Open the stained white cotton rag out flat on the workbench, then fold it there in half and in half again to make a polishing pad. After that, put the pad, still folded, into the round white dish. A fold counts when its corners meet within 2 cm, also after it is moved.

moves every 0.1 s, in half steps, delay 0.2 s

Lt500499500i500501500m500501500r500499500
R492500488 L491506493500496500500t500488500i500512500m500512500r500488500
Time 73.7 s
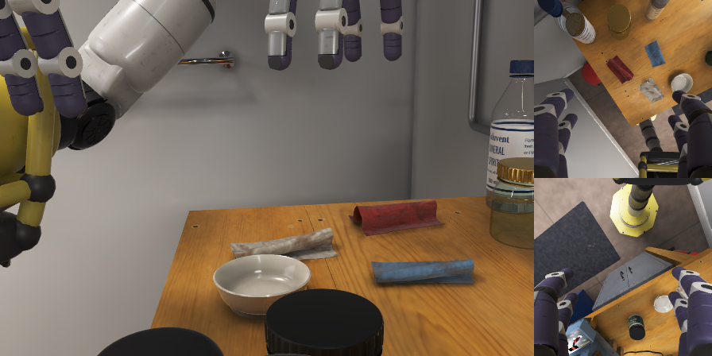C514 R439504343500600500549500587202t529383735i529616735m471616735r471384735e340417279 L527497417500600500451500413202t529617735i529383735m471383735r471617735e499435529

R479500469 L477518483500488500500
R466500450 L460532470500478500500t500490500i500511500m500511500r500489500
R458500440 L446542460500472500500t500494500i500511500m500511500r500489500e486480477
R457500439 L440548455500468500500t500495500i500511500m500511500r500489500
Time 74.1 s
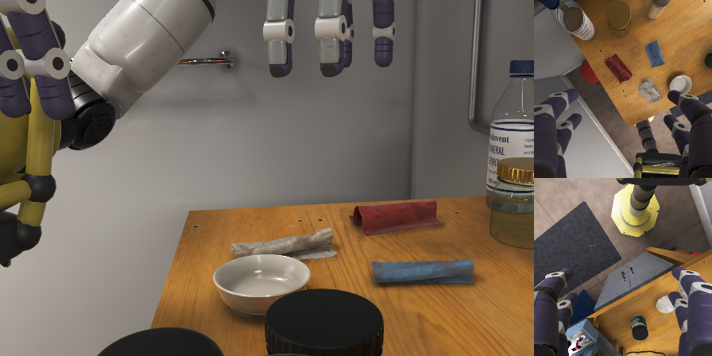C514 R435504338500600500549500587202t529383735i529616735m471616735r471384735e335419274 L523501414500600500459500409183t529605735i529396735m471396735r471604735e498434528

R457500437 L435550453500466500500t500494500i500511500m500511500r500489500
R457500439 L434550451498466501500t500493500i500511500m500511500r500489500
R457500439 L434552451498466501500t500492500i500511500m500511500r500489500e509500465
R459500444e467542454 L435552453499466503500t500492500i500511500m500511500r500489500
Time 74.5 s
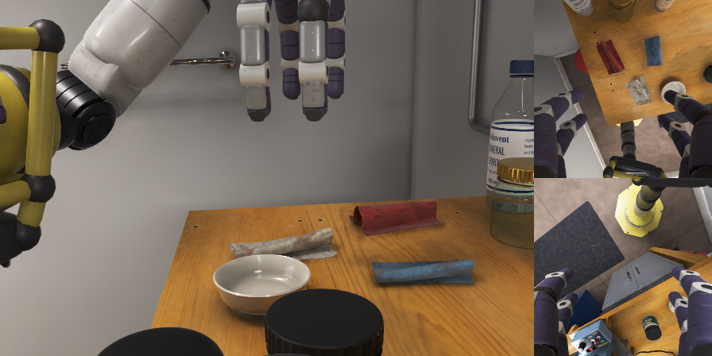C514 R426504325501600501549499587202t529383735i529616735m471616735r471384735e323426265 L509511404501600501483501401162t529597735i529409735m471409735r471591735e494429520

R468500452e479542457 L437552452497468503500t500492500i500511500m500511500r500489500
R477502466e489528474 L436552450497468503500t500492500i500511500m500511500r500489500
R489500487 L436546455496470501500t500491500i500511500m500511500r500489500
L447542463496472501500t500491500i500511500m500512500r500488500
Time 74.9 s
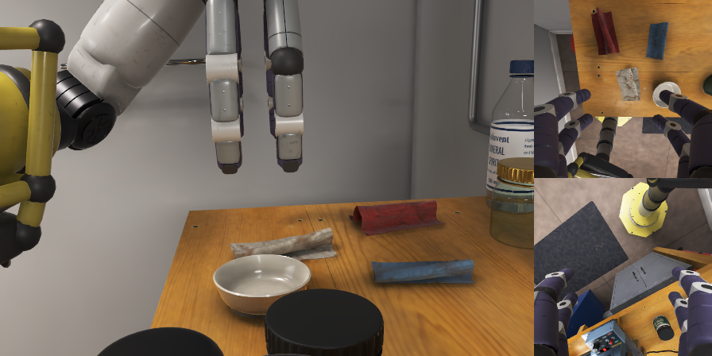C514 R419504315501600501549498587202t529383735i529616735m471616735r471384735e316434256 L496522394501600501509501400138t529586735i529423735m471423735r471577735e493426510

L463530473496480501500t500490500i500512500m500512500r500488500
L480516484497490503500t500490500i500512500m500512500r500488500
L491506493t500490500i500512500m500512500r500488500
Lt500490500i500512500m500512500r500488500
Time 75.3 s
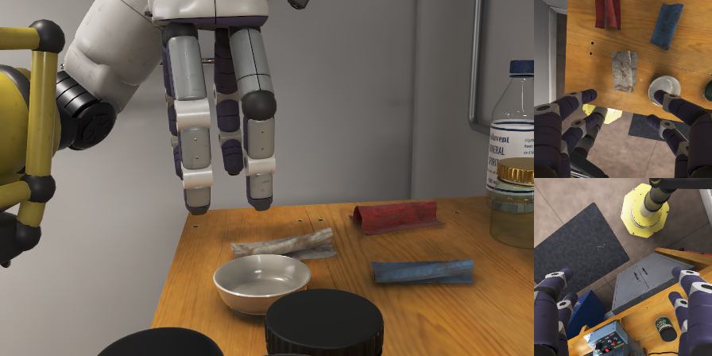C514 R419504315500600500549500587202t529383735i529616735m471616735r471384735e317434257 L487529388501600501524501403112t529574735i529437735m471437735r471563735e490423503

Lt500489500i500512500m500512500r500488500
Lt500488500i500512500m500512500r500488500
L500500500500500500500t500488500i500512500m500512500r500488500
Lt500488500i500513500m500513500r500487500
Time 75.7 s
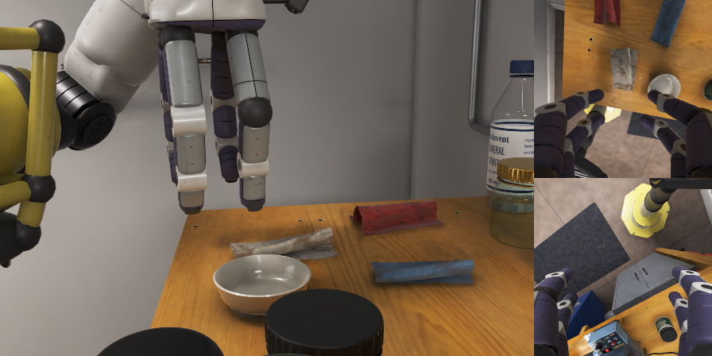C514 R419504315500600500549500587202t529383735i529616735m471616735r471384735e317434257 L487529387500600500524500403084t529560735i529451735m471451735r471549735e491424503

Lt500487500i500513500m500513500r500487500
Lt500487500i500506500m500506500r500494500
Lt500487500i500505500m500505500r500495500
Lt500498499i500503499m500503499r500497499
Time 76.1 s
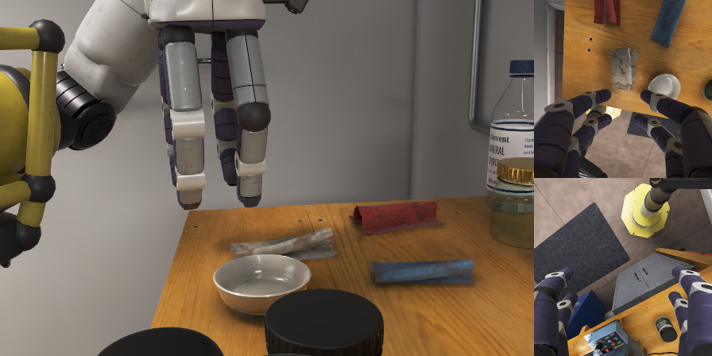C514 R419504315500600500549500587202t529383735i529616735m471616735r471384735e317434257 L487529387500600500524500403053t529544735i529465735m471465735r471535735e490424503

Lt500491497i500516495m500516495r500484495
L505502502496500499500t500497499i500503499m500503499r500497499
L521510505486500496500t500487497i500514496m500514496r500486496
L538518512477498493500t500502502i500492503m500492503r500508503
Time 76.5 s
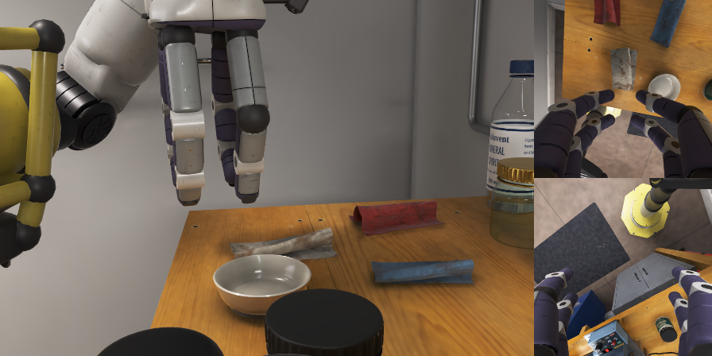C514 R419504315500600500549500587202t529383735i529616735m471616735r471384735e317434257 L487529387500600499524499403034t529534733i529475732m471475732r471525732e491424504

L550522515468498492500t500500501i500493502e542550602
L551524514463498492500t500503502r500510503e548564614
L556526514463498492500
L549526513466498493500
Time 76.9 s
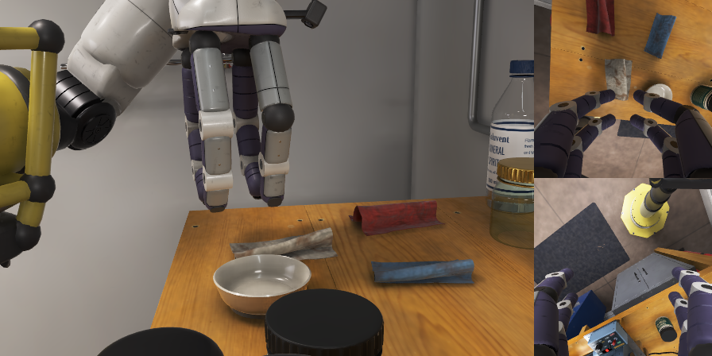C514 R419504315500600500549499587202t529383735i529616735m471616735r471384735e316434256 L497534388506598479525479405039t529533734i529469734m471469735r471531735e497432522

L537526508472498493500e528562586
L526528508479500495500e531562559
L515528505e523542530
L506524500e512518509
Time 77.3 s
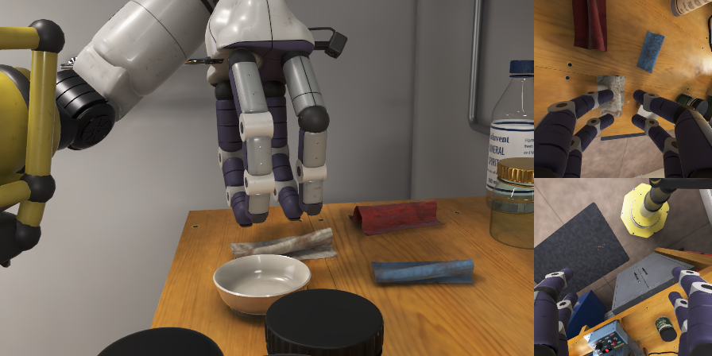C514 R419504315500600500549500587202t529383735i529616735m471616735r471384735e316434256 L505539390510591461524459412040t529533734i529468734m471468735r471532735e503444539

L500526500e507506495
L502526499e506504494
L500524500
L500522500
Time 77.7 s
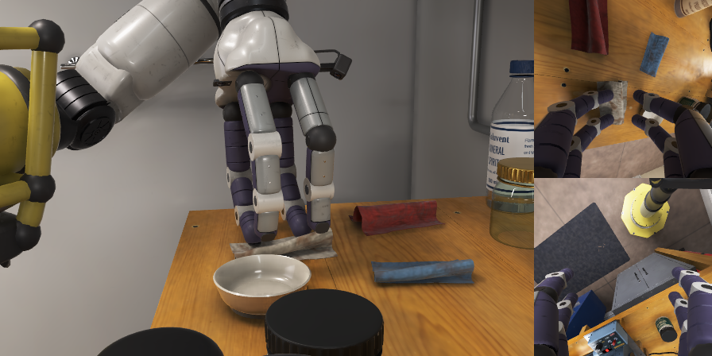C514 R419504315500600500549500587202t529383735i529616735m471616735r471384735e317434257 L506544390510591459524458412040t529533734i529468734m471468735r471532735e505447540

hold
L502514499i500496502m500495501
Li500494503m500493502
Li500493503
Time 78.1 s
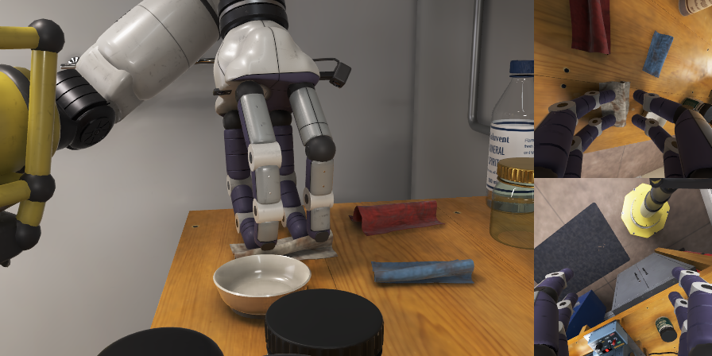C514 R419504315500600500549500587202t529383735i529616735m471616735r471384735e317434257 L506546390510591460524458412036t529533734i529472733m471472733r471532735e506447539

L499512504i500492503m500492503
L496510520i500491504m500491503
L492506537i500490504m500490504
L489506546i500488504m500488504
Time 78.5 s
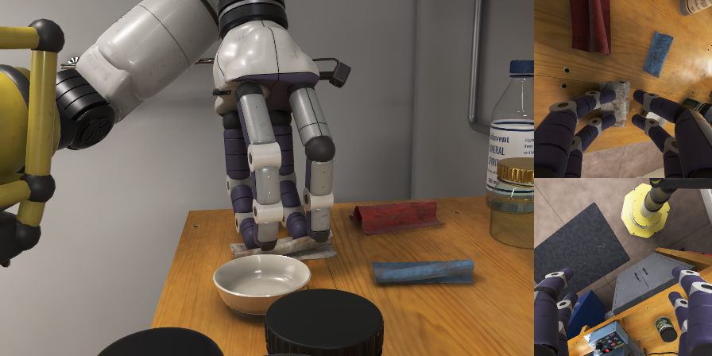C514 R419504314500600500549500587202t529383735i529616735m471616735r471384735e317434257 L505546391511591460523458412035t529533734i529473733m471472733r471532735e506448541

L487508549i500488504m500488504
L487510547i500488503m500488503
L488500544i500487503e501532544
L492478532m500488503e503530533
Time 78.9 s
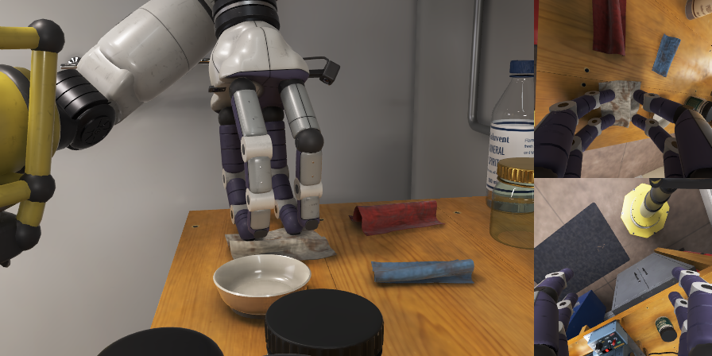C514 R419504315500600500549500587202t529383735i529616735m471616735r471384735e317434257 L503545400511590459523457413037t529533734i529470734m471470734r471532735e504452551

L498462518502502499500i500490502m500490502e500514517
L499462503506512498500i500499500m500500499
L501472497508524497500i500507498m500507498
L503490497511532496500i500508498m500508498
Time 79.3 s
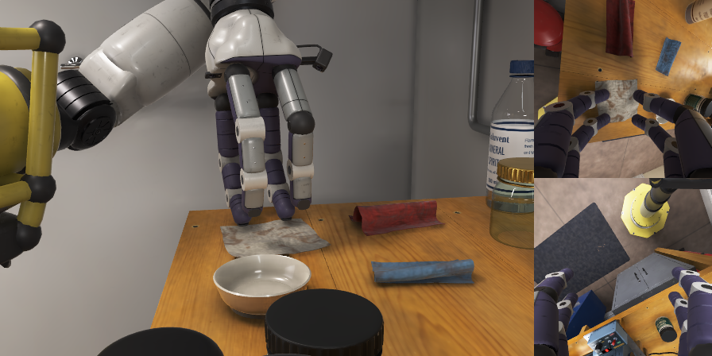C514 R419504315500600500549500587202t529383735i529616735m471616735r471384735e317434257 L502540405511590459522457412049t529533734i529458737m471458737r471532735e504456556

L505498496511536496500i500507498m500506499
L501496496511536494500e513502476
L502496495509536495500
L502498495509536495500
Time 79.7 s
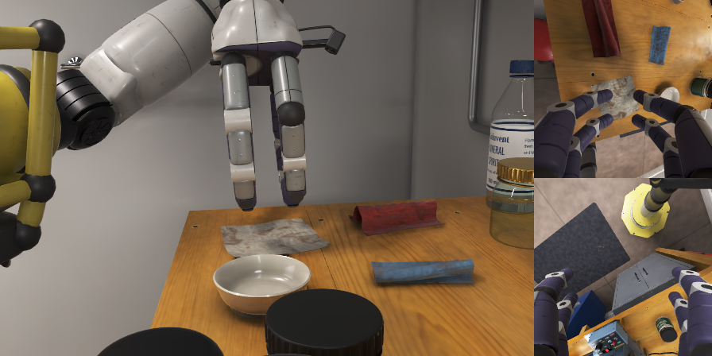C514 R419504315500600500549500587202t529383735i529616735m471616735r471384735e317434257 L502537404504593465496465407041t529533734i529467735m471466735r471532735e507456552

L502498495511536494500e514498472
L501498497511536494500
L501496496511536494500
L502498495511534494500
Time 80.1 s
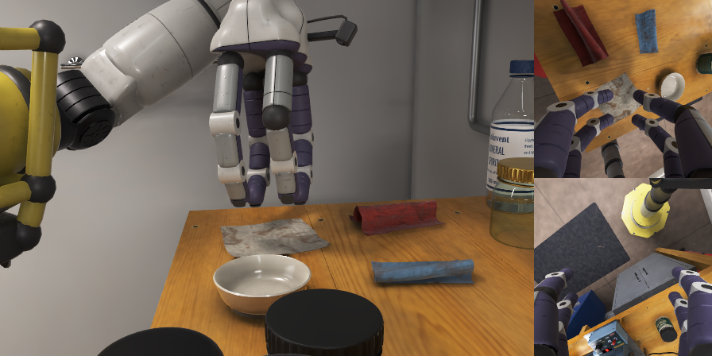C514 R419504315500600500549500587202t529383735i529616735m471616735r471384735e317434257 L502537404499596471469472409040t529533734i529467734m471467735r471532735e510457546

L502500495511536494500e511494464
L500498494509536495500
L501498496509536495500
L502498495511534494500
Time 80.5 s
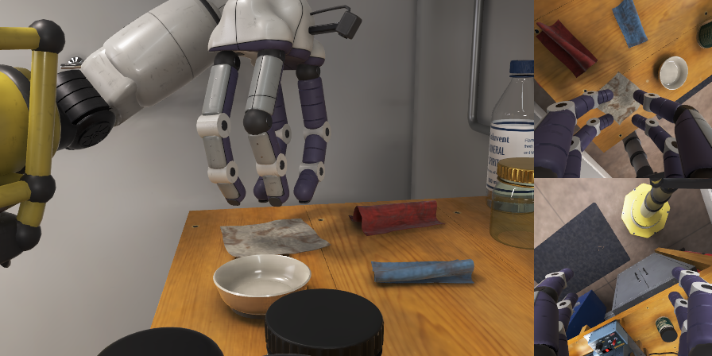C514 R419504315500600500549500587202t529383735i529616735m471616735r471384735e317433257 L502536403496598478445480419040t529533734i529467734m471467735r471532735e512456539

L500498494511536494500e507490459
L500498494511536494500
L501498496511536494500
L502500495510536492500
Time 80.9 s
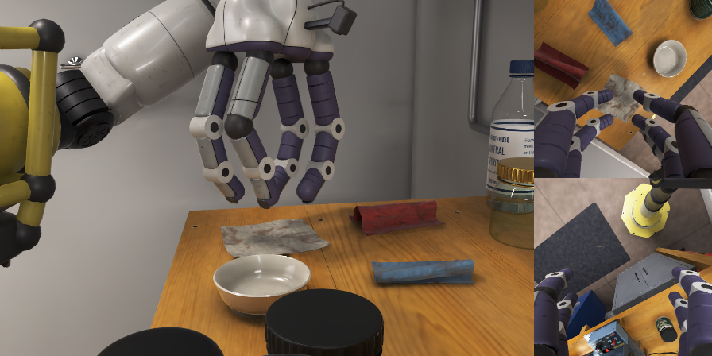C514 R419504315500600500549500587202t529383735i529616735m471616735r471384735e317433257 L502536403495599487425488436040t529533734i529467734m471467735r471532735e514455531

L500500494510536492500
L498498494511536494500e502490463
L501498496511534494500
L501498496509530495500
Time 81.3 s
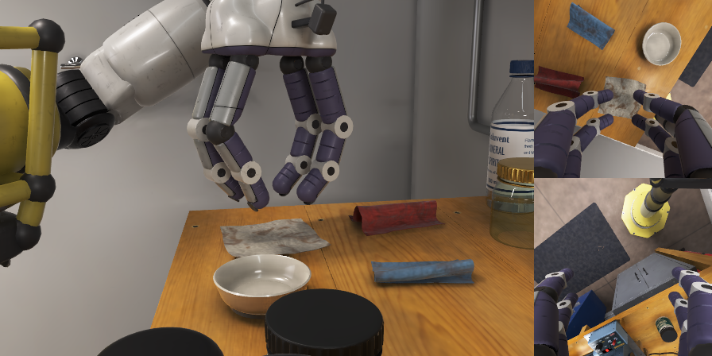C514 R419504315500600500549500587202t529383735i529616735m471616735r471384735e317433257 L503536402497600495410495457040t529533734i529467734m471467735r471532735e516455524

L499500498507524495500
L499500498503512497500
L502500499502504499500
hold
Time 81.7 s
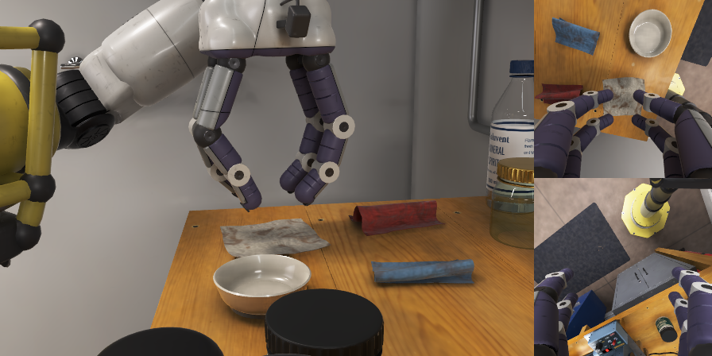C514 R419504315500600500549500587202t529383735i529616735m471616735r471384735e317433257 L503536402500600500403500474040t529533734i529467734m471467735r471532735e516454519

hold
L497504499504500486500t500505500i500495500m500495500r500505500
L496510499505500473500
L493512498509502465500m500496500e469448464
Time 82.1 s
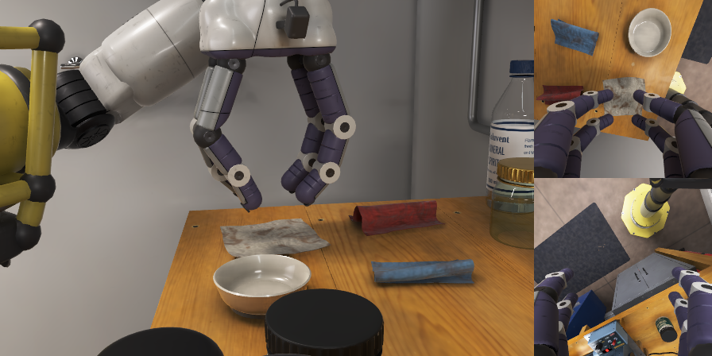C514 R419504315500600500549500587202t529383735i529616735m471616735r471384735e317434257 L503536402502600501403503474042t529534735i529466734m471466735r471533735e516453518

L496512499510502463500r500502500
L496514501510502463500
L496514499509502465500
L496520501505502473500
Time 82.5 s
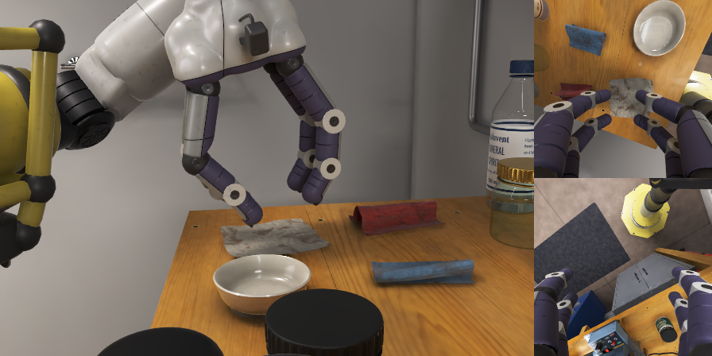C514 R419504315500600500549500587202t529383735i529616735m471616735r471384735e317434257 L504538402528596507407529476050t529538735i529462735m471462735r471537735e509443509

L498524501503502484500
L501528502502502493500
L498528501e502502489
L490522497
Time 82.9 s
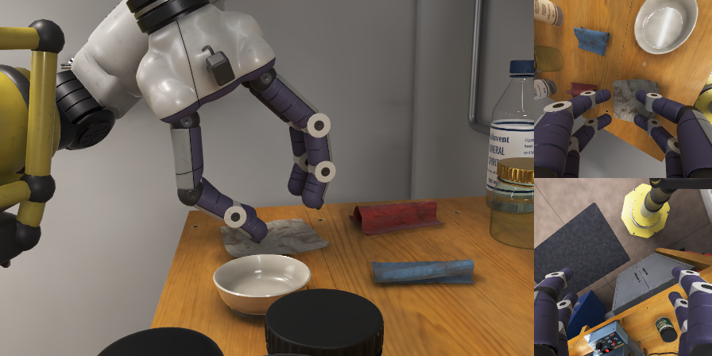C514 R419504315500600500549500587202t529383735i529616735m471616735r471384735e317434257 L504543402542590510412543478050t529538735i529462735m471462735r471537735e506439502

L481514494501502502500
L471512489501508502500t500505502r500503501
L462510483501512502500t500508503r500505501
L457508481500514500500t500510503r500507502
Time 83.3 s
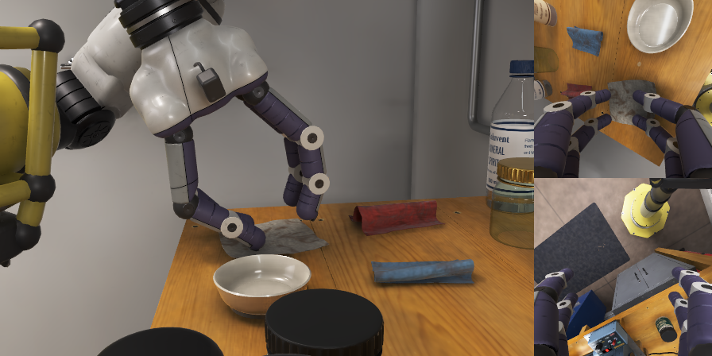C514 R419504315500600500549500587202t529383735i529616735m471616735r471384735e317434257 L500545401542591509412542480044t529531732i529462735m471462735r471533733e506439500

L457508479501514502500t500511503r500508502
L457510479503514501500t500512504r500509502e490490472
L455510482503514501500t500513504r500509502
L455508482501514502500t500514504r500510502
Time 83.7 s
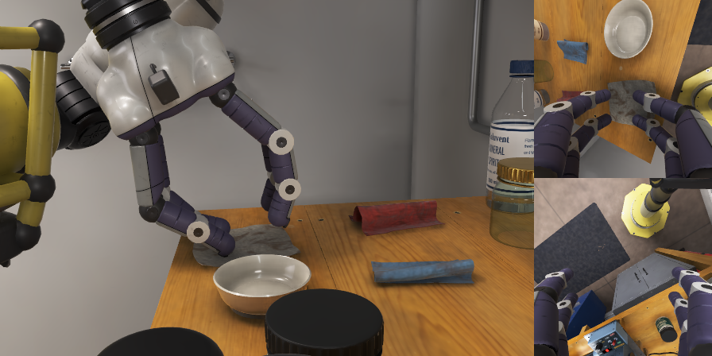C514 R419504315500600500549500587202t529383735i529616735m471616735r471384735e317434257 L492545396542590505410543489044t529532733i529462735m471462735r471534733e504437495

L461508484501514502500t500515504
L475498490r500509503
L483488493t500515504
L484478497502502495500
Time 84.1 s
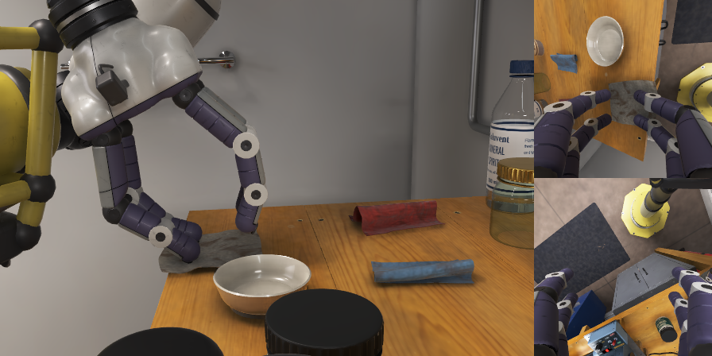C514 R419504315500600500549500587202t529383735i529616735m471616735r471384735e317434257 L485544393543590501410543496047t529535734i529462735m471462735r471537734e503436492

L477474500502500487500t500507501r500498500e463464479
L463482498502500476500t500498499r500495498e439448451
L454494497501500468500t500491498r500494498e421440424
L451506498502500463500t500490498e405440404
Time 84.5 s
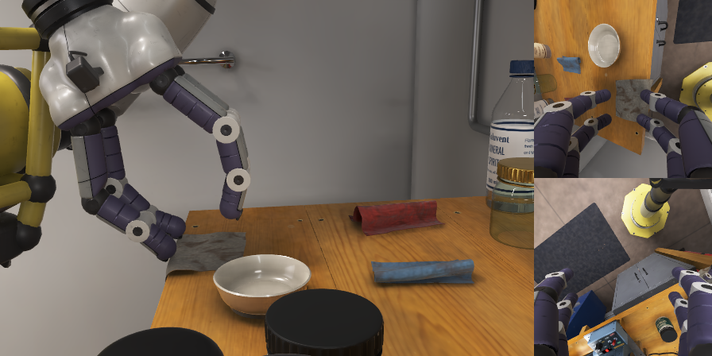C514 R419504315500600500549500587202t529383735i529616735m471616735r471384735e317434257 L480539393550587502414550497060t529548737i529462735m471462735r471542736e496429487

R499500498 L451506498502500463500t500493498
L456506501503500465500
L464504500503502471500r500499500
L477504500501502485500
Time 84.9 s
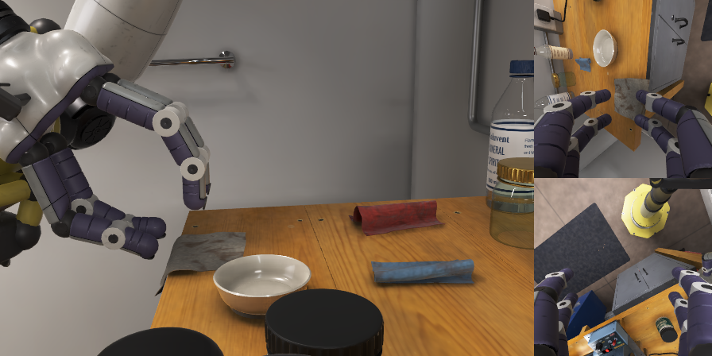C514 R419504315500600500549500587202t529383735i529616735m471616735r471384735e317433257 L471540392572570503430572497050t529538735i529462735m471462735r471539735e475418467

L492502501501500496500
hold
hold
hold
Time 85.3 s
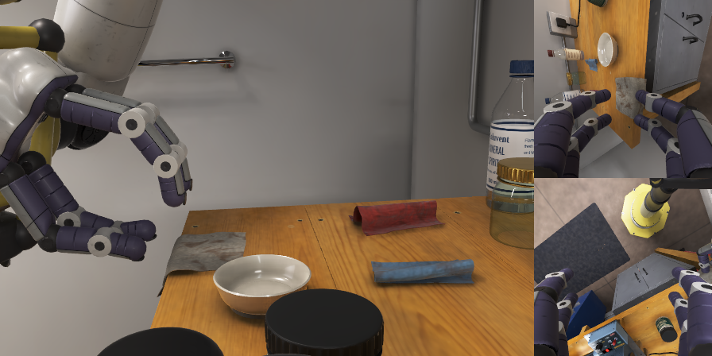C514 R419504315500600500549500587202t529383735i529616735m471616735r471384735e317434257 L469540392577563503437577498050t529538734i529462735m471462735r471538735e468416460

L491518499501496502500
L484538497500492500500
L488552496500494500500e485514450
L497552499
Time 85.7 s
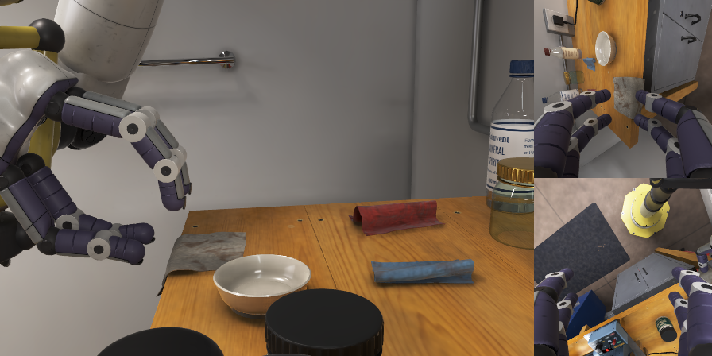C514 R419504315500600500549500587202t529383735i529616735m471616735r471384735e317433257 L467543392576564505436577496050t529538734i529462735m471462735r471538735e467418456

L507548502
L513542502
L522526501
L528508503
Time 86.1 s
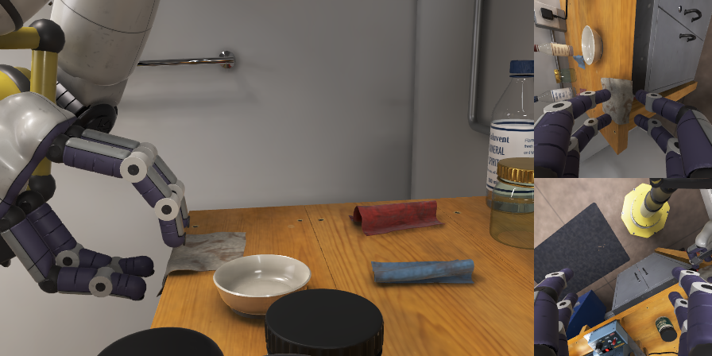C514 R419504314500600500549500587202t529383735i529616735m471616735r471384735e317434257 L468554392577564506436577496050t529538734i529462735m471462735r471538735e467421448

L527488503
L518474502
L506464500e499484532
L500464500
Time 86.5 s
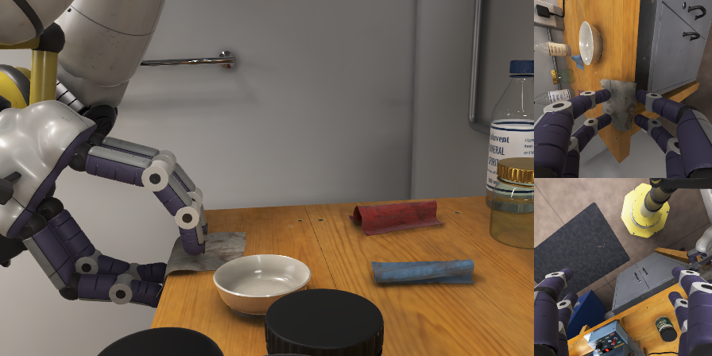C514 R419504314500600500549500587202t529383735i529616735m471616735r471384735e317434257 L473552393576565505436576496050t529538734i529462735m471462735r471538735e471421453

L500464500
L500468500
L500480500
hold
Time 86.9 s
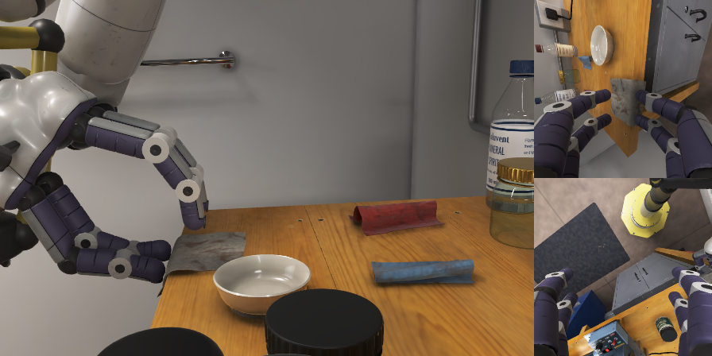C514 R419504315500600500549500587202t529383735i529616735m471616735r471384735e317434257 L473545393576565505435576496050t529538734i529462735m471462735r471538735e470418459

hold
hold
hold
Lt500495500i500505500m500506500r500495500
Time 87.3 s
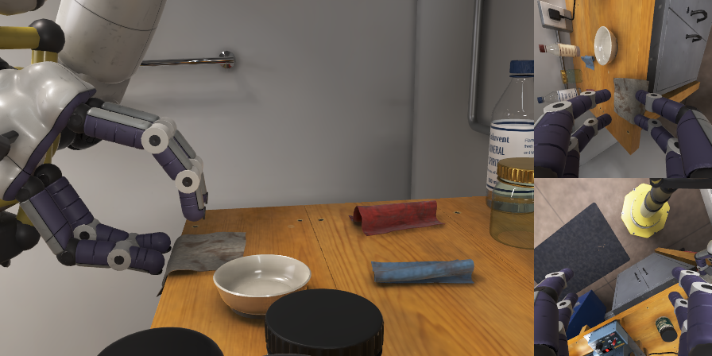C514 R419504314500600500549500587202t529383735i529616735m471616735r471384735e317434257 L473544393576565505436576496050t529538734i529462735m471462735r471538735e470418459

hold
Li500505500r500495500
Lt500495500i500505500m500506500r500495500
Li500505500m500506500r500495500
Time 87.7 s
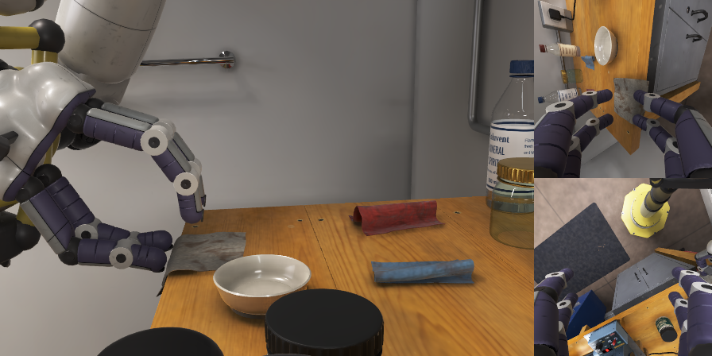C514 R419504315500600500549500587202t529383735i529616735m471616735r471384735e317434257 L473544393576564505436577496041t529533734i529467734m471467735r471533735e470418459

Lt500496500i500505500m500506500r500495500
Lt500496500i500505500m500506500r500495500
Lt500496500i500505500m500506500r500495500
Lt500496500i500505500m500506500r500495500
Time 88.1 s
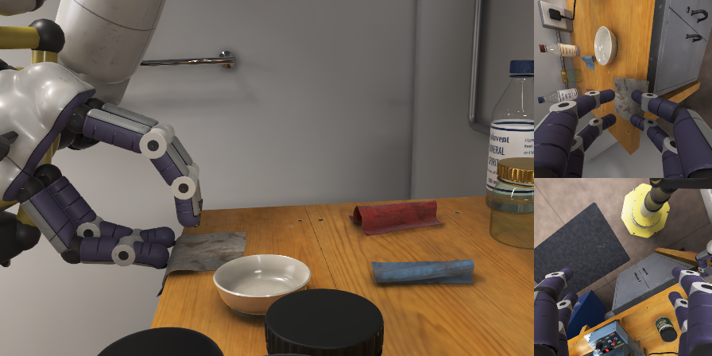C514 R419504315500600500549500587202t529383735i529616735m471616735r471384735e317434257 L473544393576564505436577496030t529528734i529472734m471474735r471528735e470418459

Lt500496500i500505500m500506500r500495500
Lt500496500i500505500m500506500r500495500
Lt500496500i500505500m500506500r500495500
Lt500496500i500505500m500506500r500495500
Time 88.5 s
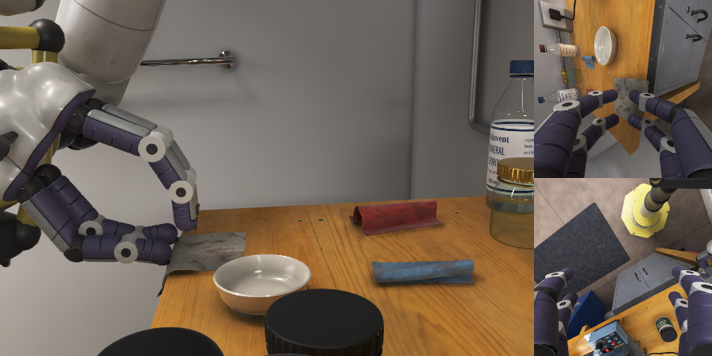C514 R419504315500600500549500587202t529383735i529616735m471616735r471384735e317434257 L473544393576564505436577496019t529523734i529478735m471481735r471522735e470418459

Lt500496500i500505500m500506500r500495500
Lt500496500i500505500m500506500r500495500
Lt500496500i500505500r500495500
Lt500496500i500505500r500495500
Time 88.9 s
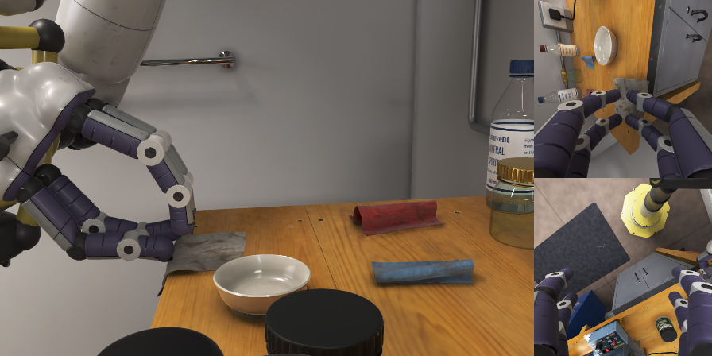C514 R419504315500600500549500587202t529383735i529616735m471616735r471384735e317434257 L473544393576564505436577496008t529518734i529484735m471488735r471516735e470418459

Lt500496500i500505500r500495500
Lt500496500i500504500r500495500
Lt500496500i500503500m500502499
Lt500498499i500504498m500506497r500494497
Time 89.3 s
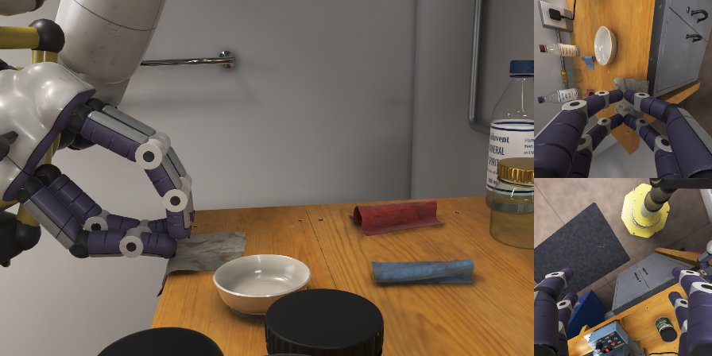C514 R419504315500600500549500587202t529383735i529616735m471616735r471384735e317434257 L473544393576564505436577496000t529513735i529489735m471489736r471512736e470418459

Lt500489495i500517492m500518491r500482491
Lt500494497i500511495m500512495r500488495
Lt500497499i500505498m500506498r500493498
L489498500500502500500t500506500i500496500m500496499r500503499
L477498500500504500500t500520501i500480501m500480500r500519500
L472502499500506500500t500524500i500470501m500470500r500530500
L477510500t500523500i500473500m500473500r500528500
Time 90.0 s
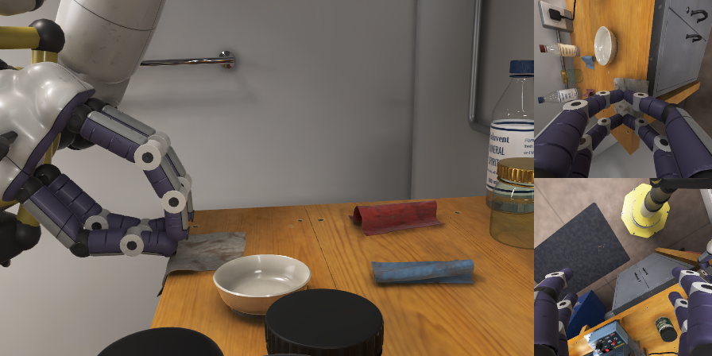C514 R419504315500600500549500587202t529383735i529616735m471616735r471384735e317434257 L472544392576564505436576496000t529515734i529489734m471488734r471512734e469418458

L487520500500502500500i500484500r500516500
L496524499e493504481
L502526499m500499500e497506484
L503526501
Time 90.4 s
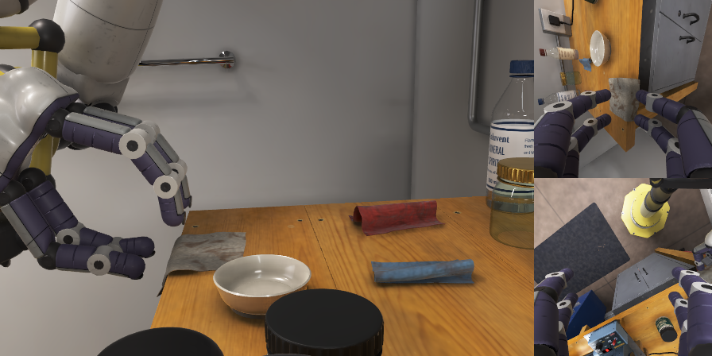C514 R419504315500600500549500587202t529383735i529616735m471616735r471384735e317434257 L467546392577564503436577498055t529541734i529460735m471459734r471541734e467418455

L501528502t500499500
L500526500
L500526500
L500522500
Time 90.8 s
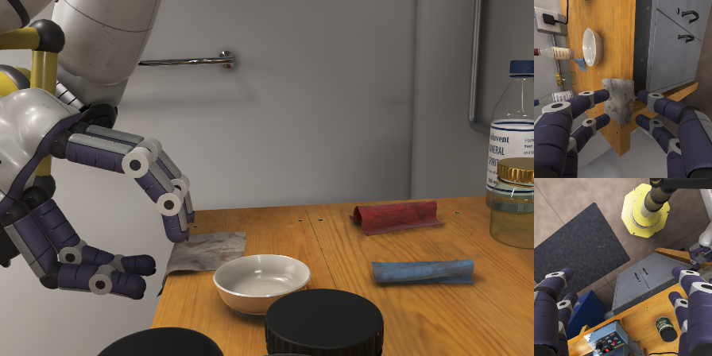C514 R419504315500600500549500587202t529383735i529616735m471616735r471384735e317434257 L468552392577564503436577498056t529541734i529459735m471459734r471541735e467420451

L500514500
hold
hold
hold
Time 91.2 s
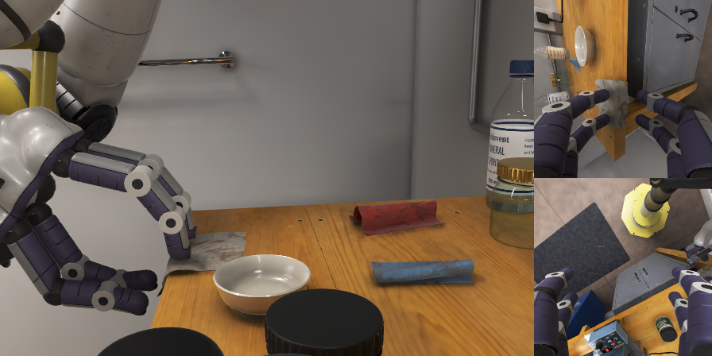C514 R419504314500600500549500587202t529383735i529616735m471616735r471384735e317434257 L468556392577564503436577498056t529540734i529459735m471459734r471541735e467422448

L500510500
L500518500
L500516500
L503508501m500502500
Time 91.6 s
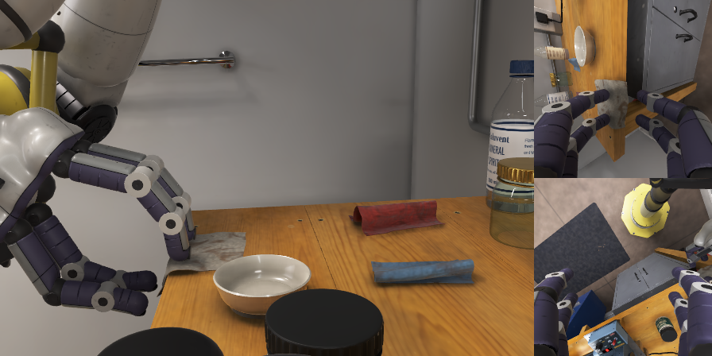C514 R419504315500600500549500587202t529383735i529616735m471616735r471384735e317434257 L468556392577564503436577498056t529540734i529459735m471459734r471541735e468422448

L509506501i500505499m500504500
L513506500m500505500
L513506502i500506499
L513506502i500506499m500506500
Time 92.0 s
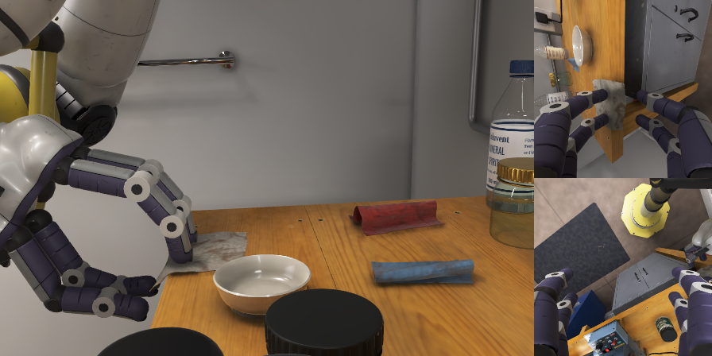C514 R419504315500600500549500587202t529383735i529616735m471616735r471384735e317434257 L468557392577563503437577498059t529540734i529456735m471456735r471541735e467422446

hold
L506506500i500506500m500506500
L504498501i500506500m500506499e504496511
L504490501i500507500m500507499e505492520
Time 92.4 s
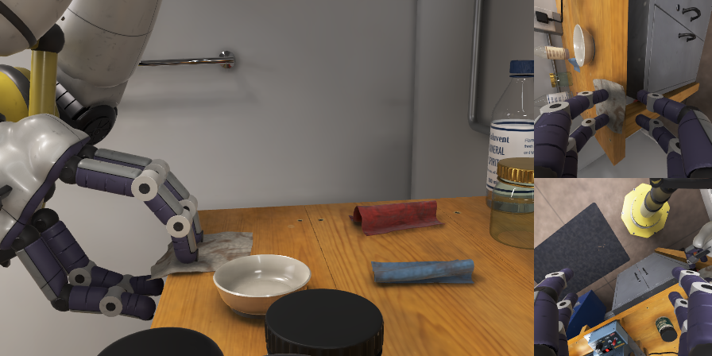C514 R419504315500600500549500587202t529383735i529616735m471616735r471384735e317434257 L470557392577563503437577498057t529540734i529457734m471457735r471541735e468422447

L503490501
hold
Li500499500m500498500
Li500496500m500496500
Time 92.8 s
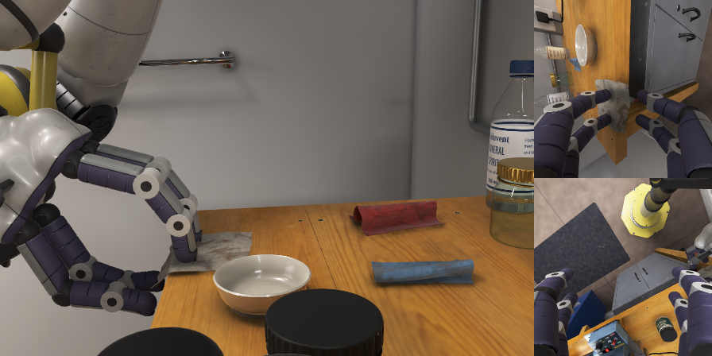C514 R419504315500600500549500587202t529383735i529616735m471616735r471384735e317434257 L470556393577564502436577498051t529540734i529463734m471463734r471541735e468421450

L502498499
L508496499i500497500
L515492501
L520494502
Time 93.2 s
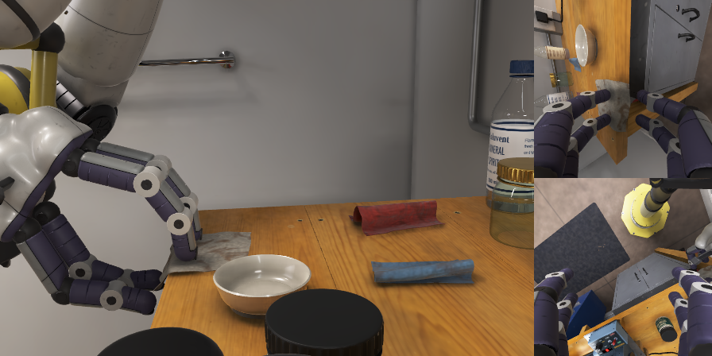C514 R419504315500600500549500587202t529383735i529616735m471616735r471384735e317434257 L470555392577564503436577498054t529540734i529460734m471460734r471541735e469421450

L522496501
L516496499
L511490500
L504484501
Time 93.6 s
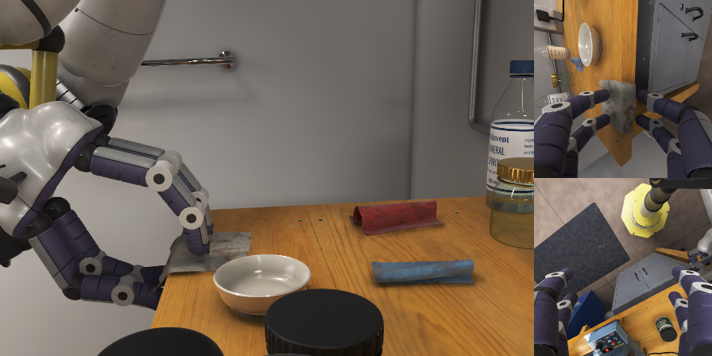C514 R419504315500600500549500587202t529383735i529616735m471616735r471384735e317434257 L475554393576565503436576498055t529540734i529460734m471460734r471541735e472421454

L502478499
L500478500
L500478500r500499500
L498478501
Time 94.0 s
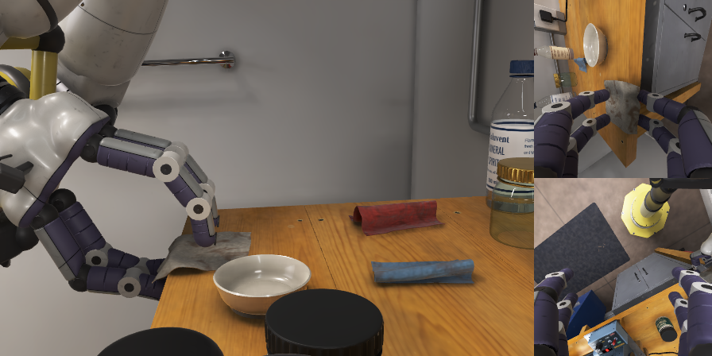C514 R419504315500600500549500587202t529383735i529616735m471616735r471384735e317434257 L476551393576565503435576498055t529540734i529460734m471460734r471541735e472420457

L497478499e489488512
L496476499
L496478499
L497486499
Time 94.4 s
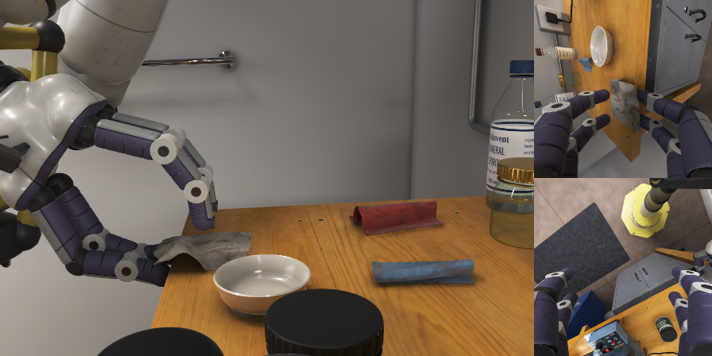C514 R419504315500600500549500587202t529383735i529616735m471616735r471384735e317434257 L475546393576564502436576498055t529540734i529460734m471460734r471541735e471418461

hold
hold
hold
hold
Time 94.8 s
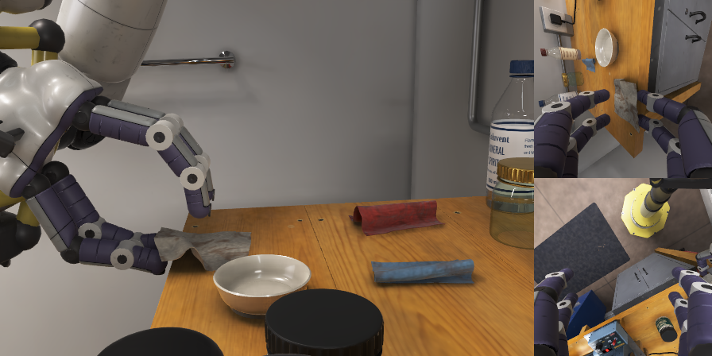C514 R419504314500600500549500587202t529383735i529616735m471616735r471384735e317434257 L475544392576565503436576498055t529540734i529460734m471460734r471541735e471417462

Li500501500r500499500
Lt500496500i500505500m500504500r500495500
hold
Lt500496500i500505500r500495500
Lt500496500i500505500m500504500r500495500
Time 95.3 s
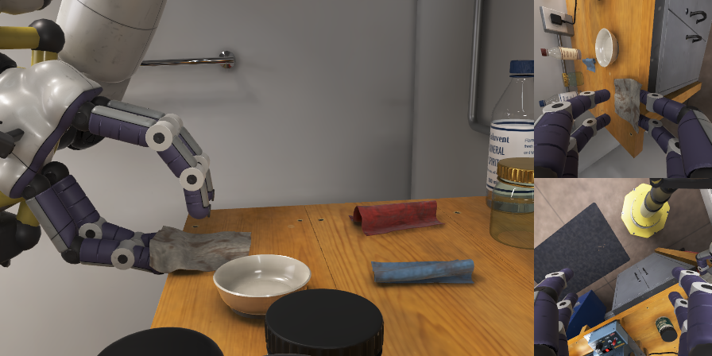C514 R419504315500600500549500587202t529383735i529616735m471616735r471384735e317434257 L475544392577564503436577498049t529537734i529463734m471462734r471537735e471417461

Lt500496500m500504500r500495500
Lt500496500i500504500r500500499
Lt500496500i500504500m500504500r500500499
Lt500496500i500504500m500504500
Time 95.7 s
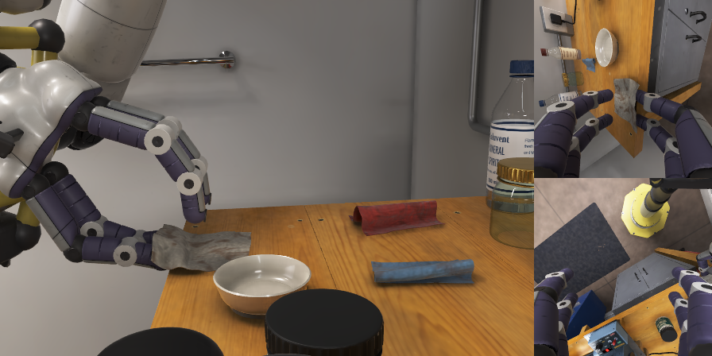C514 R419504315500600500549500587202t529383735i529616735m471616735r471384735e317434257 L474544392576564503436576498039t529533734i529468734m471466734r471535735e471417461

Lt500496500i500504500
Lt500496500i500504500m500504500r500501500
Lt500501500i500504500m500504500
Li500504500
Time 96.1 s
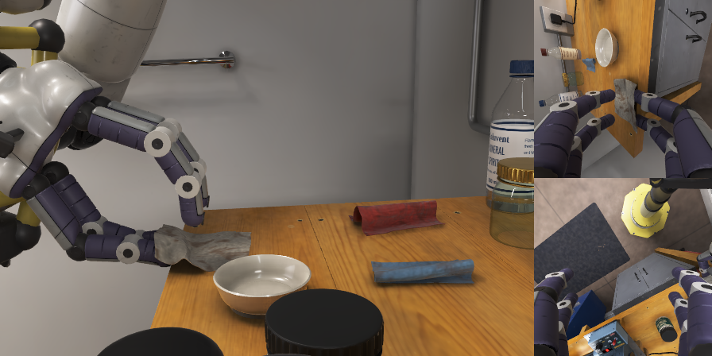C514 R419504315500600500549500587202t529383735i529616735m471616735r471384735e317434257 L475544392576564503436577498029t529528734i529473734m471470734r471535734e471417461

Li500504500m500504500
Li500504500m500504500
Li500504500
Li500504500m500504500
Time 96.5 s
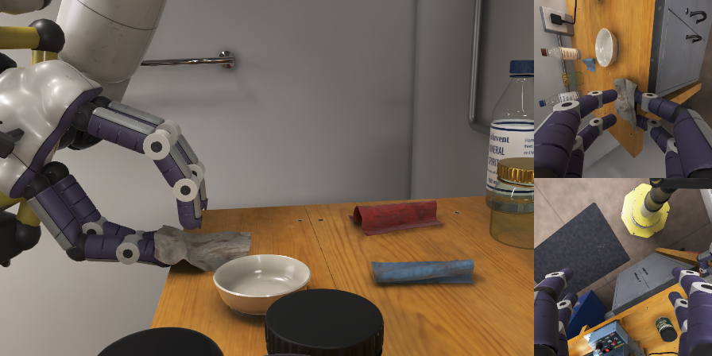C514 R419504315500600500549500587202t529383735i529616735m471616735r471384735e317434257 L475544392577564503436577498026t529529734i529477734m471475734r471536734e471417461

Li500504500m500504500
Li500504500
Li500504500m500504500
Li500504500m500504500
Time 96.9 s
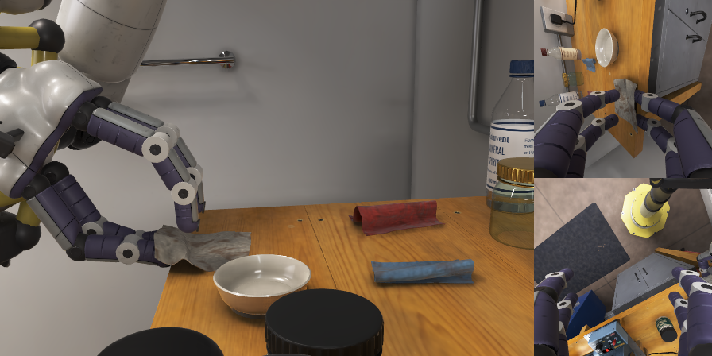C514 R419504315500600500549500587202t529383735i529616735m471616735r471384735e317434257 L475544392577564503436577498022t529529734i529481734m471479734r471536734e471417461

Li500505500
Li500505500m500504500
Li500505500m500504500
Li500505500
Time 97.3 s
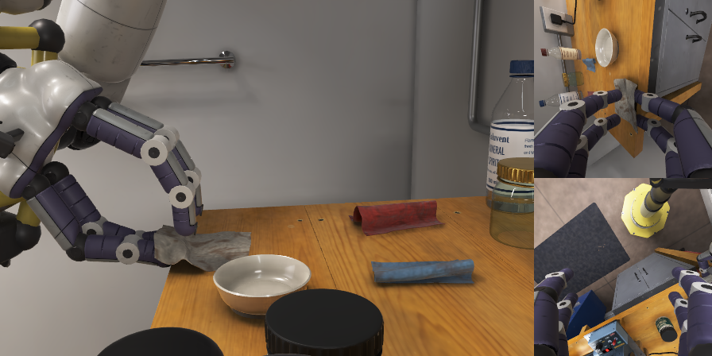C514 R419504315500600500549500587202t529383735i529616735m471616735r471384735e317434257 L475544392577564503436577498017t529529734i529487734m471483734r471536734e471417461

Li500505500m500504500
Li500505500m500504500
hold
Lm500504500
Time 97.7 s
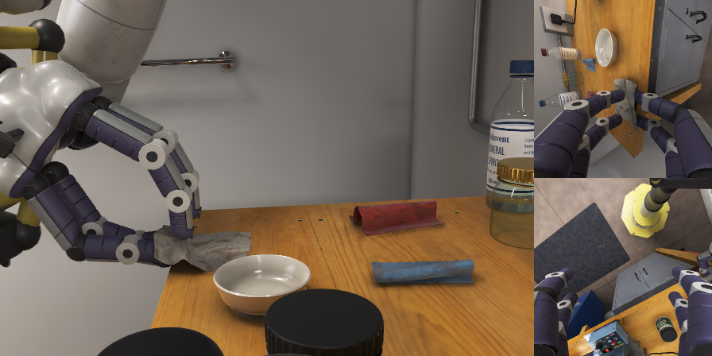C514 R419504315500600500549500587202t529383735i529616735m471616735r471384735e317434257 L475544392577564503436577498011t529529734i529493735m471488734r471536734e471417461

Lm500504500
Lm500504500
Lm500499500
Lt500489497i500516493m500514493r500484496
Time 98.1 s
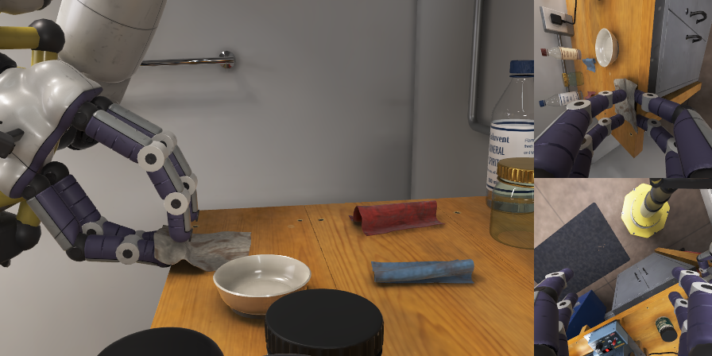C514 R419504315500600500549500587202t529383735i529616735m471616735r471384735e317434257 L475544392577564503436577498009t529529734i529495734m471492734r471536734e471417461

Lt500479492i500530483m500528484r500469489
Lt500476490i500534480m500533481r500463486
Lt500477490m500526485r500471488
Lm500526485r500471488
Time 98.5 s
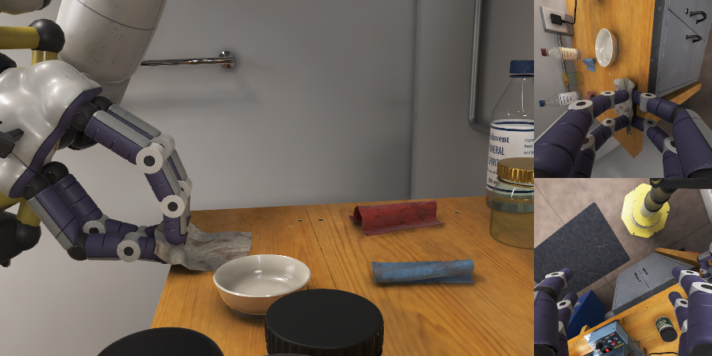C514 R419504315500600500549500587202t529383735i529616735m471616735r471384735e317434257 L475544392577564503436577498000t529524733i529500732m471502729r471525731e471417461

Lt500476490i500533480m500527485r500470488
Li500534479m500528484r500469487
Lt500475489m500528483
Lm500529483r500468486
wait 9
L509492501500500513500
L517486500499500528500
L525482504499498539500
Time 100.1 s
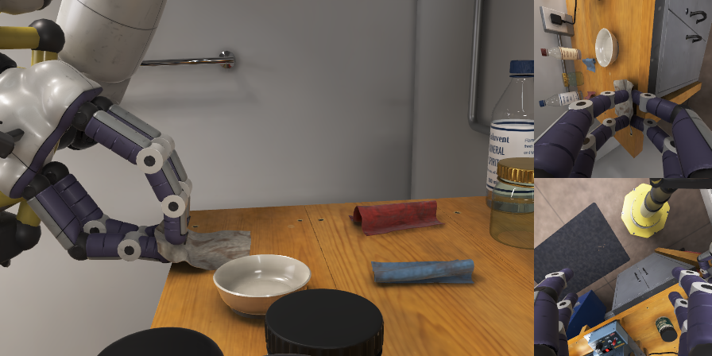C514 R419504315500600500549500587202t529383735i529616735m471616735r471384735e317434257 L475544392577564503436577498000t529524733i529500732m471503729r471526731e471417461

L525484504497498539500
L525484500497498539500e582544594
L526488502499498539500e573548583
L528490501499498539500e568554574
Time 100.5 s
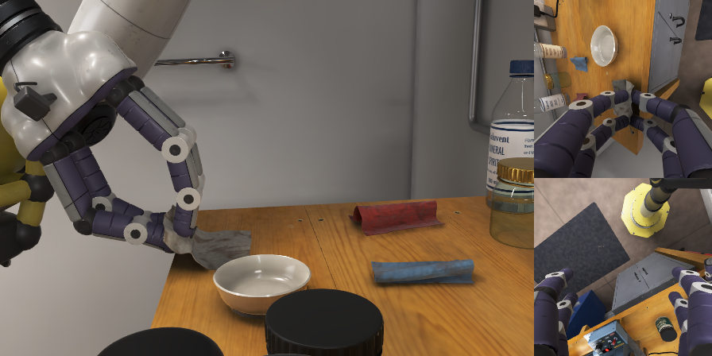C514 R419504314500600500549500587202t529383735i529616735m471616735r471384735e317434256 L478541393557582502418557497000t529524733i529500732m471503729r471526731e491426484

L528492501499498539500m500528483
L528496501498498537500
L526498502498500537500
L528498501498498537500
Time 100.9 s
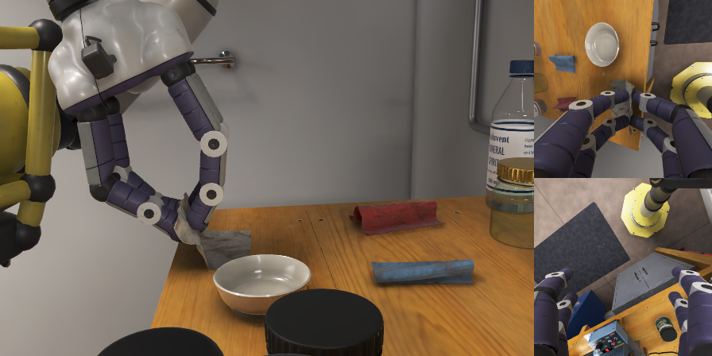C514 R419504315500600500549500587202t529383735i529616735m471616735r471384735e317434257 L482539393531595502405531496000t529524733i529500732m471503729r471526731e505438498

L529502503498498537500
L532506501498498537500e544564540
L535510503497498539500e540566535
L537512502499498539500
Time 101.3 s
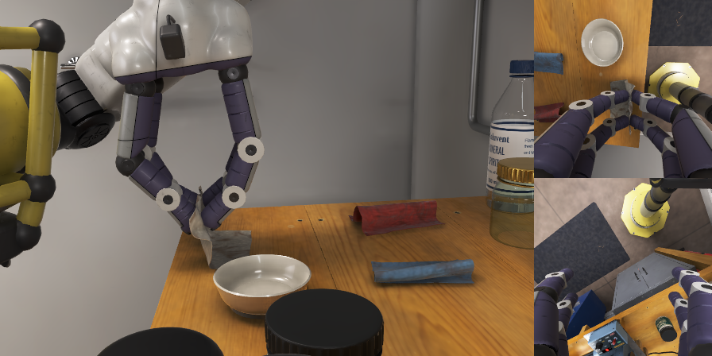C514 R419504314500600500549500587202t529383735i529616735m471616735r471384735e317434257 L487539393504600500400504495000t529524733i529500732m471503729r471526731e516452507

L537514502498498537500
L534516501498498537500
L532520501496498537500
L530524502497498539500
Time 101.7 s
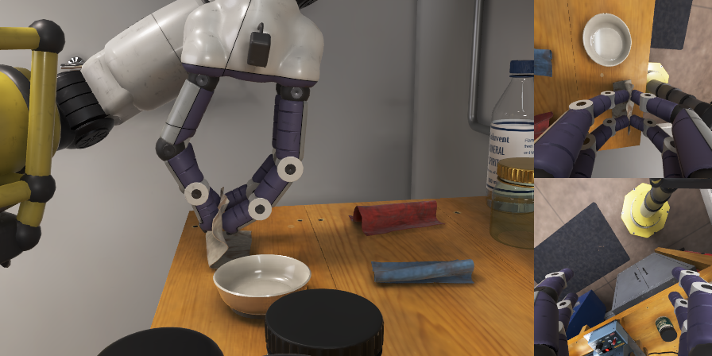C514 R419504314500600500549500587202t529383735i529616735m471616735r471384735e317434257 L493541394476597499403476494000t529524733i529501732m471503729r471526731e524467513

L529528503498498537500
L523528500499498534500e522558501
L519524500500498530500
L511514500500500517500
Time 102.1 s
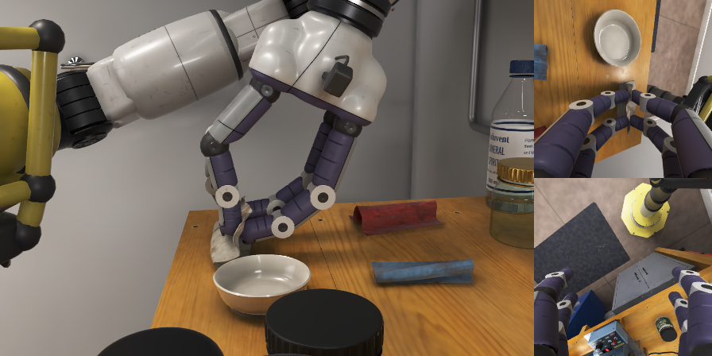C514 R419504315500600500549500587202t529383735i529616735m471616735r471384735e317434257 L498545394450587496414450494000t529524733i529501732m471503729r471526732e530481514

hold
L498500501499500498500
hold
hold
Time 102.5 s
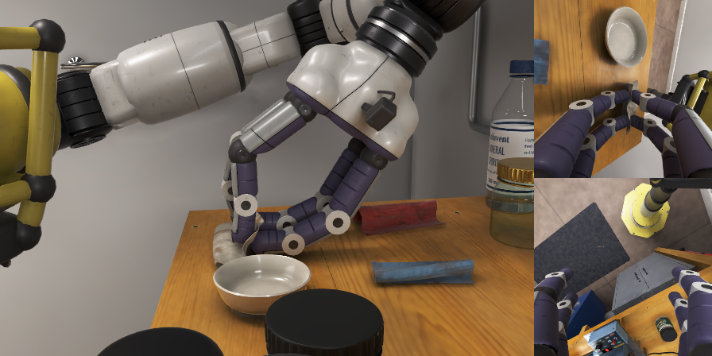C514 R419504315500600500549500587202t529383735i529616735m471616735r471384735e317434257 L500548394441580496420440494000t529524733i529501732m471503729r471526732e531485514

L495500498500506500500
L486500496500512500500
L488502496
L495502498502504499500
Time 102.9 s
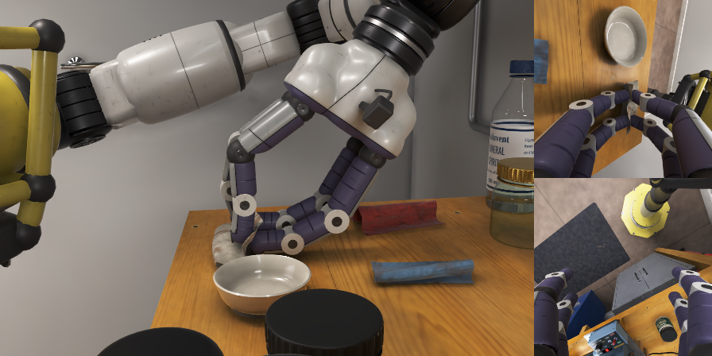C514 R419504315500600500549500587202t529383735i529616735m471616735r471384735e317434257 L499548394441581497419441496000t529524733i529501732m471503729r471526732e531485513

hold
hold
L496500499
L492500501498502501500
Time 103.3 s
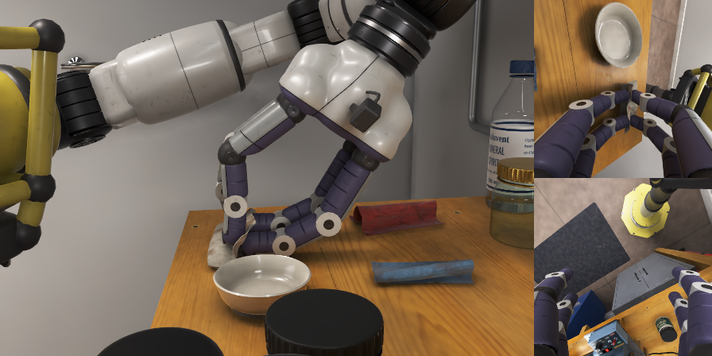C514 R419504315500600500549500587202t529383735i529616735m471616735r471384735e317434257 L498548394441581499419441498000t529524733i529501732m471503729r471526732e531485511

L489500500498504501500
L490500501500504500500
L494498500
hold
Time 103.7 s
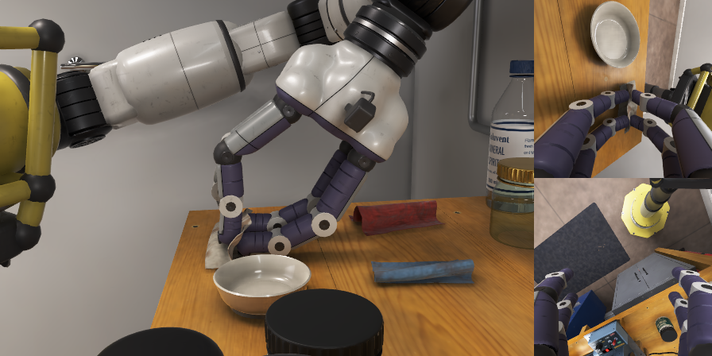C514 R419504315500600500549500587202t529383735i529616735m471616735r471384735e317434257 L496548394441581500419441500000t529524733i529501732m471503729r471526732e531485511

L500500500
hold
hold
hold
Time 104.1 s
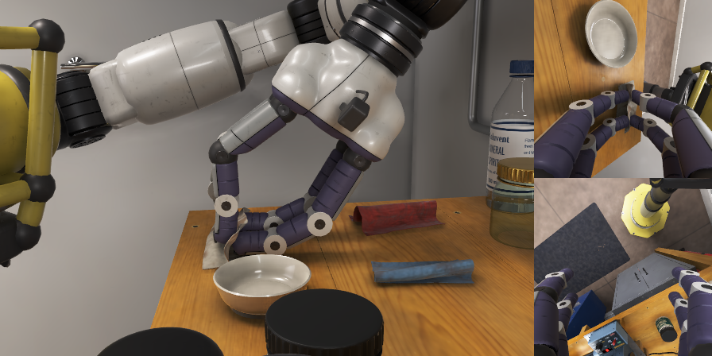C514 R419504315500600500549500587202t529383735i529616735m471616735r471384735e317434257 L495548394441581501419441500000t529524733i529501732m471503729r471526732e531485511

L500494500t500477491i500528482m500523486r500470488
L500490500t500487496i500507493m500503496r500482495
L500488500t500498500i500482501m500479503r500496501
L502488499t500503502i500474503m500471505r500502503
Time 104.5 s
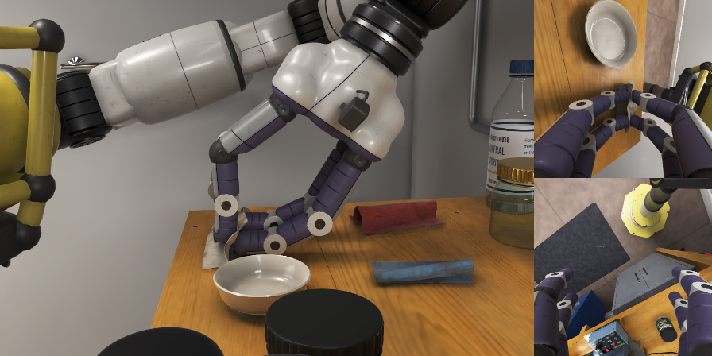C514 R419504315500600500549500587202t529383735i529616735m471616735r471384735e317434257 L495547394441581500419441500000t529524733i529500732m471502729r471525732e531485511

L504490501t500507502i500473503m500471505r500506503e497492499
L506492500t500505502i500484502m500484503r500506502e497492499
L509494501i500495500m500495501e497492499
L511496500i500500501m500500501e499498498
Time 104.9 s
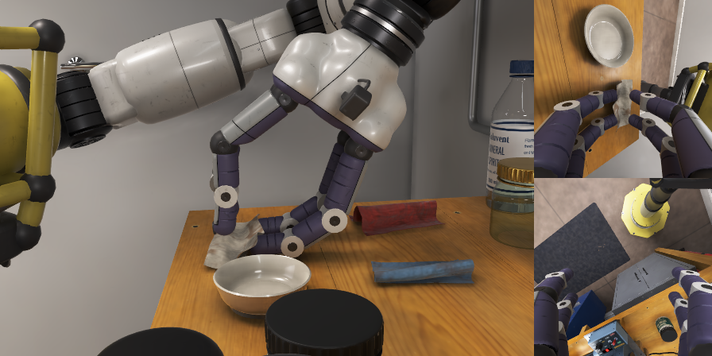C514 R419504315500600500549500587202t529383735i529616735m471616735r471384735e317434257 L496545394441581500419441500029t529527734i529473734m471472734r471527734e531484510

L509494501
L508492499i500501500m500501500r500499500
L506482500
L504474499
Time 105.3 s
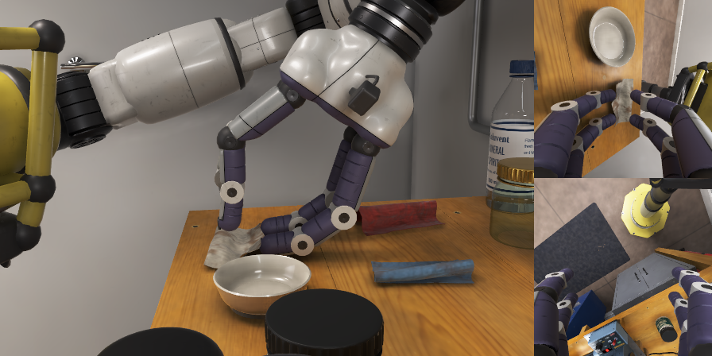C514 R419504315500600500549500587202t529383735i529616735m471616735r471384735e317434257 L498543394441581500419441500029t529527735i529472735m471472735r471527735e531483510

L498470501501498496500m500501500
L492474503501498491500
L486478503499496485500
L484484503500494483500e486464515
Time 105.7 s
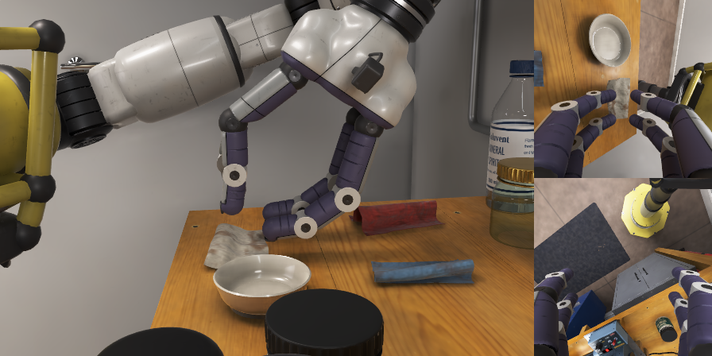C514 R419504315500600500549500587202t529383735i529616735m471616735r471384735e317434257 L498538394443582500418443499028t529527735i529473734m471473735r471527735e530480511

Le489474512
L496498501
hold
hold
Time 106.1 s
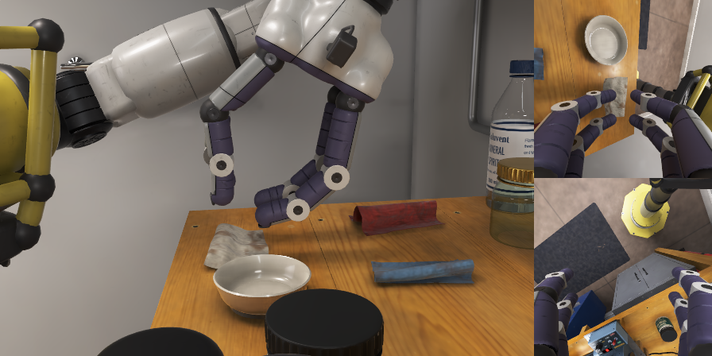C514 R419504315500600500549500587202t529383735i529616735m471616735r471384735e317434257 L496536395450587499413450497028t529527735i529473734m471473735r471527735e528475513

L496512499499500498500t500494500i500504500m500505500r500495500
L496528499501500496500
L496536499501500496500t500494500i500504500m500506500r500495500
L495532498499500496500t500497500i500504500m500504500r500496500
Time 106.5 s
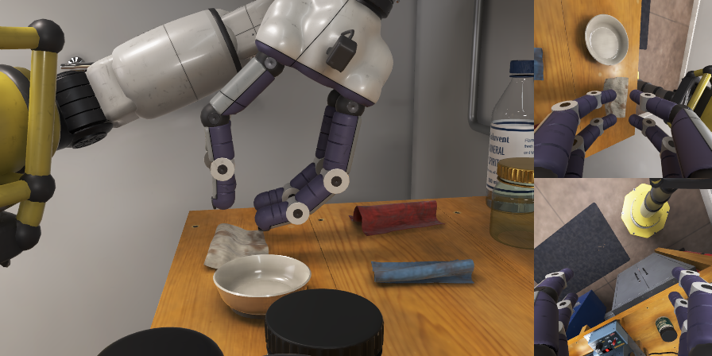C514 R419504315500600500549500587202t529383735i529616735m471616735r471384735e317434257 L496539395451587499413451497021t529523735i529476734m471477735r471523735e528476513

L496530499i500501500m500502500r500499500
L498524501t500494498i500507498m500507497r500493497e501502502
L498518501t500499500i500502500m500501500r500499500
L496512499
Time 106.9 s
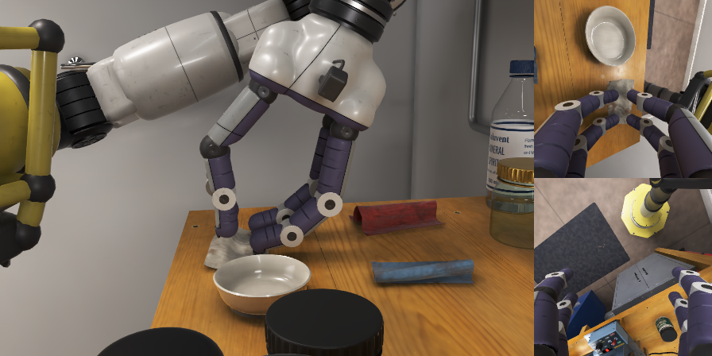C514 R419504315500600500549500587202t529383735i529616735m471616735r471384735e317434257 L495545394453588499412453497014t529519735i529479734m471481734r471520734e529478513

L492506501
L490504501
L488504502501500497500t500501500i500498502m500497501
L488504502501500496500m500496501
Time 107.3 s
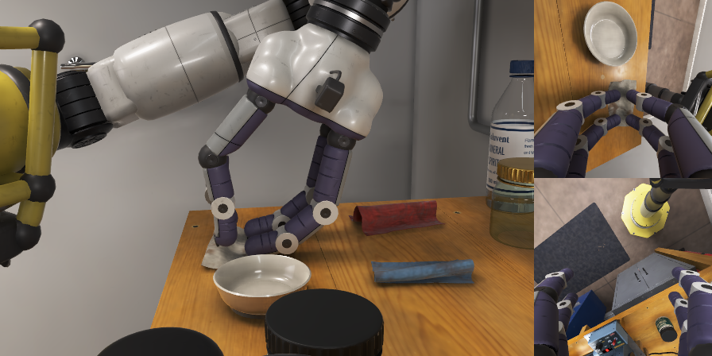C514 R419504315500600500549500587202t529383735i529616735m471616735r471384735e317434257 L494547394453588498412453497011t529518735i529482733m471483734r471519734e529478514

L487504500501500485500i500497502m500496502
L487504500502500474500m500496502
L483504500501500468500i500496502m500495502
L483506500500500464500i500495502m500495502
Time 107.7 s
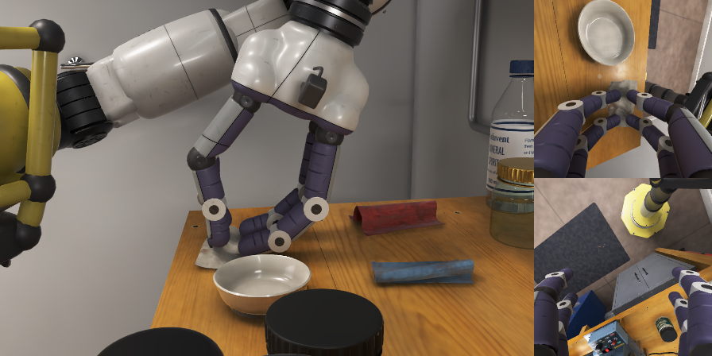C514 R419504315500600500549500587202t529383735i529616735m471616735r471384735e317434257 L492547395463593499407463497011t529519735i529483734m471483734r471519734e527473513

L484508501499500462500m500495502e473442488
L485510501502500463500e471440485
L487512500501500468500i500495502m500494502e472446480
L489512500501500472500
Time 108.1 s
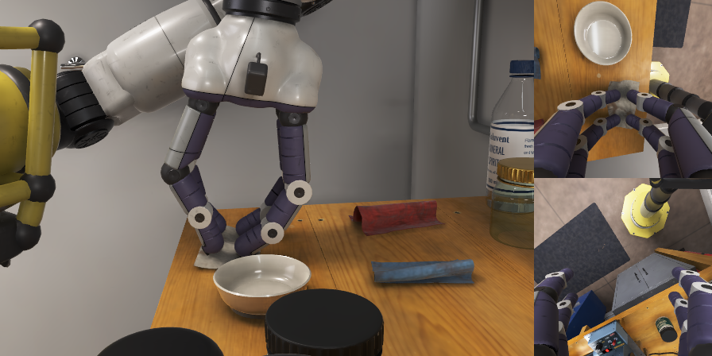C514 R419504315500600500549500587202t529383735i529616735m471616735r471384735e317434257 L490547394488599499401488496012t529519735i529482734m471482734r471519734e521461511

L494512500500502483500i500495502m500494503
L498510501i500495502
L503510501500500500500
Lr500502501
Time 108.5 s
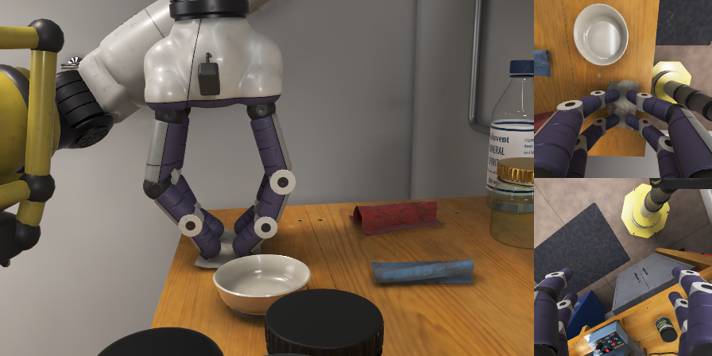C514 R419504315500600500549500587202t529383735i529616735m471616735r471384735e317434257 L489547394502600500400502497013t529518734i529480735m471480735r471518734e518455508

Li500497501r500503501
Lt500502501
L501508502t500508501i500491501m500489502r500509502
L500492500t500522500i500477499m500475501r500524501
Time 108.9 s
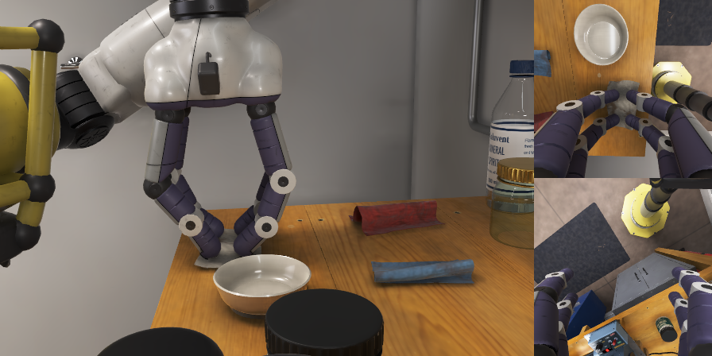C514 R419504315500600500549500587202t529383735i529616735m471616735r471384735e317434257 L489547394502600500400502497013t529518734i529480735m471481735r471518734e518455509

L500474500502498499500t500526500i500474499m500471501r500528501
L496468499500490500500t500517500i500485499m500483499r500521500
L492474501500478500500t500502500i500499500m500500499r500503500
L492486501500470500500t500495500i500506500m500507499r500495500e483474500
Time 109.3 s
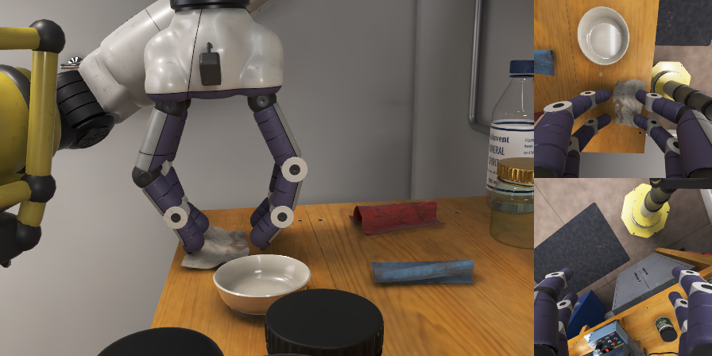C514 R419504314500600500549500587202t529383735i529616735m471616735r471384735e317434257 L489543395502600500400502494061t529543734i529456735m471455736r471543735e517453509

L493492498500466500500
L491494499500464500500
L492496501500462500500
L492496501501462502500
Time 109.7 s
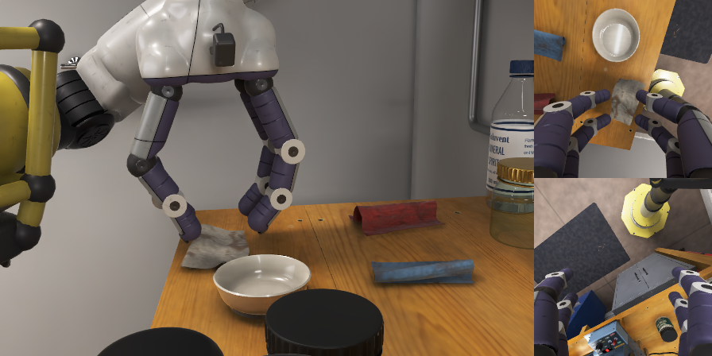C514 R419504314500600500549500587202t529383735i529616735m471616735r471384735e317434257 L487541394502600500405502470051t529538734i529462735m471461735r471538735e514449509

L491494499500464500500e484478501
L492494501500464500500e482476502
L490496501500464500500e484478501
L489496500498464501500e484478501
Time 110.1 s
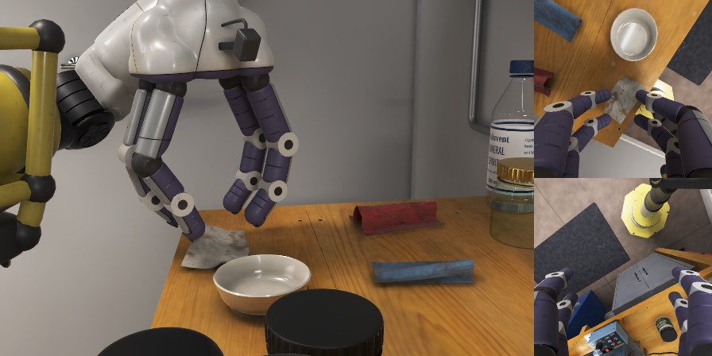C514 R419504315500600500549500587202t529383735i529616735m471616735r471384735e317434257 L485540395501600501417502445050t529538734i529462735m471462735r471538735e510444508

L491496499498464501500e484480501
L492494501500464500500e484480501
L490496501501464502500e484480501
L492496501500464500500
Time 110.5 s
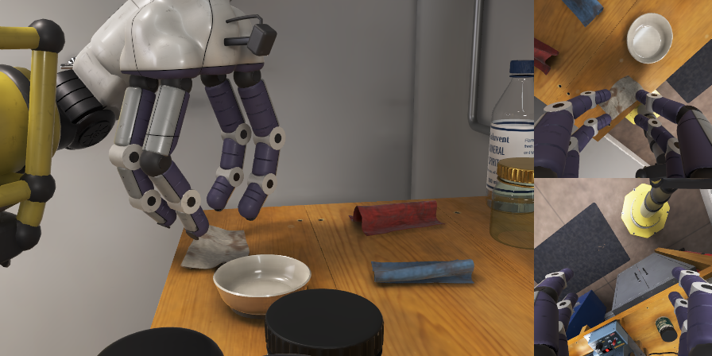C514 R419504315500600500549500587202t529383735i529616735m471616735r471384735e317434257 L483539395501600501435501424050t529538734i529462735m471462735r471538735e507440508

L491496499498464501500
L489496500500464500500
L490496501500464500500
L491494499500464500500e477476502
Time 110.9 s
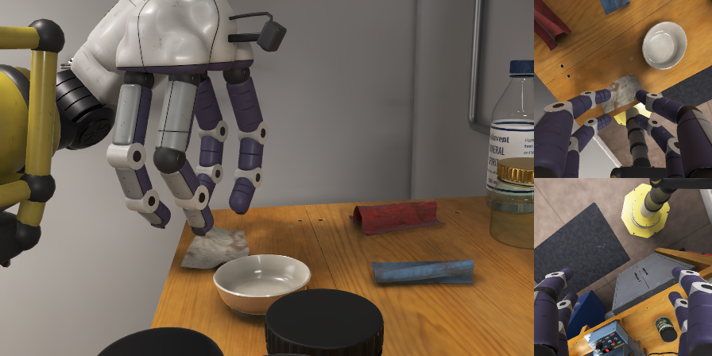C514 R419504315500600500549500587202t529383735i529616735m471616735r471384735e317434257 L481538395501600501458501409050t529538734i529462735m471462735r471538735e503436508

L492494501498464501500e477476502
L492494501498464501500e477478502
L490496501500466500500e479480501
L492498501500468500500e478482499
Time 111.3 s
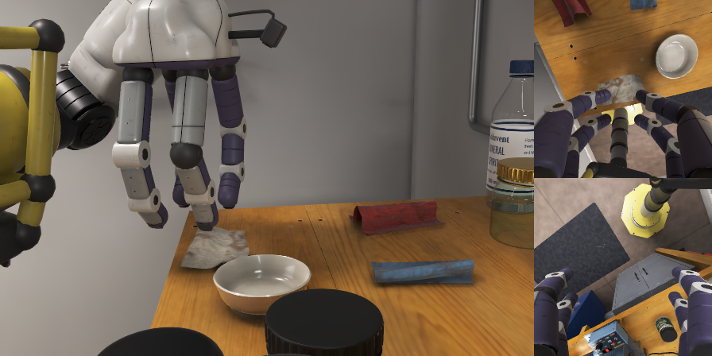C514 R419504315500600500549500587202t529383735i529616735m471616735r471384735e317434257 L480537395500600500484500401050t529538734i529462735m471462735r471538735e499431509

L493498498500472500500e483484500
L496496499
hold
L500500500500500500500
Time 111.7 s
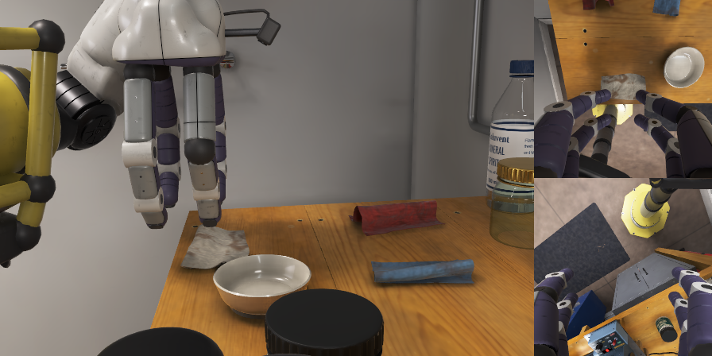C514 R419504315500600500549500587202t529383735i529616735m471616735r471384735e317434257 L478537395500600500503500400050t529538734i529462735m471462735r471538735e495427508

hold
hold
L505516513498504513500
L508532523500508523500
L512542523499506522500
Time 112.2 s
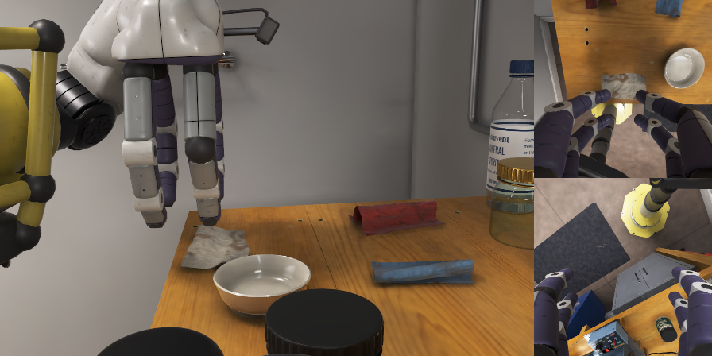C514 R419504315500600500549500587202t529383735i529616735m471616735r471384735e317434257 L478537395500600500503500400050t529538734i529462735m471462735r471538735e495427508

L505536509500502511500
L497530503e509510497
L498528501502502499500e503500490
L501520502500510500500e506504494
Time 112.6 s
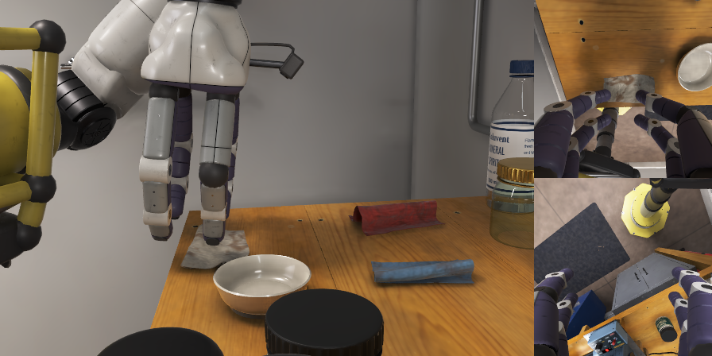C514 R419504315500600500549500587202t529383735i529616735m471616735r471384735e317434257 L478544398488599500500500400050t529538734i529462735m471462735r471538735e504437513

L501510504500518500500
L502510506500528500500
L502510506500536500500
L500510506501540502500
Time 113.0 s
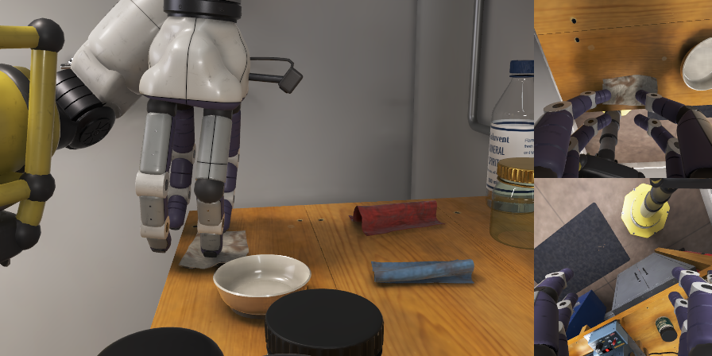C514 R419504315500600500549500587202t529383735i529616735m471616735r471384735e317434256 L479547399488599501491500400049t530538734i529463734m471462735r471538735e505438511

L502510506501540502500t500501501
L504510505501538502500i500498502e516522492
L503510503501540504500e516520490
L503510501501540504500t500502501e516520486
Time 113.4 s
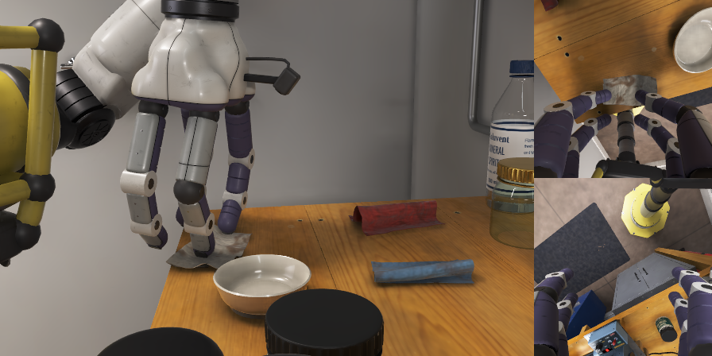C514 R419504315500600500549500587202t529383735i529616735m471616735r471384735e317434257 L479547400490599504464500407047t530536734i529463734m471462735r471538735e508442510

L504510501501540504500
L504510499501538502500t500502501i500497502
L504510499501540502500
L505510496501540502500t500503501
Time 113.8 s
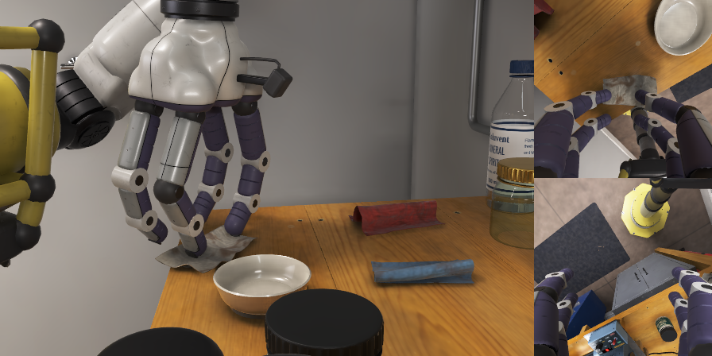C514 R419504315500600500549500587202t529383735i529616735m471616735r471384735e317434257 L480547400491599507440500420048t530537734i529463734m471462735r471538735e511445508

L506510494501540504500e514518480
L506510494503538503500i500498501
L506512492501540504500
L507512491501540502500
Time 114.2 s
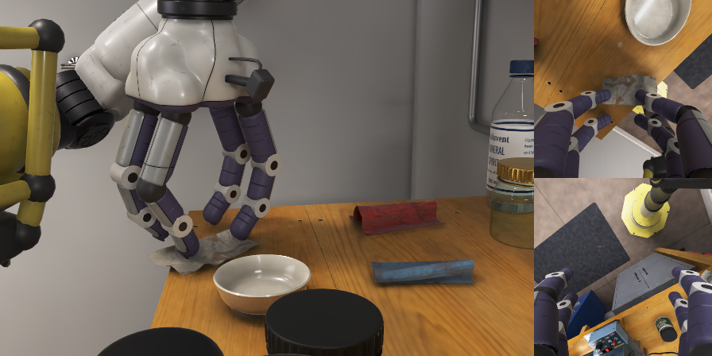C514 R419504315500600500549500587202t529383735i529616735m471616735r471384735e317434257 L481547400494599509422501437050t530537735i529462735m471462735r471538735e513447506

L509512490501540502500
L506510487503538501500e510516475
L506510485503538503500e508514474
L505512483503540503500e509516471
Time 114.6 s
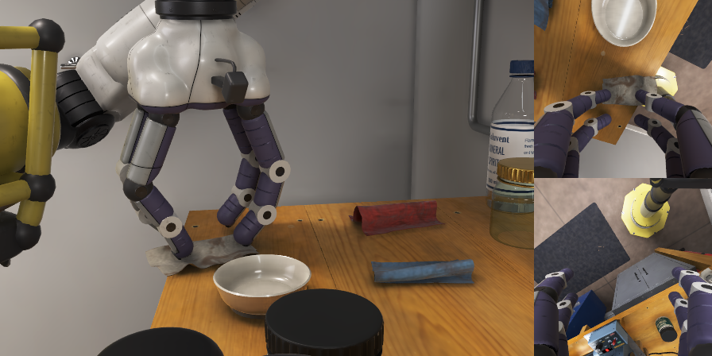C514 R419504315500600500549500587202t529383735i529616735m471616735r471384735e317434257 L483547398497599510406501465050t530537735i529462735m471462735r471538735e516451502

L507510483503538501500
L507508485503534501500
L506504487503528501500
L504492492501518502500t500502500
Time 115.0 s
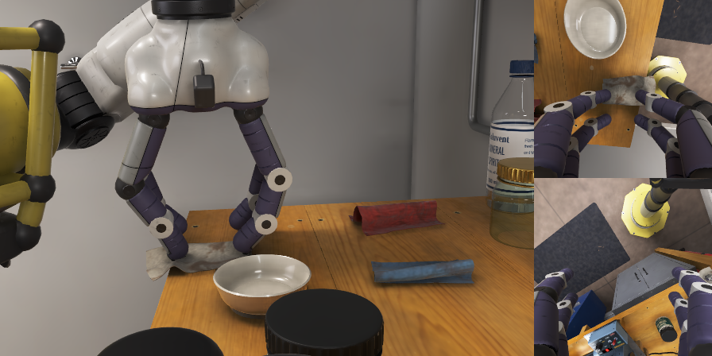C514 R419504315500600500549500587202t529383735i529616735m471616735r471384735e317434257 L484547395500599512400501491050t529538735i529462735m471462735r471538735e517454498

L499478498502506499500
L494468500499500492500t500500499e482472498
L485468499499500484500t500499500i500501499e470456493
L477480500497500473500t500498500e461446486
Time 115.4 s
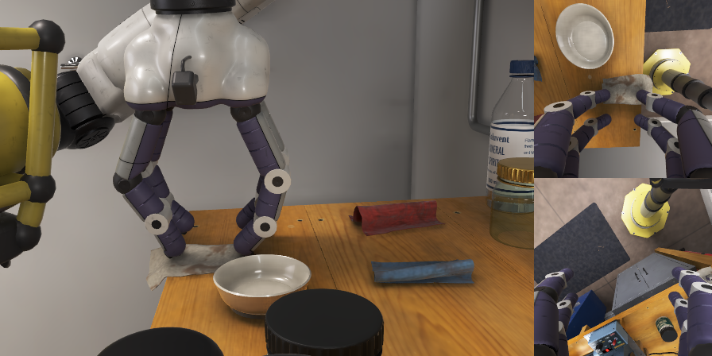C514 R419504315500600500549500587202t529383735i529616735m471616735r471384735e317434257 L485544394501599512400501501053t529540735i529461736m471462735r471538735e516452496

L472492499496500465500e454440476
L468498500496502463500i500501500e448436467
L466498501495502461500
L466498501495502461500
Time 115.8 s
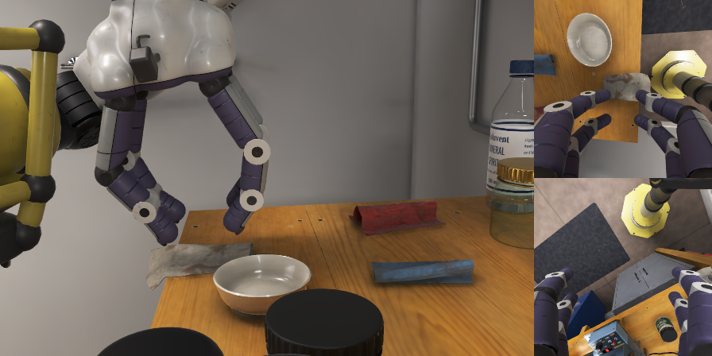C514 R419504315500600500549500587202t529383735i529616735m471616735r471384735e317434257 L482540393517598510402517501050t530538735i529462735m471462735r471538735e510444494

L468500500496500463500
L470500500496500463500
L470502500496500463500e420444441
L468502500496502463500e412446435
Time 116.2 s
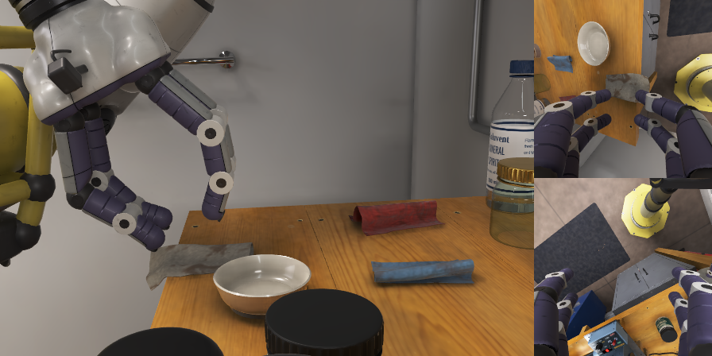C514 R419504314500600500549500587202t529383735i529616735m471616735r471384735e317434257 L476539393548588506412548500049t530538735i529462735m471462735r471538735e493427481

L468500500496502465500e409454434
L473500501498502469500
L477502502497500473500
L485500501499500484500
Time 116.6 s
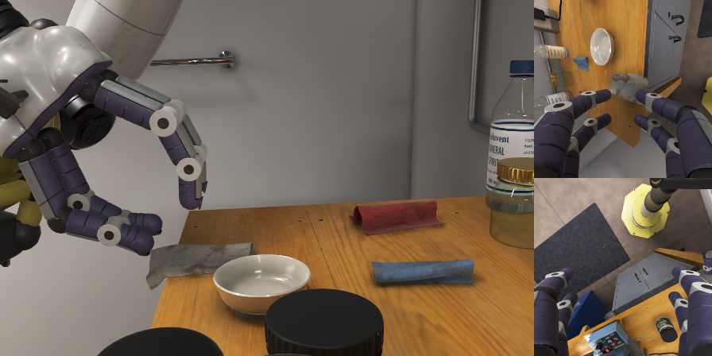C514 R419504315500600500549500587202t529383735i529616735m471616735r471384735e317434257 L471539393570572503428570498049t530538735i529462735m471462735r471538735e473417467

hold
hold
hold
L496520499501502502500
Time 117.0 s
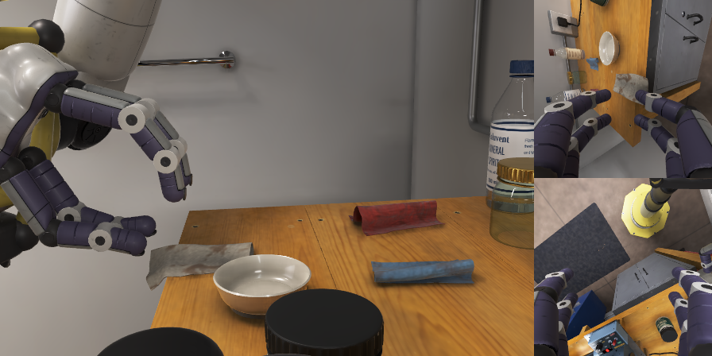C514 R419504315500600500549500587202t529383735i529616735m471616735r471384735e317434257 L468538393577563502437577498049t530538735i529462735m471462735r471538735e467415462

L492538501501504502500
L492552503e496512465
L496552501500502500500
L501552502
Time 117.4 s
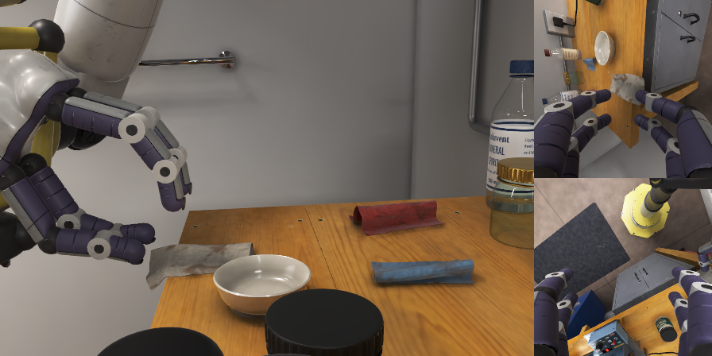C514 R419504314500600500549500587202t529383735i529616735m471616735r471384735e317434257 L468544393577564502436577499049t530538735i529462735m471462735r471538735e467417458

L506544500
L517528500
L528512501
L534500501
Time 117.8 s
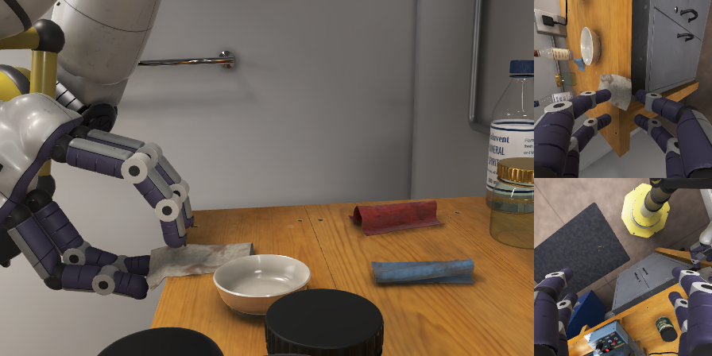C514 R419504314500600500549500587202t529383735i529616735m471616735r471384735e317434257 L468554393577564501436577499049t530538735i529463735m471462735r471538735e468420451

L530494500
L519482500e508492529
L506472500
L500468500
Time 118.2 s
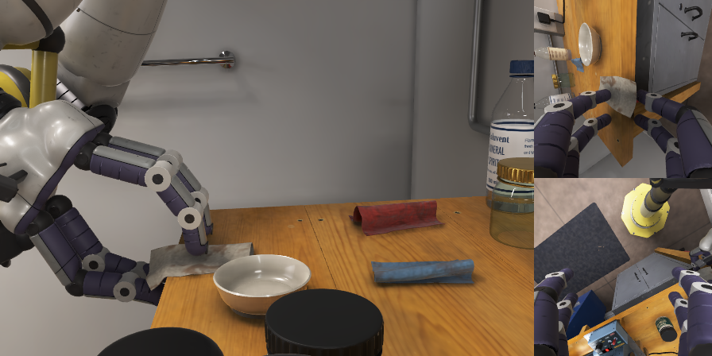C514 R419504314500600500549500587202t529383735i529616735m471616735r471384735e317434256 L475554393576564501436576499049t529538735i529463735m471462735r471538735e472421456

L498470501r500498499
L498470501
L497472499
L497482499
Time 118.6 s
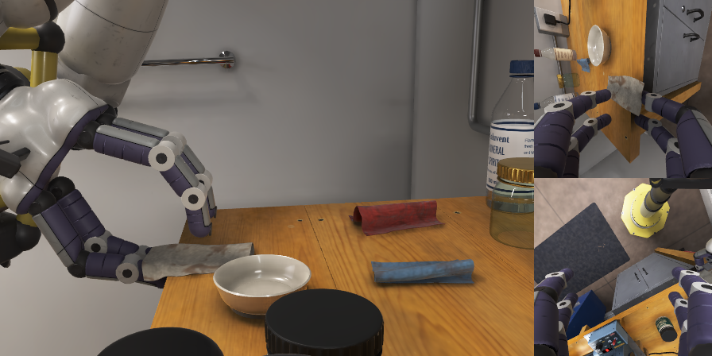C514 R419504315500600500549500587202t529383735i529616735m471616735r471384735e317434256 L475547394576565501435576499049t530538735i529463735m471462735r471538735e472418461

hold
hold
hold
hold
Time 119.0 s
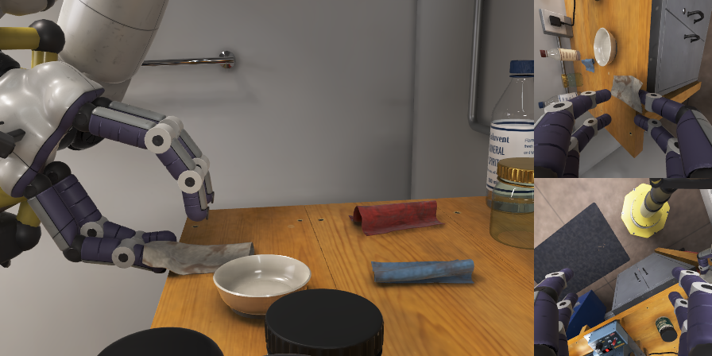C514 R419504315500600500549500587202t529383735i529616735m471616735r471384735e317434257 L474544393576565501435576499049t530538735i529463735m471462735r471538734e472418463

Lt500495500i500506500m500505500r500495500
hold
Lt500495500i500506500m500505500
Lt500495500i500506500m500505500r500501500
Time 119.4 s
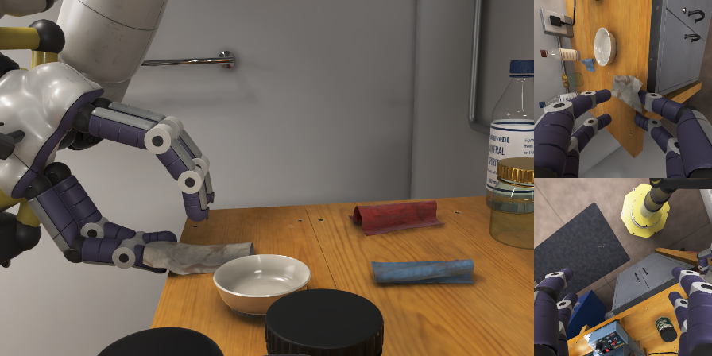C514 R419504315500600500549500587202t529383735i529616735m471616735r471384735e317434257 L474544393577564501436577499044t530535735i529465735m471464735r471536734e471418462

Lt500495500i500506500m500505500r500501500
Lt500495500i500506500m500505500
Lt500495500i500506500m500505500
Lt500499500i500506500m500505500
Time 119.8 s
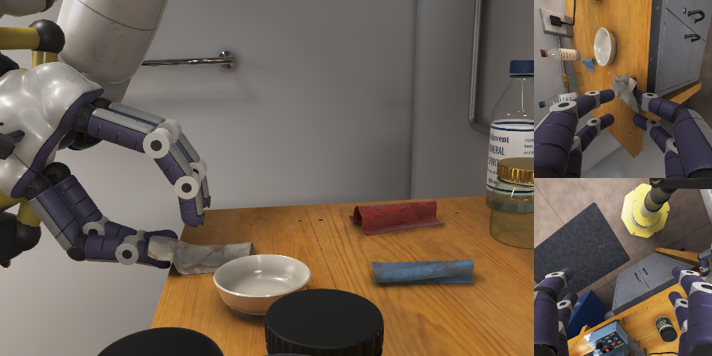C514 R419504315500600500549500587202t529383735i529616735m471616735r471384735e317434257 L474544393577564501436577499031t530529735i529472735m471470735r471536735e471418462

Li500506500m500505500
Li500506500m500505500
Li500506500m500505500
Li500506500m500505500
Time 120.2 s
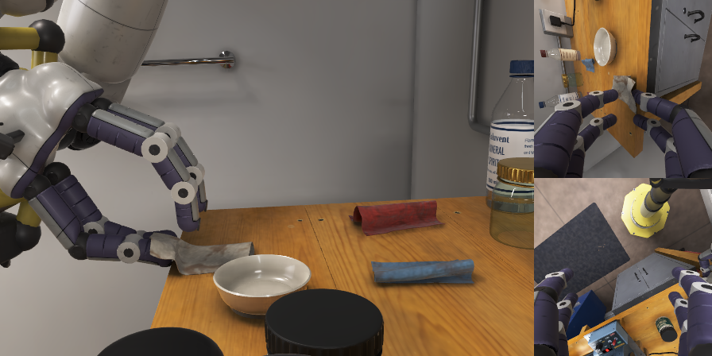C514 R419504315500600500549500587202t529383735i529616735m471616735r471384735e317434257 L474544393577564501436577499023t530528735i529479735m471476735r471536735e471418462

Li500506500m500505500
Li500506500m500505500
Li500506500m500506500
Li500506500m500506500
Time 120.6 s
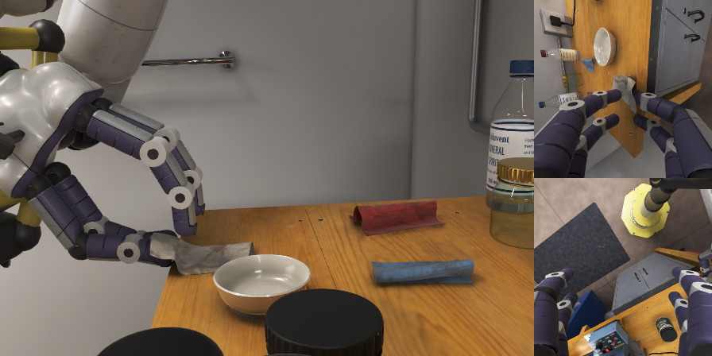C514 R419504315500600500549500587202t529383735i529616735m471616735r471384735e317434257 L474544393577564501436577499016t530528735i529486735m471481735r471536735e471418462

Li500506500m500506500
Lm500506500
Lm500506500
Lm500506500
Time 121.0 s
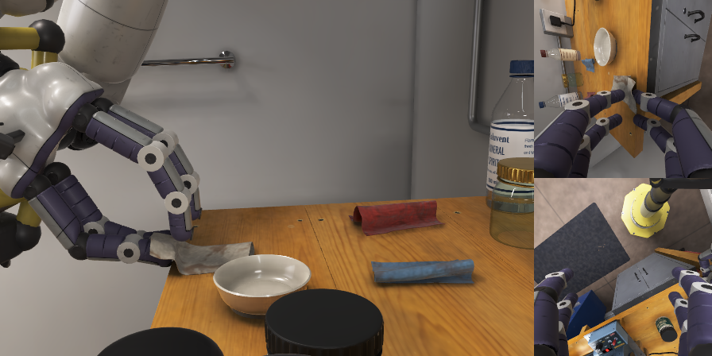C514 R419504315500600500549500587202t529383735i529616735m471616735r471384735e317434257 L474544393577564501436577499009t530528735i529493735m471488735r471536735e471418462

Lt500494498i500508496m500507497r500492498
hold
Lt500494498r500492498
hold
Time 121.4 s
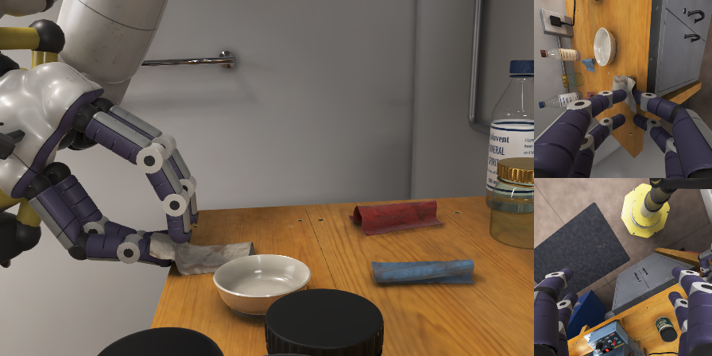C514 R419504315500600500549500587202t529383735i529616735m471616735r471384735e317434257 L474544393577564501436577499006t530527735i529496735m471495735r471535735e471418462

hold
hold
hold
L511492500500500513500
L522482501499500528500e569516584
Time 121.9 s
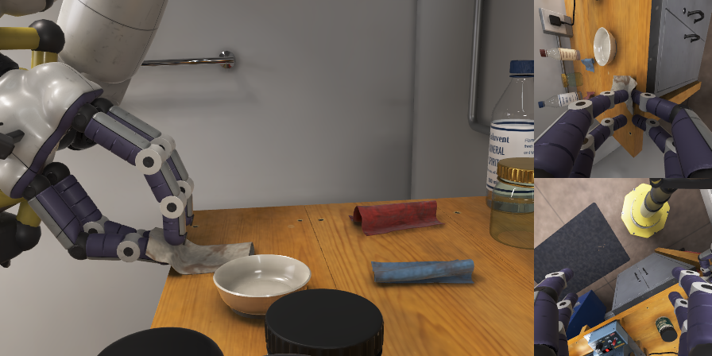C514 R419504315500600500549500587202t529383735i529616735m471616735r471384735e317434257 L474544393576565501435576499000t529525734i529499733m471498732r471533734e471418462

L528478501498500537500t500496499m500501499r500496499
R501500502 L526478502499500539500t500495499i500505498m500502499r500497499
L525480500499502539500t500494498m500503498r500497499
L529484498499500539500t500493498i500507497m500504499r500496499
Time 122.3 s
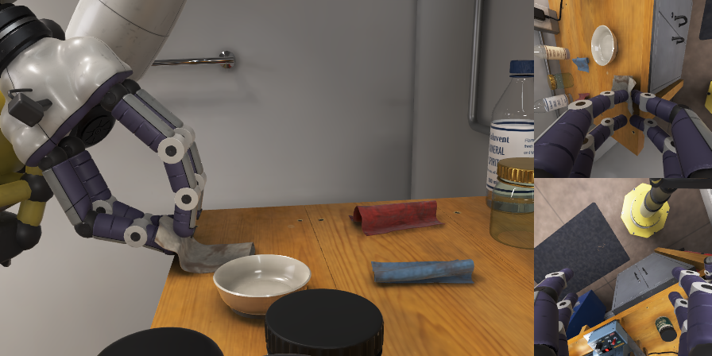C514 R419504315500600500549500587202t529383735i529616735m471616735r471384735e317434256 L478541394560580501420560499000t529525734i529499733m471498731r471527733e487423481

L530488500499500539500t500492497i500508496m500505498r500496499
L527490499501500538500i500509496m500505498r500495499e560558564
L527494499500500536500t500491497i500510496m500505498r500494499e553556554
L527496499500498536500t500490496i500511494m500506497r500494498e550558546
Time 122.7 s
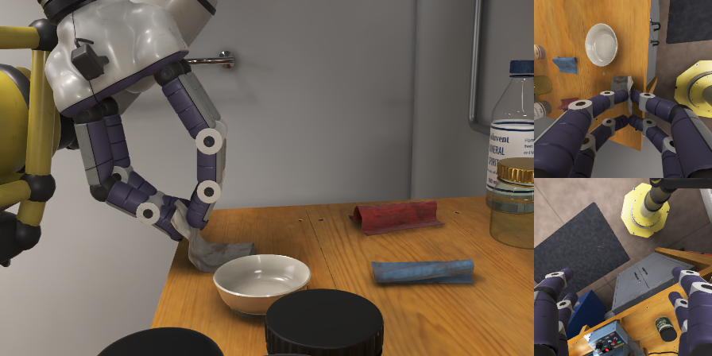C514 R419504315500600500549500587202t529383735i529616735m471616735r471384735e317434256 L482539394534594500406534499000t529524734i529499733m471501730r471524732e503435497

L527500499498498537500t500489496i500512494m500507497r500493498e550562540
L527502499499500539500t500488496i500513493m500508496r500492497e547564537
L530506500501500538500i500514493m500509496r500491497
L532508501501498538500t500487495i500515492m500510495r500490496
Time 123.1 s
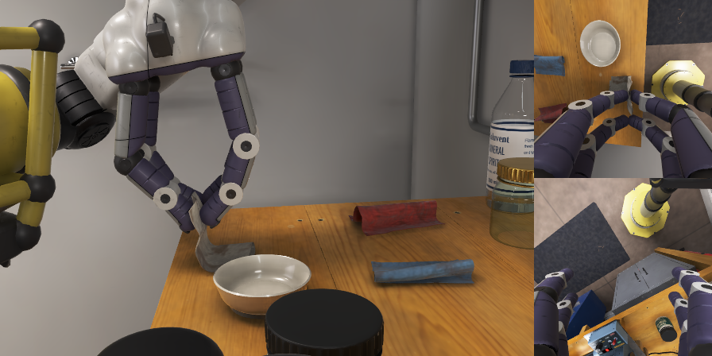C514 R419504315500600500549500587202t529383735i529616735m471616735r471384735e317434256 L486538394507600500400507499000t529524734i529499733m471502730r471523732e513448506

L534512501500498536500t500486495i500517492m500511495r500489496
L532514500500500536500i500518491m500512494r500488495
L532516500499500539500t500485494i500519490r500487495
L530520500501500538500t500484494i500520490m500514493r500485495e530564507
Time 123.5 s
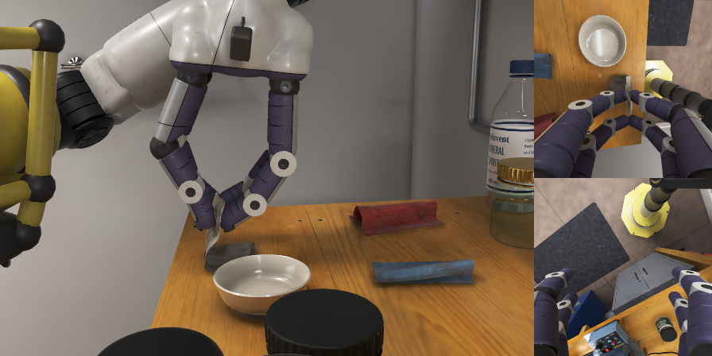C514 R419504315500600500549500587202t529383735i529616735m471616735r471384735e317434256 L492540394479598500402479499000t530523734i529499733m471503730r471523732e522463511

L530526500501498538500t500483493i500521489m500515492r500484494e528564501
L527530499500500536500i500522489r500483494e527564497
L523530500499500534500t500482493i500523488m500516491r500482493
L520528502500500530500t500481492i500524487m500517490r500481493
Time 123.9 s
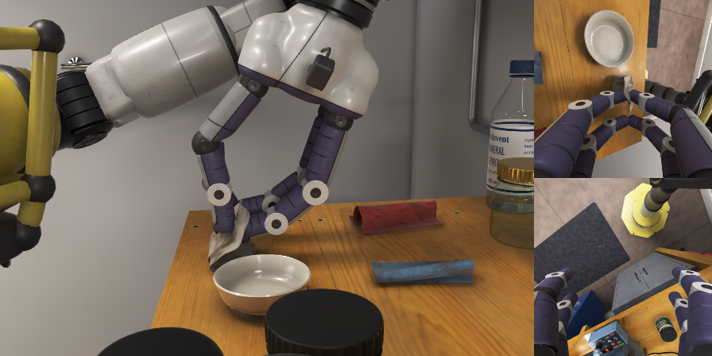C514 R419504315500600500549500587202t529383735i529616735m471616735r471384735e317434257 L497544394453588500412453499000t530523734i529499733m471503730r471523732e528477512

L511518500t500480492i500525486m500518490r500480492
L504506499501498504500i500526486m500519489
Lt500479491i500527485m500520488r500479491
L498500501t500478491i500528484m500521488r500477491
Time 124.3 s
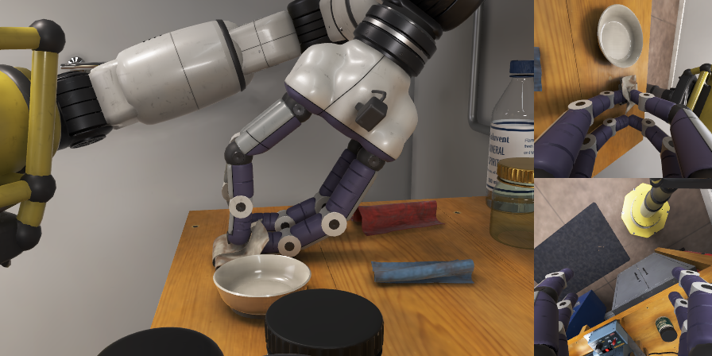C514 R419504315500600500549500587202t529383735i529616735m471616735r471384735e317434257 L499548394441580499420441499000t530523734i529498733m471503730r471523732e531485511

Li500529483m500522487r500476490
Lt500477490i500530483m500523487
Lt500476490i500531482m500524486r500475489
L497500499500504500500t500475489i500532481m500525485r500474488
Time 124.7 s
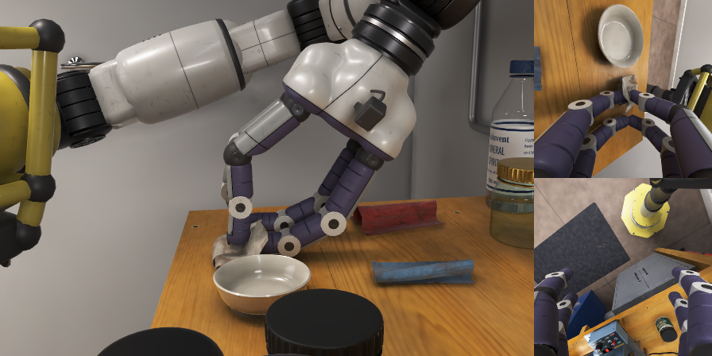C514 R419504315500600500549500587202t529383735i529616735m471616735r471384735e317434256 L499548394441581499419441498000t530523734i529498733m471503730r471522732e531485511

L492500496500506500500m500526485r500473488
L490500495500508500500t500474489i500534480m500526484r500472488
L488498496500510500500t500473488i500534479m500527483r500471487
L490500497500508500500i500535478m500528482r500470486
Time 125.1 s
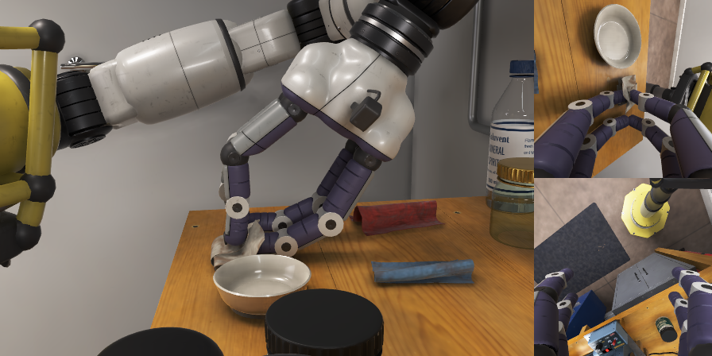C514 R419504315500600500549500587202t529383735i529616735m471616735r471384735e317434257 L497548393441581501419441501000t530522734i529498733m471503730r471522731e531485509

L495500498t500472487i500536478m500529482r500469486
hold
hold
L500500500
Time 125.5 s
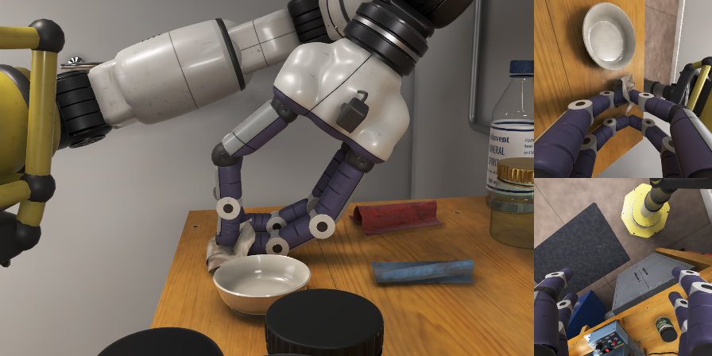C514 R419504315500600500549500587202t529383735i529616735m471616735r471384735e317434257 L496547393442581503419441504000t530522734i529498733m471503730r471522731e531485507

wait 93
L500496500t500475489i500531481m500524485r500472488
L500490500t500488494i500509492m500502495r500485495
L500486500t500502499i500482500m500477503r500501501
L502488499t500508501i500473502m500468505r500508503
L504492501t500511502i500471503m500473505
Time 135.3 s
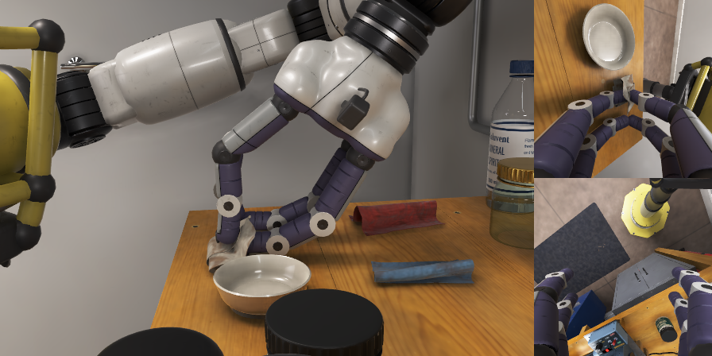C514 R419504315500600500549500587202t529383735i529616735m471616735r471384735e317434256 L496546393441581503419441504000t529521733i529496732m471500730r471521731e531484507

L509492501t500507502i500483503
L511494500i500495501e497492499
L513496500
L515496501
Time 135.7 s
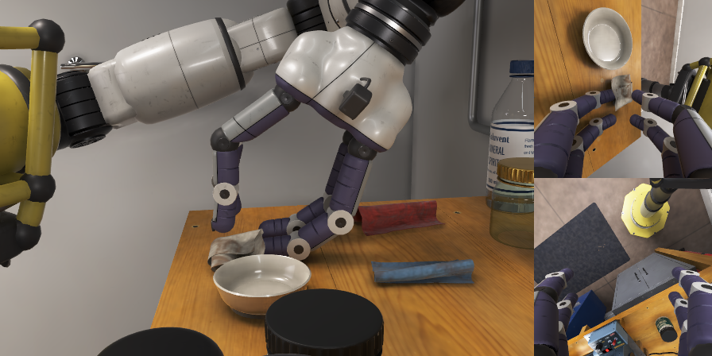C514 R419504315500600500549500587202t529383735i529616735m471616735r471384735e317434256 L497544393441581503419441504036t530530735i529469735m471471735r471529734e531483507

L520490502
L517474500
L511460500
L499460503502500489500
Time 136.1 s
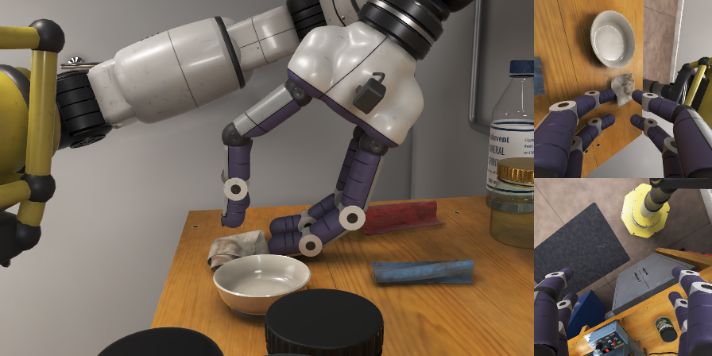C514 R419504315500600500549500587202t529383735i529616735m471616735r471384735e317434256 L501543393441581503419441504035t529530735i529470735m471470735r471529734e531483507

L487470505505500477500e481446500
L475482507505500466500e474434505
L469490509506500462500e472434504
L467496509508498461500e471436502
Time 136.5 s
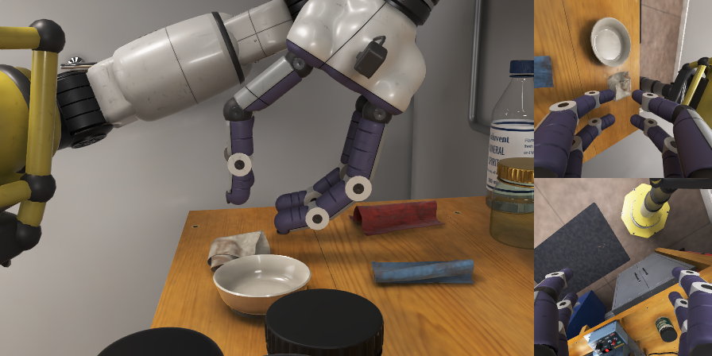C514 R419504315500600500549500587202t529383735i529616735m471616735r471384735e317434257 L500536394449586505414449503035t530530735i529470735m471470735r471529734e527473507

L469494509506498462500e469434496
L469494509506500462500
L470496511506500462500
L471498508505498466500
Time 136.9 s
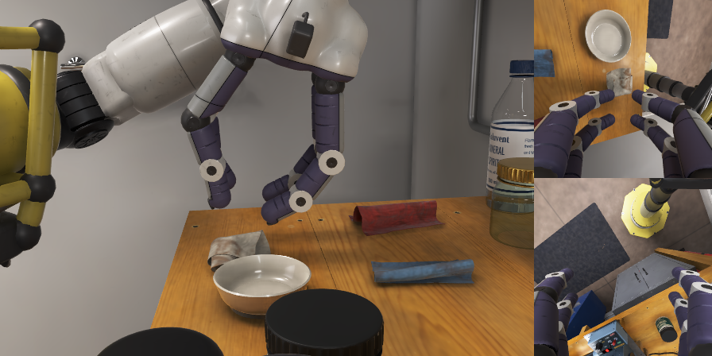C514 R419504315500600500549500587202t529383735i529616735m471616735r471384735e317434256 L495535396476597508403476500035t530530735i529470735m471470735r471529734e521460506

L475496507505498471500
L487498505503500484500
hold
hold
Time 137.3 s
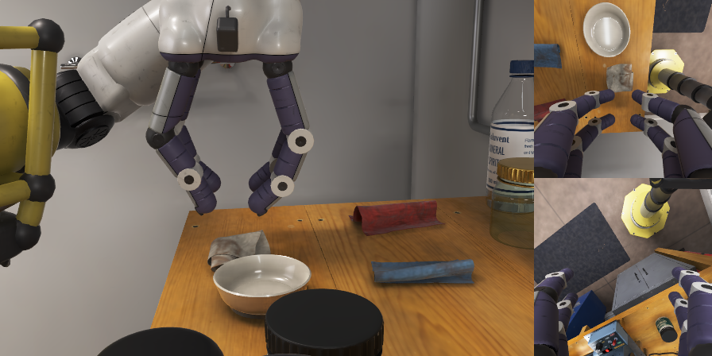C514 R419504315500600500549500587202t529383735i529616735m471616735r471384735e317434256 L491535398500599512400500499035t530530735i529470735m471470735r471529734e515450503

hold
L497500497501486502500t500493500i500507500m500506500r500495501
L495502493500472500500t500488500i500512500m500512500r500489501e490486495
L497504491500466500500t500496500i500503500m500502500r500498500e488482496
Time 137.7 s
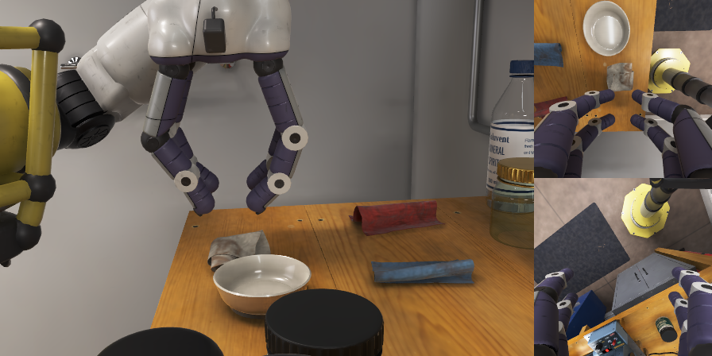C514 R419504315500600500549500587202t529383735i529616735m471616735r471384735e317434256 L491535398500599512400500498035t530530735i529470735m471470735r471529734e515450503

L497502491500464500500t500492497i500512496m500512496r500488496
L495502493500462500500t500497500i500504500m500504500r500495500
L497504492500462500500t500489496i500516495m500515495r500484495
L497502491500464500500t500482493i500525489m500525489r500475489
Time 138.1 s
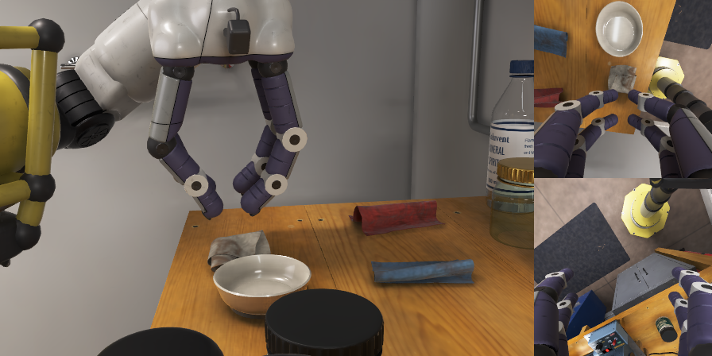C514 R419504315500600500549500587202t529383735i529616735m471616735r471384735e317434256 L490535396497599512403500476018t530522734i529478734m471478734r471522734e513447502

L497502491498462501500t500501501i500499501m500498501r500501501e488484502
L497502491497462499500i500491504m500493504r500508504
L495502493497462499500t500506503m500492504
L495502493500464500500
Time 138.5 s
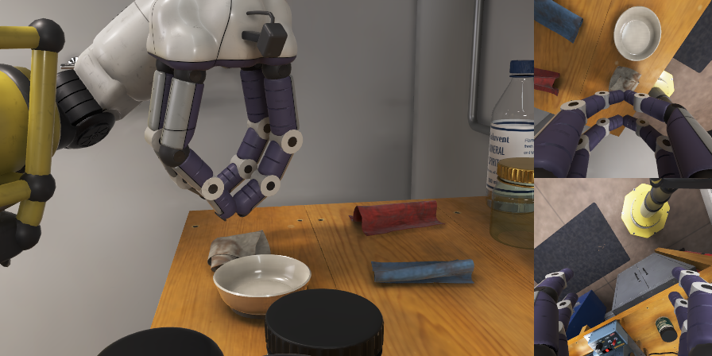C514 R419504314500600500549500587202t529383735i529616735m471616735r471384735e317434256 L489536394493599511416500446000t530513733i529489732m471488732r471512732e511444502

L497502492500464500500m500499500r500501500
L497502491500462500500e486484503
L495502493498462501500e485482505
L497502491498462501500
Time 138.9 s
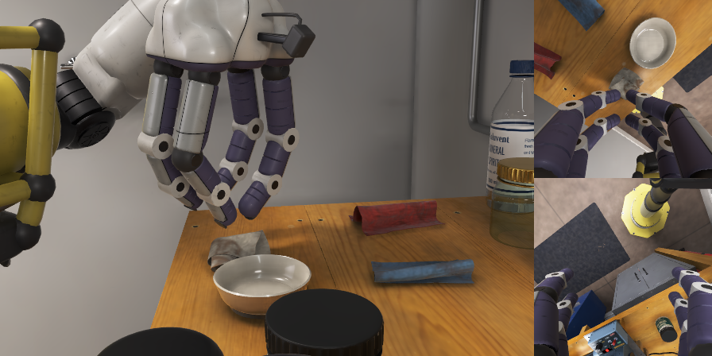C514 R419504315500600500549500587202t529383735i529616735m471616735r471384735e317434256 L488536393491599509431500428010t530518735i529482735m471482735r471518735e509442502

L497502492500464500500
L497504492500464500500
L495504491499462498500
L495502491497462499500e481480507
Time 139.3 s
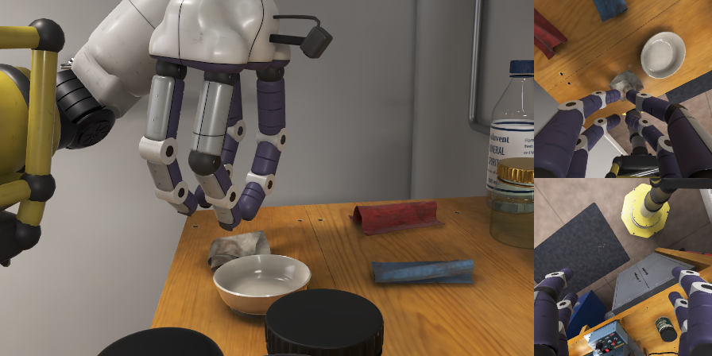C514 R419504315500600500549500587202t529383735i529616735m471616735r471384735e317434256 L487537391489599506457501410010t530518735i529482735m471482734r471518734e506439502

L495502493500462500500e480480505
L497502492500462500500e483482506
L497502492500462500500e485482505
L495502491498464501500e483482506
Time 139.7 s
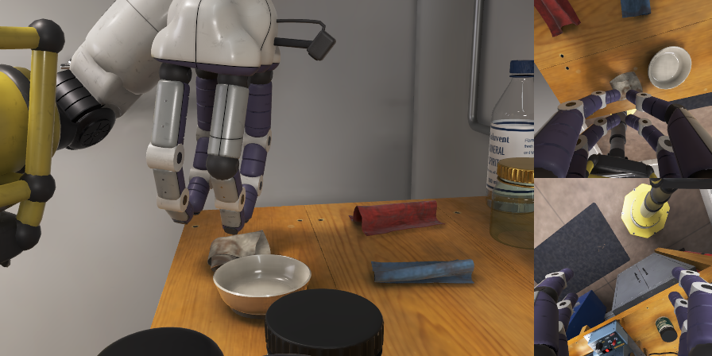C514 R419504315500600500549500587202t529383735i529616735m471616735r471384735e317434256 L486538389488599503484501401010t530518735i529482735m471482734r471518734e502435503

L495502491498464501500
L497504492499462498500
L495504493499464498500
L495506493500468500500
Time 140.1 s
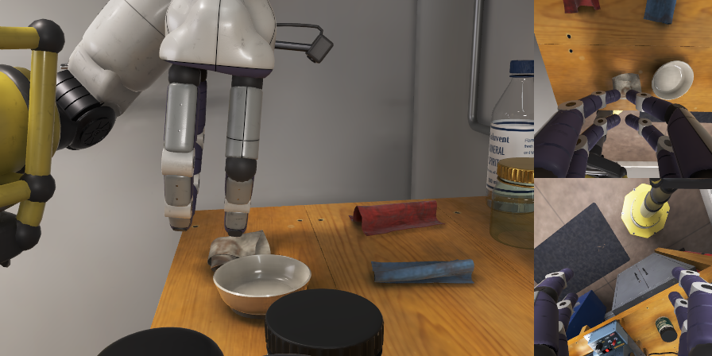C514 R419504315500600500549500587202t529383735i529616735m471616735r471384735e317434256 L485538387487599499511500401010t530518735i529482735m471482734r471518734e499431503

L498510494498474501500
L499522498500486500500
L500528500e501500496
L500528500e502502493
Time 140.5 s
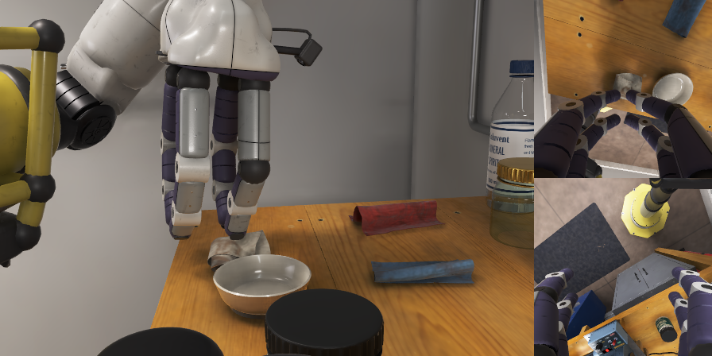C514 R419504315500600500549500587202t529383735i529616735m471616735r471384735e317434256 L485540385488599496533500406010t530518735i529482735m471482734r471518734e497429503

L500524500
hold
L500506500
hold
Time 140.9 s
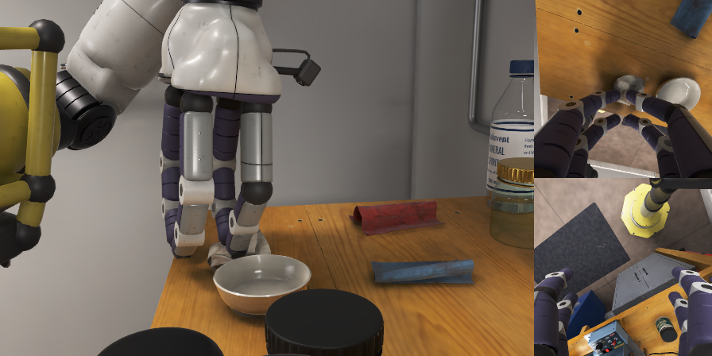C514 R419504315500600500549500587202t529383735i529616735m471616735r471384735e317434257 L485546385488599497533501406010t530518735i529482735m471482734r471518734e497429502

hold
L501502502500508500500
L499506503500516500500
L498506505498526501500
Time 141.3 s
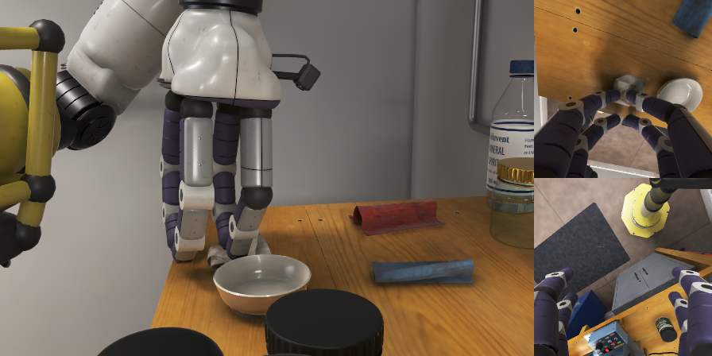C514 R419504315500600500549500587202t529383735i529616735m471616735r471384735e317434256 L485546386489599497531500405010t530518735i529482735m471482734r471518734e498430502

L498504507498534501500
L499504509501538502500e521520499
L499504509501538502500e517518494
L498504507501538502500
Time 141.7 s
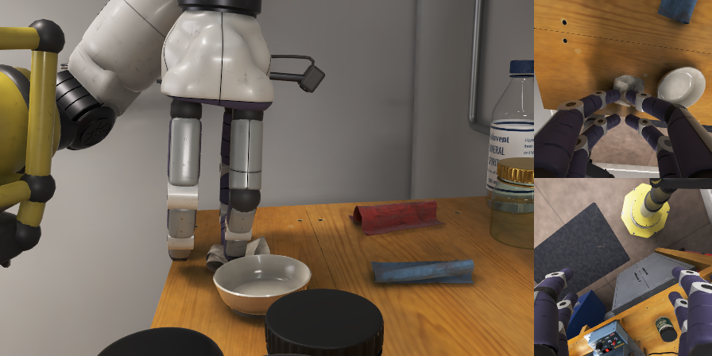C514 R419504315500600500549500587202t529383735i529616735m471616735r471384735e317434256 L484546387488599499509500400009t530517734i529483734m471482734r471518734e501433502

L499504509500538500500
L501504508500540500500
L498504507503540501500
L500504506503538501500t500502501
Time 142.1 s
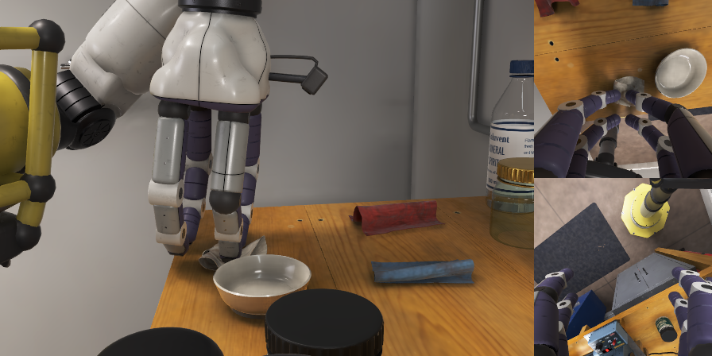C514 R419504315500600500549500587202t529383735i529616735m471616735r471384735e317434256 L484546389489599502481500402009t530517734i529483734m471482734r471518734e505437502

L501504508501538502500e514516493
L501504508501540502500e513516495
L501504508501540502500i500499501e513516494
L502504506503538501500
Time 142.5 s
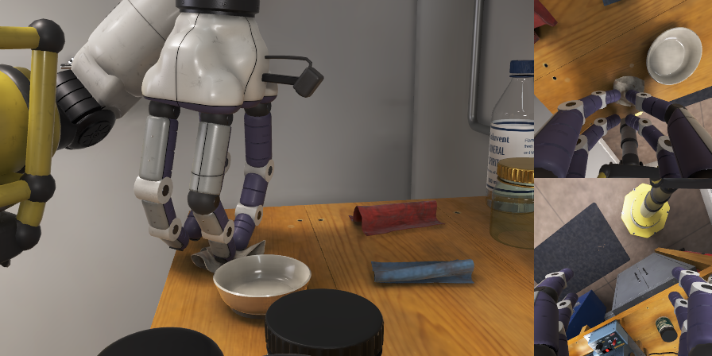C514 R419504315500600500549500587202t529383735i529616735m471616735r471384735e317434256 L484546391490599505454500411009t530518735i529483734m471482734r471518734e508440501

L500504506503538501500
L500504506501538502500
L502504506500540500500
L502504506502538499500
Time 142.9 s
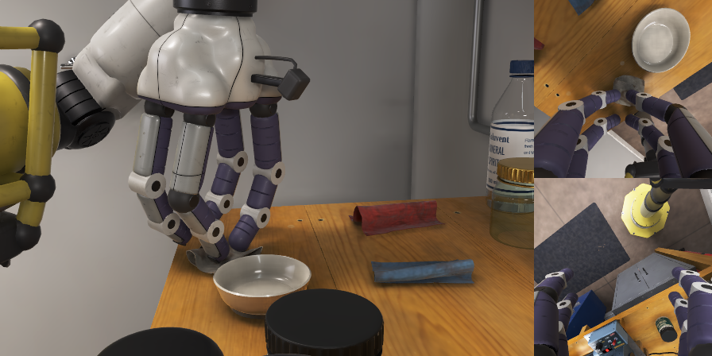C514 R419504315500600500549500587202t529383735i529616735m471616735r471384735e317434256 L485546392491599508431500427010t530518735i529482735m471482734r471518734e510444500

L501504504503538501500e509512490
L503504503503538501500
L503504503501540502500
L503504503500540500500
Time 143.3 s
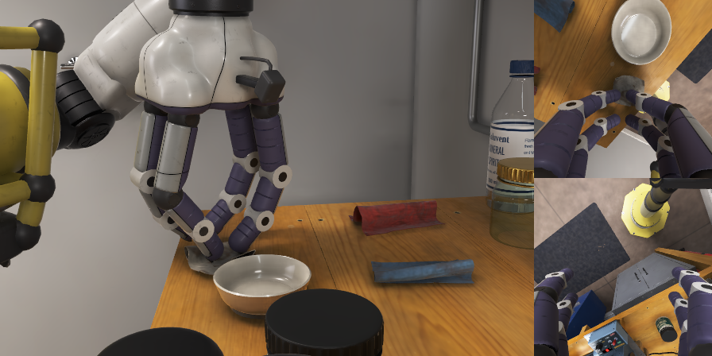C514 R419504315500600500549500587202t529383735i529616735m471616735r471384735e317434256 L486546393494599510414500448010t530518735i529482735m471482734r471518734e513447499

L503504503502538499500e507512491
L503504501503538501500
L503504501503540501500
L504504501502540499500e507510491
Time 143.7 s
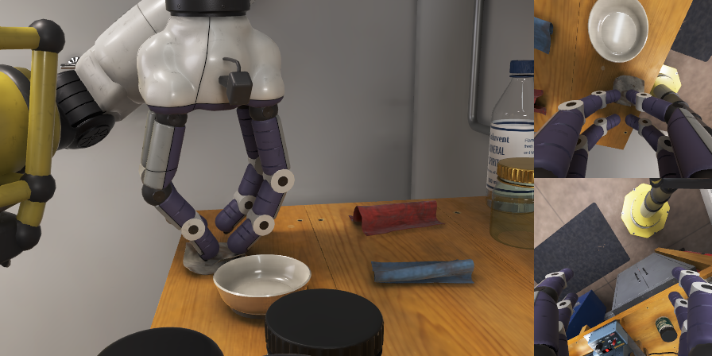C514 R419504315500600500549500587202t529383735i529616735m471616735r471384735e317434257 L486546394497599511403500475010t530518735i529482735m471482734r471518734e515450499

L502504499502538499500i500498500
L501504497502538499500t499502500
L502504499501538502500
L502504499501538502500t499503501e506510494
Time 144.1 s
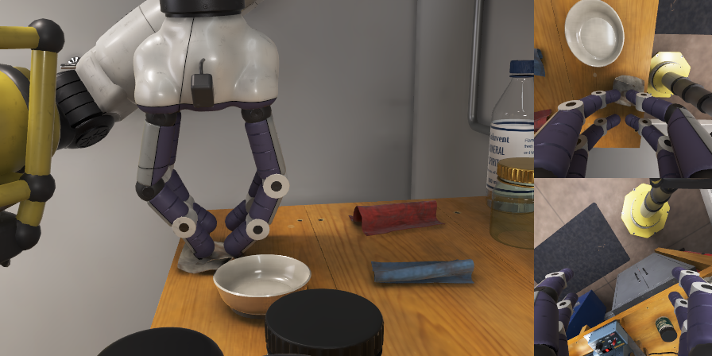C514 R419504315500600500549500587202t529383735i529616735m471616735r471384735e317434256 L487546393501599512400500503010t529517734i529482734m471482734r471518734e516453497

L501502497502540499500
L501502496502540499500t500501501i500500501m500501500r500499500
L501504496502538499500t501496498i500506498m500506498r500494498
L501504496500538500500t501492497i500511496m500510496r500489496
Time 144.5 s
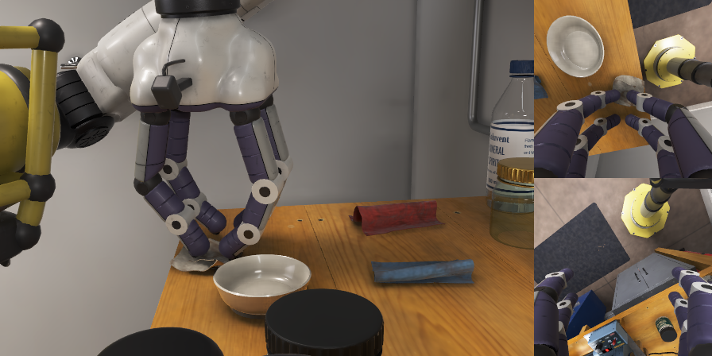C514 R419504314500600500549500587202t529383735i529616735m471616735r471384735e317434256 L488546393504599512405500531012t529519735i529481734m471482734r471517734e518455496

L499504496500538500500e505510496
L501502496500538500500t500497499i500504499m500504499r500496499
L500500494500538500500t500500501i500500501m500501500r500499500
L499502492500538500500t500501501i500499501m500499501r500501501
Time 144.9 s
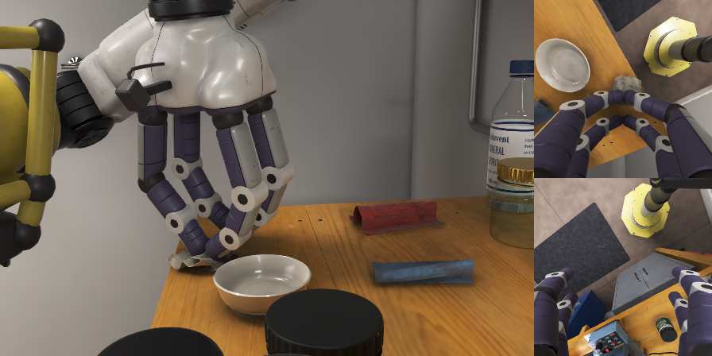C514 R419504315500600500549500587202t529383735i529616735m471616735r471384735e317434256 L488547392506599510415500553000t529513733i529488732m471488732r471511732e519457496

L499502492502538499500i500498501e504508492
L497500492502538499500m500499501r500501501e504506492
L497502491500538500500i500498501m500499501e504508494
L497502491500538500500t500502501r500501501
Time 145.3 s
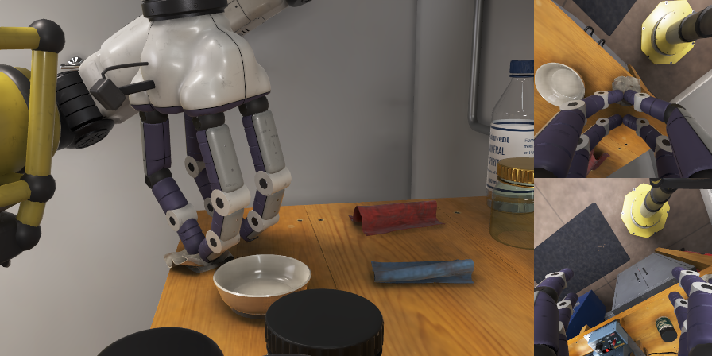C514 R419504315500600500549500587202t529383735i529616735m471616735r471384735e317434256 L488546390509599508436500577001t529514733i529487733m471487733r471512733e521460494

L495502491500538500500
L493502492500538500500r500501500
L495500491500536500500
L496492495500524500500
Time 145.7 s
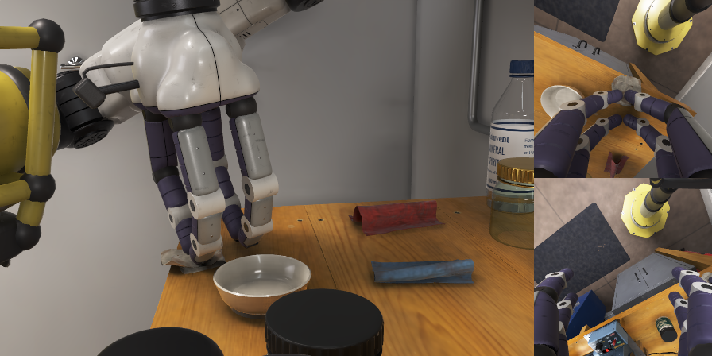C514 R419504315500600500549500587202t529383735i529616735m471616735r471384735e317434256 L487546388511599505460500592002t529514734i529487733m471486734r471513734e522463493

L497488497500514500500m500499500
L499488498
Li500499500
hold
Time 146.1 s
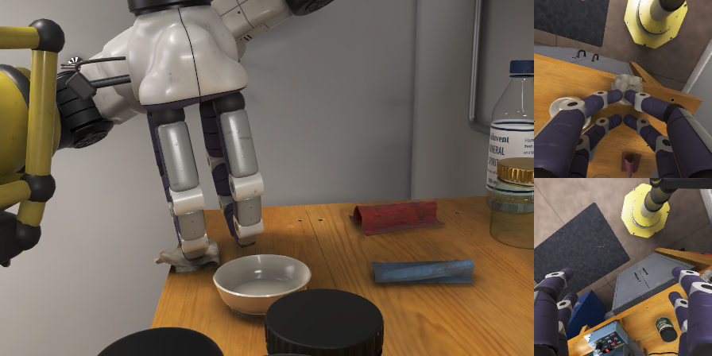C514 R419504315500600500549500587202t529383735i529616735m471616735r471384735e317434256 L487544387512599503472500596004t529515734i529486734m471486734r471514734e523464493

Lt500502501i500496501m500497501r500504501
hold
L500498500
L500484500t500501500e492486503
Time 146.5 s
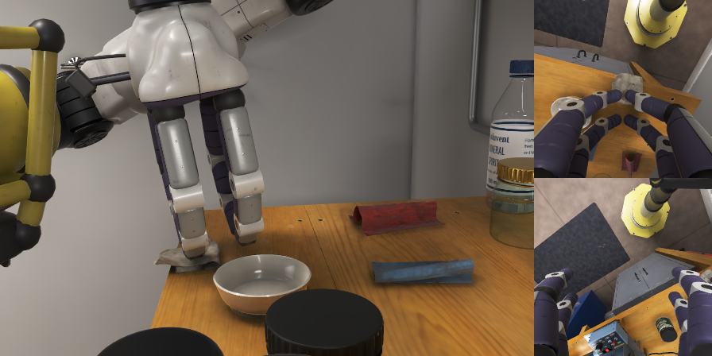C514 R419504315500600500549500587202t529383735i529616735m471616735r471384735e317434256 L487544387511599504472500596008t529517735i529483734m471484734r471516734e523464493

L498468501500498500500m500499500r500501500
L497464503500490500500
L496474506498480501500
L494488508498470501500
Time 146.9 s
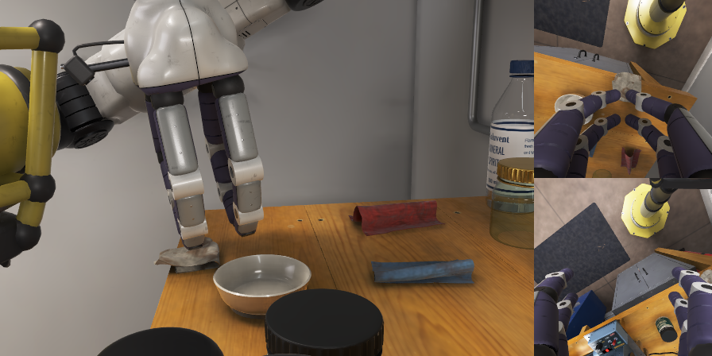C514 R419504315500600500549500587202t529383735i529616735m471616735r471384735e317434256 L486539388511599504469500595009t529517735i529482734m471483735r471518735e521461494

L491496512496464501500
L492498513497462503500e491484516
L492498513497462503500
L492498513497464503500
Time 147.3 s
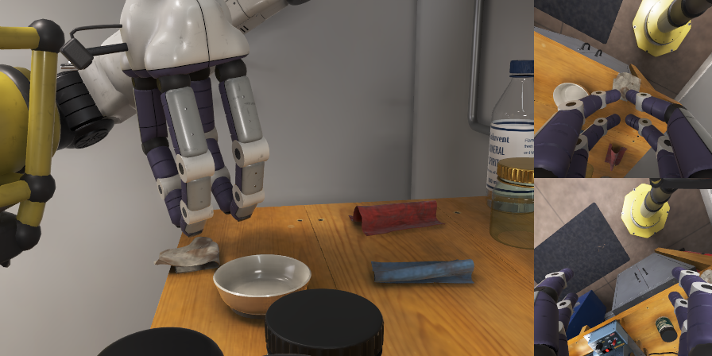C514 R419504315500600500549500587202t529383735i529616735m471616735r471384735e317434256 L485538390509599504447502585009t529518735i529482734m471482735r471518735e520458496

L492498513497462503500
L492496513497462503500e491486518
L489498512497462503500e491484518
L490498514499464503500e491486518
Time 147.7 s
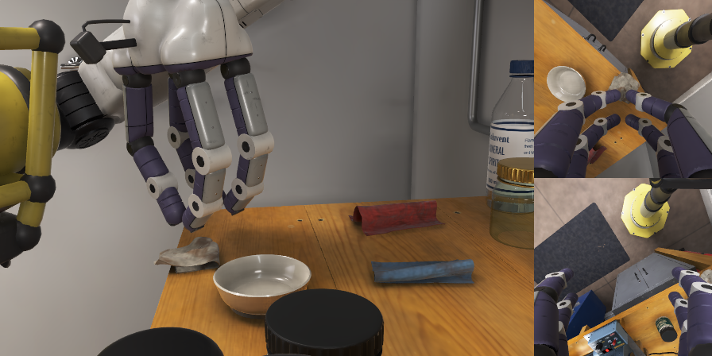C514 R419504315500600500549500587202t529383735i529616735m471616735r471384735e317434256 L483537392506600504425502566009t529518735i529482735m471482735r471518735e518455500

L492498513497462503500e492488520
R500500500 L492498513497464503500e493490522
L492498513497462503500e493488522
L492498513497462503500e493488522
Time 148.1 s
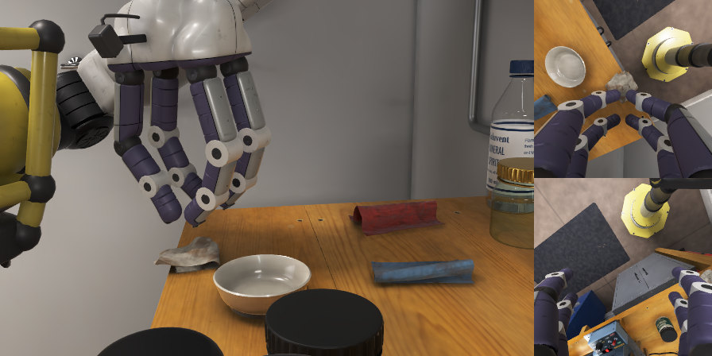C514 R419504315500600500549500587202t529383735i529616735m471616735r471384735e317434256 L481537395504600503410502544010t529518735i529482735m471482735r471518735e516452504

L491496512497464503500e491488522
L490498514497464503500e491488522
L492498513497464503500e491490522
L492498513497466503500e491490522
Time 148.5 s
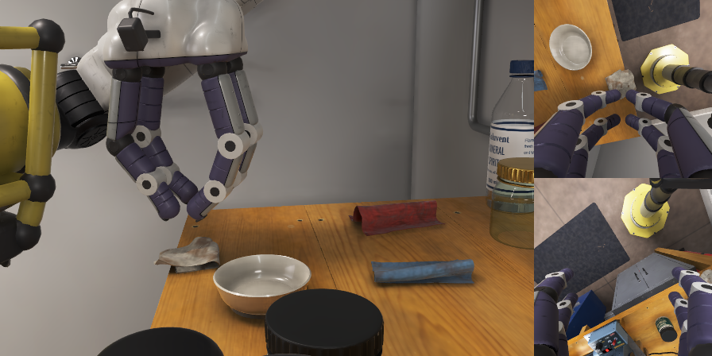C514 R419504315500600500549500587202t529383735i529616735m471616735r471384735e317434256 L479537398501600502401501517010t529518735i529482735m471482735r471518735e514450509

L493500511499472503500
L496498506498484501500
L498498501500494500500
hold
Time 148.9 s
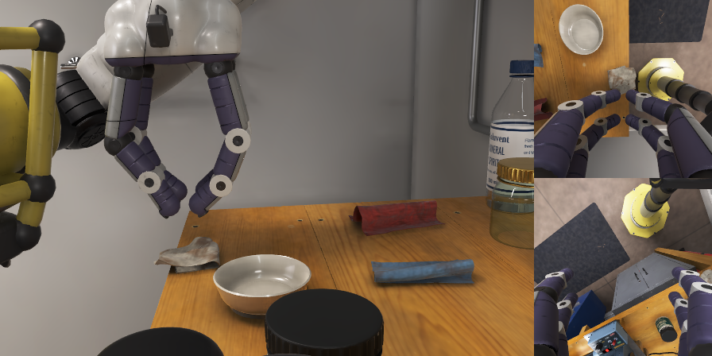C514 R419504315500600500549500587202t529383735i529616735m471616735r471384735e317434256 L477536400500600500400500497010t529518735i529482735m471482735r471518735e513448513

hold
L494502496500502487500t500506500i500494500m500494500r500505500
L487502492501500472500t500518500i500482500m500483500r500517500
L477504489502500463500t500519500i500481500m500481500r500519500
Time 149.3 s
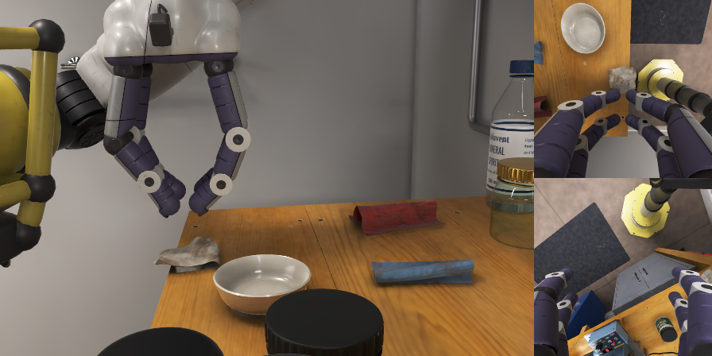C514 R419504315500600500549500587202t529383735i529616735m471616735r471384735e317434256 L478536400502600500400502496012t529519735i529481735m471481735r471518735e512447512

L477504489501500461500r500515500e440428444
L480506490501502461500
L480504490501502461500
L479504488501502461500
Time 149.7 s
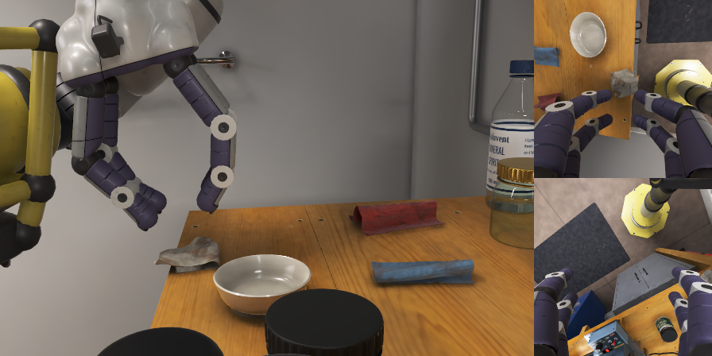C514 R419504315500600500549500587202t529383735i529616735m471616735r471384735e317434257 L475537397529596501404529497049t529537735i529463735m471463735r471537735e501433500

L479506488501500461500
L479506488499500462500e413442420
L479506488500502464500e408448420
L480508490502502463500e405456415
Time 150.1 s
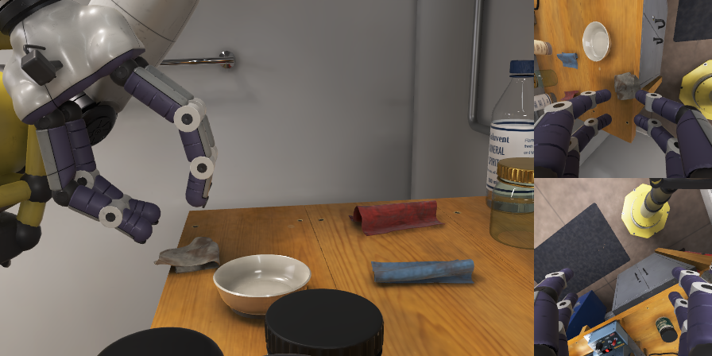C514 R419504315500600500549500587202t529383735i529616735m471616735r471384735e317434257 L472538395555583502417555497049t529538735i529462735m471463735r471538735e484420483

L482512491500502464500
L487522492501500472500
L490532495500500483500
L497546497
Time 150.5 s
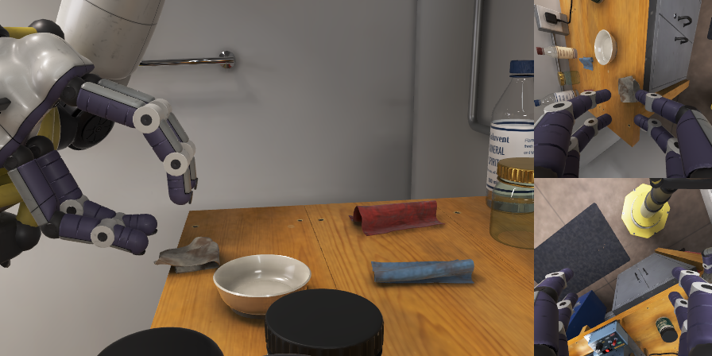C514 R419504314500600500549500587202t529383735i529616735m471616735r471384735e317434257 L469540393574567503433575497049t529538735i529462735m471463735r471538735e465413465

L500550500500502500500e495512461
L509546501e503514473
R500500500 L515532501
L526518502
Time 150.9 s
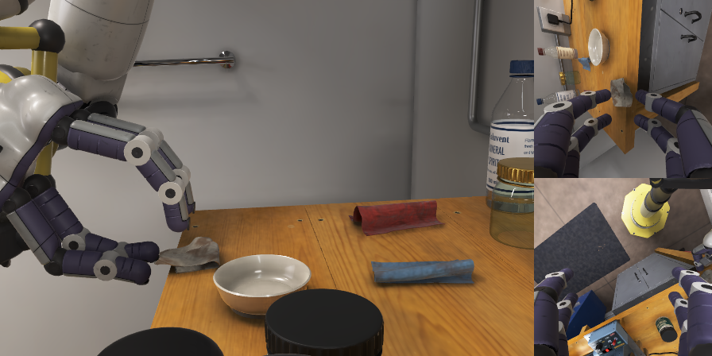C514 R419504315500600500549500587202t529383735i529616735m471616735r471384735e317434256 L469549393577564503437577498049t529538735i529462735m471463735r471538735e461415455

L532504501
L522490501
L511478500
L503472501
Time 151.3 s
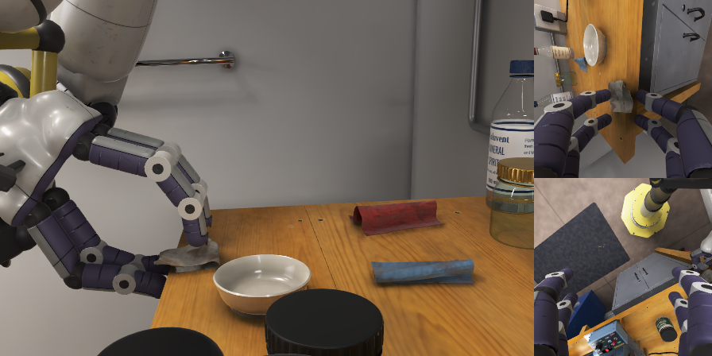C514 R419504315500600500549500587202t529383735i529616735m471616735r471384735e317434256 L475551393576564503436576498049t529538735i529462735m471463735r471538735e466416457

L502472499
L502476499
L504480499
L504488501
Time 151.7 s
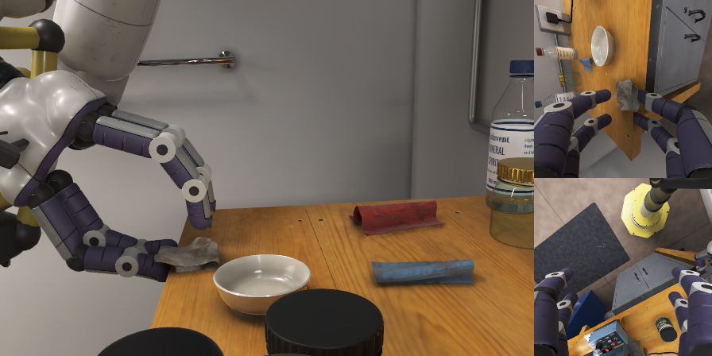C514 R419504315500600500549500587202t529383735i529616735m471616735r471384735e317434256 L475545393576565502435576498050t529538735i529462735m471463735r471539735e467415462

hold
L502500499r500497499
Lr500496499
L500500500t500506500i500494500m500494500r500502499
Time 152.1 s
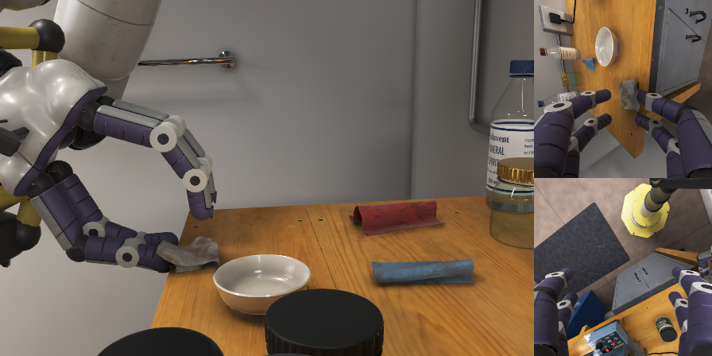C514 R419504315500600500549500587202t529383735i529616735m471616735r471384735e317434256 L475544393576565502435576498050t529538735i529462735m471463735r471540735e467415464

L494506500t500508500i500493500m500493500r500504499
L487512500r500505500e483498481
L489522500t500503500m500497500e484502474
L496528499e493508473
L500534500e502514474
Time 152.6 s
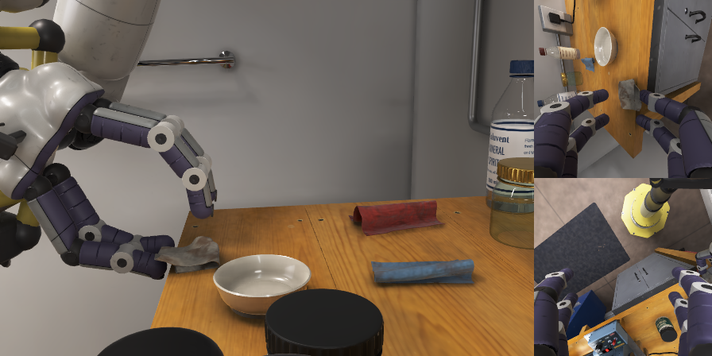C514 R419504315500600500549500587202t529383735i529616735m471616735r471384735e317434256 L474545393576565502435576498063t529545735i529456735m471456735r471543734e466414462

L500534500t500499500e500512477
L498528501
L498522501
L500518500
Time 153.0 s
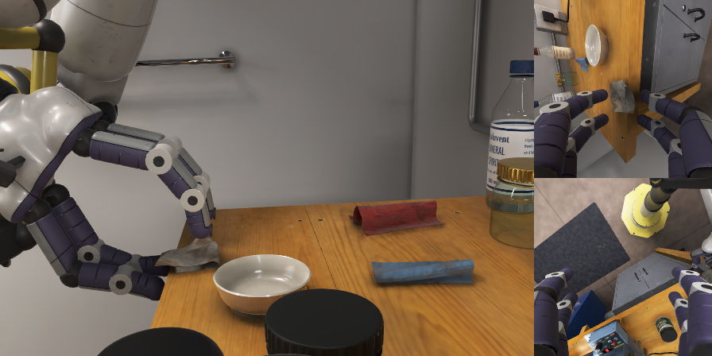C514 R419504315500600500549500587202t529383735i529616735m471616735r471384735e317434256 L474552393577564503436577498064t529545735i529456735m471456735r471545735e464417455

L500514500
L498512501
L496508499500500500500
L492504501
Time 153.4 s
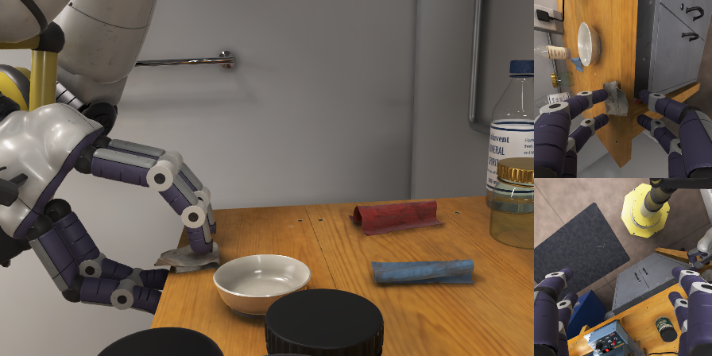C514 R419504315500600500549500587202t529383735i529616735m471616735r471384735e317434256 L474556393577564503436577498063t529545735i529456735m471456735r471545735e465418452

L489500500
L489498500
L491494499
L496488499
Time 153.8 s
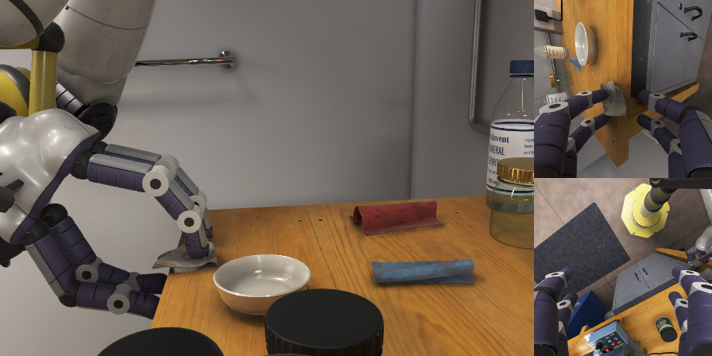C514 R419504315500600500549500587202t529383735i529616735m471616735r471384735e317434256 L472556393577564502436577498064t529545735i529455735m471456735r471545735e464418451

L498486501
L500490500
hold
hold
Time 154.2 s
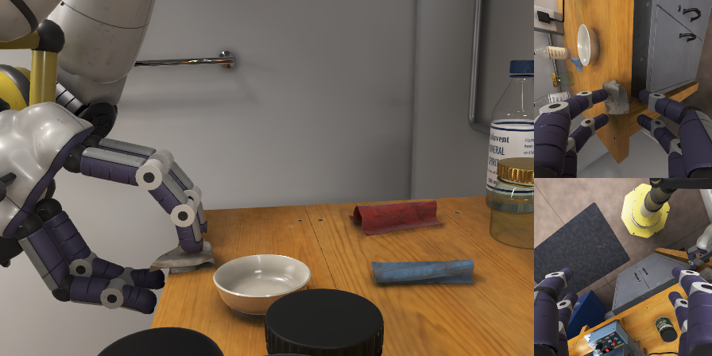C514 R419504315500600500549500587202t529383735i529616735m471616735r471384735e317434256 L471554393577564502436577498064t529545735i529455735m471456735r471545735e464417453

hold
L507496502t500494500i500505500m500506500r500495500
L513492502
L517492500t500494500i500505500r500495500
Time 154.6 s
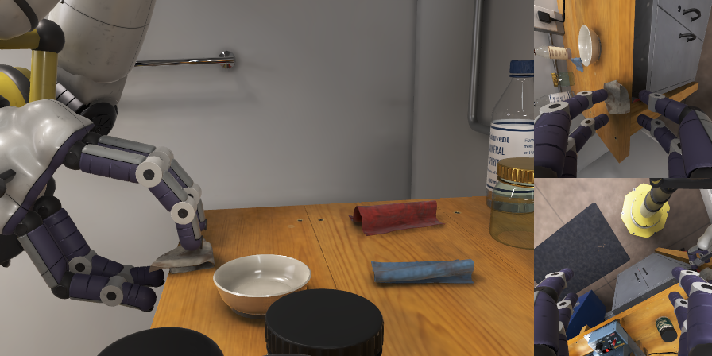C514 R419504315500600500549500587202t529383735i529616735m471616735r471384735e317434256 L471554393577564503436577498063t529544735i529455735m471456735r471545735e464417453

L519494500t500497499i500504499m500504499r500496499
L515488501t500491498i500513497m500513497r500487497
L509480501t500500499i500501500m500501500r500498500
L500474500t500502501r500501501e493488522
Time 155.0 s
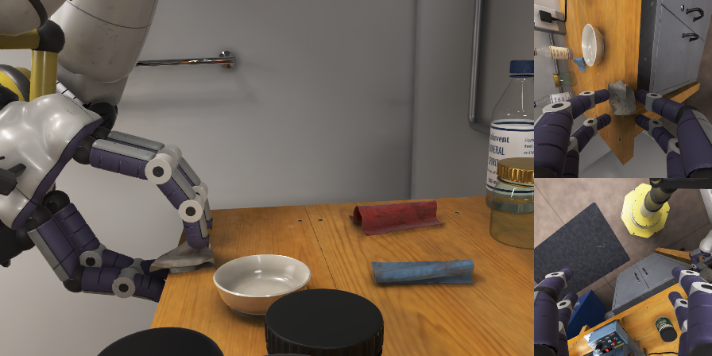C514 R419504315500600500549500587202t529383735i529616735m471616735r471384735e317434256 L475552393576564503436576498050t529537734i529462734m471462734r471539734e466417457

L502472499t500505501r500502501e490486520
L502472499t500502501
L502474499
L500484500
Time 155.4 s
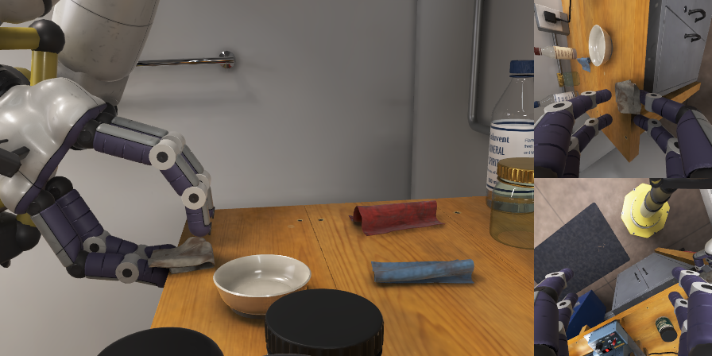C514 R419504315500600500549500587202t529383735i529616735m471616735r471384735e317434256 L475547393576565502435576498050t529538735i529463734m471463734r471538735e466415461

Lr500499500
hold
hold
Lt500494500i500505500m500505500
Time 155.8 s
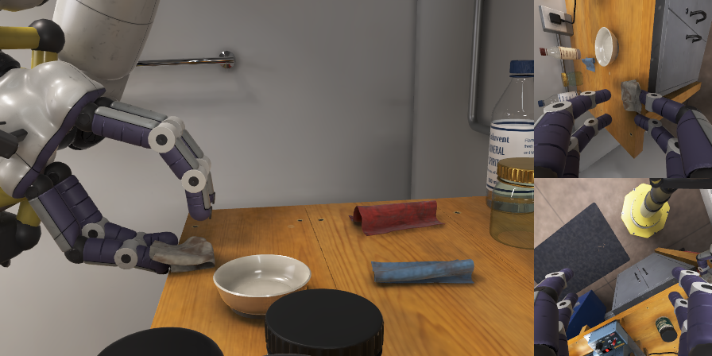C514 R419504315500600500549500587202t529383735i529616735m471616735r471384735e317434256 L475544393576565503435576498050t529538735i529462734m471463735r471538735e466414463

hold
Lt500494500m500505500
Lt500494500i500505500m500505500
Lt500494500i500505500m500505500
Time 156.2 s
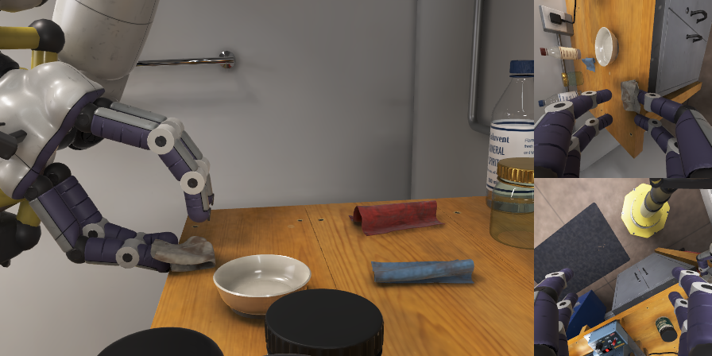C514 R419504315500600500549500587202t529383735i529616735m471616735r471384735e317434256 L475544393576564503436577498042t529533735i529466734m471467735r471538735e466414463

Lt500499500m500505500
Li500505500m500505500
Li500505500m500505500
Lm500505500
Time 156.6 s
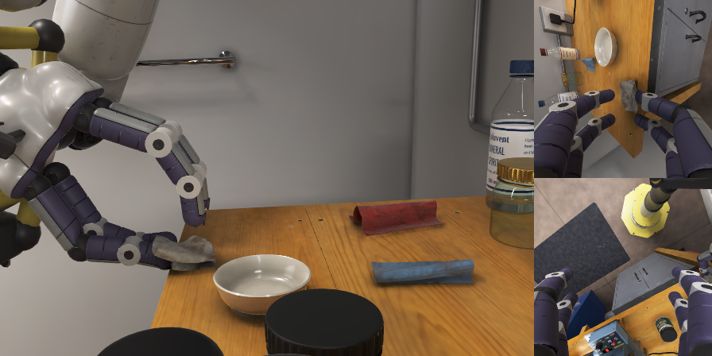C514 R419504315500600500549500587202t529383735i529616735m471616735r471384735e317434256 L475544393576565502435576498034t529531735i529471734m471472735r471538735e466414463

Li500505500m500505500
Li500505500m500505500
Lm500505500
Li500505500m500505500
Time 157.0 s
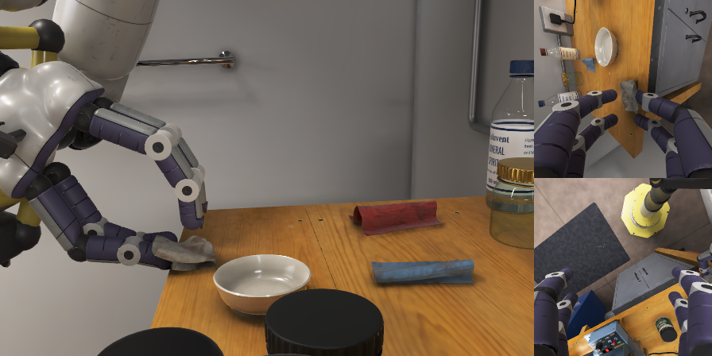C514 R419504315500600500549500587202t529383735i529616735m471616735r471384735e317434256 L475544393576565502435576498030t529531735i529476734m471477735r471538735e466414463

Li500505500m500505500
Li500505500m500505500
Li500505500m500505500
Li500505500m500505500
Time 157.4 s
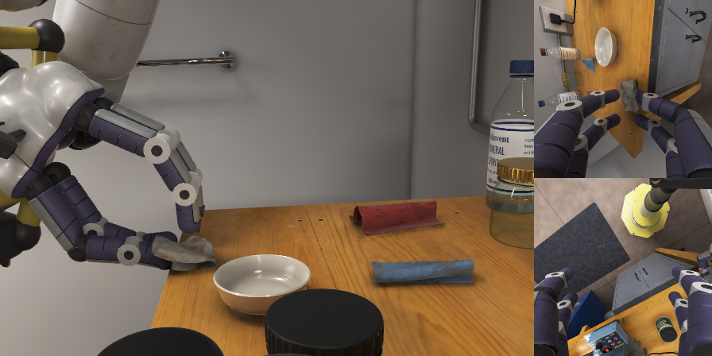C514 R419504315500600500549500587202t529383735i529616735m471616735r471384735e317434256 L475544393576565502435576498023t529531735i529482734m471484735r471538735e466414463

Li500505500m500505500
Li500505500m500505500
Li500505500m500505500
Li500505500m500505500
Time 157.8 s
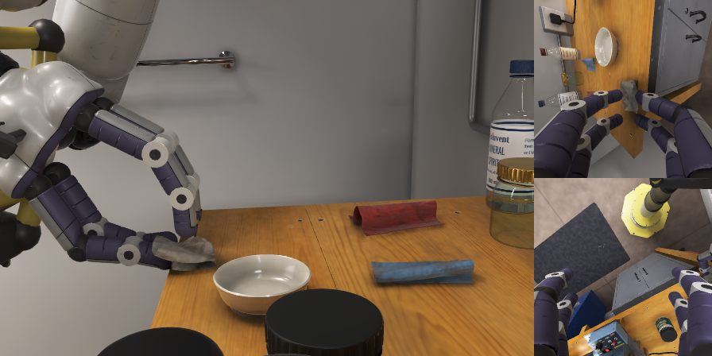C514 R419504315500600500549500587202t529383735i529616735m471616735r471384735e317434256 L475544393576565502435576498017t529531735i529488735m471490735r471538735e466414463

Lt500499500i500501500m500501500r500499500
Lt500493498i500506497m500507497r500492498
hold
hold
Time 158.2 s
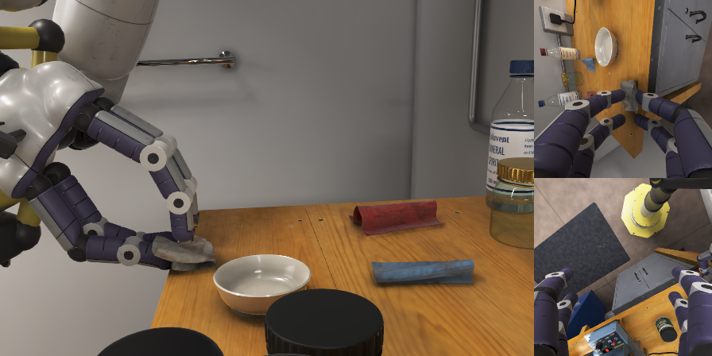C514 R419504315500600500549500587202t529383735i529616735m471616735r471384735e317434256 L475544393576565502435576498013t529531735i529492735m471494735r471537735e466414463

Lr500494499
Li500502500
hold
Lt500495499
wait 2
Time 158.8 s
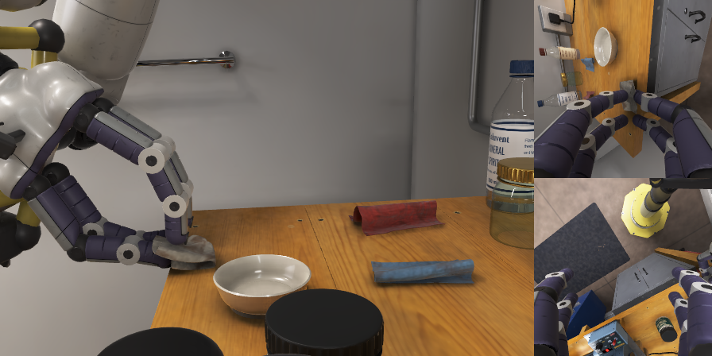C514 R419504315500600500549500587202t529383735i529616735m471616735r471384735e317434256 L474544393576565503435576498004t529528734i529499732m471500732r471534734e466414463

L513486502500500506500
L520472502501500515500i500501500m500502500r500494499
L526464502498500520500
L522466501498500520500t500496499i500503499m500503499r500495499
L520464502498500520500t500495499i500505498m500503498r500496499
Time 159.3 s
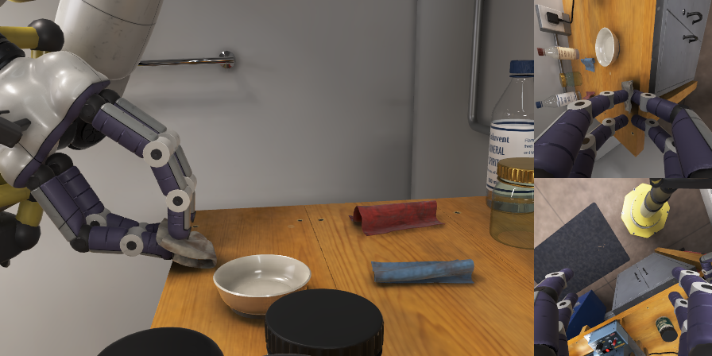C514 R419504315500600500549500587202t529383735i529616735m471616735r471384735e317434256 L477541393571570503430571498001t529525734i529498732m471501732r471529733e474416473

L522466501500500519500t500494498i500506497m500504498r500495498e542516566
L529466503499498522500t500493498i500508497m500504498r500495499e545520567
L532464501500498523500t500492497i500509496m500505497r500494498e549528568
L538462500499498528500i500510496m500506497r500493498e553534566
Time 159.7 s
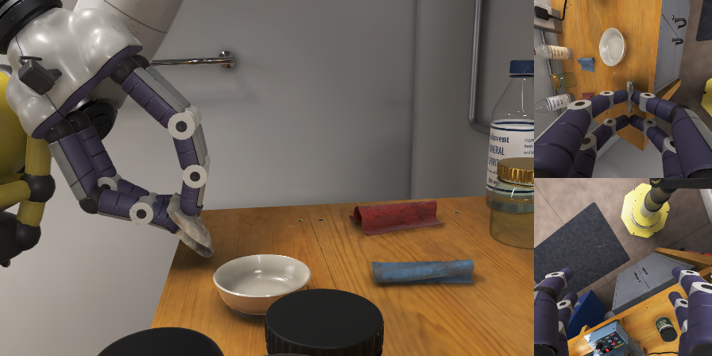C514 R419504315500600500549500587202t529383735i529616735m471616735r471384735e317434256 L480534393560580502420560498000t529524734i529498732m471503731r471526732e484420488

L542464500499500528500t500491497i500511495m500507497r500492498
L547464501499500528500t500490496i500512494r500492497
L547466503500500530500t500489496i500513494m500508496r500491497
L551470501498498530500t500488496i500514493m500509495r500490496
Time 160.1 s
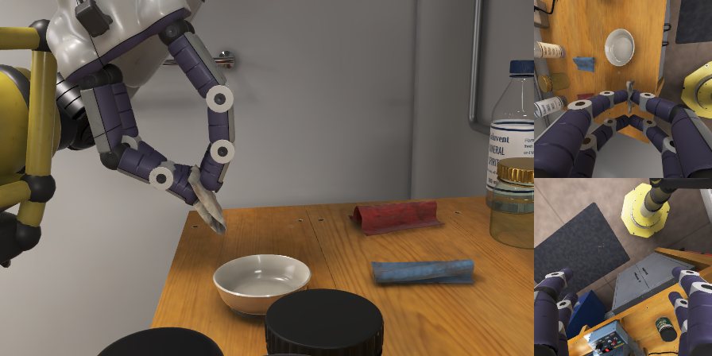C514 R419504315500600500549500587202t529383735i529616735m471616735r471384735e317434256 L487527393542591501409542498000t529524734i529499733m471503731r471525732e496428501

L558476501499498532500i500515493m500510494r500489496
L564486501499498532500t500487495i500516492m500511494r500488496e546552528
L568496502499500532500t500486495i500518492m500512494r500487496e543552521
L568500502500500532500t500485494i500519491m500513493r500485495e541554513
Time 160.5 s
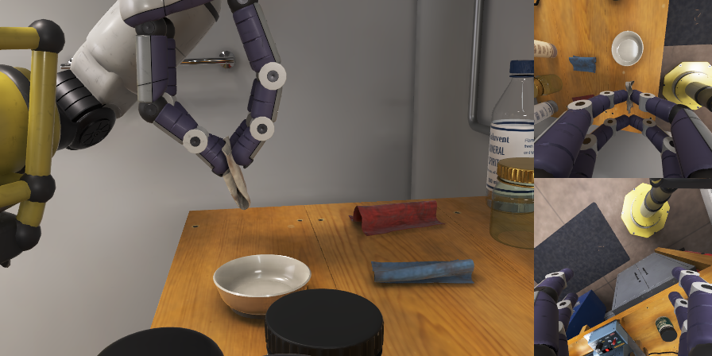C514 R419504315500600500549500587202t529383735i529616735m471616735r471384735e317434256 L497521394518598500402518497000t529524734i529499733m471504731r471524732e506439510

L568500502500500532500i500519490m500514492r500484494e540554505
L562502502499498528500t500483493i500520489m500515492r500483494e532546500
L549502500499498522500i500521488m500516491
L528502501500500511500t500482493i500522488m500517491r500482493
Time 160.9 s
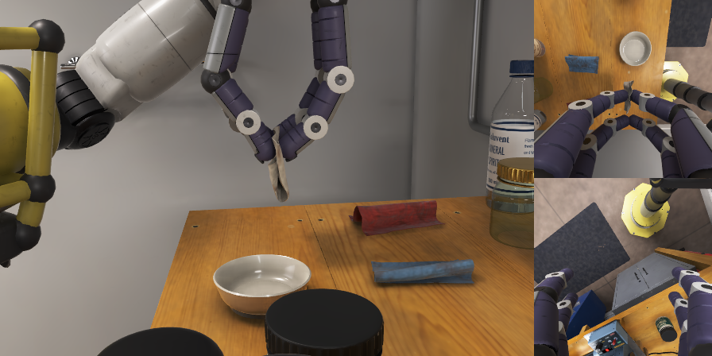C514 R419504315500600500549500587202t529383735i529616735m471616735r471384735e317434256 L511520394493600500400493497000t529524734i529499733m471504731r471524732e515451512

Lt500481492i500523487m500518490r500481492
Li500524487m500519489r500480492
Lt500480492i500525486m500520489r500479492
Lt500479491i500526485m500521488r500478491
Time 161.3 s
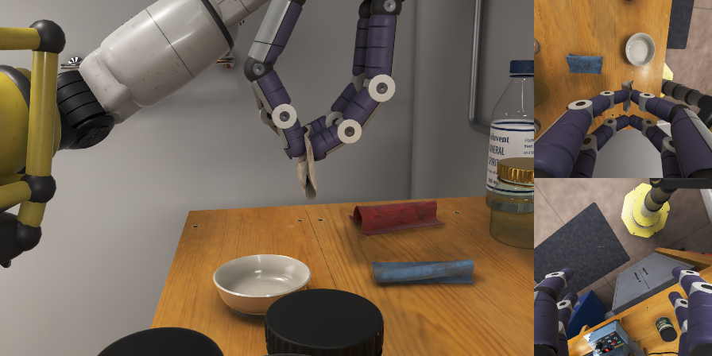C514 R419504315500600500549500587202t529383735i529616735m471616735r471384735e317434256 L515521395484599499401484497000t529524734i529499733m471504731r471524732e517454511

Li500527485r500477491
Lt500478491i500528484m500522487r500476490
L497512499501500491500t500477490i500529483m500523486r500475489
L493532498501500478500t500476490i500530483m500524486r500474489
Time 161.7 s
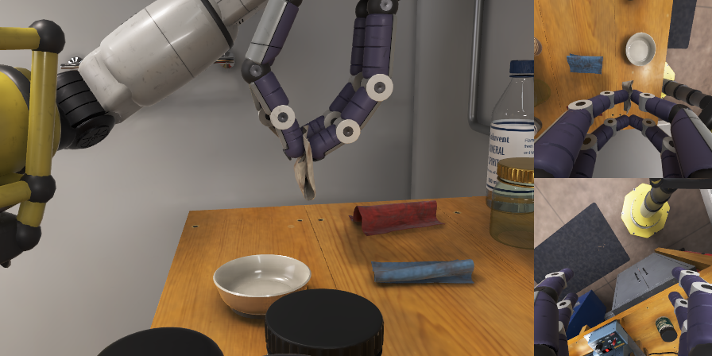C514 R419504315500600500549500587202t529383735i529616735m471616735r471384735e317434256 L515521395486599500401486497000t529524734i529499733m471504730r471523732e517454511

L489546500500500470500i500531482m500525485r500473489
L487550500501500466500t500475489i500532481m500526484r500472488e480472505
L487550500500500464500t500474488i500533480m500527483r500471487e478466499
L485550499500500464500m500528483r500470487e478466491
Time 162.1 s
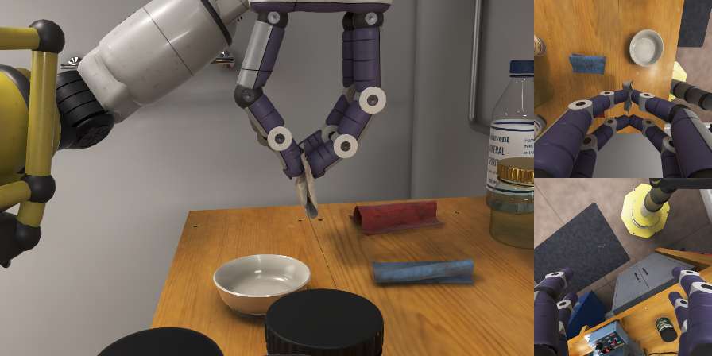C514 R419504315500600500549500587202t529383735i529616735m471616735r471384735e317434256 L515528394502600500400502497000t529523734i529499733m471504730r471523732e514450512

L480540498500500464500t500473488i500534479m500529482r500469486
L475530500500500464500t500472487i500535478m500529481r500468485
L472522499500502464500m500530481
L468520500500502464500
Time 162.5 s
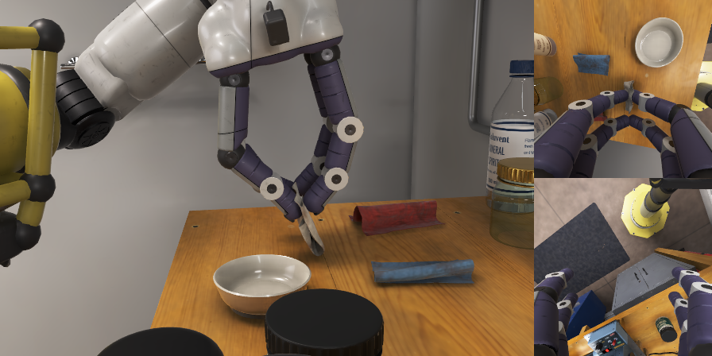C514 R419504315500600500549500587202t529383735i529616735m471616735r471384735e317434256 L513537394525597501403525497000t529523734i529499733m471504730r471523732e510444509

L470518498500500470500e461456454
L472518499502500474500
L474516498502500480500
L474514498502500482500
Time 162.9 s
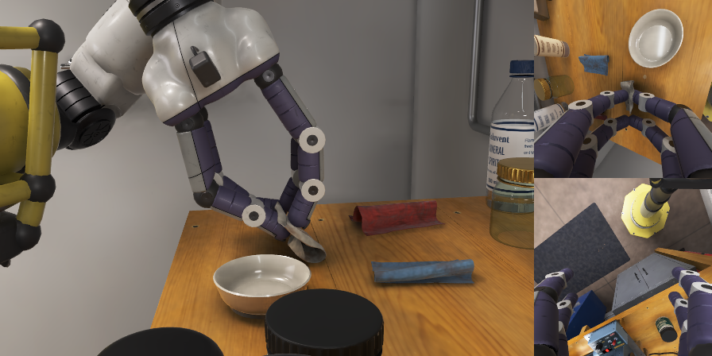C514 R419504315500600500549500587202t529383735i529616735m471616735r471384735e317434256 L508541394551586502414551496000t529523734i529499732m471504730r471523732e500433498

L475512500501500485500
L475508500500502489500
L475506500500502494500i500535478
L477504500501500497500
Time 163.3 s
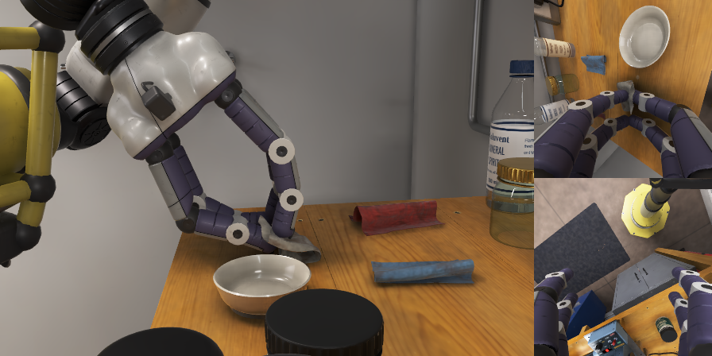C514 R419504314500600500549500587202t529383735i529616735m471616735r471384735e317434256 L503543394563578502422563497000t529523734i529499732m471504730r471523732e495428489

L476502498
L478500499
L478500499
L477500500e488492491
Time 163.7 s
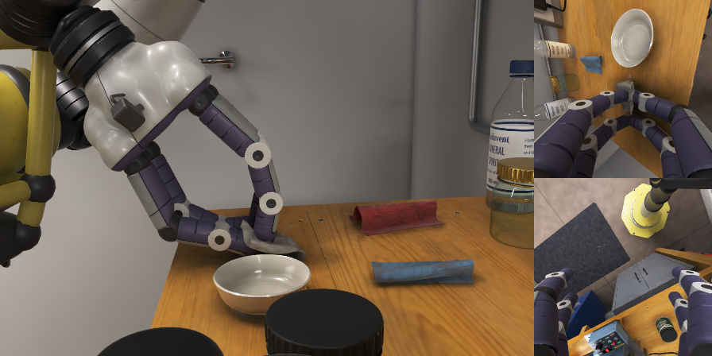C514 R419504314500600500549500587202t529383735i529616735m471616735r471384735e317434256 L498544394565576502424565498000t529523734i529499732m471504730r471523732e493427485

L477500500e486490490
L478500499
L478500499
L478500499
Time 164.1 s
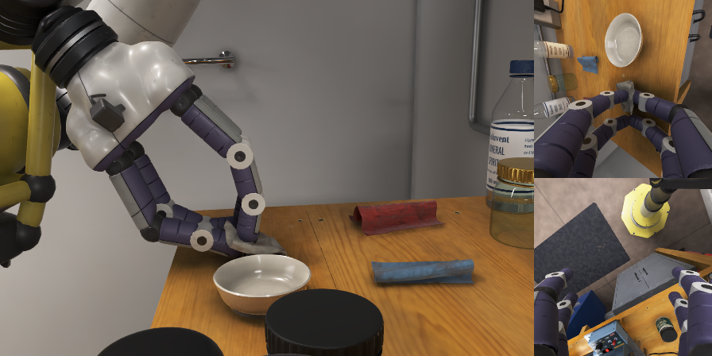C514 R419504315500600500549500587202t529383735i529616735m471616735r471384735e317434256 L493544394565576502424565498000t529523734i529499732m471504730r471523732e490425483

L478500499
L478500499
L477500500
L477500500
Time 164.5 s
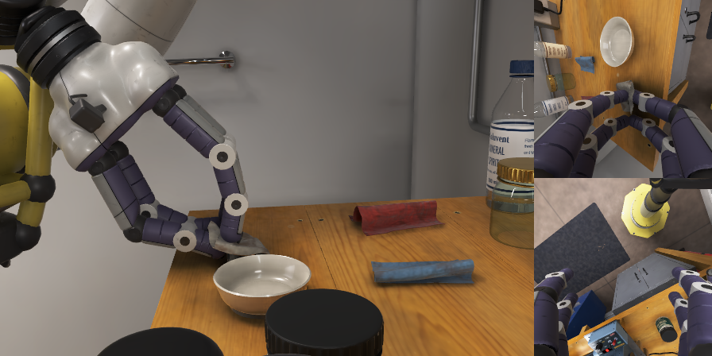C514 R419504315500600500549500587202t529383735i529616735m471616735r471384735e317434256 L489544394565576502424565498000t529523734i529499732m471504730r471523732e488424480

L478500499
L480500498
L485500499
hold
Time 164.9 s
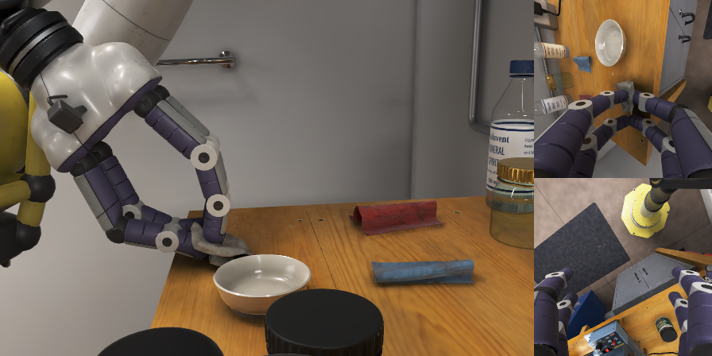C514 R419504315500600500549500587202t529383735i529616735m471616735r471384735e317434256 L484544393565576502424565498000t529523734i529499732m471504730r471523732e486423478

hold
hold
L497488499
L494472500e488488515
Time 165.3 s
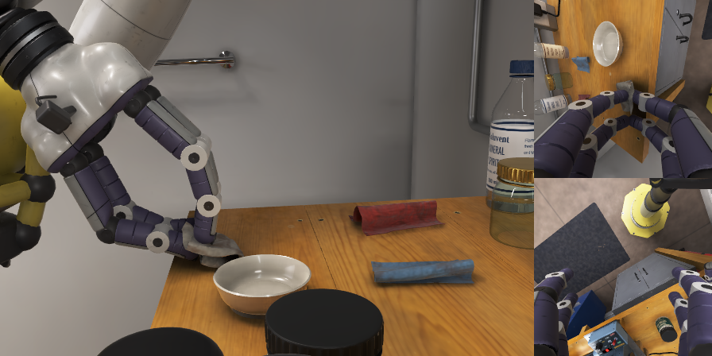C514 R419504315500600500549500587202t529383735i529616735m471616735r471384735e317434256 L482544393564576502424565498000t529523734i529499732m471504730r471523732e486423477

L496462499e486484522
L498460501
L504460499
L508458499
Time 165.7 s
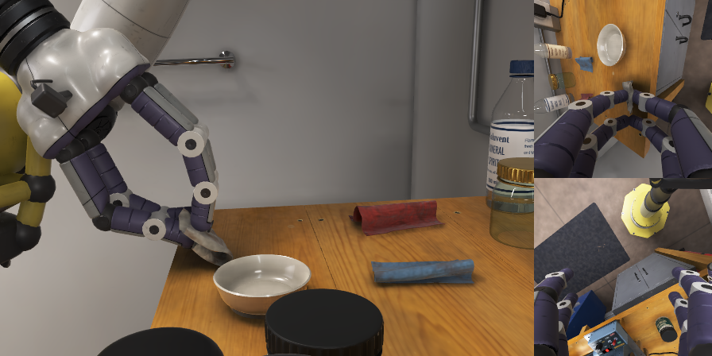C514 R419504315500600500549500587202t529383735i529616735m471616735r471384735e317434256 L482538393564577502423564498000t529523734i529499732m471504730r471523732e484421481

L509462501
L506468500
L504482499
hold
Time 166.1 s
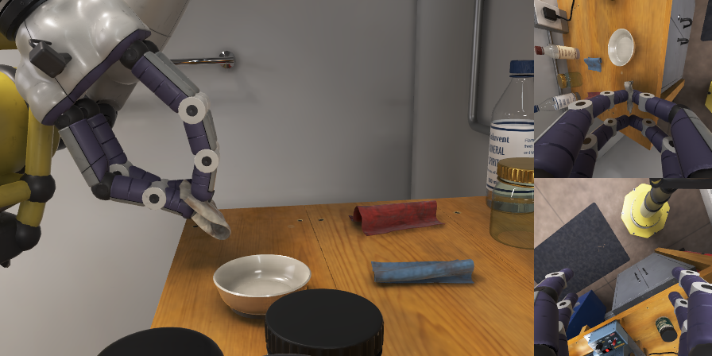C514 R419504315500600500549500587202t529383735i529616735m471616735r471384735e317434256 L483530394564577502423564498000t529523734i529499732m471504730r471523732e484420486

hold
hold
hold
L500498500501500502500
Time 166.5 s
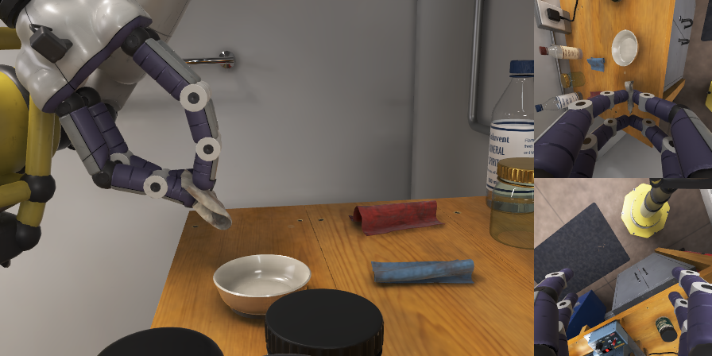C514 R419504315500600500549500587202t529383735i529616735m471616735r471384735e317434256 L483528393564577502423564498000t529523734i529499732m471504730r471523732e484420486

L509498501498500513500e523512528
L518498502498500526500e547530551
L525498504497500535500e563546561
L524500502499500539500e568556561
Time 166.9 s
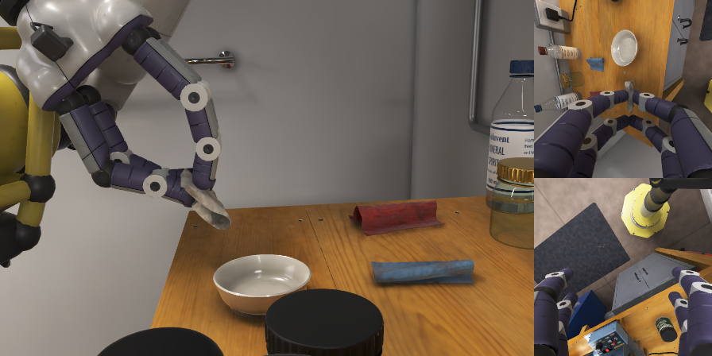C514 R419504314500600500549500587202t529383735i529616735m471616735r471384735e317434256 L484528393560580502420560497000t529523734i529499732m471504730r471523732e488422491

L523498500499500539500e563556554
L524500502499500539500
L526500502498498537500
L524504502498498537500
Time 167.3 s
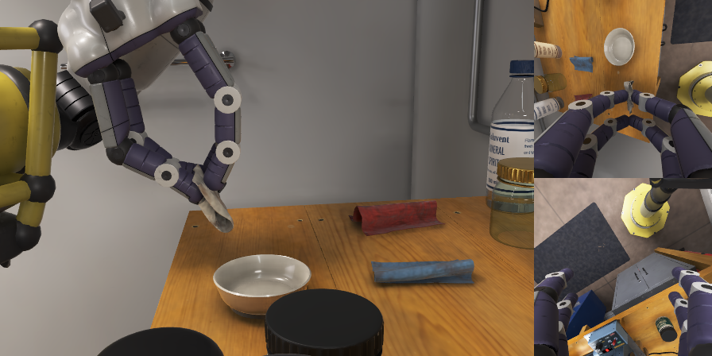C514 R419504315500600500549500587202t529383735i529616735m471616735r471384735e317434256 L487528394536593501407536498000t529523734i529499732m471504730r471523732e502434502

L523504500500500536500
L524506502500500536500
L524508502498500537500e538554523
L520510502498498537500
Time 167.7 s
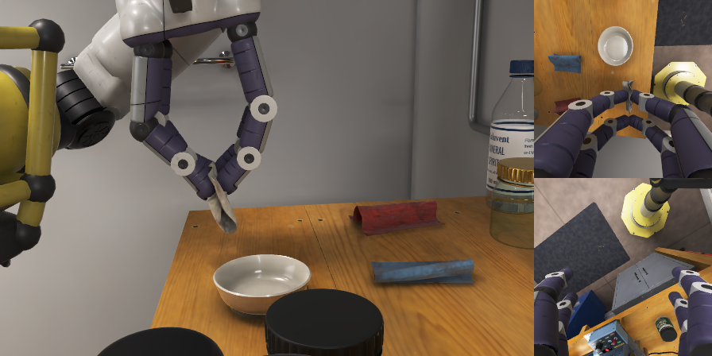C514 R419504315500600500549500587202t529383735i529616735m471616735r471384735e317434256 L491529394509600501400509497000t529523734i529499733m471504730r471523732e512447509

L520510502498498537500
L520514502500500536500
L520514502500500536500
L520514502500500536500
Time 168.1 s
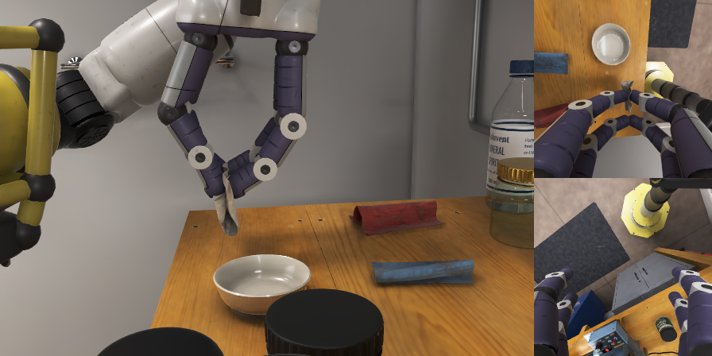C514 R419504315500600500549500587202t529383735i529616735m471616735r471384735e317434256 L494531394482598499402482497000t529523734i529499733m471504730r471523732e520459513

L518514502499500534500e524552502
L515514501499500528500
L508508499500500517500
hold
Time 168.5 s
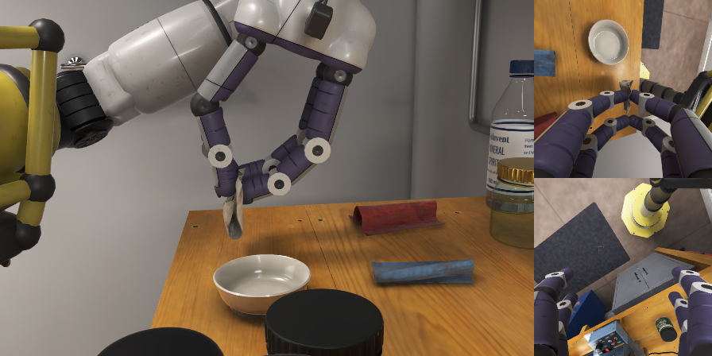C514 R419504315500600500549500587202t529383735i529616735m471616735r471384735e317434256 L497533395457590499410457497000t529523734i529499733m471504730r471523732e525470513

hold
hold
hold
hold
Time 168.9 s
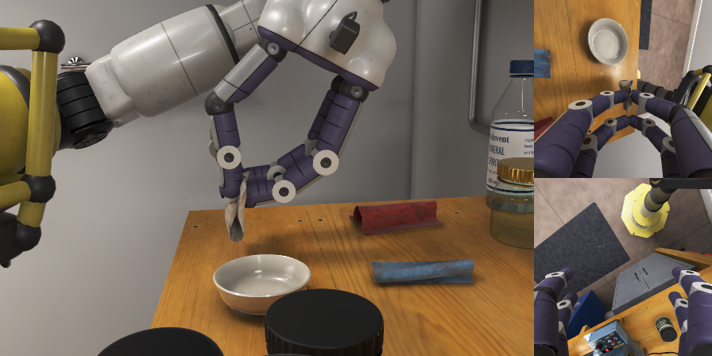C514 R419504315500600500549500587202t529383735i529616735m471616735r471384735e317434256 L497534395453588498412452497000t529523734i529499733m471504730r471523732e526472513

hold
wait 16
L500514500
L500526500
L500534500
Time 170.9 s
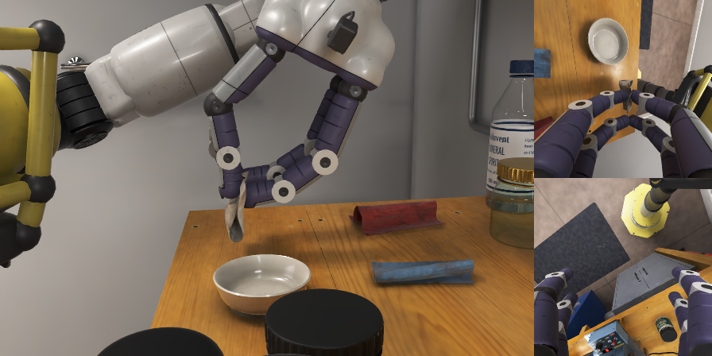C514 R419504315500600500549500587202t529383735i529616735m471616735r471384735e317434256 L497534395453588499412453497000t529523734i529499733m471504730r471523732e526472513

L500532500
L498526501
L500518500
L500510500
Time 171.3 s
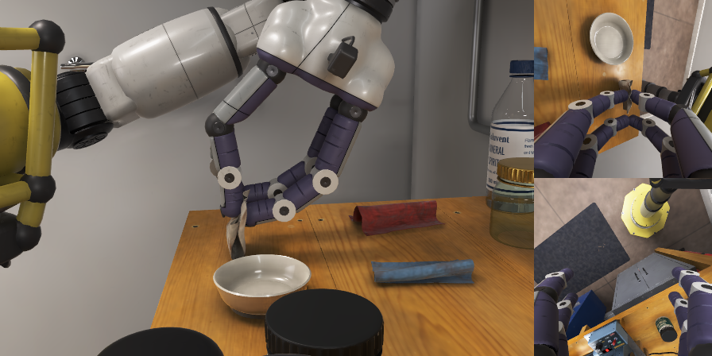C514 R419504315500600500549500587202t529383735i529616735m471616735r471384735e317434256 L497540395453588499412453497000t529523734i529499733m471504730r471523732e527475513

hold
hold
hold
Lt500513500
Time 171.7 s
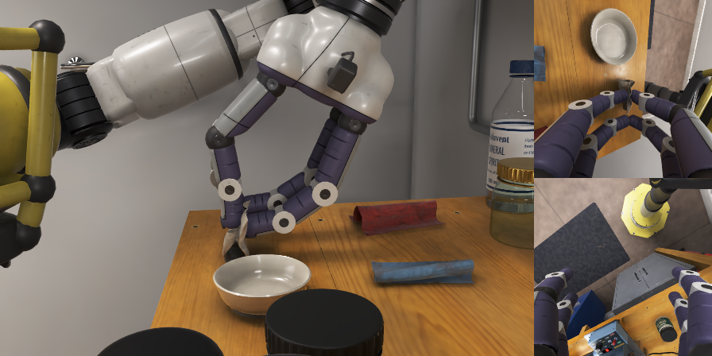C514 R419504315500600500549500587202t529383735i529616735m471616735r471384735e317434256 L497542395453588499412453497000t529523734i529499733m471504730r471523732e528476513

hold
hold
hold
Lt500494499
hold
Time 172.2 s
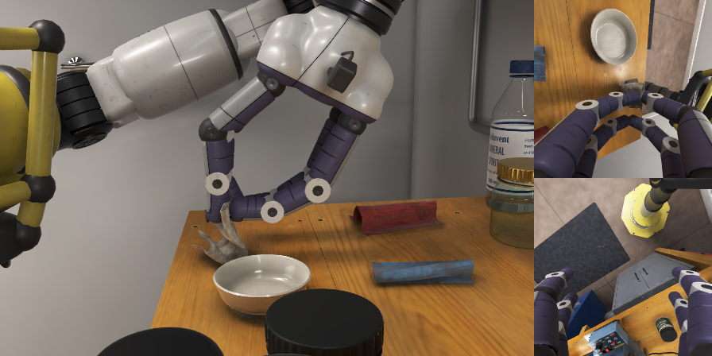C514 R419504315500600500549500587202t529383735i529616735m471616735r471384735e317434256 L497542395453588499412453497000t529543735i529522720m471504730r471523732e528476513

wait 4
L496492499t500497499i500472516m500491504r500501503e496488499
L492484501
L489478500t500497499
L491478499r500497501
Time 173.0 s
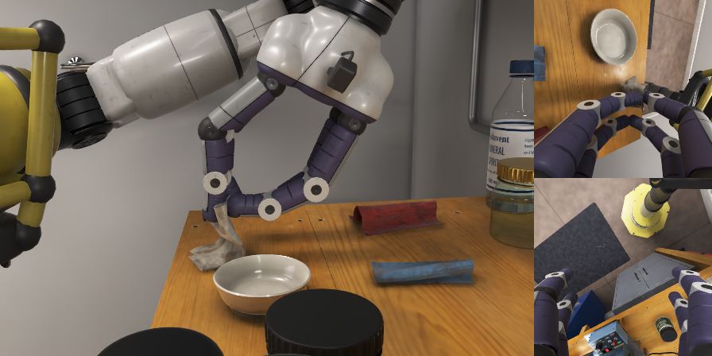C514 R419504315500600500549500587202t529383735i529616735m471616735r471384735e317434256 L497541395453588499412453497002t529542735i529514725m471502732r471524733e527474513

L491478499r500495500
L492482501r500495500
L494490502i500499500m500495501r500494500
Lr500495500
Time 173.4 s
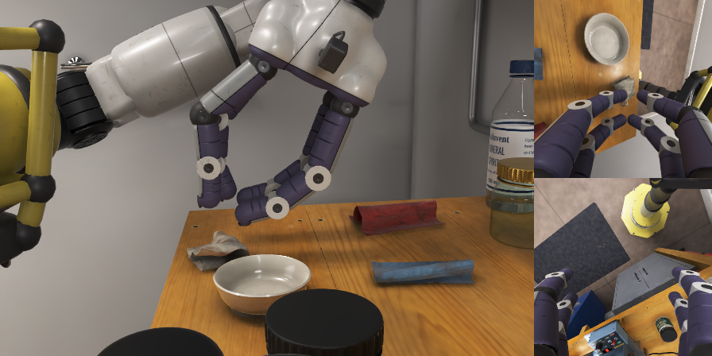C514 R419504315500600500549500587202t529383735i529616735m471616735r471384735e317434256 L495537395453588498412453497019t529541735i529496734m471496734r471521735e526473513

L500500500r500494500
Lm500499500r500494500
Lr500494500
Lt500499500i500497500m500501499r500498499
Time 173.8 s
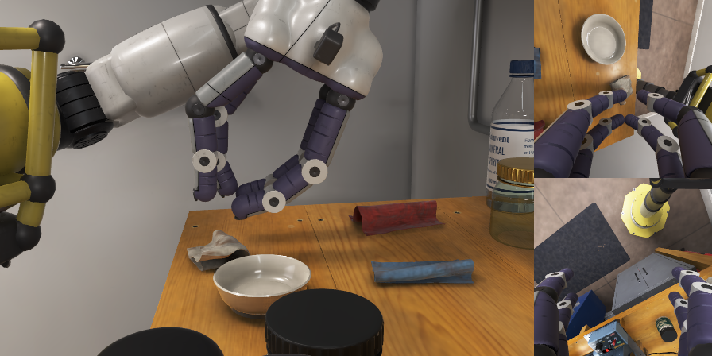C514 R419504315500600500549500587202t529383735i529616735m471616735r471384735e317434256 L494536395453588499412453497020t529540735i529495734m471491735r471515735e526472513

Lt500488496i500511493m500516492r500485492
Lt500494500i500496500m500501499r500496499
Lt500496500
Lt500499502
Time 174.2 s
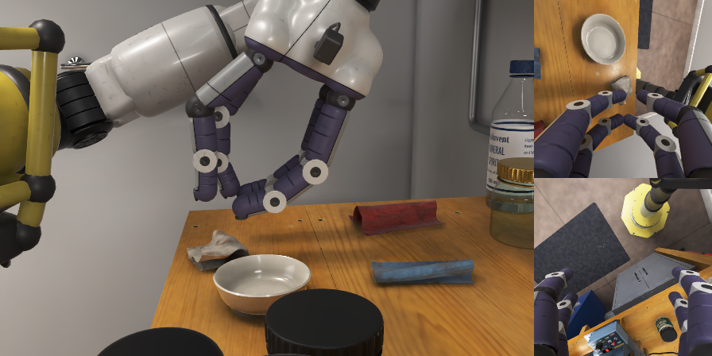C514 R419504315500600500549500587202t529383735i529616735m471616735r471384735e317434256 L494536395453588499412453497009t529534733i529499731m471491734r471512734e526473513

Lt500496501
Lt500496500
Lt500495500
Lt500494499
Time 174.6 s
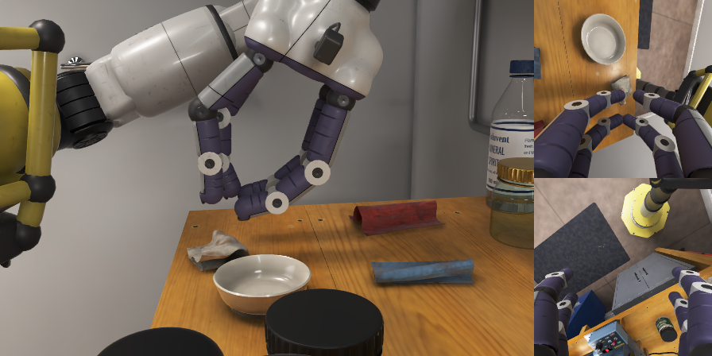C514 R419504315500600500549500587202t529383735i529616735m471616735r471384735e317434256 L494536395453588499412453497014t529531735i529491734m471489735r471512735e526473513

Lt500495500
Lt500495500
Lt500496500
Lt500495500
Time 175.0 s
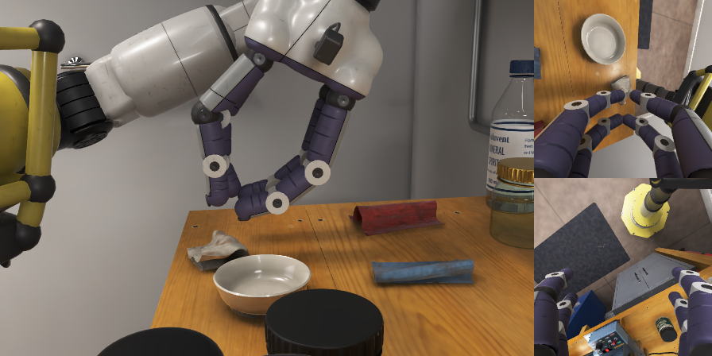C514 R419504315500600500549500587202t529383735i529616735m471616735r471384735e317434256 L494536395453588499412453497007t529524734i529491734m471489735r471512735e526473513

Lt500496500
Lt500496500
L500500500502498499500t500501500i500489500m500491499r500508499
L491498503506492492500t500511500i500479500m500481499r500518499
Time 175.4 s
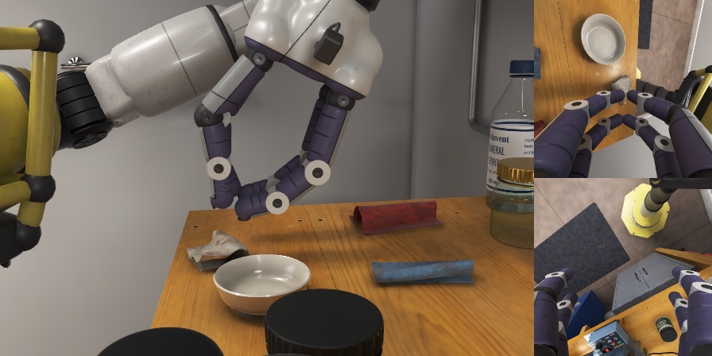C514 R419504315500600500549500587202t529383735i529616735m471616735r471384735e317434256 L494536395453588499412453497002t529519734i529491734m471489735r471512735e526473513

L479496507511486482500
L468494511513482476500e473440501
L465494510514480474500t500503500
L467494509514478474500
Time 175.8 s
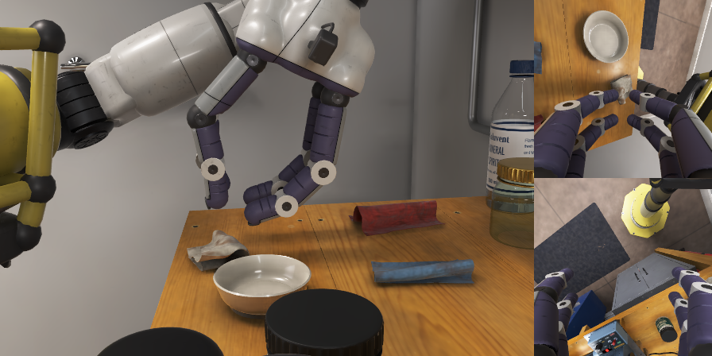C514 R419504315500600500549500587202t529383735i529616735m471616735r471384735e317434256 L492536396460592500409460488030t529528734i529473734m471472734r471527734e523465513

L468496511516478473500
L466494512516478473500
L467496509517480475500
L471496508516482478500e459440468
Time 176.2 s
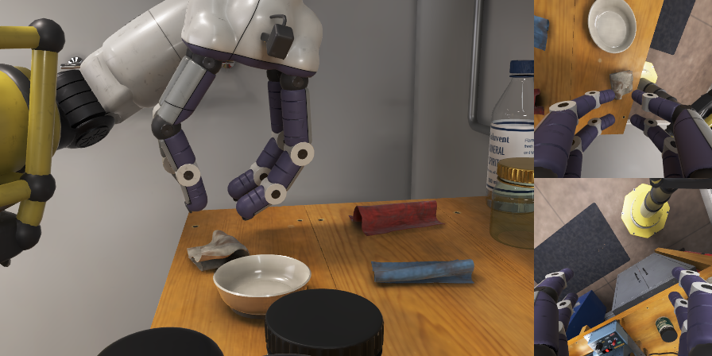C514 R419504315500600500549500587202t529383735i529616735m471616735r471384735e317434256 L487535398476597505407478472034t529530734i529471734m471470734r471529734e518455512

L475498507512484481500e460446470
L483498506508490487500
hold
hold
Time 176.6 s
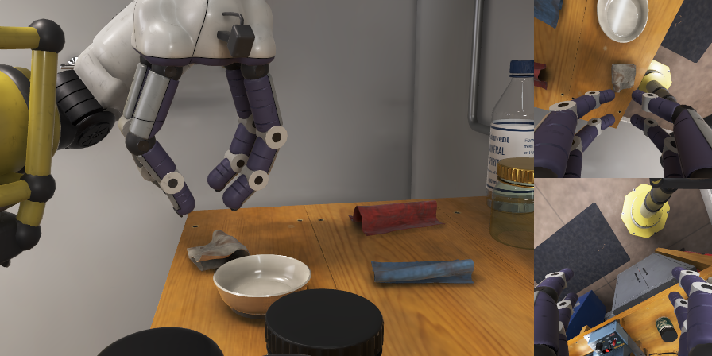C514 R419504314500600500549500587202t529383735i529616735m471616735r471384735e317434256 L481535401493599514410499457034t529530734i529470734m471470734r471530734e508441504

hold
L508504480503500503500t500496500i500504500m500504500r500496500
L518508460506500504500t500499500i500501500m500501500r500499500
L528514446508500506500t500493498i500510497m500510497r500490497
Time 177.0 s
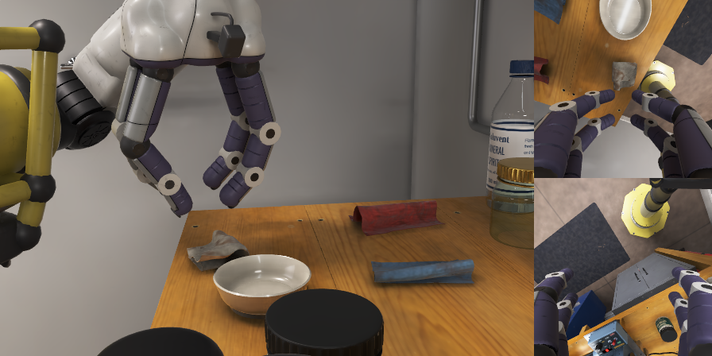C514 R419504315500600500549500587202t529383735i529616735m471616735r471384735e317434256 L481535401493599514410500456034t529530734i529470734m471470734r471529734e508442503

L530516445510500505500t500496500i500504500m500504500r500496500e505512424
L522518454507500502500m500503501
L512518468504500501500t500498501i500501502m500501502r500499502
L505522485t500497501i500503501m500503501r500497501
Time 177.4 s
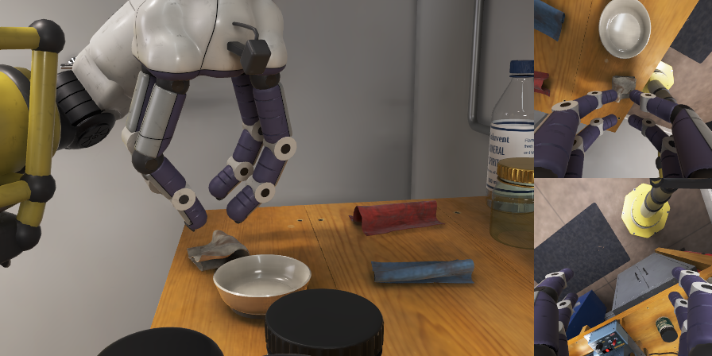C514 R419504315500600500549500587202t529383735i529616735m471616735r471384735e317433257 L486537391489597521410499456021t529524734i529477733m471477733r471523733e510445488

L499522498t500499500i500501500m500501500r500499500
L494518506t500489496i500517494m500517494r500483494
L491512510t500499499i500502499m500502499r500498499
L491510511t500493497i500510496m500510496r500490496
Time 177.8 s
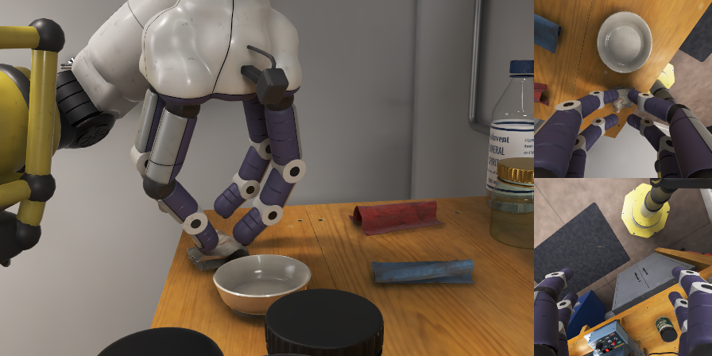C514 R419504315500600500549500587202t529383735i529616735m471616735r471384735e317434256 L487542388489597523410500456017t529521734i529479734m471478735r471521734e511446485

L491512512t500489496i500515494m500515494r500485494
L491512510t500486495i500519492m500520492r500480492
L492512507t500491497i500513495m500514494r500486494
L495508504t500495499i500508498m500509497r500491497
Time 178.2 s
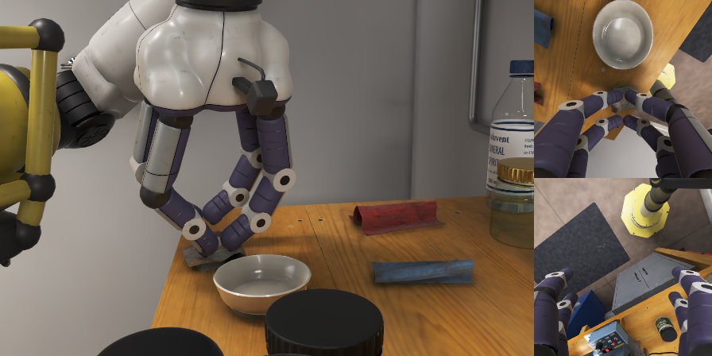C514 R419504315500600500549500587202t529383735i529616735m471616735r471384735e317434256 L485544390489597522410500456000t529512731i529491730m471489730r471510730e512447487

Lt500498500i500504500m500505499r500495499
Lt500499500i500501500m500502500r500498500
Lt500500501i500499501m500501501r500499501
L500498500t500501501i500497501m500499501r500501501
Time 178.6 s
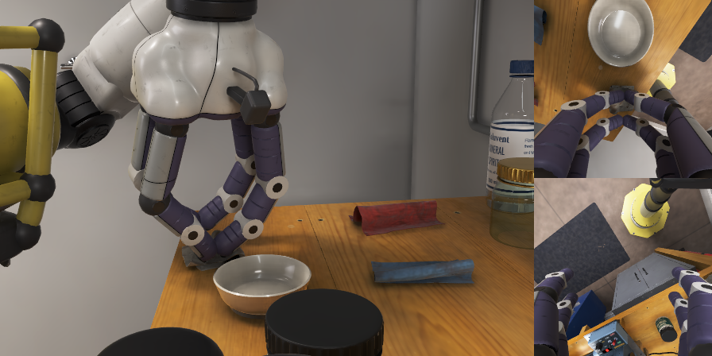C514 R419504315500600500549500587202t529383735i529616735m471616735r471384735e317434256 L484545391489597522410500456000t529513732i529490732m471489732r471511732e512447488

L500486500t500501501i500497502m500498501r500502501e492490501
L501472502e489486506
L501464508497500499500t500501501i500498501e489484517
L504464518497500497500t500505501i500493501m500494501r500507501
L507468538494500496500t500505501
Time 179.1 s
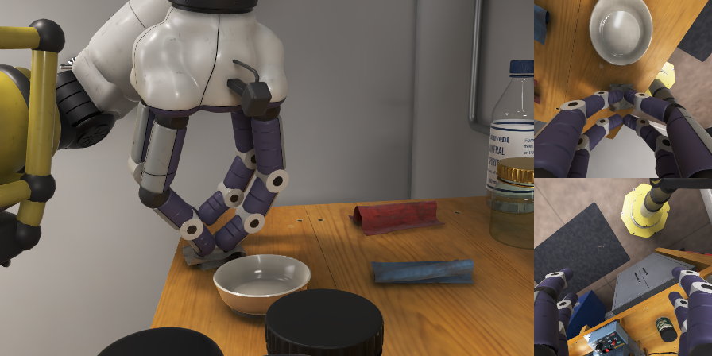C514 R419504314500600500549500587202t529383735i529616735m471616735r471384735e317434256 L484542391489597522410500456001t529514733i529487733m471487733r471513733e510445489

L508470552490500497500m500495501r500505501
L508474552490500497500r500502501
L507480538493500498500e494494557
L501490516e494492525
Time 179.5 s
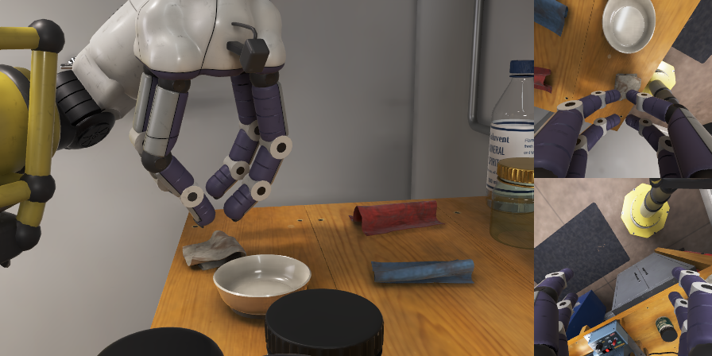C514 R419504315500600500549499587202t529383735i529616735m471616735r471384735e317434256 L485535399492598516410500456012t529519735i529481734m471481734r471519734e510443504

L499496504502500499500e497496503
hold
hold
L502504495505506490500t500506500i500494500m500494500r500506500
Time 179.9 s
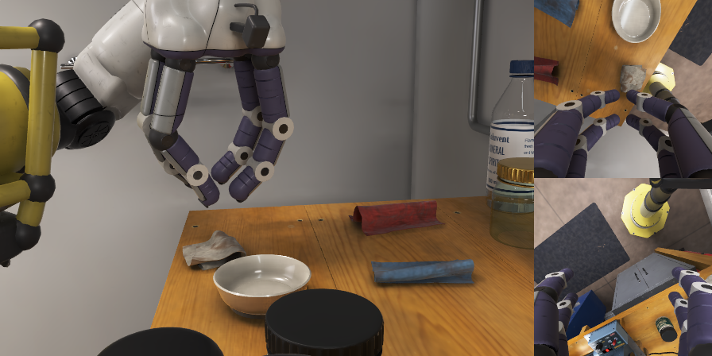C514 R419504315500600500549500587202t529383735i529616735m471616735r471384735e317434256 L486533402493599514410500456013t529519735i529481734m471481734r471519735e509443507

L506508492510514480500t500518500i500482500m500482500r500518500
L507508489512518473500t500518500m500482500
L507508489513518470500
L507510491513518470500i500495500r500505500
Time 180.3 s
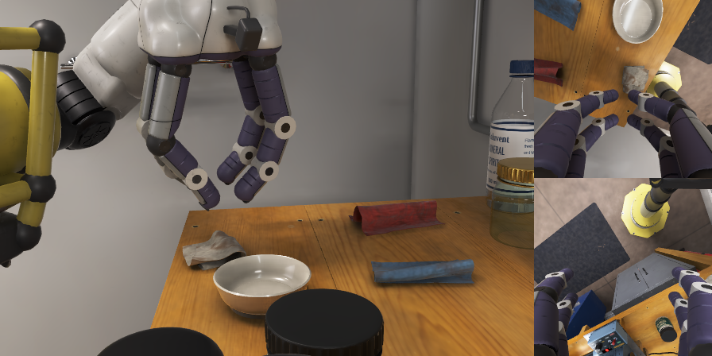C514 R419504315500600500549500587202t529383735i529616735m471616735r471384735e317434257 L487534402503598518408509462034t529530735i529471734m471471734r471529735e506439500

L507512489511518471500e462464445
L504514492507514478500
L501518497504508488500
L500524500
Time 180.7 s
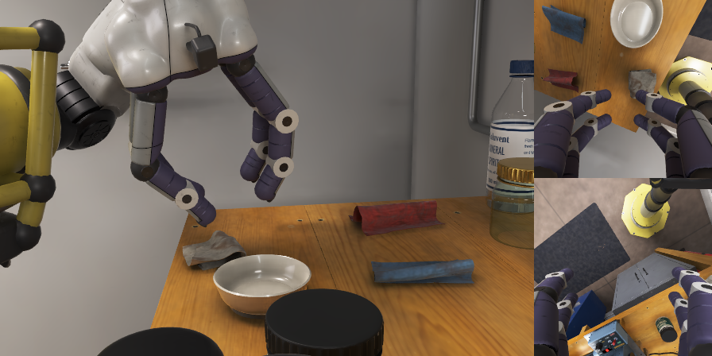C514 R419504314500600500549500587202t529383735i529616735m471616735r471384735e317434257 L490536400525594525408531475050t529538735i529463734m471462734r471537735e500432490

L497526499
L491522499
L486518496
L481510494
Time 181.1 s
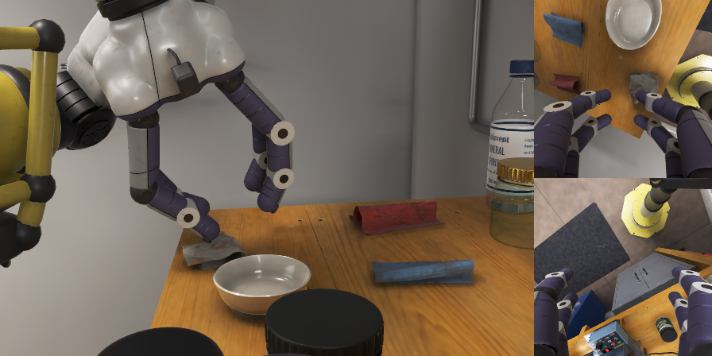C514 R419504315500600500549500587202t529383735i529616735m471616735r471384735e317434256 L490541400529592525409535478050t529538735i529462734m471462734r471538735e500433487

L477504493
L475500494e487490488
L475500496
L482490496
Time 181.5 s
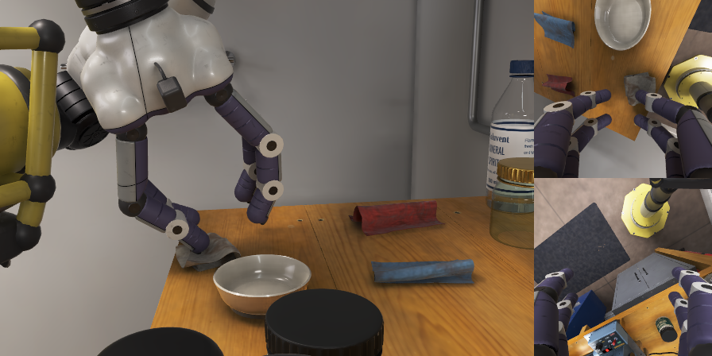C514 R419504315500600500549500587202t529383735i529616735m471616735r471384735e317434256 L486543398529592525409534477049t529538734i529462734m471462734r471538735e499432484

L486478496500500500500
L484472497501500496500
L478474497500502489500
L469486496499504479500
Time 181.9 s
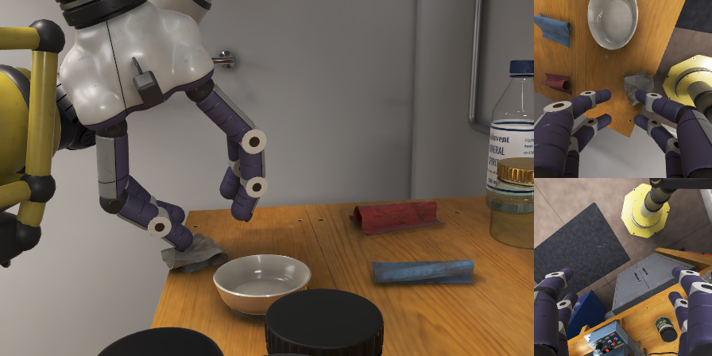C514 R419504315500600500549500587202t529383735i529616735m471616735r471384735e317434256 L482540398529592525409535477050t529538735i529462734m471462734r471538735e496430483

L463500496500506468500e430450457
L459508497500508464500e416448442
L456508496500508464500e410452436
L458508495498508465500
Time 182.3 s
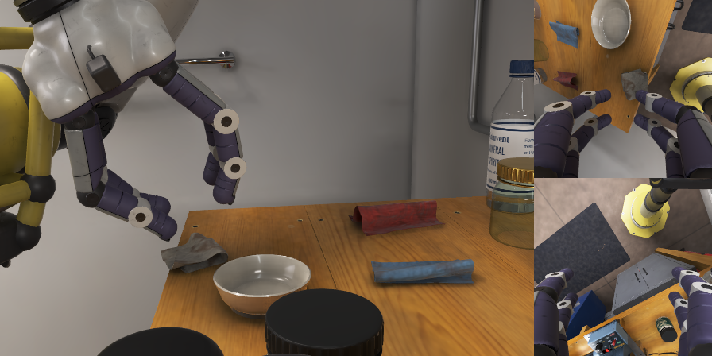C514 R419504315500600500549500587202t529383735i529616735m471616735r471384735e317434256 L476537397546586523416550480050t529538735i529462734m471462734r471538735e483421475

L459512497499506466500
L461510499500506468500e434488432
L468508499500506475500e465508436
L483506500500504487500e493512462
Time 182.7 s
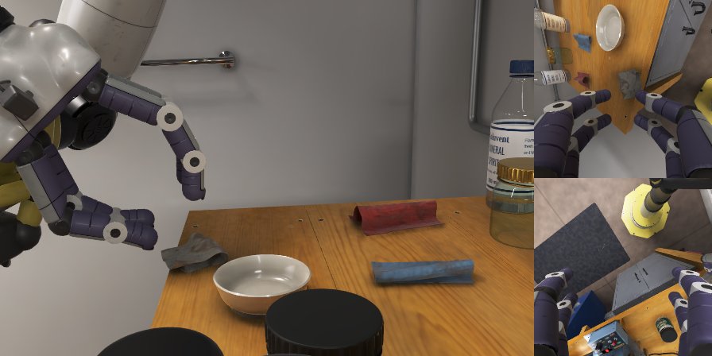C514 R419504315500600500549500587202t529383735i529616735m471616735r471384735e317434257 L468539396568571520431571483050t529538735i529462734m471462734r471538735e464415460

hold
L500500500
L502500499
hold
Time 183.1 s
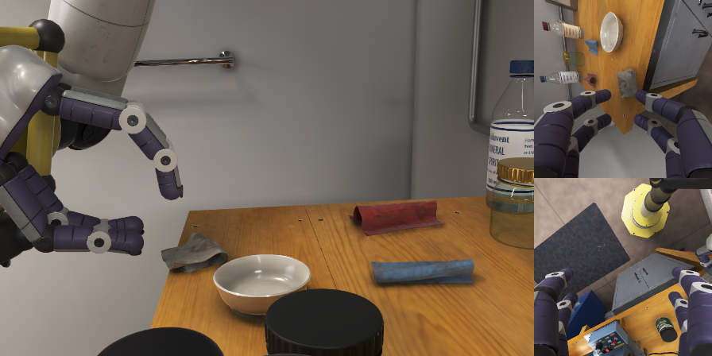C514 R419504315500600500549500587202t529383735i529616735m471616735r471384735e317434256 L465539396575564518438577485050t529538735i529462734m471462734r471538735e463416455

hold
L504516505
L507534508
L509548507
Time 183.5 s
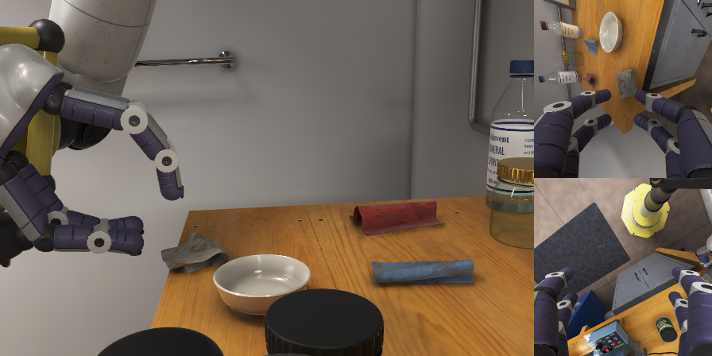C514 R419504315500600500549500587202t529383735i529616735m471616735r471384735e317434256 L466539396574564518437576485050t529538735i529462734m471462734r471538735e464416454

L508548504
L510544505
L515536505e506510487
L523522505
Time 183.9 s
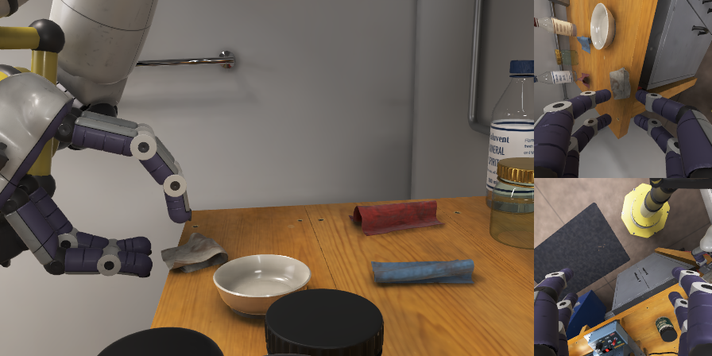C514 R419504315500600500549500587202t529383735i529616735m471616735r471384735e317434256 L468549397574564519438577485050t529538735i529462734m471462734r471538735e465420449

L525504506
L521490505
L512480504
L504474501
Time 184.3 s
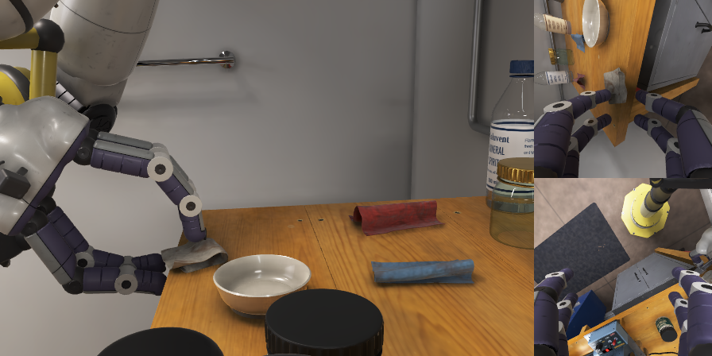C514 R419504315500600500549500587202t529383735i529616735m471616735r471384735e317434256 L472552398574564519438577485050t529538735i529462734m471462734r471538735e468421451

L500474500
L500476500
L500478500
L500486500
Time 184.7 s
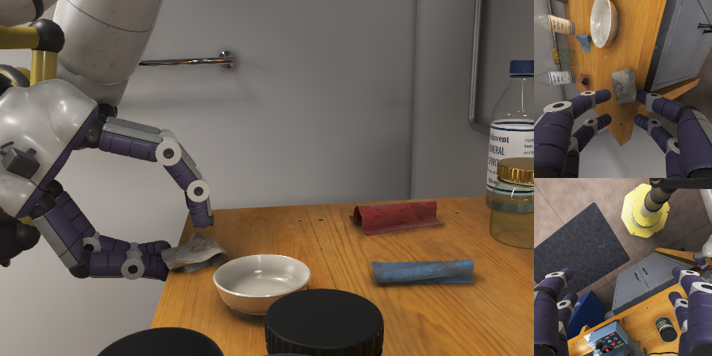C514 R419504315500600500549500587202t529383735i529616735m471616735r471384735e317434256 L473547399574565518437576485050t529538735i529462734m471462734r471538735e469419455

hold
hold
hold
Lt500495500i500505500m500504500r500495500
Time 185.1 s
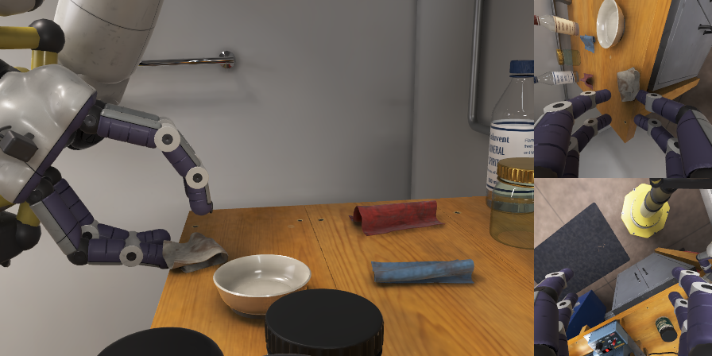C514 R419504315500600500549500587202t529383735i529616735m471616735r471384735e317434256 L473545399574565518437576485050t529538735i529462734m471462734r471538735e469418456

hold
Lt500495500m500504500r500495500
Lt500501500i500505500m500504500r500495500
Li500504500m500504500r500495500
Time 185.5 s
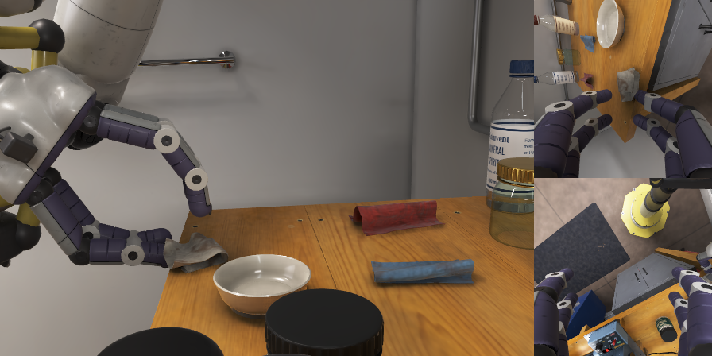C514 R419504315500600500549500587202t529383735i529616735m471616735r471384735e317434256 L473545399574565519437576485043t529535735i529466734m471465734r471534735e469418456

L502500499i500504500m500504500r500495500
Li500504500m500504500r500495500
Li500504500m500504500r500495500
Li500504500m500504500r500495500
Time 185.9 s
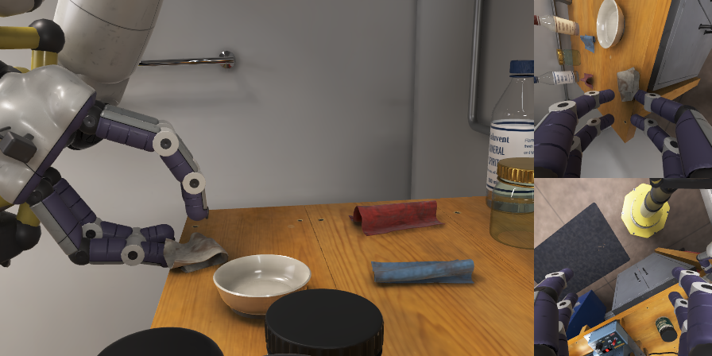C514 R419504315500600500549500587202t529383735i529616735m471616735r471384735e317434256 L473545399574565518437576485039t529536735i529471734m471470734r471528735e469418456

Li500504500m500504500r500495500
Li500504500m500504500r500495500
Li500504500m500504500r500495500
Li500504500m500504500r500495500
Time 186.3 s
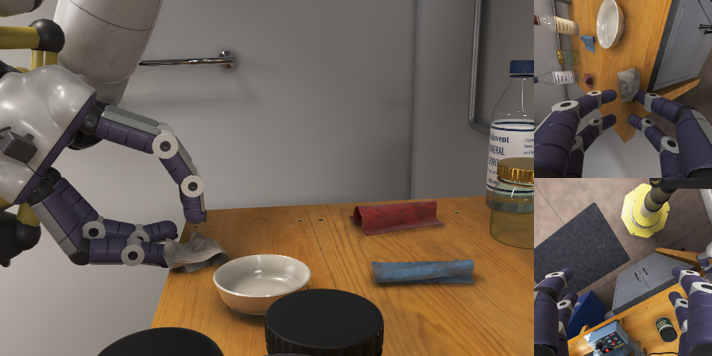C514 R419504315500600500549500587202t529383735i529616735m471616735r471384735e317434256 L473545399574565518437576485035t529536735i529476734m471474734r471522735e469418456

Li500504500m500504500r500495500
Li500504500m500504500r500494500
Li500504500m500504500r500494500
Li500504500m500504500r500494500
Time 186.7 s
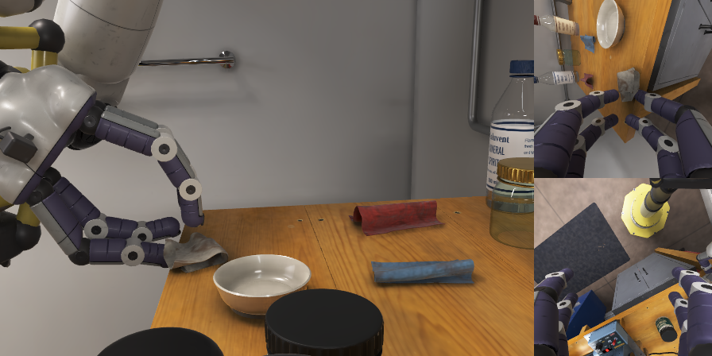C514 R419504315500600500549500587202t529383735i529616735m471616735r471384735e317434256 L473545399574565518437576485030t529536735i529480734m471479734r471517735e469418456

Li500505500m500504500r500494500
Li500505500m500504500r500494500
Li500505500m500504500r500494499
Li500505500m500504500
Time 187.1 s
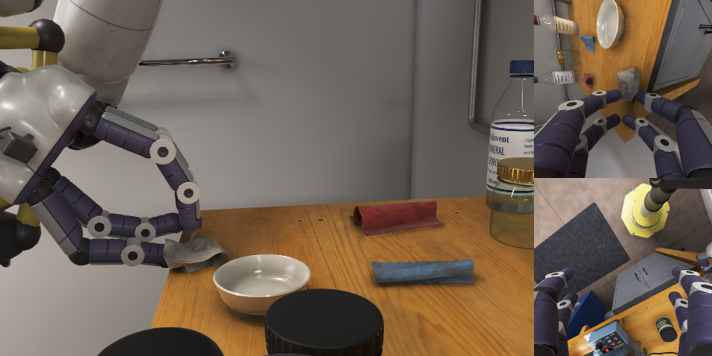C514 R419504315500600500549500587202t529383735i529616735m471616735r471384735e317434256 L473545399574565518437576485026t529536735i529484734m471483734r471510735e469418456

Li500505500m500505500r500497499
Li500505500m500506500
Li500505500m500506499
Lm500507499r500497499
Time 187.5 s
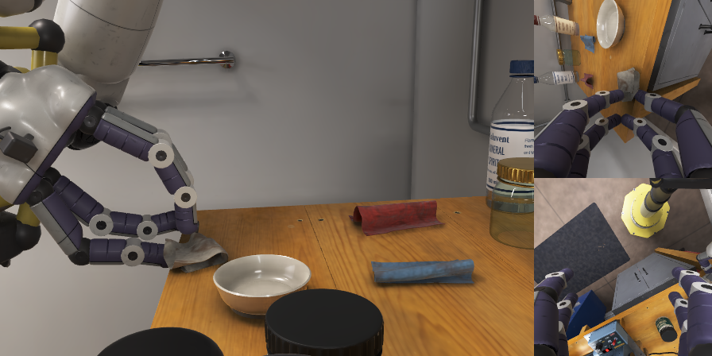C514 R419504315500600500549500587202t529383735i529616735m471616735r471384735e317434256 L473545399574565518437576485019t529536735i529491735m471485735r471508735e469418456

Lm500508499
Lm500508499
Lt500496499i500505498m500508496r500491496
Lt500494499i500507497m500510495r500488495
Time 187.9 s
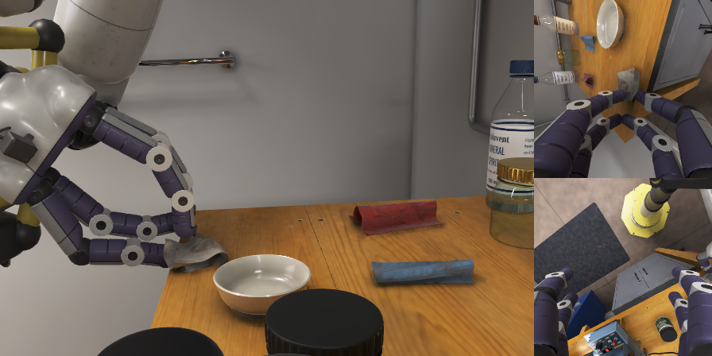C514 R419504315500600500549500587202t529383735i529616735m471616735r471384735e317434256 L473545399574565518437576485015t529536735i529495735m471488737r471510736e469418456

hold
Lt500495499i500505498m500511495r500487495
Lt500497499i500501499r500489495
Lm500511496
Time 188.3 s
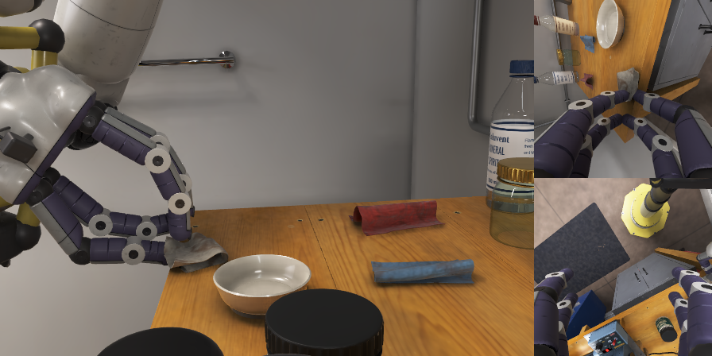C514 R419504315500600500549500587202t529383735i529616735m471616735r471384735e317434256 L473545399574565518437576485005t529532734i529501732m471488736r471509736e469418456

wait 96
L502496499
L502492499
L503490501
L503490501
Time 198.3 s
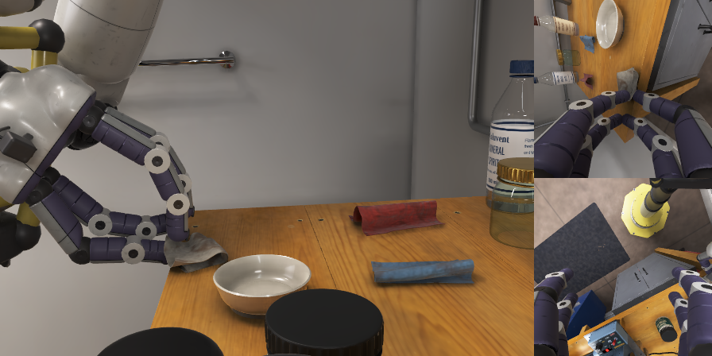C514 R419504315500600500549500587202t529383735i529616735m471616735r471384735e317434256 L473544398574565518437576485004t529531734i529502731m471488736r471509736e469418457

hold
hold
Lt500498500i500501500m500512495r500488495
Li500502499m500513494r500486494
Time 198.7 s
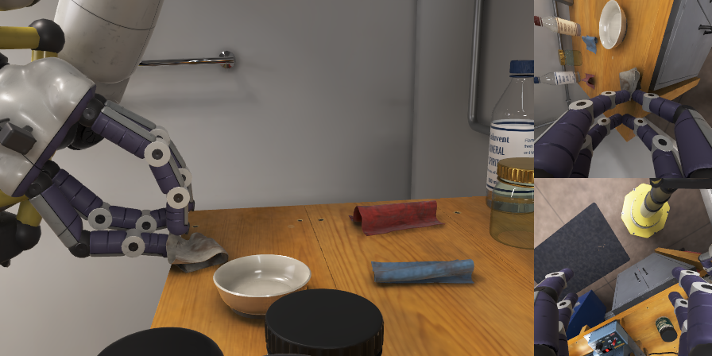C514 R419504315500600500549500587202t529383735i529616735m471616735r471384735e317434256 L473543399574565518437576485002t529530733i529502731m471488736r471509736e469418458

Lt500497499i500503499m500514494r500485494
Lt500497499i500504498m500516493r500484493
Lt500496499i500505498m500517493r500483493
Lm500518492r500482492
Lt500495499i500506497m500519492r500481492
Lt500494498i500507496m500520491r500480491
Li500504497m500517492r500484492
Lt500495500i500491501m500505496r500497496
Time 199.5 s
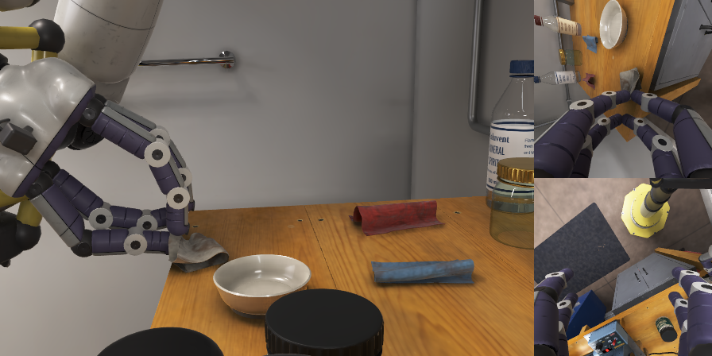C514 R419504315500600500549500587202t529383735i529616735m471616735r471384735e317434256 L473543399574564519437576485000t529527733i529503731m471489736r471508736e469418457

Lt500496501i500478503m500492498r500510498
Lt500497502i500476504m500489499r500514499
Li500481503
Li500492501
hold
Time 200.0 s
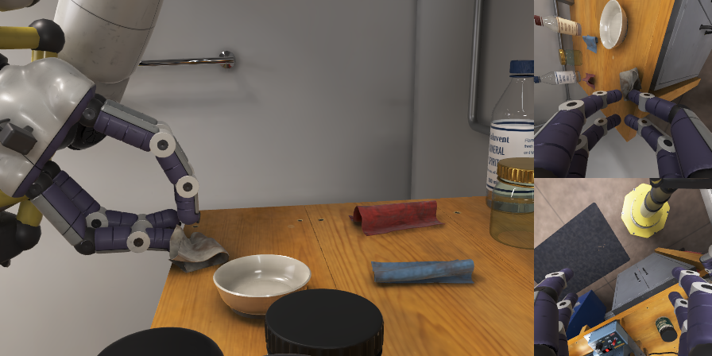C514 R419504315500600500549500587202t529383735i529616735m471616735r471384735e317434256 L473543399574564519437576485015t529523734i529482734m471481734r471518734e469418457

hold
L503500501m500499500
L504502501
L505506502
L505508502
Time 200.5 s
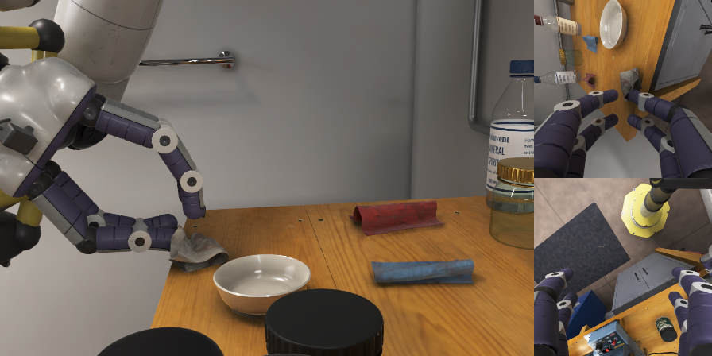C514 R419504315500600500549500587202t529383735i529616735m471616735r471384735e317434256 L474543399574564519437576485020t529523735i529477734m471477734r471523734e469418458

L507508502
L507506502e496498499
L504504501e496498499
hold
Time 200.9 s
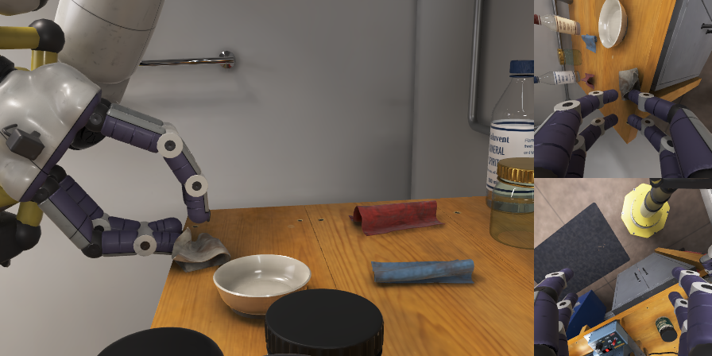C514 R419504315500600500549500587202t529383735i529616735m471616735r471384735e317434256 L475545399574564519437576485019t529522735i529477734m471477734r471523734e469418457

Lt500501500
hold
hold
L495500498t500502500
L483498495
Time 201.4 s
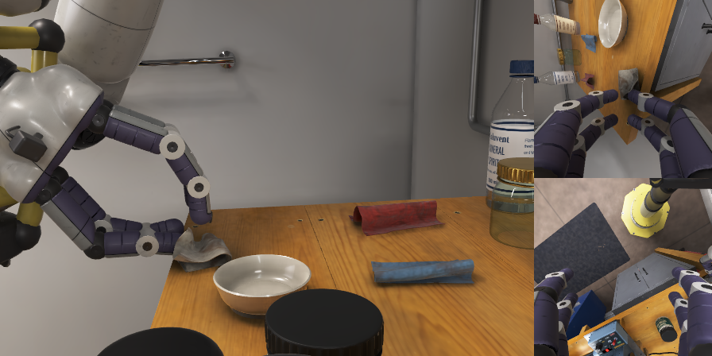C514 R419504315500600500549500587202t529383735i529616735m471616735r471384735e317434256 L475545399574564519437576485019t529522734i529477734m471477734r471523734e469418457

L477498493
L475502494
L473504495t500499500
L468500492
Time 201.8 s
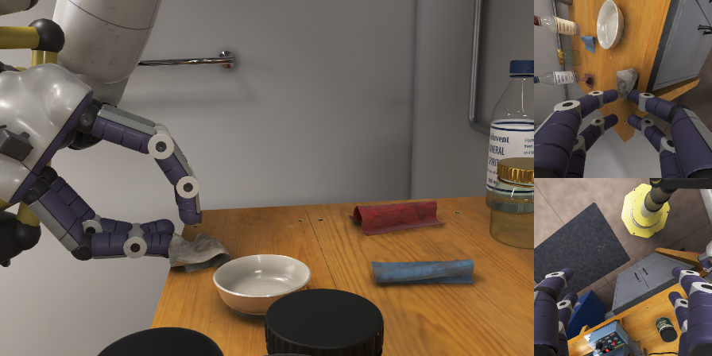C514 R419504315500600500549500587202t529383735i529616735m471616735r471384735e317434256 L471545398574564518437576485021t529524734i529477734m471477734r471523734e467418455

L470486492
L477468495e496496506
L491454499499498503500e520500527
L504452501497496510500e534500543
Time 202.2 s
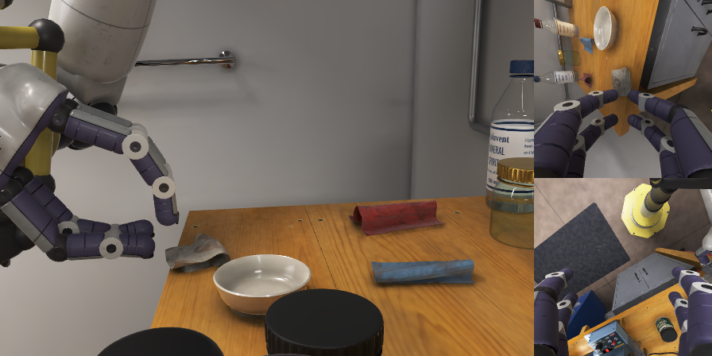C514 R419504314500600500549500587202t529383735i529616735m471616735r471384735e317434256 L465542397575564518438577485020t529523734i529477734m471477734r471523734e464417453

L516464503498492518500e549504555
L523480505494488525500
L527492505493486530500
L530496507492486532500
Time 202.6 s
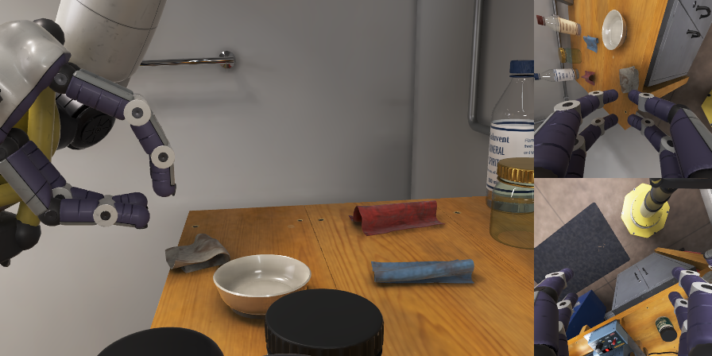C514 R419504315500600500549500587202t529383735i529616735m471616735r471384735e317434256 L466534397565573519430568480019t529523734i529477734m471477734r471523734e474418464

L529494505492484532500
L530494507492484532500
L528496507494486532500
L528496507492486532500
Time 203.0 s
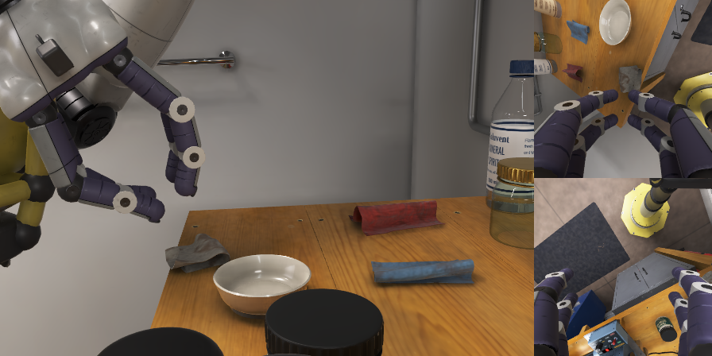C514 R419504315500600500549500587202t529383735i529616735m471616735r471384735e317434256 L471534398544587521418548468019t529523734i529477734m471477734r471523734e491426479

L528496507492486532500e556544563
L530496507492486532500e551544563
L528498507492486530500
L530498507492486532500
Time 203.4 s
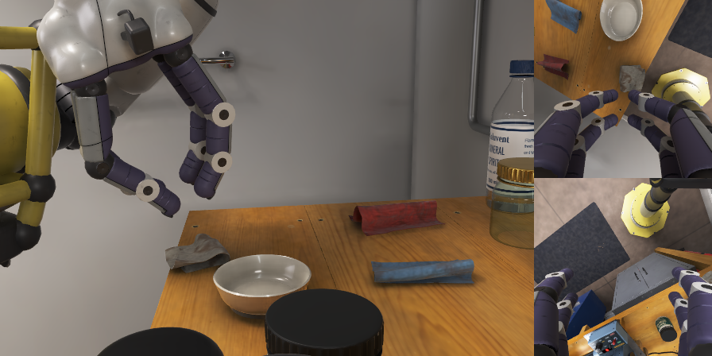C514 R419504315500600500549500587202t529383735i529616735m471616735r471384735e317434256 L476533400519596519413525458019t529522734i529477734m471477734r471523734e503436492

L528498507493486530500
L523498507495488527500
L514500504496492518500
L507500502
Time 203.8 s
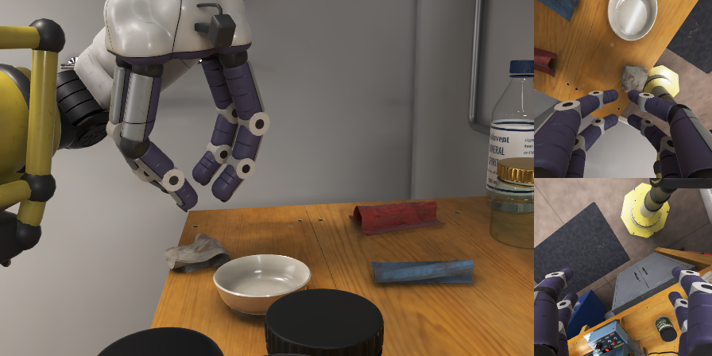C514 R419504315500600500549500587202t529383735i529616735m471616735r471384735e317434256 L480533401495599514414503448019t529522734i529477734m471477734r471523734e513447504

hold
hold
L499502496i500501500m500501500r500499500
L496514482504504501500t500498499i500504499m500504499r500496499
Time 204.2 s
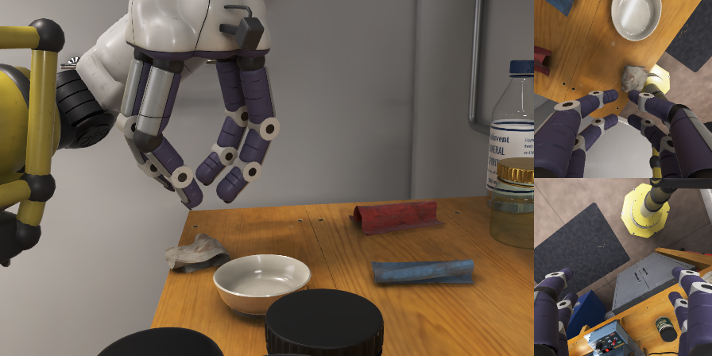C514 R419504315500600500549500587202t529383735i529616735m471616735r471384735e317434256 L481533401491599513415500447019t529522734i529477734m471477734r471523734e514449505

L491526467508508504500t500489496i500516494m500516494r500484494
L489534463508510504500t500497499i500505498m500505498r500495498e503506442
L490534472505508502500t500489496i500517493m500517493r500483493
L493532486t500501501i500499501m500499501r500501501
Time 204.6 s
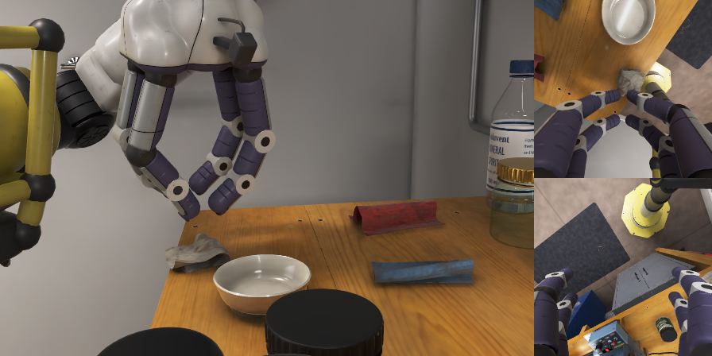C514 R419504314500600500549500587202t529383735i529616735m471616735r471384735e317434256 L480538396490598518413500451002t529515732i529488731m471487731r471513731e515450496

L498532494t500492497i500511496m500511496r500489496
L500528500t500504502i500494503m500495503r500505503
L500522500498502501500t500505503i500490504m500492504r500508504
L501514502498510501500
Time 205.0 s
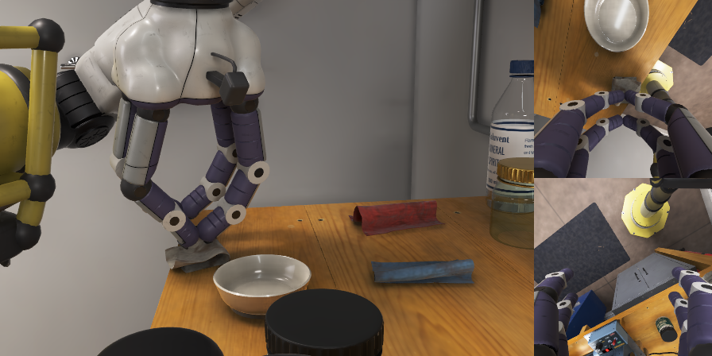C514 R419504315500600500549500587202t529383735i529616735m471616735r471384735e317434256 L479544394490598519412500452000t529514732i529491730m471489731r471511731e516452492

L501508504498520501500
L500502506500528500500i500496502e501504496
L500502506500534500500t500502501i500496502
L499502504502538499500i500496502
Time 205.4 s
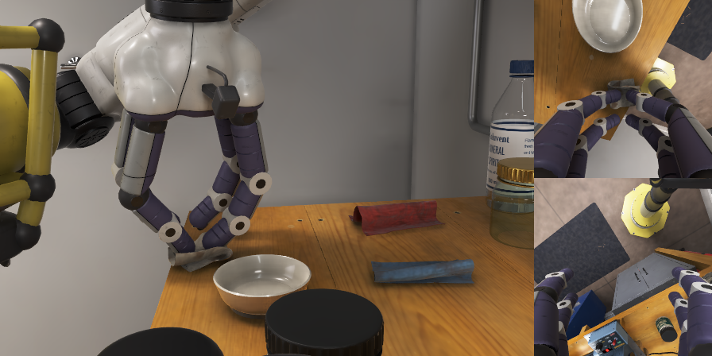C514 R419504315500600500549500587202t529383735i529616735m471616735r471384735e317434256 L479546395492598519407500464009t529518734i529483733m471481734r471519735e517454492

L502504506502538499500t500503501i500496502
L499504504502538499500e503506490
L499502504500532500500i500496502
L499492503500520500500t500504501i500495502
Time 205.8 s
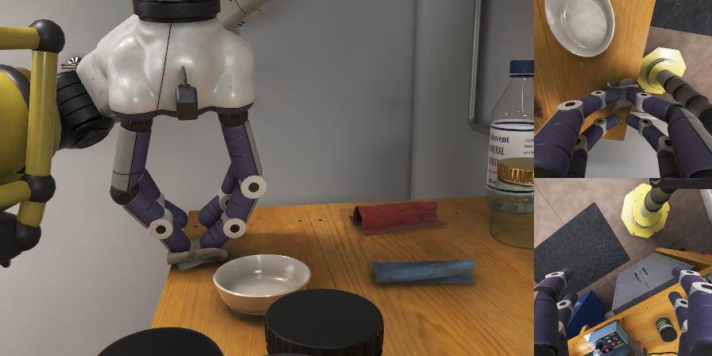C514 R419504315500600500549500587202t529383735i529616735m471616735r471384735e317434256 L480546396498598520400500490010t529518734i529482734m471481735r471519735e518456490

L501480502t500502501
L501466502t500499500i500498501
L500454500i500502499e489480504
L503452501496498501500e489480517
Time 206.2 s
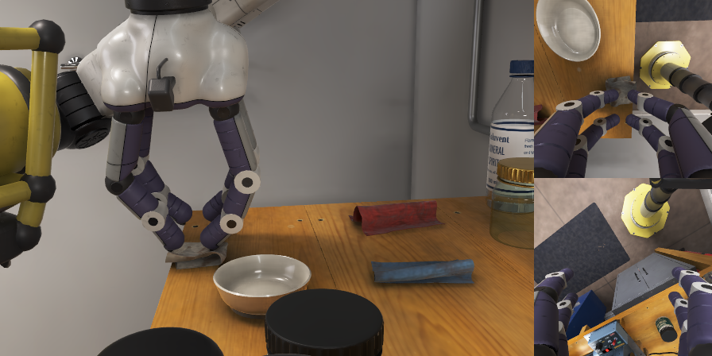C514 R419504315500600500549500587202t529383735i529616735m471616735r471384735e317434256 L480543396500598520400500499017t529521735i529478736m471481735r471519735e518456491

L504456501492496501500e493484530
L505474502492496501500
Li500501500
hold
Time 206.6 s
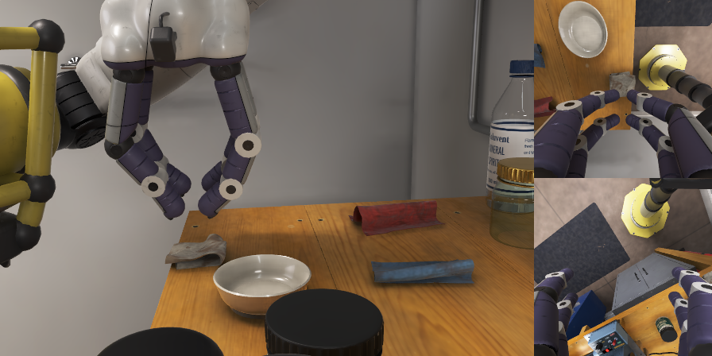C514 R419504315500600500549500587202t529383735i529616735m471616735r471384735e317434256 L480534396499599516400500497014t529520735i529480735m471481735r471519735e516452494

hold
L491502499499500485500t500505500i500495500m500494500r500506500
L484504497496502472500t500517500i500483500m500482500r500518500
L477504495496504463500t500522500i500477500m500477500r500523500
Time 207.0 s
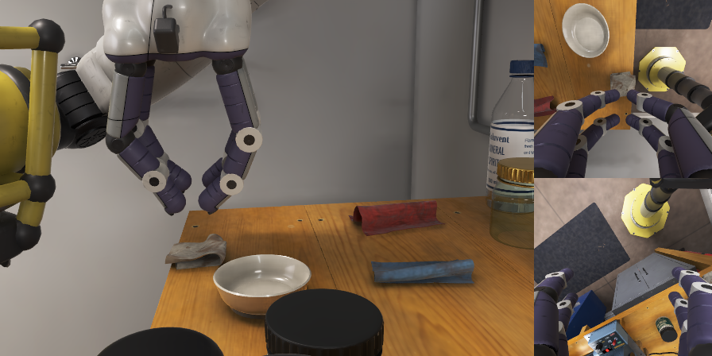C514 R419504315500600500549500587202t529383735i529616735m471616735r471384735e317434256 L480534396502599515400503497015t529520735i529480735m471480735r471520735e515451495

L478504497495504461500
L478506499496504463500e450442473
L478508499494504464500e445442468
L478506497494504464500
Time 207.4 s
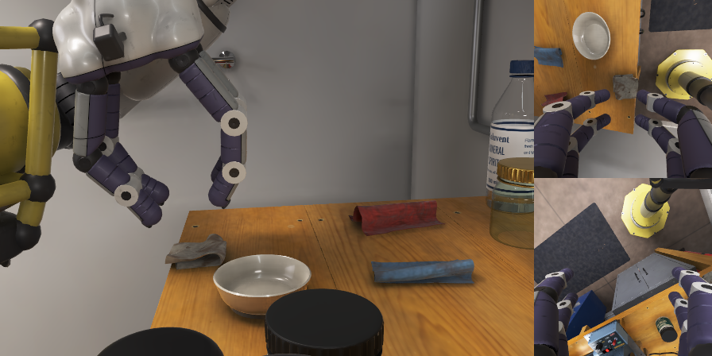C514 R419504315500600500549500587202t529383735i529616735m471616735r471384735e317434256 L477535395529595512404529498058t529542735i529458735m471458735r471542735e506440489

L480508496494502464500
L480508496494502464500
L478508497496504463500
L478508497496504465500
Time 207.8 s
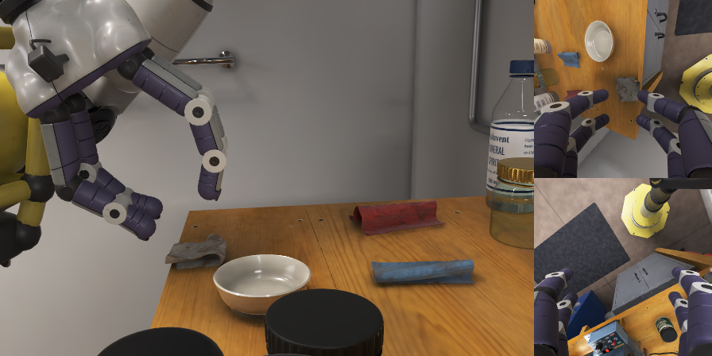C514 R419504315500600500549500587202t529383735i529616735m471616735r471384735e317434256 L474536394554584507416554498060t529542735i529457735m471457735r471543735e493428479

L480512498496504465500e421460432
L487520498496504472500e430470438
L491530499497502480500
L500542500499502490500
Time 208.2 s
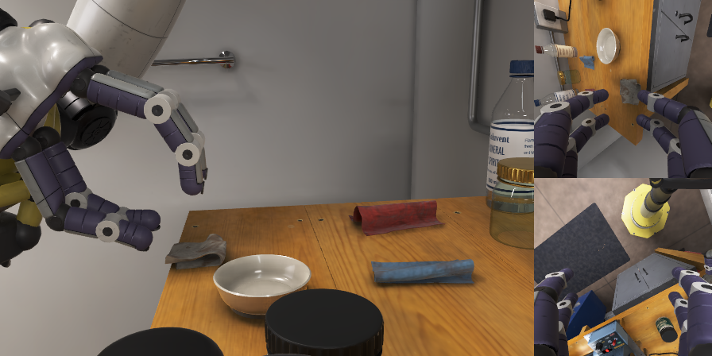C514 R419504315500600500549500587202t529383735i529616735m471616735r471384735e317434256 L471538394574568504432574498060t529542735i529457735m471457735r471543735e478420466

L506550500
L509550501
L506546500
L504538501
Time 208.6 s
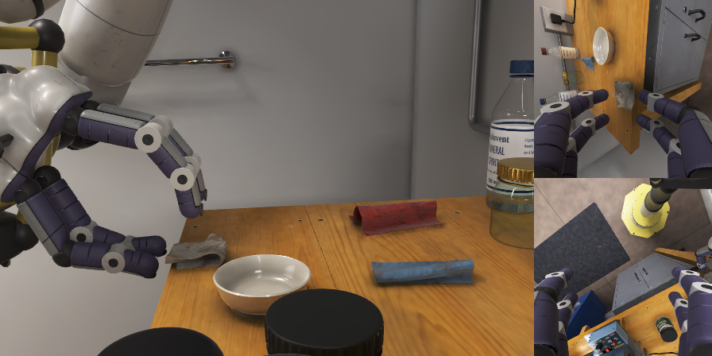C514 R419504315500600500549500587202t529383735i529616735m471616735r471384735e317434256 L472546393577563503437577498060t529542735i529457735m471457735r471543735e475421458

L502532499e503512484
L503528501e500508487
L498522501
L492512501
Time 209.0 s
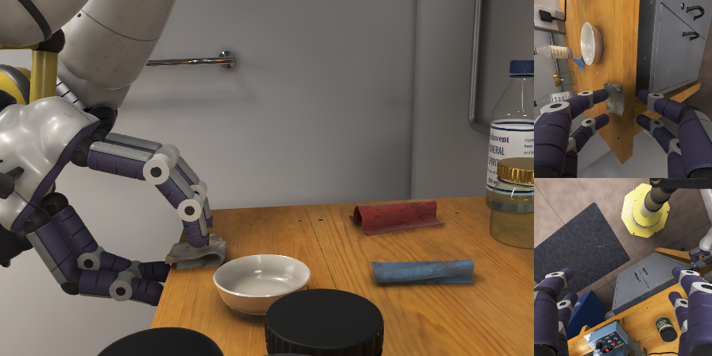C514 R419504315500600500549500587202t529383735i529616735m471616735r471384735e317434256 L473555394577564503436577498060t529542735i529457735m471457735r471543735e476425451

L487504500
L489492500
L495482498
L502476499
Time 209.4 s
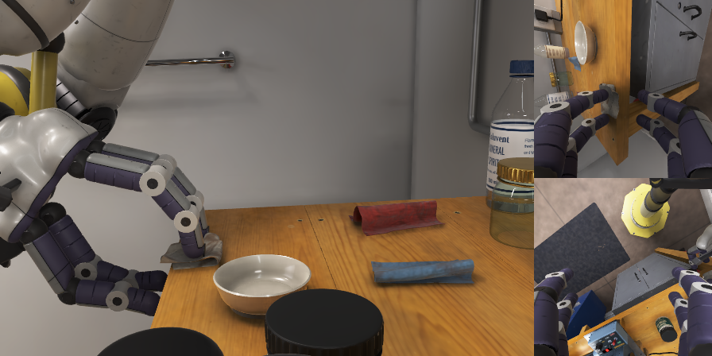C514 R419504315500600500549500587202t529383735i529616735m471616735r471384735e317434256 L471556394577564502436577498060t529542735i529457735m471457735r471543735e475426450

L507478502
L506486500
hold
hold
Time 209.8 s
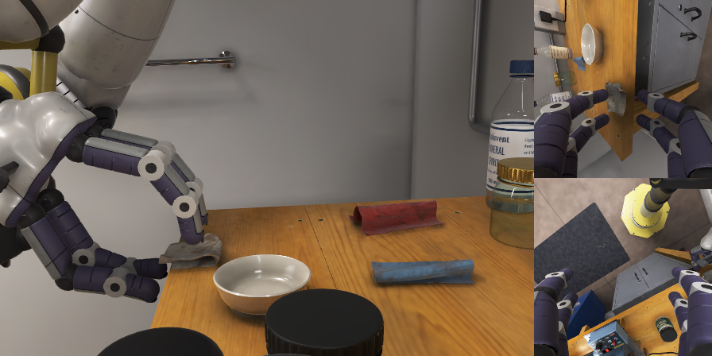C514 R419504315500600500549500587202t529383735i529616735m471616735r471384735e317434256 L472551394576565502435576498060t529542735i529457735m471457735r471543735e476424454

hold
L511496502
L523492505
L523486505
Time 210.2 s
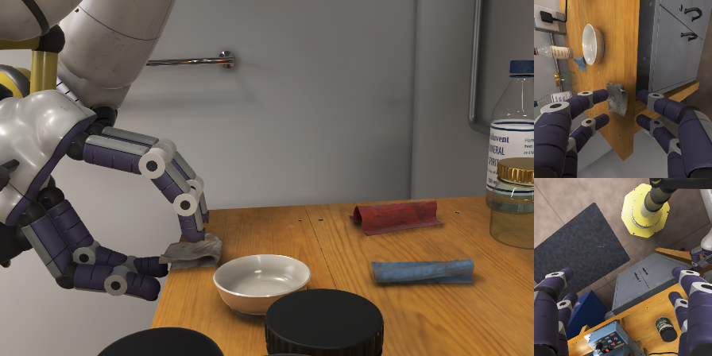C514 R419504315500600500549500587202t529383735i529616735m471616735r471384735e317434256 L472551393577564503436577498060t529542735i529457735m471457735r471543735e476424454

L514480504
L504474501
L500472500
L502476499e491488516
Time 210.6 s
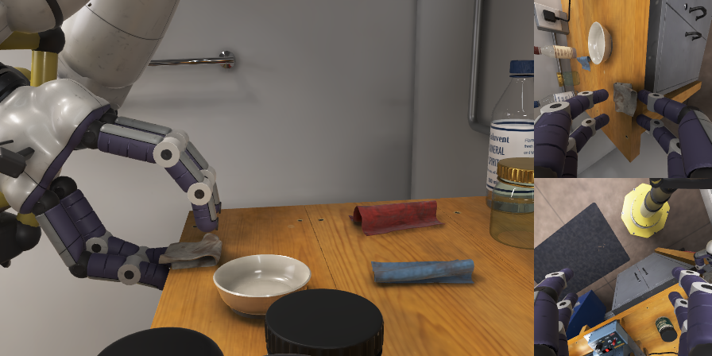C514 R419504315500600500549500587202t529383735i529616735m471616735r471384735e317434256 L476547394576565502435576498060t529542735i529457735m471457735r471543735e479423460

L502478499
L502486499
hold
hold
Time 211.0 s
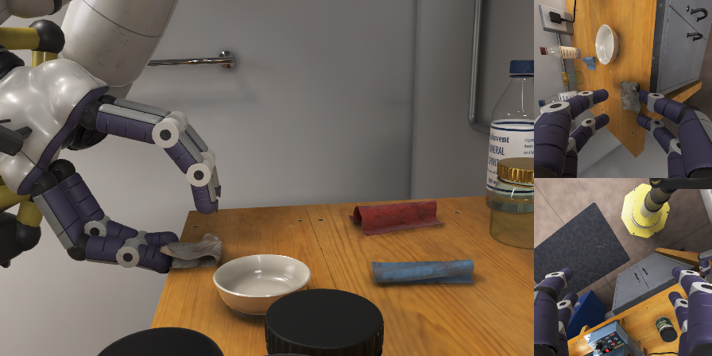C514 R419504315500600500549500587202t529383735i529616735m471616735r471384735e317434256 L476543394576565502435576498060t529542735i529457735m471457735r471543735e478422463

hold
Lt500494500i500506500m500505500
hold
Lt500494500m500505500
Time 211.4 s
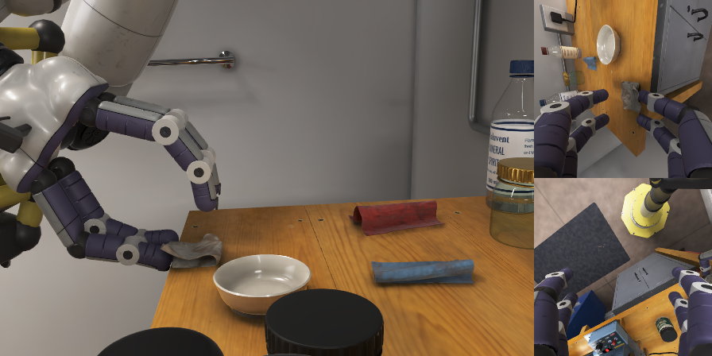C514 R419504315500600500549500587202t529383735i529616735m471616735r471384735e317434256 L476543394576565503436576498060t529542735i529457735m471457735r471543735e478422463

Lt500494500i500506500m500505500
Lt500499500i500505500m500505500
L503500501i500506500m500505500
Lt500500499i500506500m500505500
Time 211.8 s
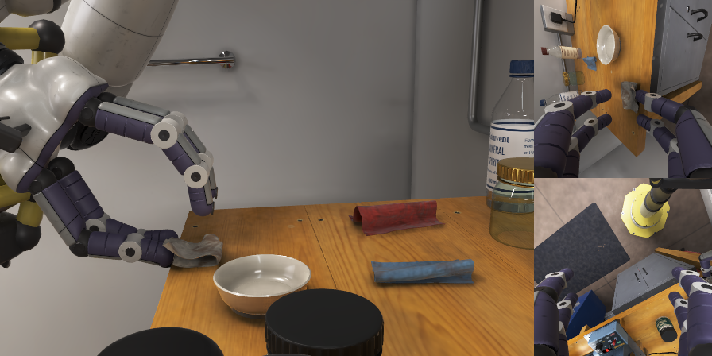C514 R419504315500600500549500587202t529383735i529616735m471616735r471384735e317434256 L476543394576565502435576498045t529536735i529465735m471465735r471543735e478422463

Li500505500m500505500
Li500506500m500505500
Li500506500m500505500
Li500505500m500505500
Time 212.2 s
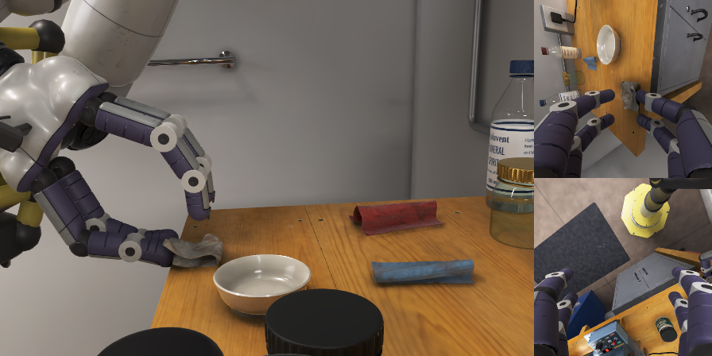C514 R419504315500600500549500587202t529383735i529616735m471616735r471384735e317434256 L476543394576565502435576498040t529537735i529472735m471470735r471543735e478422463

Li500506500m500505500
Li500506500m500505500
Li500506500m500505500
Li500506500m500505500
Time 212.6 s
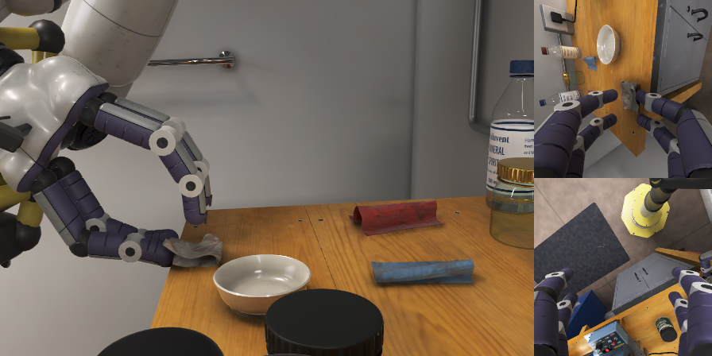C514 R419504315500600500549500587202t529383735i529616735m471616735r471384735e317434256 L476543394576565503435576498033t529537735i529479735m471476735r471543735e478422463

Li500506500m500505500
Li500506500m500505500
Li500506500m500505500
Li500506500m500505500
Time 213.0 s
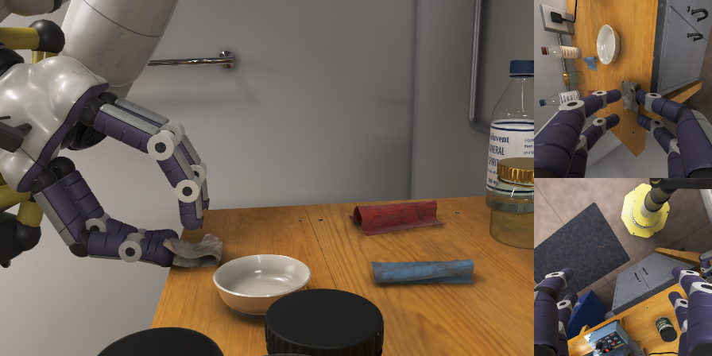C514 R419504315500600500549500587202t529383735i529616735m471616735r471384735e317434256 L476543394576565503435576498026t529537735i529486735m471482735r471543735e478422463

Li500506500m500505500
Li500506500m500505500
Lm500505500
Lm500505500
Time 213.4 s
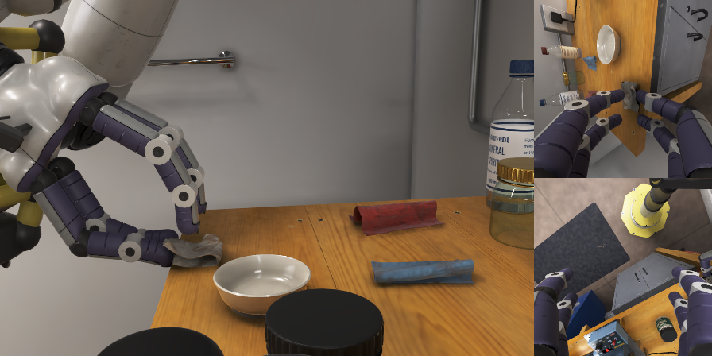C514 R419504315500600500549500587202t529383735i529616735m471616735r471384735e317434256 L476543394576565503435576498019t529537735i529493735m471488735r471543735e478422463

Lm500505500
Lt500495499i500508497m500507497r500492499
Lt500494499
Lr500492498
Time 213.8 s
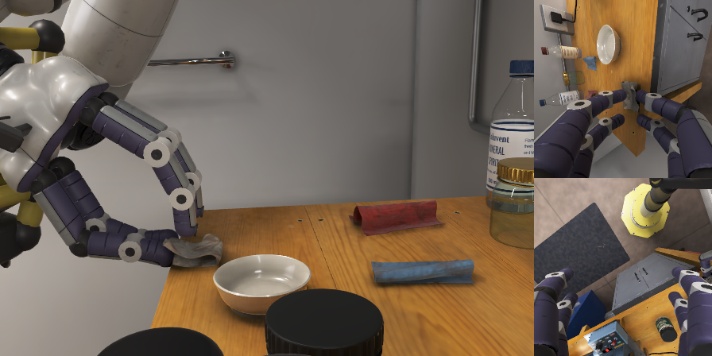C514 R419504315500600500549500587202t529383735i529616735m471616735r471384735e317434256 L476543394576565503435576498015t529537735i529496735m471494734r471543735e478422463

Lm500502499
Lt500495499i500500499r500493499
Lr500494499
hold
L504496501
L504494499
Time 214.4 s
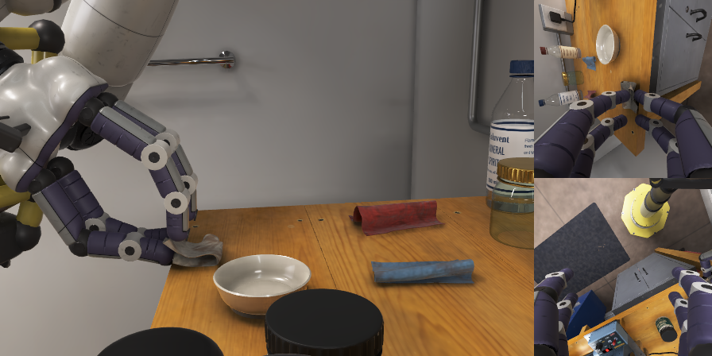C514 R419504315500600500549500587202t529383735i529616735m471616735r471384735e317434256 L475543394576565503435576498006t529534734i529502731m471498732r471540734e478422463

L502490499
L502490499m500502500r500493499
L500490500t500498499i500501499m500503499r500495499
L502490499t500497499i500502499m500504499r500495499
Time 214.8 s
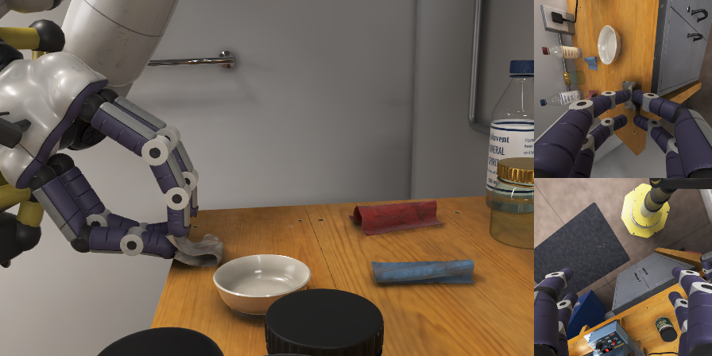C514 R419504315500600500549500587202t529383735i529616735m471616735r471384735e317434256 L476541394576565503435576498003t529530734i529502731m471498732r471535733e478421464

L502492499t500496499i500503499m500505499r500495499
Lt500496499i500504499m500505498r500495499
Lt500495499i500505498m500505498r500495499
Lt500494499m500505498r500495499
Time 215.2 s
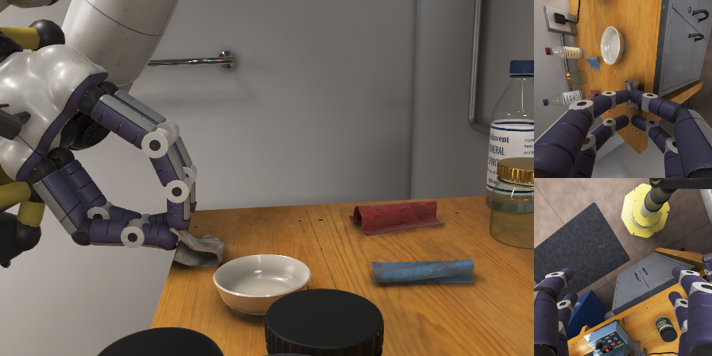C514 R419504315500600500549500587202t529383735i529616735m471616735r471384735e317434256 L476540394576564503436576498000t529528733i529503731m471504731r471529732e478421465

Lt500493498i500506497m500505498r500495498
Lt500492498i500507496m500505498r500494498
Lt500492497i500509495m500506497r500492498
L504498501498500507500t500491497i500510495m500507497r500492498
L515492501498500520500t500490497i500511494m500508496r500491497
L524486502498500530500i500512493m500509495r500490496
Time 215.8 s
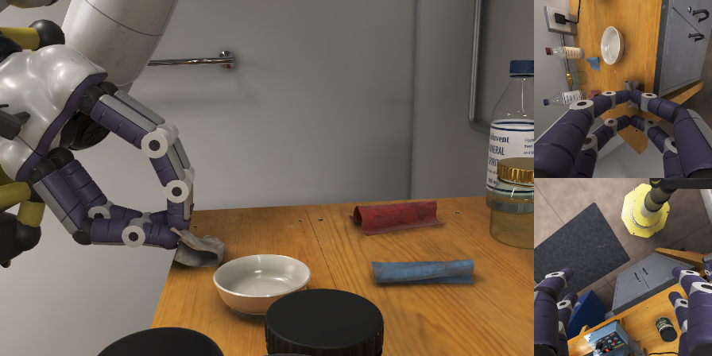C514 R419504315500600500549500587202t529383735i529616735m471616735r471384735e317434256 L476540394576565503436576498000t529527733i529503731m471506730r471527732e479421466

L530484502498500537500t500489496i500513493m500510494r500489496
L528486501498500537500t500488496i500514493m500511494r500488496
L530490500500500536500i500516492r500487496e566546581
L530492500500498536500t500487495i500517491m500512493r500486495
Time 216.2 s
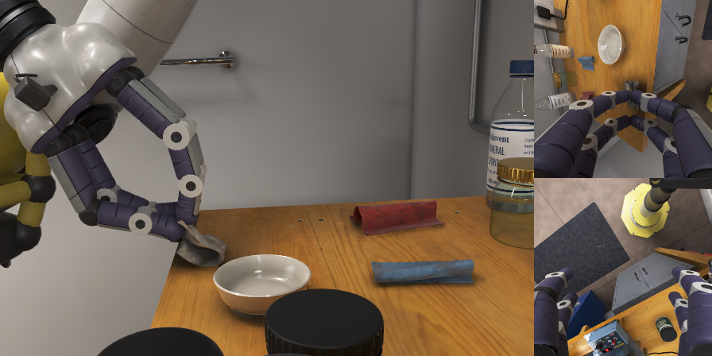C514 R419504315500600500549500587202t529383735i529616735m471616735r471384735e317434256 L480538394560580502420560498000t529526733i529502731m471506730r471526732e495429484

L528494501498498537500t500486495m500513493r500484495
L528496501497500535500i500519490m500514492r500484494
L530500502497500535500t500485494i500520489m500515491r500483494
L530502500499500534500t500484493m500516490r500482493
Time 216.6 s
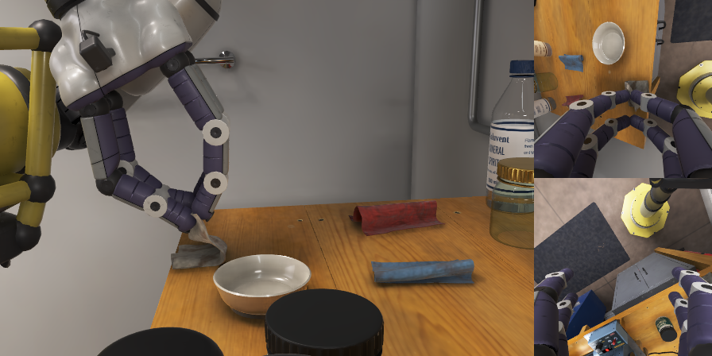C514 R419504315500600500549500587202t529383735i529616735m471616735r471384735e317434256 L484536394536593501407537497000t529526733i529502731m471506730r471526732e507440499

L530502500500500536500i500521488m500517490r500481493e542556541
L530506500498500537500t500483493i500522487m500518489r500480492e538558536
L530508502497498535500t500482493i500523487m500519489r500479492e536560532
L532512501499498534500i500524486r500478492e535562526
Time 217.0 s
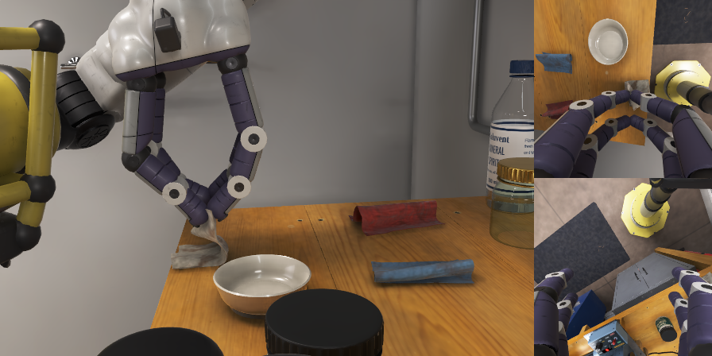C514 R419504315500600500549500587202t529383735i529616735m471616735r471384735e317434256 L489537395510599501401510497000t529526733i529502731m471506729r471526731e517453508

L534514499499500534500t500481492i500525485m500521488r500477491e531560521
L532518500499500534500t500480492i500526485m500521487r500476491e529560515
L532520501499498534500t500479491i500527484m500522486r500475490e528560514
L532522501499498532500i500528483m500523485r500474489e527560510
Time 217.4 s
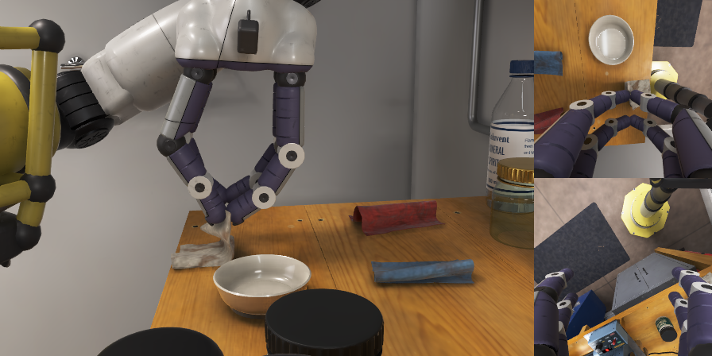C514 R419504315500600500549500587202t529383735i529616735m471616735r471384735e317434256 L495539395484599499401484497000t529526733i529502731m471506729r471526731e524466512

L530528502499500532500t500478491m500524485r500473489e524558502
L530530502500500530500t500477490i500529482m500525484r500472488
L528530501500500525500i500530481m500526484r500471488
L521522499500500519500t500476489i500531480m500527483r500470487
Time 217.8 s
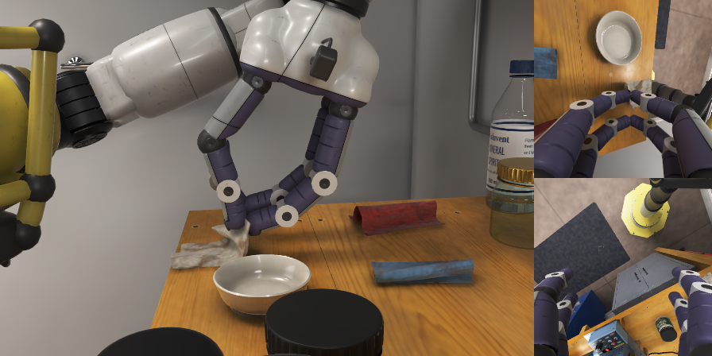C514 R419504315500600500549500587202t529383735i529616735m471616735r471384735e317434256 L500543395463593499407463497000t529526733i529502731m471506729r471526731e528476513

L510512499i500532480
hold
hold
hold
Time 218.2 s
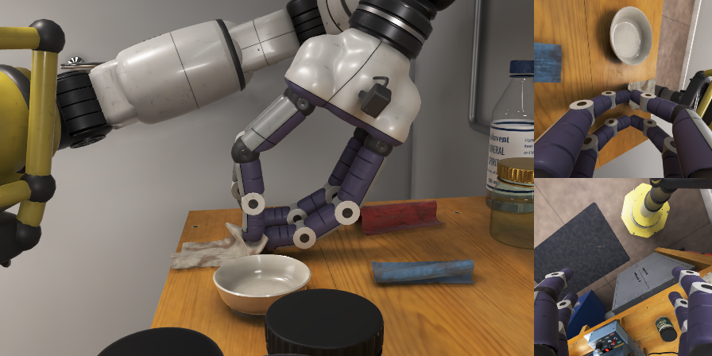C514 R419504315500600500549500587202t529383735i529616735m471616735r471384735e317434256 L504547395449586499414449497000t529525733i529502731m471506729r471525731e531485513

hold
L498484501
L494468502
L494458502
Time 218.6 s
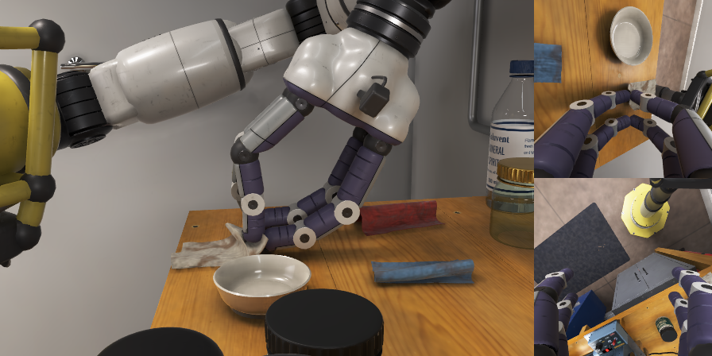C514 R419504315500600500549500587202t529383735i529616735m471616735r471384735e317434256 L503547395450587499413450497000t529525733i529502731m471506729r471525731e531484513

L495456504499500498500
L491454505501500496500e489470504
L487452505501500491500e486462503
L482450504500500489500e485460501
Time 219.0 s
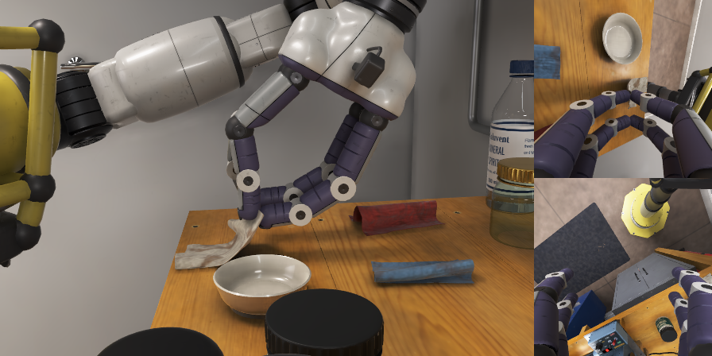C514 R419504315500600500549500587202t529383735i529616735m471616735r471384735e317434256 L502540395451587498413451497000t529525733i529502731m471506729r471525731e530481513

L483450506500500489500e485462501
L483452506501500485500e481456500
L482450504501500478500e477448500
L480452505502500476500e474446498
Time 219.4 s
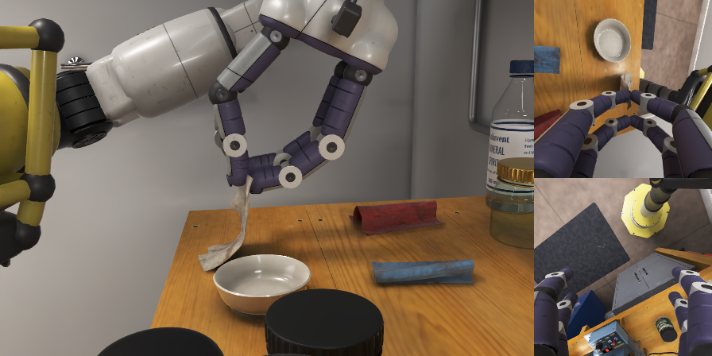C514 R419504315500600500549500587202t529383735i529616735m471616735r471384735e317434256 L499529397458591498409458497000t529525733i529503731m471506729r471525731e526471514

L483458506501500478500
L492476503502500487500
L498492501501502496500
hold
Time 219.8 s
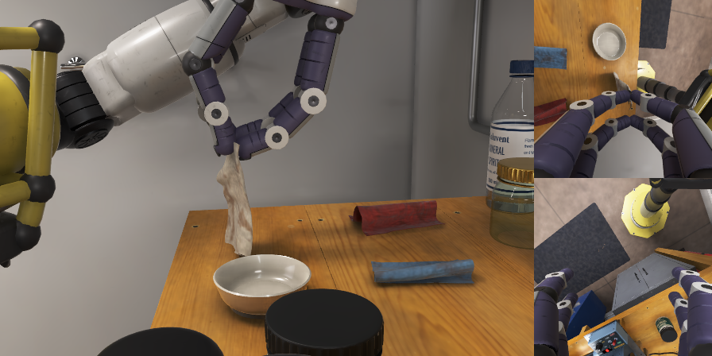C514 R419504315500600500549500587202t529383735i529616735m471616735r471384735e317434256 L497519398474596499404474496000t529525733i529503731m471506729r471525731e521462514

hold
hold
hold
hold
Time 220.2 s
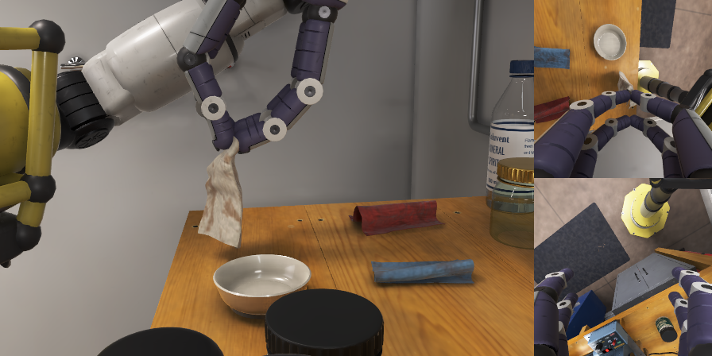C514 R419504315500600500549500587202t529383735i529616735m471616735r471384735e317434256 L497519398474597499403474497000t529525733i529503731m471506729r471525731e521462514

hold
hold
hold
hold
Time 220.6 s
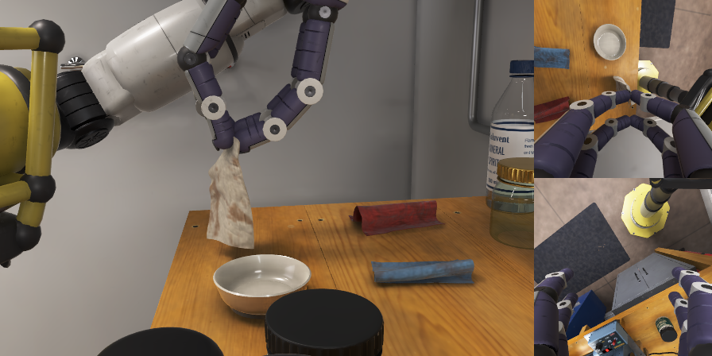C514 R419504315500600500549500587202t529383735i529616735m471616735r471384735e317434256 L497519398474597499403474497000t529525733i529503731m471506729r471525731e521462514

hold
hold
hold
hold
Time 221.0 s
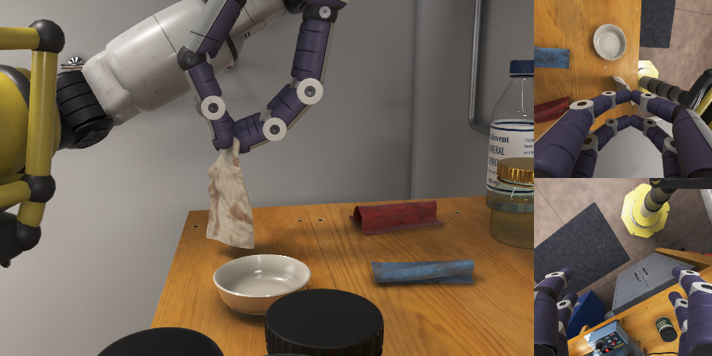C514 R419504315500600500549500587202t529383735i529616735m471616735r471384735e317434256 L497519398474597499403474497000t529525733i529503731m471506729r471525731e521462514

L490498495501486497500
L482498489501474497500
L476496487501466496500
L476496485501464496500e482470510
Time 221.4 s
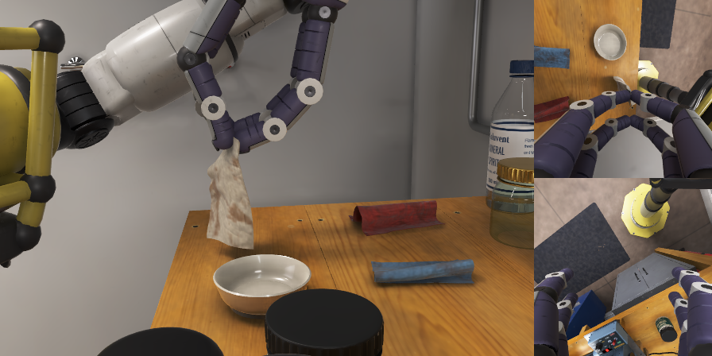C514 R419504315500600500549500587202t529383735i529616735m471616735r471384735e317434256 L495519397475597498404475491000t529525733i529503731m471506729r471525731e520460514

L476496485501464496500e480468509
L476496485501464496500e480470509
L475496488501464496500e482472508
L476496487501462497500e481470507
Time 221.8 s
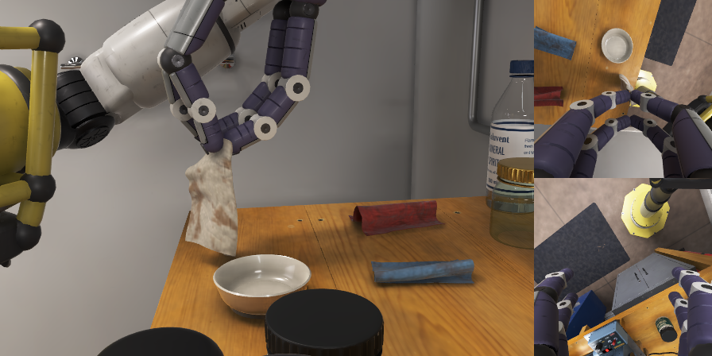C514 R419504315500600500549500587202t529383735i529616735m471616735r471384735e317434256 L491519394479598494408479466000t530526733i529503731m471506729r471525731e516454515

L476496485499464496500e478468503
L476498485501464496500
L476498485499464498500
L478498484500464500500
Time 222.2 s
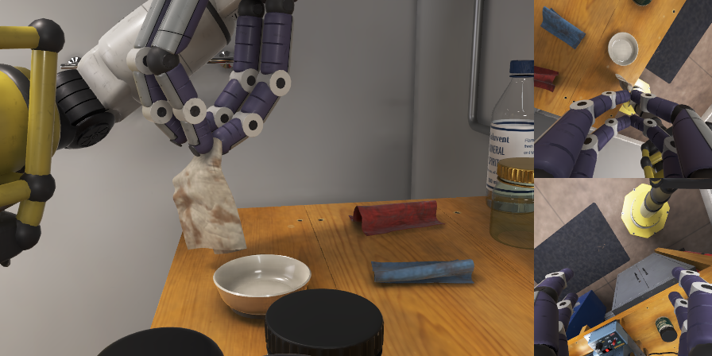C514 R419504315500600500549500587202t529383735i529616735m471616735r471384735e317434256 L486518391485598490421482442000t530526733i529503731m471506729r471525731e512447515

L480502486500464500500
L480502484498464501500e476470498
L480502484498466501500
L480502484498464501500
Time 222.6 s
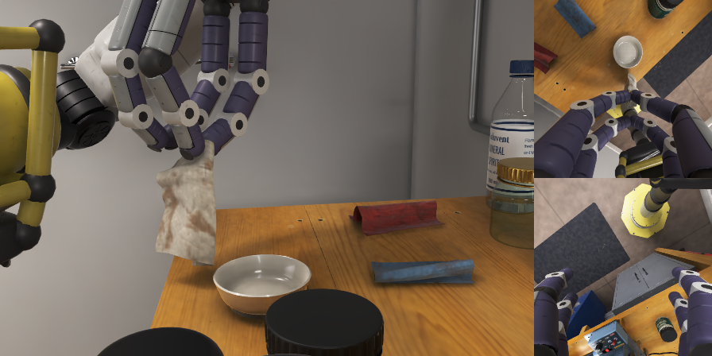C514 R419504315500600500549500587202t529383735i529616735m471616735r471384735e317434256 L481518387489599487439483423000t530526733i529503731m471506729r471525731e507441514

L481504483498464501500
L483504487498466501500
L486512496494470502500
L490520508491478503500e490496537
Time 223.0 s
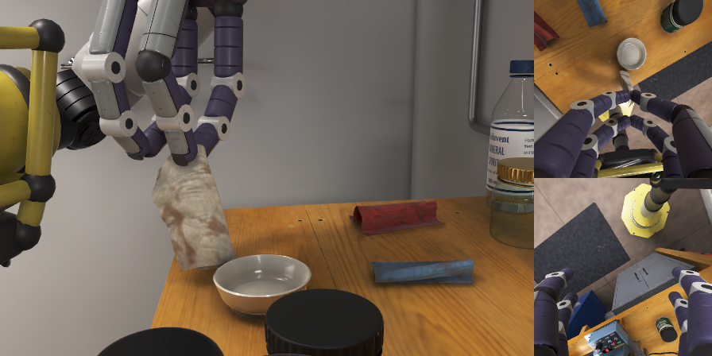C514 R419504314500600500549500587202t529383735i529616735m471616735r471384735e317434256 L477519383493599484461483409000t530526733i529503731m471506729r471525731e502435513

L500530523484488503500
L508536535480496505500
L514540546479500505500
L515542550479502507500
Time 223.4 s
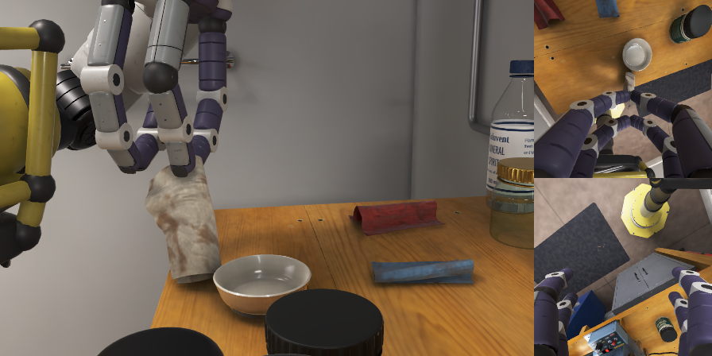C514 R419504314500600500549500587202t529383735i529616735m471616735r471384735e317434256 L476524385494597476475476406000t530526733i529503731m471507729r471525731e502438524

L514542552481502507500
L513540550483502506500e511564593
L511538545487500505500
L510538541489500504500
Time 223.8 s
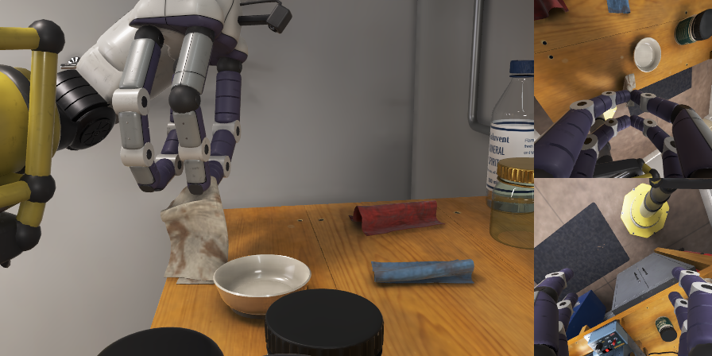C514 R419504315500600500549499587202t529383735i529616735m471616735r471384735e317434256 L479532395490592462476461411000t530525733i529503731m471506729r471525731e507452545

L511540538491500503500
L511540538491500503500
L508534535492500503500
L509526531
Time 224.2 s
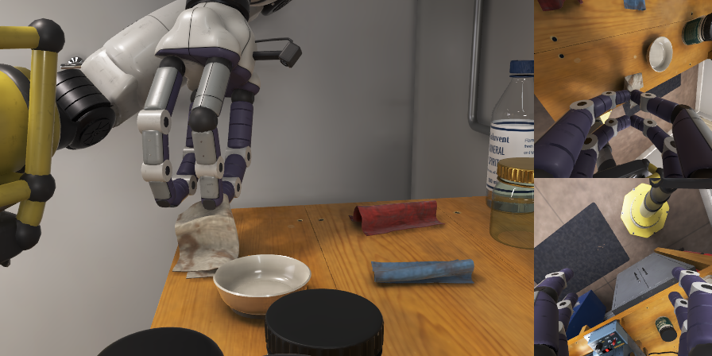C514 R419504315500600500549499587202t529383735i529616735m471616735r471384735e317434256 L481540403488588454477452415000t530525733i529503731m471506729r471525731e507465560

L507522525
L508520523
L503514514
hold
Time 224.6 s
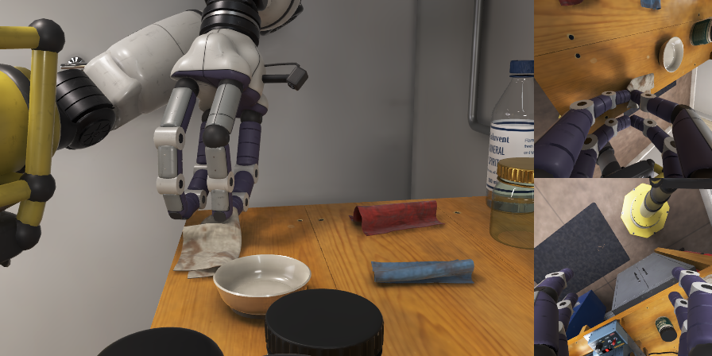C514 R419504315500600500549500587202t529383735i529616735m471616735r471384735e317434256 L482546409487586451477449417000t530525733i529503731m471506729r471525731e507472568

hold
hold
hold
hold
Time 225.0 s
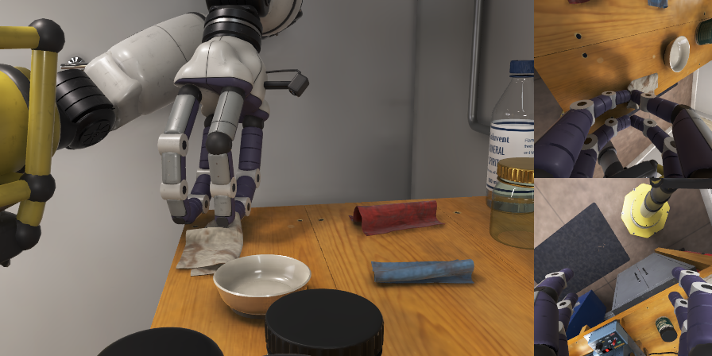C514 R419504315500600500549500587202t529383735i529616735m471616735r471384735e317434256 L483547410487587452477450416000t530525733i529503731m471506729r471525731e507472568

hold
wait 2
L501496502t500478490i500526483m500523485r500472488
L501490502t500490495i500503494m500499496r500486495e494494502
L501488502t500506500i500473502m500471503r500504501e494492502
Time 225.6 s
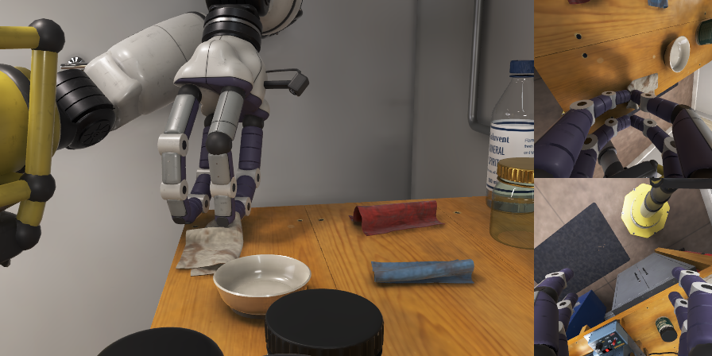C514 R419504315500600500549500587202t529383735i529616735m471616735r471384735e317434256 L483547410487587452477450416000t530525733i529503731m471506729r471525731e507472568

L501488502t500513502i500461504m500467504r500513503e496494501
L501490504t500516504i500458506m500465506
L502492506t500509502i500478503m500477504
L503494509t500502500i500493501m500487502
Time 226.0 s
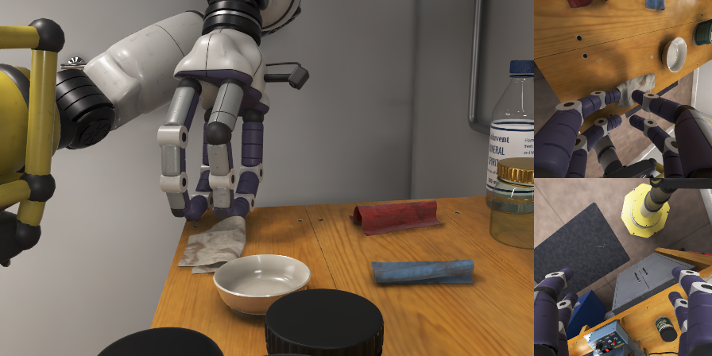C514 R419504315500600500549500587202t529383735i529616735m471616735r471384735e317434256 L483544411487587452477450416042t530536734i529468734m471475733r471534734e506471569

L504494511
L503492516
L505490520i500501500
L506482523
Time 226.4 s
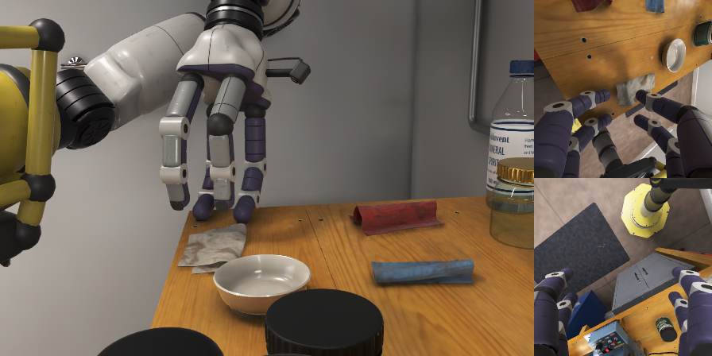C514 R419504315500600500549500587202t529383735i529616735m471616735r471384735e317434256 L484543413487587452477450416051t530538734i529461735m471463735r471537734e505473572

L507472521
L504458511502502499500
L502454499504506499500e496474489
L502464487507518495500e505462466
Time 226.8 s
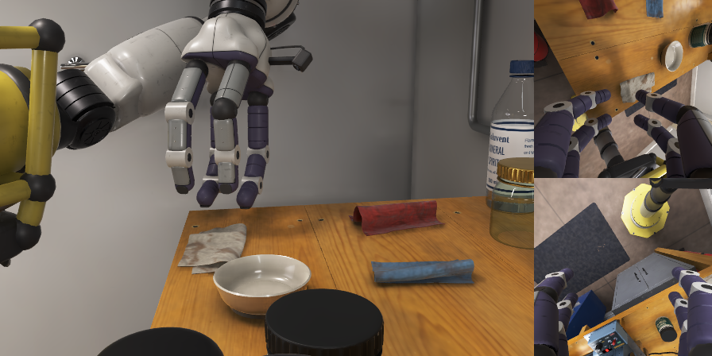C514 R419504315500600500549500587202t529383735i529616735m471616735r471384735e317434256 L485537418487586451477450417050t530538734i529462735m471462735r471537734e502475576

L501484478509528490500e516458448
L502498476511534488500
L502500474509534488500
L500502475509534488500
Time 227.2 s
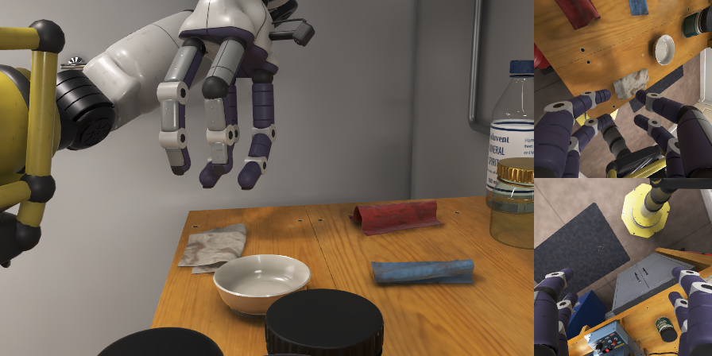C514 R419504315500600500549500587202t529383735i529616735m471616735r471384735e317434256 L485533414485590459459456420050t530538734i529462735m471462735r471537734e505467566

L500502475511534488500
L501500472511532488500e517466433
L499500473509532489500e513468434
L500502475509534488500e511470435
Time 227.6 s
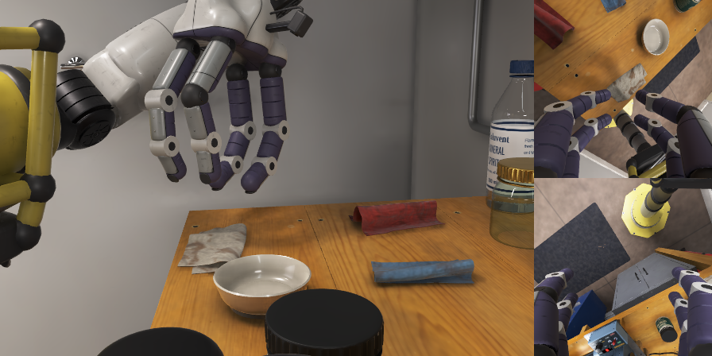C514 R419504315500600500549500587202t529383735i529616735m471616735r471384735e317434257 L485533410483594470437466430050t530538734i529462735m471462735r471537734e510461552

L500502475508534487500
L500502475508532487500
L499500473508534487500
L499502473511534488500
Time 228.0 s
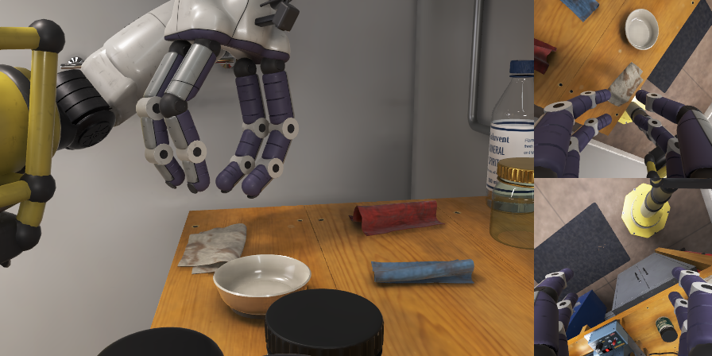C514 R419504315500600500549500587202t529383735i529616735m471616735r471384735e317434256 L485533405485597480419477446050t530538734i529462735m471462735r471537734e512456539

L500502475511532488500
L500502475508532487500e499476437
L498502475508534487500
L498502475508534487500
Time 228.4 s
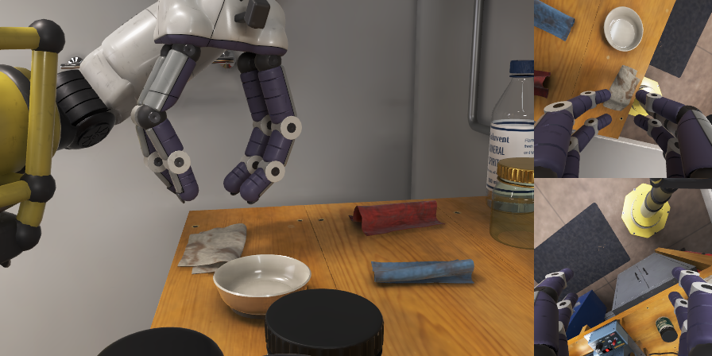C514 R419504314500600500549500587202t529383735i529616735m471616735r471384735e317434256 L485534400490599490407487467050t530538734i529462735m471462735r471537734e514452524

L500502475509532489500
L498502477509530488500
L498500482507526489500e492484454
L498500488
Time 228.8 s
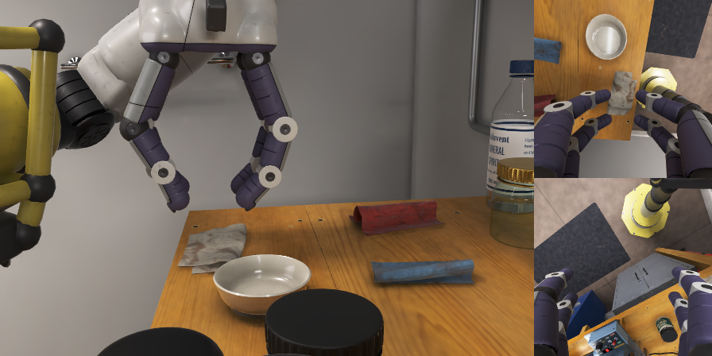C514 R419504315500600500549500587202t529383735i529616735m471616735r471384735e317434256 L485534395497600498401497490050t530538734i529462735m471462735r471537734e514449512

L501500496501504497500
hold
hold
L503504503500502487500
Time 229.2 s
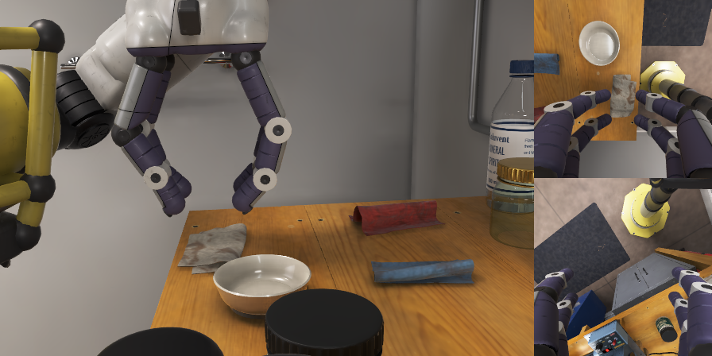C514 R419504315500600500549500587202t529383735i529616735m471616735r471384735e317434256 L485534394500600501400500497050t530538734i529462735m471462735r471537734e513448508

L510508505499504473500
L510512505500504464500
L512514504499504460500
L515514505501504460500e459450478
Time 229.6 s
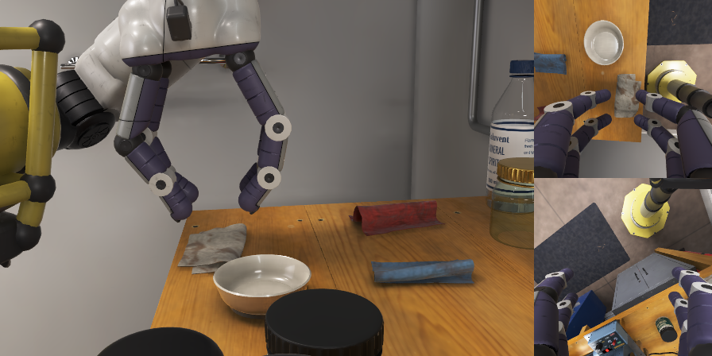C514 R419504315500600500549500587202t529383735i529616735m471616735r471384735e317434256 L488536395515599500401515499050t530538734i529462735m471462735r471538734e510443507

L513514506499504462500e460454476
L508518504499504473500e474470479
L505524502501504485500
L505528502
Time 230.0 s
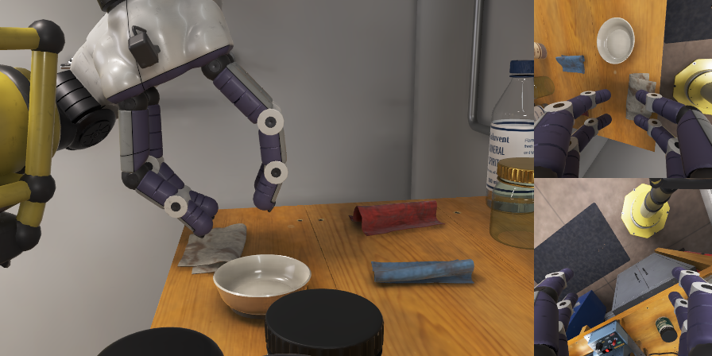C514 R419504315500600500549500587202t529383735i529616735m471616735r471384735e317434256 L491539395540592499408540501050t530538734i529462735m471462735r471538734e503435502

L500530500499500498500
L493524498
L487516498
L480510490501498502500
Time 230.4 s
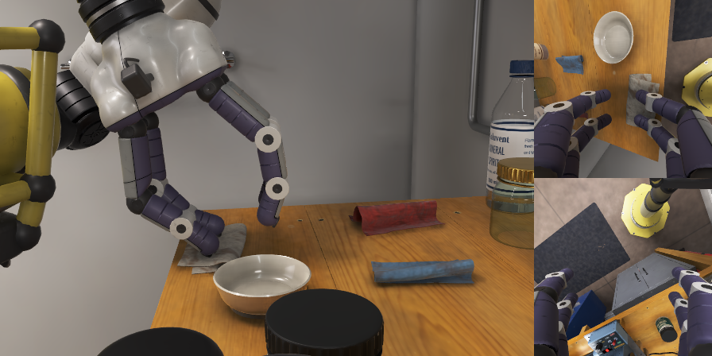C514 R419504315500600500549500587202t529383735i529616735m471616735r471384735e317434256 L492544396543590499410543501048t530536734i529462735m471462735r471537734e503435499

L473508482501496502500t500504502e486488465
L467506478501494502500t500506503r500503502
L467502480500494500500t500508503r500504502
L478494486500496500500t500509503r500504502
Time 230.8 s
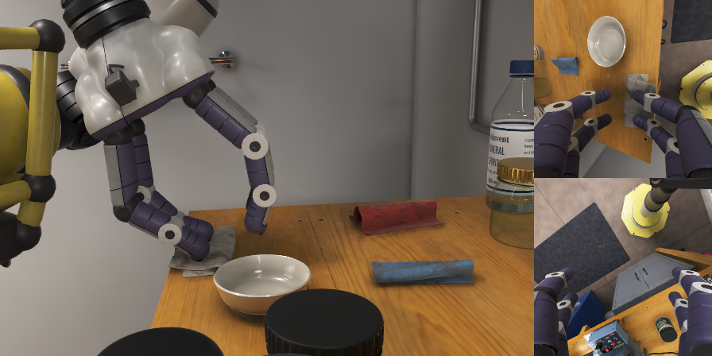C514 R419504315500600500549500587202t529383735i529616735m471616735r471384735e317434256 L487545393542591500409542499045t530532733i529462735m471462735r471535734e501433494

L487484492502498499500t500509502r500504501
L486474496501500496500t500507502
L478468497500500489500t500502500r500500499
L463478498501500478500t500497499
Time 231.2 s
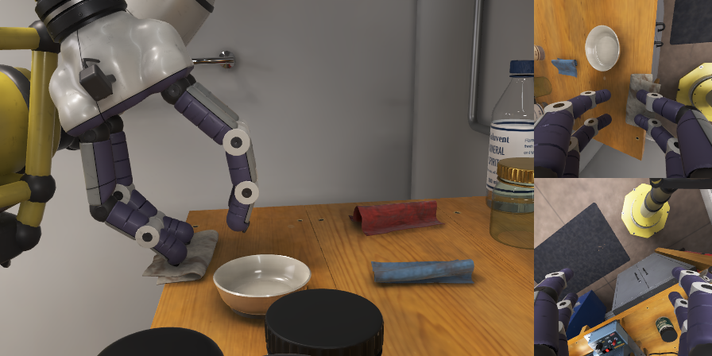C514 R419504315500600500549500587202t529383735i529616735m471616735r471384735e317434256 L483541391543590501410543497054t530542736i529462735m471462735r471539735e498431490

L453496497501500468500e413440427
L446506498503500461500t500497499r500499500
L447506499503500459500
L453506499501500466500
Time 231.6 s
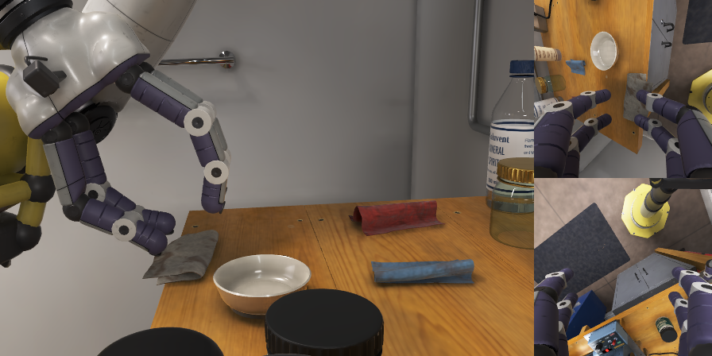C514 R419504315500600500549500587202t529383735i529616735m471616735r471384735e317434256 L475539390561579502421561497051t530539735i529462735m471462735r471538734e482420477

L461508499501500472500
L477504500501500485500
hold
L503500501501500502500
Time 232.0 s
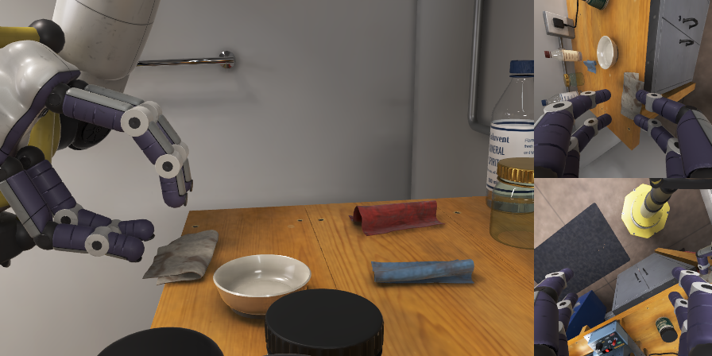C514 R419504314500600500549500587202t529383735i529616735m471616735r471384735e317434256 L468539390577564503436577497051t530538735i529462735m471462735r471538734e463414460

hold
L499504498
L499520503
L500538506e497508478
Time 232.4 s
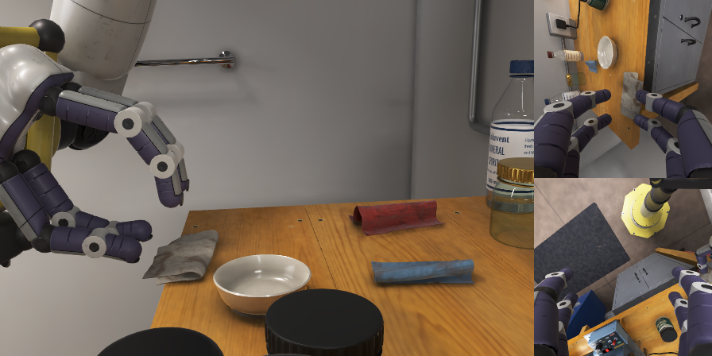C514 R419504314500600500549500587202t529383735i529616735m471616735r471384735e317434256 L468539390577564503436577498051t530538735i529462735m471462735r471537734e463414460

L499550504e495512468
L501552502e498514465
L505548502
L511540502
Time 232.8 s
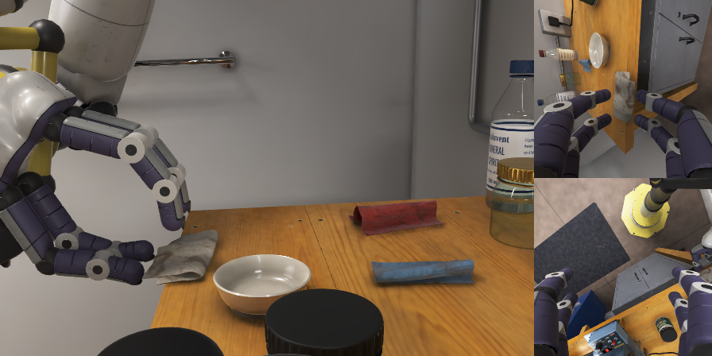C514 R419504315500600500549500587202t529383735i529616735m471616735r471384735e317434256 L468549391577564503436577497051t530538735i529462735m471462735r471537734e462416453

L522526501
L530508500
L527490499
L518480502
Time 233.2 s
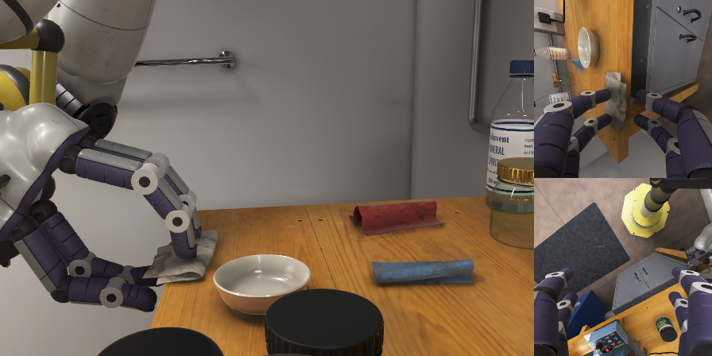C514 R419504314500600500549500587202t529383735i529616735m471616735r471384735e317434256 L472554391577564503436577498051t530538735i529462735m471462735r471537734e465419451

L509472501
L503470501
L502468499e491486524
L499468498
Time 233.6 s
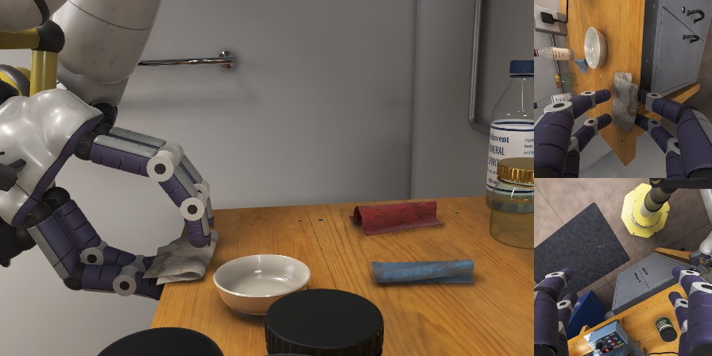C514 R419504315500600500549500587202t529383735i529616735m471616735r471384735e317434256 L474549391576565503435576498051t530538735i529462735m471462735r471537734e468417457

L499470498
L502478499
L503488501
hold
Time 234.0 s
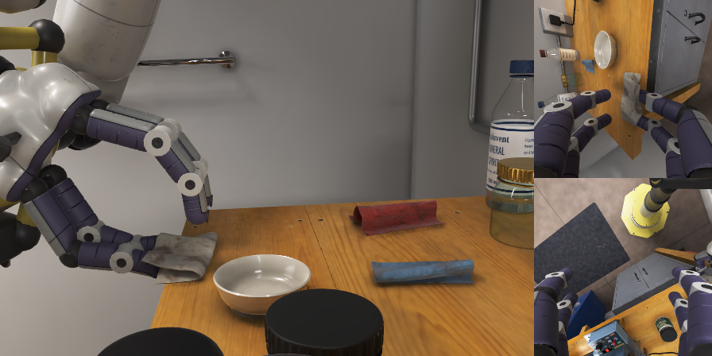C514 R419504315500600500549500587202t529383735i529616735m471616735r471384735e317434256 L475543391576565502435576498051t530538735i529462735m471462735r471537734e467415462

hold
hold
Lt500495500i500506500m500506500r500495500
hold
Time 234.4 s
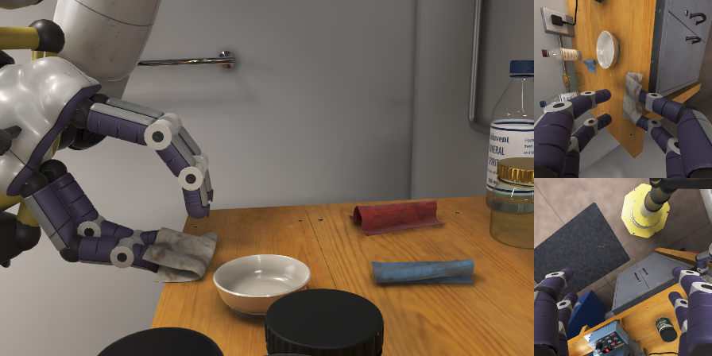C514 R419504315500600500549500587202t529383735i529616735m471616735r471384735e317434256 L475543391576564503436576498051t530538735i529462735m471462735r471537734e467415462

Lt500495500
Lt500495500i500506500m500506500r500495500
Lt500495500i500506500m500506500r500495500
Lt500495500m500506500
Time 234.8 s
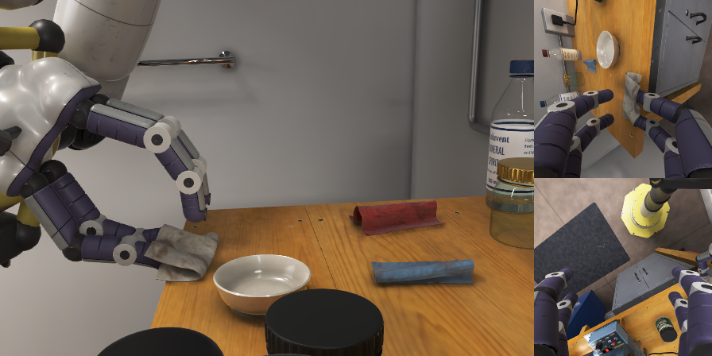C514 R419504315500600500549500587202t529383735i529616735m471616735r471384735e317434256 L475543391576564503436577498038t530532735i529468735m471469735r471532734e467415462

Lt500495500i500506500m500506500r500495500
Lt500495500i500506500m500506500r500495500
Lt500495500i500506500m500506500
Lt500495500i500506500m500506500r500495500
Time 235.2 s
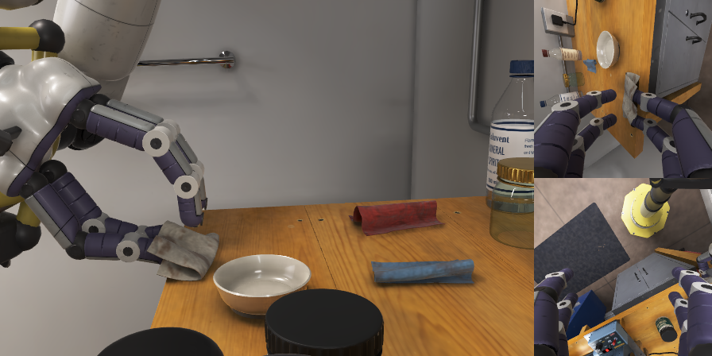C514 R419504315500600500549500587202t529383735i529616735m471616735r471384735e317434256 L475543391576564503436577498024t530526735i529476735m471476735r471526734e467415462

Lt500495500i500506500m500506500r500495500
Lt500495500i500506500m500506500
Lt500495500i500506500m500506500r500495500
Lt500495500i500506500m500506500r500495500
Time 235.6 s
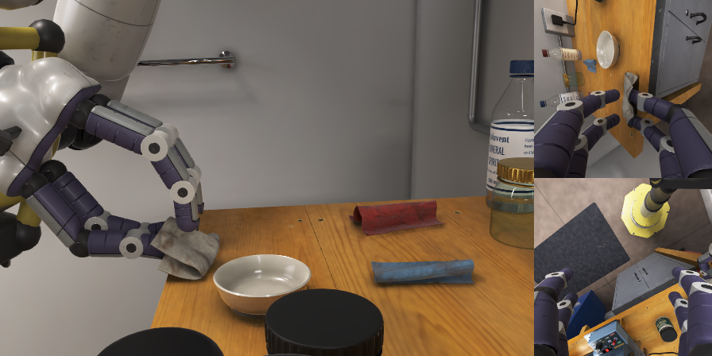C514 R419504315500600500549500587202t529383735i529616735m471616735r471384735e317434256 L475543391576564503436577498011t530519735i529483735m471483735r471521734e467415462

Lt500495500i500506500m500506500r500495500
Lt500495500i500506500m500506500r500495500
Lt500495500i500506499m500506499r500495500
Lt500494499i500507499m500505499r500495500
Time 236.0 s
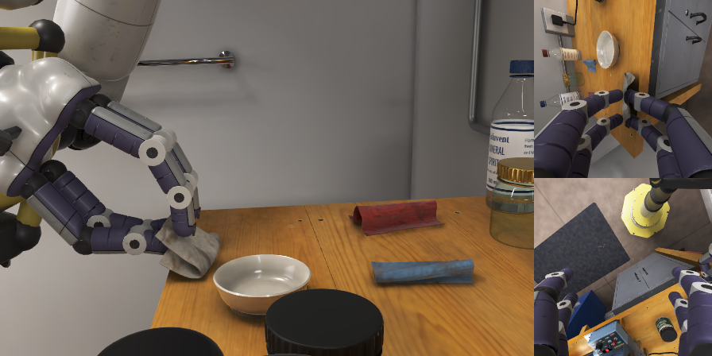C514 R419504315500600500549500587202t529383735i529616735m471616735r471384735e317434256 L475543391576564503436577498000t530514735i529488735m471490735r471515735e467415462

Lt500498499i500503499r500494500
Lr500493499
Lt500487495i500518492m500518492r500484493
Lt500476489i500532483m500533483r500470484
Lt500468483i500544474m500544473r500458475
Lm500544474
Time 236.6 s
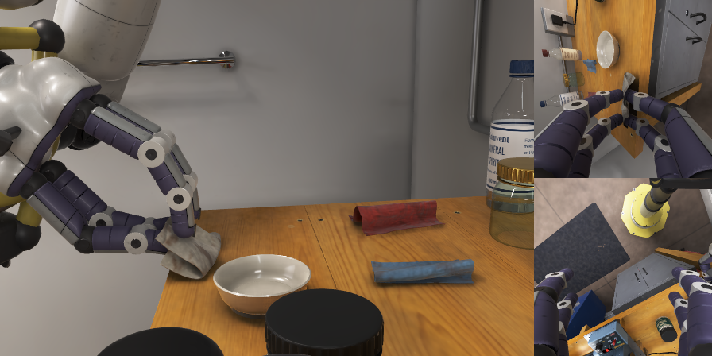C514 R419504315500600500549500587202t529383735i529616735m471616735r471384735e317434256 L475543391576564503436577498000t530513735i529489736m471490736r471513736e467415462

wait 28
L515486501500500513500
L529472503498500526500
L539464503498500537500
L541462503499500539500
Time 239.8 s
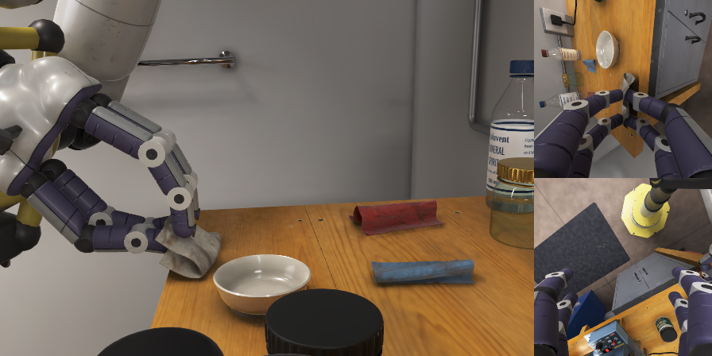C514 R418504314500600500549500587202t529383735i529616735m471616735r471384735e317434256 L476541391573568503432573498000t530513735i529489736m471490735r471513735e474416470

L542460500500500536500t500469484e580538601
L546460503499500534500e568540591
L548458504499500532500e561544583
L553456505499500532500e557550573
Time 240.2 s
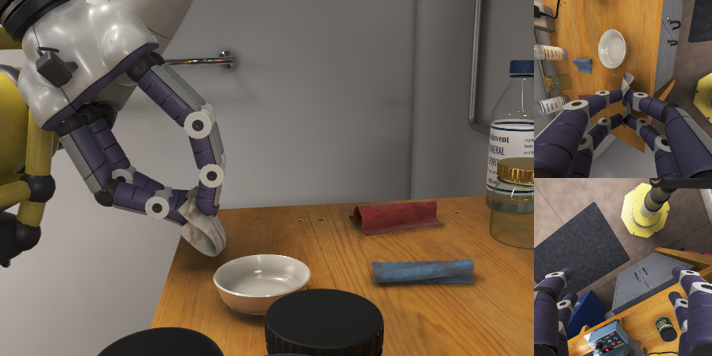C514 R419504315500600500549500587202t529383735i529616735m471616735r471384735e317434256 L483534392552585502415552498000t530512735i529489736m471490735r471513735e492425492

L553456505499498532500e551550561
L550458504499498532500e544546548
L547462503499498532500e540544537
L546468503499500532500e537544527
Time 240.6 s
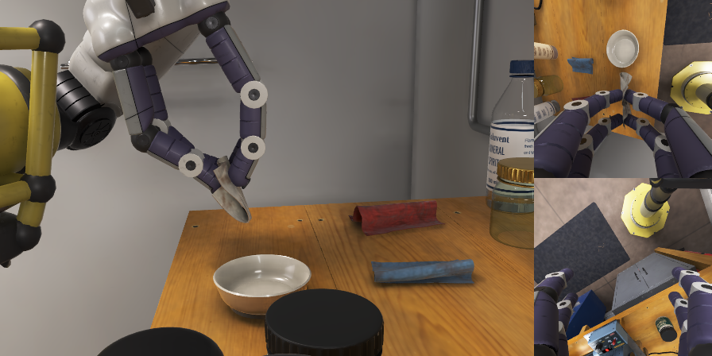C514 R419504315500600500549500587202t529383735i529616735m471616735r471384735e317434256 L493525393528596501404528497000t530512735i529489736m471490735r471513735e503436506

L541472503500500532500e531540517
L535476503501500527500
L521484499501498515500
hold
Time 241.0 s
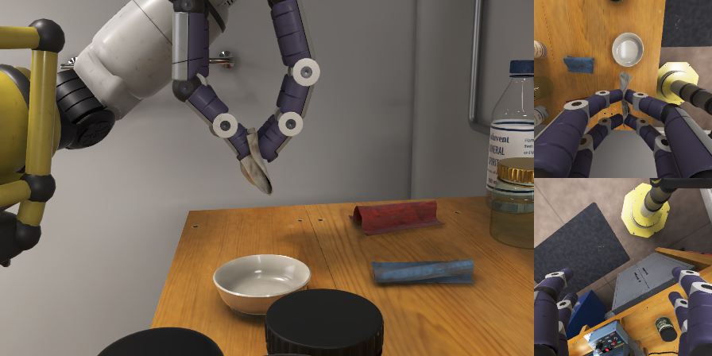C514 R419504315500600500549500587202t529383735i529616735m471616735r471384735e317434256 L501518394504600500400504497000t530512735i529489736m471490735r471513735e511445511

hold
hold
L500500500
hold
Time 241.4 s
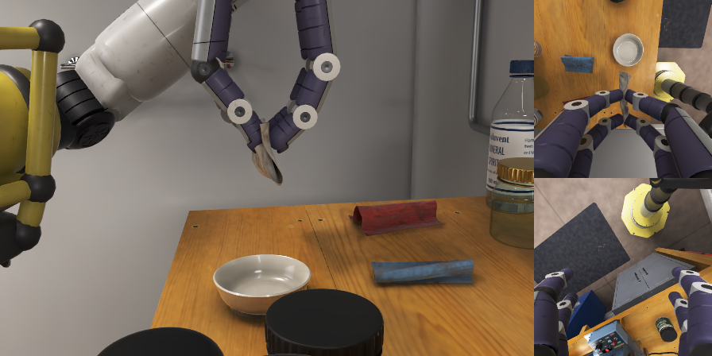C514 R419504315500600500549500587202t529383735i529616735m471616735r471384735e317434256 L502517394500600500400500496000t530512735i529489736m471490735r471513735e511445511

hold
hold
hold
hold
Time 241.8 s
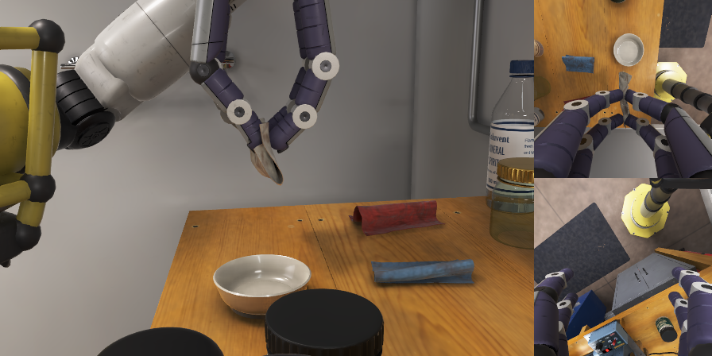C514 R419504315500600500549500587202t529383735i529616735m471616735r471384735e317434256 L502517394500600500400500496000t530512735i529489736m471490735r471513735e511445511

hold
hold
hold
L498522501499500498500
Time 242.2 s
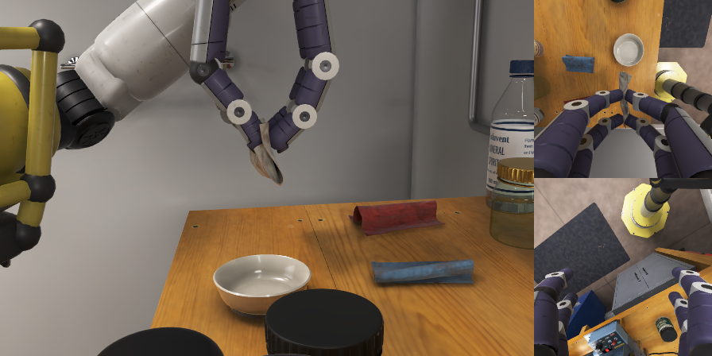C514 R419504315500600500549500587202t529383735i529616735m471616735r471384735e317434256 L502517394500600500400500496000t530512735i529489736m471490735r471513735e511445511

L496544499500500494500
L496562499500500489500
L496562499500502487500e501500497
L494558500500502487500e497496497
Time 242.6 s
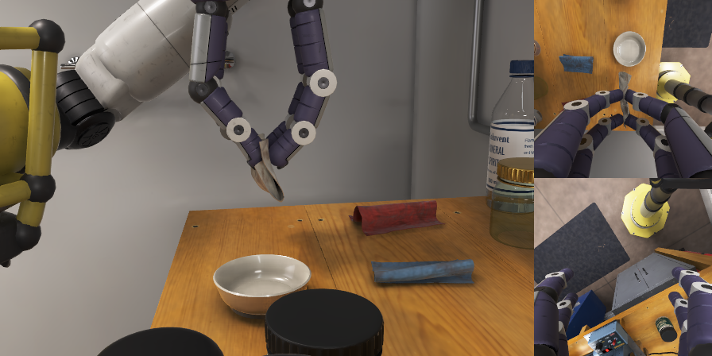C514 R419504315500600500549500587202t529383735i529616735m471616735r471384735e317434256 L502525394505600501400505496000t530512735i529489736m471490735r471513735e512446510

L492548503500500487500
L492540501500500487500
L489534500499500485500
L487532500499500485500
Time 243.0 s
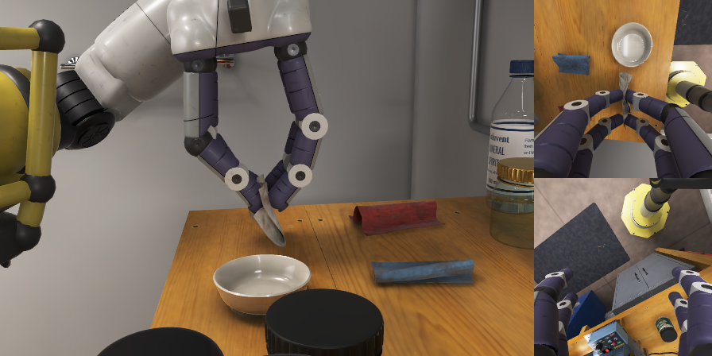C514 R419504315500600500549500587202t529383735i529616735m471616735r471384735e317434256 L501536394514599501401514497000t530512735i529489736m471490735r471513735e511445509

L487530500499500485500
L493520498
L498506501
L501498502500500500500
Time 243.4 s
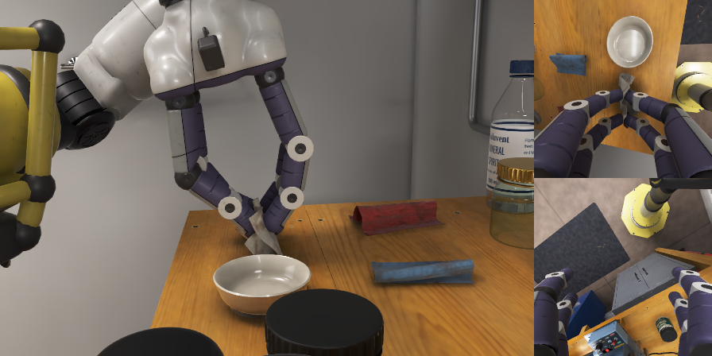C514 R419504315500600500549500587202t529383735i529616735m471616735r471384735e317434256 L499542394524597501403524496000t530512735i529489736m471490735r471513735e510443506

hold
hold
hold
L500502500
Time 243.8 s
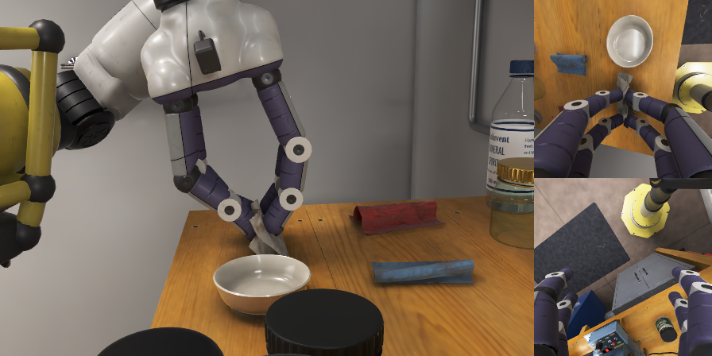C514 R419504315500600500549500587202t529383735i529616735m471616735r471384735e317434256 L499541394524597501403524496000t530512735i529489736m471490735r471513735e510443506

hold
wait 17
Lt500509500i500493500
hold
Lt500508500i500493499
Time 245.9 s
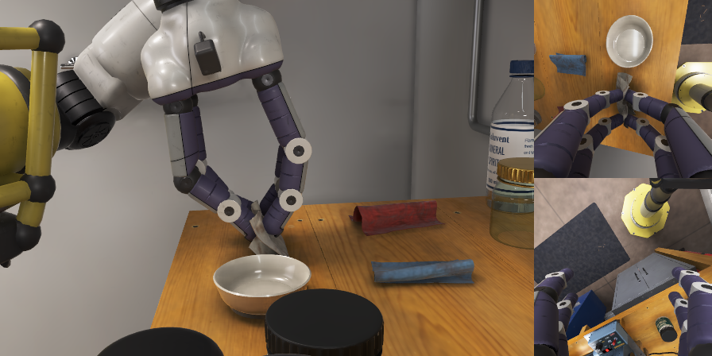C514 R419504315500600500549500587202t529383735i529616735m471616735r471384735e317434256 L499541394524597501403524496000t530513735i529489736m471490735r471513735e510443506

hold
hold
hold
hold
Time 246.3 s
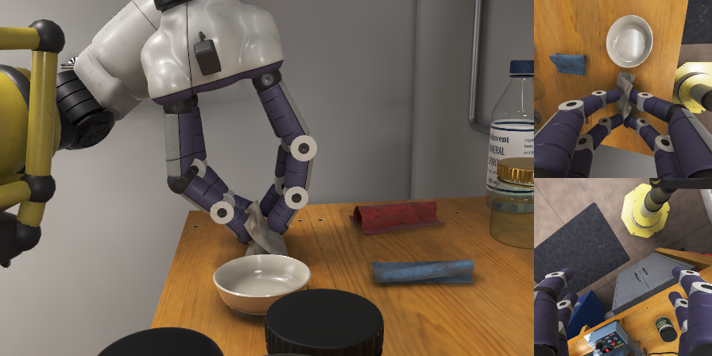C514 R419504315500600500549500587202t529383735i529616735m471616735r471384735e317434256 L499541394524597501403524496013t530520735i529482735m471490735r471513735e510443506

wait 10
L508496499501500508500
L515494501500500517500e514518516
L522494501499500522500
L522494501498500520500
L519494500500500517500
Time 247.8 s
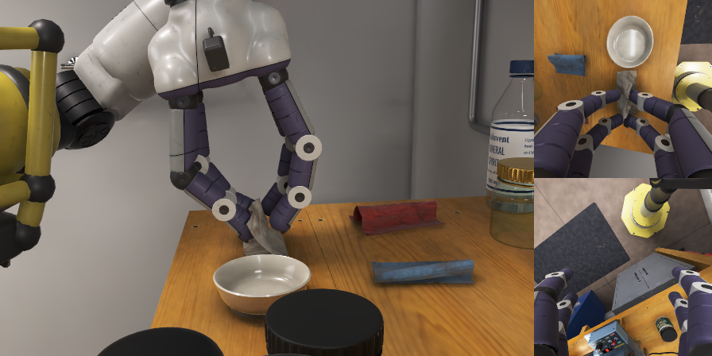C514 R419504315500600500549500587202t529383735i529616735m471616735r471384735e317434256 L501541394517599501401517497013t530520735i529482735m471490735r471513735e512446508

L519496500500500517500
L511498500
L504500501499500504500
hold
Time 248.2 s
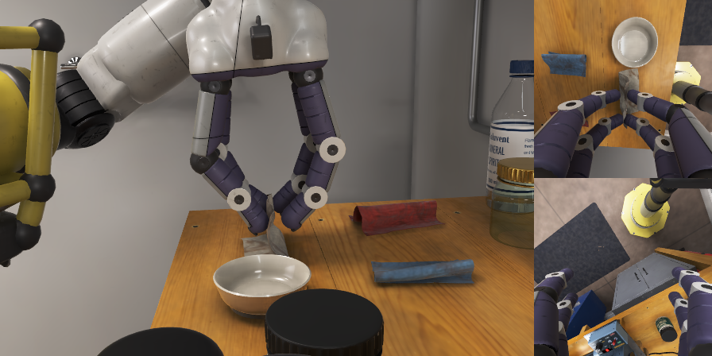C514 R419504315500600500549500587202t529383735i529616735m471616735r471384735e317434256 L504540394505600500400505497013t530520735i529482735m471490735r471513735e515451510

L500498500499500498500
hold
hold
hold
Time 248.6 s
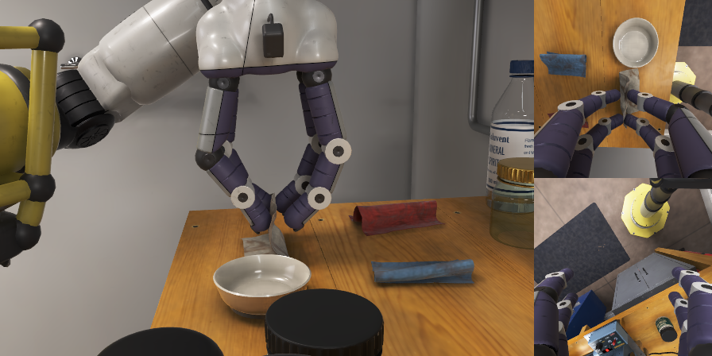C514 R419504315500600500549500587202t529383735i529616735m471616735r471384735e317434256 L504540394503600500400503497013t530520735i529482735m471490735r471513735e516452511

hold
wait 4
Lt500489498i500511496
Lt500476491i500515494
Lt500477491i500515494
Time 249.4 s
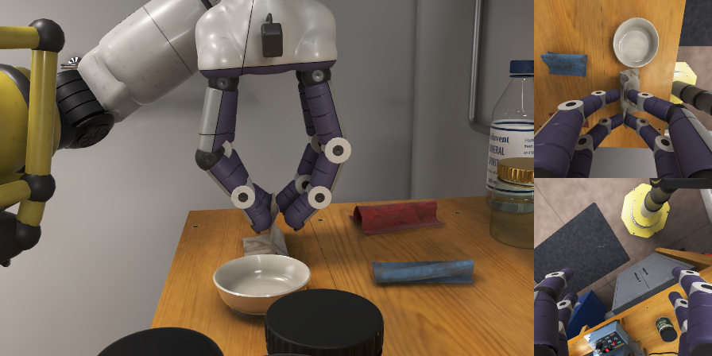C514 R419504315500600500549500587202t529383735i529616735m471616735r471384735e317434256 L504540394503600500400503497009t530518735i529484734m471490735r471513735e516452511

Li500513494
hold
hold
Lt500485492i500515493
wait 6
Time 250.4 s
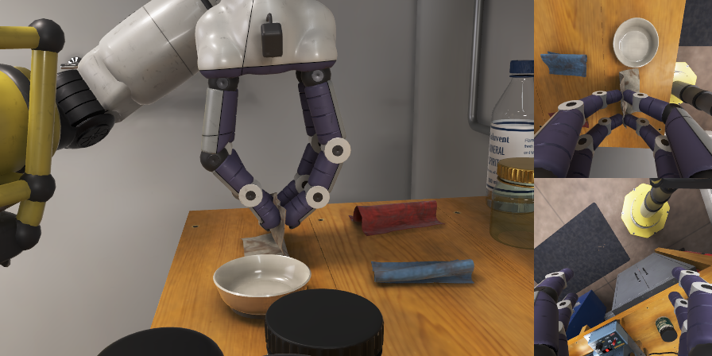C514 R419504315500600500549500587202t529383735i529616735m471616735r471384735e317434256 L504540394503600500400503497000t530510733i529486732m471490735r471513735e516452511

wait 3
L500482500
L498462501501500502500
L498444501e487482500
L500442500501500504500e485480501
L500438500e485480499
L500438500501500504500e487482498
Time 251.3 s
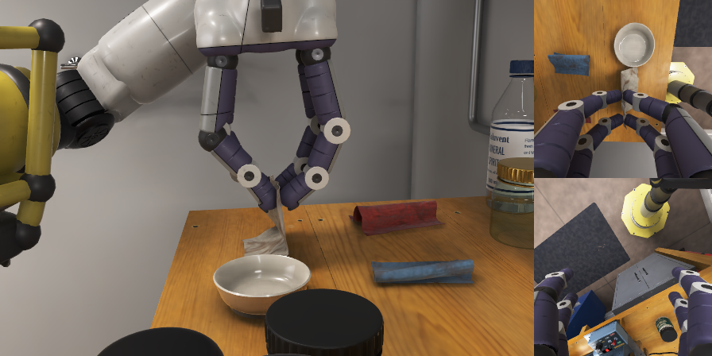C514 R419504315500600500549500587202t529383735i529616735m471616735r471384735e317434256 L504531394502600500400502497000t530510733i529486732m471490735r471513735e514449512

L498448501501500502500
L500460500501500502500
L500480500
L500494500
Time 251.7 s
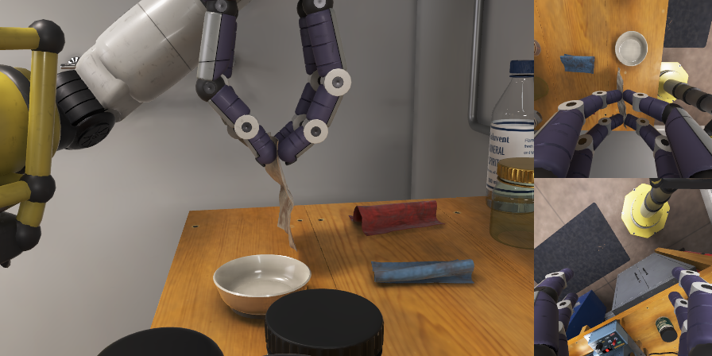C514 R419504315500600500549500587202t529383735i529616735m471616735r471384735e317434256 L504519394500600500400500497000t530510733i529486732m471490735r471513735e511446512

hold
hold
hold
hold
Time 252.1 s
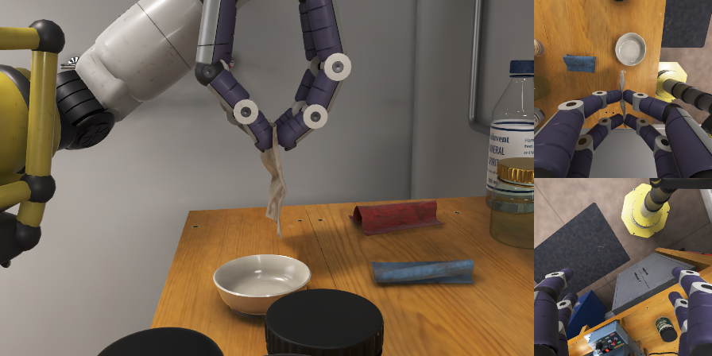C514 R419504315500600500549500587202t529383735i529616735m471616735r471384735e317434256 L504518394500600500400500497000t530510733i529486732m471490735r471513735e511446511

hold
hold
hold
hold
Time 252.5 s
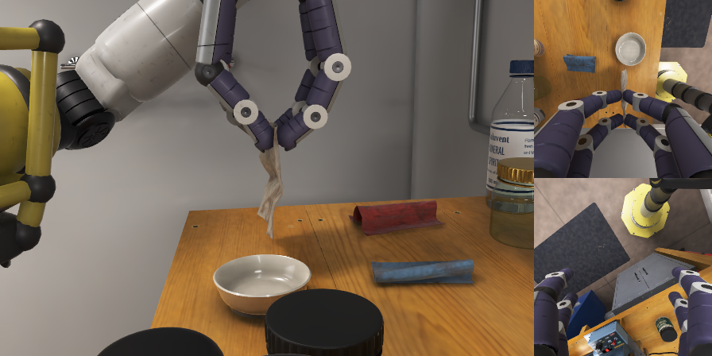C514 R419504315500600500549500587202t529383735i529616735m471616735r471384735e317434256 L504518394500600500400500497000t530510733i529486732m471490735r471513735e511446511

hold
hold
hold
hold
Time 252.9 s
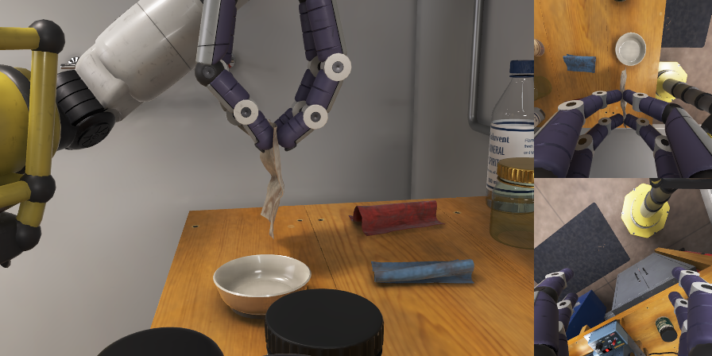C514 R419504315500600500549500587202t529383735i529616735m471616735r471384735e317434256 L504518394500600500400500497000t530510733i529486732m471490735r471513735e511446511

hold
hold
hold
hold
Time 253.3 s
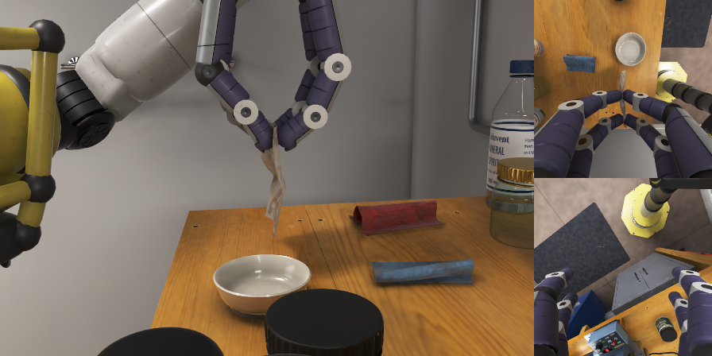C514 R419504315500600500549500587202t529383735i529616735m471616735r471384735e317434256 L504518394500600500400500497000t530510733i529486732m471490735r471513735e511446511

hold
hold
L505508509501490491500
L510518516502480482500
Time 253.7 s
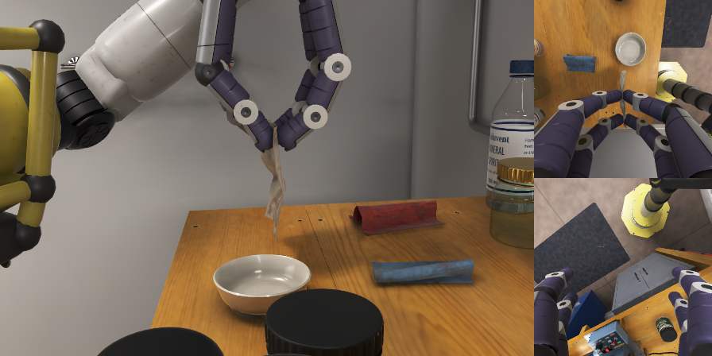C514 R419504315500600500549500587202t529383735i529616735m471616735r471384735e317434256 L504518394500600500400500497000t530510733i529486732m471490735r471513735e511446511

L505526515502478476500
L495530510503482473500e473464495
L480532503503490473500e468458481
L467532497503496473500
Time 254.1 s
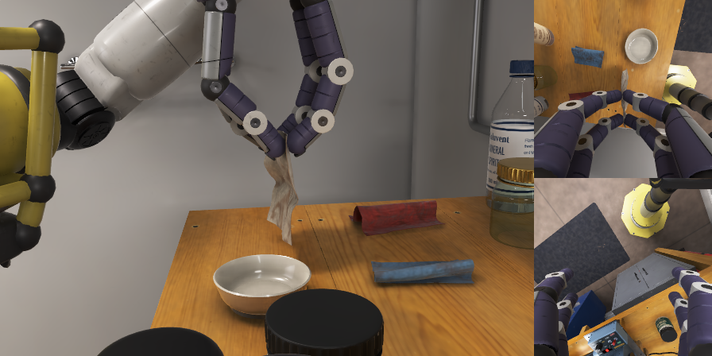C514 R419504315500600500549500587202t529383735i529616735m471616735r471384735e317434256 L506522397512599502402513484000t530510733i529486732m471490735r471513735e507441512

L458534494504500475500
L455536492505502477500
L452536491505502479500i500515493
L452536491504500480500
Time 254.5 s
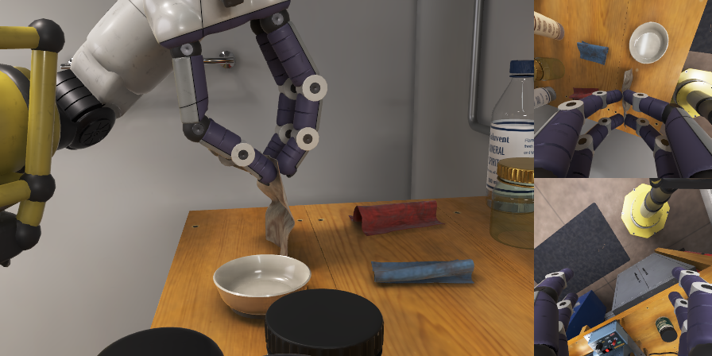C514 R419504315500600500549500587202t529383735i529616735m471616735r471384735e317434256 L500529397531595506407532482000t530510733i529486732m471491735r471513735e501433504

L452536491504500482500e462468439
L452538491503502484500e459470438
L454536490503502484500e461474435
L457534492503500484500
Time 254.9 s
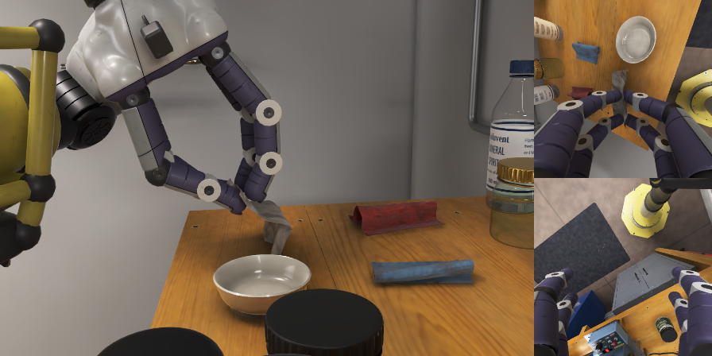C514 R419504315500600500549500587202t529383735i529616735m471616735r471384735e317434256 L491536395546589509413546483000t530510732i529485732m471491735r471513735e493426490

L462528494502500489500i500515493
L466524493502500493500
L469520496501500496500
L471516497501500496500
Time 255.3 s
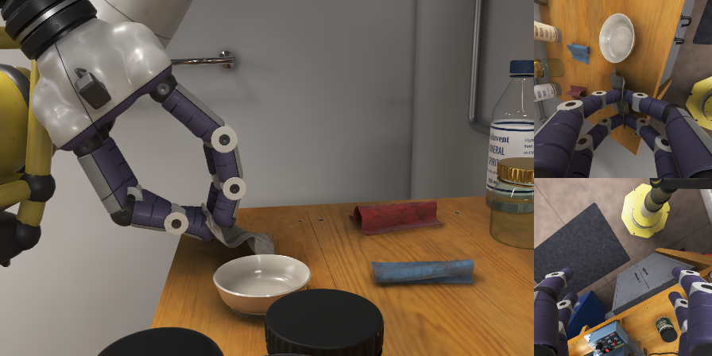C514 R419504314500600500549500587202t529383735i529616735m471616735r471384735e317434256 L482543393556582511419557484000t530509732i529485732m471491735r471513735e485422477

L482510498
hold
hold
hold
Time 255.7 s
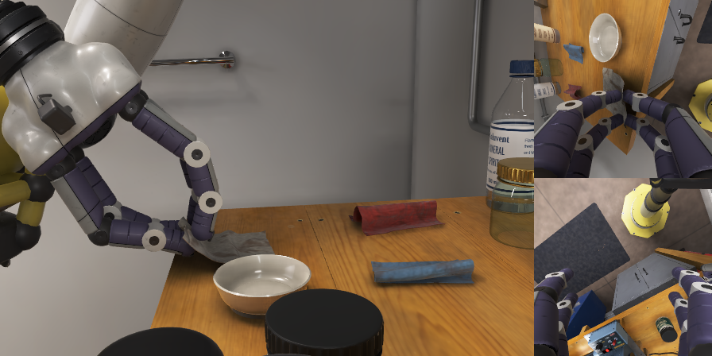C514 R419504314500600500549500587202t529383735i529616735m471616735r471384735e317434256 L478545393559580511421560484000t530509732i529485731m471491735r471513735e482421472

hold
hold
L500500500
hold
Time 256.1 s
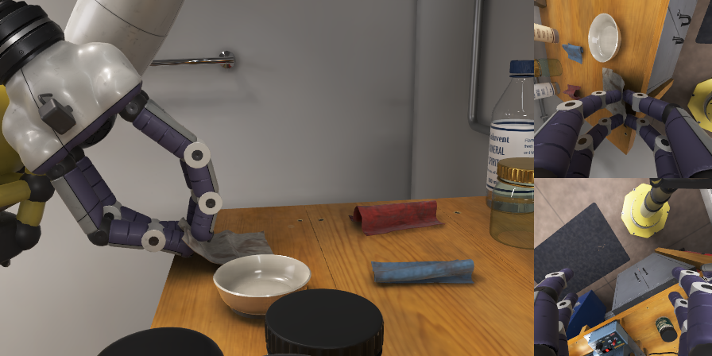C514 R419504315500600500549500587202t529383735i529616735m471616735r471384735e317434256 L478545393558581511421559484000t530509732i529485731m471491735r471513735e482421472

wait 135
L513490500498504513500
L526480502496508525500
L535476503495508534500e575540599
L535478503494508536500
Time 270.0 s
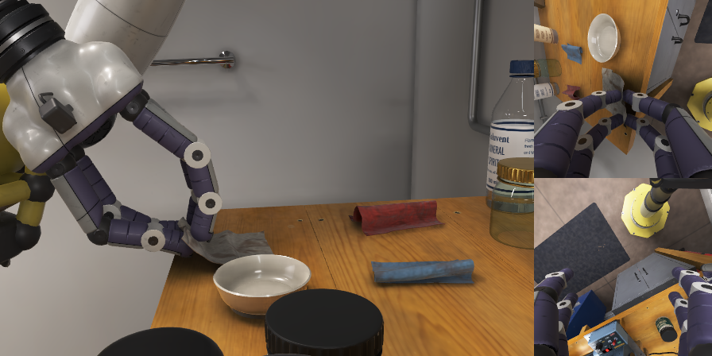C514 R418504314500600500549500587202t529383735i529616735m471616735r471384735e317434256 L479544392554584510417554486000t530509732i529485731m471491735r471513735e488424480

L532482500495506535500
L532488501495506535500
L530492500495506535500
L528494501497506535500
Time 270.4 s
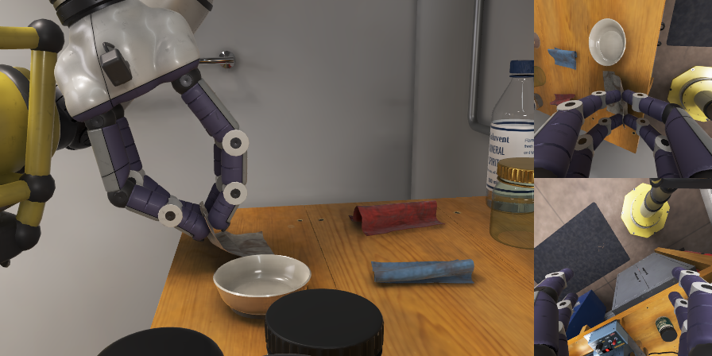C514 R419504315500600500549500587202t529383735i529616735m471616735r471384735e317434256 L485540392531595504406531489000t530509732i529485731m471491735r471513735e503436498

L528496501497504535500e544558542
L528500501497504535500
L528502501497506535500
L527506499499506534500
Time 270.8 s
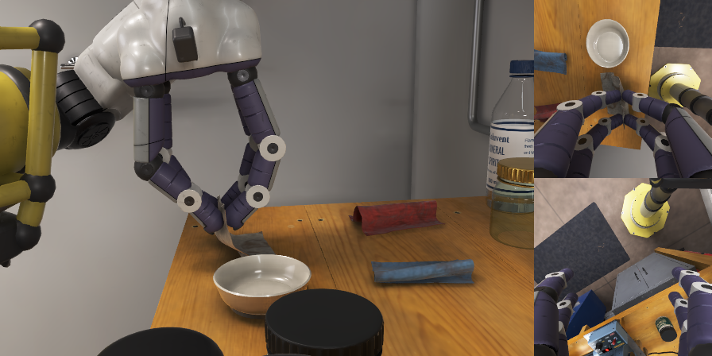C514 R419504315500600500549500587202t529383735i529616735m471616735r471384735e317434256 L489539392505600501400505493000t530509732i529485731m471491735r471513735e514449507

L527510497499506534500
L525510498499506534500
L525512500499506534500e530556500
L525516500499506534500e528554495
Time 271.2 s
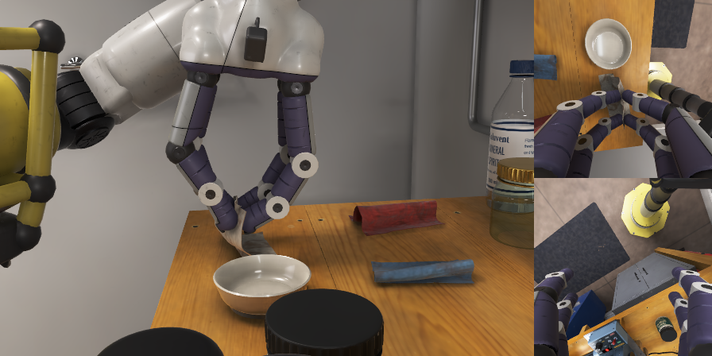C514 R419504314500600500549500587202t529383735i529616735m471616735r471384735e317434256 L493540392479598500402479498000t530509732i529485731m471491735r471513735e522463510

L523520498501506534500
L523522498502506535500
L522522497503508533500
L518520498503506527500
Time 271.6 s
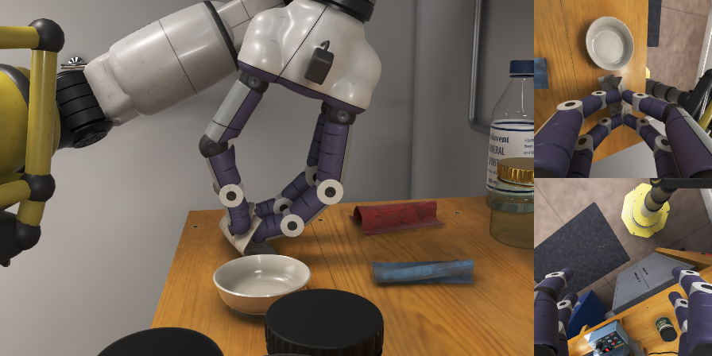C514 R419504315500600500549500587202t529383735i529616735m471616735r471384735e317434256 L497543392455589501411455503000t530509732i529485731m471491735r471513735e528475509

L510514499501504515500
hold
hold
L497498499501500497500
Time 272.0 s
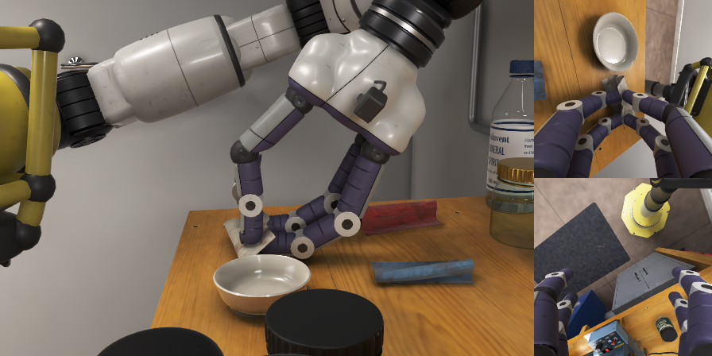C514 R419504315500600500549500587202t529383735i529616735m471616735r471384735e317434256 L500546392441581503420441505000t530509732i529485731m471491735r471513735e531483506

hold
hold
hold
hold
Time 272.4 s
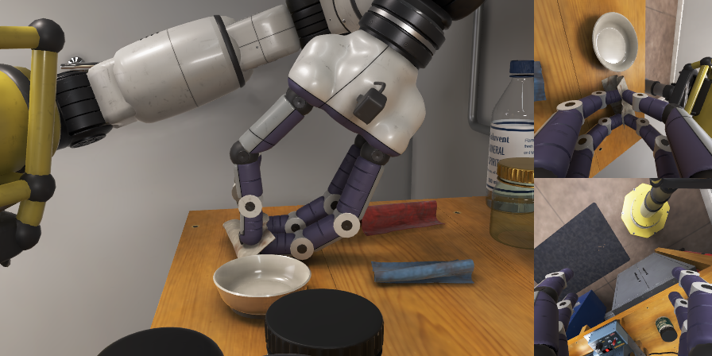C514 R419504315500600500549500587202t529383735i529616735m471616735r471384735e317434256 L500546392442581504419441505000t530509732i529485731m471491735r471513735e531482505

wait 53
L500500500501502502500
L505500496501510502500
L508502493500516500500e500500464
L506502492500514500500e498494469
Le499498485
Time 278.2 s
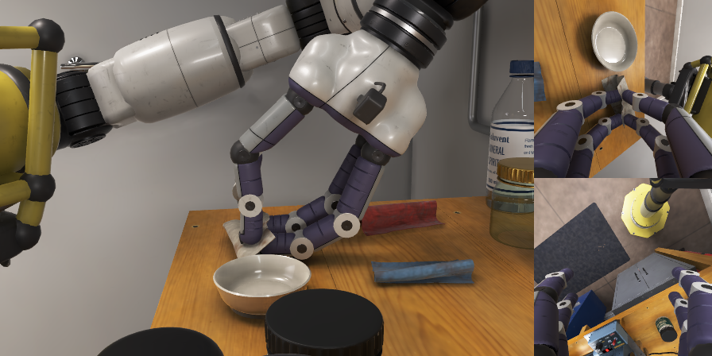C514 R419504315500600500549500587202t529383735i529616735m471616735r471384735e317434256 L501545392441581506420441509000t530509732i529485731m471491735r471513735e531483502

hold
hold
hold
hold
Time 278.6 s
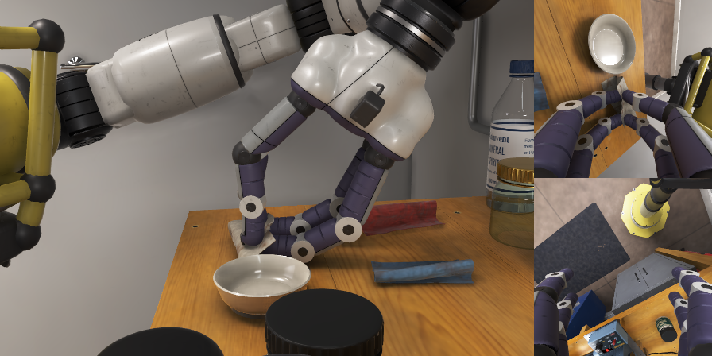C514 R419504315500600500549500587202t529383735i529616735m471616735r471384735e317434256 L501546391441581509420441512000t530509732i529485731m471491735r471513735e531482500

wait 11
Lt500494497i500509498m500537479r500465481
L496498501t500521503i500486504m500479499r500516499
L494494502t500536503i500472504m500464498r500530498
L494492502t500537502i500469503m500459497r500535498
L500494500t500513500i500482501m500478500r500520500
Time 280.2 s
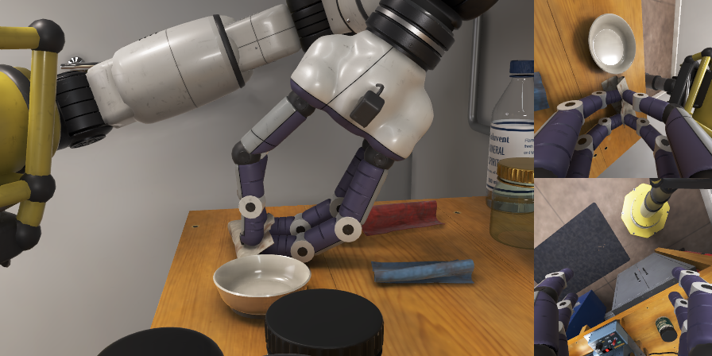C514 R419504315500600500549500587202t529383735i529616735m471616735r471384735e317434256 L501545391442581509420441512012t530519733i529481733m471487733r471516733e531482500

L508500499t500497499i500488501m500490502r500502501
L518502496t500492500i500492502m500496504r500494502
L524492496i500492502m500496504
L528478495
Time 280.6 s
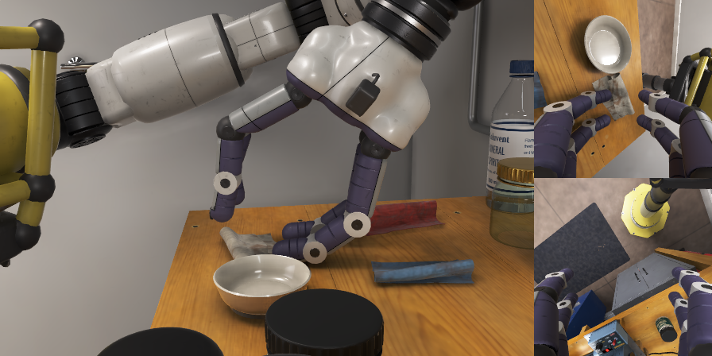C514 R419504315500600500549500587202t529383735i529616735m471616735r471384735e317434256 L501543391442581509420441512052t530541734i529463733m471461732r471542734e530482500

L518466498501496497500m500499502e492478496
L506458500503490497500i500503500m500504500e489468504
L496468501506480492500i500506499m500505499
L496486501509470489500
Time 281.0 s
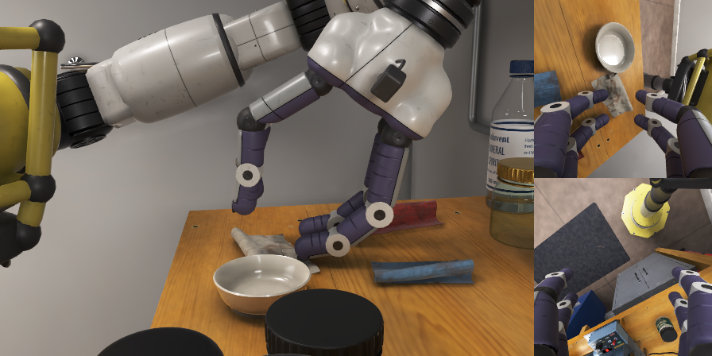C514 R419504315500600500549500587202t529383735i529616735m471616735r471384735e317434256 L505538391442581508420441510056t530538734i529456735m471457736r471538735e529478499

L494494502511464488500
L494494502509464490500m500501500
L492494503509464490500i500501500m500501500e485468537
L494496502509464489500e483464536
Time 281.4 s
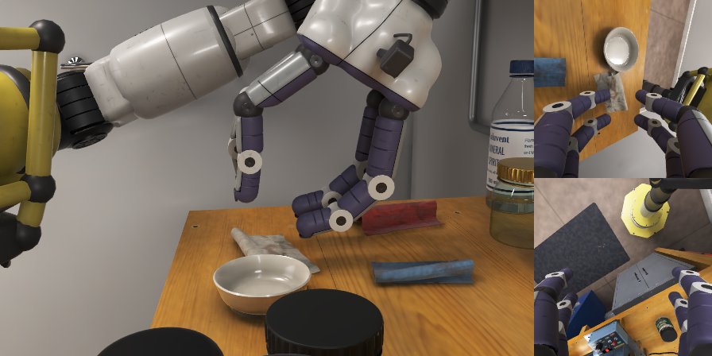C514 R419504315500600500549500587202t529383735i529616735m471616735r471384735e317434256 L505535390447585502416448488051t530538734i529461734m471461735r471538735e527472505

L492496503509466488500
L492496501509466488500
L492498501509466488500
L492496501509466488500e479464524
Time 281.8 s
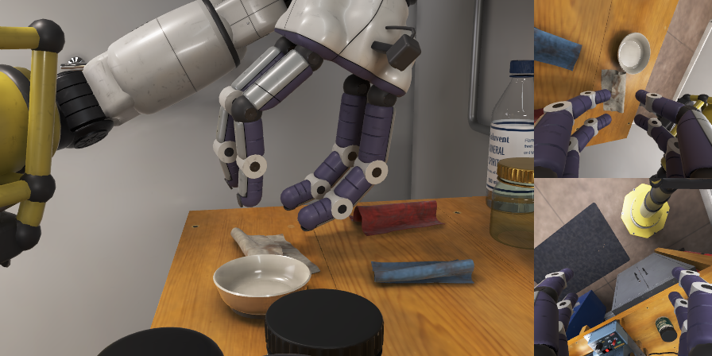C514 R419504315500600500549500587202t529383735i529616735m471616735r471384735e317434256 L503535391455589495418456463050t530538734i529462734m471462735r471538735e523465512

L492496503509464488500e476460523
L492496501509464488500e475460519
L492496501509466488500e476462515
L490496501509466488500e474460509
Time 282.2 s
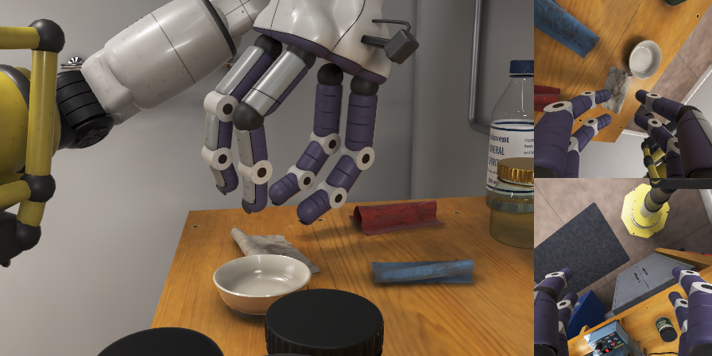C514 R419504315500600500549500587202t529383735i529616735m471616735r471384735e317434256 L502534391464593491428466440050t530538734i529462734m471462735r471538735e519457516

L490496501509466488500e472458505
L491496499509466488500e471456502
L492496501509466488500
L491498499509466488500
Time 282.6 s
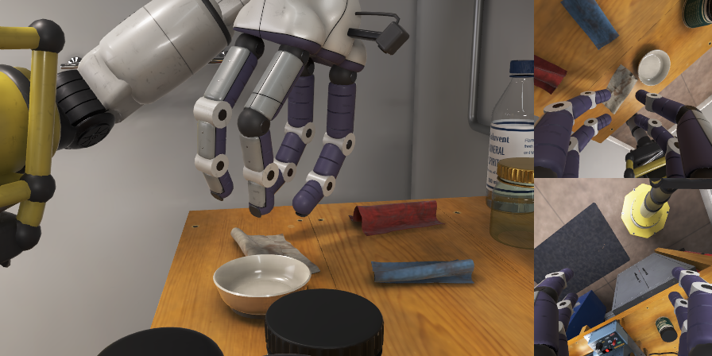C514 R419504315500600500549500587202t529383735i529616735m471616735r471384735e317434256 L501534391474596490444477421050t530538734i529462734m471462735r471538735e513449517

L489498500511466488500
L491496499511466488500
L491496499511466488500e460452482
L491496499509466489500e457450479
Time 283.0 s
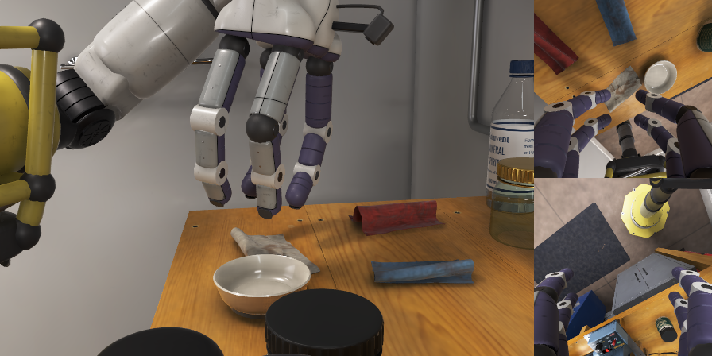C514 R419504315500600500549500587202t529383735i529616735m471616735r471384735e317434256 L499534391485598492464487408050t530538734i529462734m471462735r471538735e506440515

L491498499509466488500e457452475
L491498499509468489500e459456472
L491498499509470490500
L494498500507474491500
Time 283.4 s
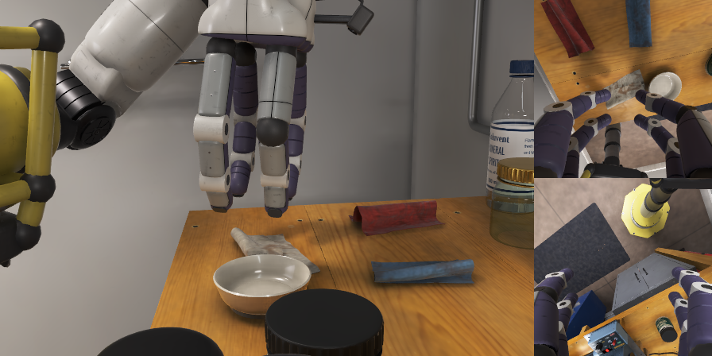C514 R419504315500600500549500587202t529383735i529616735m471616735r471384735e317434256 L498533390495600496488495401050t530538734i529462734m471462735r471538735e498430510

L496498499504486494500
hold
L502500499500500500500
L502500499
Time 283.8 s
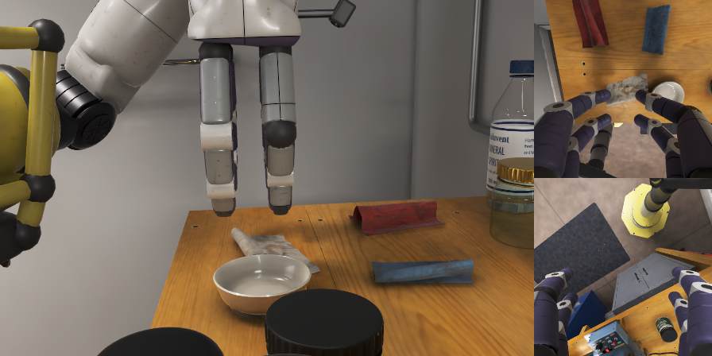C514 R419504315500600500549500587202t529383735i529616735m471616735r471384735e317434256 L497533391500600500503500400050t530538734i529462734m471462735r471538735e493426506

L500500500500502500500
L502502499499514503500
L503504497498526505500
L505506496498534505500
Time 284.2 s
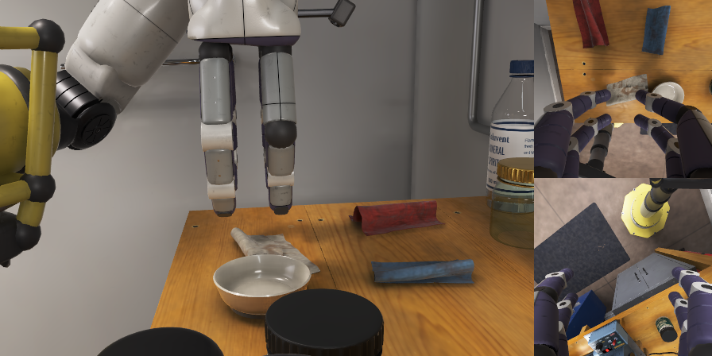C514 R419504315500600500549500587202t529383735i529616735m471616735r471384735e317434256 L497533391500600500502500400050t530538734i529462734m471462735r471538735e494427507

L505508496498538505500e529528505
L504506494496538506500e529528505
L504506494496538508500
L505508496496538508500
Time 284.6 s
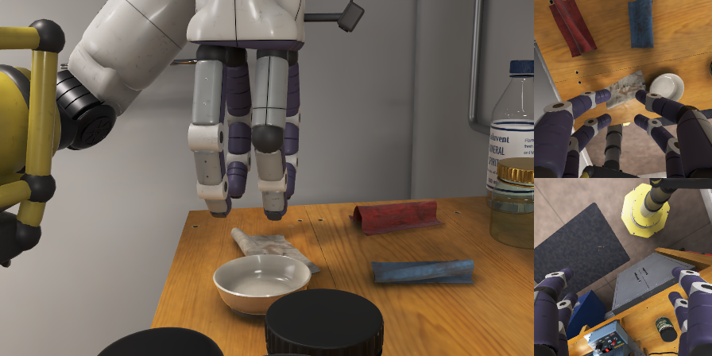C514 R419504315500600500549500587202t529383735i529616735m471616735r471384735e317434256 L498534390496600499477498403050t530538734i529462734m471462735r471538735e501433508

L505508496496538506500
L505506496496538506500e523528498
L504506494498538505500
L504508494498536505500
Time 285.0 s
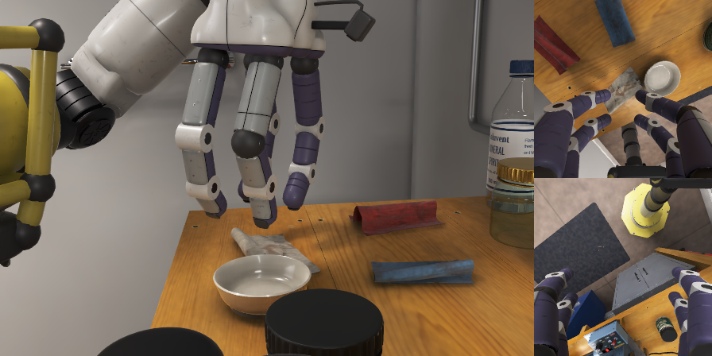C514 R419504315500600500549500587202t529383735i529616735m471616735r471384735e317434256 L499535389491600497451493413050t530538734i529462734m471462735r471538735e507440508

L504508494498536505500
L505506496498536507500
L504506494496536508500
L504508494496538506500e518526490
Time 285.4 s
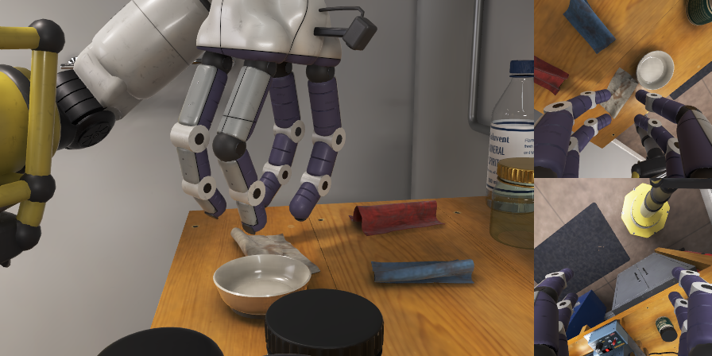C514 R419504315500600500549500587202t529383735i529616735m471616735r471384735e317434256 L499537388486599499429489431050t530538734i529462734m471462735r471538735e512446506

L504508494496536506500e515522488
L502506495498538505500
L503508497498536505500
L503514497498528505500
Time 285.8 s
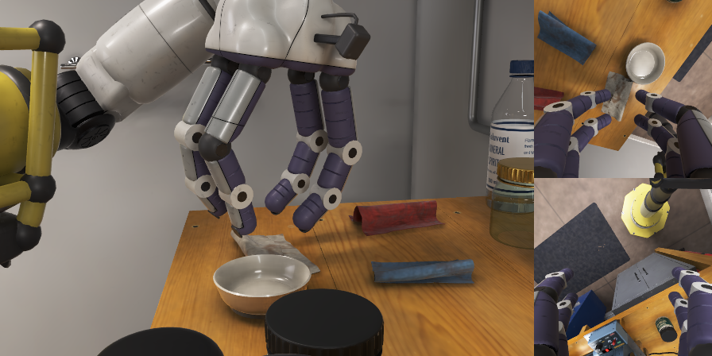C514 R419504315500600500549500587202t529383735i529616735m471616735r471384735e317434256 L500538387482598500413484453050t530538734i529462734m471462735r471538735e516452504

L503522497499518503500
L501530497
L499534498500502500500e505508496
L500532500
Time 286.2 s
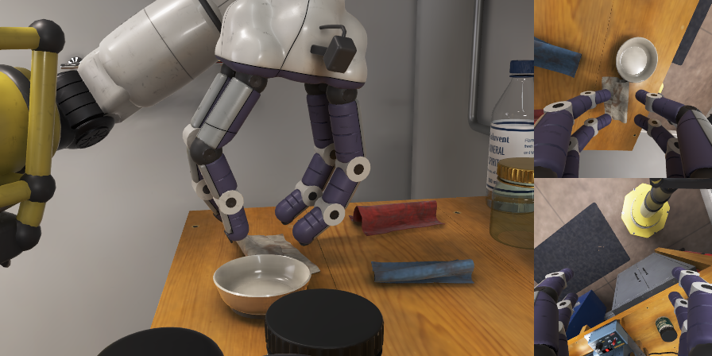C514 R419504315500600500549500587202t529383735i529616735m471616735r471384735e317434256 L501541386479598503406481470050t530538734i529462734m471462735r471538735e519457502

L500522500
L500514500
Li500498502
Li500497502
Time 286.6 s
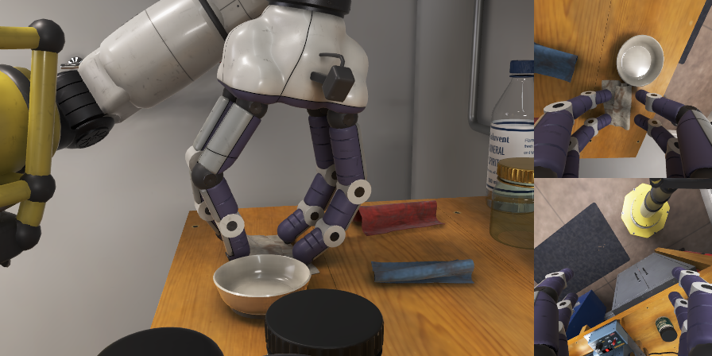C514 R419504315500600500549500587202t529383735i529616735m471616735r471384735e317434256 L501546386480598502406482471048t530538734i529464733m471462735r471538735e519457502

Li500496503
Lt500494500i500501503m500506500r500494500
L498508501503500501500t500498499i500499501m500504499r500496499
L500508500503500497500t500489497i500513497m500517495r500483495
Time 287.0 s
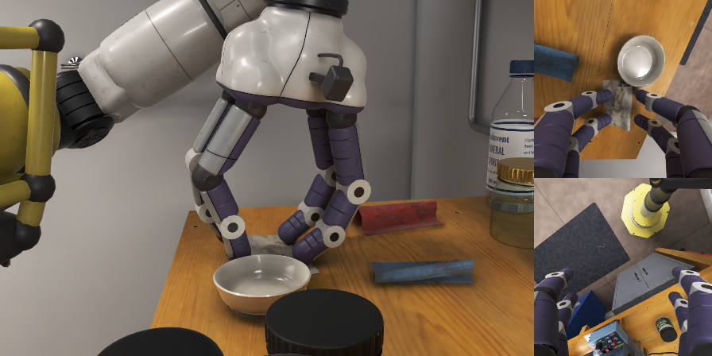C514 R419504315500600500549500587202t529383735i529616735m471616735r471384735e317434256 L501546386481598502406482470045t530537734i529466733m471463735r471537735e519457502

L500506500505502496500t500479493i500528490m500530489r500469489
L503504501505502496500t500472490i500537485m500539484r500461484
L505500502t500478491i500530487m500530487r500470487
L505500502t500487496i500517495m500519493r500481493
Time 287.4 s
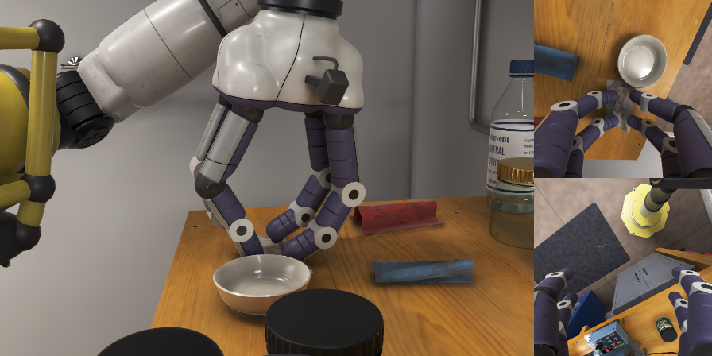C514 R419504314500600500549500587202t529383735i529616735m471616735r471384735e317434256 L501547386484599504405486471000t530515728i529491725m471489726r471510726e519456500

L505500502t500492499i500510499m500512497r500487497
L504502501t500495500i500504500m500507499r500493499
L504500501t500497500i500500501m500504500r500497500
L503500501t500500501i500497502m500501501r500500501
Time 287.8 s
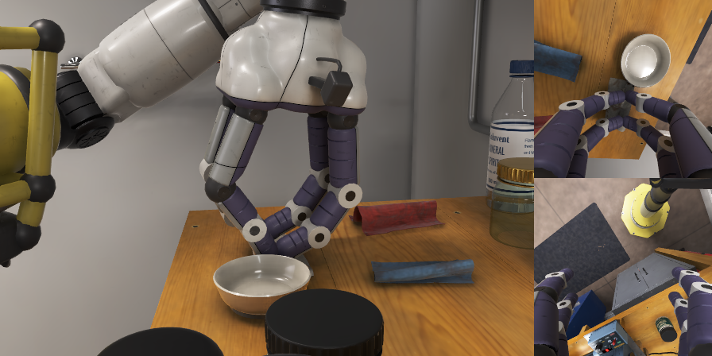C514 R419504315500600500549500587202t529383735i529616735m471616735r471384735e317434256 L502547386484599505405486471000t530515730i529492727m471489728r471510729e519456500

L503500501t500502502i500494504m500498503r500502503
Lt500503503i500493504m500497503r500503503
Lt500503502i500494503m500496502r500504502
Li500496502m500497501
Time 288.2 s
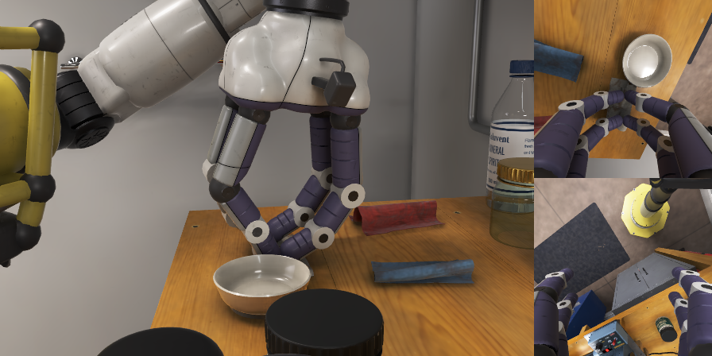C514 R419504315500600500549500587202t529383735i529616735m471616735r471384735e317434256 L503547387484599505405486471003t530516732i529487731m471487731r471513732e519456500

Lt500501501m500498502r500503502
Li500498502m500498502
Lt500501501i500497502m500498501r500502501
Lm500499500
Li500498501
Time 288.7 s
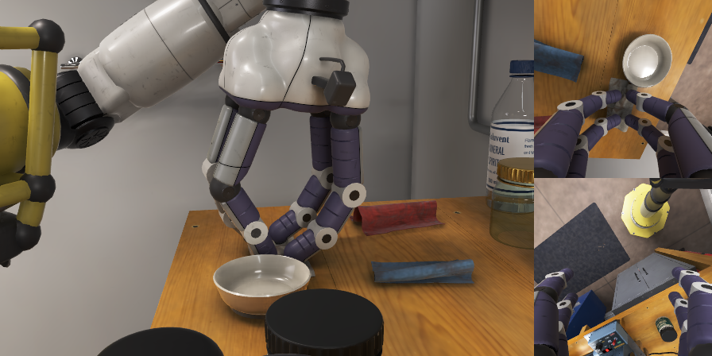C514 R419504315500600500549500587202t529383735i529616735m471616735r471384735e317434256 L503547387484599504405486471008t530518734i529484733m471483734r471517734e519456501

hold
L500496500i500497501
L500486500
L500472500
L498460501t500506500i500494501m500493501r500507501e489482504
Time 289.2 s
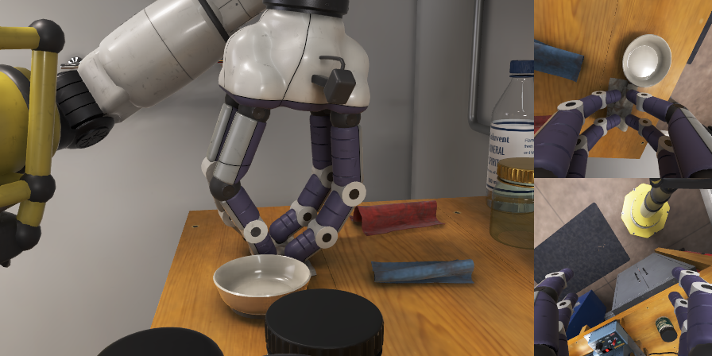C514 R419504315500600500549500587202t529383735i529616735m471616735r471384735e317434256 L503546387484599504405486471010t530518734i529482734m471483734r471517734e519456501

L496456512498500494500t500508501i500491501m500491501r500509501e483472517
L489458529497498484500e476462540
L485464541495498479500t500503500e472462554
L483468542495500479500m500498500r500502500e472464554
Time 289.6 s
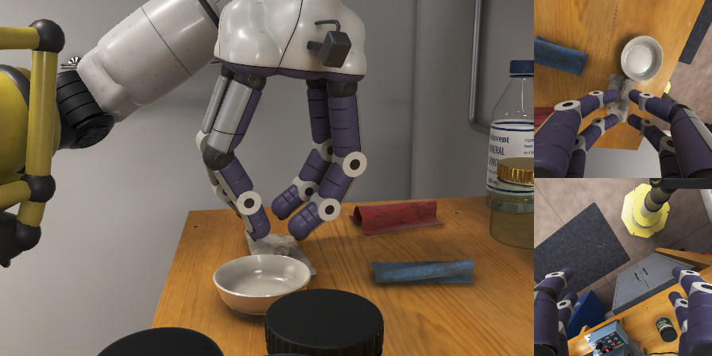C514 R419504314500600500549500587202t529383735i529616735m471616735r471384735e317434256 L503538388487599504405488471023t530525735i529476735m471476735r471524735e517453502

L488480532497500486500e480476539
hold
hold
L501502497501500502500
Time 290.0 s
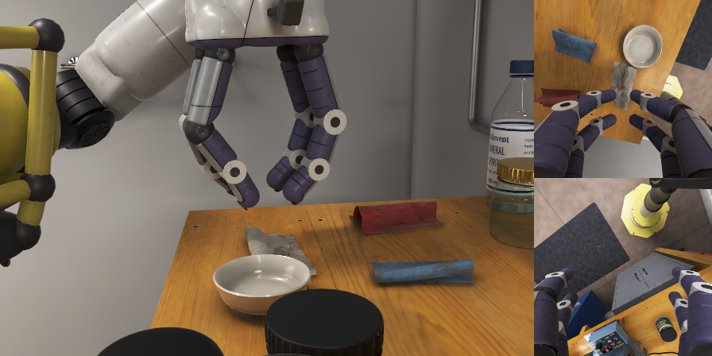C514 R419504315500600500549500587202t529383735i529616735m471616735r471384735e317434256 L500533396501600499405500470028t530526734i529473735m471473735r471527735e511445514

L500500500
hold
L502504493502504493500
L504512482504510482500
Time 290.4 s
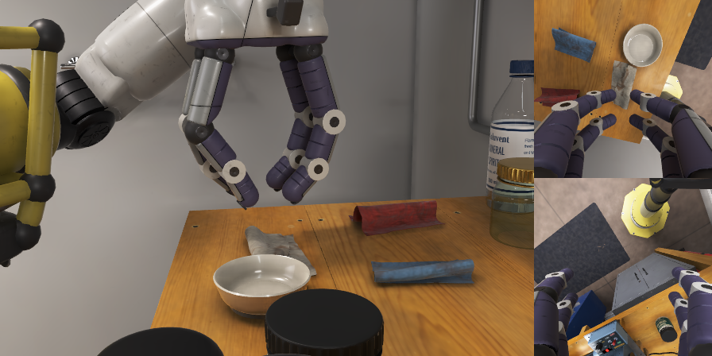C514 R419504315500600500549500587202t529383735i529616735m471616735r471384735e317434256 L500533396500600500405500470028t530526734i529473735m471473735r471527735e511446513

L503518473507514472500
L505520471507514466500
L505522471508516463500
L505522471506516464500e462460435
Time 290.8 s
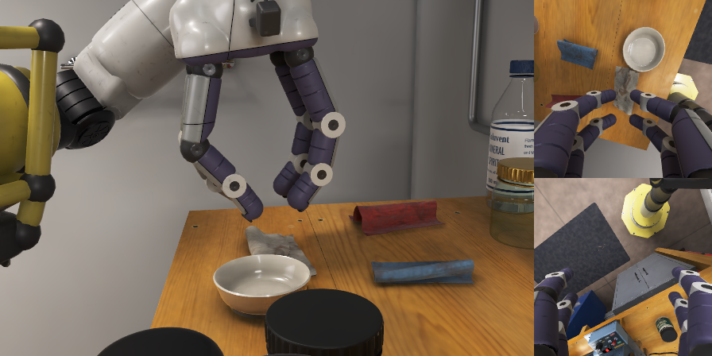C514 R419504315500600500549500587202t529383735i529616735m471616735r471384735e317434256 L502536391517599503404517478028t530526734i529473735m471473735r471527735e508441504

L503524473507514470500e468468445
L502526482504510480500e481482462
L502528493500506489500
L502530499
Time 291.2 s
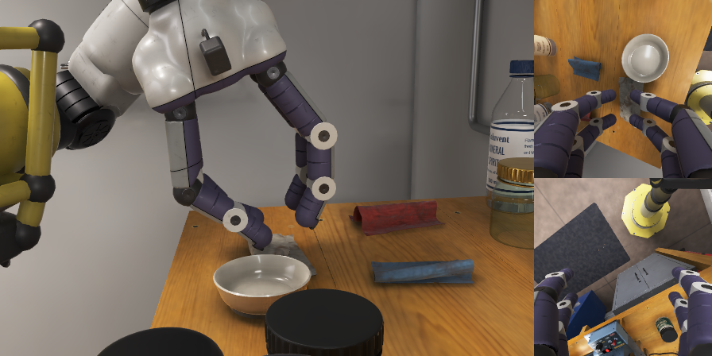C514 R419504314500600500549500587202t529383735i529616735m471616735r471384735e317434256 L504541386537593506408538488028t530526734i529473735m471473735r471527735e502434492

L496528501
L491520503498502501500
L479510507498506501500t500502501
L467508509501510502500t500505502
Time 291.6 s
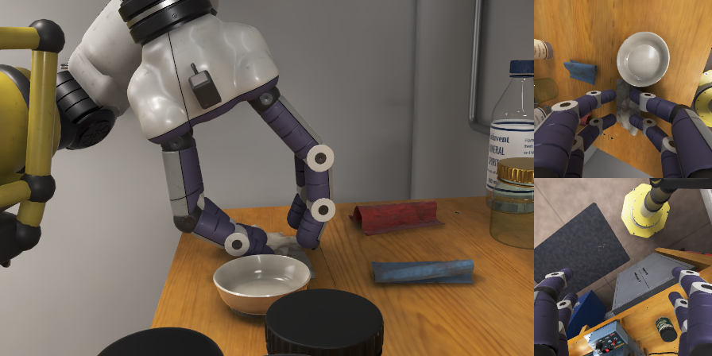C514 R419504314500600500549500587202t529383735i529616735m471616735r471384735e317434256 L503546386539592505409539489024t530523733i529473735m471473735r471525734e502435491

L456508509501514502500t500506502r500504501e492492503
L449506507503514501500t500508503
L449506507503514501500t500509503r500506502
L452508508503514501500t500509503
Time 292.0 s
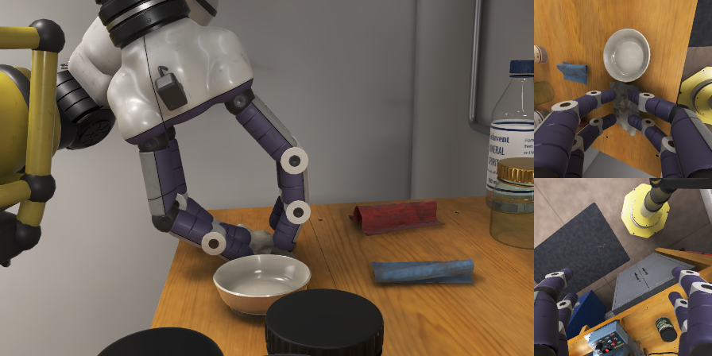C514 R419504315500600500549500587202t529383735i529616735m471616735r471384735e317434256 L495546387540592501408540497024t530522733i529473735m471473735r471524733e501434492

L460502507501512502500t499510503r500505502
L470494506t499511503r500506502
L484480503501504504500t500510503
L494466502e493492515
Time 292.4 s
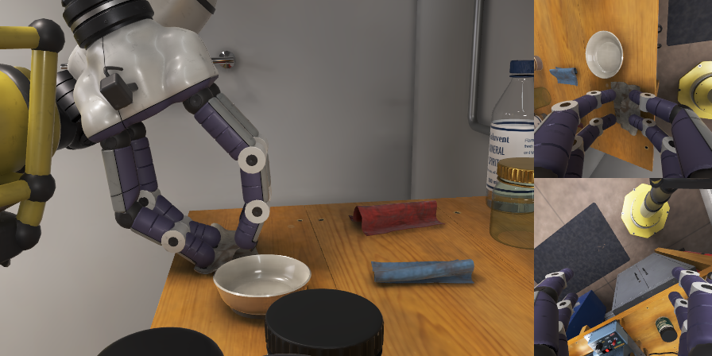C514 R419504315500600500549500587202t529383735i529616735m471616735r471384735e317434256 L487545389540592497408540504029t529527734i529473735m471473735r471528735e500432493

L503462509502498512500t500499501r500498500e504502530
L505470520503496527500t500495499r500497499e528526550
L510484528502494537500t500494498
L513492531501492540500
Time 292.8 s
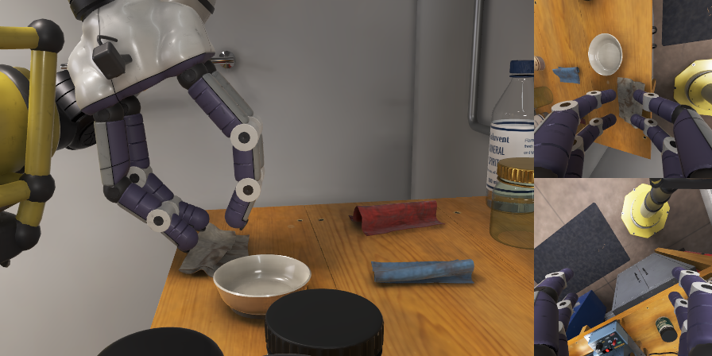C514 R418504314500600500549500587202t529383735i529616735m471616735r471384735e317434256 L486538391532595498405532504033t529531736i529473735m471473735r471529735e501433500

L511492532501492540500t500498499
L509490533501494540500
L509492531501494538500e534552548
L507494527501494534500e526544539
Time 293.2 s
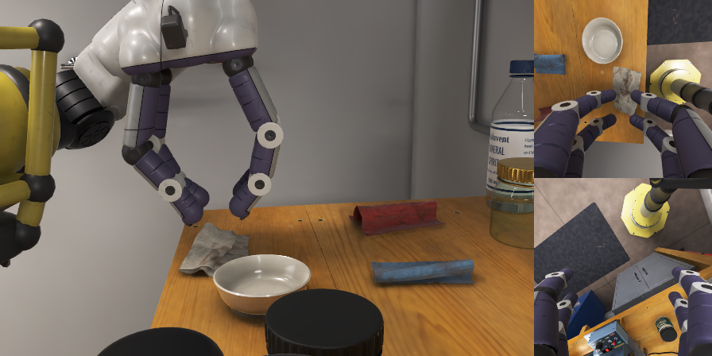C514 R419504315500600500549500587202t529383735i529616735m471616735r471384735e317434256 L487536397504600499400504500029t529527735i529473735m471473735r471527735e511446513

L505496520502496525500
L503498509502498512500
L501500502
hold
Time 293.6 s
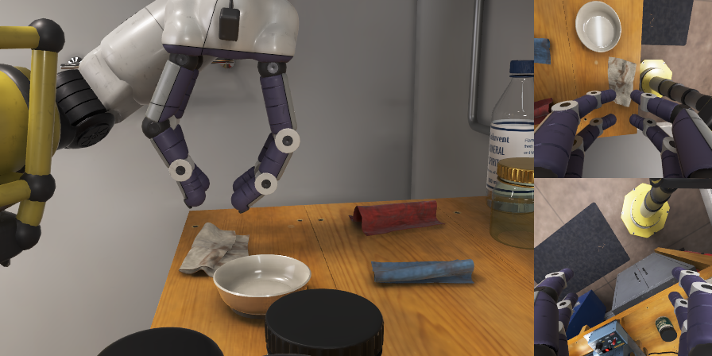C514 R419504315500600500549500587202t529383735i529616735m471616735r471384735e317434256 L488535402486599499401485497029t529527735i529473735m471473735r471527735e516453519

hold
L504508486t500495500i500506500m500505500r500495500
L507516470
L510520461t500495500i500506500m500505500r500495500
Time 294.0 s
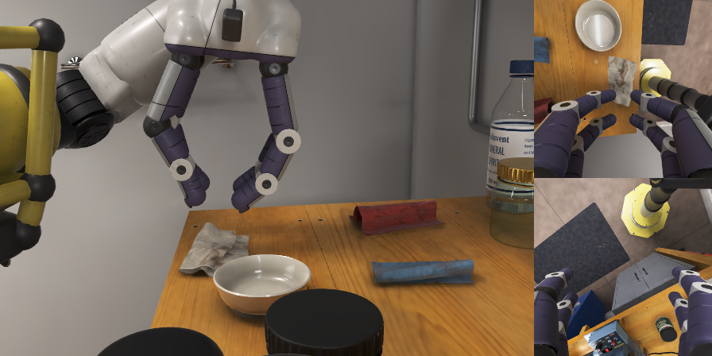C514 R419504315500600500549500587202t529383735i529616735m471616735r471384735e317434256 L488536401486599499401486497027t529526734i529474735m471474735r471527735e516453518

L510520461t500495500i500506500m500505500r500495500
L508518463t500495500i500506500m500505500r500495500
L506522464t500495500i500506500m500505500r500495500e501500468
L506524475t500495500i500506500m500506500r500495500
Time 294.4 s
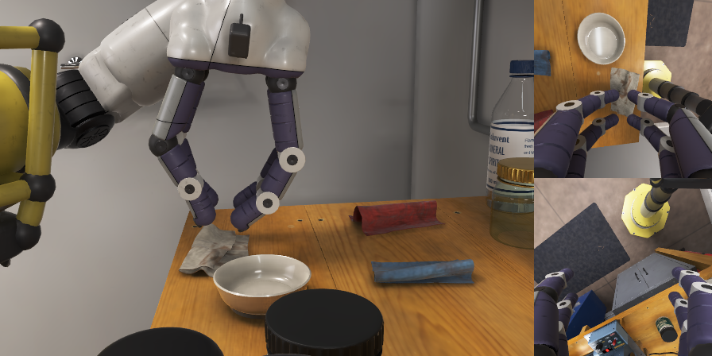C514 R419504315500600500549500587202t529383735i529616735m471616735r471384735e317434256 L489540393486599500401486497012t529519734i529482735m471480735r471520735e517454509

L502524487t500495500i500506500m500506500r500495500
L501524497t500495500i500506500m500506500r500495500
L500522500t500495500m500506500r500495500
L501520502t500496500r500495500
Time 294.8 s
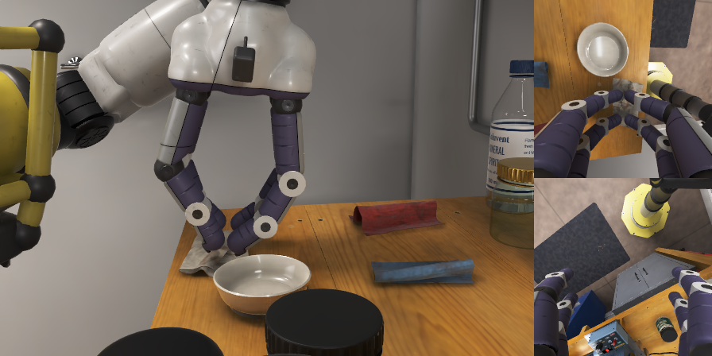C514 R419504315500600500549500587202t529383735i529616735m471616735r471384735e317434256 L490545389486599500401486497000t529513735i529488735m471487735r471514735e518455506

L501514502499500498500t500496499i500507497m500506498r500494498
L500508500t500487494i500522490m500519491r500481491
Lt500476488i500535482m500533482r500467482
Lt500471485i500542476m500540477r500460477
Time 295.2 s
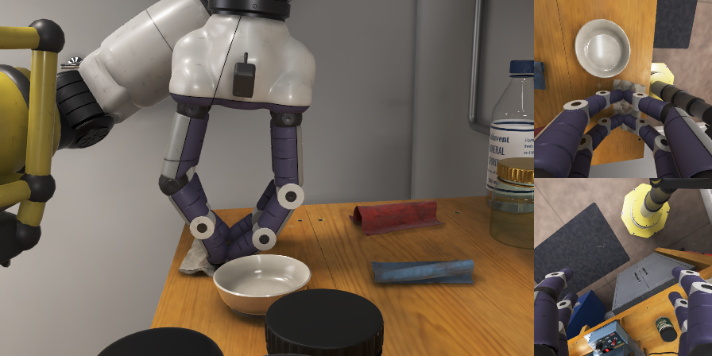C514 R419504315500600500549500587202t529383735i529616735m471616735r471384735e317434256 L490547389487599500401487497000t529511735i529491735m471491734r471511735e519456506

hold
Lt500473485i500540477m500538478r500462478
Lt500489492i500522487m500520488r500479488
Lt500516498i500485498m500484498r500514498
Lt500537501i500464501m500464501r500537501
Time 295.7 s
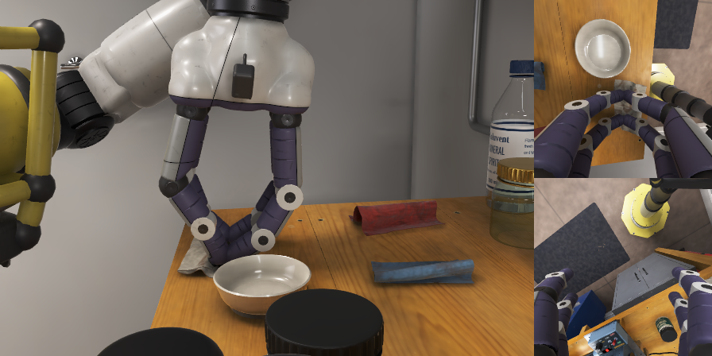C514 R419504315500600500549500587202t529383735i529616735m471616735r471384735e317434256 L490548389487599499401487497000t529510734i529491734m471492734r471510734e519456506

Lt500534502m500464502r500540502
Lt500528501i500461503m500461503r500532502
Lt500512500i500469502m500469502
Li500472501m500473501r500505500
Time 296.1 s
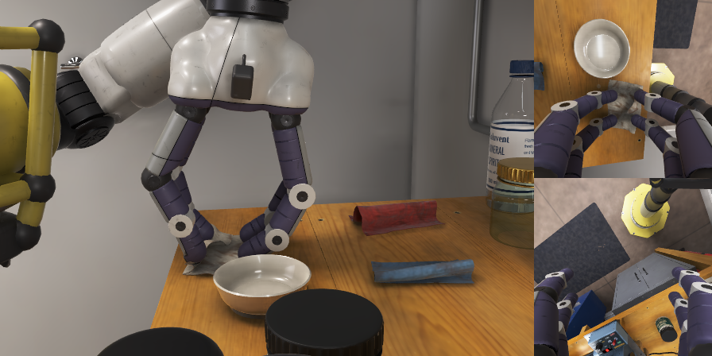C514 R419504315500600500549500587202t529383735i529616735m471616735r471384735e317434256 L490547389487599499401487497053t529545735i529466733m471465733r471544734e519456506

Li500478501m500478501
Li500483501m500484502
hold
Li500492502m500492503
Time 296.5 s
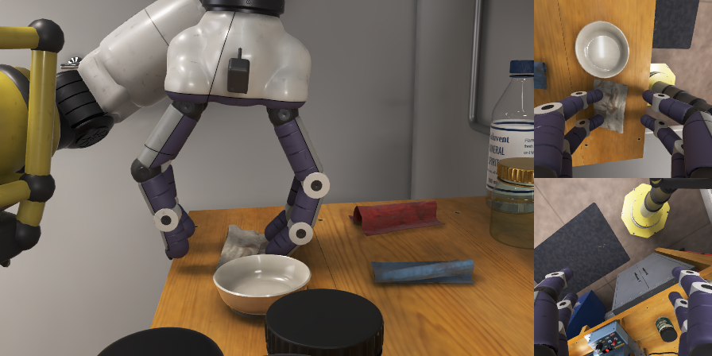C514 R419504315500600500549500587202t529383735i529616735m471616735r471384735e317434256 L490546389489599499401489497085t529553735i529442733m471441733r471553734e518455506

L501514502i500496502m500495503
L499514503501500502500i500498502m500496503
L496514501i500500502m500498502
L492514503501500502500i500501502m500499502
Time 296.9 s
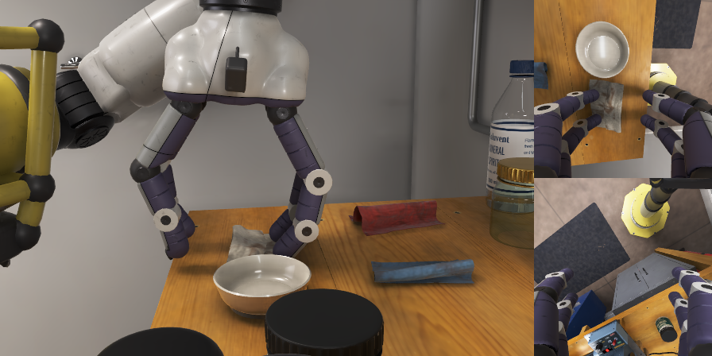C514 R419504315500600500549500587202t529383735i529616735m471616735r471384735e317434256 L490546389490599500401490497089t529553735i529438734m471440734r471553734e517454505

L492514501501500502500i500503502m500501502
L490514501i500506501m500502501
L490514501499498504500i500508501m500504501
L490514501i500508500m500507500
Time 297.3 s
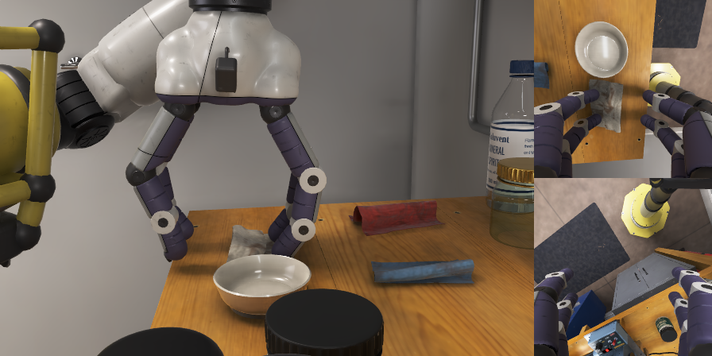C514 R419504315500600500549500587202t529383735i529616735m471616735r471384735e317434256 L489546389494600500400494497090t529553735i529438736m471439736r471553734e516453504

L490512501500500506500i500508500m500508500e502502499
L490512501502500506500m500509500e501502497
L490512501499500504500i500505499m500508500
L490510501499500504500m500506500
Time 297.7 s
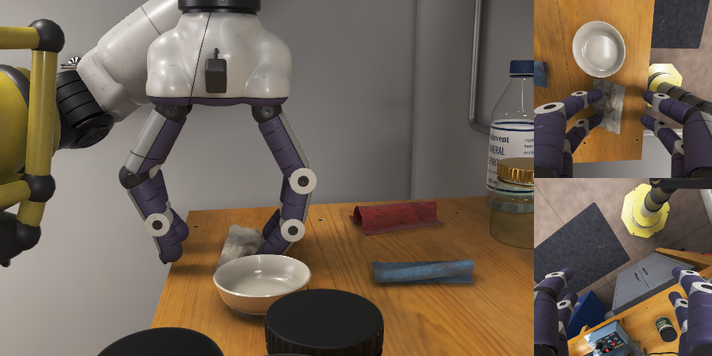C514 R419504315500600500549500587202t529383735i529616735m471616735r471384735e317434256 L488547389495600500400495497082t529553735i529446736m471443735r471553734e515451504

L490510501m500505500
L491508499499500504500
L492508501
L492508501499500504500m500503500
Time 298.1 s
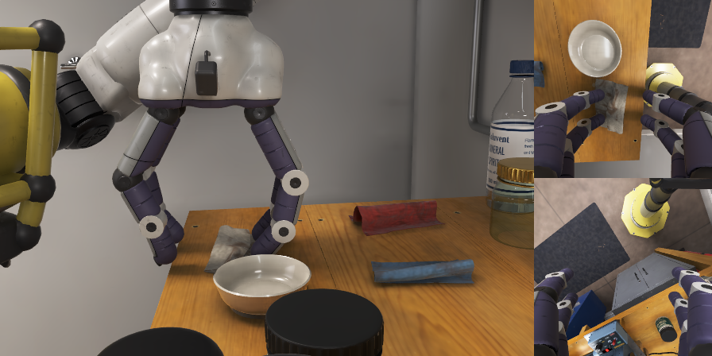C514 R419504315500600500549500587202t529383735i529616735m471616735r471384735e317434256 L486547389496600500400496497078t529553735i529449734m471448735r471553734e515450503

L492508501i500499500m500502500
L491508499
L489508500499500503500m500501500
L490508501
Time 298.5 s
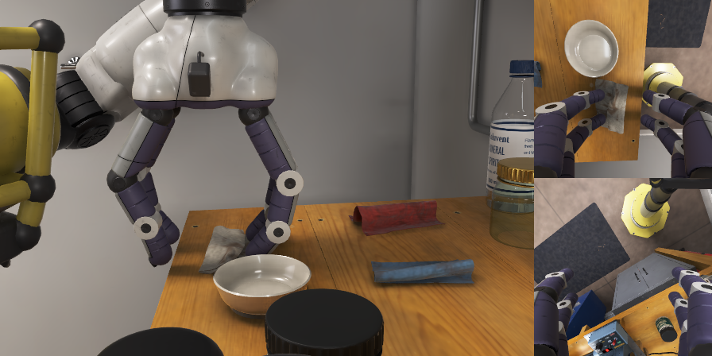C514 R419504315500600500549500587202t529383735i529616735m471616735r471384735e317434256 L485547389496600500400496496079t529553735i529449734m471449734r471553734e515450503

L490508501m500500501
L492506501i500500501m500499500
L491506499501500504500
L491508499m500499500
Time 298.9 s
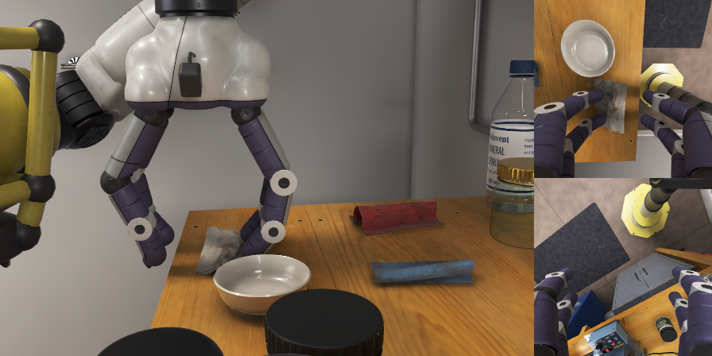C514 R419504315500600500549500587202t529383735i529616735m471616735r471384735e317434256 L483547389497600500400497497080t529553735i529448734m471449734r471553734e514449503

L492508501
L492506501
L492506501i500501500
L494506500501500502500
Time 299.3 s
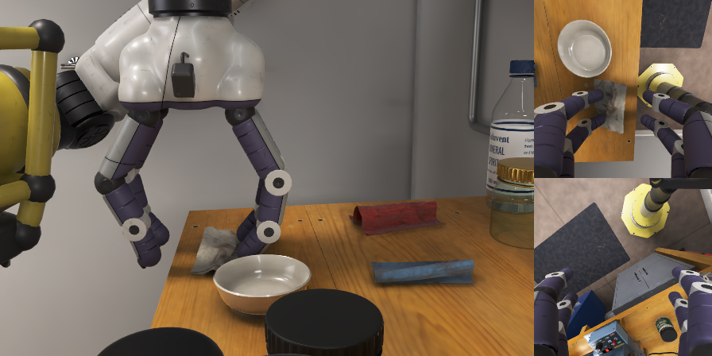C514 R419504315500600500549500587202t529383735i529616735m471616735r471384735e317434256 L482547389497600500400497496081t529553735i529447735m471448734r471553734e514449502

L494508500m500499500
hold
Lm500500501
L500506500
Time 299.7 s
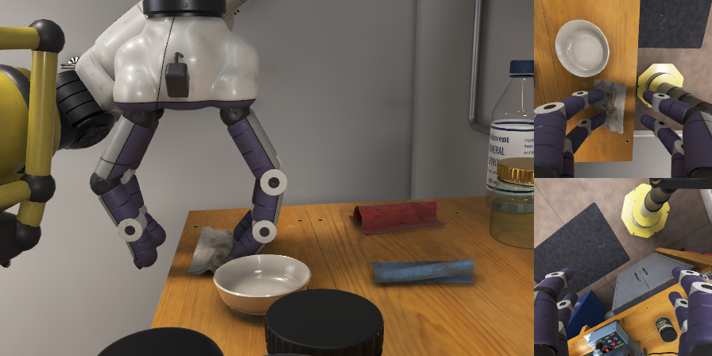C514 R419504315500600500549500587202t529383735i529616735m471616735r471384735e317434256 L481547389498600500400498496081t529553735i529447735m471447734r471553734e514448502

hold
L498506501
L489506500
L481506500
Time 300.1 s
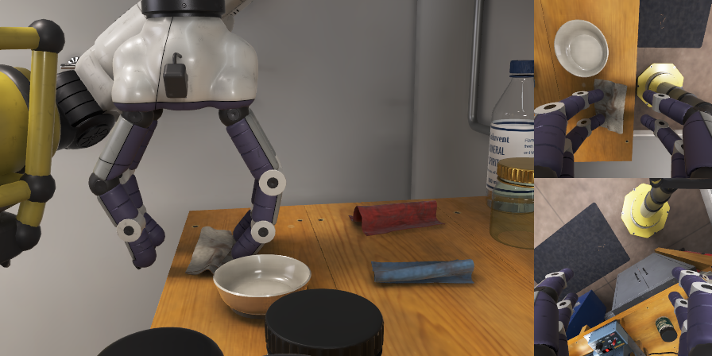C514 R419504315500600500549500587202t529383735i529616735m471616735r471384735e317434256 L481547389498600500400498496080t529553735i529447735m471447735r471553734e514448502

L475506500e499496496
L475506500e499496496
L475506500m500502500e499498496
L477506500e501502497
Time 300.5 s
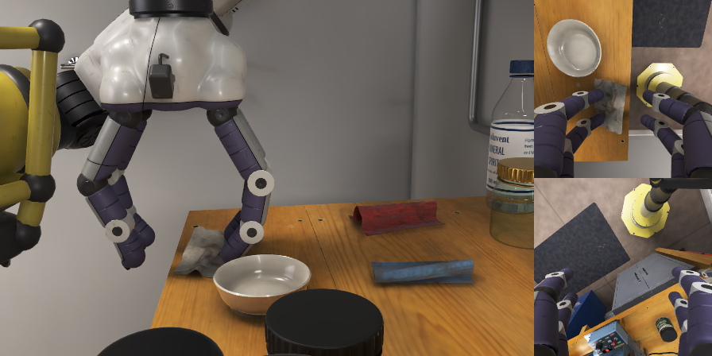C514 R419504315500600500549500587202t529383735i529616735m471616735r471384735e317434256 L477547389498600500400498496080t529553735i529447735m471446735r471553734e512446500

L477506500e501502497
L475506500m500502500e501502496
L474506498e501502496
L474506498m500502500e501502496
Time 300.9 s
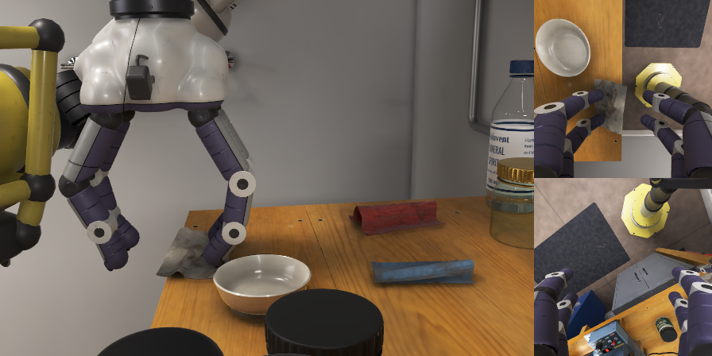C514 R419504315500600500549500587202t529383735i529616735m471616735r471384735e317434256 L472547389498600500400498496080t529553735i529447735m471446735r471553734e511445499

Lm500502500e504504499
Li500501500
Lm500502500
hold
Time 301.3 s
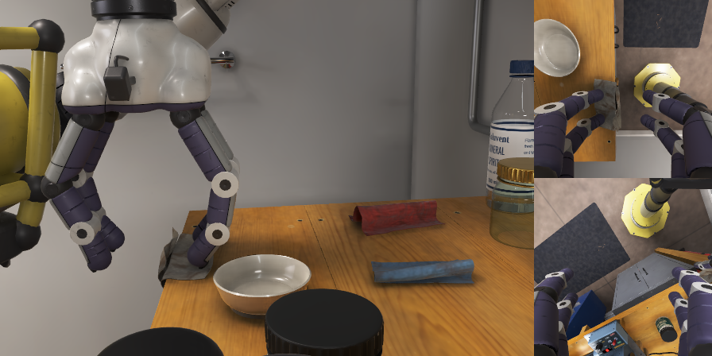C514 R419504315500600500549500587202t529383735i529616735m471616735r471384735e317434256 L469547388498600500400498496080t529553735i529447734m471447734r471553734e510444498

L498506501
hold
hold
hold
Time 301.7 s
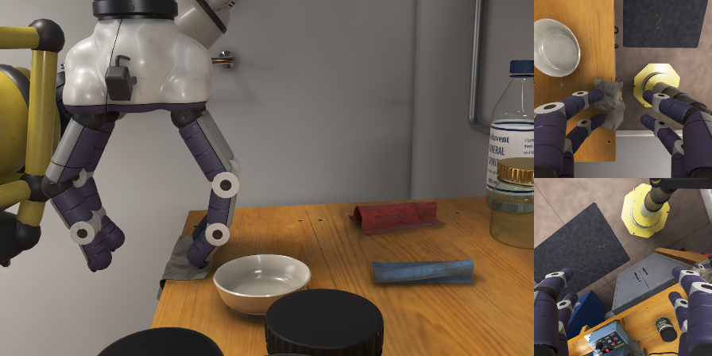C514 R419504315500600500549500587202t529383735i529616735m471616735r471384735e317434256 L469547388498600500400498496080t529553735i529447734m471447734r471553734e511444498

hold
hold
hold
Lm500501501
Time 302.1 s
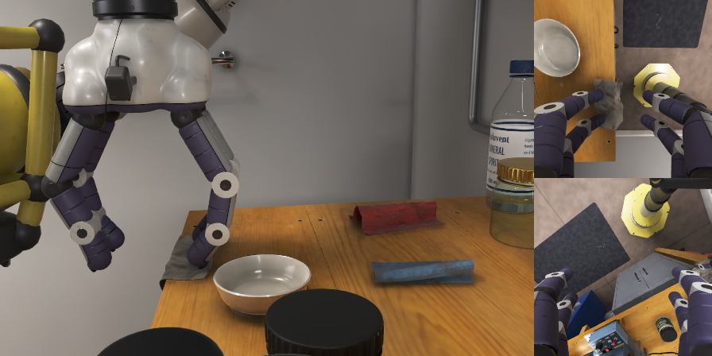C514 R419504315500600500549500587202t529383735i529616735m471616735r471384735e317434256 L469547388498600500400498496080t529553735i529447734m471448734r471553734e511444498

hold
hold
hold
hold
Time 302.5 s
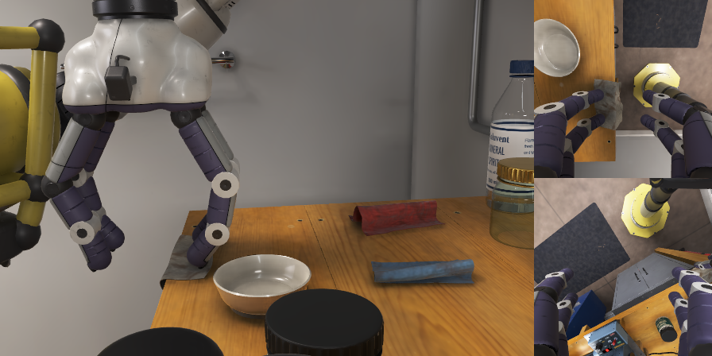C514 R419504315500600500549500587202t529383735i529616735m471616735r471384735e317434256 L469547388498600500400498496080t529553735i529447734m471447735r471553734e511444498

hold
L498506501499500504500
hold
Li500500501m500501500
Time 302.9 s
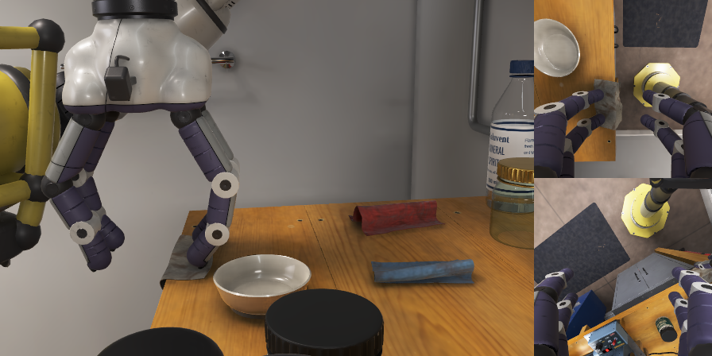C514 R419504315500600500549500587202t529383735i529616735m471616735r471384735e317434256 L469547388498600500400498497080t529553735i529447734m471447735r471553734e511444497

hold
L503506501
L513506500
L522506501499498504500
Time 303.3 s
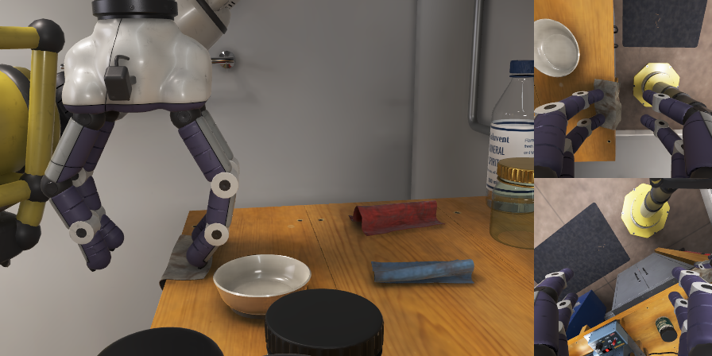C514 R419504315500600500549500587202t529383735i529616735m471616735r471384735e317434256 L469547388498600500400498497080t529553735i529447735m471448735r471553734e511444498

L525506500501496504500m500498500
L525506500501496502500
L523506500i500496501
L525506500501496502500i500495501m500497501
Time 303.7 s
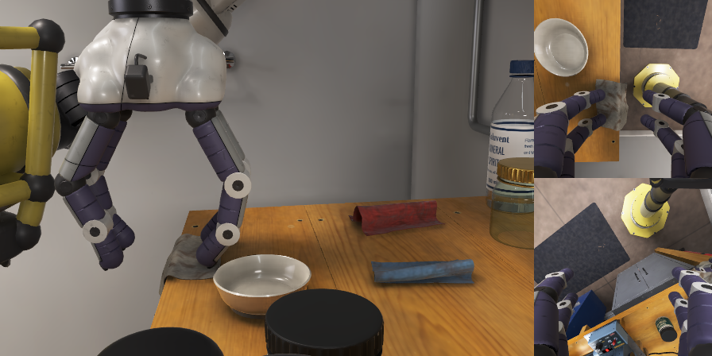C514 R419504315500600500549500587202t529383735i529616735m471616735r471384735e317434256 L473547388497600500400497495077t529553735i529451734m471449734r471553734e512446499

L525506500i500494501m500497501e505506507
L525506500501496502500m500496501
L523506500i500494501
L522506501501498502500i500494501m500496501
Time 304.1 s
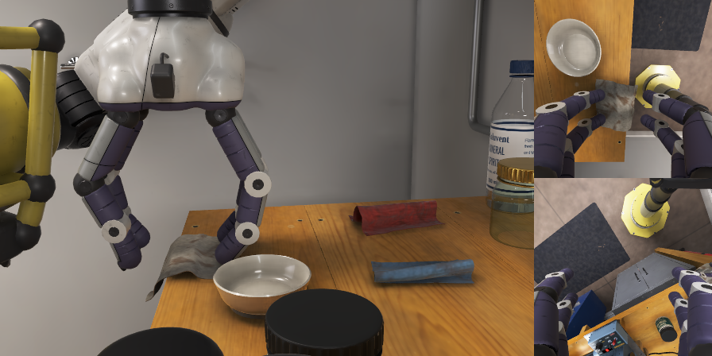C514 R419504315500600500549500587202t529383735i529616735m471616735r471384735e317434256 L478547388497600500400497493078t529553735i529449735m471449734r471553734e513447501

Lm500496501
L506508500
L503508501m500496501
hold
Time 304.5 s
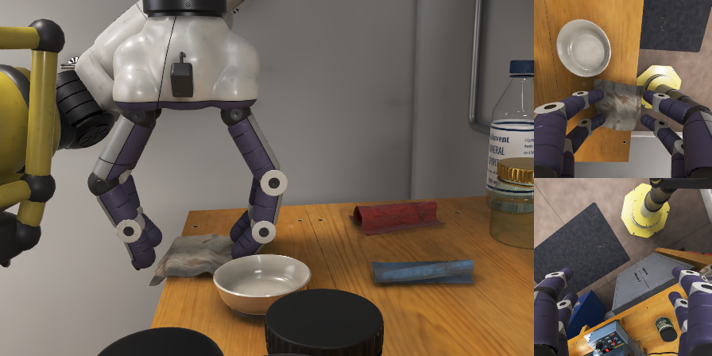C514 R419504315500600500549500587202t529383735i529616735m471616735r471384735e317434256 L481547388497600500400497492080t529553735i529447735m471448734r471553734e513448501

hold
Lm500495501
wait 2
Le511516500
Le521530499
Li500496500e527540499
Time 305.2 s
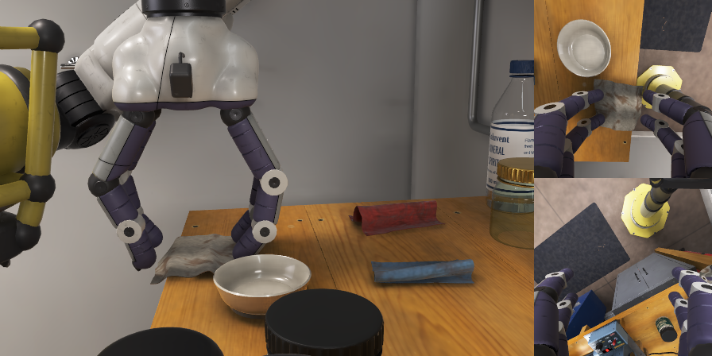C514 R419504315500600500549500587202t529383735i529616735m471616735r471384735e317434256 L481547388498600500400498492081t529553735i529446735m471447735r471553734e513448501

Le528544496
L500504500t500492500i500508500m500507500r500492500e525540498
L500494500t500488500i500512500m500512500r500488500e514524497
L500482500t500488500i500512500m500512500r500488500e503504503
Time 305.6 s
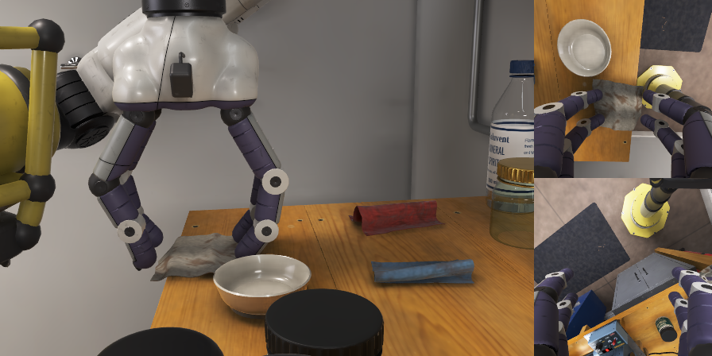C514 R419504315500600500549500587202t529383735i529616735m471616735r471384735e317434256 L481547388498600500400498492081t529552735i529445735m471446735r471552734e518455501

L496468499500500500500t500495500i500512500m500511500r500495500
L492466501500500494500t500496500i500505500m500505500r500496500
L488476502502500480500t500497500i500505500m500504500r500497500
L482490502502502470500t500495499i500505498m500506498r500494499
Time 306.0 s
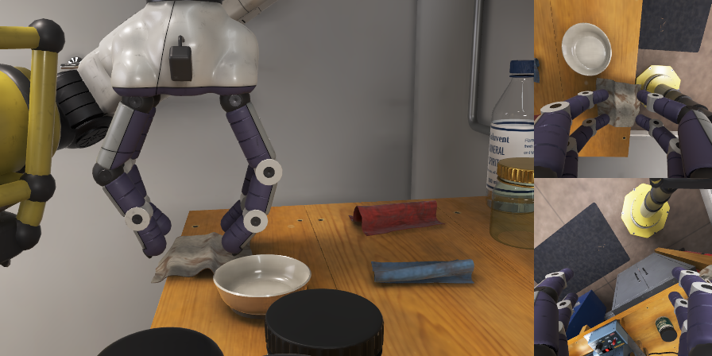C514 R419504315500600500549500587202t529383735i529616735m471616735r471384735e317434256 L480542388498600500400498492055t529540735i529460735m471460735r471541734e517453501

L475498502503502465500t500499500i500501500m500501500r500499500
L473500503502502463500i500501500e444432456
L475502502502502463500i500499501r500501501e437430452
L473500503502502463500
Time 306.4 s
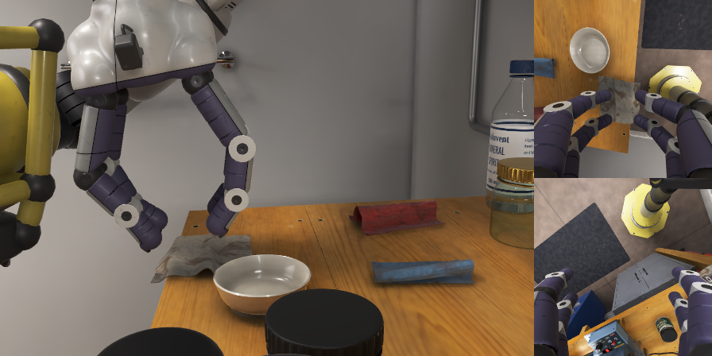C514 R419504315500600500549500587202t529383735i529616735m471616735r471384735e317434256 L477541389522598501403522493049t529537734i529462734m471463734r471537734e508441494

L476502504503504465500
L476502504503504465500
L476502504503502465500
L475502502503502465500
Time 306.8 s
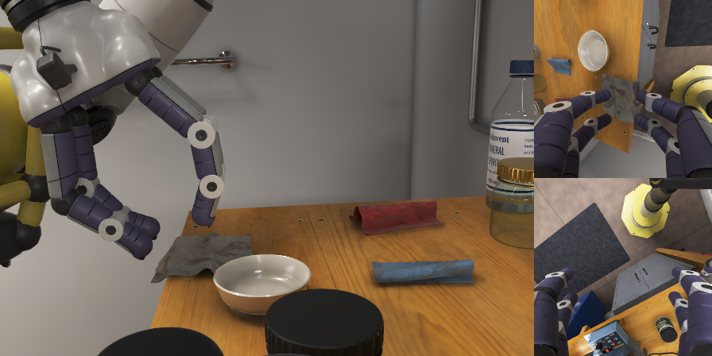C514 R419504315500600500549500587202t529383735i529616735m471616735r471384735e317434256 L473541390547588502412547495050t529537734i529462735m471462735r471538735e494428482

L475506502504502463500
L478504503503502465500e405458423
L478504503502502470500e413468433
L482502504502502476500e431480448
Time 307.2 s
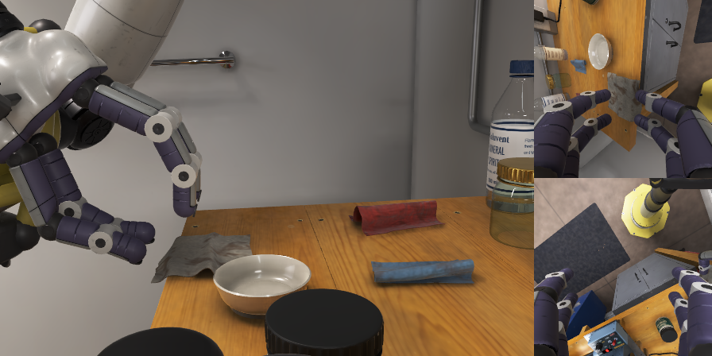C514 R419504314500600500549500587202t529383735i529616735m471616735r471384735e317434256 L470541390569572503428569497050t529538734i529462735m471462735r471538735e476419466

Le464492468
hold
L502500499501500502500
hold
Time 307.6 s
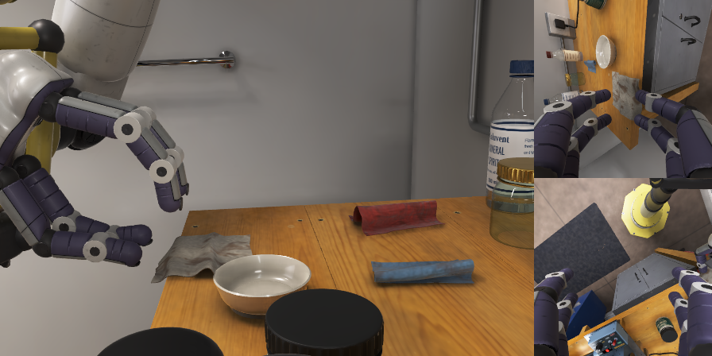C514 R419504314500600500549500587202t529383735i529616735m471616735r471384735e317434256 L468540391577564503436577498050t529538734i529462735m471462735r471538735e466416458

L499506498
L498524501
L501542502
L502554499
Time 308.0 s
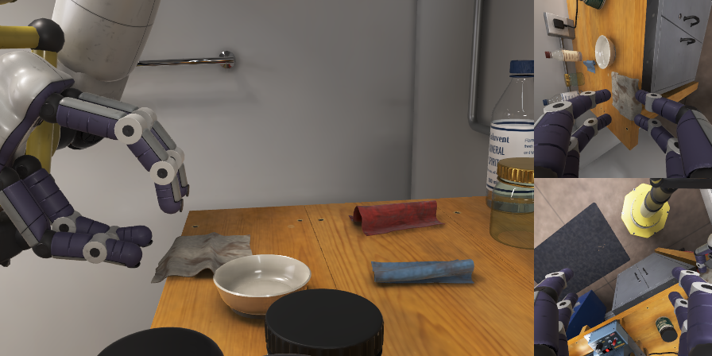C514 R419504315500600500549500587202t529383735i529616735m471616735r471384735e317434256 L468542391577564503436577498050t529538734i529462735m471462735r471538735e466416457

L504552501
L511540502
L522524503e513508500
L530508500e517504517
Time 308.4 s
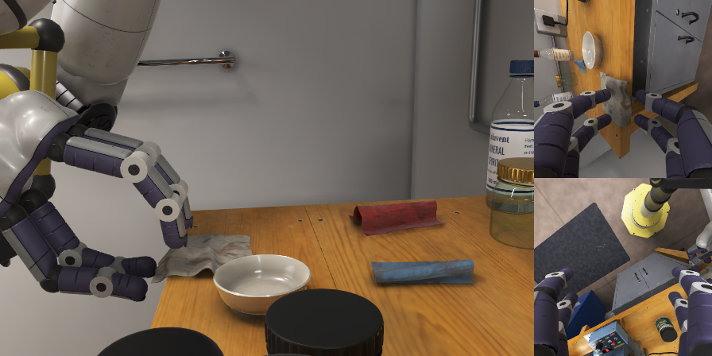C514 R419504315500600500549500587202t529383735i529616735m471616735r471384735e317434256 L468552391577564503436577498050t529538734i529462735m471462735r471538735e467420451

L530494500e520500527
L519478500e515494531
L506468500e504488530
L500462500e498486530
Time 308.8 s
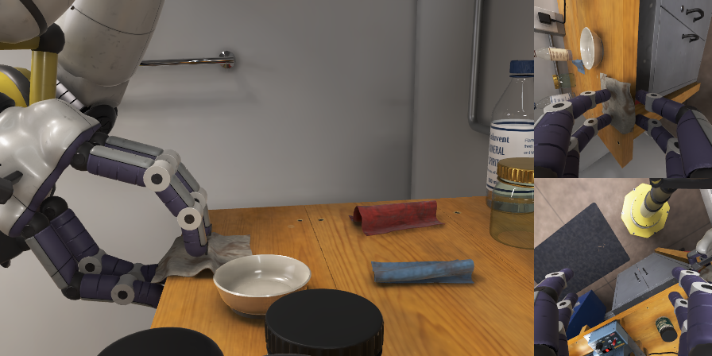C514 R419504315500600500549500587202t529383735i529616735m471616735r471384735e317434256 L474552391576564503436576498050t529538734i529462735m471462735r471538735e470421454

L500464500e497486527
L503468501
L502474499
L502484499
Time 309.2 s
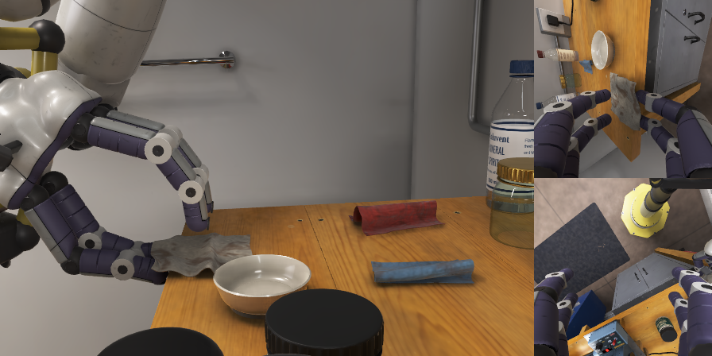C514 R419504315500600500549500587202t529383735i529616735m471616735r471384735e317434256 L475545391576565503435576498050t529538734i529462735m471462735r471538735e471418460

hold
L500500500
hold
hold
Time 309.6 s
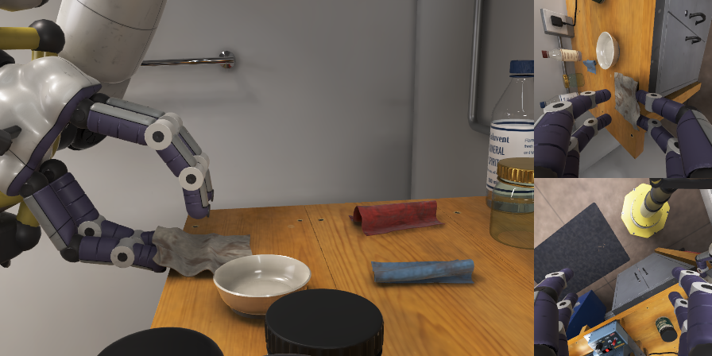C514 R419504315500600500549500587202t529383735i529616735m471616735r471384735e317434256 L475543391576565503435576498050t529538734i529462735m471462735r471538735e471418461

Lt500495500i500505500m500505500r500495500
hold
Lt500495500i500505500m500505500r500495500
Lt500495500i500505500m500505500r500495500
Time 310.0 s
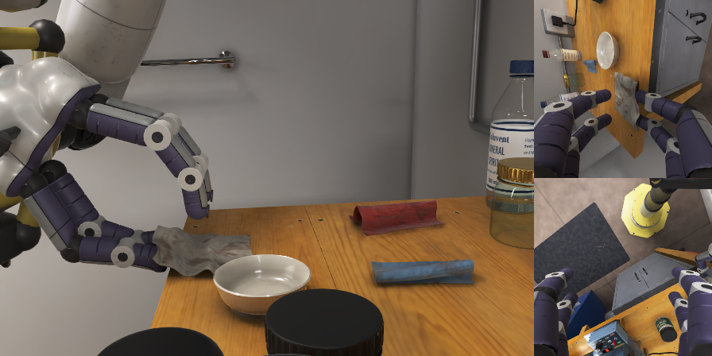C514 R419504315500600500549500587202t529383735i529616735m471616735r471384735e317434256 L475543391577564503436577498043t529534734i529465735m471465735r471535735e470417461

Lt500495500i500505500m500505500r500495500
Lt500495500i500505500m500505500r500495500
Lt500495500i500505500m500505500r500495500
Lt500495500i500505500m500505500r500495500
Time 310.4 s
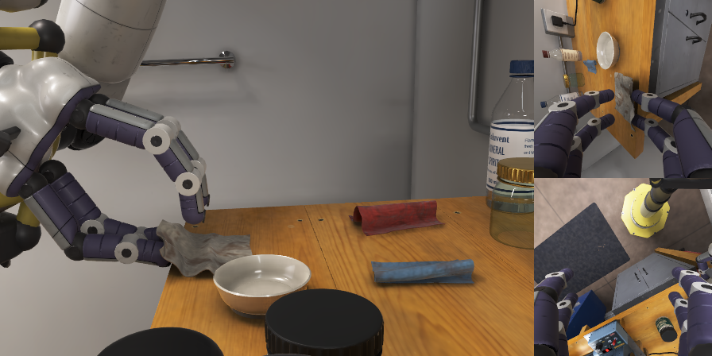C514 R419504315500600500549500587202t529383735i529616735m471616735r471384735e317434256 L475543391577564503436577498031t529528734i529471735m471471735r471529735e470417461

Lt500495500i500505500m500505500r500495500
Lt500495500i500505500m500505500r500495500
Lt500495500i500505500m500505500r500495500
Lt500495500i500505500m500505500r500495500
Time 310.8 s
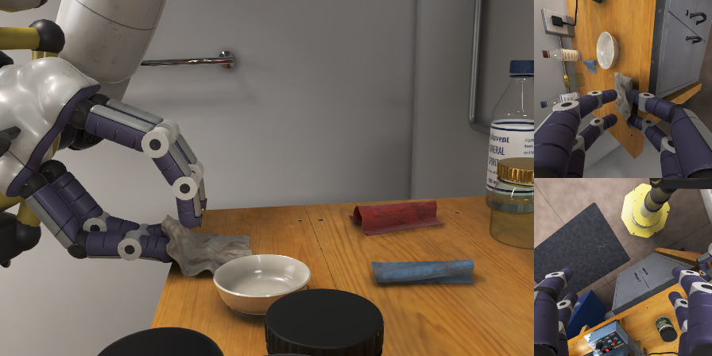C514 R419504315500600500549500587202t529383735i529616735m471616735r471384735e317434256 L475543391577564503436577498019t529522734i529477735m471477735r471523735e470417461

Lt500495500i500505500m500505500r500495500
Lt500495500i500505500m500505500r500495500
Lt500495500i500505500m500505500r500494500
Lt500495500i500505500m500505500r500494500
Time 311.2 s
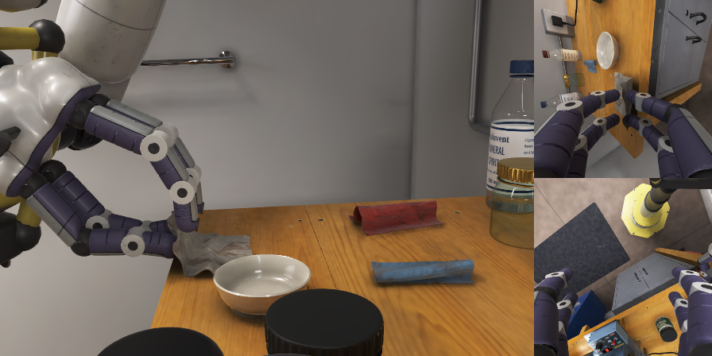C514 R419504315500600500549500587202t529383735i529616735m471616735r471384735e317434256 L475543391577564503436577498007t529515734i529482735m471482735r471518735e470417461

Lt500495500i500505500m500505500r500494500
Lt500495500i500505500m500505500r500494500
Lt500494500i500506500m500506500r500494500
Lt500498499i500503499m500507499r500493499
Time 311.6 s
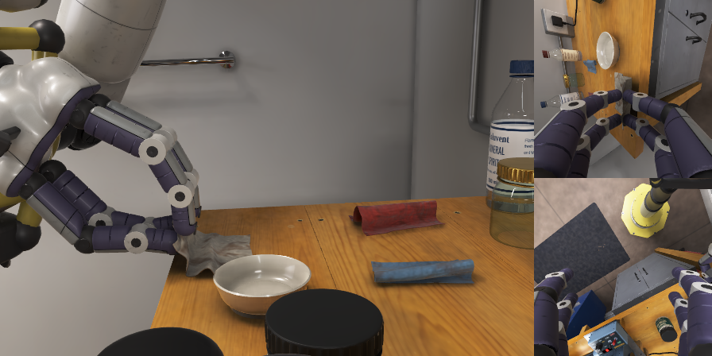C514 R419504315500600500549500587202t529383735i529616735m471616735r471384735e317434256 L475543391577564503436577498000t529511736i529486736m471487736r471512736e470417461

Lm500504499r500496499
Lt500488495i500516493m500515493r500484493
Lt500477490i500531486m500530485r500469484
Lt500468484i500544476m500544475r500456474
Lt500468483i500545475m500545474r500455474
hold
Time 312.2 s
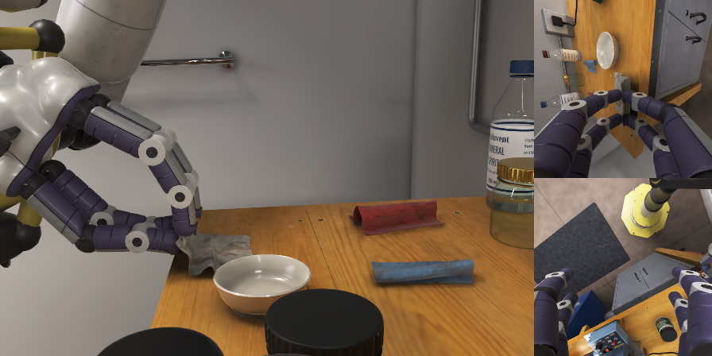C514 R419504315500600500549500587202t529383735i529616735m471616735r471384735e317434256 L475543391577564503436577498000t529510736i529486736m471487736r471511736e470417461

hold
hold
hold
hold
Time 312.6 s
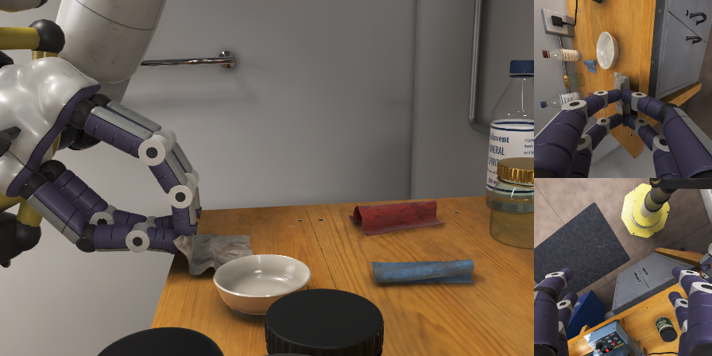C514 R419504315500600500549500587202t529383735i529616735m471616735r471384735e317434256 L475543391577564503436577498000t529509735i529486736m471488736r471511736e470417461

hold
hold
hold
hold
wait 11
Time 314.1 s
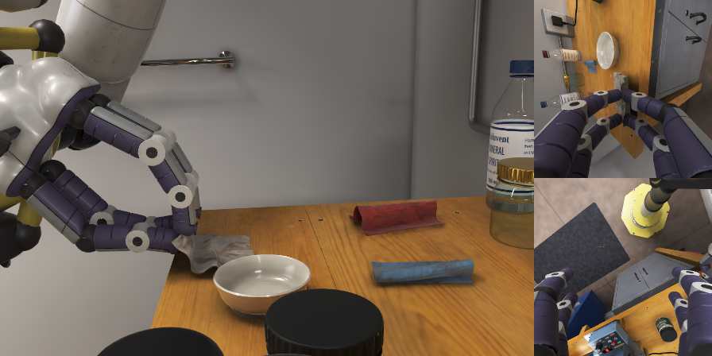C514 R419504315500600500549500587202t529383735i529616735m471616735r471384735e317434256 L475543391577564503436577498000t530510735i529486736m471488736r471511736e470417461

hold
hold
hold
hold
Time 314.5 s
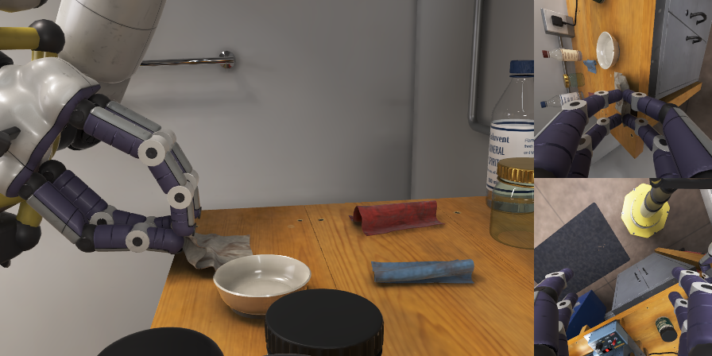C514 R419504315500600500549500587202t529383735i529616735m471616735r471384735e317434256 L475543391577564503436577498000t530509736i529487735m471488736r471511736e470417461

L506496500498500513500
L512490498499500528500
L519488500498500537500
L518490498499500539500
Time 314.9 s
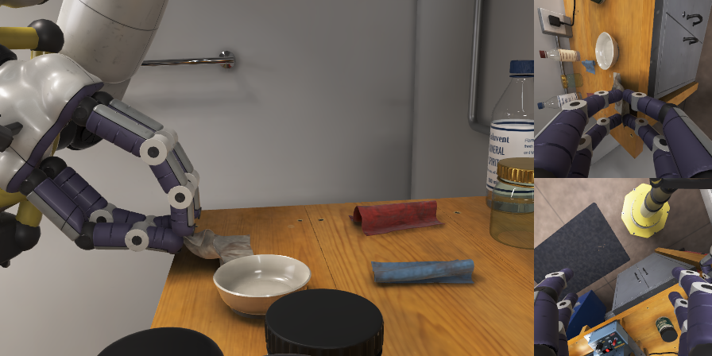C514 R419504314500600500549500587202t529383735i529616735m471616735r471384735e317434256 L475542391571571502429571498000t530510736i529488735m471488736r471511736e477419468

L518488498499500539500m500544475e579542582
L520488497499500539500
L522490497498498537500
L524492496498498537500
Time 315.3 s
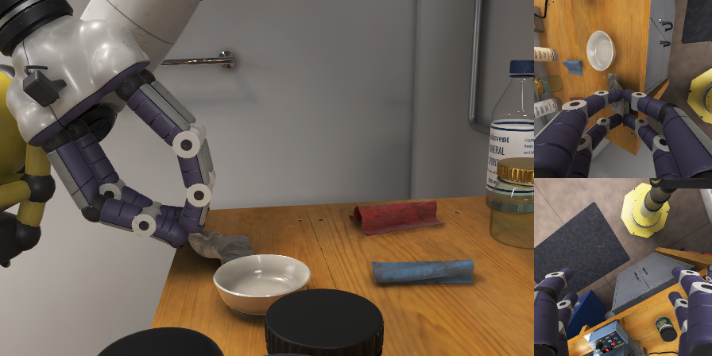C514 R419504315500600500549500587202t529383735i529616735m471616735r471384735e317434256 L478540390551586502414551498000t530510736i529488735m471488736r471511736e490426481

L527494497498500537500
L527494497498500537500
L527496497498500537500e549558544
L527498497501500538500e545558537
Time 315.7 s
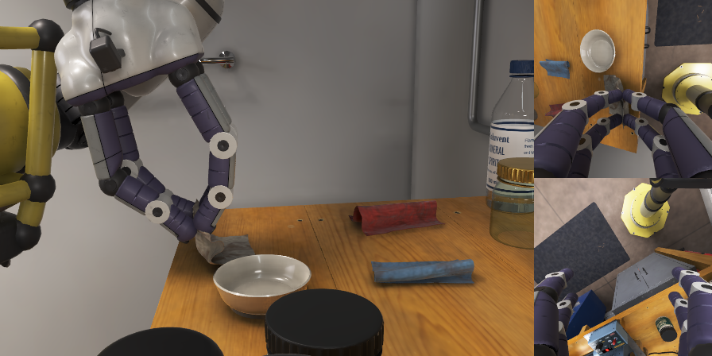C514 R419504315500600500549500587202t529383735i529616735m471616735r471384735e317434256 L482539390523597500403523497000t530510736i529487735m471488736r471511736e508441497

L527502497500500536500
L528504496500498536500
L529506498500498536500
L532510500498500537500
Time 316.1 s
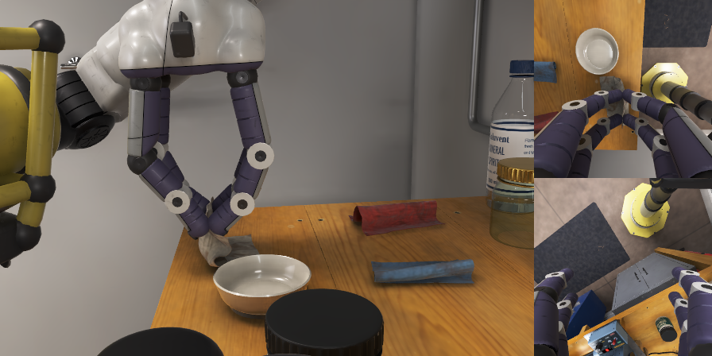C514 R419504315500600500549500587202t529383735i529616735m471616735r471384735e317434256 L486539389495600500400495497000t530510736i529487735m471488736r471511736e517454504

L531514498498500537500
L528514496498500537500e530562508
L529518498500500536500e529562505
L530522500500500536500e528564501
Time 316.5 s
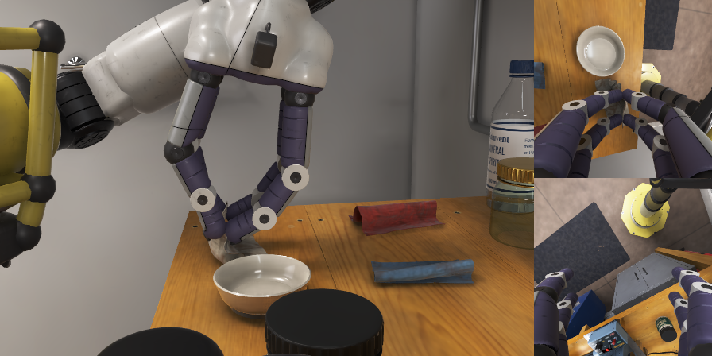C514 R419504315500600500549500587202t529383735i529616735m471616735r471384735e317434256 L491541389468595499405468497000t530510736i529487735m471488736r471511736e525468507

L527524499499500534500
L521522499500500530500
L512514498500500517500
hold
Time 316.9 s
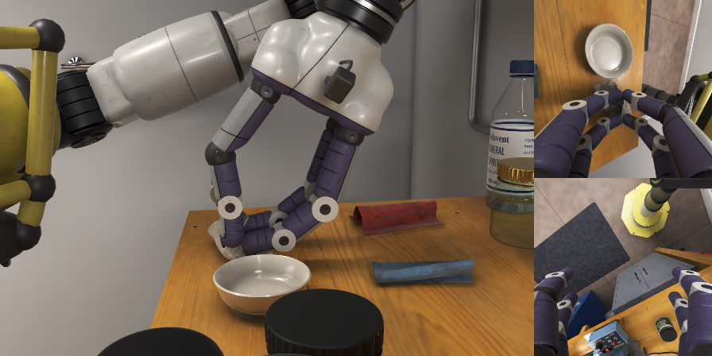C514 R419504315500600500549500587202t529383735i529616735m471616735r471384735e317434256 L496544388446584498416446498000t530510736i529487735m471488736r471511736e530481507

hold
hold
L501500502
hold
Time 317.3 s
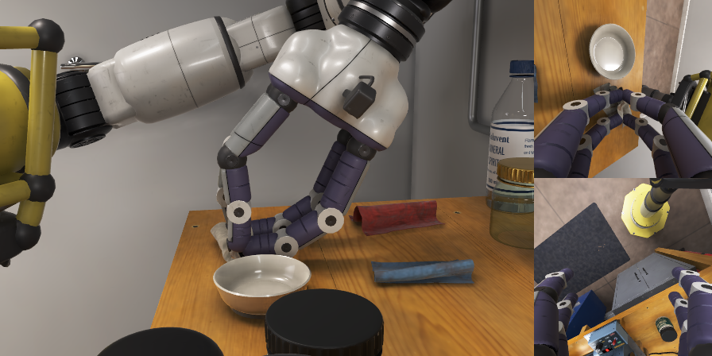C514 R419504315500600500549500587202t529383735i529616735m471616735r471384735e317434256 L496545388444583498417444498000t530507735i529490734m471488736r471511736e531483507

Lt500471484
hold
hold
L495488498502500487500
L489476493501500472500
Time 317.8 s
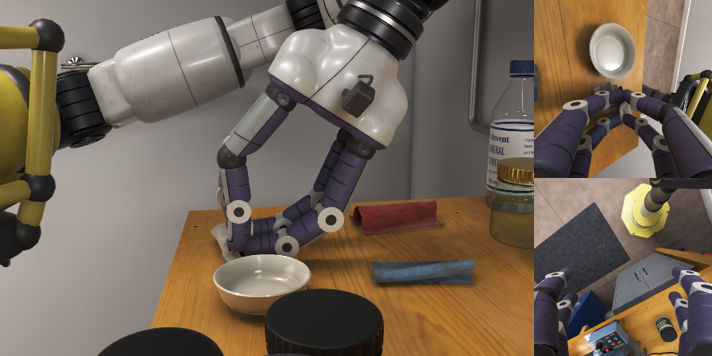C514 R419504315500600500549500587202t529383735i529616735m471616735r471384735e317434256 L496545388444583498417444498000t530508735i529489734m471488736r471511736e531483507

L484468491500500464500e472426493
L482468491501500461500
L480470492501500461500
L477470493501500461500
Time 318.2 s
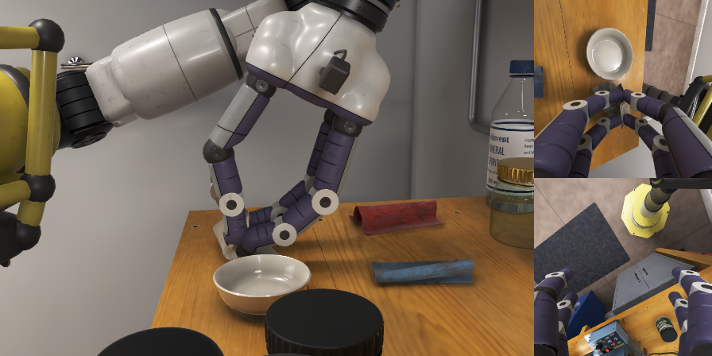C514 R419504315500600500549500587202t529383735i529616735m471616735r471384735e317434256 L495542388457590499410457497000t530508735i529489734m471488736r471511736e528474506

L475472494501500461500
L473476495499500462500
L468484499499500462500e454426482
L463490502501500461500
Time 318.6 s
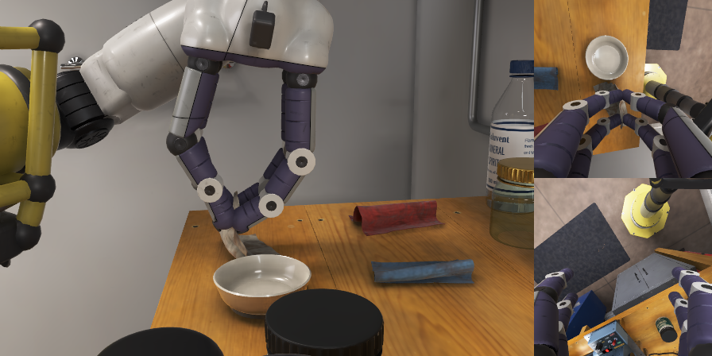C514 R419504315500600500549500587202t529383735i529616735m471616735r471384735e317434256 L491535386488599500401488497000t530508735i529489734m471488736r471511736e518455502

L455500503502500463500
L453510506501502466500
L458516508501502472500
L461518509501500478500m500544475e460458471
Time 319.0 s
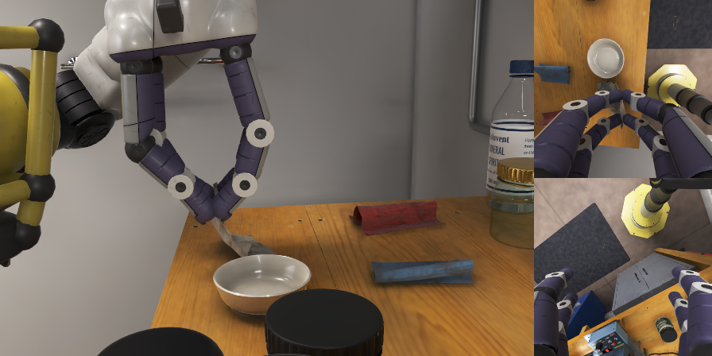C514 R419504315500600500549500587202t529383735i529616735m471616735r471384735e317434256 L484534386516599501401516496000t530508735i529489734m471488736r471511736e508440496

L465520508501500485500
L469520509500500487500
L469522509500500489500
L469522509500500489500
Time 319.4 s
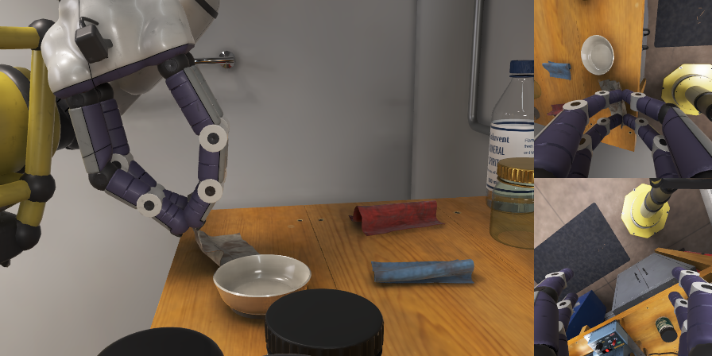C514 R419504315500600500549500587202t529383735i529616735m471616735r471384735e317434256 L477538388532595501405532497000t530508735i529489734m471488736r471511736e500433490

L468522507500502489500
L473518507501500491500
L483512506501500496500
Le492494496
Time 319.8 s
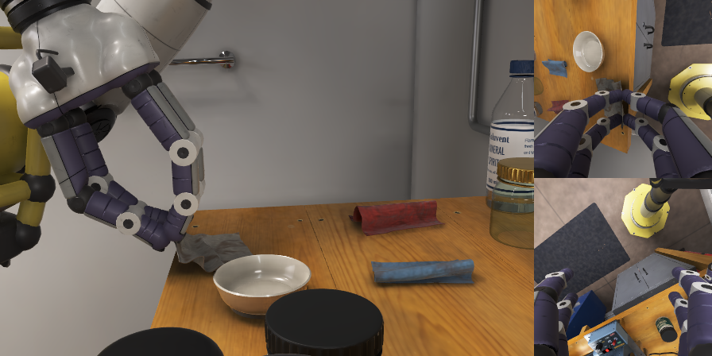C514 R419504315500600500549500587202t529383735i529616735m471616735r471384735e317434256 L471543390541591501409541497000t530508735i529489734m471488736r471511736e495429484

hold
hold
hold
hold
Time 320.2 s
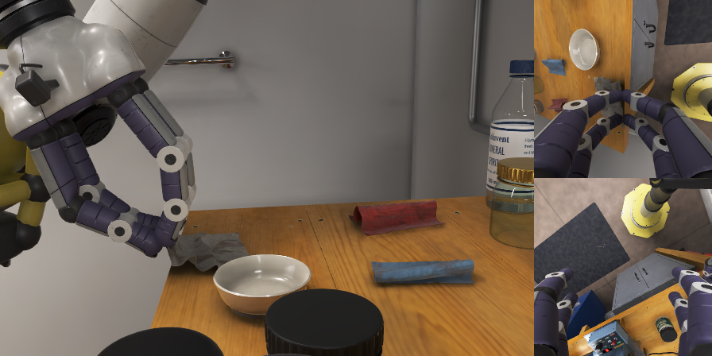C514 R419504315500600500549500587202t529383735i529616735m471616735r471384735e317434256 L470543390542591501410542497000t530508735i529489734m471488736r471511736e494428483

L496508499500508489500
L492514501499516479500
L487518500500520475500
L490516501498518477500
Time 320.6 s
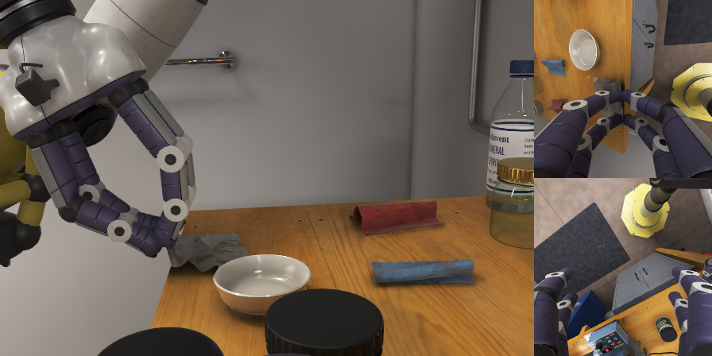C514 R419504315500600500549500587202t529383735i529616735m471616735r471384735e317434256 L470544390544590501410544498000t530508735i529489734m471488736r471511736e493427482

L494510502500512487500
L498504501
hold
hold
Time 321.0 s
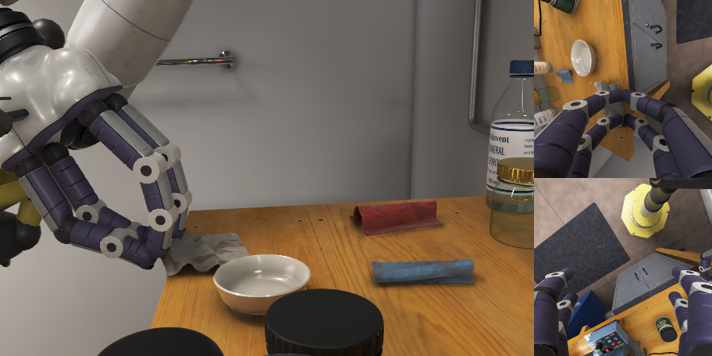C514 R419504315500600500549500587202t529383735i529616735m471616735r471384735e317434256 L469547390557582494419558509000t530508735i529489734m471488736r471511736e486423476

hold
L498500501500500500500
Lt500474485i500538479m500540477r500459476
L500502500t500489492i500520489m500522487r500478487
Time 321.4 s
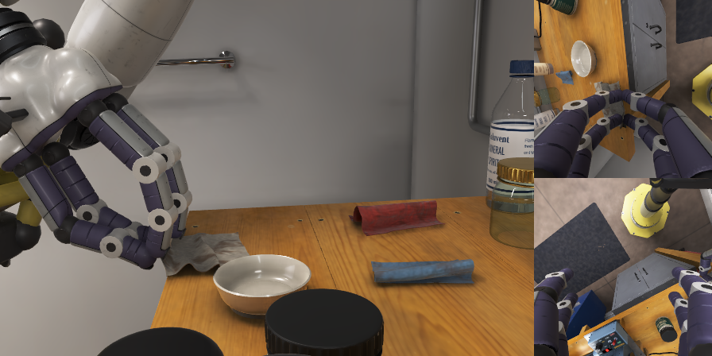C514 R419504315500600500549500587202t529383735i529616735m471616735r471384735e317434256 L469547390557582494418557509000t530508735i529489734m471488736r471511736e487423477

Lt500508498i500497498m500499496r500502496
Lt500515500i500487500m500489499r500512499
Li500486502m500487501r500514500
Lm500488502
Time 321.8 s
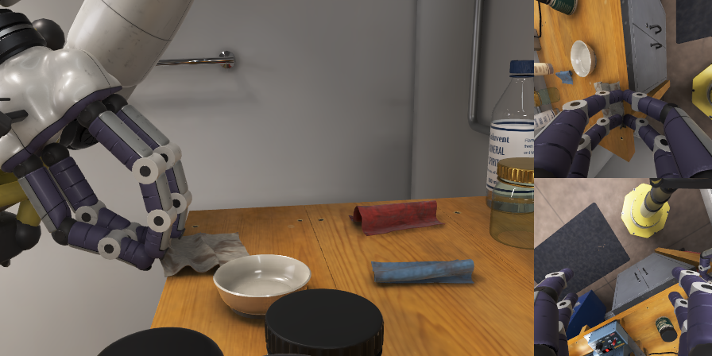C514 R419504315500600500549500587202t529383735i529616735m471616735r471384735e317434256 L469547390557582494418557509000t530512733i529489732m471487733r471512733e487423476

Lm500495501r500505501
Lm500499500r500500501
Lm500501500r500499500
L498502501
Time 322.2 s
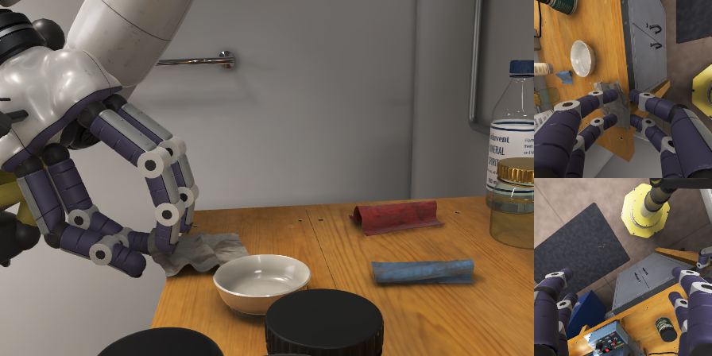C514 R419504315500600500549500587202t529383735i529616735m471616735r471384735e317434256 L469547390557582494418557509021t530523734i529477735m471475734r471524735e487423476

L497506499
L496508499
L491508499
L487506500
L483506500
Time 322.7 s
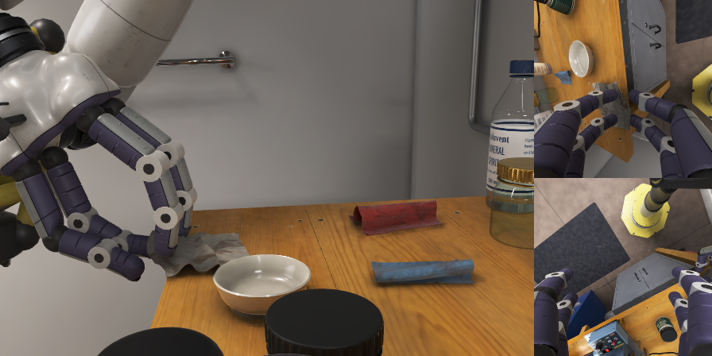C514 R419504315500600500549500587202t529383735i529616735m471616735r471384735e317434256 L468548390557582494418557509021t530523734i529477735m471476734r471524734e486424475

L481504500e483492487
L478494499
L478476499
L485460499
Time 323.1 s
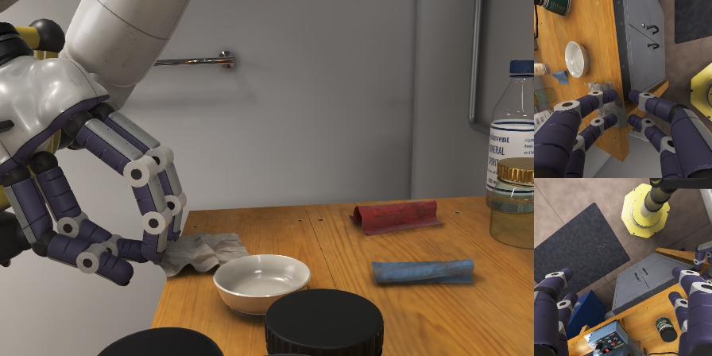C514 R419504315500600500549500587202t529383735i529616735m471616735r471384735e317434256 L464549390557582494419557509021t530523734i529477735m471476734r471524734e484423473

L496446499
L510444503500498506500
L524456509501496515500e535512564
L539472516502496525500e559534577
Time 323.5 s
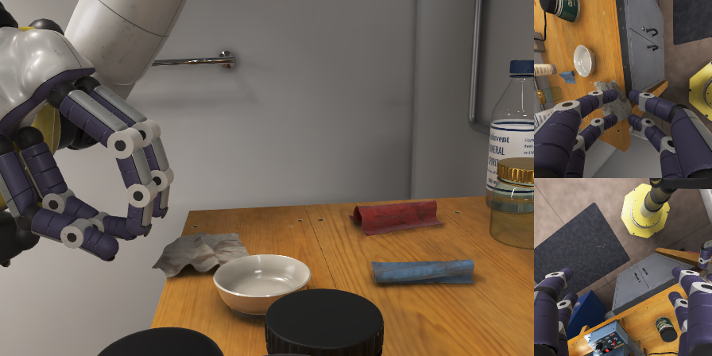C514 R419504314500600500549500587202t529383735i529616735m471616735r471384735e317434256 L462539390556583494418556509021t530523734i529477735m471476734r471524734e483420478

L547486520503494533500e578554583
L552494522502492535500e582564584
L552498522502492535500e576568577
L548496521502492535500e565568572
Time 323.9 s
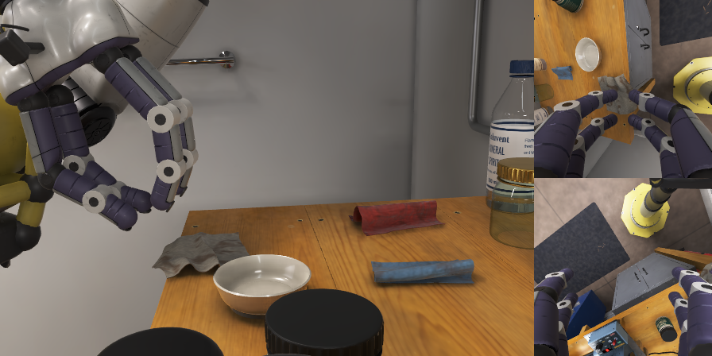C514 R419504315500600500549500587202t529383735i529616735m471616735r471384735e317434256 L470535394536593496407536506021t530523734i529476735m471476734r471524734e498430496

L550496521502492537500e557568567
L552498522502492537500
L552498522502492535500
L548498522501492534500
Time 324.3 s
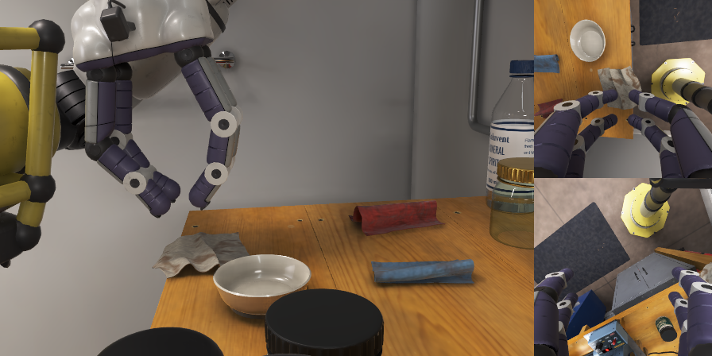C514 R419504315501600500549500587202t529383735i529616735m471616735r471384735e317434256 L479534398510600499400510502021t530523734i529476735m471476734r471524734e511445511

L543500519502494531500
L532500514503496522500
L517500507
hold
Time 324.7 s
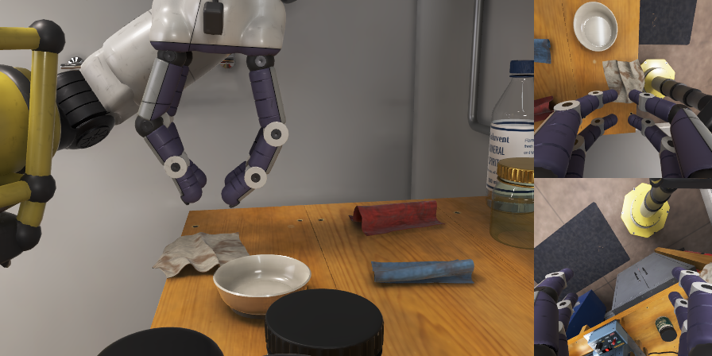C514 R419504315500600500549500587202t529383735i529616735m471616735r471384735e317434256 L487534403486599499401486497021t530524734i529476735m471476734r471524734e519458519

L496500499501500497500
hold
hold
L503506484499494498500t500495500i500505500m500505500r500496500e495490487
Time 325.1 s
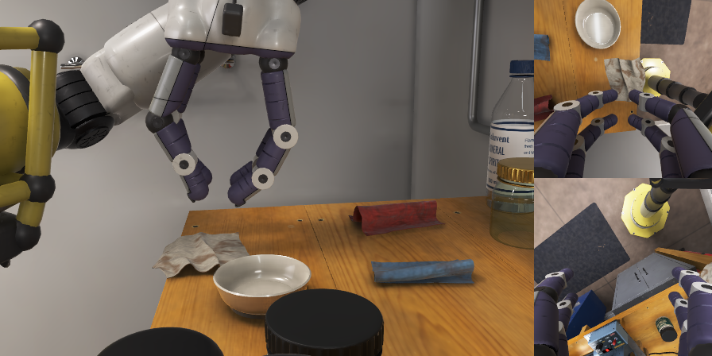C514 R419504315500600500549500587202t529383735i529616735m471616735r471384735e317434256 L488534403485599500401485497021t530524734i529476735m471476734r471524734e519459519

L508512468501488496500
L511518460501484496500t500495500i500506500m500505500r500496500
L512518462501484497500t500495500i500506500m500505500r500495500
L510516463499486498500t500495500i500506500m500505500
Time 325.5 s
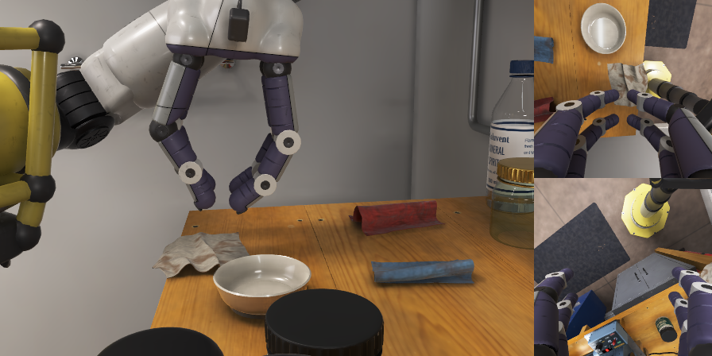C514 R419504314500600500549500587202t529383735i529616735m471616735r471384735e317434256 L489536398487599500401487490012t530519734i529481735m471481734r471520734e518457514

L511518460499486496500t500495500i500506500m500505500r500495500
L509522465499486496500t500495500i500506500m500505500r500495500
L508522474497488497500t500495500i500505500m500505500r500495500e499494484
L504524486m500505500r500495500
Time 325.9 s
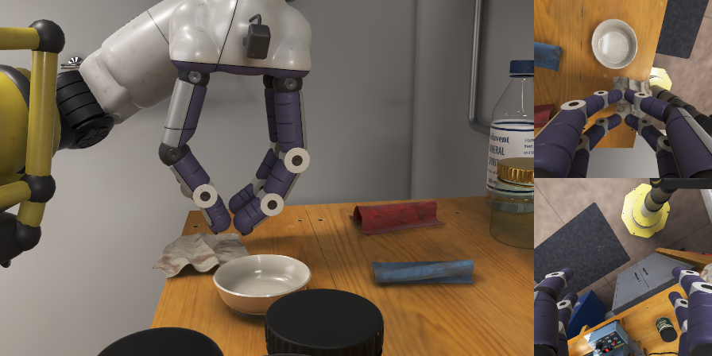C514 R419504314500600500549500587202t529383735i529616735m471616735r471384735e317434256 L491540390489599499403489479000t530512735i529488735m471486735r471515734e519457507

L502524495t500499500m500501500r500499500
L500524500t500496498i500507497m500505498r500496498
L500520500r500495498
L500516500
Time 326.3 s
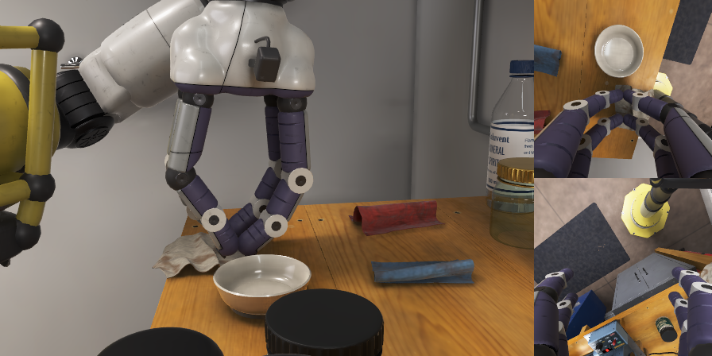C514 R419504315500600500549500587202t529383735i529616735m471616735r471384735e317434256 L492545388490599498403489477000t530511735i529489736m471489735r471512735e519457506

L501514502500500500500
Li500507498
Lt500486494i500520491m500518492r500483492
Lt500476488i500534482m500532483r500468483
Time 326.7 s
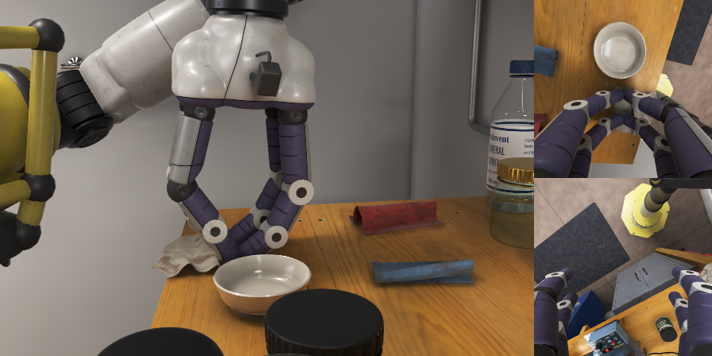C514 R419504315500600500549500587202t529383735i529616735m471616735r471384735e317434256 L492547388490599497403489477000t530511735i529490735m471490734r471512734e520458506

Lt500470484i500542476m500539477r500461478
L498506501t500472485i500540477m500537478r500462479
L496506499501500497500t500488492i500522487m500520488r500480488
L491504499502500495500t500516499i500487498m500486499r500513499
L489504498502500495500t500531500i500464500m500463501r500537501
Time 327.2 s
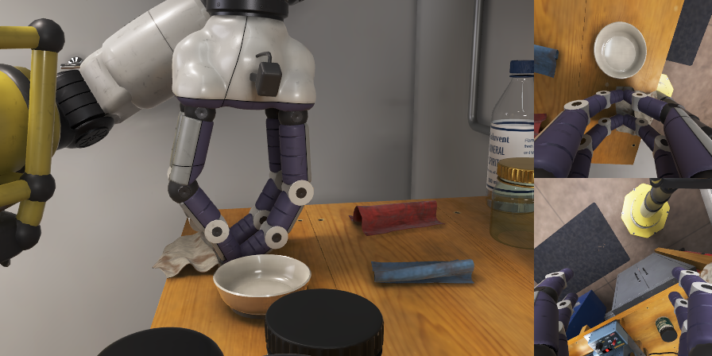C514 R419504315500600500549500587202t529383735i529616735m471616735r471384735e317434256 L492548388490599497403490477000t530510734i529491734m471491733r471510733e520458506

L490502497502500495500t500529502i500461502m500460503r500539503
L493500498t500526501i500465503m500464503
L493506498501502497500t500514501i500475502m500474502
L495508498t500508500i500482501m500481501
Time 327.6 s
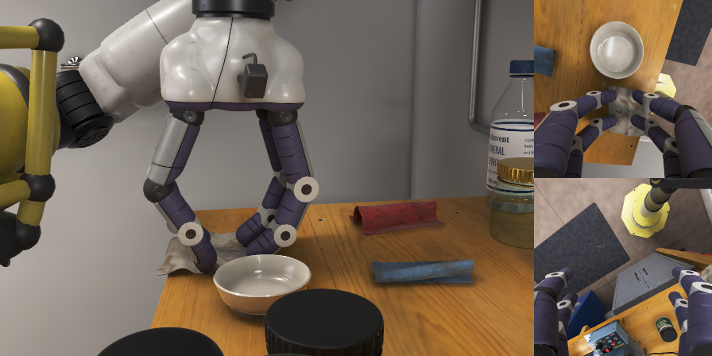C514 R419504315500600500549500587202t529383735i529616735m471616735r471384735e317434256 L490547387494600498403494477051t530539734i529462733m471462733r471543735e518456504

L495508498500504500500i500486501m500486501
L495508498500506500500
L495508498501506502500e498500494
Re498496505 L495508498501506502500i500497502m500497502
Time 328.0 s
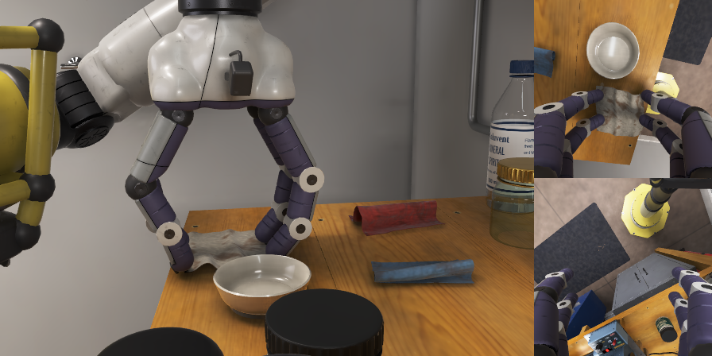C514 R419504315500600500549500587202t529383735i529616735m471616735r471384735e317434256 L489547387497600499402496478080t530550734i529444734m471444733r471549735e518454502

L495508498499506503500i500500502m500500502
L495508498499508503500i500503502m500502502
L494508496499508503500i500505501m500504501
L492508494499508504500i500507500m500506500
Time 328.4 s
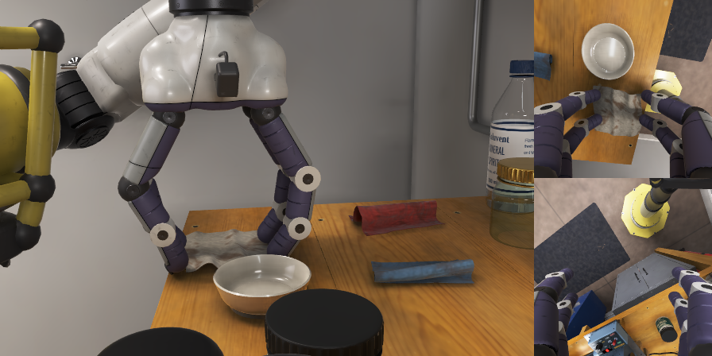C514 R419504315500600500549500587202t529383735i529616735m471616735r471384735e317434257 L488547387498600500402498482083t530550734i529441735m471441735r471550735e517453501

L490508497499506504500i500507500m500506500
L493508498499506504500i500507500m500507500
L493508498499506504500i500506500m500506500
L493508498499506504500i500505500m500506500
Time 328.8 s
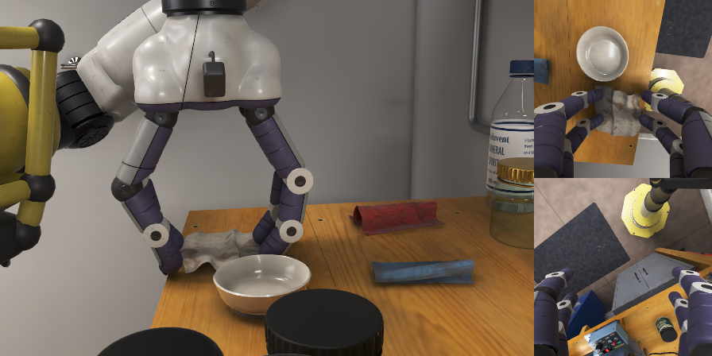C514 R419504315500600500549500587202t529383735i529616735m471616735r471384735e317434257 L487547386499600500401499487078t530550734i529446735m471446735r471550735e517453500

L491508499501506504500i500504500m500505500
L491508499501506504500
L491508499499506504500i500503500
L494508500499508504500
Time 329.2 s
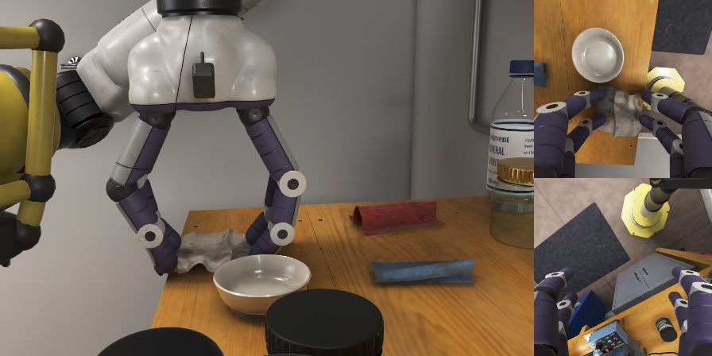C514 R419504315500600500549500587202t529383735i529616735m471616735r471384735e317434257 L486547385499600500400499491073t530550734i529451735m471451735r471550735e517453499

L494508500
L491508499501506504500i500501500m500500499
L491506499499506504500m500499500
L492506501
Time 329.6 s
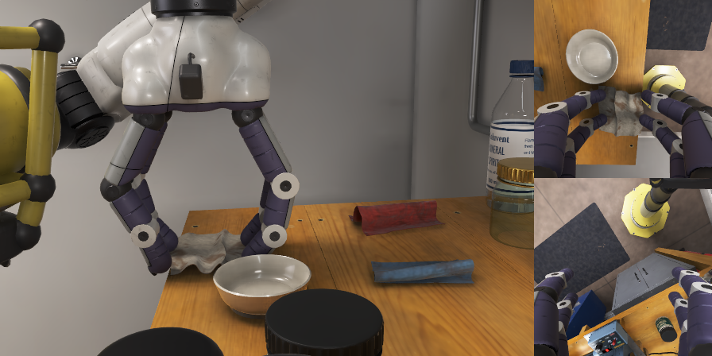C514 R419504315500600500549500587202t529383735i529616735m471616735r471384735e317434257 L485547385499600500400499495072t530550734i529452735m471452735r471550735e517453498

L494506500501502502500i500500499
L494506500i500499500m500499500
hold
L498506501499500504500
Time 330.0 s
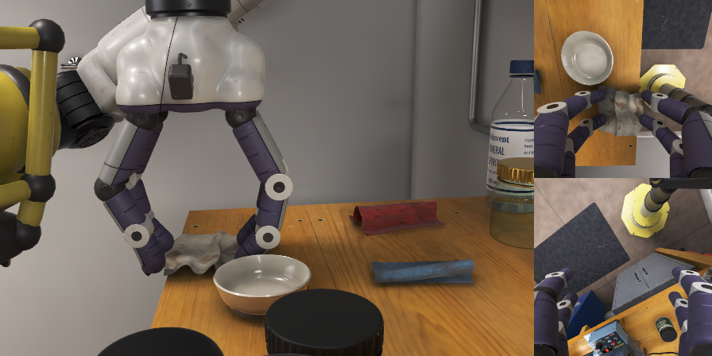C514 R419504315500600500549500587202t529383735i529616735m471616735r471384735e317434257 L483547385500600500400500498072t530550734i529452734m471451734r471550735e517453497

hold
Li500499501m500500501
hold
L498506501i500498501
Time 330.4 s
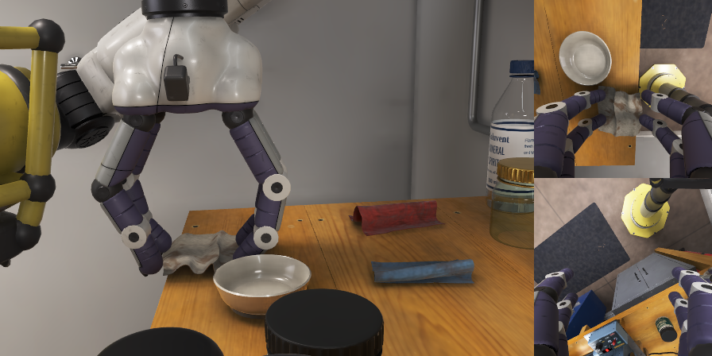C514 R419504315500600500549500587202t529383735i529616735m471616735r471384735e317434257 L483547385499600500400499497073t530550734i529451734m471450734r471550735e517454498

L490506501
L481506500499498504500
L475506500
L475508500501498504500
L474508498501498504500i500501500e495494493
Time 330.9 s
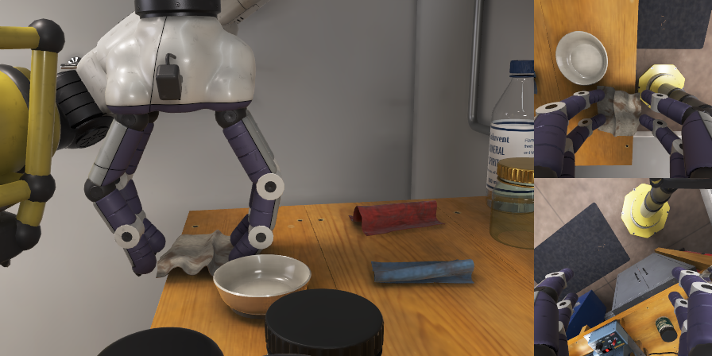C514 R419504315500600500549500587202t529383735i529616735m471616735r471384735e317434257 L480547385499600500400499497075t530550734i529449735m471449735r471550735e517453497

L474506498499498504500m500502500
L474506498499498504500i500502500
L475506500500498506500i500502500
L474506498500498506500i500502500
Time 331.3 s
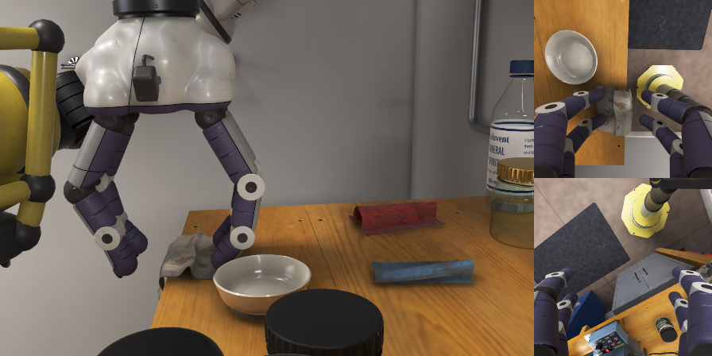C514 R419504315500600500549500587202t529383735i529616735m471616735r471384735e317434257 L475547385500600500400500495075t530550734i529449735m471450735r471550735e515450495

L475506500499498504500i500503500
L475506500499498504500
L474506498499496504500m500502500
L476506498
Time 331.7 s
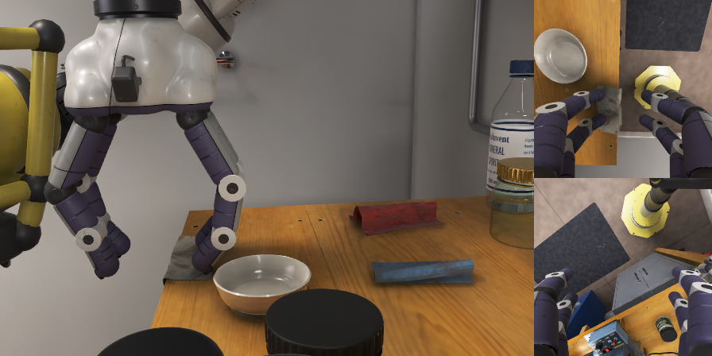C514 R419504315500600500549500587202t529383735i529616735m471616735r471384735e317434257 L470547385499600500400499493074t530550734i529450735m471450735r471550735e514449494

L476506498500498506500
L483506500
hold
Li500501500
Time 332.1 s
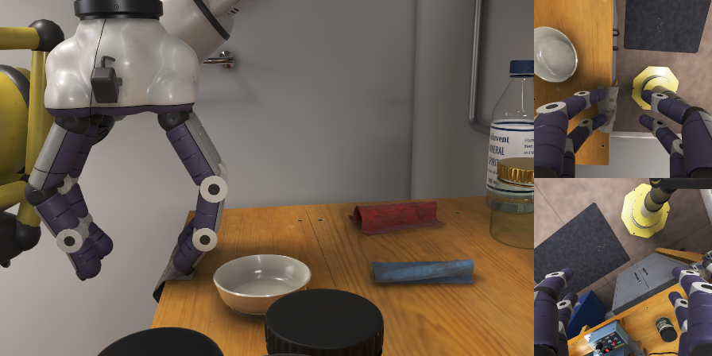C514 R419504315500600500549500587202t529383735i529616735m471616735r471384735e317434257 L466547384498600500400498491073t530550734i529451735m471450734r471550735e513448492

hold
hold
hold
hold
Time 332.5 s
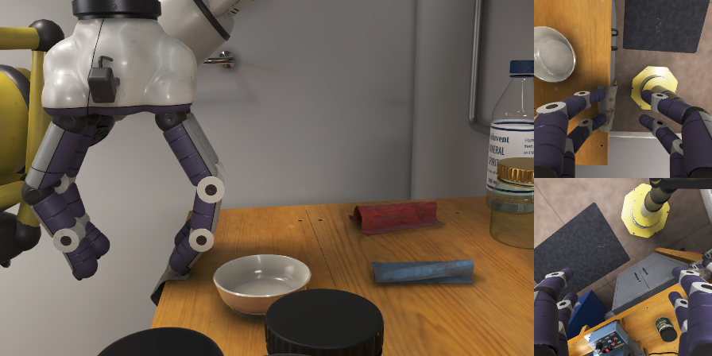C514 R419504315500600500549500587202t529383735i529616735m471616735r471384735e317434257 L465547384498600500400498492073t530550734i529451734m471451734r471550735e513449492

hold
Lm500501501
Li500500501
Li500499500m500500501
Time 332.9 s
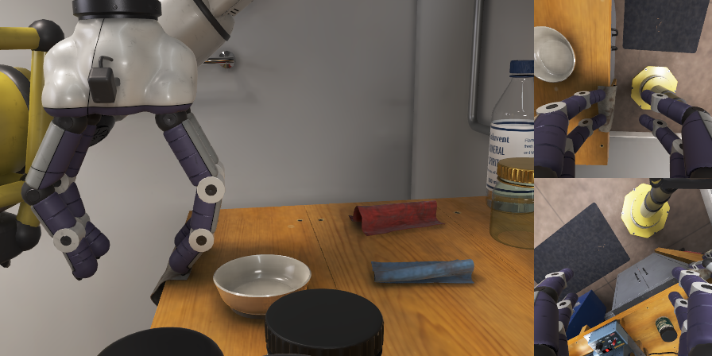C514 R419504315500600500549500587202t529383735i529616735m471616735r471384735e317434257 L465547384498600500400498492073t530550734i529451735m471451735r471550735e513449492

L503508501
L509508501
L518506502e506506511
L524506502
L527506503i500498501m500496501
L527506503i500498501m500495501
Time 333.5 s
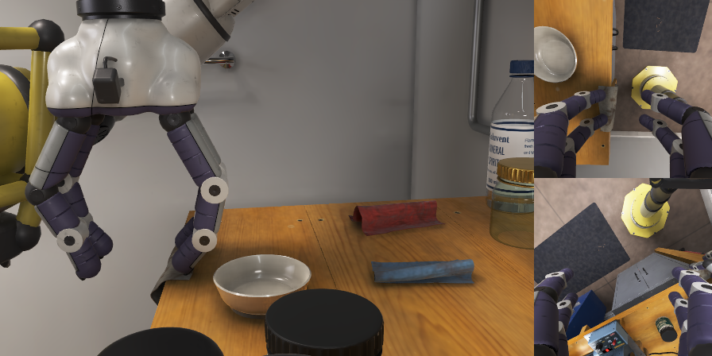C514 R419504315500600500549500587202t529383735i529616735m471616735r471384735e317434257 L468547384498600500400498492072t530550734i529452734m471454734r471550735e514449493

L526506502m500494501
L524506502i500497501m500493501
L524506502i500496501m500493501
L524506502m500493501
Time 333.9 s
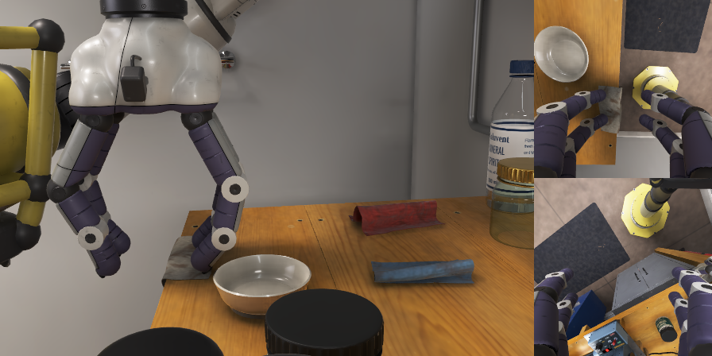C514 R419504315500600500549500587202t529383735i529616735m471616735r471384735e317434257 L472547385497600500400497492072t530550734i529452734m471453734r471550735e515451495

L524508502
L526508502i500496501m500494501
L527508503
L525508504
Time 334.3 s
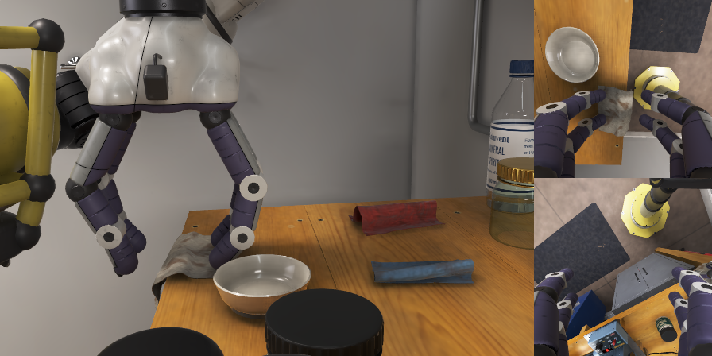C514 R419504315500600500549500587202t529383735i529616735m471616735r471384735e317434257 L477547385497600500400497492073t530550734i529451734m471450734r471550735e516452497

L522508503
Li500495501
Lm500496501
hold
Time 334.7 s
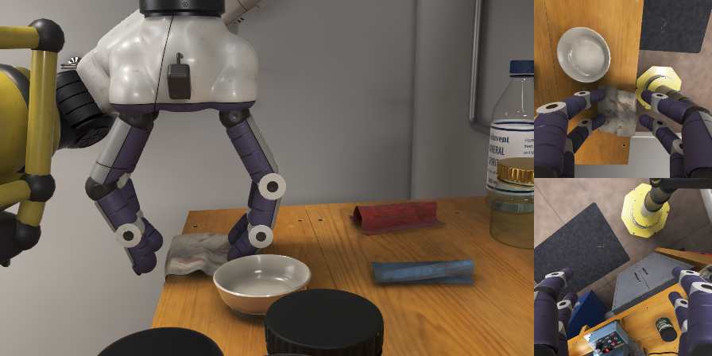C514 R419504315500600500549500587202t529383735i529616735m471616735r471384735e317434257 L482547385497600500400497492073t530550734i529451734m471449734r471550735e517454498

Lm500497502
Li500496502
hold
hold
L503498501t500498500i500500501m500500501r500497500e497496503
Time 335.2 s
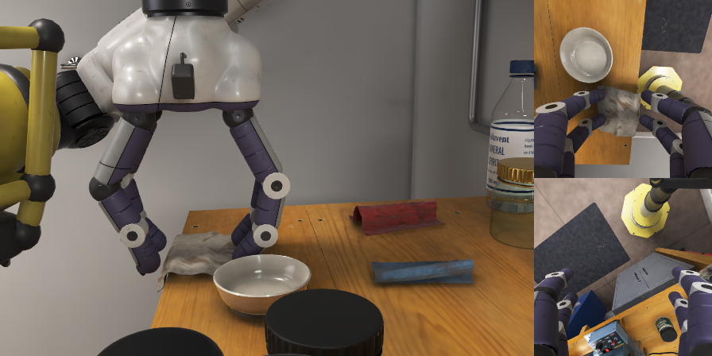C514 R419504315500600500549500587202t529383735i529616735m471616735r471384735e317434257 L482547385498600500400498492075t530550734i529449735m471450735r471550735e517453498

L503486501t500490500i500505500m500505500r500494500e495492504
L498472501500500500500t500495500i500507499m500507499
L494466502500500494500t500495500i500507499m500507499r500494500
L485476505502500480500t500497500i500507499m500506499r500495500
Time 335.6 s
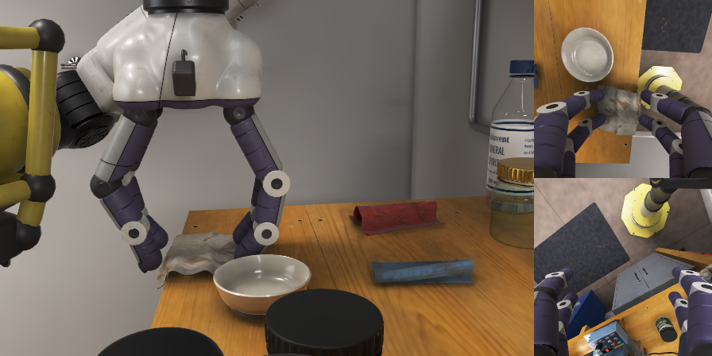C514 R419504315500600500549500587202t529383735i529616735m471616735r471384735e317434257 L482545385497600500400497492067t530544734i529451736m471451736r471546735e516452499

L479492505502502470500t500499500i500502499m500502499r500498499
L473500507502502463500t500493498i500512497m500512497r500489497
L473502507502502463500t500499500i500502500m500503500r500499500
L472502510502502463500t500493498i500510498m500509498r500490498e434434455
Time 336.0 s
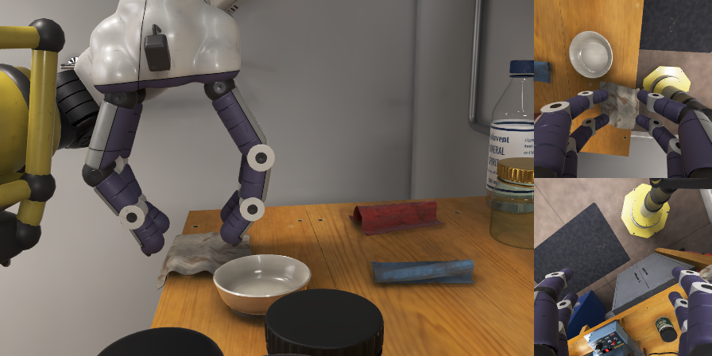C514 R419504315500600500549500587202t529383735i529616735m471616735r471384735e317433257 L479541386513599500401513492057t530541734i529458734m471458734r471541734e509442495

L473504507504504463500t500502501i500497501m500497501r500504501e429434448
L473502507504504463500i500497501m500497501e426438445
L473504507502502463500e424442440
L474504509503502465500r500503501e421448438
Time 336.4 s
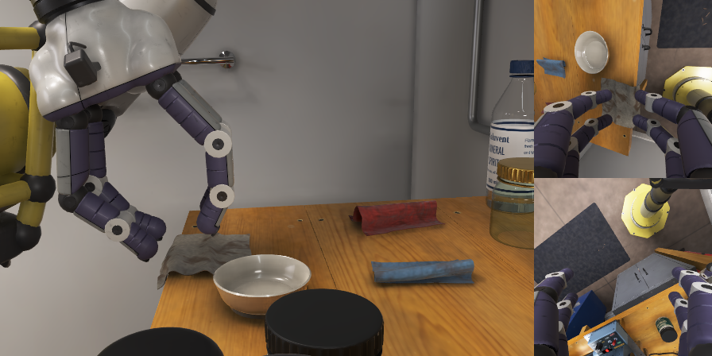C514 R419504315500600500549500587202t529383735i529616735m471616735r471384735e317434257 L475542388539592502408539494047t530537733i529464733m471464733r471535733e494428484

L474504509503502465500e415452432
L474506509503502465500e409456428
L474508509503502465500e406464425
L479516507503502472500e420480428
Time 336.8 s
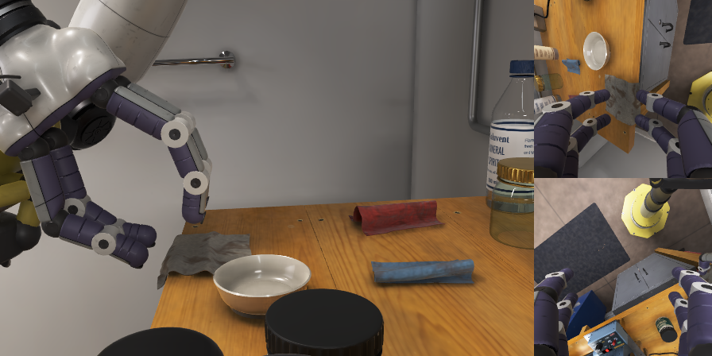C514 R419504315500600500549500587202t529383735i529616735m471616735r471384735e317434257 L471542390562578502422562496053t530539734i529460734m471460734r471540734e476417470

L485526505504502480500e442494436
L494538502503502490500e471506447
L501548502e494514458
L509548501
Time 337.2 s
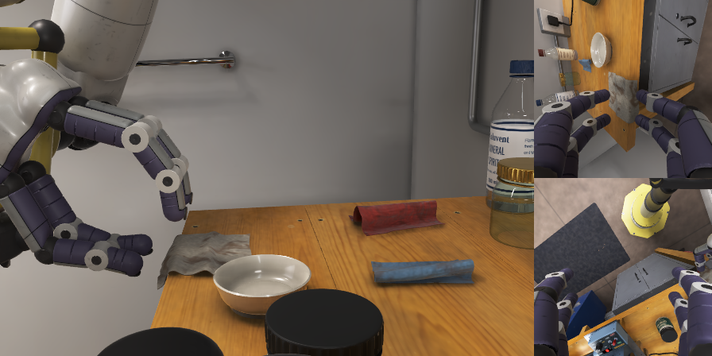C514 R419504315500600500549500587202t529383735i529616735m471616735r471384735e317434257 L468545392577564503436577498053t530539734i529460734m471460734r471540734e462415456

L515540499499500503500
L523524500
L528510503
L528496501
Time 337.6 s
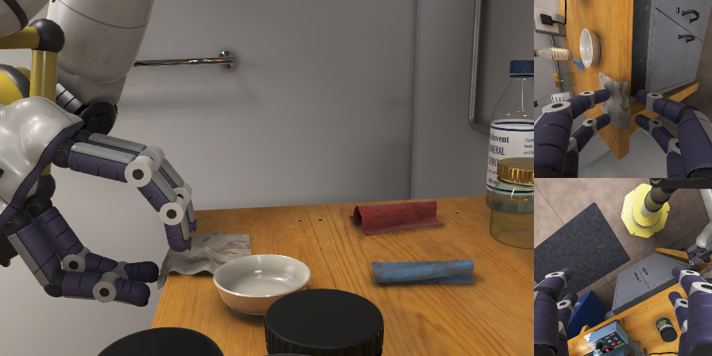C514 R419504315500600500549500587202t529383735i529616735m471616735r471384735e317434257 L470554392577564503436577498053t530539734i529460734m471460734r471540735e464418450

L520490502
L506482500
L498480501
L494478500
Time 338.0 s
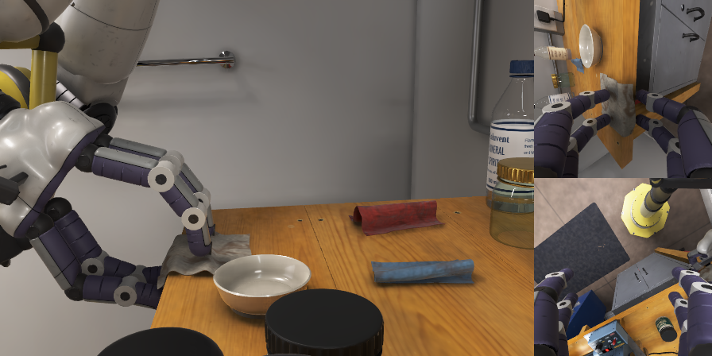C514 R419504315500600500549500587202t529383735i529616735m471616735r471384735e317434257 L475554392576565503435576498053t530539734i529460734m471460734r471540735e467418455

L494480500
L497480499e489490512
L504482499
L506482500
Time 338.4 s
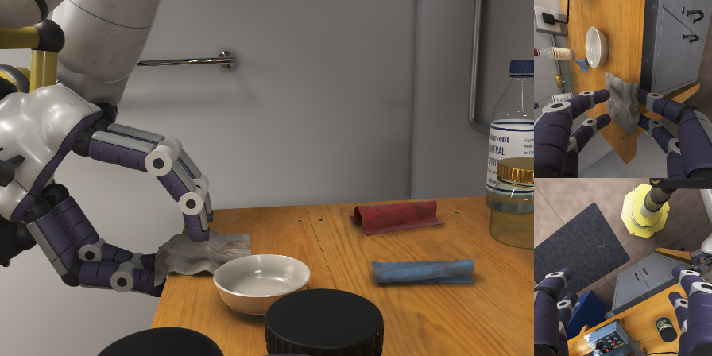C514 R419504315500600500549500587202t529383735i529616735m471616735r471384735e317434257 L474549392576565502435576498053t530539734i529460734m471460734r471540735e466416458

L506480500
L504476501
L502476499
L502486499
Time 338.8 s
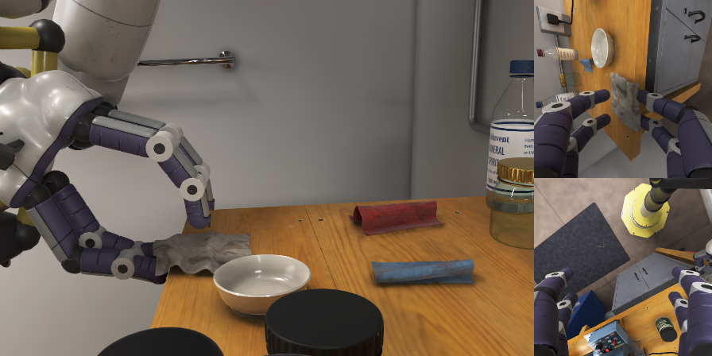C514 R419504315500600500549500587202t529383735i529616735m471616735r471384735e317434257 L475545392576565502435576498053t530539734i529460734m471460734r471540735e467415462

hold
hold
hold
hold
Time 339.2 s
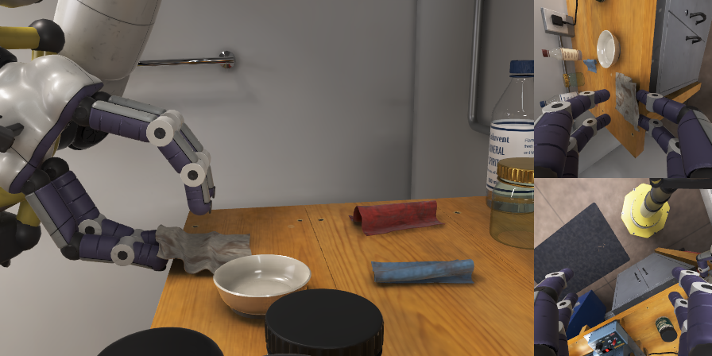C514 R419504315500600500549500587202t529383735i529616735m471616735r471384735e317434257 L475542392576565502435576498053t530539734i529460734m471460734r471540735e467415463

L498514501
L498528501
L496534501
L496530499e491506475
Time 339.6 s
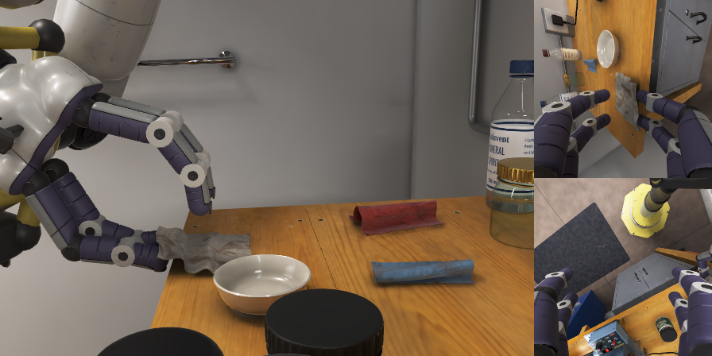C514 R419504315500600500549500587202t529383735i529616735m471616735r471384735e317434257 L475544392576564503436576498053t530539734i529460734m471460734r471540735e467416461

L494526500
L494526500
L497526499
L500526500
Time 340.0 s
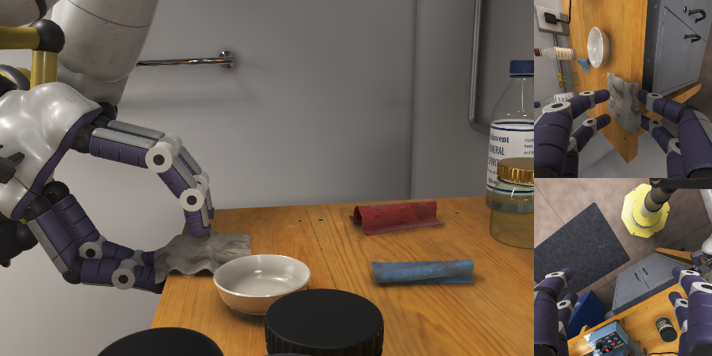C514 R419504315500600500549500587202t529383735i529616735m471616735r471384735e317434257 L474550392577564503436577498053t530539734i529460734m471460734r471540735e465417455

hold
L498506501
hold
L500500500
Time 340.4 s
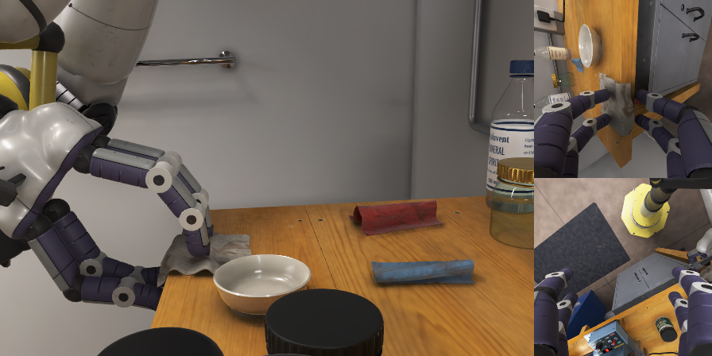C514 R419504315500600500549500587202t529383735i529616735m471616735r471384735e317434257 L474555392577564503436577498053t530539734i529460734m471460734r471540735e466419452

Lt500507500i500494500m500494500r500506500
L504498501500500506500t500509500i500492500m500492500r500508500
L508496499500500513500
L515496499500500517500
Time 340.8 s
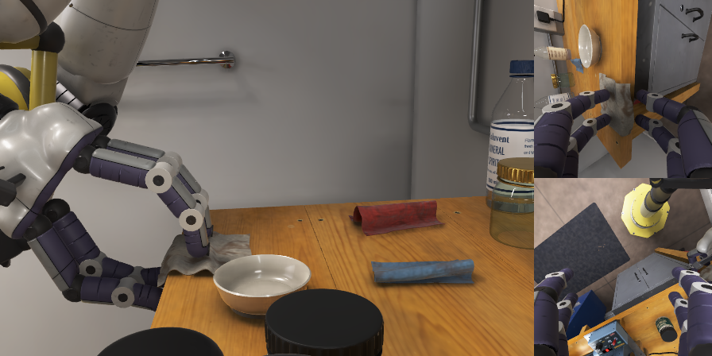C514 R419504315500600500549500587202t529383735i529616735m471616735r471384735e317434257 L474555392576565503435576498060t530543734i529458734m471458734r471543735e467419454

L517498500498500518500
L517498500500500517500
L515496501499500515500
L513492500
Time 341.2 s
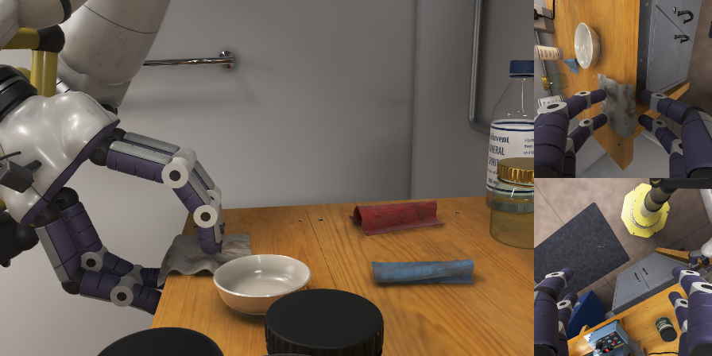C514 R419504315500600500549500587202t529383735i529616735m471616735r471384735e317434256 L476554392568573502427568498070t530548734i529452734m471452734r471548735e478421464

L509488501e502494518
L503482501
L500478500
L500478500
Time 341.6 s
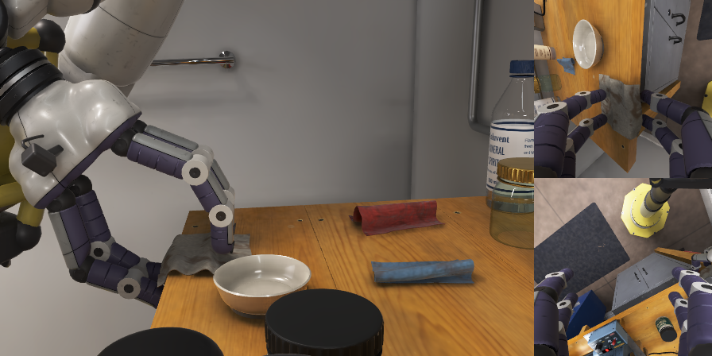C514 R419504315500600500549500587202t529383735i529616735m471616735r471384735e317434257 L478553392564577502423564498070t530548734i529452734m471452734r471548735e481421470

L502478499
L500476500
L500476500
L500478500
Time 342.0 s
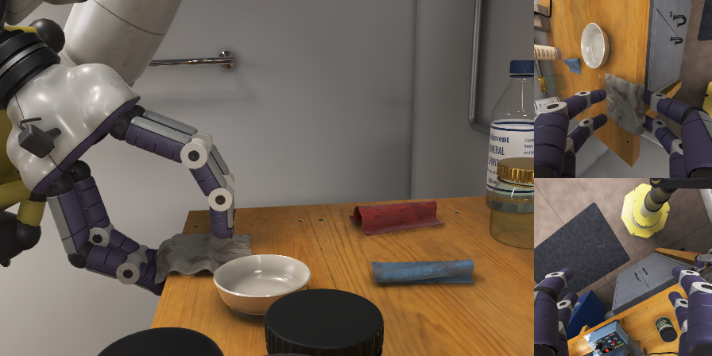C514 R419504315500600500549500587202t529383735i529616735m471616735r471384735e317434257 L478548392564577502423564498070t530548734i529452734m471452734r471548735e481420473

L499480498
L500488500
hold
hold
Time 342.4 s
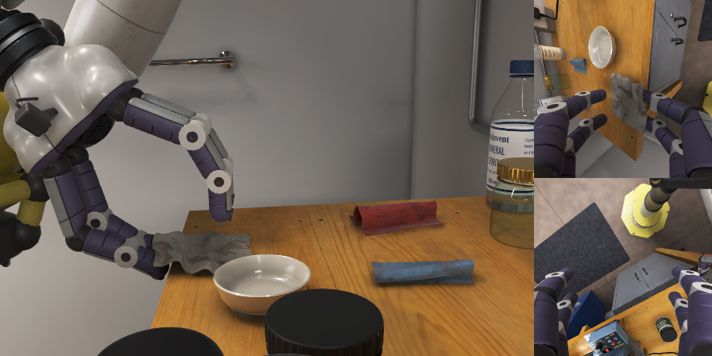C514 R419504315500600500549500587202t529383735i529616735m471616735r471384735e317434257 L478543392564577502423564498070t530548734i529452734m471452734r471548735e480419475

hold
hold
L497500499t500496500i500505500m500505500r500495500
L496502499
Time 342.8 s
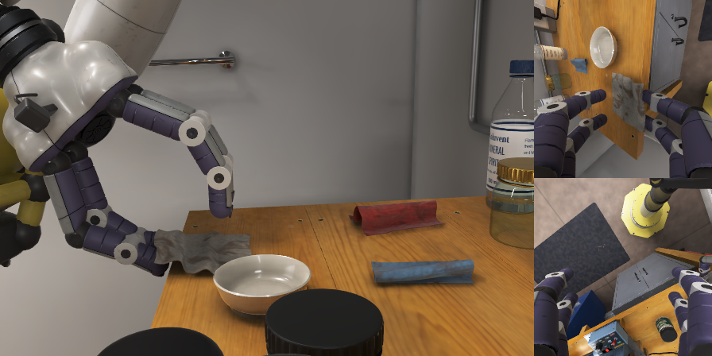C514 R419504315500600500549500587202t529383735i529616735m471616735r471384735e317434257 L478543392564577502423564498070t530548734i529452734m471452734r471548735e480419475

L494502500t500496500r500495500
L494504500t500496500i500505500m500505500r500495500e492496494
L494504500t500496500i500505500r500495500e492496494
L496504499t500496500m500505500r500495500e494500496
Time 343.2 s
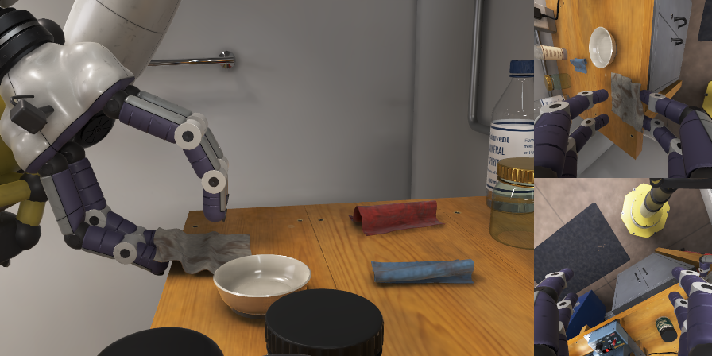C514 R419504315500600500549500587202t529383735i529616735m471616735r471384735e317434257 L477544392564577502423564497060t530543734i529458734m471458734r471542735e479419474

L496504499t500496500i500505500m500504500r500495500
L496504499t500496500i500505500m500504500r500495500
L494504500t500496500m500504500r500495500
L494504500t500496500i500505500m500504500r500495500
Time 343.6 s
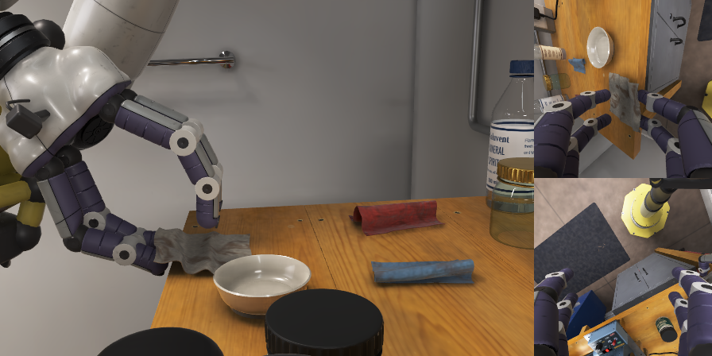C514 R419504315500600500549500587202t529383735i529616735m471616735r471384735e317434257 L476545392564576502424564497049t530538734i529464734m471463734r471536734e478419473

L496504499t500496500i500504500m500504500r500495500
L496504499t500496500i500504500m500504500r500495500
L496504499t500496500i500504500m500504500r500495500
L496504499t500496500i500504500m500504500r500495500
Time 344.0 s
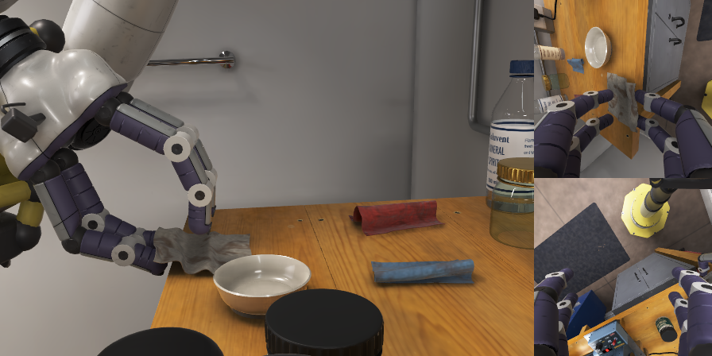C514 R419504315500600500549500587202t529383735i529616735m471616735r471384735e317434257 L475546392564576502424564498039t530533734i529469734m471468734r471530734e478419472

L496504499t500496500i500504500m500504500r500495500
L494504500t500496500i500504500m500504500r500495500
L494504500t500496500i500504500m500504500r500495500
L496506499t500496500i500504500m500504500r500495500
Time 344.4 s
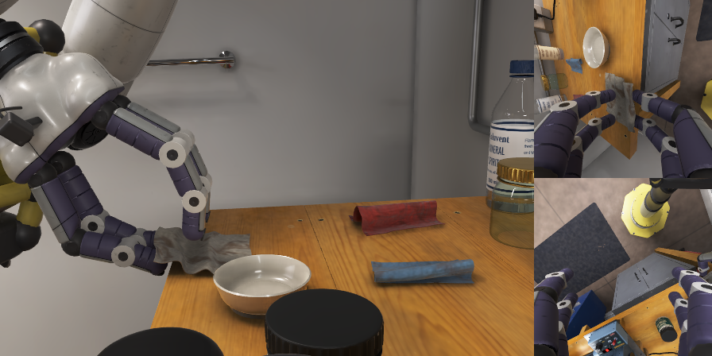C514 R419504315500600500549500587202t529383735i529616735m471616735r471384735e317434257 L474546392564576502424564497029t530528734i529473734m471472734r471524734e478419471

L496506499t500496500i500504500m500504500r500495500
L496504499t500496500i500504500m500504500r500495500
L494504500t500496500i500504500m500499500r500495500
L494504500t500496500i500504500r500495500
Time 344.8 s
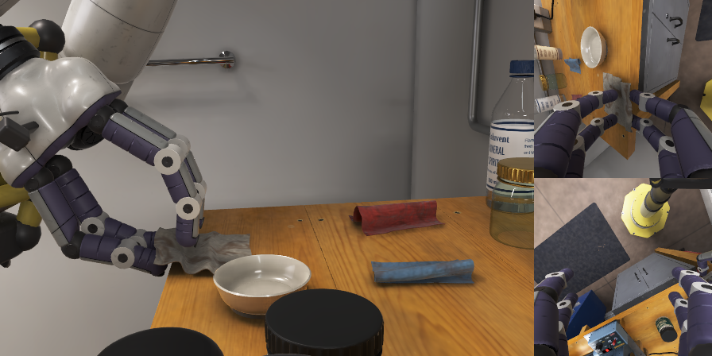C514 R419504315500600500549500587202t529383735i529616735m471616735r471384735e317434257 L473547392564576502424564497019t530523734i529478734m471477734r471519735e477419470

L496504499t500496500i500504500r500495500
L496504499t500496500i500504500r500495500
L494504500t500496500i500504500r500495500
L494504500t500496500i500504500r500495500
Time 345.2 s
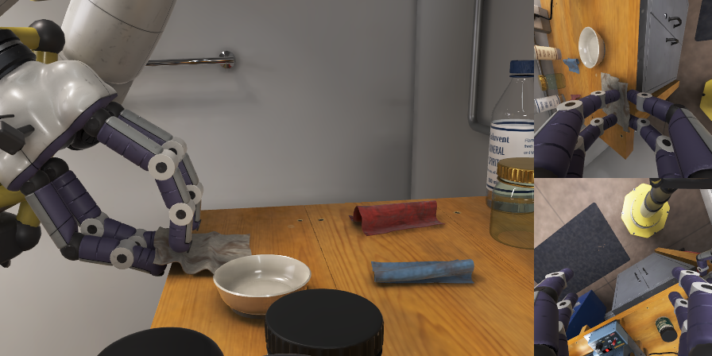C514 R419504315500600500549500587202t529383735i529616735m471616735r471384735e317434257 L472548392564576502424564498009t530518734i529483734m471475734r471513735e477419469

Lt500496501i500504500r500495500
L498502501t500496501i500505500r500495500
L500502500t500496500i500505500
Lt500494500i500505500r500500499
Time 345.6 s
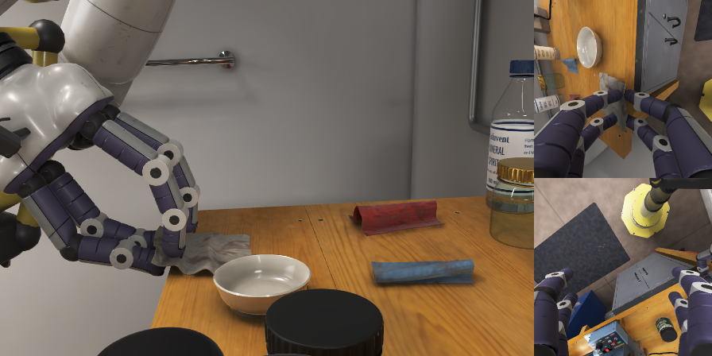C514 R419504315500600500549500587202t529383735i529616735m471616735r471384735e317434257 L471549392564577502424564497000t530513735i529487735m471475734r471508735e476419468

Lt500493499i500506499
Lt500493497i500509496m500507498r500492497
Lt500493496i500511495m500508498r500490497
hold
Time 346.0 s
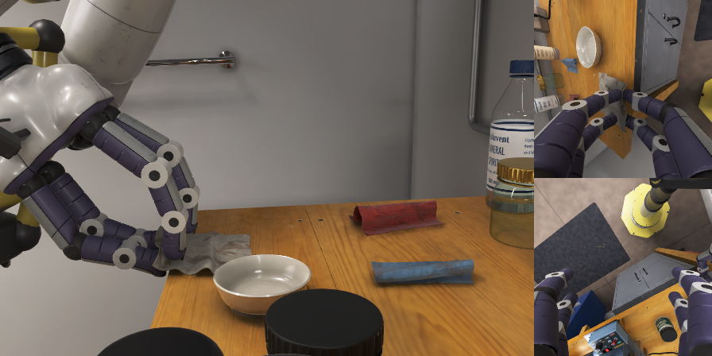C514 R419504315500600500549500587202t529383735i529616735m471616735r471384735e317434257 L471549392564577502423564497000t530511736i529486736m471476734r471507734e477419468

L502496499
L504494501
L504492501
L504492501
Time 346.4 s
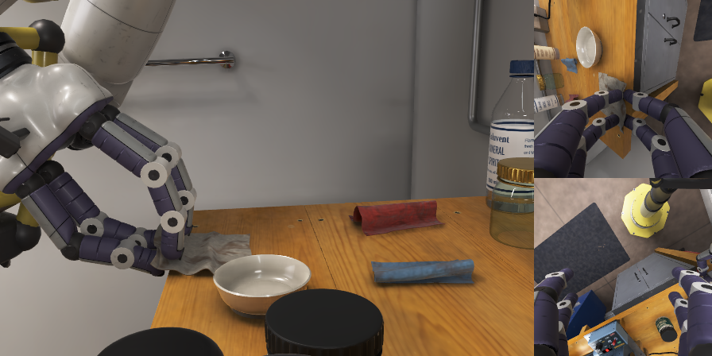C514 R419504315500600500549500587202t529383735i529616735m471616735r471384735e317434257 L471549392564577502423564497000t530512735i529487735m471480733r471506735e477419468

hold
Lt500492497i500512496m500504499r500491496
Lt500491496i500513495m500506498r500490496
Lt500490496i500514495m500507498r500489495
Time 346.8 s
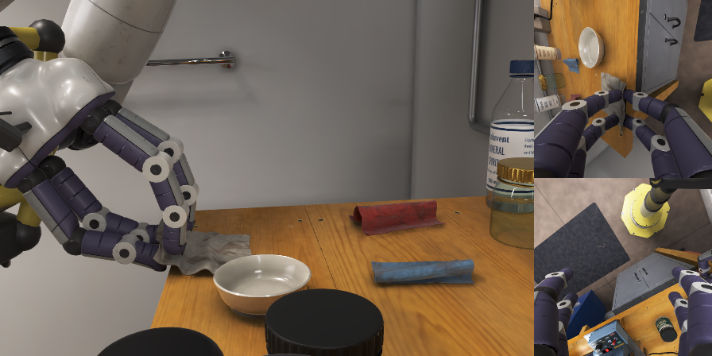C514 R419504315500600500549500587202t529383735i529616735m471616735r471384735e317434257 L471548392564577502423564497000t530512736i529487735m471480733r471505735e477419469

L500498500501500502500i500515494m500508497
L509488501498500513500t500489495i500516493m500509497r500487494
L517478500495502527500t500488495i500517493m500510497e565522583
L526476502494504536500t500487494i500518492m500511496r500485493e584538606
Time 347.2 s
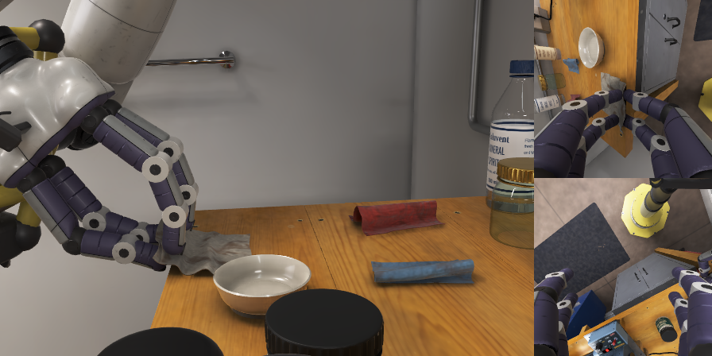C514 R419504314500600500549500587202t529383735i529616735m471616735r471384735e317434257 L471547392562579502421562497000t530512736i529487735m471480733r471505735e479419472

L528476501494504538500t500486494i500519492m500512496r500484492
L527480499492502539500i500520491m500513495
L527482499492502537500t500485493i500521491m500514495r500482491
L526488502492500537500t500484493i500522490m500515494r500481490
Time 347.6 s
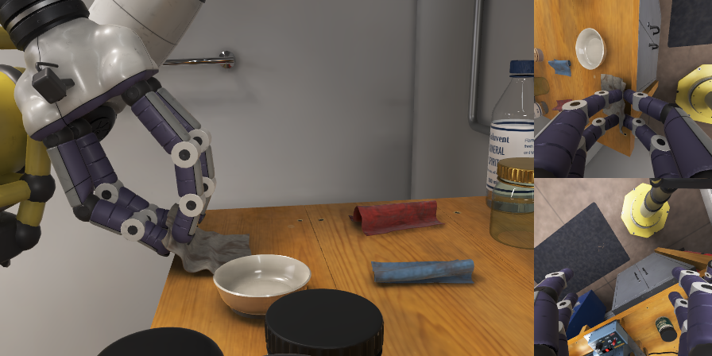C514 R419504314500600500549500587202t529383735i529616735m471616735r471384735e317434256 L475542391539592496408539497000t530512735i529487735m471480733r471505735e497429493

L526492502492500537500i500523490m500516494r500480490
L529494498492500537500t500483492i500524489m500517493r500479489
L531496498492500537500t500482492i500525489m500518493r500478489e549570561
L527498499493500534500t500481491i500526488m500519492r500477488
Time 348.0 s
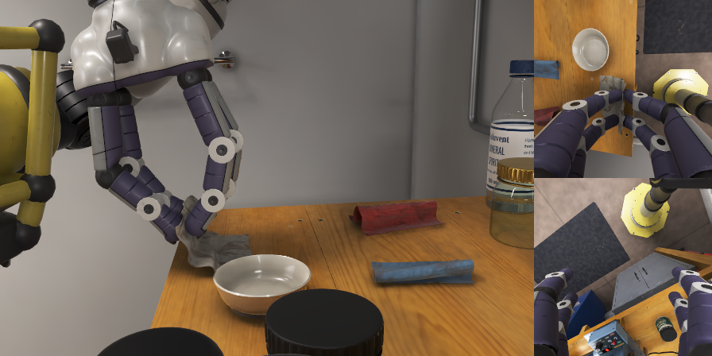C514 R419504315500600500549500587202t529383735i529616735m471616735r471384735e317434256 L479540391513599490401512497000t530512735i529488735m471480733r471505735e510444509

L523498500493500530500i500527487m500520492r500476487
L515500499496500518500t500480491i500528487m500521492r500475487
Lt500479490i500529486m500522491r500474486
L497500499i500530485m500523490r500473485
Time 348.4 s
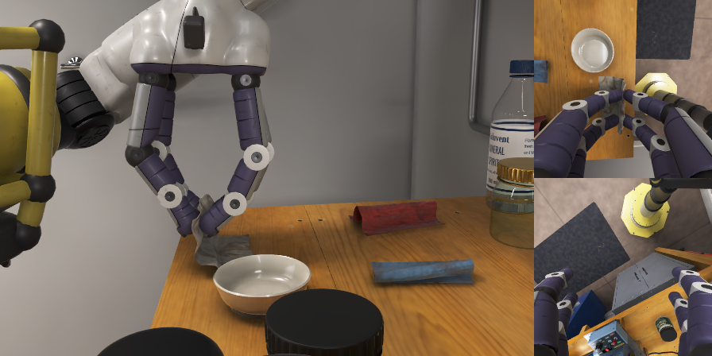C514 R419504315500600500549500587202t529383735i529616735m471616735r471384735e317434256 L484540391491599486400491497000t530512735i529488735m471480733r471505735e518456518

Lt500478489i500531485m500524490r500472485
Lt500477489i500532484m500525489r500471484
Lt500476488i500533483m500526489r500470483
Li500534483m500527488r500469483
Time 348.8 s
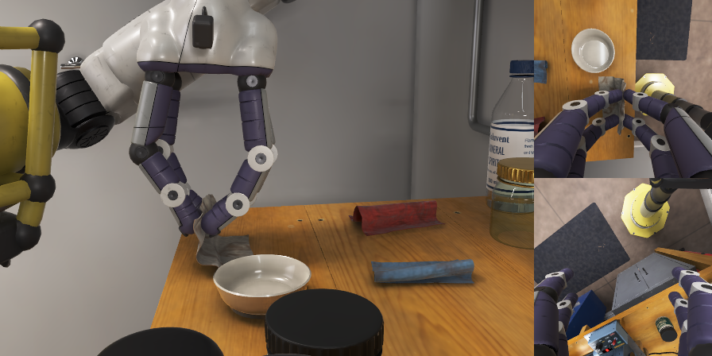C514 R419504315500600500549500587202t529383735i529616735m471616735r471384735e317434257 L483540391492599486400491497000t530512735i529488735m471480733r471504735e518456518

L500500500t500475488i500535482m500528488r500468482
Lt500474487i500536481m500529487r500467481
Li500537481m500530487
L502500499501498502500t500473486i500538480m500531486r500466480
L509502497501494510500t500472486i500539479m500532485r500465479
L520502495503488520500t500472485i500540478m500533484r500464478
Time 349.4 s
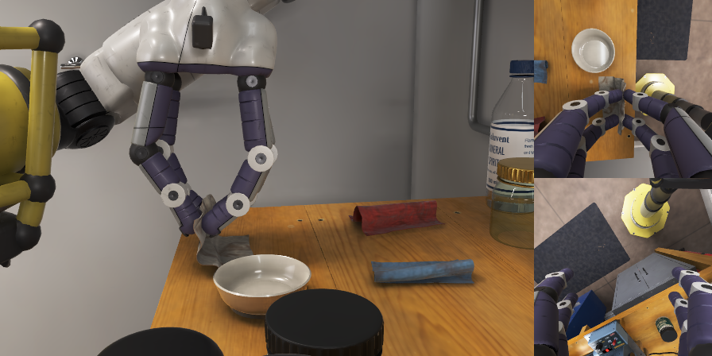C514 R419504315500600500549500587202t529383735i529616735m471616735r471384735e317434257 L483540391492599486400491496000t530512735i529488735m471480733r471504734e518456517

L526504495504484528500t500471485i500541478m500534484r500463478
L528506496503484533500i500542477r500462477
L528508495503484533500t500470484i500543476m500536483r500461476e520540508
L528510495504484530500t500469484e519540506
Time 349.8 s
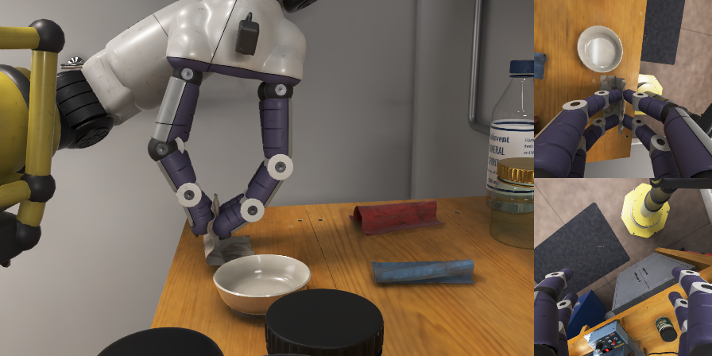C514 R419504315500600500549500587202t529383735i529616735m471616735r471384735e317434257 L487540390475596487405473486000t530512735i529488735m471480732r471504734e522464518

L526514495504486530500e520544504
L525518498502486531500
L523518498503488527500
L519514500502490523500
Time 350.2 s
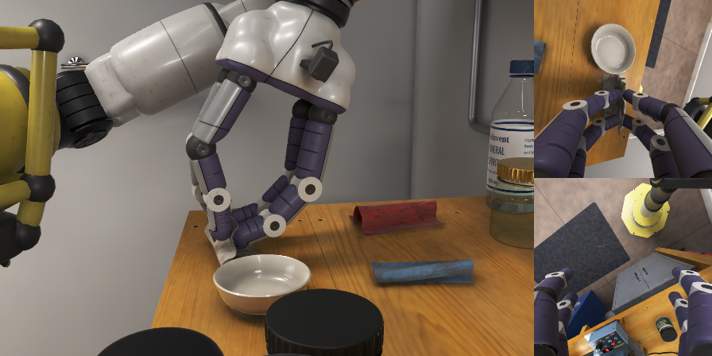C514 R419504315500600500549500587202t529383735i529616735m471616735r471384735e317434257 L492543389455588485415453475000t530511735i529488735m471481732r471504734e526473519

L510508499501494515500
hold
hold
hold
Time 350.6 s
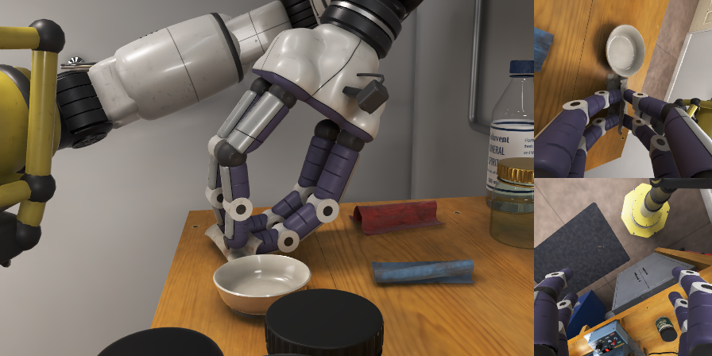C514 R419504315500600500549500587202t529383735i529616735m471616735r471384735e317434257 L494544389445582484423443471000t530512735i529488735m471481732r471504734e528479520

hold
hold
hold
hold
hold
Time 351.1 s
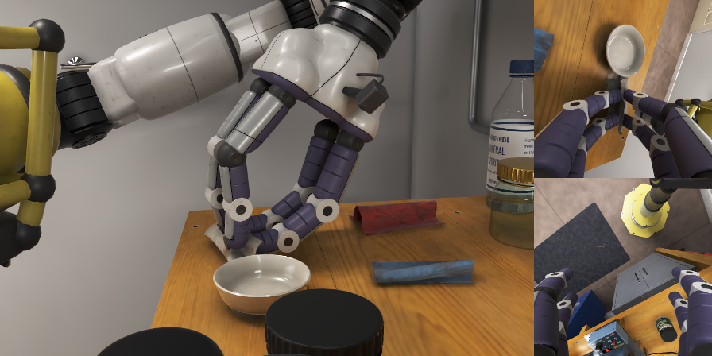C514 R419504315500600500549500587202t529383735i529616735m471616735r471384735e317434257 L494544389446583484422444471000t530512735i529488735m471481732r471504734e528479520

hold
hold
hold
hold
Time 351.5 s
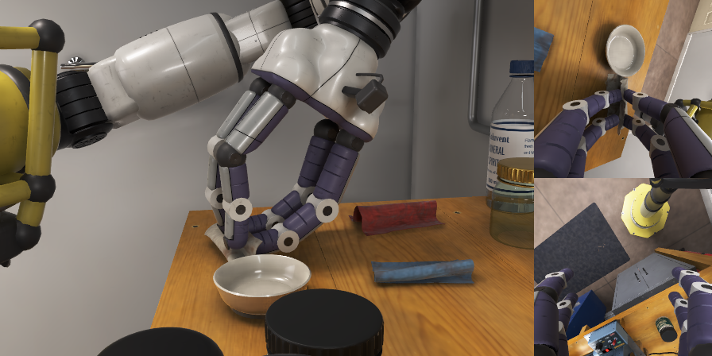C514 R419504315500600500549500587202t529383735i529616735m471616735r471384735e317434257 L494544389446583484422444471000t530512735i529488735m471481732r471504734e528479520

hold
hold
hold
hold
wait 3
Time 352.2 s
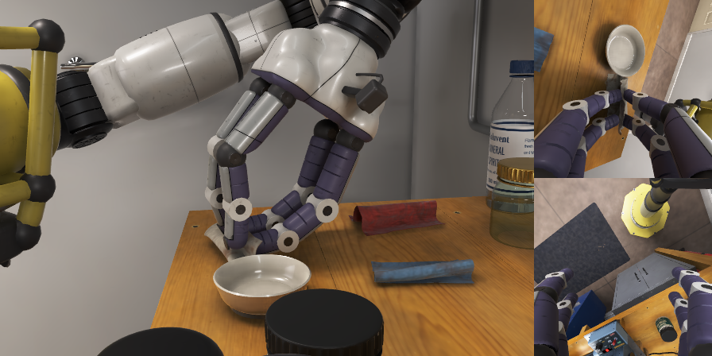C514 R419504315500600500549500587202t529383735i529616735m471616735r471384735e317434257 L494544389446583484422444471000t530512735i529488735m471481732r471504734e528479520

hold
hold
hold
hold
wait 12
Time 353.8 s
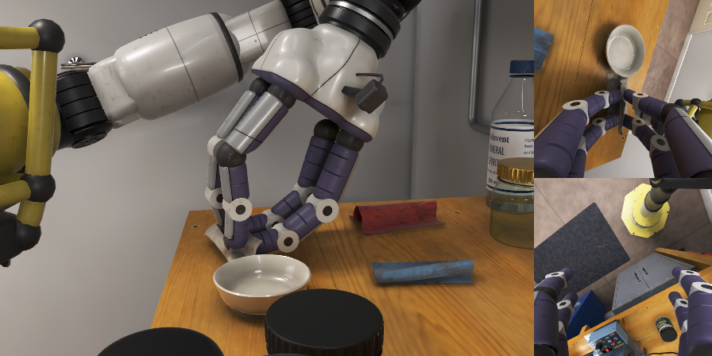C514 R419504315500600500549500587202t529383735i529616735m471616735r471384735e317434257 L494544389446583484422444471000t530512735i529488735m471481732r471504734e528479520

hold
hold
hold
hold
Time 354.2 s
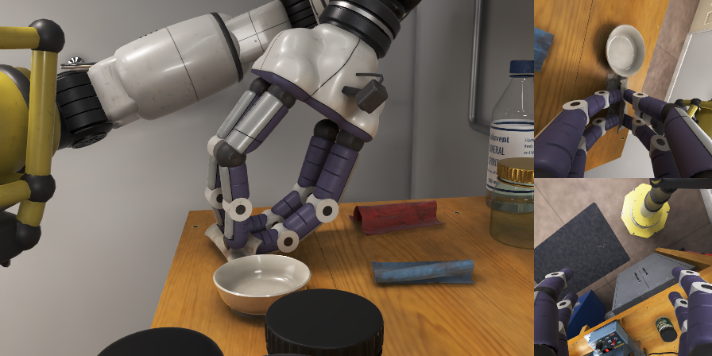C514 R419504315500600500549500587202t529383735i529616735m471616735r471384735e317434257 L494544389446583484422444471000t530512735i529488735m471481732r471504734e528479520

hold
hold
hold
hold
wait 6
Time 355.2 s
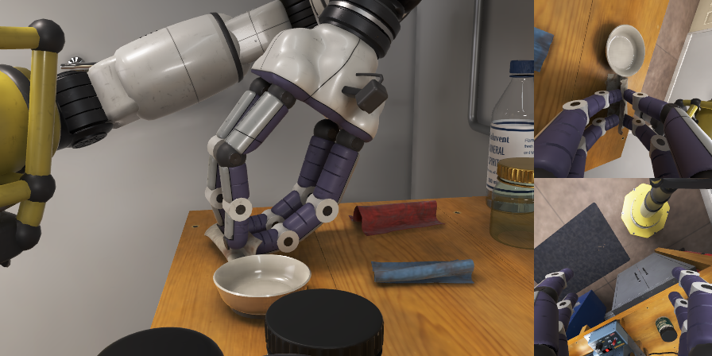C514 R419504315500600500549500587202t529383735i529616735m471616735r471384735e317434257 L494544389446583484422444471000t530512735i529488735m471481732r471504734e528479520

hold
hold
hold
hold
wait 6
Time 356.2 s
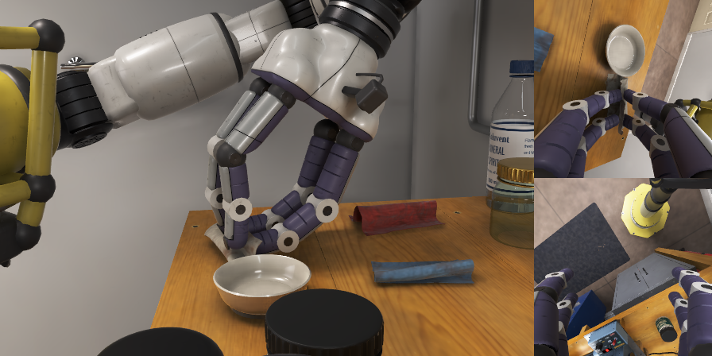C514 R419504315500600500549500587202t529383735i529616735m471616735r471384735e317434257 L494544389446583484422444471000t530512735i529488735m471481732r471504734e528479520

hold
hold
hold
hold
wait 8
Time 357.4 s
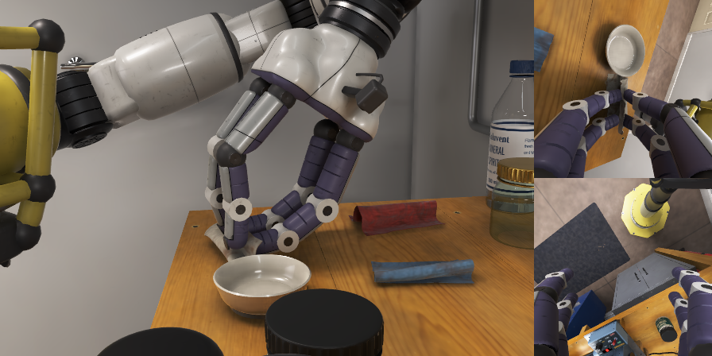C514 R419504315500600500549500587202t529383735i529616735m471616735r471384735e317434257 L494544389446583484422444471000t530512735i529488735m471481732r471504734e528479520

hold
hold
hold
hold
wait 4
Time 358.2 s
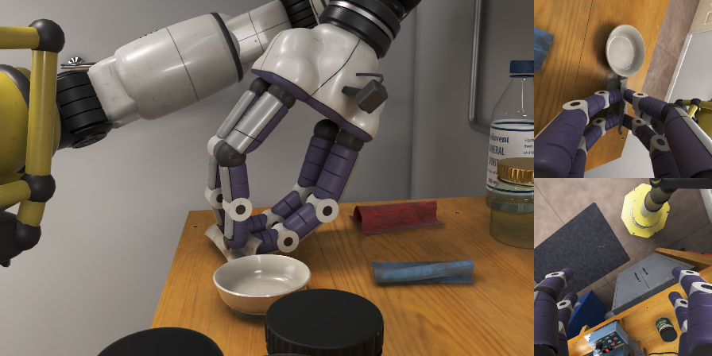C514 R419504315500600500549500587202t529383735i529616735m471616735r471384735e317434257 L494544389446583484422444471000t530512735i529488735m471481732r471504734e528479520

hold
hold
hold
hold
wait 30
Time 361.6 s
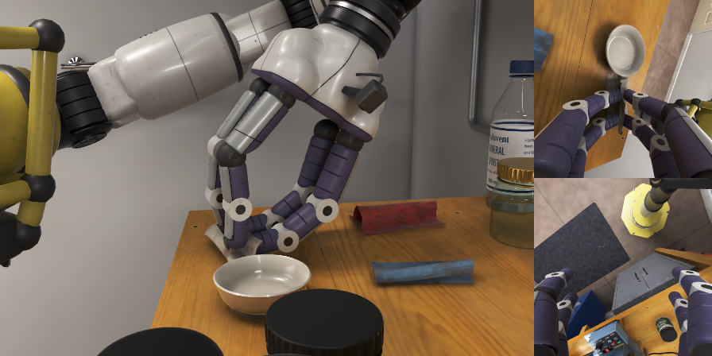C514 R419504315500600500549500587202t529383735i529616735m471616735r471384735e317434257 L494544389446583484422444471000t530512735i529488735m471481732r471504734e528479520

hold
hold
hold
hold
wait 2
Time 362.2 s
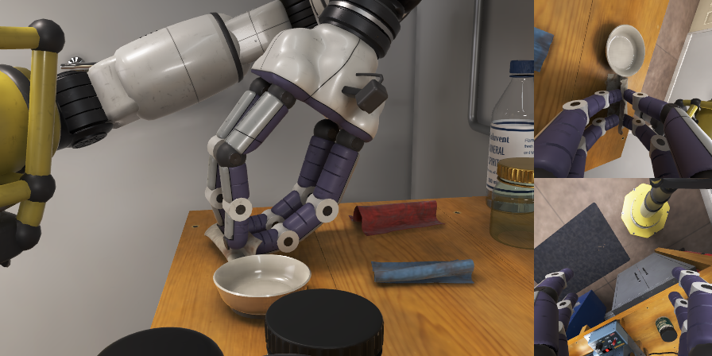C514 R419504315500600500549500587202t529383735i529616735m471616735r471384735e317434257 L494544389446583484422444471000t530512735i529488735m471481732r471504734e528479520

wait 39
L502500493
L504502488
L504502486
L504502488
L501500491
L501500496
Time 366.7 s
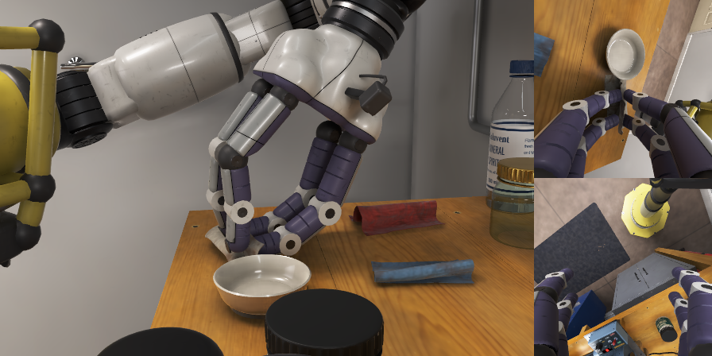C514 R419504315500600500549500587202t529383735i529616735m471616735r471384735e317434257 L495545387446583484422444471000t530512735i529488735m471481732r471504734e528479517

hold
hold
hold
hold
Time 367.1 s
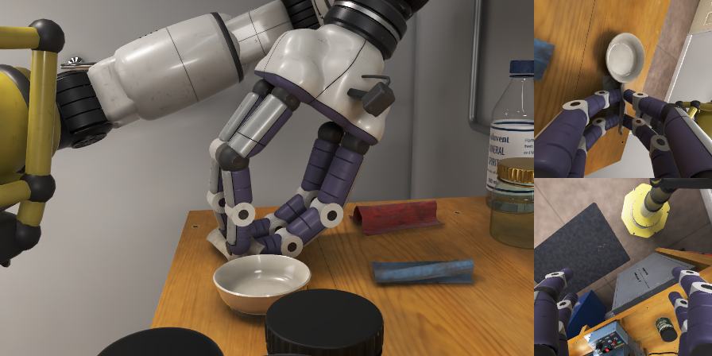C514 R419504315500600500549500587202t529383735i529616735m471616735r471384735e317434257 L495545386446583484422444471000t530512735i529488735m471481732r471504734e529479517

hold
hold
hold
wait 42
L498498501t500472485i500540478m500534484r500464478
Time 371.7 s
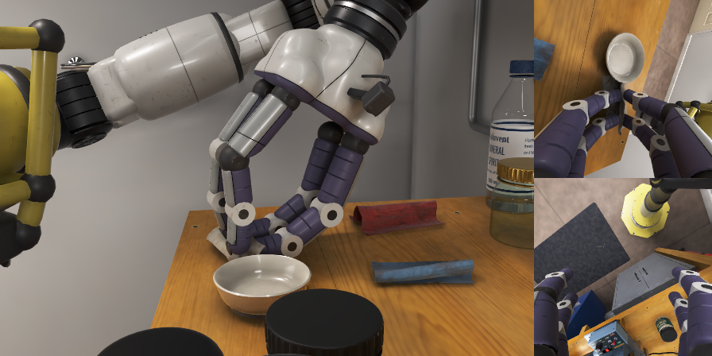C514 R419504315500600500549500587202t529383735i529616735m471616735r471384735e317434257 L495545386446583484422444471000t530512735i529488735m471481732r471504734e529479517

L498494501t500486491i500523487m500521491r500482488
L497492499t500505497i500498496m500502499r500509497
L499494498t500514499i500485500m500493502r500522500
L499494498t500516501i500482501m500490503r500523501
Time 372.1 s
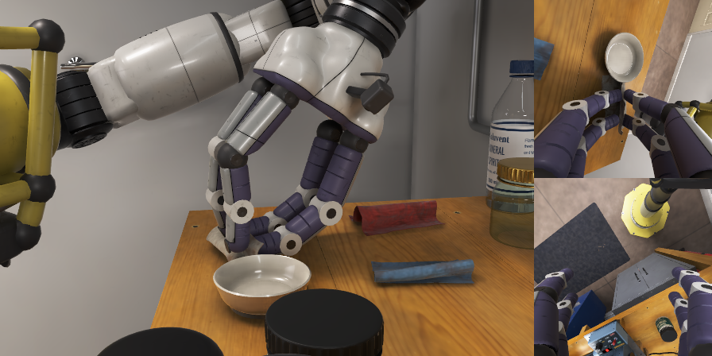C514 R419504315500600500549500587202t529383735i529616735m471616735r471384735e317434257 L494544386446583484422444471000t530513734i529489733m471482731r471507733e528479517

L500494500t500512502i500485503r500517503
L501494502t500503501i500495501m500496501r500506501
L503496503
L508496504i500501500r500499500
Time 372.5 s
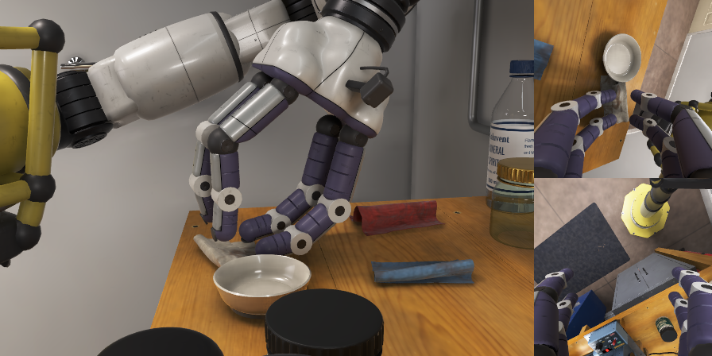C514 R419504315500600500549500587202t529383735i529616735m471616735r471384735e317434257 L494542386446583484422444471030t530528735i529472735m471473734r471528735e528478517

L511496502e498494501
L514496504
L517496505
L520496508
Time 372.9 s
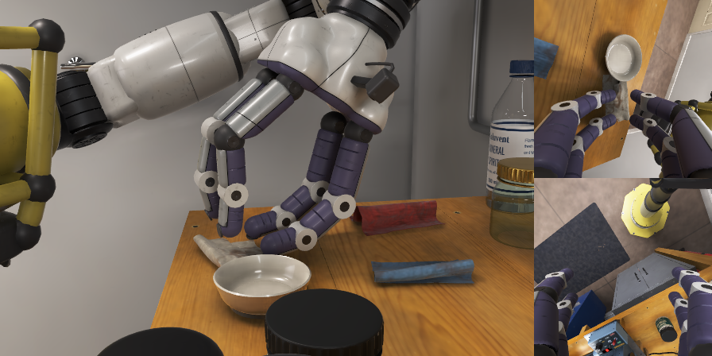C514 R419504315500600500549500587202t529383735i529616735m471616735r471384735e317434256 L496542386446583484422444471029t530527735i529473734m471473734r471527734e528478517

L522494507
L522484507
L517472507
L510458505
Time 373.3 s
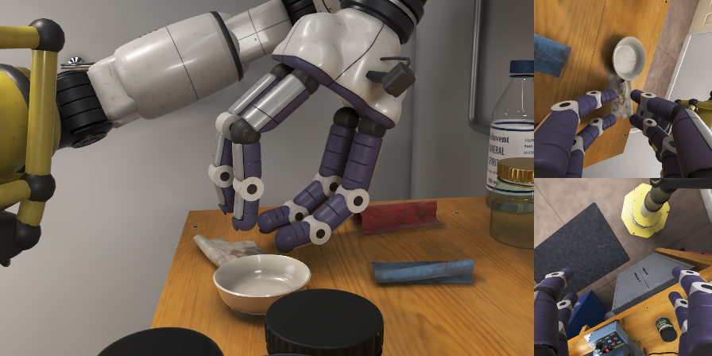C514 R419504315500600500549500587202t529383735i529616735m471616735r471384735e317434256 L501540388446583484423444471029t530527735i529473734m471473734r471527734e528478518

L498454505501500497500e489472498
L489466510504502486500
L484484514508502474500
L479498518510502467500
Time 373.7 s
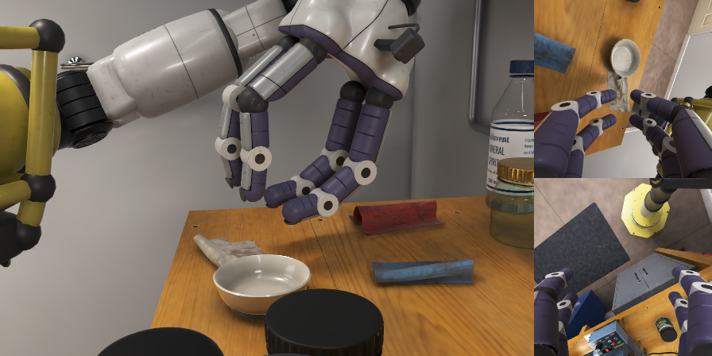C514 R419504315500600500549500587202t529383735i529616735m471616735r471384735e317434257 L501532390449584484421446471028t530527735i529473734m471473734r471527734e526473519

L478506521510502467500
L476508523510502467500
L479506524508504470500
L478504522509504471500e472450499
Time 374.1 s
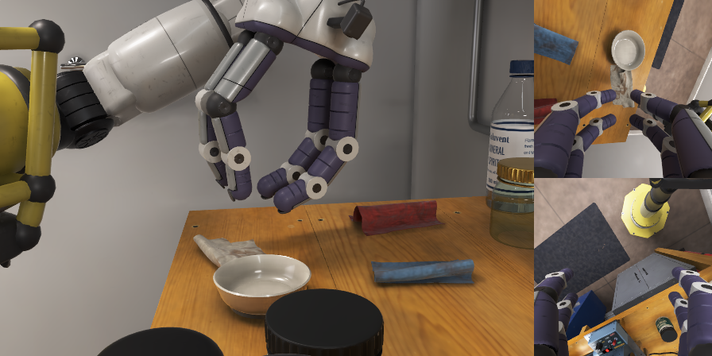C514 R419504315500600500549500587202t529383735i529616735m471616735r471384735e317434256 L498533394470595491410468469028t530527735i529473734m471473734r471527734e521463519

L483504519508502474500
L489504510
hold
hold
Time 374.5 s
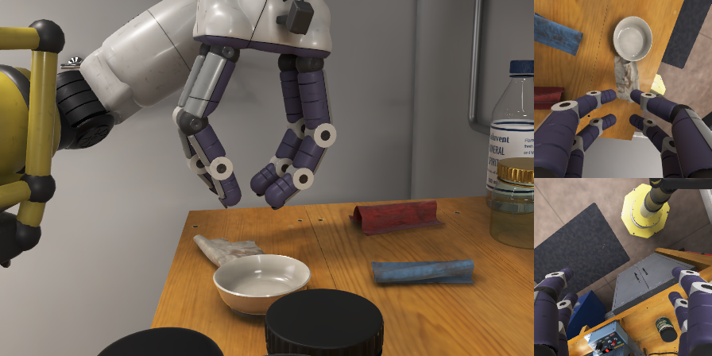C514 R419504314500600500549500587202t529383735i529616735m471616735r471384735e317434257 L495534398487599496406487469028t530527735i529473734m471473734r471527734e516454519

hold
L502506480496500512500
L504516463493498522500
L509524452491496529500
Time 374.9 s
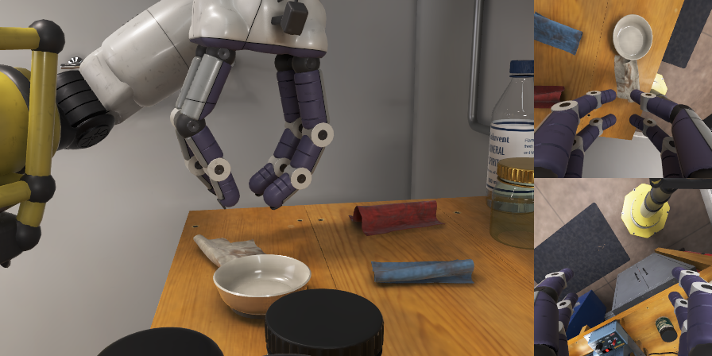C514 R418504315500600500549500587202t529383735i529616735m471616735r471384735e317434257 L495534397484599495406483469028t530527735i529473734m471473734r471527734e517456519

L506524449490496531500
L503524454489496529500e528550484
L503526459490496525500
L502526476493498515500
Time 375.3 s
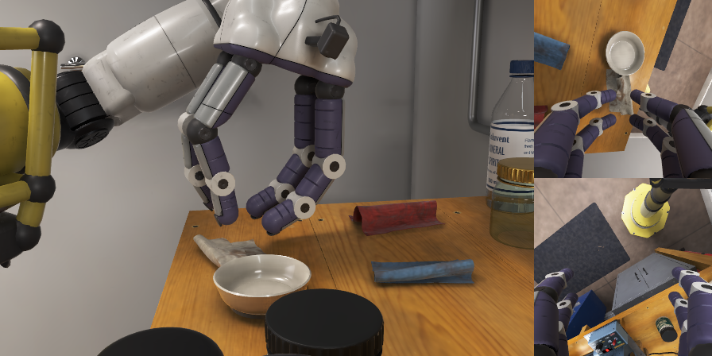C514 R419504315500600500549500587202t529383735i529616735m471616735r471384735e317434257 L495539387464593488413463469028t530527735i529473734m471473734r471527734e523466514

L499528492
L499526498
L498524501
L497518503499502498500
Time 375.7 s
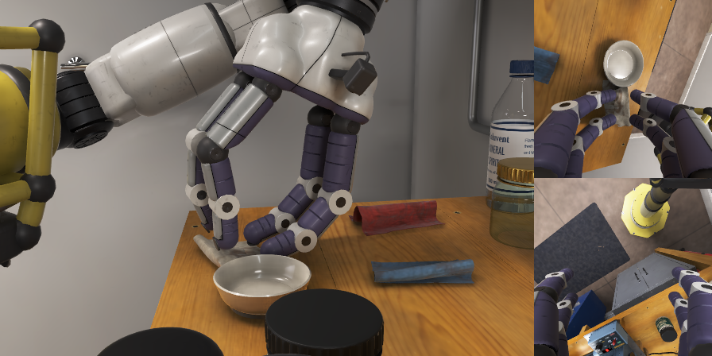C514 R419504315500600500549500587202t529383735i529616735m471616735r471384735e317434256 L495544383458590486416456470028t530527735i529473734m471473734r471527734e526472513

L491512505499506498500
L481510507500512500500
L474508509501516502500i500497502e500500489
L468508507501520502500i500496502m500496502
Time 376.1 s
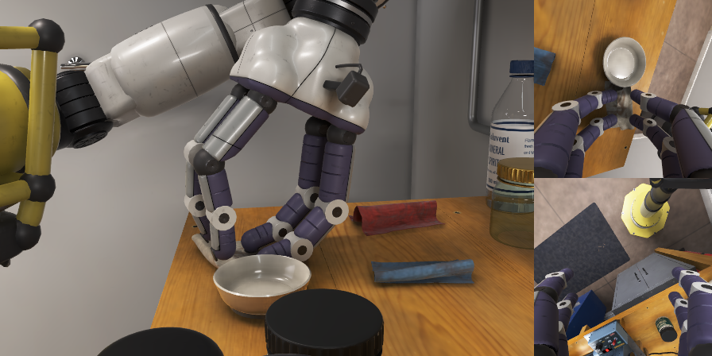C514 R419504315500600500549500587202t529383735i529616735m471616735r471384735e317434256 L493546384459590487414457473026t530527735i529476733m471476733r471527734e527473513

L464508506501522502500i500495502
L465508502501524502500m500495503
L465508502503522501500i500494502
L464508500503518501500m500494503
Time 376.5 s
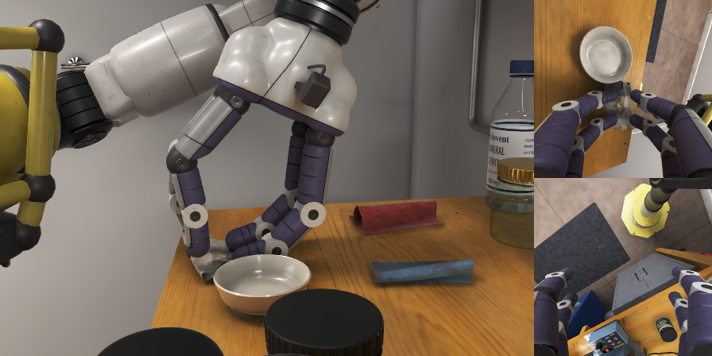C514 R419504315500600500549500587202t529383735i529616735m471616735r471384735e317434257 L487546385457590493411457487026t530527735i529475734m471476733r471527734e527472509

L466508499501510502500i500494502
L468510499501506502500i500494502m500494502
L470510498501504504500m500493502e500498487
L469510496501506504500e500498487
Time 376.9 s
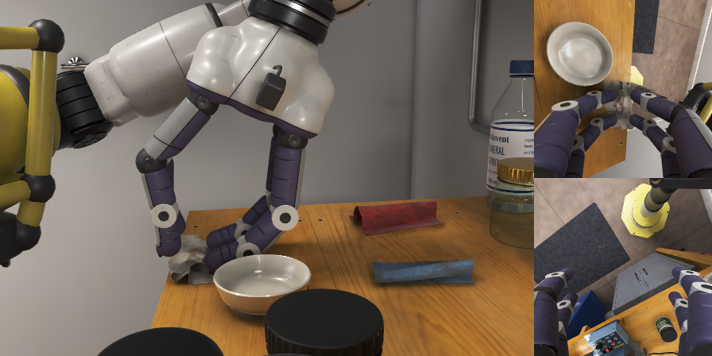C514 R419504315500600500549500587202t529383735i529616735m471616735r471384735e317434256 L481546385458591497410457494027t530527735i529474734m471475734r471527734e527472505

L472510497i500494502
L478512499
Lm500493503
Li500494503
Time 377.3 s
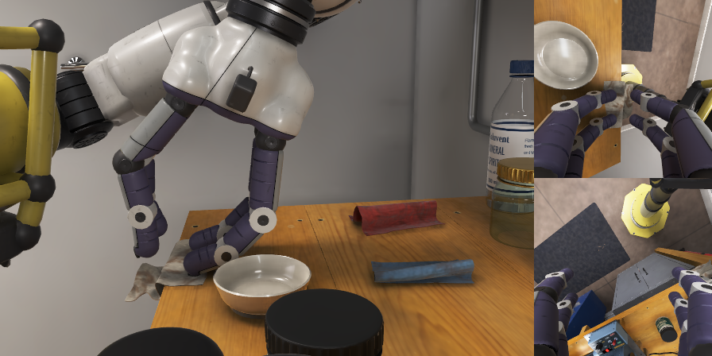C514 R419504315500600500549500587202t529383735i529616735m471616735r471384735e317434256 L476546385457590498410457496028t530527735i529474734m471474734r471527734e526470503

hold
hold
L496512501501502502500
hold
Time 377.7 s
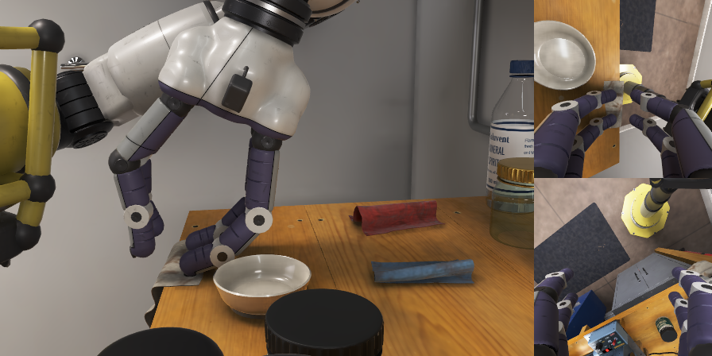C514 R419504315500600500549500587202t529383735i529616735m471616735r471384735e317434256 L476545385457590498410457496028t530527735i529474735m471474735r471527734e526470503

hold
Li500493502m500493502
hold
hold
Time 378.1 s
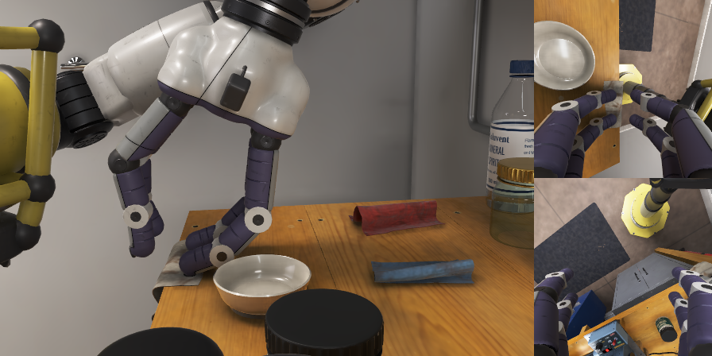C514 R419504315500600500549500587202t529383735i529616735m471616735r471384735e317434256 L476545385457590498410457497028t530527735i529474735m471474735r471527734e526470503

hold
Lm500492502
hold
hold
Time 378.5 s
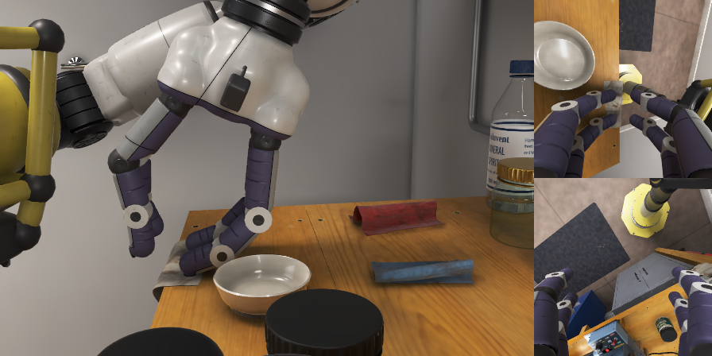C514 R419504315500600500549500587202t529383735i529616735m471616735r471384735e317434256 L475546385457590498410457497028t530527735i529473734m471473734r471527734e526470503

hold
Lm500493503
hold
L501510502
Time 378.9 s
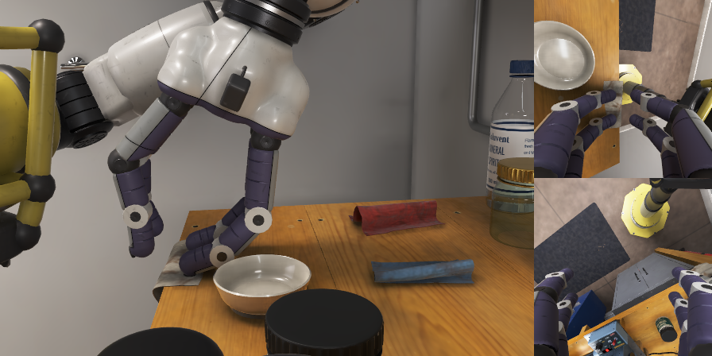C514 R419504315500600500549500587202t529383735i529616735m471616735r471384735e317434256 L475546385457590498410457497028t530527735i529473734m471473734r471527734e526470503

L509508501
L518508504i500493503m500492503
L525506506
L527506505
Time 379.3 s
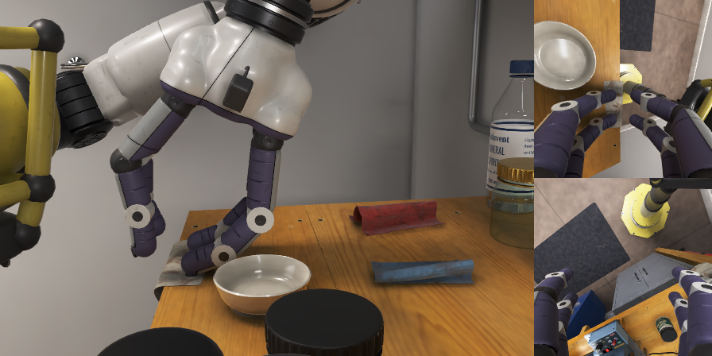C514 R419504315500600500549500587202t529383735i529616735m471616735r471384735e317434257 L477545385457590499410457497028t530527735i529473734m471474735r471527734e526471503

L527508505
L527508505
L530508507
L528508507e501502508
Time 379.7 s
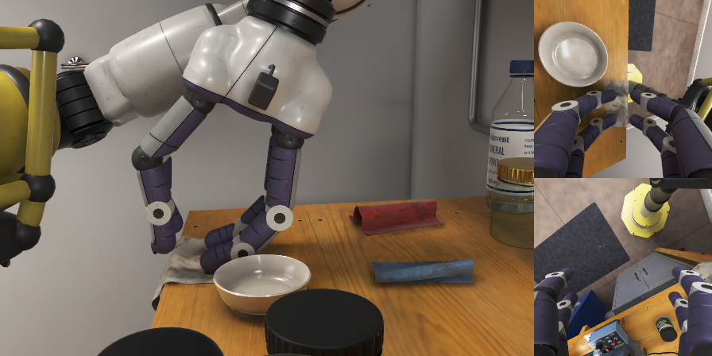C514 R419504315500600500549500587202t529383735i529616735m471616735r471384735e317434257 L482545386456590499410456497028t530527735i529473735m471473735r471527734e527473505

L528508507i500494502m500493502e501502508
L528508507e501504508
L530508508i500494501e503506508
L529508511e503506508
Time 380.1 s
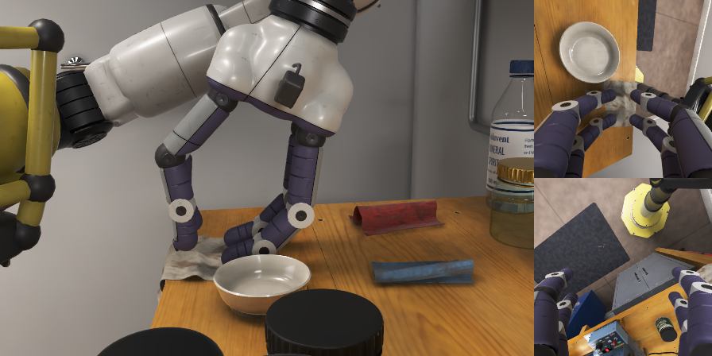C514 R419504315500600500549500587202t529383735i529616735m471616735r471384735e317434257 L488545387456590498410456497028t530527735i529473735m471473735r471527734e527474507

L529508511e502506512
L530508513m500493501e502508512
L531508515e502508512
L529508517e501504515
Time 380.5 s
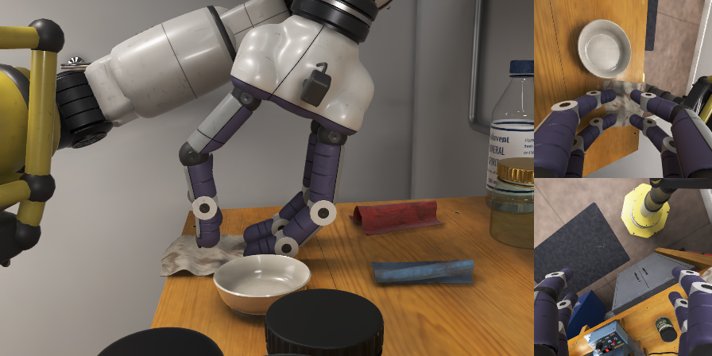C514 R419504315500600500549500587202t529383735i529616735m471616735r471384735e317434256 L494545389456590498410456497029t530527735i529473735m471473735r471527734e528475509

L529506515m500493502
L528504514
L525500512
L518492511m500494502
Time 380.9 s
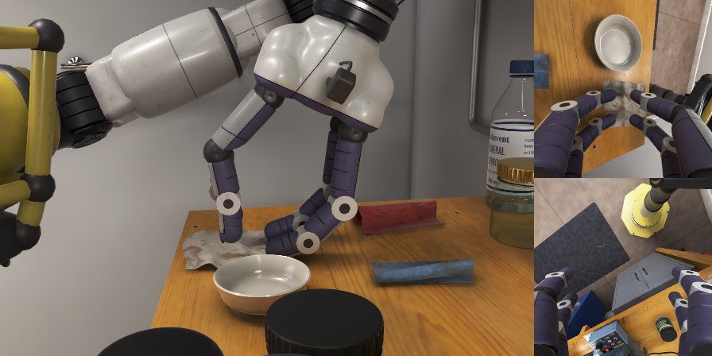C514 R419504315500600500549500587202t529383735i529616735m471616735r471384735e317434256 L499545392456590498410456497029t530527735i529472735m471472734r471527734e528475511

L508480506i500496501m500496502
L499470503501500497500i500500501
L491464510500500489500i500504499m500505499
L483468519501500478500i500505499m500506498
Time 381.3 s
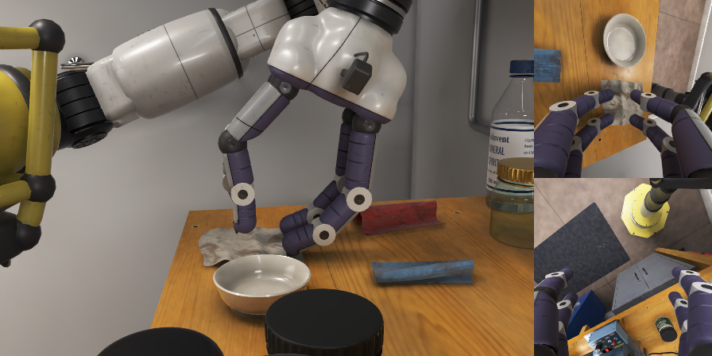C514 R419504315500600500549500587202t529383735i529616735m471616735r471384735e317434257 L502542394456590499410456497034t530527735i529468736m471467737r471527734e527475512

L476472528500500470500e471442527
L473478531502500463500m500503499
L471480533502500463500
L471482531502502463500i500501499
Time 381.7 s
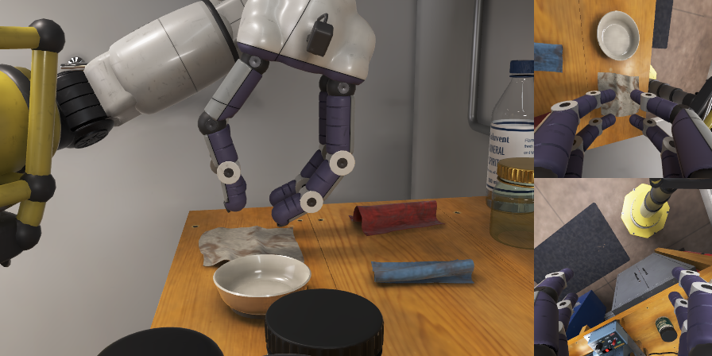C514 R419504315500600500549500587202t529383735i529616735m471616735r471384735e317434256 L498536399475597499403475496029t530527735i529472735m471472735r471527734e522464517

L474484530501502468500
L478488522502500476500
L489494512502500489500
Le493490498
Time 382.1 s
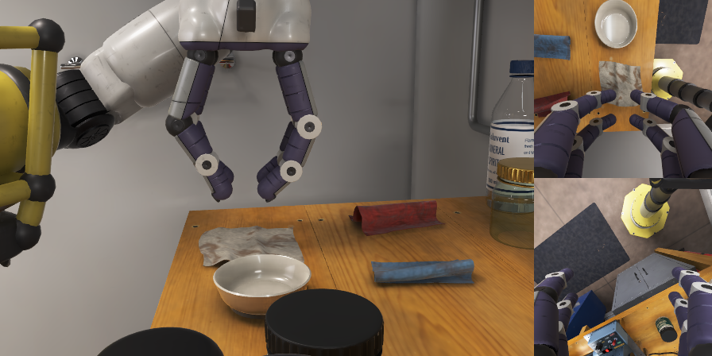C514 R419504315500600500549500587202t529383735i529616735m471616735r471384735e317434256 L494533405499600499400499496028t530527735i529473734m471473735r471527734e516454521

L500500500
hold
L501502497501496502500t500509500i500491500m500491500r500509500
L503508490501484502500t500510500i500490500m500490500r500510500
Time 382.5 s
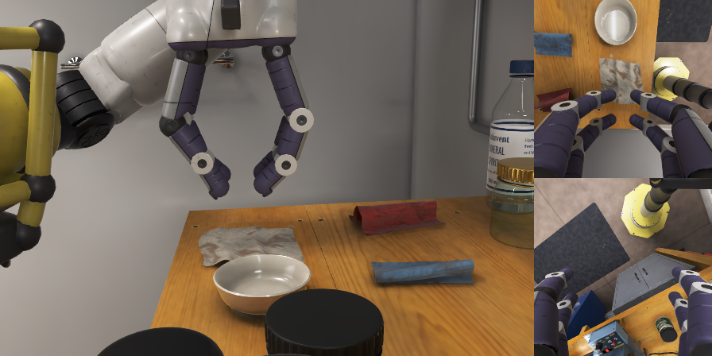C514 R419504315500600500549500587202t529383735i529616735m471616735r471384735e317434257 L494533406501600500400501497028t530527735i529473734m471473735r471527734e515453521

L504514486500472500500
L505516483500466500500
L505514483498464501500r500501500e492486488
L505514483498464501500
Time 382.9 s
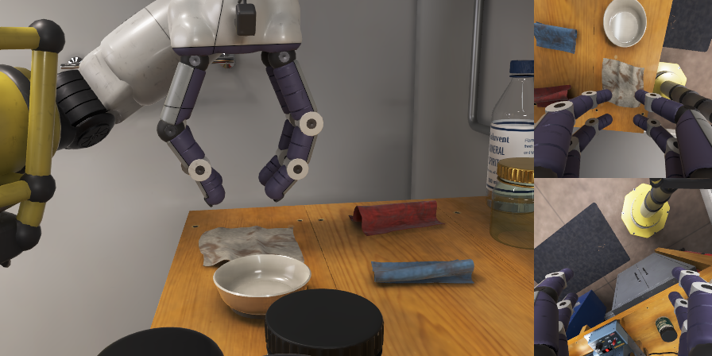C514 R419504315500600500549500587202t529383735i529616735m471616735r471384735e317434257 L494535403500600501402500480048t530537735i529464734m471463735r471537735e515452519

L504516482499464498500
L505516483499466498500
L505516483499466498500
L505514483498466501500e492486488
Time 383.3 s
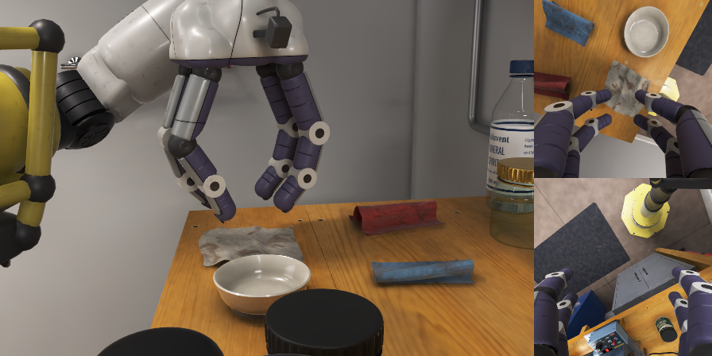C514 R419504315500600500549500587202t529383735i529616735m471616735r471384735e317434257 L495538400500600501410500457048t530537735i529463734m471463735r471537735e514450516

L505516483498466501500
L504516486497470499500
L501520491499480498500
L501522496499490498500
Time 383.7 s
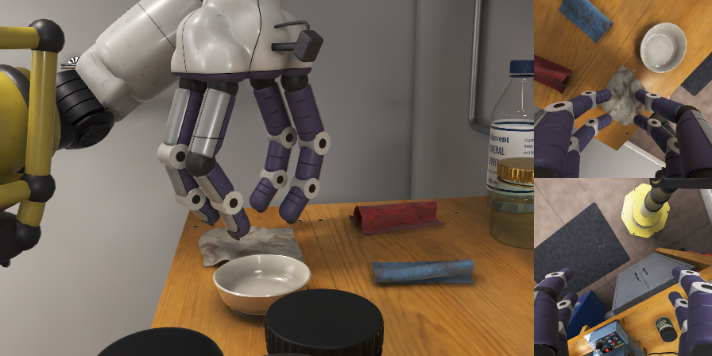C514 R419504315500600500549500587202t529383735i529616735m471616735r471384735e317434257 L496542396499600501425500434048t530537735i529463734m471463735r471537735e512447512

L501524497
L502522499
L500520500
L500516500
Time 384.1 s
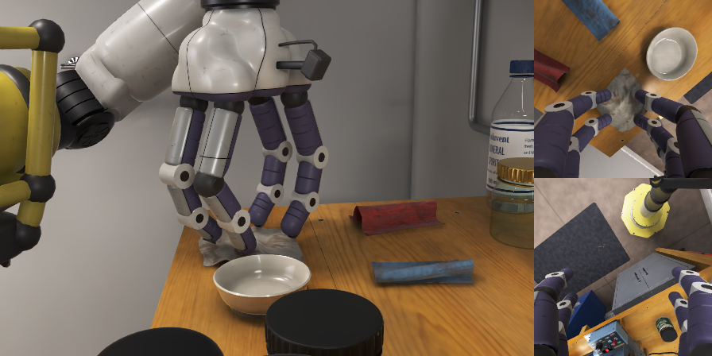C514 R419504315500600500549500587202t529383735i529616735m471616735r471384735e317434256 L497546395500600501428501430048t530537735i529463734m471463735r471537735e513448511

L500512500
hold
L500512500
hold
hold
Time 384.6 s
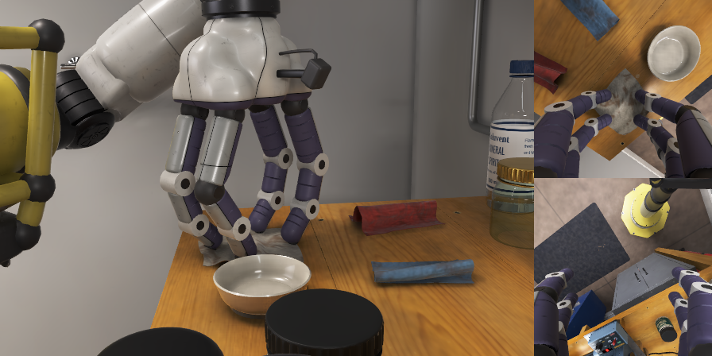C514 R419504315500600500549500587202t529383735i529616735m471616735r471384735e317434256 L496548395500600500428500431048t530536735i529463734m471463734r471536734e513449511

Lt499511500i500490501m500491500r500511501
Lt499512500i500488501m500489500r500513501
Lt500513500i500487501m500488500r500514501
Lt500508500i500488501m500490501r500512501
Li500490501r500511501
Lt500505500i500494501m500494501r500507501
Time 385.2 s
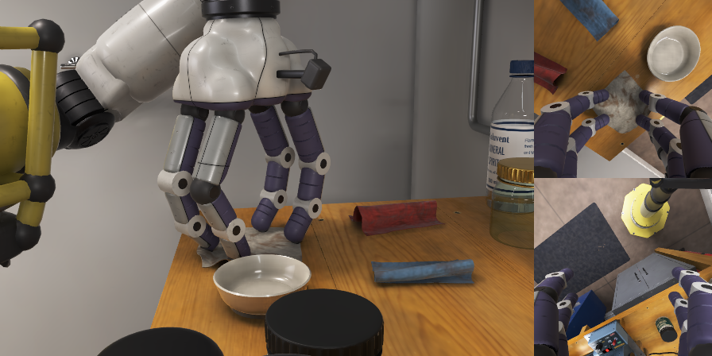C514 R419504315500600500549500587202t529383735i529616735m471616735r471384735e317434256 L496548395500600500428500431065t529548734i529457734m471456734r471542734e513449511

Lt500493499i500509499m500507499r500492499
Lt500482496i500524495m500522495r500477495
Lt500471493i500538489m500536489r500464489
Lt500476493i500533489m500533489r500467489
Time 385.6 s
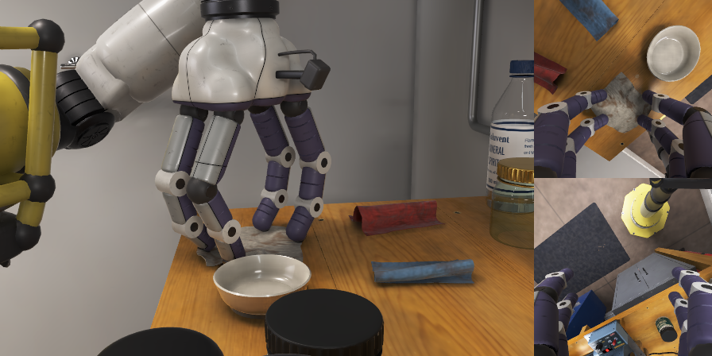C514 R419504315500600500549500587202t529383735i529616735m471616735r471384735e317434256 L496548395500600500428501431065t529548734i529457733m471458733r471541733e513448511

Lt500486498i500516496m500516496r500484496
Lt500498503i500500504m500500504r500500504
Lt500505505i500490508m500494506r500506506
Li500490506m500493505r500507505
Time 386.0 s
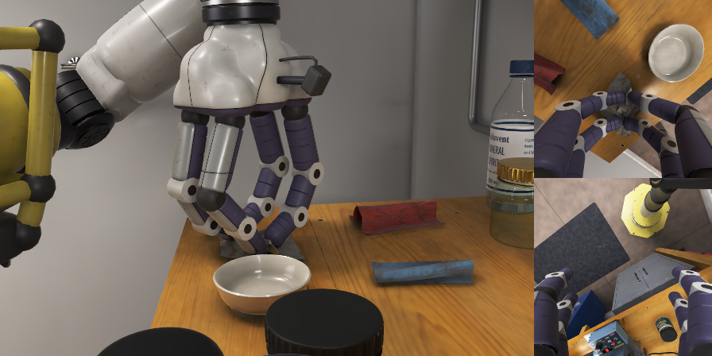C514 R419504315500600500549500587202t529383735i529616735m471616735r471384735e317434256 L496549395500600500428500431003t529521728i529492724m471487726r471512725e514449511

Lt500504503i500494504m500495504r500505504
Lt500504503i500496502m500496502r500503503
Li500496502m500496502r500503502
Lm500496502r500503502
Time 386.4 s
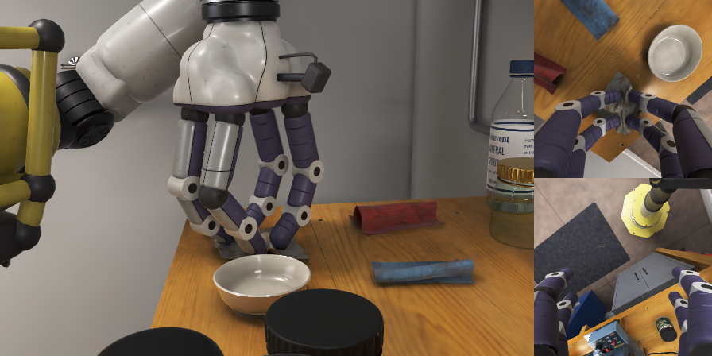C514 R419504315500600500549500587202t529383735i529616735m471616735r471384735e317434256 L496548395500600500428500431016t529523731i529482731m471482731r471518731e513449511

Li500497502r500504502
Lt500503502m500496502
hold
Li500497501
L501506502i500498501
hold
L500504500i500498501
hold
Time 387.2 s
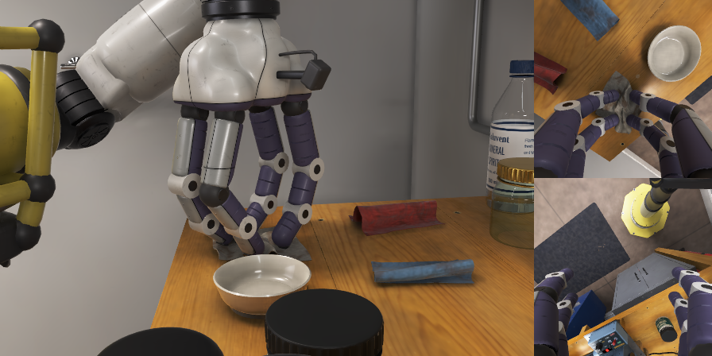C514 R419504315500600500549500587202t529383735i529616735m471616735r471384735e317434256 L497548395500600500428500431020t529525733i529479733m471478733r471520733e513449511

Lr500502501
L500502500
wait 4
Lt500505501i500494501m500494501r500507501
Lt500511501i500486501m500487501r500515501
Lt500514501i500482501m500483501r500519501
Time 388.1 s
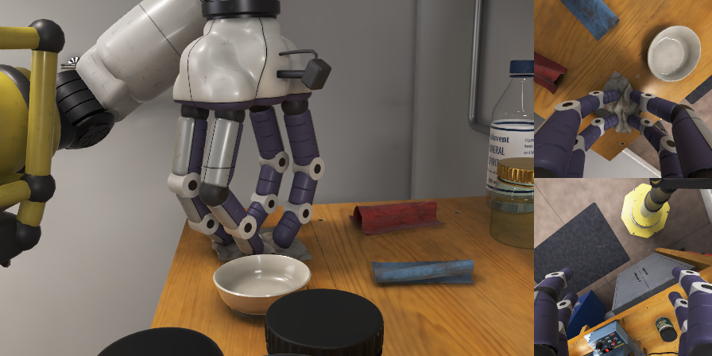C514 R419504315500600500549500587202t529383735i529616735m471616735r471384735e317434256 L497548395500600500428500431024t529527734i529477734m471476734r471522734e513449511

Lt500512500i500484500m500485500r500516500
Li500488500m500488500r500513500
Lt500502500i500491500m500492500r500509500
Li500493501m500494501r500507501
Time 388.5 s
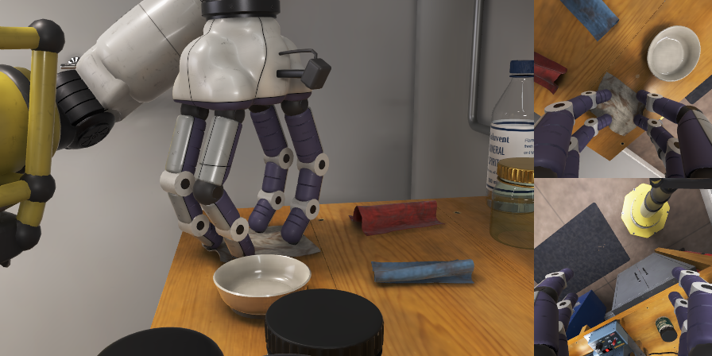C514 R419504315500600500549500587202t529383735i529616735m471616735r471384735e317434256 L496548395500600500428500431055t529541734i529461734m471460734r471539734e513449511

Lt500498499i500499500m500499500r500501500
Lt500492498i500511498m500511498r500489498
Lt500486496i500522495m500522495r500478495
Lt500483495i500527492m500527492r500473492
Lt500489497i500517496m500517496r500484496
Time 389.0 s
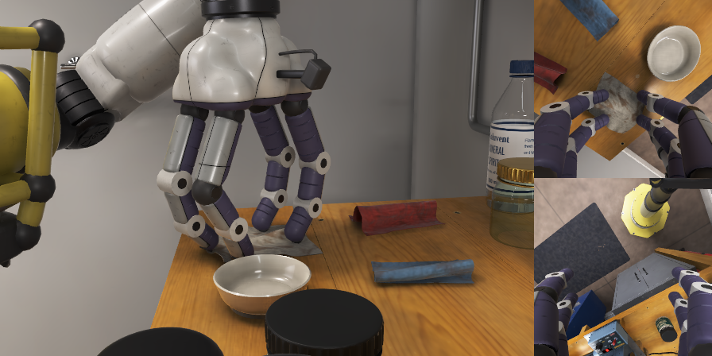C514 R419504315500600500549500587202t529383735i529616735m471616735r471384735e317434256 L496548395500600500428500431054t529539734i529459734m471458734r471541733e513449511

Lt500496501i500504501m500504501r500496501
Lt500501503i500496504m500496504r500504504
Lt500502503i500494504m500494504r500506504
Lr500504503
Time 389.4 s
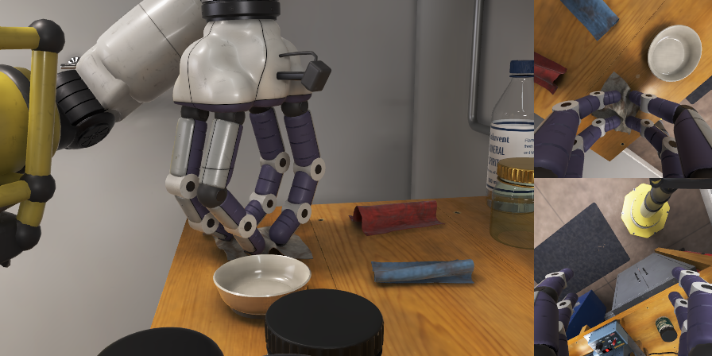C514 R419504315500600500549500587202t529383735i529616735m471616735r471384735e317434256 L496548395500600500428500431017t529524731i529482729m471481729r471519729e513449511

Li500497502m500497502r500503502
Lt500501501i500498501m500497501r500502501
Li500497501m500497501r500502501
Lt500502501i500498501
Li500498501m500498501r500502501
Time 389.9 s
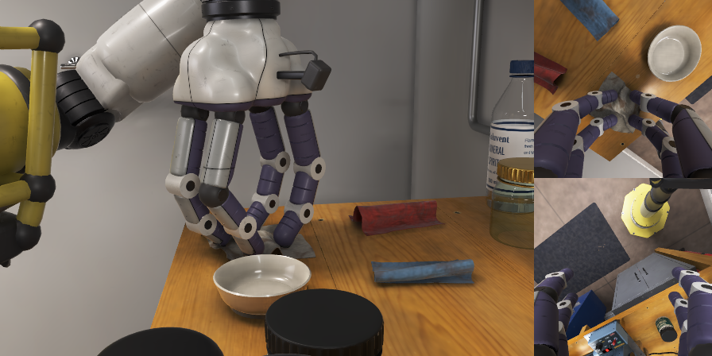C514 R419504315500600500549500587202t529383735i529616735m471616735r471384735e317434256 L497548395500600500428500431023t529525733i529476733m471475733r471524733e513449511

Lr500502501
Li500499501
Lr500502501
L500500500m500499501
L500490500i500499500
L500478500e491488505
L500464500e489484506
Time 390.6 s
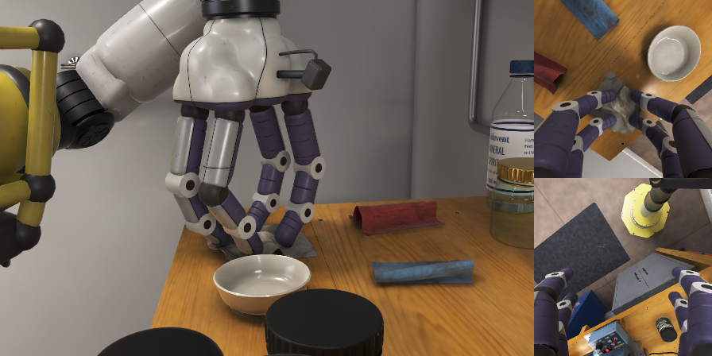C514 R419504315500600500549500587202t529383735i529616735m471616735r471384735e317434256 L496548395500600500428500431027t529527734i529474734m471473734r471526734e513448511

L497458503500502500500t500513501i500486500m500488500r500513500e490486508
L496464512500512500500t500514501m500487500r500514500e494494515
L493470522500524500500e497502522
L492476530501532502500i500495500e502508529
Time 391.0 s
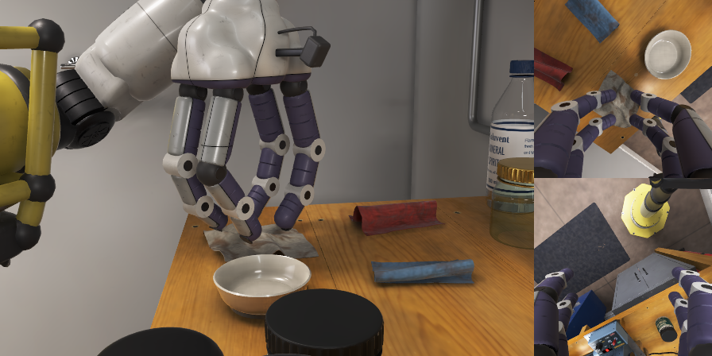C514 R419504315500600500549500587202t529383735i529616735m471616735r471384735e317434256 L496540396500600500427500432040t529534734i529468734m471467735r471532734e511446513

L490478533501534502500
L488480534502536499500
L488482534502534499500
L489482529503532501500
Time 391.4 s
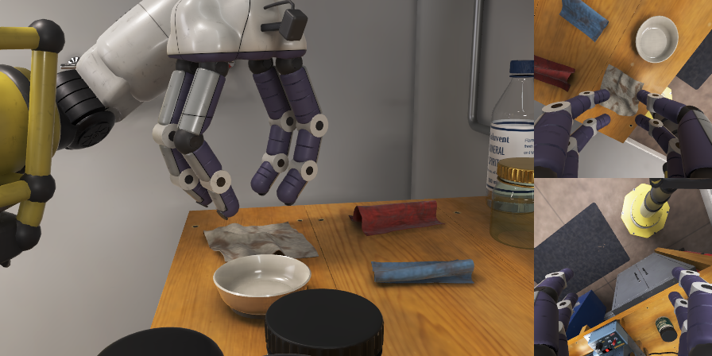C514 R419504315500600500549500587202t529383735i529616735m471616735r471384735e317434256 L494535402500600499413500451056t529541735i529460734m471460735r471540734e512448520

L494486525503526501500
L496492514503516501500
hold
hold
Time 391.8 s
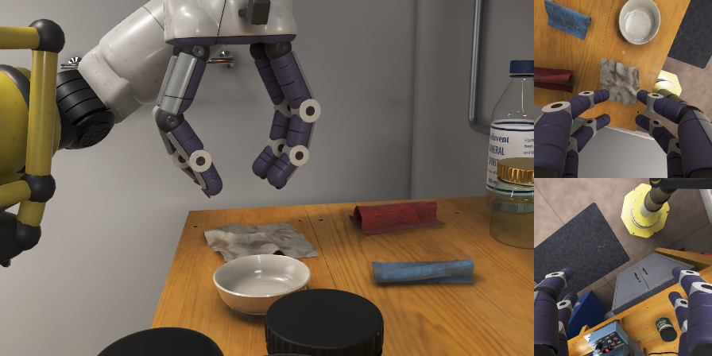C514 R419504315500600500549500587202t529383735i529616735m471616735r471384735e317434256 L492532408501600499404500471056t529541735i529459734m471460735r471541734e513451525

hold
L502506495500486500500t500495500i500504500m500505500r500496500e494490496
L507512489500474500500
L512514485500468500500t500499500i500500501m500501500r500500501
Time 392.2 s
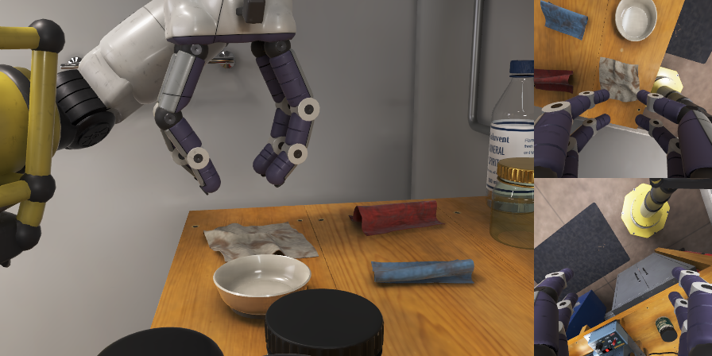C514 R419504315500600500549500587202t529383735i529616735m471616735r471384735e317434256 L492532408500600500404500471056t529541735i529459734m471460735r471540734e512450524

L513514483500468500500t500494498i500509498m500509498r500491498
L513514483500466500500t500499500i500501500m500501500r500499500e495490487
L511514483500466500500t500493499i500509498m500509498r500491498e492488490
L512514485499468498500t500502501i500498501m500497501r500502501e492488490
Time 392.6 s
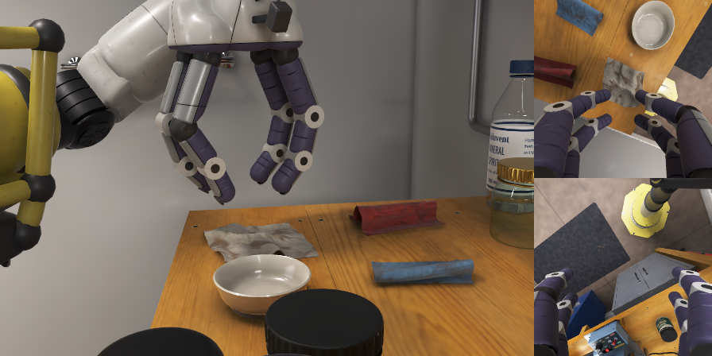C514 R419504315500600500549500587202t529383735i529616735m471616735r471384735e317434257 L495535405500600501414500449044t529535734i529465734m471466734r471535734e512448520

L514516485497468499500e494490489
L514514485497468499500
L512514485499468498500
L512512485499470498500
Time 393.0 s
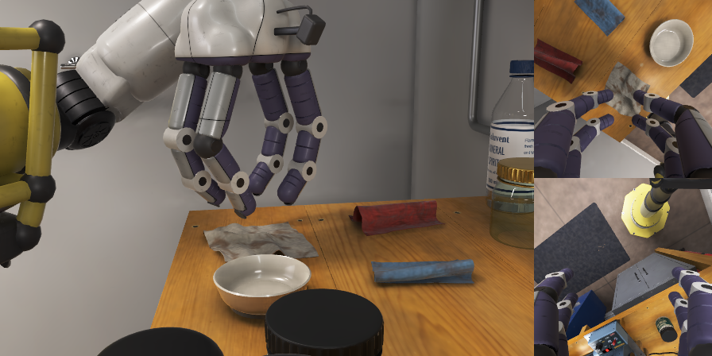C514 R419504315500600500549500587202t529383735i529616735m471616735r471384735e317434257 L497538401499600501429500430044t529535734i529466734m471466734r471534734e511446518

L508510487499474498500
L506506494498484501500
hold
hold
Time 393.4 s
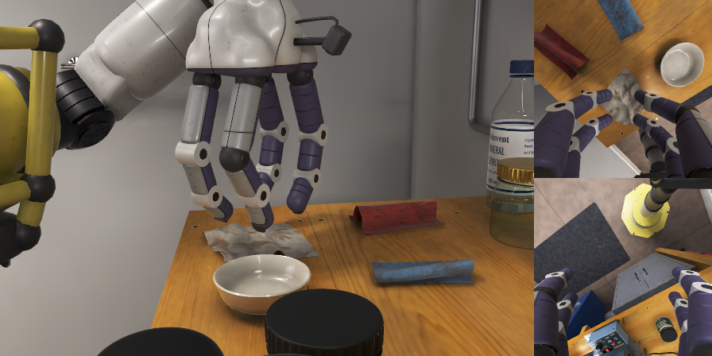C514 R419504315500600500549500587202t529383735i529616735m471616735r471384735e317434257 L499540399500600501445501416045t529535735i529465734m471465734r471535734e510445515

L498500501499502498500
Li500499500m500499500r500501500
hold
hold
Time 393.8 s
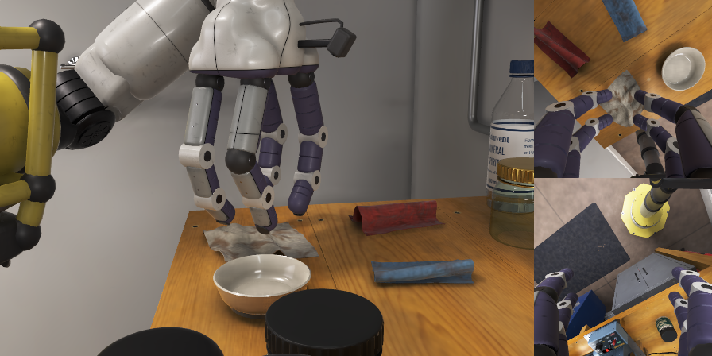C514 R419504315500600500549500587202t529383735i529616735m471616735r471384735e317434256 L500540399500600500445500416045t529535735i529465734m471465734r471535734e510445515

hold
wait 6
L500514500
L500526500
L500532500e505506496
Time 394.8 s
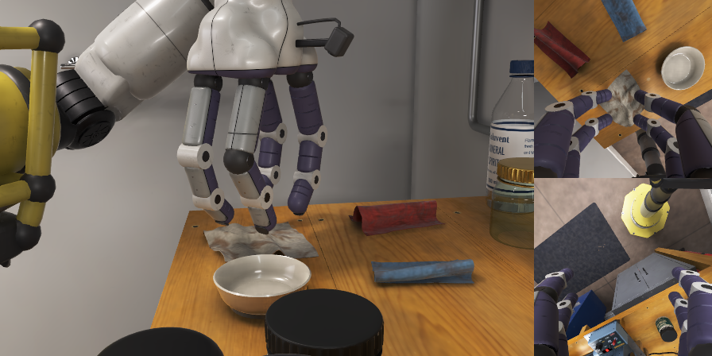C514 R419504315500600500549500587202t529383735i529616735m471616735r471384735e317434256 L499541399500600500445500416046t529535735i529464734m471464734r471536734e510445515

L502528499e503504497
L500522500e504504499
L500518500
hold
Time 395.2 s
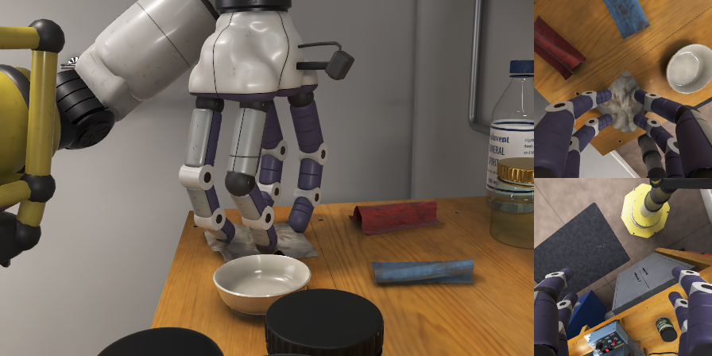C514 R419504315500600500549500587202t529383735i529616735m471616735r471384735e317434256 L500547399500600500445500416046t529535735i529464734m471464734r471536734e511446514

hold
hold
Lt500514500i500489500m500489500r500511500
hold
Li500489500m500488500r500512500
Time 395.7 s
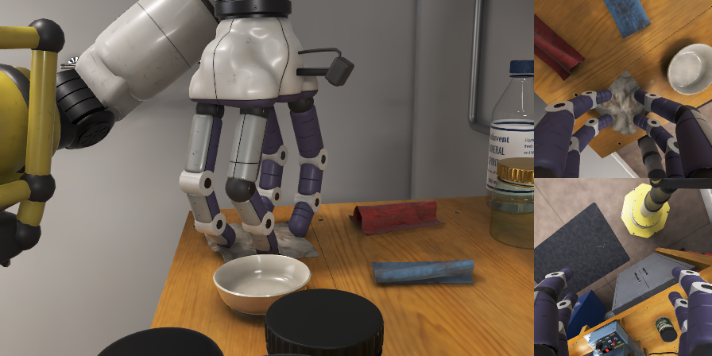C514 R419504315500600500549500587202t529383735i529616735m471616735r471384735e317434256 L500548398500600500445500416046t529536734i529464734m471464734r471536734e512447514

Li500493501
Lm500495501r500505501
hold
hold
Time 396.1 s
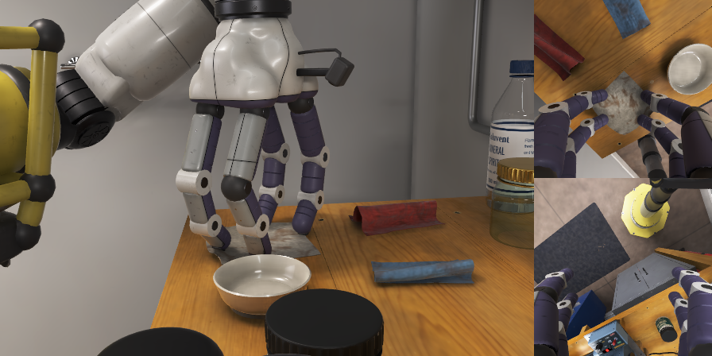C514 R419504315500600500549500587202t529383735i529616735m471616735r471384735e317434256 L500548398500600500445500416068t529549734i529455734m471454734r471546734e512446514

hold
hold
L501490502
L501476502
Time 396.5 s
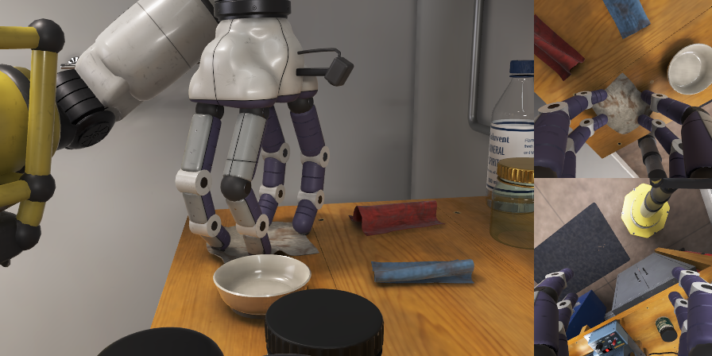C514 R419504315500600500549500587202t529383735i529616735m471616735r471384735e317434256 L500548398500600500445500416069t529549734i529454734m471454734r471546734e512446514

L499468503500502500500
L499468503500506500500
L500478506500518500500e497500510
L501486508500532500500e503506509
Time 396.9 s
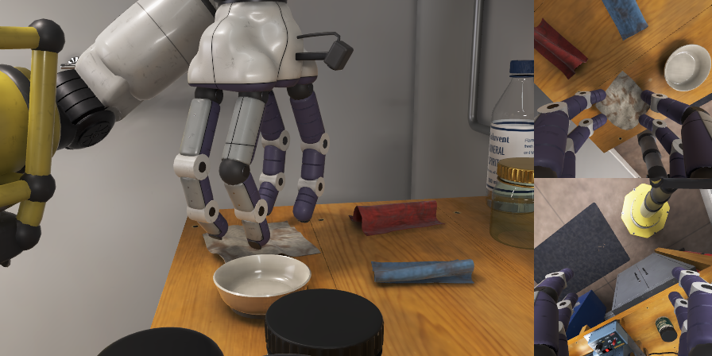C514 R419504315500600500549500587202t529383735i529616735m471616735r471384735e317434256 L499542399500600500444500417072t529549734i529452735m471451735r471548735e511446516

L498490511500538500500e508512510
L498488511500538500500e508514510
L498492513503536501500e508514510
L500492513501536502500e508514510
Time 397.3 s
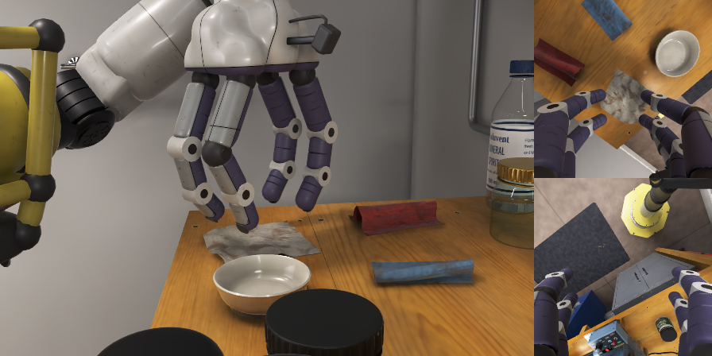C514 R419504315500600500549500587202t529383735i529616735m471616735r471384735e317434256 L499539401500600500425500434072t529549734i529452735m471451735r471549735e512448518

L500490513501536502500
L498490513500536500500
L498490511502538499500
L498492511502536499500
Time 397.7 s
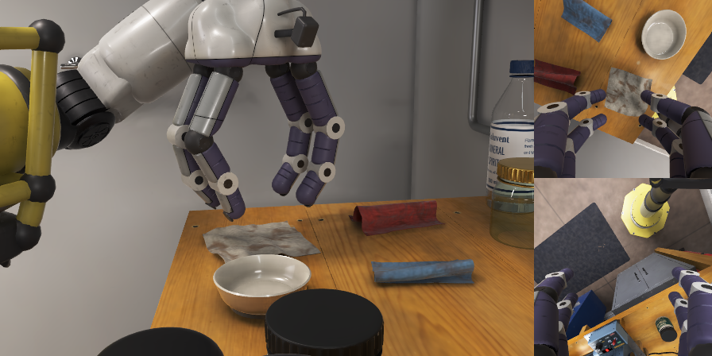C514 R419504315500600500549500587202t529383735i529616735m471616735r471384735e317434256 L499537404500600499410500457072t529549734i529452735m471451735r471549735e514451521

L498492511500536500500
L498492513500536500500e505510509
L500490513503532501500e502506506
L501492508503528501500e503506503
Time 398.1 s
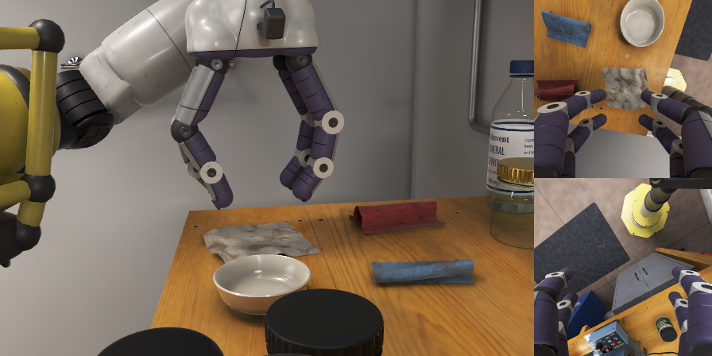C514 R419504315500600500549500587202t529383735i529616735m471616735r471384735e317434256 L499535406500600499401500484072t529549734i529452735m471451735r471549735e515454524

L499496504
L501498502500506500500
hold
hold
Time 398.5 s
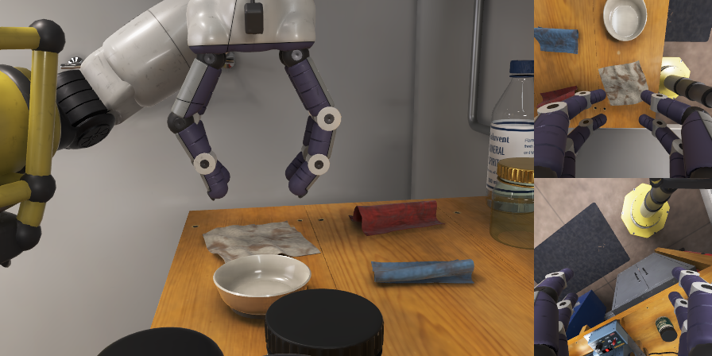C514 R419504315500600500549500587202t529383735i529616735m471616735r471384735e317434256 L499534408500600500400500497072t529549734i529452735m471451735r471549735e516455524

L500512489500490500500t500494500i500506500m500506500r500494500
L500522477500480500500t500489500m500511500r500489500
L500528470502476499500m500505500r500495500
L502526470500476500500t500495500i500506500m500505500r500495500
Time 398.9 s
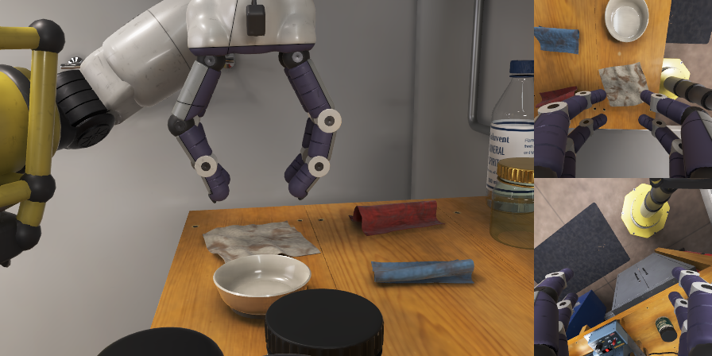C514 R419504315500600500549500587202t529383735i529616735m471616735r471384735e317434257 L499536406500600500400500490062t529544734i529456735m471456735r471544735e516455522

L502526474500476500500t500498500i500505499m500504499r500496499
L501526478498478501500t500491497i500515496m500516496r500484496e498494482
L500524483497486499500t500496499i500505499m500505499r500495499
L499520492t500501501i500499501m500498501r500502501
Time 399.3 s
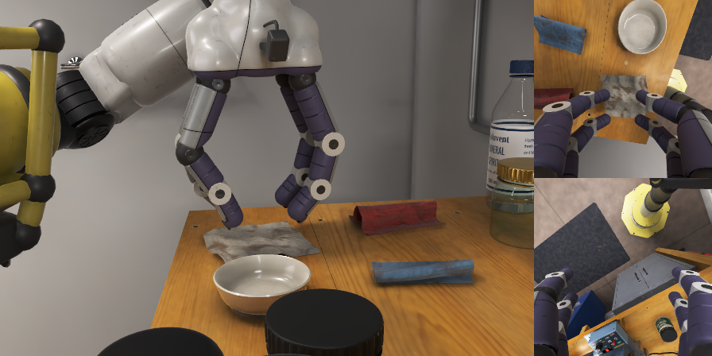C514 R419504315500600500549500587202t529383735i529616735m471616735r471384735e317434257 L499542400499600501404500473047t529536734i529463734m471464734r471536734e516454515

L499518498
L500520500
L500520500
L500518500
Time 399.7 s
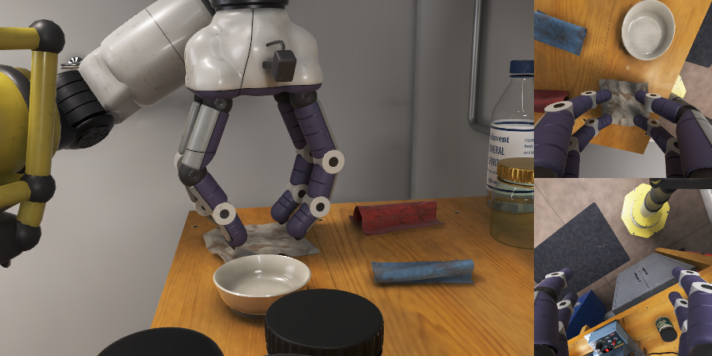C514 R419504315500600500549500587202t529383735i529616735m471616735r471384735e317434256 L499546399500600500404500471048t529537735i529463734m471463734r471537734e517455515

L500512500
hold
Lt501501500
hold
Lt500495500i500504500m500504500r500496500
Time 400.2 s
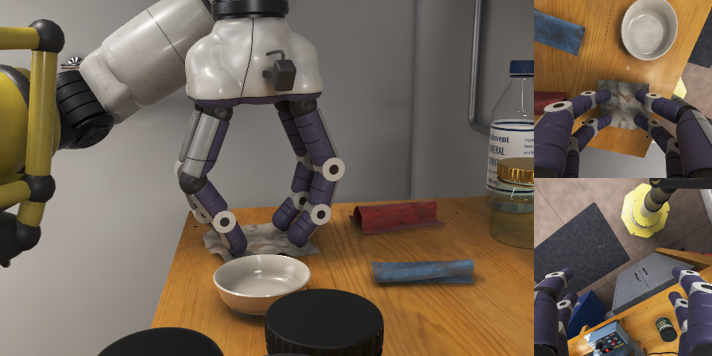C514 R419504315500600500549500587202t529383735i529616735m471616735r471384735e317434256 L499548399500600500404500471049t529537735i529463734m471463734r471537734e517455515

Lt500495500
Lt500495500i500505500m500504500
Lt500495500i500504500m500504500r500496500
Lt500495500i500504500
Li500504500m500504500r500497500
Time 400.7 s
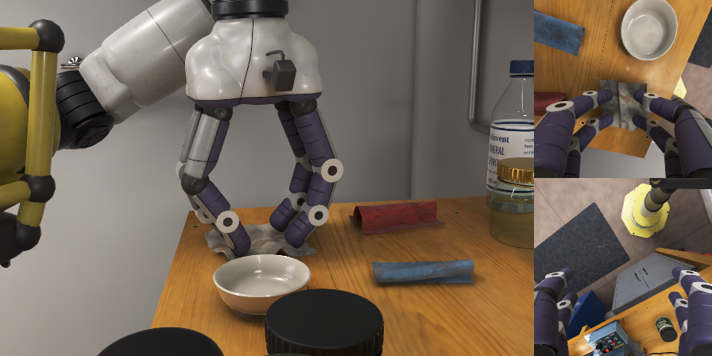C514 R419504315500600500549500587202t529383735i529616735m471616735r471384735e317434256 L499548398500600500404500471040t530532734i529467734m471466734r471534734e517456515

Lt500496501i500504501m500503501r500497501
Lt500496501i500504501m500503501r500497501
Lt500495500i500504500m500503500r500497500
Lt500494500i500505500m500505500r500496500
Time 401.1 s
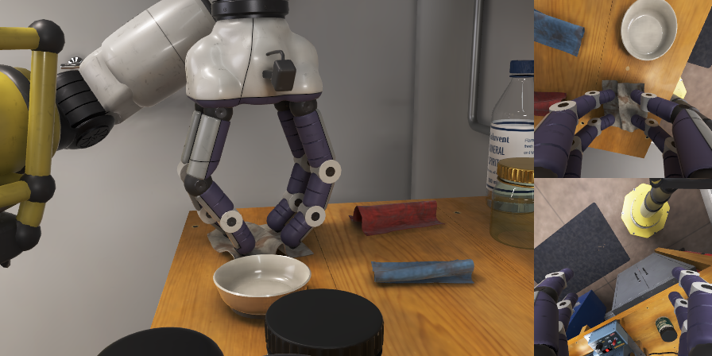C514 R419504315500600500549500587202t529383735i529616735m471616735r471384735e317434256 L499547398500600500404500471028t530526735i529472735m471470734r471530734e517456515

Lt500494500i500505500r500496500
Lt500495500i500505500m500504500
Lt500495500i500505500m500504500r500496500
Lt500495500i500505500m500504500r500496500
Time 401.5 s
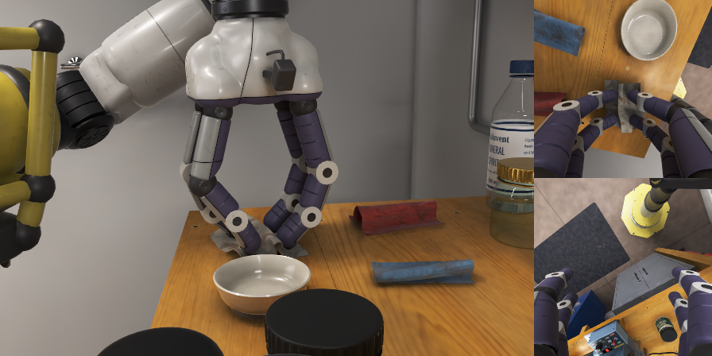C514 R419504315500600500549500587202t529383735i529616735m471616735r471384735e317434256 L499548398500600500404500471016t530519735i529477734m471475734r471525734e517456515

Lt500496500i500504500
Lt500496500i500504500m500503500r500497500
Lt500496501i500504501m500503501r500497501
Lt500496501i500504501m500503501r500497501
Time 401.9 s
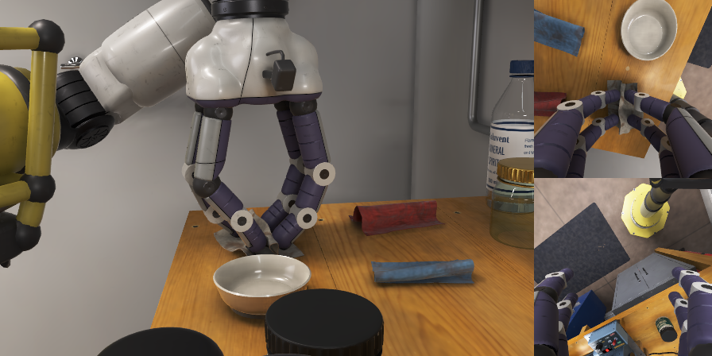C514 R419504315500600500549500587202t529383735i529616735m471616735r471384735e317434256 L499548398500600500404500471005t530513734i529483734m471479734r471521734e517456515

Lt500496500i500504500m500503500r500497500
Lt500499499i500506499m500505500r500495500
Lt500499499i500502499m500505500r500495500
hold
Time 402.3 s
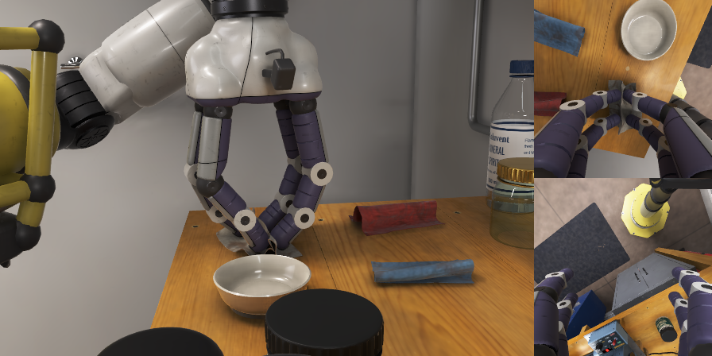C514 R419504315500600500549500587202t529383735i529616735m471616735r471384735e317434256 L499547398501600499404500471000t530511735i529485735m471483734r471518734e517456515

Lt500499500m500504501r500496501
Li500501500m500504501r500496501
Li500501500m500505500r500496500
Lt500494498i500508497m500507497r500493497
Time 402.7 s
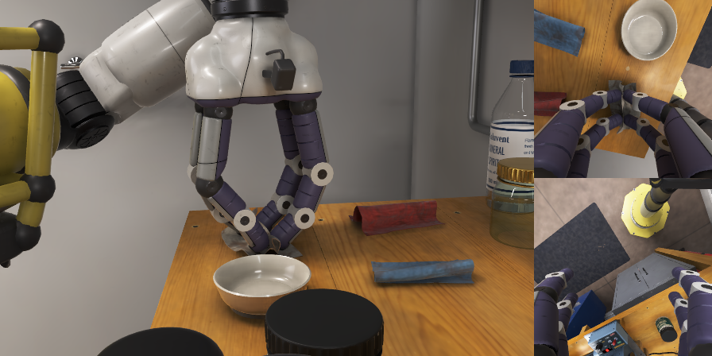C514 R419504315500600500549500587202t529383735i529616735m471616735r471384735e317434257 L499547398500600500404500471001t530511735i529485735m471487735r471513735e517455515

Lt500483493i500523490m500523489r500477489
Lt500474487i500537481m500537480r500463480
Lt500471484i500542477m500541476r500459476
Lm500541477r500459477
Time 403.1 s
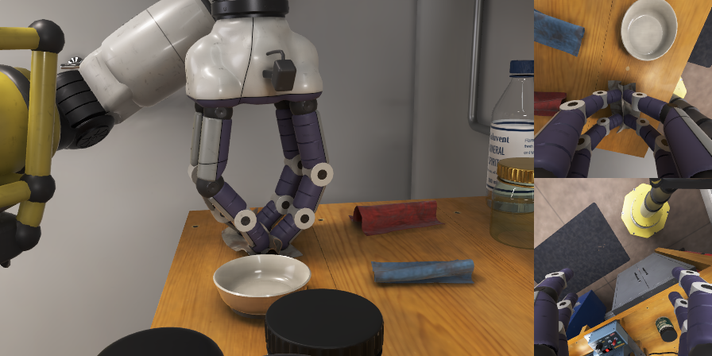C514 R419504315500600500549500587202t529383735i529616735m471616735r471384735e317434257 L499547398500600500404500471000t530510735i529485735m471488735r471513735e517455515

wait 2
L498494501499500504500
L496478501498500507500
L498462501496500514500e501504516
L497456499495500521500e505512521
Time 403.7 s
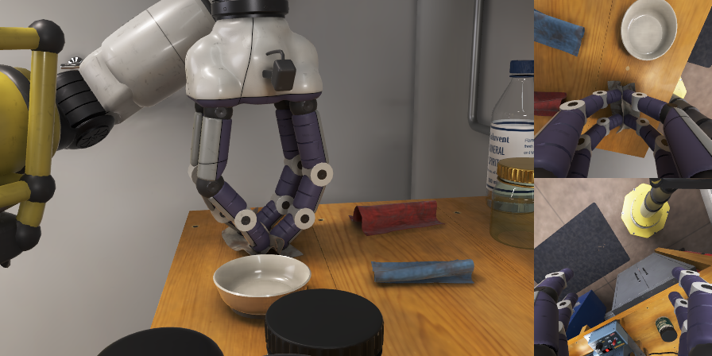C514 R419504314500600500549500587202t529383735i529616735m471616735r471384735e317434256 L499547398499600500404499471000t530509734i529485735m471488734r471513734e518456516

L495464498493500528500e512526523
L490476497492498532500
L488486496489498536500
L485494495489500536500
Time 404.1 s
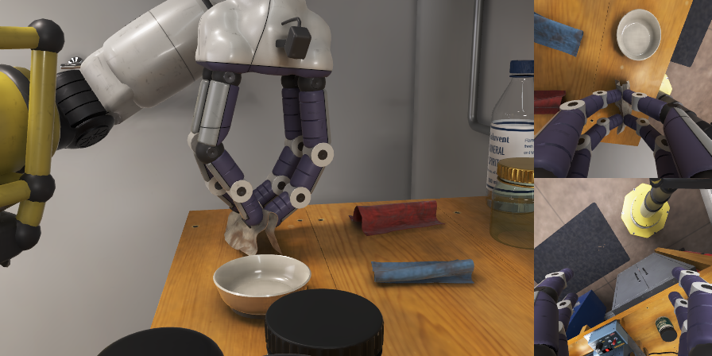C514 R419504315500600500549500587202t529383735i529616735m471616735r471384735e317434256 L497539398483598495406483472000t530509734i529485734m471488734r471513734e520460520

L485498494488500538500
L483500493488500538500
L483500495489500536500
L486500496492500530500e515544514
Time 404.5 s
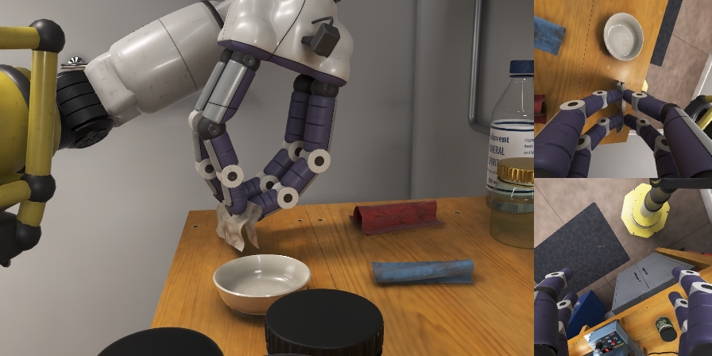C514 R419504314500600500549500587202t529383735i529616735m471616735r471384735e317434256 L492537397459590487413457474000t530509734i529485734m471488734r471513734e525472525

L490502497495500521500e508526510
Le503512503
hold
hold
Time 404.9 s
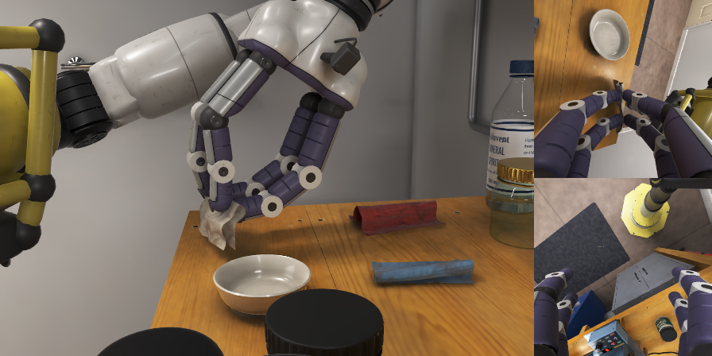C514 R419504315500600500549500587202t529383735i529616735m471616735r471384735e317434256 L489536396444581483423441477000t530509734i529485734m471488734r471513734e527479527

hold
hold
hold
hold
hold
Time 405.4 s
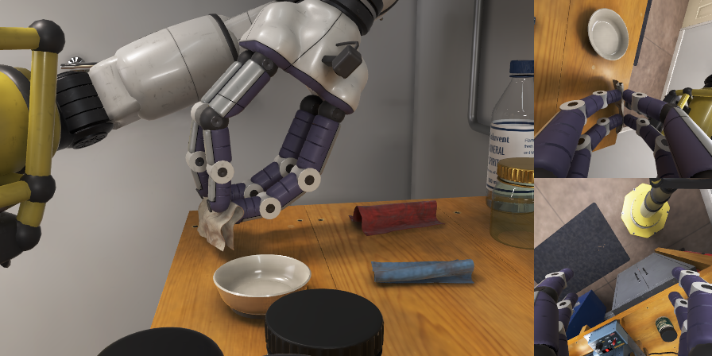C514 R419504315500600500549500587202t529383735i529616735m471616735r471384735e317434257 L489536396444581483423441477000t530509734i529485734m471488734r471513734e527479527

L503512501
L507524502
L517528505
L523524507499500503500
L529516509499500504500
L529512511499500504500
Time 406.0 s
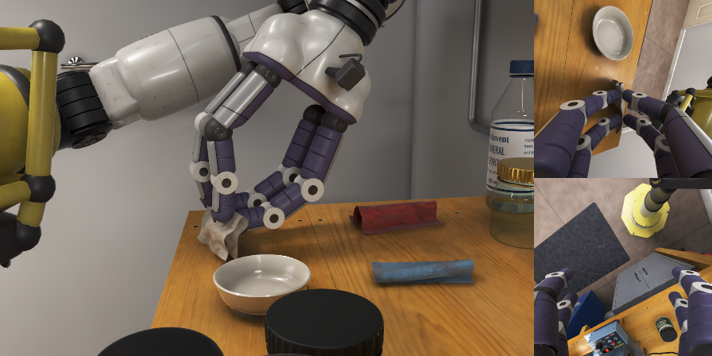C514 R419504315500600500549500587202t529383735i529616735m471616735r471384735e317434256 L491541396443581483423441477000t530509734i529485734m471488734r471513734e528482528

L529512509
L529512509
L528510507500500500500e499502504
L528510507
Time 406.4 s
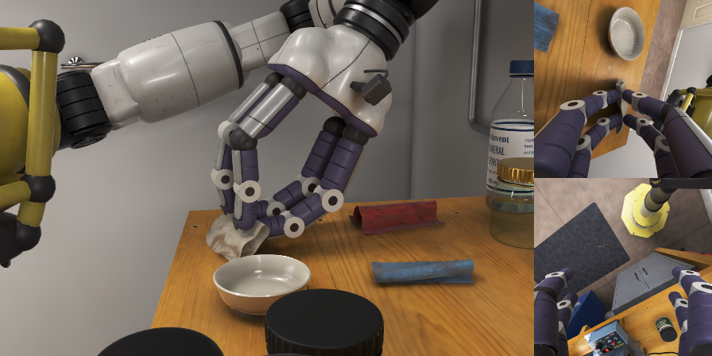C514 R419504315500600500549500587202t529383735i529616735m471616735r471384735e317434256 L497543398441579482424439477000t530509734i529485734m471488734r471513734e528485529

L526510508
L523508507
L514506504
L505502502
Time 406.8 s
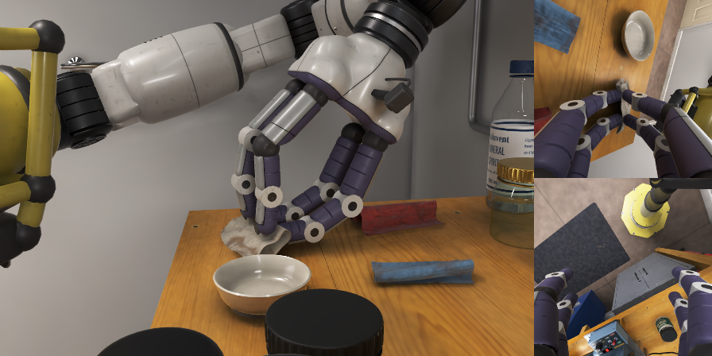C514 R419504315500600500549500587202t529383735i529616735m471616735r471384735e317434257 L503545400441579482425438477000t530509734i529485734m471488734r471513734e529487530

hold
hold
L495494498t500472485i500541478m500540478r500460478
L490490497t500483490i500529485m500528485r500472485
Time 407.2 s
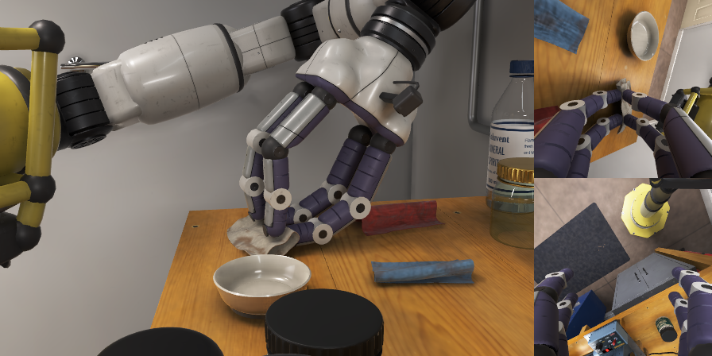C514 R419504315500600500549500587202t529383735i529616735m471616735r471384735e317434257 L504546400441579482425438477000t530509734i529485734m471488734r471513734e529487530

L490486495t500503497i500506495m500504495r500496495
L493486498t500516500i500489500m500486500r500513500
L500484500t500518501i500485501m500483501r500516501
L505482502t500516502i500483503m500482503r500517503
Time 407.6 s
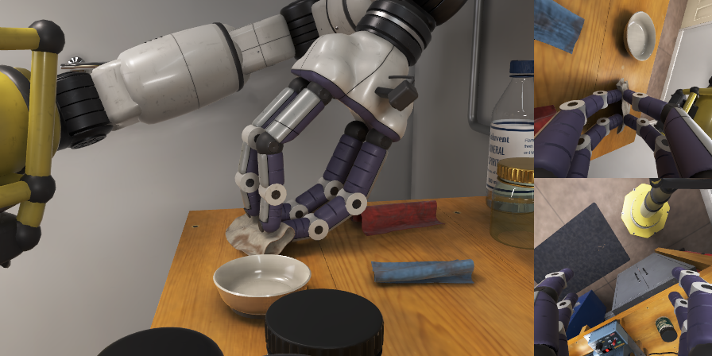C514 R419504315500600500549500587202t529383735i529616735m471616735r471384735e317434257 L503544400441579482424439477000t530512733i529487733m471488733r471513733e528486530

L516474503t500505500i500493501m500492501r500507501
L521468505500498500500m500499500e496484499
L514472504506488498500i500501500r500499500e490474508
L501482502509478495500t500499500
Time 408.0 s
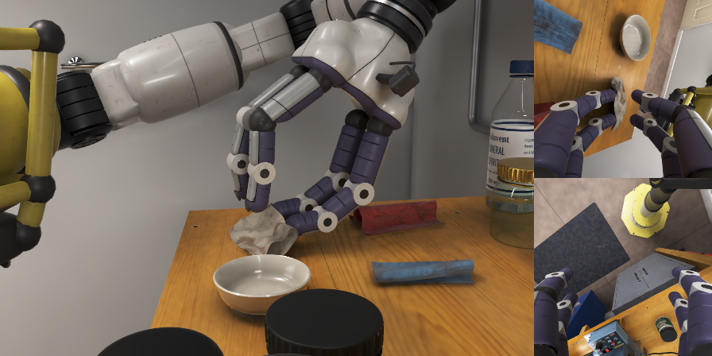C514 R419504315500600500549500587202t529383735i529616735m471616735r471384735e317434257 L505539400441579482424439477032t530529734i529471734m471471735r471529735e528484530

L492490501513472494500
L489494500514468493500
L487496498514468493500
L484498497514468491500
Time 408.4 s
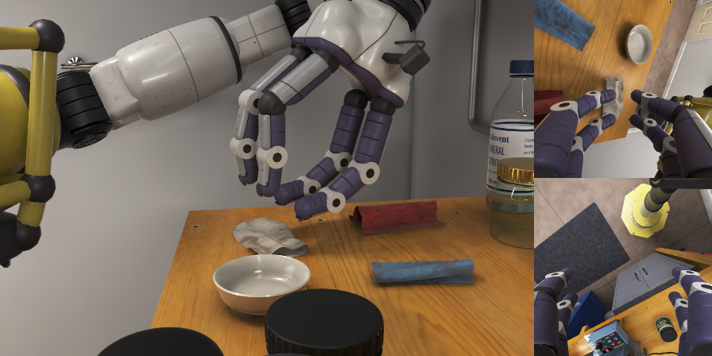C514 R419504315500600500549500587202t529383735i529616735m471616735r471384735e317434256 L505536400446582479427442464030t530528734i529472734m471472735r471528735e526480533

L484498497514468491500e480462515
L484498497512468492500e479458512
L483498495512468492500
L483498495513468494500
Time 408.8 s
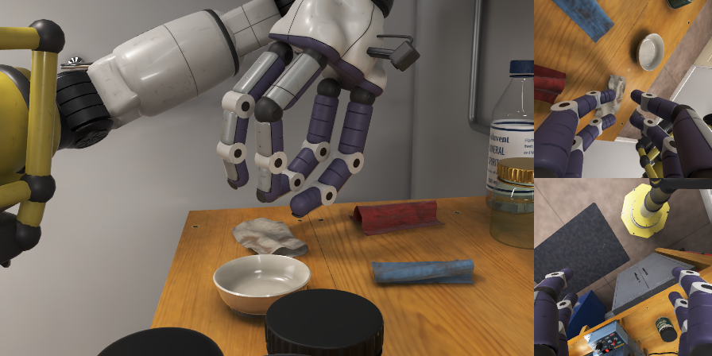C514 R419504315500600500549500587202t529383735i529616735m471616735r471384735e317434256 L503536400456587477436452441030t530528734i529472734m471472735r471528735e522473536

L483498495514468493500
L483498495514468491500
L482498496514468491500e476452491
L483498495512468492500e475452488
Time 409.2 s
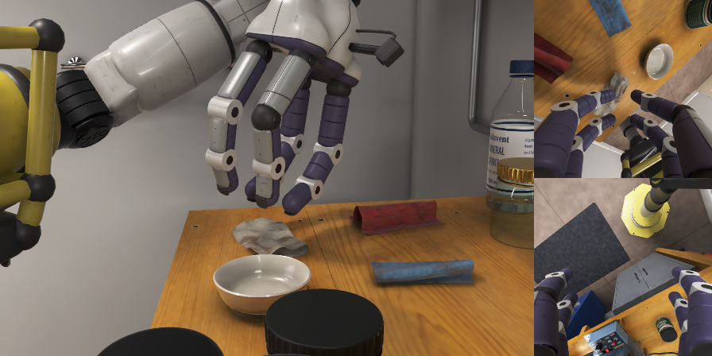C514 R419504315500600500549500587202t529383735i529616735m471616735r471384735e317434256 L499536399468592477452463421030t530528734i529472734m471472735r471528735e517462536

L485498495514470493500e473450484
L486498496514470493500
L482498496514468493500
L481498494514468491500
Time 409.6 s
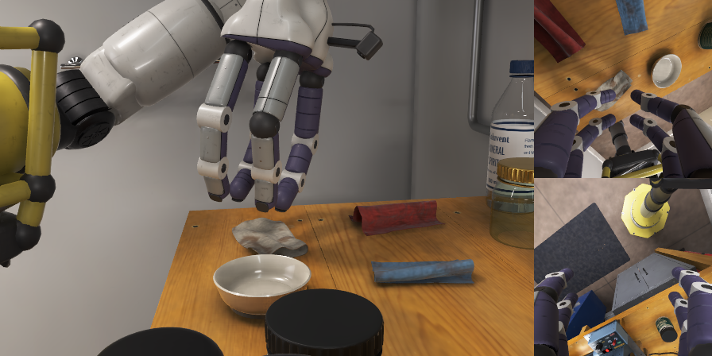C514 R419504315500600500549500587202t529383735i529616735m471616735r471384735e317434257 L497536398478596480470474408030t530528734i529472734m471472735r471528735e512452532

L483498493514468491500
L485498493514468491500
L485498495514468493500e465446461
L483500495514470493500e462446458
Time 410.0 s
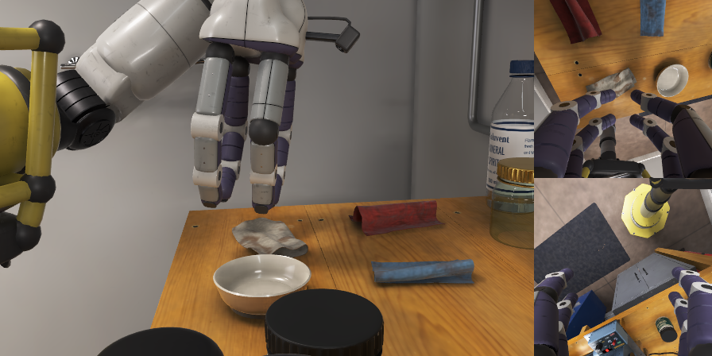C514 R419504315500600500549500587202t529383735i529616735m471616735r471384735e317434257 L494535397488598486493485401030t530528734i529472734m471472735r471528735e506442525

L483500493514470491500
L485500493514470491500
L485498495513472494500
L488498496511476494500
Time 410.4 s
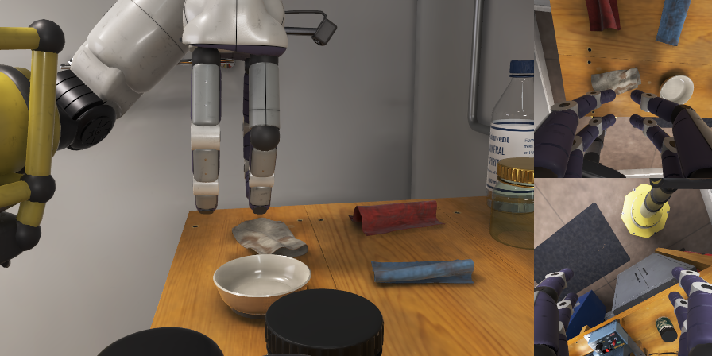C514 R419504315500600500549500587202t529383735i529616735m471616735r471384735e317434257 L491536396496600494515495401030t530528734i529472734m471472735r471528735e498431516

L495500498
L499500498502496499500
hold
hold
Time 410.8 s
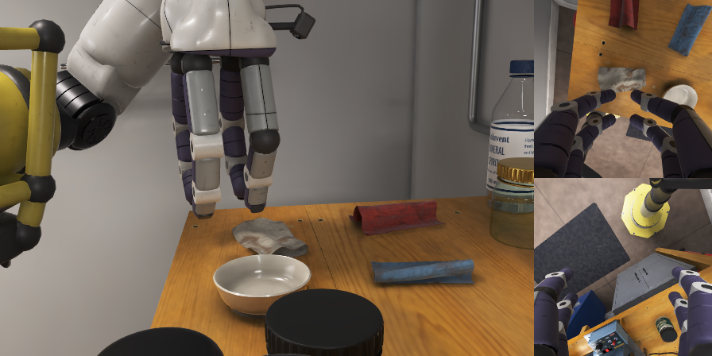C514 R419504314500600500549500587202t529383735i529616735m471616735r471384735e317434257 L489535396500600500529500404030t530528734i529472734m471472735r471528735e494427511

L501500502500514500500t500502500i500498500m500498500r500502500
L503502503500526500500
L508506506500532500500e518516509
L508508506500534500500e518516509
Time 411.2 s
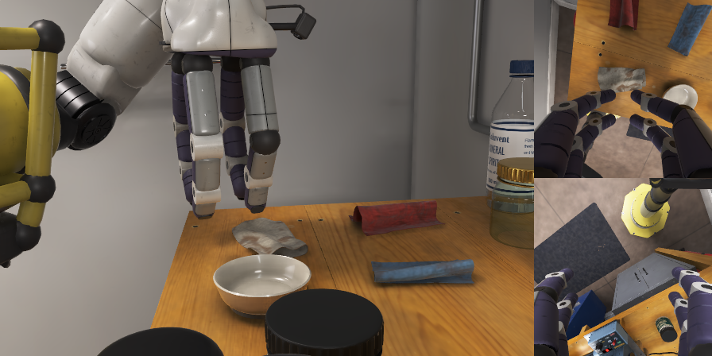C514 R419504315500600500549500587202t529383735i529616735m471616735r471384735e317434256 L489535396500600500523500403032t530529734i529471734m471471735r471529735e496429511

L506506506500536500500e520520510
L508506506500536500500e520522510
L508506506500536500500e520522508
L506508506500536500500e520522508
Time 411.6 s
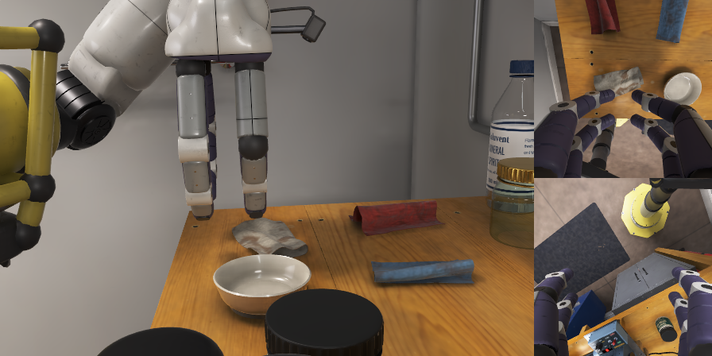C514 R419504315500600500549500587202t529383735i529616735m471616735r471384735e317434256 L491537397500600500498500400034t530530734i529470734m471470735r471530735e500433513

L506506506500536500500e520520508
L506506506500534500500e519520506
L508506506500534500500e519522506
L508508506500536500500e517522507
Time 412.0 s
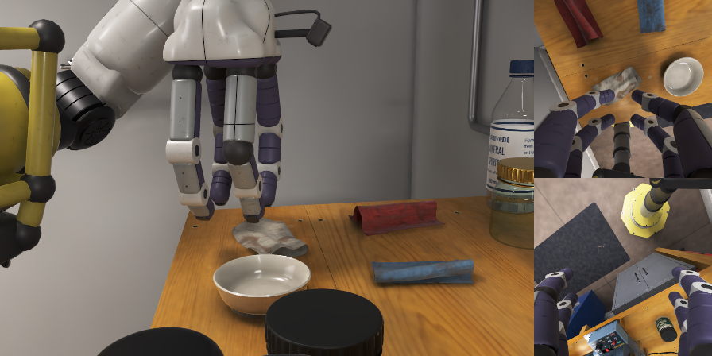C514 R419504315500600500549500587202t529383735i529616735m471616735r471384735e317434256 L492538398500600500471500404034t530530734i529470734m471470735r471530735e504437515

L508508506500536500500
L508506506500534500500
L508504506500534500500
L506506506500534500500
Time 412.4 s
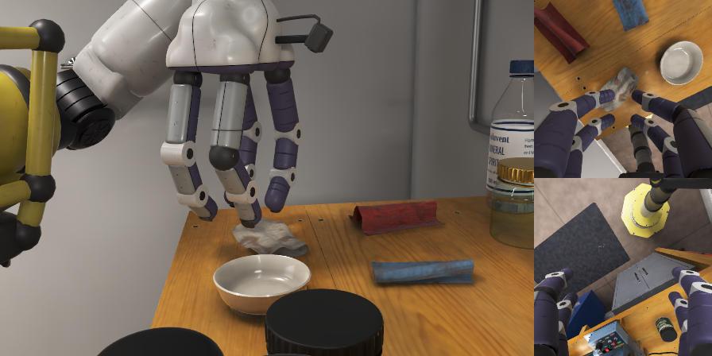C514 R419504315500600500549500587202t529383735i529616735m471616735r471384735e317434256 L494539399500600500447500415034t530530734i529470734m471470735r471530735e508442516

L508506506500536500500e513518502
L508508506502536499500e511516502
L508506504502536499500e513518502
L506506504500534500500
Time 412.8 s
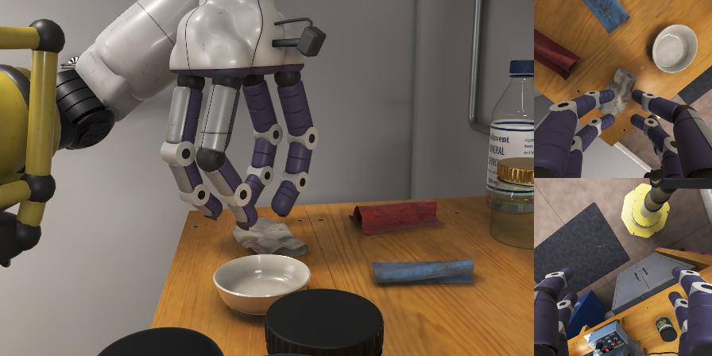C514 R419504315500600500549500587202t529383735i529616735m471616735r471384735e317434256 L496540401500600500427500432034t530530734i529470734m471470735r471530735e511446518

L508506506500534500500
L507508508501534502500e510518505
L506506504500532500500
L506504504500526500500
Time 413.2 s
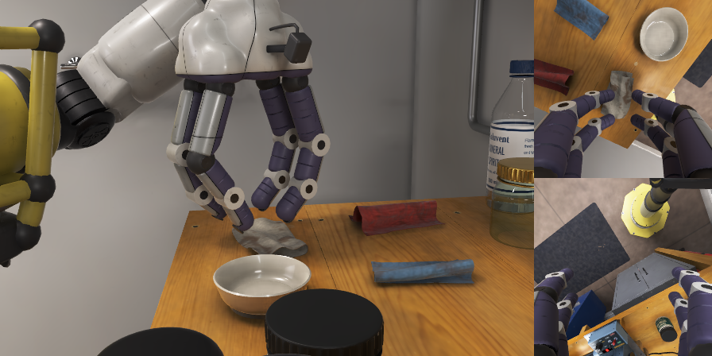C514 R419504315500600500549500587202t529383735i529616735m471616735r471384735e317434256 L497542402500600500412500453034t530530734i529470734m471470735r471530735e514451519

L503502503500514500500
hold
hold
L500498500502500499500
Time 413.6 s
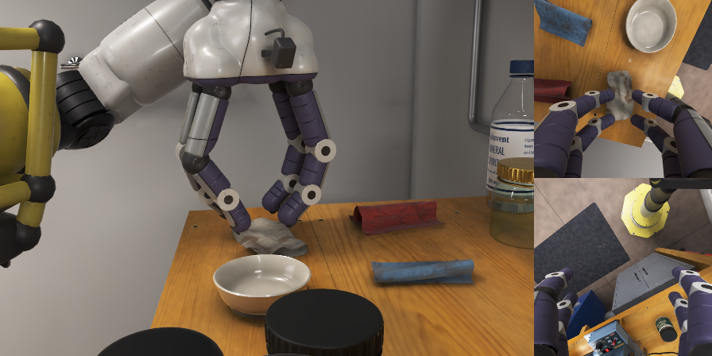C514 R419504315500600500549500587202t529383735i529616735m471616735r471384735e317434256 L498543403500600500405500468034t530530734i529470734m471470735r471530735e515453520

hold
L500500500500500500500
L500502500
L500510500499498498500
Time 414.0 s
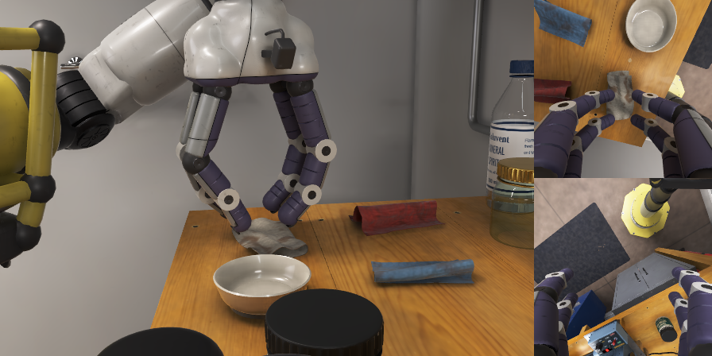C514 R419504315500600500549500587202t529383735i529616735m471616735r471384735e317434257 L498542403500600500405500468034t530530734i529470734m471470735r471530735e515453519

L502518499501498497500
L500522500501498497500
L500520500
L500516500
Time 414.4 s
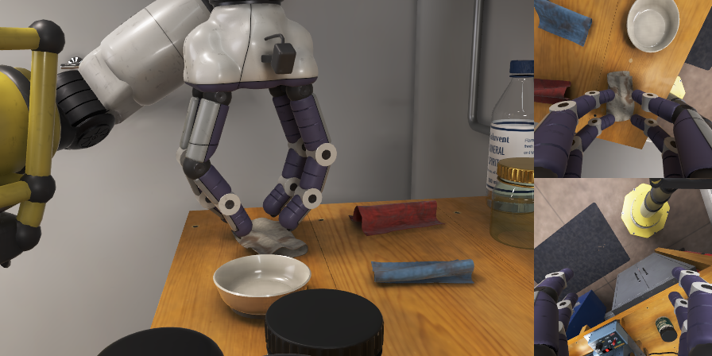C514 R419504315500600500549500587202t529383735i529616735m471616735r471384735e317434257 L498545403501600501406501467034t530530734i529470734m471470735r471530735e516453518

L500514500
hold
hold
hold
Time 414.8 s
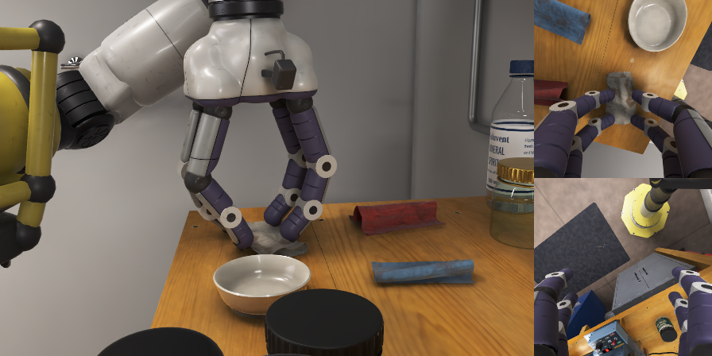C514 R419504315500600500549500587202t529383735i529616735m471616735r471384735e317434256 L498547403501600501406502466034t530530734i529470734m471470734r471530734e516454518

Lt500488500i500507501m500508501r500492501
hold
Li500508501m500508501r500492501
Li500507499m500507499r500494499
hold
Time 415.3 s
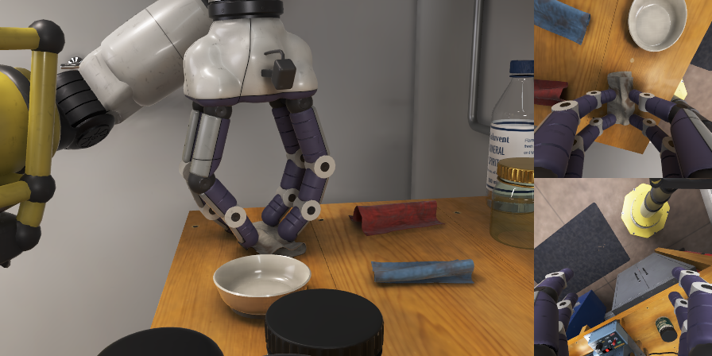C514 R419504315500600500549500587202t529383735i529616735m471616735r471384735e317434256 L498547403502600501406502466020t530521734i529475735m471475735r471524735e516454518

Lr500497500
Li500502500
hold
hold
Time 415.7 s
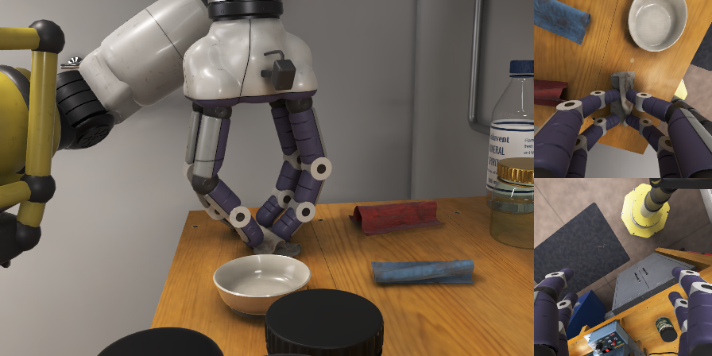C514 R419504315500600500549500587202t529383735i529616735m471616735r471384735e317434256 L498548403502600501406502466010t530517734i529482734m471481734r471518734e516454518

hold
L503506501495500510500
L505504502493500522500e516532533
L510504505490500527500
L507504502491500524500m500500501
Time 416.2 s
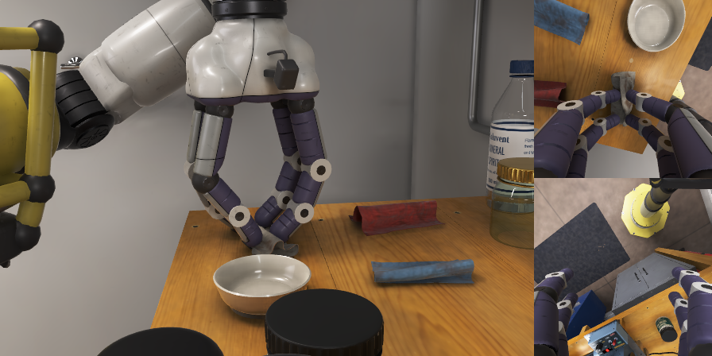C514 R419504315500600500549500587202t529383735i529616735m471616735r471384735e317434256 L499547403495600498406495466009t530518734i529483734m471482734r471518735e517457521

L503504501494498515500
L500504500498500507500
hold
hold
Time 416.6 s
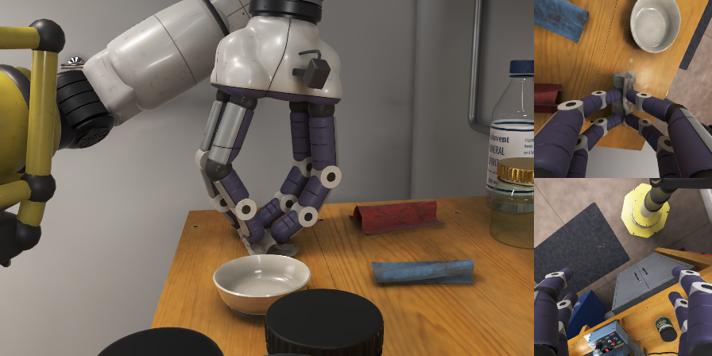C514 R419504315500600500549500587202t529383735i529616735m471616735r471384735e317434256 L499547403484599494407483467009t530518734i529483734m471483734r471518735e520462525

Lt500495501i500504501m500504501r500495500
hold
Lt500496500
hold
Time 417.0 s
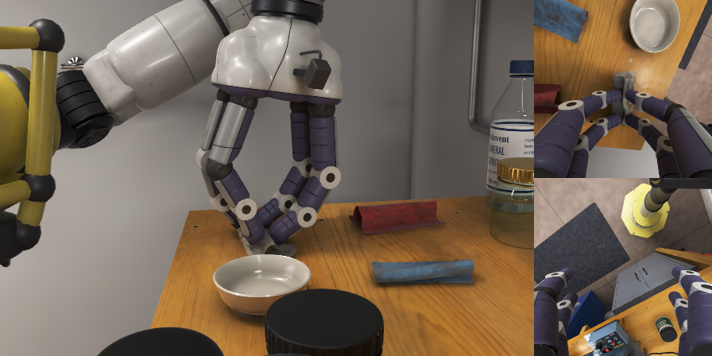C514 R419504315500600500549500587202t529383735i529616735m471616735r471384735e317434256 L499547403484599494407483467002t530514735i529486734m471487734r471515735e520463525

hold
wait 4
L496506499504500488500
L493506498509500478500
L490506497512500473500
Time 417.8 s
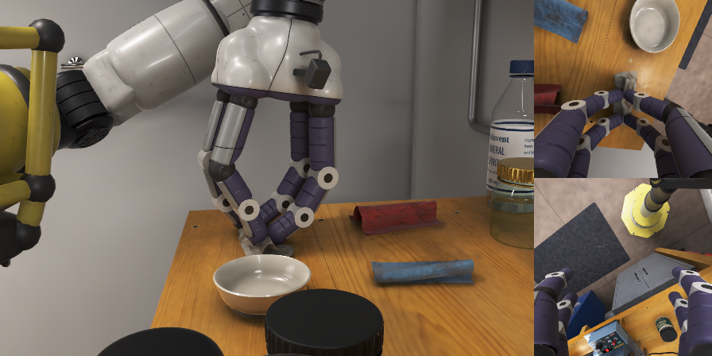C514 R419504315500600500549500587202t529383735i529616735m471616735r471384735e317434256 L499547403484599494407483467000t530513735i529488734m471488734r471514735e519461525

L493506498510500473500
L498506501505500483500
hold
hold
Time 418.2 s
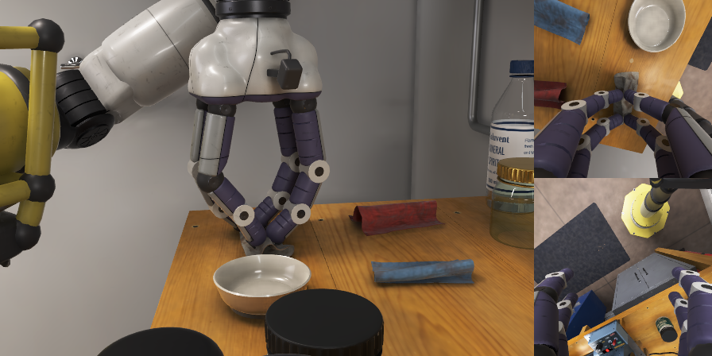C514 R419504315500600500549500587202t529383735i529616735m471616735r471384735e317434257 L498547403502600501406503466000t530513735i529487735m471487735r471514735e516453517

Lt500513500i500493499m500493499r500507499
hold
Li500492499m500493499r500508499
Li500491501m500491501r500509501
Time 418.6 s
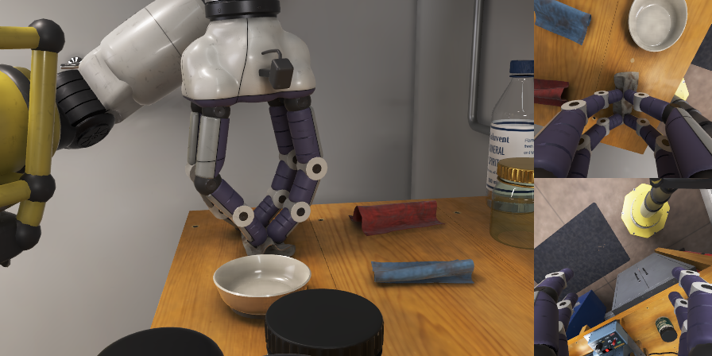C514 R419504315500600500549500587202t529383735i529616735m471616735r471384735e317434256 L498547403503600501406503466007t530517734i529485734m471485734r471515734e516453518

hold
hold
hold
hold
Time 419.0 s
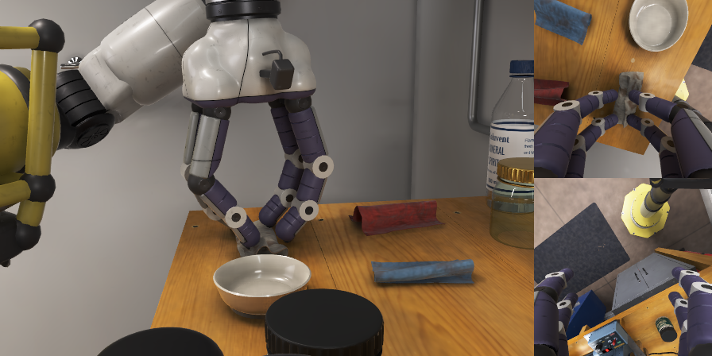C514 R419504315500600500549500587202t529383735i529616735m471616735r471384735e317434256 L499547403503600501406503466022t530523733i529475734m471476734r471523733e516453518

hold
L497494499
L497480499e490486497
L498472501
L497466503
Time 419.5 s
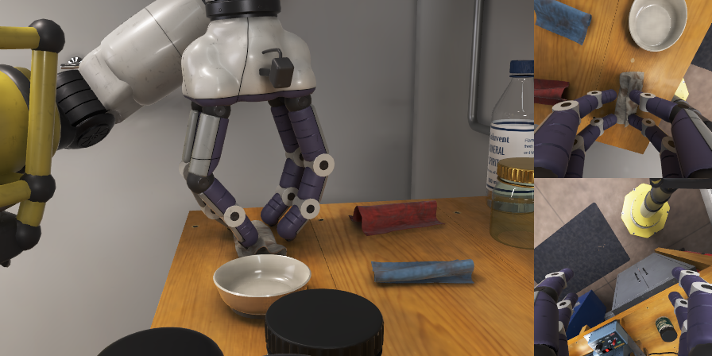C514 R419504315500600500549500587202t529383735i529616735m471616735r471384735e317434256 L498546403503600501406503466026t530526734i529474735m471475735r471525734e515452518

L495468515501506502500
L492468526499512504500
L488470532499514504500
L490474531499512504500
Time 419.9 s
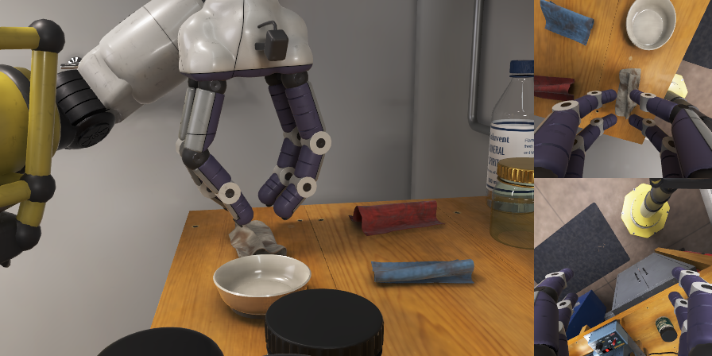C514 R419504314500600500549500587202t529383735i529616735m471616735r471384735e317434256 L497539405502600501405502470026t530526734i529474735m471475735r471525734e514451521

L491486518
L498494507501502502500
hold
hold
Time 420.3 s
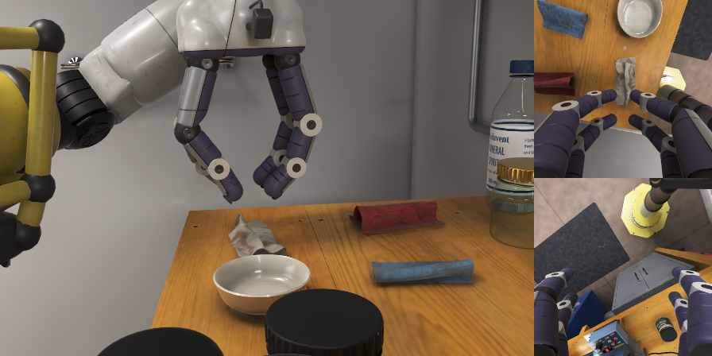C514 R419504315500600500549500587202t529383735i529616735m471616735r471384735e317434256 L495535410500600499403500476026t530526734i529474735m471475735r471525734e514453527

L498516494511506500500e500488464
L497530491520510502500
L496534489520510502500
L498530494515508501500
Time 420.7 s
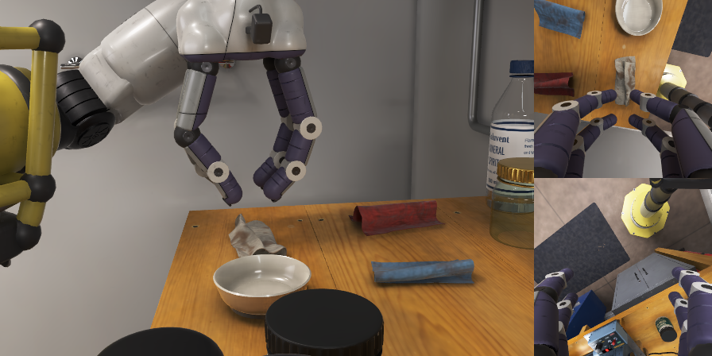C514 R419504315500600500549500587202t529383735i529616735m471616735r471384735e317434257 L495538409500600506402501479026t530526734i529474735m471475735r471525734e514451521

L500522500
L499520498
L499520498
L498520501
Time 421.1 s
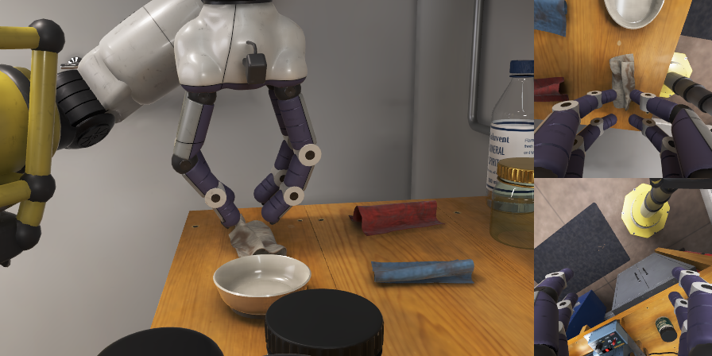C514 R419504315500600500549500587202t529383735i529616735m471616735r471384735e317434256 L495543409499599513401502483026t530526734i529474735m471475735r471525734e516452514

L498520501e501502502
L500518500
hold
L503510501t500501501
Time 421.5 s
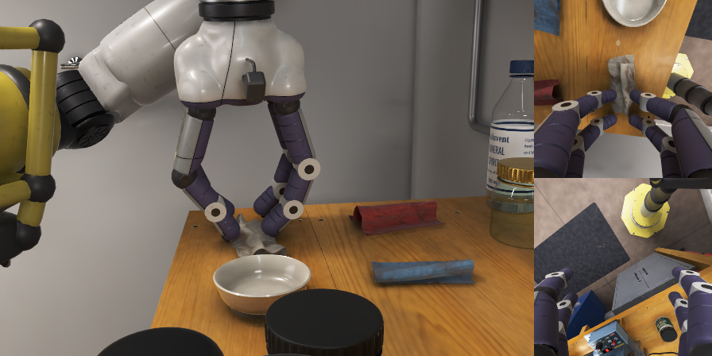C514 R419504315500600500549500587202t529383735i529616735m471616735r471384735e317434256 L495547408499599512401502483025t529525734i529474735m471475735r471525734e516453514

hold
Lt500501502
Lt500511501i500492500m500492500r500508500
Lt500516500
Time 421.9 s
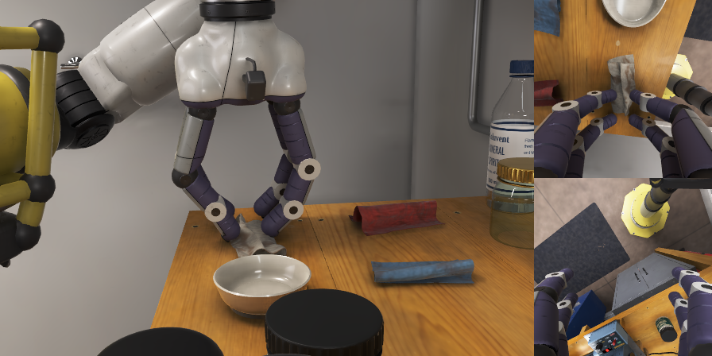C514 R419504315500600500549500587202t529383735i529616735m471616735r471384735e317434256 L495547408499599511401501483025t529525734i529475734m471475735r471525734e516453515

Lt500514499
L498508501t500516500
Lt501512501
Lt501506502i500494502
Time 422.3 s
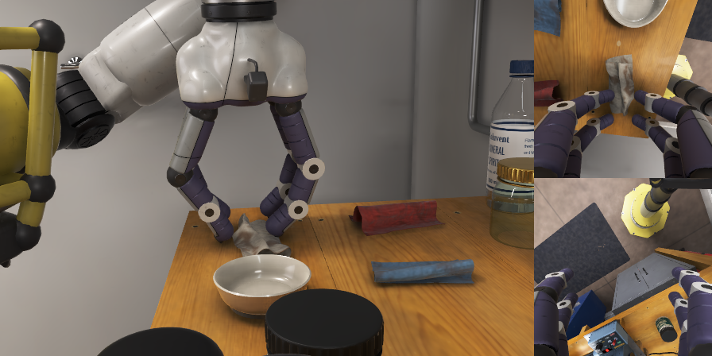C514 R419504315500600500549500587202t529383735i529616735m471616735r471384735e317434256 L495547408499599511402501483041t529536733i529470733m471467735r471533734e516453515

Lt501495503i500493502
Li500496502
Lt500496502i500499501
Li500501500
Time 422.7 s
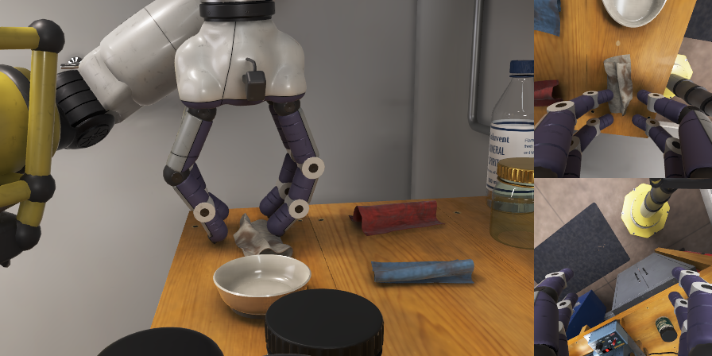C514 R419504315500600500549500587202t529383735i529616735m471616735r471384735e317434256 L494547408499599511401501483049t530539735i529465735m471467735r471533734e516453515

hold
hold
L507508502503498508500
L510504503500498519500
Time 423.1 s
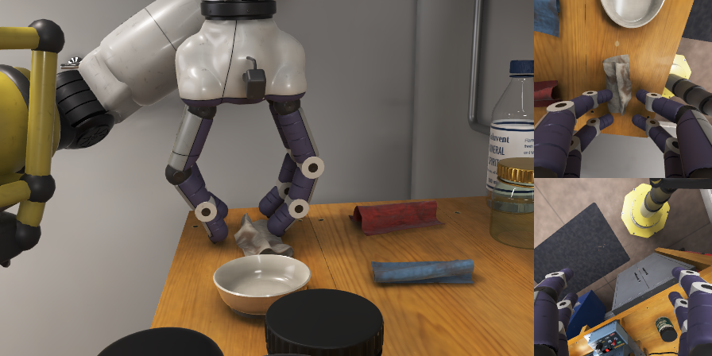C514 R419504315500600500549500587202t529383735i529616735m471616735r471384735e317434256 L494546408498599511401500483048t530539736i529466735m471467735r471533734e516454515

L511500502498500526500
L510500503498500530500
L507500502497500528500i500497502
L508500504498500526500i500498501
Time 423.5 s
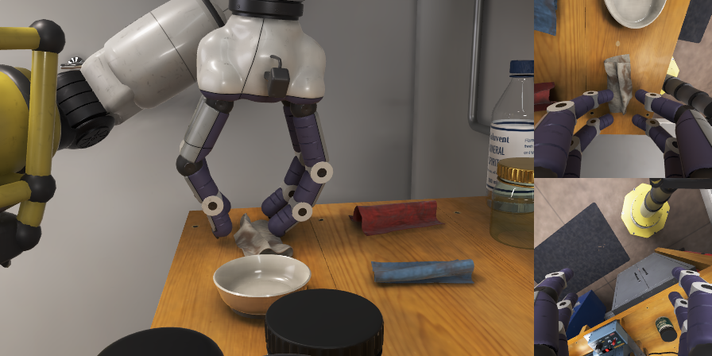C514 R419504315500600500549500587202t529383735i529616735m471616735r471384735e317434256 L496546409483598509403484483044t530537736i529467734m471467735r471533734e520461519

L503502501499500515500
Li500498501
Li500498501
hold
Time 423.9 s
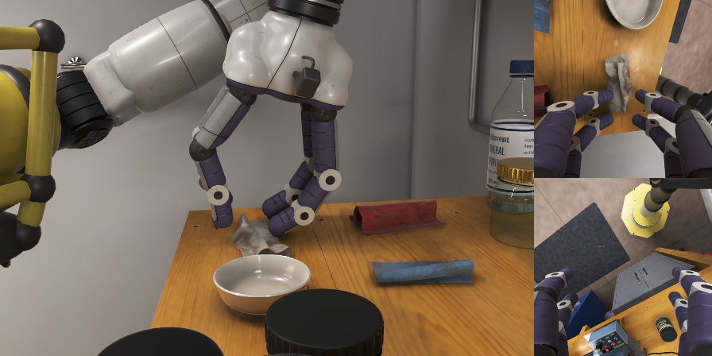C514 R419504315500600500549500587202t529383735i529616735m471616735r471384735e317434256 L496545409472596507405473484044t530537736i529468734m471467735r471533734e522466521

L500504500t500485500i500507501m500508500r500492501
Lt500484499
Li500508501m500509501r500492501
Li500506500m500508500r500492499
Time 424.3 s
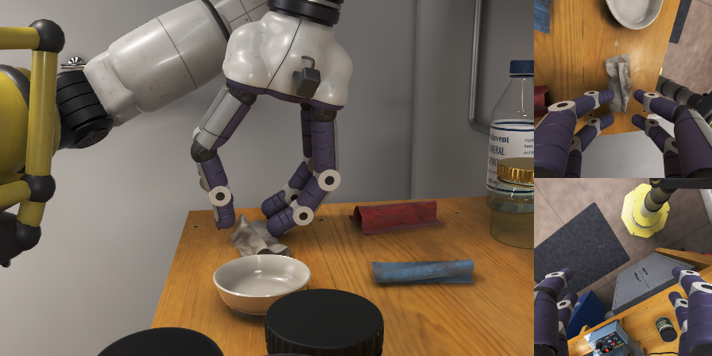C514 R419504315500600500549500587202t529383735i529616735m471616735r471384735e317434256 L496545409472596507405473484027t530526736i529473734m471472735r471528735e522466521

hold
Lm500503499
hold
hold
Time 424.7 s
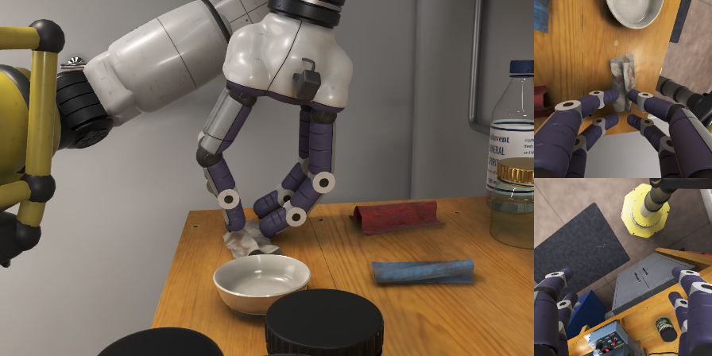C514 R419504315500600500549500587202t529383735i529616735m471616735r471384735e317434256 L496545409471596507405473484017t530521735i529479734m471479734r471521734e523466521

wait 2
L496502499503500490500e490478495
L493506498504500480500
L490506497505500471500
L491508499506500468500
L491510499505500471500
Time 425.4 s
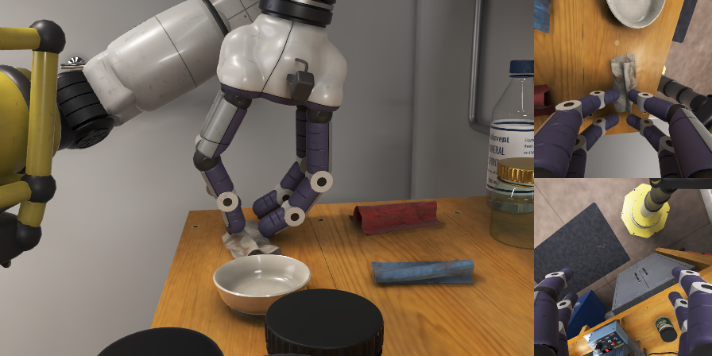C514 R419504315500600500549500587202t529383735i529616735m471616735r471384735e317434256 L496546409480598509403482483015t530521735i529480734m471479734r471521734e520461518

L491510499505500477500
L496508501502500489500t500499500i500496502
L503508501502500495500i500498501
L504510501502500499500t499501501
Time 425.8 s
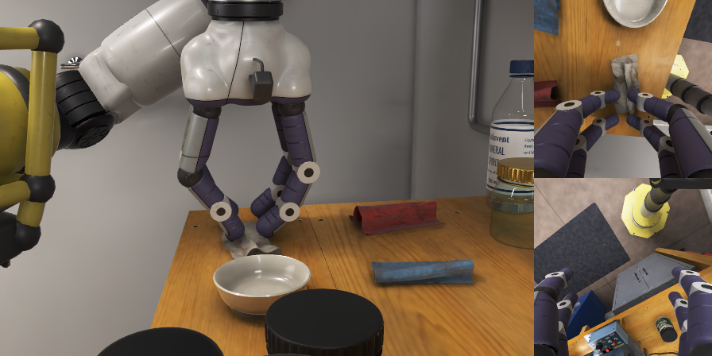C514 R419504315500600500549500587202t529383735i529616735m471616735r471384735e317434256 L494547408499599512402501483014t530520734i529480734m471479734r471521734e516454514

L503510501
Lt500511501i500492500m500492500r500508500
Lt501515500
Lt501513499
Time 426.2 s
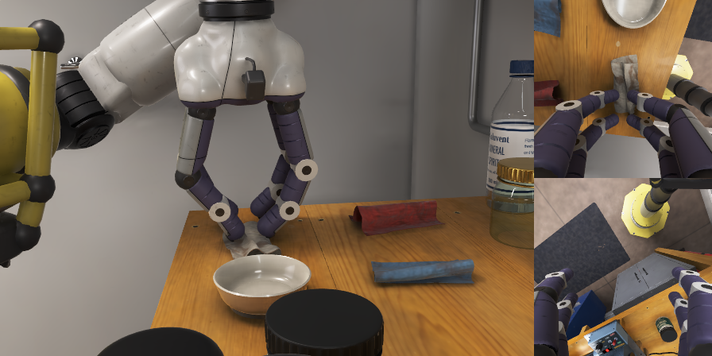C514 R419504315500600500549500587202t529383735i529616735m471616735r471384735e317434256 L495547408500599511401501483015t529520734i529480734m471479734r471521734e516454515

Lt501516500
Lt501514502
Lt500508504i500492503
Lt500497505i500490504
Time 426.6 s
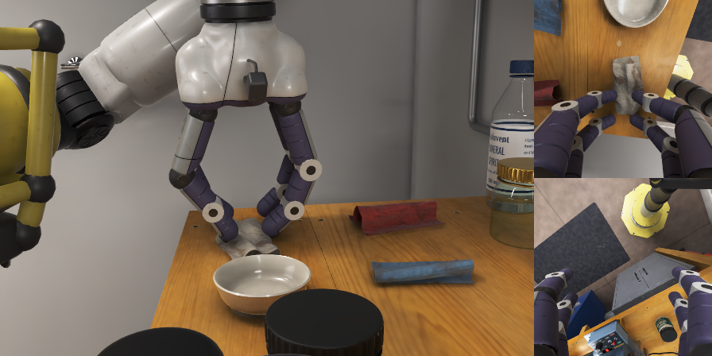C514 R419504315500600500549500587202t529383735i529616735m471616735r471384735e317434256 L495547408500599511402502483030t530532732i529476733m471472734r471528734e516454515

Li500495502
Li500499500
Li500503498
hold
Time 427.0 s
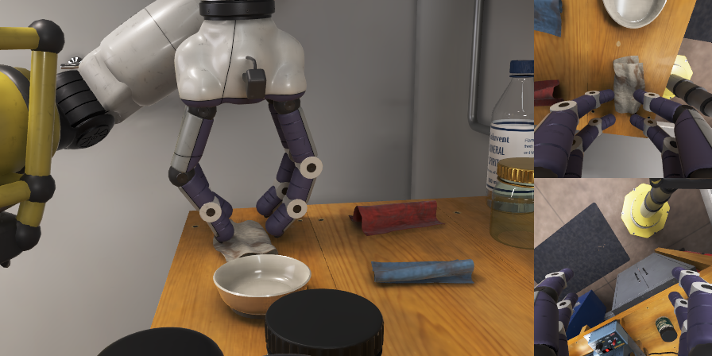C514 R419504315500600500549500587202t529383735i529616735m471616735r471384735e317434256 L495546408499599511401501483038t530533736i529468736m471471734r471528734e516454515

hold
L503498501i500501500e494486487
L503482501e490480489
L500470500e488480491
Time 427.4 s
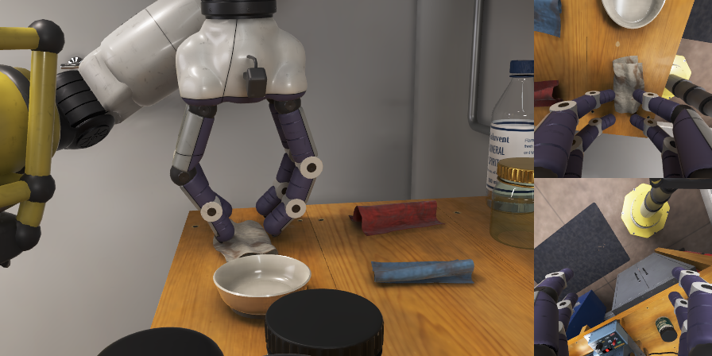C514 R419504315500600500549500587202t529383735i529616735m471616735r471384735e317434256 L495546408498599510401500483036t530532737i529471734m471471734r471528734e516454515

L498466501e490484495
L500478500
hold
hold
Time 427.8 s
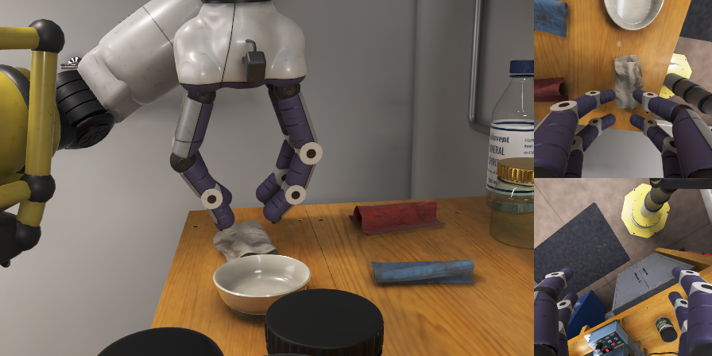C514 R419504315500600500549500587202t529383735i529616735m471616735r471384735e317434256 L495541409500599512402502483035t530532737i529472734m471471734r471528734e514451515

hold
L506496494500502487500t499507497i500489500m500490500r500511500
L513494489497504473500t499516497i500480500m500481500r500519500
L516490484496504463500i500482500
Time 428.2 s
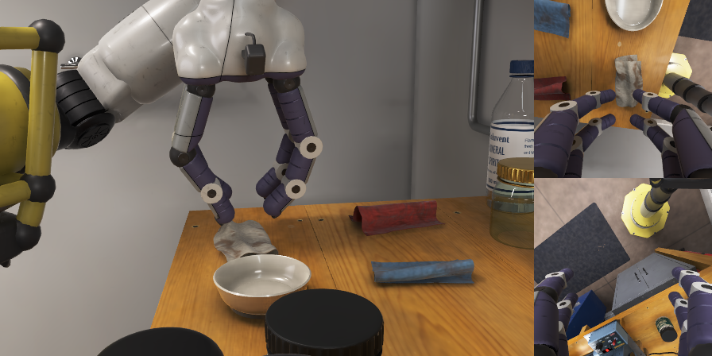C514 R419504315500600500549500587202t529383735i529616735m471616735r471384735e317434256 L495540408500599512402502483035t530532737i529472734m471471734r471529734e514450514

L517490483495504461500e466452482
L519490481495506461500t500502500r500504500e463452479
L517494483496506463500e467458478
L511502488495504472500
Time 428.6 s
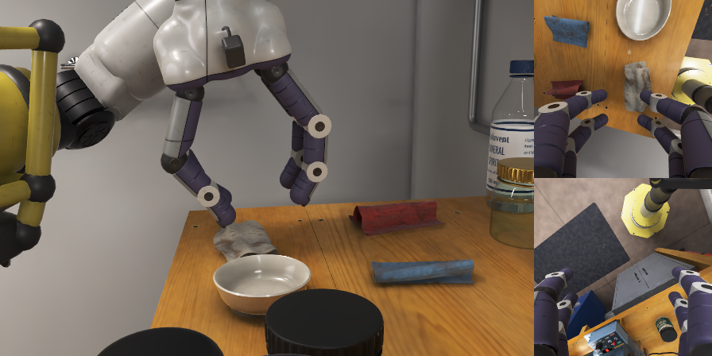C514 R419504315500600500549500587202t529383735i529616735m471616735r471384735e317434256 L500538405525596510405526485070t529548734i529453734m471453735r471547734e507441509

L508512493496504482500
L504522499
L502526499
L498524501
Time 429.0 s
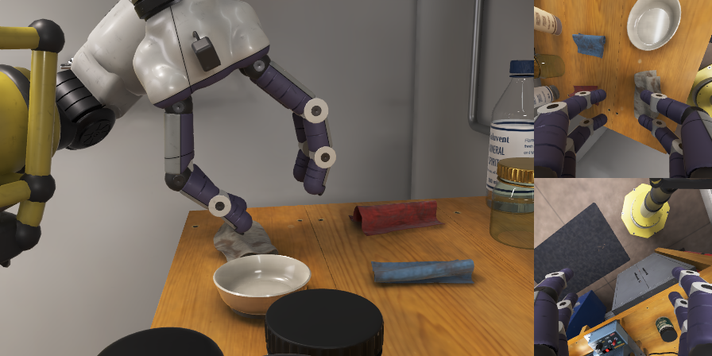C514 R419504315500600500549500587202t529383735i529616735m471616735r471384735e317434256 L503539403542591506410543487070t529548734i529452734m471452735r471548734e505437506

L494520500
L482510496500502500500
L468508494500504500500t500503501
L461506490500506500500t500505502e490488482
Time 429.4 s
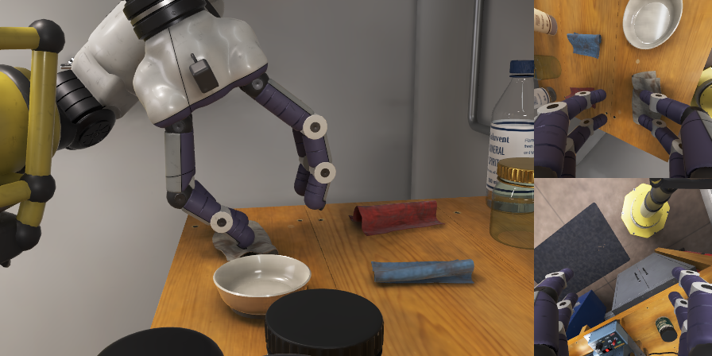C514 R419504315500600500549500587202t529383735i529616735m471616735r471384735e317434256 L502543402542591506410542487066t529544733i529452734m471452735r471546734e506438505

L456506490500508500500t500506502r500503501e487486481
L458506489502510499500t500508502r500504501e490488478
L459506491503510501500t500509502r500505501e493492479
L459504491501508502500t500510502e493492481
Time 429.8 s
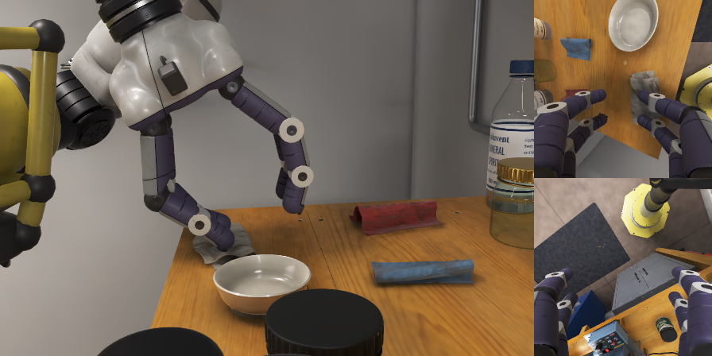C514 R419504315500600500549500587202t529383735i529616735m471616735r471384735e317434256 L494543400543590504410543491065t529543734i529452734m471452735r471545734e503436501

L461502492501508502500t500510502r500505501e492492482
L475492494t500510502r500505501
L486482496t500509501
L485472499501500497500r500501500
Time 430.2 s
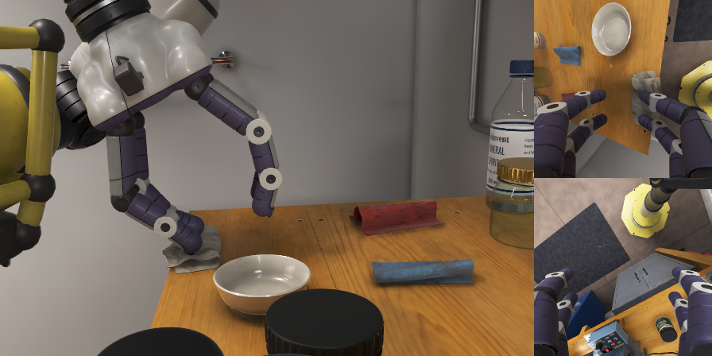C514 R419504315500600500549500587202t529383735i529616735m471616735r471384735e317434256 L486543398543590501410543496069t529547734i529452734m471452735r471548735e501434499

L472472499501500491500t500498500r500498500
L451486498501500478500t500494499e442448448
L435508497502500470500r500497500e417436414
L434518498503500467500
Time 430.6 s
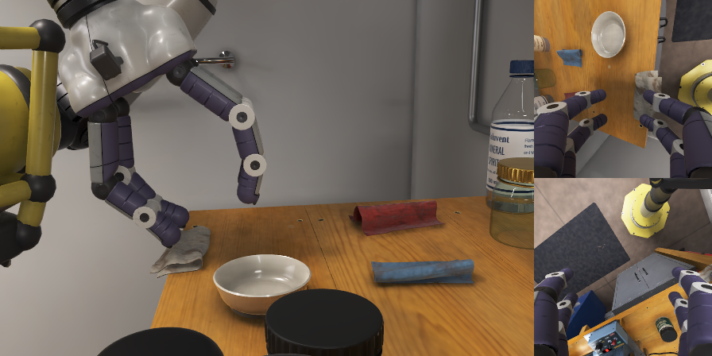C514 R419504315500600500549500587202t529383735i529616735m471616735r471384735e317434256 L482537398546589501411546497075t529553735i529452734m471452735r471550735e495428495

L446514498502500474500
L470508500502502487500t500499500
L490504501501502497500
hold
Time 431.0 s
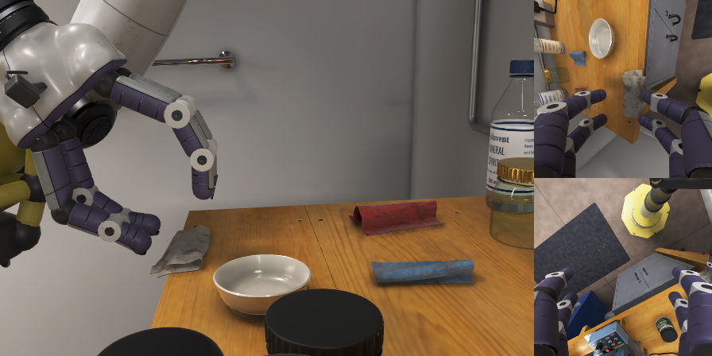C514 R419504314500600500549500587202t529383735i529616735m471616735r471384735e317434257 L471540398565576502424565497071t529549735i529452734m471452735r471548735e479418477

hold
L499518490
L499538484
L501552485e499512456
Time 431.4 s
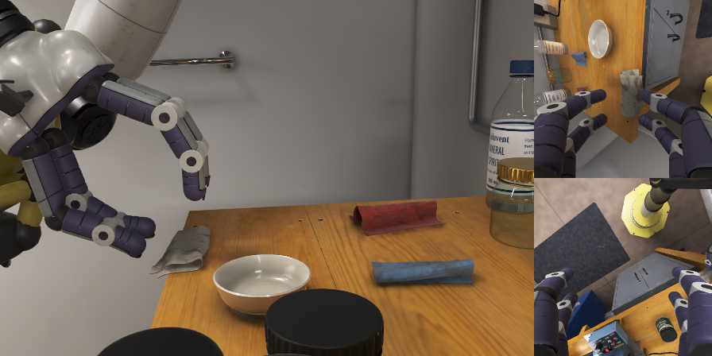C514 R419504315500600500549500587202t529383735i529616735m471616735r471384735e317434256 L470540398565576502424565498070t529548735i529452734m471452735r471548735e479418477

L504552492
L509544501
L518536502
L528522501
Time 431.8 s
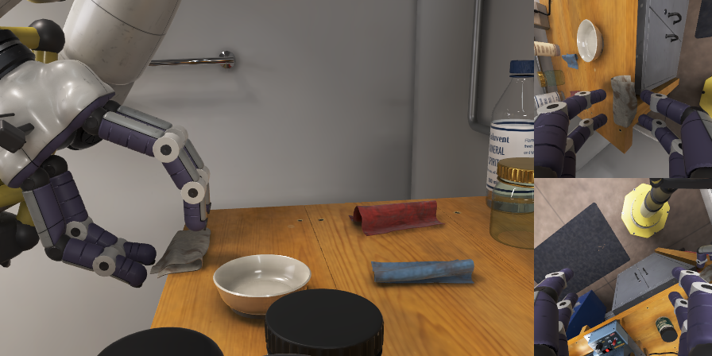C514 R419504315500600500549500587202t529383735i529616735m471616735r471384735e317434256 L471550395565576503424565498070t529548735i529452734m471452735r471548735e480421467

L532506501
L524488502
L513478502
L504472499e493488522
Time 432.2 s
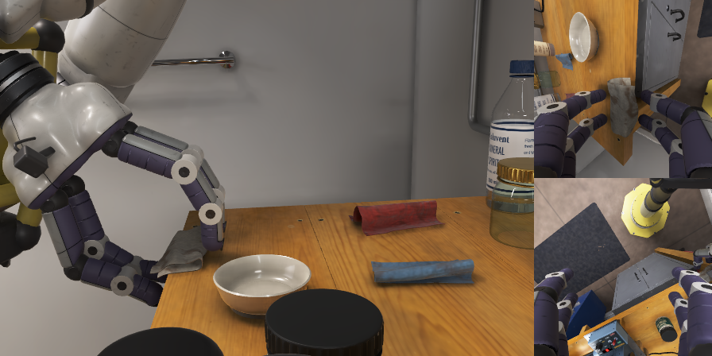C514 R419504315500600500549500587202t529383735i529616735m471616735r471384735e317434256 L476554396564577502423564498070t529548735i529452734m471452735r471548735e485424470

L500472500
L497474499
L497476499
L497476499
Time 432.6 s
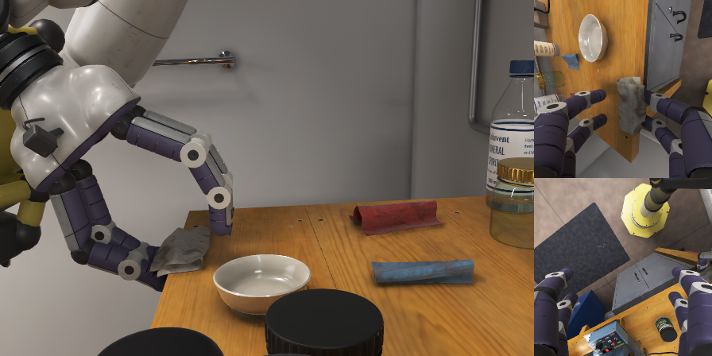C514 R419504315500600500549500587202t529383735i529616735m471616735r471384735e317434256 L477548396564577502423564498070t529548735i529452734m471452735r471548735e484422475

L496478499
L496486501
hold
hold
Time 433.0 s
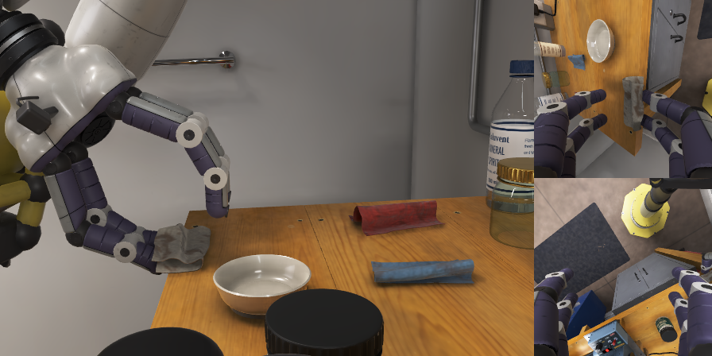C514 R419504315500600500549500587202t529383735i529616735m471616735r471384735e317434256 L476543395564577502423564498070t529548735i529452734m471452735r471548735e483421477

hold
L497502499t500495500i500505500m500505500r500494499
L496504499
L496504499t500495500m500505500r500494500
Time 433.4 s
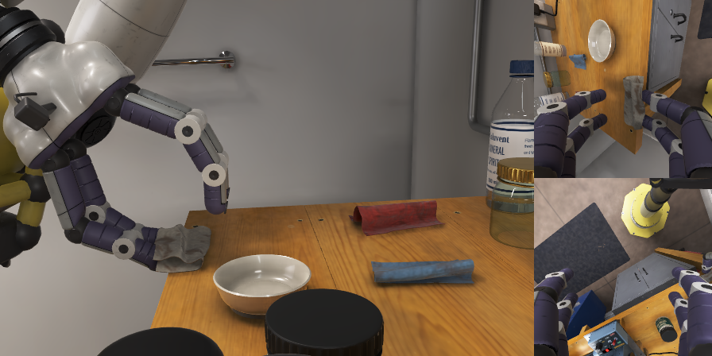C514 R419504315500600500549500587202t529383735i529616735m471616735r471384735e317434256 L476543396564577502423564498070t529548735i529452734m471452735r471548735e483421476

L496504499t500495500i500505500m500505500r500495500
L494504500t500495500i500505500m500505500r500496500
L494504500t500495500m500505500r500495500
L494502500t500495500i500505500m500505500r500495500
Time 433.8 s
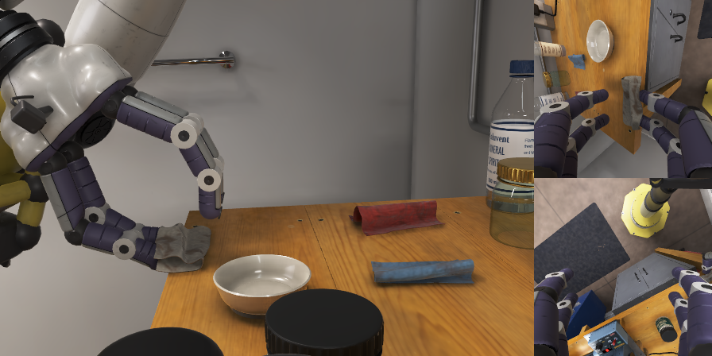C514 R419504315500600500549500587202t529383735i529616735m471616735r471384735e317434256 L475544395564577502423564498057t529541735i529458734m471459734r471540734e482421475

L496502499t500495500i500504500m500505500r500495500
L496504499t500495500i500504500m500505500r500495500
L494504500t500495500i500504500m500505500r500495500
L494504500t500495500i500504500m500505500r500495500
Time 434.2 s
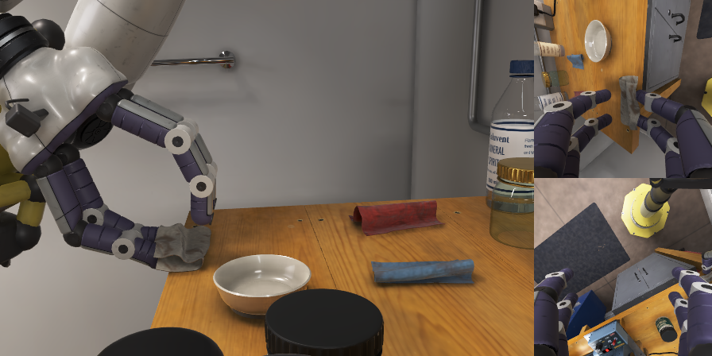C514 R419504315500600500549500587202t529383735i529616735m471616735r471384735e317434256 L474545395564577502424564498045t529534734i529464734m471465734r471535734e482421474

L494504500t500495500i500504500m500505500r500495500
L496504499t500495500i500504500m500505500r500495500
L496504499t500495500i500504500m500505500r500495500
L494504500t500495500i500504500m500505500r500495500
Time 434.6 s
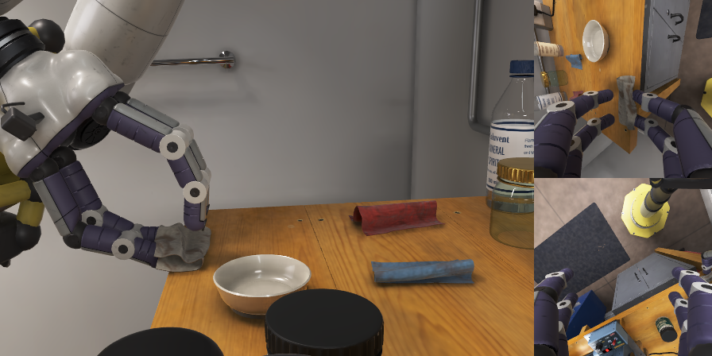C514 R419504315500600500549500587202t529383735i529616735m471616735r471384735e317434256 L473546395564577502423564498034t529528734i529468734m471471734r471529734e481421473

L494504500t500495500i500504500m500505500r500495500e492496494
L493504498t500495500i500504500m500505500r500495500
L494502500t500495500i500504500m500505500r500495500
L494504500t500495500i500504500m500505500r500495500
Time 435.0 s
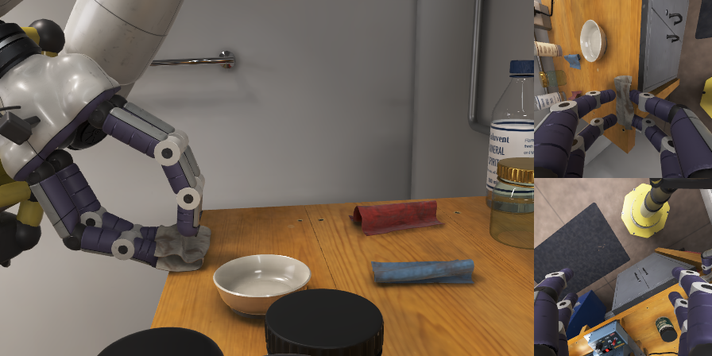C514 R419504315500600500549500587202t529383735i529616735m471616735r471384735e317434256 L472547395564576502424564498023t529522734i529473734m471477734r471523734e480420472

L496504499t500495500i500504500m500505500r500495500
L496504499t500495500i500504500m500505500r500495500
L496504499t500495500i500504500m500505500r500495500
L494504500t500495500i500504500m500505500r500495500
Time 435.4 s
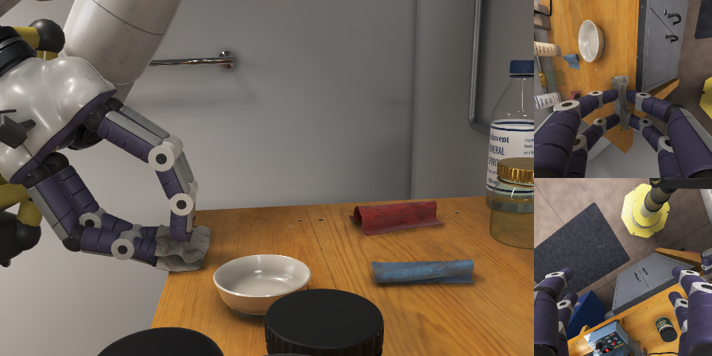C514 R419504315500600500549500587202t529383735i529616735m471616735r471384735e317434256 L471547395564576502424564498012t529515734i529478734m471482735r471517735e480420470

L494504500t500495500i500504500m500505500r500495500
L496504499t500495500i500504500m500505500r500495500
L496504499t500495500i500504500m500506500r500495500
Li500505500m500507499r500493499
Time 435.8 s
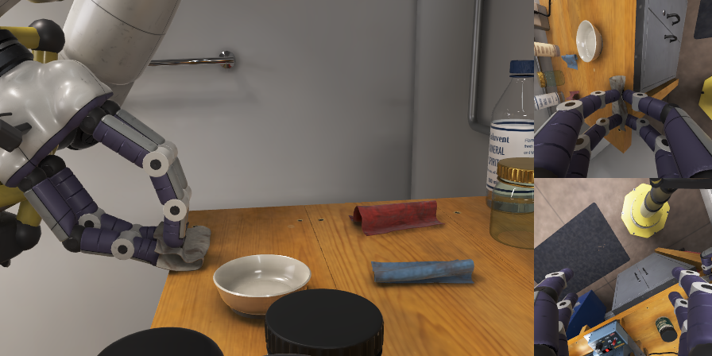C514 R419504315500600500549500587202t529383735i529616735m471616735r471384735e317434256 L469548395564577502424564498001t529509734i529482734m471487735r471512735e479420469

L498502501i500506500m500508499
Lt500494498i500508497m500511496r500490496
Lt500482491i500524489m500526487r500474487
Lt500472485i500538480m500540477r500459477
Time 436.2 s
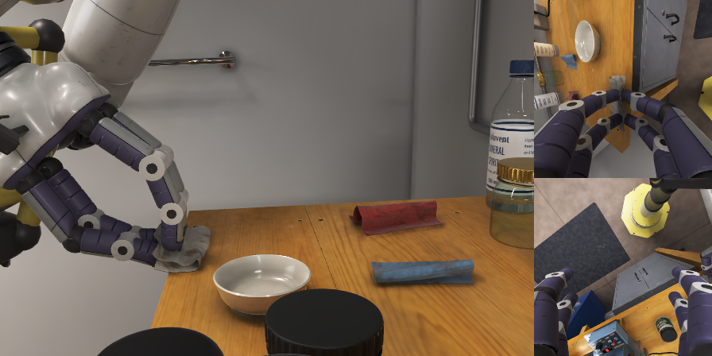C514 R419504315500600500549500587202t529383735i529616735m471616735r471384735e317434256 L469549395564577502423564498000t529508736i529483736m471488737r471512737e479420469

Lt500469482i500543476m500545473r500454473
Lt500469483r500455474
L500500500
hold
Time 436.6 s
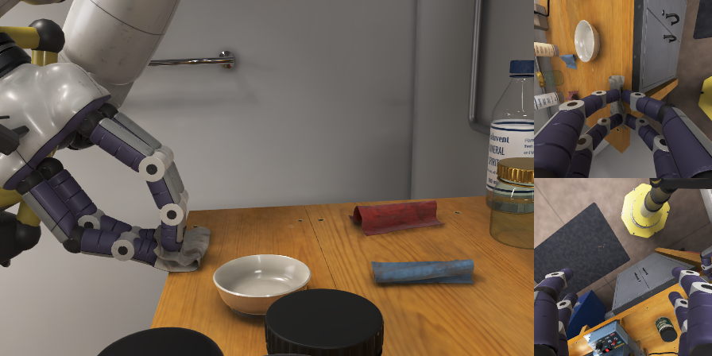C514 R419504315500600500549500587202t529383735i529616735m471616735r471384735e317434256 L469549395564577502424564498000t529507735i529483735m471489736r471512736e479420469

hold
hold
hold
hold
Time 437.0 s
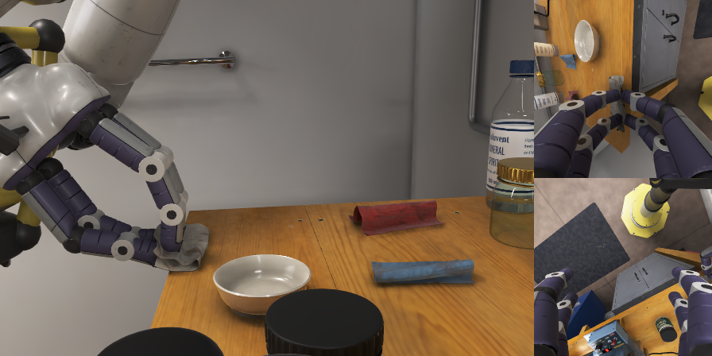C514 R419504315500600500549500587202t529383735i529616735m471616735r471384735e317434256 L469549395564577502423564498000t529507735i529483735m471489736r471512736e479420469

hold
hold
hold
hold
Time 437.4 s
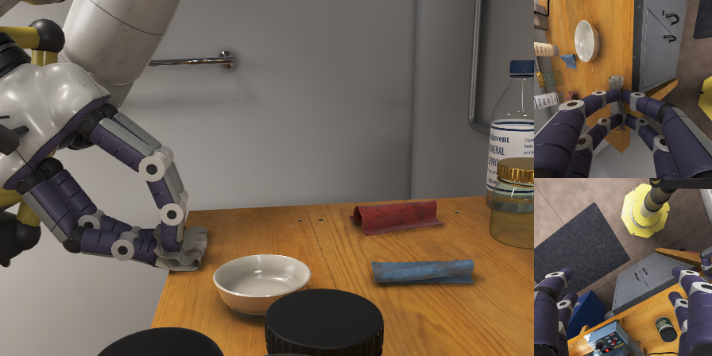C514 R419504315500600500549500587202t529383735i529616735m471616735r471384735e317434256 L469549395564577502423564498000t529507735i529483735m471489736r471512736e479420469

hold
hold
L506488500500500506500
L513474502499500515500
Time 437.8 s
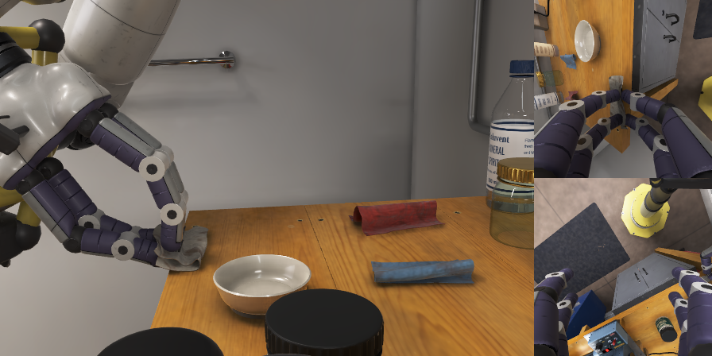C514 R419504315500600500549500587202t529383735i529616735m471616735r471384735e317434256 L469549395564577502423564498000t529507735i529483735m471489736r471512736e479420469

L522468501499498522500
L525470500498498526500
L527470499500500532500e566538585
L532468501500500536500
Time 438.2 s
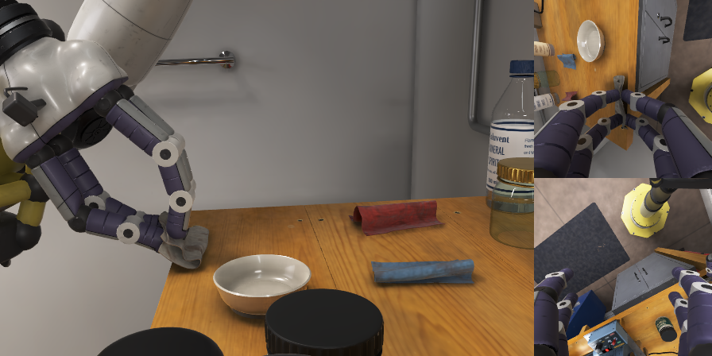C514 R419504315500600500549500587202t529383735i529616735m471616735r471384735e317434256 L472543395553585502415553497000t529507735i529483735m471489736r471512736e489424482

L537470502498500537500m500544475
L540472501499498539500
L542478500499498539500
L545484501498500537500
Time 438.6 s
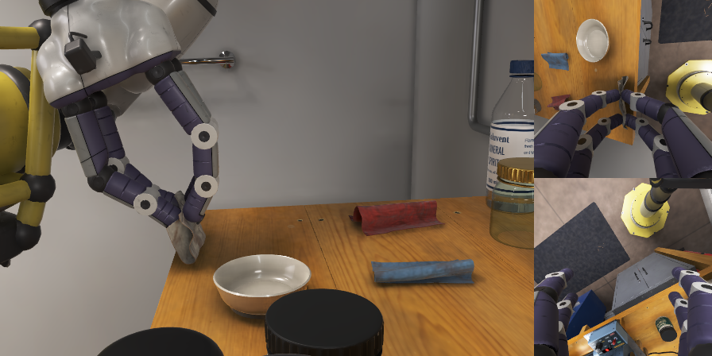C514 R419504315500600500549500587202t529383735i529616735m471616735r471384735e317434256 L478537396528596501404528497000t529507735i529483735m471489736r471512736e504436500

L543490502499500534500e544558546
L537494502500498530500
L521498499500498517500
hold
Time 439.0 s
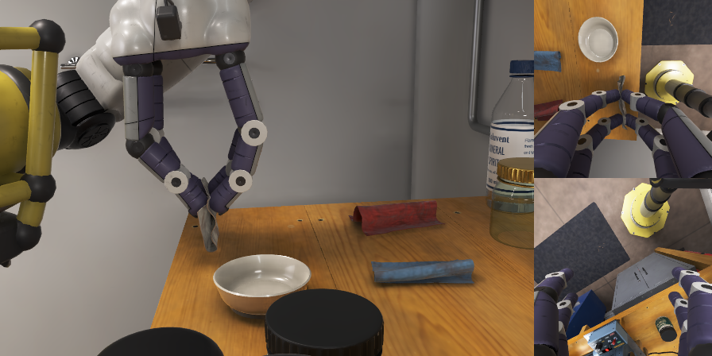C514 R419504315500600500549500587202t529383735i529616735m471616735r471384735e317434256 L485535396502600500400502497000t529507735i529483735m471489736r471512736e514449510

hold
hold
L500500500
hold
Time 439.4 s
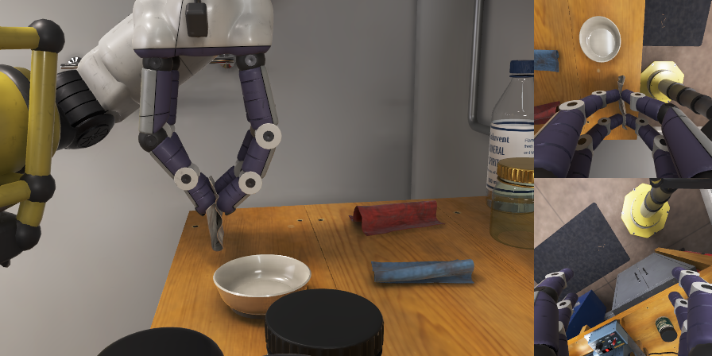C514 R419504315500600500549500587202t529383735i529616735m471616735r471384735e317434256 L486535396499600500400499496000t529507735i529483735m471489736r471512736e515451510

hold
L508506499501500508500
L517514500500500517500
L524520502500500523500
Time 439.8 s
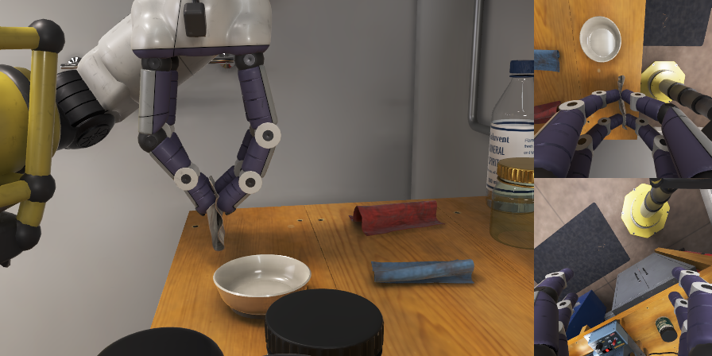C514 R419504315500600500549500587202t529383735i529616735m471616735r471384735e317434256 L486535396498600500400498497000t529507735i529483735m471489736r471512736e515451510

L522520503500500523500
L519516500499500522500
L519514500498500518500
L513510502500500511500
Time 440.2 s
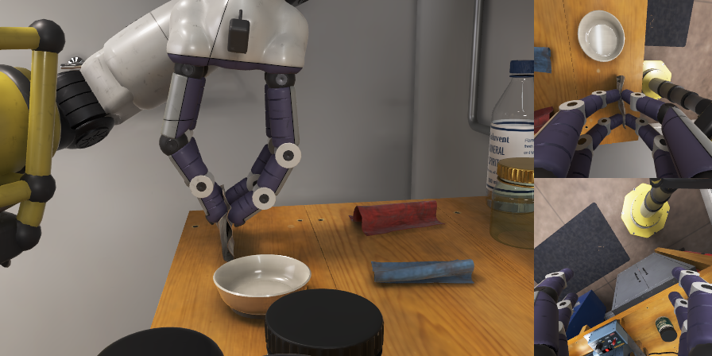C514 R419504315500600500549500587202t529383735i529616735m471616735r471384735e317434256 L490538396482598500402482497000t529507735i529483735m471489736r471512736e521461513

L503504501
hold
hold
hold
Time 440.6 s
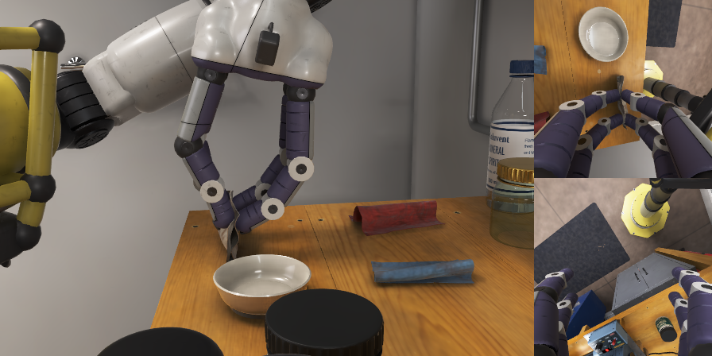C514 R419504315500600500549500587202t529383735i529616735m471616735r471384735e317434256 L491540396477597499403477497000t529507735i529483735m471489736r471512736e523464514

hold
hold
hold
L498500501t500471484i500540478m500541476r500457475
L496500499t500489491i500522488m500521487r500477486
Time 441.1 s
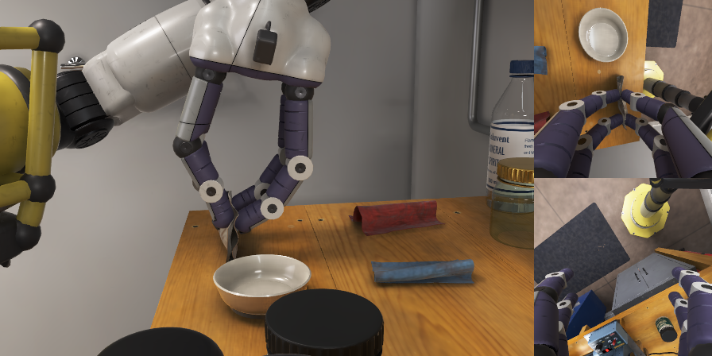C514 R419504315500600500549500587202t529383735i529616735m471616735r471384735e317434256 L491540396477597499403477497000t529507735i529483735m471489735r471512736e522464514

L493498498t500517498i500493497m500489497r500510496
L494498500t500529499i500477500m500471499r500528499e496490499
L494498500t500533501i500471502m500467501r500532500
L492498501t500521502i500479503m500476502r500524502
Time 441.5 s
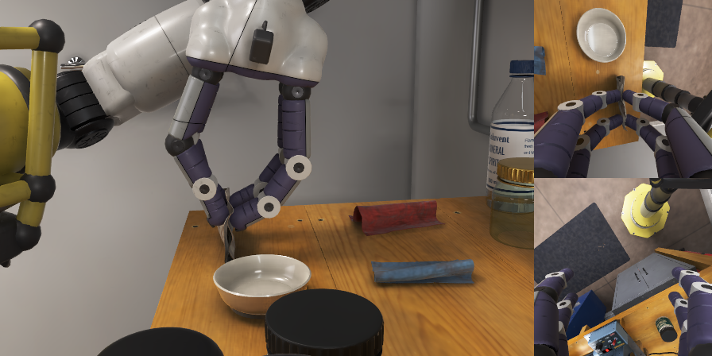C514 R419504315500600500549500587202t529383735i529616735m471616735r471384735e317434256 L490539396477597499403477497017t529521733i529479732m471481732r471519732e522463513

L492500501t500507501i500493501m500492501r500508501
L494498500
L494498500
L493498498r500499500
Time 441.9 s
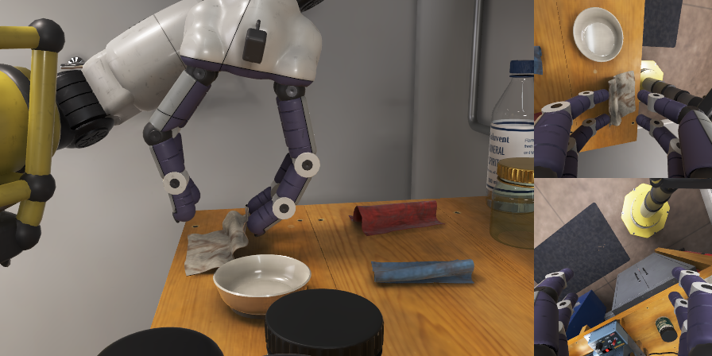C514 R419504315500600500549500587202t529383735i529616735m471616735r471384735e317434256 L488539396477597499403477497057t529541735i529459735m471458735r471542735e522462513

L493500498
L494498500
L494498500
L494498500
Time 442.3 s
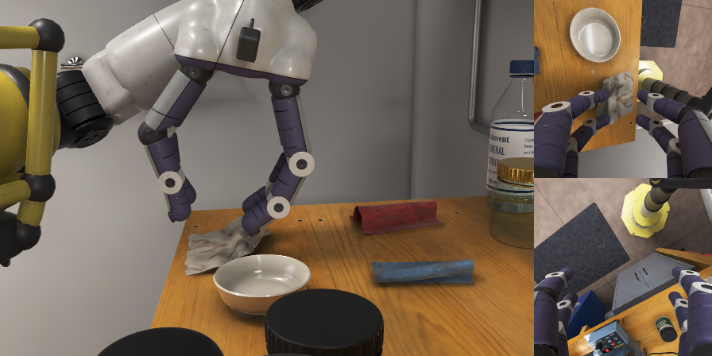C514 R419504315500600500549500587202t529383735i529616735m471616735r471384735e317434256 L487539396477597499403477497057t529541735i529459735m471459735r471541735e522462513

L494498500
L494498500
L494498500
L494498500
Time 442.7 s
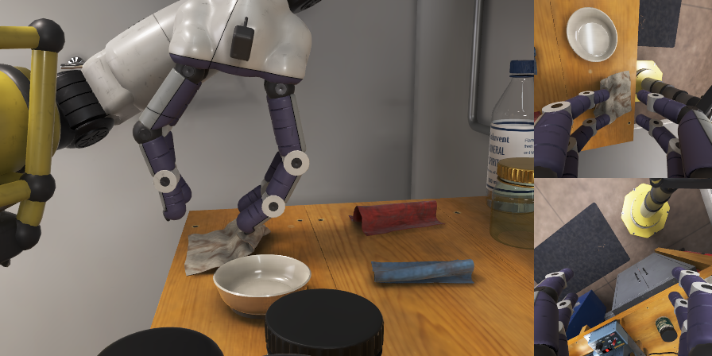C514 R419504315500600500549500587202t529383735i529616735m471616735r471384735e317434256 L486538396477597499403477497057t529541735i529459735m471459735r471541735e521462513

L496498499
L496498499
L496500499
L496500499
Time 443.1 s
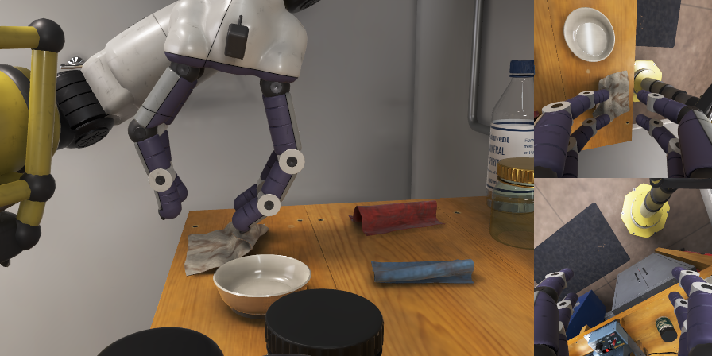C514 R419504315500600500549500587202t529383735i529616735m471616735r471384735e317434256 L485538396477597499403477497057t529541735i529459735m471459735r471541735e521461513

hold
hold
hold
L495504515507494489500
L488506527514488478500
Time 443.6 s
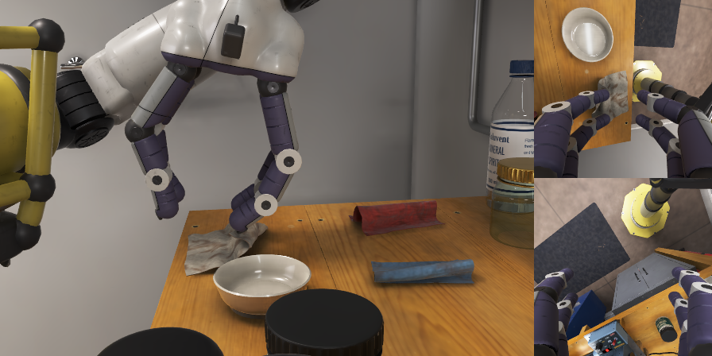C514 R419504315500600500549500587202t529383735i529616735m471616735r471384735e317434256 L484538396477597499403477497057t529541735i529459735m471459735r471541735e521461513

L483508536518484473500e464440483
L485510537518486473500e462440477
L497512527514490480500
L507514514507494491500
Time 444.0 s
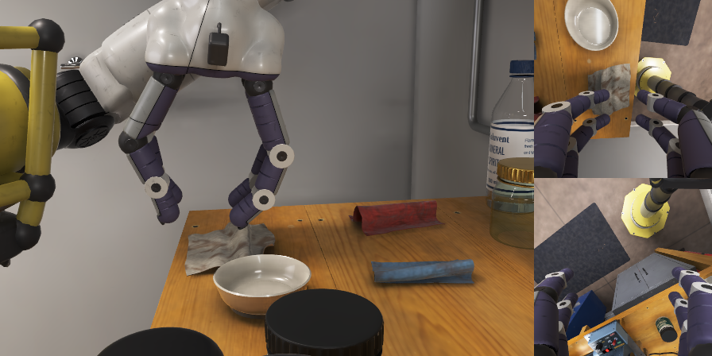C514 R419504315500600500549500587202t529383735i529616735m471616735r471384735e317434256 L482540402492599507401493486056t529541735i529459735m471459735r471541735e515451510

L517518507504498499500
L521520505
L520518504
L518518504
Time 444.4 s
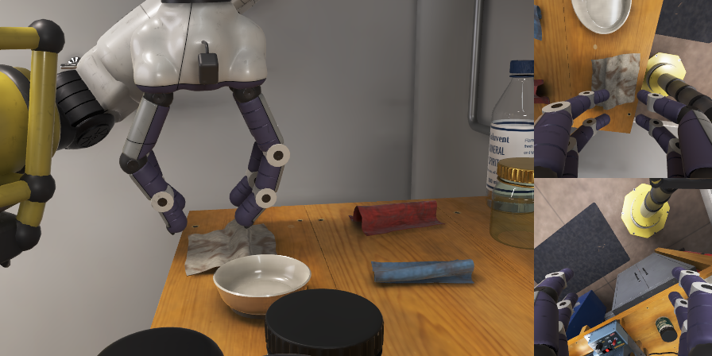C514 R419504315500600500549500587202t529383735i529616735m471616735r471384735e317434256 L484543405498599512402500483056t529541735i529459735m471459735r471541735e515451509

L515518501
L509518501
L504512501
hold
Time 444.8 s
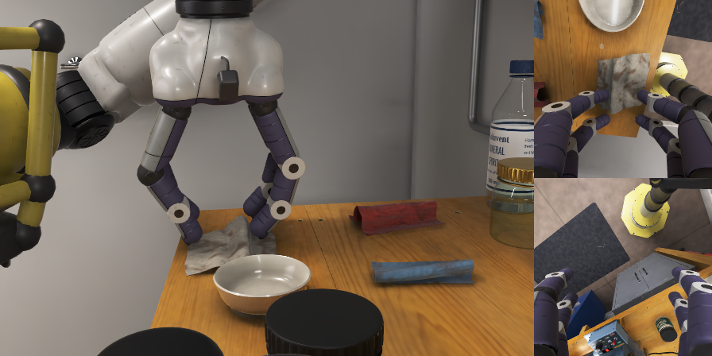C514 R419504315500600500549500587202t529383735i529616735m471616735r471384735e317434256 L488547406497599512402499483055t529541735i529460734m471459735r471541735e517453510

hold
Lt500510500i500490500m500492500r500508500
Lt500517500i500489500
Lt500518500
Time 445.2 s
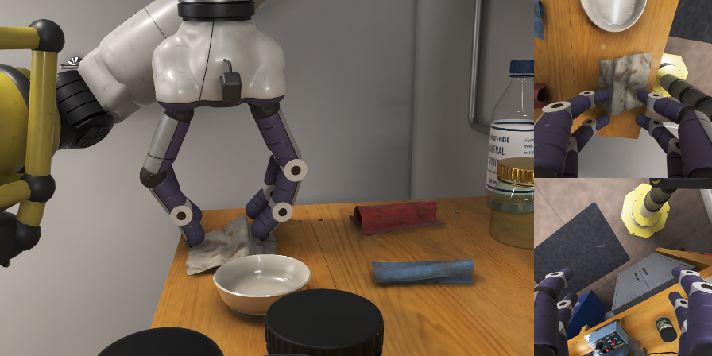C514 R419504315500600500549500587202t529383735i529616735m471616735r471384735e317434256 L488547406498599511402500483055t529542735i529461734m471459735r471541735e517454511

Lt500519500i500486501
Lt500510500i500485502
Lt500499501
Lt500489501i500490503
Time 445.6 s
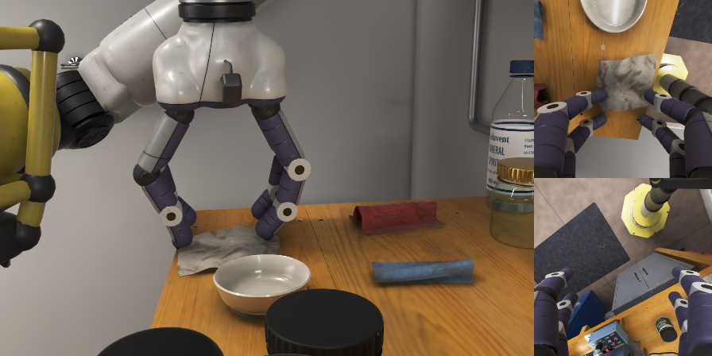C514 R419504315500600500549500587202t529383735i529616735m471616735r471384735e317434256 L488547406498599511401500483082t529562734i529453733m471451735r471549735e517454511

Lt500488501i500496503
Lt500489500i500501503
Lt500482498i500505503
Lt500475496i500508502
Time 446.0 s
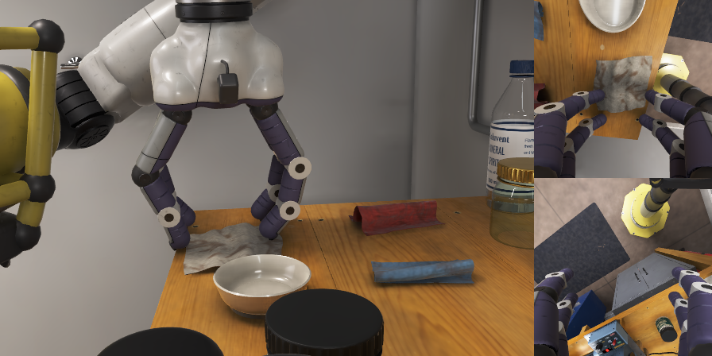C514 R419504315500600500549500587202t529383735i529616735m471616735r471384735e317434256 L488547405499599511401500483083t529558736i529449734m471451735r471549735e516453510

Lt500471494i500509501
L505508502t500471494i500512500
L507494502t500471494i500515498e498496501
L510478503
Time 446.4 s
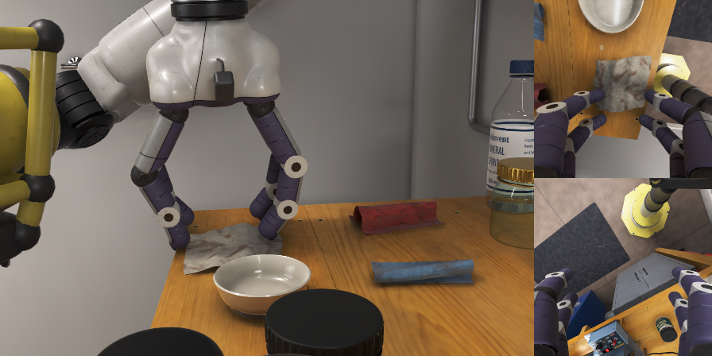C514 R418504315500600500549500587202t529383735i529616735m471616735r471384735e317434256 L487547405500599511401502484081t529556736i529449736m471451735r471549735e516453510

L512468498501504504500t500494498i500496499
L504472492499512503500t500517503i500490500
L500486489498522501500
L502494487496530501500
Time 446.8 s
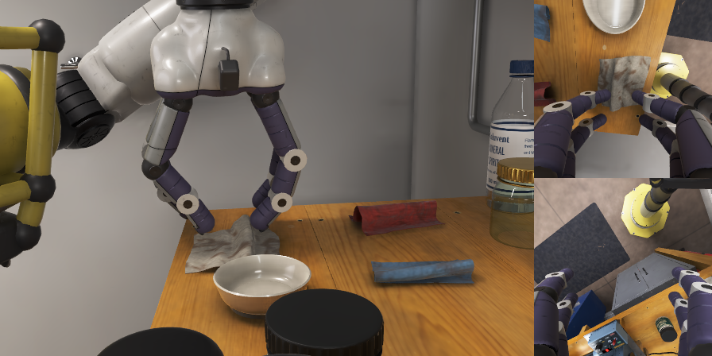C514 R419504315500600500549500587202t529383735i529616735m471616735r471384735e317434256 L489543406498599511401500485045t529532731i529461734m471451735r471549735e515452511

L504500486494534502500i500498500
L505500485494534502500e508512497
L503500484494534502500
L503500484494534500500
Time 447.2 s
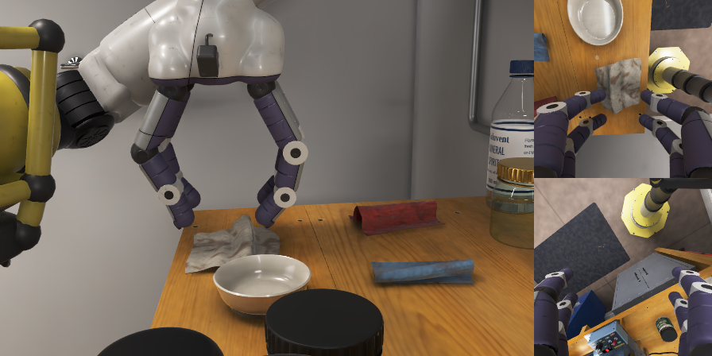C514 R419504315500600500549500587202t529383735i529616735m471616735r471384735e317434256 L489541402499600508400499508072t529549735i529451734m471451735r471549735e518455510

L504502486494532500500
L505502485494532502500
L505500483494534502500e508516499
L505502485494534500500e508516499
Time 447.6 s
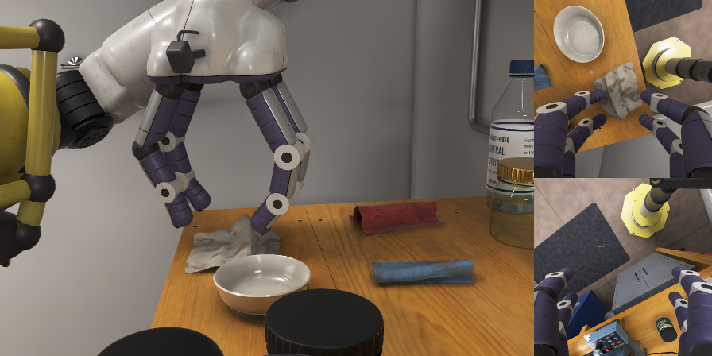C514 R419504315500600500549500587202t529383735i529616735m471616735r471384735e317434256 L490541399500600505405499530072t529549735i529451734m471451735r471549735e519457509

L504502486494530500500e508514499
L502500489496524501500
L502500493498514501500
hold
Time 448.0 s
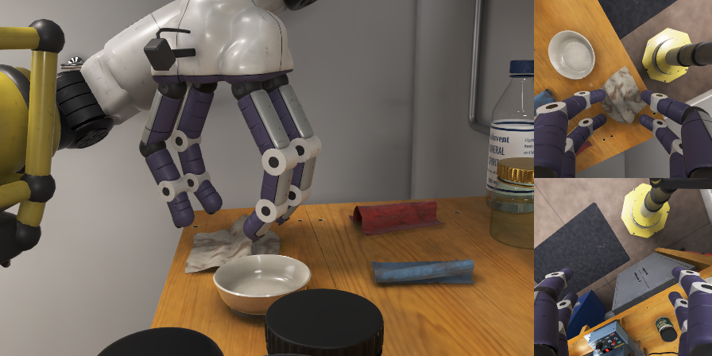C514 R419504315500600500549500587202t529383735i529616735m471616735r471384735e317434256 L491541396500600501416500554072t529549735i529451734m471451735r471549735e522461509

hold
hold
Lt500485500i500510501m500511500r500489500
hold
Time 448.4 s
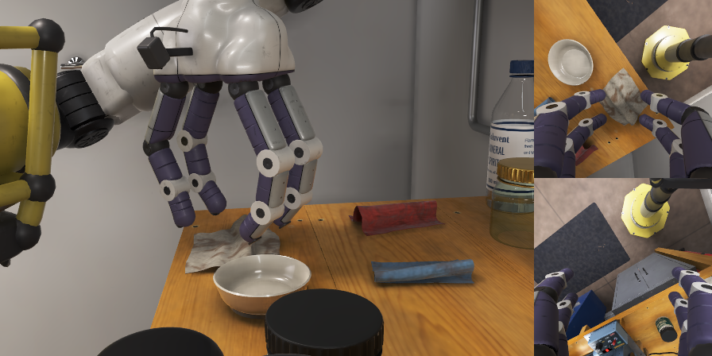C514 R419504315500600500549500587202t529383735i529616735m471616735r471384735e317434256 L491541395500600500418500557072t529549735i529451734m471451735r471549735e522462509

Li500510500m500511500r500489500
Li500509500m500508500r500492500
hold
Li500504500
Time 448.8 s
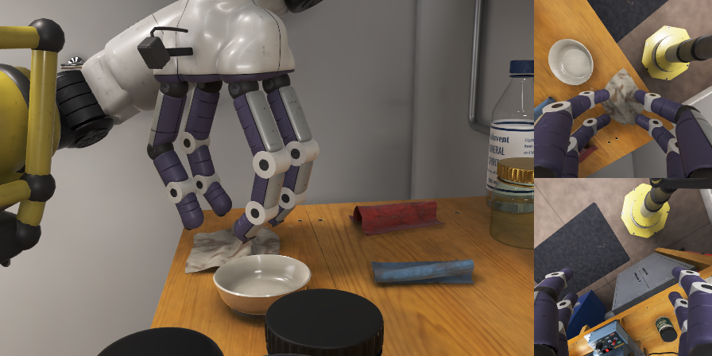C514 R419504315500600500549500587202t529383735i529616735m471616735r471384735e317434256 L491541395500600500418500557047t529534734i529461735m471462735r471538735e522462509

hold
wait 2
L500512500
L500524500
L500530500
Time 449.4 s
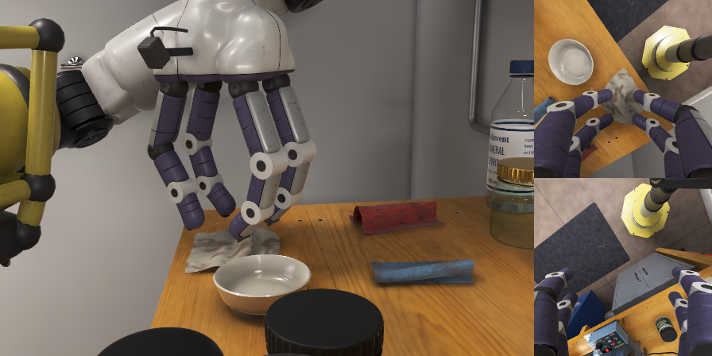C514 R419504315500600500549500587202t529383735i529616735m471616735r471384735e317434256 L491541395500600500418500557042t529534734i529466735m471466735r471534735e522462509

L500526500
L498522501
L500518500
hold
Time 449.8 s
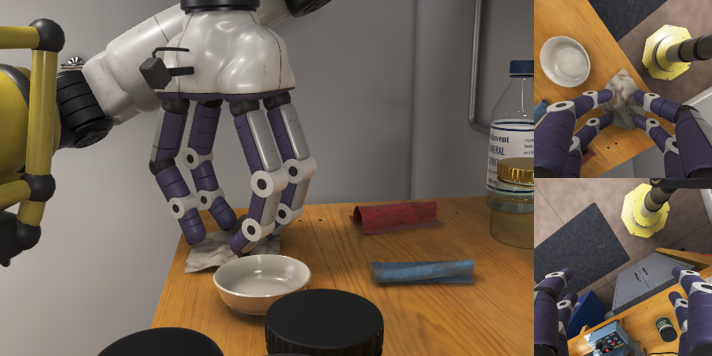C514 R419504315500600500549500587202t529383735i529616735m471616735r471384735e317434256 L491547395500600501418500557042t529534734i529466735m471466735r471534735e523465508

Lr500499500
Lr500499499
hold
Lt500513500i500490500m500490500r500510500
Lm500491499
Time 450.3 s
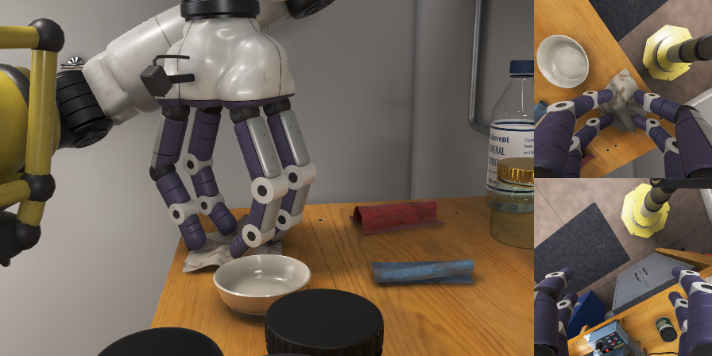C514 R419504315500600500549500587202t529383735i529616735m471616735r471384735e317434256 L491548395500600500418500557041t529534734i529467734m471467735r471533734e523465508

Li500489501m500491500r500510501
Li500491500m500489500r500513501
Li500492501m500492501r500515502
Lm500494501r500516503
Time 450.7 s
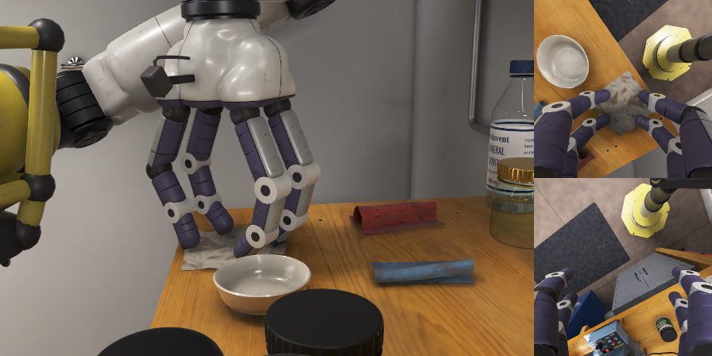C514 R419504315500600500549500587202t529383735i529616735m471616735r471384735e317434256 L491548395500600500418500557057t529544734i529461734m471459734r471540734e523465508

Lm500497501r500514502
Lr500512502
Lr500510502
Lr500507502
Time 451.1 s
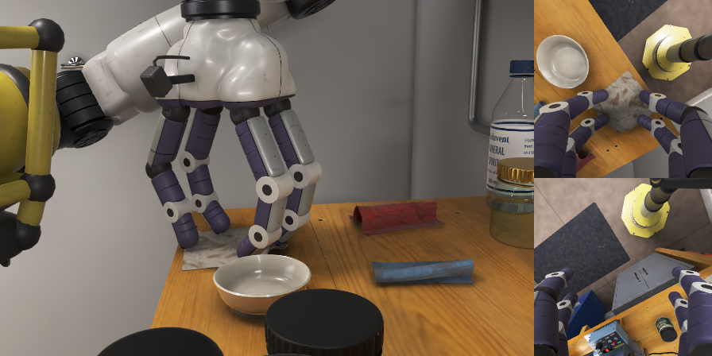C514 R419504315500600500549500587202t529383735i529616735m471616735r471384735e317434256 L491548395500600500418500557063t529546734i529457734m471457734r471546734e523465508

Lr500505503
Lr500503503
Lr500502503
Lr500502502
L501508502
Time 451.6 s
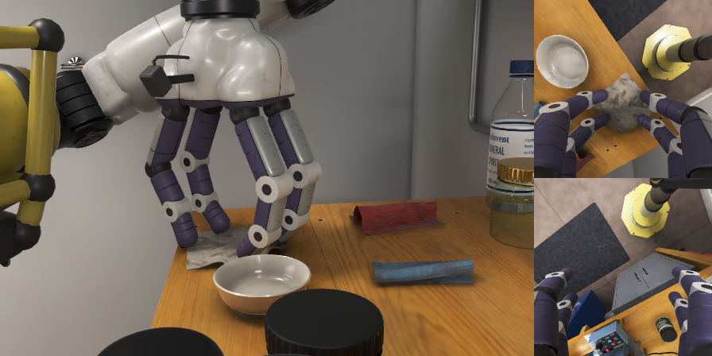C514 R419504315500600500549500587202t529383735i529616735m471616735r471384735e317434256 L491547395500600501418499557065t529546734i529456734m471455734r471544735e523465508

L501496502r500503500e496494508
L502482499r500504499e493488509
L502470499e493486509
L502466499498504501500r500501499e494488506
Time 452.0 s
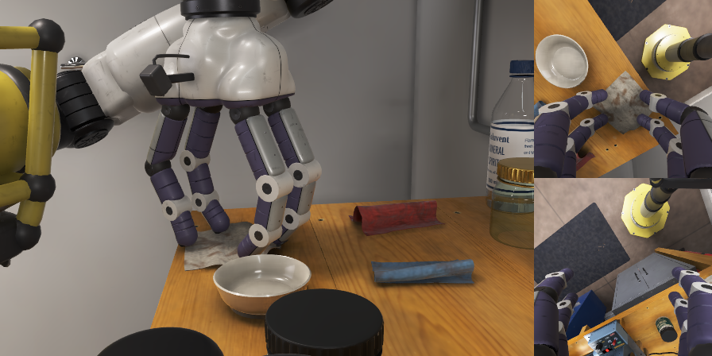C514 R419504315500600500549500587202t529383735i529616735m471616735r471384735e317434256 L491546395500600501418499557067t529546734i529454734m471454734r471546736e523464508

L504474501500514500500
L507486502500524500500r500499500
L509492501500532500500
L511492500500534500500
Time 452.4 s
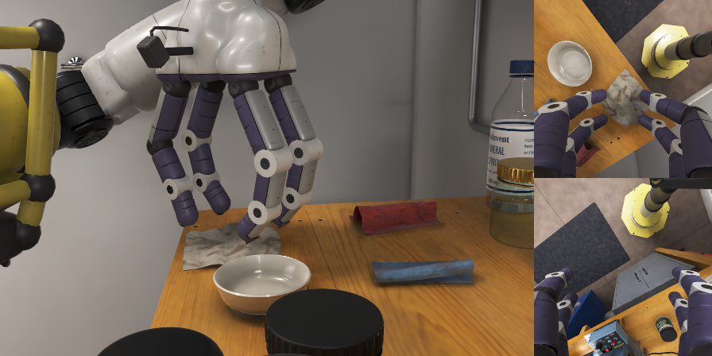C514 R419504315500600500549500587202t529383735i529616735m471616735r471384735e317434256 L492541395500600500424500565067t529546734i529454734m471454735r471547735e522463509

L511492500500534500500
L511492500500534500500e504508499
L511492502502534499500
L511492502501534497500
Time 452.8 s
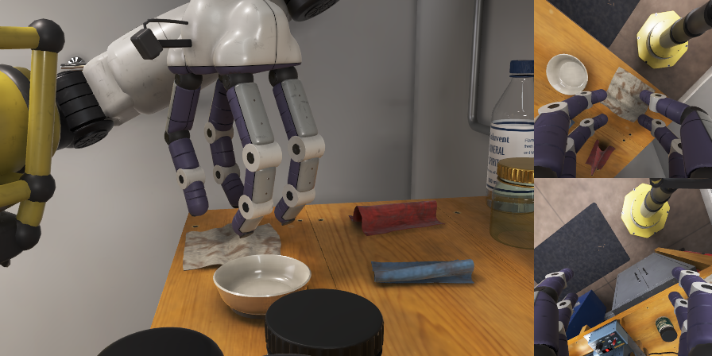C514 R419504315500600500549500587202t529383735i529616735m471616735r471384735e317434256 L494539395499600500443500582067t529546734i529454734m471454735r471546735e524466509

L511492500499534498500
L513492500500534500500
L513492502500532500500e504508499
L511492502500532500500e502506499
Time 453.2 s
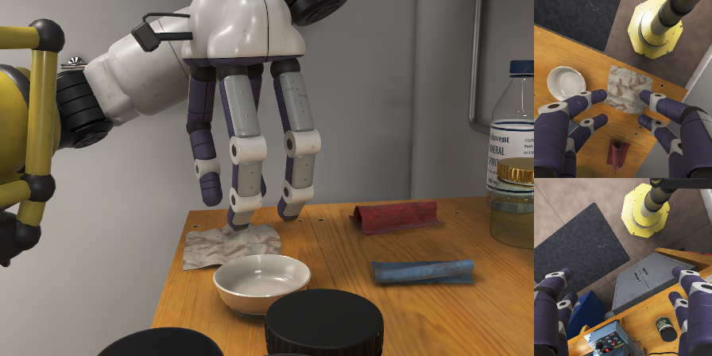C514 R419504315500600500549500587202t529383735i529616735m471616735r471384735e317434256 L497537396500600500466500594067t529546734i529454734m471454735r471546735e525469509

L509492501500530500500e502506499
L509496501502526499500
L506498500501516497500
hold
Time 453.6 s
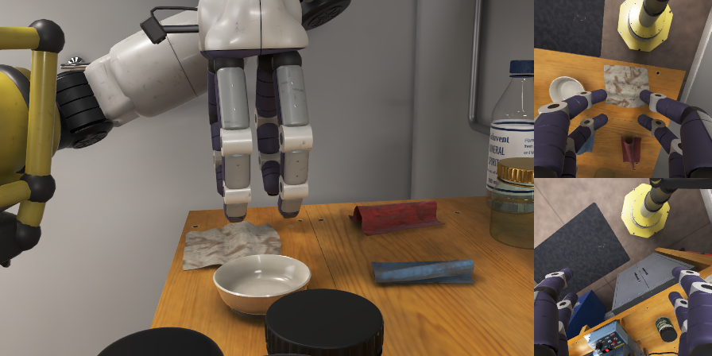C514 R419504315500600500549500587202t529383735i529616735m471616735r471384735e317434256 L499535396499600500488500599067t529546734i529454734m471454735r471546735e526471509

hold
hold
L485512501500496500500t500495500i500505500m500505500r500494500
L471522502500494500500
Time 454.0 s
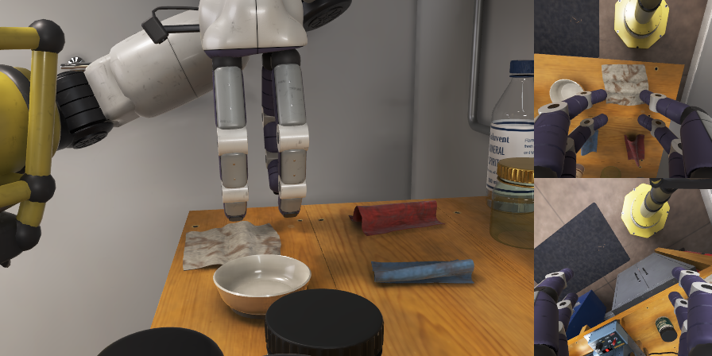C514 R419504315500600500549500587202t529383735i529616735m471616735r471384735e317434256 L499535396500600500490500600067t529546734i529454734m471454735r471546735e526471509

L465530504500494500500i500505500m500505500r500494500
L467528503501494502500t500495500i500505500m500505500r500495500
L475528502t500497499i500504499m500505499r500495498
L483526500501498502500t500488497i500517496m500517496r500482495e502502499
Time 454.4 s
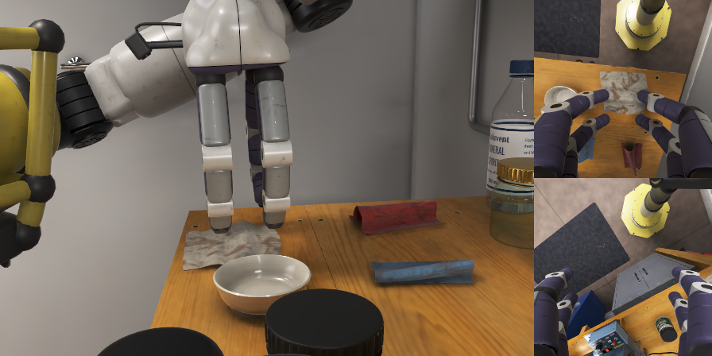C514 R419504315500600500549500587202t529383735i529616735m471616735r471384735e317434256 L493541397501600500485500599056t529541734i529459734m471459734r471540735e526472508

L491526499t500496500i500506499m500506499r500493499
L496522499t500489498i500516496m500515496r500485496
L500522500498500501500t500505502i500492503m500492503r500510503
L501522502
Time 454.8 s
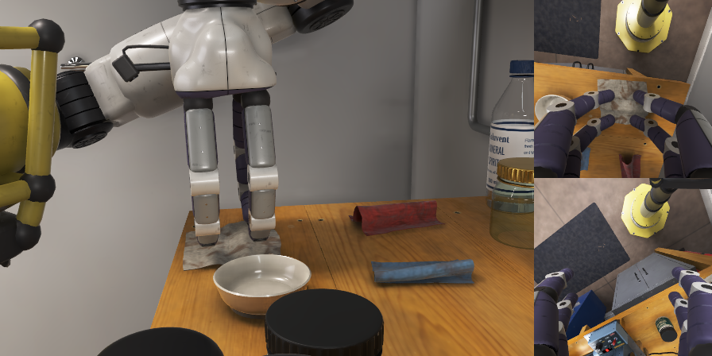C514 R419504315500600500549500587202t529383735i529616735m471616735r471384735e317434256 L490546397500600501484499599036t529532733i529471732m471471732r471528732e527472508

Li500489503m500489503
L500508500t500505501i500493501m500493501
Lt500505501i500493501m500493501r500506501
Lr500506502
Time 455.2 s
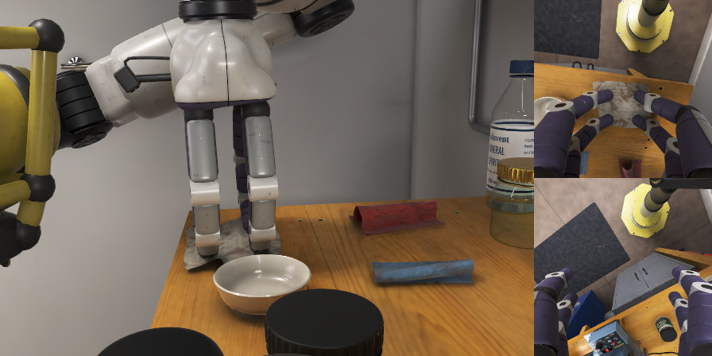C514 R419504315500600500549500587202t529383735i529616735m471616735r471384735e317434256 L490548397500600500484500599043t529535734i529466734m471466734r471534733e527474508

Lt500499501i500501501m500501501r500499501
Lt500498501i500502501m500502501r500498501
Lt500497501m500503501r500497501
Lt500496501i500504501m500504501r500496501
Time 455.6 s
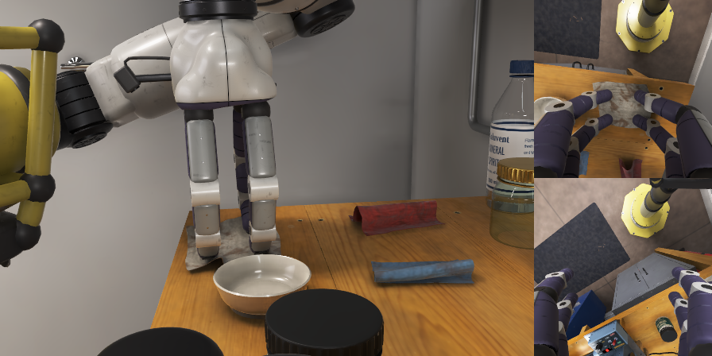C514 R419504315500600500549500587202t529383735i529616735m471616735r471384735e317434256 L490548397500600500484500599043t529534734i529466734m471466734r471534734e527474508

Lt500496500m500504500
Lt500495500i500504500m500505500r500496500
Lt500495500i500505500m500505500r500495500
Lt500495500i500505500m500505500
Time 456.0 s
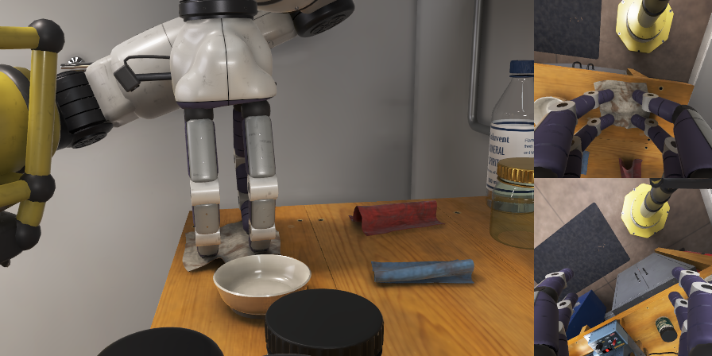C514 R419504315500600500549500587202t529383735i529616735m471616735r471384735e317434256 L490548397500600500484500599035t529530735i529469734m471470734r471530734e527474508

Lt500495500m500504500r500496500
Lt500495500i500504500m500504500r500496500
Lt500496500i500504500m500504500r500496500
Lt500496500i500504500m500504500
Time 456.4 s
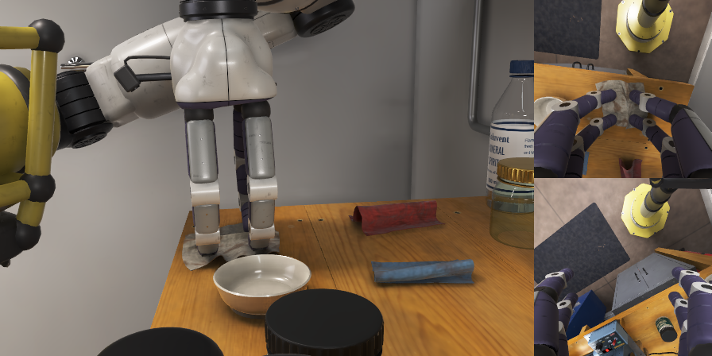C514 R419504315500600500549500587202t529383735i529616735m471616735r471384735e317434256 L490548397500600500484500599023t529523734i529474734m471475734r471525734e527474508

Lt500496501i500504501m500504501r500496501
Li500504501m500504501
Lt500496501i500504501m500504501r500496501
Lt500495500i500505500m500505500r500495500
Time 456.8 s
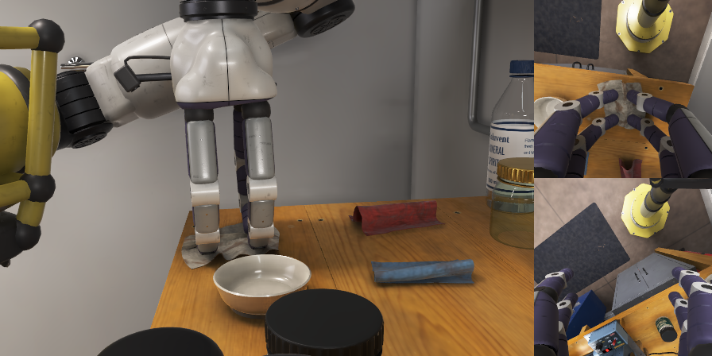C514 R419504315500600500549500587202t529383735i529616735m471616735r471384735e317434256 L490548397500600500484500599015t529519734i529478734m471479734r471521734e527474508

Lt500495500i500505500m500505500r500495500
Lt500495500i500505500m500505500r500495500
Lt500495500i500505500m500505500r500496500
Lt500495500i500505500m500505500r500496500
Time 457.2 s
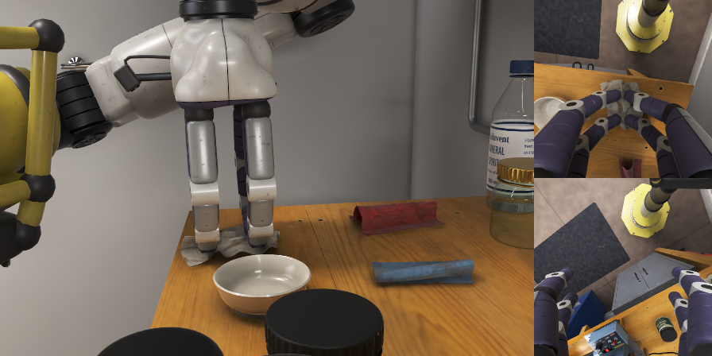C514 R419504315500600500549500587202t529383735i529616735m471616735r471384735e317434256 L490548397500600500484500599002t529512734i529485734m471486734r471515734e527474508

Lt501500500i500501500m500505500r500495500
Lm500505500r500495500
Lm500506500r500494500
Lt500493497i500509496m500509496r500492496
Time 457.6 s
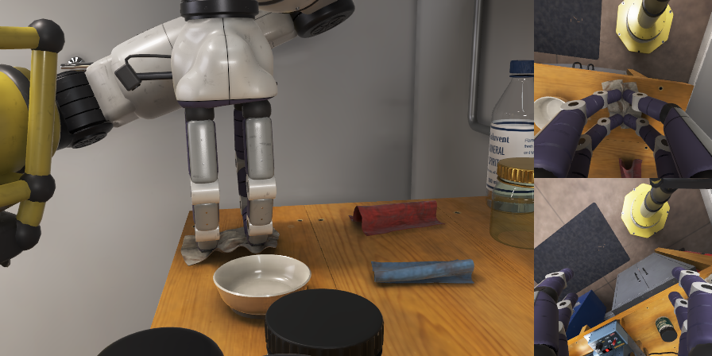C514 R419504315500600500549500587202t529383735i529616735m471616735r471384735e317434256 L490547397500600500484500599000t530511735i529485735m471489735r471512735e527474508

Lt499482492i500524489m500523488r500477488
Lt499473486i500538480m500537478r500463479
Lt500471484i500541477m500540476r500459476
Lt500471485r500459477
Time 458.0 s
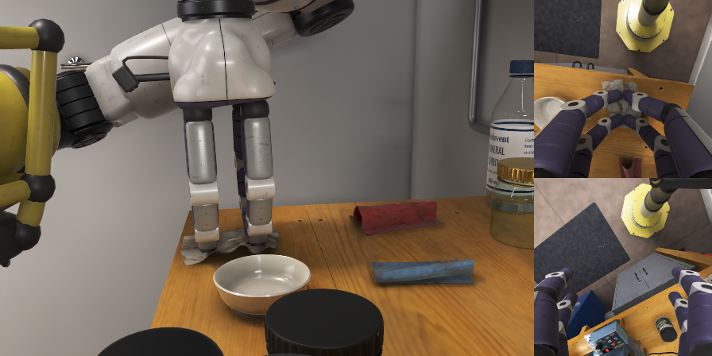C514 R419504315500600500549500587202t529383735i529616735m471616735r471384735e317434256 L490548397500600500484500599000t530510734i529486734m471490735r471512735e527474508

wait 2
Lt500512499i500493499m500493499r500507499
hold
Lt500514500m500493499
Lt500513503i500489502m500490501r500510502
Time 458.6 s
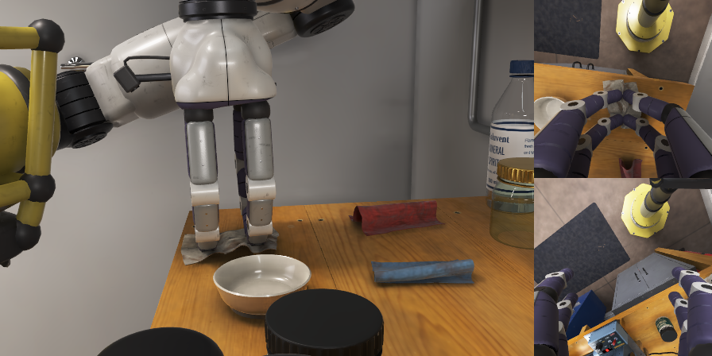C514 R419504315500600500549500587202t529383735i529616735m471616735r471384735e317434256 L490548397500600500484500599004t530515732i529485732m471489732r471513732e527474508

Li500489502m500490501r500511502
Lm500489502r500511502
Lm500491501
Lm500494501r500506501
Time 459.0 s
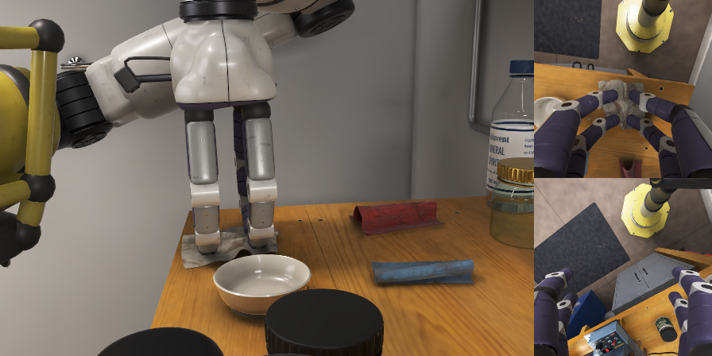C514 R419504315500600500549500587202t529383735i529616735m471616735r471384735e317434256 L490548397500600500484500599024t530524733i529475733m471478733r471522733e527474508

hold
hold
hold
Lt500514501i500489501m500489501r500511501
hold
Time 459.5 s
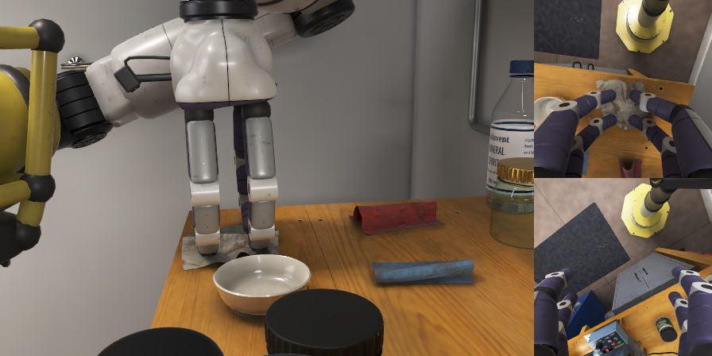C514 R419504315500600500549500587202t529383735i529616735m471616735r471384735e317434256 L490548397500600500484500599026t530525734i529473734m471474734r471526734e527474508

Li500489501m500489501r500511501
Lr500507501
Lm500495501
hold
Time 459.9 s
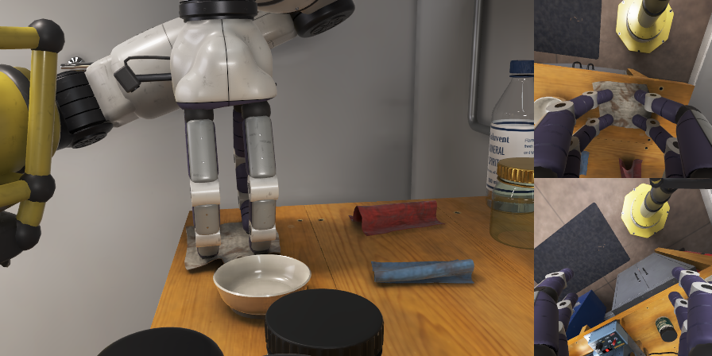C514 R419504315500600500549500587202t529383735i529616735m471616735r471384735e317434256 L490548397500600500484500599044t530535734i529466734m471466734r471534734e527474508

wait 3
L500508500500488500500
L500508500500474500500
L500508500500466500500e494488502
L502508499500464500500e494486502
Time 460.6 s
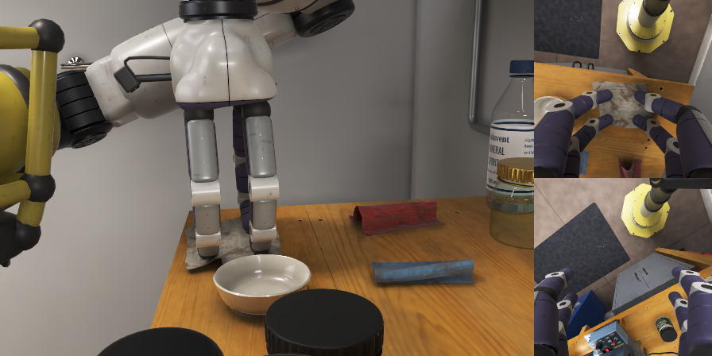C514 R419504315500600500549500587202t529383735i529616735m471616735r471384735e317434256 L490548397500600500479500598045t530536734i529465734m471465734r471534734e527473508

L501508497500464500500e494488502
L501508497500464500500e495488504
L502508499500462500500
L502508499500462500500
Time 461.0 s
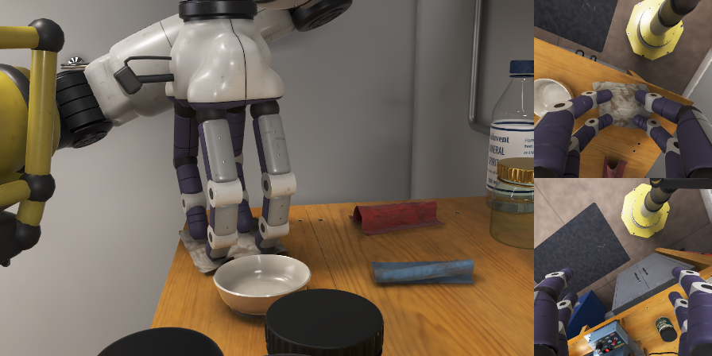C514 R419504315500600500549500587202t529383735i529616735m471616735r471384735e317434256 L490548396500600500455500589046t530537734i529465734m471465734r471535734e526470508

L499508498500462500500
L499508498500464500500
L499508498500464500500e494486502
L500508500500462500500e492484503
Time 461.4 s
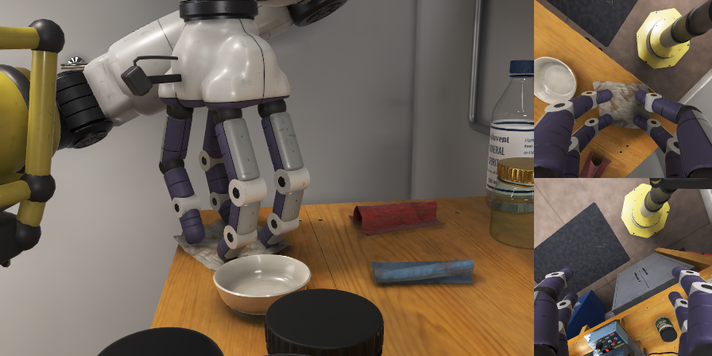C514 R419504315500600500549500587202t529383735i529616735m471616735r471384735e317434256 L490548396500600500433500574046t530537734i529465734m471465734r471535734e525468508

L500508500500462500500e492486503
L500508500500464500500e494490502
L500508500500464500500e494488502
L497508499500464500500e494488500
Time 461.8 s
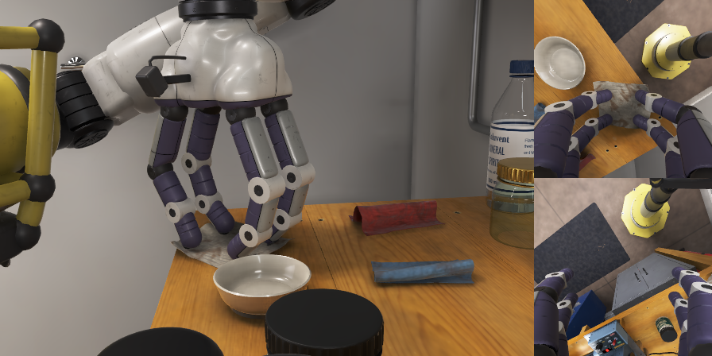C514 R419504315500600500549500587202t529383735i529616735m471616735r471384735e317434256 L490548396500600500416500554046t530537734i529465734m471464734r471535734e523464509

L491508499500462500500e493486498
L484508497500462500500e492484494
L478508497500462500500e489480493
L476508498500464500500e489480493
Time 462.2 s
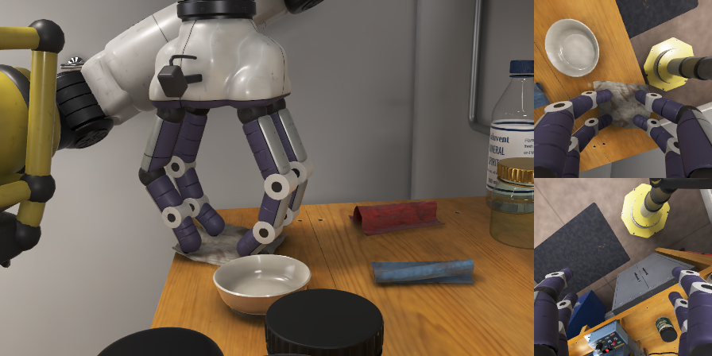C514 R419504315500600500549500587202t529383735i529616735m471616735r471384735e317434256 L489548395500600500405500530047t530537734i529464734m471464734r471535734e521461508

L476508498500466500500e490482495
L480508498501472502500e492486494
L487508500501484502500e497494497
L494508500
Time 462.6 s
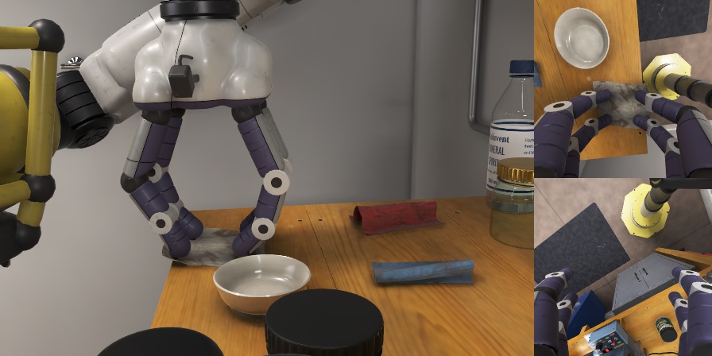C514 R419504315500600500549500587202t529383735i529616735m471616735r471384735e317434256 L485548395501600500400501505047t530536734i529463734m471464734r471535734e519456507

hold
hold
hold
hold
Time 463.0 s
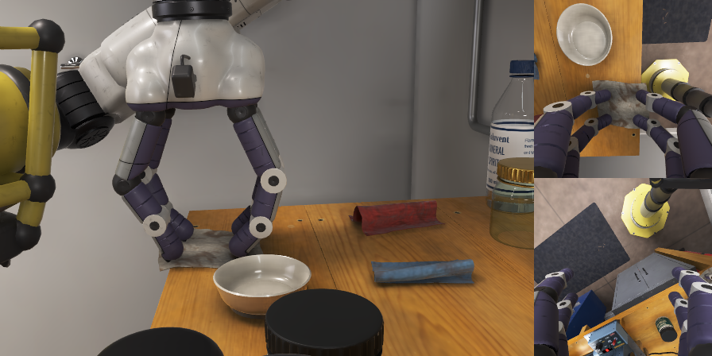C514 R419504315500600500549500587202t529383735i529616735m471616735r471384735e317434256 L484548395501600500400501501051t530539735i529462734m471463734r471535734e518456507

L498506501
L498494501
L498480501
L499468503
L498464505499498498500
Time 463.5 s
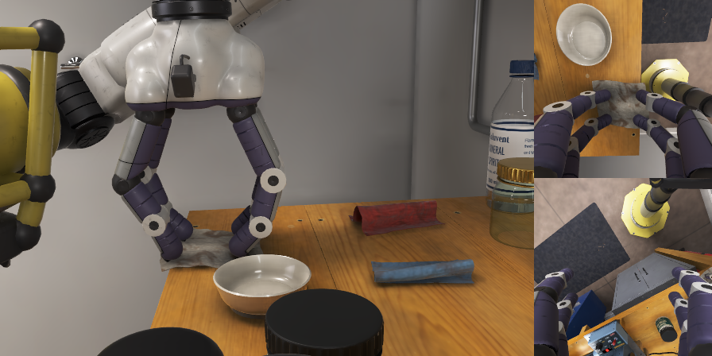C514 R419504315500600500549500587202t529383735i529616735m471616735r471384735e317434256 L484547395500600500400500501052t530539735i529461735m471462735r471538735e518456507

L491468516500496487500
L484472527500496477500e464446506
L478474533500496470500e455438505
L481476532501496472500e458444502
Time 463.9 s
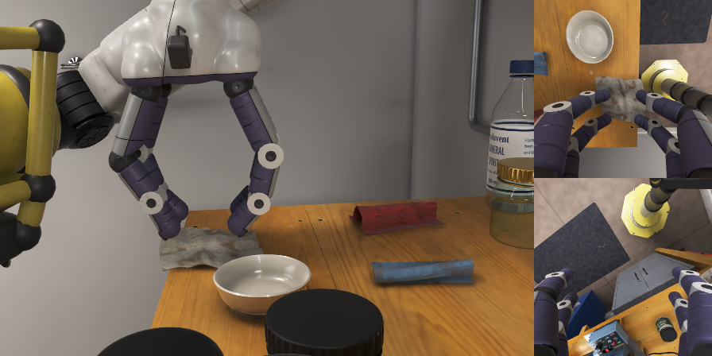C514 R419504315500600500549500587202t529383735i529616735m471616735r471384735e317434256 L483540397505600500400505499052t530539735i529461735m471462735r471538735e514450509

L490488520503498484500e476468498
hold
hold
hold
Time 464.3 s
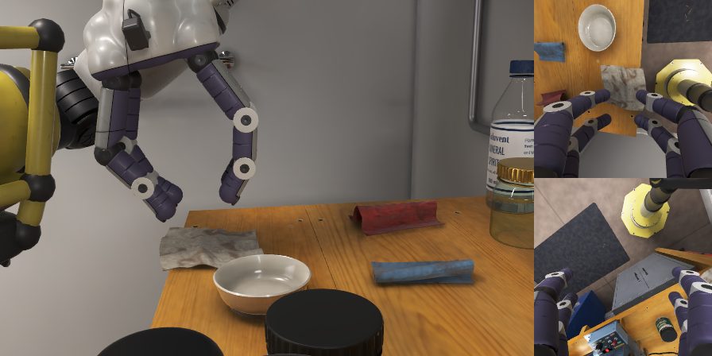C514 R419504315500600500549500587202t529383735i529616735m471616735r471384735e317434256 L480536402522598500402522497052t530539735i529461735m471462735r471538735e509442510

L504502494499486504500
L509506490496474508500
L512508487497466510500
L513508489497464510500e501502497
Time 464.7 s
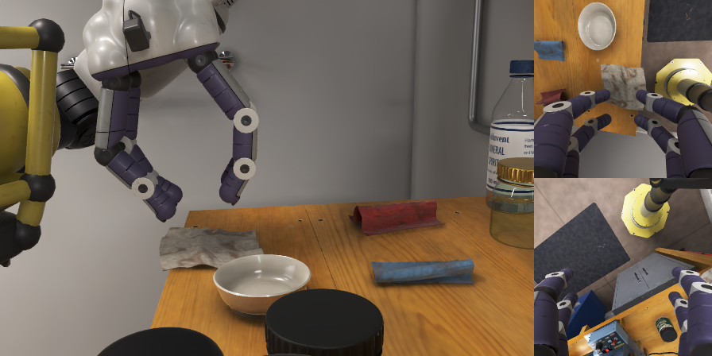C514 R419504315500600500549500587202t529383735i529616735m471616735r471384735e317434256 L481536402519598501402519490052t530539735i529461735m471462735r471538735e509442509

L512508487495462510500
L513508489494464508500
L513508489494464508500
L512508487494464508500e501502504
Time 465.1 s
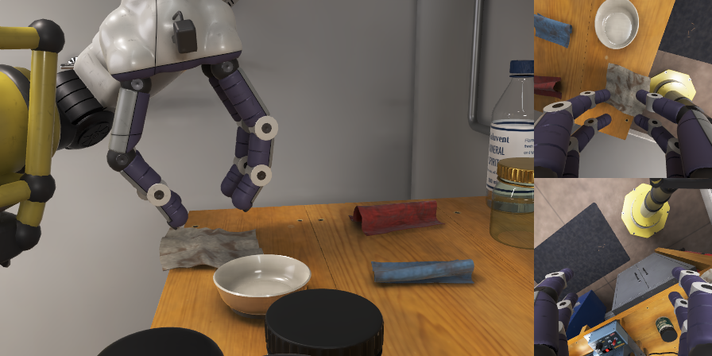C514 R419504315500600500549500587202t529383735i529616735m471616735r471384735e317434256 L483538399511599503407512464052t530539735i529461735m471462735r471538735e510443508

L512508487494464508500e499500504
L513508489496464508500e502502506
L512508492496466508500e503504508
L510506492496474508500e503504508
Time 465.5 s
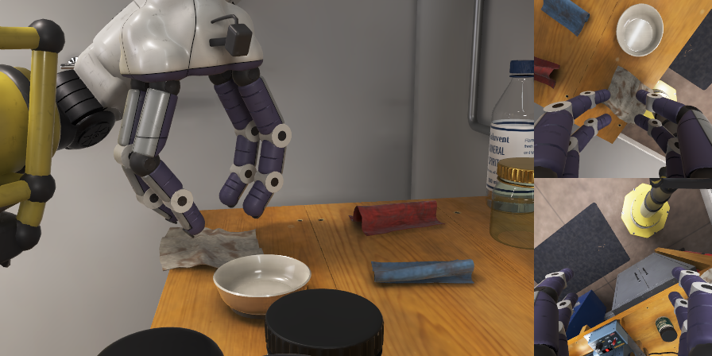C514 R419504315500600500549500587202t529383735i529616735m471616735r471384735e317434256 L485540397504600502420505441052t530539735i529461735m471462735r471538735e510444509

L505504496497484503500
hold
hold
Lt500490500i500510500m500510500r500490500
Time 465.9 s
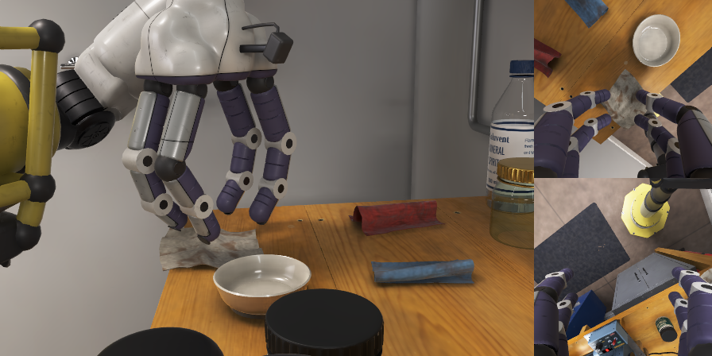C514 R419504315500600500549500587202t529383735i529616735m471616735r471384735e317434256 L487541395500600501431500428052t530539735i529461735m471462735r471538735e510444510

hold
Li500509500
Lt500497500
hold
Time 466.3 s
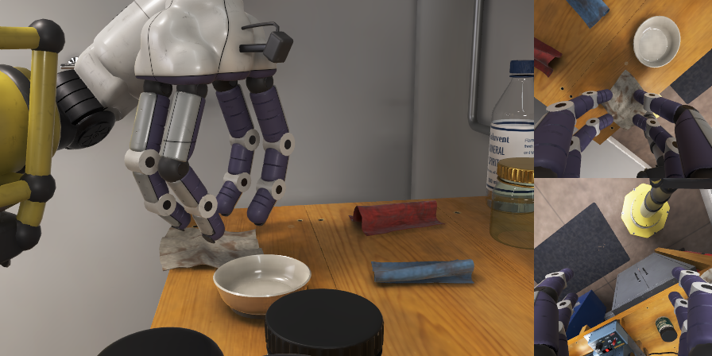C514 R419504315500600500549500587202t529383735i529616735m471616735r471384735e317434256 L487541395500600500431500428035t530530735i529469735m471470735r471530735e510444510

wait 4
L500512500
L500526500
L500532500
L500530500
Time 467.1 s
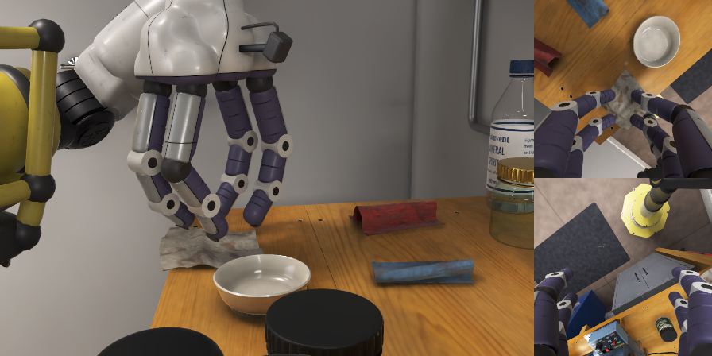C514 R419504315500600500549500587202t529383735i529616735m471616735r471384735e317434256 L487542395500600500431501428031t530528735i529471735m471472735r471528735e511445509

L500522500
L500516500
L500512500
hold
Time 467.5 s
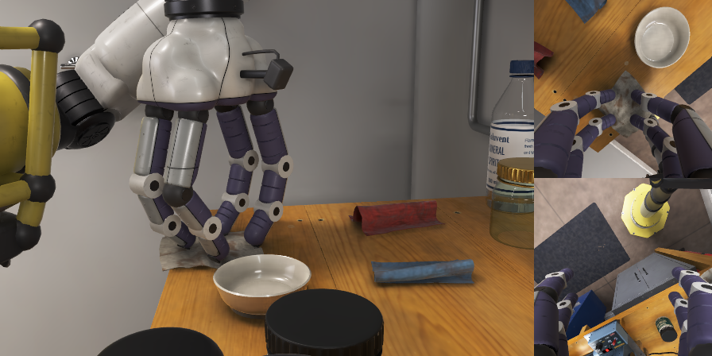C514 R419504315500600500549500587202t529383735i529616735m471616735r471384735e317434256 L487548395500600500430501428031t530528734i529471735m471472735r471528734e512447509

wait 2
Lt500514500i500491499m500490500r500510500
Li500492499
Li500491500m500489501r500511501
Lt500509501i500492501m500490501r500510501
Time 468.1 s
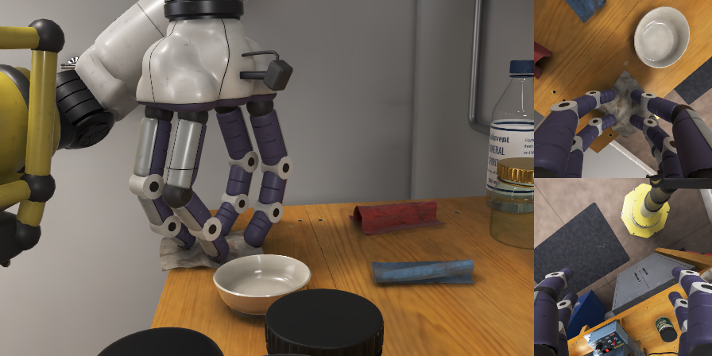C514 R419504315500600500549500587202t529383735i529616735m471616735r471384735e317434256 L487548395500600500430500428039t530533734i529469734m471470734r471530733e512447509

Lt500506502
L501508502500500500500t500504501
hold
Lt500505502
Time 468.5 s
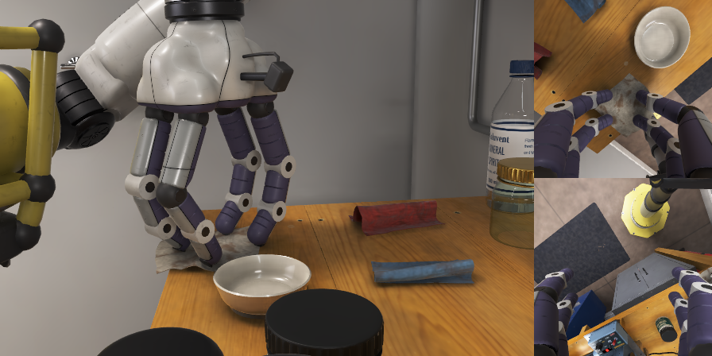C514 R419504315500600500549500587202t529383735i529616735m471616735r471384735e317434256 L487548395500600500431500428047t529538734i529465733m471464733r471536733e513447509

Lt500504501
hold
Lt500505501i500495501
hold
L500506500t500503501
L500494500t500504501
L500480500t500503501e492490503
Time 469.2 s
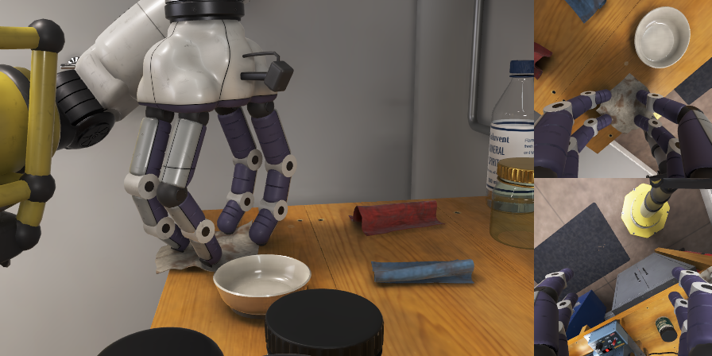C514 R419504315500600500549500587202t529383735i529616735m471616735r471384735e317434256 L487548395500600500430500428051t529539734i529463733m471462733r471538733e513447509

L500466500r500502501e489486506
L498462501500502500500t500499500e489486506
L497470503502512499500e495492504
L494480508501522497500e499498503
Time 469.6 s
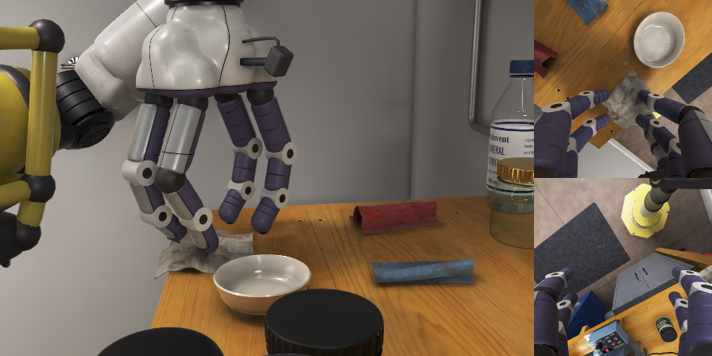C514 R419504315500600500549500587202t529383735i529616735m471616735r471384735e317434256 L487543395500600500430500428058t529542735i529459734m471459734r471541734e511446510

L491486512502532495500e501502502
L489490512502536495500e501502502
L489492512502536495500e503504501
L491492512503536497500e503504501
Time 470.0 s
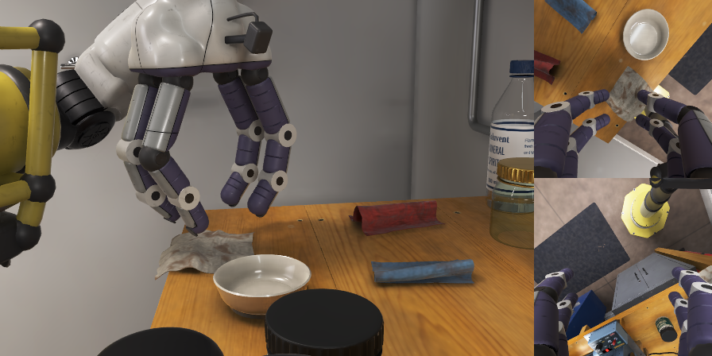C514 R419504315500600500549500587202t529383735i529616735m471616735r471384735e317434256 L485539397503600501417503445057t529541735i529459734m471459734r471542735e511445511

L489490512503538497500
L488490513503538497500
L488492513502536495500
L490492514502536495500
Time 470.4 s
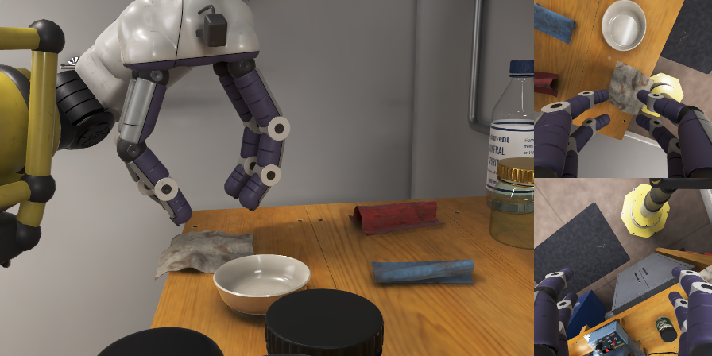C514 R419504315500600500549500587202t529383735i529616735m471616735r471384735e317434256 L483536400507600501405506470057t529541735i529459734m471459734r471542735e512446512

L491492512503534497500e501500504
L493492509503528497500
L496496506504516499500
hold
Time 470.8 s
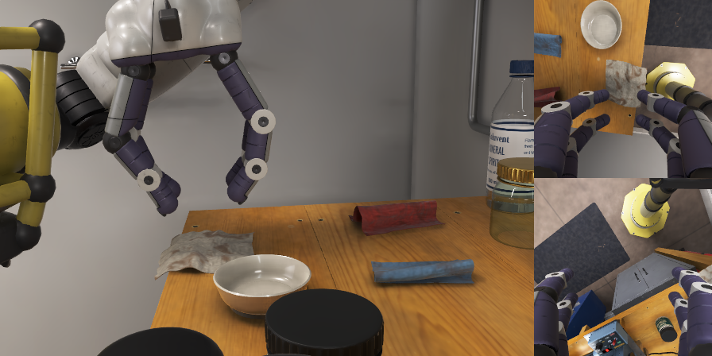C514 R419504315500600500549500587202t529383735i529616735m471616735r471384735e317434256 L482535402510599500401510494057t529541735i529459734m471459734r471542735e512447513

hold
hold
L487506492500500487500t500506500i500494501m500494501r500506500
L477514483499500473500i500493501
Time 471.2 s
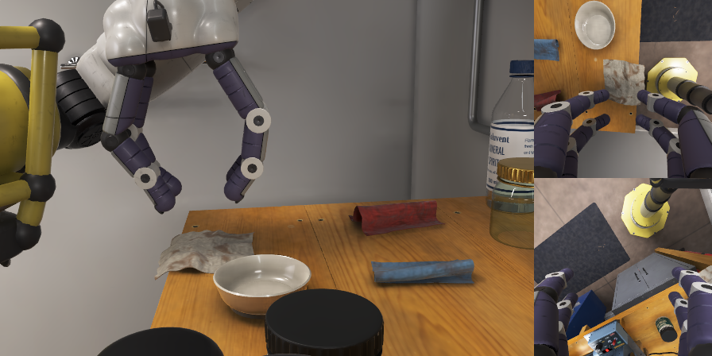C514 R419504315500600500549500587202t529383735i529616735m471616735r471384735e317434256 L481535403510599501401510497057t529541735i529459734m471459734r471542735e512447513

L467518478500500464500i500494500m500494500
L467518478502500463500
L469520477502500463500e436434414
L469522477500502464500e429438411
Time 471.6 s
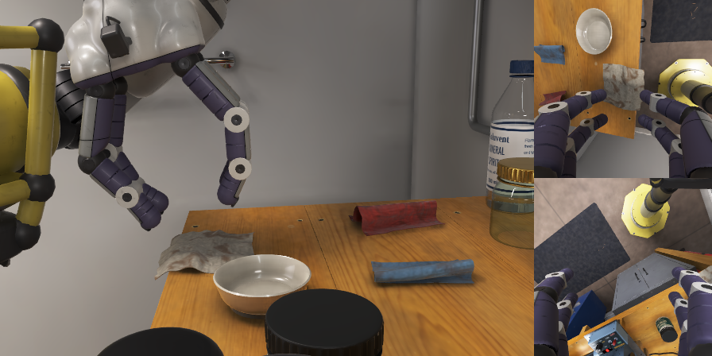C514 R419504315500600500549500587202t529383735i529616735m471616735r471384735e317434256 L477538399532595502405532496069t529547735i529452735m471453735r471547735e504436500

L467522480499502466500e429446411
L473528482500502470500
L482540489500502477500
L490548495501502485500
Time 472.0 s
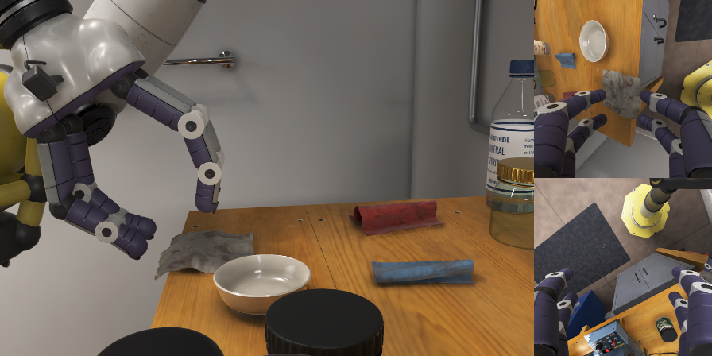C514 R419504315500600500549500587202t529383735i529616735m471616735r471384735e317434256 L472542395555584503416555497070t529547735i529452734m471452734r471547735e489424480

L496552501499502490500
L501548502499502492500e485504457
L513532502e495504480
L525514500500500500500e511506507
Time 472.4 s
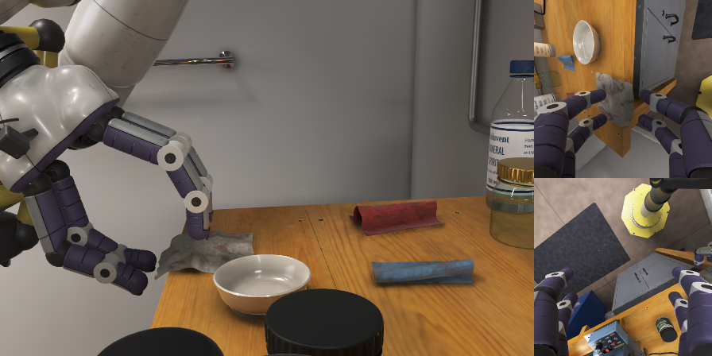C514 R419504315500600500549500587202t529383735i529616735m471616735r471384735e317434256 L471552394564577502423564497070t529547735i529452734m471452734r471547735e483424466

L532500501499500503500
L529494503
L517484500
L506476500
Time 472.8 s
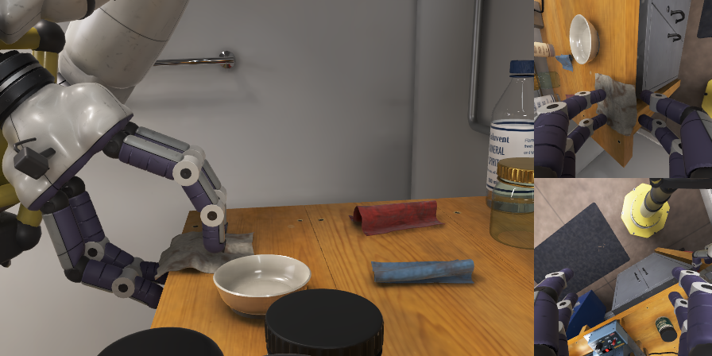C514 R419504315500600500549500587202t529383735i529616735m471616735r471384735e317434256 L477554394564577502423564498070t529547735i529452734m471452734r471548735e485425469

L502474499
L500474500
L500476500
L500476500
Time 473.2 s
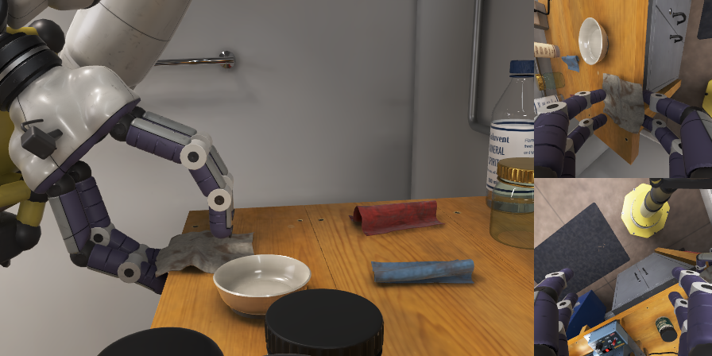C514 R419504315500600500549500587202t529383735i529616735m471616735r471384735e317434256 L478549394564577502423564498070t529547735i529452734m471452734r471548735e486424473

L500478500
L500480500
L500488500
hold
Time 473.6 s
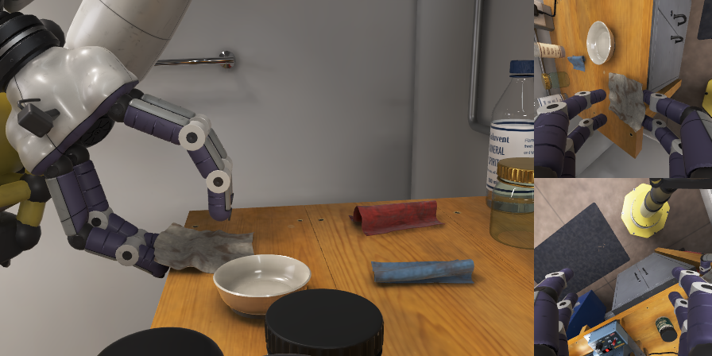C514 R419504315500600500549500587202t529383735i529616735m471616735r471384735e317434256 L478544394564577502423564498070t529547735i529452734m471452734r471547735e486423475

hold
hold
L498502501t500494500i500505500m500505500r500495500
L496504499
L496504499t500494500r500495500
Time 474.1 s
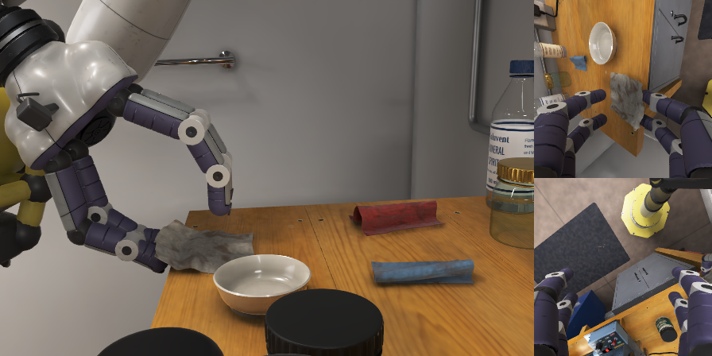C514 R419504315500600500549500587202t529383735i529616735m471616735r471384735e317434256 L477543394564577502423564498070t529547735i529452734m471452734r471547735e485423476

L496504499t500494500i500505500m500505500r500495500
L494504500t500494500i500505500m500505500r500495500
L494504500t500494500r500495500e492494494
L494504500t500494500i500505500m500504500r500495500e492494494
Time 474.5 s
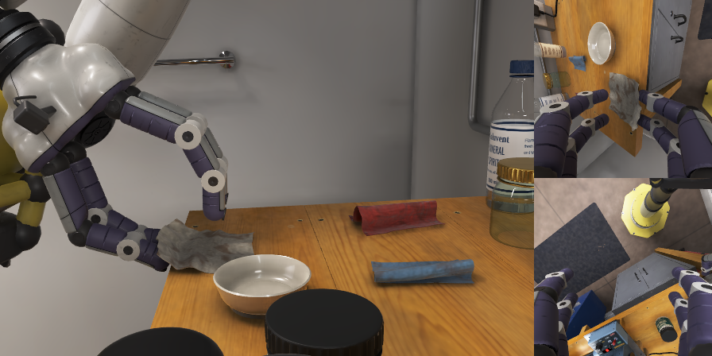C514 R419504315500600500549500587202t529383735i529616735m471616735r471384735e317434256 L477544394564577502423564498055t529539735i529458734m471458734r471541735e485423474

L496504499t500494500i500505500m500504500r500495500e494498496
L496504499t500495500m500504500r500495500
L496504499t500495500i500505500m500504500r500495500
L494502500t500495500i500504500m500504500r500495500
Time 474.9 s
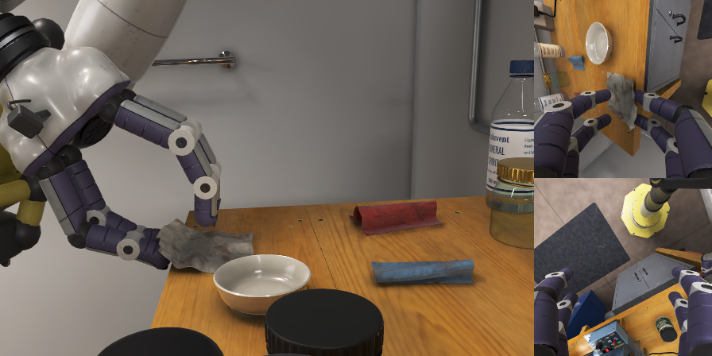C514 R419504315500600500549500587202t529383735i529616735m471616735r471384735e317434256 L475545394564577502423564498041t529531735i529464734m471463734r471535735e483422473

L494504500t500495500i500504500m500504500r500495500
L496504499t500495500i500504500m500504500r500495500
L494504500t500495500i500504500m500504500r500495500
L494504500t500495500i500504500m500504500r500495500
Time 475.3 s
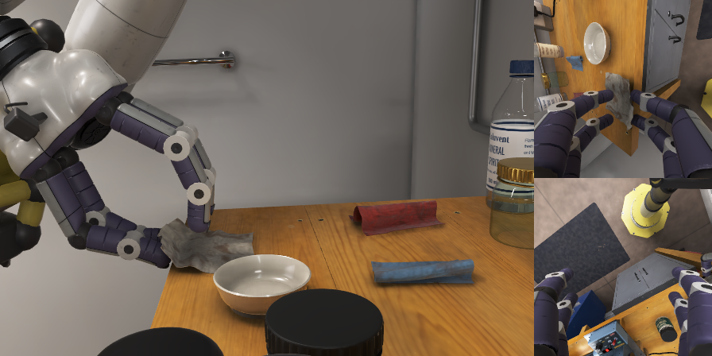C514 R419504315500600500549500587202t529383735i529616735m471616735r471384735e317434256 L474546394564577502423564498030t529525735i529469734m471468734r471529735e483422472

L494504500t500495500i500504500m500504500r500495500
L496504499t500495500i500504500m500504500r500495500
L496504499t500495500i500504500m500504500r500495500
L496504499t500495500i500504500m500504500r500495500
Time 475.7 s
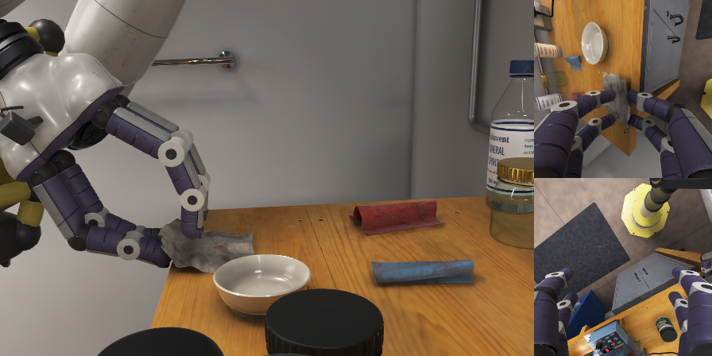C514 R419504315500600500549500587202t529383735i529616735m471616735r471384735e317434256 L473547394564577502423564498019t529518735i529474734m471473734r471523735e483422471

L494504500t500495500i500504500m500504500r500495500
L494504500t500495500i500504500m500504500r500495500
L496504499t500495500i500504500m500499500r500495500
L496504499t500495500i500504500r500495500
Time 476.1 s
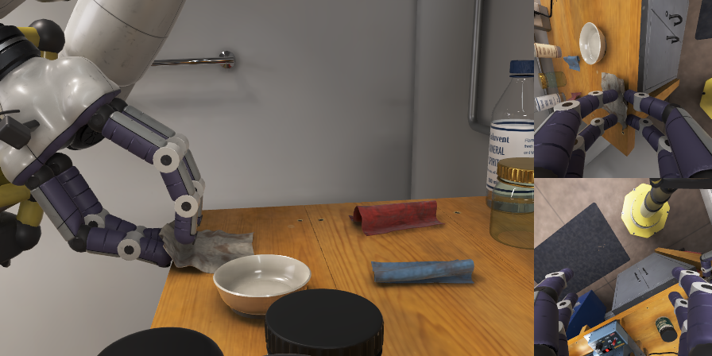C514 R419504315500600500549500587202t529383735i529616735m471616735r471384735e317434256 L472547394564577502423564498008t529512735i529478734m471477734r471517735e482422470

L496504499t500495500i500504500r500495500
L496504499i500504500r500495500
L496504499i500505500r500495500
Li500506500r500495500
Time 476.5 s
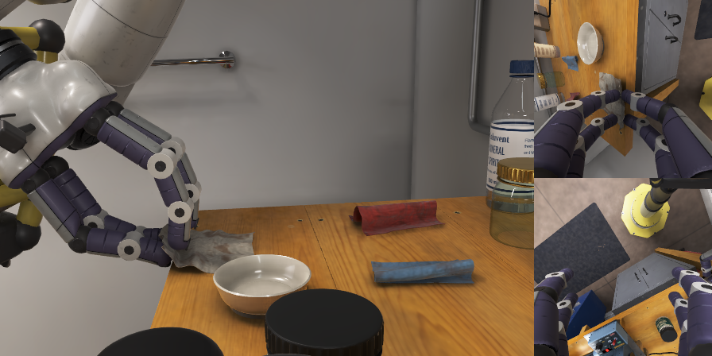C514 R419504315500600500549500587202t529383735i529616735m471616735r471384735e317434256 L471548394564577502423564498000t529507735i529481735m471476734r471512735e482422469

L498502501i500507499r500495500
Lt500492496i500510496m500508498r500492496
Lt500481490i500525488m500523491r500478488
Li500525488m500523491
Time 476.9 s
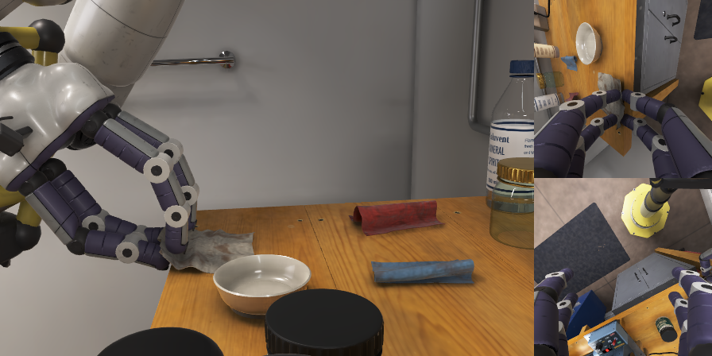C514 R419504315500600500549500587202t529383735i529616735m471616735r471384735e317434256 L470549394564577502423564498000t529508736i529483736m471476734r471506735e482422468

Lt500483492i500522490m500517493r500483491
Li500523490
Lt500482491i500524489m500518493r500481490
L504492501500500506500i500525489m500519493
L511480500499500515500t500481491i500527488m500521492r500479489
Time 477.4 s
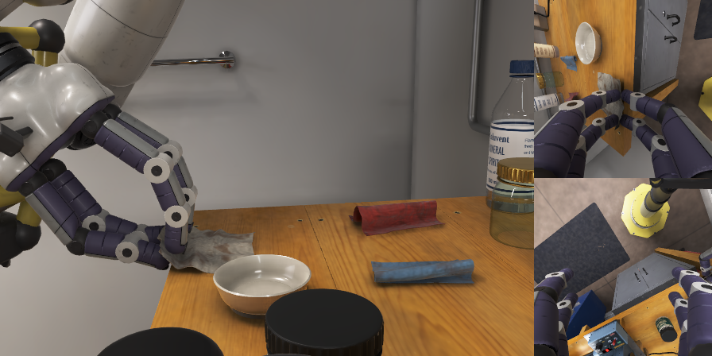C514 R419504315500600500549500587202t529383735i529616735m471616735r471384735e317434256 L470549394564577502423564498000t529507735i529483735m471480733r471504733e482422468

L517474500499500522500t500480490m500522491
L520474502498500526500i500529487r500477488
L523474500499500528500t500479489i500530486m500524490r500476487
L528474501499498532500t500478489e559542579
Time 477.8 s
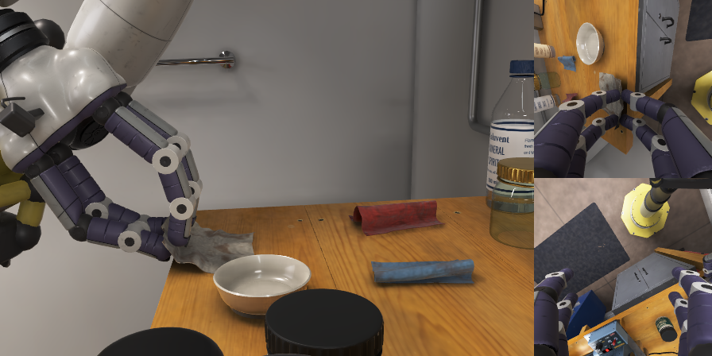C514 R419504315500600500549500587202t529383735i529616735m471616735r471384735e317434256 L472546394557582502418557498000t529507735i529483735m471480733r471504733e488425477

L530478502499498534500t500477488i500531485m500526489r500475486e560548574
L532480500499500534500i500532484r500474485e558554569
L532484500499500534500t500476488i500533484m500527488r500473485e555558559
L530488500499500534500t500475487i500534483m500528487r500472484e549558551
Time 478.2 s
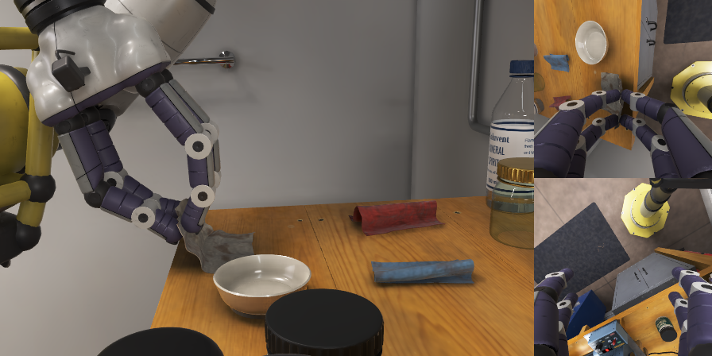C514 R419504315500600500549500587202t529383735i529616735m471616735r471384735e317434256 L477540394534594501406534497000t529507735i529483735m471480733r471504733e504436496

L528492501499498532500i500535483m500529487r500471484e544554542
L526494502500498530500t500474486i500536482m500530486r500470483e536548532
L517498500500500519500t500473486i500537481m500531486r500469482
L508500499t500473485i500538480m500532485r500468481
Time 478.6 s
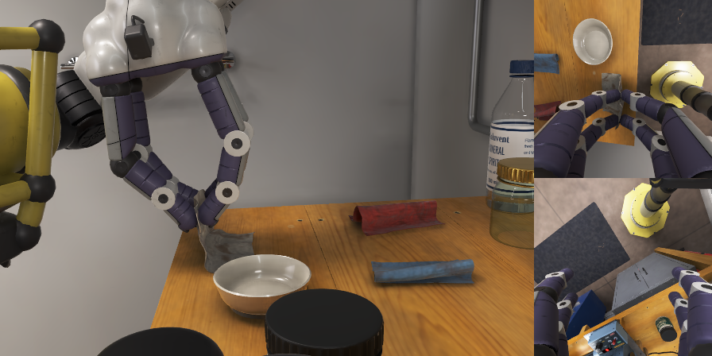C514 R419504315500600500549500587202t529383735i529616735m471616735r471384735e317434256 L482538394509600500401509497000t529507735i529483735m471480733r471504733e514448506

L500500500500500500500t500472485i500539480m500533485r500467481
Lt500471484i500540479m500534484r500466480
Li500541478m500535483r500465479
Lt500470484i500542478m500536483
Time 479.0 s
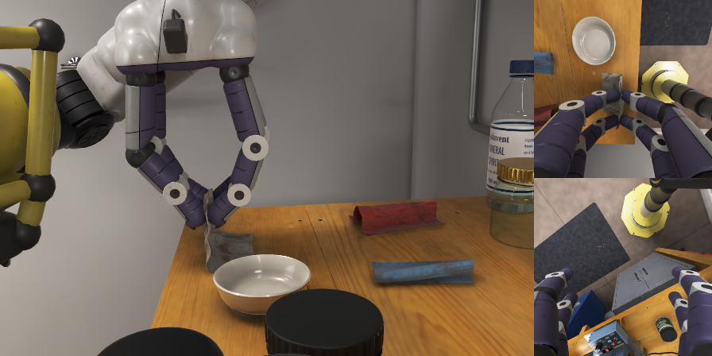C514 R419504315500600500549500587202t529383735i529616735m471616735r471384735e317434256 L483538394503600500400503497000t529507735i529483735m471480733r471504733e515450507

Lt500470483i500542477m500536482r500464478
L502502499501500502500
L508506497500504513500
L516512497500506525500
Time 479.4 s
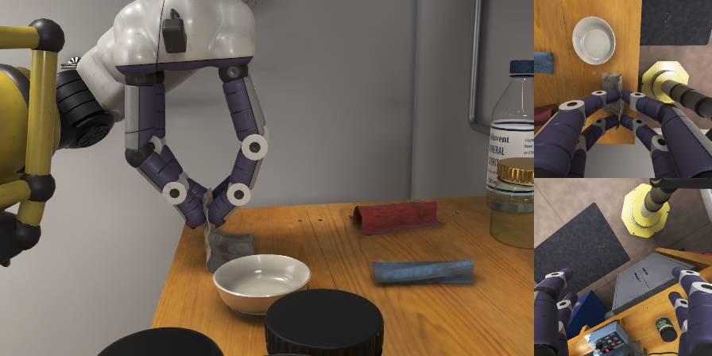C514 R419504315500600500549500587202t529383735i529616735m471616735r471384735e317434256 L483538394503600500400503497000t529507735i529483735m471481733r471504733e515450507

L525514498499506534500
L529514498501506538500
L529512498500506536500
L531514498500504536500e529562505
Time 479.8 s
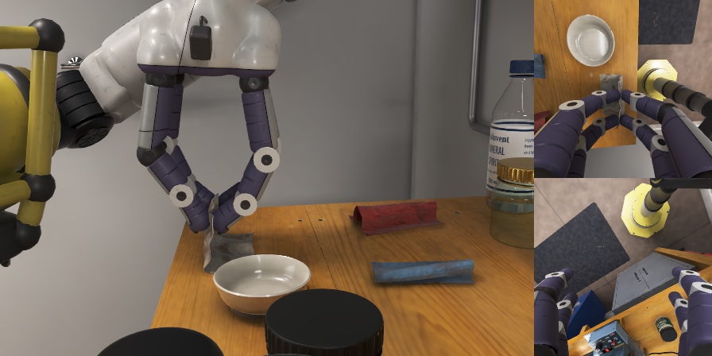C514 R419504315500600500549500587202t529383735i529616735m471616735r471384735e317434256 L486540394485599500401485501000t529507735i529483735m471481732r471504733e522462509

L531516498502502535500e525556500
L531516498501502534500
L529516498502502531500
L523514498502502525500
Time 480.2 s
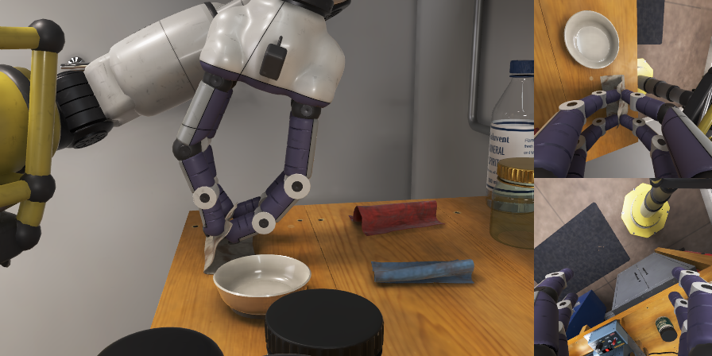C514 R419504315500600500549500587202t529383735i529616735m471616735r471384735e317434256 L491542394460591502409460504000t529507735i529483735m471481732r471504733e528475510

L510510499500502513500
hold
hold
L500498500501500497500
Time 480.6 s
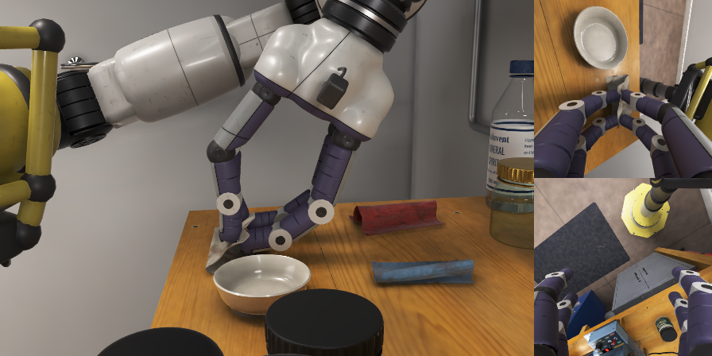C514 R419504315500600500549500587202t529383735i529616735m471616735r471384735e317434256 L494544393446584503416446505000t529507735i529483735m471481732r471504733e530482509

hold
hold
hold
L499500496499500485500
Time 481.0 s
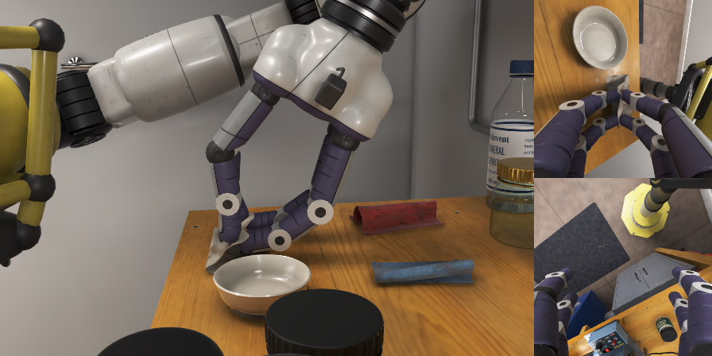C514 R419504315500600500549500587202t529383735i529616735m471616735r471384735e317434256 L494544393447585503415447505000t529507735i529483735m471481732r471504733e530481508

L498500494499502473500
L495498493498502463500e478444499
L495502493497502461500e477442500
L495504498497502461500e475444500
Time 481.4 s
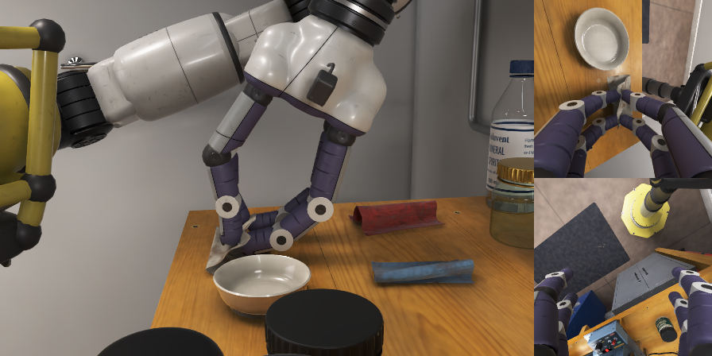C514 R419504315500600500549500587202t529383735i529616735m471616735r471384735e317434256 L494544393458591503410458505000t529507735i529483735m471481732r471504733e528475508

L493504498497502461500
L493504498495500461500
L493506498496500463500
L494510500498500469500
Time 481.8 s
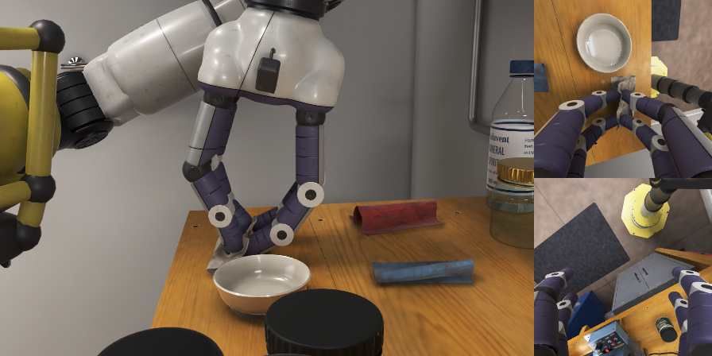C514 R419504315500600500549500587202t529383735i529616735m471616735r471384735e317434256 L494546392485599502401485507000t529507735i529483735m471481732r471504733e523464507

L494512500498500475500
L496508501
Le495490498
hold
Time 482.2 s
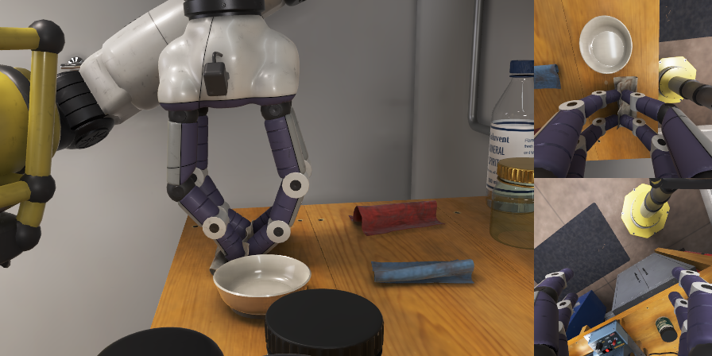C514 R419504315500600500549500587202t529383735i529616735m471616735r471384735e317434256 L494547392507600499400507507000t529507735i529483735m471481732r471504733e519457506

L500506500503500501500
hold
hold
Li500509494m500500499
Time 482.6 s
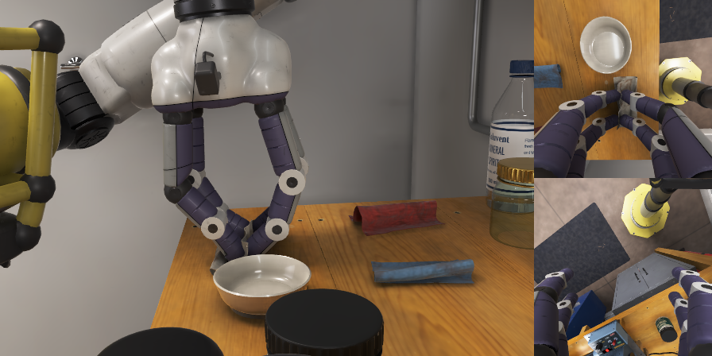C514 R419504315500600500549500587202t529383735i529616735m471616735r471384735e317434256 L494547392507600499400507507000t529506735i529483735m471481732r471504733e519457506

Li500493499m500490501
Li500493499m500490501
Li500492500m500490501
Li500492499m500491499
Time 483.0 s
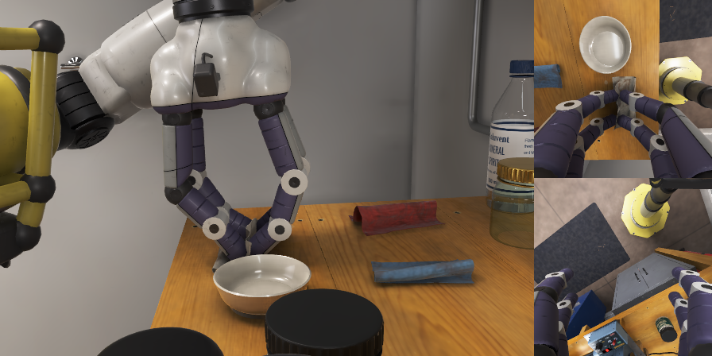C514 R419504315500600500549500587202t529383735i529616735m471616735r471384735e317434256 L494548392507600499400507507000t529496730i529472735m471467735r471488725e519457506

L502502499500500500500i500492499m500493499
Li500491499m500497499
L500500500
hold
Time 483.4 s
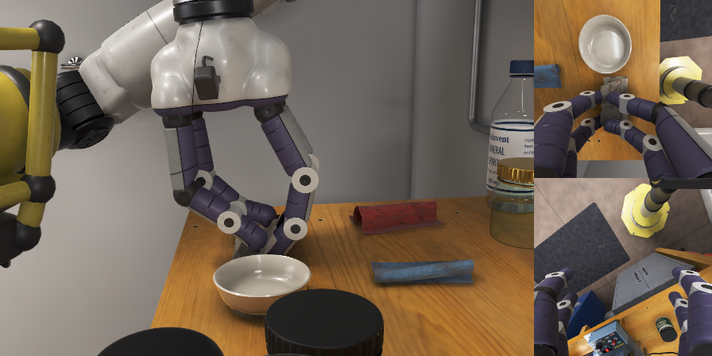C514 R419504315500600500549500587202t529383735i529616735m471616735r471384735e317434256 L494548392507600500401507507000t529479719i529458735m471453735r471471713e519457505

hold
hold
Lt500519509i500487500m500487500r500507501
Li500486501
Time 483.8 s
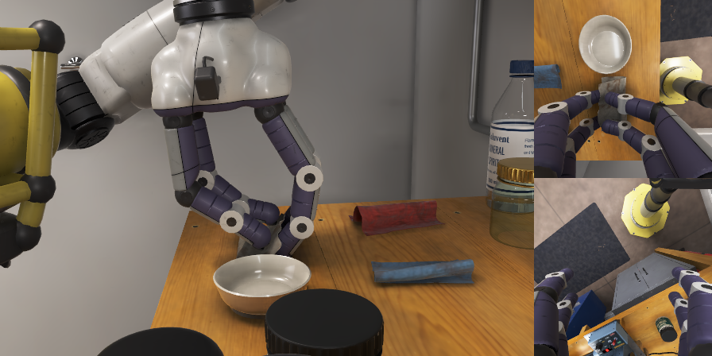C514 R419504315500600500549500587202t529383735i529616735m471616735r471384735e317434256 L494548392507600500400507507000t529477718i529453734m471452735r471470712e519457506

Lt500519509i500486501m500487500r500507501
Lt500512504i500488500m500491500r500508502
Lr500509503
Lt500505501r500509504
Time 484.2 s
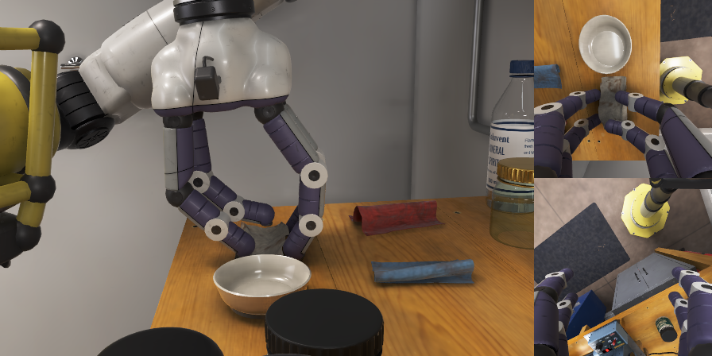C514 R419504315500600500549500587202t529383735i529616735m471616735r471384735e317434256 L494548392507600500400507507036t529499729i529438735m471438735r471477713e519457506

Lt500502501r500510505
Lr500510505
hold
hold
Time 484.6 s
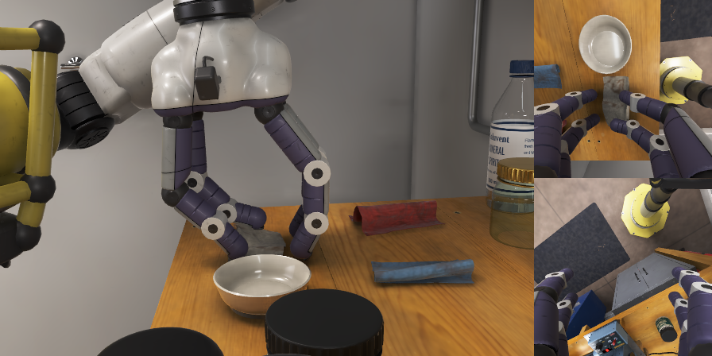C514 R419504315500600500549500587202t529383735i529616735m471616735r471384735e317434256 L494548392507600500400507507046t529504730i529433735m471435735r471489718e519457506

L500488500t500531504i500524500m500522500r500550515
L501474502r500550515
L501466504t500532503
L503468509501498502500t500515501r500516502e492486513
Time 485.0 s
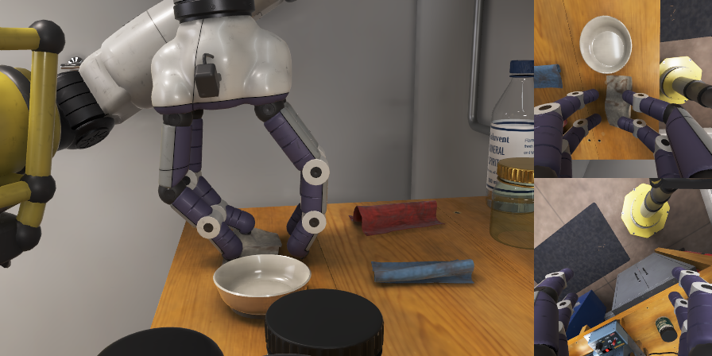C514 R419504315500600500549500587202t529383735i529616735m471616735r471384735e317434256 L494546392507600499400507507053t529528734i529449735m471450735r471527732e519456506

L510468522500492506500
L516466535501488508500
L518470538501486508500i500501500
L515476531501488508500
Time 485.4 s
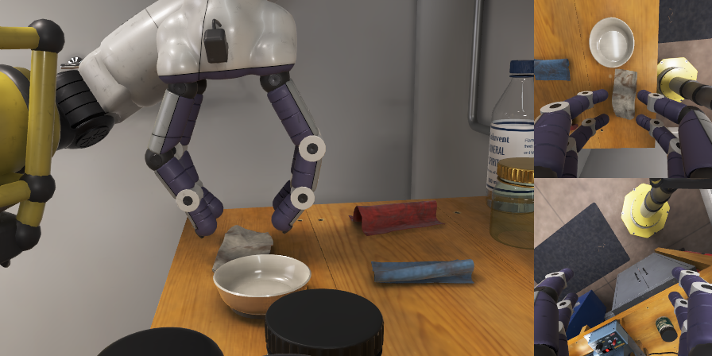C514 R419504315500600500549500587202t529383735i529616735m471616735r471384735e317434256 L496538396504600499400504502060t529542735i529456735m471457735r471543735e518455512

L510486516
L504496505
hold
hold
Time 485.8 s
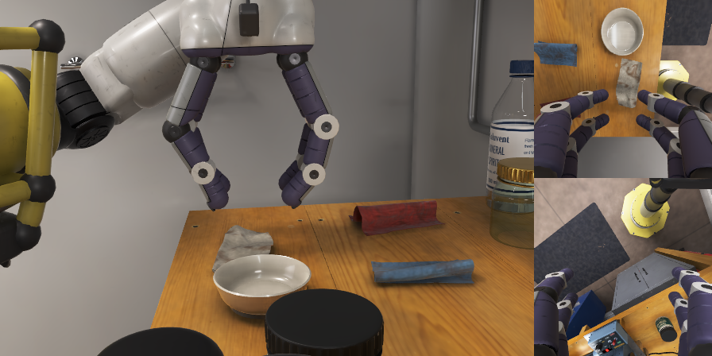C514 R419504315500600500549500587202t529383735i529616735m471616735r471384735e317434256 L498535400500600499400500497060t529542735i529457735m471457735r471543735e518457517

L498504501513500500500t500506500i500495500m500495500r500506500
L496510501525500500500t500515500i500485500m500485500r500515500
L496514499532500501500t500514500e491476414
L496514499534500501500e487476409
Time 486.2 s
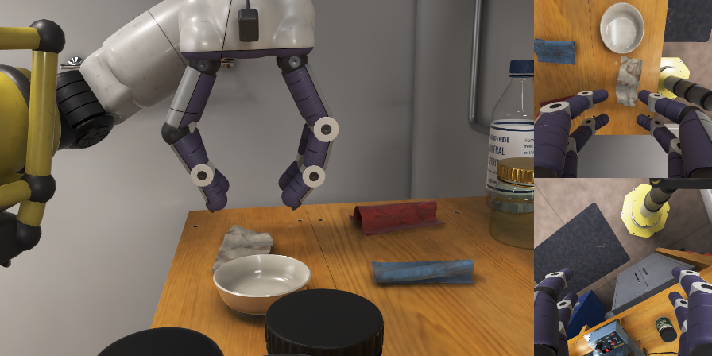C514 R419504315500600500549500587202t529383735i529616735m471616735r471384735e317434256 L497536401499600507400500497071t529549735i529452735m471452735r471548735e518455511

L496512501534500499500
L494514502534500499500
L496514501532500500500
L496514501527500499500e479482429
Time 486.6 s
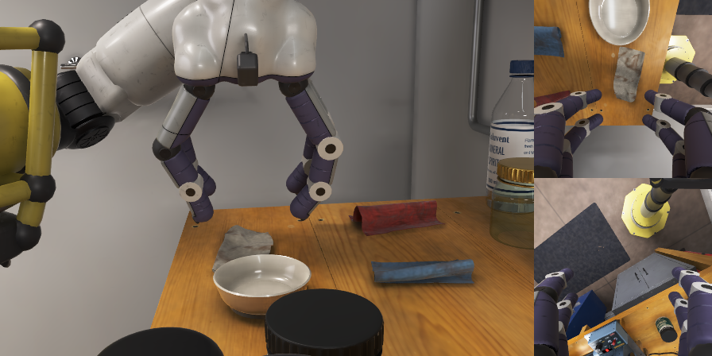C514 R419504315500600500549500587202t529383735i529616735m471616735r471384735e317434257 L496538402498595530400499496089t529557735i529442735m471442735r471557734e516452493

L496508501516500499500e480480456
Le488486483
L500500500
hold
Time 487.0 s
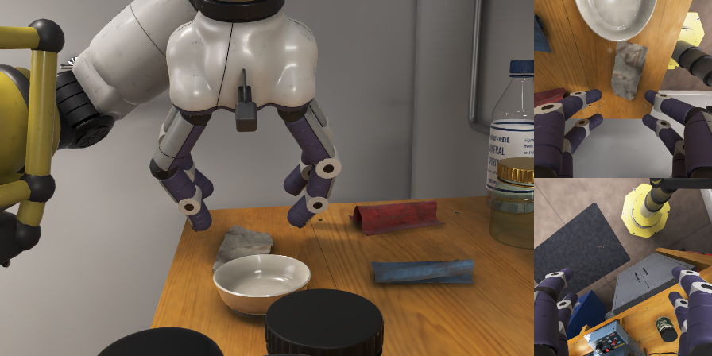C514 R419504314500600500549500587202t529383735i529616735m471616735r471384735e317434256 L495540403498590543400500496089t529557735i529442735m471442735r471557734e513449483

hold
hold
L496500499500488500500t500488500i500512500m500512500r500488500
L490498497500474500500
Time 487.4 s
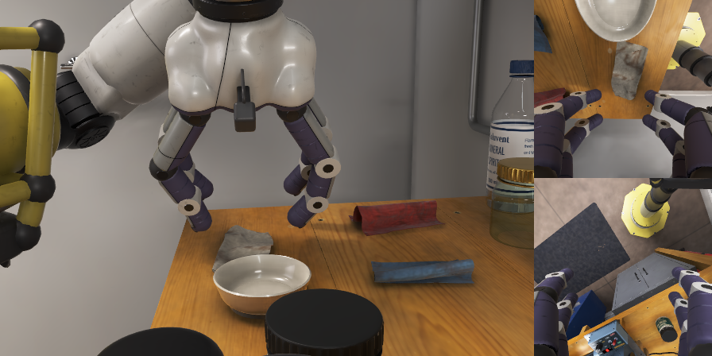C514 R419504314500600500549500587202t529383735i529616735m471616735r471384735e317434256 L496540403499591542400500496089t529557735i529442735m471442735r471557734e513449483

L488498496500466500500t500488500i500512500m500513500r500488500
L485496495500464500500t500496499i500506499m500506499r500495499e496492508
L485498495500464500500t500487497i500519496m500519496r500482496e495490510
L485496495498464501500t500495499i500507498m500507498r500493499e496492514
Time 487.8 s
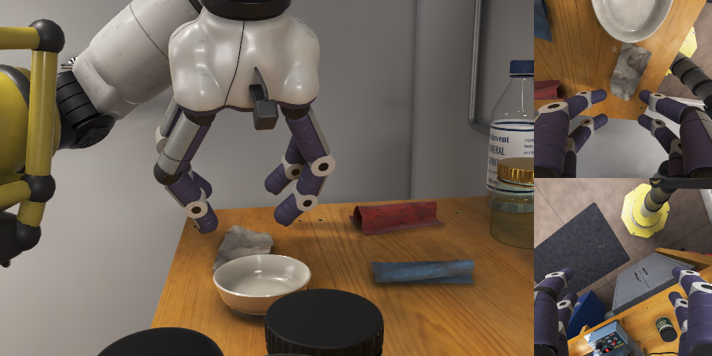C514 R419504315500600500549500587202t529383735i529616735m471616735r471384735e317434256 L493540402491590542402501478065t529545735i529454735m471455735r471545735e513449484

L486498496499464503500t500488497i500516496m500517496r500484496e500496517
L486498496499464503500t500506502i500492502m500492502r500508502
L484498497500462500500
L484500497500464500500m500488503r500511503
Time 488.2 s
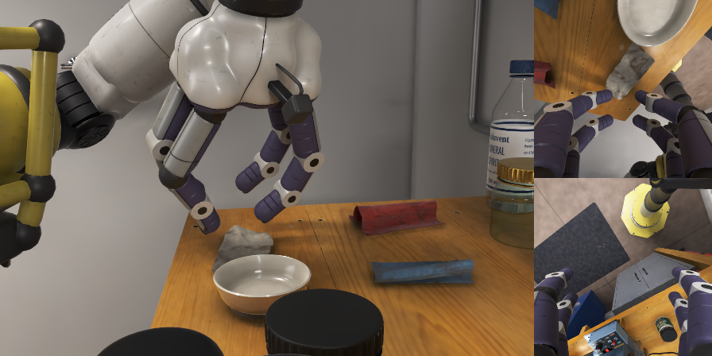C514 R419504315500600500549500587202t529383735i529616735m471616735r471384735e317434256 L489539401479590537414500450041t529535732i529468732m471469732r471532731e512447487

L485500495498464501500
L485500495498464501500e497492527
L484500497498462501500e493488528
L482502496499464503500e495490529
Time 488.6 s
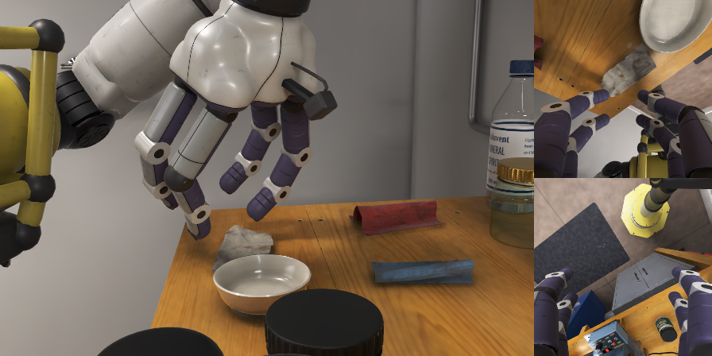C514 R419504315500600500549500587202t529383735i529616735m471616735r471384735e317434256 L486539400470591530430501429059t529543735i529458734m471458735r471542734e511446491

L482502496498464501500
L483504495500464500500
L482504496500462500500
L482506496498464501500
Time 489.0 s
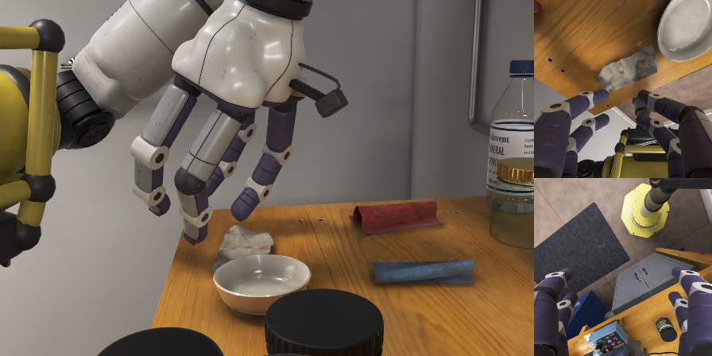C514 R419504315500600500549500587202t529383735i529616735m471616735r471384735e317434256 L481540398463591521452501412059t529543735i529458734m471457735r471542734e510443497

L482504496498464501500e492488537
L482504496498464501500e488486538
L482504496498462501500e488486538
L482506498498464501500e488488538
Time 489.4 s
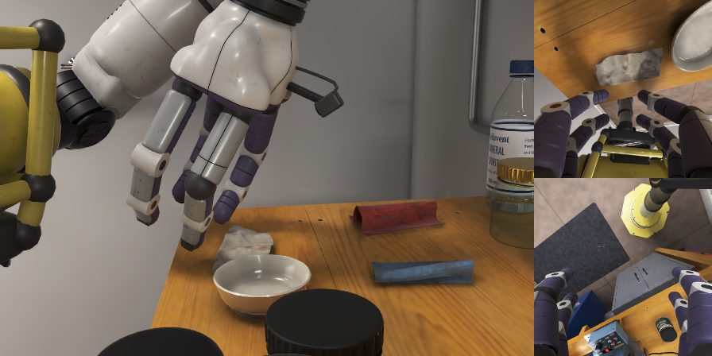C514 R419504315500600500549500587202t529383735i529616735m471616735r471384735e317434256 L477541397459591510477501403059t529543735i529458734m471457735r471542734e508441503

L482504498498468501500e488488534
L484502497498474501500e489490529
L490502497498484501500
hold
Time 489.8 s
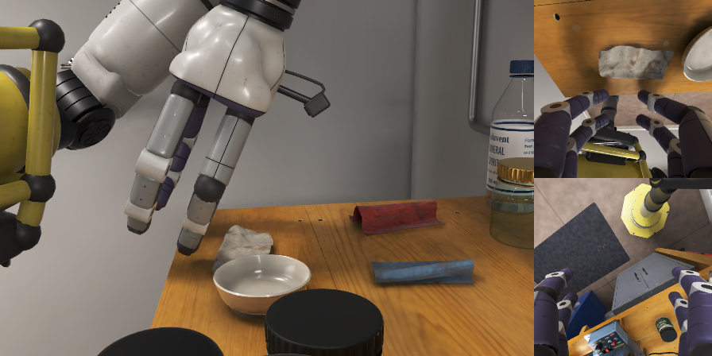C514 R419504315500600500549500587202t529383735i529616735m471616735r471384735e317434256 L473542396458591500501500400059t529543735i529458734m471457735r471542734e505438510

hold
hold
L513496500501490491500t500488500i500511500m500512500r500488500
L527492499502480482500
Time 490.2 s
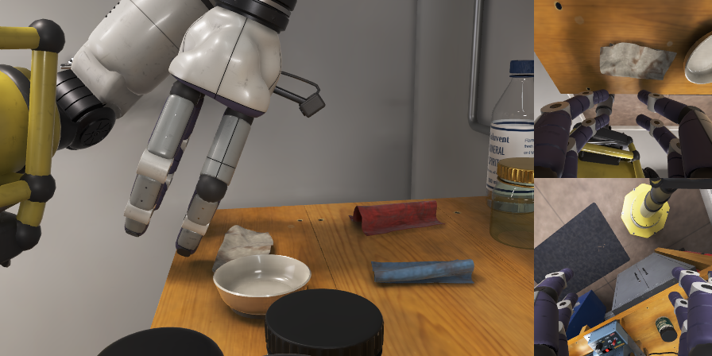C514 R419504315500600500549500587202t529383735i529616735m471616735r471384735e317434256 L473542395458591498503500400059t529543735i529458734m471457735r471542734e505438511

L534488499500476477500t500487500i500512500m500512500r500488500e469470521
L535488498500476477500i500510500r500495500e478482522
L537490498500474475500t500495500i500504500m500505500r500495500e484488520
L531492498502476476500t500496500i500505500m500505500r500495500e488488513
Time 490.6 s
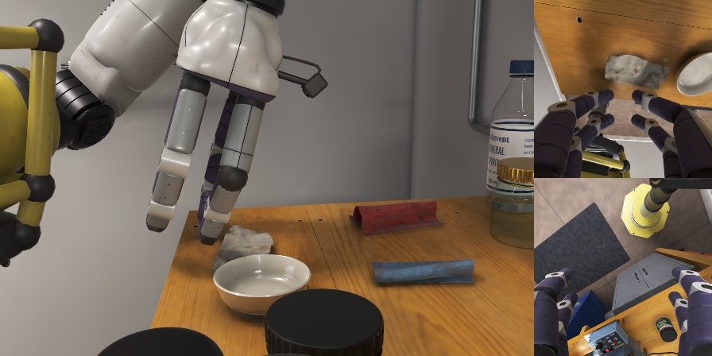C514 R419504315500600500549500587202t529383735i529616735m471616735r471384735e317434256 L480541395471596493519499402032t529528735i529471734m471470735r471530734e500433515

L520502497500484483500t500497499i500504499m500505499r500496499e491490505
L512516498501492491500t500490496i500515495m500515495r500486495e495494498
L506524500t501500500i500501500m500501500r500499500
L503524501t500502501
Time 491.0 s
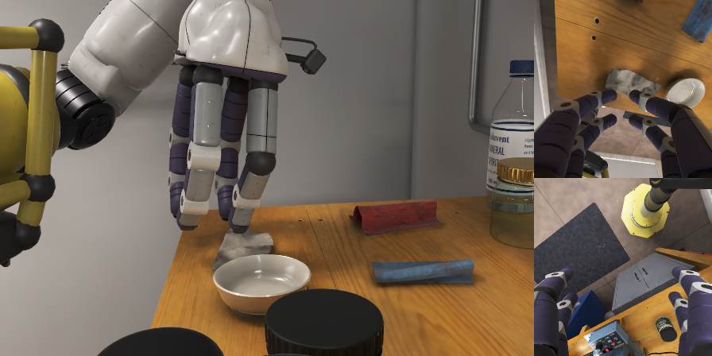C514 R419504315500600500549500587202t529383735i529616735m471616735r471384735e317434256 L486541394484598491532497405019t529523733i529478733m471477733r471523733e498431516

L503520501i500493503
L503518501
L503514503
L503510509
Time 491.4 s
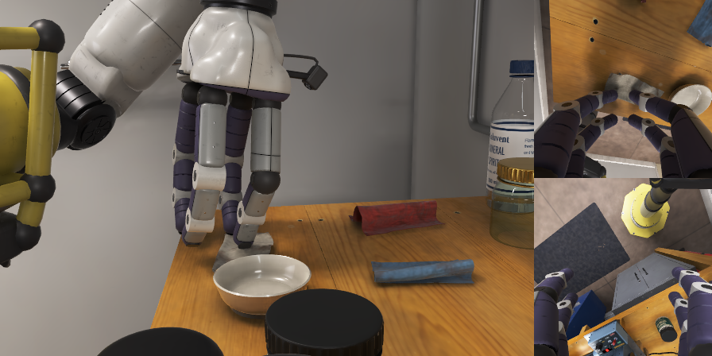C514 R419504315500600500549500587202t529383735i529616735m471616735r471384735e317434256 L486545394484598492532497405023t529524734i529476734m471476734r471524734e499432515

L503508514
L501506516i500497501e512516521
L498506513i500496502e512516517
Li500495502
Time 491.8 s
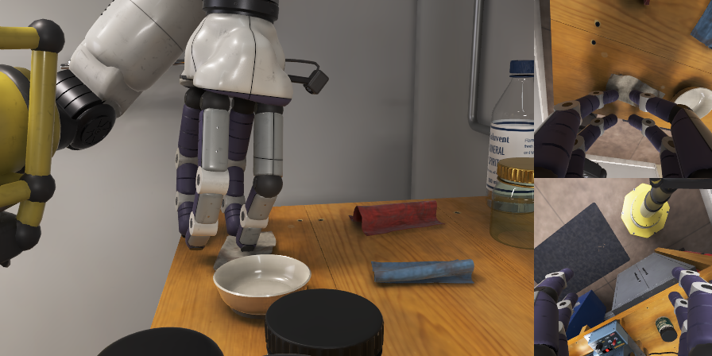C514 R419504314500600500549500587202t529383735i529616735m471616735r471384735e317434256 L487546396485598492532497405020t529525734i529479733m471476734r471525734e500434518

Li500494503
L500506500i500493503
Lt500516500i500496500m500501500r500499500
Lt500517501i500494499
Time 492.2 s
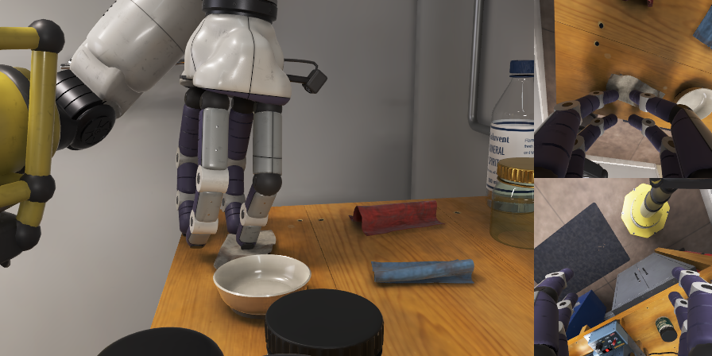C514 R419504315500600500549500587202t529383735i529616735m471616735r471384735e317434256 L487546397485599492531497405021t529525734i529479733m471476734r471525734e501435519

Lt500518501i500492499
Lt500521501i500496501
Lt501523502i500500502
Lt501525502
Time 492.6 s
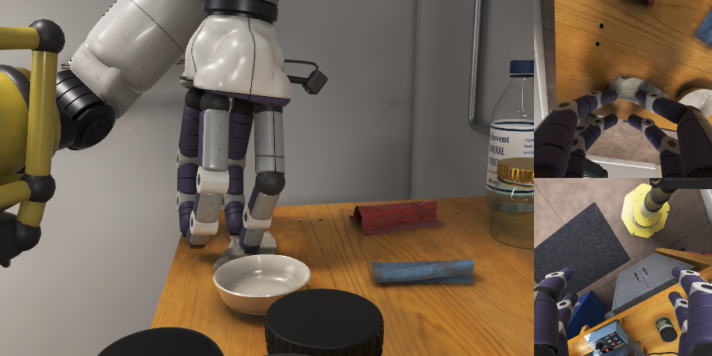C514 R419504315500600500549500587202t529383735i529616735m471616735r471384735e317434256 L487547397485598492532497405039t529539734i529475732m471476734r471524734e501435519

Lt501525500i500499502
Lt500518498i500498502
Lt499503499i500497503
Lt499494499
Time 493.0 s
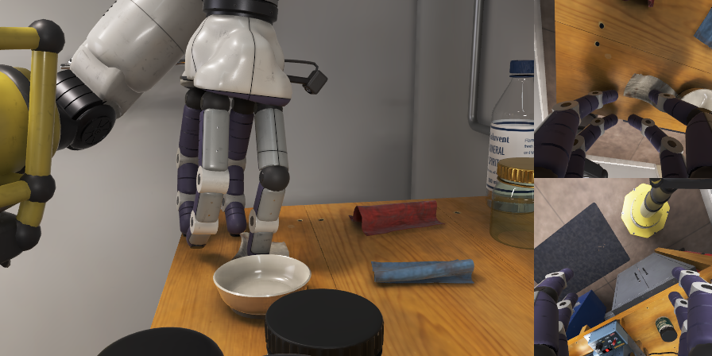C514 R419504315500600500549500587202t529383735i529616735m471616735r471384735e317434256 L487547397485598492532497405069t530572735i529478732m471477734r471524734e501435519

Lt500491500i500495503
L500506500498500501500t500495500i500494503
Li500493502
L500506500501500502500i500492502
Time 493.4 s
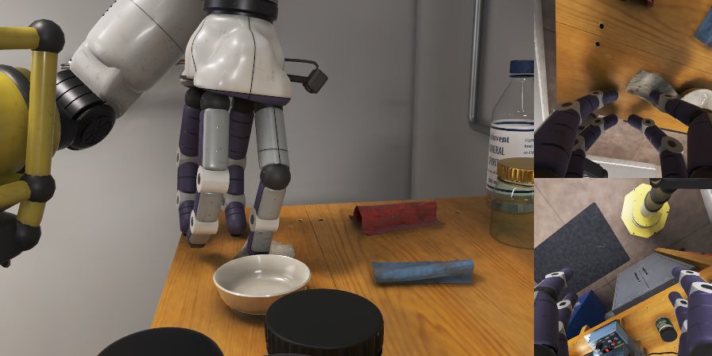C514 R419504315500600500549500587202t529383735i529616735m471616735r471384735e317434256 L487546397485599492532497405063t530566734i529477733m471477734r471524734e501434518

L502500499510500505500i500491502
L503496501518500509500
L497494510515500507500
L493498522t500499500i500504499
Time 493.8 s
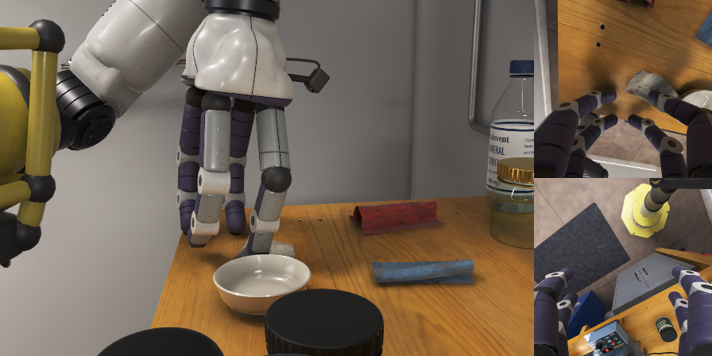C514 R419504315500600500549500587202t529383735i529616735m471616735r471384735e317434256 L487546398483598498532504405070t529565734i529470735m471477734r471524734e501434514

L490502531t500497500i500506498
L490502531t500496500i500507498
L490502531t500496500i500504499
L491500529t501497501
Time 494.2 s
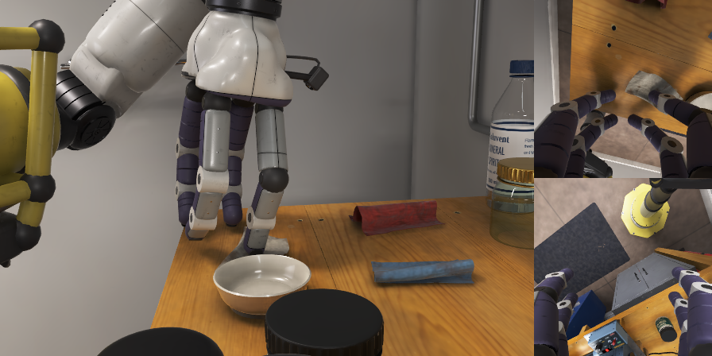C514 R419504315500600500549500587202t529383735i529616735m471616735r471384735e317434256 L485545403482598500532506405065t529565734i529474734m471477734r471524734e501434517

L493490523
L496482514t501501501
L498472505t500503500
L499472503i500501501e501500502
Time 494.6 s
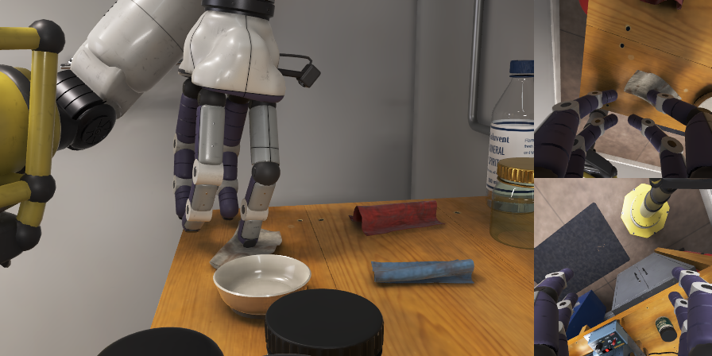C514 R419504315500600500549500587202t529383735i529616735m471616735r471384735e317434256 L484544408482598500532506405060t530562735i529476733m471477734r471524734e500435522

L500480500e504504499
Lt499500499e505504496
hold
hold
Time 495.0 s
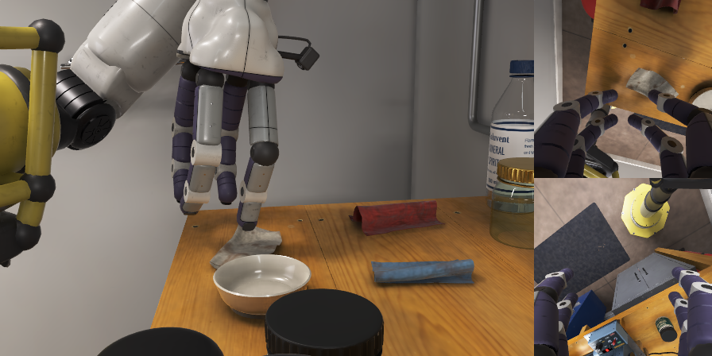C514 R419504315500600500549500587202t529383735i529616735m471616735r471384735e317434256 L484540408481598501532507405062t530565735i529477734m471477734r471524734e500435523

L493502486498508507500t500483500i500475500m500476500r500524500
L486504471494514513500
L482508462491520518500i500479500
L480506460489520518500m500492500r500508500
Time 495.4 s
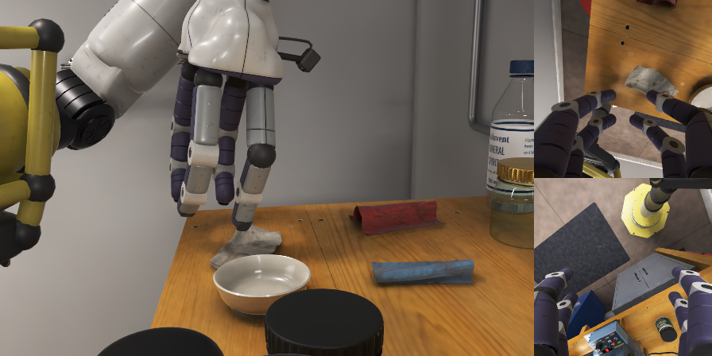C514 R419504315500600500549500587202t529383735i529616735m471616735r471384735e317434256 L482540405477597500526507404066t529552735i529460735m471460735r471540734e503437521

L479506459490522520500
L479508459490520520500e535538467
L482508462492518520500e529534469
L485506469493514515500
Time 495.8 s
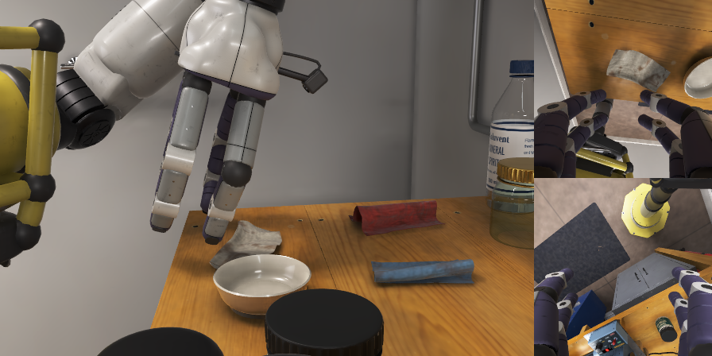C514 R419504315500600500549500587202t529383735i529616735m471616735r471384735e317434256 L477541397464593499510503401070t529548734i529452734m471453735r471547734e510445514

L492504484494508508500
L496502495
hold
hold
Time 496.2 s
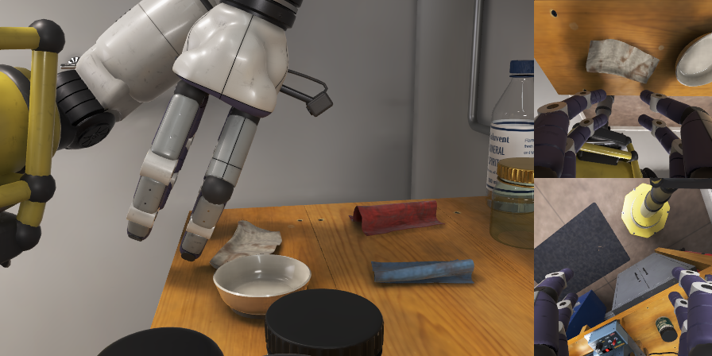C514 R419504314500600500549500587202t529383735i529616735m471616735r471384735e317434256 L475542392458591500503501400070t529548734i529452734m471453735r471547734e513449509

Lt500494500i500506500m500506500r500494500
Lt500488500i500512500m500512500r500488500
Lt500488500i500512500m500512500
L500500500t500488500i500512500m500512500r500488500
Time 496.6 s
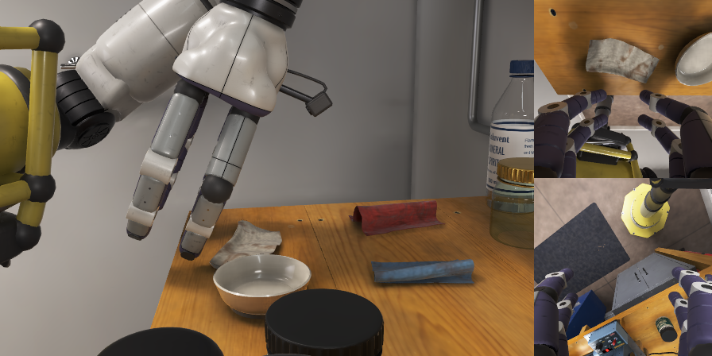C514 R419504315500600500549500587202t529383735i529616735m471616735r471384735e317434256 L475542392458591499503500400064t529544734i529455734m471455735r471545734e514449510

Lt500488500i500512500m500512500r500488500
Lt500488500i500512500m500512500r500488500
Lt500498499i500504499m500504499r500497499
Lt500489496i500516494m500517494r500484494
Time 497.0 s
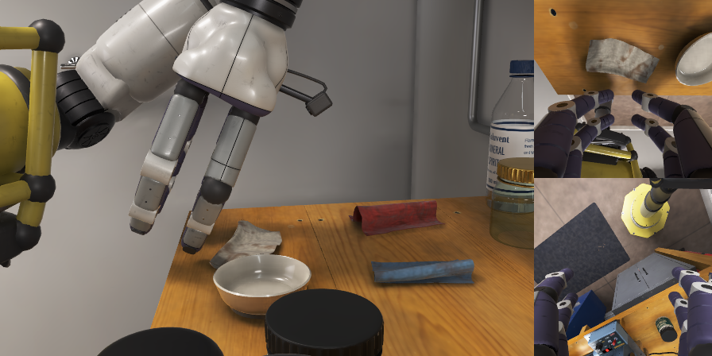C514 R419504315500600500549500587202t529383735i529616735m471616735r471384735e317434256 L475542392458591499503500400032t529528735i529470735m471471735r471530735e514449510

Lt500497499i500504499m500505499r500496499
Lt500487496i500517494m500517494r500483494
Lt500482493i500525489m500525489r500475489
Lt500501501i500501501m500501501r500499501
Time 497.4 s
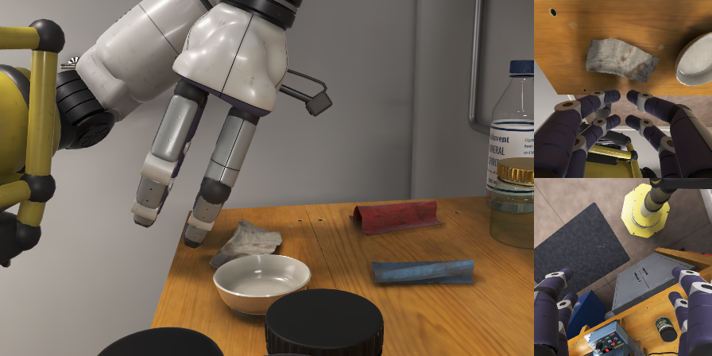C514 R419504315500600500549500587202t529383735i529616735m471616735r471384735e317434256 L475542392458591499503500400011t529519732i529482732m471484732r471518731e514449510

Lt500497500i500506499m500508498r500492499
Lt500510504i500487506m500487505r500511505
Lt500507503m500489504
Lr500510504
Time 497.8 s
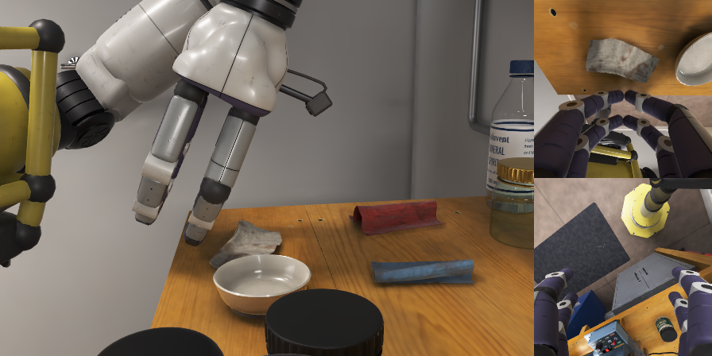C514 R419504315500600500549500587202t529383735i529616735m471616735r471384735e317434256 L475542392458591499503500400000t529514731i529490730m471489731r471512731e514449510

hold
hold
L514498504499508490500
L528494507499516479500
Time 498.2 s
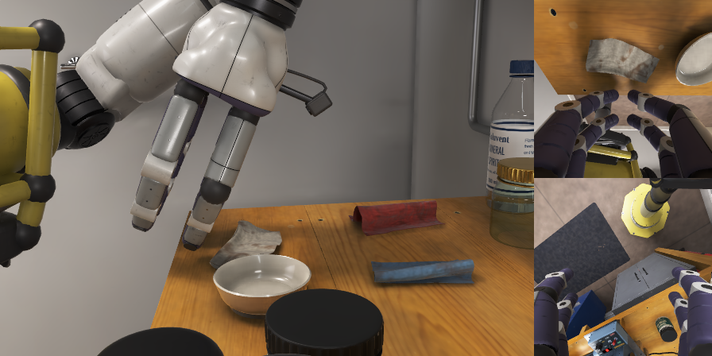C514 R419504315500600500549500587202t529383735i529616735m471616735r471384735e317434256 L475542392458591499503500400018t529521734i529478734m471478734r471522735e514449510

L535492509499522473500
L537494508498522471500
L537498510499522473500
L533502510498518477500
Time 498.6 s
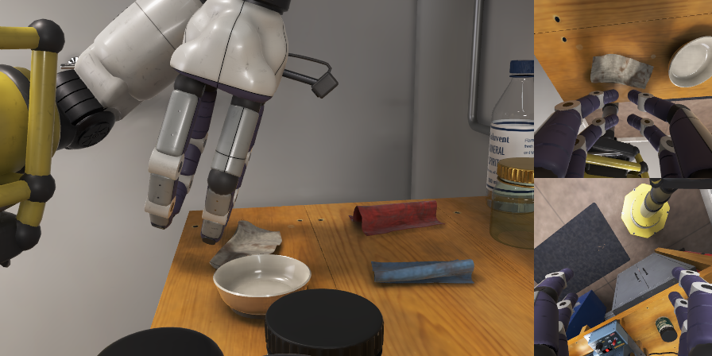C514 R419504315500600500549500587202t529383735i529616735m471616735r471384735e317434256 L482541394473596502489499401018t529522734i529478734m471478734r471522735e511445509

L525512506499512485500
L518520502500504494500e497496499
L511524500
L506520500
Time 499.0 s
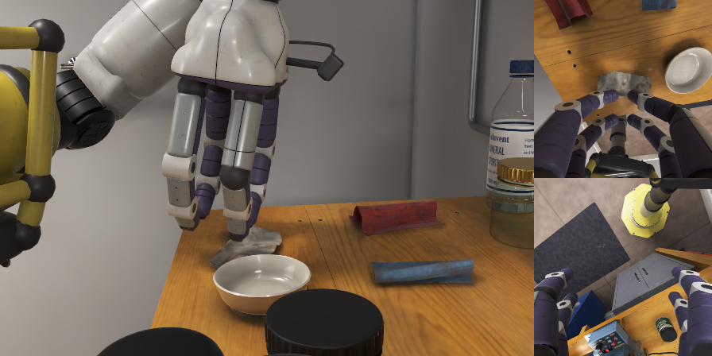C514 R419504315500600500549500587202t529383735i529616735m471616735r471384735e317434256 L488543396484599503480500402018t529522734i529478734m471478734r471522735e509443509

L503516503499504498500
L503512503499508498500
L501506504500520500500
L499506504500530500500
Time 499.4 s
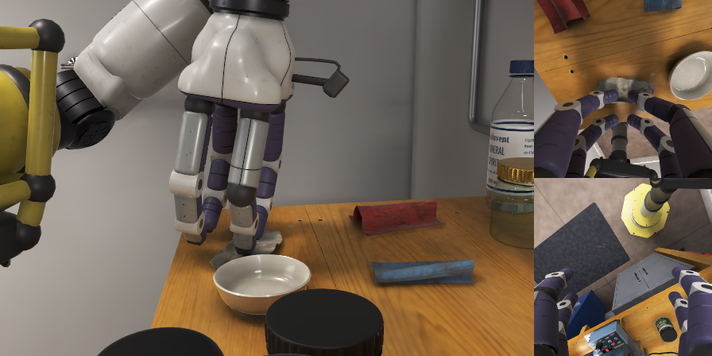C514 R419504315500600500549500587202t529383735i529616735m471616735r471384735e317434256 L489546396485599503478500403017t529521734i529478734m471478734r471522735e510444509

L499506504500536500500
L498506505501536502500e508512487
L497504503503538501500t500502501i500499501
L496504501503538501500
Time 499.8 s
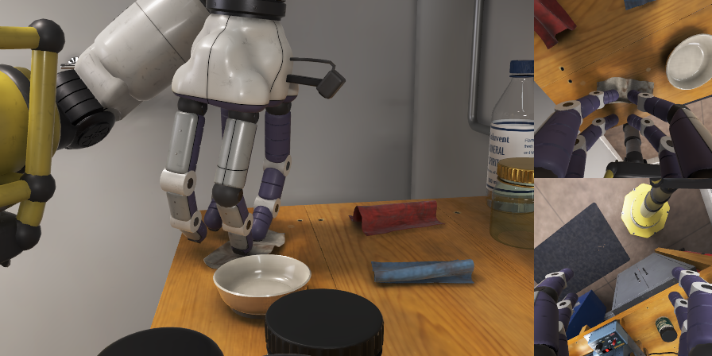C514 R419504315500600500549500587202t529383735i529616735m471616735r471384735e317434256 L489546397487599506456500410017t529521734i529478734m471478734r471522735e512446508

L496506499501538502500
L496506499501538502500t500502501
L496506499501538502500e509510482
L493506498501538502500i500501501
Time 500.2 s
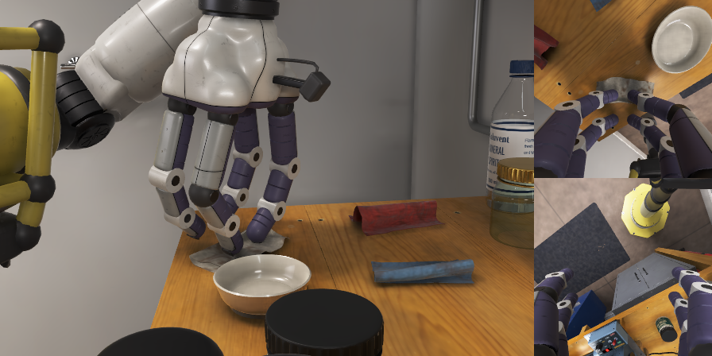C514 R419504315500600500549500587202t529383735i529616735m471616735r471384735e317434256 L489546398489599510433500426018t529521734i529478734m471478734r471522735e514449505

L492506496501538502500
L492506496503538501500t500502501
L491506493503538501500
L489506491501538502500e505510477
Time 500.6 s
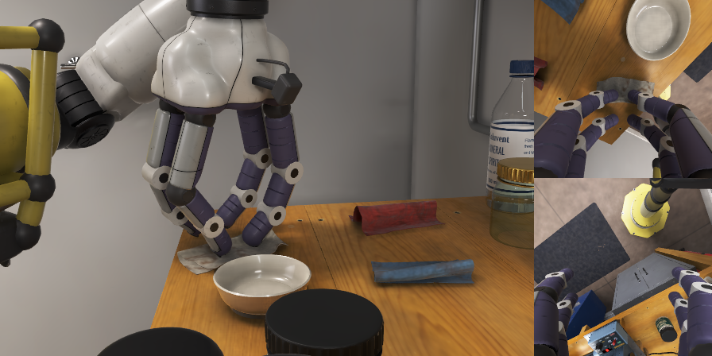C514 R419504315500600500549500587202t529383735i529616735m471616735r471384735e317434256 L488546397493599513415501447018t529522735i529478735m471478734r471522735e515451502

L487506492501538504500e505508477
L487506492503538503500e504508475
L488506489503538501500t500502501
L487506488501536502500
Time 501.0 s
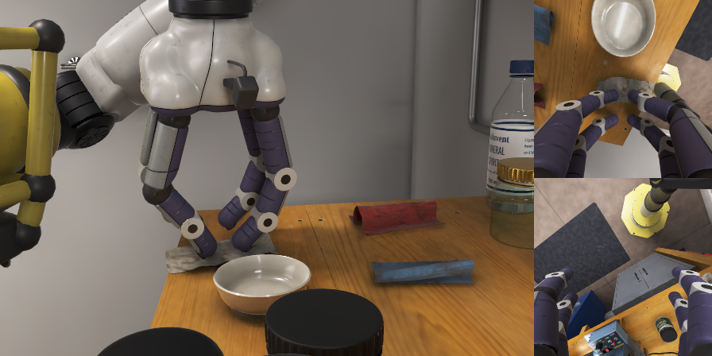C514 R419504315500600500549500587202t529383735i529616735m471616735r471384735e317434256 L486546396496599514405500468018t529522735i529478735m471478734r471522735e516452499

L485506488501534502500
L488506489503530501500i500500499
L491506493503518501500
hold
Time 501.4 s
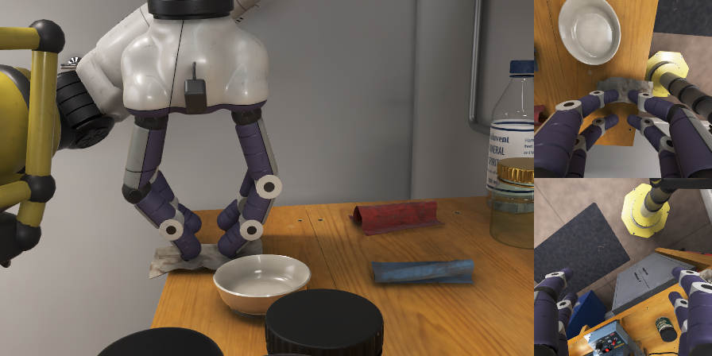C514 R419504315500600500549500587202t529383735i529616735m471616735r471384735e317434256 L483546393500599515400501496017t529522735i529479735m471478734r471522735e517454493

Li500499500
Lt501504501
Lt501510501i500493500m500494500r500505500
L500494500t501525501i500479500m500482500r500517500
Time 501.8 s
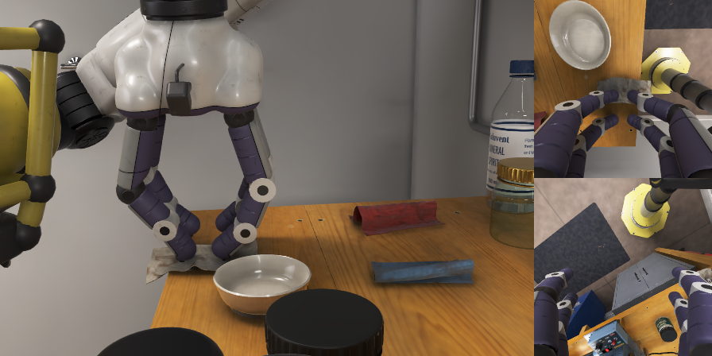C514 R419504315500600500549500587202t529383735i529616735m471616735r471384735e317434256 L483546393500599515400500498017t529521734i529478734m471478734r471522735e517454493

L498482501t500532500i500467500m500475500r500525500e492486501
L499472504502500499500t500528499i500475500
L498472511506500500500t499508499i500490500
L499482528515500501500t499496500i500501500
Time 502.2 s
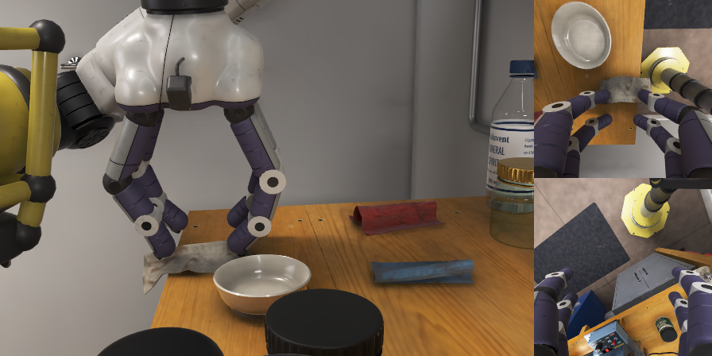C514 R419504315500600500549500587202t529383735i529616735m471616735r471384735e317434256 L483543393500599516400500498076t530552735i529451734m471456735r471544735e516452493

L499492540523498500500
L498496549528498501500i500502500
L497498552530498500500e491490474
L499502545525498500500e490490478
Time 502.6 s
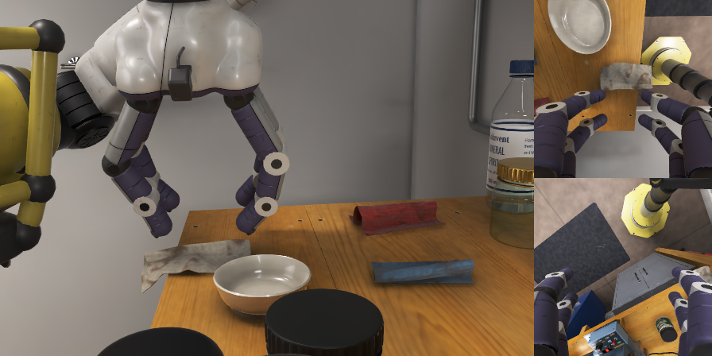C514 R419504315500600500549500587202t529383735i529616735m471616735r471384735e317434256 L483540401499596529400500497072t529548734i529451734m471453735r471548735e515451491

L497500535521500499500e493494481
L499500522513500500500e497498484
L500500506506500500500e499498490
Le498498494
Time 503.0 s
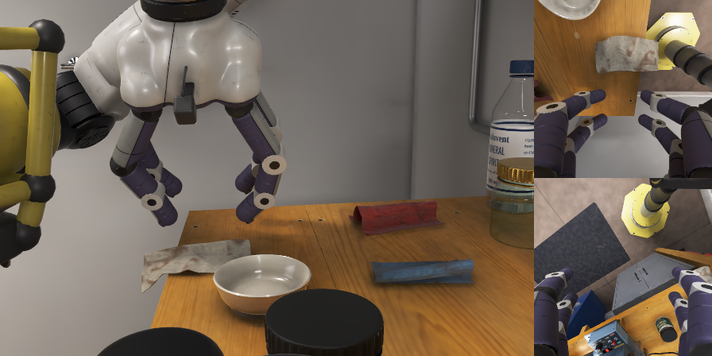C514 R419504315500600500549500587202t529383735i529616735m471616735r471384735e317434256 L482540409499591541400500497071t529548734i529451734m471453735r471548735e514450488

hold
L498500501499500498500
L491498493494502489500
L482498485488504479500
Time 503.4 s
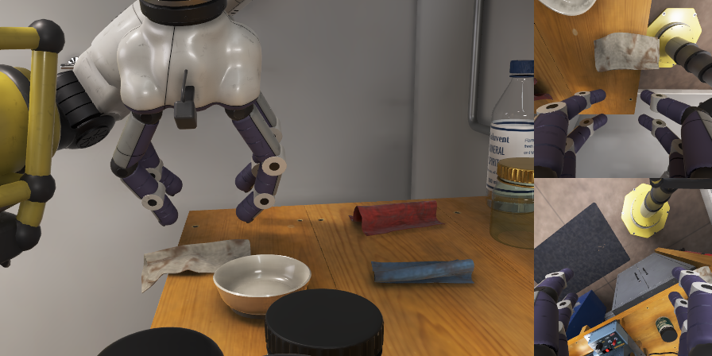C514 R419504315500600500549500587202t529383735i529616735m471616735r471384735e317434256 L482540409499591542400500497071t529548734i529451734m471453735r471548735e513449487

L473496478484506472500
L473496478483508468500e459450493
L473498478481508469500e455448492
L473498478481508471500e457452492
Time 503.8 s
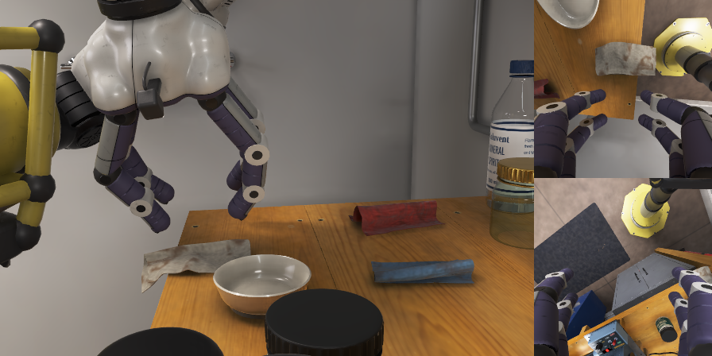C514 R419504315500600500549500587202t529383735i529616735m471616735r471384735e317434256 L479540405518593533402519500071t529548734i529452734m471452735r471548735e507441485

L473498478481508471500e456454488
L473498478481508471500e452454485
L473500478481508471500
L473500478481508471500
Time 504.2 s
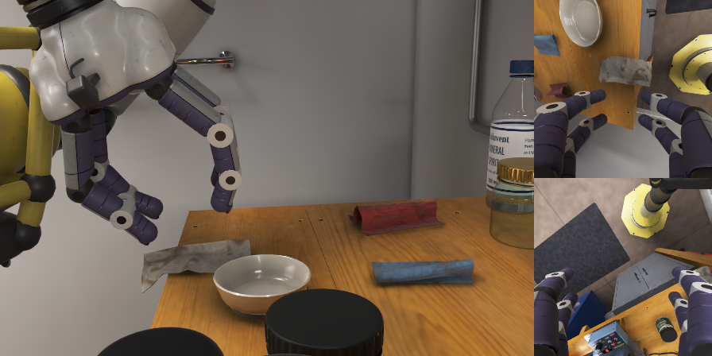C514 R419504315500600500549500587202t529383735i529616735m471616735r471384735e317434256 L474539400541589520409541501071t529548734i529452734m471452735r471548735e496431481

L475500477479508471500
L476504479482508472500
L482518485487506481500e457476466
L488536491492502490500e476492466
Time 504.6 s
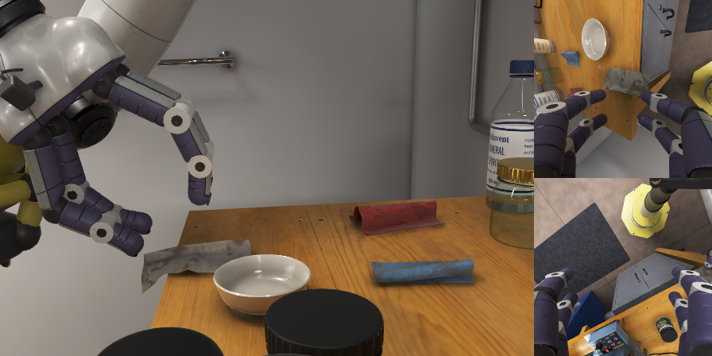C514 R419504315500600500549500587202t529383735i529616735m471616735r471384735e317434256 L471539395559581507419559499071t529548734i529452734m471452735r471548735e487424476

L497548497e496508472
L500552500e510516473
L506546500e516518480
L515536501501502502500e518516492
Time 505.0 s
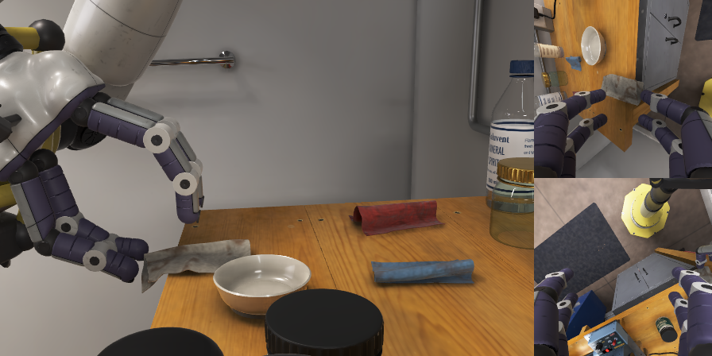C514 R419504315500600500549500587202t529383735i529616735m471616735r471384735e317434256 L469548393565576503424565497071t529548734i529452734m471452735r471548735e480422466

L524522502e522514507
L530508502e522510520
L530494502e520504527
L524488502
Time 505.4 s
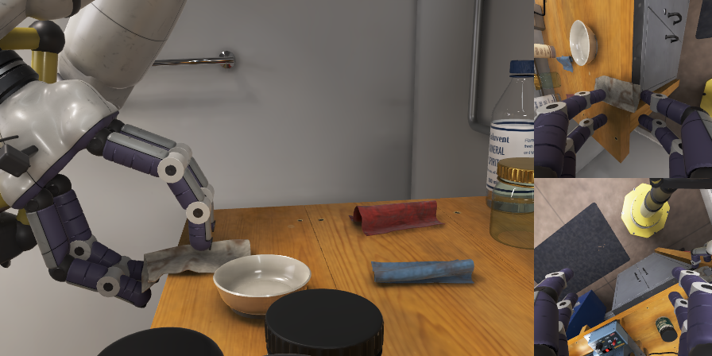C514 R419504315500600500549500587202t529383735i529616735m471616735r471384735e317434256 L474553393564576503424565498071t529548734i529452734m471452735r471548735e484425466

L513480500
L504476499
L500474500
L500476500
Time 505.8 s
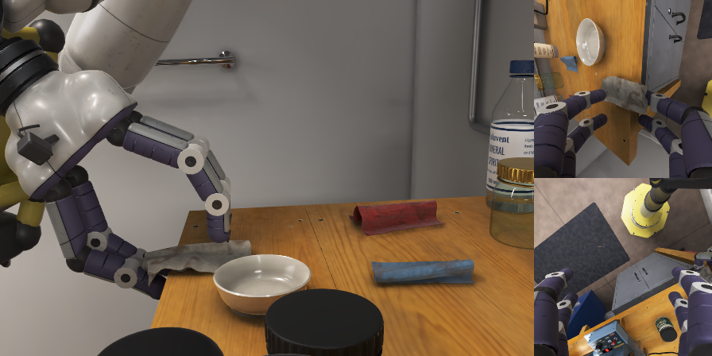C514 R419504315500600500549500587202t529383735i529616735m471616735r471384735e317434256 L477550393564577502423564498071t529548734i529452734m471452735r471548735e486425470

L500476500
L502480499
L502488499
L500496500
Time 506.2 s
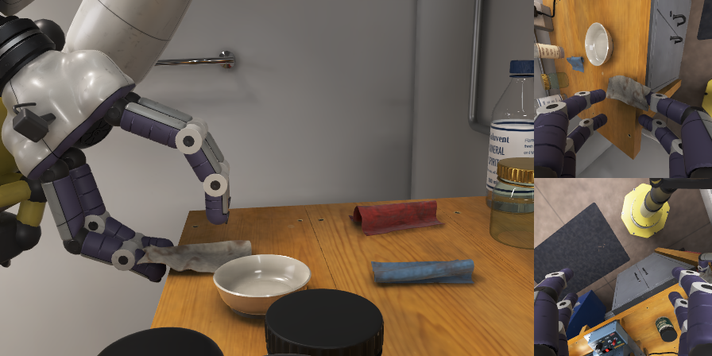C514 R419504315500600500549500587202t529383735i529616735m471616735r471384735e317434256 L477545393564577502423564498071t529548734i529452734m471452735r471548735e486424474

hold
hold
hold
L498500501t500495500i500504500m500505500r500494500
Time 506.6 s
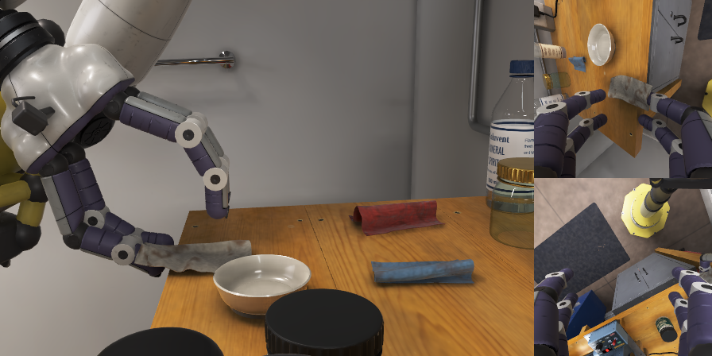C514 R419504315500600500549500587202t529383735i529616735m471616735r471384735e317434256 L477544393564577502423564498071t529548734i529452734m471452735r471548735e486423474

L496500499
L496500499t500495500i500504500m500505500
L496502499t500495500i500504500m500505500r500494500
L496504499t500495500i500504500m500505500r500494500
L496506499t500495500i500504500m500505500r500494500
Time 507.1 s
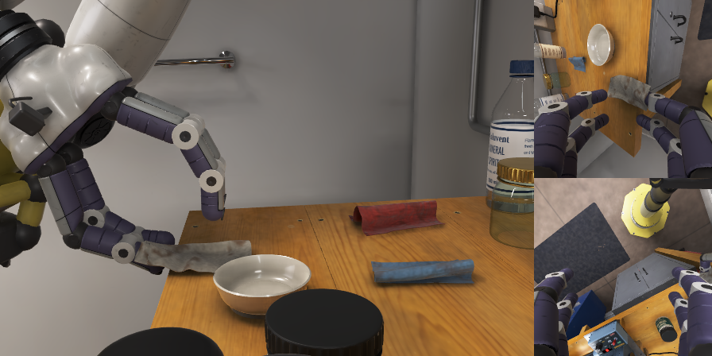C514 R419504315500600500549500587202t529383735i529616735m471616735r471384735e317434256 L476544393564576502424564498062t529543734i529455734m471457734r471542735e485423473

L496506499t500495500i500504500m500505500r500494500e492496496
L494504500t500495500i500504500m500505500r500494500
L494502500t500495500i500504500m500505500r500494500
L494504500t500495500i500504500m500505500r500494500
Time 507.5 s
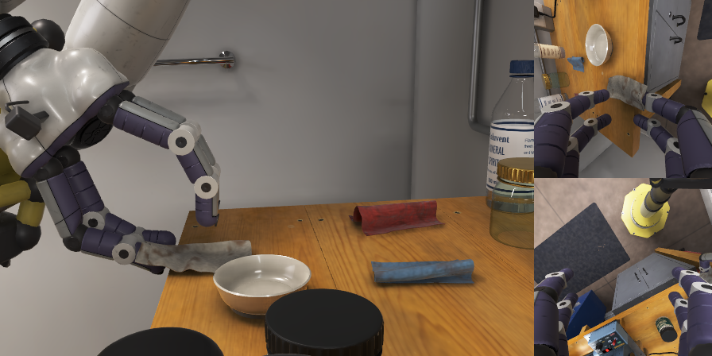C514 R419504315500600500549500587202t529383735i529616735m471616735r471384735e317434256 L475545393564576502424564498050t529536734i529460734m471463734r471535735e484423472

L496506499t500496500i500504500m500505500r500494500
L496504499t500496500i500504500m500505500r500494500
L496504499t500496500i500504500m500505500r500494499
L494504500t500496500i500504500m500505500r500494499
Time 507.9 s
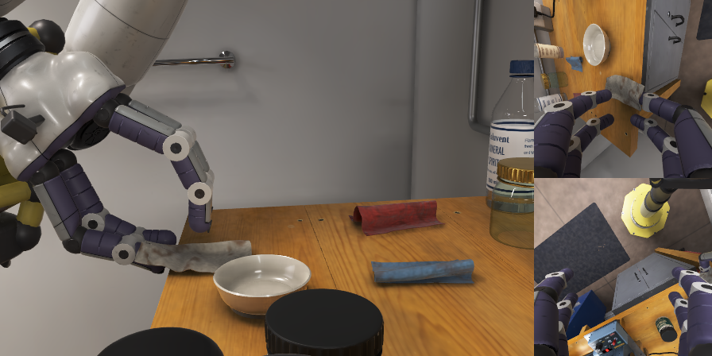C514 R419504315500600500549500587202t529383735i529616735m471616735r471384735e317434256 L474546393564576502424564498040t529530734i529465734m471469734r471528735e483423471

L494504500t500496500i500504500m500505500r500495500
L494504500t500496500i500504500m500505500r500496500
L496504501t500496500i500504500m500505500r500496500
L496504499t500496500i500504500m500505500r500495500
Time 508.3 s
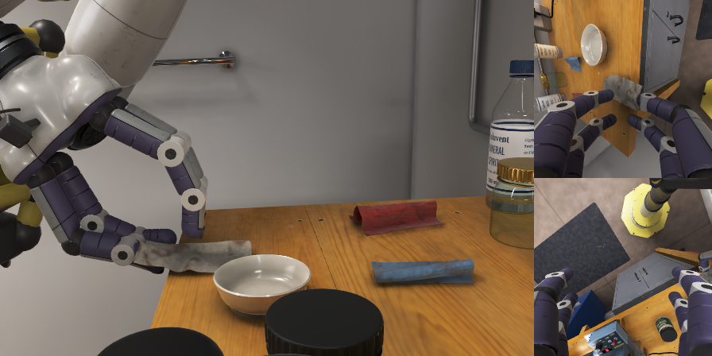C514 R419504315500600500549500587202t529383735i529616735m471616735r471384735e317434256 L473547393564576502424564498030t529525734i529470734m471475734r471521734e483423470

L496504499t500496500i500504500m500505500
L496504499t500496500i500504500m500505500r500496500
L496506499t500496500i500504500m500505500r500495500
L494506500t500496500i500504500m500505500
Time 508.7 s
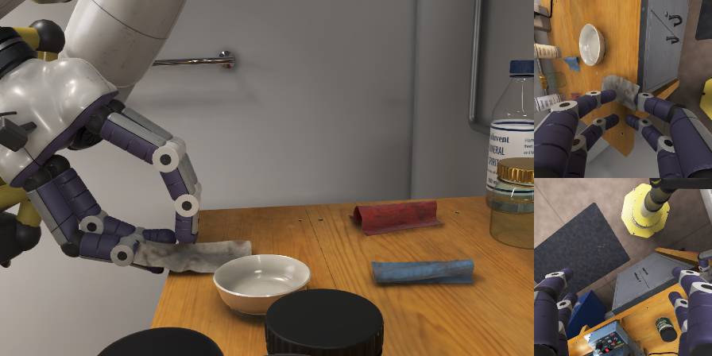C514 R419504315500600500549500587202t529383735i529616735m471616735r471384735e317434256 L472548393564576502424564498020t529520734i529474734m471481734r471516734e483423469

L494504500t500496500i500504500m500505500r500495500
L496504499t500496500i500504500m500505500r500495500
L496504499t500496500i500504500m500505500r500495500
L496504501t500496501i500504501m500506500r500495500
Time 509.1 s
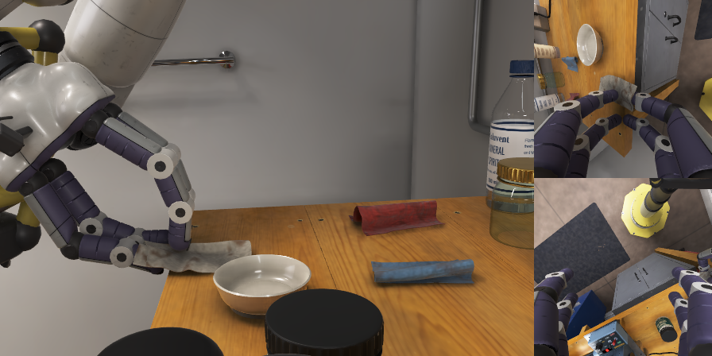C514 R419504315500600500549500587202t529383735i529616735m471616735r471384735e317434256 L471549393564576502424564498010t529515734i529479734m471487735r471511735e482423467

L496502501t500496500i500504500m500507499r500494499
L498502501t500495500i500504500m500507499
Lt500494500i500505500
Li500505500
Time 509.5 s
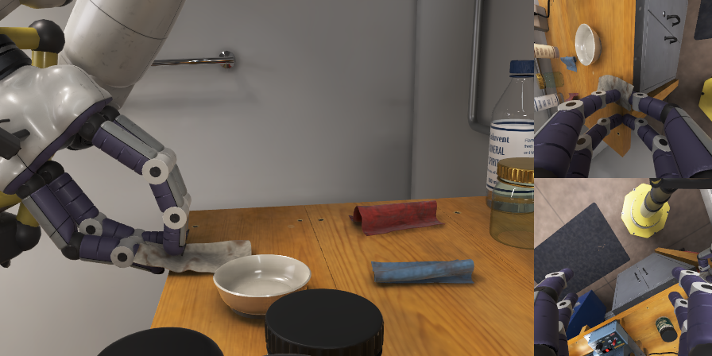C514 R419504315500600500549500587202t529383735i529616735m471616735r471384735e317434256 L470549393564576502424564498001t529510735i529483735m471488736r471510736e482423467

Li500507499
Lt500488494i500518492m500520491r500480491
L502498499499500503500t500477488i500533484m500535482r500466482
L506490500500500511500t500468482i500544475m500546473r500454473
L513480502500500519500
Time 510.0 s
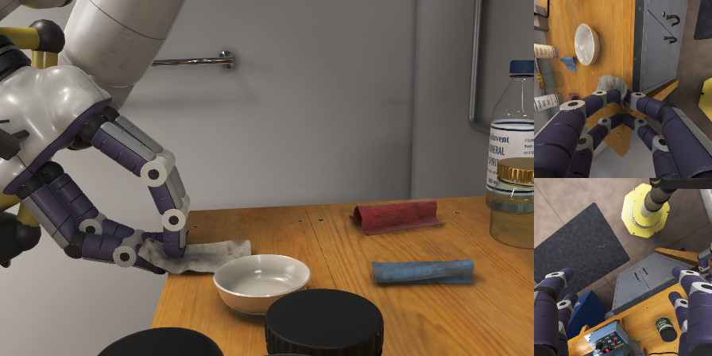C514 R419504315500600500549500587202t529383735i529616735m471616735r471384735e317434256 L470549393564577502423564498000t529509736i529483736m471490736r471510736e482423467

L520474502498500526500
L522474501497500529500
L523478500498500530500e558536575
L525482500500500532500
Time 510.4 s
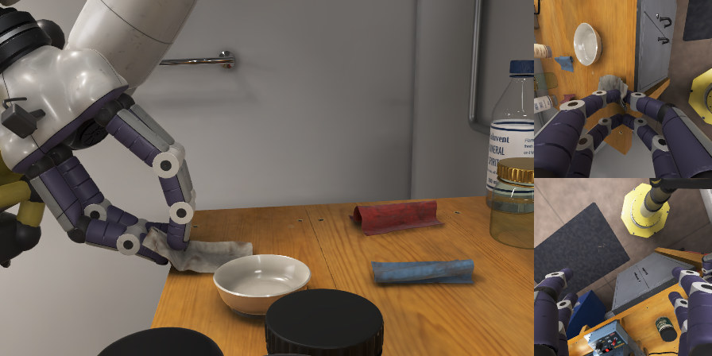C514 R419504315500600500549500587202t529383735i529616735m471616735r471384735e317434256 L472545393552585501415552497000t529508736i529483736m471491736r471509736e494429481

L525484500499498534500
L526488502499498534500
L523490500499500532500
L523490498499500532500
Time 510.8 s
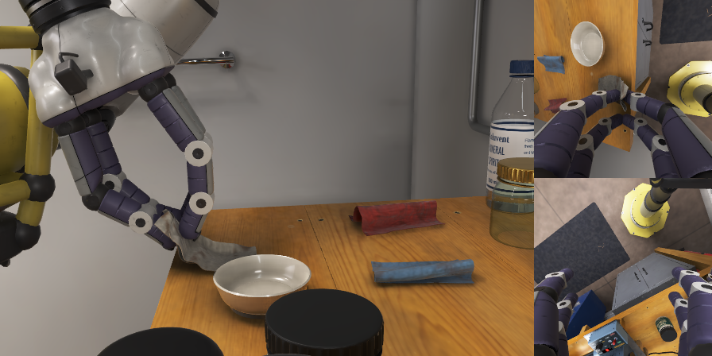C514 R419504315500600500549500587202t529383735i529616735m471616735r471384735e317434256 L476542393530595501405530497000t529508736i529483736m471491736r471509736e506439495

L522494501500500530500
L520498502500500525500
L510500499499500515500e514522516
L504500499
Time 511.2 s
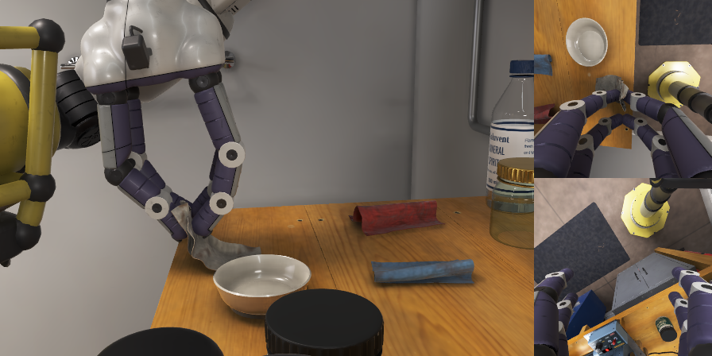C514 R419504315500600500549500587202t529383735i529616735m471616735r471384735e317434256 L480541393508600500400508497000t529508736i529483736m471491736r471509736e515451504

hold
hold
hold
L506502500500498513500
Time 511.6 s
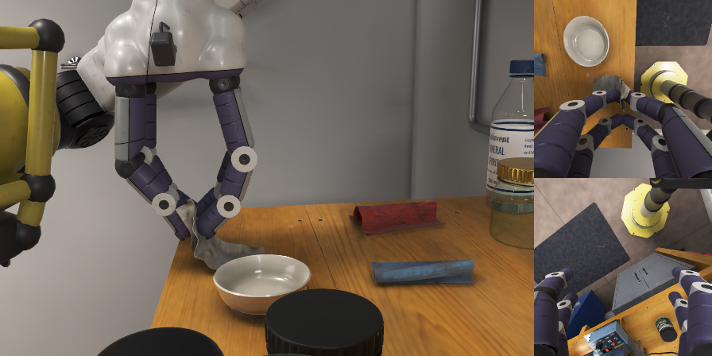C514 R419504315500600500549500587202t529383735i529616735m471616735r471384735e317434256 L480540393503600500400503497000t529508736i529483736m471491736r471509736e515451505

L515504501499498528500
L526508502498500537500
L528510501499500540500
L528510501499500540500
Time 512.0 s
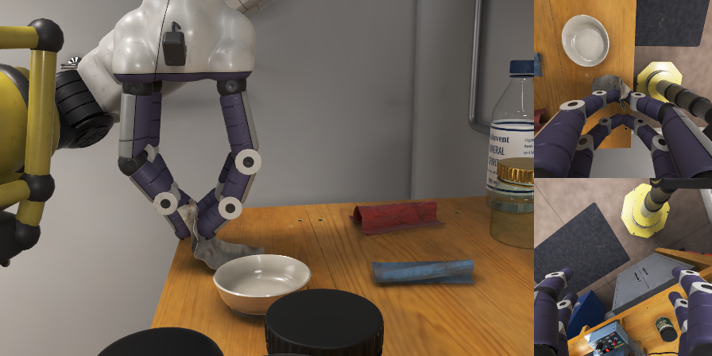C514 R419504315500600500549500587202t529383735i529616735m471616735r471384735e317434256 L482541393491600500400491497000t529508736i529483736m471491736r471509736e520459508

L530512500499500539500e529566517
L528512501500500536500e524558515
L522510501500500532500i500544476
L513508500500500519500
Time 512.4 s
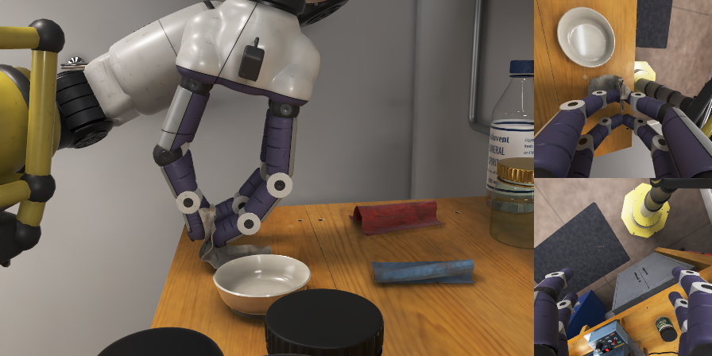C514 R419504315500600500549500587202t529383735i529616735m471616735r471384735e317434256 L486543393464593499407463497000t529508736i529483736m471491736r471509736e527473512

hold
hold
hold
hold
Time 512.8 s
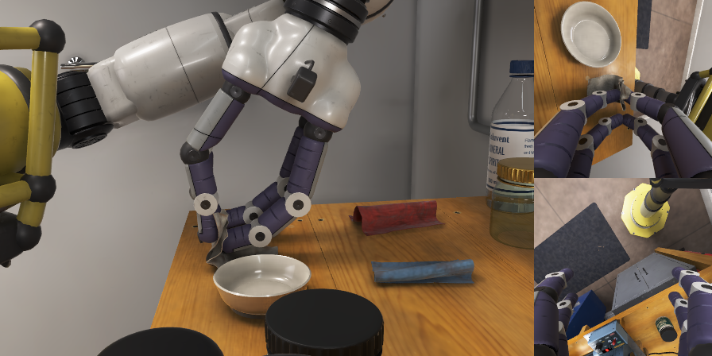C514 R419504315500600500549500587202t529383735i529616735m471616735r471384735e317434256 L488543394452588499412452497000t529508736i529483736m471491736r471509736e529478512

hold
hold
hold
hold
hold
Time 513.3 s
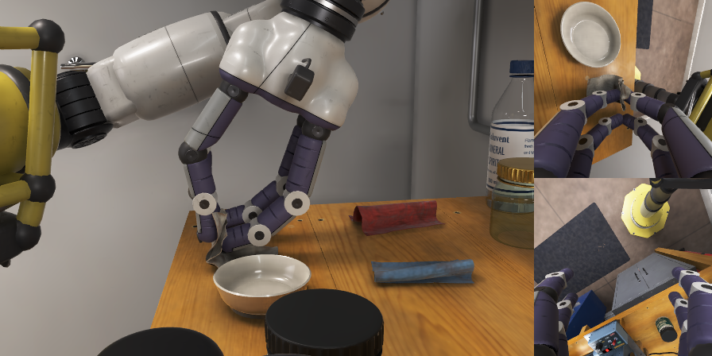C514 R419504315500600500549500587202t529383735i529616735m471616735r471384735e317434256 L488543394453588499412453497000t529508736i529483736m471491736r471509736e529478512

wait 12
L500492500499500492500
L501486502500500483500
L500480500500500477500
L500480500502500476500
L500480500502500474500
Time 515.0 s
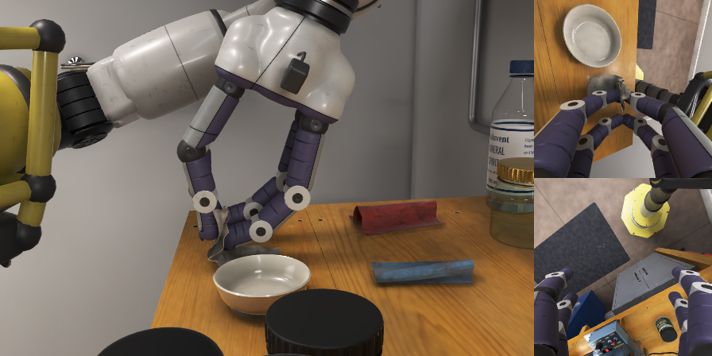C514 R419504315500600500549500587202t529383735i529616735m471616735r471384735e317434256 L488542394460592499408460497000t529508736i529483736m471491736r471509736e527473512

L497482499501500472500
L496484499499500473500e477452493
L496486499501500478500e477454493
L498492501502500487500
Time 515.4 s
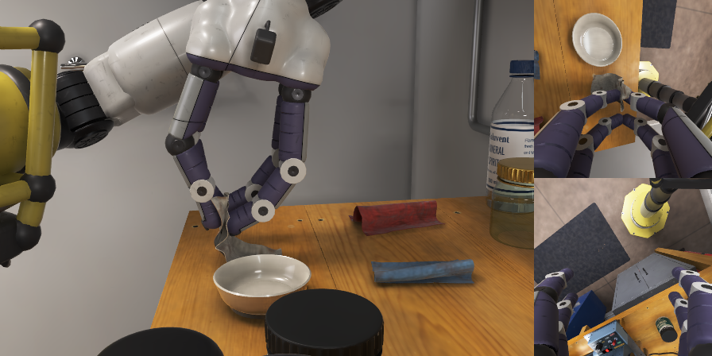C514 R419504315500600500549500587202t529383735i529616735m471616735r471384735e317434256 L489538394478598499403478497000t529508736i529483736m471491736r471509736e522463511

hold
hold
L489502500500500489500
L477504500500500477500
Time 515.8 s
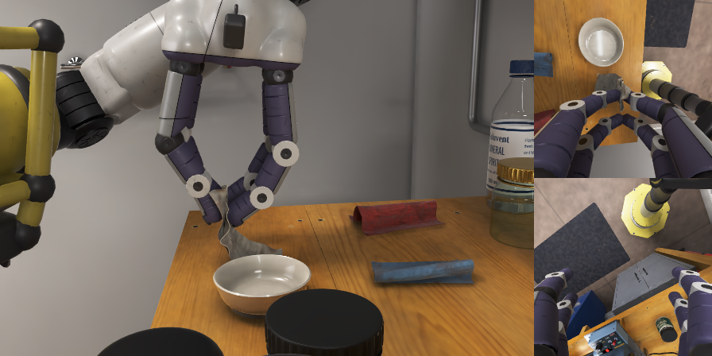C514 R419504315500600500549500587202t529383735i529616735m471616735r471384735e317434256 L489537394487599500401487497000t529508736i529483736m471491736r471509736e520459510

L466506499501500466500
L468508499500500464500
L468510499500502464500
L468510499501502466500e454438459
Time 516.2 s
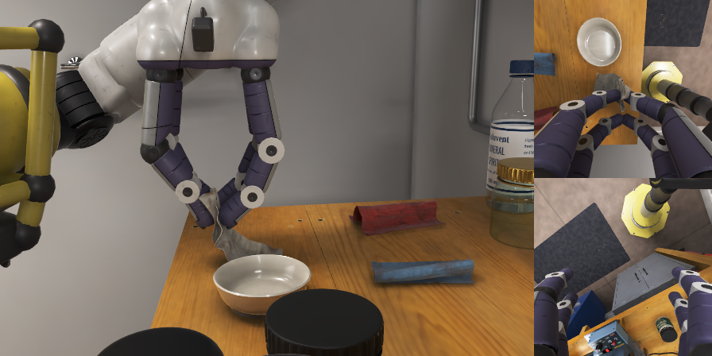C514 R419504315500600500549500587202t529383735i529616735m471616735r471384735e317434256 L485538394504600500400504496000t529508736i529483736m471491736r471509736e515450505

L468512500501500466500
L470514500501500466500
L470514500501500466500
L470514500501500466500
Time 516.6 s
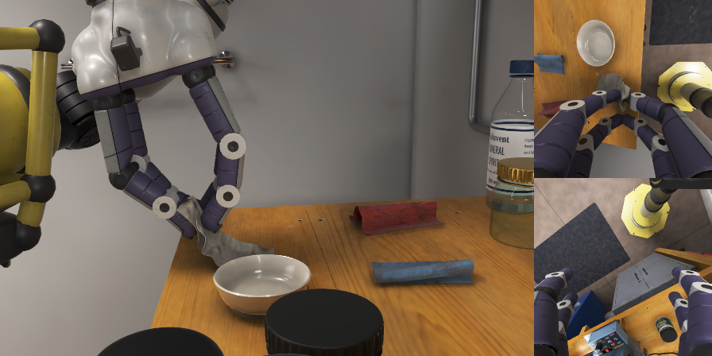C514 R419504315500600500549500587202t529383735i529616735m471616735r471384735e317434256 L480541393530595501405530496000t529508736i529483736m471491736r471509736e505437495

L470516500503502465500
L474518498502502470500e431452424
L476518498501500472500
L477518500502500474500
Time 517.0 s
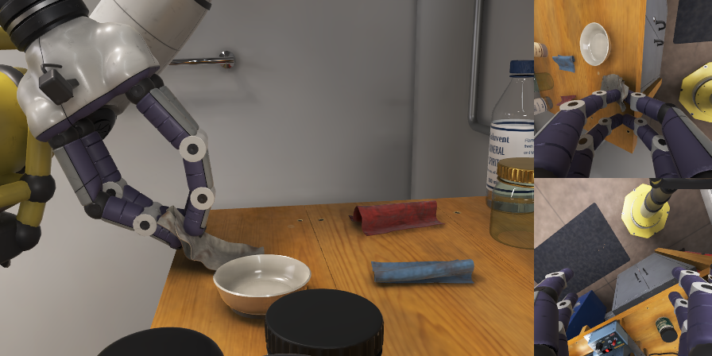C514 R419504315500600500549500587202t529383735i529616735m471616735r471384735e317434256 L475543393554584502416554497000t529508736i529483736m471491736r471509736e491426479

L477520502500500477500
L483520500502500480500
L485518501502500487500
L489516498501502491500
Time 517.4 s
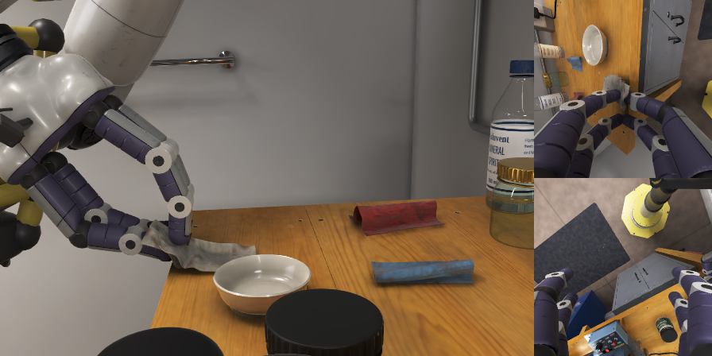C514 R419504314500600500549500587202t529383735i529616735m471616735r471384735e317434256 L471547393569573502427569497000t529508736i529483736m471491736r471509736e477421463

L491516499500502494500
L492516501501500496500
hold
hold
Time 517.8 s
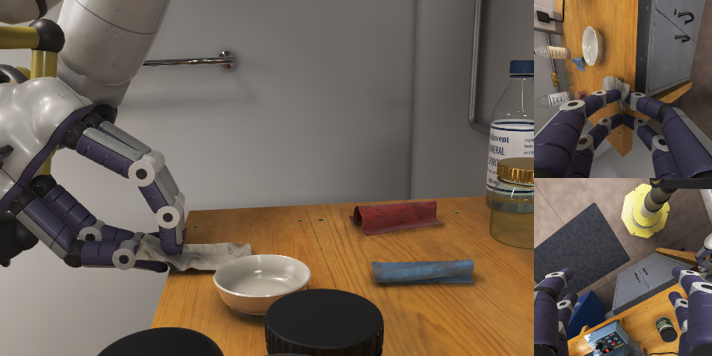C514 R419504315500600500549500587202t529383735i529616735m471616735r471384735e317434256 L469550393574567502433574498000t529508736i529483736m471491736r471509736e472420456

L500502500t500473485i500539479m500541477r500460477
L500502500t500476487i500534483m500536481r500465481
Lt500480490i500529487m500531485r500470485
Lt500483492i500524489m500526488r500475488
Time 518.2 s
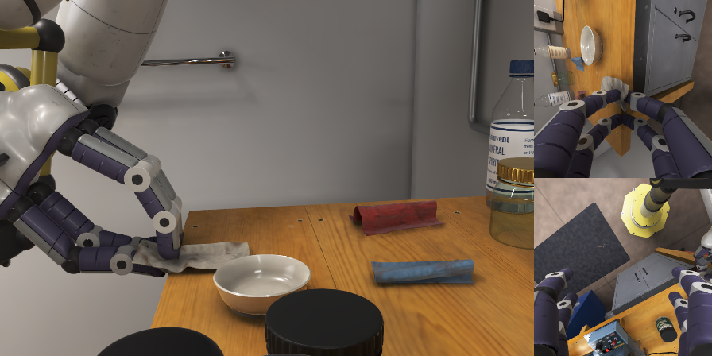C514 R419504315500600500549500587202t529383735i529616735m471616735r471384735e317434256 L469551393574567503433575498000t529508736i529483736m471490736r471509736e471420455

L502496499t500487494i500519492m500520491r500480491
L504488501499500504500t500490496i500513495m500515494r500486494
L507482502t500492497i500511496m500513495r500488495
L509482501499500504500t500491496i500512495m500514494r500486494
L515486499499500504500t500490496i500513495m500515494r500485494e515498531
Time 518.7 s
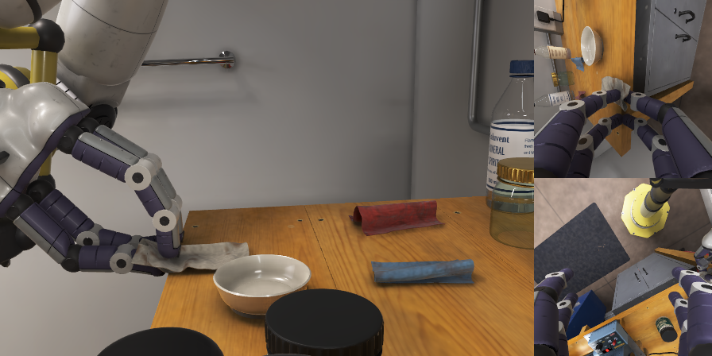C514 R419504314500600500549500587202t529383735i529616735m471616735r471384735e317434256 L469549393573568503432573498000t529509736i529483736m471490737r471510736e473420458

L523490498499500504500t500489495i500514494m500517493r500484493e517500532
L528494501499500504500i500516494m500518492r500483492
L528498501t500488495m500519492r500482492
L528498501t500487494i500518493m500520491r500480491
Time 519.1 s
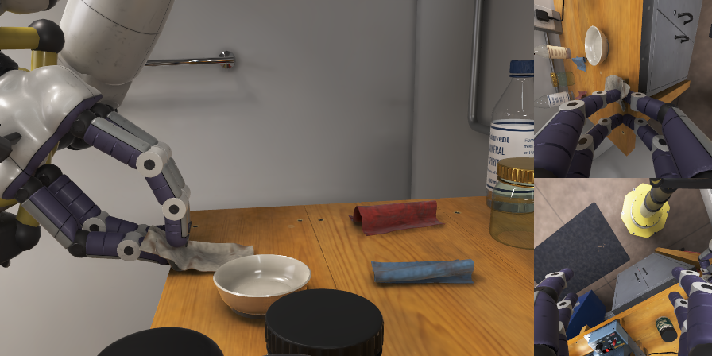C514 R419504315500600500549500587202t529383735i529616735m471616735r471384735e317434256 L473547393571571503430571498000t529508736i529483736m471490737r471510736e478421465

L526498502501500502500i500519493m500521491
L520498502t500486493i500520492m500522490r500478490
Lt500485493i500521491m500523489
L502500499t500484493i500522491m500524489r500476489
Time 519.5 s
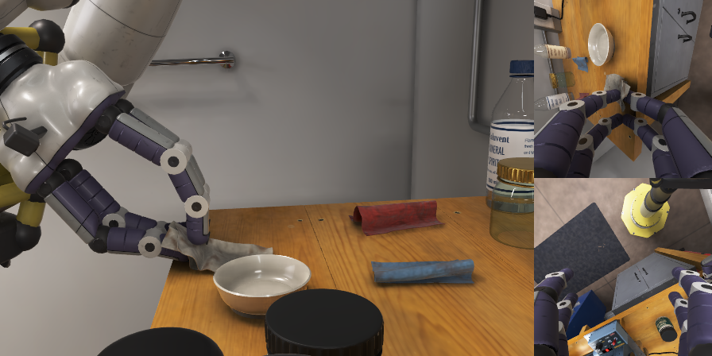C514 R419504315500600500549500587202t529383735i529616735m471616735r471384735e317434256 L478546393569572503428569498000t529508736i529483736m471490737r471510736e482422469

Lt500484492i500523490m500525488r500475488
Lt500483492i500524490m500526488r500474488
Lt500482492i500525489m500527487r500473487
L502498499t500488493i500520491m500521489r500480489
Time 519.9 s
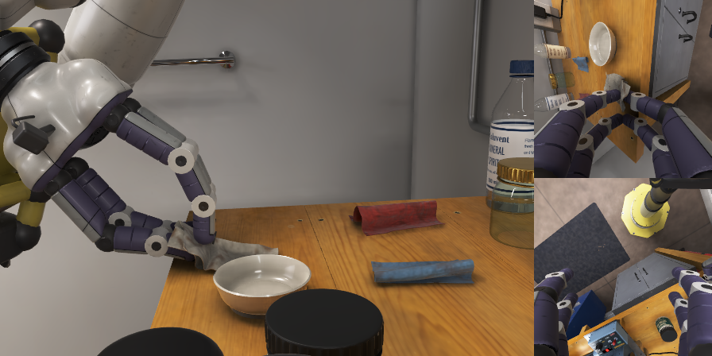C514 R419504315500600500549500587202t529383735i529616735m471616735r471384735e317434256 L479546393569572503428570498000t529508736i529483736m471490736r471510736e482422469

L504494501t500506497i500502496m500500495r500500495
L504492501t500524499i500485499m500478498r500522498
L502492499t500526500i500478500m500472499r500527500
L496494499t500523501i500478502
L485496501t500516501r500515501
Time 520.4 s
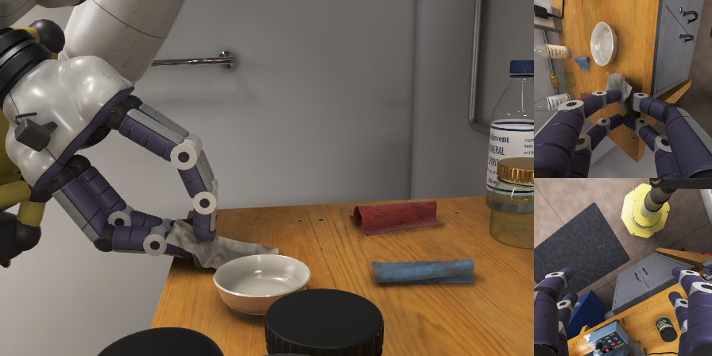C514 R419504315500600500549500587202t529383735i529616735m471616735r471384735e317434256 L480545393569572503428569498018t529522734i529478733m471481733r471519733e482422470

L475498500t501513502i500496500r500512501
L466496499500500500500t501512502r500511501
L466484499t501511502r500508501e477486493
L474464498t500500501r500501500e477482508
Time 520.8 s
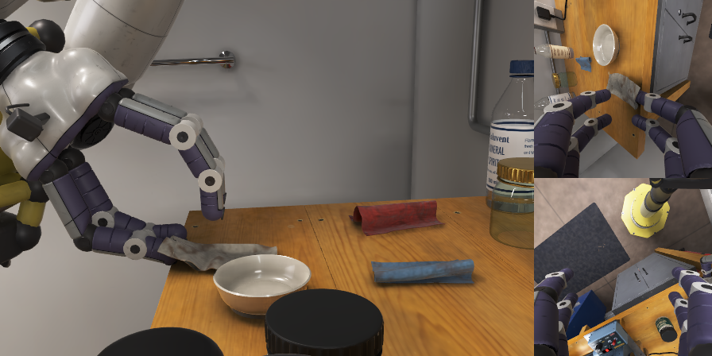C514 R419504315500600500549500587202t529383735i529616735m471616735r471384735e317434256 L476543393570572502428570498050t530537734i529462735m471462734r471537734e480421469

L490458501505498507500t499495500r500497500e501492527
L509472507508496518500e535512541
L525490512514494527500e559528543
L532500514515492531500e567540540
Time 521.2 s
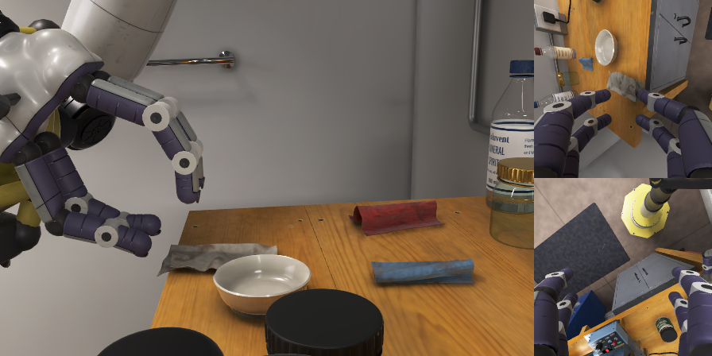C514 R418504315500600500549500587202t529383735i529616735m471616735r471384735e317434256 L472537394568574504426568498052t529540735i529462735m471462734r471540734e480419474

L533504516518492532500e564544533
L533506516517492532500
L535504515517492530500
L533506516517492530500
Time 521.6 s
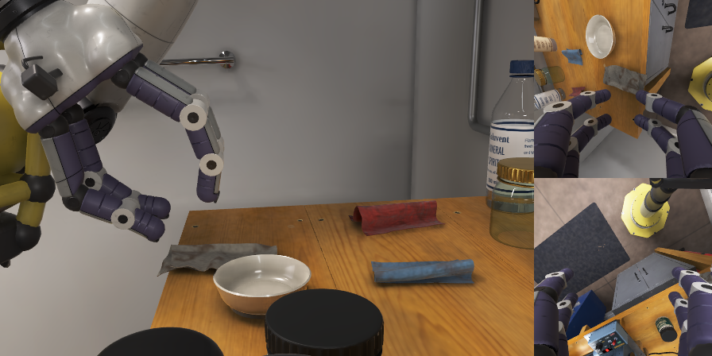C514 R419504315500600500549500587202t529383735i529616735m471616735r471384735e317434256 L477537397548586516413549501051t529538735i529462735m471462734r471538734e494428482

L533506516517492530500
L535508515517492530500e541544509
L535508515516492528500e535540505
L533508516516492528500e536544500
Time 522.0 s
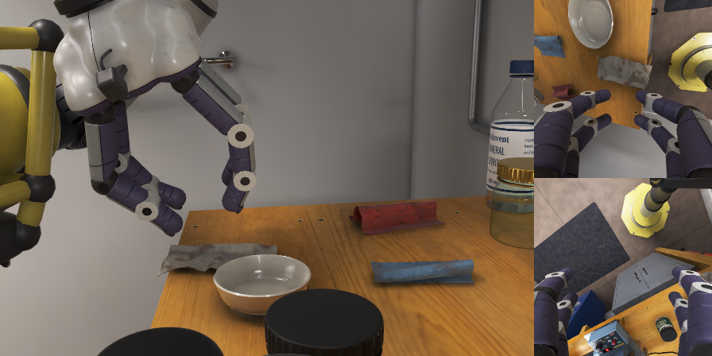C514 R419504315500600500549500587202t529383735i529616735m471616735r471384735e317434256 L483538401526593528404527501051t529538735i529462735m471462734r471538734e505439486

L531508515516494526500e532542495
L528508514515494524500e527538493
L520506508512496515500
L508502504506498506500
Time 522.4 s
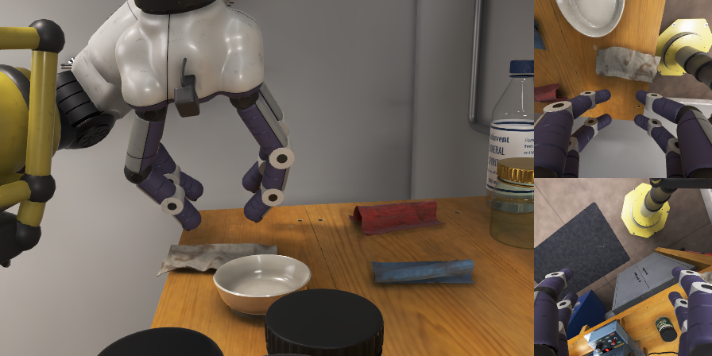C514 R419504315500600500549500587202t529383735i529616735m471616735r471384735e317434256 L489540405503592539400505498051t529538735i529462735m471462734r471538734e512448486

L500500500
hold
Lt500501500i500499500m500498500r500501500
L500500494495494498500t500507500i500492500m500492500r500508500
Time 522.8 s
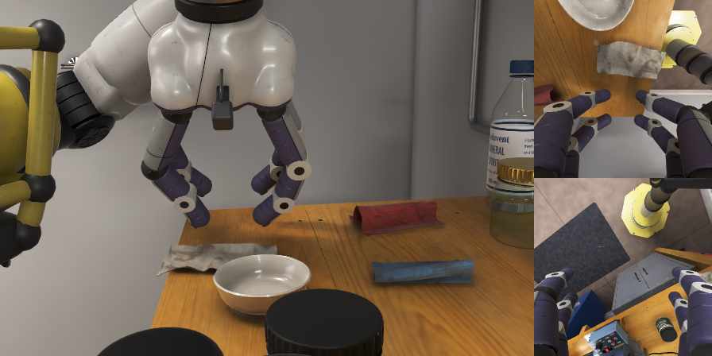C514 R419504315500600500549500587202t529383735i529616735m471616735r471384735e317434256 L490540406497591542400499496051t529538735i529462735m471462734r471538734e513450485

L496498482488486496500
L493496475482478496500i500494500r500506500
L492496471478474497500
L491496469475472496500
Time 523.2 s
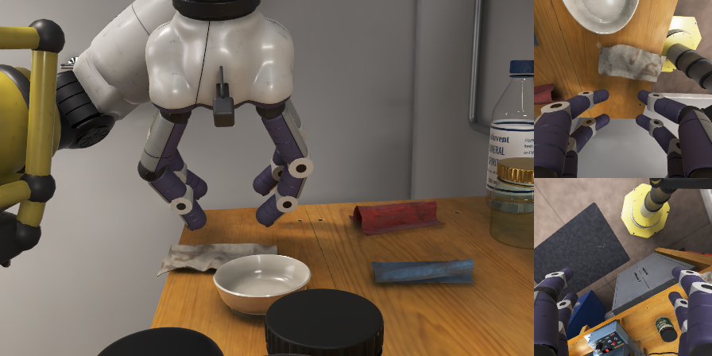C514 R419504315500600500549500587202t529383735i529616735m471616735r471384735e317434256 L489540403497593538401501490064t529545735i529455735m471455734r471545734e513449487

L491498469475472496500e497490539
L490502472480476496500e496492531
L494508477485482499500e501498521
L499516484e505506509
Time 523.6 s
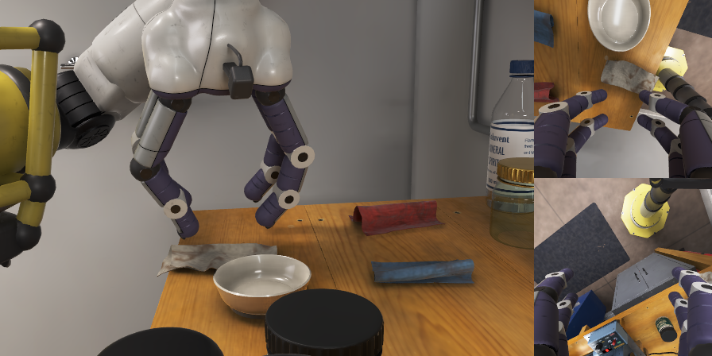C514 R419504315500600500549500587202t529383735i529616735m471616735r471384735e317434256 L488540396495597522405502470065t529545735i529454735m471454734r471546734e512447494

L500522487496498501500e506508500
L499526492
L501522496
L502516499
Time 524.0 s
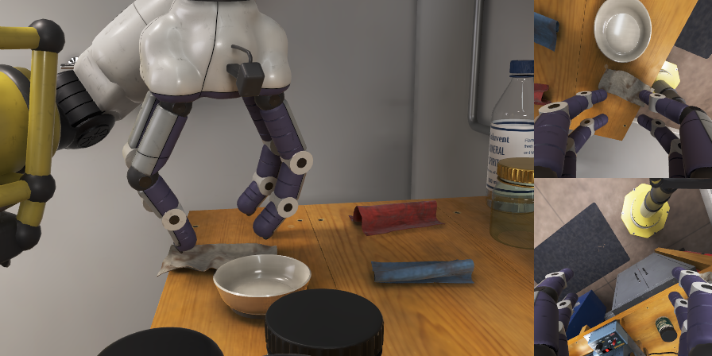C514 R419504315500600500549500587202t529383735i529616735m471616735r471384735e317434256 L487543392494598517406500465065t529545735i529454735m471454734r471546734e513448493

L503514501
L508512504
L517510505
L523510507500498500500t501500500
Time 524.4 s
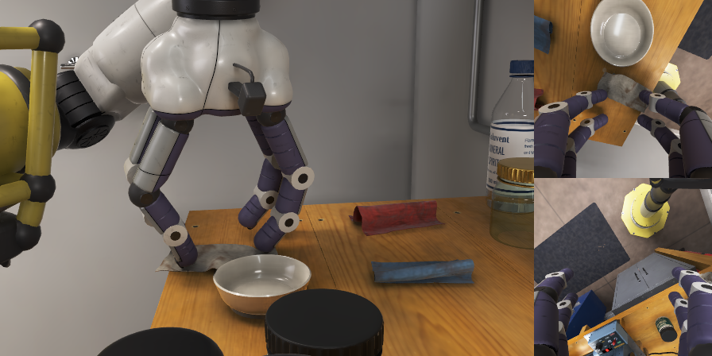C514 R419504315500600500549500587202t529383735i529616735m471616735r471384735e317434256 L487546392494598517406500465065t529546735i529455734m471454734r471546734e514449494

L523510507t501499500i500497501
L522510509
L524510509i500495502
L519508506i500494502
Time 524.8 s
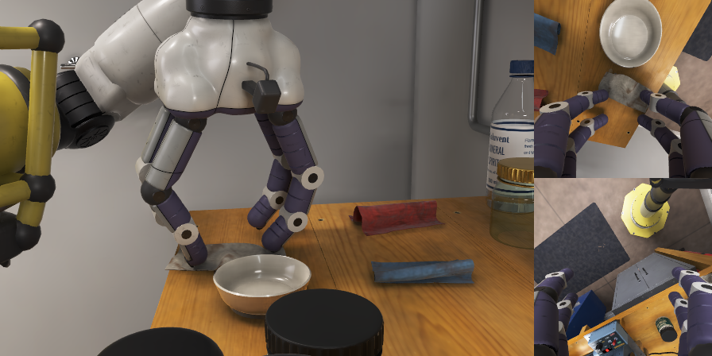C514 R419504315500600500549500587202t529383735i529616735m471616735r471384735e317434256 L491546393493599515407499464064t530547735i529458733m471454734r471546734e515451497

Lt500498500
Li500492502
hold
Lt500504500i500497500m500497500r500504500
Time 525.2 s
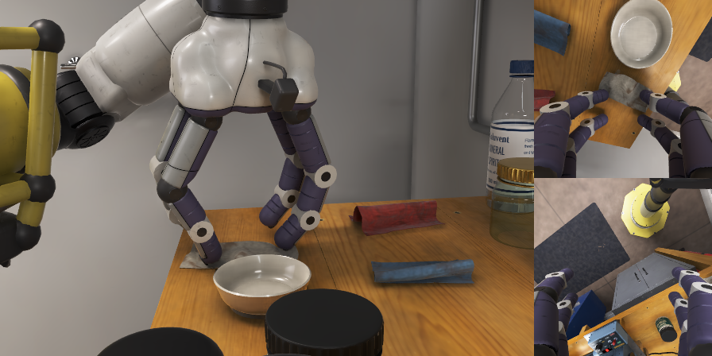C514 R419504315500600500549500587202t529383735i529616735m471616735r471384735e317434256 L494546394494599515407499464063t530546735i529458734m471454734r471546734e516452497

Lt500509500i500489500
Lt500508500i500488500m500497500
L501508502i500487500
Li500485501
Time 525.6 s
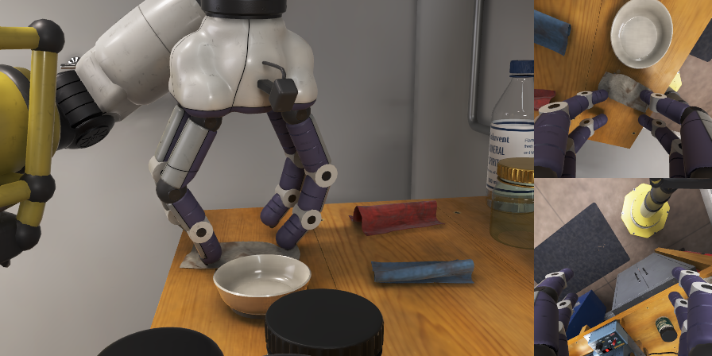C514 R419504315500600500549500587202t529383735i529616735m471616735r471384735e317434256 L494546394494599515407500464071t530549734i529453733m471452734r471549734e516452497

Li500484501
Li500487502
Li500491502
Li500496502
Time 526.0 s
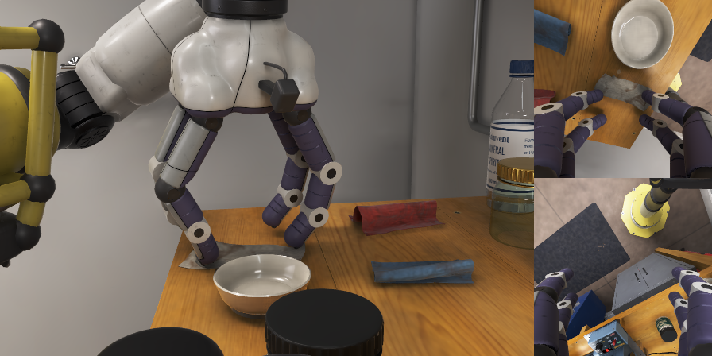C514 R419504315500600500549500587202t529383735i529616735m471616735r471384735e317434256 L494546394494599515407500464081t530551734i529445733m471451734r471549734e516452497

Li500500503
Li500502503
Li500504502
Li500504501
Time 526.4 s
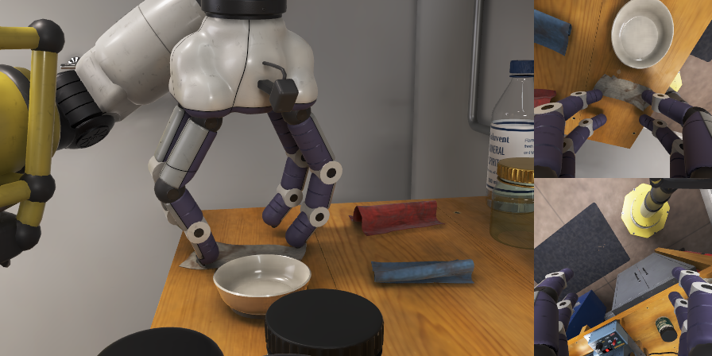C514 R419504315500600500549500587202t529383735i529616735m471616735r471384735e317434256 L494546394494599515407500464080t530551734i529446734m471451734r471549734e515451497

Li500504500
Lt500500501i500500499m500496500r500504500
L498502501t500502500i500497499m500494500r500506500
L498488501t500503500i500496500m500494500e496494499
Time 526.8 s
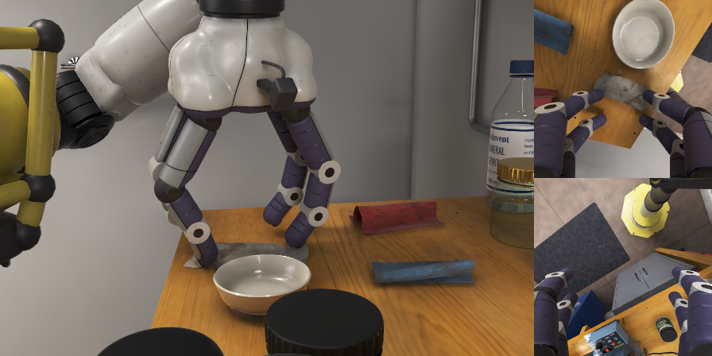C514 R419504315500600500549500587202t529383735i529616735m471616735r471384735e317434256 L494546394495599516407501464081t530553734i529447735m471451734r471549734e515451497

L500476506503504503500
L500468511507508502500
L500478519511516502500i500500501
L502490529518522504500t500499500i500501500
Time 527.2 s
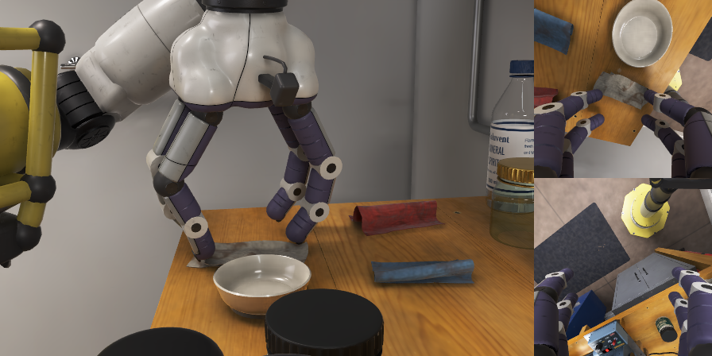C514 R419504315500600500549500587202t529383735i529616735m471616735r471384735e317434256 L494543395494598517406500465086t530556734i529444734m471445734r471555734e514450497

L502498537523526505500i500501500
L501500540525528504500e496498465
L500498536525528504500
L500498532522524503500e489488468
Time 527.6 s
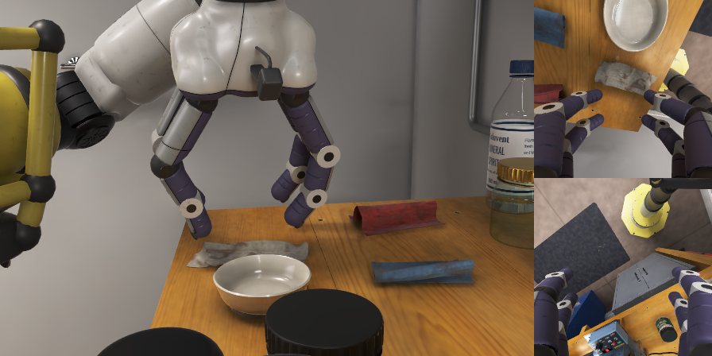C514 R419504315500600500549500587202t529383735i529616735m471616735r471384735e317434256 L494541402495595529402500481085t530555734i529444735m471445734r471555734e515450493

L502500523517516500500e485482476
L500500511508508499500e488486485
hold
L500500500
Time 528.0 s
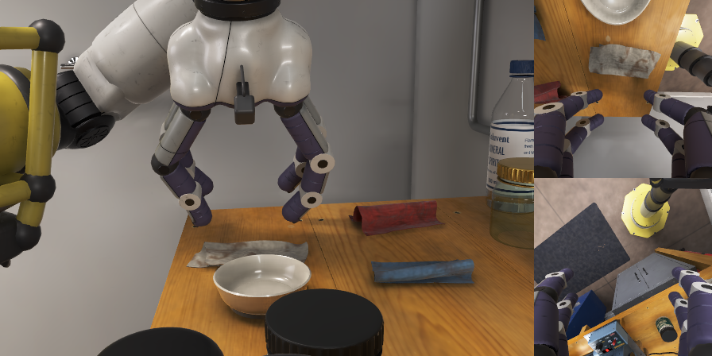C514 R419504315500600500549500587202t529383735i529616735m471616735r471384735e317434256 L495540408498591542400500496085t530555734i529444735m471445734r471555734e513448489

Lt500499500i500501500m500501500r500499500
Lt500488500i500512500m500512500r500488500
hold
Lt500488500i500512500m500512500r500488500
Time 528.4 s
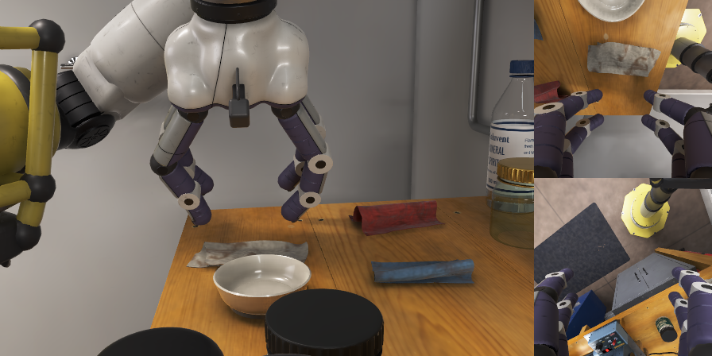C514 R419504315500600500549500587202t529383735i529616735m471616735r471384735e317434256 L494540408499591542400500497084t530555734i529445735m471445734r471555734e512448489

Lt500488500i500513500m500512500r500488500
Lt500488500i500513500m500512500r500488500
Lt500496499i500506499m500506499r500494499
Lt500487496i500520494m500519494r500480494
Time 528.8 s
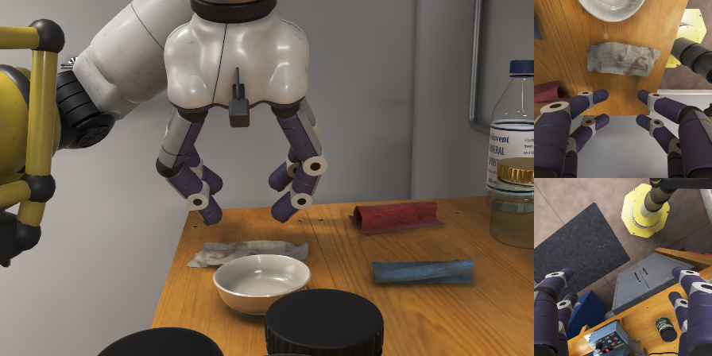C514 R419504315500600500549500587202t529383735i529616735m471616735r471384735e317434256 L494540408499591542400500497051t530538735i529461735m471461735r471539735e512448489

Lt500495499i500508498m500507498r500493498
Lt500486497i500519495m500518495r500482495
Lt500500501i500500501m500500501r500500501
Lt500506502i500491503m500492503r500509503
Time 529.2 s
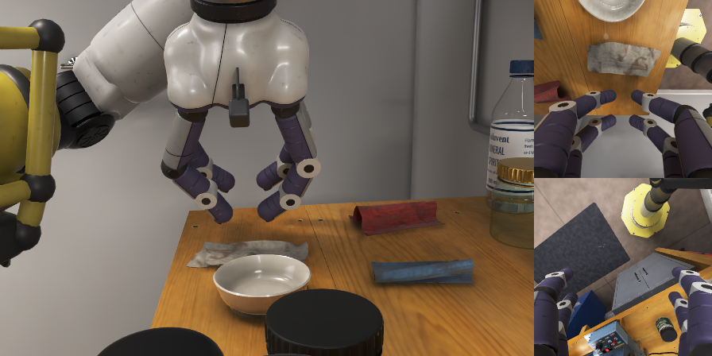C514 R419504315500600500549500587202t529383735i529616735m471616735r471384735e317434256 L494540408499591542400500497025t530527732i529476732m471475731r471524731e512448489

hold
Lr500509503
Lm500497501
hold
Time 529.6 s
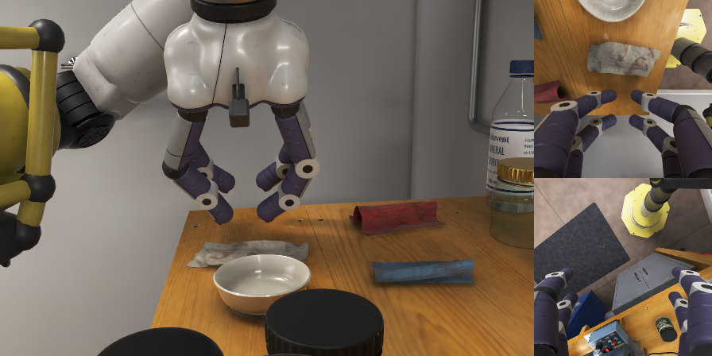C514 R419504315500600500549500587202t529383735i529616735m471616735r471384735e317434256 L494540408499591542400500497035t530531734i529470734m471470734r471530734e512448489

hold
L503498484490502501500
L504498469479506501500
L505496460470510500500
L503498461468510500500
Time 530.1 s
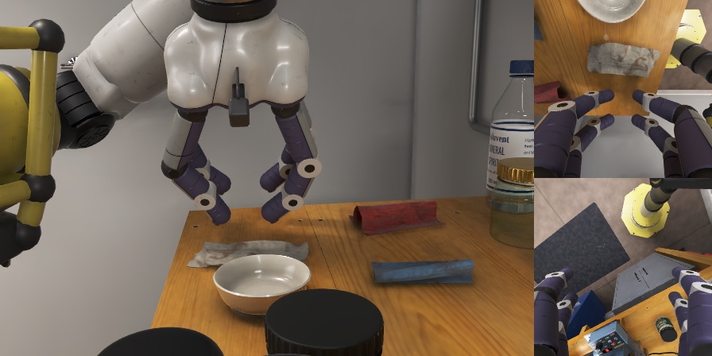C514 R419504314500600500549500587202t529383735i529616735m471616735r471384735e317434256 L495540406499592538400500498037t530531734i529469734m471469734r471532735e513448491

L503502465473508501500
L503510471481506500500e506508523
L503518478e505506507
L501522485e505508496
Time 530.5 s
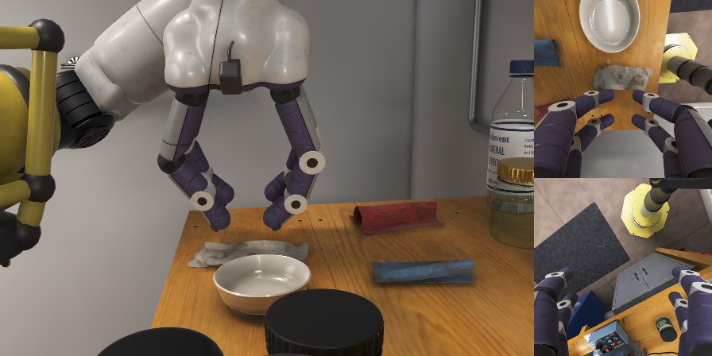C514 R419504315500600500549500587202t529383735i529616735m471616735r471384735e317434256 L496540398501598520400500504037t530531734i529469734m471469734r471532735e515451497

L499522492498500501500e505508496
L499518498
L500516500
L500516500
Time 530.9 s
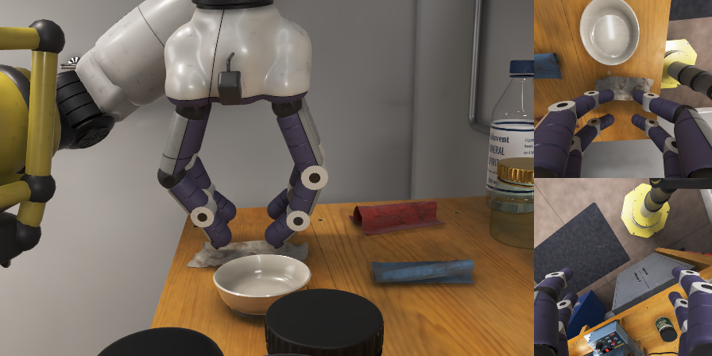C514 R419504315500600500549500587202t529383735i529616735m471616735r471384735e317434256 L496545395501598518400500505037t530531734i529469734m471469734r471532735e516452495

hold
Li500499501
hold
Lt500501501
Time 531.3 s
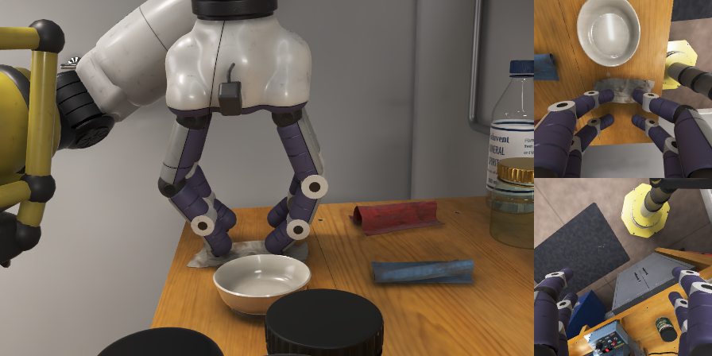C514 R419504315500600500549500587202t529383735i529616735m471616735r471384735e317434256 L496546395501599517400500505037t530531734i529469734m471469734r471532735e516453496

Lt500488501i500507502m500508501r500492501
hold
Lm500509501r500491500
Li500508501m500506499r500494499
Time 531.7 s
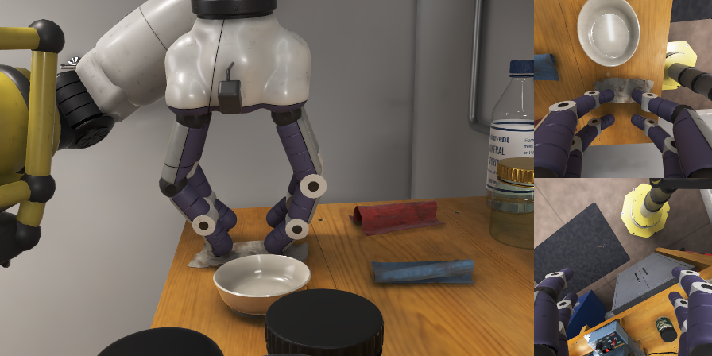C514 R419504315500600500549500587202t529383735i529616735m471616735r471384735e317434256 L496546395501599517400500505025t529523735i529472736m471474735r471527736e516453496

Li500508500
Li500509499
Li500510498
Li500508497
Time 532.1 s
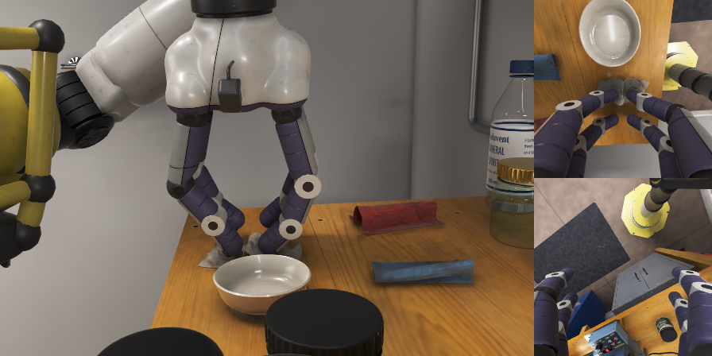C514 R419504315500600500549500587202t529383735i529616735m471616735r471384735e317434256 L496546395502599516400501505014t529519735i529480735m471479734r471521735e516453496

Li500502498
Lt500501501i500496500
Li500493501
hold
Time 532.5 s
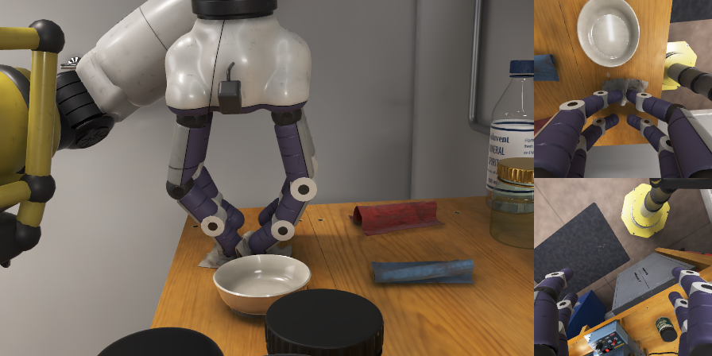C514 R419504315500600500549500587202t529383735i529616735m471616735r471384735e317434256 L496546395501599517400500505007t529518734i529485733m471479734r471521735e516453496

hold
Li500498501
Lt500498500i500501501m500502500r500497500
Lt500495500i500504501m500504500r500495500
Lm500504500r500495500
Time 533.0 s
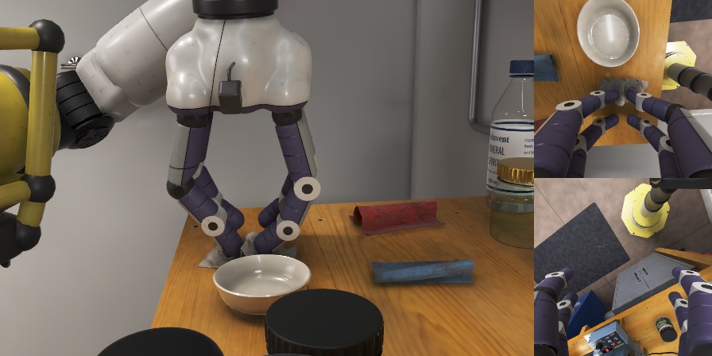C514 R419504315500600500549500587202t529383735i529616735m471616735r471384735e317434256 L496546395500599517400500505011t529518735i529481734m471479734r471521735e517453496

Lt500495500i500505500m500504500r500495500
Lt500495500i500505500m500504500r500495500
Lt500495500i500505500m500504500r500495500
Lt500494500i500506500m500505500r500495500
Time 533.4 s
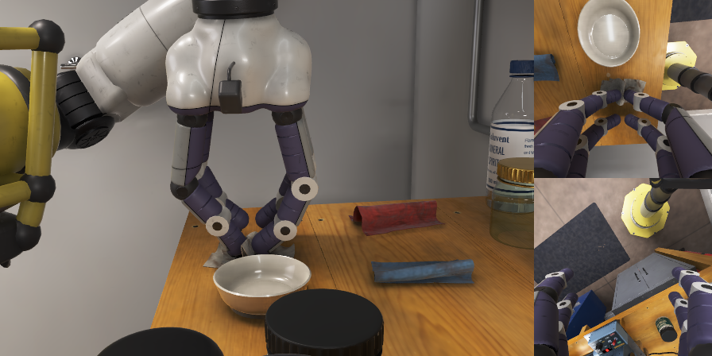C514 R419504315500600500549500587202t529383735i529616735m471616735r471384735e317434256 L496546395501599517400500505002t529512735i529485735m471484734r471515735e516453496

Lt500499499i500501499m500505500r500494500
Lm500505500r500494500
Lm500505500r500494500
Lm500507500
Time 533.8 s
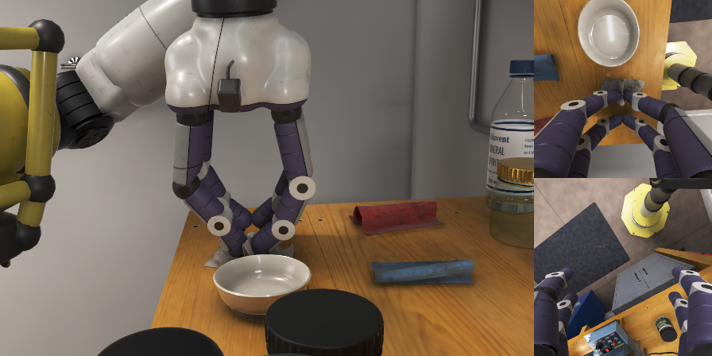C514 R419504315500600500549500587202t529383735i529616735m471616735r471384735e317434256 L496546395501599516400500505001t529512735i529484735m471488735r471510736e516453496

Li500502499m500505498r500494497
Lt500488494i500518492m500520490r500478489
Lt500477489i500533484m500534481r500464480
Lt500472485i500541478m500543475r500456474
hold
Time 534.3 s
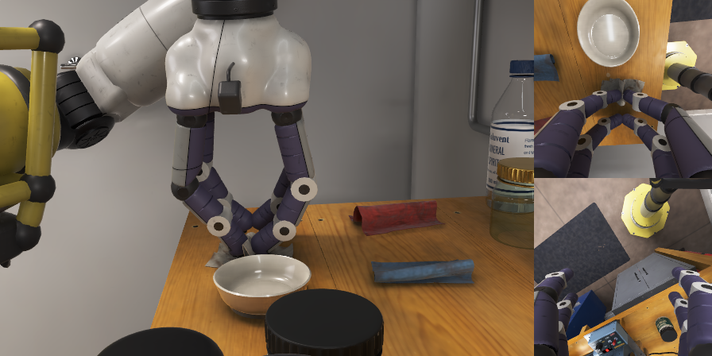C514 R419504315500600500549500587202t529383735i529616735m471616735r471384735e317434256 L496546395501599517400500505000t529511734i529485734m471489735r471509736e516453496

hold
L500496500
L500486500
L500478500
L500472500501500502500t500477489i500534483m500535481r500464480
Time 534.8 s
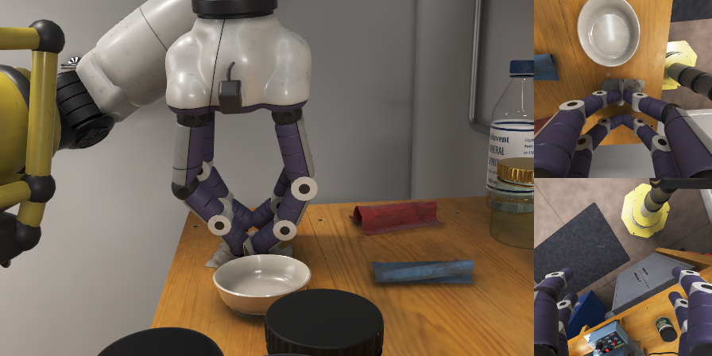C514 R419504315500600500549500587202t529383735i529616735m471616735r471384735e317434256 L496545395501599517400500505000t529510734i529485734m471490735r471508735e516453496

L500468500501500504500t500482492i500527488m500528486r500471485
L500466500500500506500t500487495i500520492m500521490r500478490e494490502
L500466500500500506500t500486494i500522491m500523489r500476488
L500468500502500506500t500487494i500521491m500522489r500477489
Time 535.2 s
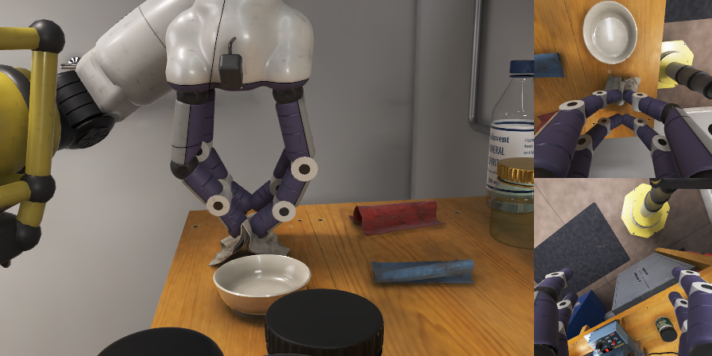C514 R419504315500600500549500587202t529383735i529616735m471616735r471384735e317434256 L496539395498598517400497505000t529510734i529485734m471489735r471508735e515451497

L500480500t500486494i500522491m500523489r500476488
Lt500483492i500526488m500527486r500472485
L500500500500500500500t500480490i500530486m500531484r500468483
L500502500t500485493i500523490m500524488r500475487
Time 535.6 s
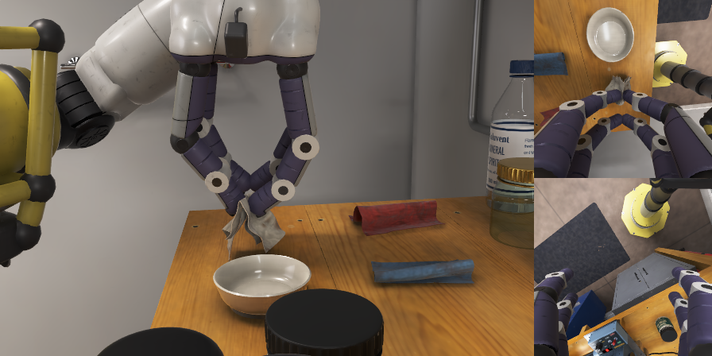C514 R419504314500600500549500587202t529383735i529616735m471616735r471384735e317434256 L496534395496598518400495505000t529510734i529485734m471489735r471508736e515450497

Lt500487494i500520491m500521490r500478489
hold
hold
Li500520492
hold
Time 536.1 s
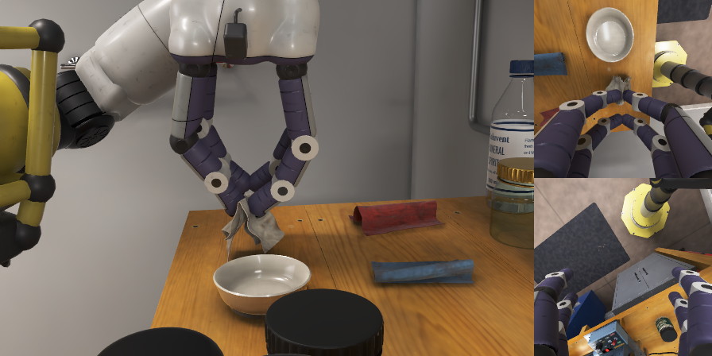C514 R419504315500600500549500587202t529383735i529616735m471616735r471384735e317434256 L496534395496598518400495505000t529510734i529485734m471489735r471508735e515450497

hold
L498498501501500508500
L494498500501500521500
L492498501502500531500t500486494i500522491m500523489r500476489
L490500501502500535500t500483492i500526488m500527486r500472486e525542500
L487498500502500537500t500480490i500530486m500531484r500468483e525542498
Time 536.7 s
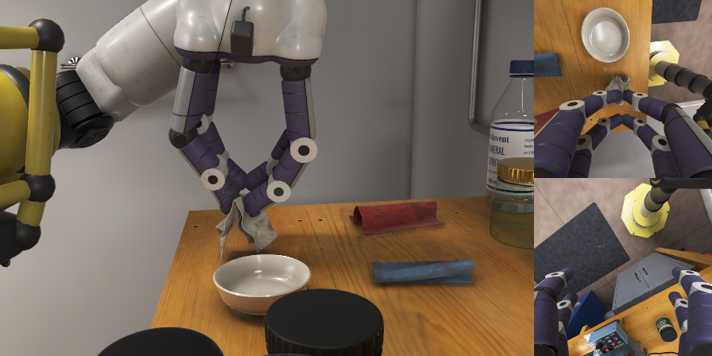C514 R419504315500600500549500587202t529383735i529616735m471616735r471384735e317434256 L494534395484597518402483505000t529510734i529485734m471489735r471508735e518455497

L487498500502500537500t500477488i500534483m500535481r500464480e526546495
L487498500502500537500t500475487i500537481m500539479r500461478e526550495
L487500500502500537500t500472485i500541478m500542476r500457475e525552493
L490502501502500537500e525554493
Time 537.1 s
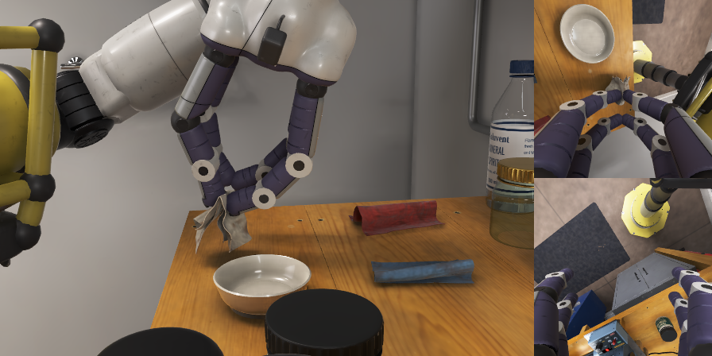C514 R419504315500600500549500587202t529383735i529616735m471616735r471384735e317434256 L490533395459589519410457505000t530510734i529485734m471489735r471508735e523464496

L492506501502500537500e525556491
L496512501502500531500e519548493
L503518501502500518500
L508522499t500475487i500537481m500538479r500461478
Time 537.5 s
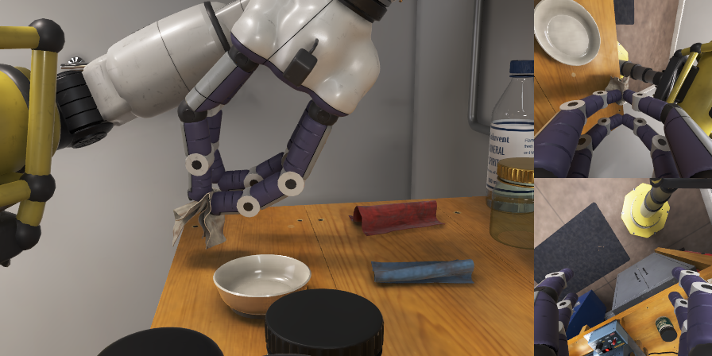C514 R419504315500600500549500587202t529383735i529616735m471616735r471384735e317434256 L487533395439576521423437505000t530511734i529485734m471489735r471508735e528475495

L513524500t500480490i500529486m500531484r500468483
L518526498501500497500t500485493i500522491m500524489r500476488
L521524499501500496500t500487494i500519492m500521490r500479490
L523520498501500496500
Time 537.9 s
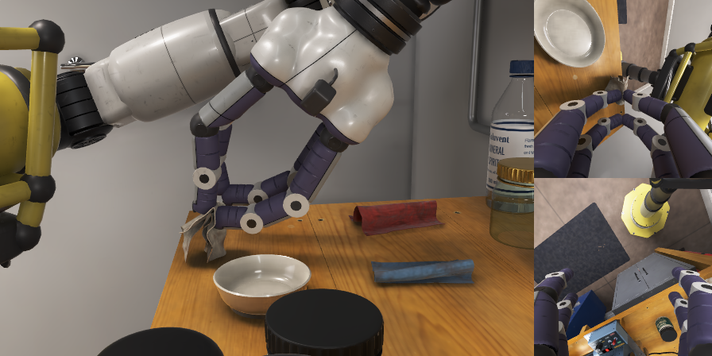C514 R419504315500600500549500587202t529383735i529616735m471616735r471384735e317434256 L490538395437574521425434504000t530511734i529485734m471489735r471508735e529479495

L523518498500500494500t500485493i500521491m500523489r500476488
L525516498500500494500t500487494i500519492m500521490r500478489
L523512498500500494500t500485493i500521491m500524489r500476488
L523510500500500494500t500487494i500519492m500522490r500478489e498494501
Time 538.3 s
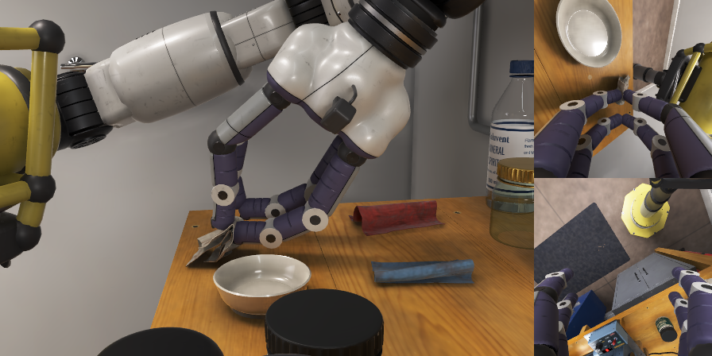C514 R419504315500600500549500587202t529383735i529616735m471616735r471384735e317434256 L495542395439576521423437504000t530511734i529485734m471489735r471508735e530480494

L523510500498500494500e498492501
L516506499499500496500
hold
L502500499
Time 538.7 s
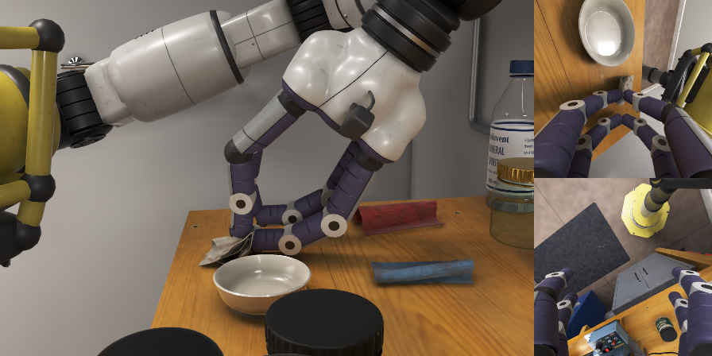C514 R419504315500600500549500587202t529383735i529616735m471616735r471384735e317434256 L499544395441578521421439504000t530511734i529485734m471489735r471508735e529480494

hold
hold
L497498499t500491495i500515493m500517492r500483491
L494496500t500504498i500501497m500500496r500501496
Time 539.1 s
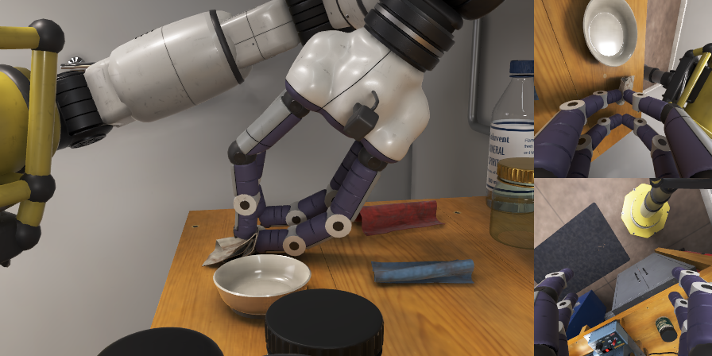C514 R419504315500600500549500587202t529383735i529616735m471616735r471384735e317434256 L500544395442578521420440504000t530511734i529485734m471489735r471508735e529479494

L494494500t500517500i500486500m500484499r500519499
L498494501t500521501i500481501m500479500r500524500
L506494500t500518501i500481502
L513494500t500507500i500491501m500490501
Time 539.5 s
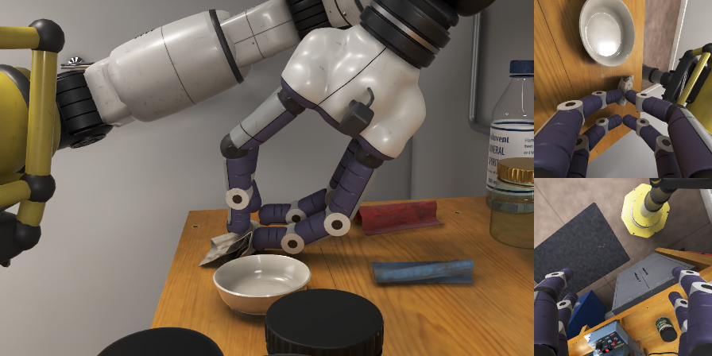C514 R419504315500600500549500587202t529383735i529616735m471616735r471384735e317434256 L499543395442579521420440504024t530526734i529476734m471477734r471522734e529479494

L523492498
L531488498
L529474498
L516456503501500497500e490474495
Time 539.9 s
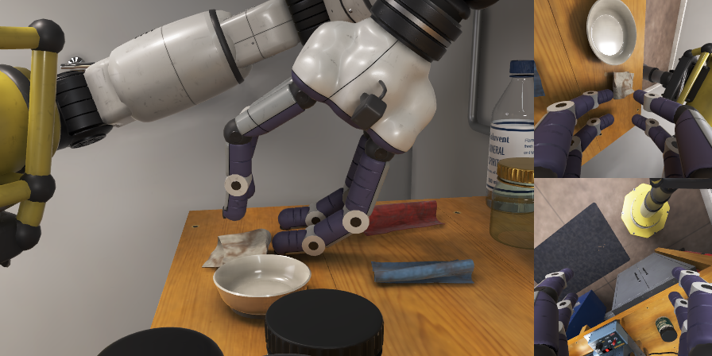C514 R419504315500600500549500587202t529383735i529616735m471616735r471384735e317434256 L502541395441578520420440504041t530533734i529467734m471468735r471533735e529479493

L499460509505500485500
L482480515510500473500
L471500521513502466500
L468508524515502463500
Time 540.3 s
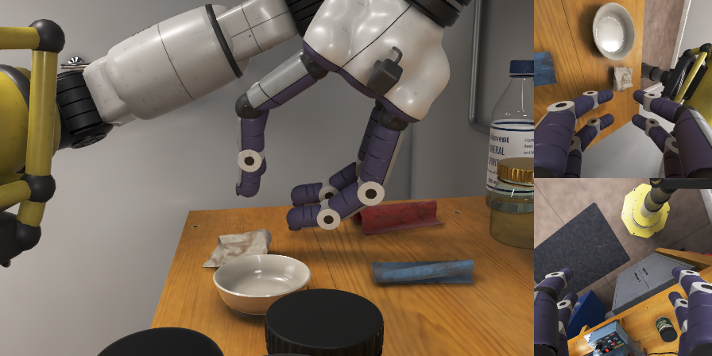C514 R419504315500600500549500587202t529383735i529616735m471616735r471384735e317434256 L504535396448583523415447502040t530533734i529467734m471468735r471533735e526472493

L468508524515500463500
L467508522513500464500e468440492
L467510522513502464500e466440487
L467510522513502466500e466444482
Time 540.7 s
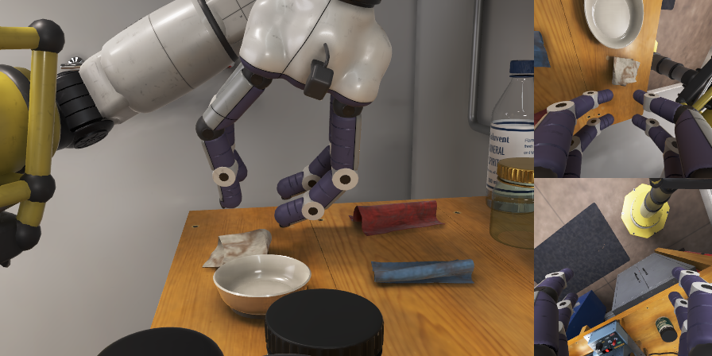C514 R419504315500600500549500587202t529383735i529616735m471616735r471384735e317434256 L499537402472590532404471498040t530533734i529467734m471468735r471533735e521460492

L469508521514500468500
L471508521513500470500
L481506513507500478500
L492504507
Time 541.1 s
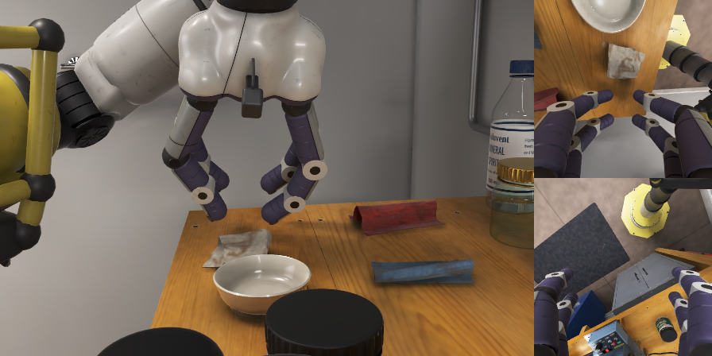C514 R419504315500600500549500587202t529383735i529616735m471616735r471384735e317434256 L493539407495591541400496497040t530533734i529467734m471468735r471533735e514449488

hold
hold
Lt500501500i500499500m500498500r500501500
Lt500513500i500487500m500486500r500513500
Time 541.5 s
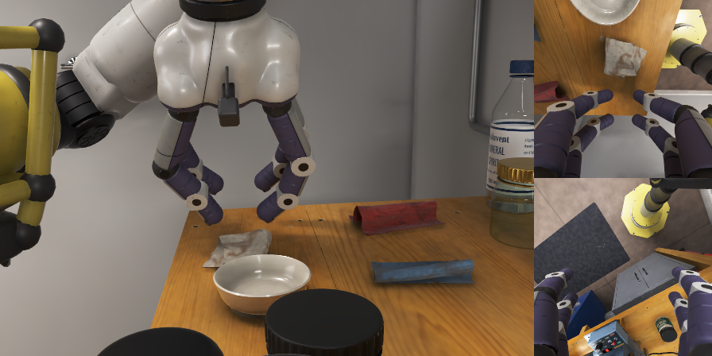C514 R419504315500600500549500587202t529383735i529616735m471616735r471384735e317434256 L493540408499591542400501497040t530533734i529467734m471468735r471533735e512448487

Lt500525500i500475500m500475500r500525500
L500500500t500527500i500473500m500473500r500527500
hold
hold
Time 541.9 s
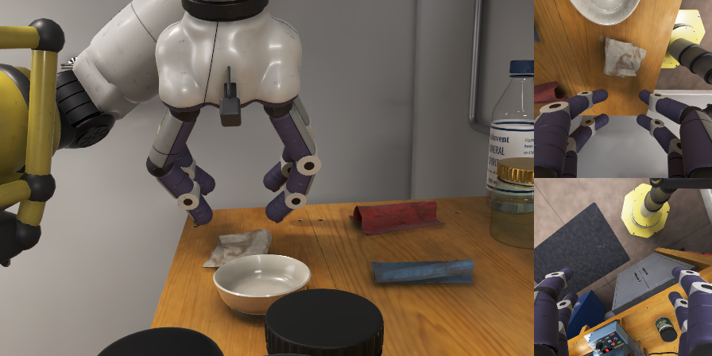C514 R419504315500600500549500587202t529383735i529616735m471616735r471384735e317434256 L492540407499591542400500497084t530555734i529446735m471446735r471554735e512448487

hold
hold
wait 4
L493500492513500500500e477480457
L488500483526500502500e455464414
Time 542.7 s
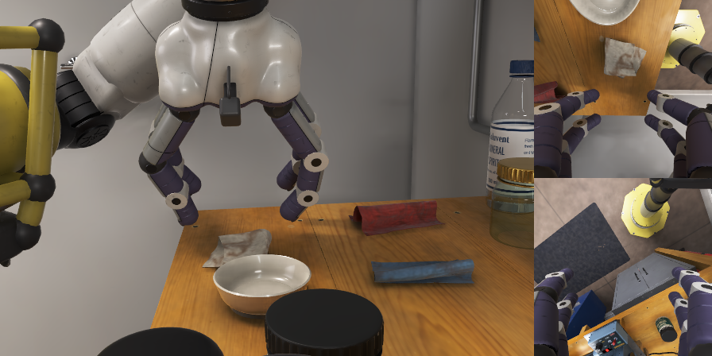C514 R419504315500600500549500587202t529383735i529616735m471616735r471384735e317434256 L492540407499591542400500497099t530563734i529438735m471438735r471562735e512448487

L487502475532500501500e445464390
L491504475530500500500e446472394
L497510480525502500500e461494408
L499510479521502499500
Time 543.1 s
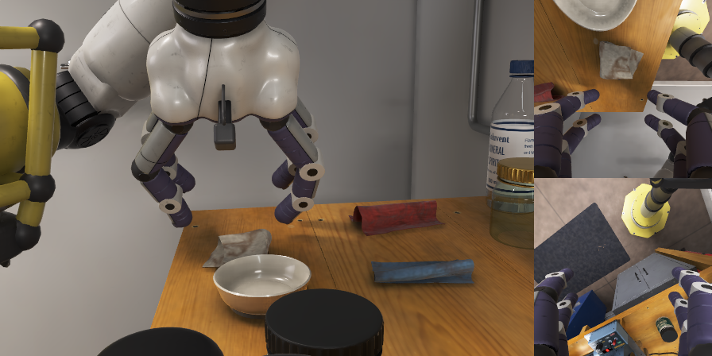C514 R419504314500600500549500587202t529383735i529616735m471616735r471384735e317434256 L490539405497582557400499496099t530563734i529438735m471438735r471562735e503442468

L499508485512502498500
hold
hold
L501500502499500498500
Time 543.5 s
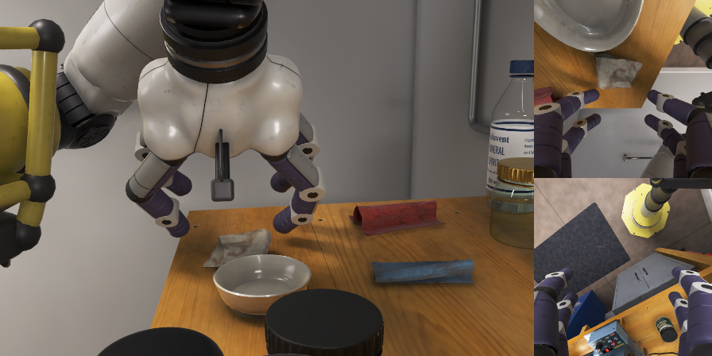C514 R419504314500600500549500587202t529383735i529616735m471616735r471384735e317434256 L490541402497574567400499496099t530563734i529438735m471438735r471562735e500444458

L502498499497500499500
L503484503489500500500
L505468507478500499500
L511462502470500500500
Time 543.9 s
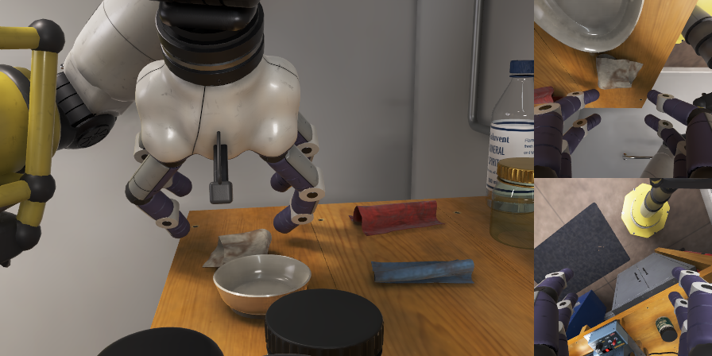C514 R419504314500600500549500587202t529383735i529616735m471616735r471384735e317434256 L490540402498575566400500497099t530563734i529438735m471438735r471562735e500443460

L515462495466500499500e508472588
L519466487464498500500e506478585
L521468482466498499500e509486580
L522470479466500501500e511496574
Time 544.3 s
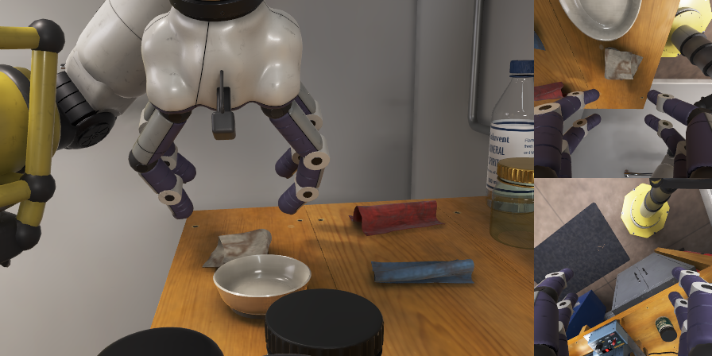C514 R419504314500600500549500587202t529383735i529616735m471616735r471384735e317434256 L493533401499587549400500497099t530563734i529438735m471438735r471562735e502437477

L522470478466500501500
L519472481468500500500
L518476485474500498500
L512488492483500500500
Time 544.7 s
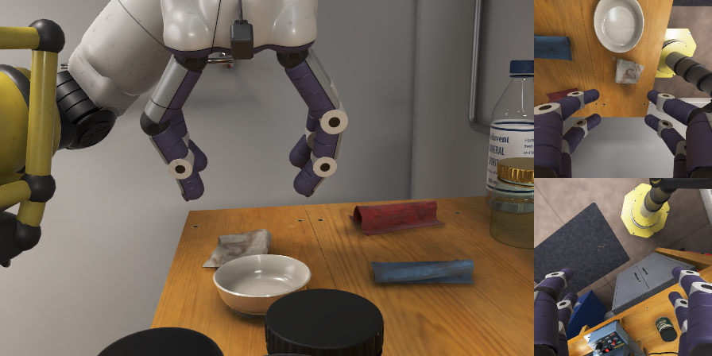C514 R419504315500600500549500587202t529383735i529616735m471616735r471384735e317434256 L497527395499596527400500497099t530563734i529438735m471438735r471562735e504437491

hold
hold
hold
Lt500494500i500506500m500506500r500494500
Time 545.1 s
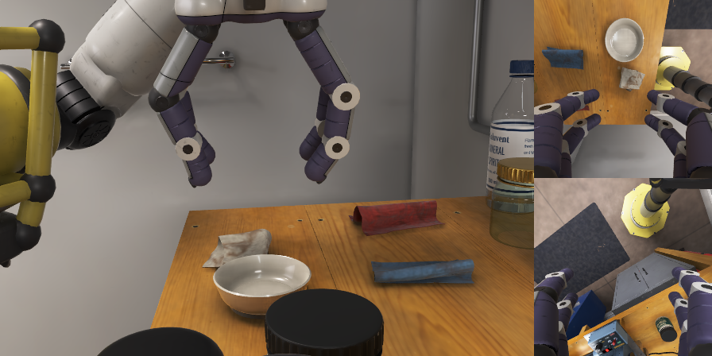C514 R419504315500600500549500587202t529383735i529616735m471616735r471384735e317434256 L499525393499599517400500497099t530563734i529438735m471438735r471562735e505437497

Lt500488500i500512500m500512500r500488500
Lt500488500i500512500m500512500r500488500
Lt500488500i500512500m500512500r500488500
Lt500488500i500512500m500512500r500487500
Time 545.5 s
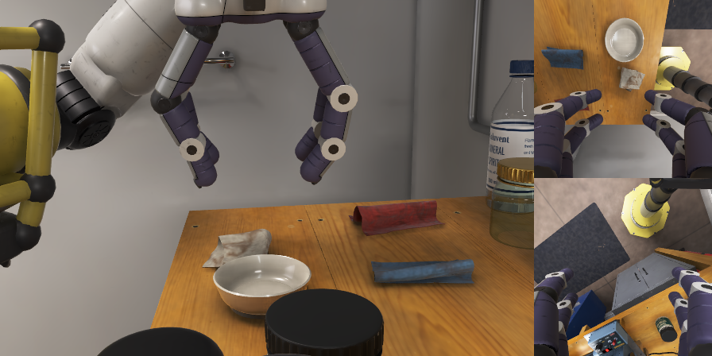C514 R419504315500600500549500587202t529383735i529616735m471616735r471384735e317434256 L499525393499599517400500497080t530552734i529447735m471447735r471553735e505437497

Lt500488500i500512500m500513500r500487500
Lt500488500i500512500m500513500r500487500
Lt500488500i500512500m500513500r500487500
Lt500488500i500512500m500513500r500487500
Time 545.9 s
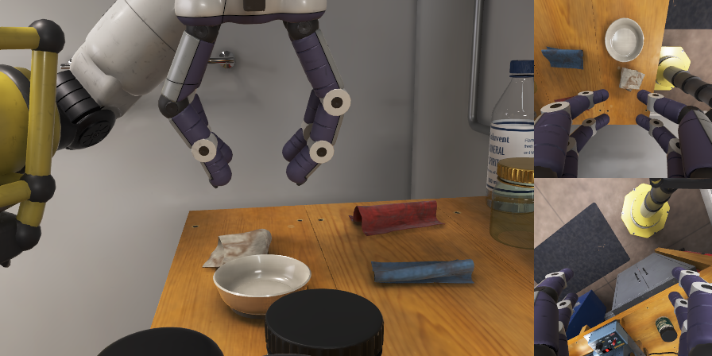C514 R419504315500600500549500587202t529383735i529616735m471616735r471384735e317434256 L499525393499599517400500497051t530538734i529461735m471462735r471538735e505437496

Lt500488500i500512500m500513500r500487500
Lt500489500i500512500m500511500r500494500
Lt500495500i500505500m500506500r500494500
Lt500497500i500506500m500504500r500496500
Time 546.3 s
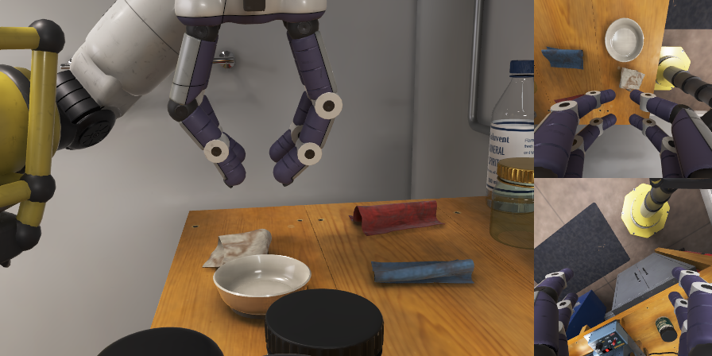C514 R419504315500600500549500587202t529383735i529616735m471616735r471384735e317434256 L499525393499598517400500497025t530524734i529473735m471475735r471525735e505437496

Lt500495498i500508497m500508497r500490497
Lt500499500i500503500m500501500r500498500
hold
Lm500497501
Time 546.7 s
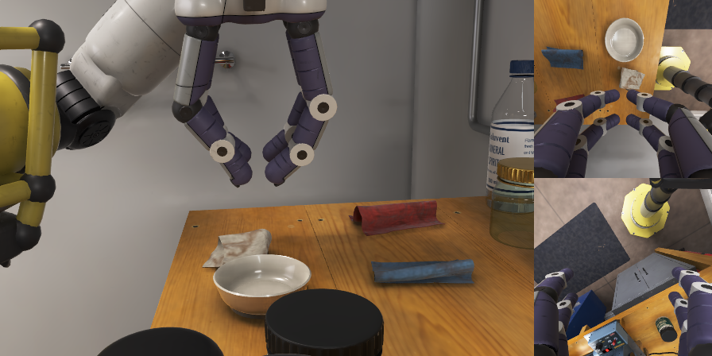C514 R419504315500600500549500587202t529383735i529616735m471616735r471384735e317434256 L499525393499598517400500497009t530517733i529483733m471484733r471517734e505437496

Lr500501500
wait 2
L495504498500486500500
L492508496500472500500e490490495
L490510495500464500500e488486496
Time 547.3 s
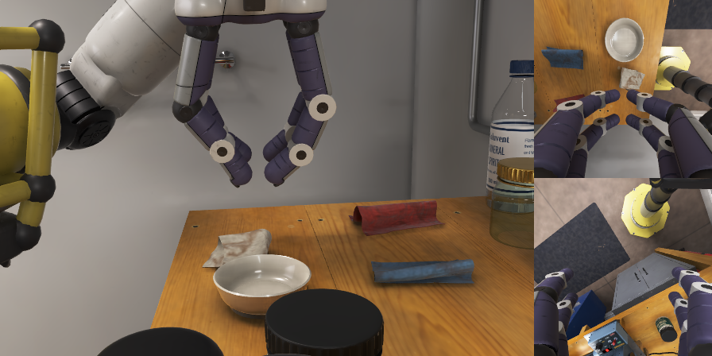C514 R419504315500600500549500587202t529383735i529616735m471616735r471384735e317434256 L499525393499599517400500496012t530519734i529481735m471481735r471519735e505437496

L490508495500464500500e490488497
L490510495500464500500e491490499
L490512497500464500500
L489510498500464500500
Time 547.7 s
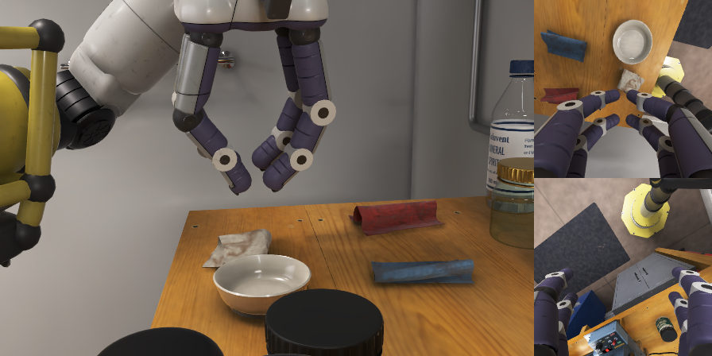C514 R419504315500600500549500587202t529383735i529616735m471616735r471384735e317434256 L497527392495598517404500471012t530519734i529481735m471481735r471519735e502434495

L488508496498462501500
L488510496498462501500e489488506
L490510497498462501500
L490510497500464500500
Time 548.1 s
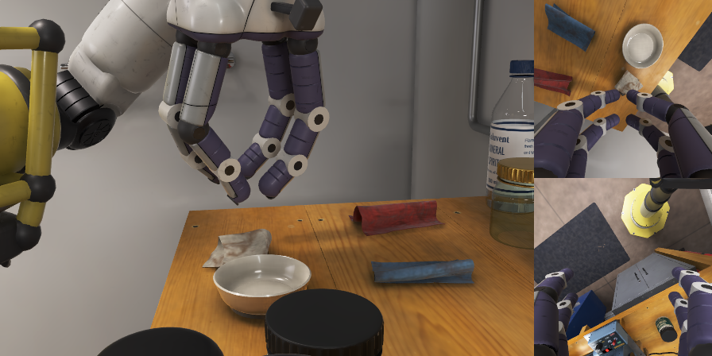C514 R419504315500600500549500587202t529383735i529616735m471616735r471384735e317434256 L494530391490598515416500445012t530519734i529481735m471481735r471519735e500433496

L490510497500464500500
L490510495500464500500e486486507
L488510496498462501500
L488510496498462501500
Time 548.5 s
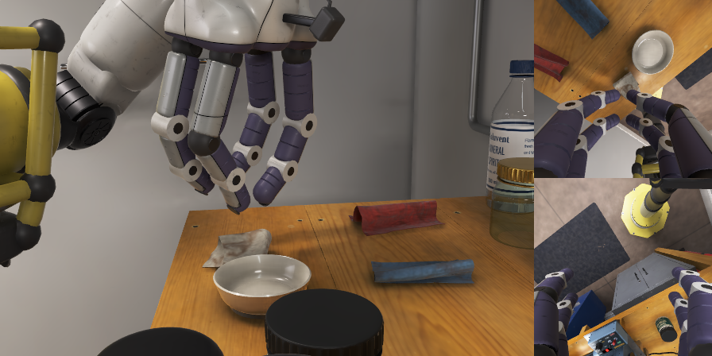C514 R419504315500600500549500587202t529383735i529616735m471616735r471384735e317434256 L492532390487598512434501425012t530519734i529481735m471481735r471519735e498430497

L489510498500464500500
L490508497500464500500
L488510496500464500500e496496514
L489510498498464501500e508506516
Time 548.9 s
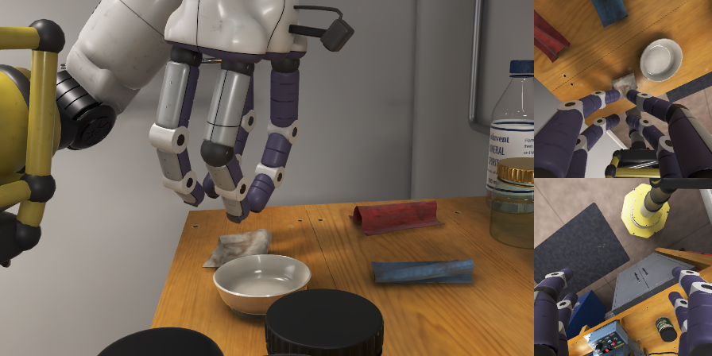C514 R419504315500600500549500587202t529383735i529616735m471616735r471384735e317434256 L490534389484598508454500411012t530519734i529481735m471481735r471519735e496428498

L490512497498464501500e504504518
L490508497498466501500e496496512
L489508498500472500500
L495502498500484500500
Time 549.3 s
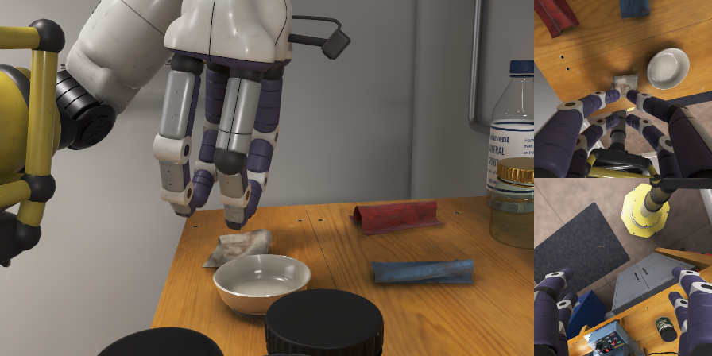C514 R419504315500600500549500587202t529383735i529616735m471616735r471384735e317434256 L487536388483598503483500402012t530519734i529481735m471481735r471519735e495428501

L500502500500494500500
hold
L500500500
L499502498
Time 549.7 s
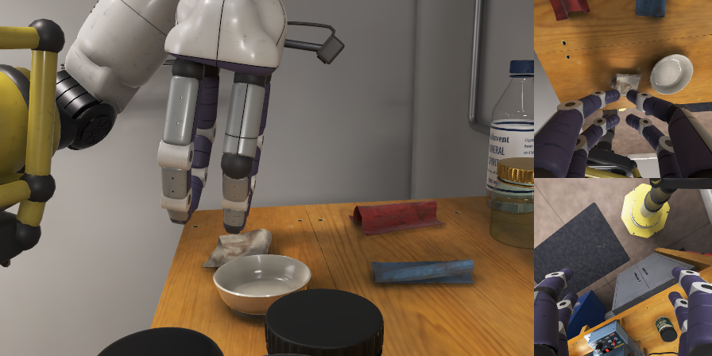C514 R419504315500600500549500587202t529383735i529616735m471616735r471384735e317434256 L486537388483598502493500400012t530519734i529481735m471481735r471519735e494427501

L501512497
L505526496
L505530496
L503528497
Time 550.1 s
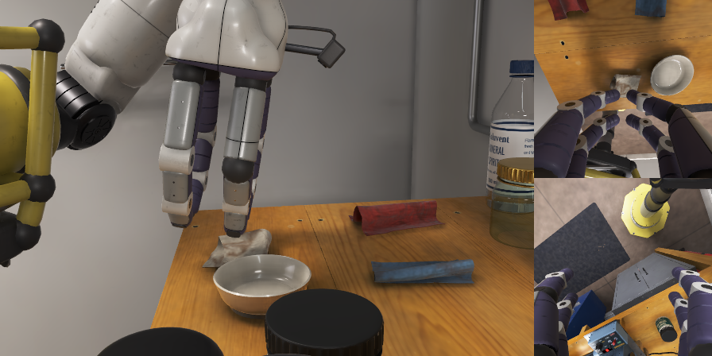C514 R419504315500600500549500587202t529383735i529616735m471616735r471384735e317434256 L486540387482598502493500400012t530519734i529481735m471481735r471519735e495428500

L502522499
L500520500
L501516502497504499500
L501512502499510498500
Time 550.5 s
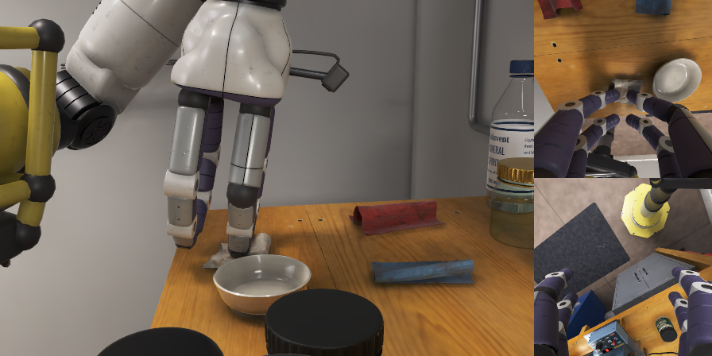C514 R419504315500600500549500587202t529383735i529616735m471616735r471384735e317434256 L487545387482598502493501400012t530519734i529481735m471481735r471519735e497429499

L499506504500522500500e507506495
L500506506501532502500
L501506508501538502500i500499500
L499506509500540500500
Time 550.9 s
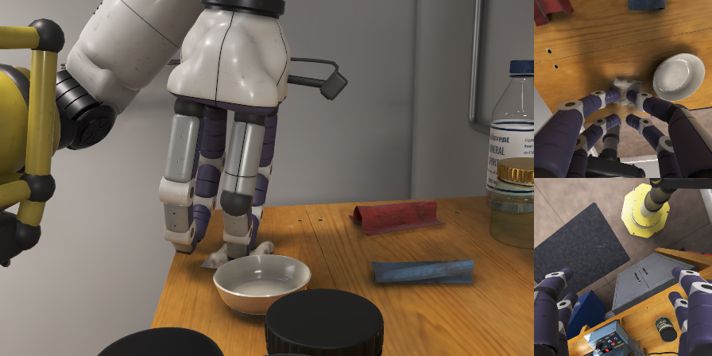C514 R419504314500600500549500587202t529383735i529616735m471616735r471384735e317434256 L487546388483599504479500402012t530519734i529482734m471481735r471519735e499431498

L498504507500538500500t500501501i500498501e514516493
L498504507501540502500
L501504508501540502500i500498501
L503506508503540501500e513516489
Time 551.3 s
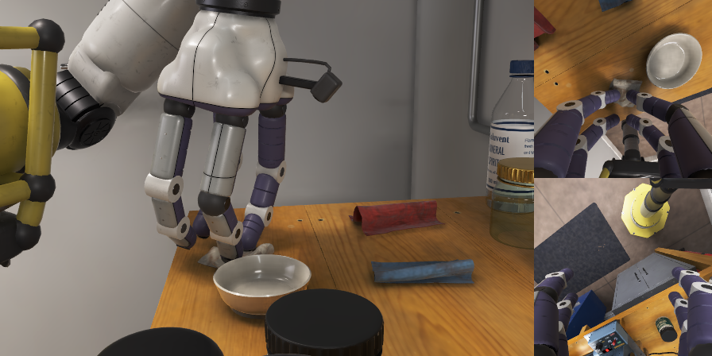C514 R419504315500600500549500587202t529383735i529616735m471616735r471384735e317434256 L487546390485599508452500412012t530519734i529481734m471481735r471519735e502434498

L503506508503538501500i500498501e511512488
L502504506503538501500t500502501e511514490
L503504508503540501500
L503506508503540501500
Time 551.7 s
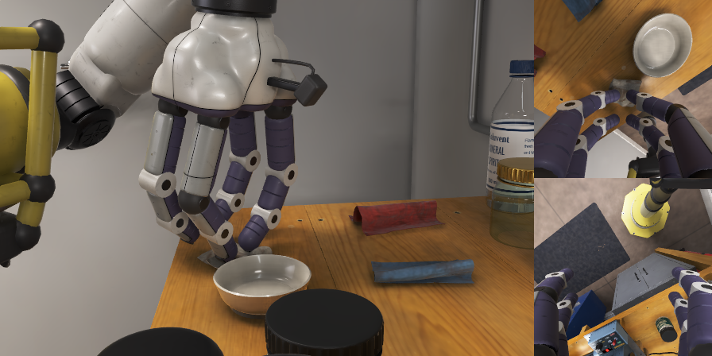C514 R419504315500600500549500587202t529383735i529616735m471616735r471384735e317434256 L488546392488599512430500429012t530518734i529481734m471481735r471519735e505437497

L502506506503540501500t499502501i500498501e512514492
L502506506501540502500
L502506506503540501500t499503501
L504506505502540499500e509512490
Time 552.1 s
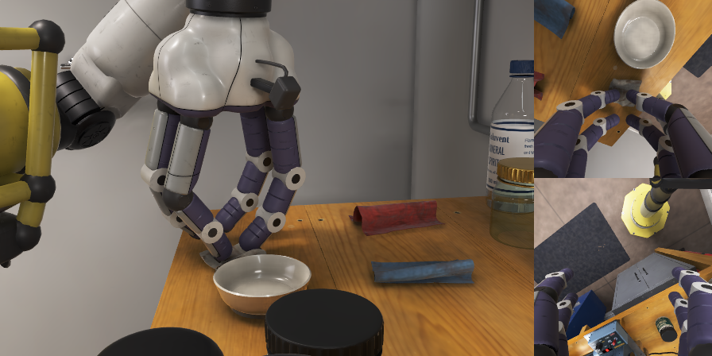C514 R419504315500600500549500587202t529383735i529616735m471616735r471384735e317434256 L488546393492599515412500452012t529518735i529481734m471481735r471519735e507440496

L506506504503540501500
L506504504503540501500t500503501
L505506502503538501500i500498501e508510493
L505506502502538499500t501502500
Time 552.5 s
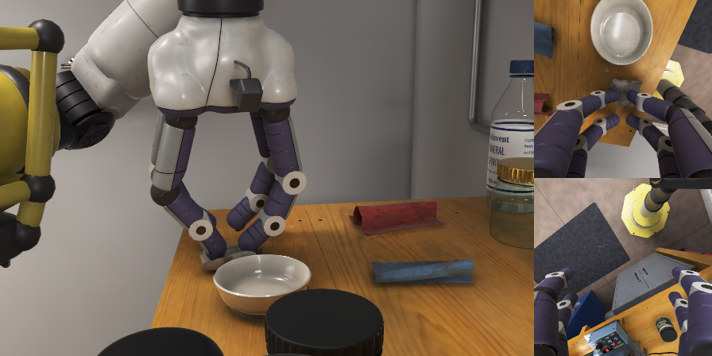C514 R419504315500600500549500587202t529383735i529616735m471616735r471384735e317434256 L490546394496599516402500479013t529519735i529481734m471481735r471519735e509443495

L503504503502540499500i500497502
L505506502503540501500
L504506501503538501500t500502501e508510493
L504506499502540499500
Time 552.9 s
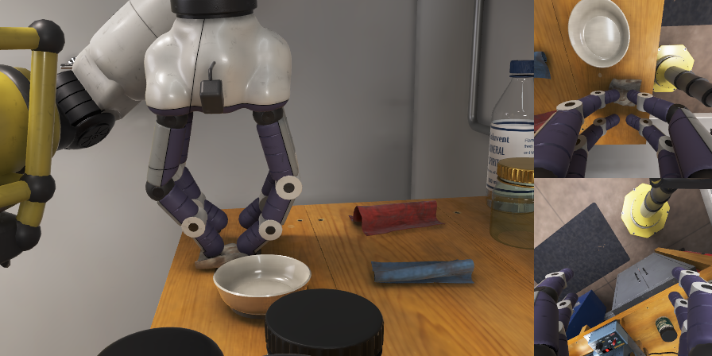C514 R419504315500600500549500587202t529383735i529616735m471616735r471384735e317434256 L491546394501599517400500507014t530520734i529481735m471481735r471519735e511445495

L504506499502540499500t500501501i500498501
L504506499503540501500
L504506499503540501500e508512497
L504506499502540499500t500500501
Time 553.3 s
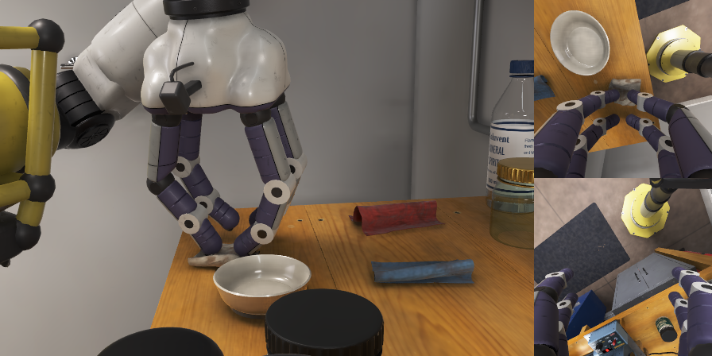C514 R419504315500600500549500587202t529383735i529616735m471616735r471384735e317434256 L492546394506599516406500535014t530520735i529480735m471481735r471519735e513448495

L501506497502538499500t499500500
L503506497502538499500
L505506496503540501500t500501500e508512499
L503506497503540501500
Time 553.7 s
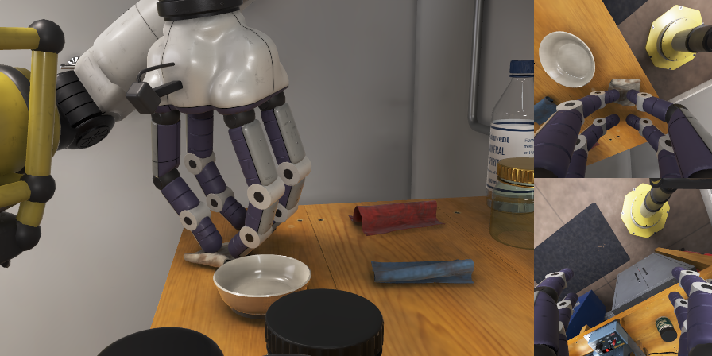C514 R419504315500600500549500587202t529383735i529616735m471616735r471384735e317434256 L493546393511599513420501559013t529519735i529480735m471481735r471519735e515450495

L502506495502540499500
L501506496502540499500
L501506496502538499500e507510502
L500506494500538500500
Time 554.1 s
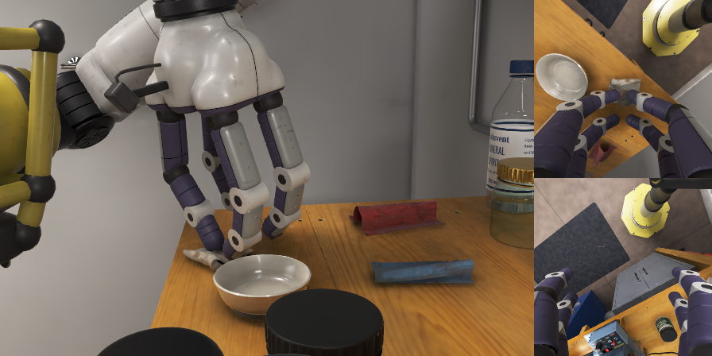C514 R419504315500600500549500587202t529383735i529616735m471616735r471384735e317434256 L494546392514599510440500580013t530519735i529480735m471481735r471519735e516453496

L500506494500540500500
L500506494502540499500i500499500
L500506494502540499500e507510502
L500506494502536499500
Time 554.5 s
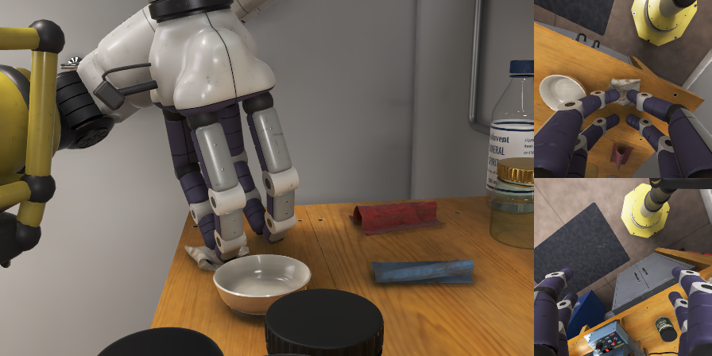C514 R419504315500600500549500587202t529383735i529616735m471616735r471384735e317434256 L494546390516599505465501594013t530519735i529481735m471481735r471519735e518456497

L499504498502522499500
hold
L500506500i500499501
hold
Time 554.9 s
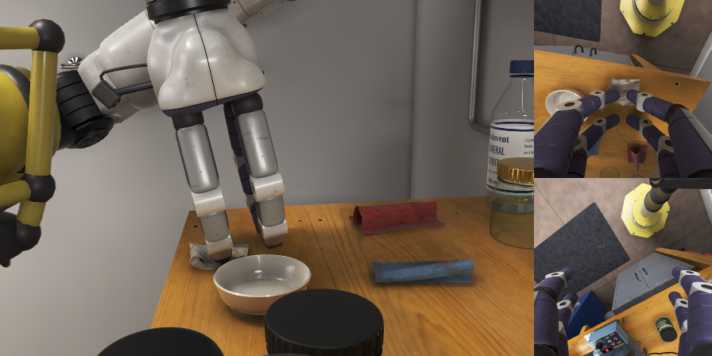C514 R419504315500600500549500587202t529383735i529616735m471616735r471384735e317434256 L494546390517599503482500598013t530519734i529481734m471481735r471519735e519457498

L500504500500502500500
L501504497500514500500
L501506496499522498500
L499504498499518498500
hold
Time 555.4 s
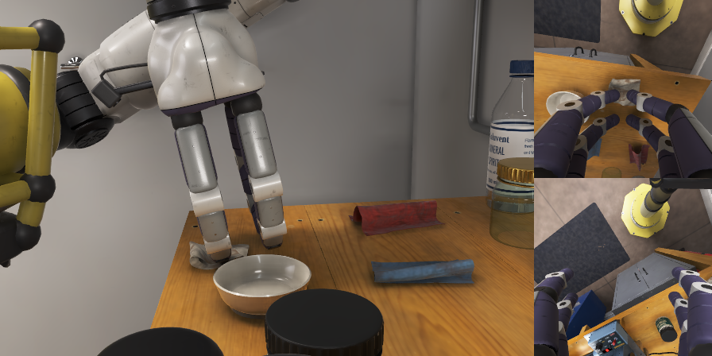C514 R419504315500600500549500587202t529383735i529616735m471616735r471384735e317434256 L494546389517599502488500599013t530519734i529481734m471481735r471519735e520459498

L500506500i500498501
L500506500502500499500t499501501
L500502500t499508500i500492501m500494500r500506500
L500492500t499522500i500477501m500482500r500518500
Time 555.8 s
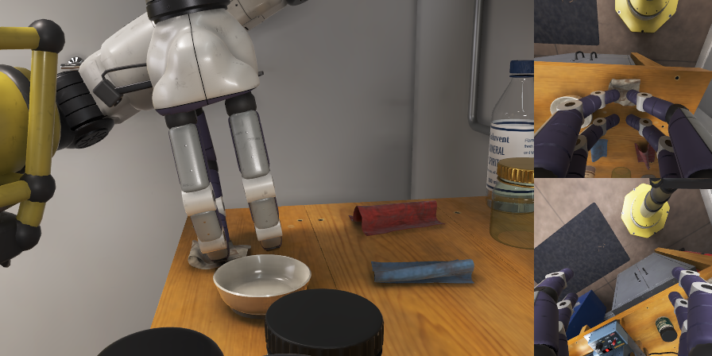C514 R419504315500600500549500587202t529383735i529616735m471616735r471384735e317434256 L494546389517599501493501600013t530519734i529481734m471481735r471519735e520459499

L498478501t500531499i500468500m500477500r500523500
L497466503t501519500i500475499e489480506
L498466505500498500500t501504500i500493499m500491500
L498476507501488497500i500504500
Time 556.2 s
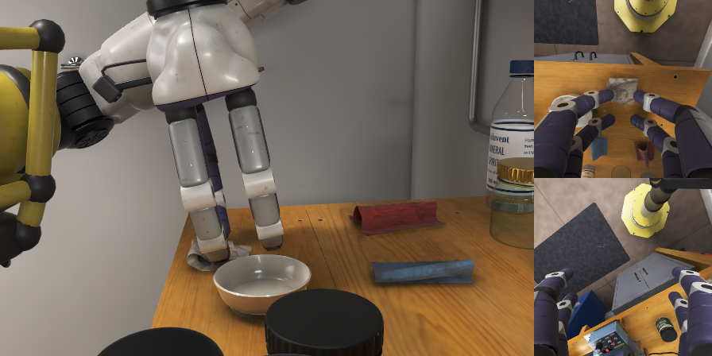C514 R419504315500600500549500587202t529383735i529616735m471616735r471384735e317434256 L494543389517599501493500600062t529545734i529457735m471463735r471537735e519457499

L496486508503476497500t500496500
L494492508505468496500
L494494508505466496500e481472481
L495498510505464496500e481472481
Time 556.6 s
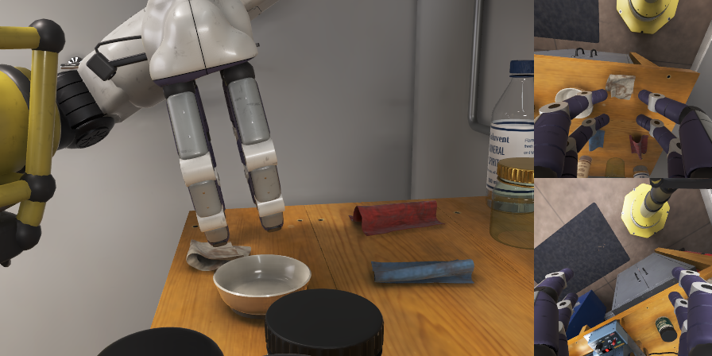C514 R419504315500600500549500587202t529383735i529616735m471616735r471384735e317434256 L493538391518598504482499598061t530543735i529456735m471458735r471543735e517453498

L493500511505464496500e483478483
L494500513505464496500e484480484
L494500513505466496500e485480486
L494500513503466497500e487482486
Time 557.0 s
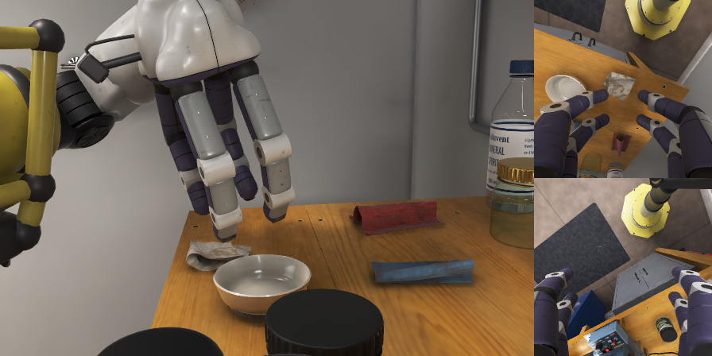C514 R419504315500600500549500587202t529383735i529616735m471616735r471384735e317434256 L492538393519598511459497591060t530543735i529457735m471458735r471543735e514449495

L494498513503464497500e487482488
L496500512505464496500e487484488
L496500512505464496500e487484486
L494500513505466496500e487486488
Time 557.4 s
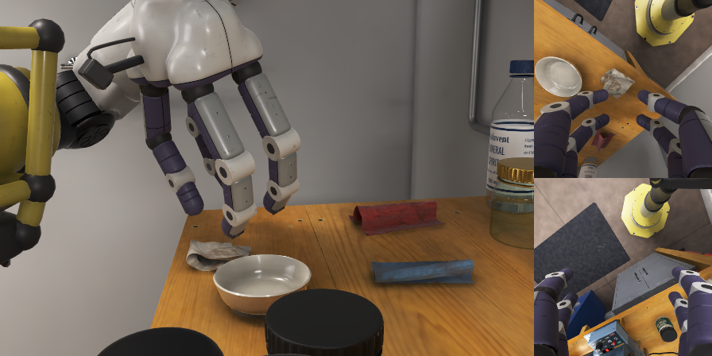C514 R419504315500600500549500587202t529383735i529616735m471616735r471384735e317434256 L491538396517597520434496575060t530543735i529457735m471458735r471543735e510444492

L494500513503466497500e487486492
L494500513503466497500e487486494
L496500512506464498500e489488493
L496500512506466498500e489488493
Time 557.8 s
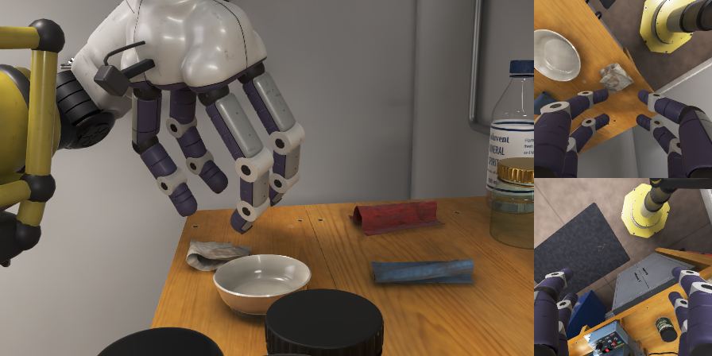C514 R419504315500600500549500587202t529383735i529616735m471616735r471384735e317434256 L489538399514595527417496555060t530543735i529457735m471458735r471543735e507441490

L495500515505466496500
L495500515505464496500
L495500515505464496500
L496500512503464497500e490488501
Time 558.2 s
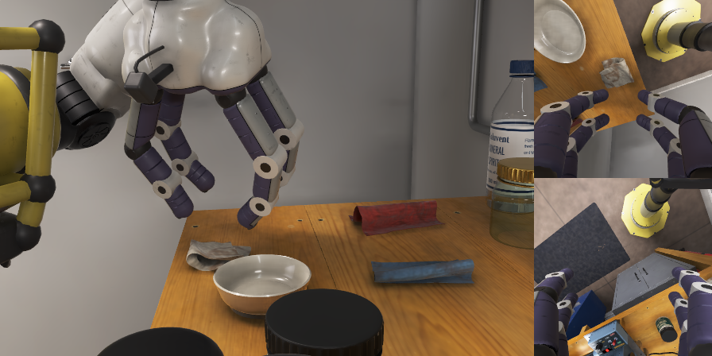C514 R419504315500600500549500587202t529383735i529616735m471616735r471384735e317434256 L488538402508594532406497535060t530543735i529457735m471458735r471543735e506439489

L496500512503466497500e488486502
L496498512503470497500
L498500511503476497500
L498500507502486499500
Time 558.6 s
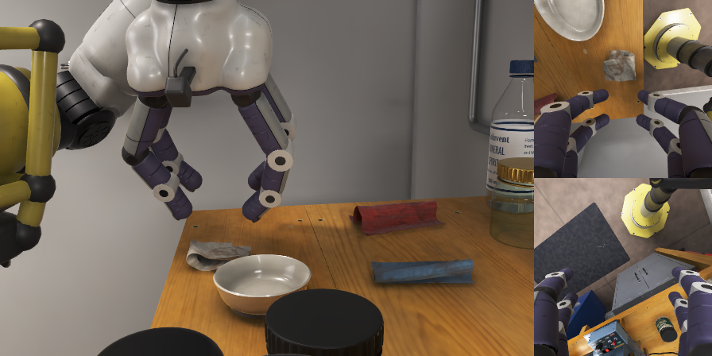C514 R419504315500600500549500587202t529383735i529616735m471616735r471384735e317434256 L486537405501593536400499506060t530543735i529457735m471458735r471543735e503436489

hold
L500500500500500500500
hold
L497500499501500497500t500505500i500495500m500495500r500505500
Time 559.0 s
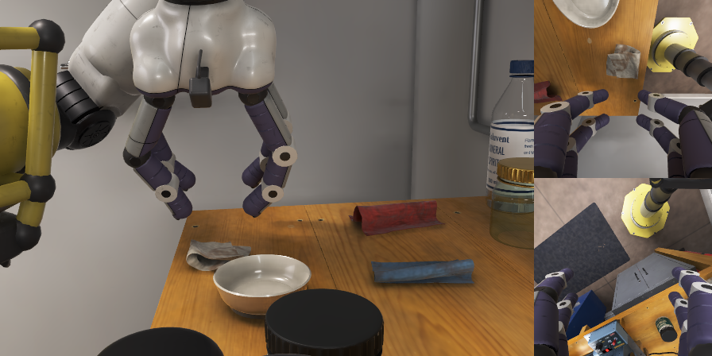C514 R419504315500600500549500587202t529383735i529616735m471616735r471384735e317434256 L486537406499593537400500497060t530543735i529457735m471458735r471543735e503436490

L488500491497502486500
L476500481491504475500
L466498476489504468500m500498500e442446480
L464498475490504465500
L465500474489506463500
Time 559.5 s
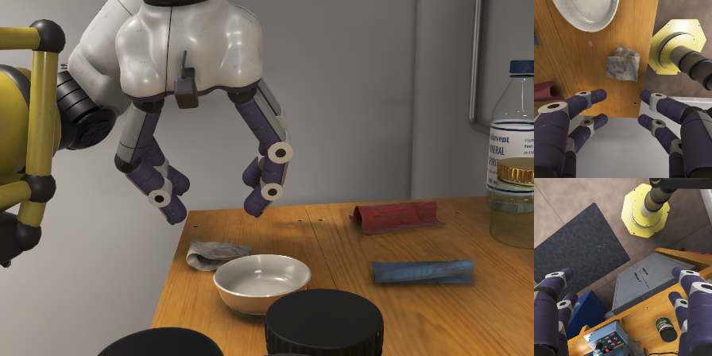C514 R419504315500600500549500587202t529383735i529616735m471616735r471384735e317434256 L484538404510593534401511498070t530548735i529452735m471453735r471548735e496430487

L465500474488506464500
L466500476486506465500e424450469
L465500474486506467500e418452465
L465502474488506466500e414458460
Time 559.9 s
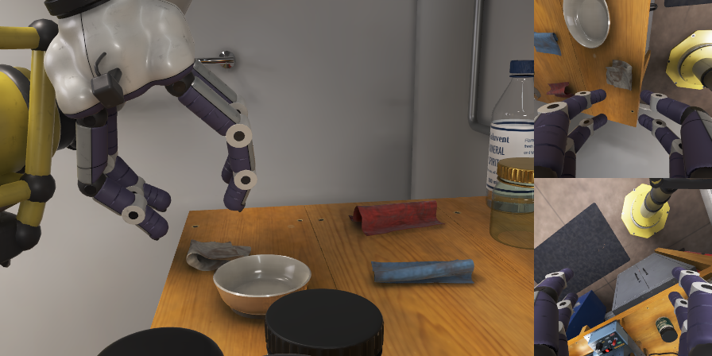C514 R419504315500600500549500587202t529383735i529616735m471616735r471384735e317434256 L478538398536589527407538499070t530548735i529452735m471452735r471548735e480418479

L470504474489504468500e417466455
L478512480491504474500e443482458
L489520487492504482500e479498463
L504532494e522520471
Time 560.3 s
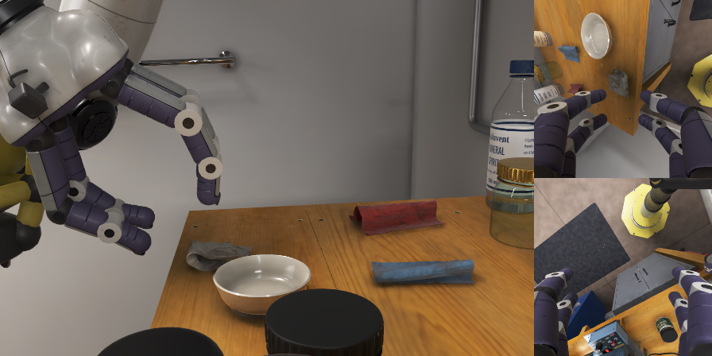C514 R419504314500600500549500587202t529383735i529616735m471616735r471384735e317434256 L472538392558579519420560498070t530548735i529452735m471452735r471548735e463411468

L514538497e537526479
L517542500501500502500e532524482
L515538501e517516483
L509534501
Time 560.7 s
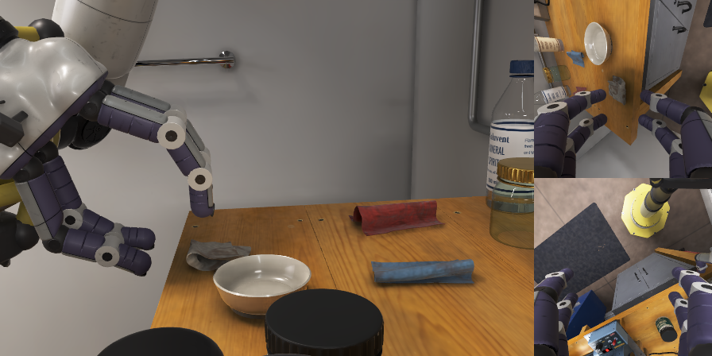C514 R419504315500600500549500587202t529383735i529616735m471616735r471384735e317434256 L473544391563576516423564497070t530548735i529452735m471452735r471548735e467415463

L506528500
L502524499
L500522500
L498520501
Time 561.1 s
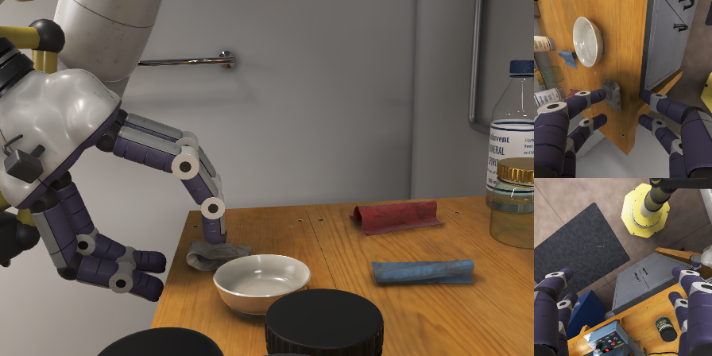C514 R419504315500600500549500587202t529383735i529616735m471616735r471384735e317434256 L475551391563576517424565497070t530548735i529452735m471452735r471548735e469417460

L496516501
L487510500
L478504499
L472502499
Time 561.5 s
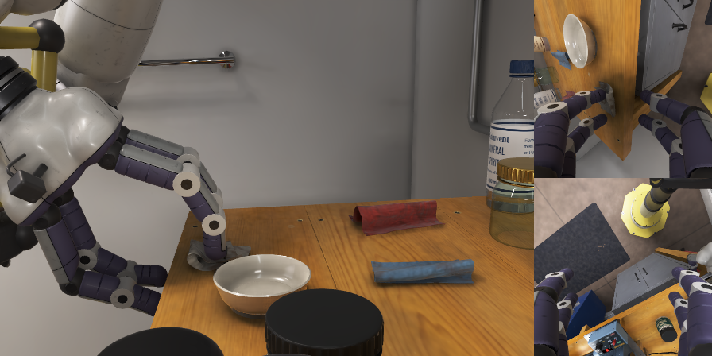C514 R419504315500600500549500587202t529383735i529616735m471616735r471384735e317434256 L475555391563576517424564497071t530548735i529451735m471452735r471548735e469418456

L472500499i500502499e482494491
L472500499i500503499
L472500499
L474502498i500503500
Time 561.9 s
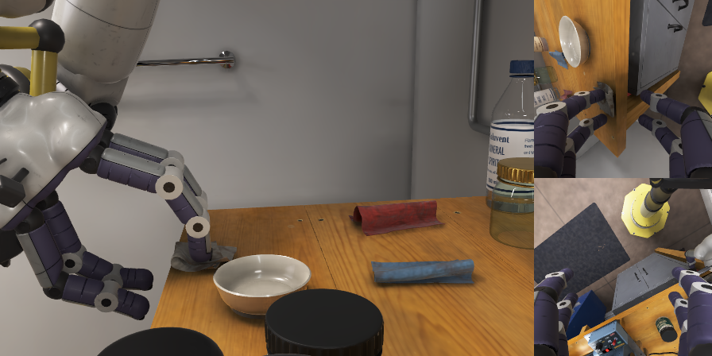C514 R419504315500600500549500587202t529383735i529616735m471616735r471384735e317434256 L469555391564575516424565497072t530548735i529451735m471452735r471548735e465417454

L477502500
L485500499
L494500500
Li500503500
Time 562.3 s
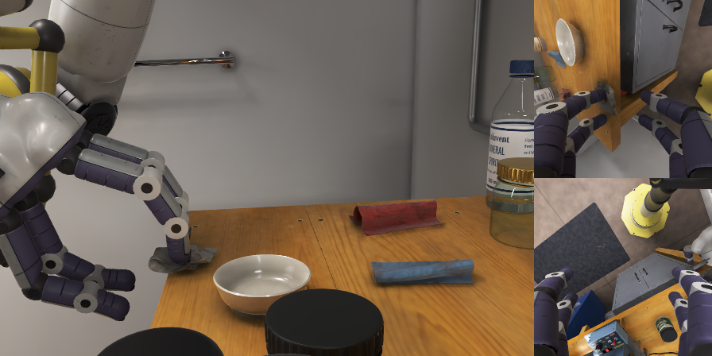C514 R419504315500600500549500587202t529383735i529616735m471616735r471384735e317434256 L464555391564576516424565497071t530548735i529451735m471452735r471548735e463417452

hold
hold
L502502499
L504504501
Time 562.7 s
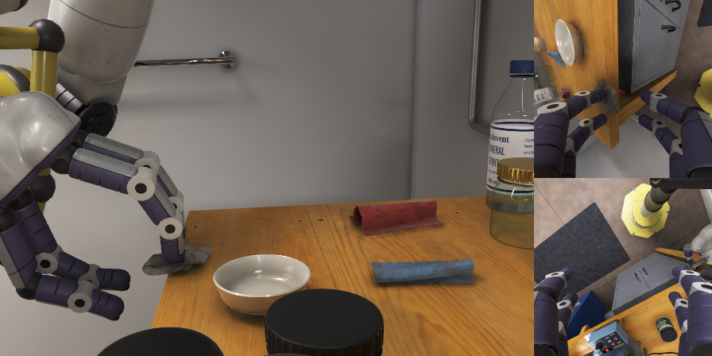C514 R419504315500600500549500587202t529383735i529616735m471616735r471384735e317434256 L464555391563576516424565497070t530548735i529452735m471452735r471548735e463417452

hold
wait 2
L504502501t500495500i500506500m500505500r500495500
L504500501i500505500
L506500500t500495500i500505500m500505500r500495500
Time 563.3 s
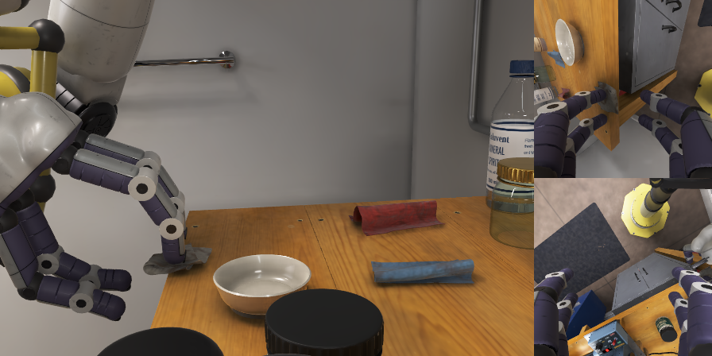C514 R419504315500600500549500587202t529383735i529616735m471616735r471384735e317434256 L464555391564575516424565497070t530548735i529452735m471452735r471548735e463417452

L506500500t500495500i500499500m500505500r500495500
L506498500t500495500i500499500m500505500r500495500
L506498500t500495500m500505500r500495500
L506496500t500495500m500505500r500495500
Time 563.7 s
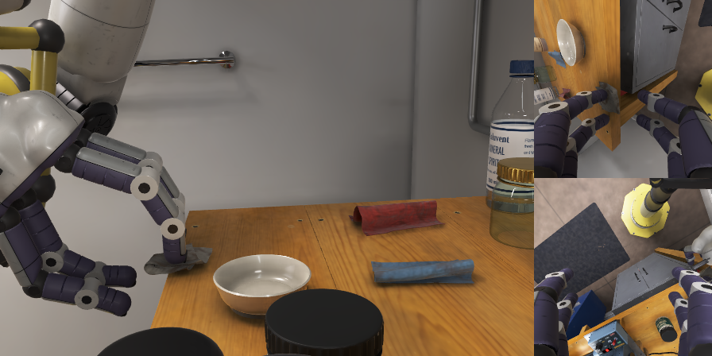C514 R419504315500600500549500587202t529383735i529616735m471616735r471384735e317434256 L465555391564576516424565497061t530541734i529454735m471459735r471541735e464417453

L506496500t500495500m500505500r500495500
L504496501t500495500m500505500r500495500
L504496501t500495500m500505500r500495500
L504496501t500495500m500505500r500495500
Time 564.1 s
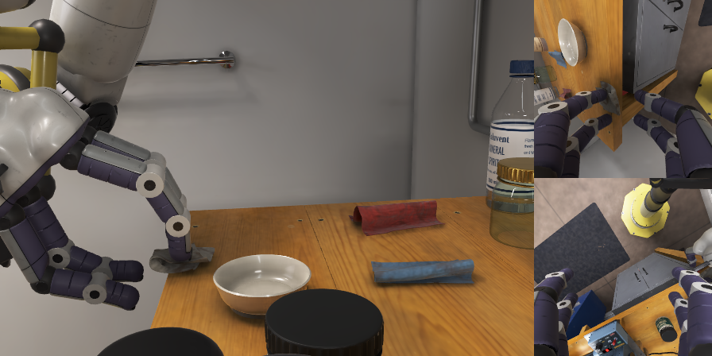C514 R419504315500600500549500587202t529383735i529616735m471616735r471384735e317434256 L466554391563576516423564497055t530534734i529454735m471465735r471535735e465417454

L504496501t500495500m500505500r500495500
L504496501t500495500m500505500r500495500
L506494498t500495500m500505500r500495500
L506494498t500496500m500505500r500495500
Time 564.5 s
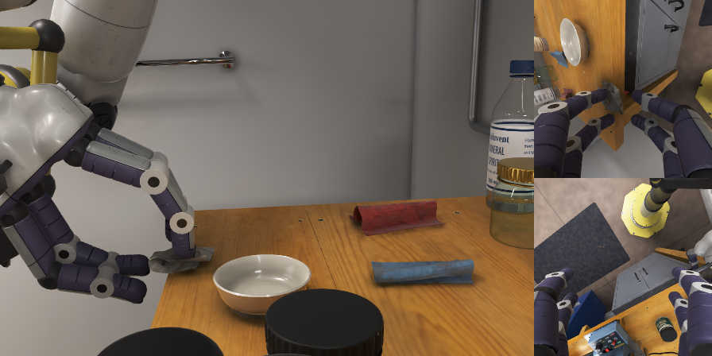C514 R419504315500600500549500587202t529383735i529616735m471616735r471384735e317434256 L467553391563576516423564498048t530528734i529454735m471471735r471529734e466417455

L504496501t500496500m500505500r500495500
L505498502t500496500m500505500r500495500
L504496501t500496500m500505500r500495500
L504494499t500496500m500505500r500495500
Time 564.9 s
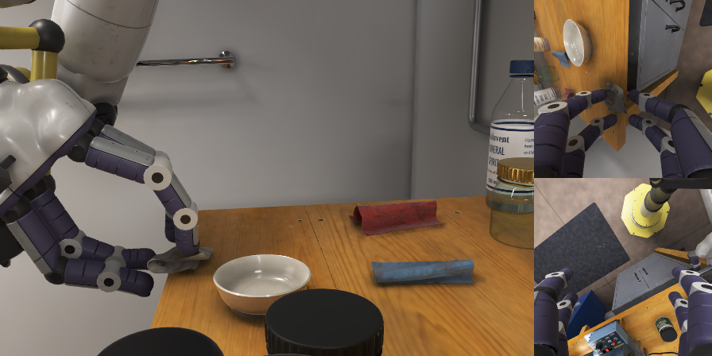C514 R419504315500600500549500587202t529383735i529616735m471616735r471384735e317434256 L468552391563576516423564498044t530523734i529454735m471476735r471524734e466417456

L502494499t500496500m500505500r500495500e494494506
L503494501t500496500m500505500r500495500
L503494501t500496500m500505500r500495500
L504494499t500496500m500505500r500495500
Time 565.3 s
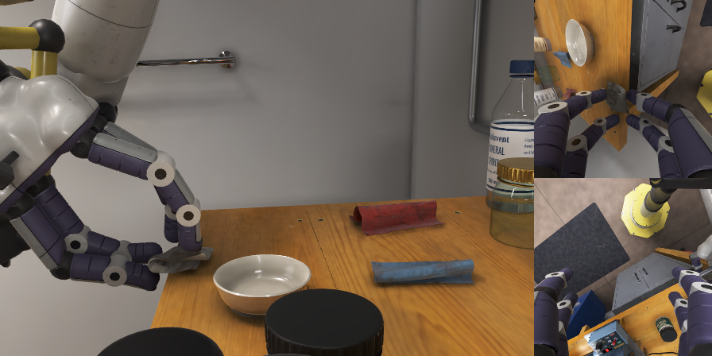C514 R419504315500600500549500587202t529383735i529616735m471616735r471384735e317434256 L469551391563576516423564497038t530517734i529454735m471482735r471518735e466416457

L504494499t500496500m500505500r500495500
L503494501t500496500m500505500r500495500
L503494501t500495500m500505500r500495500
Lt500495500m500506500r500494500
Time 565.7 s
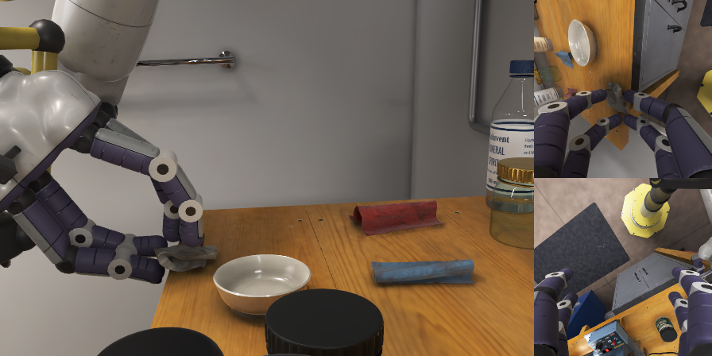C514 R419504315500600500549500587202t529383735i529616735m471616735r471384735e317434256 L470550391563576516423564498033t530512734i529454735m471488735r471512735e466416458

Lt500495500m500507499r500493499
Lt500498499i500505499m500507497r500493497
Lt500490495i500520496m500521490r500479490
Lt500481489i500534490m500535481r500466481
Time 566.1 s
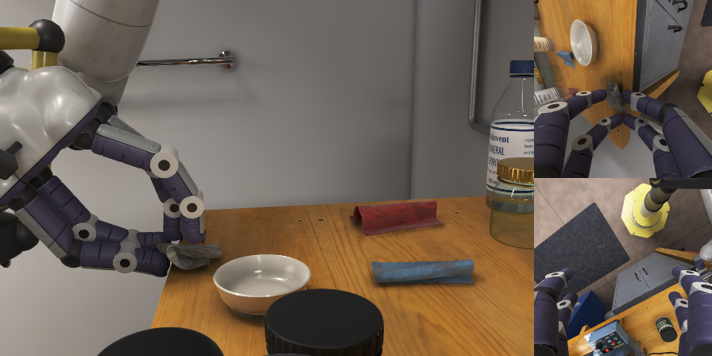C514 R419504315500600500549500587202t529383735i529616735m471616735r471384735e317434256 L470549391563576516423564498027t530506734i529454735m471489737r471511736e466416459

Lt500475486i500539486m500544474r500456474
Lt500482490i500526490m500543475r500457475
Lt500486493i500520493m500538480r500462480
Lt500486493i500522492m500539479r500461479
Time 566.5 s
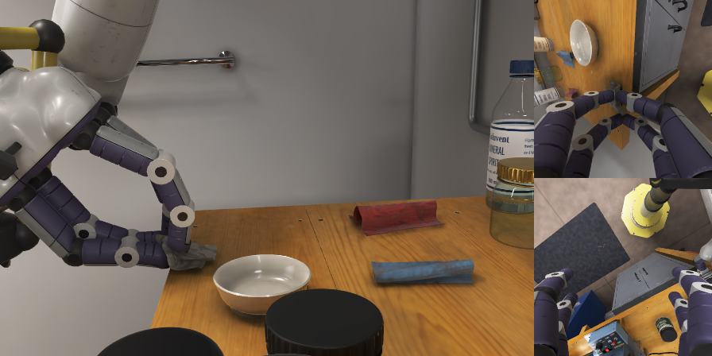C514 R419504315500600500549500587202t529383735i529616735m471616735r471384735e317434256 L470549391563576516423564498000t530497729i529471731m471491735r471509735e466416459

Lt500513504i500507502m500493500r500507500
hold
Lt500517504
Lt500512503i500508501m500493499r500507499
Lt500502500i500508500m500493499r500507499
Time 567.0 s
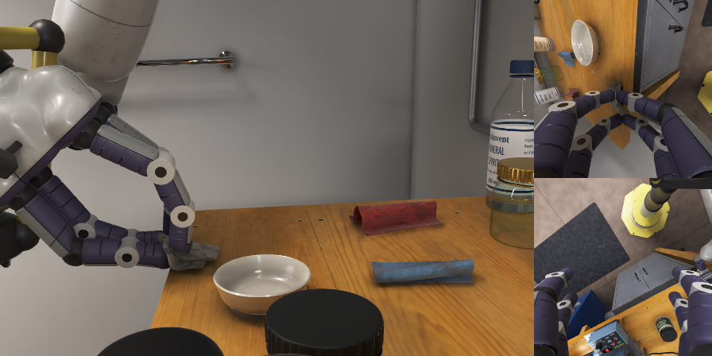C514 R419504315500600500549500587202t529383735i529616735m471616735r471384735e317434256 L470549391563576516423564497006t530508733i529476733m471486735r471514735e466416459

Lt500497499i500509499m500493499r500508499
Lt500495499i500511498m500492501r500507501
Li500509498
hold
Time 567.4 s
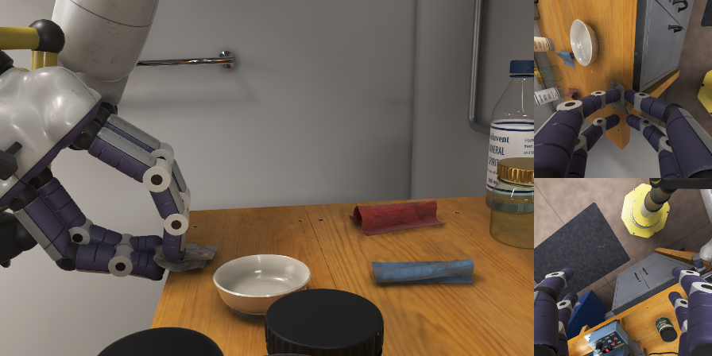C514 R419504315500600500549500587202t529383735i529616735m471616735r471384735e317434256 L470549391563576516423564498003t530513734i529484733m471479734r471522734e466416459

Lm500499500
hold
hold
L500492500499500503500
L503482501499500504500
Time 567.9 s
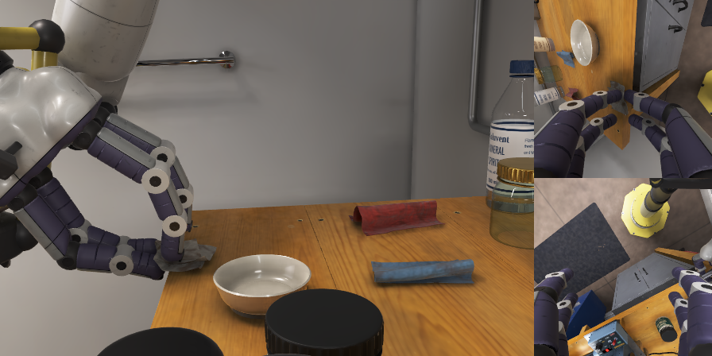C514 R419504315500600500549500587202t529383735i529616735m471616735r471384735e317434256 L470549391563576516423564497002t530513734i529486734m471475735r471525735e466416459

L504476501499500504500
L507476502500500506500
L513476502501500515500
L522472501500500523500
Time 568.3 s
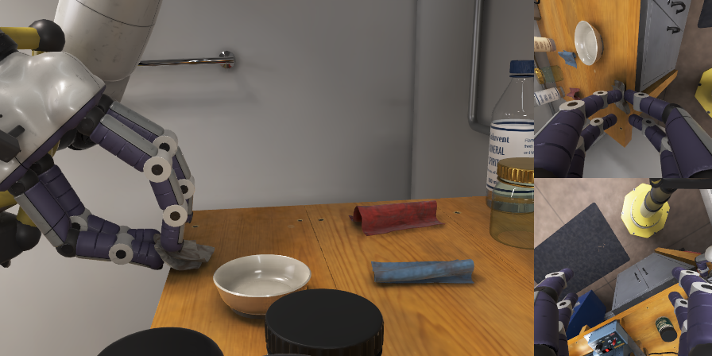C514 R419504315500600500549500587202t529383735i529616735m471616735r471384735e317434256 L470545391561578516421562497001t530513734i529486733m471475735r471525735e469416464

L528472501500500530500e571524571
L530472500499500532500e571530569
L530472500499498532500
L532474501500498532500
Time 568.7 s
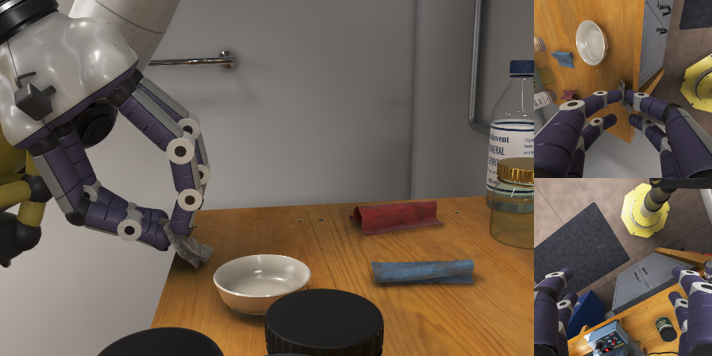C514 R419504315500600500549500587202t529383735i529616735m471616735r471384735e317434256 L474539391544588515411545498001t530513734i529486733m471475735r471525735e483420478

L534478501500500530500
L536480500500500530500
L539484501500498530500
L539486501500498530500
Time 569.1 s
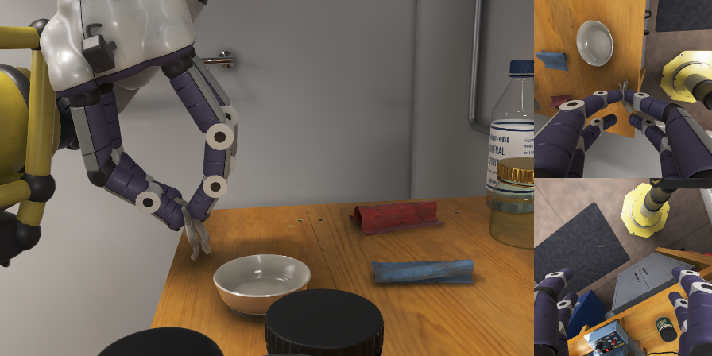C514 R419504315500600500549500587202t529383735i529616735m471616735r471384735e317434256 L480535391522596514403523497001t530513734i529486733m471475735r471525735e497430489

L537488502499500528500e539540527
L532490501500500523500
L519494500500500513500
hold
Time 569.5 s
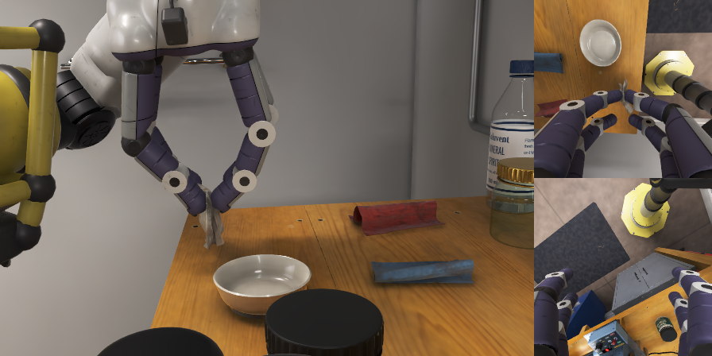C514 R419504315500600500549500587202t529383735i529616735m471616735r471384735e317434256 L487532392501599514400501497001t530513734i529486733m471475735r471525735e507439496

L497500499
hold
hold
L500502500502500487500
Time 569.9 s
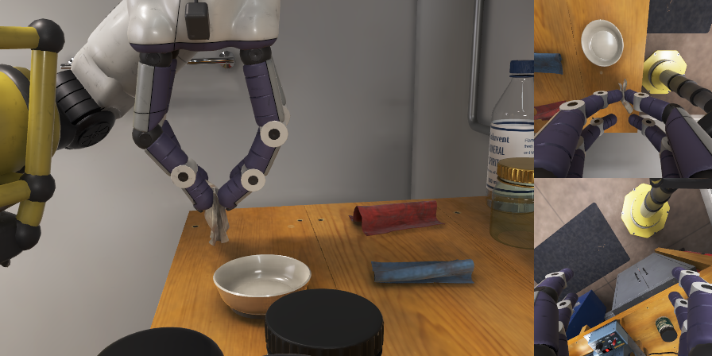C514 R419504315500600500549500587202t529383735i529616735m471616735r471384735e317434256 L488531392500599514400500497001t530513734i529486733m471474735r471525735e507440496

L500504500502500474500
L497504499501500466500
L498504501500500462500
L499504503501500461500e445448475
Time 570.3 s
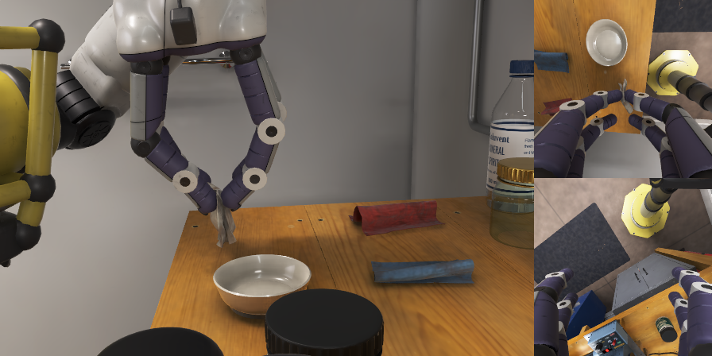C514 R419504315500600500549500587202t529383735i529616735m471616735r471384735e317434256 L488532392514598515401514497001t530513734i529486733m471474735r471525735e502435494

L496504501501500468500
L500510500501500478500
L506516500
L509520501
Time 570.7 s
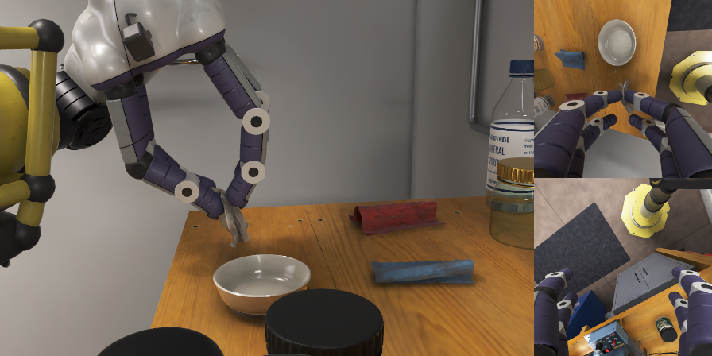C514 R419504314500600500549500587202t529383735i529616735m471616735r471384735e317434256 L489533392536592515407537497001t530513734i529486733m471474735r471525735e493426488

L509518501499502504500
L509510501499502515500e525520517
L509502501498500526500
L509498501497498535500
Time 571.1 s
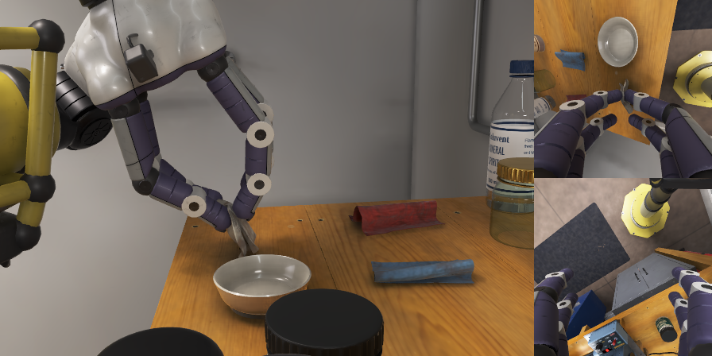C514 R419504314500600500549500587202t529383735i529616735m471616735r471384735e317434256 L491537392533593515406534497001t530513734i529486733m471474735r471525735e496429489

L509502501499500539500
L511502500499500539500
L510502499501500538500
L510500499500500536500e539550516
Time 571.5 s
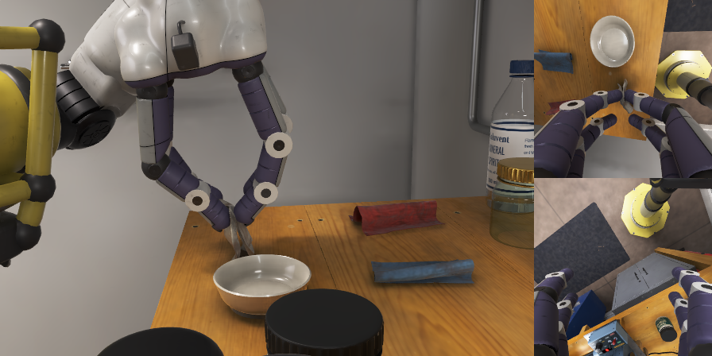C514 R419504315500600500549500587202t529383735i529616735m471616735r471384735e317434256 L491537392508599514400509497001t530513734i529486733m471474735r471525735e507440495

L508502499500500536500e537548515
L509502501499498532500
L508502499499498528500
L504502501500500517500
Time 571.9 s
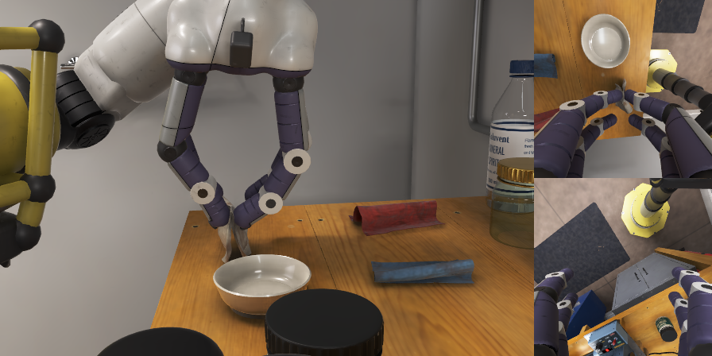C514 R419504315500600500549500587202t529383735i529616735m471616735r471384735e317434256 L492537392483598513401483497001t530513735i529486733m471474735r471525735e515450498

hold
hold
hold
hold
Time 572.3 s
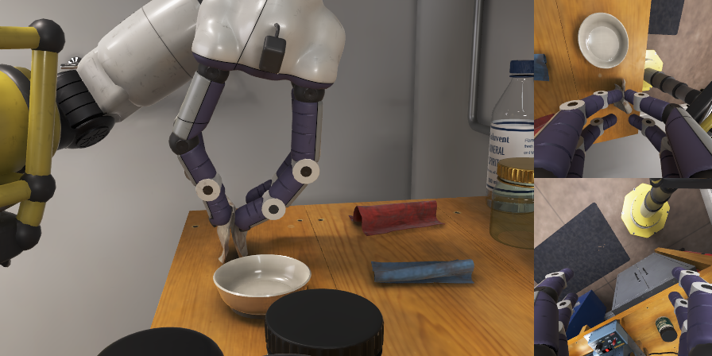C514 R419504315500600500549500587202t529383735i529616735m471616735r471384735e317434256 L492537392475596513403475497001t530513735i529486733m471474735r471525735e517454499

hold
hold
L504506501499500509500
L510512499500500517500
L513516500500500517500
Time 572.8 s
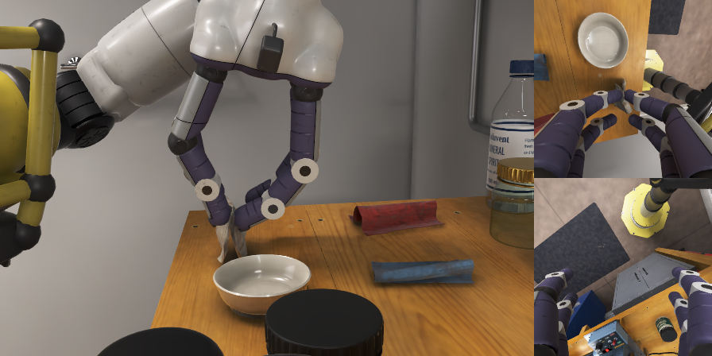C514 R419504315500600500549500587202t529383735i529616735m471616735r471384735e317434256 L492537392475596513403475497001t530513735i529486733m471474735r471525735e518455499

L508516499
L498512501500500489500
L494512500501500472500e475458496
L491510499501500466500e465444491
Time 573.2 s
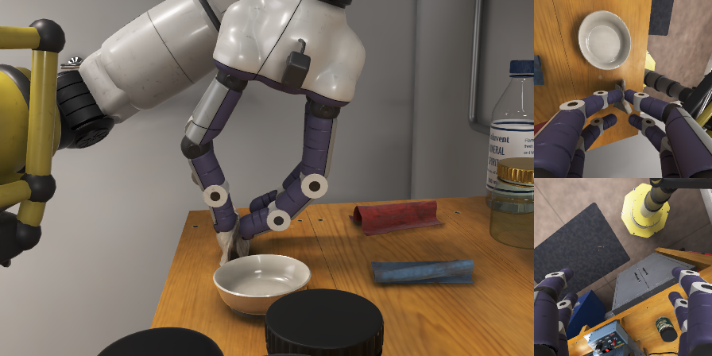C514 R419504315500600500549500587202t529383735i529616735m471616735r471384735e317434256 L494540392467593513406467497001t530513735i529486733m471474735r471525735e520459499

L489510500500500464500
L492508501501500468500
L492506501501500472500
L496502499499500484500
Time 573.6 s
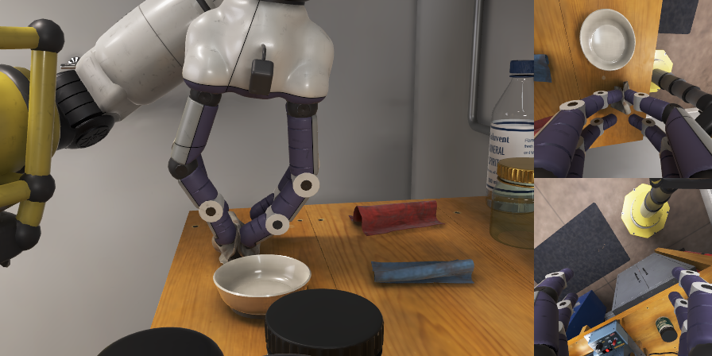C514 R419504315500600500549500587202t529383735i529616735m471616735r471384735e317434256 L493543392490599514401490497001t530513735i529486733m471474735r471525735e513448497

L498502501
hold
L500500500501500502500
hold
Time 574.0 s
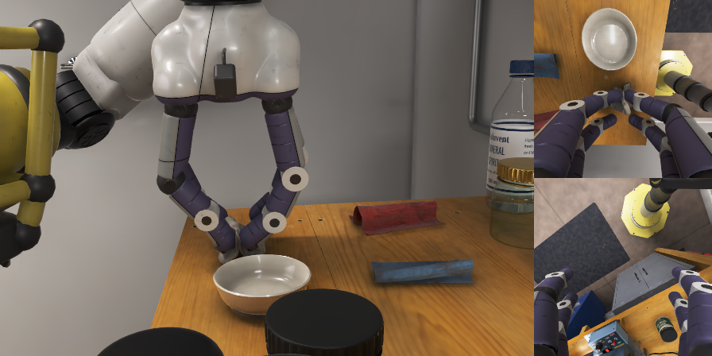C514 R419504315500600500549500587202t529383735i529616735m471616735r471384735e317434256 L493544392500599514400501496001t530513735i529486733m471474735r471525735e511445496

hold
L506496500
L511494502
L514492504
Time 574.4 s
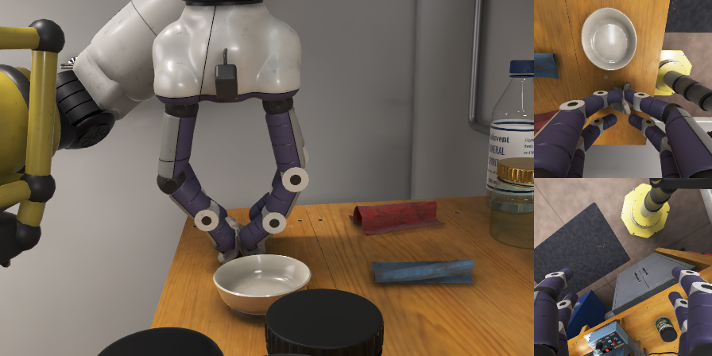C514 R419504315500600500549500587202t529383735i529616735m471616735r471384735e317434256 L493544392499599514400500496001t530513735i529486733m471474735r471525735e511445496

L514494504
L515496501
L515500501
L516504503
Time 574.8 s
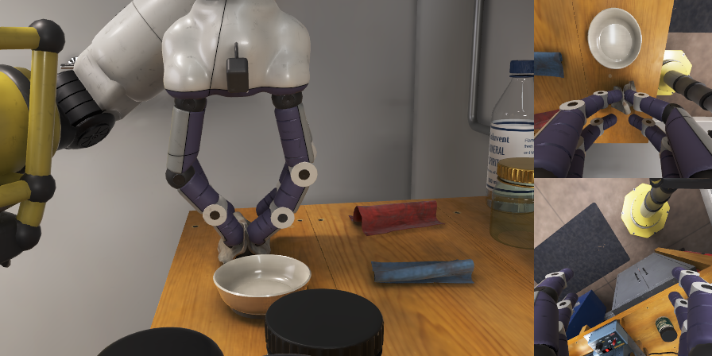C514 R419504315500600500549500587202t529383735i529616735m471616735r471384735e317434256 L496542393499599514400500496001t530513735i529486733m471474735r471525735e512446497

L516506503e499500503
Re498496505 L515506501
L513504500
L509502501
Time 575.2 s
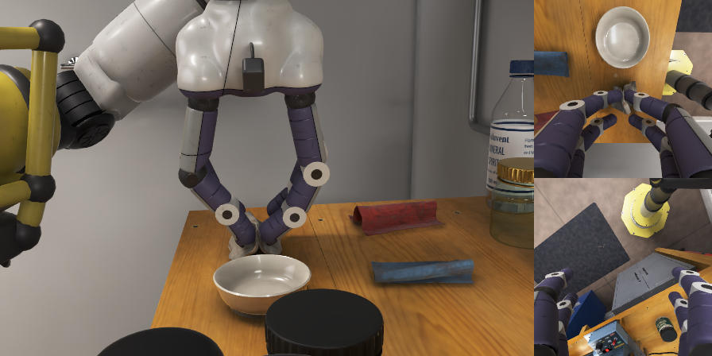C514 R419504315500600500549500587202t529383735i529616735m471616735r471384735e317434256 L499543393499599514400499496001t530513735i529486733m471474735r471525735e512447498

hold
hold
hold
L498504501
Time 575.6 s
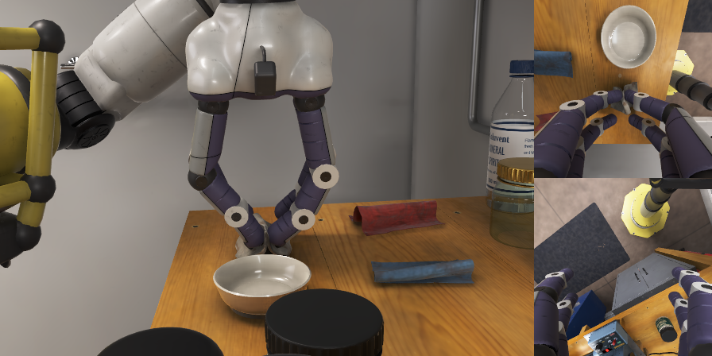C514 R419504315500600500549500587202t529383735i529616735m471616735r471384735e317434257 L500543393499599514400500496001t530513735i529486733m471474735r471525735e513447498

L499510503
L499512503
L499512503
L498512501
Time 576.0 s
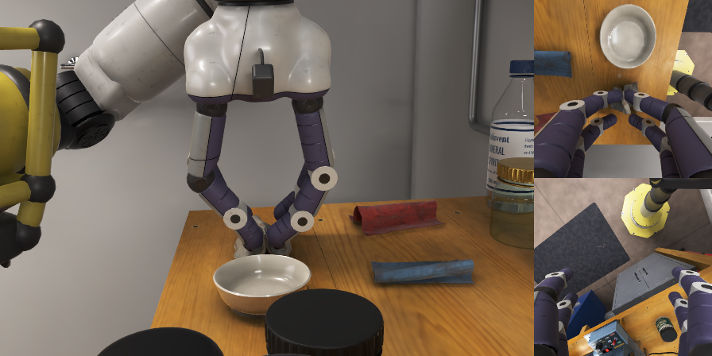C514 R419504315500600500549500587202t529383735i529616735m471616735r471384735e317434257 L500545394499599514400500496001t530513735i529486733m471474735r471525735e513448498

L498512501
hold
hold
Lt500512500i500492500m500492500r500508500
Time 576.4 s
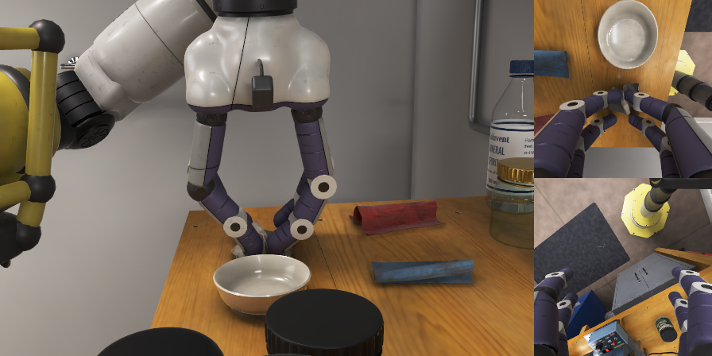C514 R419504315500600500549500587202t529383735i529616735m471616735r471384735e317434257 L500546394500599514400500496001t530513734i529486733m471474735r471525735e513448498

hold
Lt500513500i500491500
Lt500514501i500490501
Li500489502
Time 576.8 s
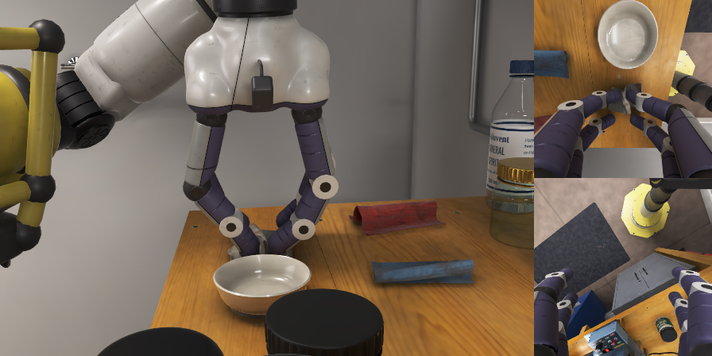C514 R419504315500600500549500587202t529383735i529616735m471616735r471384735e317434257 L500547394499599513400500496015t530522734i529481733m471468735r471532735e513448499

Li500488502
hold
hold
hold
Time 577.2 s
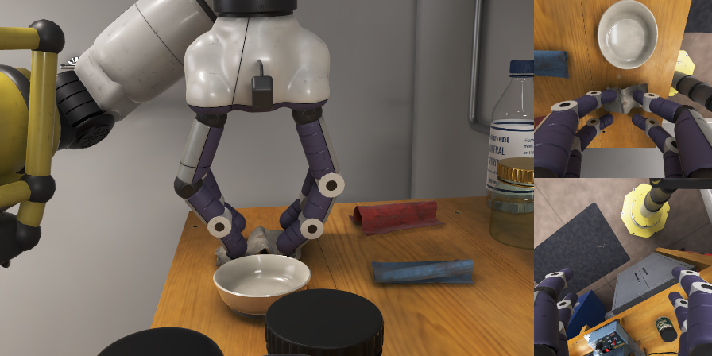C514 R419504315500600500549500587202t529383735i529616735m471616735r471384735e317434257 L500546394499599513400500496035t530532734i529472734m471467735r471533735e513448499

L492504501
L484504501
L477504500
L477504500
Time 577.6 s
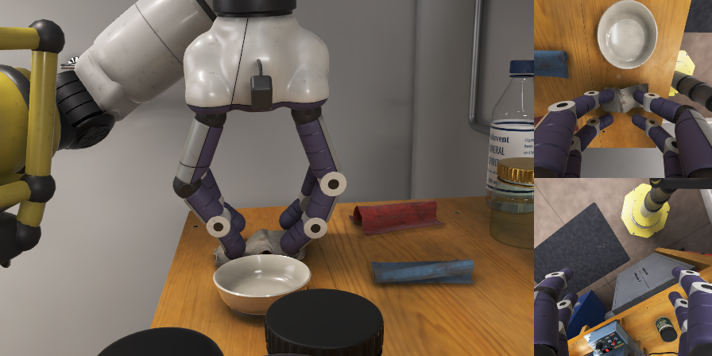C514 R419504315500600500549500587202t529383735i529616735m471616735r471384735e317434257 L499546394500599513400500496039t530533734i529468734m471467735r471533735e513448499

L485504499
hold
hold
hold
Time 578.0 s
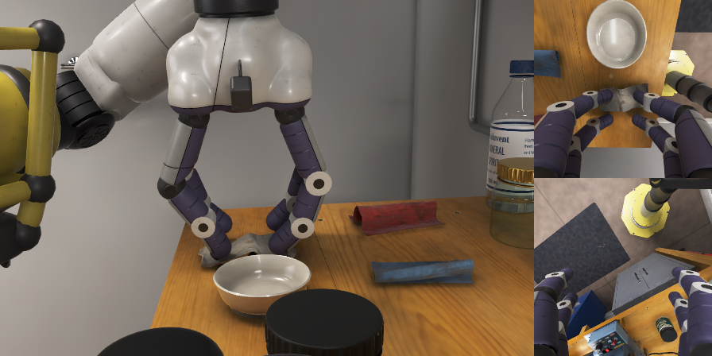C514 R419504315500600500549500587202t529383735i529616735m471616735r471384735e317434257 L496546394500599513400501496040t530533734i529467734m471467735r471533735e513447498

L498492501t500506501i500495501m500496500r500505500
L498478501t500507501i500494501e492488501
L499468503t500505500i500495500e489484504
L499468504502500499500t500501500i500499500e490486501
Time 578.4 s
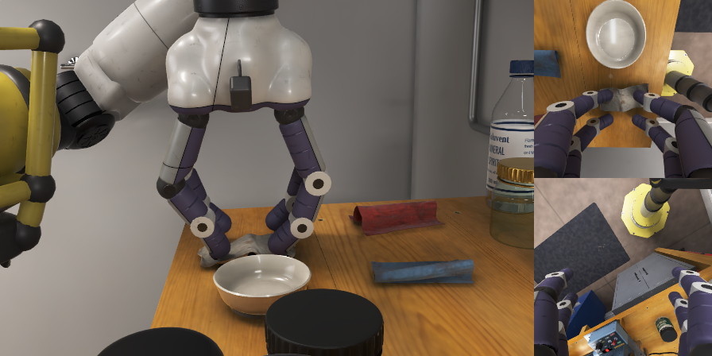C514 R419504315500600500549500587202t529383735i529616735m471616735r471384735e317434257 L495545394500599514400500496046t530536735i529465735m471465735r471535735e512446498

L501474516511500500500t500499500e490488491
L499484528520500502500
L499496540530500500500
L499506547534500501500
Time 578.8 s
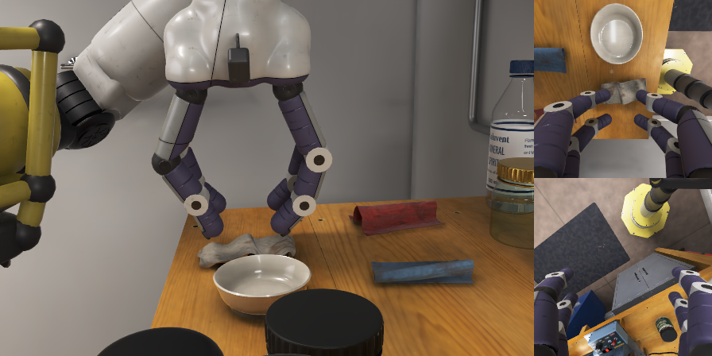C514 R419504315500600500549500587202t529383735i529616735m471616735r471384735e317434257 L495539396499598518400500496051t530538735i529462735m471463735r471538735e510444497

L499510545532500501500
L499508540528500501500e494496464
L500504523e491492475
L499500509508500499500e495494485
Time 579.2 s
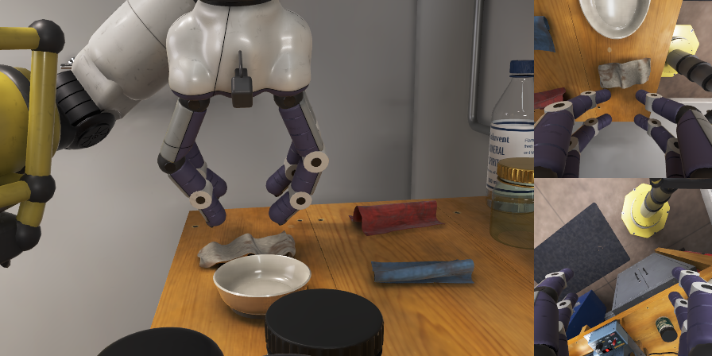C514 R419504315500600500549500587202t529383735i529616735m471616735r471384735e317434257 L495540406498593537400499496050t530538735i529462735m471463735r471538735e509444490

hold
hold
L507498495491494505500t500494500i500506500m500505500r500494500
L514494491481488513500
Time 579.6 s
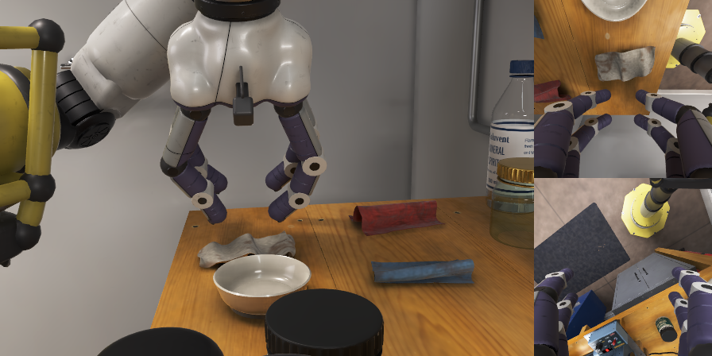C514 R419504315500600500549500587202t529383735i529616735m471616735r471384735e317434257 L495540409498591542400500496050t530538735i529462735m471463735r471538735e509443488

L520492491476484517500t500498499i500502499m500502499r500497499
L518492490475484519500t500493498i500511497m500511497r500489497
L517494488474484517500t500499500i500501500m500501500r500499500e522532569
L516498490476486517500e519530561
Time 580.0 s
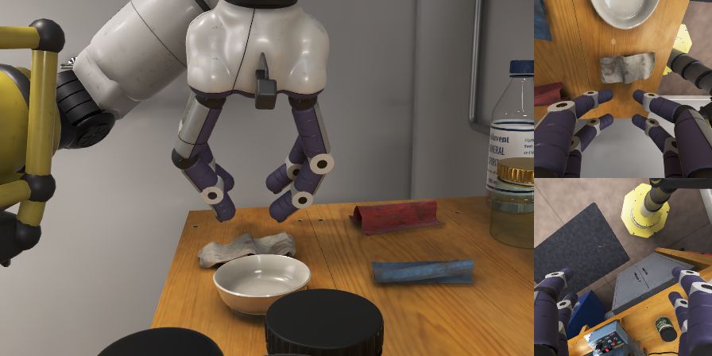C514 R419504315500600500549500587202t529383735i529616735m471616735r471384735e317434257 L497539406487594531401490489041t530533734i529467735m471467734r471533735e513448499

L509510490
L505520490495496504500
L499526492r500501500
L501524497
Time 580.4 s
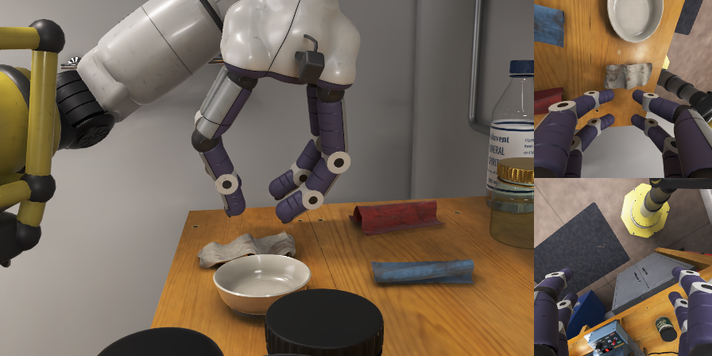C514 R419504315500600500549500587202t529383735i529616735m471616735r471384735e317434257 L499539403476596517404479483037t530531735i529469735m471468735r471531735e517453506

L502520499
L500516500
L500510500
hold
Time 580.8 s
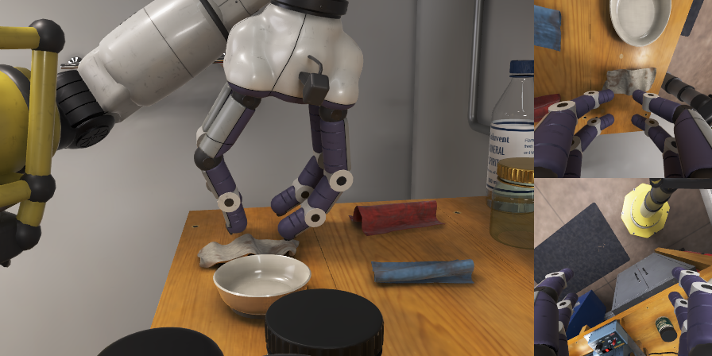C514 R419504315500600500549500587202t529383735i529616735m471616735r471384735e317434257 L499544403476596517404479483037t530532735i529469735m471468735r471532735e518455506

hold
Li500498501
L498502501i500497501
L498494501
L500484500i500497501e494490500
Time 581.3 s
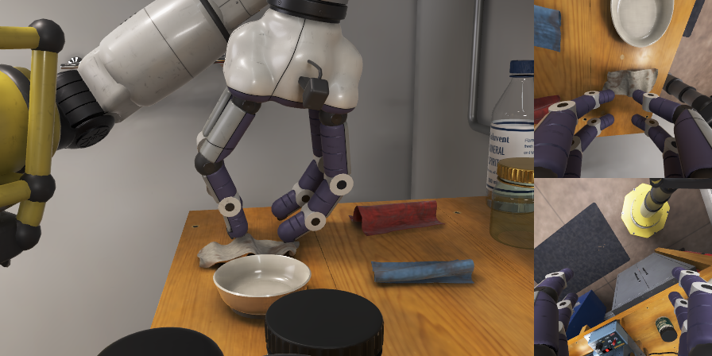C514 R419504315500600500549500587202t529383735i529616735m471616735r471384735e317434257 L499545403477596516404480483036t530532735i529470734m471468735r471532735e518455506

L499478498500500500500
L494480496501500496500i500501500
L488490489501500485500i500501500
L479496482500500477500
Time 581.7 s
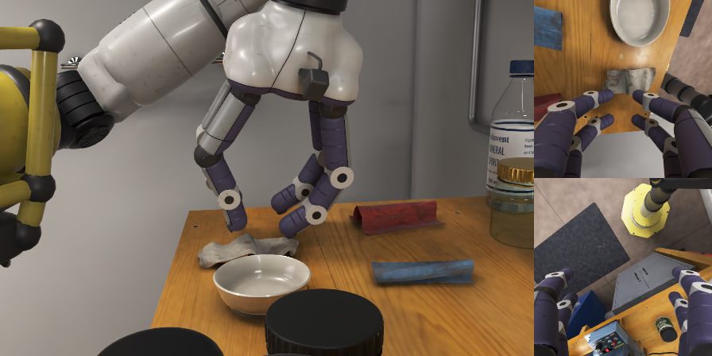C514 R419504315500600500549500587202t529383735i529616735m471616735r471384735e317434257 L499542403477596516404480483039t530532735i529467735m471468735r471532735e517453506

L474498479501500472500
L480498484502500476500
L488500489499500485500
hold
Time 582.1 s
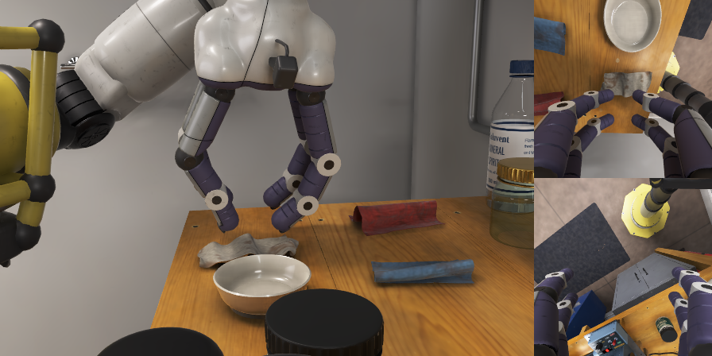C514 R419504315500600500549500587202t529383735i529616735m471616735r471384735e317434257 L496541400490598517402494482038t530532735i529468735m471468735r471532735e512447502

L501500502
hold
L500502500
L498512501e499498496
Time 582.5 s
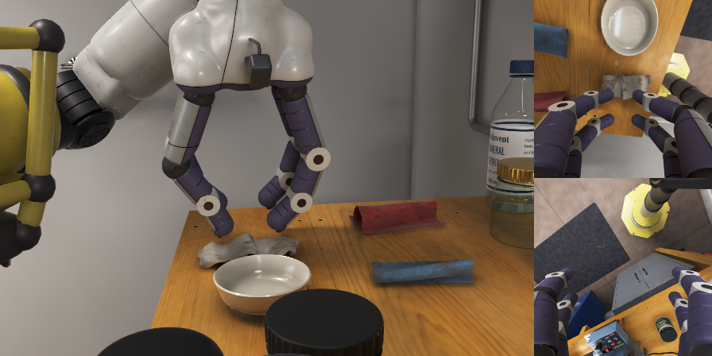C514 R419504315500600500549500587202t529383735i529616735m471616735r471384735e317434257 L495541398497599517402500482038t530532735i529468735m471468735r471532735e510444501

L498522501
L497522499
L500520500
L500516500
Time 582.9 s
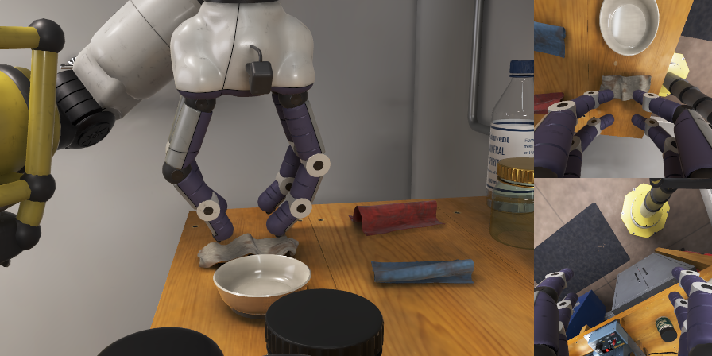C514 R419504315500600500549500587202t529383735i529616735m471616735r471384735e317434257 L495544398497599517402500482038t530532735i529468735m471468735r471532735e510444500

L500514500
L500510500
hold
hold
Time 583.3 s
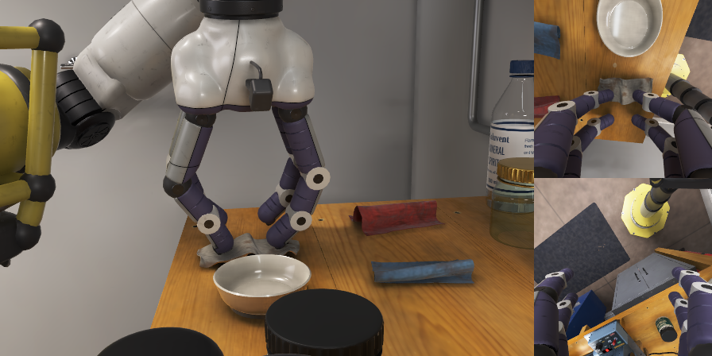C514 R419504315500600500549500587202t529383735i529616735m471616735r471384735e317434257 L495546398497599517402500482037t530532735i529469734m471468735r471532735e511445500

L500506500503500501500t500487500i500507501m500509500r500491500
Lt500490502
Lt500491503i500507501m500509500r500491500
Lt500490502i500508500m500505500r500495500
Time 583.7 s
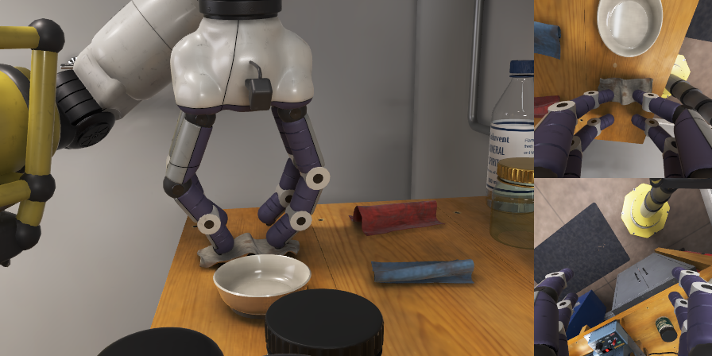C514 R419504315500600500549500587202t529383735i529616735m471616735r471384735e317434257 L495546398497599517402500482029t530525735i529471735m471472735r471528735e511445500

Lt500490500m500503500r500497500
Lt500491497i500504499
Lt500499495i500501500
Lt500508497
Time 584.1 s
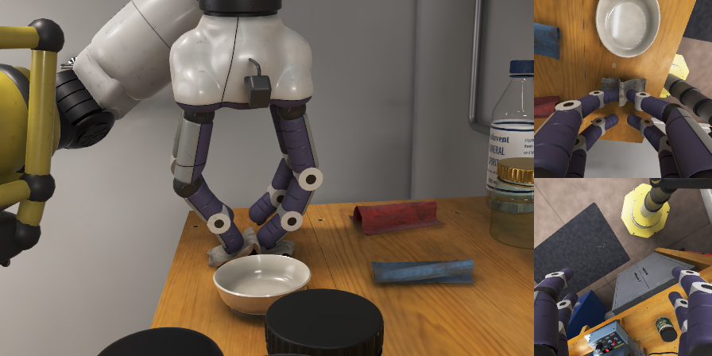C514 R419504315500600500549500587202t529383735i529616735m471616735r471384735e317434257 L494546398496599516402499482009t529514737i529480735m471479735r471521735e511445500

Lt500509497i500498501
Lt500508501i500496501
Lt500502502i500494502
Li500493502
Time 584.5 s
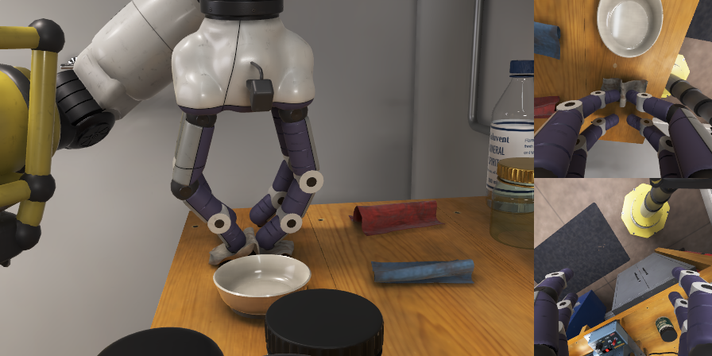C514 R419504315500600500549500587202t529383735i529616735m471616735r471384735e317434257 L495546398497599517402500482013t529520732i529481734m471479735r471521735e511445500

Li500491503
L501506502t500498501i500491503
Lt500496500i500504500m500505500r500495500
Lt500495500
Lt500495500m500506500r500494500
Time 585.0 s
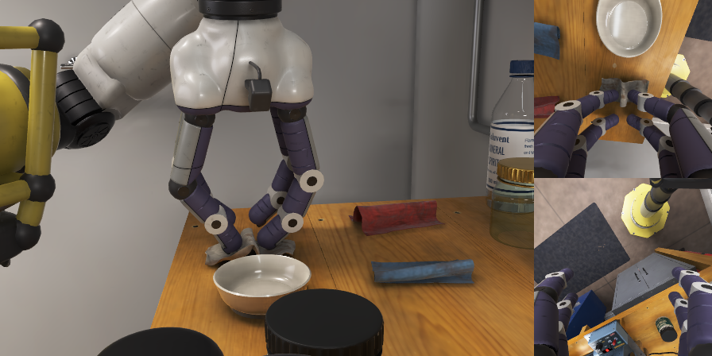C514 R419504315500600500549500587202t529383735i529616735m471616735r471384735e317434257 L495546398497599517402500482017t529520735i529478735m471479735r471521735e511445500

Lt500496501i500504501m500506500r500494500
Lt500496501i500504501m500506500r500494500
Lt500495500i500504500m500506500r500494500
Lt500494500i500506500m500506500r500494500
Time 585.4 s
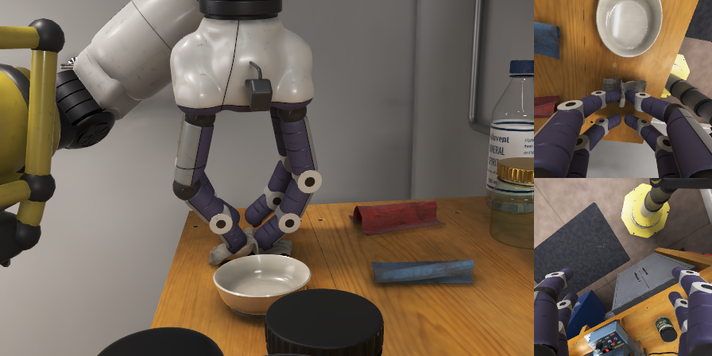C514 R419504315500600500549500587202t529383735i529616735m471616735r471384735e317434257 L495546398497599517402500482006t529515735i529483735m471486735r471514735e511445500

Lt500497499i500506499m500506499r500493499
Lt500493497i500510497m500510496r500490496
Lt500481491i500526488m500526487r500474487
Lt500471485i500539479m500540477r500461477
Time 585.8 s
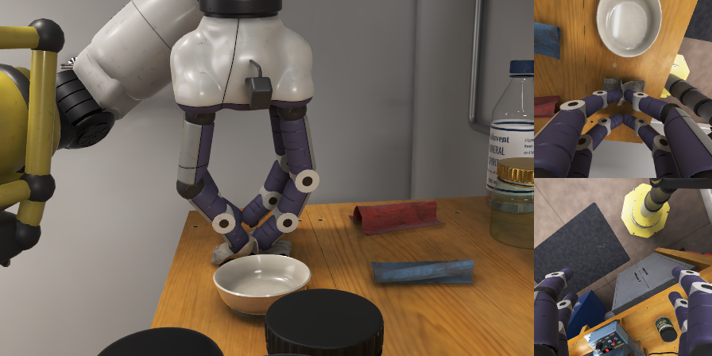C514 R419504315500600500549500587202t529383735i529616735m471616735r471384735e317434257 L495546398497599516402500482003t529513736i529484736m471489736r471511736e511445500

Lt500470484i500543477m500543475r500457475
Lr500458475
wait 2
L498498501
L498488501
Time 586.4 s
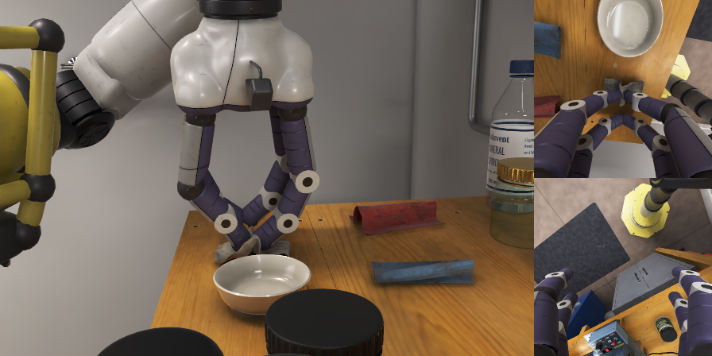C514 R419504315500600500549500587202t529383735i529616735m471616735r471384735e317434257 L495546398497599517402500482000t529511735i529485735m471491735r471509735e511445500

L500478500501500502500
L500472500t501475488i500536482m500536481r500465481e493490505
L500468500499500504500t501480491i500529487m500528486r500472486e491490505
L499464498500500506500t501485494i500521491m500521490r500479490
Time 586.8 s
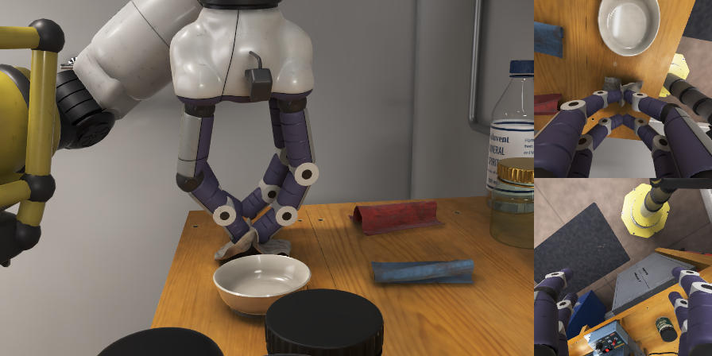C514 R419504315500600500549500587202t529383735i529616735m471616735r471384735e317434257 L495542398496599517402499482000t529511735i529485735m471491735r471509735e510444500

L502464499500500506500t500484493i500524490m500523489r500477489
L500468500500500506500t500481491i500528487m500527486r500473486
L500480500t500478490i500532485m500531484r500469484
Lt501481491i500528487m500527486r500473486
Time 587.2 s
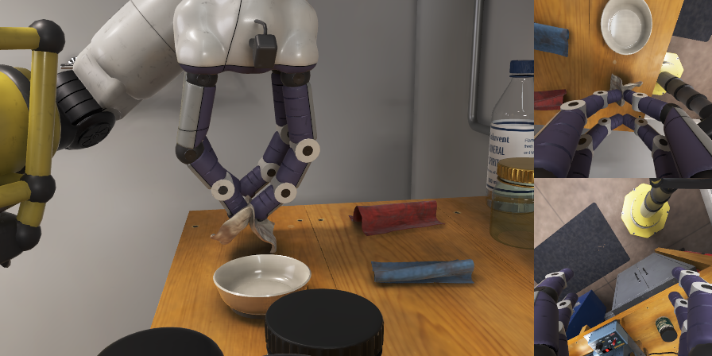C514 R419504315500600500549500587202t529383735i529616735m471616735r471384735e317434257 L494535398492598516402495482000t529511735i529485735m471490735r471510735e510443502

Lt501478490i500532485m500531484r500469484
Lt500483492i500525489m500524488r500476488
Lt500485493i500522490m500521490r500479490
hold
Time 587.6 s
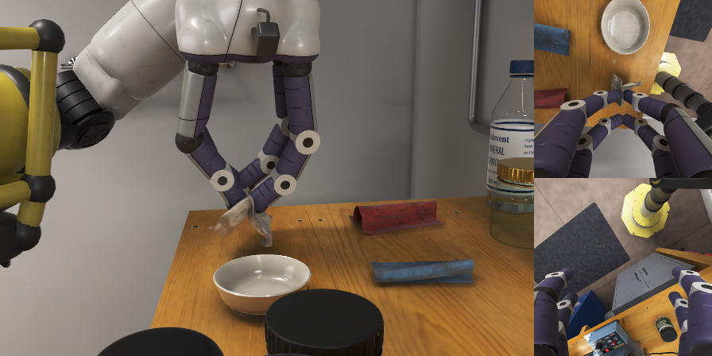C514 R419504315500600500549500587202t529383735i529616735m471616735r471384735e317434257 L494534398492598516402495482000t529511735i529485735m471490735r471509735e510443502

hold
L497500499498500507500
L493498498496500520500
L491498499494500532500t501484493i500524490m500523489r500477489
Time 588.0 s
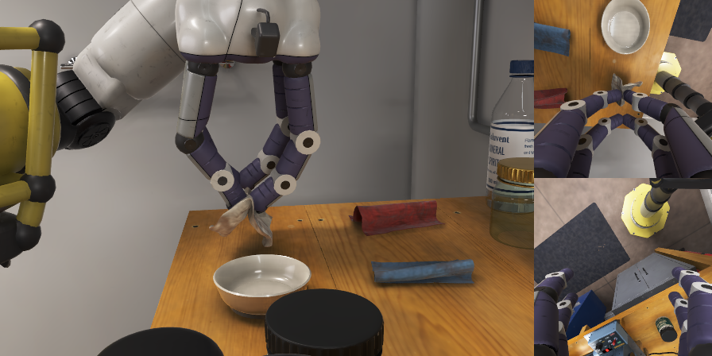C514 R419504315500600500549500587202t529383735i529616735m471616735r471384735e317434257 L494534398490598516402493482000t529511735i529485735m471490735r471510735e510444502

L489498500492500539500t501481491i500528487m500527486r500473486e535550522
L487500498492500539500t500478490i500532485m500531484r500469484
L486500496492500539500t500475488i500535482m500535481r500465481
L488502496494500538500t500473486i500539479m500539478r500461478
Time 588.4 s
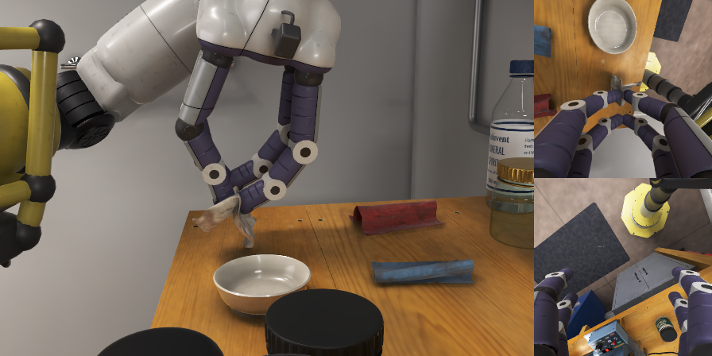C514 R419504315500600500549500587202t529383735i529616735m471616735r471384735e317434257 L490533398467594512406469483000t529511735i529485735m471490735r471509735e517453506

L489502498495500540500t500470484i500543477m500542476r500458476
L491502499494498538500
L494506500494498538500e527558512
L500514500495500529500
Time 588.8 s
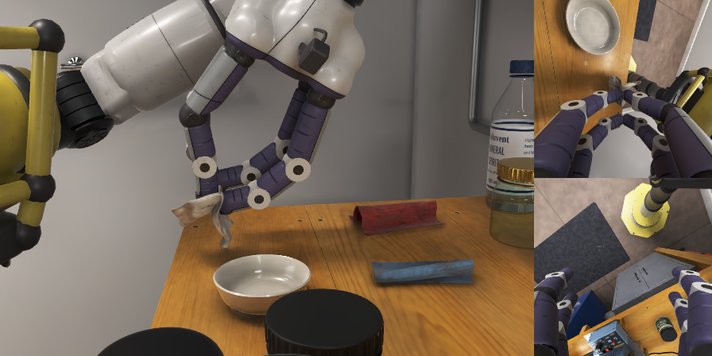C514 R419504315500600500549500587202t529383735i529616735m471616735r471384735e317434257 L487533397443582508418445485000t529511735i529485735m471491735r471509735e524466508

L506526500
L513528502
L517526505499500498500t500473486i500539480m500538479r500462479
L520522504t500478489i500532485m500531484r500469484
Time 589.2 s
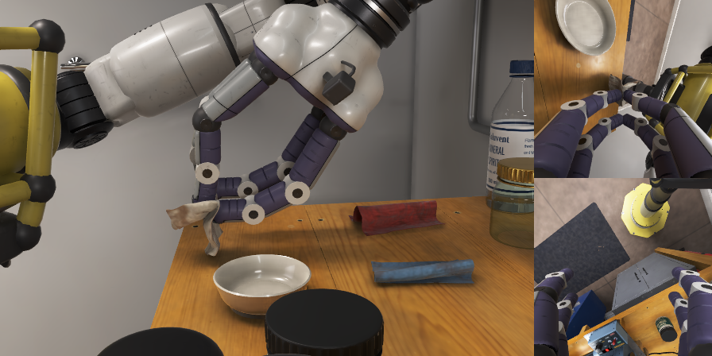C514 R419504315500600500549500587202t529383735i529616735m471616735r471384735e317434257 L488537397433574506426434486000t529511735i529485735m471491735r471509735e527473509

L520520504501500496500t500483493i500524490m500524489r500476489
L520516504502500493500t500485493i500521491m500521490r500479490
L520514504t500484493i500524490m500523489r500477489e497494503
L520512504501500496500t500485493i500522491m500521490r500479490
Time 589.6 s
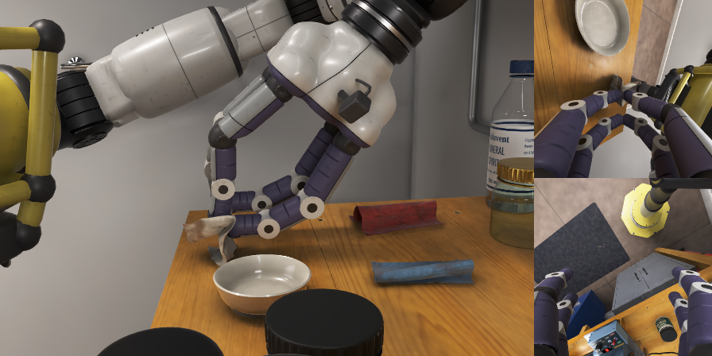C514 R419504315500600500549500587202t529383735i529616735m471616735r471384735e317434257 L492541398435576506424436486000t529511735i529485735m471490735r471510735e528475509

L520510504501500496500
L520508504501500496500
L520506504500500494500
L516506503
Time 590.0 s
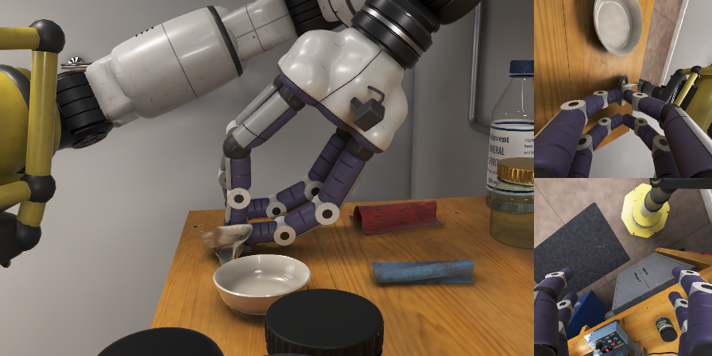C514 R419504315500600500549500587202t529383735i529616735m471616735r471384735e317434257 L496543398437577506423438486000t529511735i529485735m471490735r471510735e528475509

L507502502501500497500t500484493i500524490m500523489r500477489
Lt500485493i500522491m500521490r500479490
hold
L498500501
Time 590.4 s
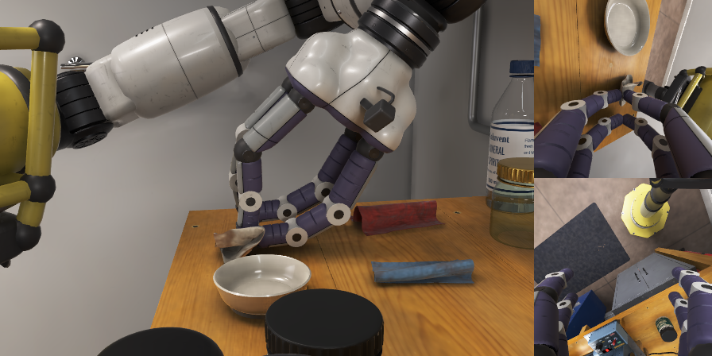C514 R419504315500600500549500587202t529383735i529616735m471616735r471384735e317434257 L498544399438579506422440485000t529511735i529485735m471490735r471510735e528475509

L496498499t500489494i500517492m500516492r500484492
L493496498t500503497i500502496m500500496r500501496
L496494499t500517499i500487499m500482499r500518499
L498494501t501521500i500481500m500478500r500522500
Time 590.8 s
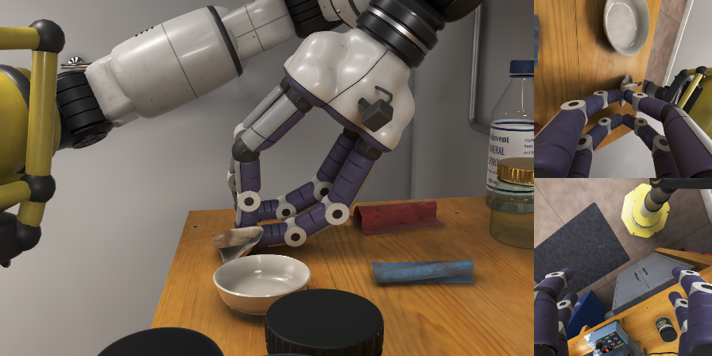C514 R419504315500600500549500587202t529383735i529616735m471616735r471384735e317434257 L498544399439579507421440486000t529512734i529486734m471490734r471510734e528475509

L504494501t501519501i500480502m500480502
L511494502t500508501i500490501r500510501
L523492505t500501500
L532488506e498496501
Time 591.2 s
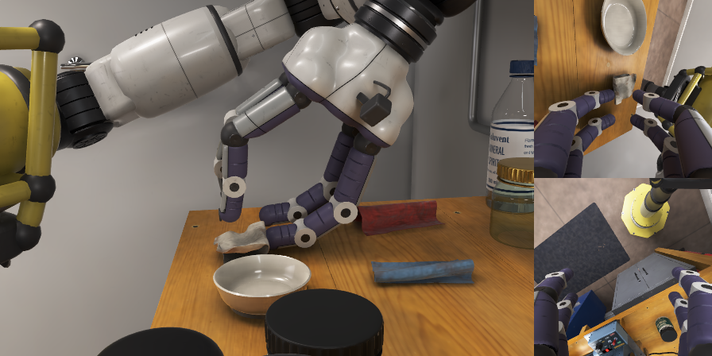C514 R419504315500600500549500587202t529383735i529616735m471616735r471384735e317434257 L498542399439579507421440486041t530534734i529467734m471468735r471531735e527474509

L531472504e496488495
L519454500e492480494
L504450494500502489500
L493464492504506475500
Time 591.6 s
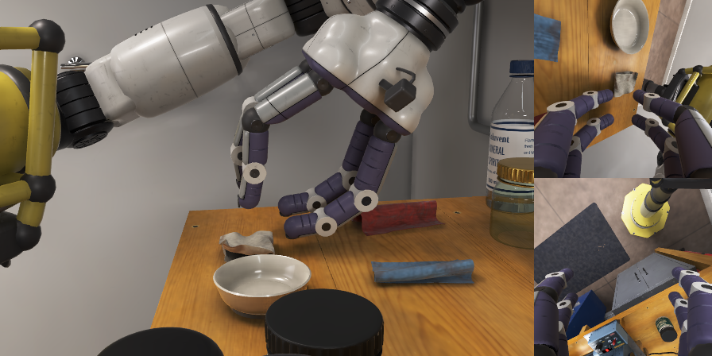C514 R419504315500600500549500587202t529383735i529616735m471616735r471384735e317434257 L504537400438578506422439485040t530533734i529467734m471468735r471532735e527473509

L485474488505508465500
L482480485506510462500
L482480485503510461500e462430475
L482482485504508463500
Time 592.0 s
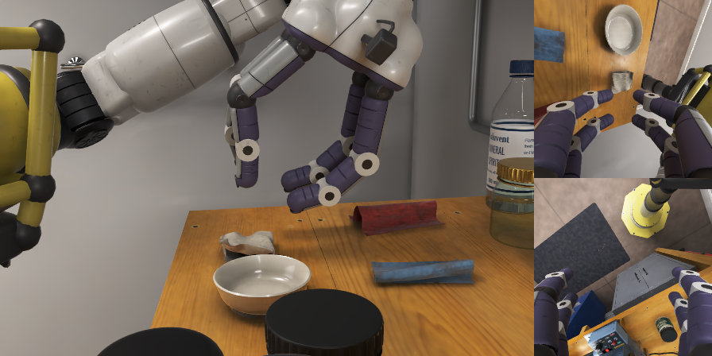C514 R419504315500600500549500587202t529383735i529616735m471616735r471384735e317434257 L503531398456589511410458488040t530533734i529467734m471468735r471532735e522462505

L482480485504508463500i500501500
L481480483504508463500
L482482485503508465500
L483484489501508468500e460446478
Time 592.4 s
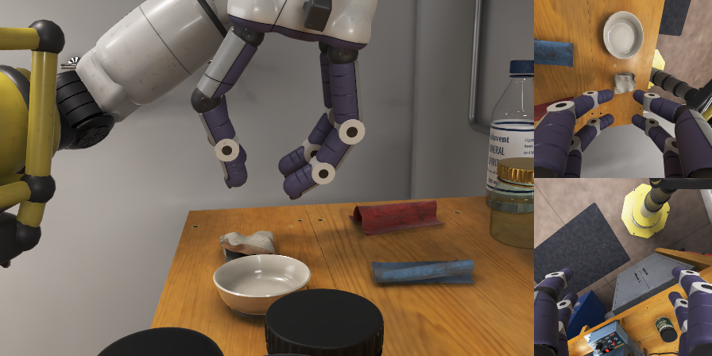C514 R419504315500600500549500587202t529383735i529616735m471616735r471384735e317434257 L501528395479597515402480492040t530533734i529467734m471468735r471532735e515451501

L489490493501506478500e469462485
hold
L500502500500500500500
hold
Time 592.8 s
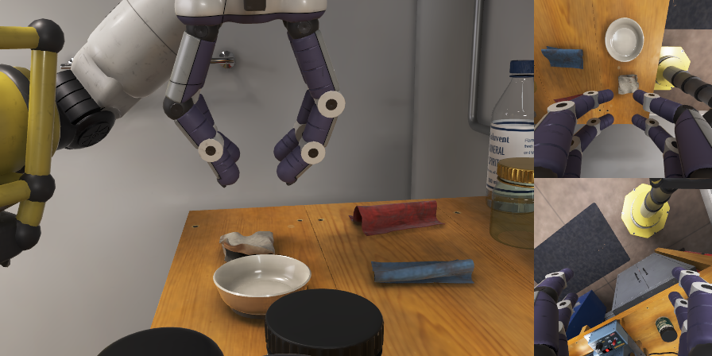C514 R419504315500600500549500587202t529383735i529616735m471616735r471384735e317434257 L499525393500598518400501497039t530533734i529468734m471468735r471532735e507440496

Li500501500m500502500r500499500
L499502498502508499500t500489500i500511500m500511500r500489500
L503506497505520496500t500493498i500510497m500511497r500489497
L506510498508530493500t500496500i500504500m500505500r500495500
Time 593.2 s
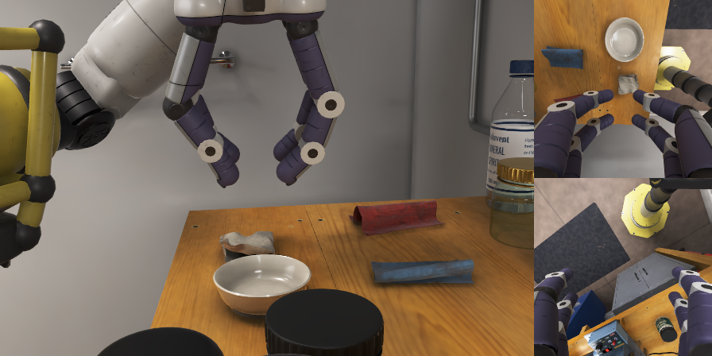C514 R419504315500600500549500587202t529383735i529616735m471616735r471384735e317434257 L499525393500598518400500498035t530530734i529470734m471470735r471530735e507441496

L504510499507536491500t500499500i500502500m500502499r500498499
L504512499507536491500t500489497i500515495m500516495r500485495e495496479
L506512498509536490500t500497501i500503501m500502501r500498501e495494479
L506510498510536492500t500497499i500506499m500506499r500494499e495496480
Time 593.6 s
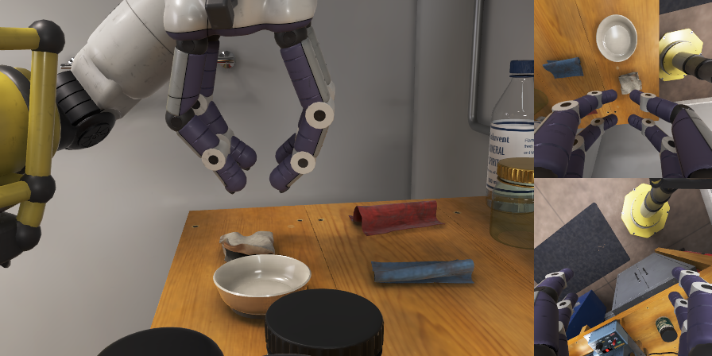C514 R419504315500600500549500587202t529383735i529616735m471616735r471384735e317434257 L501528393510597522403505523018t530523733i529479733m471479733r471521733e507441492

L506510498510536492500t500489496i500516494m500516494r500484494
L506512500507536491500t500501501i500496502m500495502r500504502
L504512501507536491500i500492503m500491503
L504512501507534491500
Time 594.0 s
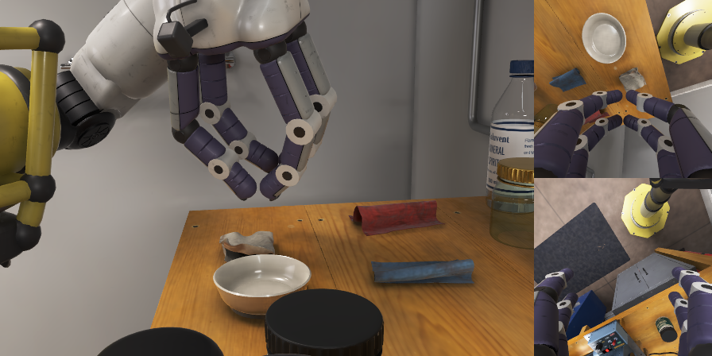C514 R419504315500600500549500587202t529383735i529616735m471616735r471384735e317434257 L503530393522595524413508548000t530514731i529491730m471489731r471511731e507441488

L504512501510536492500e497498492
L504512499510536492500e496496495
L504512501507536491500r500501500
L506512500507534491500
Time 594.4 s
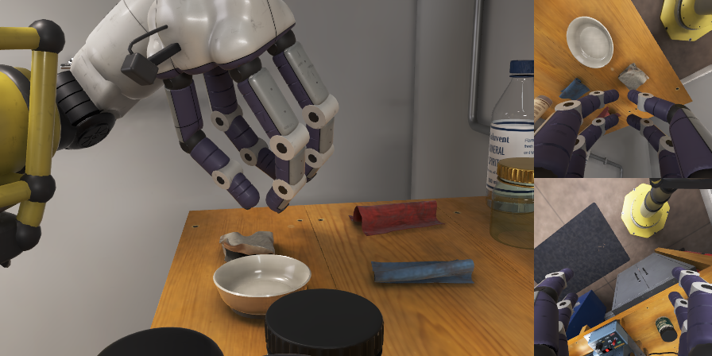C514 R419504315500600500549500587202t529383735i529616735m471616735r471384735e317434257 L504532393534591523429509570017t530521734i529479734m471478734r471521735e507441487

L507512502508536493500
L504510501508536493500
L505510502507536491500e501500510
L507512502507534491500e501498510
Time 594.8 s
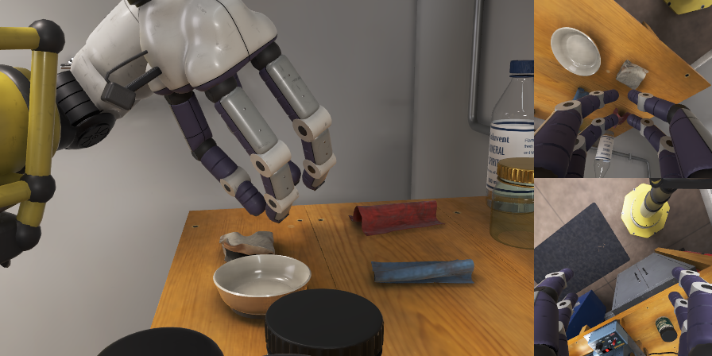C514 R419504314500600500549500587202t529383735i529616735m471616735r471384735e317434257 L506534393543588518447508585017t530521734i529479734m471478734r471522735e508442487

L506512500508534493500e504502511
L506512500510536492500e507506514
L505512502510536492500e507506519
L505510502508532493500
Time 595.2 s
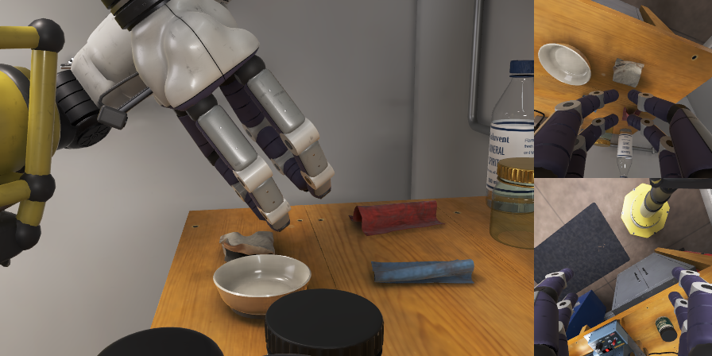C514 R419504315500600500549500587202t529383735i529616735m471616735r471384735e317434256 L508537392554584510475504597017t530522734i529479734m471478734r471522735e509443490

L505510502506530494500
L504506501503520497500
L503502501502508499500
hold
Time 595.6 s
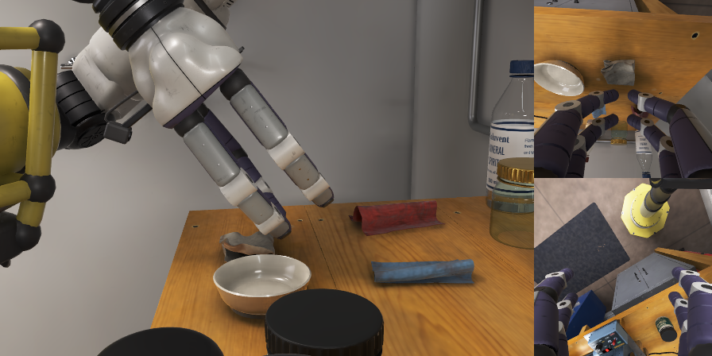C514 R419504315500600500549500587202t529383735i529616735m471616735r471384735e317434257 L509538393559581503495500600017t530522734i529479734m471478734r471522735e510444493

hold
L485496501500500513500t500495500i500504500m500505500r500495500
L473492503499500528500
L465490504497500535500t500495500i500505500r500494500
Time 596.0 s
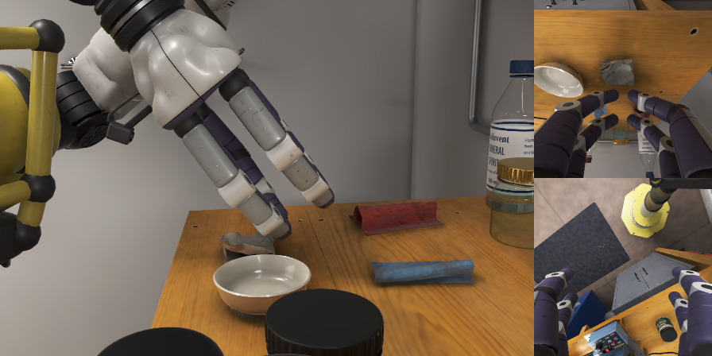C514 R419504315500600500549500587202t529383735i529616735m471616735r471384735e317434257 L509539393558581502497500600017t530521734i529479734m471478734r471522735e510444494

L463492502499500532500t500495500i500505500m500505500r500494500
L458498500499500522500t500495500i500505500m500505500r500494500e505506509
L455502499t500495500i500505500r500494500
L460506499t500495500i500505500m500505500r500495500
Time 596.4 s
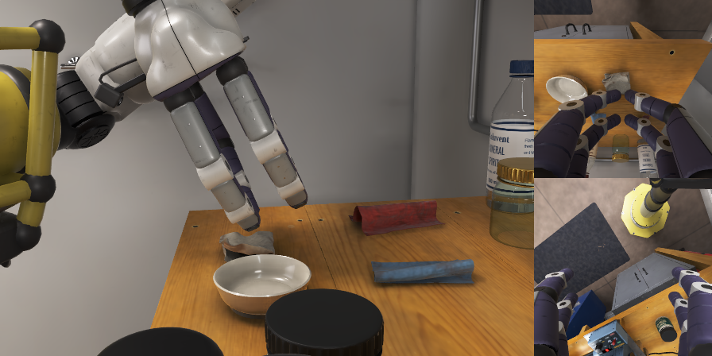C514 R419504315500600500549500587202t529383735i529616735m471616735r471384735e317434257 L499537393538592501497500600003t530513735i529485734m471485735r471514735e514448500

L468508499t500497500i500505500m500505500
L483514500t500493497i500510496m500510496r500489495
L494518500t500496499i500506498m500505498r500494498
L504516501i500505498r500494498
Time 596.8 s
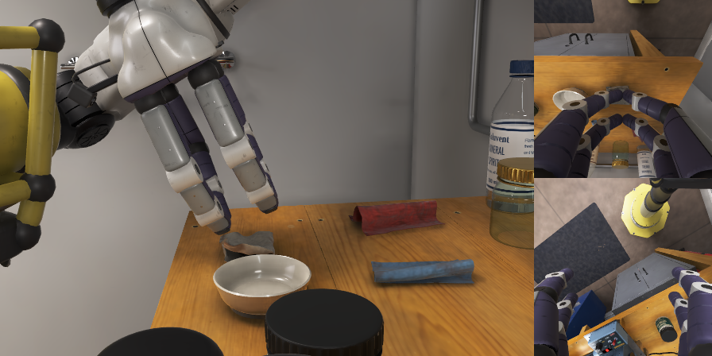C514 R419504315500600500549500587202t529383735i529616735m471616735r471384735e317434257 L493539393538592501497500600000t530511735i529488735m471488735r471511736e513447497

L509514501501500502500t500496499m500505498
L509510501t500492496i500511495m500511495r500487495
L511508500t500481491i500526487m500526487r500473486
L511508500t500472485i500540478m500540478r500460477
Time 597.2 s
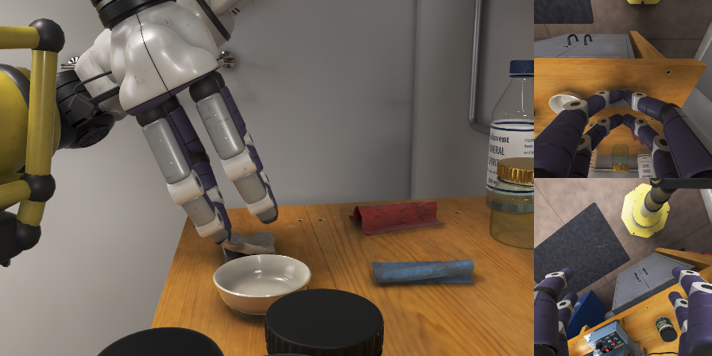C514 R419504315500600500549500587202t529383735i529616735m471616735r471384735e317434257 L494542393537593501497500600000t530510735i529488735m471489735r471510735e514449497

L511510500t500472485i500541477m500541477r500459476
L506512500e501500502
L504512501
hold
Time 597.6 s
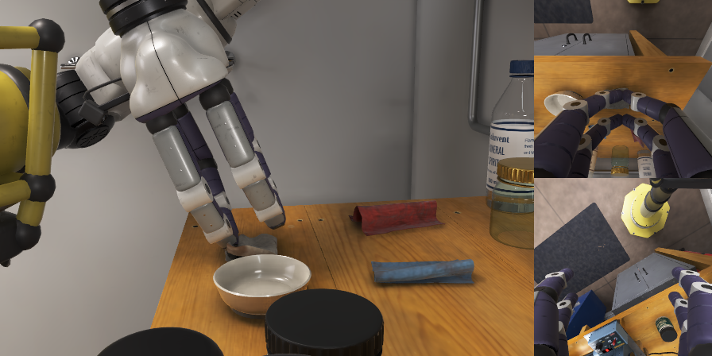C514 R419504315500600500549500587202t529383735i529616735m471616735r471384735e317434257 L496544393537593501497500600000t530508734i529489734m471490734r471508734e515450497

hold
hold
L500490500t500476487i500536480m500535480r500464479
L502476499t500491494i500518490m500518491r500483490
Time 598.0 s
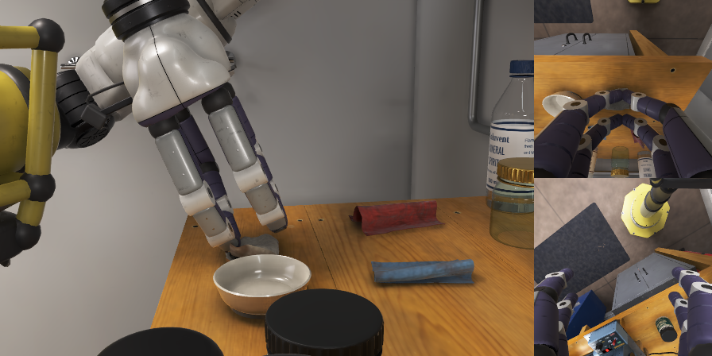C514 R419504315500600500549500587202t529383735i529616735m471616735r471384735e317434257 L496545393537593501497500600000t530508734i529489734m471490734r471508734e515450498

L504466499501500497500t500508499i500497498m500496499r500505498
L511468500500500494500t500513500i500489500m500488500r500513500
L529480498500500481500m500489501
L548494498500500470500i500491502e479474482
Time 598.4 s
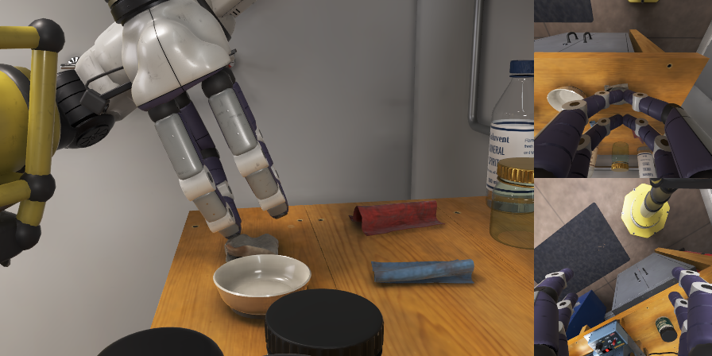C514 R419504315500600500549500587202t529383735i529616735m471616735r471384735e317434257 L497539393539592501497500600002t530515733i529487733m471487733r471513733e514448499

L552500497501500468500t500502501m500497501e477474476
L544500498501500472500
L528500501500500483500
hold
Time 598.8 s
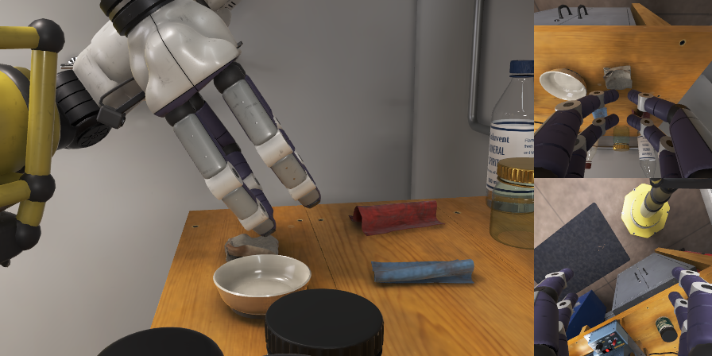C514 R419504315500600500549500587202t529383735i529616735m471616735r471384735e317434257 L508538392556583502497500600017t530522735i529479734m471479734r471521734e510444495

L500500500
hold
hold
hold
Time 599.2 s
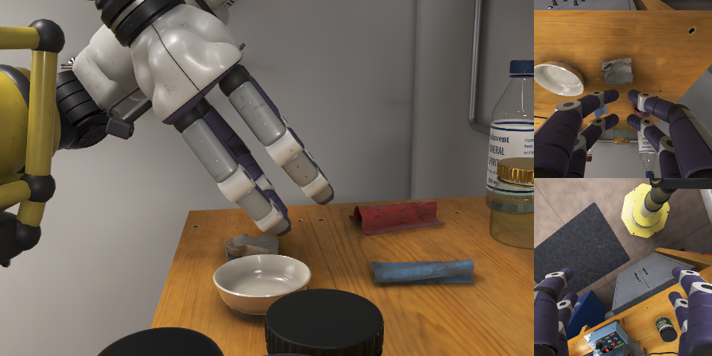C514 R419504315500600500549500587202t529383735i529616735m471616735r471384735e317434257 L509538393558581502497500600017t530522735i529479734m471479734r471522734e510444495

L502502493510498509500
L501504485519498519500
L503506478526496525500
L501506478526496525500
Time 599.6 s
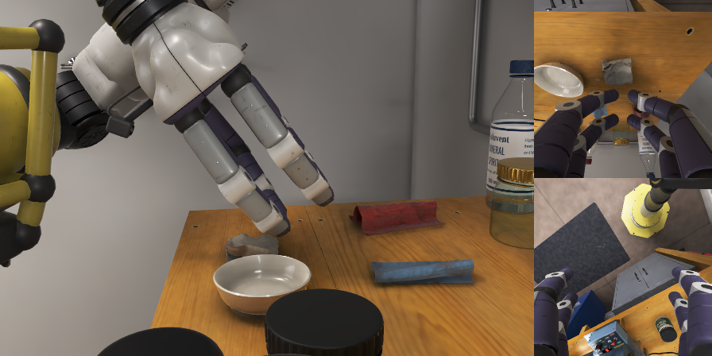C514 R419504315500600500549500587202t529383735i529616735m471616735r471384735e317434257 L509538391553585507496494600017t530522735i529479734m471479734r471522734e510445491

L495504480521496522500e501514447
L492506484517498517500e499510456
L484508491510500509500e496504472
L478508497
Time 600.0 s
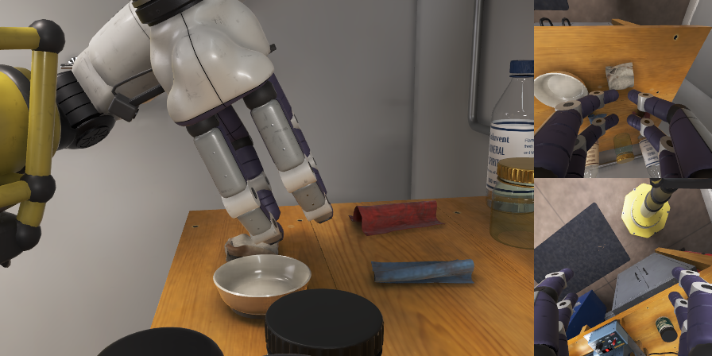C514 R419504315500600500549500587202t529383735i529616735m471616735r471384735e317434257 L507539388537590523496477597017t530522735i529479734m471479735r471522734e511448481

L475508500
L475506500
L477506500
L478506499
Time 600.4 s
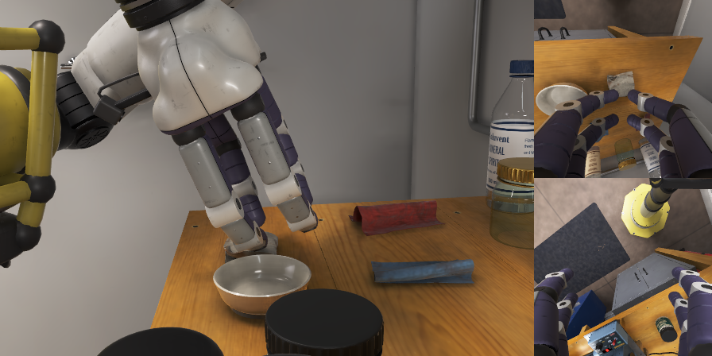C514 R419504315500600500549500587202t529383735i529616735m471616735r471384735e317434257 L502541388537590524497476597017t530522735i529479734m471479735r471522734e510448478

L480508498
L483510500
L487510500
L492510501
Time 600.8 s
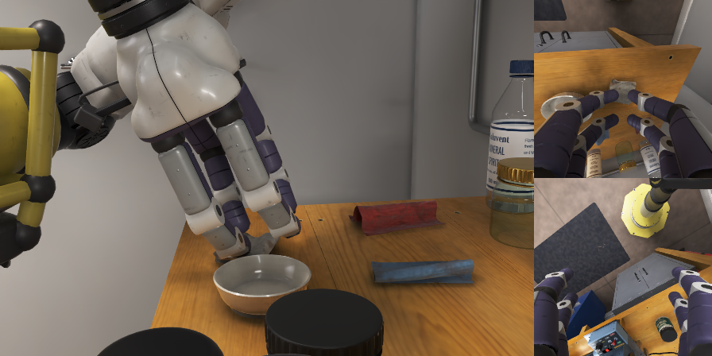C514 R419504315500600500549500587202t529383735i529616735m471616735r471384735e317434257 L498543388537590524497476597017t530522735i529479734m471479735r471522734e510448476

L496508499
hold
Li500498501
Li500497501
L500500500
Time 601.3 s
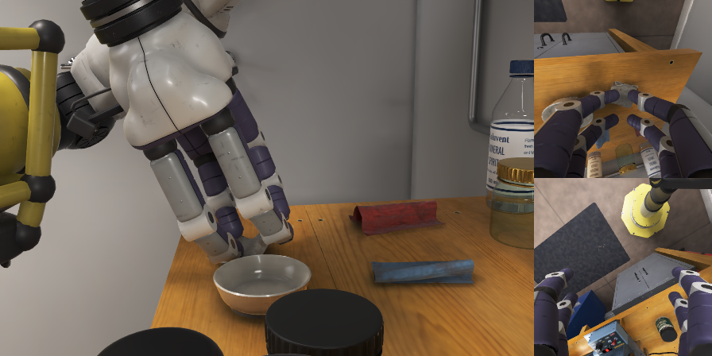C514 R419504315500600500549500587202t529383735i529616735m471616735r471384735e317434257 L497544388537590524497476597016t530522735i529480734m471479735r471522734e510448475

L500490500i500496502
L501478502
L503470501i500498501e490482508
L505470502497500497500i500501500
L512480509490500489500i500501499
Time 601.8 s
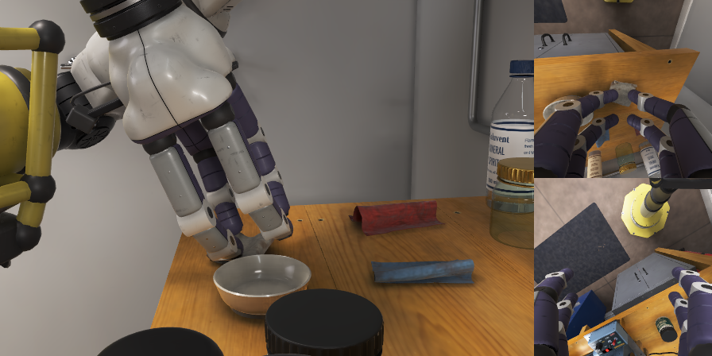C514 R419504315500600500549500587202t529383735i529616735m471616735r471384735e317434257 L497541388537590524497476597019t530522735i529477735m471479735r471522734e509447476

L516494516483502481500
L522502520479502476500
L522504522477504476500
L521504518480504479500
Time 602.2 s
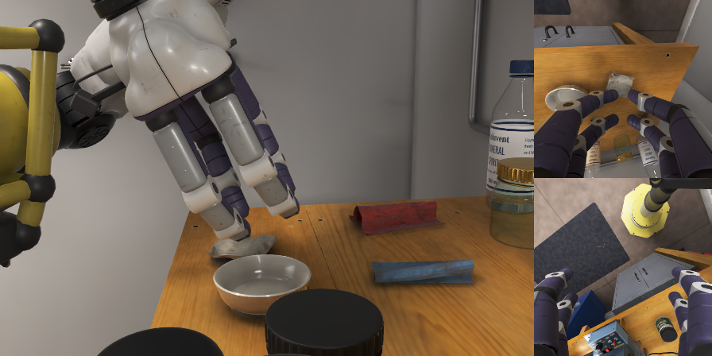C514 R419504315500600500549500587202t529383735i529616735m471616735r471384735e317434256 L500537389543589518496482598018t530522735i529478735m471479735r471522734e508444481

L518504515483502483500e497490539
L509502507490500489500
hold
hold
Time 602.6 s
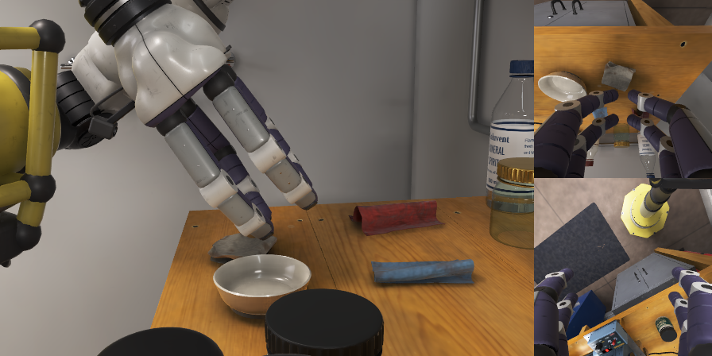C514 R419504315500600500549500587202t529383735i529616735m471616735r471384735e317434256 L505538392558581502497500600018t530522735i529478734m471479735r471522734e508442493

hold
L496500495501506510500t500505500i500495500m500495500r500505500
L492502490501512521500
L489504487501514527500
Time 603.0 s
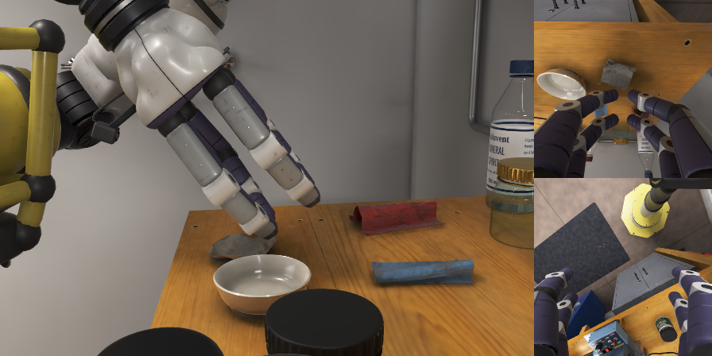C514 R419504315500600500549500587202t529383735i529616735m471616735r471384735e317434257 L505538392558581502497500600018t530522735i529478734m471479735r471522734e509442493

L488504485500514530500m500498500
L487504486501512527500
L490504491500510523500
L493502492499506515500
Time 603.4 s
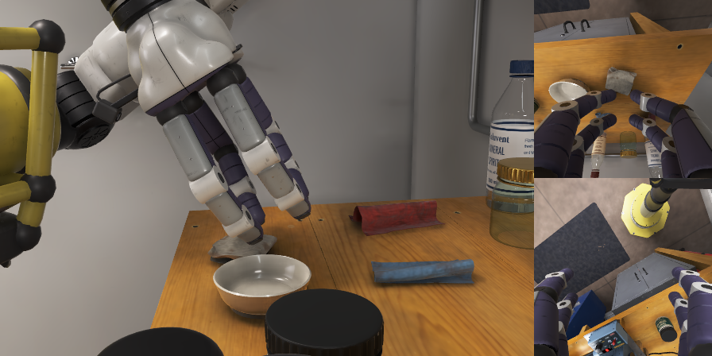C514 R419504314500600500549500587202t529383735i529616735m471616735r471384735e317434257 L502539389542591498507499600028t530527735i529473735m471474735r471526734e514449498

L499500496
hold
hold
L502508499500510500500e502502506
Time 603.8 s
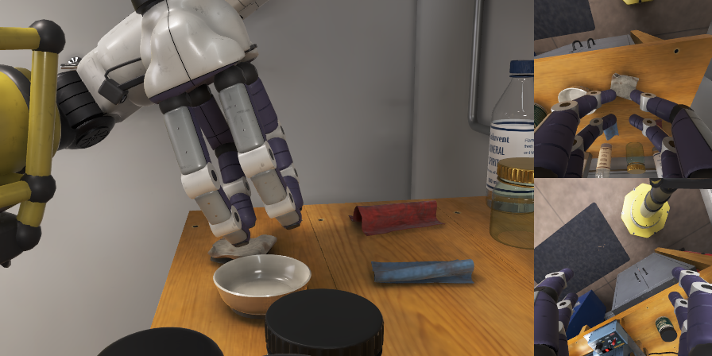C514 R419504315500600500549500587202t529383735i529616735m471616735r471384735e317434257 L500540388534594496510500599028t530527735i529473735m471473735r471526734e516452500

L501514497500518500500
L501516497500518500500
L499514498500514500500
L499512498
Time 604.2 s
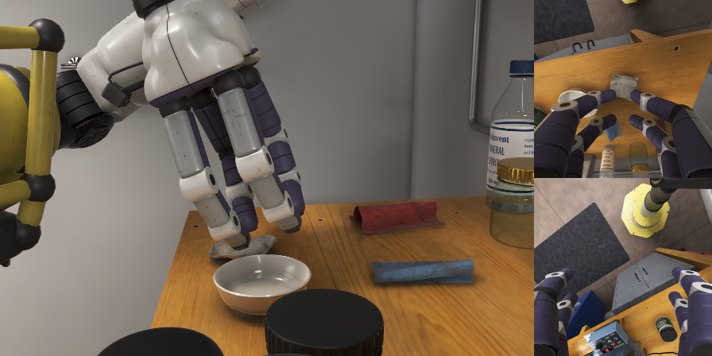C514 R419504315500600500549500587202t529383735i529616735m471616735r471384735e317434256 L500541388534594494517500599028t530527735i529473735m471473735r471526734e517453501

L500512500
L500514500
L500514500
L500508500
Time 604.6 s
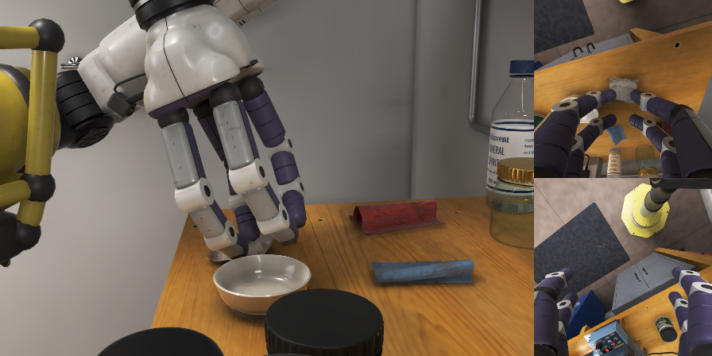C514 R419504315500600500549500587202t529383735i529616735m471616735r471384735e317434256 L500544387533594492523500597028t530527735i529473735m471473735r471526734e518455502

hold
hold
Lt500487500i500507501m500508501r500493501
Lt500490502
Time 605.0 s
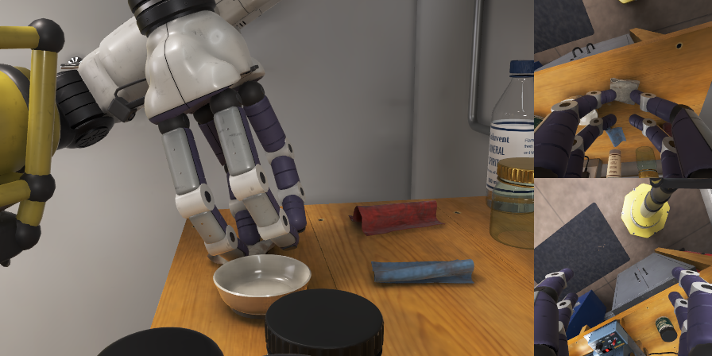C514 R419504315500600500549500587202t529383735i529616735m471616735r471384735e317434256 L500545387533594493523500597027t529526735i529473734m471473735r471526734e518456502

Lt500491503i500508501m500509500r500492500
Lt500489501i500507500m500506499r500493499
Lt501488499
Lt501489496
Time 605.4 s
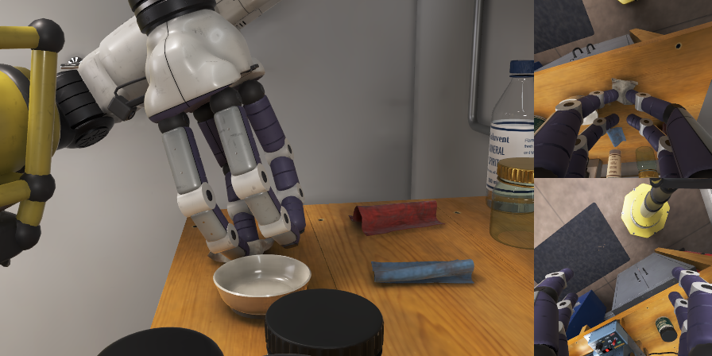C514 R419504315500600500549500587202t529383735i529616735m471616735r471384735e317434256 L500544387533594493523500597011t529516737i529480735m471482735r471519735e518456502

Lt502498495
Lt502508497
Lt501509497
Lt499506500
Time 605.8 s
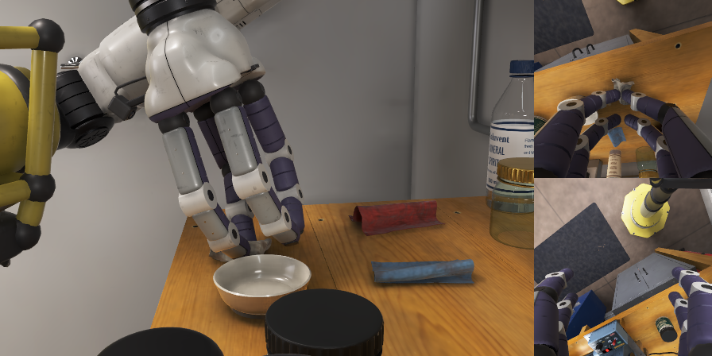C514 R419504315500600500549500587202t529383735i529616735m471616735r471384735e317434257 L500545387533594493523500597001t530510734i529483735m471484735r471515734e519456502

Lt499501501
Lt499498502
hold
hold
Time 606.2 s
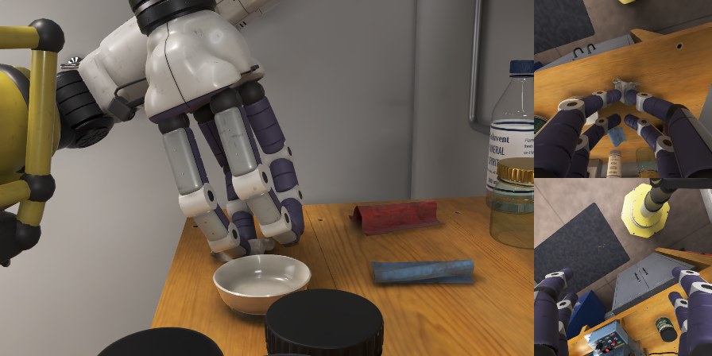C514 R419504315500600500549500587202t529383735i529616735m471616735r471384735e317434257 L500545387533594492523500597007t530517734i529484734m471484735r471515734e519456502

Li500501500m500502500r500499500
Lt500495500i500505500m500505500r500495500
Lm500505500
Lt500495500m500506500r500495500
Lt500494500i500499500m500506500r500495500
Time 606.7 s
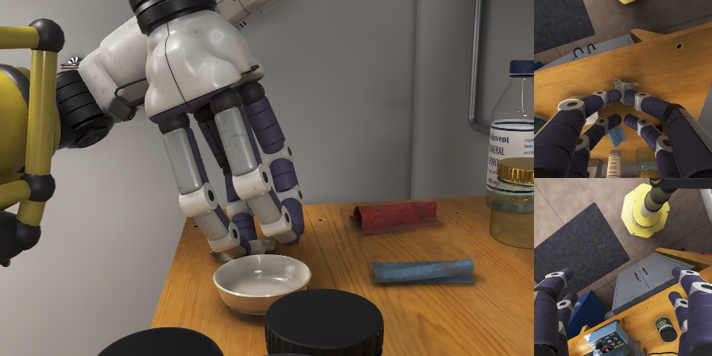C514 R419504315500600500549500587202t529383735i529616735m471616735r471384735e317434257 L500545387533594492523500597002t530513735i529486734m471487735r471513734e519456502

Lt500499500m500506500r500494500
Li500500499m500506499r500493499
Lt500491496i500512496m500513494r500488495
Lt500481491i500527488m500528485r500473486
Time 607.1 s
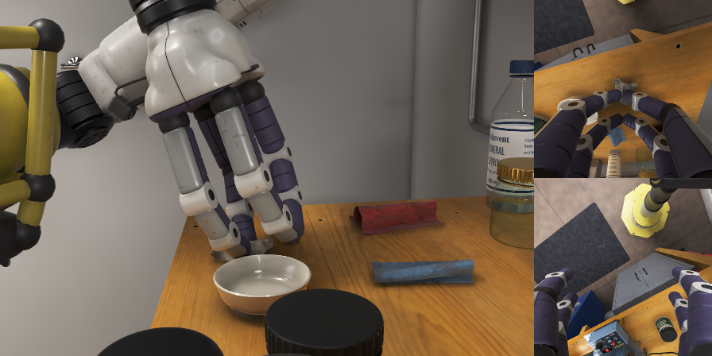C514 R419504315500600500549500587202t529383735i529616735m471616735r471384735e317434256 L500545387533594492523500597001t529511735i529485735m471489737r471511736e519456502

Lt500471485i500540479m500541475r500460476
Lt500470484i500543477m500543474r500458475
Lm500542475
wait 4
L502500499
L502492499
L500484500
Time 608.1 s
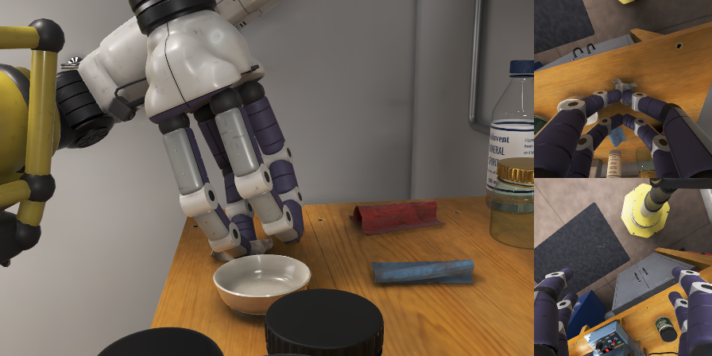C514 R419504315500600500549500587202t529383735i529616735m471616735r471384735e317434257 L500545387533594492523500597000t529510735i529486734m471491735r471509735e519456502

L500476500t500475487i500536482m500536480r500466480
L500466500t500480491i500528487m500528486r500473486e487482506
L500460500t500485493i500521491m500521490r500480490e486478507
L500460500t500485494
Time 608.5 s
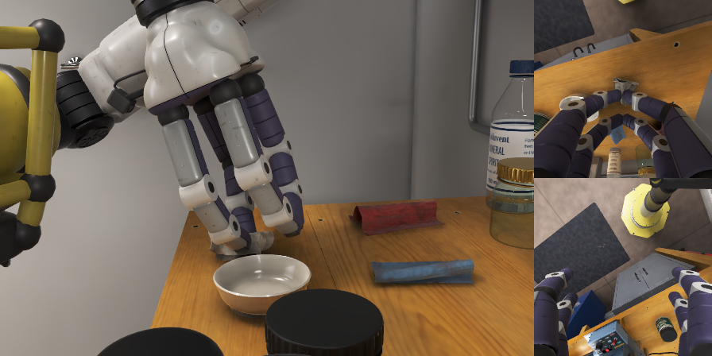C514 R419504315500600500549500587202t529383735i529616735m471616735r471384735e317434257 L500541387533594492523500597000t529510735i529486734m471491735r471509735e517454502

L500466500
L500482500t500484493i500523490m500523489r500477489
Li500522491m500522490r500478490
L500500500i500524490m500523489r500477489
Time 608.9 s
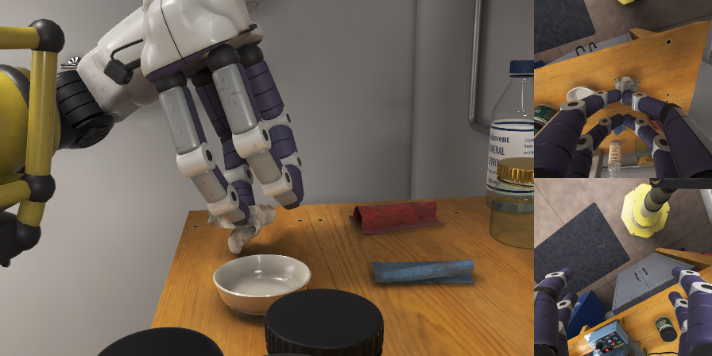C514 R419504315500600500549500587202t529383735i529616735m471616735r471384735e317434257 L500533387533594492523500597000t529510735i529485735m471491735r471510735e516451503

Lt500485493i500522491m500521490r500479490
hold
hold
L503510501
L508522504
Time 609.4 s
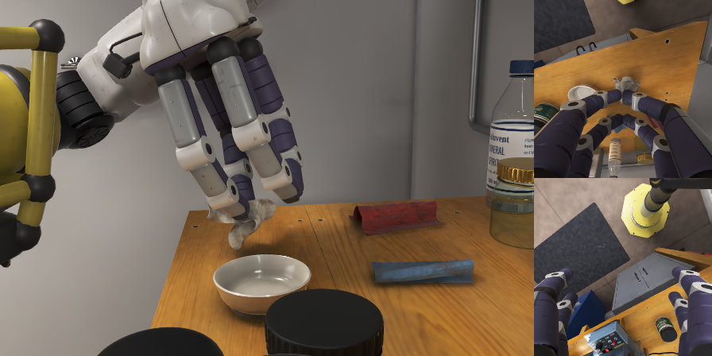C514 R419504315500600500549500587202t529383735i529616735m471616735r471384735e317434257 L500533387533594492523500597000t529510735i529486735m471491735r471510735e515451503

L513528506
L515522505
L515520505
L515518505
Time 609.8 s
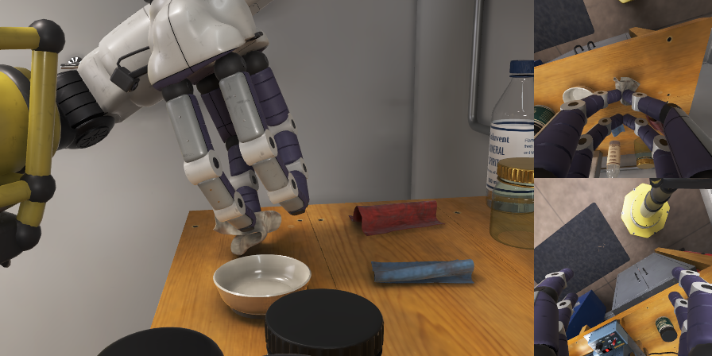C514 R419504315500600500549500587202t529383735i529616735m471616735r471384735e317434257 L503538388533594493523500597000t529510735i529486735m471491735r471510735e517454504

L515518505
L513518506e503506509
L513518506e501504510
L511516507
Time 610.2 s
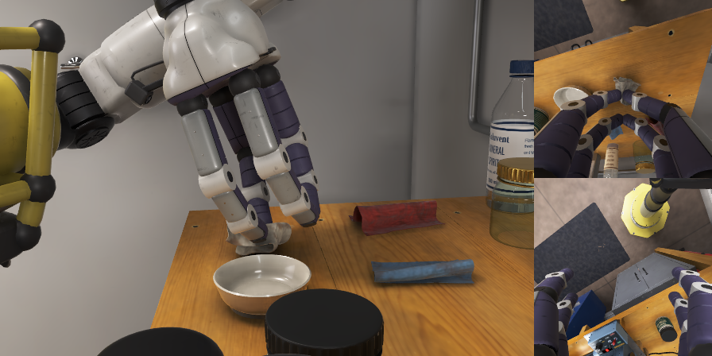C514 R419504315500600500549500587202t529383735i529616735m471616735r471384735e317434257 L505542389533594492523500597000t529510735i529486735m471491735r471510735e519456506

L508514504
L507512502
L504510501
hold
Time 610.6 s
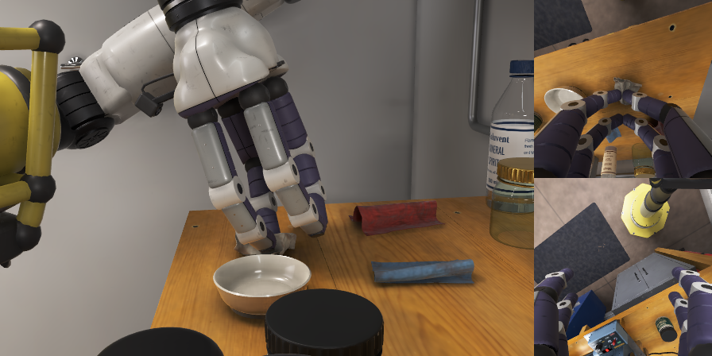C514 R419504315500600500549500587202t529383735i529616735m471616735r471384735e317434257 L507544390533594492523500597000t529510735i529486735m471491735r471510735e519458507

Lt500482491i500526488m500526487r500474487
Lt500479490i500531486m500530485r500470485
Lt500477489i500533484m500533483r500468483
Lt500482491i500527487m500526486r500474486
L500504500t500498496i500510495m500506494r500493494
Lt500512499i500493499m500488499r500511499
Lt500515500i500488500m500484500r500516500
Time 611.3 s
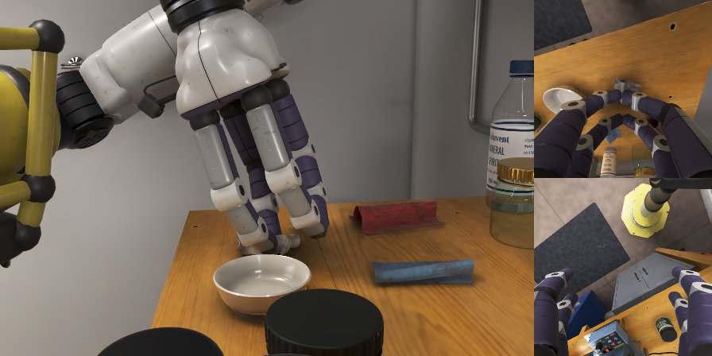C514 R419504315500600500549500587202t529383735i529616735m471616735r471384735e317434257 L507545390533594492523500597000t529511735i529486734m471491735r471510734e519458507

Lt500515501i500485501
L500500500t500511501i500486502
Lt500507500i500490501m500497500
Lt500499500i500493502
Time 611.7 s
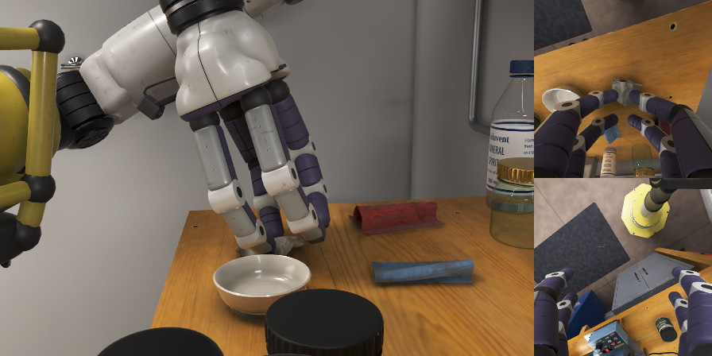C514 R419504315500600500549500587202t529383735i529616735m471616735r471384735e317434257 L507545390533594492523500597027t529528734i529475734m471475735r471525734e519458507

Lt500496500
Li500498502
hold
L500494500i500499501
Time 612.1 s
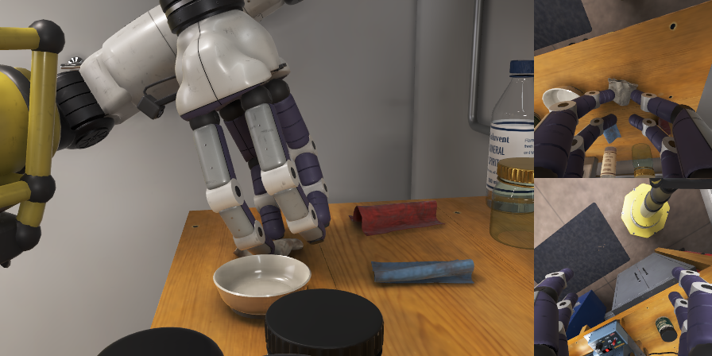C514 R419504315500600500549500587202t529383735i529616735m471616735r471384735e317434257 L508545390533594492523500597031t529527734i529470734m471475734r471526734e519458507

L500482500i500500501
L500472500i500502500
L500468500i500504499
L503474501500498494500
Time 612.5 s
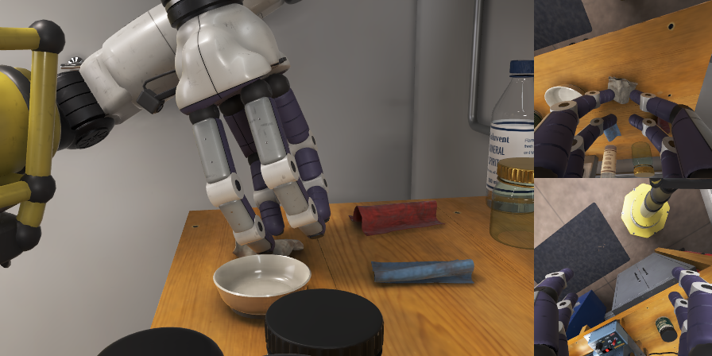C514 R419504315500600500549500587202t529383735i529616735m471616735r471384735e317434257 L507541390533594492523500597030t529526734i529471735m471475734r471526734e519457508

L507484502497496484500
L507494502496492476500e482468489
L508498504495490472500
L508498504496492472500
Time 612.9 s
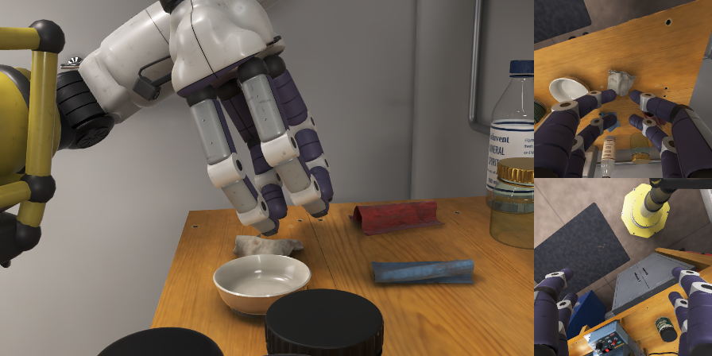C514 R419504315500600500549500587202t529383735i529616735m471616735r471384735e317434257 L509538391542590492520500598027t529526734i529474735m471474734r471526734e516453507

L508502504497492473500
L507500502496494482500
L502500499
hold
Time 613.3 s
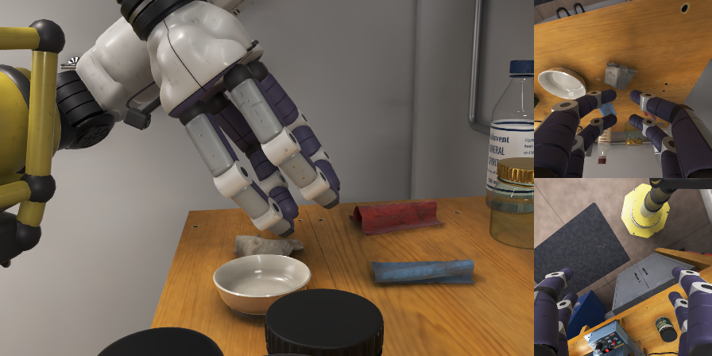C514 R419504314500600500549500587202t529383735i529616735m471616735r471384735e317434257 L511537391558581492514500599027t529526734i529474735m471474734r471526734e513448503

hold
L498500501499488503500t500498500i500502500m500502500r500498500
L494500502498476505500t500495500i500505500m500505500r500495500
L492500501496468508500e491486467
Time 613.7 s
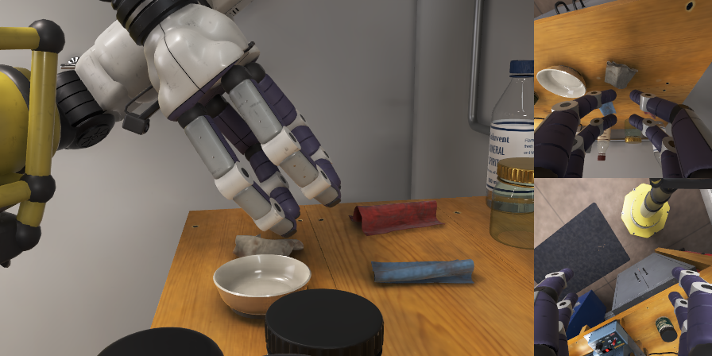C514 R419504315500600500549500587202t529383735i529616735m471616735r471384735e317434257 L511537391558581493511501599026t529526734i529474734m471475734r471526734e513447502

L492502501495466510500t500496500i500505500m500504500r500495500e489486468
L492500501495464510500t500494498i500509497m500509497r500491497
L492500501494466508500t500499500i500501500m500501500r500499500
L494500500494466508500t500493497i500510496m500510496r500490496
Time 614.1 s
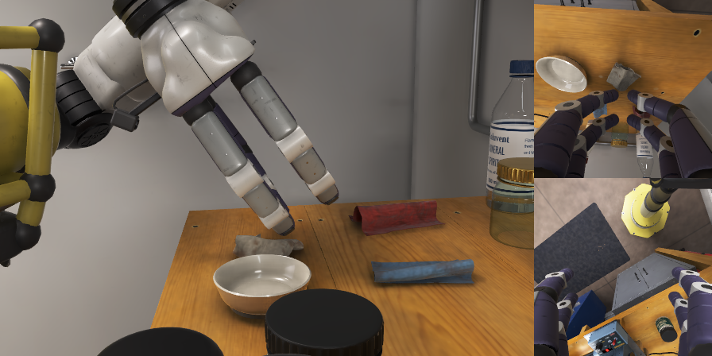C514 R419504315500600500549500587202t529383735i529616735m471616735r471384735e317434257 L509537392553585504486504599013t529520734i529480734m471481734r471519734e511445496

L494500502494466508500t500502501i500497501m500497501r500503501
L494500502494464508500
L492502501494464508500m500494503
L492502501494466508500e495496485
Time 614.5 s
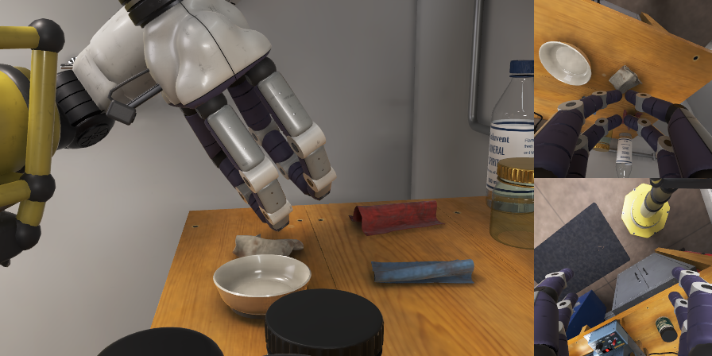C514 R419504315500600500549500587202t529383735i529616735m471616735r471384735e317434257 L508537393545588512461507592010t529518734i529483733m471483733r471517733e511445491

L494500502496466508500i500499501r500501501e494496489
L495500504495466510500
L494500502495466510500
L494502502494466508500
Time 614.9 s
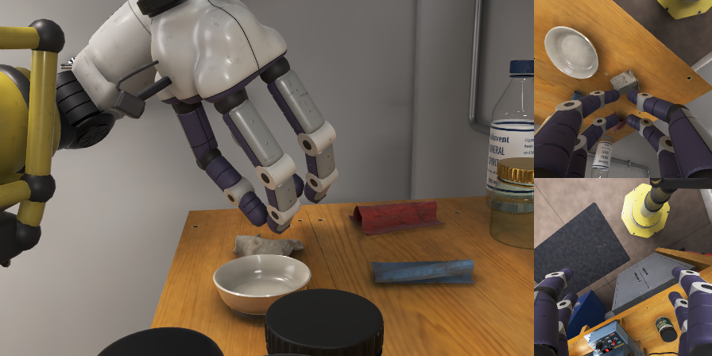C514 R419504315500600500549500587202t529383735i529616735m471616735r471384735e317434257 L506538393535591520438507578014t529520734i529480735m471480735r471520735e510445489

L492500503494466508500e500500500
L495500504494466508500e501498504
L495500504494464508500
L495502504494464508500
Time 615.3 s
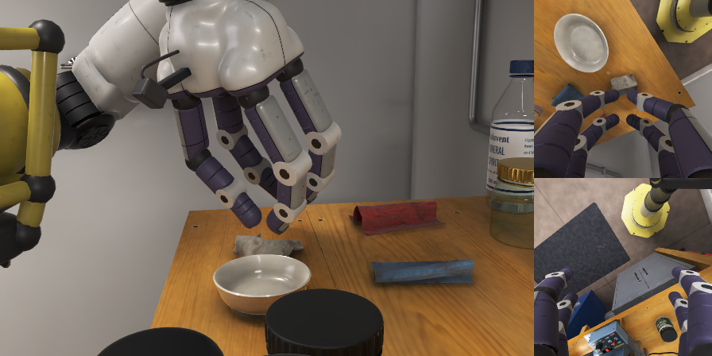C514 R419504315500600500549500587202t529383735i529616735m471616735r471384735e317434257 L504538394524594524420505560014t529520734i529480735m471480735r471520735e511445488

L495502504494466508500
L495500504493466509500e503504516
L495502504494468508500
L497510503496478506500
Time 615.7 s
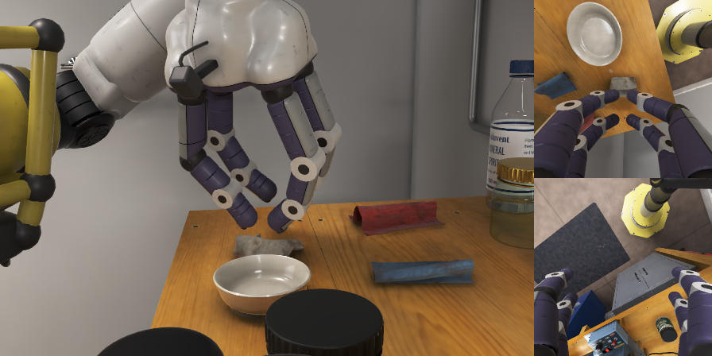C514 R419504315500600500549500587202t529383735i529616735m471616735r471384735e317434256 L502538395512596524407502537014t529520734i529480735m471480735r471520735e512447490

L499518503
L499520504499498503500
L501518504
L502514506500500500500
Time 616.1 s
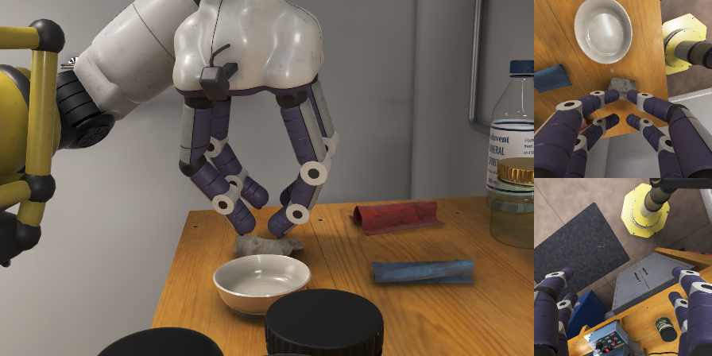C514 R419504315500600500549500587202t529383735i529616735m471616735r471384735e317434256 L501541396507597523404500528014t529520734i529480735m471480735r471520735e513448492

L503514508
L501510508
L503510508
L502512506e499500504
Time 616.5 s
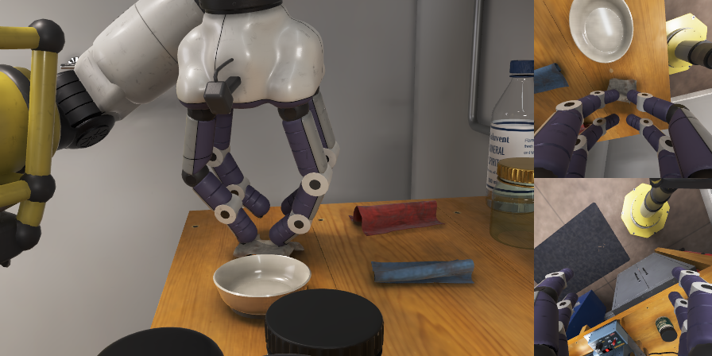C514 R419504315500600500549500587202t529383735i529616735m471616735r471384735e317434256 L502544397507597523404500528014t529520734i529480735m471480735r471520735e514450493

L501512504
hold
L500506500
hold
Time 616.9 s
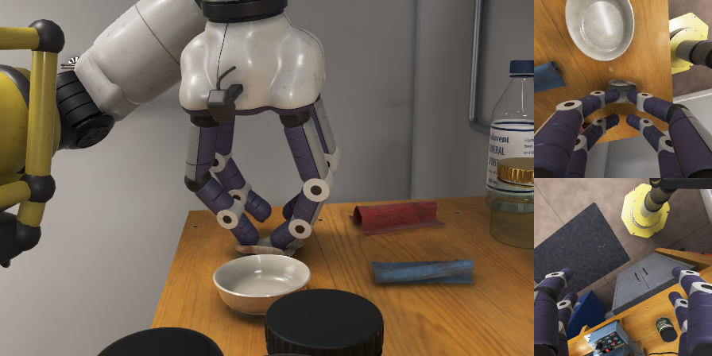C514 R419504315500600500549500587202t529383735i529616735m471616735r471384735e317434257 L502545398507597523404500528014t529520734i529481734m471480735r471520735e514450494

hold
L498492501t500514501i500486501m500488500r500512500
L499478503t500516501i500483501
L502468506503500501500t500512500
L505468513504500499500t500502500i500496500
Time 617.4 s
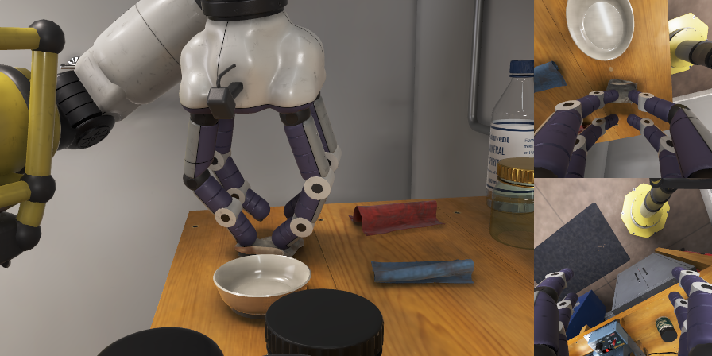C514 R419504315500600500549500587202t529383735i529616735m471616735r471384735e317434257 L502544398507597523404500528034t529531735i529471735m471472735r471528735e514449495

L508478529509500497500t500498500i500502500e489484506
L510486541513500495500t500498500e490484508
L511490545514500497500e493488509
L509492539512500498500
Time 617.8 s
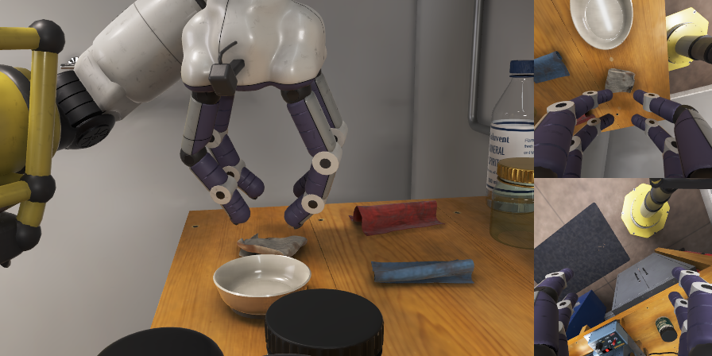C514 R419504315500600500549500587202t529383735i529616735m471616735r471384735e317434257 L503538404508596528404500528040t529533735i529467735m471468735r471532735e512447497

L506496523
hold
hold
hold
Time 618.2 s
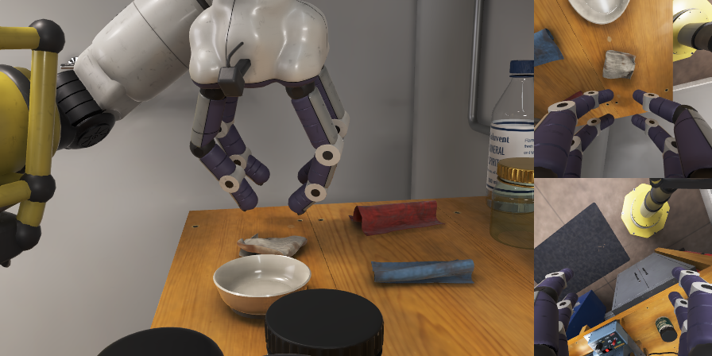C514 R419504315500600500549500587202t529383735i529616735m471616735r471384735e317434256 L505537409509594532404500528039t529532735i529468735m471468735r471532735e512446499

L494502496494504489500t500487500i500512500m500512500r500488500
L489504493485508482500t500492498i500510497m500510497r500490497
L482506491479510476500t500496500i500505500m500505500r500496500
L484508491479510476500t500499500i500502500m500502500r500499500
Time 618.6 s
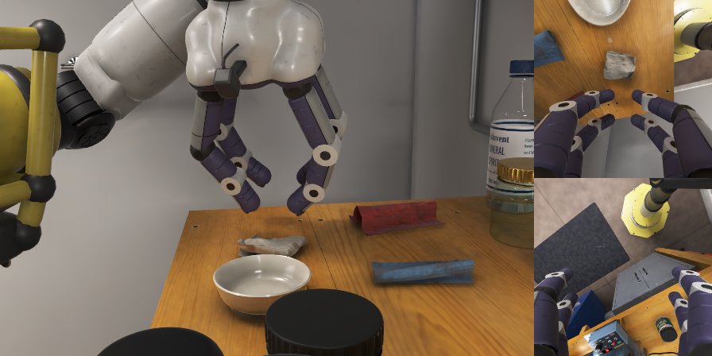C514 R419504315500600500549500587202t529383735i529616735m471616735r471384735e317434256 L504538408516595528405507530022t529524735i529476735m471476735r471524734e511444500

L487510492483510481500t500488496i500515495m500515495r500485495e486482528
L490510495487506488500t500496500i500504500m500504500r500497500e490490520
L497514499t500496498i500506498m500506498r500495498e500500513
L502520499t500490496i500515494m500515494r500486494
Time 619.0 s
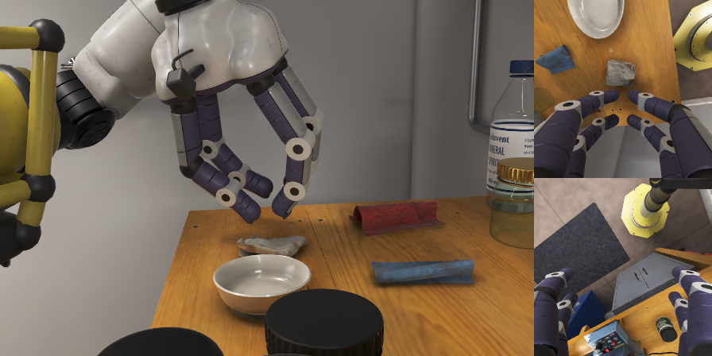C514 R419504315500600500549500587202t529383735i529616735m471616735r471384735e317434256 L502540406532594515409525534005t529516732i529485731m471486731r471515731e508441505

L506518498t500498499i500504499m500504499r500497499
L508512497t500493498i500511496m500511496r500489496
L509506497t500507504i500490505m500490505r500508505
L511504496i500490504m500491504
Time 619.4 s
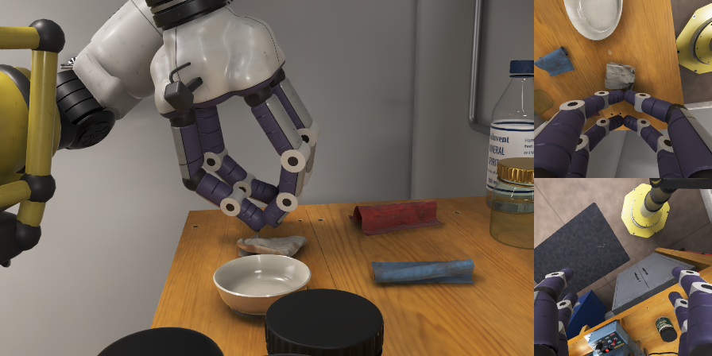C514 R419504315500600500549500587202t529383735i529616735m471616735r471384735e317434257 L503543406532594515409525534000t529514731i529490730m471489731r471512730e509442505

L511506496
L509506497499502498500
L506510498r500501500
L502512499
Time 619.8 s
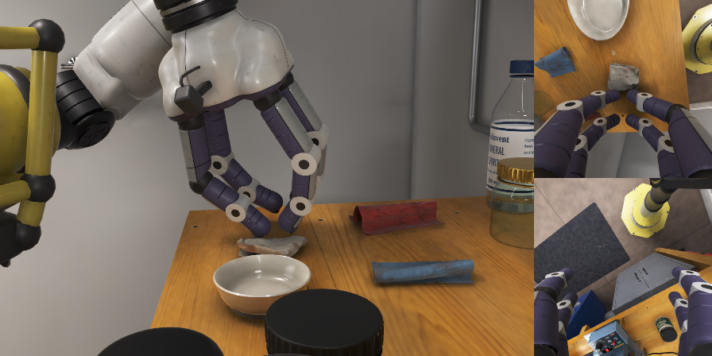C514 R419504315500600500549500587202t529383735i529616735m471616735r471384735e317434257 L505544405532594514409525534013t529519734i529481734m471481735r471519735e510443504

hold
L504508499
Lt501503501
hold
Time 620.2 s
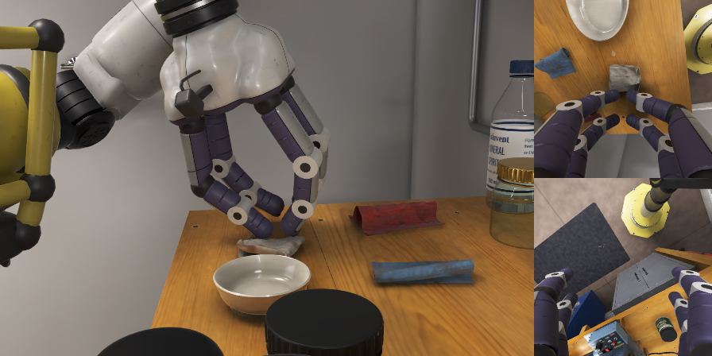C514 R419504315500600500549500587202t529383735i529616735m471616735r471384735e317434256 L505545405532594514410526534012t529518734i529481734m471481735r471519735e510444505

L502504499t501510501i500494500m500493500r500506500
L502492499t501517502i500488500m500488500r500511500
L500480500502498499500t501519502e491488499
L499474504506498504500t500516502e491488499
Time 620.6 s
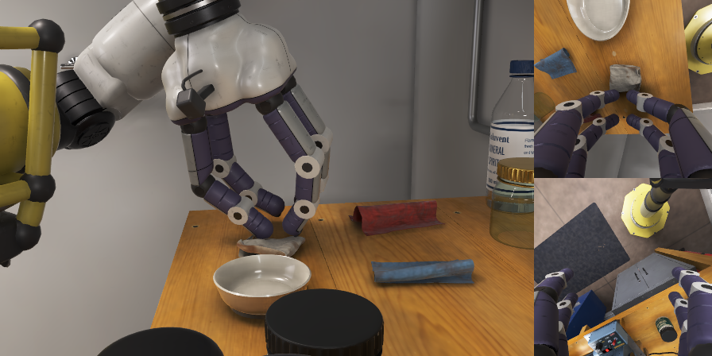C514 R419504315500600500549500587202t529383735i529616735m471616735r471384735e317434256 L506544405532594514410526534022t530524734i529476734m471476735r471524735e510444505

L500476511510496509500t500502500r500503500
L502484518516494516500t499495499
L502490525521494522500t499493499
L502492525521494524500
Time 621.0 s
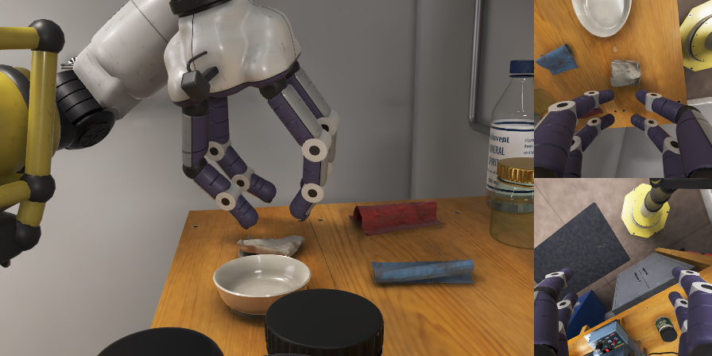C514 R419504315500600500549500587202t529383735i529616735m471616735r471384735e317434257 L505540406527595518408520534042t530537735i529469734m471469735r471530735e509443505

L502494523520494521500t500498500
L500496513513496512500e503504484
hold
L501500502
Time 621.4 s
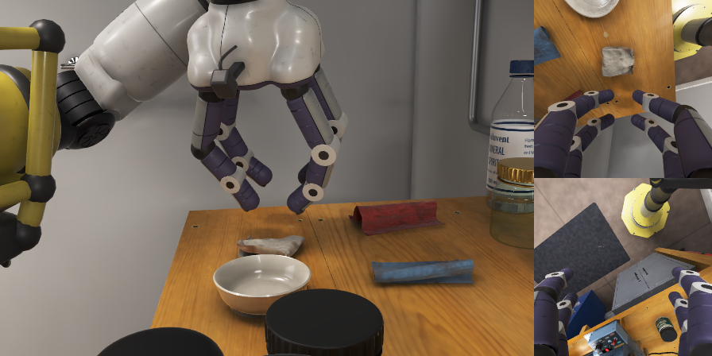C514 R419504315500600500549500587202t529383735i529616735m471616735r471384735e317434257 L505538412510594532405500531037t529531734i529469734m471469735r471531735e512447501

hold
hold
hold
Lt500516500i500507502m500507502r500510500
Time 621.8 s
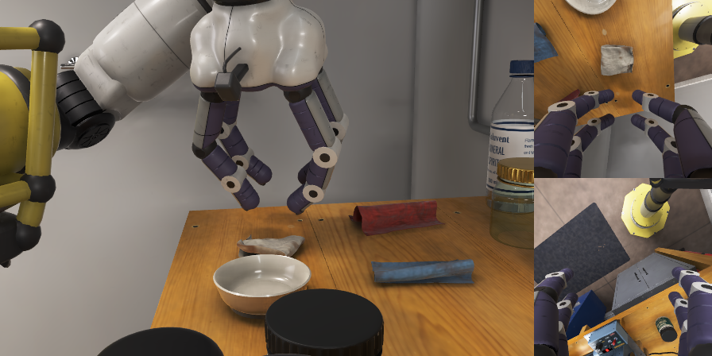C514 R419504315500600500549500587202t529383735i529616735m471616735r471384735e317434257 L505538412510594532405500531036t529531735i529469734m471469735r471531735e512446501

hold
Li500507501m500507501r500510500
Li500509500m500510499r500509500
Li500510499m500511498
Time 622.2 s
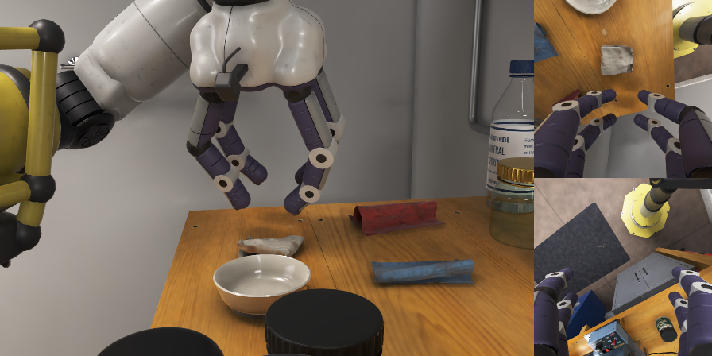C514 R419504315500600500549500587202t529383735i529616735m471616735r471384735e317434257 L505538412510594532405500531045t529545735i529474736m471474737r471539735e512446501

Li500510498m500510498
hold
Li500504499
Lm500501500
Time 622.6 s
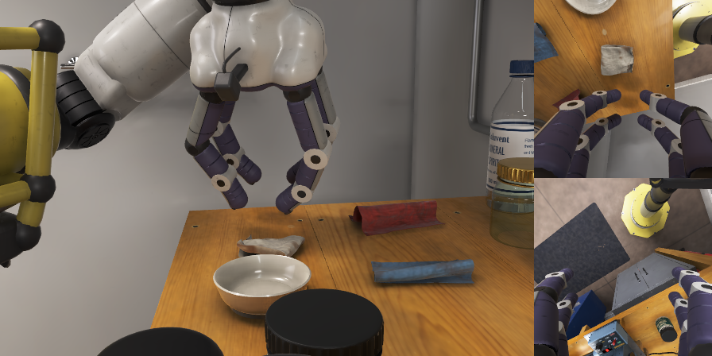C514 R419504315500600500549500587202t529383735i529616735m471616735r471384735e317434257 L505538412510594532405500531036t529547735i529486735m471486735r471546735e512446501

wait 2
L499504485494500500500
L498506469490500501500
L495510461486500503500
L496512463486500503500
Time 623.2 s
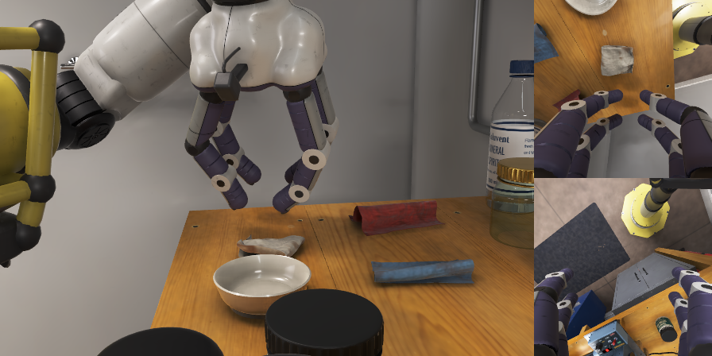C514 R419504315500600500549500587202t529383735i529616735m471616735r471384735e317434256 L505539410510595530405501531034t529547735i529487734m471487735r471546735e512447501

L498516477490500501500
L500520489e503504503
L499522498
L500520500
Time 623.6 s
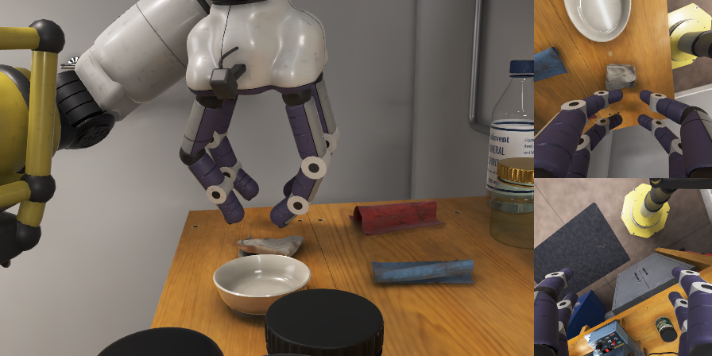C514 R419504315500600500549500587202t529383735i529616735m471616735r471384735e317434257 L504542404509597523405501531034t529547735i529487734m471487735r471546735e514449500

L500516500
L500514500
L500508500
hold
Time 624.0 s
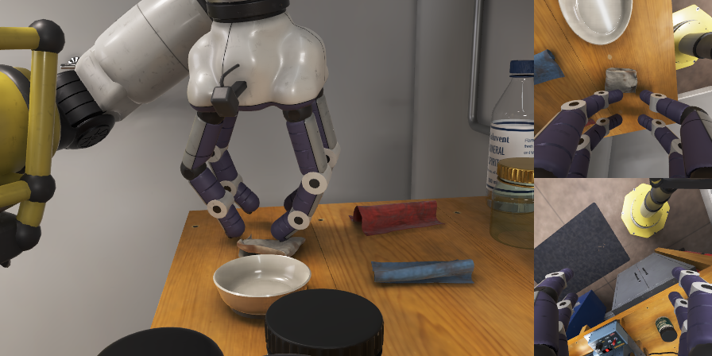C514 R419504315500600500549500587202t529383735i529616735m471616735r471384735e317434257 L504545403509597523405502531033t529547734i529488734m471487735r471546735e514450500

hold
Lt501499501
Lt501485501i500499501r500490501
Lt501491504r500493502
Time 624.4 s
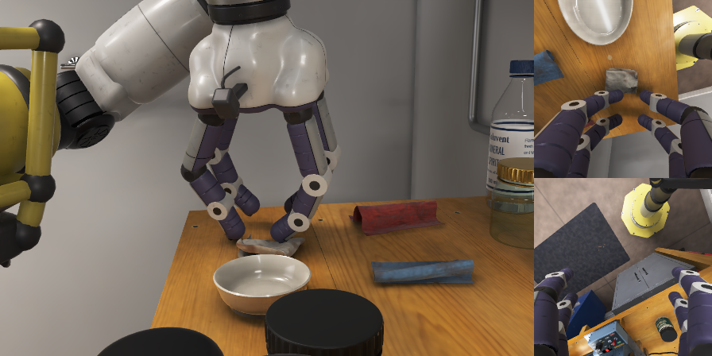C514 R419504315500600500549500587202t529383735i529616735m471616735r471384735e317434256 L504546403509597522405501531033t529547735i529488734m471487735r471546735e515450500

Lt500493503r500493502
Lr500493501
Lr500491501
Lr500490500
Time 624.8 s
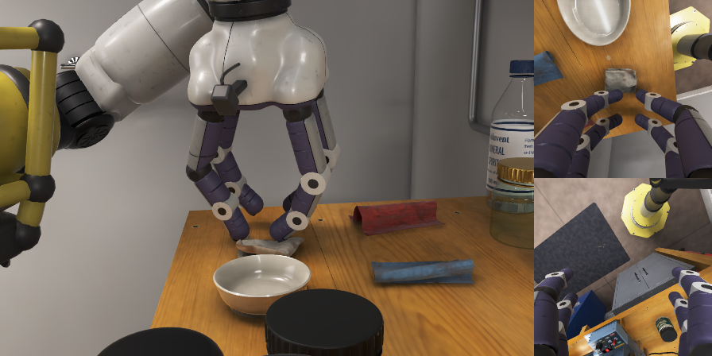C514 R419504315500600500549500587202t529383735i529616735m471616735r471384735e317434257 L504545403507597522405500531026t530539738i529487735m471487735r471538737e515450501

Lr500489499
Lr500488498
Lr500488498
Lr500490498
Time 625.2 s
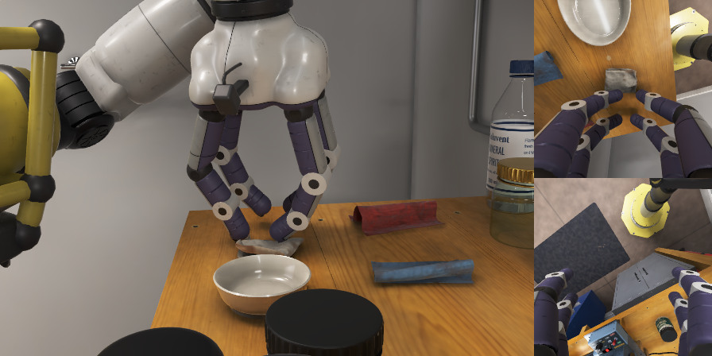C514 R419504315500600500549500587202t529383735i529616735m471616735r471384735e317434257 L504545403507597522405500531026t529539738i529487735m471487735r471525736e515451501

Lr500494499
hold
hold
L503510501503496503500
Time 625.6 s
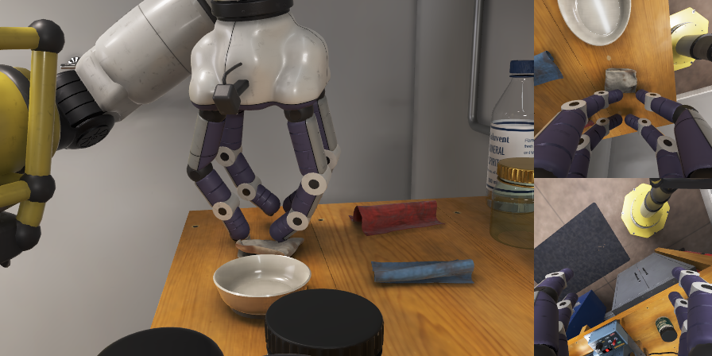C514 R419504315500600500549500587202t529383735i529616735m471616735r471384735e317434257 L504545403507597522405500531026t529539738i529487735m471487735r471516735e515451501

L504508499505492509500
hold
hold
Lt500498501
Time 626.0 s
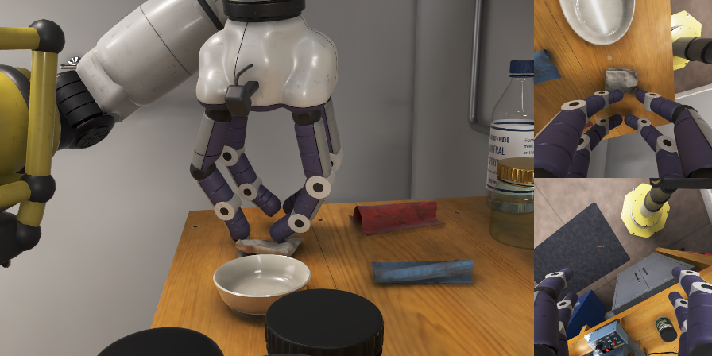C514 R419504315500600500549500587202t529383735i529616735m471616735r471384735e317434257 L504545403501597524404494528024t529538738i529489734m471487735r471516735e516452500

Lt500496502
L501504502502500499500t500481497
L503506501t500479495
hold
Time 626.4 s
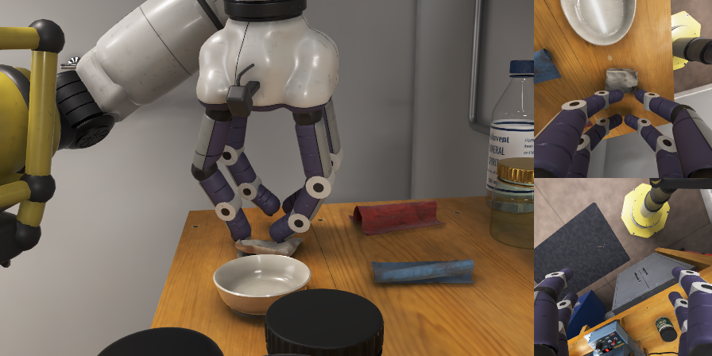C514 R419504315500600500549500587202t529383735i529616735m471616735r471384735e317434257 L504545403502597524404495528020t529533739i529488734m471487735r471516735e516452500

L500504500t500493498
hold
hold
hold
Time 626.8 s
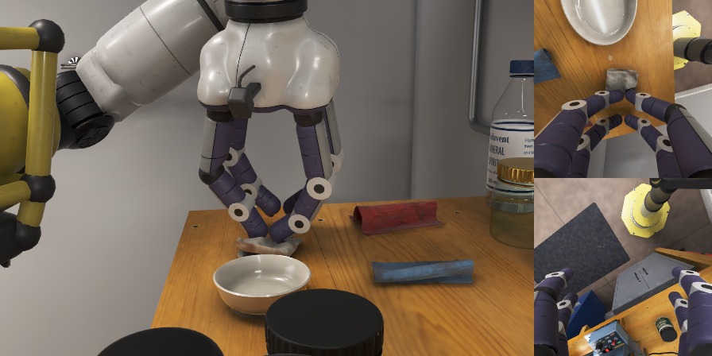C514 R419504315500600500549500587202t529383735i529616735m471616735r471384735e317434257 L504545403502597524404495528001t529516735i529489734m471487735r471516735e516452499

hold
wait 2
L496506501497500486500
L492506503493500475500e477466508
L491504503495500479500t500499500
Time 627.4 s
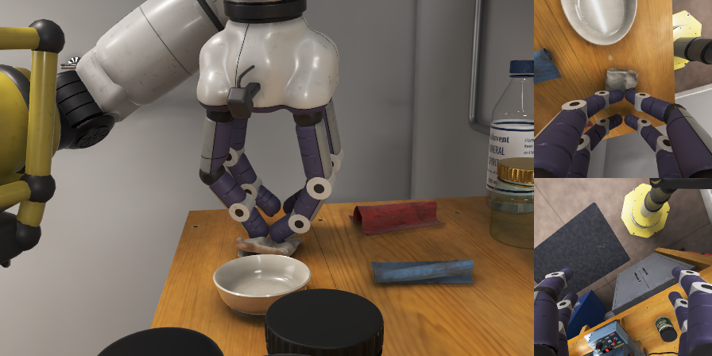C514 R419504315500600500549500587202t529383735i529616735m471616735r471384735e317434257 L504546403505597523404499527000t529515734i529490733m471487735r471515735e515451500

Lt500495499
Lt500493498
L503506501
Lt501494498
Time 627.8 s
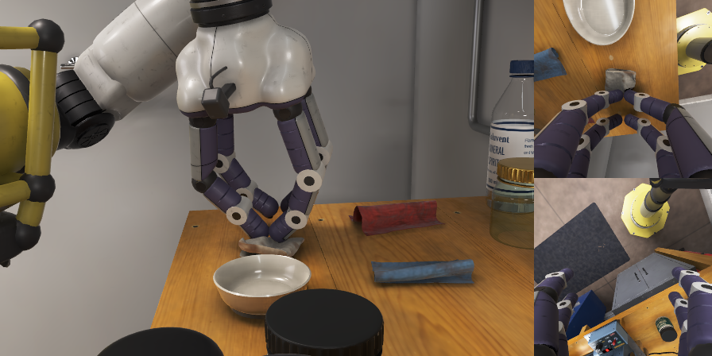C514 R419504315500600500549500587202t529383735i529616735m471616735r471384735e317434256 L504546403514597520404509528000t529511733i529488734m471487735r471515735e513447501

hold
L502502499502500499500
L500492500t500496499
L500480500
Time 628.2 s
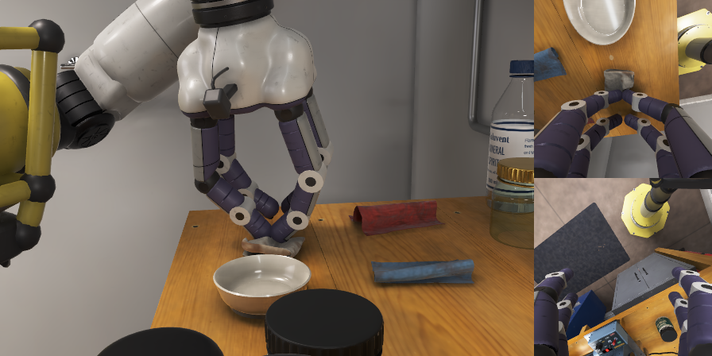C514 R419504315500600500549500587202t529383735i529616735m471616735r471384735e317434256 L504546403515597520404509528000t530509733i529487734m471487735r471515735e513447501

L501472502
L503470508503500501500
L505478520510502503500
L507486532515504505500e496496495
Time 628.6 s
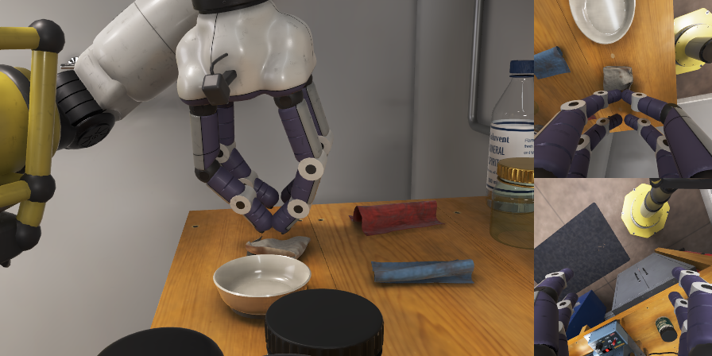C514 R419504315500600500549500587202t529383735i529616735m471616735r471384735e317434257 L504541404514597521404508528000t530508733i529486735m471487735r471516735e512446502

L506492536517504507500e497498492
L507494533517502507500e499500492
L503498520512502504500
hold
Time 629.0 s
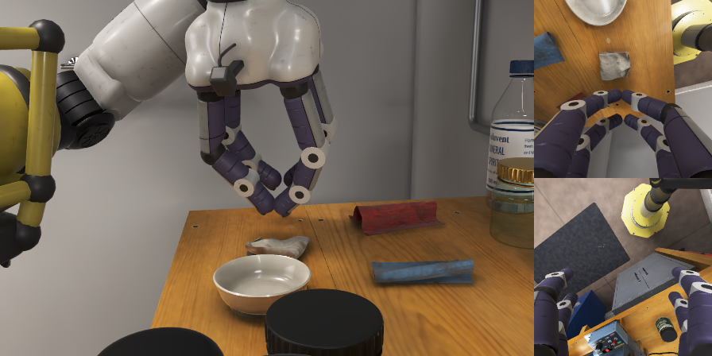C514 R419504315500600500549500587202t529383735i529616735m471616735r471384735e317434257 L505538411511595530405501531000t530508733i529486735m471487735r471516735e512446502

hold
L500500500
L501500497t500510501i500496499m500494500r500503500
L501502485t500520501i500486499m500484500r500513500
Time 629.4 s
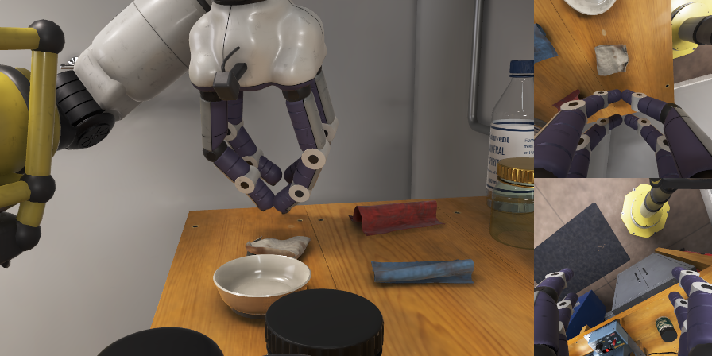C514 R419504315500600500549500587202t529383735i529616735m471616735r471384735e317434257 L505538412510594533405500531000t530508733i529486735m471487735r471516735e512446501

L500502470500498500500t500519501r500513500
L501502461
L503500459500498500500
L502500457499496498500
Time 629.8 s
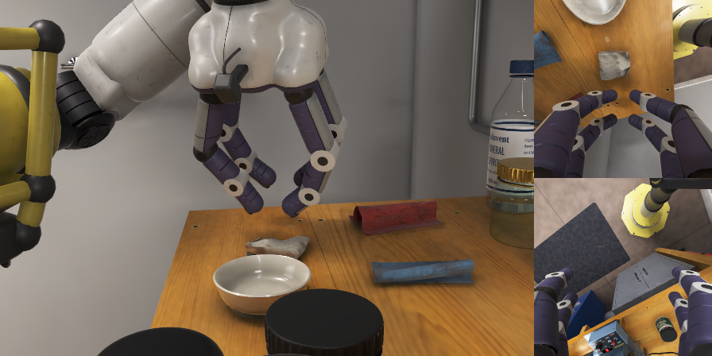C514 R419504314500600500549500587202t529383735i529616735m471616735r471384735e317434257 L505538407510594533405499530029t530528734i529473734m471472735r471528735e512446496

L502502457e494496458
L501504461e494496464
L501502468e495498472
L500500483497500499500
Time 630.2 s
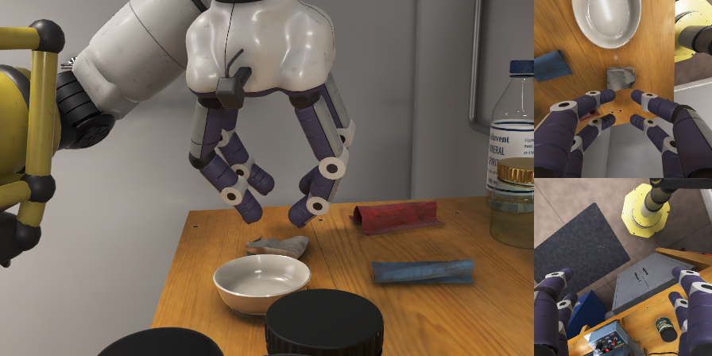C514 R419504314500600500549500587202t529383735i529616735m471616735r471384735e317434257 L506538398509594534404500528031t530529734i529472734m471471735r471529735e511446486

hold
L500500500
hold
L500502500500500500500m500501500r500499500
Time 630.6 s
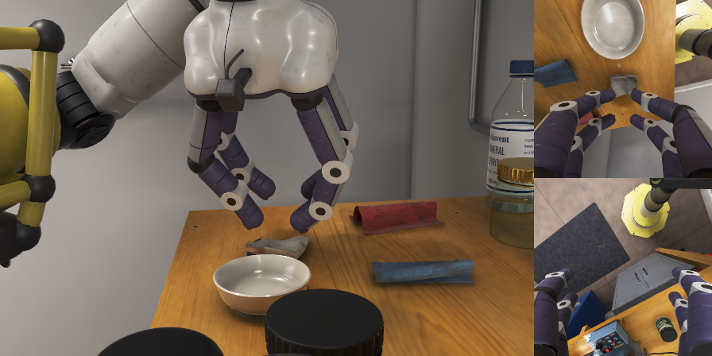C514 R419504315500600500549500587202t529383735i529616735m471616735r471384735e317434256 L506539396510594533404500528031t530529734i529472734m471471735r471529735e510446485

L500508500t500496499i500506498m500507498r500493498
L500516500t500501500i500500501m500501500r500499500
L502522499t500495499i500508498m500508498r500492498
L502520499t500501501i500498501m500498501r500502501
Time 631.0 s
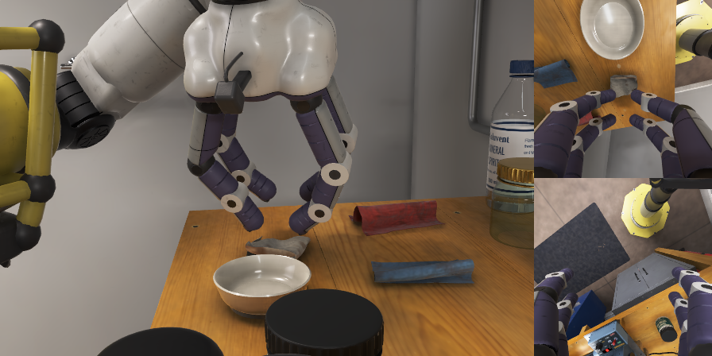C514 R419504315500600500549500587202t529383735i529616735m471616735r471384735e317434256 L506540396510594533404500528026t530527734i529475733m471475734r471525734e511447484

L500516500
L500514500t500502501
L500514500
L500514500r500501500
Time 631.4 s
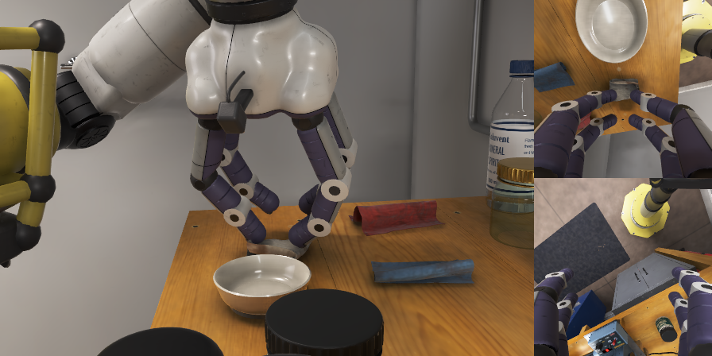C514 R419504315500600500549500587202t529383735i529616735m471616735r471384735e317434257 L506544396510594533404500528027t530527734i529474734m471474734r471526734e512448484

hold
Li500499501
hold
hold
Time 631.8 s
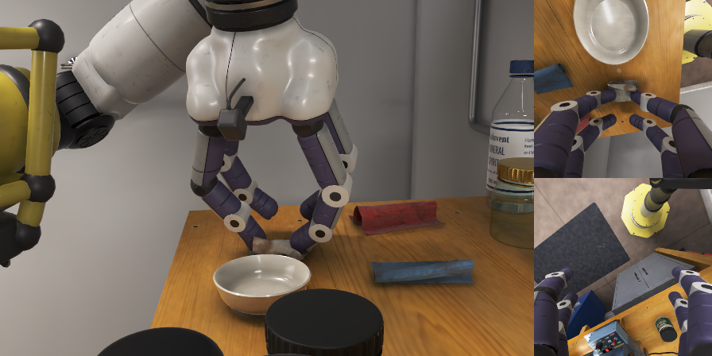C514 R419504315500600500549500587202t529383735i529616735m471616735r471384735e317434256 L506545396510594533404500528028t529527734i529473734m471473734r471527735e512449484

hold
Lt500502500i500506500m500506500r500496500
Lt500487500i500508501m500509500r500491500
Lt500487501
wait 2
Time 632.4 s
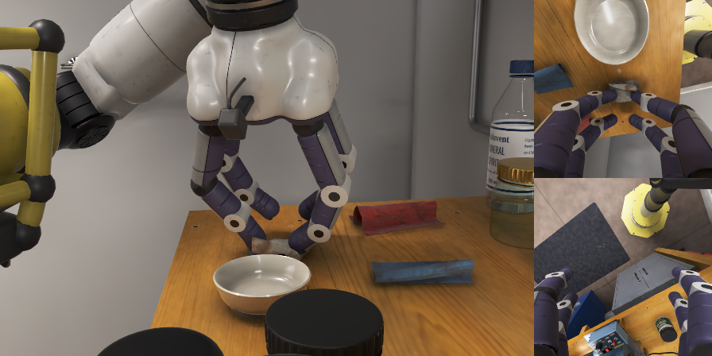C514 R419504315500600500549500587202t529383735i529616735m471616735r471384735e317434256 L506545396510594532404500528018t529522735i529479734m471479735r471522735e513449484

hold
hold
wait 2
L490508501502488499500e495494491
L480508503502478499500e492490490
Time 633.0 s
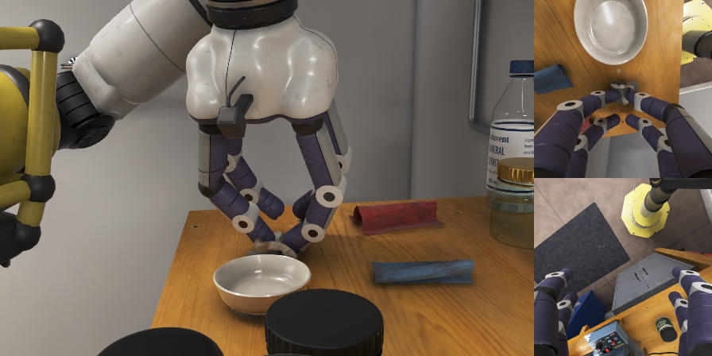C514 R419504315500600500549500587202t529383735i529616735m471616735r471384735e317434256 L506545396509594532404500528009t529515736i529481735m471482734r471518734e513449484

L473508501502474499500i500501500e492492488
L473508501503474501500e494494489
L473508501503474501500
L471508502503472501500
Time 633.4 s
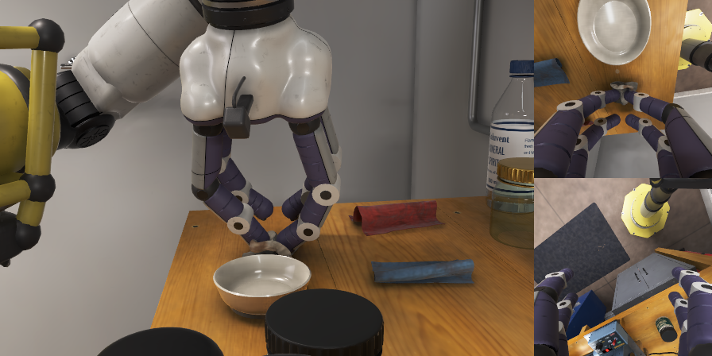C514 R419504315500600500549500587202t529383735i529616735m471616735r471384735e317434256 L502545396505594533401501514007t529513735i529481735m471482734r471518734e511447483

L469506502501472502500
L469506502501474504500
L472506504501474504500
L471506502503474503500e493492498
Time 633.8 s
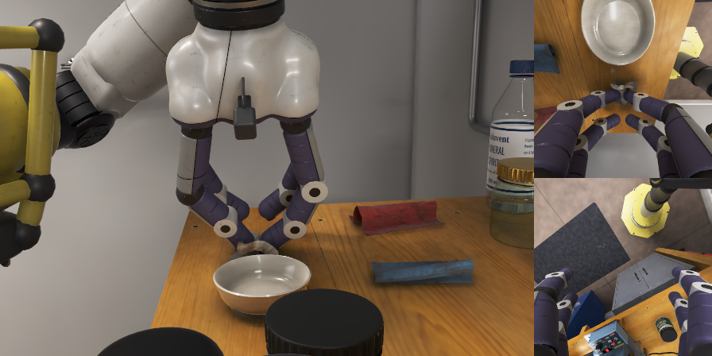C514 R419504315500600500549500587202t529383735i529616735m471616735r471384735e317434256 L496545396499594533400501494006t529513735i529481735m471482734r471518734e510445483

L473506501503474503500
L475506502503476501500
L484506503501486502500
L492506503
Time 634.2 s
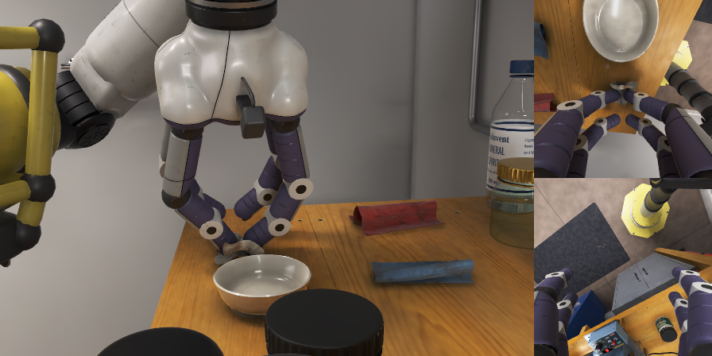C514 R419504315500600500549500587202t529383735i529616735m471616735r471384735e317434256 L490545396492594533403501475006t529513735i529481735m471482734r471518734e508443484

hold
hold
Lt500511499i500491500m500491500r500509500
Lt500509497
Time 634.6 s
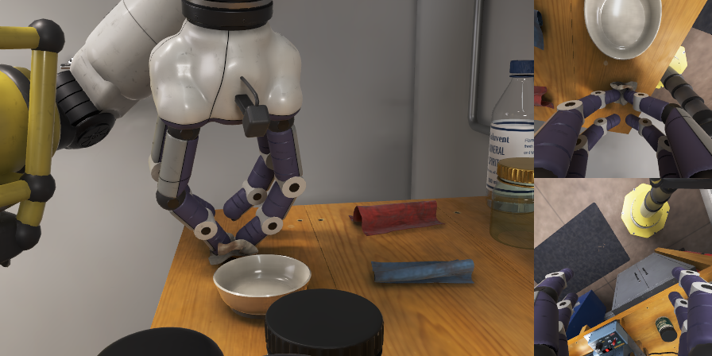C514 R419504315500600500549500587202t529383735i529616735m471616735r471384735e317434256 L489545396491594532404501471006t529513735i529481735m471482734r471518734e508443484

Lt500509497m500491500r500509500
Lt500512498
Lt500509502
Lt500504503
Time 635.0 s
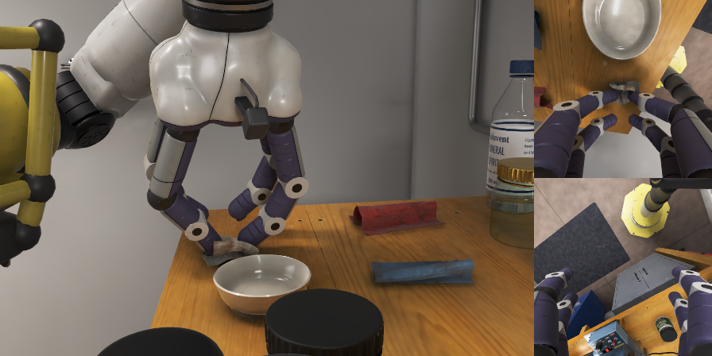C514 R419504315500600500549500587202t529383735i529616735m471616735r471384735e317434256 L488545396491594532404500471020t529523732i529477733m471473734r471527734e508443484

hold
Lt500497501
Lt500496501
Lt501495501i500497501
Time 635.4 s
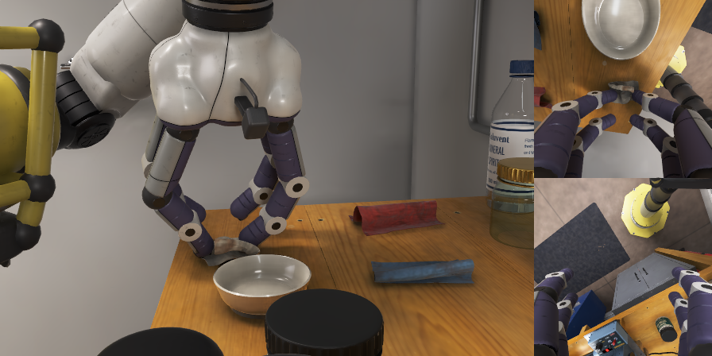C514 R419504315500600500549500587202t529383735i529616735m471616735r471384735e317434256 L488545396490594532404500471029t529529735i529475734m471472734r471528735e509444484

hold
hold
Lt501499498
L503504501t500501497
L501494504t500503497
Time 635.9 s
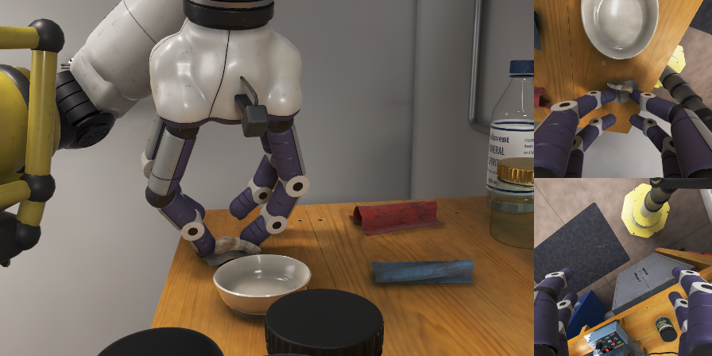C514 R419504315500600500549500587202t529383735i529616735m471616735r471384735e317434256 L488545396490594532404499472028t530526736i529473734m471472734r471528735e509444485

L499480504t499504499
L501474508502504499500t500502501
L503476514502510499500t500500502
L506484523500520500500e495492517
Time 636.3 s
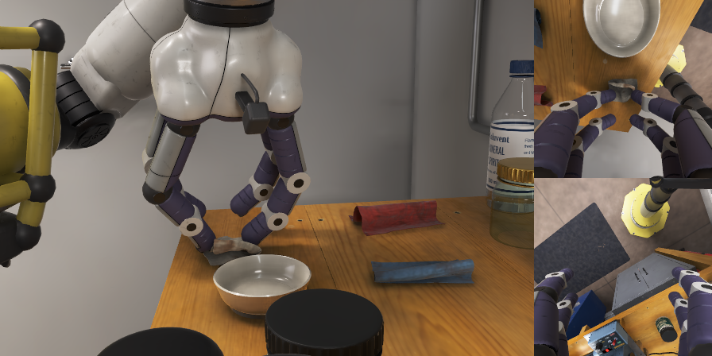C514 R419504315500600500549500587202t529383735i529616735m471616735r471384735e317434256 L488542397490594532404500472031t530529733i529472734m471472734r471528735e508443485

L508490529500528500500
L507494533500534500500
L507496532502534499500
L507496532503532501500
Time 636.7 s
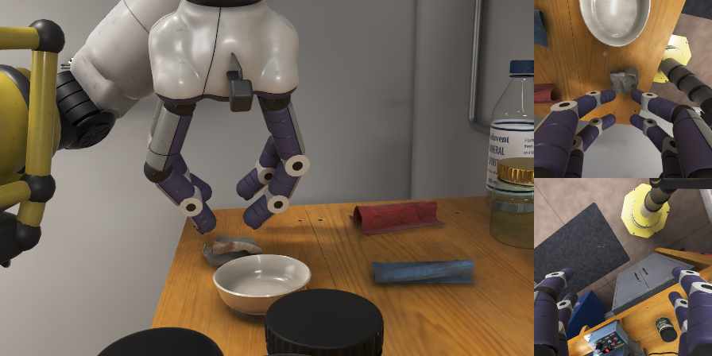C514 R419504315500600500549500587202t529383735i529616735m471616735r471384735e317434256 L490539402496594533401500487031t530529735i529472734m471472734r471528735e508442490

L507494532503532501500e502500525
L506496530502530499500
L505496526502524499500
L503498516502514499500
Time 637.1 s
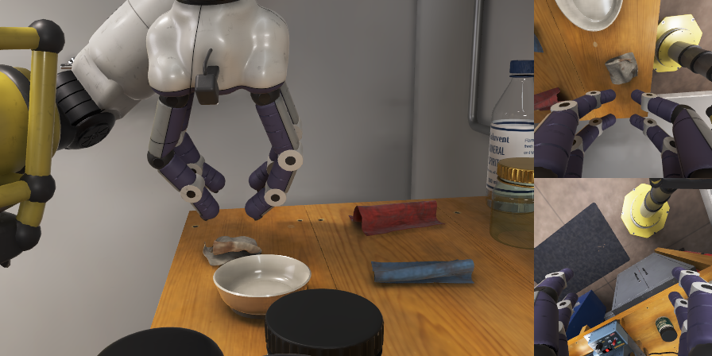C514 R419504315500600500549500587202t529383735i529616735m471616735r471384735e317434256 L492538409504594534401500512031t530529735i529472734m471472734r471528735e509443496

hold
hold
hold
L502500493500514500500t500495500i500505500m500505500r500495500
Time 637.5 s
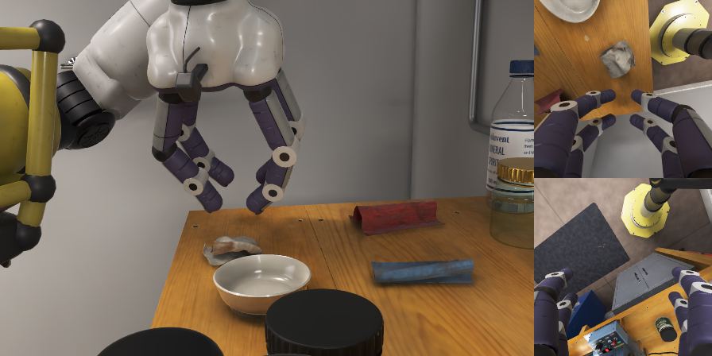C514 R419504315500600500549500587202t529383735i529616735m471616735r471384735e317434256 L492538411508594533402500521031t530529735i529472734m471472734r471528735e510443498

L505498483500528500500
L505498477500536500500t500495500m500505500r500495500e502504482
L505500477500538500500t500495500i500505500m500505500r500495500e501502485
L504500480500538500500t500497499i500504499m500504499r500496499e502504487
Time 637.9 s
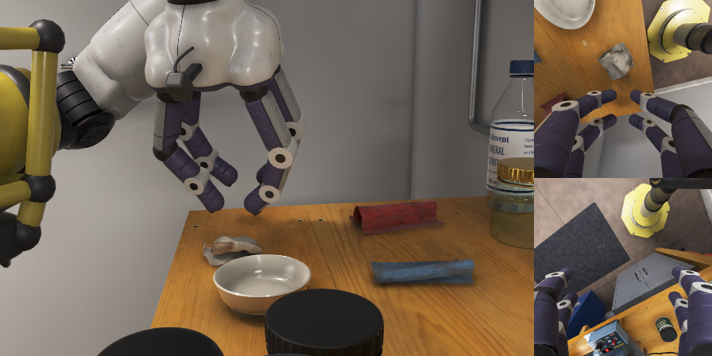C514 R419504315500600500549500587202t529383735i529616735m471616735r471384735e317434257 L493537409511594532406500533023t530524735i529476734m471476735r471524735e510444496

L504498480500538500500t500489496i500516494m500516494r500484494e503506490
L505498479500538500500t500496499i500506498m500506498r500494498e504506494
L507498478500538500500t500489496i500515494m500516494r500484494e507508495
L505500479500538500500t500501501i500499501m500499501r500501501e508508497
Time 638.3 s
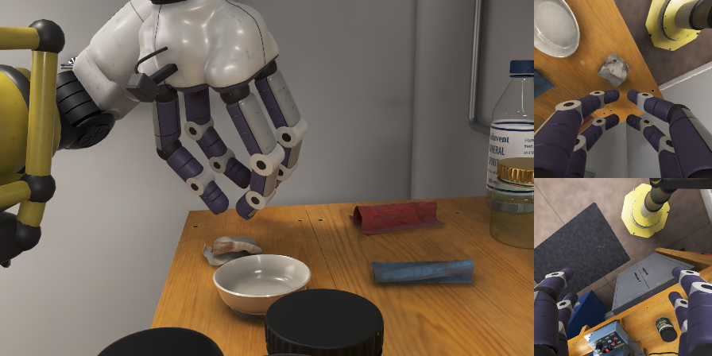C514 R419504315500600500549500587202t529383735i529616735m471616735r471384735e317434257 L494537404520594528419499559005t530516732i529486731m471486732r471514732e511445493

L505502479498538501500t500505503i500492504m500492504r500507504e508510499
L505500479497538499500t500506503r500508504e508510504
L507498478497538499500e508510506
L505498479500538500500e508512506
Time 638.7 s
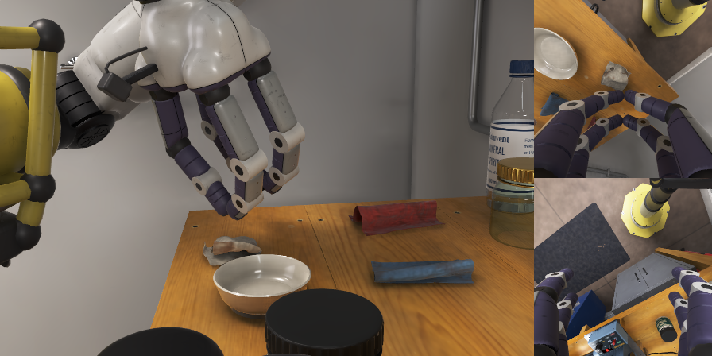C514 R419504314500600500549500587202t529383735i529616735m471616735r471384735e317434256 L496537400526594522438499578007t530517734i529485733m471485733r471515733e512447492

L506500481500536500500r500501500e508512506
L505504483500532500500
L504506486498526501500
L501516491498516501500
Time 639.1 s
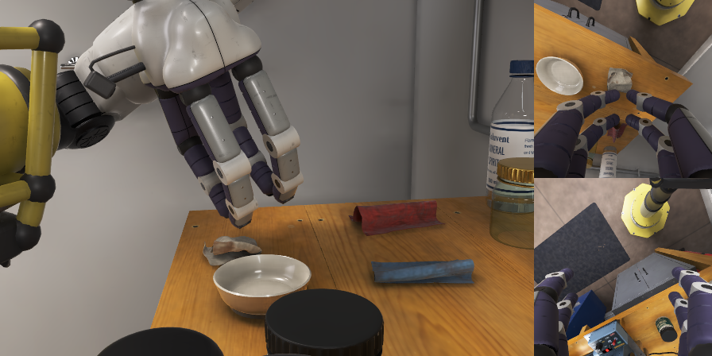C514 R419504314500600500549500587202t529383735i529616735m471616735r471384735e317434256 L498537395532594514462499592012t530519735i529481735m471481735r471519735e514450493

L501524496
L499524498
L497520497
L495518498
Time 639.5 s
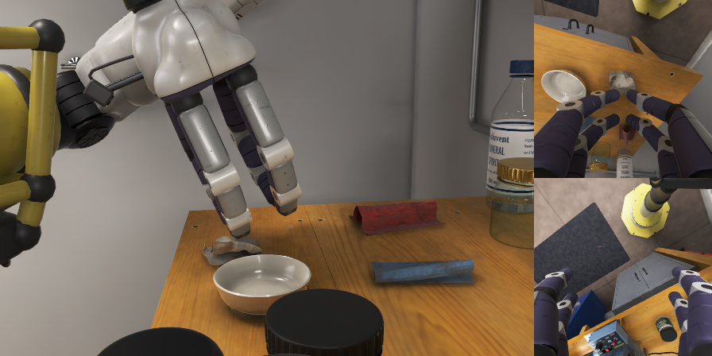C514 R419504315500600500549500587202t529383735i529616735m471616735r471384735e317434256 L498541393532594510471500596012t530519735i529481735m471481735r471519735e516453493

L497518497
L497516497e498498494
L497514497500500500500e498498494
L497510499
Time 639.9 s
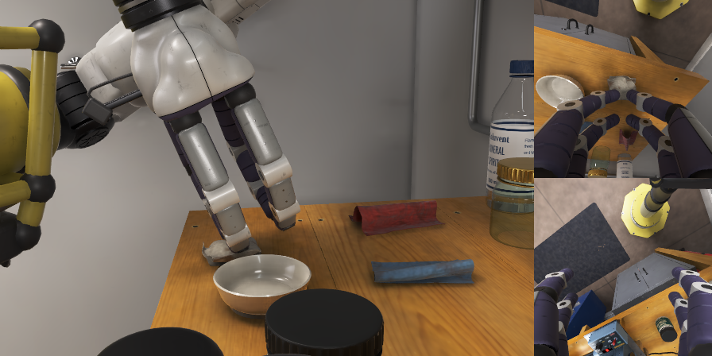C514 R419504315500600500549500587202t529383735i529616735m471616735r471384735e317434256 L497544393532594510471500596012t530519735i529481735m471481735r471519735e516453492

hold
Lt500501500
hold
L500506500i500497502
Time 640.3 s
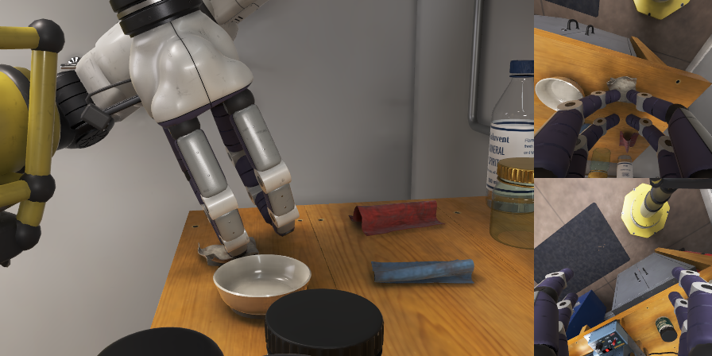C514 R419504315500600500549500587202t529383735i529616735m471616735r471384735e317434256 L497545392532594510471500596011t529519734i529482734m471481735r471519735e516453492

L500494500
L501482502501500497500i500496502
L507474502503500490500
L514472504505500483500i500499500
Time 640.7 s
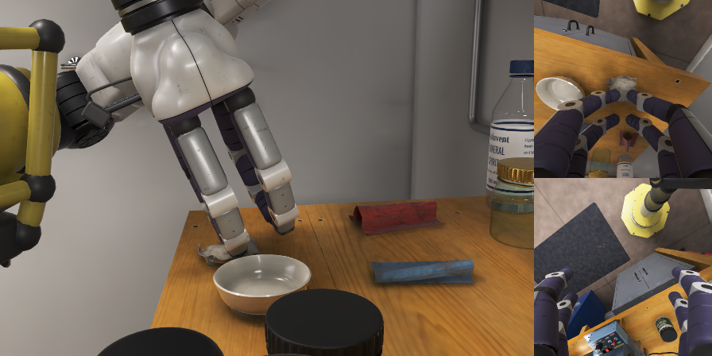C514 R419504315500600500549500587202t529383735i529616735m471616735r471384735e317434256 L497543392532594510471500596014t529519734i529480735m471481735r471519735e516453492

L519476506507500478500i500501499
L522482507509500476500
L514490504507500483500
hold
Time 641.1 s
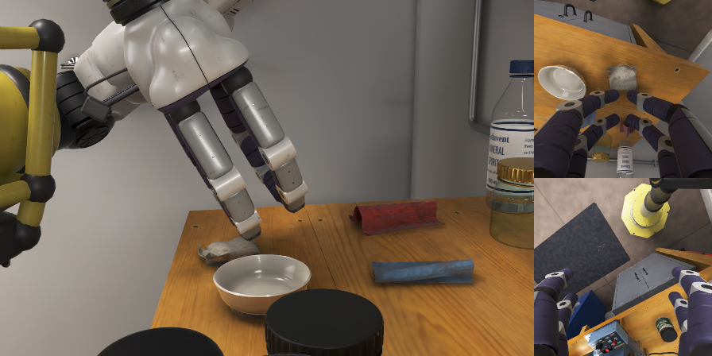C514 R419504315500600500549500587202t529383735i529616735m471616735r471384735e317434257 L501538394545589513471500596014t529519734i529480735m471481735r471519735e512448489

hold
hold
L494500502498488501500e494492496
L491502503495474504500
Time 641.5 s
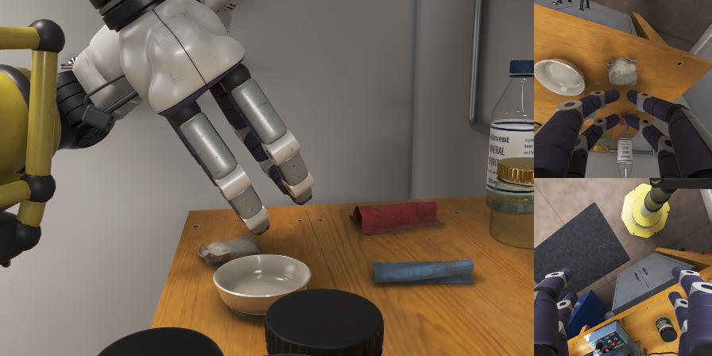C514 R419504315500600500549500587202t529383735i529616735m471616735r471384735e317434256 L502538394548587515471499596013t529519734i529480734m471481735r471519735e511446487

L489500504493466505500
L489500504494464506500
L489500504496464506500e494494489
L489500504496462506500e492494490
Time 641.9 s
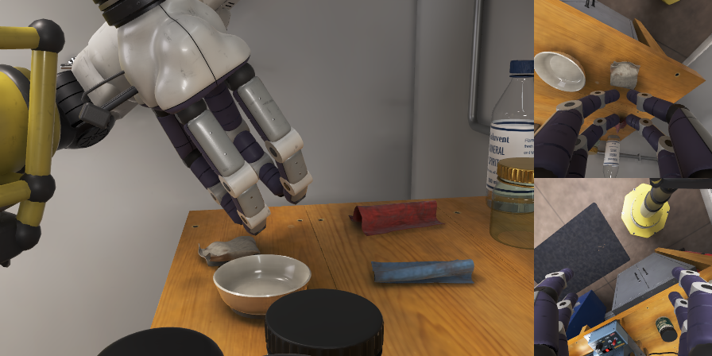C514 R419504315500600500549500587202t529383735i529616735m471616735r471384735e317434256 L500538395541589521451502587013t529519734i529480734m471481735r471519735e510445485

L489502504496462506500e496496495
L489502506494464506500
L489500506493464505500
L489500506493464505500
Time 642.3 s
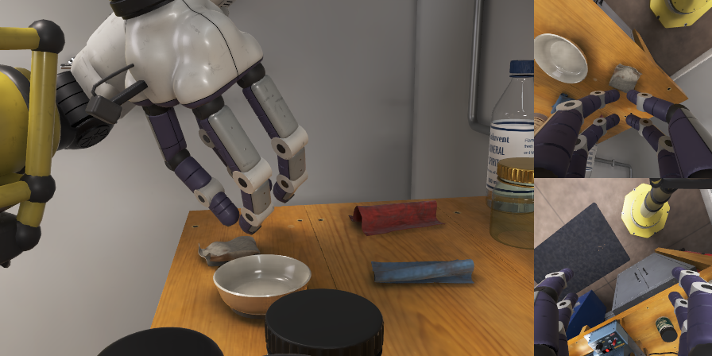C514 R419504315500600500549500587202t529383735i529616735m471616735r471384735e317434257 L497538396531591528429503570013t529519734i529480734m471481735r471519735e509445483

L489500504494464506500
L489502506494464506500e501498508
L490502508496464506500e500496511
L489500506496464506500e501498515
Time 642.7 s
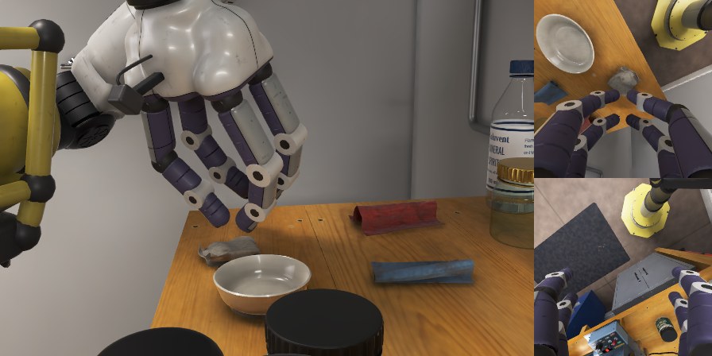C514 R419504315500600500549500587202t529383735i529616735m471616735r471384735e317434256 L494538397520593530413503548013t529519734i529480734m471481735r471519735e510445485

L489500506494466506500e504502518
L490500508494464506500e503502522
L490500508494464506500e504500524
L489502506494464506500
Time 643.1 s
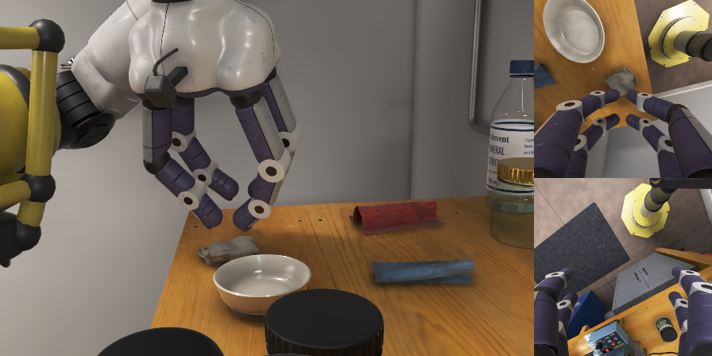C514 R419504315500600500549500587202t529383735i529616735m471616735r471384735e317434256 L491538399508595530403501524013t529519734i529480734m471481735r471519735e510444488

L489502506494464506500
L488502508494464506500
L490500508493468505500
L492500507495474504500e498498526
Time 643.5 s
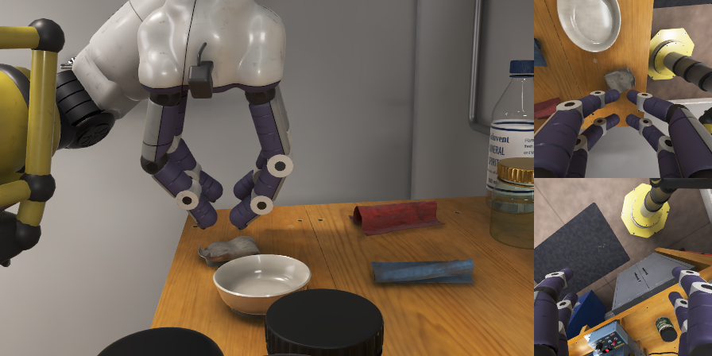C514 R419504315500600500549500587202t529383735i529616735m471616735r471384735e317434256 L488539400496596526400497497013t529519734i529480734m471481735r471519735e511445494

L494500502497484503500
hold
hold
hold
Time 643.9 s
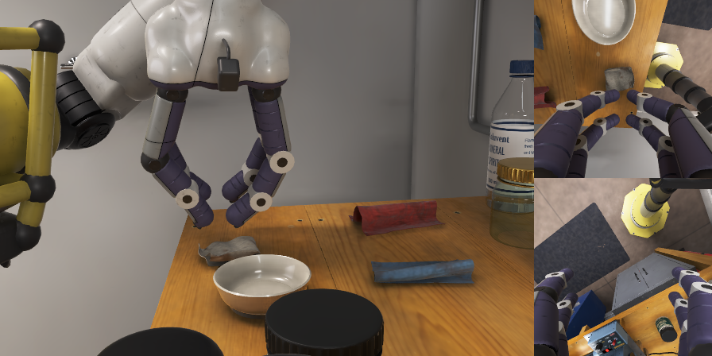C514 R419504315500600500549500587202t529383735i529616735m471616735r471384735e317434256 L487539401491597523401495484013t529519734i529480734m471481735r471519735e511445497

Lt500515500i500507500m500507500r500507499
Lt500514500
Lt500515500r500507499
Lt500511500r500509500
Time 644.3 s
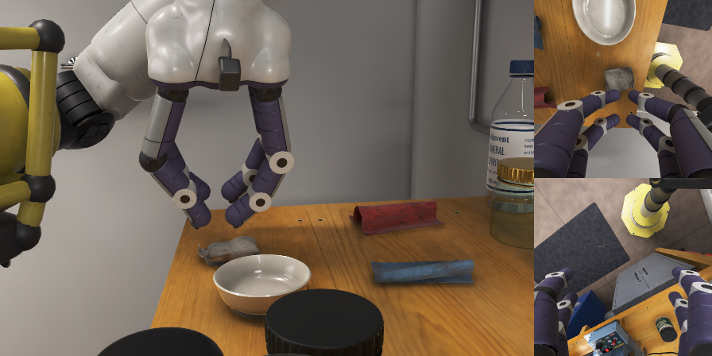C514 R419504315500600500549500587202t529383735i529616735m471616735r471384735e317434256 L487539401491597523401495484020t529531734i529485735m471485735r471524734e511445497

Lr500510500
Lr500511501
Lr500510501
Lr500507501
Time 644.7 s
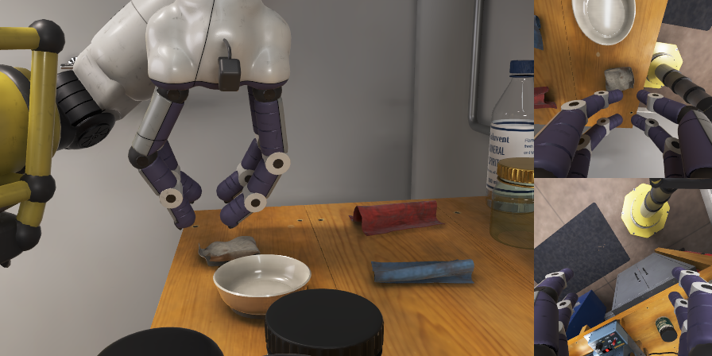C514 R419504315500600500549500587202t529383735i529616735m471616735r471384735e317434256 L487539401491597523401495484028t529541734i529487734m471487735r471534734e511445497

hold
hold
L501510502
L501522502
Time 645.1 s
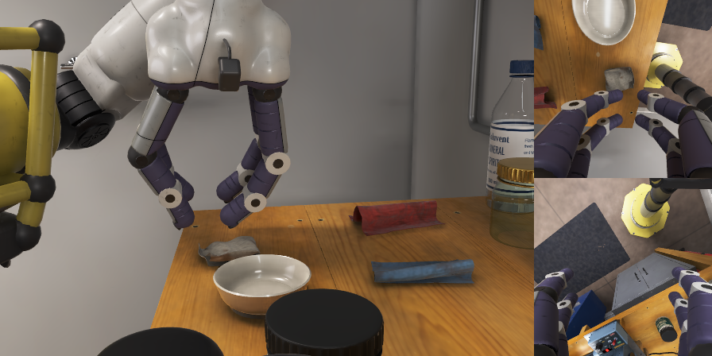C514 R419504315500600500549500587202t529383735i529616735m471616735r471384735e317434256 L487539401491597523401495484029t529542734i529487734m471487735r471541735e511445497

L500528500
L499524498
L500518500
L501516502
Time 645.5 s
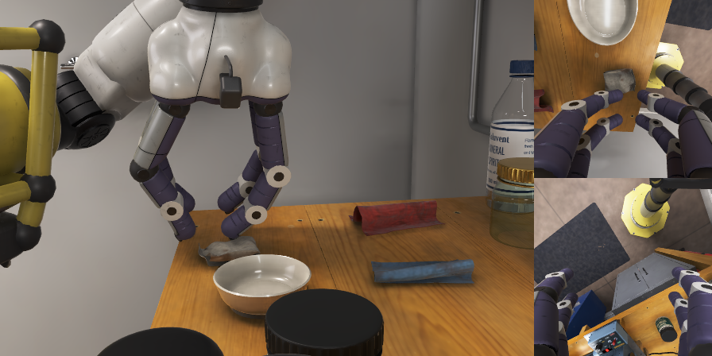C514 R419504315500600500549500587202t529383735i529616735m471616735r471384735e317434256 L487544401491597523401495484029t529542734i529487734m471487735r471541735e512447497

hold
L500504500
hold
hold
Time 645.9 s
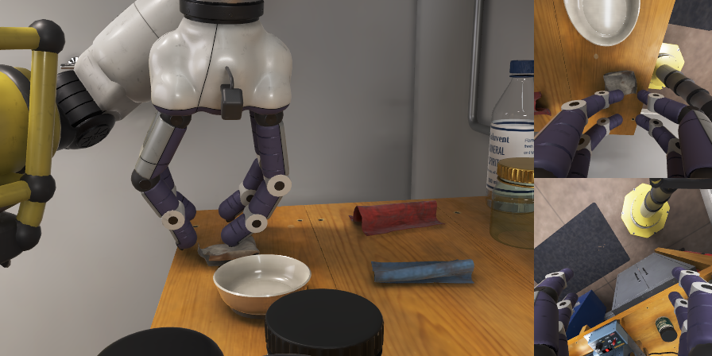C514 R419504315500600500549500587202t529383735i529616735m471616735r471384735e317434256 L487545401492597523401495484027t529542734i529489734m471487735r471541735e513448497

L497504499501500497500
L496504499502500493500e487484488
hold
L497504499501502497500
hold
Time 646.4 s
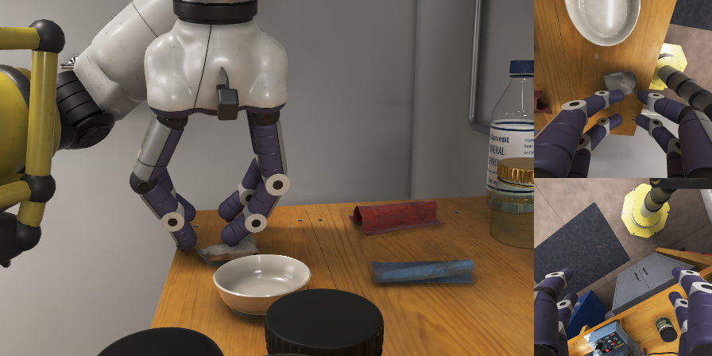C514 R419504315500600500549500587202t529383735i529616735m471616735r471384735e317434257 L486545401495597523401499484027t529542734i529489734m471488735r471541735e511445496

L500504500
Lt500485500r500491500
Lt500488502r500493502
Lt500487501r500493502
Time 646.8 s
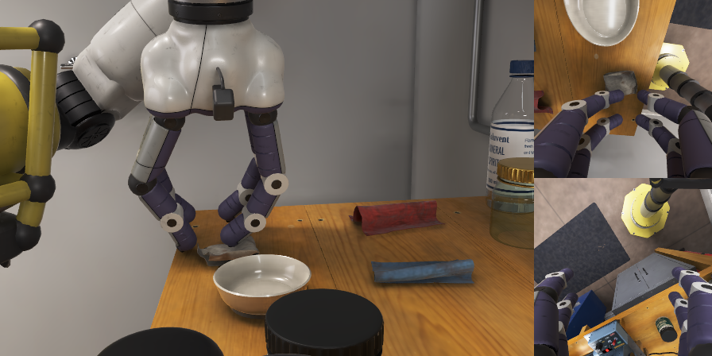C514 R419504315500600500549500587202t529383735i529616735m471616735r471384735e317434256 L487546401496597523401499485024t529539735i529489733m471488735r471540735e511445496

Lt500486500r500492501
Lt500485499r500489499
Lt500485499r500489499
Lt500484497r500489498
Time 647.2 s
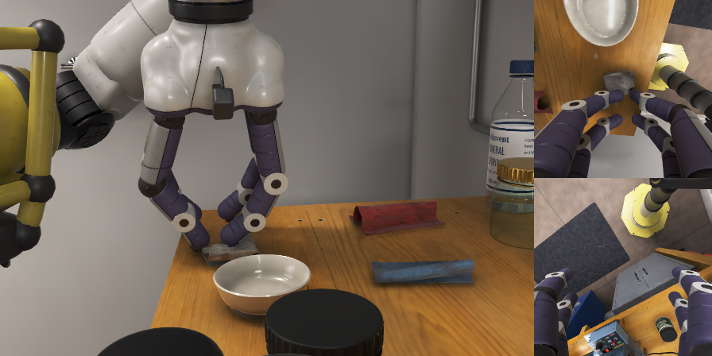C514 R419504315500600500549500587202t529383735i529616735m471616735r471384735e317434256 L487545401495597523401499485005t529519735i529489734m471488735r471529736e511445496

Lt500489497
Lt500499498
Lt500506500
Lt500507500
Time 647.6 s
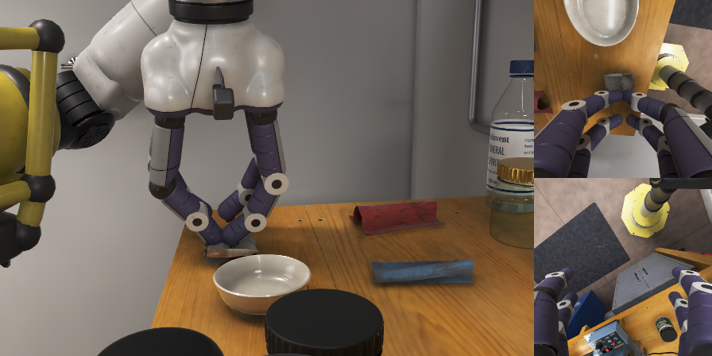C514 R419504315500600500549500587202t529383735i529616735m471616735r471384735e317434256 L486545401495597523401499485000t529510734i529488734m471488735r471518735e511445496

Lt500506501
hold
hold
L496504499505500483500
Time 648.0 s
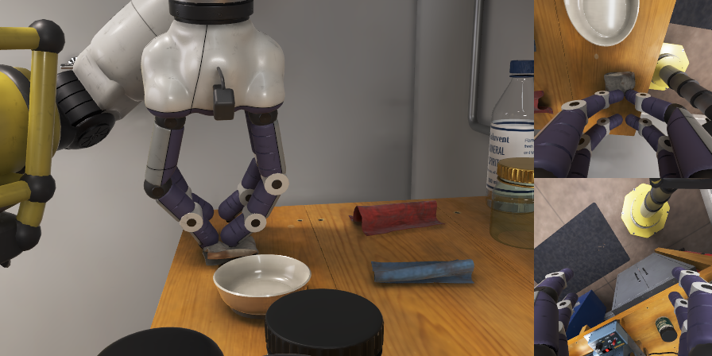C514 R419504315500600500549500587202t529383735i529616735m471616735r471384735e317434256 L487546401496597523401499485003t529517735i529489733m471488735r471518734e511445496

L491504499507500470500
L490504497506500475500t500501500
hold
L505506502t501503501
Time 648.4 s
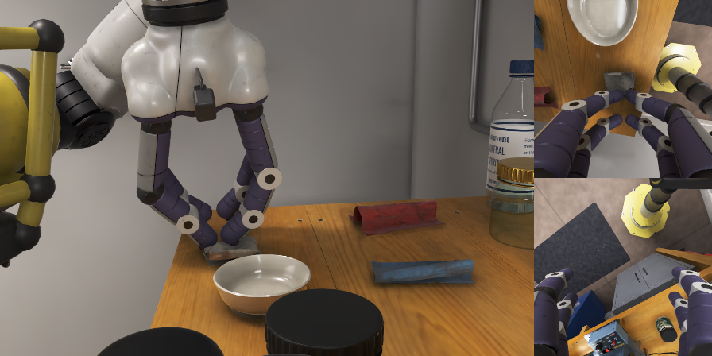C514 R418504314500600500549500587202t529383735i529616735m471616735r471384735e317434257 L486545400509596525402513485003t529517734i529488734m471488735r471518734e506439491

hold
Lt502502502
Lt501502502i500492500m500493499
hold
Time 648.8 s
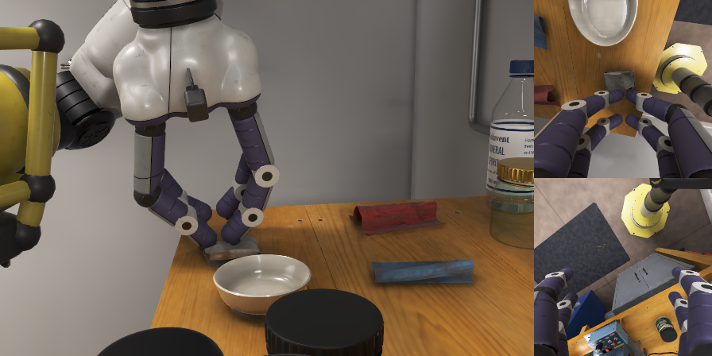C514 R419504315500600500549500587202t529383735i529616735m471616735r471384735e317434256 L486545401509596525402513485004t530518734i529488734m471488735r471518734e506439491

Lt501502502i500492500m500492500
Lt500502502i500494501m500494501
hold
Lt499502501i500498500m500497500
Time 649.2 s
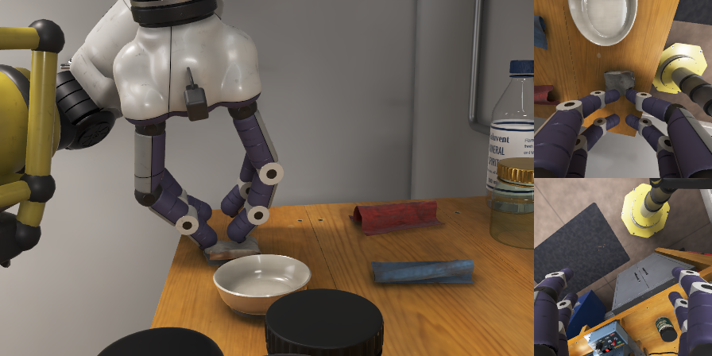C514 R419504315500600500549500587202t529383735i529616735m471616735r471384735e317434256 L486545401509596525402513485013t530517735i529479734m471480734r471518734e506439491

Lt499503500
Lt499503499
L501508502
Lt501503499
Lt502503501
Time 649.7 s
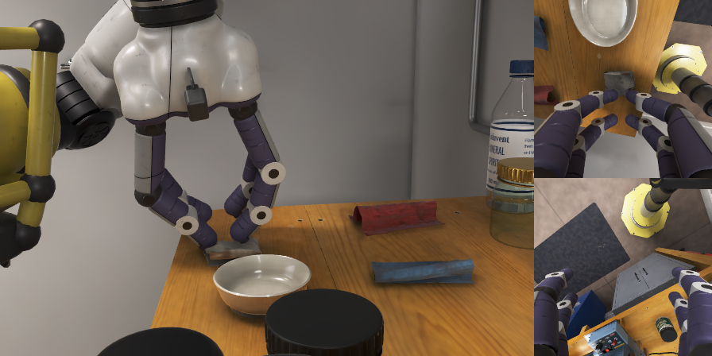C514 R419504315500600500549500587202t529383735i529616735m471616735r471384735e317434256 L486545400509596525402513485015t529518734i529477734m471477734r471518734e506439491

Lt502502502
Lt502501504
L500502500t501501505
L502492499
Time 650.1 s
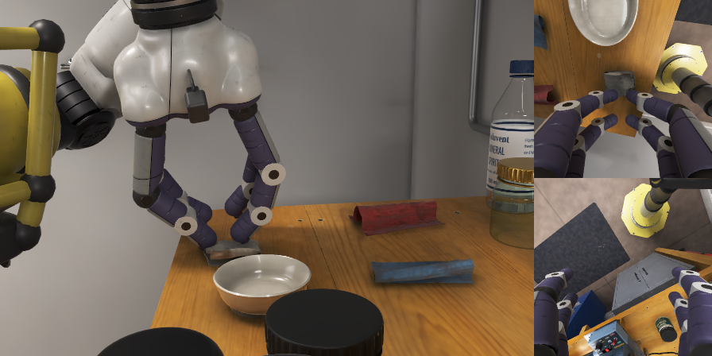C514 R419504315500600500549500587202t529383735i529616735m471616735r471384735e317434256 L486545401509596525402513485015t530518733i529477734m471477734r471518734e506439491

L502482499t500502503e489488498
L501474504502502499500t499501499
L501470508503508501500t499499497
L508480518506518506500
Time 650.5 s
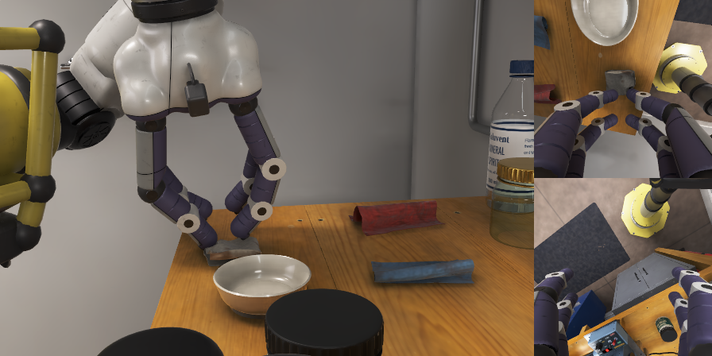C514 R419504315500600500549500587202t529383735i529616735m471616735r471384735e317434257 L486543401509596526402513485016t531519738i529477734m471477734r471518734e504438492

L514492527510528511500
L516498533511532513500
L514498535510532511500e516518516
L511496532510528511500e512512511
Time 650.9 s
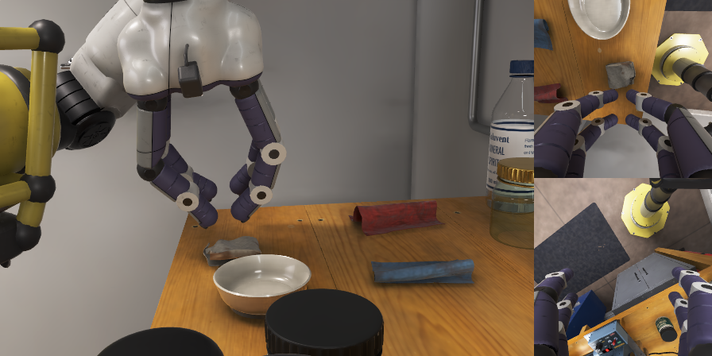C514 R419504314500600500549500587202t529383735i529616735m471616735r471384735e317434256 L488539405508596529400508501015t530518735i529477734m471477734r471518734e508441495

L509496526510524509500
L505498515506514504500
L502502506504504501500
hold
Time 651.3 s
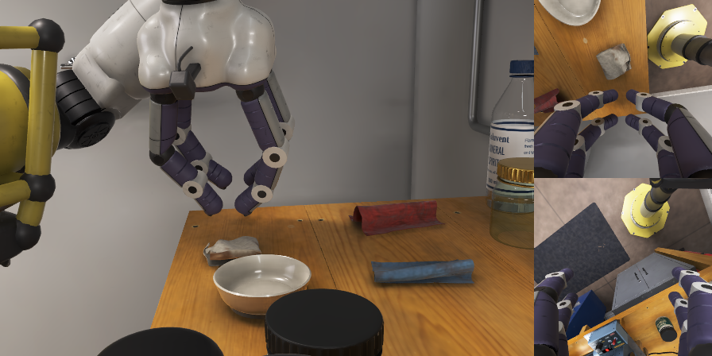C514 R419504315500600500549500587202t529383735i529616735m471616735r471384735e317434256 L490538411507594532402500521015t530518735i529477734m471477734r471518734e510444499

hold
L501502485497490503500
L500502470493482505500
L503502459491476505500
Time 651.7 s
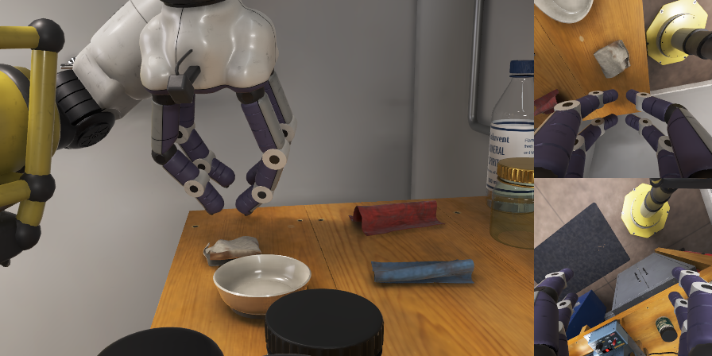C514 R419504315500600500549500587202t529383735i529616735m471616735r471384735e317434256 L490538412507594533402500520015t530518735i529477734m471477734r471518734e510444497

L502504457489474506500
L501504461489476506500e503506497
L501504468489482506500e501502502
L500500481492490503500e501502504
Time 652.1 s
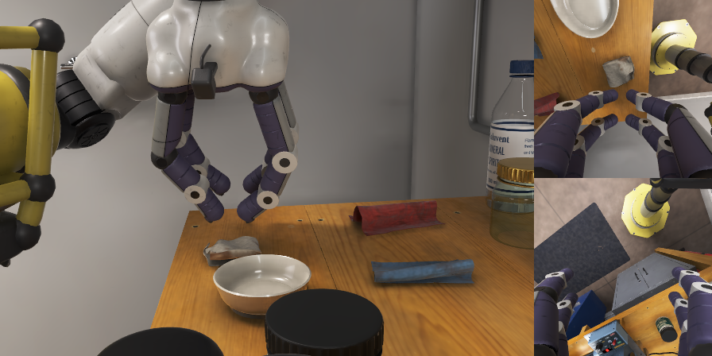C514 R419504315500600500549500587202t529383735i529616735m471616735r471384735e317434256 L490539403497596528400496503015t530518735i529477734m471477734r471518734e512446495

L500498494
hold
hold
Lt500513499i500508501m500507501r500508499
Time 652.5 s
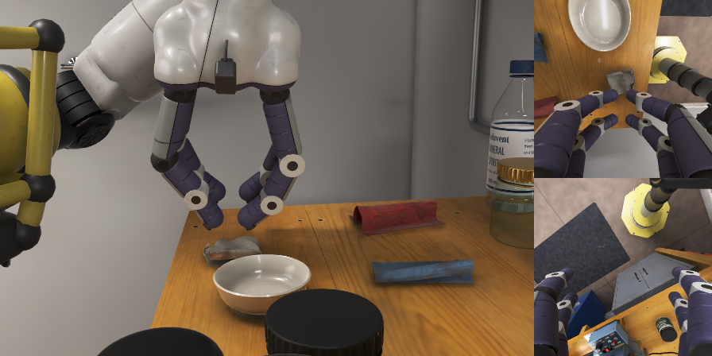C514 R419504315500600500549500587202t529383735i529616735m471616735r471384735e317434256 L490539400494597524400494497015t530518735i529477734m471477734r471518734e512446495

Lt500512499r500507499
Lt500513499i500508500m500508500r500507499
Lt500516500i500505499m500506499r500509500
Lt500516500r500510500
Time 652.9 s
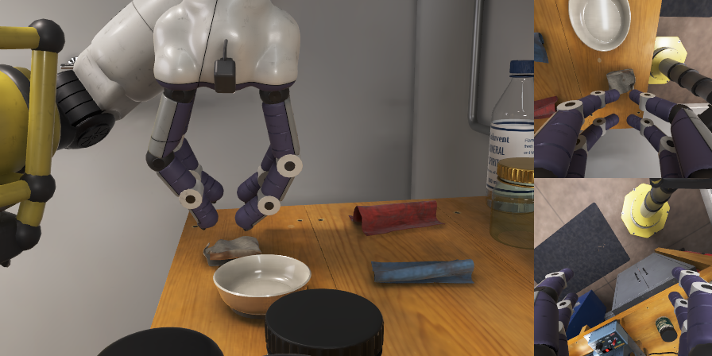C514 R419504315500600500549500587202t529383735i529616735m471616735r471384735e317434256 L490539400494597524400495497020t530529734i529483736m471482735r471524733e512446496

Lr500511501
Lt500505500r500512501
Lr500512501
Lr500510501
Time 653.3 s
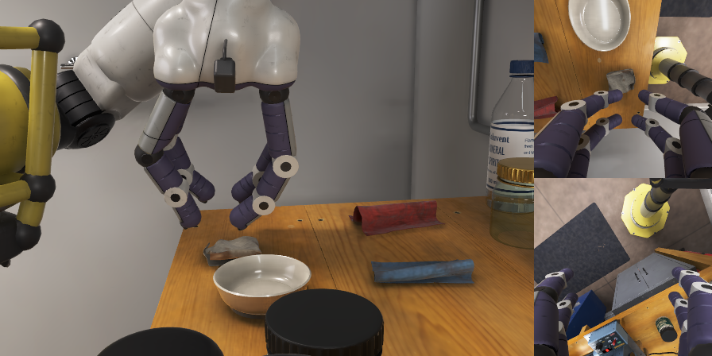C514 R419504315500600500549500587202t529383735i529616735m471616735r471384735e317434256 L490539400494597524400495497033t530545734i529487735m471486735r471533734e512446496

Lr500506500
hold
hold
L500512500
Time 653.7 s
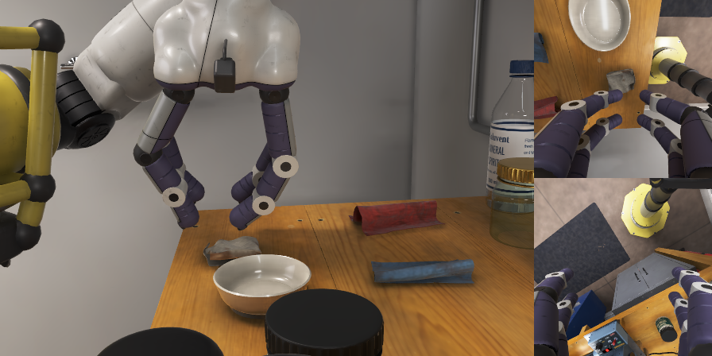C514 R419504315500600500549500587202t529383735i529616735m471616735r471384735e317434256 L490539400494597524400495497034t530546734i529487735m471487735r471546735e512446496

L500524500
L500528500
L500524500
L496516501
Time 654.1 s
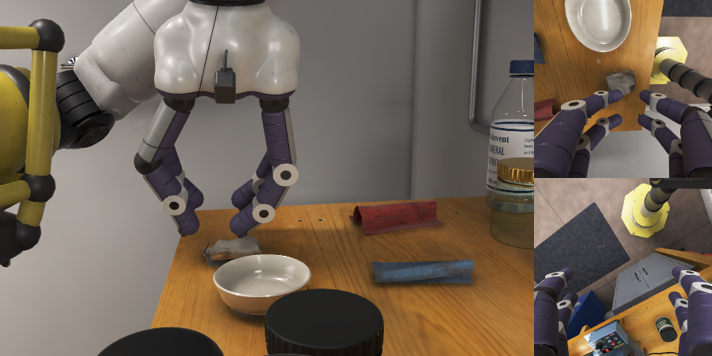C514 R419504315500600500549500587202t529383735i529616735m471616735r471384735e317434256 L490543399494597524400495497034t530546734i529487735m471487735r471546734e513448495

L492512501
L483506500
L474504498e492490494
L470504500
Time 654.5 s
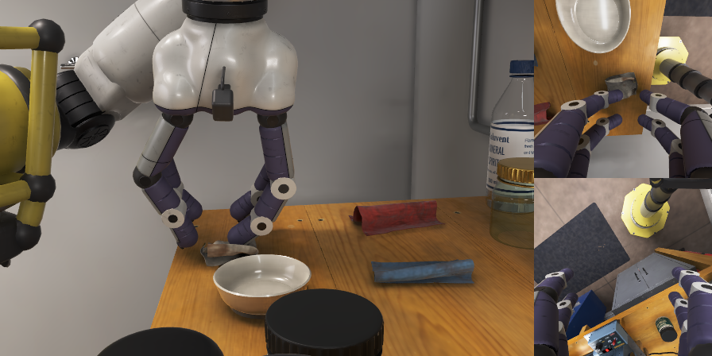C514 R419504315500600500549500587202t529383735i529616735m471616735r471384735e317434256 L488545400494597524400495497033t530546734i529488734m471487735r471546734e513448495

L470502500
L470504500501500496500
L470504500502500487500
L468506499503500478500
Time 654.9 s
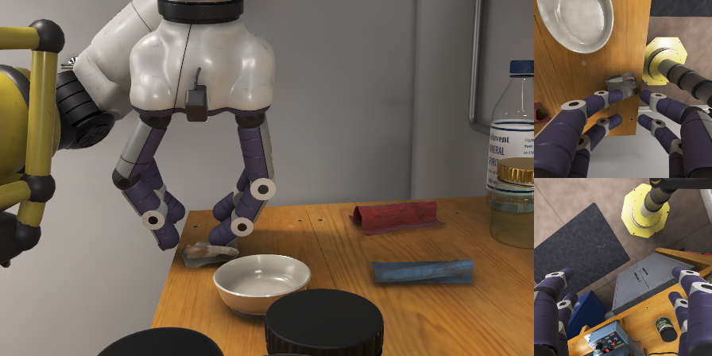C514 R419504315500600500549500587202t529383735i529616735m471616735r471384735e317434256 L483545399496597524400497497033t530546734i529488734m471487735r471546734e511446493

L466508499502500470500e451446462
L466508499501500466500e440440455
L466510501503502465500e433440447
L472510499503502467500
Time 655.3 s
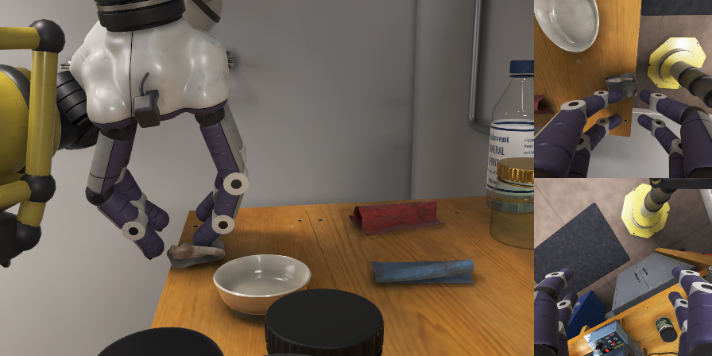C514 R419504315500600500549500587202t529383735i529616735m471616735r471384735e317434256 L477546399516596524402518496034t530546734i529487734m471487735r471546734e501435486

L477510500503500471500
L485508501500500483500
hold
hold
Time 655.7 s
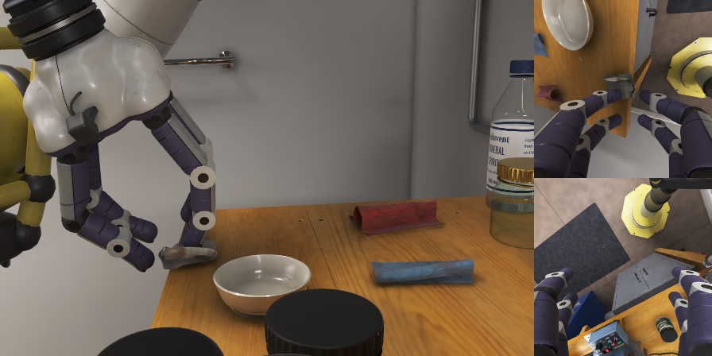C514 R419504314500600500549500587202t529383735i529616735m471616735r471384735e317434257 L473547399537590525408539497037t530547734i529484735m471487735r471546734e489426476

hold
hold
L492506501502500493500
L485508501501500485500
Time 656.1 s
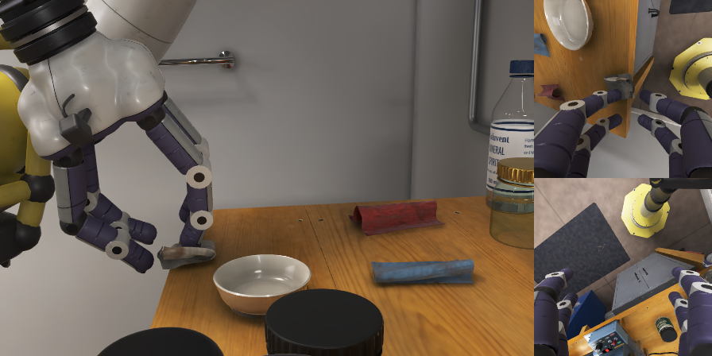C514 R419504315500600500549500587202t529383735i529616735m471616735r471384735e317434256 L473547399536590525408538497036t530547734i529485735m471487735r471546734e489426476

L478508499502500480500
L481508500504500480500
L485506499502500480500
L485506501502500482500e448480461
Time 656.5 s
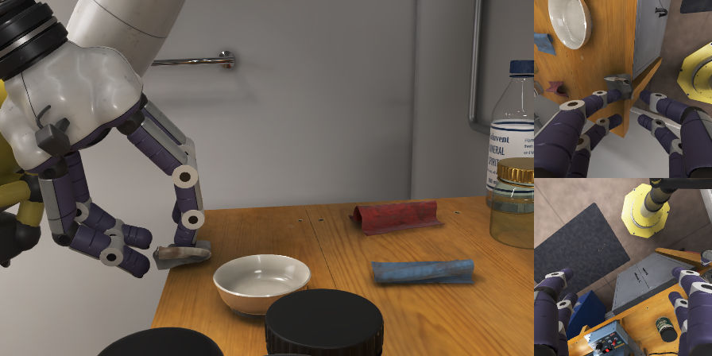C514 R419504315500600500549500587202t529383735i529616735m471616735r471384735e317434256 L471548399548584526414550497037t530547734i529484735m471487735r471546734e480421468

L492504501500502489500e467486478
hold
hold
hold
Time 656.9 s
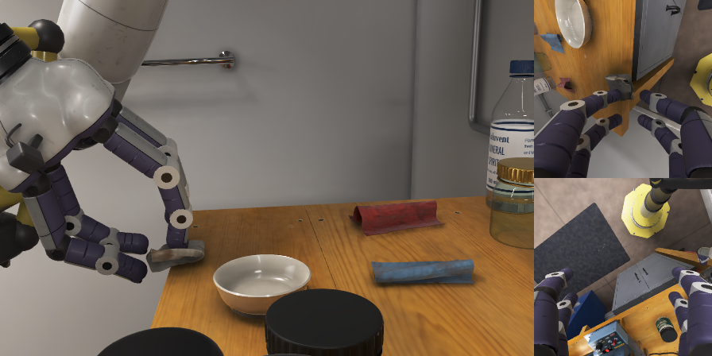C514 R419504314500600500549500587202t529383735i529616735m471616735r471384735e317434256 L469548399556579526419558498035t530547734i529486735m471487735r471546734e473418463

hold
hold
hold
Lt500488503r500493502
hold
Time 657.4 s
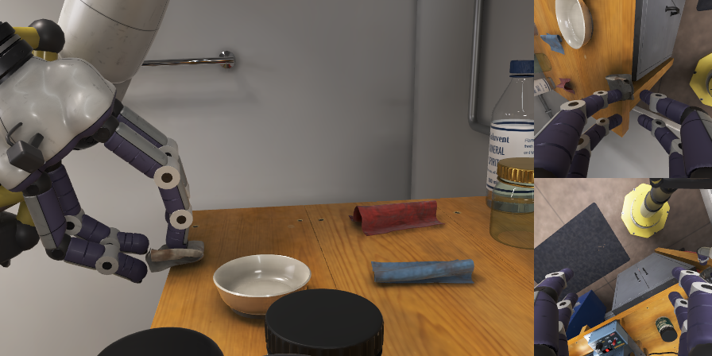C514 R419504315500600500549500587202t529383735i529616735m471616735r471384735e317434256 L469548399555579526418558497035t530547734i529486735m471487735r471546734e473418463

Lt500487502r500493502
Lt500482498r500491501
Lt500483497r500490500
Lr500489500
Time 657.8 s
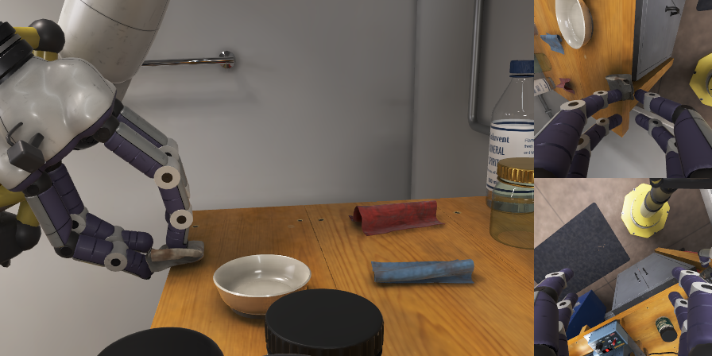C514 R419504315500600500549500587202t529383735i529616735m471616735r471384735e317434256 L469548399555579526418558497022t530533737i529486735m471487735r471539737e473418463

Lr500489499
Lr500488498
Lr500490498
hold
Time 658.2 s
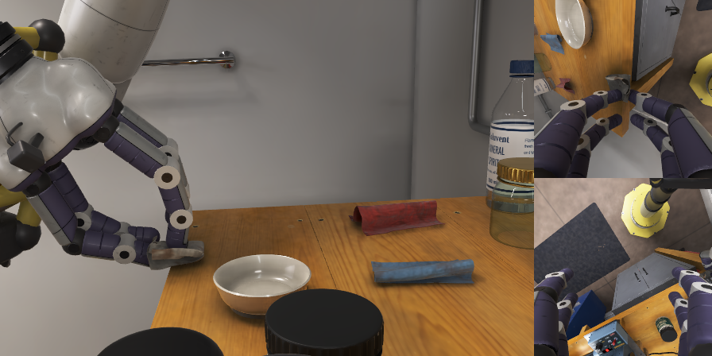C514 R419504315500600500549500587202t529383735i529616735m471616735r471384735e317434256 L469548399555579526418558497007t530518734i529486735m471487735r471528737e473418463

hold
Lt500496501i500506500m500505500r500494500
hold
Lt500495500i500502499m500505500r500495500
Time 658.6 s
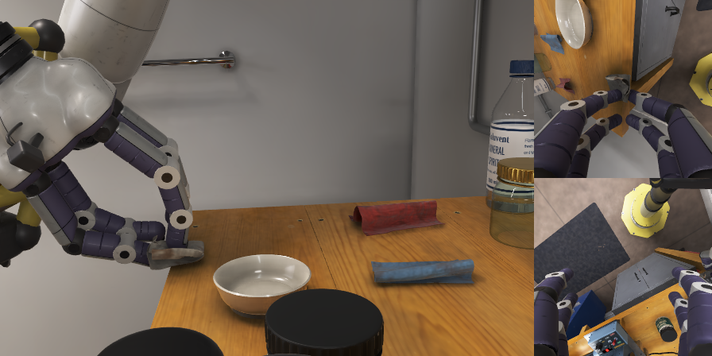C514 R419504315500600500549500587202t529383735i529616735m471616735r471384735e317434256 L469548399555579526418558497006t530517734i529486735m471487735r471518735e473418463

Lt500494500m500505500r500494500
Lt500494500r500494500
Lt500494499r500493499
Lt500494499m500504499r500492499
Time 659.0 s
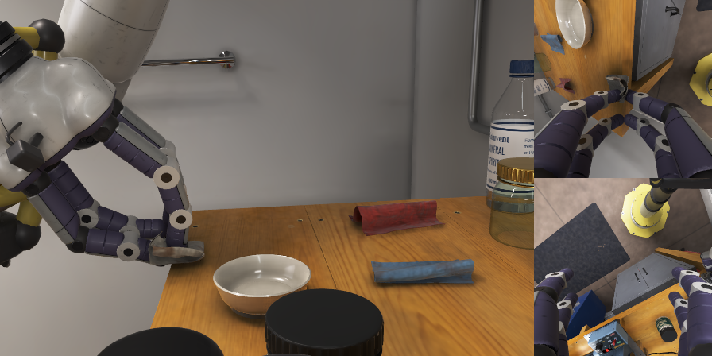C514 R419504315500600500549500587202t529383735i529616735m471616735r471384735e317434256 L469548399555579525418558497001t530511735i529485736m471491736r471513736e473418463

Lt500488495i500518493m500518492r500482492
Lt500479489i500533484m500533482r500468483
Lt500470483i500546475m500545473r500456474
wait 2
L498488501
L498476501
L500468500
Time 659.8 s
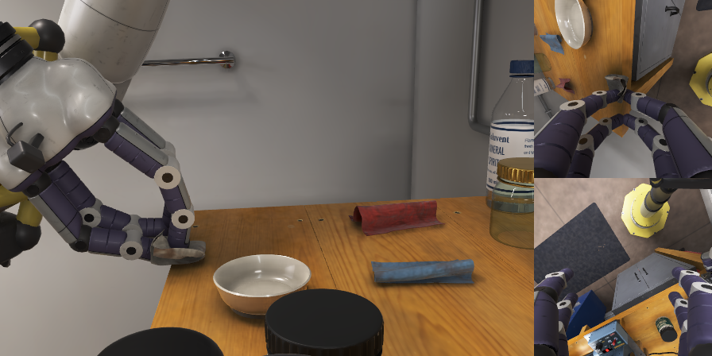C514 R419504314500600500549500587202t529383735i529616735m471616735r471384735e317434256 L469548399555579526418557498000t530509735i529484735m471492735r471510735e473418464

L504468499501498502500
L513468495501498508500
L521468495501500515500e530508538
L529466492500500519500
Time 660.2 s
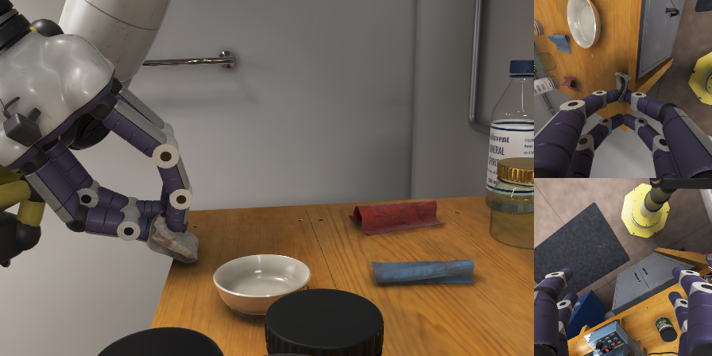C514 R419504314500600500549500587202t529383735i529616735m471616735r471384735e317434256 L470541398553581526417555497000t530509735i529484735m471492735r471510735e475418468

L533468491499500522500
L534470488499500522500
L531476491500500519500
L518484496501500510500
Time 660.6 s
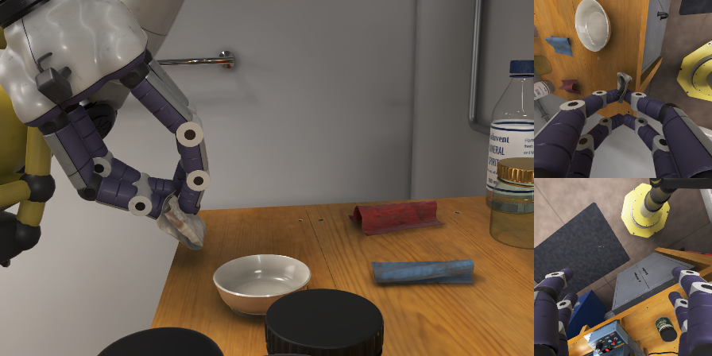C514 R419504315500600500549500587202t529383735i529616735m471616735r471384735e317434256 L475534397540588525409542497000t530509735i529484735m471492735r471510735e485422478

Li500545476
hold
hold
hold
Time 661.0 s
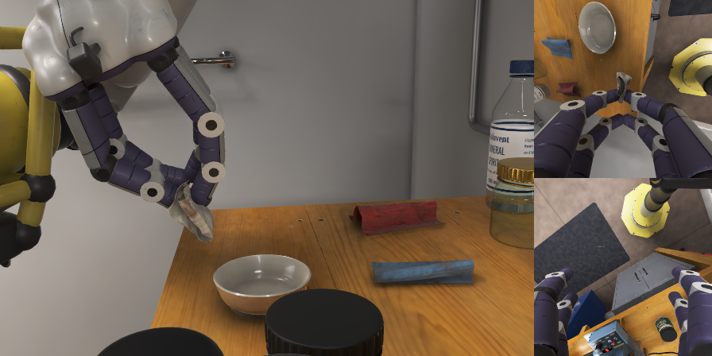C514 R419504315500600500549500587202t529383735i529616735m471616735r471384735e317434256 L477532396535590526407537497000t530509735i529484735m471492735r471510735e489424480

hold
hold
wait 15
L515498482499500503500
L529494467499500504500e510512486
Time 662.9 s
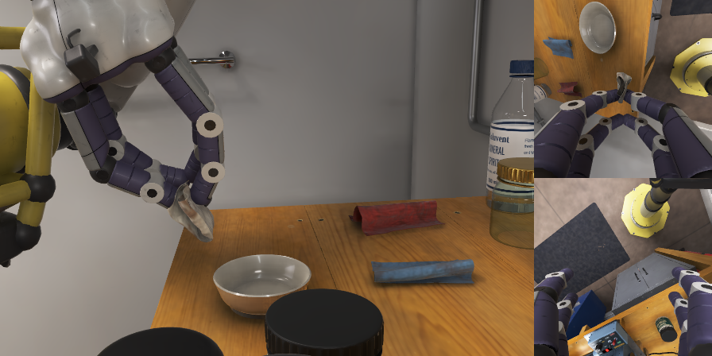C514 R419504315500600500549500587202t529383735i529616735m471616735r471384735e317434256 L477533396536590526407538497000t530509735i529484735m471492735r471510735e488424480

L541492454501498508500e514516478
L546492450501500508500e517520475
L547492448498500507500e518522473
L547494447498500505500e515522471
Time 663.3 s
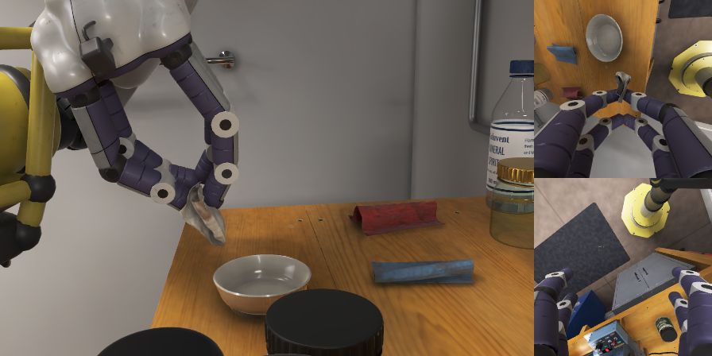C514 R419504315500600500549500587202t529383735i529616735m471616735r471384735e317434257 L484531389531591526406533497000t530509735i529484735m471492735r471510735e491427476

L547492448498500505500e513522470
L547492448498502505500e510522469
L541492454497502503500
L530496464498502501500
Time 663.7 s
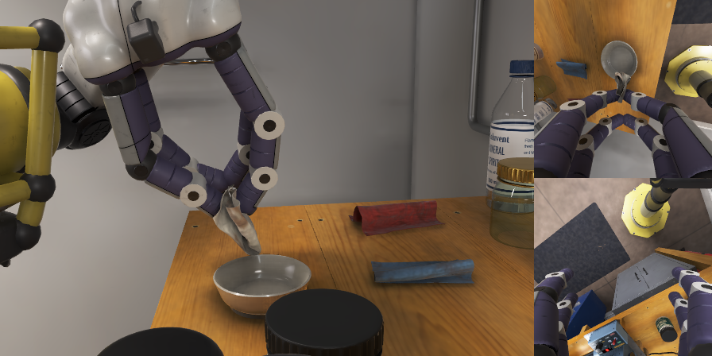C514 R419504315500600500549500587202t529383735i529616735m471616735r471384735e317434257 L493529378525593526404527496000t530509735i529484735m471492735r471510735e495433469

L516496480
hold
L500500500
hold
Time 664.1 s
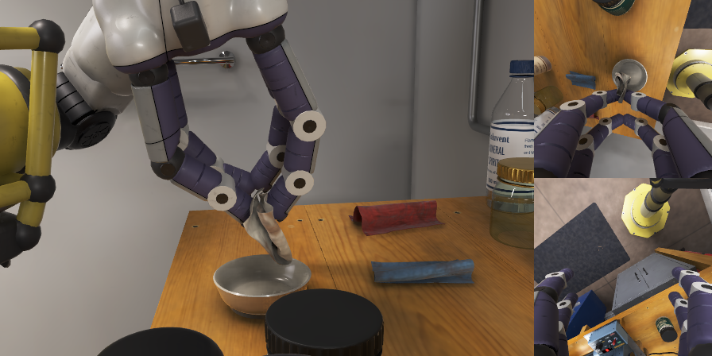C514 R419504314500600500549500587202t529383735i529616735m471616735r471384735e317434256 L499528372523594526403525497000t530509735i529484735m471492735r471510735e496435466

hold
hold
hold
hold
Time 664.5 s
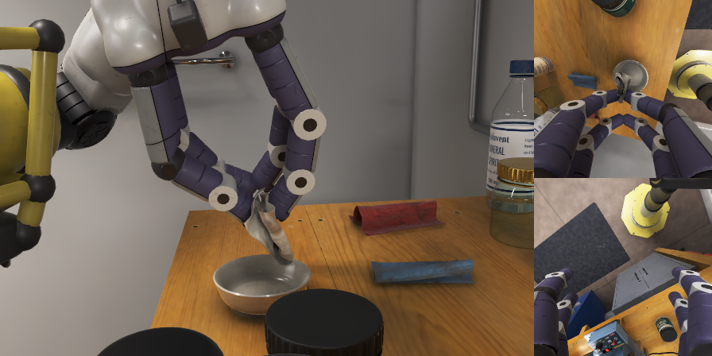C514 R419504315500600500549500587202t529383735i529616735m471616735r471384735e317434256 L499528372525594525404526497000t530509735i529484735m471492735r471510735e495435466

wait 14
L501514497501500496500
L503528497500500489500
L501536496500500487500
L499532496500500489500
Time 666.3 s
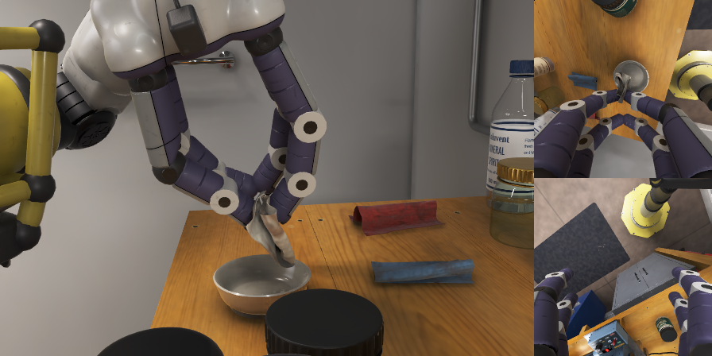C514 R419504315500600500549500587202t529383735i529616735m471616735r471384735e317434256 L499531371528593525404529497000t530509735i529484735m471492735r471510735e495435465

L497526499
L496522499498500501500e501502497
L494518500498500507500
L492514501500500511500
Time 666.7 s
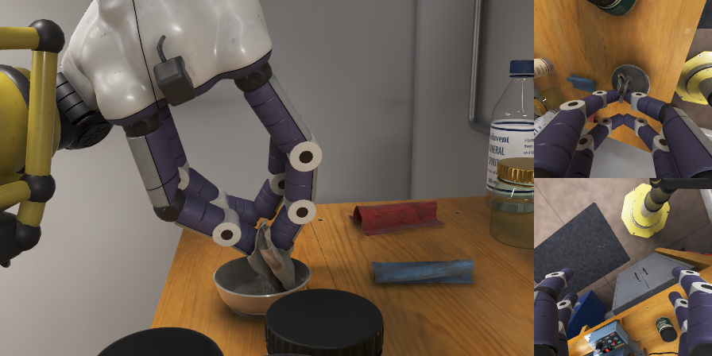C514 R419504315500600500549500587202t529383735i529616735m471616735r471384735e317434256 L499537371532591526406534497000t530509735i529484735m471492735r471510735e494435462

L492512501498500513500
L492512501499500515500
hold
hold
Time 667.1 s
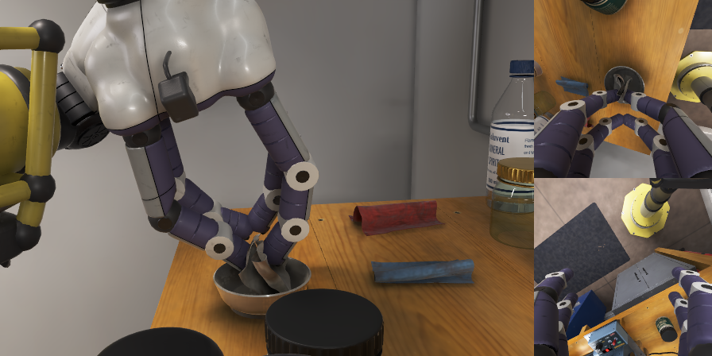C514 R419504314500600500549500587202t529383735i529616735m471616735r471384735e317434256 L497540371525593525404527497000t530509735i529484735m471492735r471510735e496437463

L499502498
hold
hold
hold
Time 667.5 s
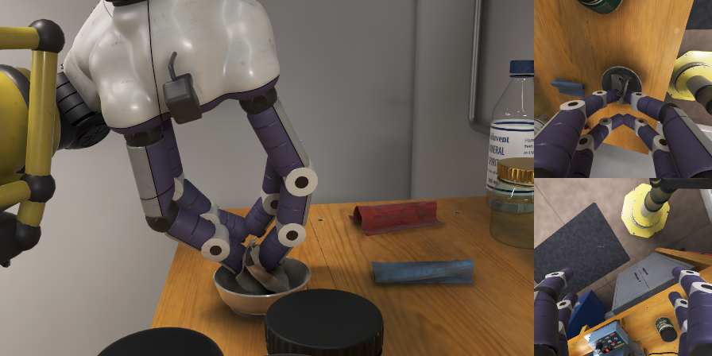C514 R419504315500600500549500587202t529383735i529616735m471616735r471384735e317434256 L496540371523594525403524497000t530509735i529484735m471492735r471510735e498439463

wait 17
L500498500499500504500r500458475
L503494501499500509500t500479488i500535482m500533481r500468481
L503490501499500515500t500500496i500511493m500506493r500493493
L503486501500500517500t500518499i500490498m500483498r500515498
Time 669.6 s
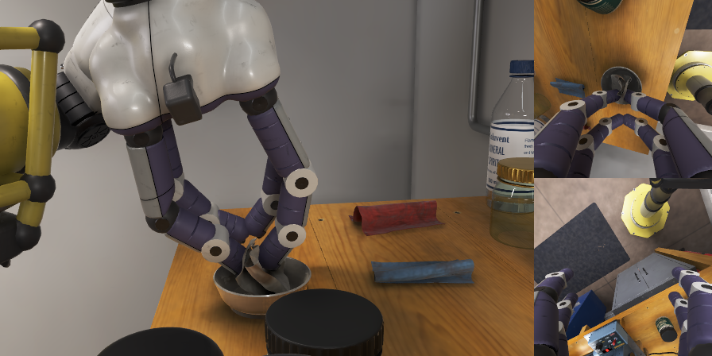C514 R419504315500600500549500587202t529383735i529616735m471616735r471384735e317434256 L496540371521594525403523497000t530509735i529484735m471492735r471510735e499440464

L499486498500500517500t500521500i500484500m500478500r500519500
L496490499499500515500t500521501i500480502
L494492500500500513500t500508501i500490502
L492492501501500510500t500501501i500497501
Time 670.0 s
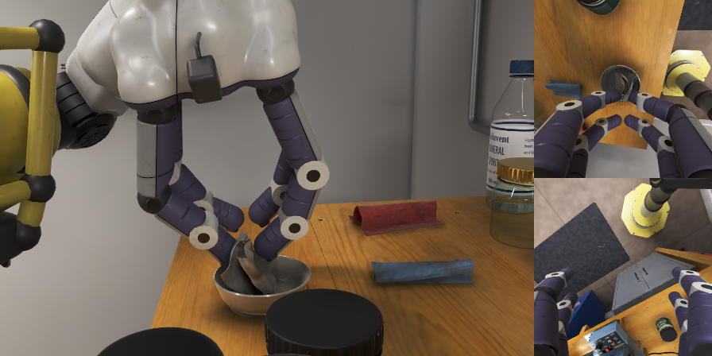C514 R419504315500600500549500587202t529383735i529616735m471616735r471384735e317434256 L496538371511596524401513497019t530523734i529479733m471480733r471520733e503442466

L489490500501500510500t500498500i500501500
L491488499501500508500e501500502
L496480499500500506500e497496503
L498472501499500504500e497494503
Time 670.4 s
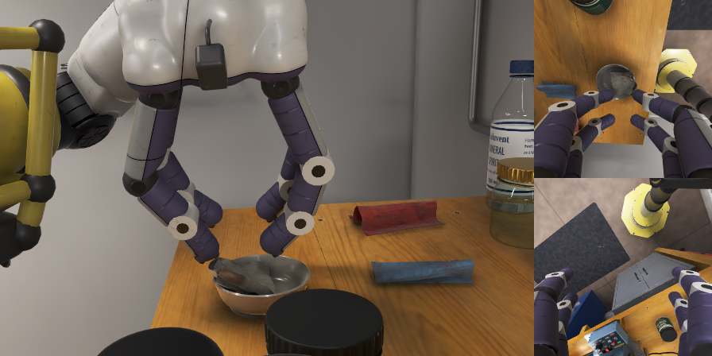C514 R419504315500600500549500587202t529383735i529616735m471616735r471384735e317434256 L494536371502597524400503497036t530531735i529469735m471470734r471530734e505445467

L505472509503500503500e498494505
L514476521507500502500
L520488533511498502500
L523500541513498502500
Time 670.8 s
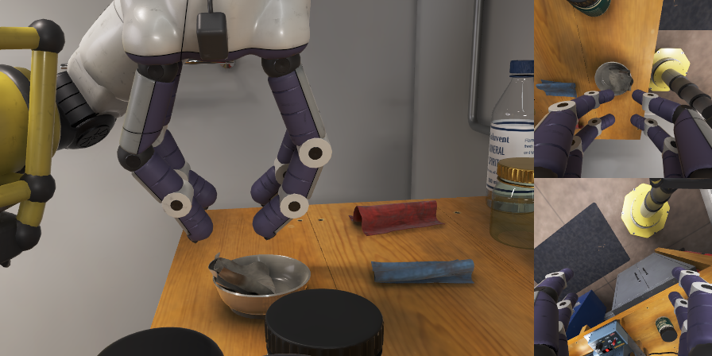C514 R419504315500600500549500587202t529383735i529616735m471616735r471384735e317434256 L494530372500597525400500497036t530531734i529469734m471470734r471530734e504443468

L521504541513500500500
L515502531508502499500
L508500518506500500500e496496501
Le494496496
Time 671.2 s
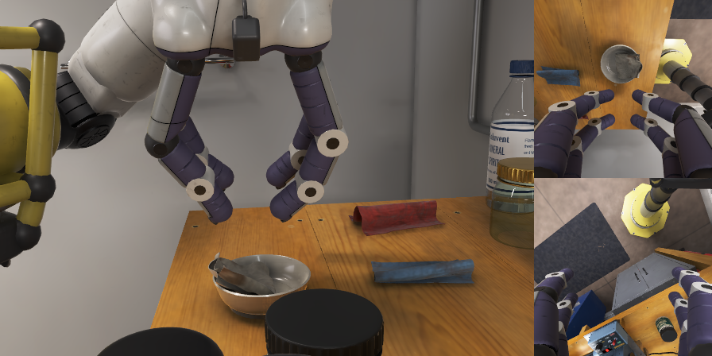C514 R419504315500600500549500587202t529383735i529616735m471616735r471384735e317434256 L498530380499595532400500497036t530531734i529469734m471470734r471530734e506445471

hold
hold
L500500494499514498500t500496500i500505500m500505500r500495500
L502502487500528500500
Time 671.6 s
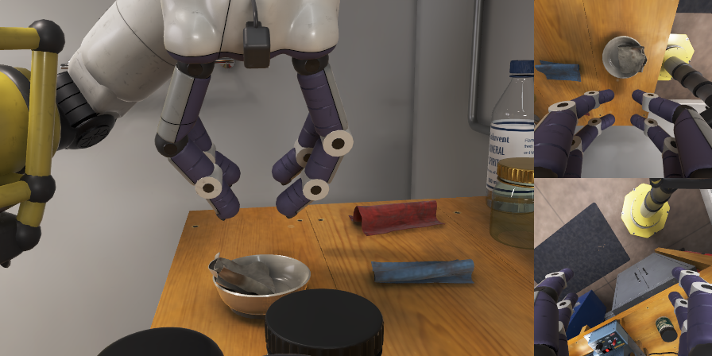C514 R419504314500600500549500587202t529383735i529616735m471616735r471384735e317434256 L499530382498594534400499496036t530531734i529469734m471470734r471530734e506444471

L500502483502536499500t500496500i500505500m500505500r500495500
L500502483500538500500t500496500i500505500m500505500r500495500
L501502485499538498500t500496500i500505500m500505500r500495500e488490489
L501502485499538498500t500496500i500505500m500505500r500495500e472470493
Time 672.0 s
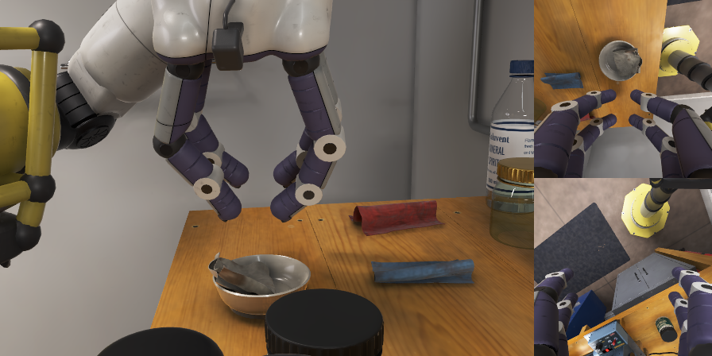C514 R419504315500600500549500587202t529383735i529616735m471616735r471384735e317434256 L499530379504594534401499513027t530527734i529474734m471474734r471525734e506445468

L500500483500538500500t500496500i500505500m500505500r500495500e477472493
L500500483500538500500t500496500i500505500m500505500r500495500e490490497
L503502484498538501500t500496500i500505500m500505500r500495500e502502499
L501504485498538501500t500496500i500505500m500505500r500495500
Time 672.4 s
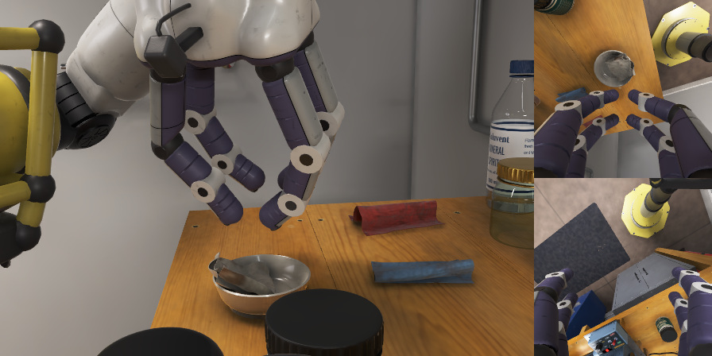C514 R419504314500600500549500587202t529383735i529616735m471616735r471384735e317434256 L500530375514594532410499543015t530521734i529480735m471481735r471519735e502442466

L503500484497538499500t500496500i500505500m500505500r500495500
L503502484499538498500t500496500i500505500m500505500r500495500
L503502484500538500500t500496500i500505500m500505500r500495500
L501502485500538500500t500496500i500505500e506504506
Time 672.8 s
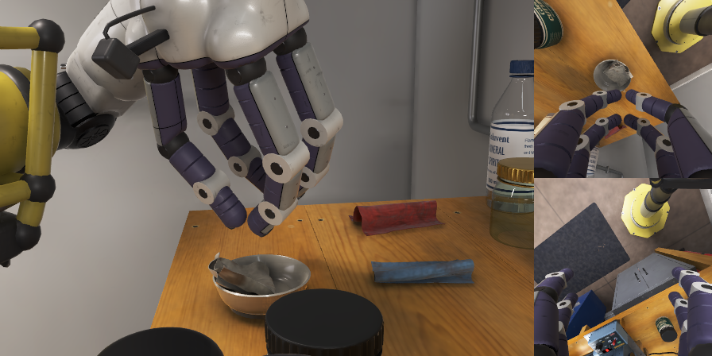C514 R419504315500600500549500587202t529383735i529616735m471616735r471384735e317434256 L501531372523594526425500567004t530516734i529486735m471487735r471513735e503443466

L502502487498538501500t500496501i500503500e506502511
L501502485498538501500t500496500
L503502484500538500500t500497499i500506498m500507498r500493498
L503502484500538500500t500497498
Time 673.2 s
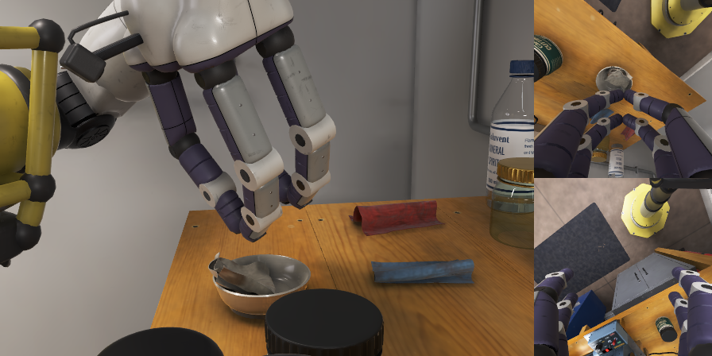C514 R419504315500600500549500587202t529383735i529616735m471616735r471384735e317434256 L502531368529594518447500585000t530512735i529489735m471488735r471511735e505444468

L503502484500538500500
L504502486498536501500r500494497e512508517
L504502486498536501500m500506497e511508519
L504502486498536501500e513510519
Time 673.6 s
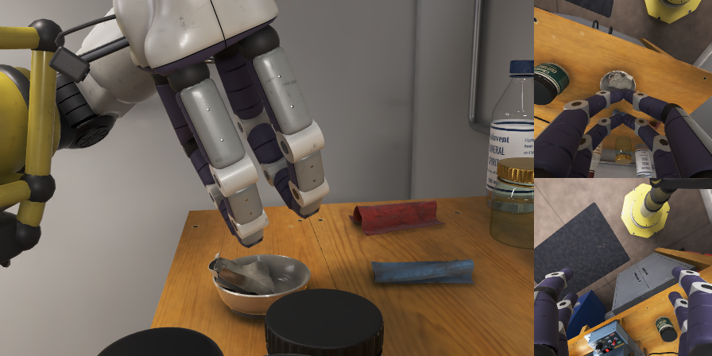C514 R419504315500600500549500587202t529383735i529616735m471616735r471384735e317434256 L502531365533594510473499596000t530512735i529490735m471489736r471511736e508447470

L501512491500528500500i500505498r500495498e515514512
L502524495500516500500t500497499m500505498e515518505
L501532497t500498499r500495498e521532499
L504534499i500504498e520532497
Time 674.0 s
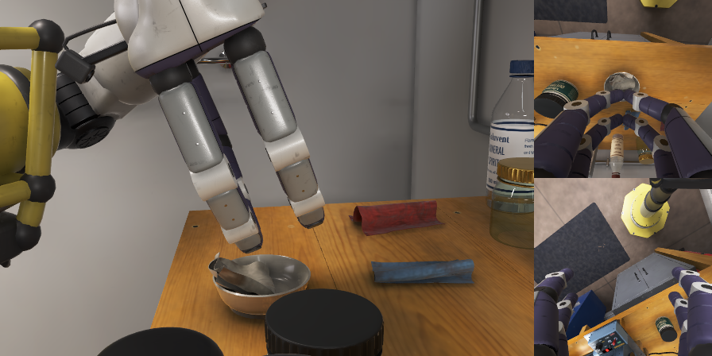C514 R419504315500600500549500587202t529383735i529616735m471616735r471384735e317434256 L503532362534594502494500600000t530512735i529490735m471489735r471511735e509448472

L506528500
L506518500m500504498r500496498
L508512499t500493497i500511495m500512495r500488495
L511512500t500483491i500526487m500527486r500473486
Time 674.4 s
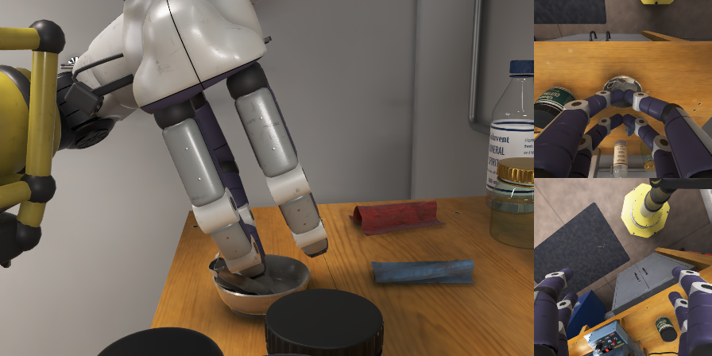C514 R419504315500600500549500587202t529383735i529616735m471616735r471384735e317434256 L504539362534594502497499600000t530512735i529490735m471489735r471511735e513454472

L511512500t500473486i500539478m500541477r500459477
L509510501t500473486i500540477m500542476r500458476
L508512499i500540477
L506512500
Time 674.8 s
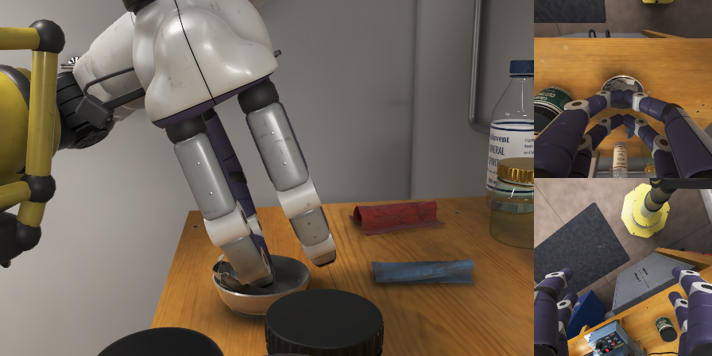C514 R419504315500600500549500587202t529383735i529616735m471616735r471384735e317434256 L506542362534594502497499600000t530511734i529492734m471491734r471509734e514456472

Lt500473486
hold
hold
hold
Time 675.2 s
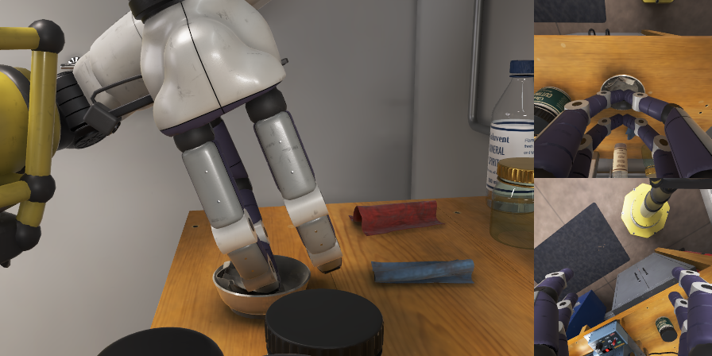C514 R419504315500600500549500587202t529383735i529616735m471616735r471384735e317434256 L507543362534594501497500600000t530511734i529492734m471491734r471509734e515457472

L503496501
L503486501
L500478500
L498474501
L500474500
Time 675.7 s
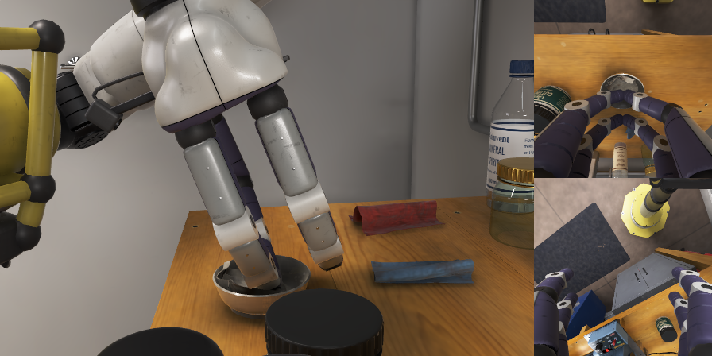C514 R419504315500600500549500587202t529383735i529616735m471616735r471384735e317434256 L507541362534594501497500600000t530511734i529492734m471491734r471509734e514456473

L502478499
L500488500i500539477m500540477r500460477
hold
L500500500
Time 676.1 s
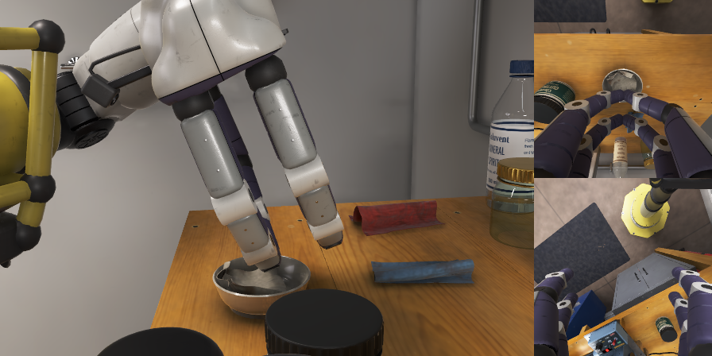C514 R419504315500600500549500587202t529383735i529616735m471616735r471384735e317434256 L507536362534594501497500600000t530511734i529492734m471491734r471509734e514454473

Lt500476487i500536479m500537479r500463479
L502498499t500480489i500531483m500532482r500468482
L513492500499500496500t500490493i500517489m500519488r500481488
L525486500499500492500t500510499i500492498m500493497r500507497
L537478502500500489500t500523501i500474501m500475500r500525500e491482505
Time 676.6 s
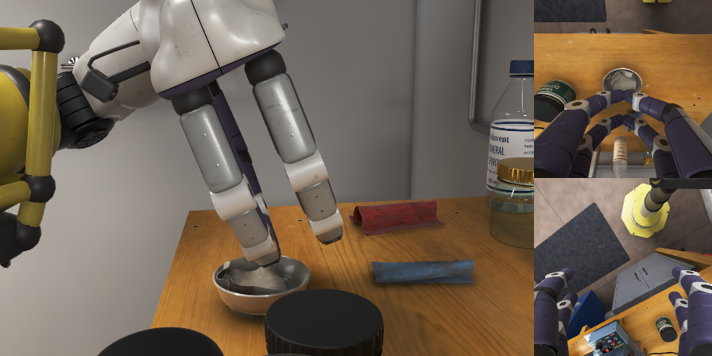C514 R419504315500600500549500587202t529383735i529616735m471616735r471384735e317434256 L507536362534594502497500600000t530511733i529492734m471491734r471509734e513454473

L539476501500500489500t500524502i500472503m500474502r500526502e489482506
L536478500500500489500t500516502i500479503m500480503r500520503
L528484501499500492500t500504500i500492501
L515492501500500494500i500499500m500499500r500501500
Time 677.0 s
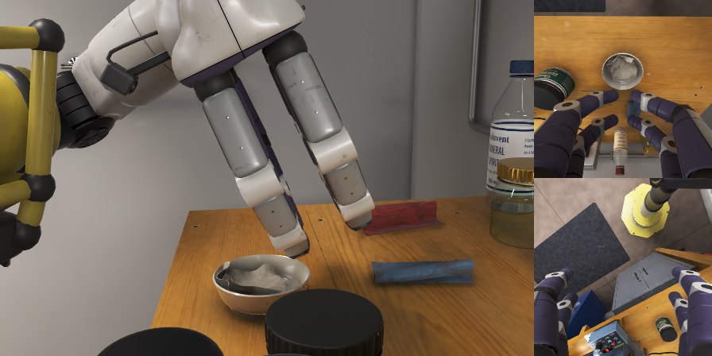C514 R419504315500600500549500587202t529383735i529616735m471616735r471384735e317434256 L515531362541591502497500600039t530534734i529469735m471468734r471532734e512451474

Lt500499500
L500500500t500499500i500501500m500501500r500499500
hold
L501496502t500508500i500493499m500492500r500508500
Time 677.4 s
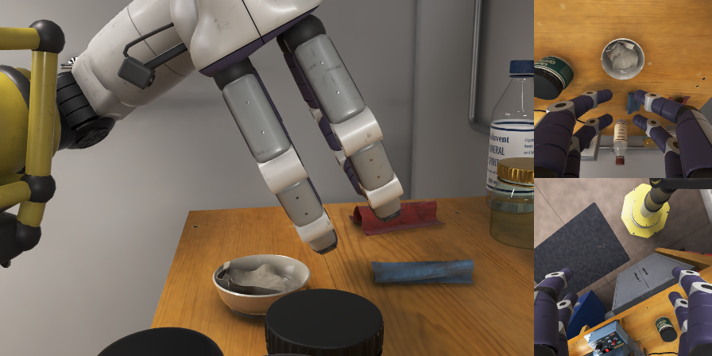C514 R419504315500600500549500587202t529383735i529616735m471616735r471384735e317434256 L518530362544590502497500600044t530535734i529465735m471465734r471535734e512451475

L498482505501500502500t500514500i500486499m500486500r500514500
L495464510499500504500i500487500
L493442515498500507500t500506500m500493500r500507500
L492430520499500509500
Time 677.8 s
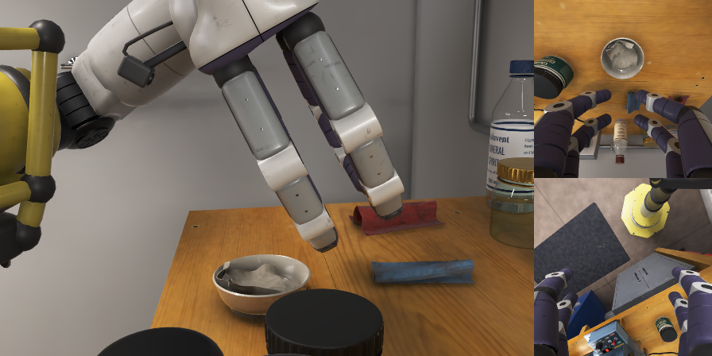C514 R419504315500600500549500587202t529383735i529616735m471616735r471384735e317434256 L518527363543590502497500600062t530545734i529457734m471456734r471544734e511450476

L490426520501500510500e488476521
L489430518501500510500e487476517
L493444515501498508500e489482512
L496460512
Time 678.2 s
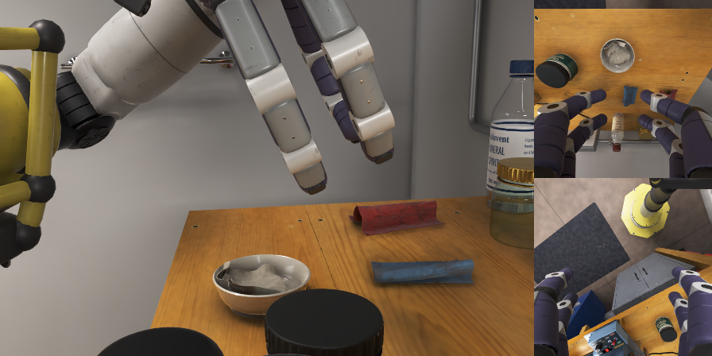C514 R419504315500600500549500587202t529383735i529616735m471616735r471384735e317434256 L516513367537593501497500600070t530548734i529452735m471452734r471548734e509445481

L499480504501500502500
hold
hold
hold
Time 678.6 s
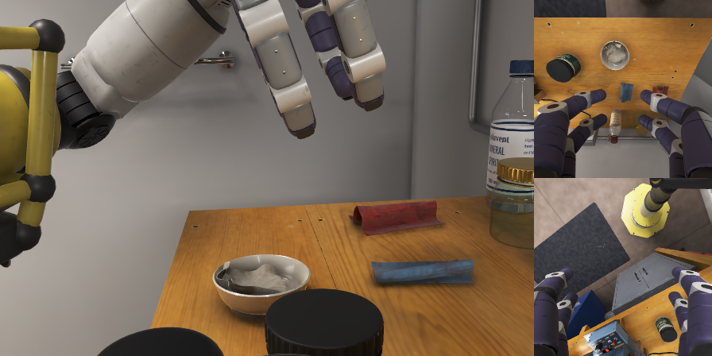C514 R419504315500600500549500587202t529383735i529616735m471616735r471384735e317434256 L515506369534594501497500600070t530548734i529452735m471452734r471548734e509444482

L500500500
hold
hold
hold
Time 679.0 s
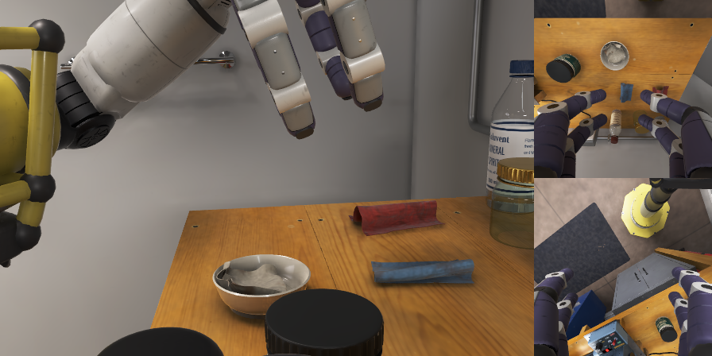C514 R419504315500600500549500587202t529383735i529616735m471616735r471384735e317434256 L515506369534594501497500600070t530548734i529452735m471452734r471548734e509444482

hold
hold
hold
hold
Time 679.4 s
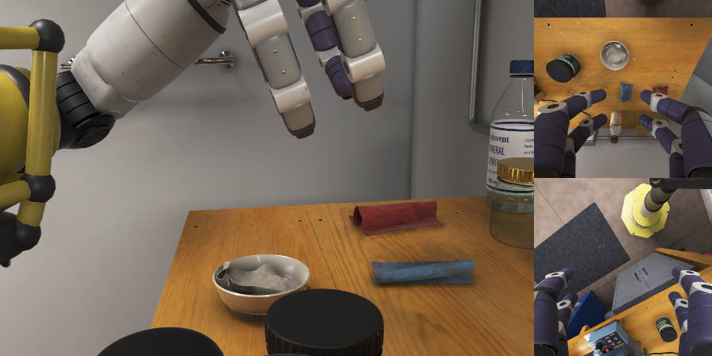C514 R419504315500600500549500587202t529383735i529616735m471616735r471384735e317434256 L515506369534594501497500600070t530548734i529452735m471452734r471548734e509444482

hold
hold
hold
hold
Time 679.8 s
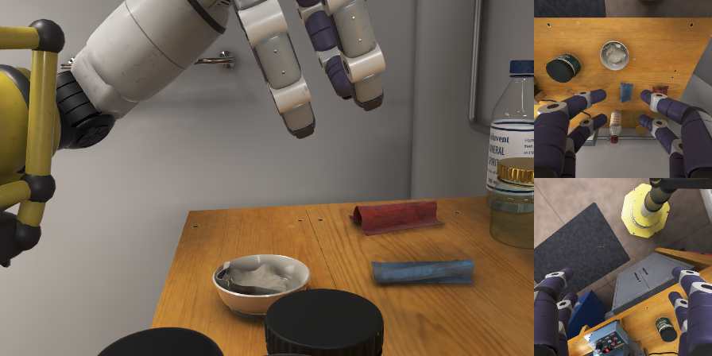C514 R419504315500600500549500587202t529383735i529616735m471616735r471384735e317434256 L515506369534594501497500600070t530548734i529452735m471452734r471548734e509444482

done
